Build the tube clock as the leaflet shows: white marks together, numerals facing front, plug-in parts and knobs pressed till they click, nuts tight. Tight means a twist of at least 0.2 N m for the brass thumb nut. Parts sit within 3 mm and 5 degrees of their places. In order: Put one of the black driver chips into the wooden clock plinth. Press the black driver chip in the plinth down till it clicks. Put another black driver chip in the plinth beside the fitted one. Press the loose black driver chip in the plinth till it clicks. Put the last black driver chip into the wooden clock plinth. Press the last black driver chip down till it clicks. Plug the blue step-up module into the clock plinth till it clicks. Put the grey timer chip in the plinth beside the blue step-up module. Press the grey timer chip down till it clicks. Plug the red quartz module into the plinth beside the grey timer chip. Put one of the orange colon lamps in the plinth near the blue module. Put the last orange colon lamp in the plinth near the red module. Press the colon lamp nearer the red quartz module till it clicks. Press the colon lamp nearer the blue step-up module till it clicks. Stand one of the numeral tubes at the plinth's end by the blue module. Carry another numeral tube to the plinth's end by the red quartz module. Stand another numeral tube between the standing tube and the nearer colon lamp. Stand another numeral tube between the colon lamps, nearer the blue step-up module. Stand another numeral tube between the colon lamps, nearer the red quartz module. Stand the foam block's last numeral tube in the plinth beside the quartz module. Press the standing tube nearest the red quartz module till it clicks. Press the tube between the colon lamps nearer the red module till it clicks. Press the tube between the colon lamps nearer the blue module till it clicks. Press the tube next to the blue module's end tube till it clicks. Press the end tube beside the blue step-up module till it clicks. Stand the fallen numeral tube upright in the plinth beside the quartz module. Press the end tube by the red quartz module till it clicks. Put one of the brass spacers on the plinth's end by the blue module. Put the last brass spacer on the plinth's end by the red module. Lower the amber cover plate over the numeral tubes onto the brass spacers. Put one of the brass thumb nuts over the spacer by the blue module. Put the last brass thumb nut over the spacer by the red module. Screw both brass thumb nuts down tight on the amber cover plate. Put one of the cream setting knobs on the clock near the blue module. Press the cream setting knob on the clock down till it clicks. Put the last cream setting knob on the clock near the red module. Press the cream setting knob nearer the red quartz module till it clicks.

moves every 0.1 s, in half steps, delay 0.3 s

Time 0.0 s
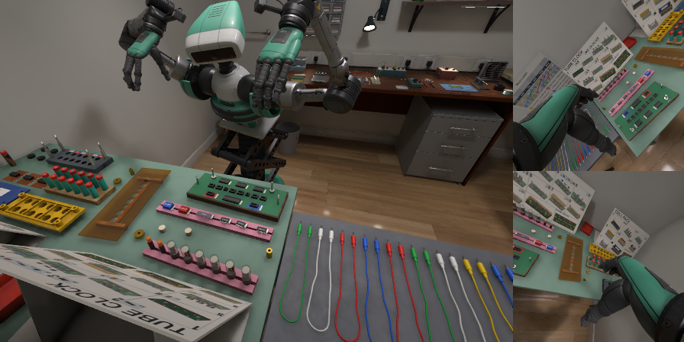C537 R417554438500600500445500417096t515488623i521606624m504606625r487607622l472604602e374534518 L508548387500600501555500584096t515512623i521394624m504394625r487393622l472396602e565565435

hold
B501504504
B505513516
R504500497 B510526532
B514538546
B517548557
B518555565
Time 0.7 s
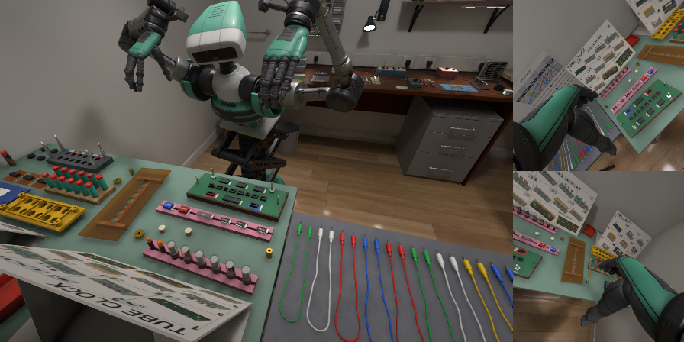C537 R424554432501600500449500414096t515488623i521606624m504606625r487607622l472604602e379534508 L517547385500600500551500586096t515512623i521394624m504394625r487393622l472396602e574565434

L504498502 B519558570
B519558570
B518554566
B516547557
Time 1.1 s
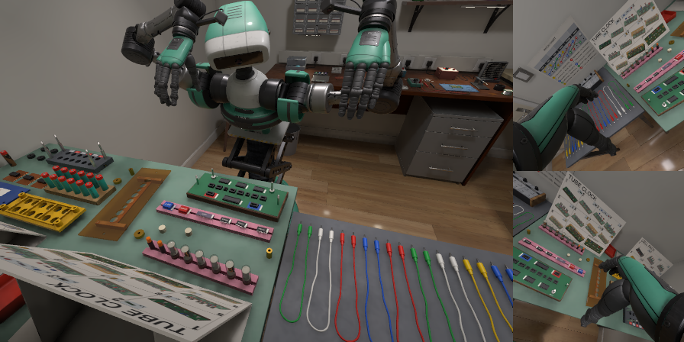C537 R462555403500600501466501406096t515488623i521606624m504606625r487607622l472604602e402535470 L562548374500600501534499594096t515512623i521394624m504394625r487393622l472396602e607565435

B513538546
B509527533
B505514517
hold
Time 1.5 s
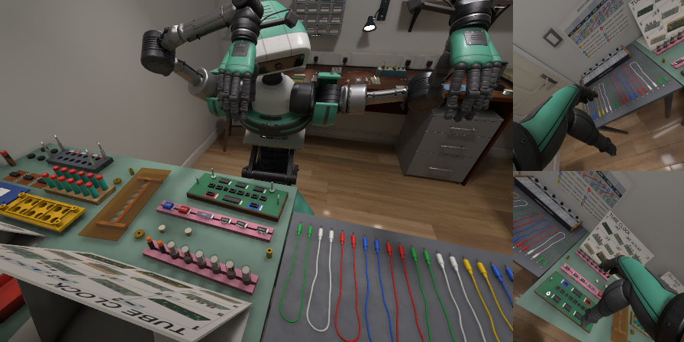C537 R501555384500600501483501402096t515488623i521606624m504606625r487607622l472604602e429534440 L605549373499600501517499599096t515512623i521394624m504394625r487393622l472396602e638565441

hold
hold
hold
hold
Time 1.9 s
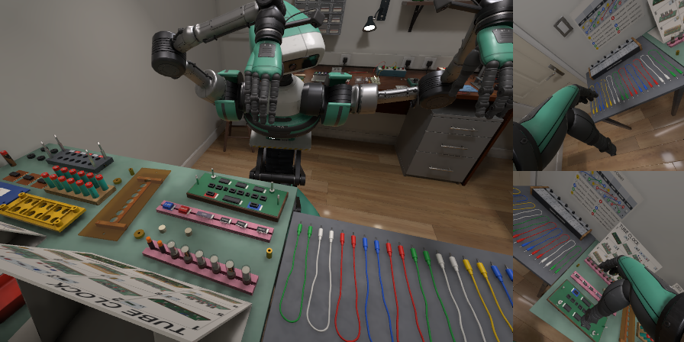C537 R506554382500600500486500401096t515488623i521606624m504606625r487607622l472604602e434534436 L611548374499600501514500599096t515512623i521394624m504394625r487393622l472396602e643565443

hold
hold
hold
hold
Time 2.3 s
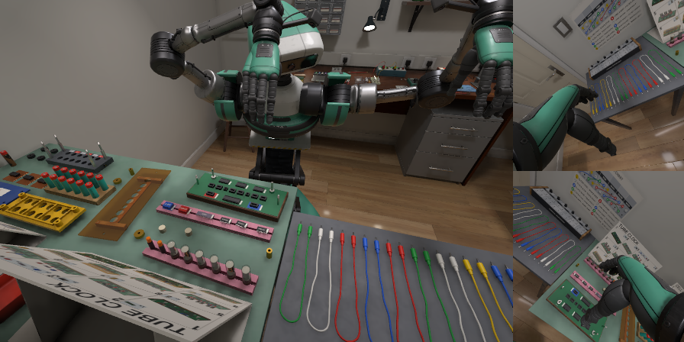C537 R507554382500600500486500401096t515488623i521606624m504606625r487607622l472604602e434534436 L611548374499600501514499599096t515512623i521394624m504394625r487393622l472396602e643565443

hold
E490501
E465502
E432503
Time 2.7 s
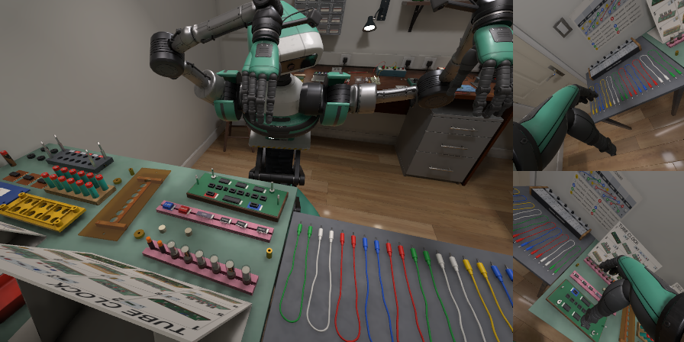C537 R507554382500600500486500401096t515488623i521606624m504606625r487607622l472604602e434534436 L611548374499600501514500599096t515512623i521394624m504394625r487393622l472396602e643565443

E401505
E382506
E381506
E399505
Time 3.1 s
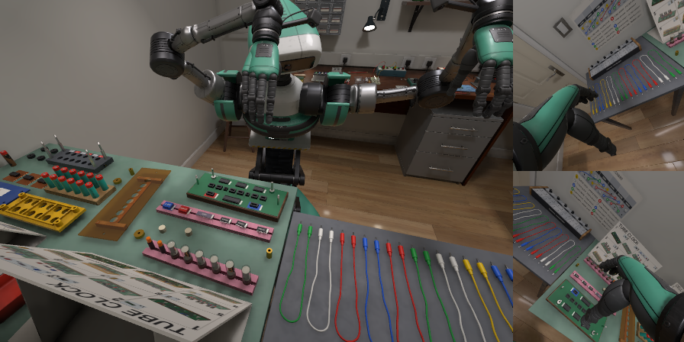C537 R507554382500600500486500401096t515488623i521606624m504606625r487607622l472604602e434534436 L611548374499600501514500599096t515512623i521394624m504394625r487393622l472396602e643565443

E432503
hold
hold
hold
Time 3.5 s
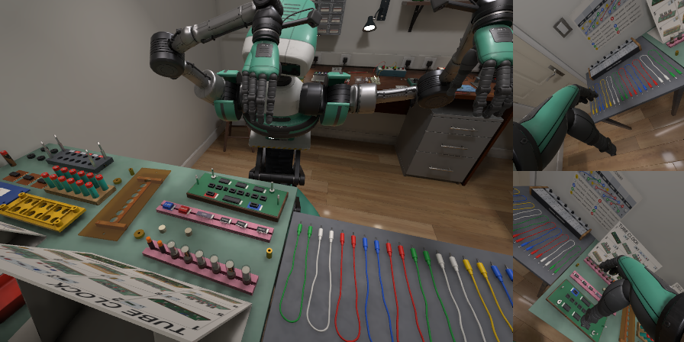C537 R507554382500600500486500401096t515488623i521606624m504606625r487607622l472604602e434534436 L611548374499600501514500599096t515512623i521394624m504394625r487393622l472396602e643565443

hold
hold
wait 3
Li501500500r500513502l500503502
Li502500500m501500500r501546492l502524507
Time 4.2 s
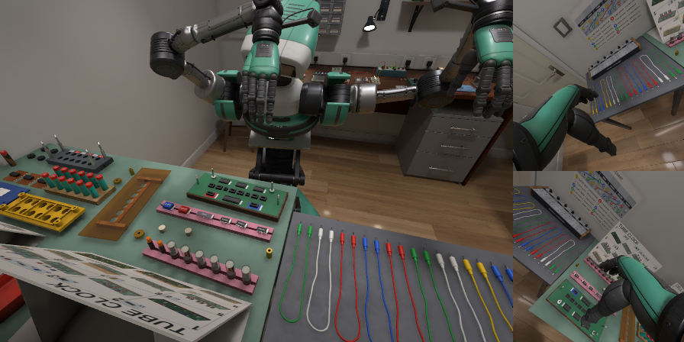C537 R507554382500600500486500401096t515488623i521606624m504606625r487607622l472604602e434534436 L611548374499600501514500599096t515512623i521394624m504394625r487393622l472396602e643565443

Li502500500m502500500r502561468l506556494
Lr502549450l507561465
Lr502522458l504538454
Lr501505479l501509465
Ll500500488
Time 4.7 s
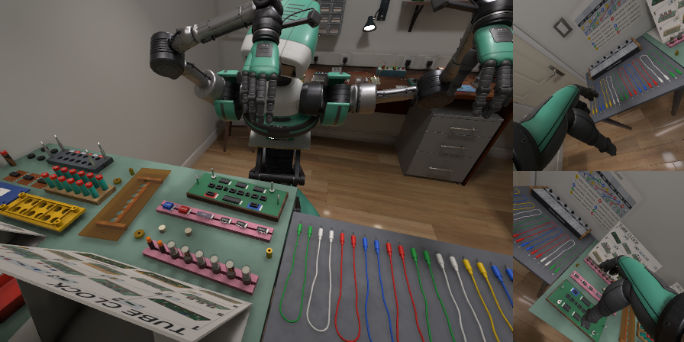C537 R507554382500600500486500401096t515488623i521606624m504606625r487607622l472604602e434534436 L611548374499600501514500599096t515512623i523395624m505394625r488450602l476439605e643565443

Lr500500495l501499495
Lr500499495
Ri501500500r500487501l500497502
Ri502500500m501500500r500460494l502476507
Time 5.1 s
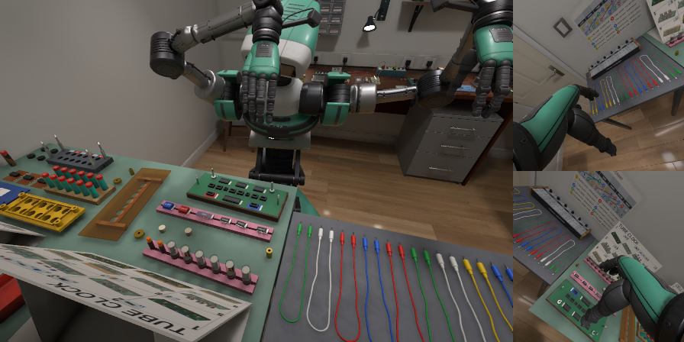C537 R507554382500600500486500401096t515488623i521606624m504606625r487607622l472604602e434534436 L611548374499600501514500599096t515512623i523394624m506394625r490461571l478462562e643565443

Ri502500500m502500500r502439468l506444494
Rm502500500r503449451l507439465
Rr502476453l504462454
Rr501496474l501491465
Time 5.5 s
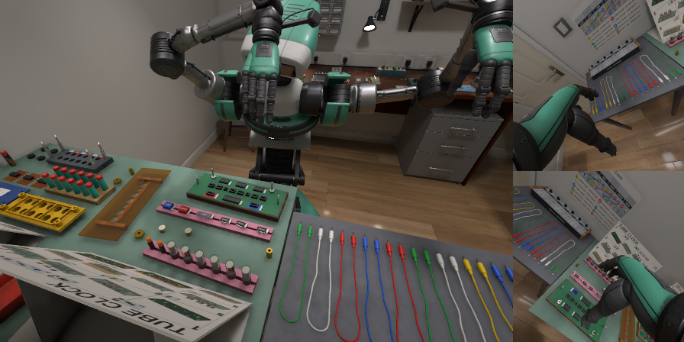C537 R507554382500600500486500401096t515488623i522605624m504606625r487578620l473589608e434534436 L611548374499600501514500599096t515512623i523394624m506394625r490460566l479461560e643565443

Rl500500488
Rr500500498l501500498
R501500502r500500499l501500498
R506502503502500495500l500501497
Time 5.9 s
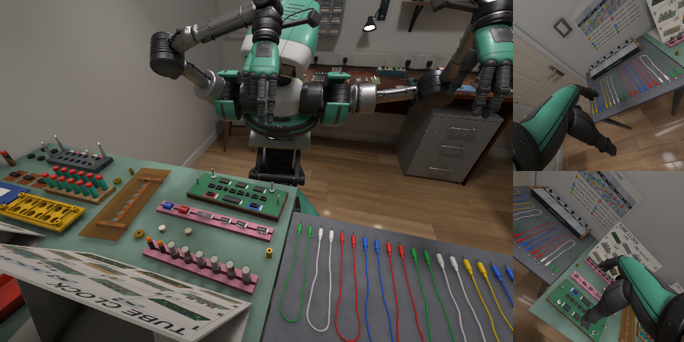C537 R507554382500600500486500401096t515488623i523606624m506606625r490540567l478538563e434534436 L611548374499600501514500599096t515512623i523394624m506394625r490460566l479461560e643565443

R514508506505498488500l500501497e496502500
R523512508507498483500e495502503
R531514511510498477500e495502503
R538516516515500469500e492504502
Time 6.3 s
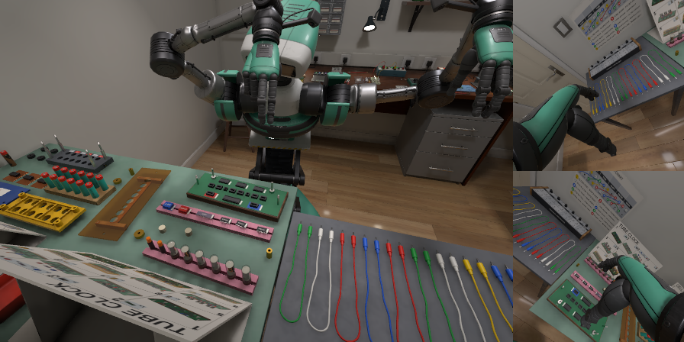C537 R508555382503600502486502401096t515488623i523606624m506606625r490540566l478539560e434535436 L611548374499600501514500599096t515512623i523394624m506394625r490460566l479461560e643565443

R548514522520502460500e488506502
R556514529523504454500e488508502
R562508535529506448500e486510503
R565498538536508443500e484510504
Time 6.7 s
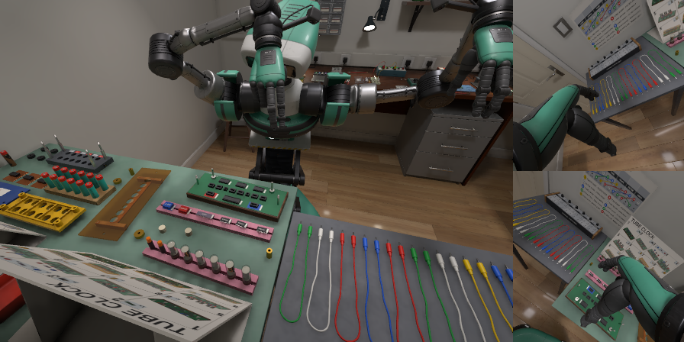C537 R516558386522597512488514402096t515488623i523606624m506606625r490540566l478539560e432536436 L611548374499600501514500599096t515512623i523394624m506394625r490460566l479461560e643564443

R566486540543514437500e481512503
R567472542550518431500e480514504
R562456537558524429500e479514507
R552442527567530426500e477516508
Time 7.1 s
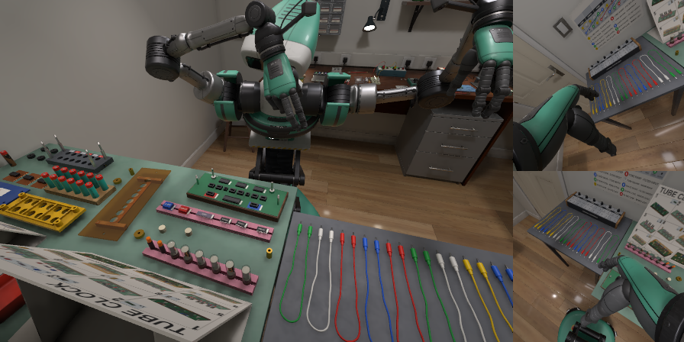C537 R531558395557576531493542410096t515488623i523606624m506606625r490540566l478539560e429538437 L611548374499600501514500599096t515512623i523394624m506394625r490460566l479461560e643565443

R541428510575534424500e475516509
R525420491583538422500e474520507
R507418469592542422500e475518509
R486424444600544425500e475520509
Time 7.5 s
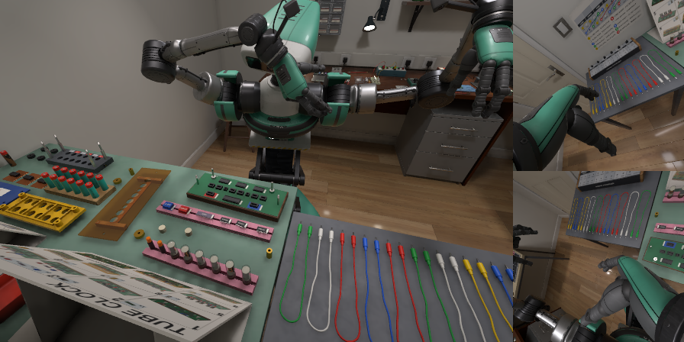C537 R545546402591519538510579439096t515488623i523606624m506606625r490540566l478539559e424540438 L611548374499600501514499599096t515512623i523394624m506394625r490460566l479461560e643565442

R465438421605548425500e475522509
R446464402610550426500e474522511
R424490391615552426500e475520513
R405516387615554426500
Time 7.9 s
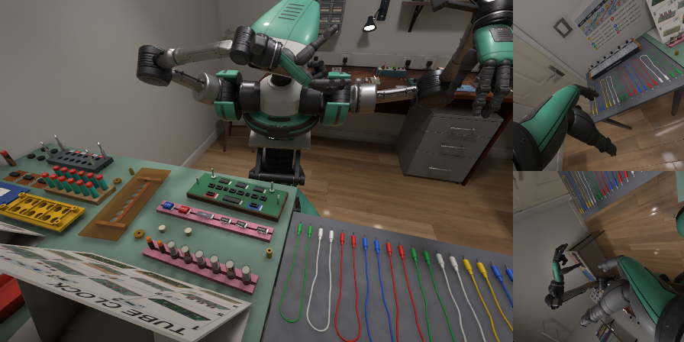C537 R545527392588454495546588494096t515488623i523606624m506606625r490540566l478539559e419544440 L611548374499600501514500599096t515512623i523394624m506394625r490460566l479461560e643565443

R383532394611556424500
R360538406606560422500e466528525
R340534428594562421500e464530530
R328528457583562422500e461530541
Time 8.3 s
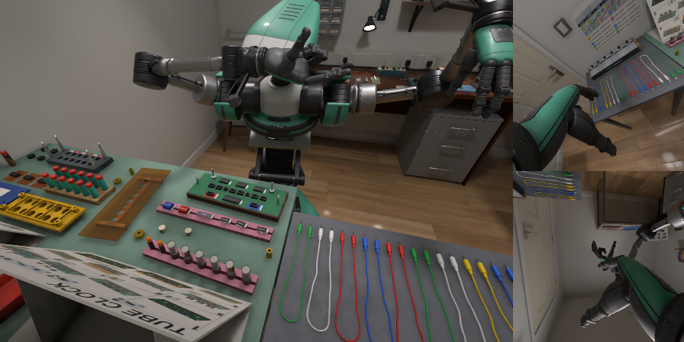C537 R526526365543455422588540525096t515488623i523606624m506606625r490540566l478539559e413549443 L611548374499600501514500599096t515512623i523394624m506394625r490460566l479461560e643565443

R328524486575562424500e462530545
R338532510569558430500e464530548
R354538532565554434500e470528545
R373544551562548438500e474526545
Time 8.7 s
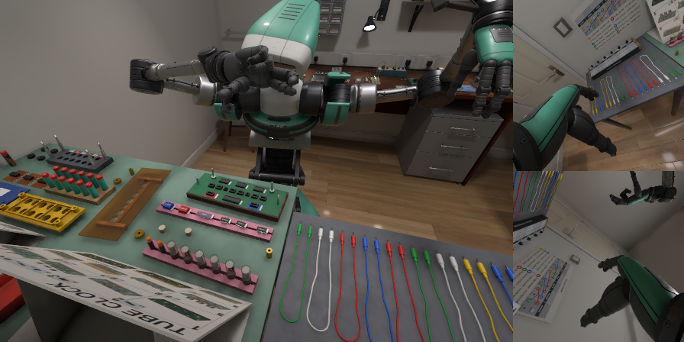C537 R490536349490513401597478487096t515488623i523606624m506606625r490540566l478539559e405555451 L611548374499600501514499599096t515512623i523394624m506394625r490460566l479461560e643565443

R392550566558544442500e477526546
R409552572554540449500e481526542
R422550575552538457500
R434548576550534462500
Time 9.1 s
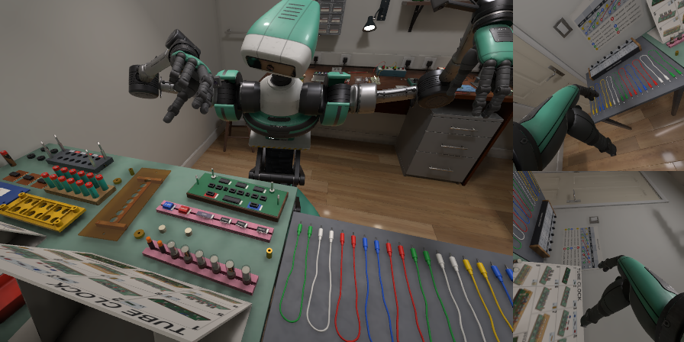C537 R460548358475567430565458437096t515488623i523606624m506606625r490540566l478539559e399561461 L611548374499600501514500599096t515512623i523394624m506394625r490460566l479461560e643565443

R442544574544530468500
R449540570538526473500
R456538562534522480500
R464532553530518484500
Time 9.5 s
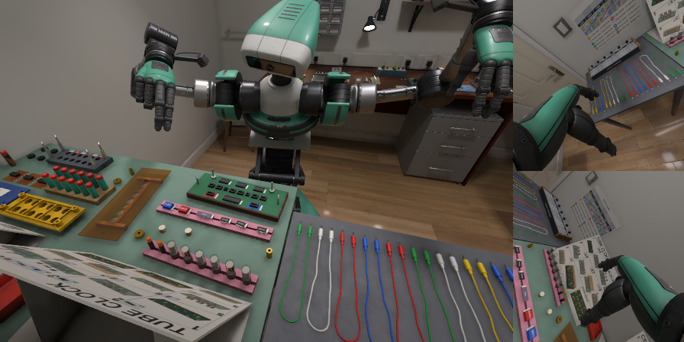C537 R444561375486593467533473410096t515488623i523606624m506606625r490540566l478539559e395566470 L611548374499600501514499599096t515512623i523394624m506394625r490460566l479461560e643565443

R472524542525516487500
R481518533519512492500
R489510522512506496500
R494504510505504497500
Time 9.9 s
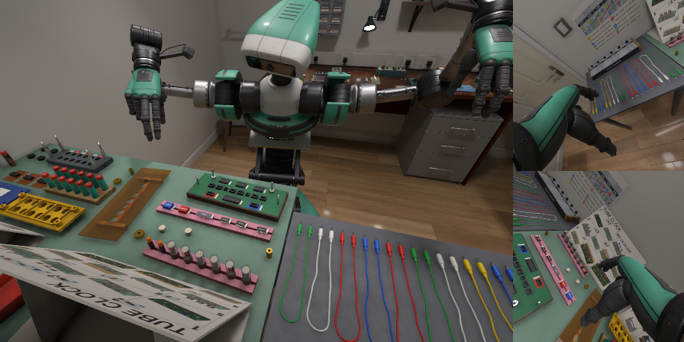C537 R435569388497600492515493401096t515488623i523606624m506606625r490540566l478539559e394570476 L611548374499600501514500599096t515512623i523394624m506394625r490460566l479461560e643565443

hold
hold
R500500500
hold
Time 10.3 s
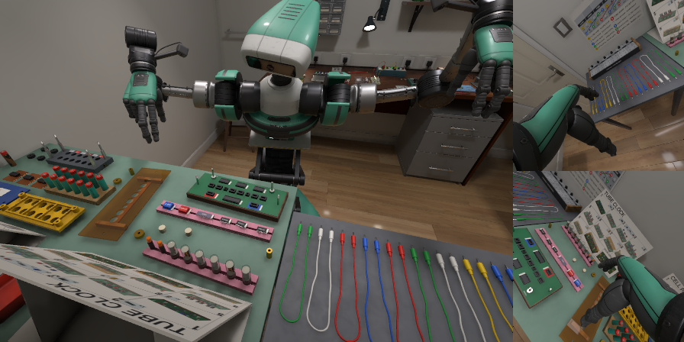C537 R432571392500600500510500401096t515488623i523606624m506606625r490540566l478539559e394570477 L611548374499600501514500599096t515512623i523394624m506394625r490460566l479461560e643565443

R496500505t500505501i500492501m500495500 L491504500t500495501i501508501m500505500
R488504511t500510501i500486501m500489500 L473516496500502500500t500490501i501514501m500511500
R482510516t500511501i501486501m500488500 L454528490t500489501i500514501m500512500
R478510518t500513500i501489500m500488500 L437538488500502500500t500487500i500511500m500512500
R478510518t500512500i500489500m500488500 L427544486500504500500t500488500i500511500m500512500
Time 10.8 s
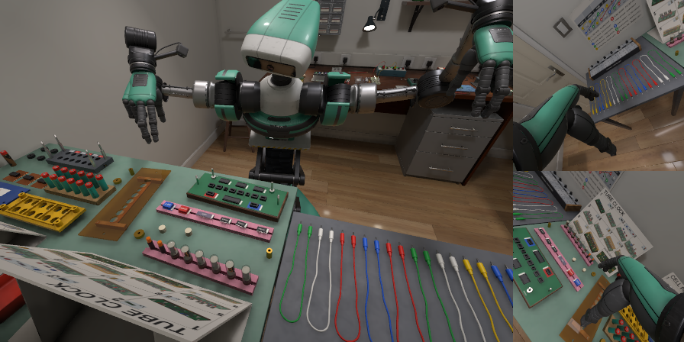C537 R432571393500600500510500401096t515491624i523600625m506603625r490540566l478539559e393571478 L610549374500600501514500599096t515509624i524400625m506397625r490460566l479461560e643565443

R480510517t500512500i500489500m500488500 L423548486500504500500t500488500i500511500m500512500
R480508517t500513500i500489500m500488500 L422548485500504500500t500487500i500511500m500512500
R480508517t500512500i500488500m500488500 L420548485500504500500t500488500i500512500m500512500
R478510518t500510500i500488500m500488500 L420548485501504502500t500490500i500512500m501512500
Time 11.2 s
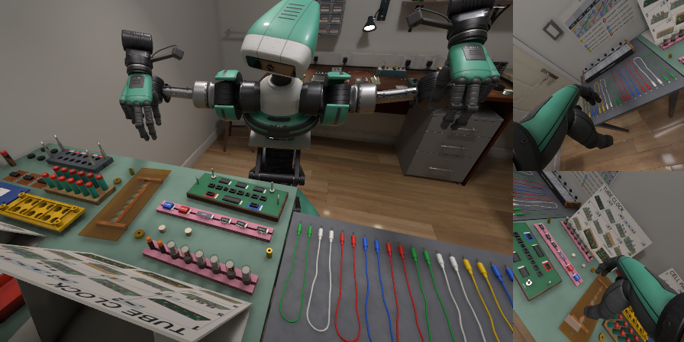C537 R427574397500600500510500401065t515506624i524584626m506587625r490540566l478539559e393574484 L596558371500600501516499599064t515494624i524416626m506413625r490460566l479461560e642566440

R478510518t500509500i500494500m500489500 L421548487501504502500t500491500i500506500m501512500
R480510517t500508500i500496500m500495500 L423548486500504500500t500491500i500506500m500505500
R479510516t500503500m500496500 L422548485t500497500m500505500
R477510517501498502500m500499500 L420548485498504501500t500497500
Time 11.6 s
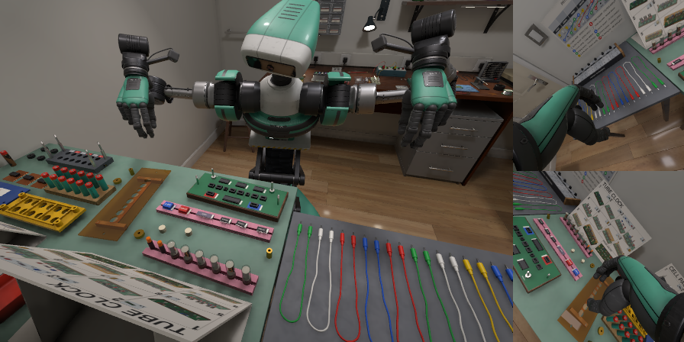C537 R422576400500600500510500401036t515520624i524569626m506572625r490540566l478539559e393577489 L579568367500600501519499598036t515480624i524431626m506428625r490460566l479461560e639565434

R478510518t500503499i500497499m500496499r500500499 L420548485i500502499
R480508517t500501500i500499500m500499500r500500501 L422548485500504500500t500493499i499504499m500503499r500500498l500500498
R482508516t500502500i500499500m500499500r500499500 L422548485500504500500t500499500i499500500m500501500r500499500l500500499
R482508516i500501500m500501500r500500501 L422548485t500499500i500499500m500499500r500500501e458492459
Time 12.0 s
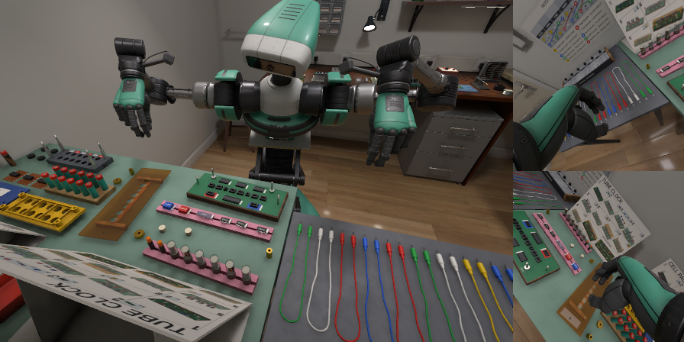C537 R418578404500600500511500401028t515525624i524567626m506567625r490540566l478539559e393579494 L561579363500600501522499598025t515474624i524435626m507434625r490460566l479461560e633563426

R483508516 L421548487501504502500m500499500r500500501l500500501e456492460
R486506512 L421548487e451496458
R494502505 L422546485498504501500e449498459
L422550485498504501500e446504461
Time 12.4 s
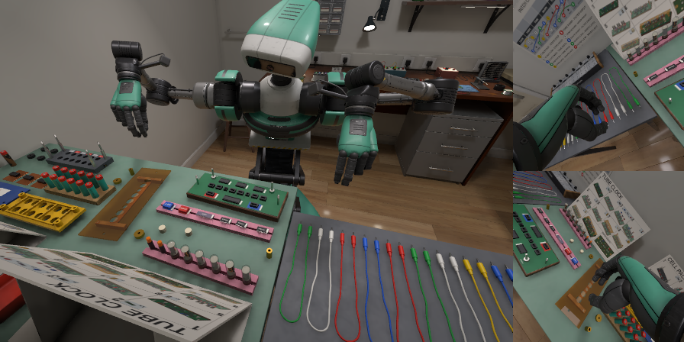C537 R413580407500600500511500401025t515527624i524566625m506566625r490540566l478539559e394582498 L544590359501600502524498597021t515471624i523436625m507435625r490460566l479461559e624562416

L422548485498504501500
L421548487500504500500
L420548485500504500500
L425546485
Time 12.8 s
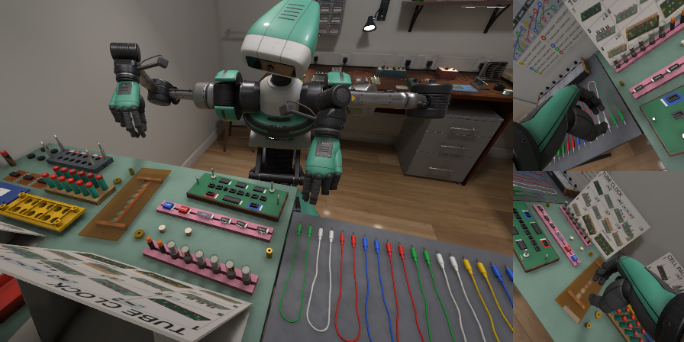C537 R412581408500600500511500401025t515527624i524567625m506567625r490540567l478539559e394582499 L527601355500600502527498596021t515472624i524435625m507435625r490460566l479461560e612562406

L430544487498502501500e438510476
L440536489498504501500e448510482
L453526493e459510487
L470518495e471504493
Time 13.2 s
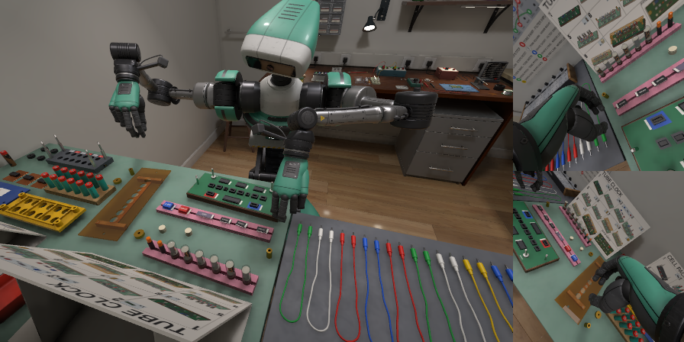C537 R412581408500600500511500401025t515527624i524567625m506567625r490540567l478539559e394582499 L511611351501600502529497596021t515472624i524435625m507435625r490460566l479461560e598565399

L487508498
hold
L502498499
L502498499
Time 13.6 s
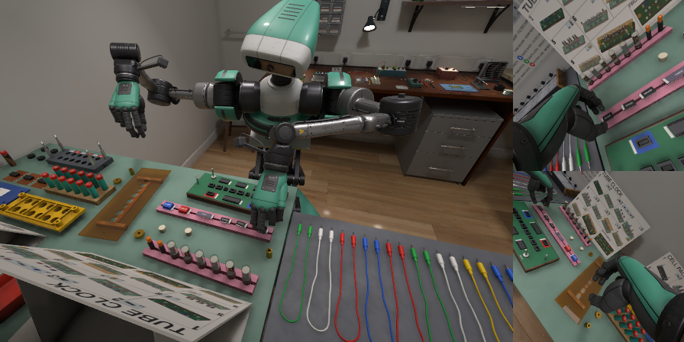C537 R412581408500600500511500401025t515527624i524567625m506567625r490540567l478539559e394582499 L502617350501600502531498595021t515472624i524435625m507435625r490460566l479461560e591566397

L502502499
L504510498
L505518497503500501500
L504522498
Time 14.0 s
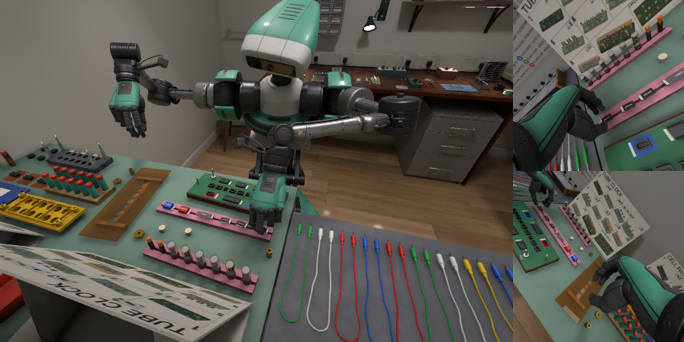C537 R412581408500600500511500401025t515527624i524567625m506567625r490540567l478539559e394582499 L502617349501600502531498595021t515472624i524435625m507435625r490460566l479461560e591566397

L502522499500500500500
L500518500
L500512500
hold
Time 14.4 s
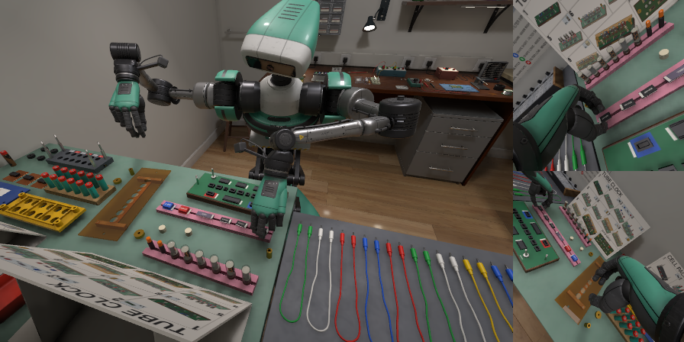C537 R412581408500600500511500401025t515527624i524567625m506567625r490540567l478539559e394582499 L502621349500600503531497595021t515472624i524435625m507435625r490460566l479461560e592568397

Li500499501
Lm500499501
hold
Lt500495500i500503500m500504500
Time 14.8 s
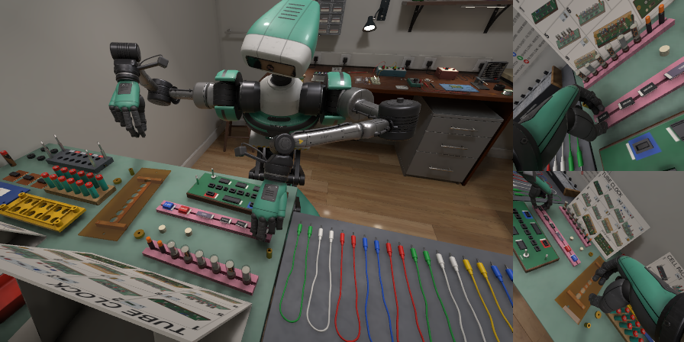C537 R412581408500600500511500401025t515527624i524567625m506567625r490540567l478539559e394582499 L502622349500600502531498595021t515472624i523436625m507435625r490460566l479461560e592569397

L499502503i500505500m500505500
Lt500495500m500505500
L500502504t500496500i500506500m500505500
L500502504t500496500i500506500m500505500
Lt500497499i500503499m500502499r500500499
Lt500492497i499504498m499503498r500500497l500500498
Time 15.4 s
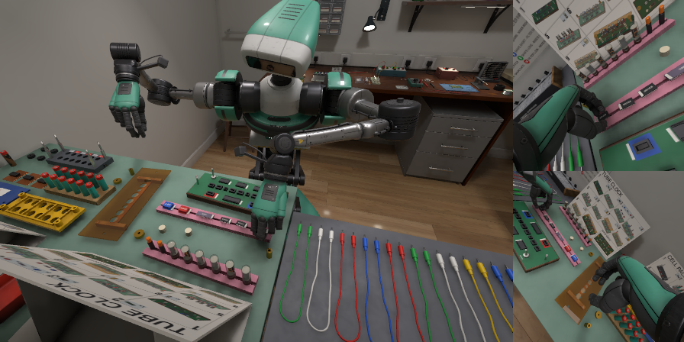C537 R412581408500600500511500401025t515527624i524567625m506567625r490540567l478539559e394582499 L502622349500600502531498595013t515467624i524438626m507439626r490460566l479461560e592569396

Lt501491497l501500497
Lt501490497i499505498m500505498r500500497
Lt501492498m500504499r500500497l501499497
Lr500500497
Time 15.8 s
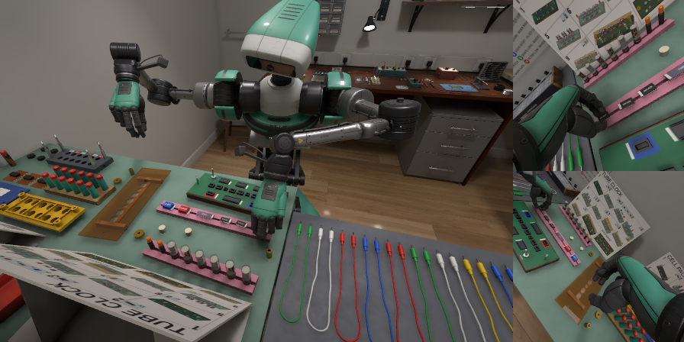C537 R412581408500600500511500401025t515527624i524567625m506567625r490540567l478539559e394582499 L502622349500600502531498595011t515466624i524440626m506441625r490460565l478461559e592569396

Lr500500497l500500498
L501498502m500504498r500499498l500499498
L501492502
L501482506
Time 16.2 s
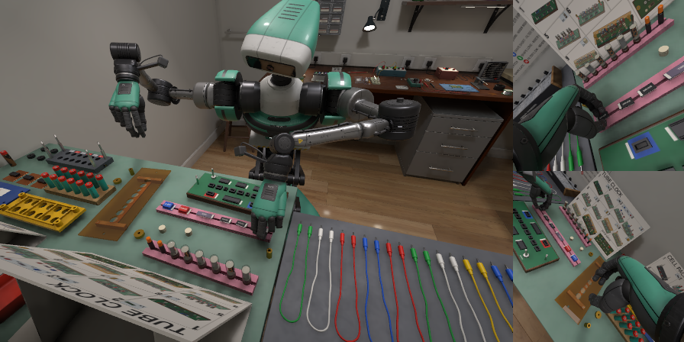C537 R412581408500600500511500401025t515527624i524567625m506567625r490540567l478539559e394582499 L502622349500600502531498595010t515466624i524440625m506441626r490460561l479460555e592569396

L500470518i500504499r499499499
L498470539500502500500
L498480569e513480507
L498490591500502500500e513482507
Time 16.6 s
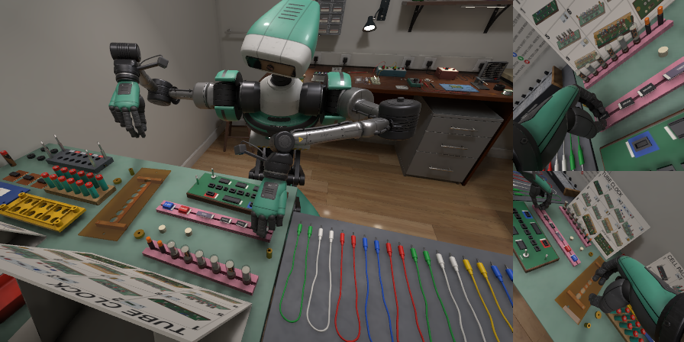C537 R412581408500600500511500401025t515527624i524567625m506567625r490540567l478539559e394582499 L502620350500600502531498595010t515466624i524441625m507441625r490459559l479459553e592567397

L497490601500504500500e510484506
L497490601e505484504
L497492594503502501500e497484504
L496498579503502501500
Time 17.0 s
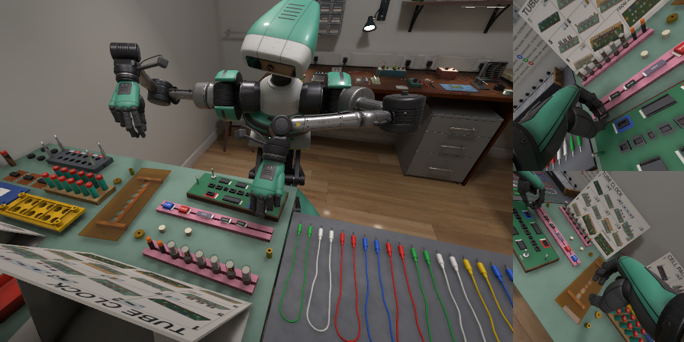C537 R412581408500600500511500401025t515527624i524567625m506567625r490540567l478539559e394582499 L501616366500600502532498595010t515466624i524441625m507441625r490459559l479459553e595564398

L498506556
L500510530500502500500
L499506512
L499502503502500499500
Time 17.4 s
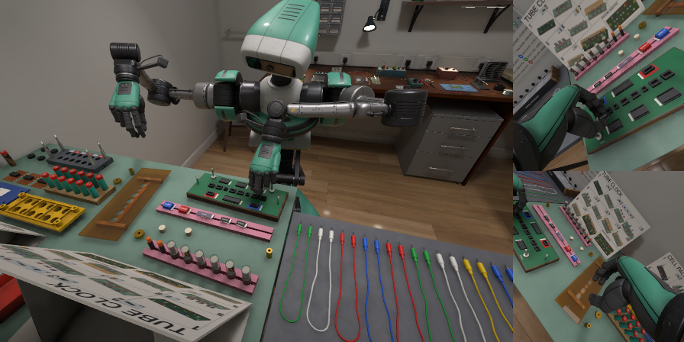C537 R412581408500600500511500401025t515527624i524567625m506567625r490540567l478539559e394582498 L500615384499600502534498594010t515466624i524441625m507441625r490459559l479459553e594562399

L500500500
hold
L501500502500504500500
L499502503499510498500
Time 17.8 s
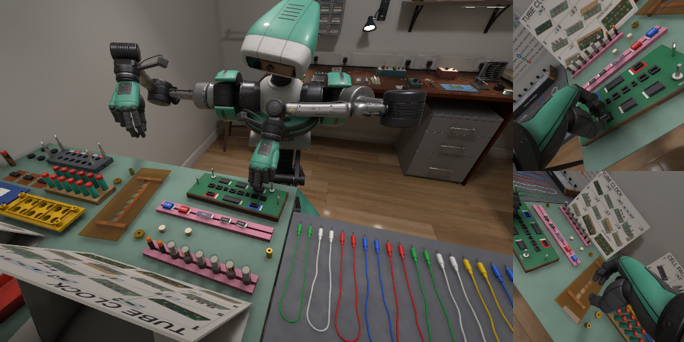C537 R412581408500600500511500401025t515527624i524567625m506567625r490540567l478539559e394582498 L499616387500600503535498594010t515466624i524441625m507441625r490459559l479459553e593562398

L499504503499512498500
L499506503500508500500
L500506500
L501506497
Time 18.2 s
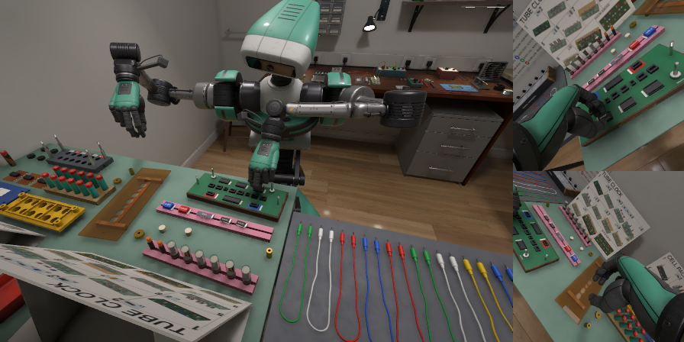C537 R412581408500600500511500401025t515527624i524567625m506567625r490540567l478539559e394582498 L499616387501600502539498592010t515466624i524441625m507441625r490459559l479459553e594562398

L501506497
L501506497
L501506497
L502508499
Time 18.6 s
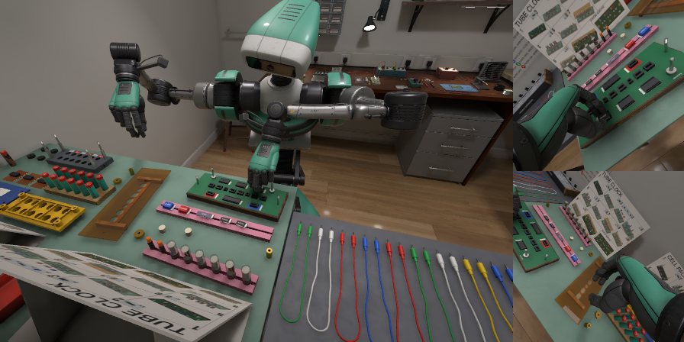C537 R412581408500600500511500401025t515527624i524567625m506567625r490540567l478539559e394582499 L499618387500600503541498591010t515466624i524441625m507441625r490459559l479459553e595563398

L500508500
hold
hold
L502504499500494500500
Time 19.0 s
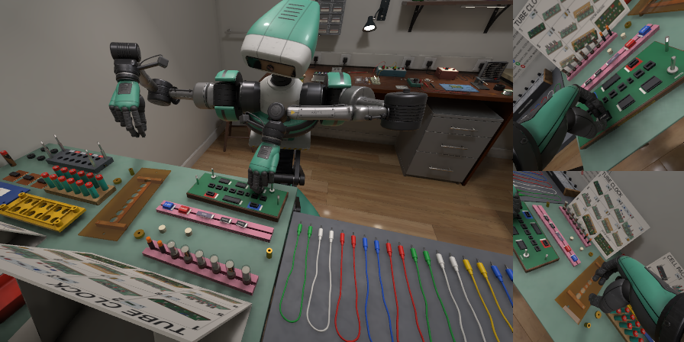C537 R412581408500600500511500401025t515527624i524567625m506567625r490540567l478539559e394582499 L499618387500600502541498591010t515466624i524441625m507442625r490459559l479459553e595564398

L502502499500492500500
L500500500499498498500
L498500501499508498500t502491497i499503499m500501500
L499502503500512500500
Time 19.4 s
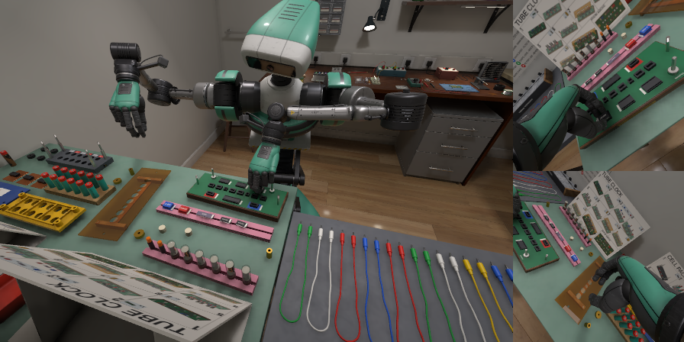C537 R412581408500600500511500401025t515527624i524567625m506567625r490540567l478539559e394582499 L499618387500600502539498592009t516466624i524441625m507442624r490459559l479459553e594564398

L501500502500512500500
L503500501500502500500
L503502501500492500500e498492501
L500504500t500493498i499505499
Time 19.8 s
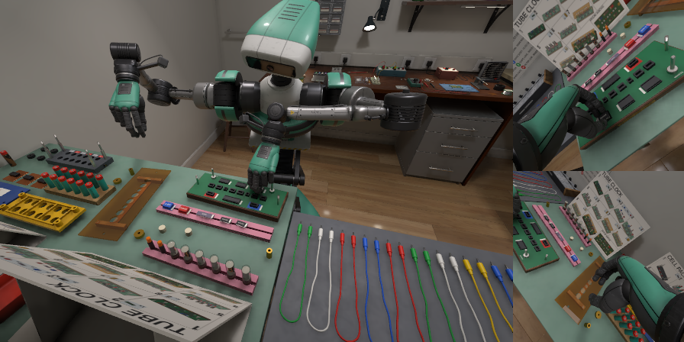C537 R412581408500600500511500401025t515527624i524567625m506567625r490540567l478539559e394582498 L499618387500600502543498590009t516465624i524440625m507442624r490459559l479459553e595564398

L500506500
R500500500 L500506500
L500506500
hold
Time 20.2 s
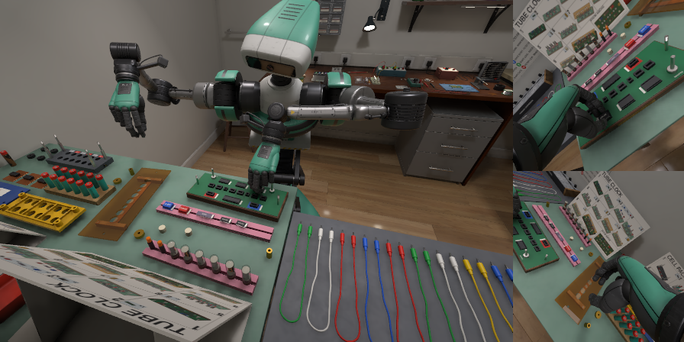C537 R412581408500600500511500401025t515527624i524567625m506567625r490540567l478539559e394582499 L500618387501600501541499591009t516465624i524440626m507442624r490459559l479459553e595563398

hold
Lt500496499i500502499
Lt501500500i500501500m500501500
Lt500501500i500499500m500499500
Lt500501500i500498500m500498500
Lt500502500i500497500m500496500
Lt500503500i500497500m500496501
Lt500504500i500496500m500494502
Lm500493502
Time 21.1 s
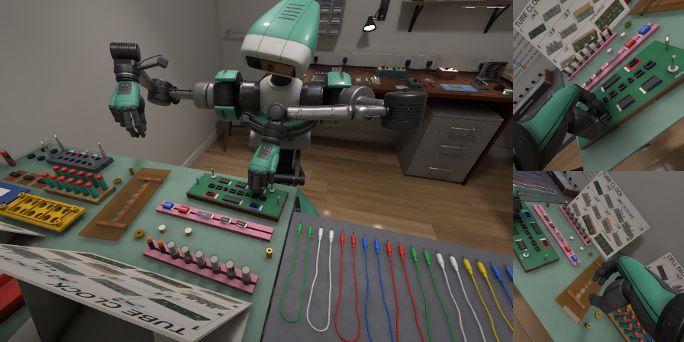C537 R412581408500600500511500401025t515527624i524567625m506567625r490540567l478539559e394582499 L499619387501600501541499591013t516468624i524439626m506442623r490459559l479459553e595563398

Lt500501500m501492502
Li500499500m500497501r500500502l500500502
L500490500
L500474500m500498501
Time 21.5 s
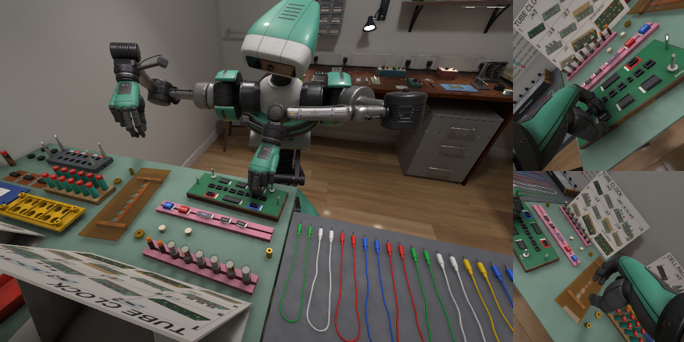C537 R412581408500600500511500401025t515527624i524567625m506567625r490540567l478539559e394582499 L500619387501600501541498591021t516472624i524435626m507437624r490459559l479459553e595563398

L496470493496500502500r500500502
L488484481491500505500t499500500l500500502
L486500478489500506500r500500502
L492512489r500500502
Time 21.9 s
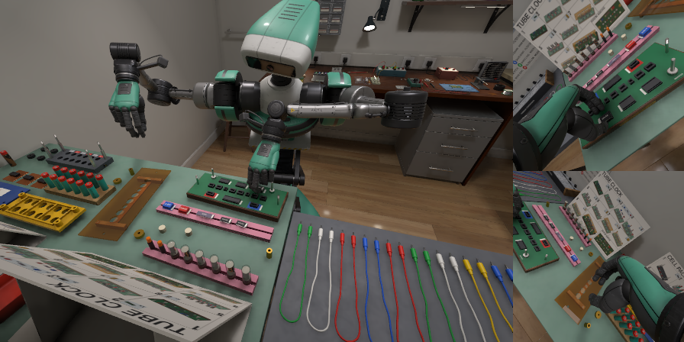C537 R412581408500600500511500401025t515527624i524567625m506567625r490540567l478539559e394582499 L499615386500600500541500591022t516471624i524434626m507435625r490459561l478459555e595562399

L499518498r500500502l500500501
L501522502r500500502
L503526501
L502532499r500501501l501501501e501508497
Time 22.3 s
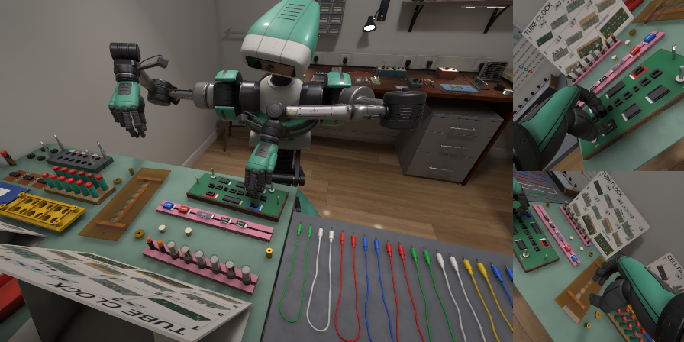C537 R412581408500600500511500401025t515527624i524567625m506567625r490540567l478539559e394582499 L497616383498600496541505591022t515472624i524434626m507434625r490459564l478459557e594563398

L501534497t500502501r500501501e496508497
Lt500503501e498510496
Lt501504502l500501501
L502534495
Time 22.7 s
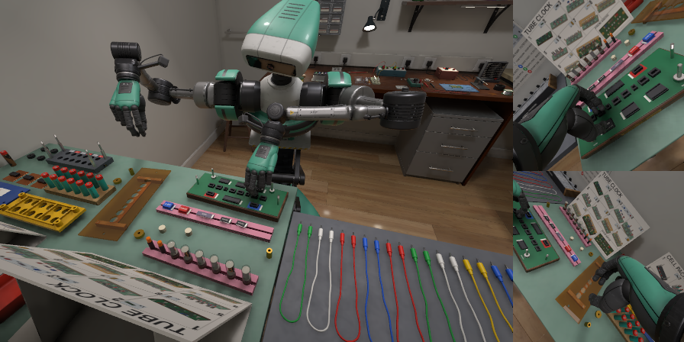C537 R412580409500600500511500401025t515527624i524567625m506567625r490540567l478539559e394582499 L497617384497600496541505591020t514469623i524434626m507434625r490460565l478460558e594563398

Lt502505503
L503522496
L503502496t502505502l501500500
L495490482499498498500t502506502
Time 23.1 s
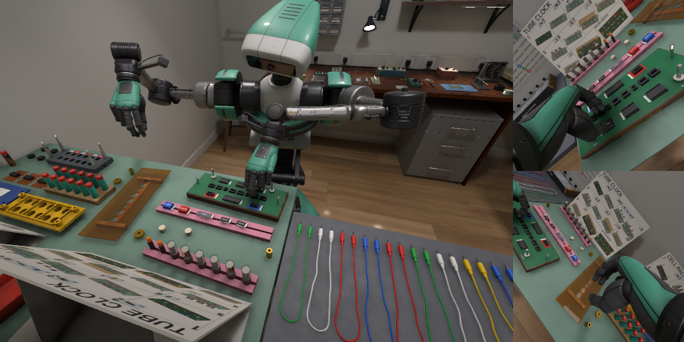C537 R412580409500600500511500401025t515527624i524567625m506567625r490540567l478539559e394582499 L497617383497600496541505591020t514470623i524434626m507434625r490460566l478461559e594563398

L484484456500496500500t501506501
L475486436502494499500t500501500e473496496
L472498420504492498500t499498499e461500494
L469506415504490498500t499497499e460508492
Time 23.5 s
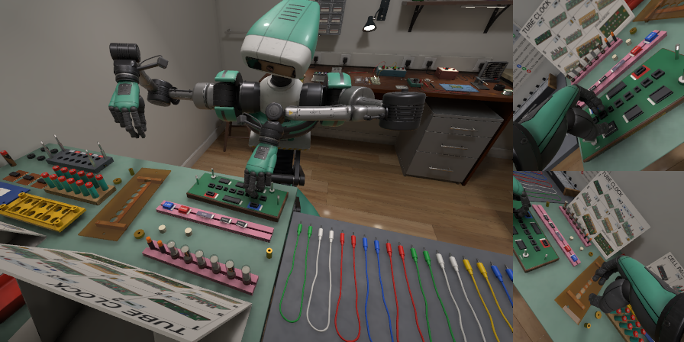C537 R412581408500600500511500401025t515527624i524567625m506567625r490540567l478539559e394582498 L496615379499600497540503592025t516475626i524434626m507434625r490460566l479461559e592563398

L472510420504492498500e460514492
L476508433502494499500e463510494
L482506448503494501500e471506497
L489504470
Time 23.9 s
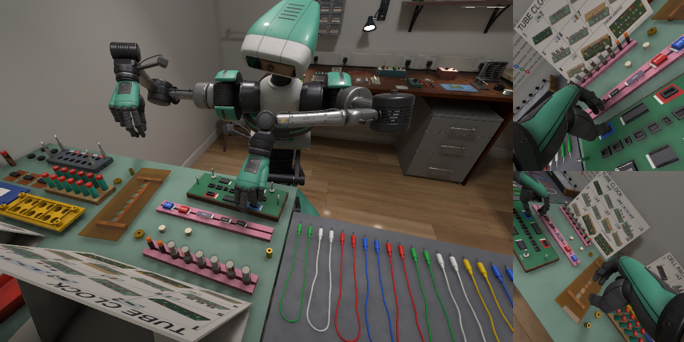C537 R412581408500600500511500401025t515527624i524567625m506567625r490540567l478539559e394582499 L490616361501600501535499594023t516472625i524434626m507434625r490460566l479461559e584564396

L495502487500498500500
hold
hold
hold
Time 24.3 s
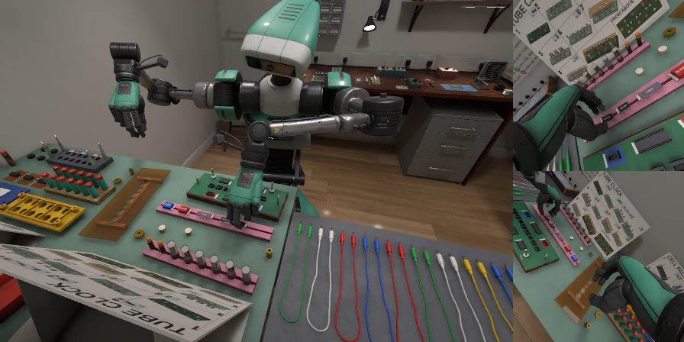C537 R412581408500600500511500401025t515527624i524567625m506567625r490540567l478539559e394582499 L488617354501600502532497595023t515472625i524434626m507434625r490460566l479461559e579565395

L501508502498506501500
L502516504498512501500
L502520504
L501518502
L500518500
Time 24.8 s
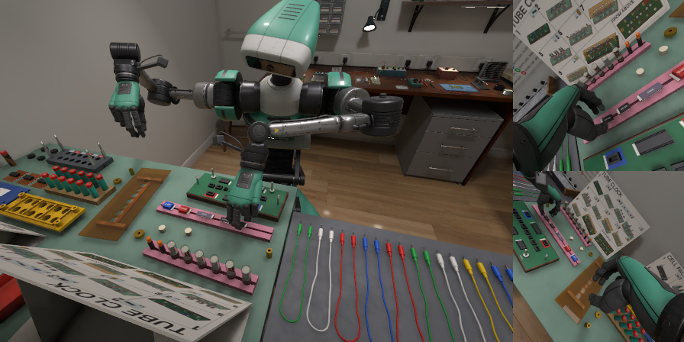C537 R412581408500600500511500401025t515527624i524567625m506567625r490540567l478539559e394582499 L488618354501600501535498594023t515472625i524434626m507434625r490460566l479461559e581566395

L500516500
hold
hold
hold
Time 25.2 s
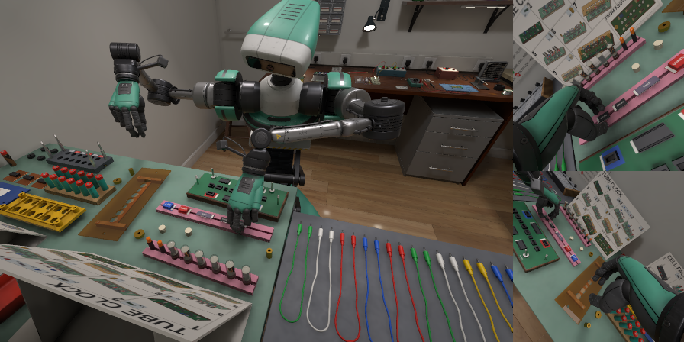C537 R412581408500600500511500401025t515527624i524567625m506567625r490540567l478539559e394582499 L488622354500600501537499593023t515472625i524435626m507434625r490460566l479461559e581568395

L499504503t500494500i500505500m500504500
L499502503
Li500506500m500504500
Lt499495499i500507499m500505500
hold
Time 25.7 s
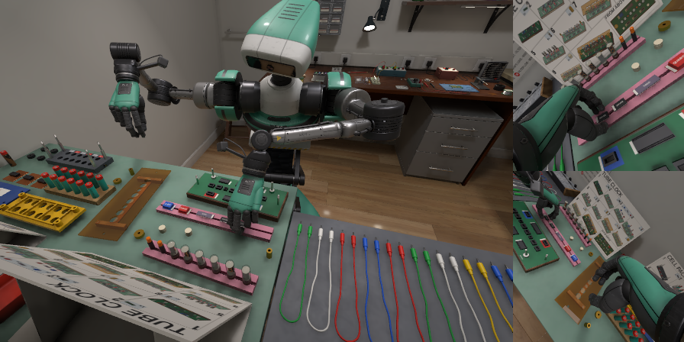C537 R412581408500600500511500401025t515527624i524567625m506567625r490540567l478539559e394582499 L488622354500600501536499593018t515470625i524436626m507436625r490460566l479461559e581568395

Lt500499499i499503499m499500500
Lt501495499i499503499m499501499
Lt501490497i499505498m499503498r500500497l500500498
L501502502l501500497
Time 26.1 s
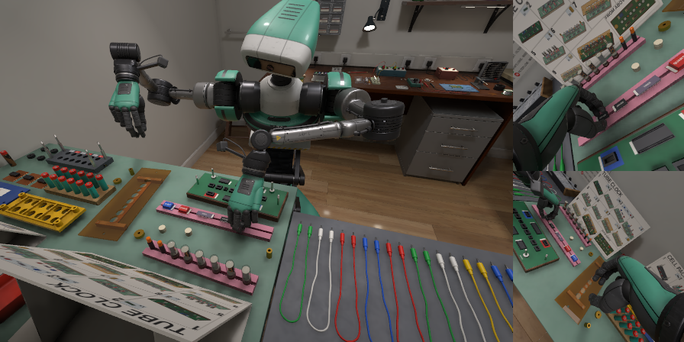C537 R412581408500600500511500401025t515527624i524567625m506567625r490540567l478539559e394582499 L488622354500600501537499593011t515467625i524440626m507440626r490460566l479461559e581568395

Lr500500497
Lt501494498i499504499r500500497l501499498
Lr500500497l500500498
L500494500l500500498
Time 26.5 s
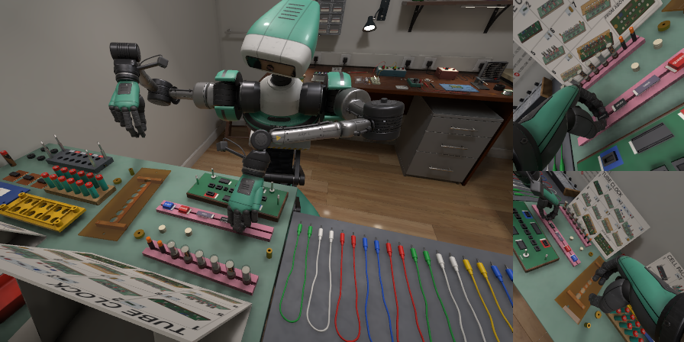C537 R412581408500600500511500401025t515527624i524567625m506567625r490540567l478539559e394582499 L488622354500600501537499593010t515465624i524440625m506440625r490460563l479461556e581568395

L499486503
L500476513r500499498l500499499
L501470531
L499476559500498500500e505480504
L497486585500496500500e500480504
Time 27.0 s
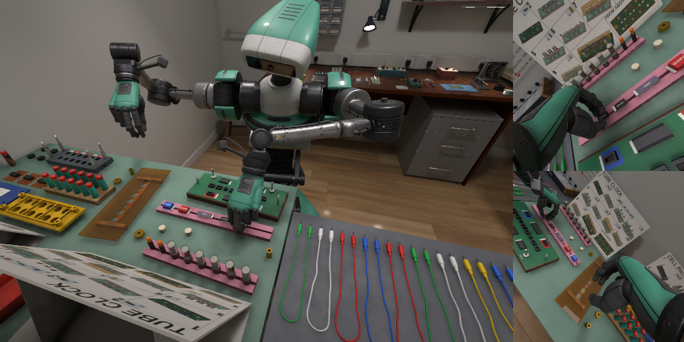C537 R412581408500600500511500401025t515527624i524567625m506567625r490540567l478539559e394582499 L488620355500600501537499593010t515465624i524440626m506440625r490460560l479461554e581567395

L496492599500496500500r500499499l500499499e496480505
L497492601500496500500e491480505
L497492598e484484504
L497494590500498500500e481486503
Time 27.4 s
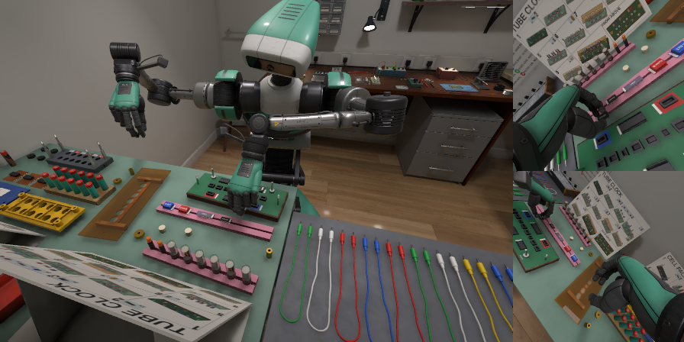C537 R412581408500600500511500401025t515527624i524567625m506567625r490540567l478539559e394582499 L487616369500600501535499594010t515465624i524440626m506440625r490459559l478460554e581563396

L498504564e483492502
L498510539502498499500e485496501
L499510519
hold
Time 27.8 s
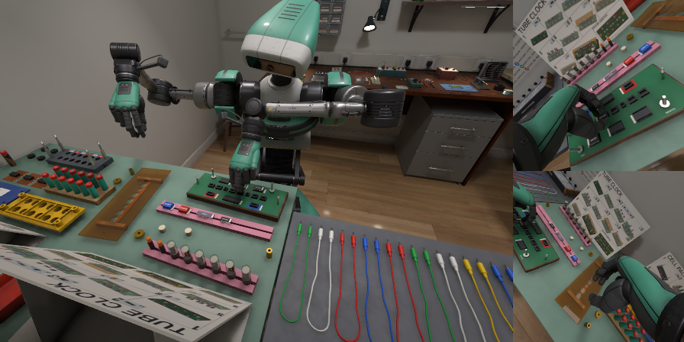C537 R412581408500600500511500401025t515527624i524567625m506567625r490540567l478539559e394582499 L486615389499600500533500594010t515465624i524440626m506440625r490459558l478459553e578560397

hold
hold
L498500501501504502500
L496502502501506502500
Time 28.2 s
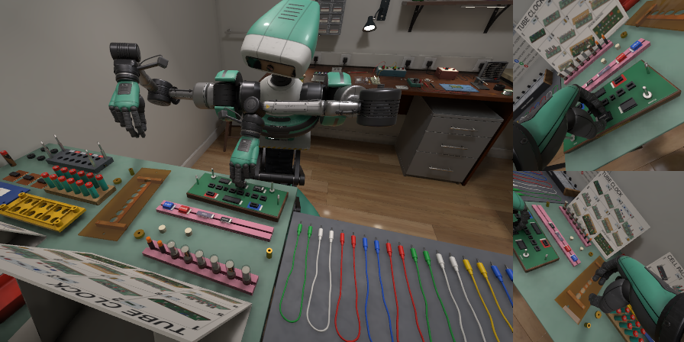C537 R412581408500600500511500401025t515527624i524567625m506567625r490540567l478539559e394582499 L485616392500600501532499595010t515465624i524440626m506440625r490458558l478459553e577560397

hold
L501504502500502500500
L502506499
L501506497
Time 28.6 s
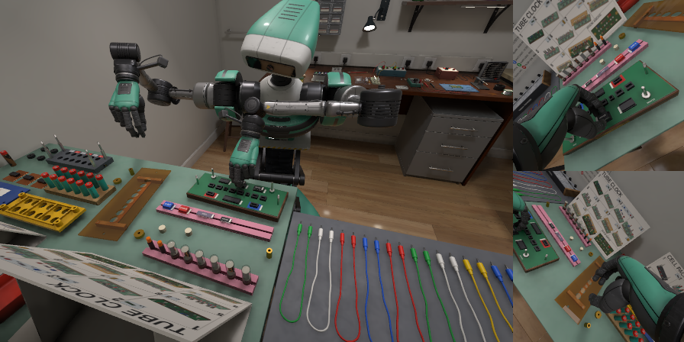C537 R412581408500600500511500401025t515527624i524567625m506567625r490540567l478539559e394582499 L485617393499600502535499594010t515465624i524440626m506440625r490458558l478459553e577561397

L501506497
L501506497
L502506499
L500504500
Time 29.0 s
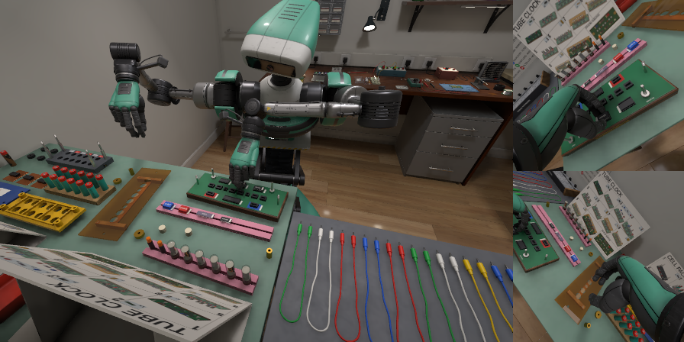C537 R412581408500600500511500401025t515527624i524567625m506567625r490540567l478539559e394582499 L485618392499600502535499594010t515465624i524440626m506440625r490458558l478459553e578561396

L500504500
hold
hold
Lt500496499i500502499m500501499
Lt500500501i500501500m500500501
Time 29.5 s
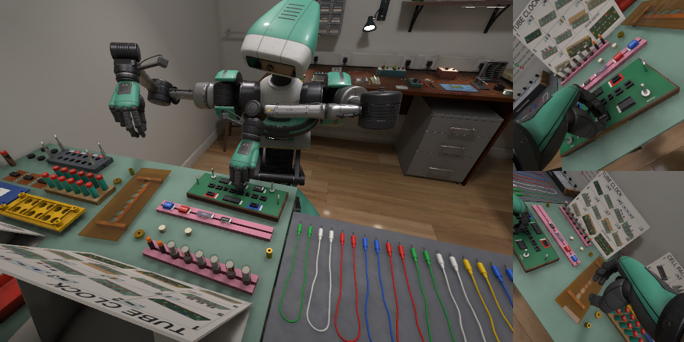C537 R412581408500600500511500401025t515527624i524567625m506567625r490540567l478539559e394582499 L485619392499600501535499594012t515467625i524440626m506440625r490458558l478459553e578562396

Lt500501500i500499500m500499500
Lt500501500i500498500m500498500
Lt500502499i500497500m500497500
Lt500502500i500497500m500497500
Lt500503500i500497500
Li500497500
hold
Li500499500
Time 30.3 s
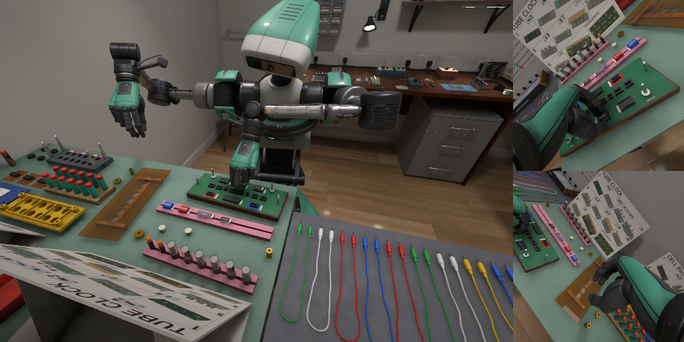C537 R412581408500600500511500401025t515527624i524567625m506567625r490540567l478539559e394582499 L485619392499600502535499594017t515470624i524437625m506438624r490458558l478459553e578562396

L500490500
L500472500m500498501
L496470493496500502500r500500502l500500502
L490484481490500503500r500500504l500500503
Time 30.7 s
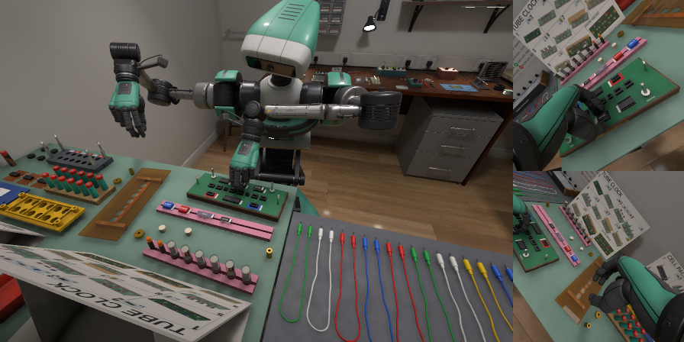C537 R412581408500600500511500401025t515527624i524567625m506567625r490540567l478539559e394582499 L485618392499600502535499594020t515471624i524435625m506437624r490458558l478459553e578562396

L489500479489500501500l501502505
L493510488494500501500m500499500r500500503l501502503
L498518496l500500502
L501522502r500500502l500500502
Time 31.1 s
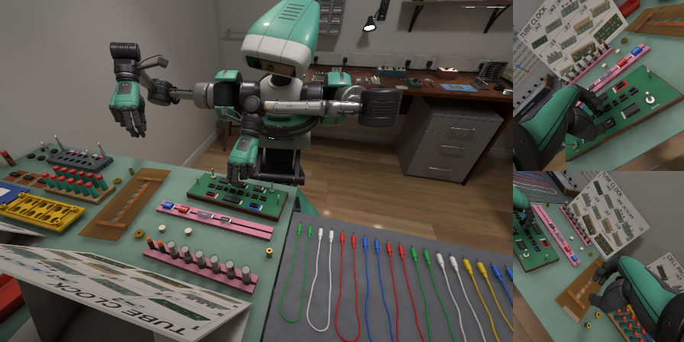C537 R412581408500600500511500401025t515527624i524567625m506567625r490540567l478539559e394582499 L484615389498600497535504594021t515472624i524435625m506436625r490459562l478459556e577560397

L503526501r500500502e499506498
L502532499e499506498
L501532497t501502501r500501501l500501501
Lr500501501
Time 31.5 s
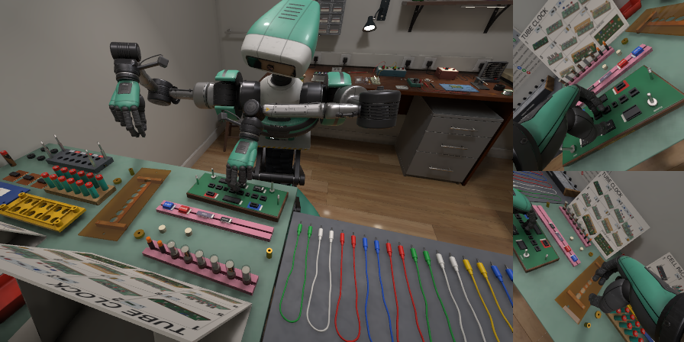C537 R412580409500600500511500401025t515527624i524567625m506567625r490540567l478539559e394582499 L483617388497600495535505593020t514470624i524435625m506435625r490459564l479460559e577561396

L501532497t502503502
hold
Lt503504502
L500520496
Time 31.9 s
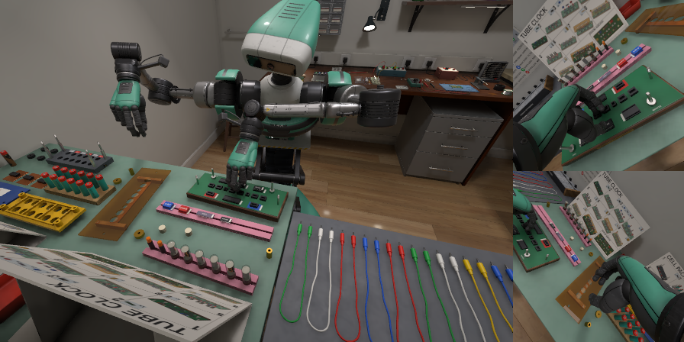C537 R412580409500600500511500401025t515527624i524567625m506567625r490540567l478539559e394582499 L483617389497600496535505593019t514470623i524435625m506435625r490460566l478461560e577561396

L500500496t503505502
L497488481t503505502
L490482455500498500500
L483486432502498499500t499500500e491500500
L479500416504496498500t498498499e483510498
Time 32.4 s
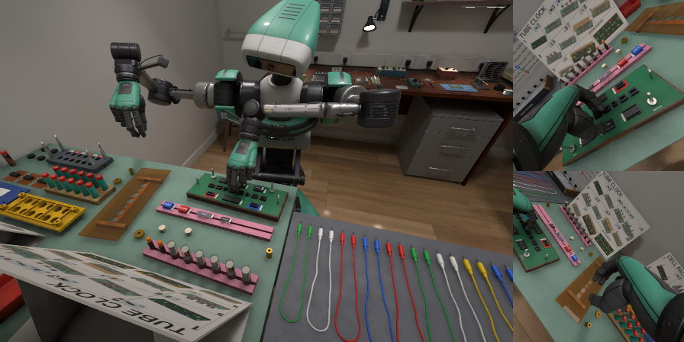C537 R412581408500600500511500401025t515527624i524567625m506567625r490540567l478539559e394582499 L483616388498600497535504593022t516472625i524435625m506435625r490460566l478461560e577561396

L478508410505496497500e478512498
L478510415506496499500t499498499
L482506431
L486506448502498499500
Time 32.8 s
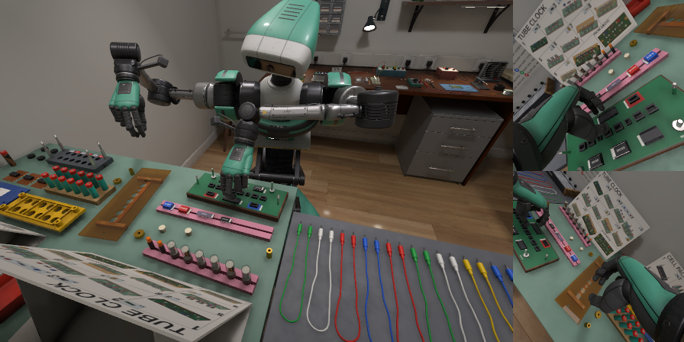C537 R412580408500600500511500401025t515527624i524567625m506567625r490540567l478539559e394582499 L480615372500600499533501594023t515473625i524435625m506435625r490460566l478461560e574562396

L492502468
L497502486
hold
hold
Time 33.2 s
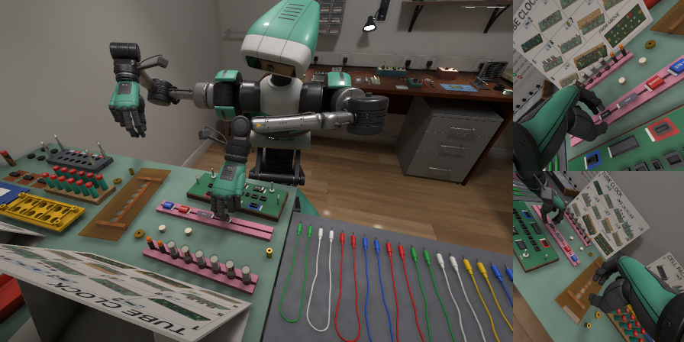C537 R412580408500600500511500401025t515527624i524567625m506567625r490540567l478539559e394582499 L477617358501600502532497595021t515472624i524435625m506435625r490460566l478461560e569565396

hold
L501508502
L502516504
L501520502
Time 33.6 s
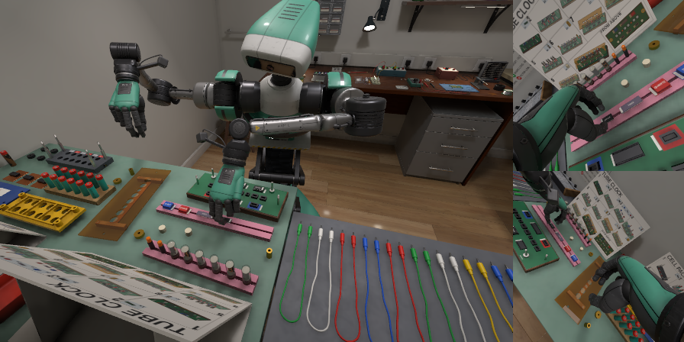C537 R412581408500600500511500401025t515527624i524567625m506567625r490540567l478539559e394582499 L477617357501600502532498595021t515472624i524435625m506435625r490460566l478461560e569565396

L500518500
L498518501
L499516503
hold
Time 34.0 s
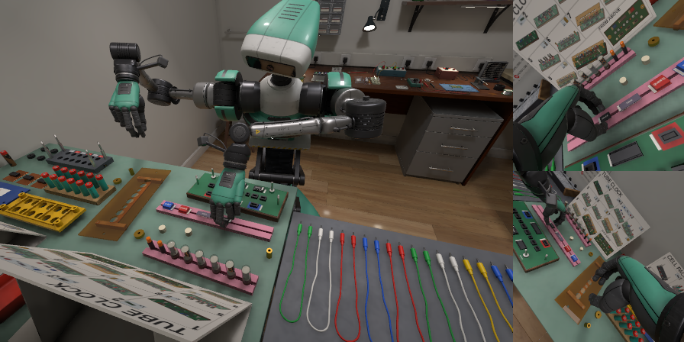C537 R412581408500600500511500401025t515527624i524567625m506567625r490540567l478539559e394582499 L477621358501600502531498595021t515472624i524435625m506435625r490460566l478461560e569567395

L501504502500498500500
hold
Li500499500
Lt500498500i500502500m501502500
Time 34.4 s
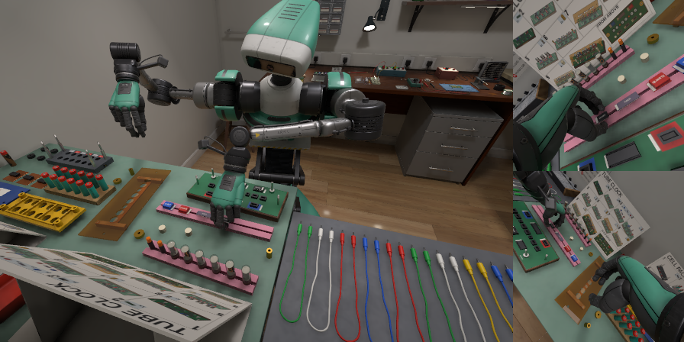C537 R412580408500600500511500401025t515527624i524567625m506567625r490540567l478539559e394582499 L477622358500600502531498595021t515472624i524435625m506435625r490460566l478461560e569568395

Lt500496500i500504500m501504500
L502502499t500496500m500504500
Lt500496500i500505500m500505500
Lt500496500i500506500m500505500
Lt500496500i499506500m500505500
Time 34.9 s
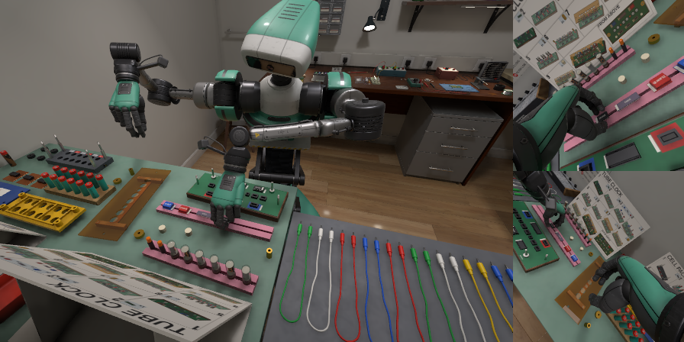C537 R412581408500600500511500401025t515527624i524567625m506567625r490540567l478539559e394582499 L477622358500600501531499595016t515468624i524436626m507438625r490460566l478461560e569568395

Lt500498499i499503499m500501499
Lt500494498i499504498m500502498r500500499l501499498
Lt500493498r500500497
Lt500493498i499505499m499504499l501500497
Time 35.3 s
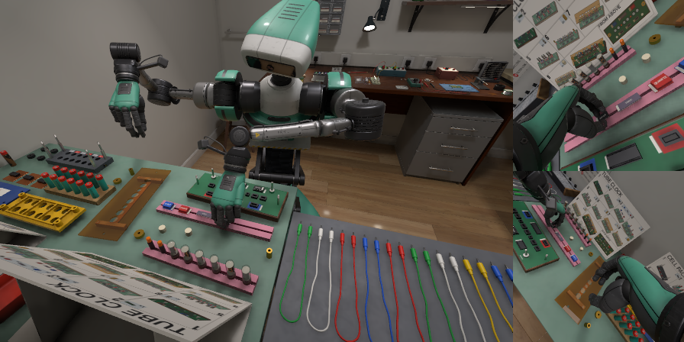C537 R412581408500600500511500401025t515527624i524567625m506567625r490540567l478539559e394582499 L477622357500600501531499595012t515467625i524439626m507441626r490460566l478461560e569568395

Li499505499r500500497l500500497
Lr500500497
L501502502l500500498
L501496502r500499498l500499498
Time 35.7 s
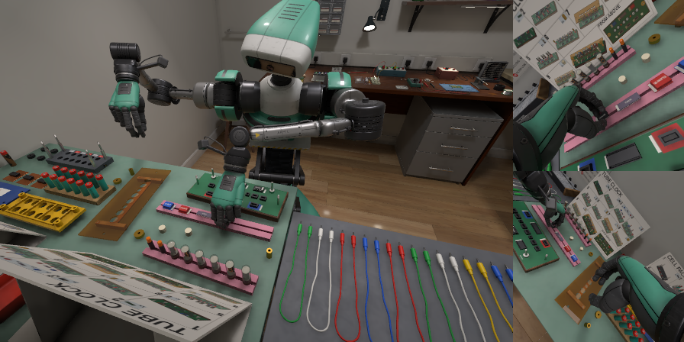C537 R412581408500600500511500401025t515527624i524567625m506567625r490540567l478539559e394582499 L477622358500600501531499595010t515465624i524439626m506441625r490460563l479461557e569568395

L502488504e501488502
L499476516e502482504
L497470533500502500500r499499499l500499499e505480504
L494474562e503478505
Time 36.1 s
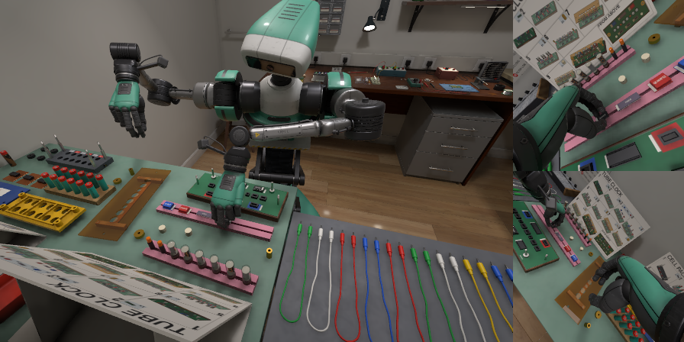C537 R412581408500600500511500401025t515527624i524567625m506567625r490540567l478539559e394582499 L477621358500600502531498595010t515466624i524440626m506441625r491459560l479460554e569567395

L490486589501502502500
L488490601501504502500
L488492606502504499500
L489492603502504499500e477484508
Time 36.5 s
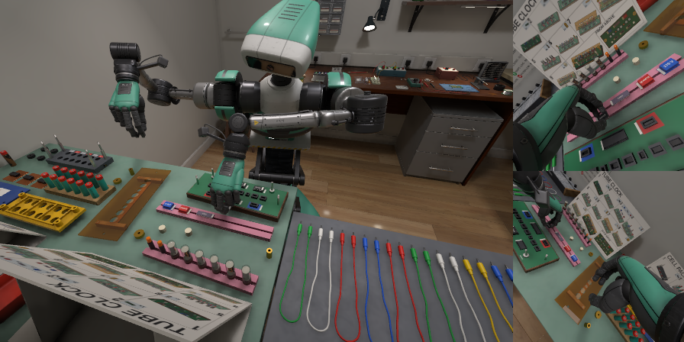C537 R412581408500600500511500401025t515527624i524567625m506567625r490540567l478539559e394582499 L475616370500600502532499595010t515466624i524440626m506441625r490458559l478459553e569563396

L489494591e478480509
L492502567500502500500
L495510543
L499510519
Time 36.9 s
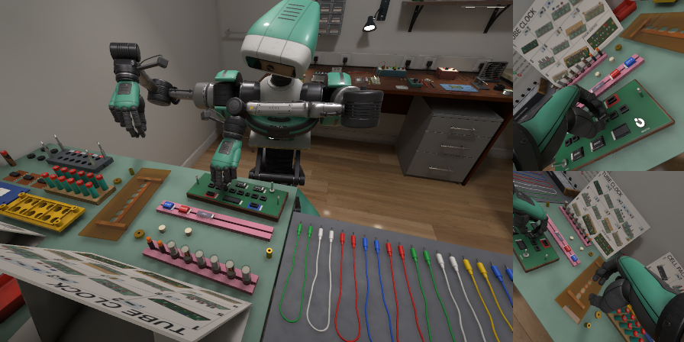C537 R412581408500600500511500401025t515527624i524567625m506567625r490540567l478539559e394582499 L472615392499600502534498594010t515466624i524440626m506441625r490458559l478459553e565560397

L500504504
L500500500
hold
L500500500502502499500
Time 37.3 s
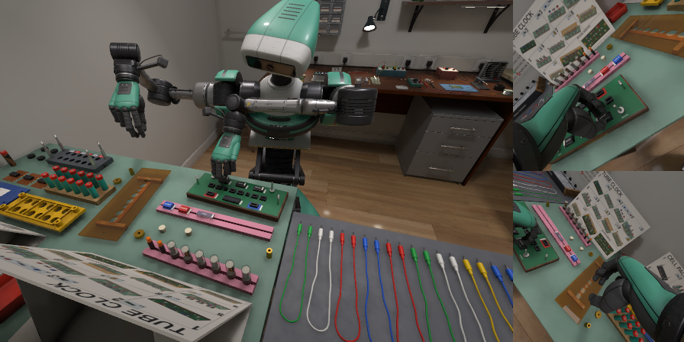C537 R412581408500600500511500401025t515527624i524567625m506567625r490540567l478539559e394582499 L471616397499600502535498594010t515466624i524440626m506441625r490458559l478459553e563560398

L498502501502510499500
L498504501501516502500
L500504500501514502500
L500504500
L500504500500502500500
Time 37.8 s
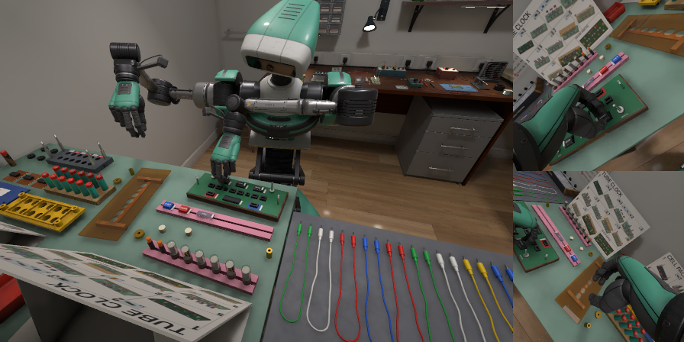C537 R412581408500600500511500401025t515527624i524567625m506567625r490540567l478539559e394582499 L471616398500600503539498592010t515466624i524440626m506441625r490458559l478459553e564561397

L502506499
L503506496
L501506497
L500506500
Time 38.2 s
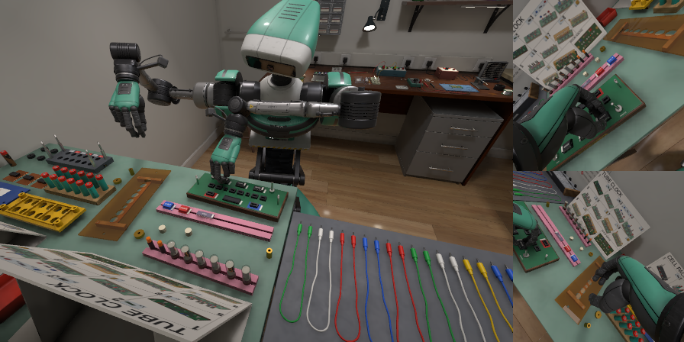C537 R412581408500600500511500401025t515527624i524567625m506567625r490540567l478539559e394582499 L471617397499600503544498590010t515466624i524440626m506441625r490458559l478459553e565562397

L500506500
hold
R500500500
hold
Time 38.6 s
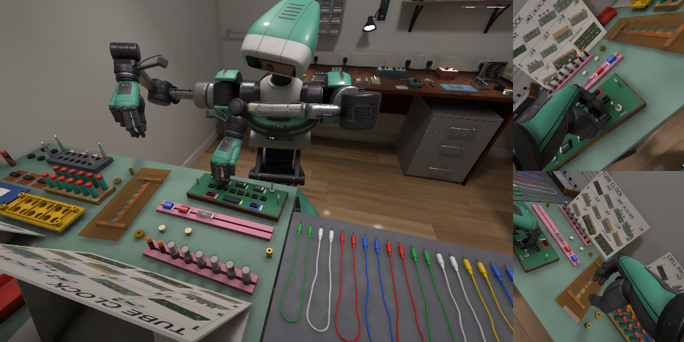C537 R412581408500600500511500401025t515527624i524567625m506567625r490540567l478539559e394582499 L471618397499600503544498590010t515466624i524440626m506442625r490458559l478459553e565562397

hold
Lt500497499i500501499m500501499
Lt500499500i500500501m500501500
Lt500501500i500499500m500499500
Lt500501500i500498500m500498500
Lt500502500i500498499m500497500
Lt500503500i500497500m500497500
Lt500504500i500496500m500496500
hold
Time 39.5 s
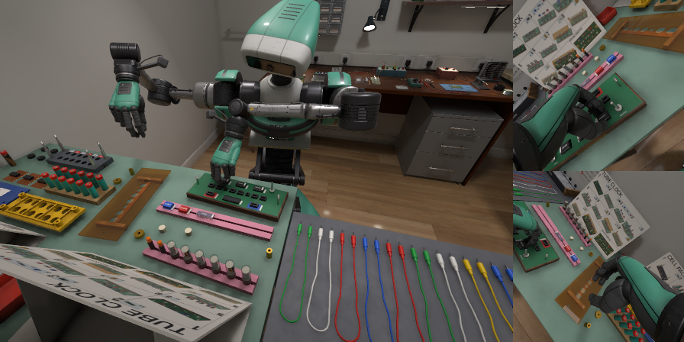C537 R412581408500600500511500401025t515527624i524567625m506567625r490540567l478539559e394582499 L471619397499600503544498590015t515469624i524438625m506440625r490458559l478459553e565562397

Lt500501500i500497500m500496501
Lt500499500i500498500
L500490500
L500474500m500496501
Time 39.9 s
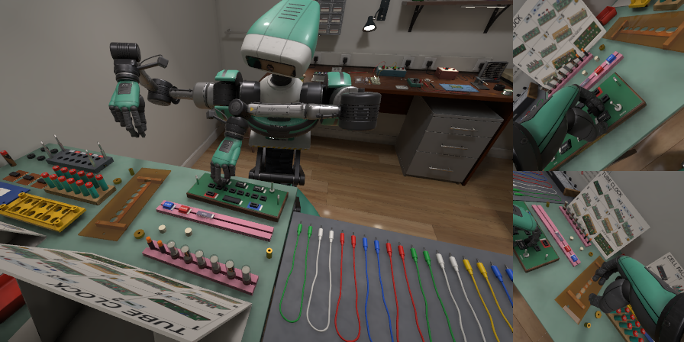C537 R412581408500600500511500401025t515527624i524567625m506567625r490540567l478539559e394582499 L471619397499600503544498590021t515473624i524435625m506438624r490458559l478459553e565562397

L496470493496500500500i500501500r500500501l500501501
L490484481488500502500r500502503l501502503
L487500480488500504500r500502504l500501502
L492512489495500503500l500500502e496496502
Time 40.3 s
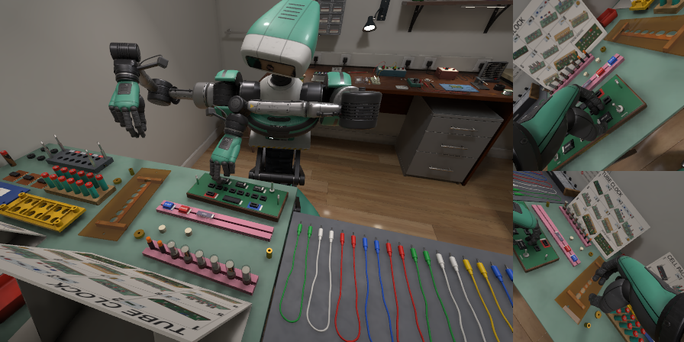C537 R412581408500600500511500401025t515527624i524567625m506567625r490540567l478539559e394582499 L471615396499600502544499590022t515471624i524434625m506435625r490458559l478459553e565561397

L498518496r500500502l500500502e498498501
L500520500498500501500m501500500r500500502e499506498
L503526501r500500502
L502532499t500501500r500500502l501500502
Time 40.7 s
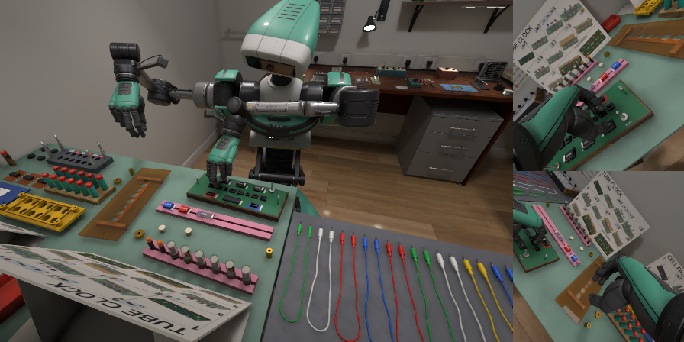C537 R412581408500600500511500401025t515527624i524567625m506567625r490540567l478539559e394582499 L469616393498600496544505590022t515471624i524435625m506434625r490460563l478460556e564560398

L500534496
Lt501503501
L502532495t501503502l500501501
Lt501504502
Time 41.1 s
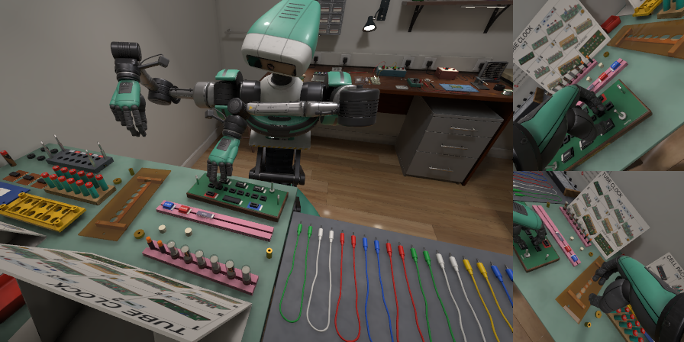C537 R412580409500600500511500401025t515527624i524567625m506567625r490540567l478539559e394582499 L469617394497600496544505590020t514470623i524435625m507434625r490460565l479460559e564561397

hold
R502508487500504500500 L500518496t501505502
R509524470502508499500 L500494496t501505503
R521542453502514499500 L515472494t501505503
R530554441500518500500 L544452493
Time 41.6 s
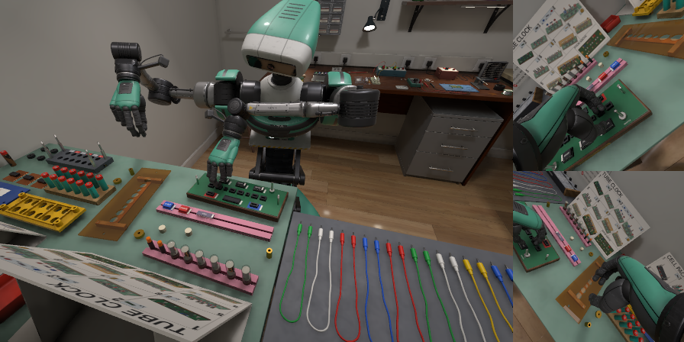C537 R412580409500600500511500401025t515527624i524567625m506567625r490540567l478539559e394582499 L469617394497600497544504590020t515470623i524435625m507434625r490460566l478461560e564561397

R537560438498522501500 L573450493t500498499e575472501
R539564432498524501500 L594464489500498500500
R539570428500524500500 L603474485502498499500
R538572426500522500500 L604478484
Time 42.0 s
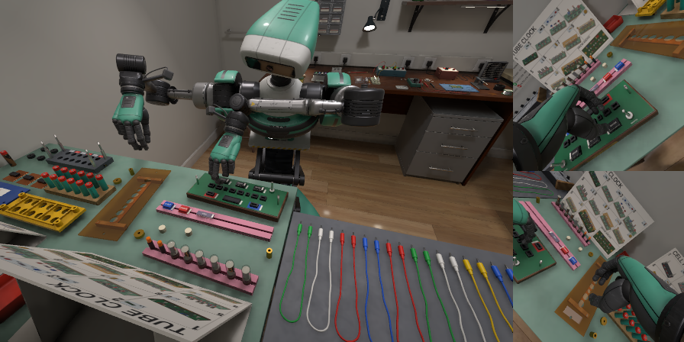C537 R417591398500600501500501400025t515527624i524567625m506567625r490540567l478539559e393580493 L475610392497600496544505590025t516475626i524435625m507434625r490460566l478461560e573557397

R535568430499522498500 L605478485e608504520
R534562435499522498500 L606478487503498496500e611504530
R530554446498518501500 L606476487e608512538
R523542458498514501500 L605476485e605514549
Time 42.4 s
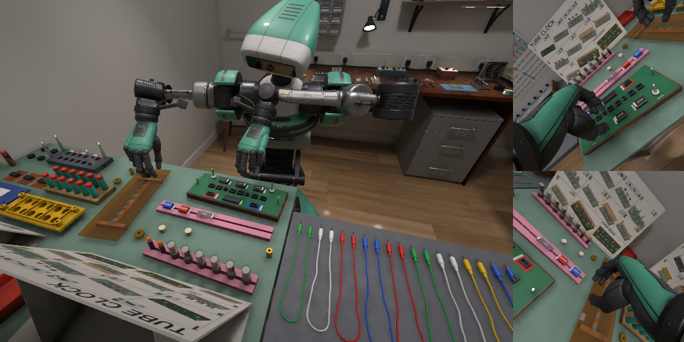C537 R426605383500600501482501402025t515527624i524567625m506567625r490540567l478539559e393578479 L497604390497600496543505590023t515472625i524435625m507434625r490460566l478461560e597558401

R514526475500510500500 L605478485
R506510490 L604476486502498499500
L604478486504498498500
L604478486
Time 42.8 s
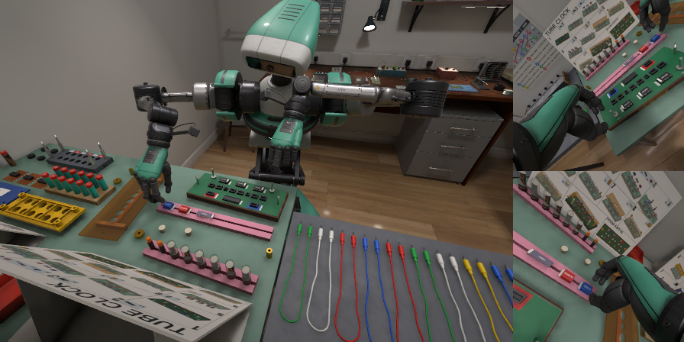C537 R432616373500600501470501405025t515527624i524567625m506567625r490540567l478539559e394577468 L520599388498600497542504591023t515472625i524435625m507434625r490460566l478461560e619561412

L604478486
L604476486502498499500
L604476486
L603476485501498497500
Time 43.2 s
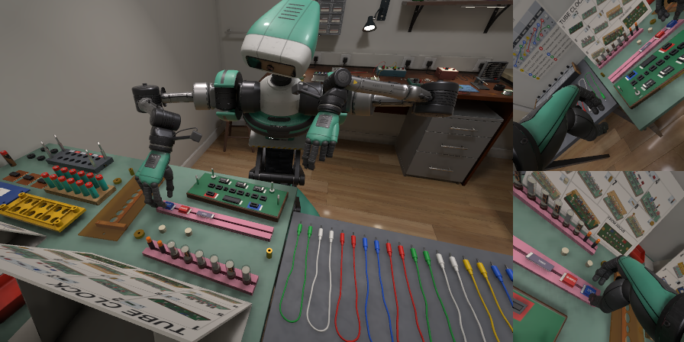C537 R433617372500600501469501405025t515527624i524567625m506567625r490540567l478539559e394577468 L543595386498600498541503591023t515472625i524435625m507434625r490460566l478461560e637568429

L603476485
L604478486
L604478486504498498500
L604476486
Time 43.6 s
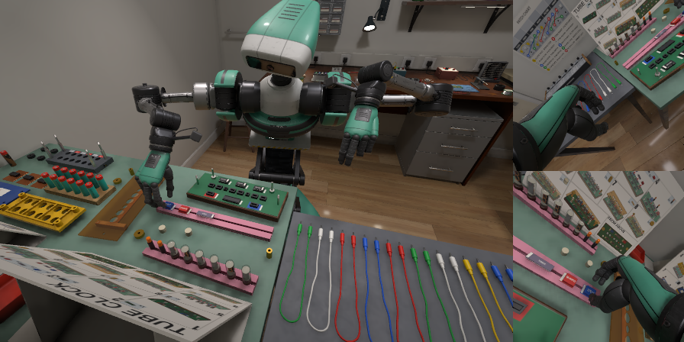C537 R433617372500600501469501405025t515527624i524567625m506567625r490540567l478539559e394577468 L565589383499600498540502592023t515472625i524435625m507434625r490460566l478461560e645575446

L601478485
L595480486e507516526
L580482489e503514514
L561486491
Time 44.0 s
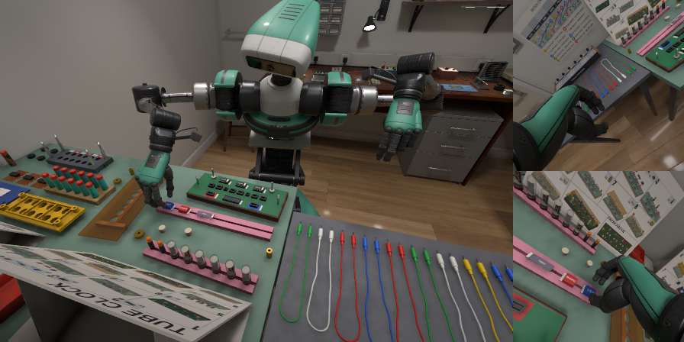C537 R433617372500600501469501405025t515527624i524567625m506567625r490540567l478539559e394577468 L588584381499600500539500592023t515472625i524435625m507434625r490460566l478461560e648579458

L538490496
L515496499
hold
hold
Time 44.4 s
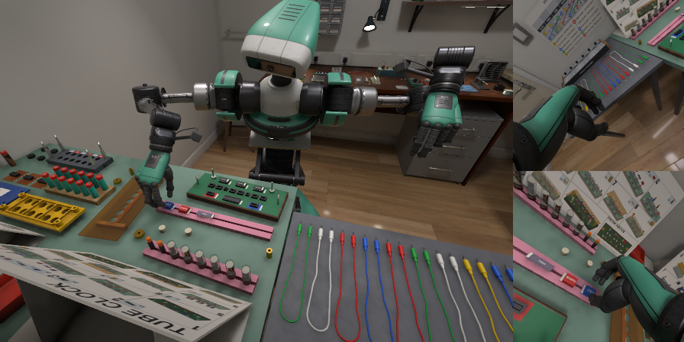C537 R433616372500600501469501405025t515527624i524567625m506567625r490540567l478539559e394577468 L604581379499600500539500592023t515472625i524435625m507434625r490460566l478461560e648581461

L500500500502498499500
R500500500
R499508503498502501500 L500500500500500500500
R500516504
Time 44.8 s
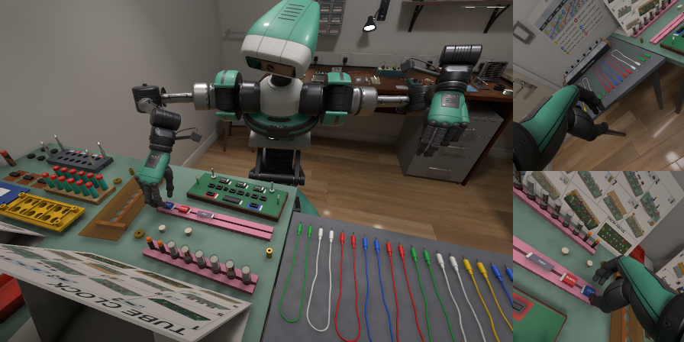C537 R432617372500600501469501405025t515527624i524567625m506567625r490540567l478539559e394577468 L605581379500600500539500592023t515472625i524435625m507434625r490460566l478461560e648581461

R500522504
R501526502
R500524500
R500518500
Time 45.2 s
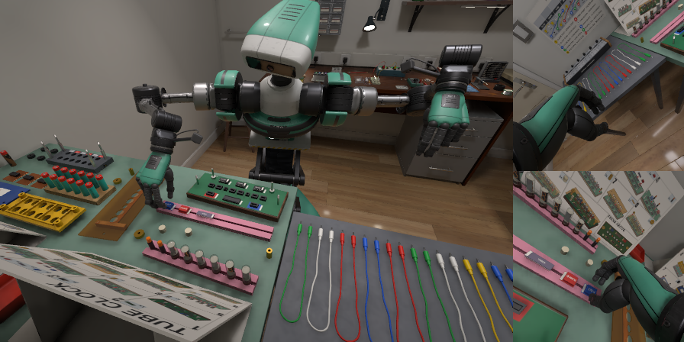C537 R432619372500600500468500405025t515527624i524567625m506567625r490540567l478539559e394578469 L605581379500600500539500592023t515472625i524435625m507434625r490460566l478461560e648581461

L501498502
hold
R498508501
Rm501501501
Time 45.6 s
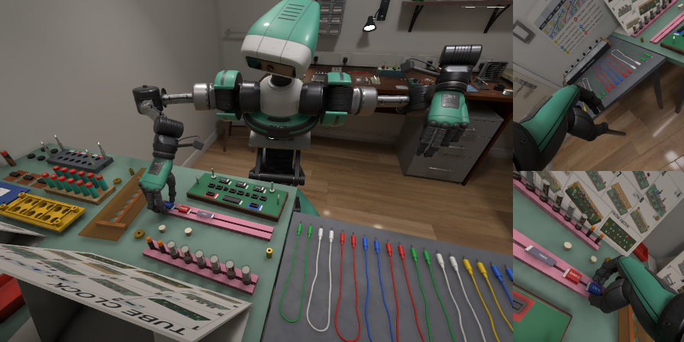C537 R433623372500600500469500405025t515526624i524567625m506566624r490540567l478539559e394579469 L605581379500600500539500592023t515472625i524435625m507434625r490460566l478461560e648581461

Ri500498500m500499501
R501504502i500496500m500497501
R501500502i500496500
Ri500495500m500496500
Ri500501500m500495500
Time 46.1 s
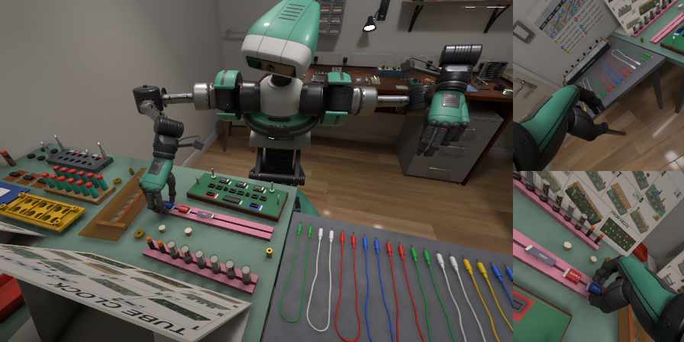C537 R432623373499600500468499405024t515526624i524565625m506566625r490540567l478539559e394579469 L605581380500600500539500592023t515472625i524435625m507434625r490460566l478461560e648581461

Rm500495500
Rt500503499i499497499m500500499r500500499
Rt500508499i499494499m500499499r500500498l501500499
Rr500500497l501500497
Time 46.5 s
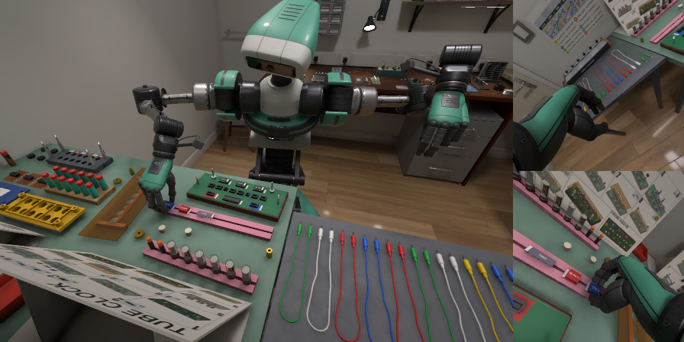C537 R432622373500600500468500405022t515527624i524565626m506561625r490540567l478539559e394579469 L605581380500600500539500592023t515472625i524435625m507434625r490460566l478461560e648581461

R501496502t500506499r500500497
R500490500t500506498i500495499m500497499r500500497l500500497
R500480500t501507498m500496499r500500497
R503472501t501508498i500495499m500495498r500500497l500501498
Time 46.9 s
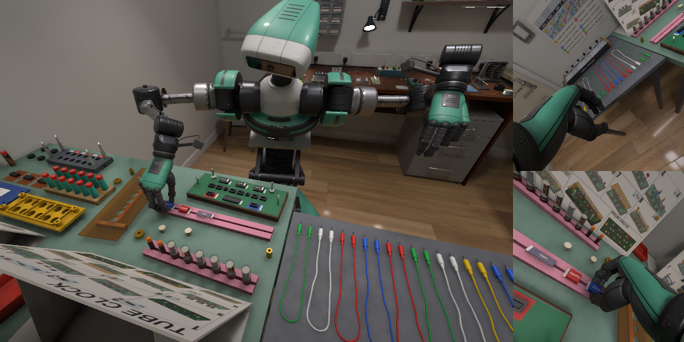C537 R433622373500600500468500405016t515530624i523561625m506562625r490540564l479539557e394579469 L605581380500600500539500592023t515472625i524435625m507434625r490460566l478461560e648581461

R513468500t501510498i499495499r500500497l501501498
R530468498500502500500m500495498l501501498
R562478497i499495498r500501497l500501498e510484459
R589488494i499494498l500501498e515480442
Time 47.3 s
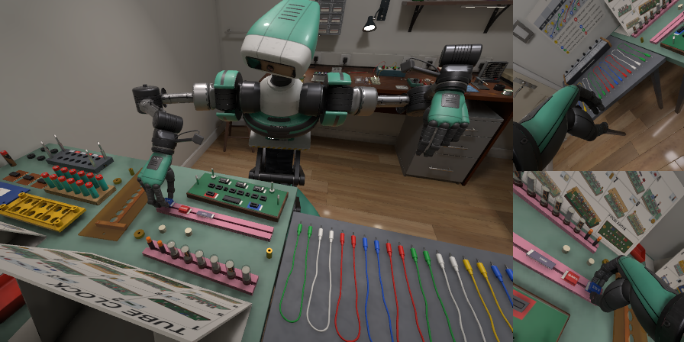C537 R434617373500600500468500405015t515531624i524561625m506561625r490540560l479540554e394578468 L605581380500600500539500592023t515472625i524435625m507434625r490460566l478461560e648581461

R605492493
R609494492500502500500
R609494492499502498500t502511497i499495499r500501499l500501499
R607494493e546480419
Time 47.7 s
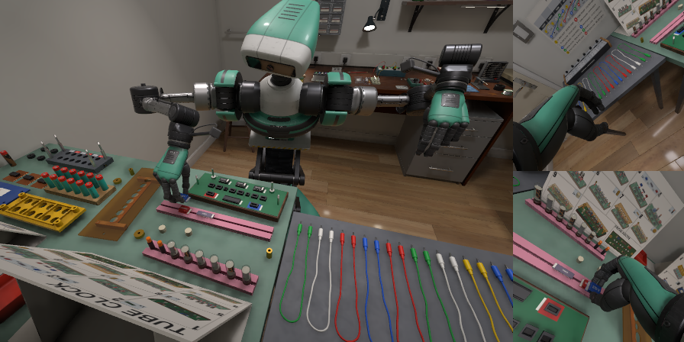C537 R451614372500600500468500405015t515531624i524560625m507561625r490541558l479541552e398574456 L605581380500600500539500592023t515472625i524435625m507434625r490460566l478461560e648581461

R607492493
R606492492500502500500r499501499
R600494493
R592496495499502498500e563484440
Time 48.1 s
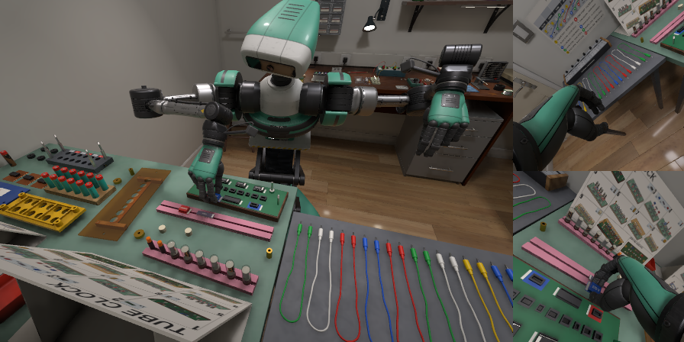C537 R474612371500600499466499406015t515531624i524561626m507561625r490542557l478542551e408571439 L605581379500600500539500592023t515472625i524435625m507434625r490460566l478461560e648581461

R568502496
R542510498
R518510500 L498500501
hold
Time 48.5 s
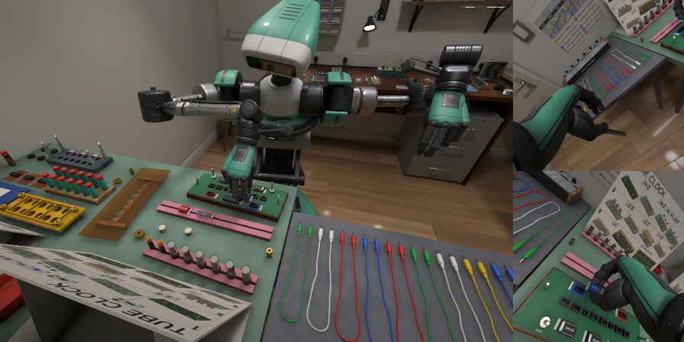C537 R494612370500600499465499406015t515531624i524561626m507561625r490542556l478542551e422568426 L605581379500600500539500592023t515472625i524435625m507434625r490460566l478461560e648581461

hold
hold
R498506501
R496514500
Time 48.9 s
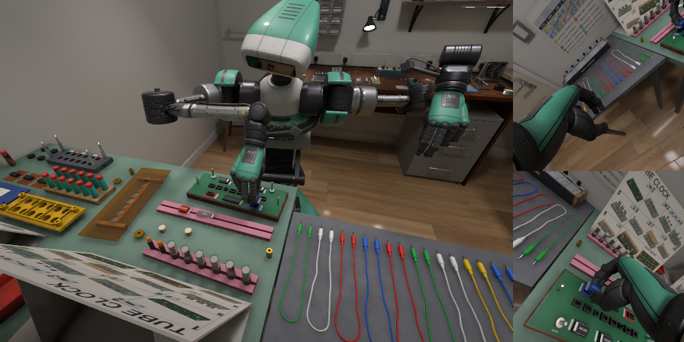C537 R496613370500600499465499406015t515531624i524561626m507561625r490542556l478542551e423568424 L605581379500600500539500592023t515472625i524435625m507434625r490460566l478461560e648581461

R496512500
R497506499
R500504500501500502500
R498506501
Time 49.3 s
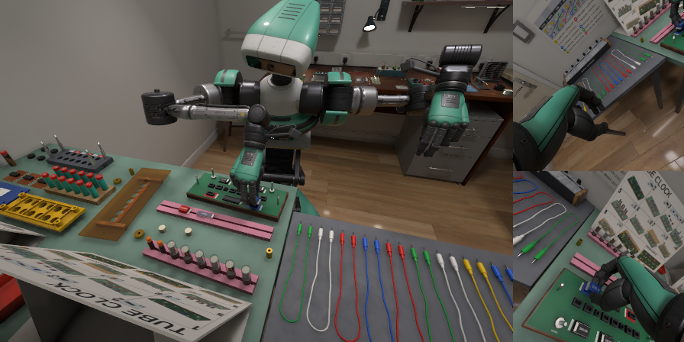C537 R495615370500600499465499406015t515531624i524561626m507561625r490542556l478542551e423569424 L605581379500600500539500592023t515472625i524435625m507434625r490460566l478461560e648581461

R497506499
hold
R498506501
R500508500
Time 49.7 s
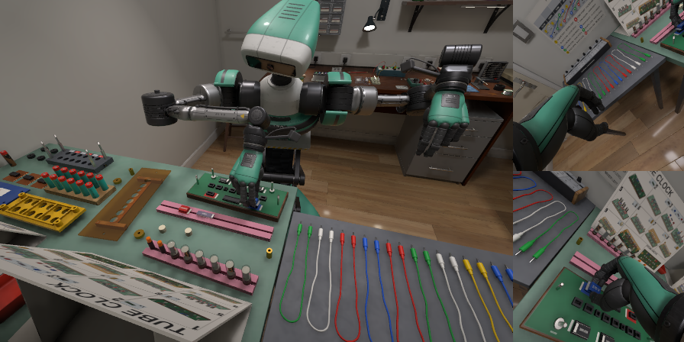C537 R495616370500600499465499406015t516531624i524561626m507561625r490542556l478542551e423570424 L605581379500600500539500592023t515472625i524435625m507434625r490460566l478461560e648581461

hold
hold
hold
Rt502519494i499490497m499491497r500500501l500499501
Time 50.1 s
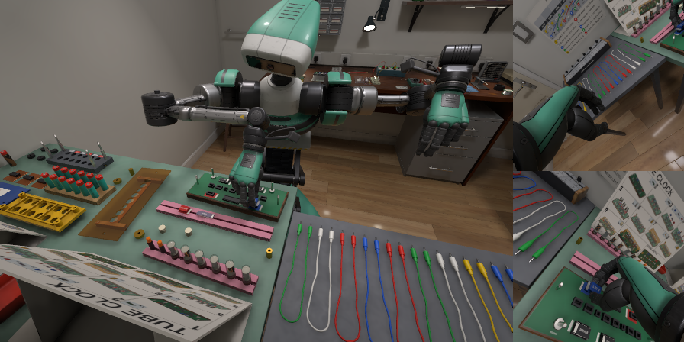C537 R495616370500600499465499406015t516531624i524561626m507561624r490542556l478542551e423570424 L605581380500600500539500592023t515472625i524435625m507434625r490460566l478461560e648581461

Rt503529488i498484494m499486494
R500510500t504533485i497483493m499485493r500501500
R500516500t504534485i496483493m499484492l500500499
R500520500
R498526501t505533485
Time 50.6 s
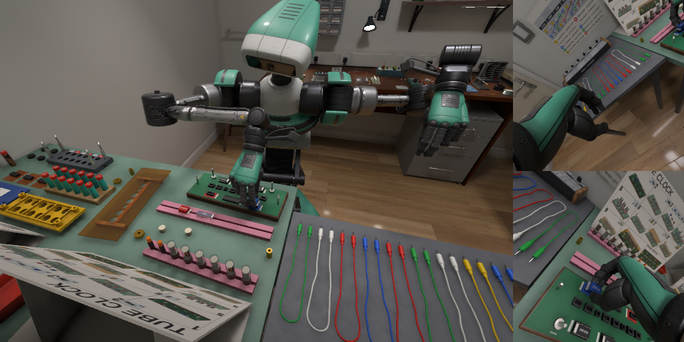C537 R495616370500600499465499406013t515532624i525559626m507560625r490542557l478541552e423570424 L605581380500600500539500592023t515472625i524435625m507434625r490460566l478461560e648581461

R498530501r500500499l501501500
R498532501
hold
hold
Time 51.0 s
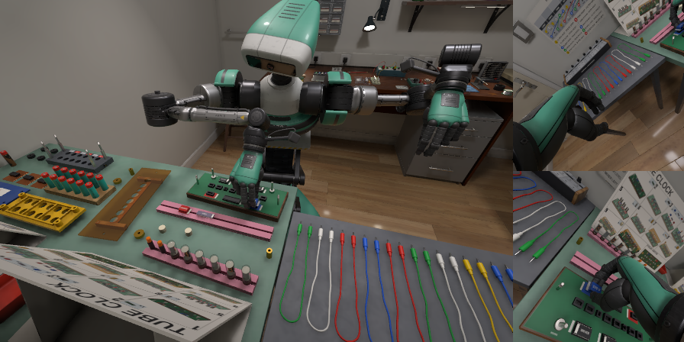C537 R495617370500600498465498406013t515532624i523559625m508560624r490543556l478541551e423571424 L605581380500600500539500592023t515472625i524435625m507434625r490460566l478461560e648581461

hold
R498530501
R498532501
hold
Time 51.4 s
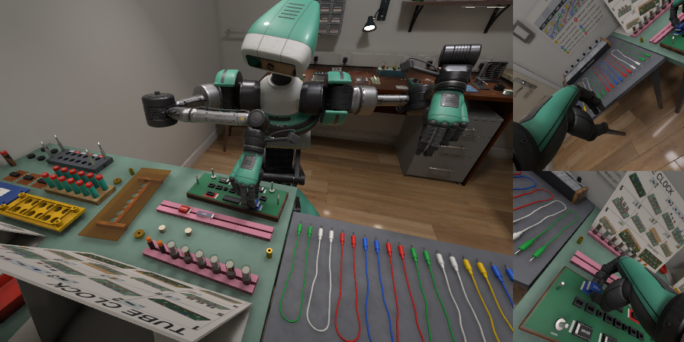C537 R495618370500600498465498406013t515532624i522559625m508560624r490543556l478542551e423571424 L605581380500600500539500592023t515472625i524435625m507434625r490460566l478461560e648581461

hold
R498530501
R498532501
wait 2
R498516501t502518494i499491497m498492497
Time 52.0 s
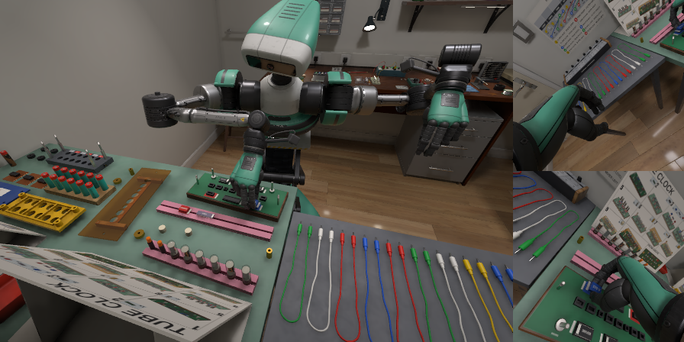C537 R495618370500600497465498406013t515532624i522559625m508560624r490543556l478542551e423572424 L605581380500600500539500592023t515472625i524435625m507434625r490460566l478461560e648581461

R498504501t500501500i500500501m500499500
R498502501t500499500i500501500m500501500
R498502501t500499500i500501500m501502500
Rt500499499i500502499
Rt500498500i500502500m500502500
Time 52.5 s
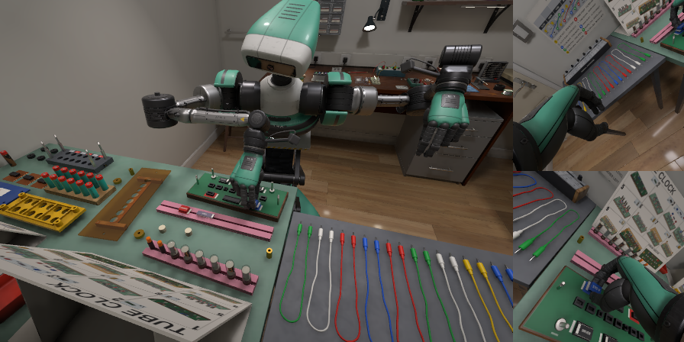C537 R495618370500600499465499406016t515529624i523561626m508560624r490543556l478542551e423571424 L605581379500600500539500592023t515472625i524435625m507434625r490460566l478461560e648581461

Rt500497500i499504500m500503500
Rt500497500m500502500
Rt500499500i500503500r500499502l500499501
R500496500i501502500m499501501r500498504l500498504e498494501
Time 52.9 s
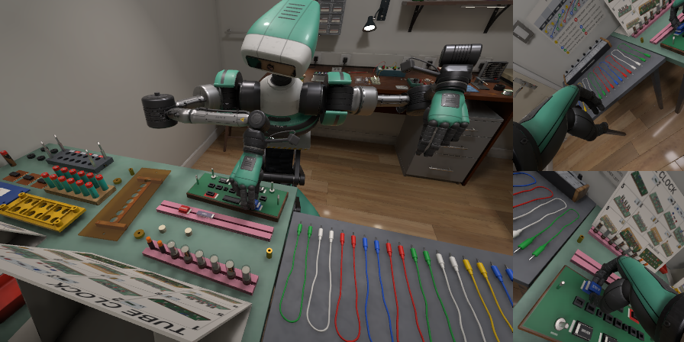C537 R495618370499600499465499406021t515527624i523563626m508563624r490543556l478542551e423571424 L605581379500600500539500592023t515472625i524435625m507434625r490460566l478461560e648581461

R500478500m499502501r500497505l501497504e499484503
R493460499i501501500m498502501r500499506l501499505e495480507
R463464494500498500500e475486525
R429488490502498499500r500500504l500500503
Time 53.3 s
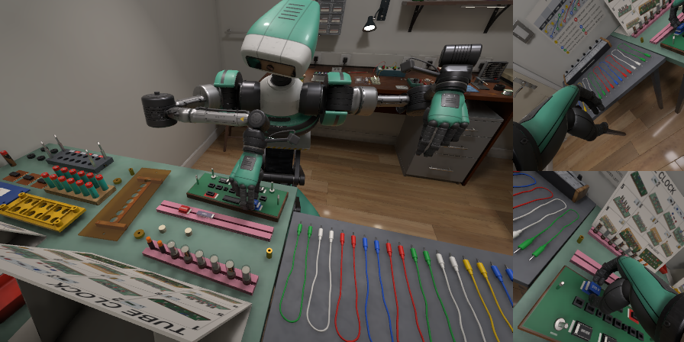C537 R495617370500600500465499406025t515526624i523566626m508565625r490541560l478540554e423570424 L605581379500600500539500592023t515472625i524435625m507434625r490460566l478461560e648581461

R408506485502498499500
R404520485502496499500r500500502l500500502
R408522485502496499500r500500501
R417518487l501500501
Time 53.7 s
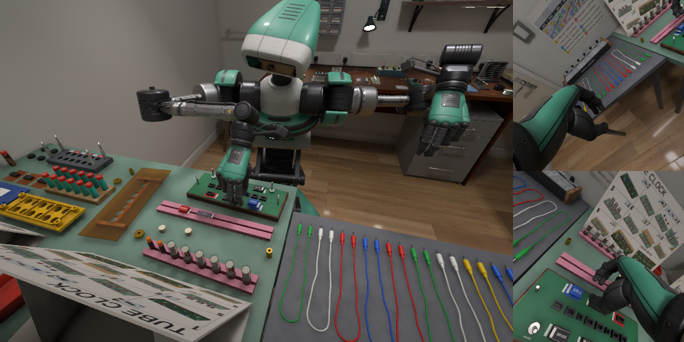C537 R482613368500600500466500406026t515526624i523567626m506567625r490540565l478539558e414570432 L605581380500600500539500592023t515472625i524435625m507434625r490460566l478461560e648581461

R435514491e473506539
R454510495501500502500
R478504496
hold
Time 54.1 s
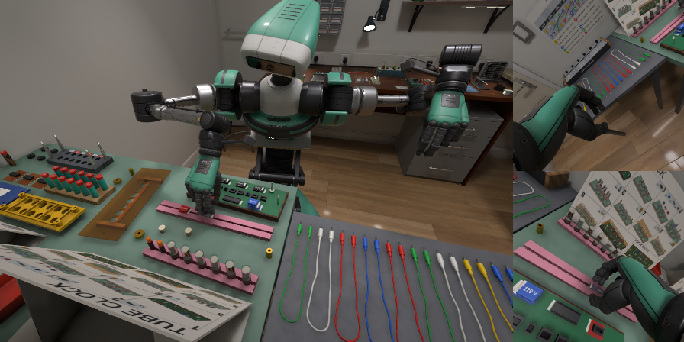C537 R465617364501600502468502405026t515526624i523567626m506567625r490540566l479539559e405574442 L605581379500600500539500592023t515472625i524435625m507434625r490460566l478461560e648581461

R500500500500500500500
R498500501
hold
R500502500t500501501i500499500m500499500
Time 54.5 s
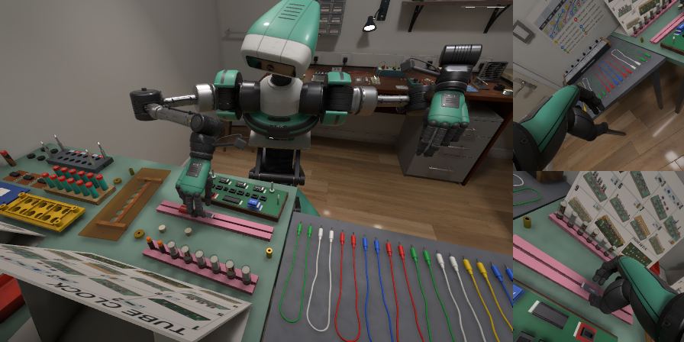C537 R462617364500600502468502405026t515526624i523567626m506567625r490540566l479539559e404574443 L605581379500600500539500592023t515472625i524435625m507434625r490460566l478461560e648581461

R500508500t500502500i500498500
R499516498499498498500t500507499i500496499m500496499r500500498l500500498
R497518499t500501500i500499500m500499500r500500501l500499500
R500518500r500500501l500500501
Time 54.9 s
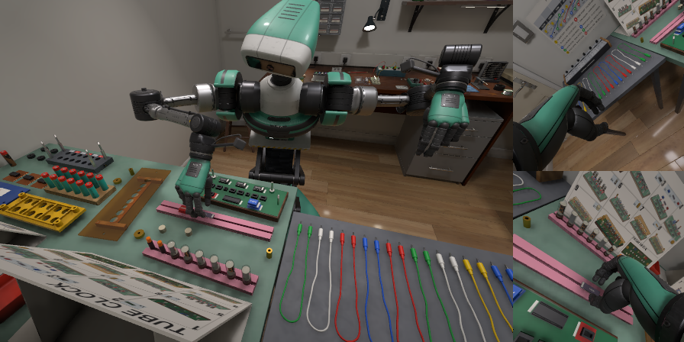C537 R462618364500600502469502405024t515527624i523566626m506566625r490540566l479539559e404574444 L605581379500600500539500592023t515472625i524435625m507434625r490460566l478461560e648581461

R501518502r500500501
R501516502i500501500m500501500
R500508500
hold
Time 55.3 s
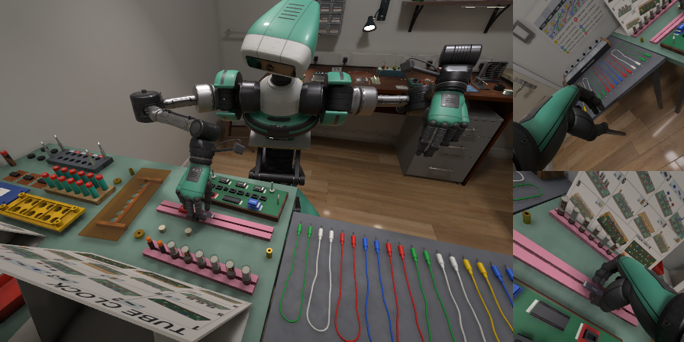C537 R461622364501600502469502405021t515529624i523565625m506565625r490540566l479539560e404576444 L605581379500600500539500592023t515472625i524435625m507434625r490460566l478461560e648581461

hold
R500504500t500503500i500499500m500498500
Rt500505500i500496500m500496500
hold
R503504501t500506499i500496500m500496500
Rt500506499i500495500m500496500
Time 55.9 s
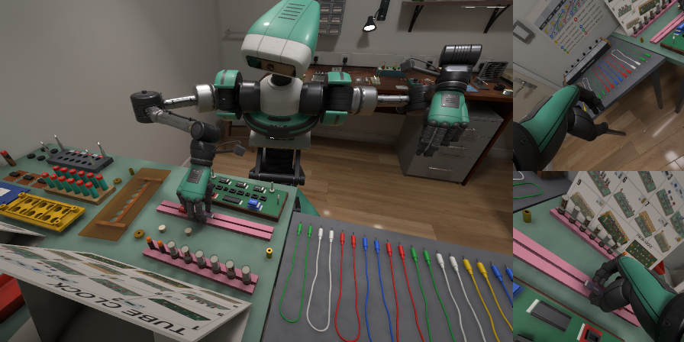C537 R461622364501600501469501405021t515529625i523564625m506564625r490540566l479539560e404576444 L605581380500600500539500592023t515472625i524435625m507434625r490460566l478461560e648581461

R499504498i500496500m500496500
Rt500501500i500498500m500499500
R500504500t500505498i500499499r500500499l500500499
Rt501510497i499497498m500498498r500500497l500500497
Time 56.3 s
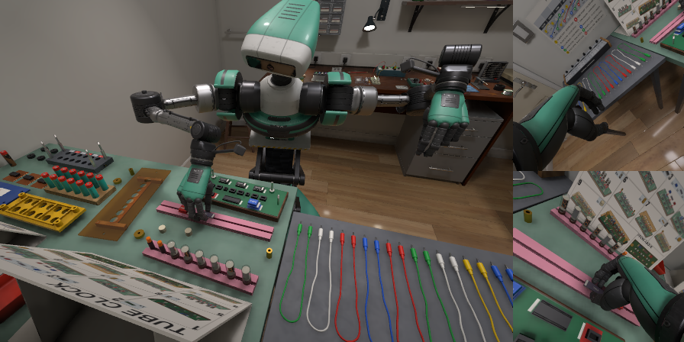C537 R462622364501600501469502405013t515532625i524560626m506559625r490540566l479539560e404576444 L605581380500600500539500592023t515472625i524435625m507434625r490460566l478461560e648581461

Rl501500497
Rm500497499r500500497
R500502500r500500497l501501497
R500496500t501506499i500497500
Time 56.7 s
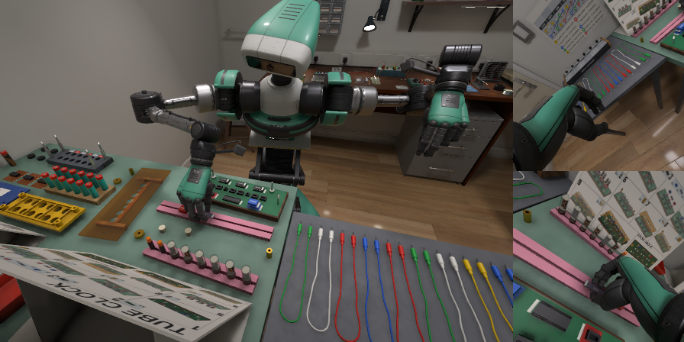C537 R462622364501600501469502405012t515533624i523559625m506559625r490540564l478539558e404576444 L605581380500600500539500592023t515472625i524435625m507434625r490460566l478461560e648581461

R501488502r500500497l500500498
R507476505l500500498
R518468513500502500500t500507499i500496499m500496499r500501498l500501498
R539472527500504500500
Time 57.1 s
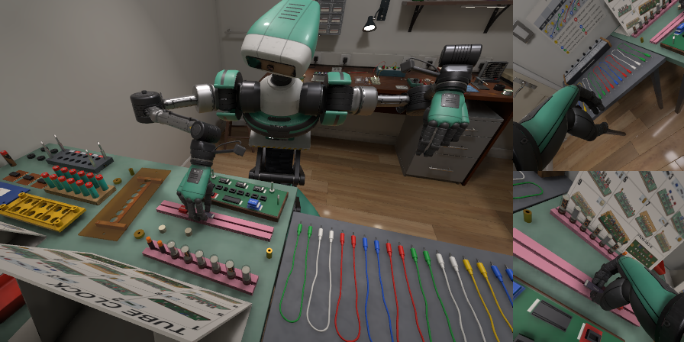C537 R462622364501600502469502405011t515533624i523559625m506559625r490540561l479540555e404576444 L605581379500600500539500592023t515472625i524435625m507434625r490460566l478461560e648581461

R557482540498504501500e513482482
R564488545498504501500
R559490544500506500500
R544498531499504498500
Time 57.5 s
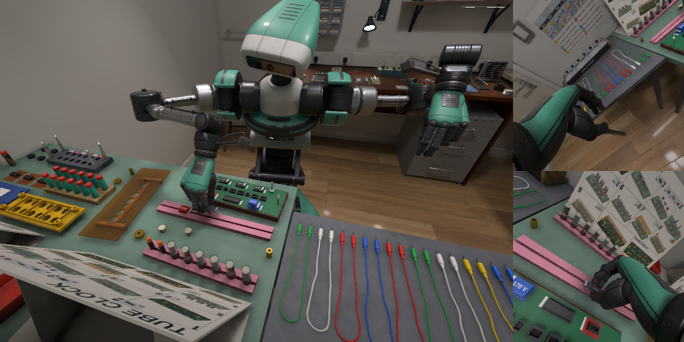C537 R467616368501600501467501405011t515533625i524559625m507559625r490541559l479541553e406573441 L605581379500600500539500592023t515472625i524435625m507434625r490460566l478461560e648581461

R525508518
R511510508
Rt501508497m499496498r500501499
hold
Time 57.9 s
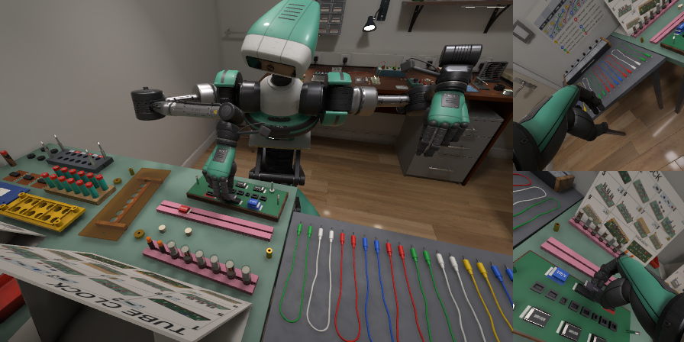C537 R478615376501600499465500406011t515533625i524559625m507559625r490541559l479541553e409572438 L605581379500600500539500592023t515472625i524435625m507434625r490460566l478461560e648581461

hold
R500502500
R500504500501498502500
R500504500
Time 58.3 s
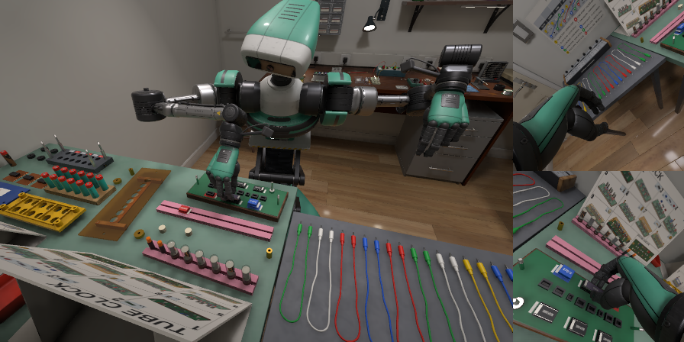C537 R479616377501600500465500406010t515533624i524559625m506558625r490542558l479541553e409572437 L605581379500600500539500592023t515472625i524435625m507434625r490460566l478461560e648581461

R500504500
R499506498
R497508499
R496506500
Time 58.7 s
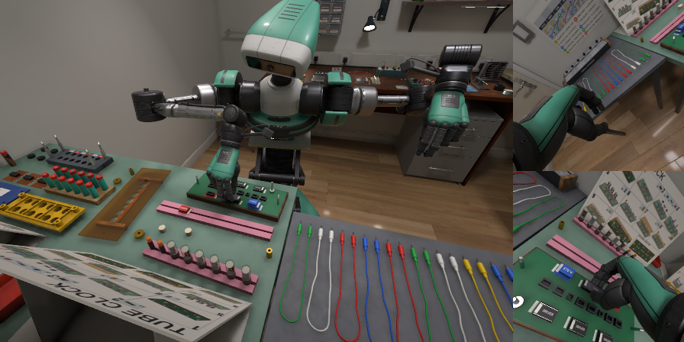C537 R479617377501600500466500406010t515533624i524559625m506558625r490542558l479541553e409572437 L605581379500600500539500592023t515472625i524435625m507434625r490460566l478461560e648581461

R497504499
R497504499
R500506500
hold
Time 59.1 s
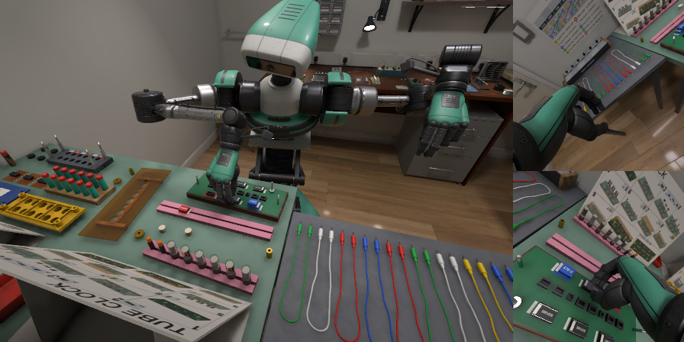C537 R478618376501600500466500406010t515533624i524559625m506558625r490542558l479541553e409573437 L605581379500600500539500592023t515472625i524435625m507434625r490460566l478461560e648581461

hold
Rt501506499m500498499
Rt500502500i500499500m500499500
Rt500499500i500501500m500501500
Ri500502500m500502500
Rt500499500i500503500m500502500
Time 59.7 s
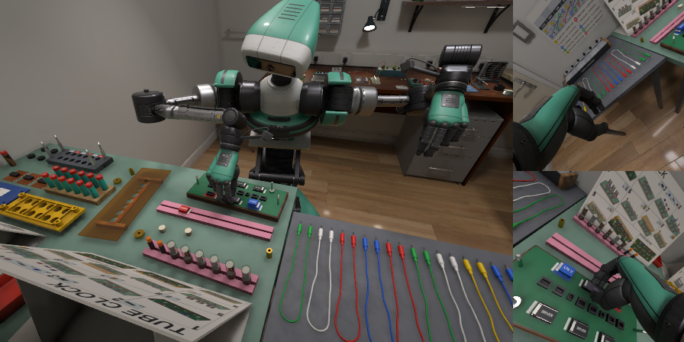C537 R478619376501600500466500406012t515532625i524559626m506558625r490542558l479541553e409573437 L605581380500600500539500592023t515472625i524435625m507434625r490460566l478461560e648581461

Rt500498500i500503500m500503500
Rt500496500i500504500m500504500
Rt500496499
hold
Rt501497500
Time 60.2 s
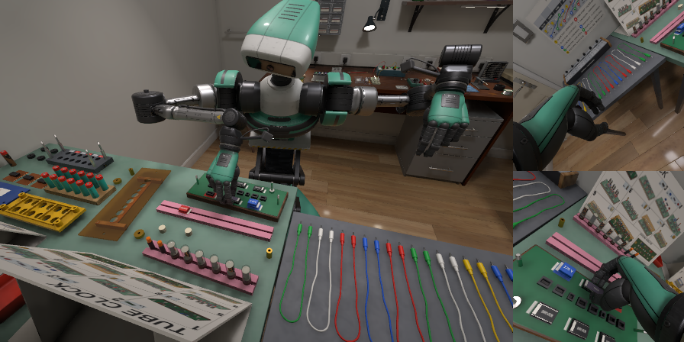C537 R478619376501600500466500406018t515529625i524562625m506562625r490542558l479541553e409573437 L605581379500600500539500592023t515472625i524435625m507434625r490460566l478461560e648581461

R500496500t501500500i500501500m500501500r500499502l500499501
R500480500t500502500
R499466498498500501500t500502500l500499502
R495474487495500503500m500501500r500500502
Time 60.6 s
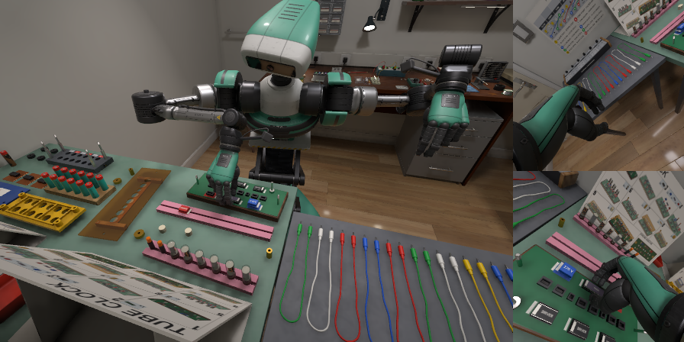C537 R478619376501600500466500406024t515526624i524564625m506564625r490542558l479541553e409573437 L605581379500600500539500592023t515472625i524435625m507434625r490460566l478461560e648581461

R492494477491500505500l500500502
R493508483r500500502e502496499
R496514493r500500502l500500502
R499518498
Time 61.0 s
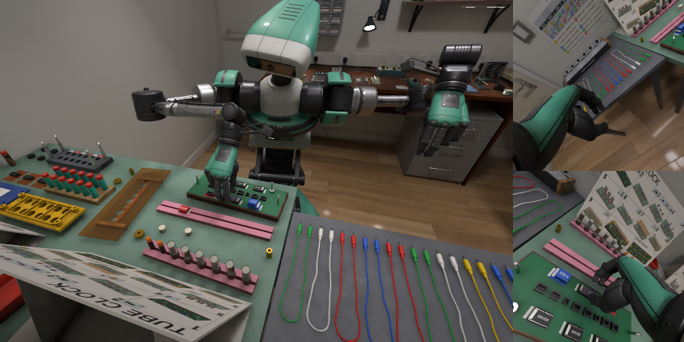C537 R478615373499600496466496406023t515528624i524565625m506565625r490541561l478540555e409572437 L605581380500600500539500592023t515472625i524435625m507434625r490460566l478461560e648581461

R501524502r500500502l500500502
R499528503r499500502
R497534499501500502500l500500502
R496534497t501498502r500500502
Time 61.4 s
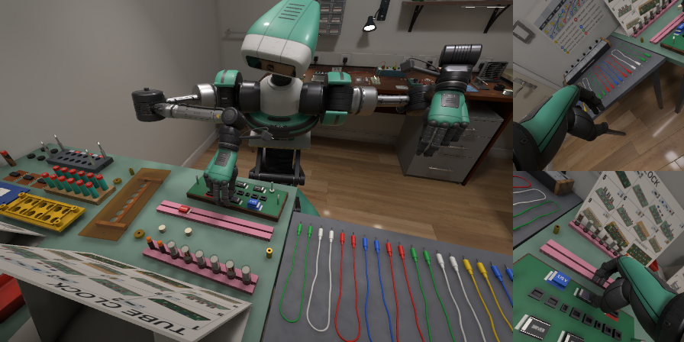C537 R477617373499600495466495406022t514529623i524565625m506565625r491541563l478540557e409572437 L605581380500600500539500592023t515472625i524435625m507434625r490460566l478461560e648581461

hold
Rr500499501l501499501
R496534497t501497502
R496530497t501495502i500502500m500502500
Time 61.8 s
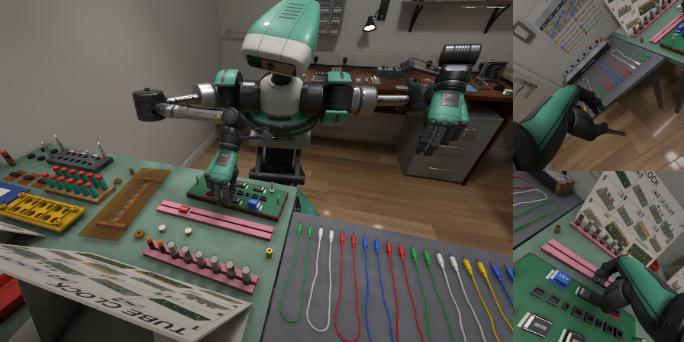C537 R478617373499600495466495406020t514530623i524565625m506565625r490541565l478540559e409573437 L605581380500600500539500592023t515472625i524435625m507434625r490460566l478461560e648581461

R496512497t502494502
R492492497t502493502
R466484495501500502500
R437482497500498500500
R415490497502498499500t499501499e461500563
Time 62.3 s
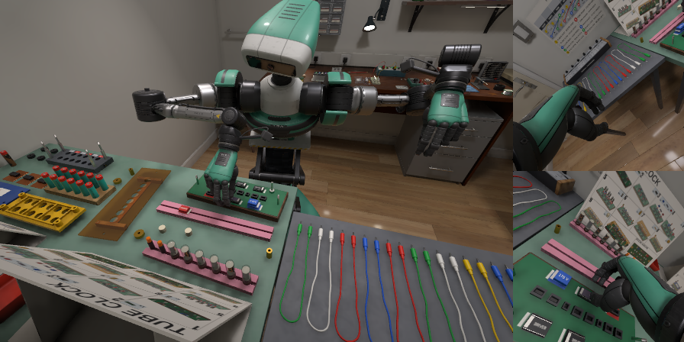C537 R477617373499600496466496406023t515529625i524567625m506567625r490540566l479539560e409572437 L605581380500600500539500592023t515472625i524435625m507434625r490460566l478461560e648581461

R407502495504498498500t499503499
R409508491504498498500
R417508492503498501500
R434504494503498501500
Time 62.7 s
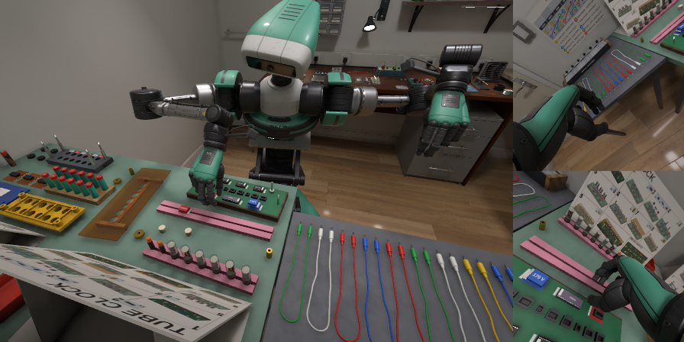C537 R463615371499600498467498406028t516525625i524567625m506567625r490540566l479539560e401573449 L605581380500600500539500592023t515472625i524435625m507434625r490460566l478461560e648581461

R453504497
R477502499
hold
R500500500500500500500
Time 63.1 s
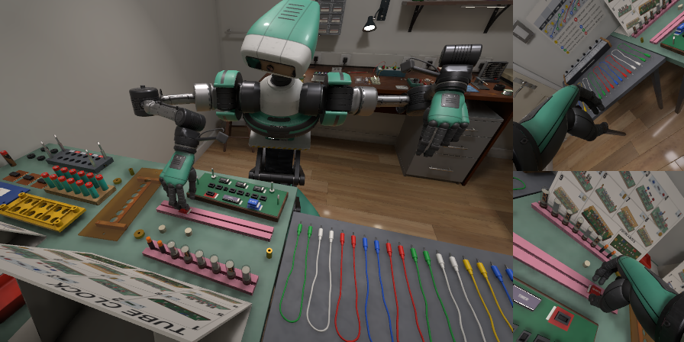C537 R447616369500600501468501405026t515527625i524567625m506567625r490540566l479539560e397576457 L605581379500600500539500592023t515472625i524435625m507434625r490460566l478461560e648581461

hold
R500502500
R500508500
R500516500
R500524500
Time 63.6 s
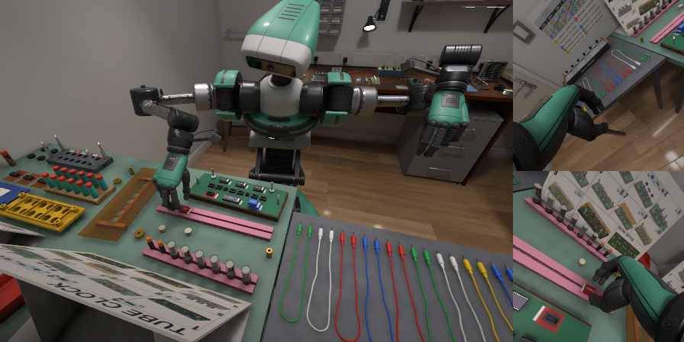C537 R445616369500600501468501405026t515527625i524567625m506567625r490540566l479539560e397576458 L605581379500600500539500592023t515472625i524435625m507434625r490460566l478461560e648581461

R500526500
R500522500
R500516500
R501510502
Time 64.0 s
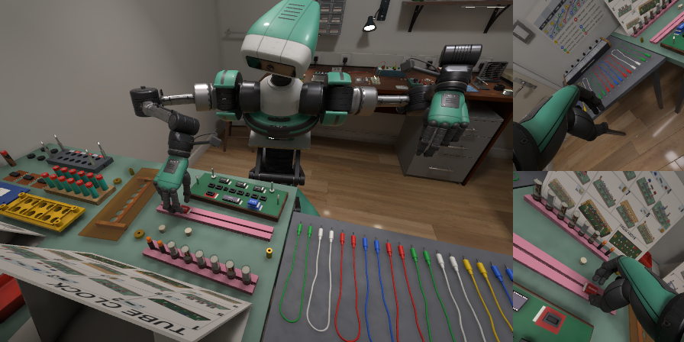C537 R445620369500600501468501405026t515527625i524567625m506567625r490540566l479539560e397577458 L605581379500600500539500592023t515472625i524435625m507434625r490460566l478461560e648581461

Rm500500501
hold
hold
R500504500t500506500i500495500m500496501
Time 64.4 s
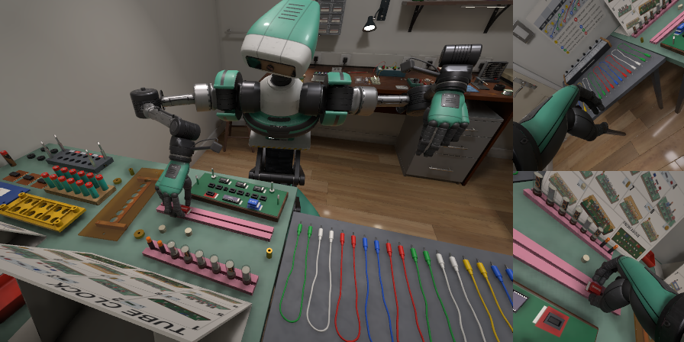C537 R445623369500600500468500405026t515527625i524567625m506567625r490540566l479539560e397578458 L605581380500600500539500592023t515472625i524435625m507434625r490460566l478461560e648581461

R500502500
Rt500501500i499494500m500495500
Ri499499500m500494500
Rt500501499m500494499
R501504502t500508498i500498499m500499499
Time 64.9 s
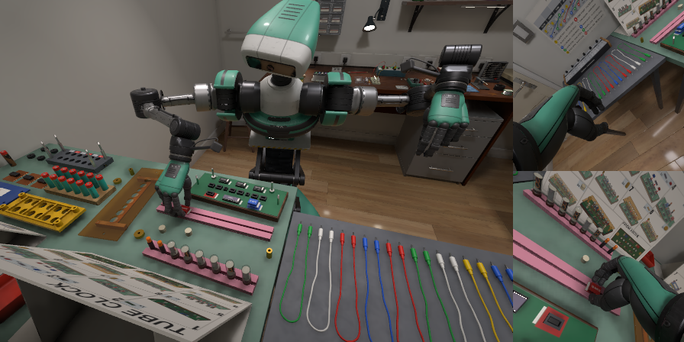C537 R445622368500600500468500405022t515527626i524562626m506566626r490540566l479539560e397578458 L605581380500600500539500592023t515472625i524435625m507434625r490460566l478461560e648581461

Rt501512497i500495498m500498498r500501498l500501498
Ri500495499r500500497l501500497
R500498500t501510498i499496499m500498499r500500497
R500490500t501510498i499495499m500497499r500500497l501500497
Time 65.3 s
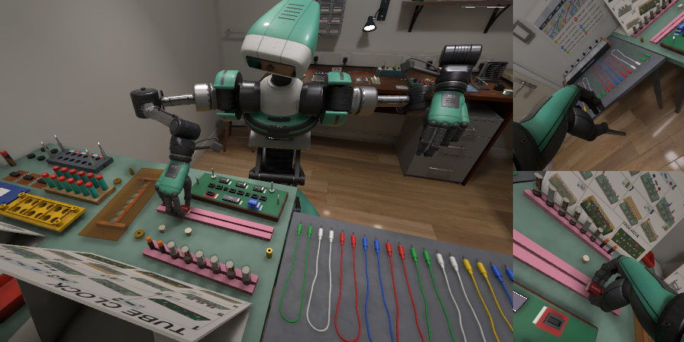C537 R445622369500600500468500405017t515530624i524561625m506562625r490540566l479539559e397578458 L605581380500600500539500592023t515472625i524435625m507434625r490460566l478461560e648581461

R500480500t501511497i499494498m500496498r500500497
R501472502m500495498r500500497l500500498
R508468507i499493498r500500497l500500498e499484503
R516468514
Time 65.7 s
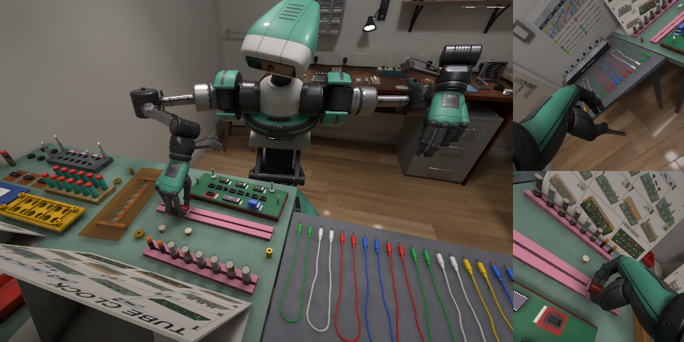C537 R445621369500600501468501405015t515532624i524561625m506562625r490540562l479539555e397577458 L605581379500600500539500592023t515472625i524435625m507434625r490460566l478461560e648581461

R536474531500502500500r500501497l500501498
R555484544498504501500
R562488549498504501500
R557492544500504500500i499494498r500501499l500501499
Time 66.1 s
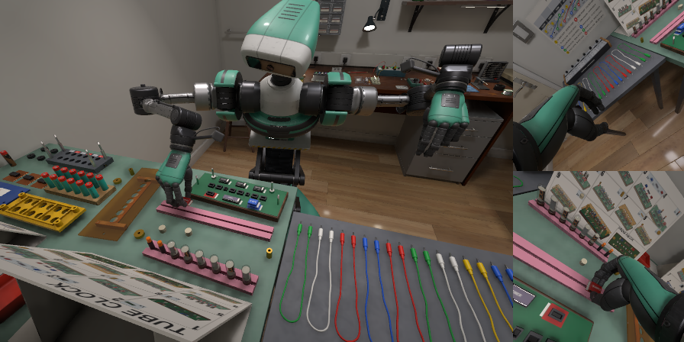C537 R449614372500600500468500405015t515532624i524561625m507562624r490540559l479540553e397575457 L605581379500600500539500592023t515472625i524435625m507434625r490460566l478461560e648581461

R542502532
R525510521
R510508511500500500500t502511497r500501499l500501499
hold
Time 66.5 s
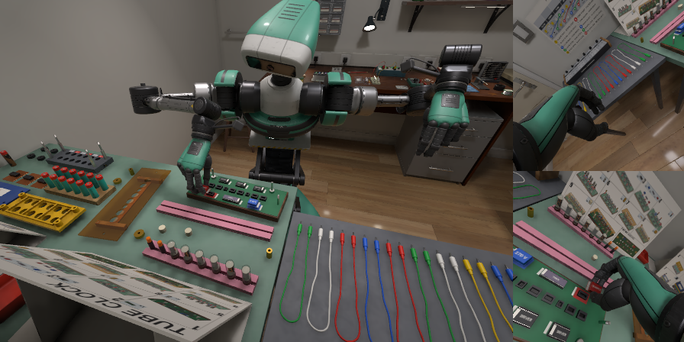C537 R461613382499600499465499406015t515532624i524561625m507562624r490541557l478541552e399573454 L605581379500600500539500592023t515472625i524435625m507434625r490460566l478461560e648581461

R500500500
hold
hold
R500504500501502497500
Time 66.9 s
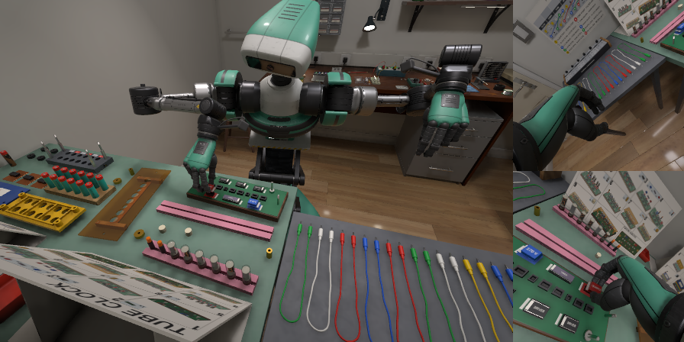C537 R462614383499600499465499406015t515532624i524561625m507562624r490542556l478542551e399574454 L605581379500600500539500592023t515472625i524435625m507434625r490460566l478461560e648581461

R500508500501504497500
R500506500
R502504499500502500500
R500506500
R497506499
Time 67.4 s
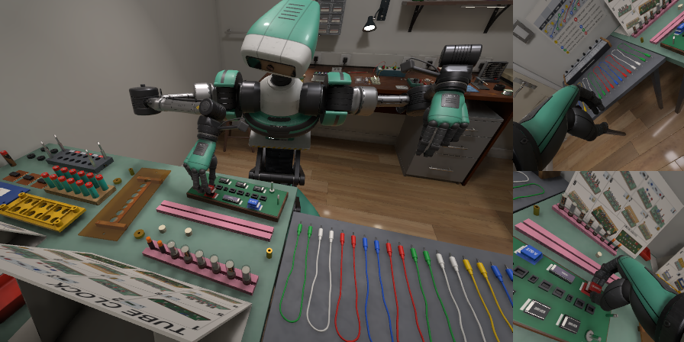C537 R462615383500600500463500407015t515532624i524561625m507562624r490542556l478542551e399574454 L605581379500600500539500592023t515472625i524435625m507434625r490460566l478461560e648581461

R497506499
hold
R498506501
R498508501
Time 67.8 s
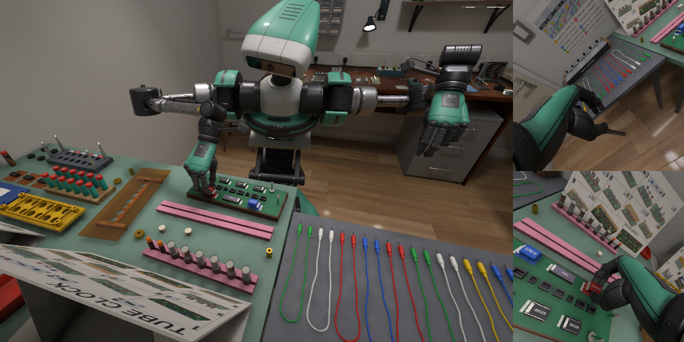C537 R462616383500600499463500407015t515532624i524561625m507562624r490542556l478542551e399575454 L605581380500600500539500592023t515472625i524435625m507434625r490460566l478461560e648581461

hold
R500506500
hold
hold
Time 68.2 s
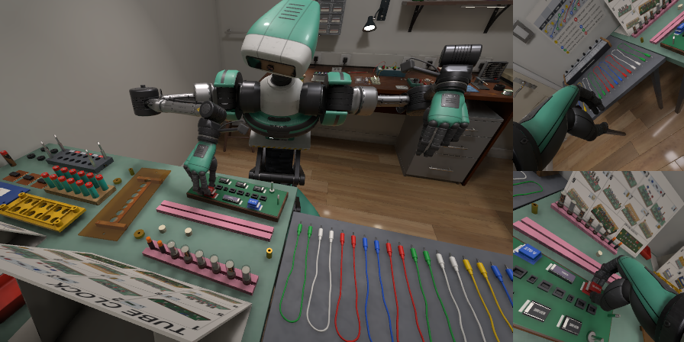C537 R462616383500600499463500407015t515532624i524561625m507562624r490542556l478542551e399575454 L605581380500600500539500592023t515472625i524435625m507434625r490460566l478461560e648581461

Rt502515496i499492498r499501500
Rt504525490i498487495m499490496r499500501l501499501
Rt505534485i497483493m499486494
R500512500
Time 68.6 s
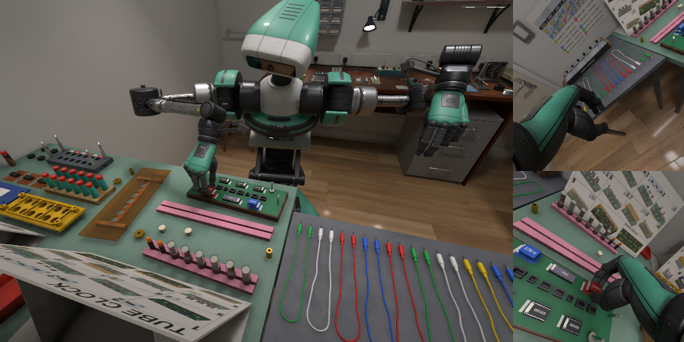C537 R462616383500600499463500407015t515532624i524561625m507561624r490542556l478542551e399575454 L605581380500600500539500592023t515472625i524435625m507434625r490460566l478461560e648581461

R500520500i497483493r500501499l500501499
R500524500
R500528500
R499532498t505534485i497484494e500502500
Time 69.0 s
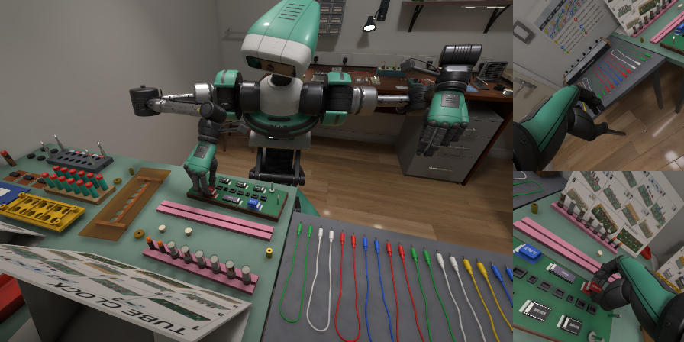C537 R462617383500600499463499407013t515533624i524560625m507561624r490542557l478541552e399575454 L605581380500600500539500592023t515472625i524435625m507434625r490460566l478461560e648581461

R499532498
hold
R500524500
hold
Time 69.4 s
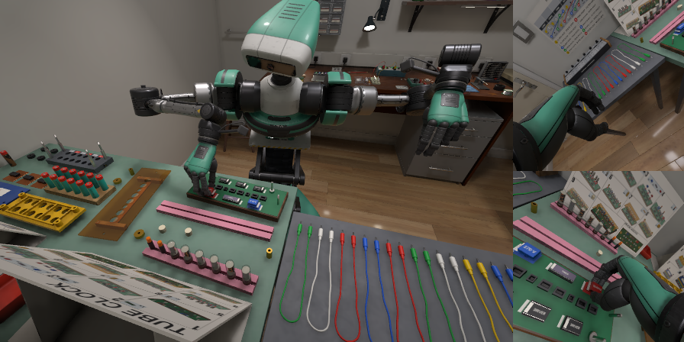C537 R462618383500600498463499407013t514532624i524559625m507560623r490543556l478542551e399575454 L605581380500600500539500592023t515472625i524435625m507434625r490460566l478461560e648581461

hold
R500528500
R500532500
hold
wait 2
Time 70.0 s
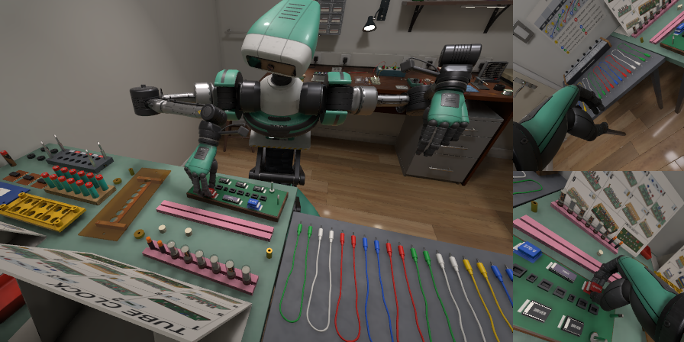C537 R462618383500600498463498407013t514532624i524559625m507561623r490543556l478542551e399575454 L605581380500600500539500592023t515472625i524435625m507434625r490460566l478461560e648581461

R499518498t502518494i498492498m499493498
R500504500t500501500i500500501m500499500
R500502500t500499500i500501500m500501500
Rt500499500i500501500m500501500
Rt500499499i500502499m500502499
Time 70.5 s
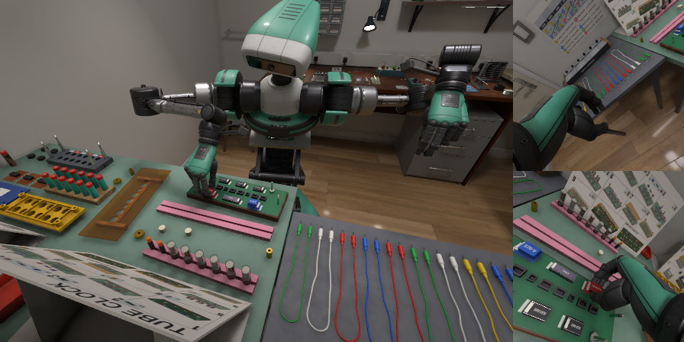C537 R462618383500600499463499407015t514531624i524560625m506561624r490543556l478542551e399575454 L605581380500600500539500592023t515472625i524435625m507434625r490460566l478461560e648581461

R500502500t500498500i500503500m500503500
Rt500497500i500504500m500504500
Ri500503500m500502500
Ri500501500m500499500
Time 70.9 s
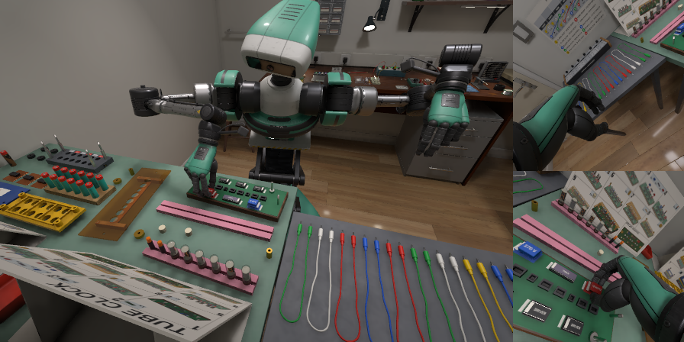C537 R462618383500600500463500407019t514529624i524563625m507564623r490543556l478542551e399575454 L605581380500600500539500592023t515472625i524435625m507434625r490460566l478461560e648581461

R500496500t501499500i500501500m500499501r500498503l500498503
R499478498m500500501r500498506l500499503
R495460491t501500500m500502501r500499504l501498505
R484458465498494501500r500500503l501499502
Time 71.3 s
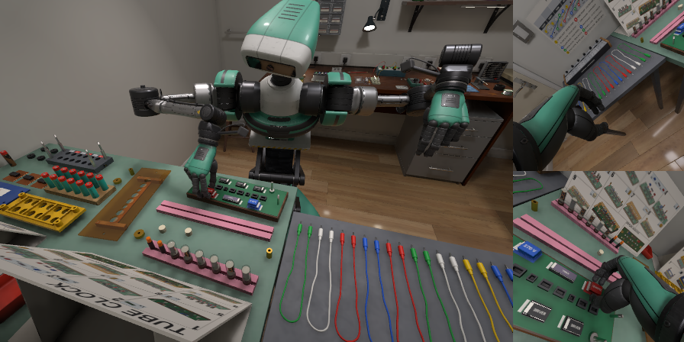C537 R462618383500600500463500407024t514527624i524565625m507565624r490542557l478542551e399575454 L605581379500600500539500592023t515472625i524435625m507434625r490460566l478461560e648581461

R470470439498488501500i499501500m500501501r500500502l501498503
R461480421498484501500l501499503e504492491
R457486414496484502500r500500502
R458486411494484501500r500500502
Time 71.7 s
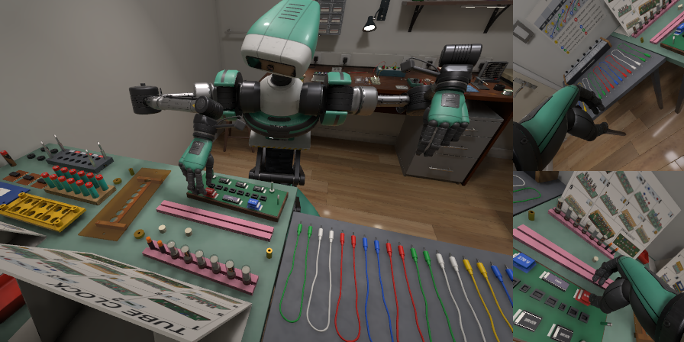C537 R459610375500600499467499406025t515527624i524566625m507566625r490541562l478539556e399573453 L605581380500600500539500592023t515472625i524435625m507434625r490460566l478461560e648581461

R458488411494484501500r500500502l500500502
R456488412494484501500r500500502
R456490412496484500500
R459490418496484502500r500499501
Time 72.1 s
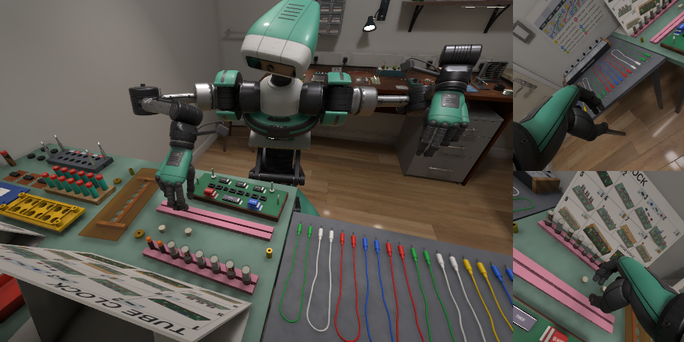C537 R450607356500600497479497402025t515527624i523567625m507566625r490541564l479539559e402573448 L605581379500600500539500592023t515472625i524435625m507434625r490460566l478461560e648581461

R466494427495486503500e521496466
R477508451496492500500
R487520475497496499500
R495518491498498501500
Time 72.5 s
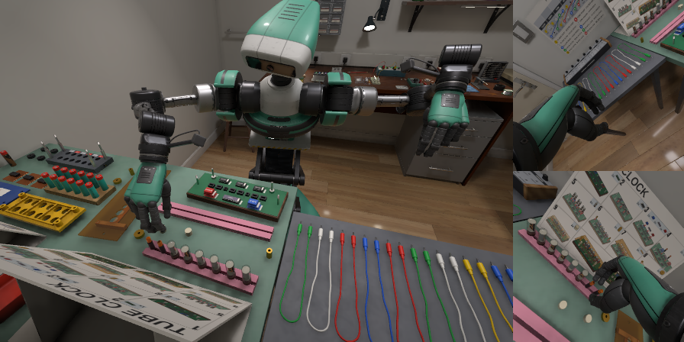C537 R442605338500600495490495401025t515527624i523567625m507566625r490540566l479539560e406573441 L605581379500600500539500592023t515472625i524435625m507434625r490460566l478461560e648581461

hold
hold
hold
R500508500t500503500i500498500m500497500
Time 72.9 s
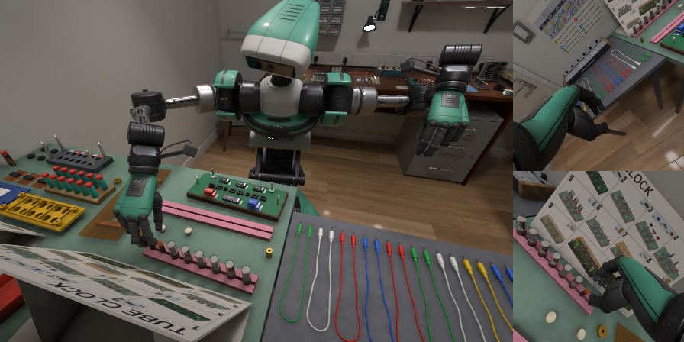C537 R441608335500600494492494400025t515527624i523567625m507566625r490540566l479539560e407574439 L605581379500600500539500592023t515472625i524435625m507434625r490460566l478461560e648581461

R503518501i500499500m500498500
R503528501t501507499i500497500m500496499r500501498l500501498
R500534500498500501500t501500500i501500500m500499500r500501500l500501500
R500538500t500503499i500498499m500497499r500500499l500500499
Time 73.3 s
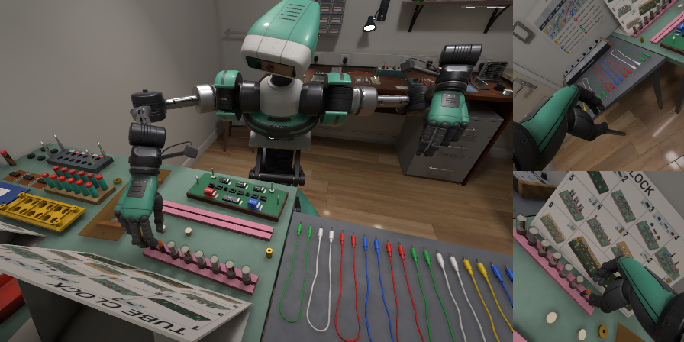C537 R441610335500600494492494400022t515529624i523566625m507565625r490540566l479539560e407574439 L605581379500600500539500592023t515472625i524435625m507434625r490460566l478461560e648581461

R500538500t499498500i500499500m500501500r500499501l500500501
R500530500
R500520500t500498501r500500501
hold
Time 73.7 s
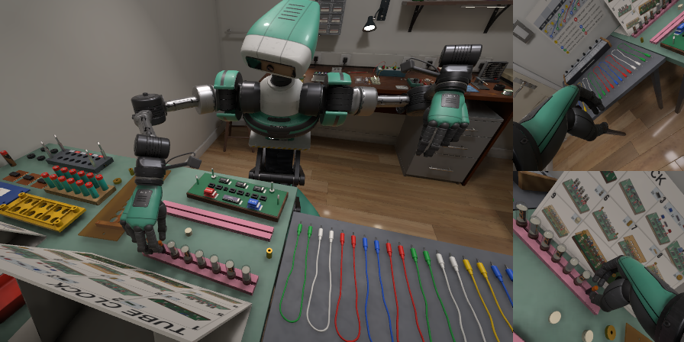C537 R441618335499600493492493401017t515532624i524564625m507562625r490540565l478539559e406577440 L605581379500600500539500592023t515472625i524435625m507434625r490460566l478461560e648581461

R501502502
hold
hold
Rt500503500i500498500m500498500
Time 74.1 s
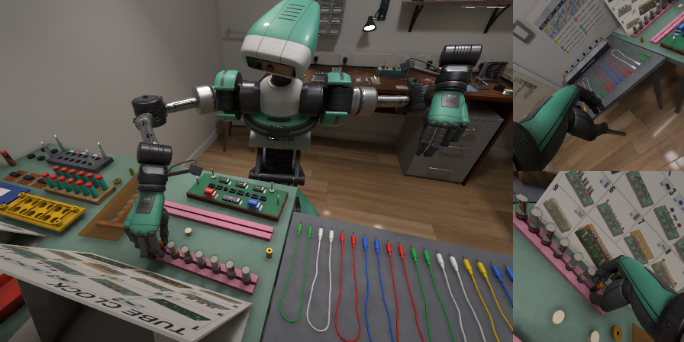C537 R441621335499600493492493401020t515530624i524564625m507564625r490540566l478539560e406578440 L605581379500600500539500592023t515472625i524435625m507434625r490460566l478461560e648581461

Rt500506500i500496500m500496500
Ri500496500m500496500
Rt500505500i500495500m500496500
Rt500505500i500495500m500496500
Rt500505500i500495500m500496500
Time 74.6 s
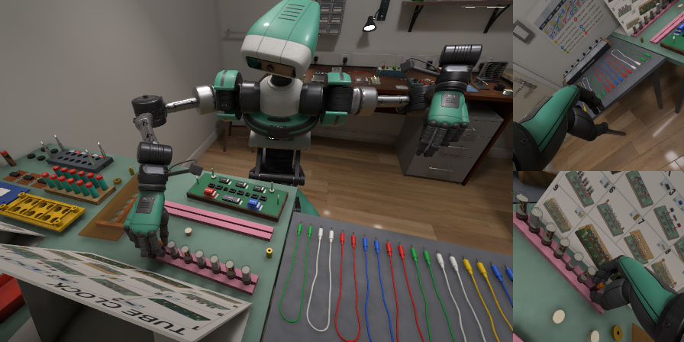C537 R441621335499600493492493401012t515534625i524560625m507561625r490540566l478539560e406578440 L605581379500600500539500592023t515472625i524435625m507434625r490460566l478461560e648581461

Rt500500499i500498500m500495500
Rt500504499m500499500
Rt501509497i499497499m499498499r500500499l501500499
Rt501512496i499496498m499498498r500500497l501500497
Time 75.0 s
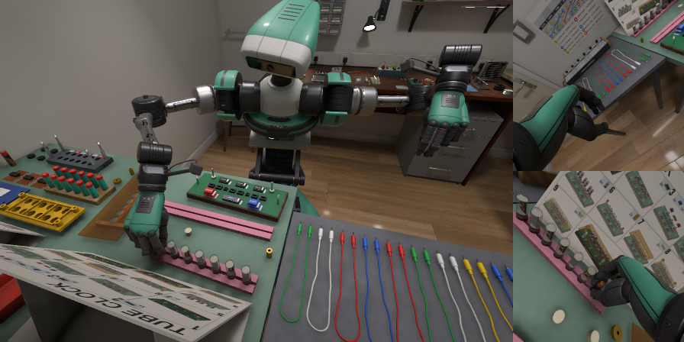C537 R441621335499600493492493401006t515536625i524557626m507557626r490540566l478539560e406578440 L605581379500600500539500592023t515472625i524435625m507434625r490460566l478461560e648581461

Rt501509497
R500494500r500500497
R500486500i499495499m500497499r500500497l500500498
R500478500l500500498
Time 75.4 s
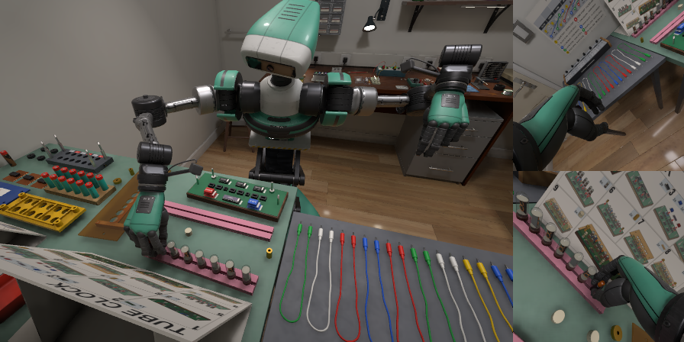C537 R441621335499600493492493401004t515538624i524557625m506557625r490540564l479539557e406578440 L605581379500600500539500592023t515472625i524435625m507434625r490460566l478461560e648581461

R500472500r500500497l500501498e502484499
R500458500
R503446505t500508498r500501498l500501498
R523442522
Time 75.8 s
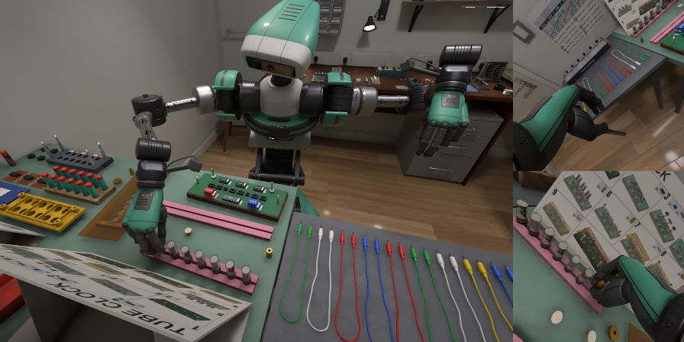C537 R441617335499600493492493401004t515538624i524557626m506557625r490540561l479540555e406577440 L605581379500600500539500592023t515472625i524435625m507434625r490460566l478461560e648581461

R545448542
R565470559t501508498i499495498r500501498l500501498
R578496567502500499500t501509497i499494498m500496498e492488515
R582510570t502510497m500495498
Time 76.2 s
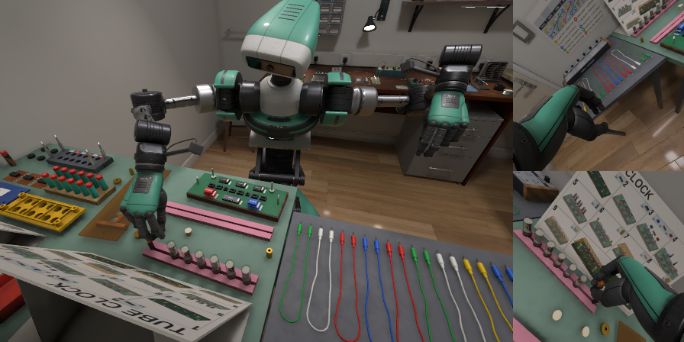C537 R446605339499600493492493401004t514538624i524557626m506557625r490541559l478541553e406573441 L605581379500600500539500592023t515472625i524435625m507434625r490460566l478461560e648581461

R582512570r499501499
R581514573502502499500
R581512573r500501499
R583512572
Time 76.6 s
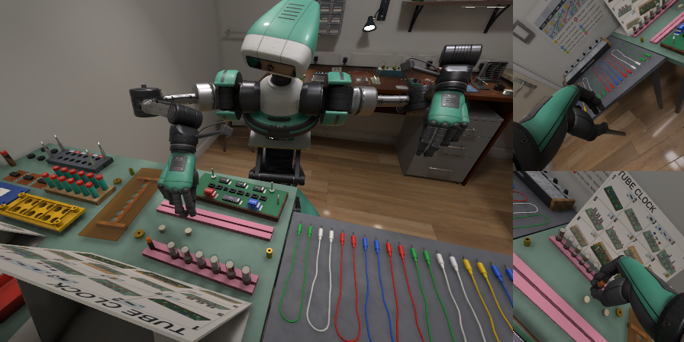C537 R463606355499600493492493401004t515538625i524556626m506557625r490542557l478542551e405571444 L605581379500600500539500592023t515472625i524435625m507434625r490460566l478461560e648581461

R582512570e516488478
R578512567e520486474
R571512562e523490470
R551514546502500499500e521492475
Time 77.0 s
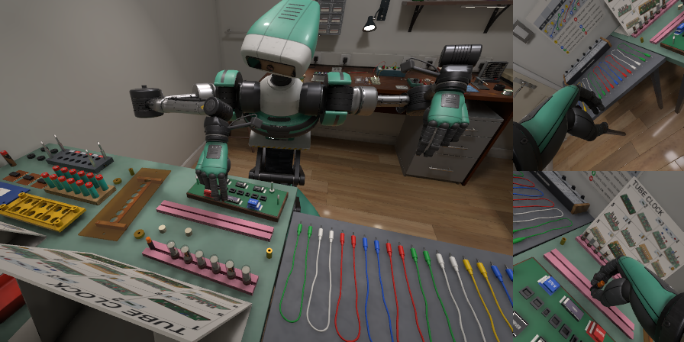C537 R479608371499600493491493401004t515538625i524556626m506556625r490543556l478542551e407570441 L605581379500600500539500592023t515472625i524435625m507434625r490460566l478461560e648581461

R530518527
R514512513
hold
hold
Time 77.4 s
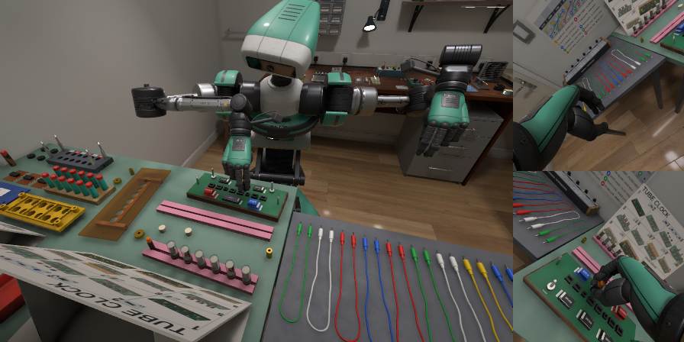C537 R490611381499600493491493401004t515538625i524556626m506556625r490543556l478542551e411569436 L605581379500600500539500592023t515472625i524435625m507434625r490460566l478461560e648581461

hold
R498502501496500497500
R497504504495500494500
R498506505495500496500
R499504503
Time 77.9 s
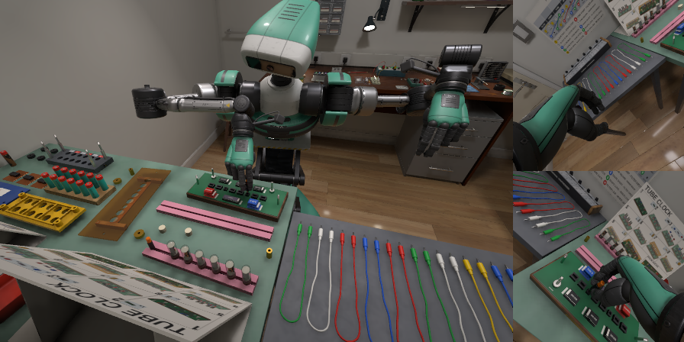C537 R491612382500600493491493401004t515538625i524556626m506556625r490543556l478542551e410569436 L605581379500600500539500592023t515472625i524435625m507434625r490460566l478461560e648581461

R499506498
R498508496i498494498
R497508499
R498506501
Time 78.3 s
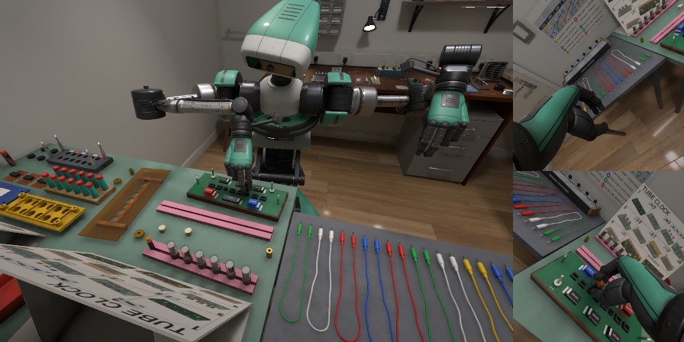C537 R491613382502600490491491401004t515538625i524556626m506556625r490543556l478542551e409571437 L605581379500600500539500592023t515472625i524435625m507434625r490460566l478461560e648581461

R501508502
R500510500
hold
hold
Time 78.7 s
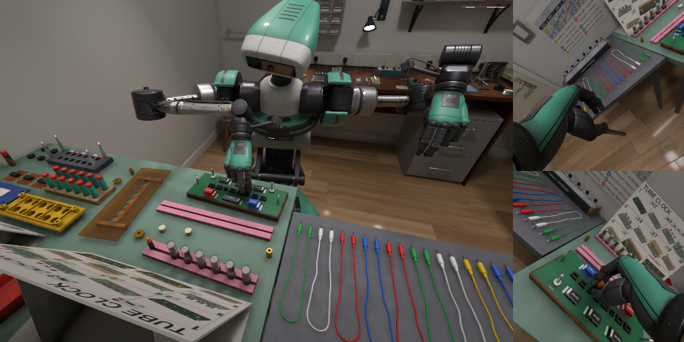C537 R491615382502600490491491401004t515538625i523556626m506556625r490543556l478542551e409571437 L605581380500600500539500592023t515472625i524435625m507434625r490460566l478461560e648581461

Rt501508498i499495498m500498499
Rt500503499i500498499m500499499
Rt500499500i500501500m500501500
Rt500499500i500502500m500501500
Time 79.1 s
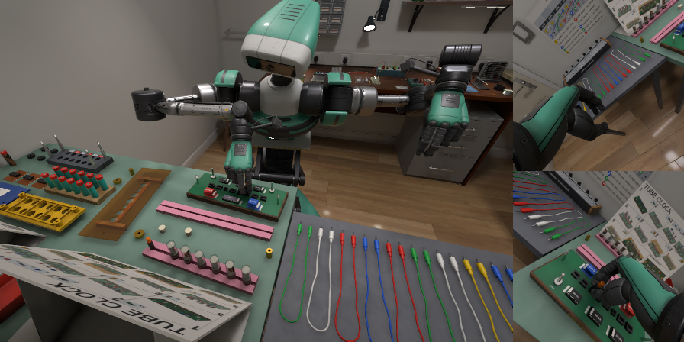C537 R491616382502600490491491401004t515538625i523556626m506556625r490543556l478542551e409572437 L605581380500600500539500592023t515472625i524435625m507434625r490460566l478461560e648581461

Rt500498500i500502500m500502500
Rt500498500i500503500m500503500
Rt500494499i500506500m500506500r500499501l500499501
Rr500497503l500500503
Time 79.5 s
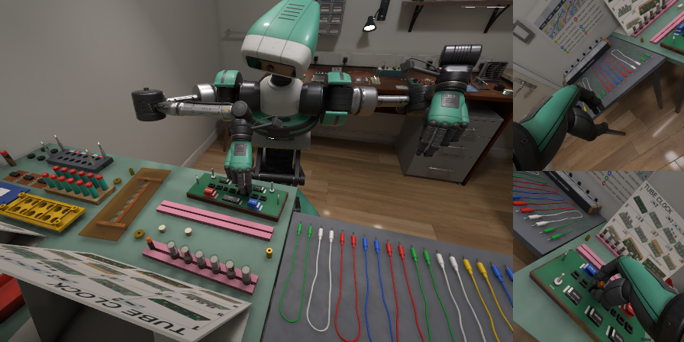C537 R491616382502600491491491401007t515536625i524558626m506557625r490543556l478542551e409572437 L605581379500600500539500592023t515472625i524435625m507434625r490460566l478461560e648581461

Rr500498506l501498505
Rl500499503
R500496500r500500503l501498504
R501476502r500500502
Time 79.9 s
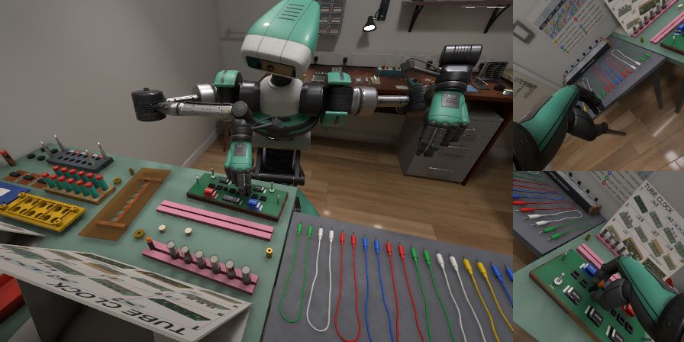C537 R491616382502600491491491401018t515530624i524563626m506563625r490540558l478541553e409572437 L605581379500600500539500592023t515472625i524435625m507434625r490460566l478461560e648581461

R498452501r500500502l501499503
R490430494500496500500r500500502
R477424483500492500500r500500502e491476521
R450450465500482500500r500500502l500500501e474496541
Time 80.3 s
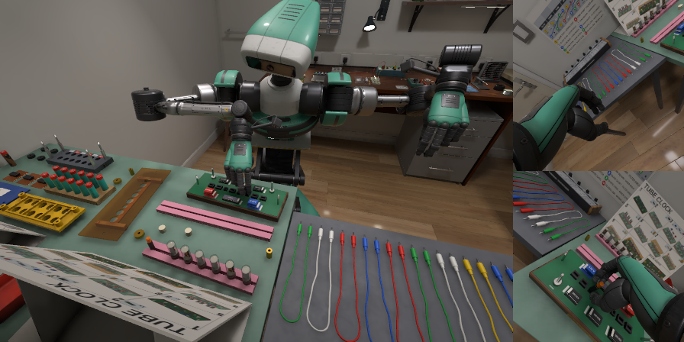C537 R491613382502600491491491401019t515529624i524564626m506563625r490540563l479539558e409570437 L605581379500600500539500592023t515472625i524435625m507434625r490460566l478461560e648581461

R428484450499472503500e463518554
R416506443499468503500e468526551
R414512439499468503500
R417516440501468502500
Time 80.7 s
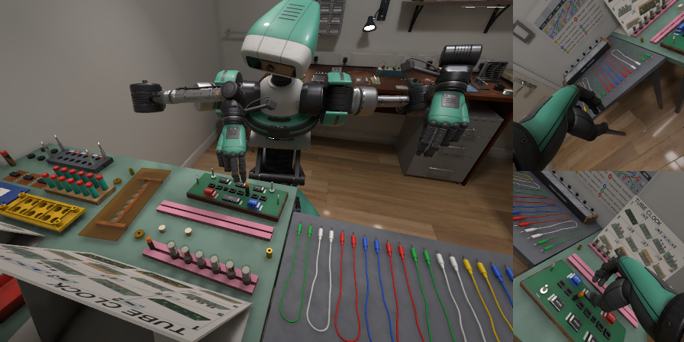C537 R483601376503600491501491400019t515529624i524564626m506563625r490540565l479539559e404569445 L605581379500600500539500592023t515472625i524435625m507434625r490460566l478461560e648581461

R417514440499468503500
R417514440499468503500
R415514441499468503500
R417516442499468503500
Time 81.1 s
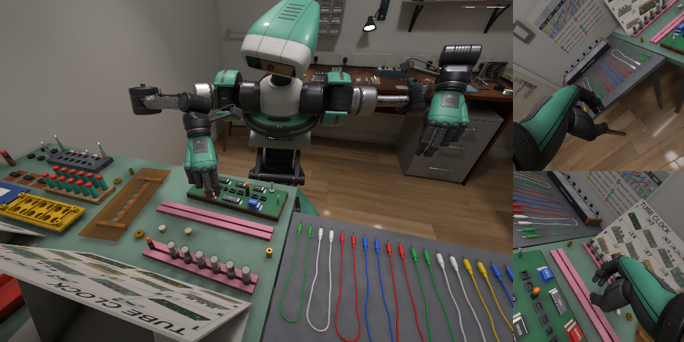C537 R466603363504600493525492403019t515529624i524564626m506563625r490540566l479539560e400574451 L605581379500600500539500592023t515472625i524435625m507434625r490460566l478461560e648581461

R417514442499468503500
R421514444499470503500
R430512449499472503500e524502456
R446510461499478503500
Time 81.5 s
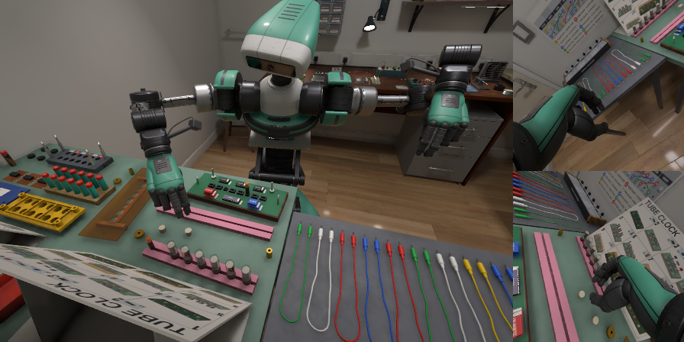C537 R448607349504600494547493412019t515529624i524564626m506563625r490540566l479539560e402578447 L605581379500600500539500592023t515472625i524435625m507434625r490460566l478461560e648581461

R461506473499486503500
R477504487499492503500
hold
hold
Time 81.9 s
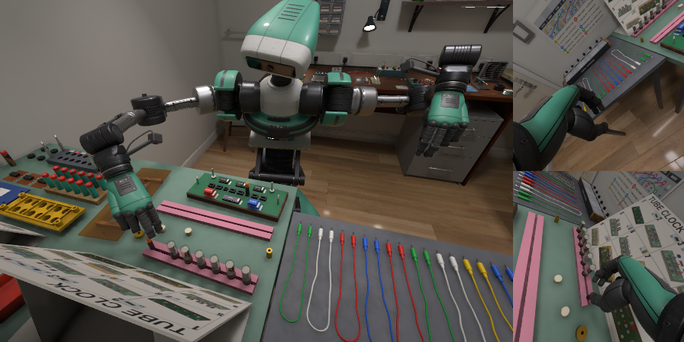C537 R435609339505600495563493423019t515529624i524564626m506563625r490540566l479539560e407578439 L605581379500600500539500592023t515472625i524435625m507434625r490460566l478461560e648581461

hold
R502508499
R504518498500498500500
R502538499
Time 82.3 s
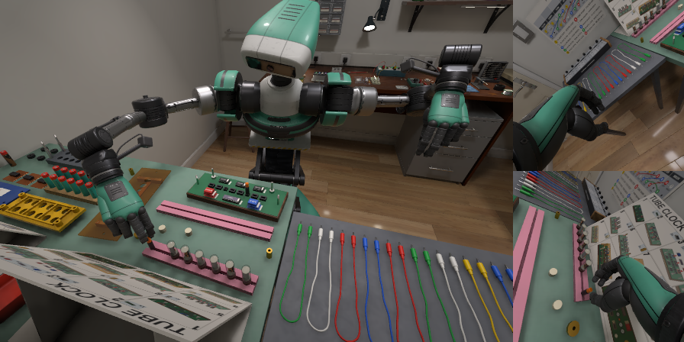C537 R433610338504600495565494424019t515529624i524564626m506563625r490540566l479539560e407578438 L605581379500600500539500592023t515472625i524435625m507434625r490460566l478461560e648581461

R500550500
R498542501
R500522500
R500508500
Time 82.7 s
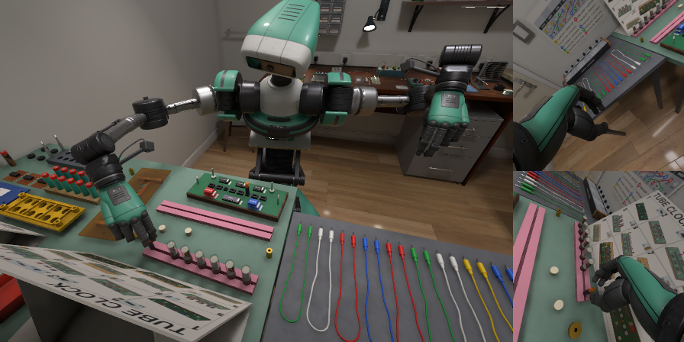C537 R434616337504600495566494425019t515529624i524564626m506563625r490540566l479539560e407581439 L605581379500600500539500592023t515472625i524435625m507434625r490460566l478461560e648581461

hold
hold
Rt500502501i500496500m500498501
Rt500504501i500494500m500496501
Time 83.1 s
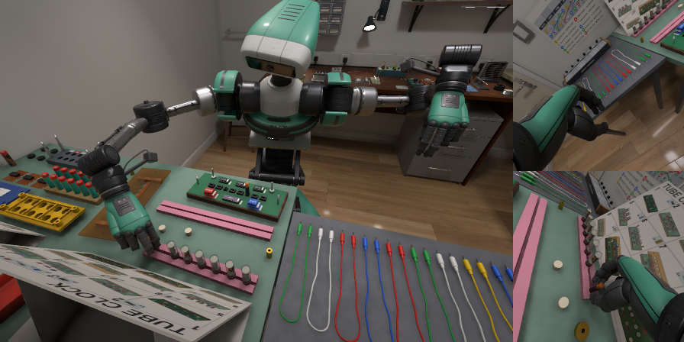C537 R434620337504600495566494425019t515529624i524564626m506563625r490540566l479539560e407583439 L605581379500600500539500592023t515472625i524435625m507434625r490460566l478461560e648581461

Rt500505500i500494500m500496500
Rt500506500i500494500m500494500
Rt500506500i500494500m500494500
Rt500505500i500494500m500495500
Rt501500499i500499499m500494499
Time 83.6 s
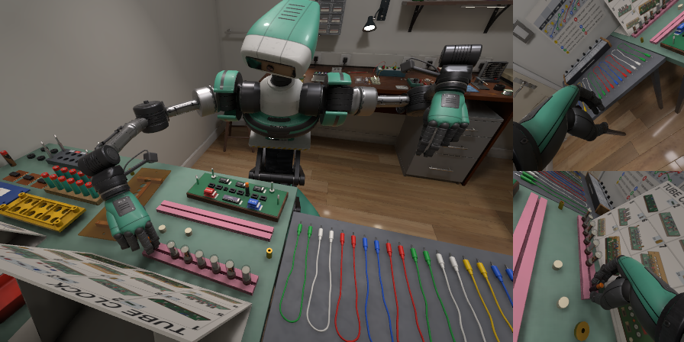C537 R434620337504600495566494425011t515533625i524558626m506560625r490540566l479539560e407583439 L605581379500600500539500592023t515472625i524435625m507434625r490460566l478461560e648581461

Rt501506498i499496498m500498499
Rt501511497i499495498m500497498r500501498l500501498
Rt501513496r500500497l501500497
Rt501510497l501500497
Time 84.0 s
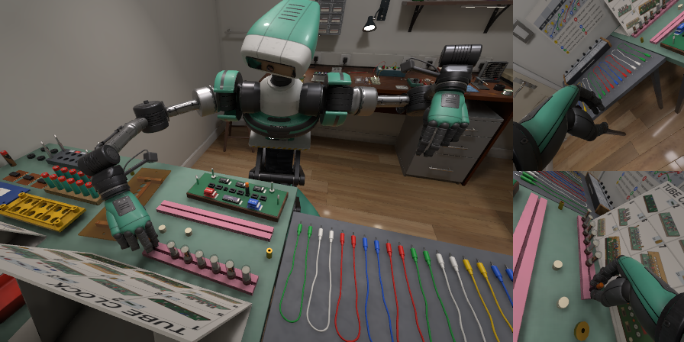C537 R434620337504600495566494425005t515534625i524555626m506554626r490540566l479539560e407583439 L605581379500600500539500592023t515472625i524435625m507434625r490460566l478461560e648581461

R500494500t501508498r500500497l501500497
R500486500i498494498r500500497
R500478500l500500498
R501472502r500500497l500500498
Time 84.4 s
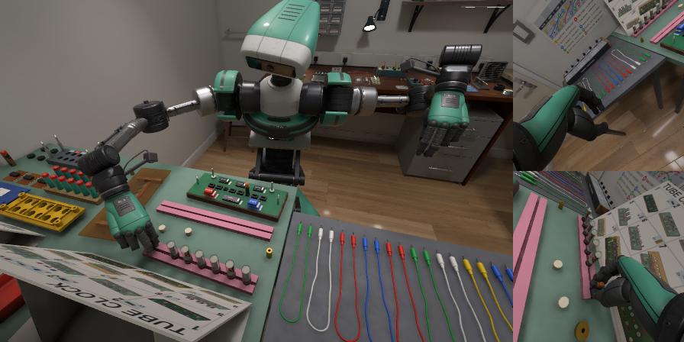C537 R434620337504600495566494425003t515537624i525555626m506555626r490540563l479539557e407583439 L605581379500600500539500592023t515472625i524435625m507434625r490460566l478461560e648581461

R507468510
R517468520e490484519
R533476541t501509497r499501499l500501499e478486536
R549486560m500496498r499501499l500501499
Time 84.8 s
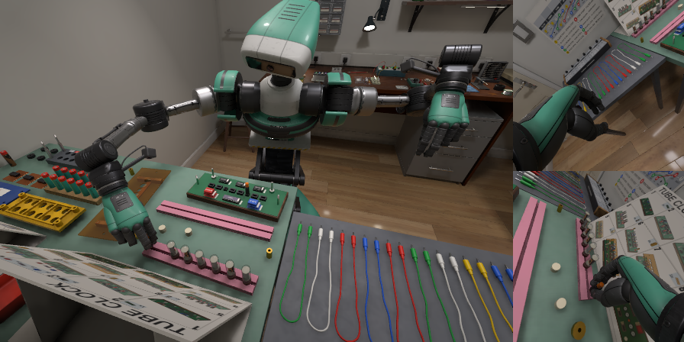C537 R434615338504600495566494425003t515537625i524555626m506555625r491540560l479539554e407581439 L605581379500600500539500592023t515472625i524435625m507434625r490460566l478461560e648581461

R560494570500502500500t502510497l500501499
R563492573i498493498m499495498r500501498l500501499
R564492575t502511496i498493497l500501499
R563490573r500501499l500501499
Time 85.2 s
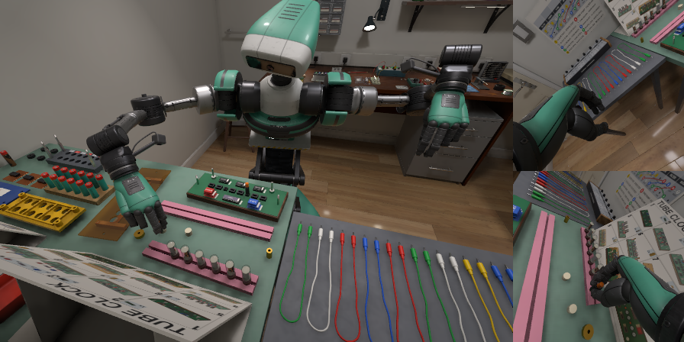C537 R442611348504600495565494424003t515537625i524555626m507555625r490541558l479540553e401579448 L605581379500600500539500592023t515472625i524435625m507434625r490460566l478461560e648581461

R563490573502502499500r500501499l500501499
R564492575e489490535
R562492576e492488531
R561492574
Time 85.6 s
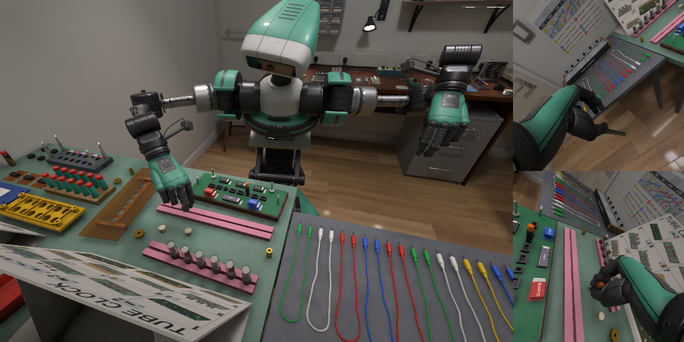C537 R455609364504600495564493424002t515537624i524554626m506554625r490542557l478542552e397579458 L605581379500600500539500592023t515472625i524435625m507434625r490460566l478461560e648581461

R559494569502502499500
R551500559
R531514538
R514526518
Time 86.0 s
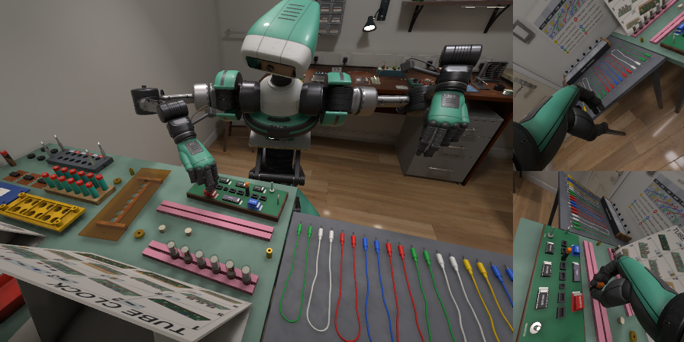C537 R468608381503600495563494423002t515537624i524554626m506554625r490542556l478542551e395577464 L605581379500600500539500592023t515472625i524435625m507434625r490460566l478461560e648581461

R505520504
hold
R500500500
hold
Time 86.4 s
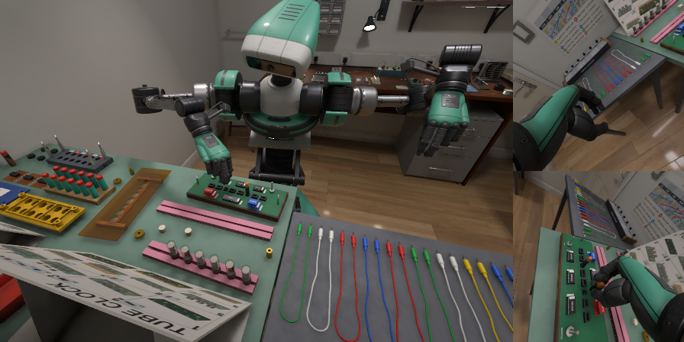C537 R473611388504600495563494422002t515537624i524554626m506554625r490542556l478542551e395578466 L605581379500600500539500592023t515472625i524435625m507434625r490460566l478461560e648581461

Rt501510497r500501500
R499504503499498498500
R497508504500496496500
R497508504500498496500
R498506501
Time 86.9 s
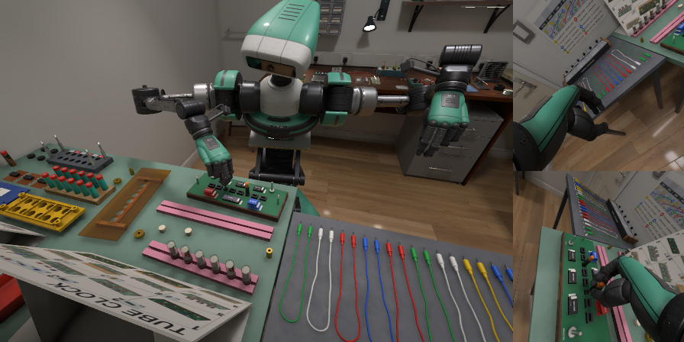C537 R473612388504600495563494423002t515537624i524554626m506554625r490543556l478542551e394578466 L605581379500600500539500592023t515472625i524435625m507434625r490460566l478461560e648581461

R500506500
R501508497
R501508497
R500506500
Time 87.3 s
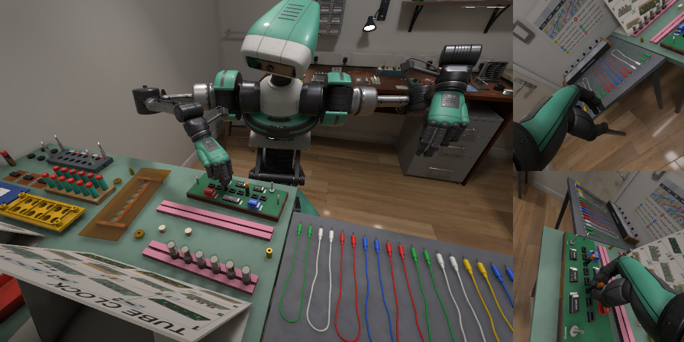C537 R473614388506600495564492423002t514537624i524554626m506554625r490543556l478542551e394579468 L605581379500600500539500592023t515472625i524435625m507434625r490460566l478461560e648581461

R500508500
R500508500
R500504500
hold
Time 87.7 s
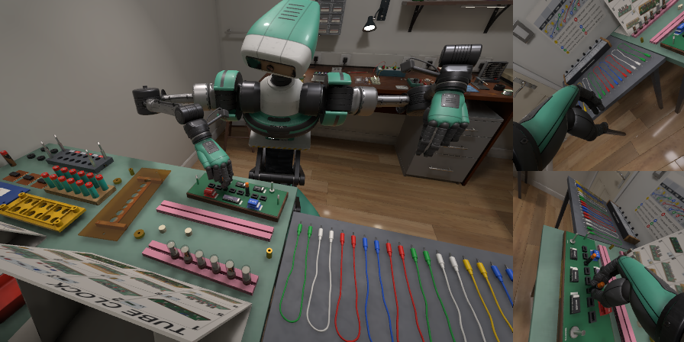C537 R473615388506600495564492423002t514537624i524554626m506554625r490543556l478542551e394580467 L605581380500600500539500592023t515472625i524435625m507434625r490460566l478461560e648581461

hold
Rt500505499i499497499m500498499
Rt500501500i500500501m500500501
Rt500499500i500501500m500501500
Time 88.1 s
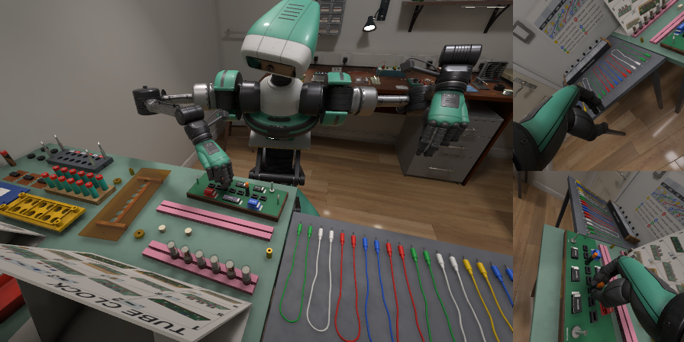C537 R473615388506600495564492423002t514537624i524554626m506554625r490543556l478542551e394580468 L605581380500600500539500592023t515472625i524435625m507434625r490460566l478461560e648581461

Rt500499500i500502500m500502500
Rt500498499i500502499m500503499
Rt500498500i500503500m500504500
R500500500t501493499i500509499m500508500r500498503l501498502
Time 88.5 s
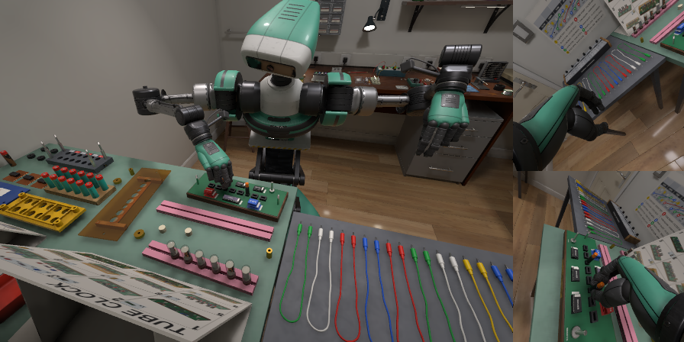C537 R473616388506600495564492423006t514535625i524556626m506555625r490543556l478542551e394580468 L605581379500600500539500592023t515472625i524435625m507434625r490460566l478461560e648581461

Rt501494500i499507500r500497504l500499503
Rt501497500r500498506l501498506
Rl500499504
R500488500t500501500m501500500
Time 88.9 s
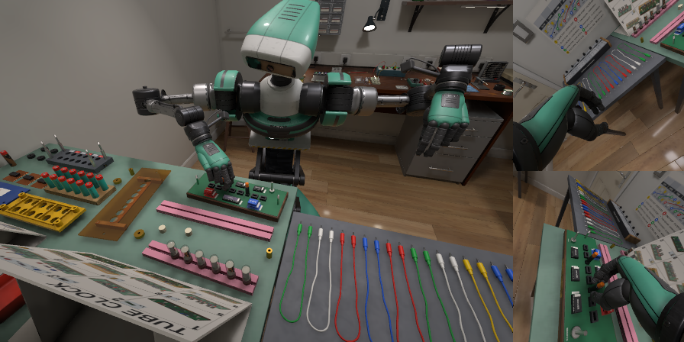C537 R473616388506600495564492423018t515530624i524563625m506562625r490541559l478541553e394580467 L605581379500600500539500592023t515472625i524435625m507434625r490460566l478461560e648581461

R501466502r500500502l500500502
R501454502r500500502
R501454502r500500502
R500466500r500500502l500500501
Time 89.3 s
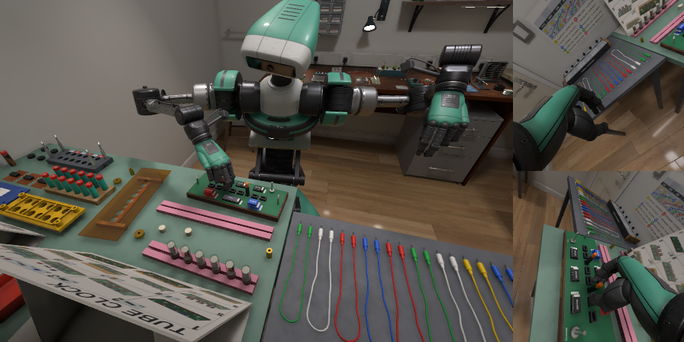C537 R473613388506600495564492423020t515530624i523564626m506564625r490540563l478540557e394579467 L605581379500600500539500592023t515472625i524435625m507434625r490460566l478461560e648581461

hold
hold
Rl501500501
hold
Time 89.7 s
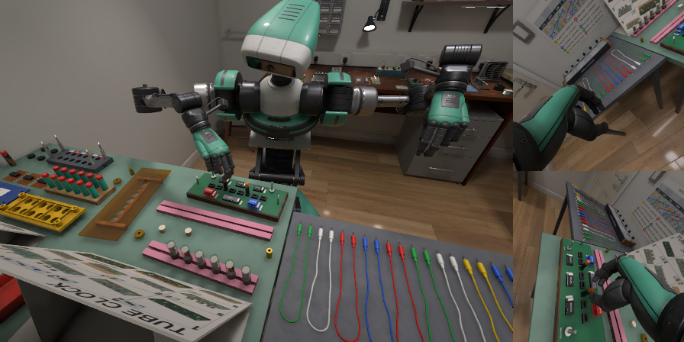C537 R473606388506600495564492423020t515530624i523564626m507564625r490540565l478540559e394578466 L605581379500600500539500592023t515472625i524435625m507434625r490460566l478461560e648581461

R500498500502508499500t500501500i500498500
R503498501503524501500t501510497i500494498m499496498r500500499l500500499
R503500501502540504500t500502500i500497500m500498500r500500501l500499500e505484488
R504500500502550504500t500507498i500496499m500497499r500500499
R504498500502550504500t501515494i499492497m500493497r500500498l500500498
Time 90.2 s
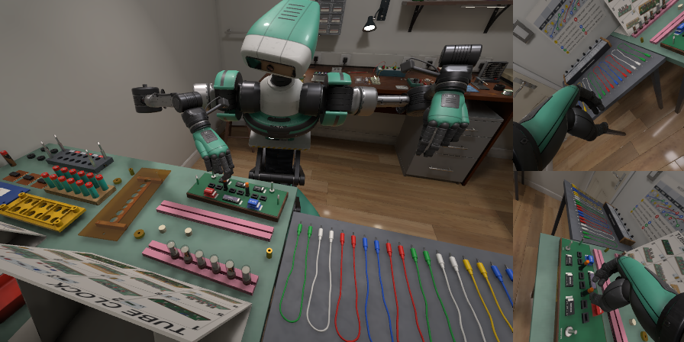C537 R473606388506600496557493418016t515532624i523562625m506563625r490540566l479540559e395577465 L605581379500600500539500592023t515472625i524435625m507434625r490460566l478461560e648581461

R503500501504540503500t500499500i500499500m500499500r499500500l500501500
R502500499501526502500t501505499i499497499m500497499r500500499l500501499
R502498499501512502500t499489504i501506502m500505503r500500502l500500501
hold
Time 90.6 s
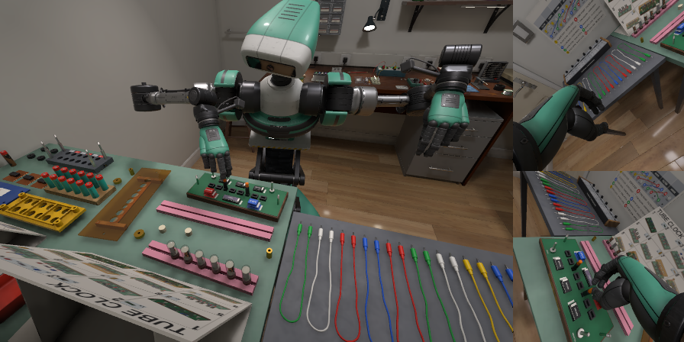C537 R474606388501600496527496404000t516543620i523555623m506557623r490540564l479539558e396574461 L605581379500600500539500592023t515472625i524435625m507434625r490460566l478461560e648581461

hold
Rm500501500
Rt501510499i497490498m498489496
hold
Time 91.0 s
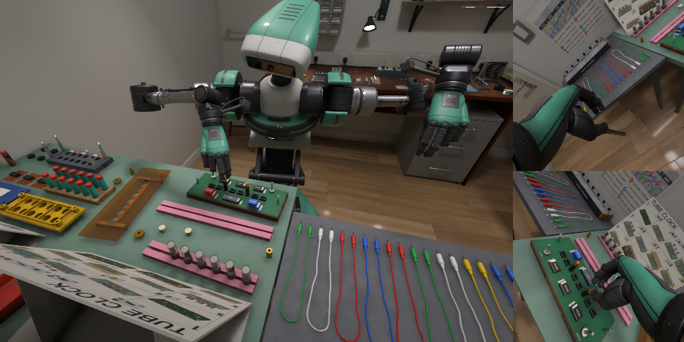C537 R474606388500600497521497402013t515533624i524561625m506561625r490540566l478539559e397574459 L605581379500600500539500592023t515472625i524435625m507434625r490460566l478461560e648581461

Ri498490498
Ri499496499
Rm500499500
hold
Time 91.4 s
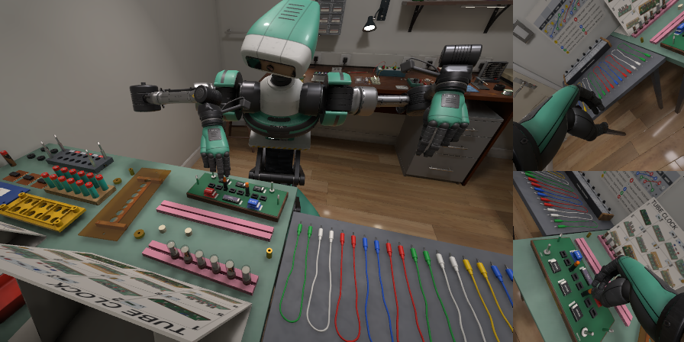C537 R474606388500600497521497402000t516541623i521552624m504551622r490540566l478539559e397574459 L605581379500600500539500592023t515472625i524435625m507434625r490460566l478461560e648581461

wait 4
R498506501
R499514503
R499516503
R500514500
R500518500502500499500t501503500
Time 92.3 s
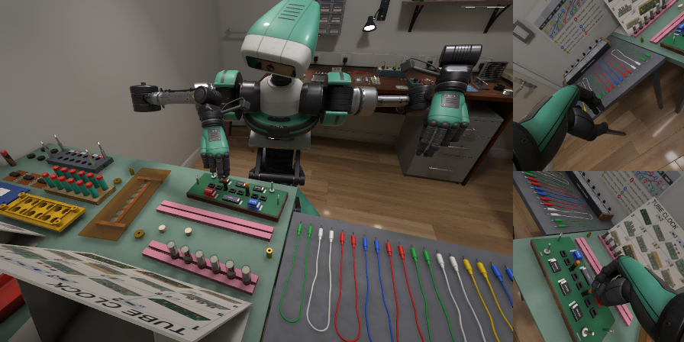C537 R474607388500600497522497402000t515541624i521552624m504550622r490540566l478539559e397574459 L605581379500600500539500592023t515472625i524435625m507434625r490460566l478461560e648581461

R498526501t501504500
R498532501t502505500
R498536501i500494498
R498536496t500506498i500492496
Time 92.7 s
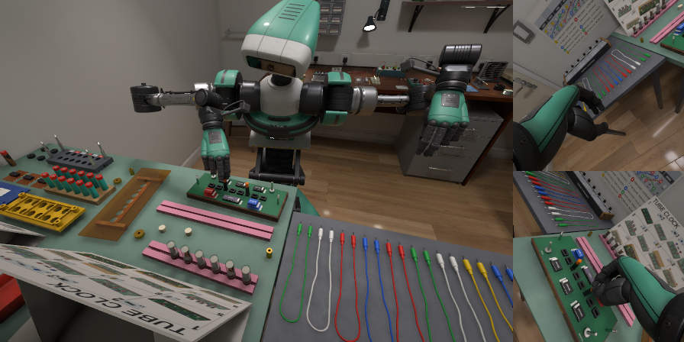C537 R474609388501600496522496402000t516543623i521553624m504551622r490540566l478539559e396575460 L605581380500600500539500592023t515472625i524435625m507434625r490460566l478461560e648581461

Rt498511495i499491496m500501503
Rt497515493i499491496m501501504
R499530503t497519490m501502504
Rt496523487i499491497m501503504
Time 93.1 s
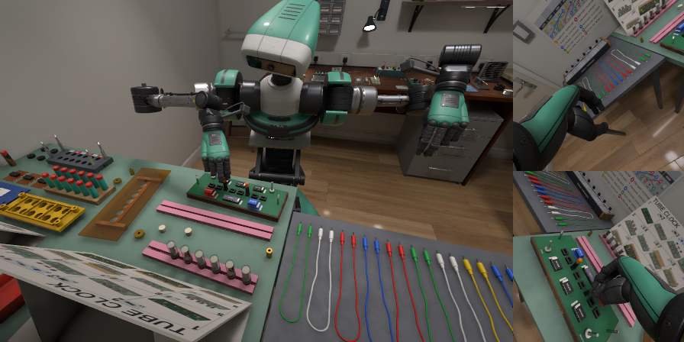C537 R474610388501600495522495402000t519538625i521550622m504547618r490540566l478539559e396576460 L605581380500600500539500592023t515472625i524435625m507434625r490460566l478461560e648581461

hold
R499532503
hold
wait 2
R500510504t497512495i499495498m500501502
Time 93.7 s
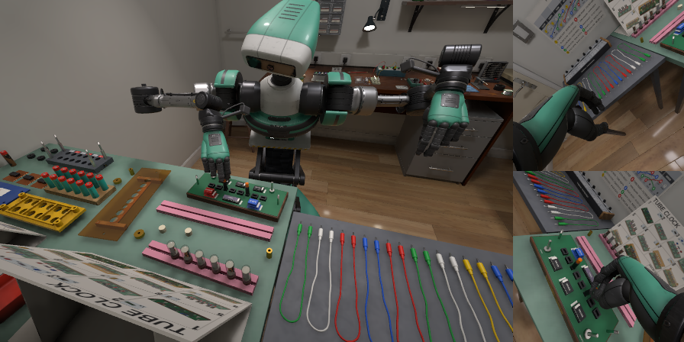C537 R474610388501600495522495402000t520538623i522550623m505547617r490540566l478539559e396576460 L605581380500600500539500592023t515472625i524435625m507434625r490460566l478461560e648581461

R500490504t500501500i500499500m500499500
R501482502t500498500i500500499m500500499
R508476498t500497500i500500499m500501498
R544480484t500497501i500504500m500503501e522478448
R581490469t498497501i501507501m500506504e540476409
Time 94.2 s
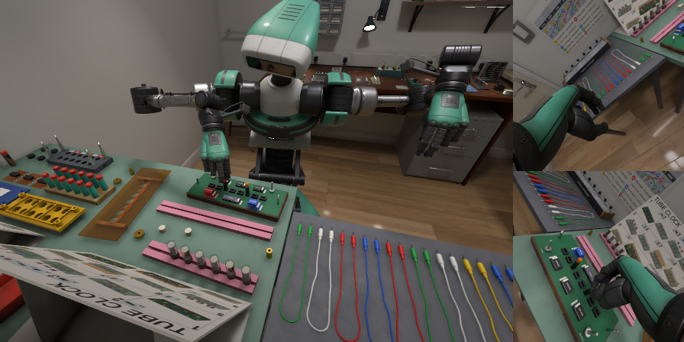C537 R474609388501600497522497402000t520539623i522552624m505548619r490540566l478539559e397575459 L605581379500600500539500592023t515472625i524435625m507434625r490460566l478461560e648581460

R583500465t497497502i501507502m501508506e544480411
R563508474t497498501i501506501m501508505
R532504488t497499501i501503501m501506504
Ri501502500
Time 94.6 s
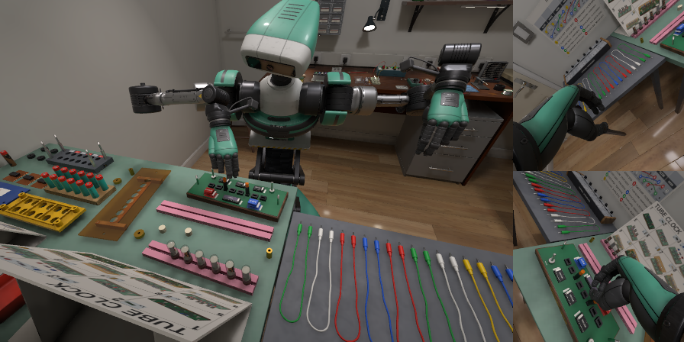C537 R485605384500600497522497402004t519535623i522556624m505552620r490540566l478539559e404571445 L605581380500600500539500592023t515472625i524435625m507434625r490460566l478461560e648581461

R499500503m500502501
Ri500501500
Rt501510498i497492499m498492497
Ri497490498m498490496
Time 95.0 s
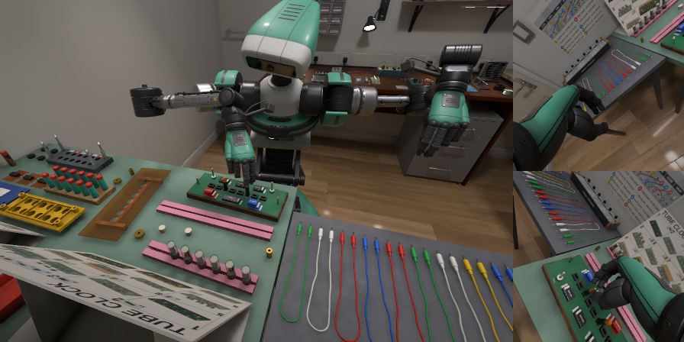C537 R491606382500600497521497402012t515533625i524560625m506559625r490540566l478539559e407570441 L605581380500600500539500592023t515472625i524435625m507434625r490460566l478461560e648581461

Rt501508499i498490498
hold
Rm500499500
hold
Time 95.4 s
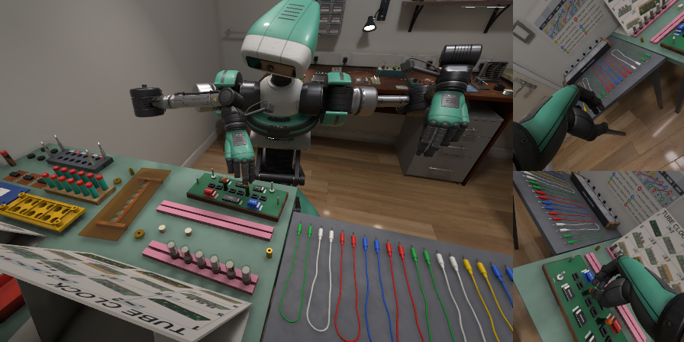C537 R491606382501600497521497402000t516541623i521553624m504552622r490540566l478539559e407570441 L605581379500600500539500592023t515472625i524435625m507434625r490460566l478461560e648581461

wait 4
R500506500
R499510498
R499512498
R499514498
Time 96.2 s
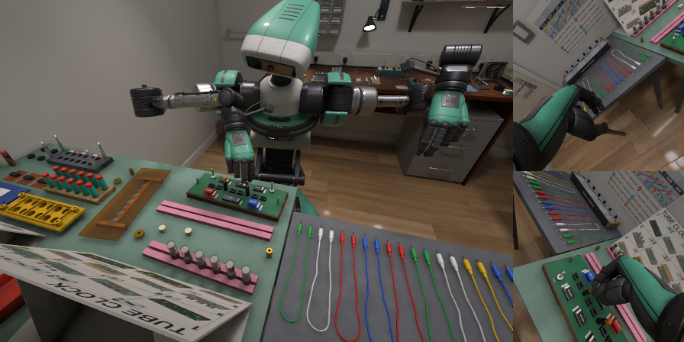C537 R491607382501600497521497402000t516541624i521552624m504550622r490540566l478539559e407571441 L605581379500600500539500592023t515472625i524435625m507434625r490460566l478461560e648581461

R500518500t501503499
R500526500t501505498
R500534500t501507497m501500501
R499536498t500509497m501503505
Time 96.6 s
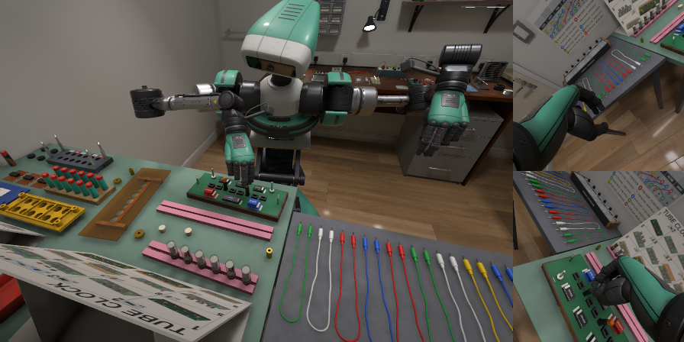C537 R491608382501600496521496402000t516541624i521552624m504550621r490540566l478539559e406572441 L605581380500600500539500592023t515472625i524435625m507434625r490460566l478461560e648581461

R500530500t499512496m501508507
Rt498514495m500514509
Rt498516494m499515509
R495526498
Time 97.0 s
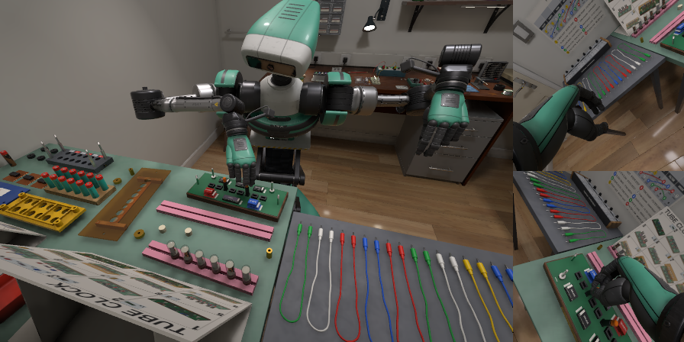C537 R492610382500600496522496402000t518540624i521552624m505542615r490540566l478539559e407573440 L605581380500600500539500592023t515472625i524435625m507434625r490460566l478461560e648581461

hold
R494530497
R494532497
R494532497
hold
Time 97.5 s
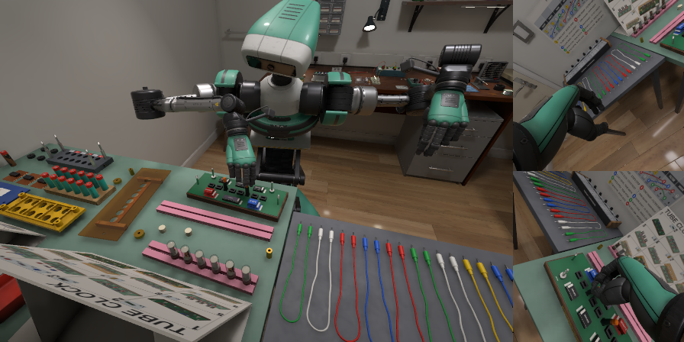C537 R492611382500600496522496402000t518543623i521553624m505544614r490540566l478539559e406573440 L605581380500600500539500592023t515472625i524435625m507434625r490460566l478461560e648581461

hold
R494508497t498500500i500498499m500502503
R495482494t499500500i500499500m500500501
R492448481502506499500t500499500i500501500m500500499e505472497
R491422471499512498500t500500499i500502500m500501498
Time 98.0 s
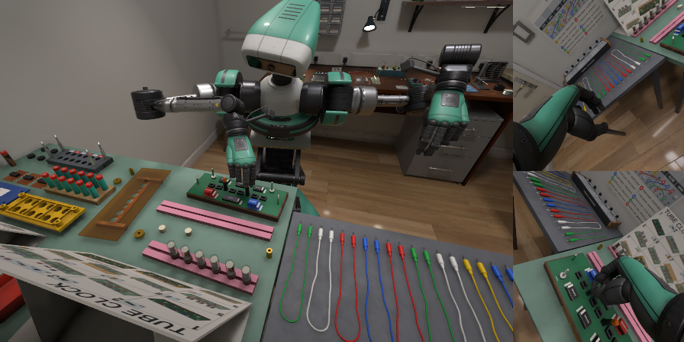C537 R492611382500600496522496402000t518543623i521553625m505544614r490540566l478539559e406573440 L605581380500600500539500592023t515472625i524435625m507434625r490460566l478461560e648581461

R494442445497522499500t500494500i500506500m500509503
R491480414498532501500t498487501i501512501m500519509
R487504398500538500500t498487501m501519509
R486512396500540500500t498491500i502507500m501513506e547490453
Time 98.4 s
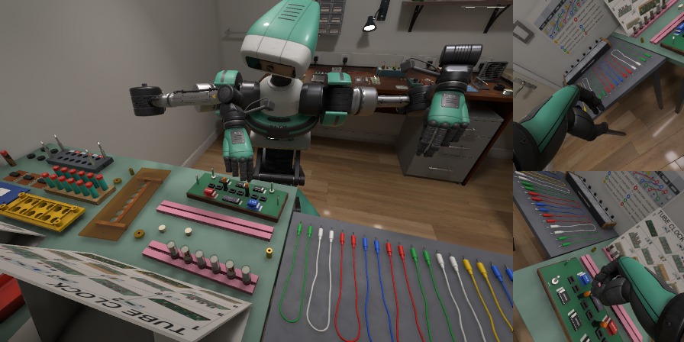C537 R490599377501600497515497401000t518541623i522555624m505546614r490540566l478539559e410567437 L605581379500600500539500592023t515472625i524435625m507434625r490460566l478461560e648581461

R485514399498540501500i501503500m501505503
R485512399496540502500
R486514396496540500500m500501501
R487514398496538500500
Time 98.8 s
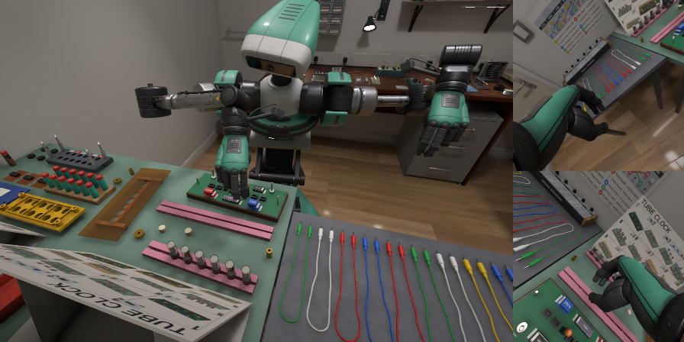C537 R489600356499600497487497401024t516527624i523566625m506566623r490540566l478539559e421566426 L605581379500600500539500592023t515472625i524435625m507434625r490460566l478461560e648581461

R486514405498536501500e579500456
R488514413498534501500e583502461
R491510430496526502500e571504472
R493508452496518502500
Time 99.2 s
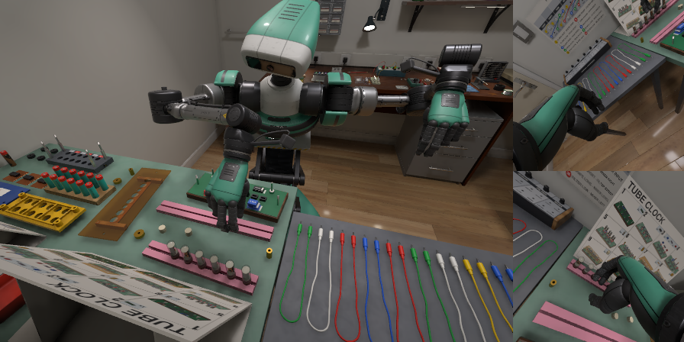C537 R486603334498600496460496409026t515527624i523567625m506567625r490540566l478539559e437566417 L605581379500600500539500592023t515472625i524435625m507434625r490460566l478461560e648581461

R495504473496510500500
R500502491497504499500
R500500500
hold
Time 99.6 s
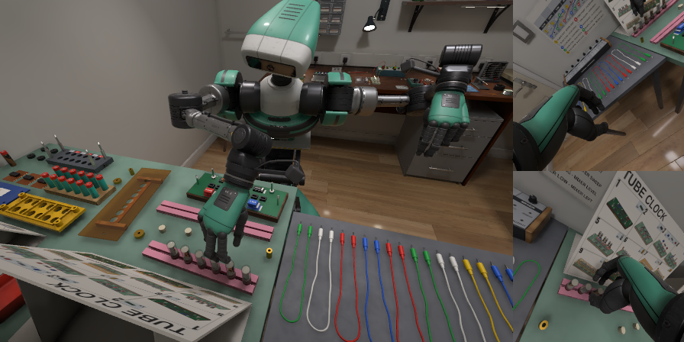C537 R485605321497600496444495417026t515527624i523567625m506567625r490540566l478539559e449567413 L605581379500600500539500592023t515472625i524435625m507434625r490460566l478461560e648581461

hold
R496502497500502500500
R494504497
R494510497499502503500
R496516497
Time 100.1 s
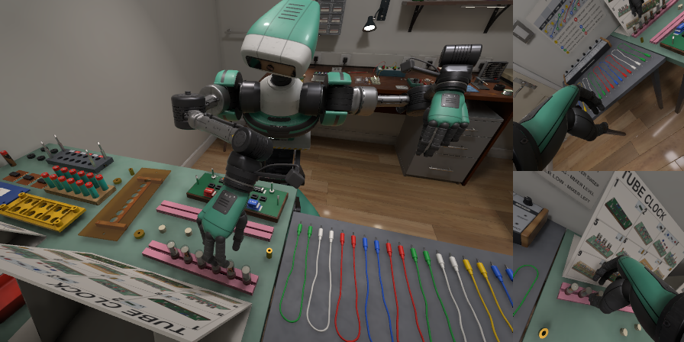C537 R485605320497600495444494418026t515527624i523567625m506567625r490540566l478539559e450567412 L605581379500600500539500592023t515472625i524435625m507434625r490460566l478461560e648581461

R500534500500500500500
R500548500
R498542501
R500524500
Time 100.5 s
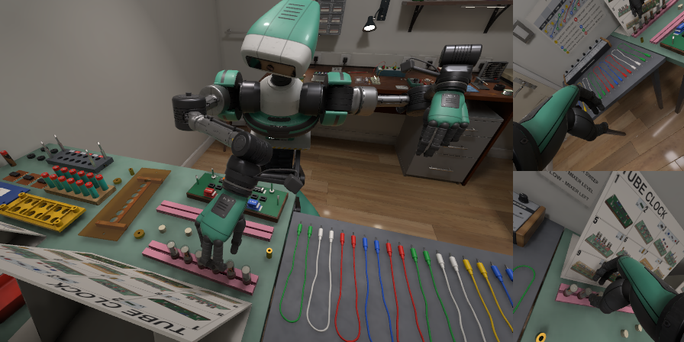C537 R484608319496600495443493418026t515527624i523567625m506567625r490540566l478539559e449569412 L605581379500600500539500592023t515472625i524435625m507434625r490460566l478461560e648581461

R500508500
hold
hold
Rt500502500i500497500m500498500
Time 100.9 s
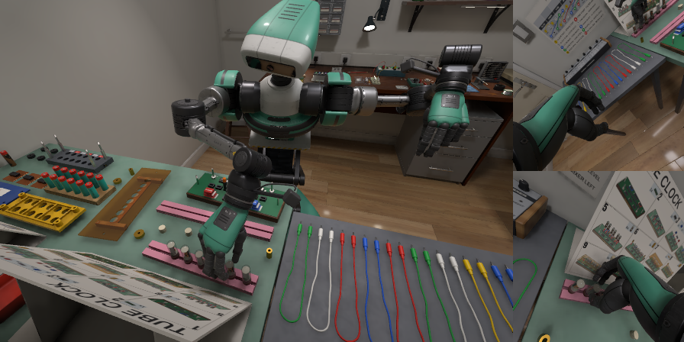C537 R484615319496600495443494418026t515527624i523567625m506567625r490540566l478539559e449572412 L605581379500600500539500592023t515472625i524435625m507434625r490460566l478461560e648581461

Rt500504500i500495500m500496500
hold
R501500502t500503500i500495500m501496500
Rt499503500i500495500m501496500
Ri500495500m500496500
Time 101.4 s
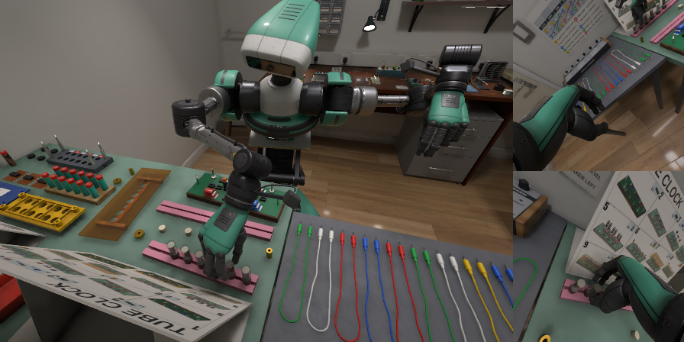C537 R484615319496600495443494418020t515529624i523564625m506564625r490540566l478539559e449572412 L605581379500600500539500592023t515472625i524435625m507434625r490460566l478461560e648581461

Rt500498500i500498500m500496500
Rt500501500m499500500
Rt501507498i500497498m500499499r500500499
Rt501512497i499495498m500497498r500500497l501500497
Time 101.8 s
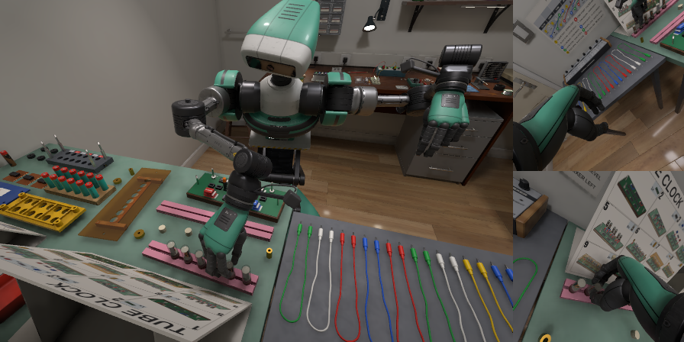C537 R484615319496600495443494418014t515531624i524559626m506560625r490540566l478539559e449572412 L605581379500600500539500592023t515472625i524435625m507434625r490460566l478461560e648581461

R500498500t502513496i499494498m500495498
R500494500r500500497
R498486501i499493498r500500497l501500498
R498478501t501506498i499494498m500498499r500500497l501500498
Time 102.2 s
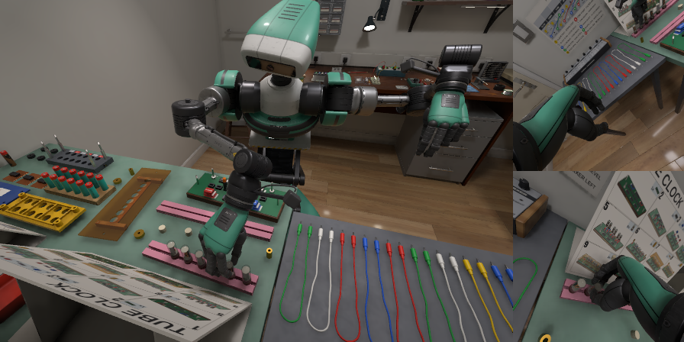C537 R484615319496600495443494418012t515532624i524559625m506559624r490540564l479539558e449572412 L605581379500600500539500592023t515472625i524435625m507434625r490460566l478461560e648581461

R501474502r500500497l500500498
R504468507500490500500r500500497l500500498e489480506
R506466515500478500500t501508498l500500498
R508476528500458500500
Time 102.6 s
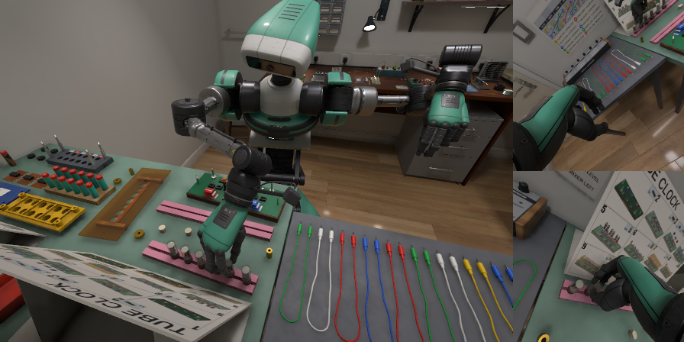C537 R484612319496600495443494418012t515532624i524559625m506559624r490540561l479539555e449571412 L605581379500600500539500592023t515472625i524435625m507434625r490460566l478461560e648581461

R512488541500440500500r500501498l500501498
R513494547498430501500
R516496548498426501500t501509498m500497499e427510538
R516496548500426500500t502511497i499494498m500496498r499501499l500501499e438512537
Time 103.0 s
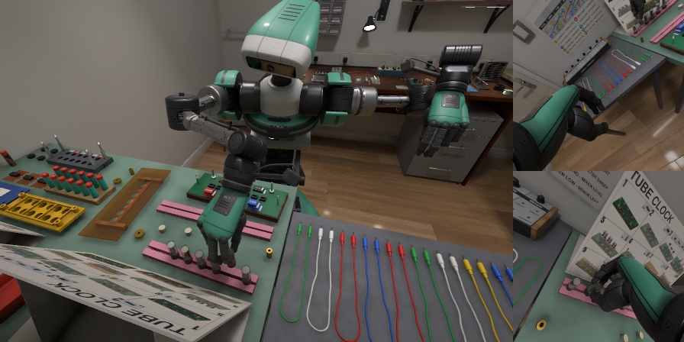C537 R485607324497600494463494407012t515532624i524559625m506559624r490540558l479540553e438569416 L605581379500600500539500592023t515472625i524435625m507434625r490460566l478461560e648581461

R516494548500426500500e448518534
R515496546499424498500t502511497i498493498r499502499l500501500e457522529
R515496546499424498500
R516498548502426499500
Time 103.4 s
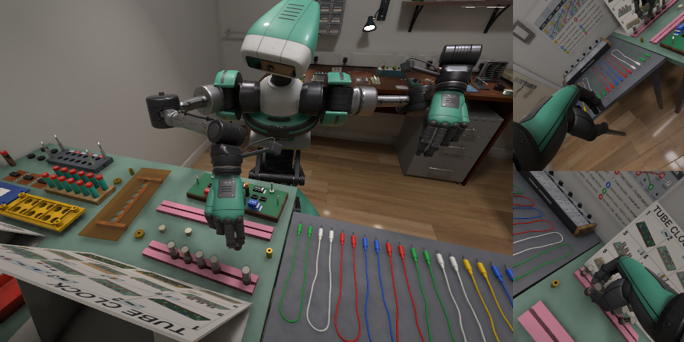C537 R489606334500600493516493402011t515533624i524559625m507559624r490541557l478541551e424572423 L605581379500600500539500592023t515472625i524435625m507434625r490460566l478461560e648581461

R515496546501426502500
R515496546500424500500
R518496547502424499500
R518496547502424499500e515514485
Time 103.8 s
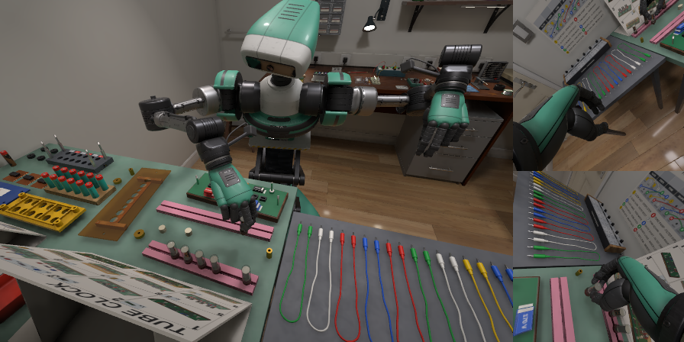C537 R492605344504600495566493425011t515533624i523559626m507559624r490542556l478542551e418577427 L605581379500600500539500592023t515472625i524435625m507434625r490460566l478461560e648581461

R518498547501426502500e522508482
R517496545501426502500e529508478
R518496547503424501500e537506472
R518498547503424501500e538504473
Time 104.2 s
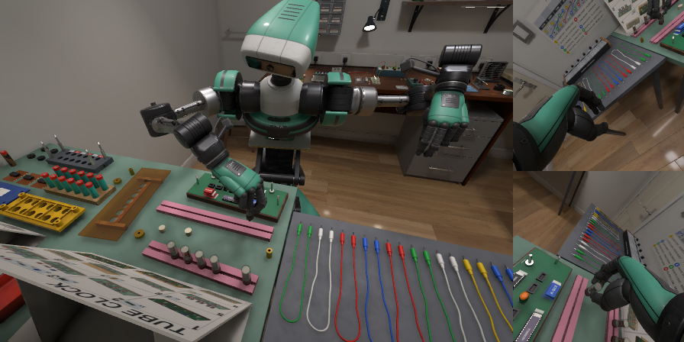C537 R495604355506600497596494472011t515533624i523559626m507559624r490542556l478542551e421580425 L605581379500600500539500592023t515472625i524435625m507434625r490460566l478461560e648581461

R518498547502424499500e541500471
R519496549502424499500
R521496548501426502500
R519498544501430502500
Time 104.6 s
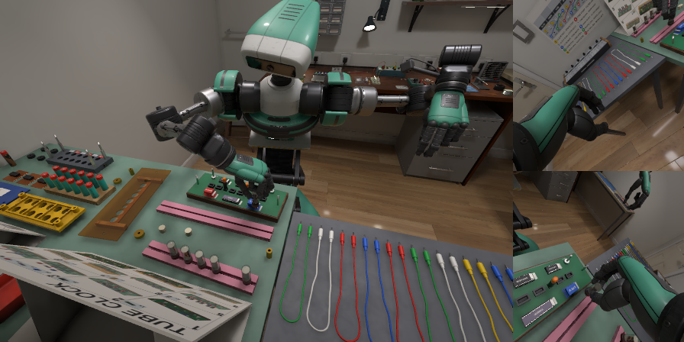C537 R498603365506600501596494527011t515533624i523559626m507559624r490542556l478542551e429581419 L605581379500600500539500592023t515472625i524435625m507434625r490460566l478461560e648581461

R516504539501438502500
R509518527501458502500
R505526513501478502500e510506497
R501520506t501507498i499494498m499498500e502502499
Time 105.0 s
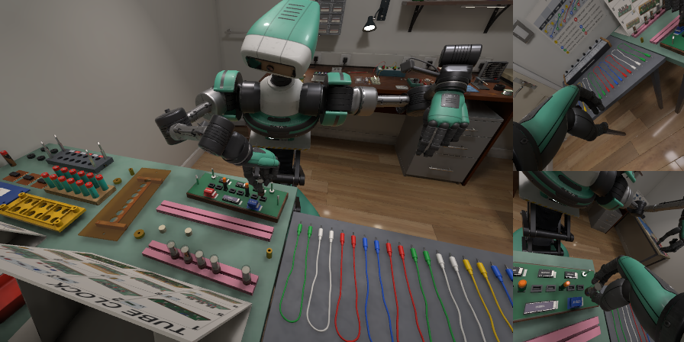C537 R502603375505600504569494572011t515533624i523559626m507559624r490542556l478542551e438581415 L605581379500600500539500592023t515472625i524435625m507434625r490460566l478461560e648581461

hold
hold
hold
R500502496505500504500
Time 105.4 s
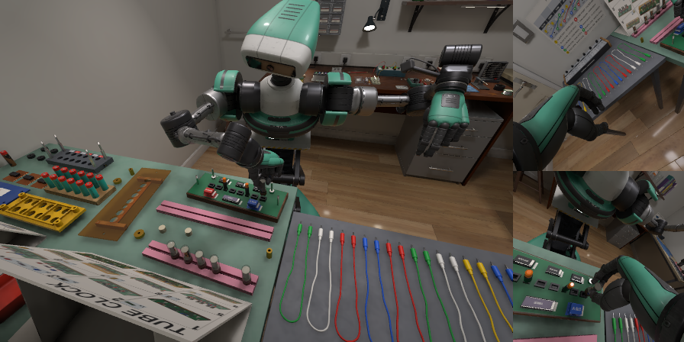C537 R502607378503600505558494582012t515532624i523559626m506559624r490542556l478542551e439582414 L605581379500600500539500592023t515472625i524435625m507434625r490460566l478461560e648581461

R501504493506498508500e519486492
R502506495505498506500
R501504497t501509498m500497499e503488501
R500506500
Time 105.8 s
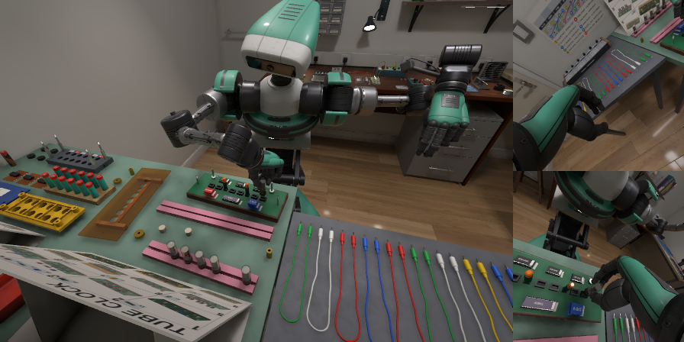C537 R502607377501600507558494581012t515532624i523559626m506559625r490542556l478542551e441581413 L605581379500600500539500592023t515472625i524435625m507434625r490460566l478461560e648581461

R501506502
R503508501
R502508499
R500508500
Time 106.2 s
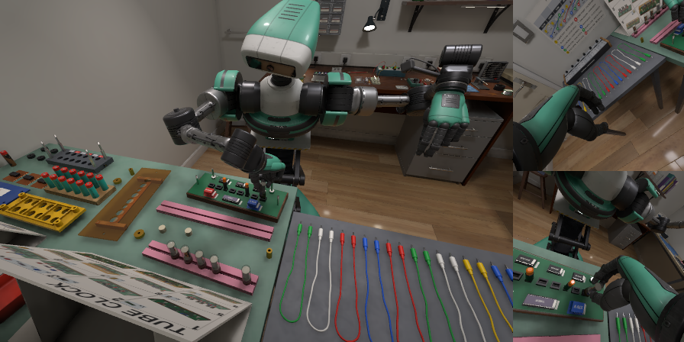C537 R503609377499600509557493582012t515532624i523559626m506558625r490542556l478542551e442580413 L605581379500600500539500592023t515472625i524435625m507434625r490460566l478461560e648581461

R499506503
Rt501510497i499493498
Rt501511496m500497498
hold
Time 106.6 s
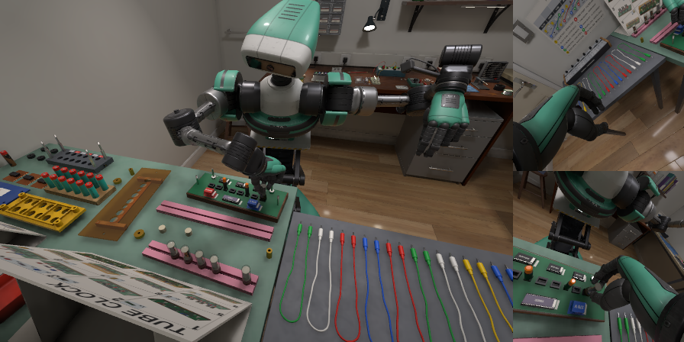C537 R503610377499600509557493582011t515532624i523559625m506558625r490542556l478542551e442580413 L605581379500600500539500592023t515472625i524435625m507434625r490460566l478461560e648581461

Rt501511497
Rt501508498i499494498m500497499
R500502500t500503500i500498500m500499500
Rt500499500i500501500m500501500
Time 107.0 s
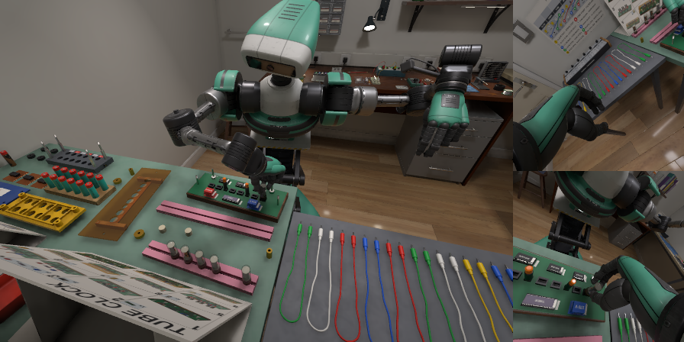C537 R503610377499600509557493582011t515533623i524559626m506558624r490542556l478542551e442580413 L605581379500600500539500592023t515472625i524435625m507434625r490460566l478461560e648581461

Rt500499500i500502500
Rt500498500i500502500m500502500
Rt500498500i500503500m500503500
Rt500495500i500506500m500506501r500499501l500499501
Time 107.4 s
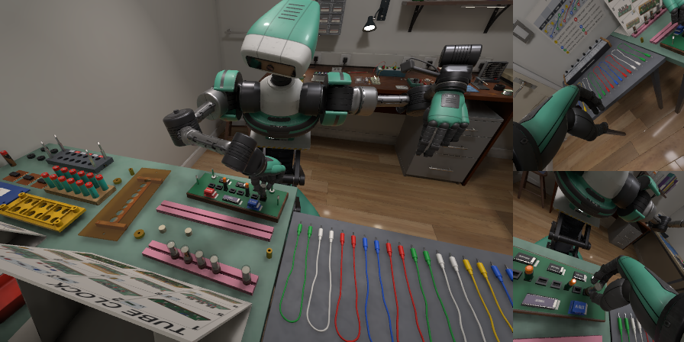C537 R503611377499600509557493582014t515531624i524560626m506559624r490542556l478542551e442581413 L605581379500600500539500592023t515472625i524435625m507434625r490460566l478461560e648581461

Rt500496500i500506500m500506501r500497503l500500503
Rt500498500r500498506l500499503
Rl501497504
R498496501m501501500l501498505
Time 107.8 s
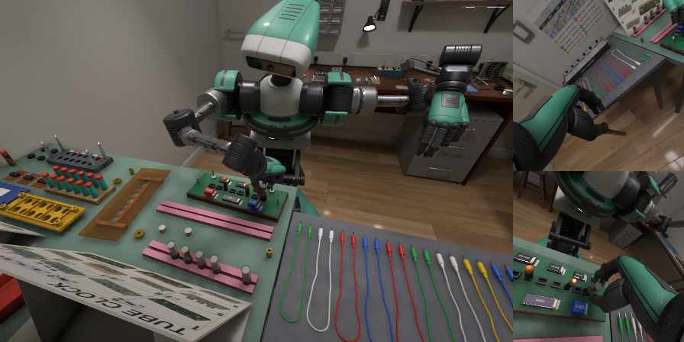C537 R503611377499600509557493582024t515527624i524566626m506565625r490541557l478541552e442581413 L605581379500600500539500592023t515472625i524435625m507434625r490460566l478461560e648581461

R498474501r500500502l500500503
R499452498500504500500r500500502l500501503
R493438490500520500500r500500502
R482442482498538501500r500500502e473470514
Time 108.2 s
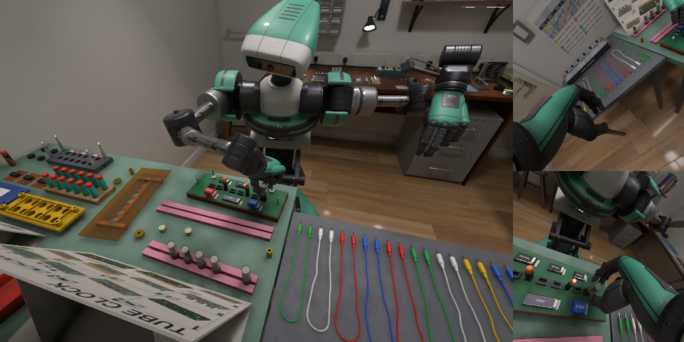C537 R502609377499600509557493582026t515527624i524567626m506567625r490540563l478539557e442580413 L605581379500600500539500592023t515472625i524435625m507434625r490460566l478461560e648581461

R470464473497558499500r500500502e449482524
R464490469496570497500l501499501e434500533
R462502466496574497500e430508539
R462504466496576497500e432506543
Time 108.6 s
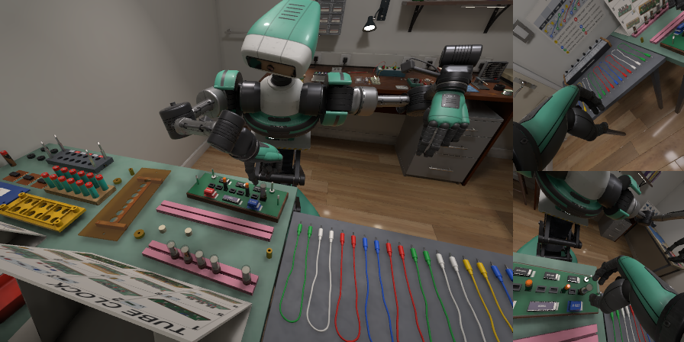C537 R499598373501600507577495564026t515527624i524567626m507567625r490540565l478540559e437575416 L605581379500600500539500592023t515472625i524435625m507434625r490460566l478461560e648581461

R462504466496576497500e437504544
R464504465496576497500e443500546
R464504467497576499500
R464506467497574499500
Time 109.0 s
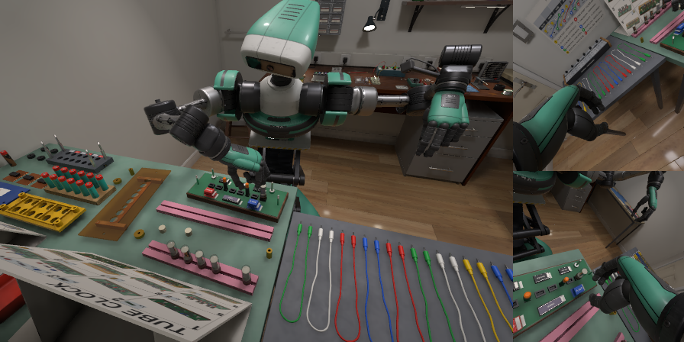C537 R492599365505600503599494512026t515527624i524567626m507567625r490540566l479539560e422576424 L605581379500600500539500592023t515472625i524435625m507434625r490460566l478461560e648581461

R464504467498574501500
R464504467500576500500e473482535
R466504466499576498500
R466506466500574500500
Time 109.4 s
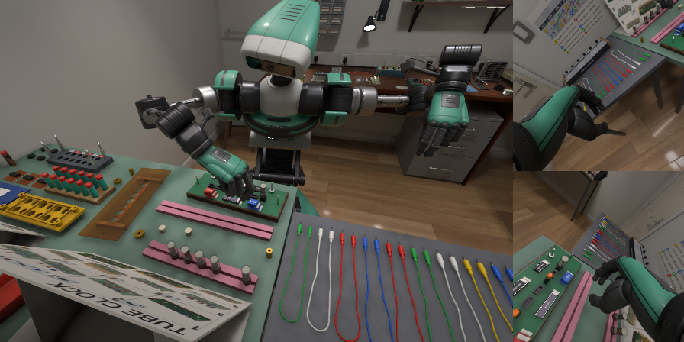C537 R484600357505600498590495457026t515527624i524567626m507567625r490540566l479539560e413575432 L605581379500600500539500592023t515472625i524435625m507434625r490460566l478461560e648581461

R466506466500574500500
R465504464500576500500
R465506464500576500500e511474492
R465506464500576500500
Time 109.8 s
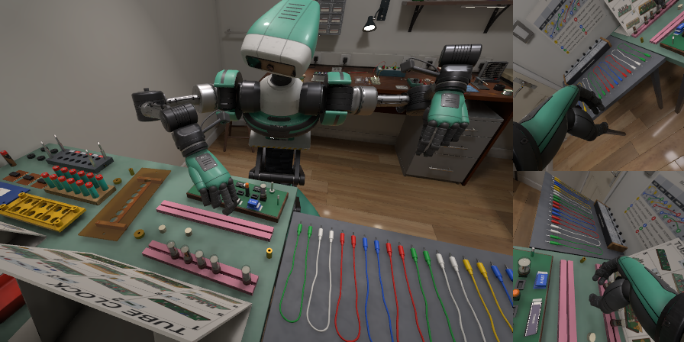C537 R477601349503600495553494416026t515527624i524567626m507567625r490540566l479539560e410571436 L605581379500600500539500592023t515472625i524435625m507434625r490460566l478461560e648581461

R465506464501576502500
R465506464503578501500
R466506466502578499500e543482462
R466506466501576502500e554480456
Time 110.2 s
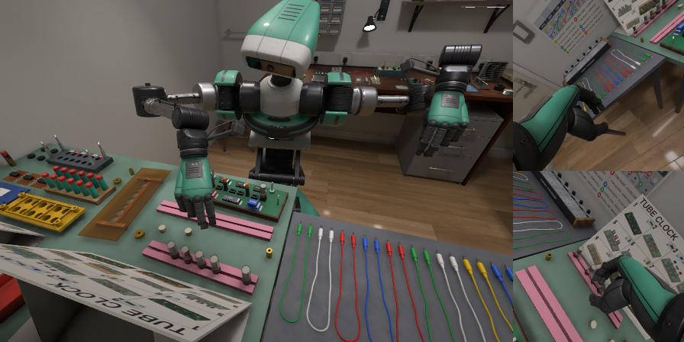C537 R469603341501600494500494400026t515527624i524567626m507567625r490540566l479539560e414567433 L605581379500600500539500592023t515472625i524435625m507434625r490460566l478461560e648581461

R468504465501572502500
R471506470501566502500
R477508478501552502500
R484504483501538502500
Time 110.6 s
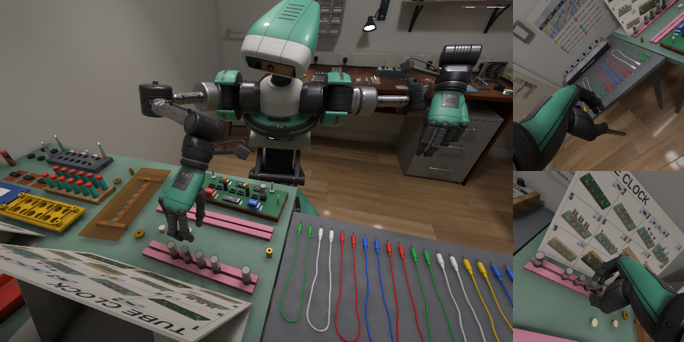C537 R462604332498600495447494416026t515527624i524567626m507567625r490540566l479539560e424563425 L605581379500600500539500592023t515472625i524435625m507434625r490460566l478461560e648581461

R491500491501522502500
hold
R501500502500500500500
R501500502
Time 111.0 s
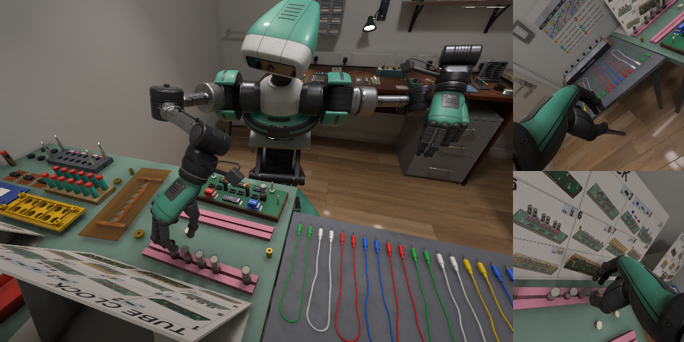C537 R458605328495600496424494435026t515527624i524567626m507567625r490540566l479539560e433564419 L605581379500600500539500592023t515472625i524435625m507434625r490460566l478461560e648581461

hold
R498508501
R496520502
R496538502
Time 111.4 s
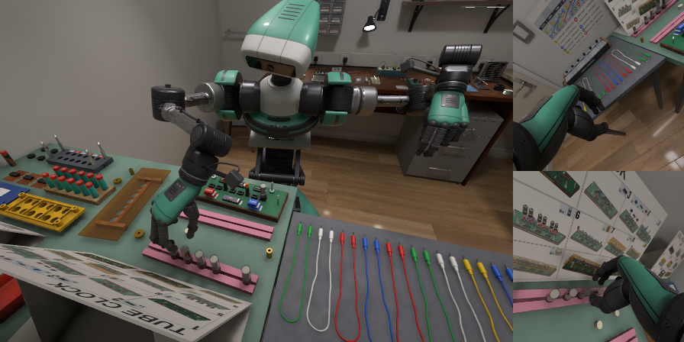C537 R458605329496600496424494435026t515527624i524567626m507567625r490540566l479539560e433564419 L605581379500600500539500592023t515472625i524435625m507434625r490460566l478461560e648581461

R499552503e495514498
R501544502
R500524500
hold
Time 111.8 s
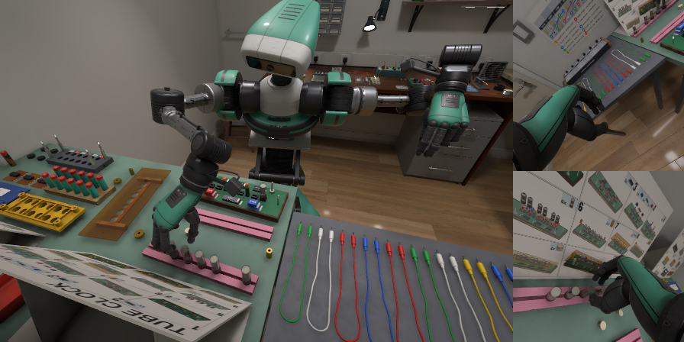C537 R458612329495600496424494435026t515527624i524567626m507567625r490540566l479539560e431567419 L605581379500600500539500592023t515472625i524435625m507434625r490460566l478461560e648581461

hold
hold
hold
Rt500502500i500495499m500497500
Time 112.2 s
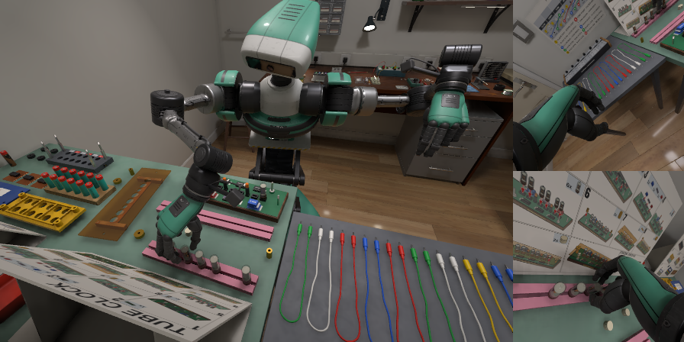C537 R458616329495600496424494435026t515527624i524567626m507567625r490540566l479539560e431568419 L605581379500600500539500592023t515472625i524435625m507434625r490460566l478461560e648581461

Rt500504500i500493499m500495500
hold
Rt500504500i500495500m500495500
Rt500503500i500496500m500495500
Rt500499500i499496500m500495500
Rt501502499i499499499m500499499l500500499
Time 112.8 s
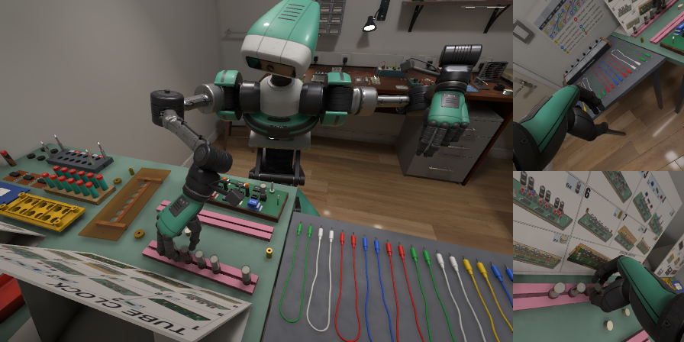C537 R458616329495600496424494435017t515530624i524561625m507562625r490540566l479539560e431568419 L605581379500600500539500592023t515472625i524435625m507434625r490460566l478461560e648581461

Rt501508498i499498499m499499499r500501498l500500498
Rt502514496i499496498m499498498r500500497l501500497
Rt501508498i499497499m500499499
Ri499495499m500497499r500500497l501501497
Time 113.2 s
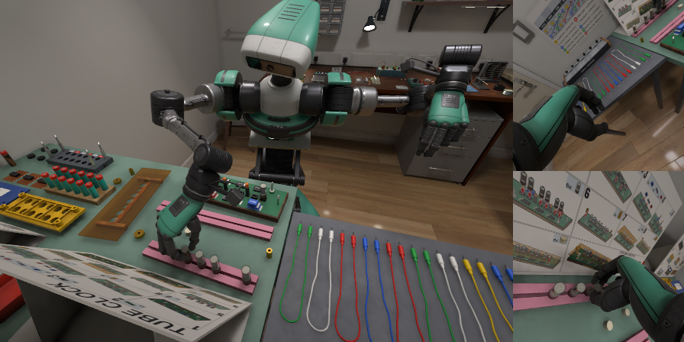C537 R458616329495600496424494435014t515530624i524559625m507558625r490540566l479539560e431568419 L605581379500600500539500592023t515472625i524435625m507434625r490460566l478461560e648581461

R500494500i499494498r500500497
R500488500l500500498
R501478502m500498499r500500497l500500498
R499472503
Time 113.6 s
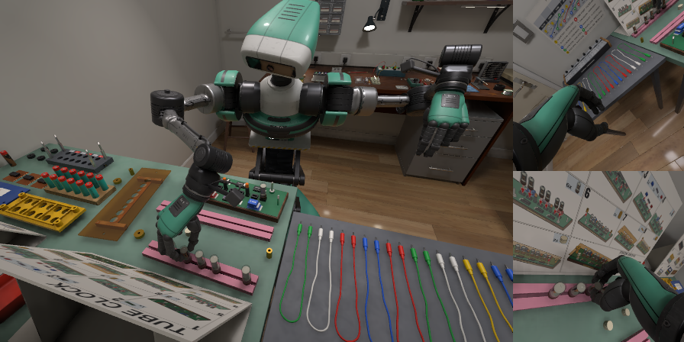C537 R458616329495600496424494435012t515533623i524560626m506558625r490540562l479539556e431568419 L605581379500600500539500592023t515472625i524435625m507434625r490460566l478461560e648581461

R500462504500494500500i499495499r500501497l500501498
R501454511500484500500
R501464527499462498500
R502482542499442498500r500501498l500501498e426498557
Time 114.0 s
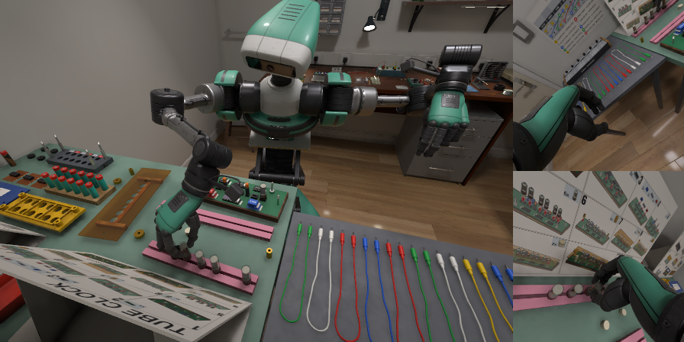C537 R458611329495600496425494435012t514532624i524559625m506558624r490540559l479540554e431566420 L605581379500600500539500592023t515472625i524435625m507434625r490460566l478461560e648581461

R502492551499430498500t501508498e419506570
R504494554499426498500t501509498i499494498r500501499e424514574
R504496554499424498500t501510498i499493498m500497499r500502499e433522571
R505498552499424498500t501511497l500501500e445520567
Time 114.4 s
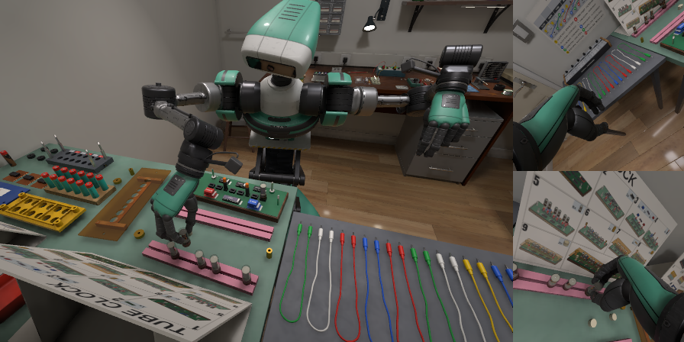C537 R458605335498600495449494414012t514532624i524560626m506558624r490541557l478541552e417565430 L605581379500600500539500592023t515472625i524435625m507434625r490460566l478461560e648581461

R504498550499424498500t502511497i498492498m500495499
R503496553499424498500t502511497i498492497
R503496553501424497500
R505496552501426497500
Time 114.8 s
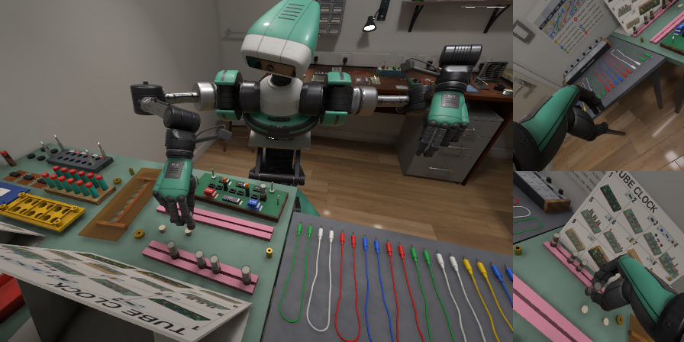C537 R459604347502600495503495400011t514533624i524559626m506558625r490543556l478542551e405569444 L605581379500600500539500592023t515472625i524435625m507434625r490460566l478461560e648581461

R504498550500426500500
R504500550500424500500
R505498552502424499500
R505498552502424499500e503508492
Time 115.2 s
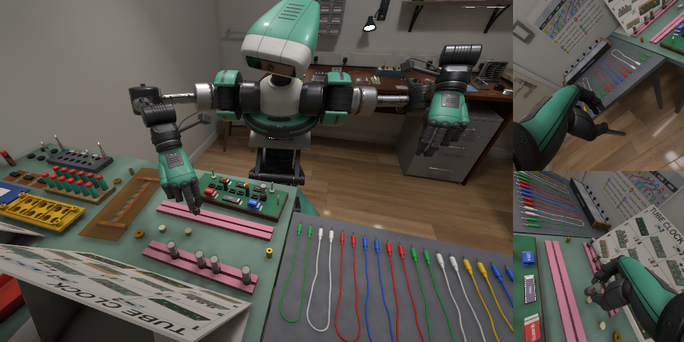C537 R459603358506600497555494417011t514533624i524559625m506557625r490543556l478542551e400574451 L605581379500600500539500592023t515472625i524435625m507434625r490460566l478461560e648581461

R505498552500424500500e506502486
R506498551500424500500e509502479
R506498551503424501500t503512497e513502473
R507498553503424501500e515502469
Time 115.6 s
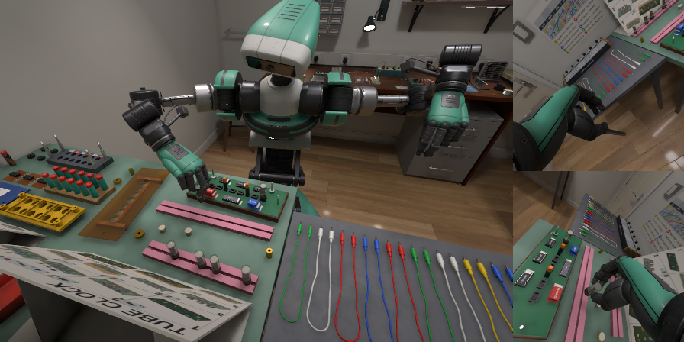C537 R460603369507600500591494459011t514533624i524559625m506557625r490543556l478542551e400576450 L605581379500600500539500592023t515472625i524435625m507434625r490460566l478461560e648581461

R507498553503424501500e517502468
R506498551503424501500e516500471
R508502550503428501500
R507504544503436501500
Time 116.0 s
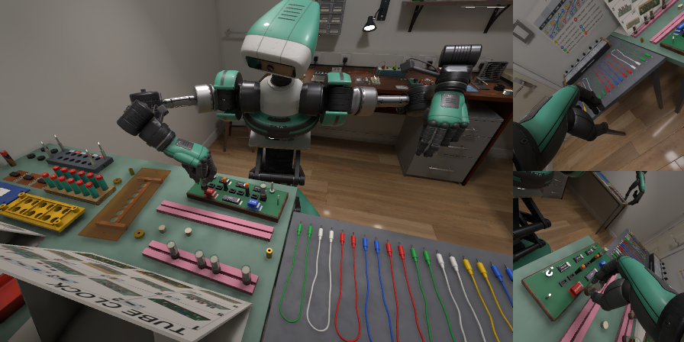C537 R461602381506600503599494514011t514532624i524559625m506557625r490543556l478542551e403576445 L605581379500600500539500592023t515472625i524435625m507434625r490460566l478461560e648581461

R504514529500456500500
R501528515500476500500
R499522507t502510497i499493498m500497499
R499508503503498501500t502508498i499494498m500498499
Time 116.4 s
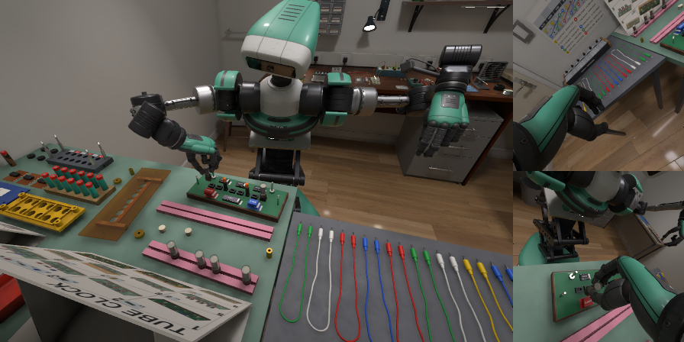C537 R462602390503600506580494559011t514533624i524559625m506557625r490543556l478542551e406577441 L605581379500600500539500592023t515472625i524435625m507434625r490460566l478461560e648581460

hold
hold
R503504501501502502500
R505508502503502505500
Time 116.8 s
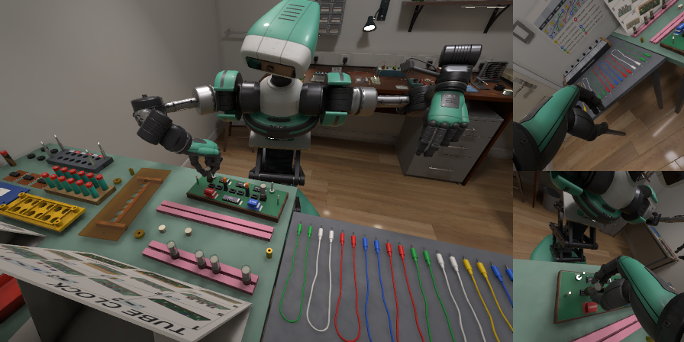C537 R461606392503600506576494564011t514532624i524559625m506558625r490543556l478542551e406578441 L605581379500600500539500592023t515472625i524435625m507434625r490460566l478461560e648581460

R504508503
R504506503
R503506501
R503508501
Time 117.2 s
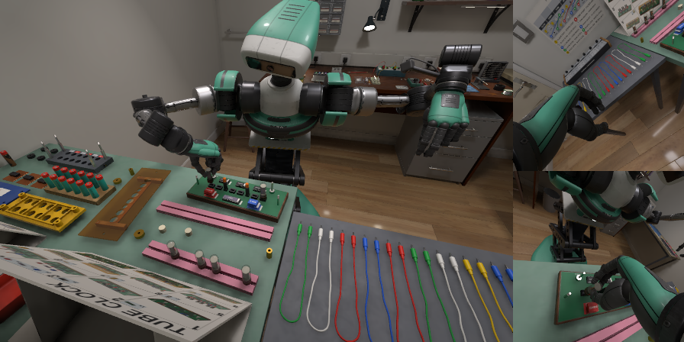C537 R462607392501600508577495564011t514532624i524559625m506558625r490543556l478542551e406579440 L605581379500600500539500592023t515472625i524435625m507434625r490460566l478461560e648581460

R501508502
R500506500
R500508500t503510497
R500510500t503511497i499493498
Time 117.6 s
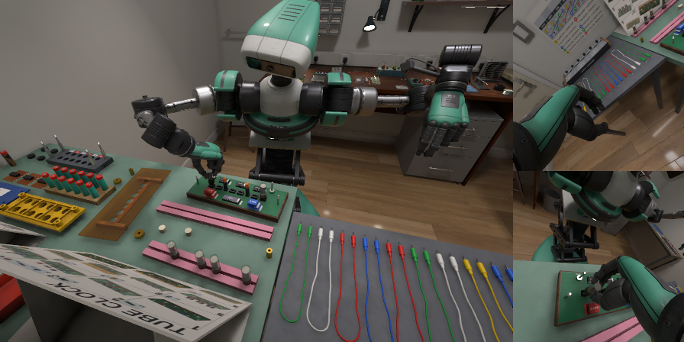C537 R463609392501600508577495564011t514532624i524559625m506558625r490543556l478542551e406579440 L605581379500600500539500592023t515472625i524435625m507434625r490460566l478461560e648581460

Rt503512497m500497499
Rt502512496i498492497
R500508500
hold
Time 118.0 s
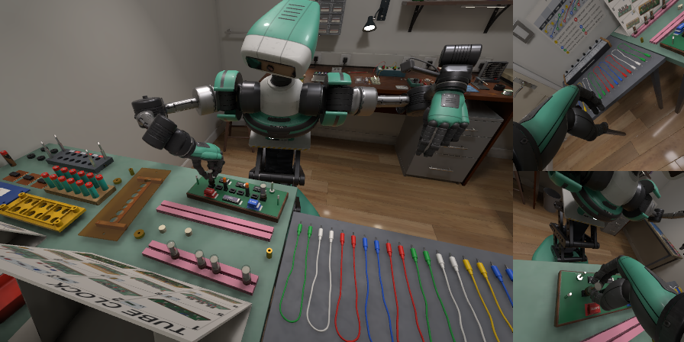C537 R462609392501600507577495564011t515533624i524559625m506557625r490543556l478542551e406580440 L605581380500600500539500592023t515472625i524435625m507434625r490460566l478461560e648581461

hold
R500504500500492500500
R501504502500486500500
R501504502500496500500
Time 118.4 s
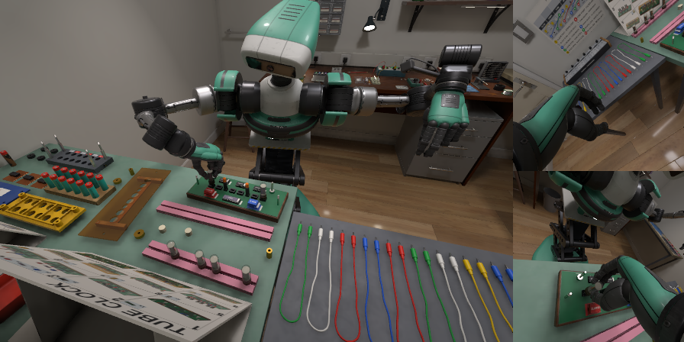C537 R462610392501600507577495564011t514533624i524559625m507557625r490543556l478542551e406580440 L605581380500600500539500592023t515472625i524435625m507434625r490460566l478461560e648581461

R502504499501512502500e496494509
R499504498500520500500
R497504499500518500500
R496504500500504500500
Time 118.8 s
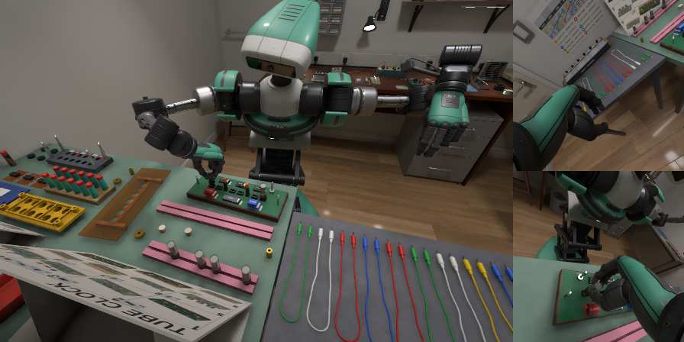C537 R463610392500600507575495566011t514533624i524559625m507557625r490543556l478542551e406579440 L605581379500600500539500592023t515472625i524435625m507434625r490460566l478461560e648581461

R497504499500490500500
R500506500500490500500
hold
hold
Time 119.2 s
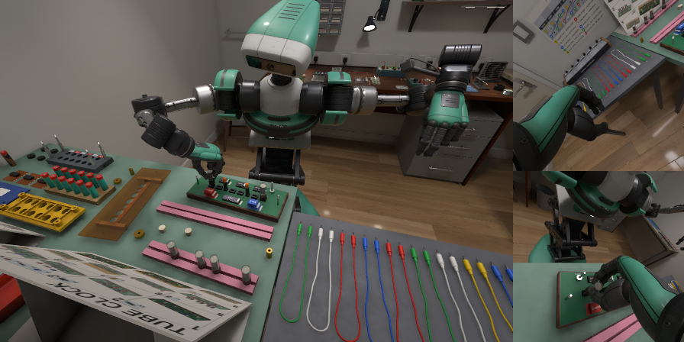C537 R462610392501600507579495561011t514533624i524559625m507557625r490543556l478542551e406579441 L605581380500600500539500592023t515472625i524435625m507434625r490460566l478461560e648581461

R500492500
R500480500
R500482500t503510498i499493498
Rt502508498i499494498m499498499
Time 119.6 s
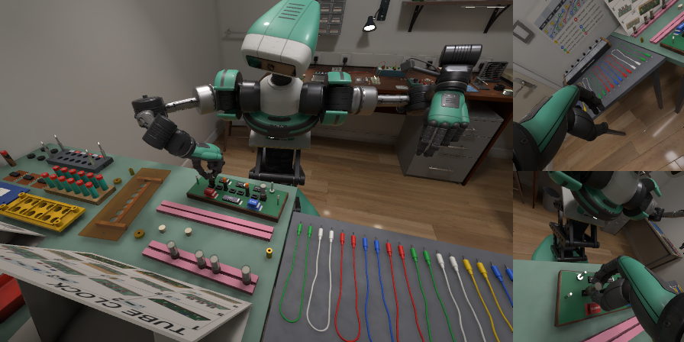C537 R462609392500600507577495563011t514533624i524559625m507557625r490543556l478542551e406579441 L605581380500600500539500592023t515472625i524435625m507434625r490460566l478461560e648581461

hold
hold
R497502499504498500500i499493498
R497504499507498501500
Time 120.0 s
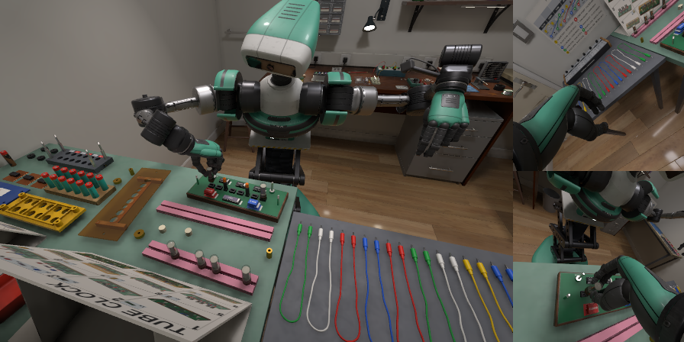C537 R462607392500600507577495563011t515533624i524559625m506557625r490543556l478542551e406578440 L605581379500600500539500592023t515472625i524435625m507434625r490460566l478461560e648581461

R497504499
R497504499
R500506500
R503508501
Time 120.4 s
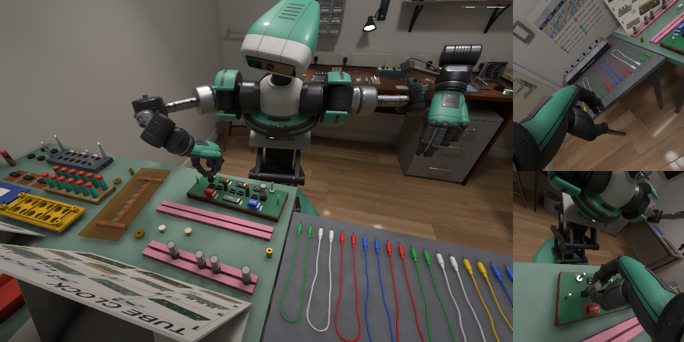C537 R462607392500599510577493564011t514533624i524559625m506557625r490543556l478542551e407579439 L605581379500600500539500592023t515472625i524435625m507434625r490460566l478461560e648581461

R503508501
R500508500
R498508501
R498508501
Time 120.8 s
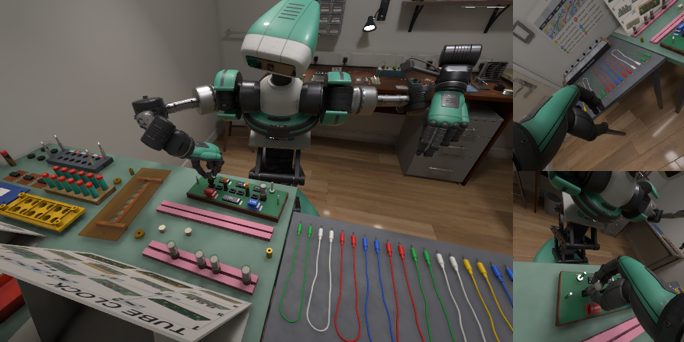C537 R462609392500599511577493564011t514533624i525559625m506557625r490543556l478542551e407579439 L605581379500600500539500592023t515472625i524435625m507434625r490460566l478461560e648581461

Rt502510497i498492497
Rt502511497
Rt502512497i498491497m501498499
hold
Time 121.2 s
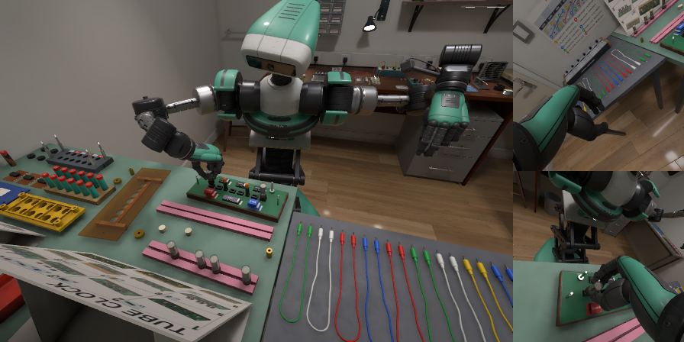C537 R462610392500599510577494564011t514533624i525559625m506557625r490543556l478542551e407580439 L605581380500600500539500592023t515472625i524435625m507434625r490460566l478461560e648581461

Rt502509498i498494498
Rt501503499i499498499m499499500
Rt500499500i500501500m499500500
Rt500499500i500501500m499501500
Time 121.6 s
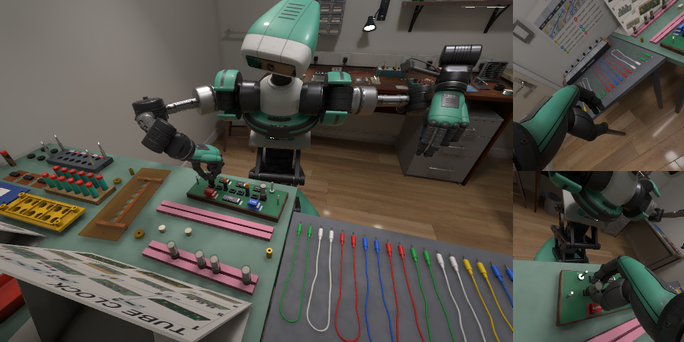C537 R462610392500599510577493564010t514533624i525559625m506558625r490543556l478542551e407580439 L605581380500600500539500592023t515472625i524435625m507434625r490460566l478461560e648581461

Rt500498500i500502500m500502500
Rt500498500i500502500m500503500
Rt500494500i500506500m500507500r500499501l500499501
Rt501495500i500506500m500507500r500499502l501498504
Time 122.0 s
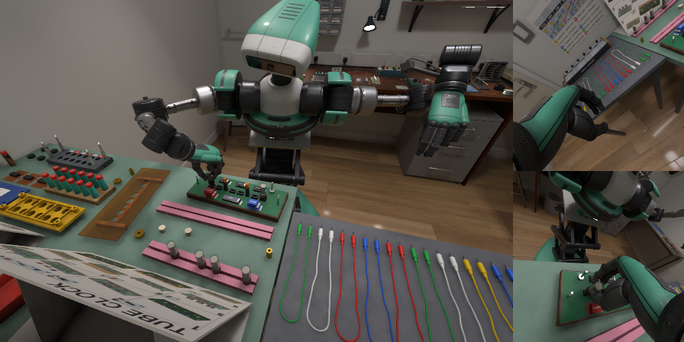C537 R462611392500599510577493564014t514531624i524560625m505558625r490543556l478542551e407580439 L605581379500600500539500592023t515472625i524435625m507434625r490460566l478461560e648581461

Rt501498500r500498506l500499503
Rm501503500r500499504l501498505
R500496500r500499506l500500503
R500476500i499500500r500499505l500500503
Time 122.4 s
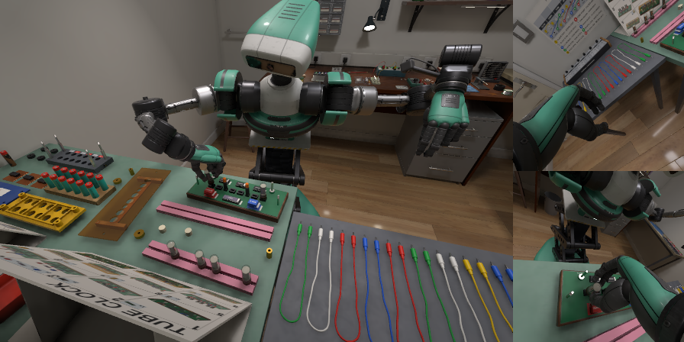C537 R462611392500599510577493564025t514526624i524566625m506565625r490542557l478541553e407580440 L605581379500600500539500592023t515472625i524435625m507434625r490460566l478461560e648581461

R502452499500502500500l500500502e503478496
R504434491500510500500e507468492
R509428477498522501500l501499502
R518450452497544499500
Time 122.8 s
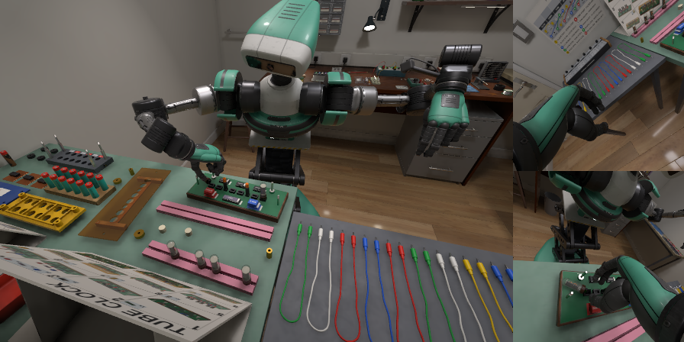C537 R462607392500599510577493564026t515527624i524567625m506567625r490540565l478540557e407578439 L605581379500600500539500592023t515472625i524435625m507434625r490460566l478461560e648581461

R525482431496562500500
R528502420495570498500
R530510419493574499500e500494500
R530512419493574499500e499492503
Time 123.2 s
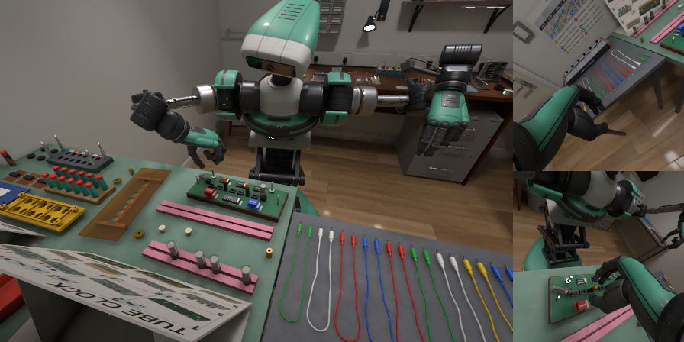C537 R465595385502600509590494543026t515527624i523567625m506567625r490540566l479539559e409573437 L605581380500600500539500592023t515472625i524435625m507434625r490460566l478461560e648581461

R530510419493574499500e502492499
R530512419493574499500e504492495
R530512419493574499500e509488491
R531512418495572498500e514484488
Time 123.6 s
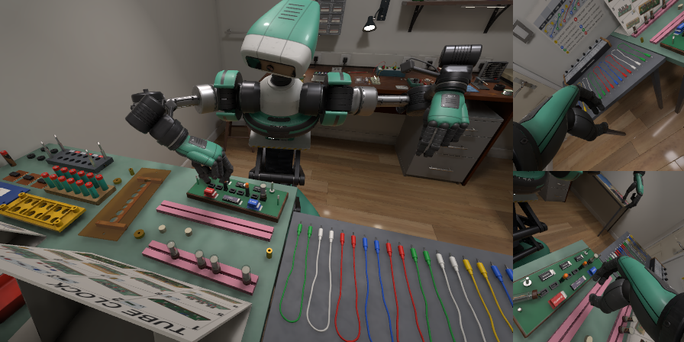C537 R472597367505600503599496491026t515527624i523567625m506567625r490540566l479539559e410572436 L605581379500600500539500592023t515472625i524435625m507434625r490460566l478461560e648581461

R534512419495572498500
R534514419497574499500
R533514417497574499500
R533514417498574501500e563464456
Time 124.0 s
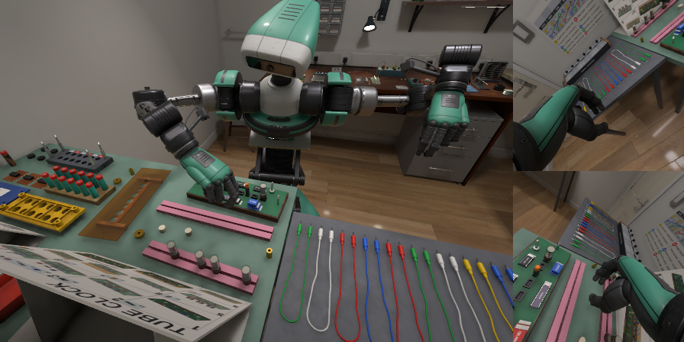C537 R479600349505600498581495441026t515527624i523567625m506567625r490540566l479539559e414568432 L605581379500600500539500592023t515472625i524435625m507434625r490460566l478461560e648581461

R531512418498572501500e576466451
R530510423497568499500e585472451
R527514431498562501500
R523508445498550501500
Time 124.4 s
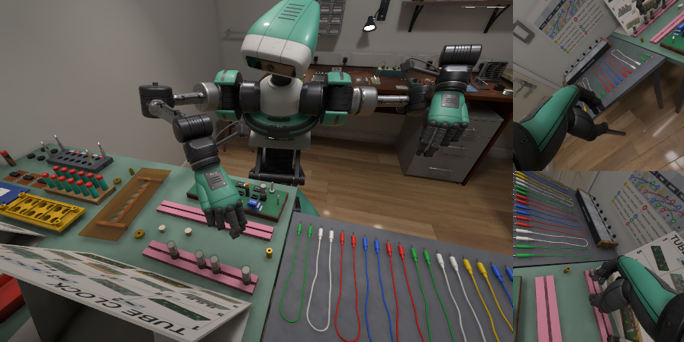C537 R487603332502600496538495408026t515527624i523567625m506567625r490540566l479539559e428562423 L605581379500600500539500592023t515472625i524435625m507434625r490460566l478461560e648581461

R515508460498536501500
R508506480498520501500
R502502495
hold
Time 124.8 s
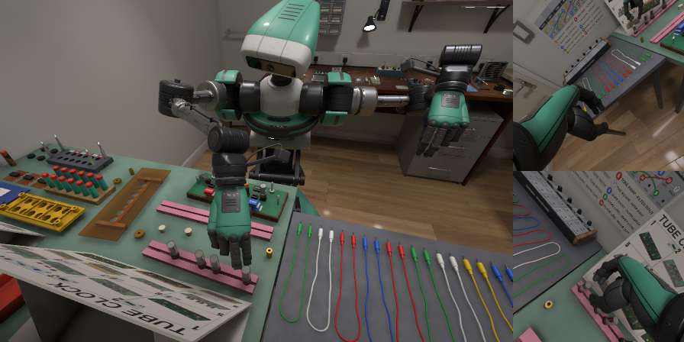C537 R492604318500600494497494400026t515527624i523567625m506567625r490540566l479539559e445560416 L605581379500600500539500592023t515472625i524435625m507434625r490460566l478461560e648581461

hold
R500510500
R499522498
R497538499
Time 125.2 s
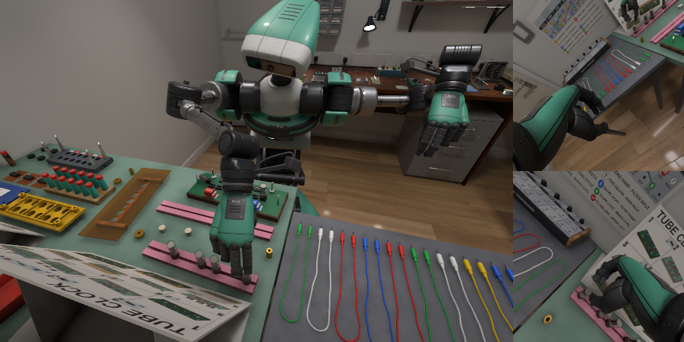C537 R493605317500600494492494401026t515527624i523567625m506567625r490540566l479539559e446560415 L605581379500600500539500592023t515472625i524435625m507434625r490460566l478461560e648581461

R497546499
R500538500
R501522502
R500508500
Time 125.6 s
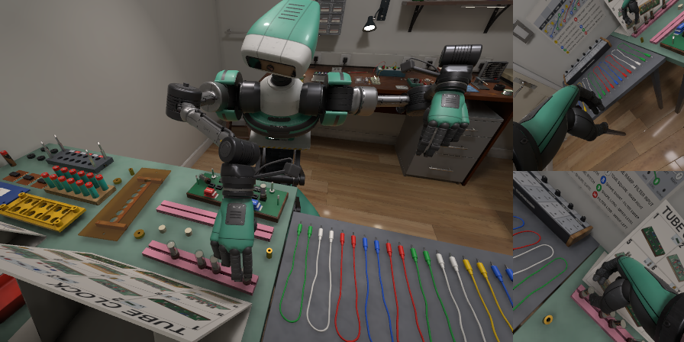C537 R493611316499600494492494401026t515527624i523567625m506567625r490540566l479539559e445563414 L605581379500600500539500592023t515472625i524435625m507434625r490460566l478461560e648581461

R500502500
hold
hold
Rt500504500i500495500m500496500
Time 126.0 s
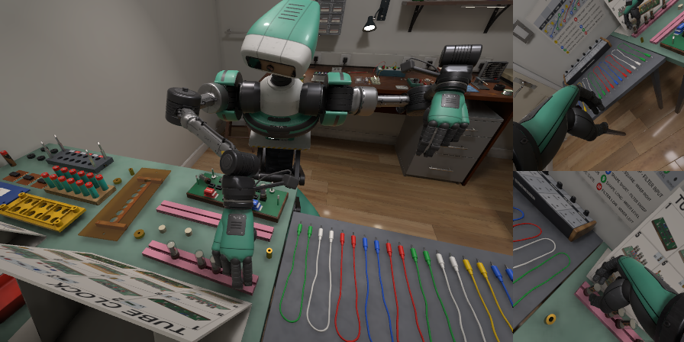C537 R493615316499600494492494401026t515527624i523567625m506567625r490540566l479539559e445565414 L605581379500600500539500592023t515472625i524435625m507434625r490460566l478461560e648581461

hold
Rt500504500i500495500m500496500
Rt500504500i500495500m500496500
Ri500495500m500496500
Rt500501500i500495500m500496500
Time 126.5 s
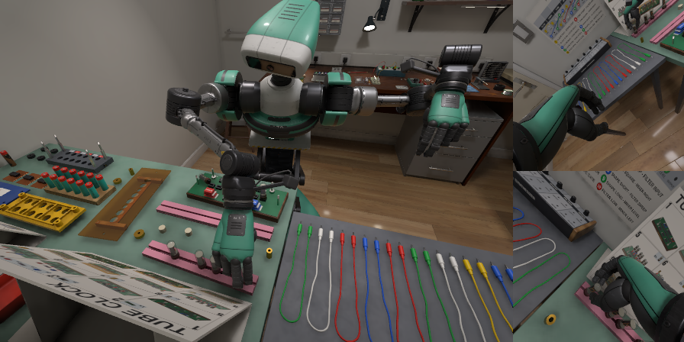C537 R493615316499600494492494401018t515530624i523563625m506564625r490540566l479539559e445565414 L605581379500600500539500592023t515472625i524435625m507434625r490460566l478461560e648581461

Rt500499500i500500499m500495500
Rt501504499i500497499m500499500
Rt501511497i499496498m500499498r500500498l500500498
Rt501512497r500500497
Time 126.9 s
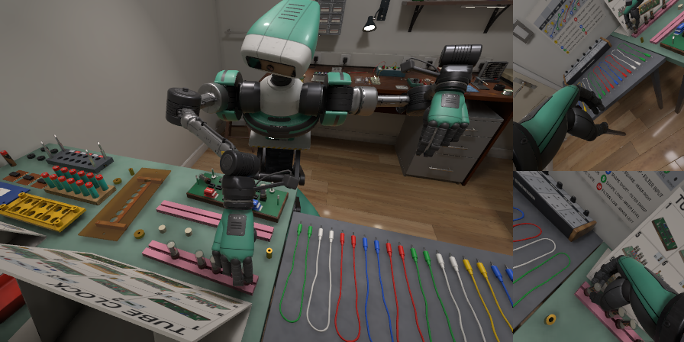C537 R493615316499600494492494401014t515530625i524559626m506559625r490540566l479539559e445565414 L605581379500600500539500592023t515472625i524435625m507434625r490460566l478461560e648581461

R500496500t501510498i499495499m500498499l501500497
R500490500t501508498m499497499r500500497
R501482502i499494498r500500497l501501498
R501476502l500500498e504484503
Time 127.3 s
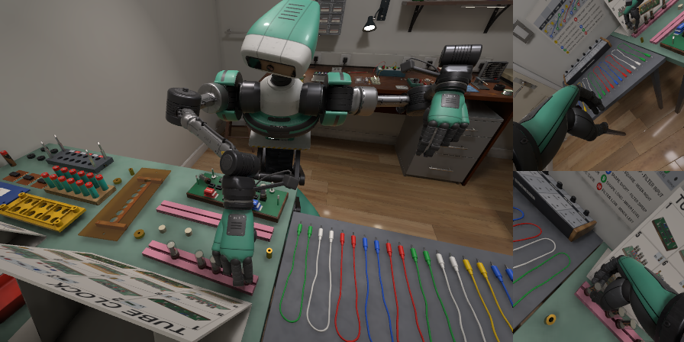C537 R493615316500600494492494401012t514533624i524560626m507560624r490540563l479539557e445565414 L605581379500600500539500592023t515472625i524435625m507434625r490460566l478461560e648581461

R499470507t502508498i499494498m500497499r500500497l500500498
R501462515
R503460537r500501497l500501498
R505464565
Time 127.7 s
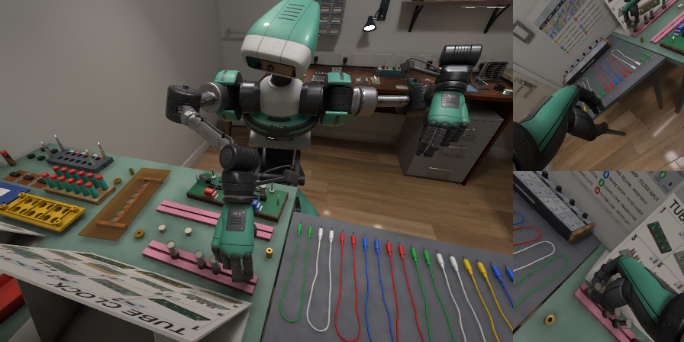C537 R493611317499600494492494401012t514533624i524560625m506559624r491540560l479539555e445562415 L605581379500600500539500592023t515472625i524435625m507434625r490460566l478461560e648581461

R506470585e448466534
R508470593t502510497i498493498m500497499r499501499l500501498e452464541 Le503500501
R510468596t502511497i498492498m500496499e453468543
R508474597t502512496r499501499e460474539
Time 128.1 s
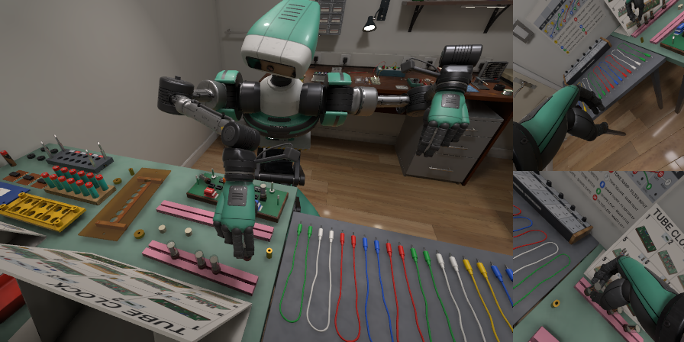C537 R493603329499600493492493401012t515533624i524560626m506559624r491541557l479540553e437556420 L605581379500600500539500592023t515472625i524435625m507434625r490460566l478461560e648581461

R507468596i499492497m500496498r500501499l500501499e463472542
R508466597e469476539
R508468597r500501499e470480538
R509470595e475480538
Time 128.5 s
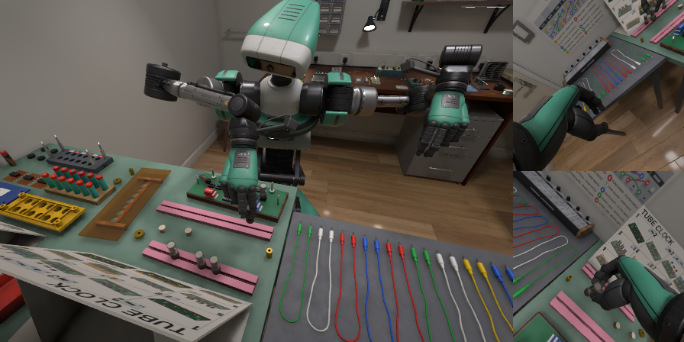C537 R494597349499600493492493401011t515533624i524559626m506559625r490542556l478541551e427549429 L605581379500600500539500592023t515472625i524435625m507434625r490460566l478461560e648581461

R508484593e476486535
R509508590504500500500e477492530
R507534569e482500518
R502562535e488516499
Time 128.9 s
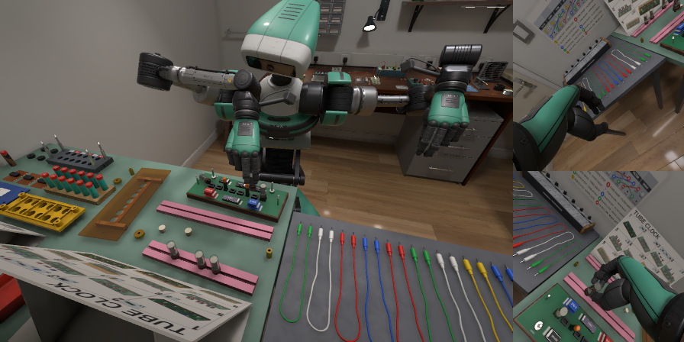C537 R496591370499600493492493401011t515533624i524559625m506558624r490543556l478542550e420546437 L605581379500600500539500592023t515472625i524435625m507434625r490460566l478461560e648581461

R501570511t502510497i498493498m500498499e494520489
R501558502t502508498i498494498m500499500
R500534500
R500514500
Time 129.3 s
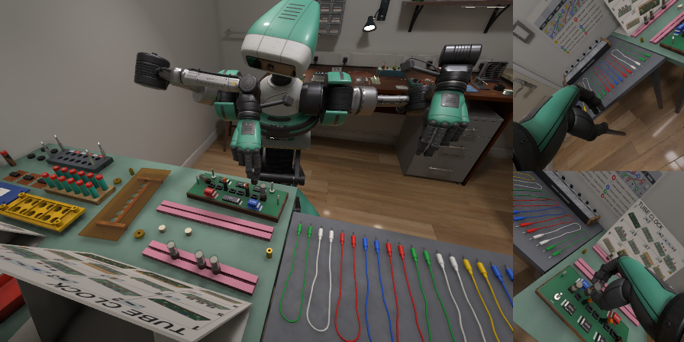C537 R496602379500600494492494401011t515533624i524559625m506559624r490543556l478542550e418548438 L605581379500600500539500592023t515472625i524435625m507434625r490460566l478461560e648581461

Rm500498499
hold
hold
R498502501499502498500
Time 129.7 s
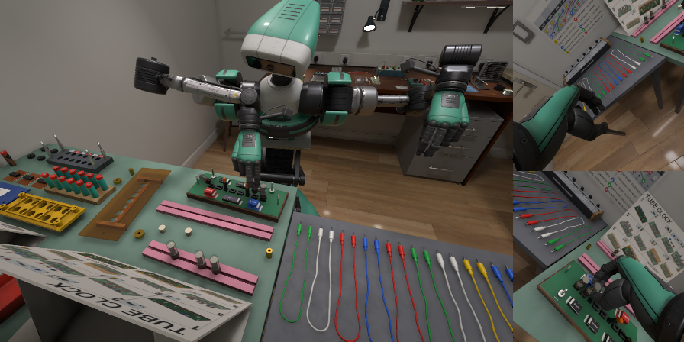C537 R496607379499600494492494400012t515533624i524560626m506559625r490543556l478542550e418549437 L605581379500600500539500592023t515472625i524435625m507434625r490460566l478461560e648581461

R496508500499504494500
R497508499
R497506499
R497506499
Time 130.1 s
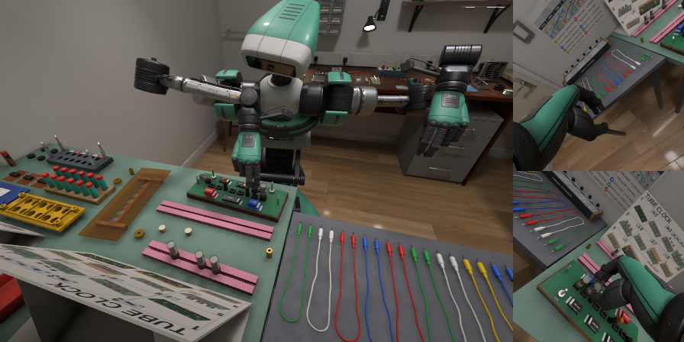C537 R496608379501600494490494401012t515533624i524559626m506559625r490543556l478542550e417550437 L605581379500600500539500592023t515472625i524435625m507434625r490460566l478461560e648581461

R497508499
R500508500
R500508500
R500510500t502510497i499493498m500498499
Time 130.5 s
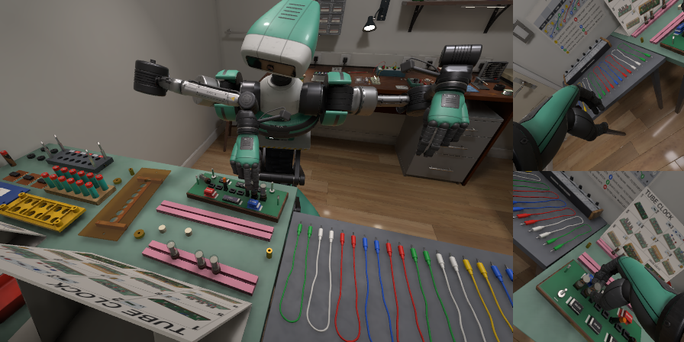C537 R495609379502600494490494401012t515533624i524559626m506559624r490543556l478542550e416551437 L605581379500600500539500592023t515472625i524435625m507434625r490460566l478461560e648581461

R498512501t502512496i499492497m500497499
hold
R498510501t501511497i498491497
Ri498490497
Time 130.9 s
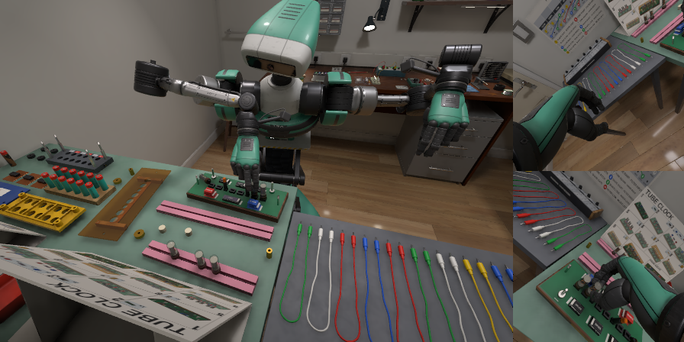C537 R495610379502600494490494401011t515534624i524560626m506559624r490543556l478542550e417551437 L605581380500600500539500592023t515472625i524435625m507434625r490460566l478461560e648581461

hold
R500502500500498500500
R500500500500490500500
R501500497500486500500
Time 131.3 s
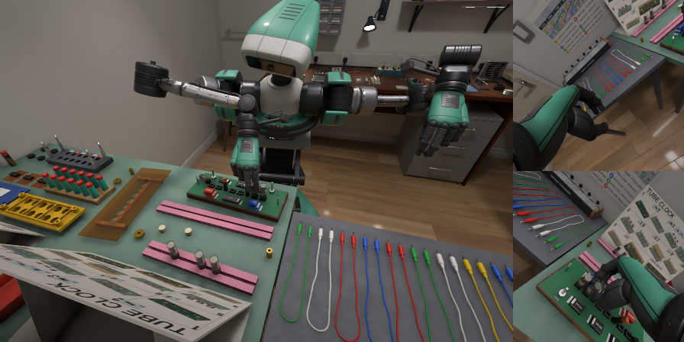C537 R495611379502600494490494401011t516533624i524559625m506558624r490543556l478542550e416552437 L605581379500600500539500592023t515472625i524435625m507434625r490460566l478461560e648581461

R499500498500498500500
R497500499500512500500
R498500501500520500500e516486492
R499502503500518500500
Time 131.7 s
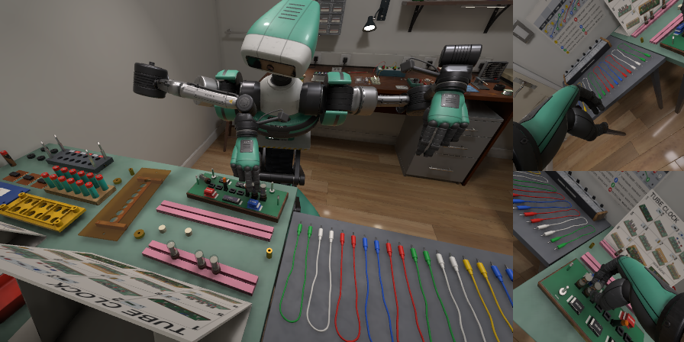C537 R495611379503600494495494400011t516533624i524559626m506558624r490543556l478542550e415553438 L605581380500600500539500592023t515472625i524435625m507434625r490460566l478461560e648581461

R501500502500504500500
R502500499500488500500
hold
R497502499
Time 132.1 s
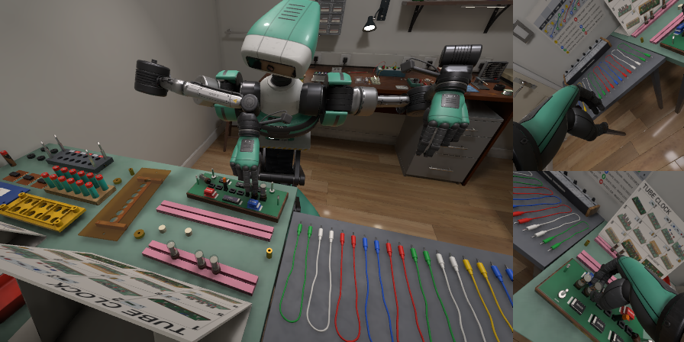C537 R495611379502600494485494401011t515533624i524559625m506558624r490543556l478542550e418551436 L605581379500600500539500592023t515472625i524435625m507434625r490460566l478461560e648581461

hold
Rt500512496m500498499
hold
hold
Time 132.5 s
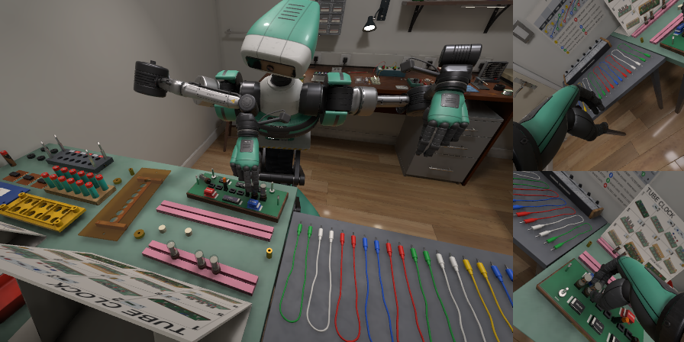C537 R495611379502600494489494401011t516533624i524559625m506558624r490543556l478542550e417552437 L605581380500600500539500592023t515472625i524435625m507434625r490460566l478461560e648581461

R500502500t500506499i499496499m500499500
Rt500500501i500499500m500499500
Rt500499500i500501500m500501500
Rt500499500i500502500m500502500
Rt500499499i500503500m500503500
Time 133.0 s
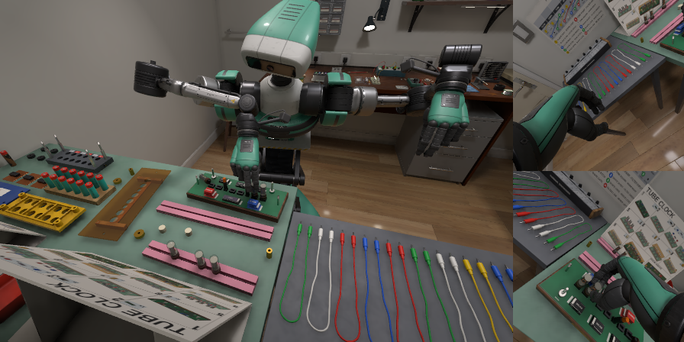C537 R495611379502600494489494401012t515532625i525560626m506558625r490543556l478542550e417552437 L605581380500600500539500592023t515472625i524435625m507434625r490460566l478461560e648581461

Rt500498500i500503500m500503500
Rt500494500i500506500m500506501r500500503l500498503
Rt500495500i499505500m500506501r500499503l500499503
Rt500498500r500498507l501498506
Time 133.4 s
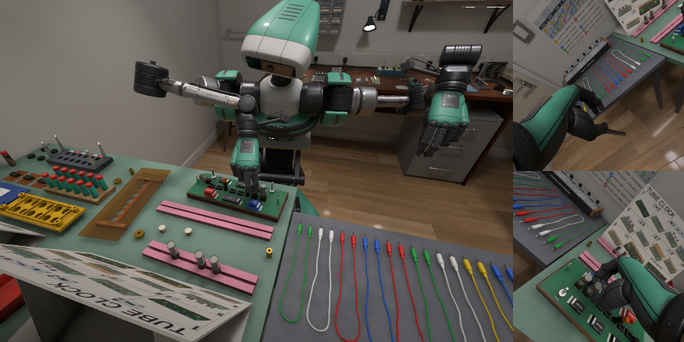C537 R495611379502600494489494401017t515530624i525562626m506561624r490543556l478542550e417552437 L605581379500600500539500592023t515472625i524435625m507434625r490460566l478461560e648581461

Rr500499504l501499503
R500490500m500501500l501498503
R500470500r500500502l501499503
R500452500
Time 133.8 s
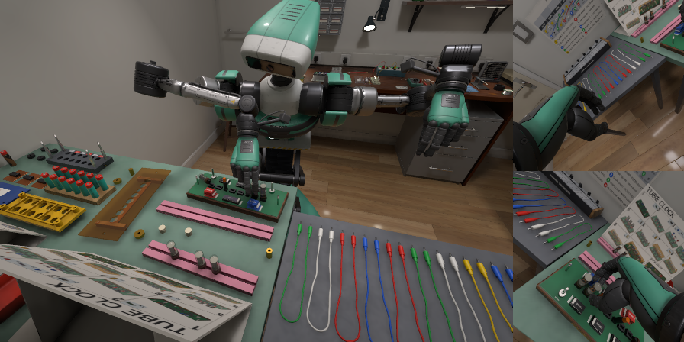C537 R495611379502600494489494401026t515526624i524567626m506567626r490541562l479540556e417552437 L605581379500600500539500592023t515472625i524435625m507434625r490460566l478461560e648581461

R499442503r500500502l500500502
R499444503r500500502e502480512
R500456500500498500500l500500501e504480512
R500472500
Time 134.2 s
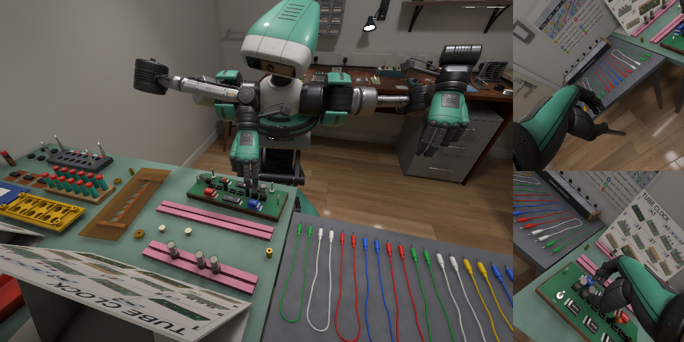C537 R495602379502600494489494401026t515527624i524567626m506567625r490541564l479539558e416549439 L605581379500600500539500592023t515472625i524435625m507434625r490460566l478461560e648581461

R500488500r500499501
hold
hold
hold
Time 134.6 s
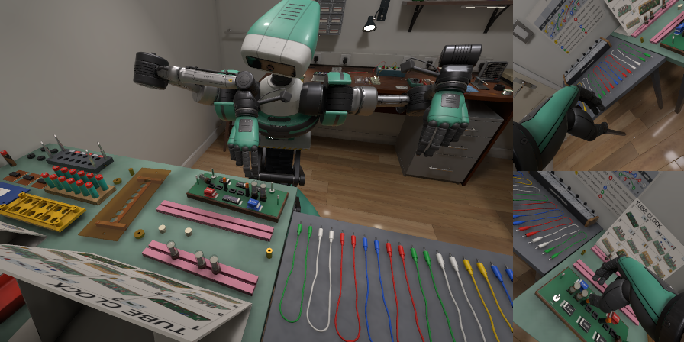C537 R495596379503600494490494401026t515527624i524567626m506567625r490541565l479539559e417547441 L605581379500600500539500592023t515472625i524435625m507434625r490460566l478461560e648581461

R501494502498500501500e499508494 L501494502
R499480503e495516487 L499480503e501474511
R499462503e495514487 L500462504498500501500e503448519
R497448504498500501500e500502491 L500450504e504428525
R498446505e503498494 L500446504e502424521
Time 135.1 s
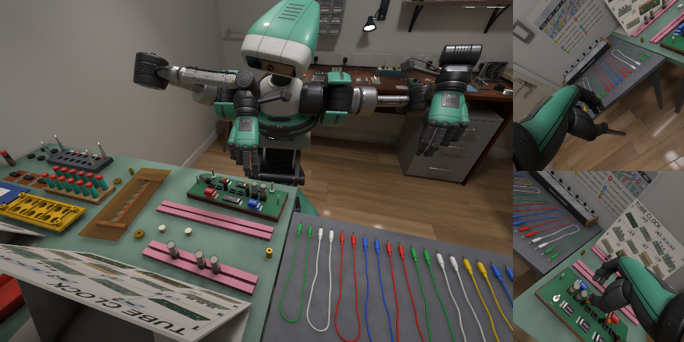C537 R495595379502600493490494401026t515527624i524567626m506567625r490540566l479539559e416548439 L605580380500600500539500592023t515472625i524435625m507434625r490460566l478461560e649579461

R500440500e506496495 L500440500e502426512
R499448498e508490498 L499446498e502436508
R499458498500502500500e507486501 L499456498e501442511
R499462498e508488503 L500462500e501446511
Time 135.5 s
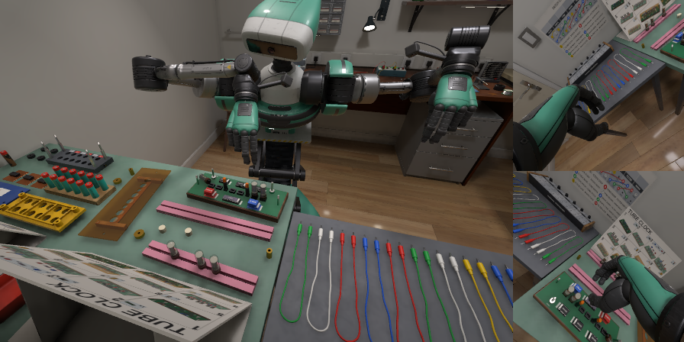C537 R495583380502600493490493401026t515527624i524567626m506567625r490540566l479539559e417548438 L605568381499600499539501592023t515472625i524435625m507434625r490460566l478461560e649563465

R499460498e510490502 L500462500e502448508
R499462498e510494502 L499460498e501446506
R499472498502500499500e512502501 L498470496e500446509
R498486496e511514499 L500484496502500499500e501456511
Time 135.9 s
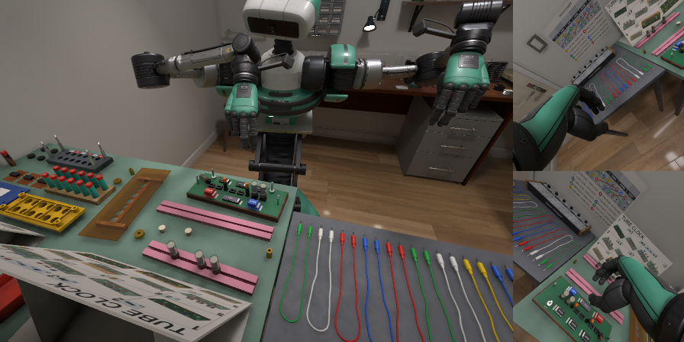C537 R495573379502600493490493401026t515527624i524567626m506567625r490540566l479539559e418545438 L605558380500600500539500592023t515472625i524435625m507434625r490460566l478461560e649551466

R499498498e510524497 L500498496
R499504498e505520497
hold
hold
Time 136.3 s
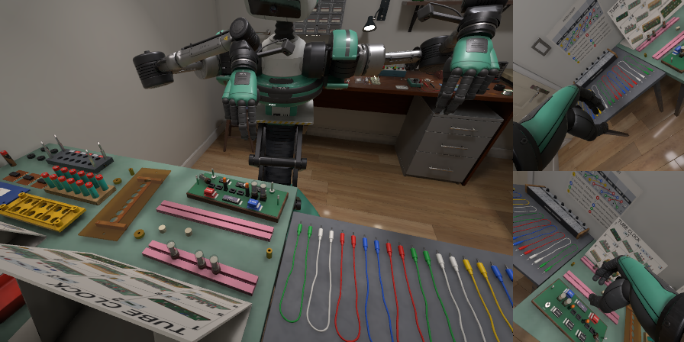C537 R495568379502600494490494401026t515527624i524567626m506567625r490540566l479539559e421548438 L605553380500600500539500592023t515472625i524435625m507434625r490460566l478461560e649542468

hold
R492510481
R485526458
R475540436501500502500 L500498500
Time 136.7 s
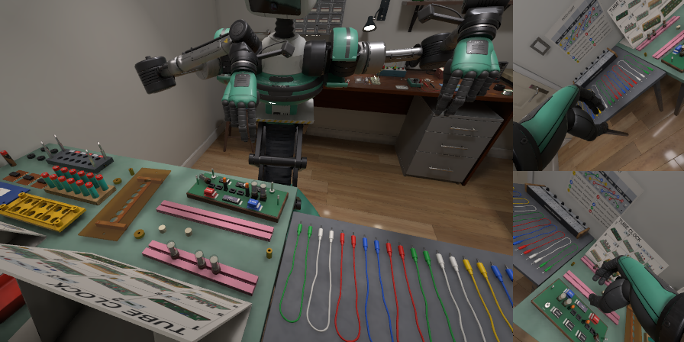C537 R495568379502600494490494401026t515527624i524567626m506567625r490540566l479539559e421549438 L605554379500600501539499592023t515472625i524435625m507434625r490460566l478461560e649542468

R471548423
R467552416
R468554413498498501500e511516492
R467556411
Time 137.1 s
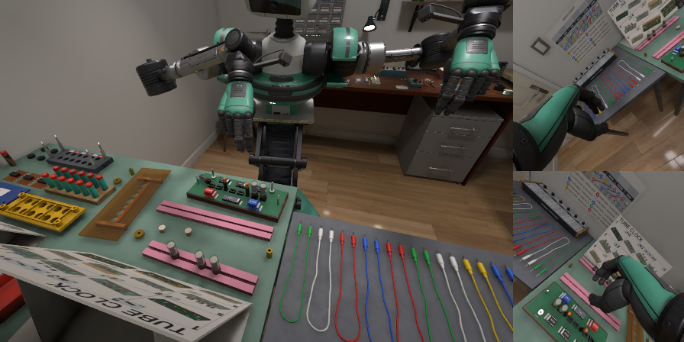C537 R492575368501600495490495401026t515527624i524567626m506567625r490540566l479539559e422552437 L605553379500600500539500592023t515472625i524435625m507434625r490460566l478461560e649542468

R465556412
R467556411499500503500
R467554411
R470552417
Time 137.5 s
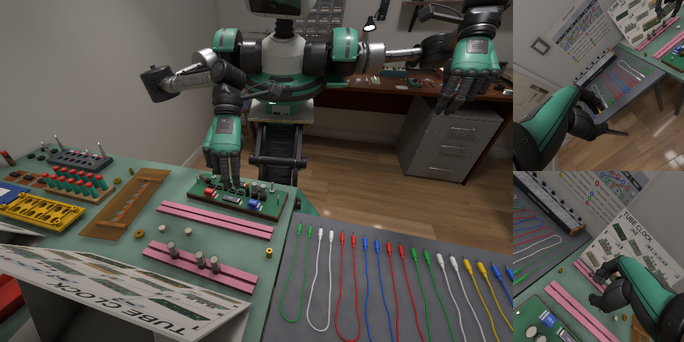C537 R485587349501600495491495401026t515527624i524567626m506567625r490540566l479539559e426556435 L605553379500600500539500592023t515472625i524435625m507434625r490460566l478461560e649542468

R472548425496498502500
R477538440
R482528457
R491512478
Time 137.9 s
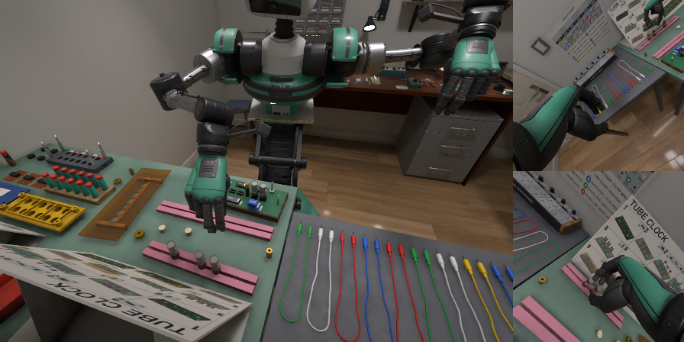C537 R479599331500600495492495400026t515527624i524567626m506567625r490540566l479539559e436560429 L605553379500600500539500592023t515472625i524435625m507434625r490460566l478461560e649542468

R498502492
hold
hold
hold
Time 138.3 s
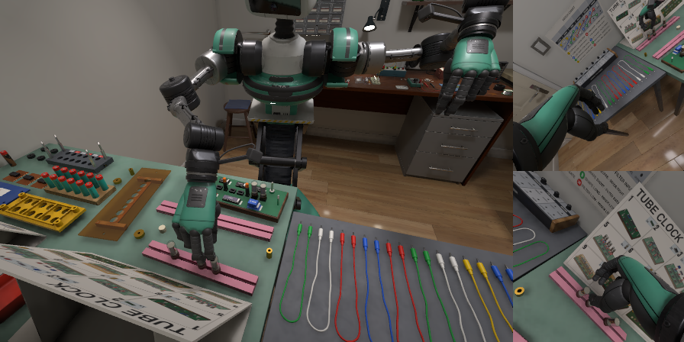C537 R475604323499600494492494400026t515527624i524567626m506567625r490540566l479539559e440561427 L605553379500600500539500592023t515472625i524435625m507434625r490460566l478461560e649542468

hold
R500508500e499496498
R502516499500502500500
R501524497
R502530499
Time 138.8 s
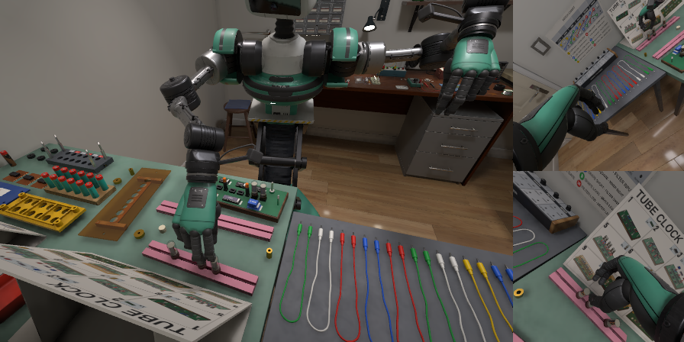C537 R476604323499600494492494400026t515527624i524567626m506567625r490540566l479539559e440560427 L605553379500600500539500592023t515472625i524435625m507434625r490460566l478461560e649542468

R500534500
R498534501
R498528501
R500518500
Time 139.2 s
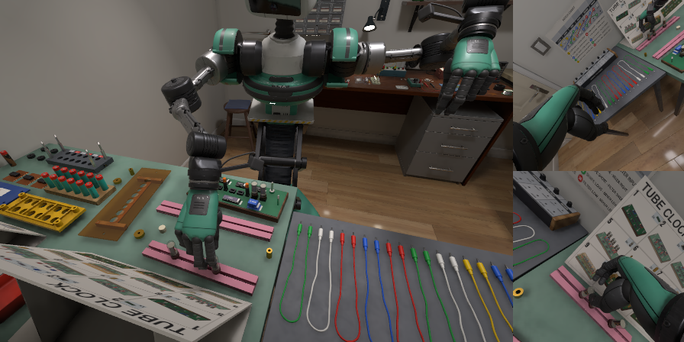C537 R476610323499600494492494401026t515527624i524567626m506567625r490540566l479539559e441563427 L605553379500600500539500592023t515472625i524435625m507434625r490460566l478461560e649542468

R502506499
hold
hold
Rt500503500i500496500m500497500
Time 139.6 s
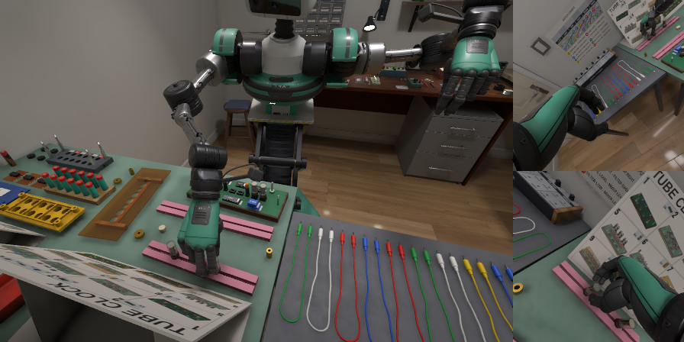C537 R476615322499600494492494401026t515527624i524567626m506567625r490540566l479539559e442565428 L605553379500600500539500592023t515472625i524435625m507434625r490460566l478461560e649542468

Rt500505500i500494500m500495500
Ri500493500m500495500
Rt500504500i500493500m500494500
Rt500504500i500494500m500495500
Rt499500500i500498499m500497500
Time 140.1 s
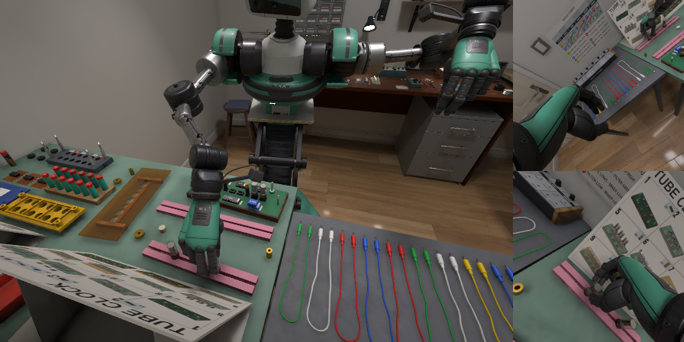C537 R476615322499600494492494401019t515530624i524563626m506564626r490540566l479539559e442565428 L605553379500600500539500592023t515472625i524435625m507434625r490460566l478461560e649542468

Rt500505499i499497499m500499499
Rt501510497i499496498m500498498r500500497l500501498
Rl501500497
R500494500i499495498r500500497l501501497
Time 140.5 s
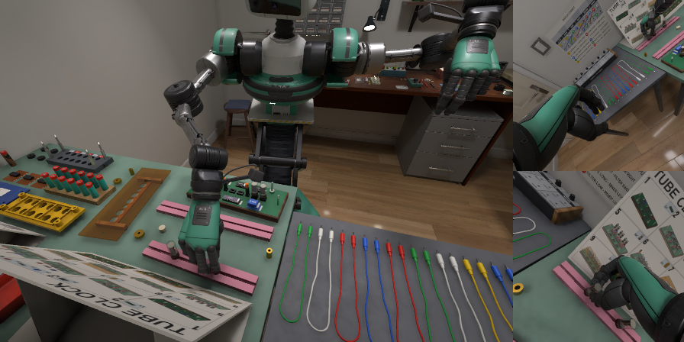C537 R476615322499600494492494401014t515531625i524559626m506559626r490540566l479539559e442565428 L605553379500600500539500592023t515472625i524435625m507434625r490460566l478461560e649542468

R500486500t501509497i499493498m500495498r500500497l501501497
R501478502r500500497
R500474504r500500497l500500498
R501468515m500496499r500500497l500500498
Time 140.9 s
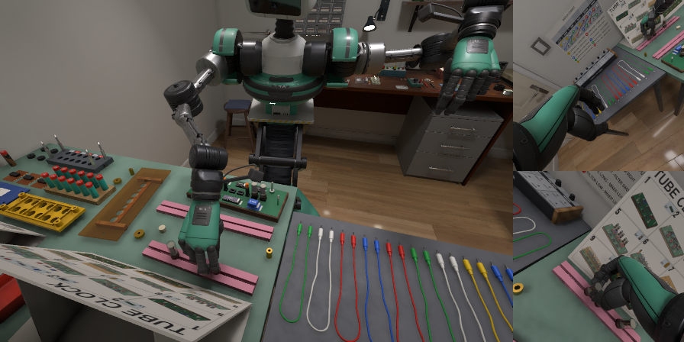C537 R476615322499600494492494401012t515533624i524559626m506560625r490540563l479539556e442564427 L605553379500600500539500592023t515472625i524435625m507434625r490460566l478461560e649542468

R504468529
R510478558r500501498l500501498e449494524
R514490583502502499500
R516494600t502512497r500501498l500501498
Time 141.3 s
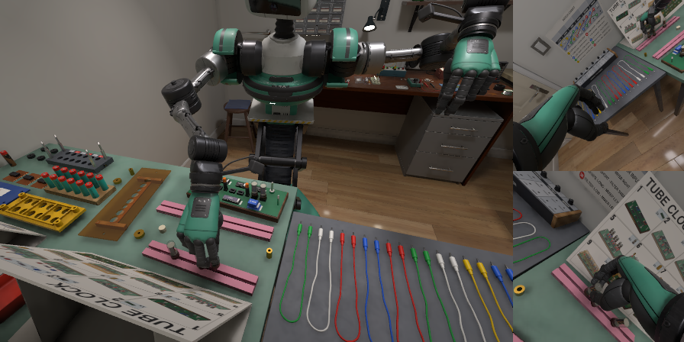C537 R476609325499600494491494401011t515532624i524558626m506559625r490540559l479540554e438562429 L605553379500600500539500592023t515472625i524435625m507434625r490460566l478461560e649542468

R516496604502502499500t502513497i498493498m500495498r499501499
R518496603t502514496r499501499l500501499e449502540
R518498603503502501500t502513496i498492497r499501499e456498537
R519496605r500502499e462500536
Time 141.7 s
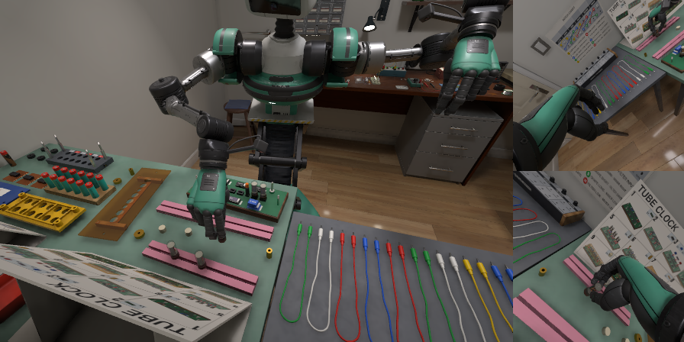C537 R479606343499600494490493401011t515533624i524558626m506559625r491541557l478541551e424564437 L605553379500600500539500592023t515472625i524435625m507434625r490460566l478461560e649542468

R518496603503502501500e468502535
R517496597e473500530
R515500589e479500525
R511508564503502501500
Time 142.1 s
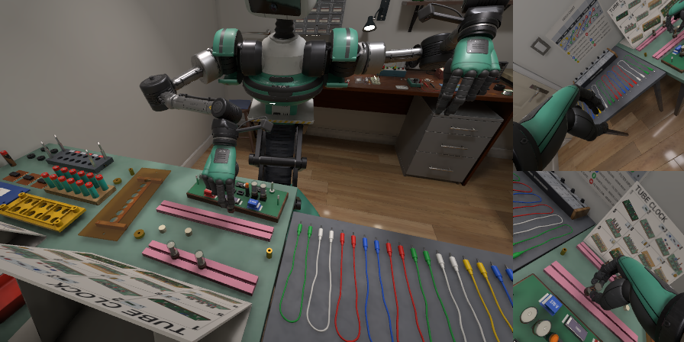C537 R482605365499600494489493401011t515533624i524558626m507559625r490542556l478542551e415564445 L605553379500600500539500592023t515472625i524435625m507434625r490460566l478461560e649542468

R507512539
R505510518t502511497i499493498
Rt502509497i499494498m499496498
R500500500
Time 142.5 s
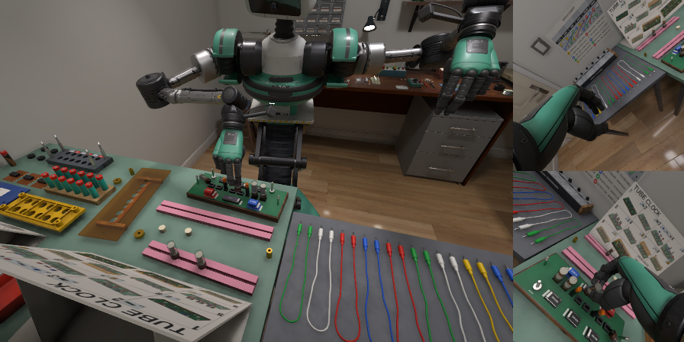C537 R485606382499600494487494401011t515533624i524558626m507559625r490543556l478542551e412564450 L605553379500600500539500592023t515472625i524435625m507434625r490460566l478461560e649542468

hold
Rm500497499
R502502504
R505506504499498498500
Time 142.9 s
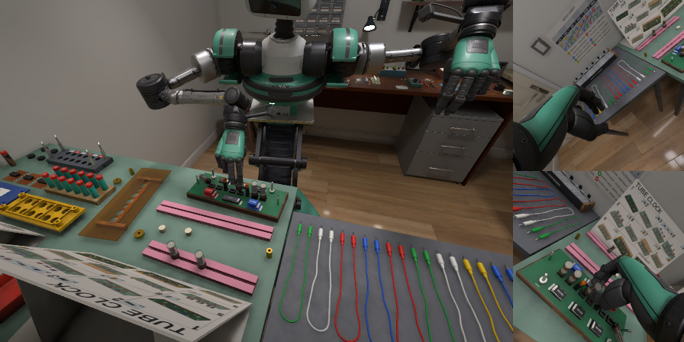C537 R485607383499600495488494401011t516533624i524558626m506559625r490543556l478542551e412565450 L605553379500600500539500592023t515472625i524435625m507434625r490460566l478461560e649542468

R504508503
R501506502
R498506501
R497508499
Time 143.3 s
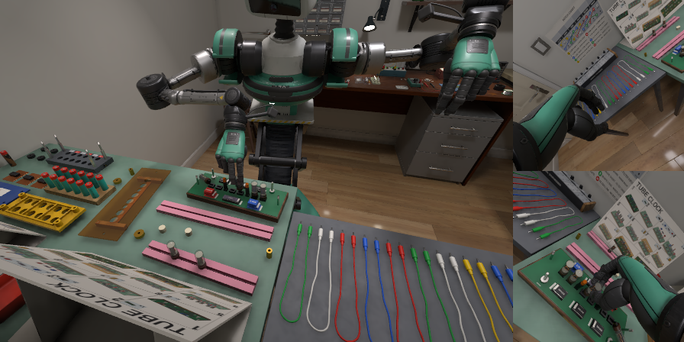C537 R486608384499600494488494401011t516533624i524558626m506559625r490543556l478542551e411565450 L605553379500600500539500592023t515472625i524435625m507434625r490460566l478461560e649542468

R497508499
R500508500
R500506500
R500506500
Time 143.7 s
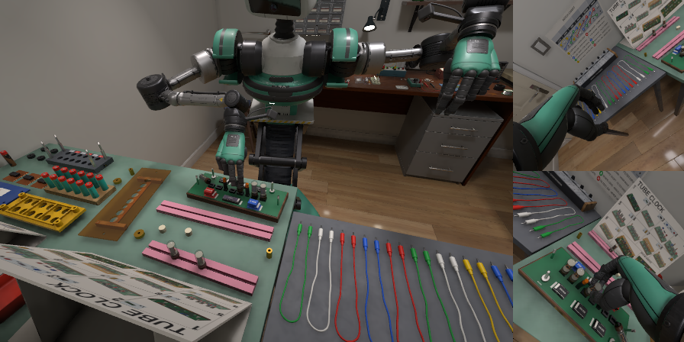C537 R485609384499600494488494401011t516533624i524558626m506559625r490543556l478542551e411566451 L605553379500600500539500592023t515472625i524435625m507434625r490460566l478461560e649542468

hold
hold
Rt501512497i498493498
Rt501513496i498492497m500496498
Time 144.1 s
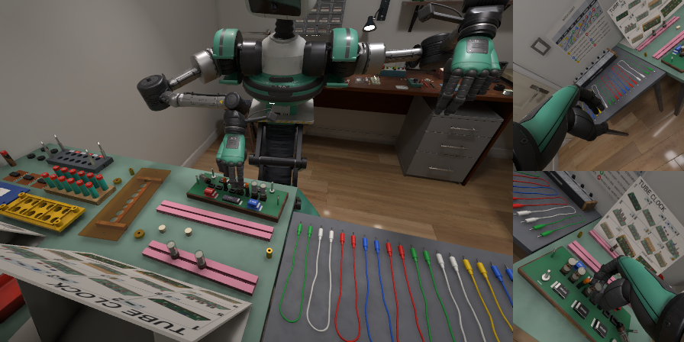C537 R485610384500600494488494401011t516533624i524558626m506559625r490543556l478542551e411566451 L605553379500600500539500592023t515472625i524435625m507434625r490460566l478461560e649542468

Rt501510497i499494498
Rt501503499i500498499m500499499
Rt500499500i500501500m500501500
Rt500499500i500502500m500502500
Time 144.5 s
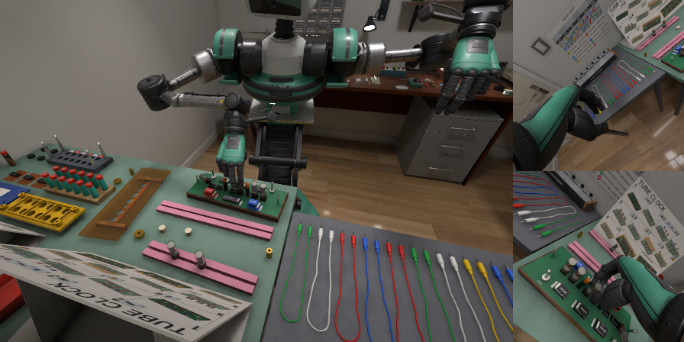C537 R485610384500600494488494401011t515533624i524558626m506559625r490543556l478542551e411566451 L605553379500600500539500592023t515472625i524435625m507434625r490460566l478461560e649542468

Rt500498500i500502500m500502500
Rt500498500i500502500m500503500
R500500500t500494500i500507500m500507500r500499501l500499501
Rt500495500r500499502
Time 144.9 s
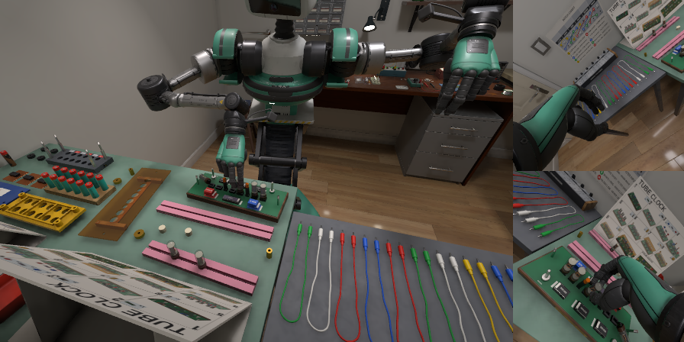C537 R485611384499600494488494401015t516531624i524560626m506560625r490543556l478542551e411567451 L605553379500600500539500592023t515472625i524435625m507434625r490460566l478461560e649542468

Rt500498500r500498506l501498505
Ri499502500r500499504l500499503
R500496500l500499503
R501476502r500498503l500499504
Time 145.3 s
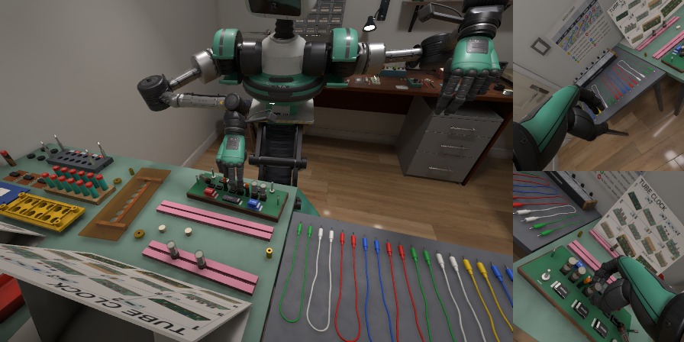C537 R485611383499600494488494401026t515526624i524567626m506567625r490542557l478541552e411567451 L605553379500600500539500592023t515472625i524435625m507434625r490460566l478461560e649542468

R500450500r500498503l501499504
R497428490r500499503
R492420477r500500502l501500502e502464486
R482446448500498500500e506470486
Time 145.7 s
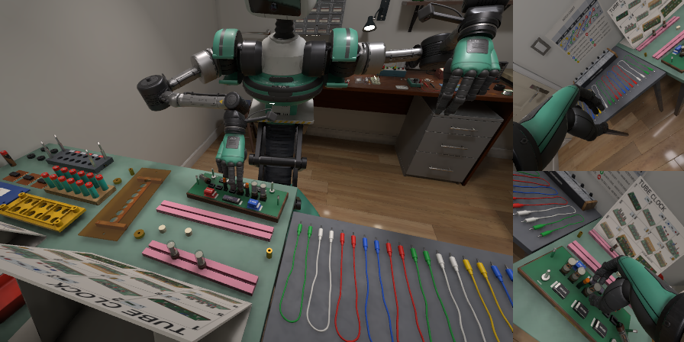C537 R485608384499600494488494401026t515527624i523568626m506567625r490540562l478539557e411565450 L605553379500600500539500592023t515472625i524435625m507434625r490460566l478461560e649542468

R473480419r500501501e511488483
R469506406500498500500r500501501e518500479
R467516402e520506478
R467520402497498499500e525506475
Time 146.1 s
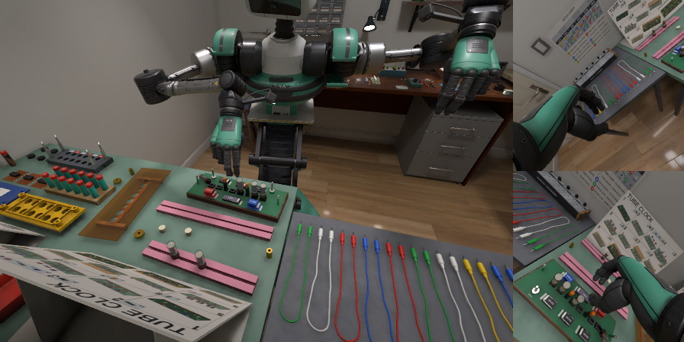C537 R483595375499600494489494401026t515527624i523568626m506567625r490539565l479539560e413559447 L605553379500600500539500592023t515472625i524435625m507434625r490460566l478461560e649542468

R468522404e528506472
R468522404498498501500e535504468
R468522404498498501500e540504465
R468520408
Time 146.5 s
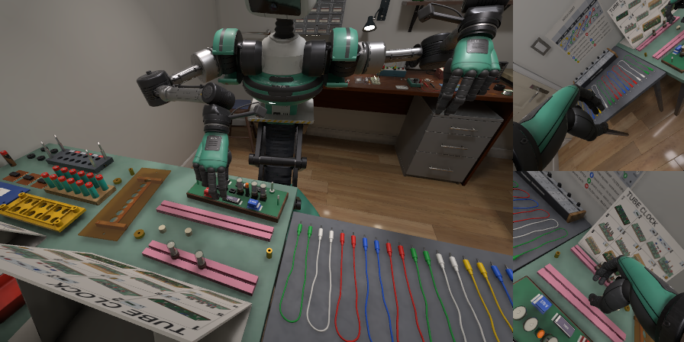C537 R476598354500600495490495401026t515527624i523568626m506567625r490540566l479539560e419560441 L605553379500600500539500592023t515472625i524435625m507434625r490460566l478461560e649542468

R471520418
R477514435
R485512454498498501500
R492506477
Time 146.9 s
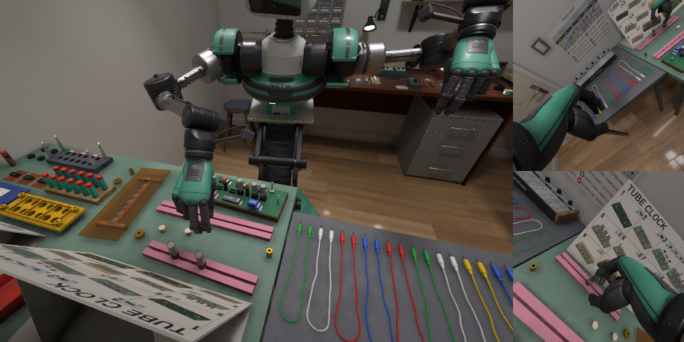C537 R470602334500600495492495400026t515527624i523568626m506567625r490540566l479539560e429561433 L605553379500600500539500592023t515472625i524435625m507434625r490460566l478461560e649542468

R498502492
hold
hold
R499510503498502501500
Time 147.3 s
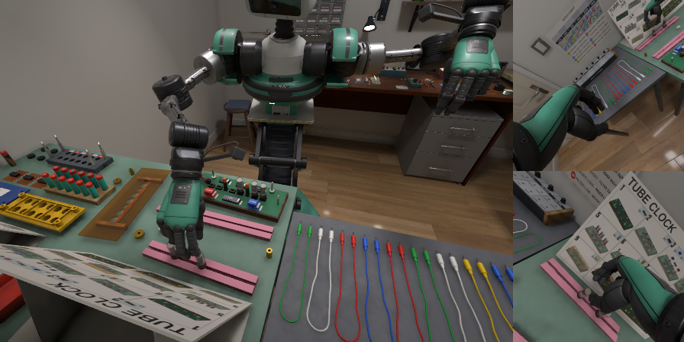C537 R467604326500600495493495400026t515527624i523568626m506567625r490540566l479539560e434561431 L605553379500600500539500592023t515472625i524435625m507434625r490460566l478461560e649542468

R499520503
R500540500497502499500
R500554500
R500546500500500500500
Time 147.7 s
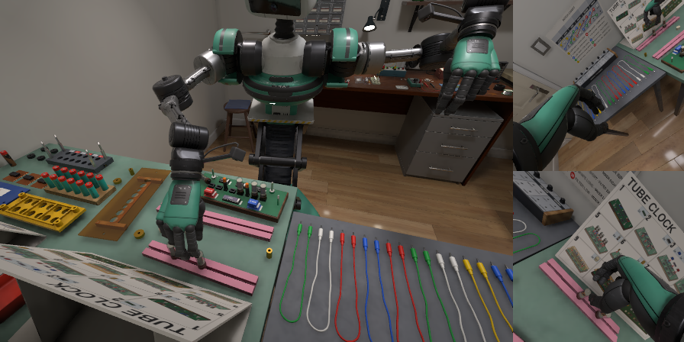C537 R467606326499600494492494401026t515527624i523568626m506567625r490540566l479539560e433562431 L605553379500600500539500592023t515472625i524435625m507434625r490460566l478461560e649542468

R500524500
R500508500
hold
hold
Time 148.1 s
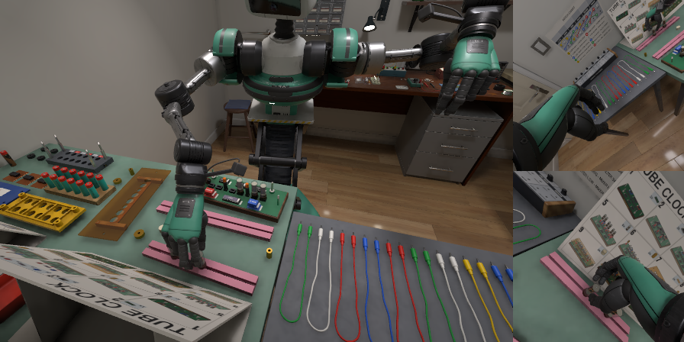C537 R467615326500600493491493401026t515527624i523568626m506567625r490540566l479539560e434566431 L605553379500600500539500592023t515472625i524435625m507434625r490460566l478461560e649542468

Rt500504500i500494499m500496500
hold
Rt499504500i500495500m500496500
Rt499504500i500496500m500496500
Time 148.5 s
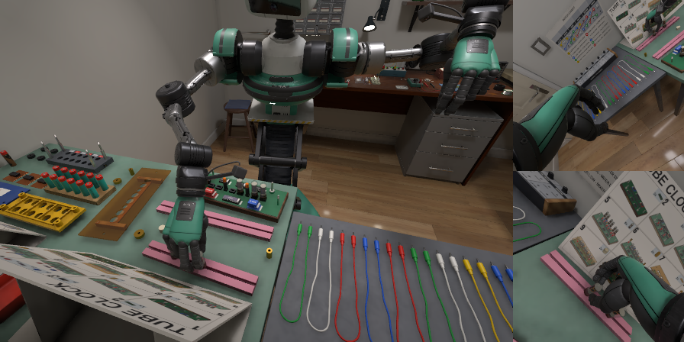C537 R467616326500600493491493401025t516527624i523567625m506567625r490540566l479539560e434566431 L605553379500600500539500592023t515472625i524435625m507434625r490460566l478461560e649542468

Rm500496500
Rt500504500i500495500m500496500
Rt500499500i500501500m500496500
Rt501503499i500499500m500499500
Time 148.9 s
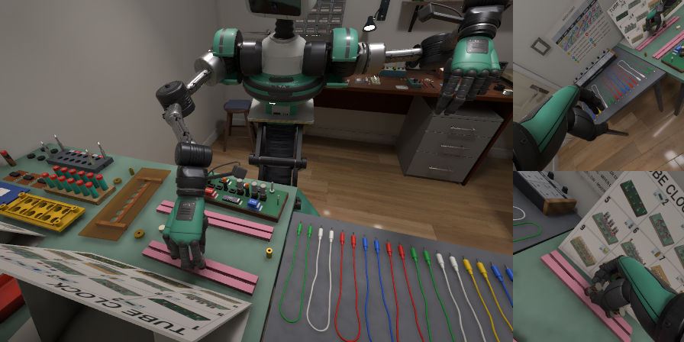C537 R467616326500600493491493401015t515532624i524561625m506561625r490540566l479539560e434566431 L605553379500600500539500592023t515472625i524435625m507434625r490460566l478461560e649542468

Rt501509498i499498499m500498499r500500498l500501498
Rt501513496i499495498m500497498r500500497l501500497
R500496500t500509497i499496498m500497498
R500490500t500509498i500495499m500495498r500500497l501500497
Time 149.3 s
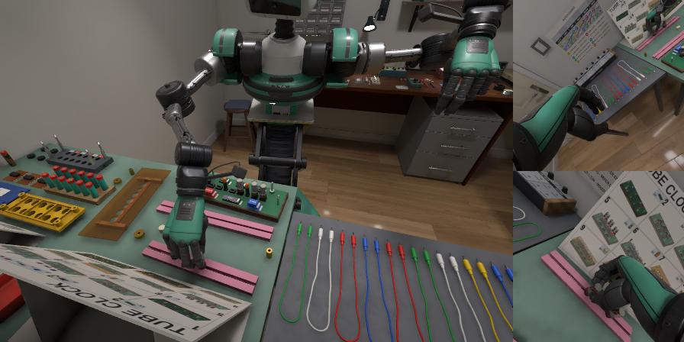C537 R467616326500600493491493401013t515532624i524560625m506560625r490540565l479539559e434566431 L605553379500600500539500592023t515472625i524435625m507434625r490460566l478461560e649542468

R500482500r500500497
R500476500l500500497e496484500
R502470508t501510497r500500497l500500498
R504468520l500500498
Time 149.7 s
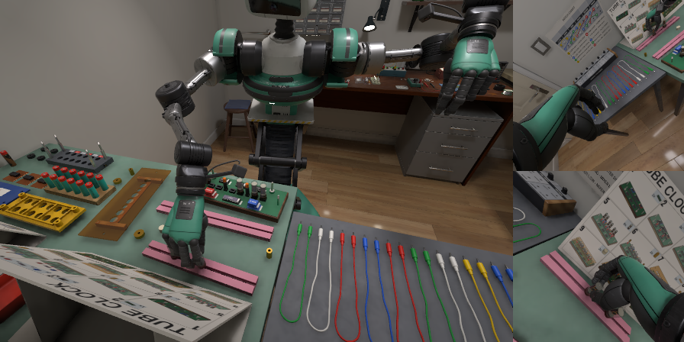C537 R467614326500600493491493401012t515533624i524560625m506560625r490540561l479539556e434565431 L605553379500600500539500592023t515472625i524435625m507434625r490460566l478461560e649542468

R510474545r500501497l500501498
R516484573l500501498
R520494594t501510497i498495498m500494498
R522496602t501512496i498494497m500494497r499501499l500501499e444500548
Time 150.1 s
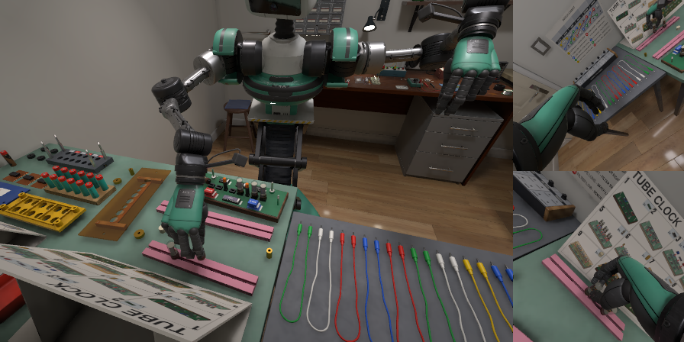C537 R468608330499600493491493401011t515534624i524559626m506560625r491540558l479540553e429563434 L605553379500600500539500592023t515472625i524435625m507434625r490460566l478461560e649542468

R523496603i499494498e450496547
R525498604i499494498m499494497r499501499l500501499e458500545
R525500604r500502499e463502542
R524498605e467500540
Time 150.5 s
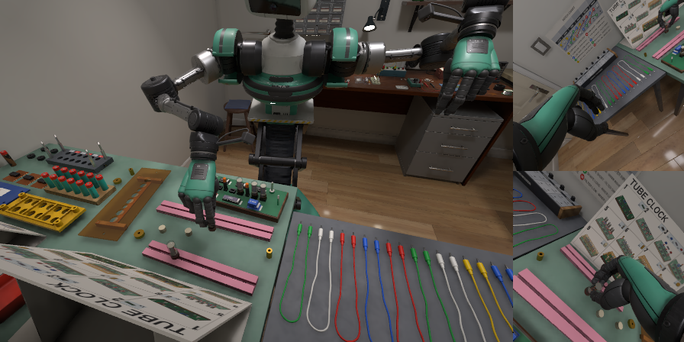C537 R472606351499600492491492401011t515534624i524559625m507560625r490541557l478541552e417563444 L605553379500600500539500592023t515472625i524435625m507434625r490460566l478461560e649542468

R522498602e472500537
R522498594e478498532
R519504578
R512512553501500502500
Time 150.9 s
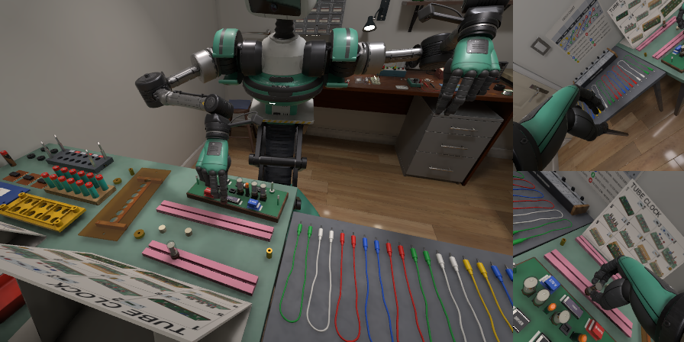C537 R477606373499600492491492401011t515534624i524559625m506560625r490543556l478542551e409564453 L605553379500600500539500592023t515472625i524435625m507434625r490460566l478461560e649542468

R506514529
R504506512502500499500
hold
hold
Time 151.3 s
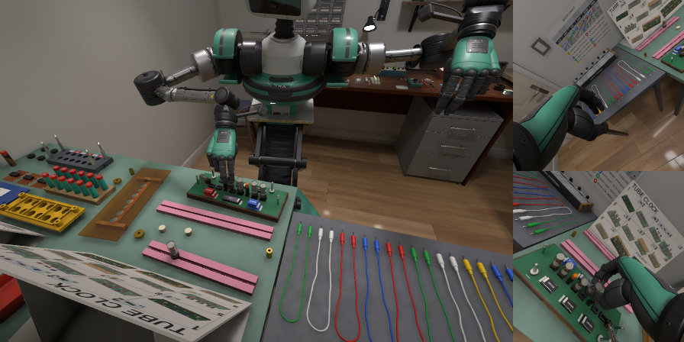C537 R479607386499600492491492401011t515534624i524559625m506560625r490543556l478542551e407564457 L605553379500600500539500592023t515472625i524435625m507434625r490460566l478461560e649542468

R500502500504500498500
R500504500504502495500
R500504500
R500504500501500497500
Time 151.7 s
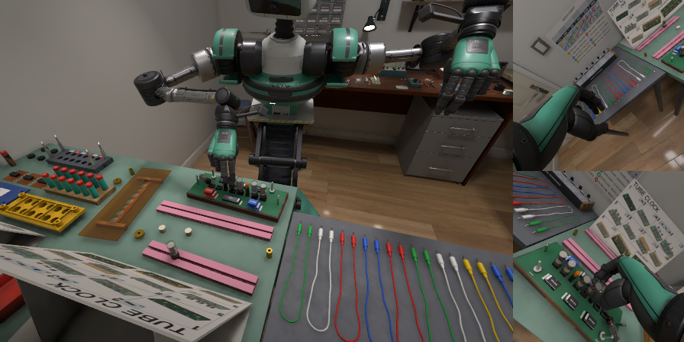C537 R479608386500600494491494401011t515534624i524559625m506560625r490543556l478542551e407564457 L605553379500600500539500592023t515472625i524435625m507434625r490460566l478461560e649542468

R498506501
R497508499
R497508499
R500506500
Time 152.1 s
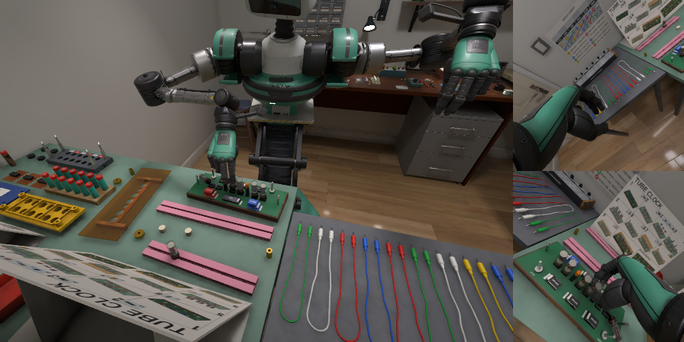C537 R479609386502600495490495401011t515534624i524559625m506560625r490543556l478542551e406565457 L605553379500600500539500592023t515472625i524435625m507434625r490460566l478461560e649542468

R500506500
R500506500
hold
R500504500
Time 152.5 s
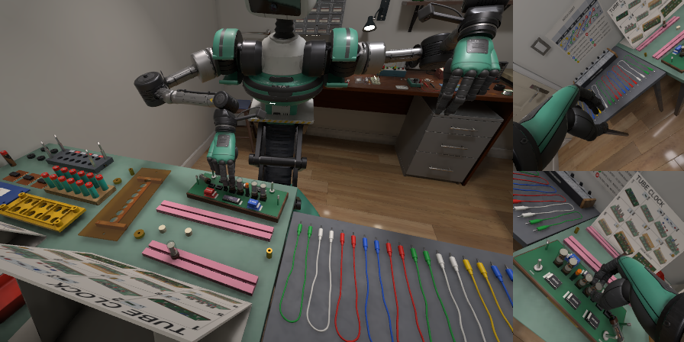C537 R479611386502600495490495401011t515534624i524559625m506560625r490543556l478542551e406565458 L605553379500600500539500592023t515472625i524435625m507434625r490460566l478461560e649542468

hold
hold
Rt500509498i499496499m500496499
Rt500503499i500499499m500499499
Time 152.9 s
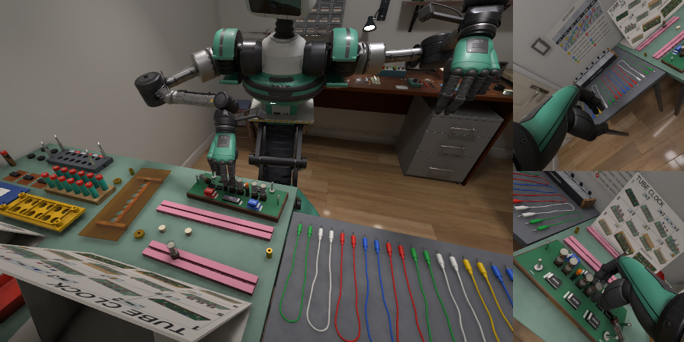C537 R479611386502600495490495401011t515534624i524559625m506560624r490543556l478542551e406566458 L605553379500600500539500592023t515472625i524435625m507434625r490460566l478461560e649542468

Rt500499500i500501500m500501500
Rt500499500i500501500m500501500
Rt500498500i500502500m500502500
Rt500498500i500503500m500503500
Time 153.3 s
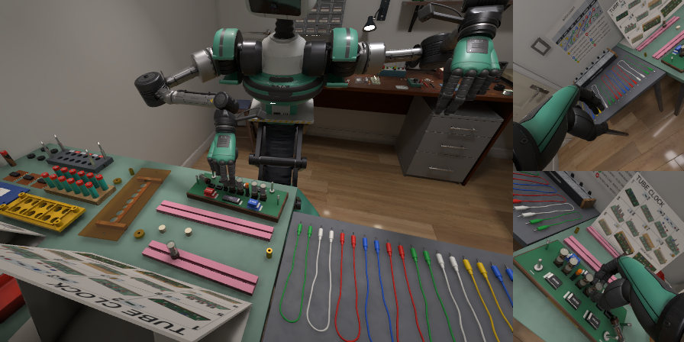C537 R479611386502600495490495401013t515532624i524560625m506560624r490543556l478542551e406566458 L605553379500600500539500592023t515472625i524435625m507434625r490460566l478461560e649542468

Rt500495500i500506500m500505500r500499501l500499501
Rr500499502l501497503
Rm500503501r500498506l501498505
Rr500499504
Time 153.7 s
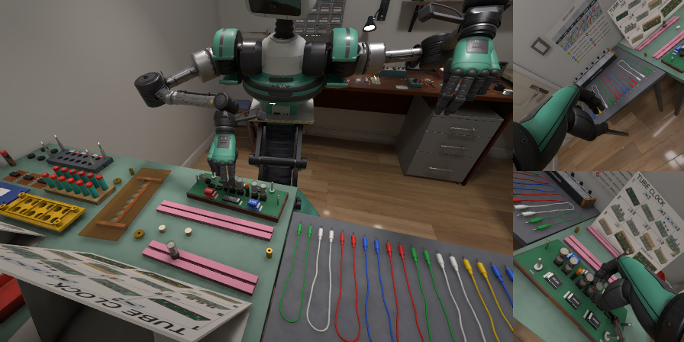C537 R479611386502600495490495401019t514530624i524563625m506564625r490543556l478541551e406566458 L605553379500600500539500592023t515472625i524435625m507434625r490460566l478461560e649542468

R500496500
R500474500m501501500r500498503l500500502
R500448500r500498503
R497422495r500499503l500500502
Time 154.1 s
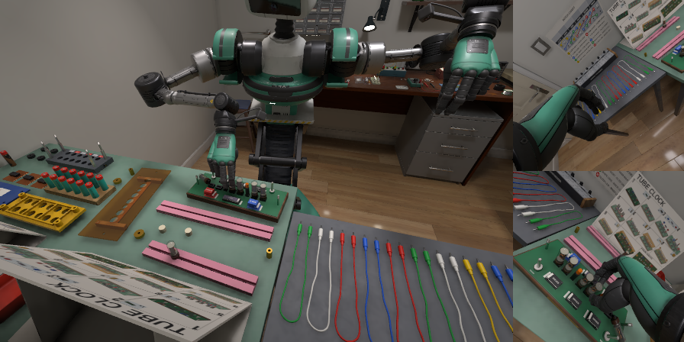C537 R479611386502600495490495401025t514527624i524567625m506567625r490541561l479539556e406566458 L605553379500600500539500592023t515472625i524435625m507434625r490460566l478461560e649542468

R490414485r500500502l500500502e499464489
R475438457e502470487
R457472427r500501501l500500502e506486486
R449502412501500502500r500501501e510500484
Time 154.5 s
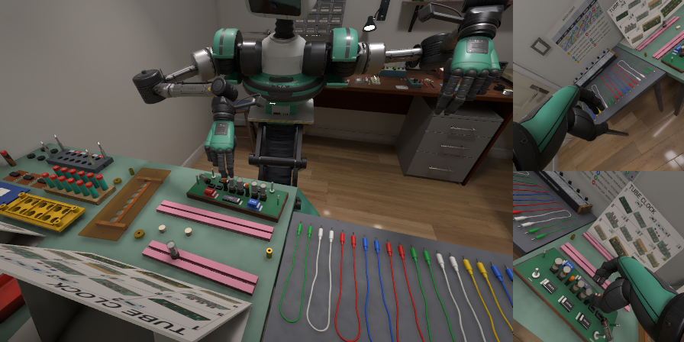C537 R478596384502600495490495401026t514526624i524567625m507567625r490539564l478539558e406560456 L605553379500600500539500592023t515472625i524435625m507434625r490460566l478461560e649542468

R447518408e513506482
R447524408496498502500e515506481
R448526410
R448526410
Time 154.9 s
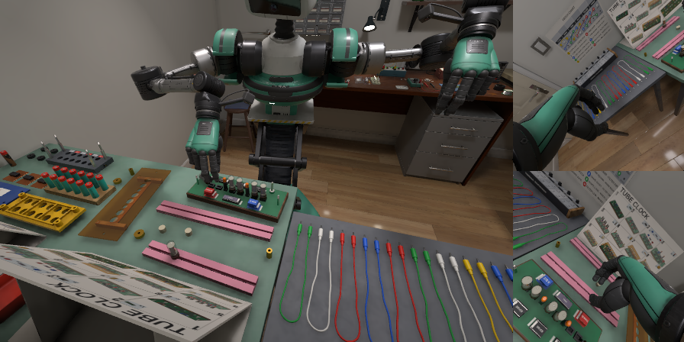C537 R469595367501600496490496401026t514526624i524567625m507568625r490540566l478539560e408559452 L605553379500600500539500592023t515472625i524435625m507434625r490460566l478461560e649542468

R446528411499500503500
R450528413
R454524420496498502500
R463518438
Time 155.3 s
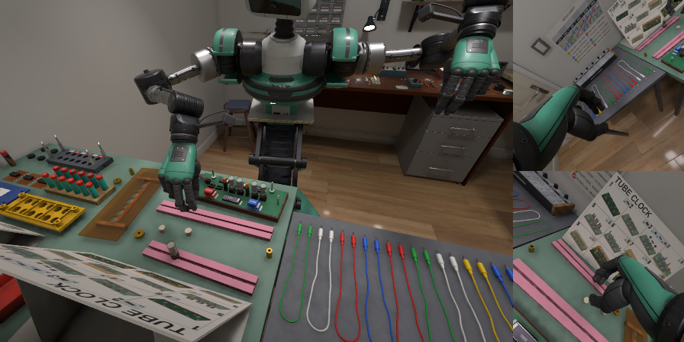C537 R458600347500600496492496400026t514526624i524567625m507568625r490540566l478539560e414561446 L605553379500600500539500592023t515472625i524435625m507434625r490460566l478461560e649542468

R475514457
R487508475
hold
hold
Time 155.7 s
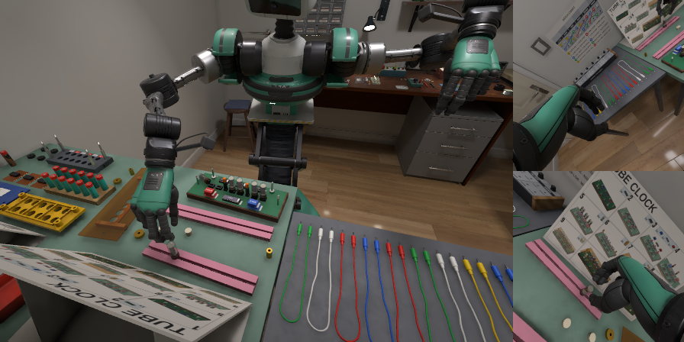C537 R450604333500600495493495400026t514526624i524567625m507568625r490540566l478539560e421562439 L605553379500600500539500592023t515472625i524435625m507434625r490460566l478461560e649542468

hold
R499508503498504501500
R500520504e497500499
R502538504501504502500
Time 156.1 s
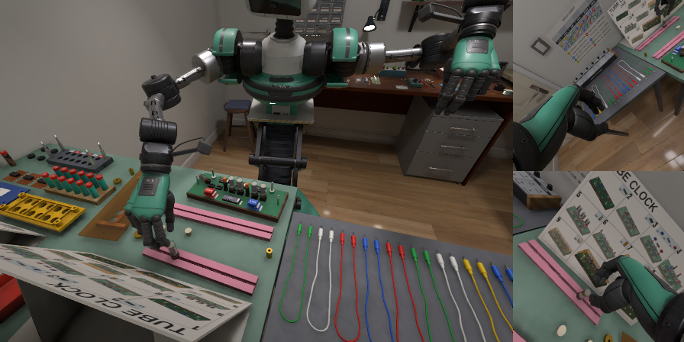C537 R450605332500600494492494400026t514526624i524567625m507568625r490540566l478539560e422562439 L605553379500600500539500592023t515472625i524435625m507434625r490460566l478461560e649542468

R500550500
R500544500500500500500
R500524500
hold
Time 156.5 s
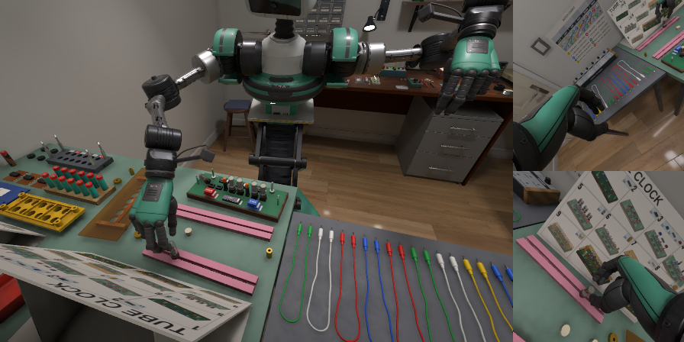C537 R450612332499600494490494401026t514526624i524567625m507568625r490540566l478539560e422564439 L605553379500600500539500592023t515472625i524435625m507434625r490460566l478461560e649542468

hold
R500500500
R500500500
Rt501503500i500498500m500497500
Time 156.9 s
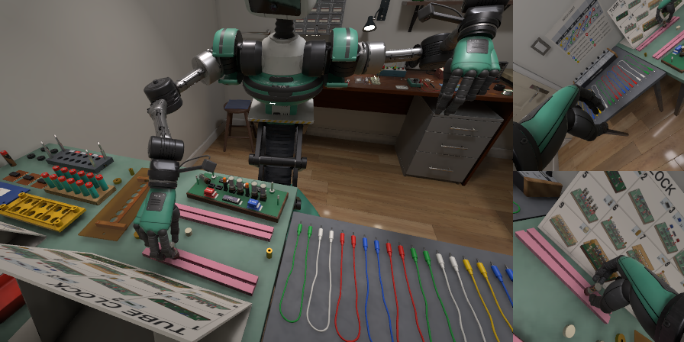C537 R450615332499600494490494401026t514526624i524567625m507568625r490540566l478539560e422565439 L605553379500600500539500592023t515472625i524435625m507434625r490460566l478461560e649542468

Rt501505500i500496500m500495500
Rm500495500
Rt500504500i500496500m500495500
Rt500504500i500496500m500495500
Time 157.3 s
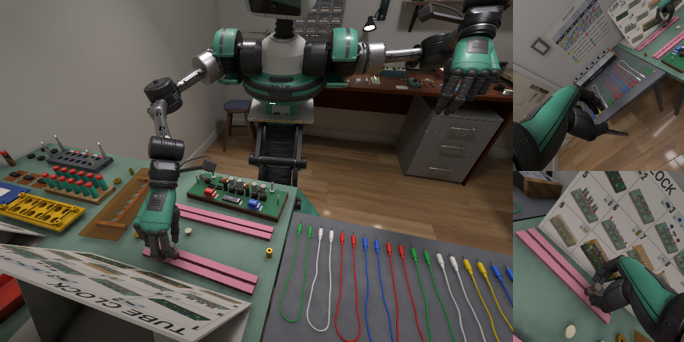C537 R450616332499600494490494401022t515529624i524565625m507565625r490540566l478539560e422565439 L605553379500600500539500592023t515472625i524435625m507434625r490460566l478461560e649542468

Rt500504500i500496500m500495500
Rt500499500i500496500m500499500
Rt500503499i500499500m499498499
Rt500509497i499498499m499496498r500500499l501500498
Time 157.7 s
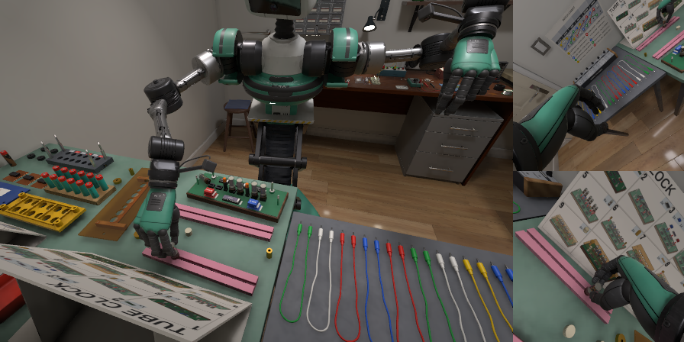C537 R450615332499600494490494401014t515532625i524561625m507560626r490540566l478539560e422565439 L605553379500600500539500592023t515472625i524435625m507434625r490460566l478461560e649542468

Rt501514496i499497498m499494497r500500497
R500498500t501514496i499495498m500493497l501500497
R500492500r500500497
R500486500r500500497l501500497
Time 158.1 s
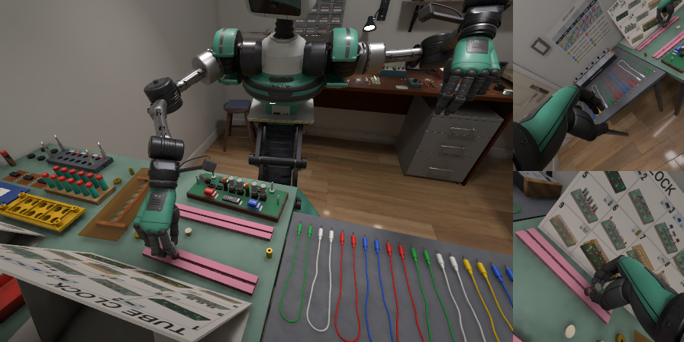C537 R450616332499600494490494401012t515533624i524560625m506560625r490540565l479539559e422565439 L605553379500600500539500592023t515472625i524435625m507434625r490460566l478461560e649542468

R500480500
R501472502r500500497l500500498
R503460510r500500497l500500498
R507454521
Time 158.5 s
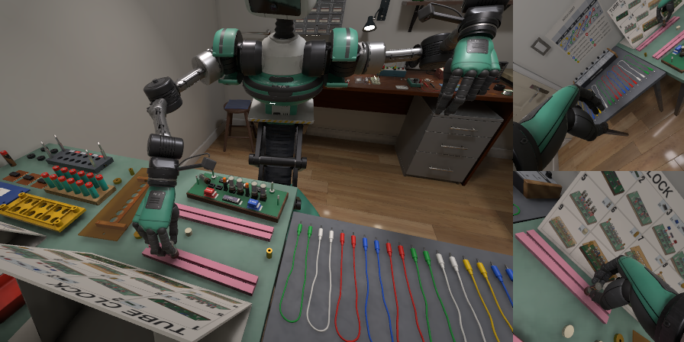C537 R450613332499600494490494401011t515534624i524560625m506559625r491540561l480539555e422565439 L605553379500600500539500592023t515472625i524435625m507434625r490460566l478461560e649542468

R518466552r499501498l500501498
R529482582e453494547
R532494600e450494556
R534496604t500512496r500501499l500501499e455496555
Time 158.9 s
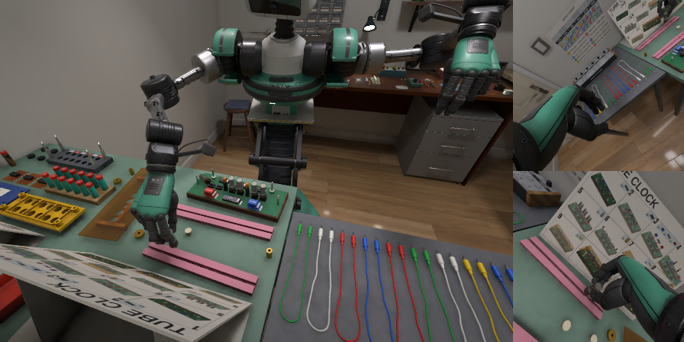C537 R452605337499600493490493401011t515534624i524560625m506560625r490540558l479539553e418562442 L605553379500600500539500592023t515472625i524435625m507434625r490460566l478461560e649542468

R537498605e463498554
R538498607e468496551
R537494605r500501499l500501499
R537500605
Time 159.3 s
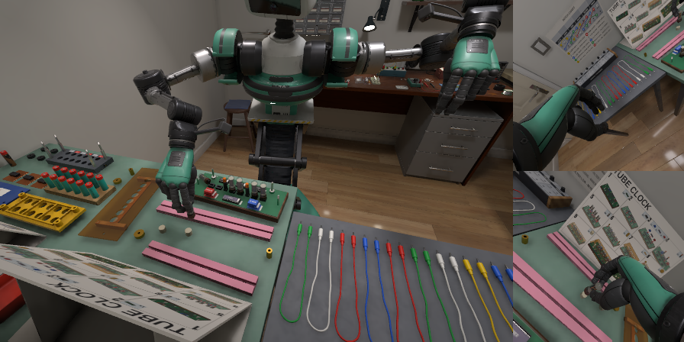C537 R459604359499600493490493401011t515534624i524560625m506560625r490541557l478541552e408562454 L605553379500600500539500592023t515472625i524435625m507434625r490460566l478461560e649542468

R534498600
R531502590
R520516560
R511530530503498501500
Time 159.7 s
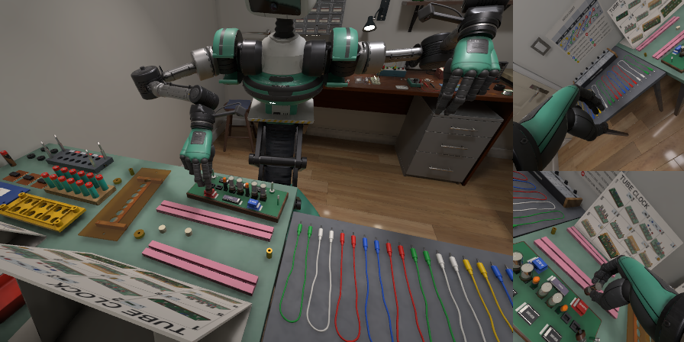C537 R466603382499600493490493401011t515534624i524560625m506560625r490542556l478542551e402561464 L605553379500600500539500592023t515472625i524435625m507434625r490460566l478461560e649542468

R504524512
hold
R500500500
hold
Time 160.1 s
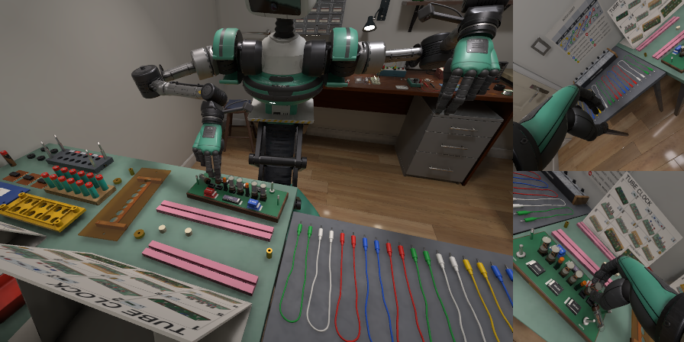C537 R469607390498600494491493401011t515534624i524560625m506560625r490542556l478542551e401562468 L605553379500600500539500592023t515472625i524435625m507434625r490460566l478461560e649542468

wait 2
R500504500501500497500
R498506501
R498506501
R500506500
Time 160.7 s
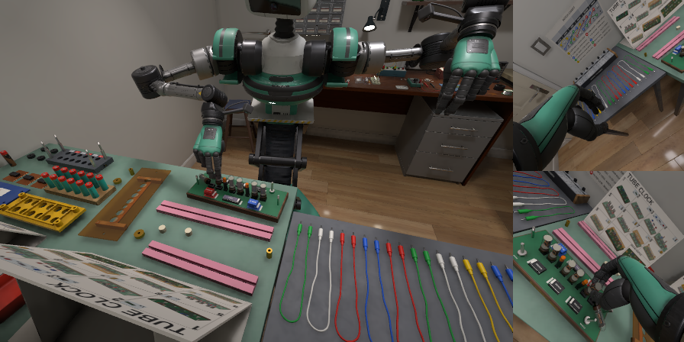C537 R469607390499600494491494401011t515534624i524560625m506560625r490542556l478542551e401562468 L605553379500600500539500592023t515472625i524435625m507434625r490460566l478461560e649542468

R499506498
R496508497
R497508499
R500508500
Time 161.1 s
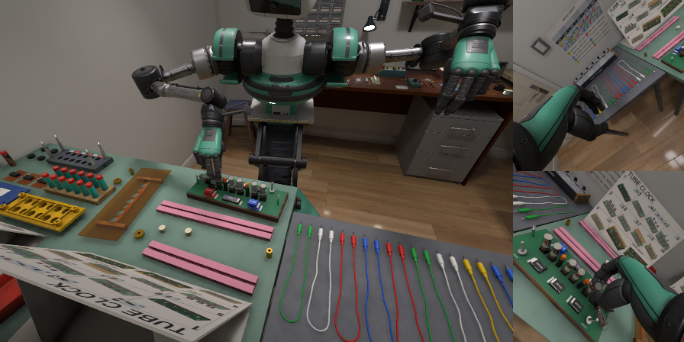C537 R468609390500600494491494401011t515534624i524560625m506560625r490542556l478542551e401562468 L605553379500600500539500592023t515472625i524435625m507434625r490460566l478461560e649542468

R501510502
R501512502
hold
hold
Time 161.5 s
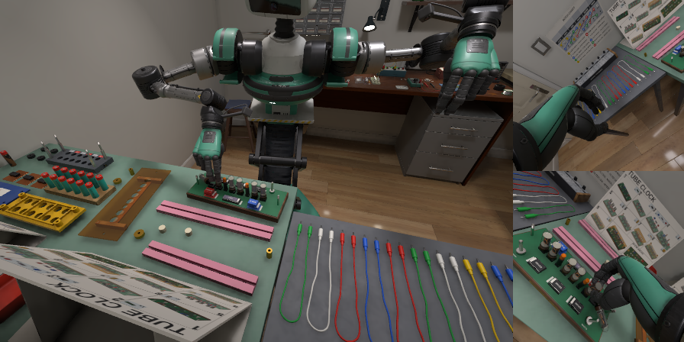C537 R468610390500600494491494401011t515534624i524560625m506559625r490542556l478542551e401563468 L605553380500600500539500592023t515472625i524435625m507434625r490460566l478461560e649542468

hold
Rt500508498i499496499m500495498r500501500
Rt500503499i500499499m500498499
Rt500499500i500501500m500501500r500499500
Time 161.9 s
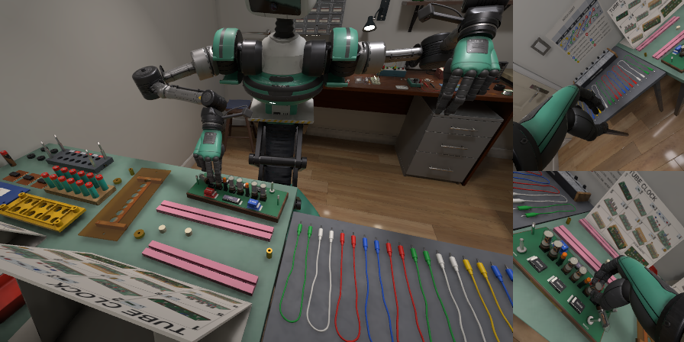C537 R468611390500600494491494401011t515534624i524560625m506559625r490542556l478542551e401563468 L605553379500600500539500592023t515472625i524435625m507434625r490460566l478461560e649542468

Rt500499500i500502500r500499500
Rt500499500i500502500m500502500
Rt500498500i500503500m500503500
Rt500495500i500505500m500507500r500500501l500499501
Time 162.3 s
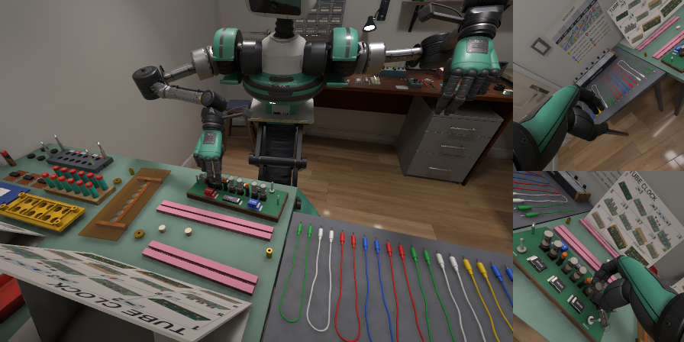C537 R468611390500600494491494401014t515532624i524561625m506561625r490542556l478542551e401563468 L605553379500600500539500592023t515472625i524435625m507434625r490460566l478461560e649542468

Rt500495500r500498503
Rm500503500r500499506l501498505
Rr500499504l501499503
R500496500r500500503l501499506
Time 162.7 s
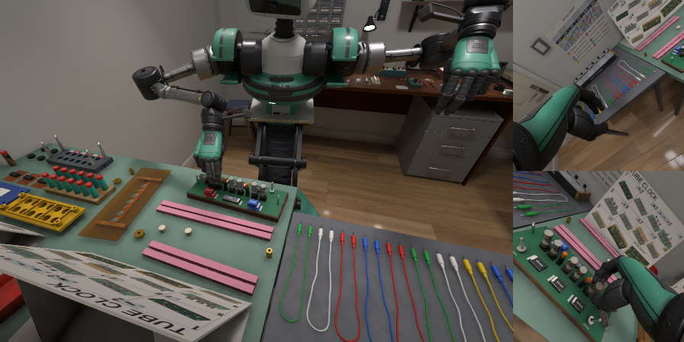C537 R468611390500600494491494401024t515528624i524566625m507567625r490541557l478541552e401563468 L605553379500600500539500592023t515472625i524435625m507434625r490460566l478461560e649542468

R500478500r500500502e496486497
R500460500l500499504
R500456500r500500502
R500462500r500500502
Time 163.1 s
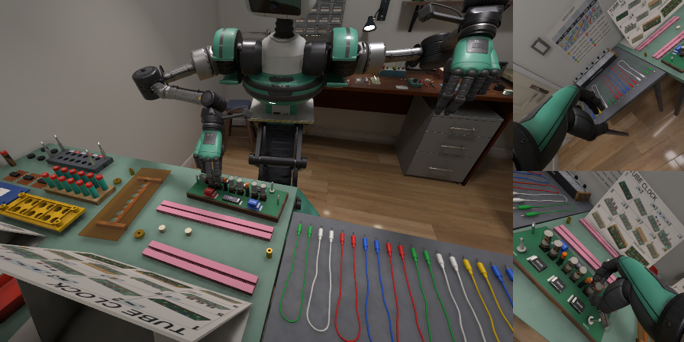C537 R468609390500600494491494401026t515526624i524567625m507567625r490540562l479539558e400562468 L605553379500600500539500592023t515472625i524435625m507434625r490460566l478461560e649542468

R500476500
Rr500500502
hold
hold
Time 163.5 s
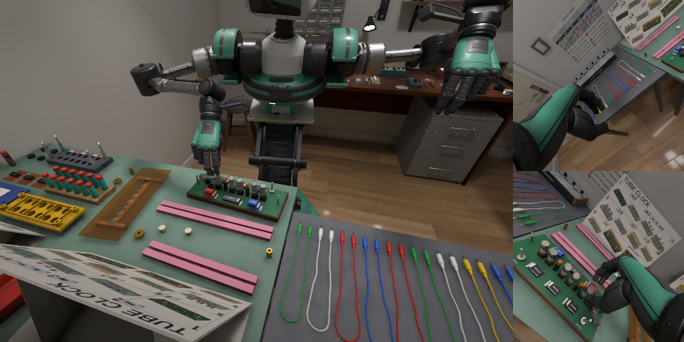C537 R468602390500600494491494401026t515526624i524567625m507567625r490540565l478539560e400560468 L605553379500600500539500592023t515472625i524435625m507434625r490460566l478461560e649542468

R488500507502500499500t500504500i500497500m500495500
R474500511504500498500
R473500512t500504500i500497500m500495500
R478500509502500499500t501500500i500501500m500499499
R487500505t501510497i499496499m500495498r500500499l501500499
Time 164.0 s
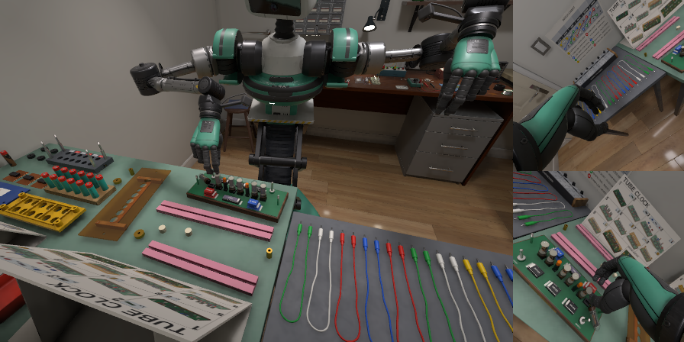C537 R466602391500600495491495401022t515528624i524565625m507565625r490540566l478539560e399559470 L605553379500600500539500592023t515472625i524435625m507434625r490460566l478461560e649542468

Rt500501500i500499500m500499500r499500500l501500500
Rt500506499i499498500m500497500
Rt502517494i499492498m499492497r500500498l500501498
Rt500503501i498492500m498490497r500500501l500501500
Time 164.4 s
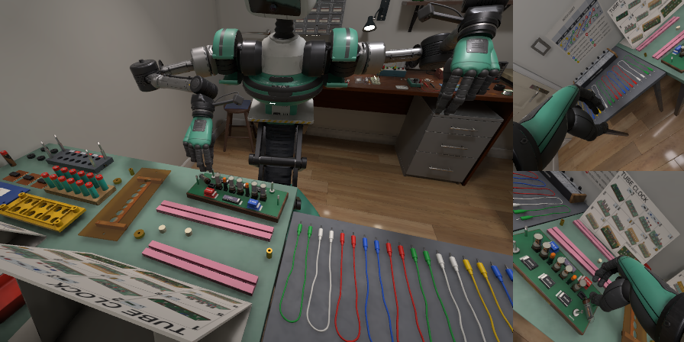C537 R462602392500600496491496401012t516534623i524562624m507560624r490540566l479539559e398558474 L605553379500600500539500592023t515472625i524435625m507434625r490460566l478461560e649542468

Rt500504501i498492499r500500501l500500501
Ri498493499
hold
hold
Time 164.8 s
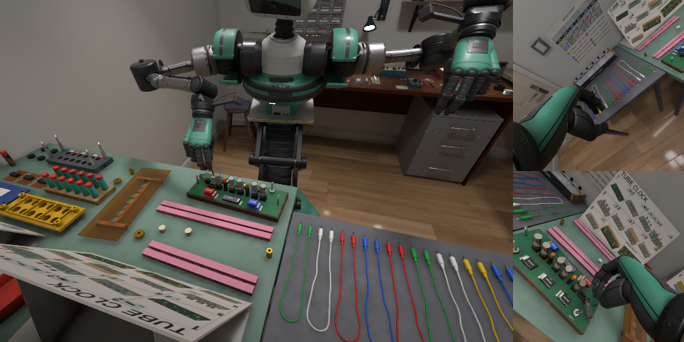C537 R463602392500600496491497401000t516542622i522556624m505552622r490540565l479540559e398558474 L605553379500600500539500592023t515472625i524435625m507434625r490460566l478461560e649542468

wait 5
R498508501501500502500
R498516501
R500516500503502501500
R500514500
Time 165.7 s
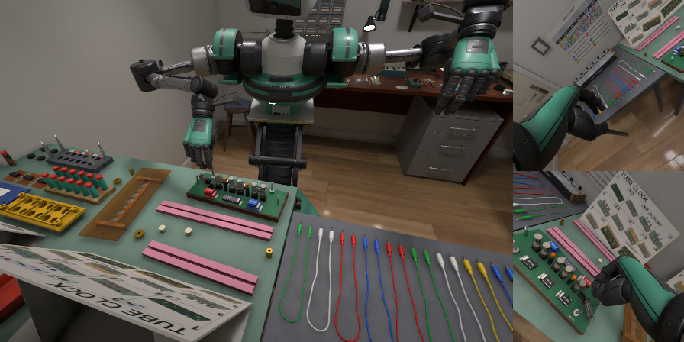C537 R463602392500600496491496401000t515541624i521552624m505550622r490540566l479539560e398558474 L605553379500600500539500592023t515472625i524435625m507434625r490460566l478461560e649542468

R500516500
R499520503
R499520503
R500518500
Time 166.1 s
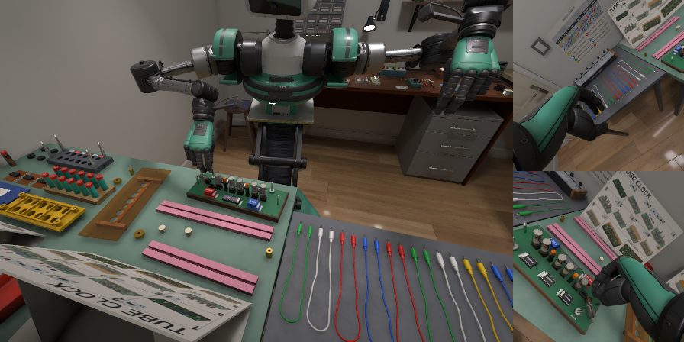C537 R462606392500600498490498401000t515541624i521552624m505550622r490540566l479539560e398559473 L605553379500600500539500592023t515472625i524435625m507434625r490460566l478461560e649542468

R500510500
hold
hold
R500500500t500491501i503509502m502512504
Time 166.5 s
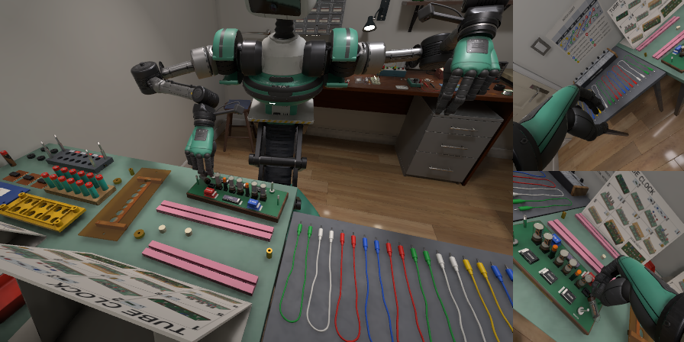C537 R462610393500600498490498401000t515541624i521552624m505550622r490540566l479539560e398560473 L605553379500600500539500592023t515472625i524435625m507434625r490460566l478461560e649542468

Rt500485501i503515502m502517504
Rt500483500i503518501m502519502
Ri501512500
hold
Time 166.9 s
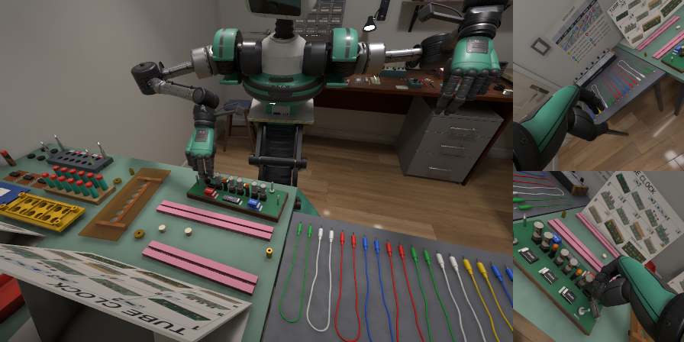C537 R462610393500600498490498401011t515534624i523560625m506560625r490540566l479539560e398560473 L605553379500600500539500592023t515472625i524435625m507434625r490460566l478461560e649542468

Rm500502500
hold
hold
R500492500
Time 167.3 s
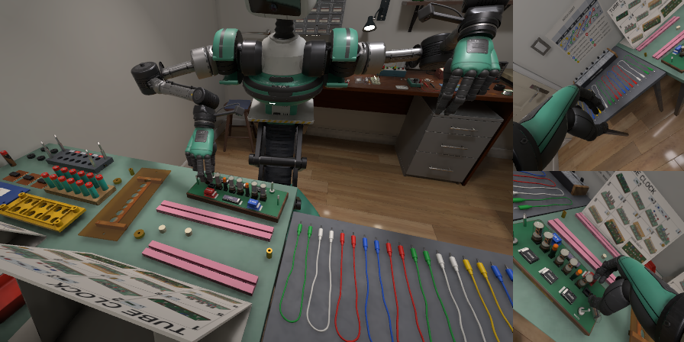C537 R462610393500600498490498401034t515523624i524571625m507571625r490540566l479539560e398560473 L605553379500600500539500592023t515472625i524435625m507434625r490460566l478461560e649542468

R500478500
R500470500
R501472502
R500476500
R500480500
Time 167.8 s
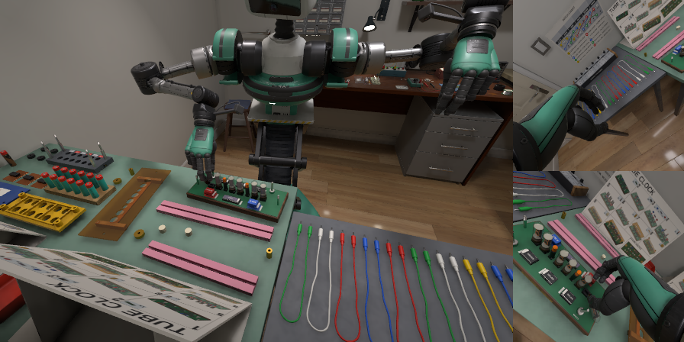C537 R462607392500600498490498401034t515523624i524571625m507571625r490540566l479539560e398559473 L605553379500600500539500592023t515472625i524435625m507434625r490460566l478461560e649542468

R500486500
hold
R500498500
hold
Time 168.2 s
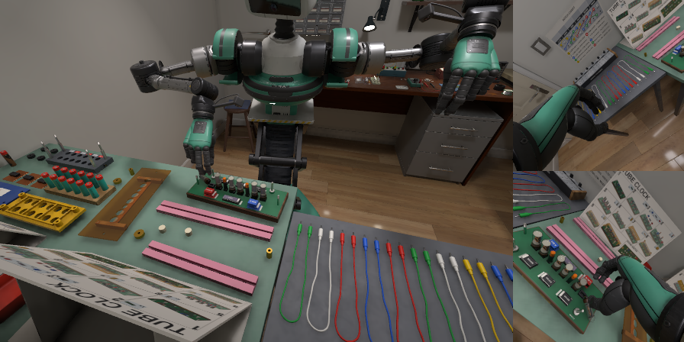C537 R462602393500600498490498401034t515523624i524571625m507571625r490540566l479539560e398558473 L605553379500600500539500592023t515472625i524435625m507434625r490460566l478461560e649542468

hold
R513500495t500504500i500494500m500495500
R527500491t500509500i500490500m500490500e509502470
R532500488t500509499i499495499m500496499r500500499l500500499
R526498489t499499500i500499500m500499500
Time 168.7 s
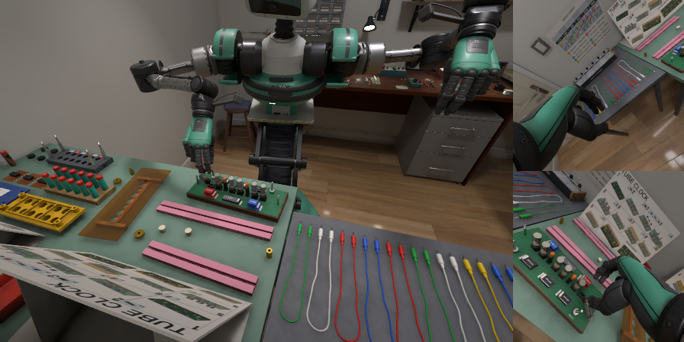C537 R463602392500600498490498401032t515523624i524570625m507571625r490540566l479539560e399559472 L605553379500600500539500592023t515472625i524435625m507434625r490460566l478461560e649542468

R515498494t499501500i500498500m500497500
Rt500501501m500497501
Rm500496500r500500501l501500501
Rt500503499i500498499
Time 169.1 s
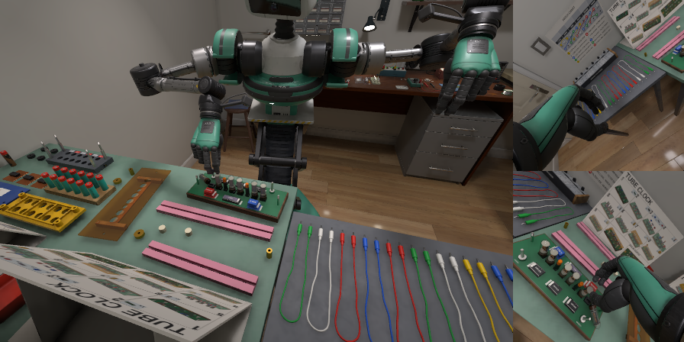C537 R469602390499600498490498401022t515528624i524565625m507565625r490540566l478539559e401559466 L605553379500600500539500592023t515472625i524435625m507434625r490460566l478461560e649542468

Rt500506500i497493500m497494500r500500499l501500500
Rt501512499i497490499m498489497l500500499
Ri498490498
hold
Rm500498499
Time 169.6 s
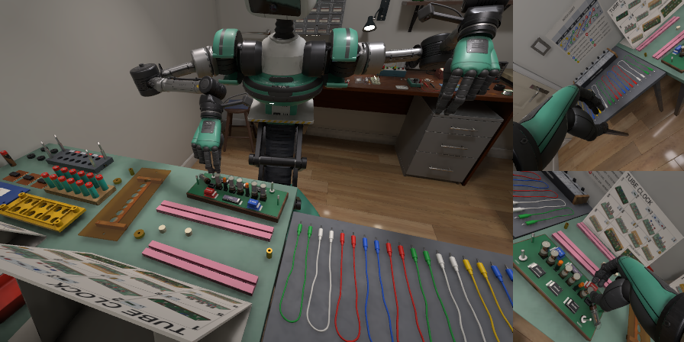C537 R469602390499600498490498401010t515534624i522558625m505559625r490540566l479539559e401559466 L605553379500600500539500592023t515472625i524435625m507434625r490460566l478461560e649542468

Ri500497499
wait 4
R500508500498498501500
R499514498497498499500
R498516501
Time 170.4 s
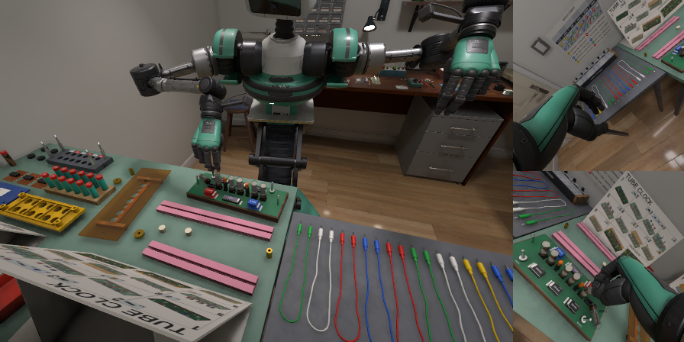C537 R469602390499600498490498401000t516541624i521552624m505551622r490540565l479539559e401559466 L605553379500600500539500592023t515472625i524435625m507434625r490460566l478461560e649542468

R498516501
R500518500
R500522500t500504499i499496498
R498530501t500505498i498493496
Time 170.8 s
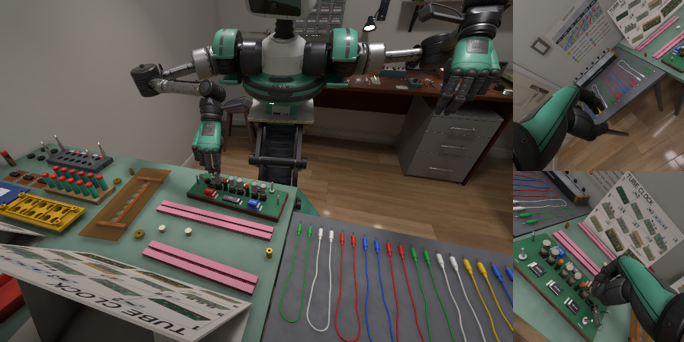C537 R469604390500600496491496400000t516541624i521552624m505550622r490540565l479539559e401560467 L605553379500600500539500592023t515472625i524435625m507434625r490460566l478461560e649542468

R498534501t500506498i498490495m499504503
R497534499t500509497i499487493m499508505
R496534497t500511497i499485493m498510506
Rt501514496m499512507
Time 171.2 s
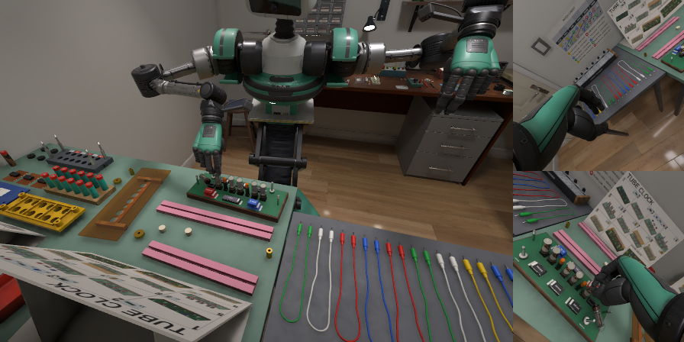C537 R469605390500600495491495401000t516540624i521553624m505547620r490540565l479539559e401561467 L605553380500600500539500592023t515472625i524435625m507434625r490460566l478461560e649542468

hold
R495532498t500503499i501489495m500503502
R495516498t500501500i502496499m500501501
R496498497t500499500i502500500m500500499
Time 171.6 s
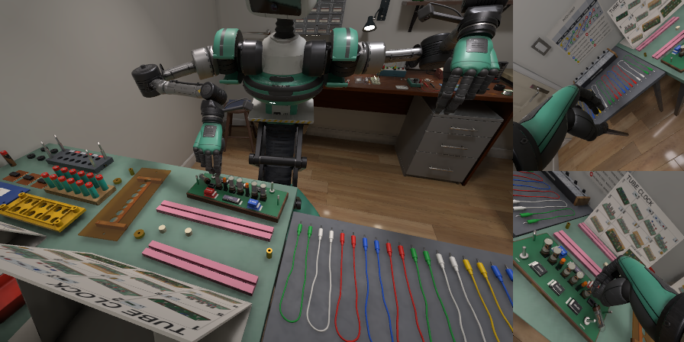C537 R469605390500600494491494401000t515541624i517554624m504547620r490540565l479539559e401561467 L605553380500600500539500592023t515472625i524435625m507434625r490460566l478461560e649542468

R497486499t499499500i501501500m500501500
R502478499t499498499i500503500m499502499
R527478491t500498499i499503500m499503500
R553488481t500495500i502504501m500506503r500500501
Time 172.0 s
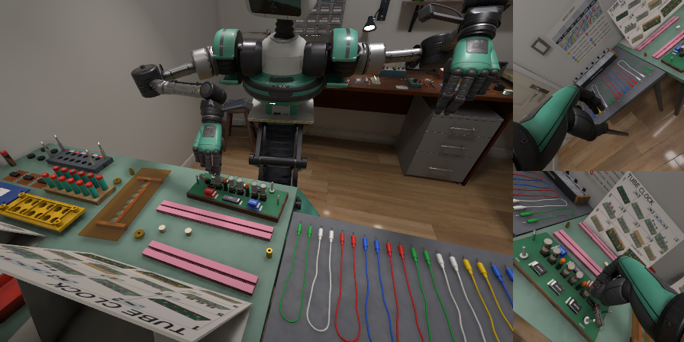C537 R469604390500600497491497400000t516539624i519554624m504547619r490540565l479539559e401561467 L605553379500600500539500592023t515472625i524435625m507434625r490460566l478461560e649542468

R554500478i503503501m501508505l500500501e530510446
R539506484t500496501i503503501m501508505e524504460
R520504492i503502501m502506503
Rm502504501
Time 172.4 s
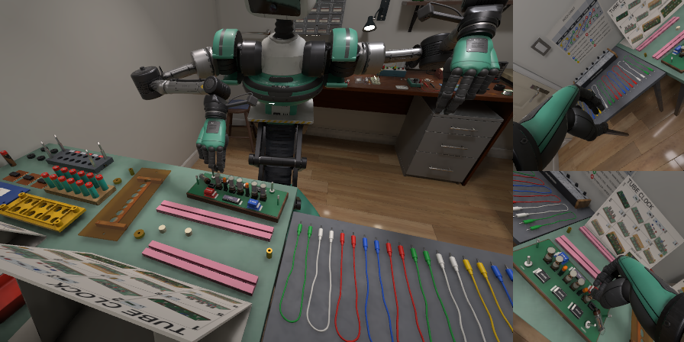C537 R476601388500600497491497400005t515536624i519558624m504552621r490540565l479539559e406562458 L605553380500600500539500592023t515472625i524435625m507434625r490460566l478461560e649542468

Ri502501500
hold
Rt500508500i498493500m498492499
Rt501510499i497489498m498490497
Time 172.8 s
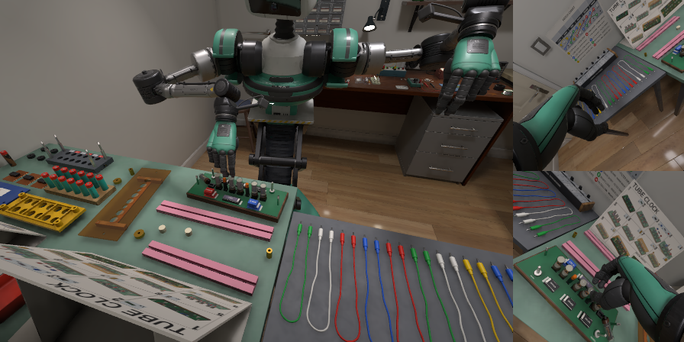C537 R480602386500600497490497401013t515533624i523560626m506560625r490540566l478539560e407562455 L605553379500600500539500592023t515472625i524435625m507434625r490460566l478461560e649542468

Ri498490497
Rm500496498
Rt500503499
hold
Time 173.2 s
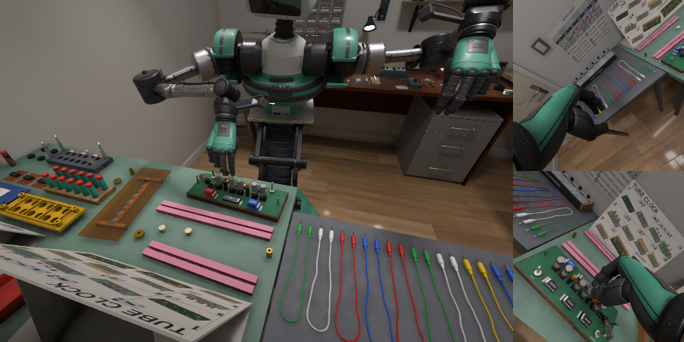C537 R480602386500600497491497401000t516540624i521552624m504551622r490540566l478539560e407562455 L605553379500600500539500592023t515472625i524435625m507434625r490460566l478461560e649542468

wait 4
R500506500
R500512500
R501514502
R501514502
R498516501
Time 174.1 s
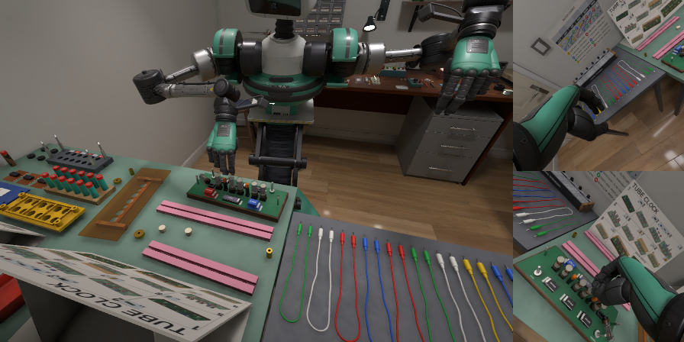C537 R480603386500600497491497401000t516541624i521552624m504550622r490540566l478539560e407563455 L605553379500600500539500592023t515472625i524435625m507434625r490460566l478461560e649542468

R498522501t501503499
R498528501t500505498i499494498m500503502
R498532501t500505498i498489496m500505503
R497532499t500508498i498487495m499508506
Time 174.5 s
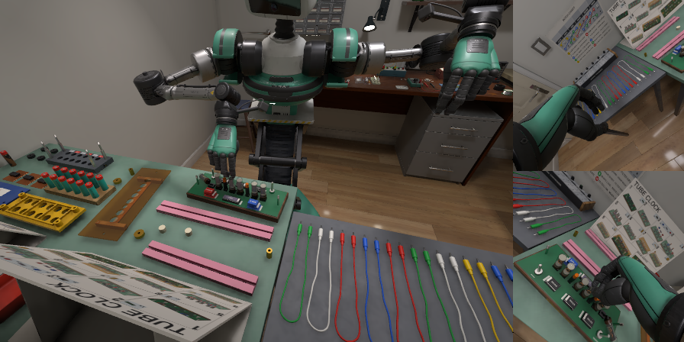C537 R480605386500600496491496401000t516542624i521553624m504549621r490540566l478539560e407564456 L605553380500600500539500592023t515472625i524435625m507434625r490460566l478461560e649542468

Rt500510497i498486494m499510506
Rt500511497m499512507
hold
R497530499t499502500i500489496m500503502
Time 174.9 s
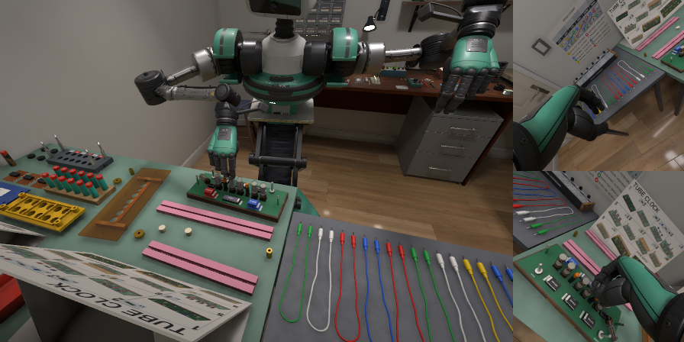C537 R480605386500600494491494401000t516541624i520554625m504547620r490540566l478539560e407564456 L605553380500600500539500592023t515472625i524435625m507434625r490460566l478461560e649542468

R497514499t500501500i501496499m500501501
R497496499t500499500i501500500m500501500
R497484499i501502500
R499478498t500498499i500503500m500502500
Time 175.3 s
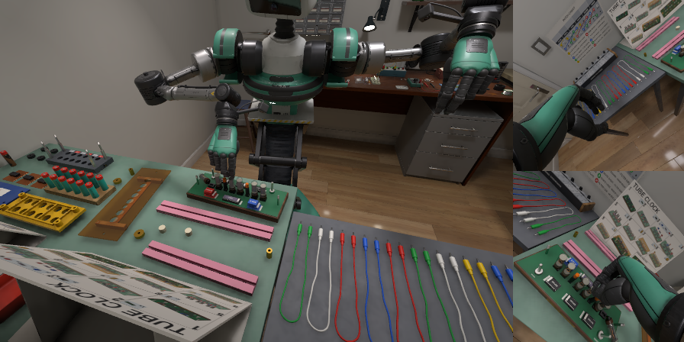C537 R480605386500600495491495401000t516541624i518554625m504547620r490540566l478539560e407564456 L605553380500600500539500592023t515472625i524435625m507434625r490460566l478461560e649542468

R515480494t500496500i500505500m500504501
R530488489t500494500i502504500m500508503
R532498488t499495501i503504501m501509504
R522506491m501507503e515498481
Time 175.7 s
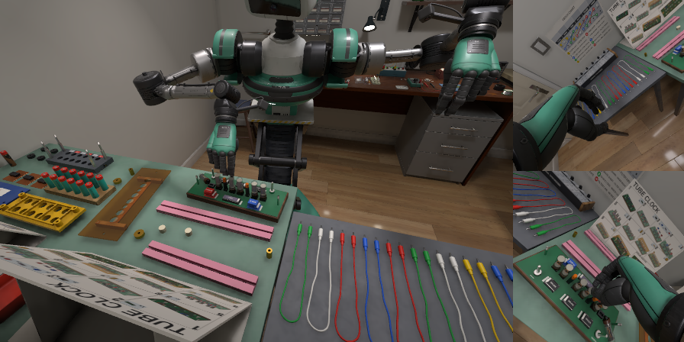C537 R480602386500600497491497401000t516539624i519556625m504549620r490540566l478539560e408563454 L605553379500600500539500592023t515472625i524435625m507434625r490460566l478461560e649542468

R512506496i503501500m502505502
Rt500499500
Rm501502501
hold
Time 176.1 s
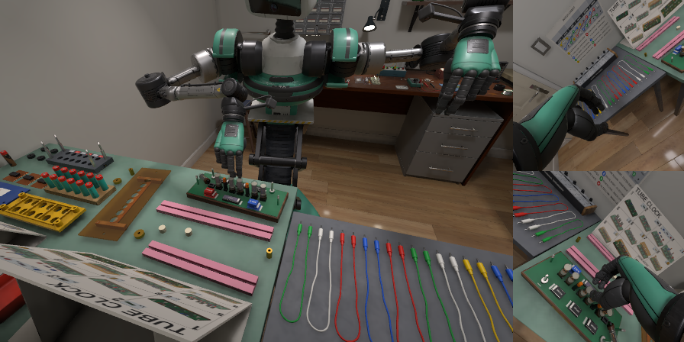C537 R486602384500600497491497400011t515534625i522561626m505558624r490540566l478539560e412563449 L605553379500600500539500592023t515472625i524435625m507434625r490460566l478461560e649542468

Rt501510499i497492499m498491498
Ri497490498m498489497
Ri498491498
hold
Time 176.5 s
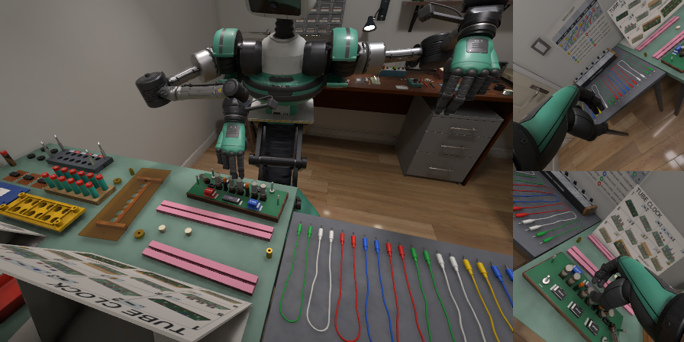C537 R486602384500600497491497401013t515533624i524560625m506560625r490540566l478539560e412563449 L605553379500600500539500592023t515472625i524435625m507434625r490460566l478461560e649542468

Ri500497499
hold
hold
hold
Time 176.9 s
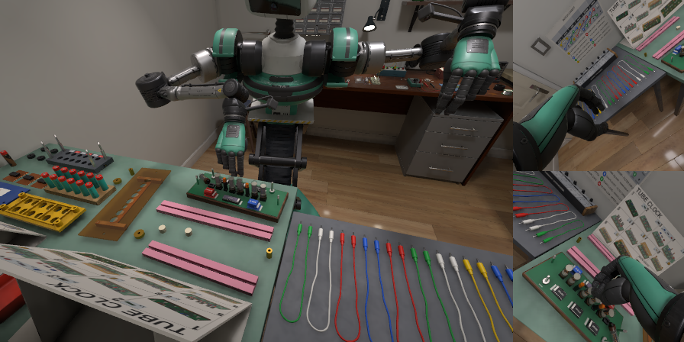C537 R486602384500600497491497401000t516541624i521552624m504550622r490540566l478539560e412563449 L605553379500600500539500592023t515472625i524435625m507434625r490460566l478461560e649542468

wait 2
R500506500
R500512500
R500514500
R500514500
R500518500
R500522500t500503499m500502501
R498528501t501505498i499494498m500504502
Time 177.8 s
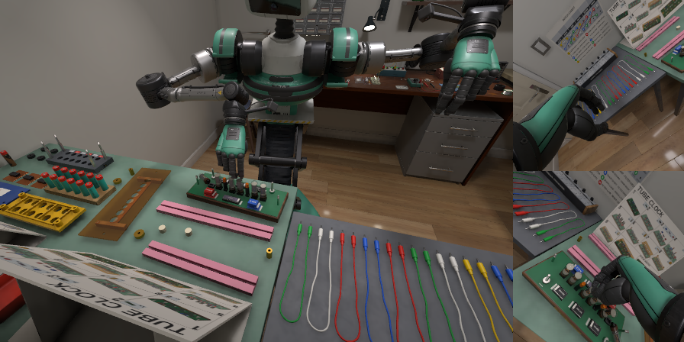C537 R486604384500600496491496401000t516541624i521552624m504549622r490540566l478539560e412564450 L605553379500600500539500592023t515472625i524435625m507434625r490460566l478461560e649542468

R498532501t500507497i498491496m500508504
R497530499t500510495i498488494m499512506
Rt500513494i498487493m499515508
Rt501515494i499486493m499516508
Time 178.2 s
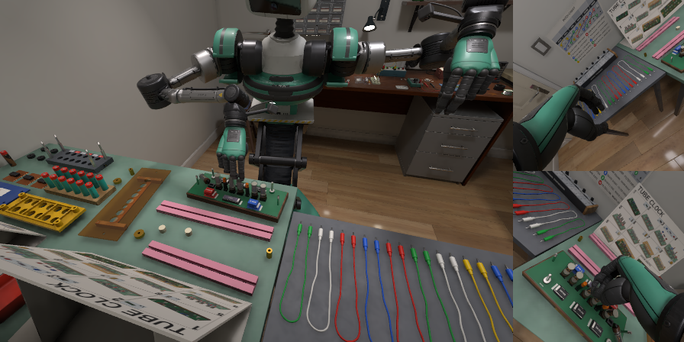C537 R486605384500600495491495401000t517540624i521553624m505546619r490540566l478539560e412565450 L605553380500600500539500592023t515472625i524435625m507434625r490460566l478461560e649542468

hold
R497526499t499503500i501489495m500503503
R497510499t499501500i500496499m500500501
R497494499t499500500i499500500m500499500
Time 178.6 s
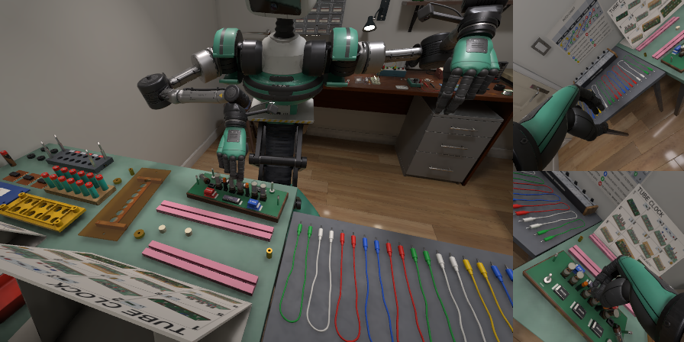C537 R486605384500600495491495401000t517540623i520555624m505547618r490540566l478539560e412565450 L605553380500600500539500592023t515472625i524435625m507434625r490460566l478461560e649542468

R497482499t499499499i499502500m500501499
R504474498t500499499i499503500m500502499
R528478490t500497500m500503501
R551488480t499496501i502503501m500507505
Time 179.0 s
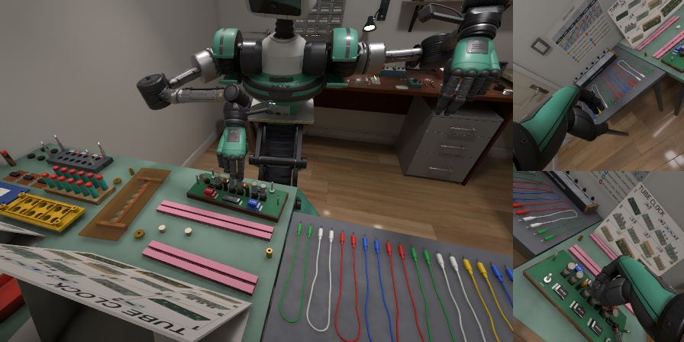C537 R486604383500600497491497401000t516539624i519554624m505547618r490540566l478539560e412565449 L605553379500600501539499592023t515472625i524435625m507434625r490460566l478461560e649542468

R552500479t499496501i502503501m501509506e540500456
R540506486t499497501i503503501m501509505e530498471
R521504493i503502500m501506502
Rt500499500m501504501
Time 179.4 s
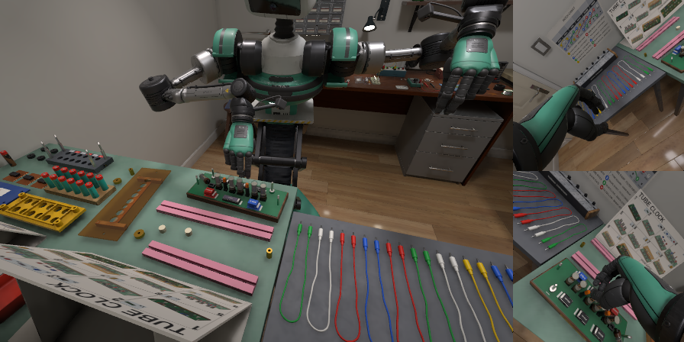C537 R494601381500600497491497400006t516535624i520558625m505554622r490540566l478539560e419564442 L605553379500600500539500592023t515472625i524435625m507434625r490460566l478461560e649542468

Rt500499500
hold
Rt501510499i497490498m498491498
Rm498490497
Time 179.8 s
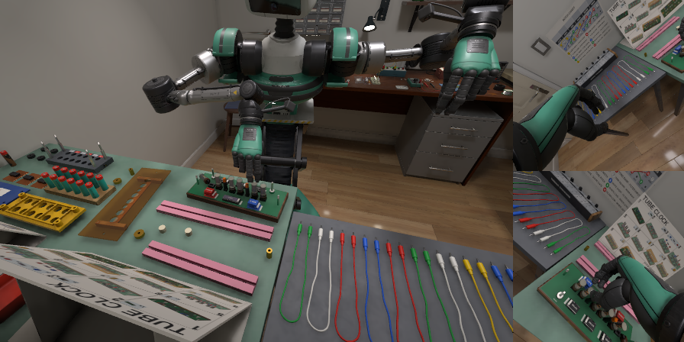C537 R497602380499600496491496401012t515533624i523560625m506560625r490540566l478539560e421564440 L605553379500600500539500592023t515472625i524435625m507434625r490460566l478461560e649542468

R500500500
hold
Ri500497499
hold
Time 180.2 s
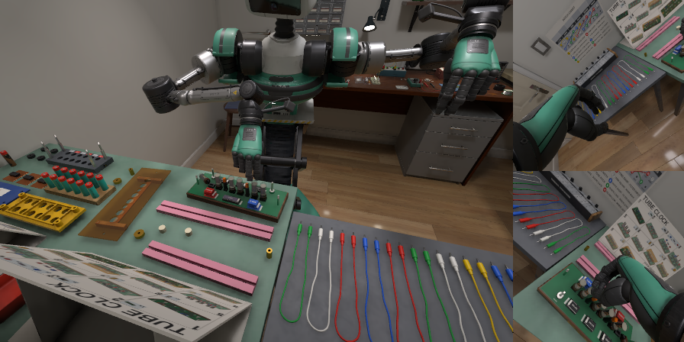C537 R497602380500600496491496401000t516541624i521552624m504551622r490540566l478539560e421564440 L605553379500600500539500592023t515472625i524435625m507434625r490460566l478461560e649542468

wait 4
R500506500
R498512501
R498514501
R500514500
R500516500
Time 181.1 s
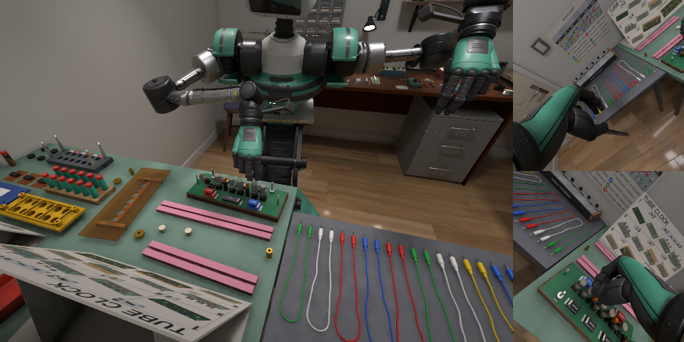C537 R497603380500600497491497400000t516541624i521552624m504551622r490540566l478539560e421565441 L605553379500600500539500592023t515472625i524435625m507434625r490460566l478461560e649542468

R500522500t500503499i500496499
R498528501t500505498i500493497m500502502
R498534501t500506498i499489495m500504504
Rt500509497i498487493m501506505
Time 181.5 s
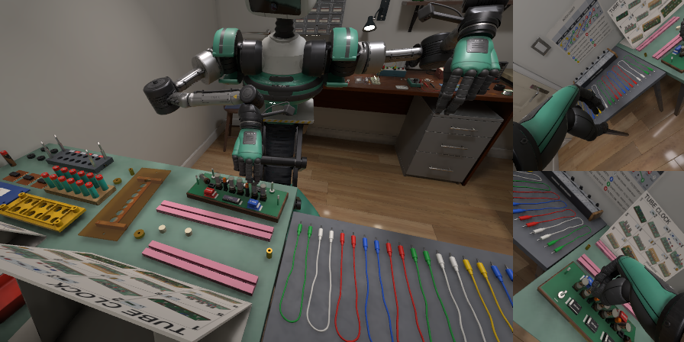C537 R497605379500600495491495401000t516542624i521554624m504548620r490540566l478539560e421566441 L605553380500600500539500592023t515472625i524435625m507434625r490460566l478461560e649542468

Rt500511496i498485492m501508505
Rt500513495m501510506
hold
R498530501t499502500i501487495m500503502
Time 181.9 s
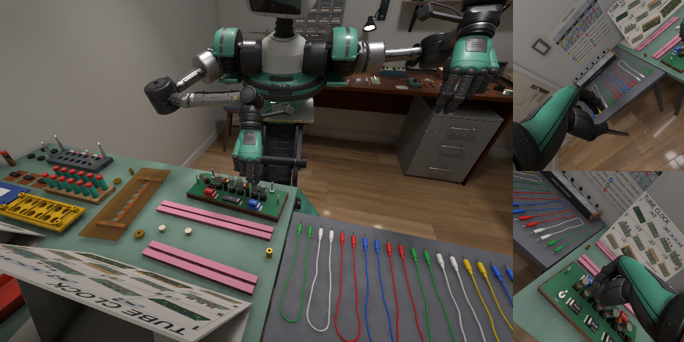C537 R497605380500600494491494401000t517540624i519554624m505547620r490540566l478539560e421567441 L605553380500600500539500592023t515472625i524435625m507434625r490460566l478461560e649542468

R498514501t499501500i501496499m500501501
R498494501t500499500i501500500m500501500
R498484501t500499500i501502500m500502500
R502476499t500498500i499503500m500502500
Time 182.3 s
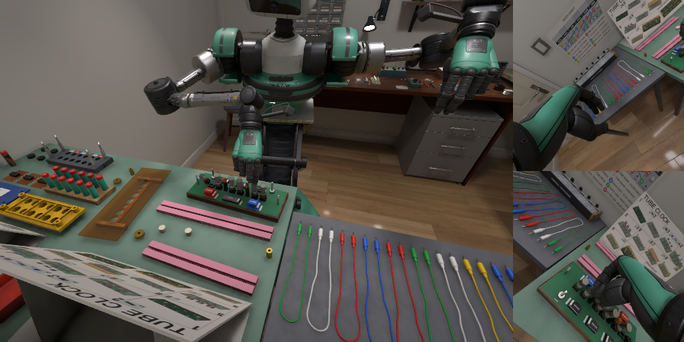C537 R497605380500600495491495401000t516540624i517554624m505547620r490540566l478539560e421566441 L605553380500600500539500592023t515472625i524435625m507434625r490460566l478461560e649542468

R516478496t500495500i501505501m500506502
R530488489t499495500i502504501m501508504
R530500489i504503501m501509504e525494478
R522506491t499498500i504502500m501507503
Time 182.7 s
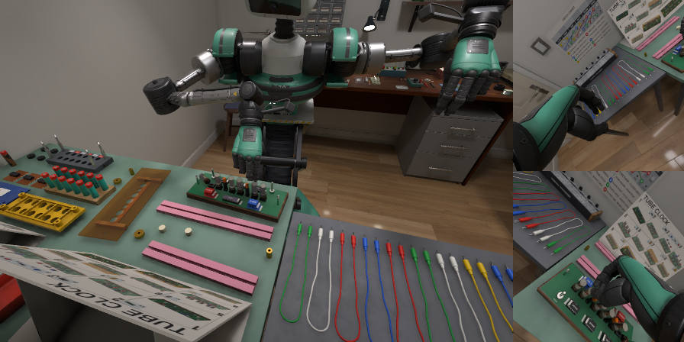C537 R498601379500600496491496400001t516537624i518557624m505550620r490540566l478539560e422565439 L605553379500600500539500592023t515472625i524435625m507434625r490460566l478461560e649542468

R511504494i503502500
Ri502501500m500502501
Rm500501501
hold
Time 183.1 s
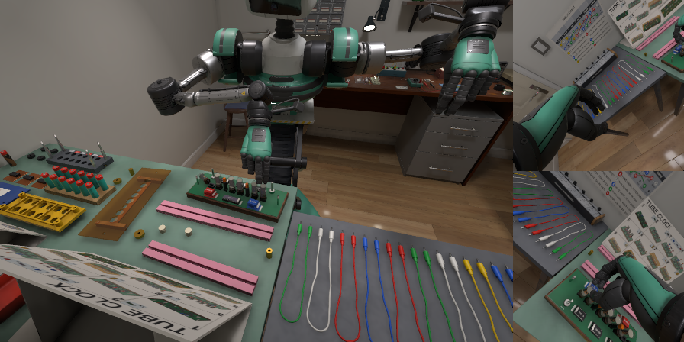C537 R503602377499600497491497401011t515534624i522560625m506559624r490540566l478539560e426565436 L605553379500600500539500592023t515472625i524435625m507434625r490460566l478461560e649542468

Rt500508500i498492500m498491498
Rt501510499i497490498m498490496
Ri498490498
Ri499495498
hold
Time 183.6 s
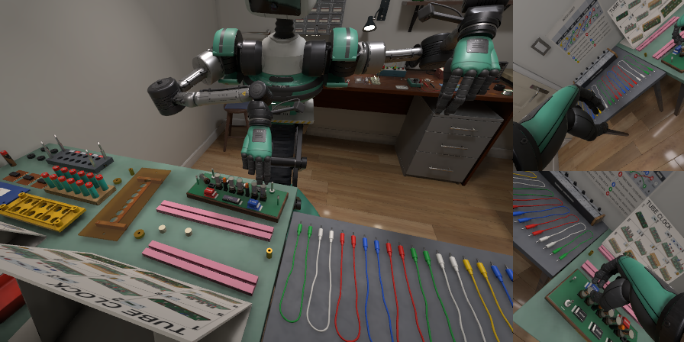C537 R503602377500600496491496401005t515537624i522557625m505556624r490540566l478539560e426565436 L605553379500600500539500592023t515472625i524435625m507434625r490460566l478461560e649542468

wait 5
R500508500
R500514500
R500516500
R500516500
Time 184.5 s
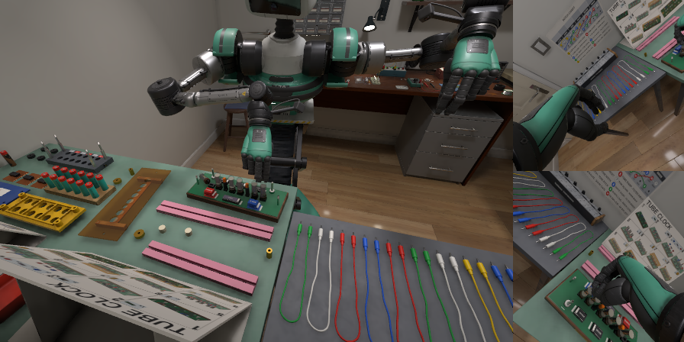C537 R503602377500600496491496401000t516541624i521552624m504551622r490540566l478539560e426565436 L605553379500600500539500592023t515472625i524435625m507434625r490460566l478461560e649542468

R500518500
R500522500t501503499i500495498m501500502
R498528501t501505499i500492496m501502503
R498534501t500506498i499489494m501504504
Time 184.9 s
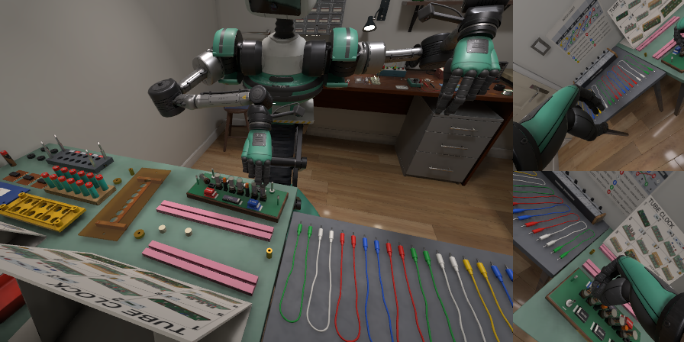C537 R504605377500600496491496401000t516541624i521553624m504549621r490540566l478539560e426566437 L605553379500600500539500592023t515472625i524435625m507434625r490460566l478461560e649542468

R499534498t500509498i498488494m501507506
Rt499511497i498485492m500509506
Rt499513496i499486493m499512506
hold
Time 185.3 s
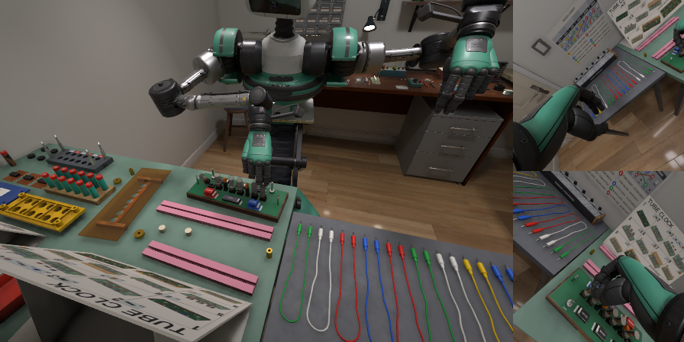C537 R503605377500600494491494401000t517541624i522553624m505547620r490540566l478539560e426567437 L605553380500600500539500592023t515472625i524435625m507434625r490460566l478461560e649542468

R499532498
R498514496
R498494496t498502499m500503503
R499468494t498502498m500503504
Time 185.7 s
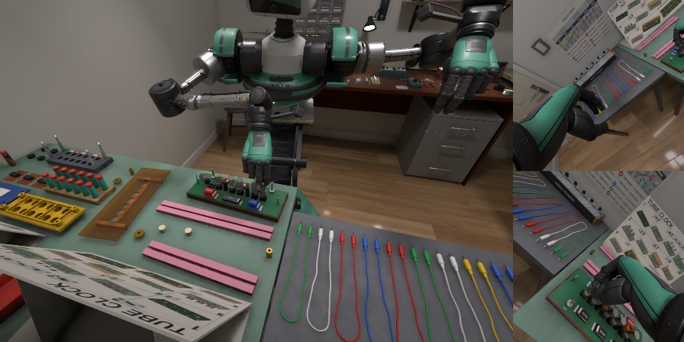C537 R504605378500600495491495401000t517542624i523550623m504548620r490540566l478539560e426567437 L605553380500600500539500592023t515472625i524435625m507434625r490460566l478461560e649542468

R500446496t498502499e500472491
R501446502m500499500
R500458504t501504499m500498498
R499478503
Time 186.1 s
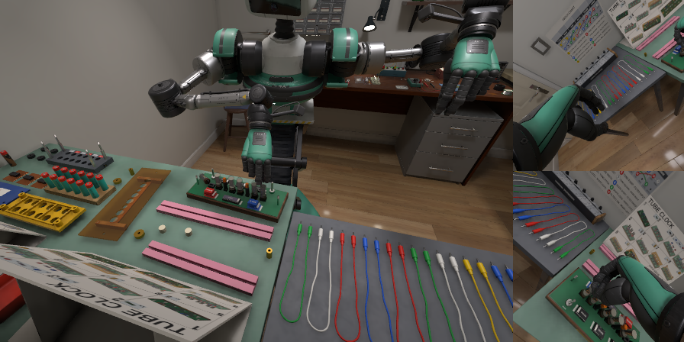C537 R503601377500600497491497401000t513540624i522546621m504553624r490540566l478539560e426564435 L605553379500600501539499592023t515472625i524435625m507434625r490460566l478461560e649542468

R500492500m500499498
Rm500499499
hold
B499500500
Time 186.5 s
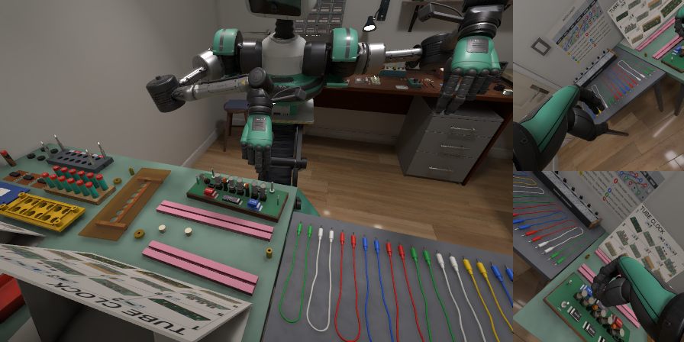C537 R503594377499600496491496401000t512539624i522545620m504551623r490540566l478539560e427562435 L605553379500600500539500592023t515472625i524435625m507434625r490460566l478461560e649542468

B491501500
B476504500
B461506499
R505492513 B452507499
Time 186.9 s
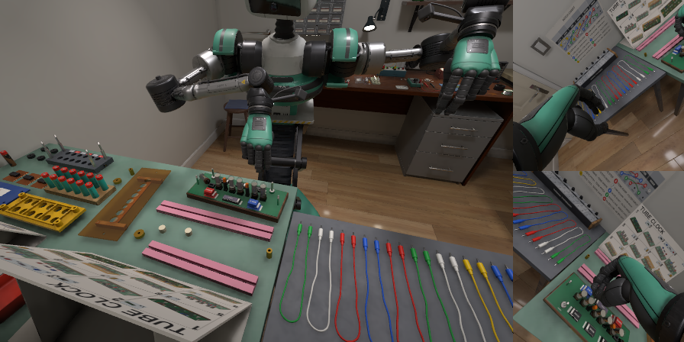C537 R504594378500600497491497400000t512539624i522545620m504551622r490540566l478539560e427562436 L605554380500600501539499592023t515472625i524435625m507434625r490460566l478461560e650542469

B450507499
B456506499
B469505499
B485502500
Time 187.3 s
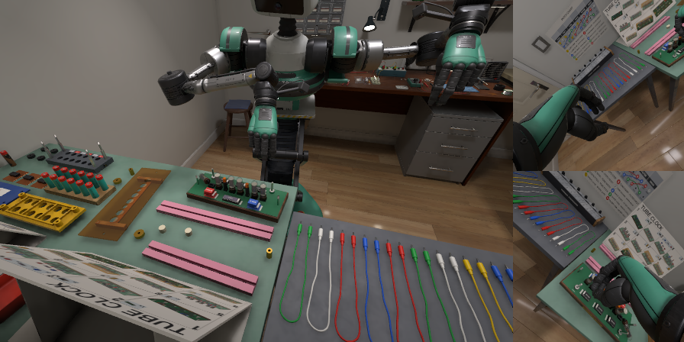C537 R509593398499600496490496401000t512539624i522545620m504551622r490540566l478539560e432562455 L611553400500600500539500592023t515472625i524435625m507434625r490460566l478461560e655542487

hold
hold
hold
hold
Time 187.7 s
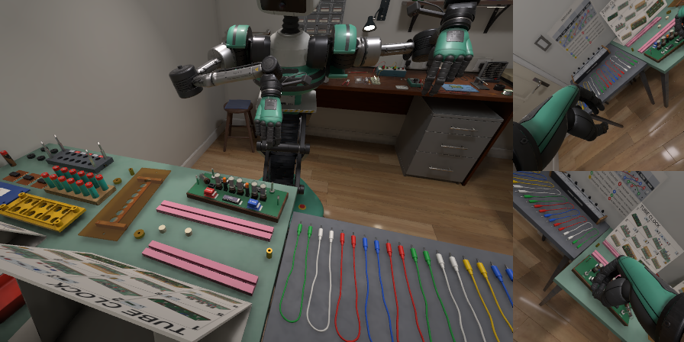C537 R512593406499600496490496401000t512539624i522545620m504551622r490540566l478539560e435562463 L613553408500600500539500592023t515472625i524435625m507434625r490460566l478461560e657542496

hold
hold
hold
hold
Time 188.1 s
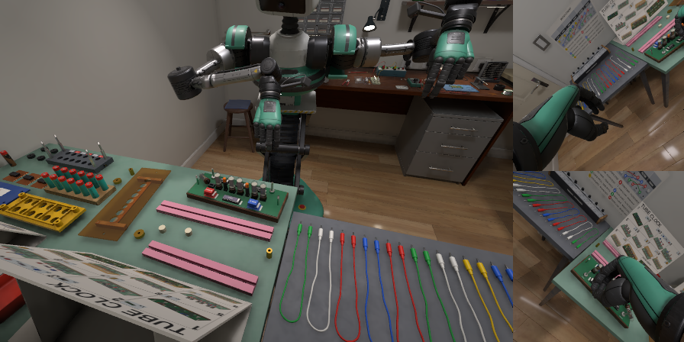C537 R511593405499600496490496401000t512539624i522545620m504551622r490540566l478539560e435562463 L613553407500600500539500592023t515472625i524435625m507434625r490460566l478461560e657542495

hold
hold
Rt502501500i500501500m500498498
Rt502486503i502517507m501492488
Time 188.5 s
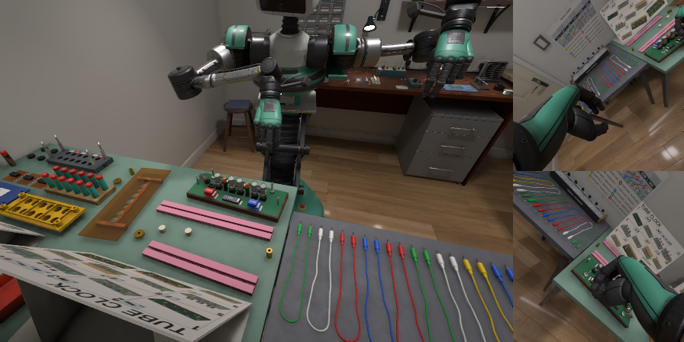C537 R511594405499600496490496401000t512539624i522545620m504551622r490540566l478539560e435562463 L613553407500600500539500592023t515472625i524435625m507434625r490460566l478461560e657542495

Rt502466503i500540509m501488471
Rt502454499i497553503m502493462
Rt501462496i492543496m501501467
Rm500504483
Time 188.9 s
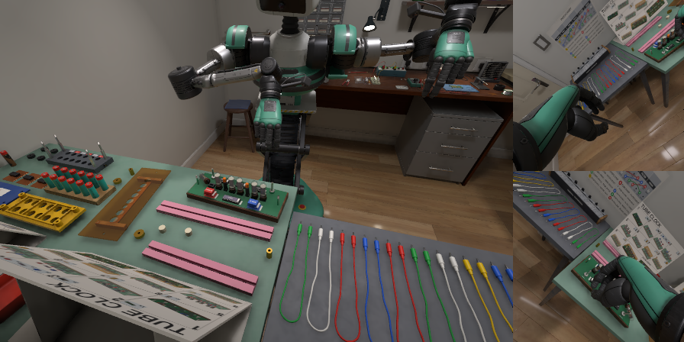C537 R511594405499600496490496401012t514525627i524563628m506542608r490540566l478539560e435562463 L613553407500600500539500592023t515472625i524435625m507434625r490460566l478461560e657542495

Rm500502495
Ri498503499m500501498
R500498500t500501500i499498500m500501498
R500484500t500507501i499492501
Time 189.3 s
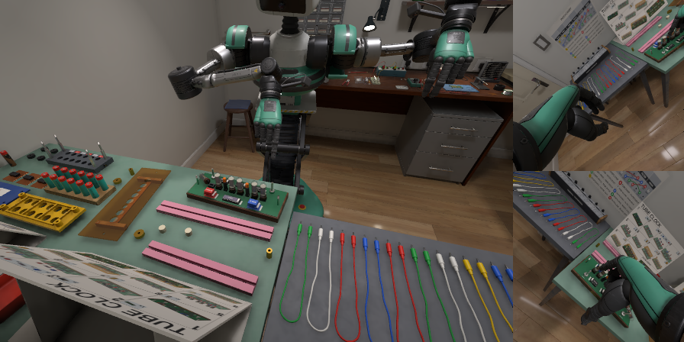C537 R511594405499600496490496401071t515488623i516605624m506542576r490540566l478539560e435562463 L613553407500600500539500592023t515472625i524435625m507434625r490460566l478461560e657542495

R498468501t500512501i500488501
R480478504496506493500t500515501i500485501
R455502506491514482500t500513500i500486500
R440518507486520478500t500513500i500487500
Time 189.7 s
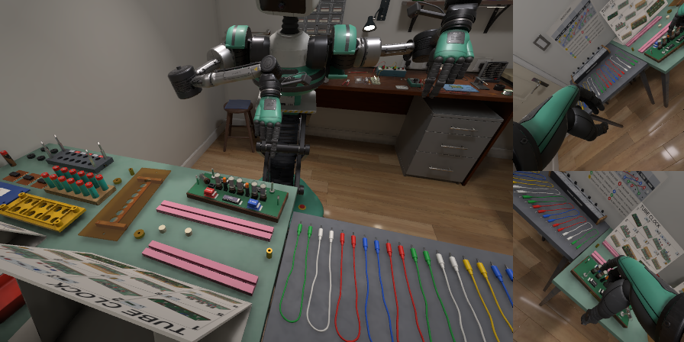C537 R511590405500600496490496401061t515495624i515597625m506543574r490540566l478539560e435560463 L613553407500600500539500592023t515472625i524435625m507434625r490460566l478461560e657542495

R438522508486520478500t500514500i500488500
R441522509488520477500t500513500i500488500
R441524509488520477500t500511500i500488500e449510570
R439524509486520478500t500509500i500495500e451504574
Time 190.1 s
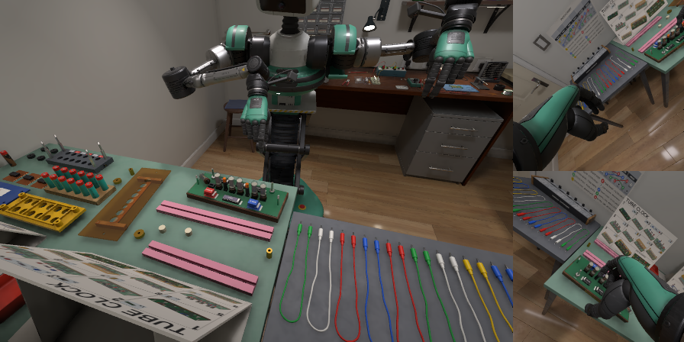C537 R500593406513598487477490403035t515512624i515580625m506543574r490540566l478539560e424565473 L613553407500600500539500592023t515472625i524435625m507434625r490460566l478461560e657542495

R439522509486520478500t500507500i500495500
R441522509488520477500t500500499i500496500
R441524509488520477500t500499500i500499500
R441524509486520478500t500501500i500499500
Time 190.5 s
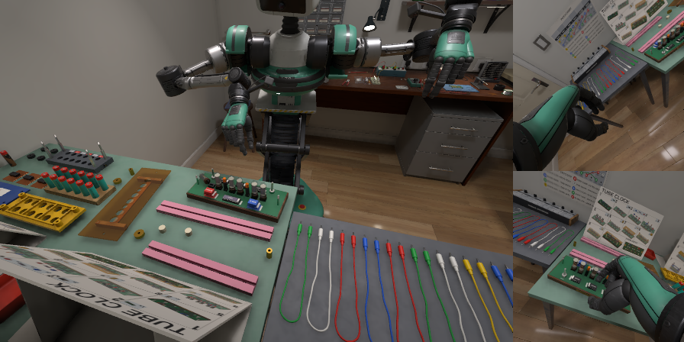C537 R488598407527593475460487409018t515524624i515570625m506543574r490540566l478539560e413567489 L613553407500600500539500592023t515472625i524435625m507434625r490460566l478461560e657542495

R441524509485520476500t501507499i501494498m500500499r500501499l501500499
R441524509487520475500t500502500i500499500m500501500r500501500l501500500
R441524509488520477500t500503500i500497500m500501500
R443524508488520477500t499498501i499503501m500500501r500500501
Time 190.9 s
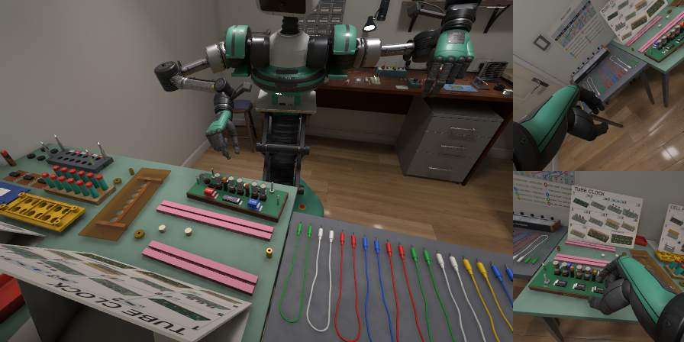C537 R476602408538584461445487418015t515525624i516567625m506543574r490540566l479539559e407565504 L613553407500600500539500592023t515472625i524435625m507434625r490460566l478461560e657542495

R443526508486520478500t499499500
R443524508486520478500t500499500
R444524509488520477500
R449522507489518479500
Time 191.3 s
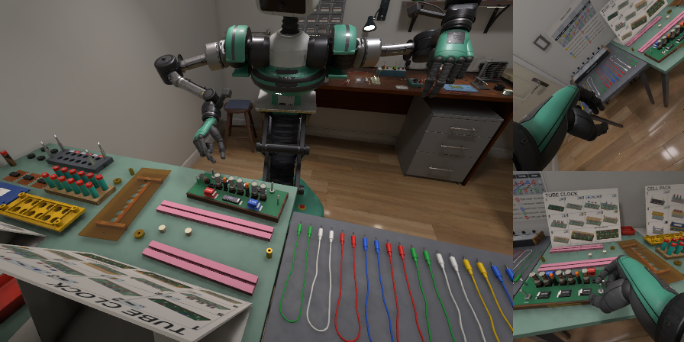C537 R463607409545572447431491428014t515526624i515567625m506544574r490540566l479539560e404562516 L613553407500600500539500592023t515472625i524435625m507434625r490460566l478461560e657542495

R455520506490516481500
R462516504492514484500
R469514505493512488500
R481508503496508493500
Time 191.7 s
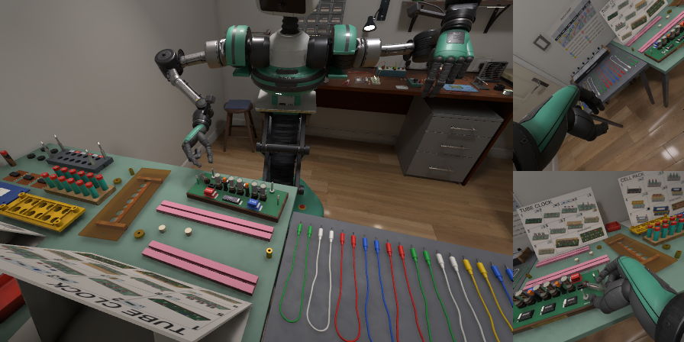C537 R452612409548560435421497439015t515526624i515567625m506544575r490540566l479539560e403558522 L613553407500600500539500592023t515472625i524435625m507434625r490460566l478461560e657542495

hold
hold
hold
hold
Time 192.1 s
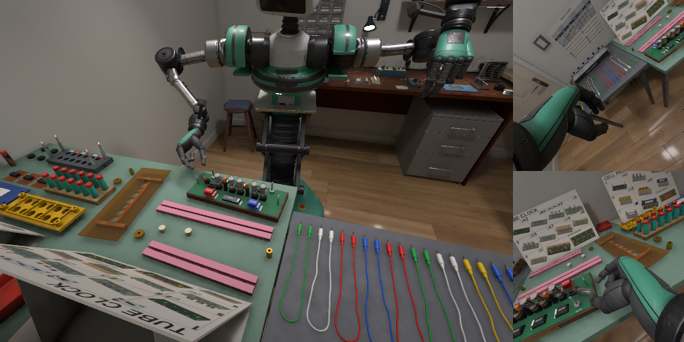C537 R448614410547555431417500444015t515526624i515567625m506544575r490540566l479539560e403557523 L613553407500600500539500592023t515472625i524435625m507434625r490460566l478461560e657542495

R505510488
R508518477499498498500
R510522477
R510520481
R512518485
R510514485e505516479
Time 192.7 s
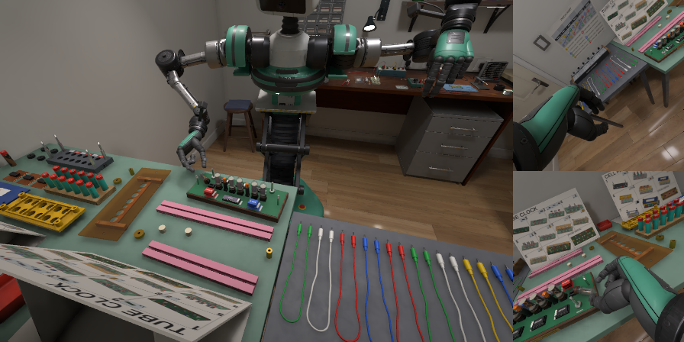C537 R449616407548554431418500443015t515526624i515567625m506544575r490540566l479539560e404562520 L613553407500600500539500592023t515472625i524435625m507434625r490460566l478461560e657542495

R507512487
R508508489
hold
hold
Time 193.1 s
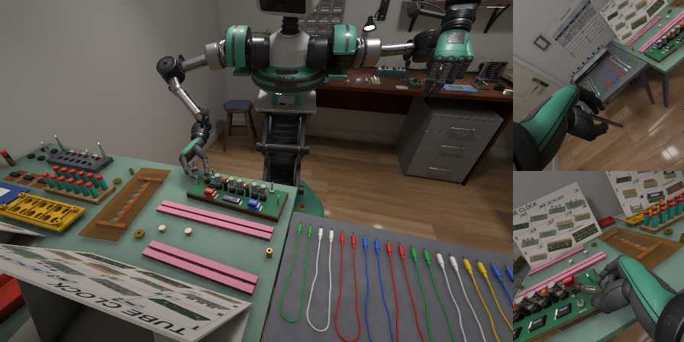C537 R451620403548554431418500443015t515526624i515567625m506544575r490540566l479539560e405566516 L613553407500600500539500592023t515472625i524435625m507434625r490460566l478461560e657542495

hold
R500504500t499505500i500495500
R500506500t499510500
Rt499504500i500495500
Rt498504500i500494500
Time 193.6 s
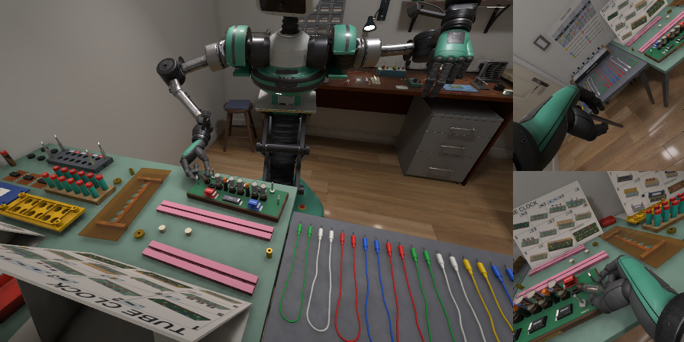C537 R452620402548554431418500443014t516526624i515567625m506544575r490540566l479539560e405567515 L613553407500600500539500592023t515472625i524435625m507434625r490460566l478461560e657542495

Rt499500499i500497499
Rt499508498i501492498m500500499r500500499l500500499
Rt500515495i502487495m500500497r500500497l500500497
Rt500518494i502484494
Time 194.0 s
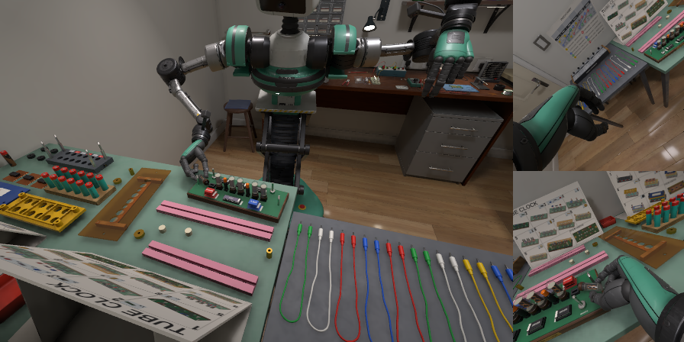C537 R452620402548554431418500443007t517531625i516563626m506544574r490540566l479539560e405567515 L613553407500600500539500592023t515472625i524435625m507434625r490460566l478461560e657542495

Rm500500497r500500497l501500497
Rm500500497r500500497l501501497
Rm500500497
Rm500500497r500500497l500500498
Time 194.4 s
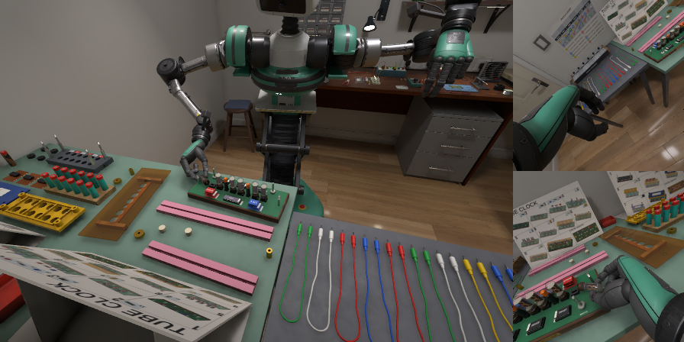C537 R452621402548554431418500443004t517533624i516561625m506544572r490540563l479539557e405567515 L613553407500600500539500592023t515472625i524435625m507434625r490460566l478461560e657542495

R500500500t500516495m500500497r500500497l500500498
R500496500
R501486502m500500497r500501497l500501498
R501474502t500512497i501490497m500500497
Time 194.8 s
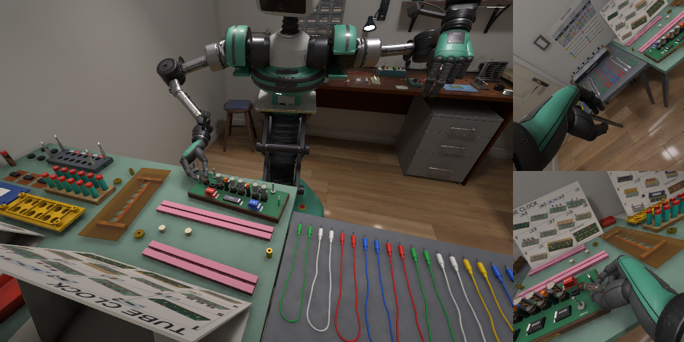C537 R452620402548554431418500443004t517533624i515561625m507544568r490540560l479540554e405567515 L613553407500600500539500592023t515472625i524435625m507434625r490460566l478461560e657542495

R500464500t500507498i501494499m500500497
R500458500m500501498r499501499l500501499
R500456500i501493498r499502499
R500458500t501507498l500501500
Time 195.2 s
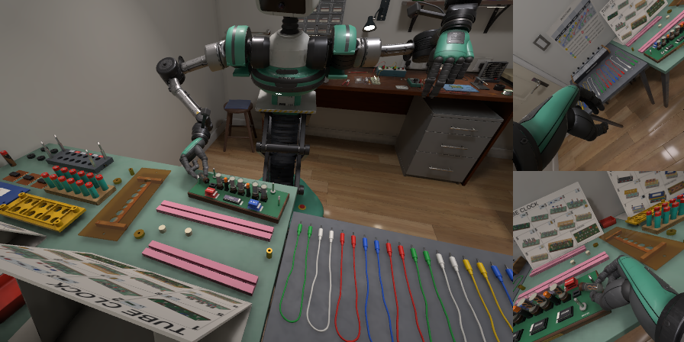C537 R452617402548554431418500443005t516533624i515561625m507544565r490541557l479541552e404565516 L613553407500600500539500592023t515472625i524435625m507434625r490460566l478461560e657542495

R498466501
R501476502
R500488500
hold
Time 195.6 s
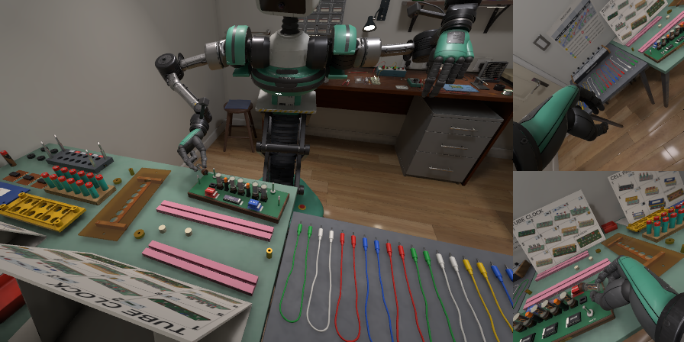C537 R452608402548554431418500443006t516533624i515562625m507545563r490543556l478542551e404561518 L613553407500600500539500592023t515472625i524435625m507434625r490460566l478461560e657542495

hold
hold
R502496499502496508500
R503492496506492515500
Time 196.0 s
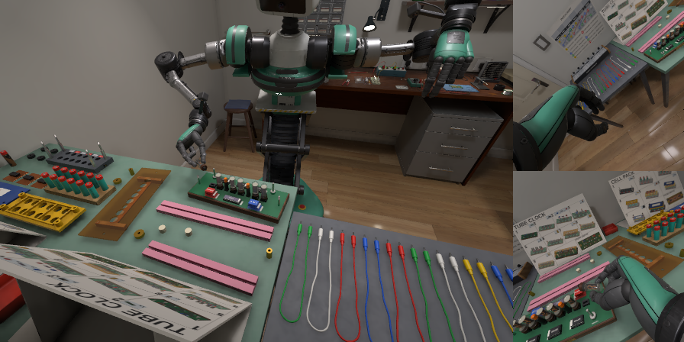C537 R452606402548554431418501443006t516533624i515562625m507545563r490543556l478542551e403561518 L613553407500600500539500592023t515472625i524435625m507434625r490460566l478461560e657542495

R505490493509488520500
R505488493511486526500
R507488492512484527500
R507486492513482529500
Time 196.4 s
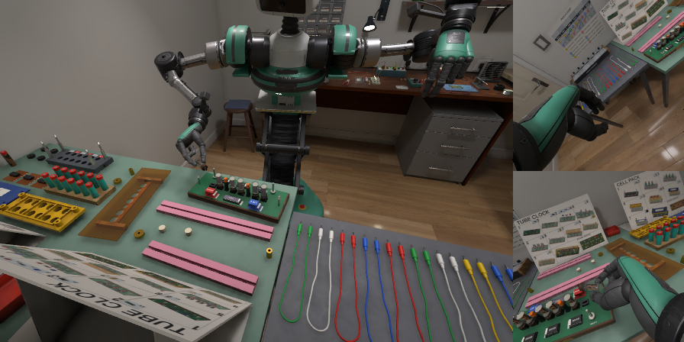C537 R453605401546561436421495438006t516533624i515562625m507545563r490543556l478542551e403560517 L613553407500600500539500592023t515472625i524435625m507434625r490460566l478461560e657542495

R507486492513482529500
R507486492513484529500
R509488491513484529500
R509488491513482529500e504496473
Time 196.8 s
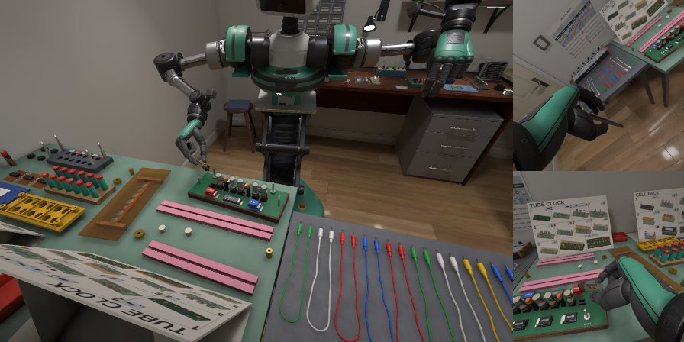C537 R454603400539576448432485428006t516533624i515562625m507545563r490543556l478542551e404560514 L613553407500600500539500592023t515472625i524435625m507434625r490460566l478461560e657542495

R509488491513482529500
R509488491513484529500
R509490491513484529500
R508490489513482529500
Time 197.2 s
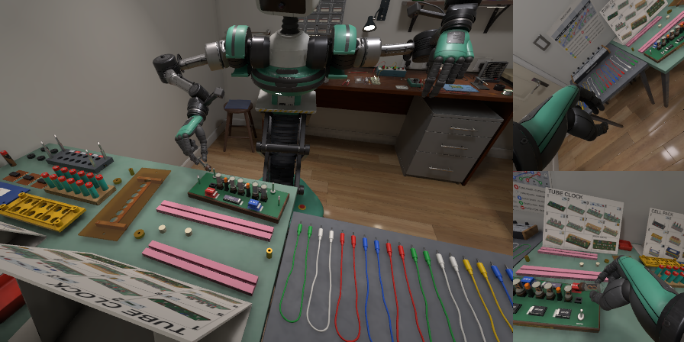C537 R455601399527588460446479418006t516533624i515562625m507545563r490543556l478542551e405560508 L613553407500600500539500592023t515472625i524435625m507434625r490460566l478461560e657542495

R509492491513482529500
R510494493512484527500
R510496493512484527500
R510498493515482528500
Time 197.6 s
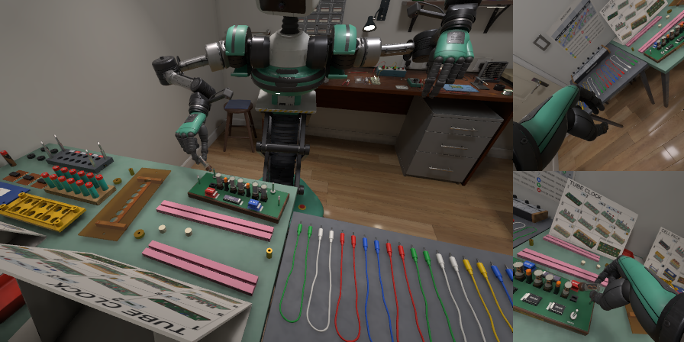C537 R457599397511595472463477410006t516533624i515562625m507545563r490543556l478542551e407561501 L613553407500600500539500592023t515472625i524435625m507434625r490460566l478461560e657542495

R509496491513482529500
R511496490513482529500
R511498492513484529500
R511498492513484529500e515490465
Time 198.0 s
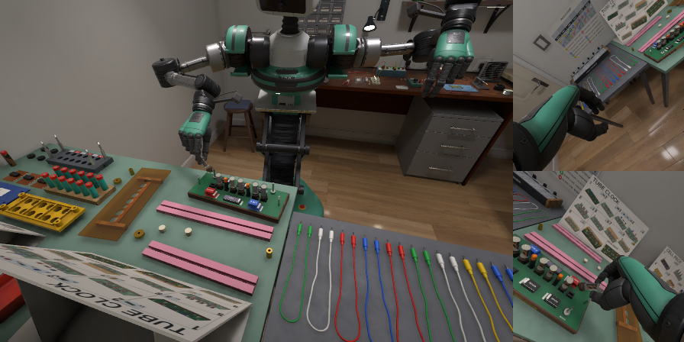C537 R458598396493598481480480404006t516533624i515562625m507545563r490543556l478542551e409561494 L613553407500600500539500592023t515472625i524435625m507434625r490460566l478461560e657542495

R510498493513482529500
R510498493512482527500
R510502493512484527500
R510502493512484527500
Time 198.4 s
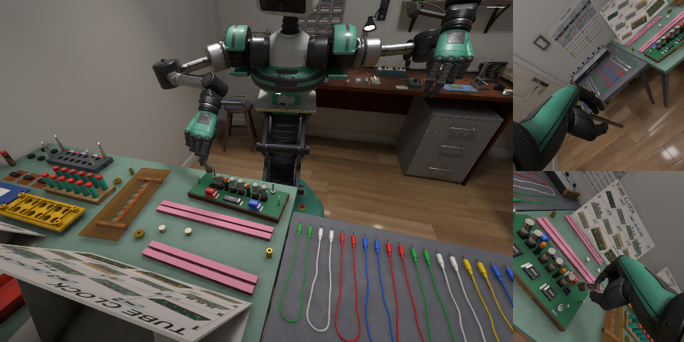C537 R459598394473596488497487401006t516533624i515562625m507545563r490543556l478542551e413560486 L613553407500600500539500592023t515472625i524435625m507434625r490460566l478461560e657542495

R511514494510486524500
R511522494507490517500
R509532495505494509500
R506534499
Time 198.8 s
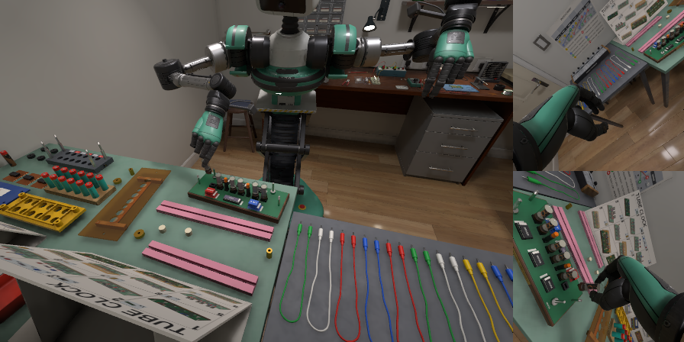C537 R461599393456589492510496401006t516533624i515562625m507545563r490543556l478542551e417559480 L613553407500600500539500592023t515472625i524435625m507434625r490460566l478461560e657542495

R503522501
hold
hold
Rt502508498
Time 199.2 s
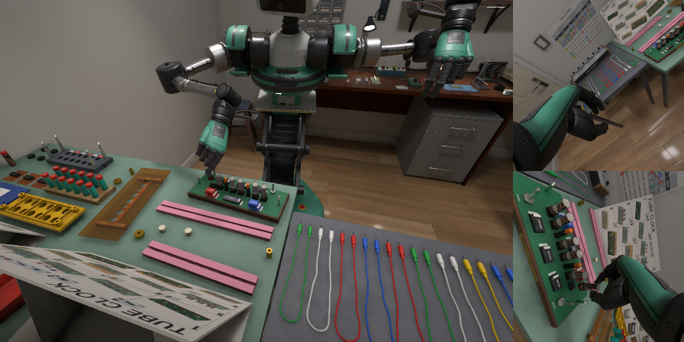C537 R462605392452588493513499401006t516533624i515562625m507545563r490543556l478542551e419562478 L613553407500600500539500592023t515472625i524435625m507434625r490460566l478461560e657542495

R500500500
R502502499501504502500
R504504500499510503500
R508506502497514504500
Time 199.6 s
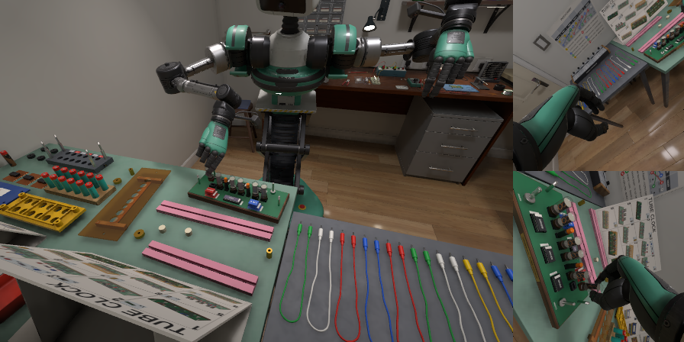C537 R462605392453588493513499401006t517533624i515562625m507545563r490543556l478542551e418562478 L613553407500600500539500592023t515472625i524435625m507434625r490460566l478461560e657542495

R508508502498516505500
R508506502500514504500
R505504502500510504500
R501504502501506502500
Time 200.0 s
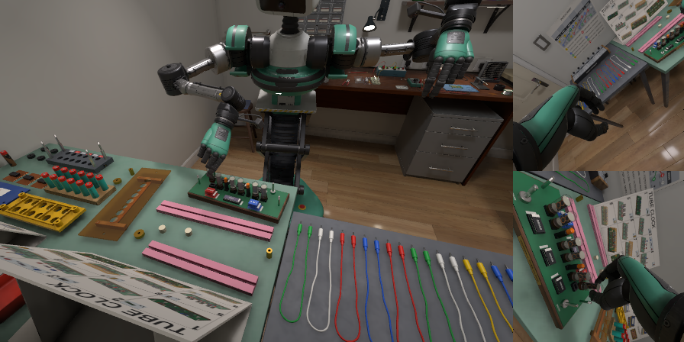C537 R463607393450586496504498400006t517533624i515562625m507545563r490543556l478542551e421563475 L613553407500600500539500592023t515472625i524435625m507434625r490460566l478461560e657542495

hold
hold
Rt499508498
hold
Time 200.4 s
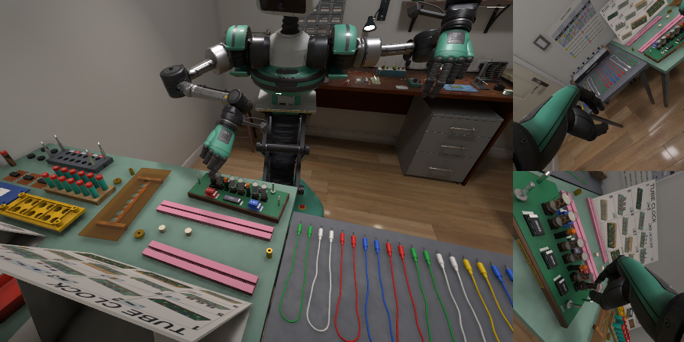C537 R464608393448585499499498400006t517533624i515562625m507545563r490543556l478542551e423564473 L613553407500600500539500592023t515472625i524435625m507434625r490460566l478461560e657542495

R503500501501498502500
R501500502502496504500
R501500502502496504500
R498502501502496504500
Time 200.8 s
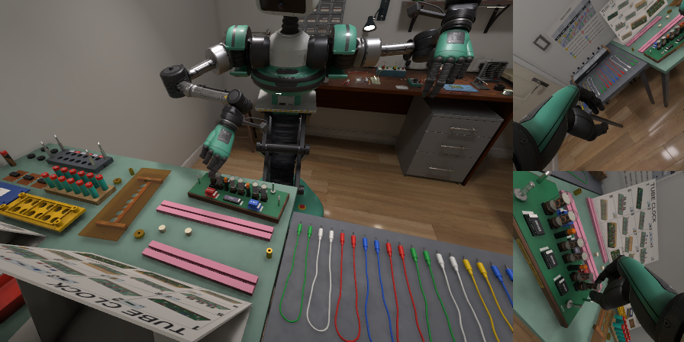C537 R464608393448585499499499400006t516533624i515562625m507545563r490543556l478542551e423564473 L613553407500600500539500592023t515472625i524435625m507434625r490460566l478461560e657542495

R497502499e499494498
R496502497500500500500e497494499
R499504498e500498500
R500506500
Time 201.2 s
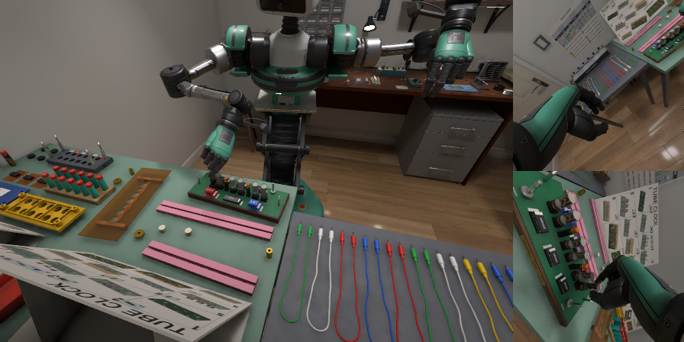C537 R464608393446584499502500400006t516533624i515562625m507545563r490543556l478542551e423563473 L613553407500600500539500592023t515472625i524435625m507434625r490460566l478461560e657542495

R501506502
R501508502
R501508502i501492498
Rt503510497i502490497
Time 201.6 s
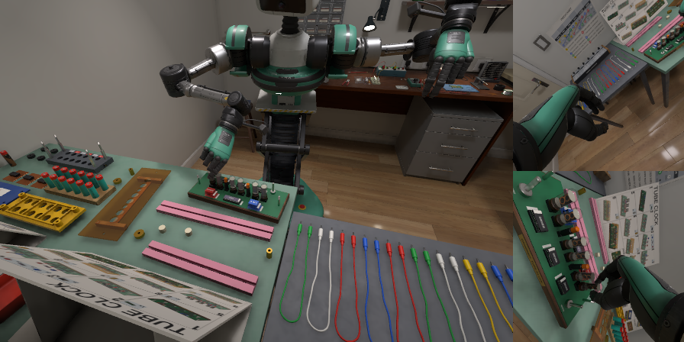C537 R463609393446584499502500400006t516533624i515562625m507545563r490543556l478542551e423563473 L613553407500600500539500592023t515472625i524435625m507434625r490460566l478461560e657542495

Rt504511496i502488496
Rt504513496i502487496
Rt503514495i502485495
R500504500500504500500t504516495i503484495
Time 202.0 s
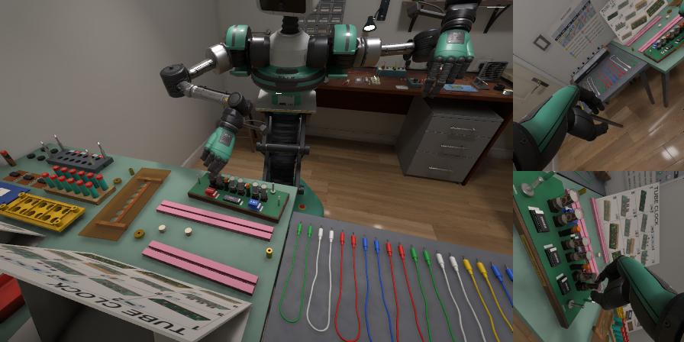C537 R464609393446584499502499400005t515534624i515562625m507545563r490543556l478542551e423563473 L613553407500600500539500592023t515472625i524435625m507434625r490460566l478461560e657542496

R500502500500508500500
R501502497500514500500
R501502497500518500500l500500499
R501502497502518499500
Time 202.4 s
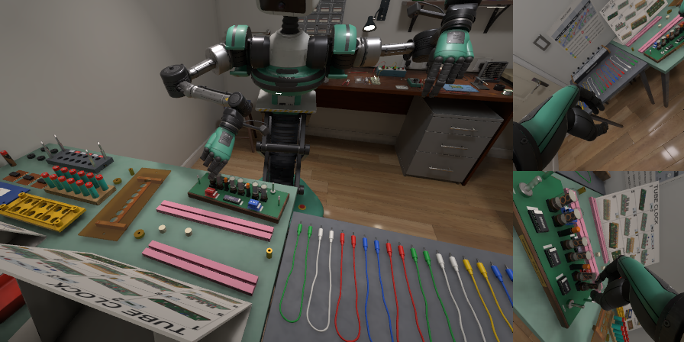C537 R464609393446584500499499400005t515534624i516562625m507545563r490543556l478542551e424563472 L613553407500600500539500592023t515472625i524435625m507434625r490460566l478461560e657542495

R502504499502516499500
R501504502500506500500
R497504504500494500500
R496504502500484500500
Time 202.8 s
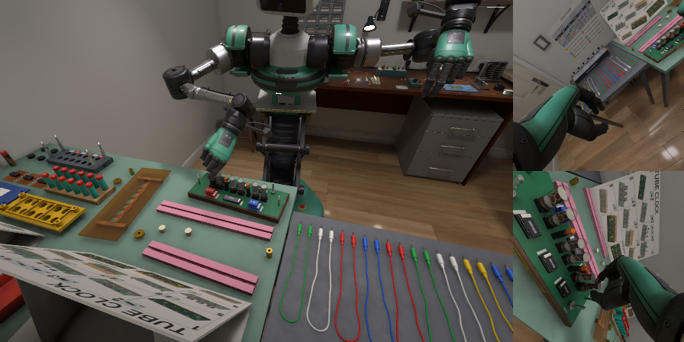C537 R464609393447584507486500401004t515534624i516562625m507545563r490543556l478542551e428564469 L613553407500600500539500592023t515472625i524435625m507434625r490460566l478461560e657542495

R498504501500482500500
hold
R500504500500502500500
R500504500500506500500
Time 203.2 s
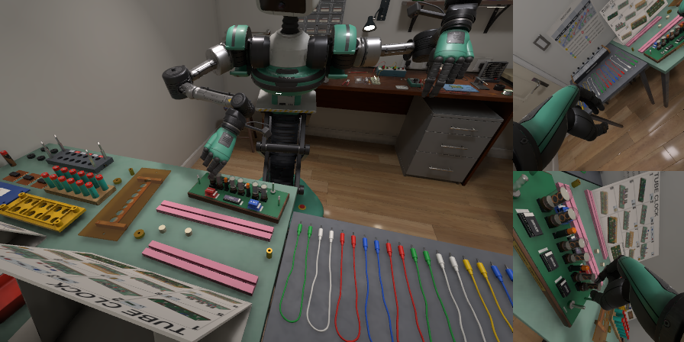C537 R464609393446584502495499400004t515534624i516562625m507545563r490543556l478542550e425564471 L613553407500600500539500592023t515472625i524435625m507434625r490460566l478461560e657542495

R500506500502504499500
Rt505516494m500500499
hold
hold
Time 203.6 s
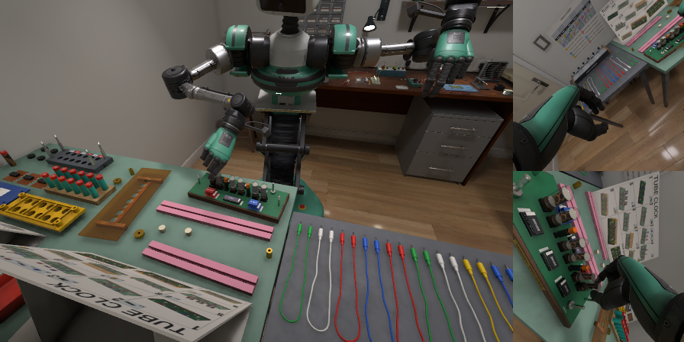C537 R464609393446584503493499400004t515534624i516562625m507545563r490543556l478542550e426564471 L613553407500600500539500592023t515472625i524435625m507434625r490460566l478461560e657542495

R500502500
R500496500
R500494500
R500492500
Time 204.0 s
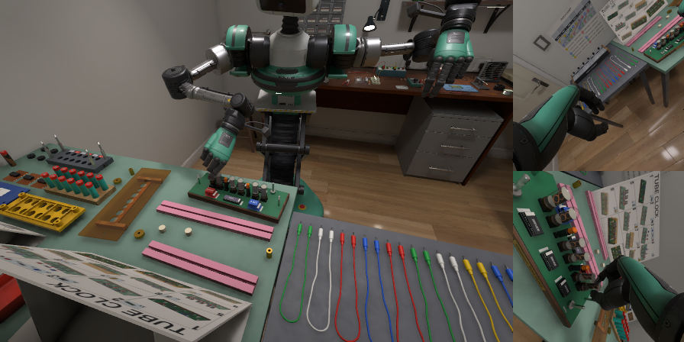C537 R464609393446584503493500400004t516535623i516562626m507545562r490543556l478542550e426564471 L613553407500600500539500592023t515472625i524435625m507434625r490460566l478461560e657542495

Rt501509497i501488496
Rt499505499i500492498
Rm500500501l501500501
Ri501493498
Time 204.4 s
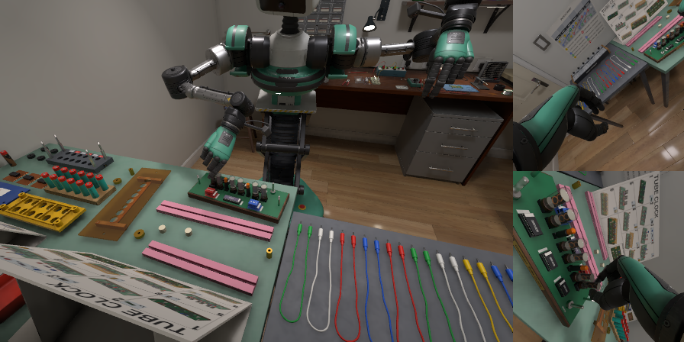C537 R464608393446584504493500400004t519535623i516562626m507545562r490543556l478542550e426564471 L613553407500600500539500592023t515472625i524435625m507434625r490460566l478461560e657542495

R498500501
R497498504t499505498i501494498m500500501r500500501
R497498506t499505499i501495499m500500502l500499501
R496498505r500499502
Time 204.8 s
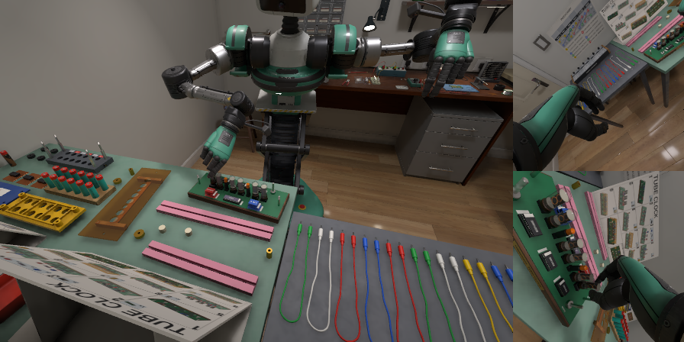C537 R464608393446584504493500400005t519533624i515562626m507545563r490543556l478542551e426564471 L613553407500600500539500592023t515472625i524435625m507434625r490460566l478461560e657542495

R497500504t499504499m500500502l500499502
R499500503
Rm500499502r500500501
Rl501500501
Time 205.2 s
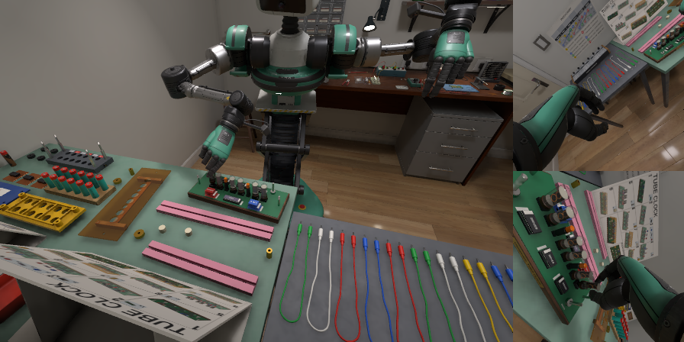C537 R463608394446584504493500400006t518533624i515563626m507545565r490542558l478541552e425564472 L613553407500600500539500592023t515472625i524435625m507434625r490460566l478461560e657542495

Ri500495498r500500501
hold
R501500497t499504499i500496499
R503502496m499500501
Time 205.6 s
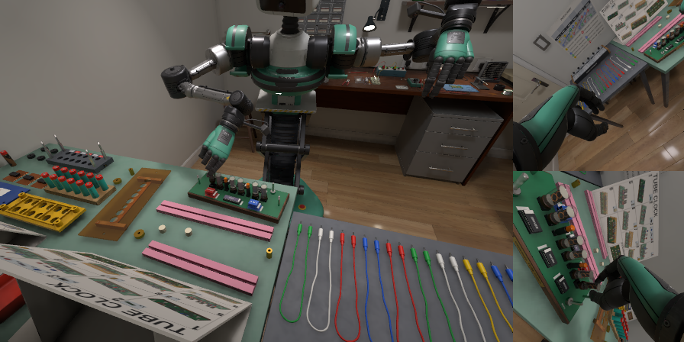C537 R463608394446584504493500400005t518533624i515562626m507544567r490542559l478541554e425564472 L613553407500600500539500592023t515472625i524435625m507434625r490460566l478461560e657542495

hold
hold
hold
R500500500
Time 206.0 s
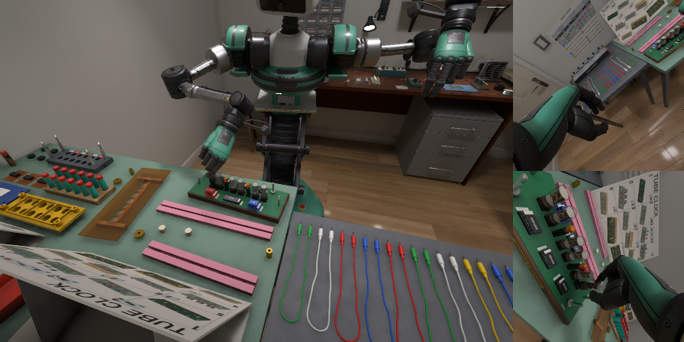C537 R463608393446584504493500400005t517533624i515563626m506544567r490542560l479541554e425564472 L613553407500600500539500592023t515472625i524435625m507434625r490460566l478461560e657542495

R499502498
hold
R497502499
R497502499
R497502499
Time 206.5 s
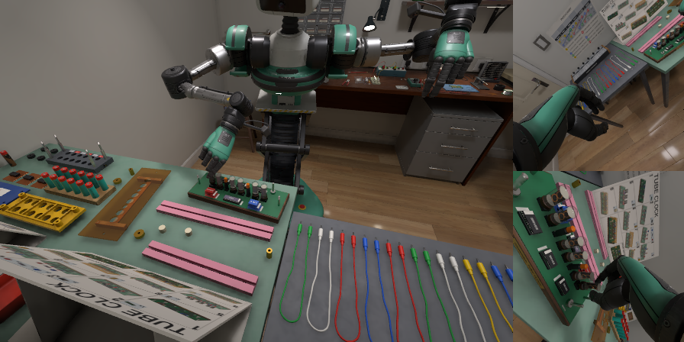C537 R463609393446584504493500400005t517533624i515563626m506544567r490542560l479541554e425564471 L613553407500600500539500592023t515472625i524435625m507434625r490460566l478461560e657542495

R498502501
R500502500
R500504500
R501504502
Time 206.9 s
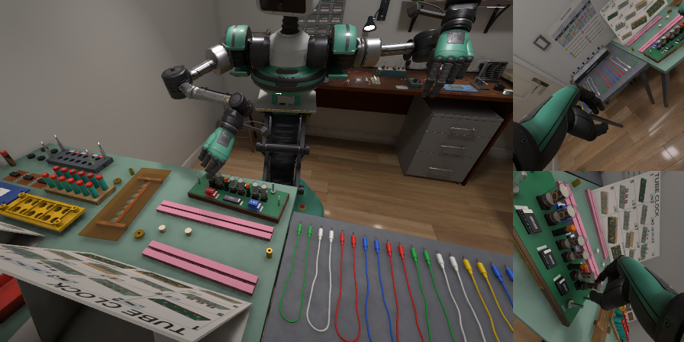C537 R463609393446584504493500400005t517533624i515563626m506544567r490542560l479541554e425564472 L613553407500600500539500592023t515472625i524435625m507434625r490460566l478461560e657542495

R501506502
hold
hold
R500502500
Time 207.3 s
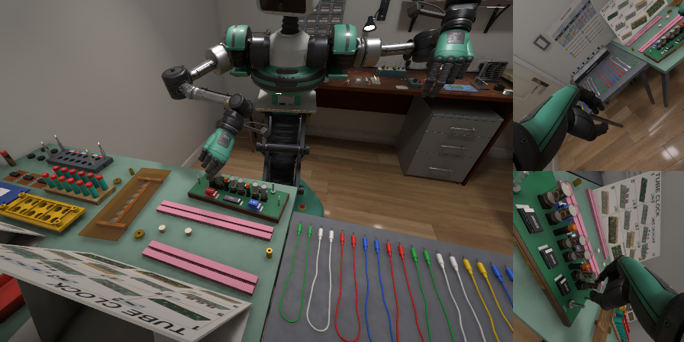C537 R463610393446584504493500400005t516533624i515563626m506544567r490542560l479541554e425565472 L613553407500600500539500592023t515472625i524435625m507434625r490460566l478461560e657542495

hold
hold
hold
R500504500
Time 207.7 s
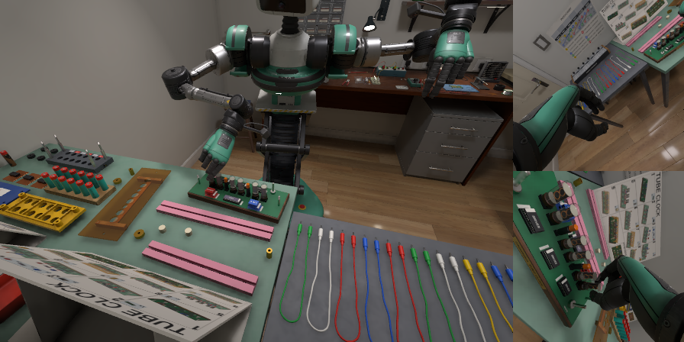C537 R463610393446584504493500400005t516533624i515563626m506544567r490542560l479541554e425565472 L613553407500600500539500592023t515472625i524435625m507434625r490460566l478461560e657542495

Ri501494498
Rt500505499i501493498
Rt501506499i501493498m500501499r500500499
Rt501508498i501492498m500501498r500500498l500500499
Rt501506498i501494498m500500498
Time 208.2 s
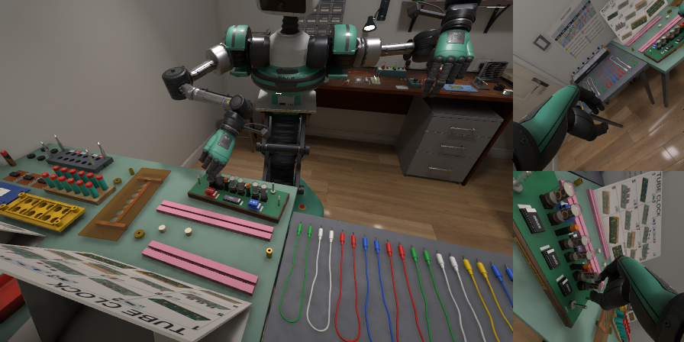C537 R463611393446584504493500400005t516533624i515562625m506544567r490542560l479541554e425565472 L613553407500600500539500592023t515472625i524435625m507434625r490460566l478461560e657542495

R498500501t500502499i500498499m500499500r500501500
Rt500499500i500501500m500499501r500500501l500500501
Rt500498500i500501500m500500502
Rt500498500i500502500
Rt500497500i500502500
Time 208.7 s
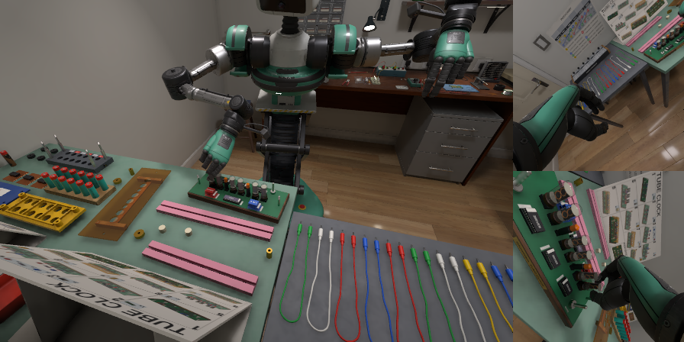C537 R463611393446584504493500400006t516533624i515562625m506544566r490542559l478541553e425565472 L613553407500600500539500592023t515472625i524435625m507434625r490460566l478461560e657542495

R500498500t500494500i500506500m500500501r500500501l501500501
Rt500493500i500506500m500500502r500500502l500500502
Rt500494500m500501503l500500503
Rm500501503r500500502l500500502
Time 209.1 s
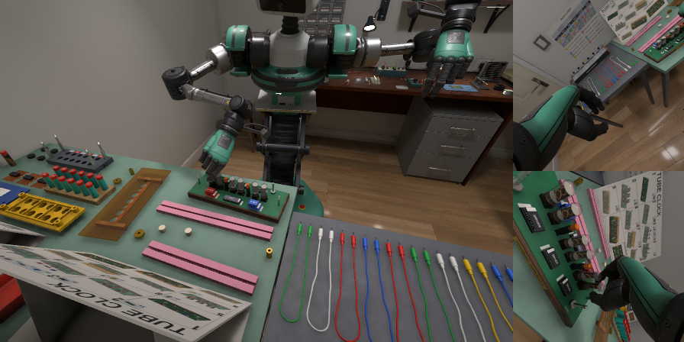C537 R463611393446584504493500400010t516530624i515565625m506544568r490542559l478541554e425565472 L613553407500600500539500592023t515472625i524435625m507434625r490460566l478461560e657542495

Rm500500502r500500502l500500502
Rm500500502r500500502
Rm500500502r500500502
Rm500500502l501500501
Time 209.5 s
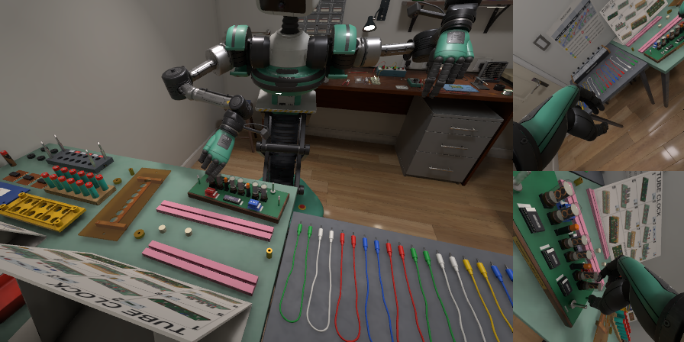C537 R463611393446584504493500400019t515523624i515571625m506544571r490542563l478540557e425565472 L613553407500600500539500592023t515472625i524435625m507434625r490460566l478461560e657542495

Rr500499501
Rm500500501r500499501
Rm500499501r500499501l500499501
R500494500r500499501
R500488500m500500501r500499501e497490499
R501480502e496486497
R501474502
R500466500l501500500
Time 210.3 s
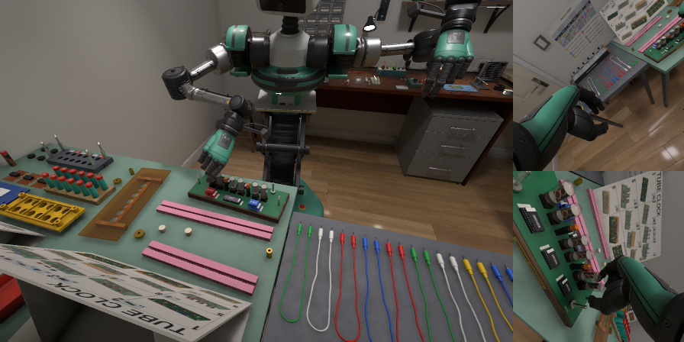C537 R463610393446584504493500400019t515523624i515571625m506543574r490540565l478539559e425564472 L613553407500600500539500592023t515472625i524435625m507434625r490460566l478461560e657542495

R498456501
R498454501
R501460502
R500470500
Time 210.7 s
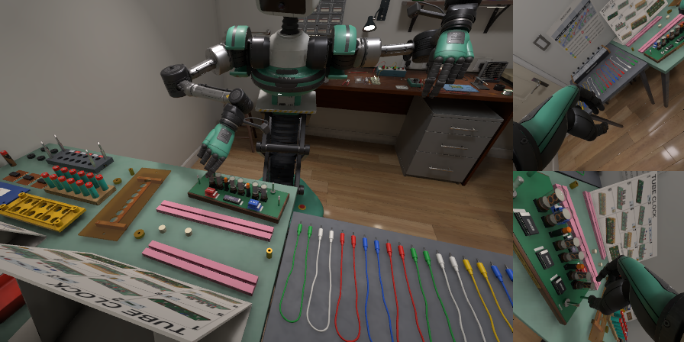C537 R463604393446584504493500400019t515523624i515571625m506544574r490540566l479539559e425561471 L613553407500600500539500592023t515472625i524435625m507434625r490460566l478461560e657542495

R500480500
hold
hold
hold
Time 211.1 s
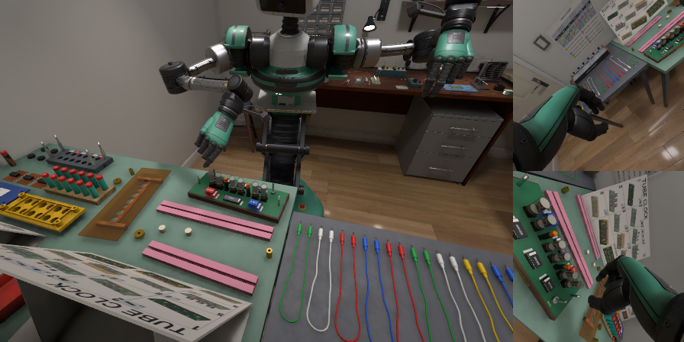C537 R463596393446584504493500400019t515523624i515571625m506544574r490540566l479539559e424559471 L613553407500600500539500592023t515472625i524435625m507434625r490460566l478461560e657542495

Rt499499501i500502501
Rt499491502i501511502m499501511
Rt499479502i502521502m498513534
R500498500t500471499i505527499m499543547
Rt501474497i505523497m499557537
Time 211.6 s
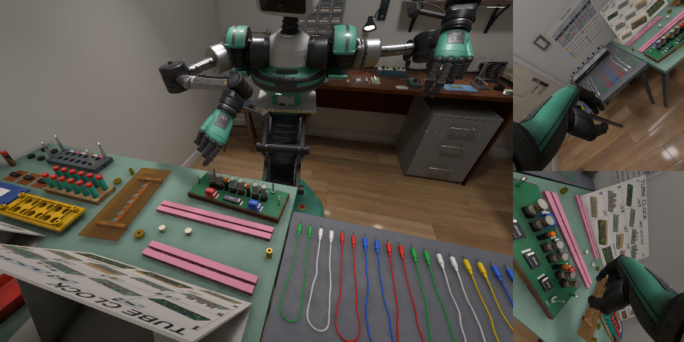C537 R463596393446584504493500400024t515521625i516574626m506543577r490540566l479539559e424559471 L613553407500600500539500592023t515472625i524435625m507434625r490460566l478461560e657542495

Ri506514497m502548516
Rt500493498m502526502
hold
hold
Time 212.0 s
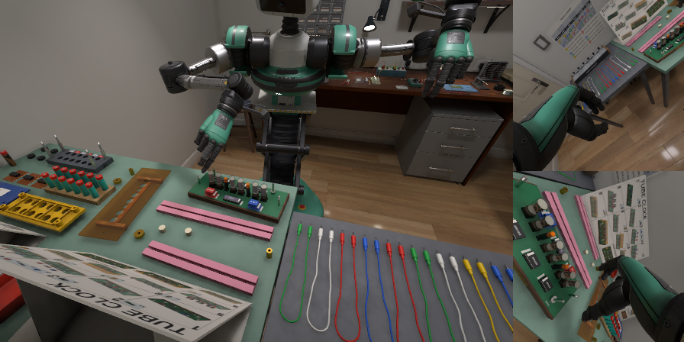C537 R463596393446584504493500400096t515490624i521604625m505597626r490540566l479539559e424559471 L613553407500600500539500592023t515472625i524435625m507434625r490460566l478461560e657542495

R500502500499500494500t500509501i500495501m500493500
R500502500499500489500t500515501i500489501m500488500
R498502501497500486500t500515501i500488501m500488500
R498504501497500486500t500512500i500489500m500488500
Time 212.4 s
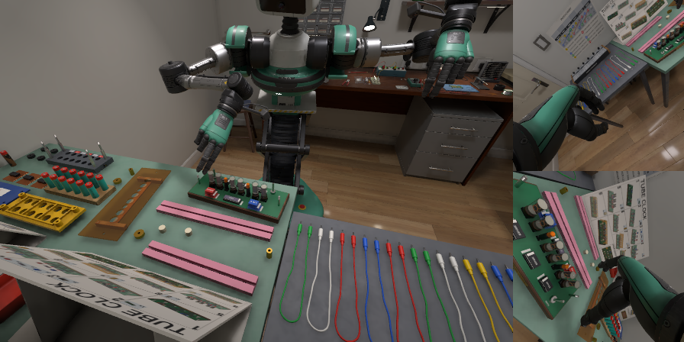C537 R463596393448585504493500400096t515490623i524604625m506605625r490540566l479539559e424559471 L613553407500600500539500592023t515472625i524435625m507434625r490460566l478461560e657542495

R498504501497500486500t500513500i500489500m500488500
R498502501497500486500t500514500i500490500m500488500
R498504501499498485500t500513500i500489500m500488500
R498504501499498485500t500510500i500489500m500488500e488496515
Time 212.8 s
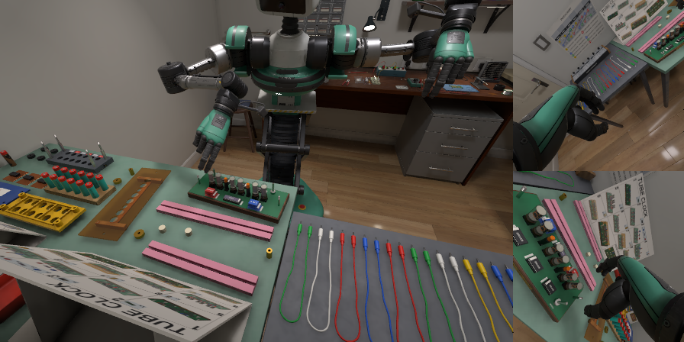C537 R463597393457590502493499400066t515508624i523588626m506588625r490540566l479539559e422560474 L613553407500600500539500592023t515472625i524435625m507434625r490460566l478461560e657542495

R497504499497500486500t500509500i500489500m500488500
R500502500497500486500t500509500i500487500m500488500
R498504501499500485500t500509500i500487500m500489500
R498504501499500485500t500503499i500496499m500497499
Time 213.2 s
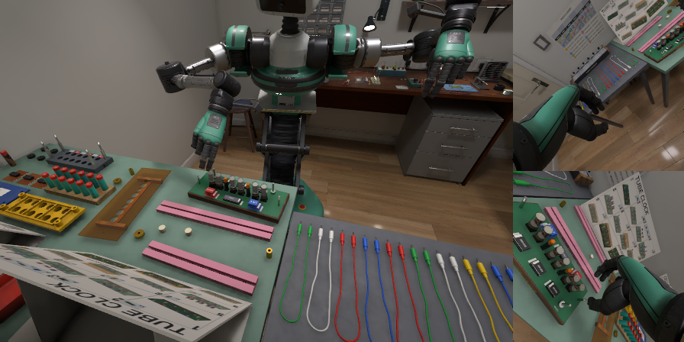C537 R463598393467594501493498400037t515522624i523575626m506573625r490540566l479539559e419560477 L613553407500600500539500592023t515472625i524435625m507434625r490460566l478461560e657542495

R497504499497500486500t501517495i499491497m500491497r500501498l500500498
R498504501497500486500t500503500i500497500m500498500r500501500l500500501
R500504500497500486500t501507498i500495499m500496499r500500499l500499500
R498504501497500486500t502517493i499489497m499491496r500500498l500500498
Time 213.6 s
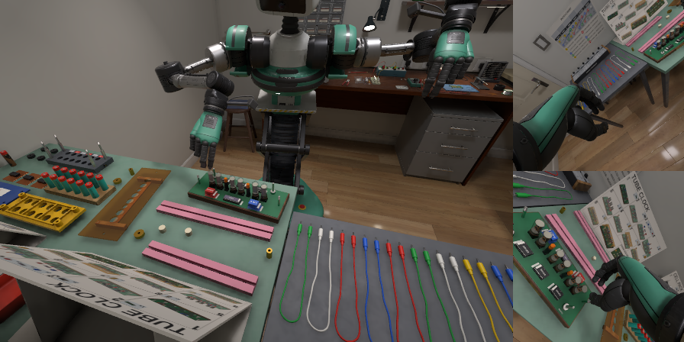C537 R463599393478597500493498400017t515532623i523564625m506563624r490540565l479539559e417561480 L613553407500600500539500592023t515472625i524435625m507434625r490460566l478461560e657542495

R498504501499498485500t500499500i500499500m500499500r500500501l501500500
R498504501499498485500t500507498i499496499m500496499r500500499l500501499
R497504499498500488500t499488505i501506502m501506503r500500502l500500502
R500504500499500489500
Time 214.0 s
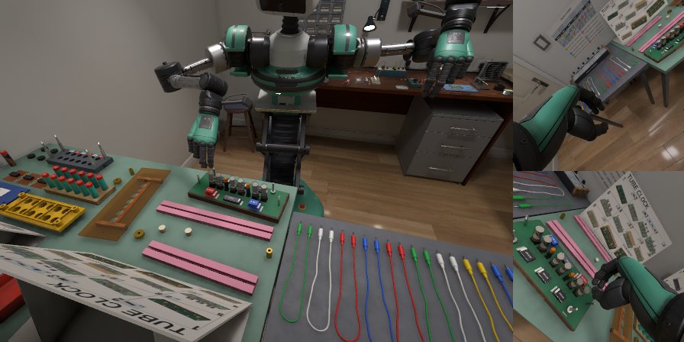C537 R464600393489599498493497400000t516545620i523555623m506555622r490540564l479539558e415562484 L613553407500600500539500592023t515472625i524435625m507434625r490460566l478461560e657542495

R498502501499500489500t499490503m500505502
R498502501497500490500
hold
hold
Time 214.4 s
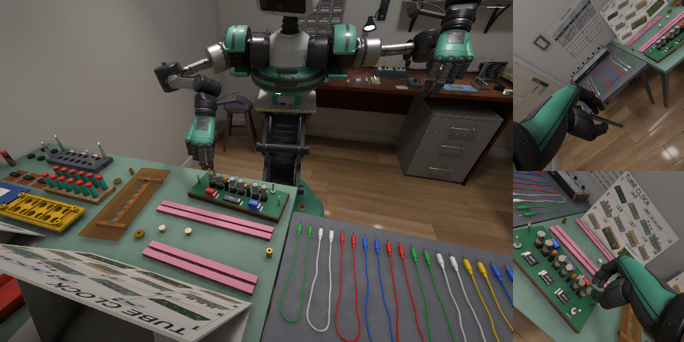C537 R464601393498600497493497400012t515534624i524561625m506560625r490540566l479539560e413563486 L613553407500600500539500592023t515472625i524435625m507434625r490460566l478461560e657542495

hold
Rt501509500i497492500m498491499
Rt501511499i497490498m498489497
Ri498490497
hold
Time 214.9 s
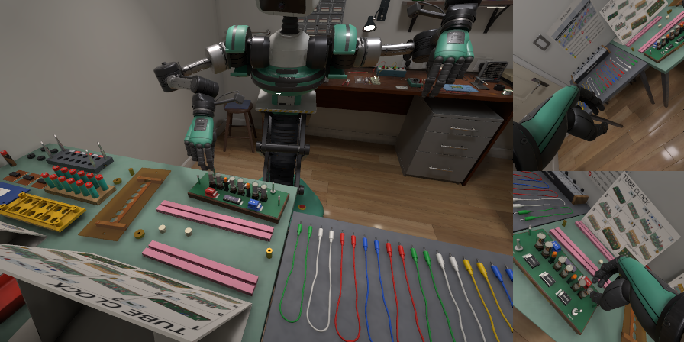C537 R464601393500600496493496400011t515534624i523560626m506559625r490540566l479539560e413563487 L613553407500600500539500592023t515472625i524435625m507434625r490460566l478461560e657542495

hold
hold
Ri499497499
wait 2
R500510500502500499500
R500520500503502501500
R500522500
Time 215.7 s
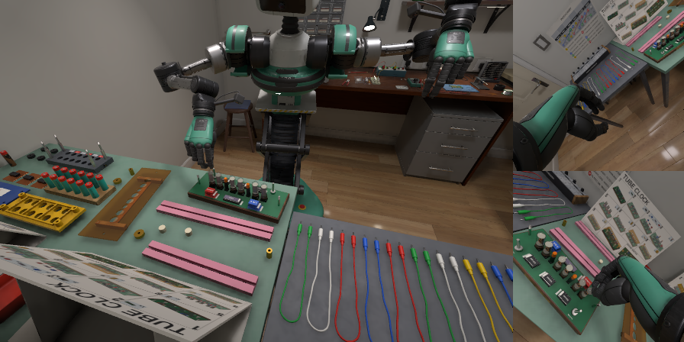C537 R464601393500600496493496400000t515541624i521552624m504550622r490540566l479539560e413563487 L613553407500600500539500592023t515472625i524435625m507434625r490460566l478461560e657542495

R500516500
R500518500i500496498
R498526501t501504498i500493497
R498532501t501506498i500490496m501502502
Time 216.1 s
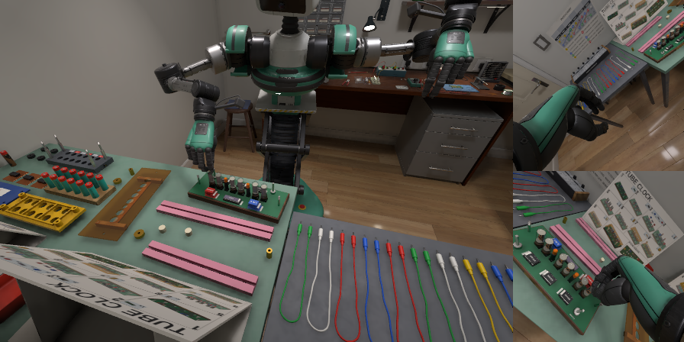C537 R464605393500600497492497400000t516541624i521553624m504549621r490540566l479539560e413564487 L613553407500600500539500592023t515472625i524435625m507434625r490460566l478461560e657542495

R498536501t501508497i499487494m501504503
Rt501510497i498486494m501507504
Rt501512496i497486493m500509505
Rt500514496i498485493m499510506
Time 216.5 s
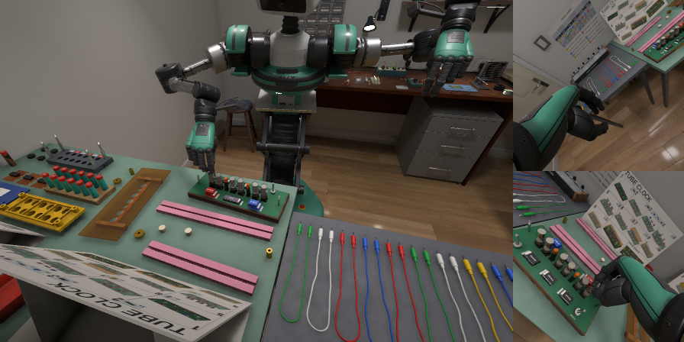C537 R464605393499600496492495400000t517541623i522552624m505548620r490540566l479539560e414565487 L613553408500600500539500592023t515472625i524435625m507434625r490460566l478461560e657542495

hold
R498532501
R497510499t498504498m500503502
R499486498t498505498m499503503
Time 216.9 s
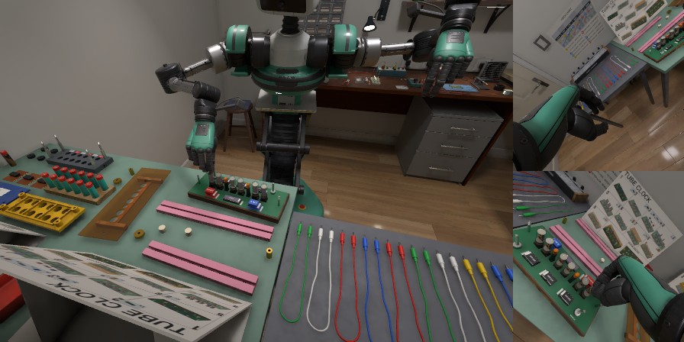C537 R464605393499600495492495400000t517541624i521552624m505549621r490540566l479539560e414565487 L613553408500600500539500592023t515472625i524435625m507434625r490460566l478461560e657542495

R498464496t499505497m499503503
R500452500t500505498e498478496
R502466504t501504499m501499499
Rm501498498
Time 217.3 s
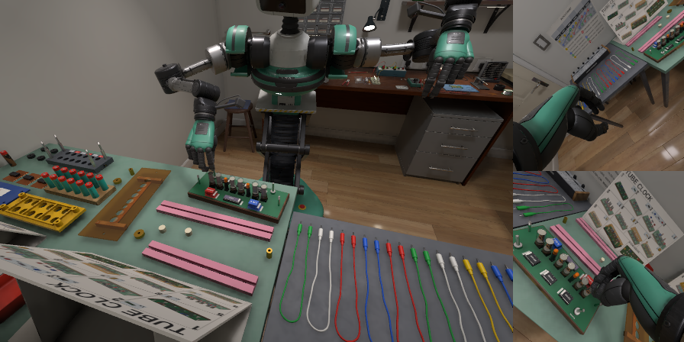C537 R464602392499600498492498400000t514540624i522547622m504552624r490540566l479539560e414564486 L613554406500600501539499592023t515472625i524435625m507434625r490460566l478461560e657542495

hold
Rm500499499
hold
hold
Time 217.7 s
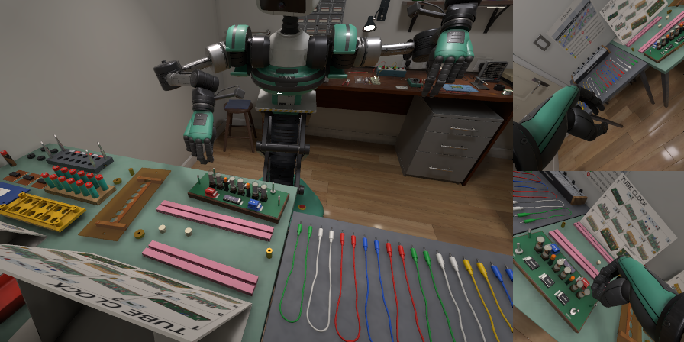C537 R464598393499600498492497400000t513538624i521545621m504551622r490540566l479539560e413562486 L613553407500600500539500592023t515472625i524435625m507434625r490460566l478461560e657542496

B502499500
B507496500
B515492500
R495504496 B523489500
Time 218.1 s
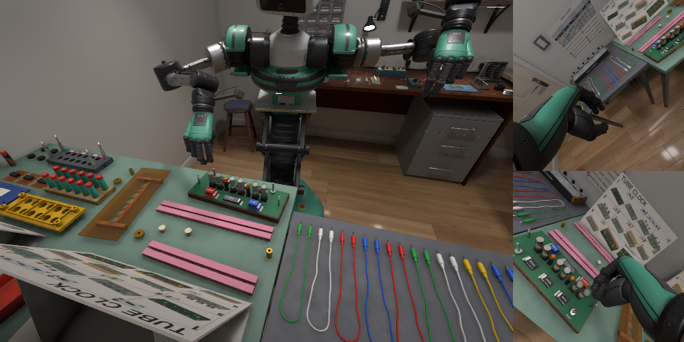C537 R464598393499600497492497400000t513538624i521545621m504551622r490540566l479539560e413562486 L613553407500600500539500592023t515472625i524435625m507434625r490460566l478461560e657542495

B529486500
B534483500
B536481499
B536481499
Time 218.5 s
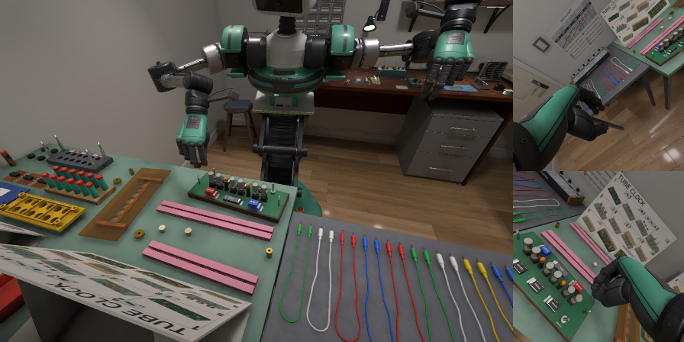C537 R458598384499600497492497400000t513538624i521545621m504551622r490540566l479539560e408562478 L607553399500600500539500592023t515472625i524435625m507434625r490460566l478461560e652542487

B535482500
B533484500
B528486500
B521489500
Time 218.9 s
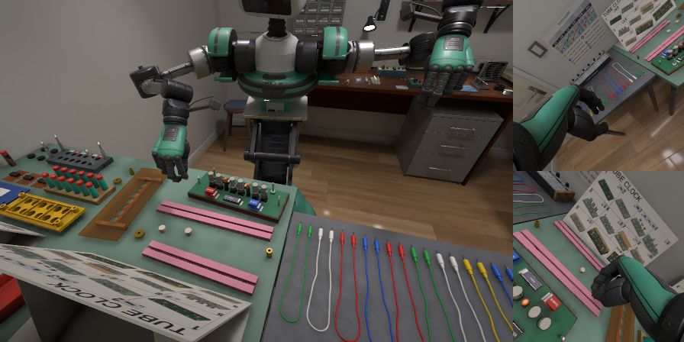C537 R447598370500600498492498400000t513538624i521545621m504551622r490540566l479539560e397562463 L596553384500600500539499592023t515472625i524435625m507434625r490460566l478461560e641542473

B514493500
hold
hold
hold
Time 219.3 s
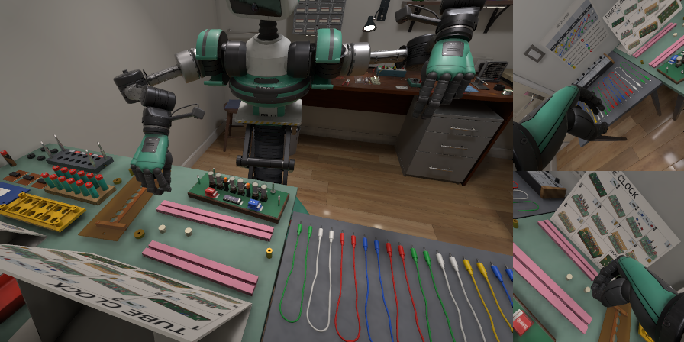C537 R441598360500600498492498400000t513538624i521545621m504551622r490540566l479539560e391562454 L590553374500600501539499592023t515472625i524435625m507434625r490460566l478461560e635542464

hold
hold
hold
hold
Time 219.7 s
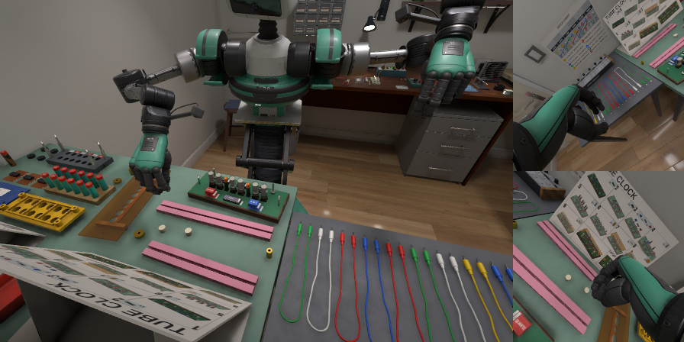C537 R441597361499600497492497400000t513538624i521545621m504551622r490540566l479539560e391561454 L590553375500600500539500592023t515472625i524435625m507434625r490460566l478461560e635542464

hold
E501502
E507516
E519542
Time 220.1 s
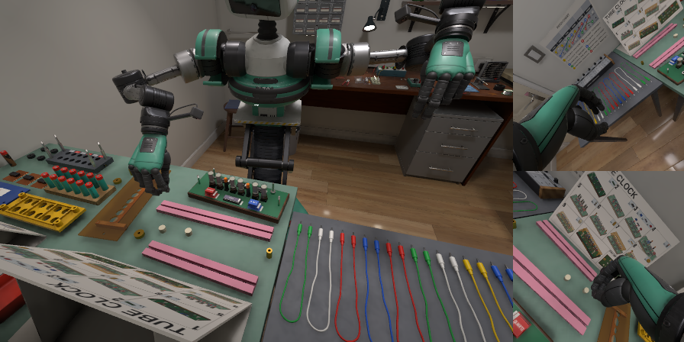C537 R441598361499600498492498400000t513538624i521545621m504551622r490540566l479539560e391562454 L590553375500600500539500592023t515472625i524435625m507434625r490460566l478461560e635542463

E531566
E535574
E528559
hold
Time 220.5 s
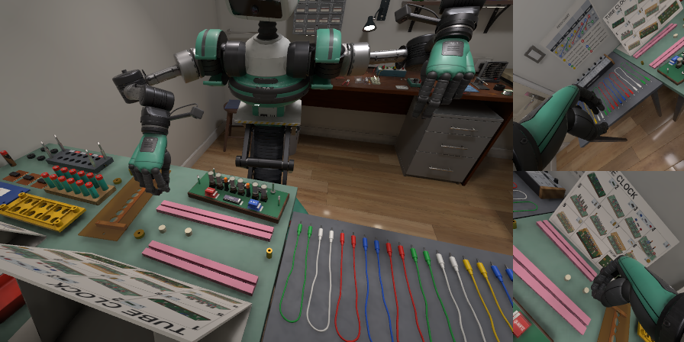C537 R441598361499600498492498400000t513538624i521545621m504551622r490540566l479539560e391562454 L590553375500600500539500592023t515472625i524435625m507434625r490460566l478461560e635542463

hold
hold
hold
hold
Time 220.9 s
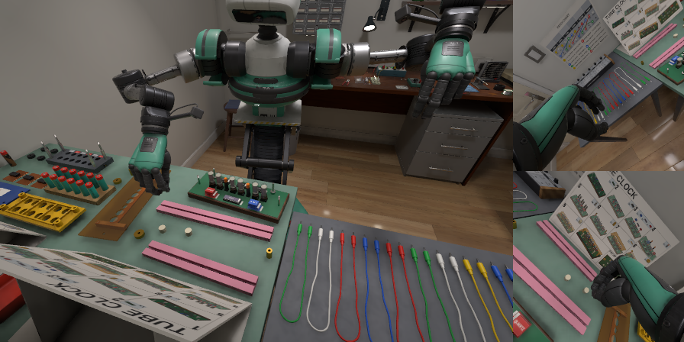C537 R441598361499600498492498400000t513538624i521545621m504551622r490540566l479539560e391562454 L590553375500600500539500592023t515472625i524435625m507434625r490460566l478461560e635542463

hold
R502498499t502502500i499496498m500501501
R511490496500498500500t502494500i503517504m502511503
R526484489500496500500t502490500i503522504m502516503
R551498476500494500500
R573518467498492501500
R586528462498490501500
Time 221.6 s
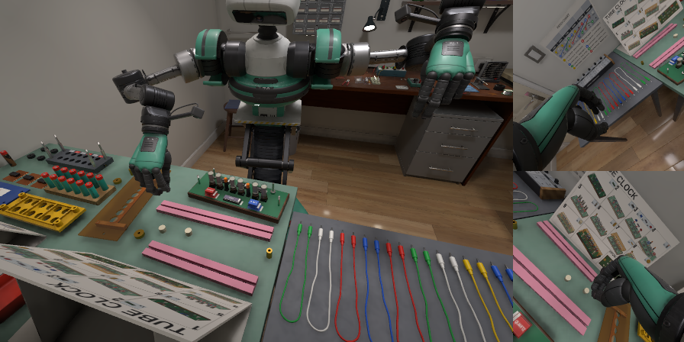C537 R443597360500600498493498400005t514535625i522552623m505557624r490540566l479539560e392561452 L590553375500600500539500592023t515472625i524435625m507434625r490460566l478461560e635542463

R590530461497490499500
R590530461497488499500e556512447
R591532463497488499500e559510450
R590530461497490499500e564512453
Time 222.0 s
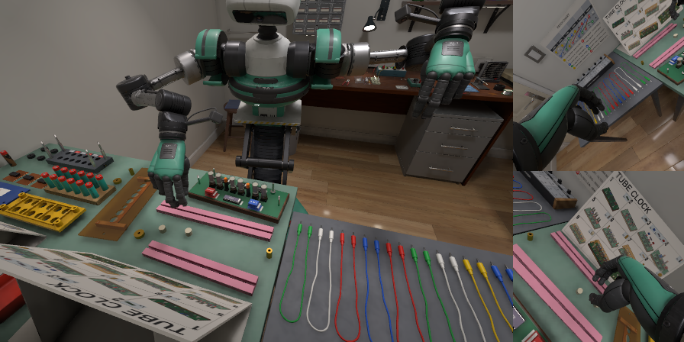C537 R459600353499600497499497400024t515528625i524567625m506567625r490540566l479539560e402566441 L590553375500600500539500592023t515472625i524435625m507434625r490460566l478461560e635542463

R590532461498490501500e569514455
R590530461498488501500e572512458
R588530462497488499500e574510464
R583528463496490499500e574508469
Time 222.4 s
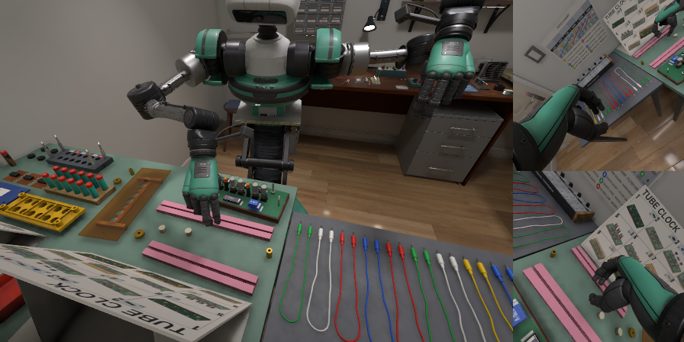C537 R479607345500600496508496400025t515527625i524567625m506567625r490540566l479539560e417568430 L590553375500600500539500592023t515472625i524435625m507434625r490460566l478461560e635542464

R576526468496492499500e572506476
R561520475497492499500e559504482
R542514481
R520508489
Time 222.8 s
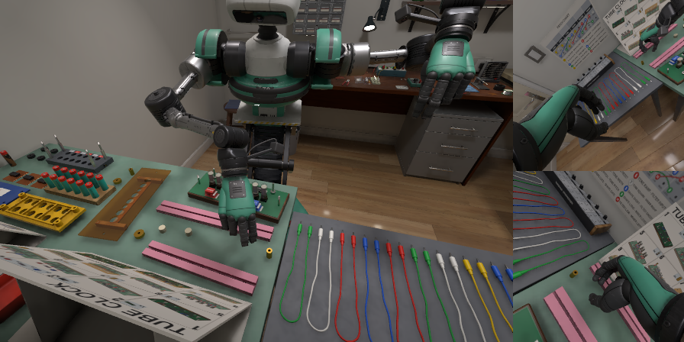C537 R497614337500600495516495401025t515527625i524567625m506567625r490540566l479539560e433569423 L590553375500600500539500592023t515472625i524435625m507434625r490460566l478461560e635542463

R505502496498498501500
hold
hold
hold
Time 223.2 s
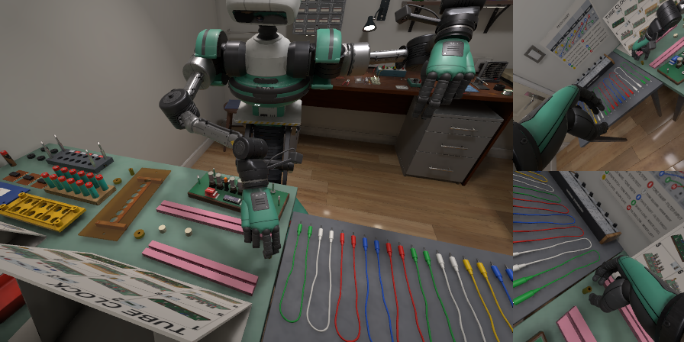C537 R505616334501600494519494402025t515527625i524567625m506567625r490540566l479539560e440570422 L590553375500600500539500592023t515472625i524435625m507434625r490460566l478461560e635542463

hold
R504508501501500497500
R506520500
R504538499
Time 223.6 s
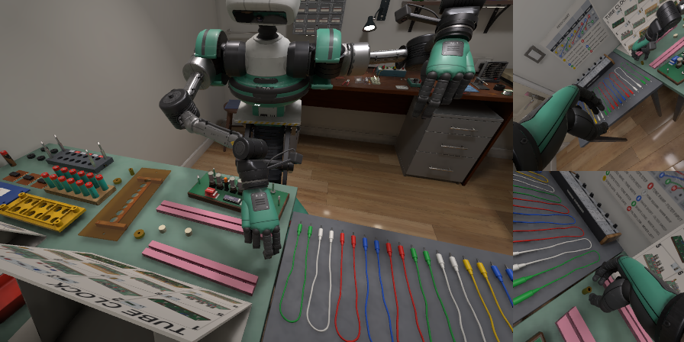C537 R505616334501600494519494402025t515527625i524567625m506567625r490540566l479539560e439570422 L590553375500600500539500592023t515472625i524435625m507434625r490460566l478461560e635542464

R502548499
R500540500
R500522500
R498514501
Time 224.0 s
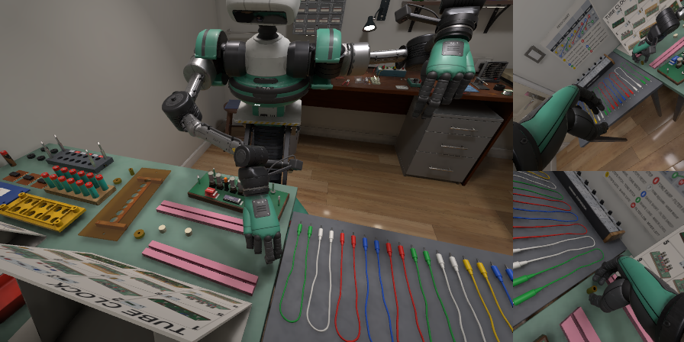C537 R506624334502600495519494402025t515527625i524567625m506567625r490540566l479539560e441573423 L590553375500600500539500592023t515472625i524435625m507434625r490460566l478461560e635542464

hold
hold
R498506501t500503500i500498500m500497500
R498498501t500505500i500496500m500495500
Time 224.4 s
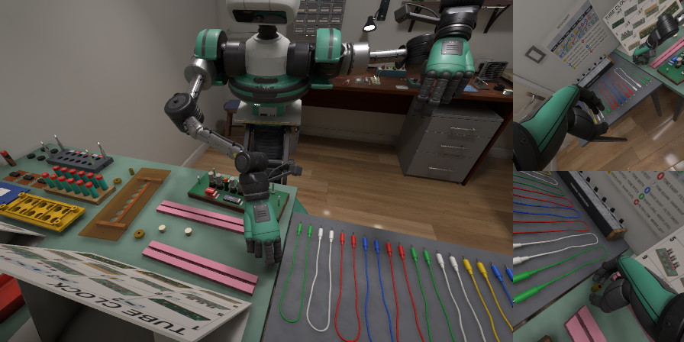C537 R506625334502600494520494402024t515528624i524567625m506567625r490540566l479539560e442574423 L590553375500600500539500592023t515472625i524435625m507434625r490460566l478461560e635542464

R497496499i500496500m500495500
Rt500504500i500495500m500495500
Rt500504500i500495500m500495500
Rt500504500i500495500m500495500
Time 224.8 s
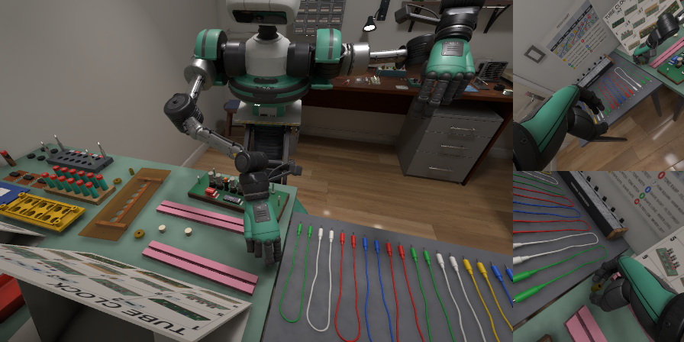C537 R506625334502600495519495402017t515532624i524563625m506562625r490540566l479539560e441574423 L590553375500600500539499592023t515472625i524435625m507434625r490460566l478461560e635542463

Rt500504500i500495500m500495500
Rt500504500i500495500m500495500
Rt500503499i499499499m500499499
Rt501508497i499497498m500497498r500500499l500500499
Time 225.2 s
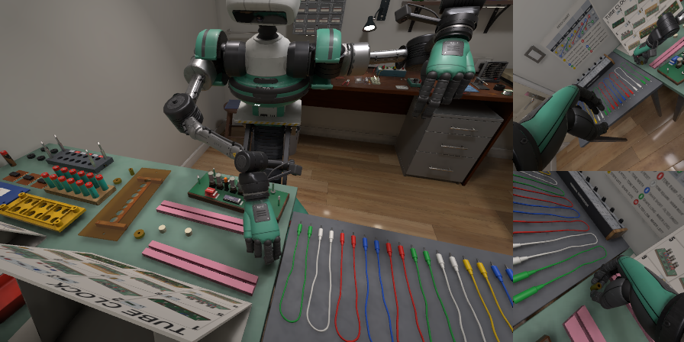C537 R506625334502600494519494402008t515535625i524558626m506557626r490540566l479539560e441573423 L590553375500600500539500592023t515472625i524435625m507434625r490460566l478461560e635542463

Rt502514495i498495498m499495497r500500497l501500497
R501496502t502514495i498494498m499494497
R502480506500502500500i498493498m499493497r500500497l501501497
R503462514i499492497r500500497l501500497
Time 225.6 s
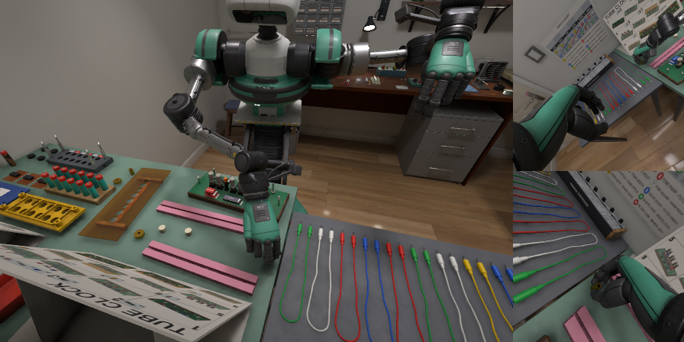C537 R506625334502600494519494402005t515537624i524558625m506556625r490540565l479539559e441573423 L590553375500600500539500592023t515472625i524435625m507434625r490460566l478461560e635542463

R508458537t501512496m500494497l500500498e471486501
R515462563500502500500r500500497l500500498e462492507
R519466580e463498510
R520466584502502499500r500501497l500501498e468500511
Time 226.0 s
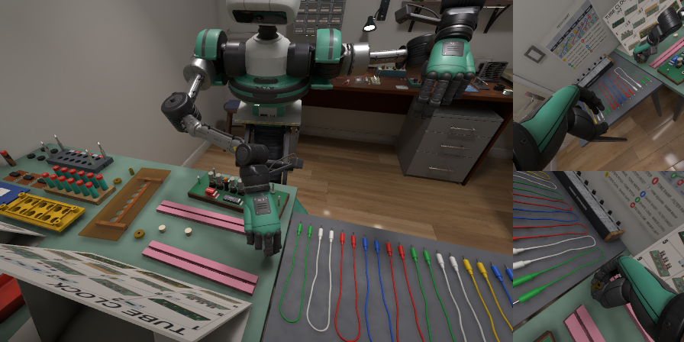C537 R507618338502600494518494402004t515538624i524557625m505555625r490540561l479539555e438572423 L590553375500600500539500592023t515472625i524435625m507434625r490460566l478461560e635542463

R521466586501502497500e473500509
R523468585502504499500e481500506
R520468578m500495498r499501498l500501498e489498504
R517474568502502499500e492498503
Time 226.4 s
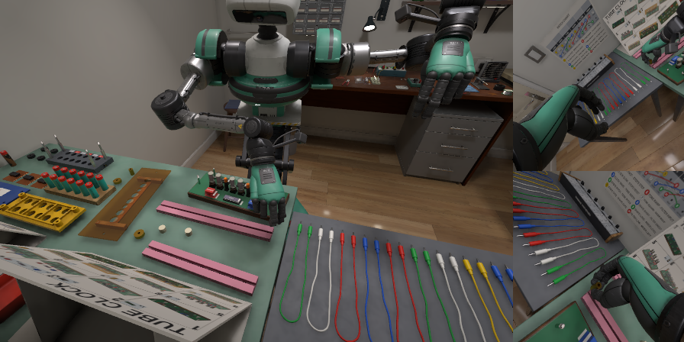C537 R511611356502600494517493402004t515537624i525557625m506555625r490541558l479540553e430572425 L590553375500600500539500592023t515472625i524435625m507434625r490460566l478461560e635542464

R512494547
R506514525r500502499
R503514509
hold
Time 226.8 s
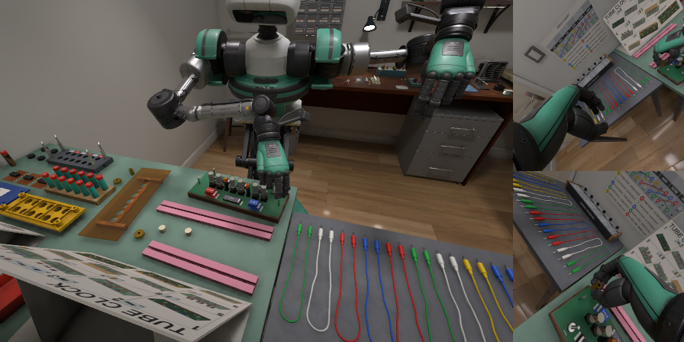C537 R514606370503600494515493401004t515537624i525557625m506555625r490542556l478541551e428572426 L590553375500600500539500592023t515472625i524435625m507434625r490460566l478461560e635542464

hold
hold
R498500507497500499500
R497502510495500498500
R496504508496500499500
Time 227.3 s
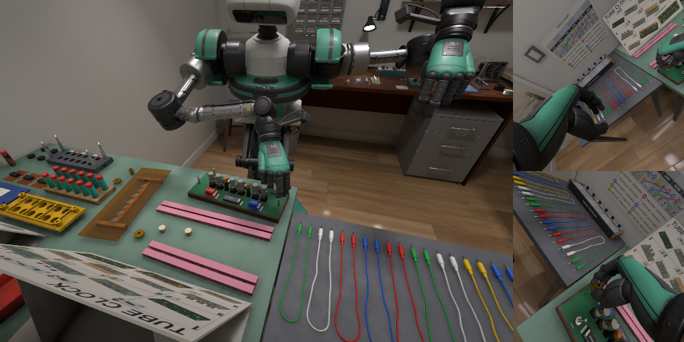C537 R514608371503600494515494401004t515537624i525557625m506555625r490543556l478541551e428573426 L590553375500600500539500592023t515472625i524435625m507434625r490460566l478461560e635542464

R499504503
R500506500
R500506500
R497506499
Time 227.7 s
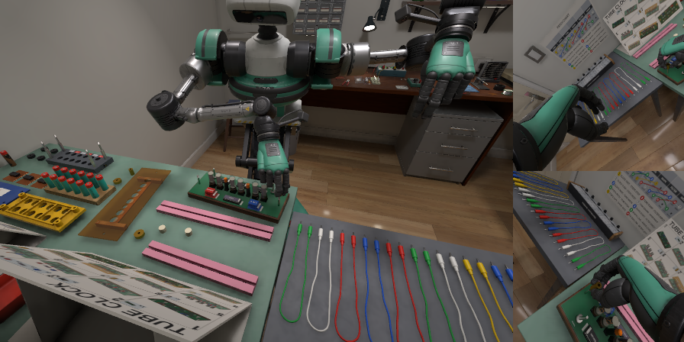C537 R514609372503600491515491401004t515537624i525557625m506555625r490543556l478541551e427573427 L590553375500600500539500592023t515472625i524435625m507434625r490460566l478461560e635542464

R497506499
R500506500
R500504500
hold
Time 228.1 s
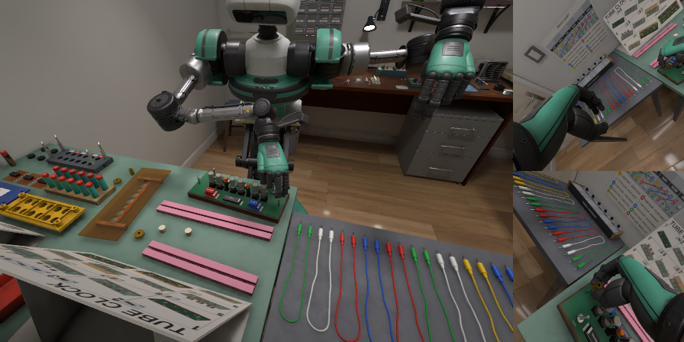C537 R514610372503600492515491401004t515537624i525557625m506555625r490543556l478541551e427574428 L590553375500600500539500592023t515472625i524435625m507434625r490460566l478461560e635542464

hold
hold
R500516500
R500532500
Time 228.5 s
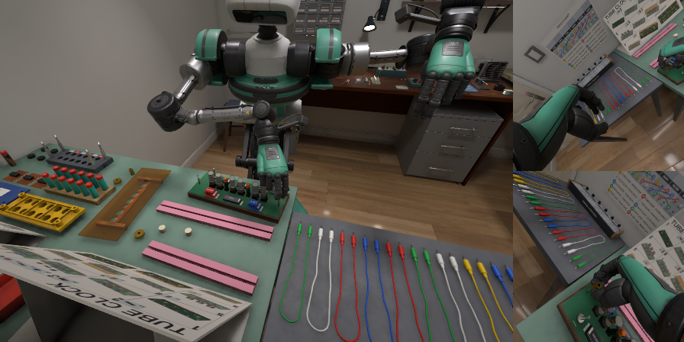C537 R514611372503600492515491401004t515537624i525557625m506555625r490543556l478541551e427574428 L590553375500600500539500592023t515472625i524435625m507434625r490460566l478461560e635542464

R501534502
R501528502
R498520501
R498512501
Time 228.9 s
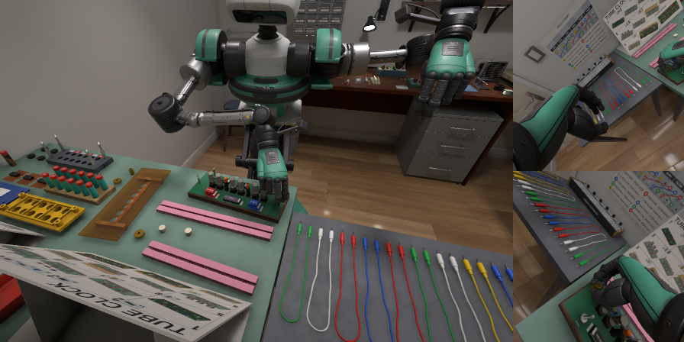C537 R514616372503600492515491401004t515537624i525557625m506555625r490543556l478541551e427577429 L590553375500600500539500592023t515472625i524435625m507434625r490460566l478461560e635542464

R500506500
hold
hold
Rt500509497i498494498m500496498
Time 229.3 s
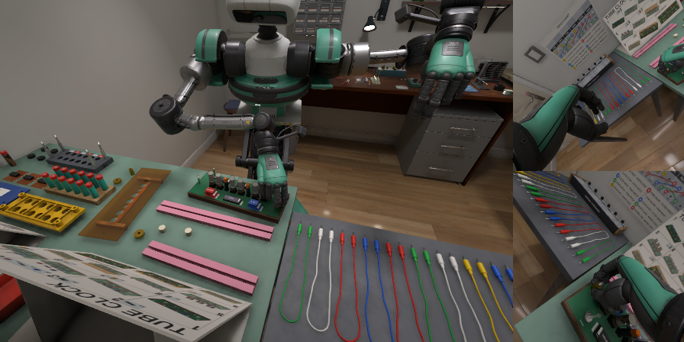C537 R514619372503600491515491401004t515538624i525557625m506555625r490543556l478541551e427578429 L590553375500600500539500592023t515472625i524435625m507434625r490460566l478461560e635542464

Rt500503499i499498499m500499499
Rt500499500i500501500m500501500
Rt500499500i500501500m500501500
Rt500498500i500502500m500502500
Rt500498500i500502500m500502500
Rt500494500i500506500m500507500r500499501l500499501
Rt500490500i500508500m500510500r500499502l501498503
Rt501488501i499505500m500507500r500498506l500498505
Rt501489501r500499504
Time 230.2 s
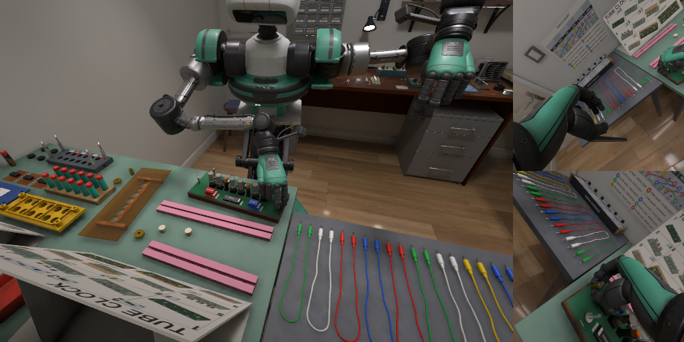C537 R514619372503600492515491401009t515536624i525560625m506558625r490543556l478541551e427578429 L590553375500600500539500592023t515472625i524435625m507434625r490460566l478461560e635542464

R501498502t500490501r500499507l500500502
R501478502t500492501r500499505l500501503e498486494
R501452502t500494501r500499504e496476489
R500424500t500503500l501500502e499468485
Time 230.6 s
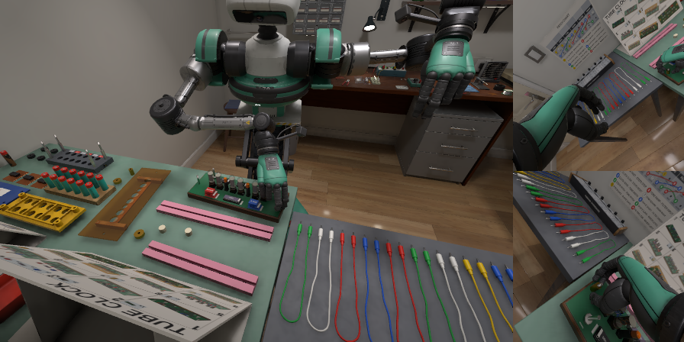C537 R514619372503600492515491401024t516527623i524566625m506566625r490541561l478539556e427578429 L590553375500600500539500592023t515472625i524435625m507434625r490460566l478461560e635542464

R498408501t500506500r500500501l501500501e501464485
R492400503e497458486
R480406509500502500500l500500501e489460493
R450436519500506500500e463476510
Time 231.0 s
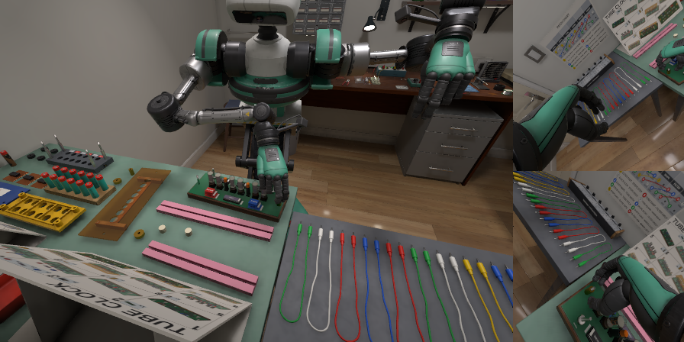C537 R514607372503600491515491401029t515522624i524566625m506566625r490540566l478540558e427572426 L590553375500600500539500592023t515472625i524435625m507434625r490460566l478461560e635542463

R421472529500508500500l500499501e438492529
R407502536503510501500e424504545
R405516537503510501500e422506556
R405522537501510502500e423506566
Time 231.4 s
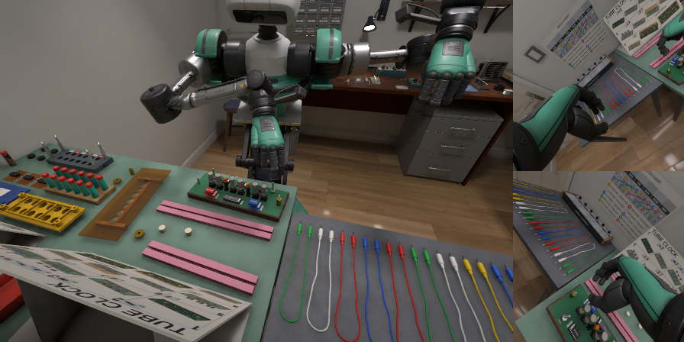C537 R506591375503600491512491401025t515527624i524566625m506566625r490540566l479540559e419566428 L590553375500600500539500592023t515472625i524435625m507434625r490460566l478461560e635542463

R405522537501510502500e425502572
R405520537503510501500e429496577
R405522537503510501500e433492584
R405522537502512499500e438486591
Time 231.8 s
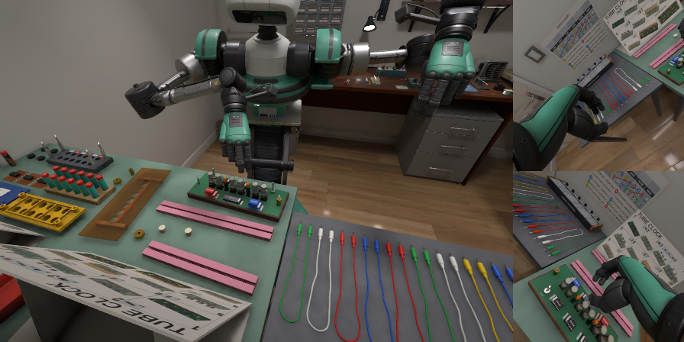C537 R485594382502600491504491401025t515527624i524566625m506566625r490540566l479539560e402567442 L590553375500600500539500592023t515472625i524435625m507434625r490460566l478461560e635542464

R405520537500512500500e444478597
R405520537501510502500
R405520537503510501500
R407520536503510501500
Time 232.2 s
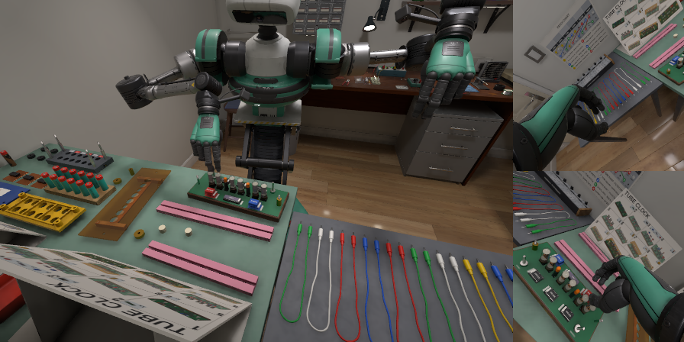C537 R464599389502600492496492400025t515527624i524566625m506566625r490540566l479539560e388564462 L590553375500600500539500592023t515472625i524435625m507434625r490460566l478461560e635542463

R406520534501510502500
R404520535501510502500
R405520537501510502500
R405520537502510499500
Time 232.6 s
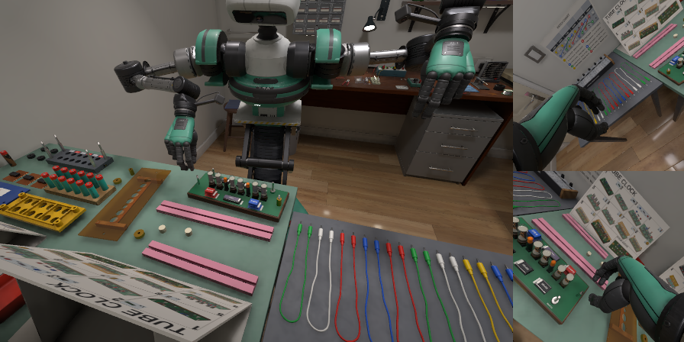C537 R444603397500600492489493401025t515527624i524566625m506566625r490540566l479539560e380555485 L590553375500600500539500592023t515472625i524435625m507434625r490460566l478461560e635542463

R405520537502510499500
R405520537501510502500
R405520537501510502500e521460562
R404520535500510500500
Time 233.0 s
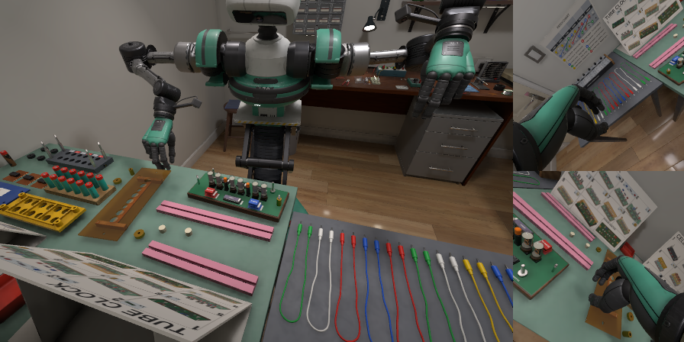C537 R423608404500600493481493402025t515527624i524566625m506566625r490540566l479539560e381542504 L590553375500600500539500592023t515472625i524435625m507434625r490460566l478461560e635542463

R406518534500510500500
R412518534503510501500
R419516530503510501500
R436514524501508502500
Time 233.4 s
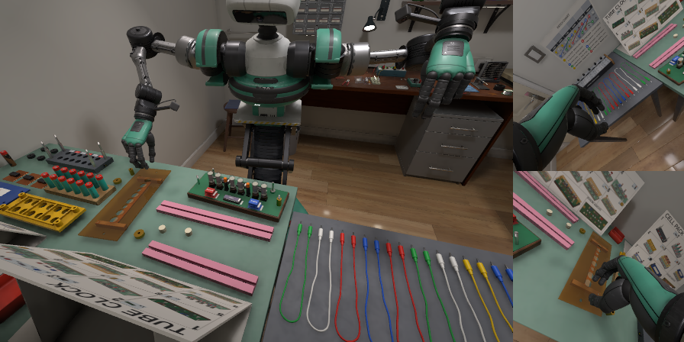C537 R402612412499600493474493404025t515527624i524566625m506566625r490540566l479539560e386534516 L590553375500600500539500592023t515472625i524435625m507434625r490460566l478461560e635542464

R455510517
R475504508500502500500
hold
hold
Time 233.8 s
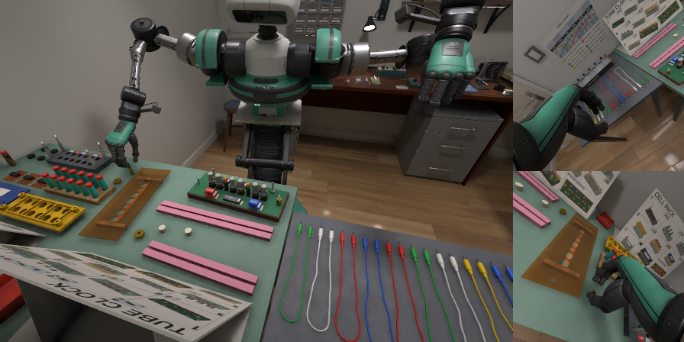C537 R386616417498600494468494405025t515527624i524566625m506566625r490540566l479539560e388530519 L590553375500600500539500592023t515472625i524435625m507434625r490460566l478461560e635542464

hold
hold
R504502499
R507504496
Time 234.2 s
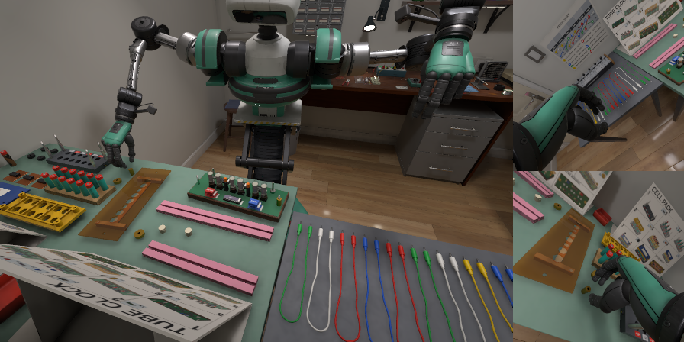C537 R384616418498600494467494406025t515527624i524566625m506566625r490540566l479539560e388530520 L590553375500600500539500592023t515472625i524435625m507434625r490460566l478461560e635542464

R507508496
R504516499
R500536500
R500550500
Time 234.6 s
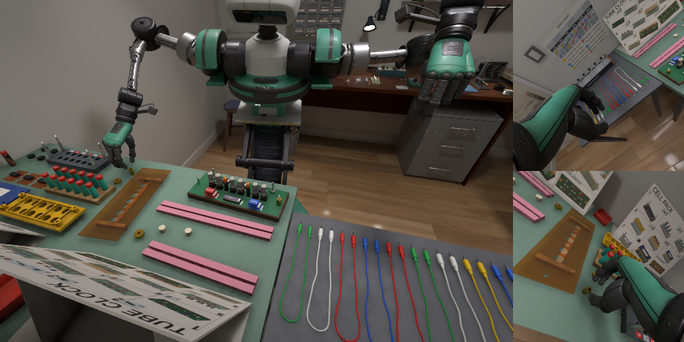C537 R385617417498600494467494406025t515527624i524566625m506566625r490540566l479539560e388531519 L590553375500600500539500592023t515472625i524435625m507434625r490460566l478461560e635542464

R500540500
R500522500
R500510500
Rt500501500
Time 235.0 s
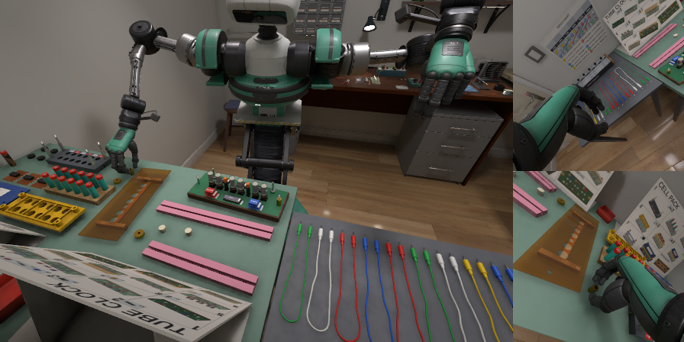C537 R385625417498600494468494406025t515527624i524566625m506566625r490540566l479539560e386534516 L590553375500600500539500592023t515472625i524435625m507434625r490460566l478461560e635542464

R497510499
hold
Rt501502500i500498500m500498500
R496504501t501504500i500496500m500496500
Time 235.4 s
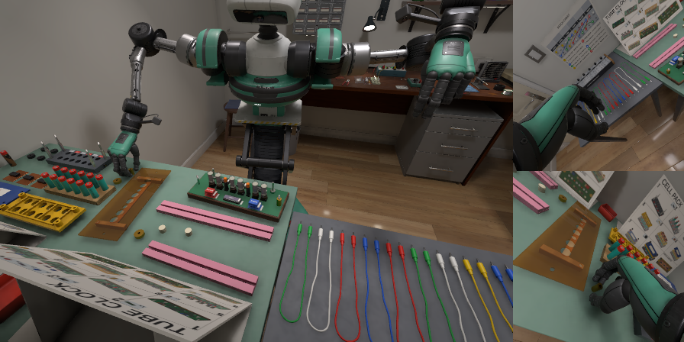C537 R386625417498600494468494406024t514527624i524566625m506566625r490540566l479539560e386535516 L590553375500600500539500592023t515472625i524435625m507434625r490460566l478461560e635542464

R496496501i500496500m500496500
R496496499t500504500i500495500m500496500
Rt500503500i500495500m500496500
Rt500503500i500495500m500496500
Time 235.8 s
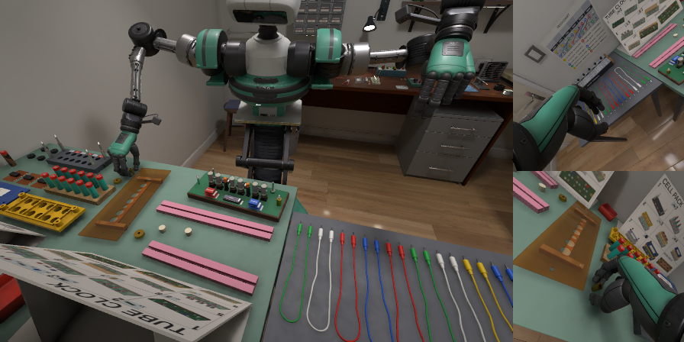C537 R385625418498600495468495406019t515530624i524563625m506563625r490540566l479539560e386534516 L590553375500600500539500592023t515472625i524435625m507434625r490460566l478461560e635542464

Rt500503500i500495500m500496500
Rt500503500i500495500m500496500
Rt500499500i500499500m500496500
Rm500495500
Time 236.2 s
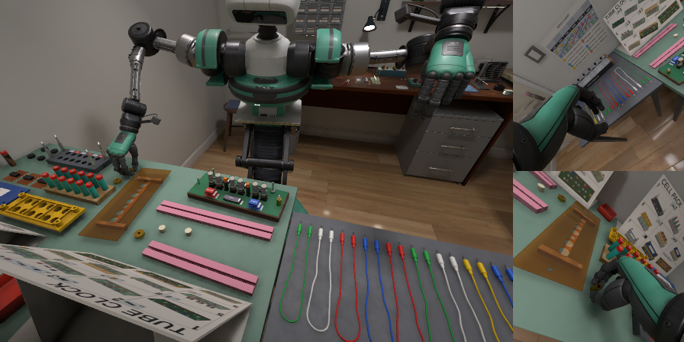C537 R385625417498600494467494406010t515533624i524558626m506558625r490540566l479539560e386534516 L590553375500600500539500592023t515472625i524435625m507434625r490460566l478461560e635542464

Rm500495500
Rt500505499i499496499m500500499
R500494500t501511497i499494498m500500498r500500497l500501498
R502474499t500509498i499496499m500501499l501500497
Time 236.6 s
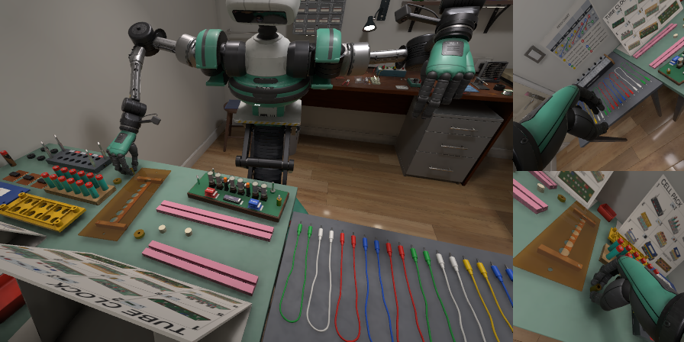C537 R385625417498600494467494406009t515532624i524557626m506553626r490540566l479539560e386534516 L590553375500600500539500592023t515472625i524435625m507434625r490460566l478461560e635542464

R509454497500502500500t501508498i499496499m500498499r500500497l501501497
R540452486500510500500t501508498i499495498m500497499r500500497l501501498
R572462476500518500500t502508498i499493498m500496498r500500497l501500498
R592474467500522500500t502509497r500500497l500500498
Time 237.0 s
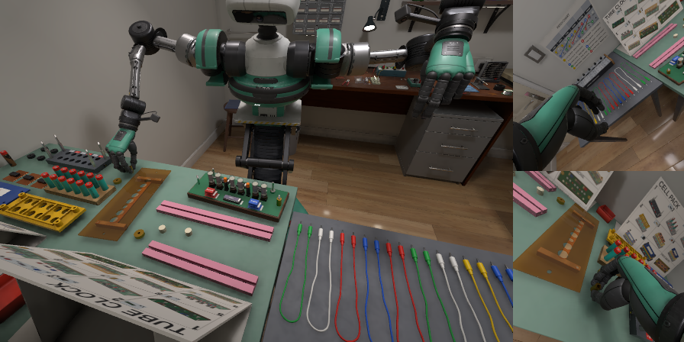C537 R386620417498600494467494406006t514535624i524556626m506555625r490540563l479539557e387532518 L590553375500600500539500592023t515472625i524435625m507434625r490460566l478461560e635542464

R598482465500524500500t502511497i498493498m500496498r500500497l500500498
R600484464500524500500t502512496i498493497m500495498l500500498
R600484466500524500500t502512496i498492497r500501497l500501498
R600484466500526500500l500501498
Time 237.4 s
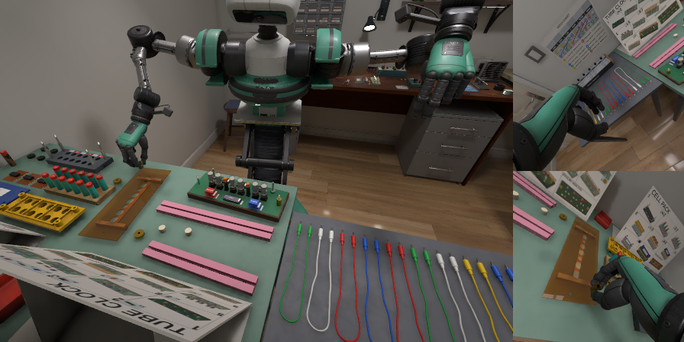C537 R404613411497600495453494412005t515535624i524555626m506554624r490540560l479540554e383539510 L590553375500600500539500592023t515472625i524435625m507434625r490460566l478461560e635542464

R600484466501526502500
R600484466503524501500r499501499l500501499e521578351
R598486467502524499500e541566353
R594486466500524500500e557554362
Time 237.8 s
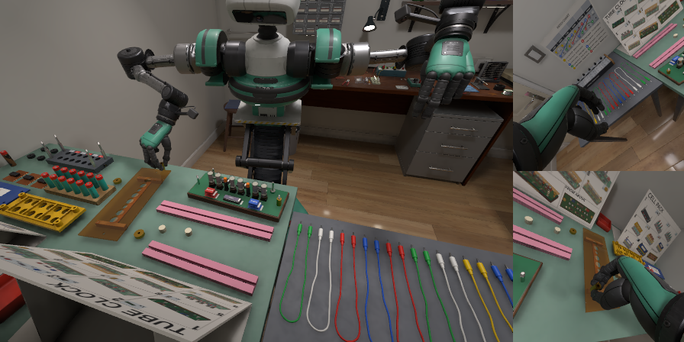C537 R426610404496600495437493423005t515535624i524555626m507554625r490541557l479541552e381556485 L590553375500600500539500592023t515472625i524435625m507434625r490460566l478461560e635542464

R587490470502522499500r500501499l500500499e562530378
R565498480502516499500e548498410
R538506487501508502500e528484446
R515506495e513488477
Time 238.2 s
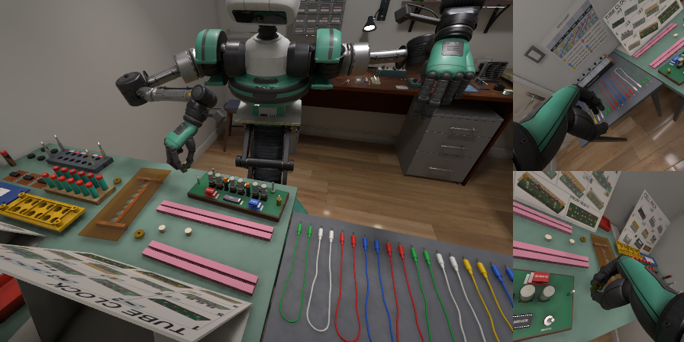C537 R446607397495600496424494435005t515535624i524555626m507554625r490542556l478542551e392567455 L590553375500600500539500592023t515472625i524435625m507434625r490460566l478461560e635542464

Re504494492
R501500502499500498500
hold
hold
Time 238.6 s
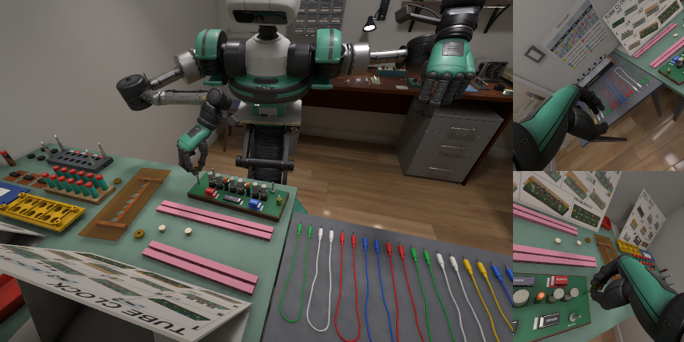C537 R451608396494600497422493438005t515535624i524555626m507554625r490542556l478542551e396565448 L590553375500600500539500592023t515472625i524435625m507434625r490460566l478461560e635542463

R500504500499500498500
R500506500499500496500
R501506502t503512497r500501500
R501504502499500498500
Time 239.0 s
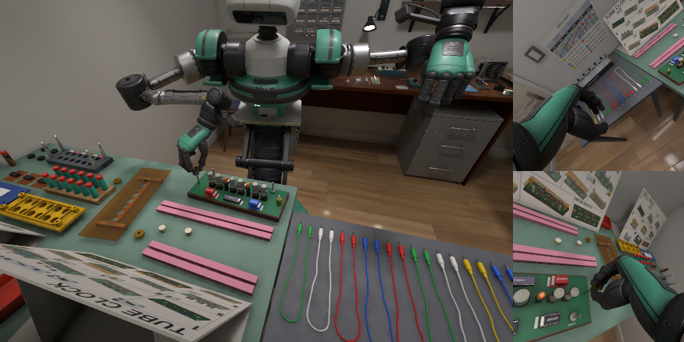C537 R451608396495600496422493438005t515535624i524555626m507554625r490542556l478542551e395565448 L590553375500600500539500592023t515472625i524435625m507434625r490460566l478461560e635542463

R498506501
R498506501
R498506501
R498506501
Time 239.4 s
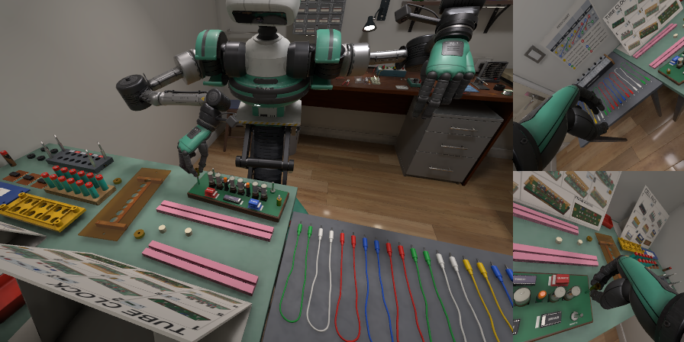C537 R451609396496600496422494438005t515535624i524555626m507554625r490543556l478542551e395565449 L590553375500600500539500592023t515472625i524435625m507434625r490460566l478461560e635542463

R498506501
R500506500
hold
hold
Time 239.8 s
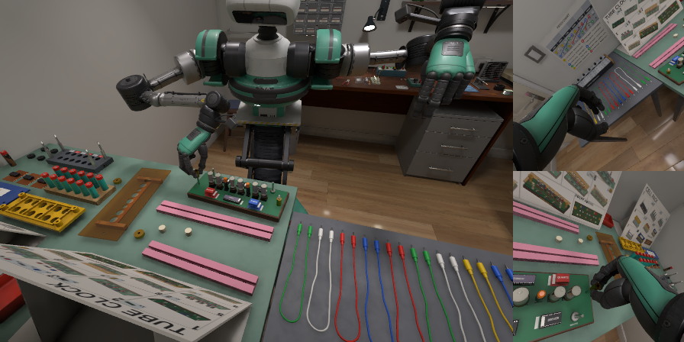C537 R451611396496600496422495438005t515535624i524555626m507554625r490543556l478542551e395566450 L590553375500600500539500592023t515472625i524435625m507434625r490460566l478461560e635542463

Rt502512496i498491496m499496498
hold
R500502500
R500514500
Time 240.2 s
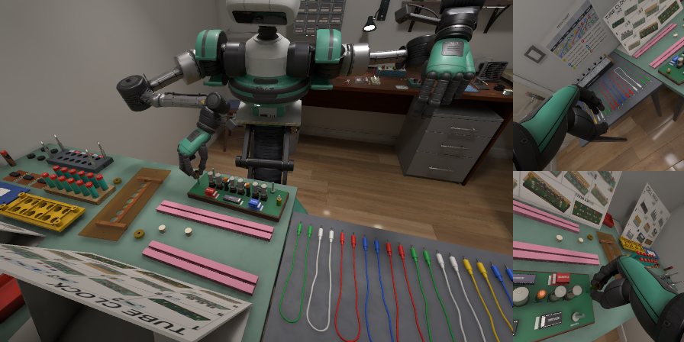C537 R451611396496600496422494438005t515535624i524555626m506554625r490543556l478542551e395566450 L590553375500600500539500592023t515472625i524435625m507434625r490460566l478461560e635542463

R500528500
R500532500
R500528500
R500520500
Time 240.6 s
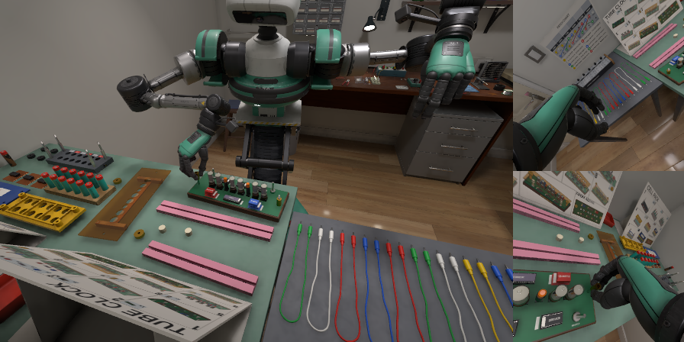C537 R451615396496600496422495438004t515536624i524555625m506554624r490543556l478542551e395567450 L590553375500600500539500592023t515472625i524435625m507434625r490460566l478461560e635542463

R500512500
hold
hold
hold
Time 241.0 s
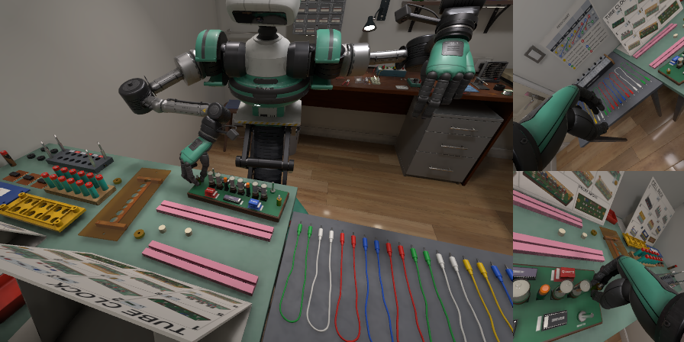C537 R451619396496600496422494438004t515535624i524555625m506554624r490543556l478542551e395569451 L590553375500600500539500592023t515472625i524435625m507434625r490460566l478461560e635542463

Rt502506498i499496498m500498499
Rt500501500i500501500m500500501
Rt500499500m500501500
Rt500499500i500502500m500502500
Rt500498500i500502500m500502499
Rt500497500i500503500m500503500
Rt500491500i500509500m500510500r500498503l500499503
Rt500489500r500497504
Rt500489500r500498506l501498506
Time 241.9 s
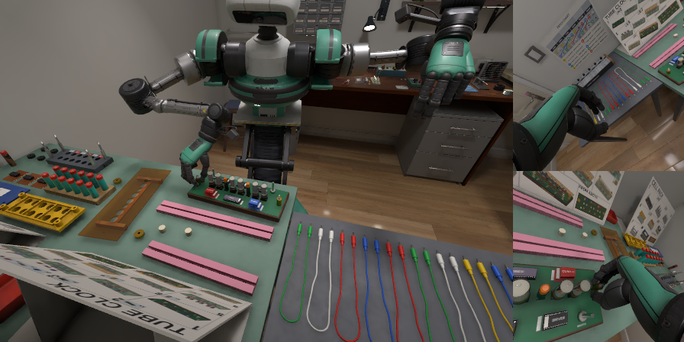C537 R451619396496600496422494438008t515534624i524558625m506556624r490543556l478542551e395569451 L590553375500600500539500592023t515472625i524435625m507434625r490460566l478461560e635542463

R501502502t501491501l501499503
R501496502i499501500m501501501
R501486502r500500502l500500502
R500478500t500499500r500500502
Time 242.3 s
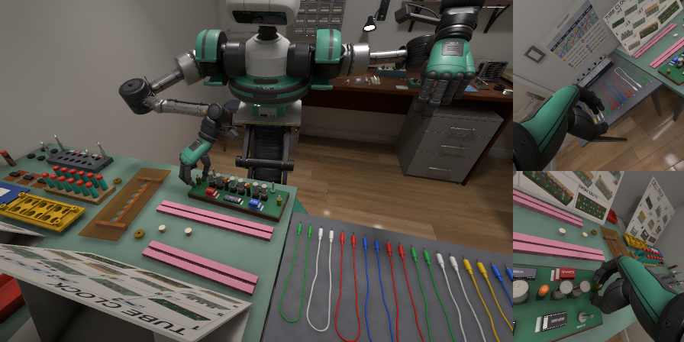C537 R451619396496600496422494438025t515526623i524566625m506566625r490540561l478540555e395569451 L590553375500600500539500592023t515472625i524435625m507434625r490460566l478461560e635542463

R500476500t500505500r500500502
R500482500t500506500r500500502l500500502e501486496
Rr500500502
hold
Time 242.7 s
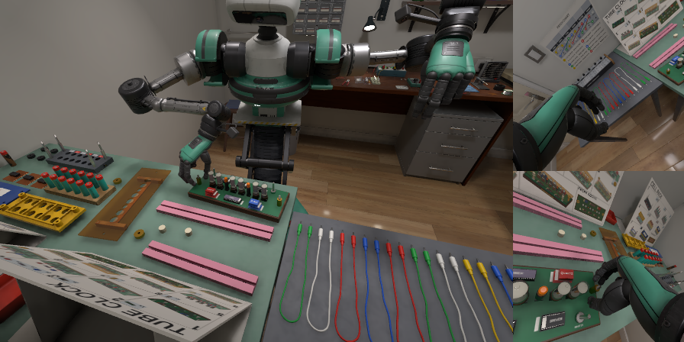C537 R451616396496600496422495438030t516521624i523566625m507567626r490540564l478540558e395568450 L590553375500600500539500592023t515472625i524435625m507434625r490460566l478461560e635542463

R498500501l501500501
hold
Rt499498501i501503501
Rt499484502i501520500m500511500r500500504l500499501
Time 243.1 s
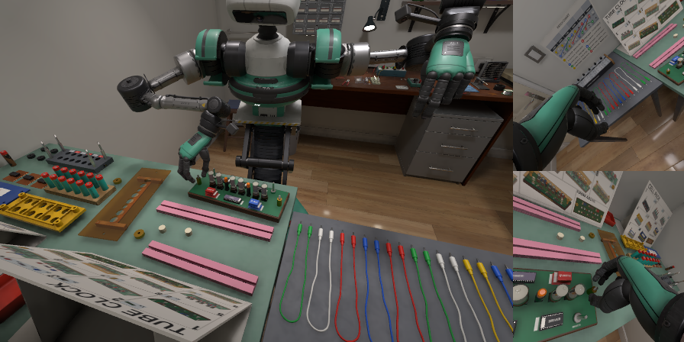C537 R451614396496600496422494438025t516527624i523566625m507567626r490540566l478539559e395567450 L590553375500600500539500592023t515472625i524435625m507434625r490460566l478461560e635542463

Rt498462498i500538496m499530499r498509529l500500516
Rt499449488i498551486m498546492r496544548l497519540
Rt500453481i497543482m497548485r496578536l492561539
Ri497526485r495580508l488582508
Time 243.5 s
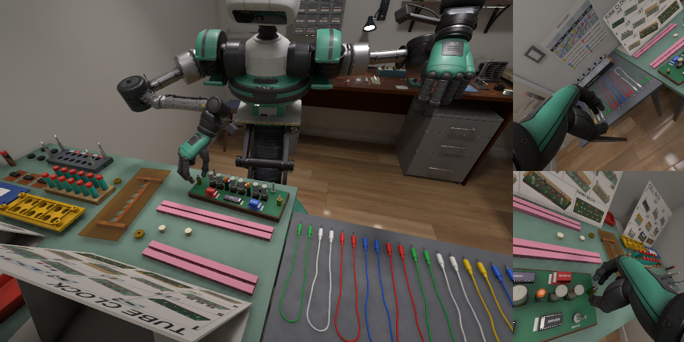C537 R451614396496600496422494438043t515518626i524578626m507573626r490540569l479539561e395567450 L590553375500600500539500592023t515472625i524435625m507434625r490460566l478461560e635542463

Rt502487490m499519489r502549491l493563487
Rt501494494r502520491l498530480
Rm500504497l501509491
R496492499500496500500t500508506i500495505m500492506r501494505l503497504
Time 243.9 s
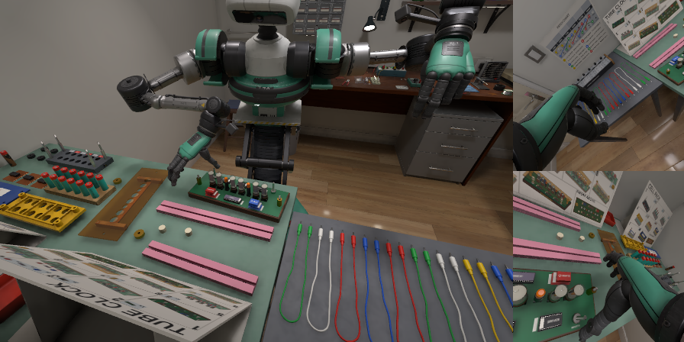C537 R451614396496600496422494438096t514467610i521628608m504625612r485620610l469607599e395567450 L590553375500600500539500592023t515472625i524435625m507434625r490460566l478461560e635542463

R489480498500486500500t500512510i500489510m500487510r500487510l503492509
R477480495500470500500t500511509i500488510m500488510l502491509
R461492492500450500500t500508506i500494505m500495504r500495504l501496504
R450502490500436500500t500502502i500497501m500500499r500498502l500498502
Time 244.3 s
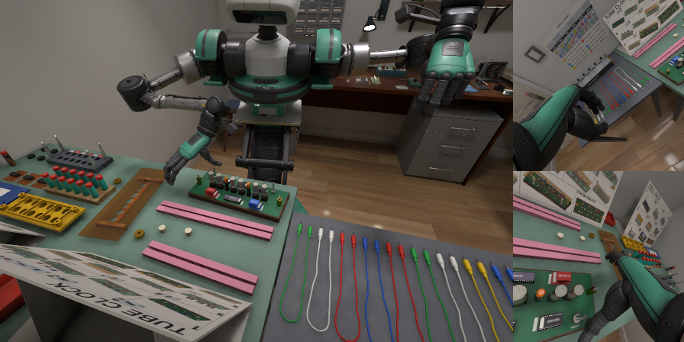C537 R450613396496600496423495436096t515467610i521627610m504626612r487626608l470621588e393565452 L590553375500600500539500592023t515472625i524435625m507434625r490460566l478461560e635542463

R446506489501430502500t500499499i500495502m500498500
R443506488501428502500t500496496i500498501m500498501
R443506488502428499500t500500499
R445506487502428499500t500504502i501500500m500501500
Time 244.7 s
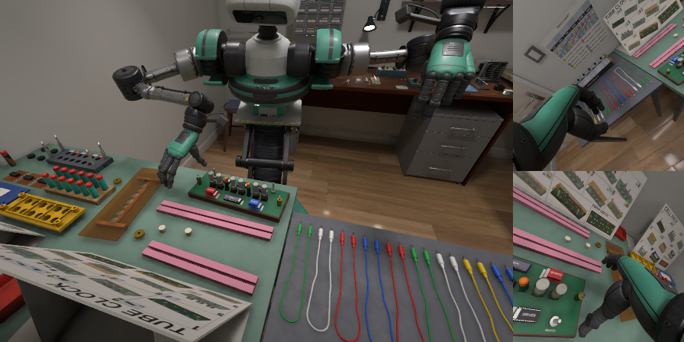C537 R442612393498600496454495412096t515477618i521618617m504618618r487618615l472614595e383558471 L590553375500600500539500592023t515472625i524435625m507434625r490460566l478461560e635542463

R445504487500430500500t500510505i500496502m500499500
R445504487499432498500t500501501i500500501m500500501
R445504487497436499500t500503501i500498501m500498501
R447504486498438501500t500497499i500502499m500500501
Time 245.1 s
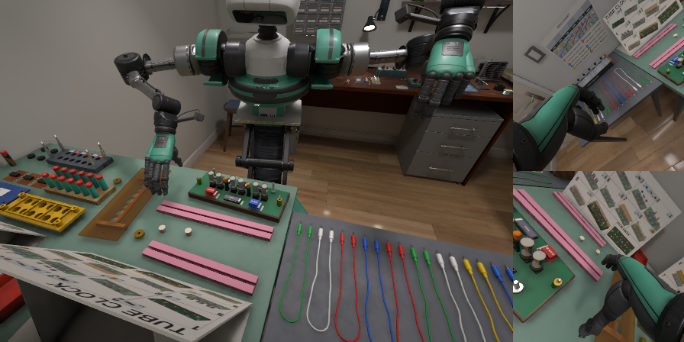C537 R430614391500600498506498400096t515477617i521615618m504617619r487617616l472614596e380553487 L590553375500600500539500592023t515472625i524435625m507434625r490460566l478461560e635542464

R449506486498438501500
R449506486500434500500t500497499m500501500
R449506486500432500500
R449506486500430500500e508514438
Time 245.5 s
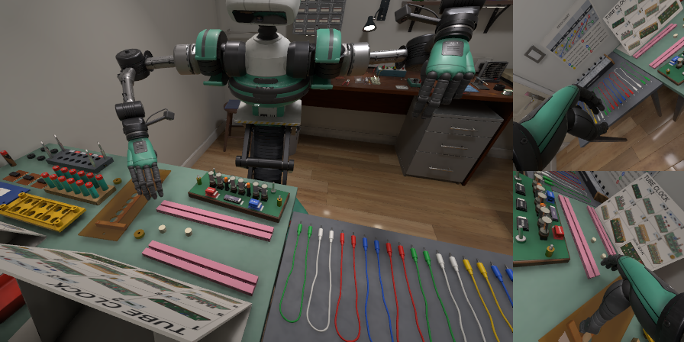C537 R419615388502600498551497414096t515480618i521615619m504616620r487617616l472614596e380552487 L590553375500600500539500592023t515472625i524435625m507434625r490460566l478461560e635542463

R452508489500432500500
R454504488498438501500
R463504491500450500500
R475504494501464502500
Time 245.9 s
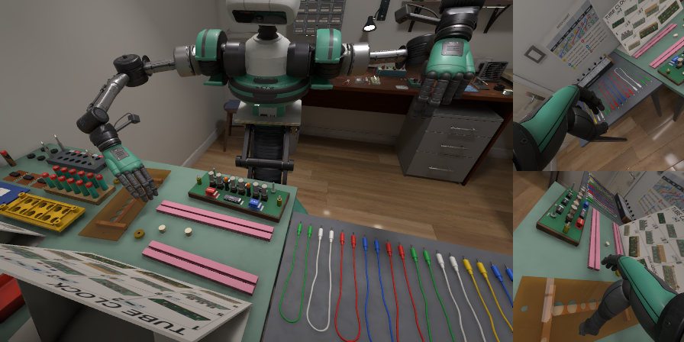C537 R408616384504600499587496450096t515478618i521616618m504616620r487617616l472614596e382556475 L590553375500600500539500592023t515472625i524435625m507434625r490460566l478461560e635542463

R486502496501480502500
hold
hold
R501500502
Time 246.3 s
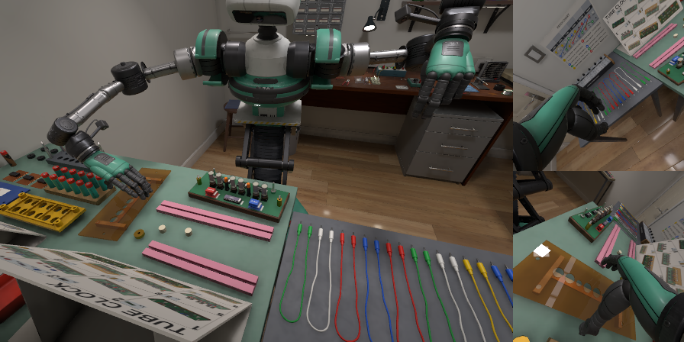C537 R401617383504600500598496482096t515478618i521616618m504616620r487617616l472614596e385558464 L590553375500600500539500592023t515472625i524435625m507434625r490460566l478461560e635542463

hold
R504502501
R509504501498498501500
R507508502
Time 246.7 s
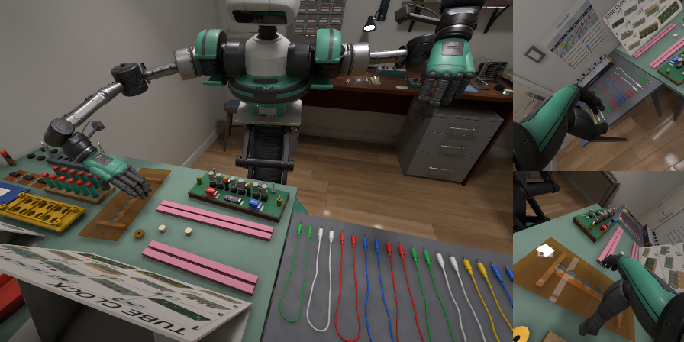C537 R401617383504600500598496483096t515478618i521616618m504616620r487617616l472614596e385558464 L590553375500600500539500592023t515472625i524435625m507434625r490460566l478461560e635542463

R503514501
R502528499
R500540500
R500536500
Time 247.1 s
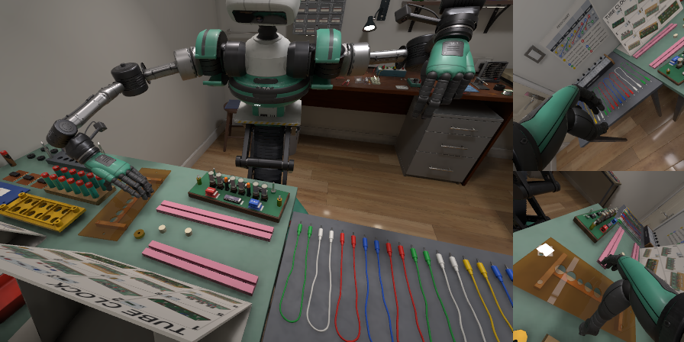C537 R402619383504600499599496484096t515478618i521616618m504616620r487617616l472614596e385559465 L590553375500600500539500592023t515472625i524435625m507434625r490460566l478461560e635542463

R500524500
R500510500
hold
hold
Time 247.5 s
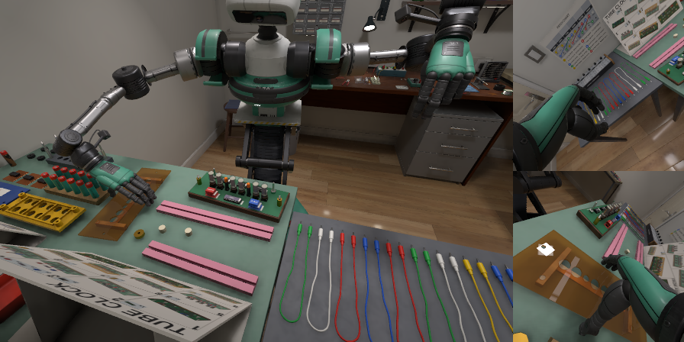C537 R402626383504600499599496484096t515478618i521616618m504616620r487617616l472614596e386562464 L590553375500600500539500592023t515472625i524435625m507434625r490460566l478461560e635542463

Rt500506503i500495503m500494503r500494504l500495504
Rt500510506i500490506
Ri500495503m500494503r500493504
Rt500506503i500499500m500495503r500493503l500494504
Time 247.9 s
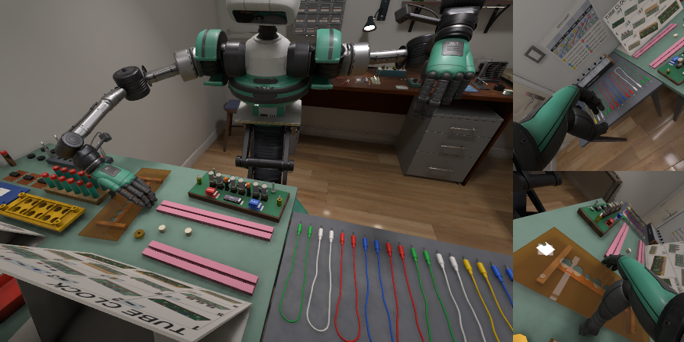C537 R402627383504600499599496484096t515478618i521615619m504615620r487616617l472612596e386562464 L590553375500600500539500592023t515472625i524435625m507434625r490460566l478461560e635542463

Rt500503500i500498500m500496502
Rt500511504i500490504m500500499r500498500l500494503
Rt500516506i500488505m500501499r500499500
R498504501501500502500
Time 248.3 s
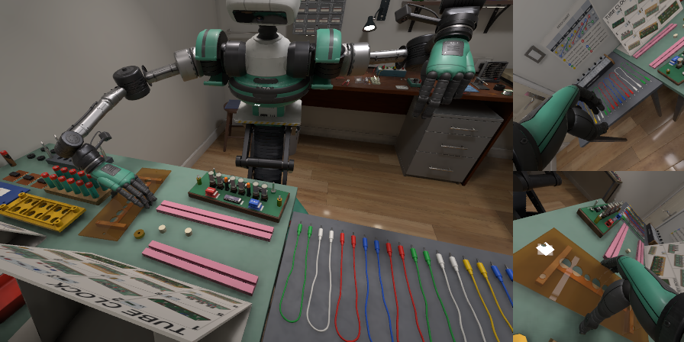C537 R402626383504600499599496484096t515479620i521614620m504608624r487609621l472605602e386562464 L590553375500600500539500592023t515472625i524435625m507434625r490460566l478461560e635542463

R498494501i500490504r500501500
R498472501i500491504r500499500
R500444500e494476506
R501418502m500497501r500497501e492468507
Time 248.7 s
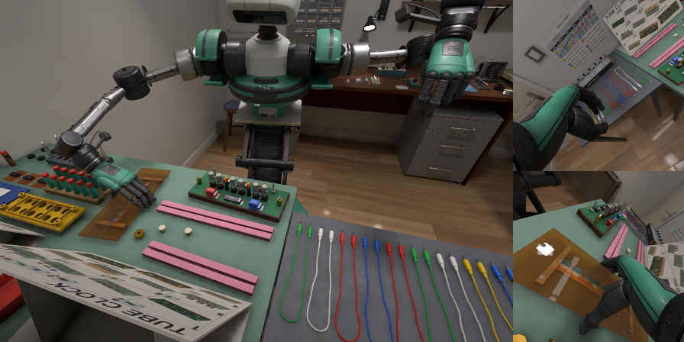C537 R402626383504600499599496484096t515480620i521612622m504609623r487610620l472602603e386561464 L590553375500600500539500592023t515472625i524435625m507434625r490460566l478461560e635542463

R510406503500504500500i500495501m500499500r501500500l500503499
R523406500500514500500t500495499i500501500m500497502r500498501l501500500
R546424499500528500500t500493498i500503499l501500501
R547460501500528500500l500501500
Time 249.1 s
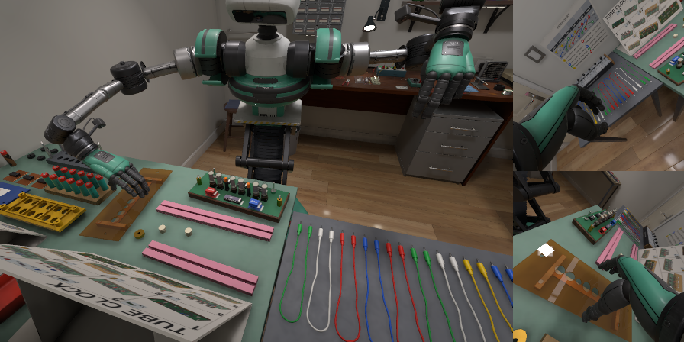C537 R403610383503600499598497483096t515495625i521603625m504608624r487608621l471603603e385556466 L590553375500600500539500592023t515472625i524435625m507434625r490460566l478461560e635542464

R526488502l500500501
R506500500501504497500l500501499
hold
R500500500500500500500l500502499
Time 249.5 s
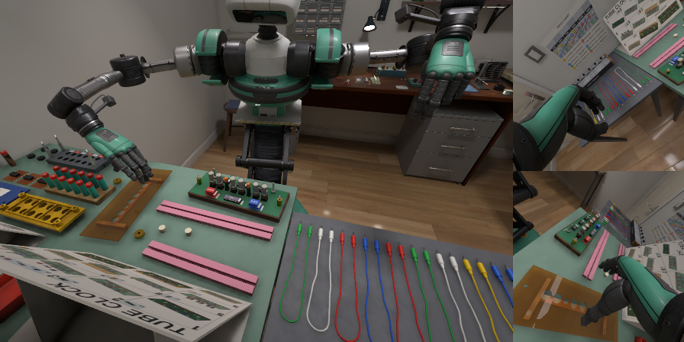C537 R411600383502600498594497467096t515488623i521606624m504606625r487606622l472604603e383553472 L590553375500600500539500592023t515472625i524435625m507434625r490460566l478461560e635542464

hold
hold
R496496501500498500500t500494497i500506497m500506497r500506497l500505497
R491500499500494500500t500489494i500510494m500510494r500511494l500509494
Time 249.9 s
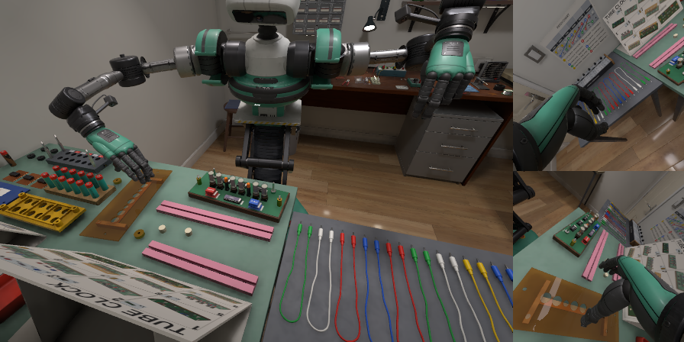C537 R411600383503600499594497467096t515488623i521606624m504606626r487606622l472605602e383553472 L590553375500600500539500592023t515472625i524435625m507434625r490460566l478461560e635542464

R484528497500488500500t500491495
R477558500500484500500l500505496
R475568500500484500500m500502499
R477562500500484500500
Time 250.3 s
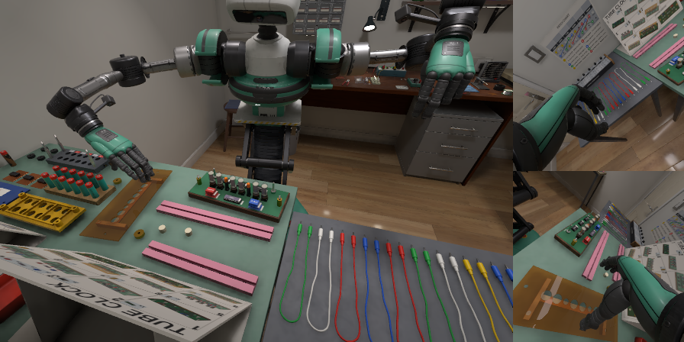C537 R409602383503600499596497471096t515479619i521614619m504614621r487615617l472612597e383554470 L590553375500600500539500592023t515472625i524435625m507434625r490460566l478461560e635542464

R483550499500486500500
R487536500500490500500
R494518500
hold
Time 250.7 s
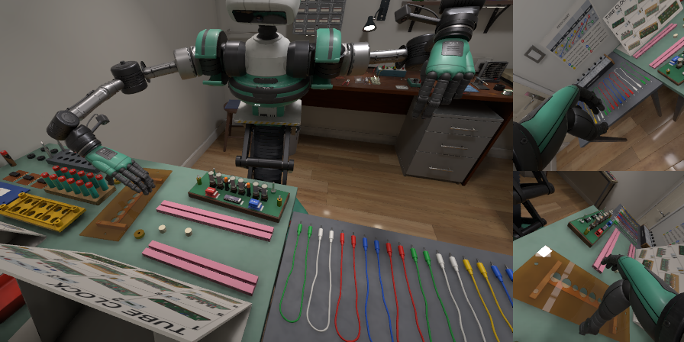C537 R404615383504600499598496483096t515478618i521616618m504616620r487617616l472614595e385558465 L590553375500600500539500592023t515472625i524435625m507434625r490460566l478461560e635542464

R500500500
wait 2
R500508500
R500518500
R500532500
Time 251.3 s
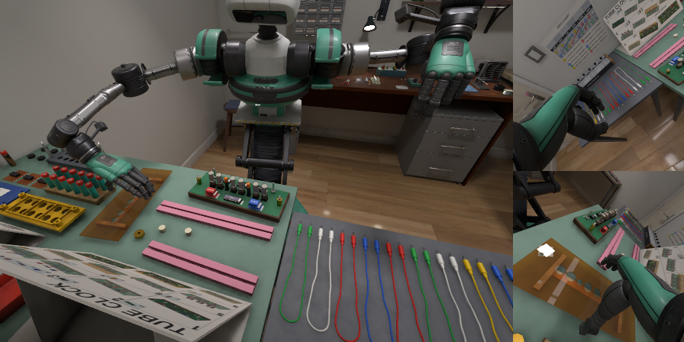C537 R403618383504600499599496485096t515478618i521616618m504616620r487617616l472614595e386559464 L590553375500600500539500592023t515472625i524435625m507434625r490460566l478461560e635542464

R500540500
R500532500
R500520500
R500508500
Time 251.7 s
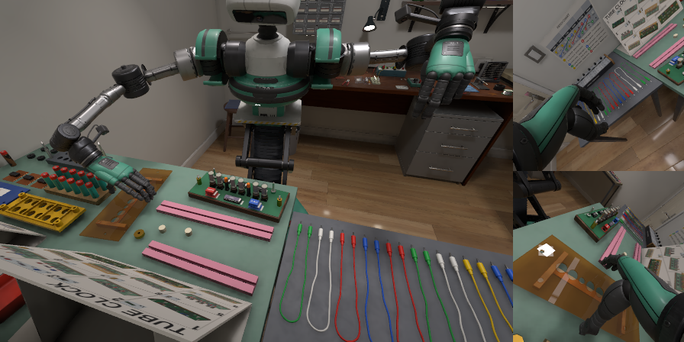C537 R403623382504600500599496485096t515478618i521616618m504616620r487617616l472614595e386561463 L590553375500600500539500592023t515472625i524435625m507434625r490460566l478461560e635542464

hold
R500500500
hold
Rt500503502i500498502m500497502r500497502l500497502
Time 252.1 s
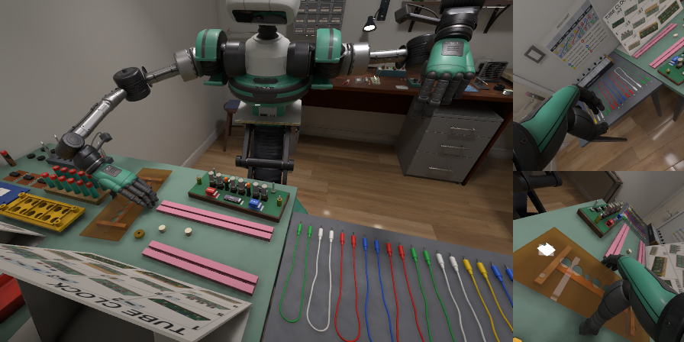C537 R403627382504600500599496485096t515478618i521616618m504616620r487617616l472614595e387562463 L590553375500600500539500592023t515472625i524435625m507434625r490460566l478461560e635542464

Rt500505503i500492505m500492505r500491505l500492506
Rt500506503i500491505m500495503r500493504l500494505
Rt500507504i500494503m500495503r500495503l500495504
Rt500506502m500499500r500494502l500495503
Rt500514504i499492502m500497500
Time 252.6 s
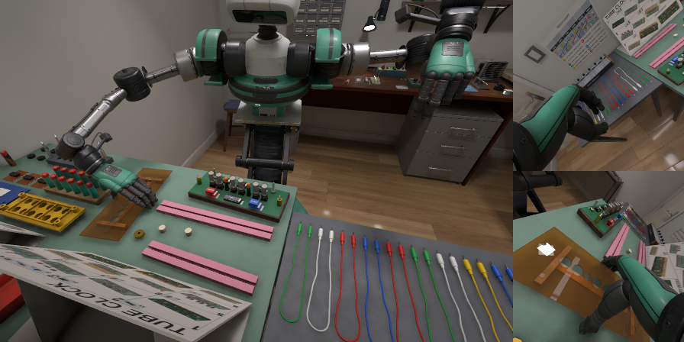C537 R403627382504600499599496485096t515479619i521612621m504610623r487610620l472608600e387562463 L590553375500600500539500592023t515472625i524435625m507434625r490460566l478461560e635542464

Rt501522505i499488504m500496500r500498501
Rt500523505i499487504m500496501
R500498500i500487504r500497501
R503480501t500518504i500485505m500497501r501495501e496486501
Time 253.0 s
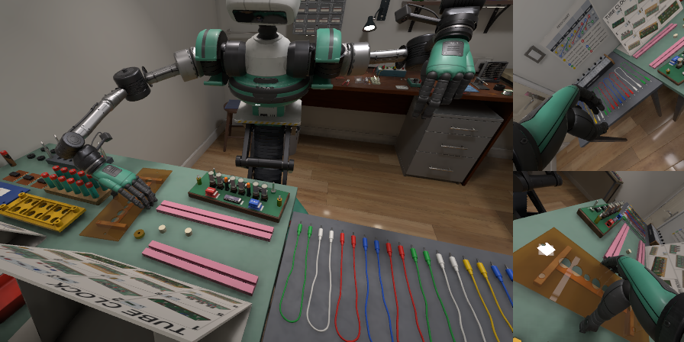C537 R403626382504600499599496485096t515483620i521611621m504607624r487608621l472603603e387562463 L590553375500600500539500592023t515472625i524435625m507434625r490460566l478461560e635542464

R503454501r501494502
R502424499t499516503i500484505m500496500
R503408501497502499500
R515402501500510500500
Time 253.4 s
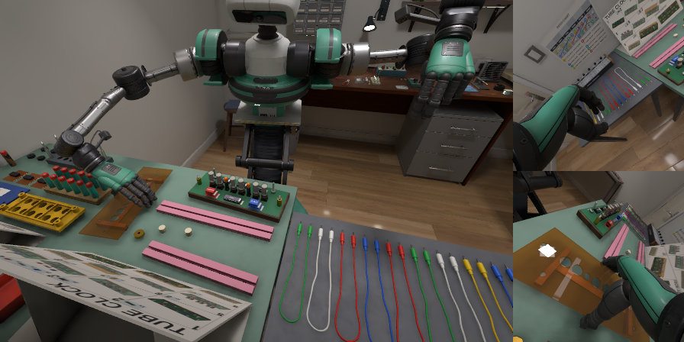C537 R403622382504600500599496485096t516485621i521612621m504608624r487609620l472603603e386560464 L590553375500600500539499592023t515472625i524435625m507434625r490460566l478461560e635542464

R532410502500520500500
R562440502500538500500t497515503r500493502
R587472502500554500500
R601494504501562497500
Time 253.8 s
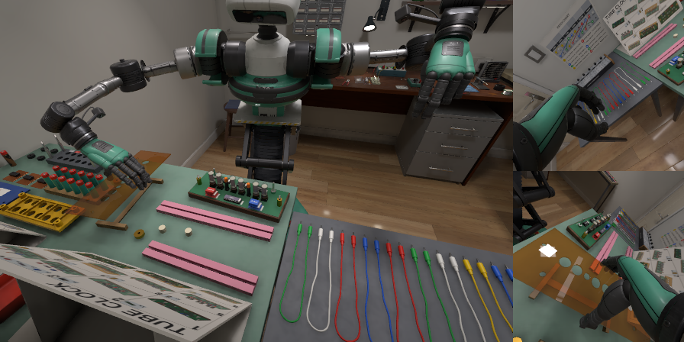C537 R407603382503600499597497477096t516486621i521612621m504608624r488610621l472603603e384555468 L590553375500600500539500592023t515472625i524435625m507434625r490460566l478461560e635542464

R605502504499564498500
R605506504499562498500e497490516
R607504504499562498500e501492496
R604504503499562498500e504500475
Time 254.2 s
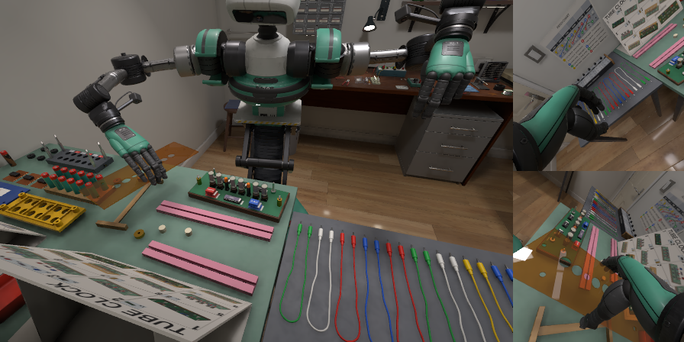C537 R427600383502600498578498438096t516485621i521612621m504607624r487609621l472603603e381552477 L590553375500600500539500592023t515472625i524435625m507434625r490460566l478461560e635542464

R602506503499560498500t496515503i500483505m500496501e511506452
R602506503499560498500
R604504501499564498500
R604504501499564498500
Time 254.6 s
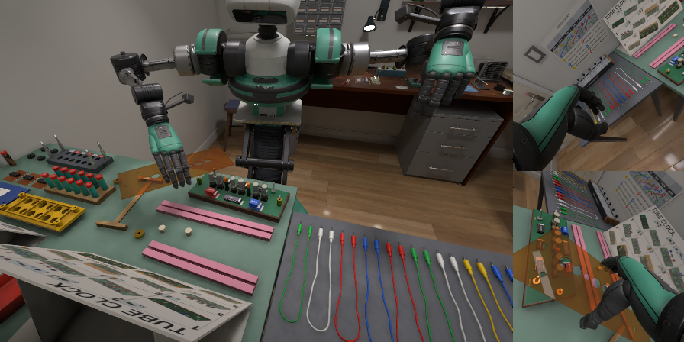C537 R449601385500600498543498410096t516485621i521612621m504607624r487609621l472603603e382552472 L590553375500600500539500592023t515472625i524435625m507434625r490460566l478461560e635542464

R604504501499564498500
R598504503499560498500e589518377
R589506501499556498500e596514391
R566510501500542500500e580514424
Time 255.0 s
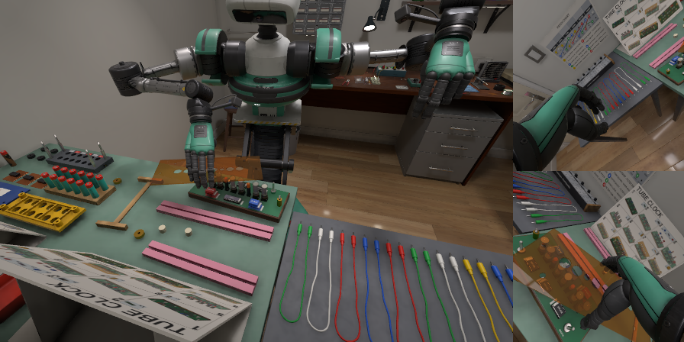C537 R471602385500600497497497400096t515485621i521612621m504607624r487609621l472603603e394557449 L590553375500600500539499592023t515472625i524435625m507434625r490460566l478461560e635542464

R541514503500524500500e554512459
R518510502500510500500
R504504501t498514503r501493502
hold
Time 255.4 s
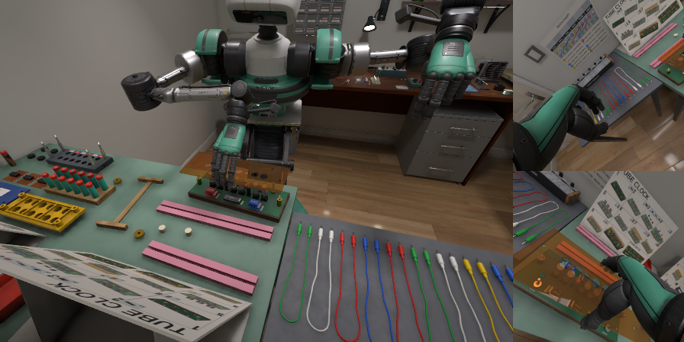C537 R485604386499600496466496406096t515485621i521612621m504607624r487609621l472603603e411560432 L590553375500600500539500592023t515472625i524435625m507434625r490460566l478461560e635542464

R500500500502500499500
hold
R500498500500500500500
hold
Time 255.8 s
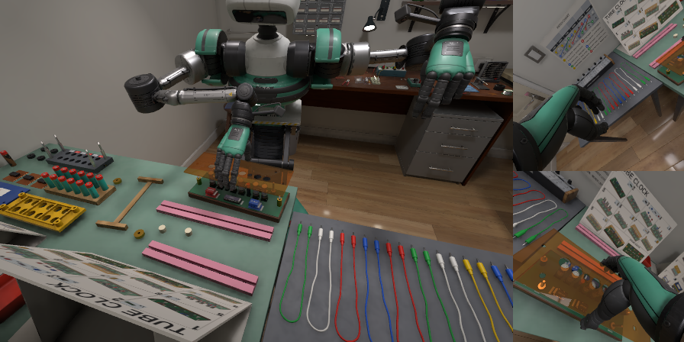C537 R486605386499600497465497406096t515485621i522611621m504607624r488609621l472603603e412560432 L590553375500600500539500592023t515472625i524435625m507434625r490460566l478461560e635542464

R496498501497500499500
R492500501496502499500
R492502501
R494502500498502501500
R497508499
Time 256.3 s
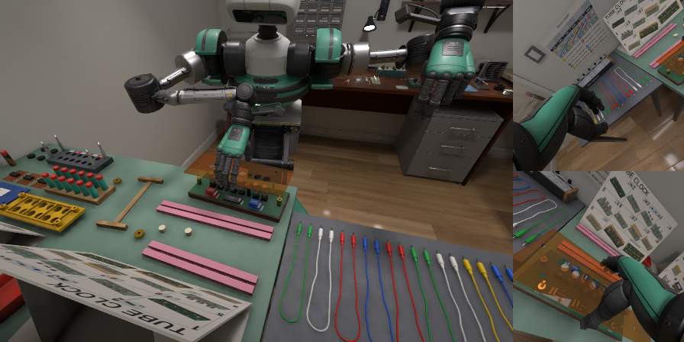C537 R486605386499600496465496407096t515484621i522611621m504607624r488609621l472603603e411561432 L590553375500600500539500592023t515472625i524435625m507434625r490460566l478461560e635542464

R500516500t499513503i499483505m500495501r500493502
R501520502
R500520500
R500520500
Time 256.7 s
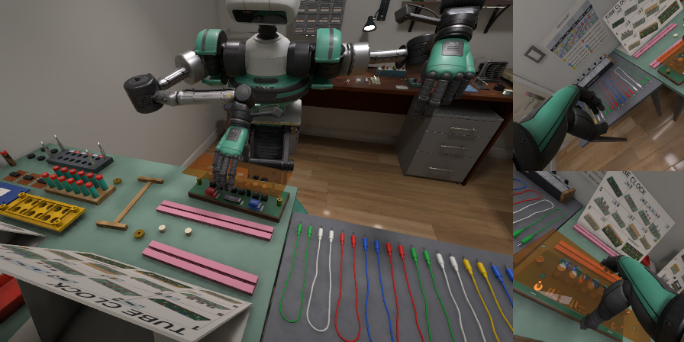C537 R485607386499600495464495407096t515484621i522611621m504607624r488609621l472603603e411562433 L590553375500600500539500592023t515472625i524435625m507434625r490460566l478461560e635542464

R500520500
R500512500
hold
R501498502
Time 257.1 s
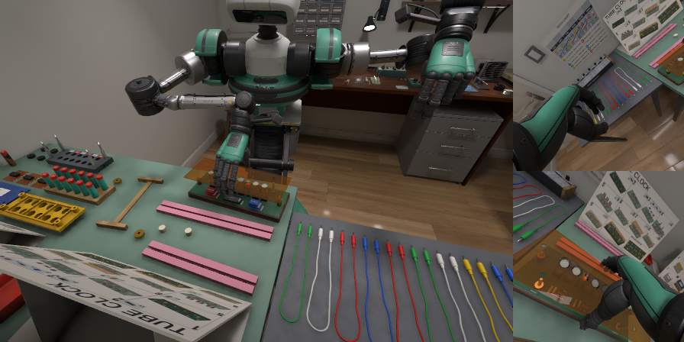C537 R485612386499600495464495407096t515484621i521611621m504607624r487609621l472603603e411564433 L590553375500600500539500592023t515472625i524435625m507434625r490460566l478461560e635542464

hold
hold
hold
R501500502497500499500
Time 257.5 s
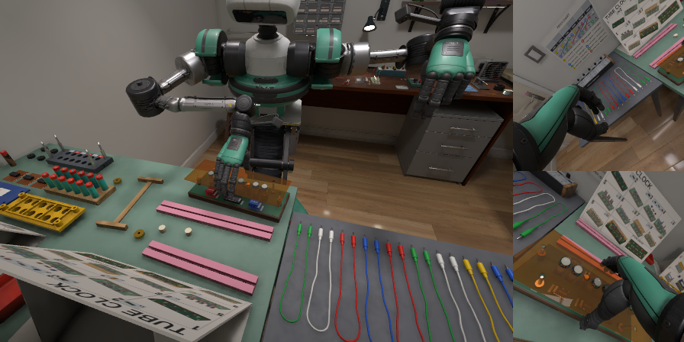C537 R485613386499600495464495407096t515484621i521611621m504607624r487609621l472603603e411564433 L590553375500600500539500592023t515472625i524435625m507434625r490460566l478461560e635542464

R499502503497498497500
R499506503
R500508500
R502508499
R500508500
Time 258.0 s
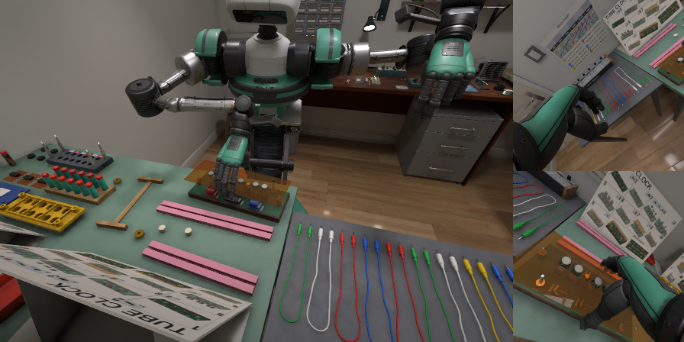C537 R485614386501600493465494407096t515484621i521611621m504607624r487609621l472603603e410565434 L590553375500600500539500592023t515472625i524435625m507434625r490460566l478461560e635542464

R501506502
hold
R501498502
hold
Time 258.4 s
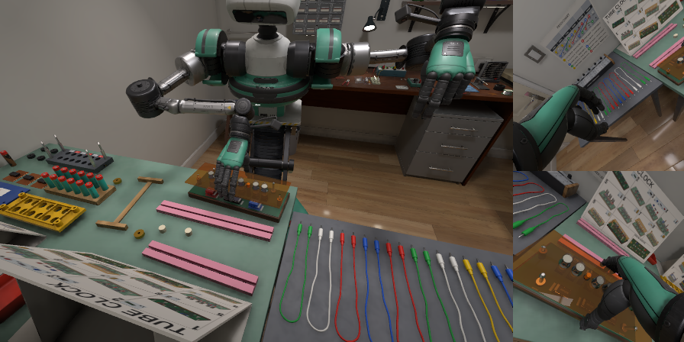C537 R485615386501600493465494407096t515484621i521611621m504607624r487609621l472603603e410566434 L590553375500600500539500592023t515472625i524435625m507434625r490460566l478461560e635542464

R501498502
R500504500
R500508500t497514503i500482505
R500510500
R501510502
R501506502
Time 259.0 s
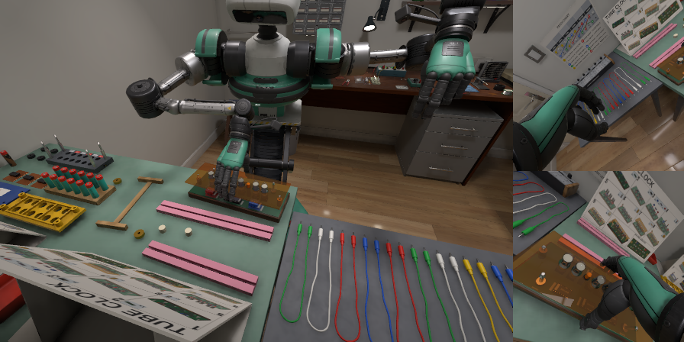C537 R485616386501600494465494407096t515484621i521611621m504607624r487609621l472603603e410566434 L590553375500600500539500592023t515472625i524435625m507434625r490460566l478461560e635542464

hold
hold
R501502502t499507502i500492503m500498501r500496501
Rt500499500i500499500m500499500r500499500e501494497
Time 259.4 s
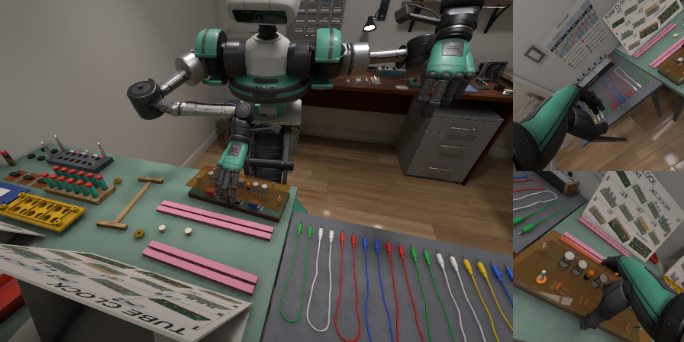C537 R485618386501600493465494407096t515484621i521611621m504607624r487609621l472603603e410567435 L590553375500600500539500592023t515472625i524435625m507434625r490460566l478461560e635542464

Rt500499499i500501499m500501499r500501500l500501499
Rt500499499i500501499m500501499r500501499l500502499
Rt500500499i500502499m500502498r500502499l500503498
R500498500498500501500t500498498i500502499m500503498r500502498l500503498
Rt500495497i500504497m500506496r500507495l500507495
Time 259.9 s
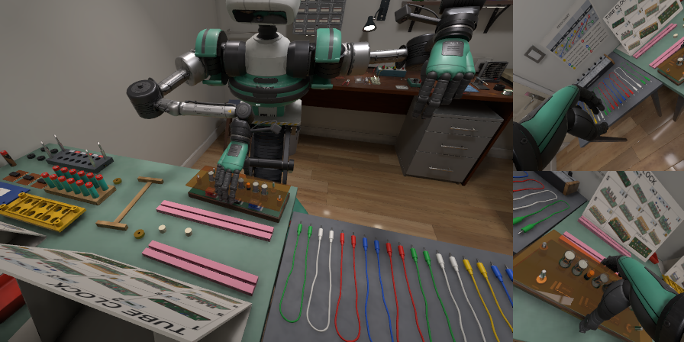C537 R485618386501600493464494407096t515482620i521613620m504609623r487611620l472604602e410566434 L590553375500600500539500592023t515472625i524435625m507434625r490460566l478461560e635542464

Rt500496498m500506497r500505496l500507495
Rt500498499i500501499l500506496
Ri500499501
R498488501
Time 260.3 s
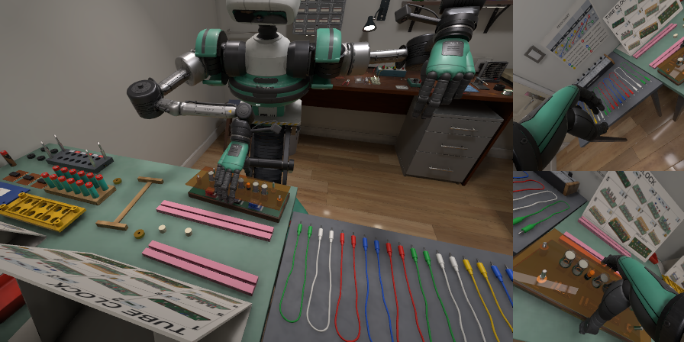C537 R485618386500600493465493407096t515478617i521617617m504614620r487617616l472611598e410566434 L590553375500600500539500592023t515472625i524435625m507434625r490460566l478461560e635542464

R499466503r500500501
R501454502
R500454500
R500468500
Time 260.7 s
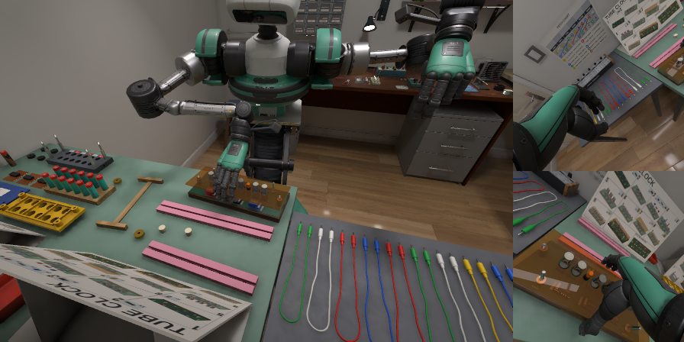C537 R485615386500600493465493407096t515478617i521616618m504616619r487617615l472613596e410565434 L590553375500600500539500592023t515472625i524435625m507434625r490460566l478461560e635542464

R500484500
hold
hold
hold
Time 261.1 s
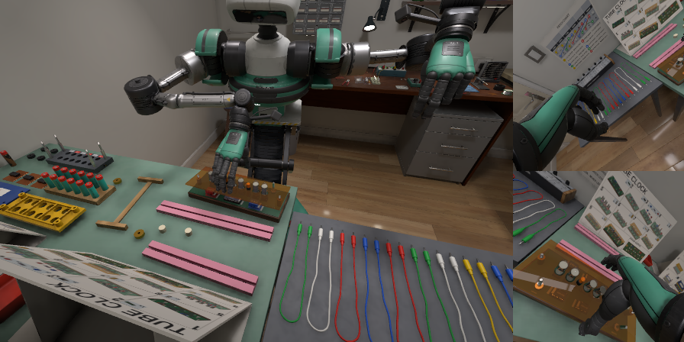C537 R485608386500600493464493407096t515478617i521616618m504616619r487617616l472613596e410563434 L590553375500600500539500592023t515472625i524435625m507434625r490460566l478461560e635542464

Ri500499500
Rt500502502i501497502m501499501r500491502l500499501
Rt500506504i502494504m501496503r500458501l501479510
Rt500509505i502492505m502492505r501433480l505443504
Rt500509504i501492504m502492505r503437456l507430476
Rr504467452l506451454
Rr502491470l504482464
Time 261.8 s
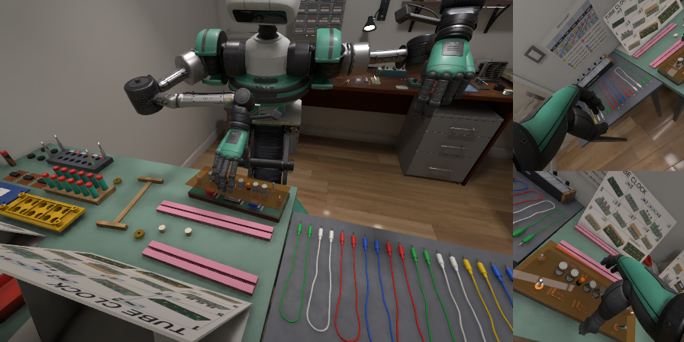C537 R485608386500600493465493407096t515481620i523612621m505614621r487589619l472600604e410563434 L590553375500600500539500592023t515472625i524435625m507434625r490460566l478461560e635542464

hold
Rr500500496
Rr500500498l501500498
hold
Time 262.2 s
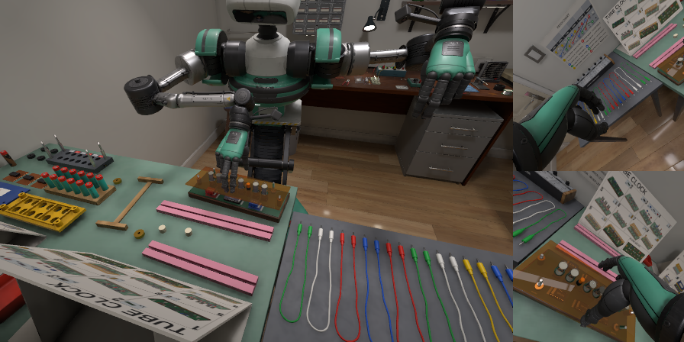C537 R485608386500600493464493407096t515488623i523606624m506607625r490540569l479538564e410563434 L590553375500600500539500592023t515472625i524435625m507434625r490460566l478461560e635542464

R500488500t500505501i500491501m500494500l500501497
R500468500t500510501i500485501m500488500
R496448499500498500500t500511501i500486501m500488500e495472498
R488436496500494500500t500513500i501488500m500488500l500500499e486464503
R470448485500486500500t500512500i501488500m500488500
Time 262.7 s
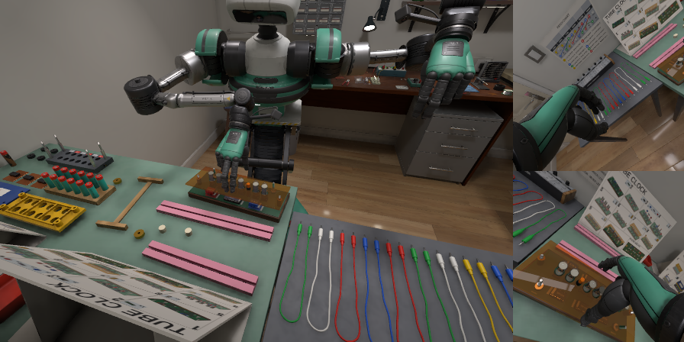C537 R485606386500600493464493407096t515491624i523600625m506603625r490540566l479539561e410562433 L590553375500600500539500592023t515472625i524435625m507434625r490460566l478461560e635542464

R446478472501476502500t500512500i500489500m500488500
R430506462501468502500t500513500i500488500m500488500
R426522462500466500500t500511500i500495500m500488500
R426526462500466500500t500510500i500495500m500495500
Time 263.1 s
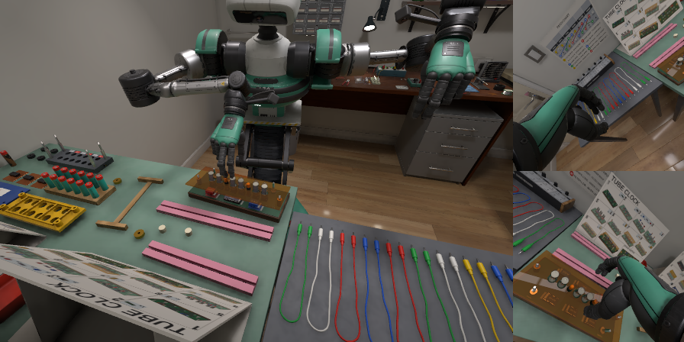C537 R480596383501600493472493404064t515507624i524583625m506587625r490540566l478539560e403556438 L590553375500600500539500592023t515472625i524435625m507434625r490460566l478461560e635542463

R428528461499466503500t500502500i500497500m500495500
R430530462499466503500t500503500m500497500e469496551
R428530463501466502500
R428528461500468500500t500508499i499496499m500496499r500500498l501500498
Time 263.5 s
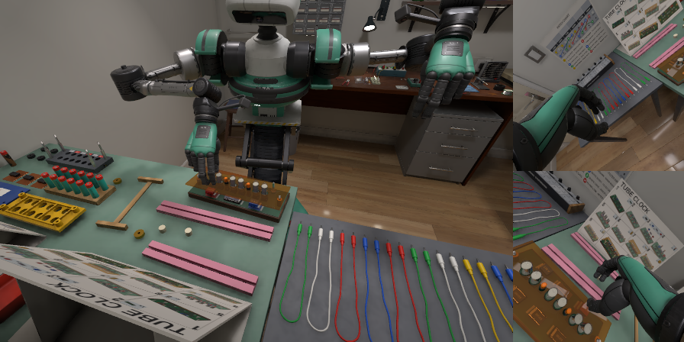C537 R465600375502600494497494400040t515520625i524574625m506575625r490540566l478539560e392557451 L590553375500600500539500592023t515472625i524435625m507434625r490460566l478461560e635542463

R428530463500468500500t500501500i500499500m500499500r500499500l501500500
R428528463501466502500r500500501
R428528461499466503500r500500501l500500501
R428528461499466503500i500501500
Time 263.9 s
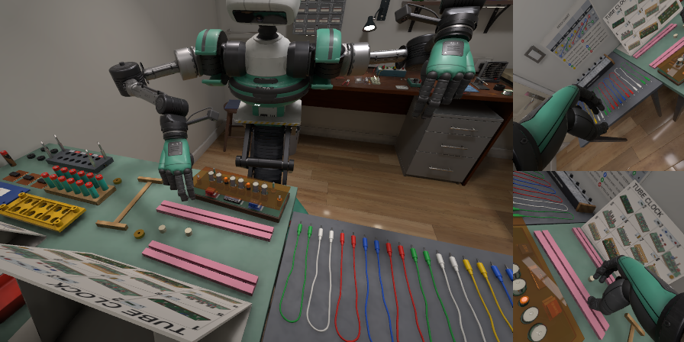C537 R450607366502600495522495403032t515524624i523570625m506571625r490540565l479539559e388556458 L590553375500600500539500592023t515472625i524435625m507434625r490460566l478461560e635542464

R428528461499468503500
R433526464499468503500
R441526469501470502500
R449520475500476500500
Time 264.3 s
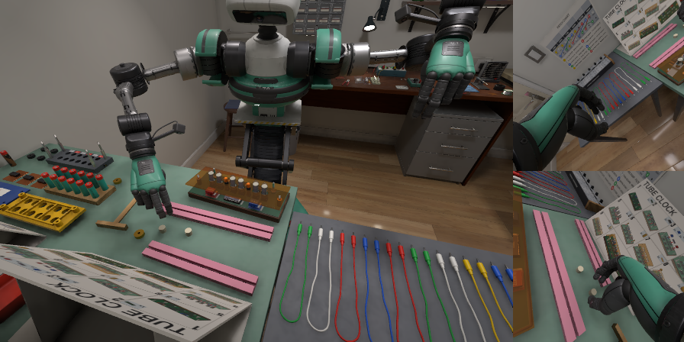C537 R434613357503600496546496411035t515522624i524571625m506571625r490540566l479539560e389558457 L590553375500600500539500592023t515472625i524435625m507434625r490460566l478461560e635542464

R459516480498480501500
R475510488499486503500
R490504495
hold
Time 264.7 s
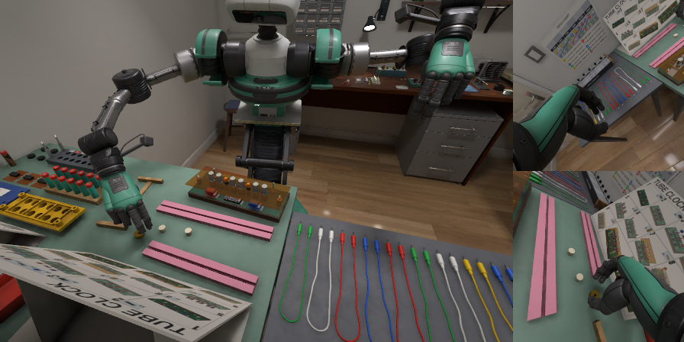C537 R422618351504600497562495422035t515522624i524572625m506571625r490540566l479539560e393562452 L590553375500600500539500592023t515472625i524435625m507434625r490460566l478461560e635542464

hold
hold
R502508499
R503518497
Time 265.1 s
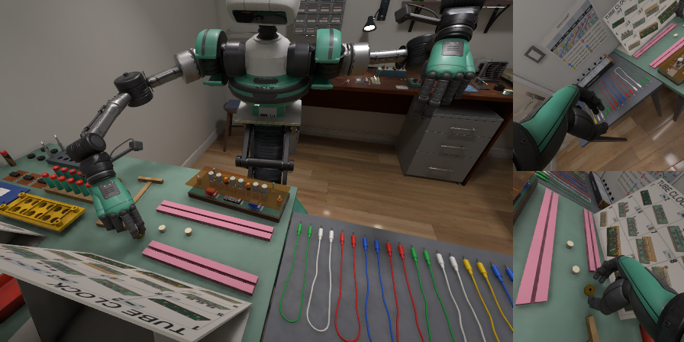C537 R420619349503600497566496425035t515522624i524572625m506571625r490540566l479539560e394563450 L590553375500600500539500592023t515472625i524435625m507434625r490460566l478461560e635542463

R503524497
R500522500e503500497
R501520502500502500500
R500514500
R500510500
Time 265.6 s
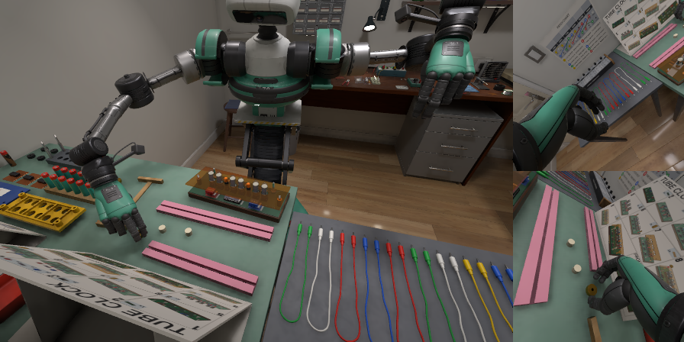C537 R421623349503600497566496425035t515522624i524572625m506571625r490540566l479539560e395564450 L590553375500600500539500592023t515472625i524435625m507434625r490460566l478461560e635542464

hold
Rt499500500
hold
Rt499503500i500497500m500497500
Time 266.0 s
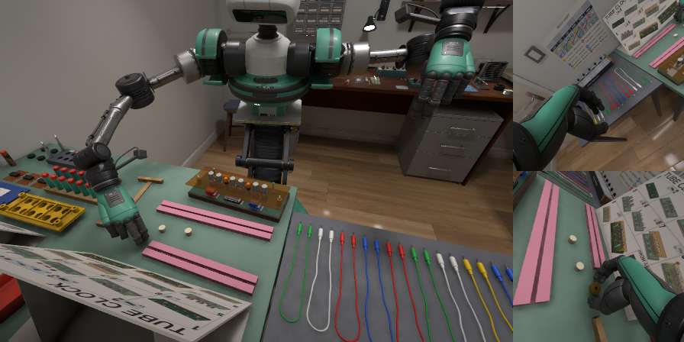C537 R421625349503600497565496424035t516522624i524572625m506571625r490540566l479539560e395564449 L590553375500600500539500592023t515472625i524435625m507434625r490460566l478461560e635541464

R501502502t499509500i500492500m500492500
R501500502t499512500i500488500m500488500
Rt500504499i500499499m500498499
Rt501508498i499497499m500497499r500500498l500500498
R501500502t501515495i499495498m500495497r500500497
Rt501516495i499491498m500492497r500500497l501500497
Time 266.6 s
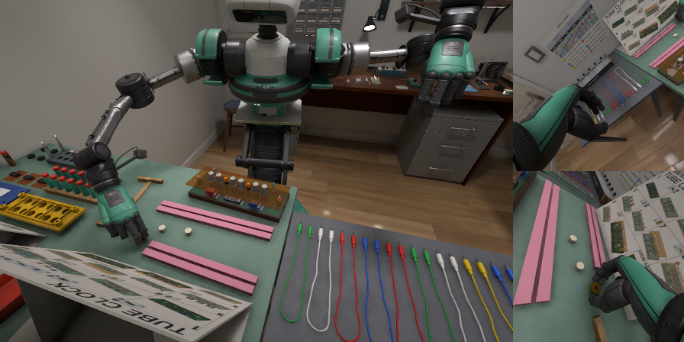C537 R421625349503600497565496424020t515528625i524564626m506563626r490540566l479539560e395564450 L590553375500600500539500592023t515472625i524435625m507434625r490460566l478461560e635542464

R500498500r500500497
Rm499492497r500500497l501501497
Rt501511497m499494498r500500497
Rt501509498i499494499m499495499r500500497l500500498
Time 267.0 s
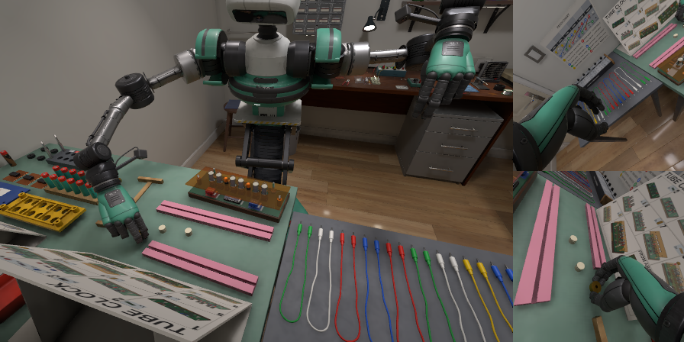C537 R421625349503600497565496424018t515531624i524564625m507563625r490540563l479539557e395564450 L590553375500600500539500592023t515472625i524435625m507434625r490460566l478461560e635542464

Rr500501497l500500498
R503496501i499494498l500500498
R512482504r500501498l500501498
R527468506
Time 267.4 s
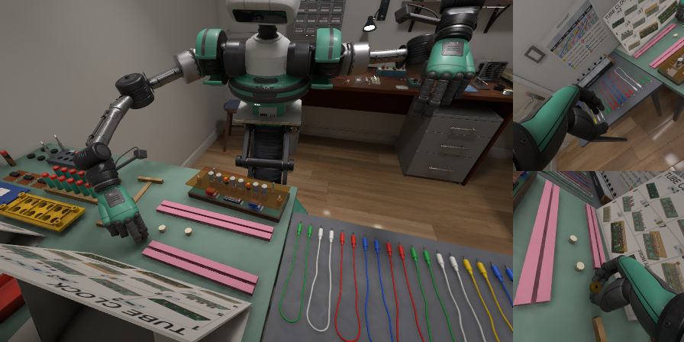C537 R421625349503600497565496424018t515530624i524564625m506563625r490540560l479540554e395564450 L590553375500600500539500592023t515472625i524435625m507434625r490460566l478461560e635542464

R554466511
R582470517t500510497m500497498r499501499l500501499
R596472520
R598472522500502500500t501512496m500496498
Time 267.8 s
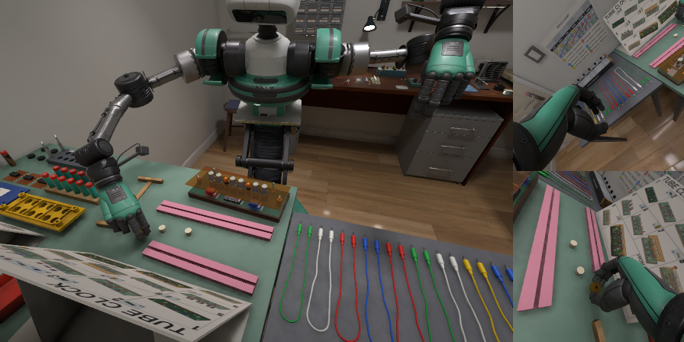C537 R425621350503600497565496424018t515530624i524564625m506562625r490541557l479541552e393562451 L590553375500600500539500592023t515472625i524435625m507434625r490460566l478461560e635542464

R601474523t501514496i499493498m500495498r500502499e503482490
R601472523t501515496i499492498m500494498
R600472521
R600474521i499491498m500493498
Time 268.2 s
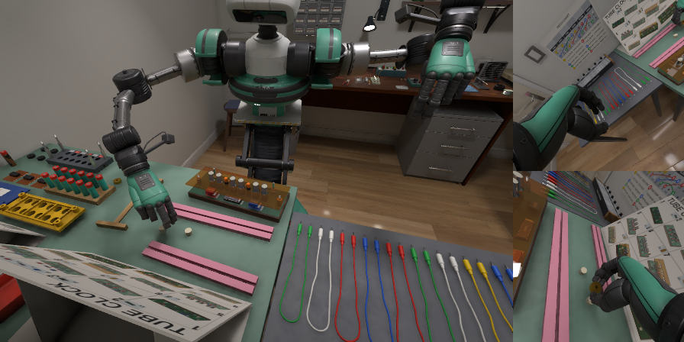C537 R445615355502600497564496424018t515531624i524564625m506563625r490542556l478542551e393559450 L590553375500600500539500592023t515472625i524435625m507434625r490460566l478461560e635541464

R600472521500502500500
R599472523e524488466
R599472523e529486463
R598474522e533488461
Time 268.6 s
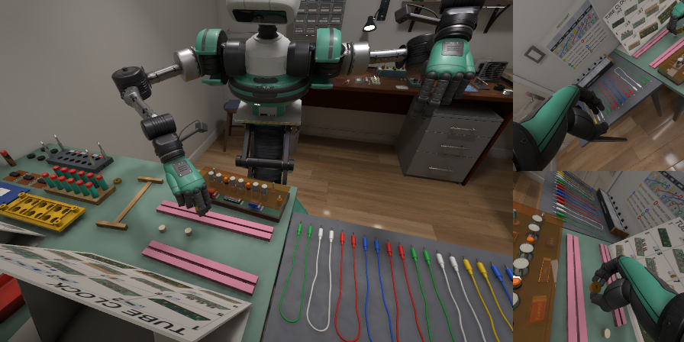C537 R467609360502600497564496423018t514531624i524564625m506563625r490543556l478542551e397557445 L590553375500600500539500592023t515472625i524435625m507434625r490460566l478461560e635541464

R600472521499502498500
R600474521
R600474521
R596480522500502500500
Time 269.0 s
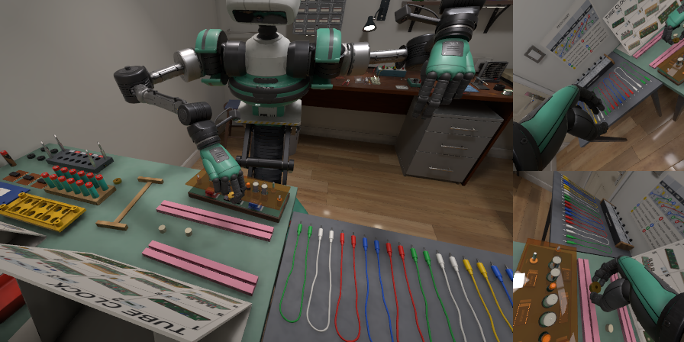C537 R488604365501600496563496423018t514531624i524563625m506562625r490543556l478542551e405555436 L590553375500600500539500592023t515472625i524435625m507434625r490460566l478461560e635542464

R580504519e552498466
R560532514
R532546506
R509542501
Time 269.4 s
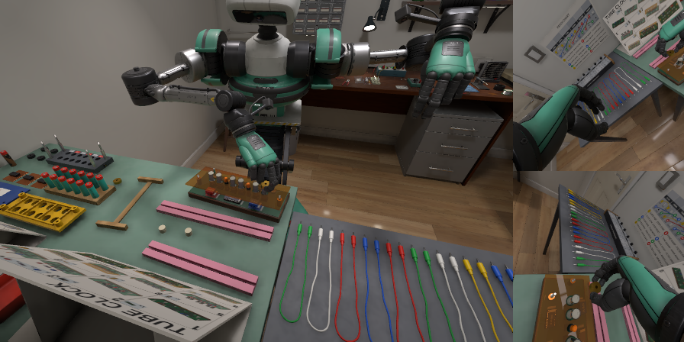C537 R509599370501600496562496422018t514531624i524563625m506562625r490543556l478542551e417554427 L590553375500600500539500592023t515472625i524435625m507434625r490460566l478461560e635542463

R500526500
hold
Rt502515496i498491497
hold
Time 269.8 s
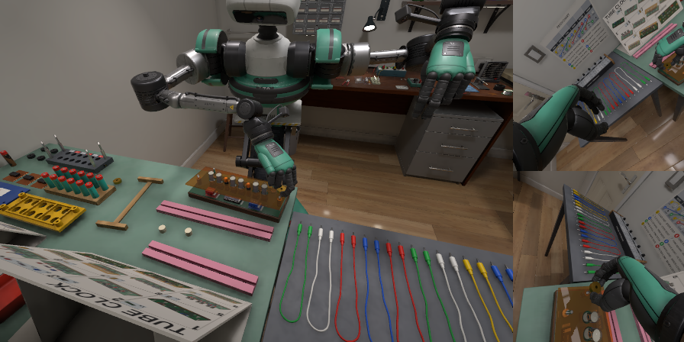C537 R515608371501600496562496422018t514531624i524563625m506562625r490543556l478542551e420558426 L590553375500600500539500592023t515472625i524435625m507434625r490460566l478461560e635542463

hold
hold
R498500505498500501500
R495500510
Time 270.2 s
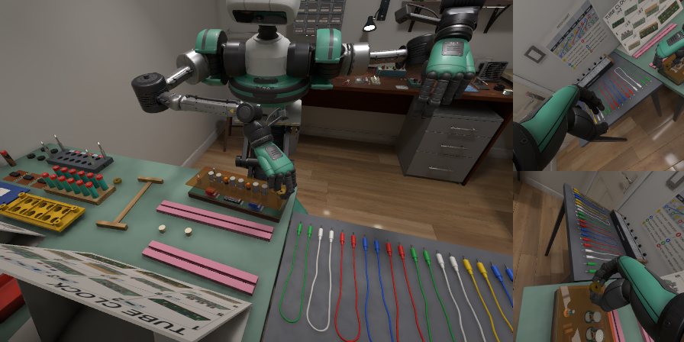C537 R515609371501600496562496422018t515530624i524563625m506562625r490543556l478542551e420558426 L590553375500600500539500592023t515472625i524435625m507434625r490460566l478461560e635542464

R496502508
R499504503
R500506500
R499506498
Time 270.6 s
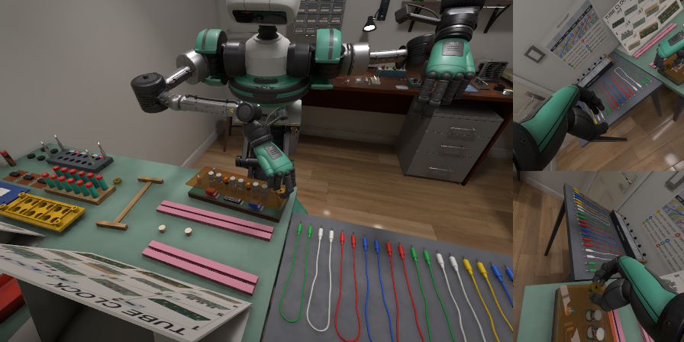C537 R514609372501600495562495422018t515530624i523563625m506562625r490543556l478542551e419558427 L590553375500600500539500592023t515472625i524435625m507434625r490460566l478461560e635542464

R499504498
R500504500
R500508500
R500510500
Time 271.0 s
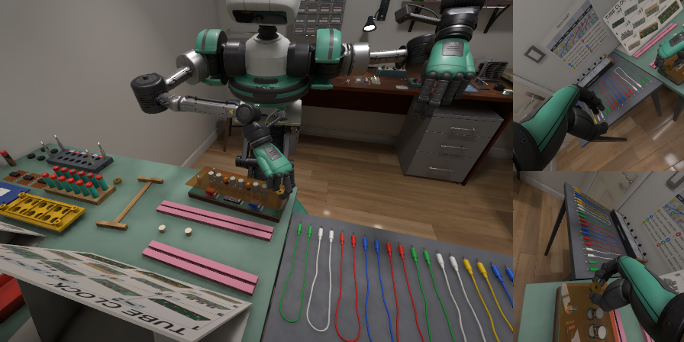C537 R514610372501600495562495422018t515530624i523563625m506562625r490543556l478542551e419559427 L590553375500600500539500592023t515472625i524435625m507434625r490460566l478461560e635542463

hold
hold
R501504502500522500500
R501504502500546500500e522502490
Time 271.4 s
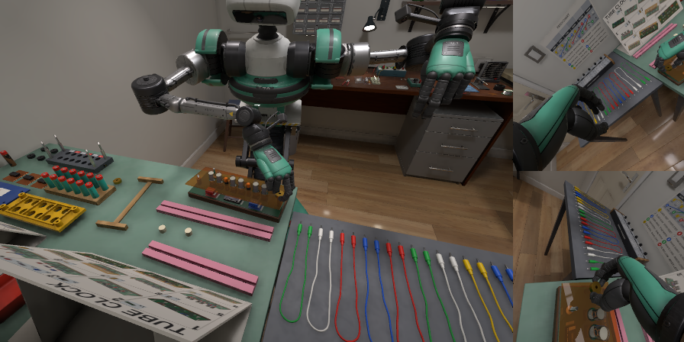C537 R514611372501600495562495422017t514531624i523563625m506562625r490543556l478542551e419560427 L590553375500600500539500592023t515472625i524435625m507434625r490460566l478461560e635542463

R501506502500570500500
R501506502503586501500
R500506500502596499500e575514472
R500506500500600500500
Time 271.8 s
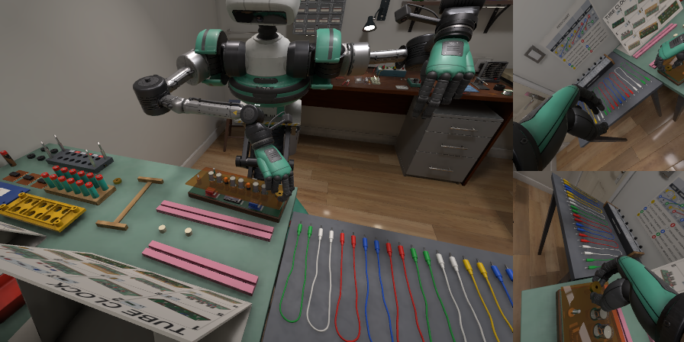C537 R514611372500600495543495410017t514531624i524563625m506562625r490543556l478542551e423560425 L590553375500600500539500592023t515472625i524435625m507434625r490460566l478461560e635541464

R500506500501602502500t504515496i498490497m500494498
R500508500503602501500e602512484
R500508500502604499500e601482487
R500508500501602502500e601468491
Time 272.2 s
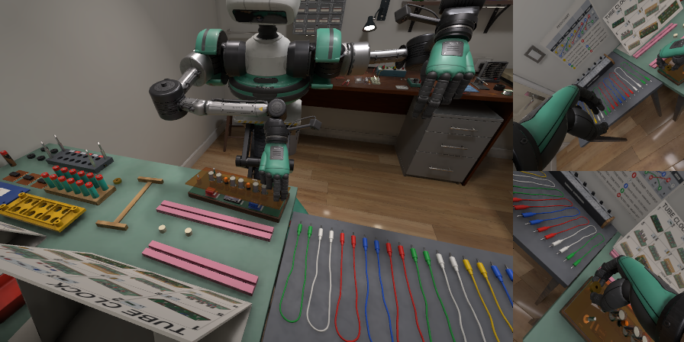C537 R514611372497600496474495403017t514531624i524563625m506562625r490543556l478542551e441564420 L590553375500600500539500592023t515472625i524435625m507434625r490460566l478461560e635542464

R500506500501596502500e594460496
R500506500500586500500e581456502
R500504500500552500500
R500504500500520500500e520488504
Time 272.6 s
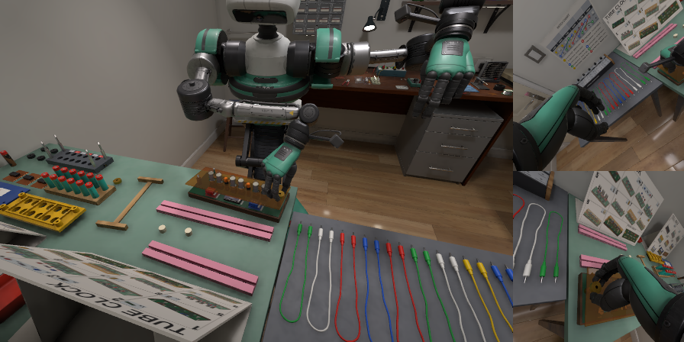C537 R514611372495600499415495447017t515531624i523563625m506562625r490543556l478542551e461558419 L590553375500600500539500592023t515472625i524435625m507434625r490460566l478461560e635542464

R498500501502504499500
R500496500
R500496500
hold
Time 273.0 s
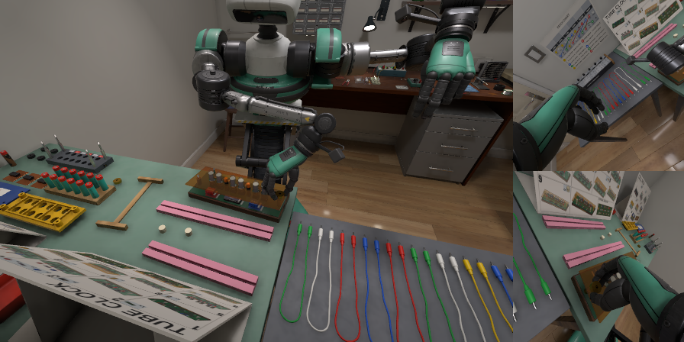C537 R514611372495600500403495476017t515530624i523563625m506561625r490543556l478542551e468554419 L590553375500600500539500592023t515472625i524435625m507434625r490460566l478461560e635541464

hold
R500502500498456501500
R498506501498412501500
R499504503500394500500e401496494
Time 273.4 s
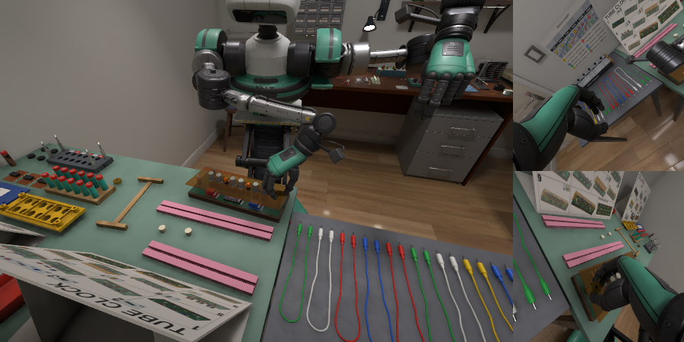C537 R514611372495600501403495476017t515530624i523563625m506562625r490543556l478542551e468554419 L590553375500600500539500592023t515472625i524435625m507434625r490460566l478461560e635542464

R500504500501392502500t502515495m500496498
R500504500500392500500
R501502502500392500500
R501502502498390501500
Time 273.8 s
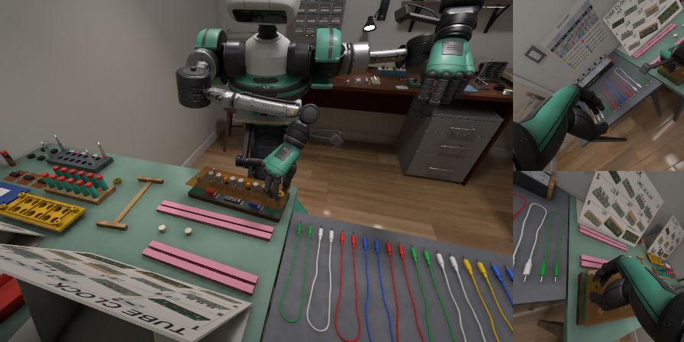C537 R514612372495600497442495419017t516531624i523564625m506561625r490543556l478542551e449552418 L590553375500600500539500592023t515472625i524435625m507434625r490460566l478461560e635542464

R501502502498390501500
R499500503500394500500e420492531
R499500503500400500500
R501500502499434498500t501514496i499489496
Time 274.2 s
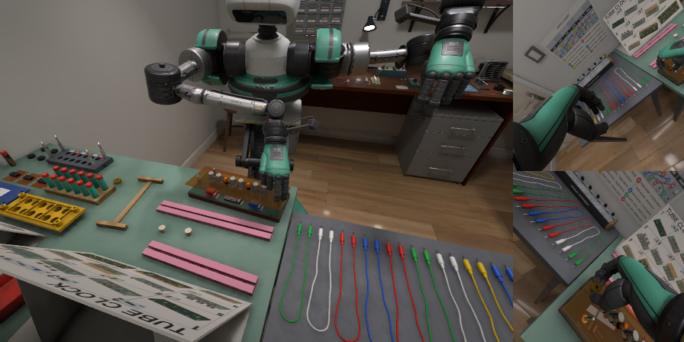C537 R514612372498600495519495402017t515531624i523564625m506562625r490543556l478542551e428550422 L590553375500600500539500592023t515472625i524435625m507434625r490460566l478461560e635542464

hold
hold
R501500502500500500500
hold
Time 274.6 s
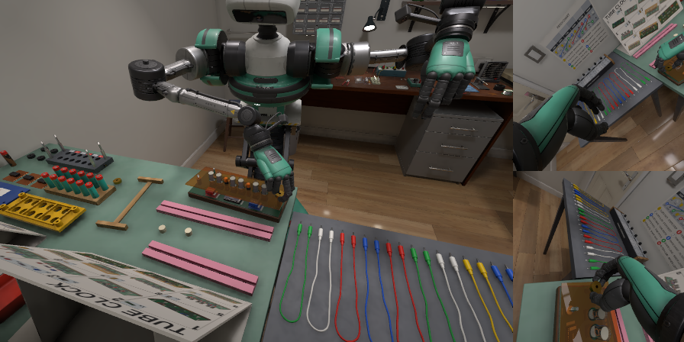C537 R514612372501600495562496422017t515531624i523564625m506562625r490543556l478542551e420548425 L590553375500600500539500592023t515472625i524435625m507434625r490460566l478461560e635541464

R501504502
R501506502
hold
R501506502
hold
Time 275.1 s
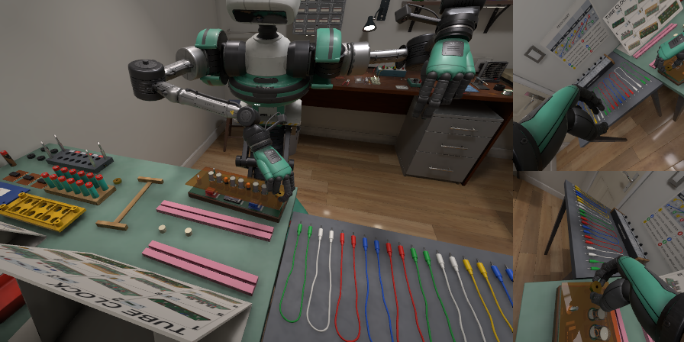C537 R514612372501600495562495422017t514531624i523564625m506562625r490543556l478542551e420549425 L590553375500600500539500592023t515472625i524435625m507434625r490460566l478461560e635541464

hold
R501506504502522499500
R501506504502546499500e521502488
R501506504502570499500
R503506501500586500500
R503506501500596500500e577512472
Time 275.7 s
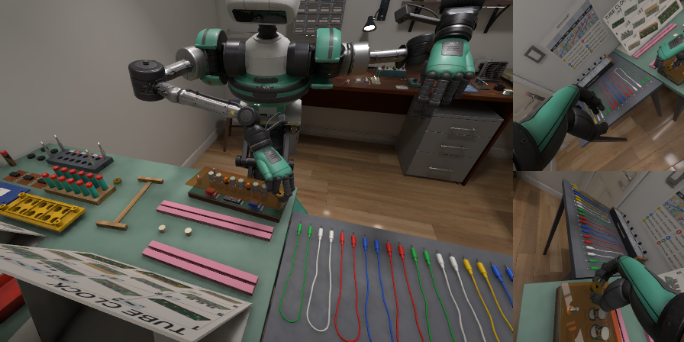C537 R514612372501600495553495415017t513531624i523563625m506562625r490543556l478542551e422549424 L590553375500600500539500592023t515472625i524435625m507434625r490460566l478461560e635542464

R503508501502600499500
R502508499503602501500e598518477
R500508500503604501500t505514496m500495499e600522485
R500508500501604502500e601528493
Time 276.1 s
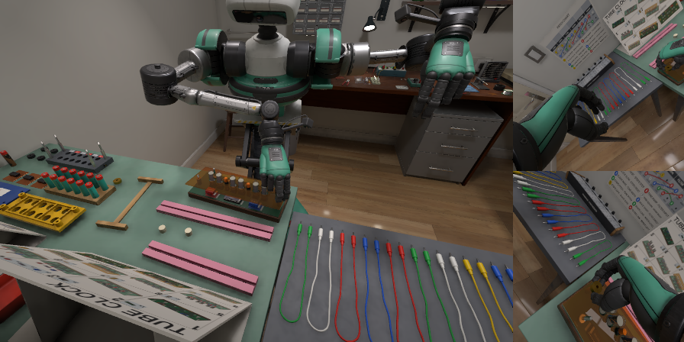C537 R514612372498600495493495400017t513531624i523563625m506563625r490543556l478542551e436552419 L590553375500600500539500592023t515472625i524435625m507434625r490460566l478461560e635542464

R500508500500602500500e599530500
R500510500500598500500e593520506
R500510500503586501500e584494510
R500508500501552502500e553486505
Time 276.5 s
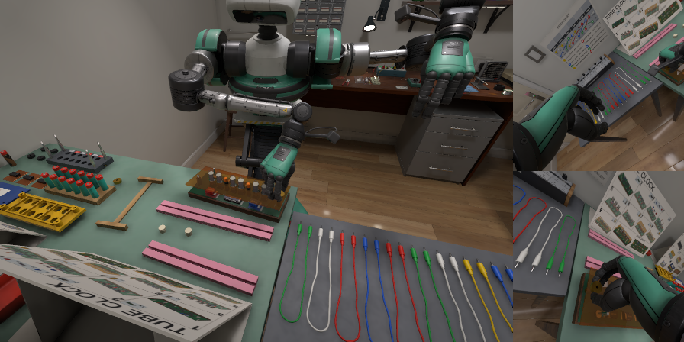C537 R514612372496600498427495432017t513531624i523563624m506562625r490543556l478542551e457556418 L590553375500600500539500592023t515472625i524435625m507434625r490460566l478461560e635542463

R498506501500520500500e518494502
R498502501
R498500501
R498500501
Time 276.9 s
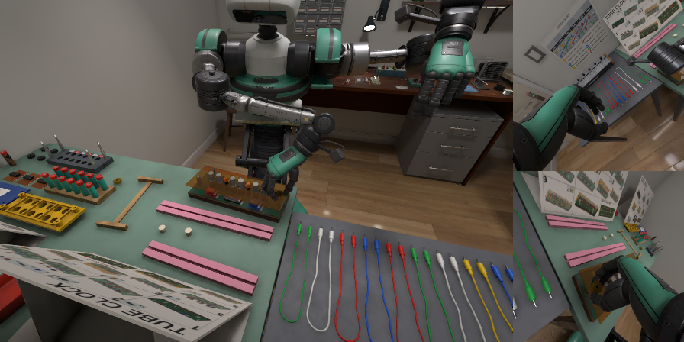C537 R514612372495600500403495475017t513531624i523563624m506562625r490543556l478542551e468555419 L590553375500600500539500592023t515472625i524435625m507434625r490460566l478461560e635542464

hold
R500500500
hold
R500500500500494500500t505515496
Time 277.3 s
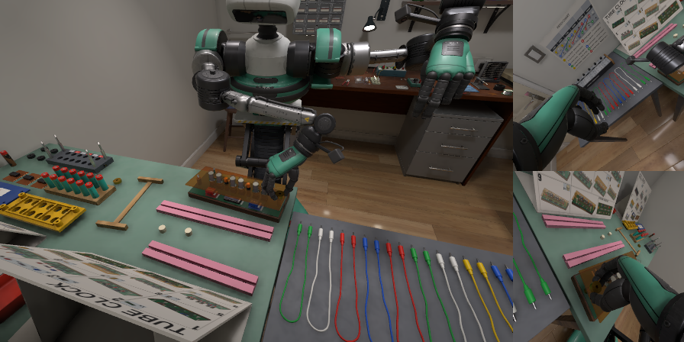C537 R514612372495600500403496476017t514531624i523563624m506562625r490543556l478542551e468555419 L590553375500600500539500592023t515472625i524435625m507434625r490460566l478461560e635542464

R500504500500456500500e461486492
R498508501500416500500e425492490
R498508501500396500500e403502495
R500506500498392501500
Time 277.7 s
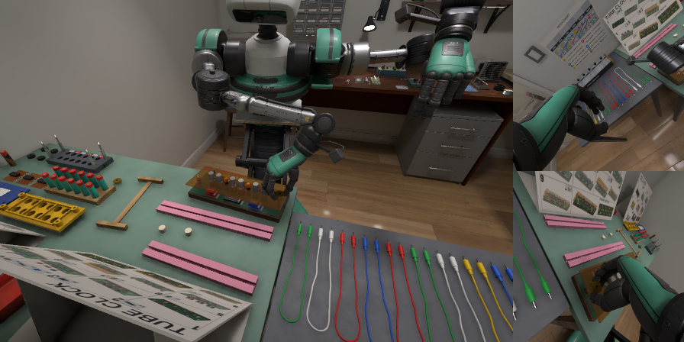C537 R514612372495600500407495463017t515531624i523563625m506562625r490543556l478542551e464553418 L590553375500600500539500592023t515472625i524435625m507434625r490460566l478461560e635542464

R500506500499392503500t501515496i499489497m500497499
R500504500501392502500
R501504502500392500500
R501504502500392500500
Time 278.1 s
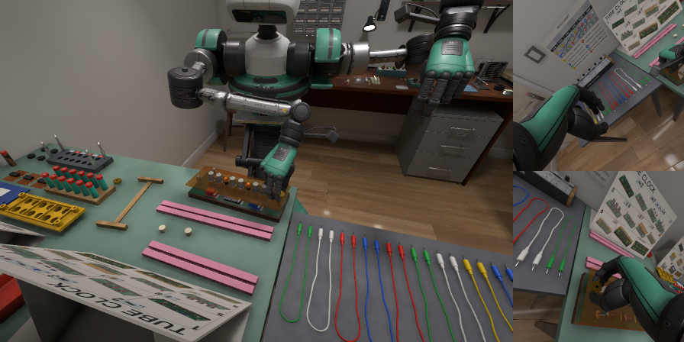C537 R514612372496600496460495409017t516531624i523564625m506561625r490543556l478542551e444551418 L590553375500600500539500592023t515472625i524435625m507434625r490460566l478461560e635542464

R501504502500394500500e422492531
R501504502500400500500
R501504502499434498500
R501504502499474498500
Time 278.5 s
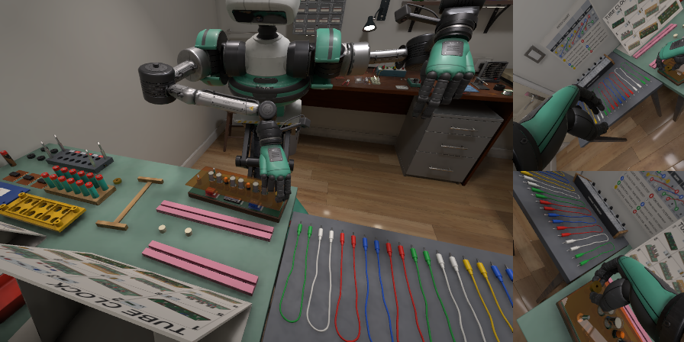C537 R514612372499600495537496407017t515531624i524564625m506562625r490543556l478542551e424549423 L590553375500600500539500592023t515472625i524435625m507434625r490460566l478461560e635541464

hold
hold
hold
R501502502
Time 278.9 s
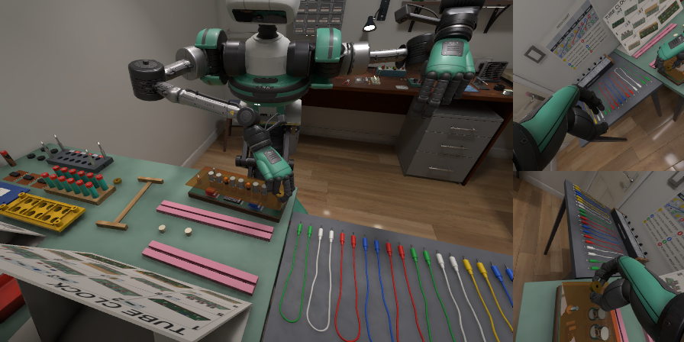C537 R514612372501600495562495422017t515531624i524564625m506562625r490543556l478542551e420549425 L590553375500600500539500592023t515472625i524435625m507434625r490460566l478461560e635541464

hold
R500502500
hold
R502502499
R504502501
R506502504
R504502505
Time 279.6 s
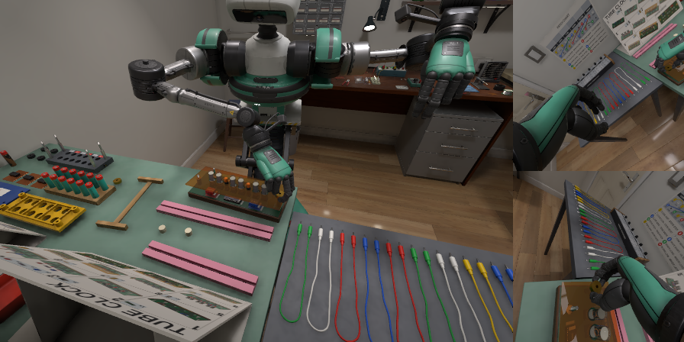C537 R514612372501600495562495422017t515531624i524563625m506562625r490543556l478542551e420549425 L590553375500600500539500592023t515472625i524435625m507434625r490460566l478461560e635541464

R503502508
R500502506
R498502505
R497502503t505514496m500494497
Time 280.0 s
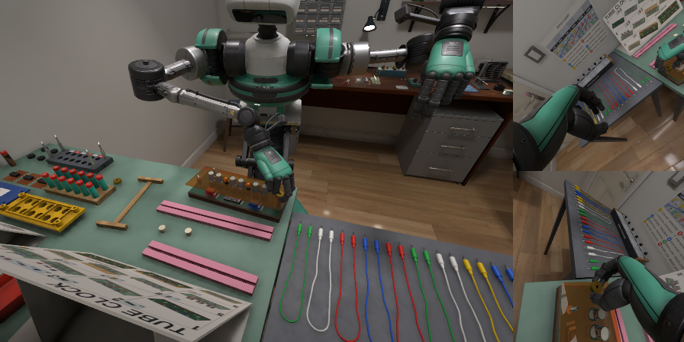C537 R514612372501600495562495422017t514531624i524563625m506562626r490543556l478542551e420549425 L590553375500600500539500592023t515472625i524435625m507434625r490460566l478461560e635541464

R496502501
R497502499
R501502497
R503502497
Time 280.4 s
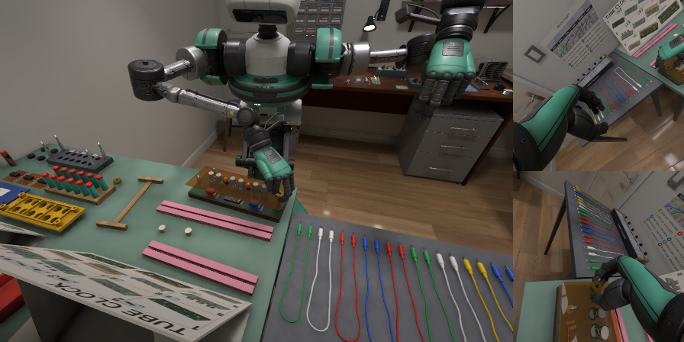C537 R513612372501600495562495422017t515532624i524564625m506562625r490543556l478542551e419549426 L590553375500600500539500592023t515472625i524435625m507434625r490460566l478461560e635541464

R504502499
R504502501t502514496m500496499
R506502504
R504502507
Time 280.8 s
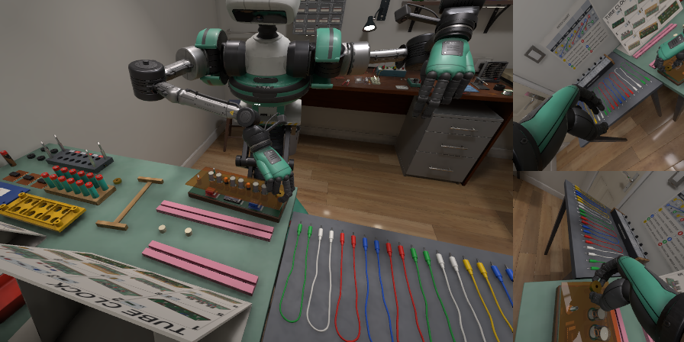C537 R514612372501600495562496422017t516531624i524563625m506561625r490543556l478542551e420549425 L590553375500600500539500592023t515472625i524435625m507434625r490460566l478461560e635541464

R503502508
R500502506
R496502508
R495502504
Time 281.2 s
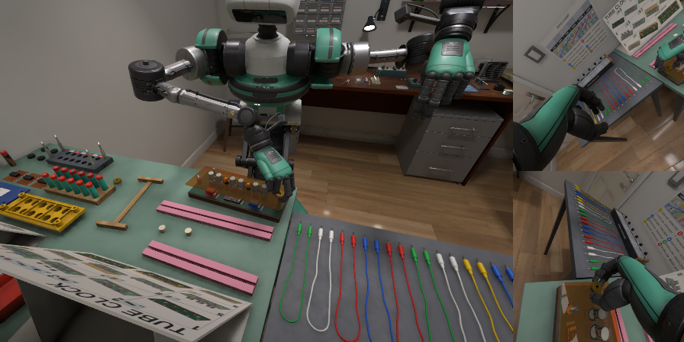C537 R514612372501600495562495422017t514531624i524563625m506562625r490543556l478542551e420549425 L590553375500600500539500592023t515472625i524435625m507434625r490460566l478461560e635541464

R496504501
R500504500
R502506499e505496496
R504506499
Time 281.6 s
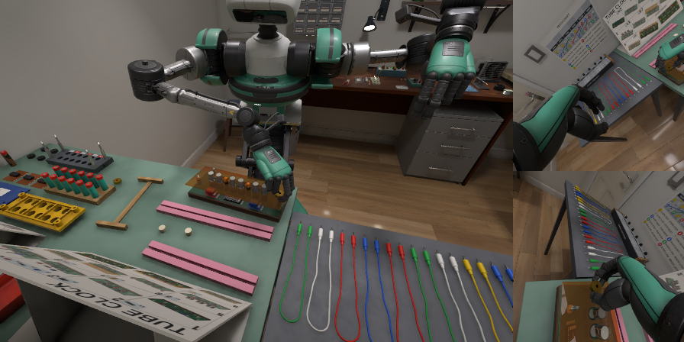C537 R513612372501600495562495422017t515532624i524564625m506562626r490543556l478542551e419549426 L590553375500600500539500592023t515472625i524435625m507434625r490460566l478461560e635541464

hold
hold
hold
R500506500502522499500
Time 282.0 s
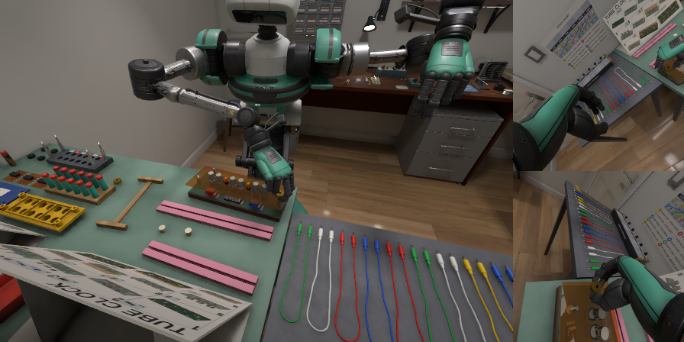C537 R514612372501600495562495422017t515531624i524563625m506562625r490543556l478542551e420548425 L590553375500600500539500592023t515472625i524435625m507434625r490460566l478461560e635542464

R500506500502548499500
R500506500500570500500
R502506499500586500500e559508476
R502506499502596499500
R502508499502600499500t505514495m500496498
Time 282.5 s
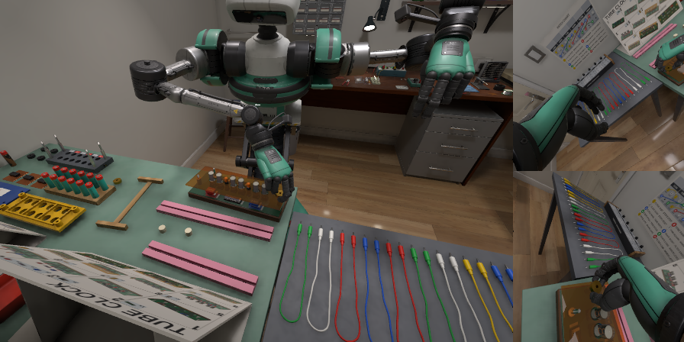C537 R514612372500600495543495410017t515531624i524563625m506562625r490543556l478542551e424550423 L590553375500600500539500592023t515472625i524435625m507434625r490460566l478461560e635542464

R502508499500602500500e598520477
R502508499501604502500e602520484
R501508497503604501500e603526492
R499508498502602499500e599530500
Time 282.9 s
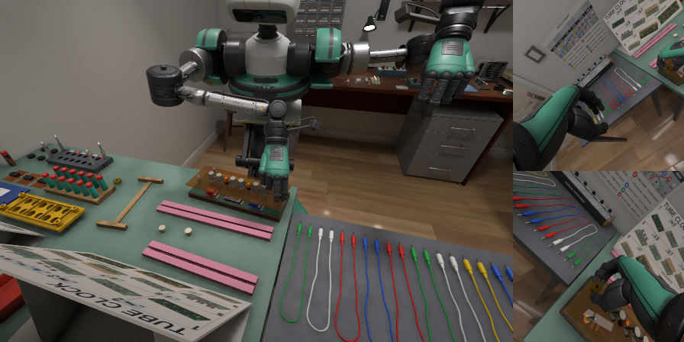C537 R514612372498600496474495403017t515530624i524563625m506561625r490543556l478542551e441553419 L590553375500600500539500592023t515472625i524435625m507434625r490460566l478461560e635542464

R500508500500598500500e593520506
R500510500501586502500e583492508
R500508500501552502500e553484505
hold
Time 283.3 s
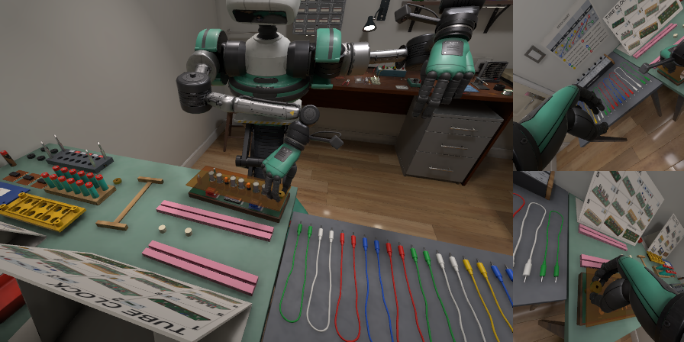C537 R514612372496600499415496447017t515530624i524562625m506561624r490543556l478542551e461557418 L590553375500600500539500592023t515472625i524435625m507434625r490460566l478461560e635542464

R498504501502504499500
R498500501
hold
hold
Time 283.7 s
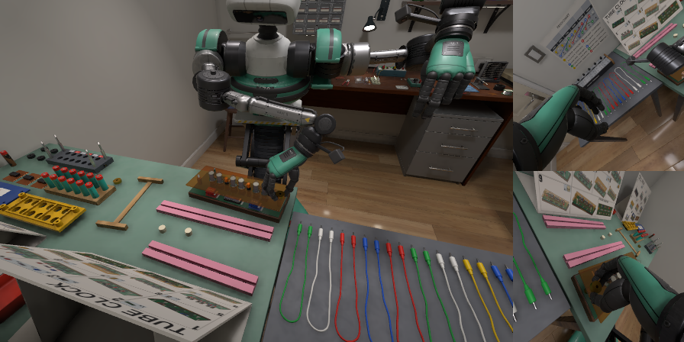C537 R514612372495600500403495475017t515530624i524563625m506561624r490543556l478542551e468555419 L590553375500600500539500592023t515472625i524435625m507434625r490460566l478461560e635542464

hold
R500504500500456500500e462484494
R498508501500412500500e420490489
R499508503500394500500t502514496m500498499e401502494
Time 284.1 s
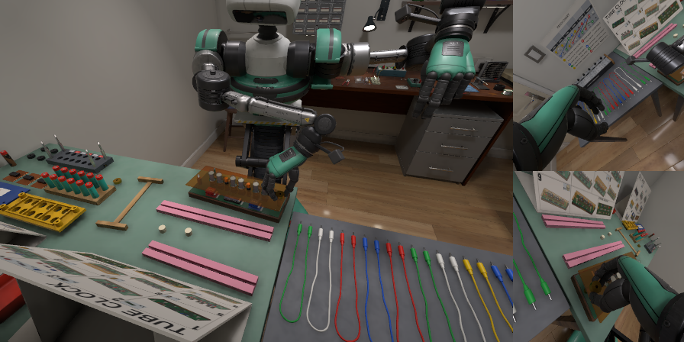C537 R514612372495600500403495476017t516530624i524563625m506561624r490543556l478542551e468555419 L590553375500600500539500592023t515472625i524435625m507434625r490460566l478461560e635542464

R501506502500392500500
R501506502501392502500
R499506503499392503500
R499504503500390500500
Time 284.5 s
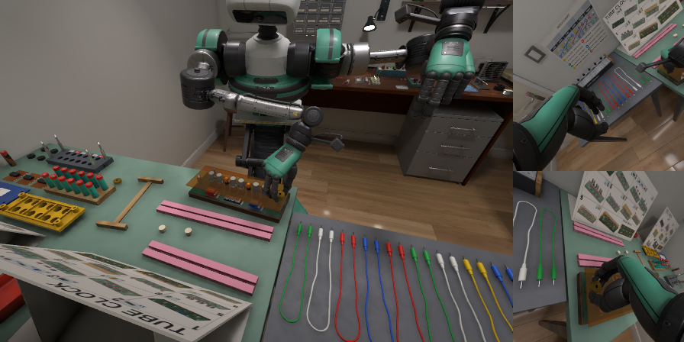C537 R514612372496600497434495425017t517531624i524564625m506561624r490543556l478542551e449552418 L590553375500600500539500592023t515472625i524435625m507434625r490460566l478461560e635542464

R499504503500390500500t500513497
R499504503500394500500e422492531
R499504503500400500500
R499504503500434500500
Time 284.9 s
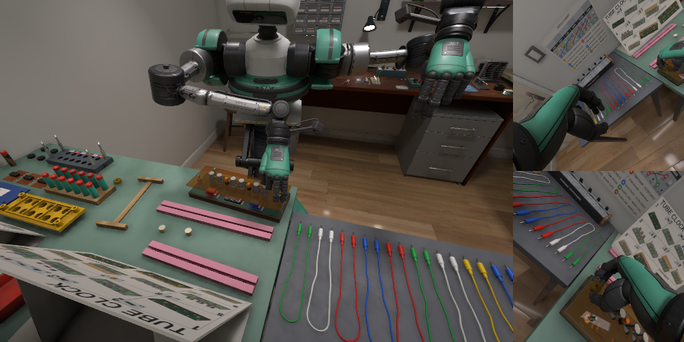C537 R514612372498600495509495400017t517531624i524564625m506561624r490543556l478542551e428550422 L590553375500600500539500592023t515472625i524435625m507434625r490460566l478461560e635542463

R498504501
hold
hold
R498504501500500500500
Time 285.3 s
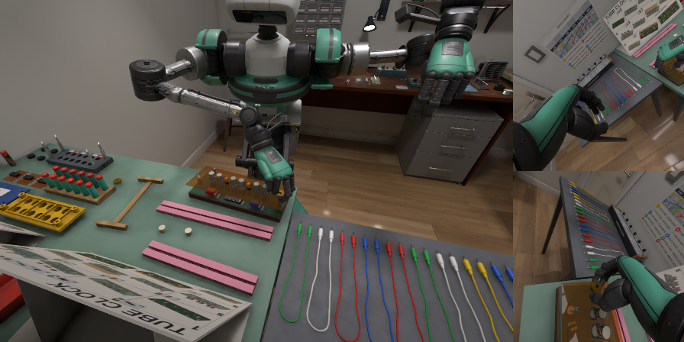C537 R514613372500600495562496421017t515531624i524564625m506562625r490543556l478542551e420549425 L590553375500600500539500592023t515472625i524435625m507434625r490460566l478461560e635542464

R497502499
R497502497
R496502495
hold
R501502497
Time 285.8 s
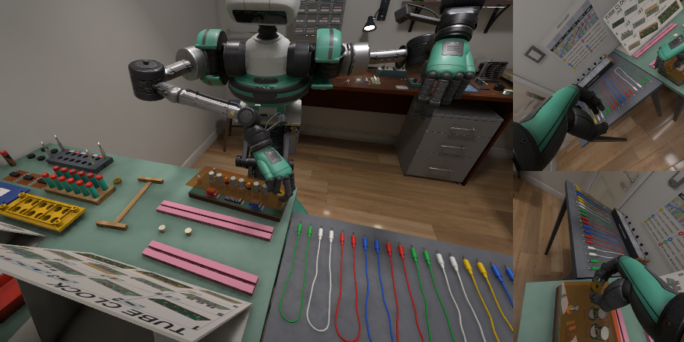C537 R514612372501600495562496422017t515531624i524563625m506562625r490543556l478542551e420549425 L590553375500600500539500592023t515472625i524435625m507434625r490460566l478461560e635542464

R504502499
R503502503
R502502506
R500502506
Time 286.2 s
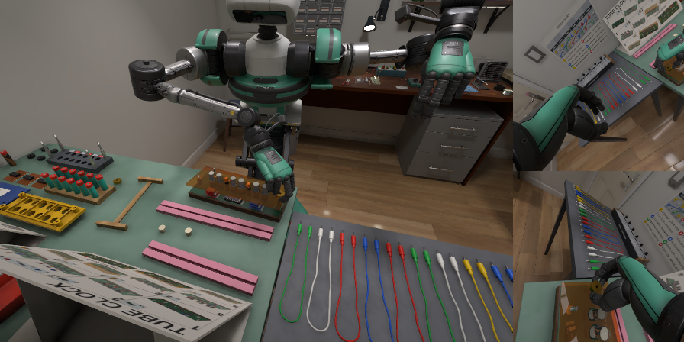C537 R514612372501600495562496422017t514530624i524563625m506562625r490543556l478542551e420549425 L590553375500600500539500592023t515472625i524435625m507434625r490460566l478461560e635542464

R496502506
R494502502
R494502500
R495502497
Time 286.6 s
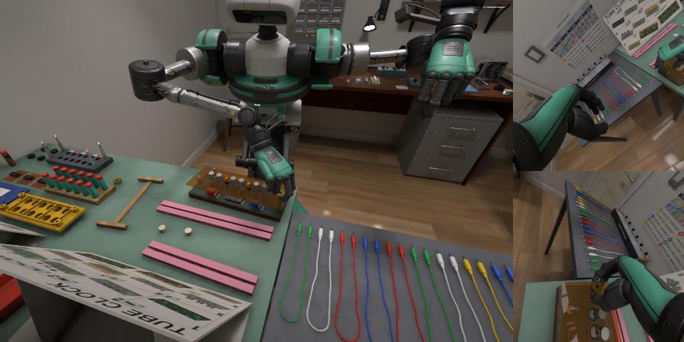C537 R514612372501600495562496422017t514531624i524563625m506562625r490543556l478542551e420549425 L590553375500600500539500592023t515472625i524435625m507434625r490460566l478461560e635542464

R496504495
R498502494
R501502496
R503502497
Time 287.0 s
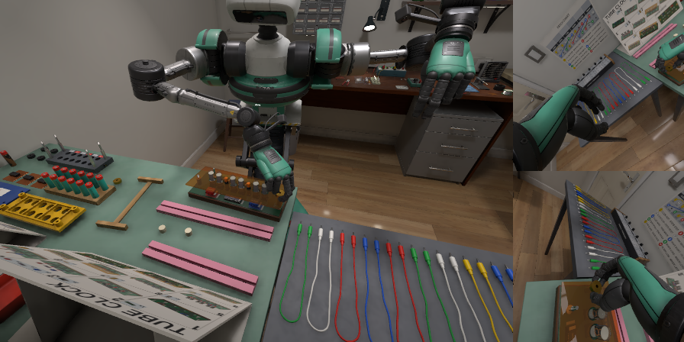C537 R514612372501600495562496422017t515531624i524563625m506562625r490543556l478542551e420549425 L590553375500600500539500592023t515472625i524435625m507434625r490460566l478461560e635542464

hold
R503502501t504514496
R501502504
R499502504
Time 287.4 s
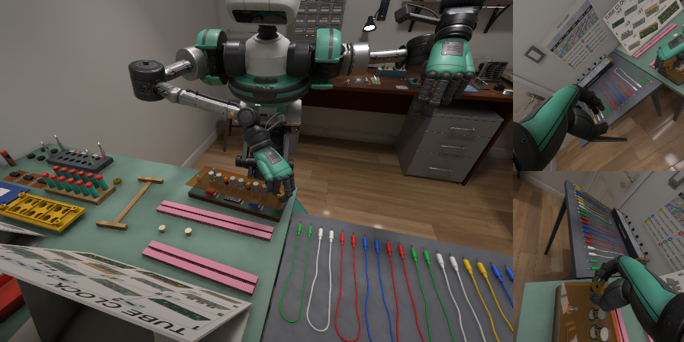C537 R514612372501600495562496422017t514531624i524563625m506562625r490543556l478542551e420549425 L590553375500600500539500592023t515472625i524435625m507434625r490460566l478461560e635542464

hold
R496502501
hold
R497504499
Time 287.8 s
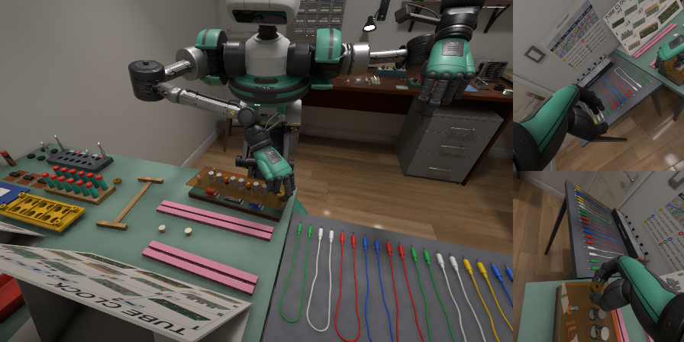C537 R514612372501600495562496422017t515531624i524563625m506562625r490543556l478542551e420549425 L590553375500600500539500592023t515472625i524435625m507434625r490460566l478461560e635542464

Re502496499
R499506498
hold
hold
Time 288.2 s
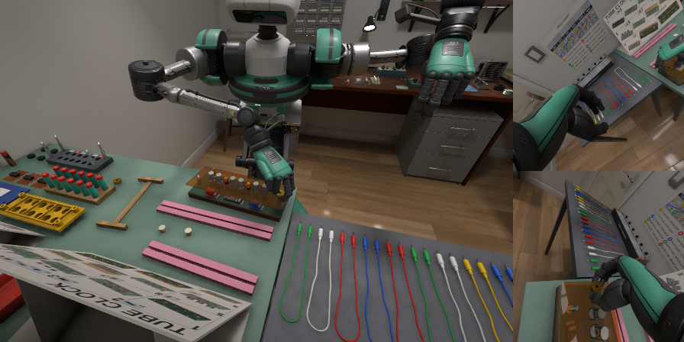C537 R514612372501600495562496422017t515531624i524563625m506562625r490543556l478542551e420549425 L590553375500600500539500592023t515472625i524435625m507434625r490460566l478461560e635542464

R500506500500522500500
R500506500500548500500
R500506500502570499500e538508481
R502506499502586499500
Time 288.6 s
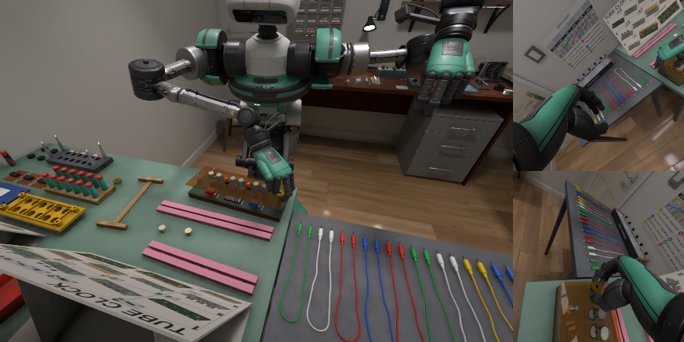C537 R514613372500600495557495418017t515531624i524563625m506562625r490543556l478542551e420549425 L590553375500600500539500592023t515472625i524435625m507434625r490460566l478461560e635542464

R502508499500596500500
R502508499500600500500e588516474
R501508497500602500500e599516479
R501508497501604502500e601524487
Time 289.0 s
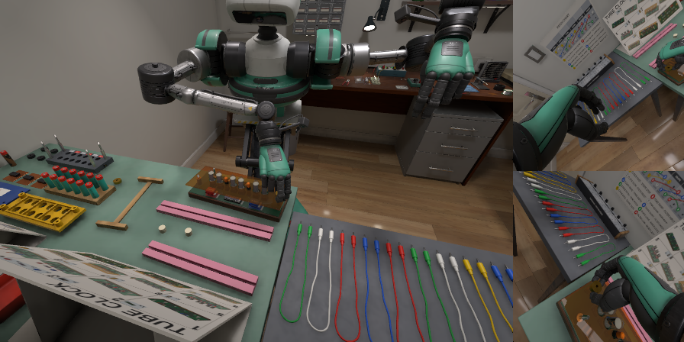C537 R514612372498600495502495400017t514531624i524563625m506562625r490543556l478542551e431551421 L590553375500600500539500592023t515472625i524435625m507434625r490460566l478461560e635542463

R499510498503604501500e601530493
R499510498502602499500e597530501
R500510500500598500500e593520506
R498510501501586502500e583494508
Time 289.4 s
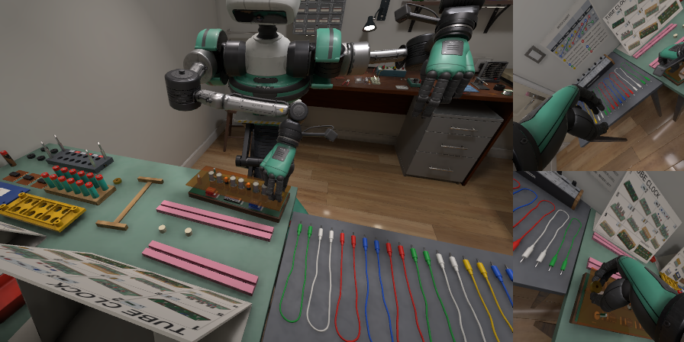C537 R514612372496600498433495426017t514531624i524563625m506562625r490543556l478542551e452555418 L590553375500600500539500592023t515472625i524435625m507434625r490460566l478461560e635542464

R498510501501552502500e553486505
R498510501501520502500e520494502
R498506501e504498501
R498502501t507514496e502498499
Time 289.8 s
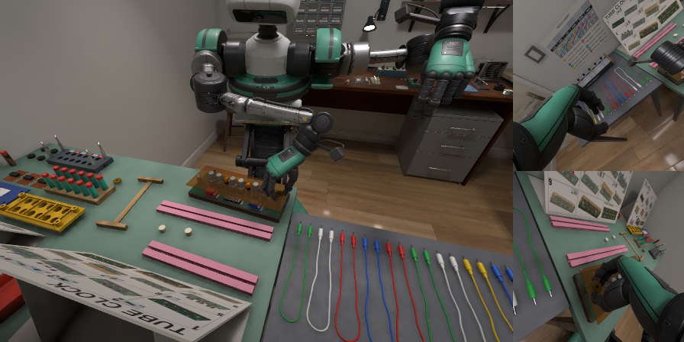C537 R514612372495600500404495474017t513531624i524563625m506562625r490543556l478542551e467555419 L590553375500600500539500592023t515472625i524435625m507434625r490460566l478461560e635542464

hold
hold
hold
R500496500
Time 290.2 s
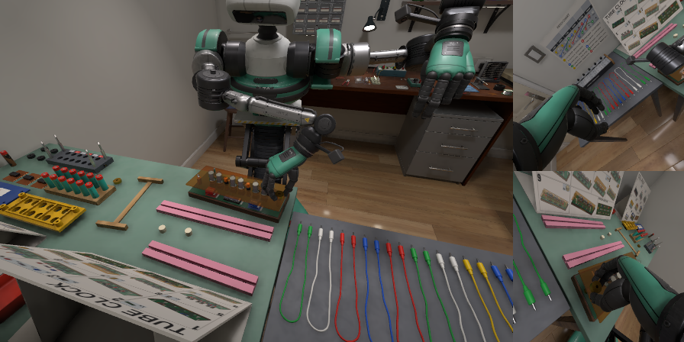C537 R514612372495600500403495476017t515531624i524563625m506562625r490543556l478542551e468554419 L590553375500600500539500592023t515472625i524435625m507434625r490460566l478461560e635542463

R500492500
hold
hold
hold
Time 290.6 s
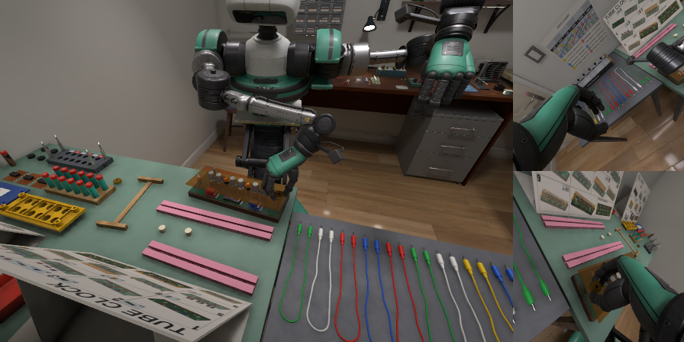C537 R514612372494600500403495476017t516530624i524563625m506562625r490543556l478542551e468554419 L590553375500600500539500592023t515472625i524435625m507434625r490460566l478461560e635542463

R501498502t502507498i499494498m500499500
R501500502t499500500i500499500m500501500
Rt500499500i500501500
Rt500499500i500502500m500502500
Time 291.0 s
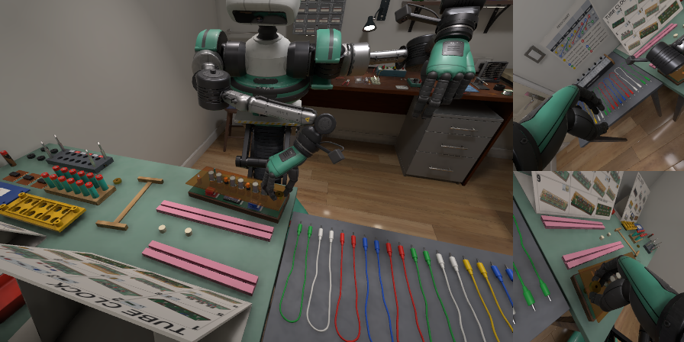C537 R514611372494600500403495476018t516530624i524563625m506562625r490543556l478542551e468554419 L590553375500600500539500592023t515472625i524435625m507434625r490460566l478461560e635542463

Rt500498500i500502500m500502500
Rt500497500i500503500m500503500
Rt500494500i500506500m500507500r500498503l500499501
R500496500m500507500r500499503l501498505
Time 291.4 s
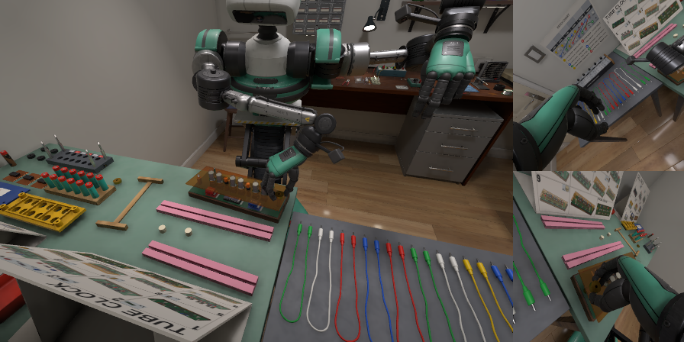C537 R514611372494600500403495476022t515528624i524566625m506564625r490543556l478542551e468554419 L590553375500600500539500592023t515472625i524435625m507434625r490460566l478461560e635542463

R500474500t500496500i499504500r500498506l500499504e498474501
R499450503i499501500l500499503e497446499
R492424503l500500502e491428499
R481416506502502499500r500500502e479424501
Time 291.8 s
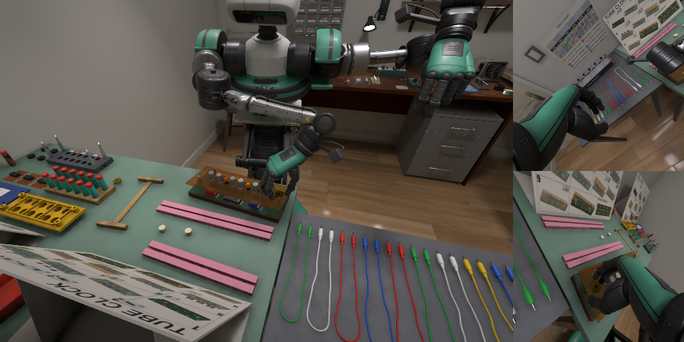C537 R514609372494600500403495476034t515523624i524572625m506571625r490542560l478540555e468552419 L590553375500600500539500592023t515472625i524435625m507434625r490460566l478461560e635542464

R450436515502506499500r500500502l501500502e448434501
R419470521500510500500r500500502e417460499
R403498525499512498500r500500502l500500502e406470502
R399516526500512500500r500500502l500500502e413460513
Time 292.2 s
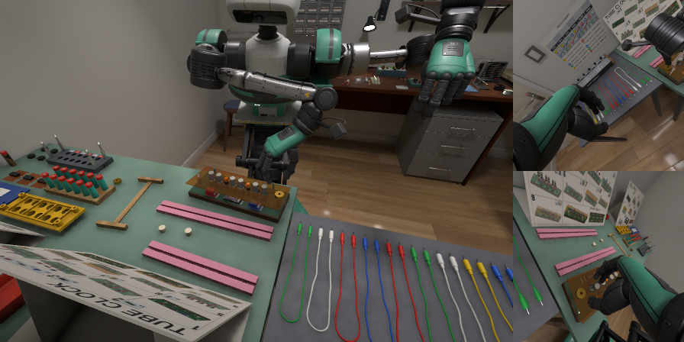C537 R509594373495600500403495478035t515522624i524572625m506571625r490541563l478540557e462537419 L590553375500600500539500592023t515472625i524435625m507434625r490460566l478461560e635542464

R399520526500512500500e425446521
R400520528500514500500r500499501e426454525
R398522528502514499500e429466528
R399520526502512499500e431470532
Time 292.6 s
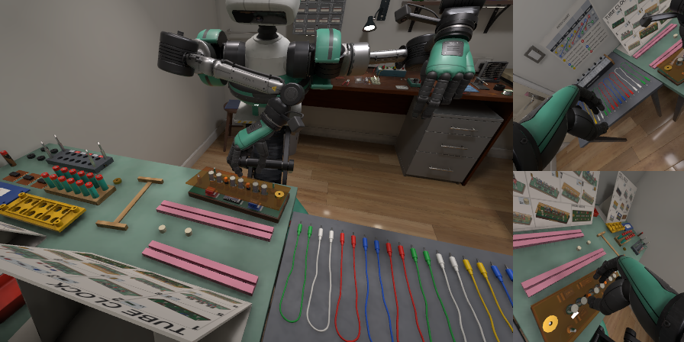C537 R487596378495600499401495487035t515522624i524572625m506572625r490541566l478539559e443528421 L590553375500600500539500592023t515472625i524435625m507434625r490460566l478461560e635542464

R399522526501512502500e429484533
R399520526501512502500e427498533
R399518526500512500500e426502538
R399520526500512500500
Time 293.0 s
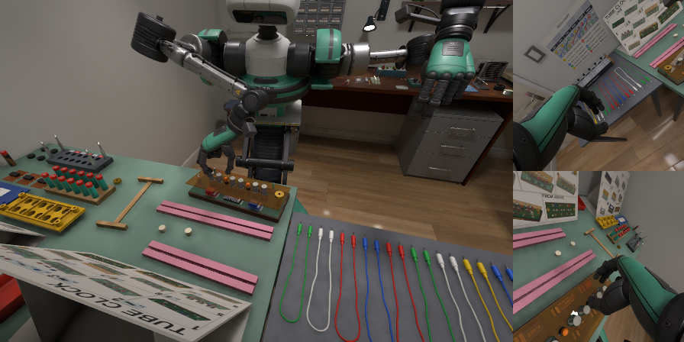C537 R465601384496600500400496496035t515522624i524572625m506572625r490540566l478539559e427522427 L590553375500600500539500592023t515472625i524435625m507434625r490460566l478461560e635542463

R399520526501512502500
R399522526501514502500
R399520526500514500500
R399520526500512500500
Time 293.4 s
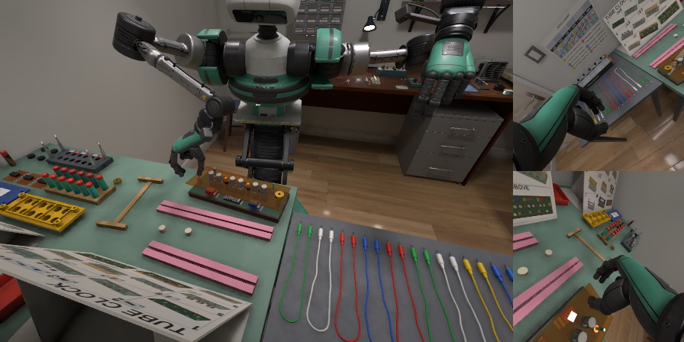C537 R443605389496600500400496505035t515522624i524572625m506572625r490540566l478539559e411523436 L590553375500600500539500592023t515472625i524435625m507434625r490460566l478461560e635542464

R400520528501512502500
R399520526499512503500e445532561
R399520526498512501500e443546568
R398520528500512500500e451546567
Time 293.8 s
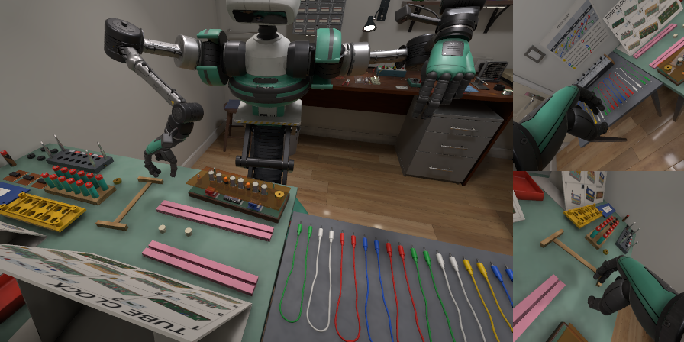C537 R421610395496600501401496515035t515522624i524572625m506572625r490540566l478539559e397527448 L590553375500600500539500592023t515472625i524435625m507434625r490460566l478461560e635542464

R397520527501512502500e463544565
R399520526499512503500e470540561
R405518526499512503500e477534556
R413518523498512501500
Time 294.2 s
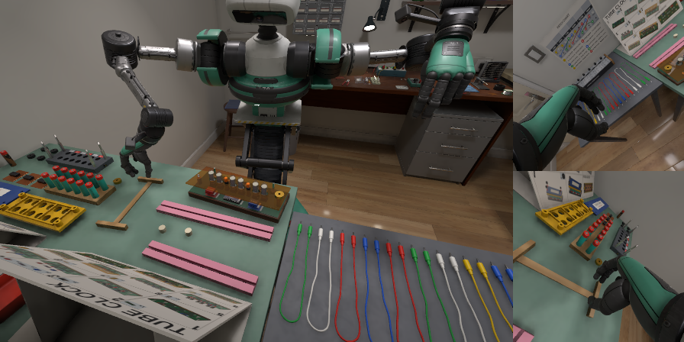C537 R399614400496600501403496523035t515522624i524572625m506572625r490540566l478539559e386537463 L590553375500600500539500592023t515472625i524435625m507434625r490460566l478461560e635542463

R432514519500510500500
R451508512501506502500e493518523
R475504506
hold
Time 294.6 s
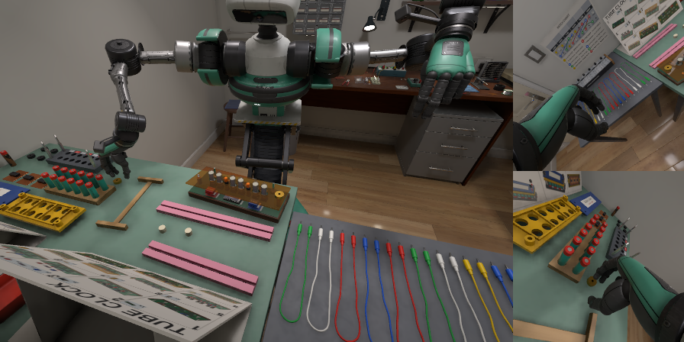C537 R380618405497600501405496532035t515522624i524572625m506572625r490540566l478539559e382543473 L590553375500600500539500592023t515472625i524435625m507434625r490460566l478461560e635541464

hold
hold
hold
R500500500
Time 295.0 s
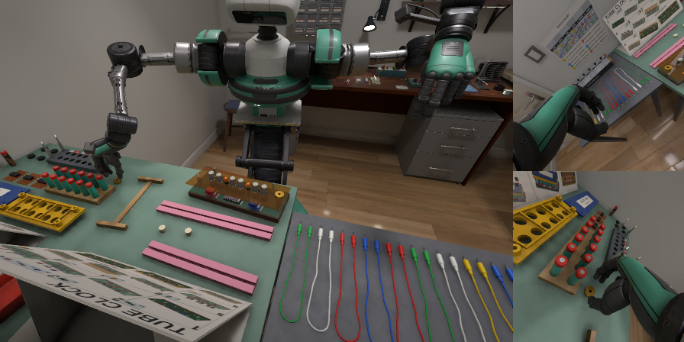C537 R377619405496600501406496533035t515522624i524572625m506572625r490540566l478539559e382544475 L590553375500600500539500592023t515472625i524435625m507434625r490460566l478461560e635542463

R500504500
R500512500
R501522502499500498500
R501528502
R500526500
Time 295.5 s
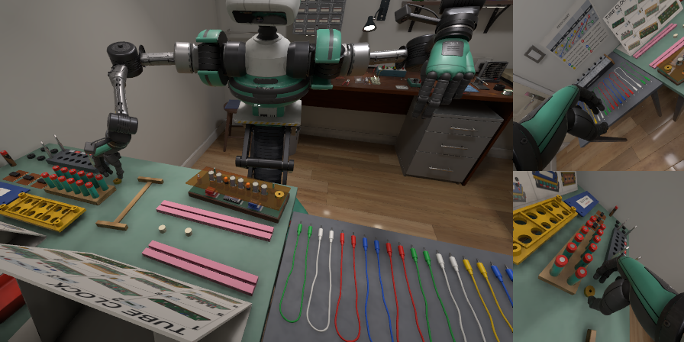C537 R377619405496600501406496533035t515522624i524572625m506572625r490540566l478539559e382545474 L590553375500600500539500592023t515472625i524435625m507434625r490460566l478461560e635542463

R500522500
R500514500
hold
hold
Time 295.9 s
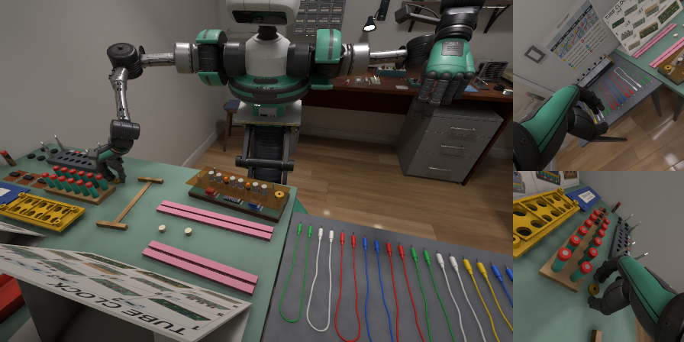C537 R377625405496600501406496533035t515522624i524572625m506572625r490540566l478539559e382546473 L590553375500600500539500592023t515472625i524435625m507434625r490460566l478461560e635542463

hold
R496504501t500504501i500494500m500495501
R497502503t500510500i500489500m500490500
R497502503t500512500i500489500m500489500
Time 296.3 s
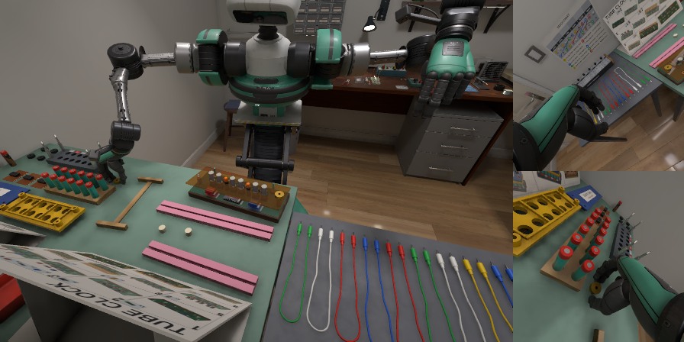C537 R377625405497600500405497533034t515523624i524572625m506572625r490540566l478539559e382546473 L590553375500600500539500592023t515472625i524435625m507434625r490460566l478461560e635542463

Rt501505499i500498499m500498499
Rt501509498i499497499m500498499r500501498l501500498
Rt502516495i499494497m500496497r500500497
R498502501t502517495i499492498m500493498r500500497l501500497
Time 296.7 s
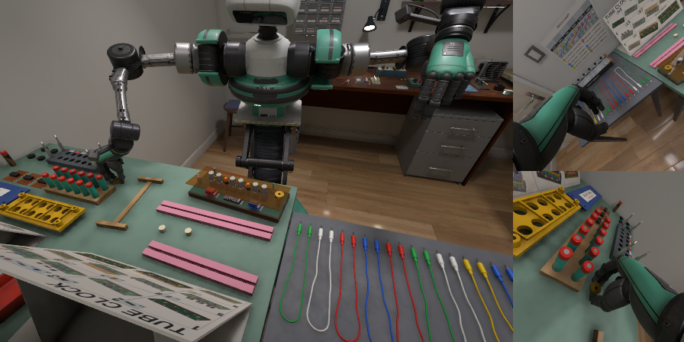C537 R377625405497600500405497532020t515528625i524563626m506563625r490540566l478539559e382546474 L590553375500600500539500592023t515472625i524435625m507434625r490460566l478461560e635542463

Ri499490497m500493497r500500497
Rr500500497l500500498
Rr500500497l500500498
Rm499494498r500500497l500500498
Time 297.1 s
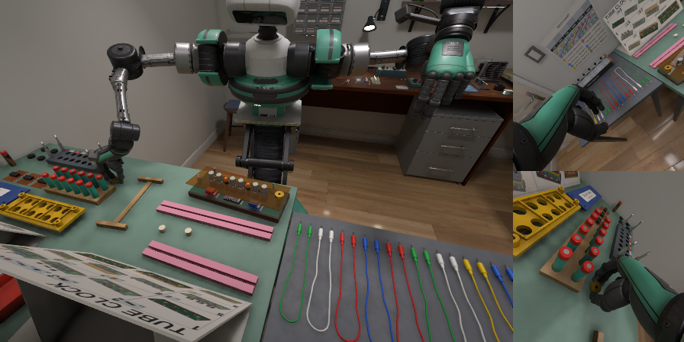C537 R377625405497600501405497533018t515531624i524564625m507562624r490540563l479540557e382546473 L590553375500600500539500592023t515472625i524435625m507434625r490460566l478461560e635542463

R503498501
R510486499501490502500r500501497l500501498
R520472497500478500500t501513496i498492497m500495498l500501498
R540470495500460500500t501510497i499493498m500497499l500501498
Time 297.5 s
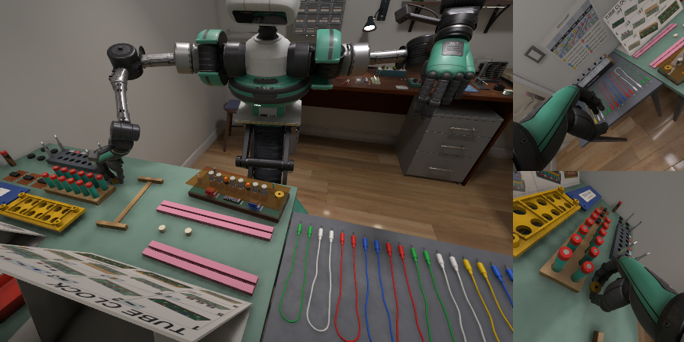C537 R377625406497600501406497533017t515531624i524563625m506562624r490540559l479540554e382546473 L590553375500600500539500592023t515472625i524435625m507434625r490460566l478461560e635542463

R560478490500442500500r500501499l500501498
R570482489502432499500
R571482491502428499500r499501499l500501499
R573482490500426500500
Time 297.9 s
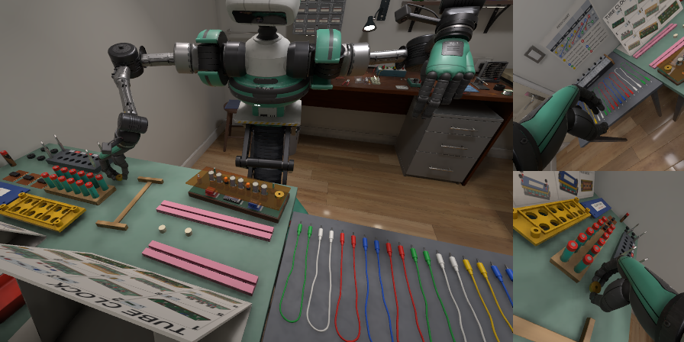C537 R385620404496600500400496504018t515530624i524563625m506562624r490541557l478541552e381546478 L590553375500600500539500592023t515472625i524435625m507434625r490460566l478461560e635542463

R573482490500426500500t501512497m500495498r499501499
R573484490500428500500t501514496i498492498
R572484488498428501500t501516495i498491497m500494497
R572484488498428501500r500501500
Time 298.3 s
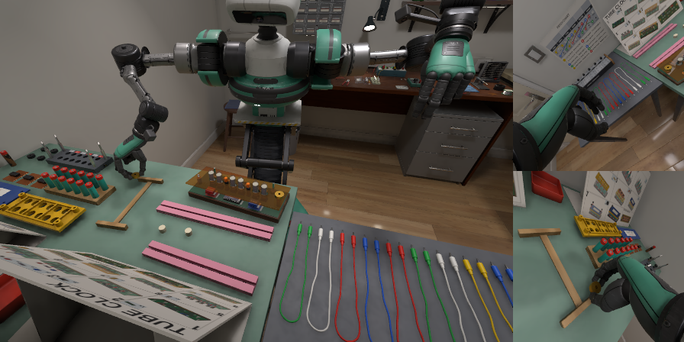C537 R401616402497600500413497451018t515530624i524563625m506562624r490542556l478542551e380548486 L590553375500600500539500592023t515472625i524435625m507434625r490460566l478461560e635542463

R573484490500428500500i498490497
R573482490500426500500m500494498
R572482488500426500500
R572484488499428498500
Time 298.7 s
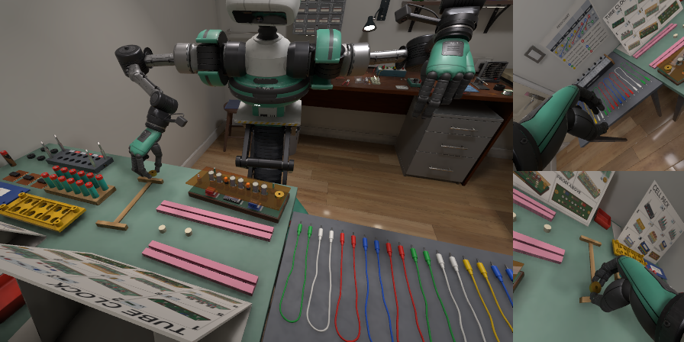C537 R417613400497600498451497413017t514530624i524563625m506562624r490543556l478542551e380549491 L590553375500600500539500592023t515472625i524435625m507434625r490460566l478461560e635542463

R572484488499428498500
R572484488499428498500
R570484489500428500500e499480466
R568484489500432500500
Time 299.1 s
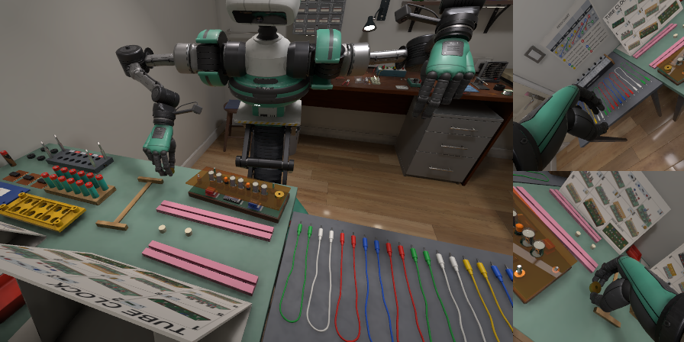C537 R433609398498600497504497400017t514530624i523563625m506562624r490543556l478542551e380549491 L590553375500600500539500592023t515472625i524435625m507434625r490460566l478461560e635542463

R559486488499440498500
R544500492501456497500
R528508495501472497500
R512506498t502513497i499492498m500495498
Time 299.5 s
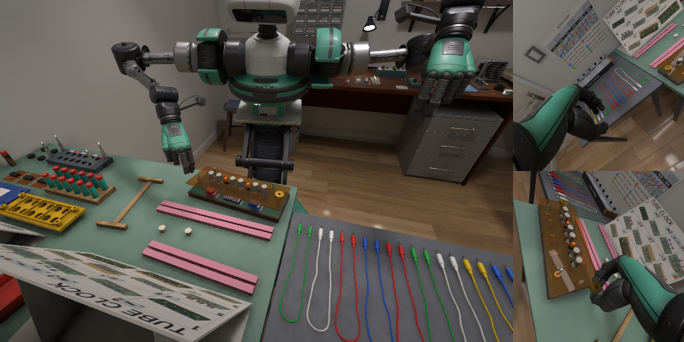C537 R448606396500600496552497414017t514530624i523563625m506562624r490543556l478542551e380545482 L590553375500600500539500592023t515472625i524435625m507434625r490460566l478461560e635541464

R502502499t502511497i499493498m500496498
R500500500500500500500
hold
R501500502m499496499
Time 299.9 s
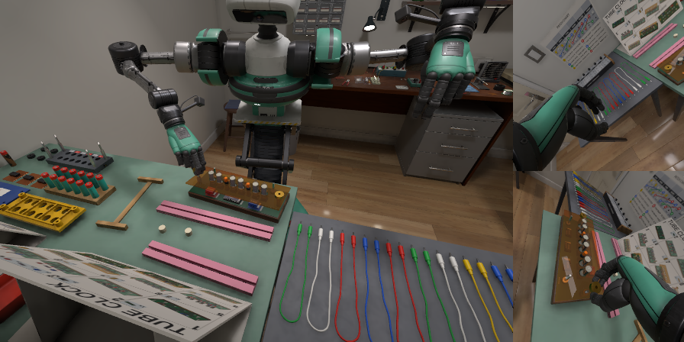C537 R451607395501600497562497422018t515530624i523563625m507562624r490543556l478542551e381544479 L590553375500600500539500592023t515472625i524435625m507434625r490460566l478461560e635541464

R501506508
R498510513501500497500
R498508511
R499506504502500499500
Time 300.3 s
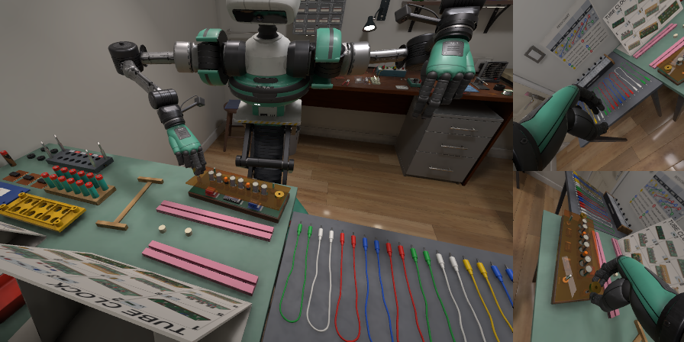C537 R451608396501600497562497422018t515530624i523563625m506562624r490543556l478542551e381544479 L590553375500600500539500592023t515472625i524435625m507434625r490460566l478461560e635541464

R500506500
R500506500
R499506498
R499506498
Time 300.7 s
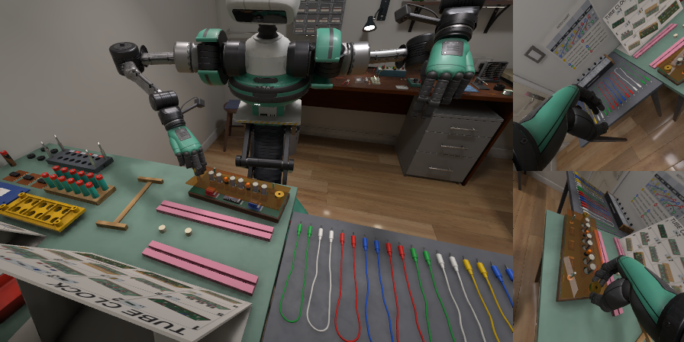C537 R451610397502600498562497422018t515530624i523563625m506562625r490543556l478542551e381545480 L590553375500600500539500592023t515472625i524435625m507434625r490460566l478461560e635541464

R500506500
R501508502
hold
R501502502t501511497i499492498m500495498
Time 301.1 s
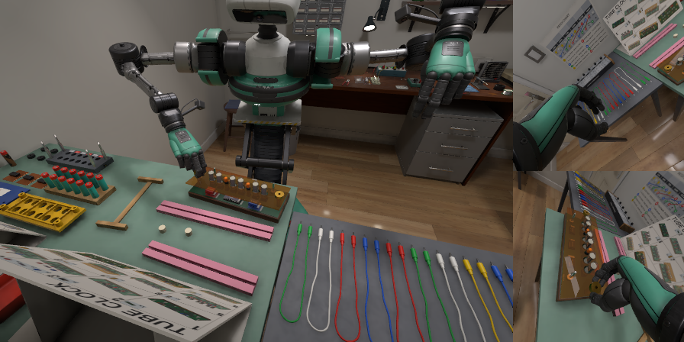C537 R451611397502600498562497422018t515530624i523563625m506562625r490543556l478542551e381545479 L590553375500600500539500592023t515472625i524435625m507434625r490460566l478461560e635541464

Rt501513497i499491498m500494498
Rt502515496i499490497m500494497
R501502502500502500500m500493497
R501504502500520500500
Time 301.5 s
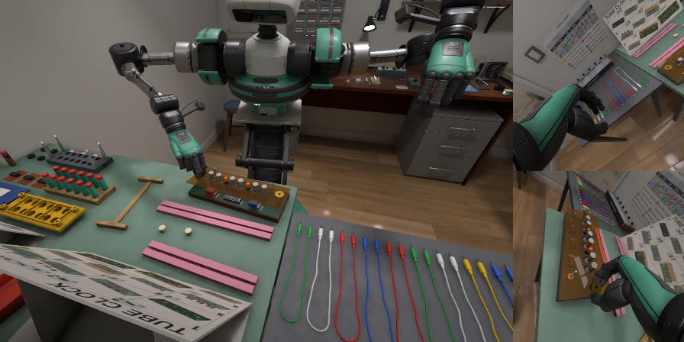C537 R451612397502600498562497422018t514530624i523563626m506562625r490543556l478542551e381545479 L590553375500600500539500592023t515472625i524435625m507434625r490460566l478461560e635541464

R501506504502544499500
R499506504502566499500
R499506504502580499500
R501506502500590500500
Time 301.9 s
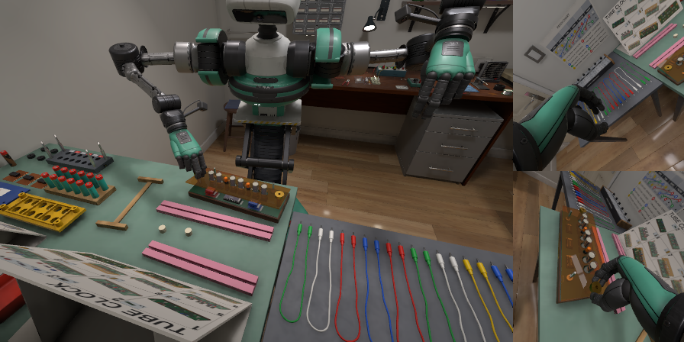C537 R451612397502600498549497413017t513531624i524563625m506562624r490543556l478542551e381546479 L590553375500600500539500592023t515472625i524435625m507434625r490460566l478461560e635541464

R501506502500596500500
R501506502502600499500e534492395
R503506501502602499500
R503508501502604499500e560492385
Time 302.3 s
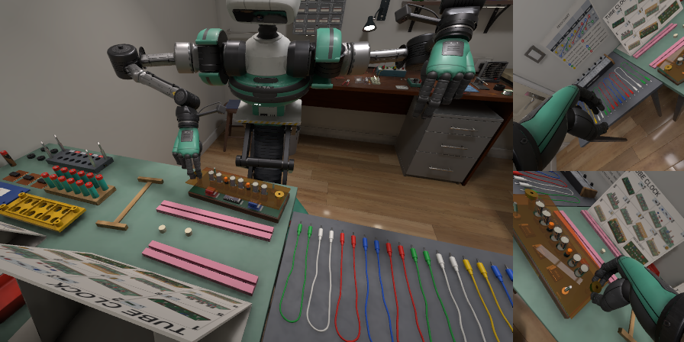C537 R451612397500600497487497401017t513531624i524563625m506562624r490543556l478542551e383546469 L590553375500600500539500592023t515472625i524435625m507434625r490460566l478461560e635541464

R501508502502604499500t504515496i498490497e565498398
R501506502503598501500e562504415
R503506501503588501500e559490431
R503506501503558501500e542482456
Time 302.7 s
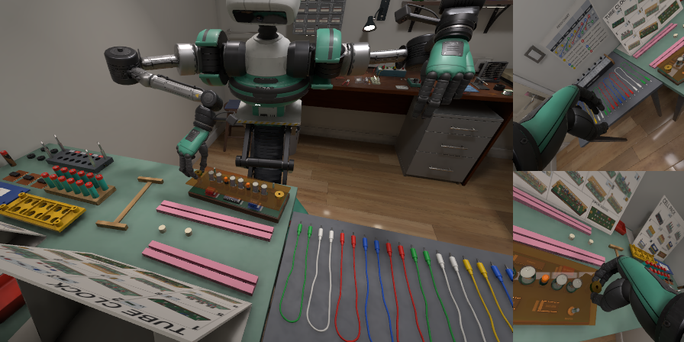C537 R451612397499600498422498437017t513531624i524563625m506562624r490543556l478542551e395544447 L590553375500600500539500592023t515472625i524435625m507434625r490460566l478461560e635542464

R501506502503524501500
R501502502
R501496502e502488499
R501496502e502484499
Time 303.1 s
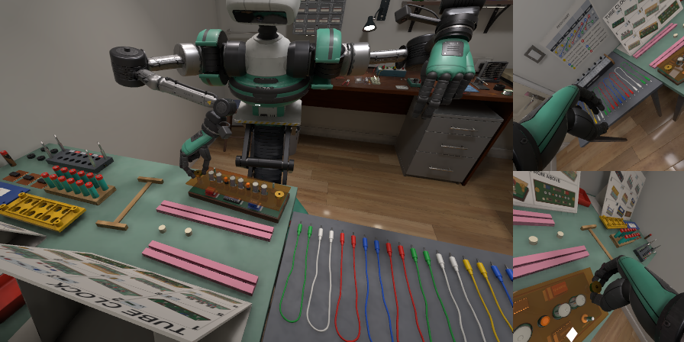C537 R451612397497600499403497475017t514531624i524563625m506561624r490543556l478542551e403542438 L590553375500600500539500592023t515472625i524435625m507434625r490460566l478461560e635542464

Rt503514496m500495498
Rt503512496i498491497
Rt502511497m500496498
Rt502510497i499492497 Lt500501500i500498500m500499500
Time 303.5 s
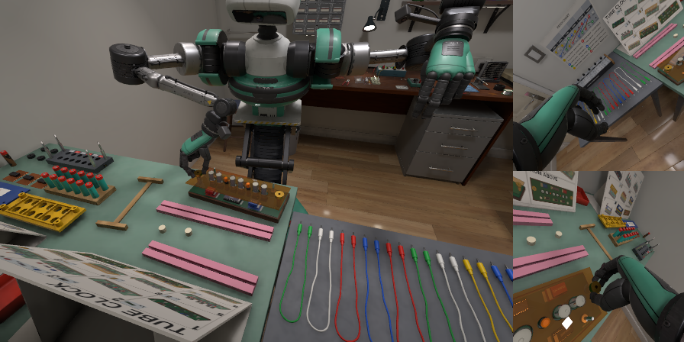C537 R451611397497600499403497475017t515531624i524563625m506561624r490543556l478542551e403540437 L590553375500600501539499592023t515472625i524435625m507434625r490460566l478461560e635542463

Rt501504499i500497499m500498499 Lt500506500i500494500m500494500
Rt499500500i501500500m500501500 Li500494500
Rt500499500i500501500m500501500
Rt500498500i499501500m500502500
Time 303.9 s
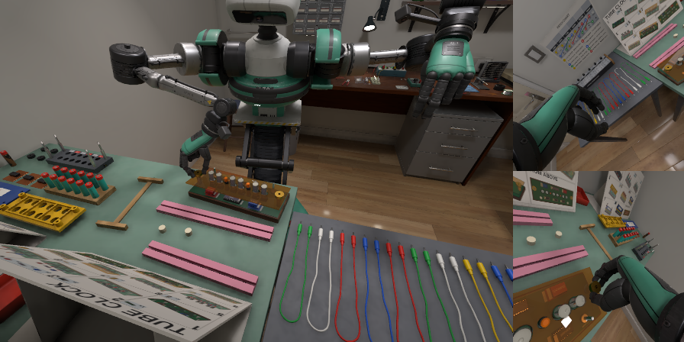C537 R451611397497600500403497475018t515530624i524564625m506562624r490543556l478542551e403540437 L590553375500600500539500592026t515474625i524432625m507433625r490460566l478461560e635542463

Rt500498500i499502500m500502500
Rt500495500i499504500m500504500
Rt500493500i500507500m500507501r500500503l500499501
Ri500505500r500498506l501498505
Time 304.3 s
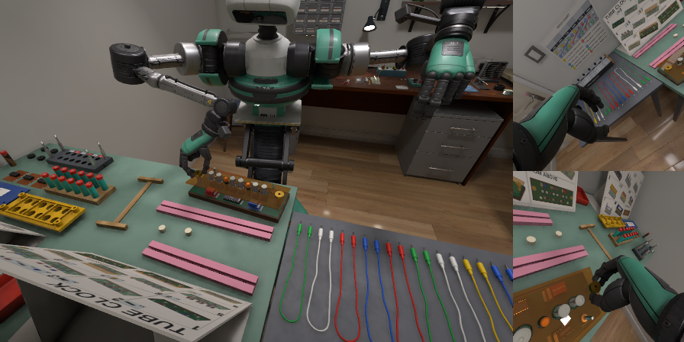C537 R451611397497600500403497475022t515528624i524566626m506564625r490543556l478542551e404540437 L590553375500600500539500592035t515478625i524428625m507428625r490460566l478461560e635542463

Rt500497500r500499504l500498504
Rm500502500r500498506l501498506
hold
R500498500l501500504 L498500501
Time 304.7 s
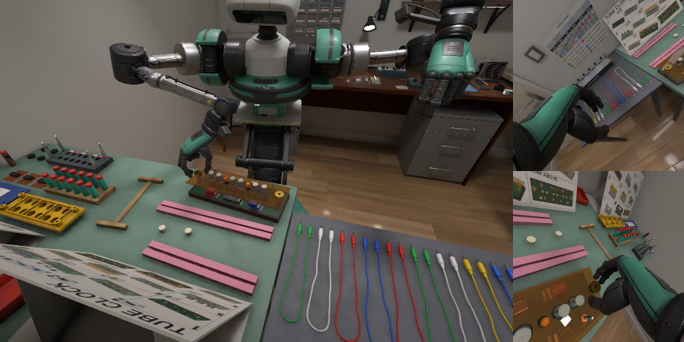C537 R451611397497600500403497475035t515522624i524572626m506571625r490542561l478540555e404540437 L590553375500600500539500592035t515478625i524428625m507428625r490460566l478461560e635542463

R500488500500492500500r500500502e498484505 L483512499500494500500
R500476500498478501500l500500501e491462516 L462526500500486500500
R500478500498456501500e482464527 L439542500498478501500
R499488503498438501500e466478543 L422552501498474501500
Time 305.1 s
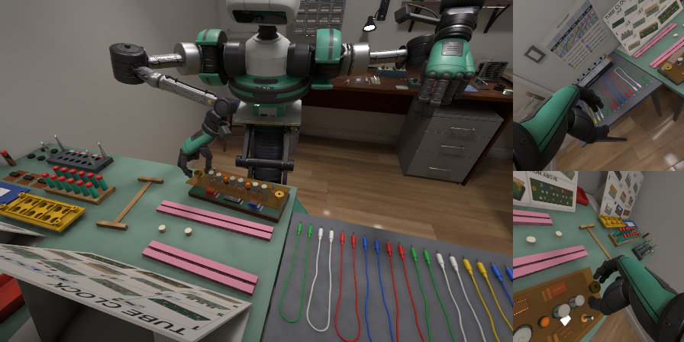C537 R451610397497600500404497473036t515522624i524572626m506572625r490540565l479539559e403539438 L589554375500600500538500593035t515478625i524428625m507428625r490460566l478461560e635542463

R499498503499426503500e455502553 L413560500498470501500
R497496499499422503500 L411558499497468499500
R498500501499422503500 L408562497497468499500
R498494501498420501500 L408558497496468501500
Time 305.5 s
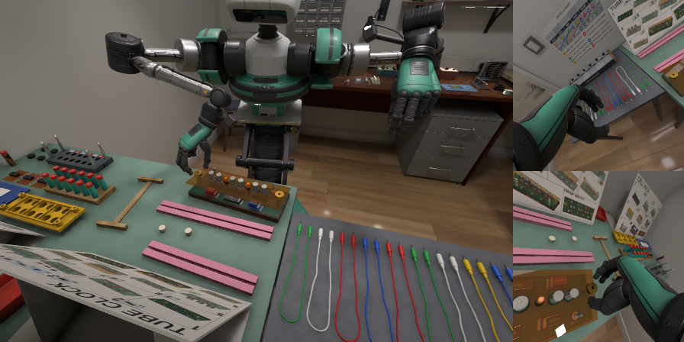C537 R451607397497600497423496436036t515522624i524572626m506572625r490541566l478539559e397534446 L573565375500600499520501598035t515478625i524428625m507428625r490460566l478461560e634545457

R498496501498420501500e454516596 L410562501498468501500e443552407
R498498501498422501500 L411560501498468501500
R498498501498422501500 L411560499498468501500
R496500499500422500500 L410564497498468501500
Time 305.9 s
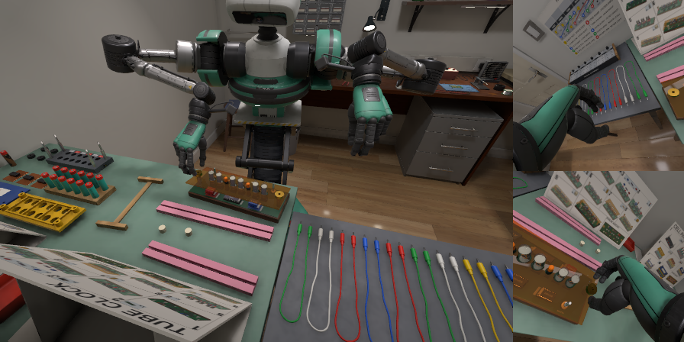C537 R451607397498600496473496404036t515522624i524572626m506572625r490541566l478539559e386537464 L554579374501600498496502600035t515478625i524428625m507428625r490460566l478461560e625557437

R495498498500420500500e487530561 L408560497497468499500
R496500499499420498500 L409560499497468499500e400534437
R497498499499424498500 L413558500498470501500e410508446
R497496497500426500500 L422552499498474501500e419488454
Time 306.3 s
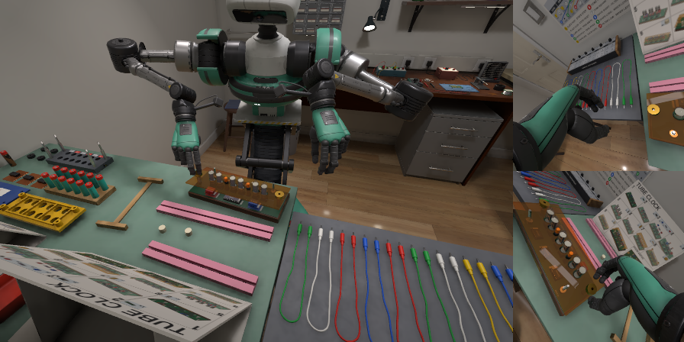C537 R451607397500600496531496405036t515522624i524572626m506572625r490541566l478539559e381543479 L534592373501600497472503596035t515478625i524428625m507428625r490460566l478461560e606569419

R497498497500424500500 L436544498498478501500e431482464
R499498496500422500500 L453532499498482501500e445484476
R499498498500424500500 L473518501e468490488
R502498499500428500500 L490508501500498500500
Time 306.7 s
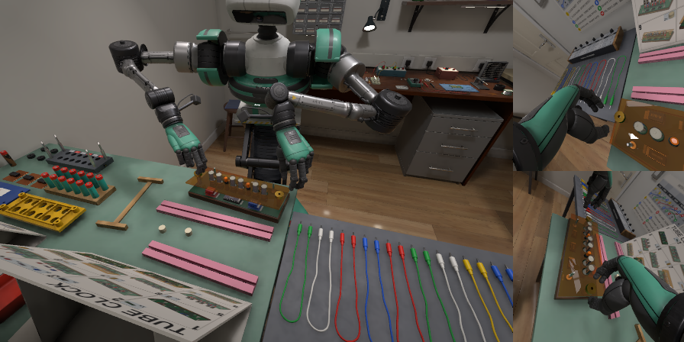C537 R451607397503600497578496437036t515522624i524572626m506572625r490541566l478539559e381543479 L517604373502600496453505588035t515478625i524428625m507428625r490460566l478461560e588568409

R503498501500438500500
R502498499500454500500
R500498500500474500500
R500498500500490500500
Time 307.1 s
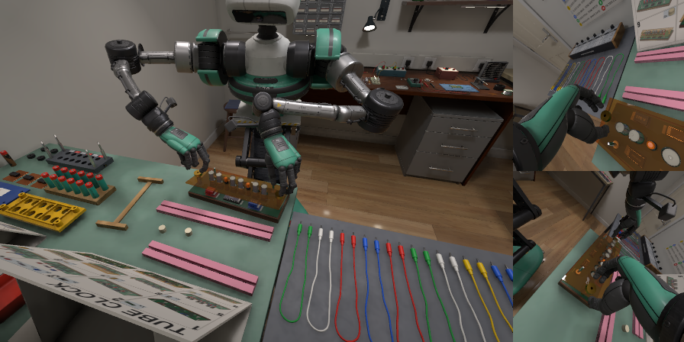C537 R451606397504600499599495484036t515522624i524572626m506572625r490541566l478539559e383542469 L514607372503600495450505586035t515478625i524428625m507428625r490460566l478461560e583567407

hold
hold
R503500501t500504500i500495500m501496500 L502498495t500494500i500504500m500504500
Rt500510500i500490500m501491500 L503496490t500488500i500509500m500509500e503486497
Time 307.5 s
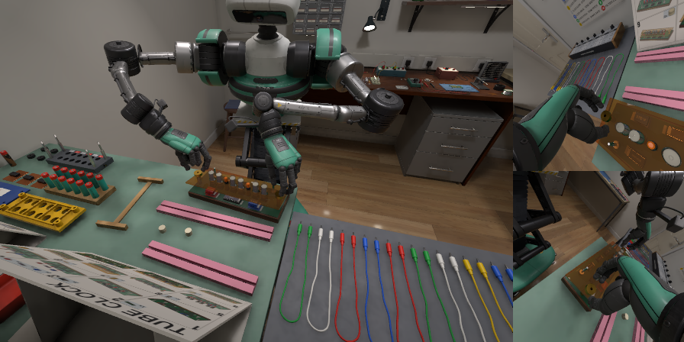C537 R451606397505600500600495496036t515522624i524572626m506572625r490541566l478539559e384542466 L514606372503600496450505586035t515478625i524428625m507428625r490460566l478461560e584567407

Rt500512500i500488500m500488500 L502496493501498502500t500491500i500512500m500512500e502478495
Rt500504499i500498499m500498499 L501496496t500494500i500505500m500505500e503482497
Rt501512497i499494498m499494498r500500498l501500498 L499498498500500500500t500496500i500505500m500505500
R501500502t500502500i500497500m500497500r500499500l501500500 Lt500492498i499503499m499503499l501500499
R501504502t501504499i500496500m500497500r500499500 L500504500t499498500i500502500m500502500l501500500
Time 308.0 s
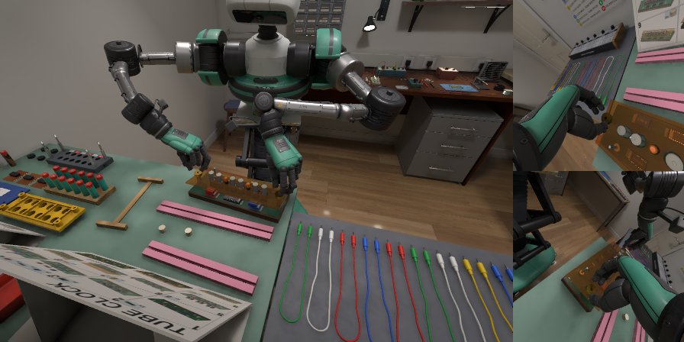C537 R451606397505600500600495496016t515531624i524562626m506562625r490541566l478539559e384542466 L514606371502600496449504586015t515468625i524438626m507438625r490460566l478461560e584564406

R500508500t501512496i499493498m500493498r500500498l500501498 L500506500i500501500e501490497
R500510500t500498500i500499500m500500501r500500501l500500501 L501510502e503484497
R500512500t500506499i499497499m500496499r500501499l500500499 L500512500t500501500e501486497
R500512500t499492503i501503501m500503501r500500502l500500502 L500512500
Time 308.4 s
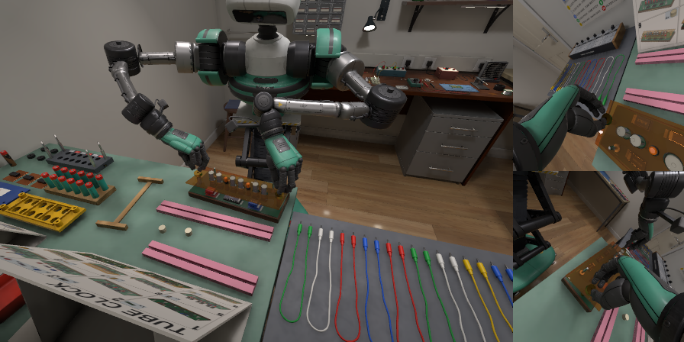C537 R451606397505600500600495496008t515536623i524559625m506559625r490540565l479539559e384542466 L514607371502600496449505586008t515464624i523441625m506441625r490460566l479461559e584563406

R500512500t500502500i500499500m500498499r500501500l500501500 L500510500
Rt499493502i501503501m500503501r500500501l500500501 L500508500
Rt499492503
Rt499491503
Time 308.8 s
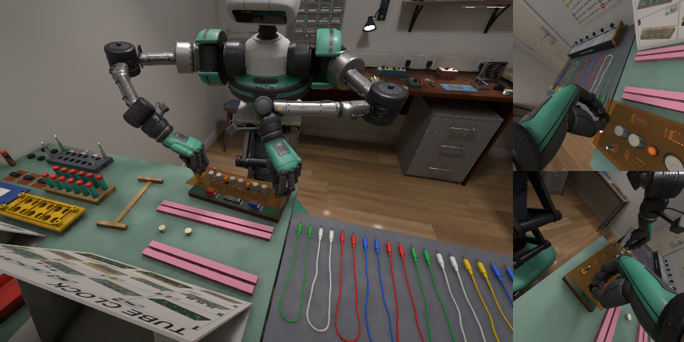C537 R451609397505600500600495496002t516541622i523557624m506557624r490540565l479539559e384543466 L514609371502600496449505586009t515465625i524441625m507441625r490460566l479461559e584562406

Rt499490503i500502501 Lm499501501
R498510501t499490503
Rt499489503
Rt499488503i500499500 L501508502
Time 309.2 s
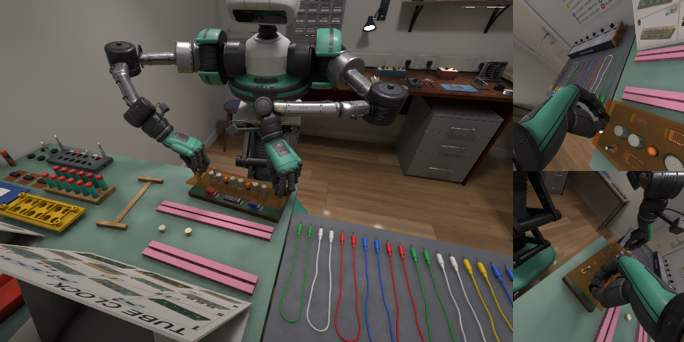C537 R451608397505600500600495496004t516540623i524559625m506559625r490540566l478539560e385543465 L514609371502600495449505586009t515465624i524441625m507441625r490460566l479461559e584562406

Rt499487503
R496512501500506500500t499487503 L501510502502506499500m500500501
R496512501500540500500t498486503 L503510501502540499500
R494512502502578499500t498485503 L503510501502578499500
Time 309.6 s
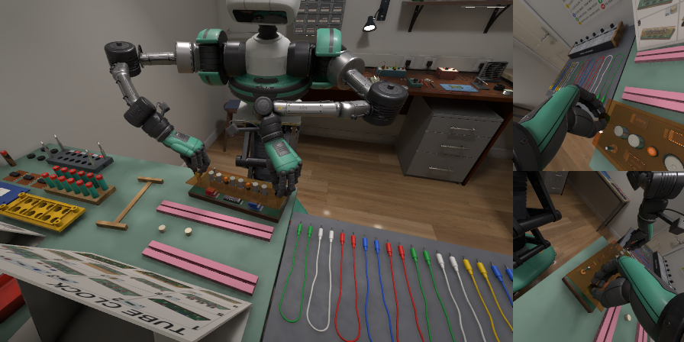C537 R452608397505600500600495496005t515539623i524559626m506559625r490540566l478539560e385543465 L514609371502600495449505586009t515465625i524441625m506442625r490460566l479461559e584562406

R495512504501590497500t499484503 L503510501502590499500m501498501e588482536
R497512505501582497500 L501510502500584500500e579482539
R501508502501574497500t501492501 L501510502500576500500m501497502
R501508502501574497500t501507499m500500501e496514527 L502510499500576500500t498501500
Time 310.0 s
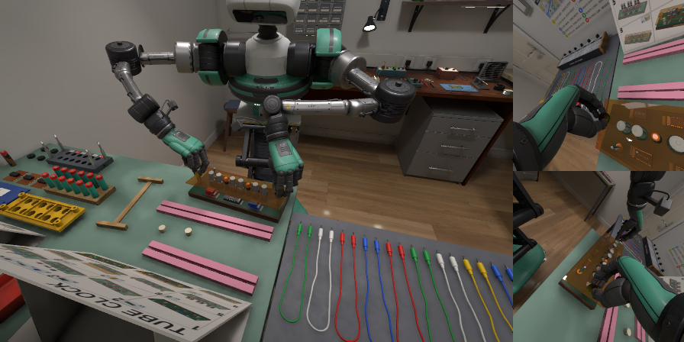C537 R451608397504600498591496459006t514539623i524558626m506559625r490540566l478539560e382544476 L514609371500600495484505599008t516465624i524441625m506443625r490460566l479461559e597559411

R501508502502576499500t501510498e498520511 L502510499502576499500m500497502
R499508503502578499500i500501500e500520494 L503510501502576499500t498501500m500496502e537480528
R501508502502578499500t500505499m500499502 L503510501502578499500t497501500e526478521
R501508502502578499500 L502510499502580499500
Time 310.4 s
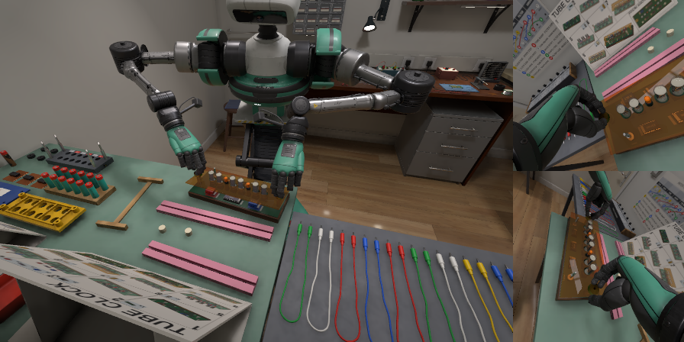C537 R451609398503600496555495417016t515528626i524558626m506559624r490540566l478539560e380546481 L514609371498600495540505591007t516464624i524441625m506443624r490460566l479461559e609556418

R500510500502580499500 L500510500500580500500t498502500m501496503
R500510500501582497500 L500510500500580500500
R501510502501584497500 L500510500502582499500m501495503
R501512502504584499500 L498510501502584499500e464542476
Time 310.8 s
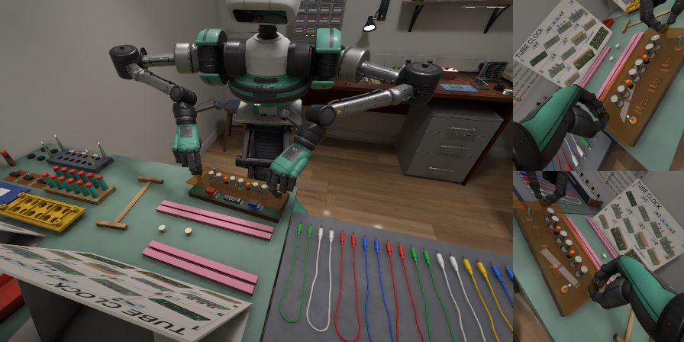C537 R452609397500600495501495400010t515534625i524559626m506559625r490540566l478539560e382547472 L515609371496600497584505555008t514465624i524441625m506442624r490460566l479461559e612553421

R501512502504592499500e555506395 L498510501502594499500t501500500e447548467
R501512502504606499500e567508393 L500510500502608499500t501499500m501493503e423534454
R501506502504590499500m501502502e559504419 L498504501503590501500e427514459
R501496502504546499500 L499494503503546501500
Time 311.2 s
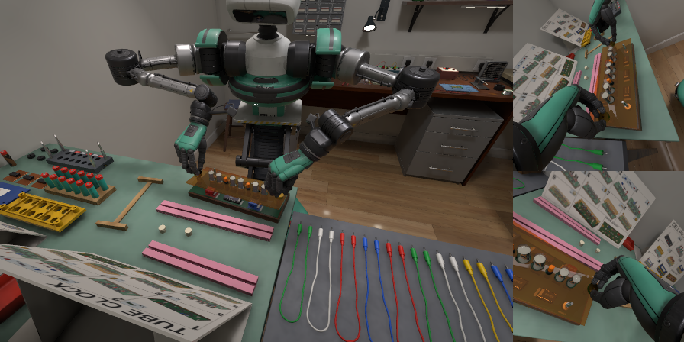C537 R452609397497600495443494418009t515535625i524559626m506558625r490540566l478539560e391548452 L515609370495600499600505497009t513466624i524441625m506443624r490460566l479461559e605559416

R501492502502488499500 L499488504502488499500m500493504
R499494503500430500500m500502501 L499492504499430498500t501500500m500495502
R498494505498400501500m500501500e435484596 L502496506499402498500m499503499
R498496505498402501500m499500499 L500498506501402502500m500505497
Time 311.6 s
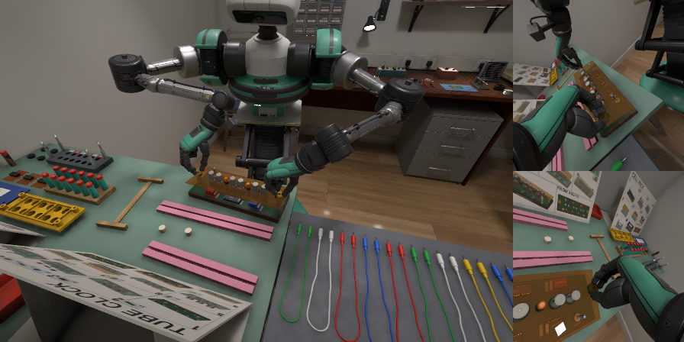C537 R452608397496600498412495453009t515535625i524559626m507558626r490540566l478539560e398547443 L515608370495600503587506451011t514465624i524441625m507438627r490460566l479461559e598560411

R499496503498410501500 L499498503499408503500
R498500501498414501500 L498502501501414502500m500502499e531478523
R497500499498416501500 L499500503501418502500e515494514
R497498499497418499500 L499500503500420500500e502528506
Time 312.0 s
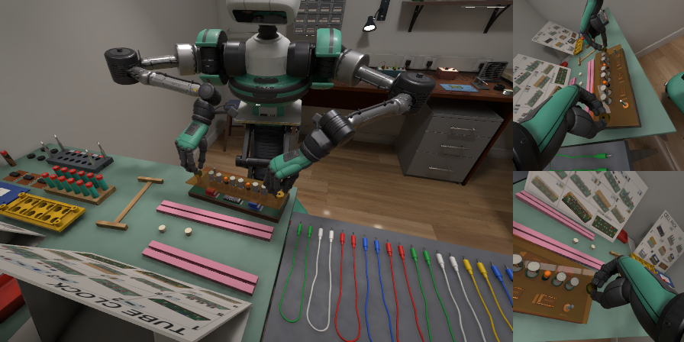C537 R452607398498600496460496409010t515535625i524559626m506559626r490540566l478539560e385546463 L515607371495600499599505517010t515465624i524441625m507440626r490460566l479461559e611557420

R496498501499420498500 L500500500500418500500e487550498
R496500499500420500500 L499500498500418500500
R497498497500422500500 L499498498500420500500
R497498497499424498500 L497500499500422500500
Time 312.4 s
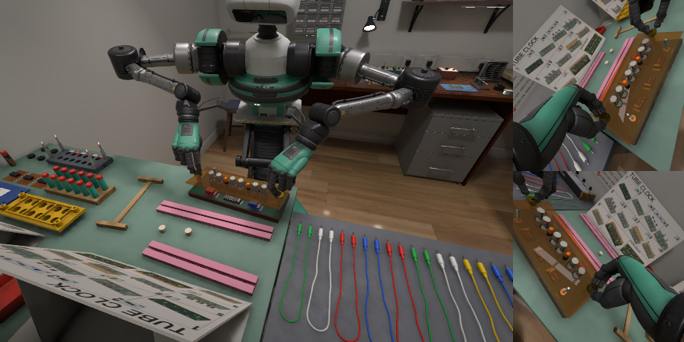C537 R452608398500600496520496402010t515535625i524559626m506559626r490540566l478539560e381547480 L515608371496600497572505570009t515465624i524441625m506441626r490460566l479461559e612561422

R497498497499424498500 L497500499500422500500
R499500496498424501500 L500500500502422499500e433510459
R499500496498416501500 L500502500501416497500
R499500498500408500500 L499502498501406497500
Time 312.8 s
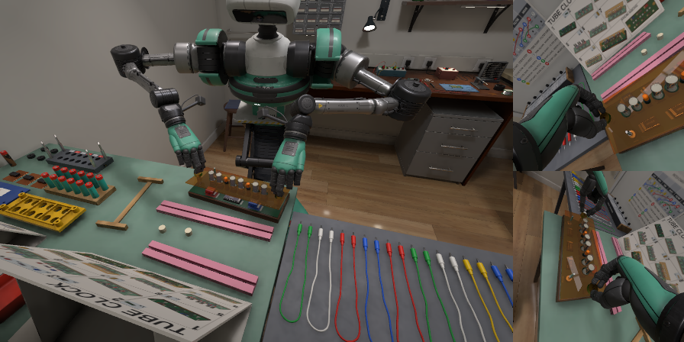C537 R451607398503600497571496429010t515535625i524559626m506559626r490540566l478539560e381547480 L514607371498600495521505598009t515465624i524441625m506441626r490460566l479461559e602566416

R501502497499420498500 L497504499501420497500
R502514499499458498500 L499514503501458497500
R503516501500508500500 L501518504501506497500
R501510504501558502500 L503510503501558497500
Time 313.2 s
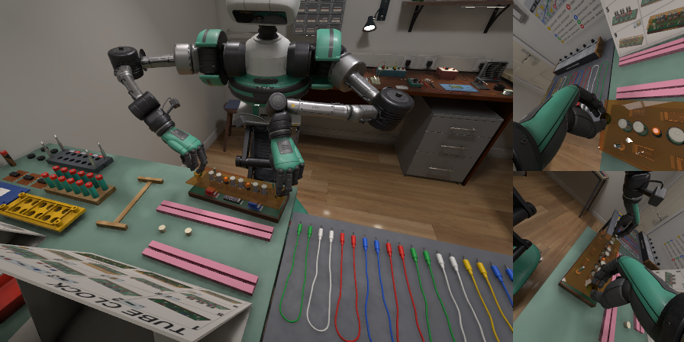C537 R451607397505600499599495485010t515535625i524559626m506559626r490540566l478539560e383548468 L514607371500600495459505591009t515465624i524441625m506441626r490460566l479461559e586570408

R498510505503588501500 L503510503501588497500
R499510504502590499500e487496561 L503510501502590499500
R499510504501582497500t501500500e494496544 L503510501502584499500t498501501
R501510504501578497500m501499501e494496532 L503510501502580499500t497501501
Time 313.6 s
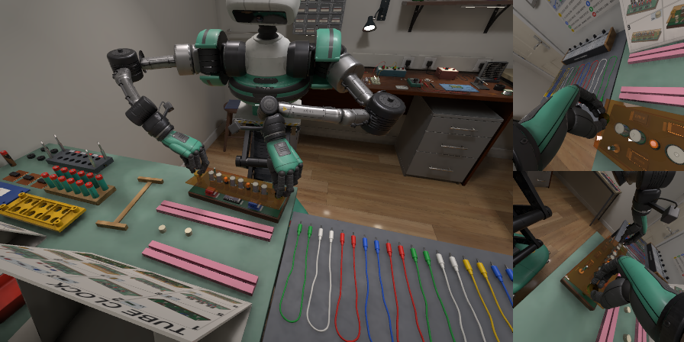C537 R451609397504600498595496468010t514535625i524559626m506559625r490540566l478539560e382548475 L514609371501600495475505597008t517465624i524441625m506442625r490460566l479461559e594569411

R501510504501576497500t502500500e500502513 L502510499501578497500m500498501
R501510504502576499500 L502510499500578500500t496503501
R501510504502578499500 L504510499502578499500
R503510503501582497500i500499500 L504510499502580499500m500498502
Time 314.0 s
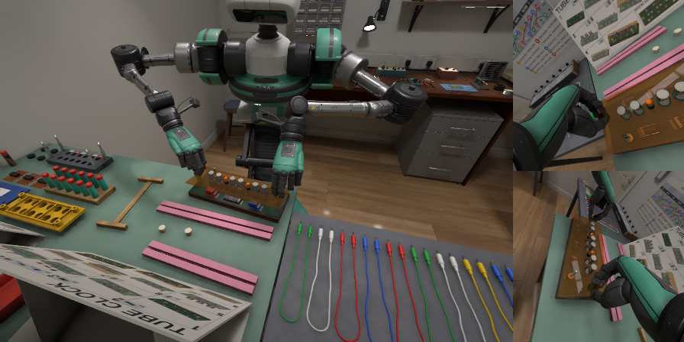C537 R451609397503600496560495420010t514535624i524559626m506560625r490540566l478539560e380547482 L514609371498600495535505594006t517463624i524441625m506442625r490460566l479461559e608564419

R503510501501586497500 L503510497500586500500t497504501
R504510501501588497500m499498501 L503510497500588500500t497505501
R504510501503590497500e534496395 L502510495500590500500m501497502
R503510501503592497500t499500499e546496392 L501510496502592499500
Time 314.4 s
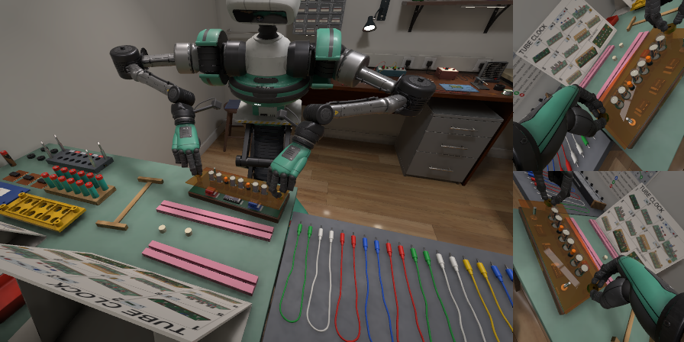C537 R451609397500600494505494400010t516535624i524560626m507560625r490540566l478539560e382548473 L514609371496600497581505559007t515463624i524441625m506442625r490460566l479461559e612562422

R503512501501600497500e559506389 L501510496502600499500t498505501
R504512501503610497500e571508391 L501510496500610500500
R504506501504586499500t499500500m500501502e558492421 L499504498501588502500m500496502
R503496501502540499500e532480464 L500494500503542501500t499504500m500495502
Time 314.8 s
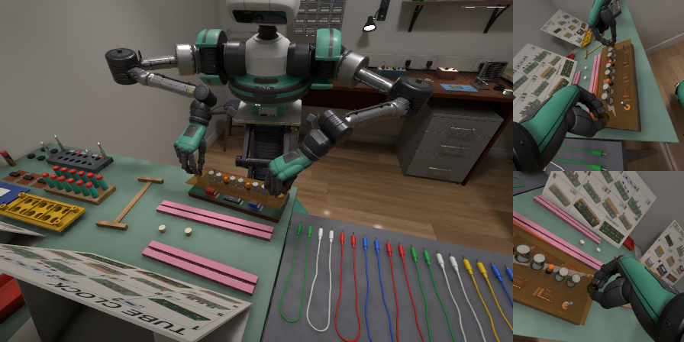C537 R451609397497600495442495419009t516535624i524559626m506558625r490540566l478539560e391547451 L515609371495600500600505496007t514464624i524441625m506442625r490460566l479461559e604564416

R501492502500480500500m500502502e490466514 L501490502502482499500
R501492504497424499500e455470562 L499490504500424500500t501497499
R499494504497398499500e434492598 L499494504500400500500t502496500m500501500
R499498504498400501500m500500499 L500500506501402502500t502497500m500503499
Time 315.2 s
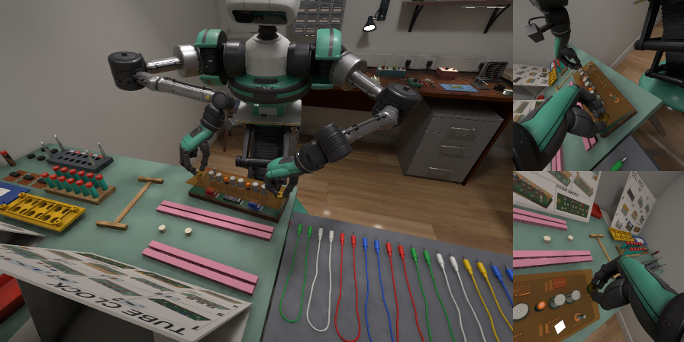C537 R452608397495600498412495453009t515535624i524559626m506557626r490540566l478539560e398543443 L515609370495600503587505452013t513469625i524441625m506440626r490460566l479461559e597564412

R498496501498406501500 L499498503499406503500
R497498499498410501500 L498500501501410502500
R497498499497412499500 L498498501501412502500
R498498501497414499500 L499500503500414500500
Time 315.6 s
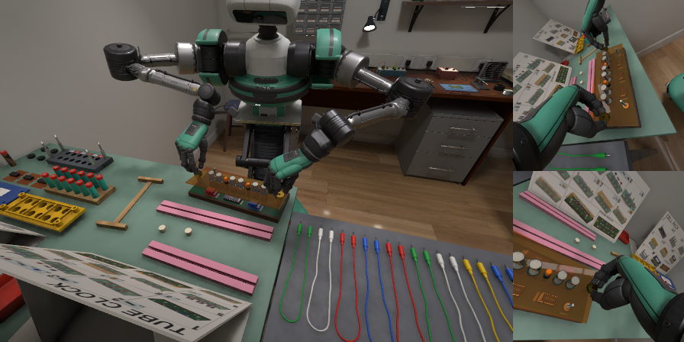C537 R452608398498600497463496407010t515535624i524559626m506559626r490540566l478539560e385543463 L515608371495600499598505519010t515466625i524441625m506440626r490460566l479461559e611561421

R496498501497418499500 L500500500500418500500
R497500499497422499500e495498534 L499500498500420500500
R497500497499424498500 L499500498500422500500
R496498495499426498500 L499502498500424500500
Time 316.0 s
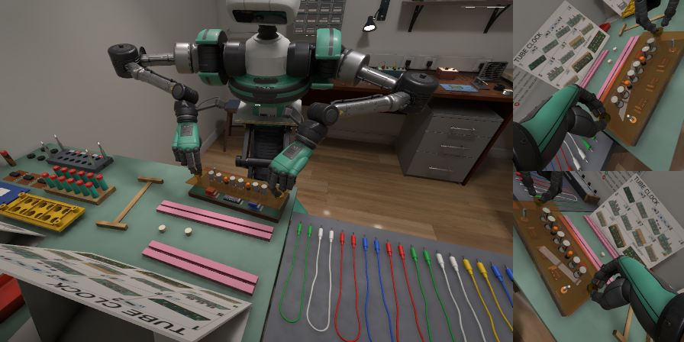C537 R451608398500600496526496404010t515535624i524559626m506559626r490540566l478539560e381546480 L515607371496600497567505574010t515466625i524441625m506441626r490460566l479461559e612561421

R499498496499426498500 L497502499500424500500
R499498496498422501500 L498500501502420499500
R499500498498414501500 L500500500502412499500
R501500497500406500500e518490428 L499502498501406497500
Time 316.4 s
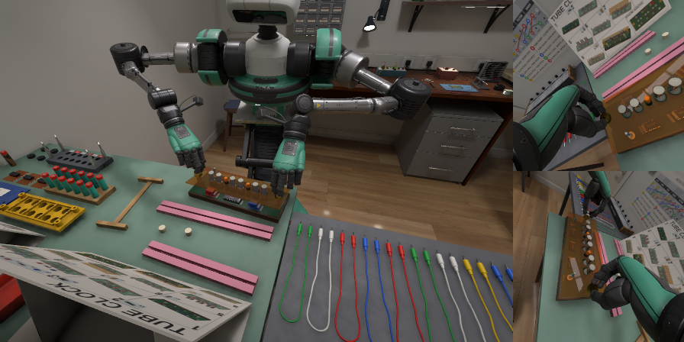C537 R451608398503600497574496433010t515535624i524559626m506559626r490540566l478539560e381545479 L514607371498600495517505598010t515466625i524441625m506441626r490460566l479461559e602565415

R502506499500430500500 L498510501501430497500
R502516499 L499518503
R501518504500522500500 L503518503501522497500
R499510503500568500500 L503510503503568497500
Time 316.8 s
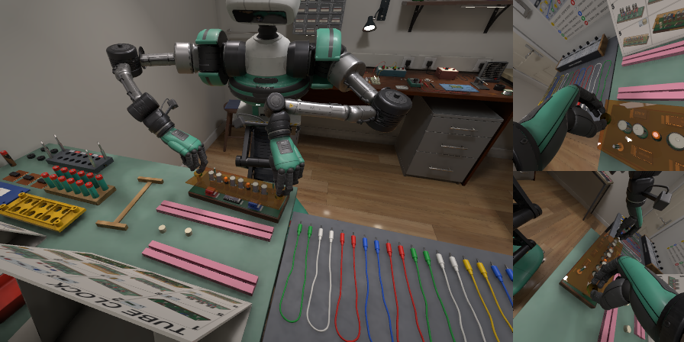C537 R451607397505600499599495489010t515535624i524559626m506559626r490540566l478539560e384544467 L514607371501600495455505589010t515466625i524441625m506441626r490460566l479461559e585569409

R497510503502590499500t500501501 L503510501503588497500
R499510503502586499500m501501501 L503510501501586497500t498500500
R501510504501578497500 L504510501502578499500t497501500
R501510504501574497500 L504510499502576499500
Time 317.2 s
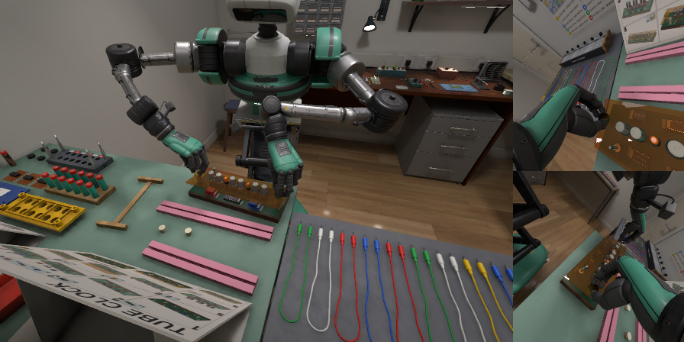C537 R451609397504600498593495465009t515535624i524559626m506558625r490540566l478539560e382545475 L514609371500600495479505598008t517465624i524441625m506442625r490460566l479461560e595568412

R501510504501574497500t501499500m500501501 L502510499501576497500t496501500m500499501
R503510503502574499500e498496494 L502510499500576500500t496501500
R503510503502576499500i500500499 L504512499502576499500t496502500e534480520
R503510503501580497500m500500501 L504512499502580499500m500498501
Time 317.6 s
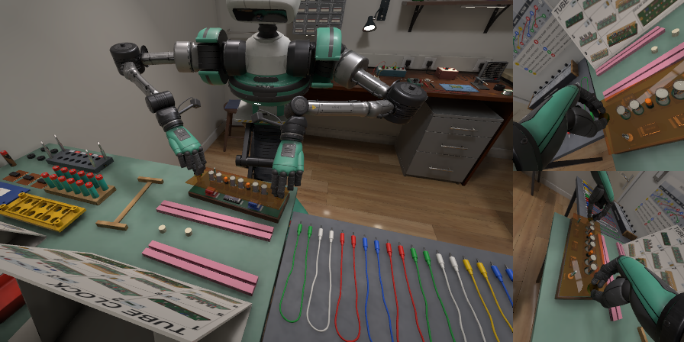C537 R451609397502600496559495420009t514536625i524559626m507559625r490540566l478539560e381546481 L514609371498600495536505593008t517464624i524441625m506442625r490460566l479461560e608564420

R503510501501586497500t501498500 L503512497502584499500
R504510501501588497500m500499502 L503510497502588499500
R504510501501590497500e536484395 L501510497502590499500m501497502
R503510501503592497500t500501500i500501500m500500501e551486390 L499510498500592500500m501497503
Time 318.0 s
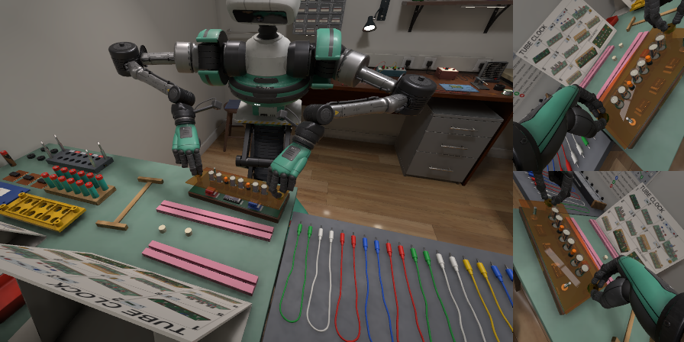C537 R451609397500600494506495400009t515536624i524559625m507559625r490540566l478539560e382544472 L515609371496600497581505558008t514465624i524441625m506442624r490460566l479461560e612561422

R503512501503600497500t501508498i499498499m500498499r500500499l500500499e560498391 L499508498500600500500t500501500m501496503
R504512501501610497500t501514496i499495499m499496498r500500497l501500497e570508394 L499508498502610499500t501500501
R504512501501586497500t501514495m499495498e560504422 L498508501503588501500t501500500m501494503
R503510501502540499500i499494498r500500497l501501497 L498508501503544501500t502499500
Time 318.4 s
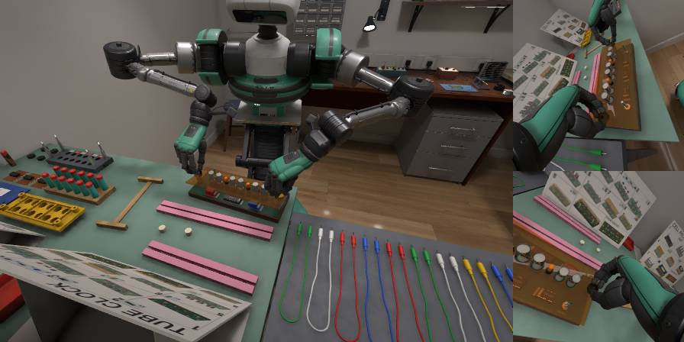C537 R451609397497600496442494419009t516535624i524559625m507558624r490540566l478539560e392542450 L515609370495600499600505496009t513466624i524441625m506444624r490460566l479461560e605563416

Rr500500497l501500498 Li500501500m500492504
R501510502499502498500t501508497i499495498m500499500l500500498 Lt502498500
Rt500506498i499495499m500502501r500500497l500500498 Lt502498500m500491505
Rt500504499i499496499l500500498
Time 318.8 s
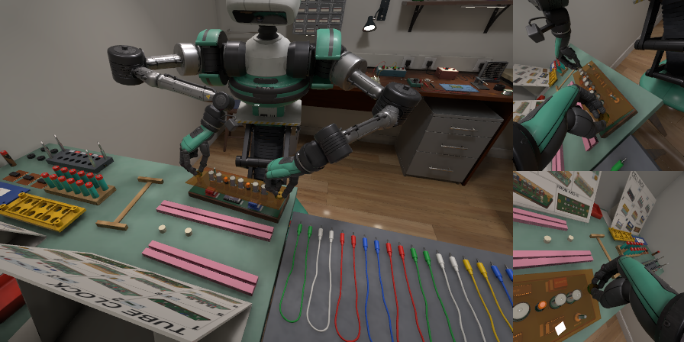C537 R452609397495600498411494455003t516539623i524560625m506554623r490540562l479540556e400542440 L515609370495600502586506449009t514467625i524441625m506444624r490460566l479461560e595564411

R498504501r500501497l500501498 L498502501m501490505
R498494501t500503499m500501500l500501498e501486502 L496494501t502498499
R497490499500470500500t500502499i500497499m500502500e486468522 L496490501502470499500m501489504
R497490499498422501500t500501500m501502501r500502499l500501499 L499494503502422499500t500500499
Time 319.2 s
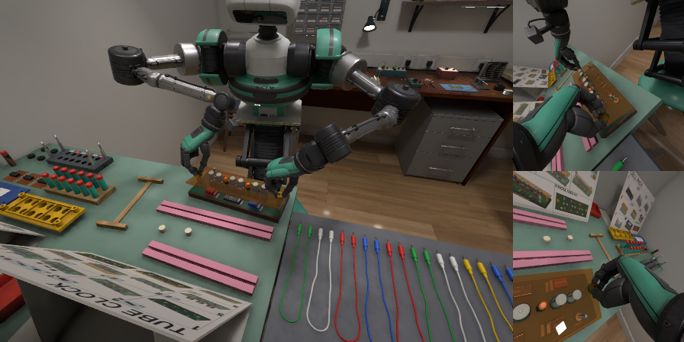C537 R452609397495600497411494456003t515540623i524560625m506555623r490540559l479540554e400542440 L515609370495600502586506449008t515466625i524441626m506444625r490460566l479461560e595564411

R497492503498400501500i500499500l500501500 L501496504500400500500t499501500i500499500m500502498
R500496506498400501500t500494502i500501501m500502502r500499506l500499505 L500498506499402503500m500507497
R499498503497406499500m500501501r500498506 L497498503499406503500t499501501
R497498499497410499500 L498500501501410502500
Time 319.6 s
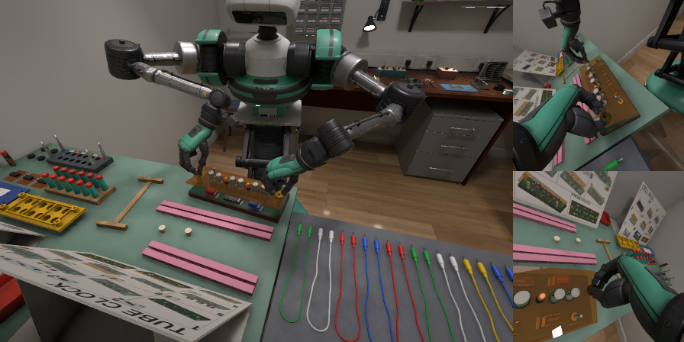C537 R451608397496600497432495427002t515541623i524558624m506557624r490542557l478541552e392538452 L515608370496600501599504484012t516464624i524442625m507433629r490460566l479461560e605563417

R497498499497410499500r500500502l500500502 L498498501501412502500m499502499e511510513
R498498501498414501500r500500502l500500502 L498498501501414502500
R498498501497420499500 L498500501501418502500
R497498499497424499500r500500502 L499500498500424500500
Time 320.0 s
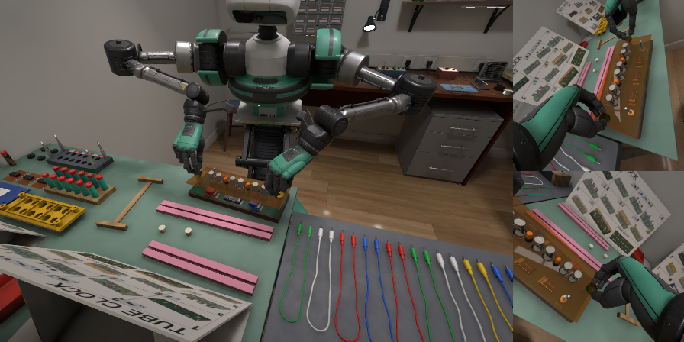C537 R451608397499600496494496400009t515535625i524559625m506559625r490540563l478540557e382543473 L514608371496600498587505549010t515466625i524441625m507440626r490460566l479461560e612561422

R497498497497426499500l501500501e496494514 L499500498499426498500
R497498497500428500500l501499501 L499500498500426500500
R497498497500428500500e504498480 L500502500502424499500
R499500496500424500500e504510469 L500502500502422499500
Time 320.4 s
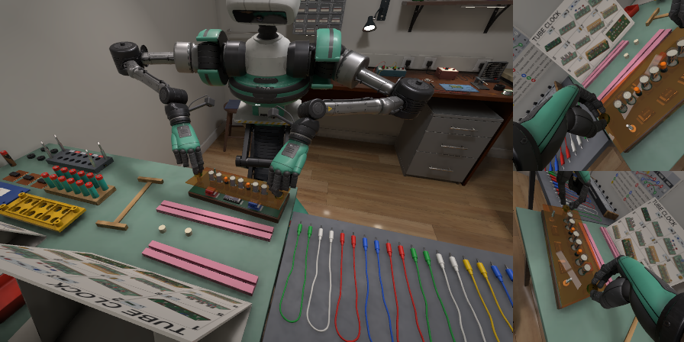C537 R451608398502600496552496414009t515535625i524559625m506559625r490540565l478540559e381544481 L514607371497600496545505589009t515466625i524441625m506441625r490460566l479461560e607565419

R499500498500414500500 L497502499501412497500
R499500498500402500500 L497502499501402497500
R501508497499426498500 L500510500501426497500
R504516499499468498500 L501518502501468497500
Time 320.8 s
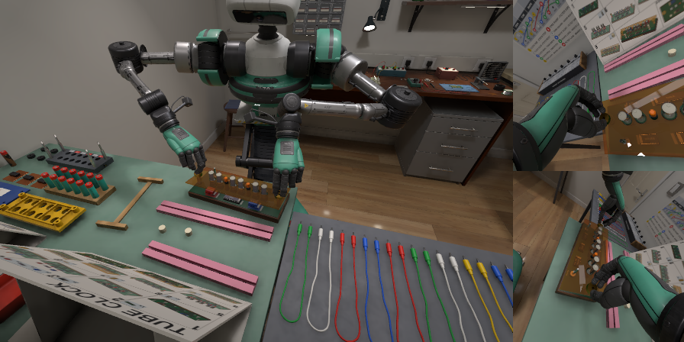C537 R451608397503600498589496455009t515535625i524559625m506559625r490540566l479539559e382545474 L514607371499600495489505599009t515466625i524441625m506441625r490460566l479461560e593570412

R503514503500520500500 L503516503501520497500
R499512504500568500500 L503512503501568497500e567482517
R497512503500590500500m500501501 L503512501503588497500e589474527
R499512503500586500500i501503502 L503510501503586497500m501500501e583478533
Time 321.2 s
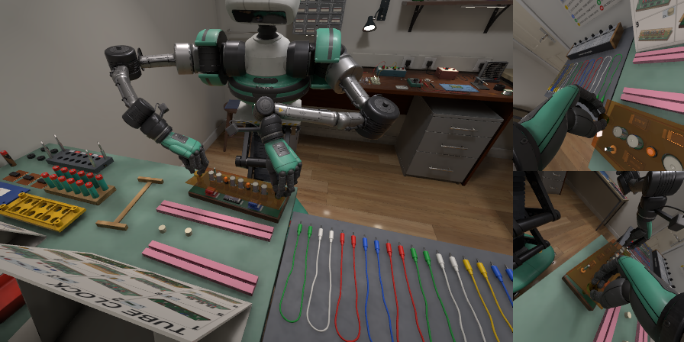C537 R451609397505600500600495493008t515534625i523557625m506558625r490540566l479539559e384545468 L513609370501600494452505587009t515465624i524441625m506441625r490460566l479461560e585573409

R501512502502578499500i501503501 L504510499501578497500e574482536
R501512502502574499500 L504512499502576499500t497502500e565482535
R501512502502574499500t500501499i501505501 L502512499502576499500t497502500m500499501e556482534
R501512502502574499500m500501501 L502512499502576499500
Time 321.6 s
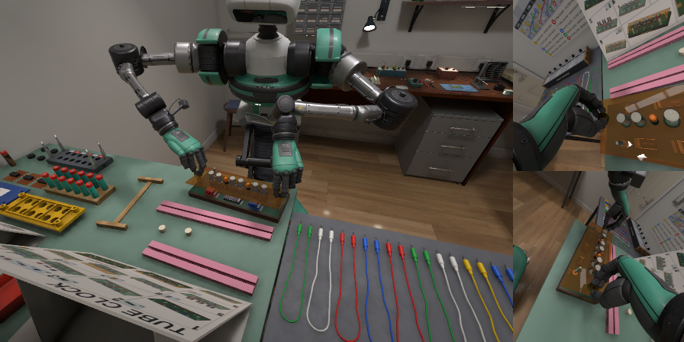C537 R451609397503600496578495438008t515534625i523556625m506558625r490540566l479539559e381546480 L514609371499600495509506599007t517464624i524441625m506442625r490460566l479461560e602567416

R503512501501576497500i501505502 L504512499502576499500t496502500m500498501
R503512501501580497500i501505502 L503512497502580499500
R503512501501586497500i501506502 L503512497502584499500t496503501
R502512499501588497500t500499501m500501501 L502512495500588500500m501498502
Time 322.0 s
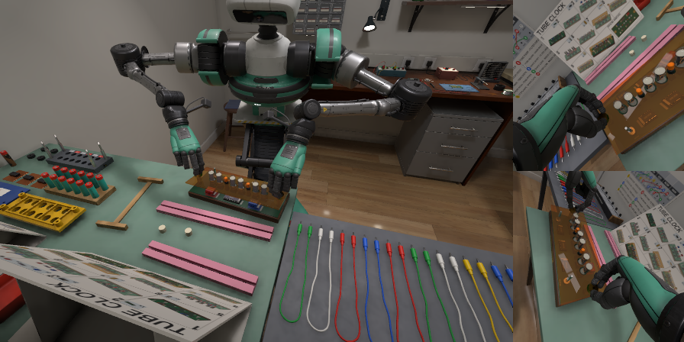C537 R451609397501600495535495406008t515535624i524557624m506559625r490540566l479539559e381546479 L514609371497600496560505580008t516464624i524441625m506442625r490460566l479461560e611563422

R503512497502590499500i501506502 L502512495500590500500m501497502
R503512497504592499500i501507502 L502512493502592499500t497503501
R501514497503600497500 L500512494502600499500
R501514497503610497500e570510394 L500512494502610499500
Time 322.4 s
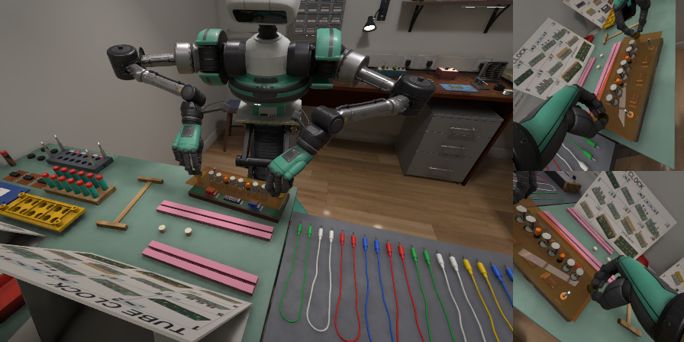C537 R451609398499600494473494404009t515535624i523557625m506559625r490540566l479539559e386546462 L514609371495600498595505529008t515465624i524441625m507442625r490460566l479461560e610563420

R501506497502586499500i501508502e556500424 L498504494501586502500
R499496498502540499500 L496494495501542502500t497504501m500497502
R497494499500480500500 L497492499500482500500
R498494501498424501500i500499500 L499492503502424499500t500501500e564488533
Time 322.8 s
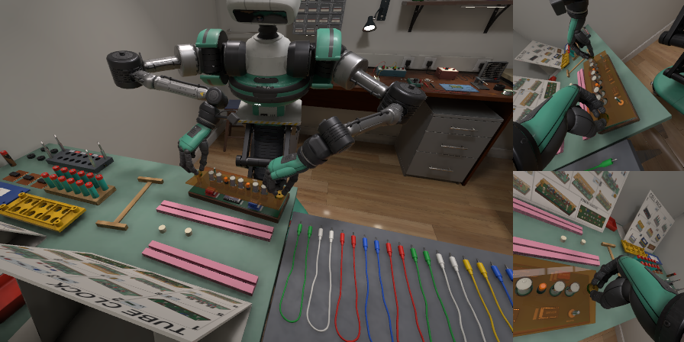C537 R452609397496600497415495447009t515534625i523558625m506559625r490540566l479539559e398547442 L515609371496600502591505458008t515465624i524441625m507442625r490460566l479461560e596565412

R499494504498400501500i500495499 L502494506501400502500t502498499m499501499
R500494506498400501500m500499500e441492607 L502496506499402503500
R499496503498406501500m500499499 L499500503501406502500m500502499
R497498499497410499500i499499499 L498500501501410502500t501499500
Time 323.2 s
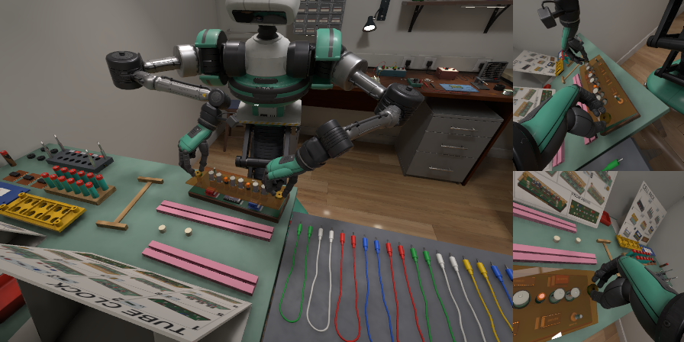C537 R451608397496600497432495427013t515534625i524563627m506560626r490540566l479539559e391545452 L514608370496600501599504484012t513468625i524441625m507439627r490460566l479461560e605563417

R497498499497412499500 L498500501501412502500
R498498501497414499500 L498498501501414502500
R498498501499418498500 L498498501500418500500
R497498499499422498500 L500500500500422500500
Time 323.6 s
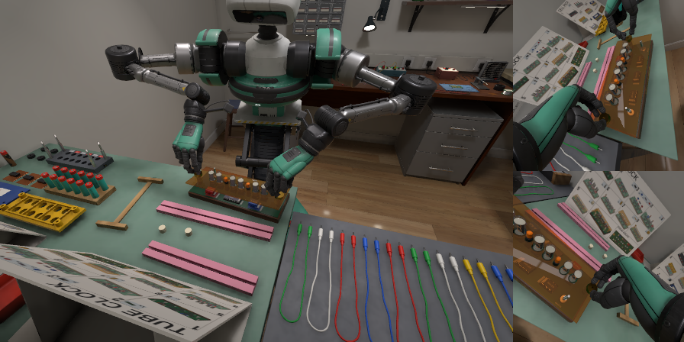C537 R451608397499600496494496400010t515534625i524559625m506559625r490540566l479539559e382546474 L514608371496600498587505550009t514465624i524441625m507441626r490460566l479461560e612561422

R497498497497424499500 L499502498500422500500
R499498496497424499500 L497500499500422500500
R499500496498424501500e502490476 L497500499500422500500
R499500496498422501500 L499502498501420497500
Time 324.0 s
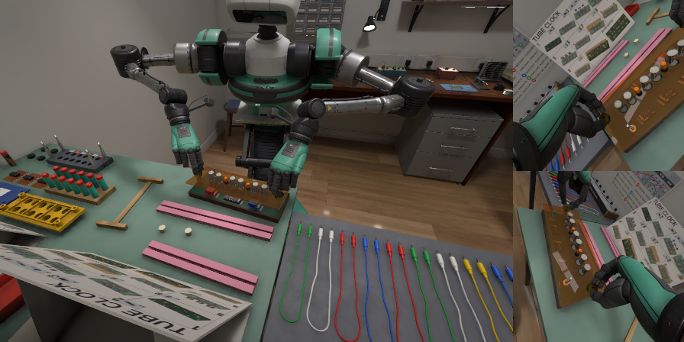C537 R451608398502600497552496415010t515534625i523559625m506559625r490540566l479539559e380547482 L514608371497600496544505590009t515465624i524441625m507441626r490460566l479461560e607564419

R499498498500412500500 L500502500503412497500
R502500499500404500500 L500502500502404499500
R502508499499432498500 L500510500501432497500
R502518499 L498518501
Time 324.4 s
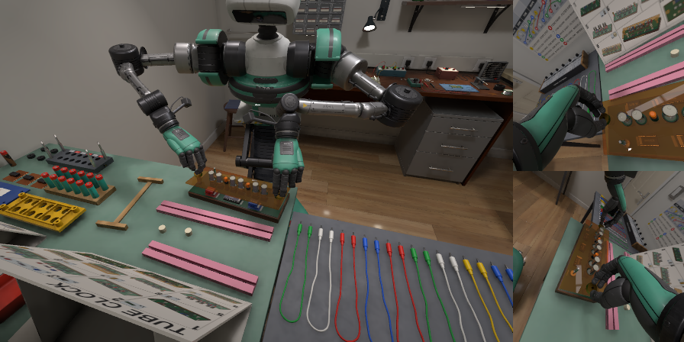C537 R451608397503600498590496458010t515534625i523559625m506559625r490540566l479539559e382546474 L514608371499600495486505599009t515465624i524441625m507441626r490460566l479461560e592569411

R501514502500528500500 L501516502501526497500
R499512503501572502500 L501512504502570499500
R499512503503588501500t500501499i501501501 L503512501501590497500t500501500
R499512503502584499500 L503512501501586497500
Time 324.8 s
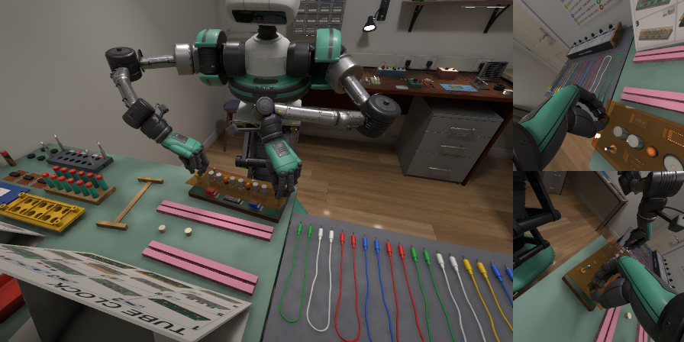C537 R451609397506600499600494493010t515534625i523558624m506558625r490540566l479539559e383547469 L514609370502600495452505588008t515465624i524441625m506441625r490460566l479461560e586571409

R499512503499578498500m500500501 L502512499502578499500m500499501
R501512502500576500500t500501500i500502502 L502512499502576499500t497503501e560480534
R501512502502574499500i500503502 L502512499502576499500m500498501e551478531
R501512502502574499500 L502512499502574499500e543480528
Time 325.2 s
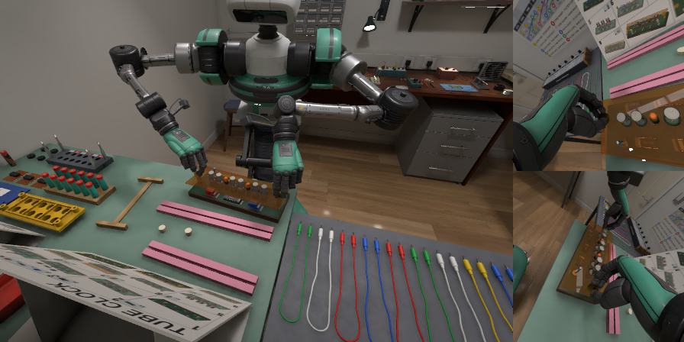C537 R451609397504600497578495437009t515535624i524557625m506559625r490540566l479539559e381547480 L514609371499600494511506599007t517464624i524441625m506442625r490460566l479461560e602568416

R501512502502576499500 L503512497502576499500t497504501m500498501
R500514500501580497500i501504501e509496453 L503512497502580499500m500498501
R502514499501586497500t500499500e515490427 L503512497500586500500
R502512499502584499500i501505501 L502512495500584500500t497505501m500497502
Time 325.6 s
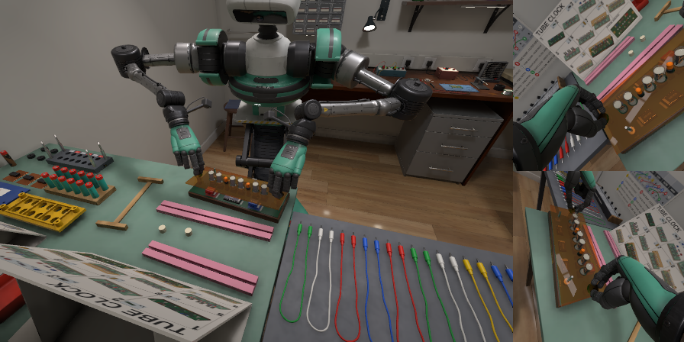C537 R451609398501600495534495406008t515535624i523557626m506559626r490540566l479539559e381548479 L514609371497600496561505579007t516463624i524441625m506442625r490460566l479461560e611563421

R502512499502552499500 L501512496500552500500
R499512498502518499500m500501500
Ri501506501m500501501 Lt497505501m501497502
R499500498500500500500 L499500498500500500500
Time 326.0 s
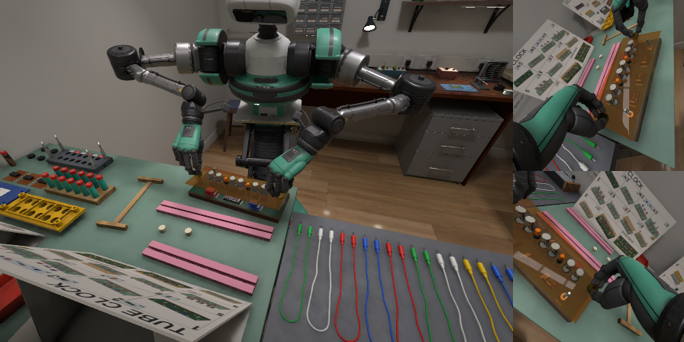C537 R451609397498600494476494403009t515535624i524557625m506559625r490540566l479539559e384546466 L514609371495600498594506532007t515464624i524441625m506442625r490460566l479461560e611562421

Rm500501501 Lt498506501m501496502
R499502498i500503501 L499502498
Ri499498500 Lt502498500
Rt500501500i499496499m500503501
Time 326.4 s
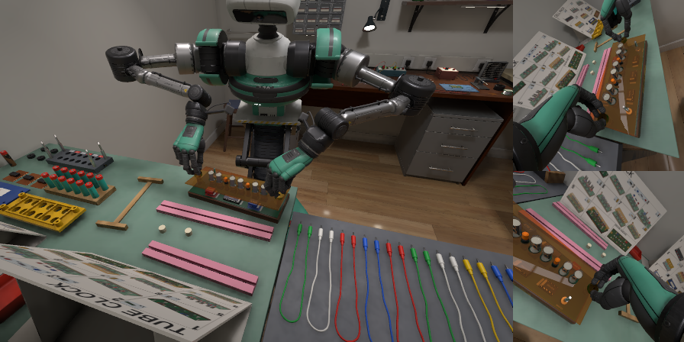C537 R451609397498600494473494404011t515534624i524561626m506558625r490540566l479539559e384546465 L514609371495600498595506530011t513467625i524441625m507441626r490460566l479461560e611562421

R500502500500498500500 L499502498502498499500t502496500
R500498500500478500500 L499500498502478499500
R500496500502454499500 L499498498502454499500
R498492501499440498500m500502501 L500496500502440499500t501499499m500498500
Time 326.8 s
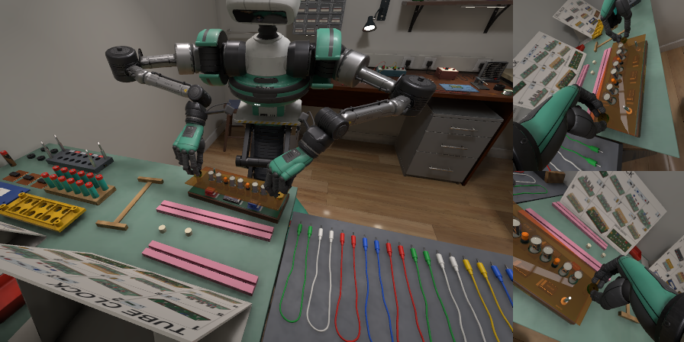C537 R451609397498600494474494404010t515535624i524560625m506558625r490540566l479539559e384546465 L514609371495600498595506530011t514467625i524441625m507441626r490460566l479461560e611562421

R498490501499436498500m500500501 L498496501500436500500m499500500
R500492500500432500500m500499499 L498496501500432500500m499502499e487518494
R499496498500426500500 L498498501500428500500
R497500499500424500500m500499499 L497498499500424500500m500502499
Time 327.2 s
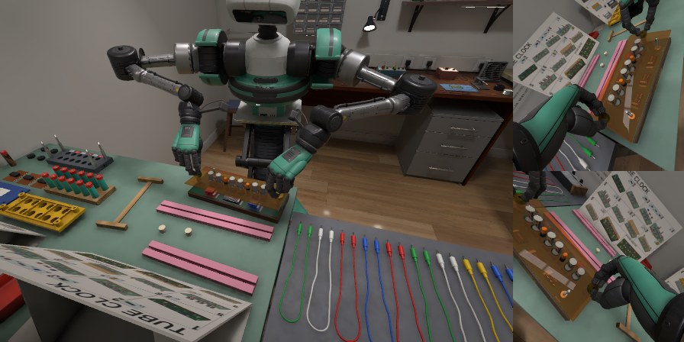C537 R451608397500600495508495400010t515535624i523559625m506560626r490540566l479539559e381547477 L514608371496600497580505560010t515465624i524441625m507438626r490460566l479461560e612561422

R497500497498424501500 L497498499500422500500
R497500497497426499500 L498500501500424500500
R497500499498424501500e505492471 L498500501500424500500e435512465
R499500498500416500500 L498500501499416498500
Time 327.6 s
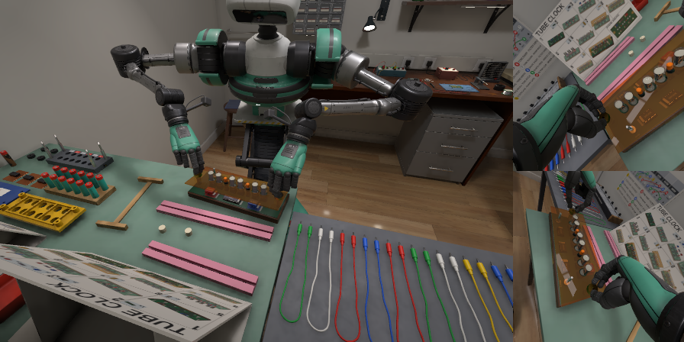C537 R451608397502600497558496419009t515535624i523559625m506559625r490540566l479539559e380547481 L514608371498600496537504593009t515465624i524441625m506441625r490460566l479461560e605566418

R501500497500406500500 L497500499501406497500e404516461
R502504499500416500500 L498506501502416499500
R502512499499452498500 L498514501501452497500e448526490
R503516501500500500500 L501518502501500497500
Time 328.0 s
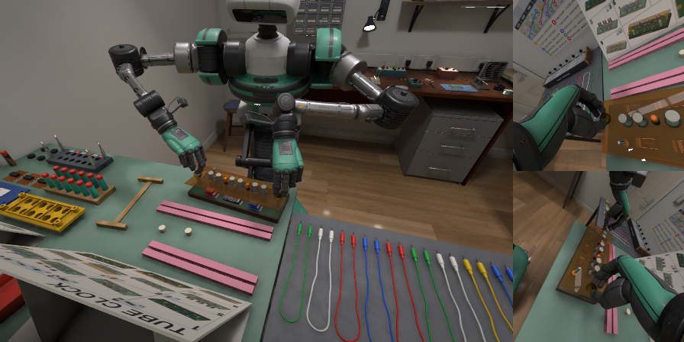C537 R451608397504600499594495466009t515535624i523559625m506559625r490540566l479539559e383546471 L514608371500600495478505597009t515465624i524441625m506441625r490460566l479461560e589570410

R501510504500552500500 L503512503502554499500
R499510504500586500500 L503512503502588499500
R499510504502590499500i500501501 L503510501501590497500i500501500m500498501e589476533
R501510502502582499500 L503510501501582497500t499495499i499504499m500501500r500499499l500499499e577476533
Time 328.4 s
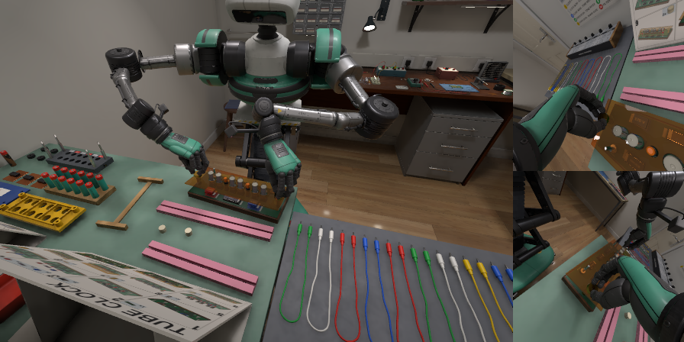C537 R451609397505600499599495487009t514535624i523558625m506559625r490540566l479539559e383547470 L513609370502600495457505590008t516465624i524441625m506442624r490460566l479461560e588572410

R501510502502576499500t501500500i501502501 L502510499502578499500t499490497i499507498m500503499r500500497l500500497e567480534
R501510502502574499500t501500500 L502510499502578499500t499488496m500505498e558482535
R501510502501576497500i501503501 L502512499502578499500t499491497m500503499r500500497l501500497e548482530
R503510501501578497500t501499501m500499501 L501512497502578499500t500495498i499504498m500499500r500500497l501499497
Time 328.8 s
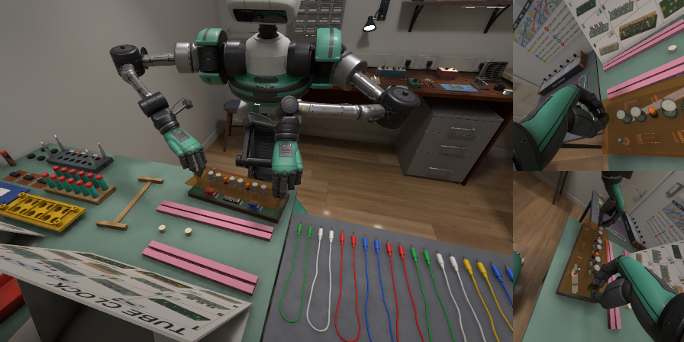C537 R451609397503600497572495431009t514535624i523557625m506559625r490540566l479539559e381547481 L514609371500600495519505598006t517463624i523442625m506442624r490460565l479461559e604567417

R503510501502582499500 L501512497502580499500t500498499i499503499m500497501
R502510499502586499500i500504502 L501512497502584499500t500499500m500497502r500500497l500500498
R502510499501588497500e524494414 L503510497503588501500t501497499r500499498l500499498
R504512499501590497500e531490399 L502510495503590501500t501493498i500505499m500501500
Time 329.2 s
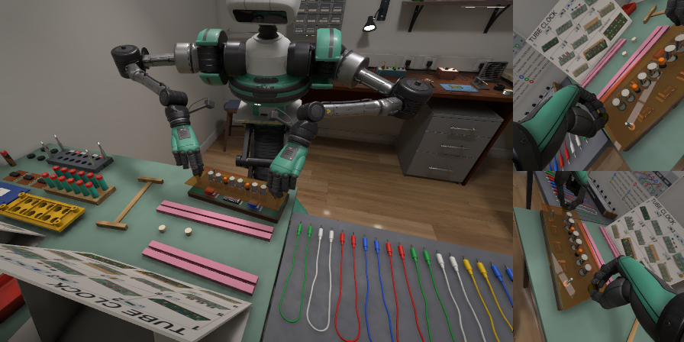C537 R451609397502600495524495403009t515535625i524557625m506559625r490540566l479539559e381548478 L514609371497600497569504572003t515462623i524442625m506445623r490460561l479460555e611563422

R504512499502590499500t500500499i501505501 L501512496500592500500t501495499i500504499r500499498
R502512499504596499500 L499512496500598500500t500497499i500503499m500499500l500499499
R502514499503608497500m501501501e570508390 L499512496502608499500t500498499r500499499
R504508499501594497500t499500500i501505501e563492413 L497506497503594501500t500499500i499501500m500498501r500499500l500500501
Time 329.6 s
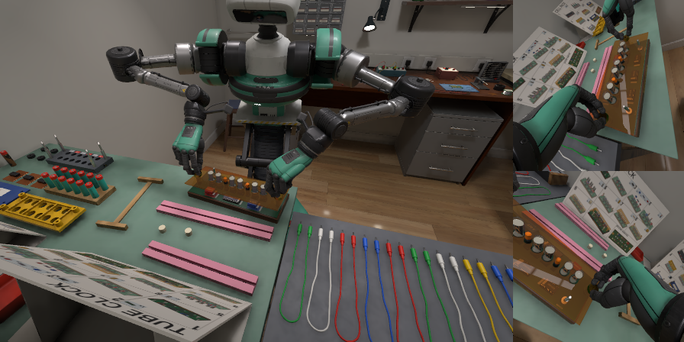C537 R451609397498600495460494408009t516534625i523557626m506558625r490540566l479539559e388546458 L514609371496600500599504517004t516462623i524442625m506444624r490459559l479459553e607563418

R504498499502550499500e536482456 L497496499501552502500r500499502
R502492499502494499500 L498490501501496502500t500495499i499503499m500500501
R501492502499434498500i500499500m500501500e459480554 L499492503500436500500t500496499m500501500r499500500
R499494504497400499500i499497499m499500499e435492594 L501494504498400501500t499503501i501498501m500498501r500502507l501502506
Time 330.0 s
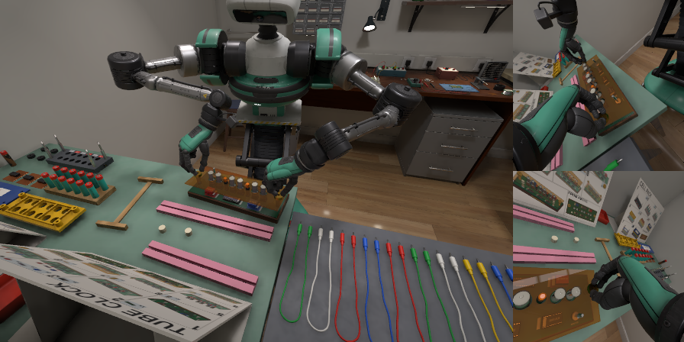C537 R451609397495600497412495453010t515534624i524560626m507559625r490540566l479539559e399545441 L514609370496600503587505451005t516463623i523443625m506443624r490458558l478459553e594565411

R498494505496396501500 L501496504498396501500i501496501
R497496503496402501500 L499496503499402503500
R498498501497408499500i500499500 L496498501499408503500
R497500499497410499500 L499500503501412502500
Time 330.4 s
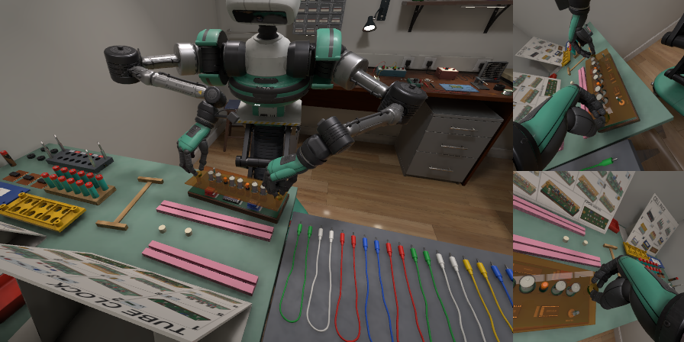C537 R452608397497600497445496417011t515534624i524560626m506559625r490540566l479539559e388544457 L514609370496600501600504499004t515462624i523443625m506442625r490460562l479460557e607563418

R498498501497414499500 L499500503501414502500
R498498501497418499500 L498500501498418501500
R497498499497422499500 L497500499498420501500
R497498497497424499500e498494513 L499500498500422500500
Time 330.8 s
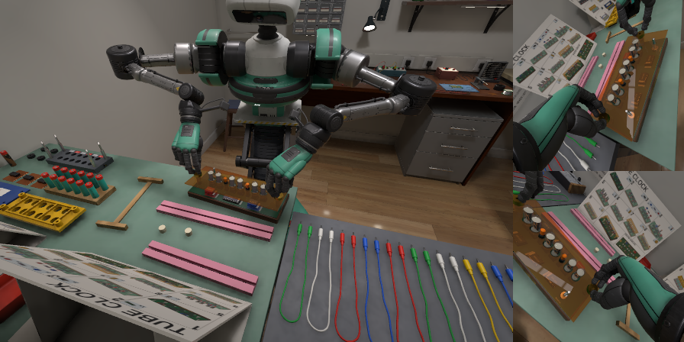C537 R451608397500600496510496401010t515534624i524559625m506559625r490540566l479539559e381546478 L514608371496600498579504561009t515465625i524441625m506441625r490460566l479461559e612562422

R499498496497424499500 L499500498502424499500
R499498496498426501500 L500500500501424497500
R499500498500424500500 L500502500499420498500
R499500498500416500500e511490446 L497502499499414498500
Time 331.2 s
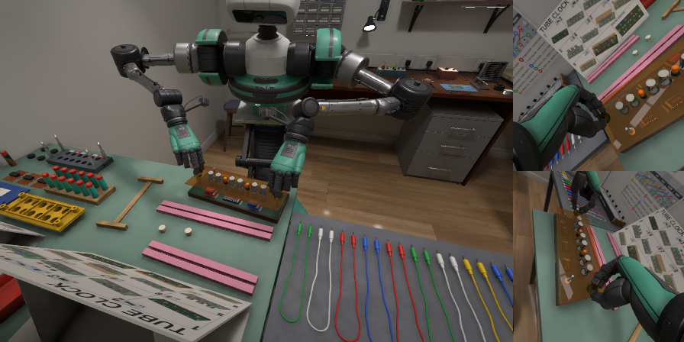C537 R451608397503600497563496422010t515534624i524559625m506559625r490540566l479539559e381546481 L514608371498600496532505595009t515465625i524441625m506441625r490460566l479461559e604565417

R501500497500408500500 L497500499501410497500
R501504497497426499500 L500506500501428497500
R502516499499464498500 L501518502501462497500
R501516502500512500500 L501518502502510499500
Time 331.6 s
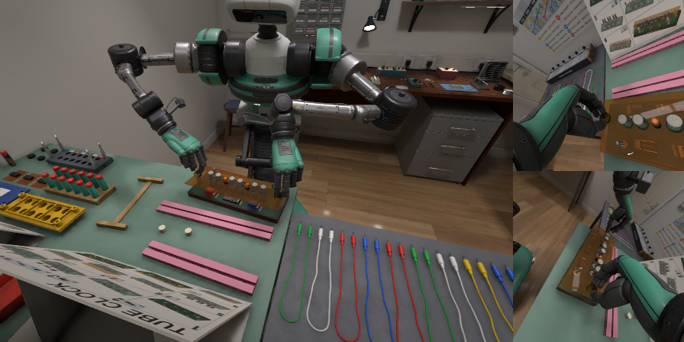C537 R451608397504600499596496471010t515534624i524559625m506559625r490540566l479539559e383544470 L513608371501600495472505596009t515465625i524441625m506441625r490460566l479461559e588570410

R501510504500558500500 L501512504502558499500
R499510504502584499500t501501500e483498563 L503512503501584497500m501500501
R499510503502584499500 L503512501501586497500
R501510502501578497500 L502512499504578499500m501499501
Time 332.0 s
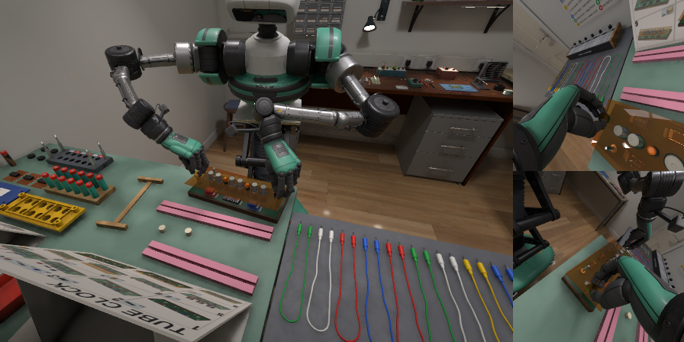C537 R451609397505600499599495485010t514534624i524559625m506559625r490540566l479539559e383545471 L513609370501600495460505591009t515465624i524441625m506441625r490460566l479461559e588571410

R503510503501574497500t502501500 L502512499504574499500
R503510503501572497500t503501500m500500501 L502512499502574499500
R503510503501572497500 L502512499502576499500t498502500m500498502
R505510502501574497500m501499501 L502512499502576499500t498502500e537478523
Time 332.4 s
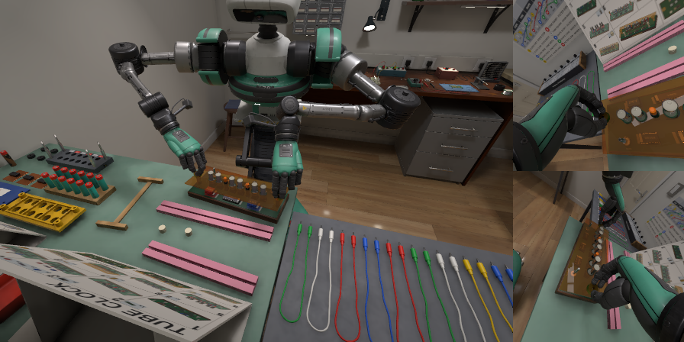C537 R451609397503600497573495431010t514535624i524559625m506559625r490540566l479539559e381545480 L514609371499600495518505598008t516464624i524441625m506442624r490460566l479461559e603567417

R504510501501578497500 L502512499502578499500
R506510500501584497500t504501501e512492437 L502512499502584499500m500497502
R506510500501588497500m500500502e520486415 L502512499503588501500m500496502
R506512500501590497500e533486398 L502512499503590501500t498502501m501496503
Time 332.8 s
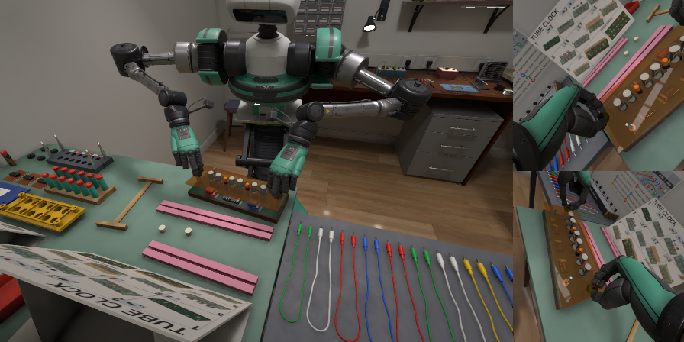C537 R451609397501600495527495404010t514535624i524559625m506559625r490540566l479539559e381546478 L514609371497600496567505574007t516465624i524441625m506443624r490460566l479461559e611563422

R506512500501590497500t504501500e544492392 L501512497502590499500m501495503
R506514498501594497500m500501501e554498391 L501512496502596499500
R508514497501606497500e566508389 L501512497504606499500m501494503
R508514497501600497500t504500500e567506405 L499512498503602501500t499503500
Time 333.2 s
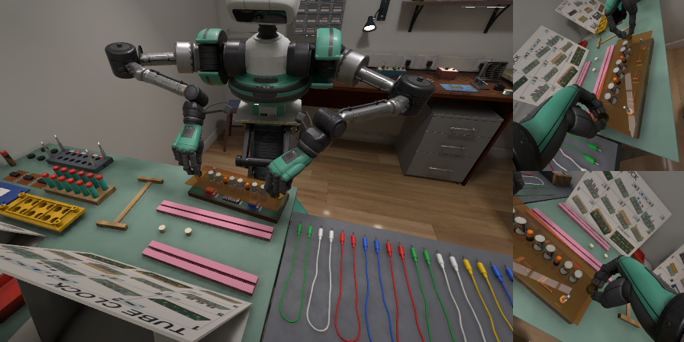C537 R451609397498600495463495407009t514535625i524559625m507558626r490540566l479539559e387543459 L514609371496600498598505519007t515465624i524441625m506443624r490460566l479461559e608563419

R508514497502560499500e543504445 L497512499503562501500m501493503
R506512498t504499500m500501501 Lm501492504
L500510500502504499500t500502501
Rt502498500 Lm500491504
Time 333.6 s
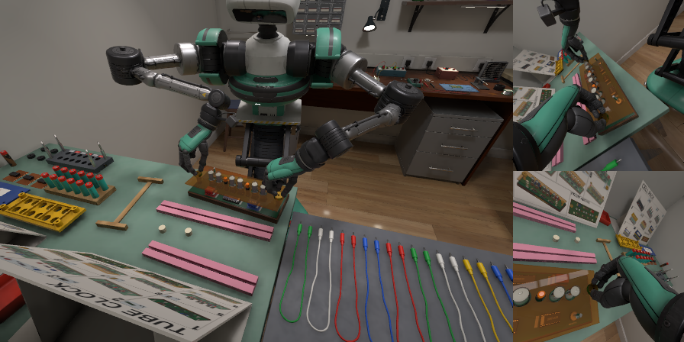C537 R451609397495600498412495452008t515536624i524559625m506559625r490540566l479539559e399543441 L514610370495600502588505452008t514466624i524441625m506444624r490460566l479461559e595564411

Rt500499500 Lt501501501m500490505
R502508499t499499500 L499508498
R502500499499500496500m500500502e499490503 L497498497
R500492500499486496500t498499500e494474513 L495492497502486499500t501501500m501489504
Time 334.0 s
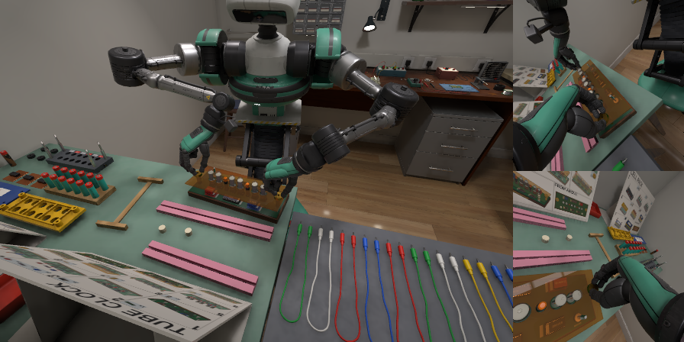C537 R451609397494600498411494456009t518535624i524559625m506559625r490540566l479539559e400543440 L514609370496600502586505449008t514466625i524441625m506443624r490460566l479461559e594564411

R500492500497442499500e464470548 L494494500500442500500t500499499
R499494503497404499500t498500500e435490590 L499496503500406500500m500497501
R500496506497396499500m500500499 L500496506499398503500m500506498
R498498505496402501500 L499498504499402503500m499508497
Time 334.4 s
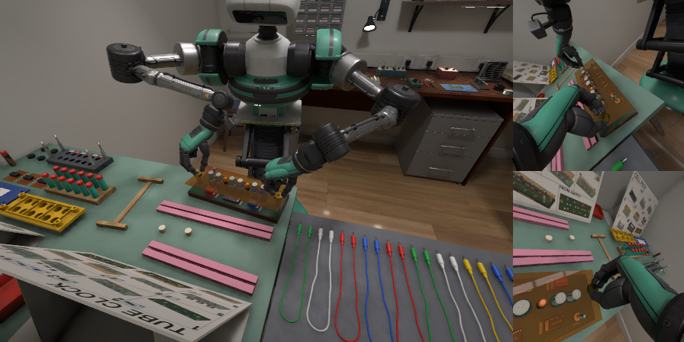C537 R451608397496600498420495440010t516534624i524559626m506559627r490540566l479539559e397539445 L514609369497600502594504466014t515466625i524441625m507434628r490460566l479461559e598564412

R497496499496406501500 L498498501499406503500
R497498499497408499500 L498500501501410502500e518502517
R498498501497412499500 L498500501501412502500
R498498501497418499500 L500500500500418500500
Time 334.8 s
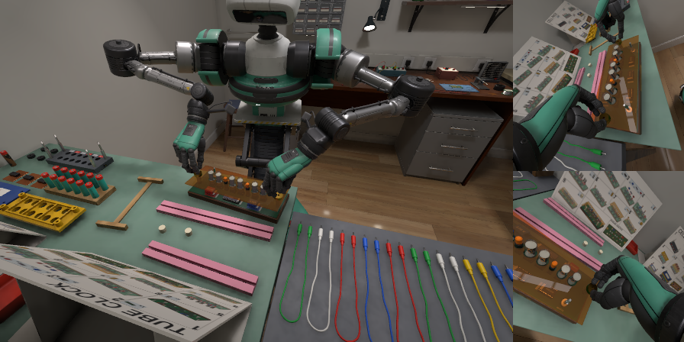C537 R451608398498600496481496402010t515535624i524559626m506559626r490540566l479539559e384542467 L514608370496600498593504538010t515465624i524441625m506440626r490460566l479461559e611561421

R497500499497424499500 L500500500500422500500
R497500497497426499500 L499500498500424500500
R499498496499426498500e499492498 L497502499499426498500
R499498496497428499500 L497502499499426498500
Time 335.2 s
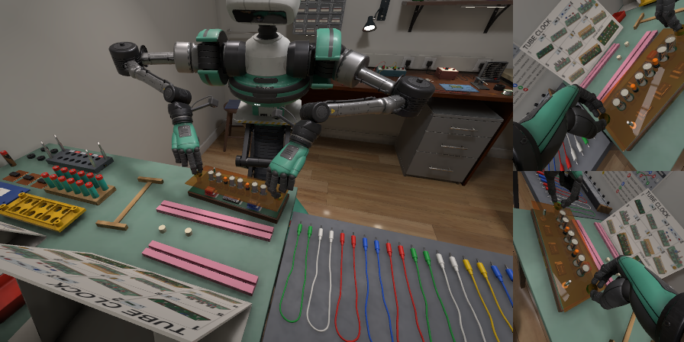C537 R451608398501600496542496409010t515535624i524559626m506559626r490540566l479539559e381545481 L513608371497600497554504584009t515465624i524441625m506441626r490460566l479461559e609563420

R497498497498428501500 L500500500499424498500
R497502499501418502500e508514455 L500502500502416499500e421516461
R501500497500404500500 L499502498502404499500
R502506499499414498500 L497506499501416497500
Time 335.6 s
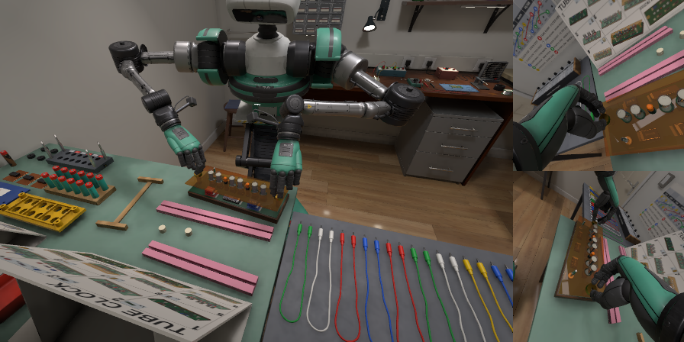C537 R450608398504600497583496444010t515535624i524559626m506559626r490540566l479539559e381544478 L513608370499600495502505600009t515465624i524441625m506441626r490460566l479461559e598567414

R501512497499454498500 L498514501501454496500e447528493
R503516501500504500500 L501518504501504497500e500514506
R501512504501554502500 L504514505501554497500e554492515
R499512504501586502500 L503514503501586497500e585482526
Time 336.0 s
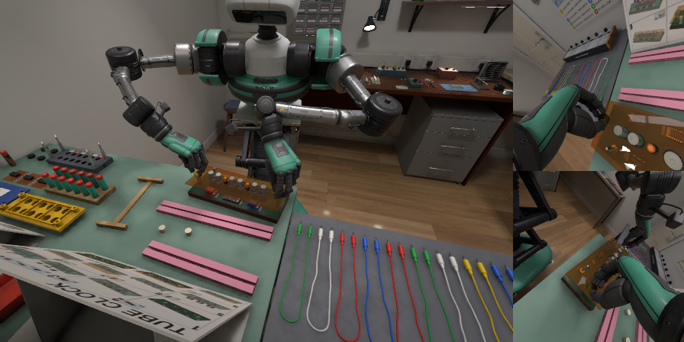C537 R451609397506600500600494495009t515535624i524558625m506559625r490540566l479539559e384546467 L513609370502600495450505587009t515465624i524441625m506441625r490460566l479461559e583572408

R499512503500588500500i500502501 L503512501504588499500m501499501e587482534
R499512503501580497500i500503501 L503512501504580499500t499500501m501498502e577482535
R499512503501576497500 L502512499502576499500m501497502e567482534
R501512502502574499500i501504501 L502512499502576499500
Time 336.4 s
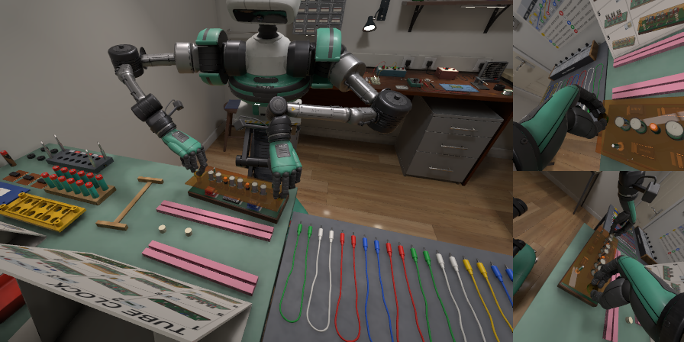C537 R451609397504600497585495448008t515535624i523557625m506559625r490540566l479539559e381546477 L513610370500600495498505600008t516465624i524441625m506443624r490460566l479461559e596569413

R503512501502574499500m501500500 L503512497502576499500
R503512501502574499500 L503514497502576499500t498502500m500496502
R503512501501578497500 L503514497502578499500m500495503
R502512499501584497500i501504502 L502514495502584499500
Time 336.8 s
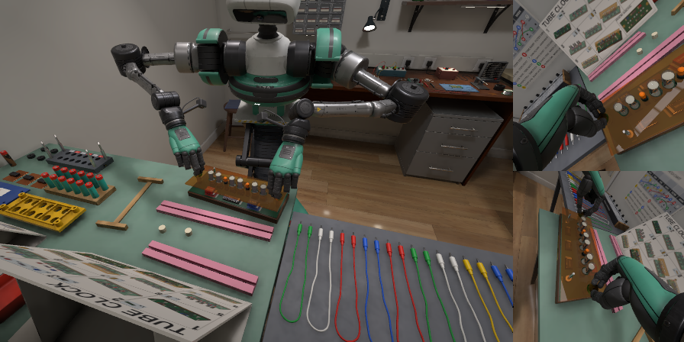C537 R451609398502600495545495411009t515535624i523557625m506559625r490540566l479539559e380547482 L513610371498600496551505586007t516464624i524441625m506443624r490460566l479461559e608565420

R504512499503588497500i501505502m500500501 L502514495502588499500t497503501
R504512499504590499500t501499501 L502514493503590501500m501493504
R503512497502592499500 L502512493503592501500
R503514497502596499500i500506502m499500501e554504386 L500514494501596502500m501492504
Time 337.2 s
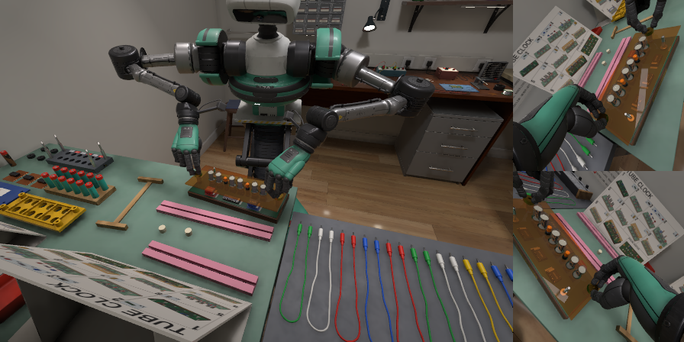C537 R451609398500600495486495401008t515535624i524557625m507559625r490540566l479539559e383547470 L513610371497600498591504541007t516465624i524441625m506444624r490460566l479461559e610563421

R503514497503606497500 L499514492500606500500m501492504
R501510497503596497500i501507502 L497508492502598499500m501491504e419504454
R499500498502556499500 L496498495503556501500e451494472
R499494498502500499500 L497492497501500502500m500491504
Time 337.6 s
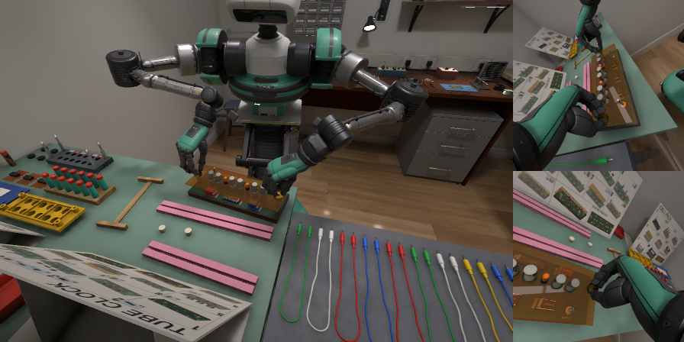C537 R451609398497600496424495435009t515535625i523558625m506559625r490540566l479539559e394548448 L514610371496600501596504472007t515465625i524441625m507443624r490460566l479461559e600565414

R498492501500440500500t500500499i501502500 L498494501500440500500t498502500m500492503
R499494503498404501500i500497499 L499496504500404500500t501499499m499500499
R499494504496398499500i499496498m500500499 L500496506501400502500m499505497e572482543
R499496503496404499500i499497499 L499498504499406503500m500506497
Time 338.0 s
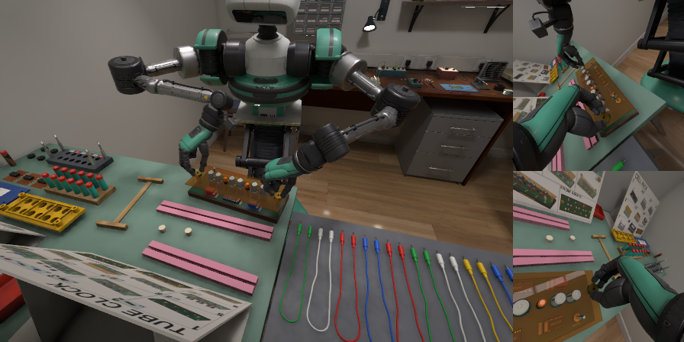C537 R451609397496600498421496438012t516534625i524563627m506559626r490540566l479539559e395548447 L513609369496600502595504468014t513467625i524441625m507435628r490460566l479461559e599565413

R498498501498408501500 L498500501498410501500
R497498499498410501500 L498500501501412502500t501500500m500502500
R498498501497412499500 L500498500501412502500
R498498501497418499500 L500498500500416500500
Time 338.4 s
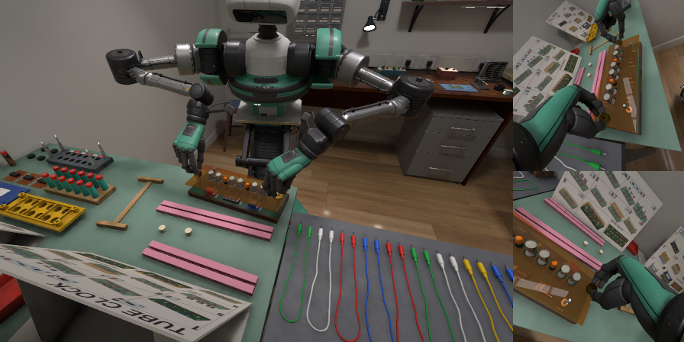C537 R451608398499600496482496402010t516534624i524559625m506559625r490540566l479539559e383548469 L513609370496600498593504537010t514465624i524441625m507440625r490460566l479461559e610561421

R497498499497422499500 L498500501500420500500
R499498496497424499500 L499500498500422500500
R499498496497424499500 L499502498500422500500
R497498497499424498500 L499500498499424498500
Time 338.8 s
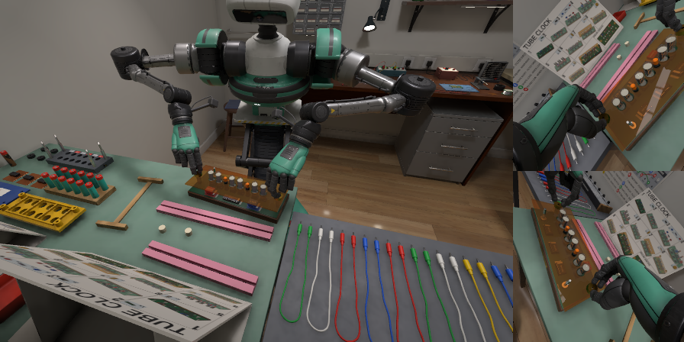C537 R451608398501600497542497410010t516534624i523559625m506559625r490540566l479539559e380548482 L513608371497600497554504584009t515465624i524441625m506441626r490460566l479461559e609562420

R497498497499424498500e505490465 L498500501499422498500
R499500498498416501500 L498500501501416497500
R501498497498408501500 L499502498501408497500
R504504499500422500500 L499506498501420497500
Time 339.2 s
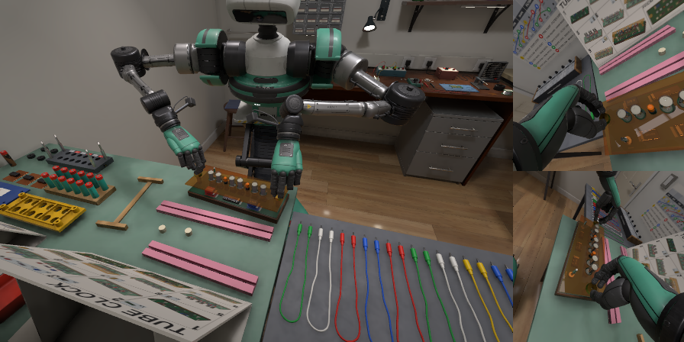C537 R450608398504600498584495446010t516534624i523559625m506559625r490540566l479539559e381548478 L513608370499600495500505600009t515465624i524441625m506441626r490460566l479461559e598567413

R502514499499458498500 L499516503501456497500
R501518502500506500500 L501518502501506497500
R499512504501556502500e488496544 L503514503502556499500
R499512503501586502500e484492565 L503514503502586499500
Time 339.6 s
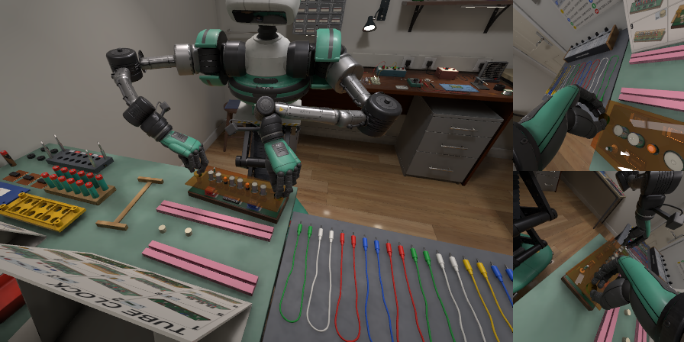C537 R451609397506600500600494495010t516534624i523559625m506559625r490540566l479539559e384548467 L513609370502600495450505586009t515465624i524441625m506441625r490460566l479461559e583572408

R499512503502588499500 L503514503501588497500
R498512501501580497500 L503512501501580497500t498501501
R500512500501574497500i501502501 L502512499504576499500t497502501m501498502
R501512502502574499500t499500501m501500501 L502514499504576499500
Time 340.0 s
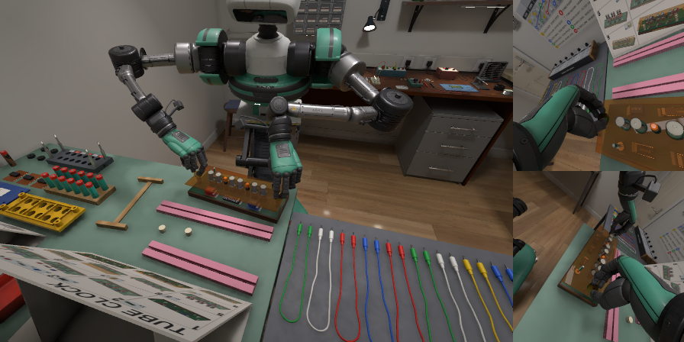C537 R451609398504600497585495447009t515534624i523557625m506559625r490540566l479539559e381547478 L513610370500600494498506600007t517464624i524441625m506442624r490460566l479461559e597568413

R501512502502574499500 L501514497502576499500t496502501m501497502
R501512502502574499500t500501501i501504502 L501514497502574499500t497502501
R503512501502578499500 L504514499502578499500t497503501m500496502
R502512499501584497500e511494439 L503514497502584499500m500496502
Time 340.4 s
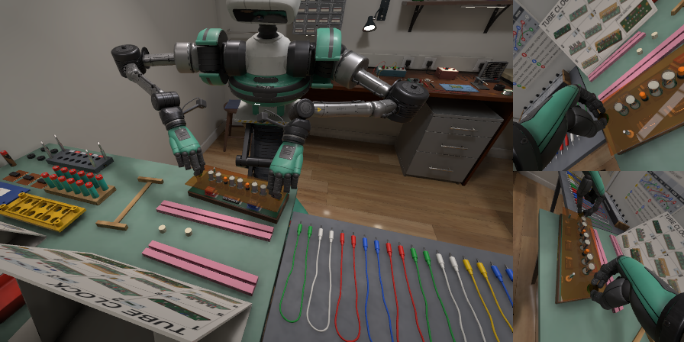C537 R451610398502600496545495411009t515535625i524557625m507559625r490540566l479539559e380548482 L513610371498600496551505586007t516464624i524441625m506443624r490460566l479461559e608565420

R504512499501588497500i500504501m500499500 L502514495502588499500m500496502
R503512497502590499500t500499499i500505501 L502514493502590499500m500495502
R503514497504592499500 L502514493503592501500t498504500
R501514497503596497500e554508391 L502514493503596501500m501494503
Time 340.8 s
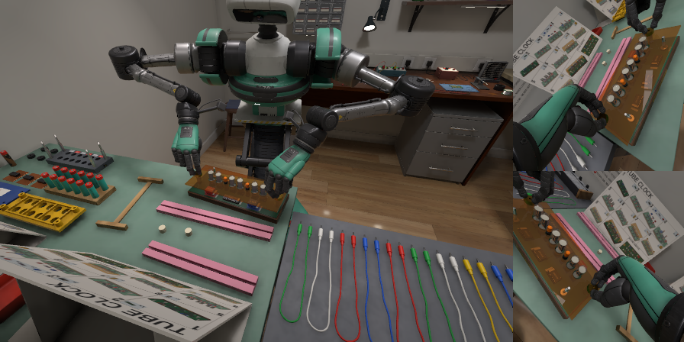C537 R451609398500600495486495401008t515536625i524557625m507559625r490540566l479539559e383547470 L513610371496600498591504541007t515464625i524441625m506443624r490460566l479461559e610562421

R501514497503606497500t500499500m499500501e566508391 L499514492501606502500
R503514497502598499500i501506502e565496406 L497514492501598502500
R501514497502556499500e538494451 L496512495503558501500t497504501m500494504
Lm500493504
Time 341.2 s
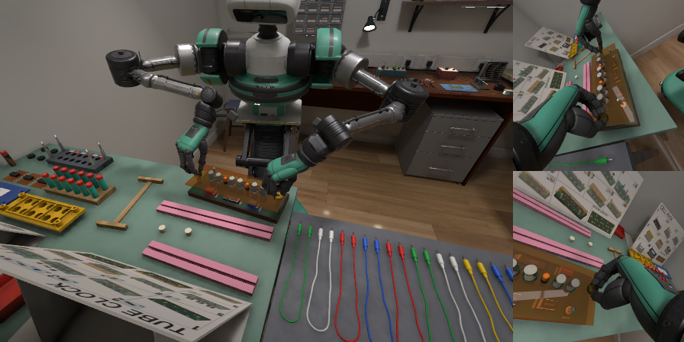C537 R451609398497600496424495435009t515535624i523557625m507558625r490540566l479539559e394547448 L514610371496600501596504472008t515465624i524441625m506443624r490460566l479461559e600565414

R500514500
Ri502507502 Lm500492504
hold
R500510500t500501500 L498510494
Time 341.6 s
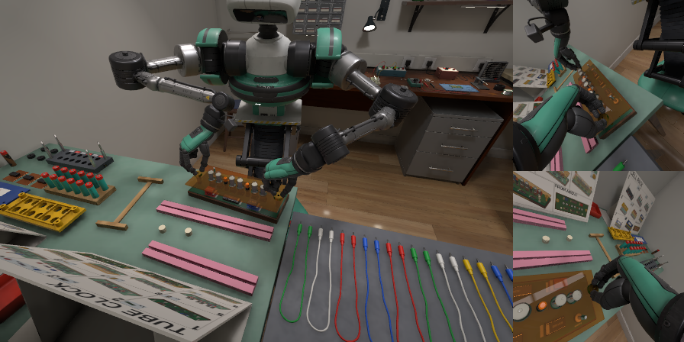C537 R451609397495600497411494455009t515534624i523558625m506558625r490540566l479539559e399546442 L514610371496600503586505449009t515466624i524441625m506443625r490460566l479461559e593565410

R500500500e500492500 L496500495m500491504
R500494500499482498500i502507501m501500501e493474511 L496494495500482500500t498502501
R498494501499438498500i500501500 L497494499500438500500t500499500
R499494503498404501500i499496499 L501494502500404500500t502497500m500502499e578484543
R500494506498398501500i499495499m500500499 L501496508498398501500t502497499m500506497
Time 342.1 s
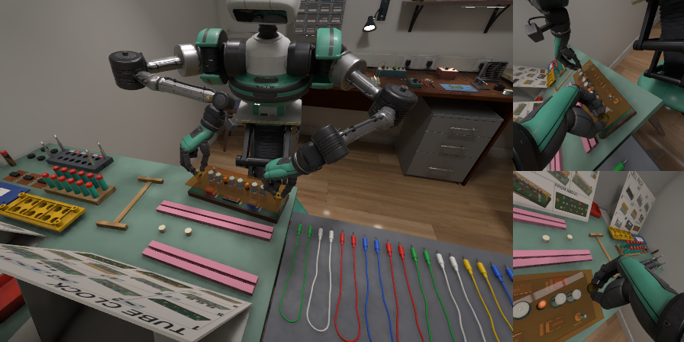C537 R451609398495600498411495454011t515535624i525563627m506558626r490540566l479539559e398544442 L513609370496600503587505450013t513468625i524441625m506439627r490460566l479461559e595565411

R499494504497404499500 L499496504498406501500m500506497
R498498501497410499500 L499502503501410502500
R497500497496412499500 L498502501501412502500t501500500e519510519
R497500499497412499500 L498500501499412503500
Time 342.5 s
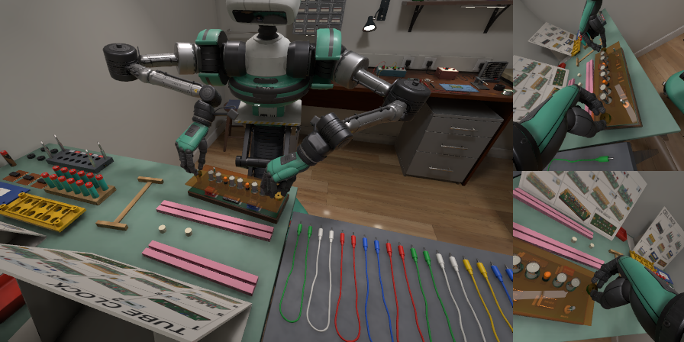C537 R451608398498600497458496409009t515535624i524560626m507558626r490540566l479539559e386543463 L514608370496600499599504514010t514465625i524441625m506439626r490460566l479461559e609562419

R498498501498416501500 L500498500498416501500
R498498501497422499500 L500498500500420500500
R497500497497424499500 L497500499500422500500
R496500495497426499500 L497502499500424500500
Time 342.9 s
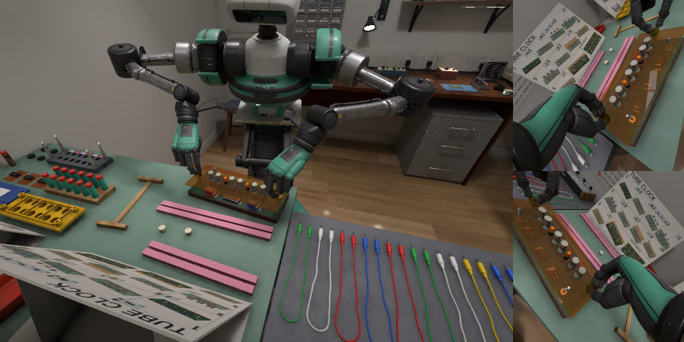C537 R451608398501600496522496403009t515535624i524559626m507559625r490540566l479539559e381546480 L513609370497600497571505571009t515465624i524441625m506441625r490460566l479461559e610564421

R497498497499426498500 L499502498499426498500
R497500499500426500500e504486467 L500500500501426497500
R499500498498416501500e510496448 L500502500501414497500
R499500496498404501500 L499502498501402497500
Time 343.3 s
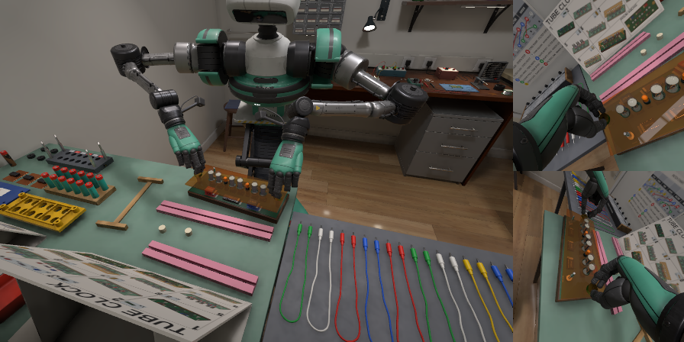C537 R451608398503600497571496429009t515535624i524559626m507559625r490540566l479539559e381546481 L513608370498600495522505598009t515465624i524441625m506441625r490460566l479461559e601568415

R502506499499418498500 L497506499501418497500
R502514499499458498500 L498516501501458497500
R503516501500510500500 L501518504501510497500
R501510504501560502500 L504514505501560497500e560484515
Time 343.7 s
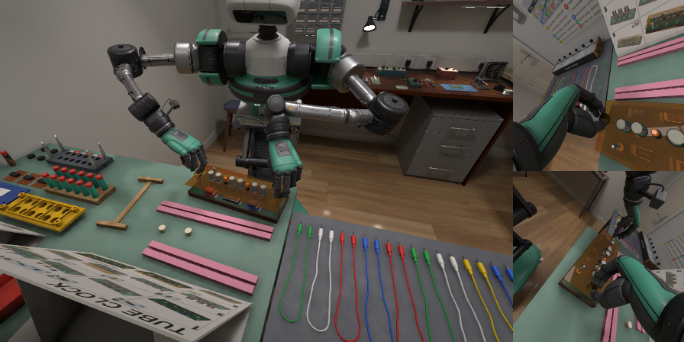C537 R450608397505600499599495486009t515535624i524559626m507559625r490540566l479539559e383546468 L513609370501600495459505591009t515465624i524441625m506441625r490460566l479461559e584573409

R499510503503588501500 L503514503502586499500e589476527
R499510503502588499500t501500500m500501501 L503514501502588499500t498501500e587478534
R501510502501580497500i499500500 L503514501503580497500t497501500
R501510502501574497500 L504514499503576497500m501498502
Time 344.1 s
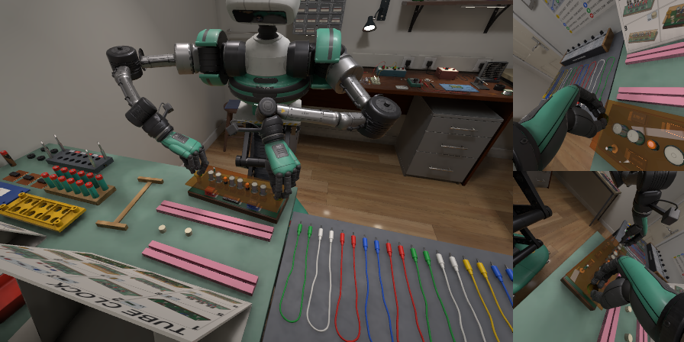C537 R451610398505600498595495468009t514535624i524558625m507558624r490540566l479539559e382546475 L513610370501600494476506597008t517464624i524441625m506442624r490460566l479461559e592571412

R501510504502574499500m499502502 L504514499502576499500t496502501
R503510503502574499500 L504514499502576499500
R503510501501574497500 L504514499502574499500
R502510499501580497500m500502502 L503514497502578499500t496502500m500497502
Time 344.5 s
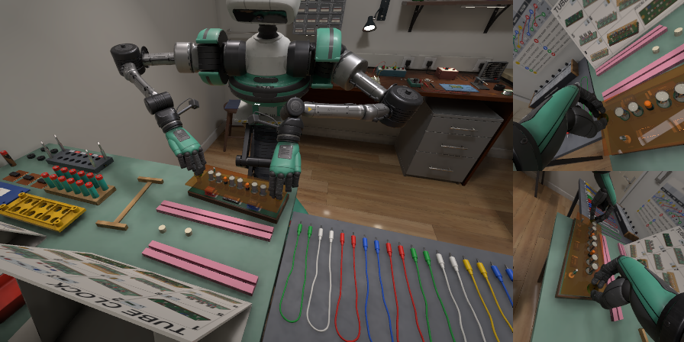C537 R451610398503600496561495421009t515535624i523559625m506558624r490540566l479539559e380547482 L513610370499600495534505594008t517465624i524441625m506443624r490460566l479461559e606567419

R502510499501586497500i501500500 L503514497502584499500
R502510499501588497500 L502514495502588499500m500497503
R502510499503590497500t501500501m501503503 L502514495502590499500m500496503
R503512497503592497500 L502514495502592499500
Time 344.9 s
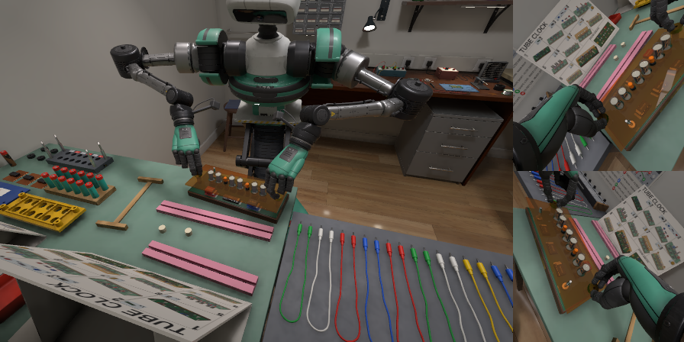C537 R451610398500600495508495401009t515535624i523559625m506558624r490540566l479539559e382547474 L513610371497600497579505561008t516465624i524441625m506442624r490460566l479461559e611564421

R503512497504598499500m501504503 L502514495502598499500t497502501e445512464
R504514499504608499500t502500500 L500514494502608499500m501494503e423510452
R502508499502592499500 L500508494503594501500e422504457
R502498499500550500500t502500499m500504503e529518463 L499498496503552501500
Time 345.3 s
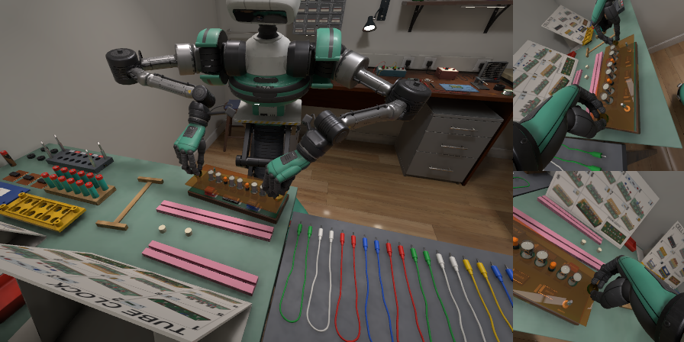C537 R451609398498600495445495417009t514534625i524559625m506557625r490540566l479539559e390548453 L513610370496600500600504499008t515465624i524441625m506443624r490460566l479461559e603565416

R500494500499494498500 L497494499502496499500m500493503
R498494501499436498500t500500499 L499494503500436500500t499502500
R497496503498402501500t499500500 L499496504500402500500t502500500
R499496504496396501500m499501500e438484610 L500496506501398502500t503499499m500502499e572482543
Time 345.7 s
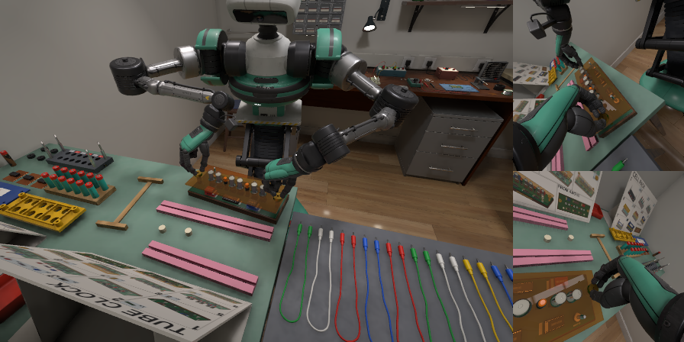C537 R452609398495600498412495453010t516535625i524559625m507560626r490540566l479539559e397551444 L513609370496600503587505451010t513466625i524441625m507441626r490460566l479461559e595565411

R499496503496400499500m500498498 L499498504499402503500m500504498
R498498501497406499500 L498500501499408503500m500504498
R498498501497410499500m500498498 L498500501501412502500m500503499
R500498500497414499500 L498500501501412502500e499510503
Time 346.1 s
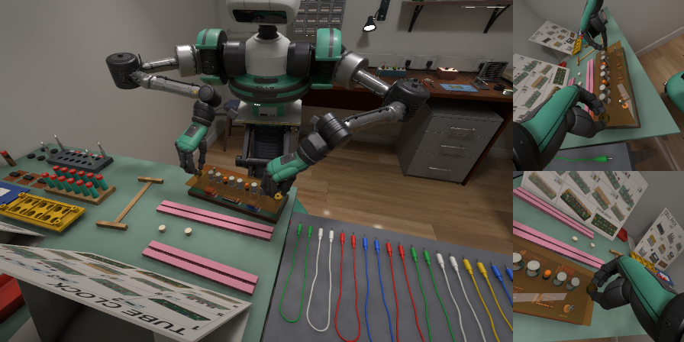C537 R451608398498600496460496408011t515534624i524559625m506562627r490540566l479539559e385548465 L514609370496600500599504516012t514466625i524441625m507437627r490460566l479461559e609562420

R499496498497418499500 L500498500498416501500
R497498499497422499500 L499498498498422501500
R497498499497424499500 L497500499500422500500
R497498497497424499500 L497500499502422499500
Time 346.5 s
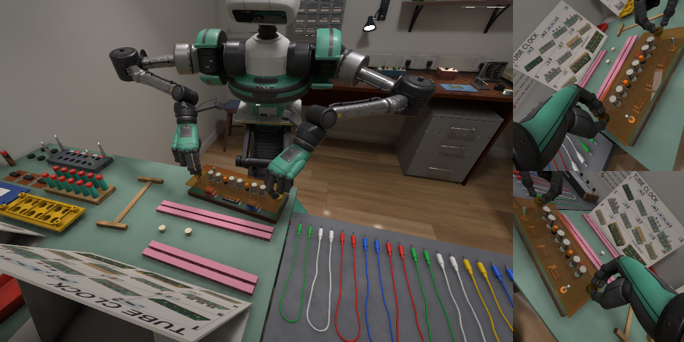C537 R451609398501600496525496403010t515534624i524559625m506559625r490540566l479539559e381548481 L513609371497600497568504573009t515466624i524441625m506441626r490460566l479461559e610563421

R499498496497424499500 L499500498501424497500
R499500496500424500500e506494462 L500502500501422497500e430514462
R499500498500416500500 L500502500499414498500
R501498497498406501500 L499500498499406498500
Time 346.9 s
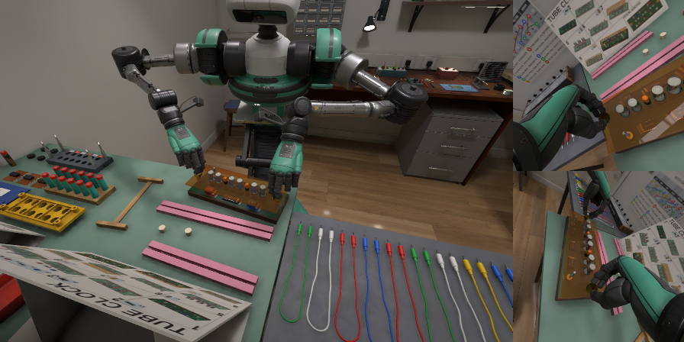C537 R451608398503600497573496432010t515534624i524559625m506559625r490540566l479539559e381548481 L513608370498600496518505598009t515466624i524441625m506441626r490460566l479461559e600568415

R504506499499426498500 L498508501501426497500
R502516499499466498500 L499518503501466497500
R501516502500518500500 L501518502501518497500
R499510504501568502500m500500501e486494553 L501514504504566499500m500499501
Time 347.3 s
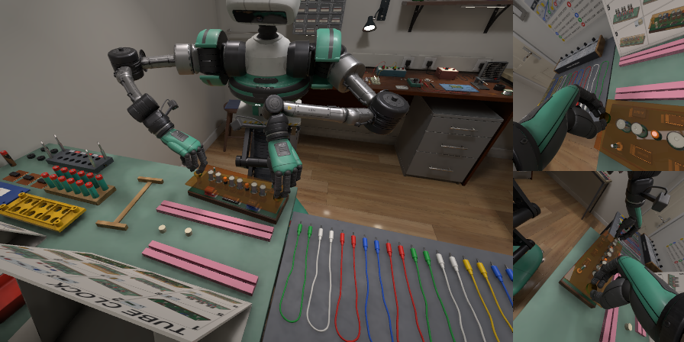C537 R451608397505600499599495488010t515534624i524559625m506559625r490540566l479539559e383548468 L513609370501600495457505590009t515466624i524441625m506441626r490460566l479461559e583572408

R499510503502590499500e485490567 L503512503504590499500
R499510503501588497500e490494556 L503512501502588499500m500497502
R499510503502580499500 L500512500501580497500t499500501i500501500
R501512502502576499500 L500512500501576497500m500495503
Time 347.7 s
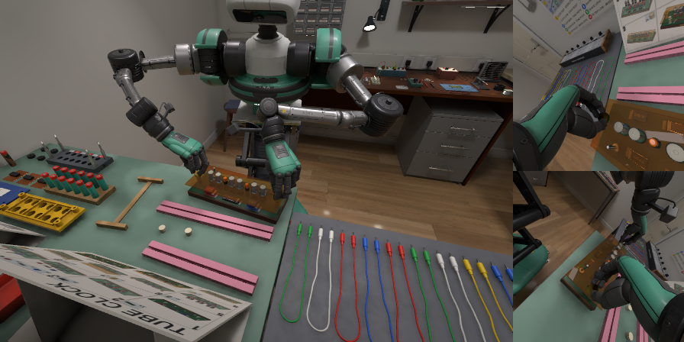C537 R451610398504600498594495465010t514535624i524558625m506559625r490540566l479539559e381547476 L513610370501600495478505597008t516465624i524441625m506444624r490460566l479461559e593570412

R501512502501574497500t503500500m500499501 L500512500504576499500i500501500
R501512502501574497500t504500501 L502514499504576499500t499499500i500501500m501495503
R501512502502576499500 L502514499502576499500m501494503
R500512500502580499500t505499501m500500501 L500514500502580499500
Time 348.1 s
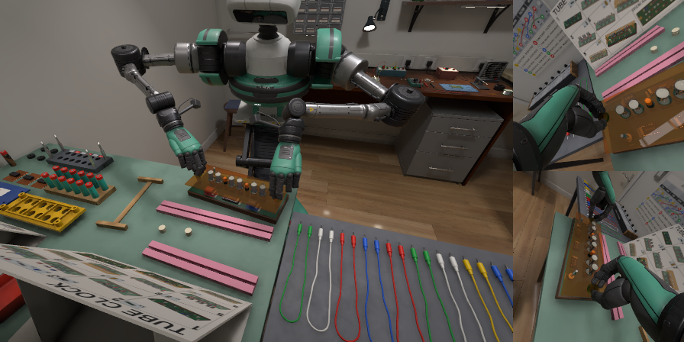C537 R451610398503600496559495419009t512535624i524559625m506559625r490540566l479539559e380548482 L513610370499600495536506593008t515465625i524441626m506443624r490460566l479461559e606566419

R500512500501586497500 L500514500504586499500m501494503
R502512499501590497500t505498501m499499501e522498410 L500514500504590499500m501493504
R503514501501592497500t506498501e532498396 L499514498502590499500
R501514502501592497500m499498501e547500391 L499514498503592501500
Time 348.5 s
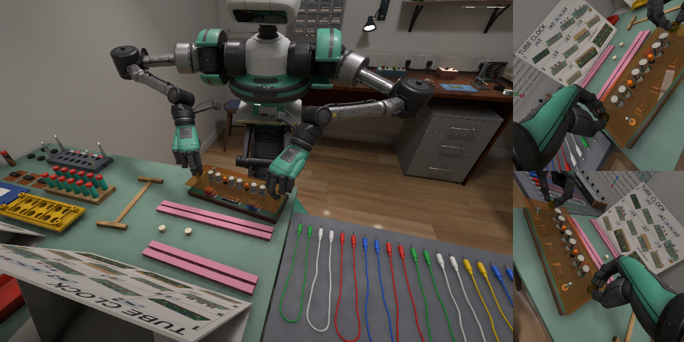C537 R451610398500600495506495400009t513536624i524559625m507560625r490540566l479539559e382548474 L513610370497600496581505558008t514465625i524441626m506443624r490460566l479461559e611563421

R502514499501600497500e559508387 L497514499504600499500t500500499m501491504
R505514496504610499500t505496501m500497499e571510387 L497514499504612499500
R506514498502586499500t506496501m500497499e559502419 L497512499503588501500i500502499m501489504
R505512496500542500500t508495501m500496498e529500462 L496512501503544501500t500501500m501487505
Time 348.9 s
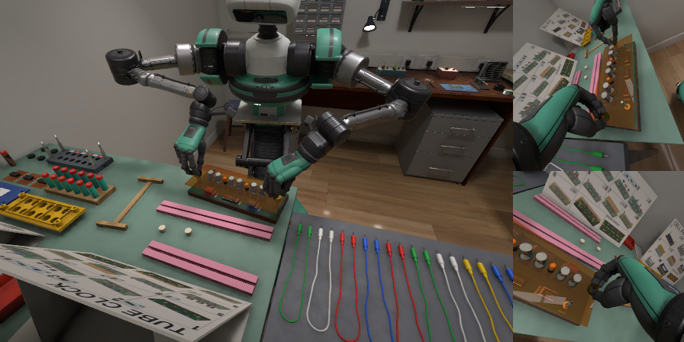C537 R451610398498600496442495419008t514537624i524559625m506561627r490540566l479539559e391548452 L514610370495600499600505496007t515465625i524441626m506444624r490460566l479461559e603565415

R504512499t508494502e509504489 Lt499501500
Rt508493502m500495497e504502494 Li500501500m501486506
Ri499501500 Lm501486506
Rt508492502m500494497 Lt498500501i500499500m501485506
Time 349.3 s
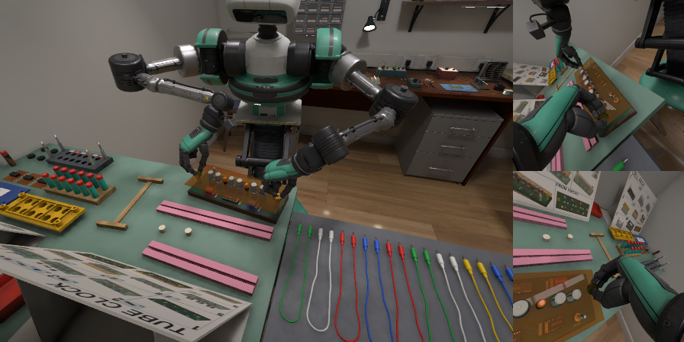C537 R451610398496600498411495456007t514538623i524558625m506561627r490540566l479539559e399548442 L513610370496600502586505449007t516465624i524442625m506445623r490460566l479461559e593565410

Rt508491502 Lm501484506
R504506499m500493497 L497506499
R502496499t507491503e502488499 L495496498m501484506
R502492499497468499500t505491503i500500501e484468522 L495494498502470499500m501486506
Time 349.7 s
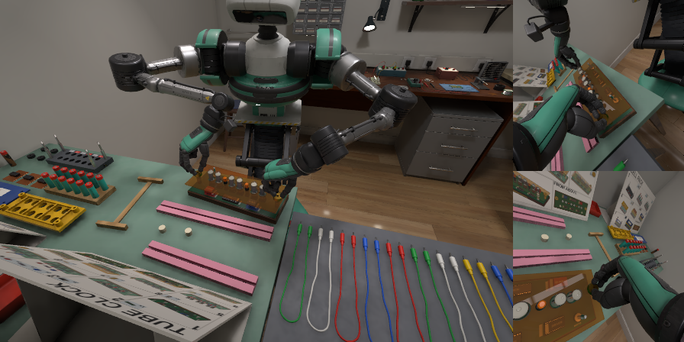C537 R451610398495600498410495456008t515537623i523559625m506561626r490540566l479539559e399547442 L513610370496600502586505449007t516465624i524442625m506444624r490460566l479461559e594565410

R502492499497422499500t501496501m500493496e454468564 L497496499500422500500m500497502
R503492503497398499500t497503499i501499500e438492597 L501496504501400502500t501500500m500507498
R504492505496400499500t494506499 L502496506499402503500m499511496
R501498502496406501500t494506499m500503502 L501500504499408503500m499509496
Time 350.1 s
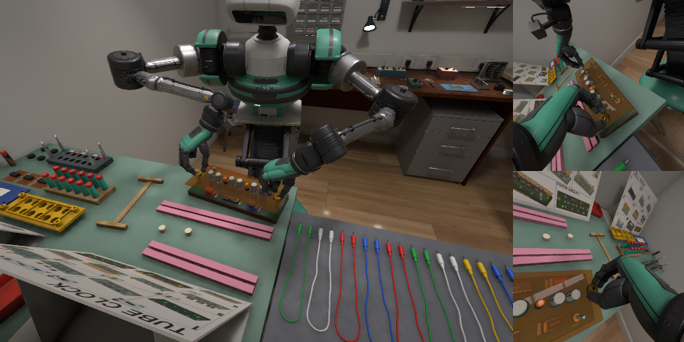C537 R450609398496600498419496441016t522528626i523559626m506559626r490540566l479539559e394543448 L513609369497600502593504464015t514465625i524442625m507428630r490460566l479461559e599564413

R497498499496408499500t496504499m500505503 L498498501501410502500
R498498501497410499500 L498500501501412502500m500502499
R499498503497414499500 L498498501498414501500
R500498500497418499500 L498500501500418500500
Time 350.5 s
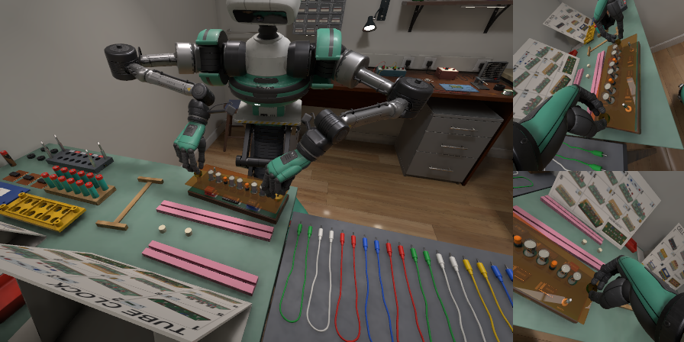C537 R451609398498600496478496402009t516534625i524558625m506556624r490540566l479539559e383545470 L513609370496600499594504534009t515465625i524442625m506440626r490460566l479461559e610562420

R499498498497422499500 L497500499500420500500
R499498496497424499500e498494511 L499500498500422500500
R497498497497426499500 L499500498500424500500
R499498498497426499500 L499500498499424498500
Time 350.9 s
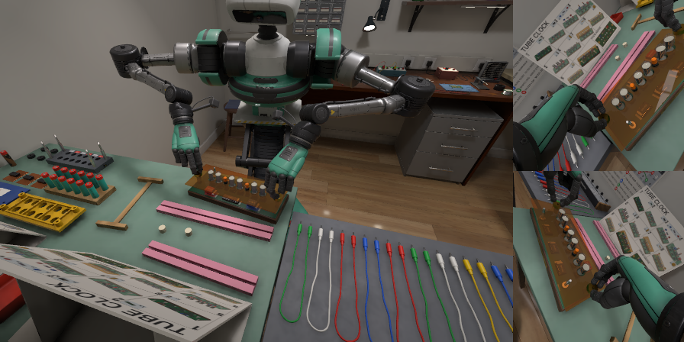C537 R451609399501600497540497408009t515535624i524558625m506559625r490540566l479539559e380547482 L513609370497600497556504582009t515465625i524442625m506441625r490460566l479461559e608563419

R499500498500422500500 L499502498499420498500
R499500498500412500500 L499502498501412497500
R501500497499406498500 L497502499502406499500
R502506499499432498500 L498508501501430497500
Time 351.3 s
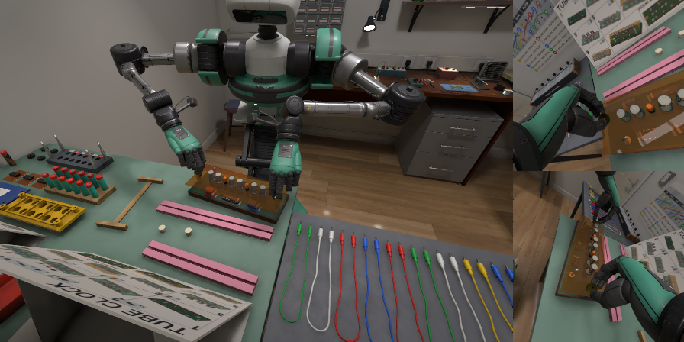C537 R450609398503600497582496444009t515535624i524558625m506559625r490540566l479539559e381546478 L512609370499600495503505600009t515465625i524442625m506441625r490460566l479461559e596568412

R502516499499470498500 L501520502
R501516502500520500500 L503518503501520497500
R501514502501566502500 L504516505502564499500
R499514503501588502500i499502501 L503516503504586499500
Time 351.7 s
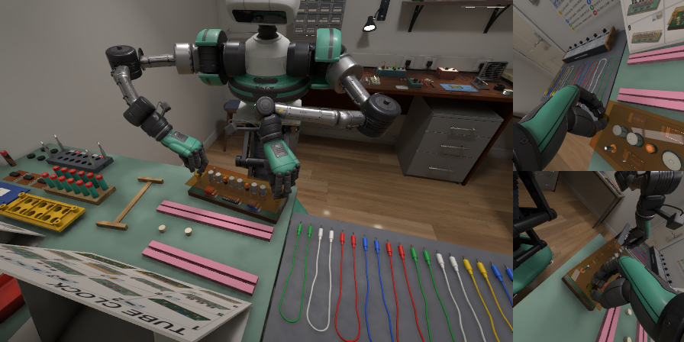C537 R451609398506600500600494495009t515535624i524558625m506559625r490540566l479539559e384546467 L512610369502600495450505587009t515465625i524442625m506441625r490460566l479461559e582572408

R498514501500584500500i500504501 L502514499503586497500t498501500
R497514499501578497500t501500500i500505501 L501514497503580497500
R497514499501576497500 L501514497502576499500t496502500m501496503
R497514499502576499500i500505502 L503514497502574499500t495503500
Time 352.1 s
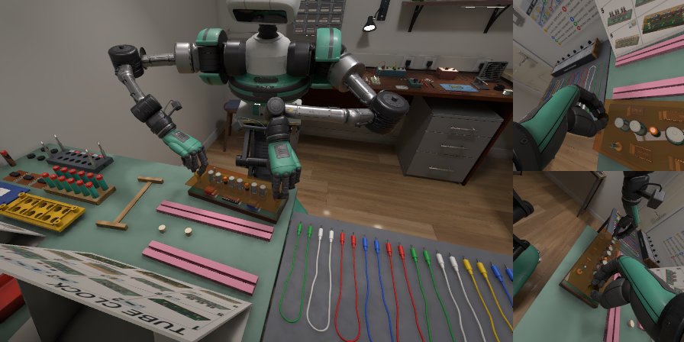C537 R451610399504600497587495451008t514535624i523555624m507560625r490540566l479539559e381547479 L513610370500600495494505600007t518464624i524441625m506443624r490460566l479461559e597570413

R496514499504576499500i500500501 L505514496502574499500t494504501m501494504e548478528
R493514498504576499500t501500500i500499500m498496500 L503514495502576499500t494504500m501492504
R493514498502582499500i500498499m498495500 L503514495502580499500m501490505
R496512499502588499500m498493499 L502514493502584499500t496501500i500500501m501488506
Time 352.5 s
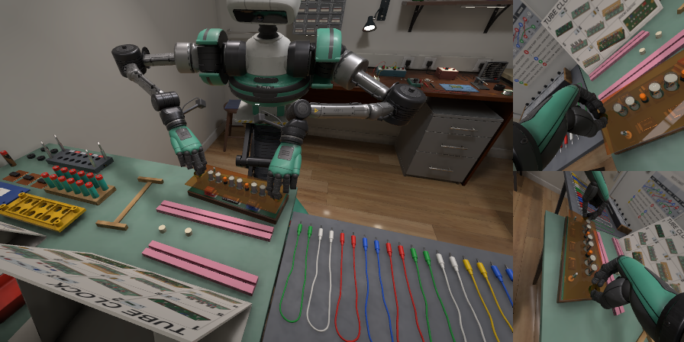C537 R452610399503600495549494413012t515535624i523561626m507562625r490540566l479539559e380548482 L513610371498600495547505588005t516464624i524441625m506446623r490460566l479461559e608566419

R499510498502590499500m499492498 L502512493502588499500m501487506
R502512499502590499500m500492498 L500512494502590499500t499499500m501484507
R502512499501592497500m500492498 L497512492503592501500t500498500m501483508
R502512499503598497500m500492497e557506388 L498512494503600501500t501497500i499503499m501482508
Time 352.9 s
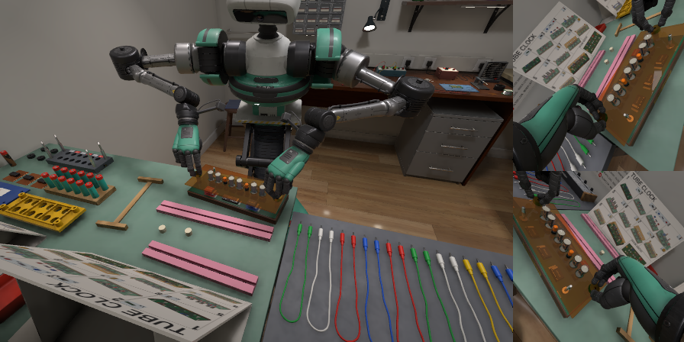C537 R451610398500600495491495401011t515535624i524559625m506562627r490540566l479539559e383548470 L513610370496600498589504546009t512468624i524440626m506448622r490460566l479461559e610563421

R502512499504610499500t503501500m500492497e568518388 L496512495503610501500t501496500i499504499m501481508
R503508501502590499500t504501500i500501501m500492496e557528419 L494506496503592501500t502496499m501479508
R504496501502546499500t505501500m500492497 L495496498503548501500i499504498m501478508
R501492502502488499500t505501500m500491496 L496492501502488499500m501479508
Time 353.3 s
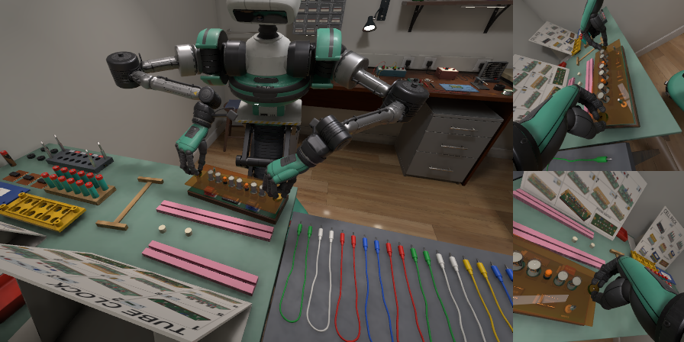C537 R451610398497600496428495430011t513534624i523558625m506561626r490540566l479539559e394550447 L514610370496600500597504478009t513467625i524439626m506447622r490460566l479461559e598565413

R501492502498430501500m500491496 L498496505502430499500i500501499m501484505
R501494504496400501500 L502496506500402500500t501501501i500499501m500507498e578484543
R503494503496398501500 L502496506499400503500t501500500i501498501m499514495
R501496502498406501500t498500500m501503501 L501498502499406503500t501501500m499514495
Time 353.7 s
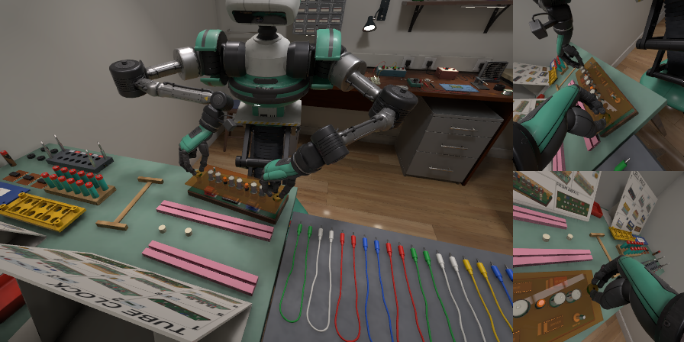C537 R450609398496600498418496443009t517534624i524559626m506558626r490540566l479539559e393551448 L513610369496600502593504462015t514464624i523443624m507426631r490460566l479461559e599565413

R498500501500410500500t497500500m501506502 L498500501501410502500
R496500499499412498500m500506502 L496500501501412502500
R496500501497414499500 L498500501500414500500
R498498501497416499500 L500498500500416500500
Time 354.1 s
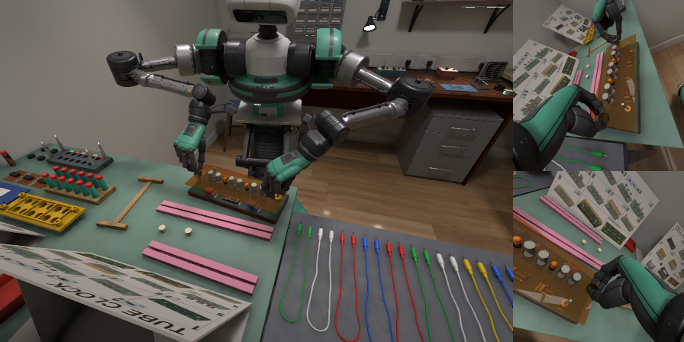C537 R451609398498600496477496403007t517535624i524559626m506554624r490540566l479539559e383549470 L513609370496600499594504533010t515465624i524441625m506439626r490460566l479461559e610561420

R497498499499420498500 L500498500500418500500
R497498497499422498500 L497500499500420500500
R497498497497424499500e501490491 L497500499500422500500
R499500496497424499500 L499500498499422498500
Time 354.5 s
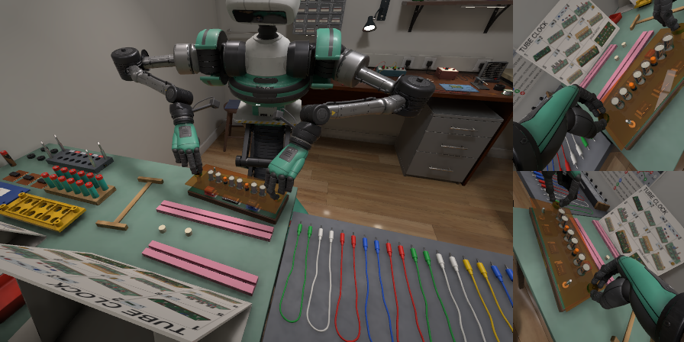C537 R451609399501600496540496408009t515535624i524559626m506558625r490540566l479539559e380549483 L513609370497600497557504582009t515465624i524441625m506441625r490460566l479461559e608563419

R499498496498422501500 L499500498499420498500
R499500498500414500500 L499502498501412497500
R501500497500408500500 L499502498501406497500
R501508497500432500500 L498510501501432497500
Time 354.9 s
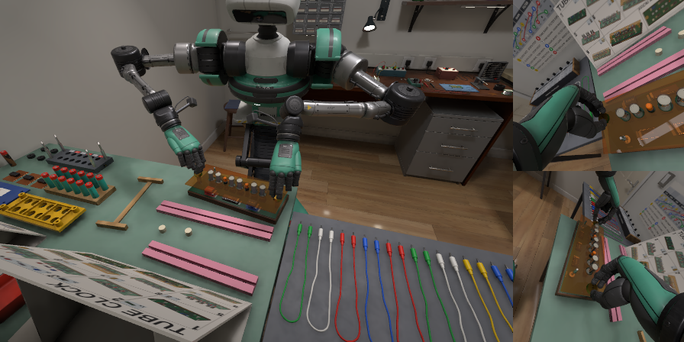C537 R450609398504600497583495444009t515535624i524559626m506558625r490540566l479539559e381548478 L512609370499600495503505600009t515466624i524441625m506441625r490460566l479461559e596568412

R502518499500470500500 L499520503501470497500
R501516504500522500500 L503518503501522497500
R499516504501572502500e485494556 L503516503503570497500
R497516503503592501500e485492567 L503516503504592499500
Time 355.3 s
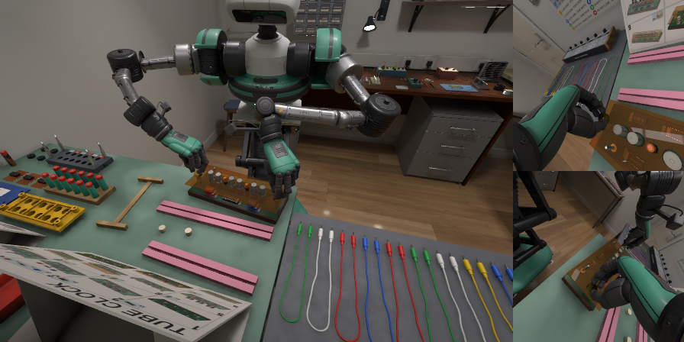C537 R451609398506600500600494495009t515535624i524558626m506558625r490540566l479539559e384549468 L512610369502600495451505587009t515466624i524441625m506441625r490460566l479461559e582572408

R498514501502586499500i501504501e490498556 L503514501504588499500
R497514499499578498500 L502514499504578499500t498500501m501497503
R497514499500576500500i501506501 L501514497502576499500i499501500
R497514499502576499500i501507502m500498501 L499514498502576499500t498499500m501494504
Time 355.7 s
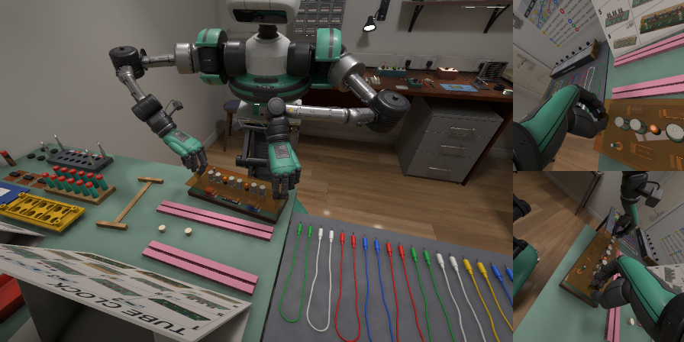C537 R451610399504600498586495449008t515535624i523555624m506559625r490540566l479539559e381547479 L513610370500600494497506600008t517465624i524440626m506444623r490460566l479461559e598568414

R496514499502576499500 L499514498502576499500i499502500m501491505
R493514498502576499500t501500500i500500501 L501514497504576499500t498498499i499503499m501490505
R493514498503582497500i500498499m499495500 L501514496504580499500t497498499i500504499m501488506
R496514499503588497500m499493499e512496430 L501514496502586499500i500505498m501487506
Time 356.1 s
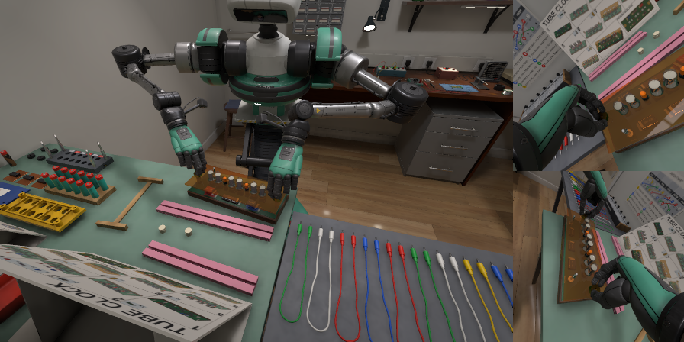C537 R452610399502600495547495412012t514535624i524561626m507562625r490540566l479539559e380548482 L513610370497600495550505586008t516466625i524439626m506447622r490460566l479461559e608565420

R500512500502590499500t501499501i500498499m499492498 L500514494502588499500m501485507
R502512499502592499500i499499500m499491498 L500514494502590499500m502483507
R504514499501592497500t502499501m499491497 L499512492503594501500t499498499m502481508
R504514499503600497500t504499501e559512387 L497514492503602501500t499497499m502480508
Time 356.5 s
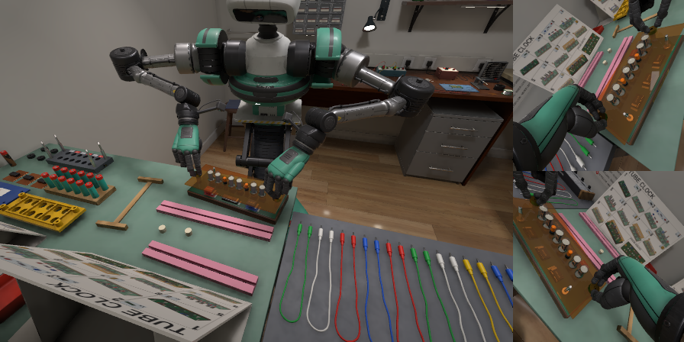C537 R451610398500600495488495401011t514535624i524559625m507563627r490540566l479539559e383548469 L513610371496600498590505543006t514466625i524441625m506448622r490460566l479461559e610563420

R502514499504610499500m499491496e573504386 L496514495503610501500i499502500m501479508
R503514501504582501500t506500500i500501501e558498421 L495514498503584501500m501479508
R504514501502538499500m499491496e528500465 L494514500503540501500i499501500m501478508
Rt507501500m500491496 Lt499499500m501478508
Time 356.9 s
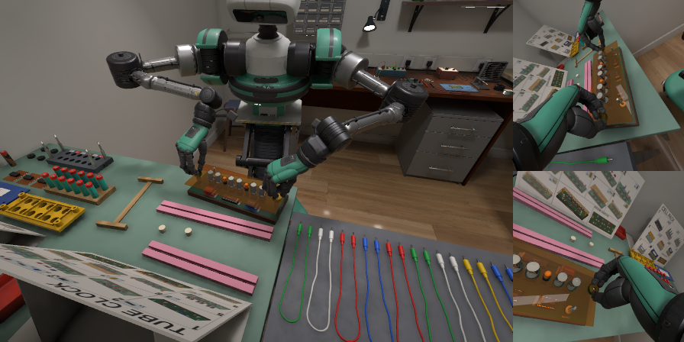C537 R451610398497600496426495433011t512534625i523558625m506561627r490540566l479539559e395549446 L514610370496600501596504474006t514465624i524442625m506446623r490460566l479461559e597565412

Rt506501500m500490496 Li500501500m501478508
Rt505500500i500502501m500490496
R503508501t505494500i500509501m500496496 L496516501m502478507
R503500501t505487499i500517500m500503496e500488500 Lm502477508
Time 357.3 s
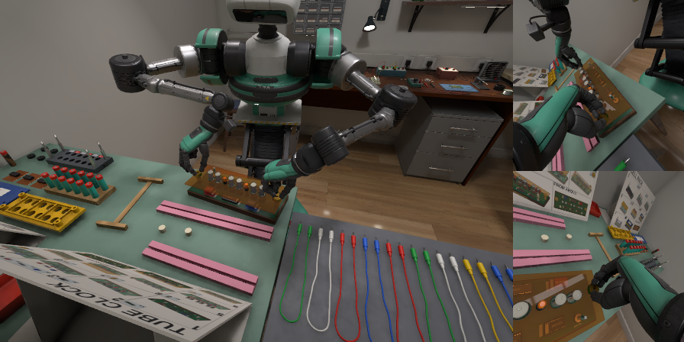C537 R451610398495600497411495456011t515534625i524558625m506561626r490540566l479539559e398548442 L513610369495600502586505449006t514465624i523442625m506444624r490460566l479461559e593565410

R502496499t503484499i500520499m500506496e503480497 Li501500500
R501492497t498491500i500512499m500507497e500480500 Lt500500501m502476508
R497494497501470497500t496498500i500501500m500507501e481482525 Lt500501501
R494496496504430492500t496502500i500496500m500505502 Li500499500m502476507
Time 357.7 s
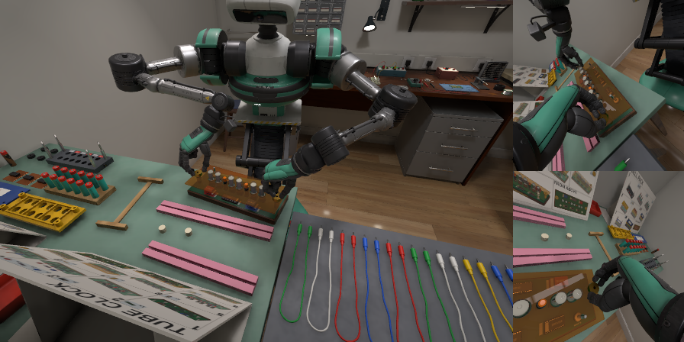C537 R451609398496600498411495455031t520523624i523573626m506564623r490540566l479539559e399546442 L513610369495600502586505449006t514464624i524442625m506443624r490460566l479461559e593565410

R494500500504408492500t497502500m500503503
R496498499501402497500i500498500 L495518504503502497500t501501500
R499498498498400501500 Lm501476507
R499500498498402501500 Lt501501500
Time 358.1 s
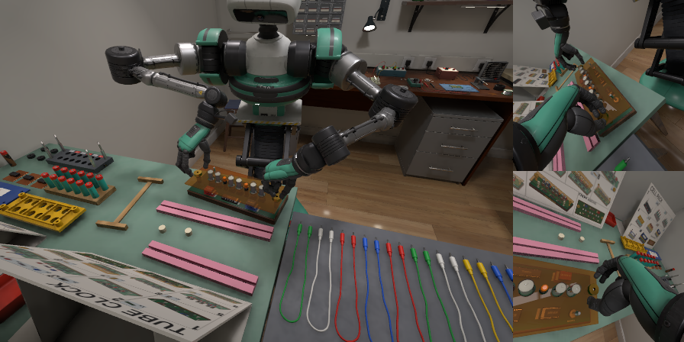C537 R451609398500600500436500423037t516521624i523573625m506572624r490540566l479539559e390544453 L513610369495600502586505449007t514464625i524442625m506442625r490460566l479461559e593565410

R497500499497430499500 Lm501475507
R497498497497470499500
hold
hold
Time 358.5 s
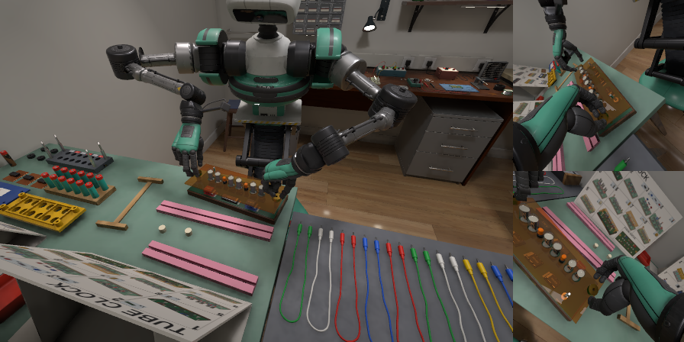C537 R451609398500600500497500400037t515521624i523573625m506572625r490540566l479539559e382546472 L513610369495600502586505449009t515465625i524441625m506442625r490460566l479461559e593565410

Lm502475507
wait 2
R497504499 L497518503
Li499501500
hold
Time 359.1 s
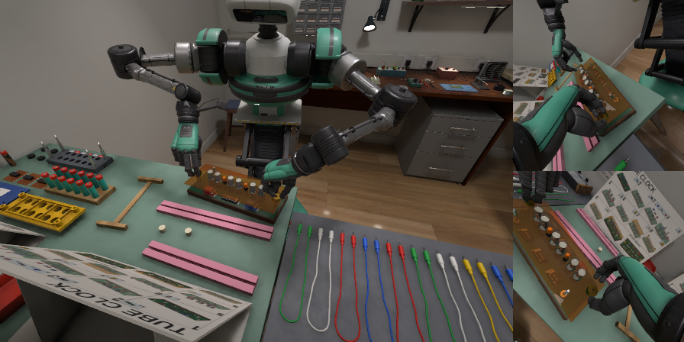C537 R451608398500600500499500400037t515521624i523573625m506572625r490540566l479539559e382546473 L513610369495600502586505449009t515465625i524441626m506441625r490460566l479461559e593565410

hold
R497500499
R496502501
R496510501 Li500502499
R497518499
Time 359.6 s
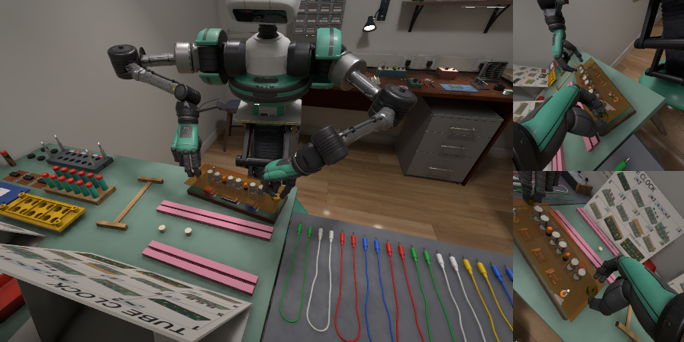C537 R451609398500600500499500400037t515521624i523573625m506572625r490540566l479539559e382546473 L513610369495600502586505449010t515465625i524440626m506441625r490460566l479461559e593565410

R499520498 Li499503499
R499518498 Li499503499m502477507
hold
R499504498
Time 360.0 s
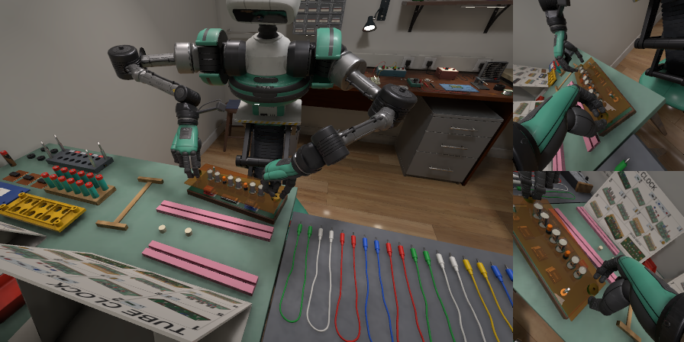C537 R450611398500600500499500400037t515521624i523573625m506572625r490540566l479539559e382547474 L513610369495600502586505449010t515465625i524440626m506440625r490460566l479461559e593565410

Li499504499
hold
Rt501502500i500498500m500497500 Li499505498
R499500498t501508500i500492500m500491500
R499498498t501512500i500488500m500488500
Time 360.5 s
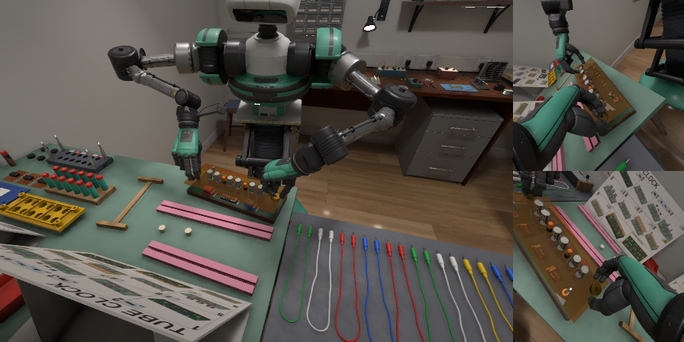C537 R450612398500600500499500400037t514521624i523573625m506572625r490540566l479539559e382547473 L513610369495600502586505449010t515465625i524440626m506440626r490460566l479461559e593565410

R499498498t501511500i500488500m500489500 Li499506498m502478507
Rt500498500i500495500m500494500
Rt501507498i500498499m500497498 Lm502479506
Rt502522493i499493497m499491495r500500498l500501498 Li501498501
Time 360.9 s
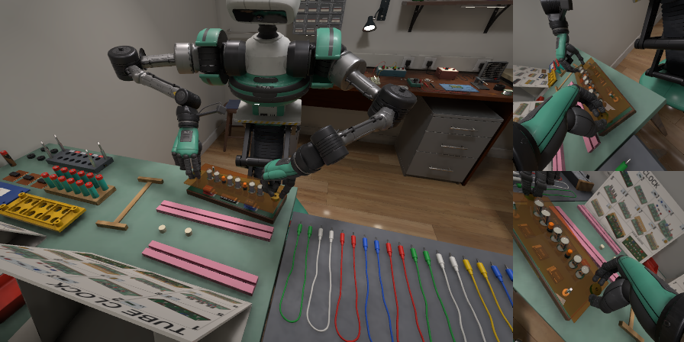C537 R450612399500600500499500400020t515527625i524562626m506562626r490540566l479539559e382547473 L513610369495600502586505449010t515465625i524440625m506440626r490460566l479461559e593565410

Rt504534487i498487495m499486493r500500497l500500497 Lm501480506
R499500498500502500500t504534487i498487495m499486493l501500497 Li501497502m501481506
R499498496500514500500t504535485i497486494m499484492r500500497l501500497 Li500498501
R499498496500526500500t502534485r500500497 Li500499500m501482506
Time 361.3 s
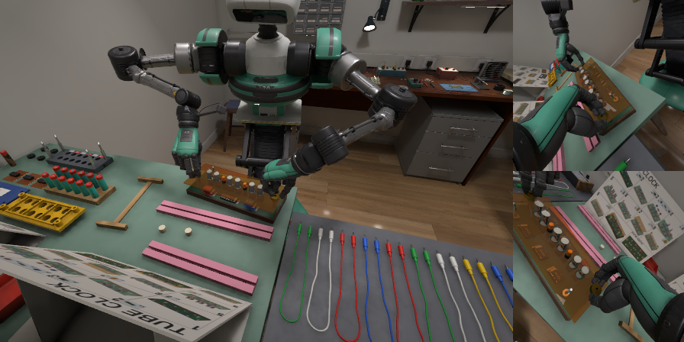C537 R450612399500600500499500400017t515528624i524559625m506561625r490540564l479539558e382547473 L513609369495600502586505449009t515465625i524443625m507439626r490460566l479461559e593565410

R499500496500532500500i497486494m500483491l500500498e508490468
R497500497500534500500r499500497l500500498 Lm501483506
R497500497502536499500 Lm501484506
R497500497502536499500m500481490r500501497l500501498 Lm501484505
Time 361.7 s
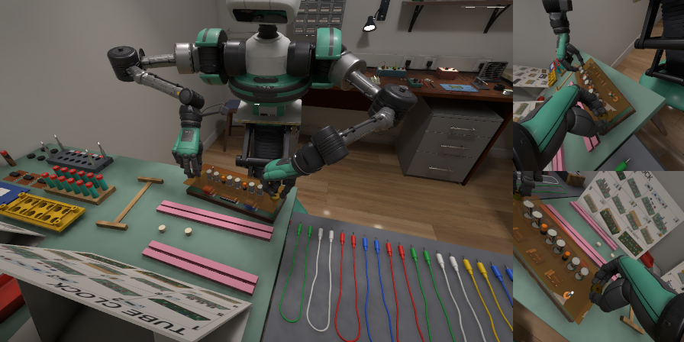C537 R451612399500600500484500401015t515530624i523558624m504562625r491540561l479539555e383546469 L513609369495600502586506449010t515465625i524441625m506439626r490460566l479461559e593565410

R496500499500536500500 Lm501485505
R496500499500536500500
R496500499502536499500t509532486i498488495m496479490r499501499l500501499 Lm501486505
R496500499502536499500
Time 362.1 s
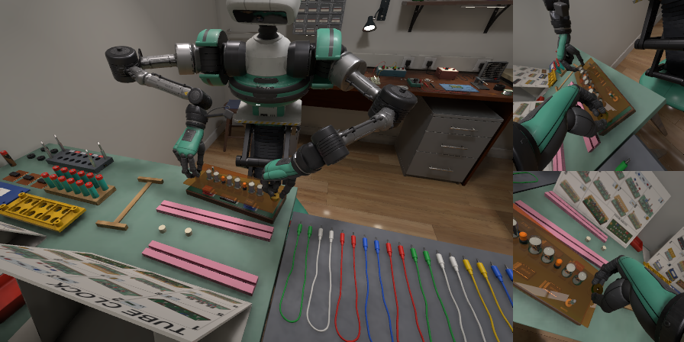C537 R451612398500600499459499409015t511531624i523557624m509563626r490541558l479540552e386546462 L513609369495600502586506449010t515465625i524441625m506438626r490460566l479461559e593565410

R496500499503536501500 Lm501487505
R498500501503536501500t511532486m503480490r500501499l500501499 Lm501488505
R497500499502536499500
R497500499502532499500e516498473 Lm501489505
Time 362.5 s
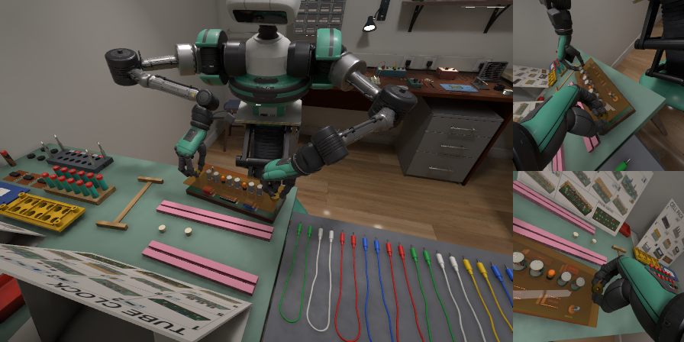C537 R450612398500600499437500422013t510531623i523557624m500561625r490541557l478541552e390547454 L513609369495600502586506449010t515465625i524441625m506438626r490460566l479461559e593565410

R497500499500520500500
Lm501489505
R500500500t514532486r500501500 Lm501490505
hold
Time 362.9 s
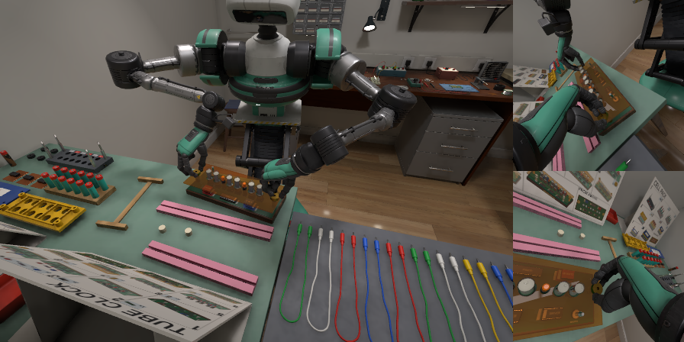C537 R450612398500600500422500437014t509531623i524557624m505562625r490542556l478542551e393547449 L513610369495600502586506449010t515465625i524441625m506439626r490460566l479461559e593565410

hold
R499500498 Lm501491504
Rt515532485i497487494m500480489
hold
Lm501492504
hold
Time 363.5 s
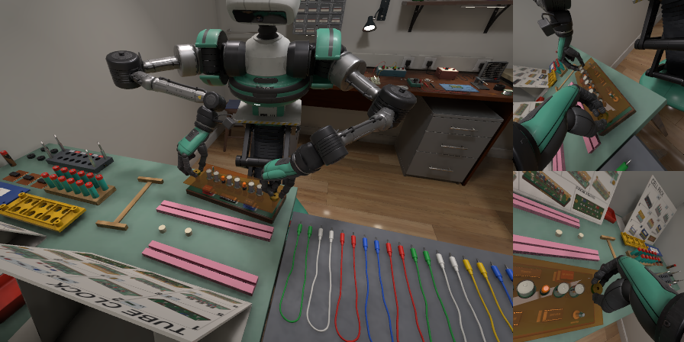C537 R450612399500600499422500437014t509531623i524557624m503562625r490543556l478542551e393547449 L513610369495600502586506449010t515465625i524441625m506439626r490460566l479461559e593565410

Rt508517495i498493498m504490496
Rt499500500i500499500m501500500
Rt499499500i500501500m500501500 Lm501493504
Rt500499500i500501500m499502500
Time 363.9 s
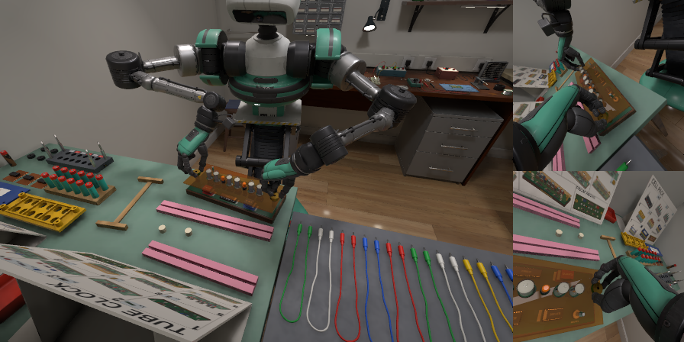C537 R450612399500600499422500437013t511531623i524558624m500560624r490543556l478542551e393547449 L512610369495600502586506449010t515465625i524441625m506440626r490460566l479461559e593565410

Rt501499500i500502500m499502500
Rt501498500i500503500m500503500 Lm501493504
Rt503494500i500508500m502506500r500498503l500498504 Lm501494504
Rt504495500i499510500m504505500r500498506l500499503
Rt504497501i499507501r500499504l501498506
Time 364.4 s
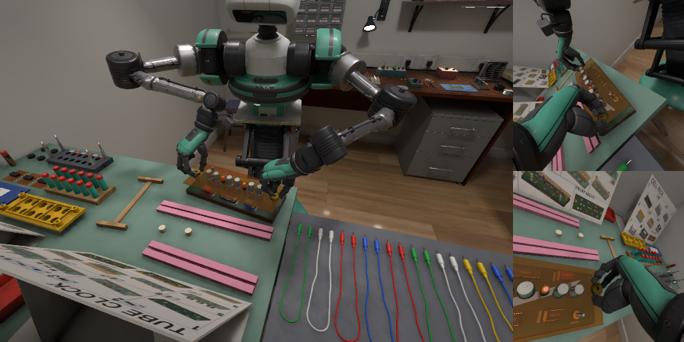C537 R450612399500600499422500438019t510528624i525560625m499563625r490543556l478542551e393547449 L512610369495600502586506449010t515465625i524441625m507440626r490460566l479461559e593565410

Rt502500501i499502501m504501501r500500502l501500503
Rm503501501r500500502l500500503 Lm500494503
Rt501501500l500500502
Rm501500500r500500502
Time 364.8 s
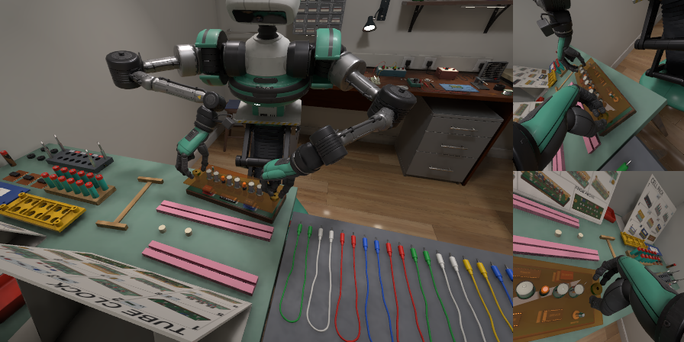C537 R450612399500600500422500438031t514523624i524570625m503569625r490541561l478540556e393547449 L512610370495600502586506449009t515465625i524441625m507441626r490460566l479461559e593565410

Rr500500502
Rr500500502l500500501
Rr500500502
hold
Rr500499501l501499501
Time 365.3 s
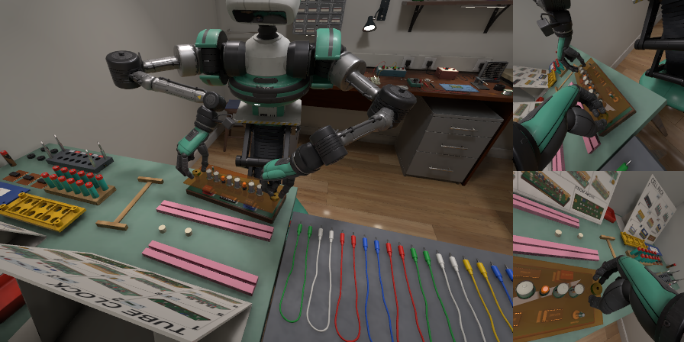C537 R450612399500600500422500438030t515524624i524569626m506569625r490541565l478540559e393547449 L512610370495600502586506449009t515465625i524441625m506440625r490460566l479461559e593565410

Rr500499501 Lm500495503
R501500497
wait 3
R501500497500468500500 Li500499501m501495503
R501498497500434500500
R499498498500420500500e457492580
R499500498500418500500
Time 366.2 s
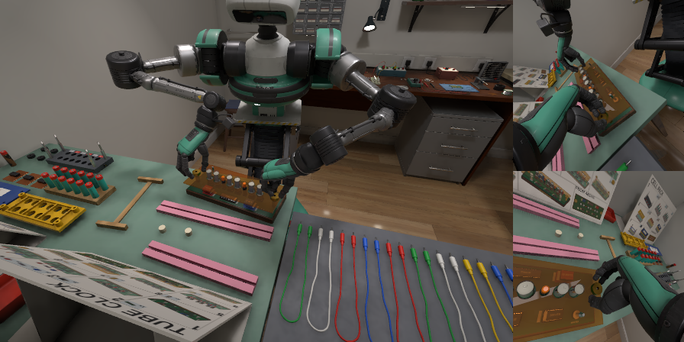C537 R450612398500600500427500431030t515524624i524569626m506569625r490540566l479539560e392547451 L512610370495600503586506449009t515465625i524441625m506440625r490460566l479461559e593565410

R501500497498418501500
R501502497498426501500 Lm501496503
R499500498498454501500
R499500498497482499500
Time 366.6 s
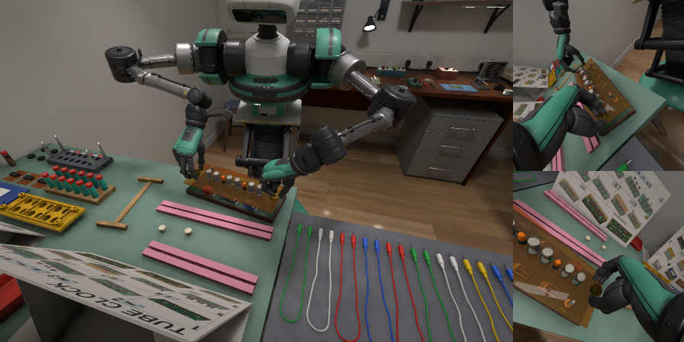C537 R450612398500600501479501402030t515524624i524569626m506569625r490540566l479539560e384546467 L512610370495600503586506449009t515465625i524442626m506440626r490460566l479461559e593565410

R501500497499496498500 Li500498500m500496502
hold
hold
Rt500503500i500497500m500497500
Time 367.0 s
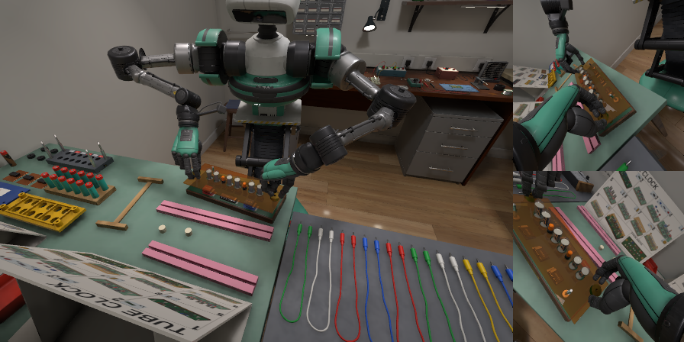C537 R450612398500600499500499400030t515524624i524569626m506569625r490540566l479539560e382547473 L512610370495600503586506449009t515465625i524442626m506441626r490460566l479461559e593565410

Rt500509500i500491500m500491500
Rt500504499i500498499m500499499
Rt501513496i499496498m500496497r500500498l500500498
Rt503525491i498492496m500492495r500500497 Li501498501
Rt504534486i498486495m500486494l501500497 Lm501496503
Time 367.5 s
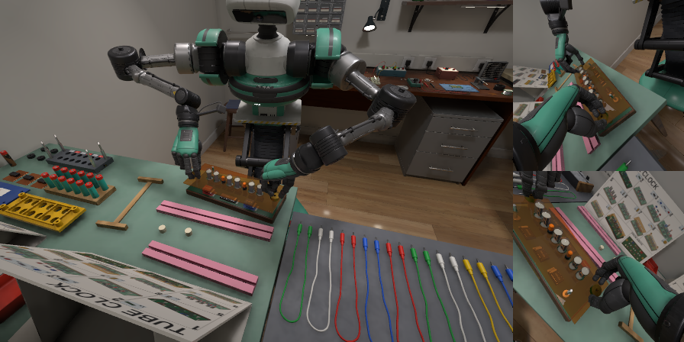C537 R450612398501600500500500400023t515526625i524564626m506564626r490540566l479539560e382547473 L512610370495600503586506449009t515465625i523442625m506441625r490460566l479461559e593565410

R501500496500502500500t503531487i499489496r500500497
R501500496500514500500t503532486i499488496m499484493r500500497l501501497 Li501497501
R497500497501528502500t498527488m499481492r500500497
R494502496503534501500t497524490i499493498m499479491r500500497l500500498
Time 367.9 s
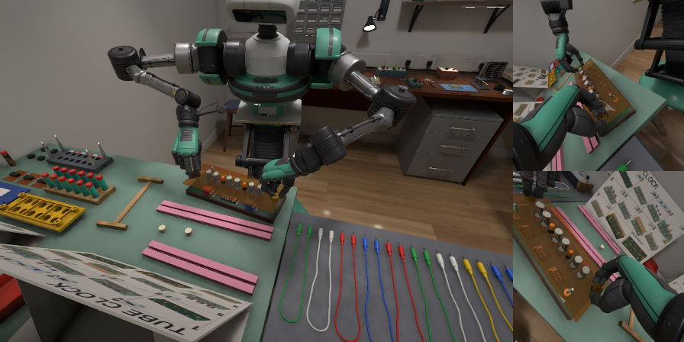C537 R450612399501600500500500400016t517532623i523559623m506565624r490540563l479539557e382547473 L512610370495600503586506449009t515465625i524442625m506441625r490460566l479461559e593565410

R492506496502536499500t499523489i499494498m499481492r500500497l500500498e513492464
R493506498500538500500t499525488i499493498m498480492l500500498
R493506498501536502500 Lm500497502
R492506501503536501500t501526487i499493497m499478490r500501498l500501498
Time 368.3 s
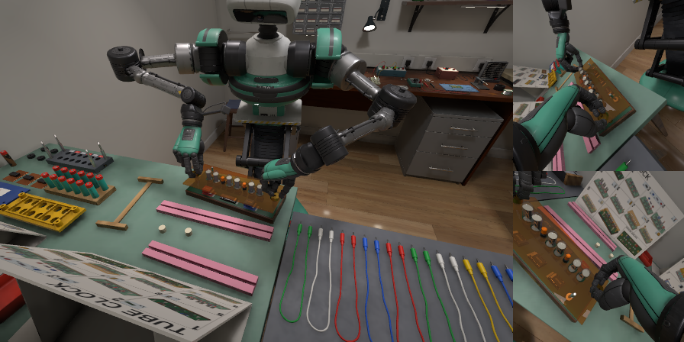C537 R451611398501600500481500402004t520540621i522552621m507565625r490540560l479539554e384546467 L513610369495600502586506449010t515465625i524441625m507440626r490460566l479461559e593565410

R494508500503538501500
R494508500503538501500t502527486i498493497m499476489
R494508500502536499500t502527487m497476490r499502499l500501499
R492508503502536499500
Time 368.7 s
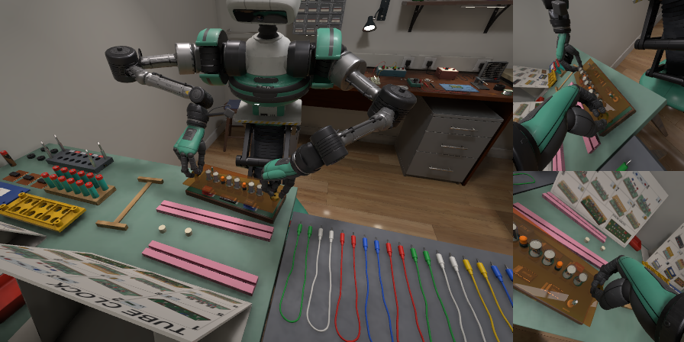C537 R451611398501600500457500410004t519540622i523550621m508566626r491540557l479540552e387546459 L513610370495600502586506449010t515465625i524441626m506440626r490460566l479461559e593565410

R492508503503536501500t505525488i499497499m493477490 Li500499500
R492508503503536501500t505521490i499498499m494478490r500501500e519500468 Lm500498501
R493510504503534501500t505517493i500499500m496479491e518500471
R493510504503524501500t504515494i500500501m500481492
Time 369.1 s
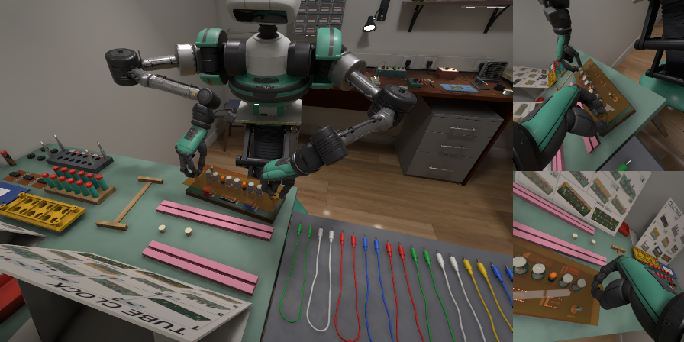C537 R451611398501600499435500424003t516540622i522549621m510567627r490542556l478541551e391547452 L513610370495600503586506449010t515465625i524440626m507440626r490460566l479461559e593565410

Rt505514494 Lm500499502
hold
Rt505513495i500501500m500483493 Li500500501m500500502
hold
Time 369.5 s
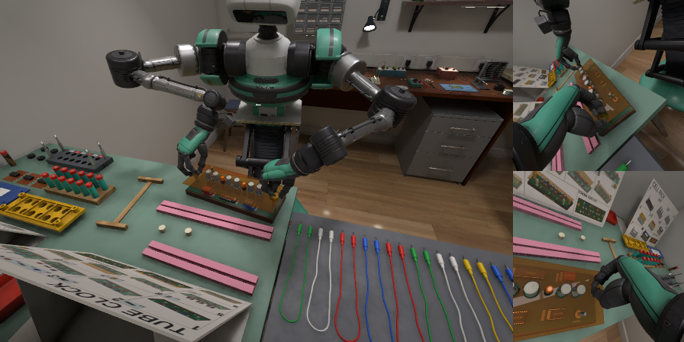C537 R451611397501600499422500437003t517540622i522549622m506567627r490543556l478541551e393546448 L512610370495600503586506449010t515465625i524440625m506440625r490460566l479461559e593566410

Rt506512495i500502500
Rt500513495i500501500m499483494 Lm500500501
Rt500516493i500499500m499482493
Rt500514495m499485495
Rt500505498i500499500m499495498
Rt500499500i500501500m499501500 Li501500500
Rt500499500i500502500m499501500
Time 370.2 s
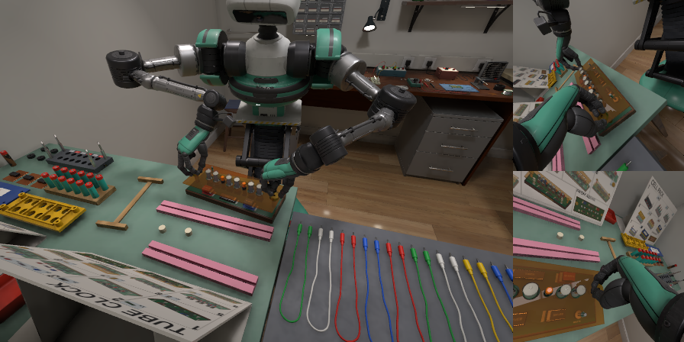C537 R451611398501600499422500438003t517540622i522550622m508567627r490543556l478541551e393546448 L512610370495600503586506449010t515465625i523441626m506440626r490460566l479461559e593566410

Rt500498500i500503500m500502499 Lm500501500
Rt500498500i500504500m500502499
Rt500492501i501510502m500505499r500499501l500499501 Li500500499
Rt499487502i502517504r500497503
Rt498485502i502522505m499501499r500498506l500499504
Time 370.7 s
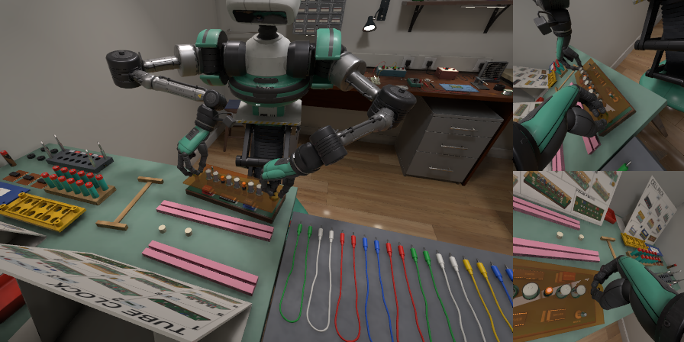C537 R451611398501600499422500438007t517538622i522550621m507569627r490543556l478541551e393546448 L512610370495600503586506449009t515465625i524441626m506440626r490460566l479461559e593566410

Rt498492501i502526506m499497499r500500505
Rt499498500i501528506r500500504l501499506 Lm500502501
Ri500513502 Li500500501
Rt500501500i499496500m500499500r500500502l501499504
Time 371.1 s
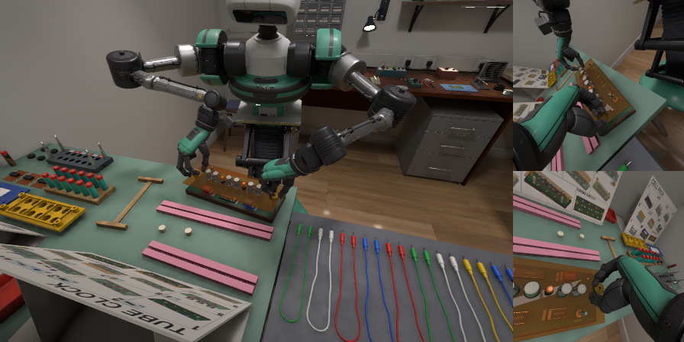C537 R451611398501600499422500438025t516525624i523556621m506573626r490540560l478540553e393547448 L512610370494600503586506449010t515465625i524441625m506440625r490460566l479461559e593566410

Ri500491500r500500502l500500502
Ri500492500r500500502 Lm501501501
Rr500500502
Ri500498499
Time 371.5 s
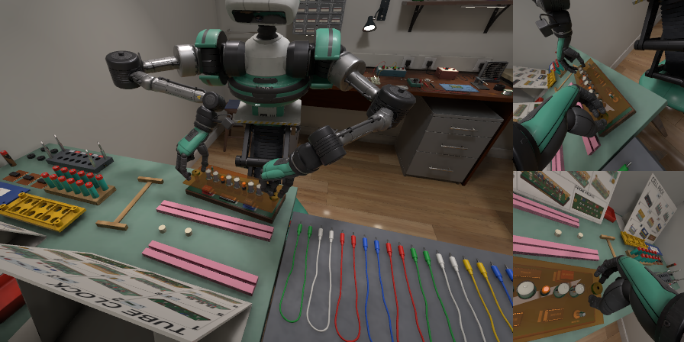C537 R450612399500600500421500438033t515524624i524575626m506570625r490540564l479539559e393547448 L512610370495600503586506449008t515465625i524442625m506441625r490460566l479461559e593566410

hold
Li499498501
Lt500502500i499496501m500498501
R501506497 L505510496t500507499i499489500m500492500
R499510498 L503504497t500513499i499482499m500484500
R499512498 L501500497t500511500i499481499m500483500
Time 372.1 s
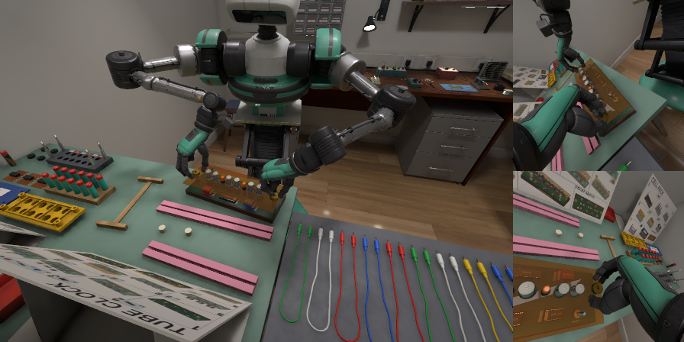C537 R450612398500600500421500438030t515524624i524569625m506570625r490540566l478539559e393547448 L512610370495600503586506449008t515465625i524442625m507442625r490460566l479461559e593566410

R500514500 L498494501499494498500i500487500m500485500
R501516502t501503500i500499500m500499500 L494494500498462494500i501500500m499493500
Rt501509498i499496499m500496499r500500498l500500498 L490498497497426491500i501505501m500502500e550484523
Rt502516497i499493499m500493498r500500497l501500497 L495502498498410494500m500505501e561480530
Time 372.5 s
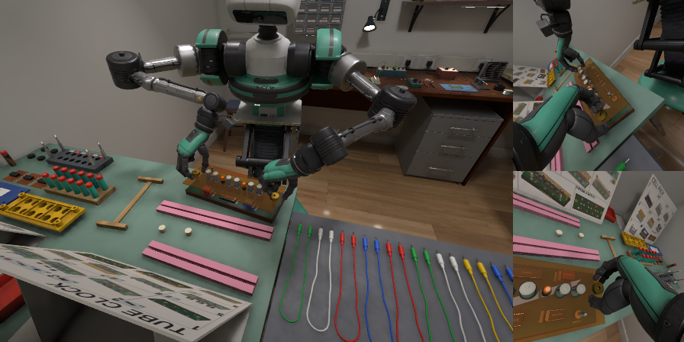C537 R450612398500600500421500438030t515524624i524569625m506569625r490540566l478539559e393547448 L513610370496600503586505449037t515477624i522424625m507426625r490460566l479461559e593565410

Rt502516496m500493498 L497500497497406499500i500503500m500505500
Rt501510498r500500497l501501497 L499500498500406500500
Rt500501500i500499500m500497500r500500497 L499498498501406502500
Rt499494502i501503501m500501501l500500498 L499500498501406502500
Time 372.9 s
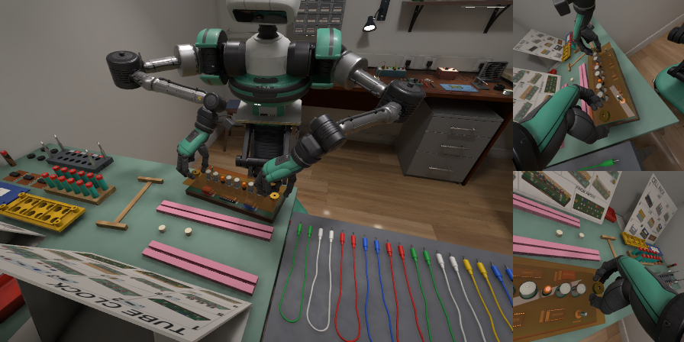C537 R450613398500600499421500438020t516532623i523565624m506567624r490540564l479539557e393547448 L512609369501600501600499500037t515479625i523427626m506426626r490460566l479461559e604562416

R499514503r500501498l500500499 L499500498500406500500
Rr500501501l500500501 L499500498500404500500
L499500496498404501500
Rr500500503l500499503 L499500496499406498500e449510469
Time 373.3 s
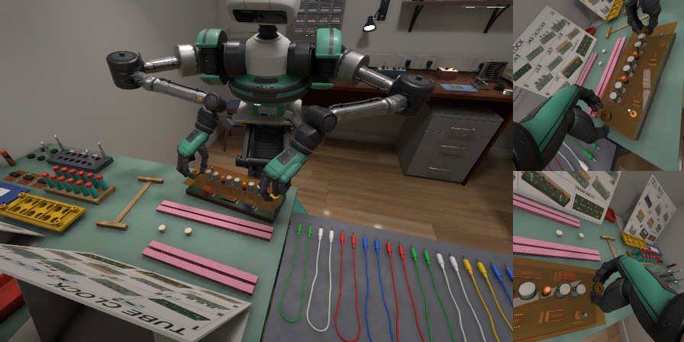C537 R450613398500600499421499438020t516532623i523565624m506567624r490540561l479540555e393547448 L512609369500600501577499564036t515479625i523428625m506427625r490460566l479461559e608560418

L499500496499412498500
L499500498499444498500
L500502500501478497500
hold
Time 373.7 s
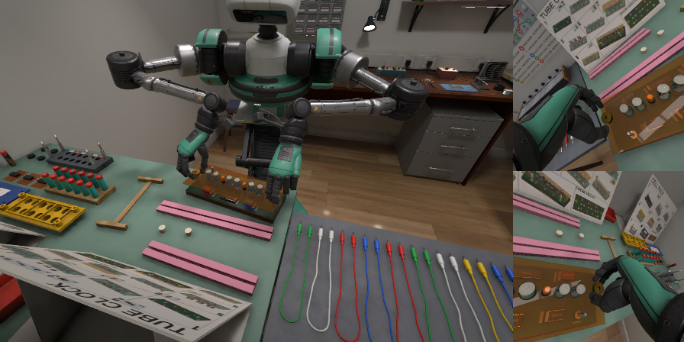C537 R450612398500600499421500438022t516530623i524566625m506568625r490541563l479539557e393547448 L512609369499600500518500598036t515479625i523428625m506427625r490460566l479461559e599563412

hold
L499502498
L499502498500500500500
L497502499
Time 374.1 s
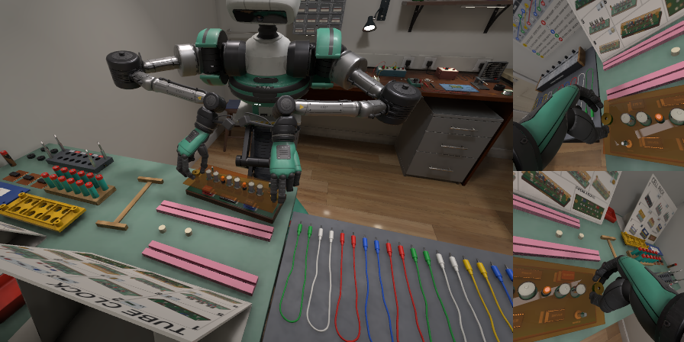C537 R450612398500600499421500438022t516530624i524566625m506567625r490541563l479539557e393547448 L512609369500600500501500600036t515479625i523428625m506427625r490460566l479461559e596564411

L494502502
L492508503
L494518502
L497522499
L499518498
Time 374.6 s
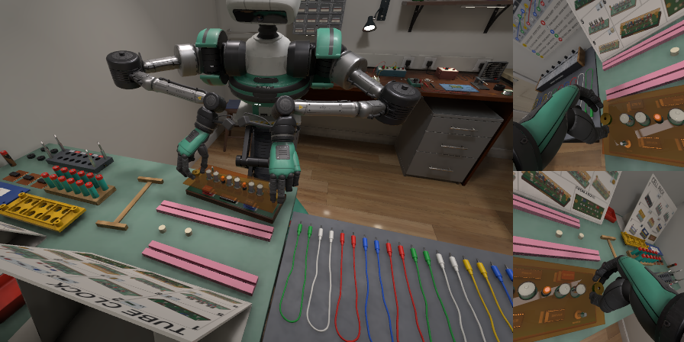C537 R450612398500600499421500438022t516530624i524566625m506567625r490541563l479539557e393547448 L511610370500600500501500600036t515479625i523428625m506427625r490460566l479461559e595564411

L499512498
hold
hold
L499504498t500495500i500504500m500505500
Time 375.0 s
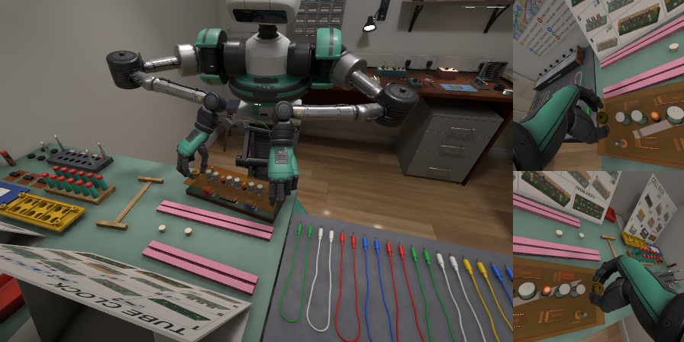C537 R450612398500600499421500438022t516530624i524566625m506567625r490541563l479539557e393547448 L511613370500600500501500600036t515479624i523428625m506427625r490460566l479461559e595565411

L499500498t500489500i500510500m500511500
Lt500488500i500511500m500512500
L499500498t500494500i500505500m500504500
Lt501492497i500501499m500501498r500500499l500500499
Lt502479492i499507497m500506496r500500497l500500498
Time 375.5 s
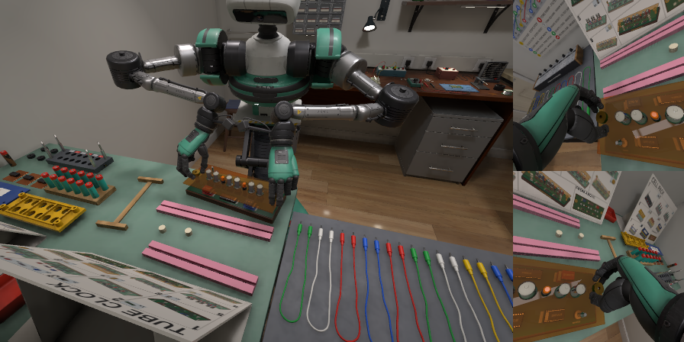C537 R450612398500600499421500438022t516530624i524566625m506567625r490541563l479539557e393547448 L511612370500600501501499600023t515473625i523434625m506435625r490460566l479461559e595565411

Lt504468485i498514494m499513493l500500497
L499498496500502500500t504468486i498515494r500500497
L499498496500514500500t504468486i497518494m499515494r500500497l501499497
L499498496500526500500r500500497e522488507
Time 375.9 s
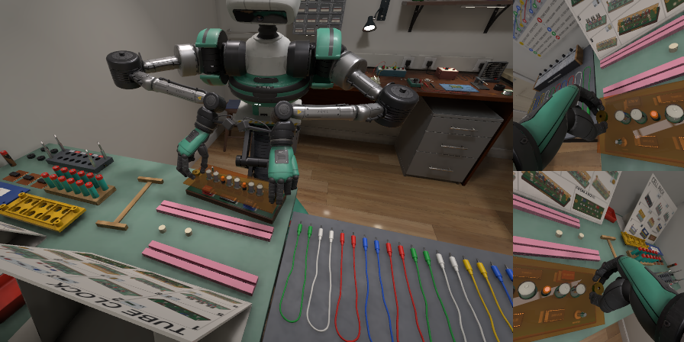C537 R450612398501600499421500438022t516530624i524566625m506567625r490541563l479539557e393547448 L511613370500600500501500600017t515469624i524436625m506438624r490460564l479461558e595566411

L499498498500534500500r500500497l501499498
L497498499500536500500i498518493m500512494r500500497l500500498
L497500499500534500500
L498500501500534500500i498519493r499499498l500500498
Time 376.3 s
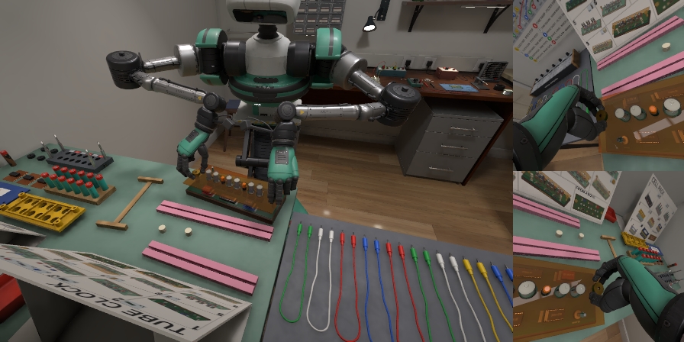C537 R450612398501600499421500438022t516530624i524566625m506567625r490541563l479539557e393547448 L511613370500600500514500599015t516468624i523436625m505440624r491460561l479460555e599564413

L496500501500534500500
L496500501500534500500t499469486l500499499
L496500501500536500500t498469486m500511495r500499499l500499499
L496500501500536500500
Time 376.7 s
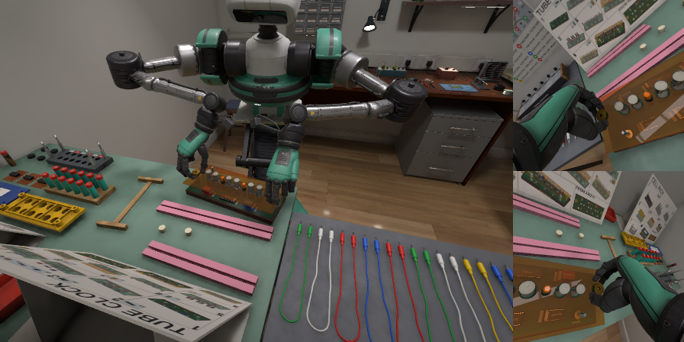C537 R450612398500600499421500438022t516530624i524566625m506567625r490541563l479539557e393547448 L511613369500600500539500592015t519468624i522435625m505441623r490460558l479460552e603563415

L496500501502536499500e513488506
L498500501502536499500t497469486i499521492m501510495r500499499l500499499
L498500501501534502500
L496498501501532502500t494470486r500498499
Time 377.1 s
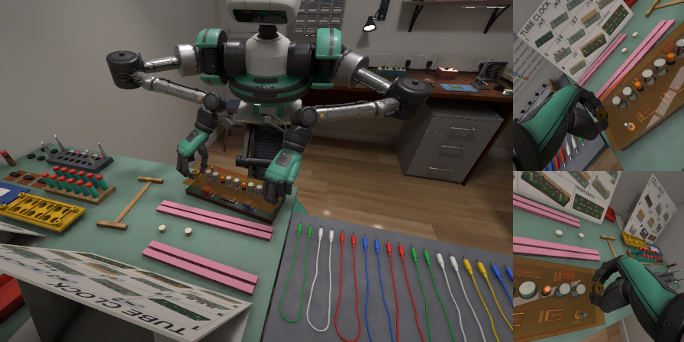C537 R450612398500600499421500438022t516530624i524566625m506567625r490541563l479539557e393547448 L511613369500600499561500580014t519467624i522435625m504441623r490459557l478459551e606561417

L496498501500522500500
hold
Lt493470486i496519493
hold
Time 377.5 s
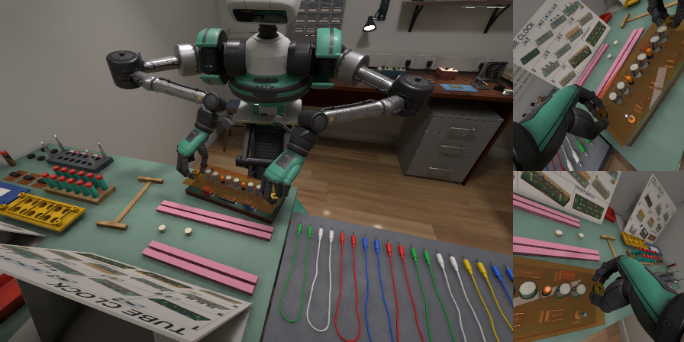C537 R450612398500600499421500438022t515530623i524566625m506568625r490541563l479539557e393547449 L511613369500600500577500563013t520467624i525435625m505441624r490457556l478458551e608561418

Lt492470486
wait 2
Lt495484495i498510497m501505498
Lt501500500i500501500m500501500
Lt501501500i500499500m500499500
Lt500501500i500499500m500498500
Lt499501500i500498500m500498500
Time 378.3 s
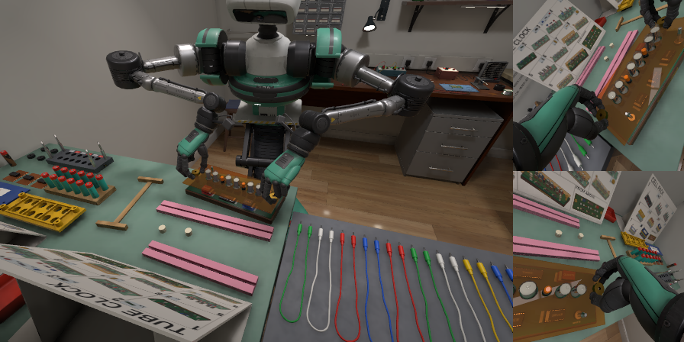C537 R450612398500600499421500438022t515530623i524566625m506568625r490541563l479539557e393547449 L511612369500600499578500562015t519468624i524434625m505441624r490457556l478458551e608561418

Lt499502500i500497500m500497500
Lt497506500i500496500m501494500r500502504l500502503
Lt496507500i500498500m501492501l500501503
L499502498t496504500i499500500m502493501r500502507l501502506
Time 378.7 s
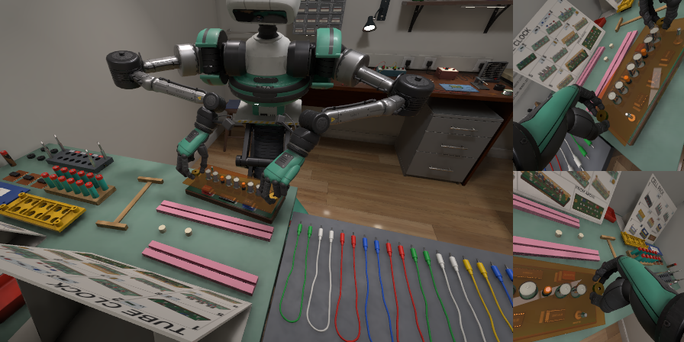C537 R450612398500600499421500438022t515530623i524566625m506568625r490541563l479539557e393547448 L511612370500600499579501562021t520471624i524432626m504438624r490457556l478458551e608561418

Lm501497501l501501503
Li500501500m501500500
Lm500501500r500500502l500500502
Lr500500502
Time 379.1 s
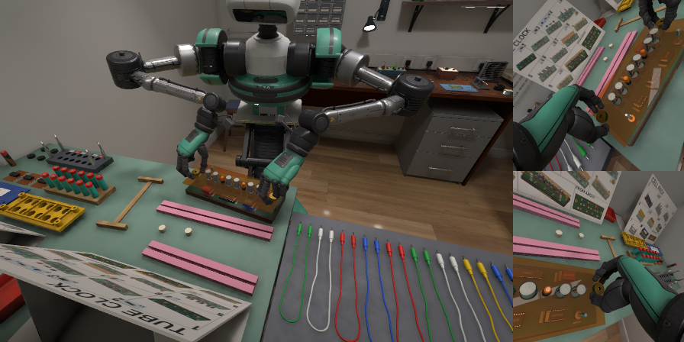C537 R450612398500600499421500438022t515530623i524566625m506568625r490541563l479539557e393547448 L511612370500600500579500562031t516476624i523430626m506430625r490459562l479460556e607561418

hold
Lr500500502l500500502
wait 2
L499500498502466499500
L499500498502434499500
L499498498500420500500
L499500498500420500500e464508476
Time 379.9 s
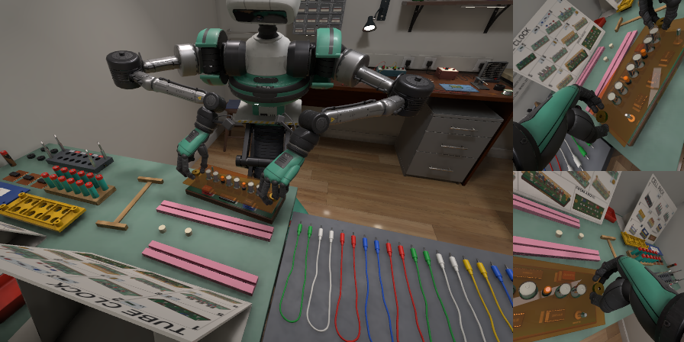C537 R450612398500600499421500438022t515530623i524566625m506568625r490541563l479539557e393547448 L511612369500600500577500564030t515476624i524431626m506430625r490460566l478460559e607561418

L499500498500420500500
L499502498497424499500
L497502499497452499500
L498502501500482500500
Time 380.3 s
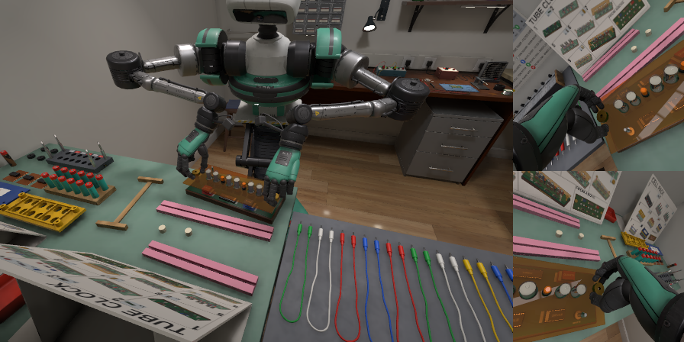C537 R450612398500600499421500438022t515530623i524566625m506568625r490541563l479539557e393547448 L511612370500600501529499596030t515476624i524431626m506430625r490460566l478460559e600563413

L500500500
hold
Lt500497500i500503500m500503500
Lt500492500i500509500m500508500
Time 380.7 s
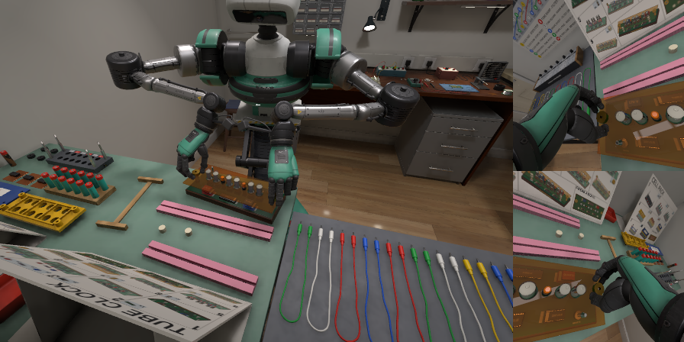C537 R450612398500600499421500438022t515530624i524566625m506567625r490541563l479539557e393547448 L511612370499600500501500600030t515476624i524431626m506430625r490460566l478460559e596565411

Lt500496500i500501500m500503500
Lt500490498i499505499m500504499r500500499l501500499
Lt502480493i498510496m500507496r500500497l501500498
Lt503470488i498516495m499513494l501500497
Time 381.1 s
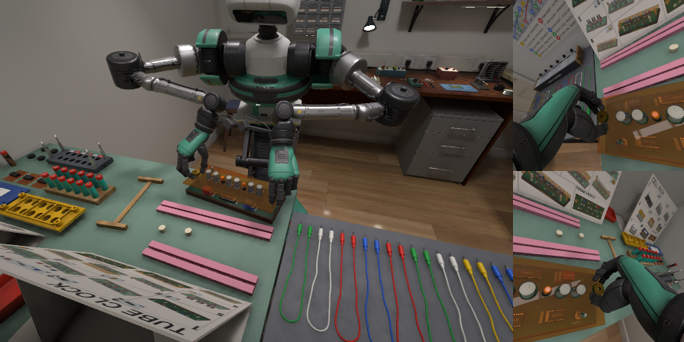C537 R450612398501600499421500438022t515530624i524566625m506567625r490541563l479539557e393547448 L511612370500600500501500600021t515472625i524435626m506436625r490460566l478460559e596565411

L499500498499502498500i498515495m499511495r500500497
L499500496499514498500t502477492i498514496m500508497r500500497l500500498
L499500496500526500500l500500498
L499500498502534499500t501474490i497516495m500508497r500500497l500500498
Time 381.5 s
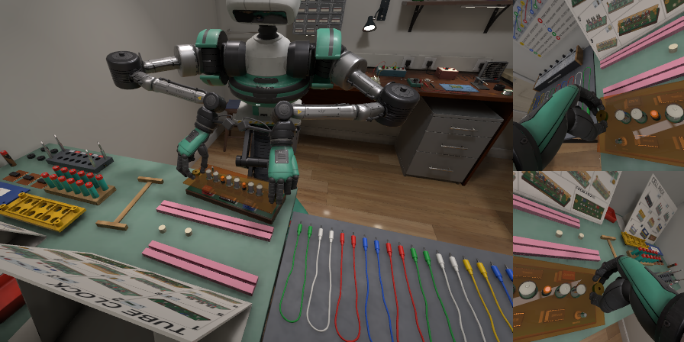C537 R450612398501600499421500438022t515530624i524566625m506567625r490541563l479539557e393547448 L511612370500600500501500600016t516468623i525436625m505439623r490460563l479460557e596565411

L497500499502536499500t500471488i496518494m500510496l500499498e525488512
L497500499500534500500t500468485i496521492m500512495r499500497l500499498
L498500501501534502500m500511495l500499498
L494500502501536502500t504468486i497524491m500512495r500499498l500499498
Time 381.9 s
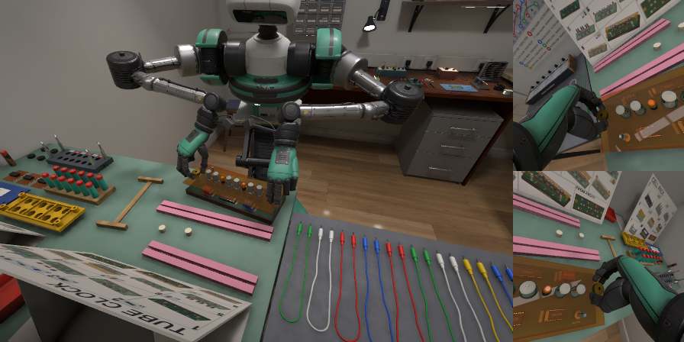C537 R450612398500600499421500438022t515530624i524566625m506567625r490541563l479539557e393547448 L511612369501600500524500597016t518468624i524435626m505440624r491460560l479460554e600563413

L494500502500536500500t505470486r500499498
L492500503500536500500
L493500504502536499500t504469486i495525490m499507497r500499499
L493500504502536499500i495526490m499504498
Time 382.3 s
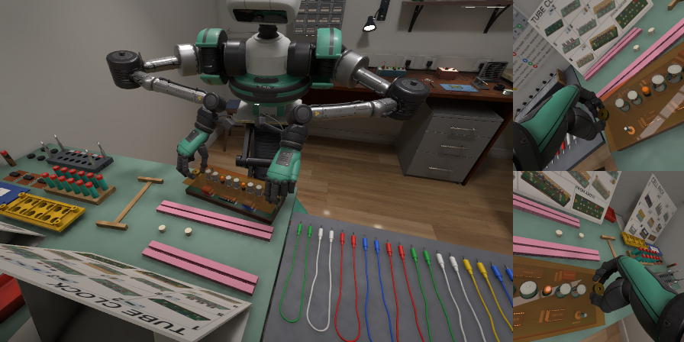C537 R450612398500600499421500438022t514530623i524566625m506568625r490541563l479539557e393547448 L512612369500600499547500588011t515466623i525434626m506444623r490459557l478459552e605562416

Rt501497501i500500501m500499501r500499501 L493502504502536499500t502469485i495527489m500499500r500498499
L493502504503536501500t502469486i496526490m501496502e507490502
L493502504501534502500t501471486i497525490
L493502504500522500500t501470486i500529489
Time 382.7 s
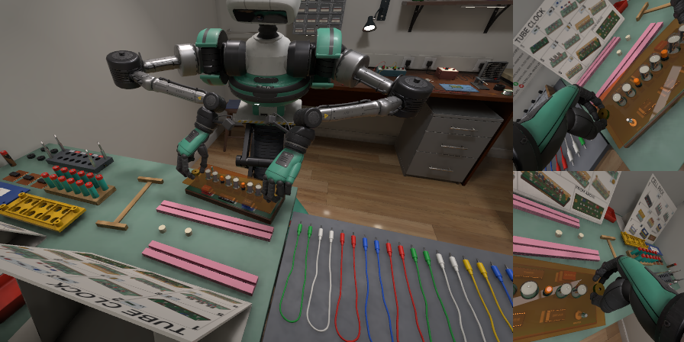C537 R450612398500600499421500438022t514530623i524566625m506567625r491541563l479539557e393547449 L512612369501600500568500574009t517466623i523433626m505450620r490458556l478459551e607561418

L493502504502510499500
Lt507477490m500505497l500500499
Rt503500500i500501500m500499500 Lt507483493i492512496m499510496
Lt500517507i498488505m500499501r500502507l501502506
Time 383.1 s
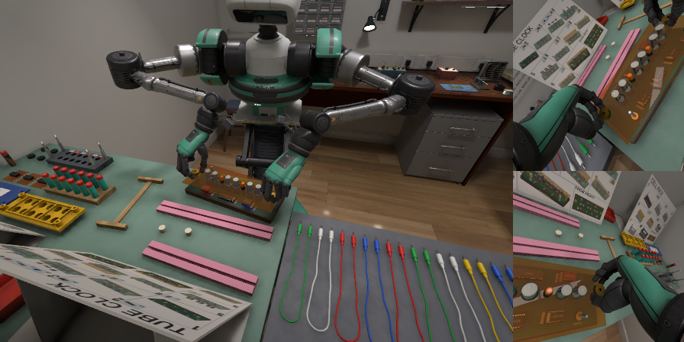C537 R450612398500600499421499438022t513529624i523565625m506567625r491540564l479539557e393547448 L511612369500600499578501562000t511454619i529444624m506445623r490457556l478459551e608560418

Lm500498502
Li501491503
Lt502510504i500497501
Lt502509503r500500502l500500502
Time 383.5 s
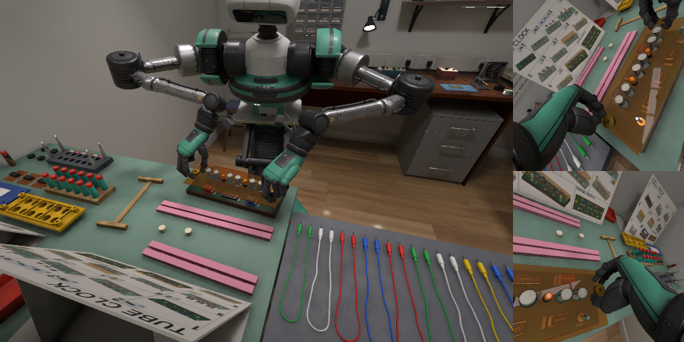C537 R450612398500600499422500438023t513528623i523565625m506566625r491540564l479539557e393547448 L511612370500600500579500562000t513455621i523445624m506442625r490459561l479460556e608560418

Lt502509503
R499500498500500500500 L499500498500500500500t502509503r500500502l500500502
Lt502509502
Lt502508502r500501501
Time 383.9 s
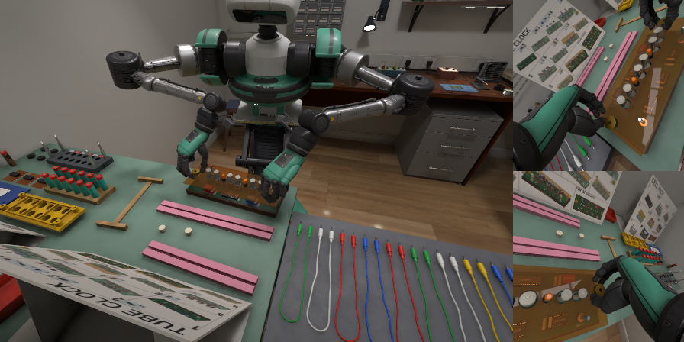C537 R450612398500600499422500438022t513528623i523564625m506566625r491540564l479539557e393547448 L511612369500600500579500562004t514461623i523442625m507442625r490459564l479461558e607560418

Rt500497500i500503500m500503500 Lr500501501
Lt501506501
L501502504
L503504508
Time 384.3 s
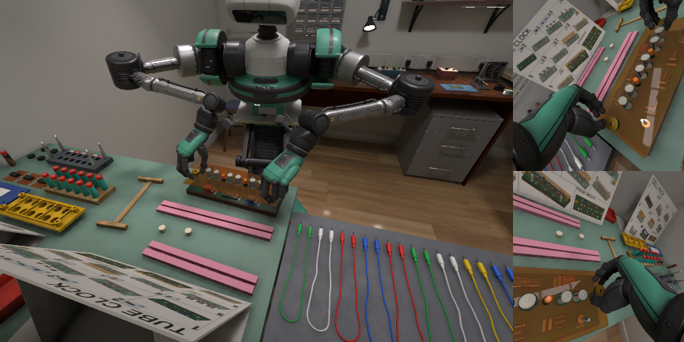C537 R450612397500600499422500438023t515528624i523566625m506566625r491540564l479539557e393547448 L510612369500600499579501561008t515465625i523442625m507442625r490460566l479461559e607560418

L504504511502500499500
hold
L503504508
Rt500501500 Lt502506501
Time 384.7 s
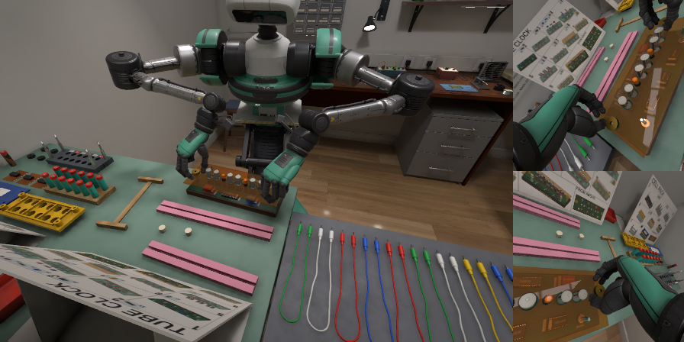C537 R450612397500600499422500438027t515526624i523568625m506568625r491540564l479539557e393547448 L511612369500600500579500561007t514464624i523442625m507442625r490460566l479461559e608560418

Rm500499500r499501499
Rt500502500l500501499
Rt500501500r500501498
Rr500500499 Lt502504501
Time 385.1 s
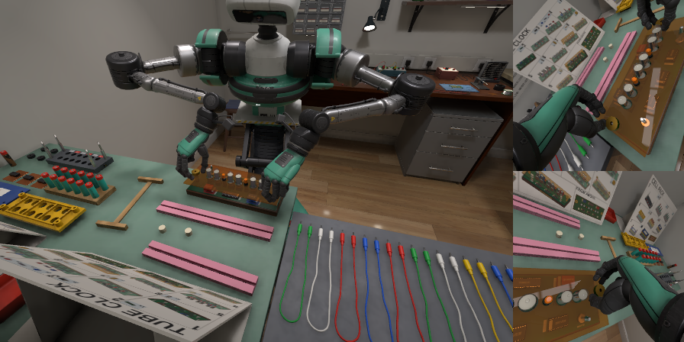C537 R450612397500600499422500438027t515527624i523568625m506568625r490540564l479539557e393547448 L511612370500600500579500561009t515466624i523442625m507442625r490460566l479461559e608560418

Rt500499500m500501500 Lt502503501
Lt502502501
Rr500500501 Lt502505501i500496500m500496500
Rl501499501 Lt501511500i500491500m500491500
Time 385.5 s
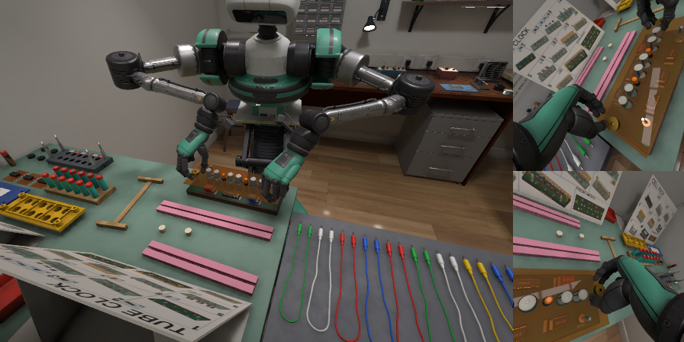C537 R450612398500600499422500438026t515527624i523568625m506568625r490541563l478540557e393547448 L511612370500600500579500561011t515468625i523442625m507442625r490460566l479461559e608560418

Lt501514499i500490500m500490500
Lt501514499
Lt501509499
hold
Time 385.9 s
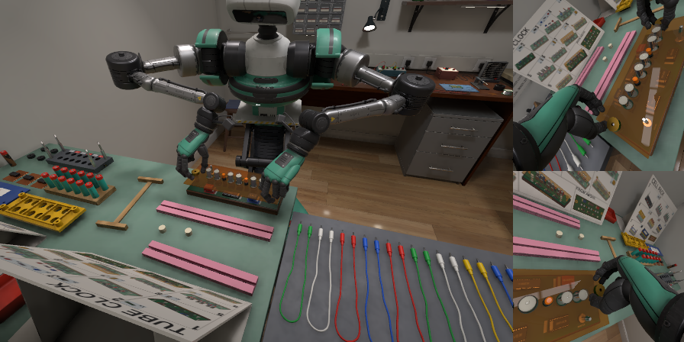C537 R450612398500600499422500438027t515527624i523568625m506568625r490541563l479539557e393547448 L511612370500600500579500561026t515475625i523434625m507434625r490460566l479461559e608560418

Lt501500500
Lt500498500
Rr500500499 Lt499494501
Rl500501499 Lt499493500
hold
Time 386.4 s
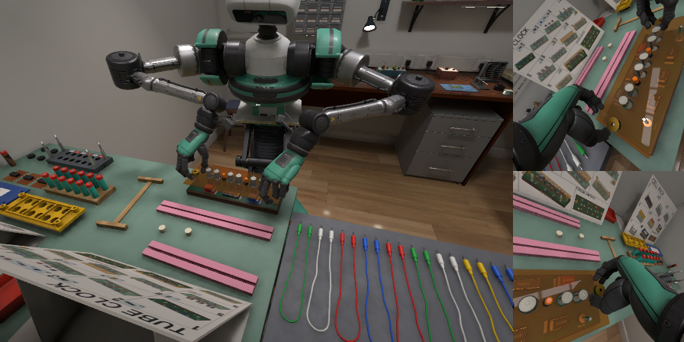C537 R450612398500600499422500438027t515527624i523568625m506569625r490541564l479539557e393547448 L511612370500600500579500561037t516483624i523431625m507431625r490460566l479461559e608560418

Rt500501500m500499500 Lt500497500
hold
L500498500t500502500i500497500m500497500
L500490500
Rt500499500m500501500 L500480500
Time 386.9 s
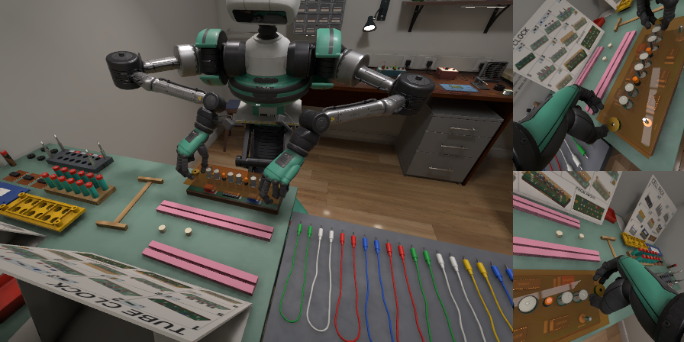C537 R450612398500600499422500438026t515527624i523568625m506568625r490541563l479540557e393547448 L511612370500600500579500561030t515476624i523431625m507431625r490460566l479461559e608560418

L500480500
L500486500500494500500
Rr500500501l500499501 L500492500500466500500
L500498500500436500500
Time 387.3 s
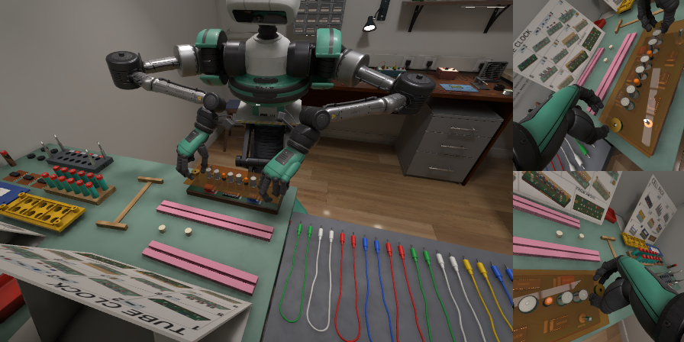C537 R450612398500600499422500438027t515527624i523568625m506568625r490541563l479540557e393547448 L511609370500600500579500561035t515478624i523428625m507428625r490460566l479461559e608559418

Rt500501500m500499500 L500500500500422500500
Ri500499500r500500499l500500499 L500498500500420500500e462506475
L500498500500420500500
L500500500499424498500
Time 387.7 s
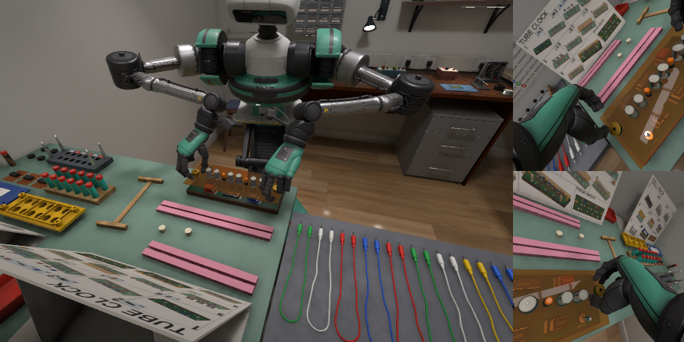C537 R450612398500600499422500438027t515527624i523568625m506568625r490541564l478539557e393547448 L511609370500600501549500587035t515479624i523428625m507428625r490460566l479461559e605560416

L500500500499452498500
Rt500499500i500501500m500501500 L500500500
hold
Rl501500501
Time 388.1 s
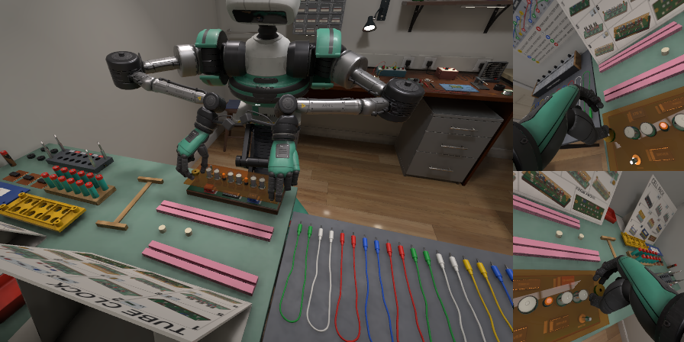C537 R450612397500600499422500438025t515528623i523567625m506568625r490540563l478539556e393547448 L511608370500600500502500600035t515479624i523428625m507428625r490460566l479461559e596562411

Rr500500501 L502500506500500500500
L508502531
Rt500502500i500499500m500499500r500501500 L517506556e521500512
R501500502t500503500r500501498l500501499 L512514542
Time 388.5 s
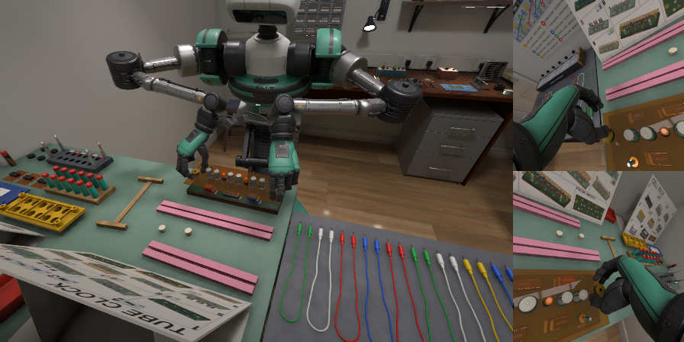C537 R450612398500600499422500438027t515527623i523568625m506568625r490541563l479539557e393547448 L511608371500600500501500600035t515479624i523428625m507428625r490460566l479461559e596562411

Rm500498500l500501498 L505518515
Rt500496501i501502501m500501501r500499503l500500502 L501520502
Rm501502501l500499503 L499518498
Rt500494501r500499503
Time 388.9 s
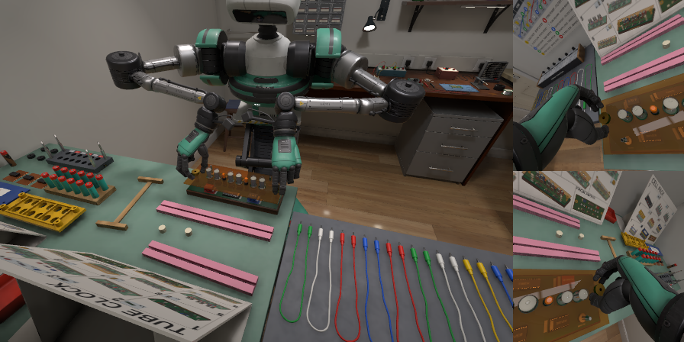C537 R450612398500600499422500438024t515529623i523567625m506568625r490541562l479540556e393547448 L514611379500600500501500600035t515479624i523428625m507428625r490460566l479461559e599563413

Ri500502500r500500501
Rt500499500m500502500 L500506500
hold
hold
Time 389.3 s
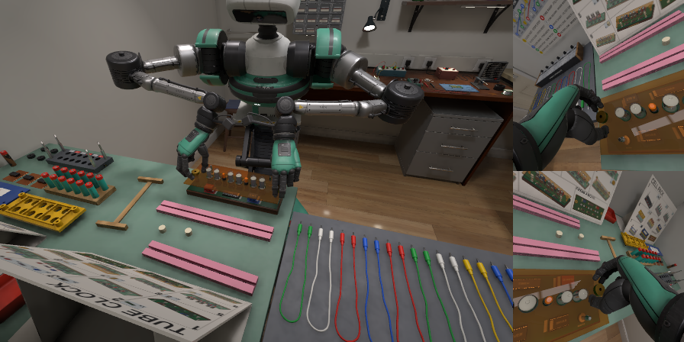C537 R450612398500600499422500438030t515524624i524569626m507569625r490540565l478539559e393547448 L514613378500600500501500600036t514479624i523428625m507428625r490460566l479461559e599564413

Ri500499500 L500502500t501500501i500499500m499500500
L500498500
L500496500
Lt501500500
L500500500
Lt500500499
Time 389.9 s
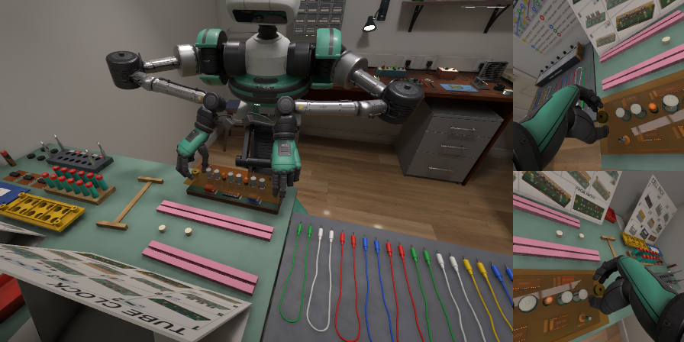C537 R450612398500600499422500438031t515524624i524569626m506570625r490540566l478539559e393547448 L514612378500600500501500600036t515479625i524427625m506428625r490460566l479461559e599564413

Rm500500501 Li500501500
hold
Rm500499500
hold
Lt500498500i500502500m501503500
R500506500t500501500 Lt500493500i500508500m501508500
R500510500 Lt500489500i500512500m500512500
R500516500 Lt500490500i500511500m500511500
R500520500 Lt500492500i500501500m500506500
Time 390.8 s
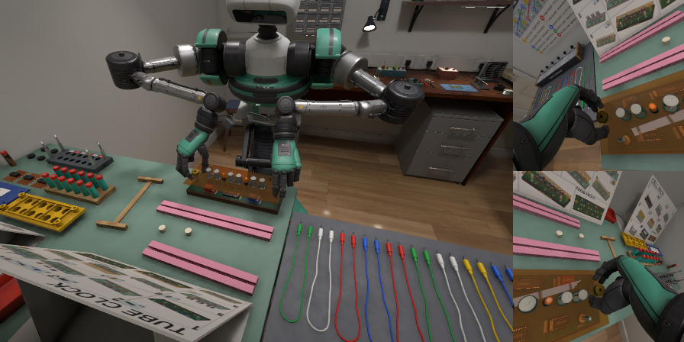C537 R450612398500600499422500438031t515524624i524569626m506569625r490540566l478539559e393547448 L514612378500600500501500600033t515478624i523429625m506429625r490460566l479461559e599564413

Rm499500500 Lt500495498i499505498m500502498
Ri500501500 Lt501482493i498512495m499508495r500500498l500500498
Rt501501501 Lt502477491i498516495m499511494r500500497
Rt502501501 Ll501500497
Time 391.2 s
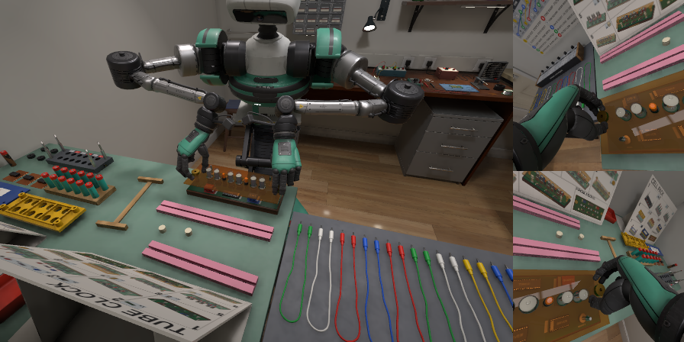C537 R450612398501600498421499438030t514524624i524569626m506569625r490540566l478539559e393547448 L514612379500600500501500600019t516471625i524435626m507439626r490460566l479461559e599564413

Rm500501501 L499500498500514500500t502477492i497515495m500511496r500500497
Rm501501501 L497500499500528500500r500500497l501499498
R498520501 L497500499500534500500t502475491i497516495l500500498
Rt503500501 L497500499500534500500t501472488i497518493m499512494r500500497l500500498
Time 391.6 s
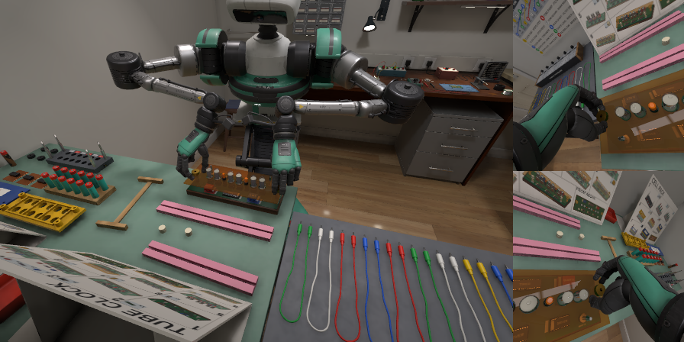C537 R450612398501600499422500438030t514525624i523570625m505569625r490540566l478539559e393547449 L514612379500600500502500600016t516469624i525437626m506440624r490460563l479461557e600564413

Rt503500500 L496500499500534500500t500469486i497520492m499513493l500500498e523486513
L496500499500536500500t499468485i496521492r500499497l500499498
Rt503499500 L496500499500536500500l500499498
L495500497500536500500t497469486l500499498
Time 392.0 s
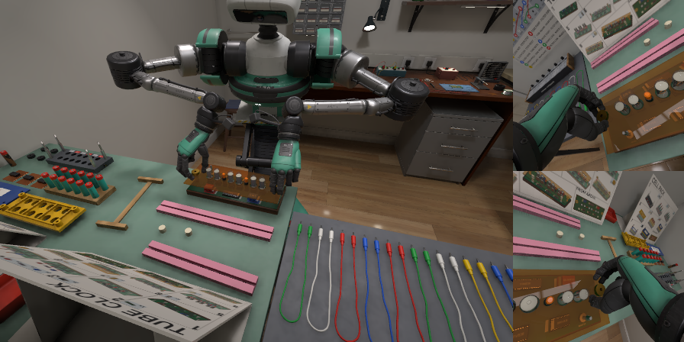C537 R450612398501600499422500438030t514525625i524570625m506569625r490540566l478539559e393547449 L514612379500600500526500597014t519469624i525437626m505441624r491460560l479460554e605562417

Rt504500501i501500500 L495500497502536499500t495470486i495522491r499499499
L494500500502536499500
L494500500500536500500t492469486m501510495r499499499l500499499
Rm500502501 L492500503500536500500
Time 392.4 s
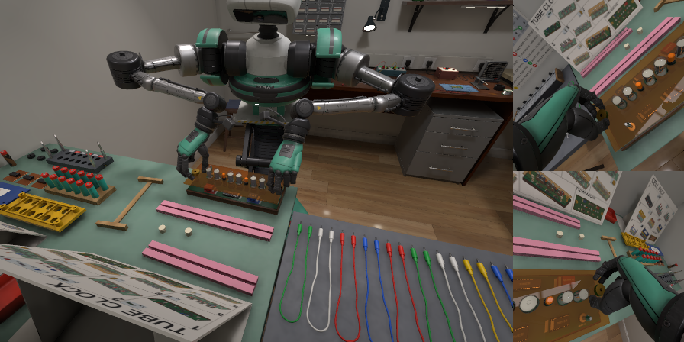C537 R450612398501600499422500438030t514525624i524569625m506569625r490540566l478539559e393547449 L514612378500600500549500587013t523468623i525436626m504443623r491459557l479459552e610560419

Rt504499501i499500500 L491500503502536499500i497524490m501507496r500499499
L491500503502536499500
Rt505499500 L489500506501524502500t503469486i496527489m501507497r500499499
Lt511476489i496520493m500509496
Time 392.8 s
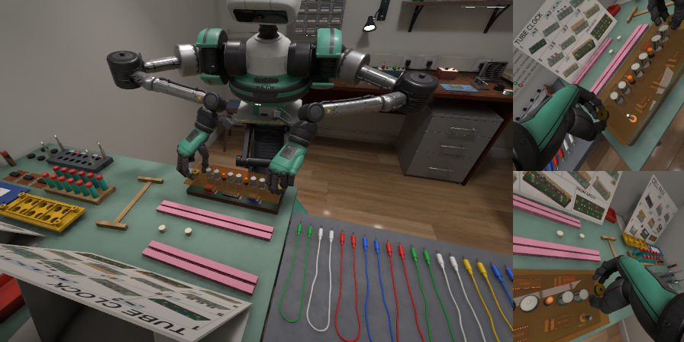C537 R450612398501600499422500438030t514525624i524569625m506569625r490540566l478539559e393547449 L515612378500600499569500572012t515467623i523435626m505446623r490458556l478458551e612559421

Lt509483492i499510497r500499500
Lt506489495m498514494
Rt505500501 Lt502514507i502490504m499498501r500503510l501503509
Li503489504r500503510
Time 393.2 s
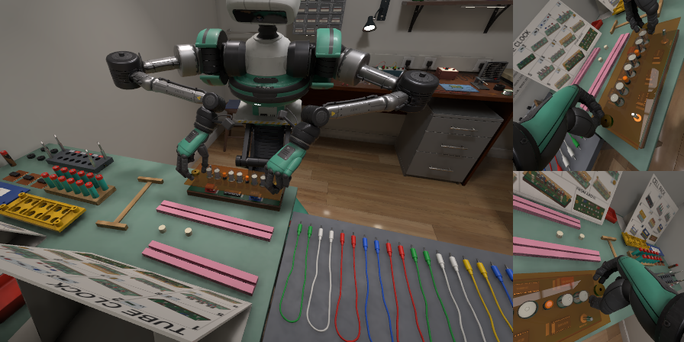C537 R450612397501600499422500438031t514523624i524569625m506569625r490540566l478539559e393547449 L513612378499600499578501562000t512450618i520451621m507444624r490457556l478458551e612559422

Rm500502502 Li502491503m501497501
Rt505500501 Lt503513504r500500502l500500502
Lt503513504r500500501
R499500498500500500500 L499500498500500500500t503514504
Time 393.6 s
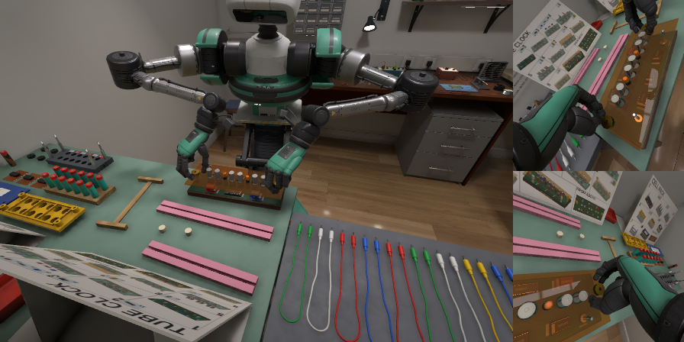C537 R450612398501600499422500438030t515524624i523569625m506569625r490540566l478539559e393547449 L513612378499600499579501562000t513454621i523442625m506442625r490460565l479461559e612559422

Lt503515504
Rt500500499 Lt502514503
Rt496500499m500502500 Lt502512502
hold
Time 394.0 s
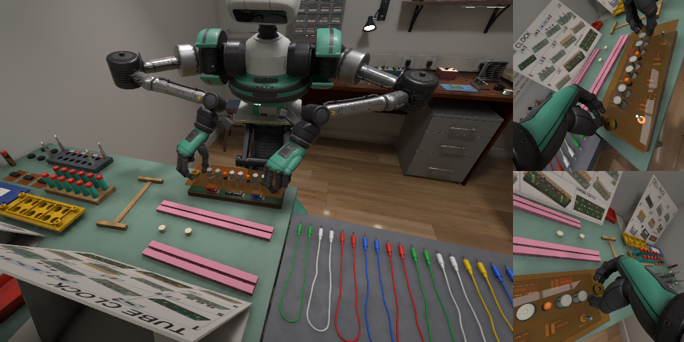C537 R450612397501600499422500437031t519524625i523569625m507570626r490540566l478539559e393547449 L513611378499600499579502562004t515461624i524441625m506442625r490460566l479461559e612559422

Rt497500500 Lt502507501
Lt502505501
Lt501503501
R500502500 L503504501
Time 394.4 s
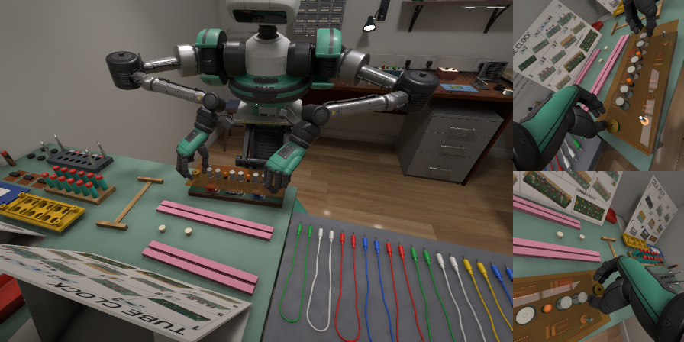C537 R450612397501600499422500438031t516524624i523569625m506570626r490540566l478539559e393547449 L513611378499600499579502562012t515469625i524441625m506442625r490460566l479461559e612559422

R501512502m499500500 L503506503502500499500t501500500
R499520504 L506508504503500497500t501499500
R499522504 L503508503t501498499
R499522504503502501500m500499500
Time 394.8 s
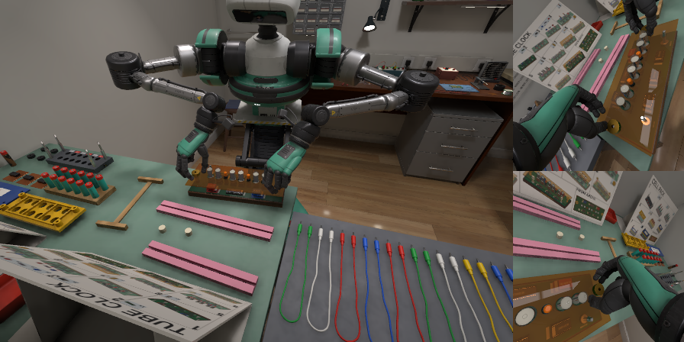C537 R450612397501600498422499438031t515524624i523569625m506570625r490540566l478539559e393547449 L513612378499600499579501562013t515470626i524441625m506442625r490460566l479461559e612559422

Lt501500500
Lt501499500
hold
Rt500498501m501498501 Lt501498500
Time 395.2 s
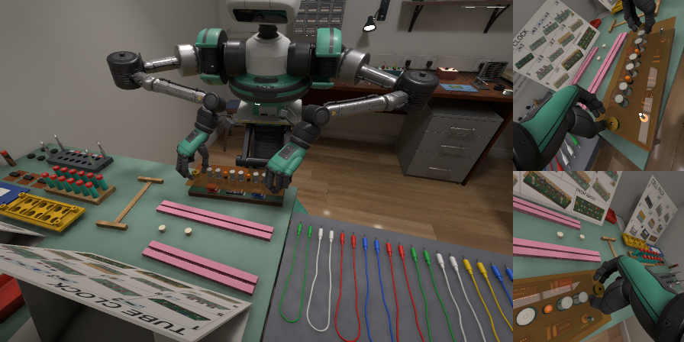C537 R450612397501600498421499438030t515525624i523569625m506571625r490540566l478539559e393548448 L514612379500600500579500562010t515467625i524441625m506442625r490460566l479461559e612559422

Lt501501500i500498500m500497500
Lt501507500i500492500m500491500
Lt502512499i500490500m500489500
Rt500498501 Lt502513499m500492500
L499502498t502512500i500494500
Rt500498501 Lt502509500i500495500
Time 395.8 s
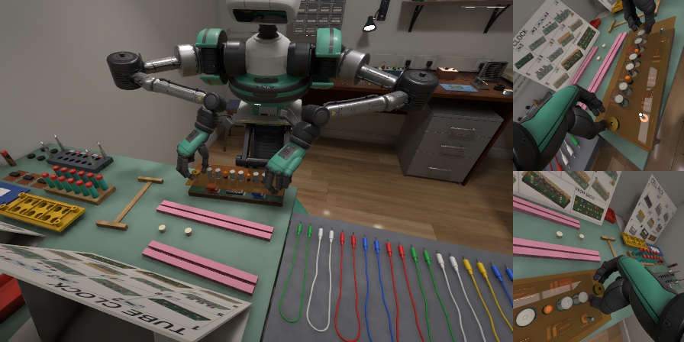C537 R450612397501600498421499438030t515525624i523569625m507569625r490540566l478539559e393548448 L514612379500600500579499562020t515470624i523436625m506434625r490460566l479461559e612559422

hold
Rm499500501 Lt502502501
Lt501500501i501498501
Rt500497501 Lt501498501
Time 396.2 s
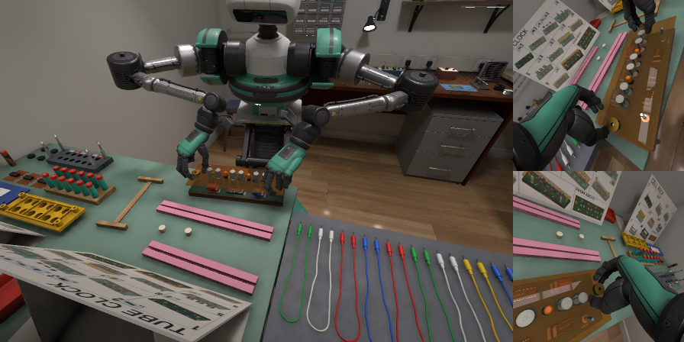C537 R450612397501600498421499438030t515525624i523569625m507569625r490540566l478539559e393548448 L514613379500600500579500562036t515481623i523430625m506431625r490460566l479461559e612559422

R497522503503500501500 Lt501496501
Lt501495500
Lt501495500i500499500
Lt501498500i500496500m500497500
L499492498
Rm500501501 L499482498t501499500
Rt501497501 L497480497i499500500
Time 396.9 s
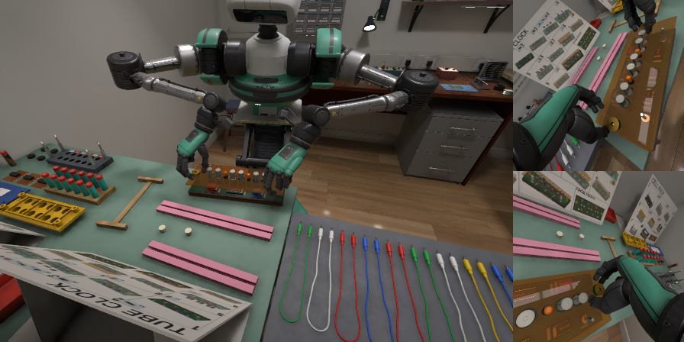C537 R450612397501600498421500438030t515524624i523569625m506569625r490540566l478539559e393548449 L514612379500600500579500562034t515479625i524429625m506430625r490460566l479461559e612559422

L497486497500496500500t500500499i500502500
Rm501502501 L499494496500470500500
L499498498500438500500t499501500i500501500
L499500498500422500500
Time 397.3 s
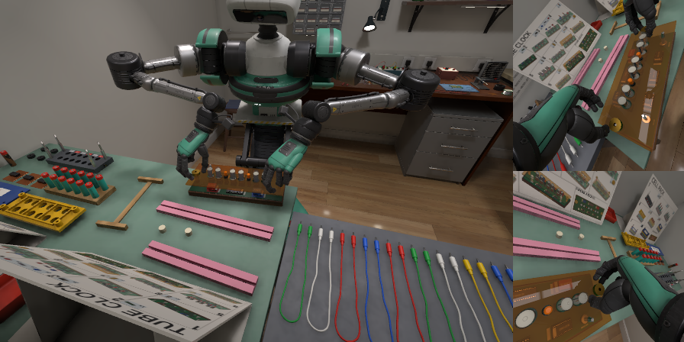C537 R450612398501600499421500438030t515524624i523569625m506568625r490540566l478539559e393548449 L514609379500600500578500563036t516478625i524427626m506428625r490460566l479461559e612558422

L499500496500420500500e458510470
Rm500503502 L499502496500420500500
L499500496499424498500
L497500497499450498500
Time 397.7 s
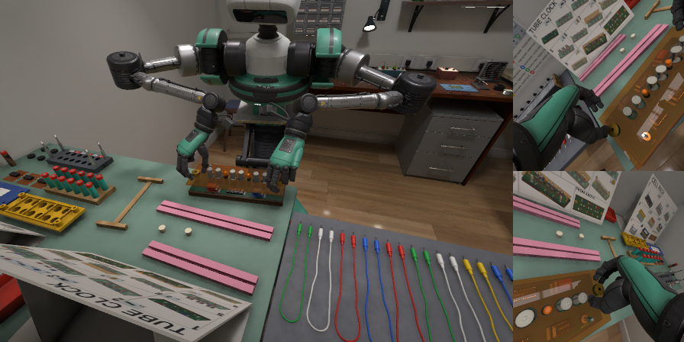C537 R450612398501600499421500438030t515524624i523569625m507568625r490540566l478539559e393548449 L514609379500600501537500593036t515479625i524428626m506428625r490460566l479461559e607560418

L497502497499480498500
L499502498
Rm499504502
hold
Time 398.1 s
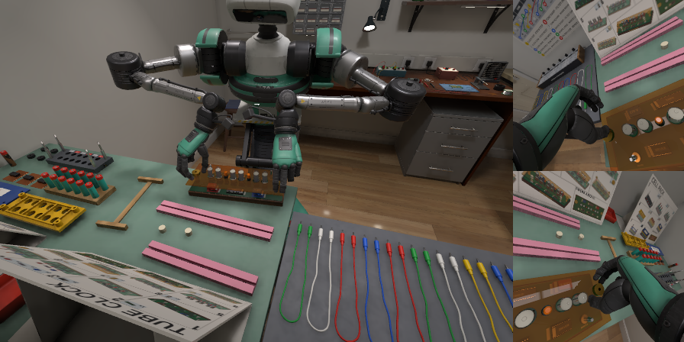C537 R450612398501600499421500438030t515524625i523569625m507568625r490540566l478539559e393548449 L514608379500600500500500600036t515479625i524428626m506428625r490460566l479461559e599562413

hold
Rm500505502 L497502497
L496504495
Rm500505501
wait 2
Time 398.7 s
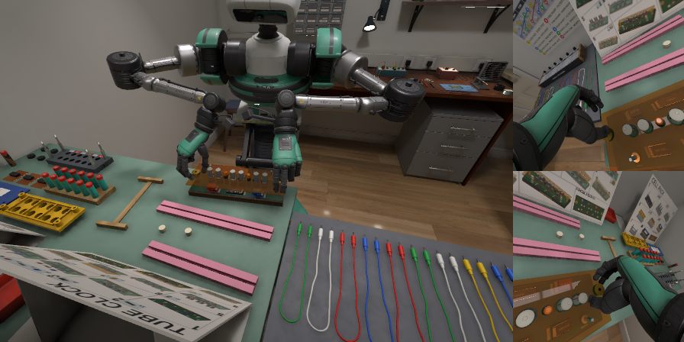C537 R450612397501600498421500438030t515524625i523569625m506568625r490540566l478539559e393548449 L514609379500600500500500600036t515479625i524428626m506428625r490460566l479461559e599562413

R498522501m500505502 L507502527e512494504
L516504554
Rm501504502 L512510540
L503520514
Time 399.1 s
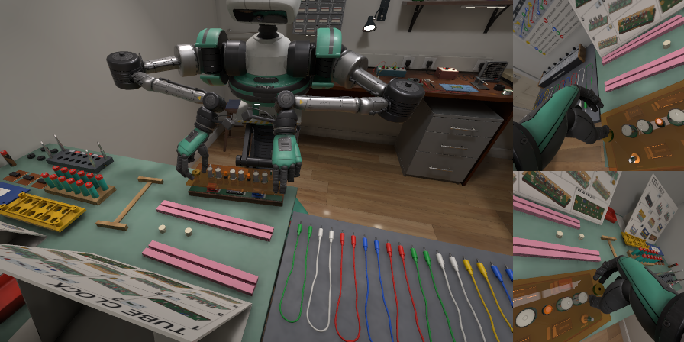C537 R450612398501600499421500438030t515525624i523569625m506570625r490540566l478539559e393548449 L514609381500600500500500600036t515479625i524428626m506428625r490460566l479461559e600562413

L497522499503500501500
L499518496
L499510496
hold
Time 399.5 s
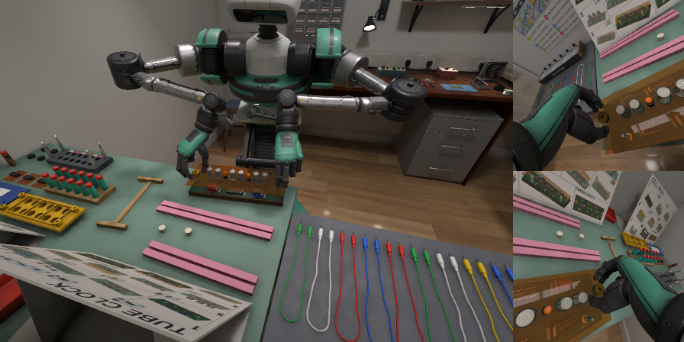C537 R450612398501600499421500438030t515525624i523569625m506570625r490540566l478539559e393548449 L516612387500600500500500600036t515479625i524428626m506428625r490460566l479461559e602563414

hold
L499502496
Rt500496501 L499496498
hold
Rm500504502 L499498496
Rt499496500
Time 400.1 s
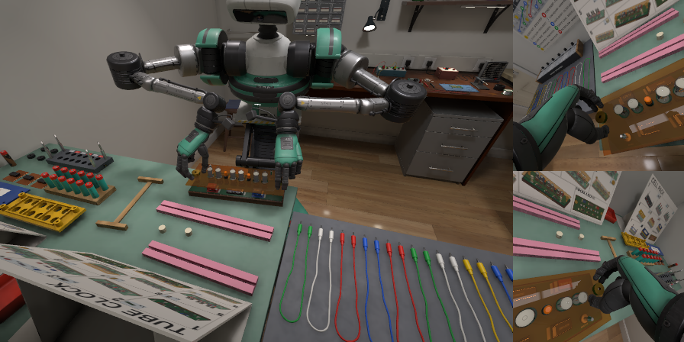C537 R450612397501600498421500438030t515525624i523569625m507570625r490540566l478539559e393548449 L516612386499600501500499600036t515479625i524428626m506428625r490460566l479461559e602564415

Rt499495500 L499502496
Rm499503502
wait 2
Rm500504502 Lt500494500i500506500m500506500
Rt500497501 Lt500488500i500512500m500511500
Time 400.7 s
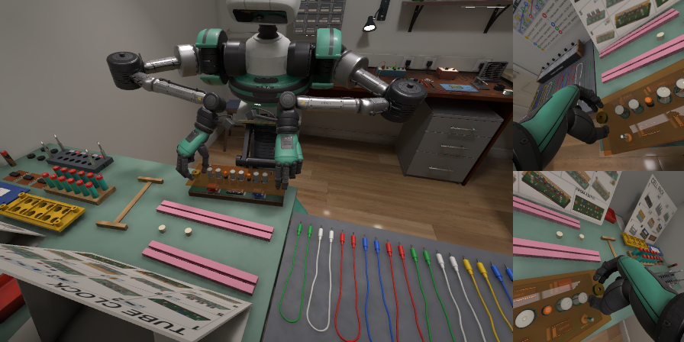C537 R450612397500600498421499438031t515524624i523569625m506569625r490540566l478539559e393548448 L516612386499600500500500600036t515479625i524428626m506428625r490460566l479461559e602564415

Lt500487500i500513500m500512500
Ri501501500 Lt500495499i500503499m500502499
Rm501505502 Lt501485495i499504498m500504497r500499498l500500498
Lt503472488i498511495m499511494r500500497
Rt500497502 Lt504466485i497516494m499515493r500500497l501500497
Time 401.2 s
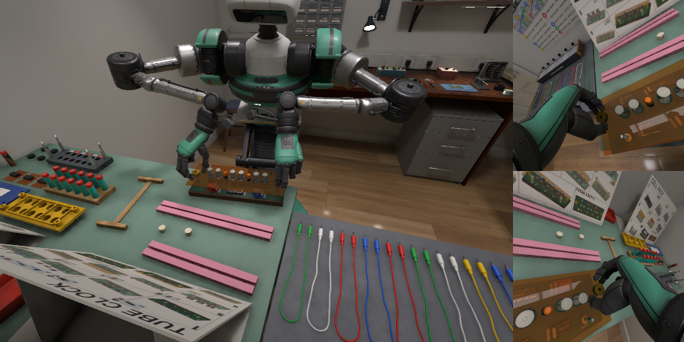C537 R450612397501600498421499438031t515524624i523569625m506569625r490540566l478539559e393548448 L516612386499600500500500600019t515471625i524438626m506437626r490460566l479461559e602564415

Lt503469486m499515493r500500497
Rt499497502 Lt503468485i497518493m499518492r500500497l501499497
Ri499500500m500505502 Lr500500497
Lr500500497l500500498
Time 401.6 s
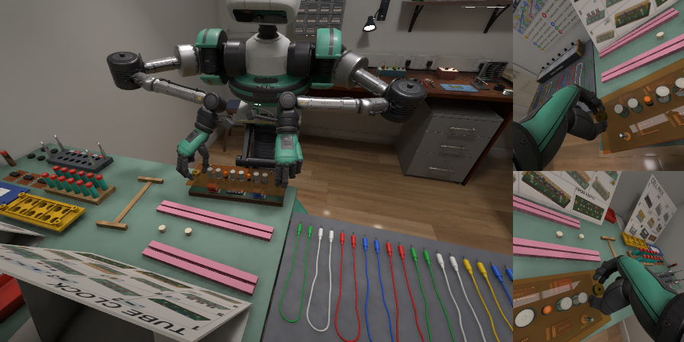C537 R450612397501600498421500438030t516524624i524570625m506569625r490540566l478539559e393548448 L516612386499600500500500600016t516468624i523437625m506436625r490460563l479461557e602564415

Lm501515493r500499497l500500498
Rm500504502
Rt498495500
L497500499500508500500r500499498l500499498
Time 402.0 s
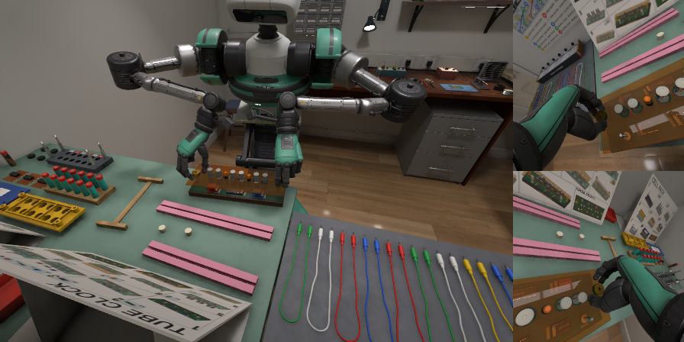C537 R450612397501600498421500438030t516525625i523570625m506570626r490540566l478539559e393548449 L516612386499600500500500600015t515468624i523437625m504439624r490460560l479460554e602564415

L497500499499522498500t501475490i498515495m501511496
L497500499499532498500t500476491m501510496
L497500499500534500500t500473489i498517494m501512495r499499499l500499499
L496500499501536502500t499470487i497519493m501514494
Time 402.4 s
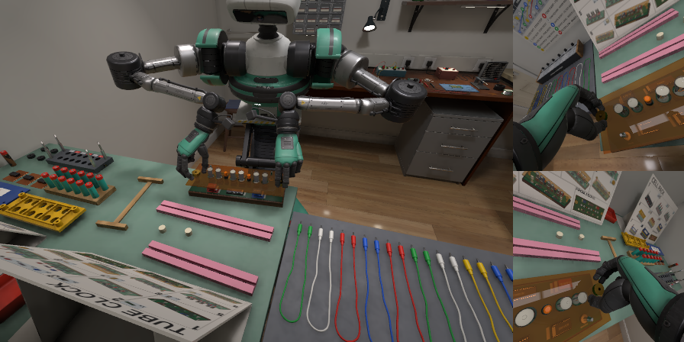C537 R450612397501600498421500438031t515524625i523570625m506569625r490540566l478539559e393548449 L516612386500600500505500600015t516468624i524437625m504438624r490459557l479460552e603563416

L496500499502536499500t498468485m501514493r499499499
L496500499502536499500e522484516
L497500499500534500500t496468485r500499500
Rm501505502 L498500501501534502500
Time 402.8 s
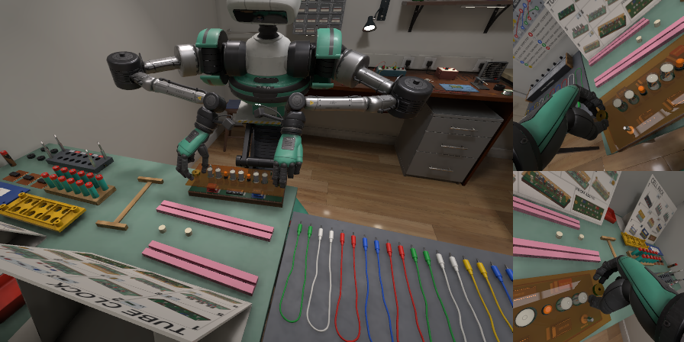C537 R450612397501600498421499438031t515524624i523570625m506569625r490540566l478539559e393548448 L516612386500600500529500596015t520468624i525437625m506438625r490458556l478458551e609562419

L498500501500536500500
L497500499500536500500t493469486
L497500497502536499500
L499500498502536499500t491469485i497515494m499516493
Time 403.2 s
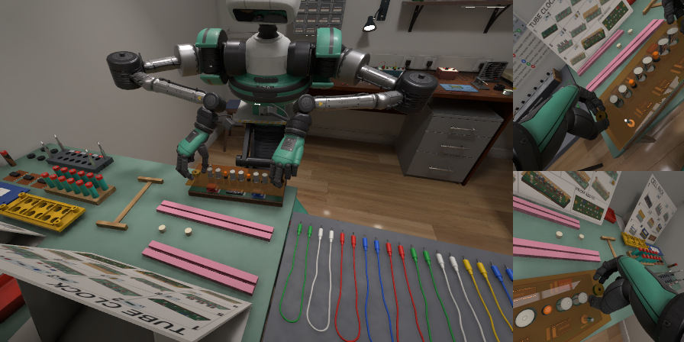C537 R450612397501600498421500438031t515524624i523570625m506569625r490540566l478539559e393547449 L516612386500600500552500585014t521467624i525439625m506437625r490457556l478458551e613559423

Rt498496500 L499500498500536500500
L502500495500526500500t489472486i497511495m499518491
Rm500506502 L505502490500512500500t489479489i498503498m500521489
Lt489480491i498508497m500522489
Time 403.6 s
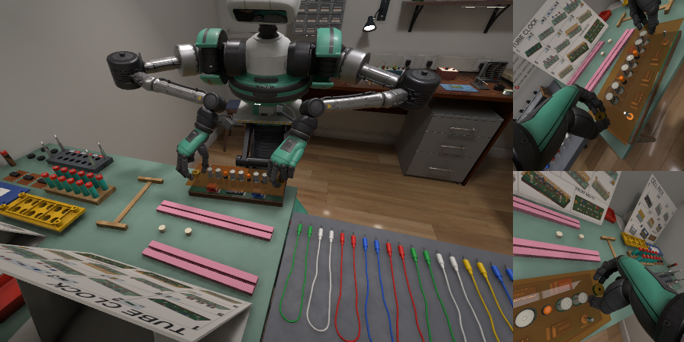C537 R450612397501600498421500438031t516524624i523570625m507569625r490540566l478539559e393548448 L515612387500600500573500568006t522462622i524445623m506437625r490457556l478458551e615558425

Rt496498501 L506504492
Rm500507502 Li499509497m496519491
hold
Lt494485493i499507497m496516493
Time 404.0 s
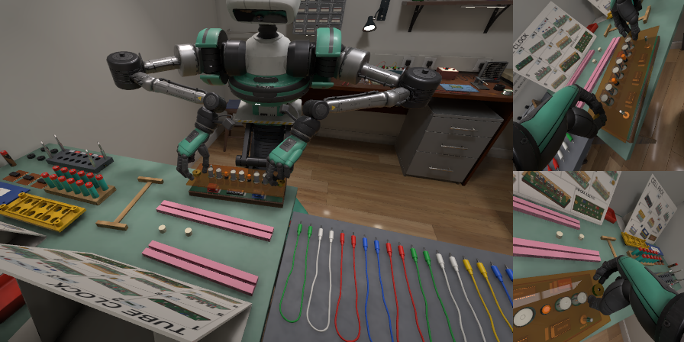C537 R450612397501600498421500438031t517523624i523569625m507568625r490540566l478539559e393548448 L514612387499600500579501561000t517458621i522448622m510438625r490457556l478458551e616558425

Rt494500500m500506502 Lt493488495i499505498m497513495
Lt494492497i499504499
Rt493501500 Lt494494498i500503500
Lt495496498i500502499m498512495
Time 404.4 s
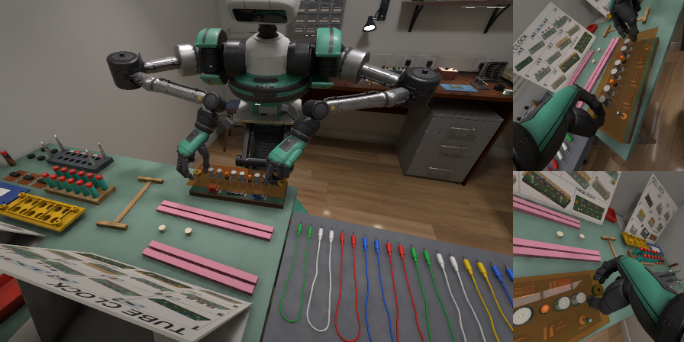C537 R451612397502600498421500438033t517522625i523570625m506570625r490540566l478539559e393548448 L514611387499600500580501561000t515457621i522449622m508438625r490457556l478458551e616558425

Rt494502500 Lt497498499i500501499m498510496
Rt495503500 Lt499499500i499500500m499504499
Lt500499500m501500500
Rm500504502 Lt500501500i500499500m501499500
Rt495504499 Li500498500m500499500
Lt499503500i500498500m500499499
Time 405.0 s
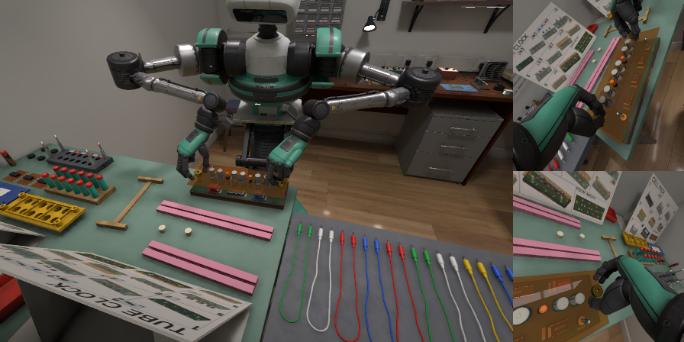C537 R451612397502600498421500438033t515522625i523570625m506571625r490540566l478539559e393548448 L515611387499600500579501561001t514458622i522448623m508437626r490457556l478458551e616558425

Rt496504499m500503502 Lt499504500i500496500m500498499
Rt496505499 Lt499515501i501489501m499493499r500502503l500501504
Lt499518502i501488502m499493499r500503504l500501503
Rm500502502 Lt500515502i501490502m498494499r500501505l501502506
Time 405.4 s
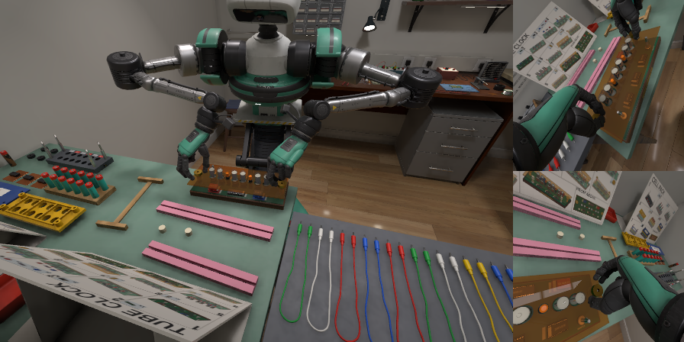C537 R451612397501600498421500438033t514522625i523570625m506571625r490540566l478539559e393548448 L515611387499600500579501561005t515460622i522445623m509434626r490457556l478458551e616558425

Rt496506499 Lt501505501i501495501m498500500r500501503l500500503
Li501497500m499503500l500499503
Rm500501502 Lm499504500r500500502l500500502
Rt498505500m500501502 Li500499500m500503500r500500502
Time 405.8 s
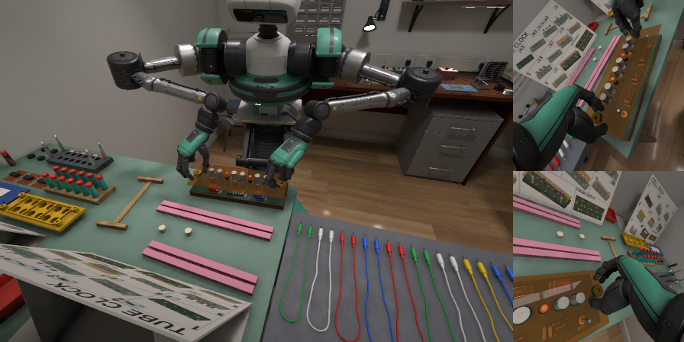C537 R451612397501600498421500438033t514523624i523570625m506571626r490540566l478539559e393548448 L516612386499600500579501562032t514477624i523433625m507426625r490459561l478460555e616558425

Rt499504500m500501502 Lr500500502
Rt500504500m500501502 Lr500500502l501500501
Rt501504500 Lm500502500r500500502l501500501
Rt501503500m500500501 Lr500500502
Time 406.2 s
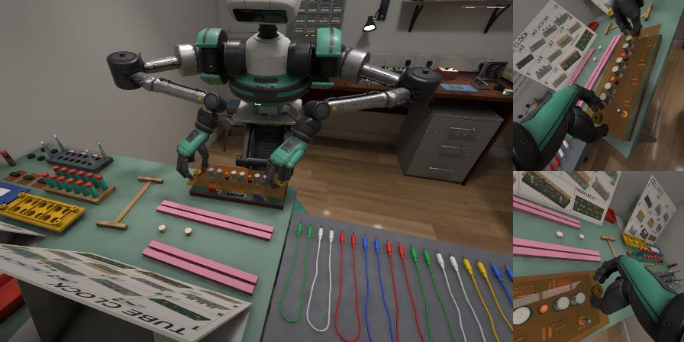C537 R450612397500600498421499438030t512525624i523570625m506571626r490540566l478539559e393547448 L516612386499600500579500562031t515476624i524431625m507429625r490460564l478460558e616558425

Rt502503500 Lm500503500l500501501
hold
Rt503503500m500499501
Rt503502500 L499498498t500503500i500497500m499499499
Rt504502500 L499490498
L499482498m499498499
Rt505502499m499498500 L499482498m500499500
Rt505502500 L499488496500490500500
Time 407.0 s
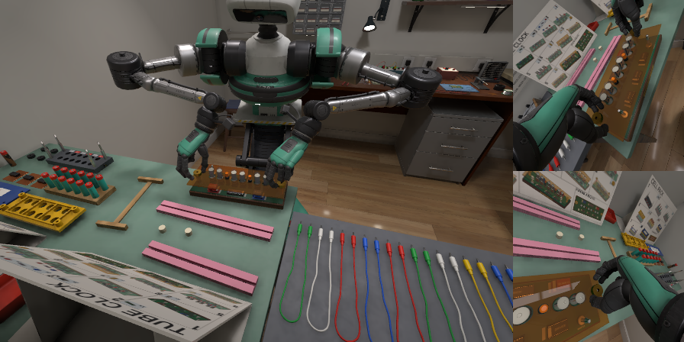C537 R450612397500600498421499438030t513525624i523570625m507571626r490540566l478539559e393547448 L516611386500600500579500562033t515477624i524429625m506429625r490460566l478461560e616557425

L499496496502460499500e490496489
Rt505502500 L497500499502434499500
Rt506501501 L499500496500422500500
L499500496500420500500
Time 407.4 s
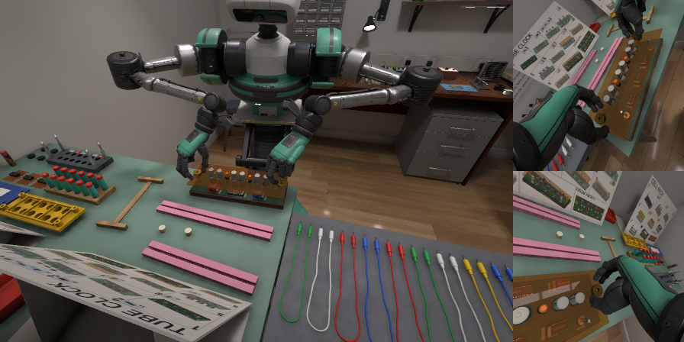C537 R450612397500600498422499438030t513525624i523570625m506569625r490540566l478539559e393548449 L516608386499600500574500567036t515479624i524428625m506428625r490460566l478461560e615556425

L499500496500418500500
L497500497499428498500e439512457
Rt505500501 L497502499499460498500
Rt505499501
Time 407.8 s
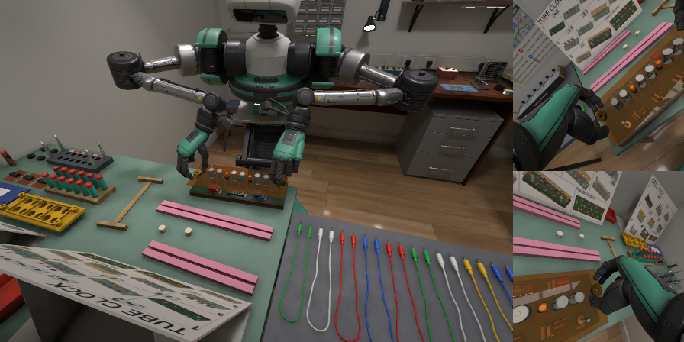C537 R450612398501600499422500438029t515526624i523570625m506568625r490540566l478539559e393548449 L516608386499600501526500597036t515479624i524428625m506428625r490460566l478461560e607560417

Rm500501501
hold
Rt504498501m500502501 L499502492502500499500
L502506480
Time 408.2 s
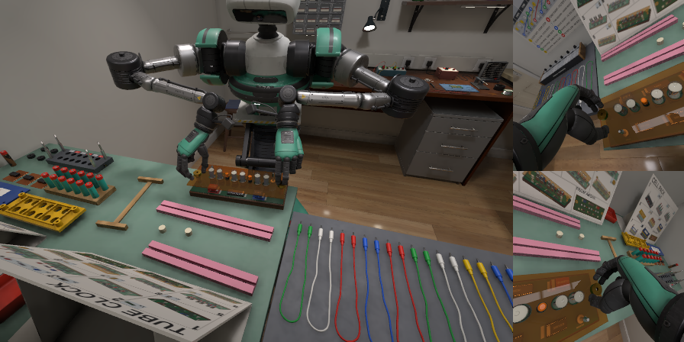C537 R450612398501600499422500438028t516526624i523570625m506568625r490540566l478539559e393548449 L516608387499600500501500600036t515479624i524428625m506428625r490460566l478461560e602560414

Rt504497501m500502501 L506512473501500497500
L504518480
Rt503496501 L499522492
Rm500503501 L497520499
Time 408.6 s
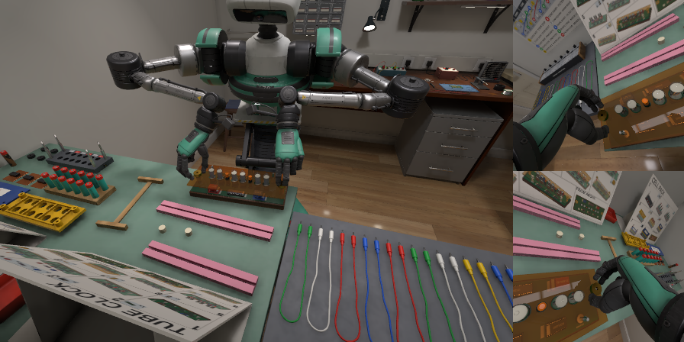C537 R450612398501600499422500438028t516526624i523570625m506568625r490540566l478539559e393548449 L517609384500600500501500600036t515479624i524428625m506428625r490460566l478461560e602560414

L499516498
Rt502495501 L499510498
Rm500500499
Rt501494501m500499499
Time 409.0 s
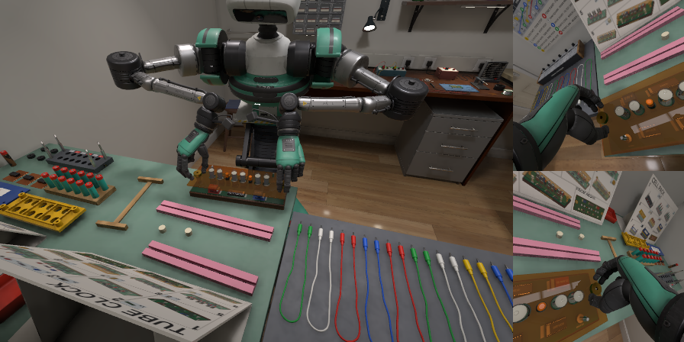C537 R450612398501600499422500438028t516526624i523570625m506569625r490540566l478539559e393548449 L517613383501600500501500600036t515479624i524428625m506428625r490460566l478461560e602562415

hold
Ri501500501m500499500 L499506498
Rt500494501 L499502498
L499498498
Lt500500501
Rt499495501
hold
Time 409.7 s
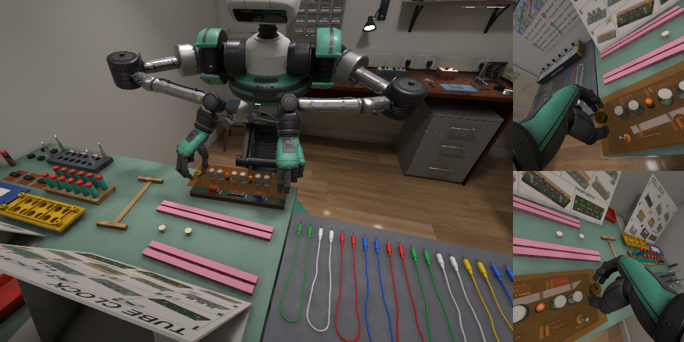C537 R450612397501600498421500438029t517525624i524568625m506569625r490540566l478539559e393548449 L517613383501600501501499600036t515479624i524428625m506428625r490460566l478461560e602562415

Rt498495501i500503500 L499502496
Lt500500499
L497502499
Rt497495501
hold
Ri501503501 Lt500497500i500504500m500503500
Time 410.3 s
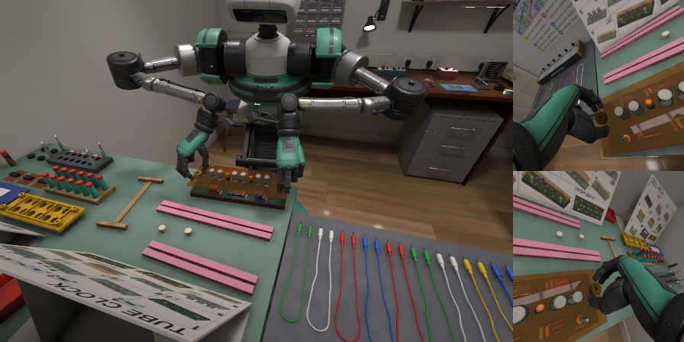C537 R450612397501600498421500438029t517525624i524568625m506569625r490540566l478539559e393548449 L517612383501600500501500600036t515479625i524428625m506428625r490460566l478461560e602562415

Rt497495501 Lt500491500i500509500m500509500
Rt496495501 Lt500489500i500512500m500512500
Ri501504501 Lt500490500i500510500m500510500
Lt500502500m500502500
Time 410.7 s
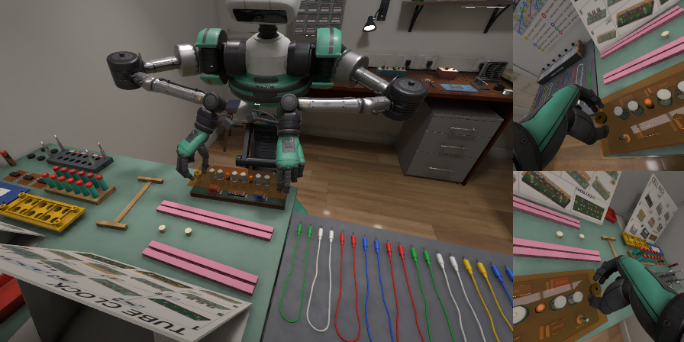C537 R450612397501600498421500438029t516525624i524568625m506569625r490540566l478539559e393548449 L517612383501600500501500600029t515476624i524431625m506431625r490460566l478461560e602562414

Lt501492498i499503499m500505498
Rt495495501 Lt502477492i498508496m500511494r500500497l501500498
Lt504465485i497514494m499516492
Ri501505501 Lt504465485i498515494m499517492r500500497l501499497
Lt504465485i498516494m499518492r500500497l501500497
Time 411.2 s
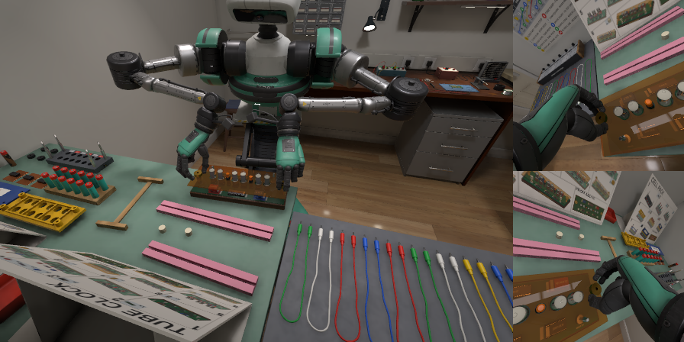C537 R450612397501600498421500438029t516525624i524568625m506569625r490540566l478539559e393548449 L517612383501600500501500600018t515472624i524440625m506438626r490460566l478461560e602562414

Rt494495501 Ll501500498
Lr500500497l500500498
Rt494494501 Lr500500497l500500498
hold
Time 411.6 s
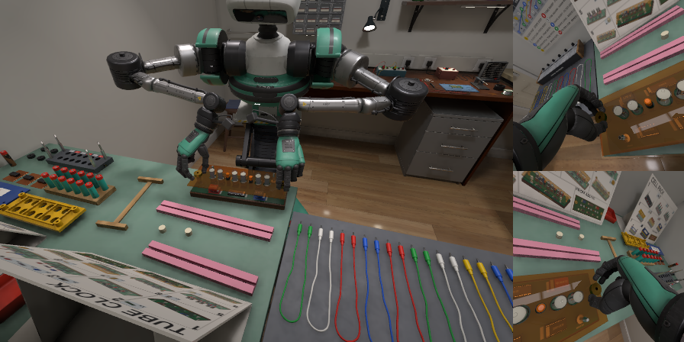C537 R450612397501600498421500439029t516525624i524569625m506569625r490540566l478539559e393548449 L517612383501600500501500600015t516470624i525441625m505439625r490460562l479461556e602562415

L499500496500504500500m501516492r500499497l500499498
L499500496500516500500
L499500498500528500500
L497502499500534500500t501466484i495517493r500499499l500499499
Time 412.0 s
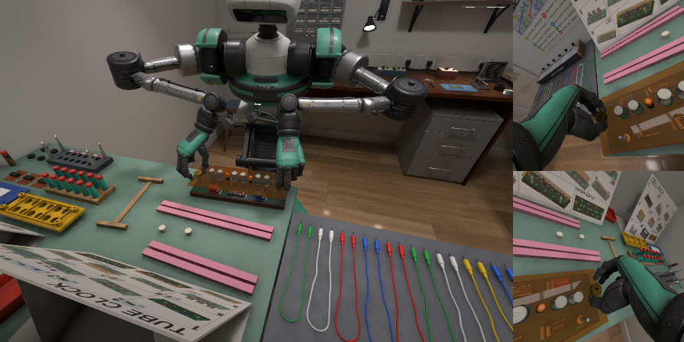C537 R450612397501600498421500439030t515525624i524570625m506569625r490540566l478539559e393548449 L517612383501600500501500600014t516469624i525440625m504440625r490460559l479461554e602562415

L497502499502536499500e527486516
Ri500502501 L496500499502536499500t498467484m501515492r500499499l500499499
L496502499500534500500
L497502499500534500500t495467485i497519492r499499499
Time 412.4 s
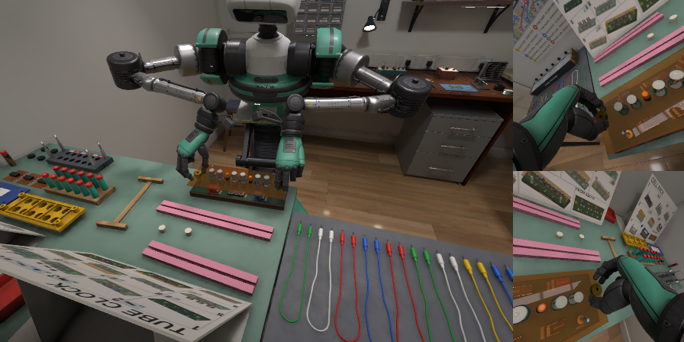C537 R450612397501600498421500439030t515525624i524570626m506569625r490540566l478539559e393548449 L517612383501600500521500598014t520469624i524439625m505440625r490459557l478459552e608560418

Rt496494501 L499500498503536501500
L497500499503536501500
L497502499500534500500t491467485m498514493r500499500
Rt497494501i501502500 L498500501500534500500
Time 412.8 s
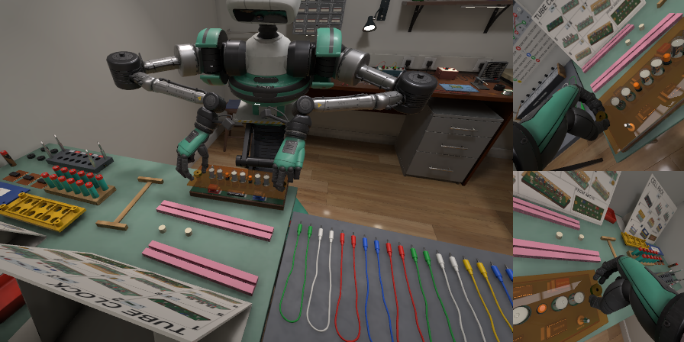C537 R450612397501600498421499439030t514525624i523570626m506569625r490540566l478539559e393548449 L517612383501600500545500589014t522469624i522439625m507440625r490458556l478458551e612559421

L500500500500536500500t489467485
L499502498500536500500t488468485
L501500496500532500500
Rt498495501 Lt485469485i499517493m500515493
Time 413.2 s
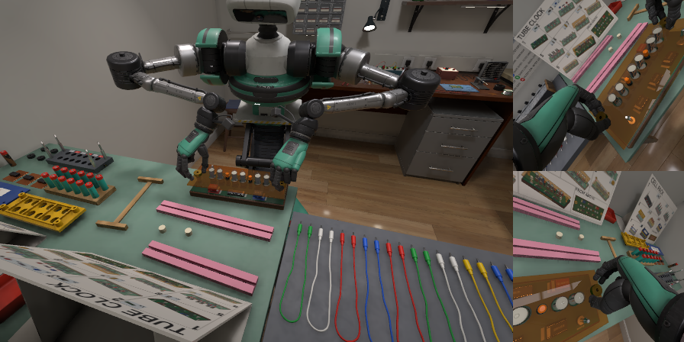C537 R450612397501600498421500438030t514524624i523570626m506569625r490540566l478539559e393548449 L516612383500600500566499575013t524468624i522439625m506440624r490457556l478458551e615558424

Lt487472486i499512495m499518491
Lt488475487i499508497m499520490
Lt490477489i499505498
hold
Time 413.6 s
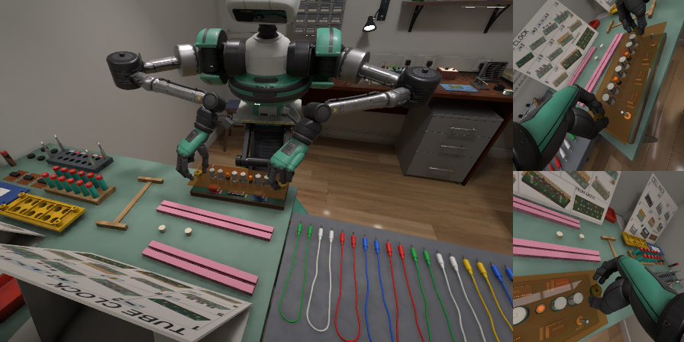C537 R450612397502600498421500438032t516523625i524570625m506569625r490540566l478539559e393548449 L515612384500600500579500562003t519462622i522450621m505437626r490457556l478458551e615557425

Rt495498500 Lt490478489m502522489
Rt495499500 Lt490477488m502526487
L506502492t490480490i500502500
Rt494501500 L508502491501498497500t491481491
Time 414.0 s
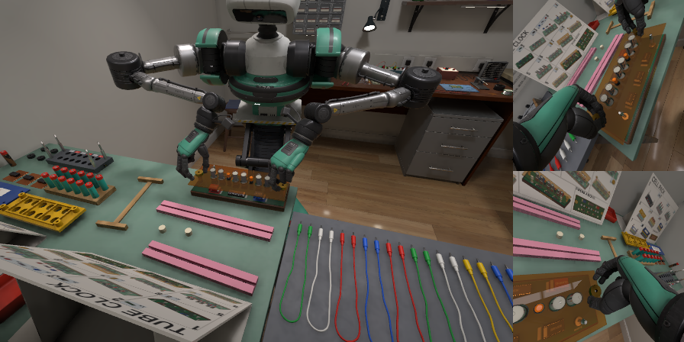C537 R451612397502600498421500438033t516522625i524569625m506569625r490540566l478539559e393548449 L516612384500600500579500561001t517461622i521454620m502436626r490457556l478458551e615557425

Lt491483492i500501500m499520491
Rt493503500 Lt496487495m497514495
Rt493505500 Lt499493498m498508497
Rt493506499 Lt501499500m501502499
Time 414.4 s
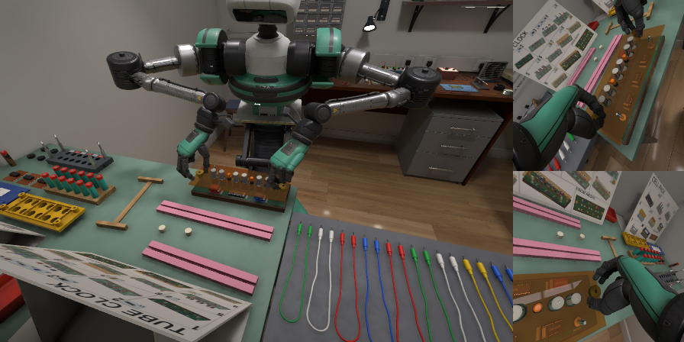C537 R451612397502600498421500438034t516520625i524569625m506569625r490540566l478539559e393548449 L515612384500600501579500561000t511459621i522454621m509440625r490457556l478458551e615557424

Rt494508499 Lt501501500i500499500m501500499
Rt494509499 L506502492t500502499i500498500m501500499
Rt495510498i500502500 Lt500503499i500498500m500500499
Rt496510498 Lt500503500i500497500m500500499
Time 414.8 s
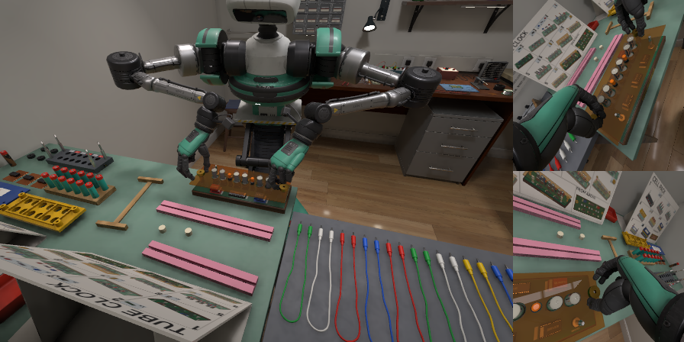C537 R451612398502600499421501438036t515519625i524570625m506569625r490540566l478539559e393548449 L516612384500600500579500561000t511459622i522454621m509437626r490457556l478458551e615557425

Rt496511498 Lt501510502i501488503m499496499r500501502l500501502
Rt496511498i500500501 Lt502513503i502484504m499494499r500503504l501502503
Rt497512498 Lt503511502i501485503m498495499r500502506l501502506
Ri499498500 Li501490502m497497499r500501504
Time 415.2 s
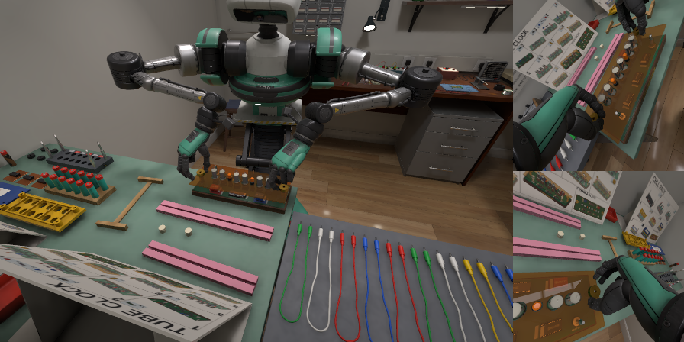C537 R451612397502600499421501438035t514520625i524571625m506569625r490540566l478539559e393548449 L516612383500600500579500561005t511463621i522450621m510434626r490457556l478458551e615557425

Rt498512498 Lm496499500l500500503
Rt499513498i500498500 L497502497500500500500i500497501m498501500r500500502l500500502
Ri500497500 Lm499502500r500500502e499492498
Ri500496500 Lt501501501r500500502
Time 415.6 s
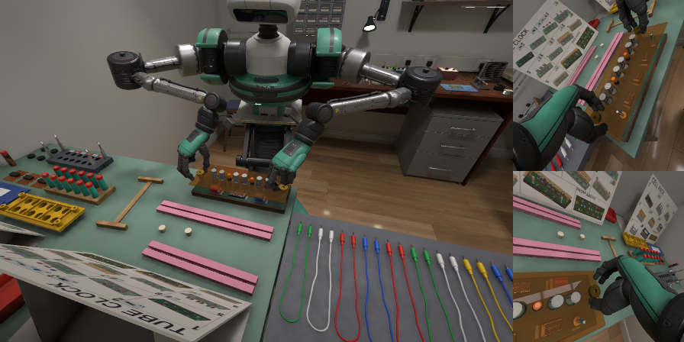C537 R451612397501600498421500438034t513522624i524571626m506569625r490540566l478539559e393548448 L517612383500600500579499562029t514475624i524433625m507428625r490459562l479461557e616557425

Rt500513498 Lm500502500r500500502l501500501
Ri499495499 Lm500503500r500500502
Rt500514498
Ri499495499
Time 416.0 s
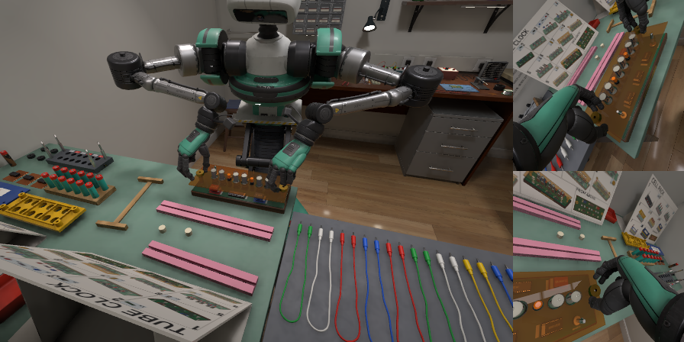C537 R451612398501600498421500438033t513522624i524572626m506569625r490540566l478539559e393548448 L517612383500600500579500562031t515476624i523431626m505428625r490459564l478461559e615556424

Rt500513498i500498500 Lm501503500
Rt500512498i501500500
Rt500511498i501501500 Lm501503500
Rt501510498i500502500 Lm500503499
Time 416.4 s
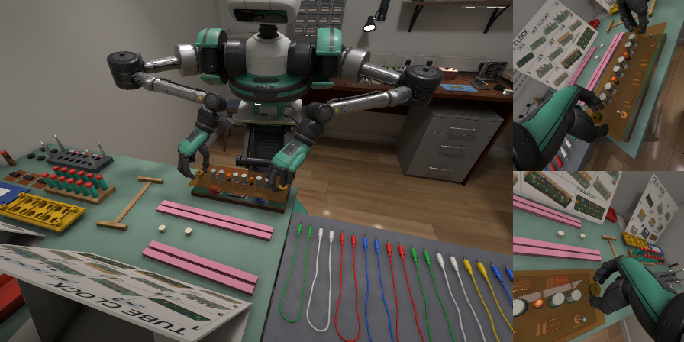C537 R451612398502600499422501438028t514526624i523567625m506569625r490540566l478539559e393548449 L517612383500600500579500562031t515476625i523431626m506429625r490460566l479461559e615556424

Lm500503499
Rt501508499
Rt501507499
Rt501506499i500501501 Lm499503499
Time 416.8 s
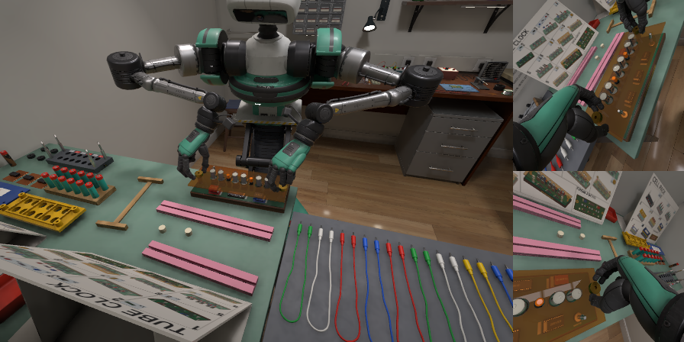C537 R451612398502600499422500438027t515527624i524568625m506569625r490540566l478539559e393548449 L517612383500600500579500562030t515476625i523431626m507430626r490460566l479461559e615556424

Rt500504499
Lt499499499
Rt500503500 Lm500503499
Rt501502500
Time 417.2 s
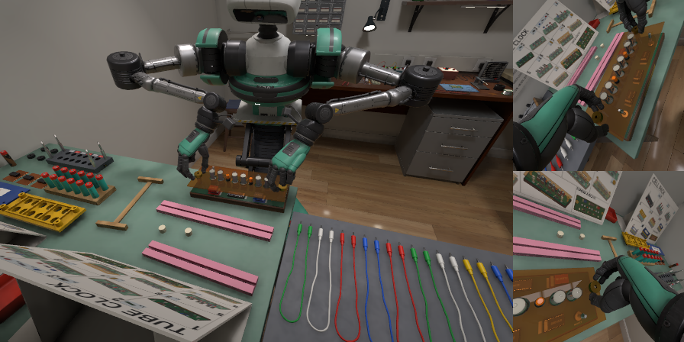C537 R451612398501600498422500438026t515529624i524569625m506569625r490540566l478539559e393548449 L517612383500600500579500562030t516476625i523431626m506430625r490460566l479461559e615556424

Rt501501500 L499496498t500503500i500496500m500499499
Rt501500500 L499486498i500495500
Rt501499500 L497480499i500497500m500498500
Rt501498501 L497484499
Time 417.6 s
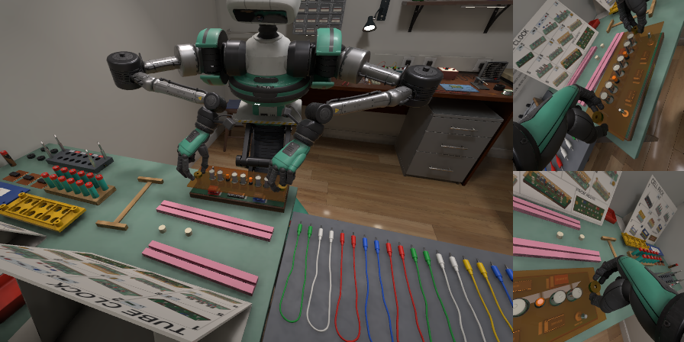C537 R451612397501600498422499438026t515529624i524569625m506569625r490540566l478539559e393548448 L517612383500600500579500562030t515476624i523430626m506430625r490460566l479461559e616556424

L499490492500488500500
Rt501497501 L500496477500468500500
Rt501496501i500502500 L500500475500454500500t500501500
Rt501495501 L497500486500448500500
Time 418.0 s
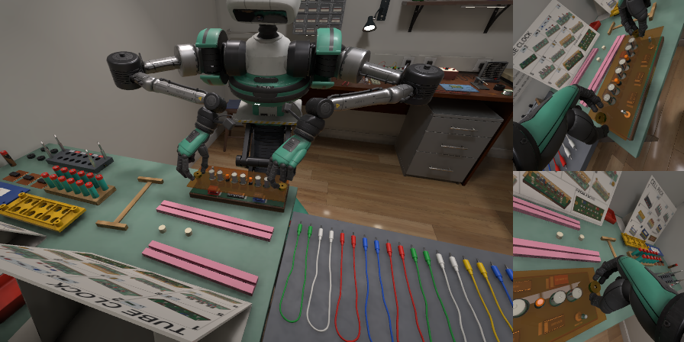C537 R450612397500600498422499438026t515529624i524569625m506569625r490540566l478539559e393548448 L517609382500600500577500564035t515478624i523427626m506428625r490460566l479461559e616555424

Rt501494501 L498500494500448500500
Rt501493502 L499502498499448498500
Rt501493502 L499502498499460498500e476500479
Rt501492502 L497500497500480500500
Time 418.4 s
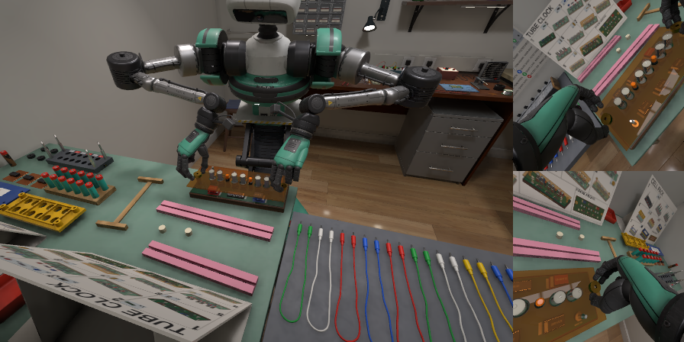C537 R450613397501600498421499438026t515528623i524569625m506569625r490540566l478539559e393548449 L517608379500600500548500587036t515479624i523427626m506428625r490460566l479461559e612557421

Ri499502501
Rt501491502
Rt501490502
Ri500503501
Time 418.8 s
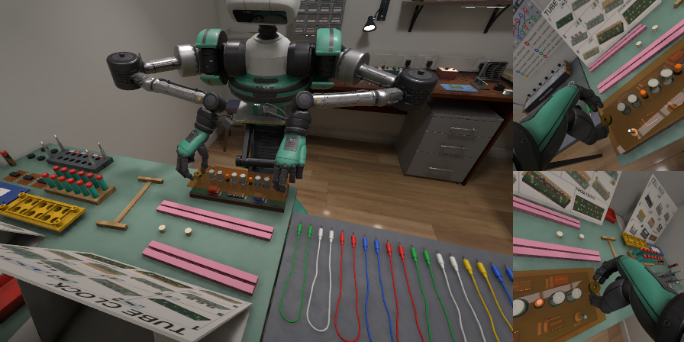C537 R450612397501600498421500438027t515527624i523569625m506569625r490540566l478539559e393548449 L517608379500600500531500595036t515479624i523427626m506428625r490460566l479461559e609557418

Rt501490502 L499502498
L500504500
Rt500490502i501504501 L499510503
Rt500489502 L499516503500502500500
L500520500
L499522498
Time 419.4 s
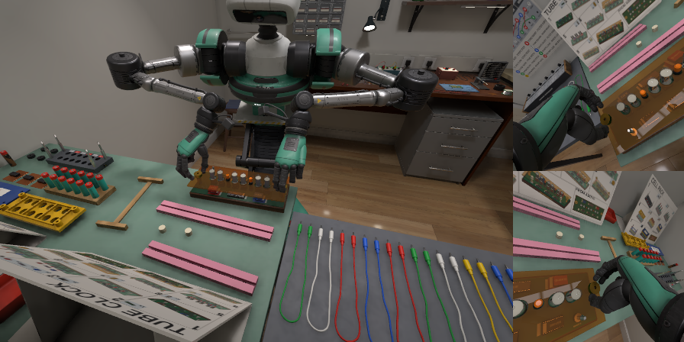C537 R450612397501600498421500438028t515526624i523568626m506569625r490540566l478539559e393548449 L517609380500600500531500595036t515479624i523427626m506428625r490460566l479461559e609557418

L499518496
Rt500489501i501504500 L499510496
L499508498
Rt499489501
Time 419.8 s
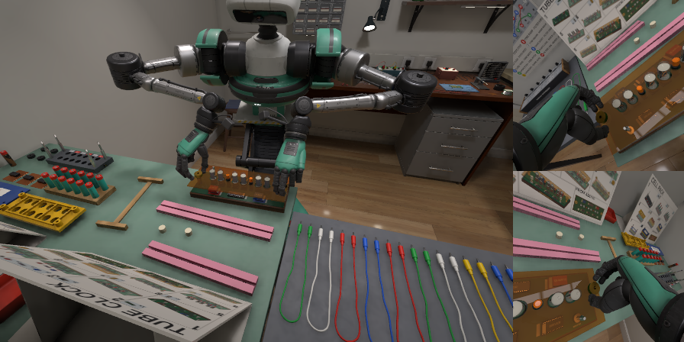C537 R450612397501600498421500438029t516526624i523569626m506569625r490540566l478539559e393548449 L517613380500600500532500595036t515479624i523428625m506428625r490460566l479461559e609559419

hold
Lt501498501i501503500m500502500
L499504498t501493500i500509500m500508500
L499502498t501489500i500512500m500512500
L499502498t501488500m500511500
Lt500491500i500506500m500505500
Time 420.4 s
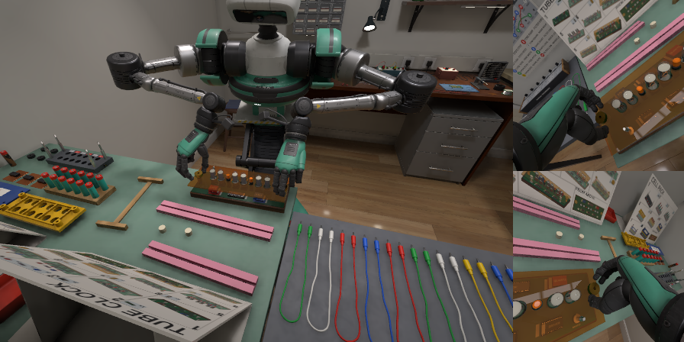C537 R450612397501600498421500438030t516524624i524570625m506569625r490540566l478539559e393548449 L517612380500600500532500595034t514478624i524429626m506429625r490460566l479461559e609559419

Rt498491501i500502501 L499502498t501495498i499503498m500503498
Lt502482493i498509496m500509495r500500498l500500498
Lt503471487i498515494m499514492r500500497
Lt503469486i498516494m499515492l501500497
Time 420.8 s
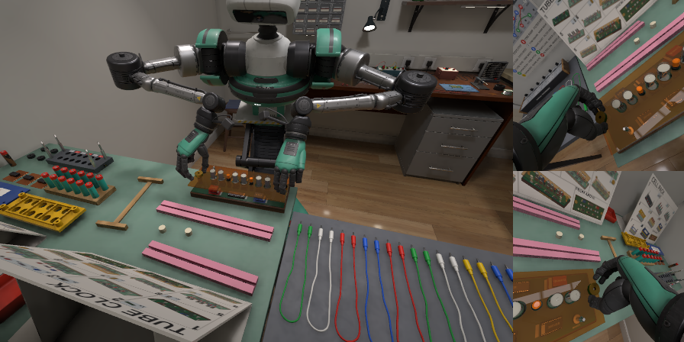C537 R450612397501600498421500438031t516524624i524570625m506569625r490540566l478539559e393548449 L517612380500600500532500595019t515472625i524438626m506437626r490460566l479461559e609558419

Rt499493502 Lt502476492i498513496m499513495r500500497
Lt501479493i498511497m500512496r500500497l501499498
Ll500500498
Rt498494501 Li498511496r500500497l500500498
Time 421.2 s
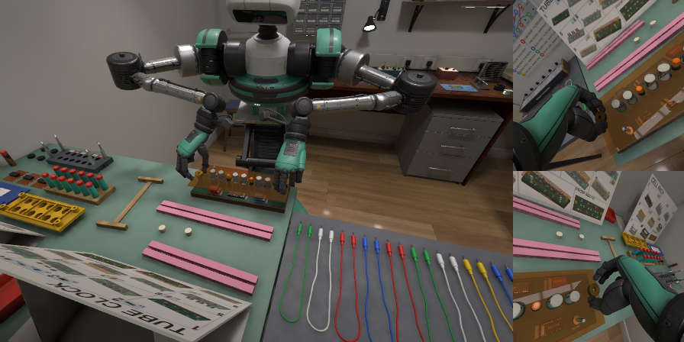C537 R450612397501600498421500438032t515523624i523569625m506569625r490540566l478539559e393548449 L517613380500600500532500595016t516470623i524439625m506438625r490460563l479461557e609559419

Ri501502500 Lt501476491m499512494l500500498
Lt501473490i497513495m499514493r500499497l500499498
L497500499502502499500t502469487i497515494m499516492l500499498
Ri500501500 L497500499502518499500t501472489i497514495m500514493l500499498
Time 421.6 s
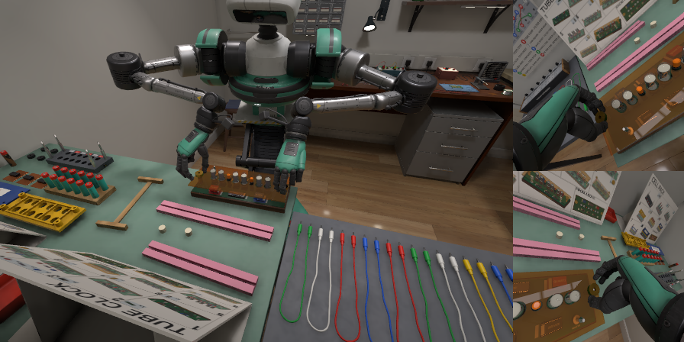C537 R450612397501600498421500438032t515523625i524570626m506569625r490540566l478539559e393548449 L517612380500600500532500595016t516470624i524440625m506438625r490460559l479460554e609559419

Rt499495501 L497500497500532500500t500478492i498510496m500511495r500499498
L497500499500524500500t500475491i498512496m500512495l500499499
L497500499t499471489i498514495m500513494r499499499
Rt499496500i500499500 Lt499469487i498516494m500514493r499498499
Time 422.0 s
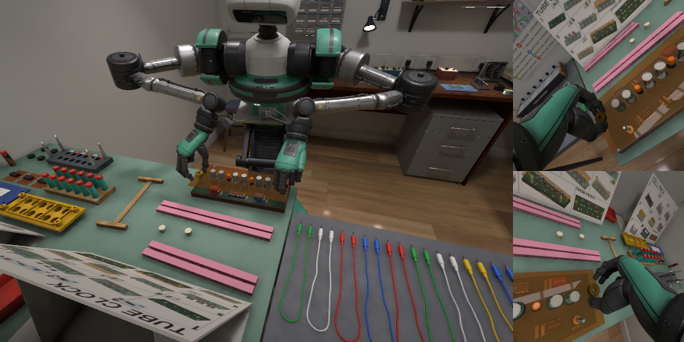C537 R450612397502600499421500438032t515523625i524571625m506569625r490540566l478539559e393548449 L517612380500600500543500590016t517471624i523440625m506439625r490459557l478459552e611558420

Lt498469487
L497500499500504500500r500499500
Rt499498501 L497500499500514500500t497469487
L497500499500524500500
Rt500499501 L497500499500520500500
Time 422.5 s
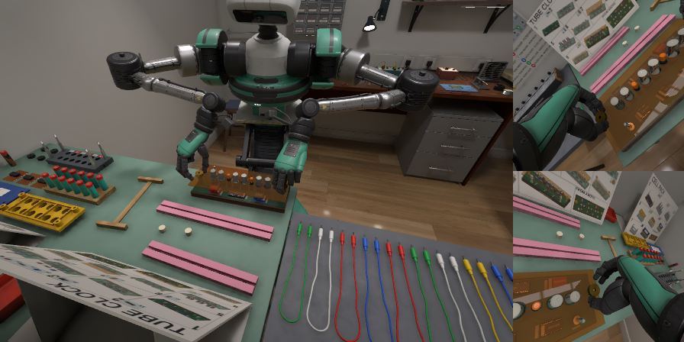C537 R450612397501600498421500438033t515522624i524570625m506569625r490540566l478539559e393548449 L517612380500600500546500589016t518470624i524439625m506439625r490457556l478458551e612558421

hold
Rt500499501i500499500
Rt500500501 Lt495470487m499515493
hold
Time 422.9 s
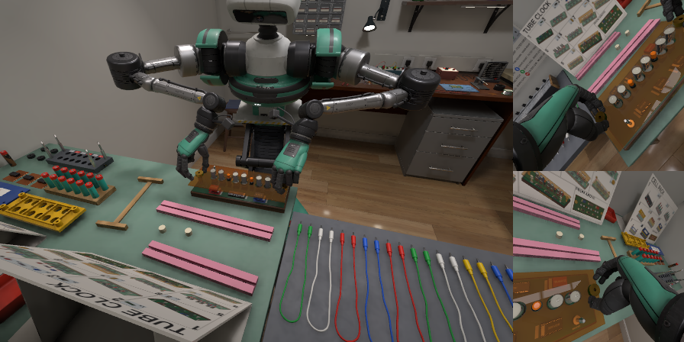C537 R450612397501600498421500438032t515523624i524570625m506569625r490540566l478539559e393548449 L517612380500600500557500582015t519470624i524440625m506439625r490457556l478458551e613557422

Ri500498500 L499502498502512499500
Rt500500501 L499502496502520499500
Rt500501500 L499500496500516500500t494471487i497513495m501516492
hold
hold
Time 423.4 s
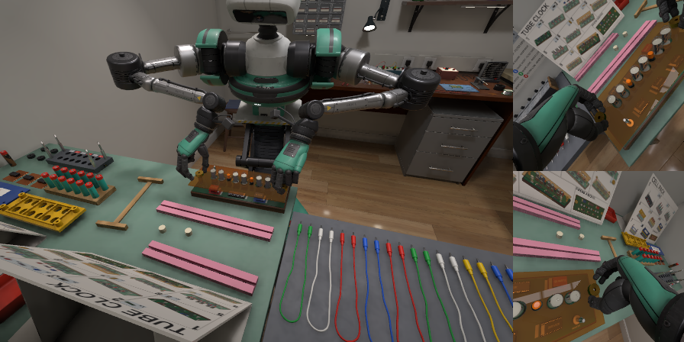C537 R450612397502600498421500438032t515523625i524570626m506569625r490540566l478539559e393548449 L517612380500600500561500579014t519469624i524441625m504439625r490457556l478458551e614557423

hold
L499502498502512499500t492471487
Rt500502500 L499502498502520499500
L499500498500516500500e503490503
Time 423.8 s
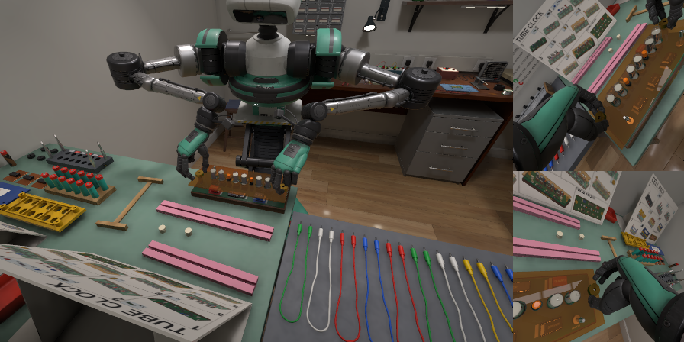C537 R450612397501600498421500438031t515523624i524569625m506569625r490540566l478539559e393548449 L517612380500600500564500576014t519469624i523441625m505438625r490457556l478458551e614557423

Lt491470487
Rt500503500
Lt498471488i498515494
Ri499499500 Lt501466485i497518493m500519491
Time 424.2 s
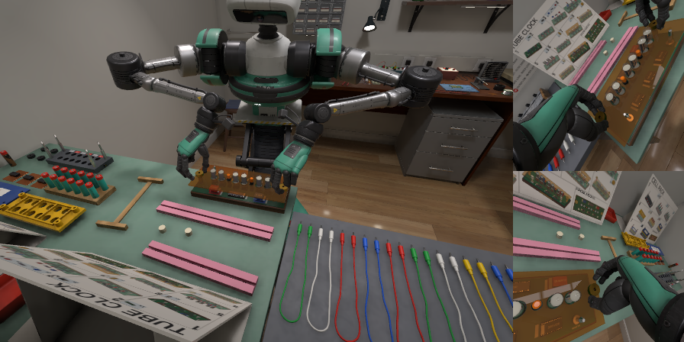C537 R450612397501600498421500438031t515523624i524569625m506569625r490540566l478539559e393548449 L517612380500600500571500570015t512469623i523440625m506438625r490457556l478458551e615556424

L496502499502512499500t503462481i496520491m499521489
L496502501502524499500
Rt501503501 L498502501499528498500m496521489
L501502497499528498500t505462482i498518493
L501502496502528499500
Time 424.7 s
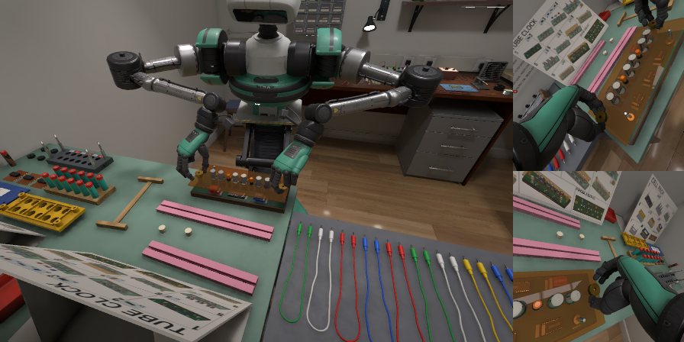C537 R451612397501600498421500438031t515524624i523570625m506569625r490540566l478539559e393548449 L517612380500600501575500566015t510470623i522441625m511437625r490457556l478458551e615556424

Ri500499500 L499502496502526499500
L499502498500518500500t504463483i499517493m495520490
Ri501499500 L499502498
Lt503465484i499516493
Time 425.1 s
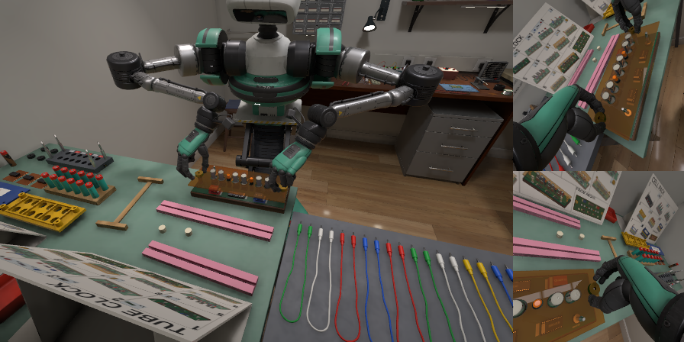C537 R451612398502600498421500438029t516525625i523569625m506569625r490540566l478539559e393548449 L517612380500600500586500551016t512470624i522441625m510437625r490457556l478458551e615555424

Li498514494
Rt499501500 Lt503466485
Rt499500500 Li497511495
L499502496502510499500i497512495m498521489
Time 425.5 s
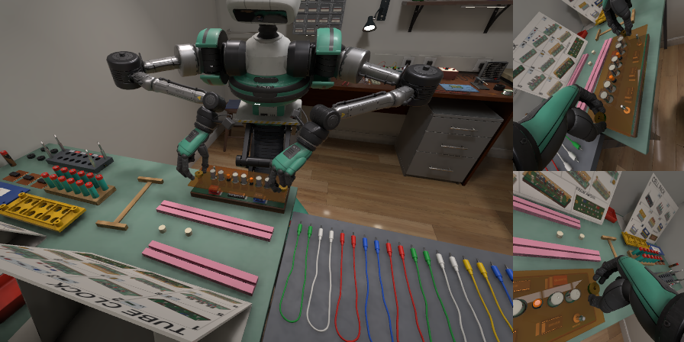C537 R451612398502600498421500438029t516526625i524569626m506569625r490540566l478539559e393548449 L517612380500600500589500546015t513469624i525442625m507437625r490457556l478458551e615555424

L499502496502524499500
Rt499500500i500500499 L499502496500534500500t504466484
L497502499500538500500
Rt498499500 L497502499502540499500
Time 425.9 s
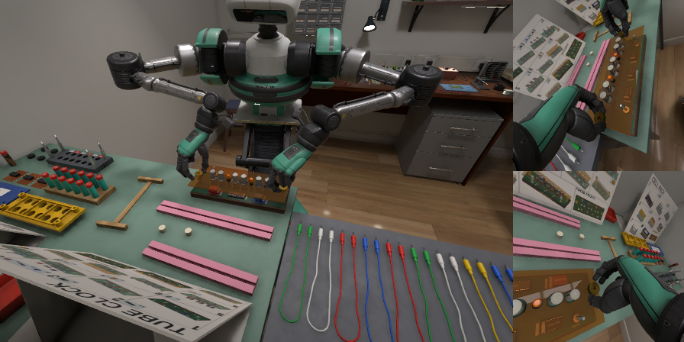C537 R450612397501600498421500438029t516525624i524569625m506569625r490540566l478539559e393548449 L517612380500600500592499538014t514469624i525443624m507437625r490457556l478458551e615555423

Ri500501500 L498502501502540499500t500464483i496512495m498522489
Rt498498501i500501501 L496502501500530500500t499463482i496513494m498522488
Rt498497501 L497500499500516500500i496513494e494496494
L498500494t496468483m506521488
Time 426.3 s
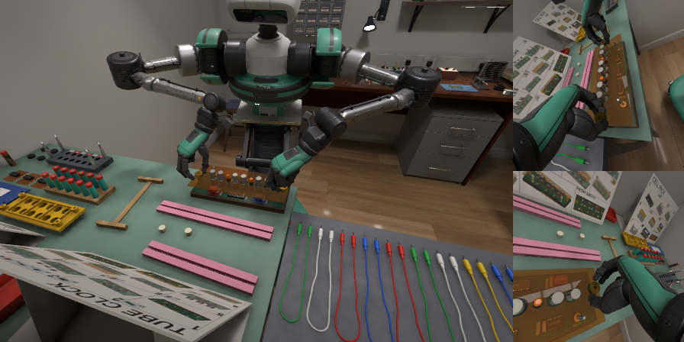C537 R451613397502600499421500438028t516526624i524568624m506569625r490540566l478539559e393548449 L517612380500600501599499511012t519468623i525443624m504438625r490457556l478458551e613557422

Lt495469484m506522488
Rt498496501i500502501 Lt494470484m505523487
hold
Ri500503501 Lt495484494i499506498m502512495
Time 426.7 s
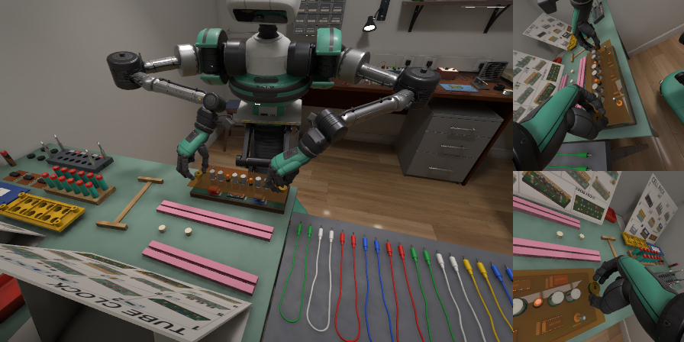C537 R450612397501600498421500438028t516526624i524568625m506569625r490540566l478539559e393548449 L517613380500600500600500504007t521464623i523445623m501438625r490457556l478458551e612556421

Lt500499500i500501500m499501500
Rt498496501 Lt500501500i500498500m498500500
Ri500504501 Lt501501500i500496501m499500500
Rt498495501 Lt500502499i500496500m499500499
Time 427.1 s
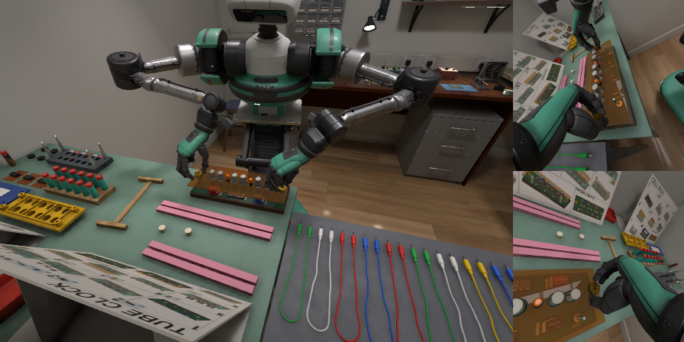C537 R450612397501600498421500438028t516526624i523568625m506569625r490540566l478539559e393548449 L517612381500600500600500504008t520465623i523447623m503437626r490457556l478458551e612556421

Lt500503500i500496500m499499499
Ri501505501 Lt500504500i500496500m499498499
Lm499498499
Lt500501500
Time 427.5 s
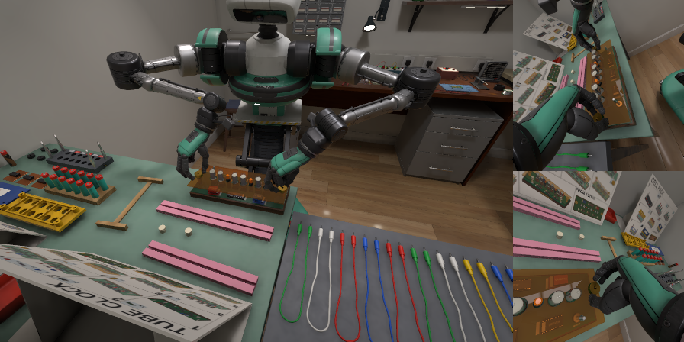C537 R450612397501600498421500438028t516526624i523568625m506569625r490540566l478539559e393548449 L517612380500600500600500504014t521467623i523442623m501434625r490457556l478458551e612556421

Rt498494501i501506501 Lt498502501i500498501m502500501r500502502l500501502
Lt497502501i501496501m504501501r500503504l501502503
Lt496503501i501495501r500502507l501502505
Ri501507501 Ll500501503
Rt498493502 Li500496501m502501500r500500504l500500503
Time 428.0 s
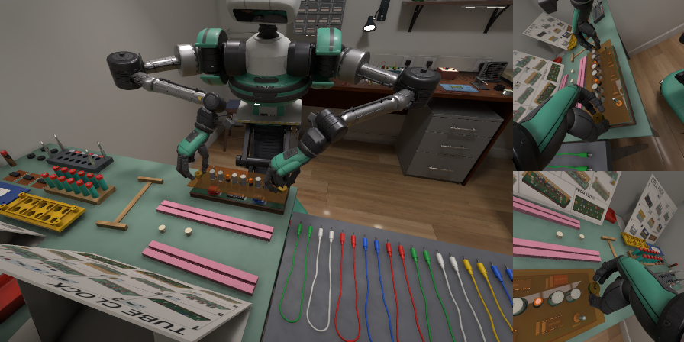C537 R450612397501600498421500438028t516526624i523568625m506569625r490540566l478539559e393548449 L517612380500600500600500504020t520471623i523438624m501433625r490458557l478459552e612556421

Ll500500502
L497500497500488500500t499503500i500492501m502497499r500500502l501501502
Rt498492501 L498498494500466500500i500491501m503497499r500500502l500500502
Rt498491501 L499496492500442500500t499503500i500490501m502497499l500500502
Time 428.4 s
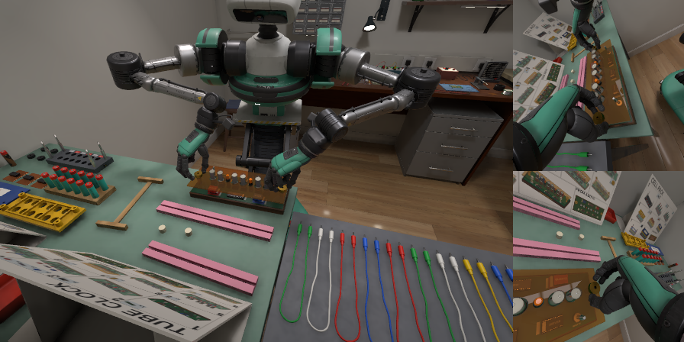C537 R450612397501600498421499438028t516526624i524570625m506569625r490540566l478539559e393548449 L517612380500600500600500504023t517473624i524436625m505433626r490460563l478460556e612556421

Ri501503500 L499498492499424498500i500491501m502499500
Rt498491501i501503500 L499500492499414498500m501500500l501500501
Rt498491502i501502501 L501500491500408500500i500502500m499501501
L504502492500412500500i500504499m498501500e485504486
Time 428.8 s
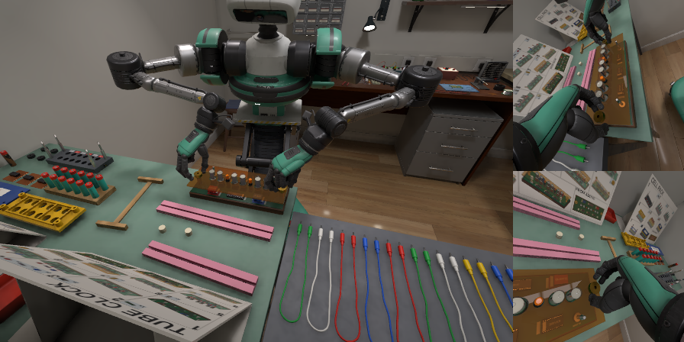C537 R450612397501600498421500438029t515526624i524571626m506569625r490540566l478539559e393548449 L517612380500600501594499534032t516476624i523428626m507429625r490460566l478461559e615555423

Rt498491502i500501501 L502504495498424501500
L501504496498444501500i500502500
Rt497490501i500501500
Ri500501500 L499502498499494498500
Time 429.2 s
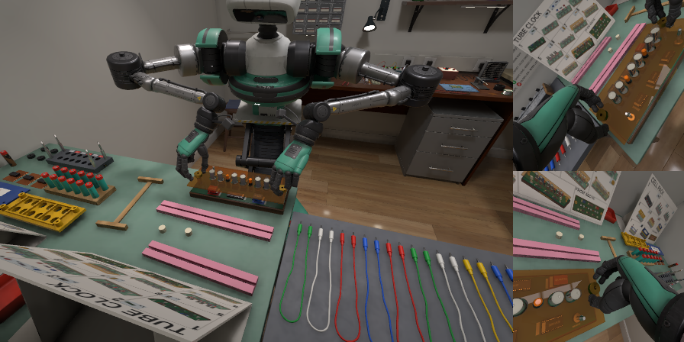C537 R450612397501600498421500438030t516526625i524571626m506569625r490540566l478539559e393548449 L518612378500600501555499584032t516476624i523429625m507430625r490460566l479461560e612556421

Ri500501500
Rt498491501i500501500
Ri500501500
Lt499499500i500503500m500502500
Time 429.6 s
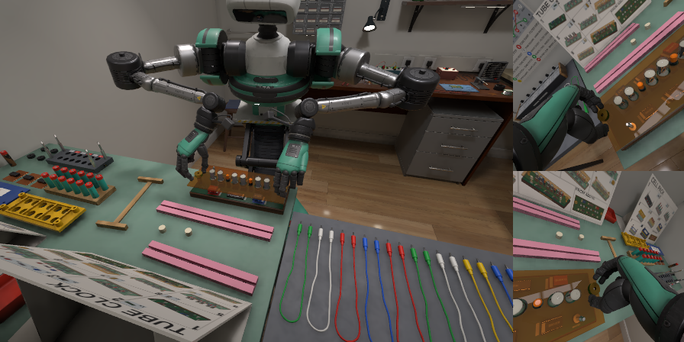C537 R450612397501600498421500438030t515525625i524570626m506569625r490540566l478539559e393548449 L518612378500600500539500592031t516476624i523430626m506430625r490460566l479461560e611557420

Ri500501500 Lt499494500i500508500m500507500
Lt500489500i500511500m500511500
Lt500495500i500501499m500504500
Lt501494498i499504498m500500499r500500499l500500499
Rt498493500 Lt503479491i498512495m500506495r500500497l500500497
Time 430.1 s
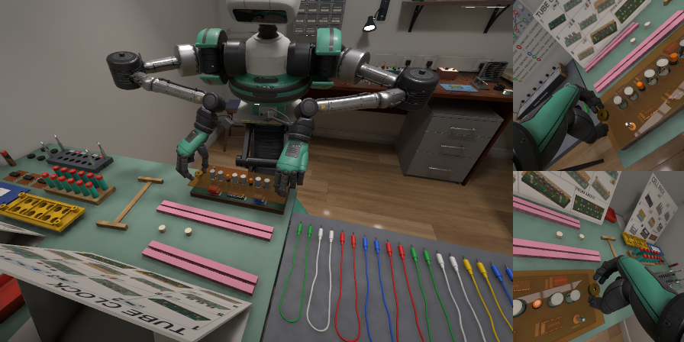C537 R450612397502600498421500438031t515524624i524570625m506569625r490540566l478539559e393548449 L518612378500600500539500592024t515473624i524433626m506434625r490460566l479461560e611557420

Ri500500501 Lt503475490i498515495m499509495
Lt502484494i499512496m500505497r500500497l501500497
Rt499495501 Lt503478492i498518495m500507498r500500497l501499498
Rt499497501 Lt504474489i497520493m500508497l501499498
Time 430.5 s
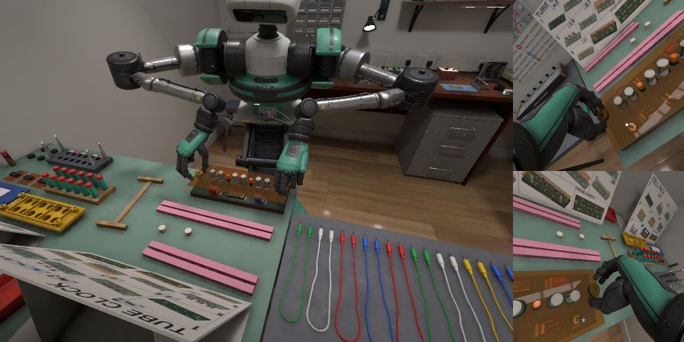C537 R450612397502600498421500438032t515523624i524569625m506569625r490540566l478539559e393548449 L518613378501600500539500592015t515467623i524434625m506439623r490460564l479461558e611557420

Rt499498501i501502500 L497502499r500500497l500500498
Rt499499501 Lt506470486i496521492m499509496l500500498
Lm500508497r500499497l500500498
Rt499499501 Li496522492m500507497l500499498
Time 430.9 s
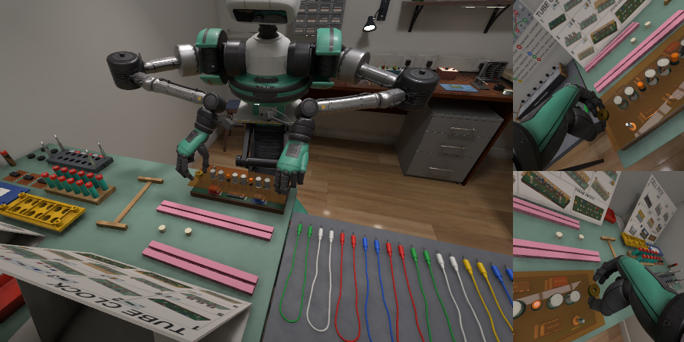C537 R450612397501600498421499438033t515521624i523568626m506569625r490540566l478539559e393548449 L519612378500600500539500592013t514467623i525435625m506442622r490460561l479460555e611557420

L497504499t507466483i495524490m500508496r500499498l500499498
Rt500499501 L497504497502510499500t508463480i495526489m500510495r500499498
L497504497502522499500l500499499
Rt500499501 L495504498502528499500t509460478i493530488m500512495r499499499
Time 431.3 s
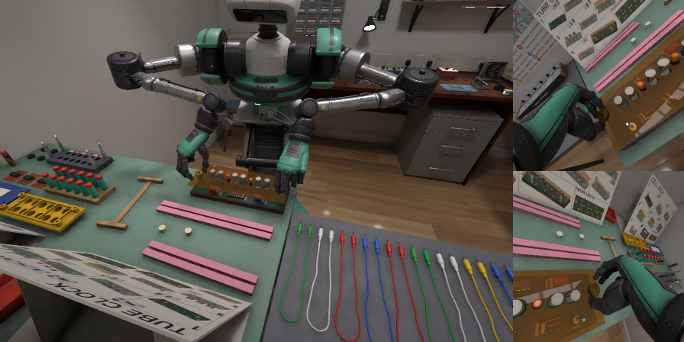C537 R450612397501600498421500438032t515523624i524570625m506569625r490540566l478539559e393548449 L519612378500600500539500592011t513466623i525435625m506444622r490459558l479459552e611557420

Ri500499500 L494504500502532499500t509462479m499508497r499498499
Rt501499501 L494504500502532499500t508464482i488526490m499505499
L496506499502532499500t507468485i490525490m499502499
L497506497502530499500t506473489i494523492m500499501
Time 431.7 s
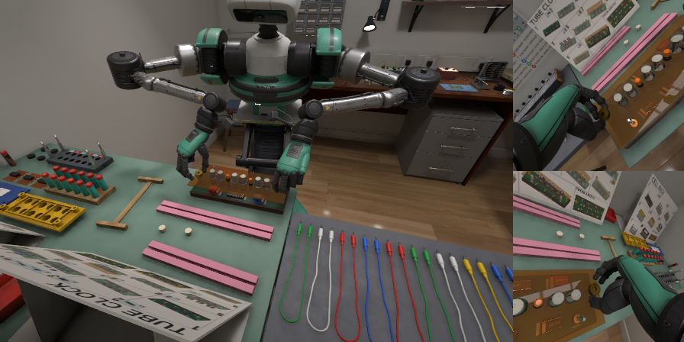C537 R450612398501600499421500438031t514524624i524570625m506569625r490540566l478539559e393548449 L519612378500600500552500585007t514465623i531436626m507448621r490458556l478458551e613556422

Rt502498501i500498500 L497506497502530499500t505477491i499522493m501496502e503490501
L495506498501530497500t503479492i501521494m501494503
L493506498501530497500t500482493i498520494m501493503
Rt503498501i500498500 L494506500502520499500t498483494i498519494m501493503
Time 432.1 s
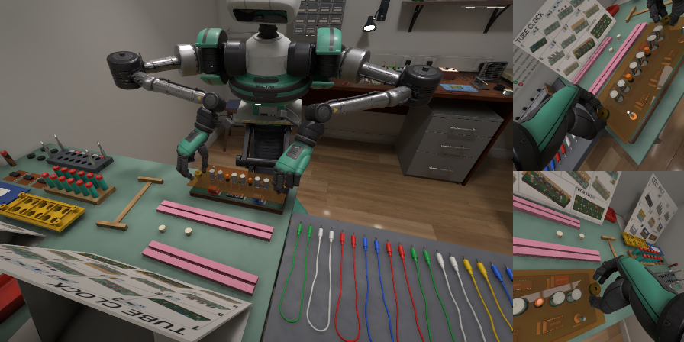C537 R450612398501600499421500438030t514525624i524571625m506569625r490540566l478539559e393548449 L518612378500600500570500572009t517465623i522433627m505450621r490457556l478458551e615555424

L496506501502510499500m500497501
Rt504497501 Lt498479492i498523492m500501500
Lt503480492m499508496
Ri499498500 Lt506479491i497523492m499509495
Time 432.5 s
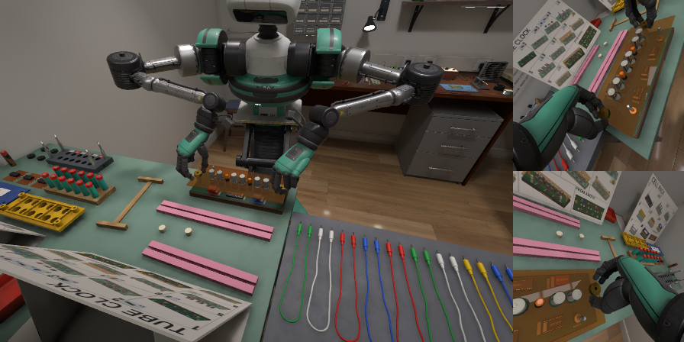C537 R450612398501600499421500438030t513525624i524570626m506569625r490540566l478539559e393548449 L518612377500600500580500559012t518466624i523433627m506444624r490457556l478458551e615554424

Lt507479491
Rt505497501 Lt507478491i496523492m500503499
Li496521492
Lt506480493i496520493m500500501
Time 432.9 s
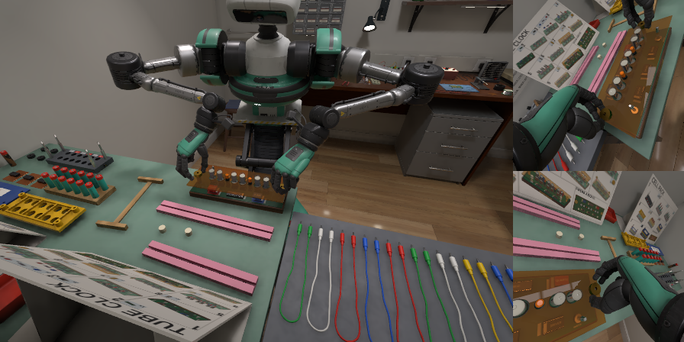C537 R450612397501600499421500438030t513525624i524569626m506569625r490540566l478539559e393548449 L518612377500600500581500559004t513463623i525437626m505451620r490457556l478458551e615554424

Ri500499499 Lt504485495i496513496
Rt506497501 Lt503492498i498508498m500500501
Lt503495498i498505498m501498501r500501501l500500501
Ri500501500 Lt503505500i500497499m501491502r500500503l501502504
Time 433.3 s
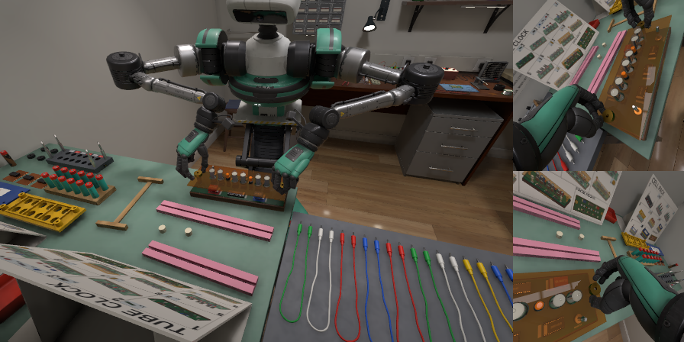C537 R450612397501600499422500438029t513524624i524568626m506569625r490540566l478539559e393548449 L518613377500600500581500559000t513457621i524444625m505449621r490457556l478458551e615554424

Ri500502501 Lt503515502i500489500m501484503r500503507l501502506
Lt503518503i501488501m500484503r500502506l501502506
Lt503518503i500489501l500501504
Lt503513501i500492500r500500502l500501503
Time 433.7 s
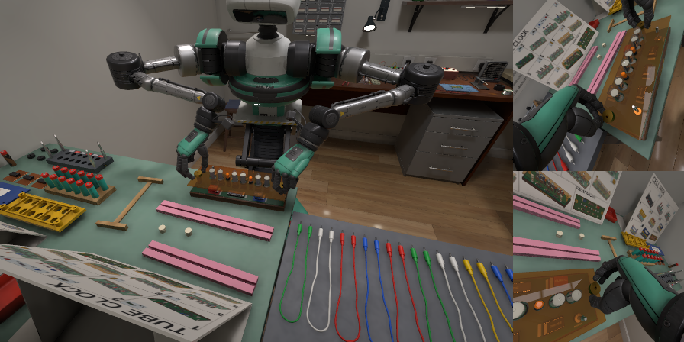C537 R450612398501600499422501438029t514525624i524568625m506569625r490540566l478539559e393548449 L518613377500600500581500558001t512459621i524442625m506443623r490457558l478459553e615554424

Rt506496501 Lt501504500i500494500r500500502l500500502
Ri500502500 L499504496t500499500i500496500m500499500r500500502
Lt499497500r500500502
Rt505496501 Li500499500
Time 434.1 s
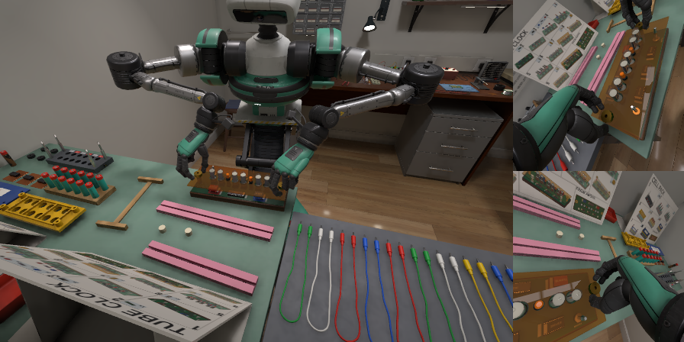C537 R450612398501600499422500438029t514525624i524568625m506569625r490540566l478539559e393548449 L518612378500600500581500558034t516479625i524430625m506431625r490459563l478461559e615554424

Lm500498500
Rt505495502i500502501 Lt500499500
Li500500501
Li500501501m501499500
Lm501500500
Rt504494501 L501502502500490500500m500501500
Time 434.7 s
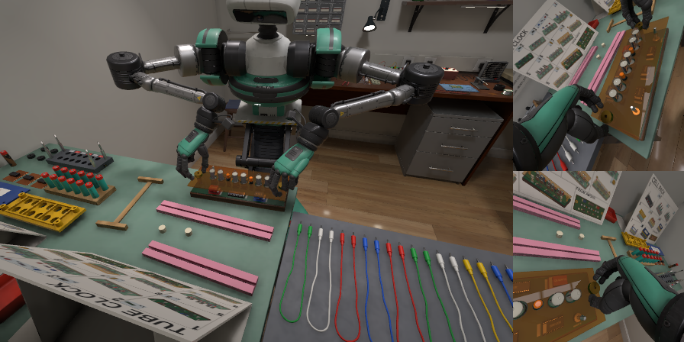C537 R450612398501600499422500438029t516526624i524569626m506569625r490540566l478539559e393548449 L518612378500600500581500558032t515476624i523428625m506429625r490459566l478461560e615554424

L501498508500472500500i501501500
Rt503494501 L502498512501450497500
Rt503494501 L503498509501428497500
L502500506500420500500
Rt502493501i500501500 L499502503498424501500e459510467
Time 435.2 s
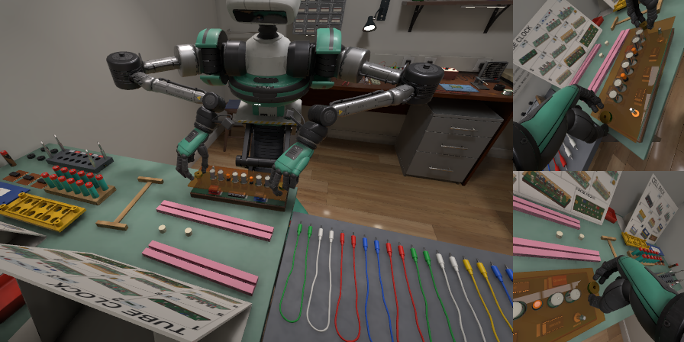C537 R450612397501600498422500438029t516525624i524569626m506569625r490540566l478539559e393548449 L518612379500600500572500569031t515476624i524429626m506430625r490459566l478461560e615555424

L497504499498446501500
L497502499500474500500
Li499500500
Rt501494501 L499500498499500498500
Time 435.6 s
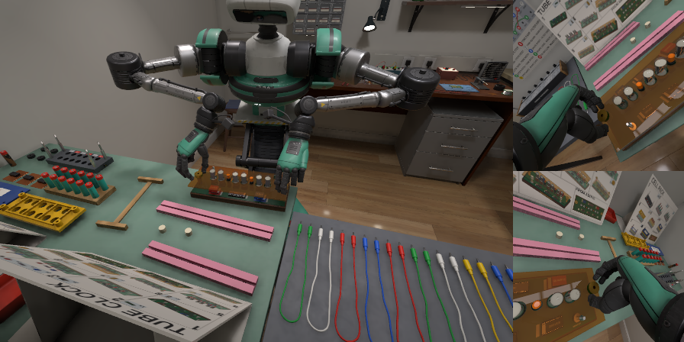C537 R450612397501600498421500438030t516525624i524569625m506569625r490540566l478539559e393548449 L519612381500600500526500597031t515476624i524430626m506430625r490459566l478461560e609557418

hold
Rt500494501 Lt500499500i500502500
L499502496
Rt500495501 L501504496t501488497i500507498m500505498r500500499l501500499
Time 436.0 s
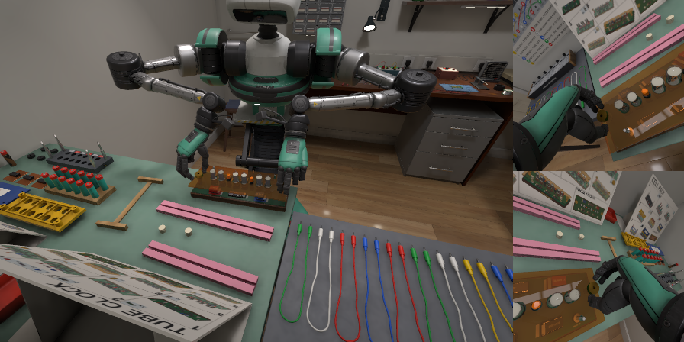C537 R450612397501600498421500438030t517524624i524569625m506569625r490540566l478539559e393548449 L519612381500600500519500598031t515476624i523430626m506430625r490459566l478461560e608557418

L501504497t500498500i500502500m500502500r500501500l501500500
Rt499495501 L501502497502500499500t500493498i500505499m500503499l501500499
Ri500502500 Lt501486496i499509498m500506498r500500498l500500498
Lt502482494i499510497m500507497r500500497
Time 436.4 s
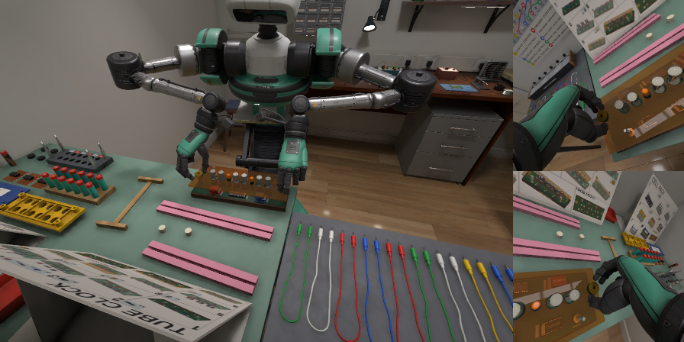C537 R450612397501600498421500438030t517524624i524569625m506569625r490540566l478539559e393548449 L519613381500600500519500598023t515471623i524434625m506433624r490460565l479461559e608557418

Rt498496501i500503501 Lt500495499i498505499m499502500l501500498
Lt501486499i497516496m497494503
Li497519495m494489505
Rt497497501 L499502498t502486499i498518495m498494503
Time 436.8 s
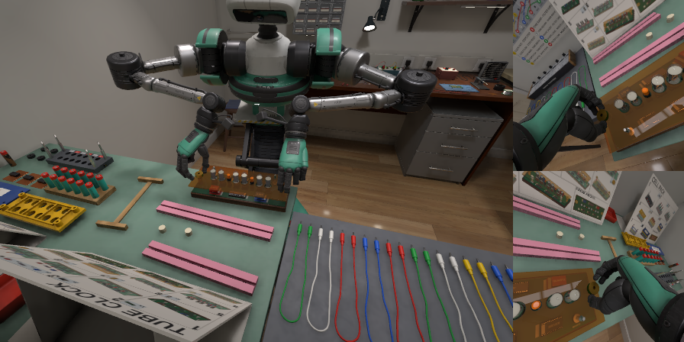C537 R450612397502600498421500438031t517524624i524569625m506569625r490540566l478539559e393548449 L519612381500600500519500598018t515469623i524434625m506438622r490460563l479461557e608557418

Lt503485498m501500500
Lm503504498
Li497516495m502505498
Rt497497501i501503500 Lm500502499
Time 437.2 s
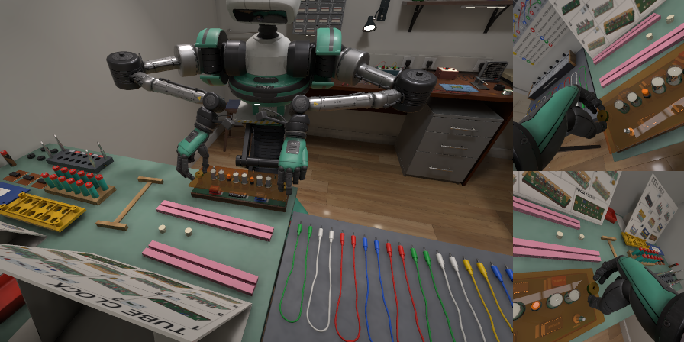C537 R450612397501600498421500438031t516524624i523569625m506569625r490540566l478539559e393548449 L519612381500600500519500598021t513469626i524436626m503430626r490460563l479461557e608557418

Rt496497501
hold
hold
L499504498500514500500
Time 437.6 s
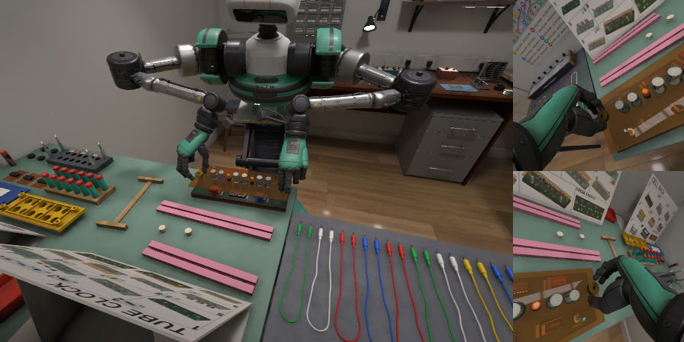C537 R451612397502600498421500438031t516524625i524570625m506569625r490540566l478539559e393548449 L519612381500600500520499598019t513469626i522435626m504434625r490460563l479461557e608557418

Rt496497500i500500501 L499504496500526500500
L501504496500532500500
Rt495497500i500499500 L501504496500532500500
L499504498500532500500
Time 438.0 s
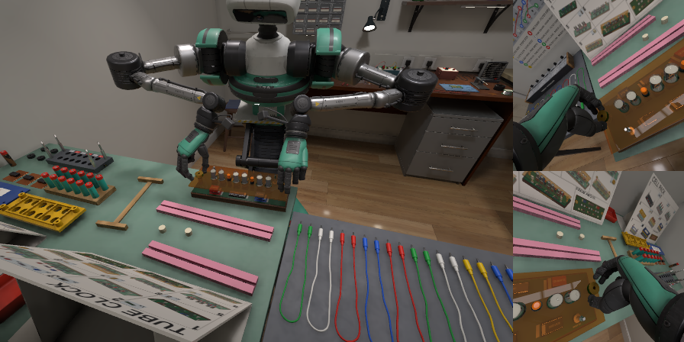C537 R451612397502600498421500438031t516524625i524571625m506569625r490540566l478539559e393548449 L519612381500600500529499596020t514470626i522436626m504434625r490460563l479461557e610557419

L499504498500532500500
Rt495499500 L499506496500532500500
L499504496500532500500
L499504498500520500500
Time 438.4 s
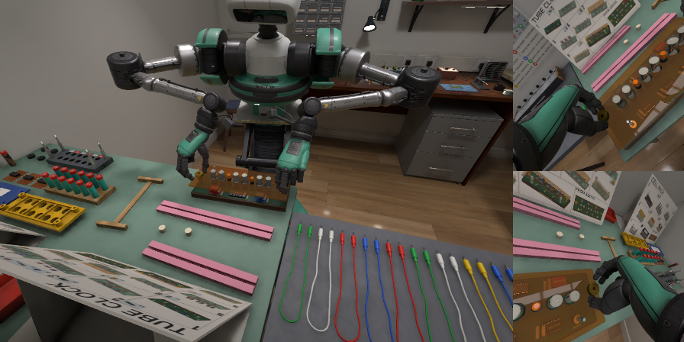C537 R450612397501600498421500438032t515523624i524570625m506569625r490540566l478539559e393548449 L519612381501600500550499586019t517469627i522436626m504434625r490460563l479461557e614556423

Rt496500500i500499500
hold
hold
Rt496501500 L499506498500514500500e503492503
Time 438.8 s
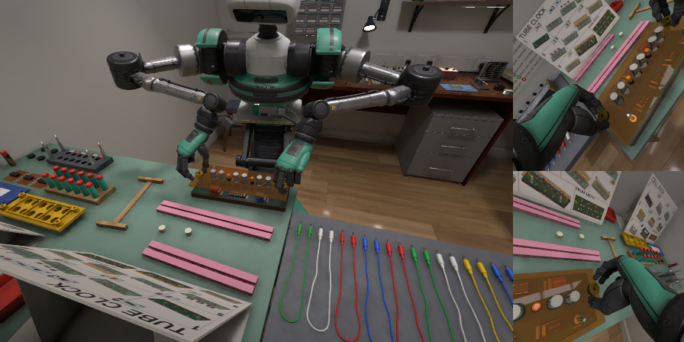C537 R450612397501600498421500439032t515523624i524570625m506569625r490540566l478539559e393548449 L519612381501600500562500578019t518470627i521436626m504434625r490460563l479461557e615555424

L497506497502528499500
Rt496502501 L499506496502532499500
L499506498500534500500
Ri500499501 L499504498500534500500
Rt497501500 L499506498500534500500
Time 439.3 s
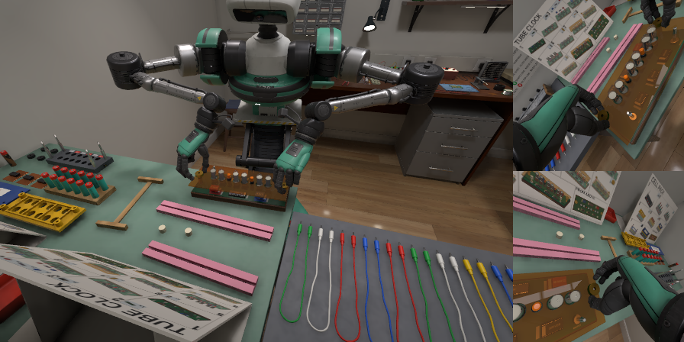C537 R450612397501600498421500438032t515523624i524570625m506569625r490540566l478539559e393548449 L519612381501600500572499570020t519470627i521436626m504434625r490460563l479461557e616554425

L499506498500534500500
Rt498501500i500501500 L497504499502532499500
L497504499502520499500
hold
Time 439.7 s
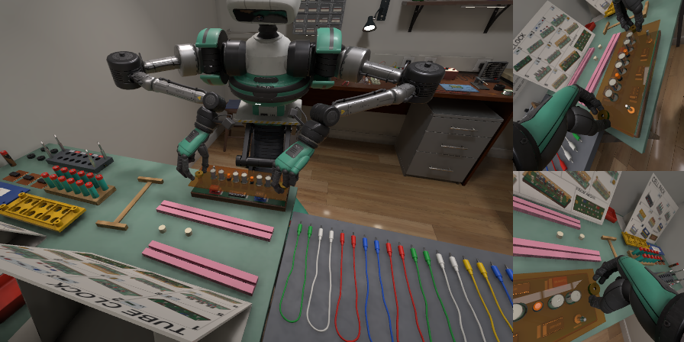C537 R451612397502600498421500438030t514524625i524568626m506569625r490540566l478539559e393548449 L519612380500600500586500551020t523469627i521436626m504434625r490460563l479461557e616554425

Rt499502500
Ri500501500
Ri500501499 L502504493
hold
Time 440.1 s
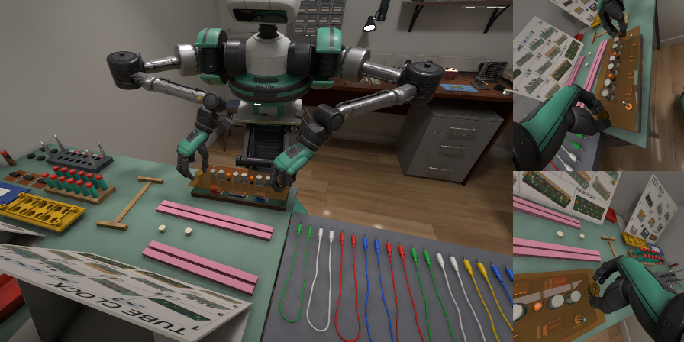C537 R451612397502600498421500438030t514524625i524569626m506569625r490540566l478539559e393548449 L518612381501600501591499540019t521469627i522436626m504434625r490460563l479461557e616554424

Rt499501500
L502504495500500500500m500508501
Ri500500501 Lm501522488
Lm501522488
Lm501522487
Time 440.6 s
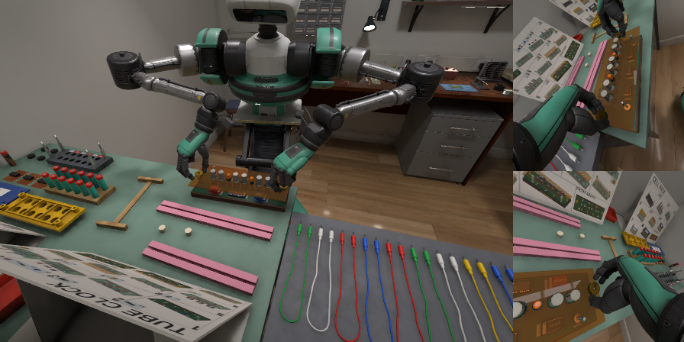C537 R451612398502600499421501438030t515525624i524570625m506569625r490540566l478539559e393548449 L518612381500600500592500540017t519468626i522436626m504435625r490460563l479461557e616554424

Lt497484496i499514496m500521487
Li499512496
Lm502518488
Lt496482495
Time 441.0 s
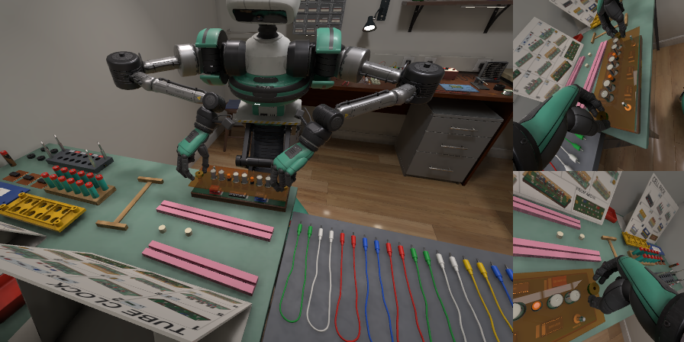C537 R451612397502600498421500438031t516524625i524569625m506569625r490540566l478539559e393548449 L518612381500600501592499540015t520471627i522439626m503442623r490460563l479461557e616554424

hold
Rt498502499
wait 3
Rt498503500 L501504496500510500500
Ri499502500 L501504496500522500500
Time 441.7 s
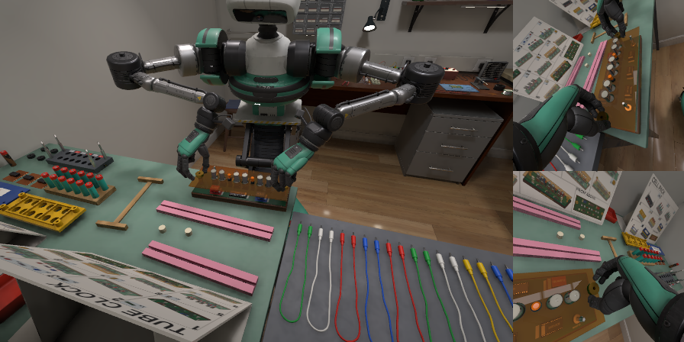C537 R451612397501600498421500438031t516523624i524568625m506569625r490540566l478539559e393548449 L518612381501600501592499540015t521471627i522439626m504442623r490460563l479461557e616554424

Rt498504500 L501504497498526501500
L501504497498528501500
L501504497500528500500
Ri500501501 L501504497500526500500e494498494
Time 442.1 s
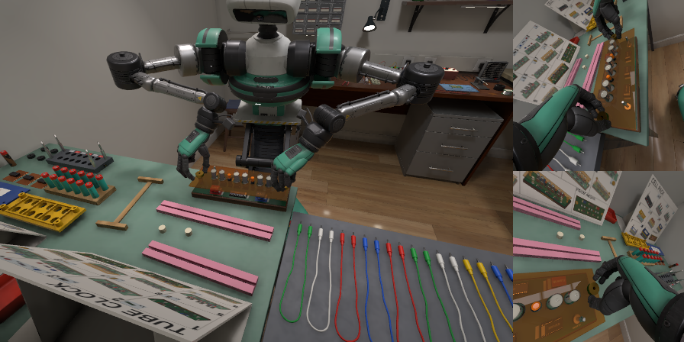C537 R451612397501600498421500438031t516523624i524569625m506569625r490540566l478539559e393548449 L518612381501600501595499531015t523471627i522439626m504443622r490460563l479461557e615554424

Rt497504501 L501504497501516502500
hold
Rt497504500 L501502497498502501500
Ri501501500
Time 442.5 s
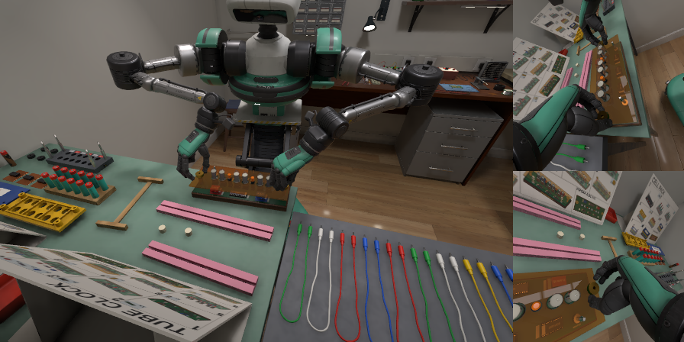C537 R451612397502600498421500438031t516524624i523569625m506569625r490540566l478539559e393547449 L518612381501600501599499512014t526470626i522438626m504445621r490460563l479461557e614554422

Lt491502499i500495500m500497500
Lt489523497i500492500m500487499
Lt490521496i500489499m501488498
Li500491500m501488498
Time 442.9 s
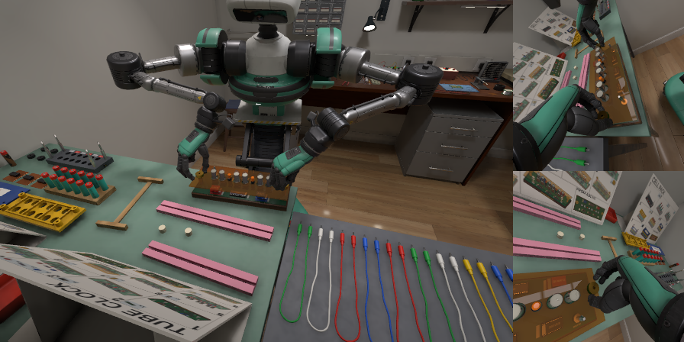C537 R451612397502600498421500438030t516525625i524570626m506569625r490540566l478539559e393547449 L518612381500600501599500511013t527470626i522438626m504445621r490460563l479461557e614554422

Rt496502500 Lt498506499i500495500m500488501
Ri500499500 Lt499497502i500504501m499493503
Lt499494502i500510501m499497503
Rt496501500
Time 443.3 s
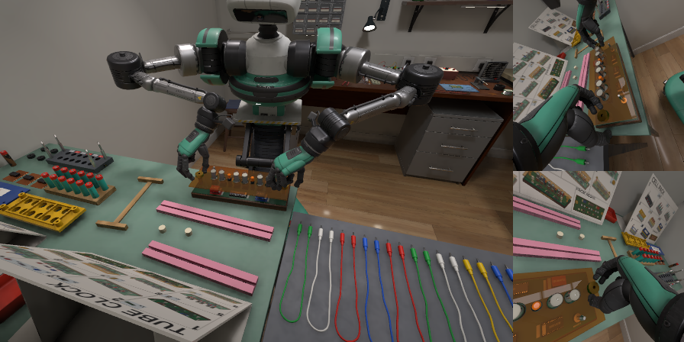C537 R451612397501600498421500438030t516525624i524570626m506569625r490540566l478539559e393547449 L519612381500600500599500511046t517491623i522427625m505431619r490460563l479461557e614554423

Li500506500m500501501
Ri500498500 Lt500498500
Lm500501500
Rt496500500
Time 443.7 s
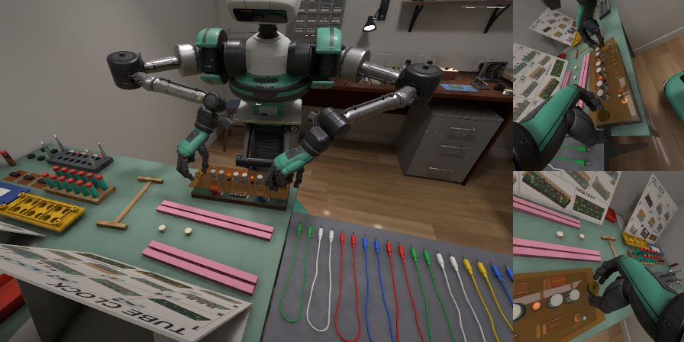C537 R451612397502600498421500438030t516525624i524571626m506569625r490540566l478539559e393547449 L519612381500600500599500511040t516486625i522435627m504426623r490460563l479461557e614554423

hold
Ri500498500 L499504498501496497500t499496500i502504499m503499503r500500503l500500503
L499500498501478497500t499493500m503501503
Rt496500500i499497500 L499498498499456498500t500493500m502502502
L501498497500434500500t500497500i500504499m500500499
L502498499500422500500t500497500i499493499m500503500e513510513
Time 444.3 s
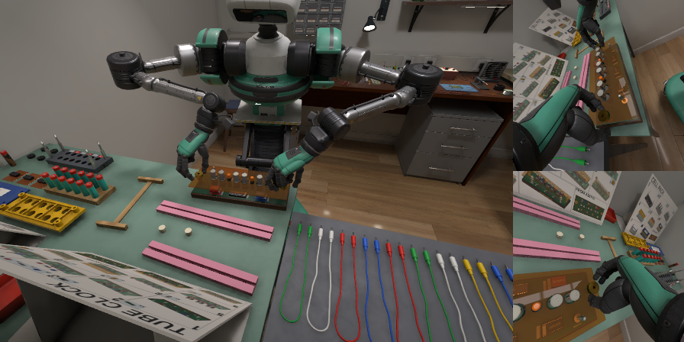C537 R450612397501600498421500438030t516525624i524570626m506569625r490540566l478539559e393547449 L519612381500600501599500514037t515483625i523436626m505426625r490460564l479461558e614554423

Ri500498499 L503498501500412500500i499492499m500502500e504530507
L503500501500404500500i499492499
L500502500498402501500i500498500
Ri500501500 L498504501497408499500i500501500
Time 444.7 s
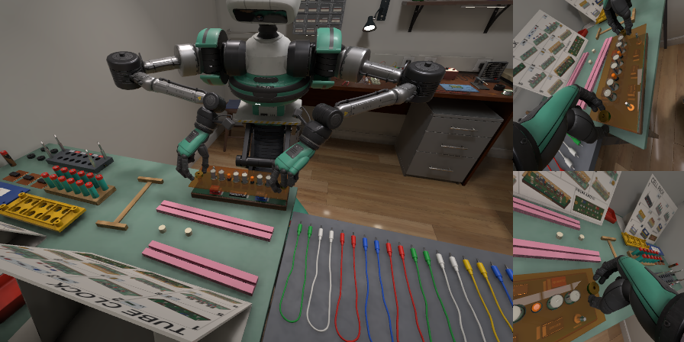C537 R450612397501600498421500438030t515524624i523569626m506569625r490540566l478539559e393548449 L519612381501600501580499560031t515477625i524433626m506429625r490460566l479461560e617556425

Rt497498500 L497504499497434499500
Ri500502501 L497502497499470498500
hold
Rt497498501i501503501
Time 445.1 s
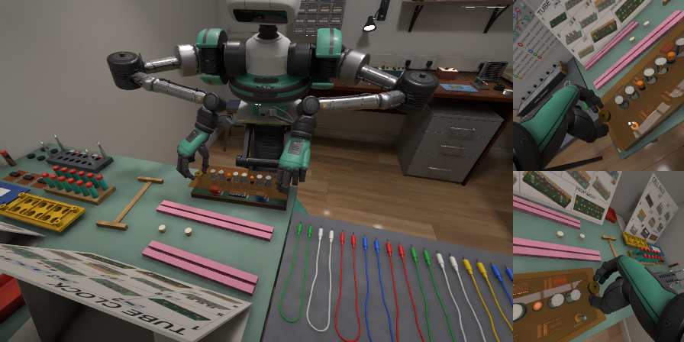C537 R451612397502600498421500438028t515526624i523568625m506569625r490540566l478539559e393548449 L520612382500600500524500597032t515476625i523429625m506430625r490460566l479461560e610561420

Lt500498500m500501500
Ri501504501 L497502499t500493500i500505500m500506500
Ri501504501 L496504499t500491500i500511500m500512500
Rt497497501i501504501 Lt500494500i500511500m500508500
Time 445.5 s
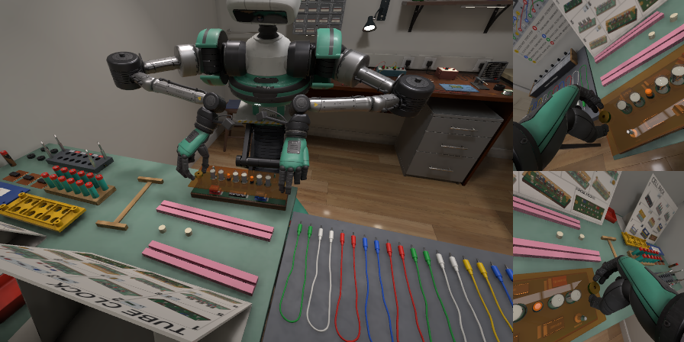C537 R451612397501600498421500438028t515525624i523567625m506569625r490540566l478539559e393548449 L520612381501600500517500598031t515476625i523430625m506430625r490460566l479461560e608561419

L496502499t500500499i500505500m500506500
Rt497496501i501505501 Lt502484495i499506497m500505497l500500499
Lt505463484i497516493m499514492r500499498l500500498
Rt497495501 Lt508450471i496524489m498520487r500500497l500500497
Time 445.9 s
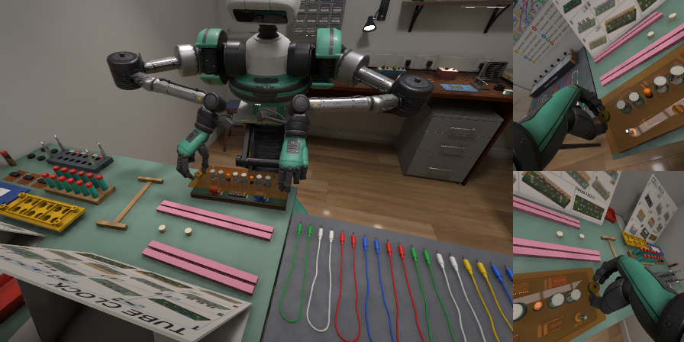C537 R450612397501600498421500438028t515526624i524568625m506569625r490540566l478539559e393548449 L520612382501600500518500598018t514472625i524437626m506440626r490460566l479461560e608561419

Lt510450468i496529487m499518489r500500497
Rt498494502 L494500496501508502500t512457472i498531485m499509495r500500497l501499497
Rt499493502 L489500499501520502500t511463475i500524489m499513493r500500497
Rt500492502 L491500503500526500500t506474483i499513494m499514493r500500497l501499498
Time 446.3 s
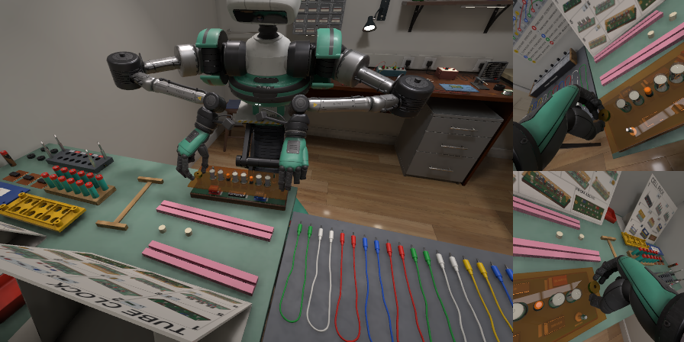C537 R450612397501600498421499438028t515527624i524570625m506569625r490540566l478539559e393548449 L520613382501600500517500599002t510461622i520437625m506452619r490460563l479461557e608561419

Rt501491501 L493500504502528499500t504480489i499509497m499512496r500500497l500500498
Rt501491501 L495502504502528499500t504486493i500506498m499510497l500500498
Rt502491501 L494502502501528502500t502492497i501504499m499507499r500499497l500500498
Rt502491502i500502501 L494502502501528502500t501497500i501502500m499504500l500499498
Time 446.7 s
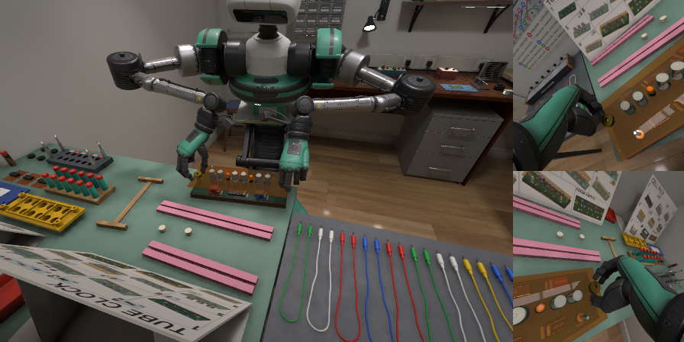C537 R450612397501600498421500438028t513527624i524570626m506569625r490540566l478539559e393548449 L520612381501600500530500595000t515449618i520449622m506447621r490460560l479460554e611561421

Rt503490502 L498502501502528499500t501501501i501500500m500502500
L498504501502520499500t501503502i500499500m500502500r499499499l500499499
Rt504490502i499503500 Lt501505502m500501500
L498504501500502500500t501507503i500499501m500501501r499498500
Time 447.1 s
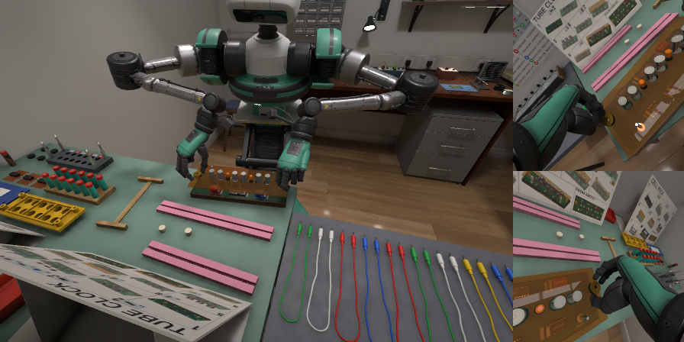C537 R450612397501600498421499438028t513526624i524569626m506569625r490540566l478539559e393548449 L519612381500600500549500587000t515450619i523447624m506447623r490459557l479459552e614559424

Rt504490502 Lt501509504i500498501m500498501r500499501l500500501
Ri500501500 Lt500514504i500496501m500496501r500501507l501502506
Lt500515504
Rt504490501 Lt500517504l500501504
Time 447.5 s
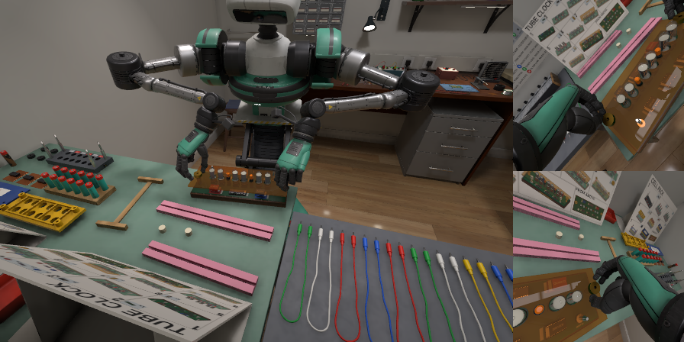C537 R450612397501600498421500438030t514526624i523571626m506569625r490540566l478539559e393548449 L519612381500600500554500584000t515452620i524445625m506446624r490458557l478458551e615559424

Ri500500501 Lt501517504r500500502l500500502
Rt504490501i500499500 L503506501t501517504r500500502l500500502
Lt501517504r500500502
Lt501516504r500500502
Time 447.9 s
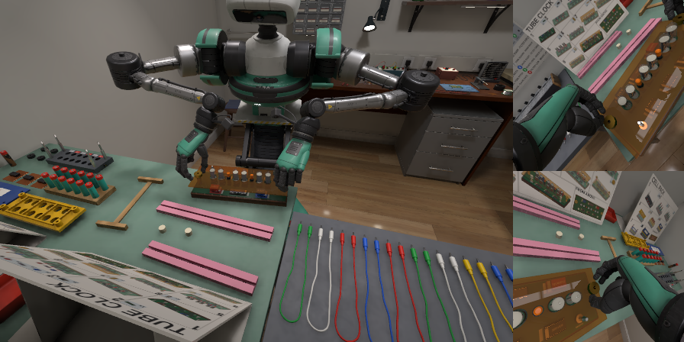C537 R450612397501600499421500438031t514525624i524570625m506569625r490540566l478539559e393548449 L519612381500600500554500584001t514458622i523442625m506442625r490459563l478460557e615559424

Rt503494501 Lt501515503l501500501
Rt502496501
Rt502498501 Lt502511502
Lt503505501
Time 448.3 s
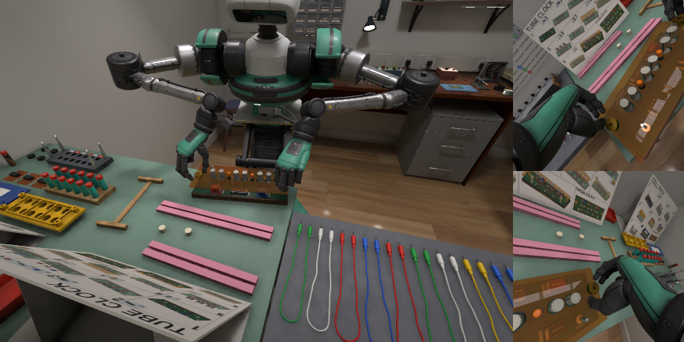C537 R450612397501600498421500438034t516520624i524570625m506569625r490540566l478539559e393548449 L519612381500600500554500584008t514465624i523441625m506442625r490459565l478460559e615559424

Rt501500501 Lt503502501
Lt503500500
Rt500501501i499498500 Lt503498500
Rt500501501 L499502496t503502499i500495500m500495500
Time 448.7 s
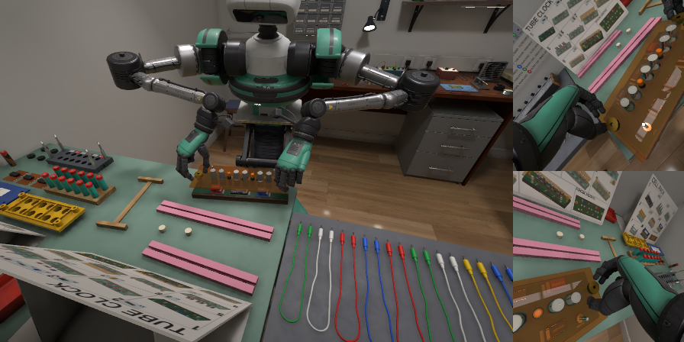C537 R450612397501600498421500438035t517520624i524571625m506569625r490540566l478539559e393548449 L519612381500600500554500584017t514473626i523441625m506442625r490459566l479461560e615559424

Rt499502501 L497496492t503507499i500490500m500489500e499490496
Ri500498500 L497488491500496500500t503510498i500489500m500488500
Rt499502500 L497480492500486500500t502509498
Rt499502500i501500500 L498480501500468500500
L500486513500438500500t499499500
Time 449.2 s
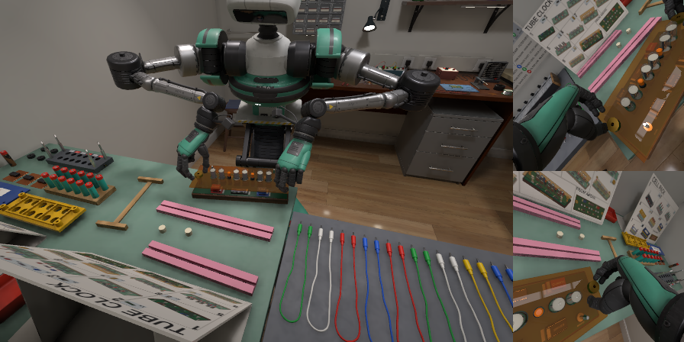C537 R451612397502600499421501438032t516522625i523569625m506569625r490540566l478539559e393548449 L519611381500600500554500584027t516477625i523435625m506435625r490459566l479461560e615558424

Rt498502500i500501500 L499494522500418500500t498495501
Rt498502500i500501500 L500500523500410500500e431516452
Rt498502500 L500502525500408500500t499496500e420518451
L500504525501406497500e412516454
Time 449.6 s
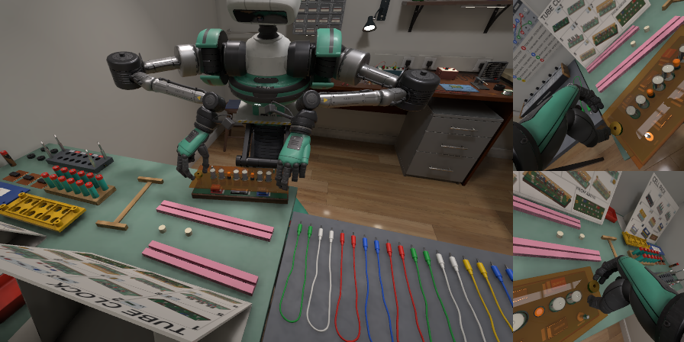C537 R451612398502600499421501438031t516523625i524569625m506569625r490540566l478539559e393548449 L520608382500600500524500597038t517482624i523430625m506429625r490459566l479461560e608560418

Rt497502499 L500504523501422497500e424500463
Rt497502499 L499502511501458497500e458492481
L500502500501486497500e485496493
Rt497503500 L499502498
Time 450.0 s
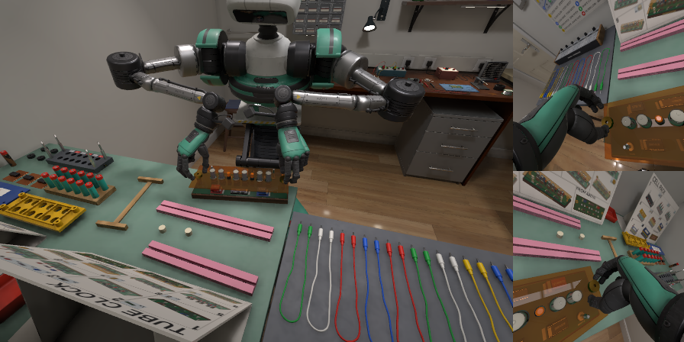C537 R451612397502600499421501438031t516524625i524569625m506569625r490540566l478539559e393548449 L520608388499600500458499591033t516477624i523430625m506429625r490459566l479461560e593562409

hold
Rt497503500 L497502499t500501500
L496506501t500493499i500504499m500503499r500500499l500500499e499494498
L496512501t499500500i500501500m500501500r500501500l500501500e499490498
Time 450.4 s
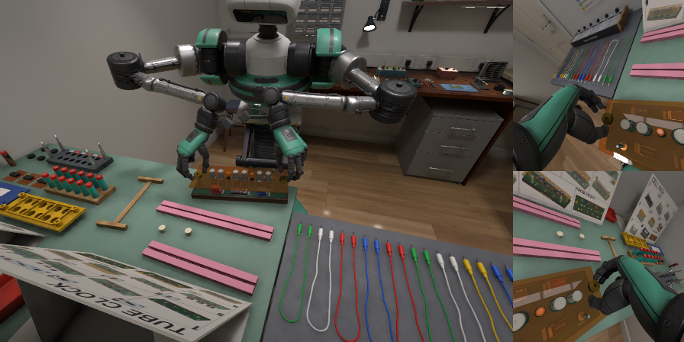C537 R451612397501600498421500438031t516524624i524570625m506569625r490540566l478539559e393548449 L520608389500600500447500585033t516477624i523430625m506429625r490459566l479461560e591561408

L497516499t500495500i500502500m500502500e499490498
L499518498t501484496i499508499m500508498r500500498l500500498e499492498
L499516498500500500500t500499500i500501500m500501500r500499500l500499500e499492498
L499508496t500505501i500498501m500498501r500500501l500500501e499490498
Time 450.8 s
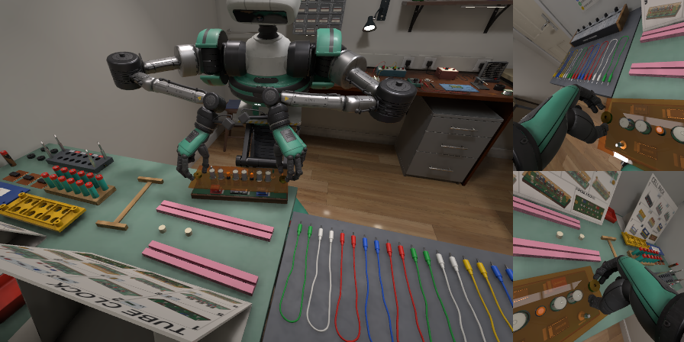C537 R451612397501600498421500438031t516524624i524570625m506569625r490540566l478539559e393548449 L520610390500600501448500585028t515475624i524432625m506431625r490460566l479461559e590560408

Ri500499500 L499506496t500507502i501496501
Ri500498500 Lt500504501
Rt497502500 Lt500501500i500499500
hold
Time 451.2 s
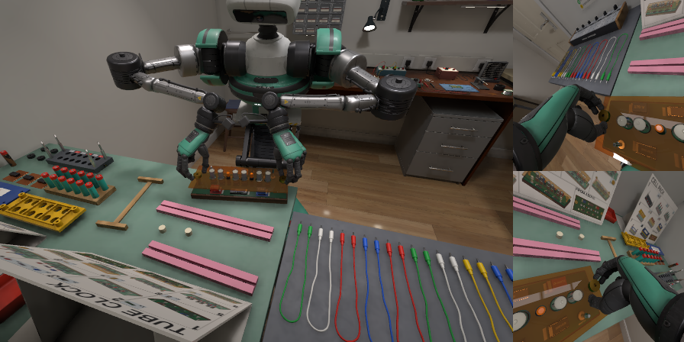C537 R451612397501600498421500438030t516525624i524570625m506569625r490540566l478539559e393548449 L520612390500600500448500585026t515473624i523432626m506432625r490460566l479461559e590558407

Lt501488500i497511500m498501500
Lt505467492i497523492
Lt505465489i497523491
Rt497502501i500497500 Lt508453477i498523491
Lt508456478i498525491
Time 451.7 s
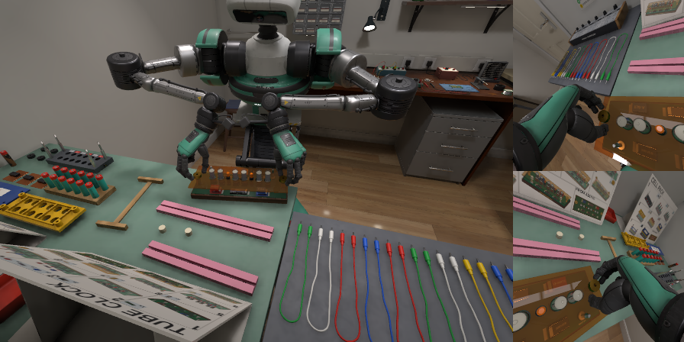C537 R450612397501600498421500438030t516525624i524570625m506569625r490540566l478539559e393548449 L520612390500600500448500585023t515471625i522435626m505432625r490460566l478461560e590558407

Li499526490
Lt508465481i498529489
Rt497499500 Lt509480485i498522491
Ri500497500
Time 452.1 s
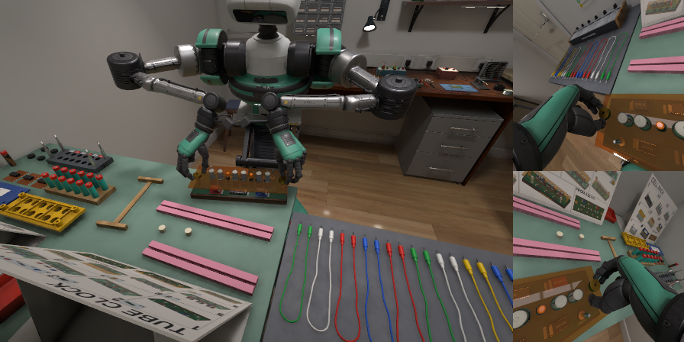C537 R451612398501600498421500438029t516526625i524570626m506569625r490540566l478539559e393548449 L520612391501600500447500585008t514456622i522434626m504432625r490460566l478461560e591558408

Rt499498500 Lm500501500
Rt500498500
hold
Ri500498499
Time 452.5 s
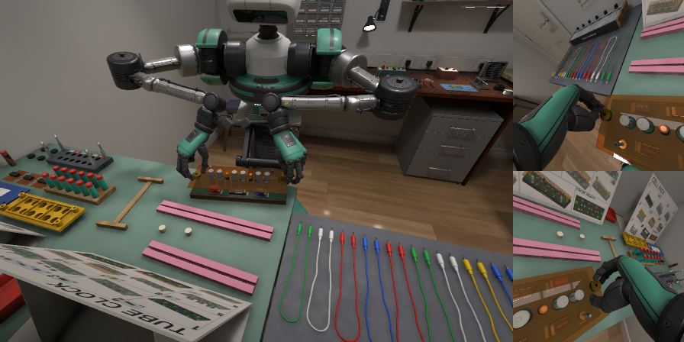C537 R450612397501600498421500438028t513526624i524569626m506569625r490540566l478539559e393548449 L520612390501600500447500585000t515437613i522438625m504432625r490460566l478461560e591558407

Rt501498501 L496496499t502518508i501497500m502503500
L501488497t500540511i501491501m502498500e504484501
Rt502497501i500498500 L503480497t499540510i501490501m502496500e506474500
L501478497t500533506e504474499
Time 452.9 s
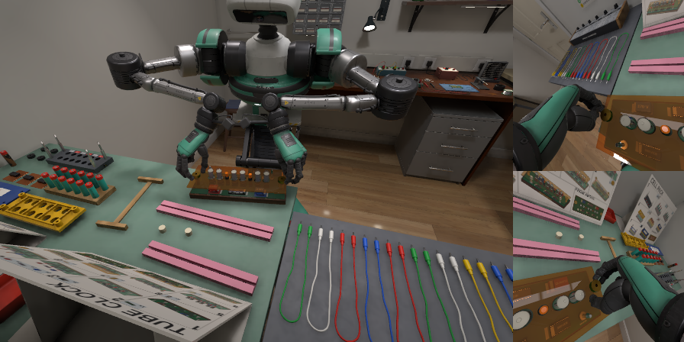C537 R450612397501600498421499438028t513526624i524569625m506569625r490540566l478539559e393548449 L520612390501600500447500585000t515438614i523439625m504433625r490460566l478461560e591558407

Rt502496501 L497484497t501517503i500498500e499478496
Rt502496501 L492494496t501504501i500500499e492482496
Rt503496501 L488502496t500498501e485484494
Ri500500499 L487504494t500497500e485486494
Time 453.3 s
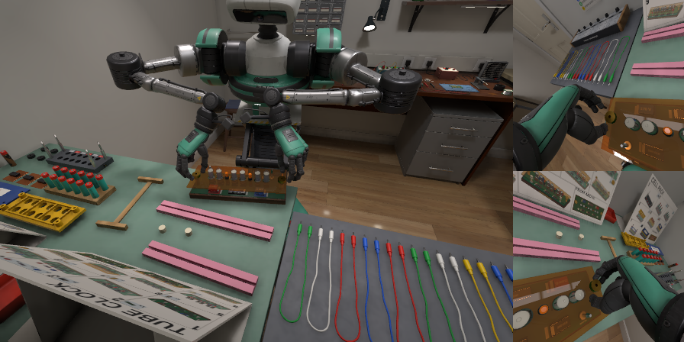C537 R450612397501600498421500438028t514526624i524568625m506569625r490540566l478539559e393548449 L521608390500600500448500585035t515479624i524429626m506429625r490460566l478461560e591553407

L487504494e487490494
Rt503496502 L492502496
Ri499499500
Rt503495502
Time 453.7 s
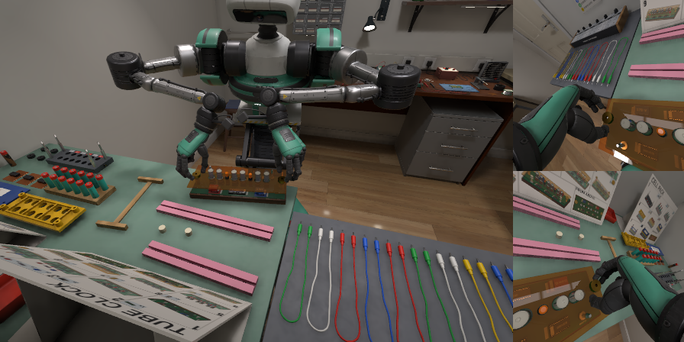C537 R450612397501600499421500438029t514526624i524569625m506569625r490540566l478539559e393548449 L518608389500600500448500585033t515478625i524430625m506429625r490460566l478461560e589550406

Ri499499501
Rt503494501
hold
L499506496t500498499m500501499
L499514496t501488497i499504499m500506498r500500498l500499499e496496499
Ri500501500 L497520499t500499500i499500500m500501500r500500499e497492499
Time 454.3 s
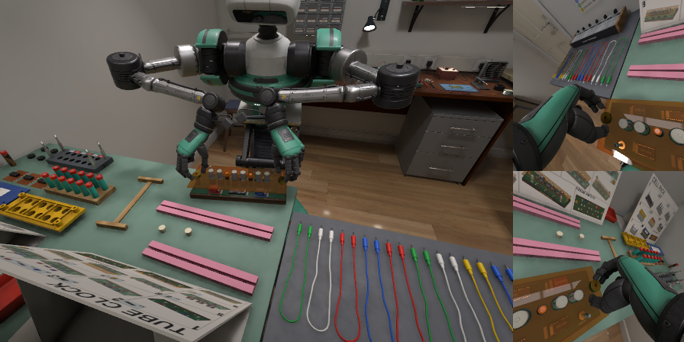C537 R450612397501600499421500438029t514525624i523568625m506569625r490540566l478539559e393548449 L518608389500600500448500585033t515478625i524430625m506429625r490460566l478461560e588550406

L497516499t501489498i499505499m500505499r500500499l501500499e497490499
L499512496t501483495i499509498m499508497r500500497l501500497e496492499
Rt503495501i500501500 Lt502481494i499510498m499509497e497494499
Lt500507502i501498501m500496502r500500502l500500501
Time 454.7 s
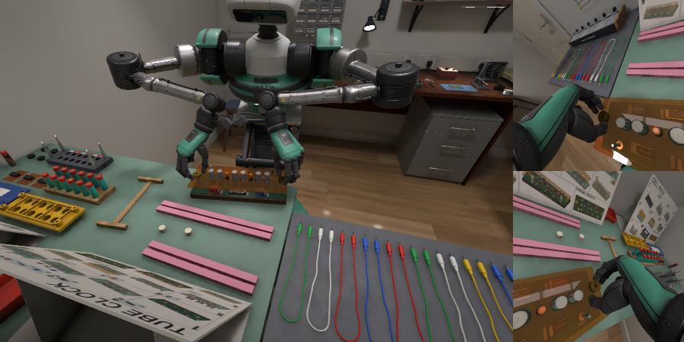C537 R450612397501600499421500438030t515524624i523568625m506569625r490540566l478539559e393548449 L518612389500600500448500585024t515471623i523432625m506433625r490460565l478461559e588549406

Ri500501500 Lt500509502i501497501m501495502r500500502l500500502
Lt500509502i501497501m501494502r500500502
Ri500502500 Lt500504501m500498501r500500501l500500501
Lt501496500i497504500m498504500
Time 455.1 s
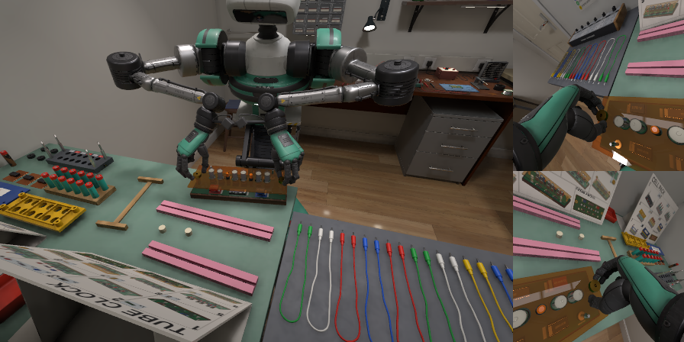C537 R450612397501600499421500438030t515524624i523568625m506569625r490540566l478539559e393548449 L518612389500600500448500585025t515473624i523432625m506433625r490460565l479461558e587548405

Rt502496501i501502501 L499502498t503476497i497518496m498508500
Lt506463489i497523491
Lt506463486i499523490
Rt501497501 Lt508452473i499523490m499504498
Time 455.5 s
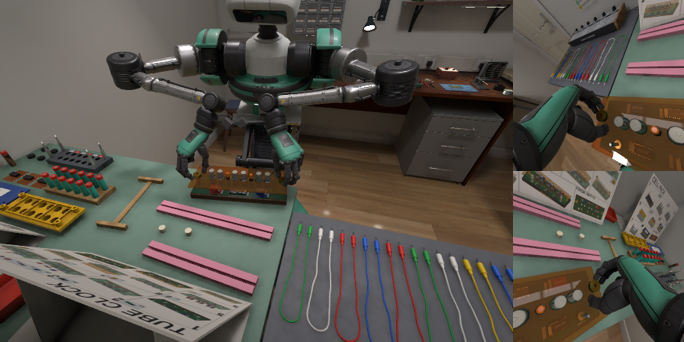C537 R450612398502600499421500438031t516524624i524569625m506569625r490540566l478539559e393548449 L518612389500600500447500585021t516470625i522434625m505435626r490460566l479461559e587548406

Rt500497501 Lm499506497
Ri500502501 Lm499509496
Rt499498501 Lt503458475i494524490m501513495
Ri499503501 Lt503459476m502516494
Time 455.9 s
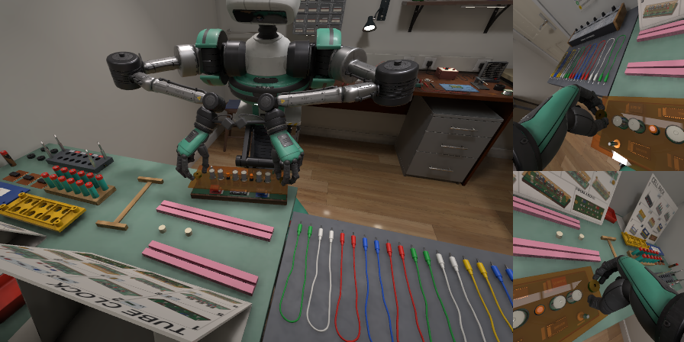C537 R450612397501600498421500438031t517523624i524568625m506569625r490540566l478539559e393548449 L517612389500600500448500585013t521463624i526435625m503434626r490460566l479461559e587548405

Rt498499501
Lm502504499
Ri500504500 Lm503507498
Rt497499500 Lm504511497
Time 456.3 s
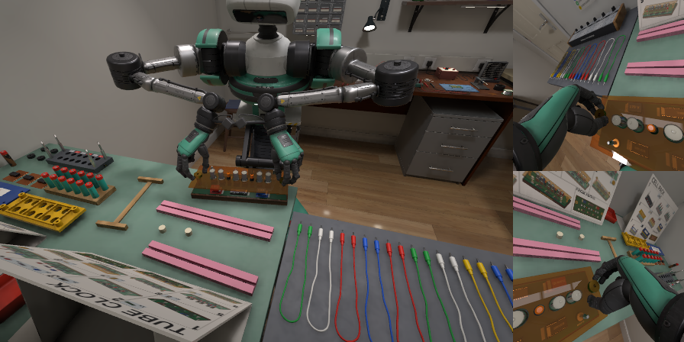C537 R450612397501600498421500438031t517523625i524568626m506569625r490540566l478539559e393548449 L518612389500600500448500585013t521462624i523434625m502434626r490460566l479461559e587548405

Rt497500500 Lm503516495
Rt496500500 L502502493500500500500m501520492
L501502489500502500500m500521492
Ri500501500 L498502482502506499500
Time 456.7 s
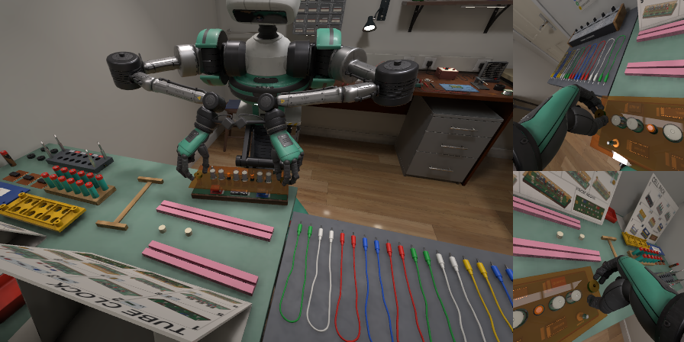C537 R451612397502600498421500438032t517523625i523570625m506569625r490540566l478539559e393548449 L518612389500600500448500585013t522461624i523434625m506433627r490460566l479461559e587548405

Rt495500500 L495502474500510500500
Rt495501500 L493502467500512500500
Ri501500500 L491502461500514500500
Rt494501500i501499500 L489502461500514500500t498468480
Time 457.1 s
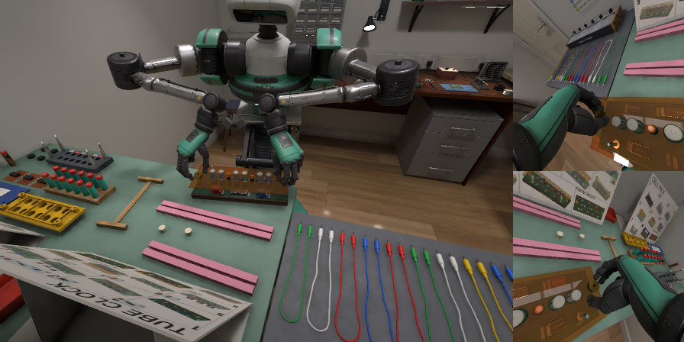C537 R451612398502600498421500438032t517523625i523571625m506569625r490540566l478539559e393548449 L517612387501600501452500588012t522463625i522437625m506435627r490460566l479461559e588547406

L487500468500514500500t499475481
L488498472500512500500
L490500476500510500500t499476482
Ri500499501 L492500482500508500500
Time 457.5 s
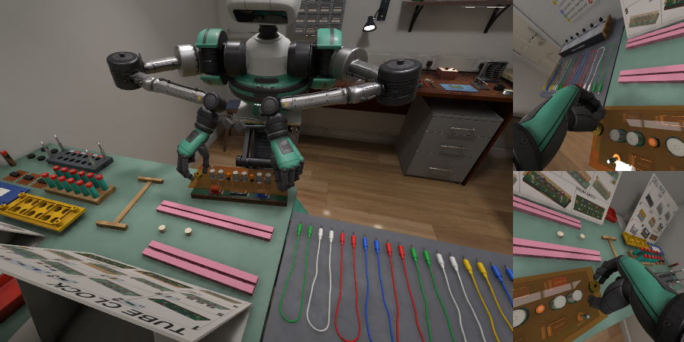C537 R451612397502600499421500438032t516523625i524571625m506569625r490540566l478539559e393548449 L516613379501600501462500592000t525445618i521439623m506453619r490460566l479461559e589547406

L494500489500506500500
Ri500498500 L496500493
Rt496502500
hold
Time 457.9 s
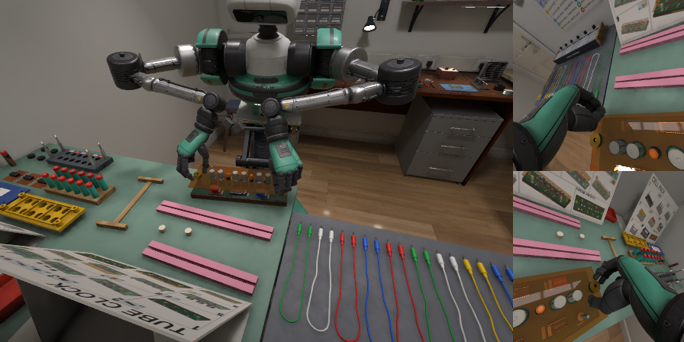C537 R451612397501600498421500439032t515523625i524570626m506569625r490540566l478539559e393548449 L514612376501600501468500595000t525444618i521439623m506453619r490460566l479461559e589547406

hold
Rt497502500 L497494499t496488492i501507500m501488506
Ri499499500 L500484500t490528506i501494502m501481506e503486501
L501480504500502500500t490533506i502491502m501480505
L505482513498504501500i502492501
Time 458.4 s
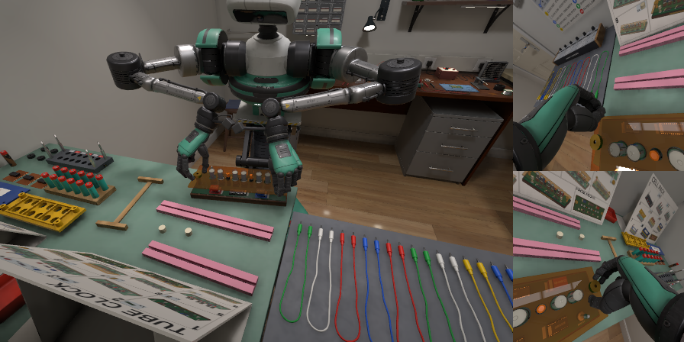C537 R451612397502600498421500438030t515524625i524569625m506569625r490540566l478539559e393548449 L514612376501600500468500595000t525444617i521438624m506451620r490460566l479461559e589547406

L508486525496504499500
L512494534495506498500t499504501i501499500
Ri500499500 L513498538497508497500
Rt498502500 L512500534497508499500
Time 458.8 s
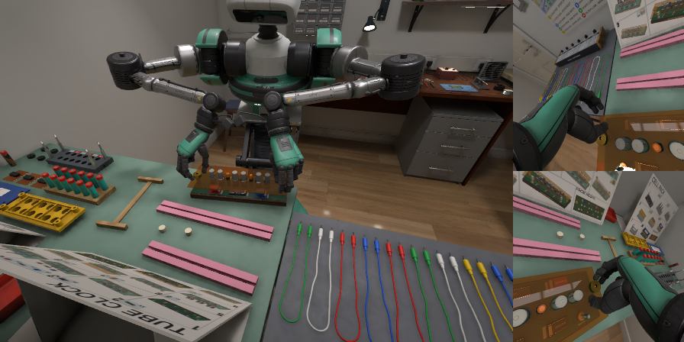C537 R451612397502600498421500438030t514524625i523569626m506569625r490540566l478539559e393548449 L515608379500600498470502595030t515476623i523430626m507431625r490460566l479461559e591544407

L508500523t500499500i500501499
Rt499501500 L503502514499502498500t500499500
hold
hold
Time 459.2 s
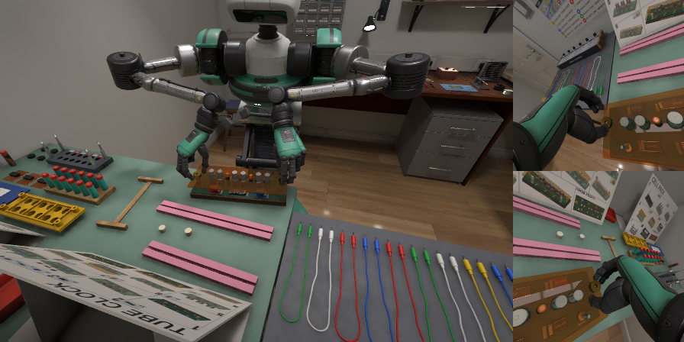C537 R451612397501600498421500438030t514525624i523570626m506569625r490540566l478539559e393548449 L518607386501600496474504597031t515476624i524430626m507431625r490460566l479461559e595544409

L499500498
L499500498
Ri501499499
Rt500501499
Rt500501500 L497502497t500495500i500504500m500505500
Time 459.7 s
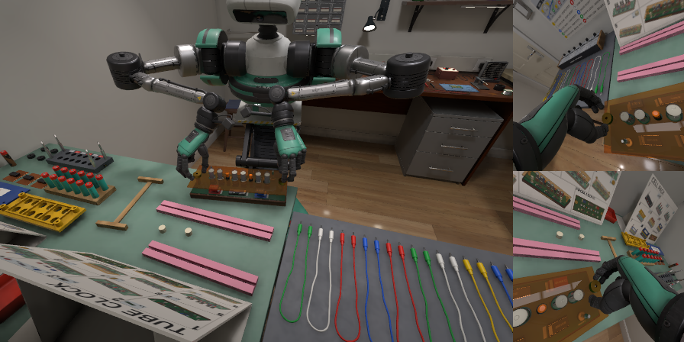C537 R451612397501600498421500438029t515525624i524569625m506569625r490540566l478539559e393548449 L518607387502600495475505597030t515476624i524431625m507431625r490460566l479461559e595544409

Ri500499500 L495502498t500490500i500510500
Rt500500501 L495502498m500506500
Lt500496500i500504500m500506500
Ri499499501 Lt500501500m500501500
L499504498t501491497i499505499m499505498r500499499l500500499
L499506498t500499500i500502500m500502500r500499500l501500500
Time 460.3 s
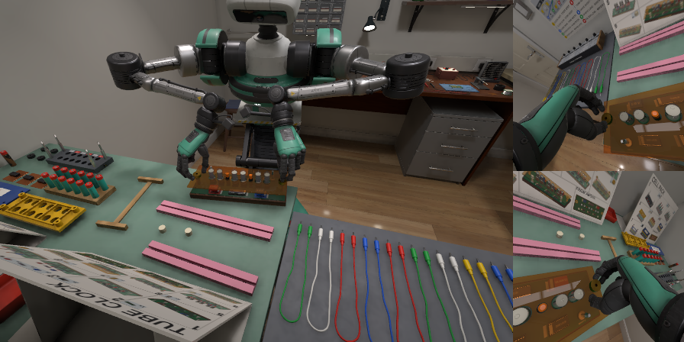C537 R450612397501600498421500438029t515525624i524569625m506569625r490540566l478539559e393548449 L518607387502600495475505597014t515467624i524440625m507437626r490460566l479461559e594544408

L497508497t500493498i499503499m499505498e497496499
L497510497t502483493i499508497m499510496r500500498l500500498
Rt501499501i500501500 L499512498t499500500i501500500m500501500r500501500l500500501
L499514498t501494498i500503499m500503499r500500499l500500499
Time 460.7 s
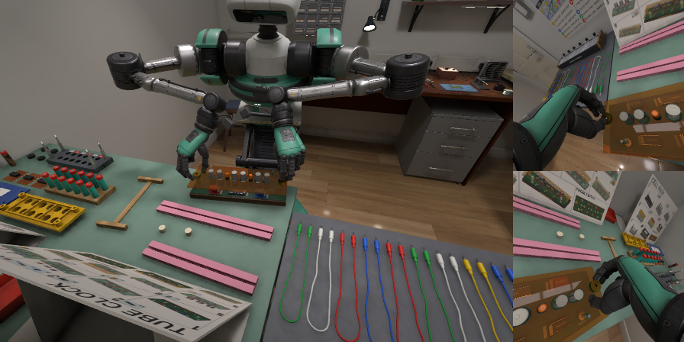C537 R450612397501600498421500438029t514525624i524568626m506569625r490540566l478539559e393548449 L518608387502600496475505597006t516463623i523442625m506441625r490459565l479461559e594544408

L499512498t499510504i501496502m501494503r500500502l500500501
L499512498r500500501
L499512498t499511504i501495502l500500501
Rt501497501 Lt499512504i501494502
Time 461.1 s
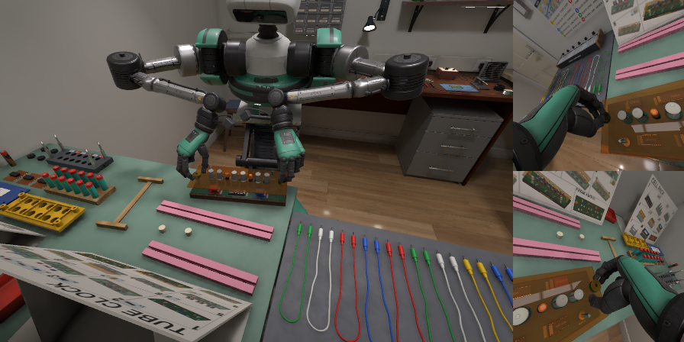C537 R450612397501600498421500438029t515526624i524569625m506569625r490540566l478539559e393548449 L518610387502600495475505597000t516457621i523445624m506446623r490460565l479461559e594545408

Lt499514504i501493502m500497501
Lt499516504i501493502m500497501
L499514498502502499500t499517504
Rt501496501i499500500 L498514494t499518504i500501500
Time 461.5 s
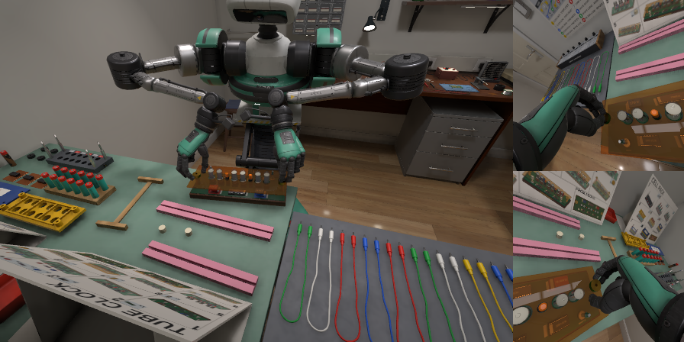C537 R450612398501600498421500438029t515526624i524569625m506569625r490540566l478539559e393548449 L518610387502600495475506597000t516457622i523444625m506443625r490460566l479461559e594545408

Rt502496501 L497514491502504499500t499518504i499503499m500501500
L495516485502508499500t500518504
Rt502495501 L494518481502510499500t501517503
L493518479501510497500
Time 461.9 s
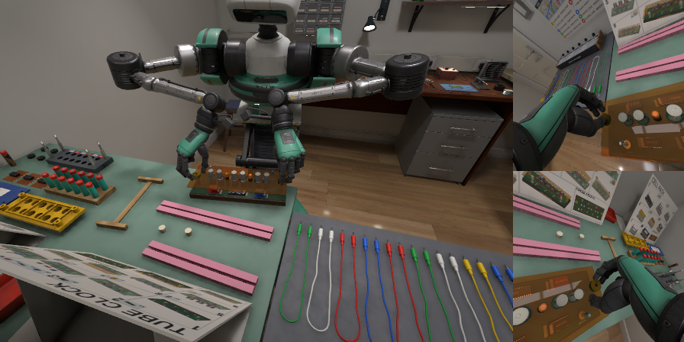C537 R450612398501600498421500438029t514526624i524569625m506569625r490540566l478539559e393548449 L518609386501600495476506597007t514462623i524439626m506440626r490460566l479461560e594545408

L492520477501510497500t504511502
L492520475502512499500t506507502
Rt502494501 L492522475500512500500t509501501
L492522475497510499500t511496500
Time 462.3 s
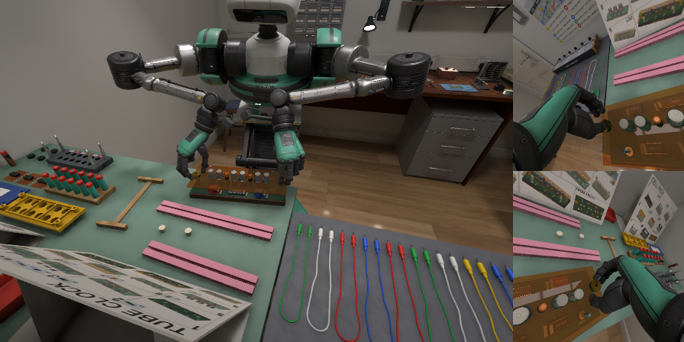C537 R450612398501600498421500438029t515526624i523569625m506569625r490540566l478539559e393548449 L517609382501600495483505598017t510473625i523441625m506441625r490460566l479461560e595544409

Rt503494501i501500500 L492522477497508499500t513490500
L492522477498508501500t515484499e497500499
L493520479498506501500t516479498
Rt502493502 L494520481t518473497
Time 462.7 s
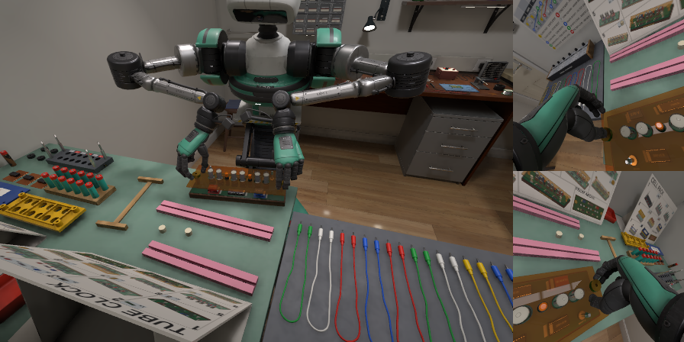C537 R450612398501600498421499438029t515526624i523569625m506569625r490540566l478539559e393548449 L515609378501600496491504600028t507484626i523441625m506441625r490460566l479461560e596544409

Ri500499500 Lt517470495
Lt518467494
Lt519463492
Rt501492502 Lt520461490
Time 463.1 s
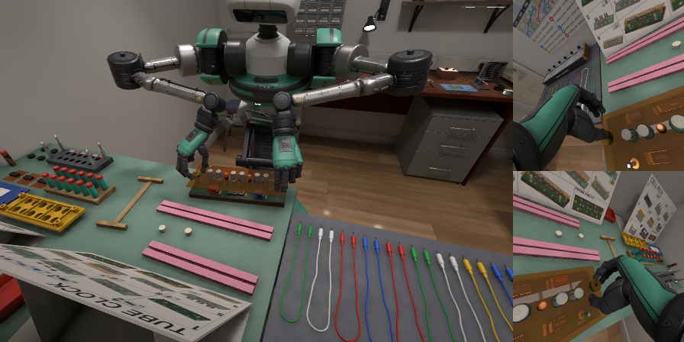C537 R450612398501600498421499438029t515526624i524570625m506569625r490540566l478539559e393548449 L514609377501600498495502600029t508485626i523441625m506441625r490460566l479461560e596543409

Rt501491502 Lt520458488
Ri500498500 L496518489t505484494
L501498502496500501500t492516505i500495500m500494500
Rt503493501i500501500 L505490521t489528507i500490500m500488500
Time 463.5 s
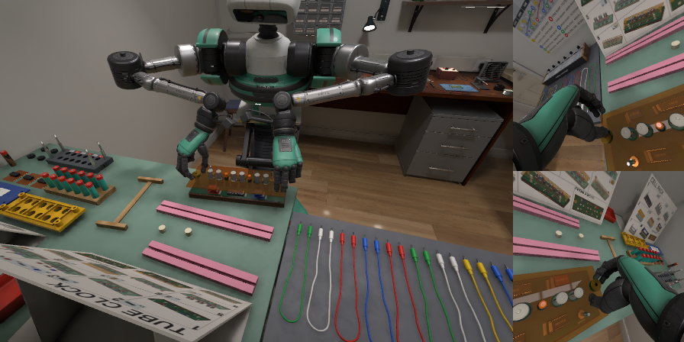C537 R450612398501600498421500438029t515526624i524570625m506569625r490540566l478539559e393548449 L514610376501600497495503600000t524456621i523441625m506441625r490460566l479461560e595544409

Ri500501500 L507484527500502500500t491525505
L508484525504506499500t495514501i500494500
L508488523506510500500t496508501
L508494523506510500500t498503500
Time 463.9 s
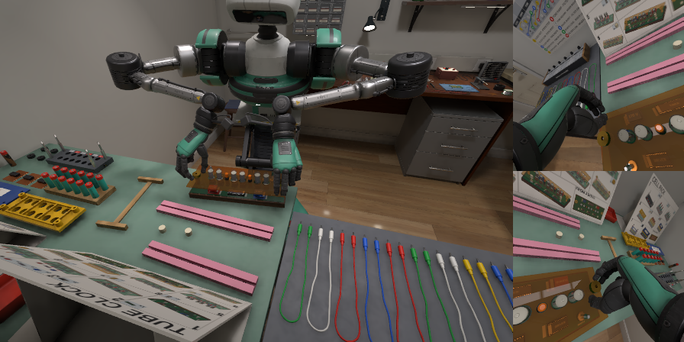C537 R450612397502600499421500438030t515524624i524569625m506569625r490540566l478539559e393548449 L515610378500600496495504600020t519468624i524433626m506433625r490460566l479461560e597544410

Rt502494501 L507502521506512500500
Ri500501501 L503506516504516499500
L501506508502514499500
Rt502495501i500502501 L501504502
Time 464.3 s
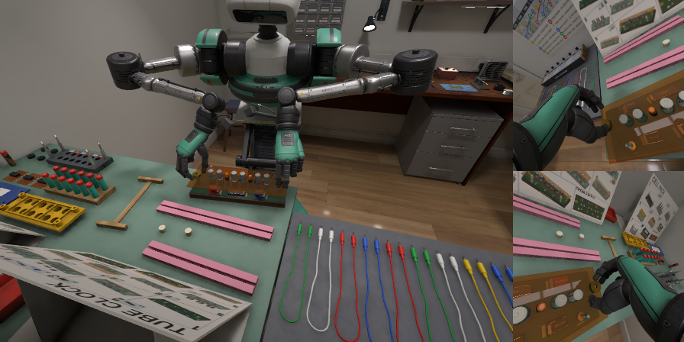C537 R450612397501600499421500438030t515524624i524568625m506569625r490540566l478539559e393548449 L516607384500600499502501600033t515477625i523430626m506429625r490460566l479461560e601543412

hold
hold
R499516503t502496501i500503500 L502504495t500497500i500502500m500502500
R499508503 L504508494t501494499i500503499m500503499
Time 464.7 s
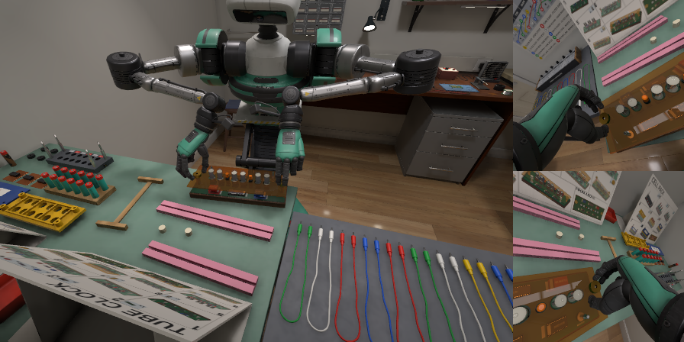C537 R450612397501600498421500438031t515523624i524568625m506569625r490540566l478539559e393548449 L517608386500600500510500600033t515478624i523430626m506429625r490460566l479461560e603543414

R501502502t501497501i500504500 L504514494t500498500i500502500m500502500
R500498500 L501518497e497498499
R497498499i500501500 L500518500e499498498
R494498496t500499500i500498500 L500512500e497504499
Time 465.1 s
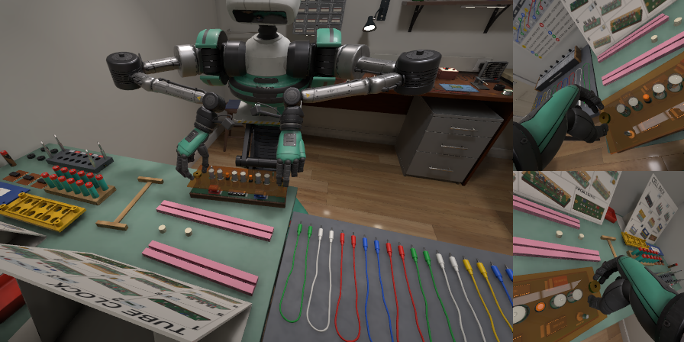C537 R450612398501600499421500438032t517523625i524570625m506569625r490540566l478539559e393548449 L518610385500600500509500600027t515474624i523432625m506432625r490460566l479461560e604544414

Rt499503500 L501508502
Rt499503499
Rt499503499
hold
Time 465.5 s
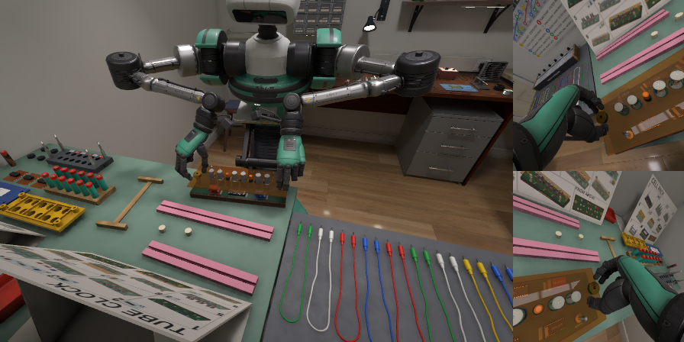C537 R449612397500600499421500438034t516521625i524570625m506569625r490540566l478539559e393547449 L518612385500600500509500600028t515475624i523432626m506432625r490460566l479461560e603544414

hold
hold
hold
R499500503
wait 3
Lt500496500i500506500m500505500
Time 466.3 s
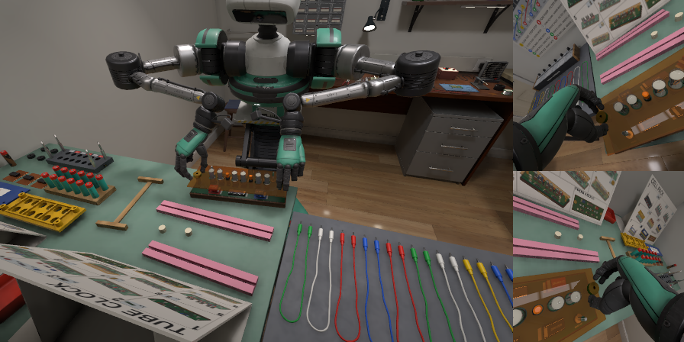C537 R449612397500600499421500438031t516524624i524570625m506569625r490540566l478539559e393547449 L518612385500600500509500600028t515475624i523432626m506432625r490460566l479461560e603544414

hold
Lt500495500i500506500m500505500
Lt500495500m500505500
Lt501496499i500503499m500502499
Lt501489497i499506498m500505498r500500498l500500498
Lt502482494i499509497m499507496r500500497l501500497
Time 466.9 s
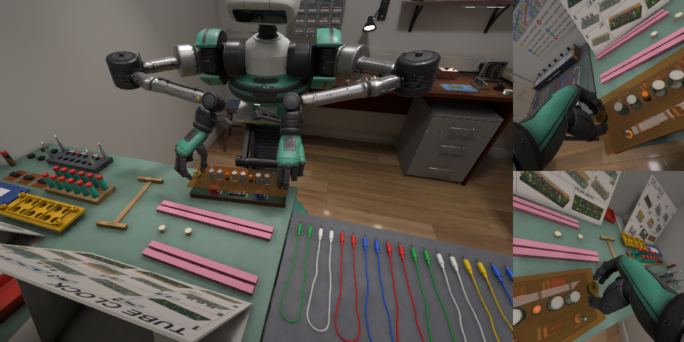C537 R449612397500600499421500438031t516524624i524570625m506569625r490540566l478539559e393547449 L518612385500600500509500600020t515472625i524437626m506437626r490460566l479461560e603544414

Lt502481494i498509497m499508496
Lt502481494i498510497m500509496r500500497l501499497
Lr500500497
Lm500508497l500500498
Lt501482494r500500497l500500498
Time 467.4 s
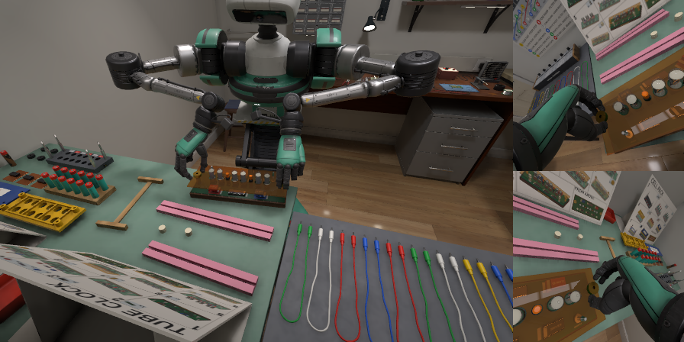C537 R449612397500600499421500438031t516524624i524570625m506569625r490540566l478539559e393547449 L518612385500600500509500600017t515470624i524438625m506438625r490460563l479461556e603544414

L499500498500502500500
L500500494r500499497l500499498
L498500488500504500500
L496500482500506500500
L495500474500508500500t501480494m500506498r499499499l500499498
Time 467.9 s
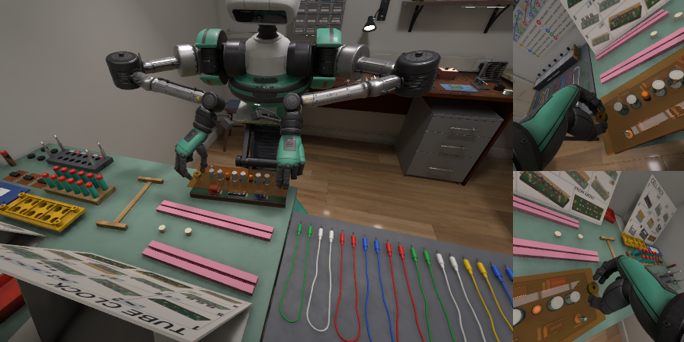C537 R449612397500600499421500438031t516524624i524570625m506569625r490540566l478539559e393547449 L518612385500600500510500599017t515471624i523438625m506438625r490460559l479460553e604544414

L493500468498510501500
L490500465498512501500
L490500463498512501500i500506498m500504498r500499499
Rt500501500 L490500465498512501500
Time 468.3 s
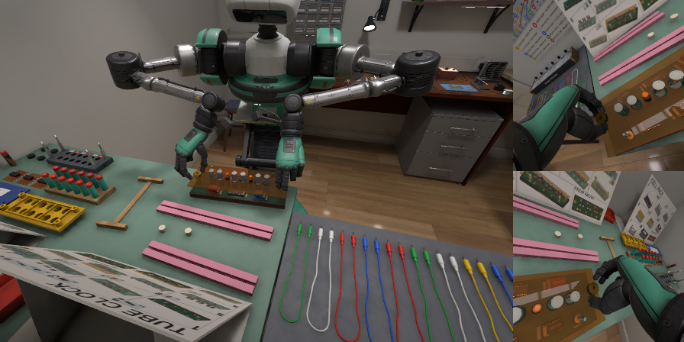C537 R449612398500600499421500438031t515524624i524570625m506569625r490540566l478539559e393547449 L517612382500600501515499599017t515473624i523440625m506440624r490459557l478459551e604544414

L490500470498510501500r500498499
Rt500502500 L492500475498508501500
Rt500503500 L494500481498506501500
L495500487
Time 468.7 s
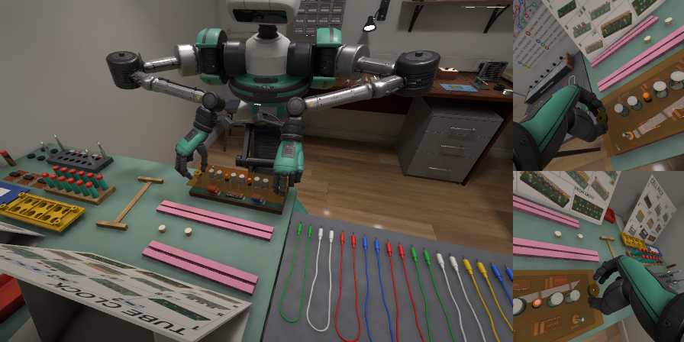C537 R449612398500600499421500438032t515523624i524570625m506569625r490540566l478539559e393547449 L515612376501600501524499597017t515473624i524441625m506440625r490458556l478458551e603544414

Rt501504500
hold
Rt501505500
Rt501505499
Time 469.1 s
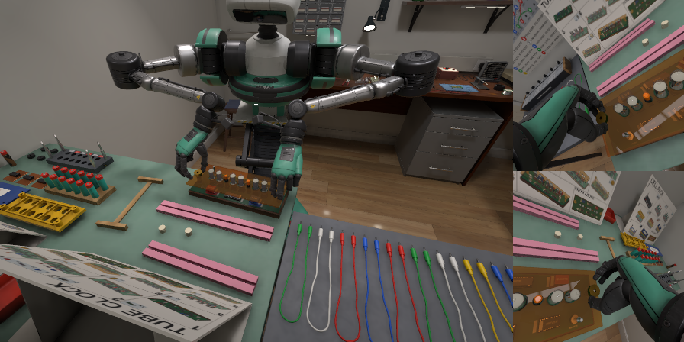C537 R449612398500600499421500438033t514522625i524570625m506569625r490540566l478539559e393547449 L514612374501600501527499596017t515473624i524441625m506440625r490457556l478458551e603545413

Rt501505499
Rt501505499
hold
Lt501480494i498509497m500507497
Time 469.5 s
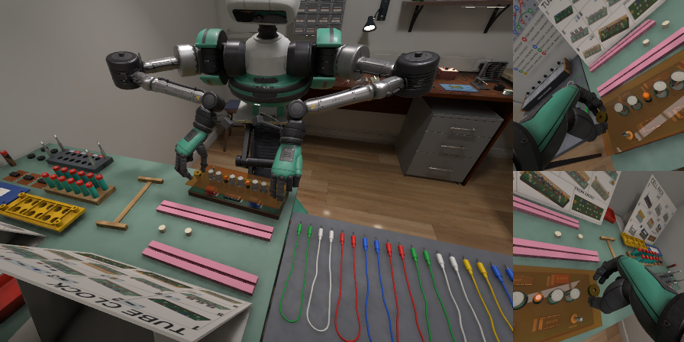C537 R449612397500600499421500438031t515523625i524570625m506569625r490540566l478539559e393547449 L514612373500600500527500596017t515471624i525439625m506439625r490457556l478458551e603545413

Lt501485496i498507498m500505498
R500504500 Lt500495499i499502499m500502499
R500508500 Lt500501500i500499500m500499500
R500510500 Lt500501500i500499500m500499500
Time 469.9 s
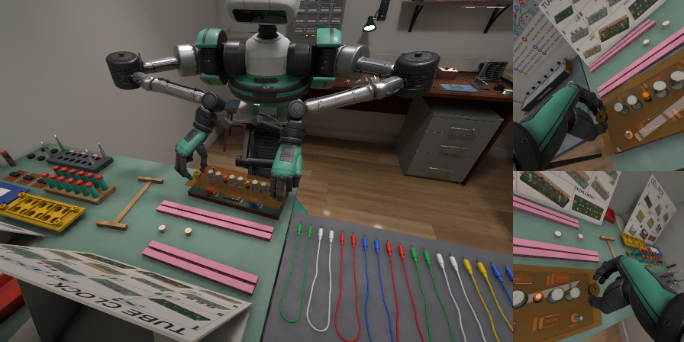C537 R449612397500600499421500438030t515525625i524570625m506569625r490540566l478539559e393547449 L514612373500600500527500596017t515471624i525439625m506438625r490457556l478458551e603545413

R500514500 Lt500502500i500499500m500498500
R499518498 Lt500502500i500498500m500498500
R498520501t501501500 L499502498t500502500
R498522501t501500500i500499500 L501502497t500501500i500498500
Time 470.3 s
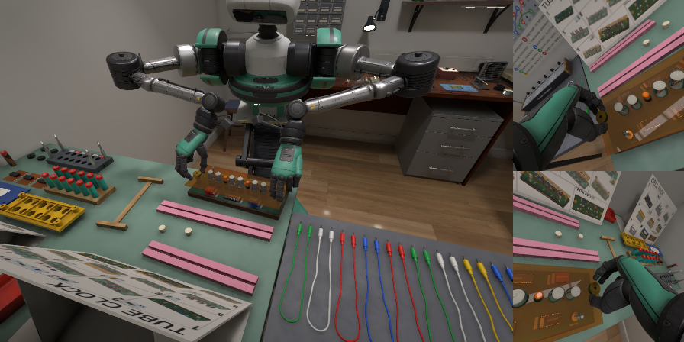C537 R449612397500600499421500438029t515526624i524570625m506569625r490540566l478539559e393548449 L514612373500600500527500596021t515473624i525437626m506436625r490457556l478458551e603545413

L506500498i500499500
hold
Rt501499501 Li500501500
hold
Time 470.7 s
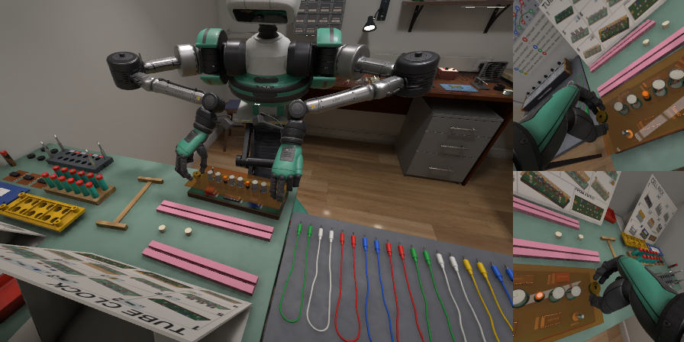C537 R449612397501600498421499438029t515526624i524570625m506569625r490540566l478539559e393548449 L515612373500600500527500596024t515474624i525435626m506435625r490457556l478458551e603545414

Lt500499500
Rt501498501 Li500502499
hold
Rt501497501 Lt501483499i496498500m498498500
Ri500499500 Lt506460486i496506500
Lt506458483i496523491
Rt501496501 Li498524491
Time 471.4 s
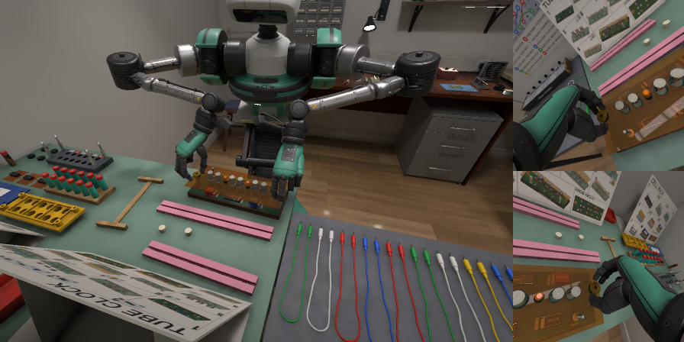C537 R449612397501600498421499438029t515526624i524570625m506569625r490540566l478539559e393548449 L515612373500600500527500596023t515473624i525435625m506435625r490457556l478458551e604545414

Ri499498500 Lt506467483i498525491
Rt500496502 Lm499500500
Li496524492m499501500
Lt505469484
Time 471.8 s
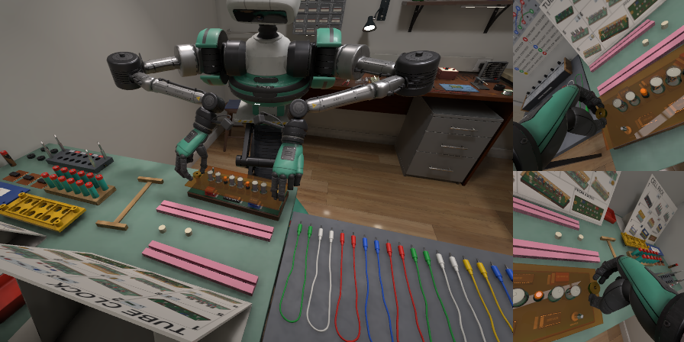C537 R449612397501600498421499438029t516526624i524569625m506569625r490540566l478539559e393548449 L515612374500600500527500596016t516463624i524431626m504432625r490457556l478458551e604545414

Rt500496501i500501500 Lm500503499
Rt499495501 Lm501504499
Rt498495501
hold
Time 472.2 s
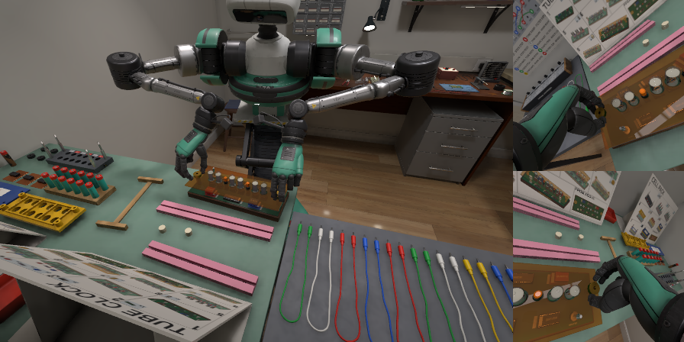C537 R449612397502600498421500438029t517525625i523568625m506569625r490540566l478539559e393548449 L515612374500600500527500596014t516461623i524430626m503432626r490457556l478458551e604545414

Ri501501500
Rt497495501 L502502495502508499500
L504502494502520499500m501501500e514492510
Rt496495500 L504502494501528497500m501502499
L506502494499532498500
L504502494500526500500m502503498
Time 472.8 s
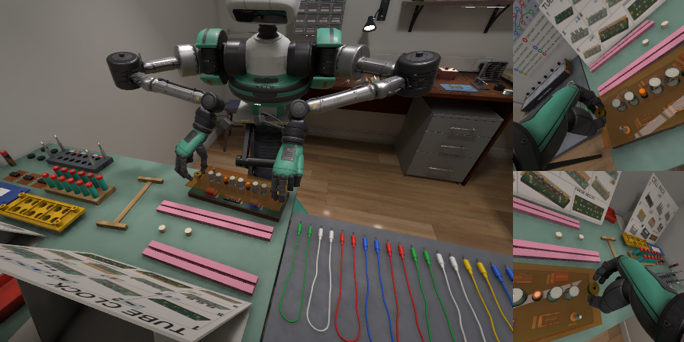C537 R450612397502600498421500438030t517525625i524569625m506569625r490540566l478539559e393548449 L515612373500600500532500595015t517461624i524430626m503432626r490457556l478458551e605544415

Rt495496501 Lt500471485m502503498
Ri500501501 Li497527491
hold
Rt495497501
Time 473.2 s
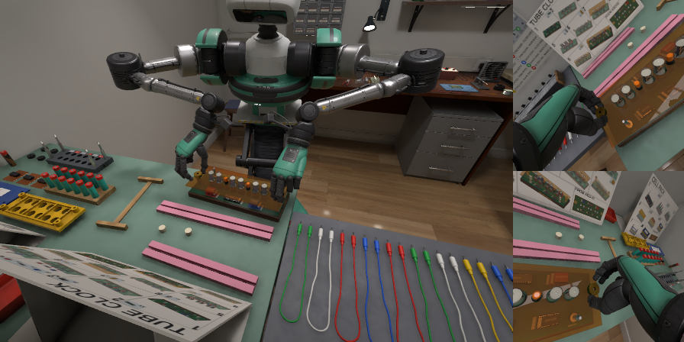C537 R450612397501600498421500438031t517523624i524568625m506569625r490540566l478539559e393548449 L516612373500600500549500587014t521460623i523429627m504433625r490457556l478458551e608544417

Rt494497500i500502500 L503502497502508499500
L504502494502520499500
Ri500503500 L506502494501526497500
Rt494498501 L506502492501528497500
L506502492499524498500
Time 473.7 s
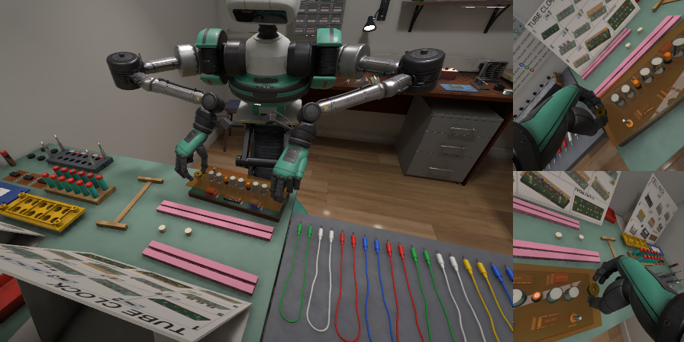C537 R450612397502600498421500438031t516523624i524568625m506569625r490540566l478539559e393548449 L516612373500600500553500585015t522460623i523428627m505433625r490457556l478458551e609544418

Rt493499501
hold
Ri500499500
Rt492500500 Lm498501501
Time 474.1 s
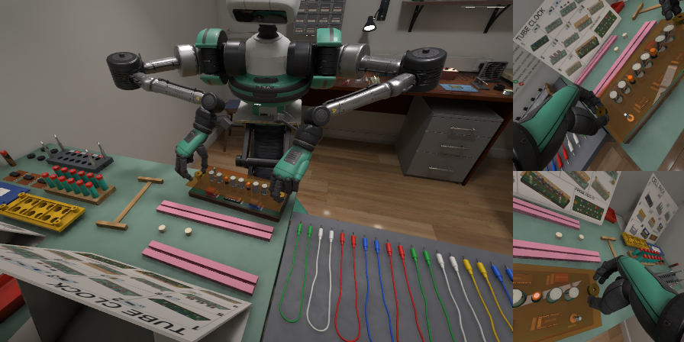C537 R450612397502600498421500438032t516523625i524570625m506569625r490540566l478539559e393548449 L517612372500600500567500575014t525460623i522428627m505432624r490457556l478458551e611544419

L503502497m497501502
Rt492501499 L499502498m496502502
Lm498503501
L499502498m500503500
Rt492502499 Lm503502498
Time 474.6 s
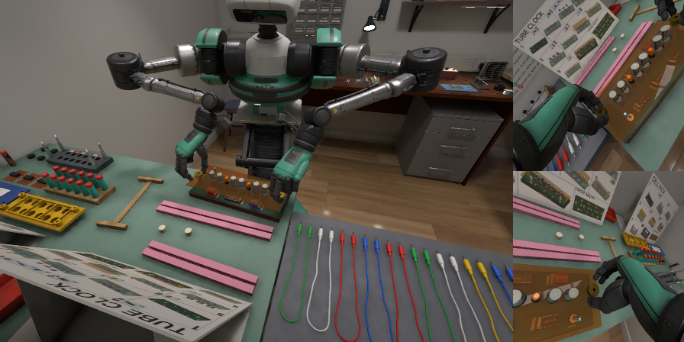C537 R450612397502600498421501439032t516522625i524570625m506569625r490540566l478539559e393548449 L517612372500600499567500574014t524459623i522428627m503432626r490457556l478458551e611544419

hold
Rt491503499 L501502496
Lt491515502i500493500m498489501
Rt494504500 L501502496502502499500t490532500i500490500m495482500
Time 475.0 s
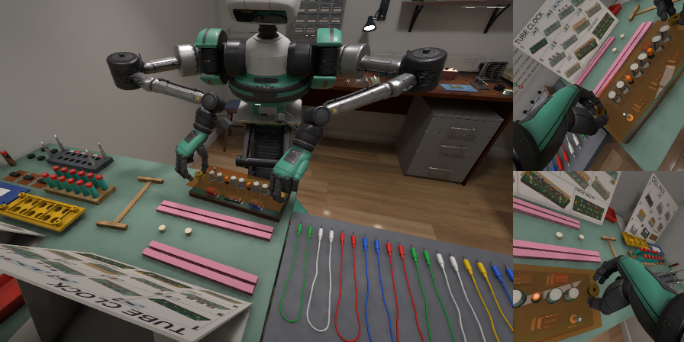C537 R450612397502600498421500439033t515522624i524569625m506569625r490540566l478539559e393548449 L517612373500600499567500574014t523459623i522428627m503432626r490457556l478458551e611544419

Lt491530499i500487500m494481500
Rt497504500 L499502498502500499500t496521499i500489500m497490500
Rt498503500i500499500 Li500496500m500501501
Lt499499501i500505500m502508501
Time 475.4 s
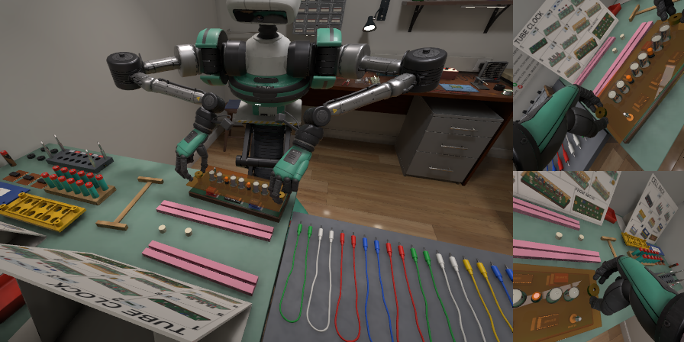C537 R450612397501600498421500438031t512524624i524570625m506569625r490540566l478539559e393548449 L517612372500600500567500574042t516478624i522422627m500420626r490457556l478458551e611544419

Rt499502500 Lt500495501i500509500
Rt500502500 Li500508500
Rt501502500
Ri500498500
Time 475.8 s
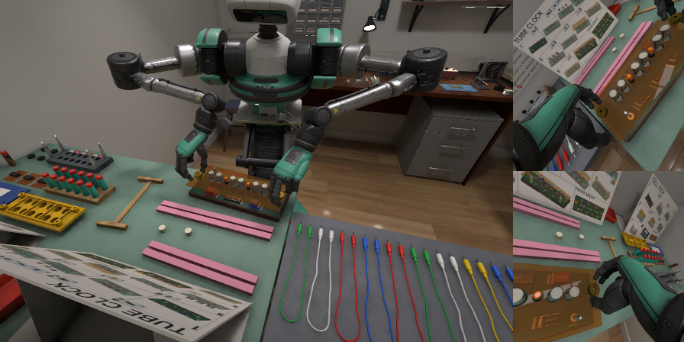C537 R450612397501600498421500438030t511525624i524570625m506569625r490540566l478539559e393548449 L517612372500600500567500574056t513489624i522418627m499418627r490457556l478458551e611544419

Rt502501500 Lt500499500
hold
Rt503501501i499498500
R499514503t503504500i499497500m500498500 L497502499
R499502503t504510499i499495499m500495499r500500498l500500499 L497498499
R498490501t503515496i499492498m500493497r500500497l501500497 L499488498e498488501
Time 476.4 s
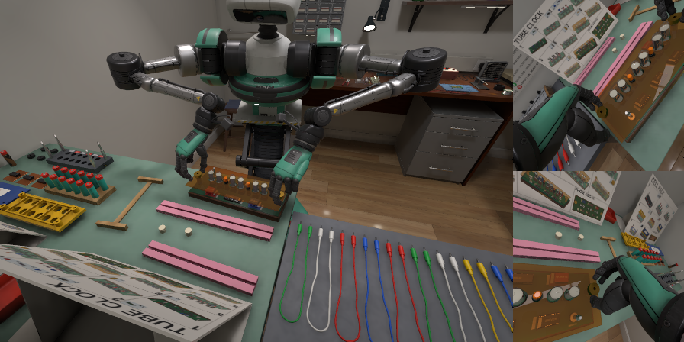C537 R449612397501600498421500438030t512525624i524570626m506569625r490540566l478539559e393548449 L517612372500600500567500574048t513485624i522424627m500421627r490457556l478458551e611544419

R500476500t502511497i499495498m500496498 L499476498
R501466496498496501500t501497500i501503501m500503501r500500502l500500502 L500464500t499496500i500499499
R500464487500490500500t501492501i501505501r500500502l500500502 L501456502t499494500
R500478464500474500500t500491502e494482508 L519456500500498500500t499494500i499498499
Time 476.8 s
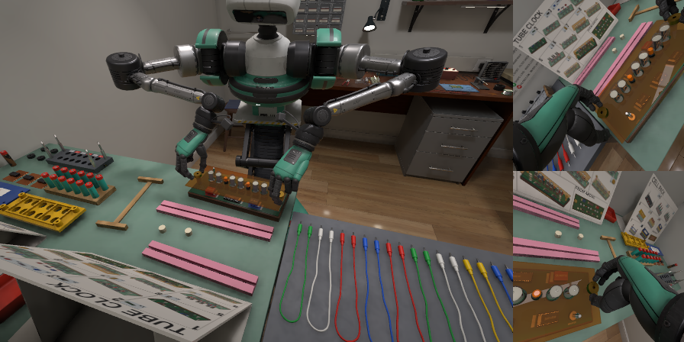C537 R449611397501600500421500438019t514530624i523564624m506563623r490540563l479539557e393547449 L517610372500600500567499574047t513485624i522424627m500421627r490457556l478458551e611542419

R503504434499454503500r500500501l500500501e496490506 L553464501500494500500t499496500
R505522416497442503500e497504503 L581470502500490500500
R506528407496436501500e497508503 L594472502500488500500t499498500
R503530404496432501500e498510501 L596474503502488499500
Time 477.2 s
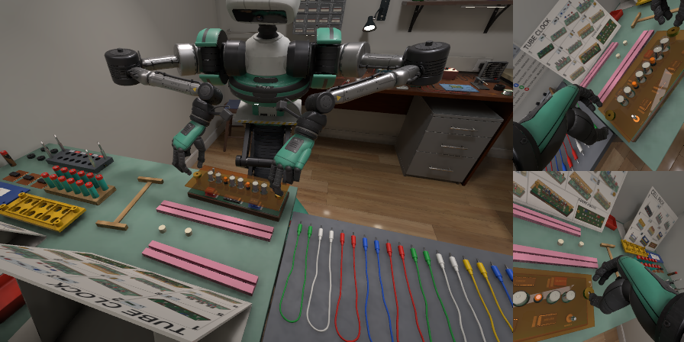C537 R449606392501600499431500428027t515526624i524568625m506567625r490540565l479539559e392544451 L520601372500600500566500575042t512479624i521423626m500421627r490457556l478458551e615540424

R503530404496430501500e506508492 L594472502502488499500
R505530408496434501500e513510481 L594474502501488497500
R504526412496440499500e517508475 L596474501499488498500
R503526429496450499500 L597476501500488500500
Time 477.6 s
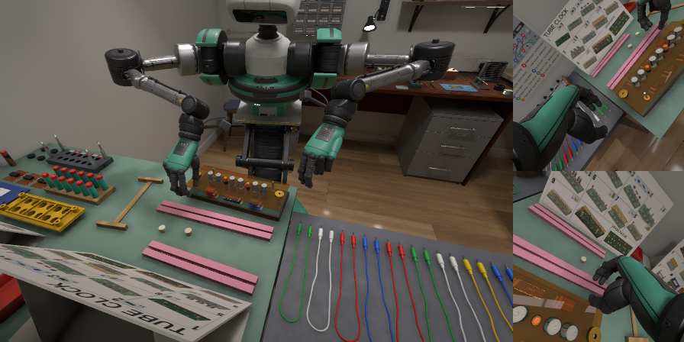C537 R451612371500600498472498404028t515525624i524568625m506567625r490540566l478539560e393546449 L540595373500600500559500581040t511477624i521422625m500421627r490457556l478458551e627542440

R502522449496464499500 L596474501502488499500
R500516470496480499500 L594472502502488499500
R501508489 L594472502502486499500
R500502500498498501500 L592474503499488498500
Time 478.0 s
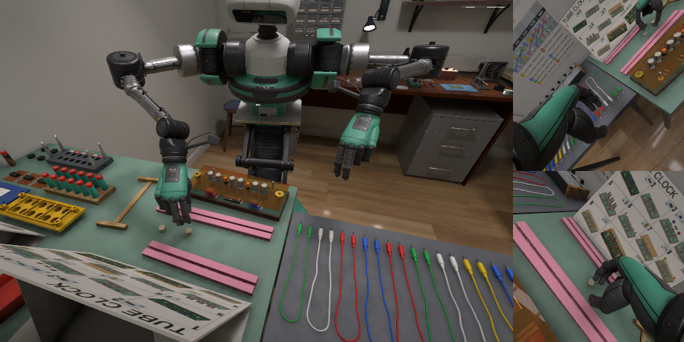C537 R452617354500600497513497401028t515525624i524568625m506567625r490540566l478539560e397547444 L561590374500600500552500586040t511477624i521422625m500421627r490457556l478458551e634547456

L585476503499490498500
R500500500 L572480501500490500500
L552484499502492499500e500512519
L534490499e501510510
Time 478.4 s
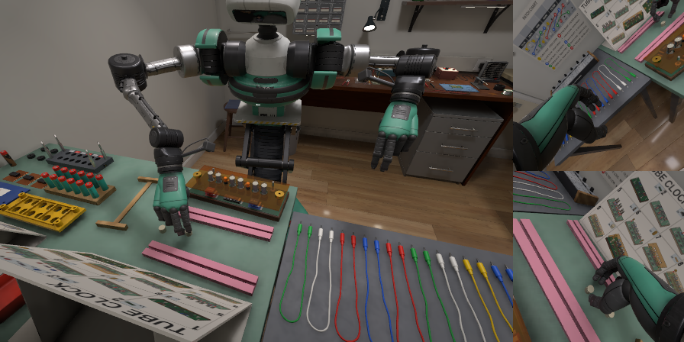C537 R452619352500600496519496402028t515525624i524568625m506567625r490540566l478539560e397548444 L581584375500600500544500590040t511477624i521422625m500421627r490457556l478458551e636550467

Le498508501
hold
hold
hold
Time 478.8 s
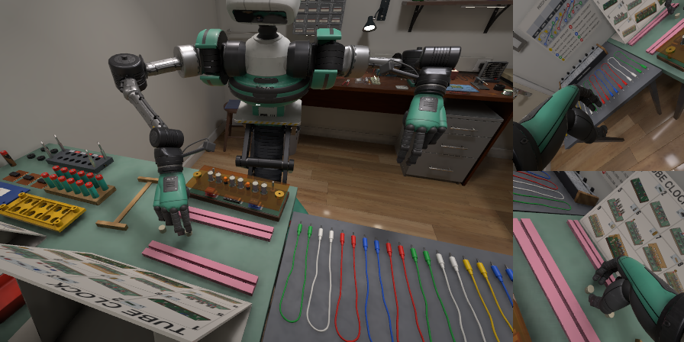C537 R452619352501600496519496402028t515525624i524568625m506567625r490540566l478539560e397548444 L591581375500600501539499592040t511477624i521422625m500421627r490457556l478458551e636553470

hold
hold
L501498502
hold
L501498502
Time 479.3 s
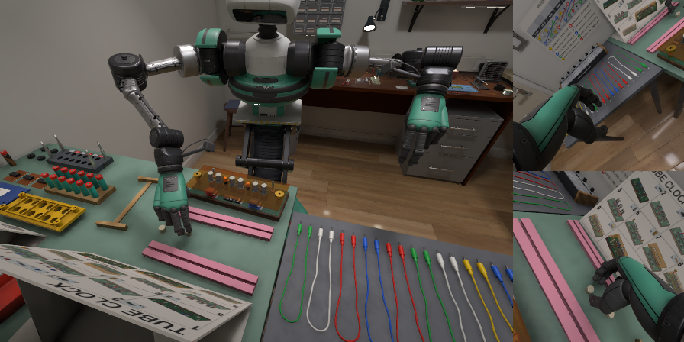C537 R452619352501600496519496402028t515525624i524568625m506567625r490540566l478539560e397548444 L591581375500600501540499592040t511477624i521422625m500421627r490457556l478458551e636553470

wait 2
R502508499
R503518497501500497500
R503526497
R500526500
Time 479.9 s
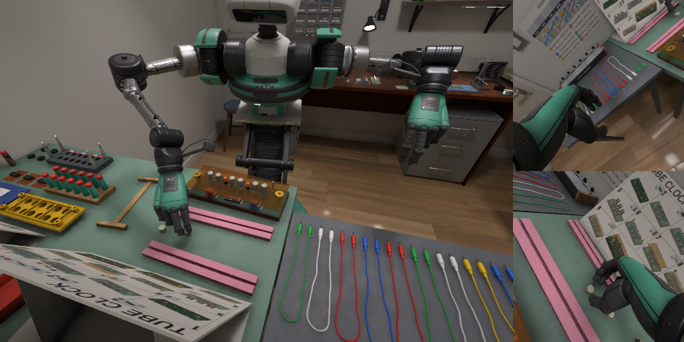C537 R452619352501600496519496402028t515525624i524568625m506567625r490540566l478539560e397548443 L591581375500600501540499592040t511477624i521422625m500421627r490457556l478458551e636553470

R500522500
R500516500
R501508502
R499506503
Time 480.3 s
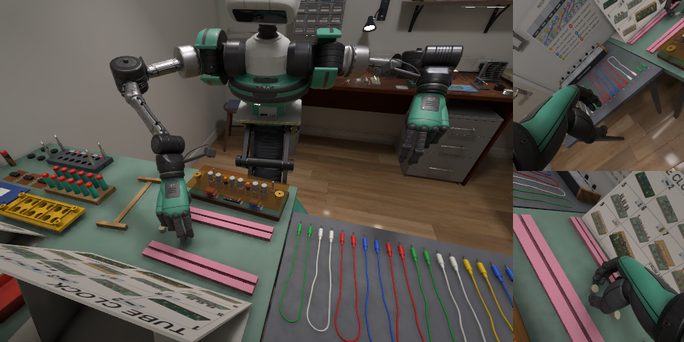C537 R453624351502600496519496402028t515525624i524568625m506567625r490540566l478539560e398551442 L591581375500600501540499592040t511477624i521422625m500421627r490457556l478458551e636553470

hold
hold
R497504499t500504500i500496500m500496500
R496502499
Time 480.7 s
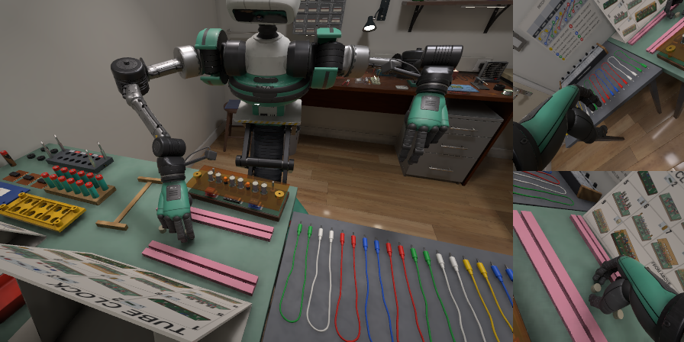C537 R453625351502600496519496402027t515526624i524568625m506567625r490540566l478539560e398551442 L591581375500600501540499592040t511477624i521422625m500421627r490457556l478458551e636553470

Ri500496500m500495500
R497500499t500504500i500496500m500495500
Ri500496500m500495500
Rt500503500i500496500m500495500
Rt500504500i500495500m500496500
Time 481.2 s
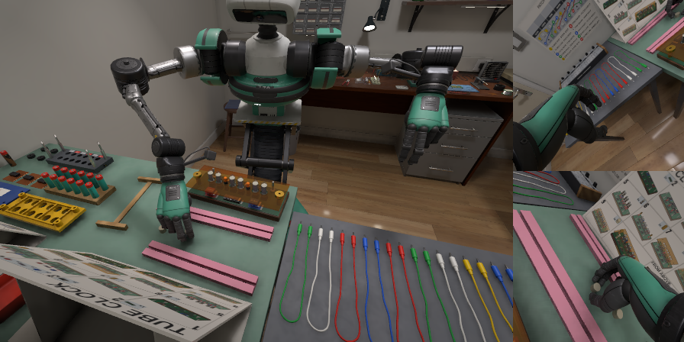C537 R452625351502600497519496402019t515529624i524563625m506562625r490540566l478539560e398551442 L591581375500600501540499592040t511477624i521422625m500421627r490457556l478458551e636553470

Rt499502500i500495500m500499500
Rt500506498i499499499m500498498l500500499
R500502500t501512496i499497498m500495497r500500497l501500497
Rt501514495i498496498m500494497
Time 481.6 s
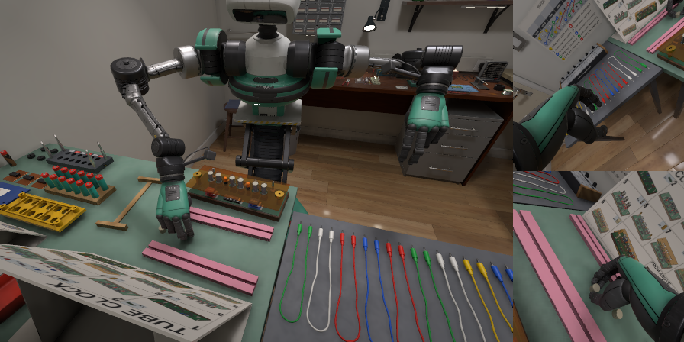C537 R452625351502600496519496402013t515531625i524559626m506558626r490540566l478539560e398551442 L591581375500600501540499592040t511477624i521422625m500421627r490457556l478458551e636553470

R503498501t501510497m500495498r500500497l501501497
R510480505i499494498m499494498r500500497l501501497
R521462512
R545456527t500510497r500500497l500500498e501478497
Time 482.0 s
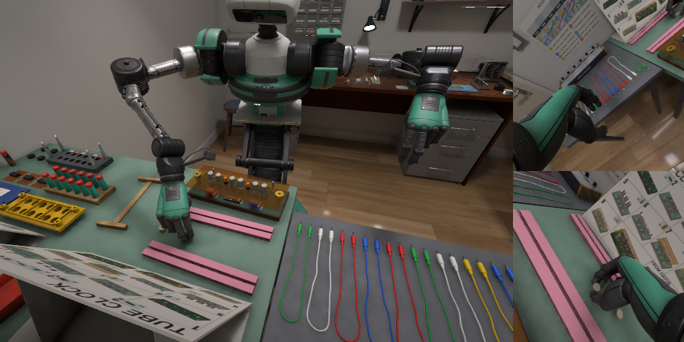C537 R452626351502600496519496402011t516534623i523560625m507558625r491540563l479539557e398551442 L591581375500600501540499592040t511477624i521422625m500421627r490457556l478458551e636553470

R569458540r499500497l500500498e504478494
R581456544t500512497i499493498l500500498e511482488
R585454545500502500500t500513496m500493497r500501498l500501498e517482482
R586456547t501514496i498492498r500501498
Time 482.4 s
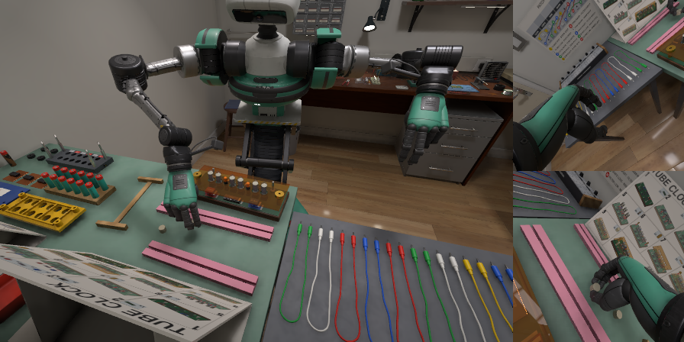C537 R461617357502600496519496402010t516533624i524559625m506557625r490540560l479540554e398547442 L591581375500600501540499592040t511477624i521422625m500421627r490457556l478458551e636553470

R584454548500502500500t501515495m500492497l500501499
R584456548i498491497r500501499l500501499
R584456548e538476468
R584456548500500500500e545474466
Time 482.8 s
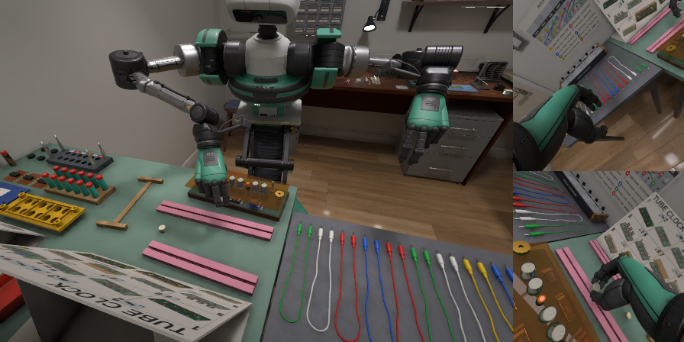C537 R479607367501600496517495402010t515534624i523559625m506557625r490541557l479541552e402544438 L591581375500600501540499592040t511477624i521422625m500421627r490457556l478458551e636553470

R586456547500502500500r499501499e551476464
R586462547e555476464
R581476546
R560518533
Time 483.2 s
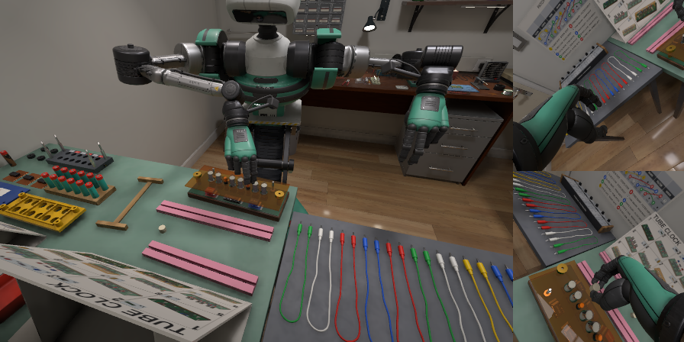C537 R497598378501600495516495401010t515533624i524559625m506557625r490542556l478542551e411539431 L591581375501600501540499592040t511477624i521422625m500421627r490457556l478458551e636553470

R534558518
R513564506
R503550501e506520494
R498528501
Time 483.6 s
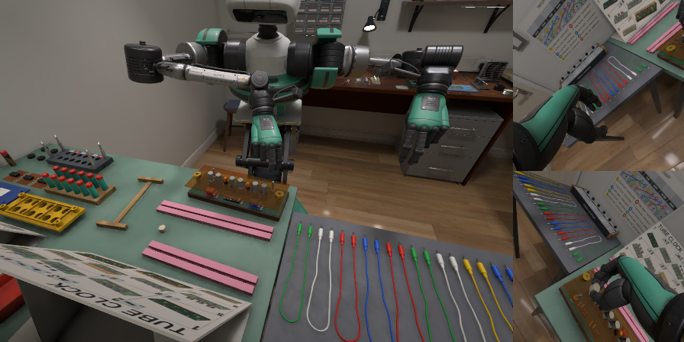C537 R510601385501600495516495401010t515533624i524559625m506557625r490542556l478542551e421540425 L591581375500600501540499592040t511477624i521422625m500421627r490457556l478458551e636553470

hold
hold
R500498500500502500500
R500500500
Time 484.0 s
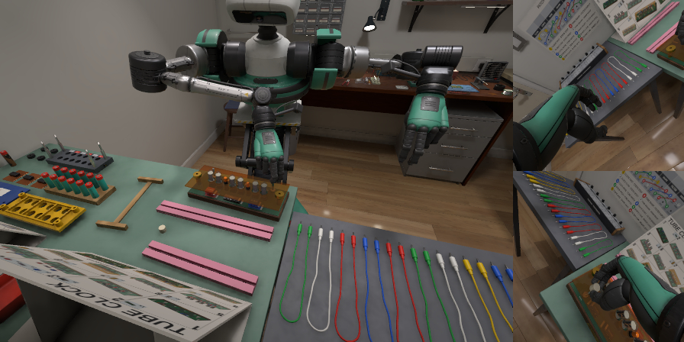C537 R511608385501600495516495401010t515533624i524559625m506557625r490542556l478542551e422543424 L591581375500600501540499592040t511477624i521422625m500421627r490457556l478458551e636553470

R500500500500500500500
hold
R497502503
R494506506498500501500
R494508506
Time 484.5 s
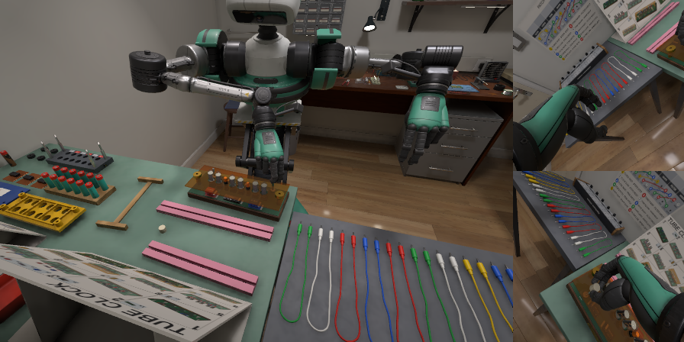C537 R511608385501600495515495401010t515533624i524559625m506557625r490542556l478542551e422543424 L591581375500600501540499592040t511477624i521422625m500421627r490457556l478458551e636553470

R497506503
R498504501
R500506500
R499506498
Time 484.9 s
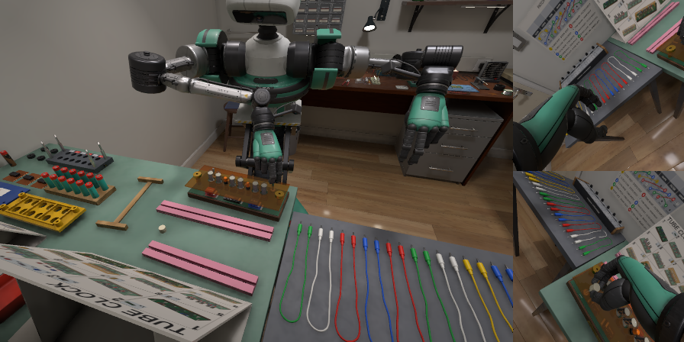C537 R510609386501600494515494401010t515533624i524559625m506557625r490542556l478542551e422543425 L591581375500600501540499592040t511477624i521422625m500421627r490457556l478458551e636553470

R499506498
R500506500
R500506500
R500504500
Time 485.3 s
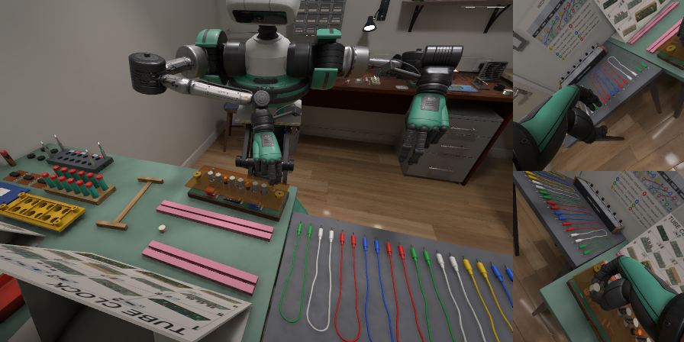C537 R509610386501600494515494401010t515533624i524559625m506557625r490542556l478542551e422544425 L591581375500600501540499592040t511477624i521422625m500421627r490457556l478458551e636553470

hold
hold
Rt500511497i499494498m500494498r500501500
Rt500504499i500498499m500498499
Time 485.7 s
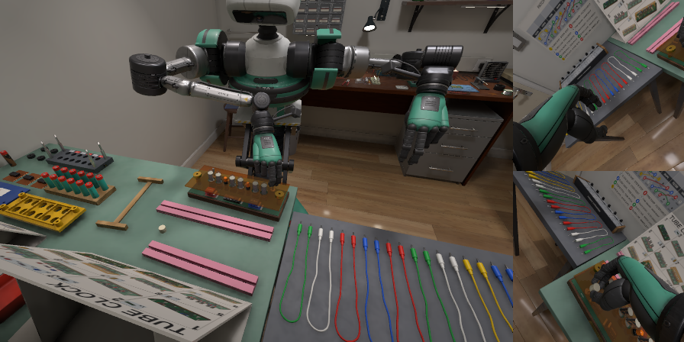C537 R510611386501600494515494401010t515533624i524559625m506557625r490542556l478542551e422545425 L591581375500600501540499592040t511477624i521422625m500421627r490457556l478458551e636553470

Rt500499500i500501500m500501500r500499500
Rt500499500i500502500r500499500
Rt500499500i500502500m500502500
Rt500498500i500502500m500502500
Rt500494500i500506500m500507500r500500501l500499501
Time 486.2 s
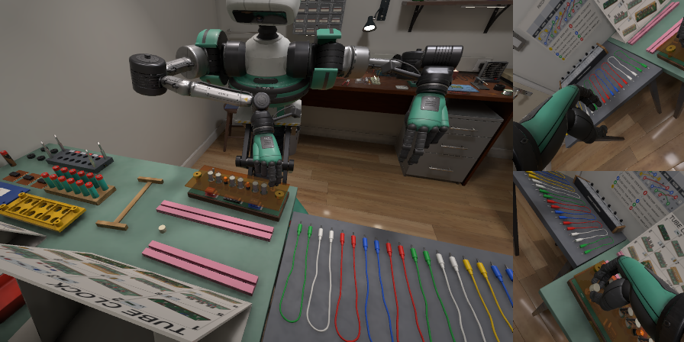C537 R510611386501600494515494401013t515532624i524560625m506558626r490542556l478542551e422545425 L591581375500600501540499592040t511477624i521422625m500421627r490457556l478458551e636553470

Rt500494500i500506500m500508500r500498503l501498503
Rt500496500i500505500r500499506l501498505
Rt500499500r500499504
Rr500500503
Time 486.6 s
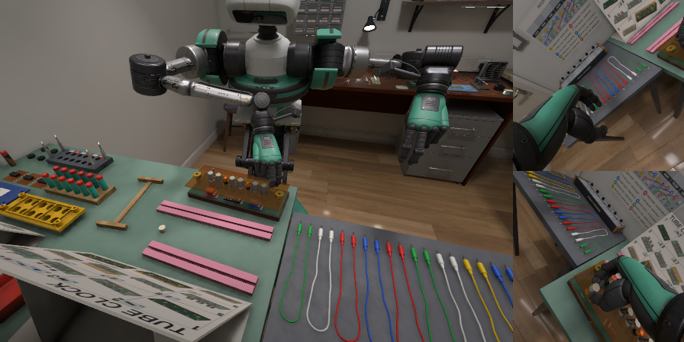C537 R510611386501600494515494401021t515528624i524564625m506563626r490541557l478541552e422545425 L591581375500600501540499592040t511477624i521422625m500421627r490457556l478458551e636553470

R499490503r500500502l500500502
R501478504r500500502
R501476502502500499500r500500502l500500502
R501480502r500500502l500500502
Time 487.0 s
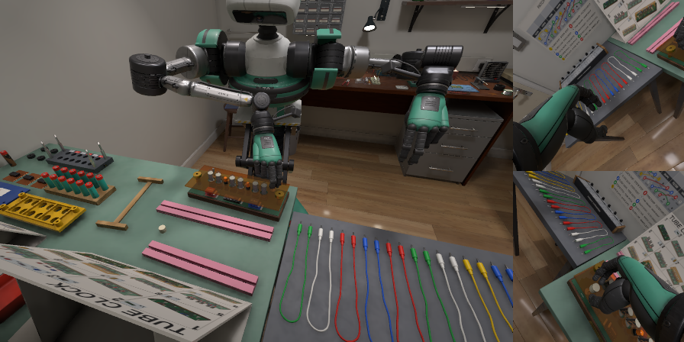C537 R510611386501600494515494401027t515525624i524568625m506567626r490540562l479539556e421544425 L591581375500600501540499592040t511477624i521422625m500421627r490457556l478458551e636553470

Rr500500502
R501496502r500500502
hold
hold
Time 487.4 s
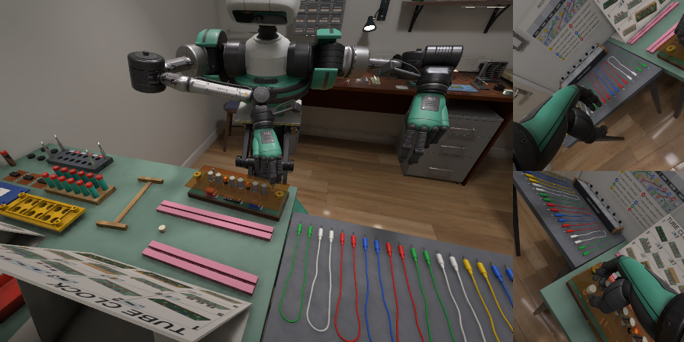C537 R510607386501600495515495401027t515525624i524568625m506567626r490540565l478539559e421543425 L591581375500600501540499592040t511477624i521422625m500421627r490457556l478458551e636553470

Rt500502500i500497500m500497500
Rt500505500i500495500m500494500
Ri500495500
Rt500504500i500495500m500494500
Rt500504500i500495500m500494500
Ri500495500m500495500
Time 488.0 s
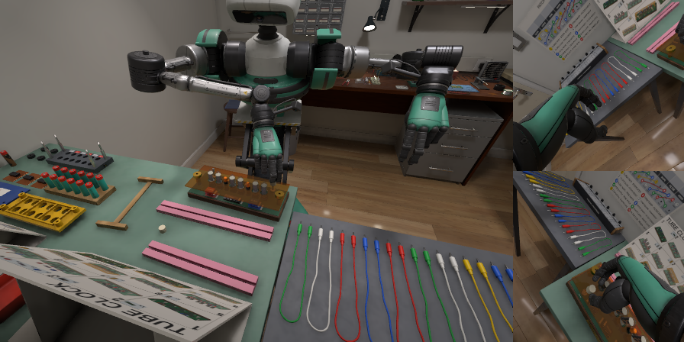C537 R510607386501600495515495401021t515528624i524564625m506563626r490540566l478539559e421543425 L591581375500600501540499592040t511477624i521422625m500421627r490457556l478458551e636553470

Rt500504500i500495500
Rt500504500
Rt500504500
Rt500503499i499497499m500497499
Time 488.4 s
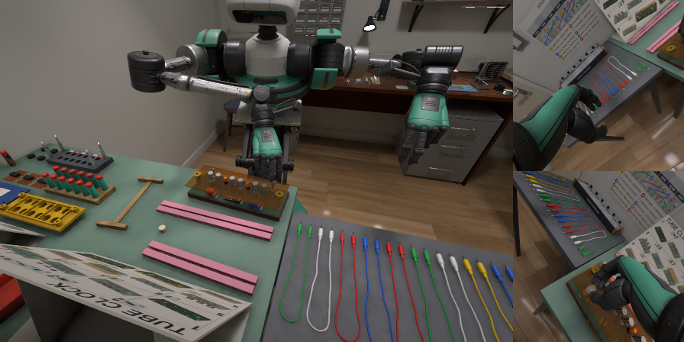C537 R510607386501600495515495401010t515533624i524558626m506557626r490540566l478539559e421543425 L591581375500600501540499592040t511477624i521422625m500421627r490457556l478458551e636553470

Rt501510497i499495498m500494497r500500498l501500498
R500500500t499501500i500501500m500500499r500501500l501500501
R499502498t499499501m500502501r500500501
R499506498r500500501l500500501
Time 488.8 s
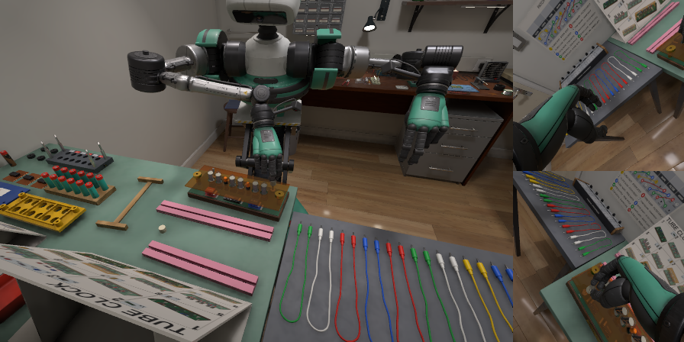C537 R510607386501600495515495401002t516538624i524554625m506555625r490540566l478539559e421543425 L591581375500600501540499592040t511477624i521422625m500421627r490457556l478458551e636553470

R500512500e504498499
R501520502
R500524500
R499530503m500502501
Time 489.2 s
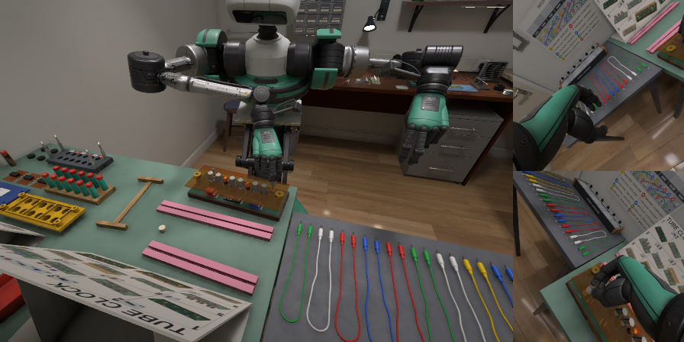C537 R510608386501600495515495401003t515538624i524556625m506556625r490540566l479539560e421543425 L591581375500600501540499592040t511477624i521422625m500421627r490457556l478458551e636553470

R499536503
R498536501m501503502
Rm501503503
Rt501503499i499497499m500502501
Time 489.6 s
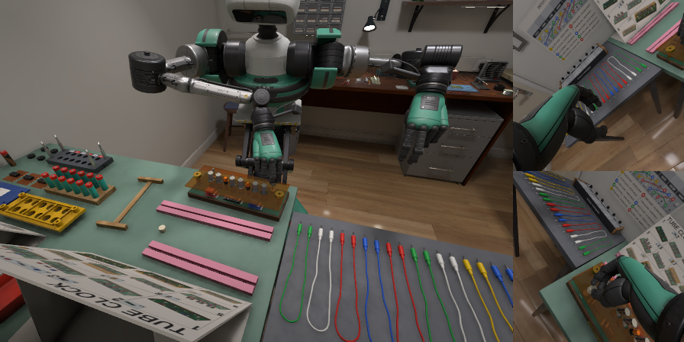C537 R510609386501600493516493401002t514538624i524556625m506554623r490540566l479539559e422544425 L591580376500600501540499592040t511477624i521422625m500421627r490457556l478458551e636553470

R500536500t502510497i499494498m500499500r500500497l500500498
R501534502t502517494i498491497m500495499
Rt504522491i498489496m500492498r500500497l501500497
R497534499t504521491i498489496m499493498r500500497
R495534498t504518492i498491496m499496498r500500497l501501498
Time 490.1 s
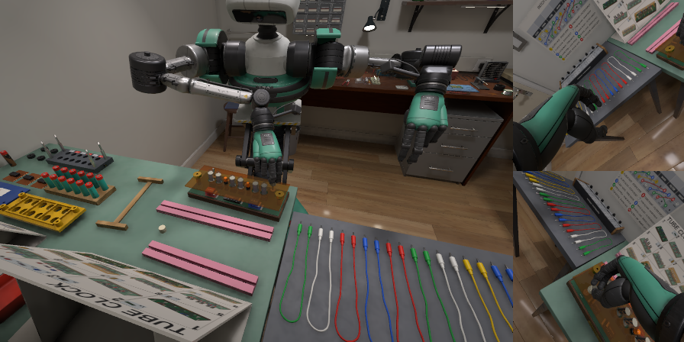C537 R510609386501600494516494401000t514540623i524555625m506554622r490540565l479539558e422544425 L591580376501600501540499592040t511477624i521422625m500421627r490457556l478458551e636553470

Rt504514494i498494497m500498499r500500497l501501498
R494530496t504511496i498496498m500499500r500500497l500500498
R494522496t504509498i498497499m500500501l500500498 L500502494
R494512496t504510497i498496499m500499501r500501497l500500498
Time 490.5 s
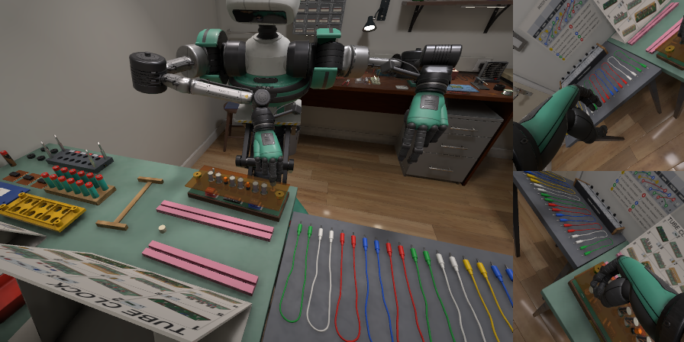C537 R510609387502600494516493401000t512543622i524552624m505552622r490540561l479540555e422544425 L591580376500600501540499592040t511477624i521422625m500421627r490457556l478458551e636553470

R494500496503500501500i499495498l500501498
R494490496
R494488496t503506498i499497499m500500501r499501499l500501499
Rt502503499i499498499m500501500l500501499
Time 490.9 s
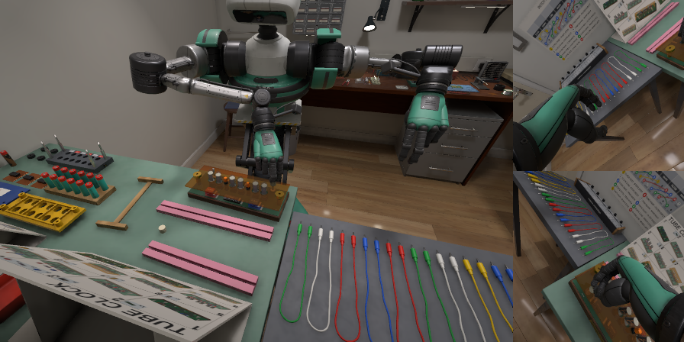C537 R510609387501600495516495401000t512544622i523553625m505552622r490541558l479540553e422544425 L591581375500600501540499592040t511477624i521422625m500421627r490457556l478458551e636553470

Rt501493502i500504501m501503502r500499509l501498508
Rl501498508
Rt500491502i500506501m500505502
Rt500489501i500509500m500509500
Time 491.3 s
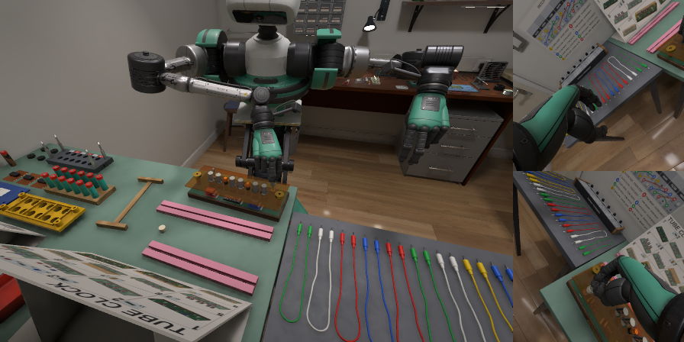C537 R509608386501600495516495401000t515544622i523553624m506554624r490541557l478541552e421543425 L591580375500600501540499592040t511477624i521422625m500421627r490457556l478458551e636553470

Rt500490500i500509500m500509500
Rt500493500
hold
hold
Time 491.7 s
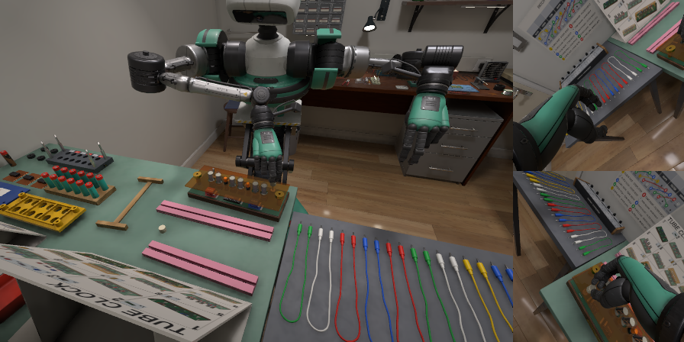C537 R510608386501600495516495401014t515533624i523561625m506561625r490540566l479539559e421543425 L591581375500600501540499592040t511477624i521422625m500421627r490457556l478458551e636553470

hold
R500508500
R501516497503500501500
R501520497e508502497
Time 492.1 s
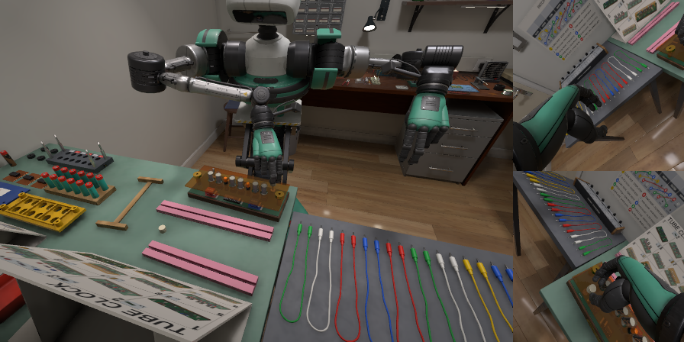C537 R510608386501600495516495401023t515528624i523565625m507566625r490540566l479539559e421543425 L591581375500600501540499592040t511477624i521422625m500421627r490457556l478458551e636553470

R500516500
R498508501
hold
hold
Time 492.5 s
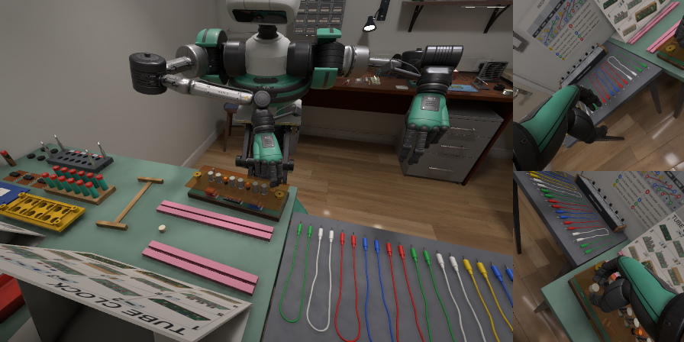C537 R510611386500600496516496401023t515528624i523565625m507566625r490540566l479539559e422544425 L591581375500600501540499592040t511477624i521422625m500421627r490457556l478458551e636553470

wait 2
Rt500503500i500498500m500497500
R500500500t500506500i500496500m500495500
Rm500495500
Rt500505500i500496500m500494500
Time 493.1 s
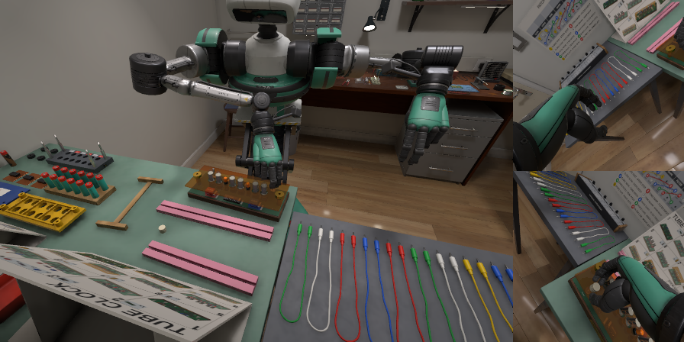C537 R510612386500600496516496401022t515528624i523565625m507565625r490540566l479539559e422544425 L591581375500600501540499592040t511477624i521422625m500421627r490457556l478458551e636553470

Rt500502500i500496500
Rt500501500i500499500m500499500
Rt500503499m500499499r500500499l500500499
R501498502r500500498l500500498
R501496502r500500497
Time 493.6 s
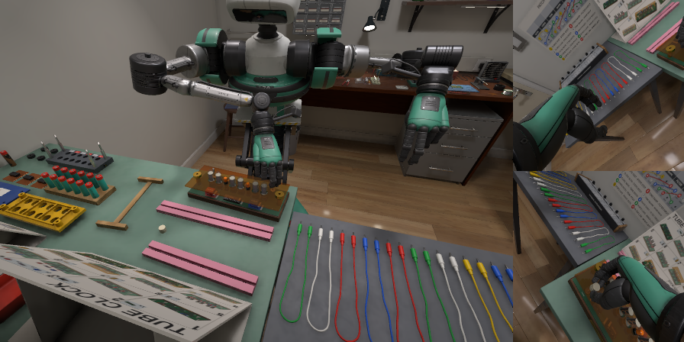C537 R510612386500600496516496401013t515533625i524561626m507560626r490540566l479539559e422544425 L591581375500600501540499592040t511477624i521422625m500421627r490457556l478458551e636553470

R500494500l500500498
R500492500
R500490500
hold
R500496500
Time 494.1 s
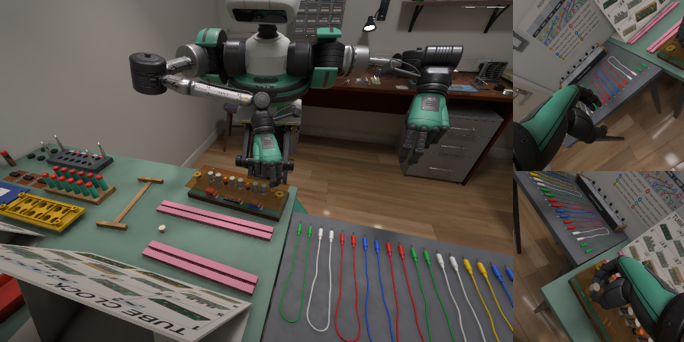C537 R510611386500600496516496401013t515533624i524562626m507561626r490540563l479539557e422544425 L591581375500600501540499592040t511477624i521422625m500421627r490457556l478458551e636553470

hold
hold
Rt501503499i500498499m500497498r500501499
hold
R500498500
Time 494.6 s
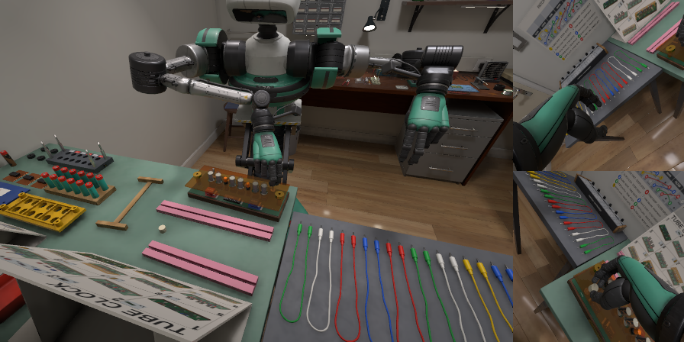C537 R510610386500600496516496401012t515533624i524561625m507559625r490541562l479539557e422543425 L591581375500600501540499592040t511477624i521422625m500421627r490457556l478458551e636553470

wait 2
Rt500502500m500499500
Rt500499500i500501500m500501500
hold
Rt500498500i500502500m500502500
Rt500498500i500503500m500503500
Rt500497500i500504500m500503500
Rt500495500i500505500m500506500r500500502l500500501
Rt500495500l500500502
hold
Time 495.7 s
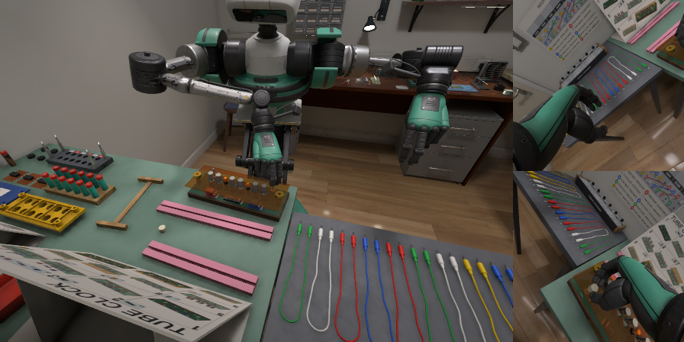C537 R510610386500600496516496401018t515531624i524564625m507563625r490541562l479539557e422543425 L591581375500600501540499592040t511477624i521422625m500421627r490457556l478458551e636553470

R500498500r500500502l500500502
R500486500
R500462500
R494440500500504500500r500499501
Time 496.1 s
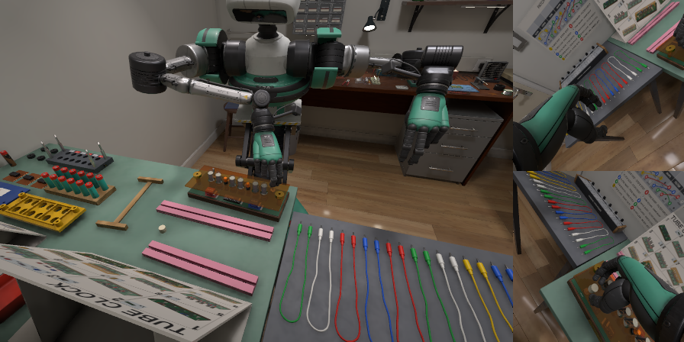C537 R510610386500600496516496401027t515526624i524568625m507567625r490541564l478539559e422543425 L591581375500600501540499592040t511477624i521422625m500421627r490457556l478458551e636553470

R481424494500508500500e485462511
R459440484500518500500e476468517
R430478473500534500500e470488519
R412510464500542500500e468504519
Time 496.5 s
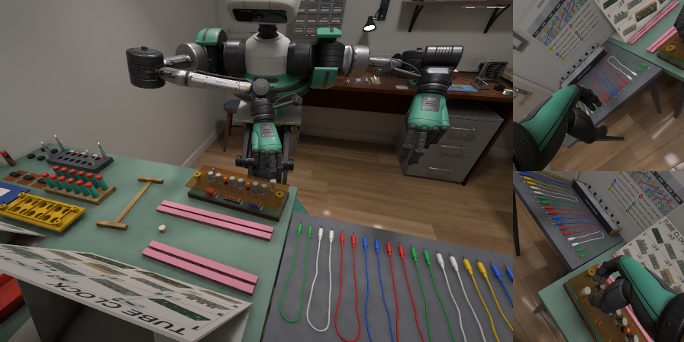C537 R508598385500600496513496401027t515526624i524568625m507567625r490540566l478539560e420538426 L591581375500600501540499592040t511477624i521422625m500421627r490457556l478458551e636553470

R407528462500544500500e472516516
R409532461500546500500e474514515
R409534461500546500500e477514514
R407532464500544500500
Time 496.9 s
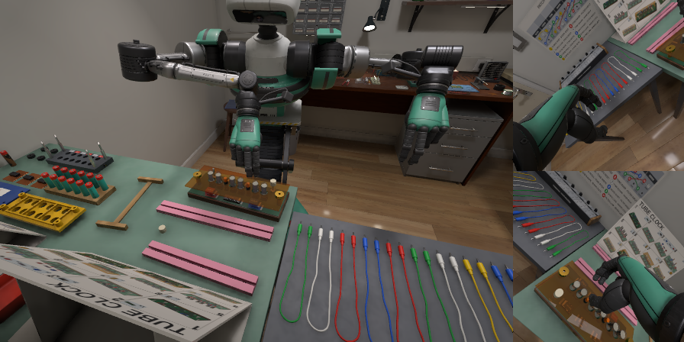C537 R491598378500600496485496401027t515526624i524568625m507567625r490540566l478539560e413538430 L591581375500600501540499592040t511477624i521422625m500421627r490457556l478458551e636553470

R408534466501544502500
R407534464501544502500
R409532461500544500500e491514505
R409532461500544500500e493512504
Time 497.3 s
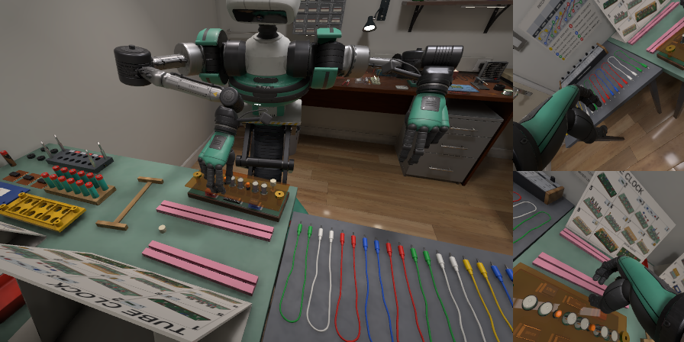C537 R471605370498600497453496412027t515526624i524568625m507567625r490540566l478539560e408542433 L591581375500600501540499592040t511477624i521422625m500421627r490457556l478458551e636553470

R409532463500544500500e498516501
R412532464501542502500e500518500
R417530467501540502500e508518493
R429524471498534501500e508514493
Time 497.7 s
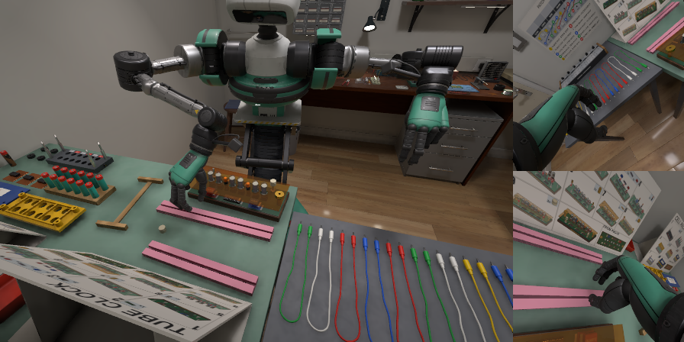C537 R451612361498600498426497432027t515526624i524568625m507567625r490540566l478539560e407545434 L591581375500600501540499592040t511477624i521422625m500421627r490457556l478458551e636553470

R447518480498526501500
R466510488500516500500
hold
R497500499
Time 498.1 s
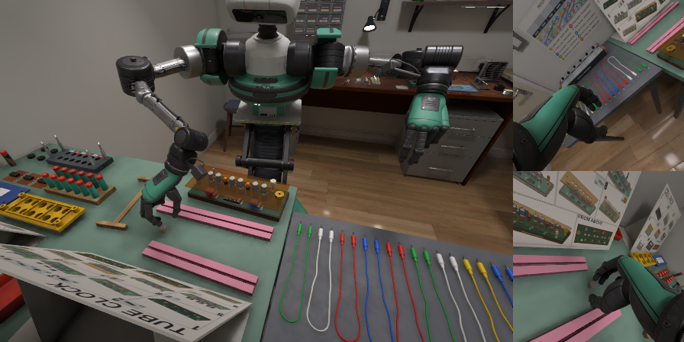C537 R436618354497600498412496453027t515526624i524568625m507567625r490540566l478539560e408548433 L591581375500600501540499592040t511477624i521422625m500421627r490457556l478458551e636553470

hold
hold
R502508499498502501500
R502516499
R500524500
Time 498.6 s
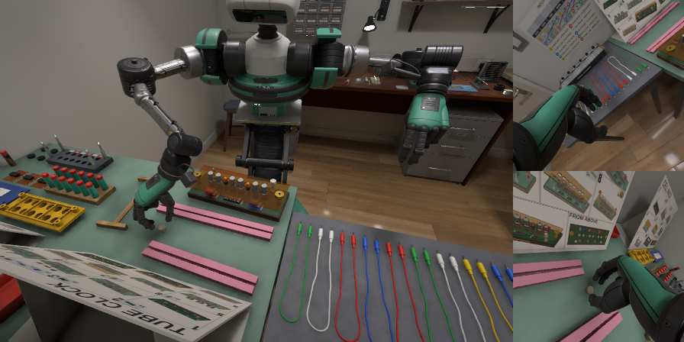C537 R434619354497600499411496456027t515526624i524568625m507567625r490540566l478539560e409549433 L591581375500600501540499592040t511477624i521422625m500421627r490457556l478458551e636553470

R500526500
R501524502
R500516500
R500510500
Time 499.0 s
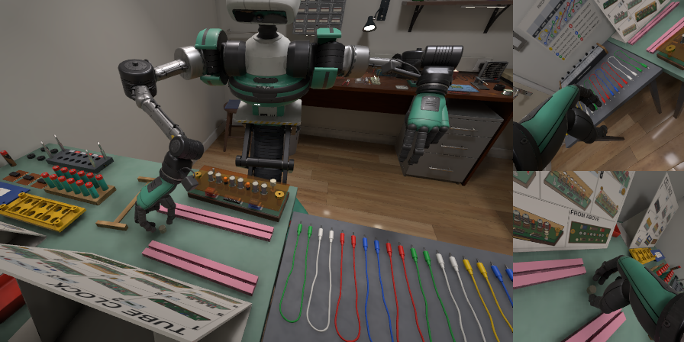C537 R434623354496600498410496456027t515526624i524568625m507567625r490540566l478539560e409551432 L591581375500600501540499592040t511477624i521422625m500421627r490457556l478458551e636553470

hold
hold
R498504501501500502500
hold
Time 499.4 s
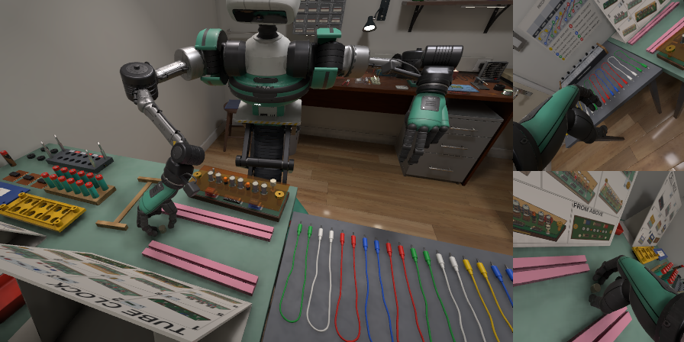C537 R434625353497600498410496456027t514526624i524568625m507567625r490540566l478539560e410552432 L591581375500600501540499592040t511477624i521422625m500421627r490457556l478458551e636553470

Rt501502500i500499500m499498500
R498502501t501504500i500497500m499496500
R498500501
Rt500504500i500497500m500496500
Rt500504500i500497500m500496500
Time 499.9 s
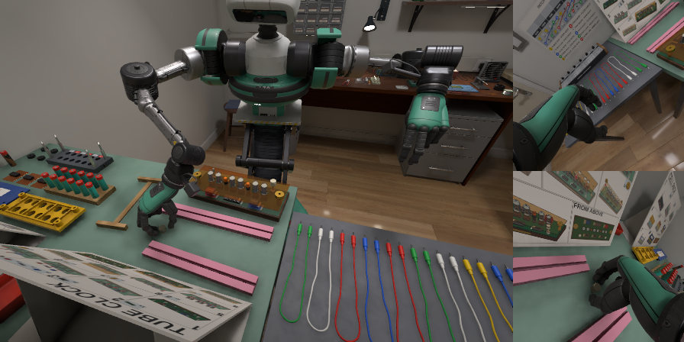C537 R434625354496600498410495456025t515527624i524567625m506566625r490540566l478539560e410552432 L591581375500600501540499592040t511477624i521422625m500421627r490457556l478458551e636553470

Rt500504500i500497500m500496500
Rt500504500i500497500m500496500
Rt500504500i500497500m500496500
Rt500499500i500497500m501500500
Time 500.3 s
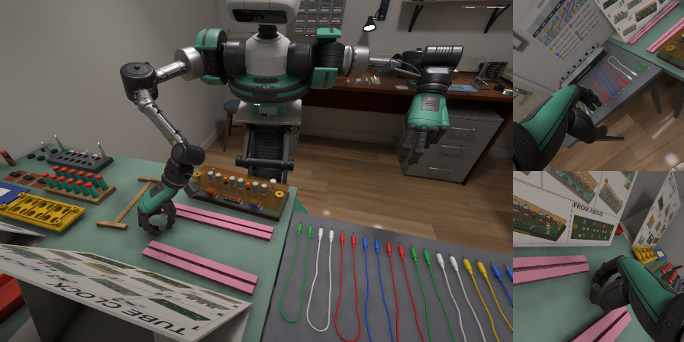C537 R434625354496600498410495456016t515532624i524563625m506561625r490540566l478539560e410552432 L591581375500600501540499592040t511477624i521422625m500421627r490457556l478458551e636553470

Rt500499500i500496501m500501500
hold
Rt500508498i499499499m500496499r500500499
R501498502t501514496i499497497m500493497r500500497l501500497
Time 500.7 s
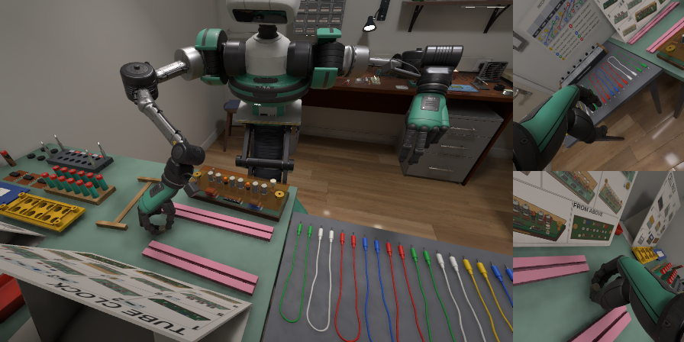C537 R434625354496600498410495456013t515532625i524560625m506560625r490540566l478539560e410552432 L591581375500600501540499592040t511477624i521422625m500421627r490457556l478458551e636553470

R506482511t501512497i499498498m500495498
R514460523t501511497i499496499m500494498r500500497
R528450545t501511497i499495499r500500497l501500498e483472512
R540450567500502500500t501512496i499494498m499493497l501500498e482470515
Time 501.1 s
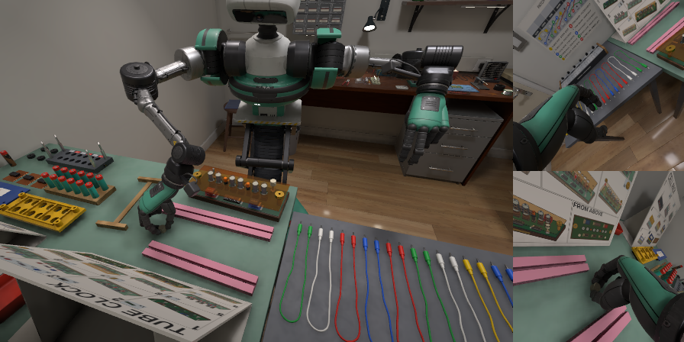C537 R434624354496600498410495456010t515534624i524560625m506559625r490540564l479539557e409552432 L591581375500600501540499592040t511477624i521422625m500421627r490457556l478458551e636553470

R546450579500502500500t501513496i499493498m499492497r500500497l500500498e480476517
R549448583500502500500t501515495i499493497m499491496r500500497l500500498e482480517
R549450583500502500500l500500498e491482510
R551450582500502500500m500492496r499501498l500501498e498468505
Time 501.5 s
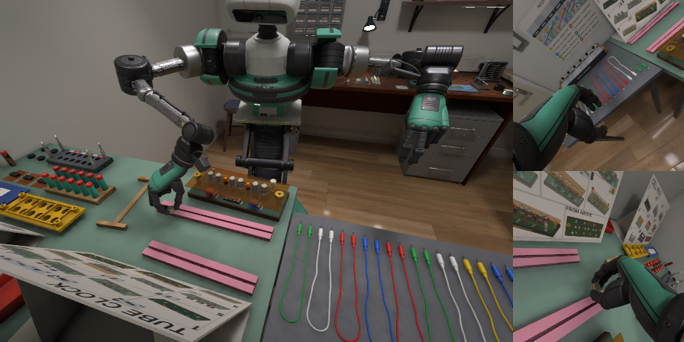C537 R442613367496600497410495457010t516535624i524559625m506559625r491540561l479539555e405546436 L591581375500600501540499592040t511477624i521422625m500421627r490457556l478458551e636553470

R551448582500502500500r499501498l500501498e510448499
R551448582e518426498
R552456586503502501500e528420495
R551466582t501516495r500501499l500501499e535420497
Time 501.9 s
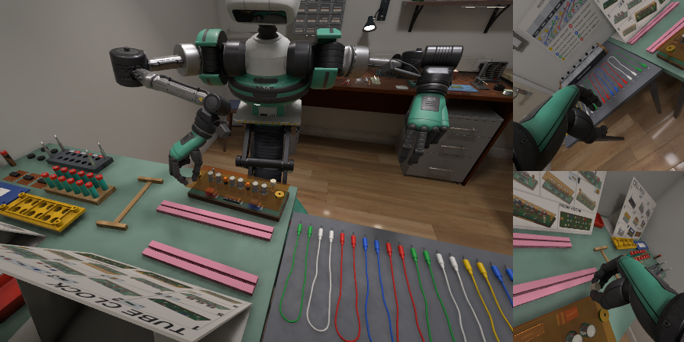C537 R452602385495600495409494458009t516535624i524559624m506558625r490540558l479540552e404539437 L591581375500600501540499592040t511477624i521422625m500421627r490457556l478458551e636553470

R538510561500502500500e534454488
R521554537e529494480
R508564516502502499500i498493498r500502499
R501552504
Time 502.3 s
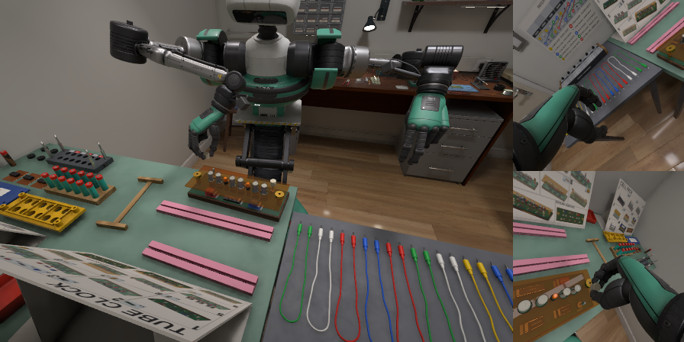C537 R462597401494600495409493459009t516535624i524559624m506558625r490541556l478541551e410524436 L591581375500600501540499592040t511477624i521422625m500421627r490457556l478458551e636553470

R500528500
hold
hold
hold
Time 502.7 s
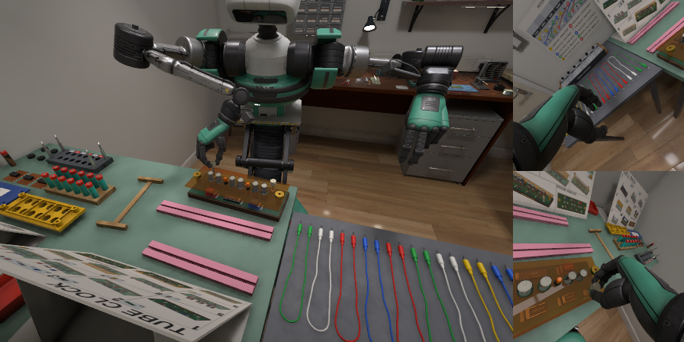C537 R462608403495600495409493460009t516535624i524560625m506558625r490543556l478541551e413528433 L591581375501600501540499592040t511477624i521422625m500421627r490457556l478458551e636553470

R500500500503500501500
R502502499
R502504499502498499500
R500504500
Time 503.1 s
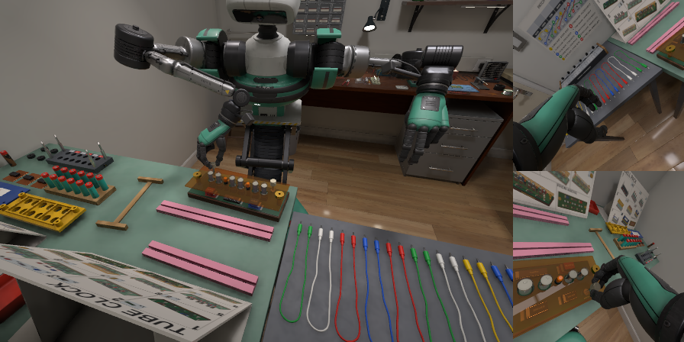C537 R462608404494600496409493460009t516535624i524560625m506558625r490543556l478541551e413528433 L591581375500600501540499592040t511477624i521422625m500421627r490457556l478458551e636553470

R498504501
R498506501
R498506501
R498506501
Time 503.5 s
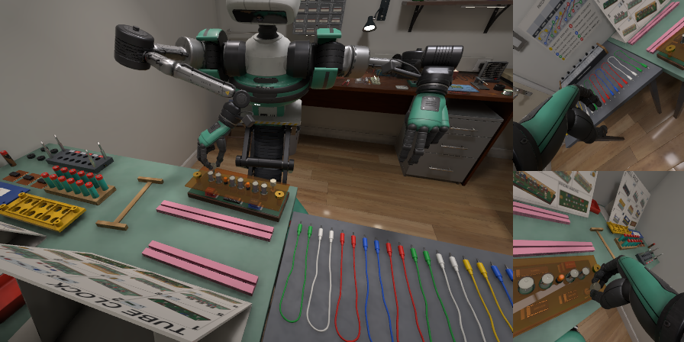C537 R463609404495600497409494459009t516535624i524560625m506558625r490543556l478541551e413529433 L591581375500600501540499592040t511477624i521422625m500421627r490457556l478458551e636553470

R498508501
R498510501
R498510501
hold
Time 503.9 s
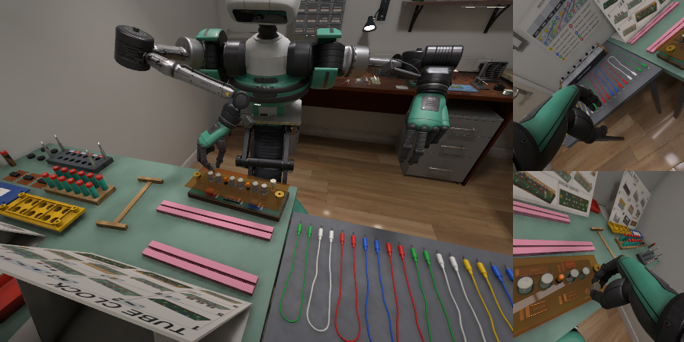C537 R462609403495600497409494459009t516535624i524559625m506558625r490543556l478541551e413529433 L591581375500600501540499592040t511477624i521422625m500421627r490457556l478458551e636553470

R500500500
hold
Rt500511496i499494498m500495498
Rt500504499i500498499m500498499
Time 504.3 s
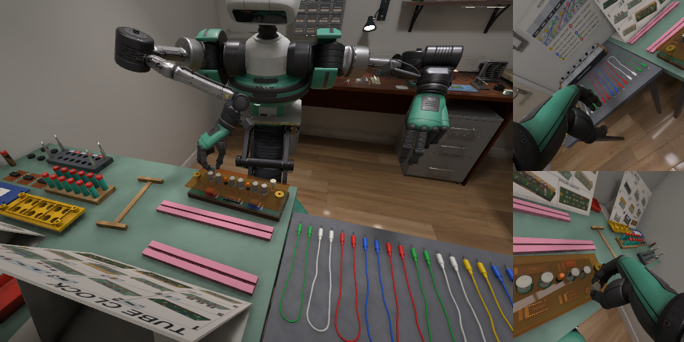C537 R462611404495600497409494459009t515535624i524559625m506558625r490543556l478541551e413530432 L591581375500600501540499592040t511477624i521422625m500421627r490457556l478458551e636553470

Rt500499500i500501500m500501500
Rt500499500m500501500
Rt500498500i500502500m500502500
Rt500498500i500503500m500502500
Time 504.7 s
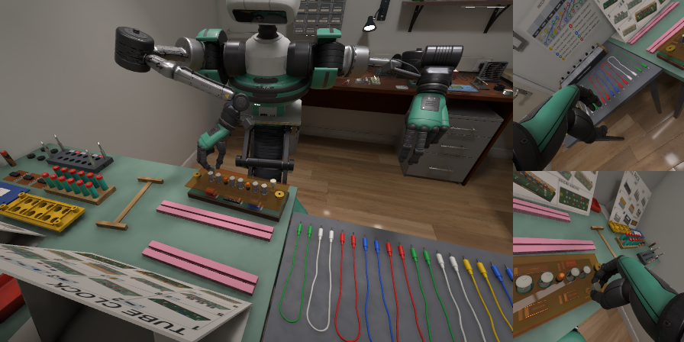C537 R462611404495600497409494459011t515534624i524560625m506559625r490543556l478541551e413530432 L591581375500600501540499592040t511477624i521422625m500421627r490457556l478458551e636553470

Rt500494500i500506500m500507500r500499501l500499501
Rt500494500i500507500m500508500r500499502l501498503
Rt500495500i500504500m500506500r500498506l501498505
Rr500499504
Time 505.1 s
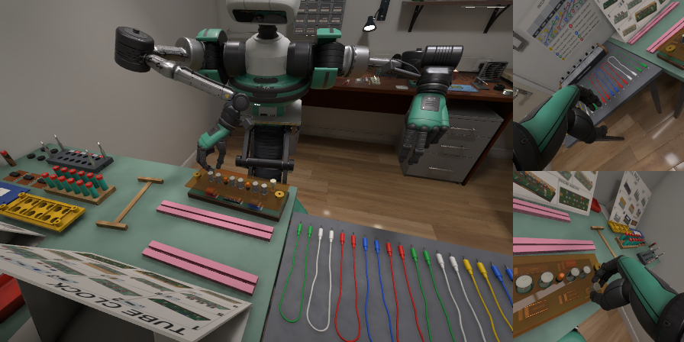C537 R462611404495600497409494459017t515531624i524564625m506562625r490543556l478541551e413530432 L591581375500600501540499592040t511477624i521422625m500421627r490457556l478458551e636553470

R500498500
R500488500r500500502l500500502
R500478500502500499500
R500478500r500500502l500500502
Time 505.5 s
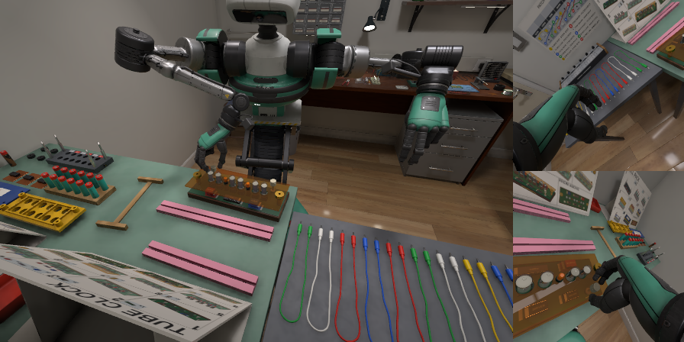C537 R462611404495600497409494459027t515526624i524568625m506568625r490541561l479539556e413530432 L591581375500600501540499592040t511477624i521422625m500421627r490457556l478458551e636553470

R499482498502500499500r500500502l500500502
R499488498r500500502
Rr500500502
Rr500500502
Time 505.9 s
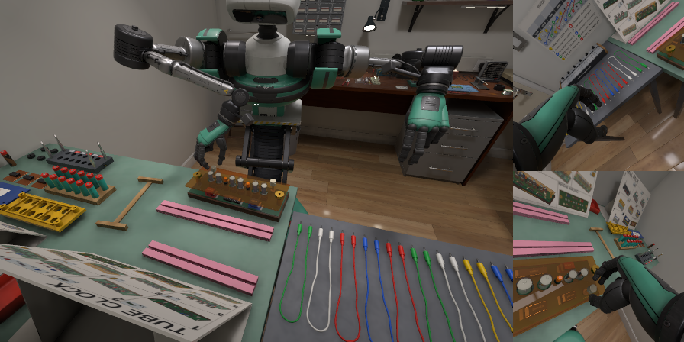C537 R462607403495600498409495459027t515526624i524568625m506568625r490541563l478539558e412528434 L591581375500600501540499592040t511477624i521422625m500421627r490457556l478458551e636553470

Rl501500501
Rt500503500i500499500m500498500
Rt500505500i500497500m500496500
Rt500505500i500497500m500496500
Rt500505500i500496500m500495500r500499500
Rt500504500i500496500m500495500
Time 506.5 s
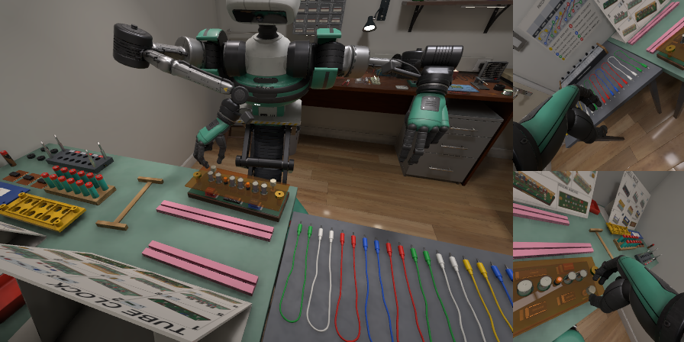C537 R462606403495600498409495459023t515528624i524567625m506566625r490541566l479539560e412528434 L591581375500600501540499592040t511477624i521422625m500421627r490457556l478458551e636553470

Rt500504500m500495500
Rt500504500i499496500m500495500
Rt500504500i499496500m500496500
Ri500496500
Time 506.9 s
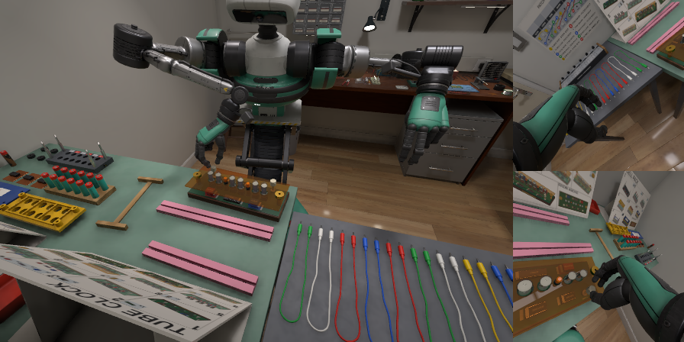C537 R462606403495600498409495459013t515534624i524562625m506560625r490540566l479539560e412528434 L591581375500600501540499592040t511477624i521422625m500421627r490457556l478458551e636553470

Ri500496500
Rt500504499i500499500m500498499
Rt501511497i499497499m500495498r500501498l500500498
Rt500499500i500499500m500500501r499500500l499500500
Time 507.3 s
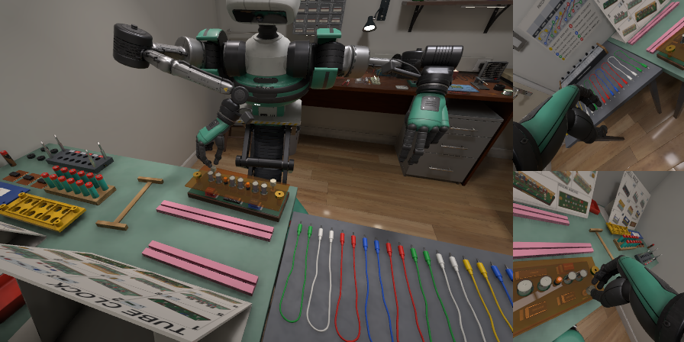C537 R462606403495600498409495459005t515537624i524558625m506556625r490540566l479539560e412528434 L591581375500600501540499592040t511477624i521422625m500421627r490457556l478458551e636553470

Rt500496501m500502501l500500501
R503502501r500500501l500500501
R503508501
R500512500
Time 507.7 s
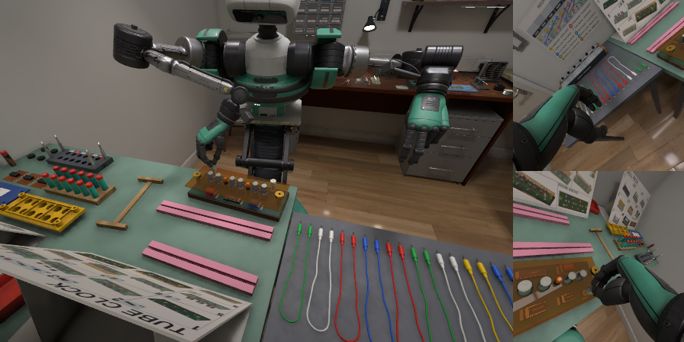C537 R462606403495600498409495459001t515540624i523556625m506555625r490540566l478539560e412528434 L591581375500600501540499592040t511477624i521422625m500421627r490457556l478458551e636553470

R500518500
R500524500e508504493
R501530502
R503532501t500501500
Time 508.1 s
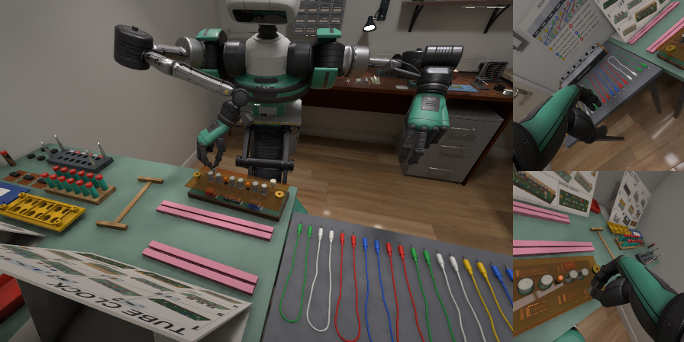C537 R462608403495600498409494459003t515537624i524556625m506555624r490540566l479539560e412529433 L591581375500600501540499592040t511477624i521422625m500421627r490457556l478458551e636553470

R500534500t500505499i500499500m500502502
Rt501510497i499496499m500499501r500500498l500500498
R500532500t501508498i499497499m500500502r500500497l501500497
R502532499
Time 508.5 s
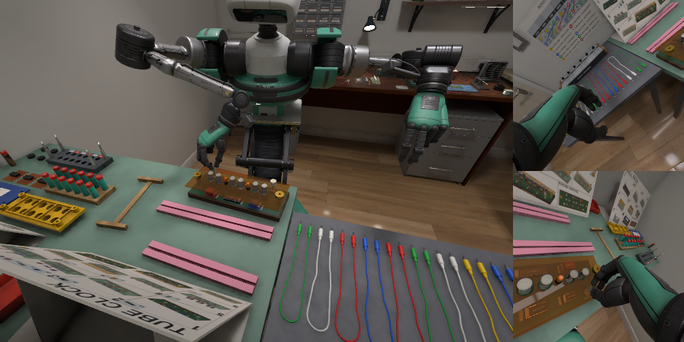C537 R462609403494600497409494459003t515538624i524556625m506555622r490540566l479539560e413529433 L591581376500600501540499592040t511477624i521422625m500421627r490457556l478458551e636553470

R501532502t501508498r500501498l500501498
Rm500499502r500501498
R497532503t502509497i499496498m500498501l500501498
Rt502510496i499495498r500500498
Rt502512496m500497501
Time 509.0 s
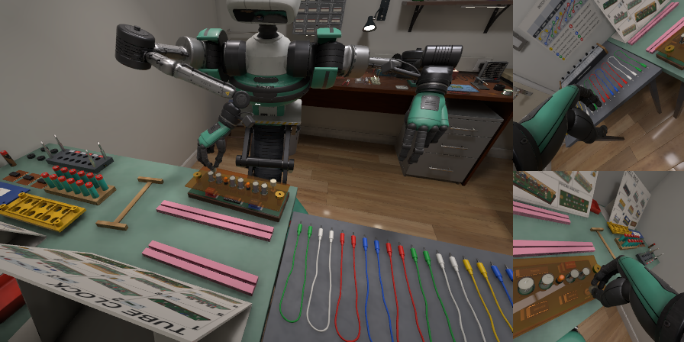C537 R463609403495600497409494459002t514539624i523556625m506555622r490541562l478540556e413529432 L591581376500600501540499592040t511477624i521422625m500421627r490457556l478458551e636553470

R499530503t502513496i499494498l500500499
R499522503m500497501
R496510501t502514495i499493498m500497501
R496500501t502512495r499501499
R497488503t503514494m500497499l500500499
R499488503t503515494i498493497r500501498l500501499
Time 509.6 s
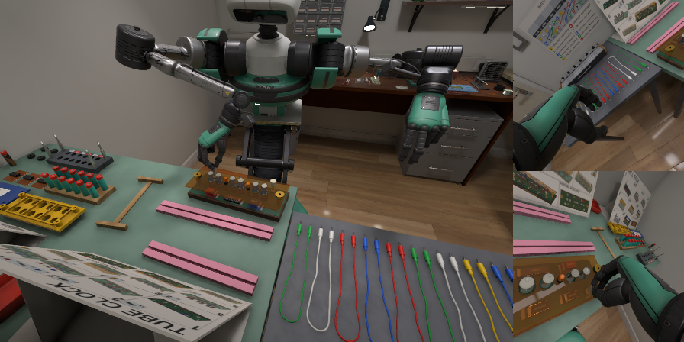C537 R463609403495600497409494459000t514543623i523555625m506553622r490541560l478540554e413529433 L591581375500600501540499592040t511477624i521422625m500421627r490457556l478458551e636553470

Rt502512495i498494497m500499499r500501498l501501498
Rt500492503i501503501m501503503r500499506l501499505
hold
R500500500i501502501
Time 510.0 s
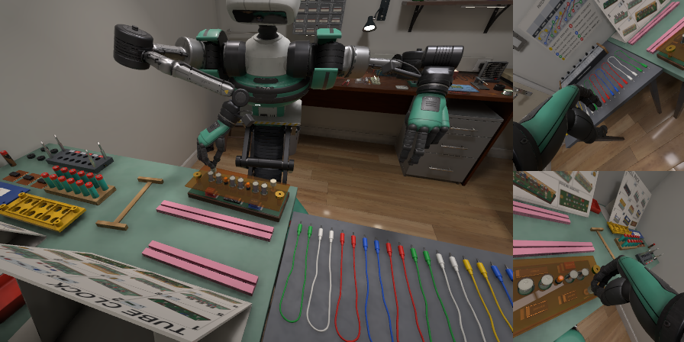C537 R463607403495600498409495459000t515546622i523553624m506553623r490542559l478541554e412528433 L591580375500600501540499592040t511477624i521422625m500421627r490457556l478458551e636553470

hold
Rt500494500i500505500m500505500r500500501l500500501
Rt500489500i500510500m500510500
hold
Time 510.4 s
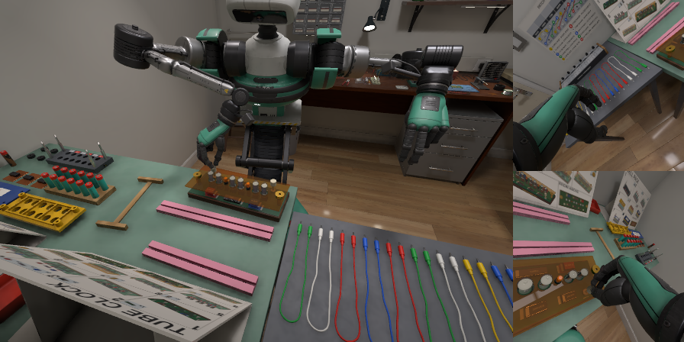C537 R463607403495600498409495459003t515539625i524556625m507556625r490541565l479539559e412528433 L591581375500600501540499592040t511477624i521422625m500421627r490457556l478458551e636553470

hold
hold
hold
R498504501
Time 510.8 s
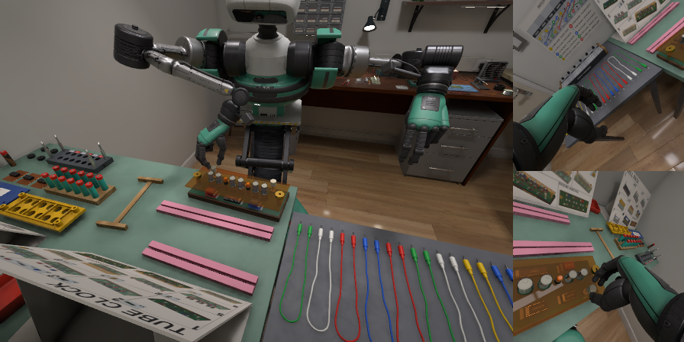C537 R463607403495600498409495459023t515528625i524566625m507565625r490541566l479539559e412528433 L591581375500600501540499592040t511477624i521422625m500421627r490457556l478458551e636553470

R497512499501500497500
R497518499
R498518501
R501514502
hold
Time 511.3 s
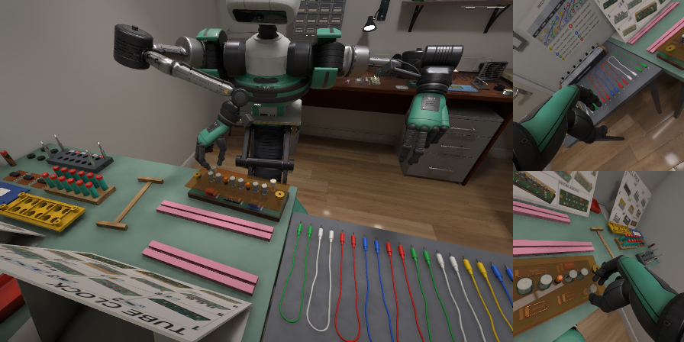C537 R462609403496600499409496459023t515528625i524566625m507566626r490541566l479539559e412529433 L591581375500600501540499592040t511477624i521422625m500421627r490457556l478458551e636553470

hold
hold
Rt500506500i500495500m500494500
hold
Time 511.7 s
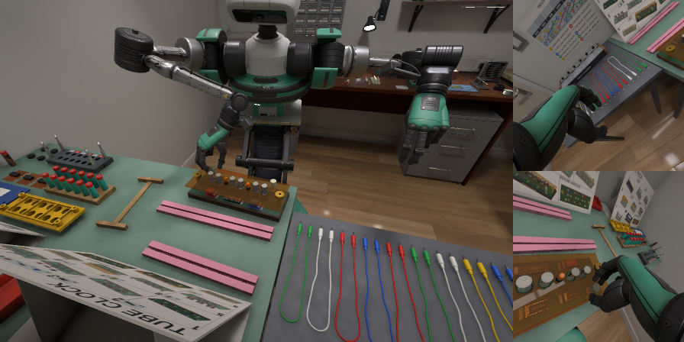C537 R462611403496600499409496459023t515528625i524566625m507566626r490541566l479539559e412530433 L591581375500600501540499592040t511477624i521422625m500421627r490457556l478458551e636553470

Rt500506500i500495500m500494500
Ri500497500m500498500
R500500500t500502499i499499500m499498499r500500499l500500499
Rr500500498
Rt500502499l501500498
R500496500m500499499r500500498
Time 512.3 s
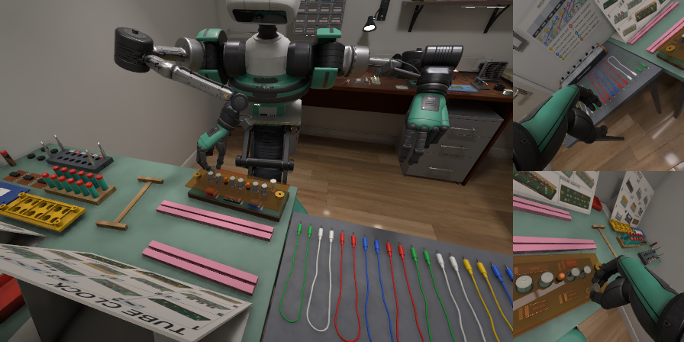C537 R462611403496600499409496459013t515533624i523561626m506560626r490541565l478539559e412530433 L591581375500600501540499592040t511477624i521422625m500421627r490457556l478458551e636553470

R500494500
R500492500
R500492500
R500494500
R500496500
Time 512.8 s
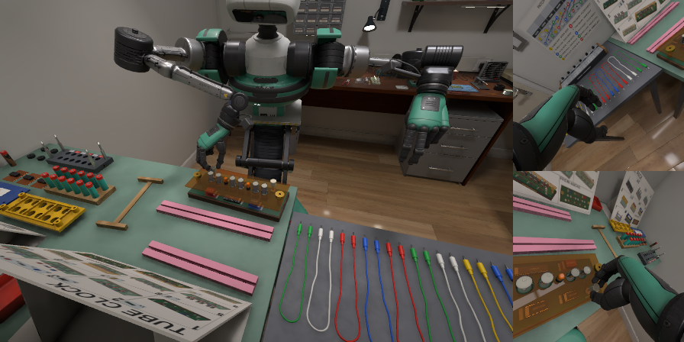C537 R462610403496600499409496459013t515533624i523561626m506560625r490541563l479539557e412530433 L591581375500600501540499592040t511477624i521422625m500421627r490457556l478458551e636553470

hold
hold
Rt500503499i500498499r500500499l500500499
Rm500499500
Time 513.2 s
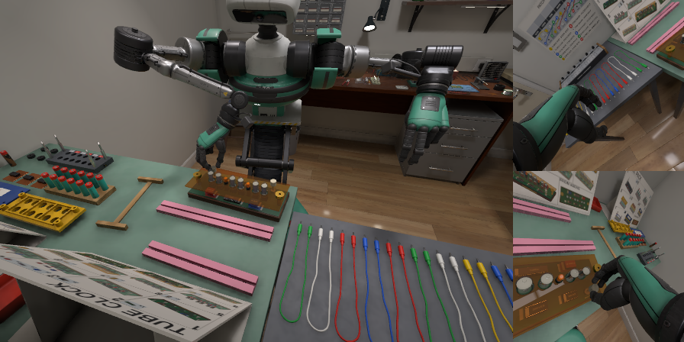C537 R462609403496600499409496459013t515533624i523560625m506560625r490541563l479539557e412530433 L591581375500600501540499592040t511477624i521422625m500421627r490457556l478458551e636553470

Rt500501500i500499500
Rt500499500i500501500m500500499r500500501l500500501
Ri500502500m500501499r500500501
Rt500498500i500503500m500502500
Rt500497500i500503500m500503500
Rt500496500i500504500m500504500
Rt500495500i500505500m500505500r500500501l501500501
Rm500504501r500500502
Rl500500502
hold
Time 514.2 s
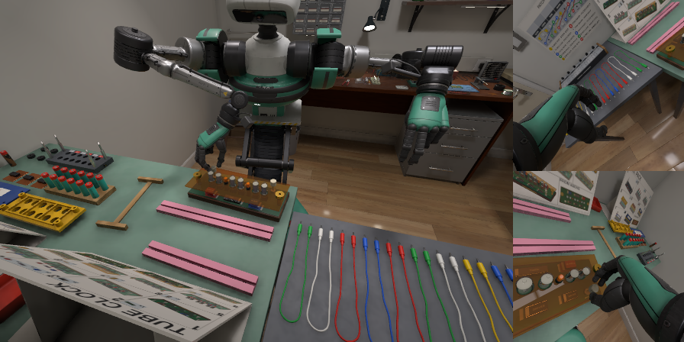C537 R462609403496600499409496459023t515528624i523566625m506565625r490540564l479539558e412530433 L591581375500600501540499592040t511477624i521422625m500421627r490457556l478458551e636553470

R500496500m500501500r500500501
R500492500
R501486502
R501480502
R500472500e498484505
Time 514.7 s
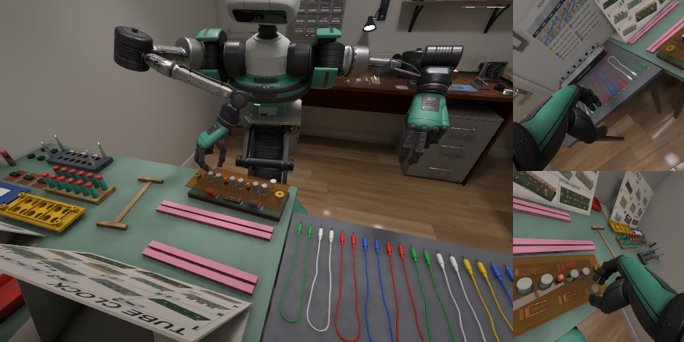C537 R462609403496600499409496459027t515526624i523568625m506568625r490540566l478539559e412529433 L591581375500600501540499592040t511477624i521422625m500421627r490457556l478458551e636553470

R498468501e497482510
R498474501e499482509
Re501490504
Le500502500
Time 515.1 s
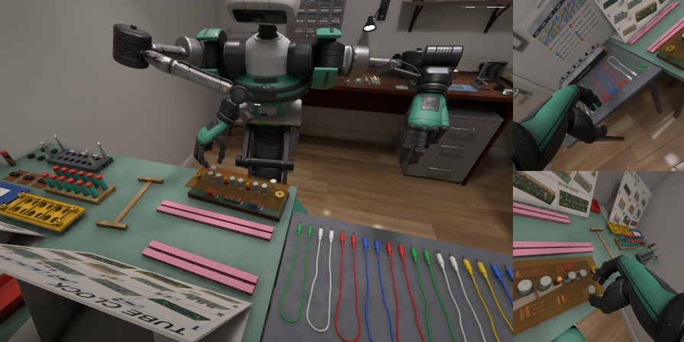C537 R462604403496600499409496459028t515526624i523568625m506568625r490540566l478539560e411526435 L591581375500600501540499592040t511477624i521422625m500421627r490457556l478458551e636552470

hold
hold
R501478502t500494500i500505500m500506500
R494456500500498500500t500489500i500511500m500511500e490472520
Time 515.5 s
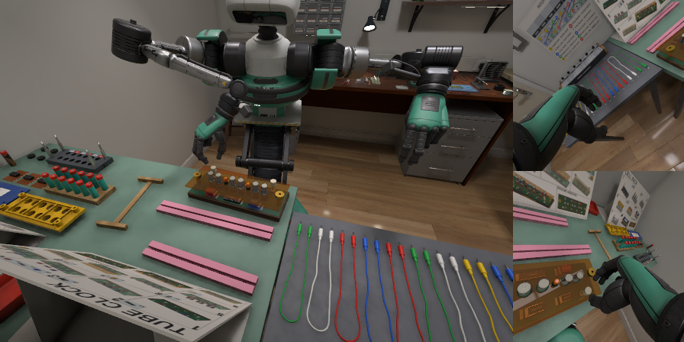C537 R462602403496600499409496459028t515526624i523568625m506568625r490540566l478539560e411524436 L591580375500600501540499592040t511477624i521422625m500421627r490457556l478458551e636553470

R464456500500480500500t500485500i500515500m500515500e459464554
R429468501501460497500e418484595
R408474504501450497500e392526623
R403476506501446497500e395556644
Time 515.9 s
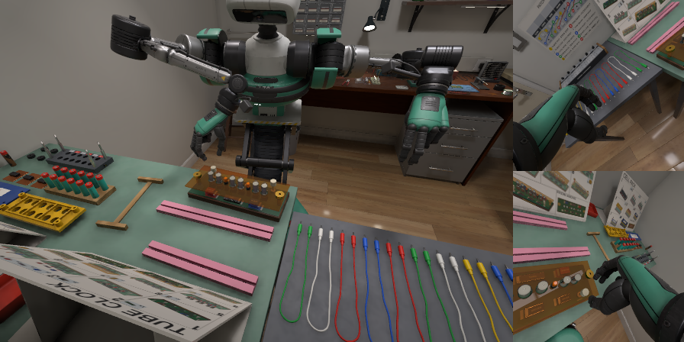C537 R461596403496600499410496457043t515518624i523576625m506576625r490540566l478539560e407520441 L591581375500600501540499592040t511477624i521422625m500421627r490457556l478458551e636553470

R402478504502446499500
R402476504500446500500
R402478504500446500500
R402478504501446502500
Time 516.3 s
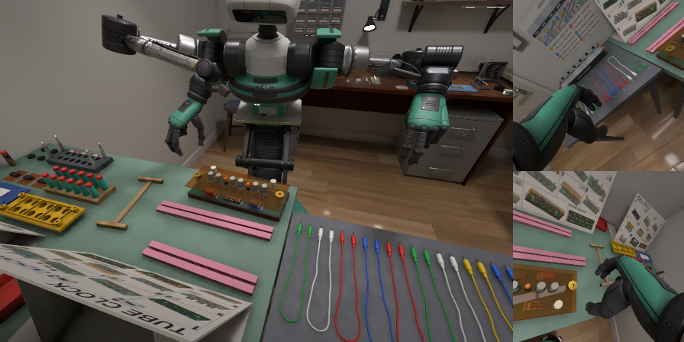C537 R442591403500600500432499427059t515510624i523584625m506584625r490540566l478539560e385530471 L591580375500600501540499592040t511477624i521422625m500421627r490457556l478458551e636553470

R400478504499446503500
R402478504499446503500e513576582
R408480504499450503500e515556550
R418480502499454503500
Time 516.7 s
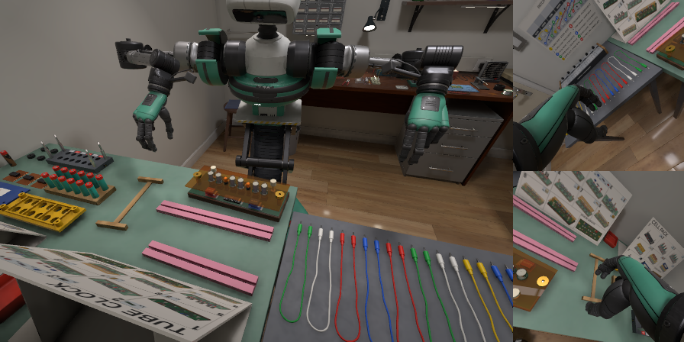C537 R421586404500600501467501406059t515510624i523584625m506584625r490540566l478539560e380551499 L591581375500600501540499592040t511477624i521422625m500421627r490457556l478458551e636553470

R436484503501464502500
R454490503501474502500
R477494501501486502500
R494498500
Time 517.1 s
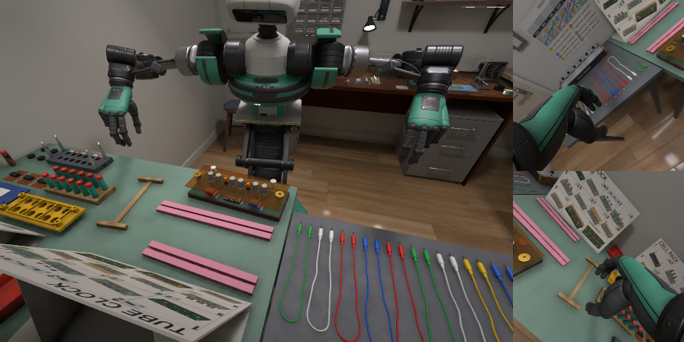C537 R402581404500600500502500400059t515510624i523584625m506584625r490540566l478539560e383559507 L591581375500600501540499592040t511477624i521422625m500421627r490457556l478458551e636553470

hold
hold
hold
hold
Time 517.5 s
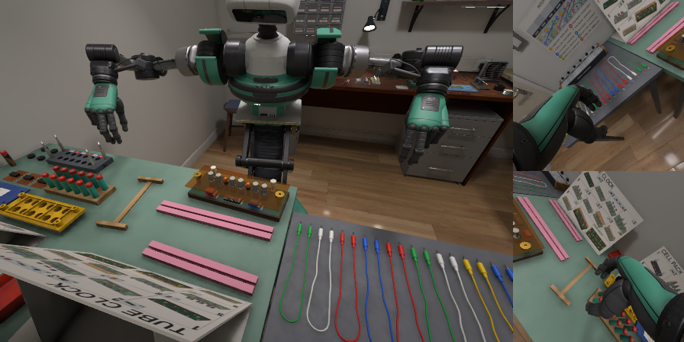C537 R398580404500600500511500401059t515510624i523584625m506584625r490540566l478539560e383559507 L591581375500600501540499592040t511477624i521422625m500421627r490457556l478458551e636553470

hold
hold
hold
hold
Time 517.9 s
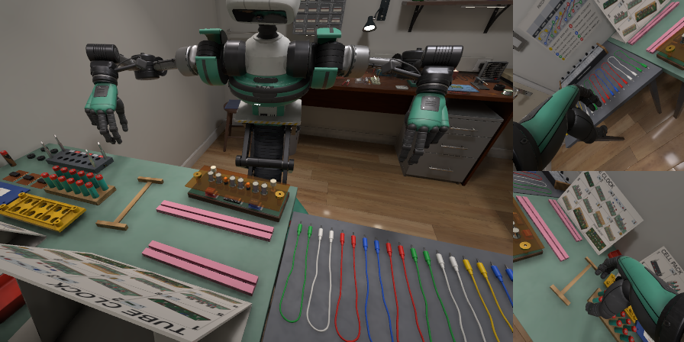C537 R398581404500600500510500401059t515510624i523584625m506584625r490540566l478539560e382559507 L591581375500600501540499592040t511477624i521422625m500421627r490457556l478458551e636553470

hold
hold
hold
hold
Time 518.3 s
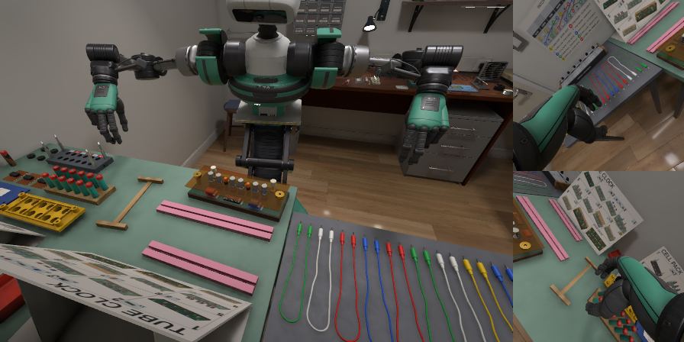C537 R398581404500600500510500401059t515510624i523584625m506584625r490540566l478539560e382559507 L591581375500600501540499592040t511477624i521422625m500421627r490457556l478458551e636553470

done
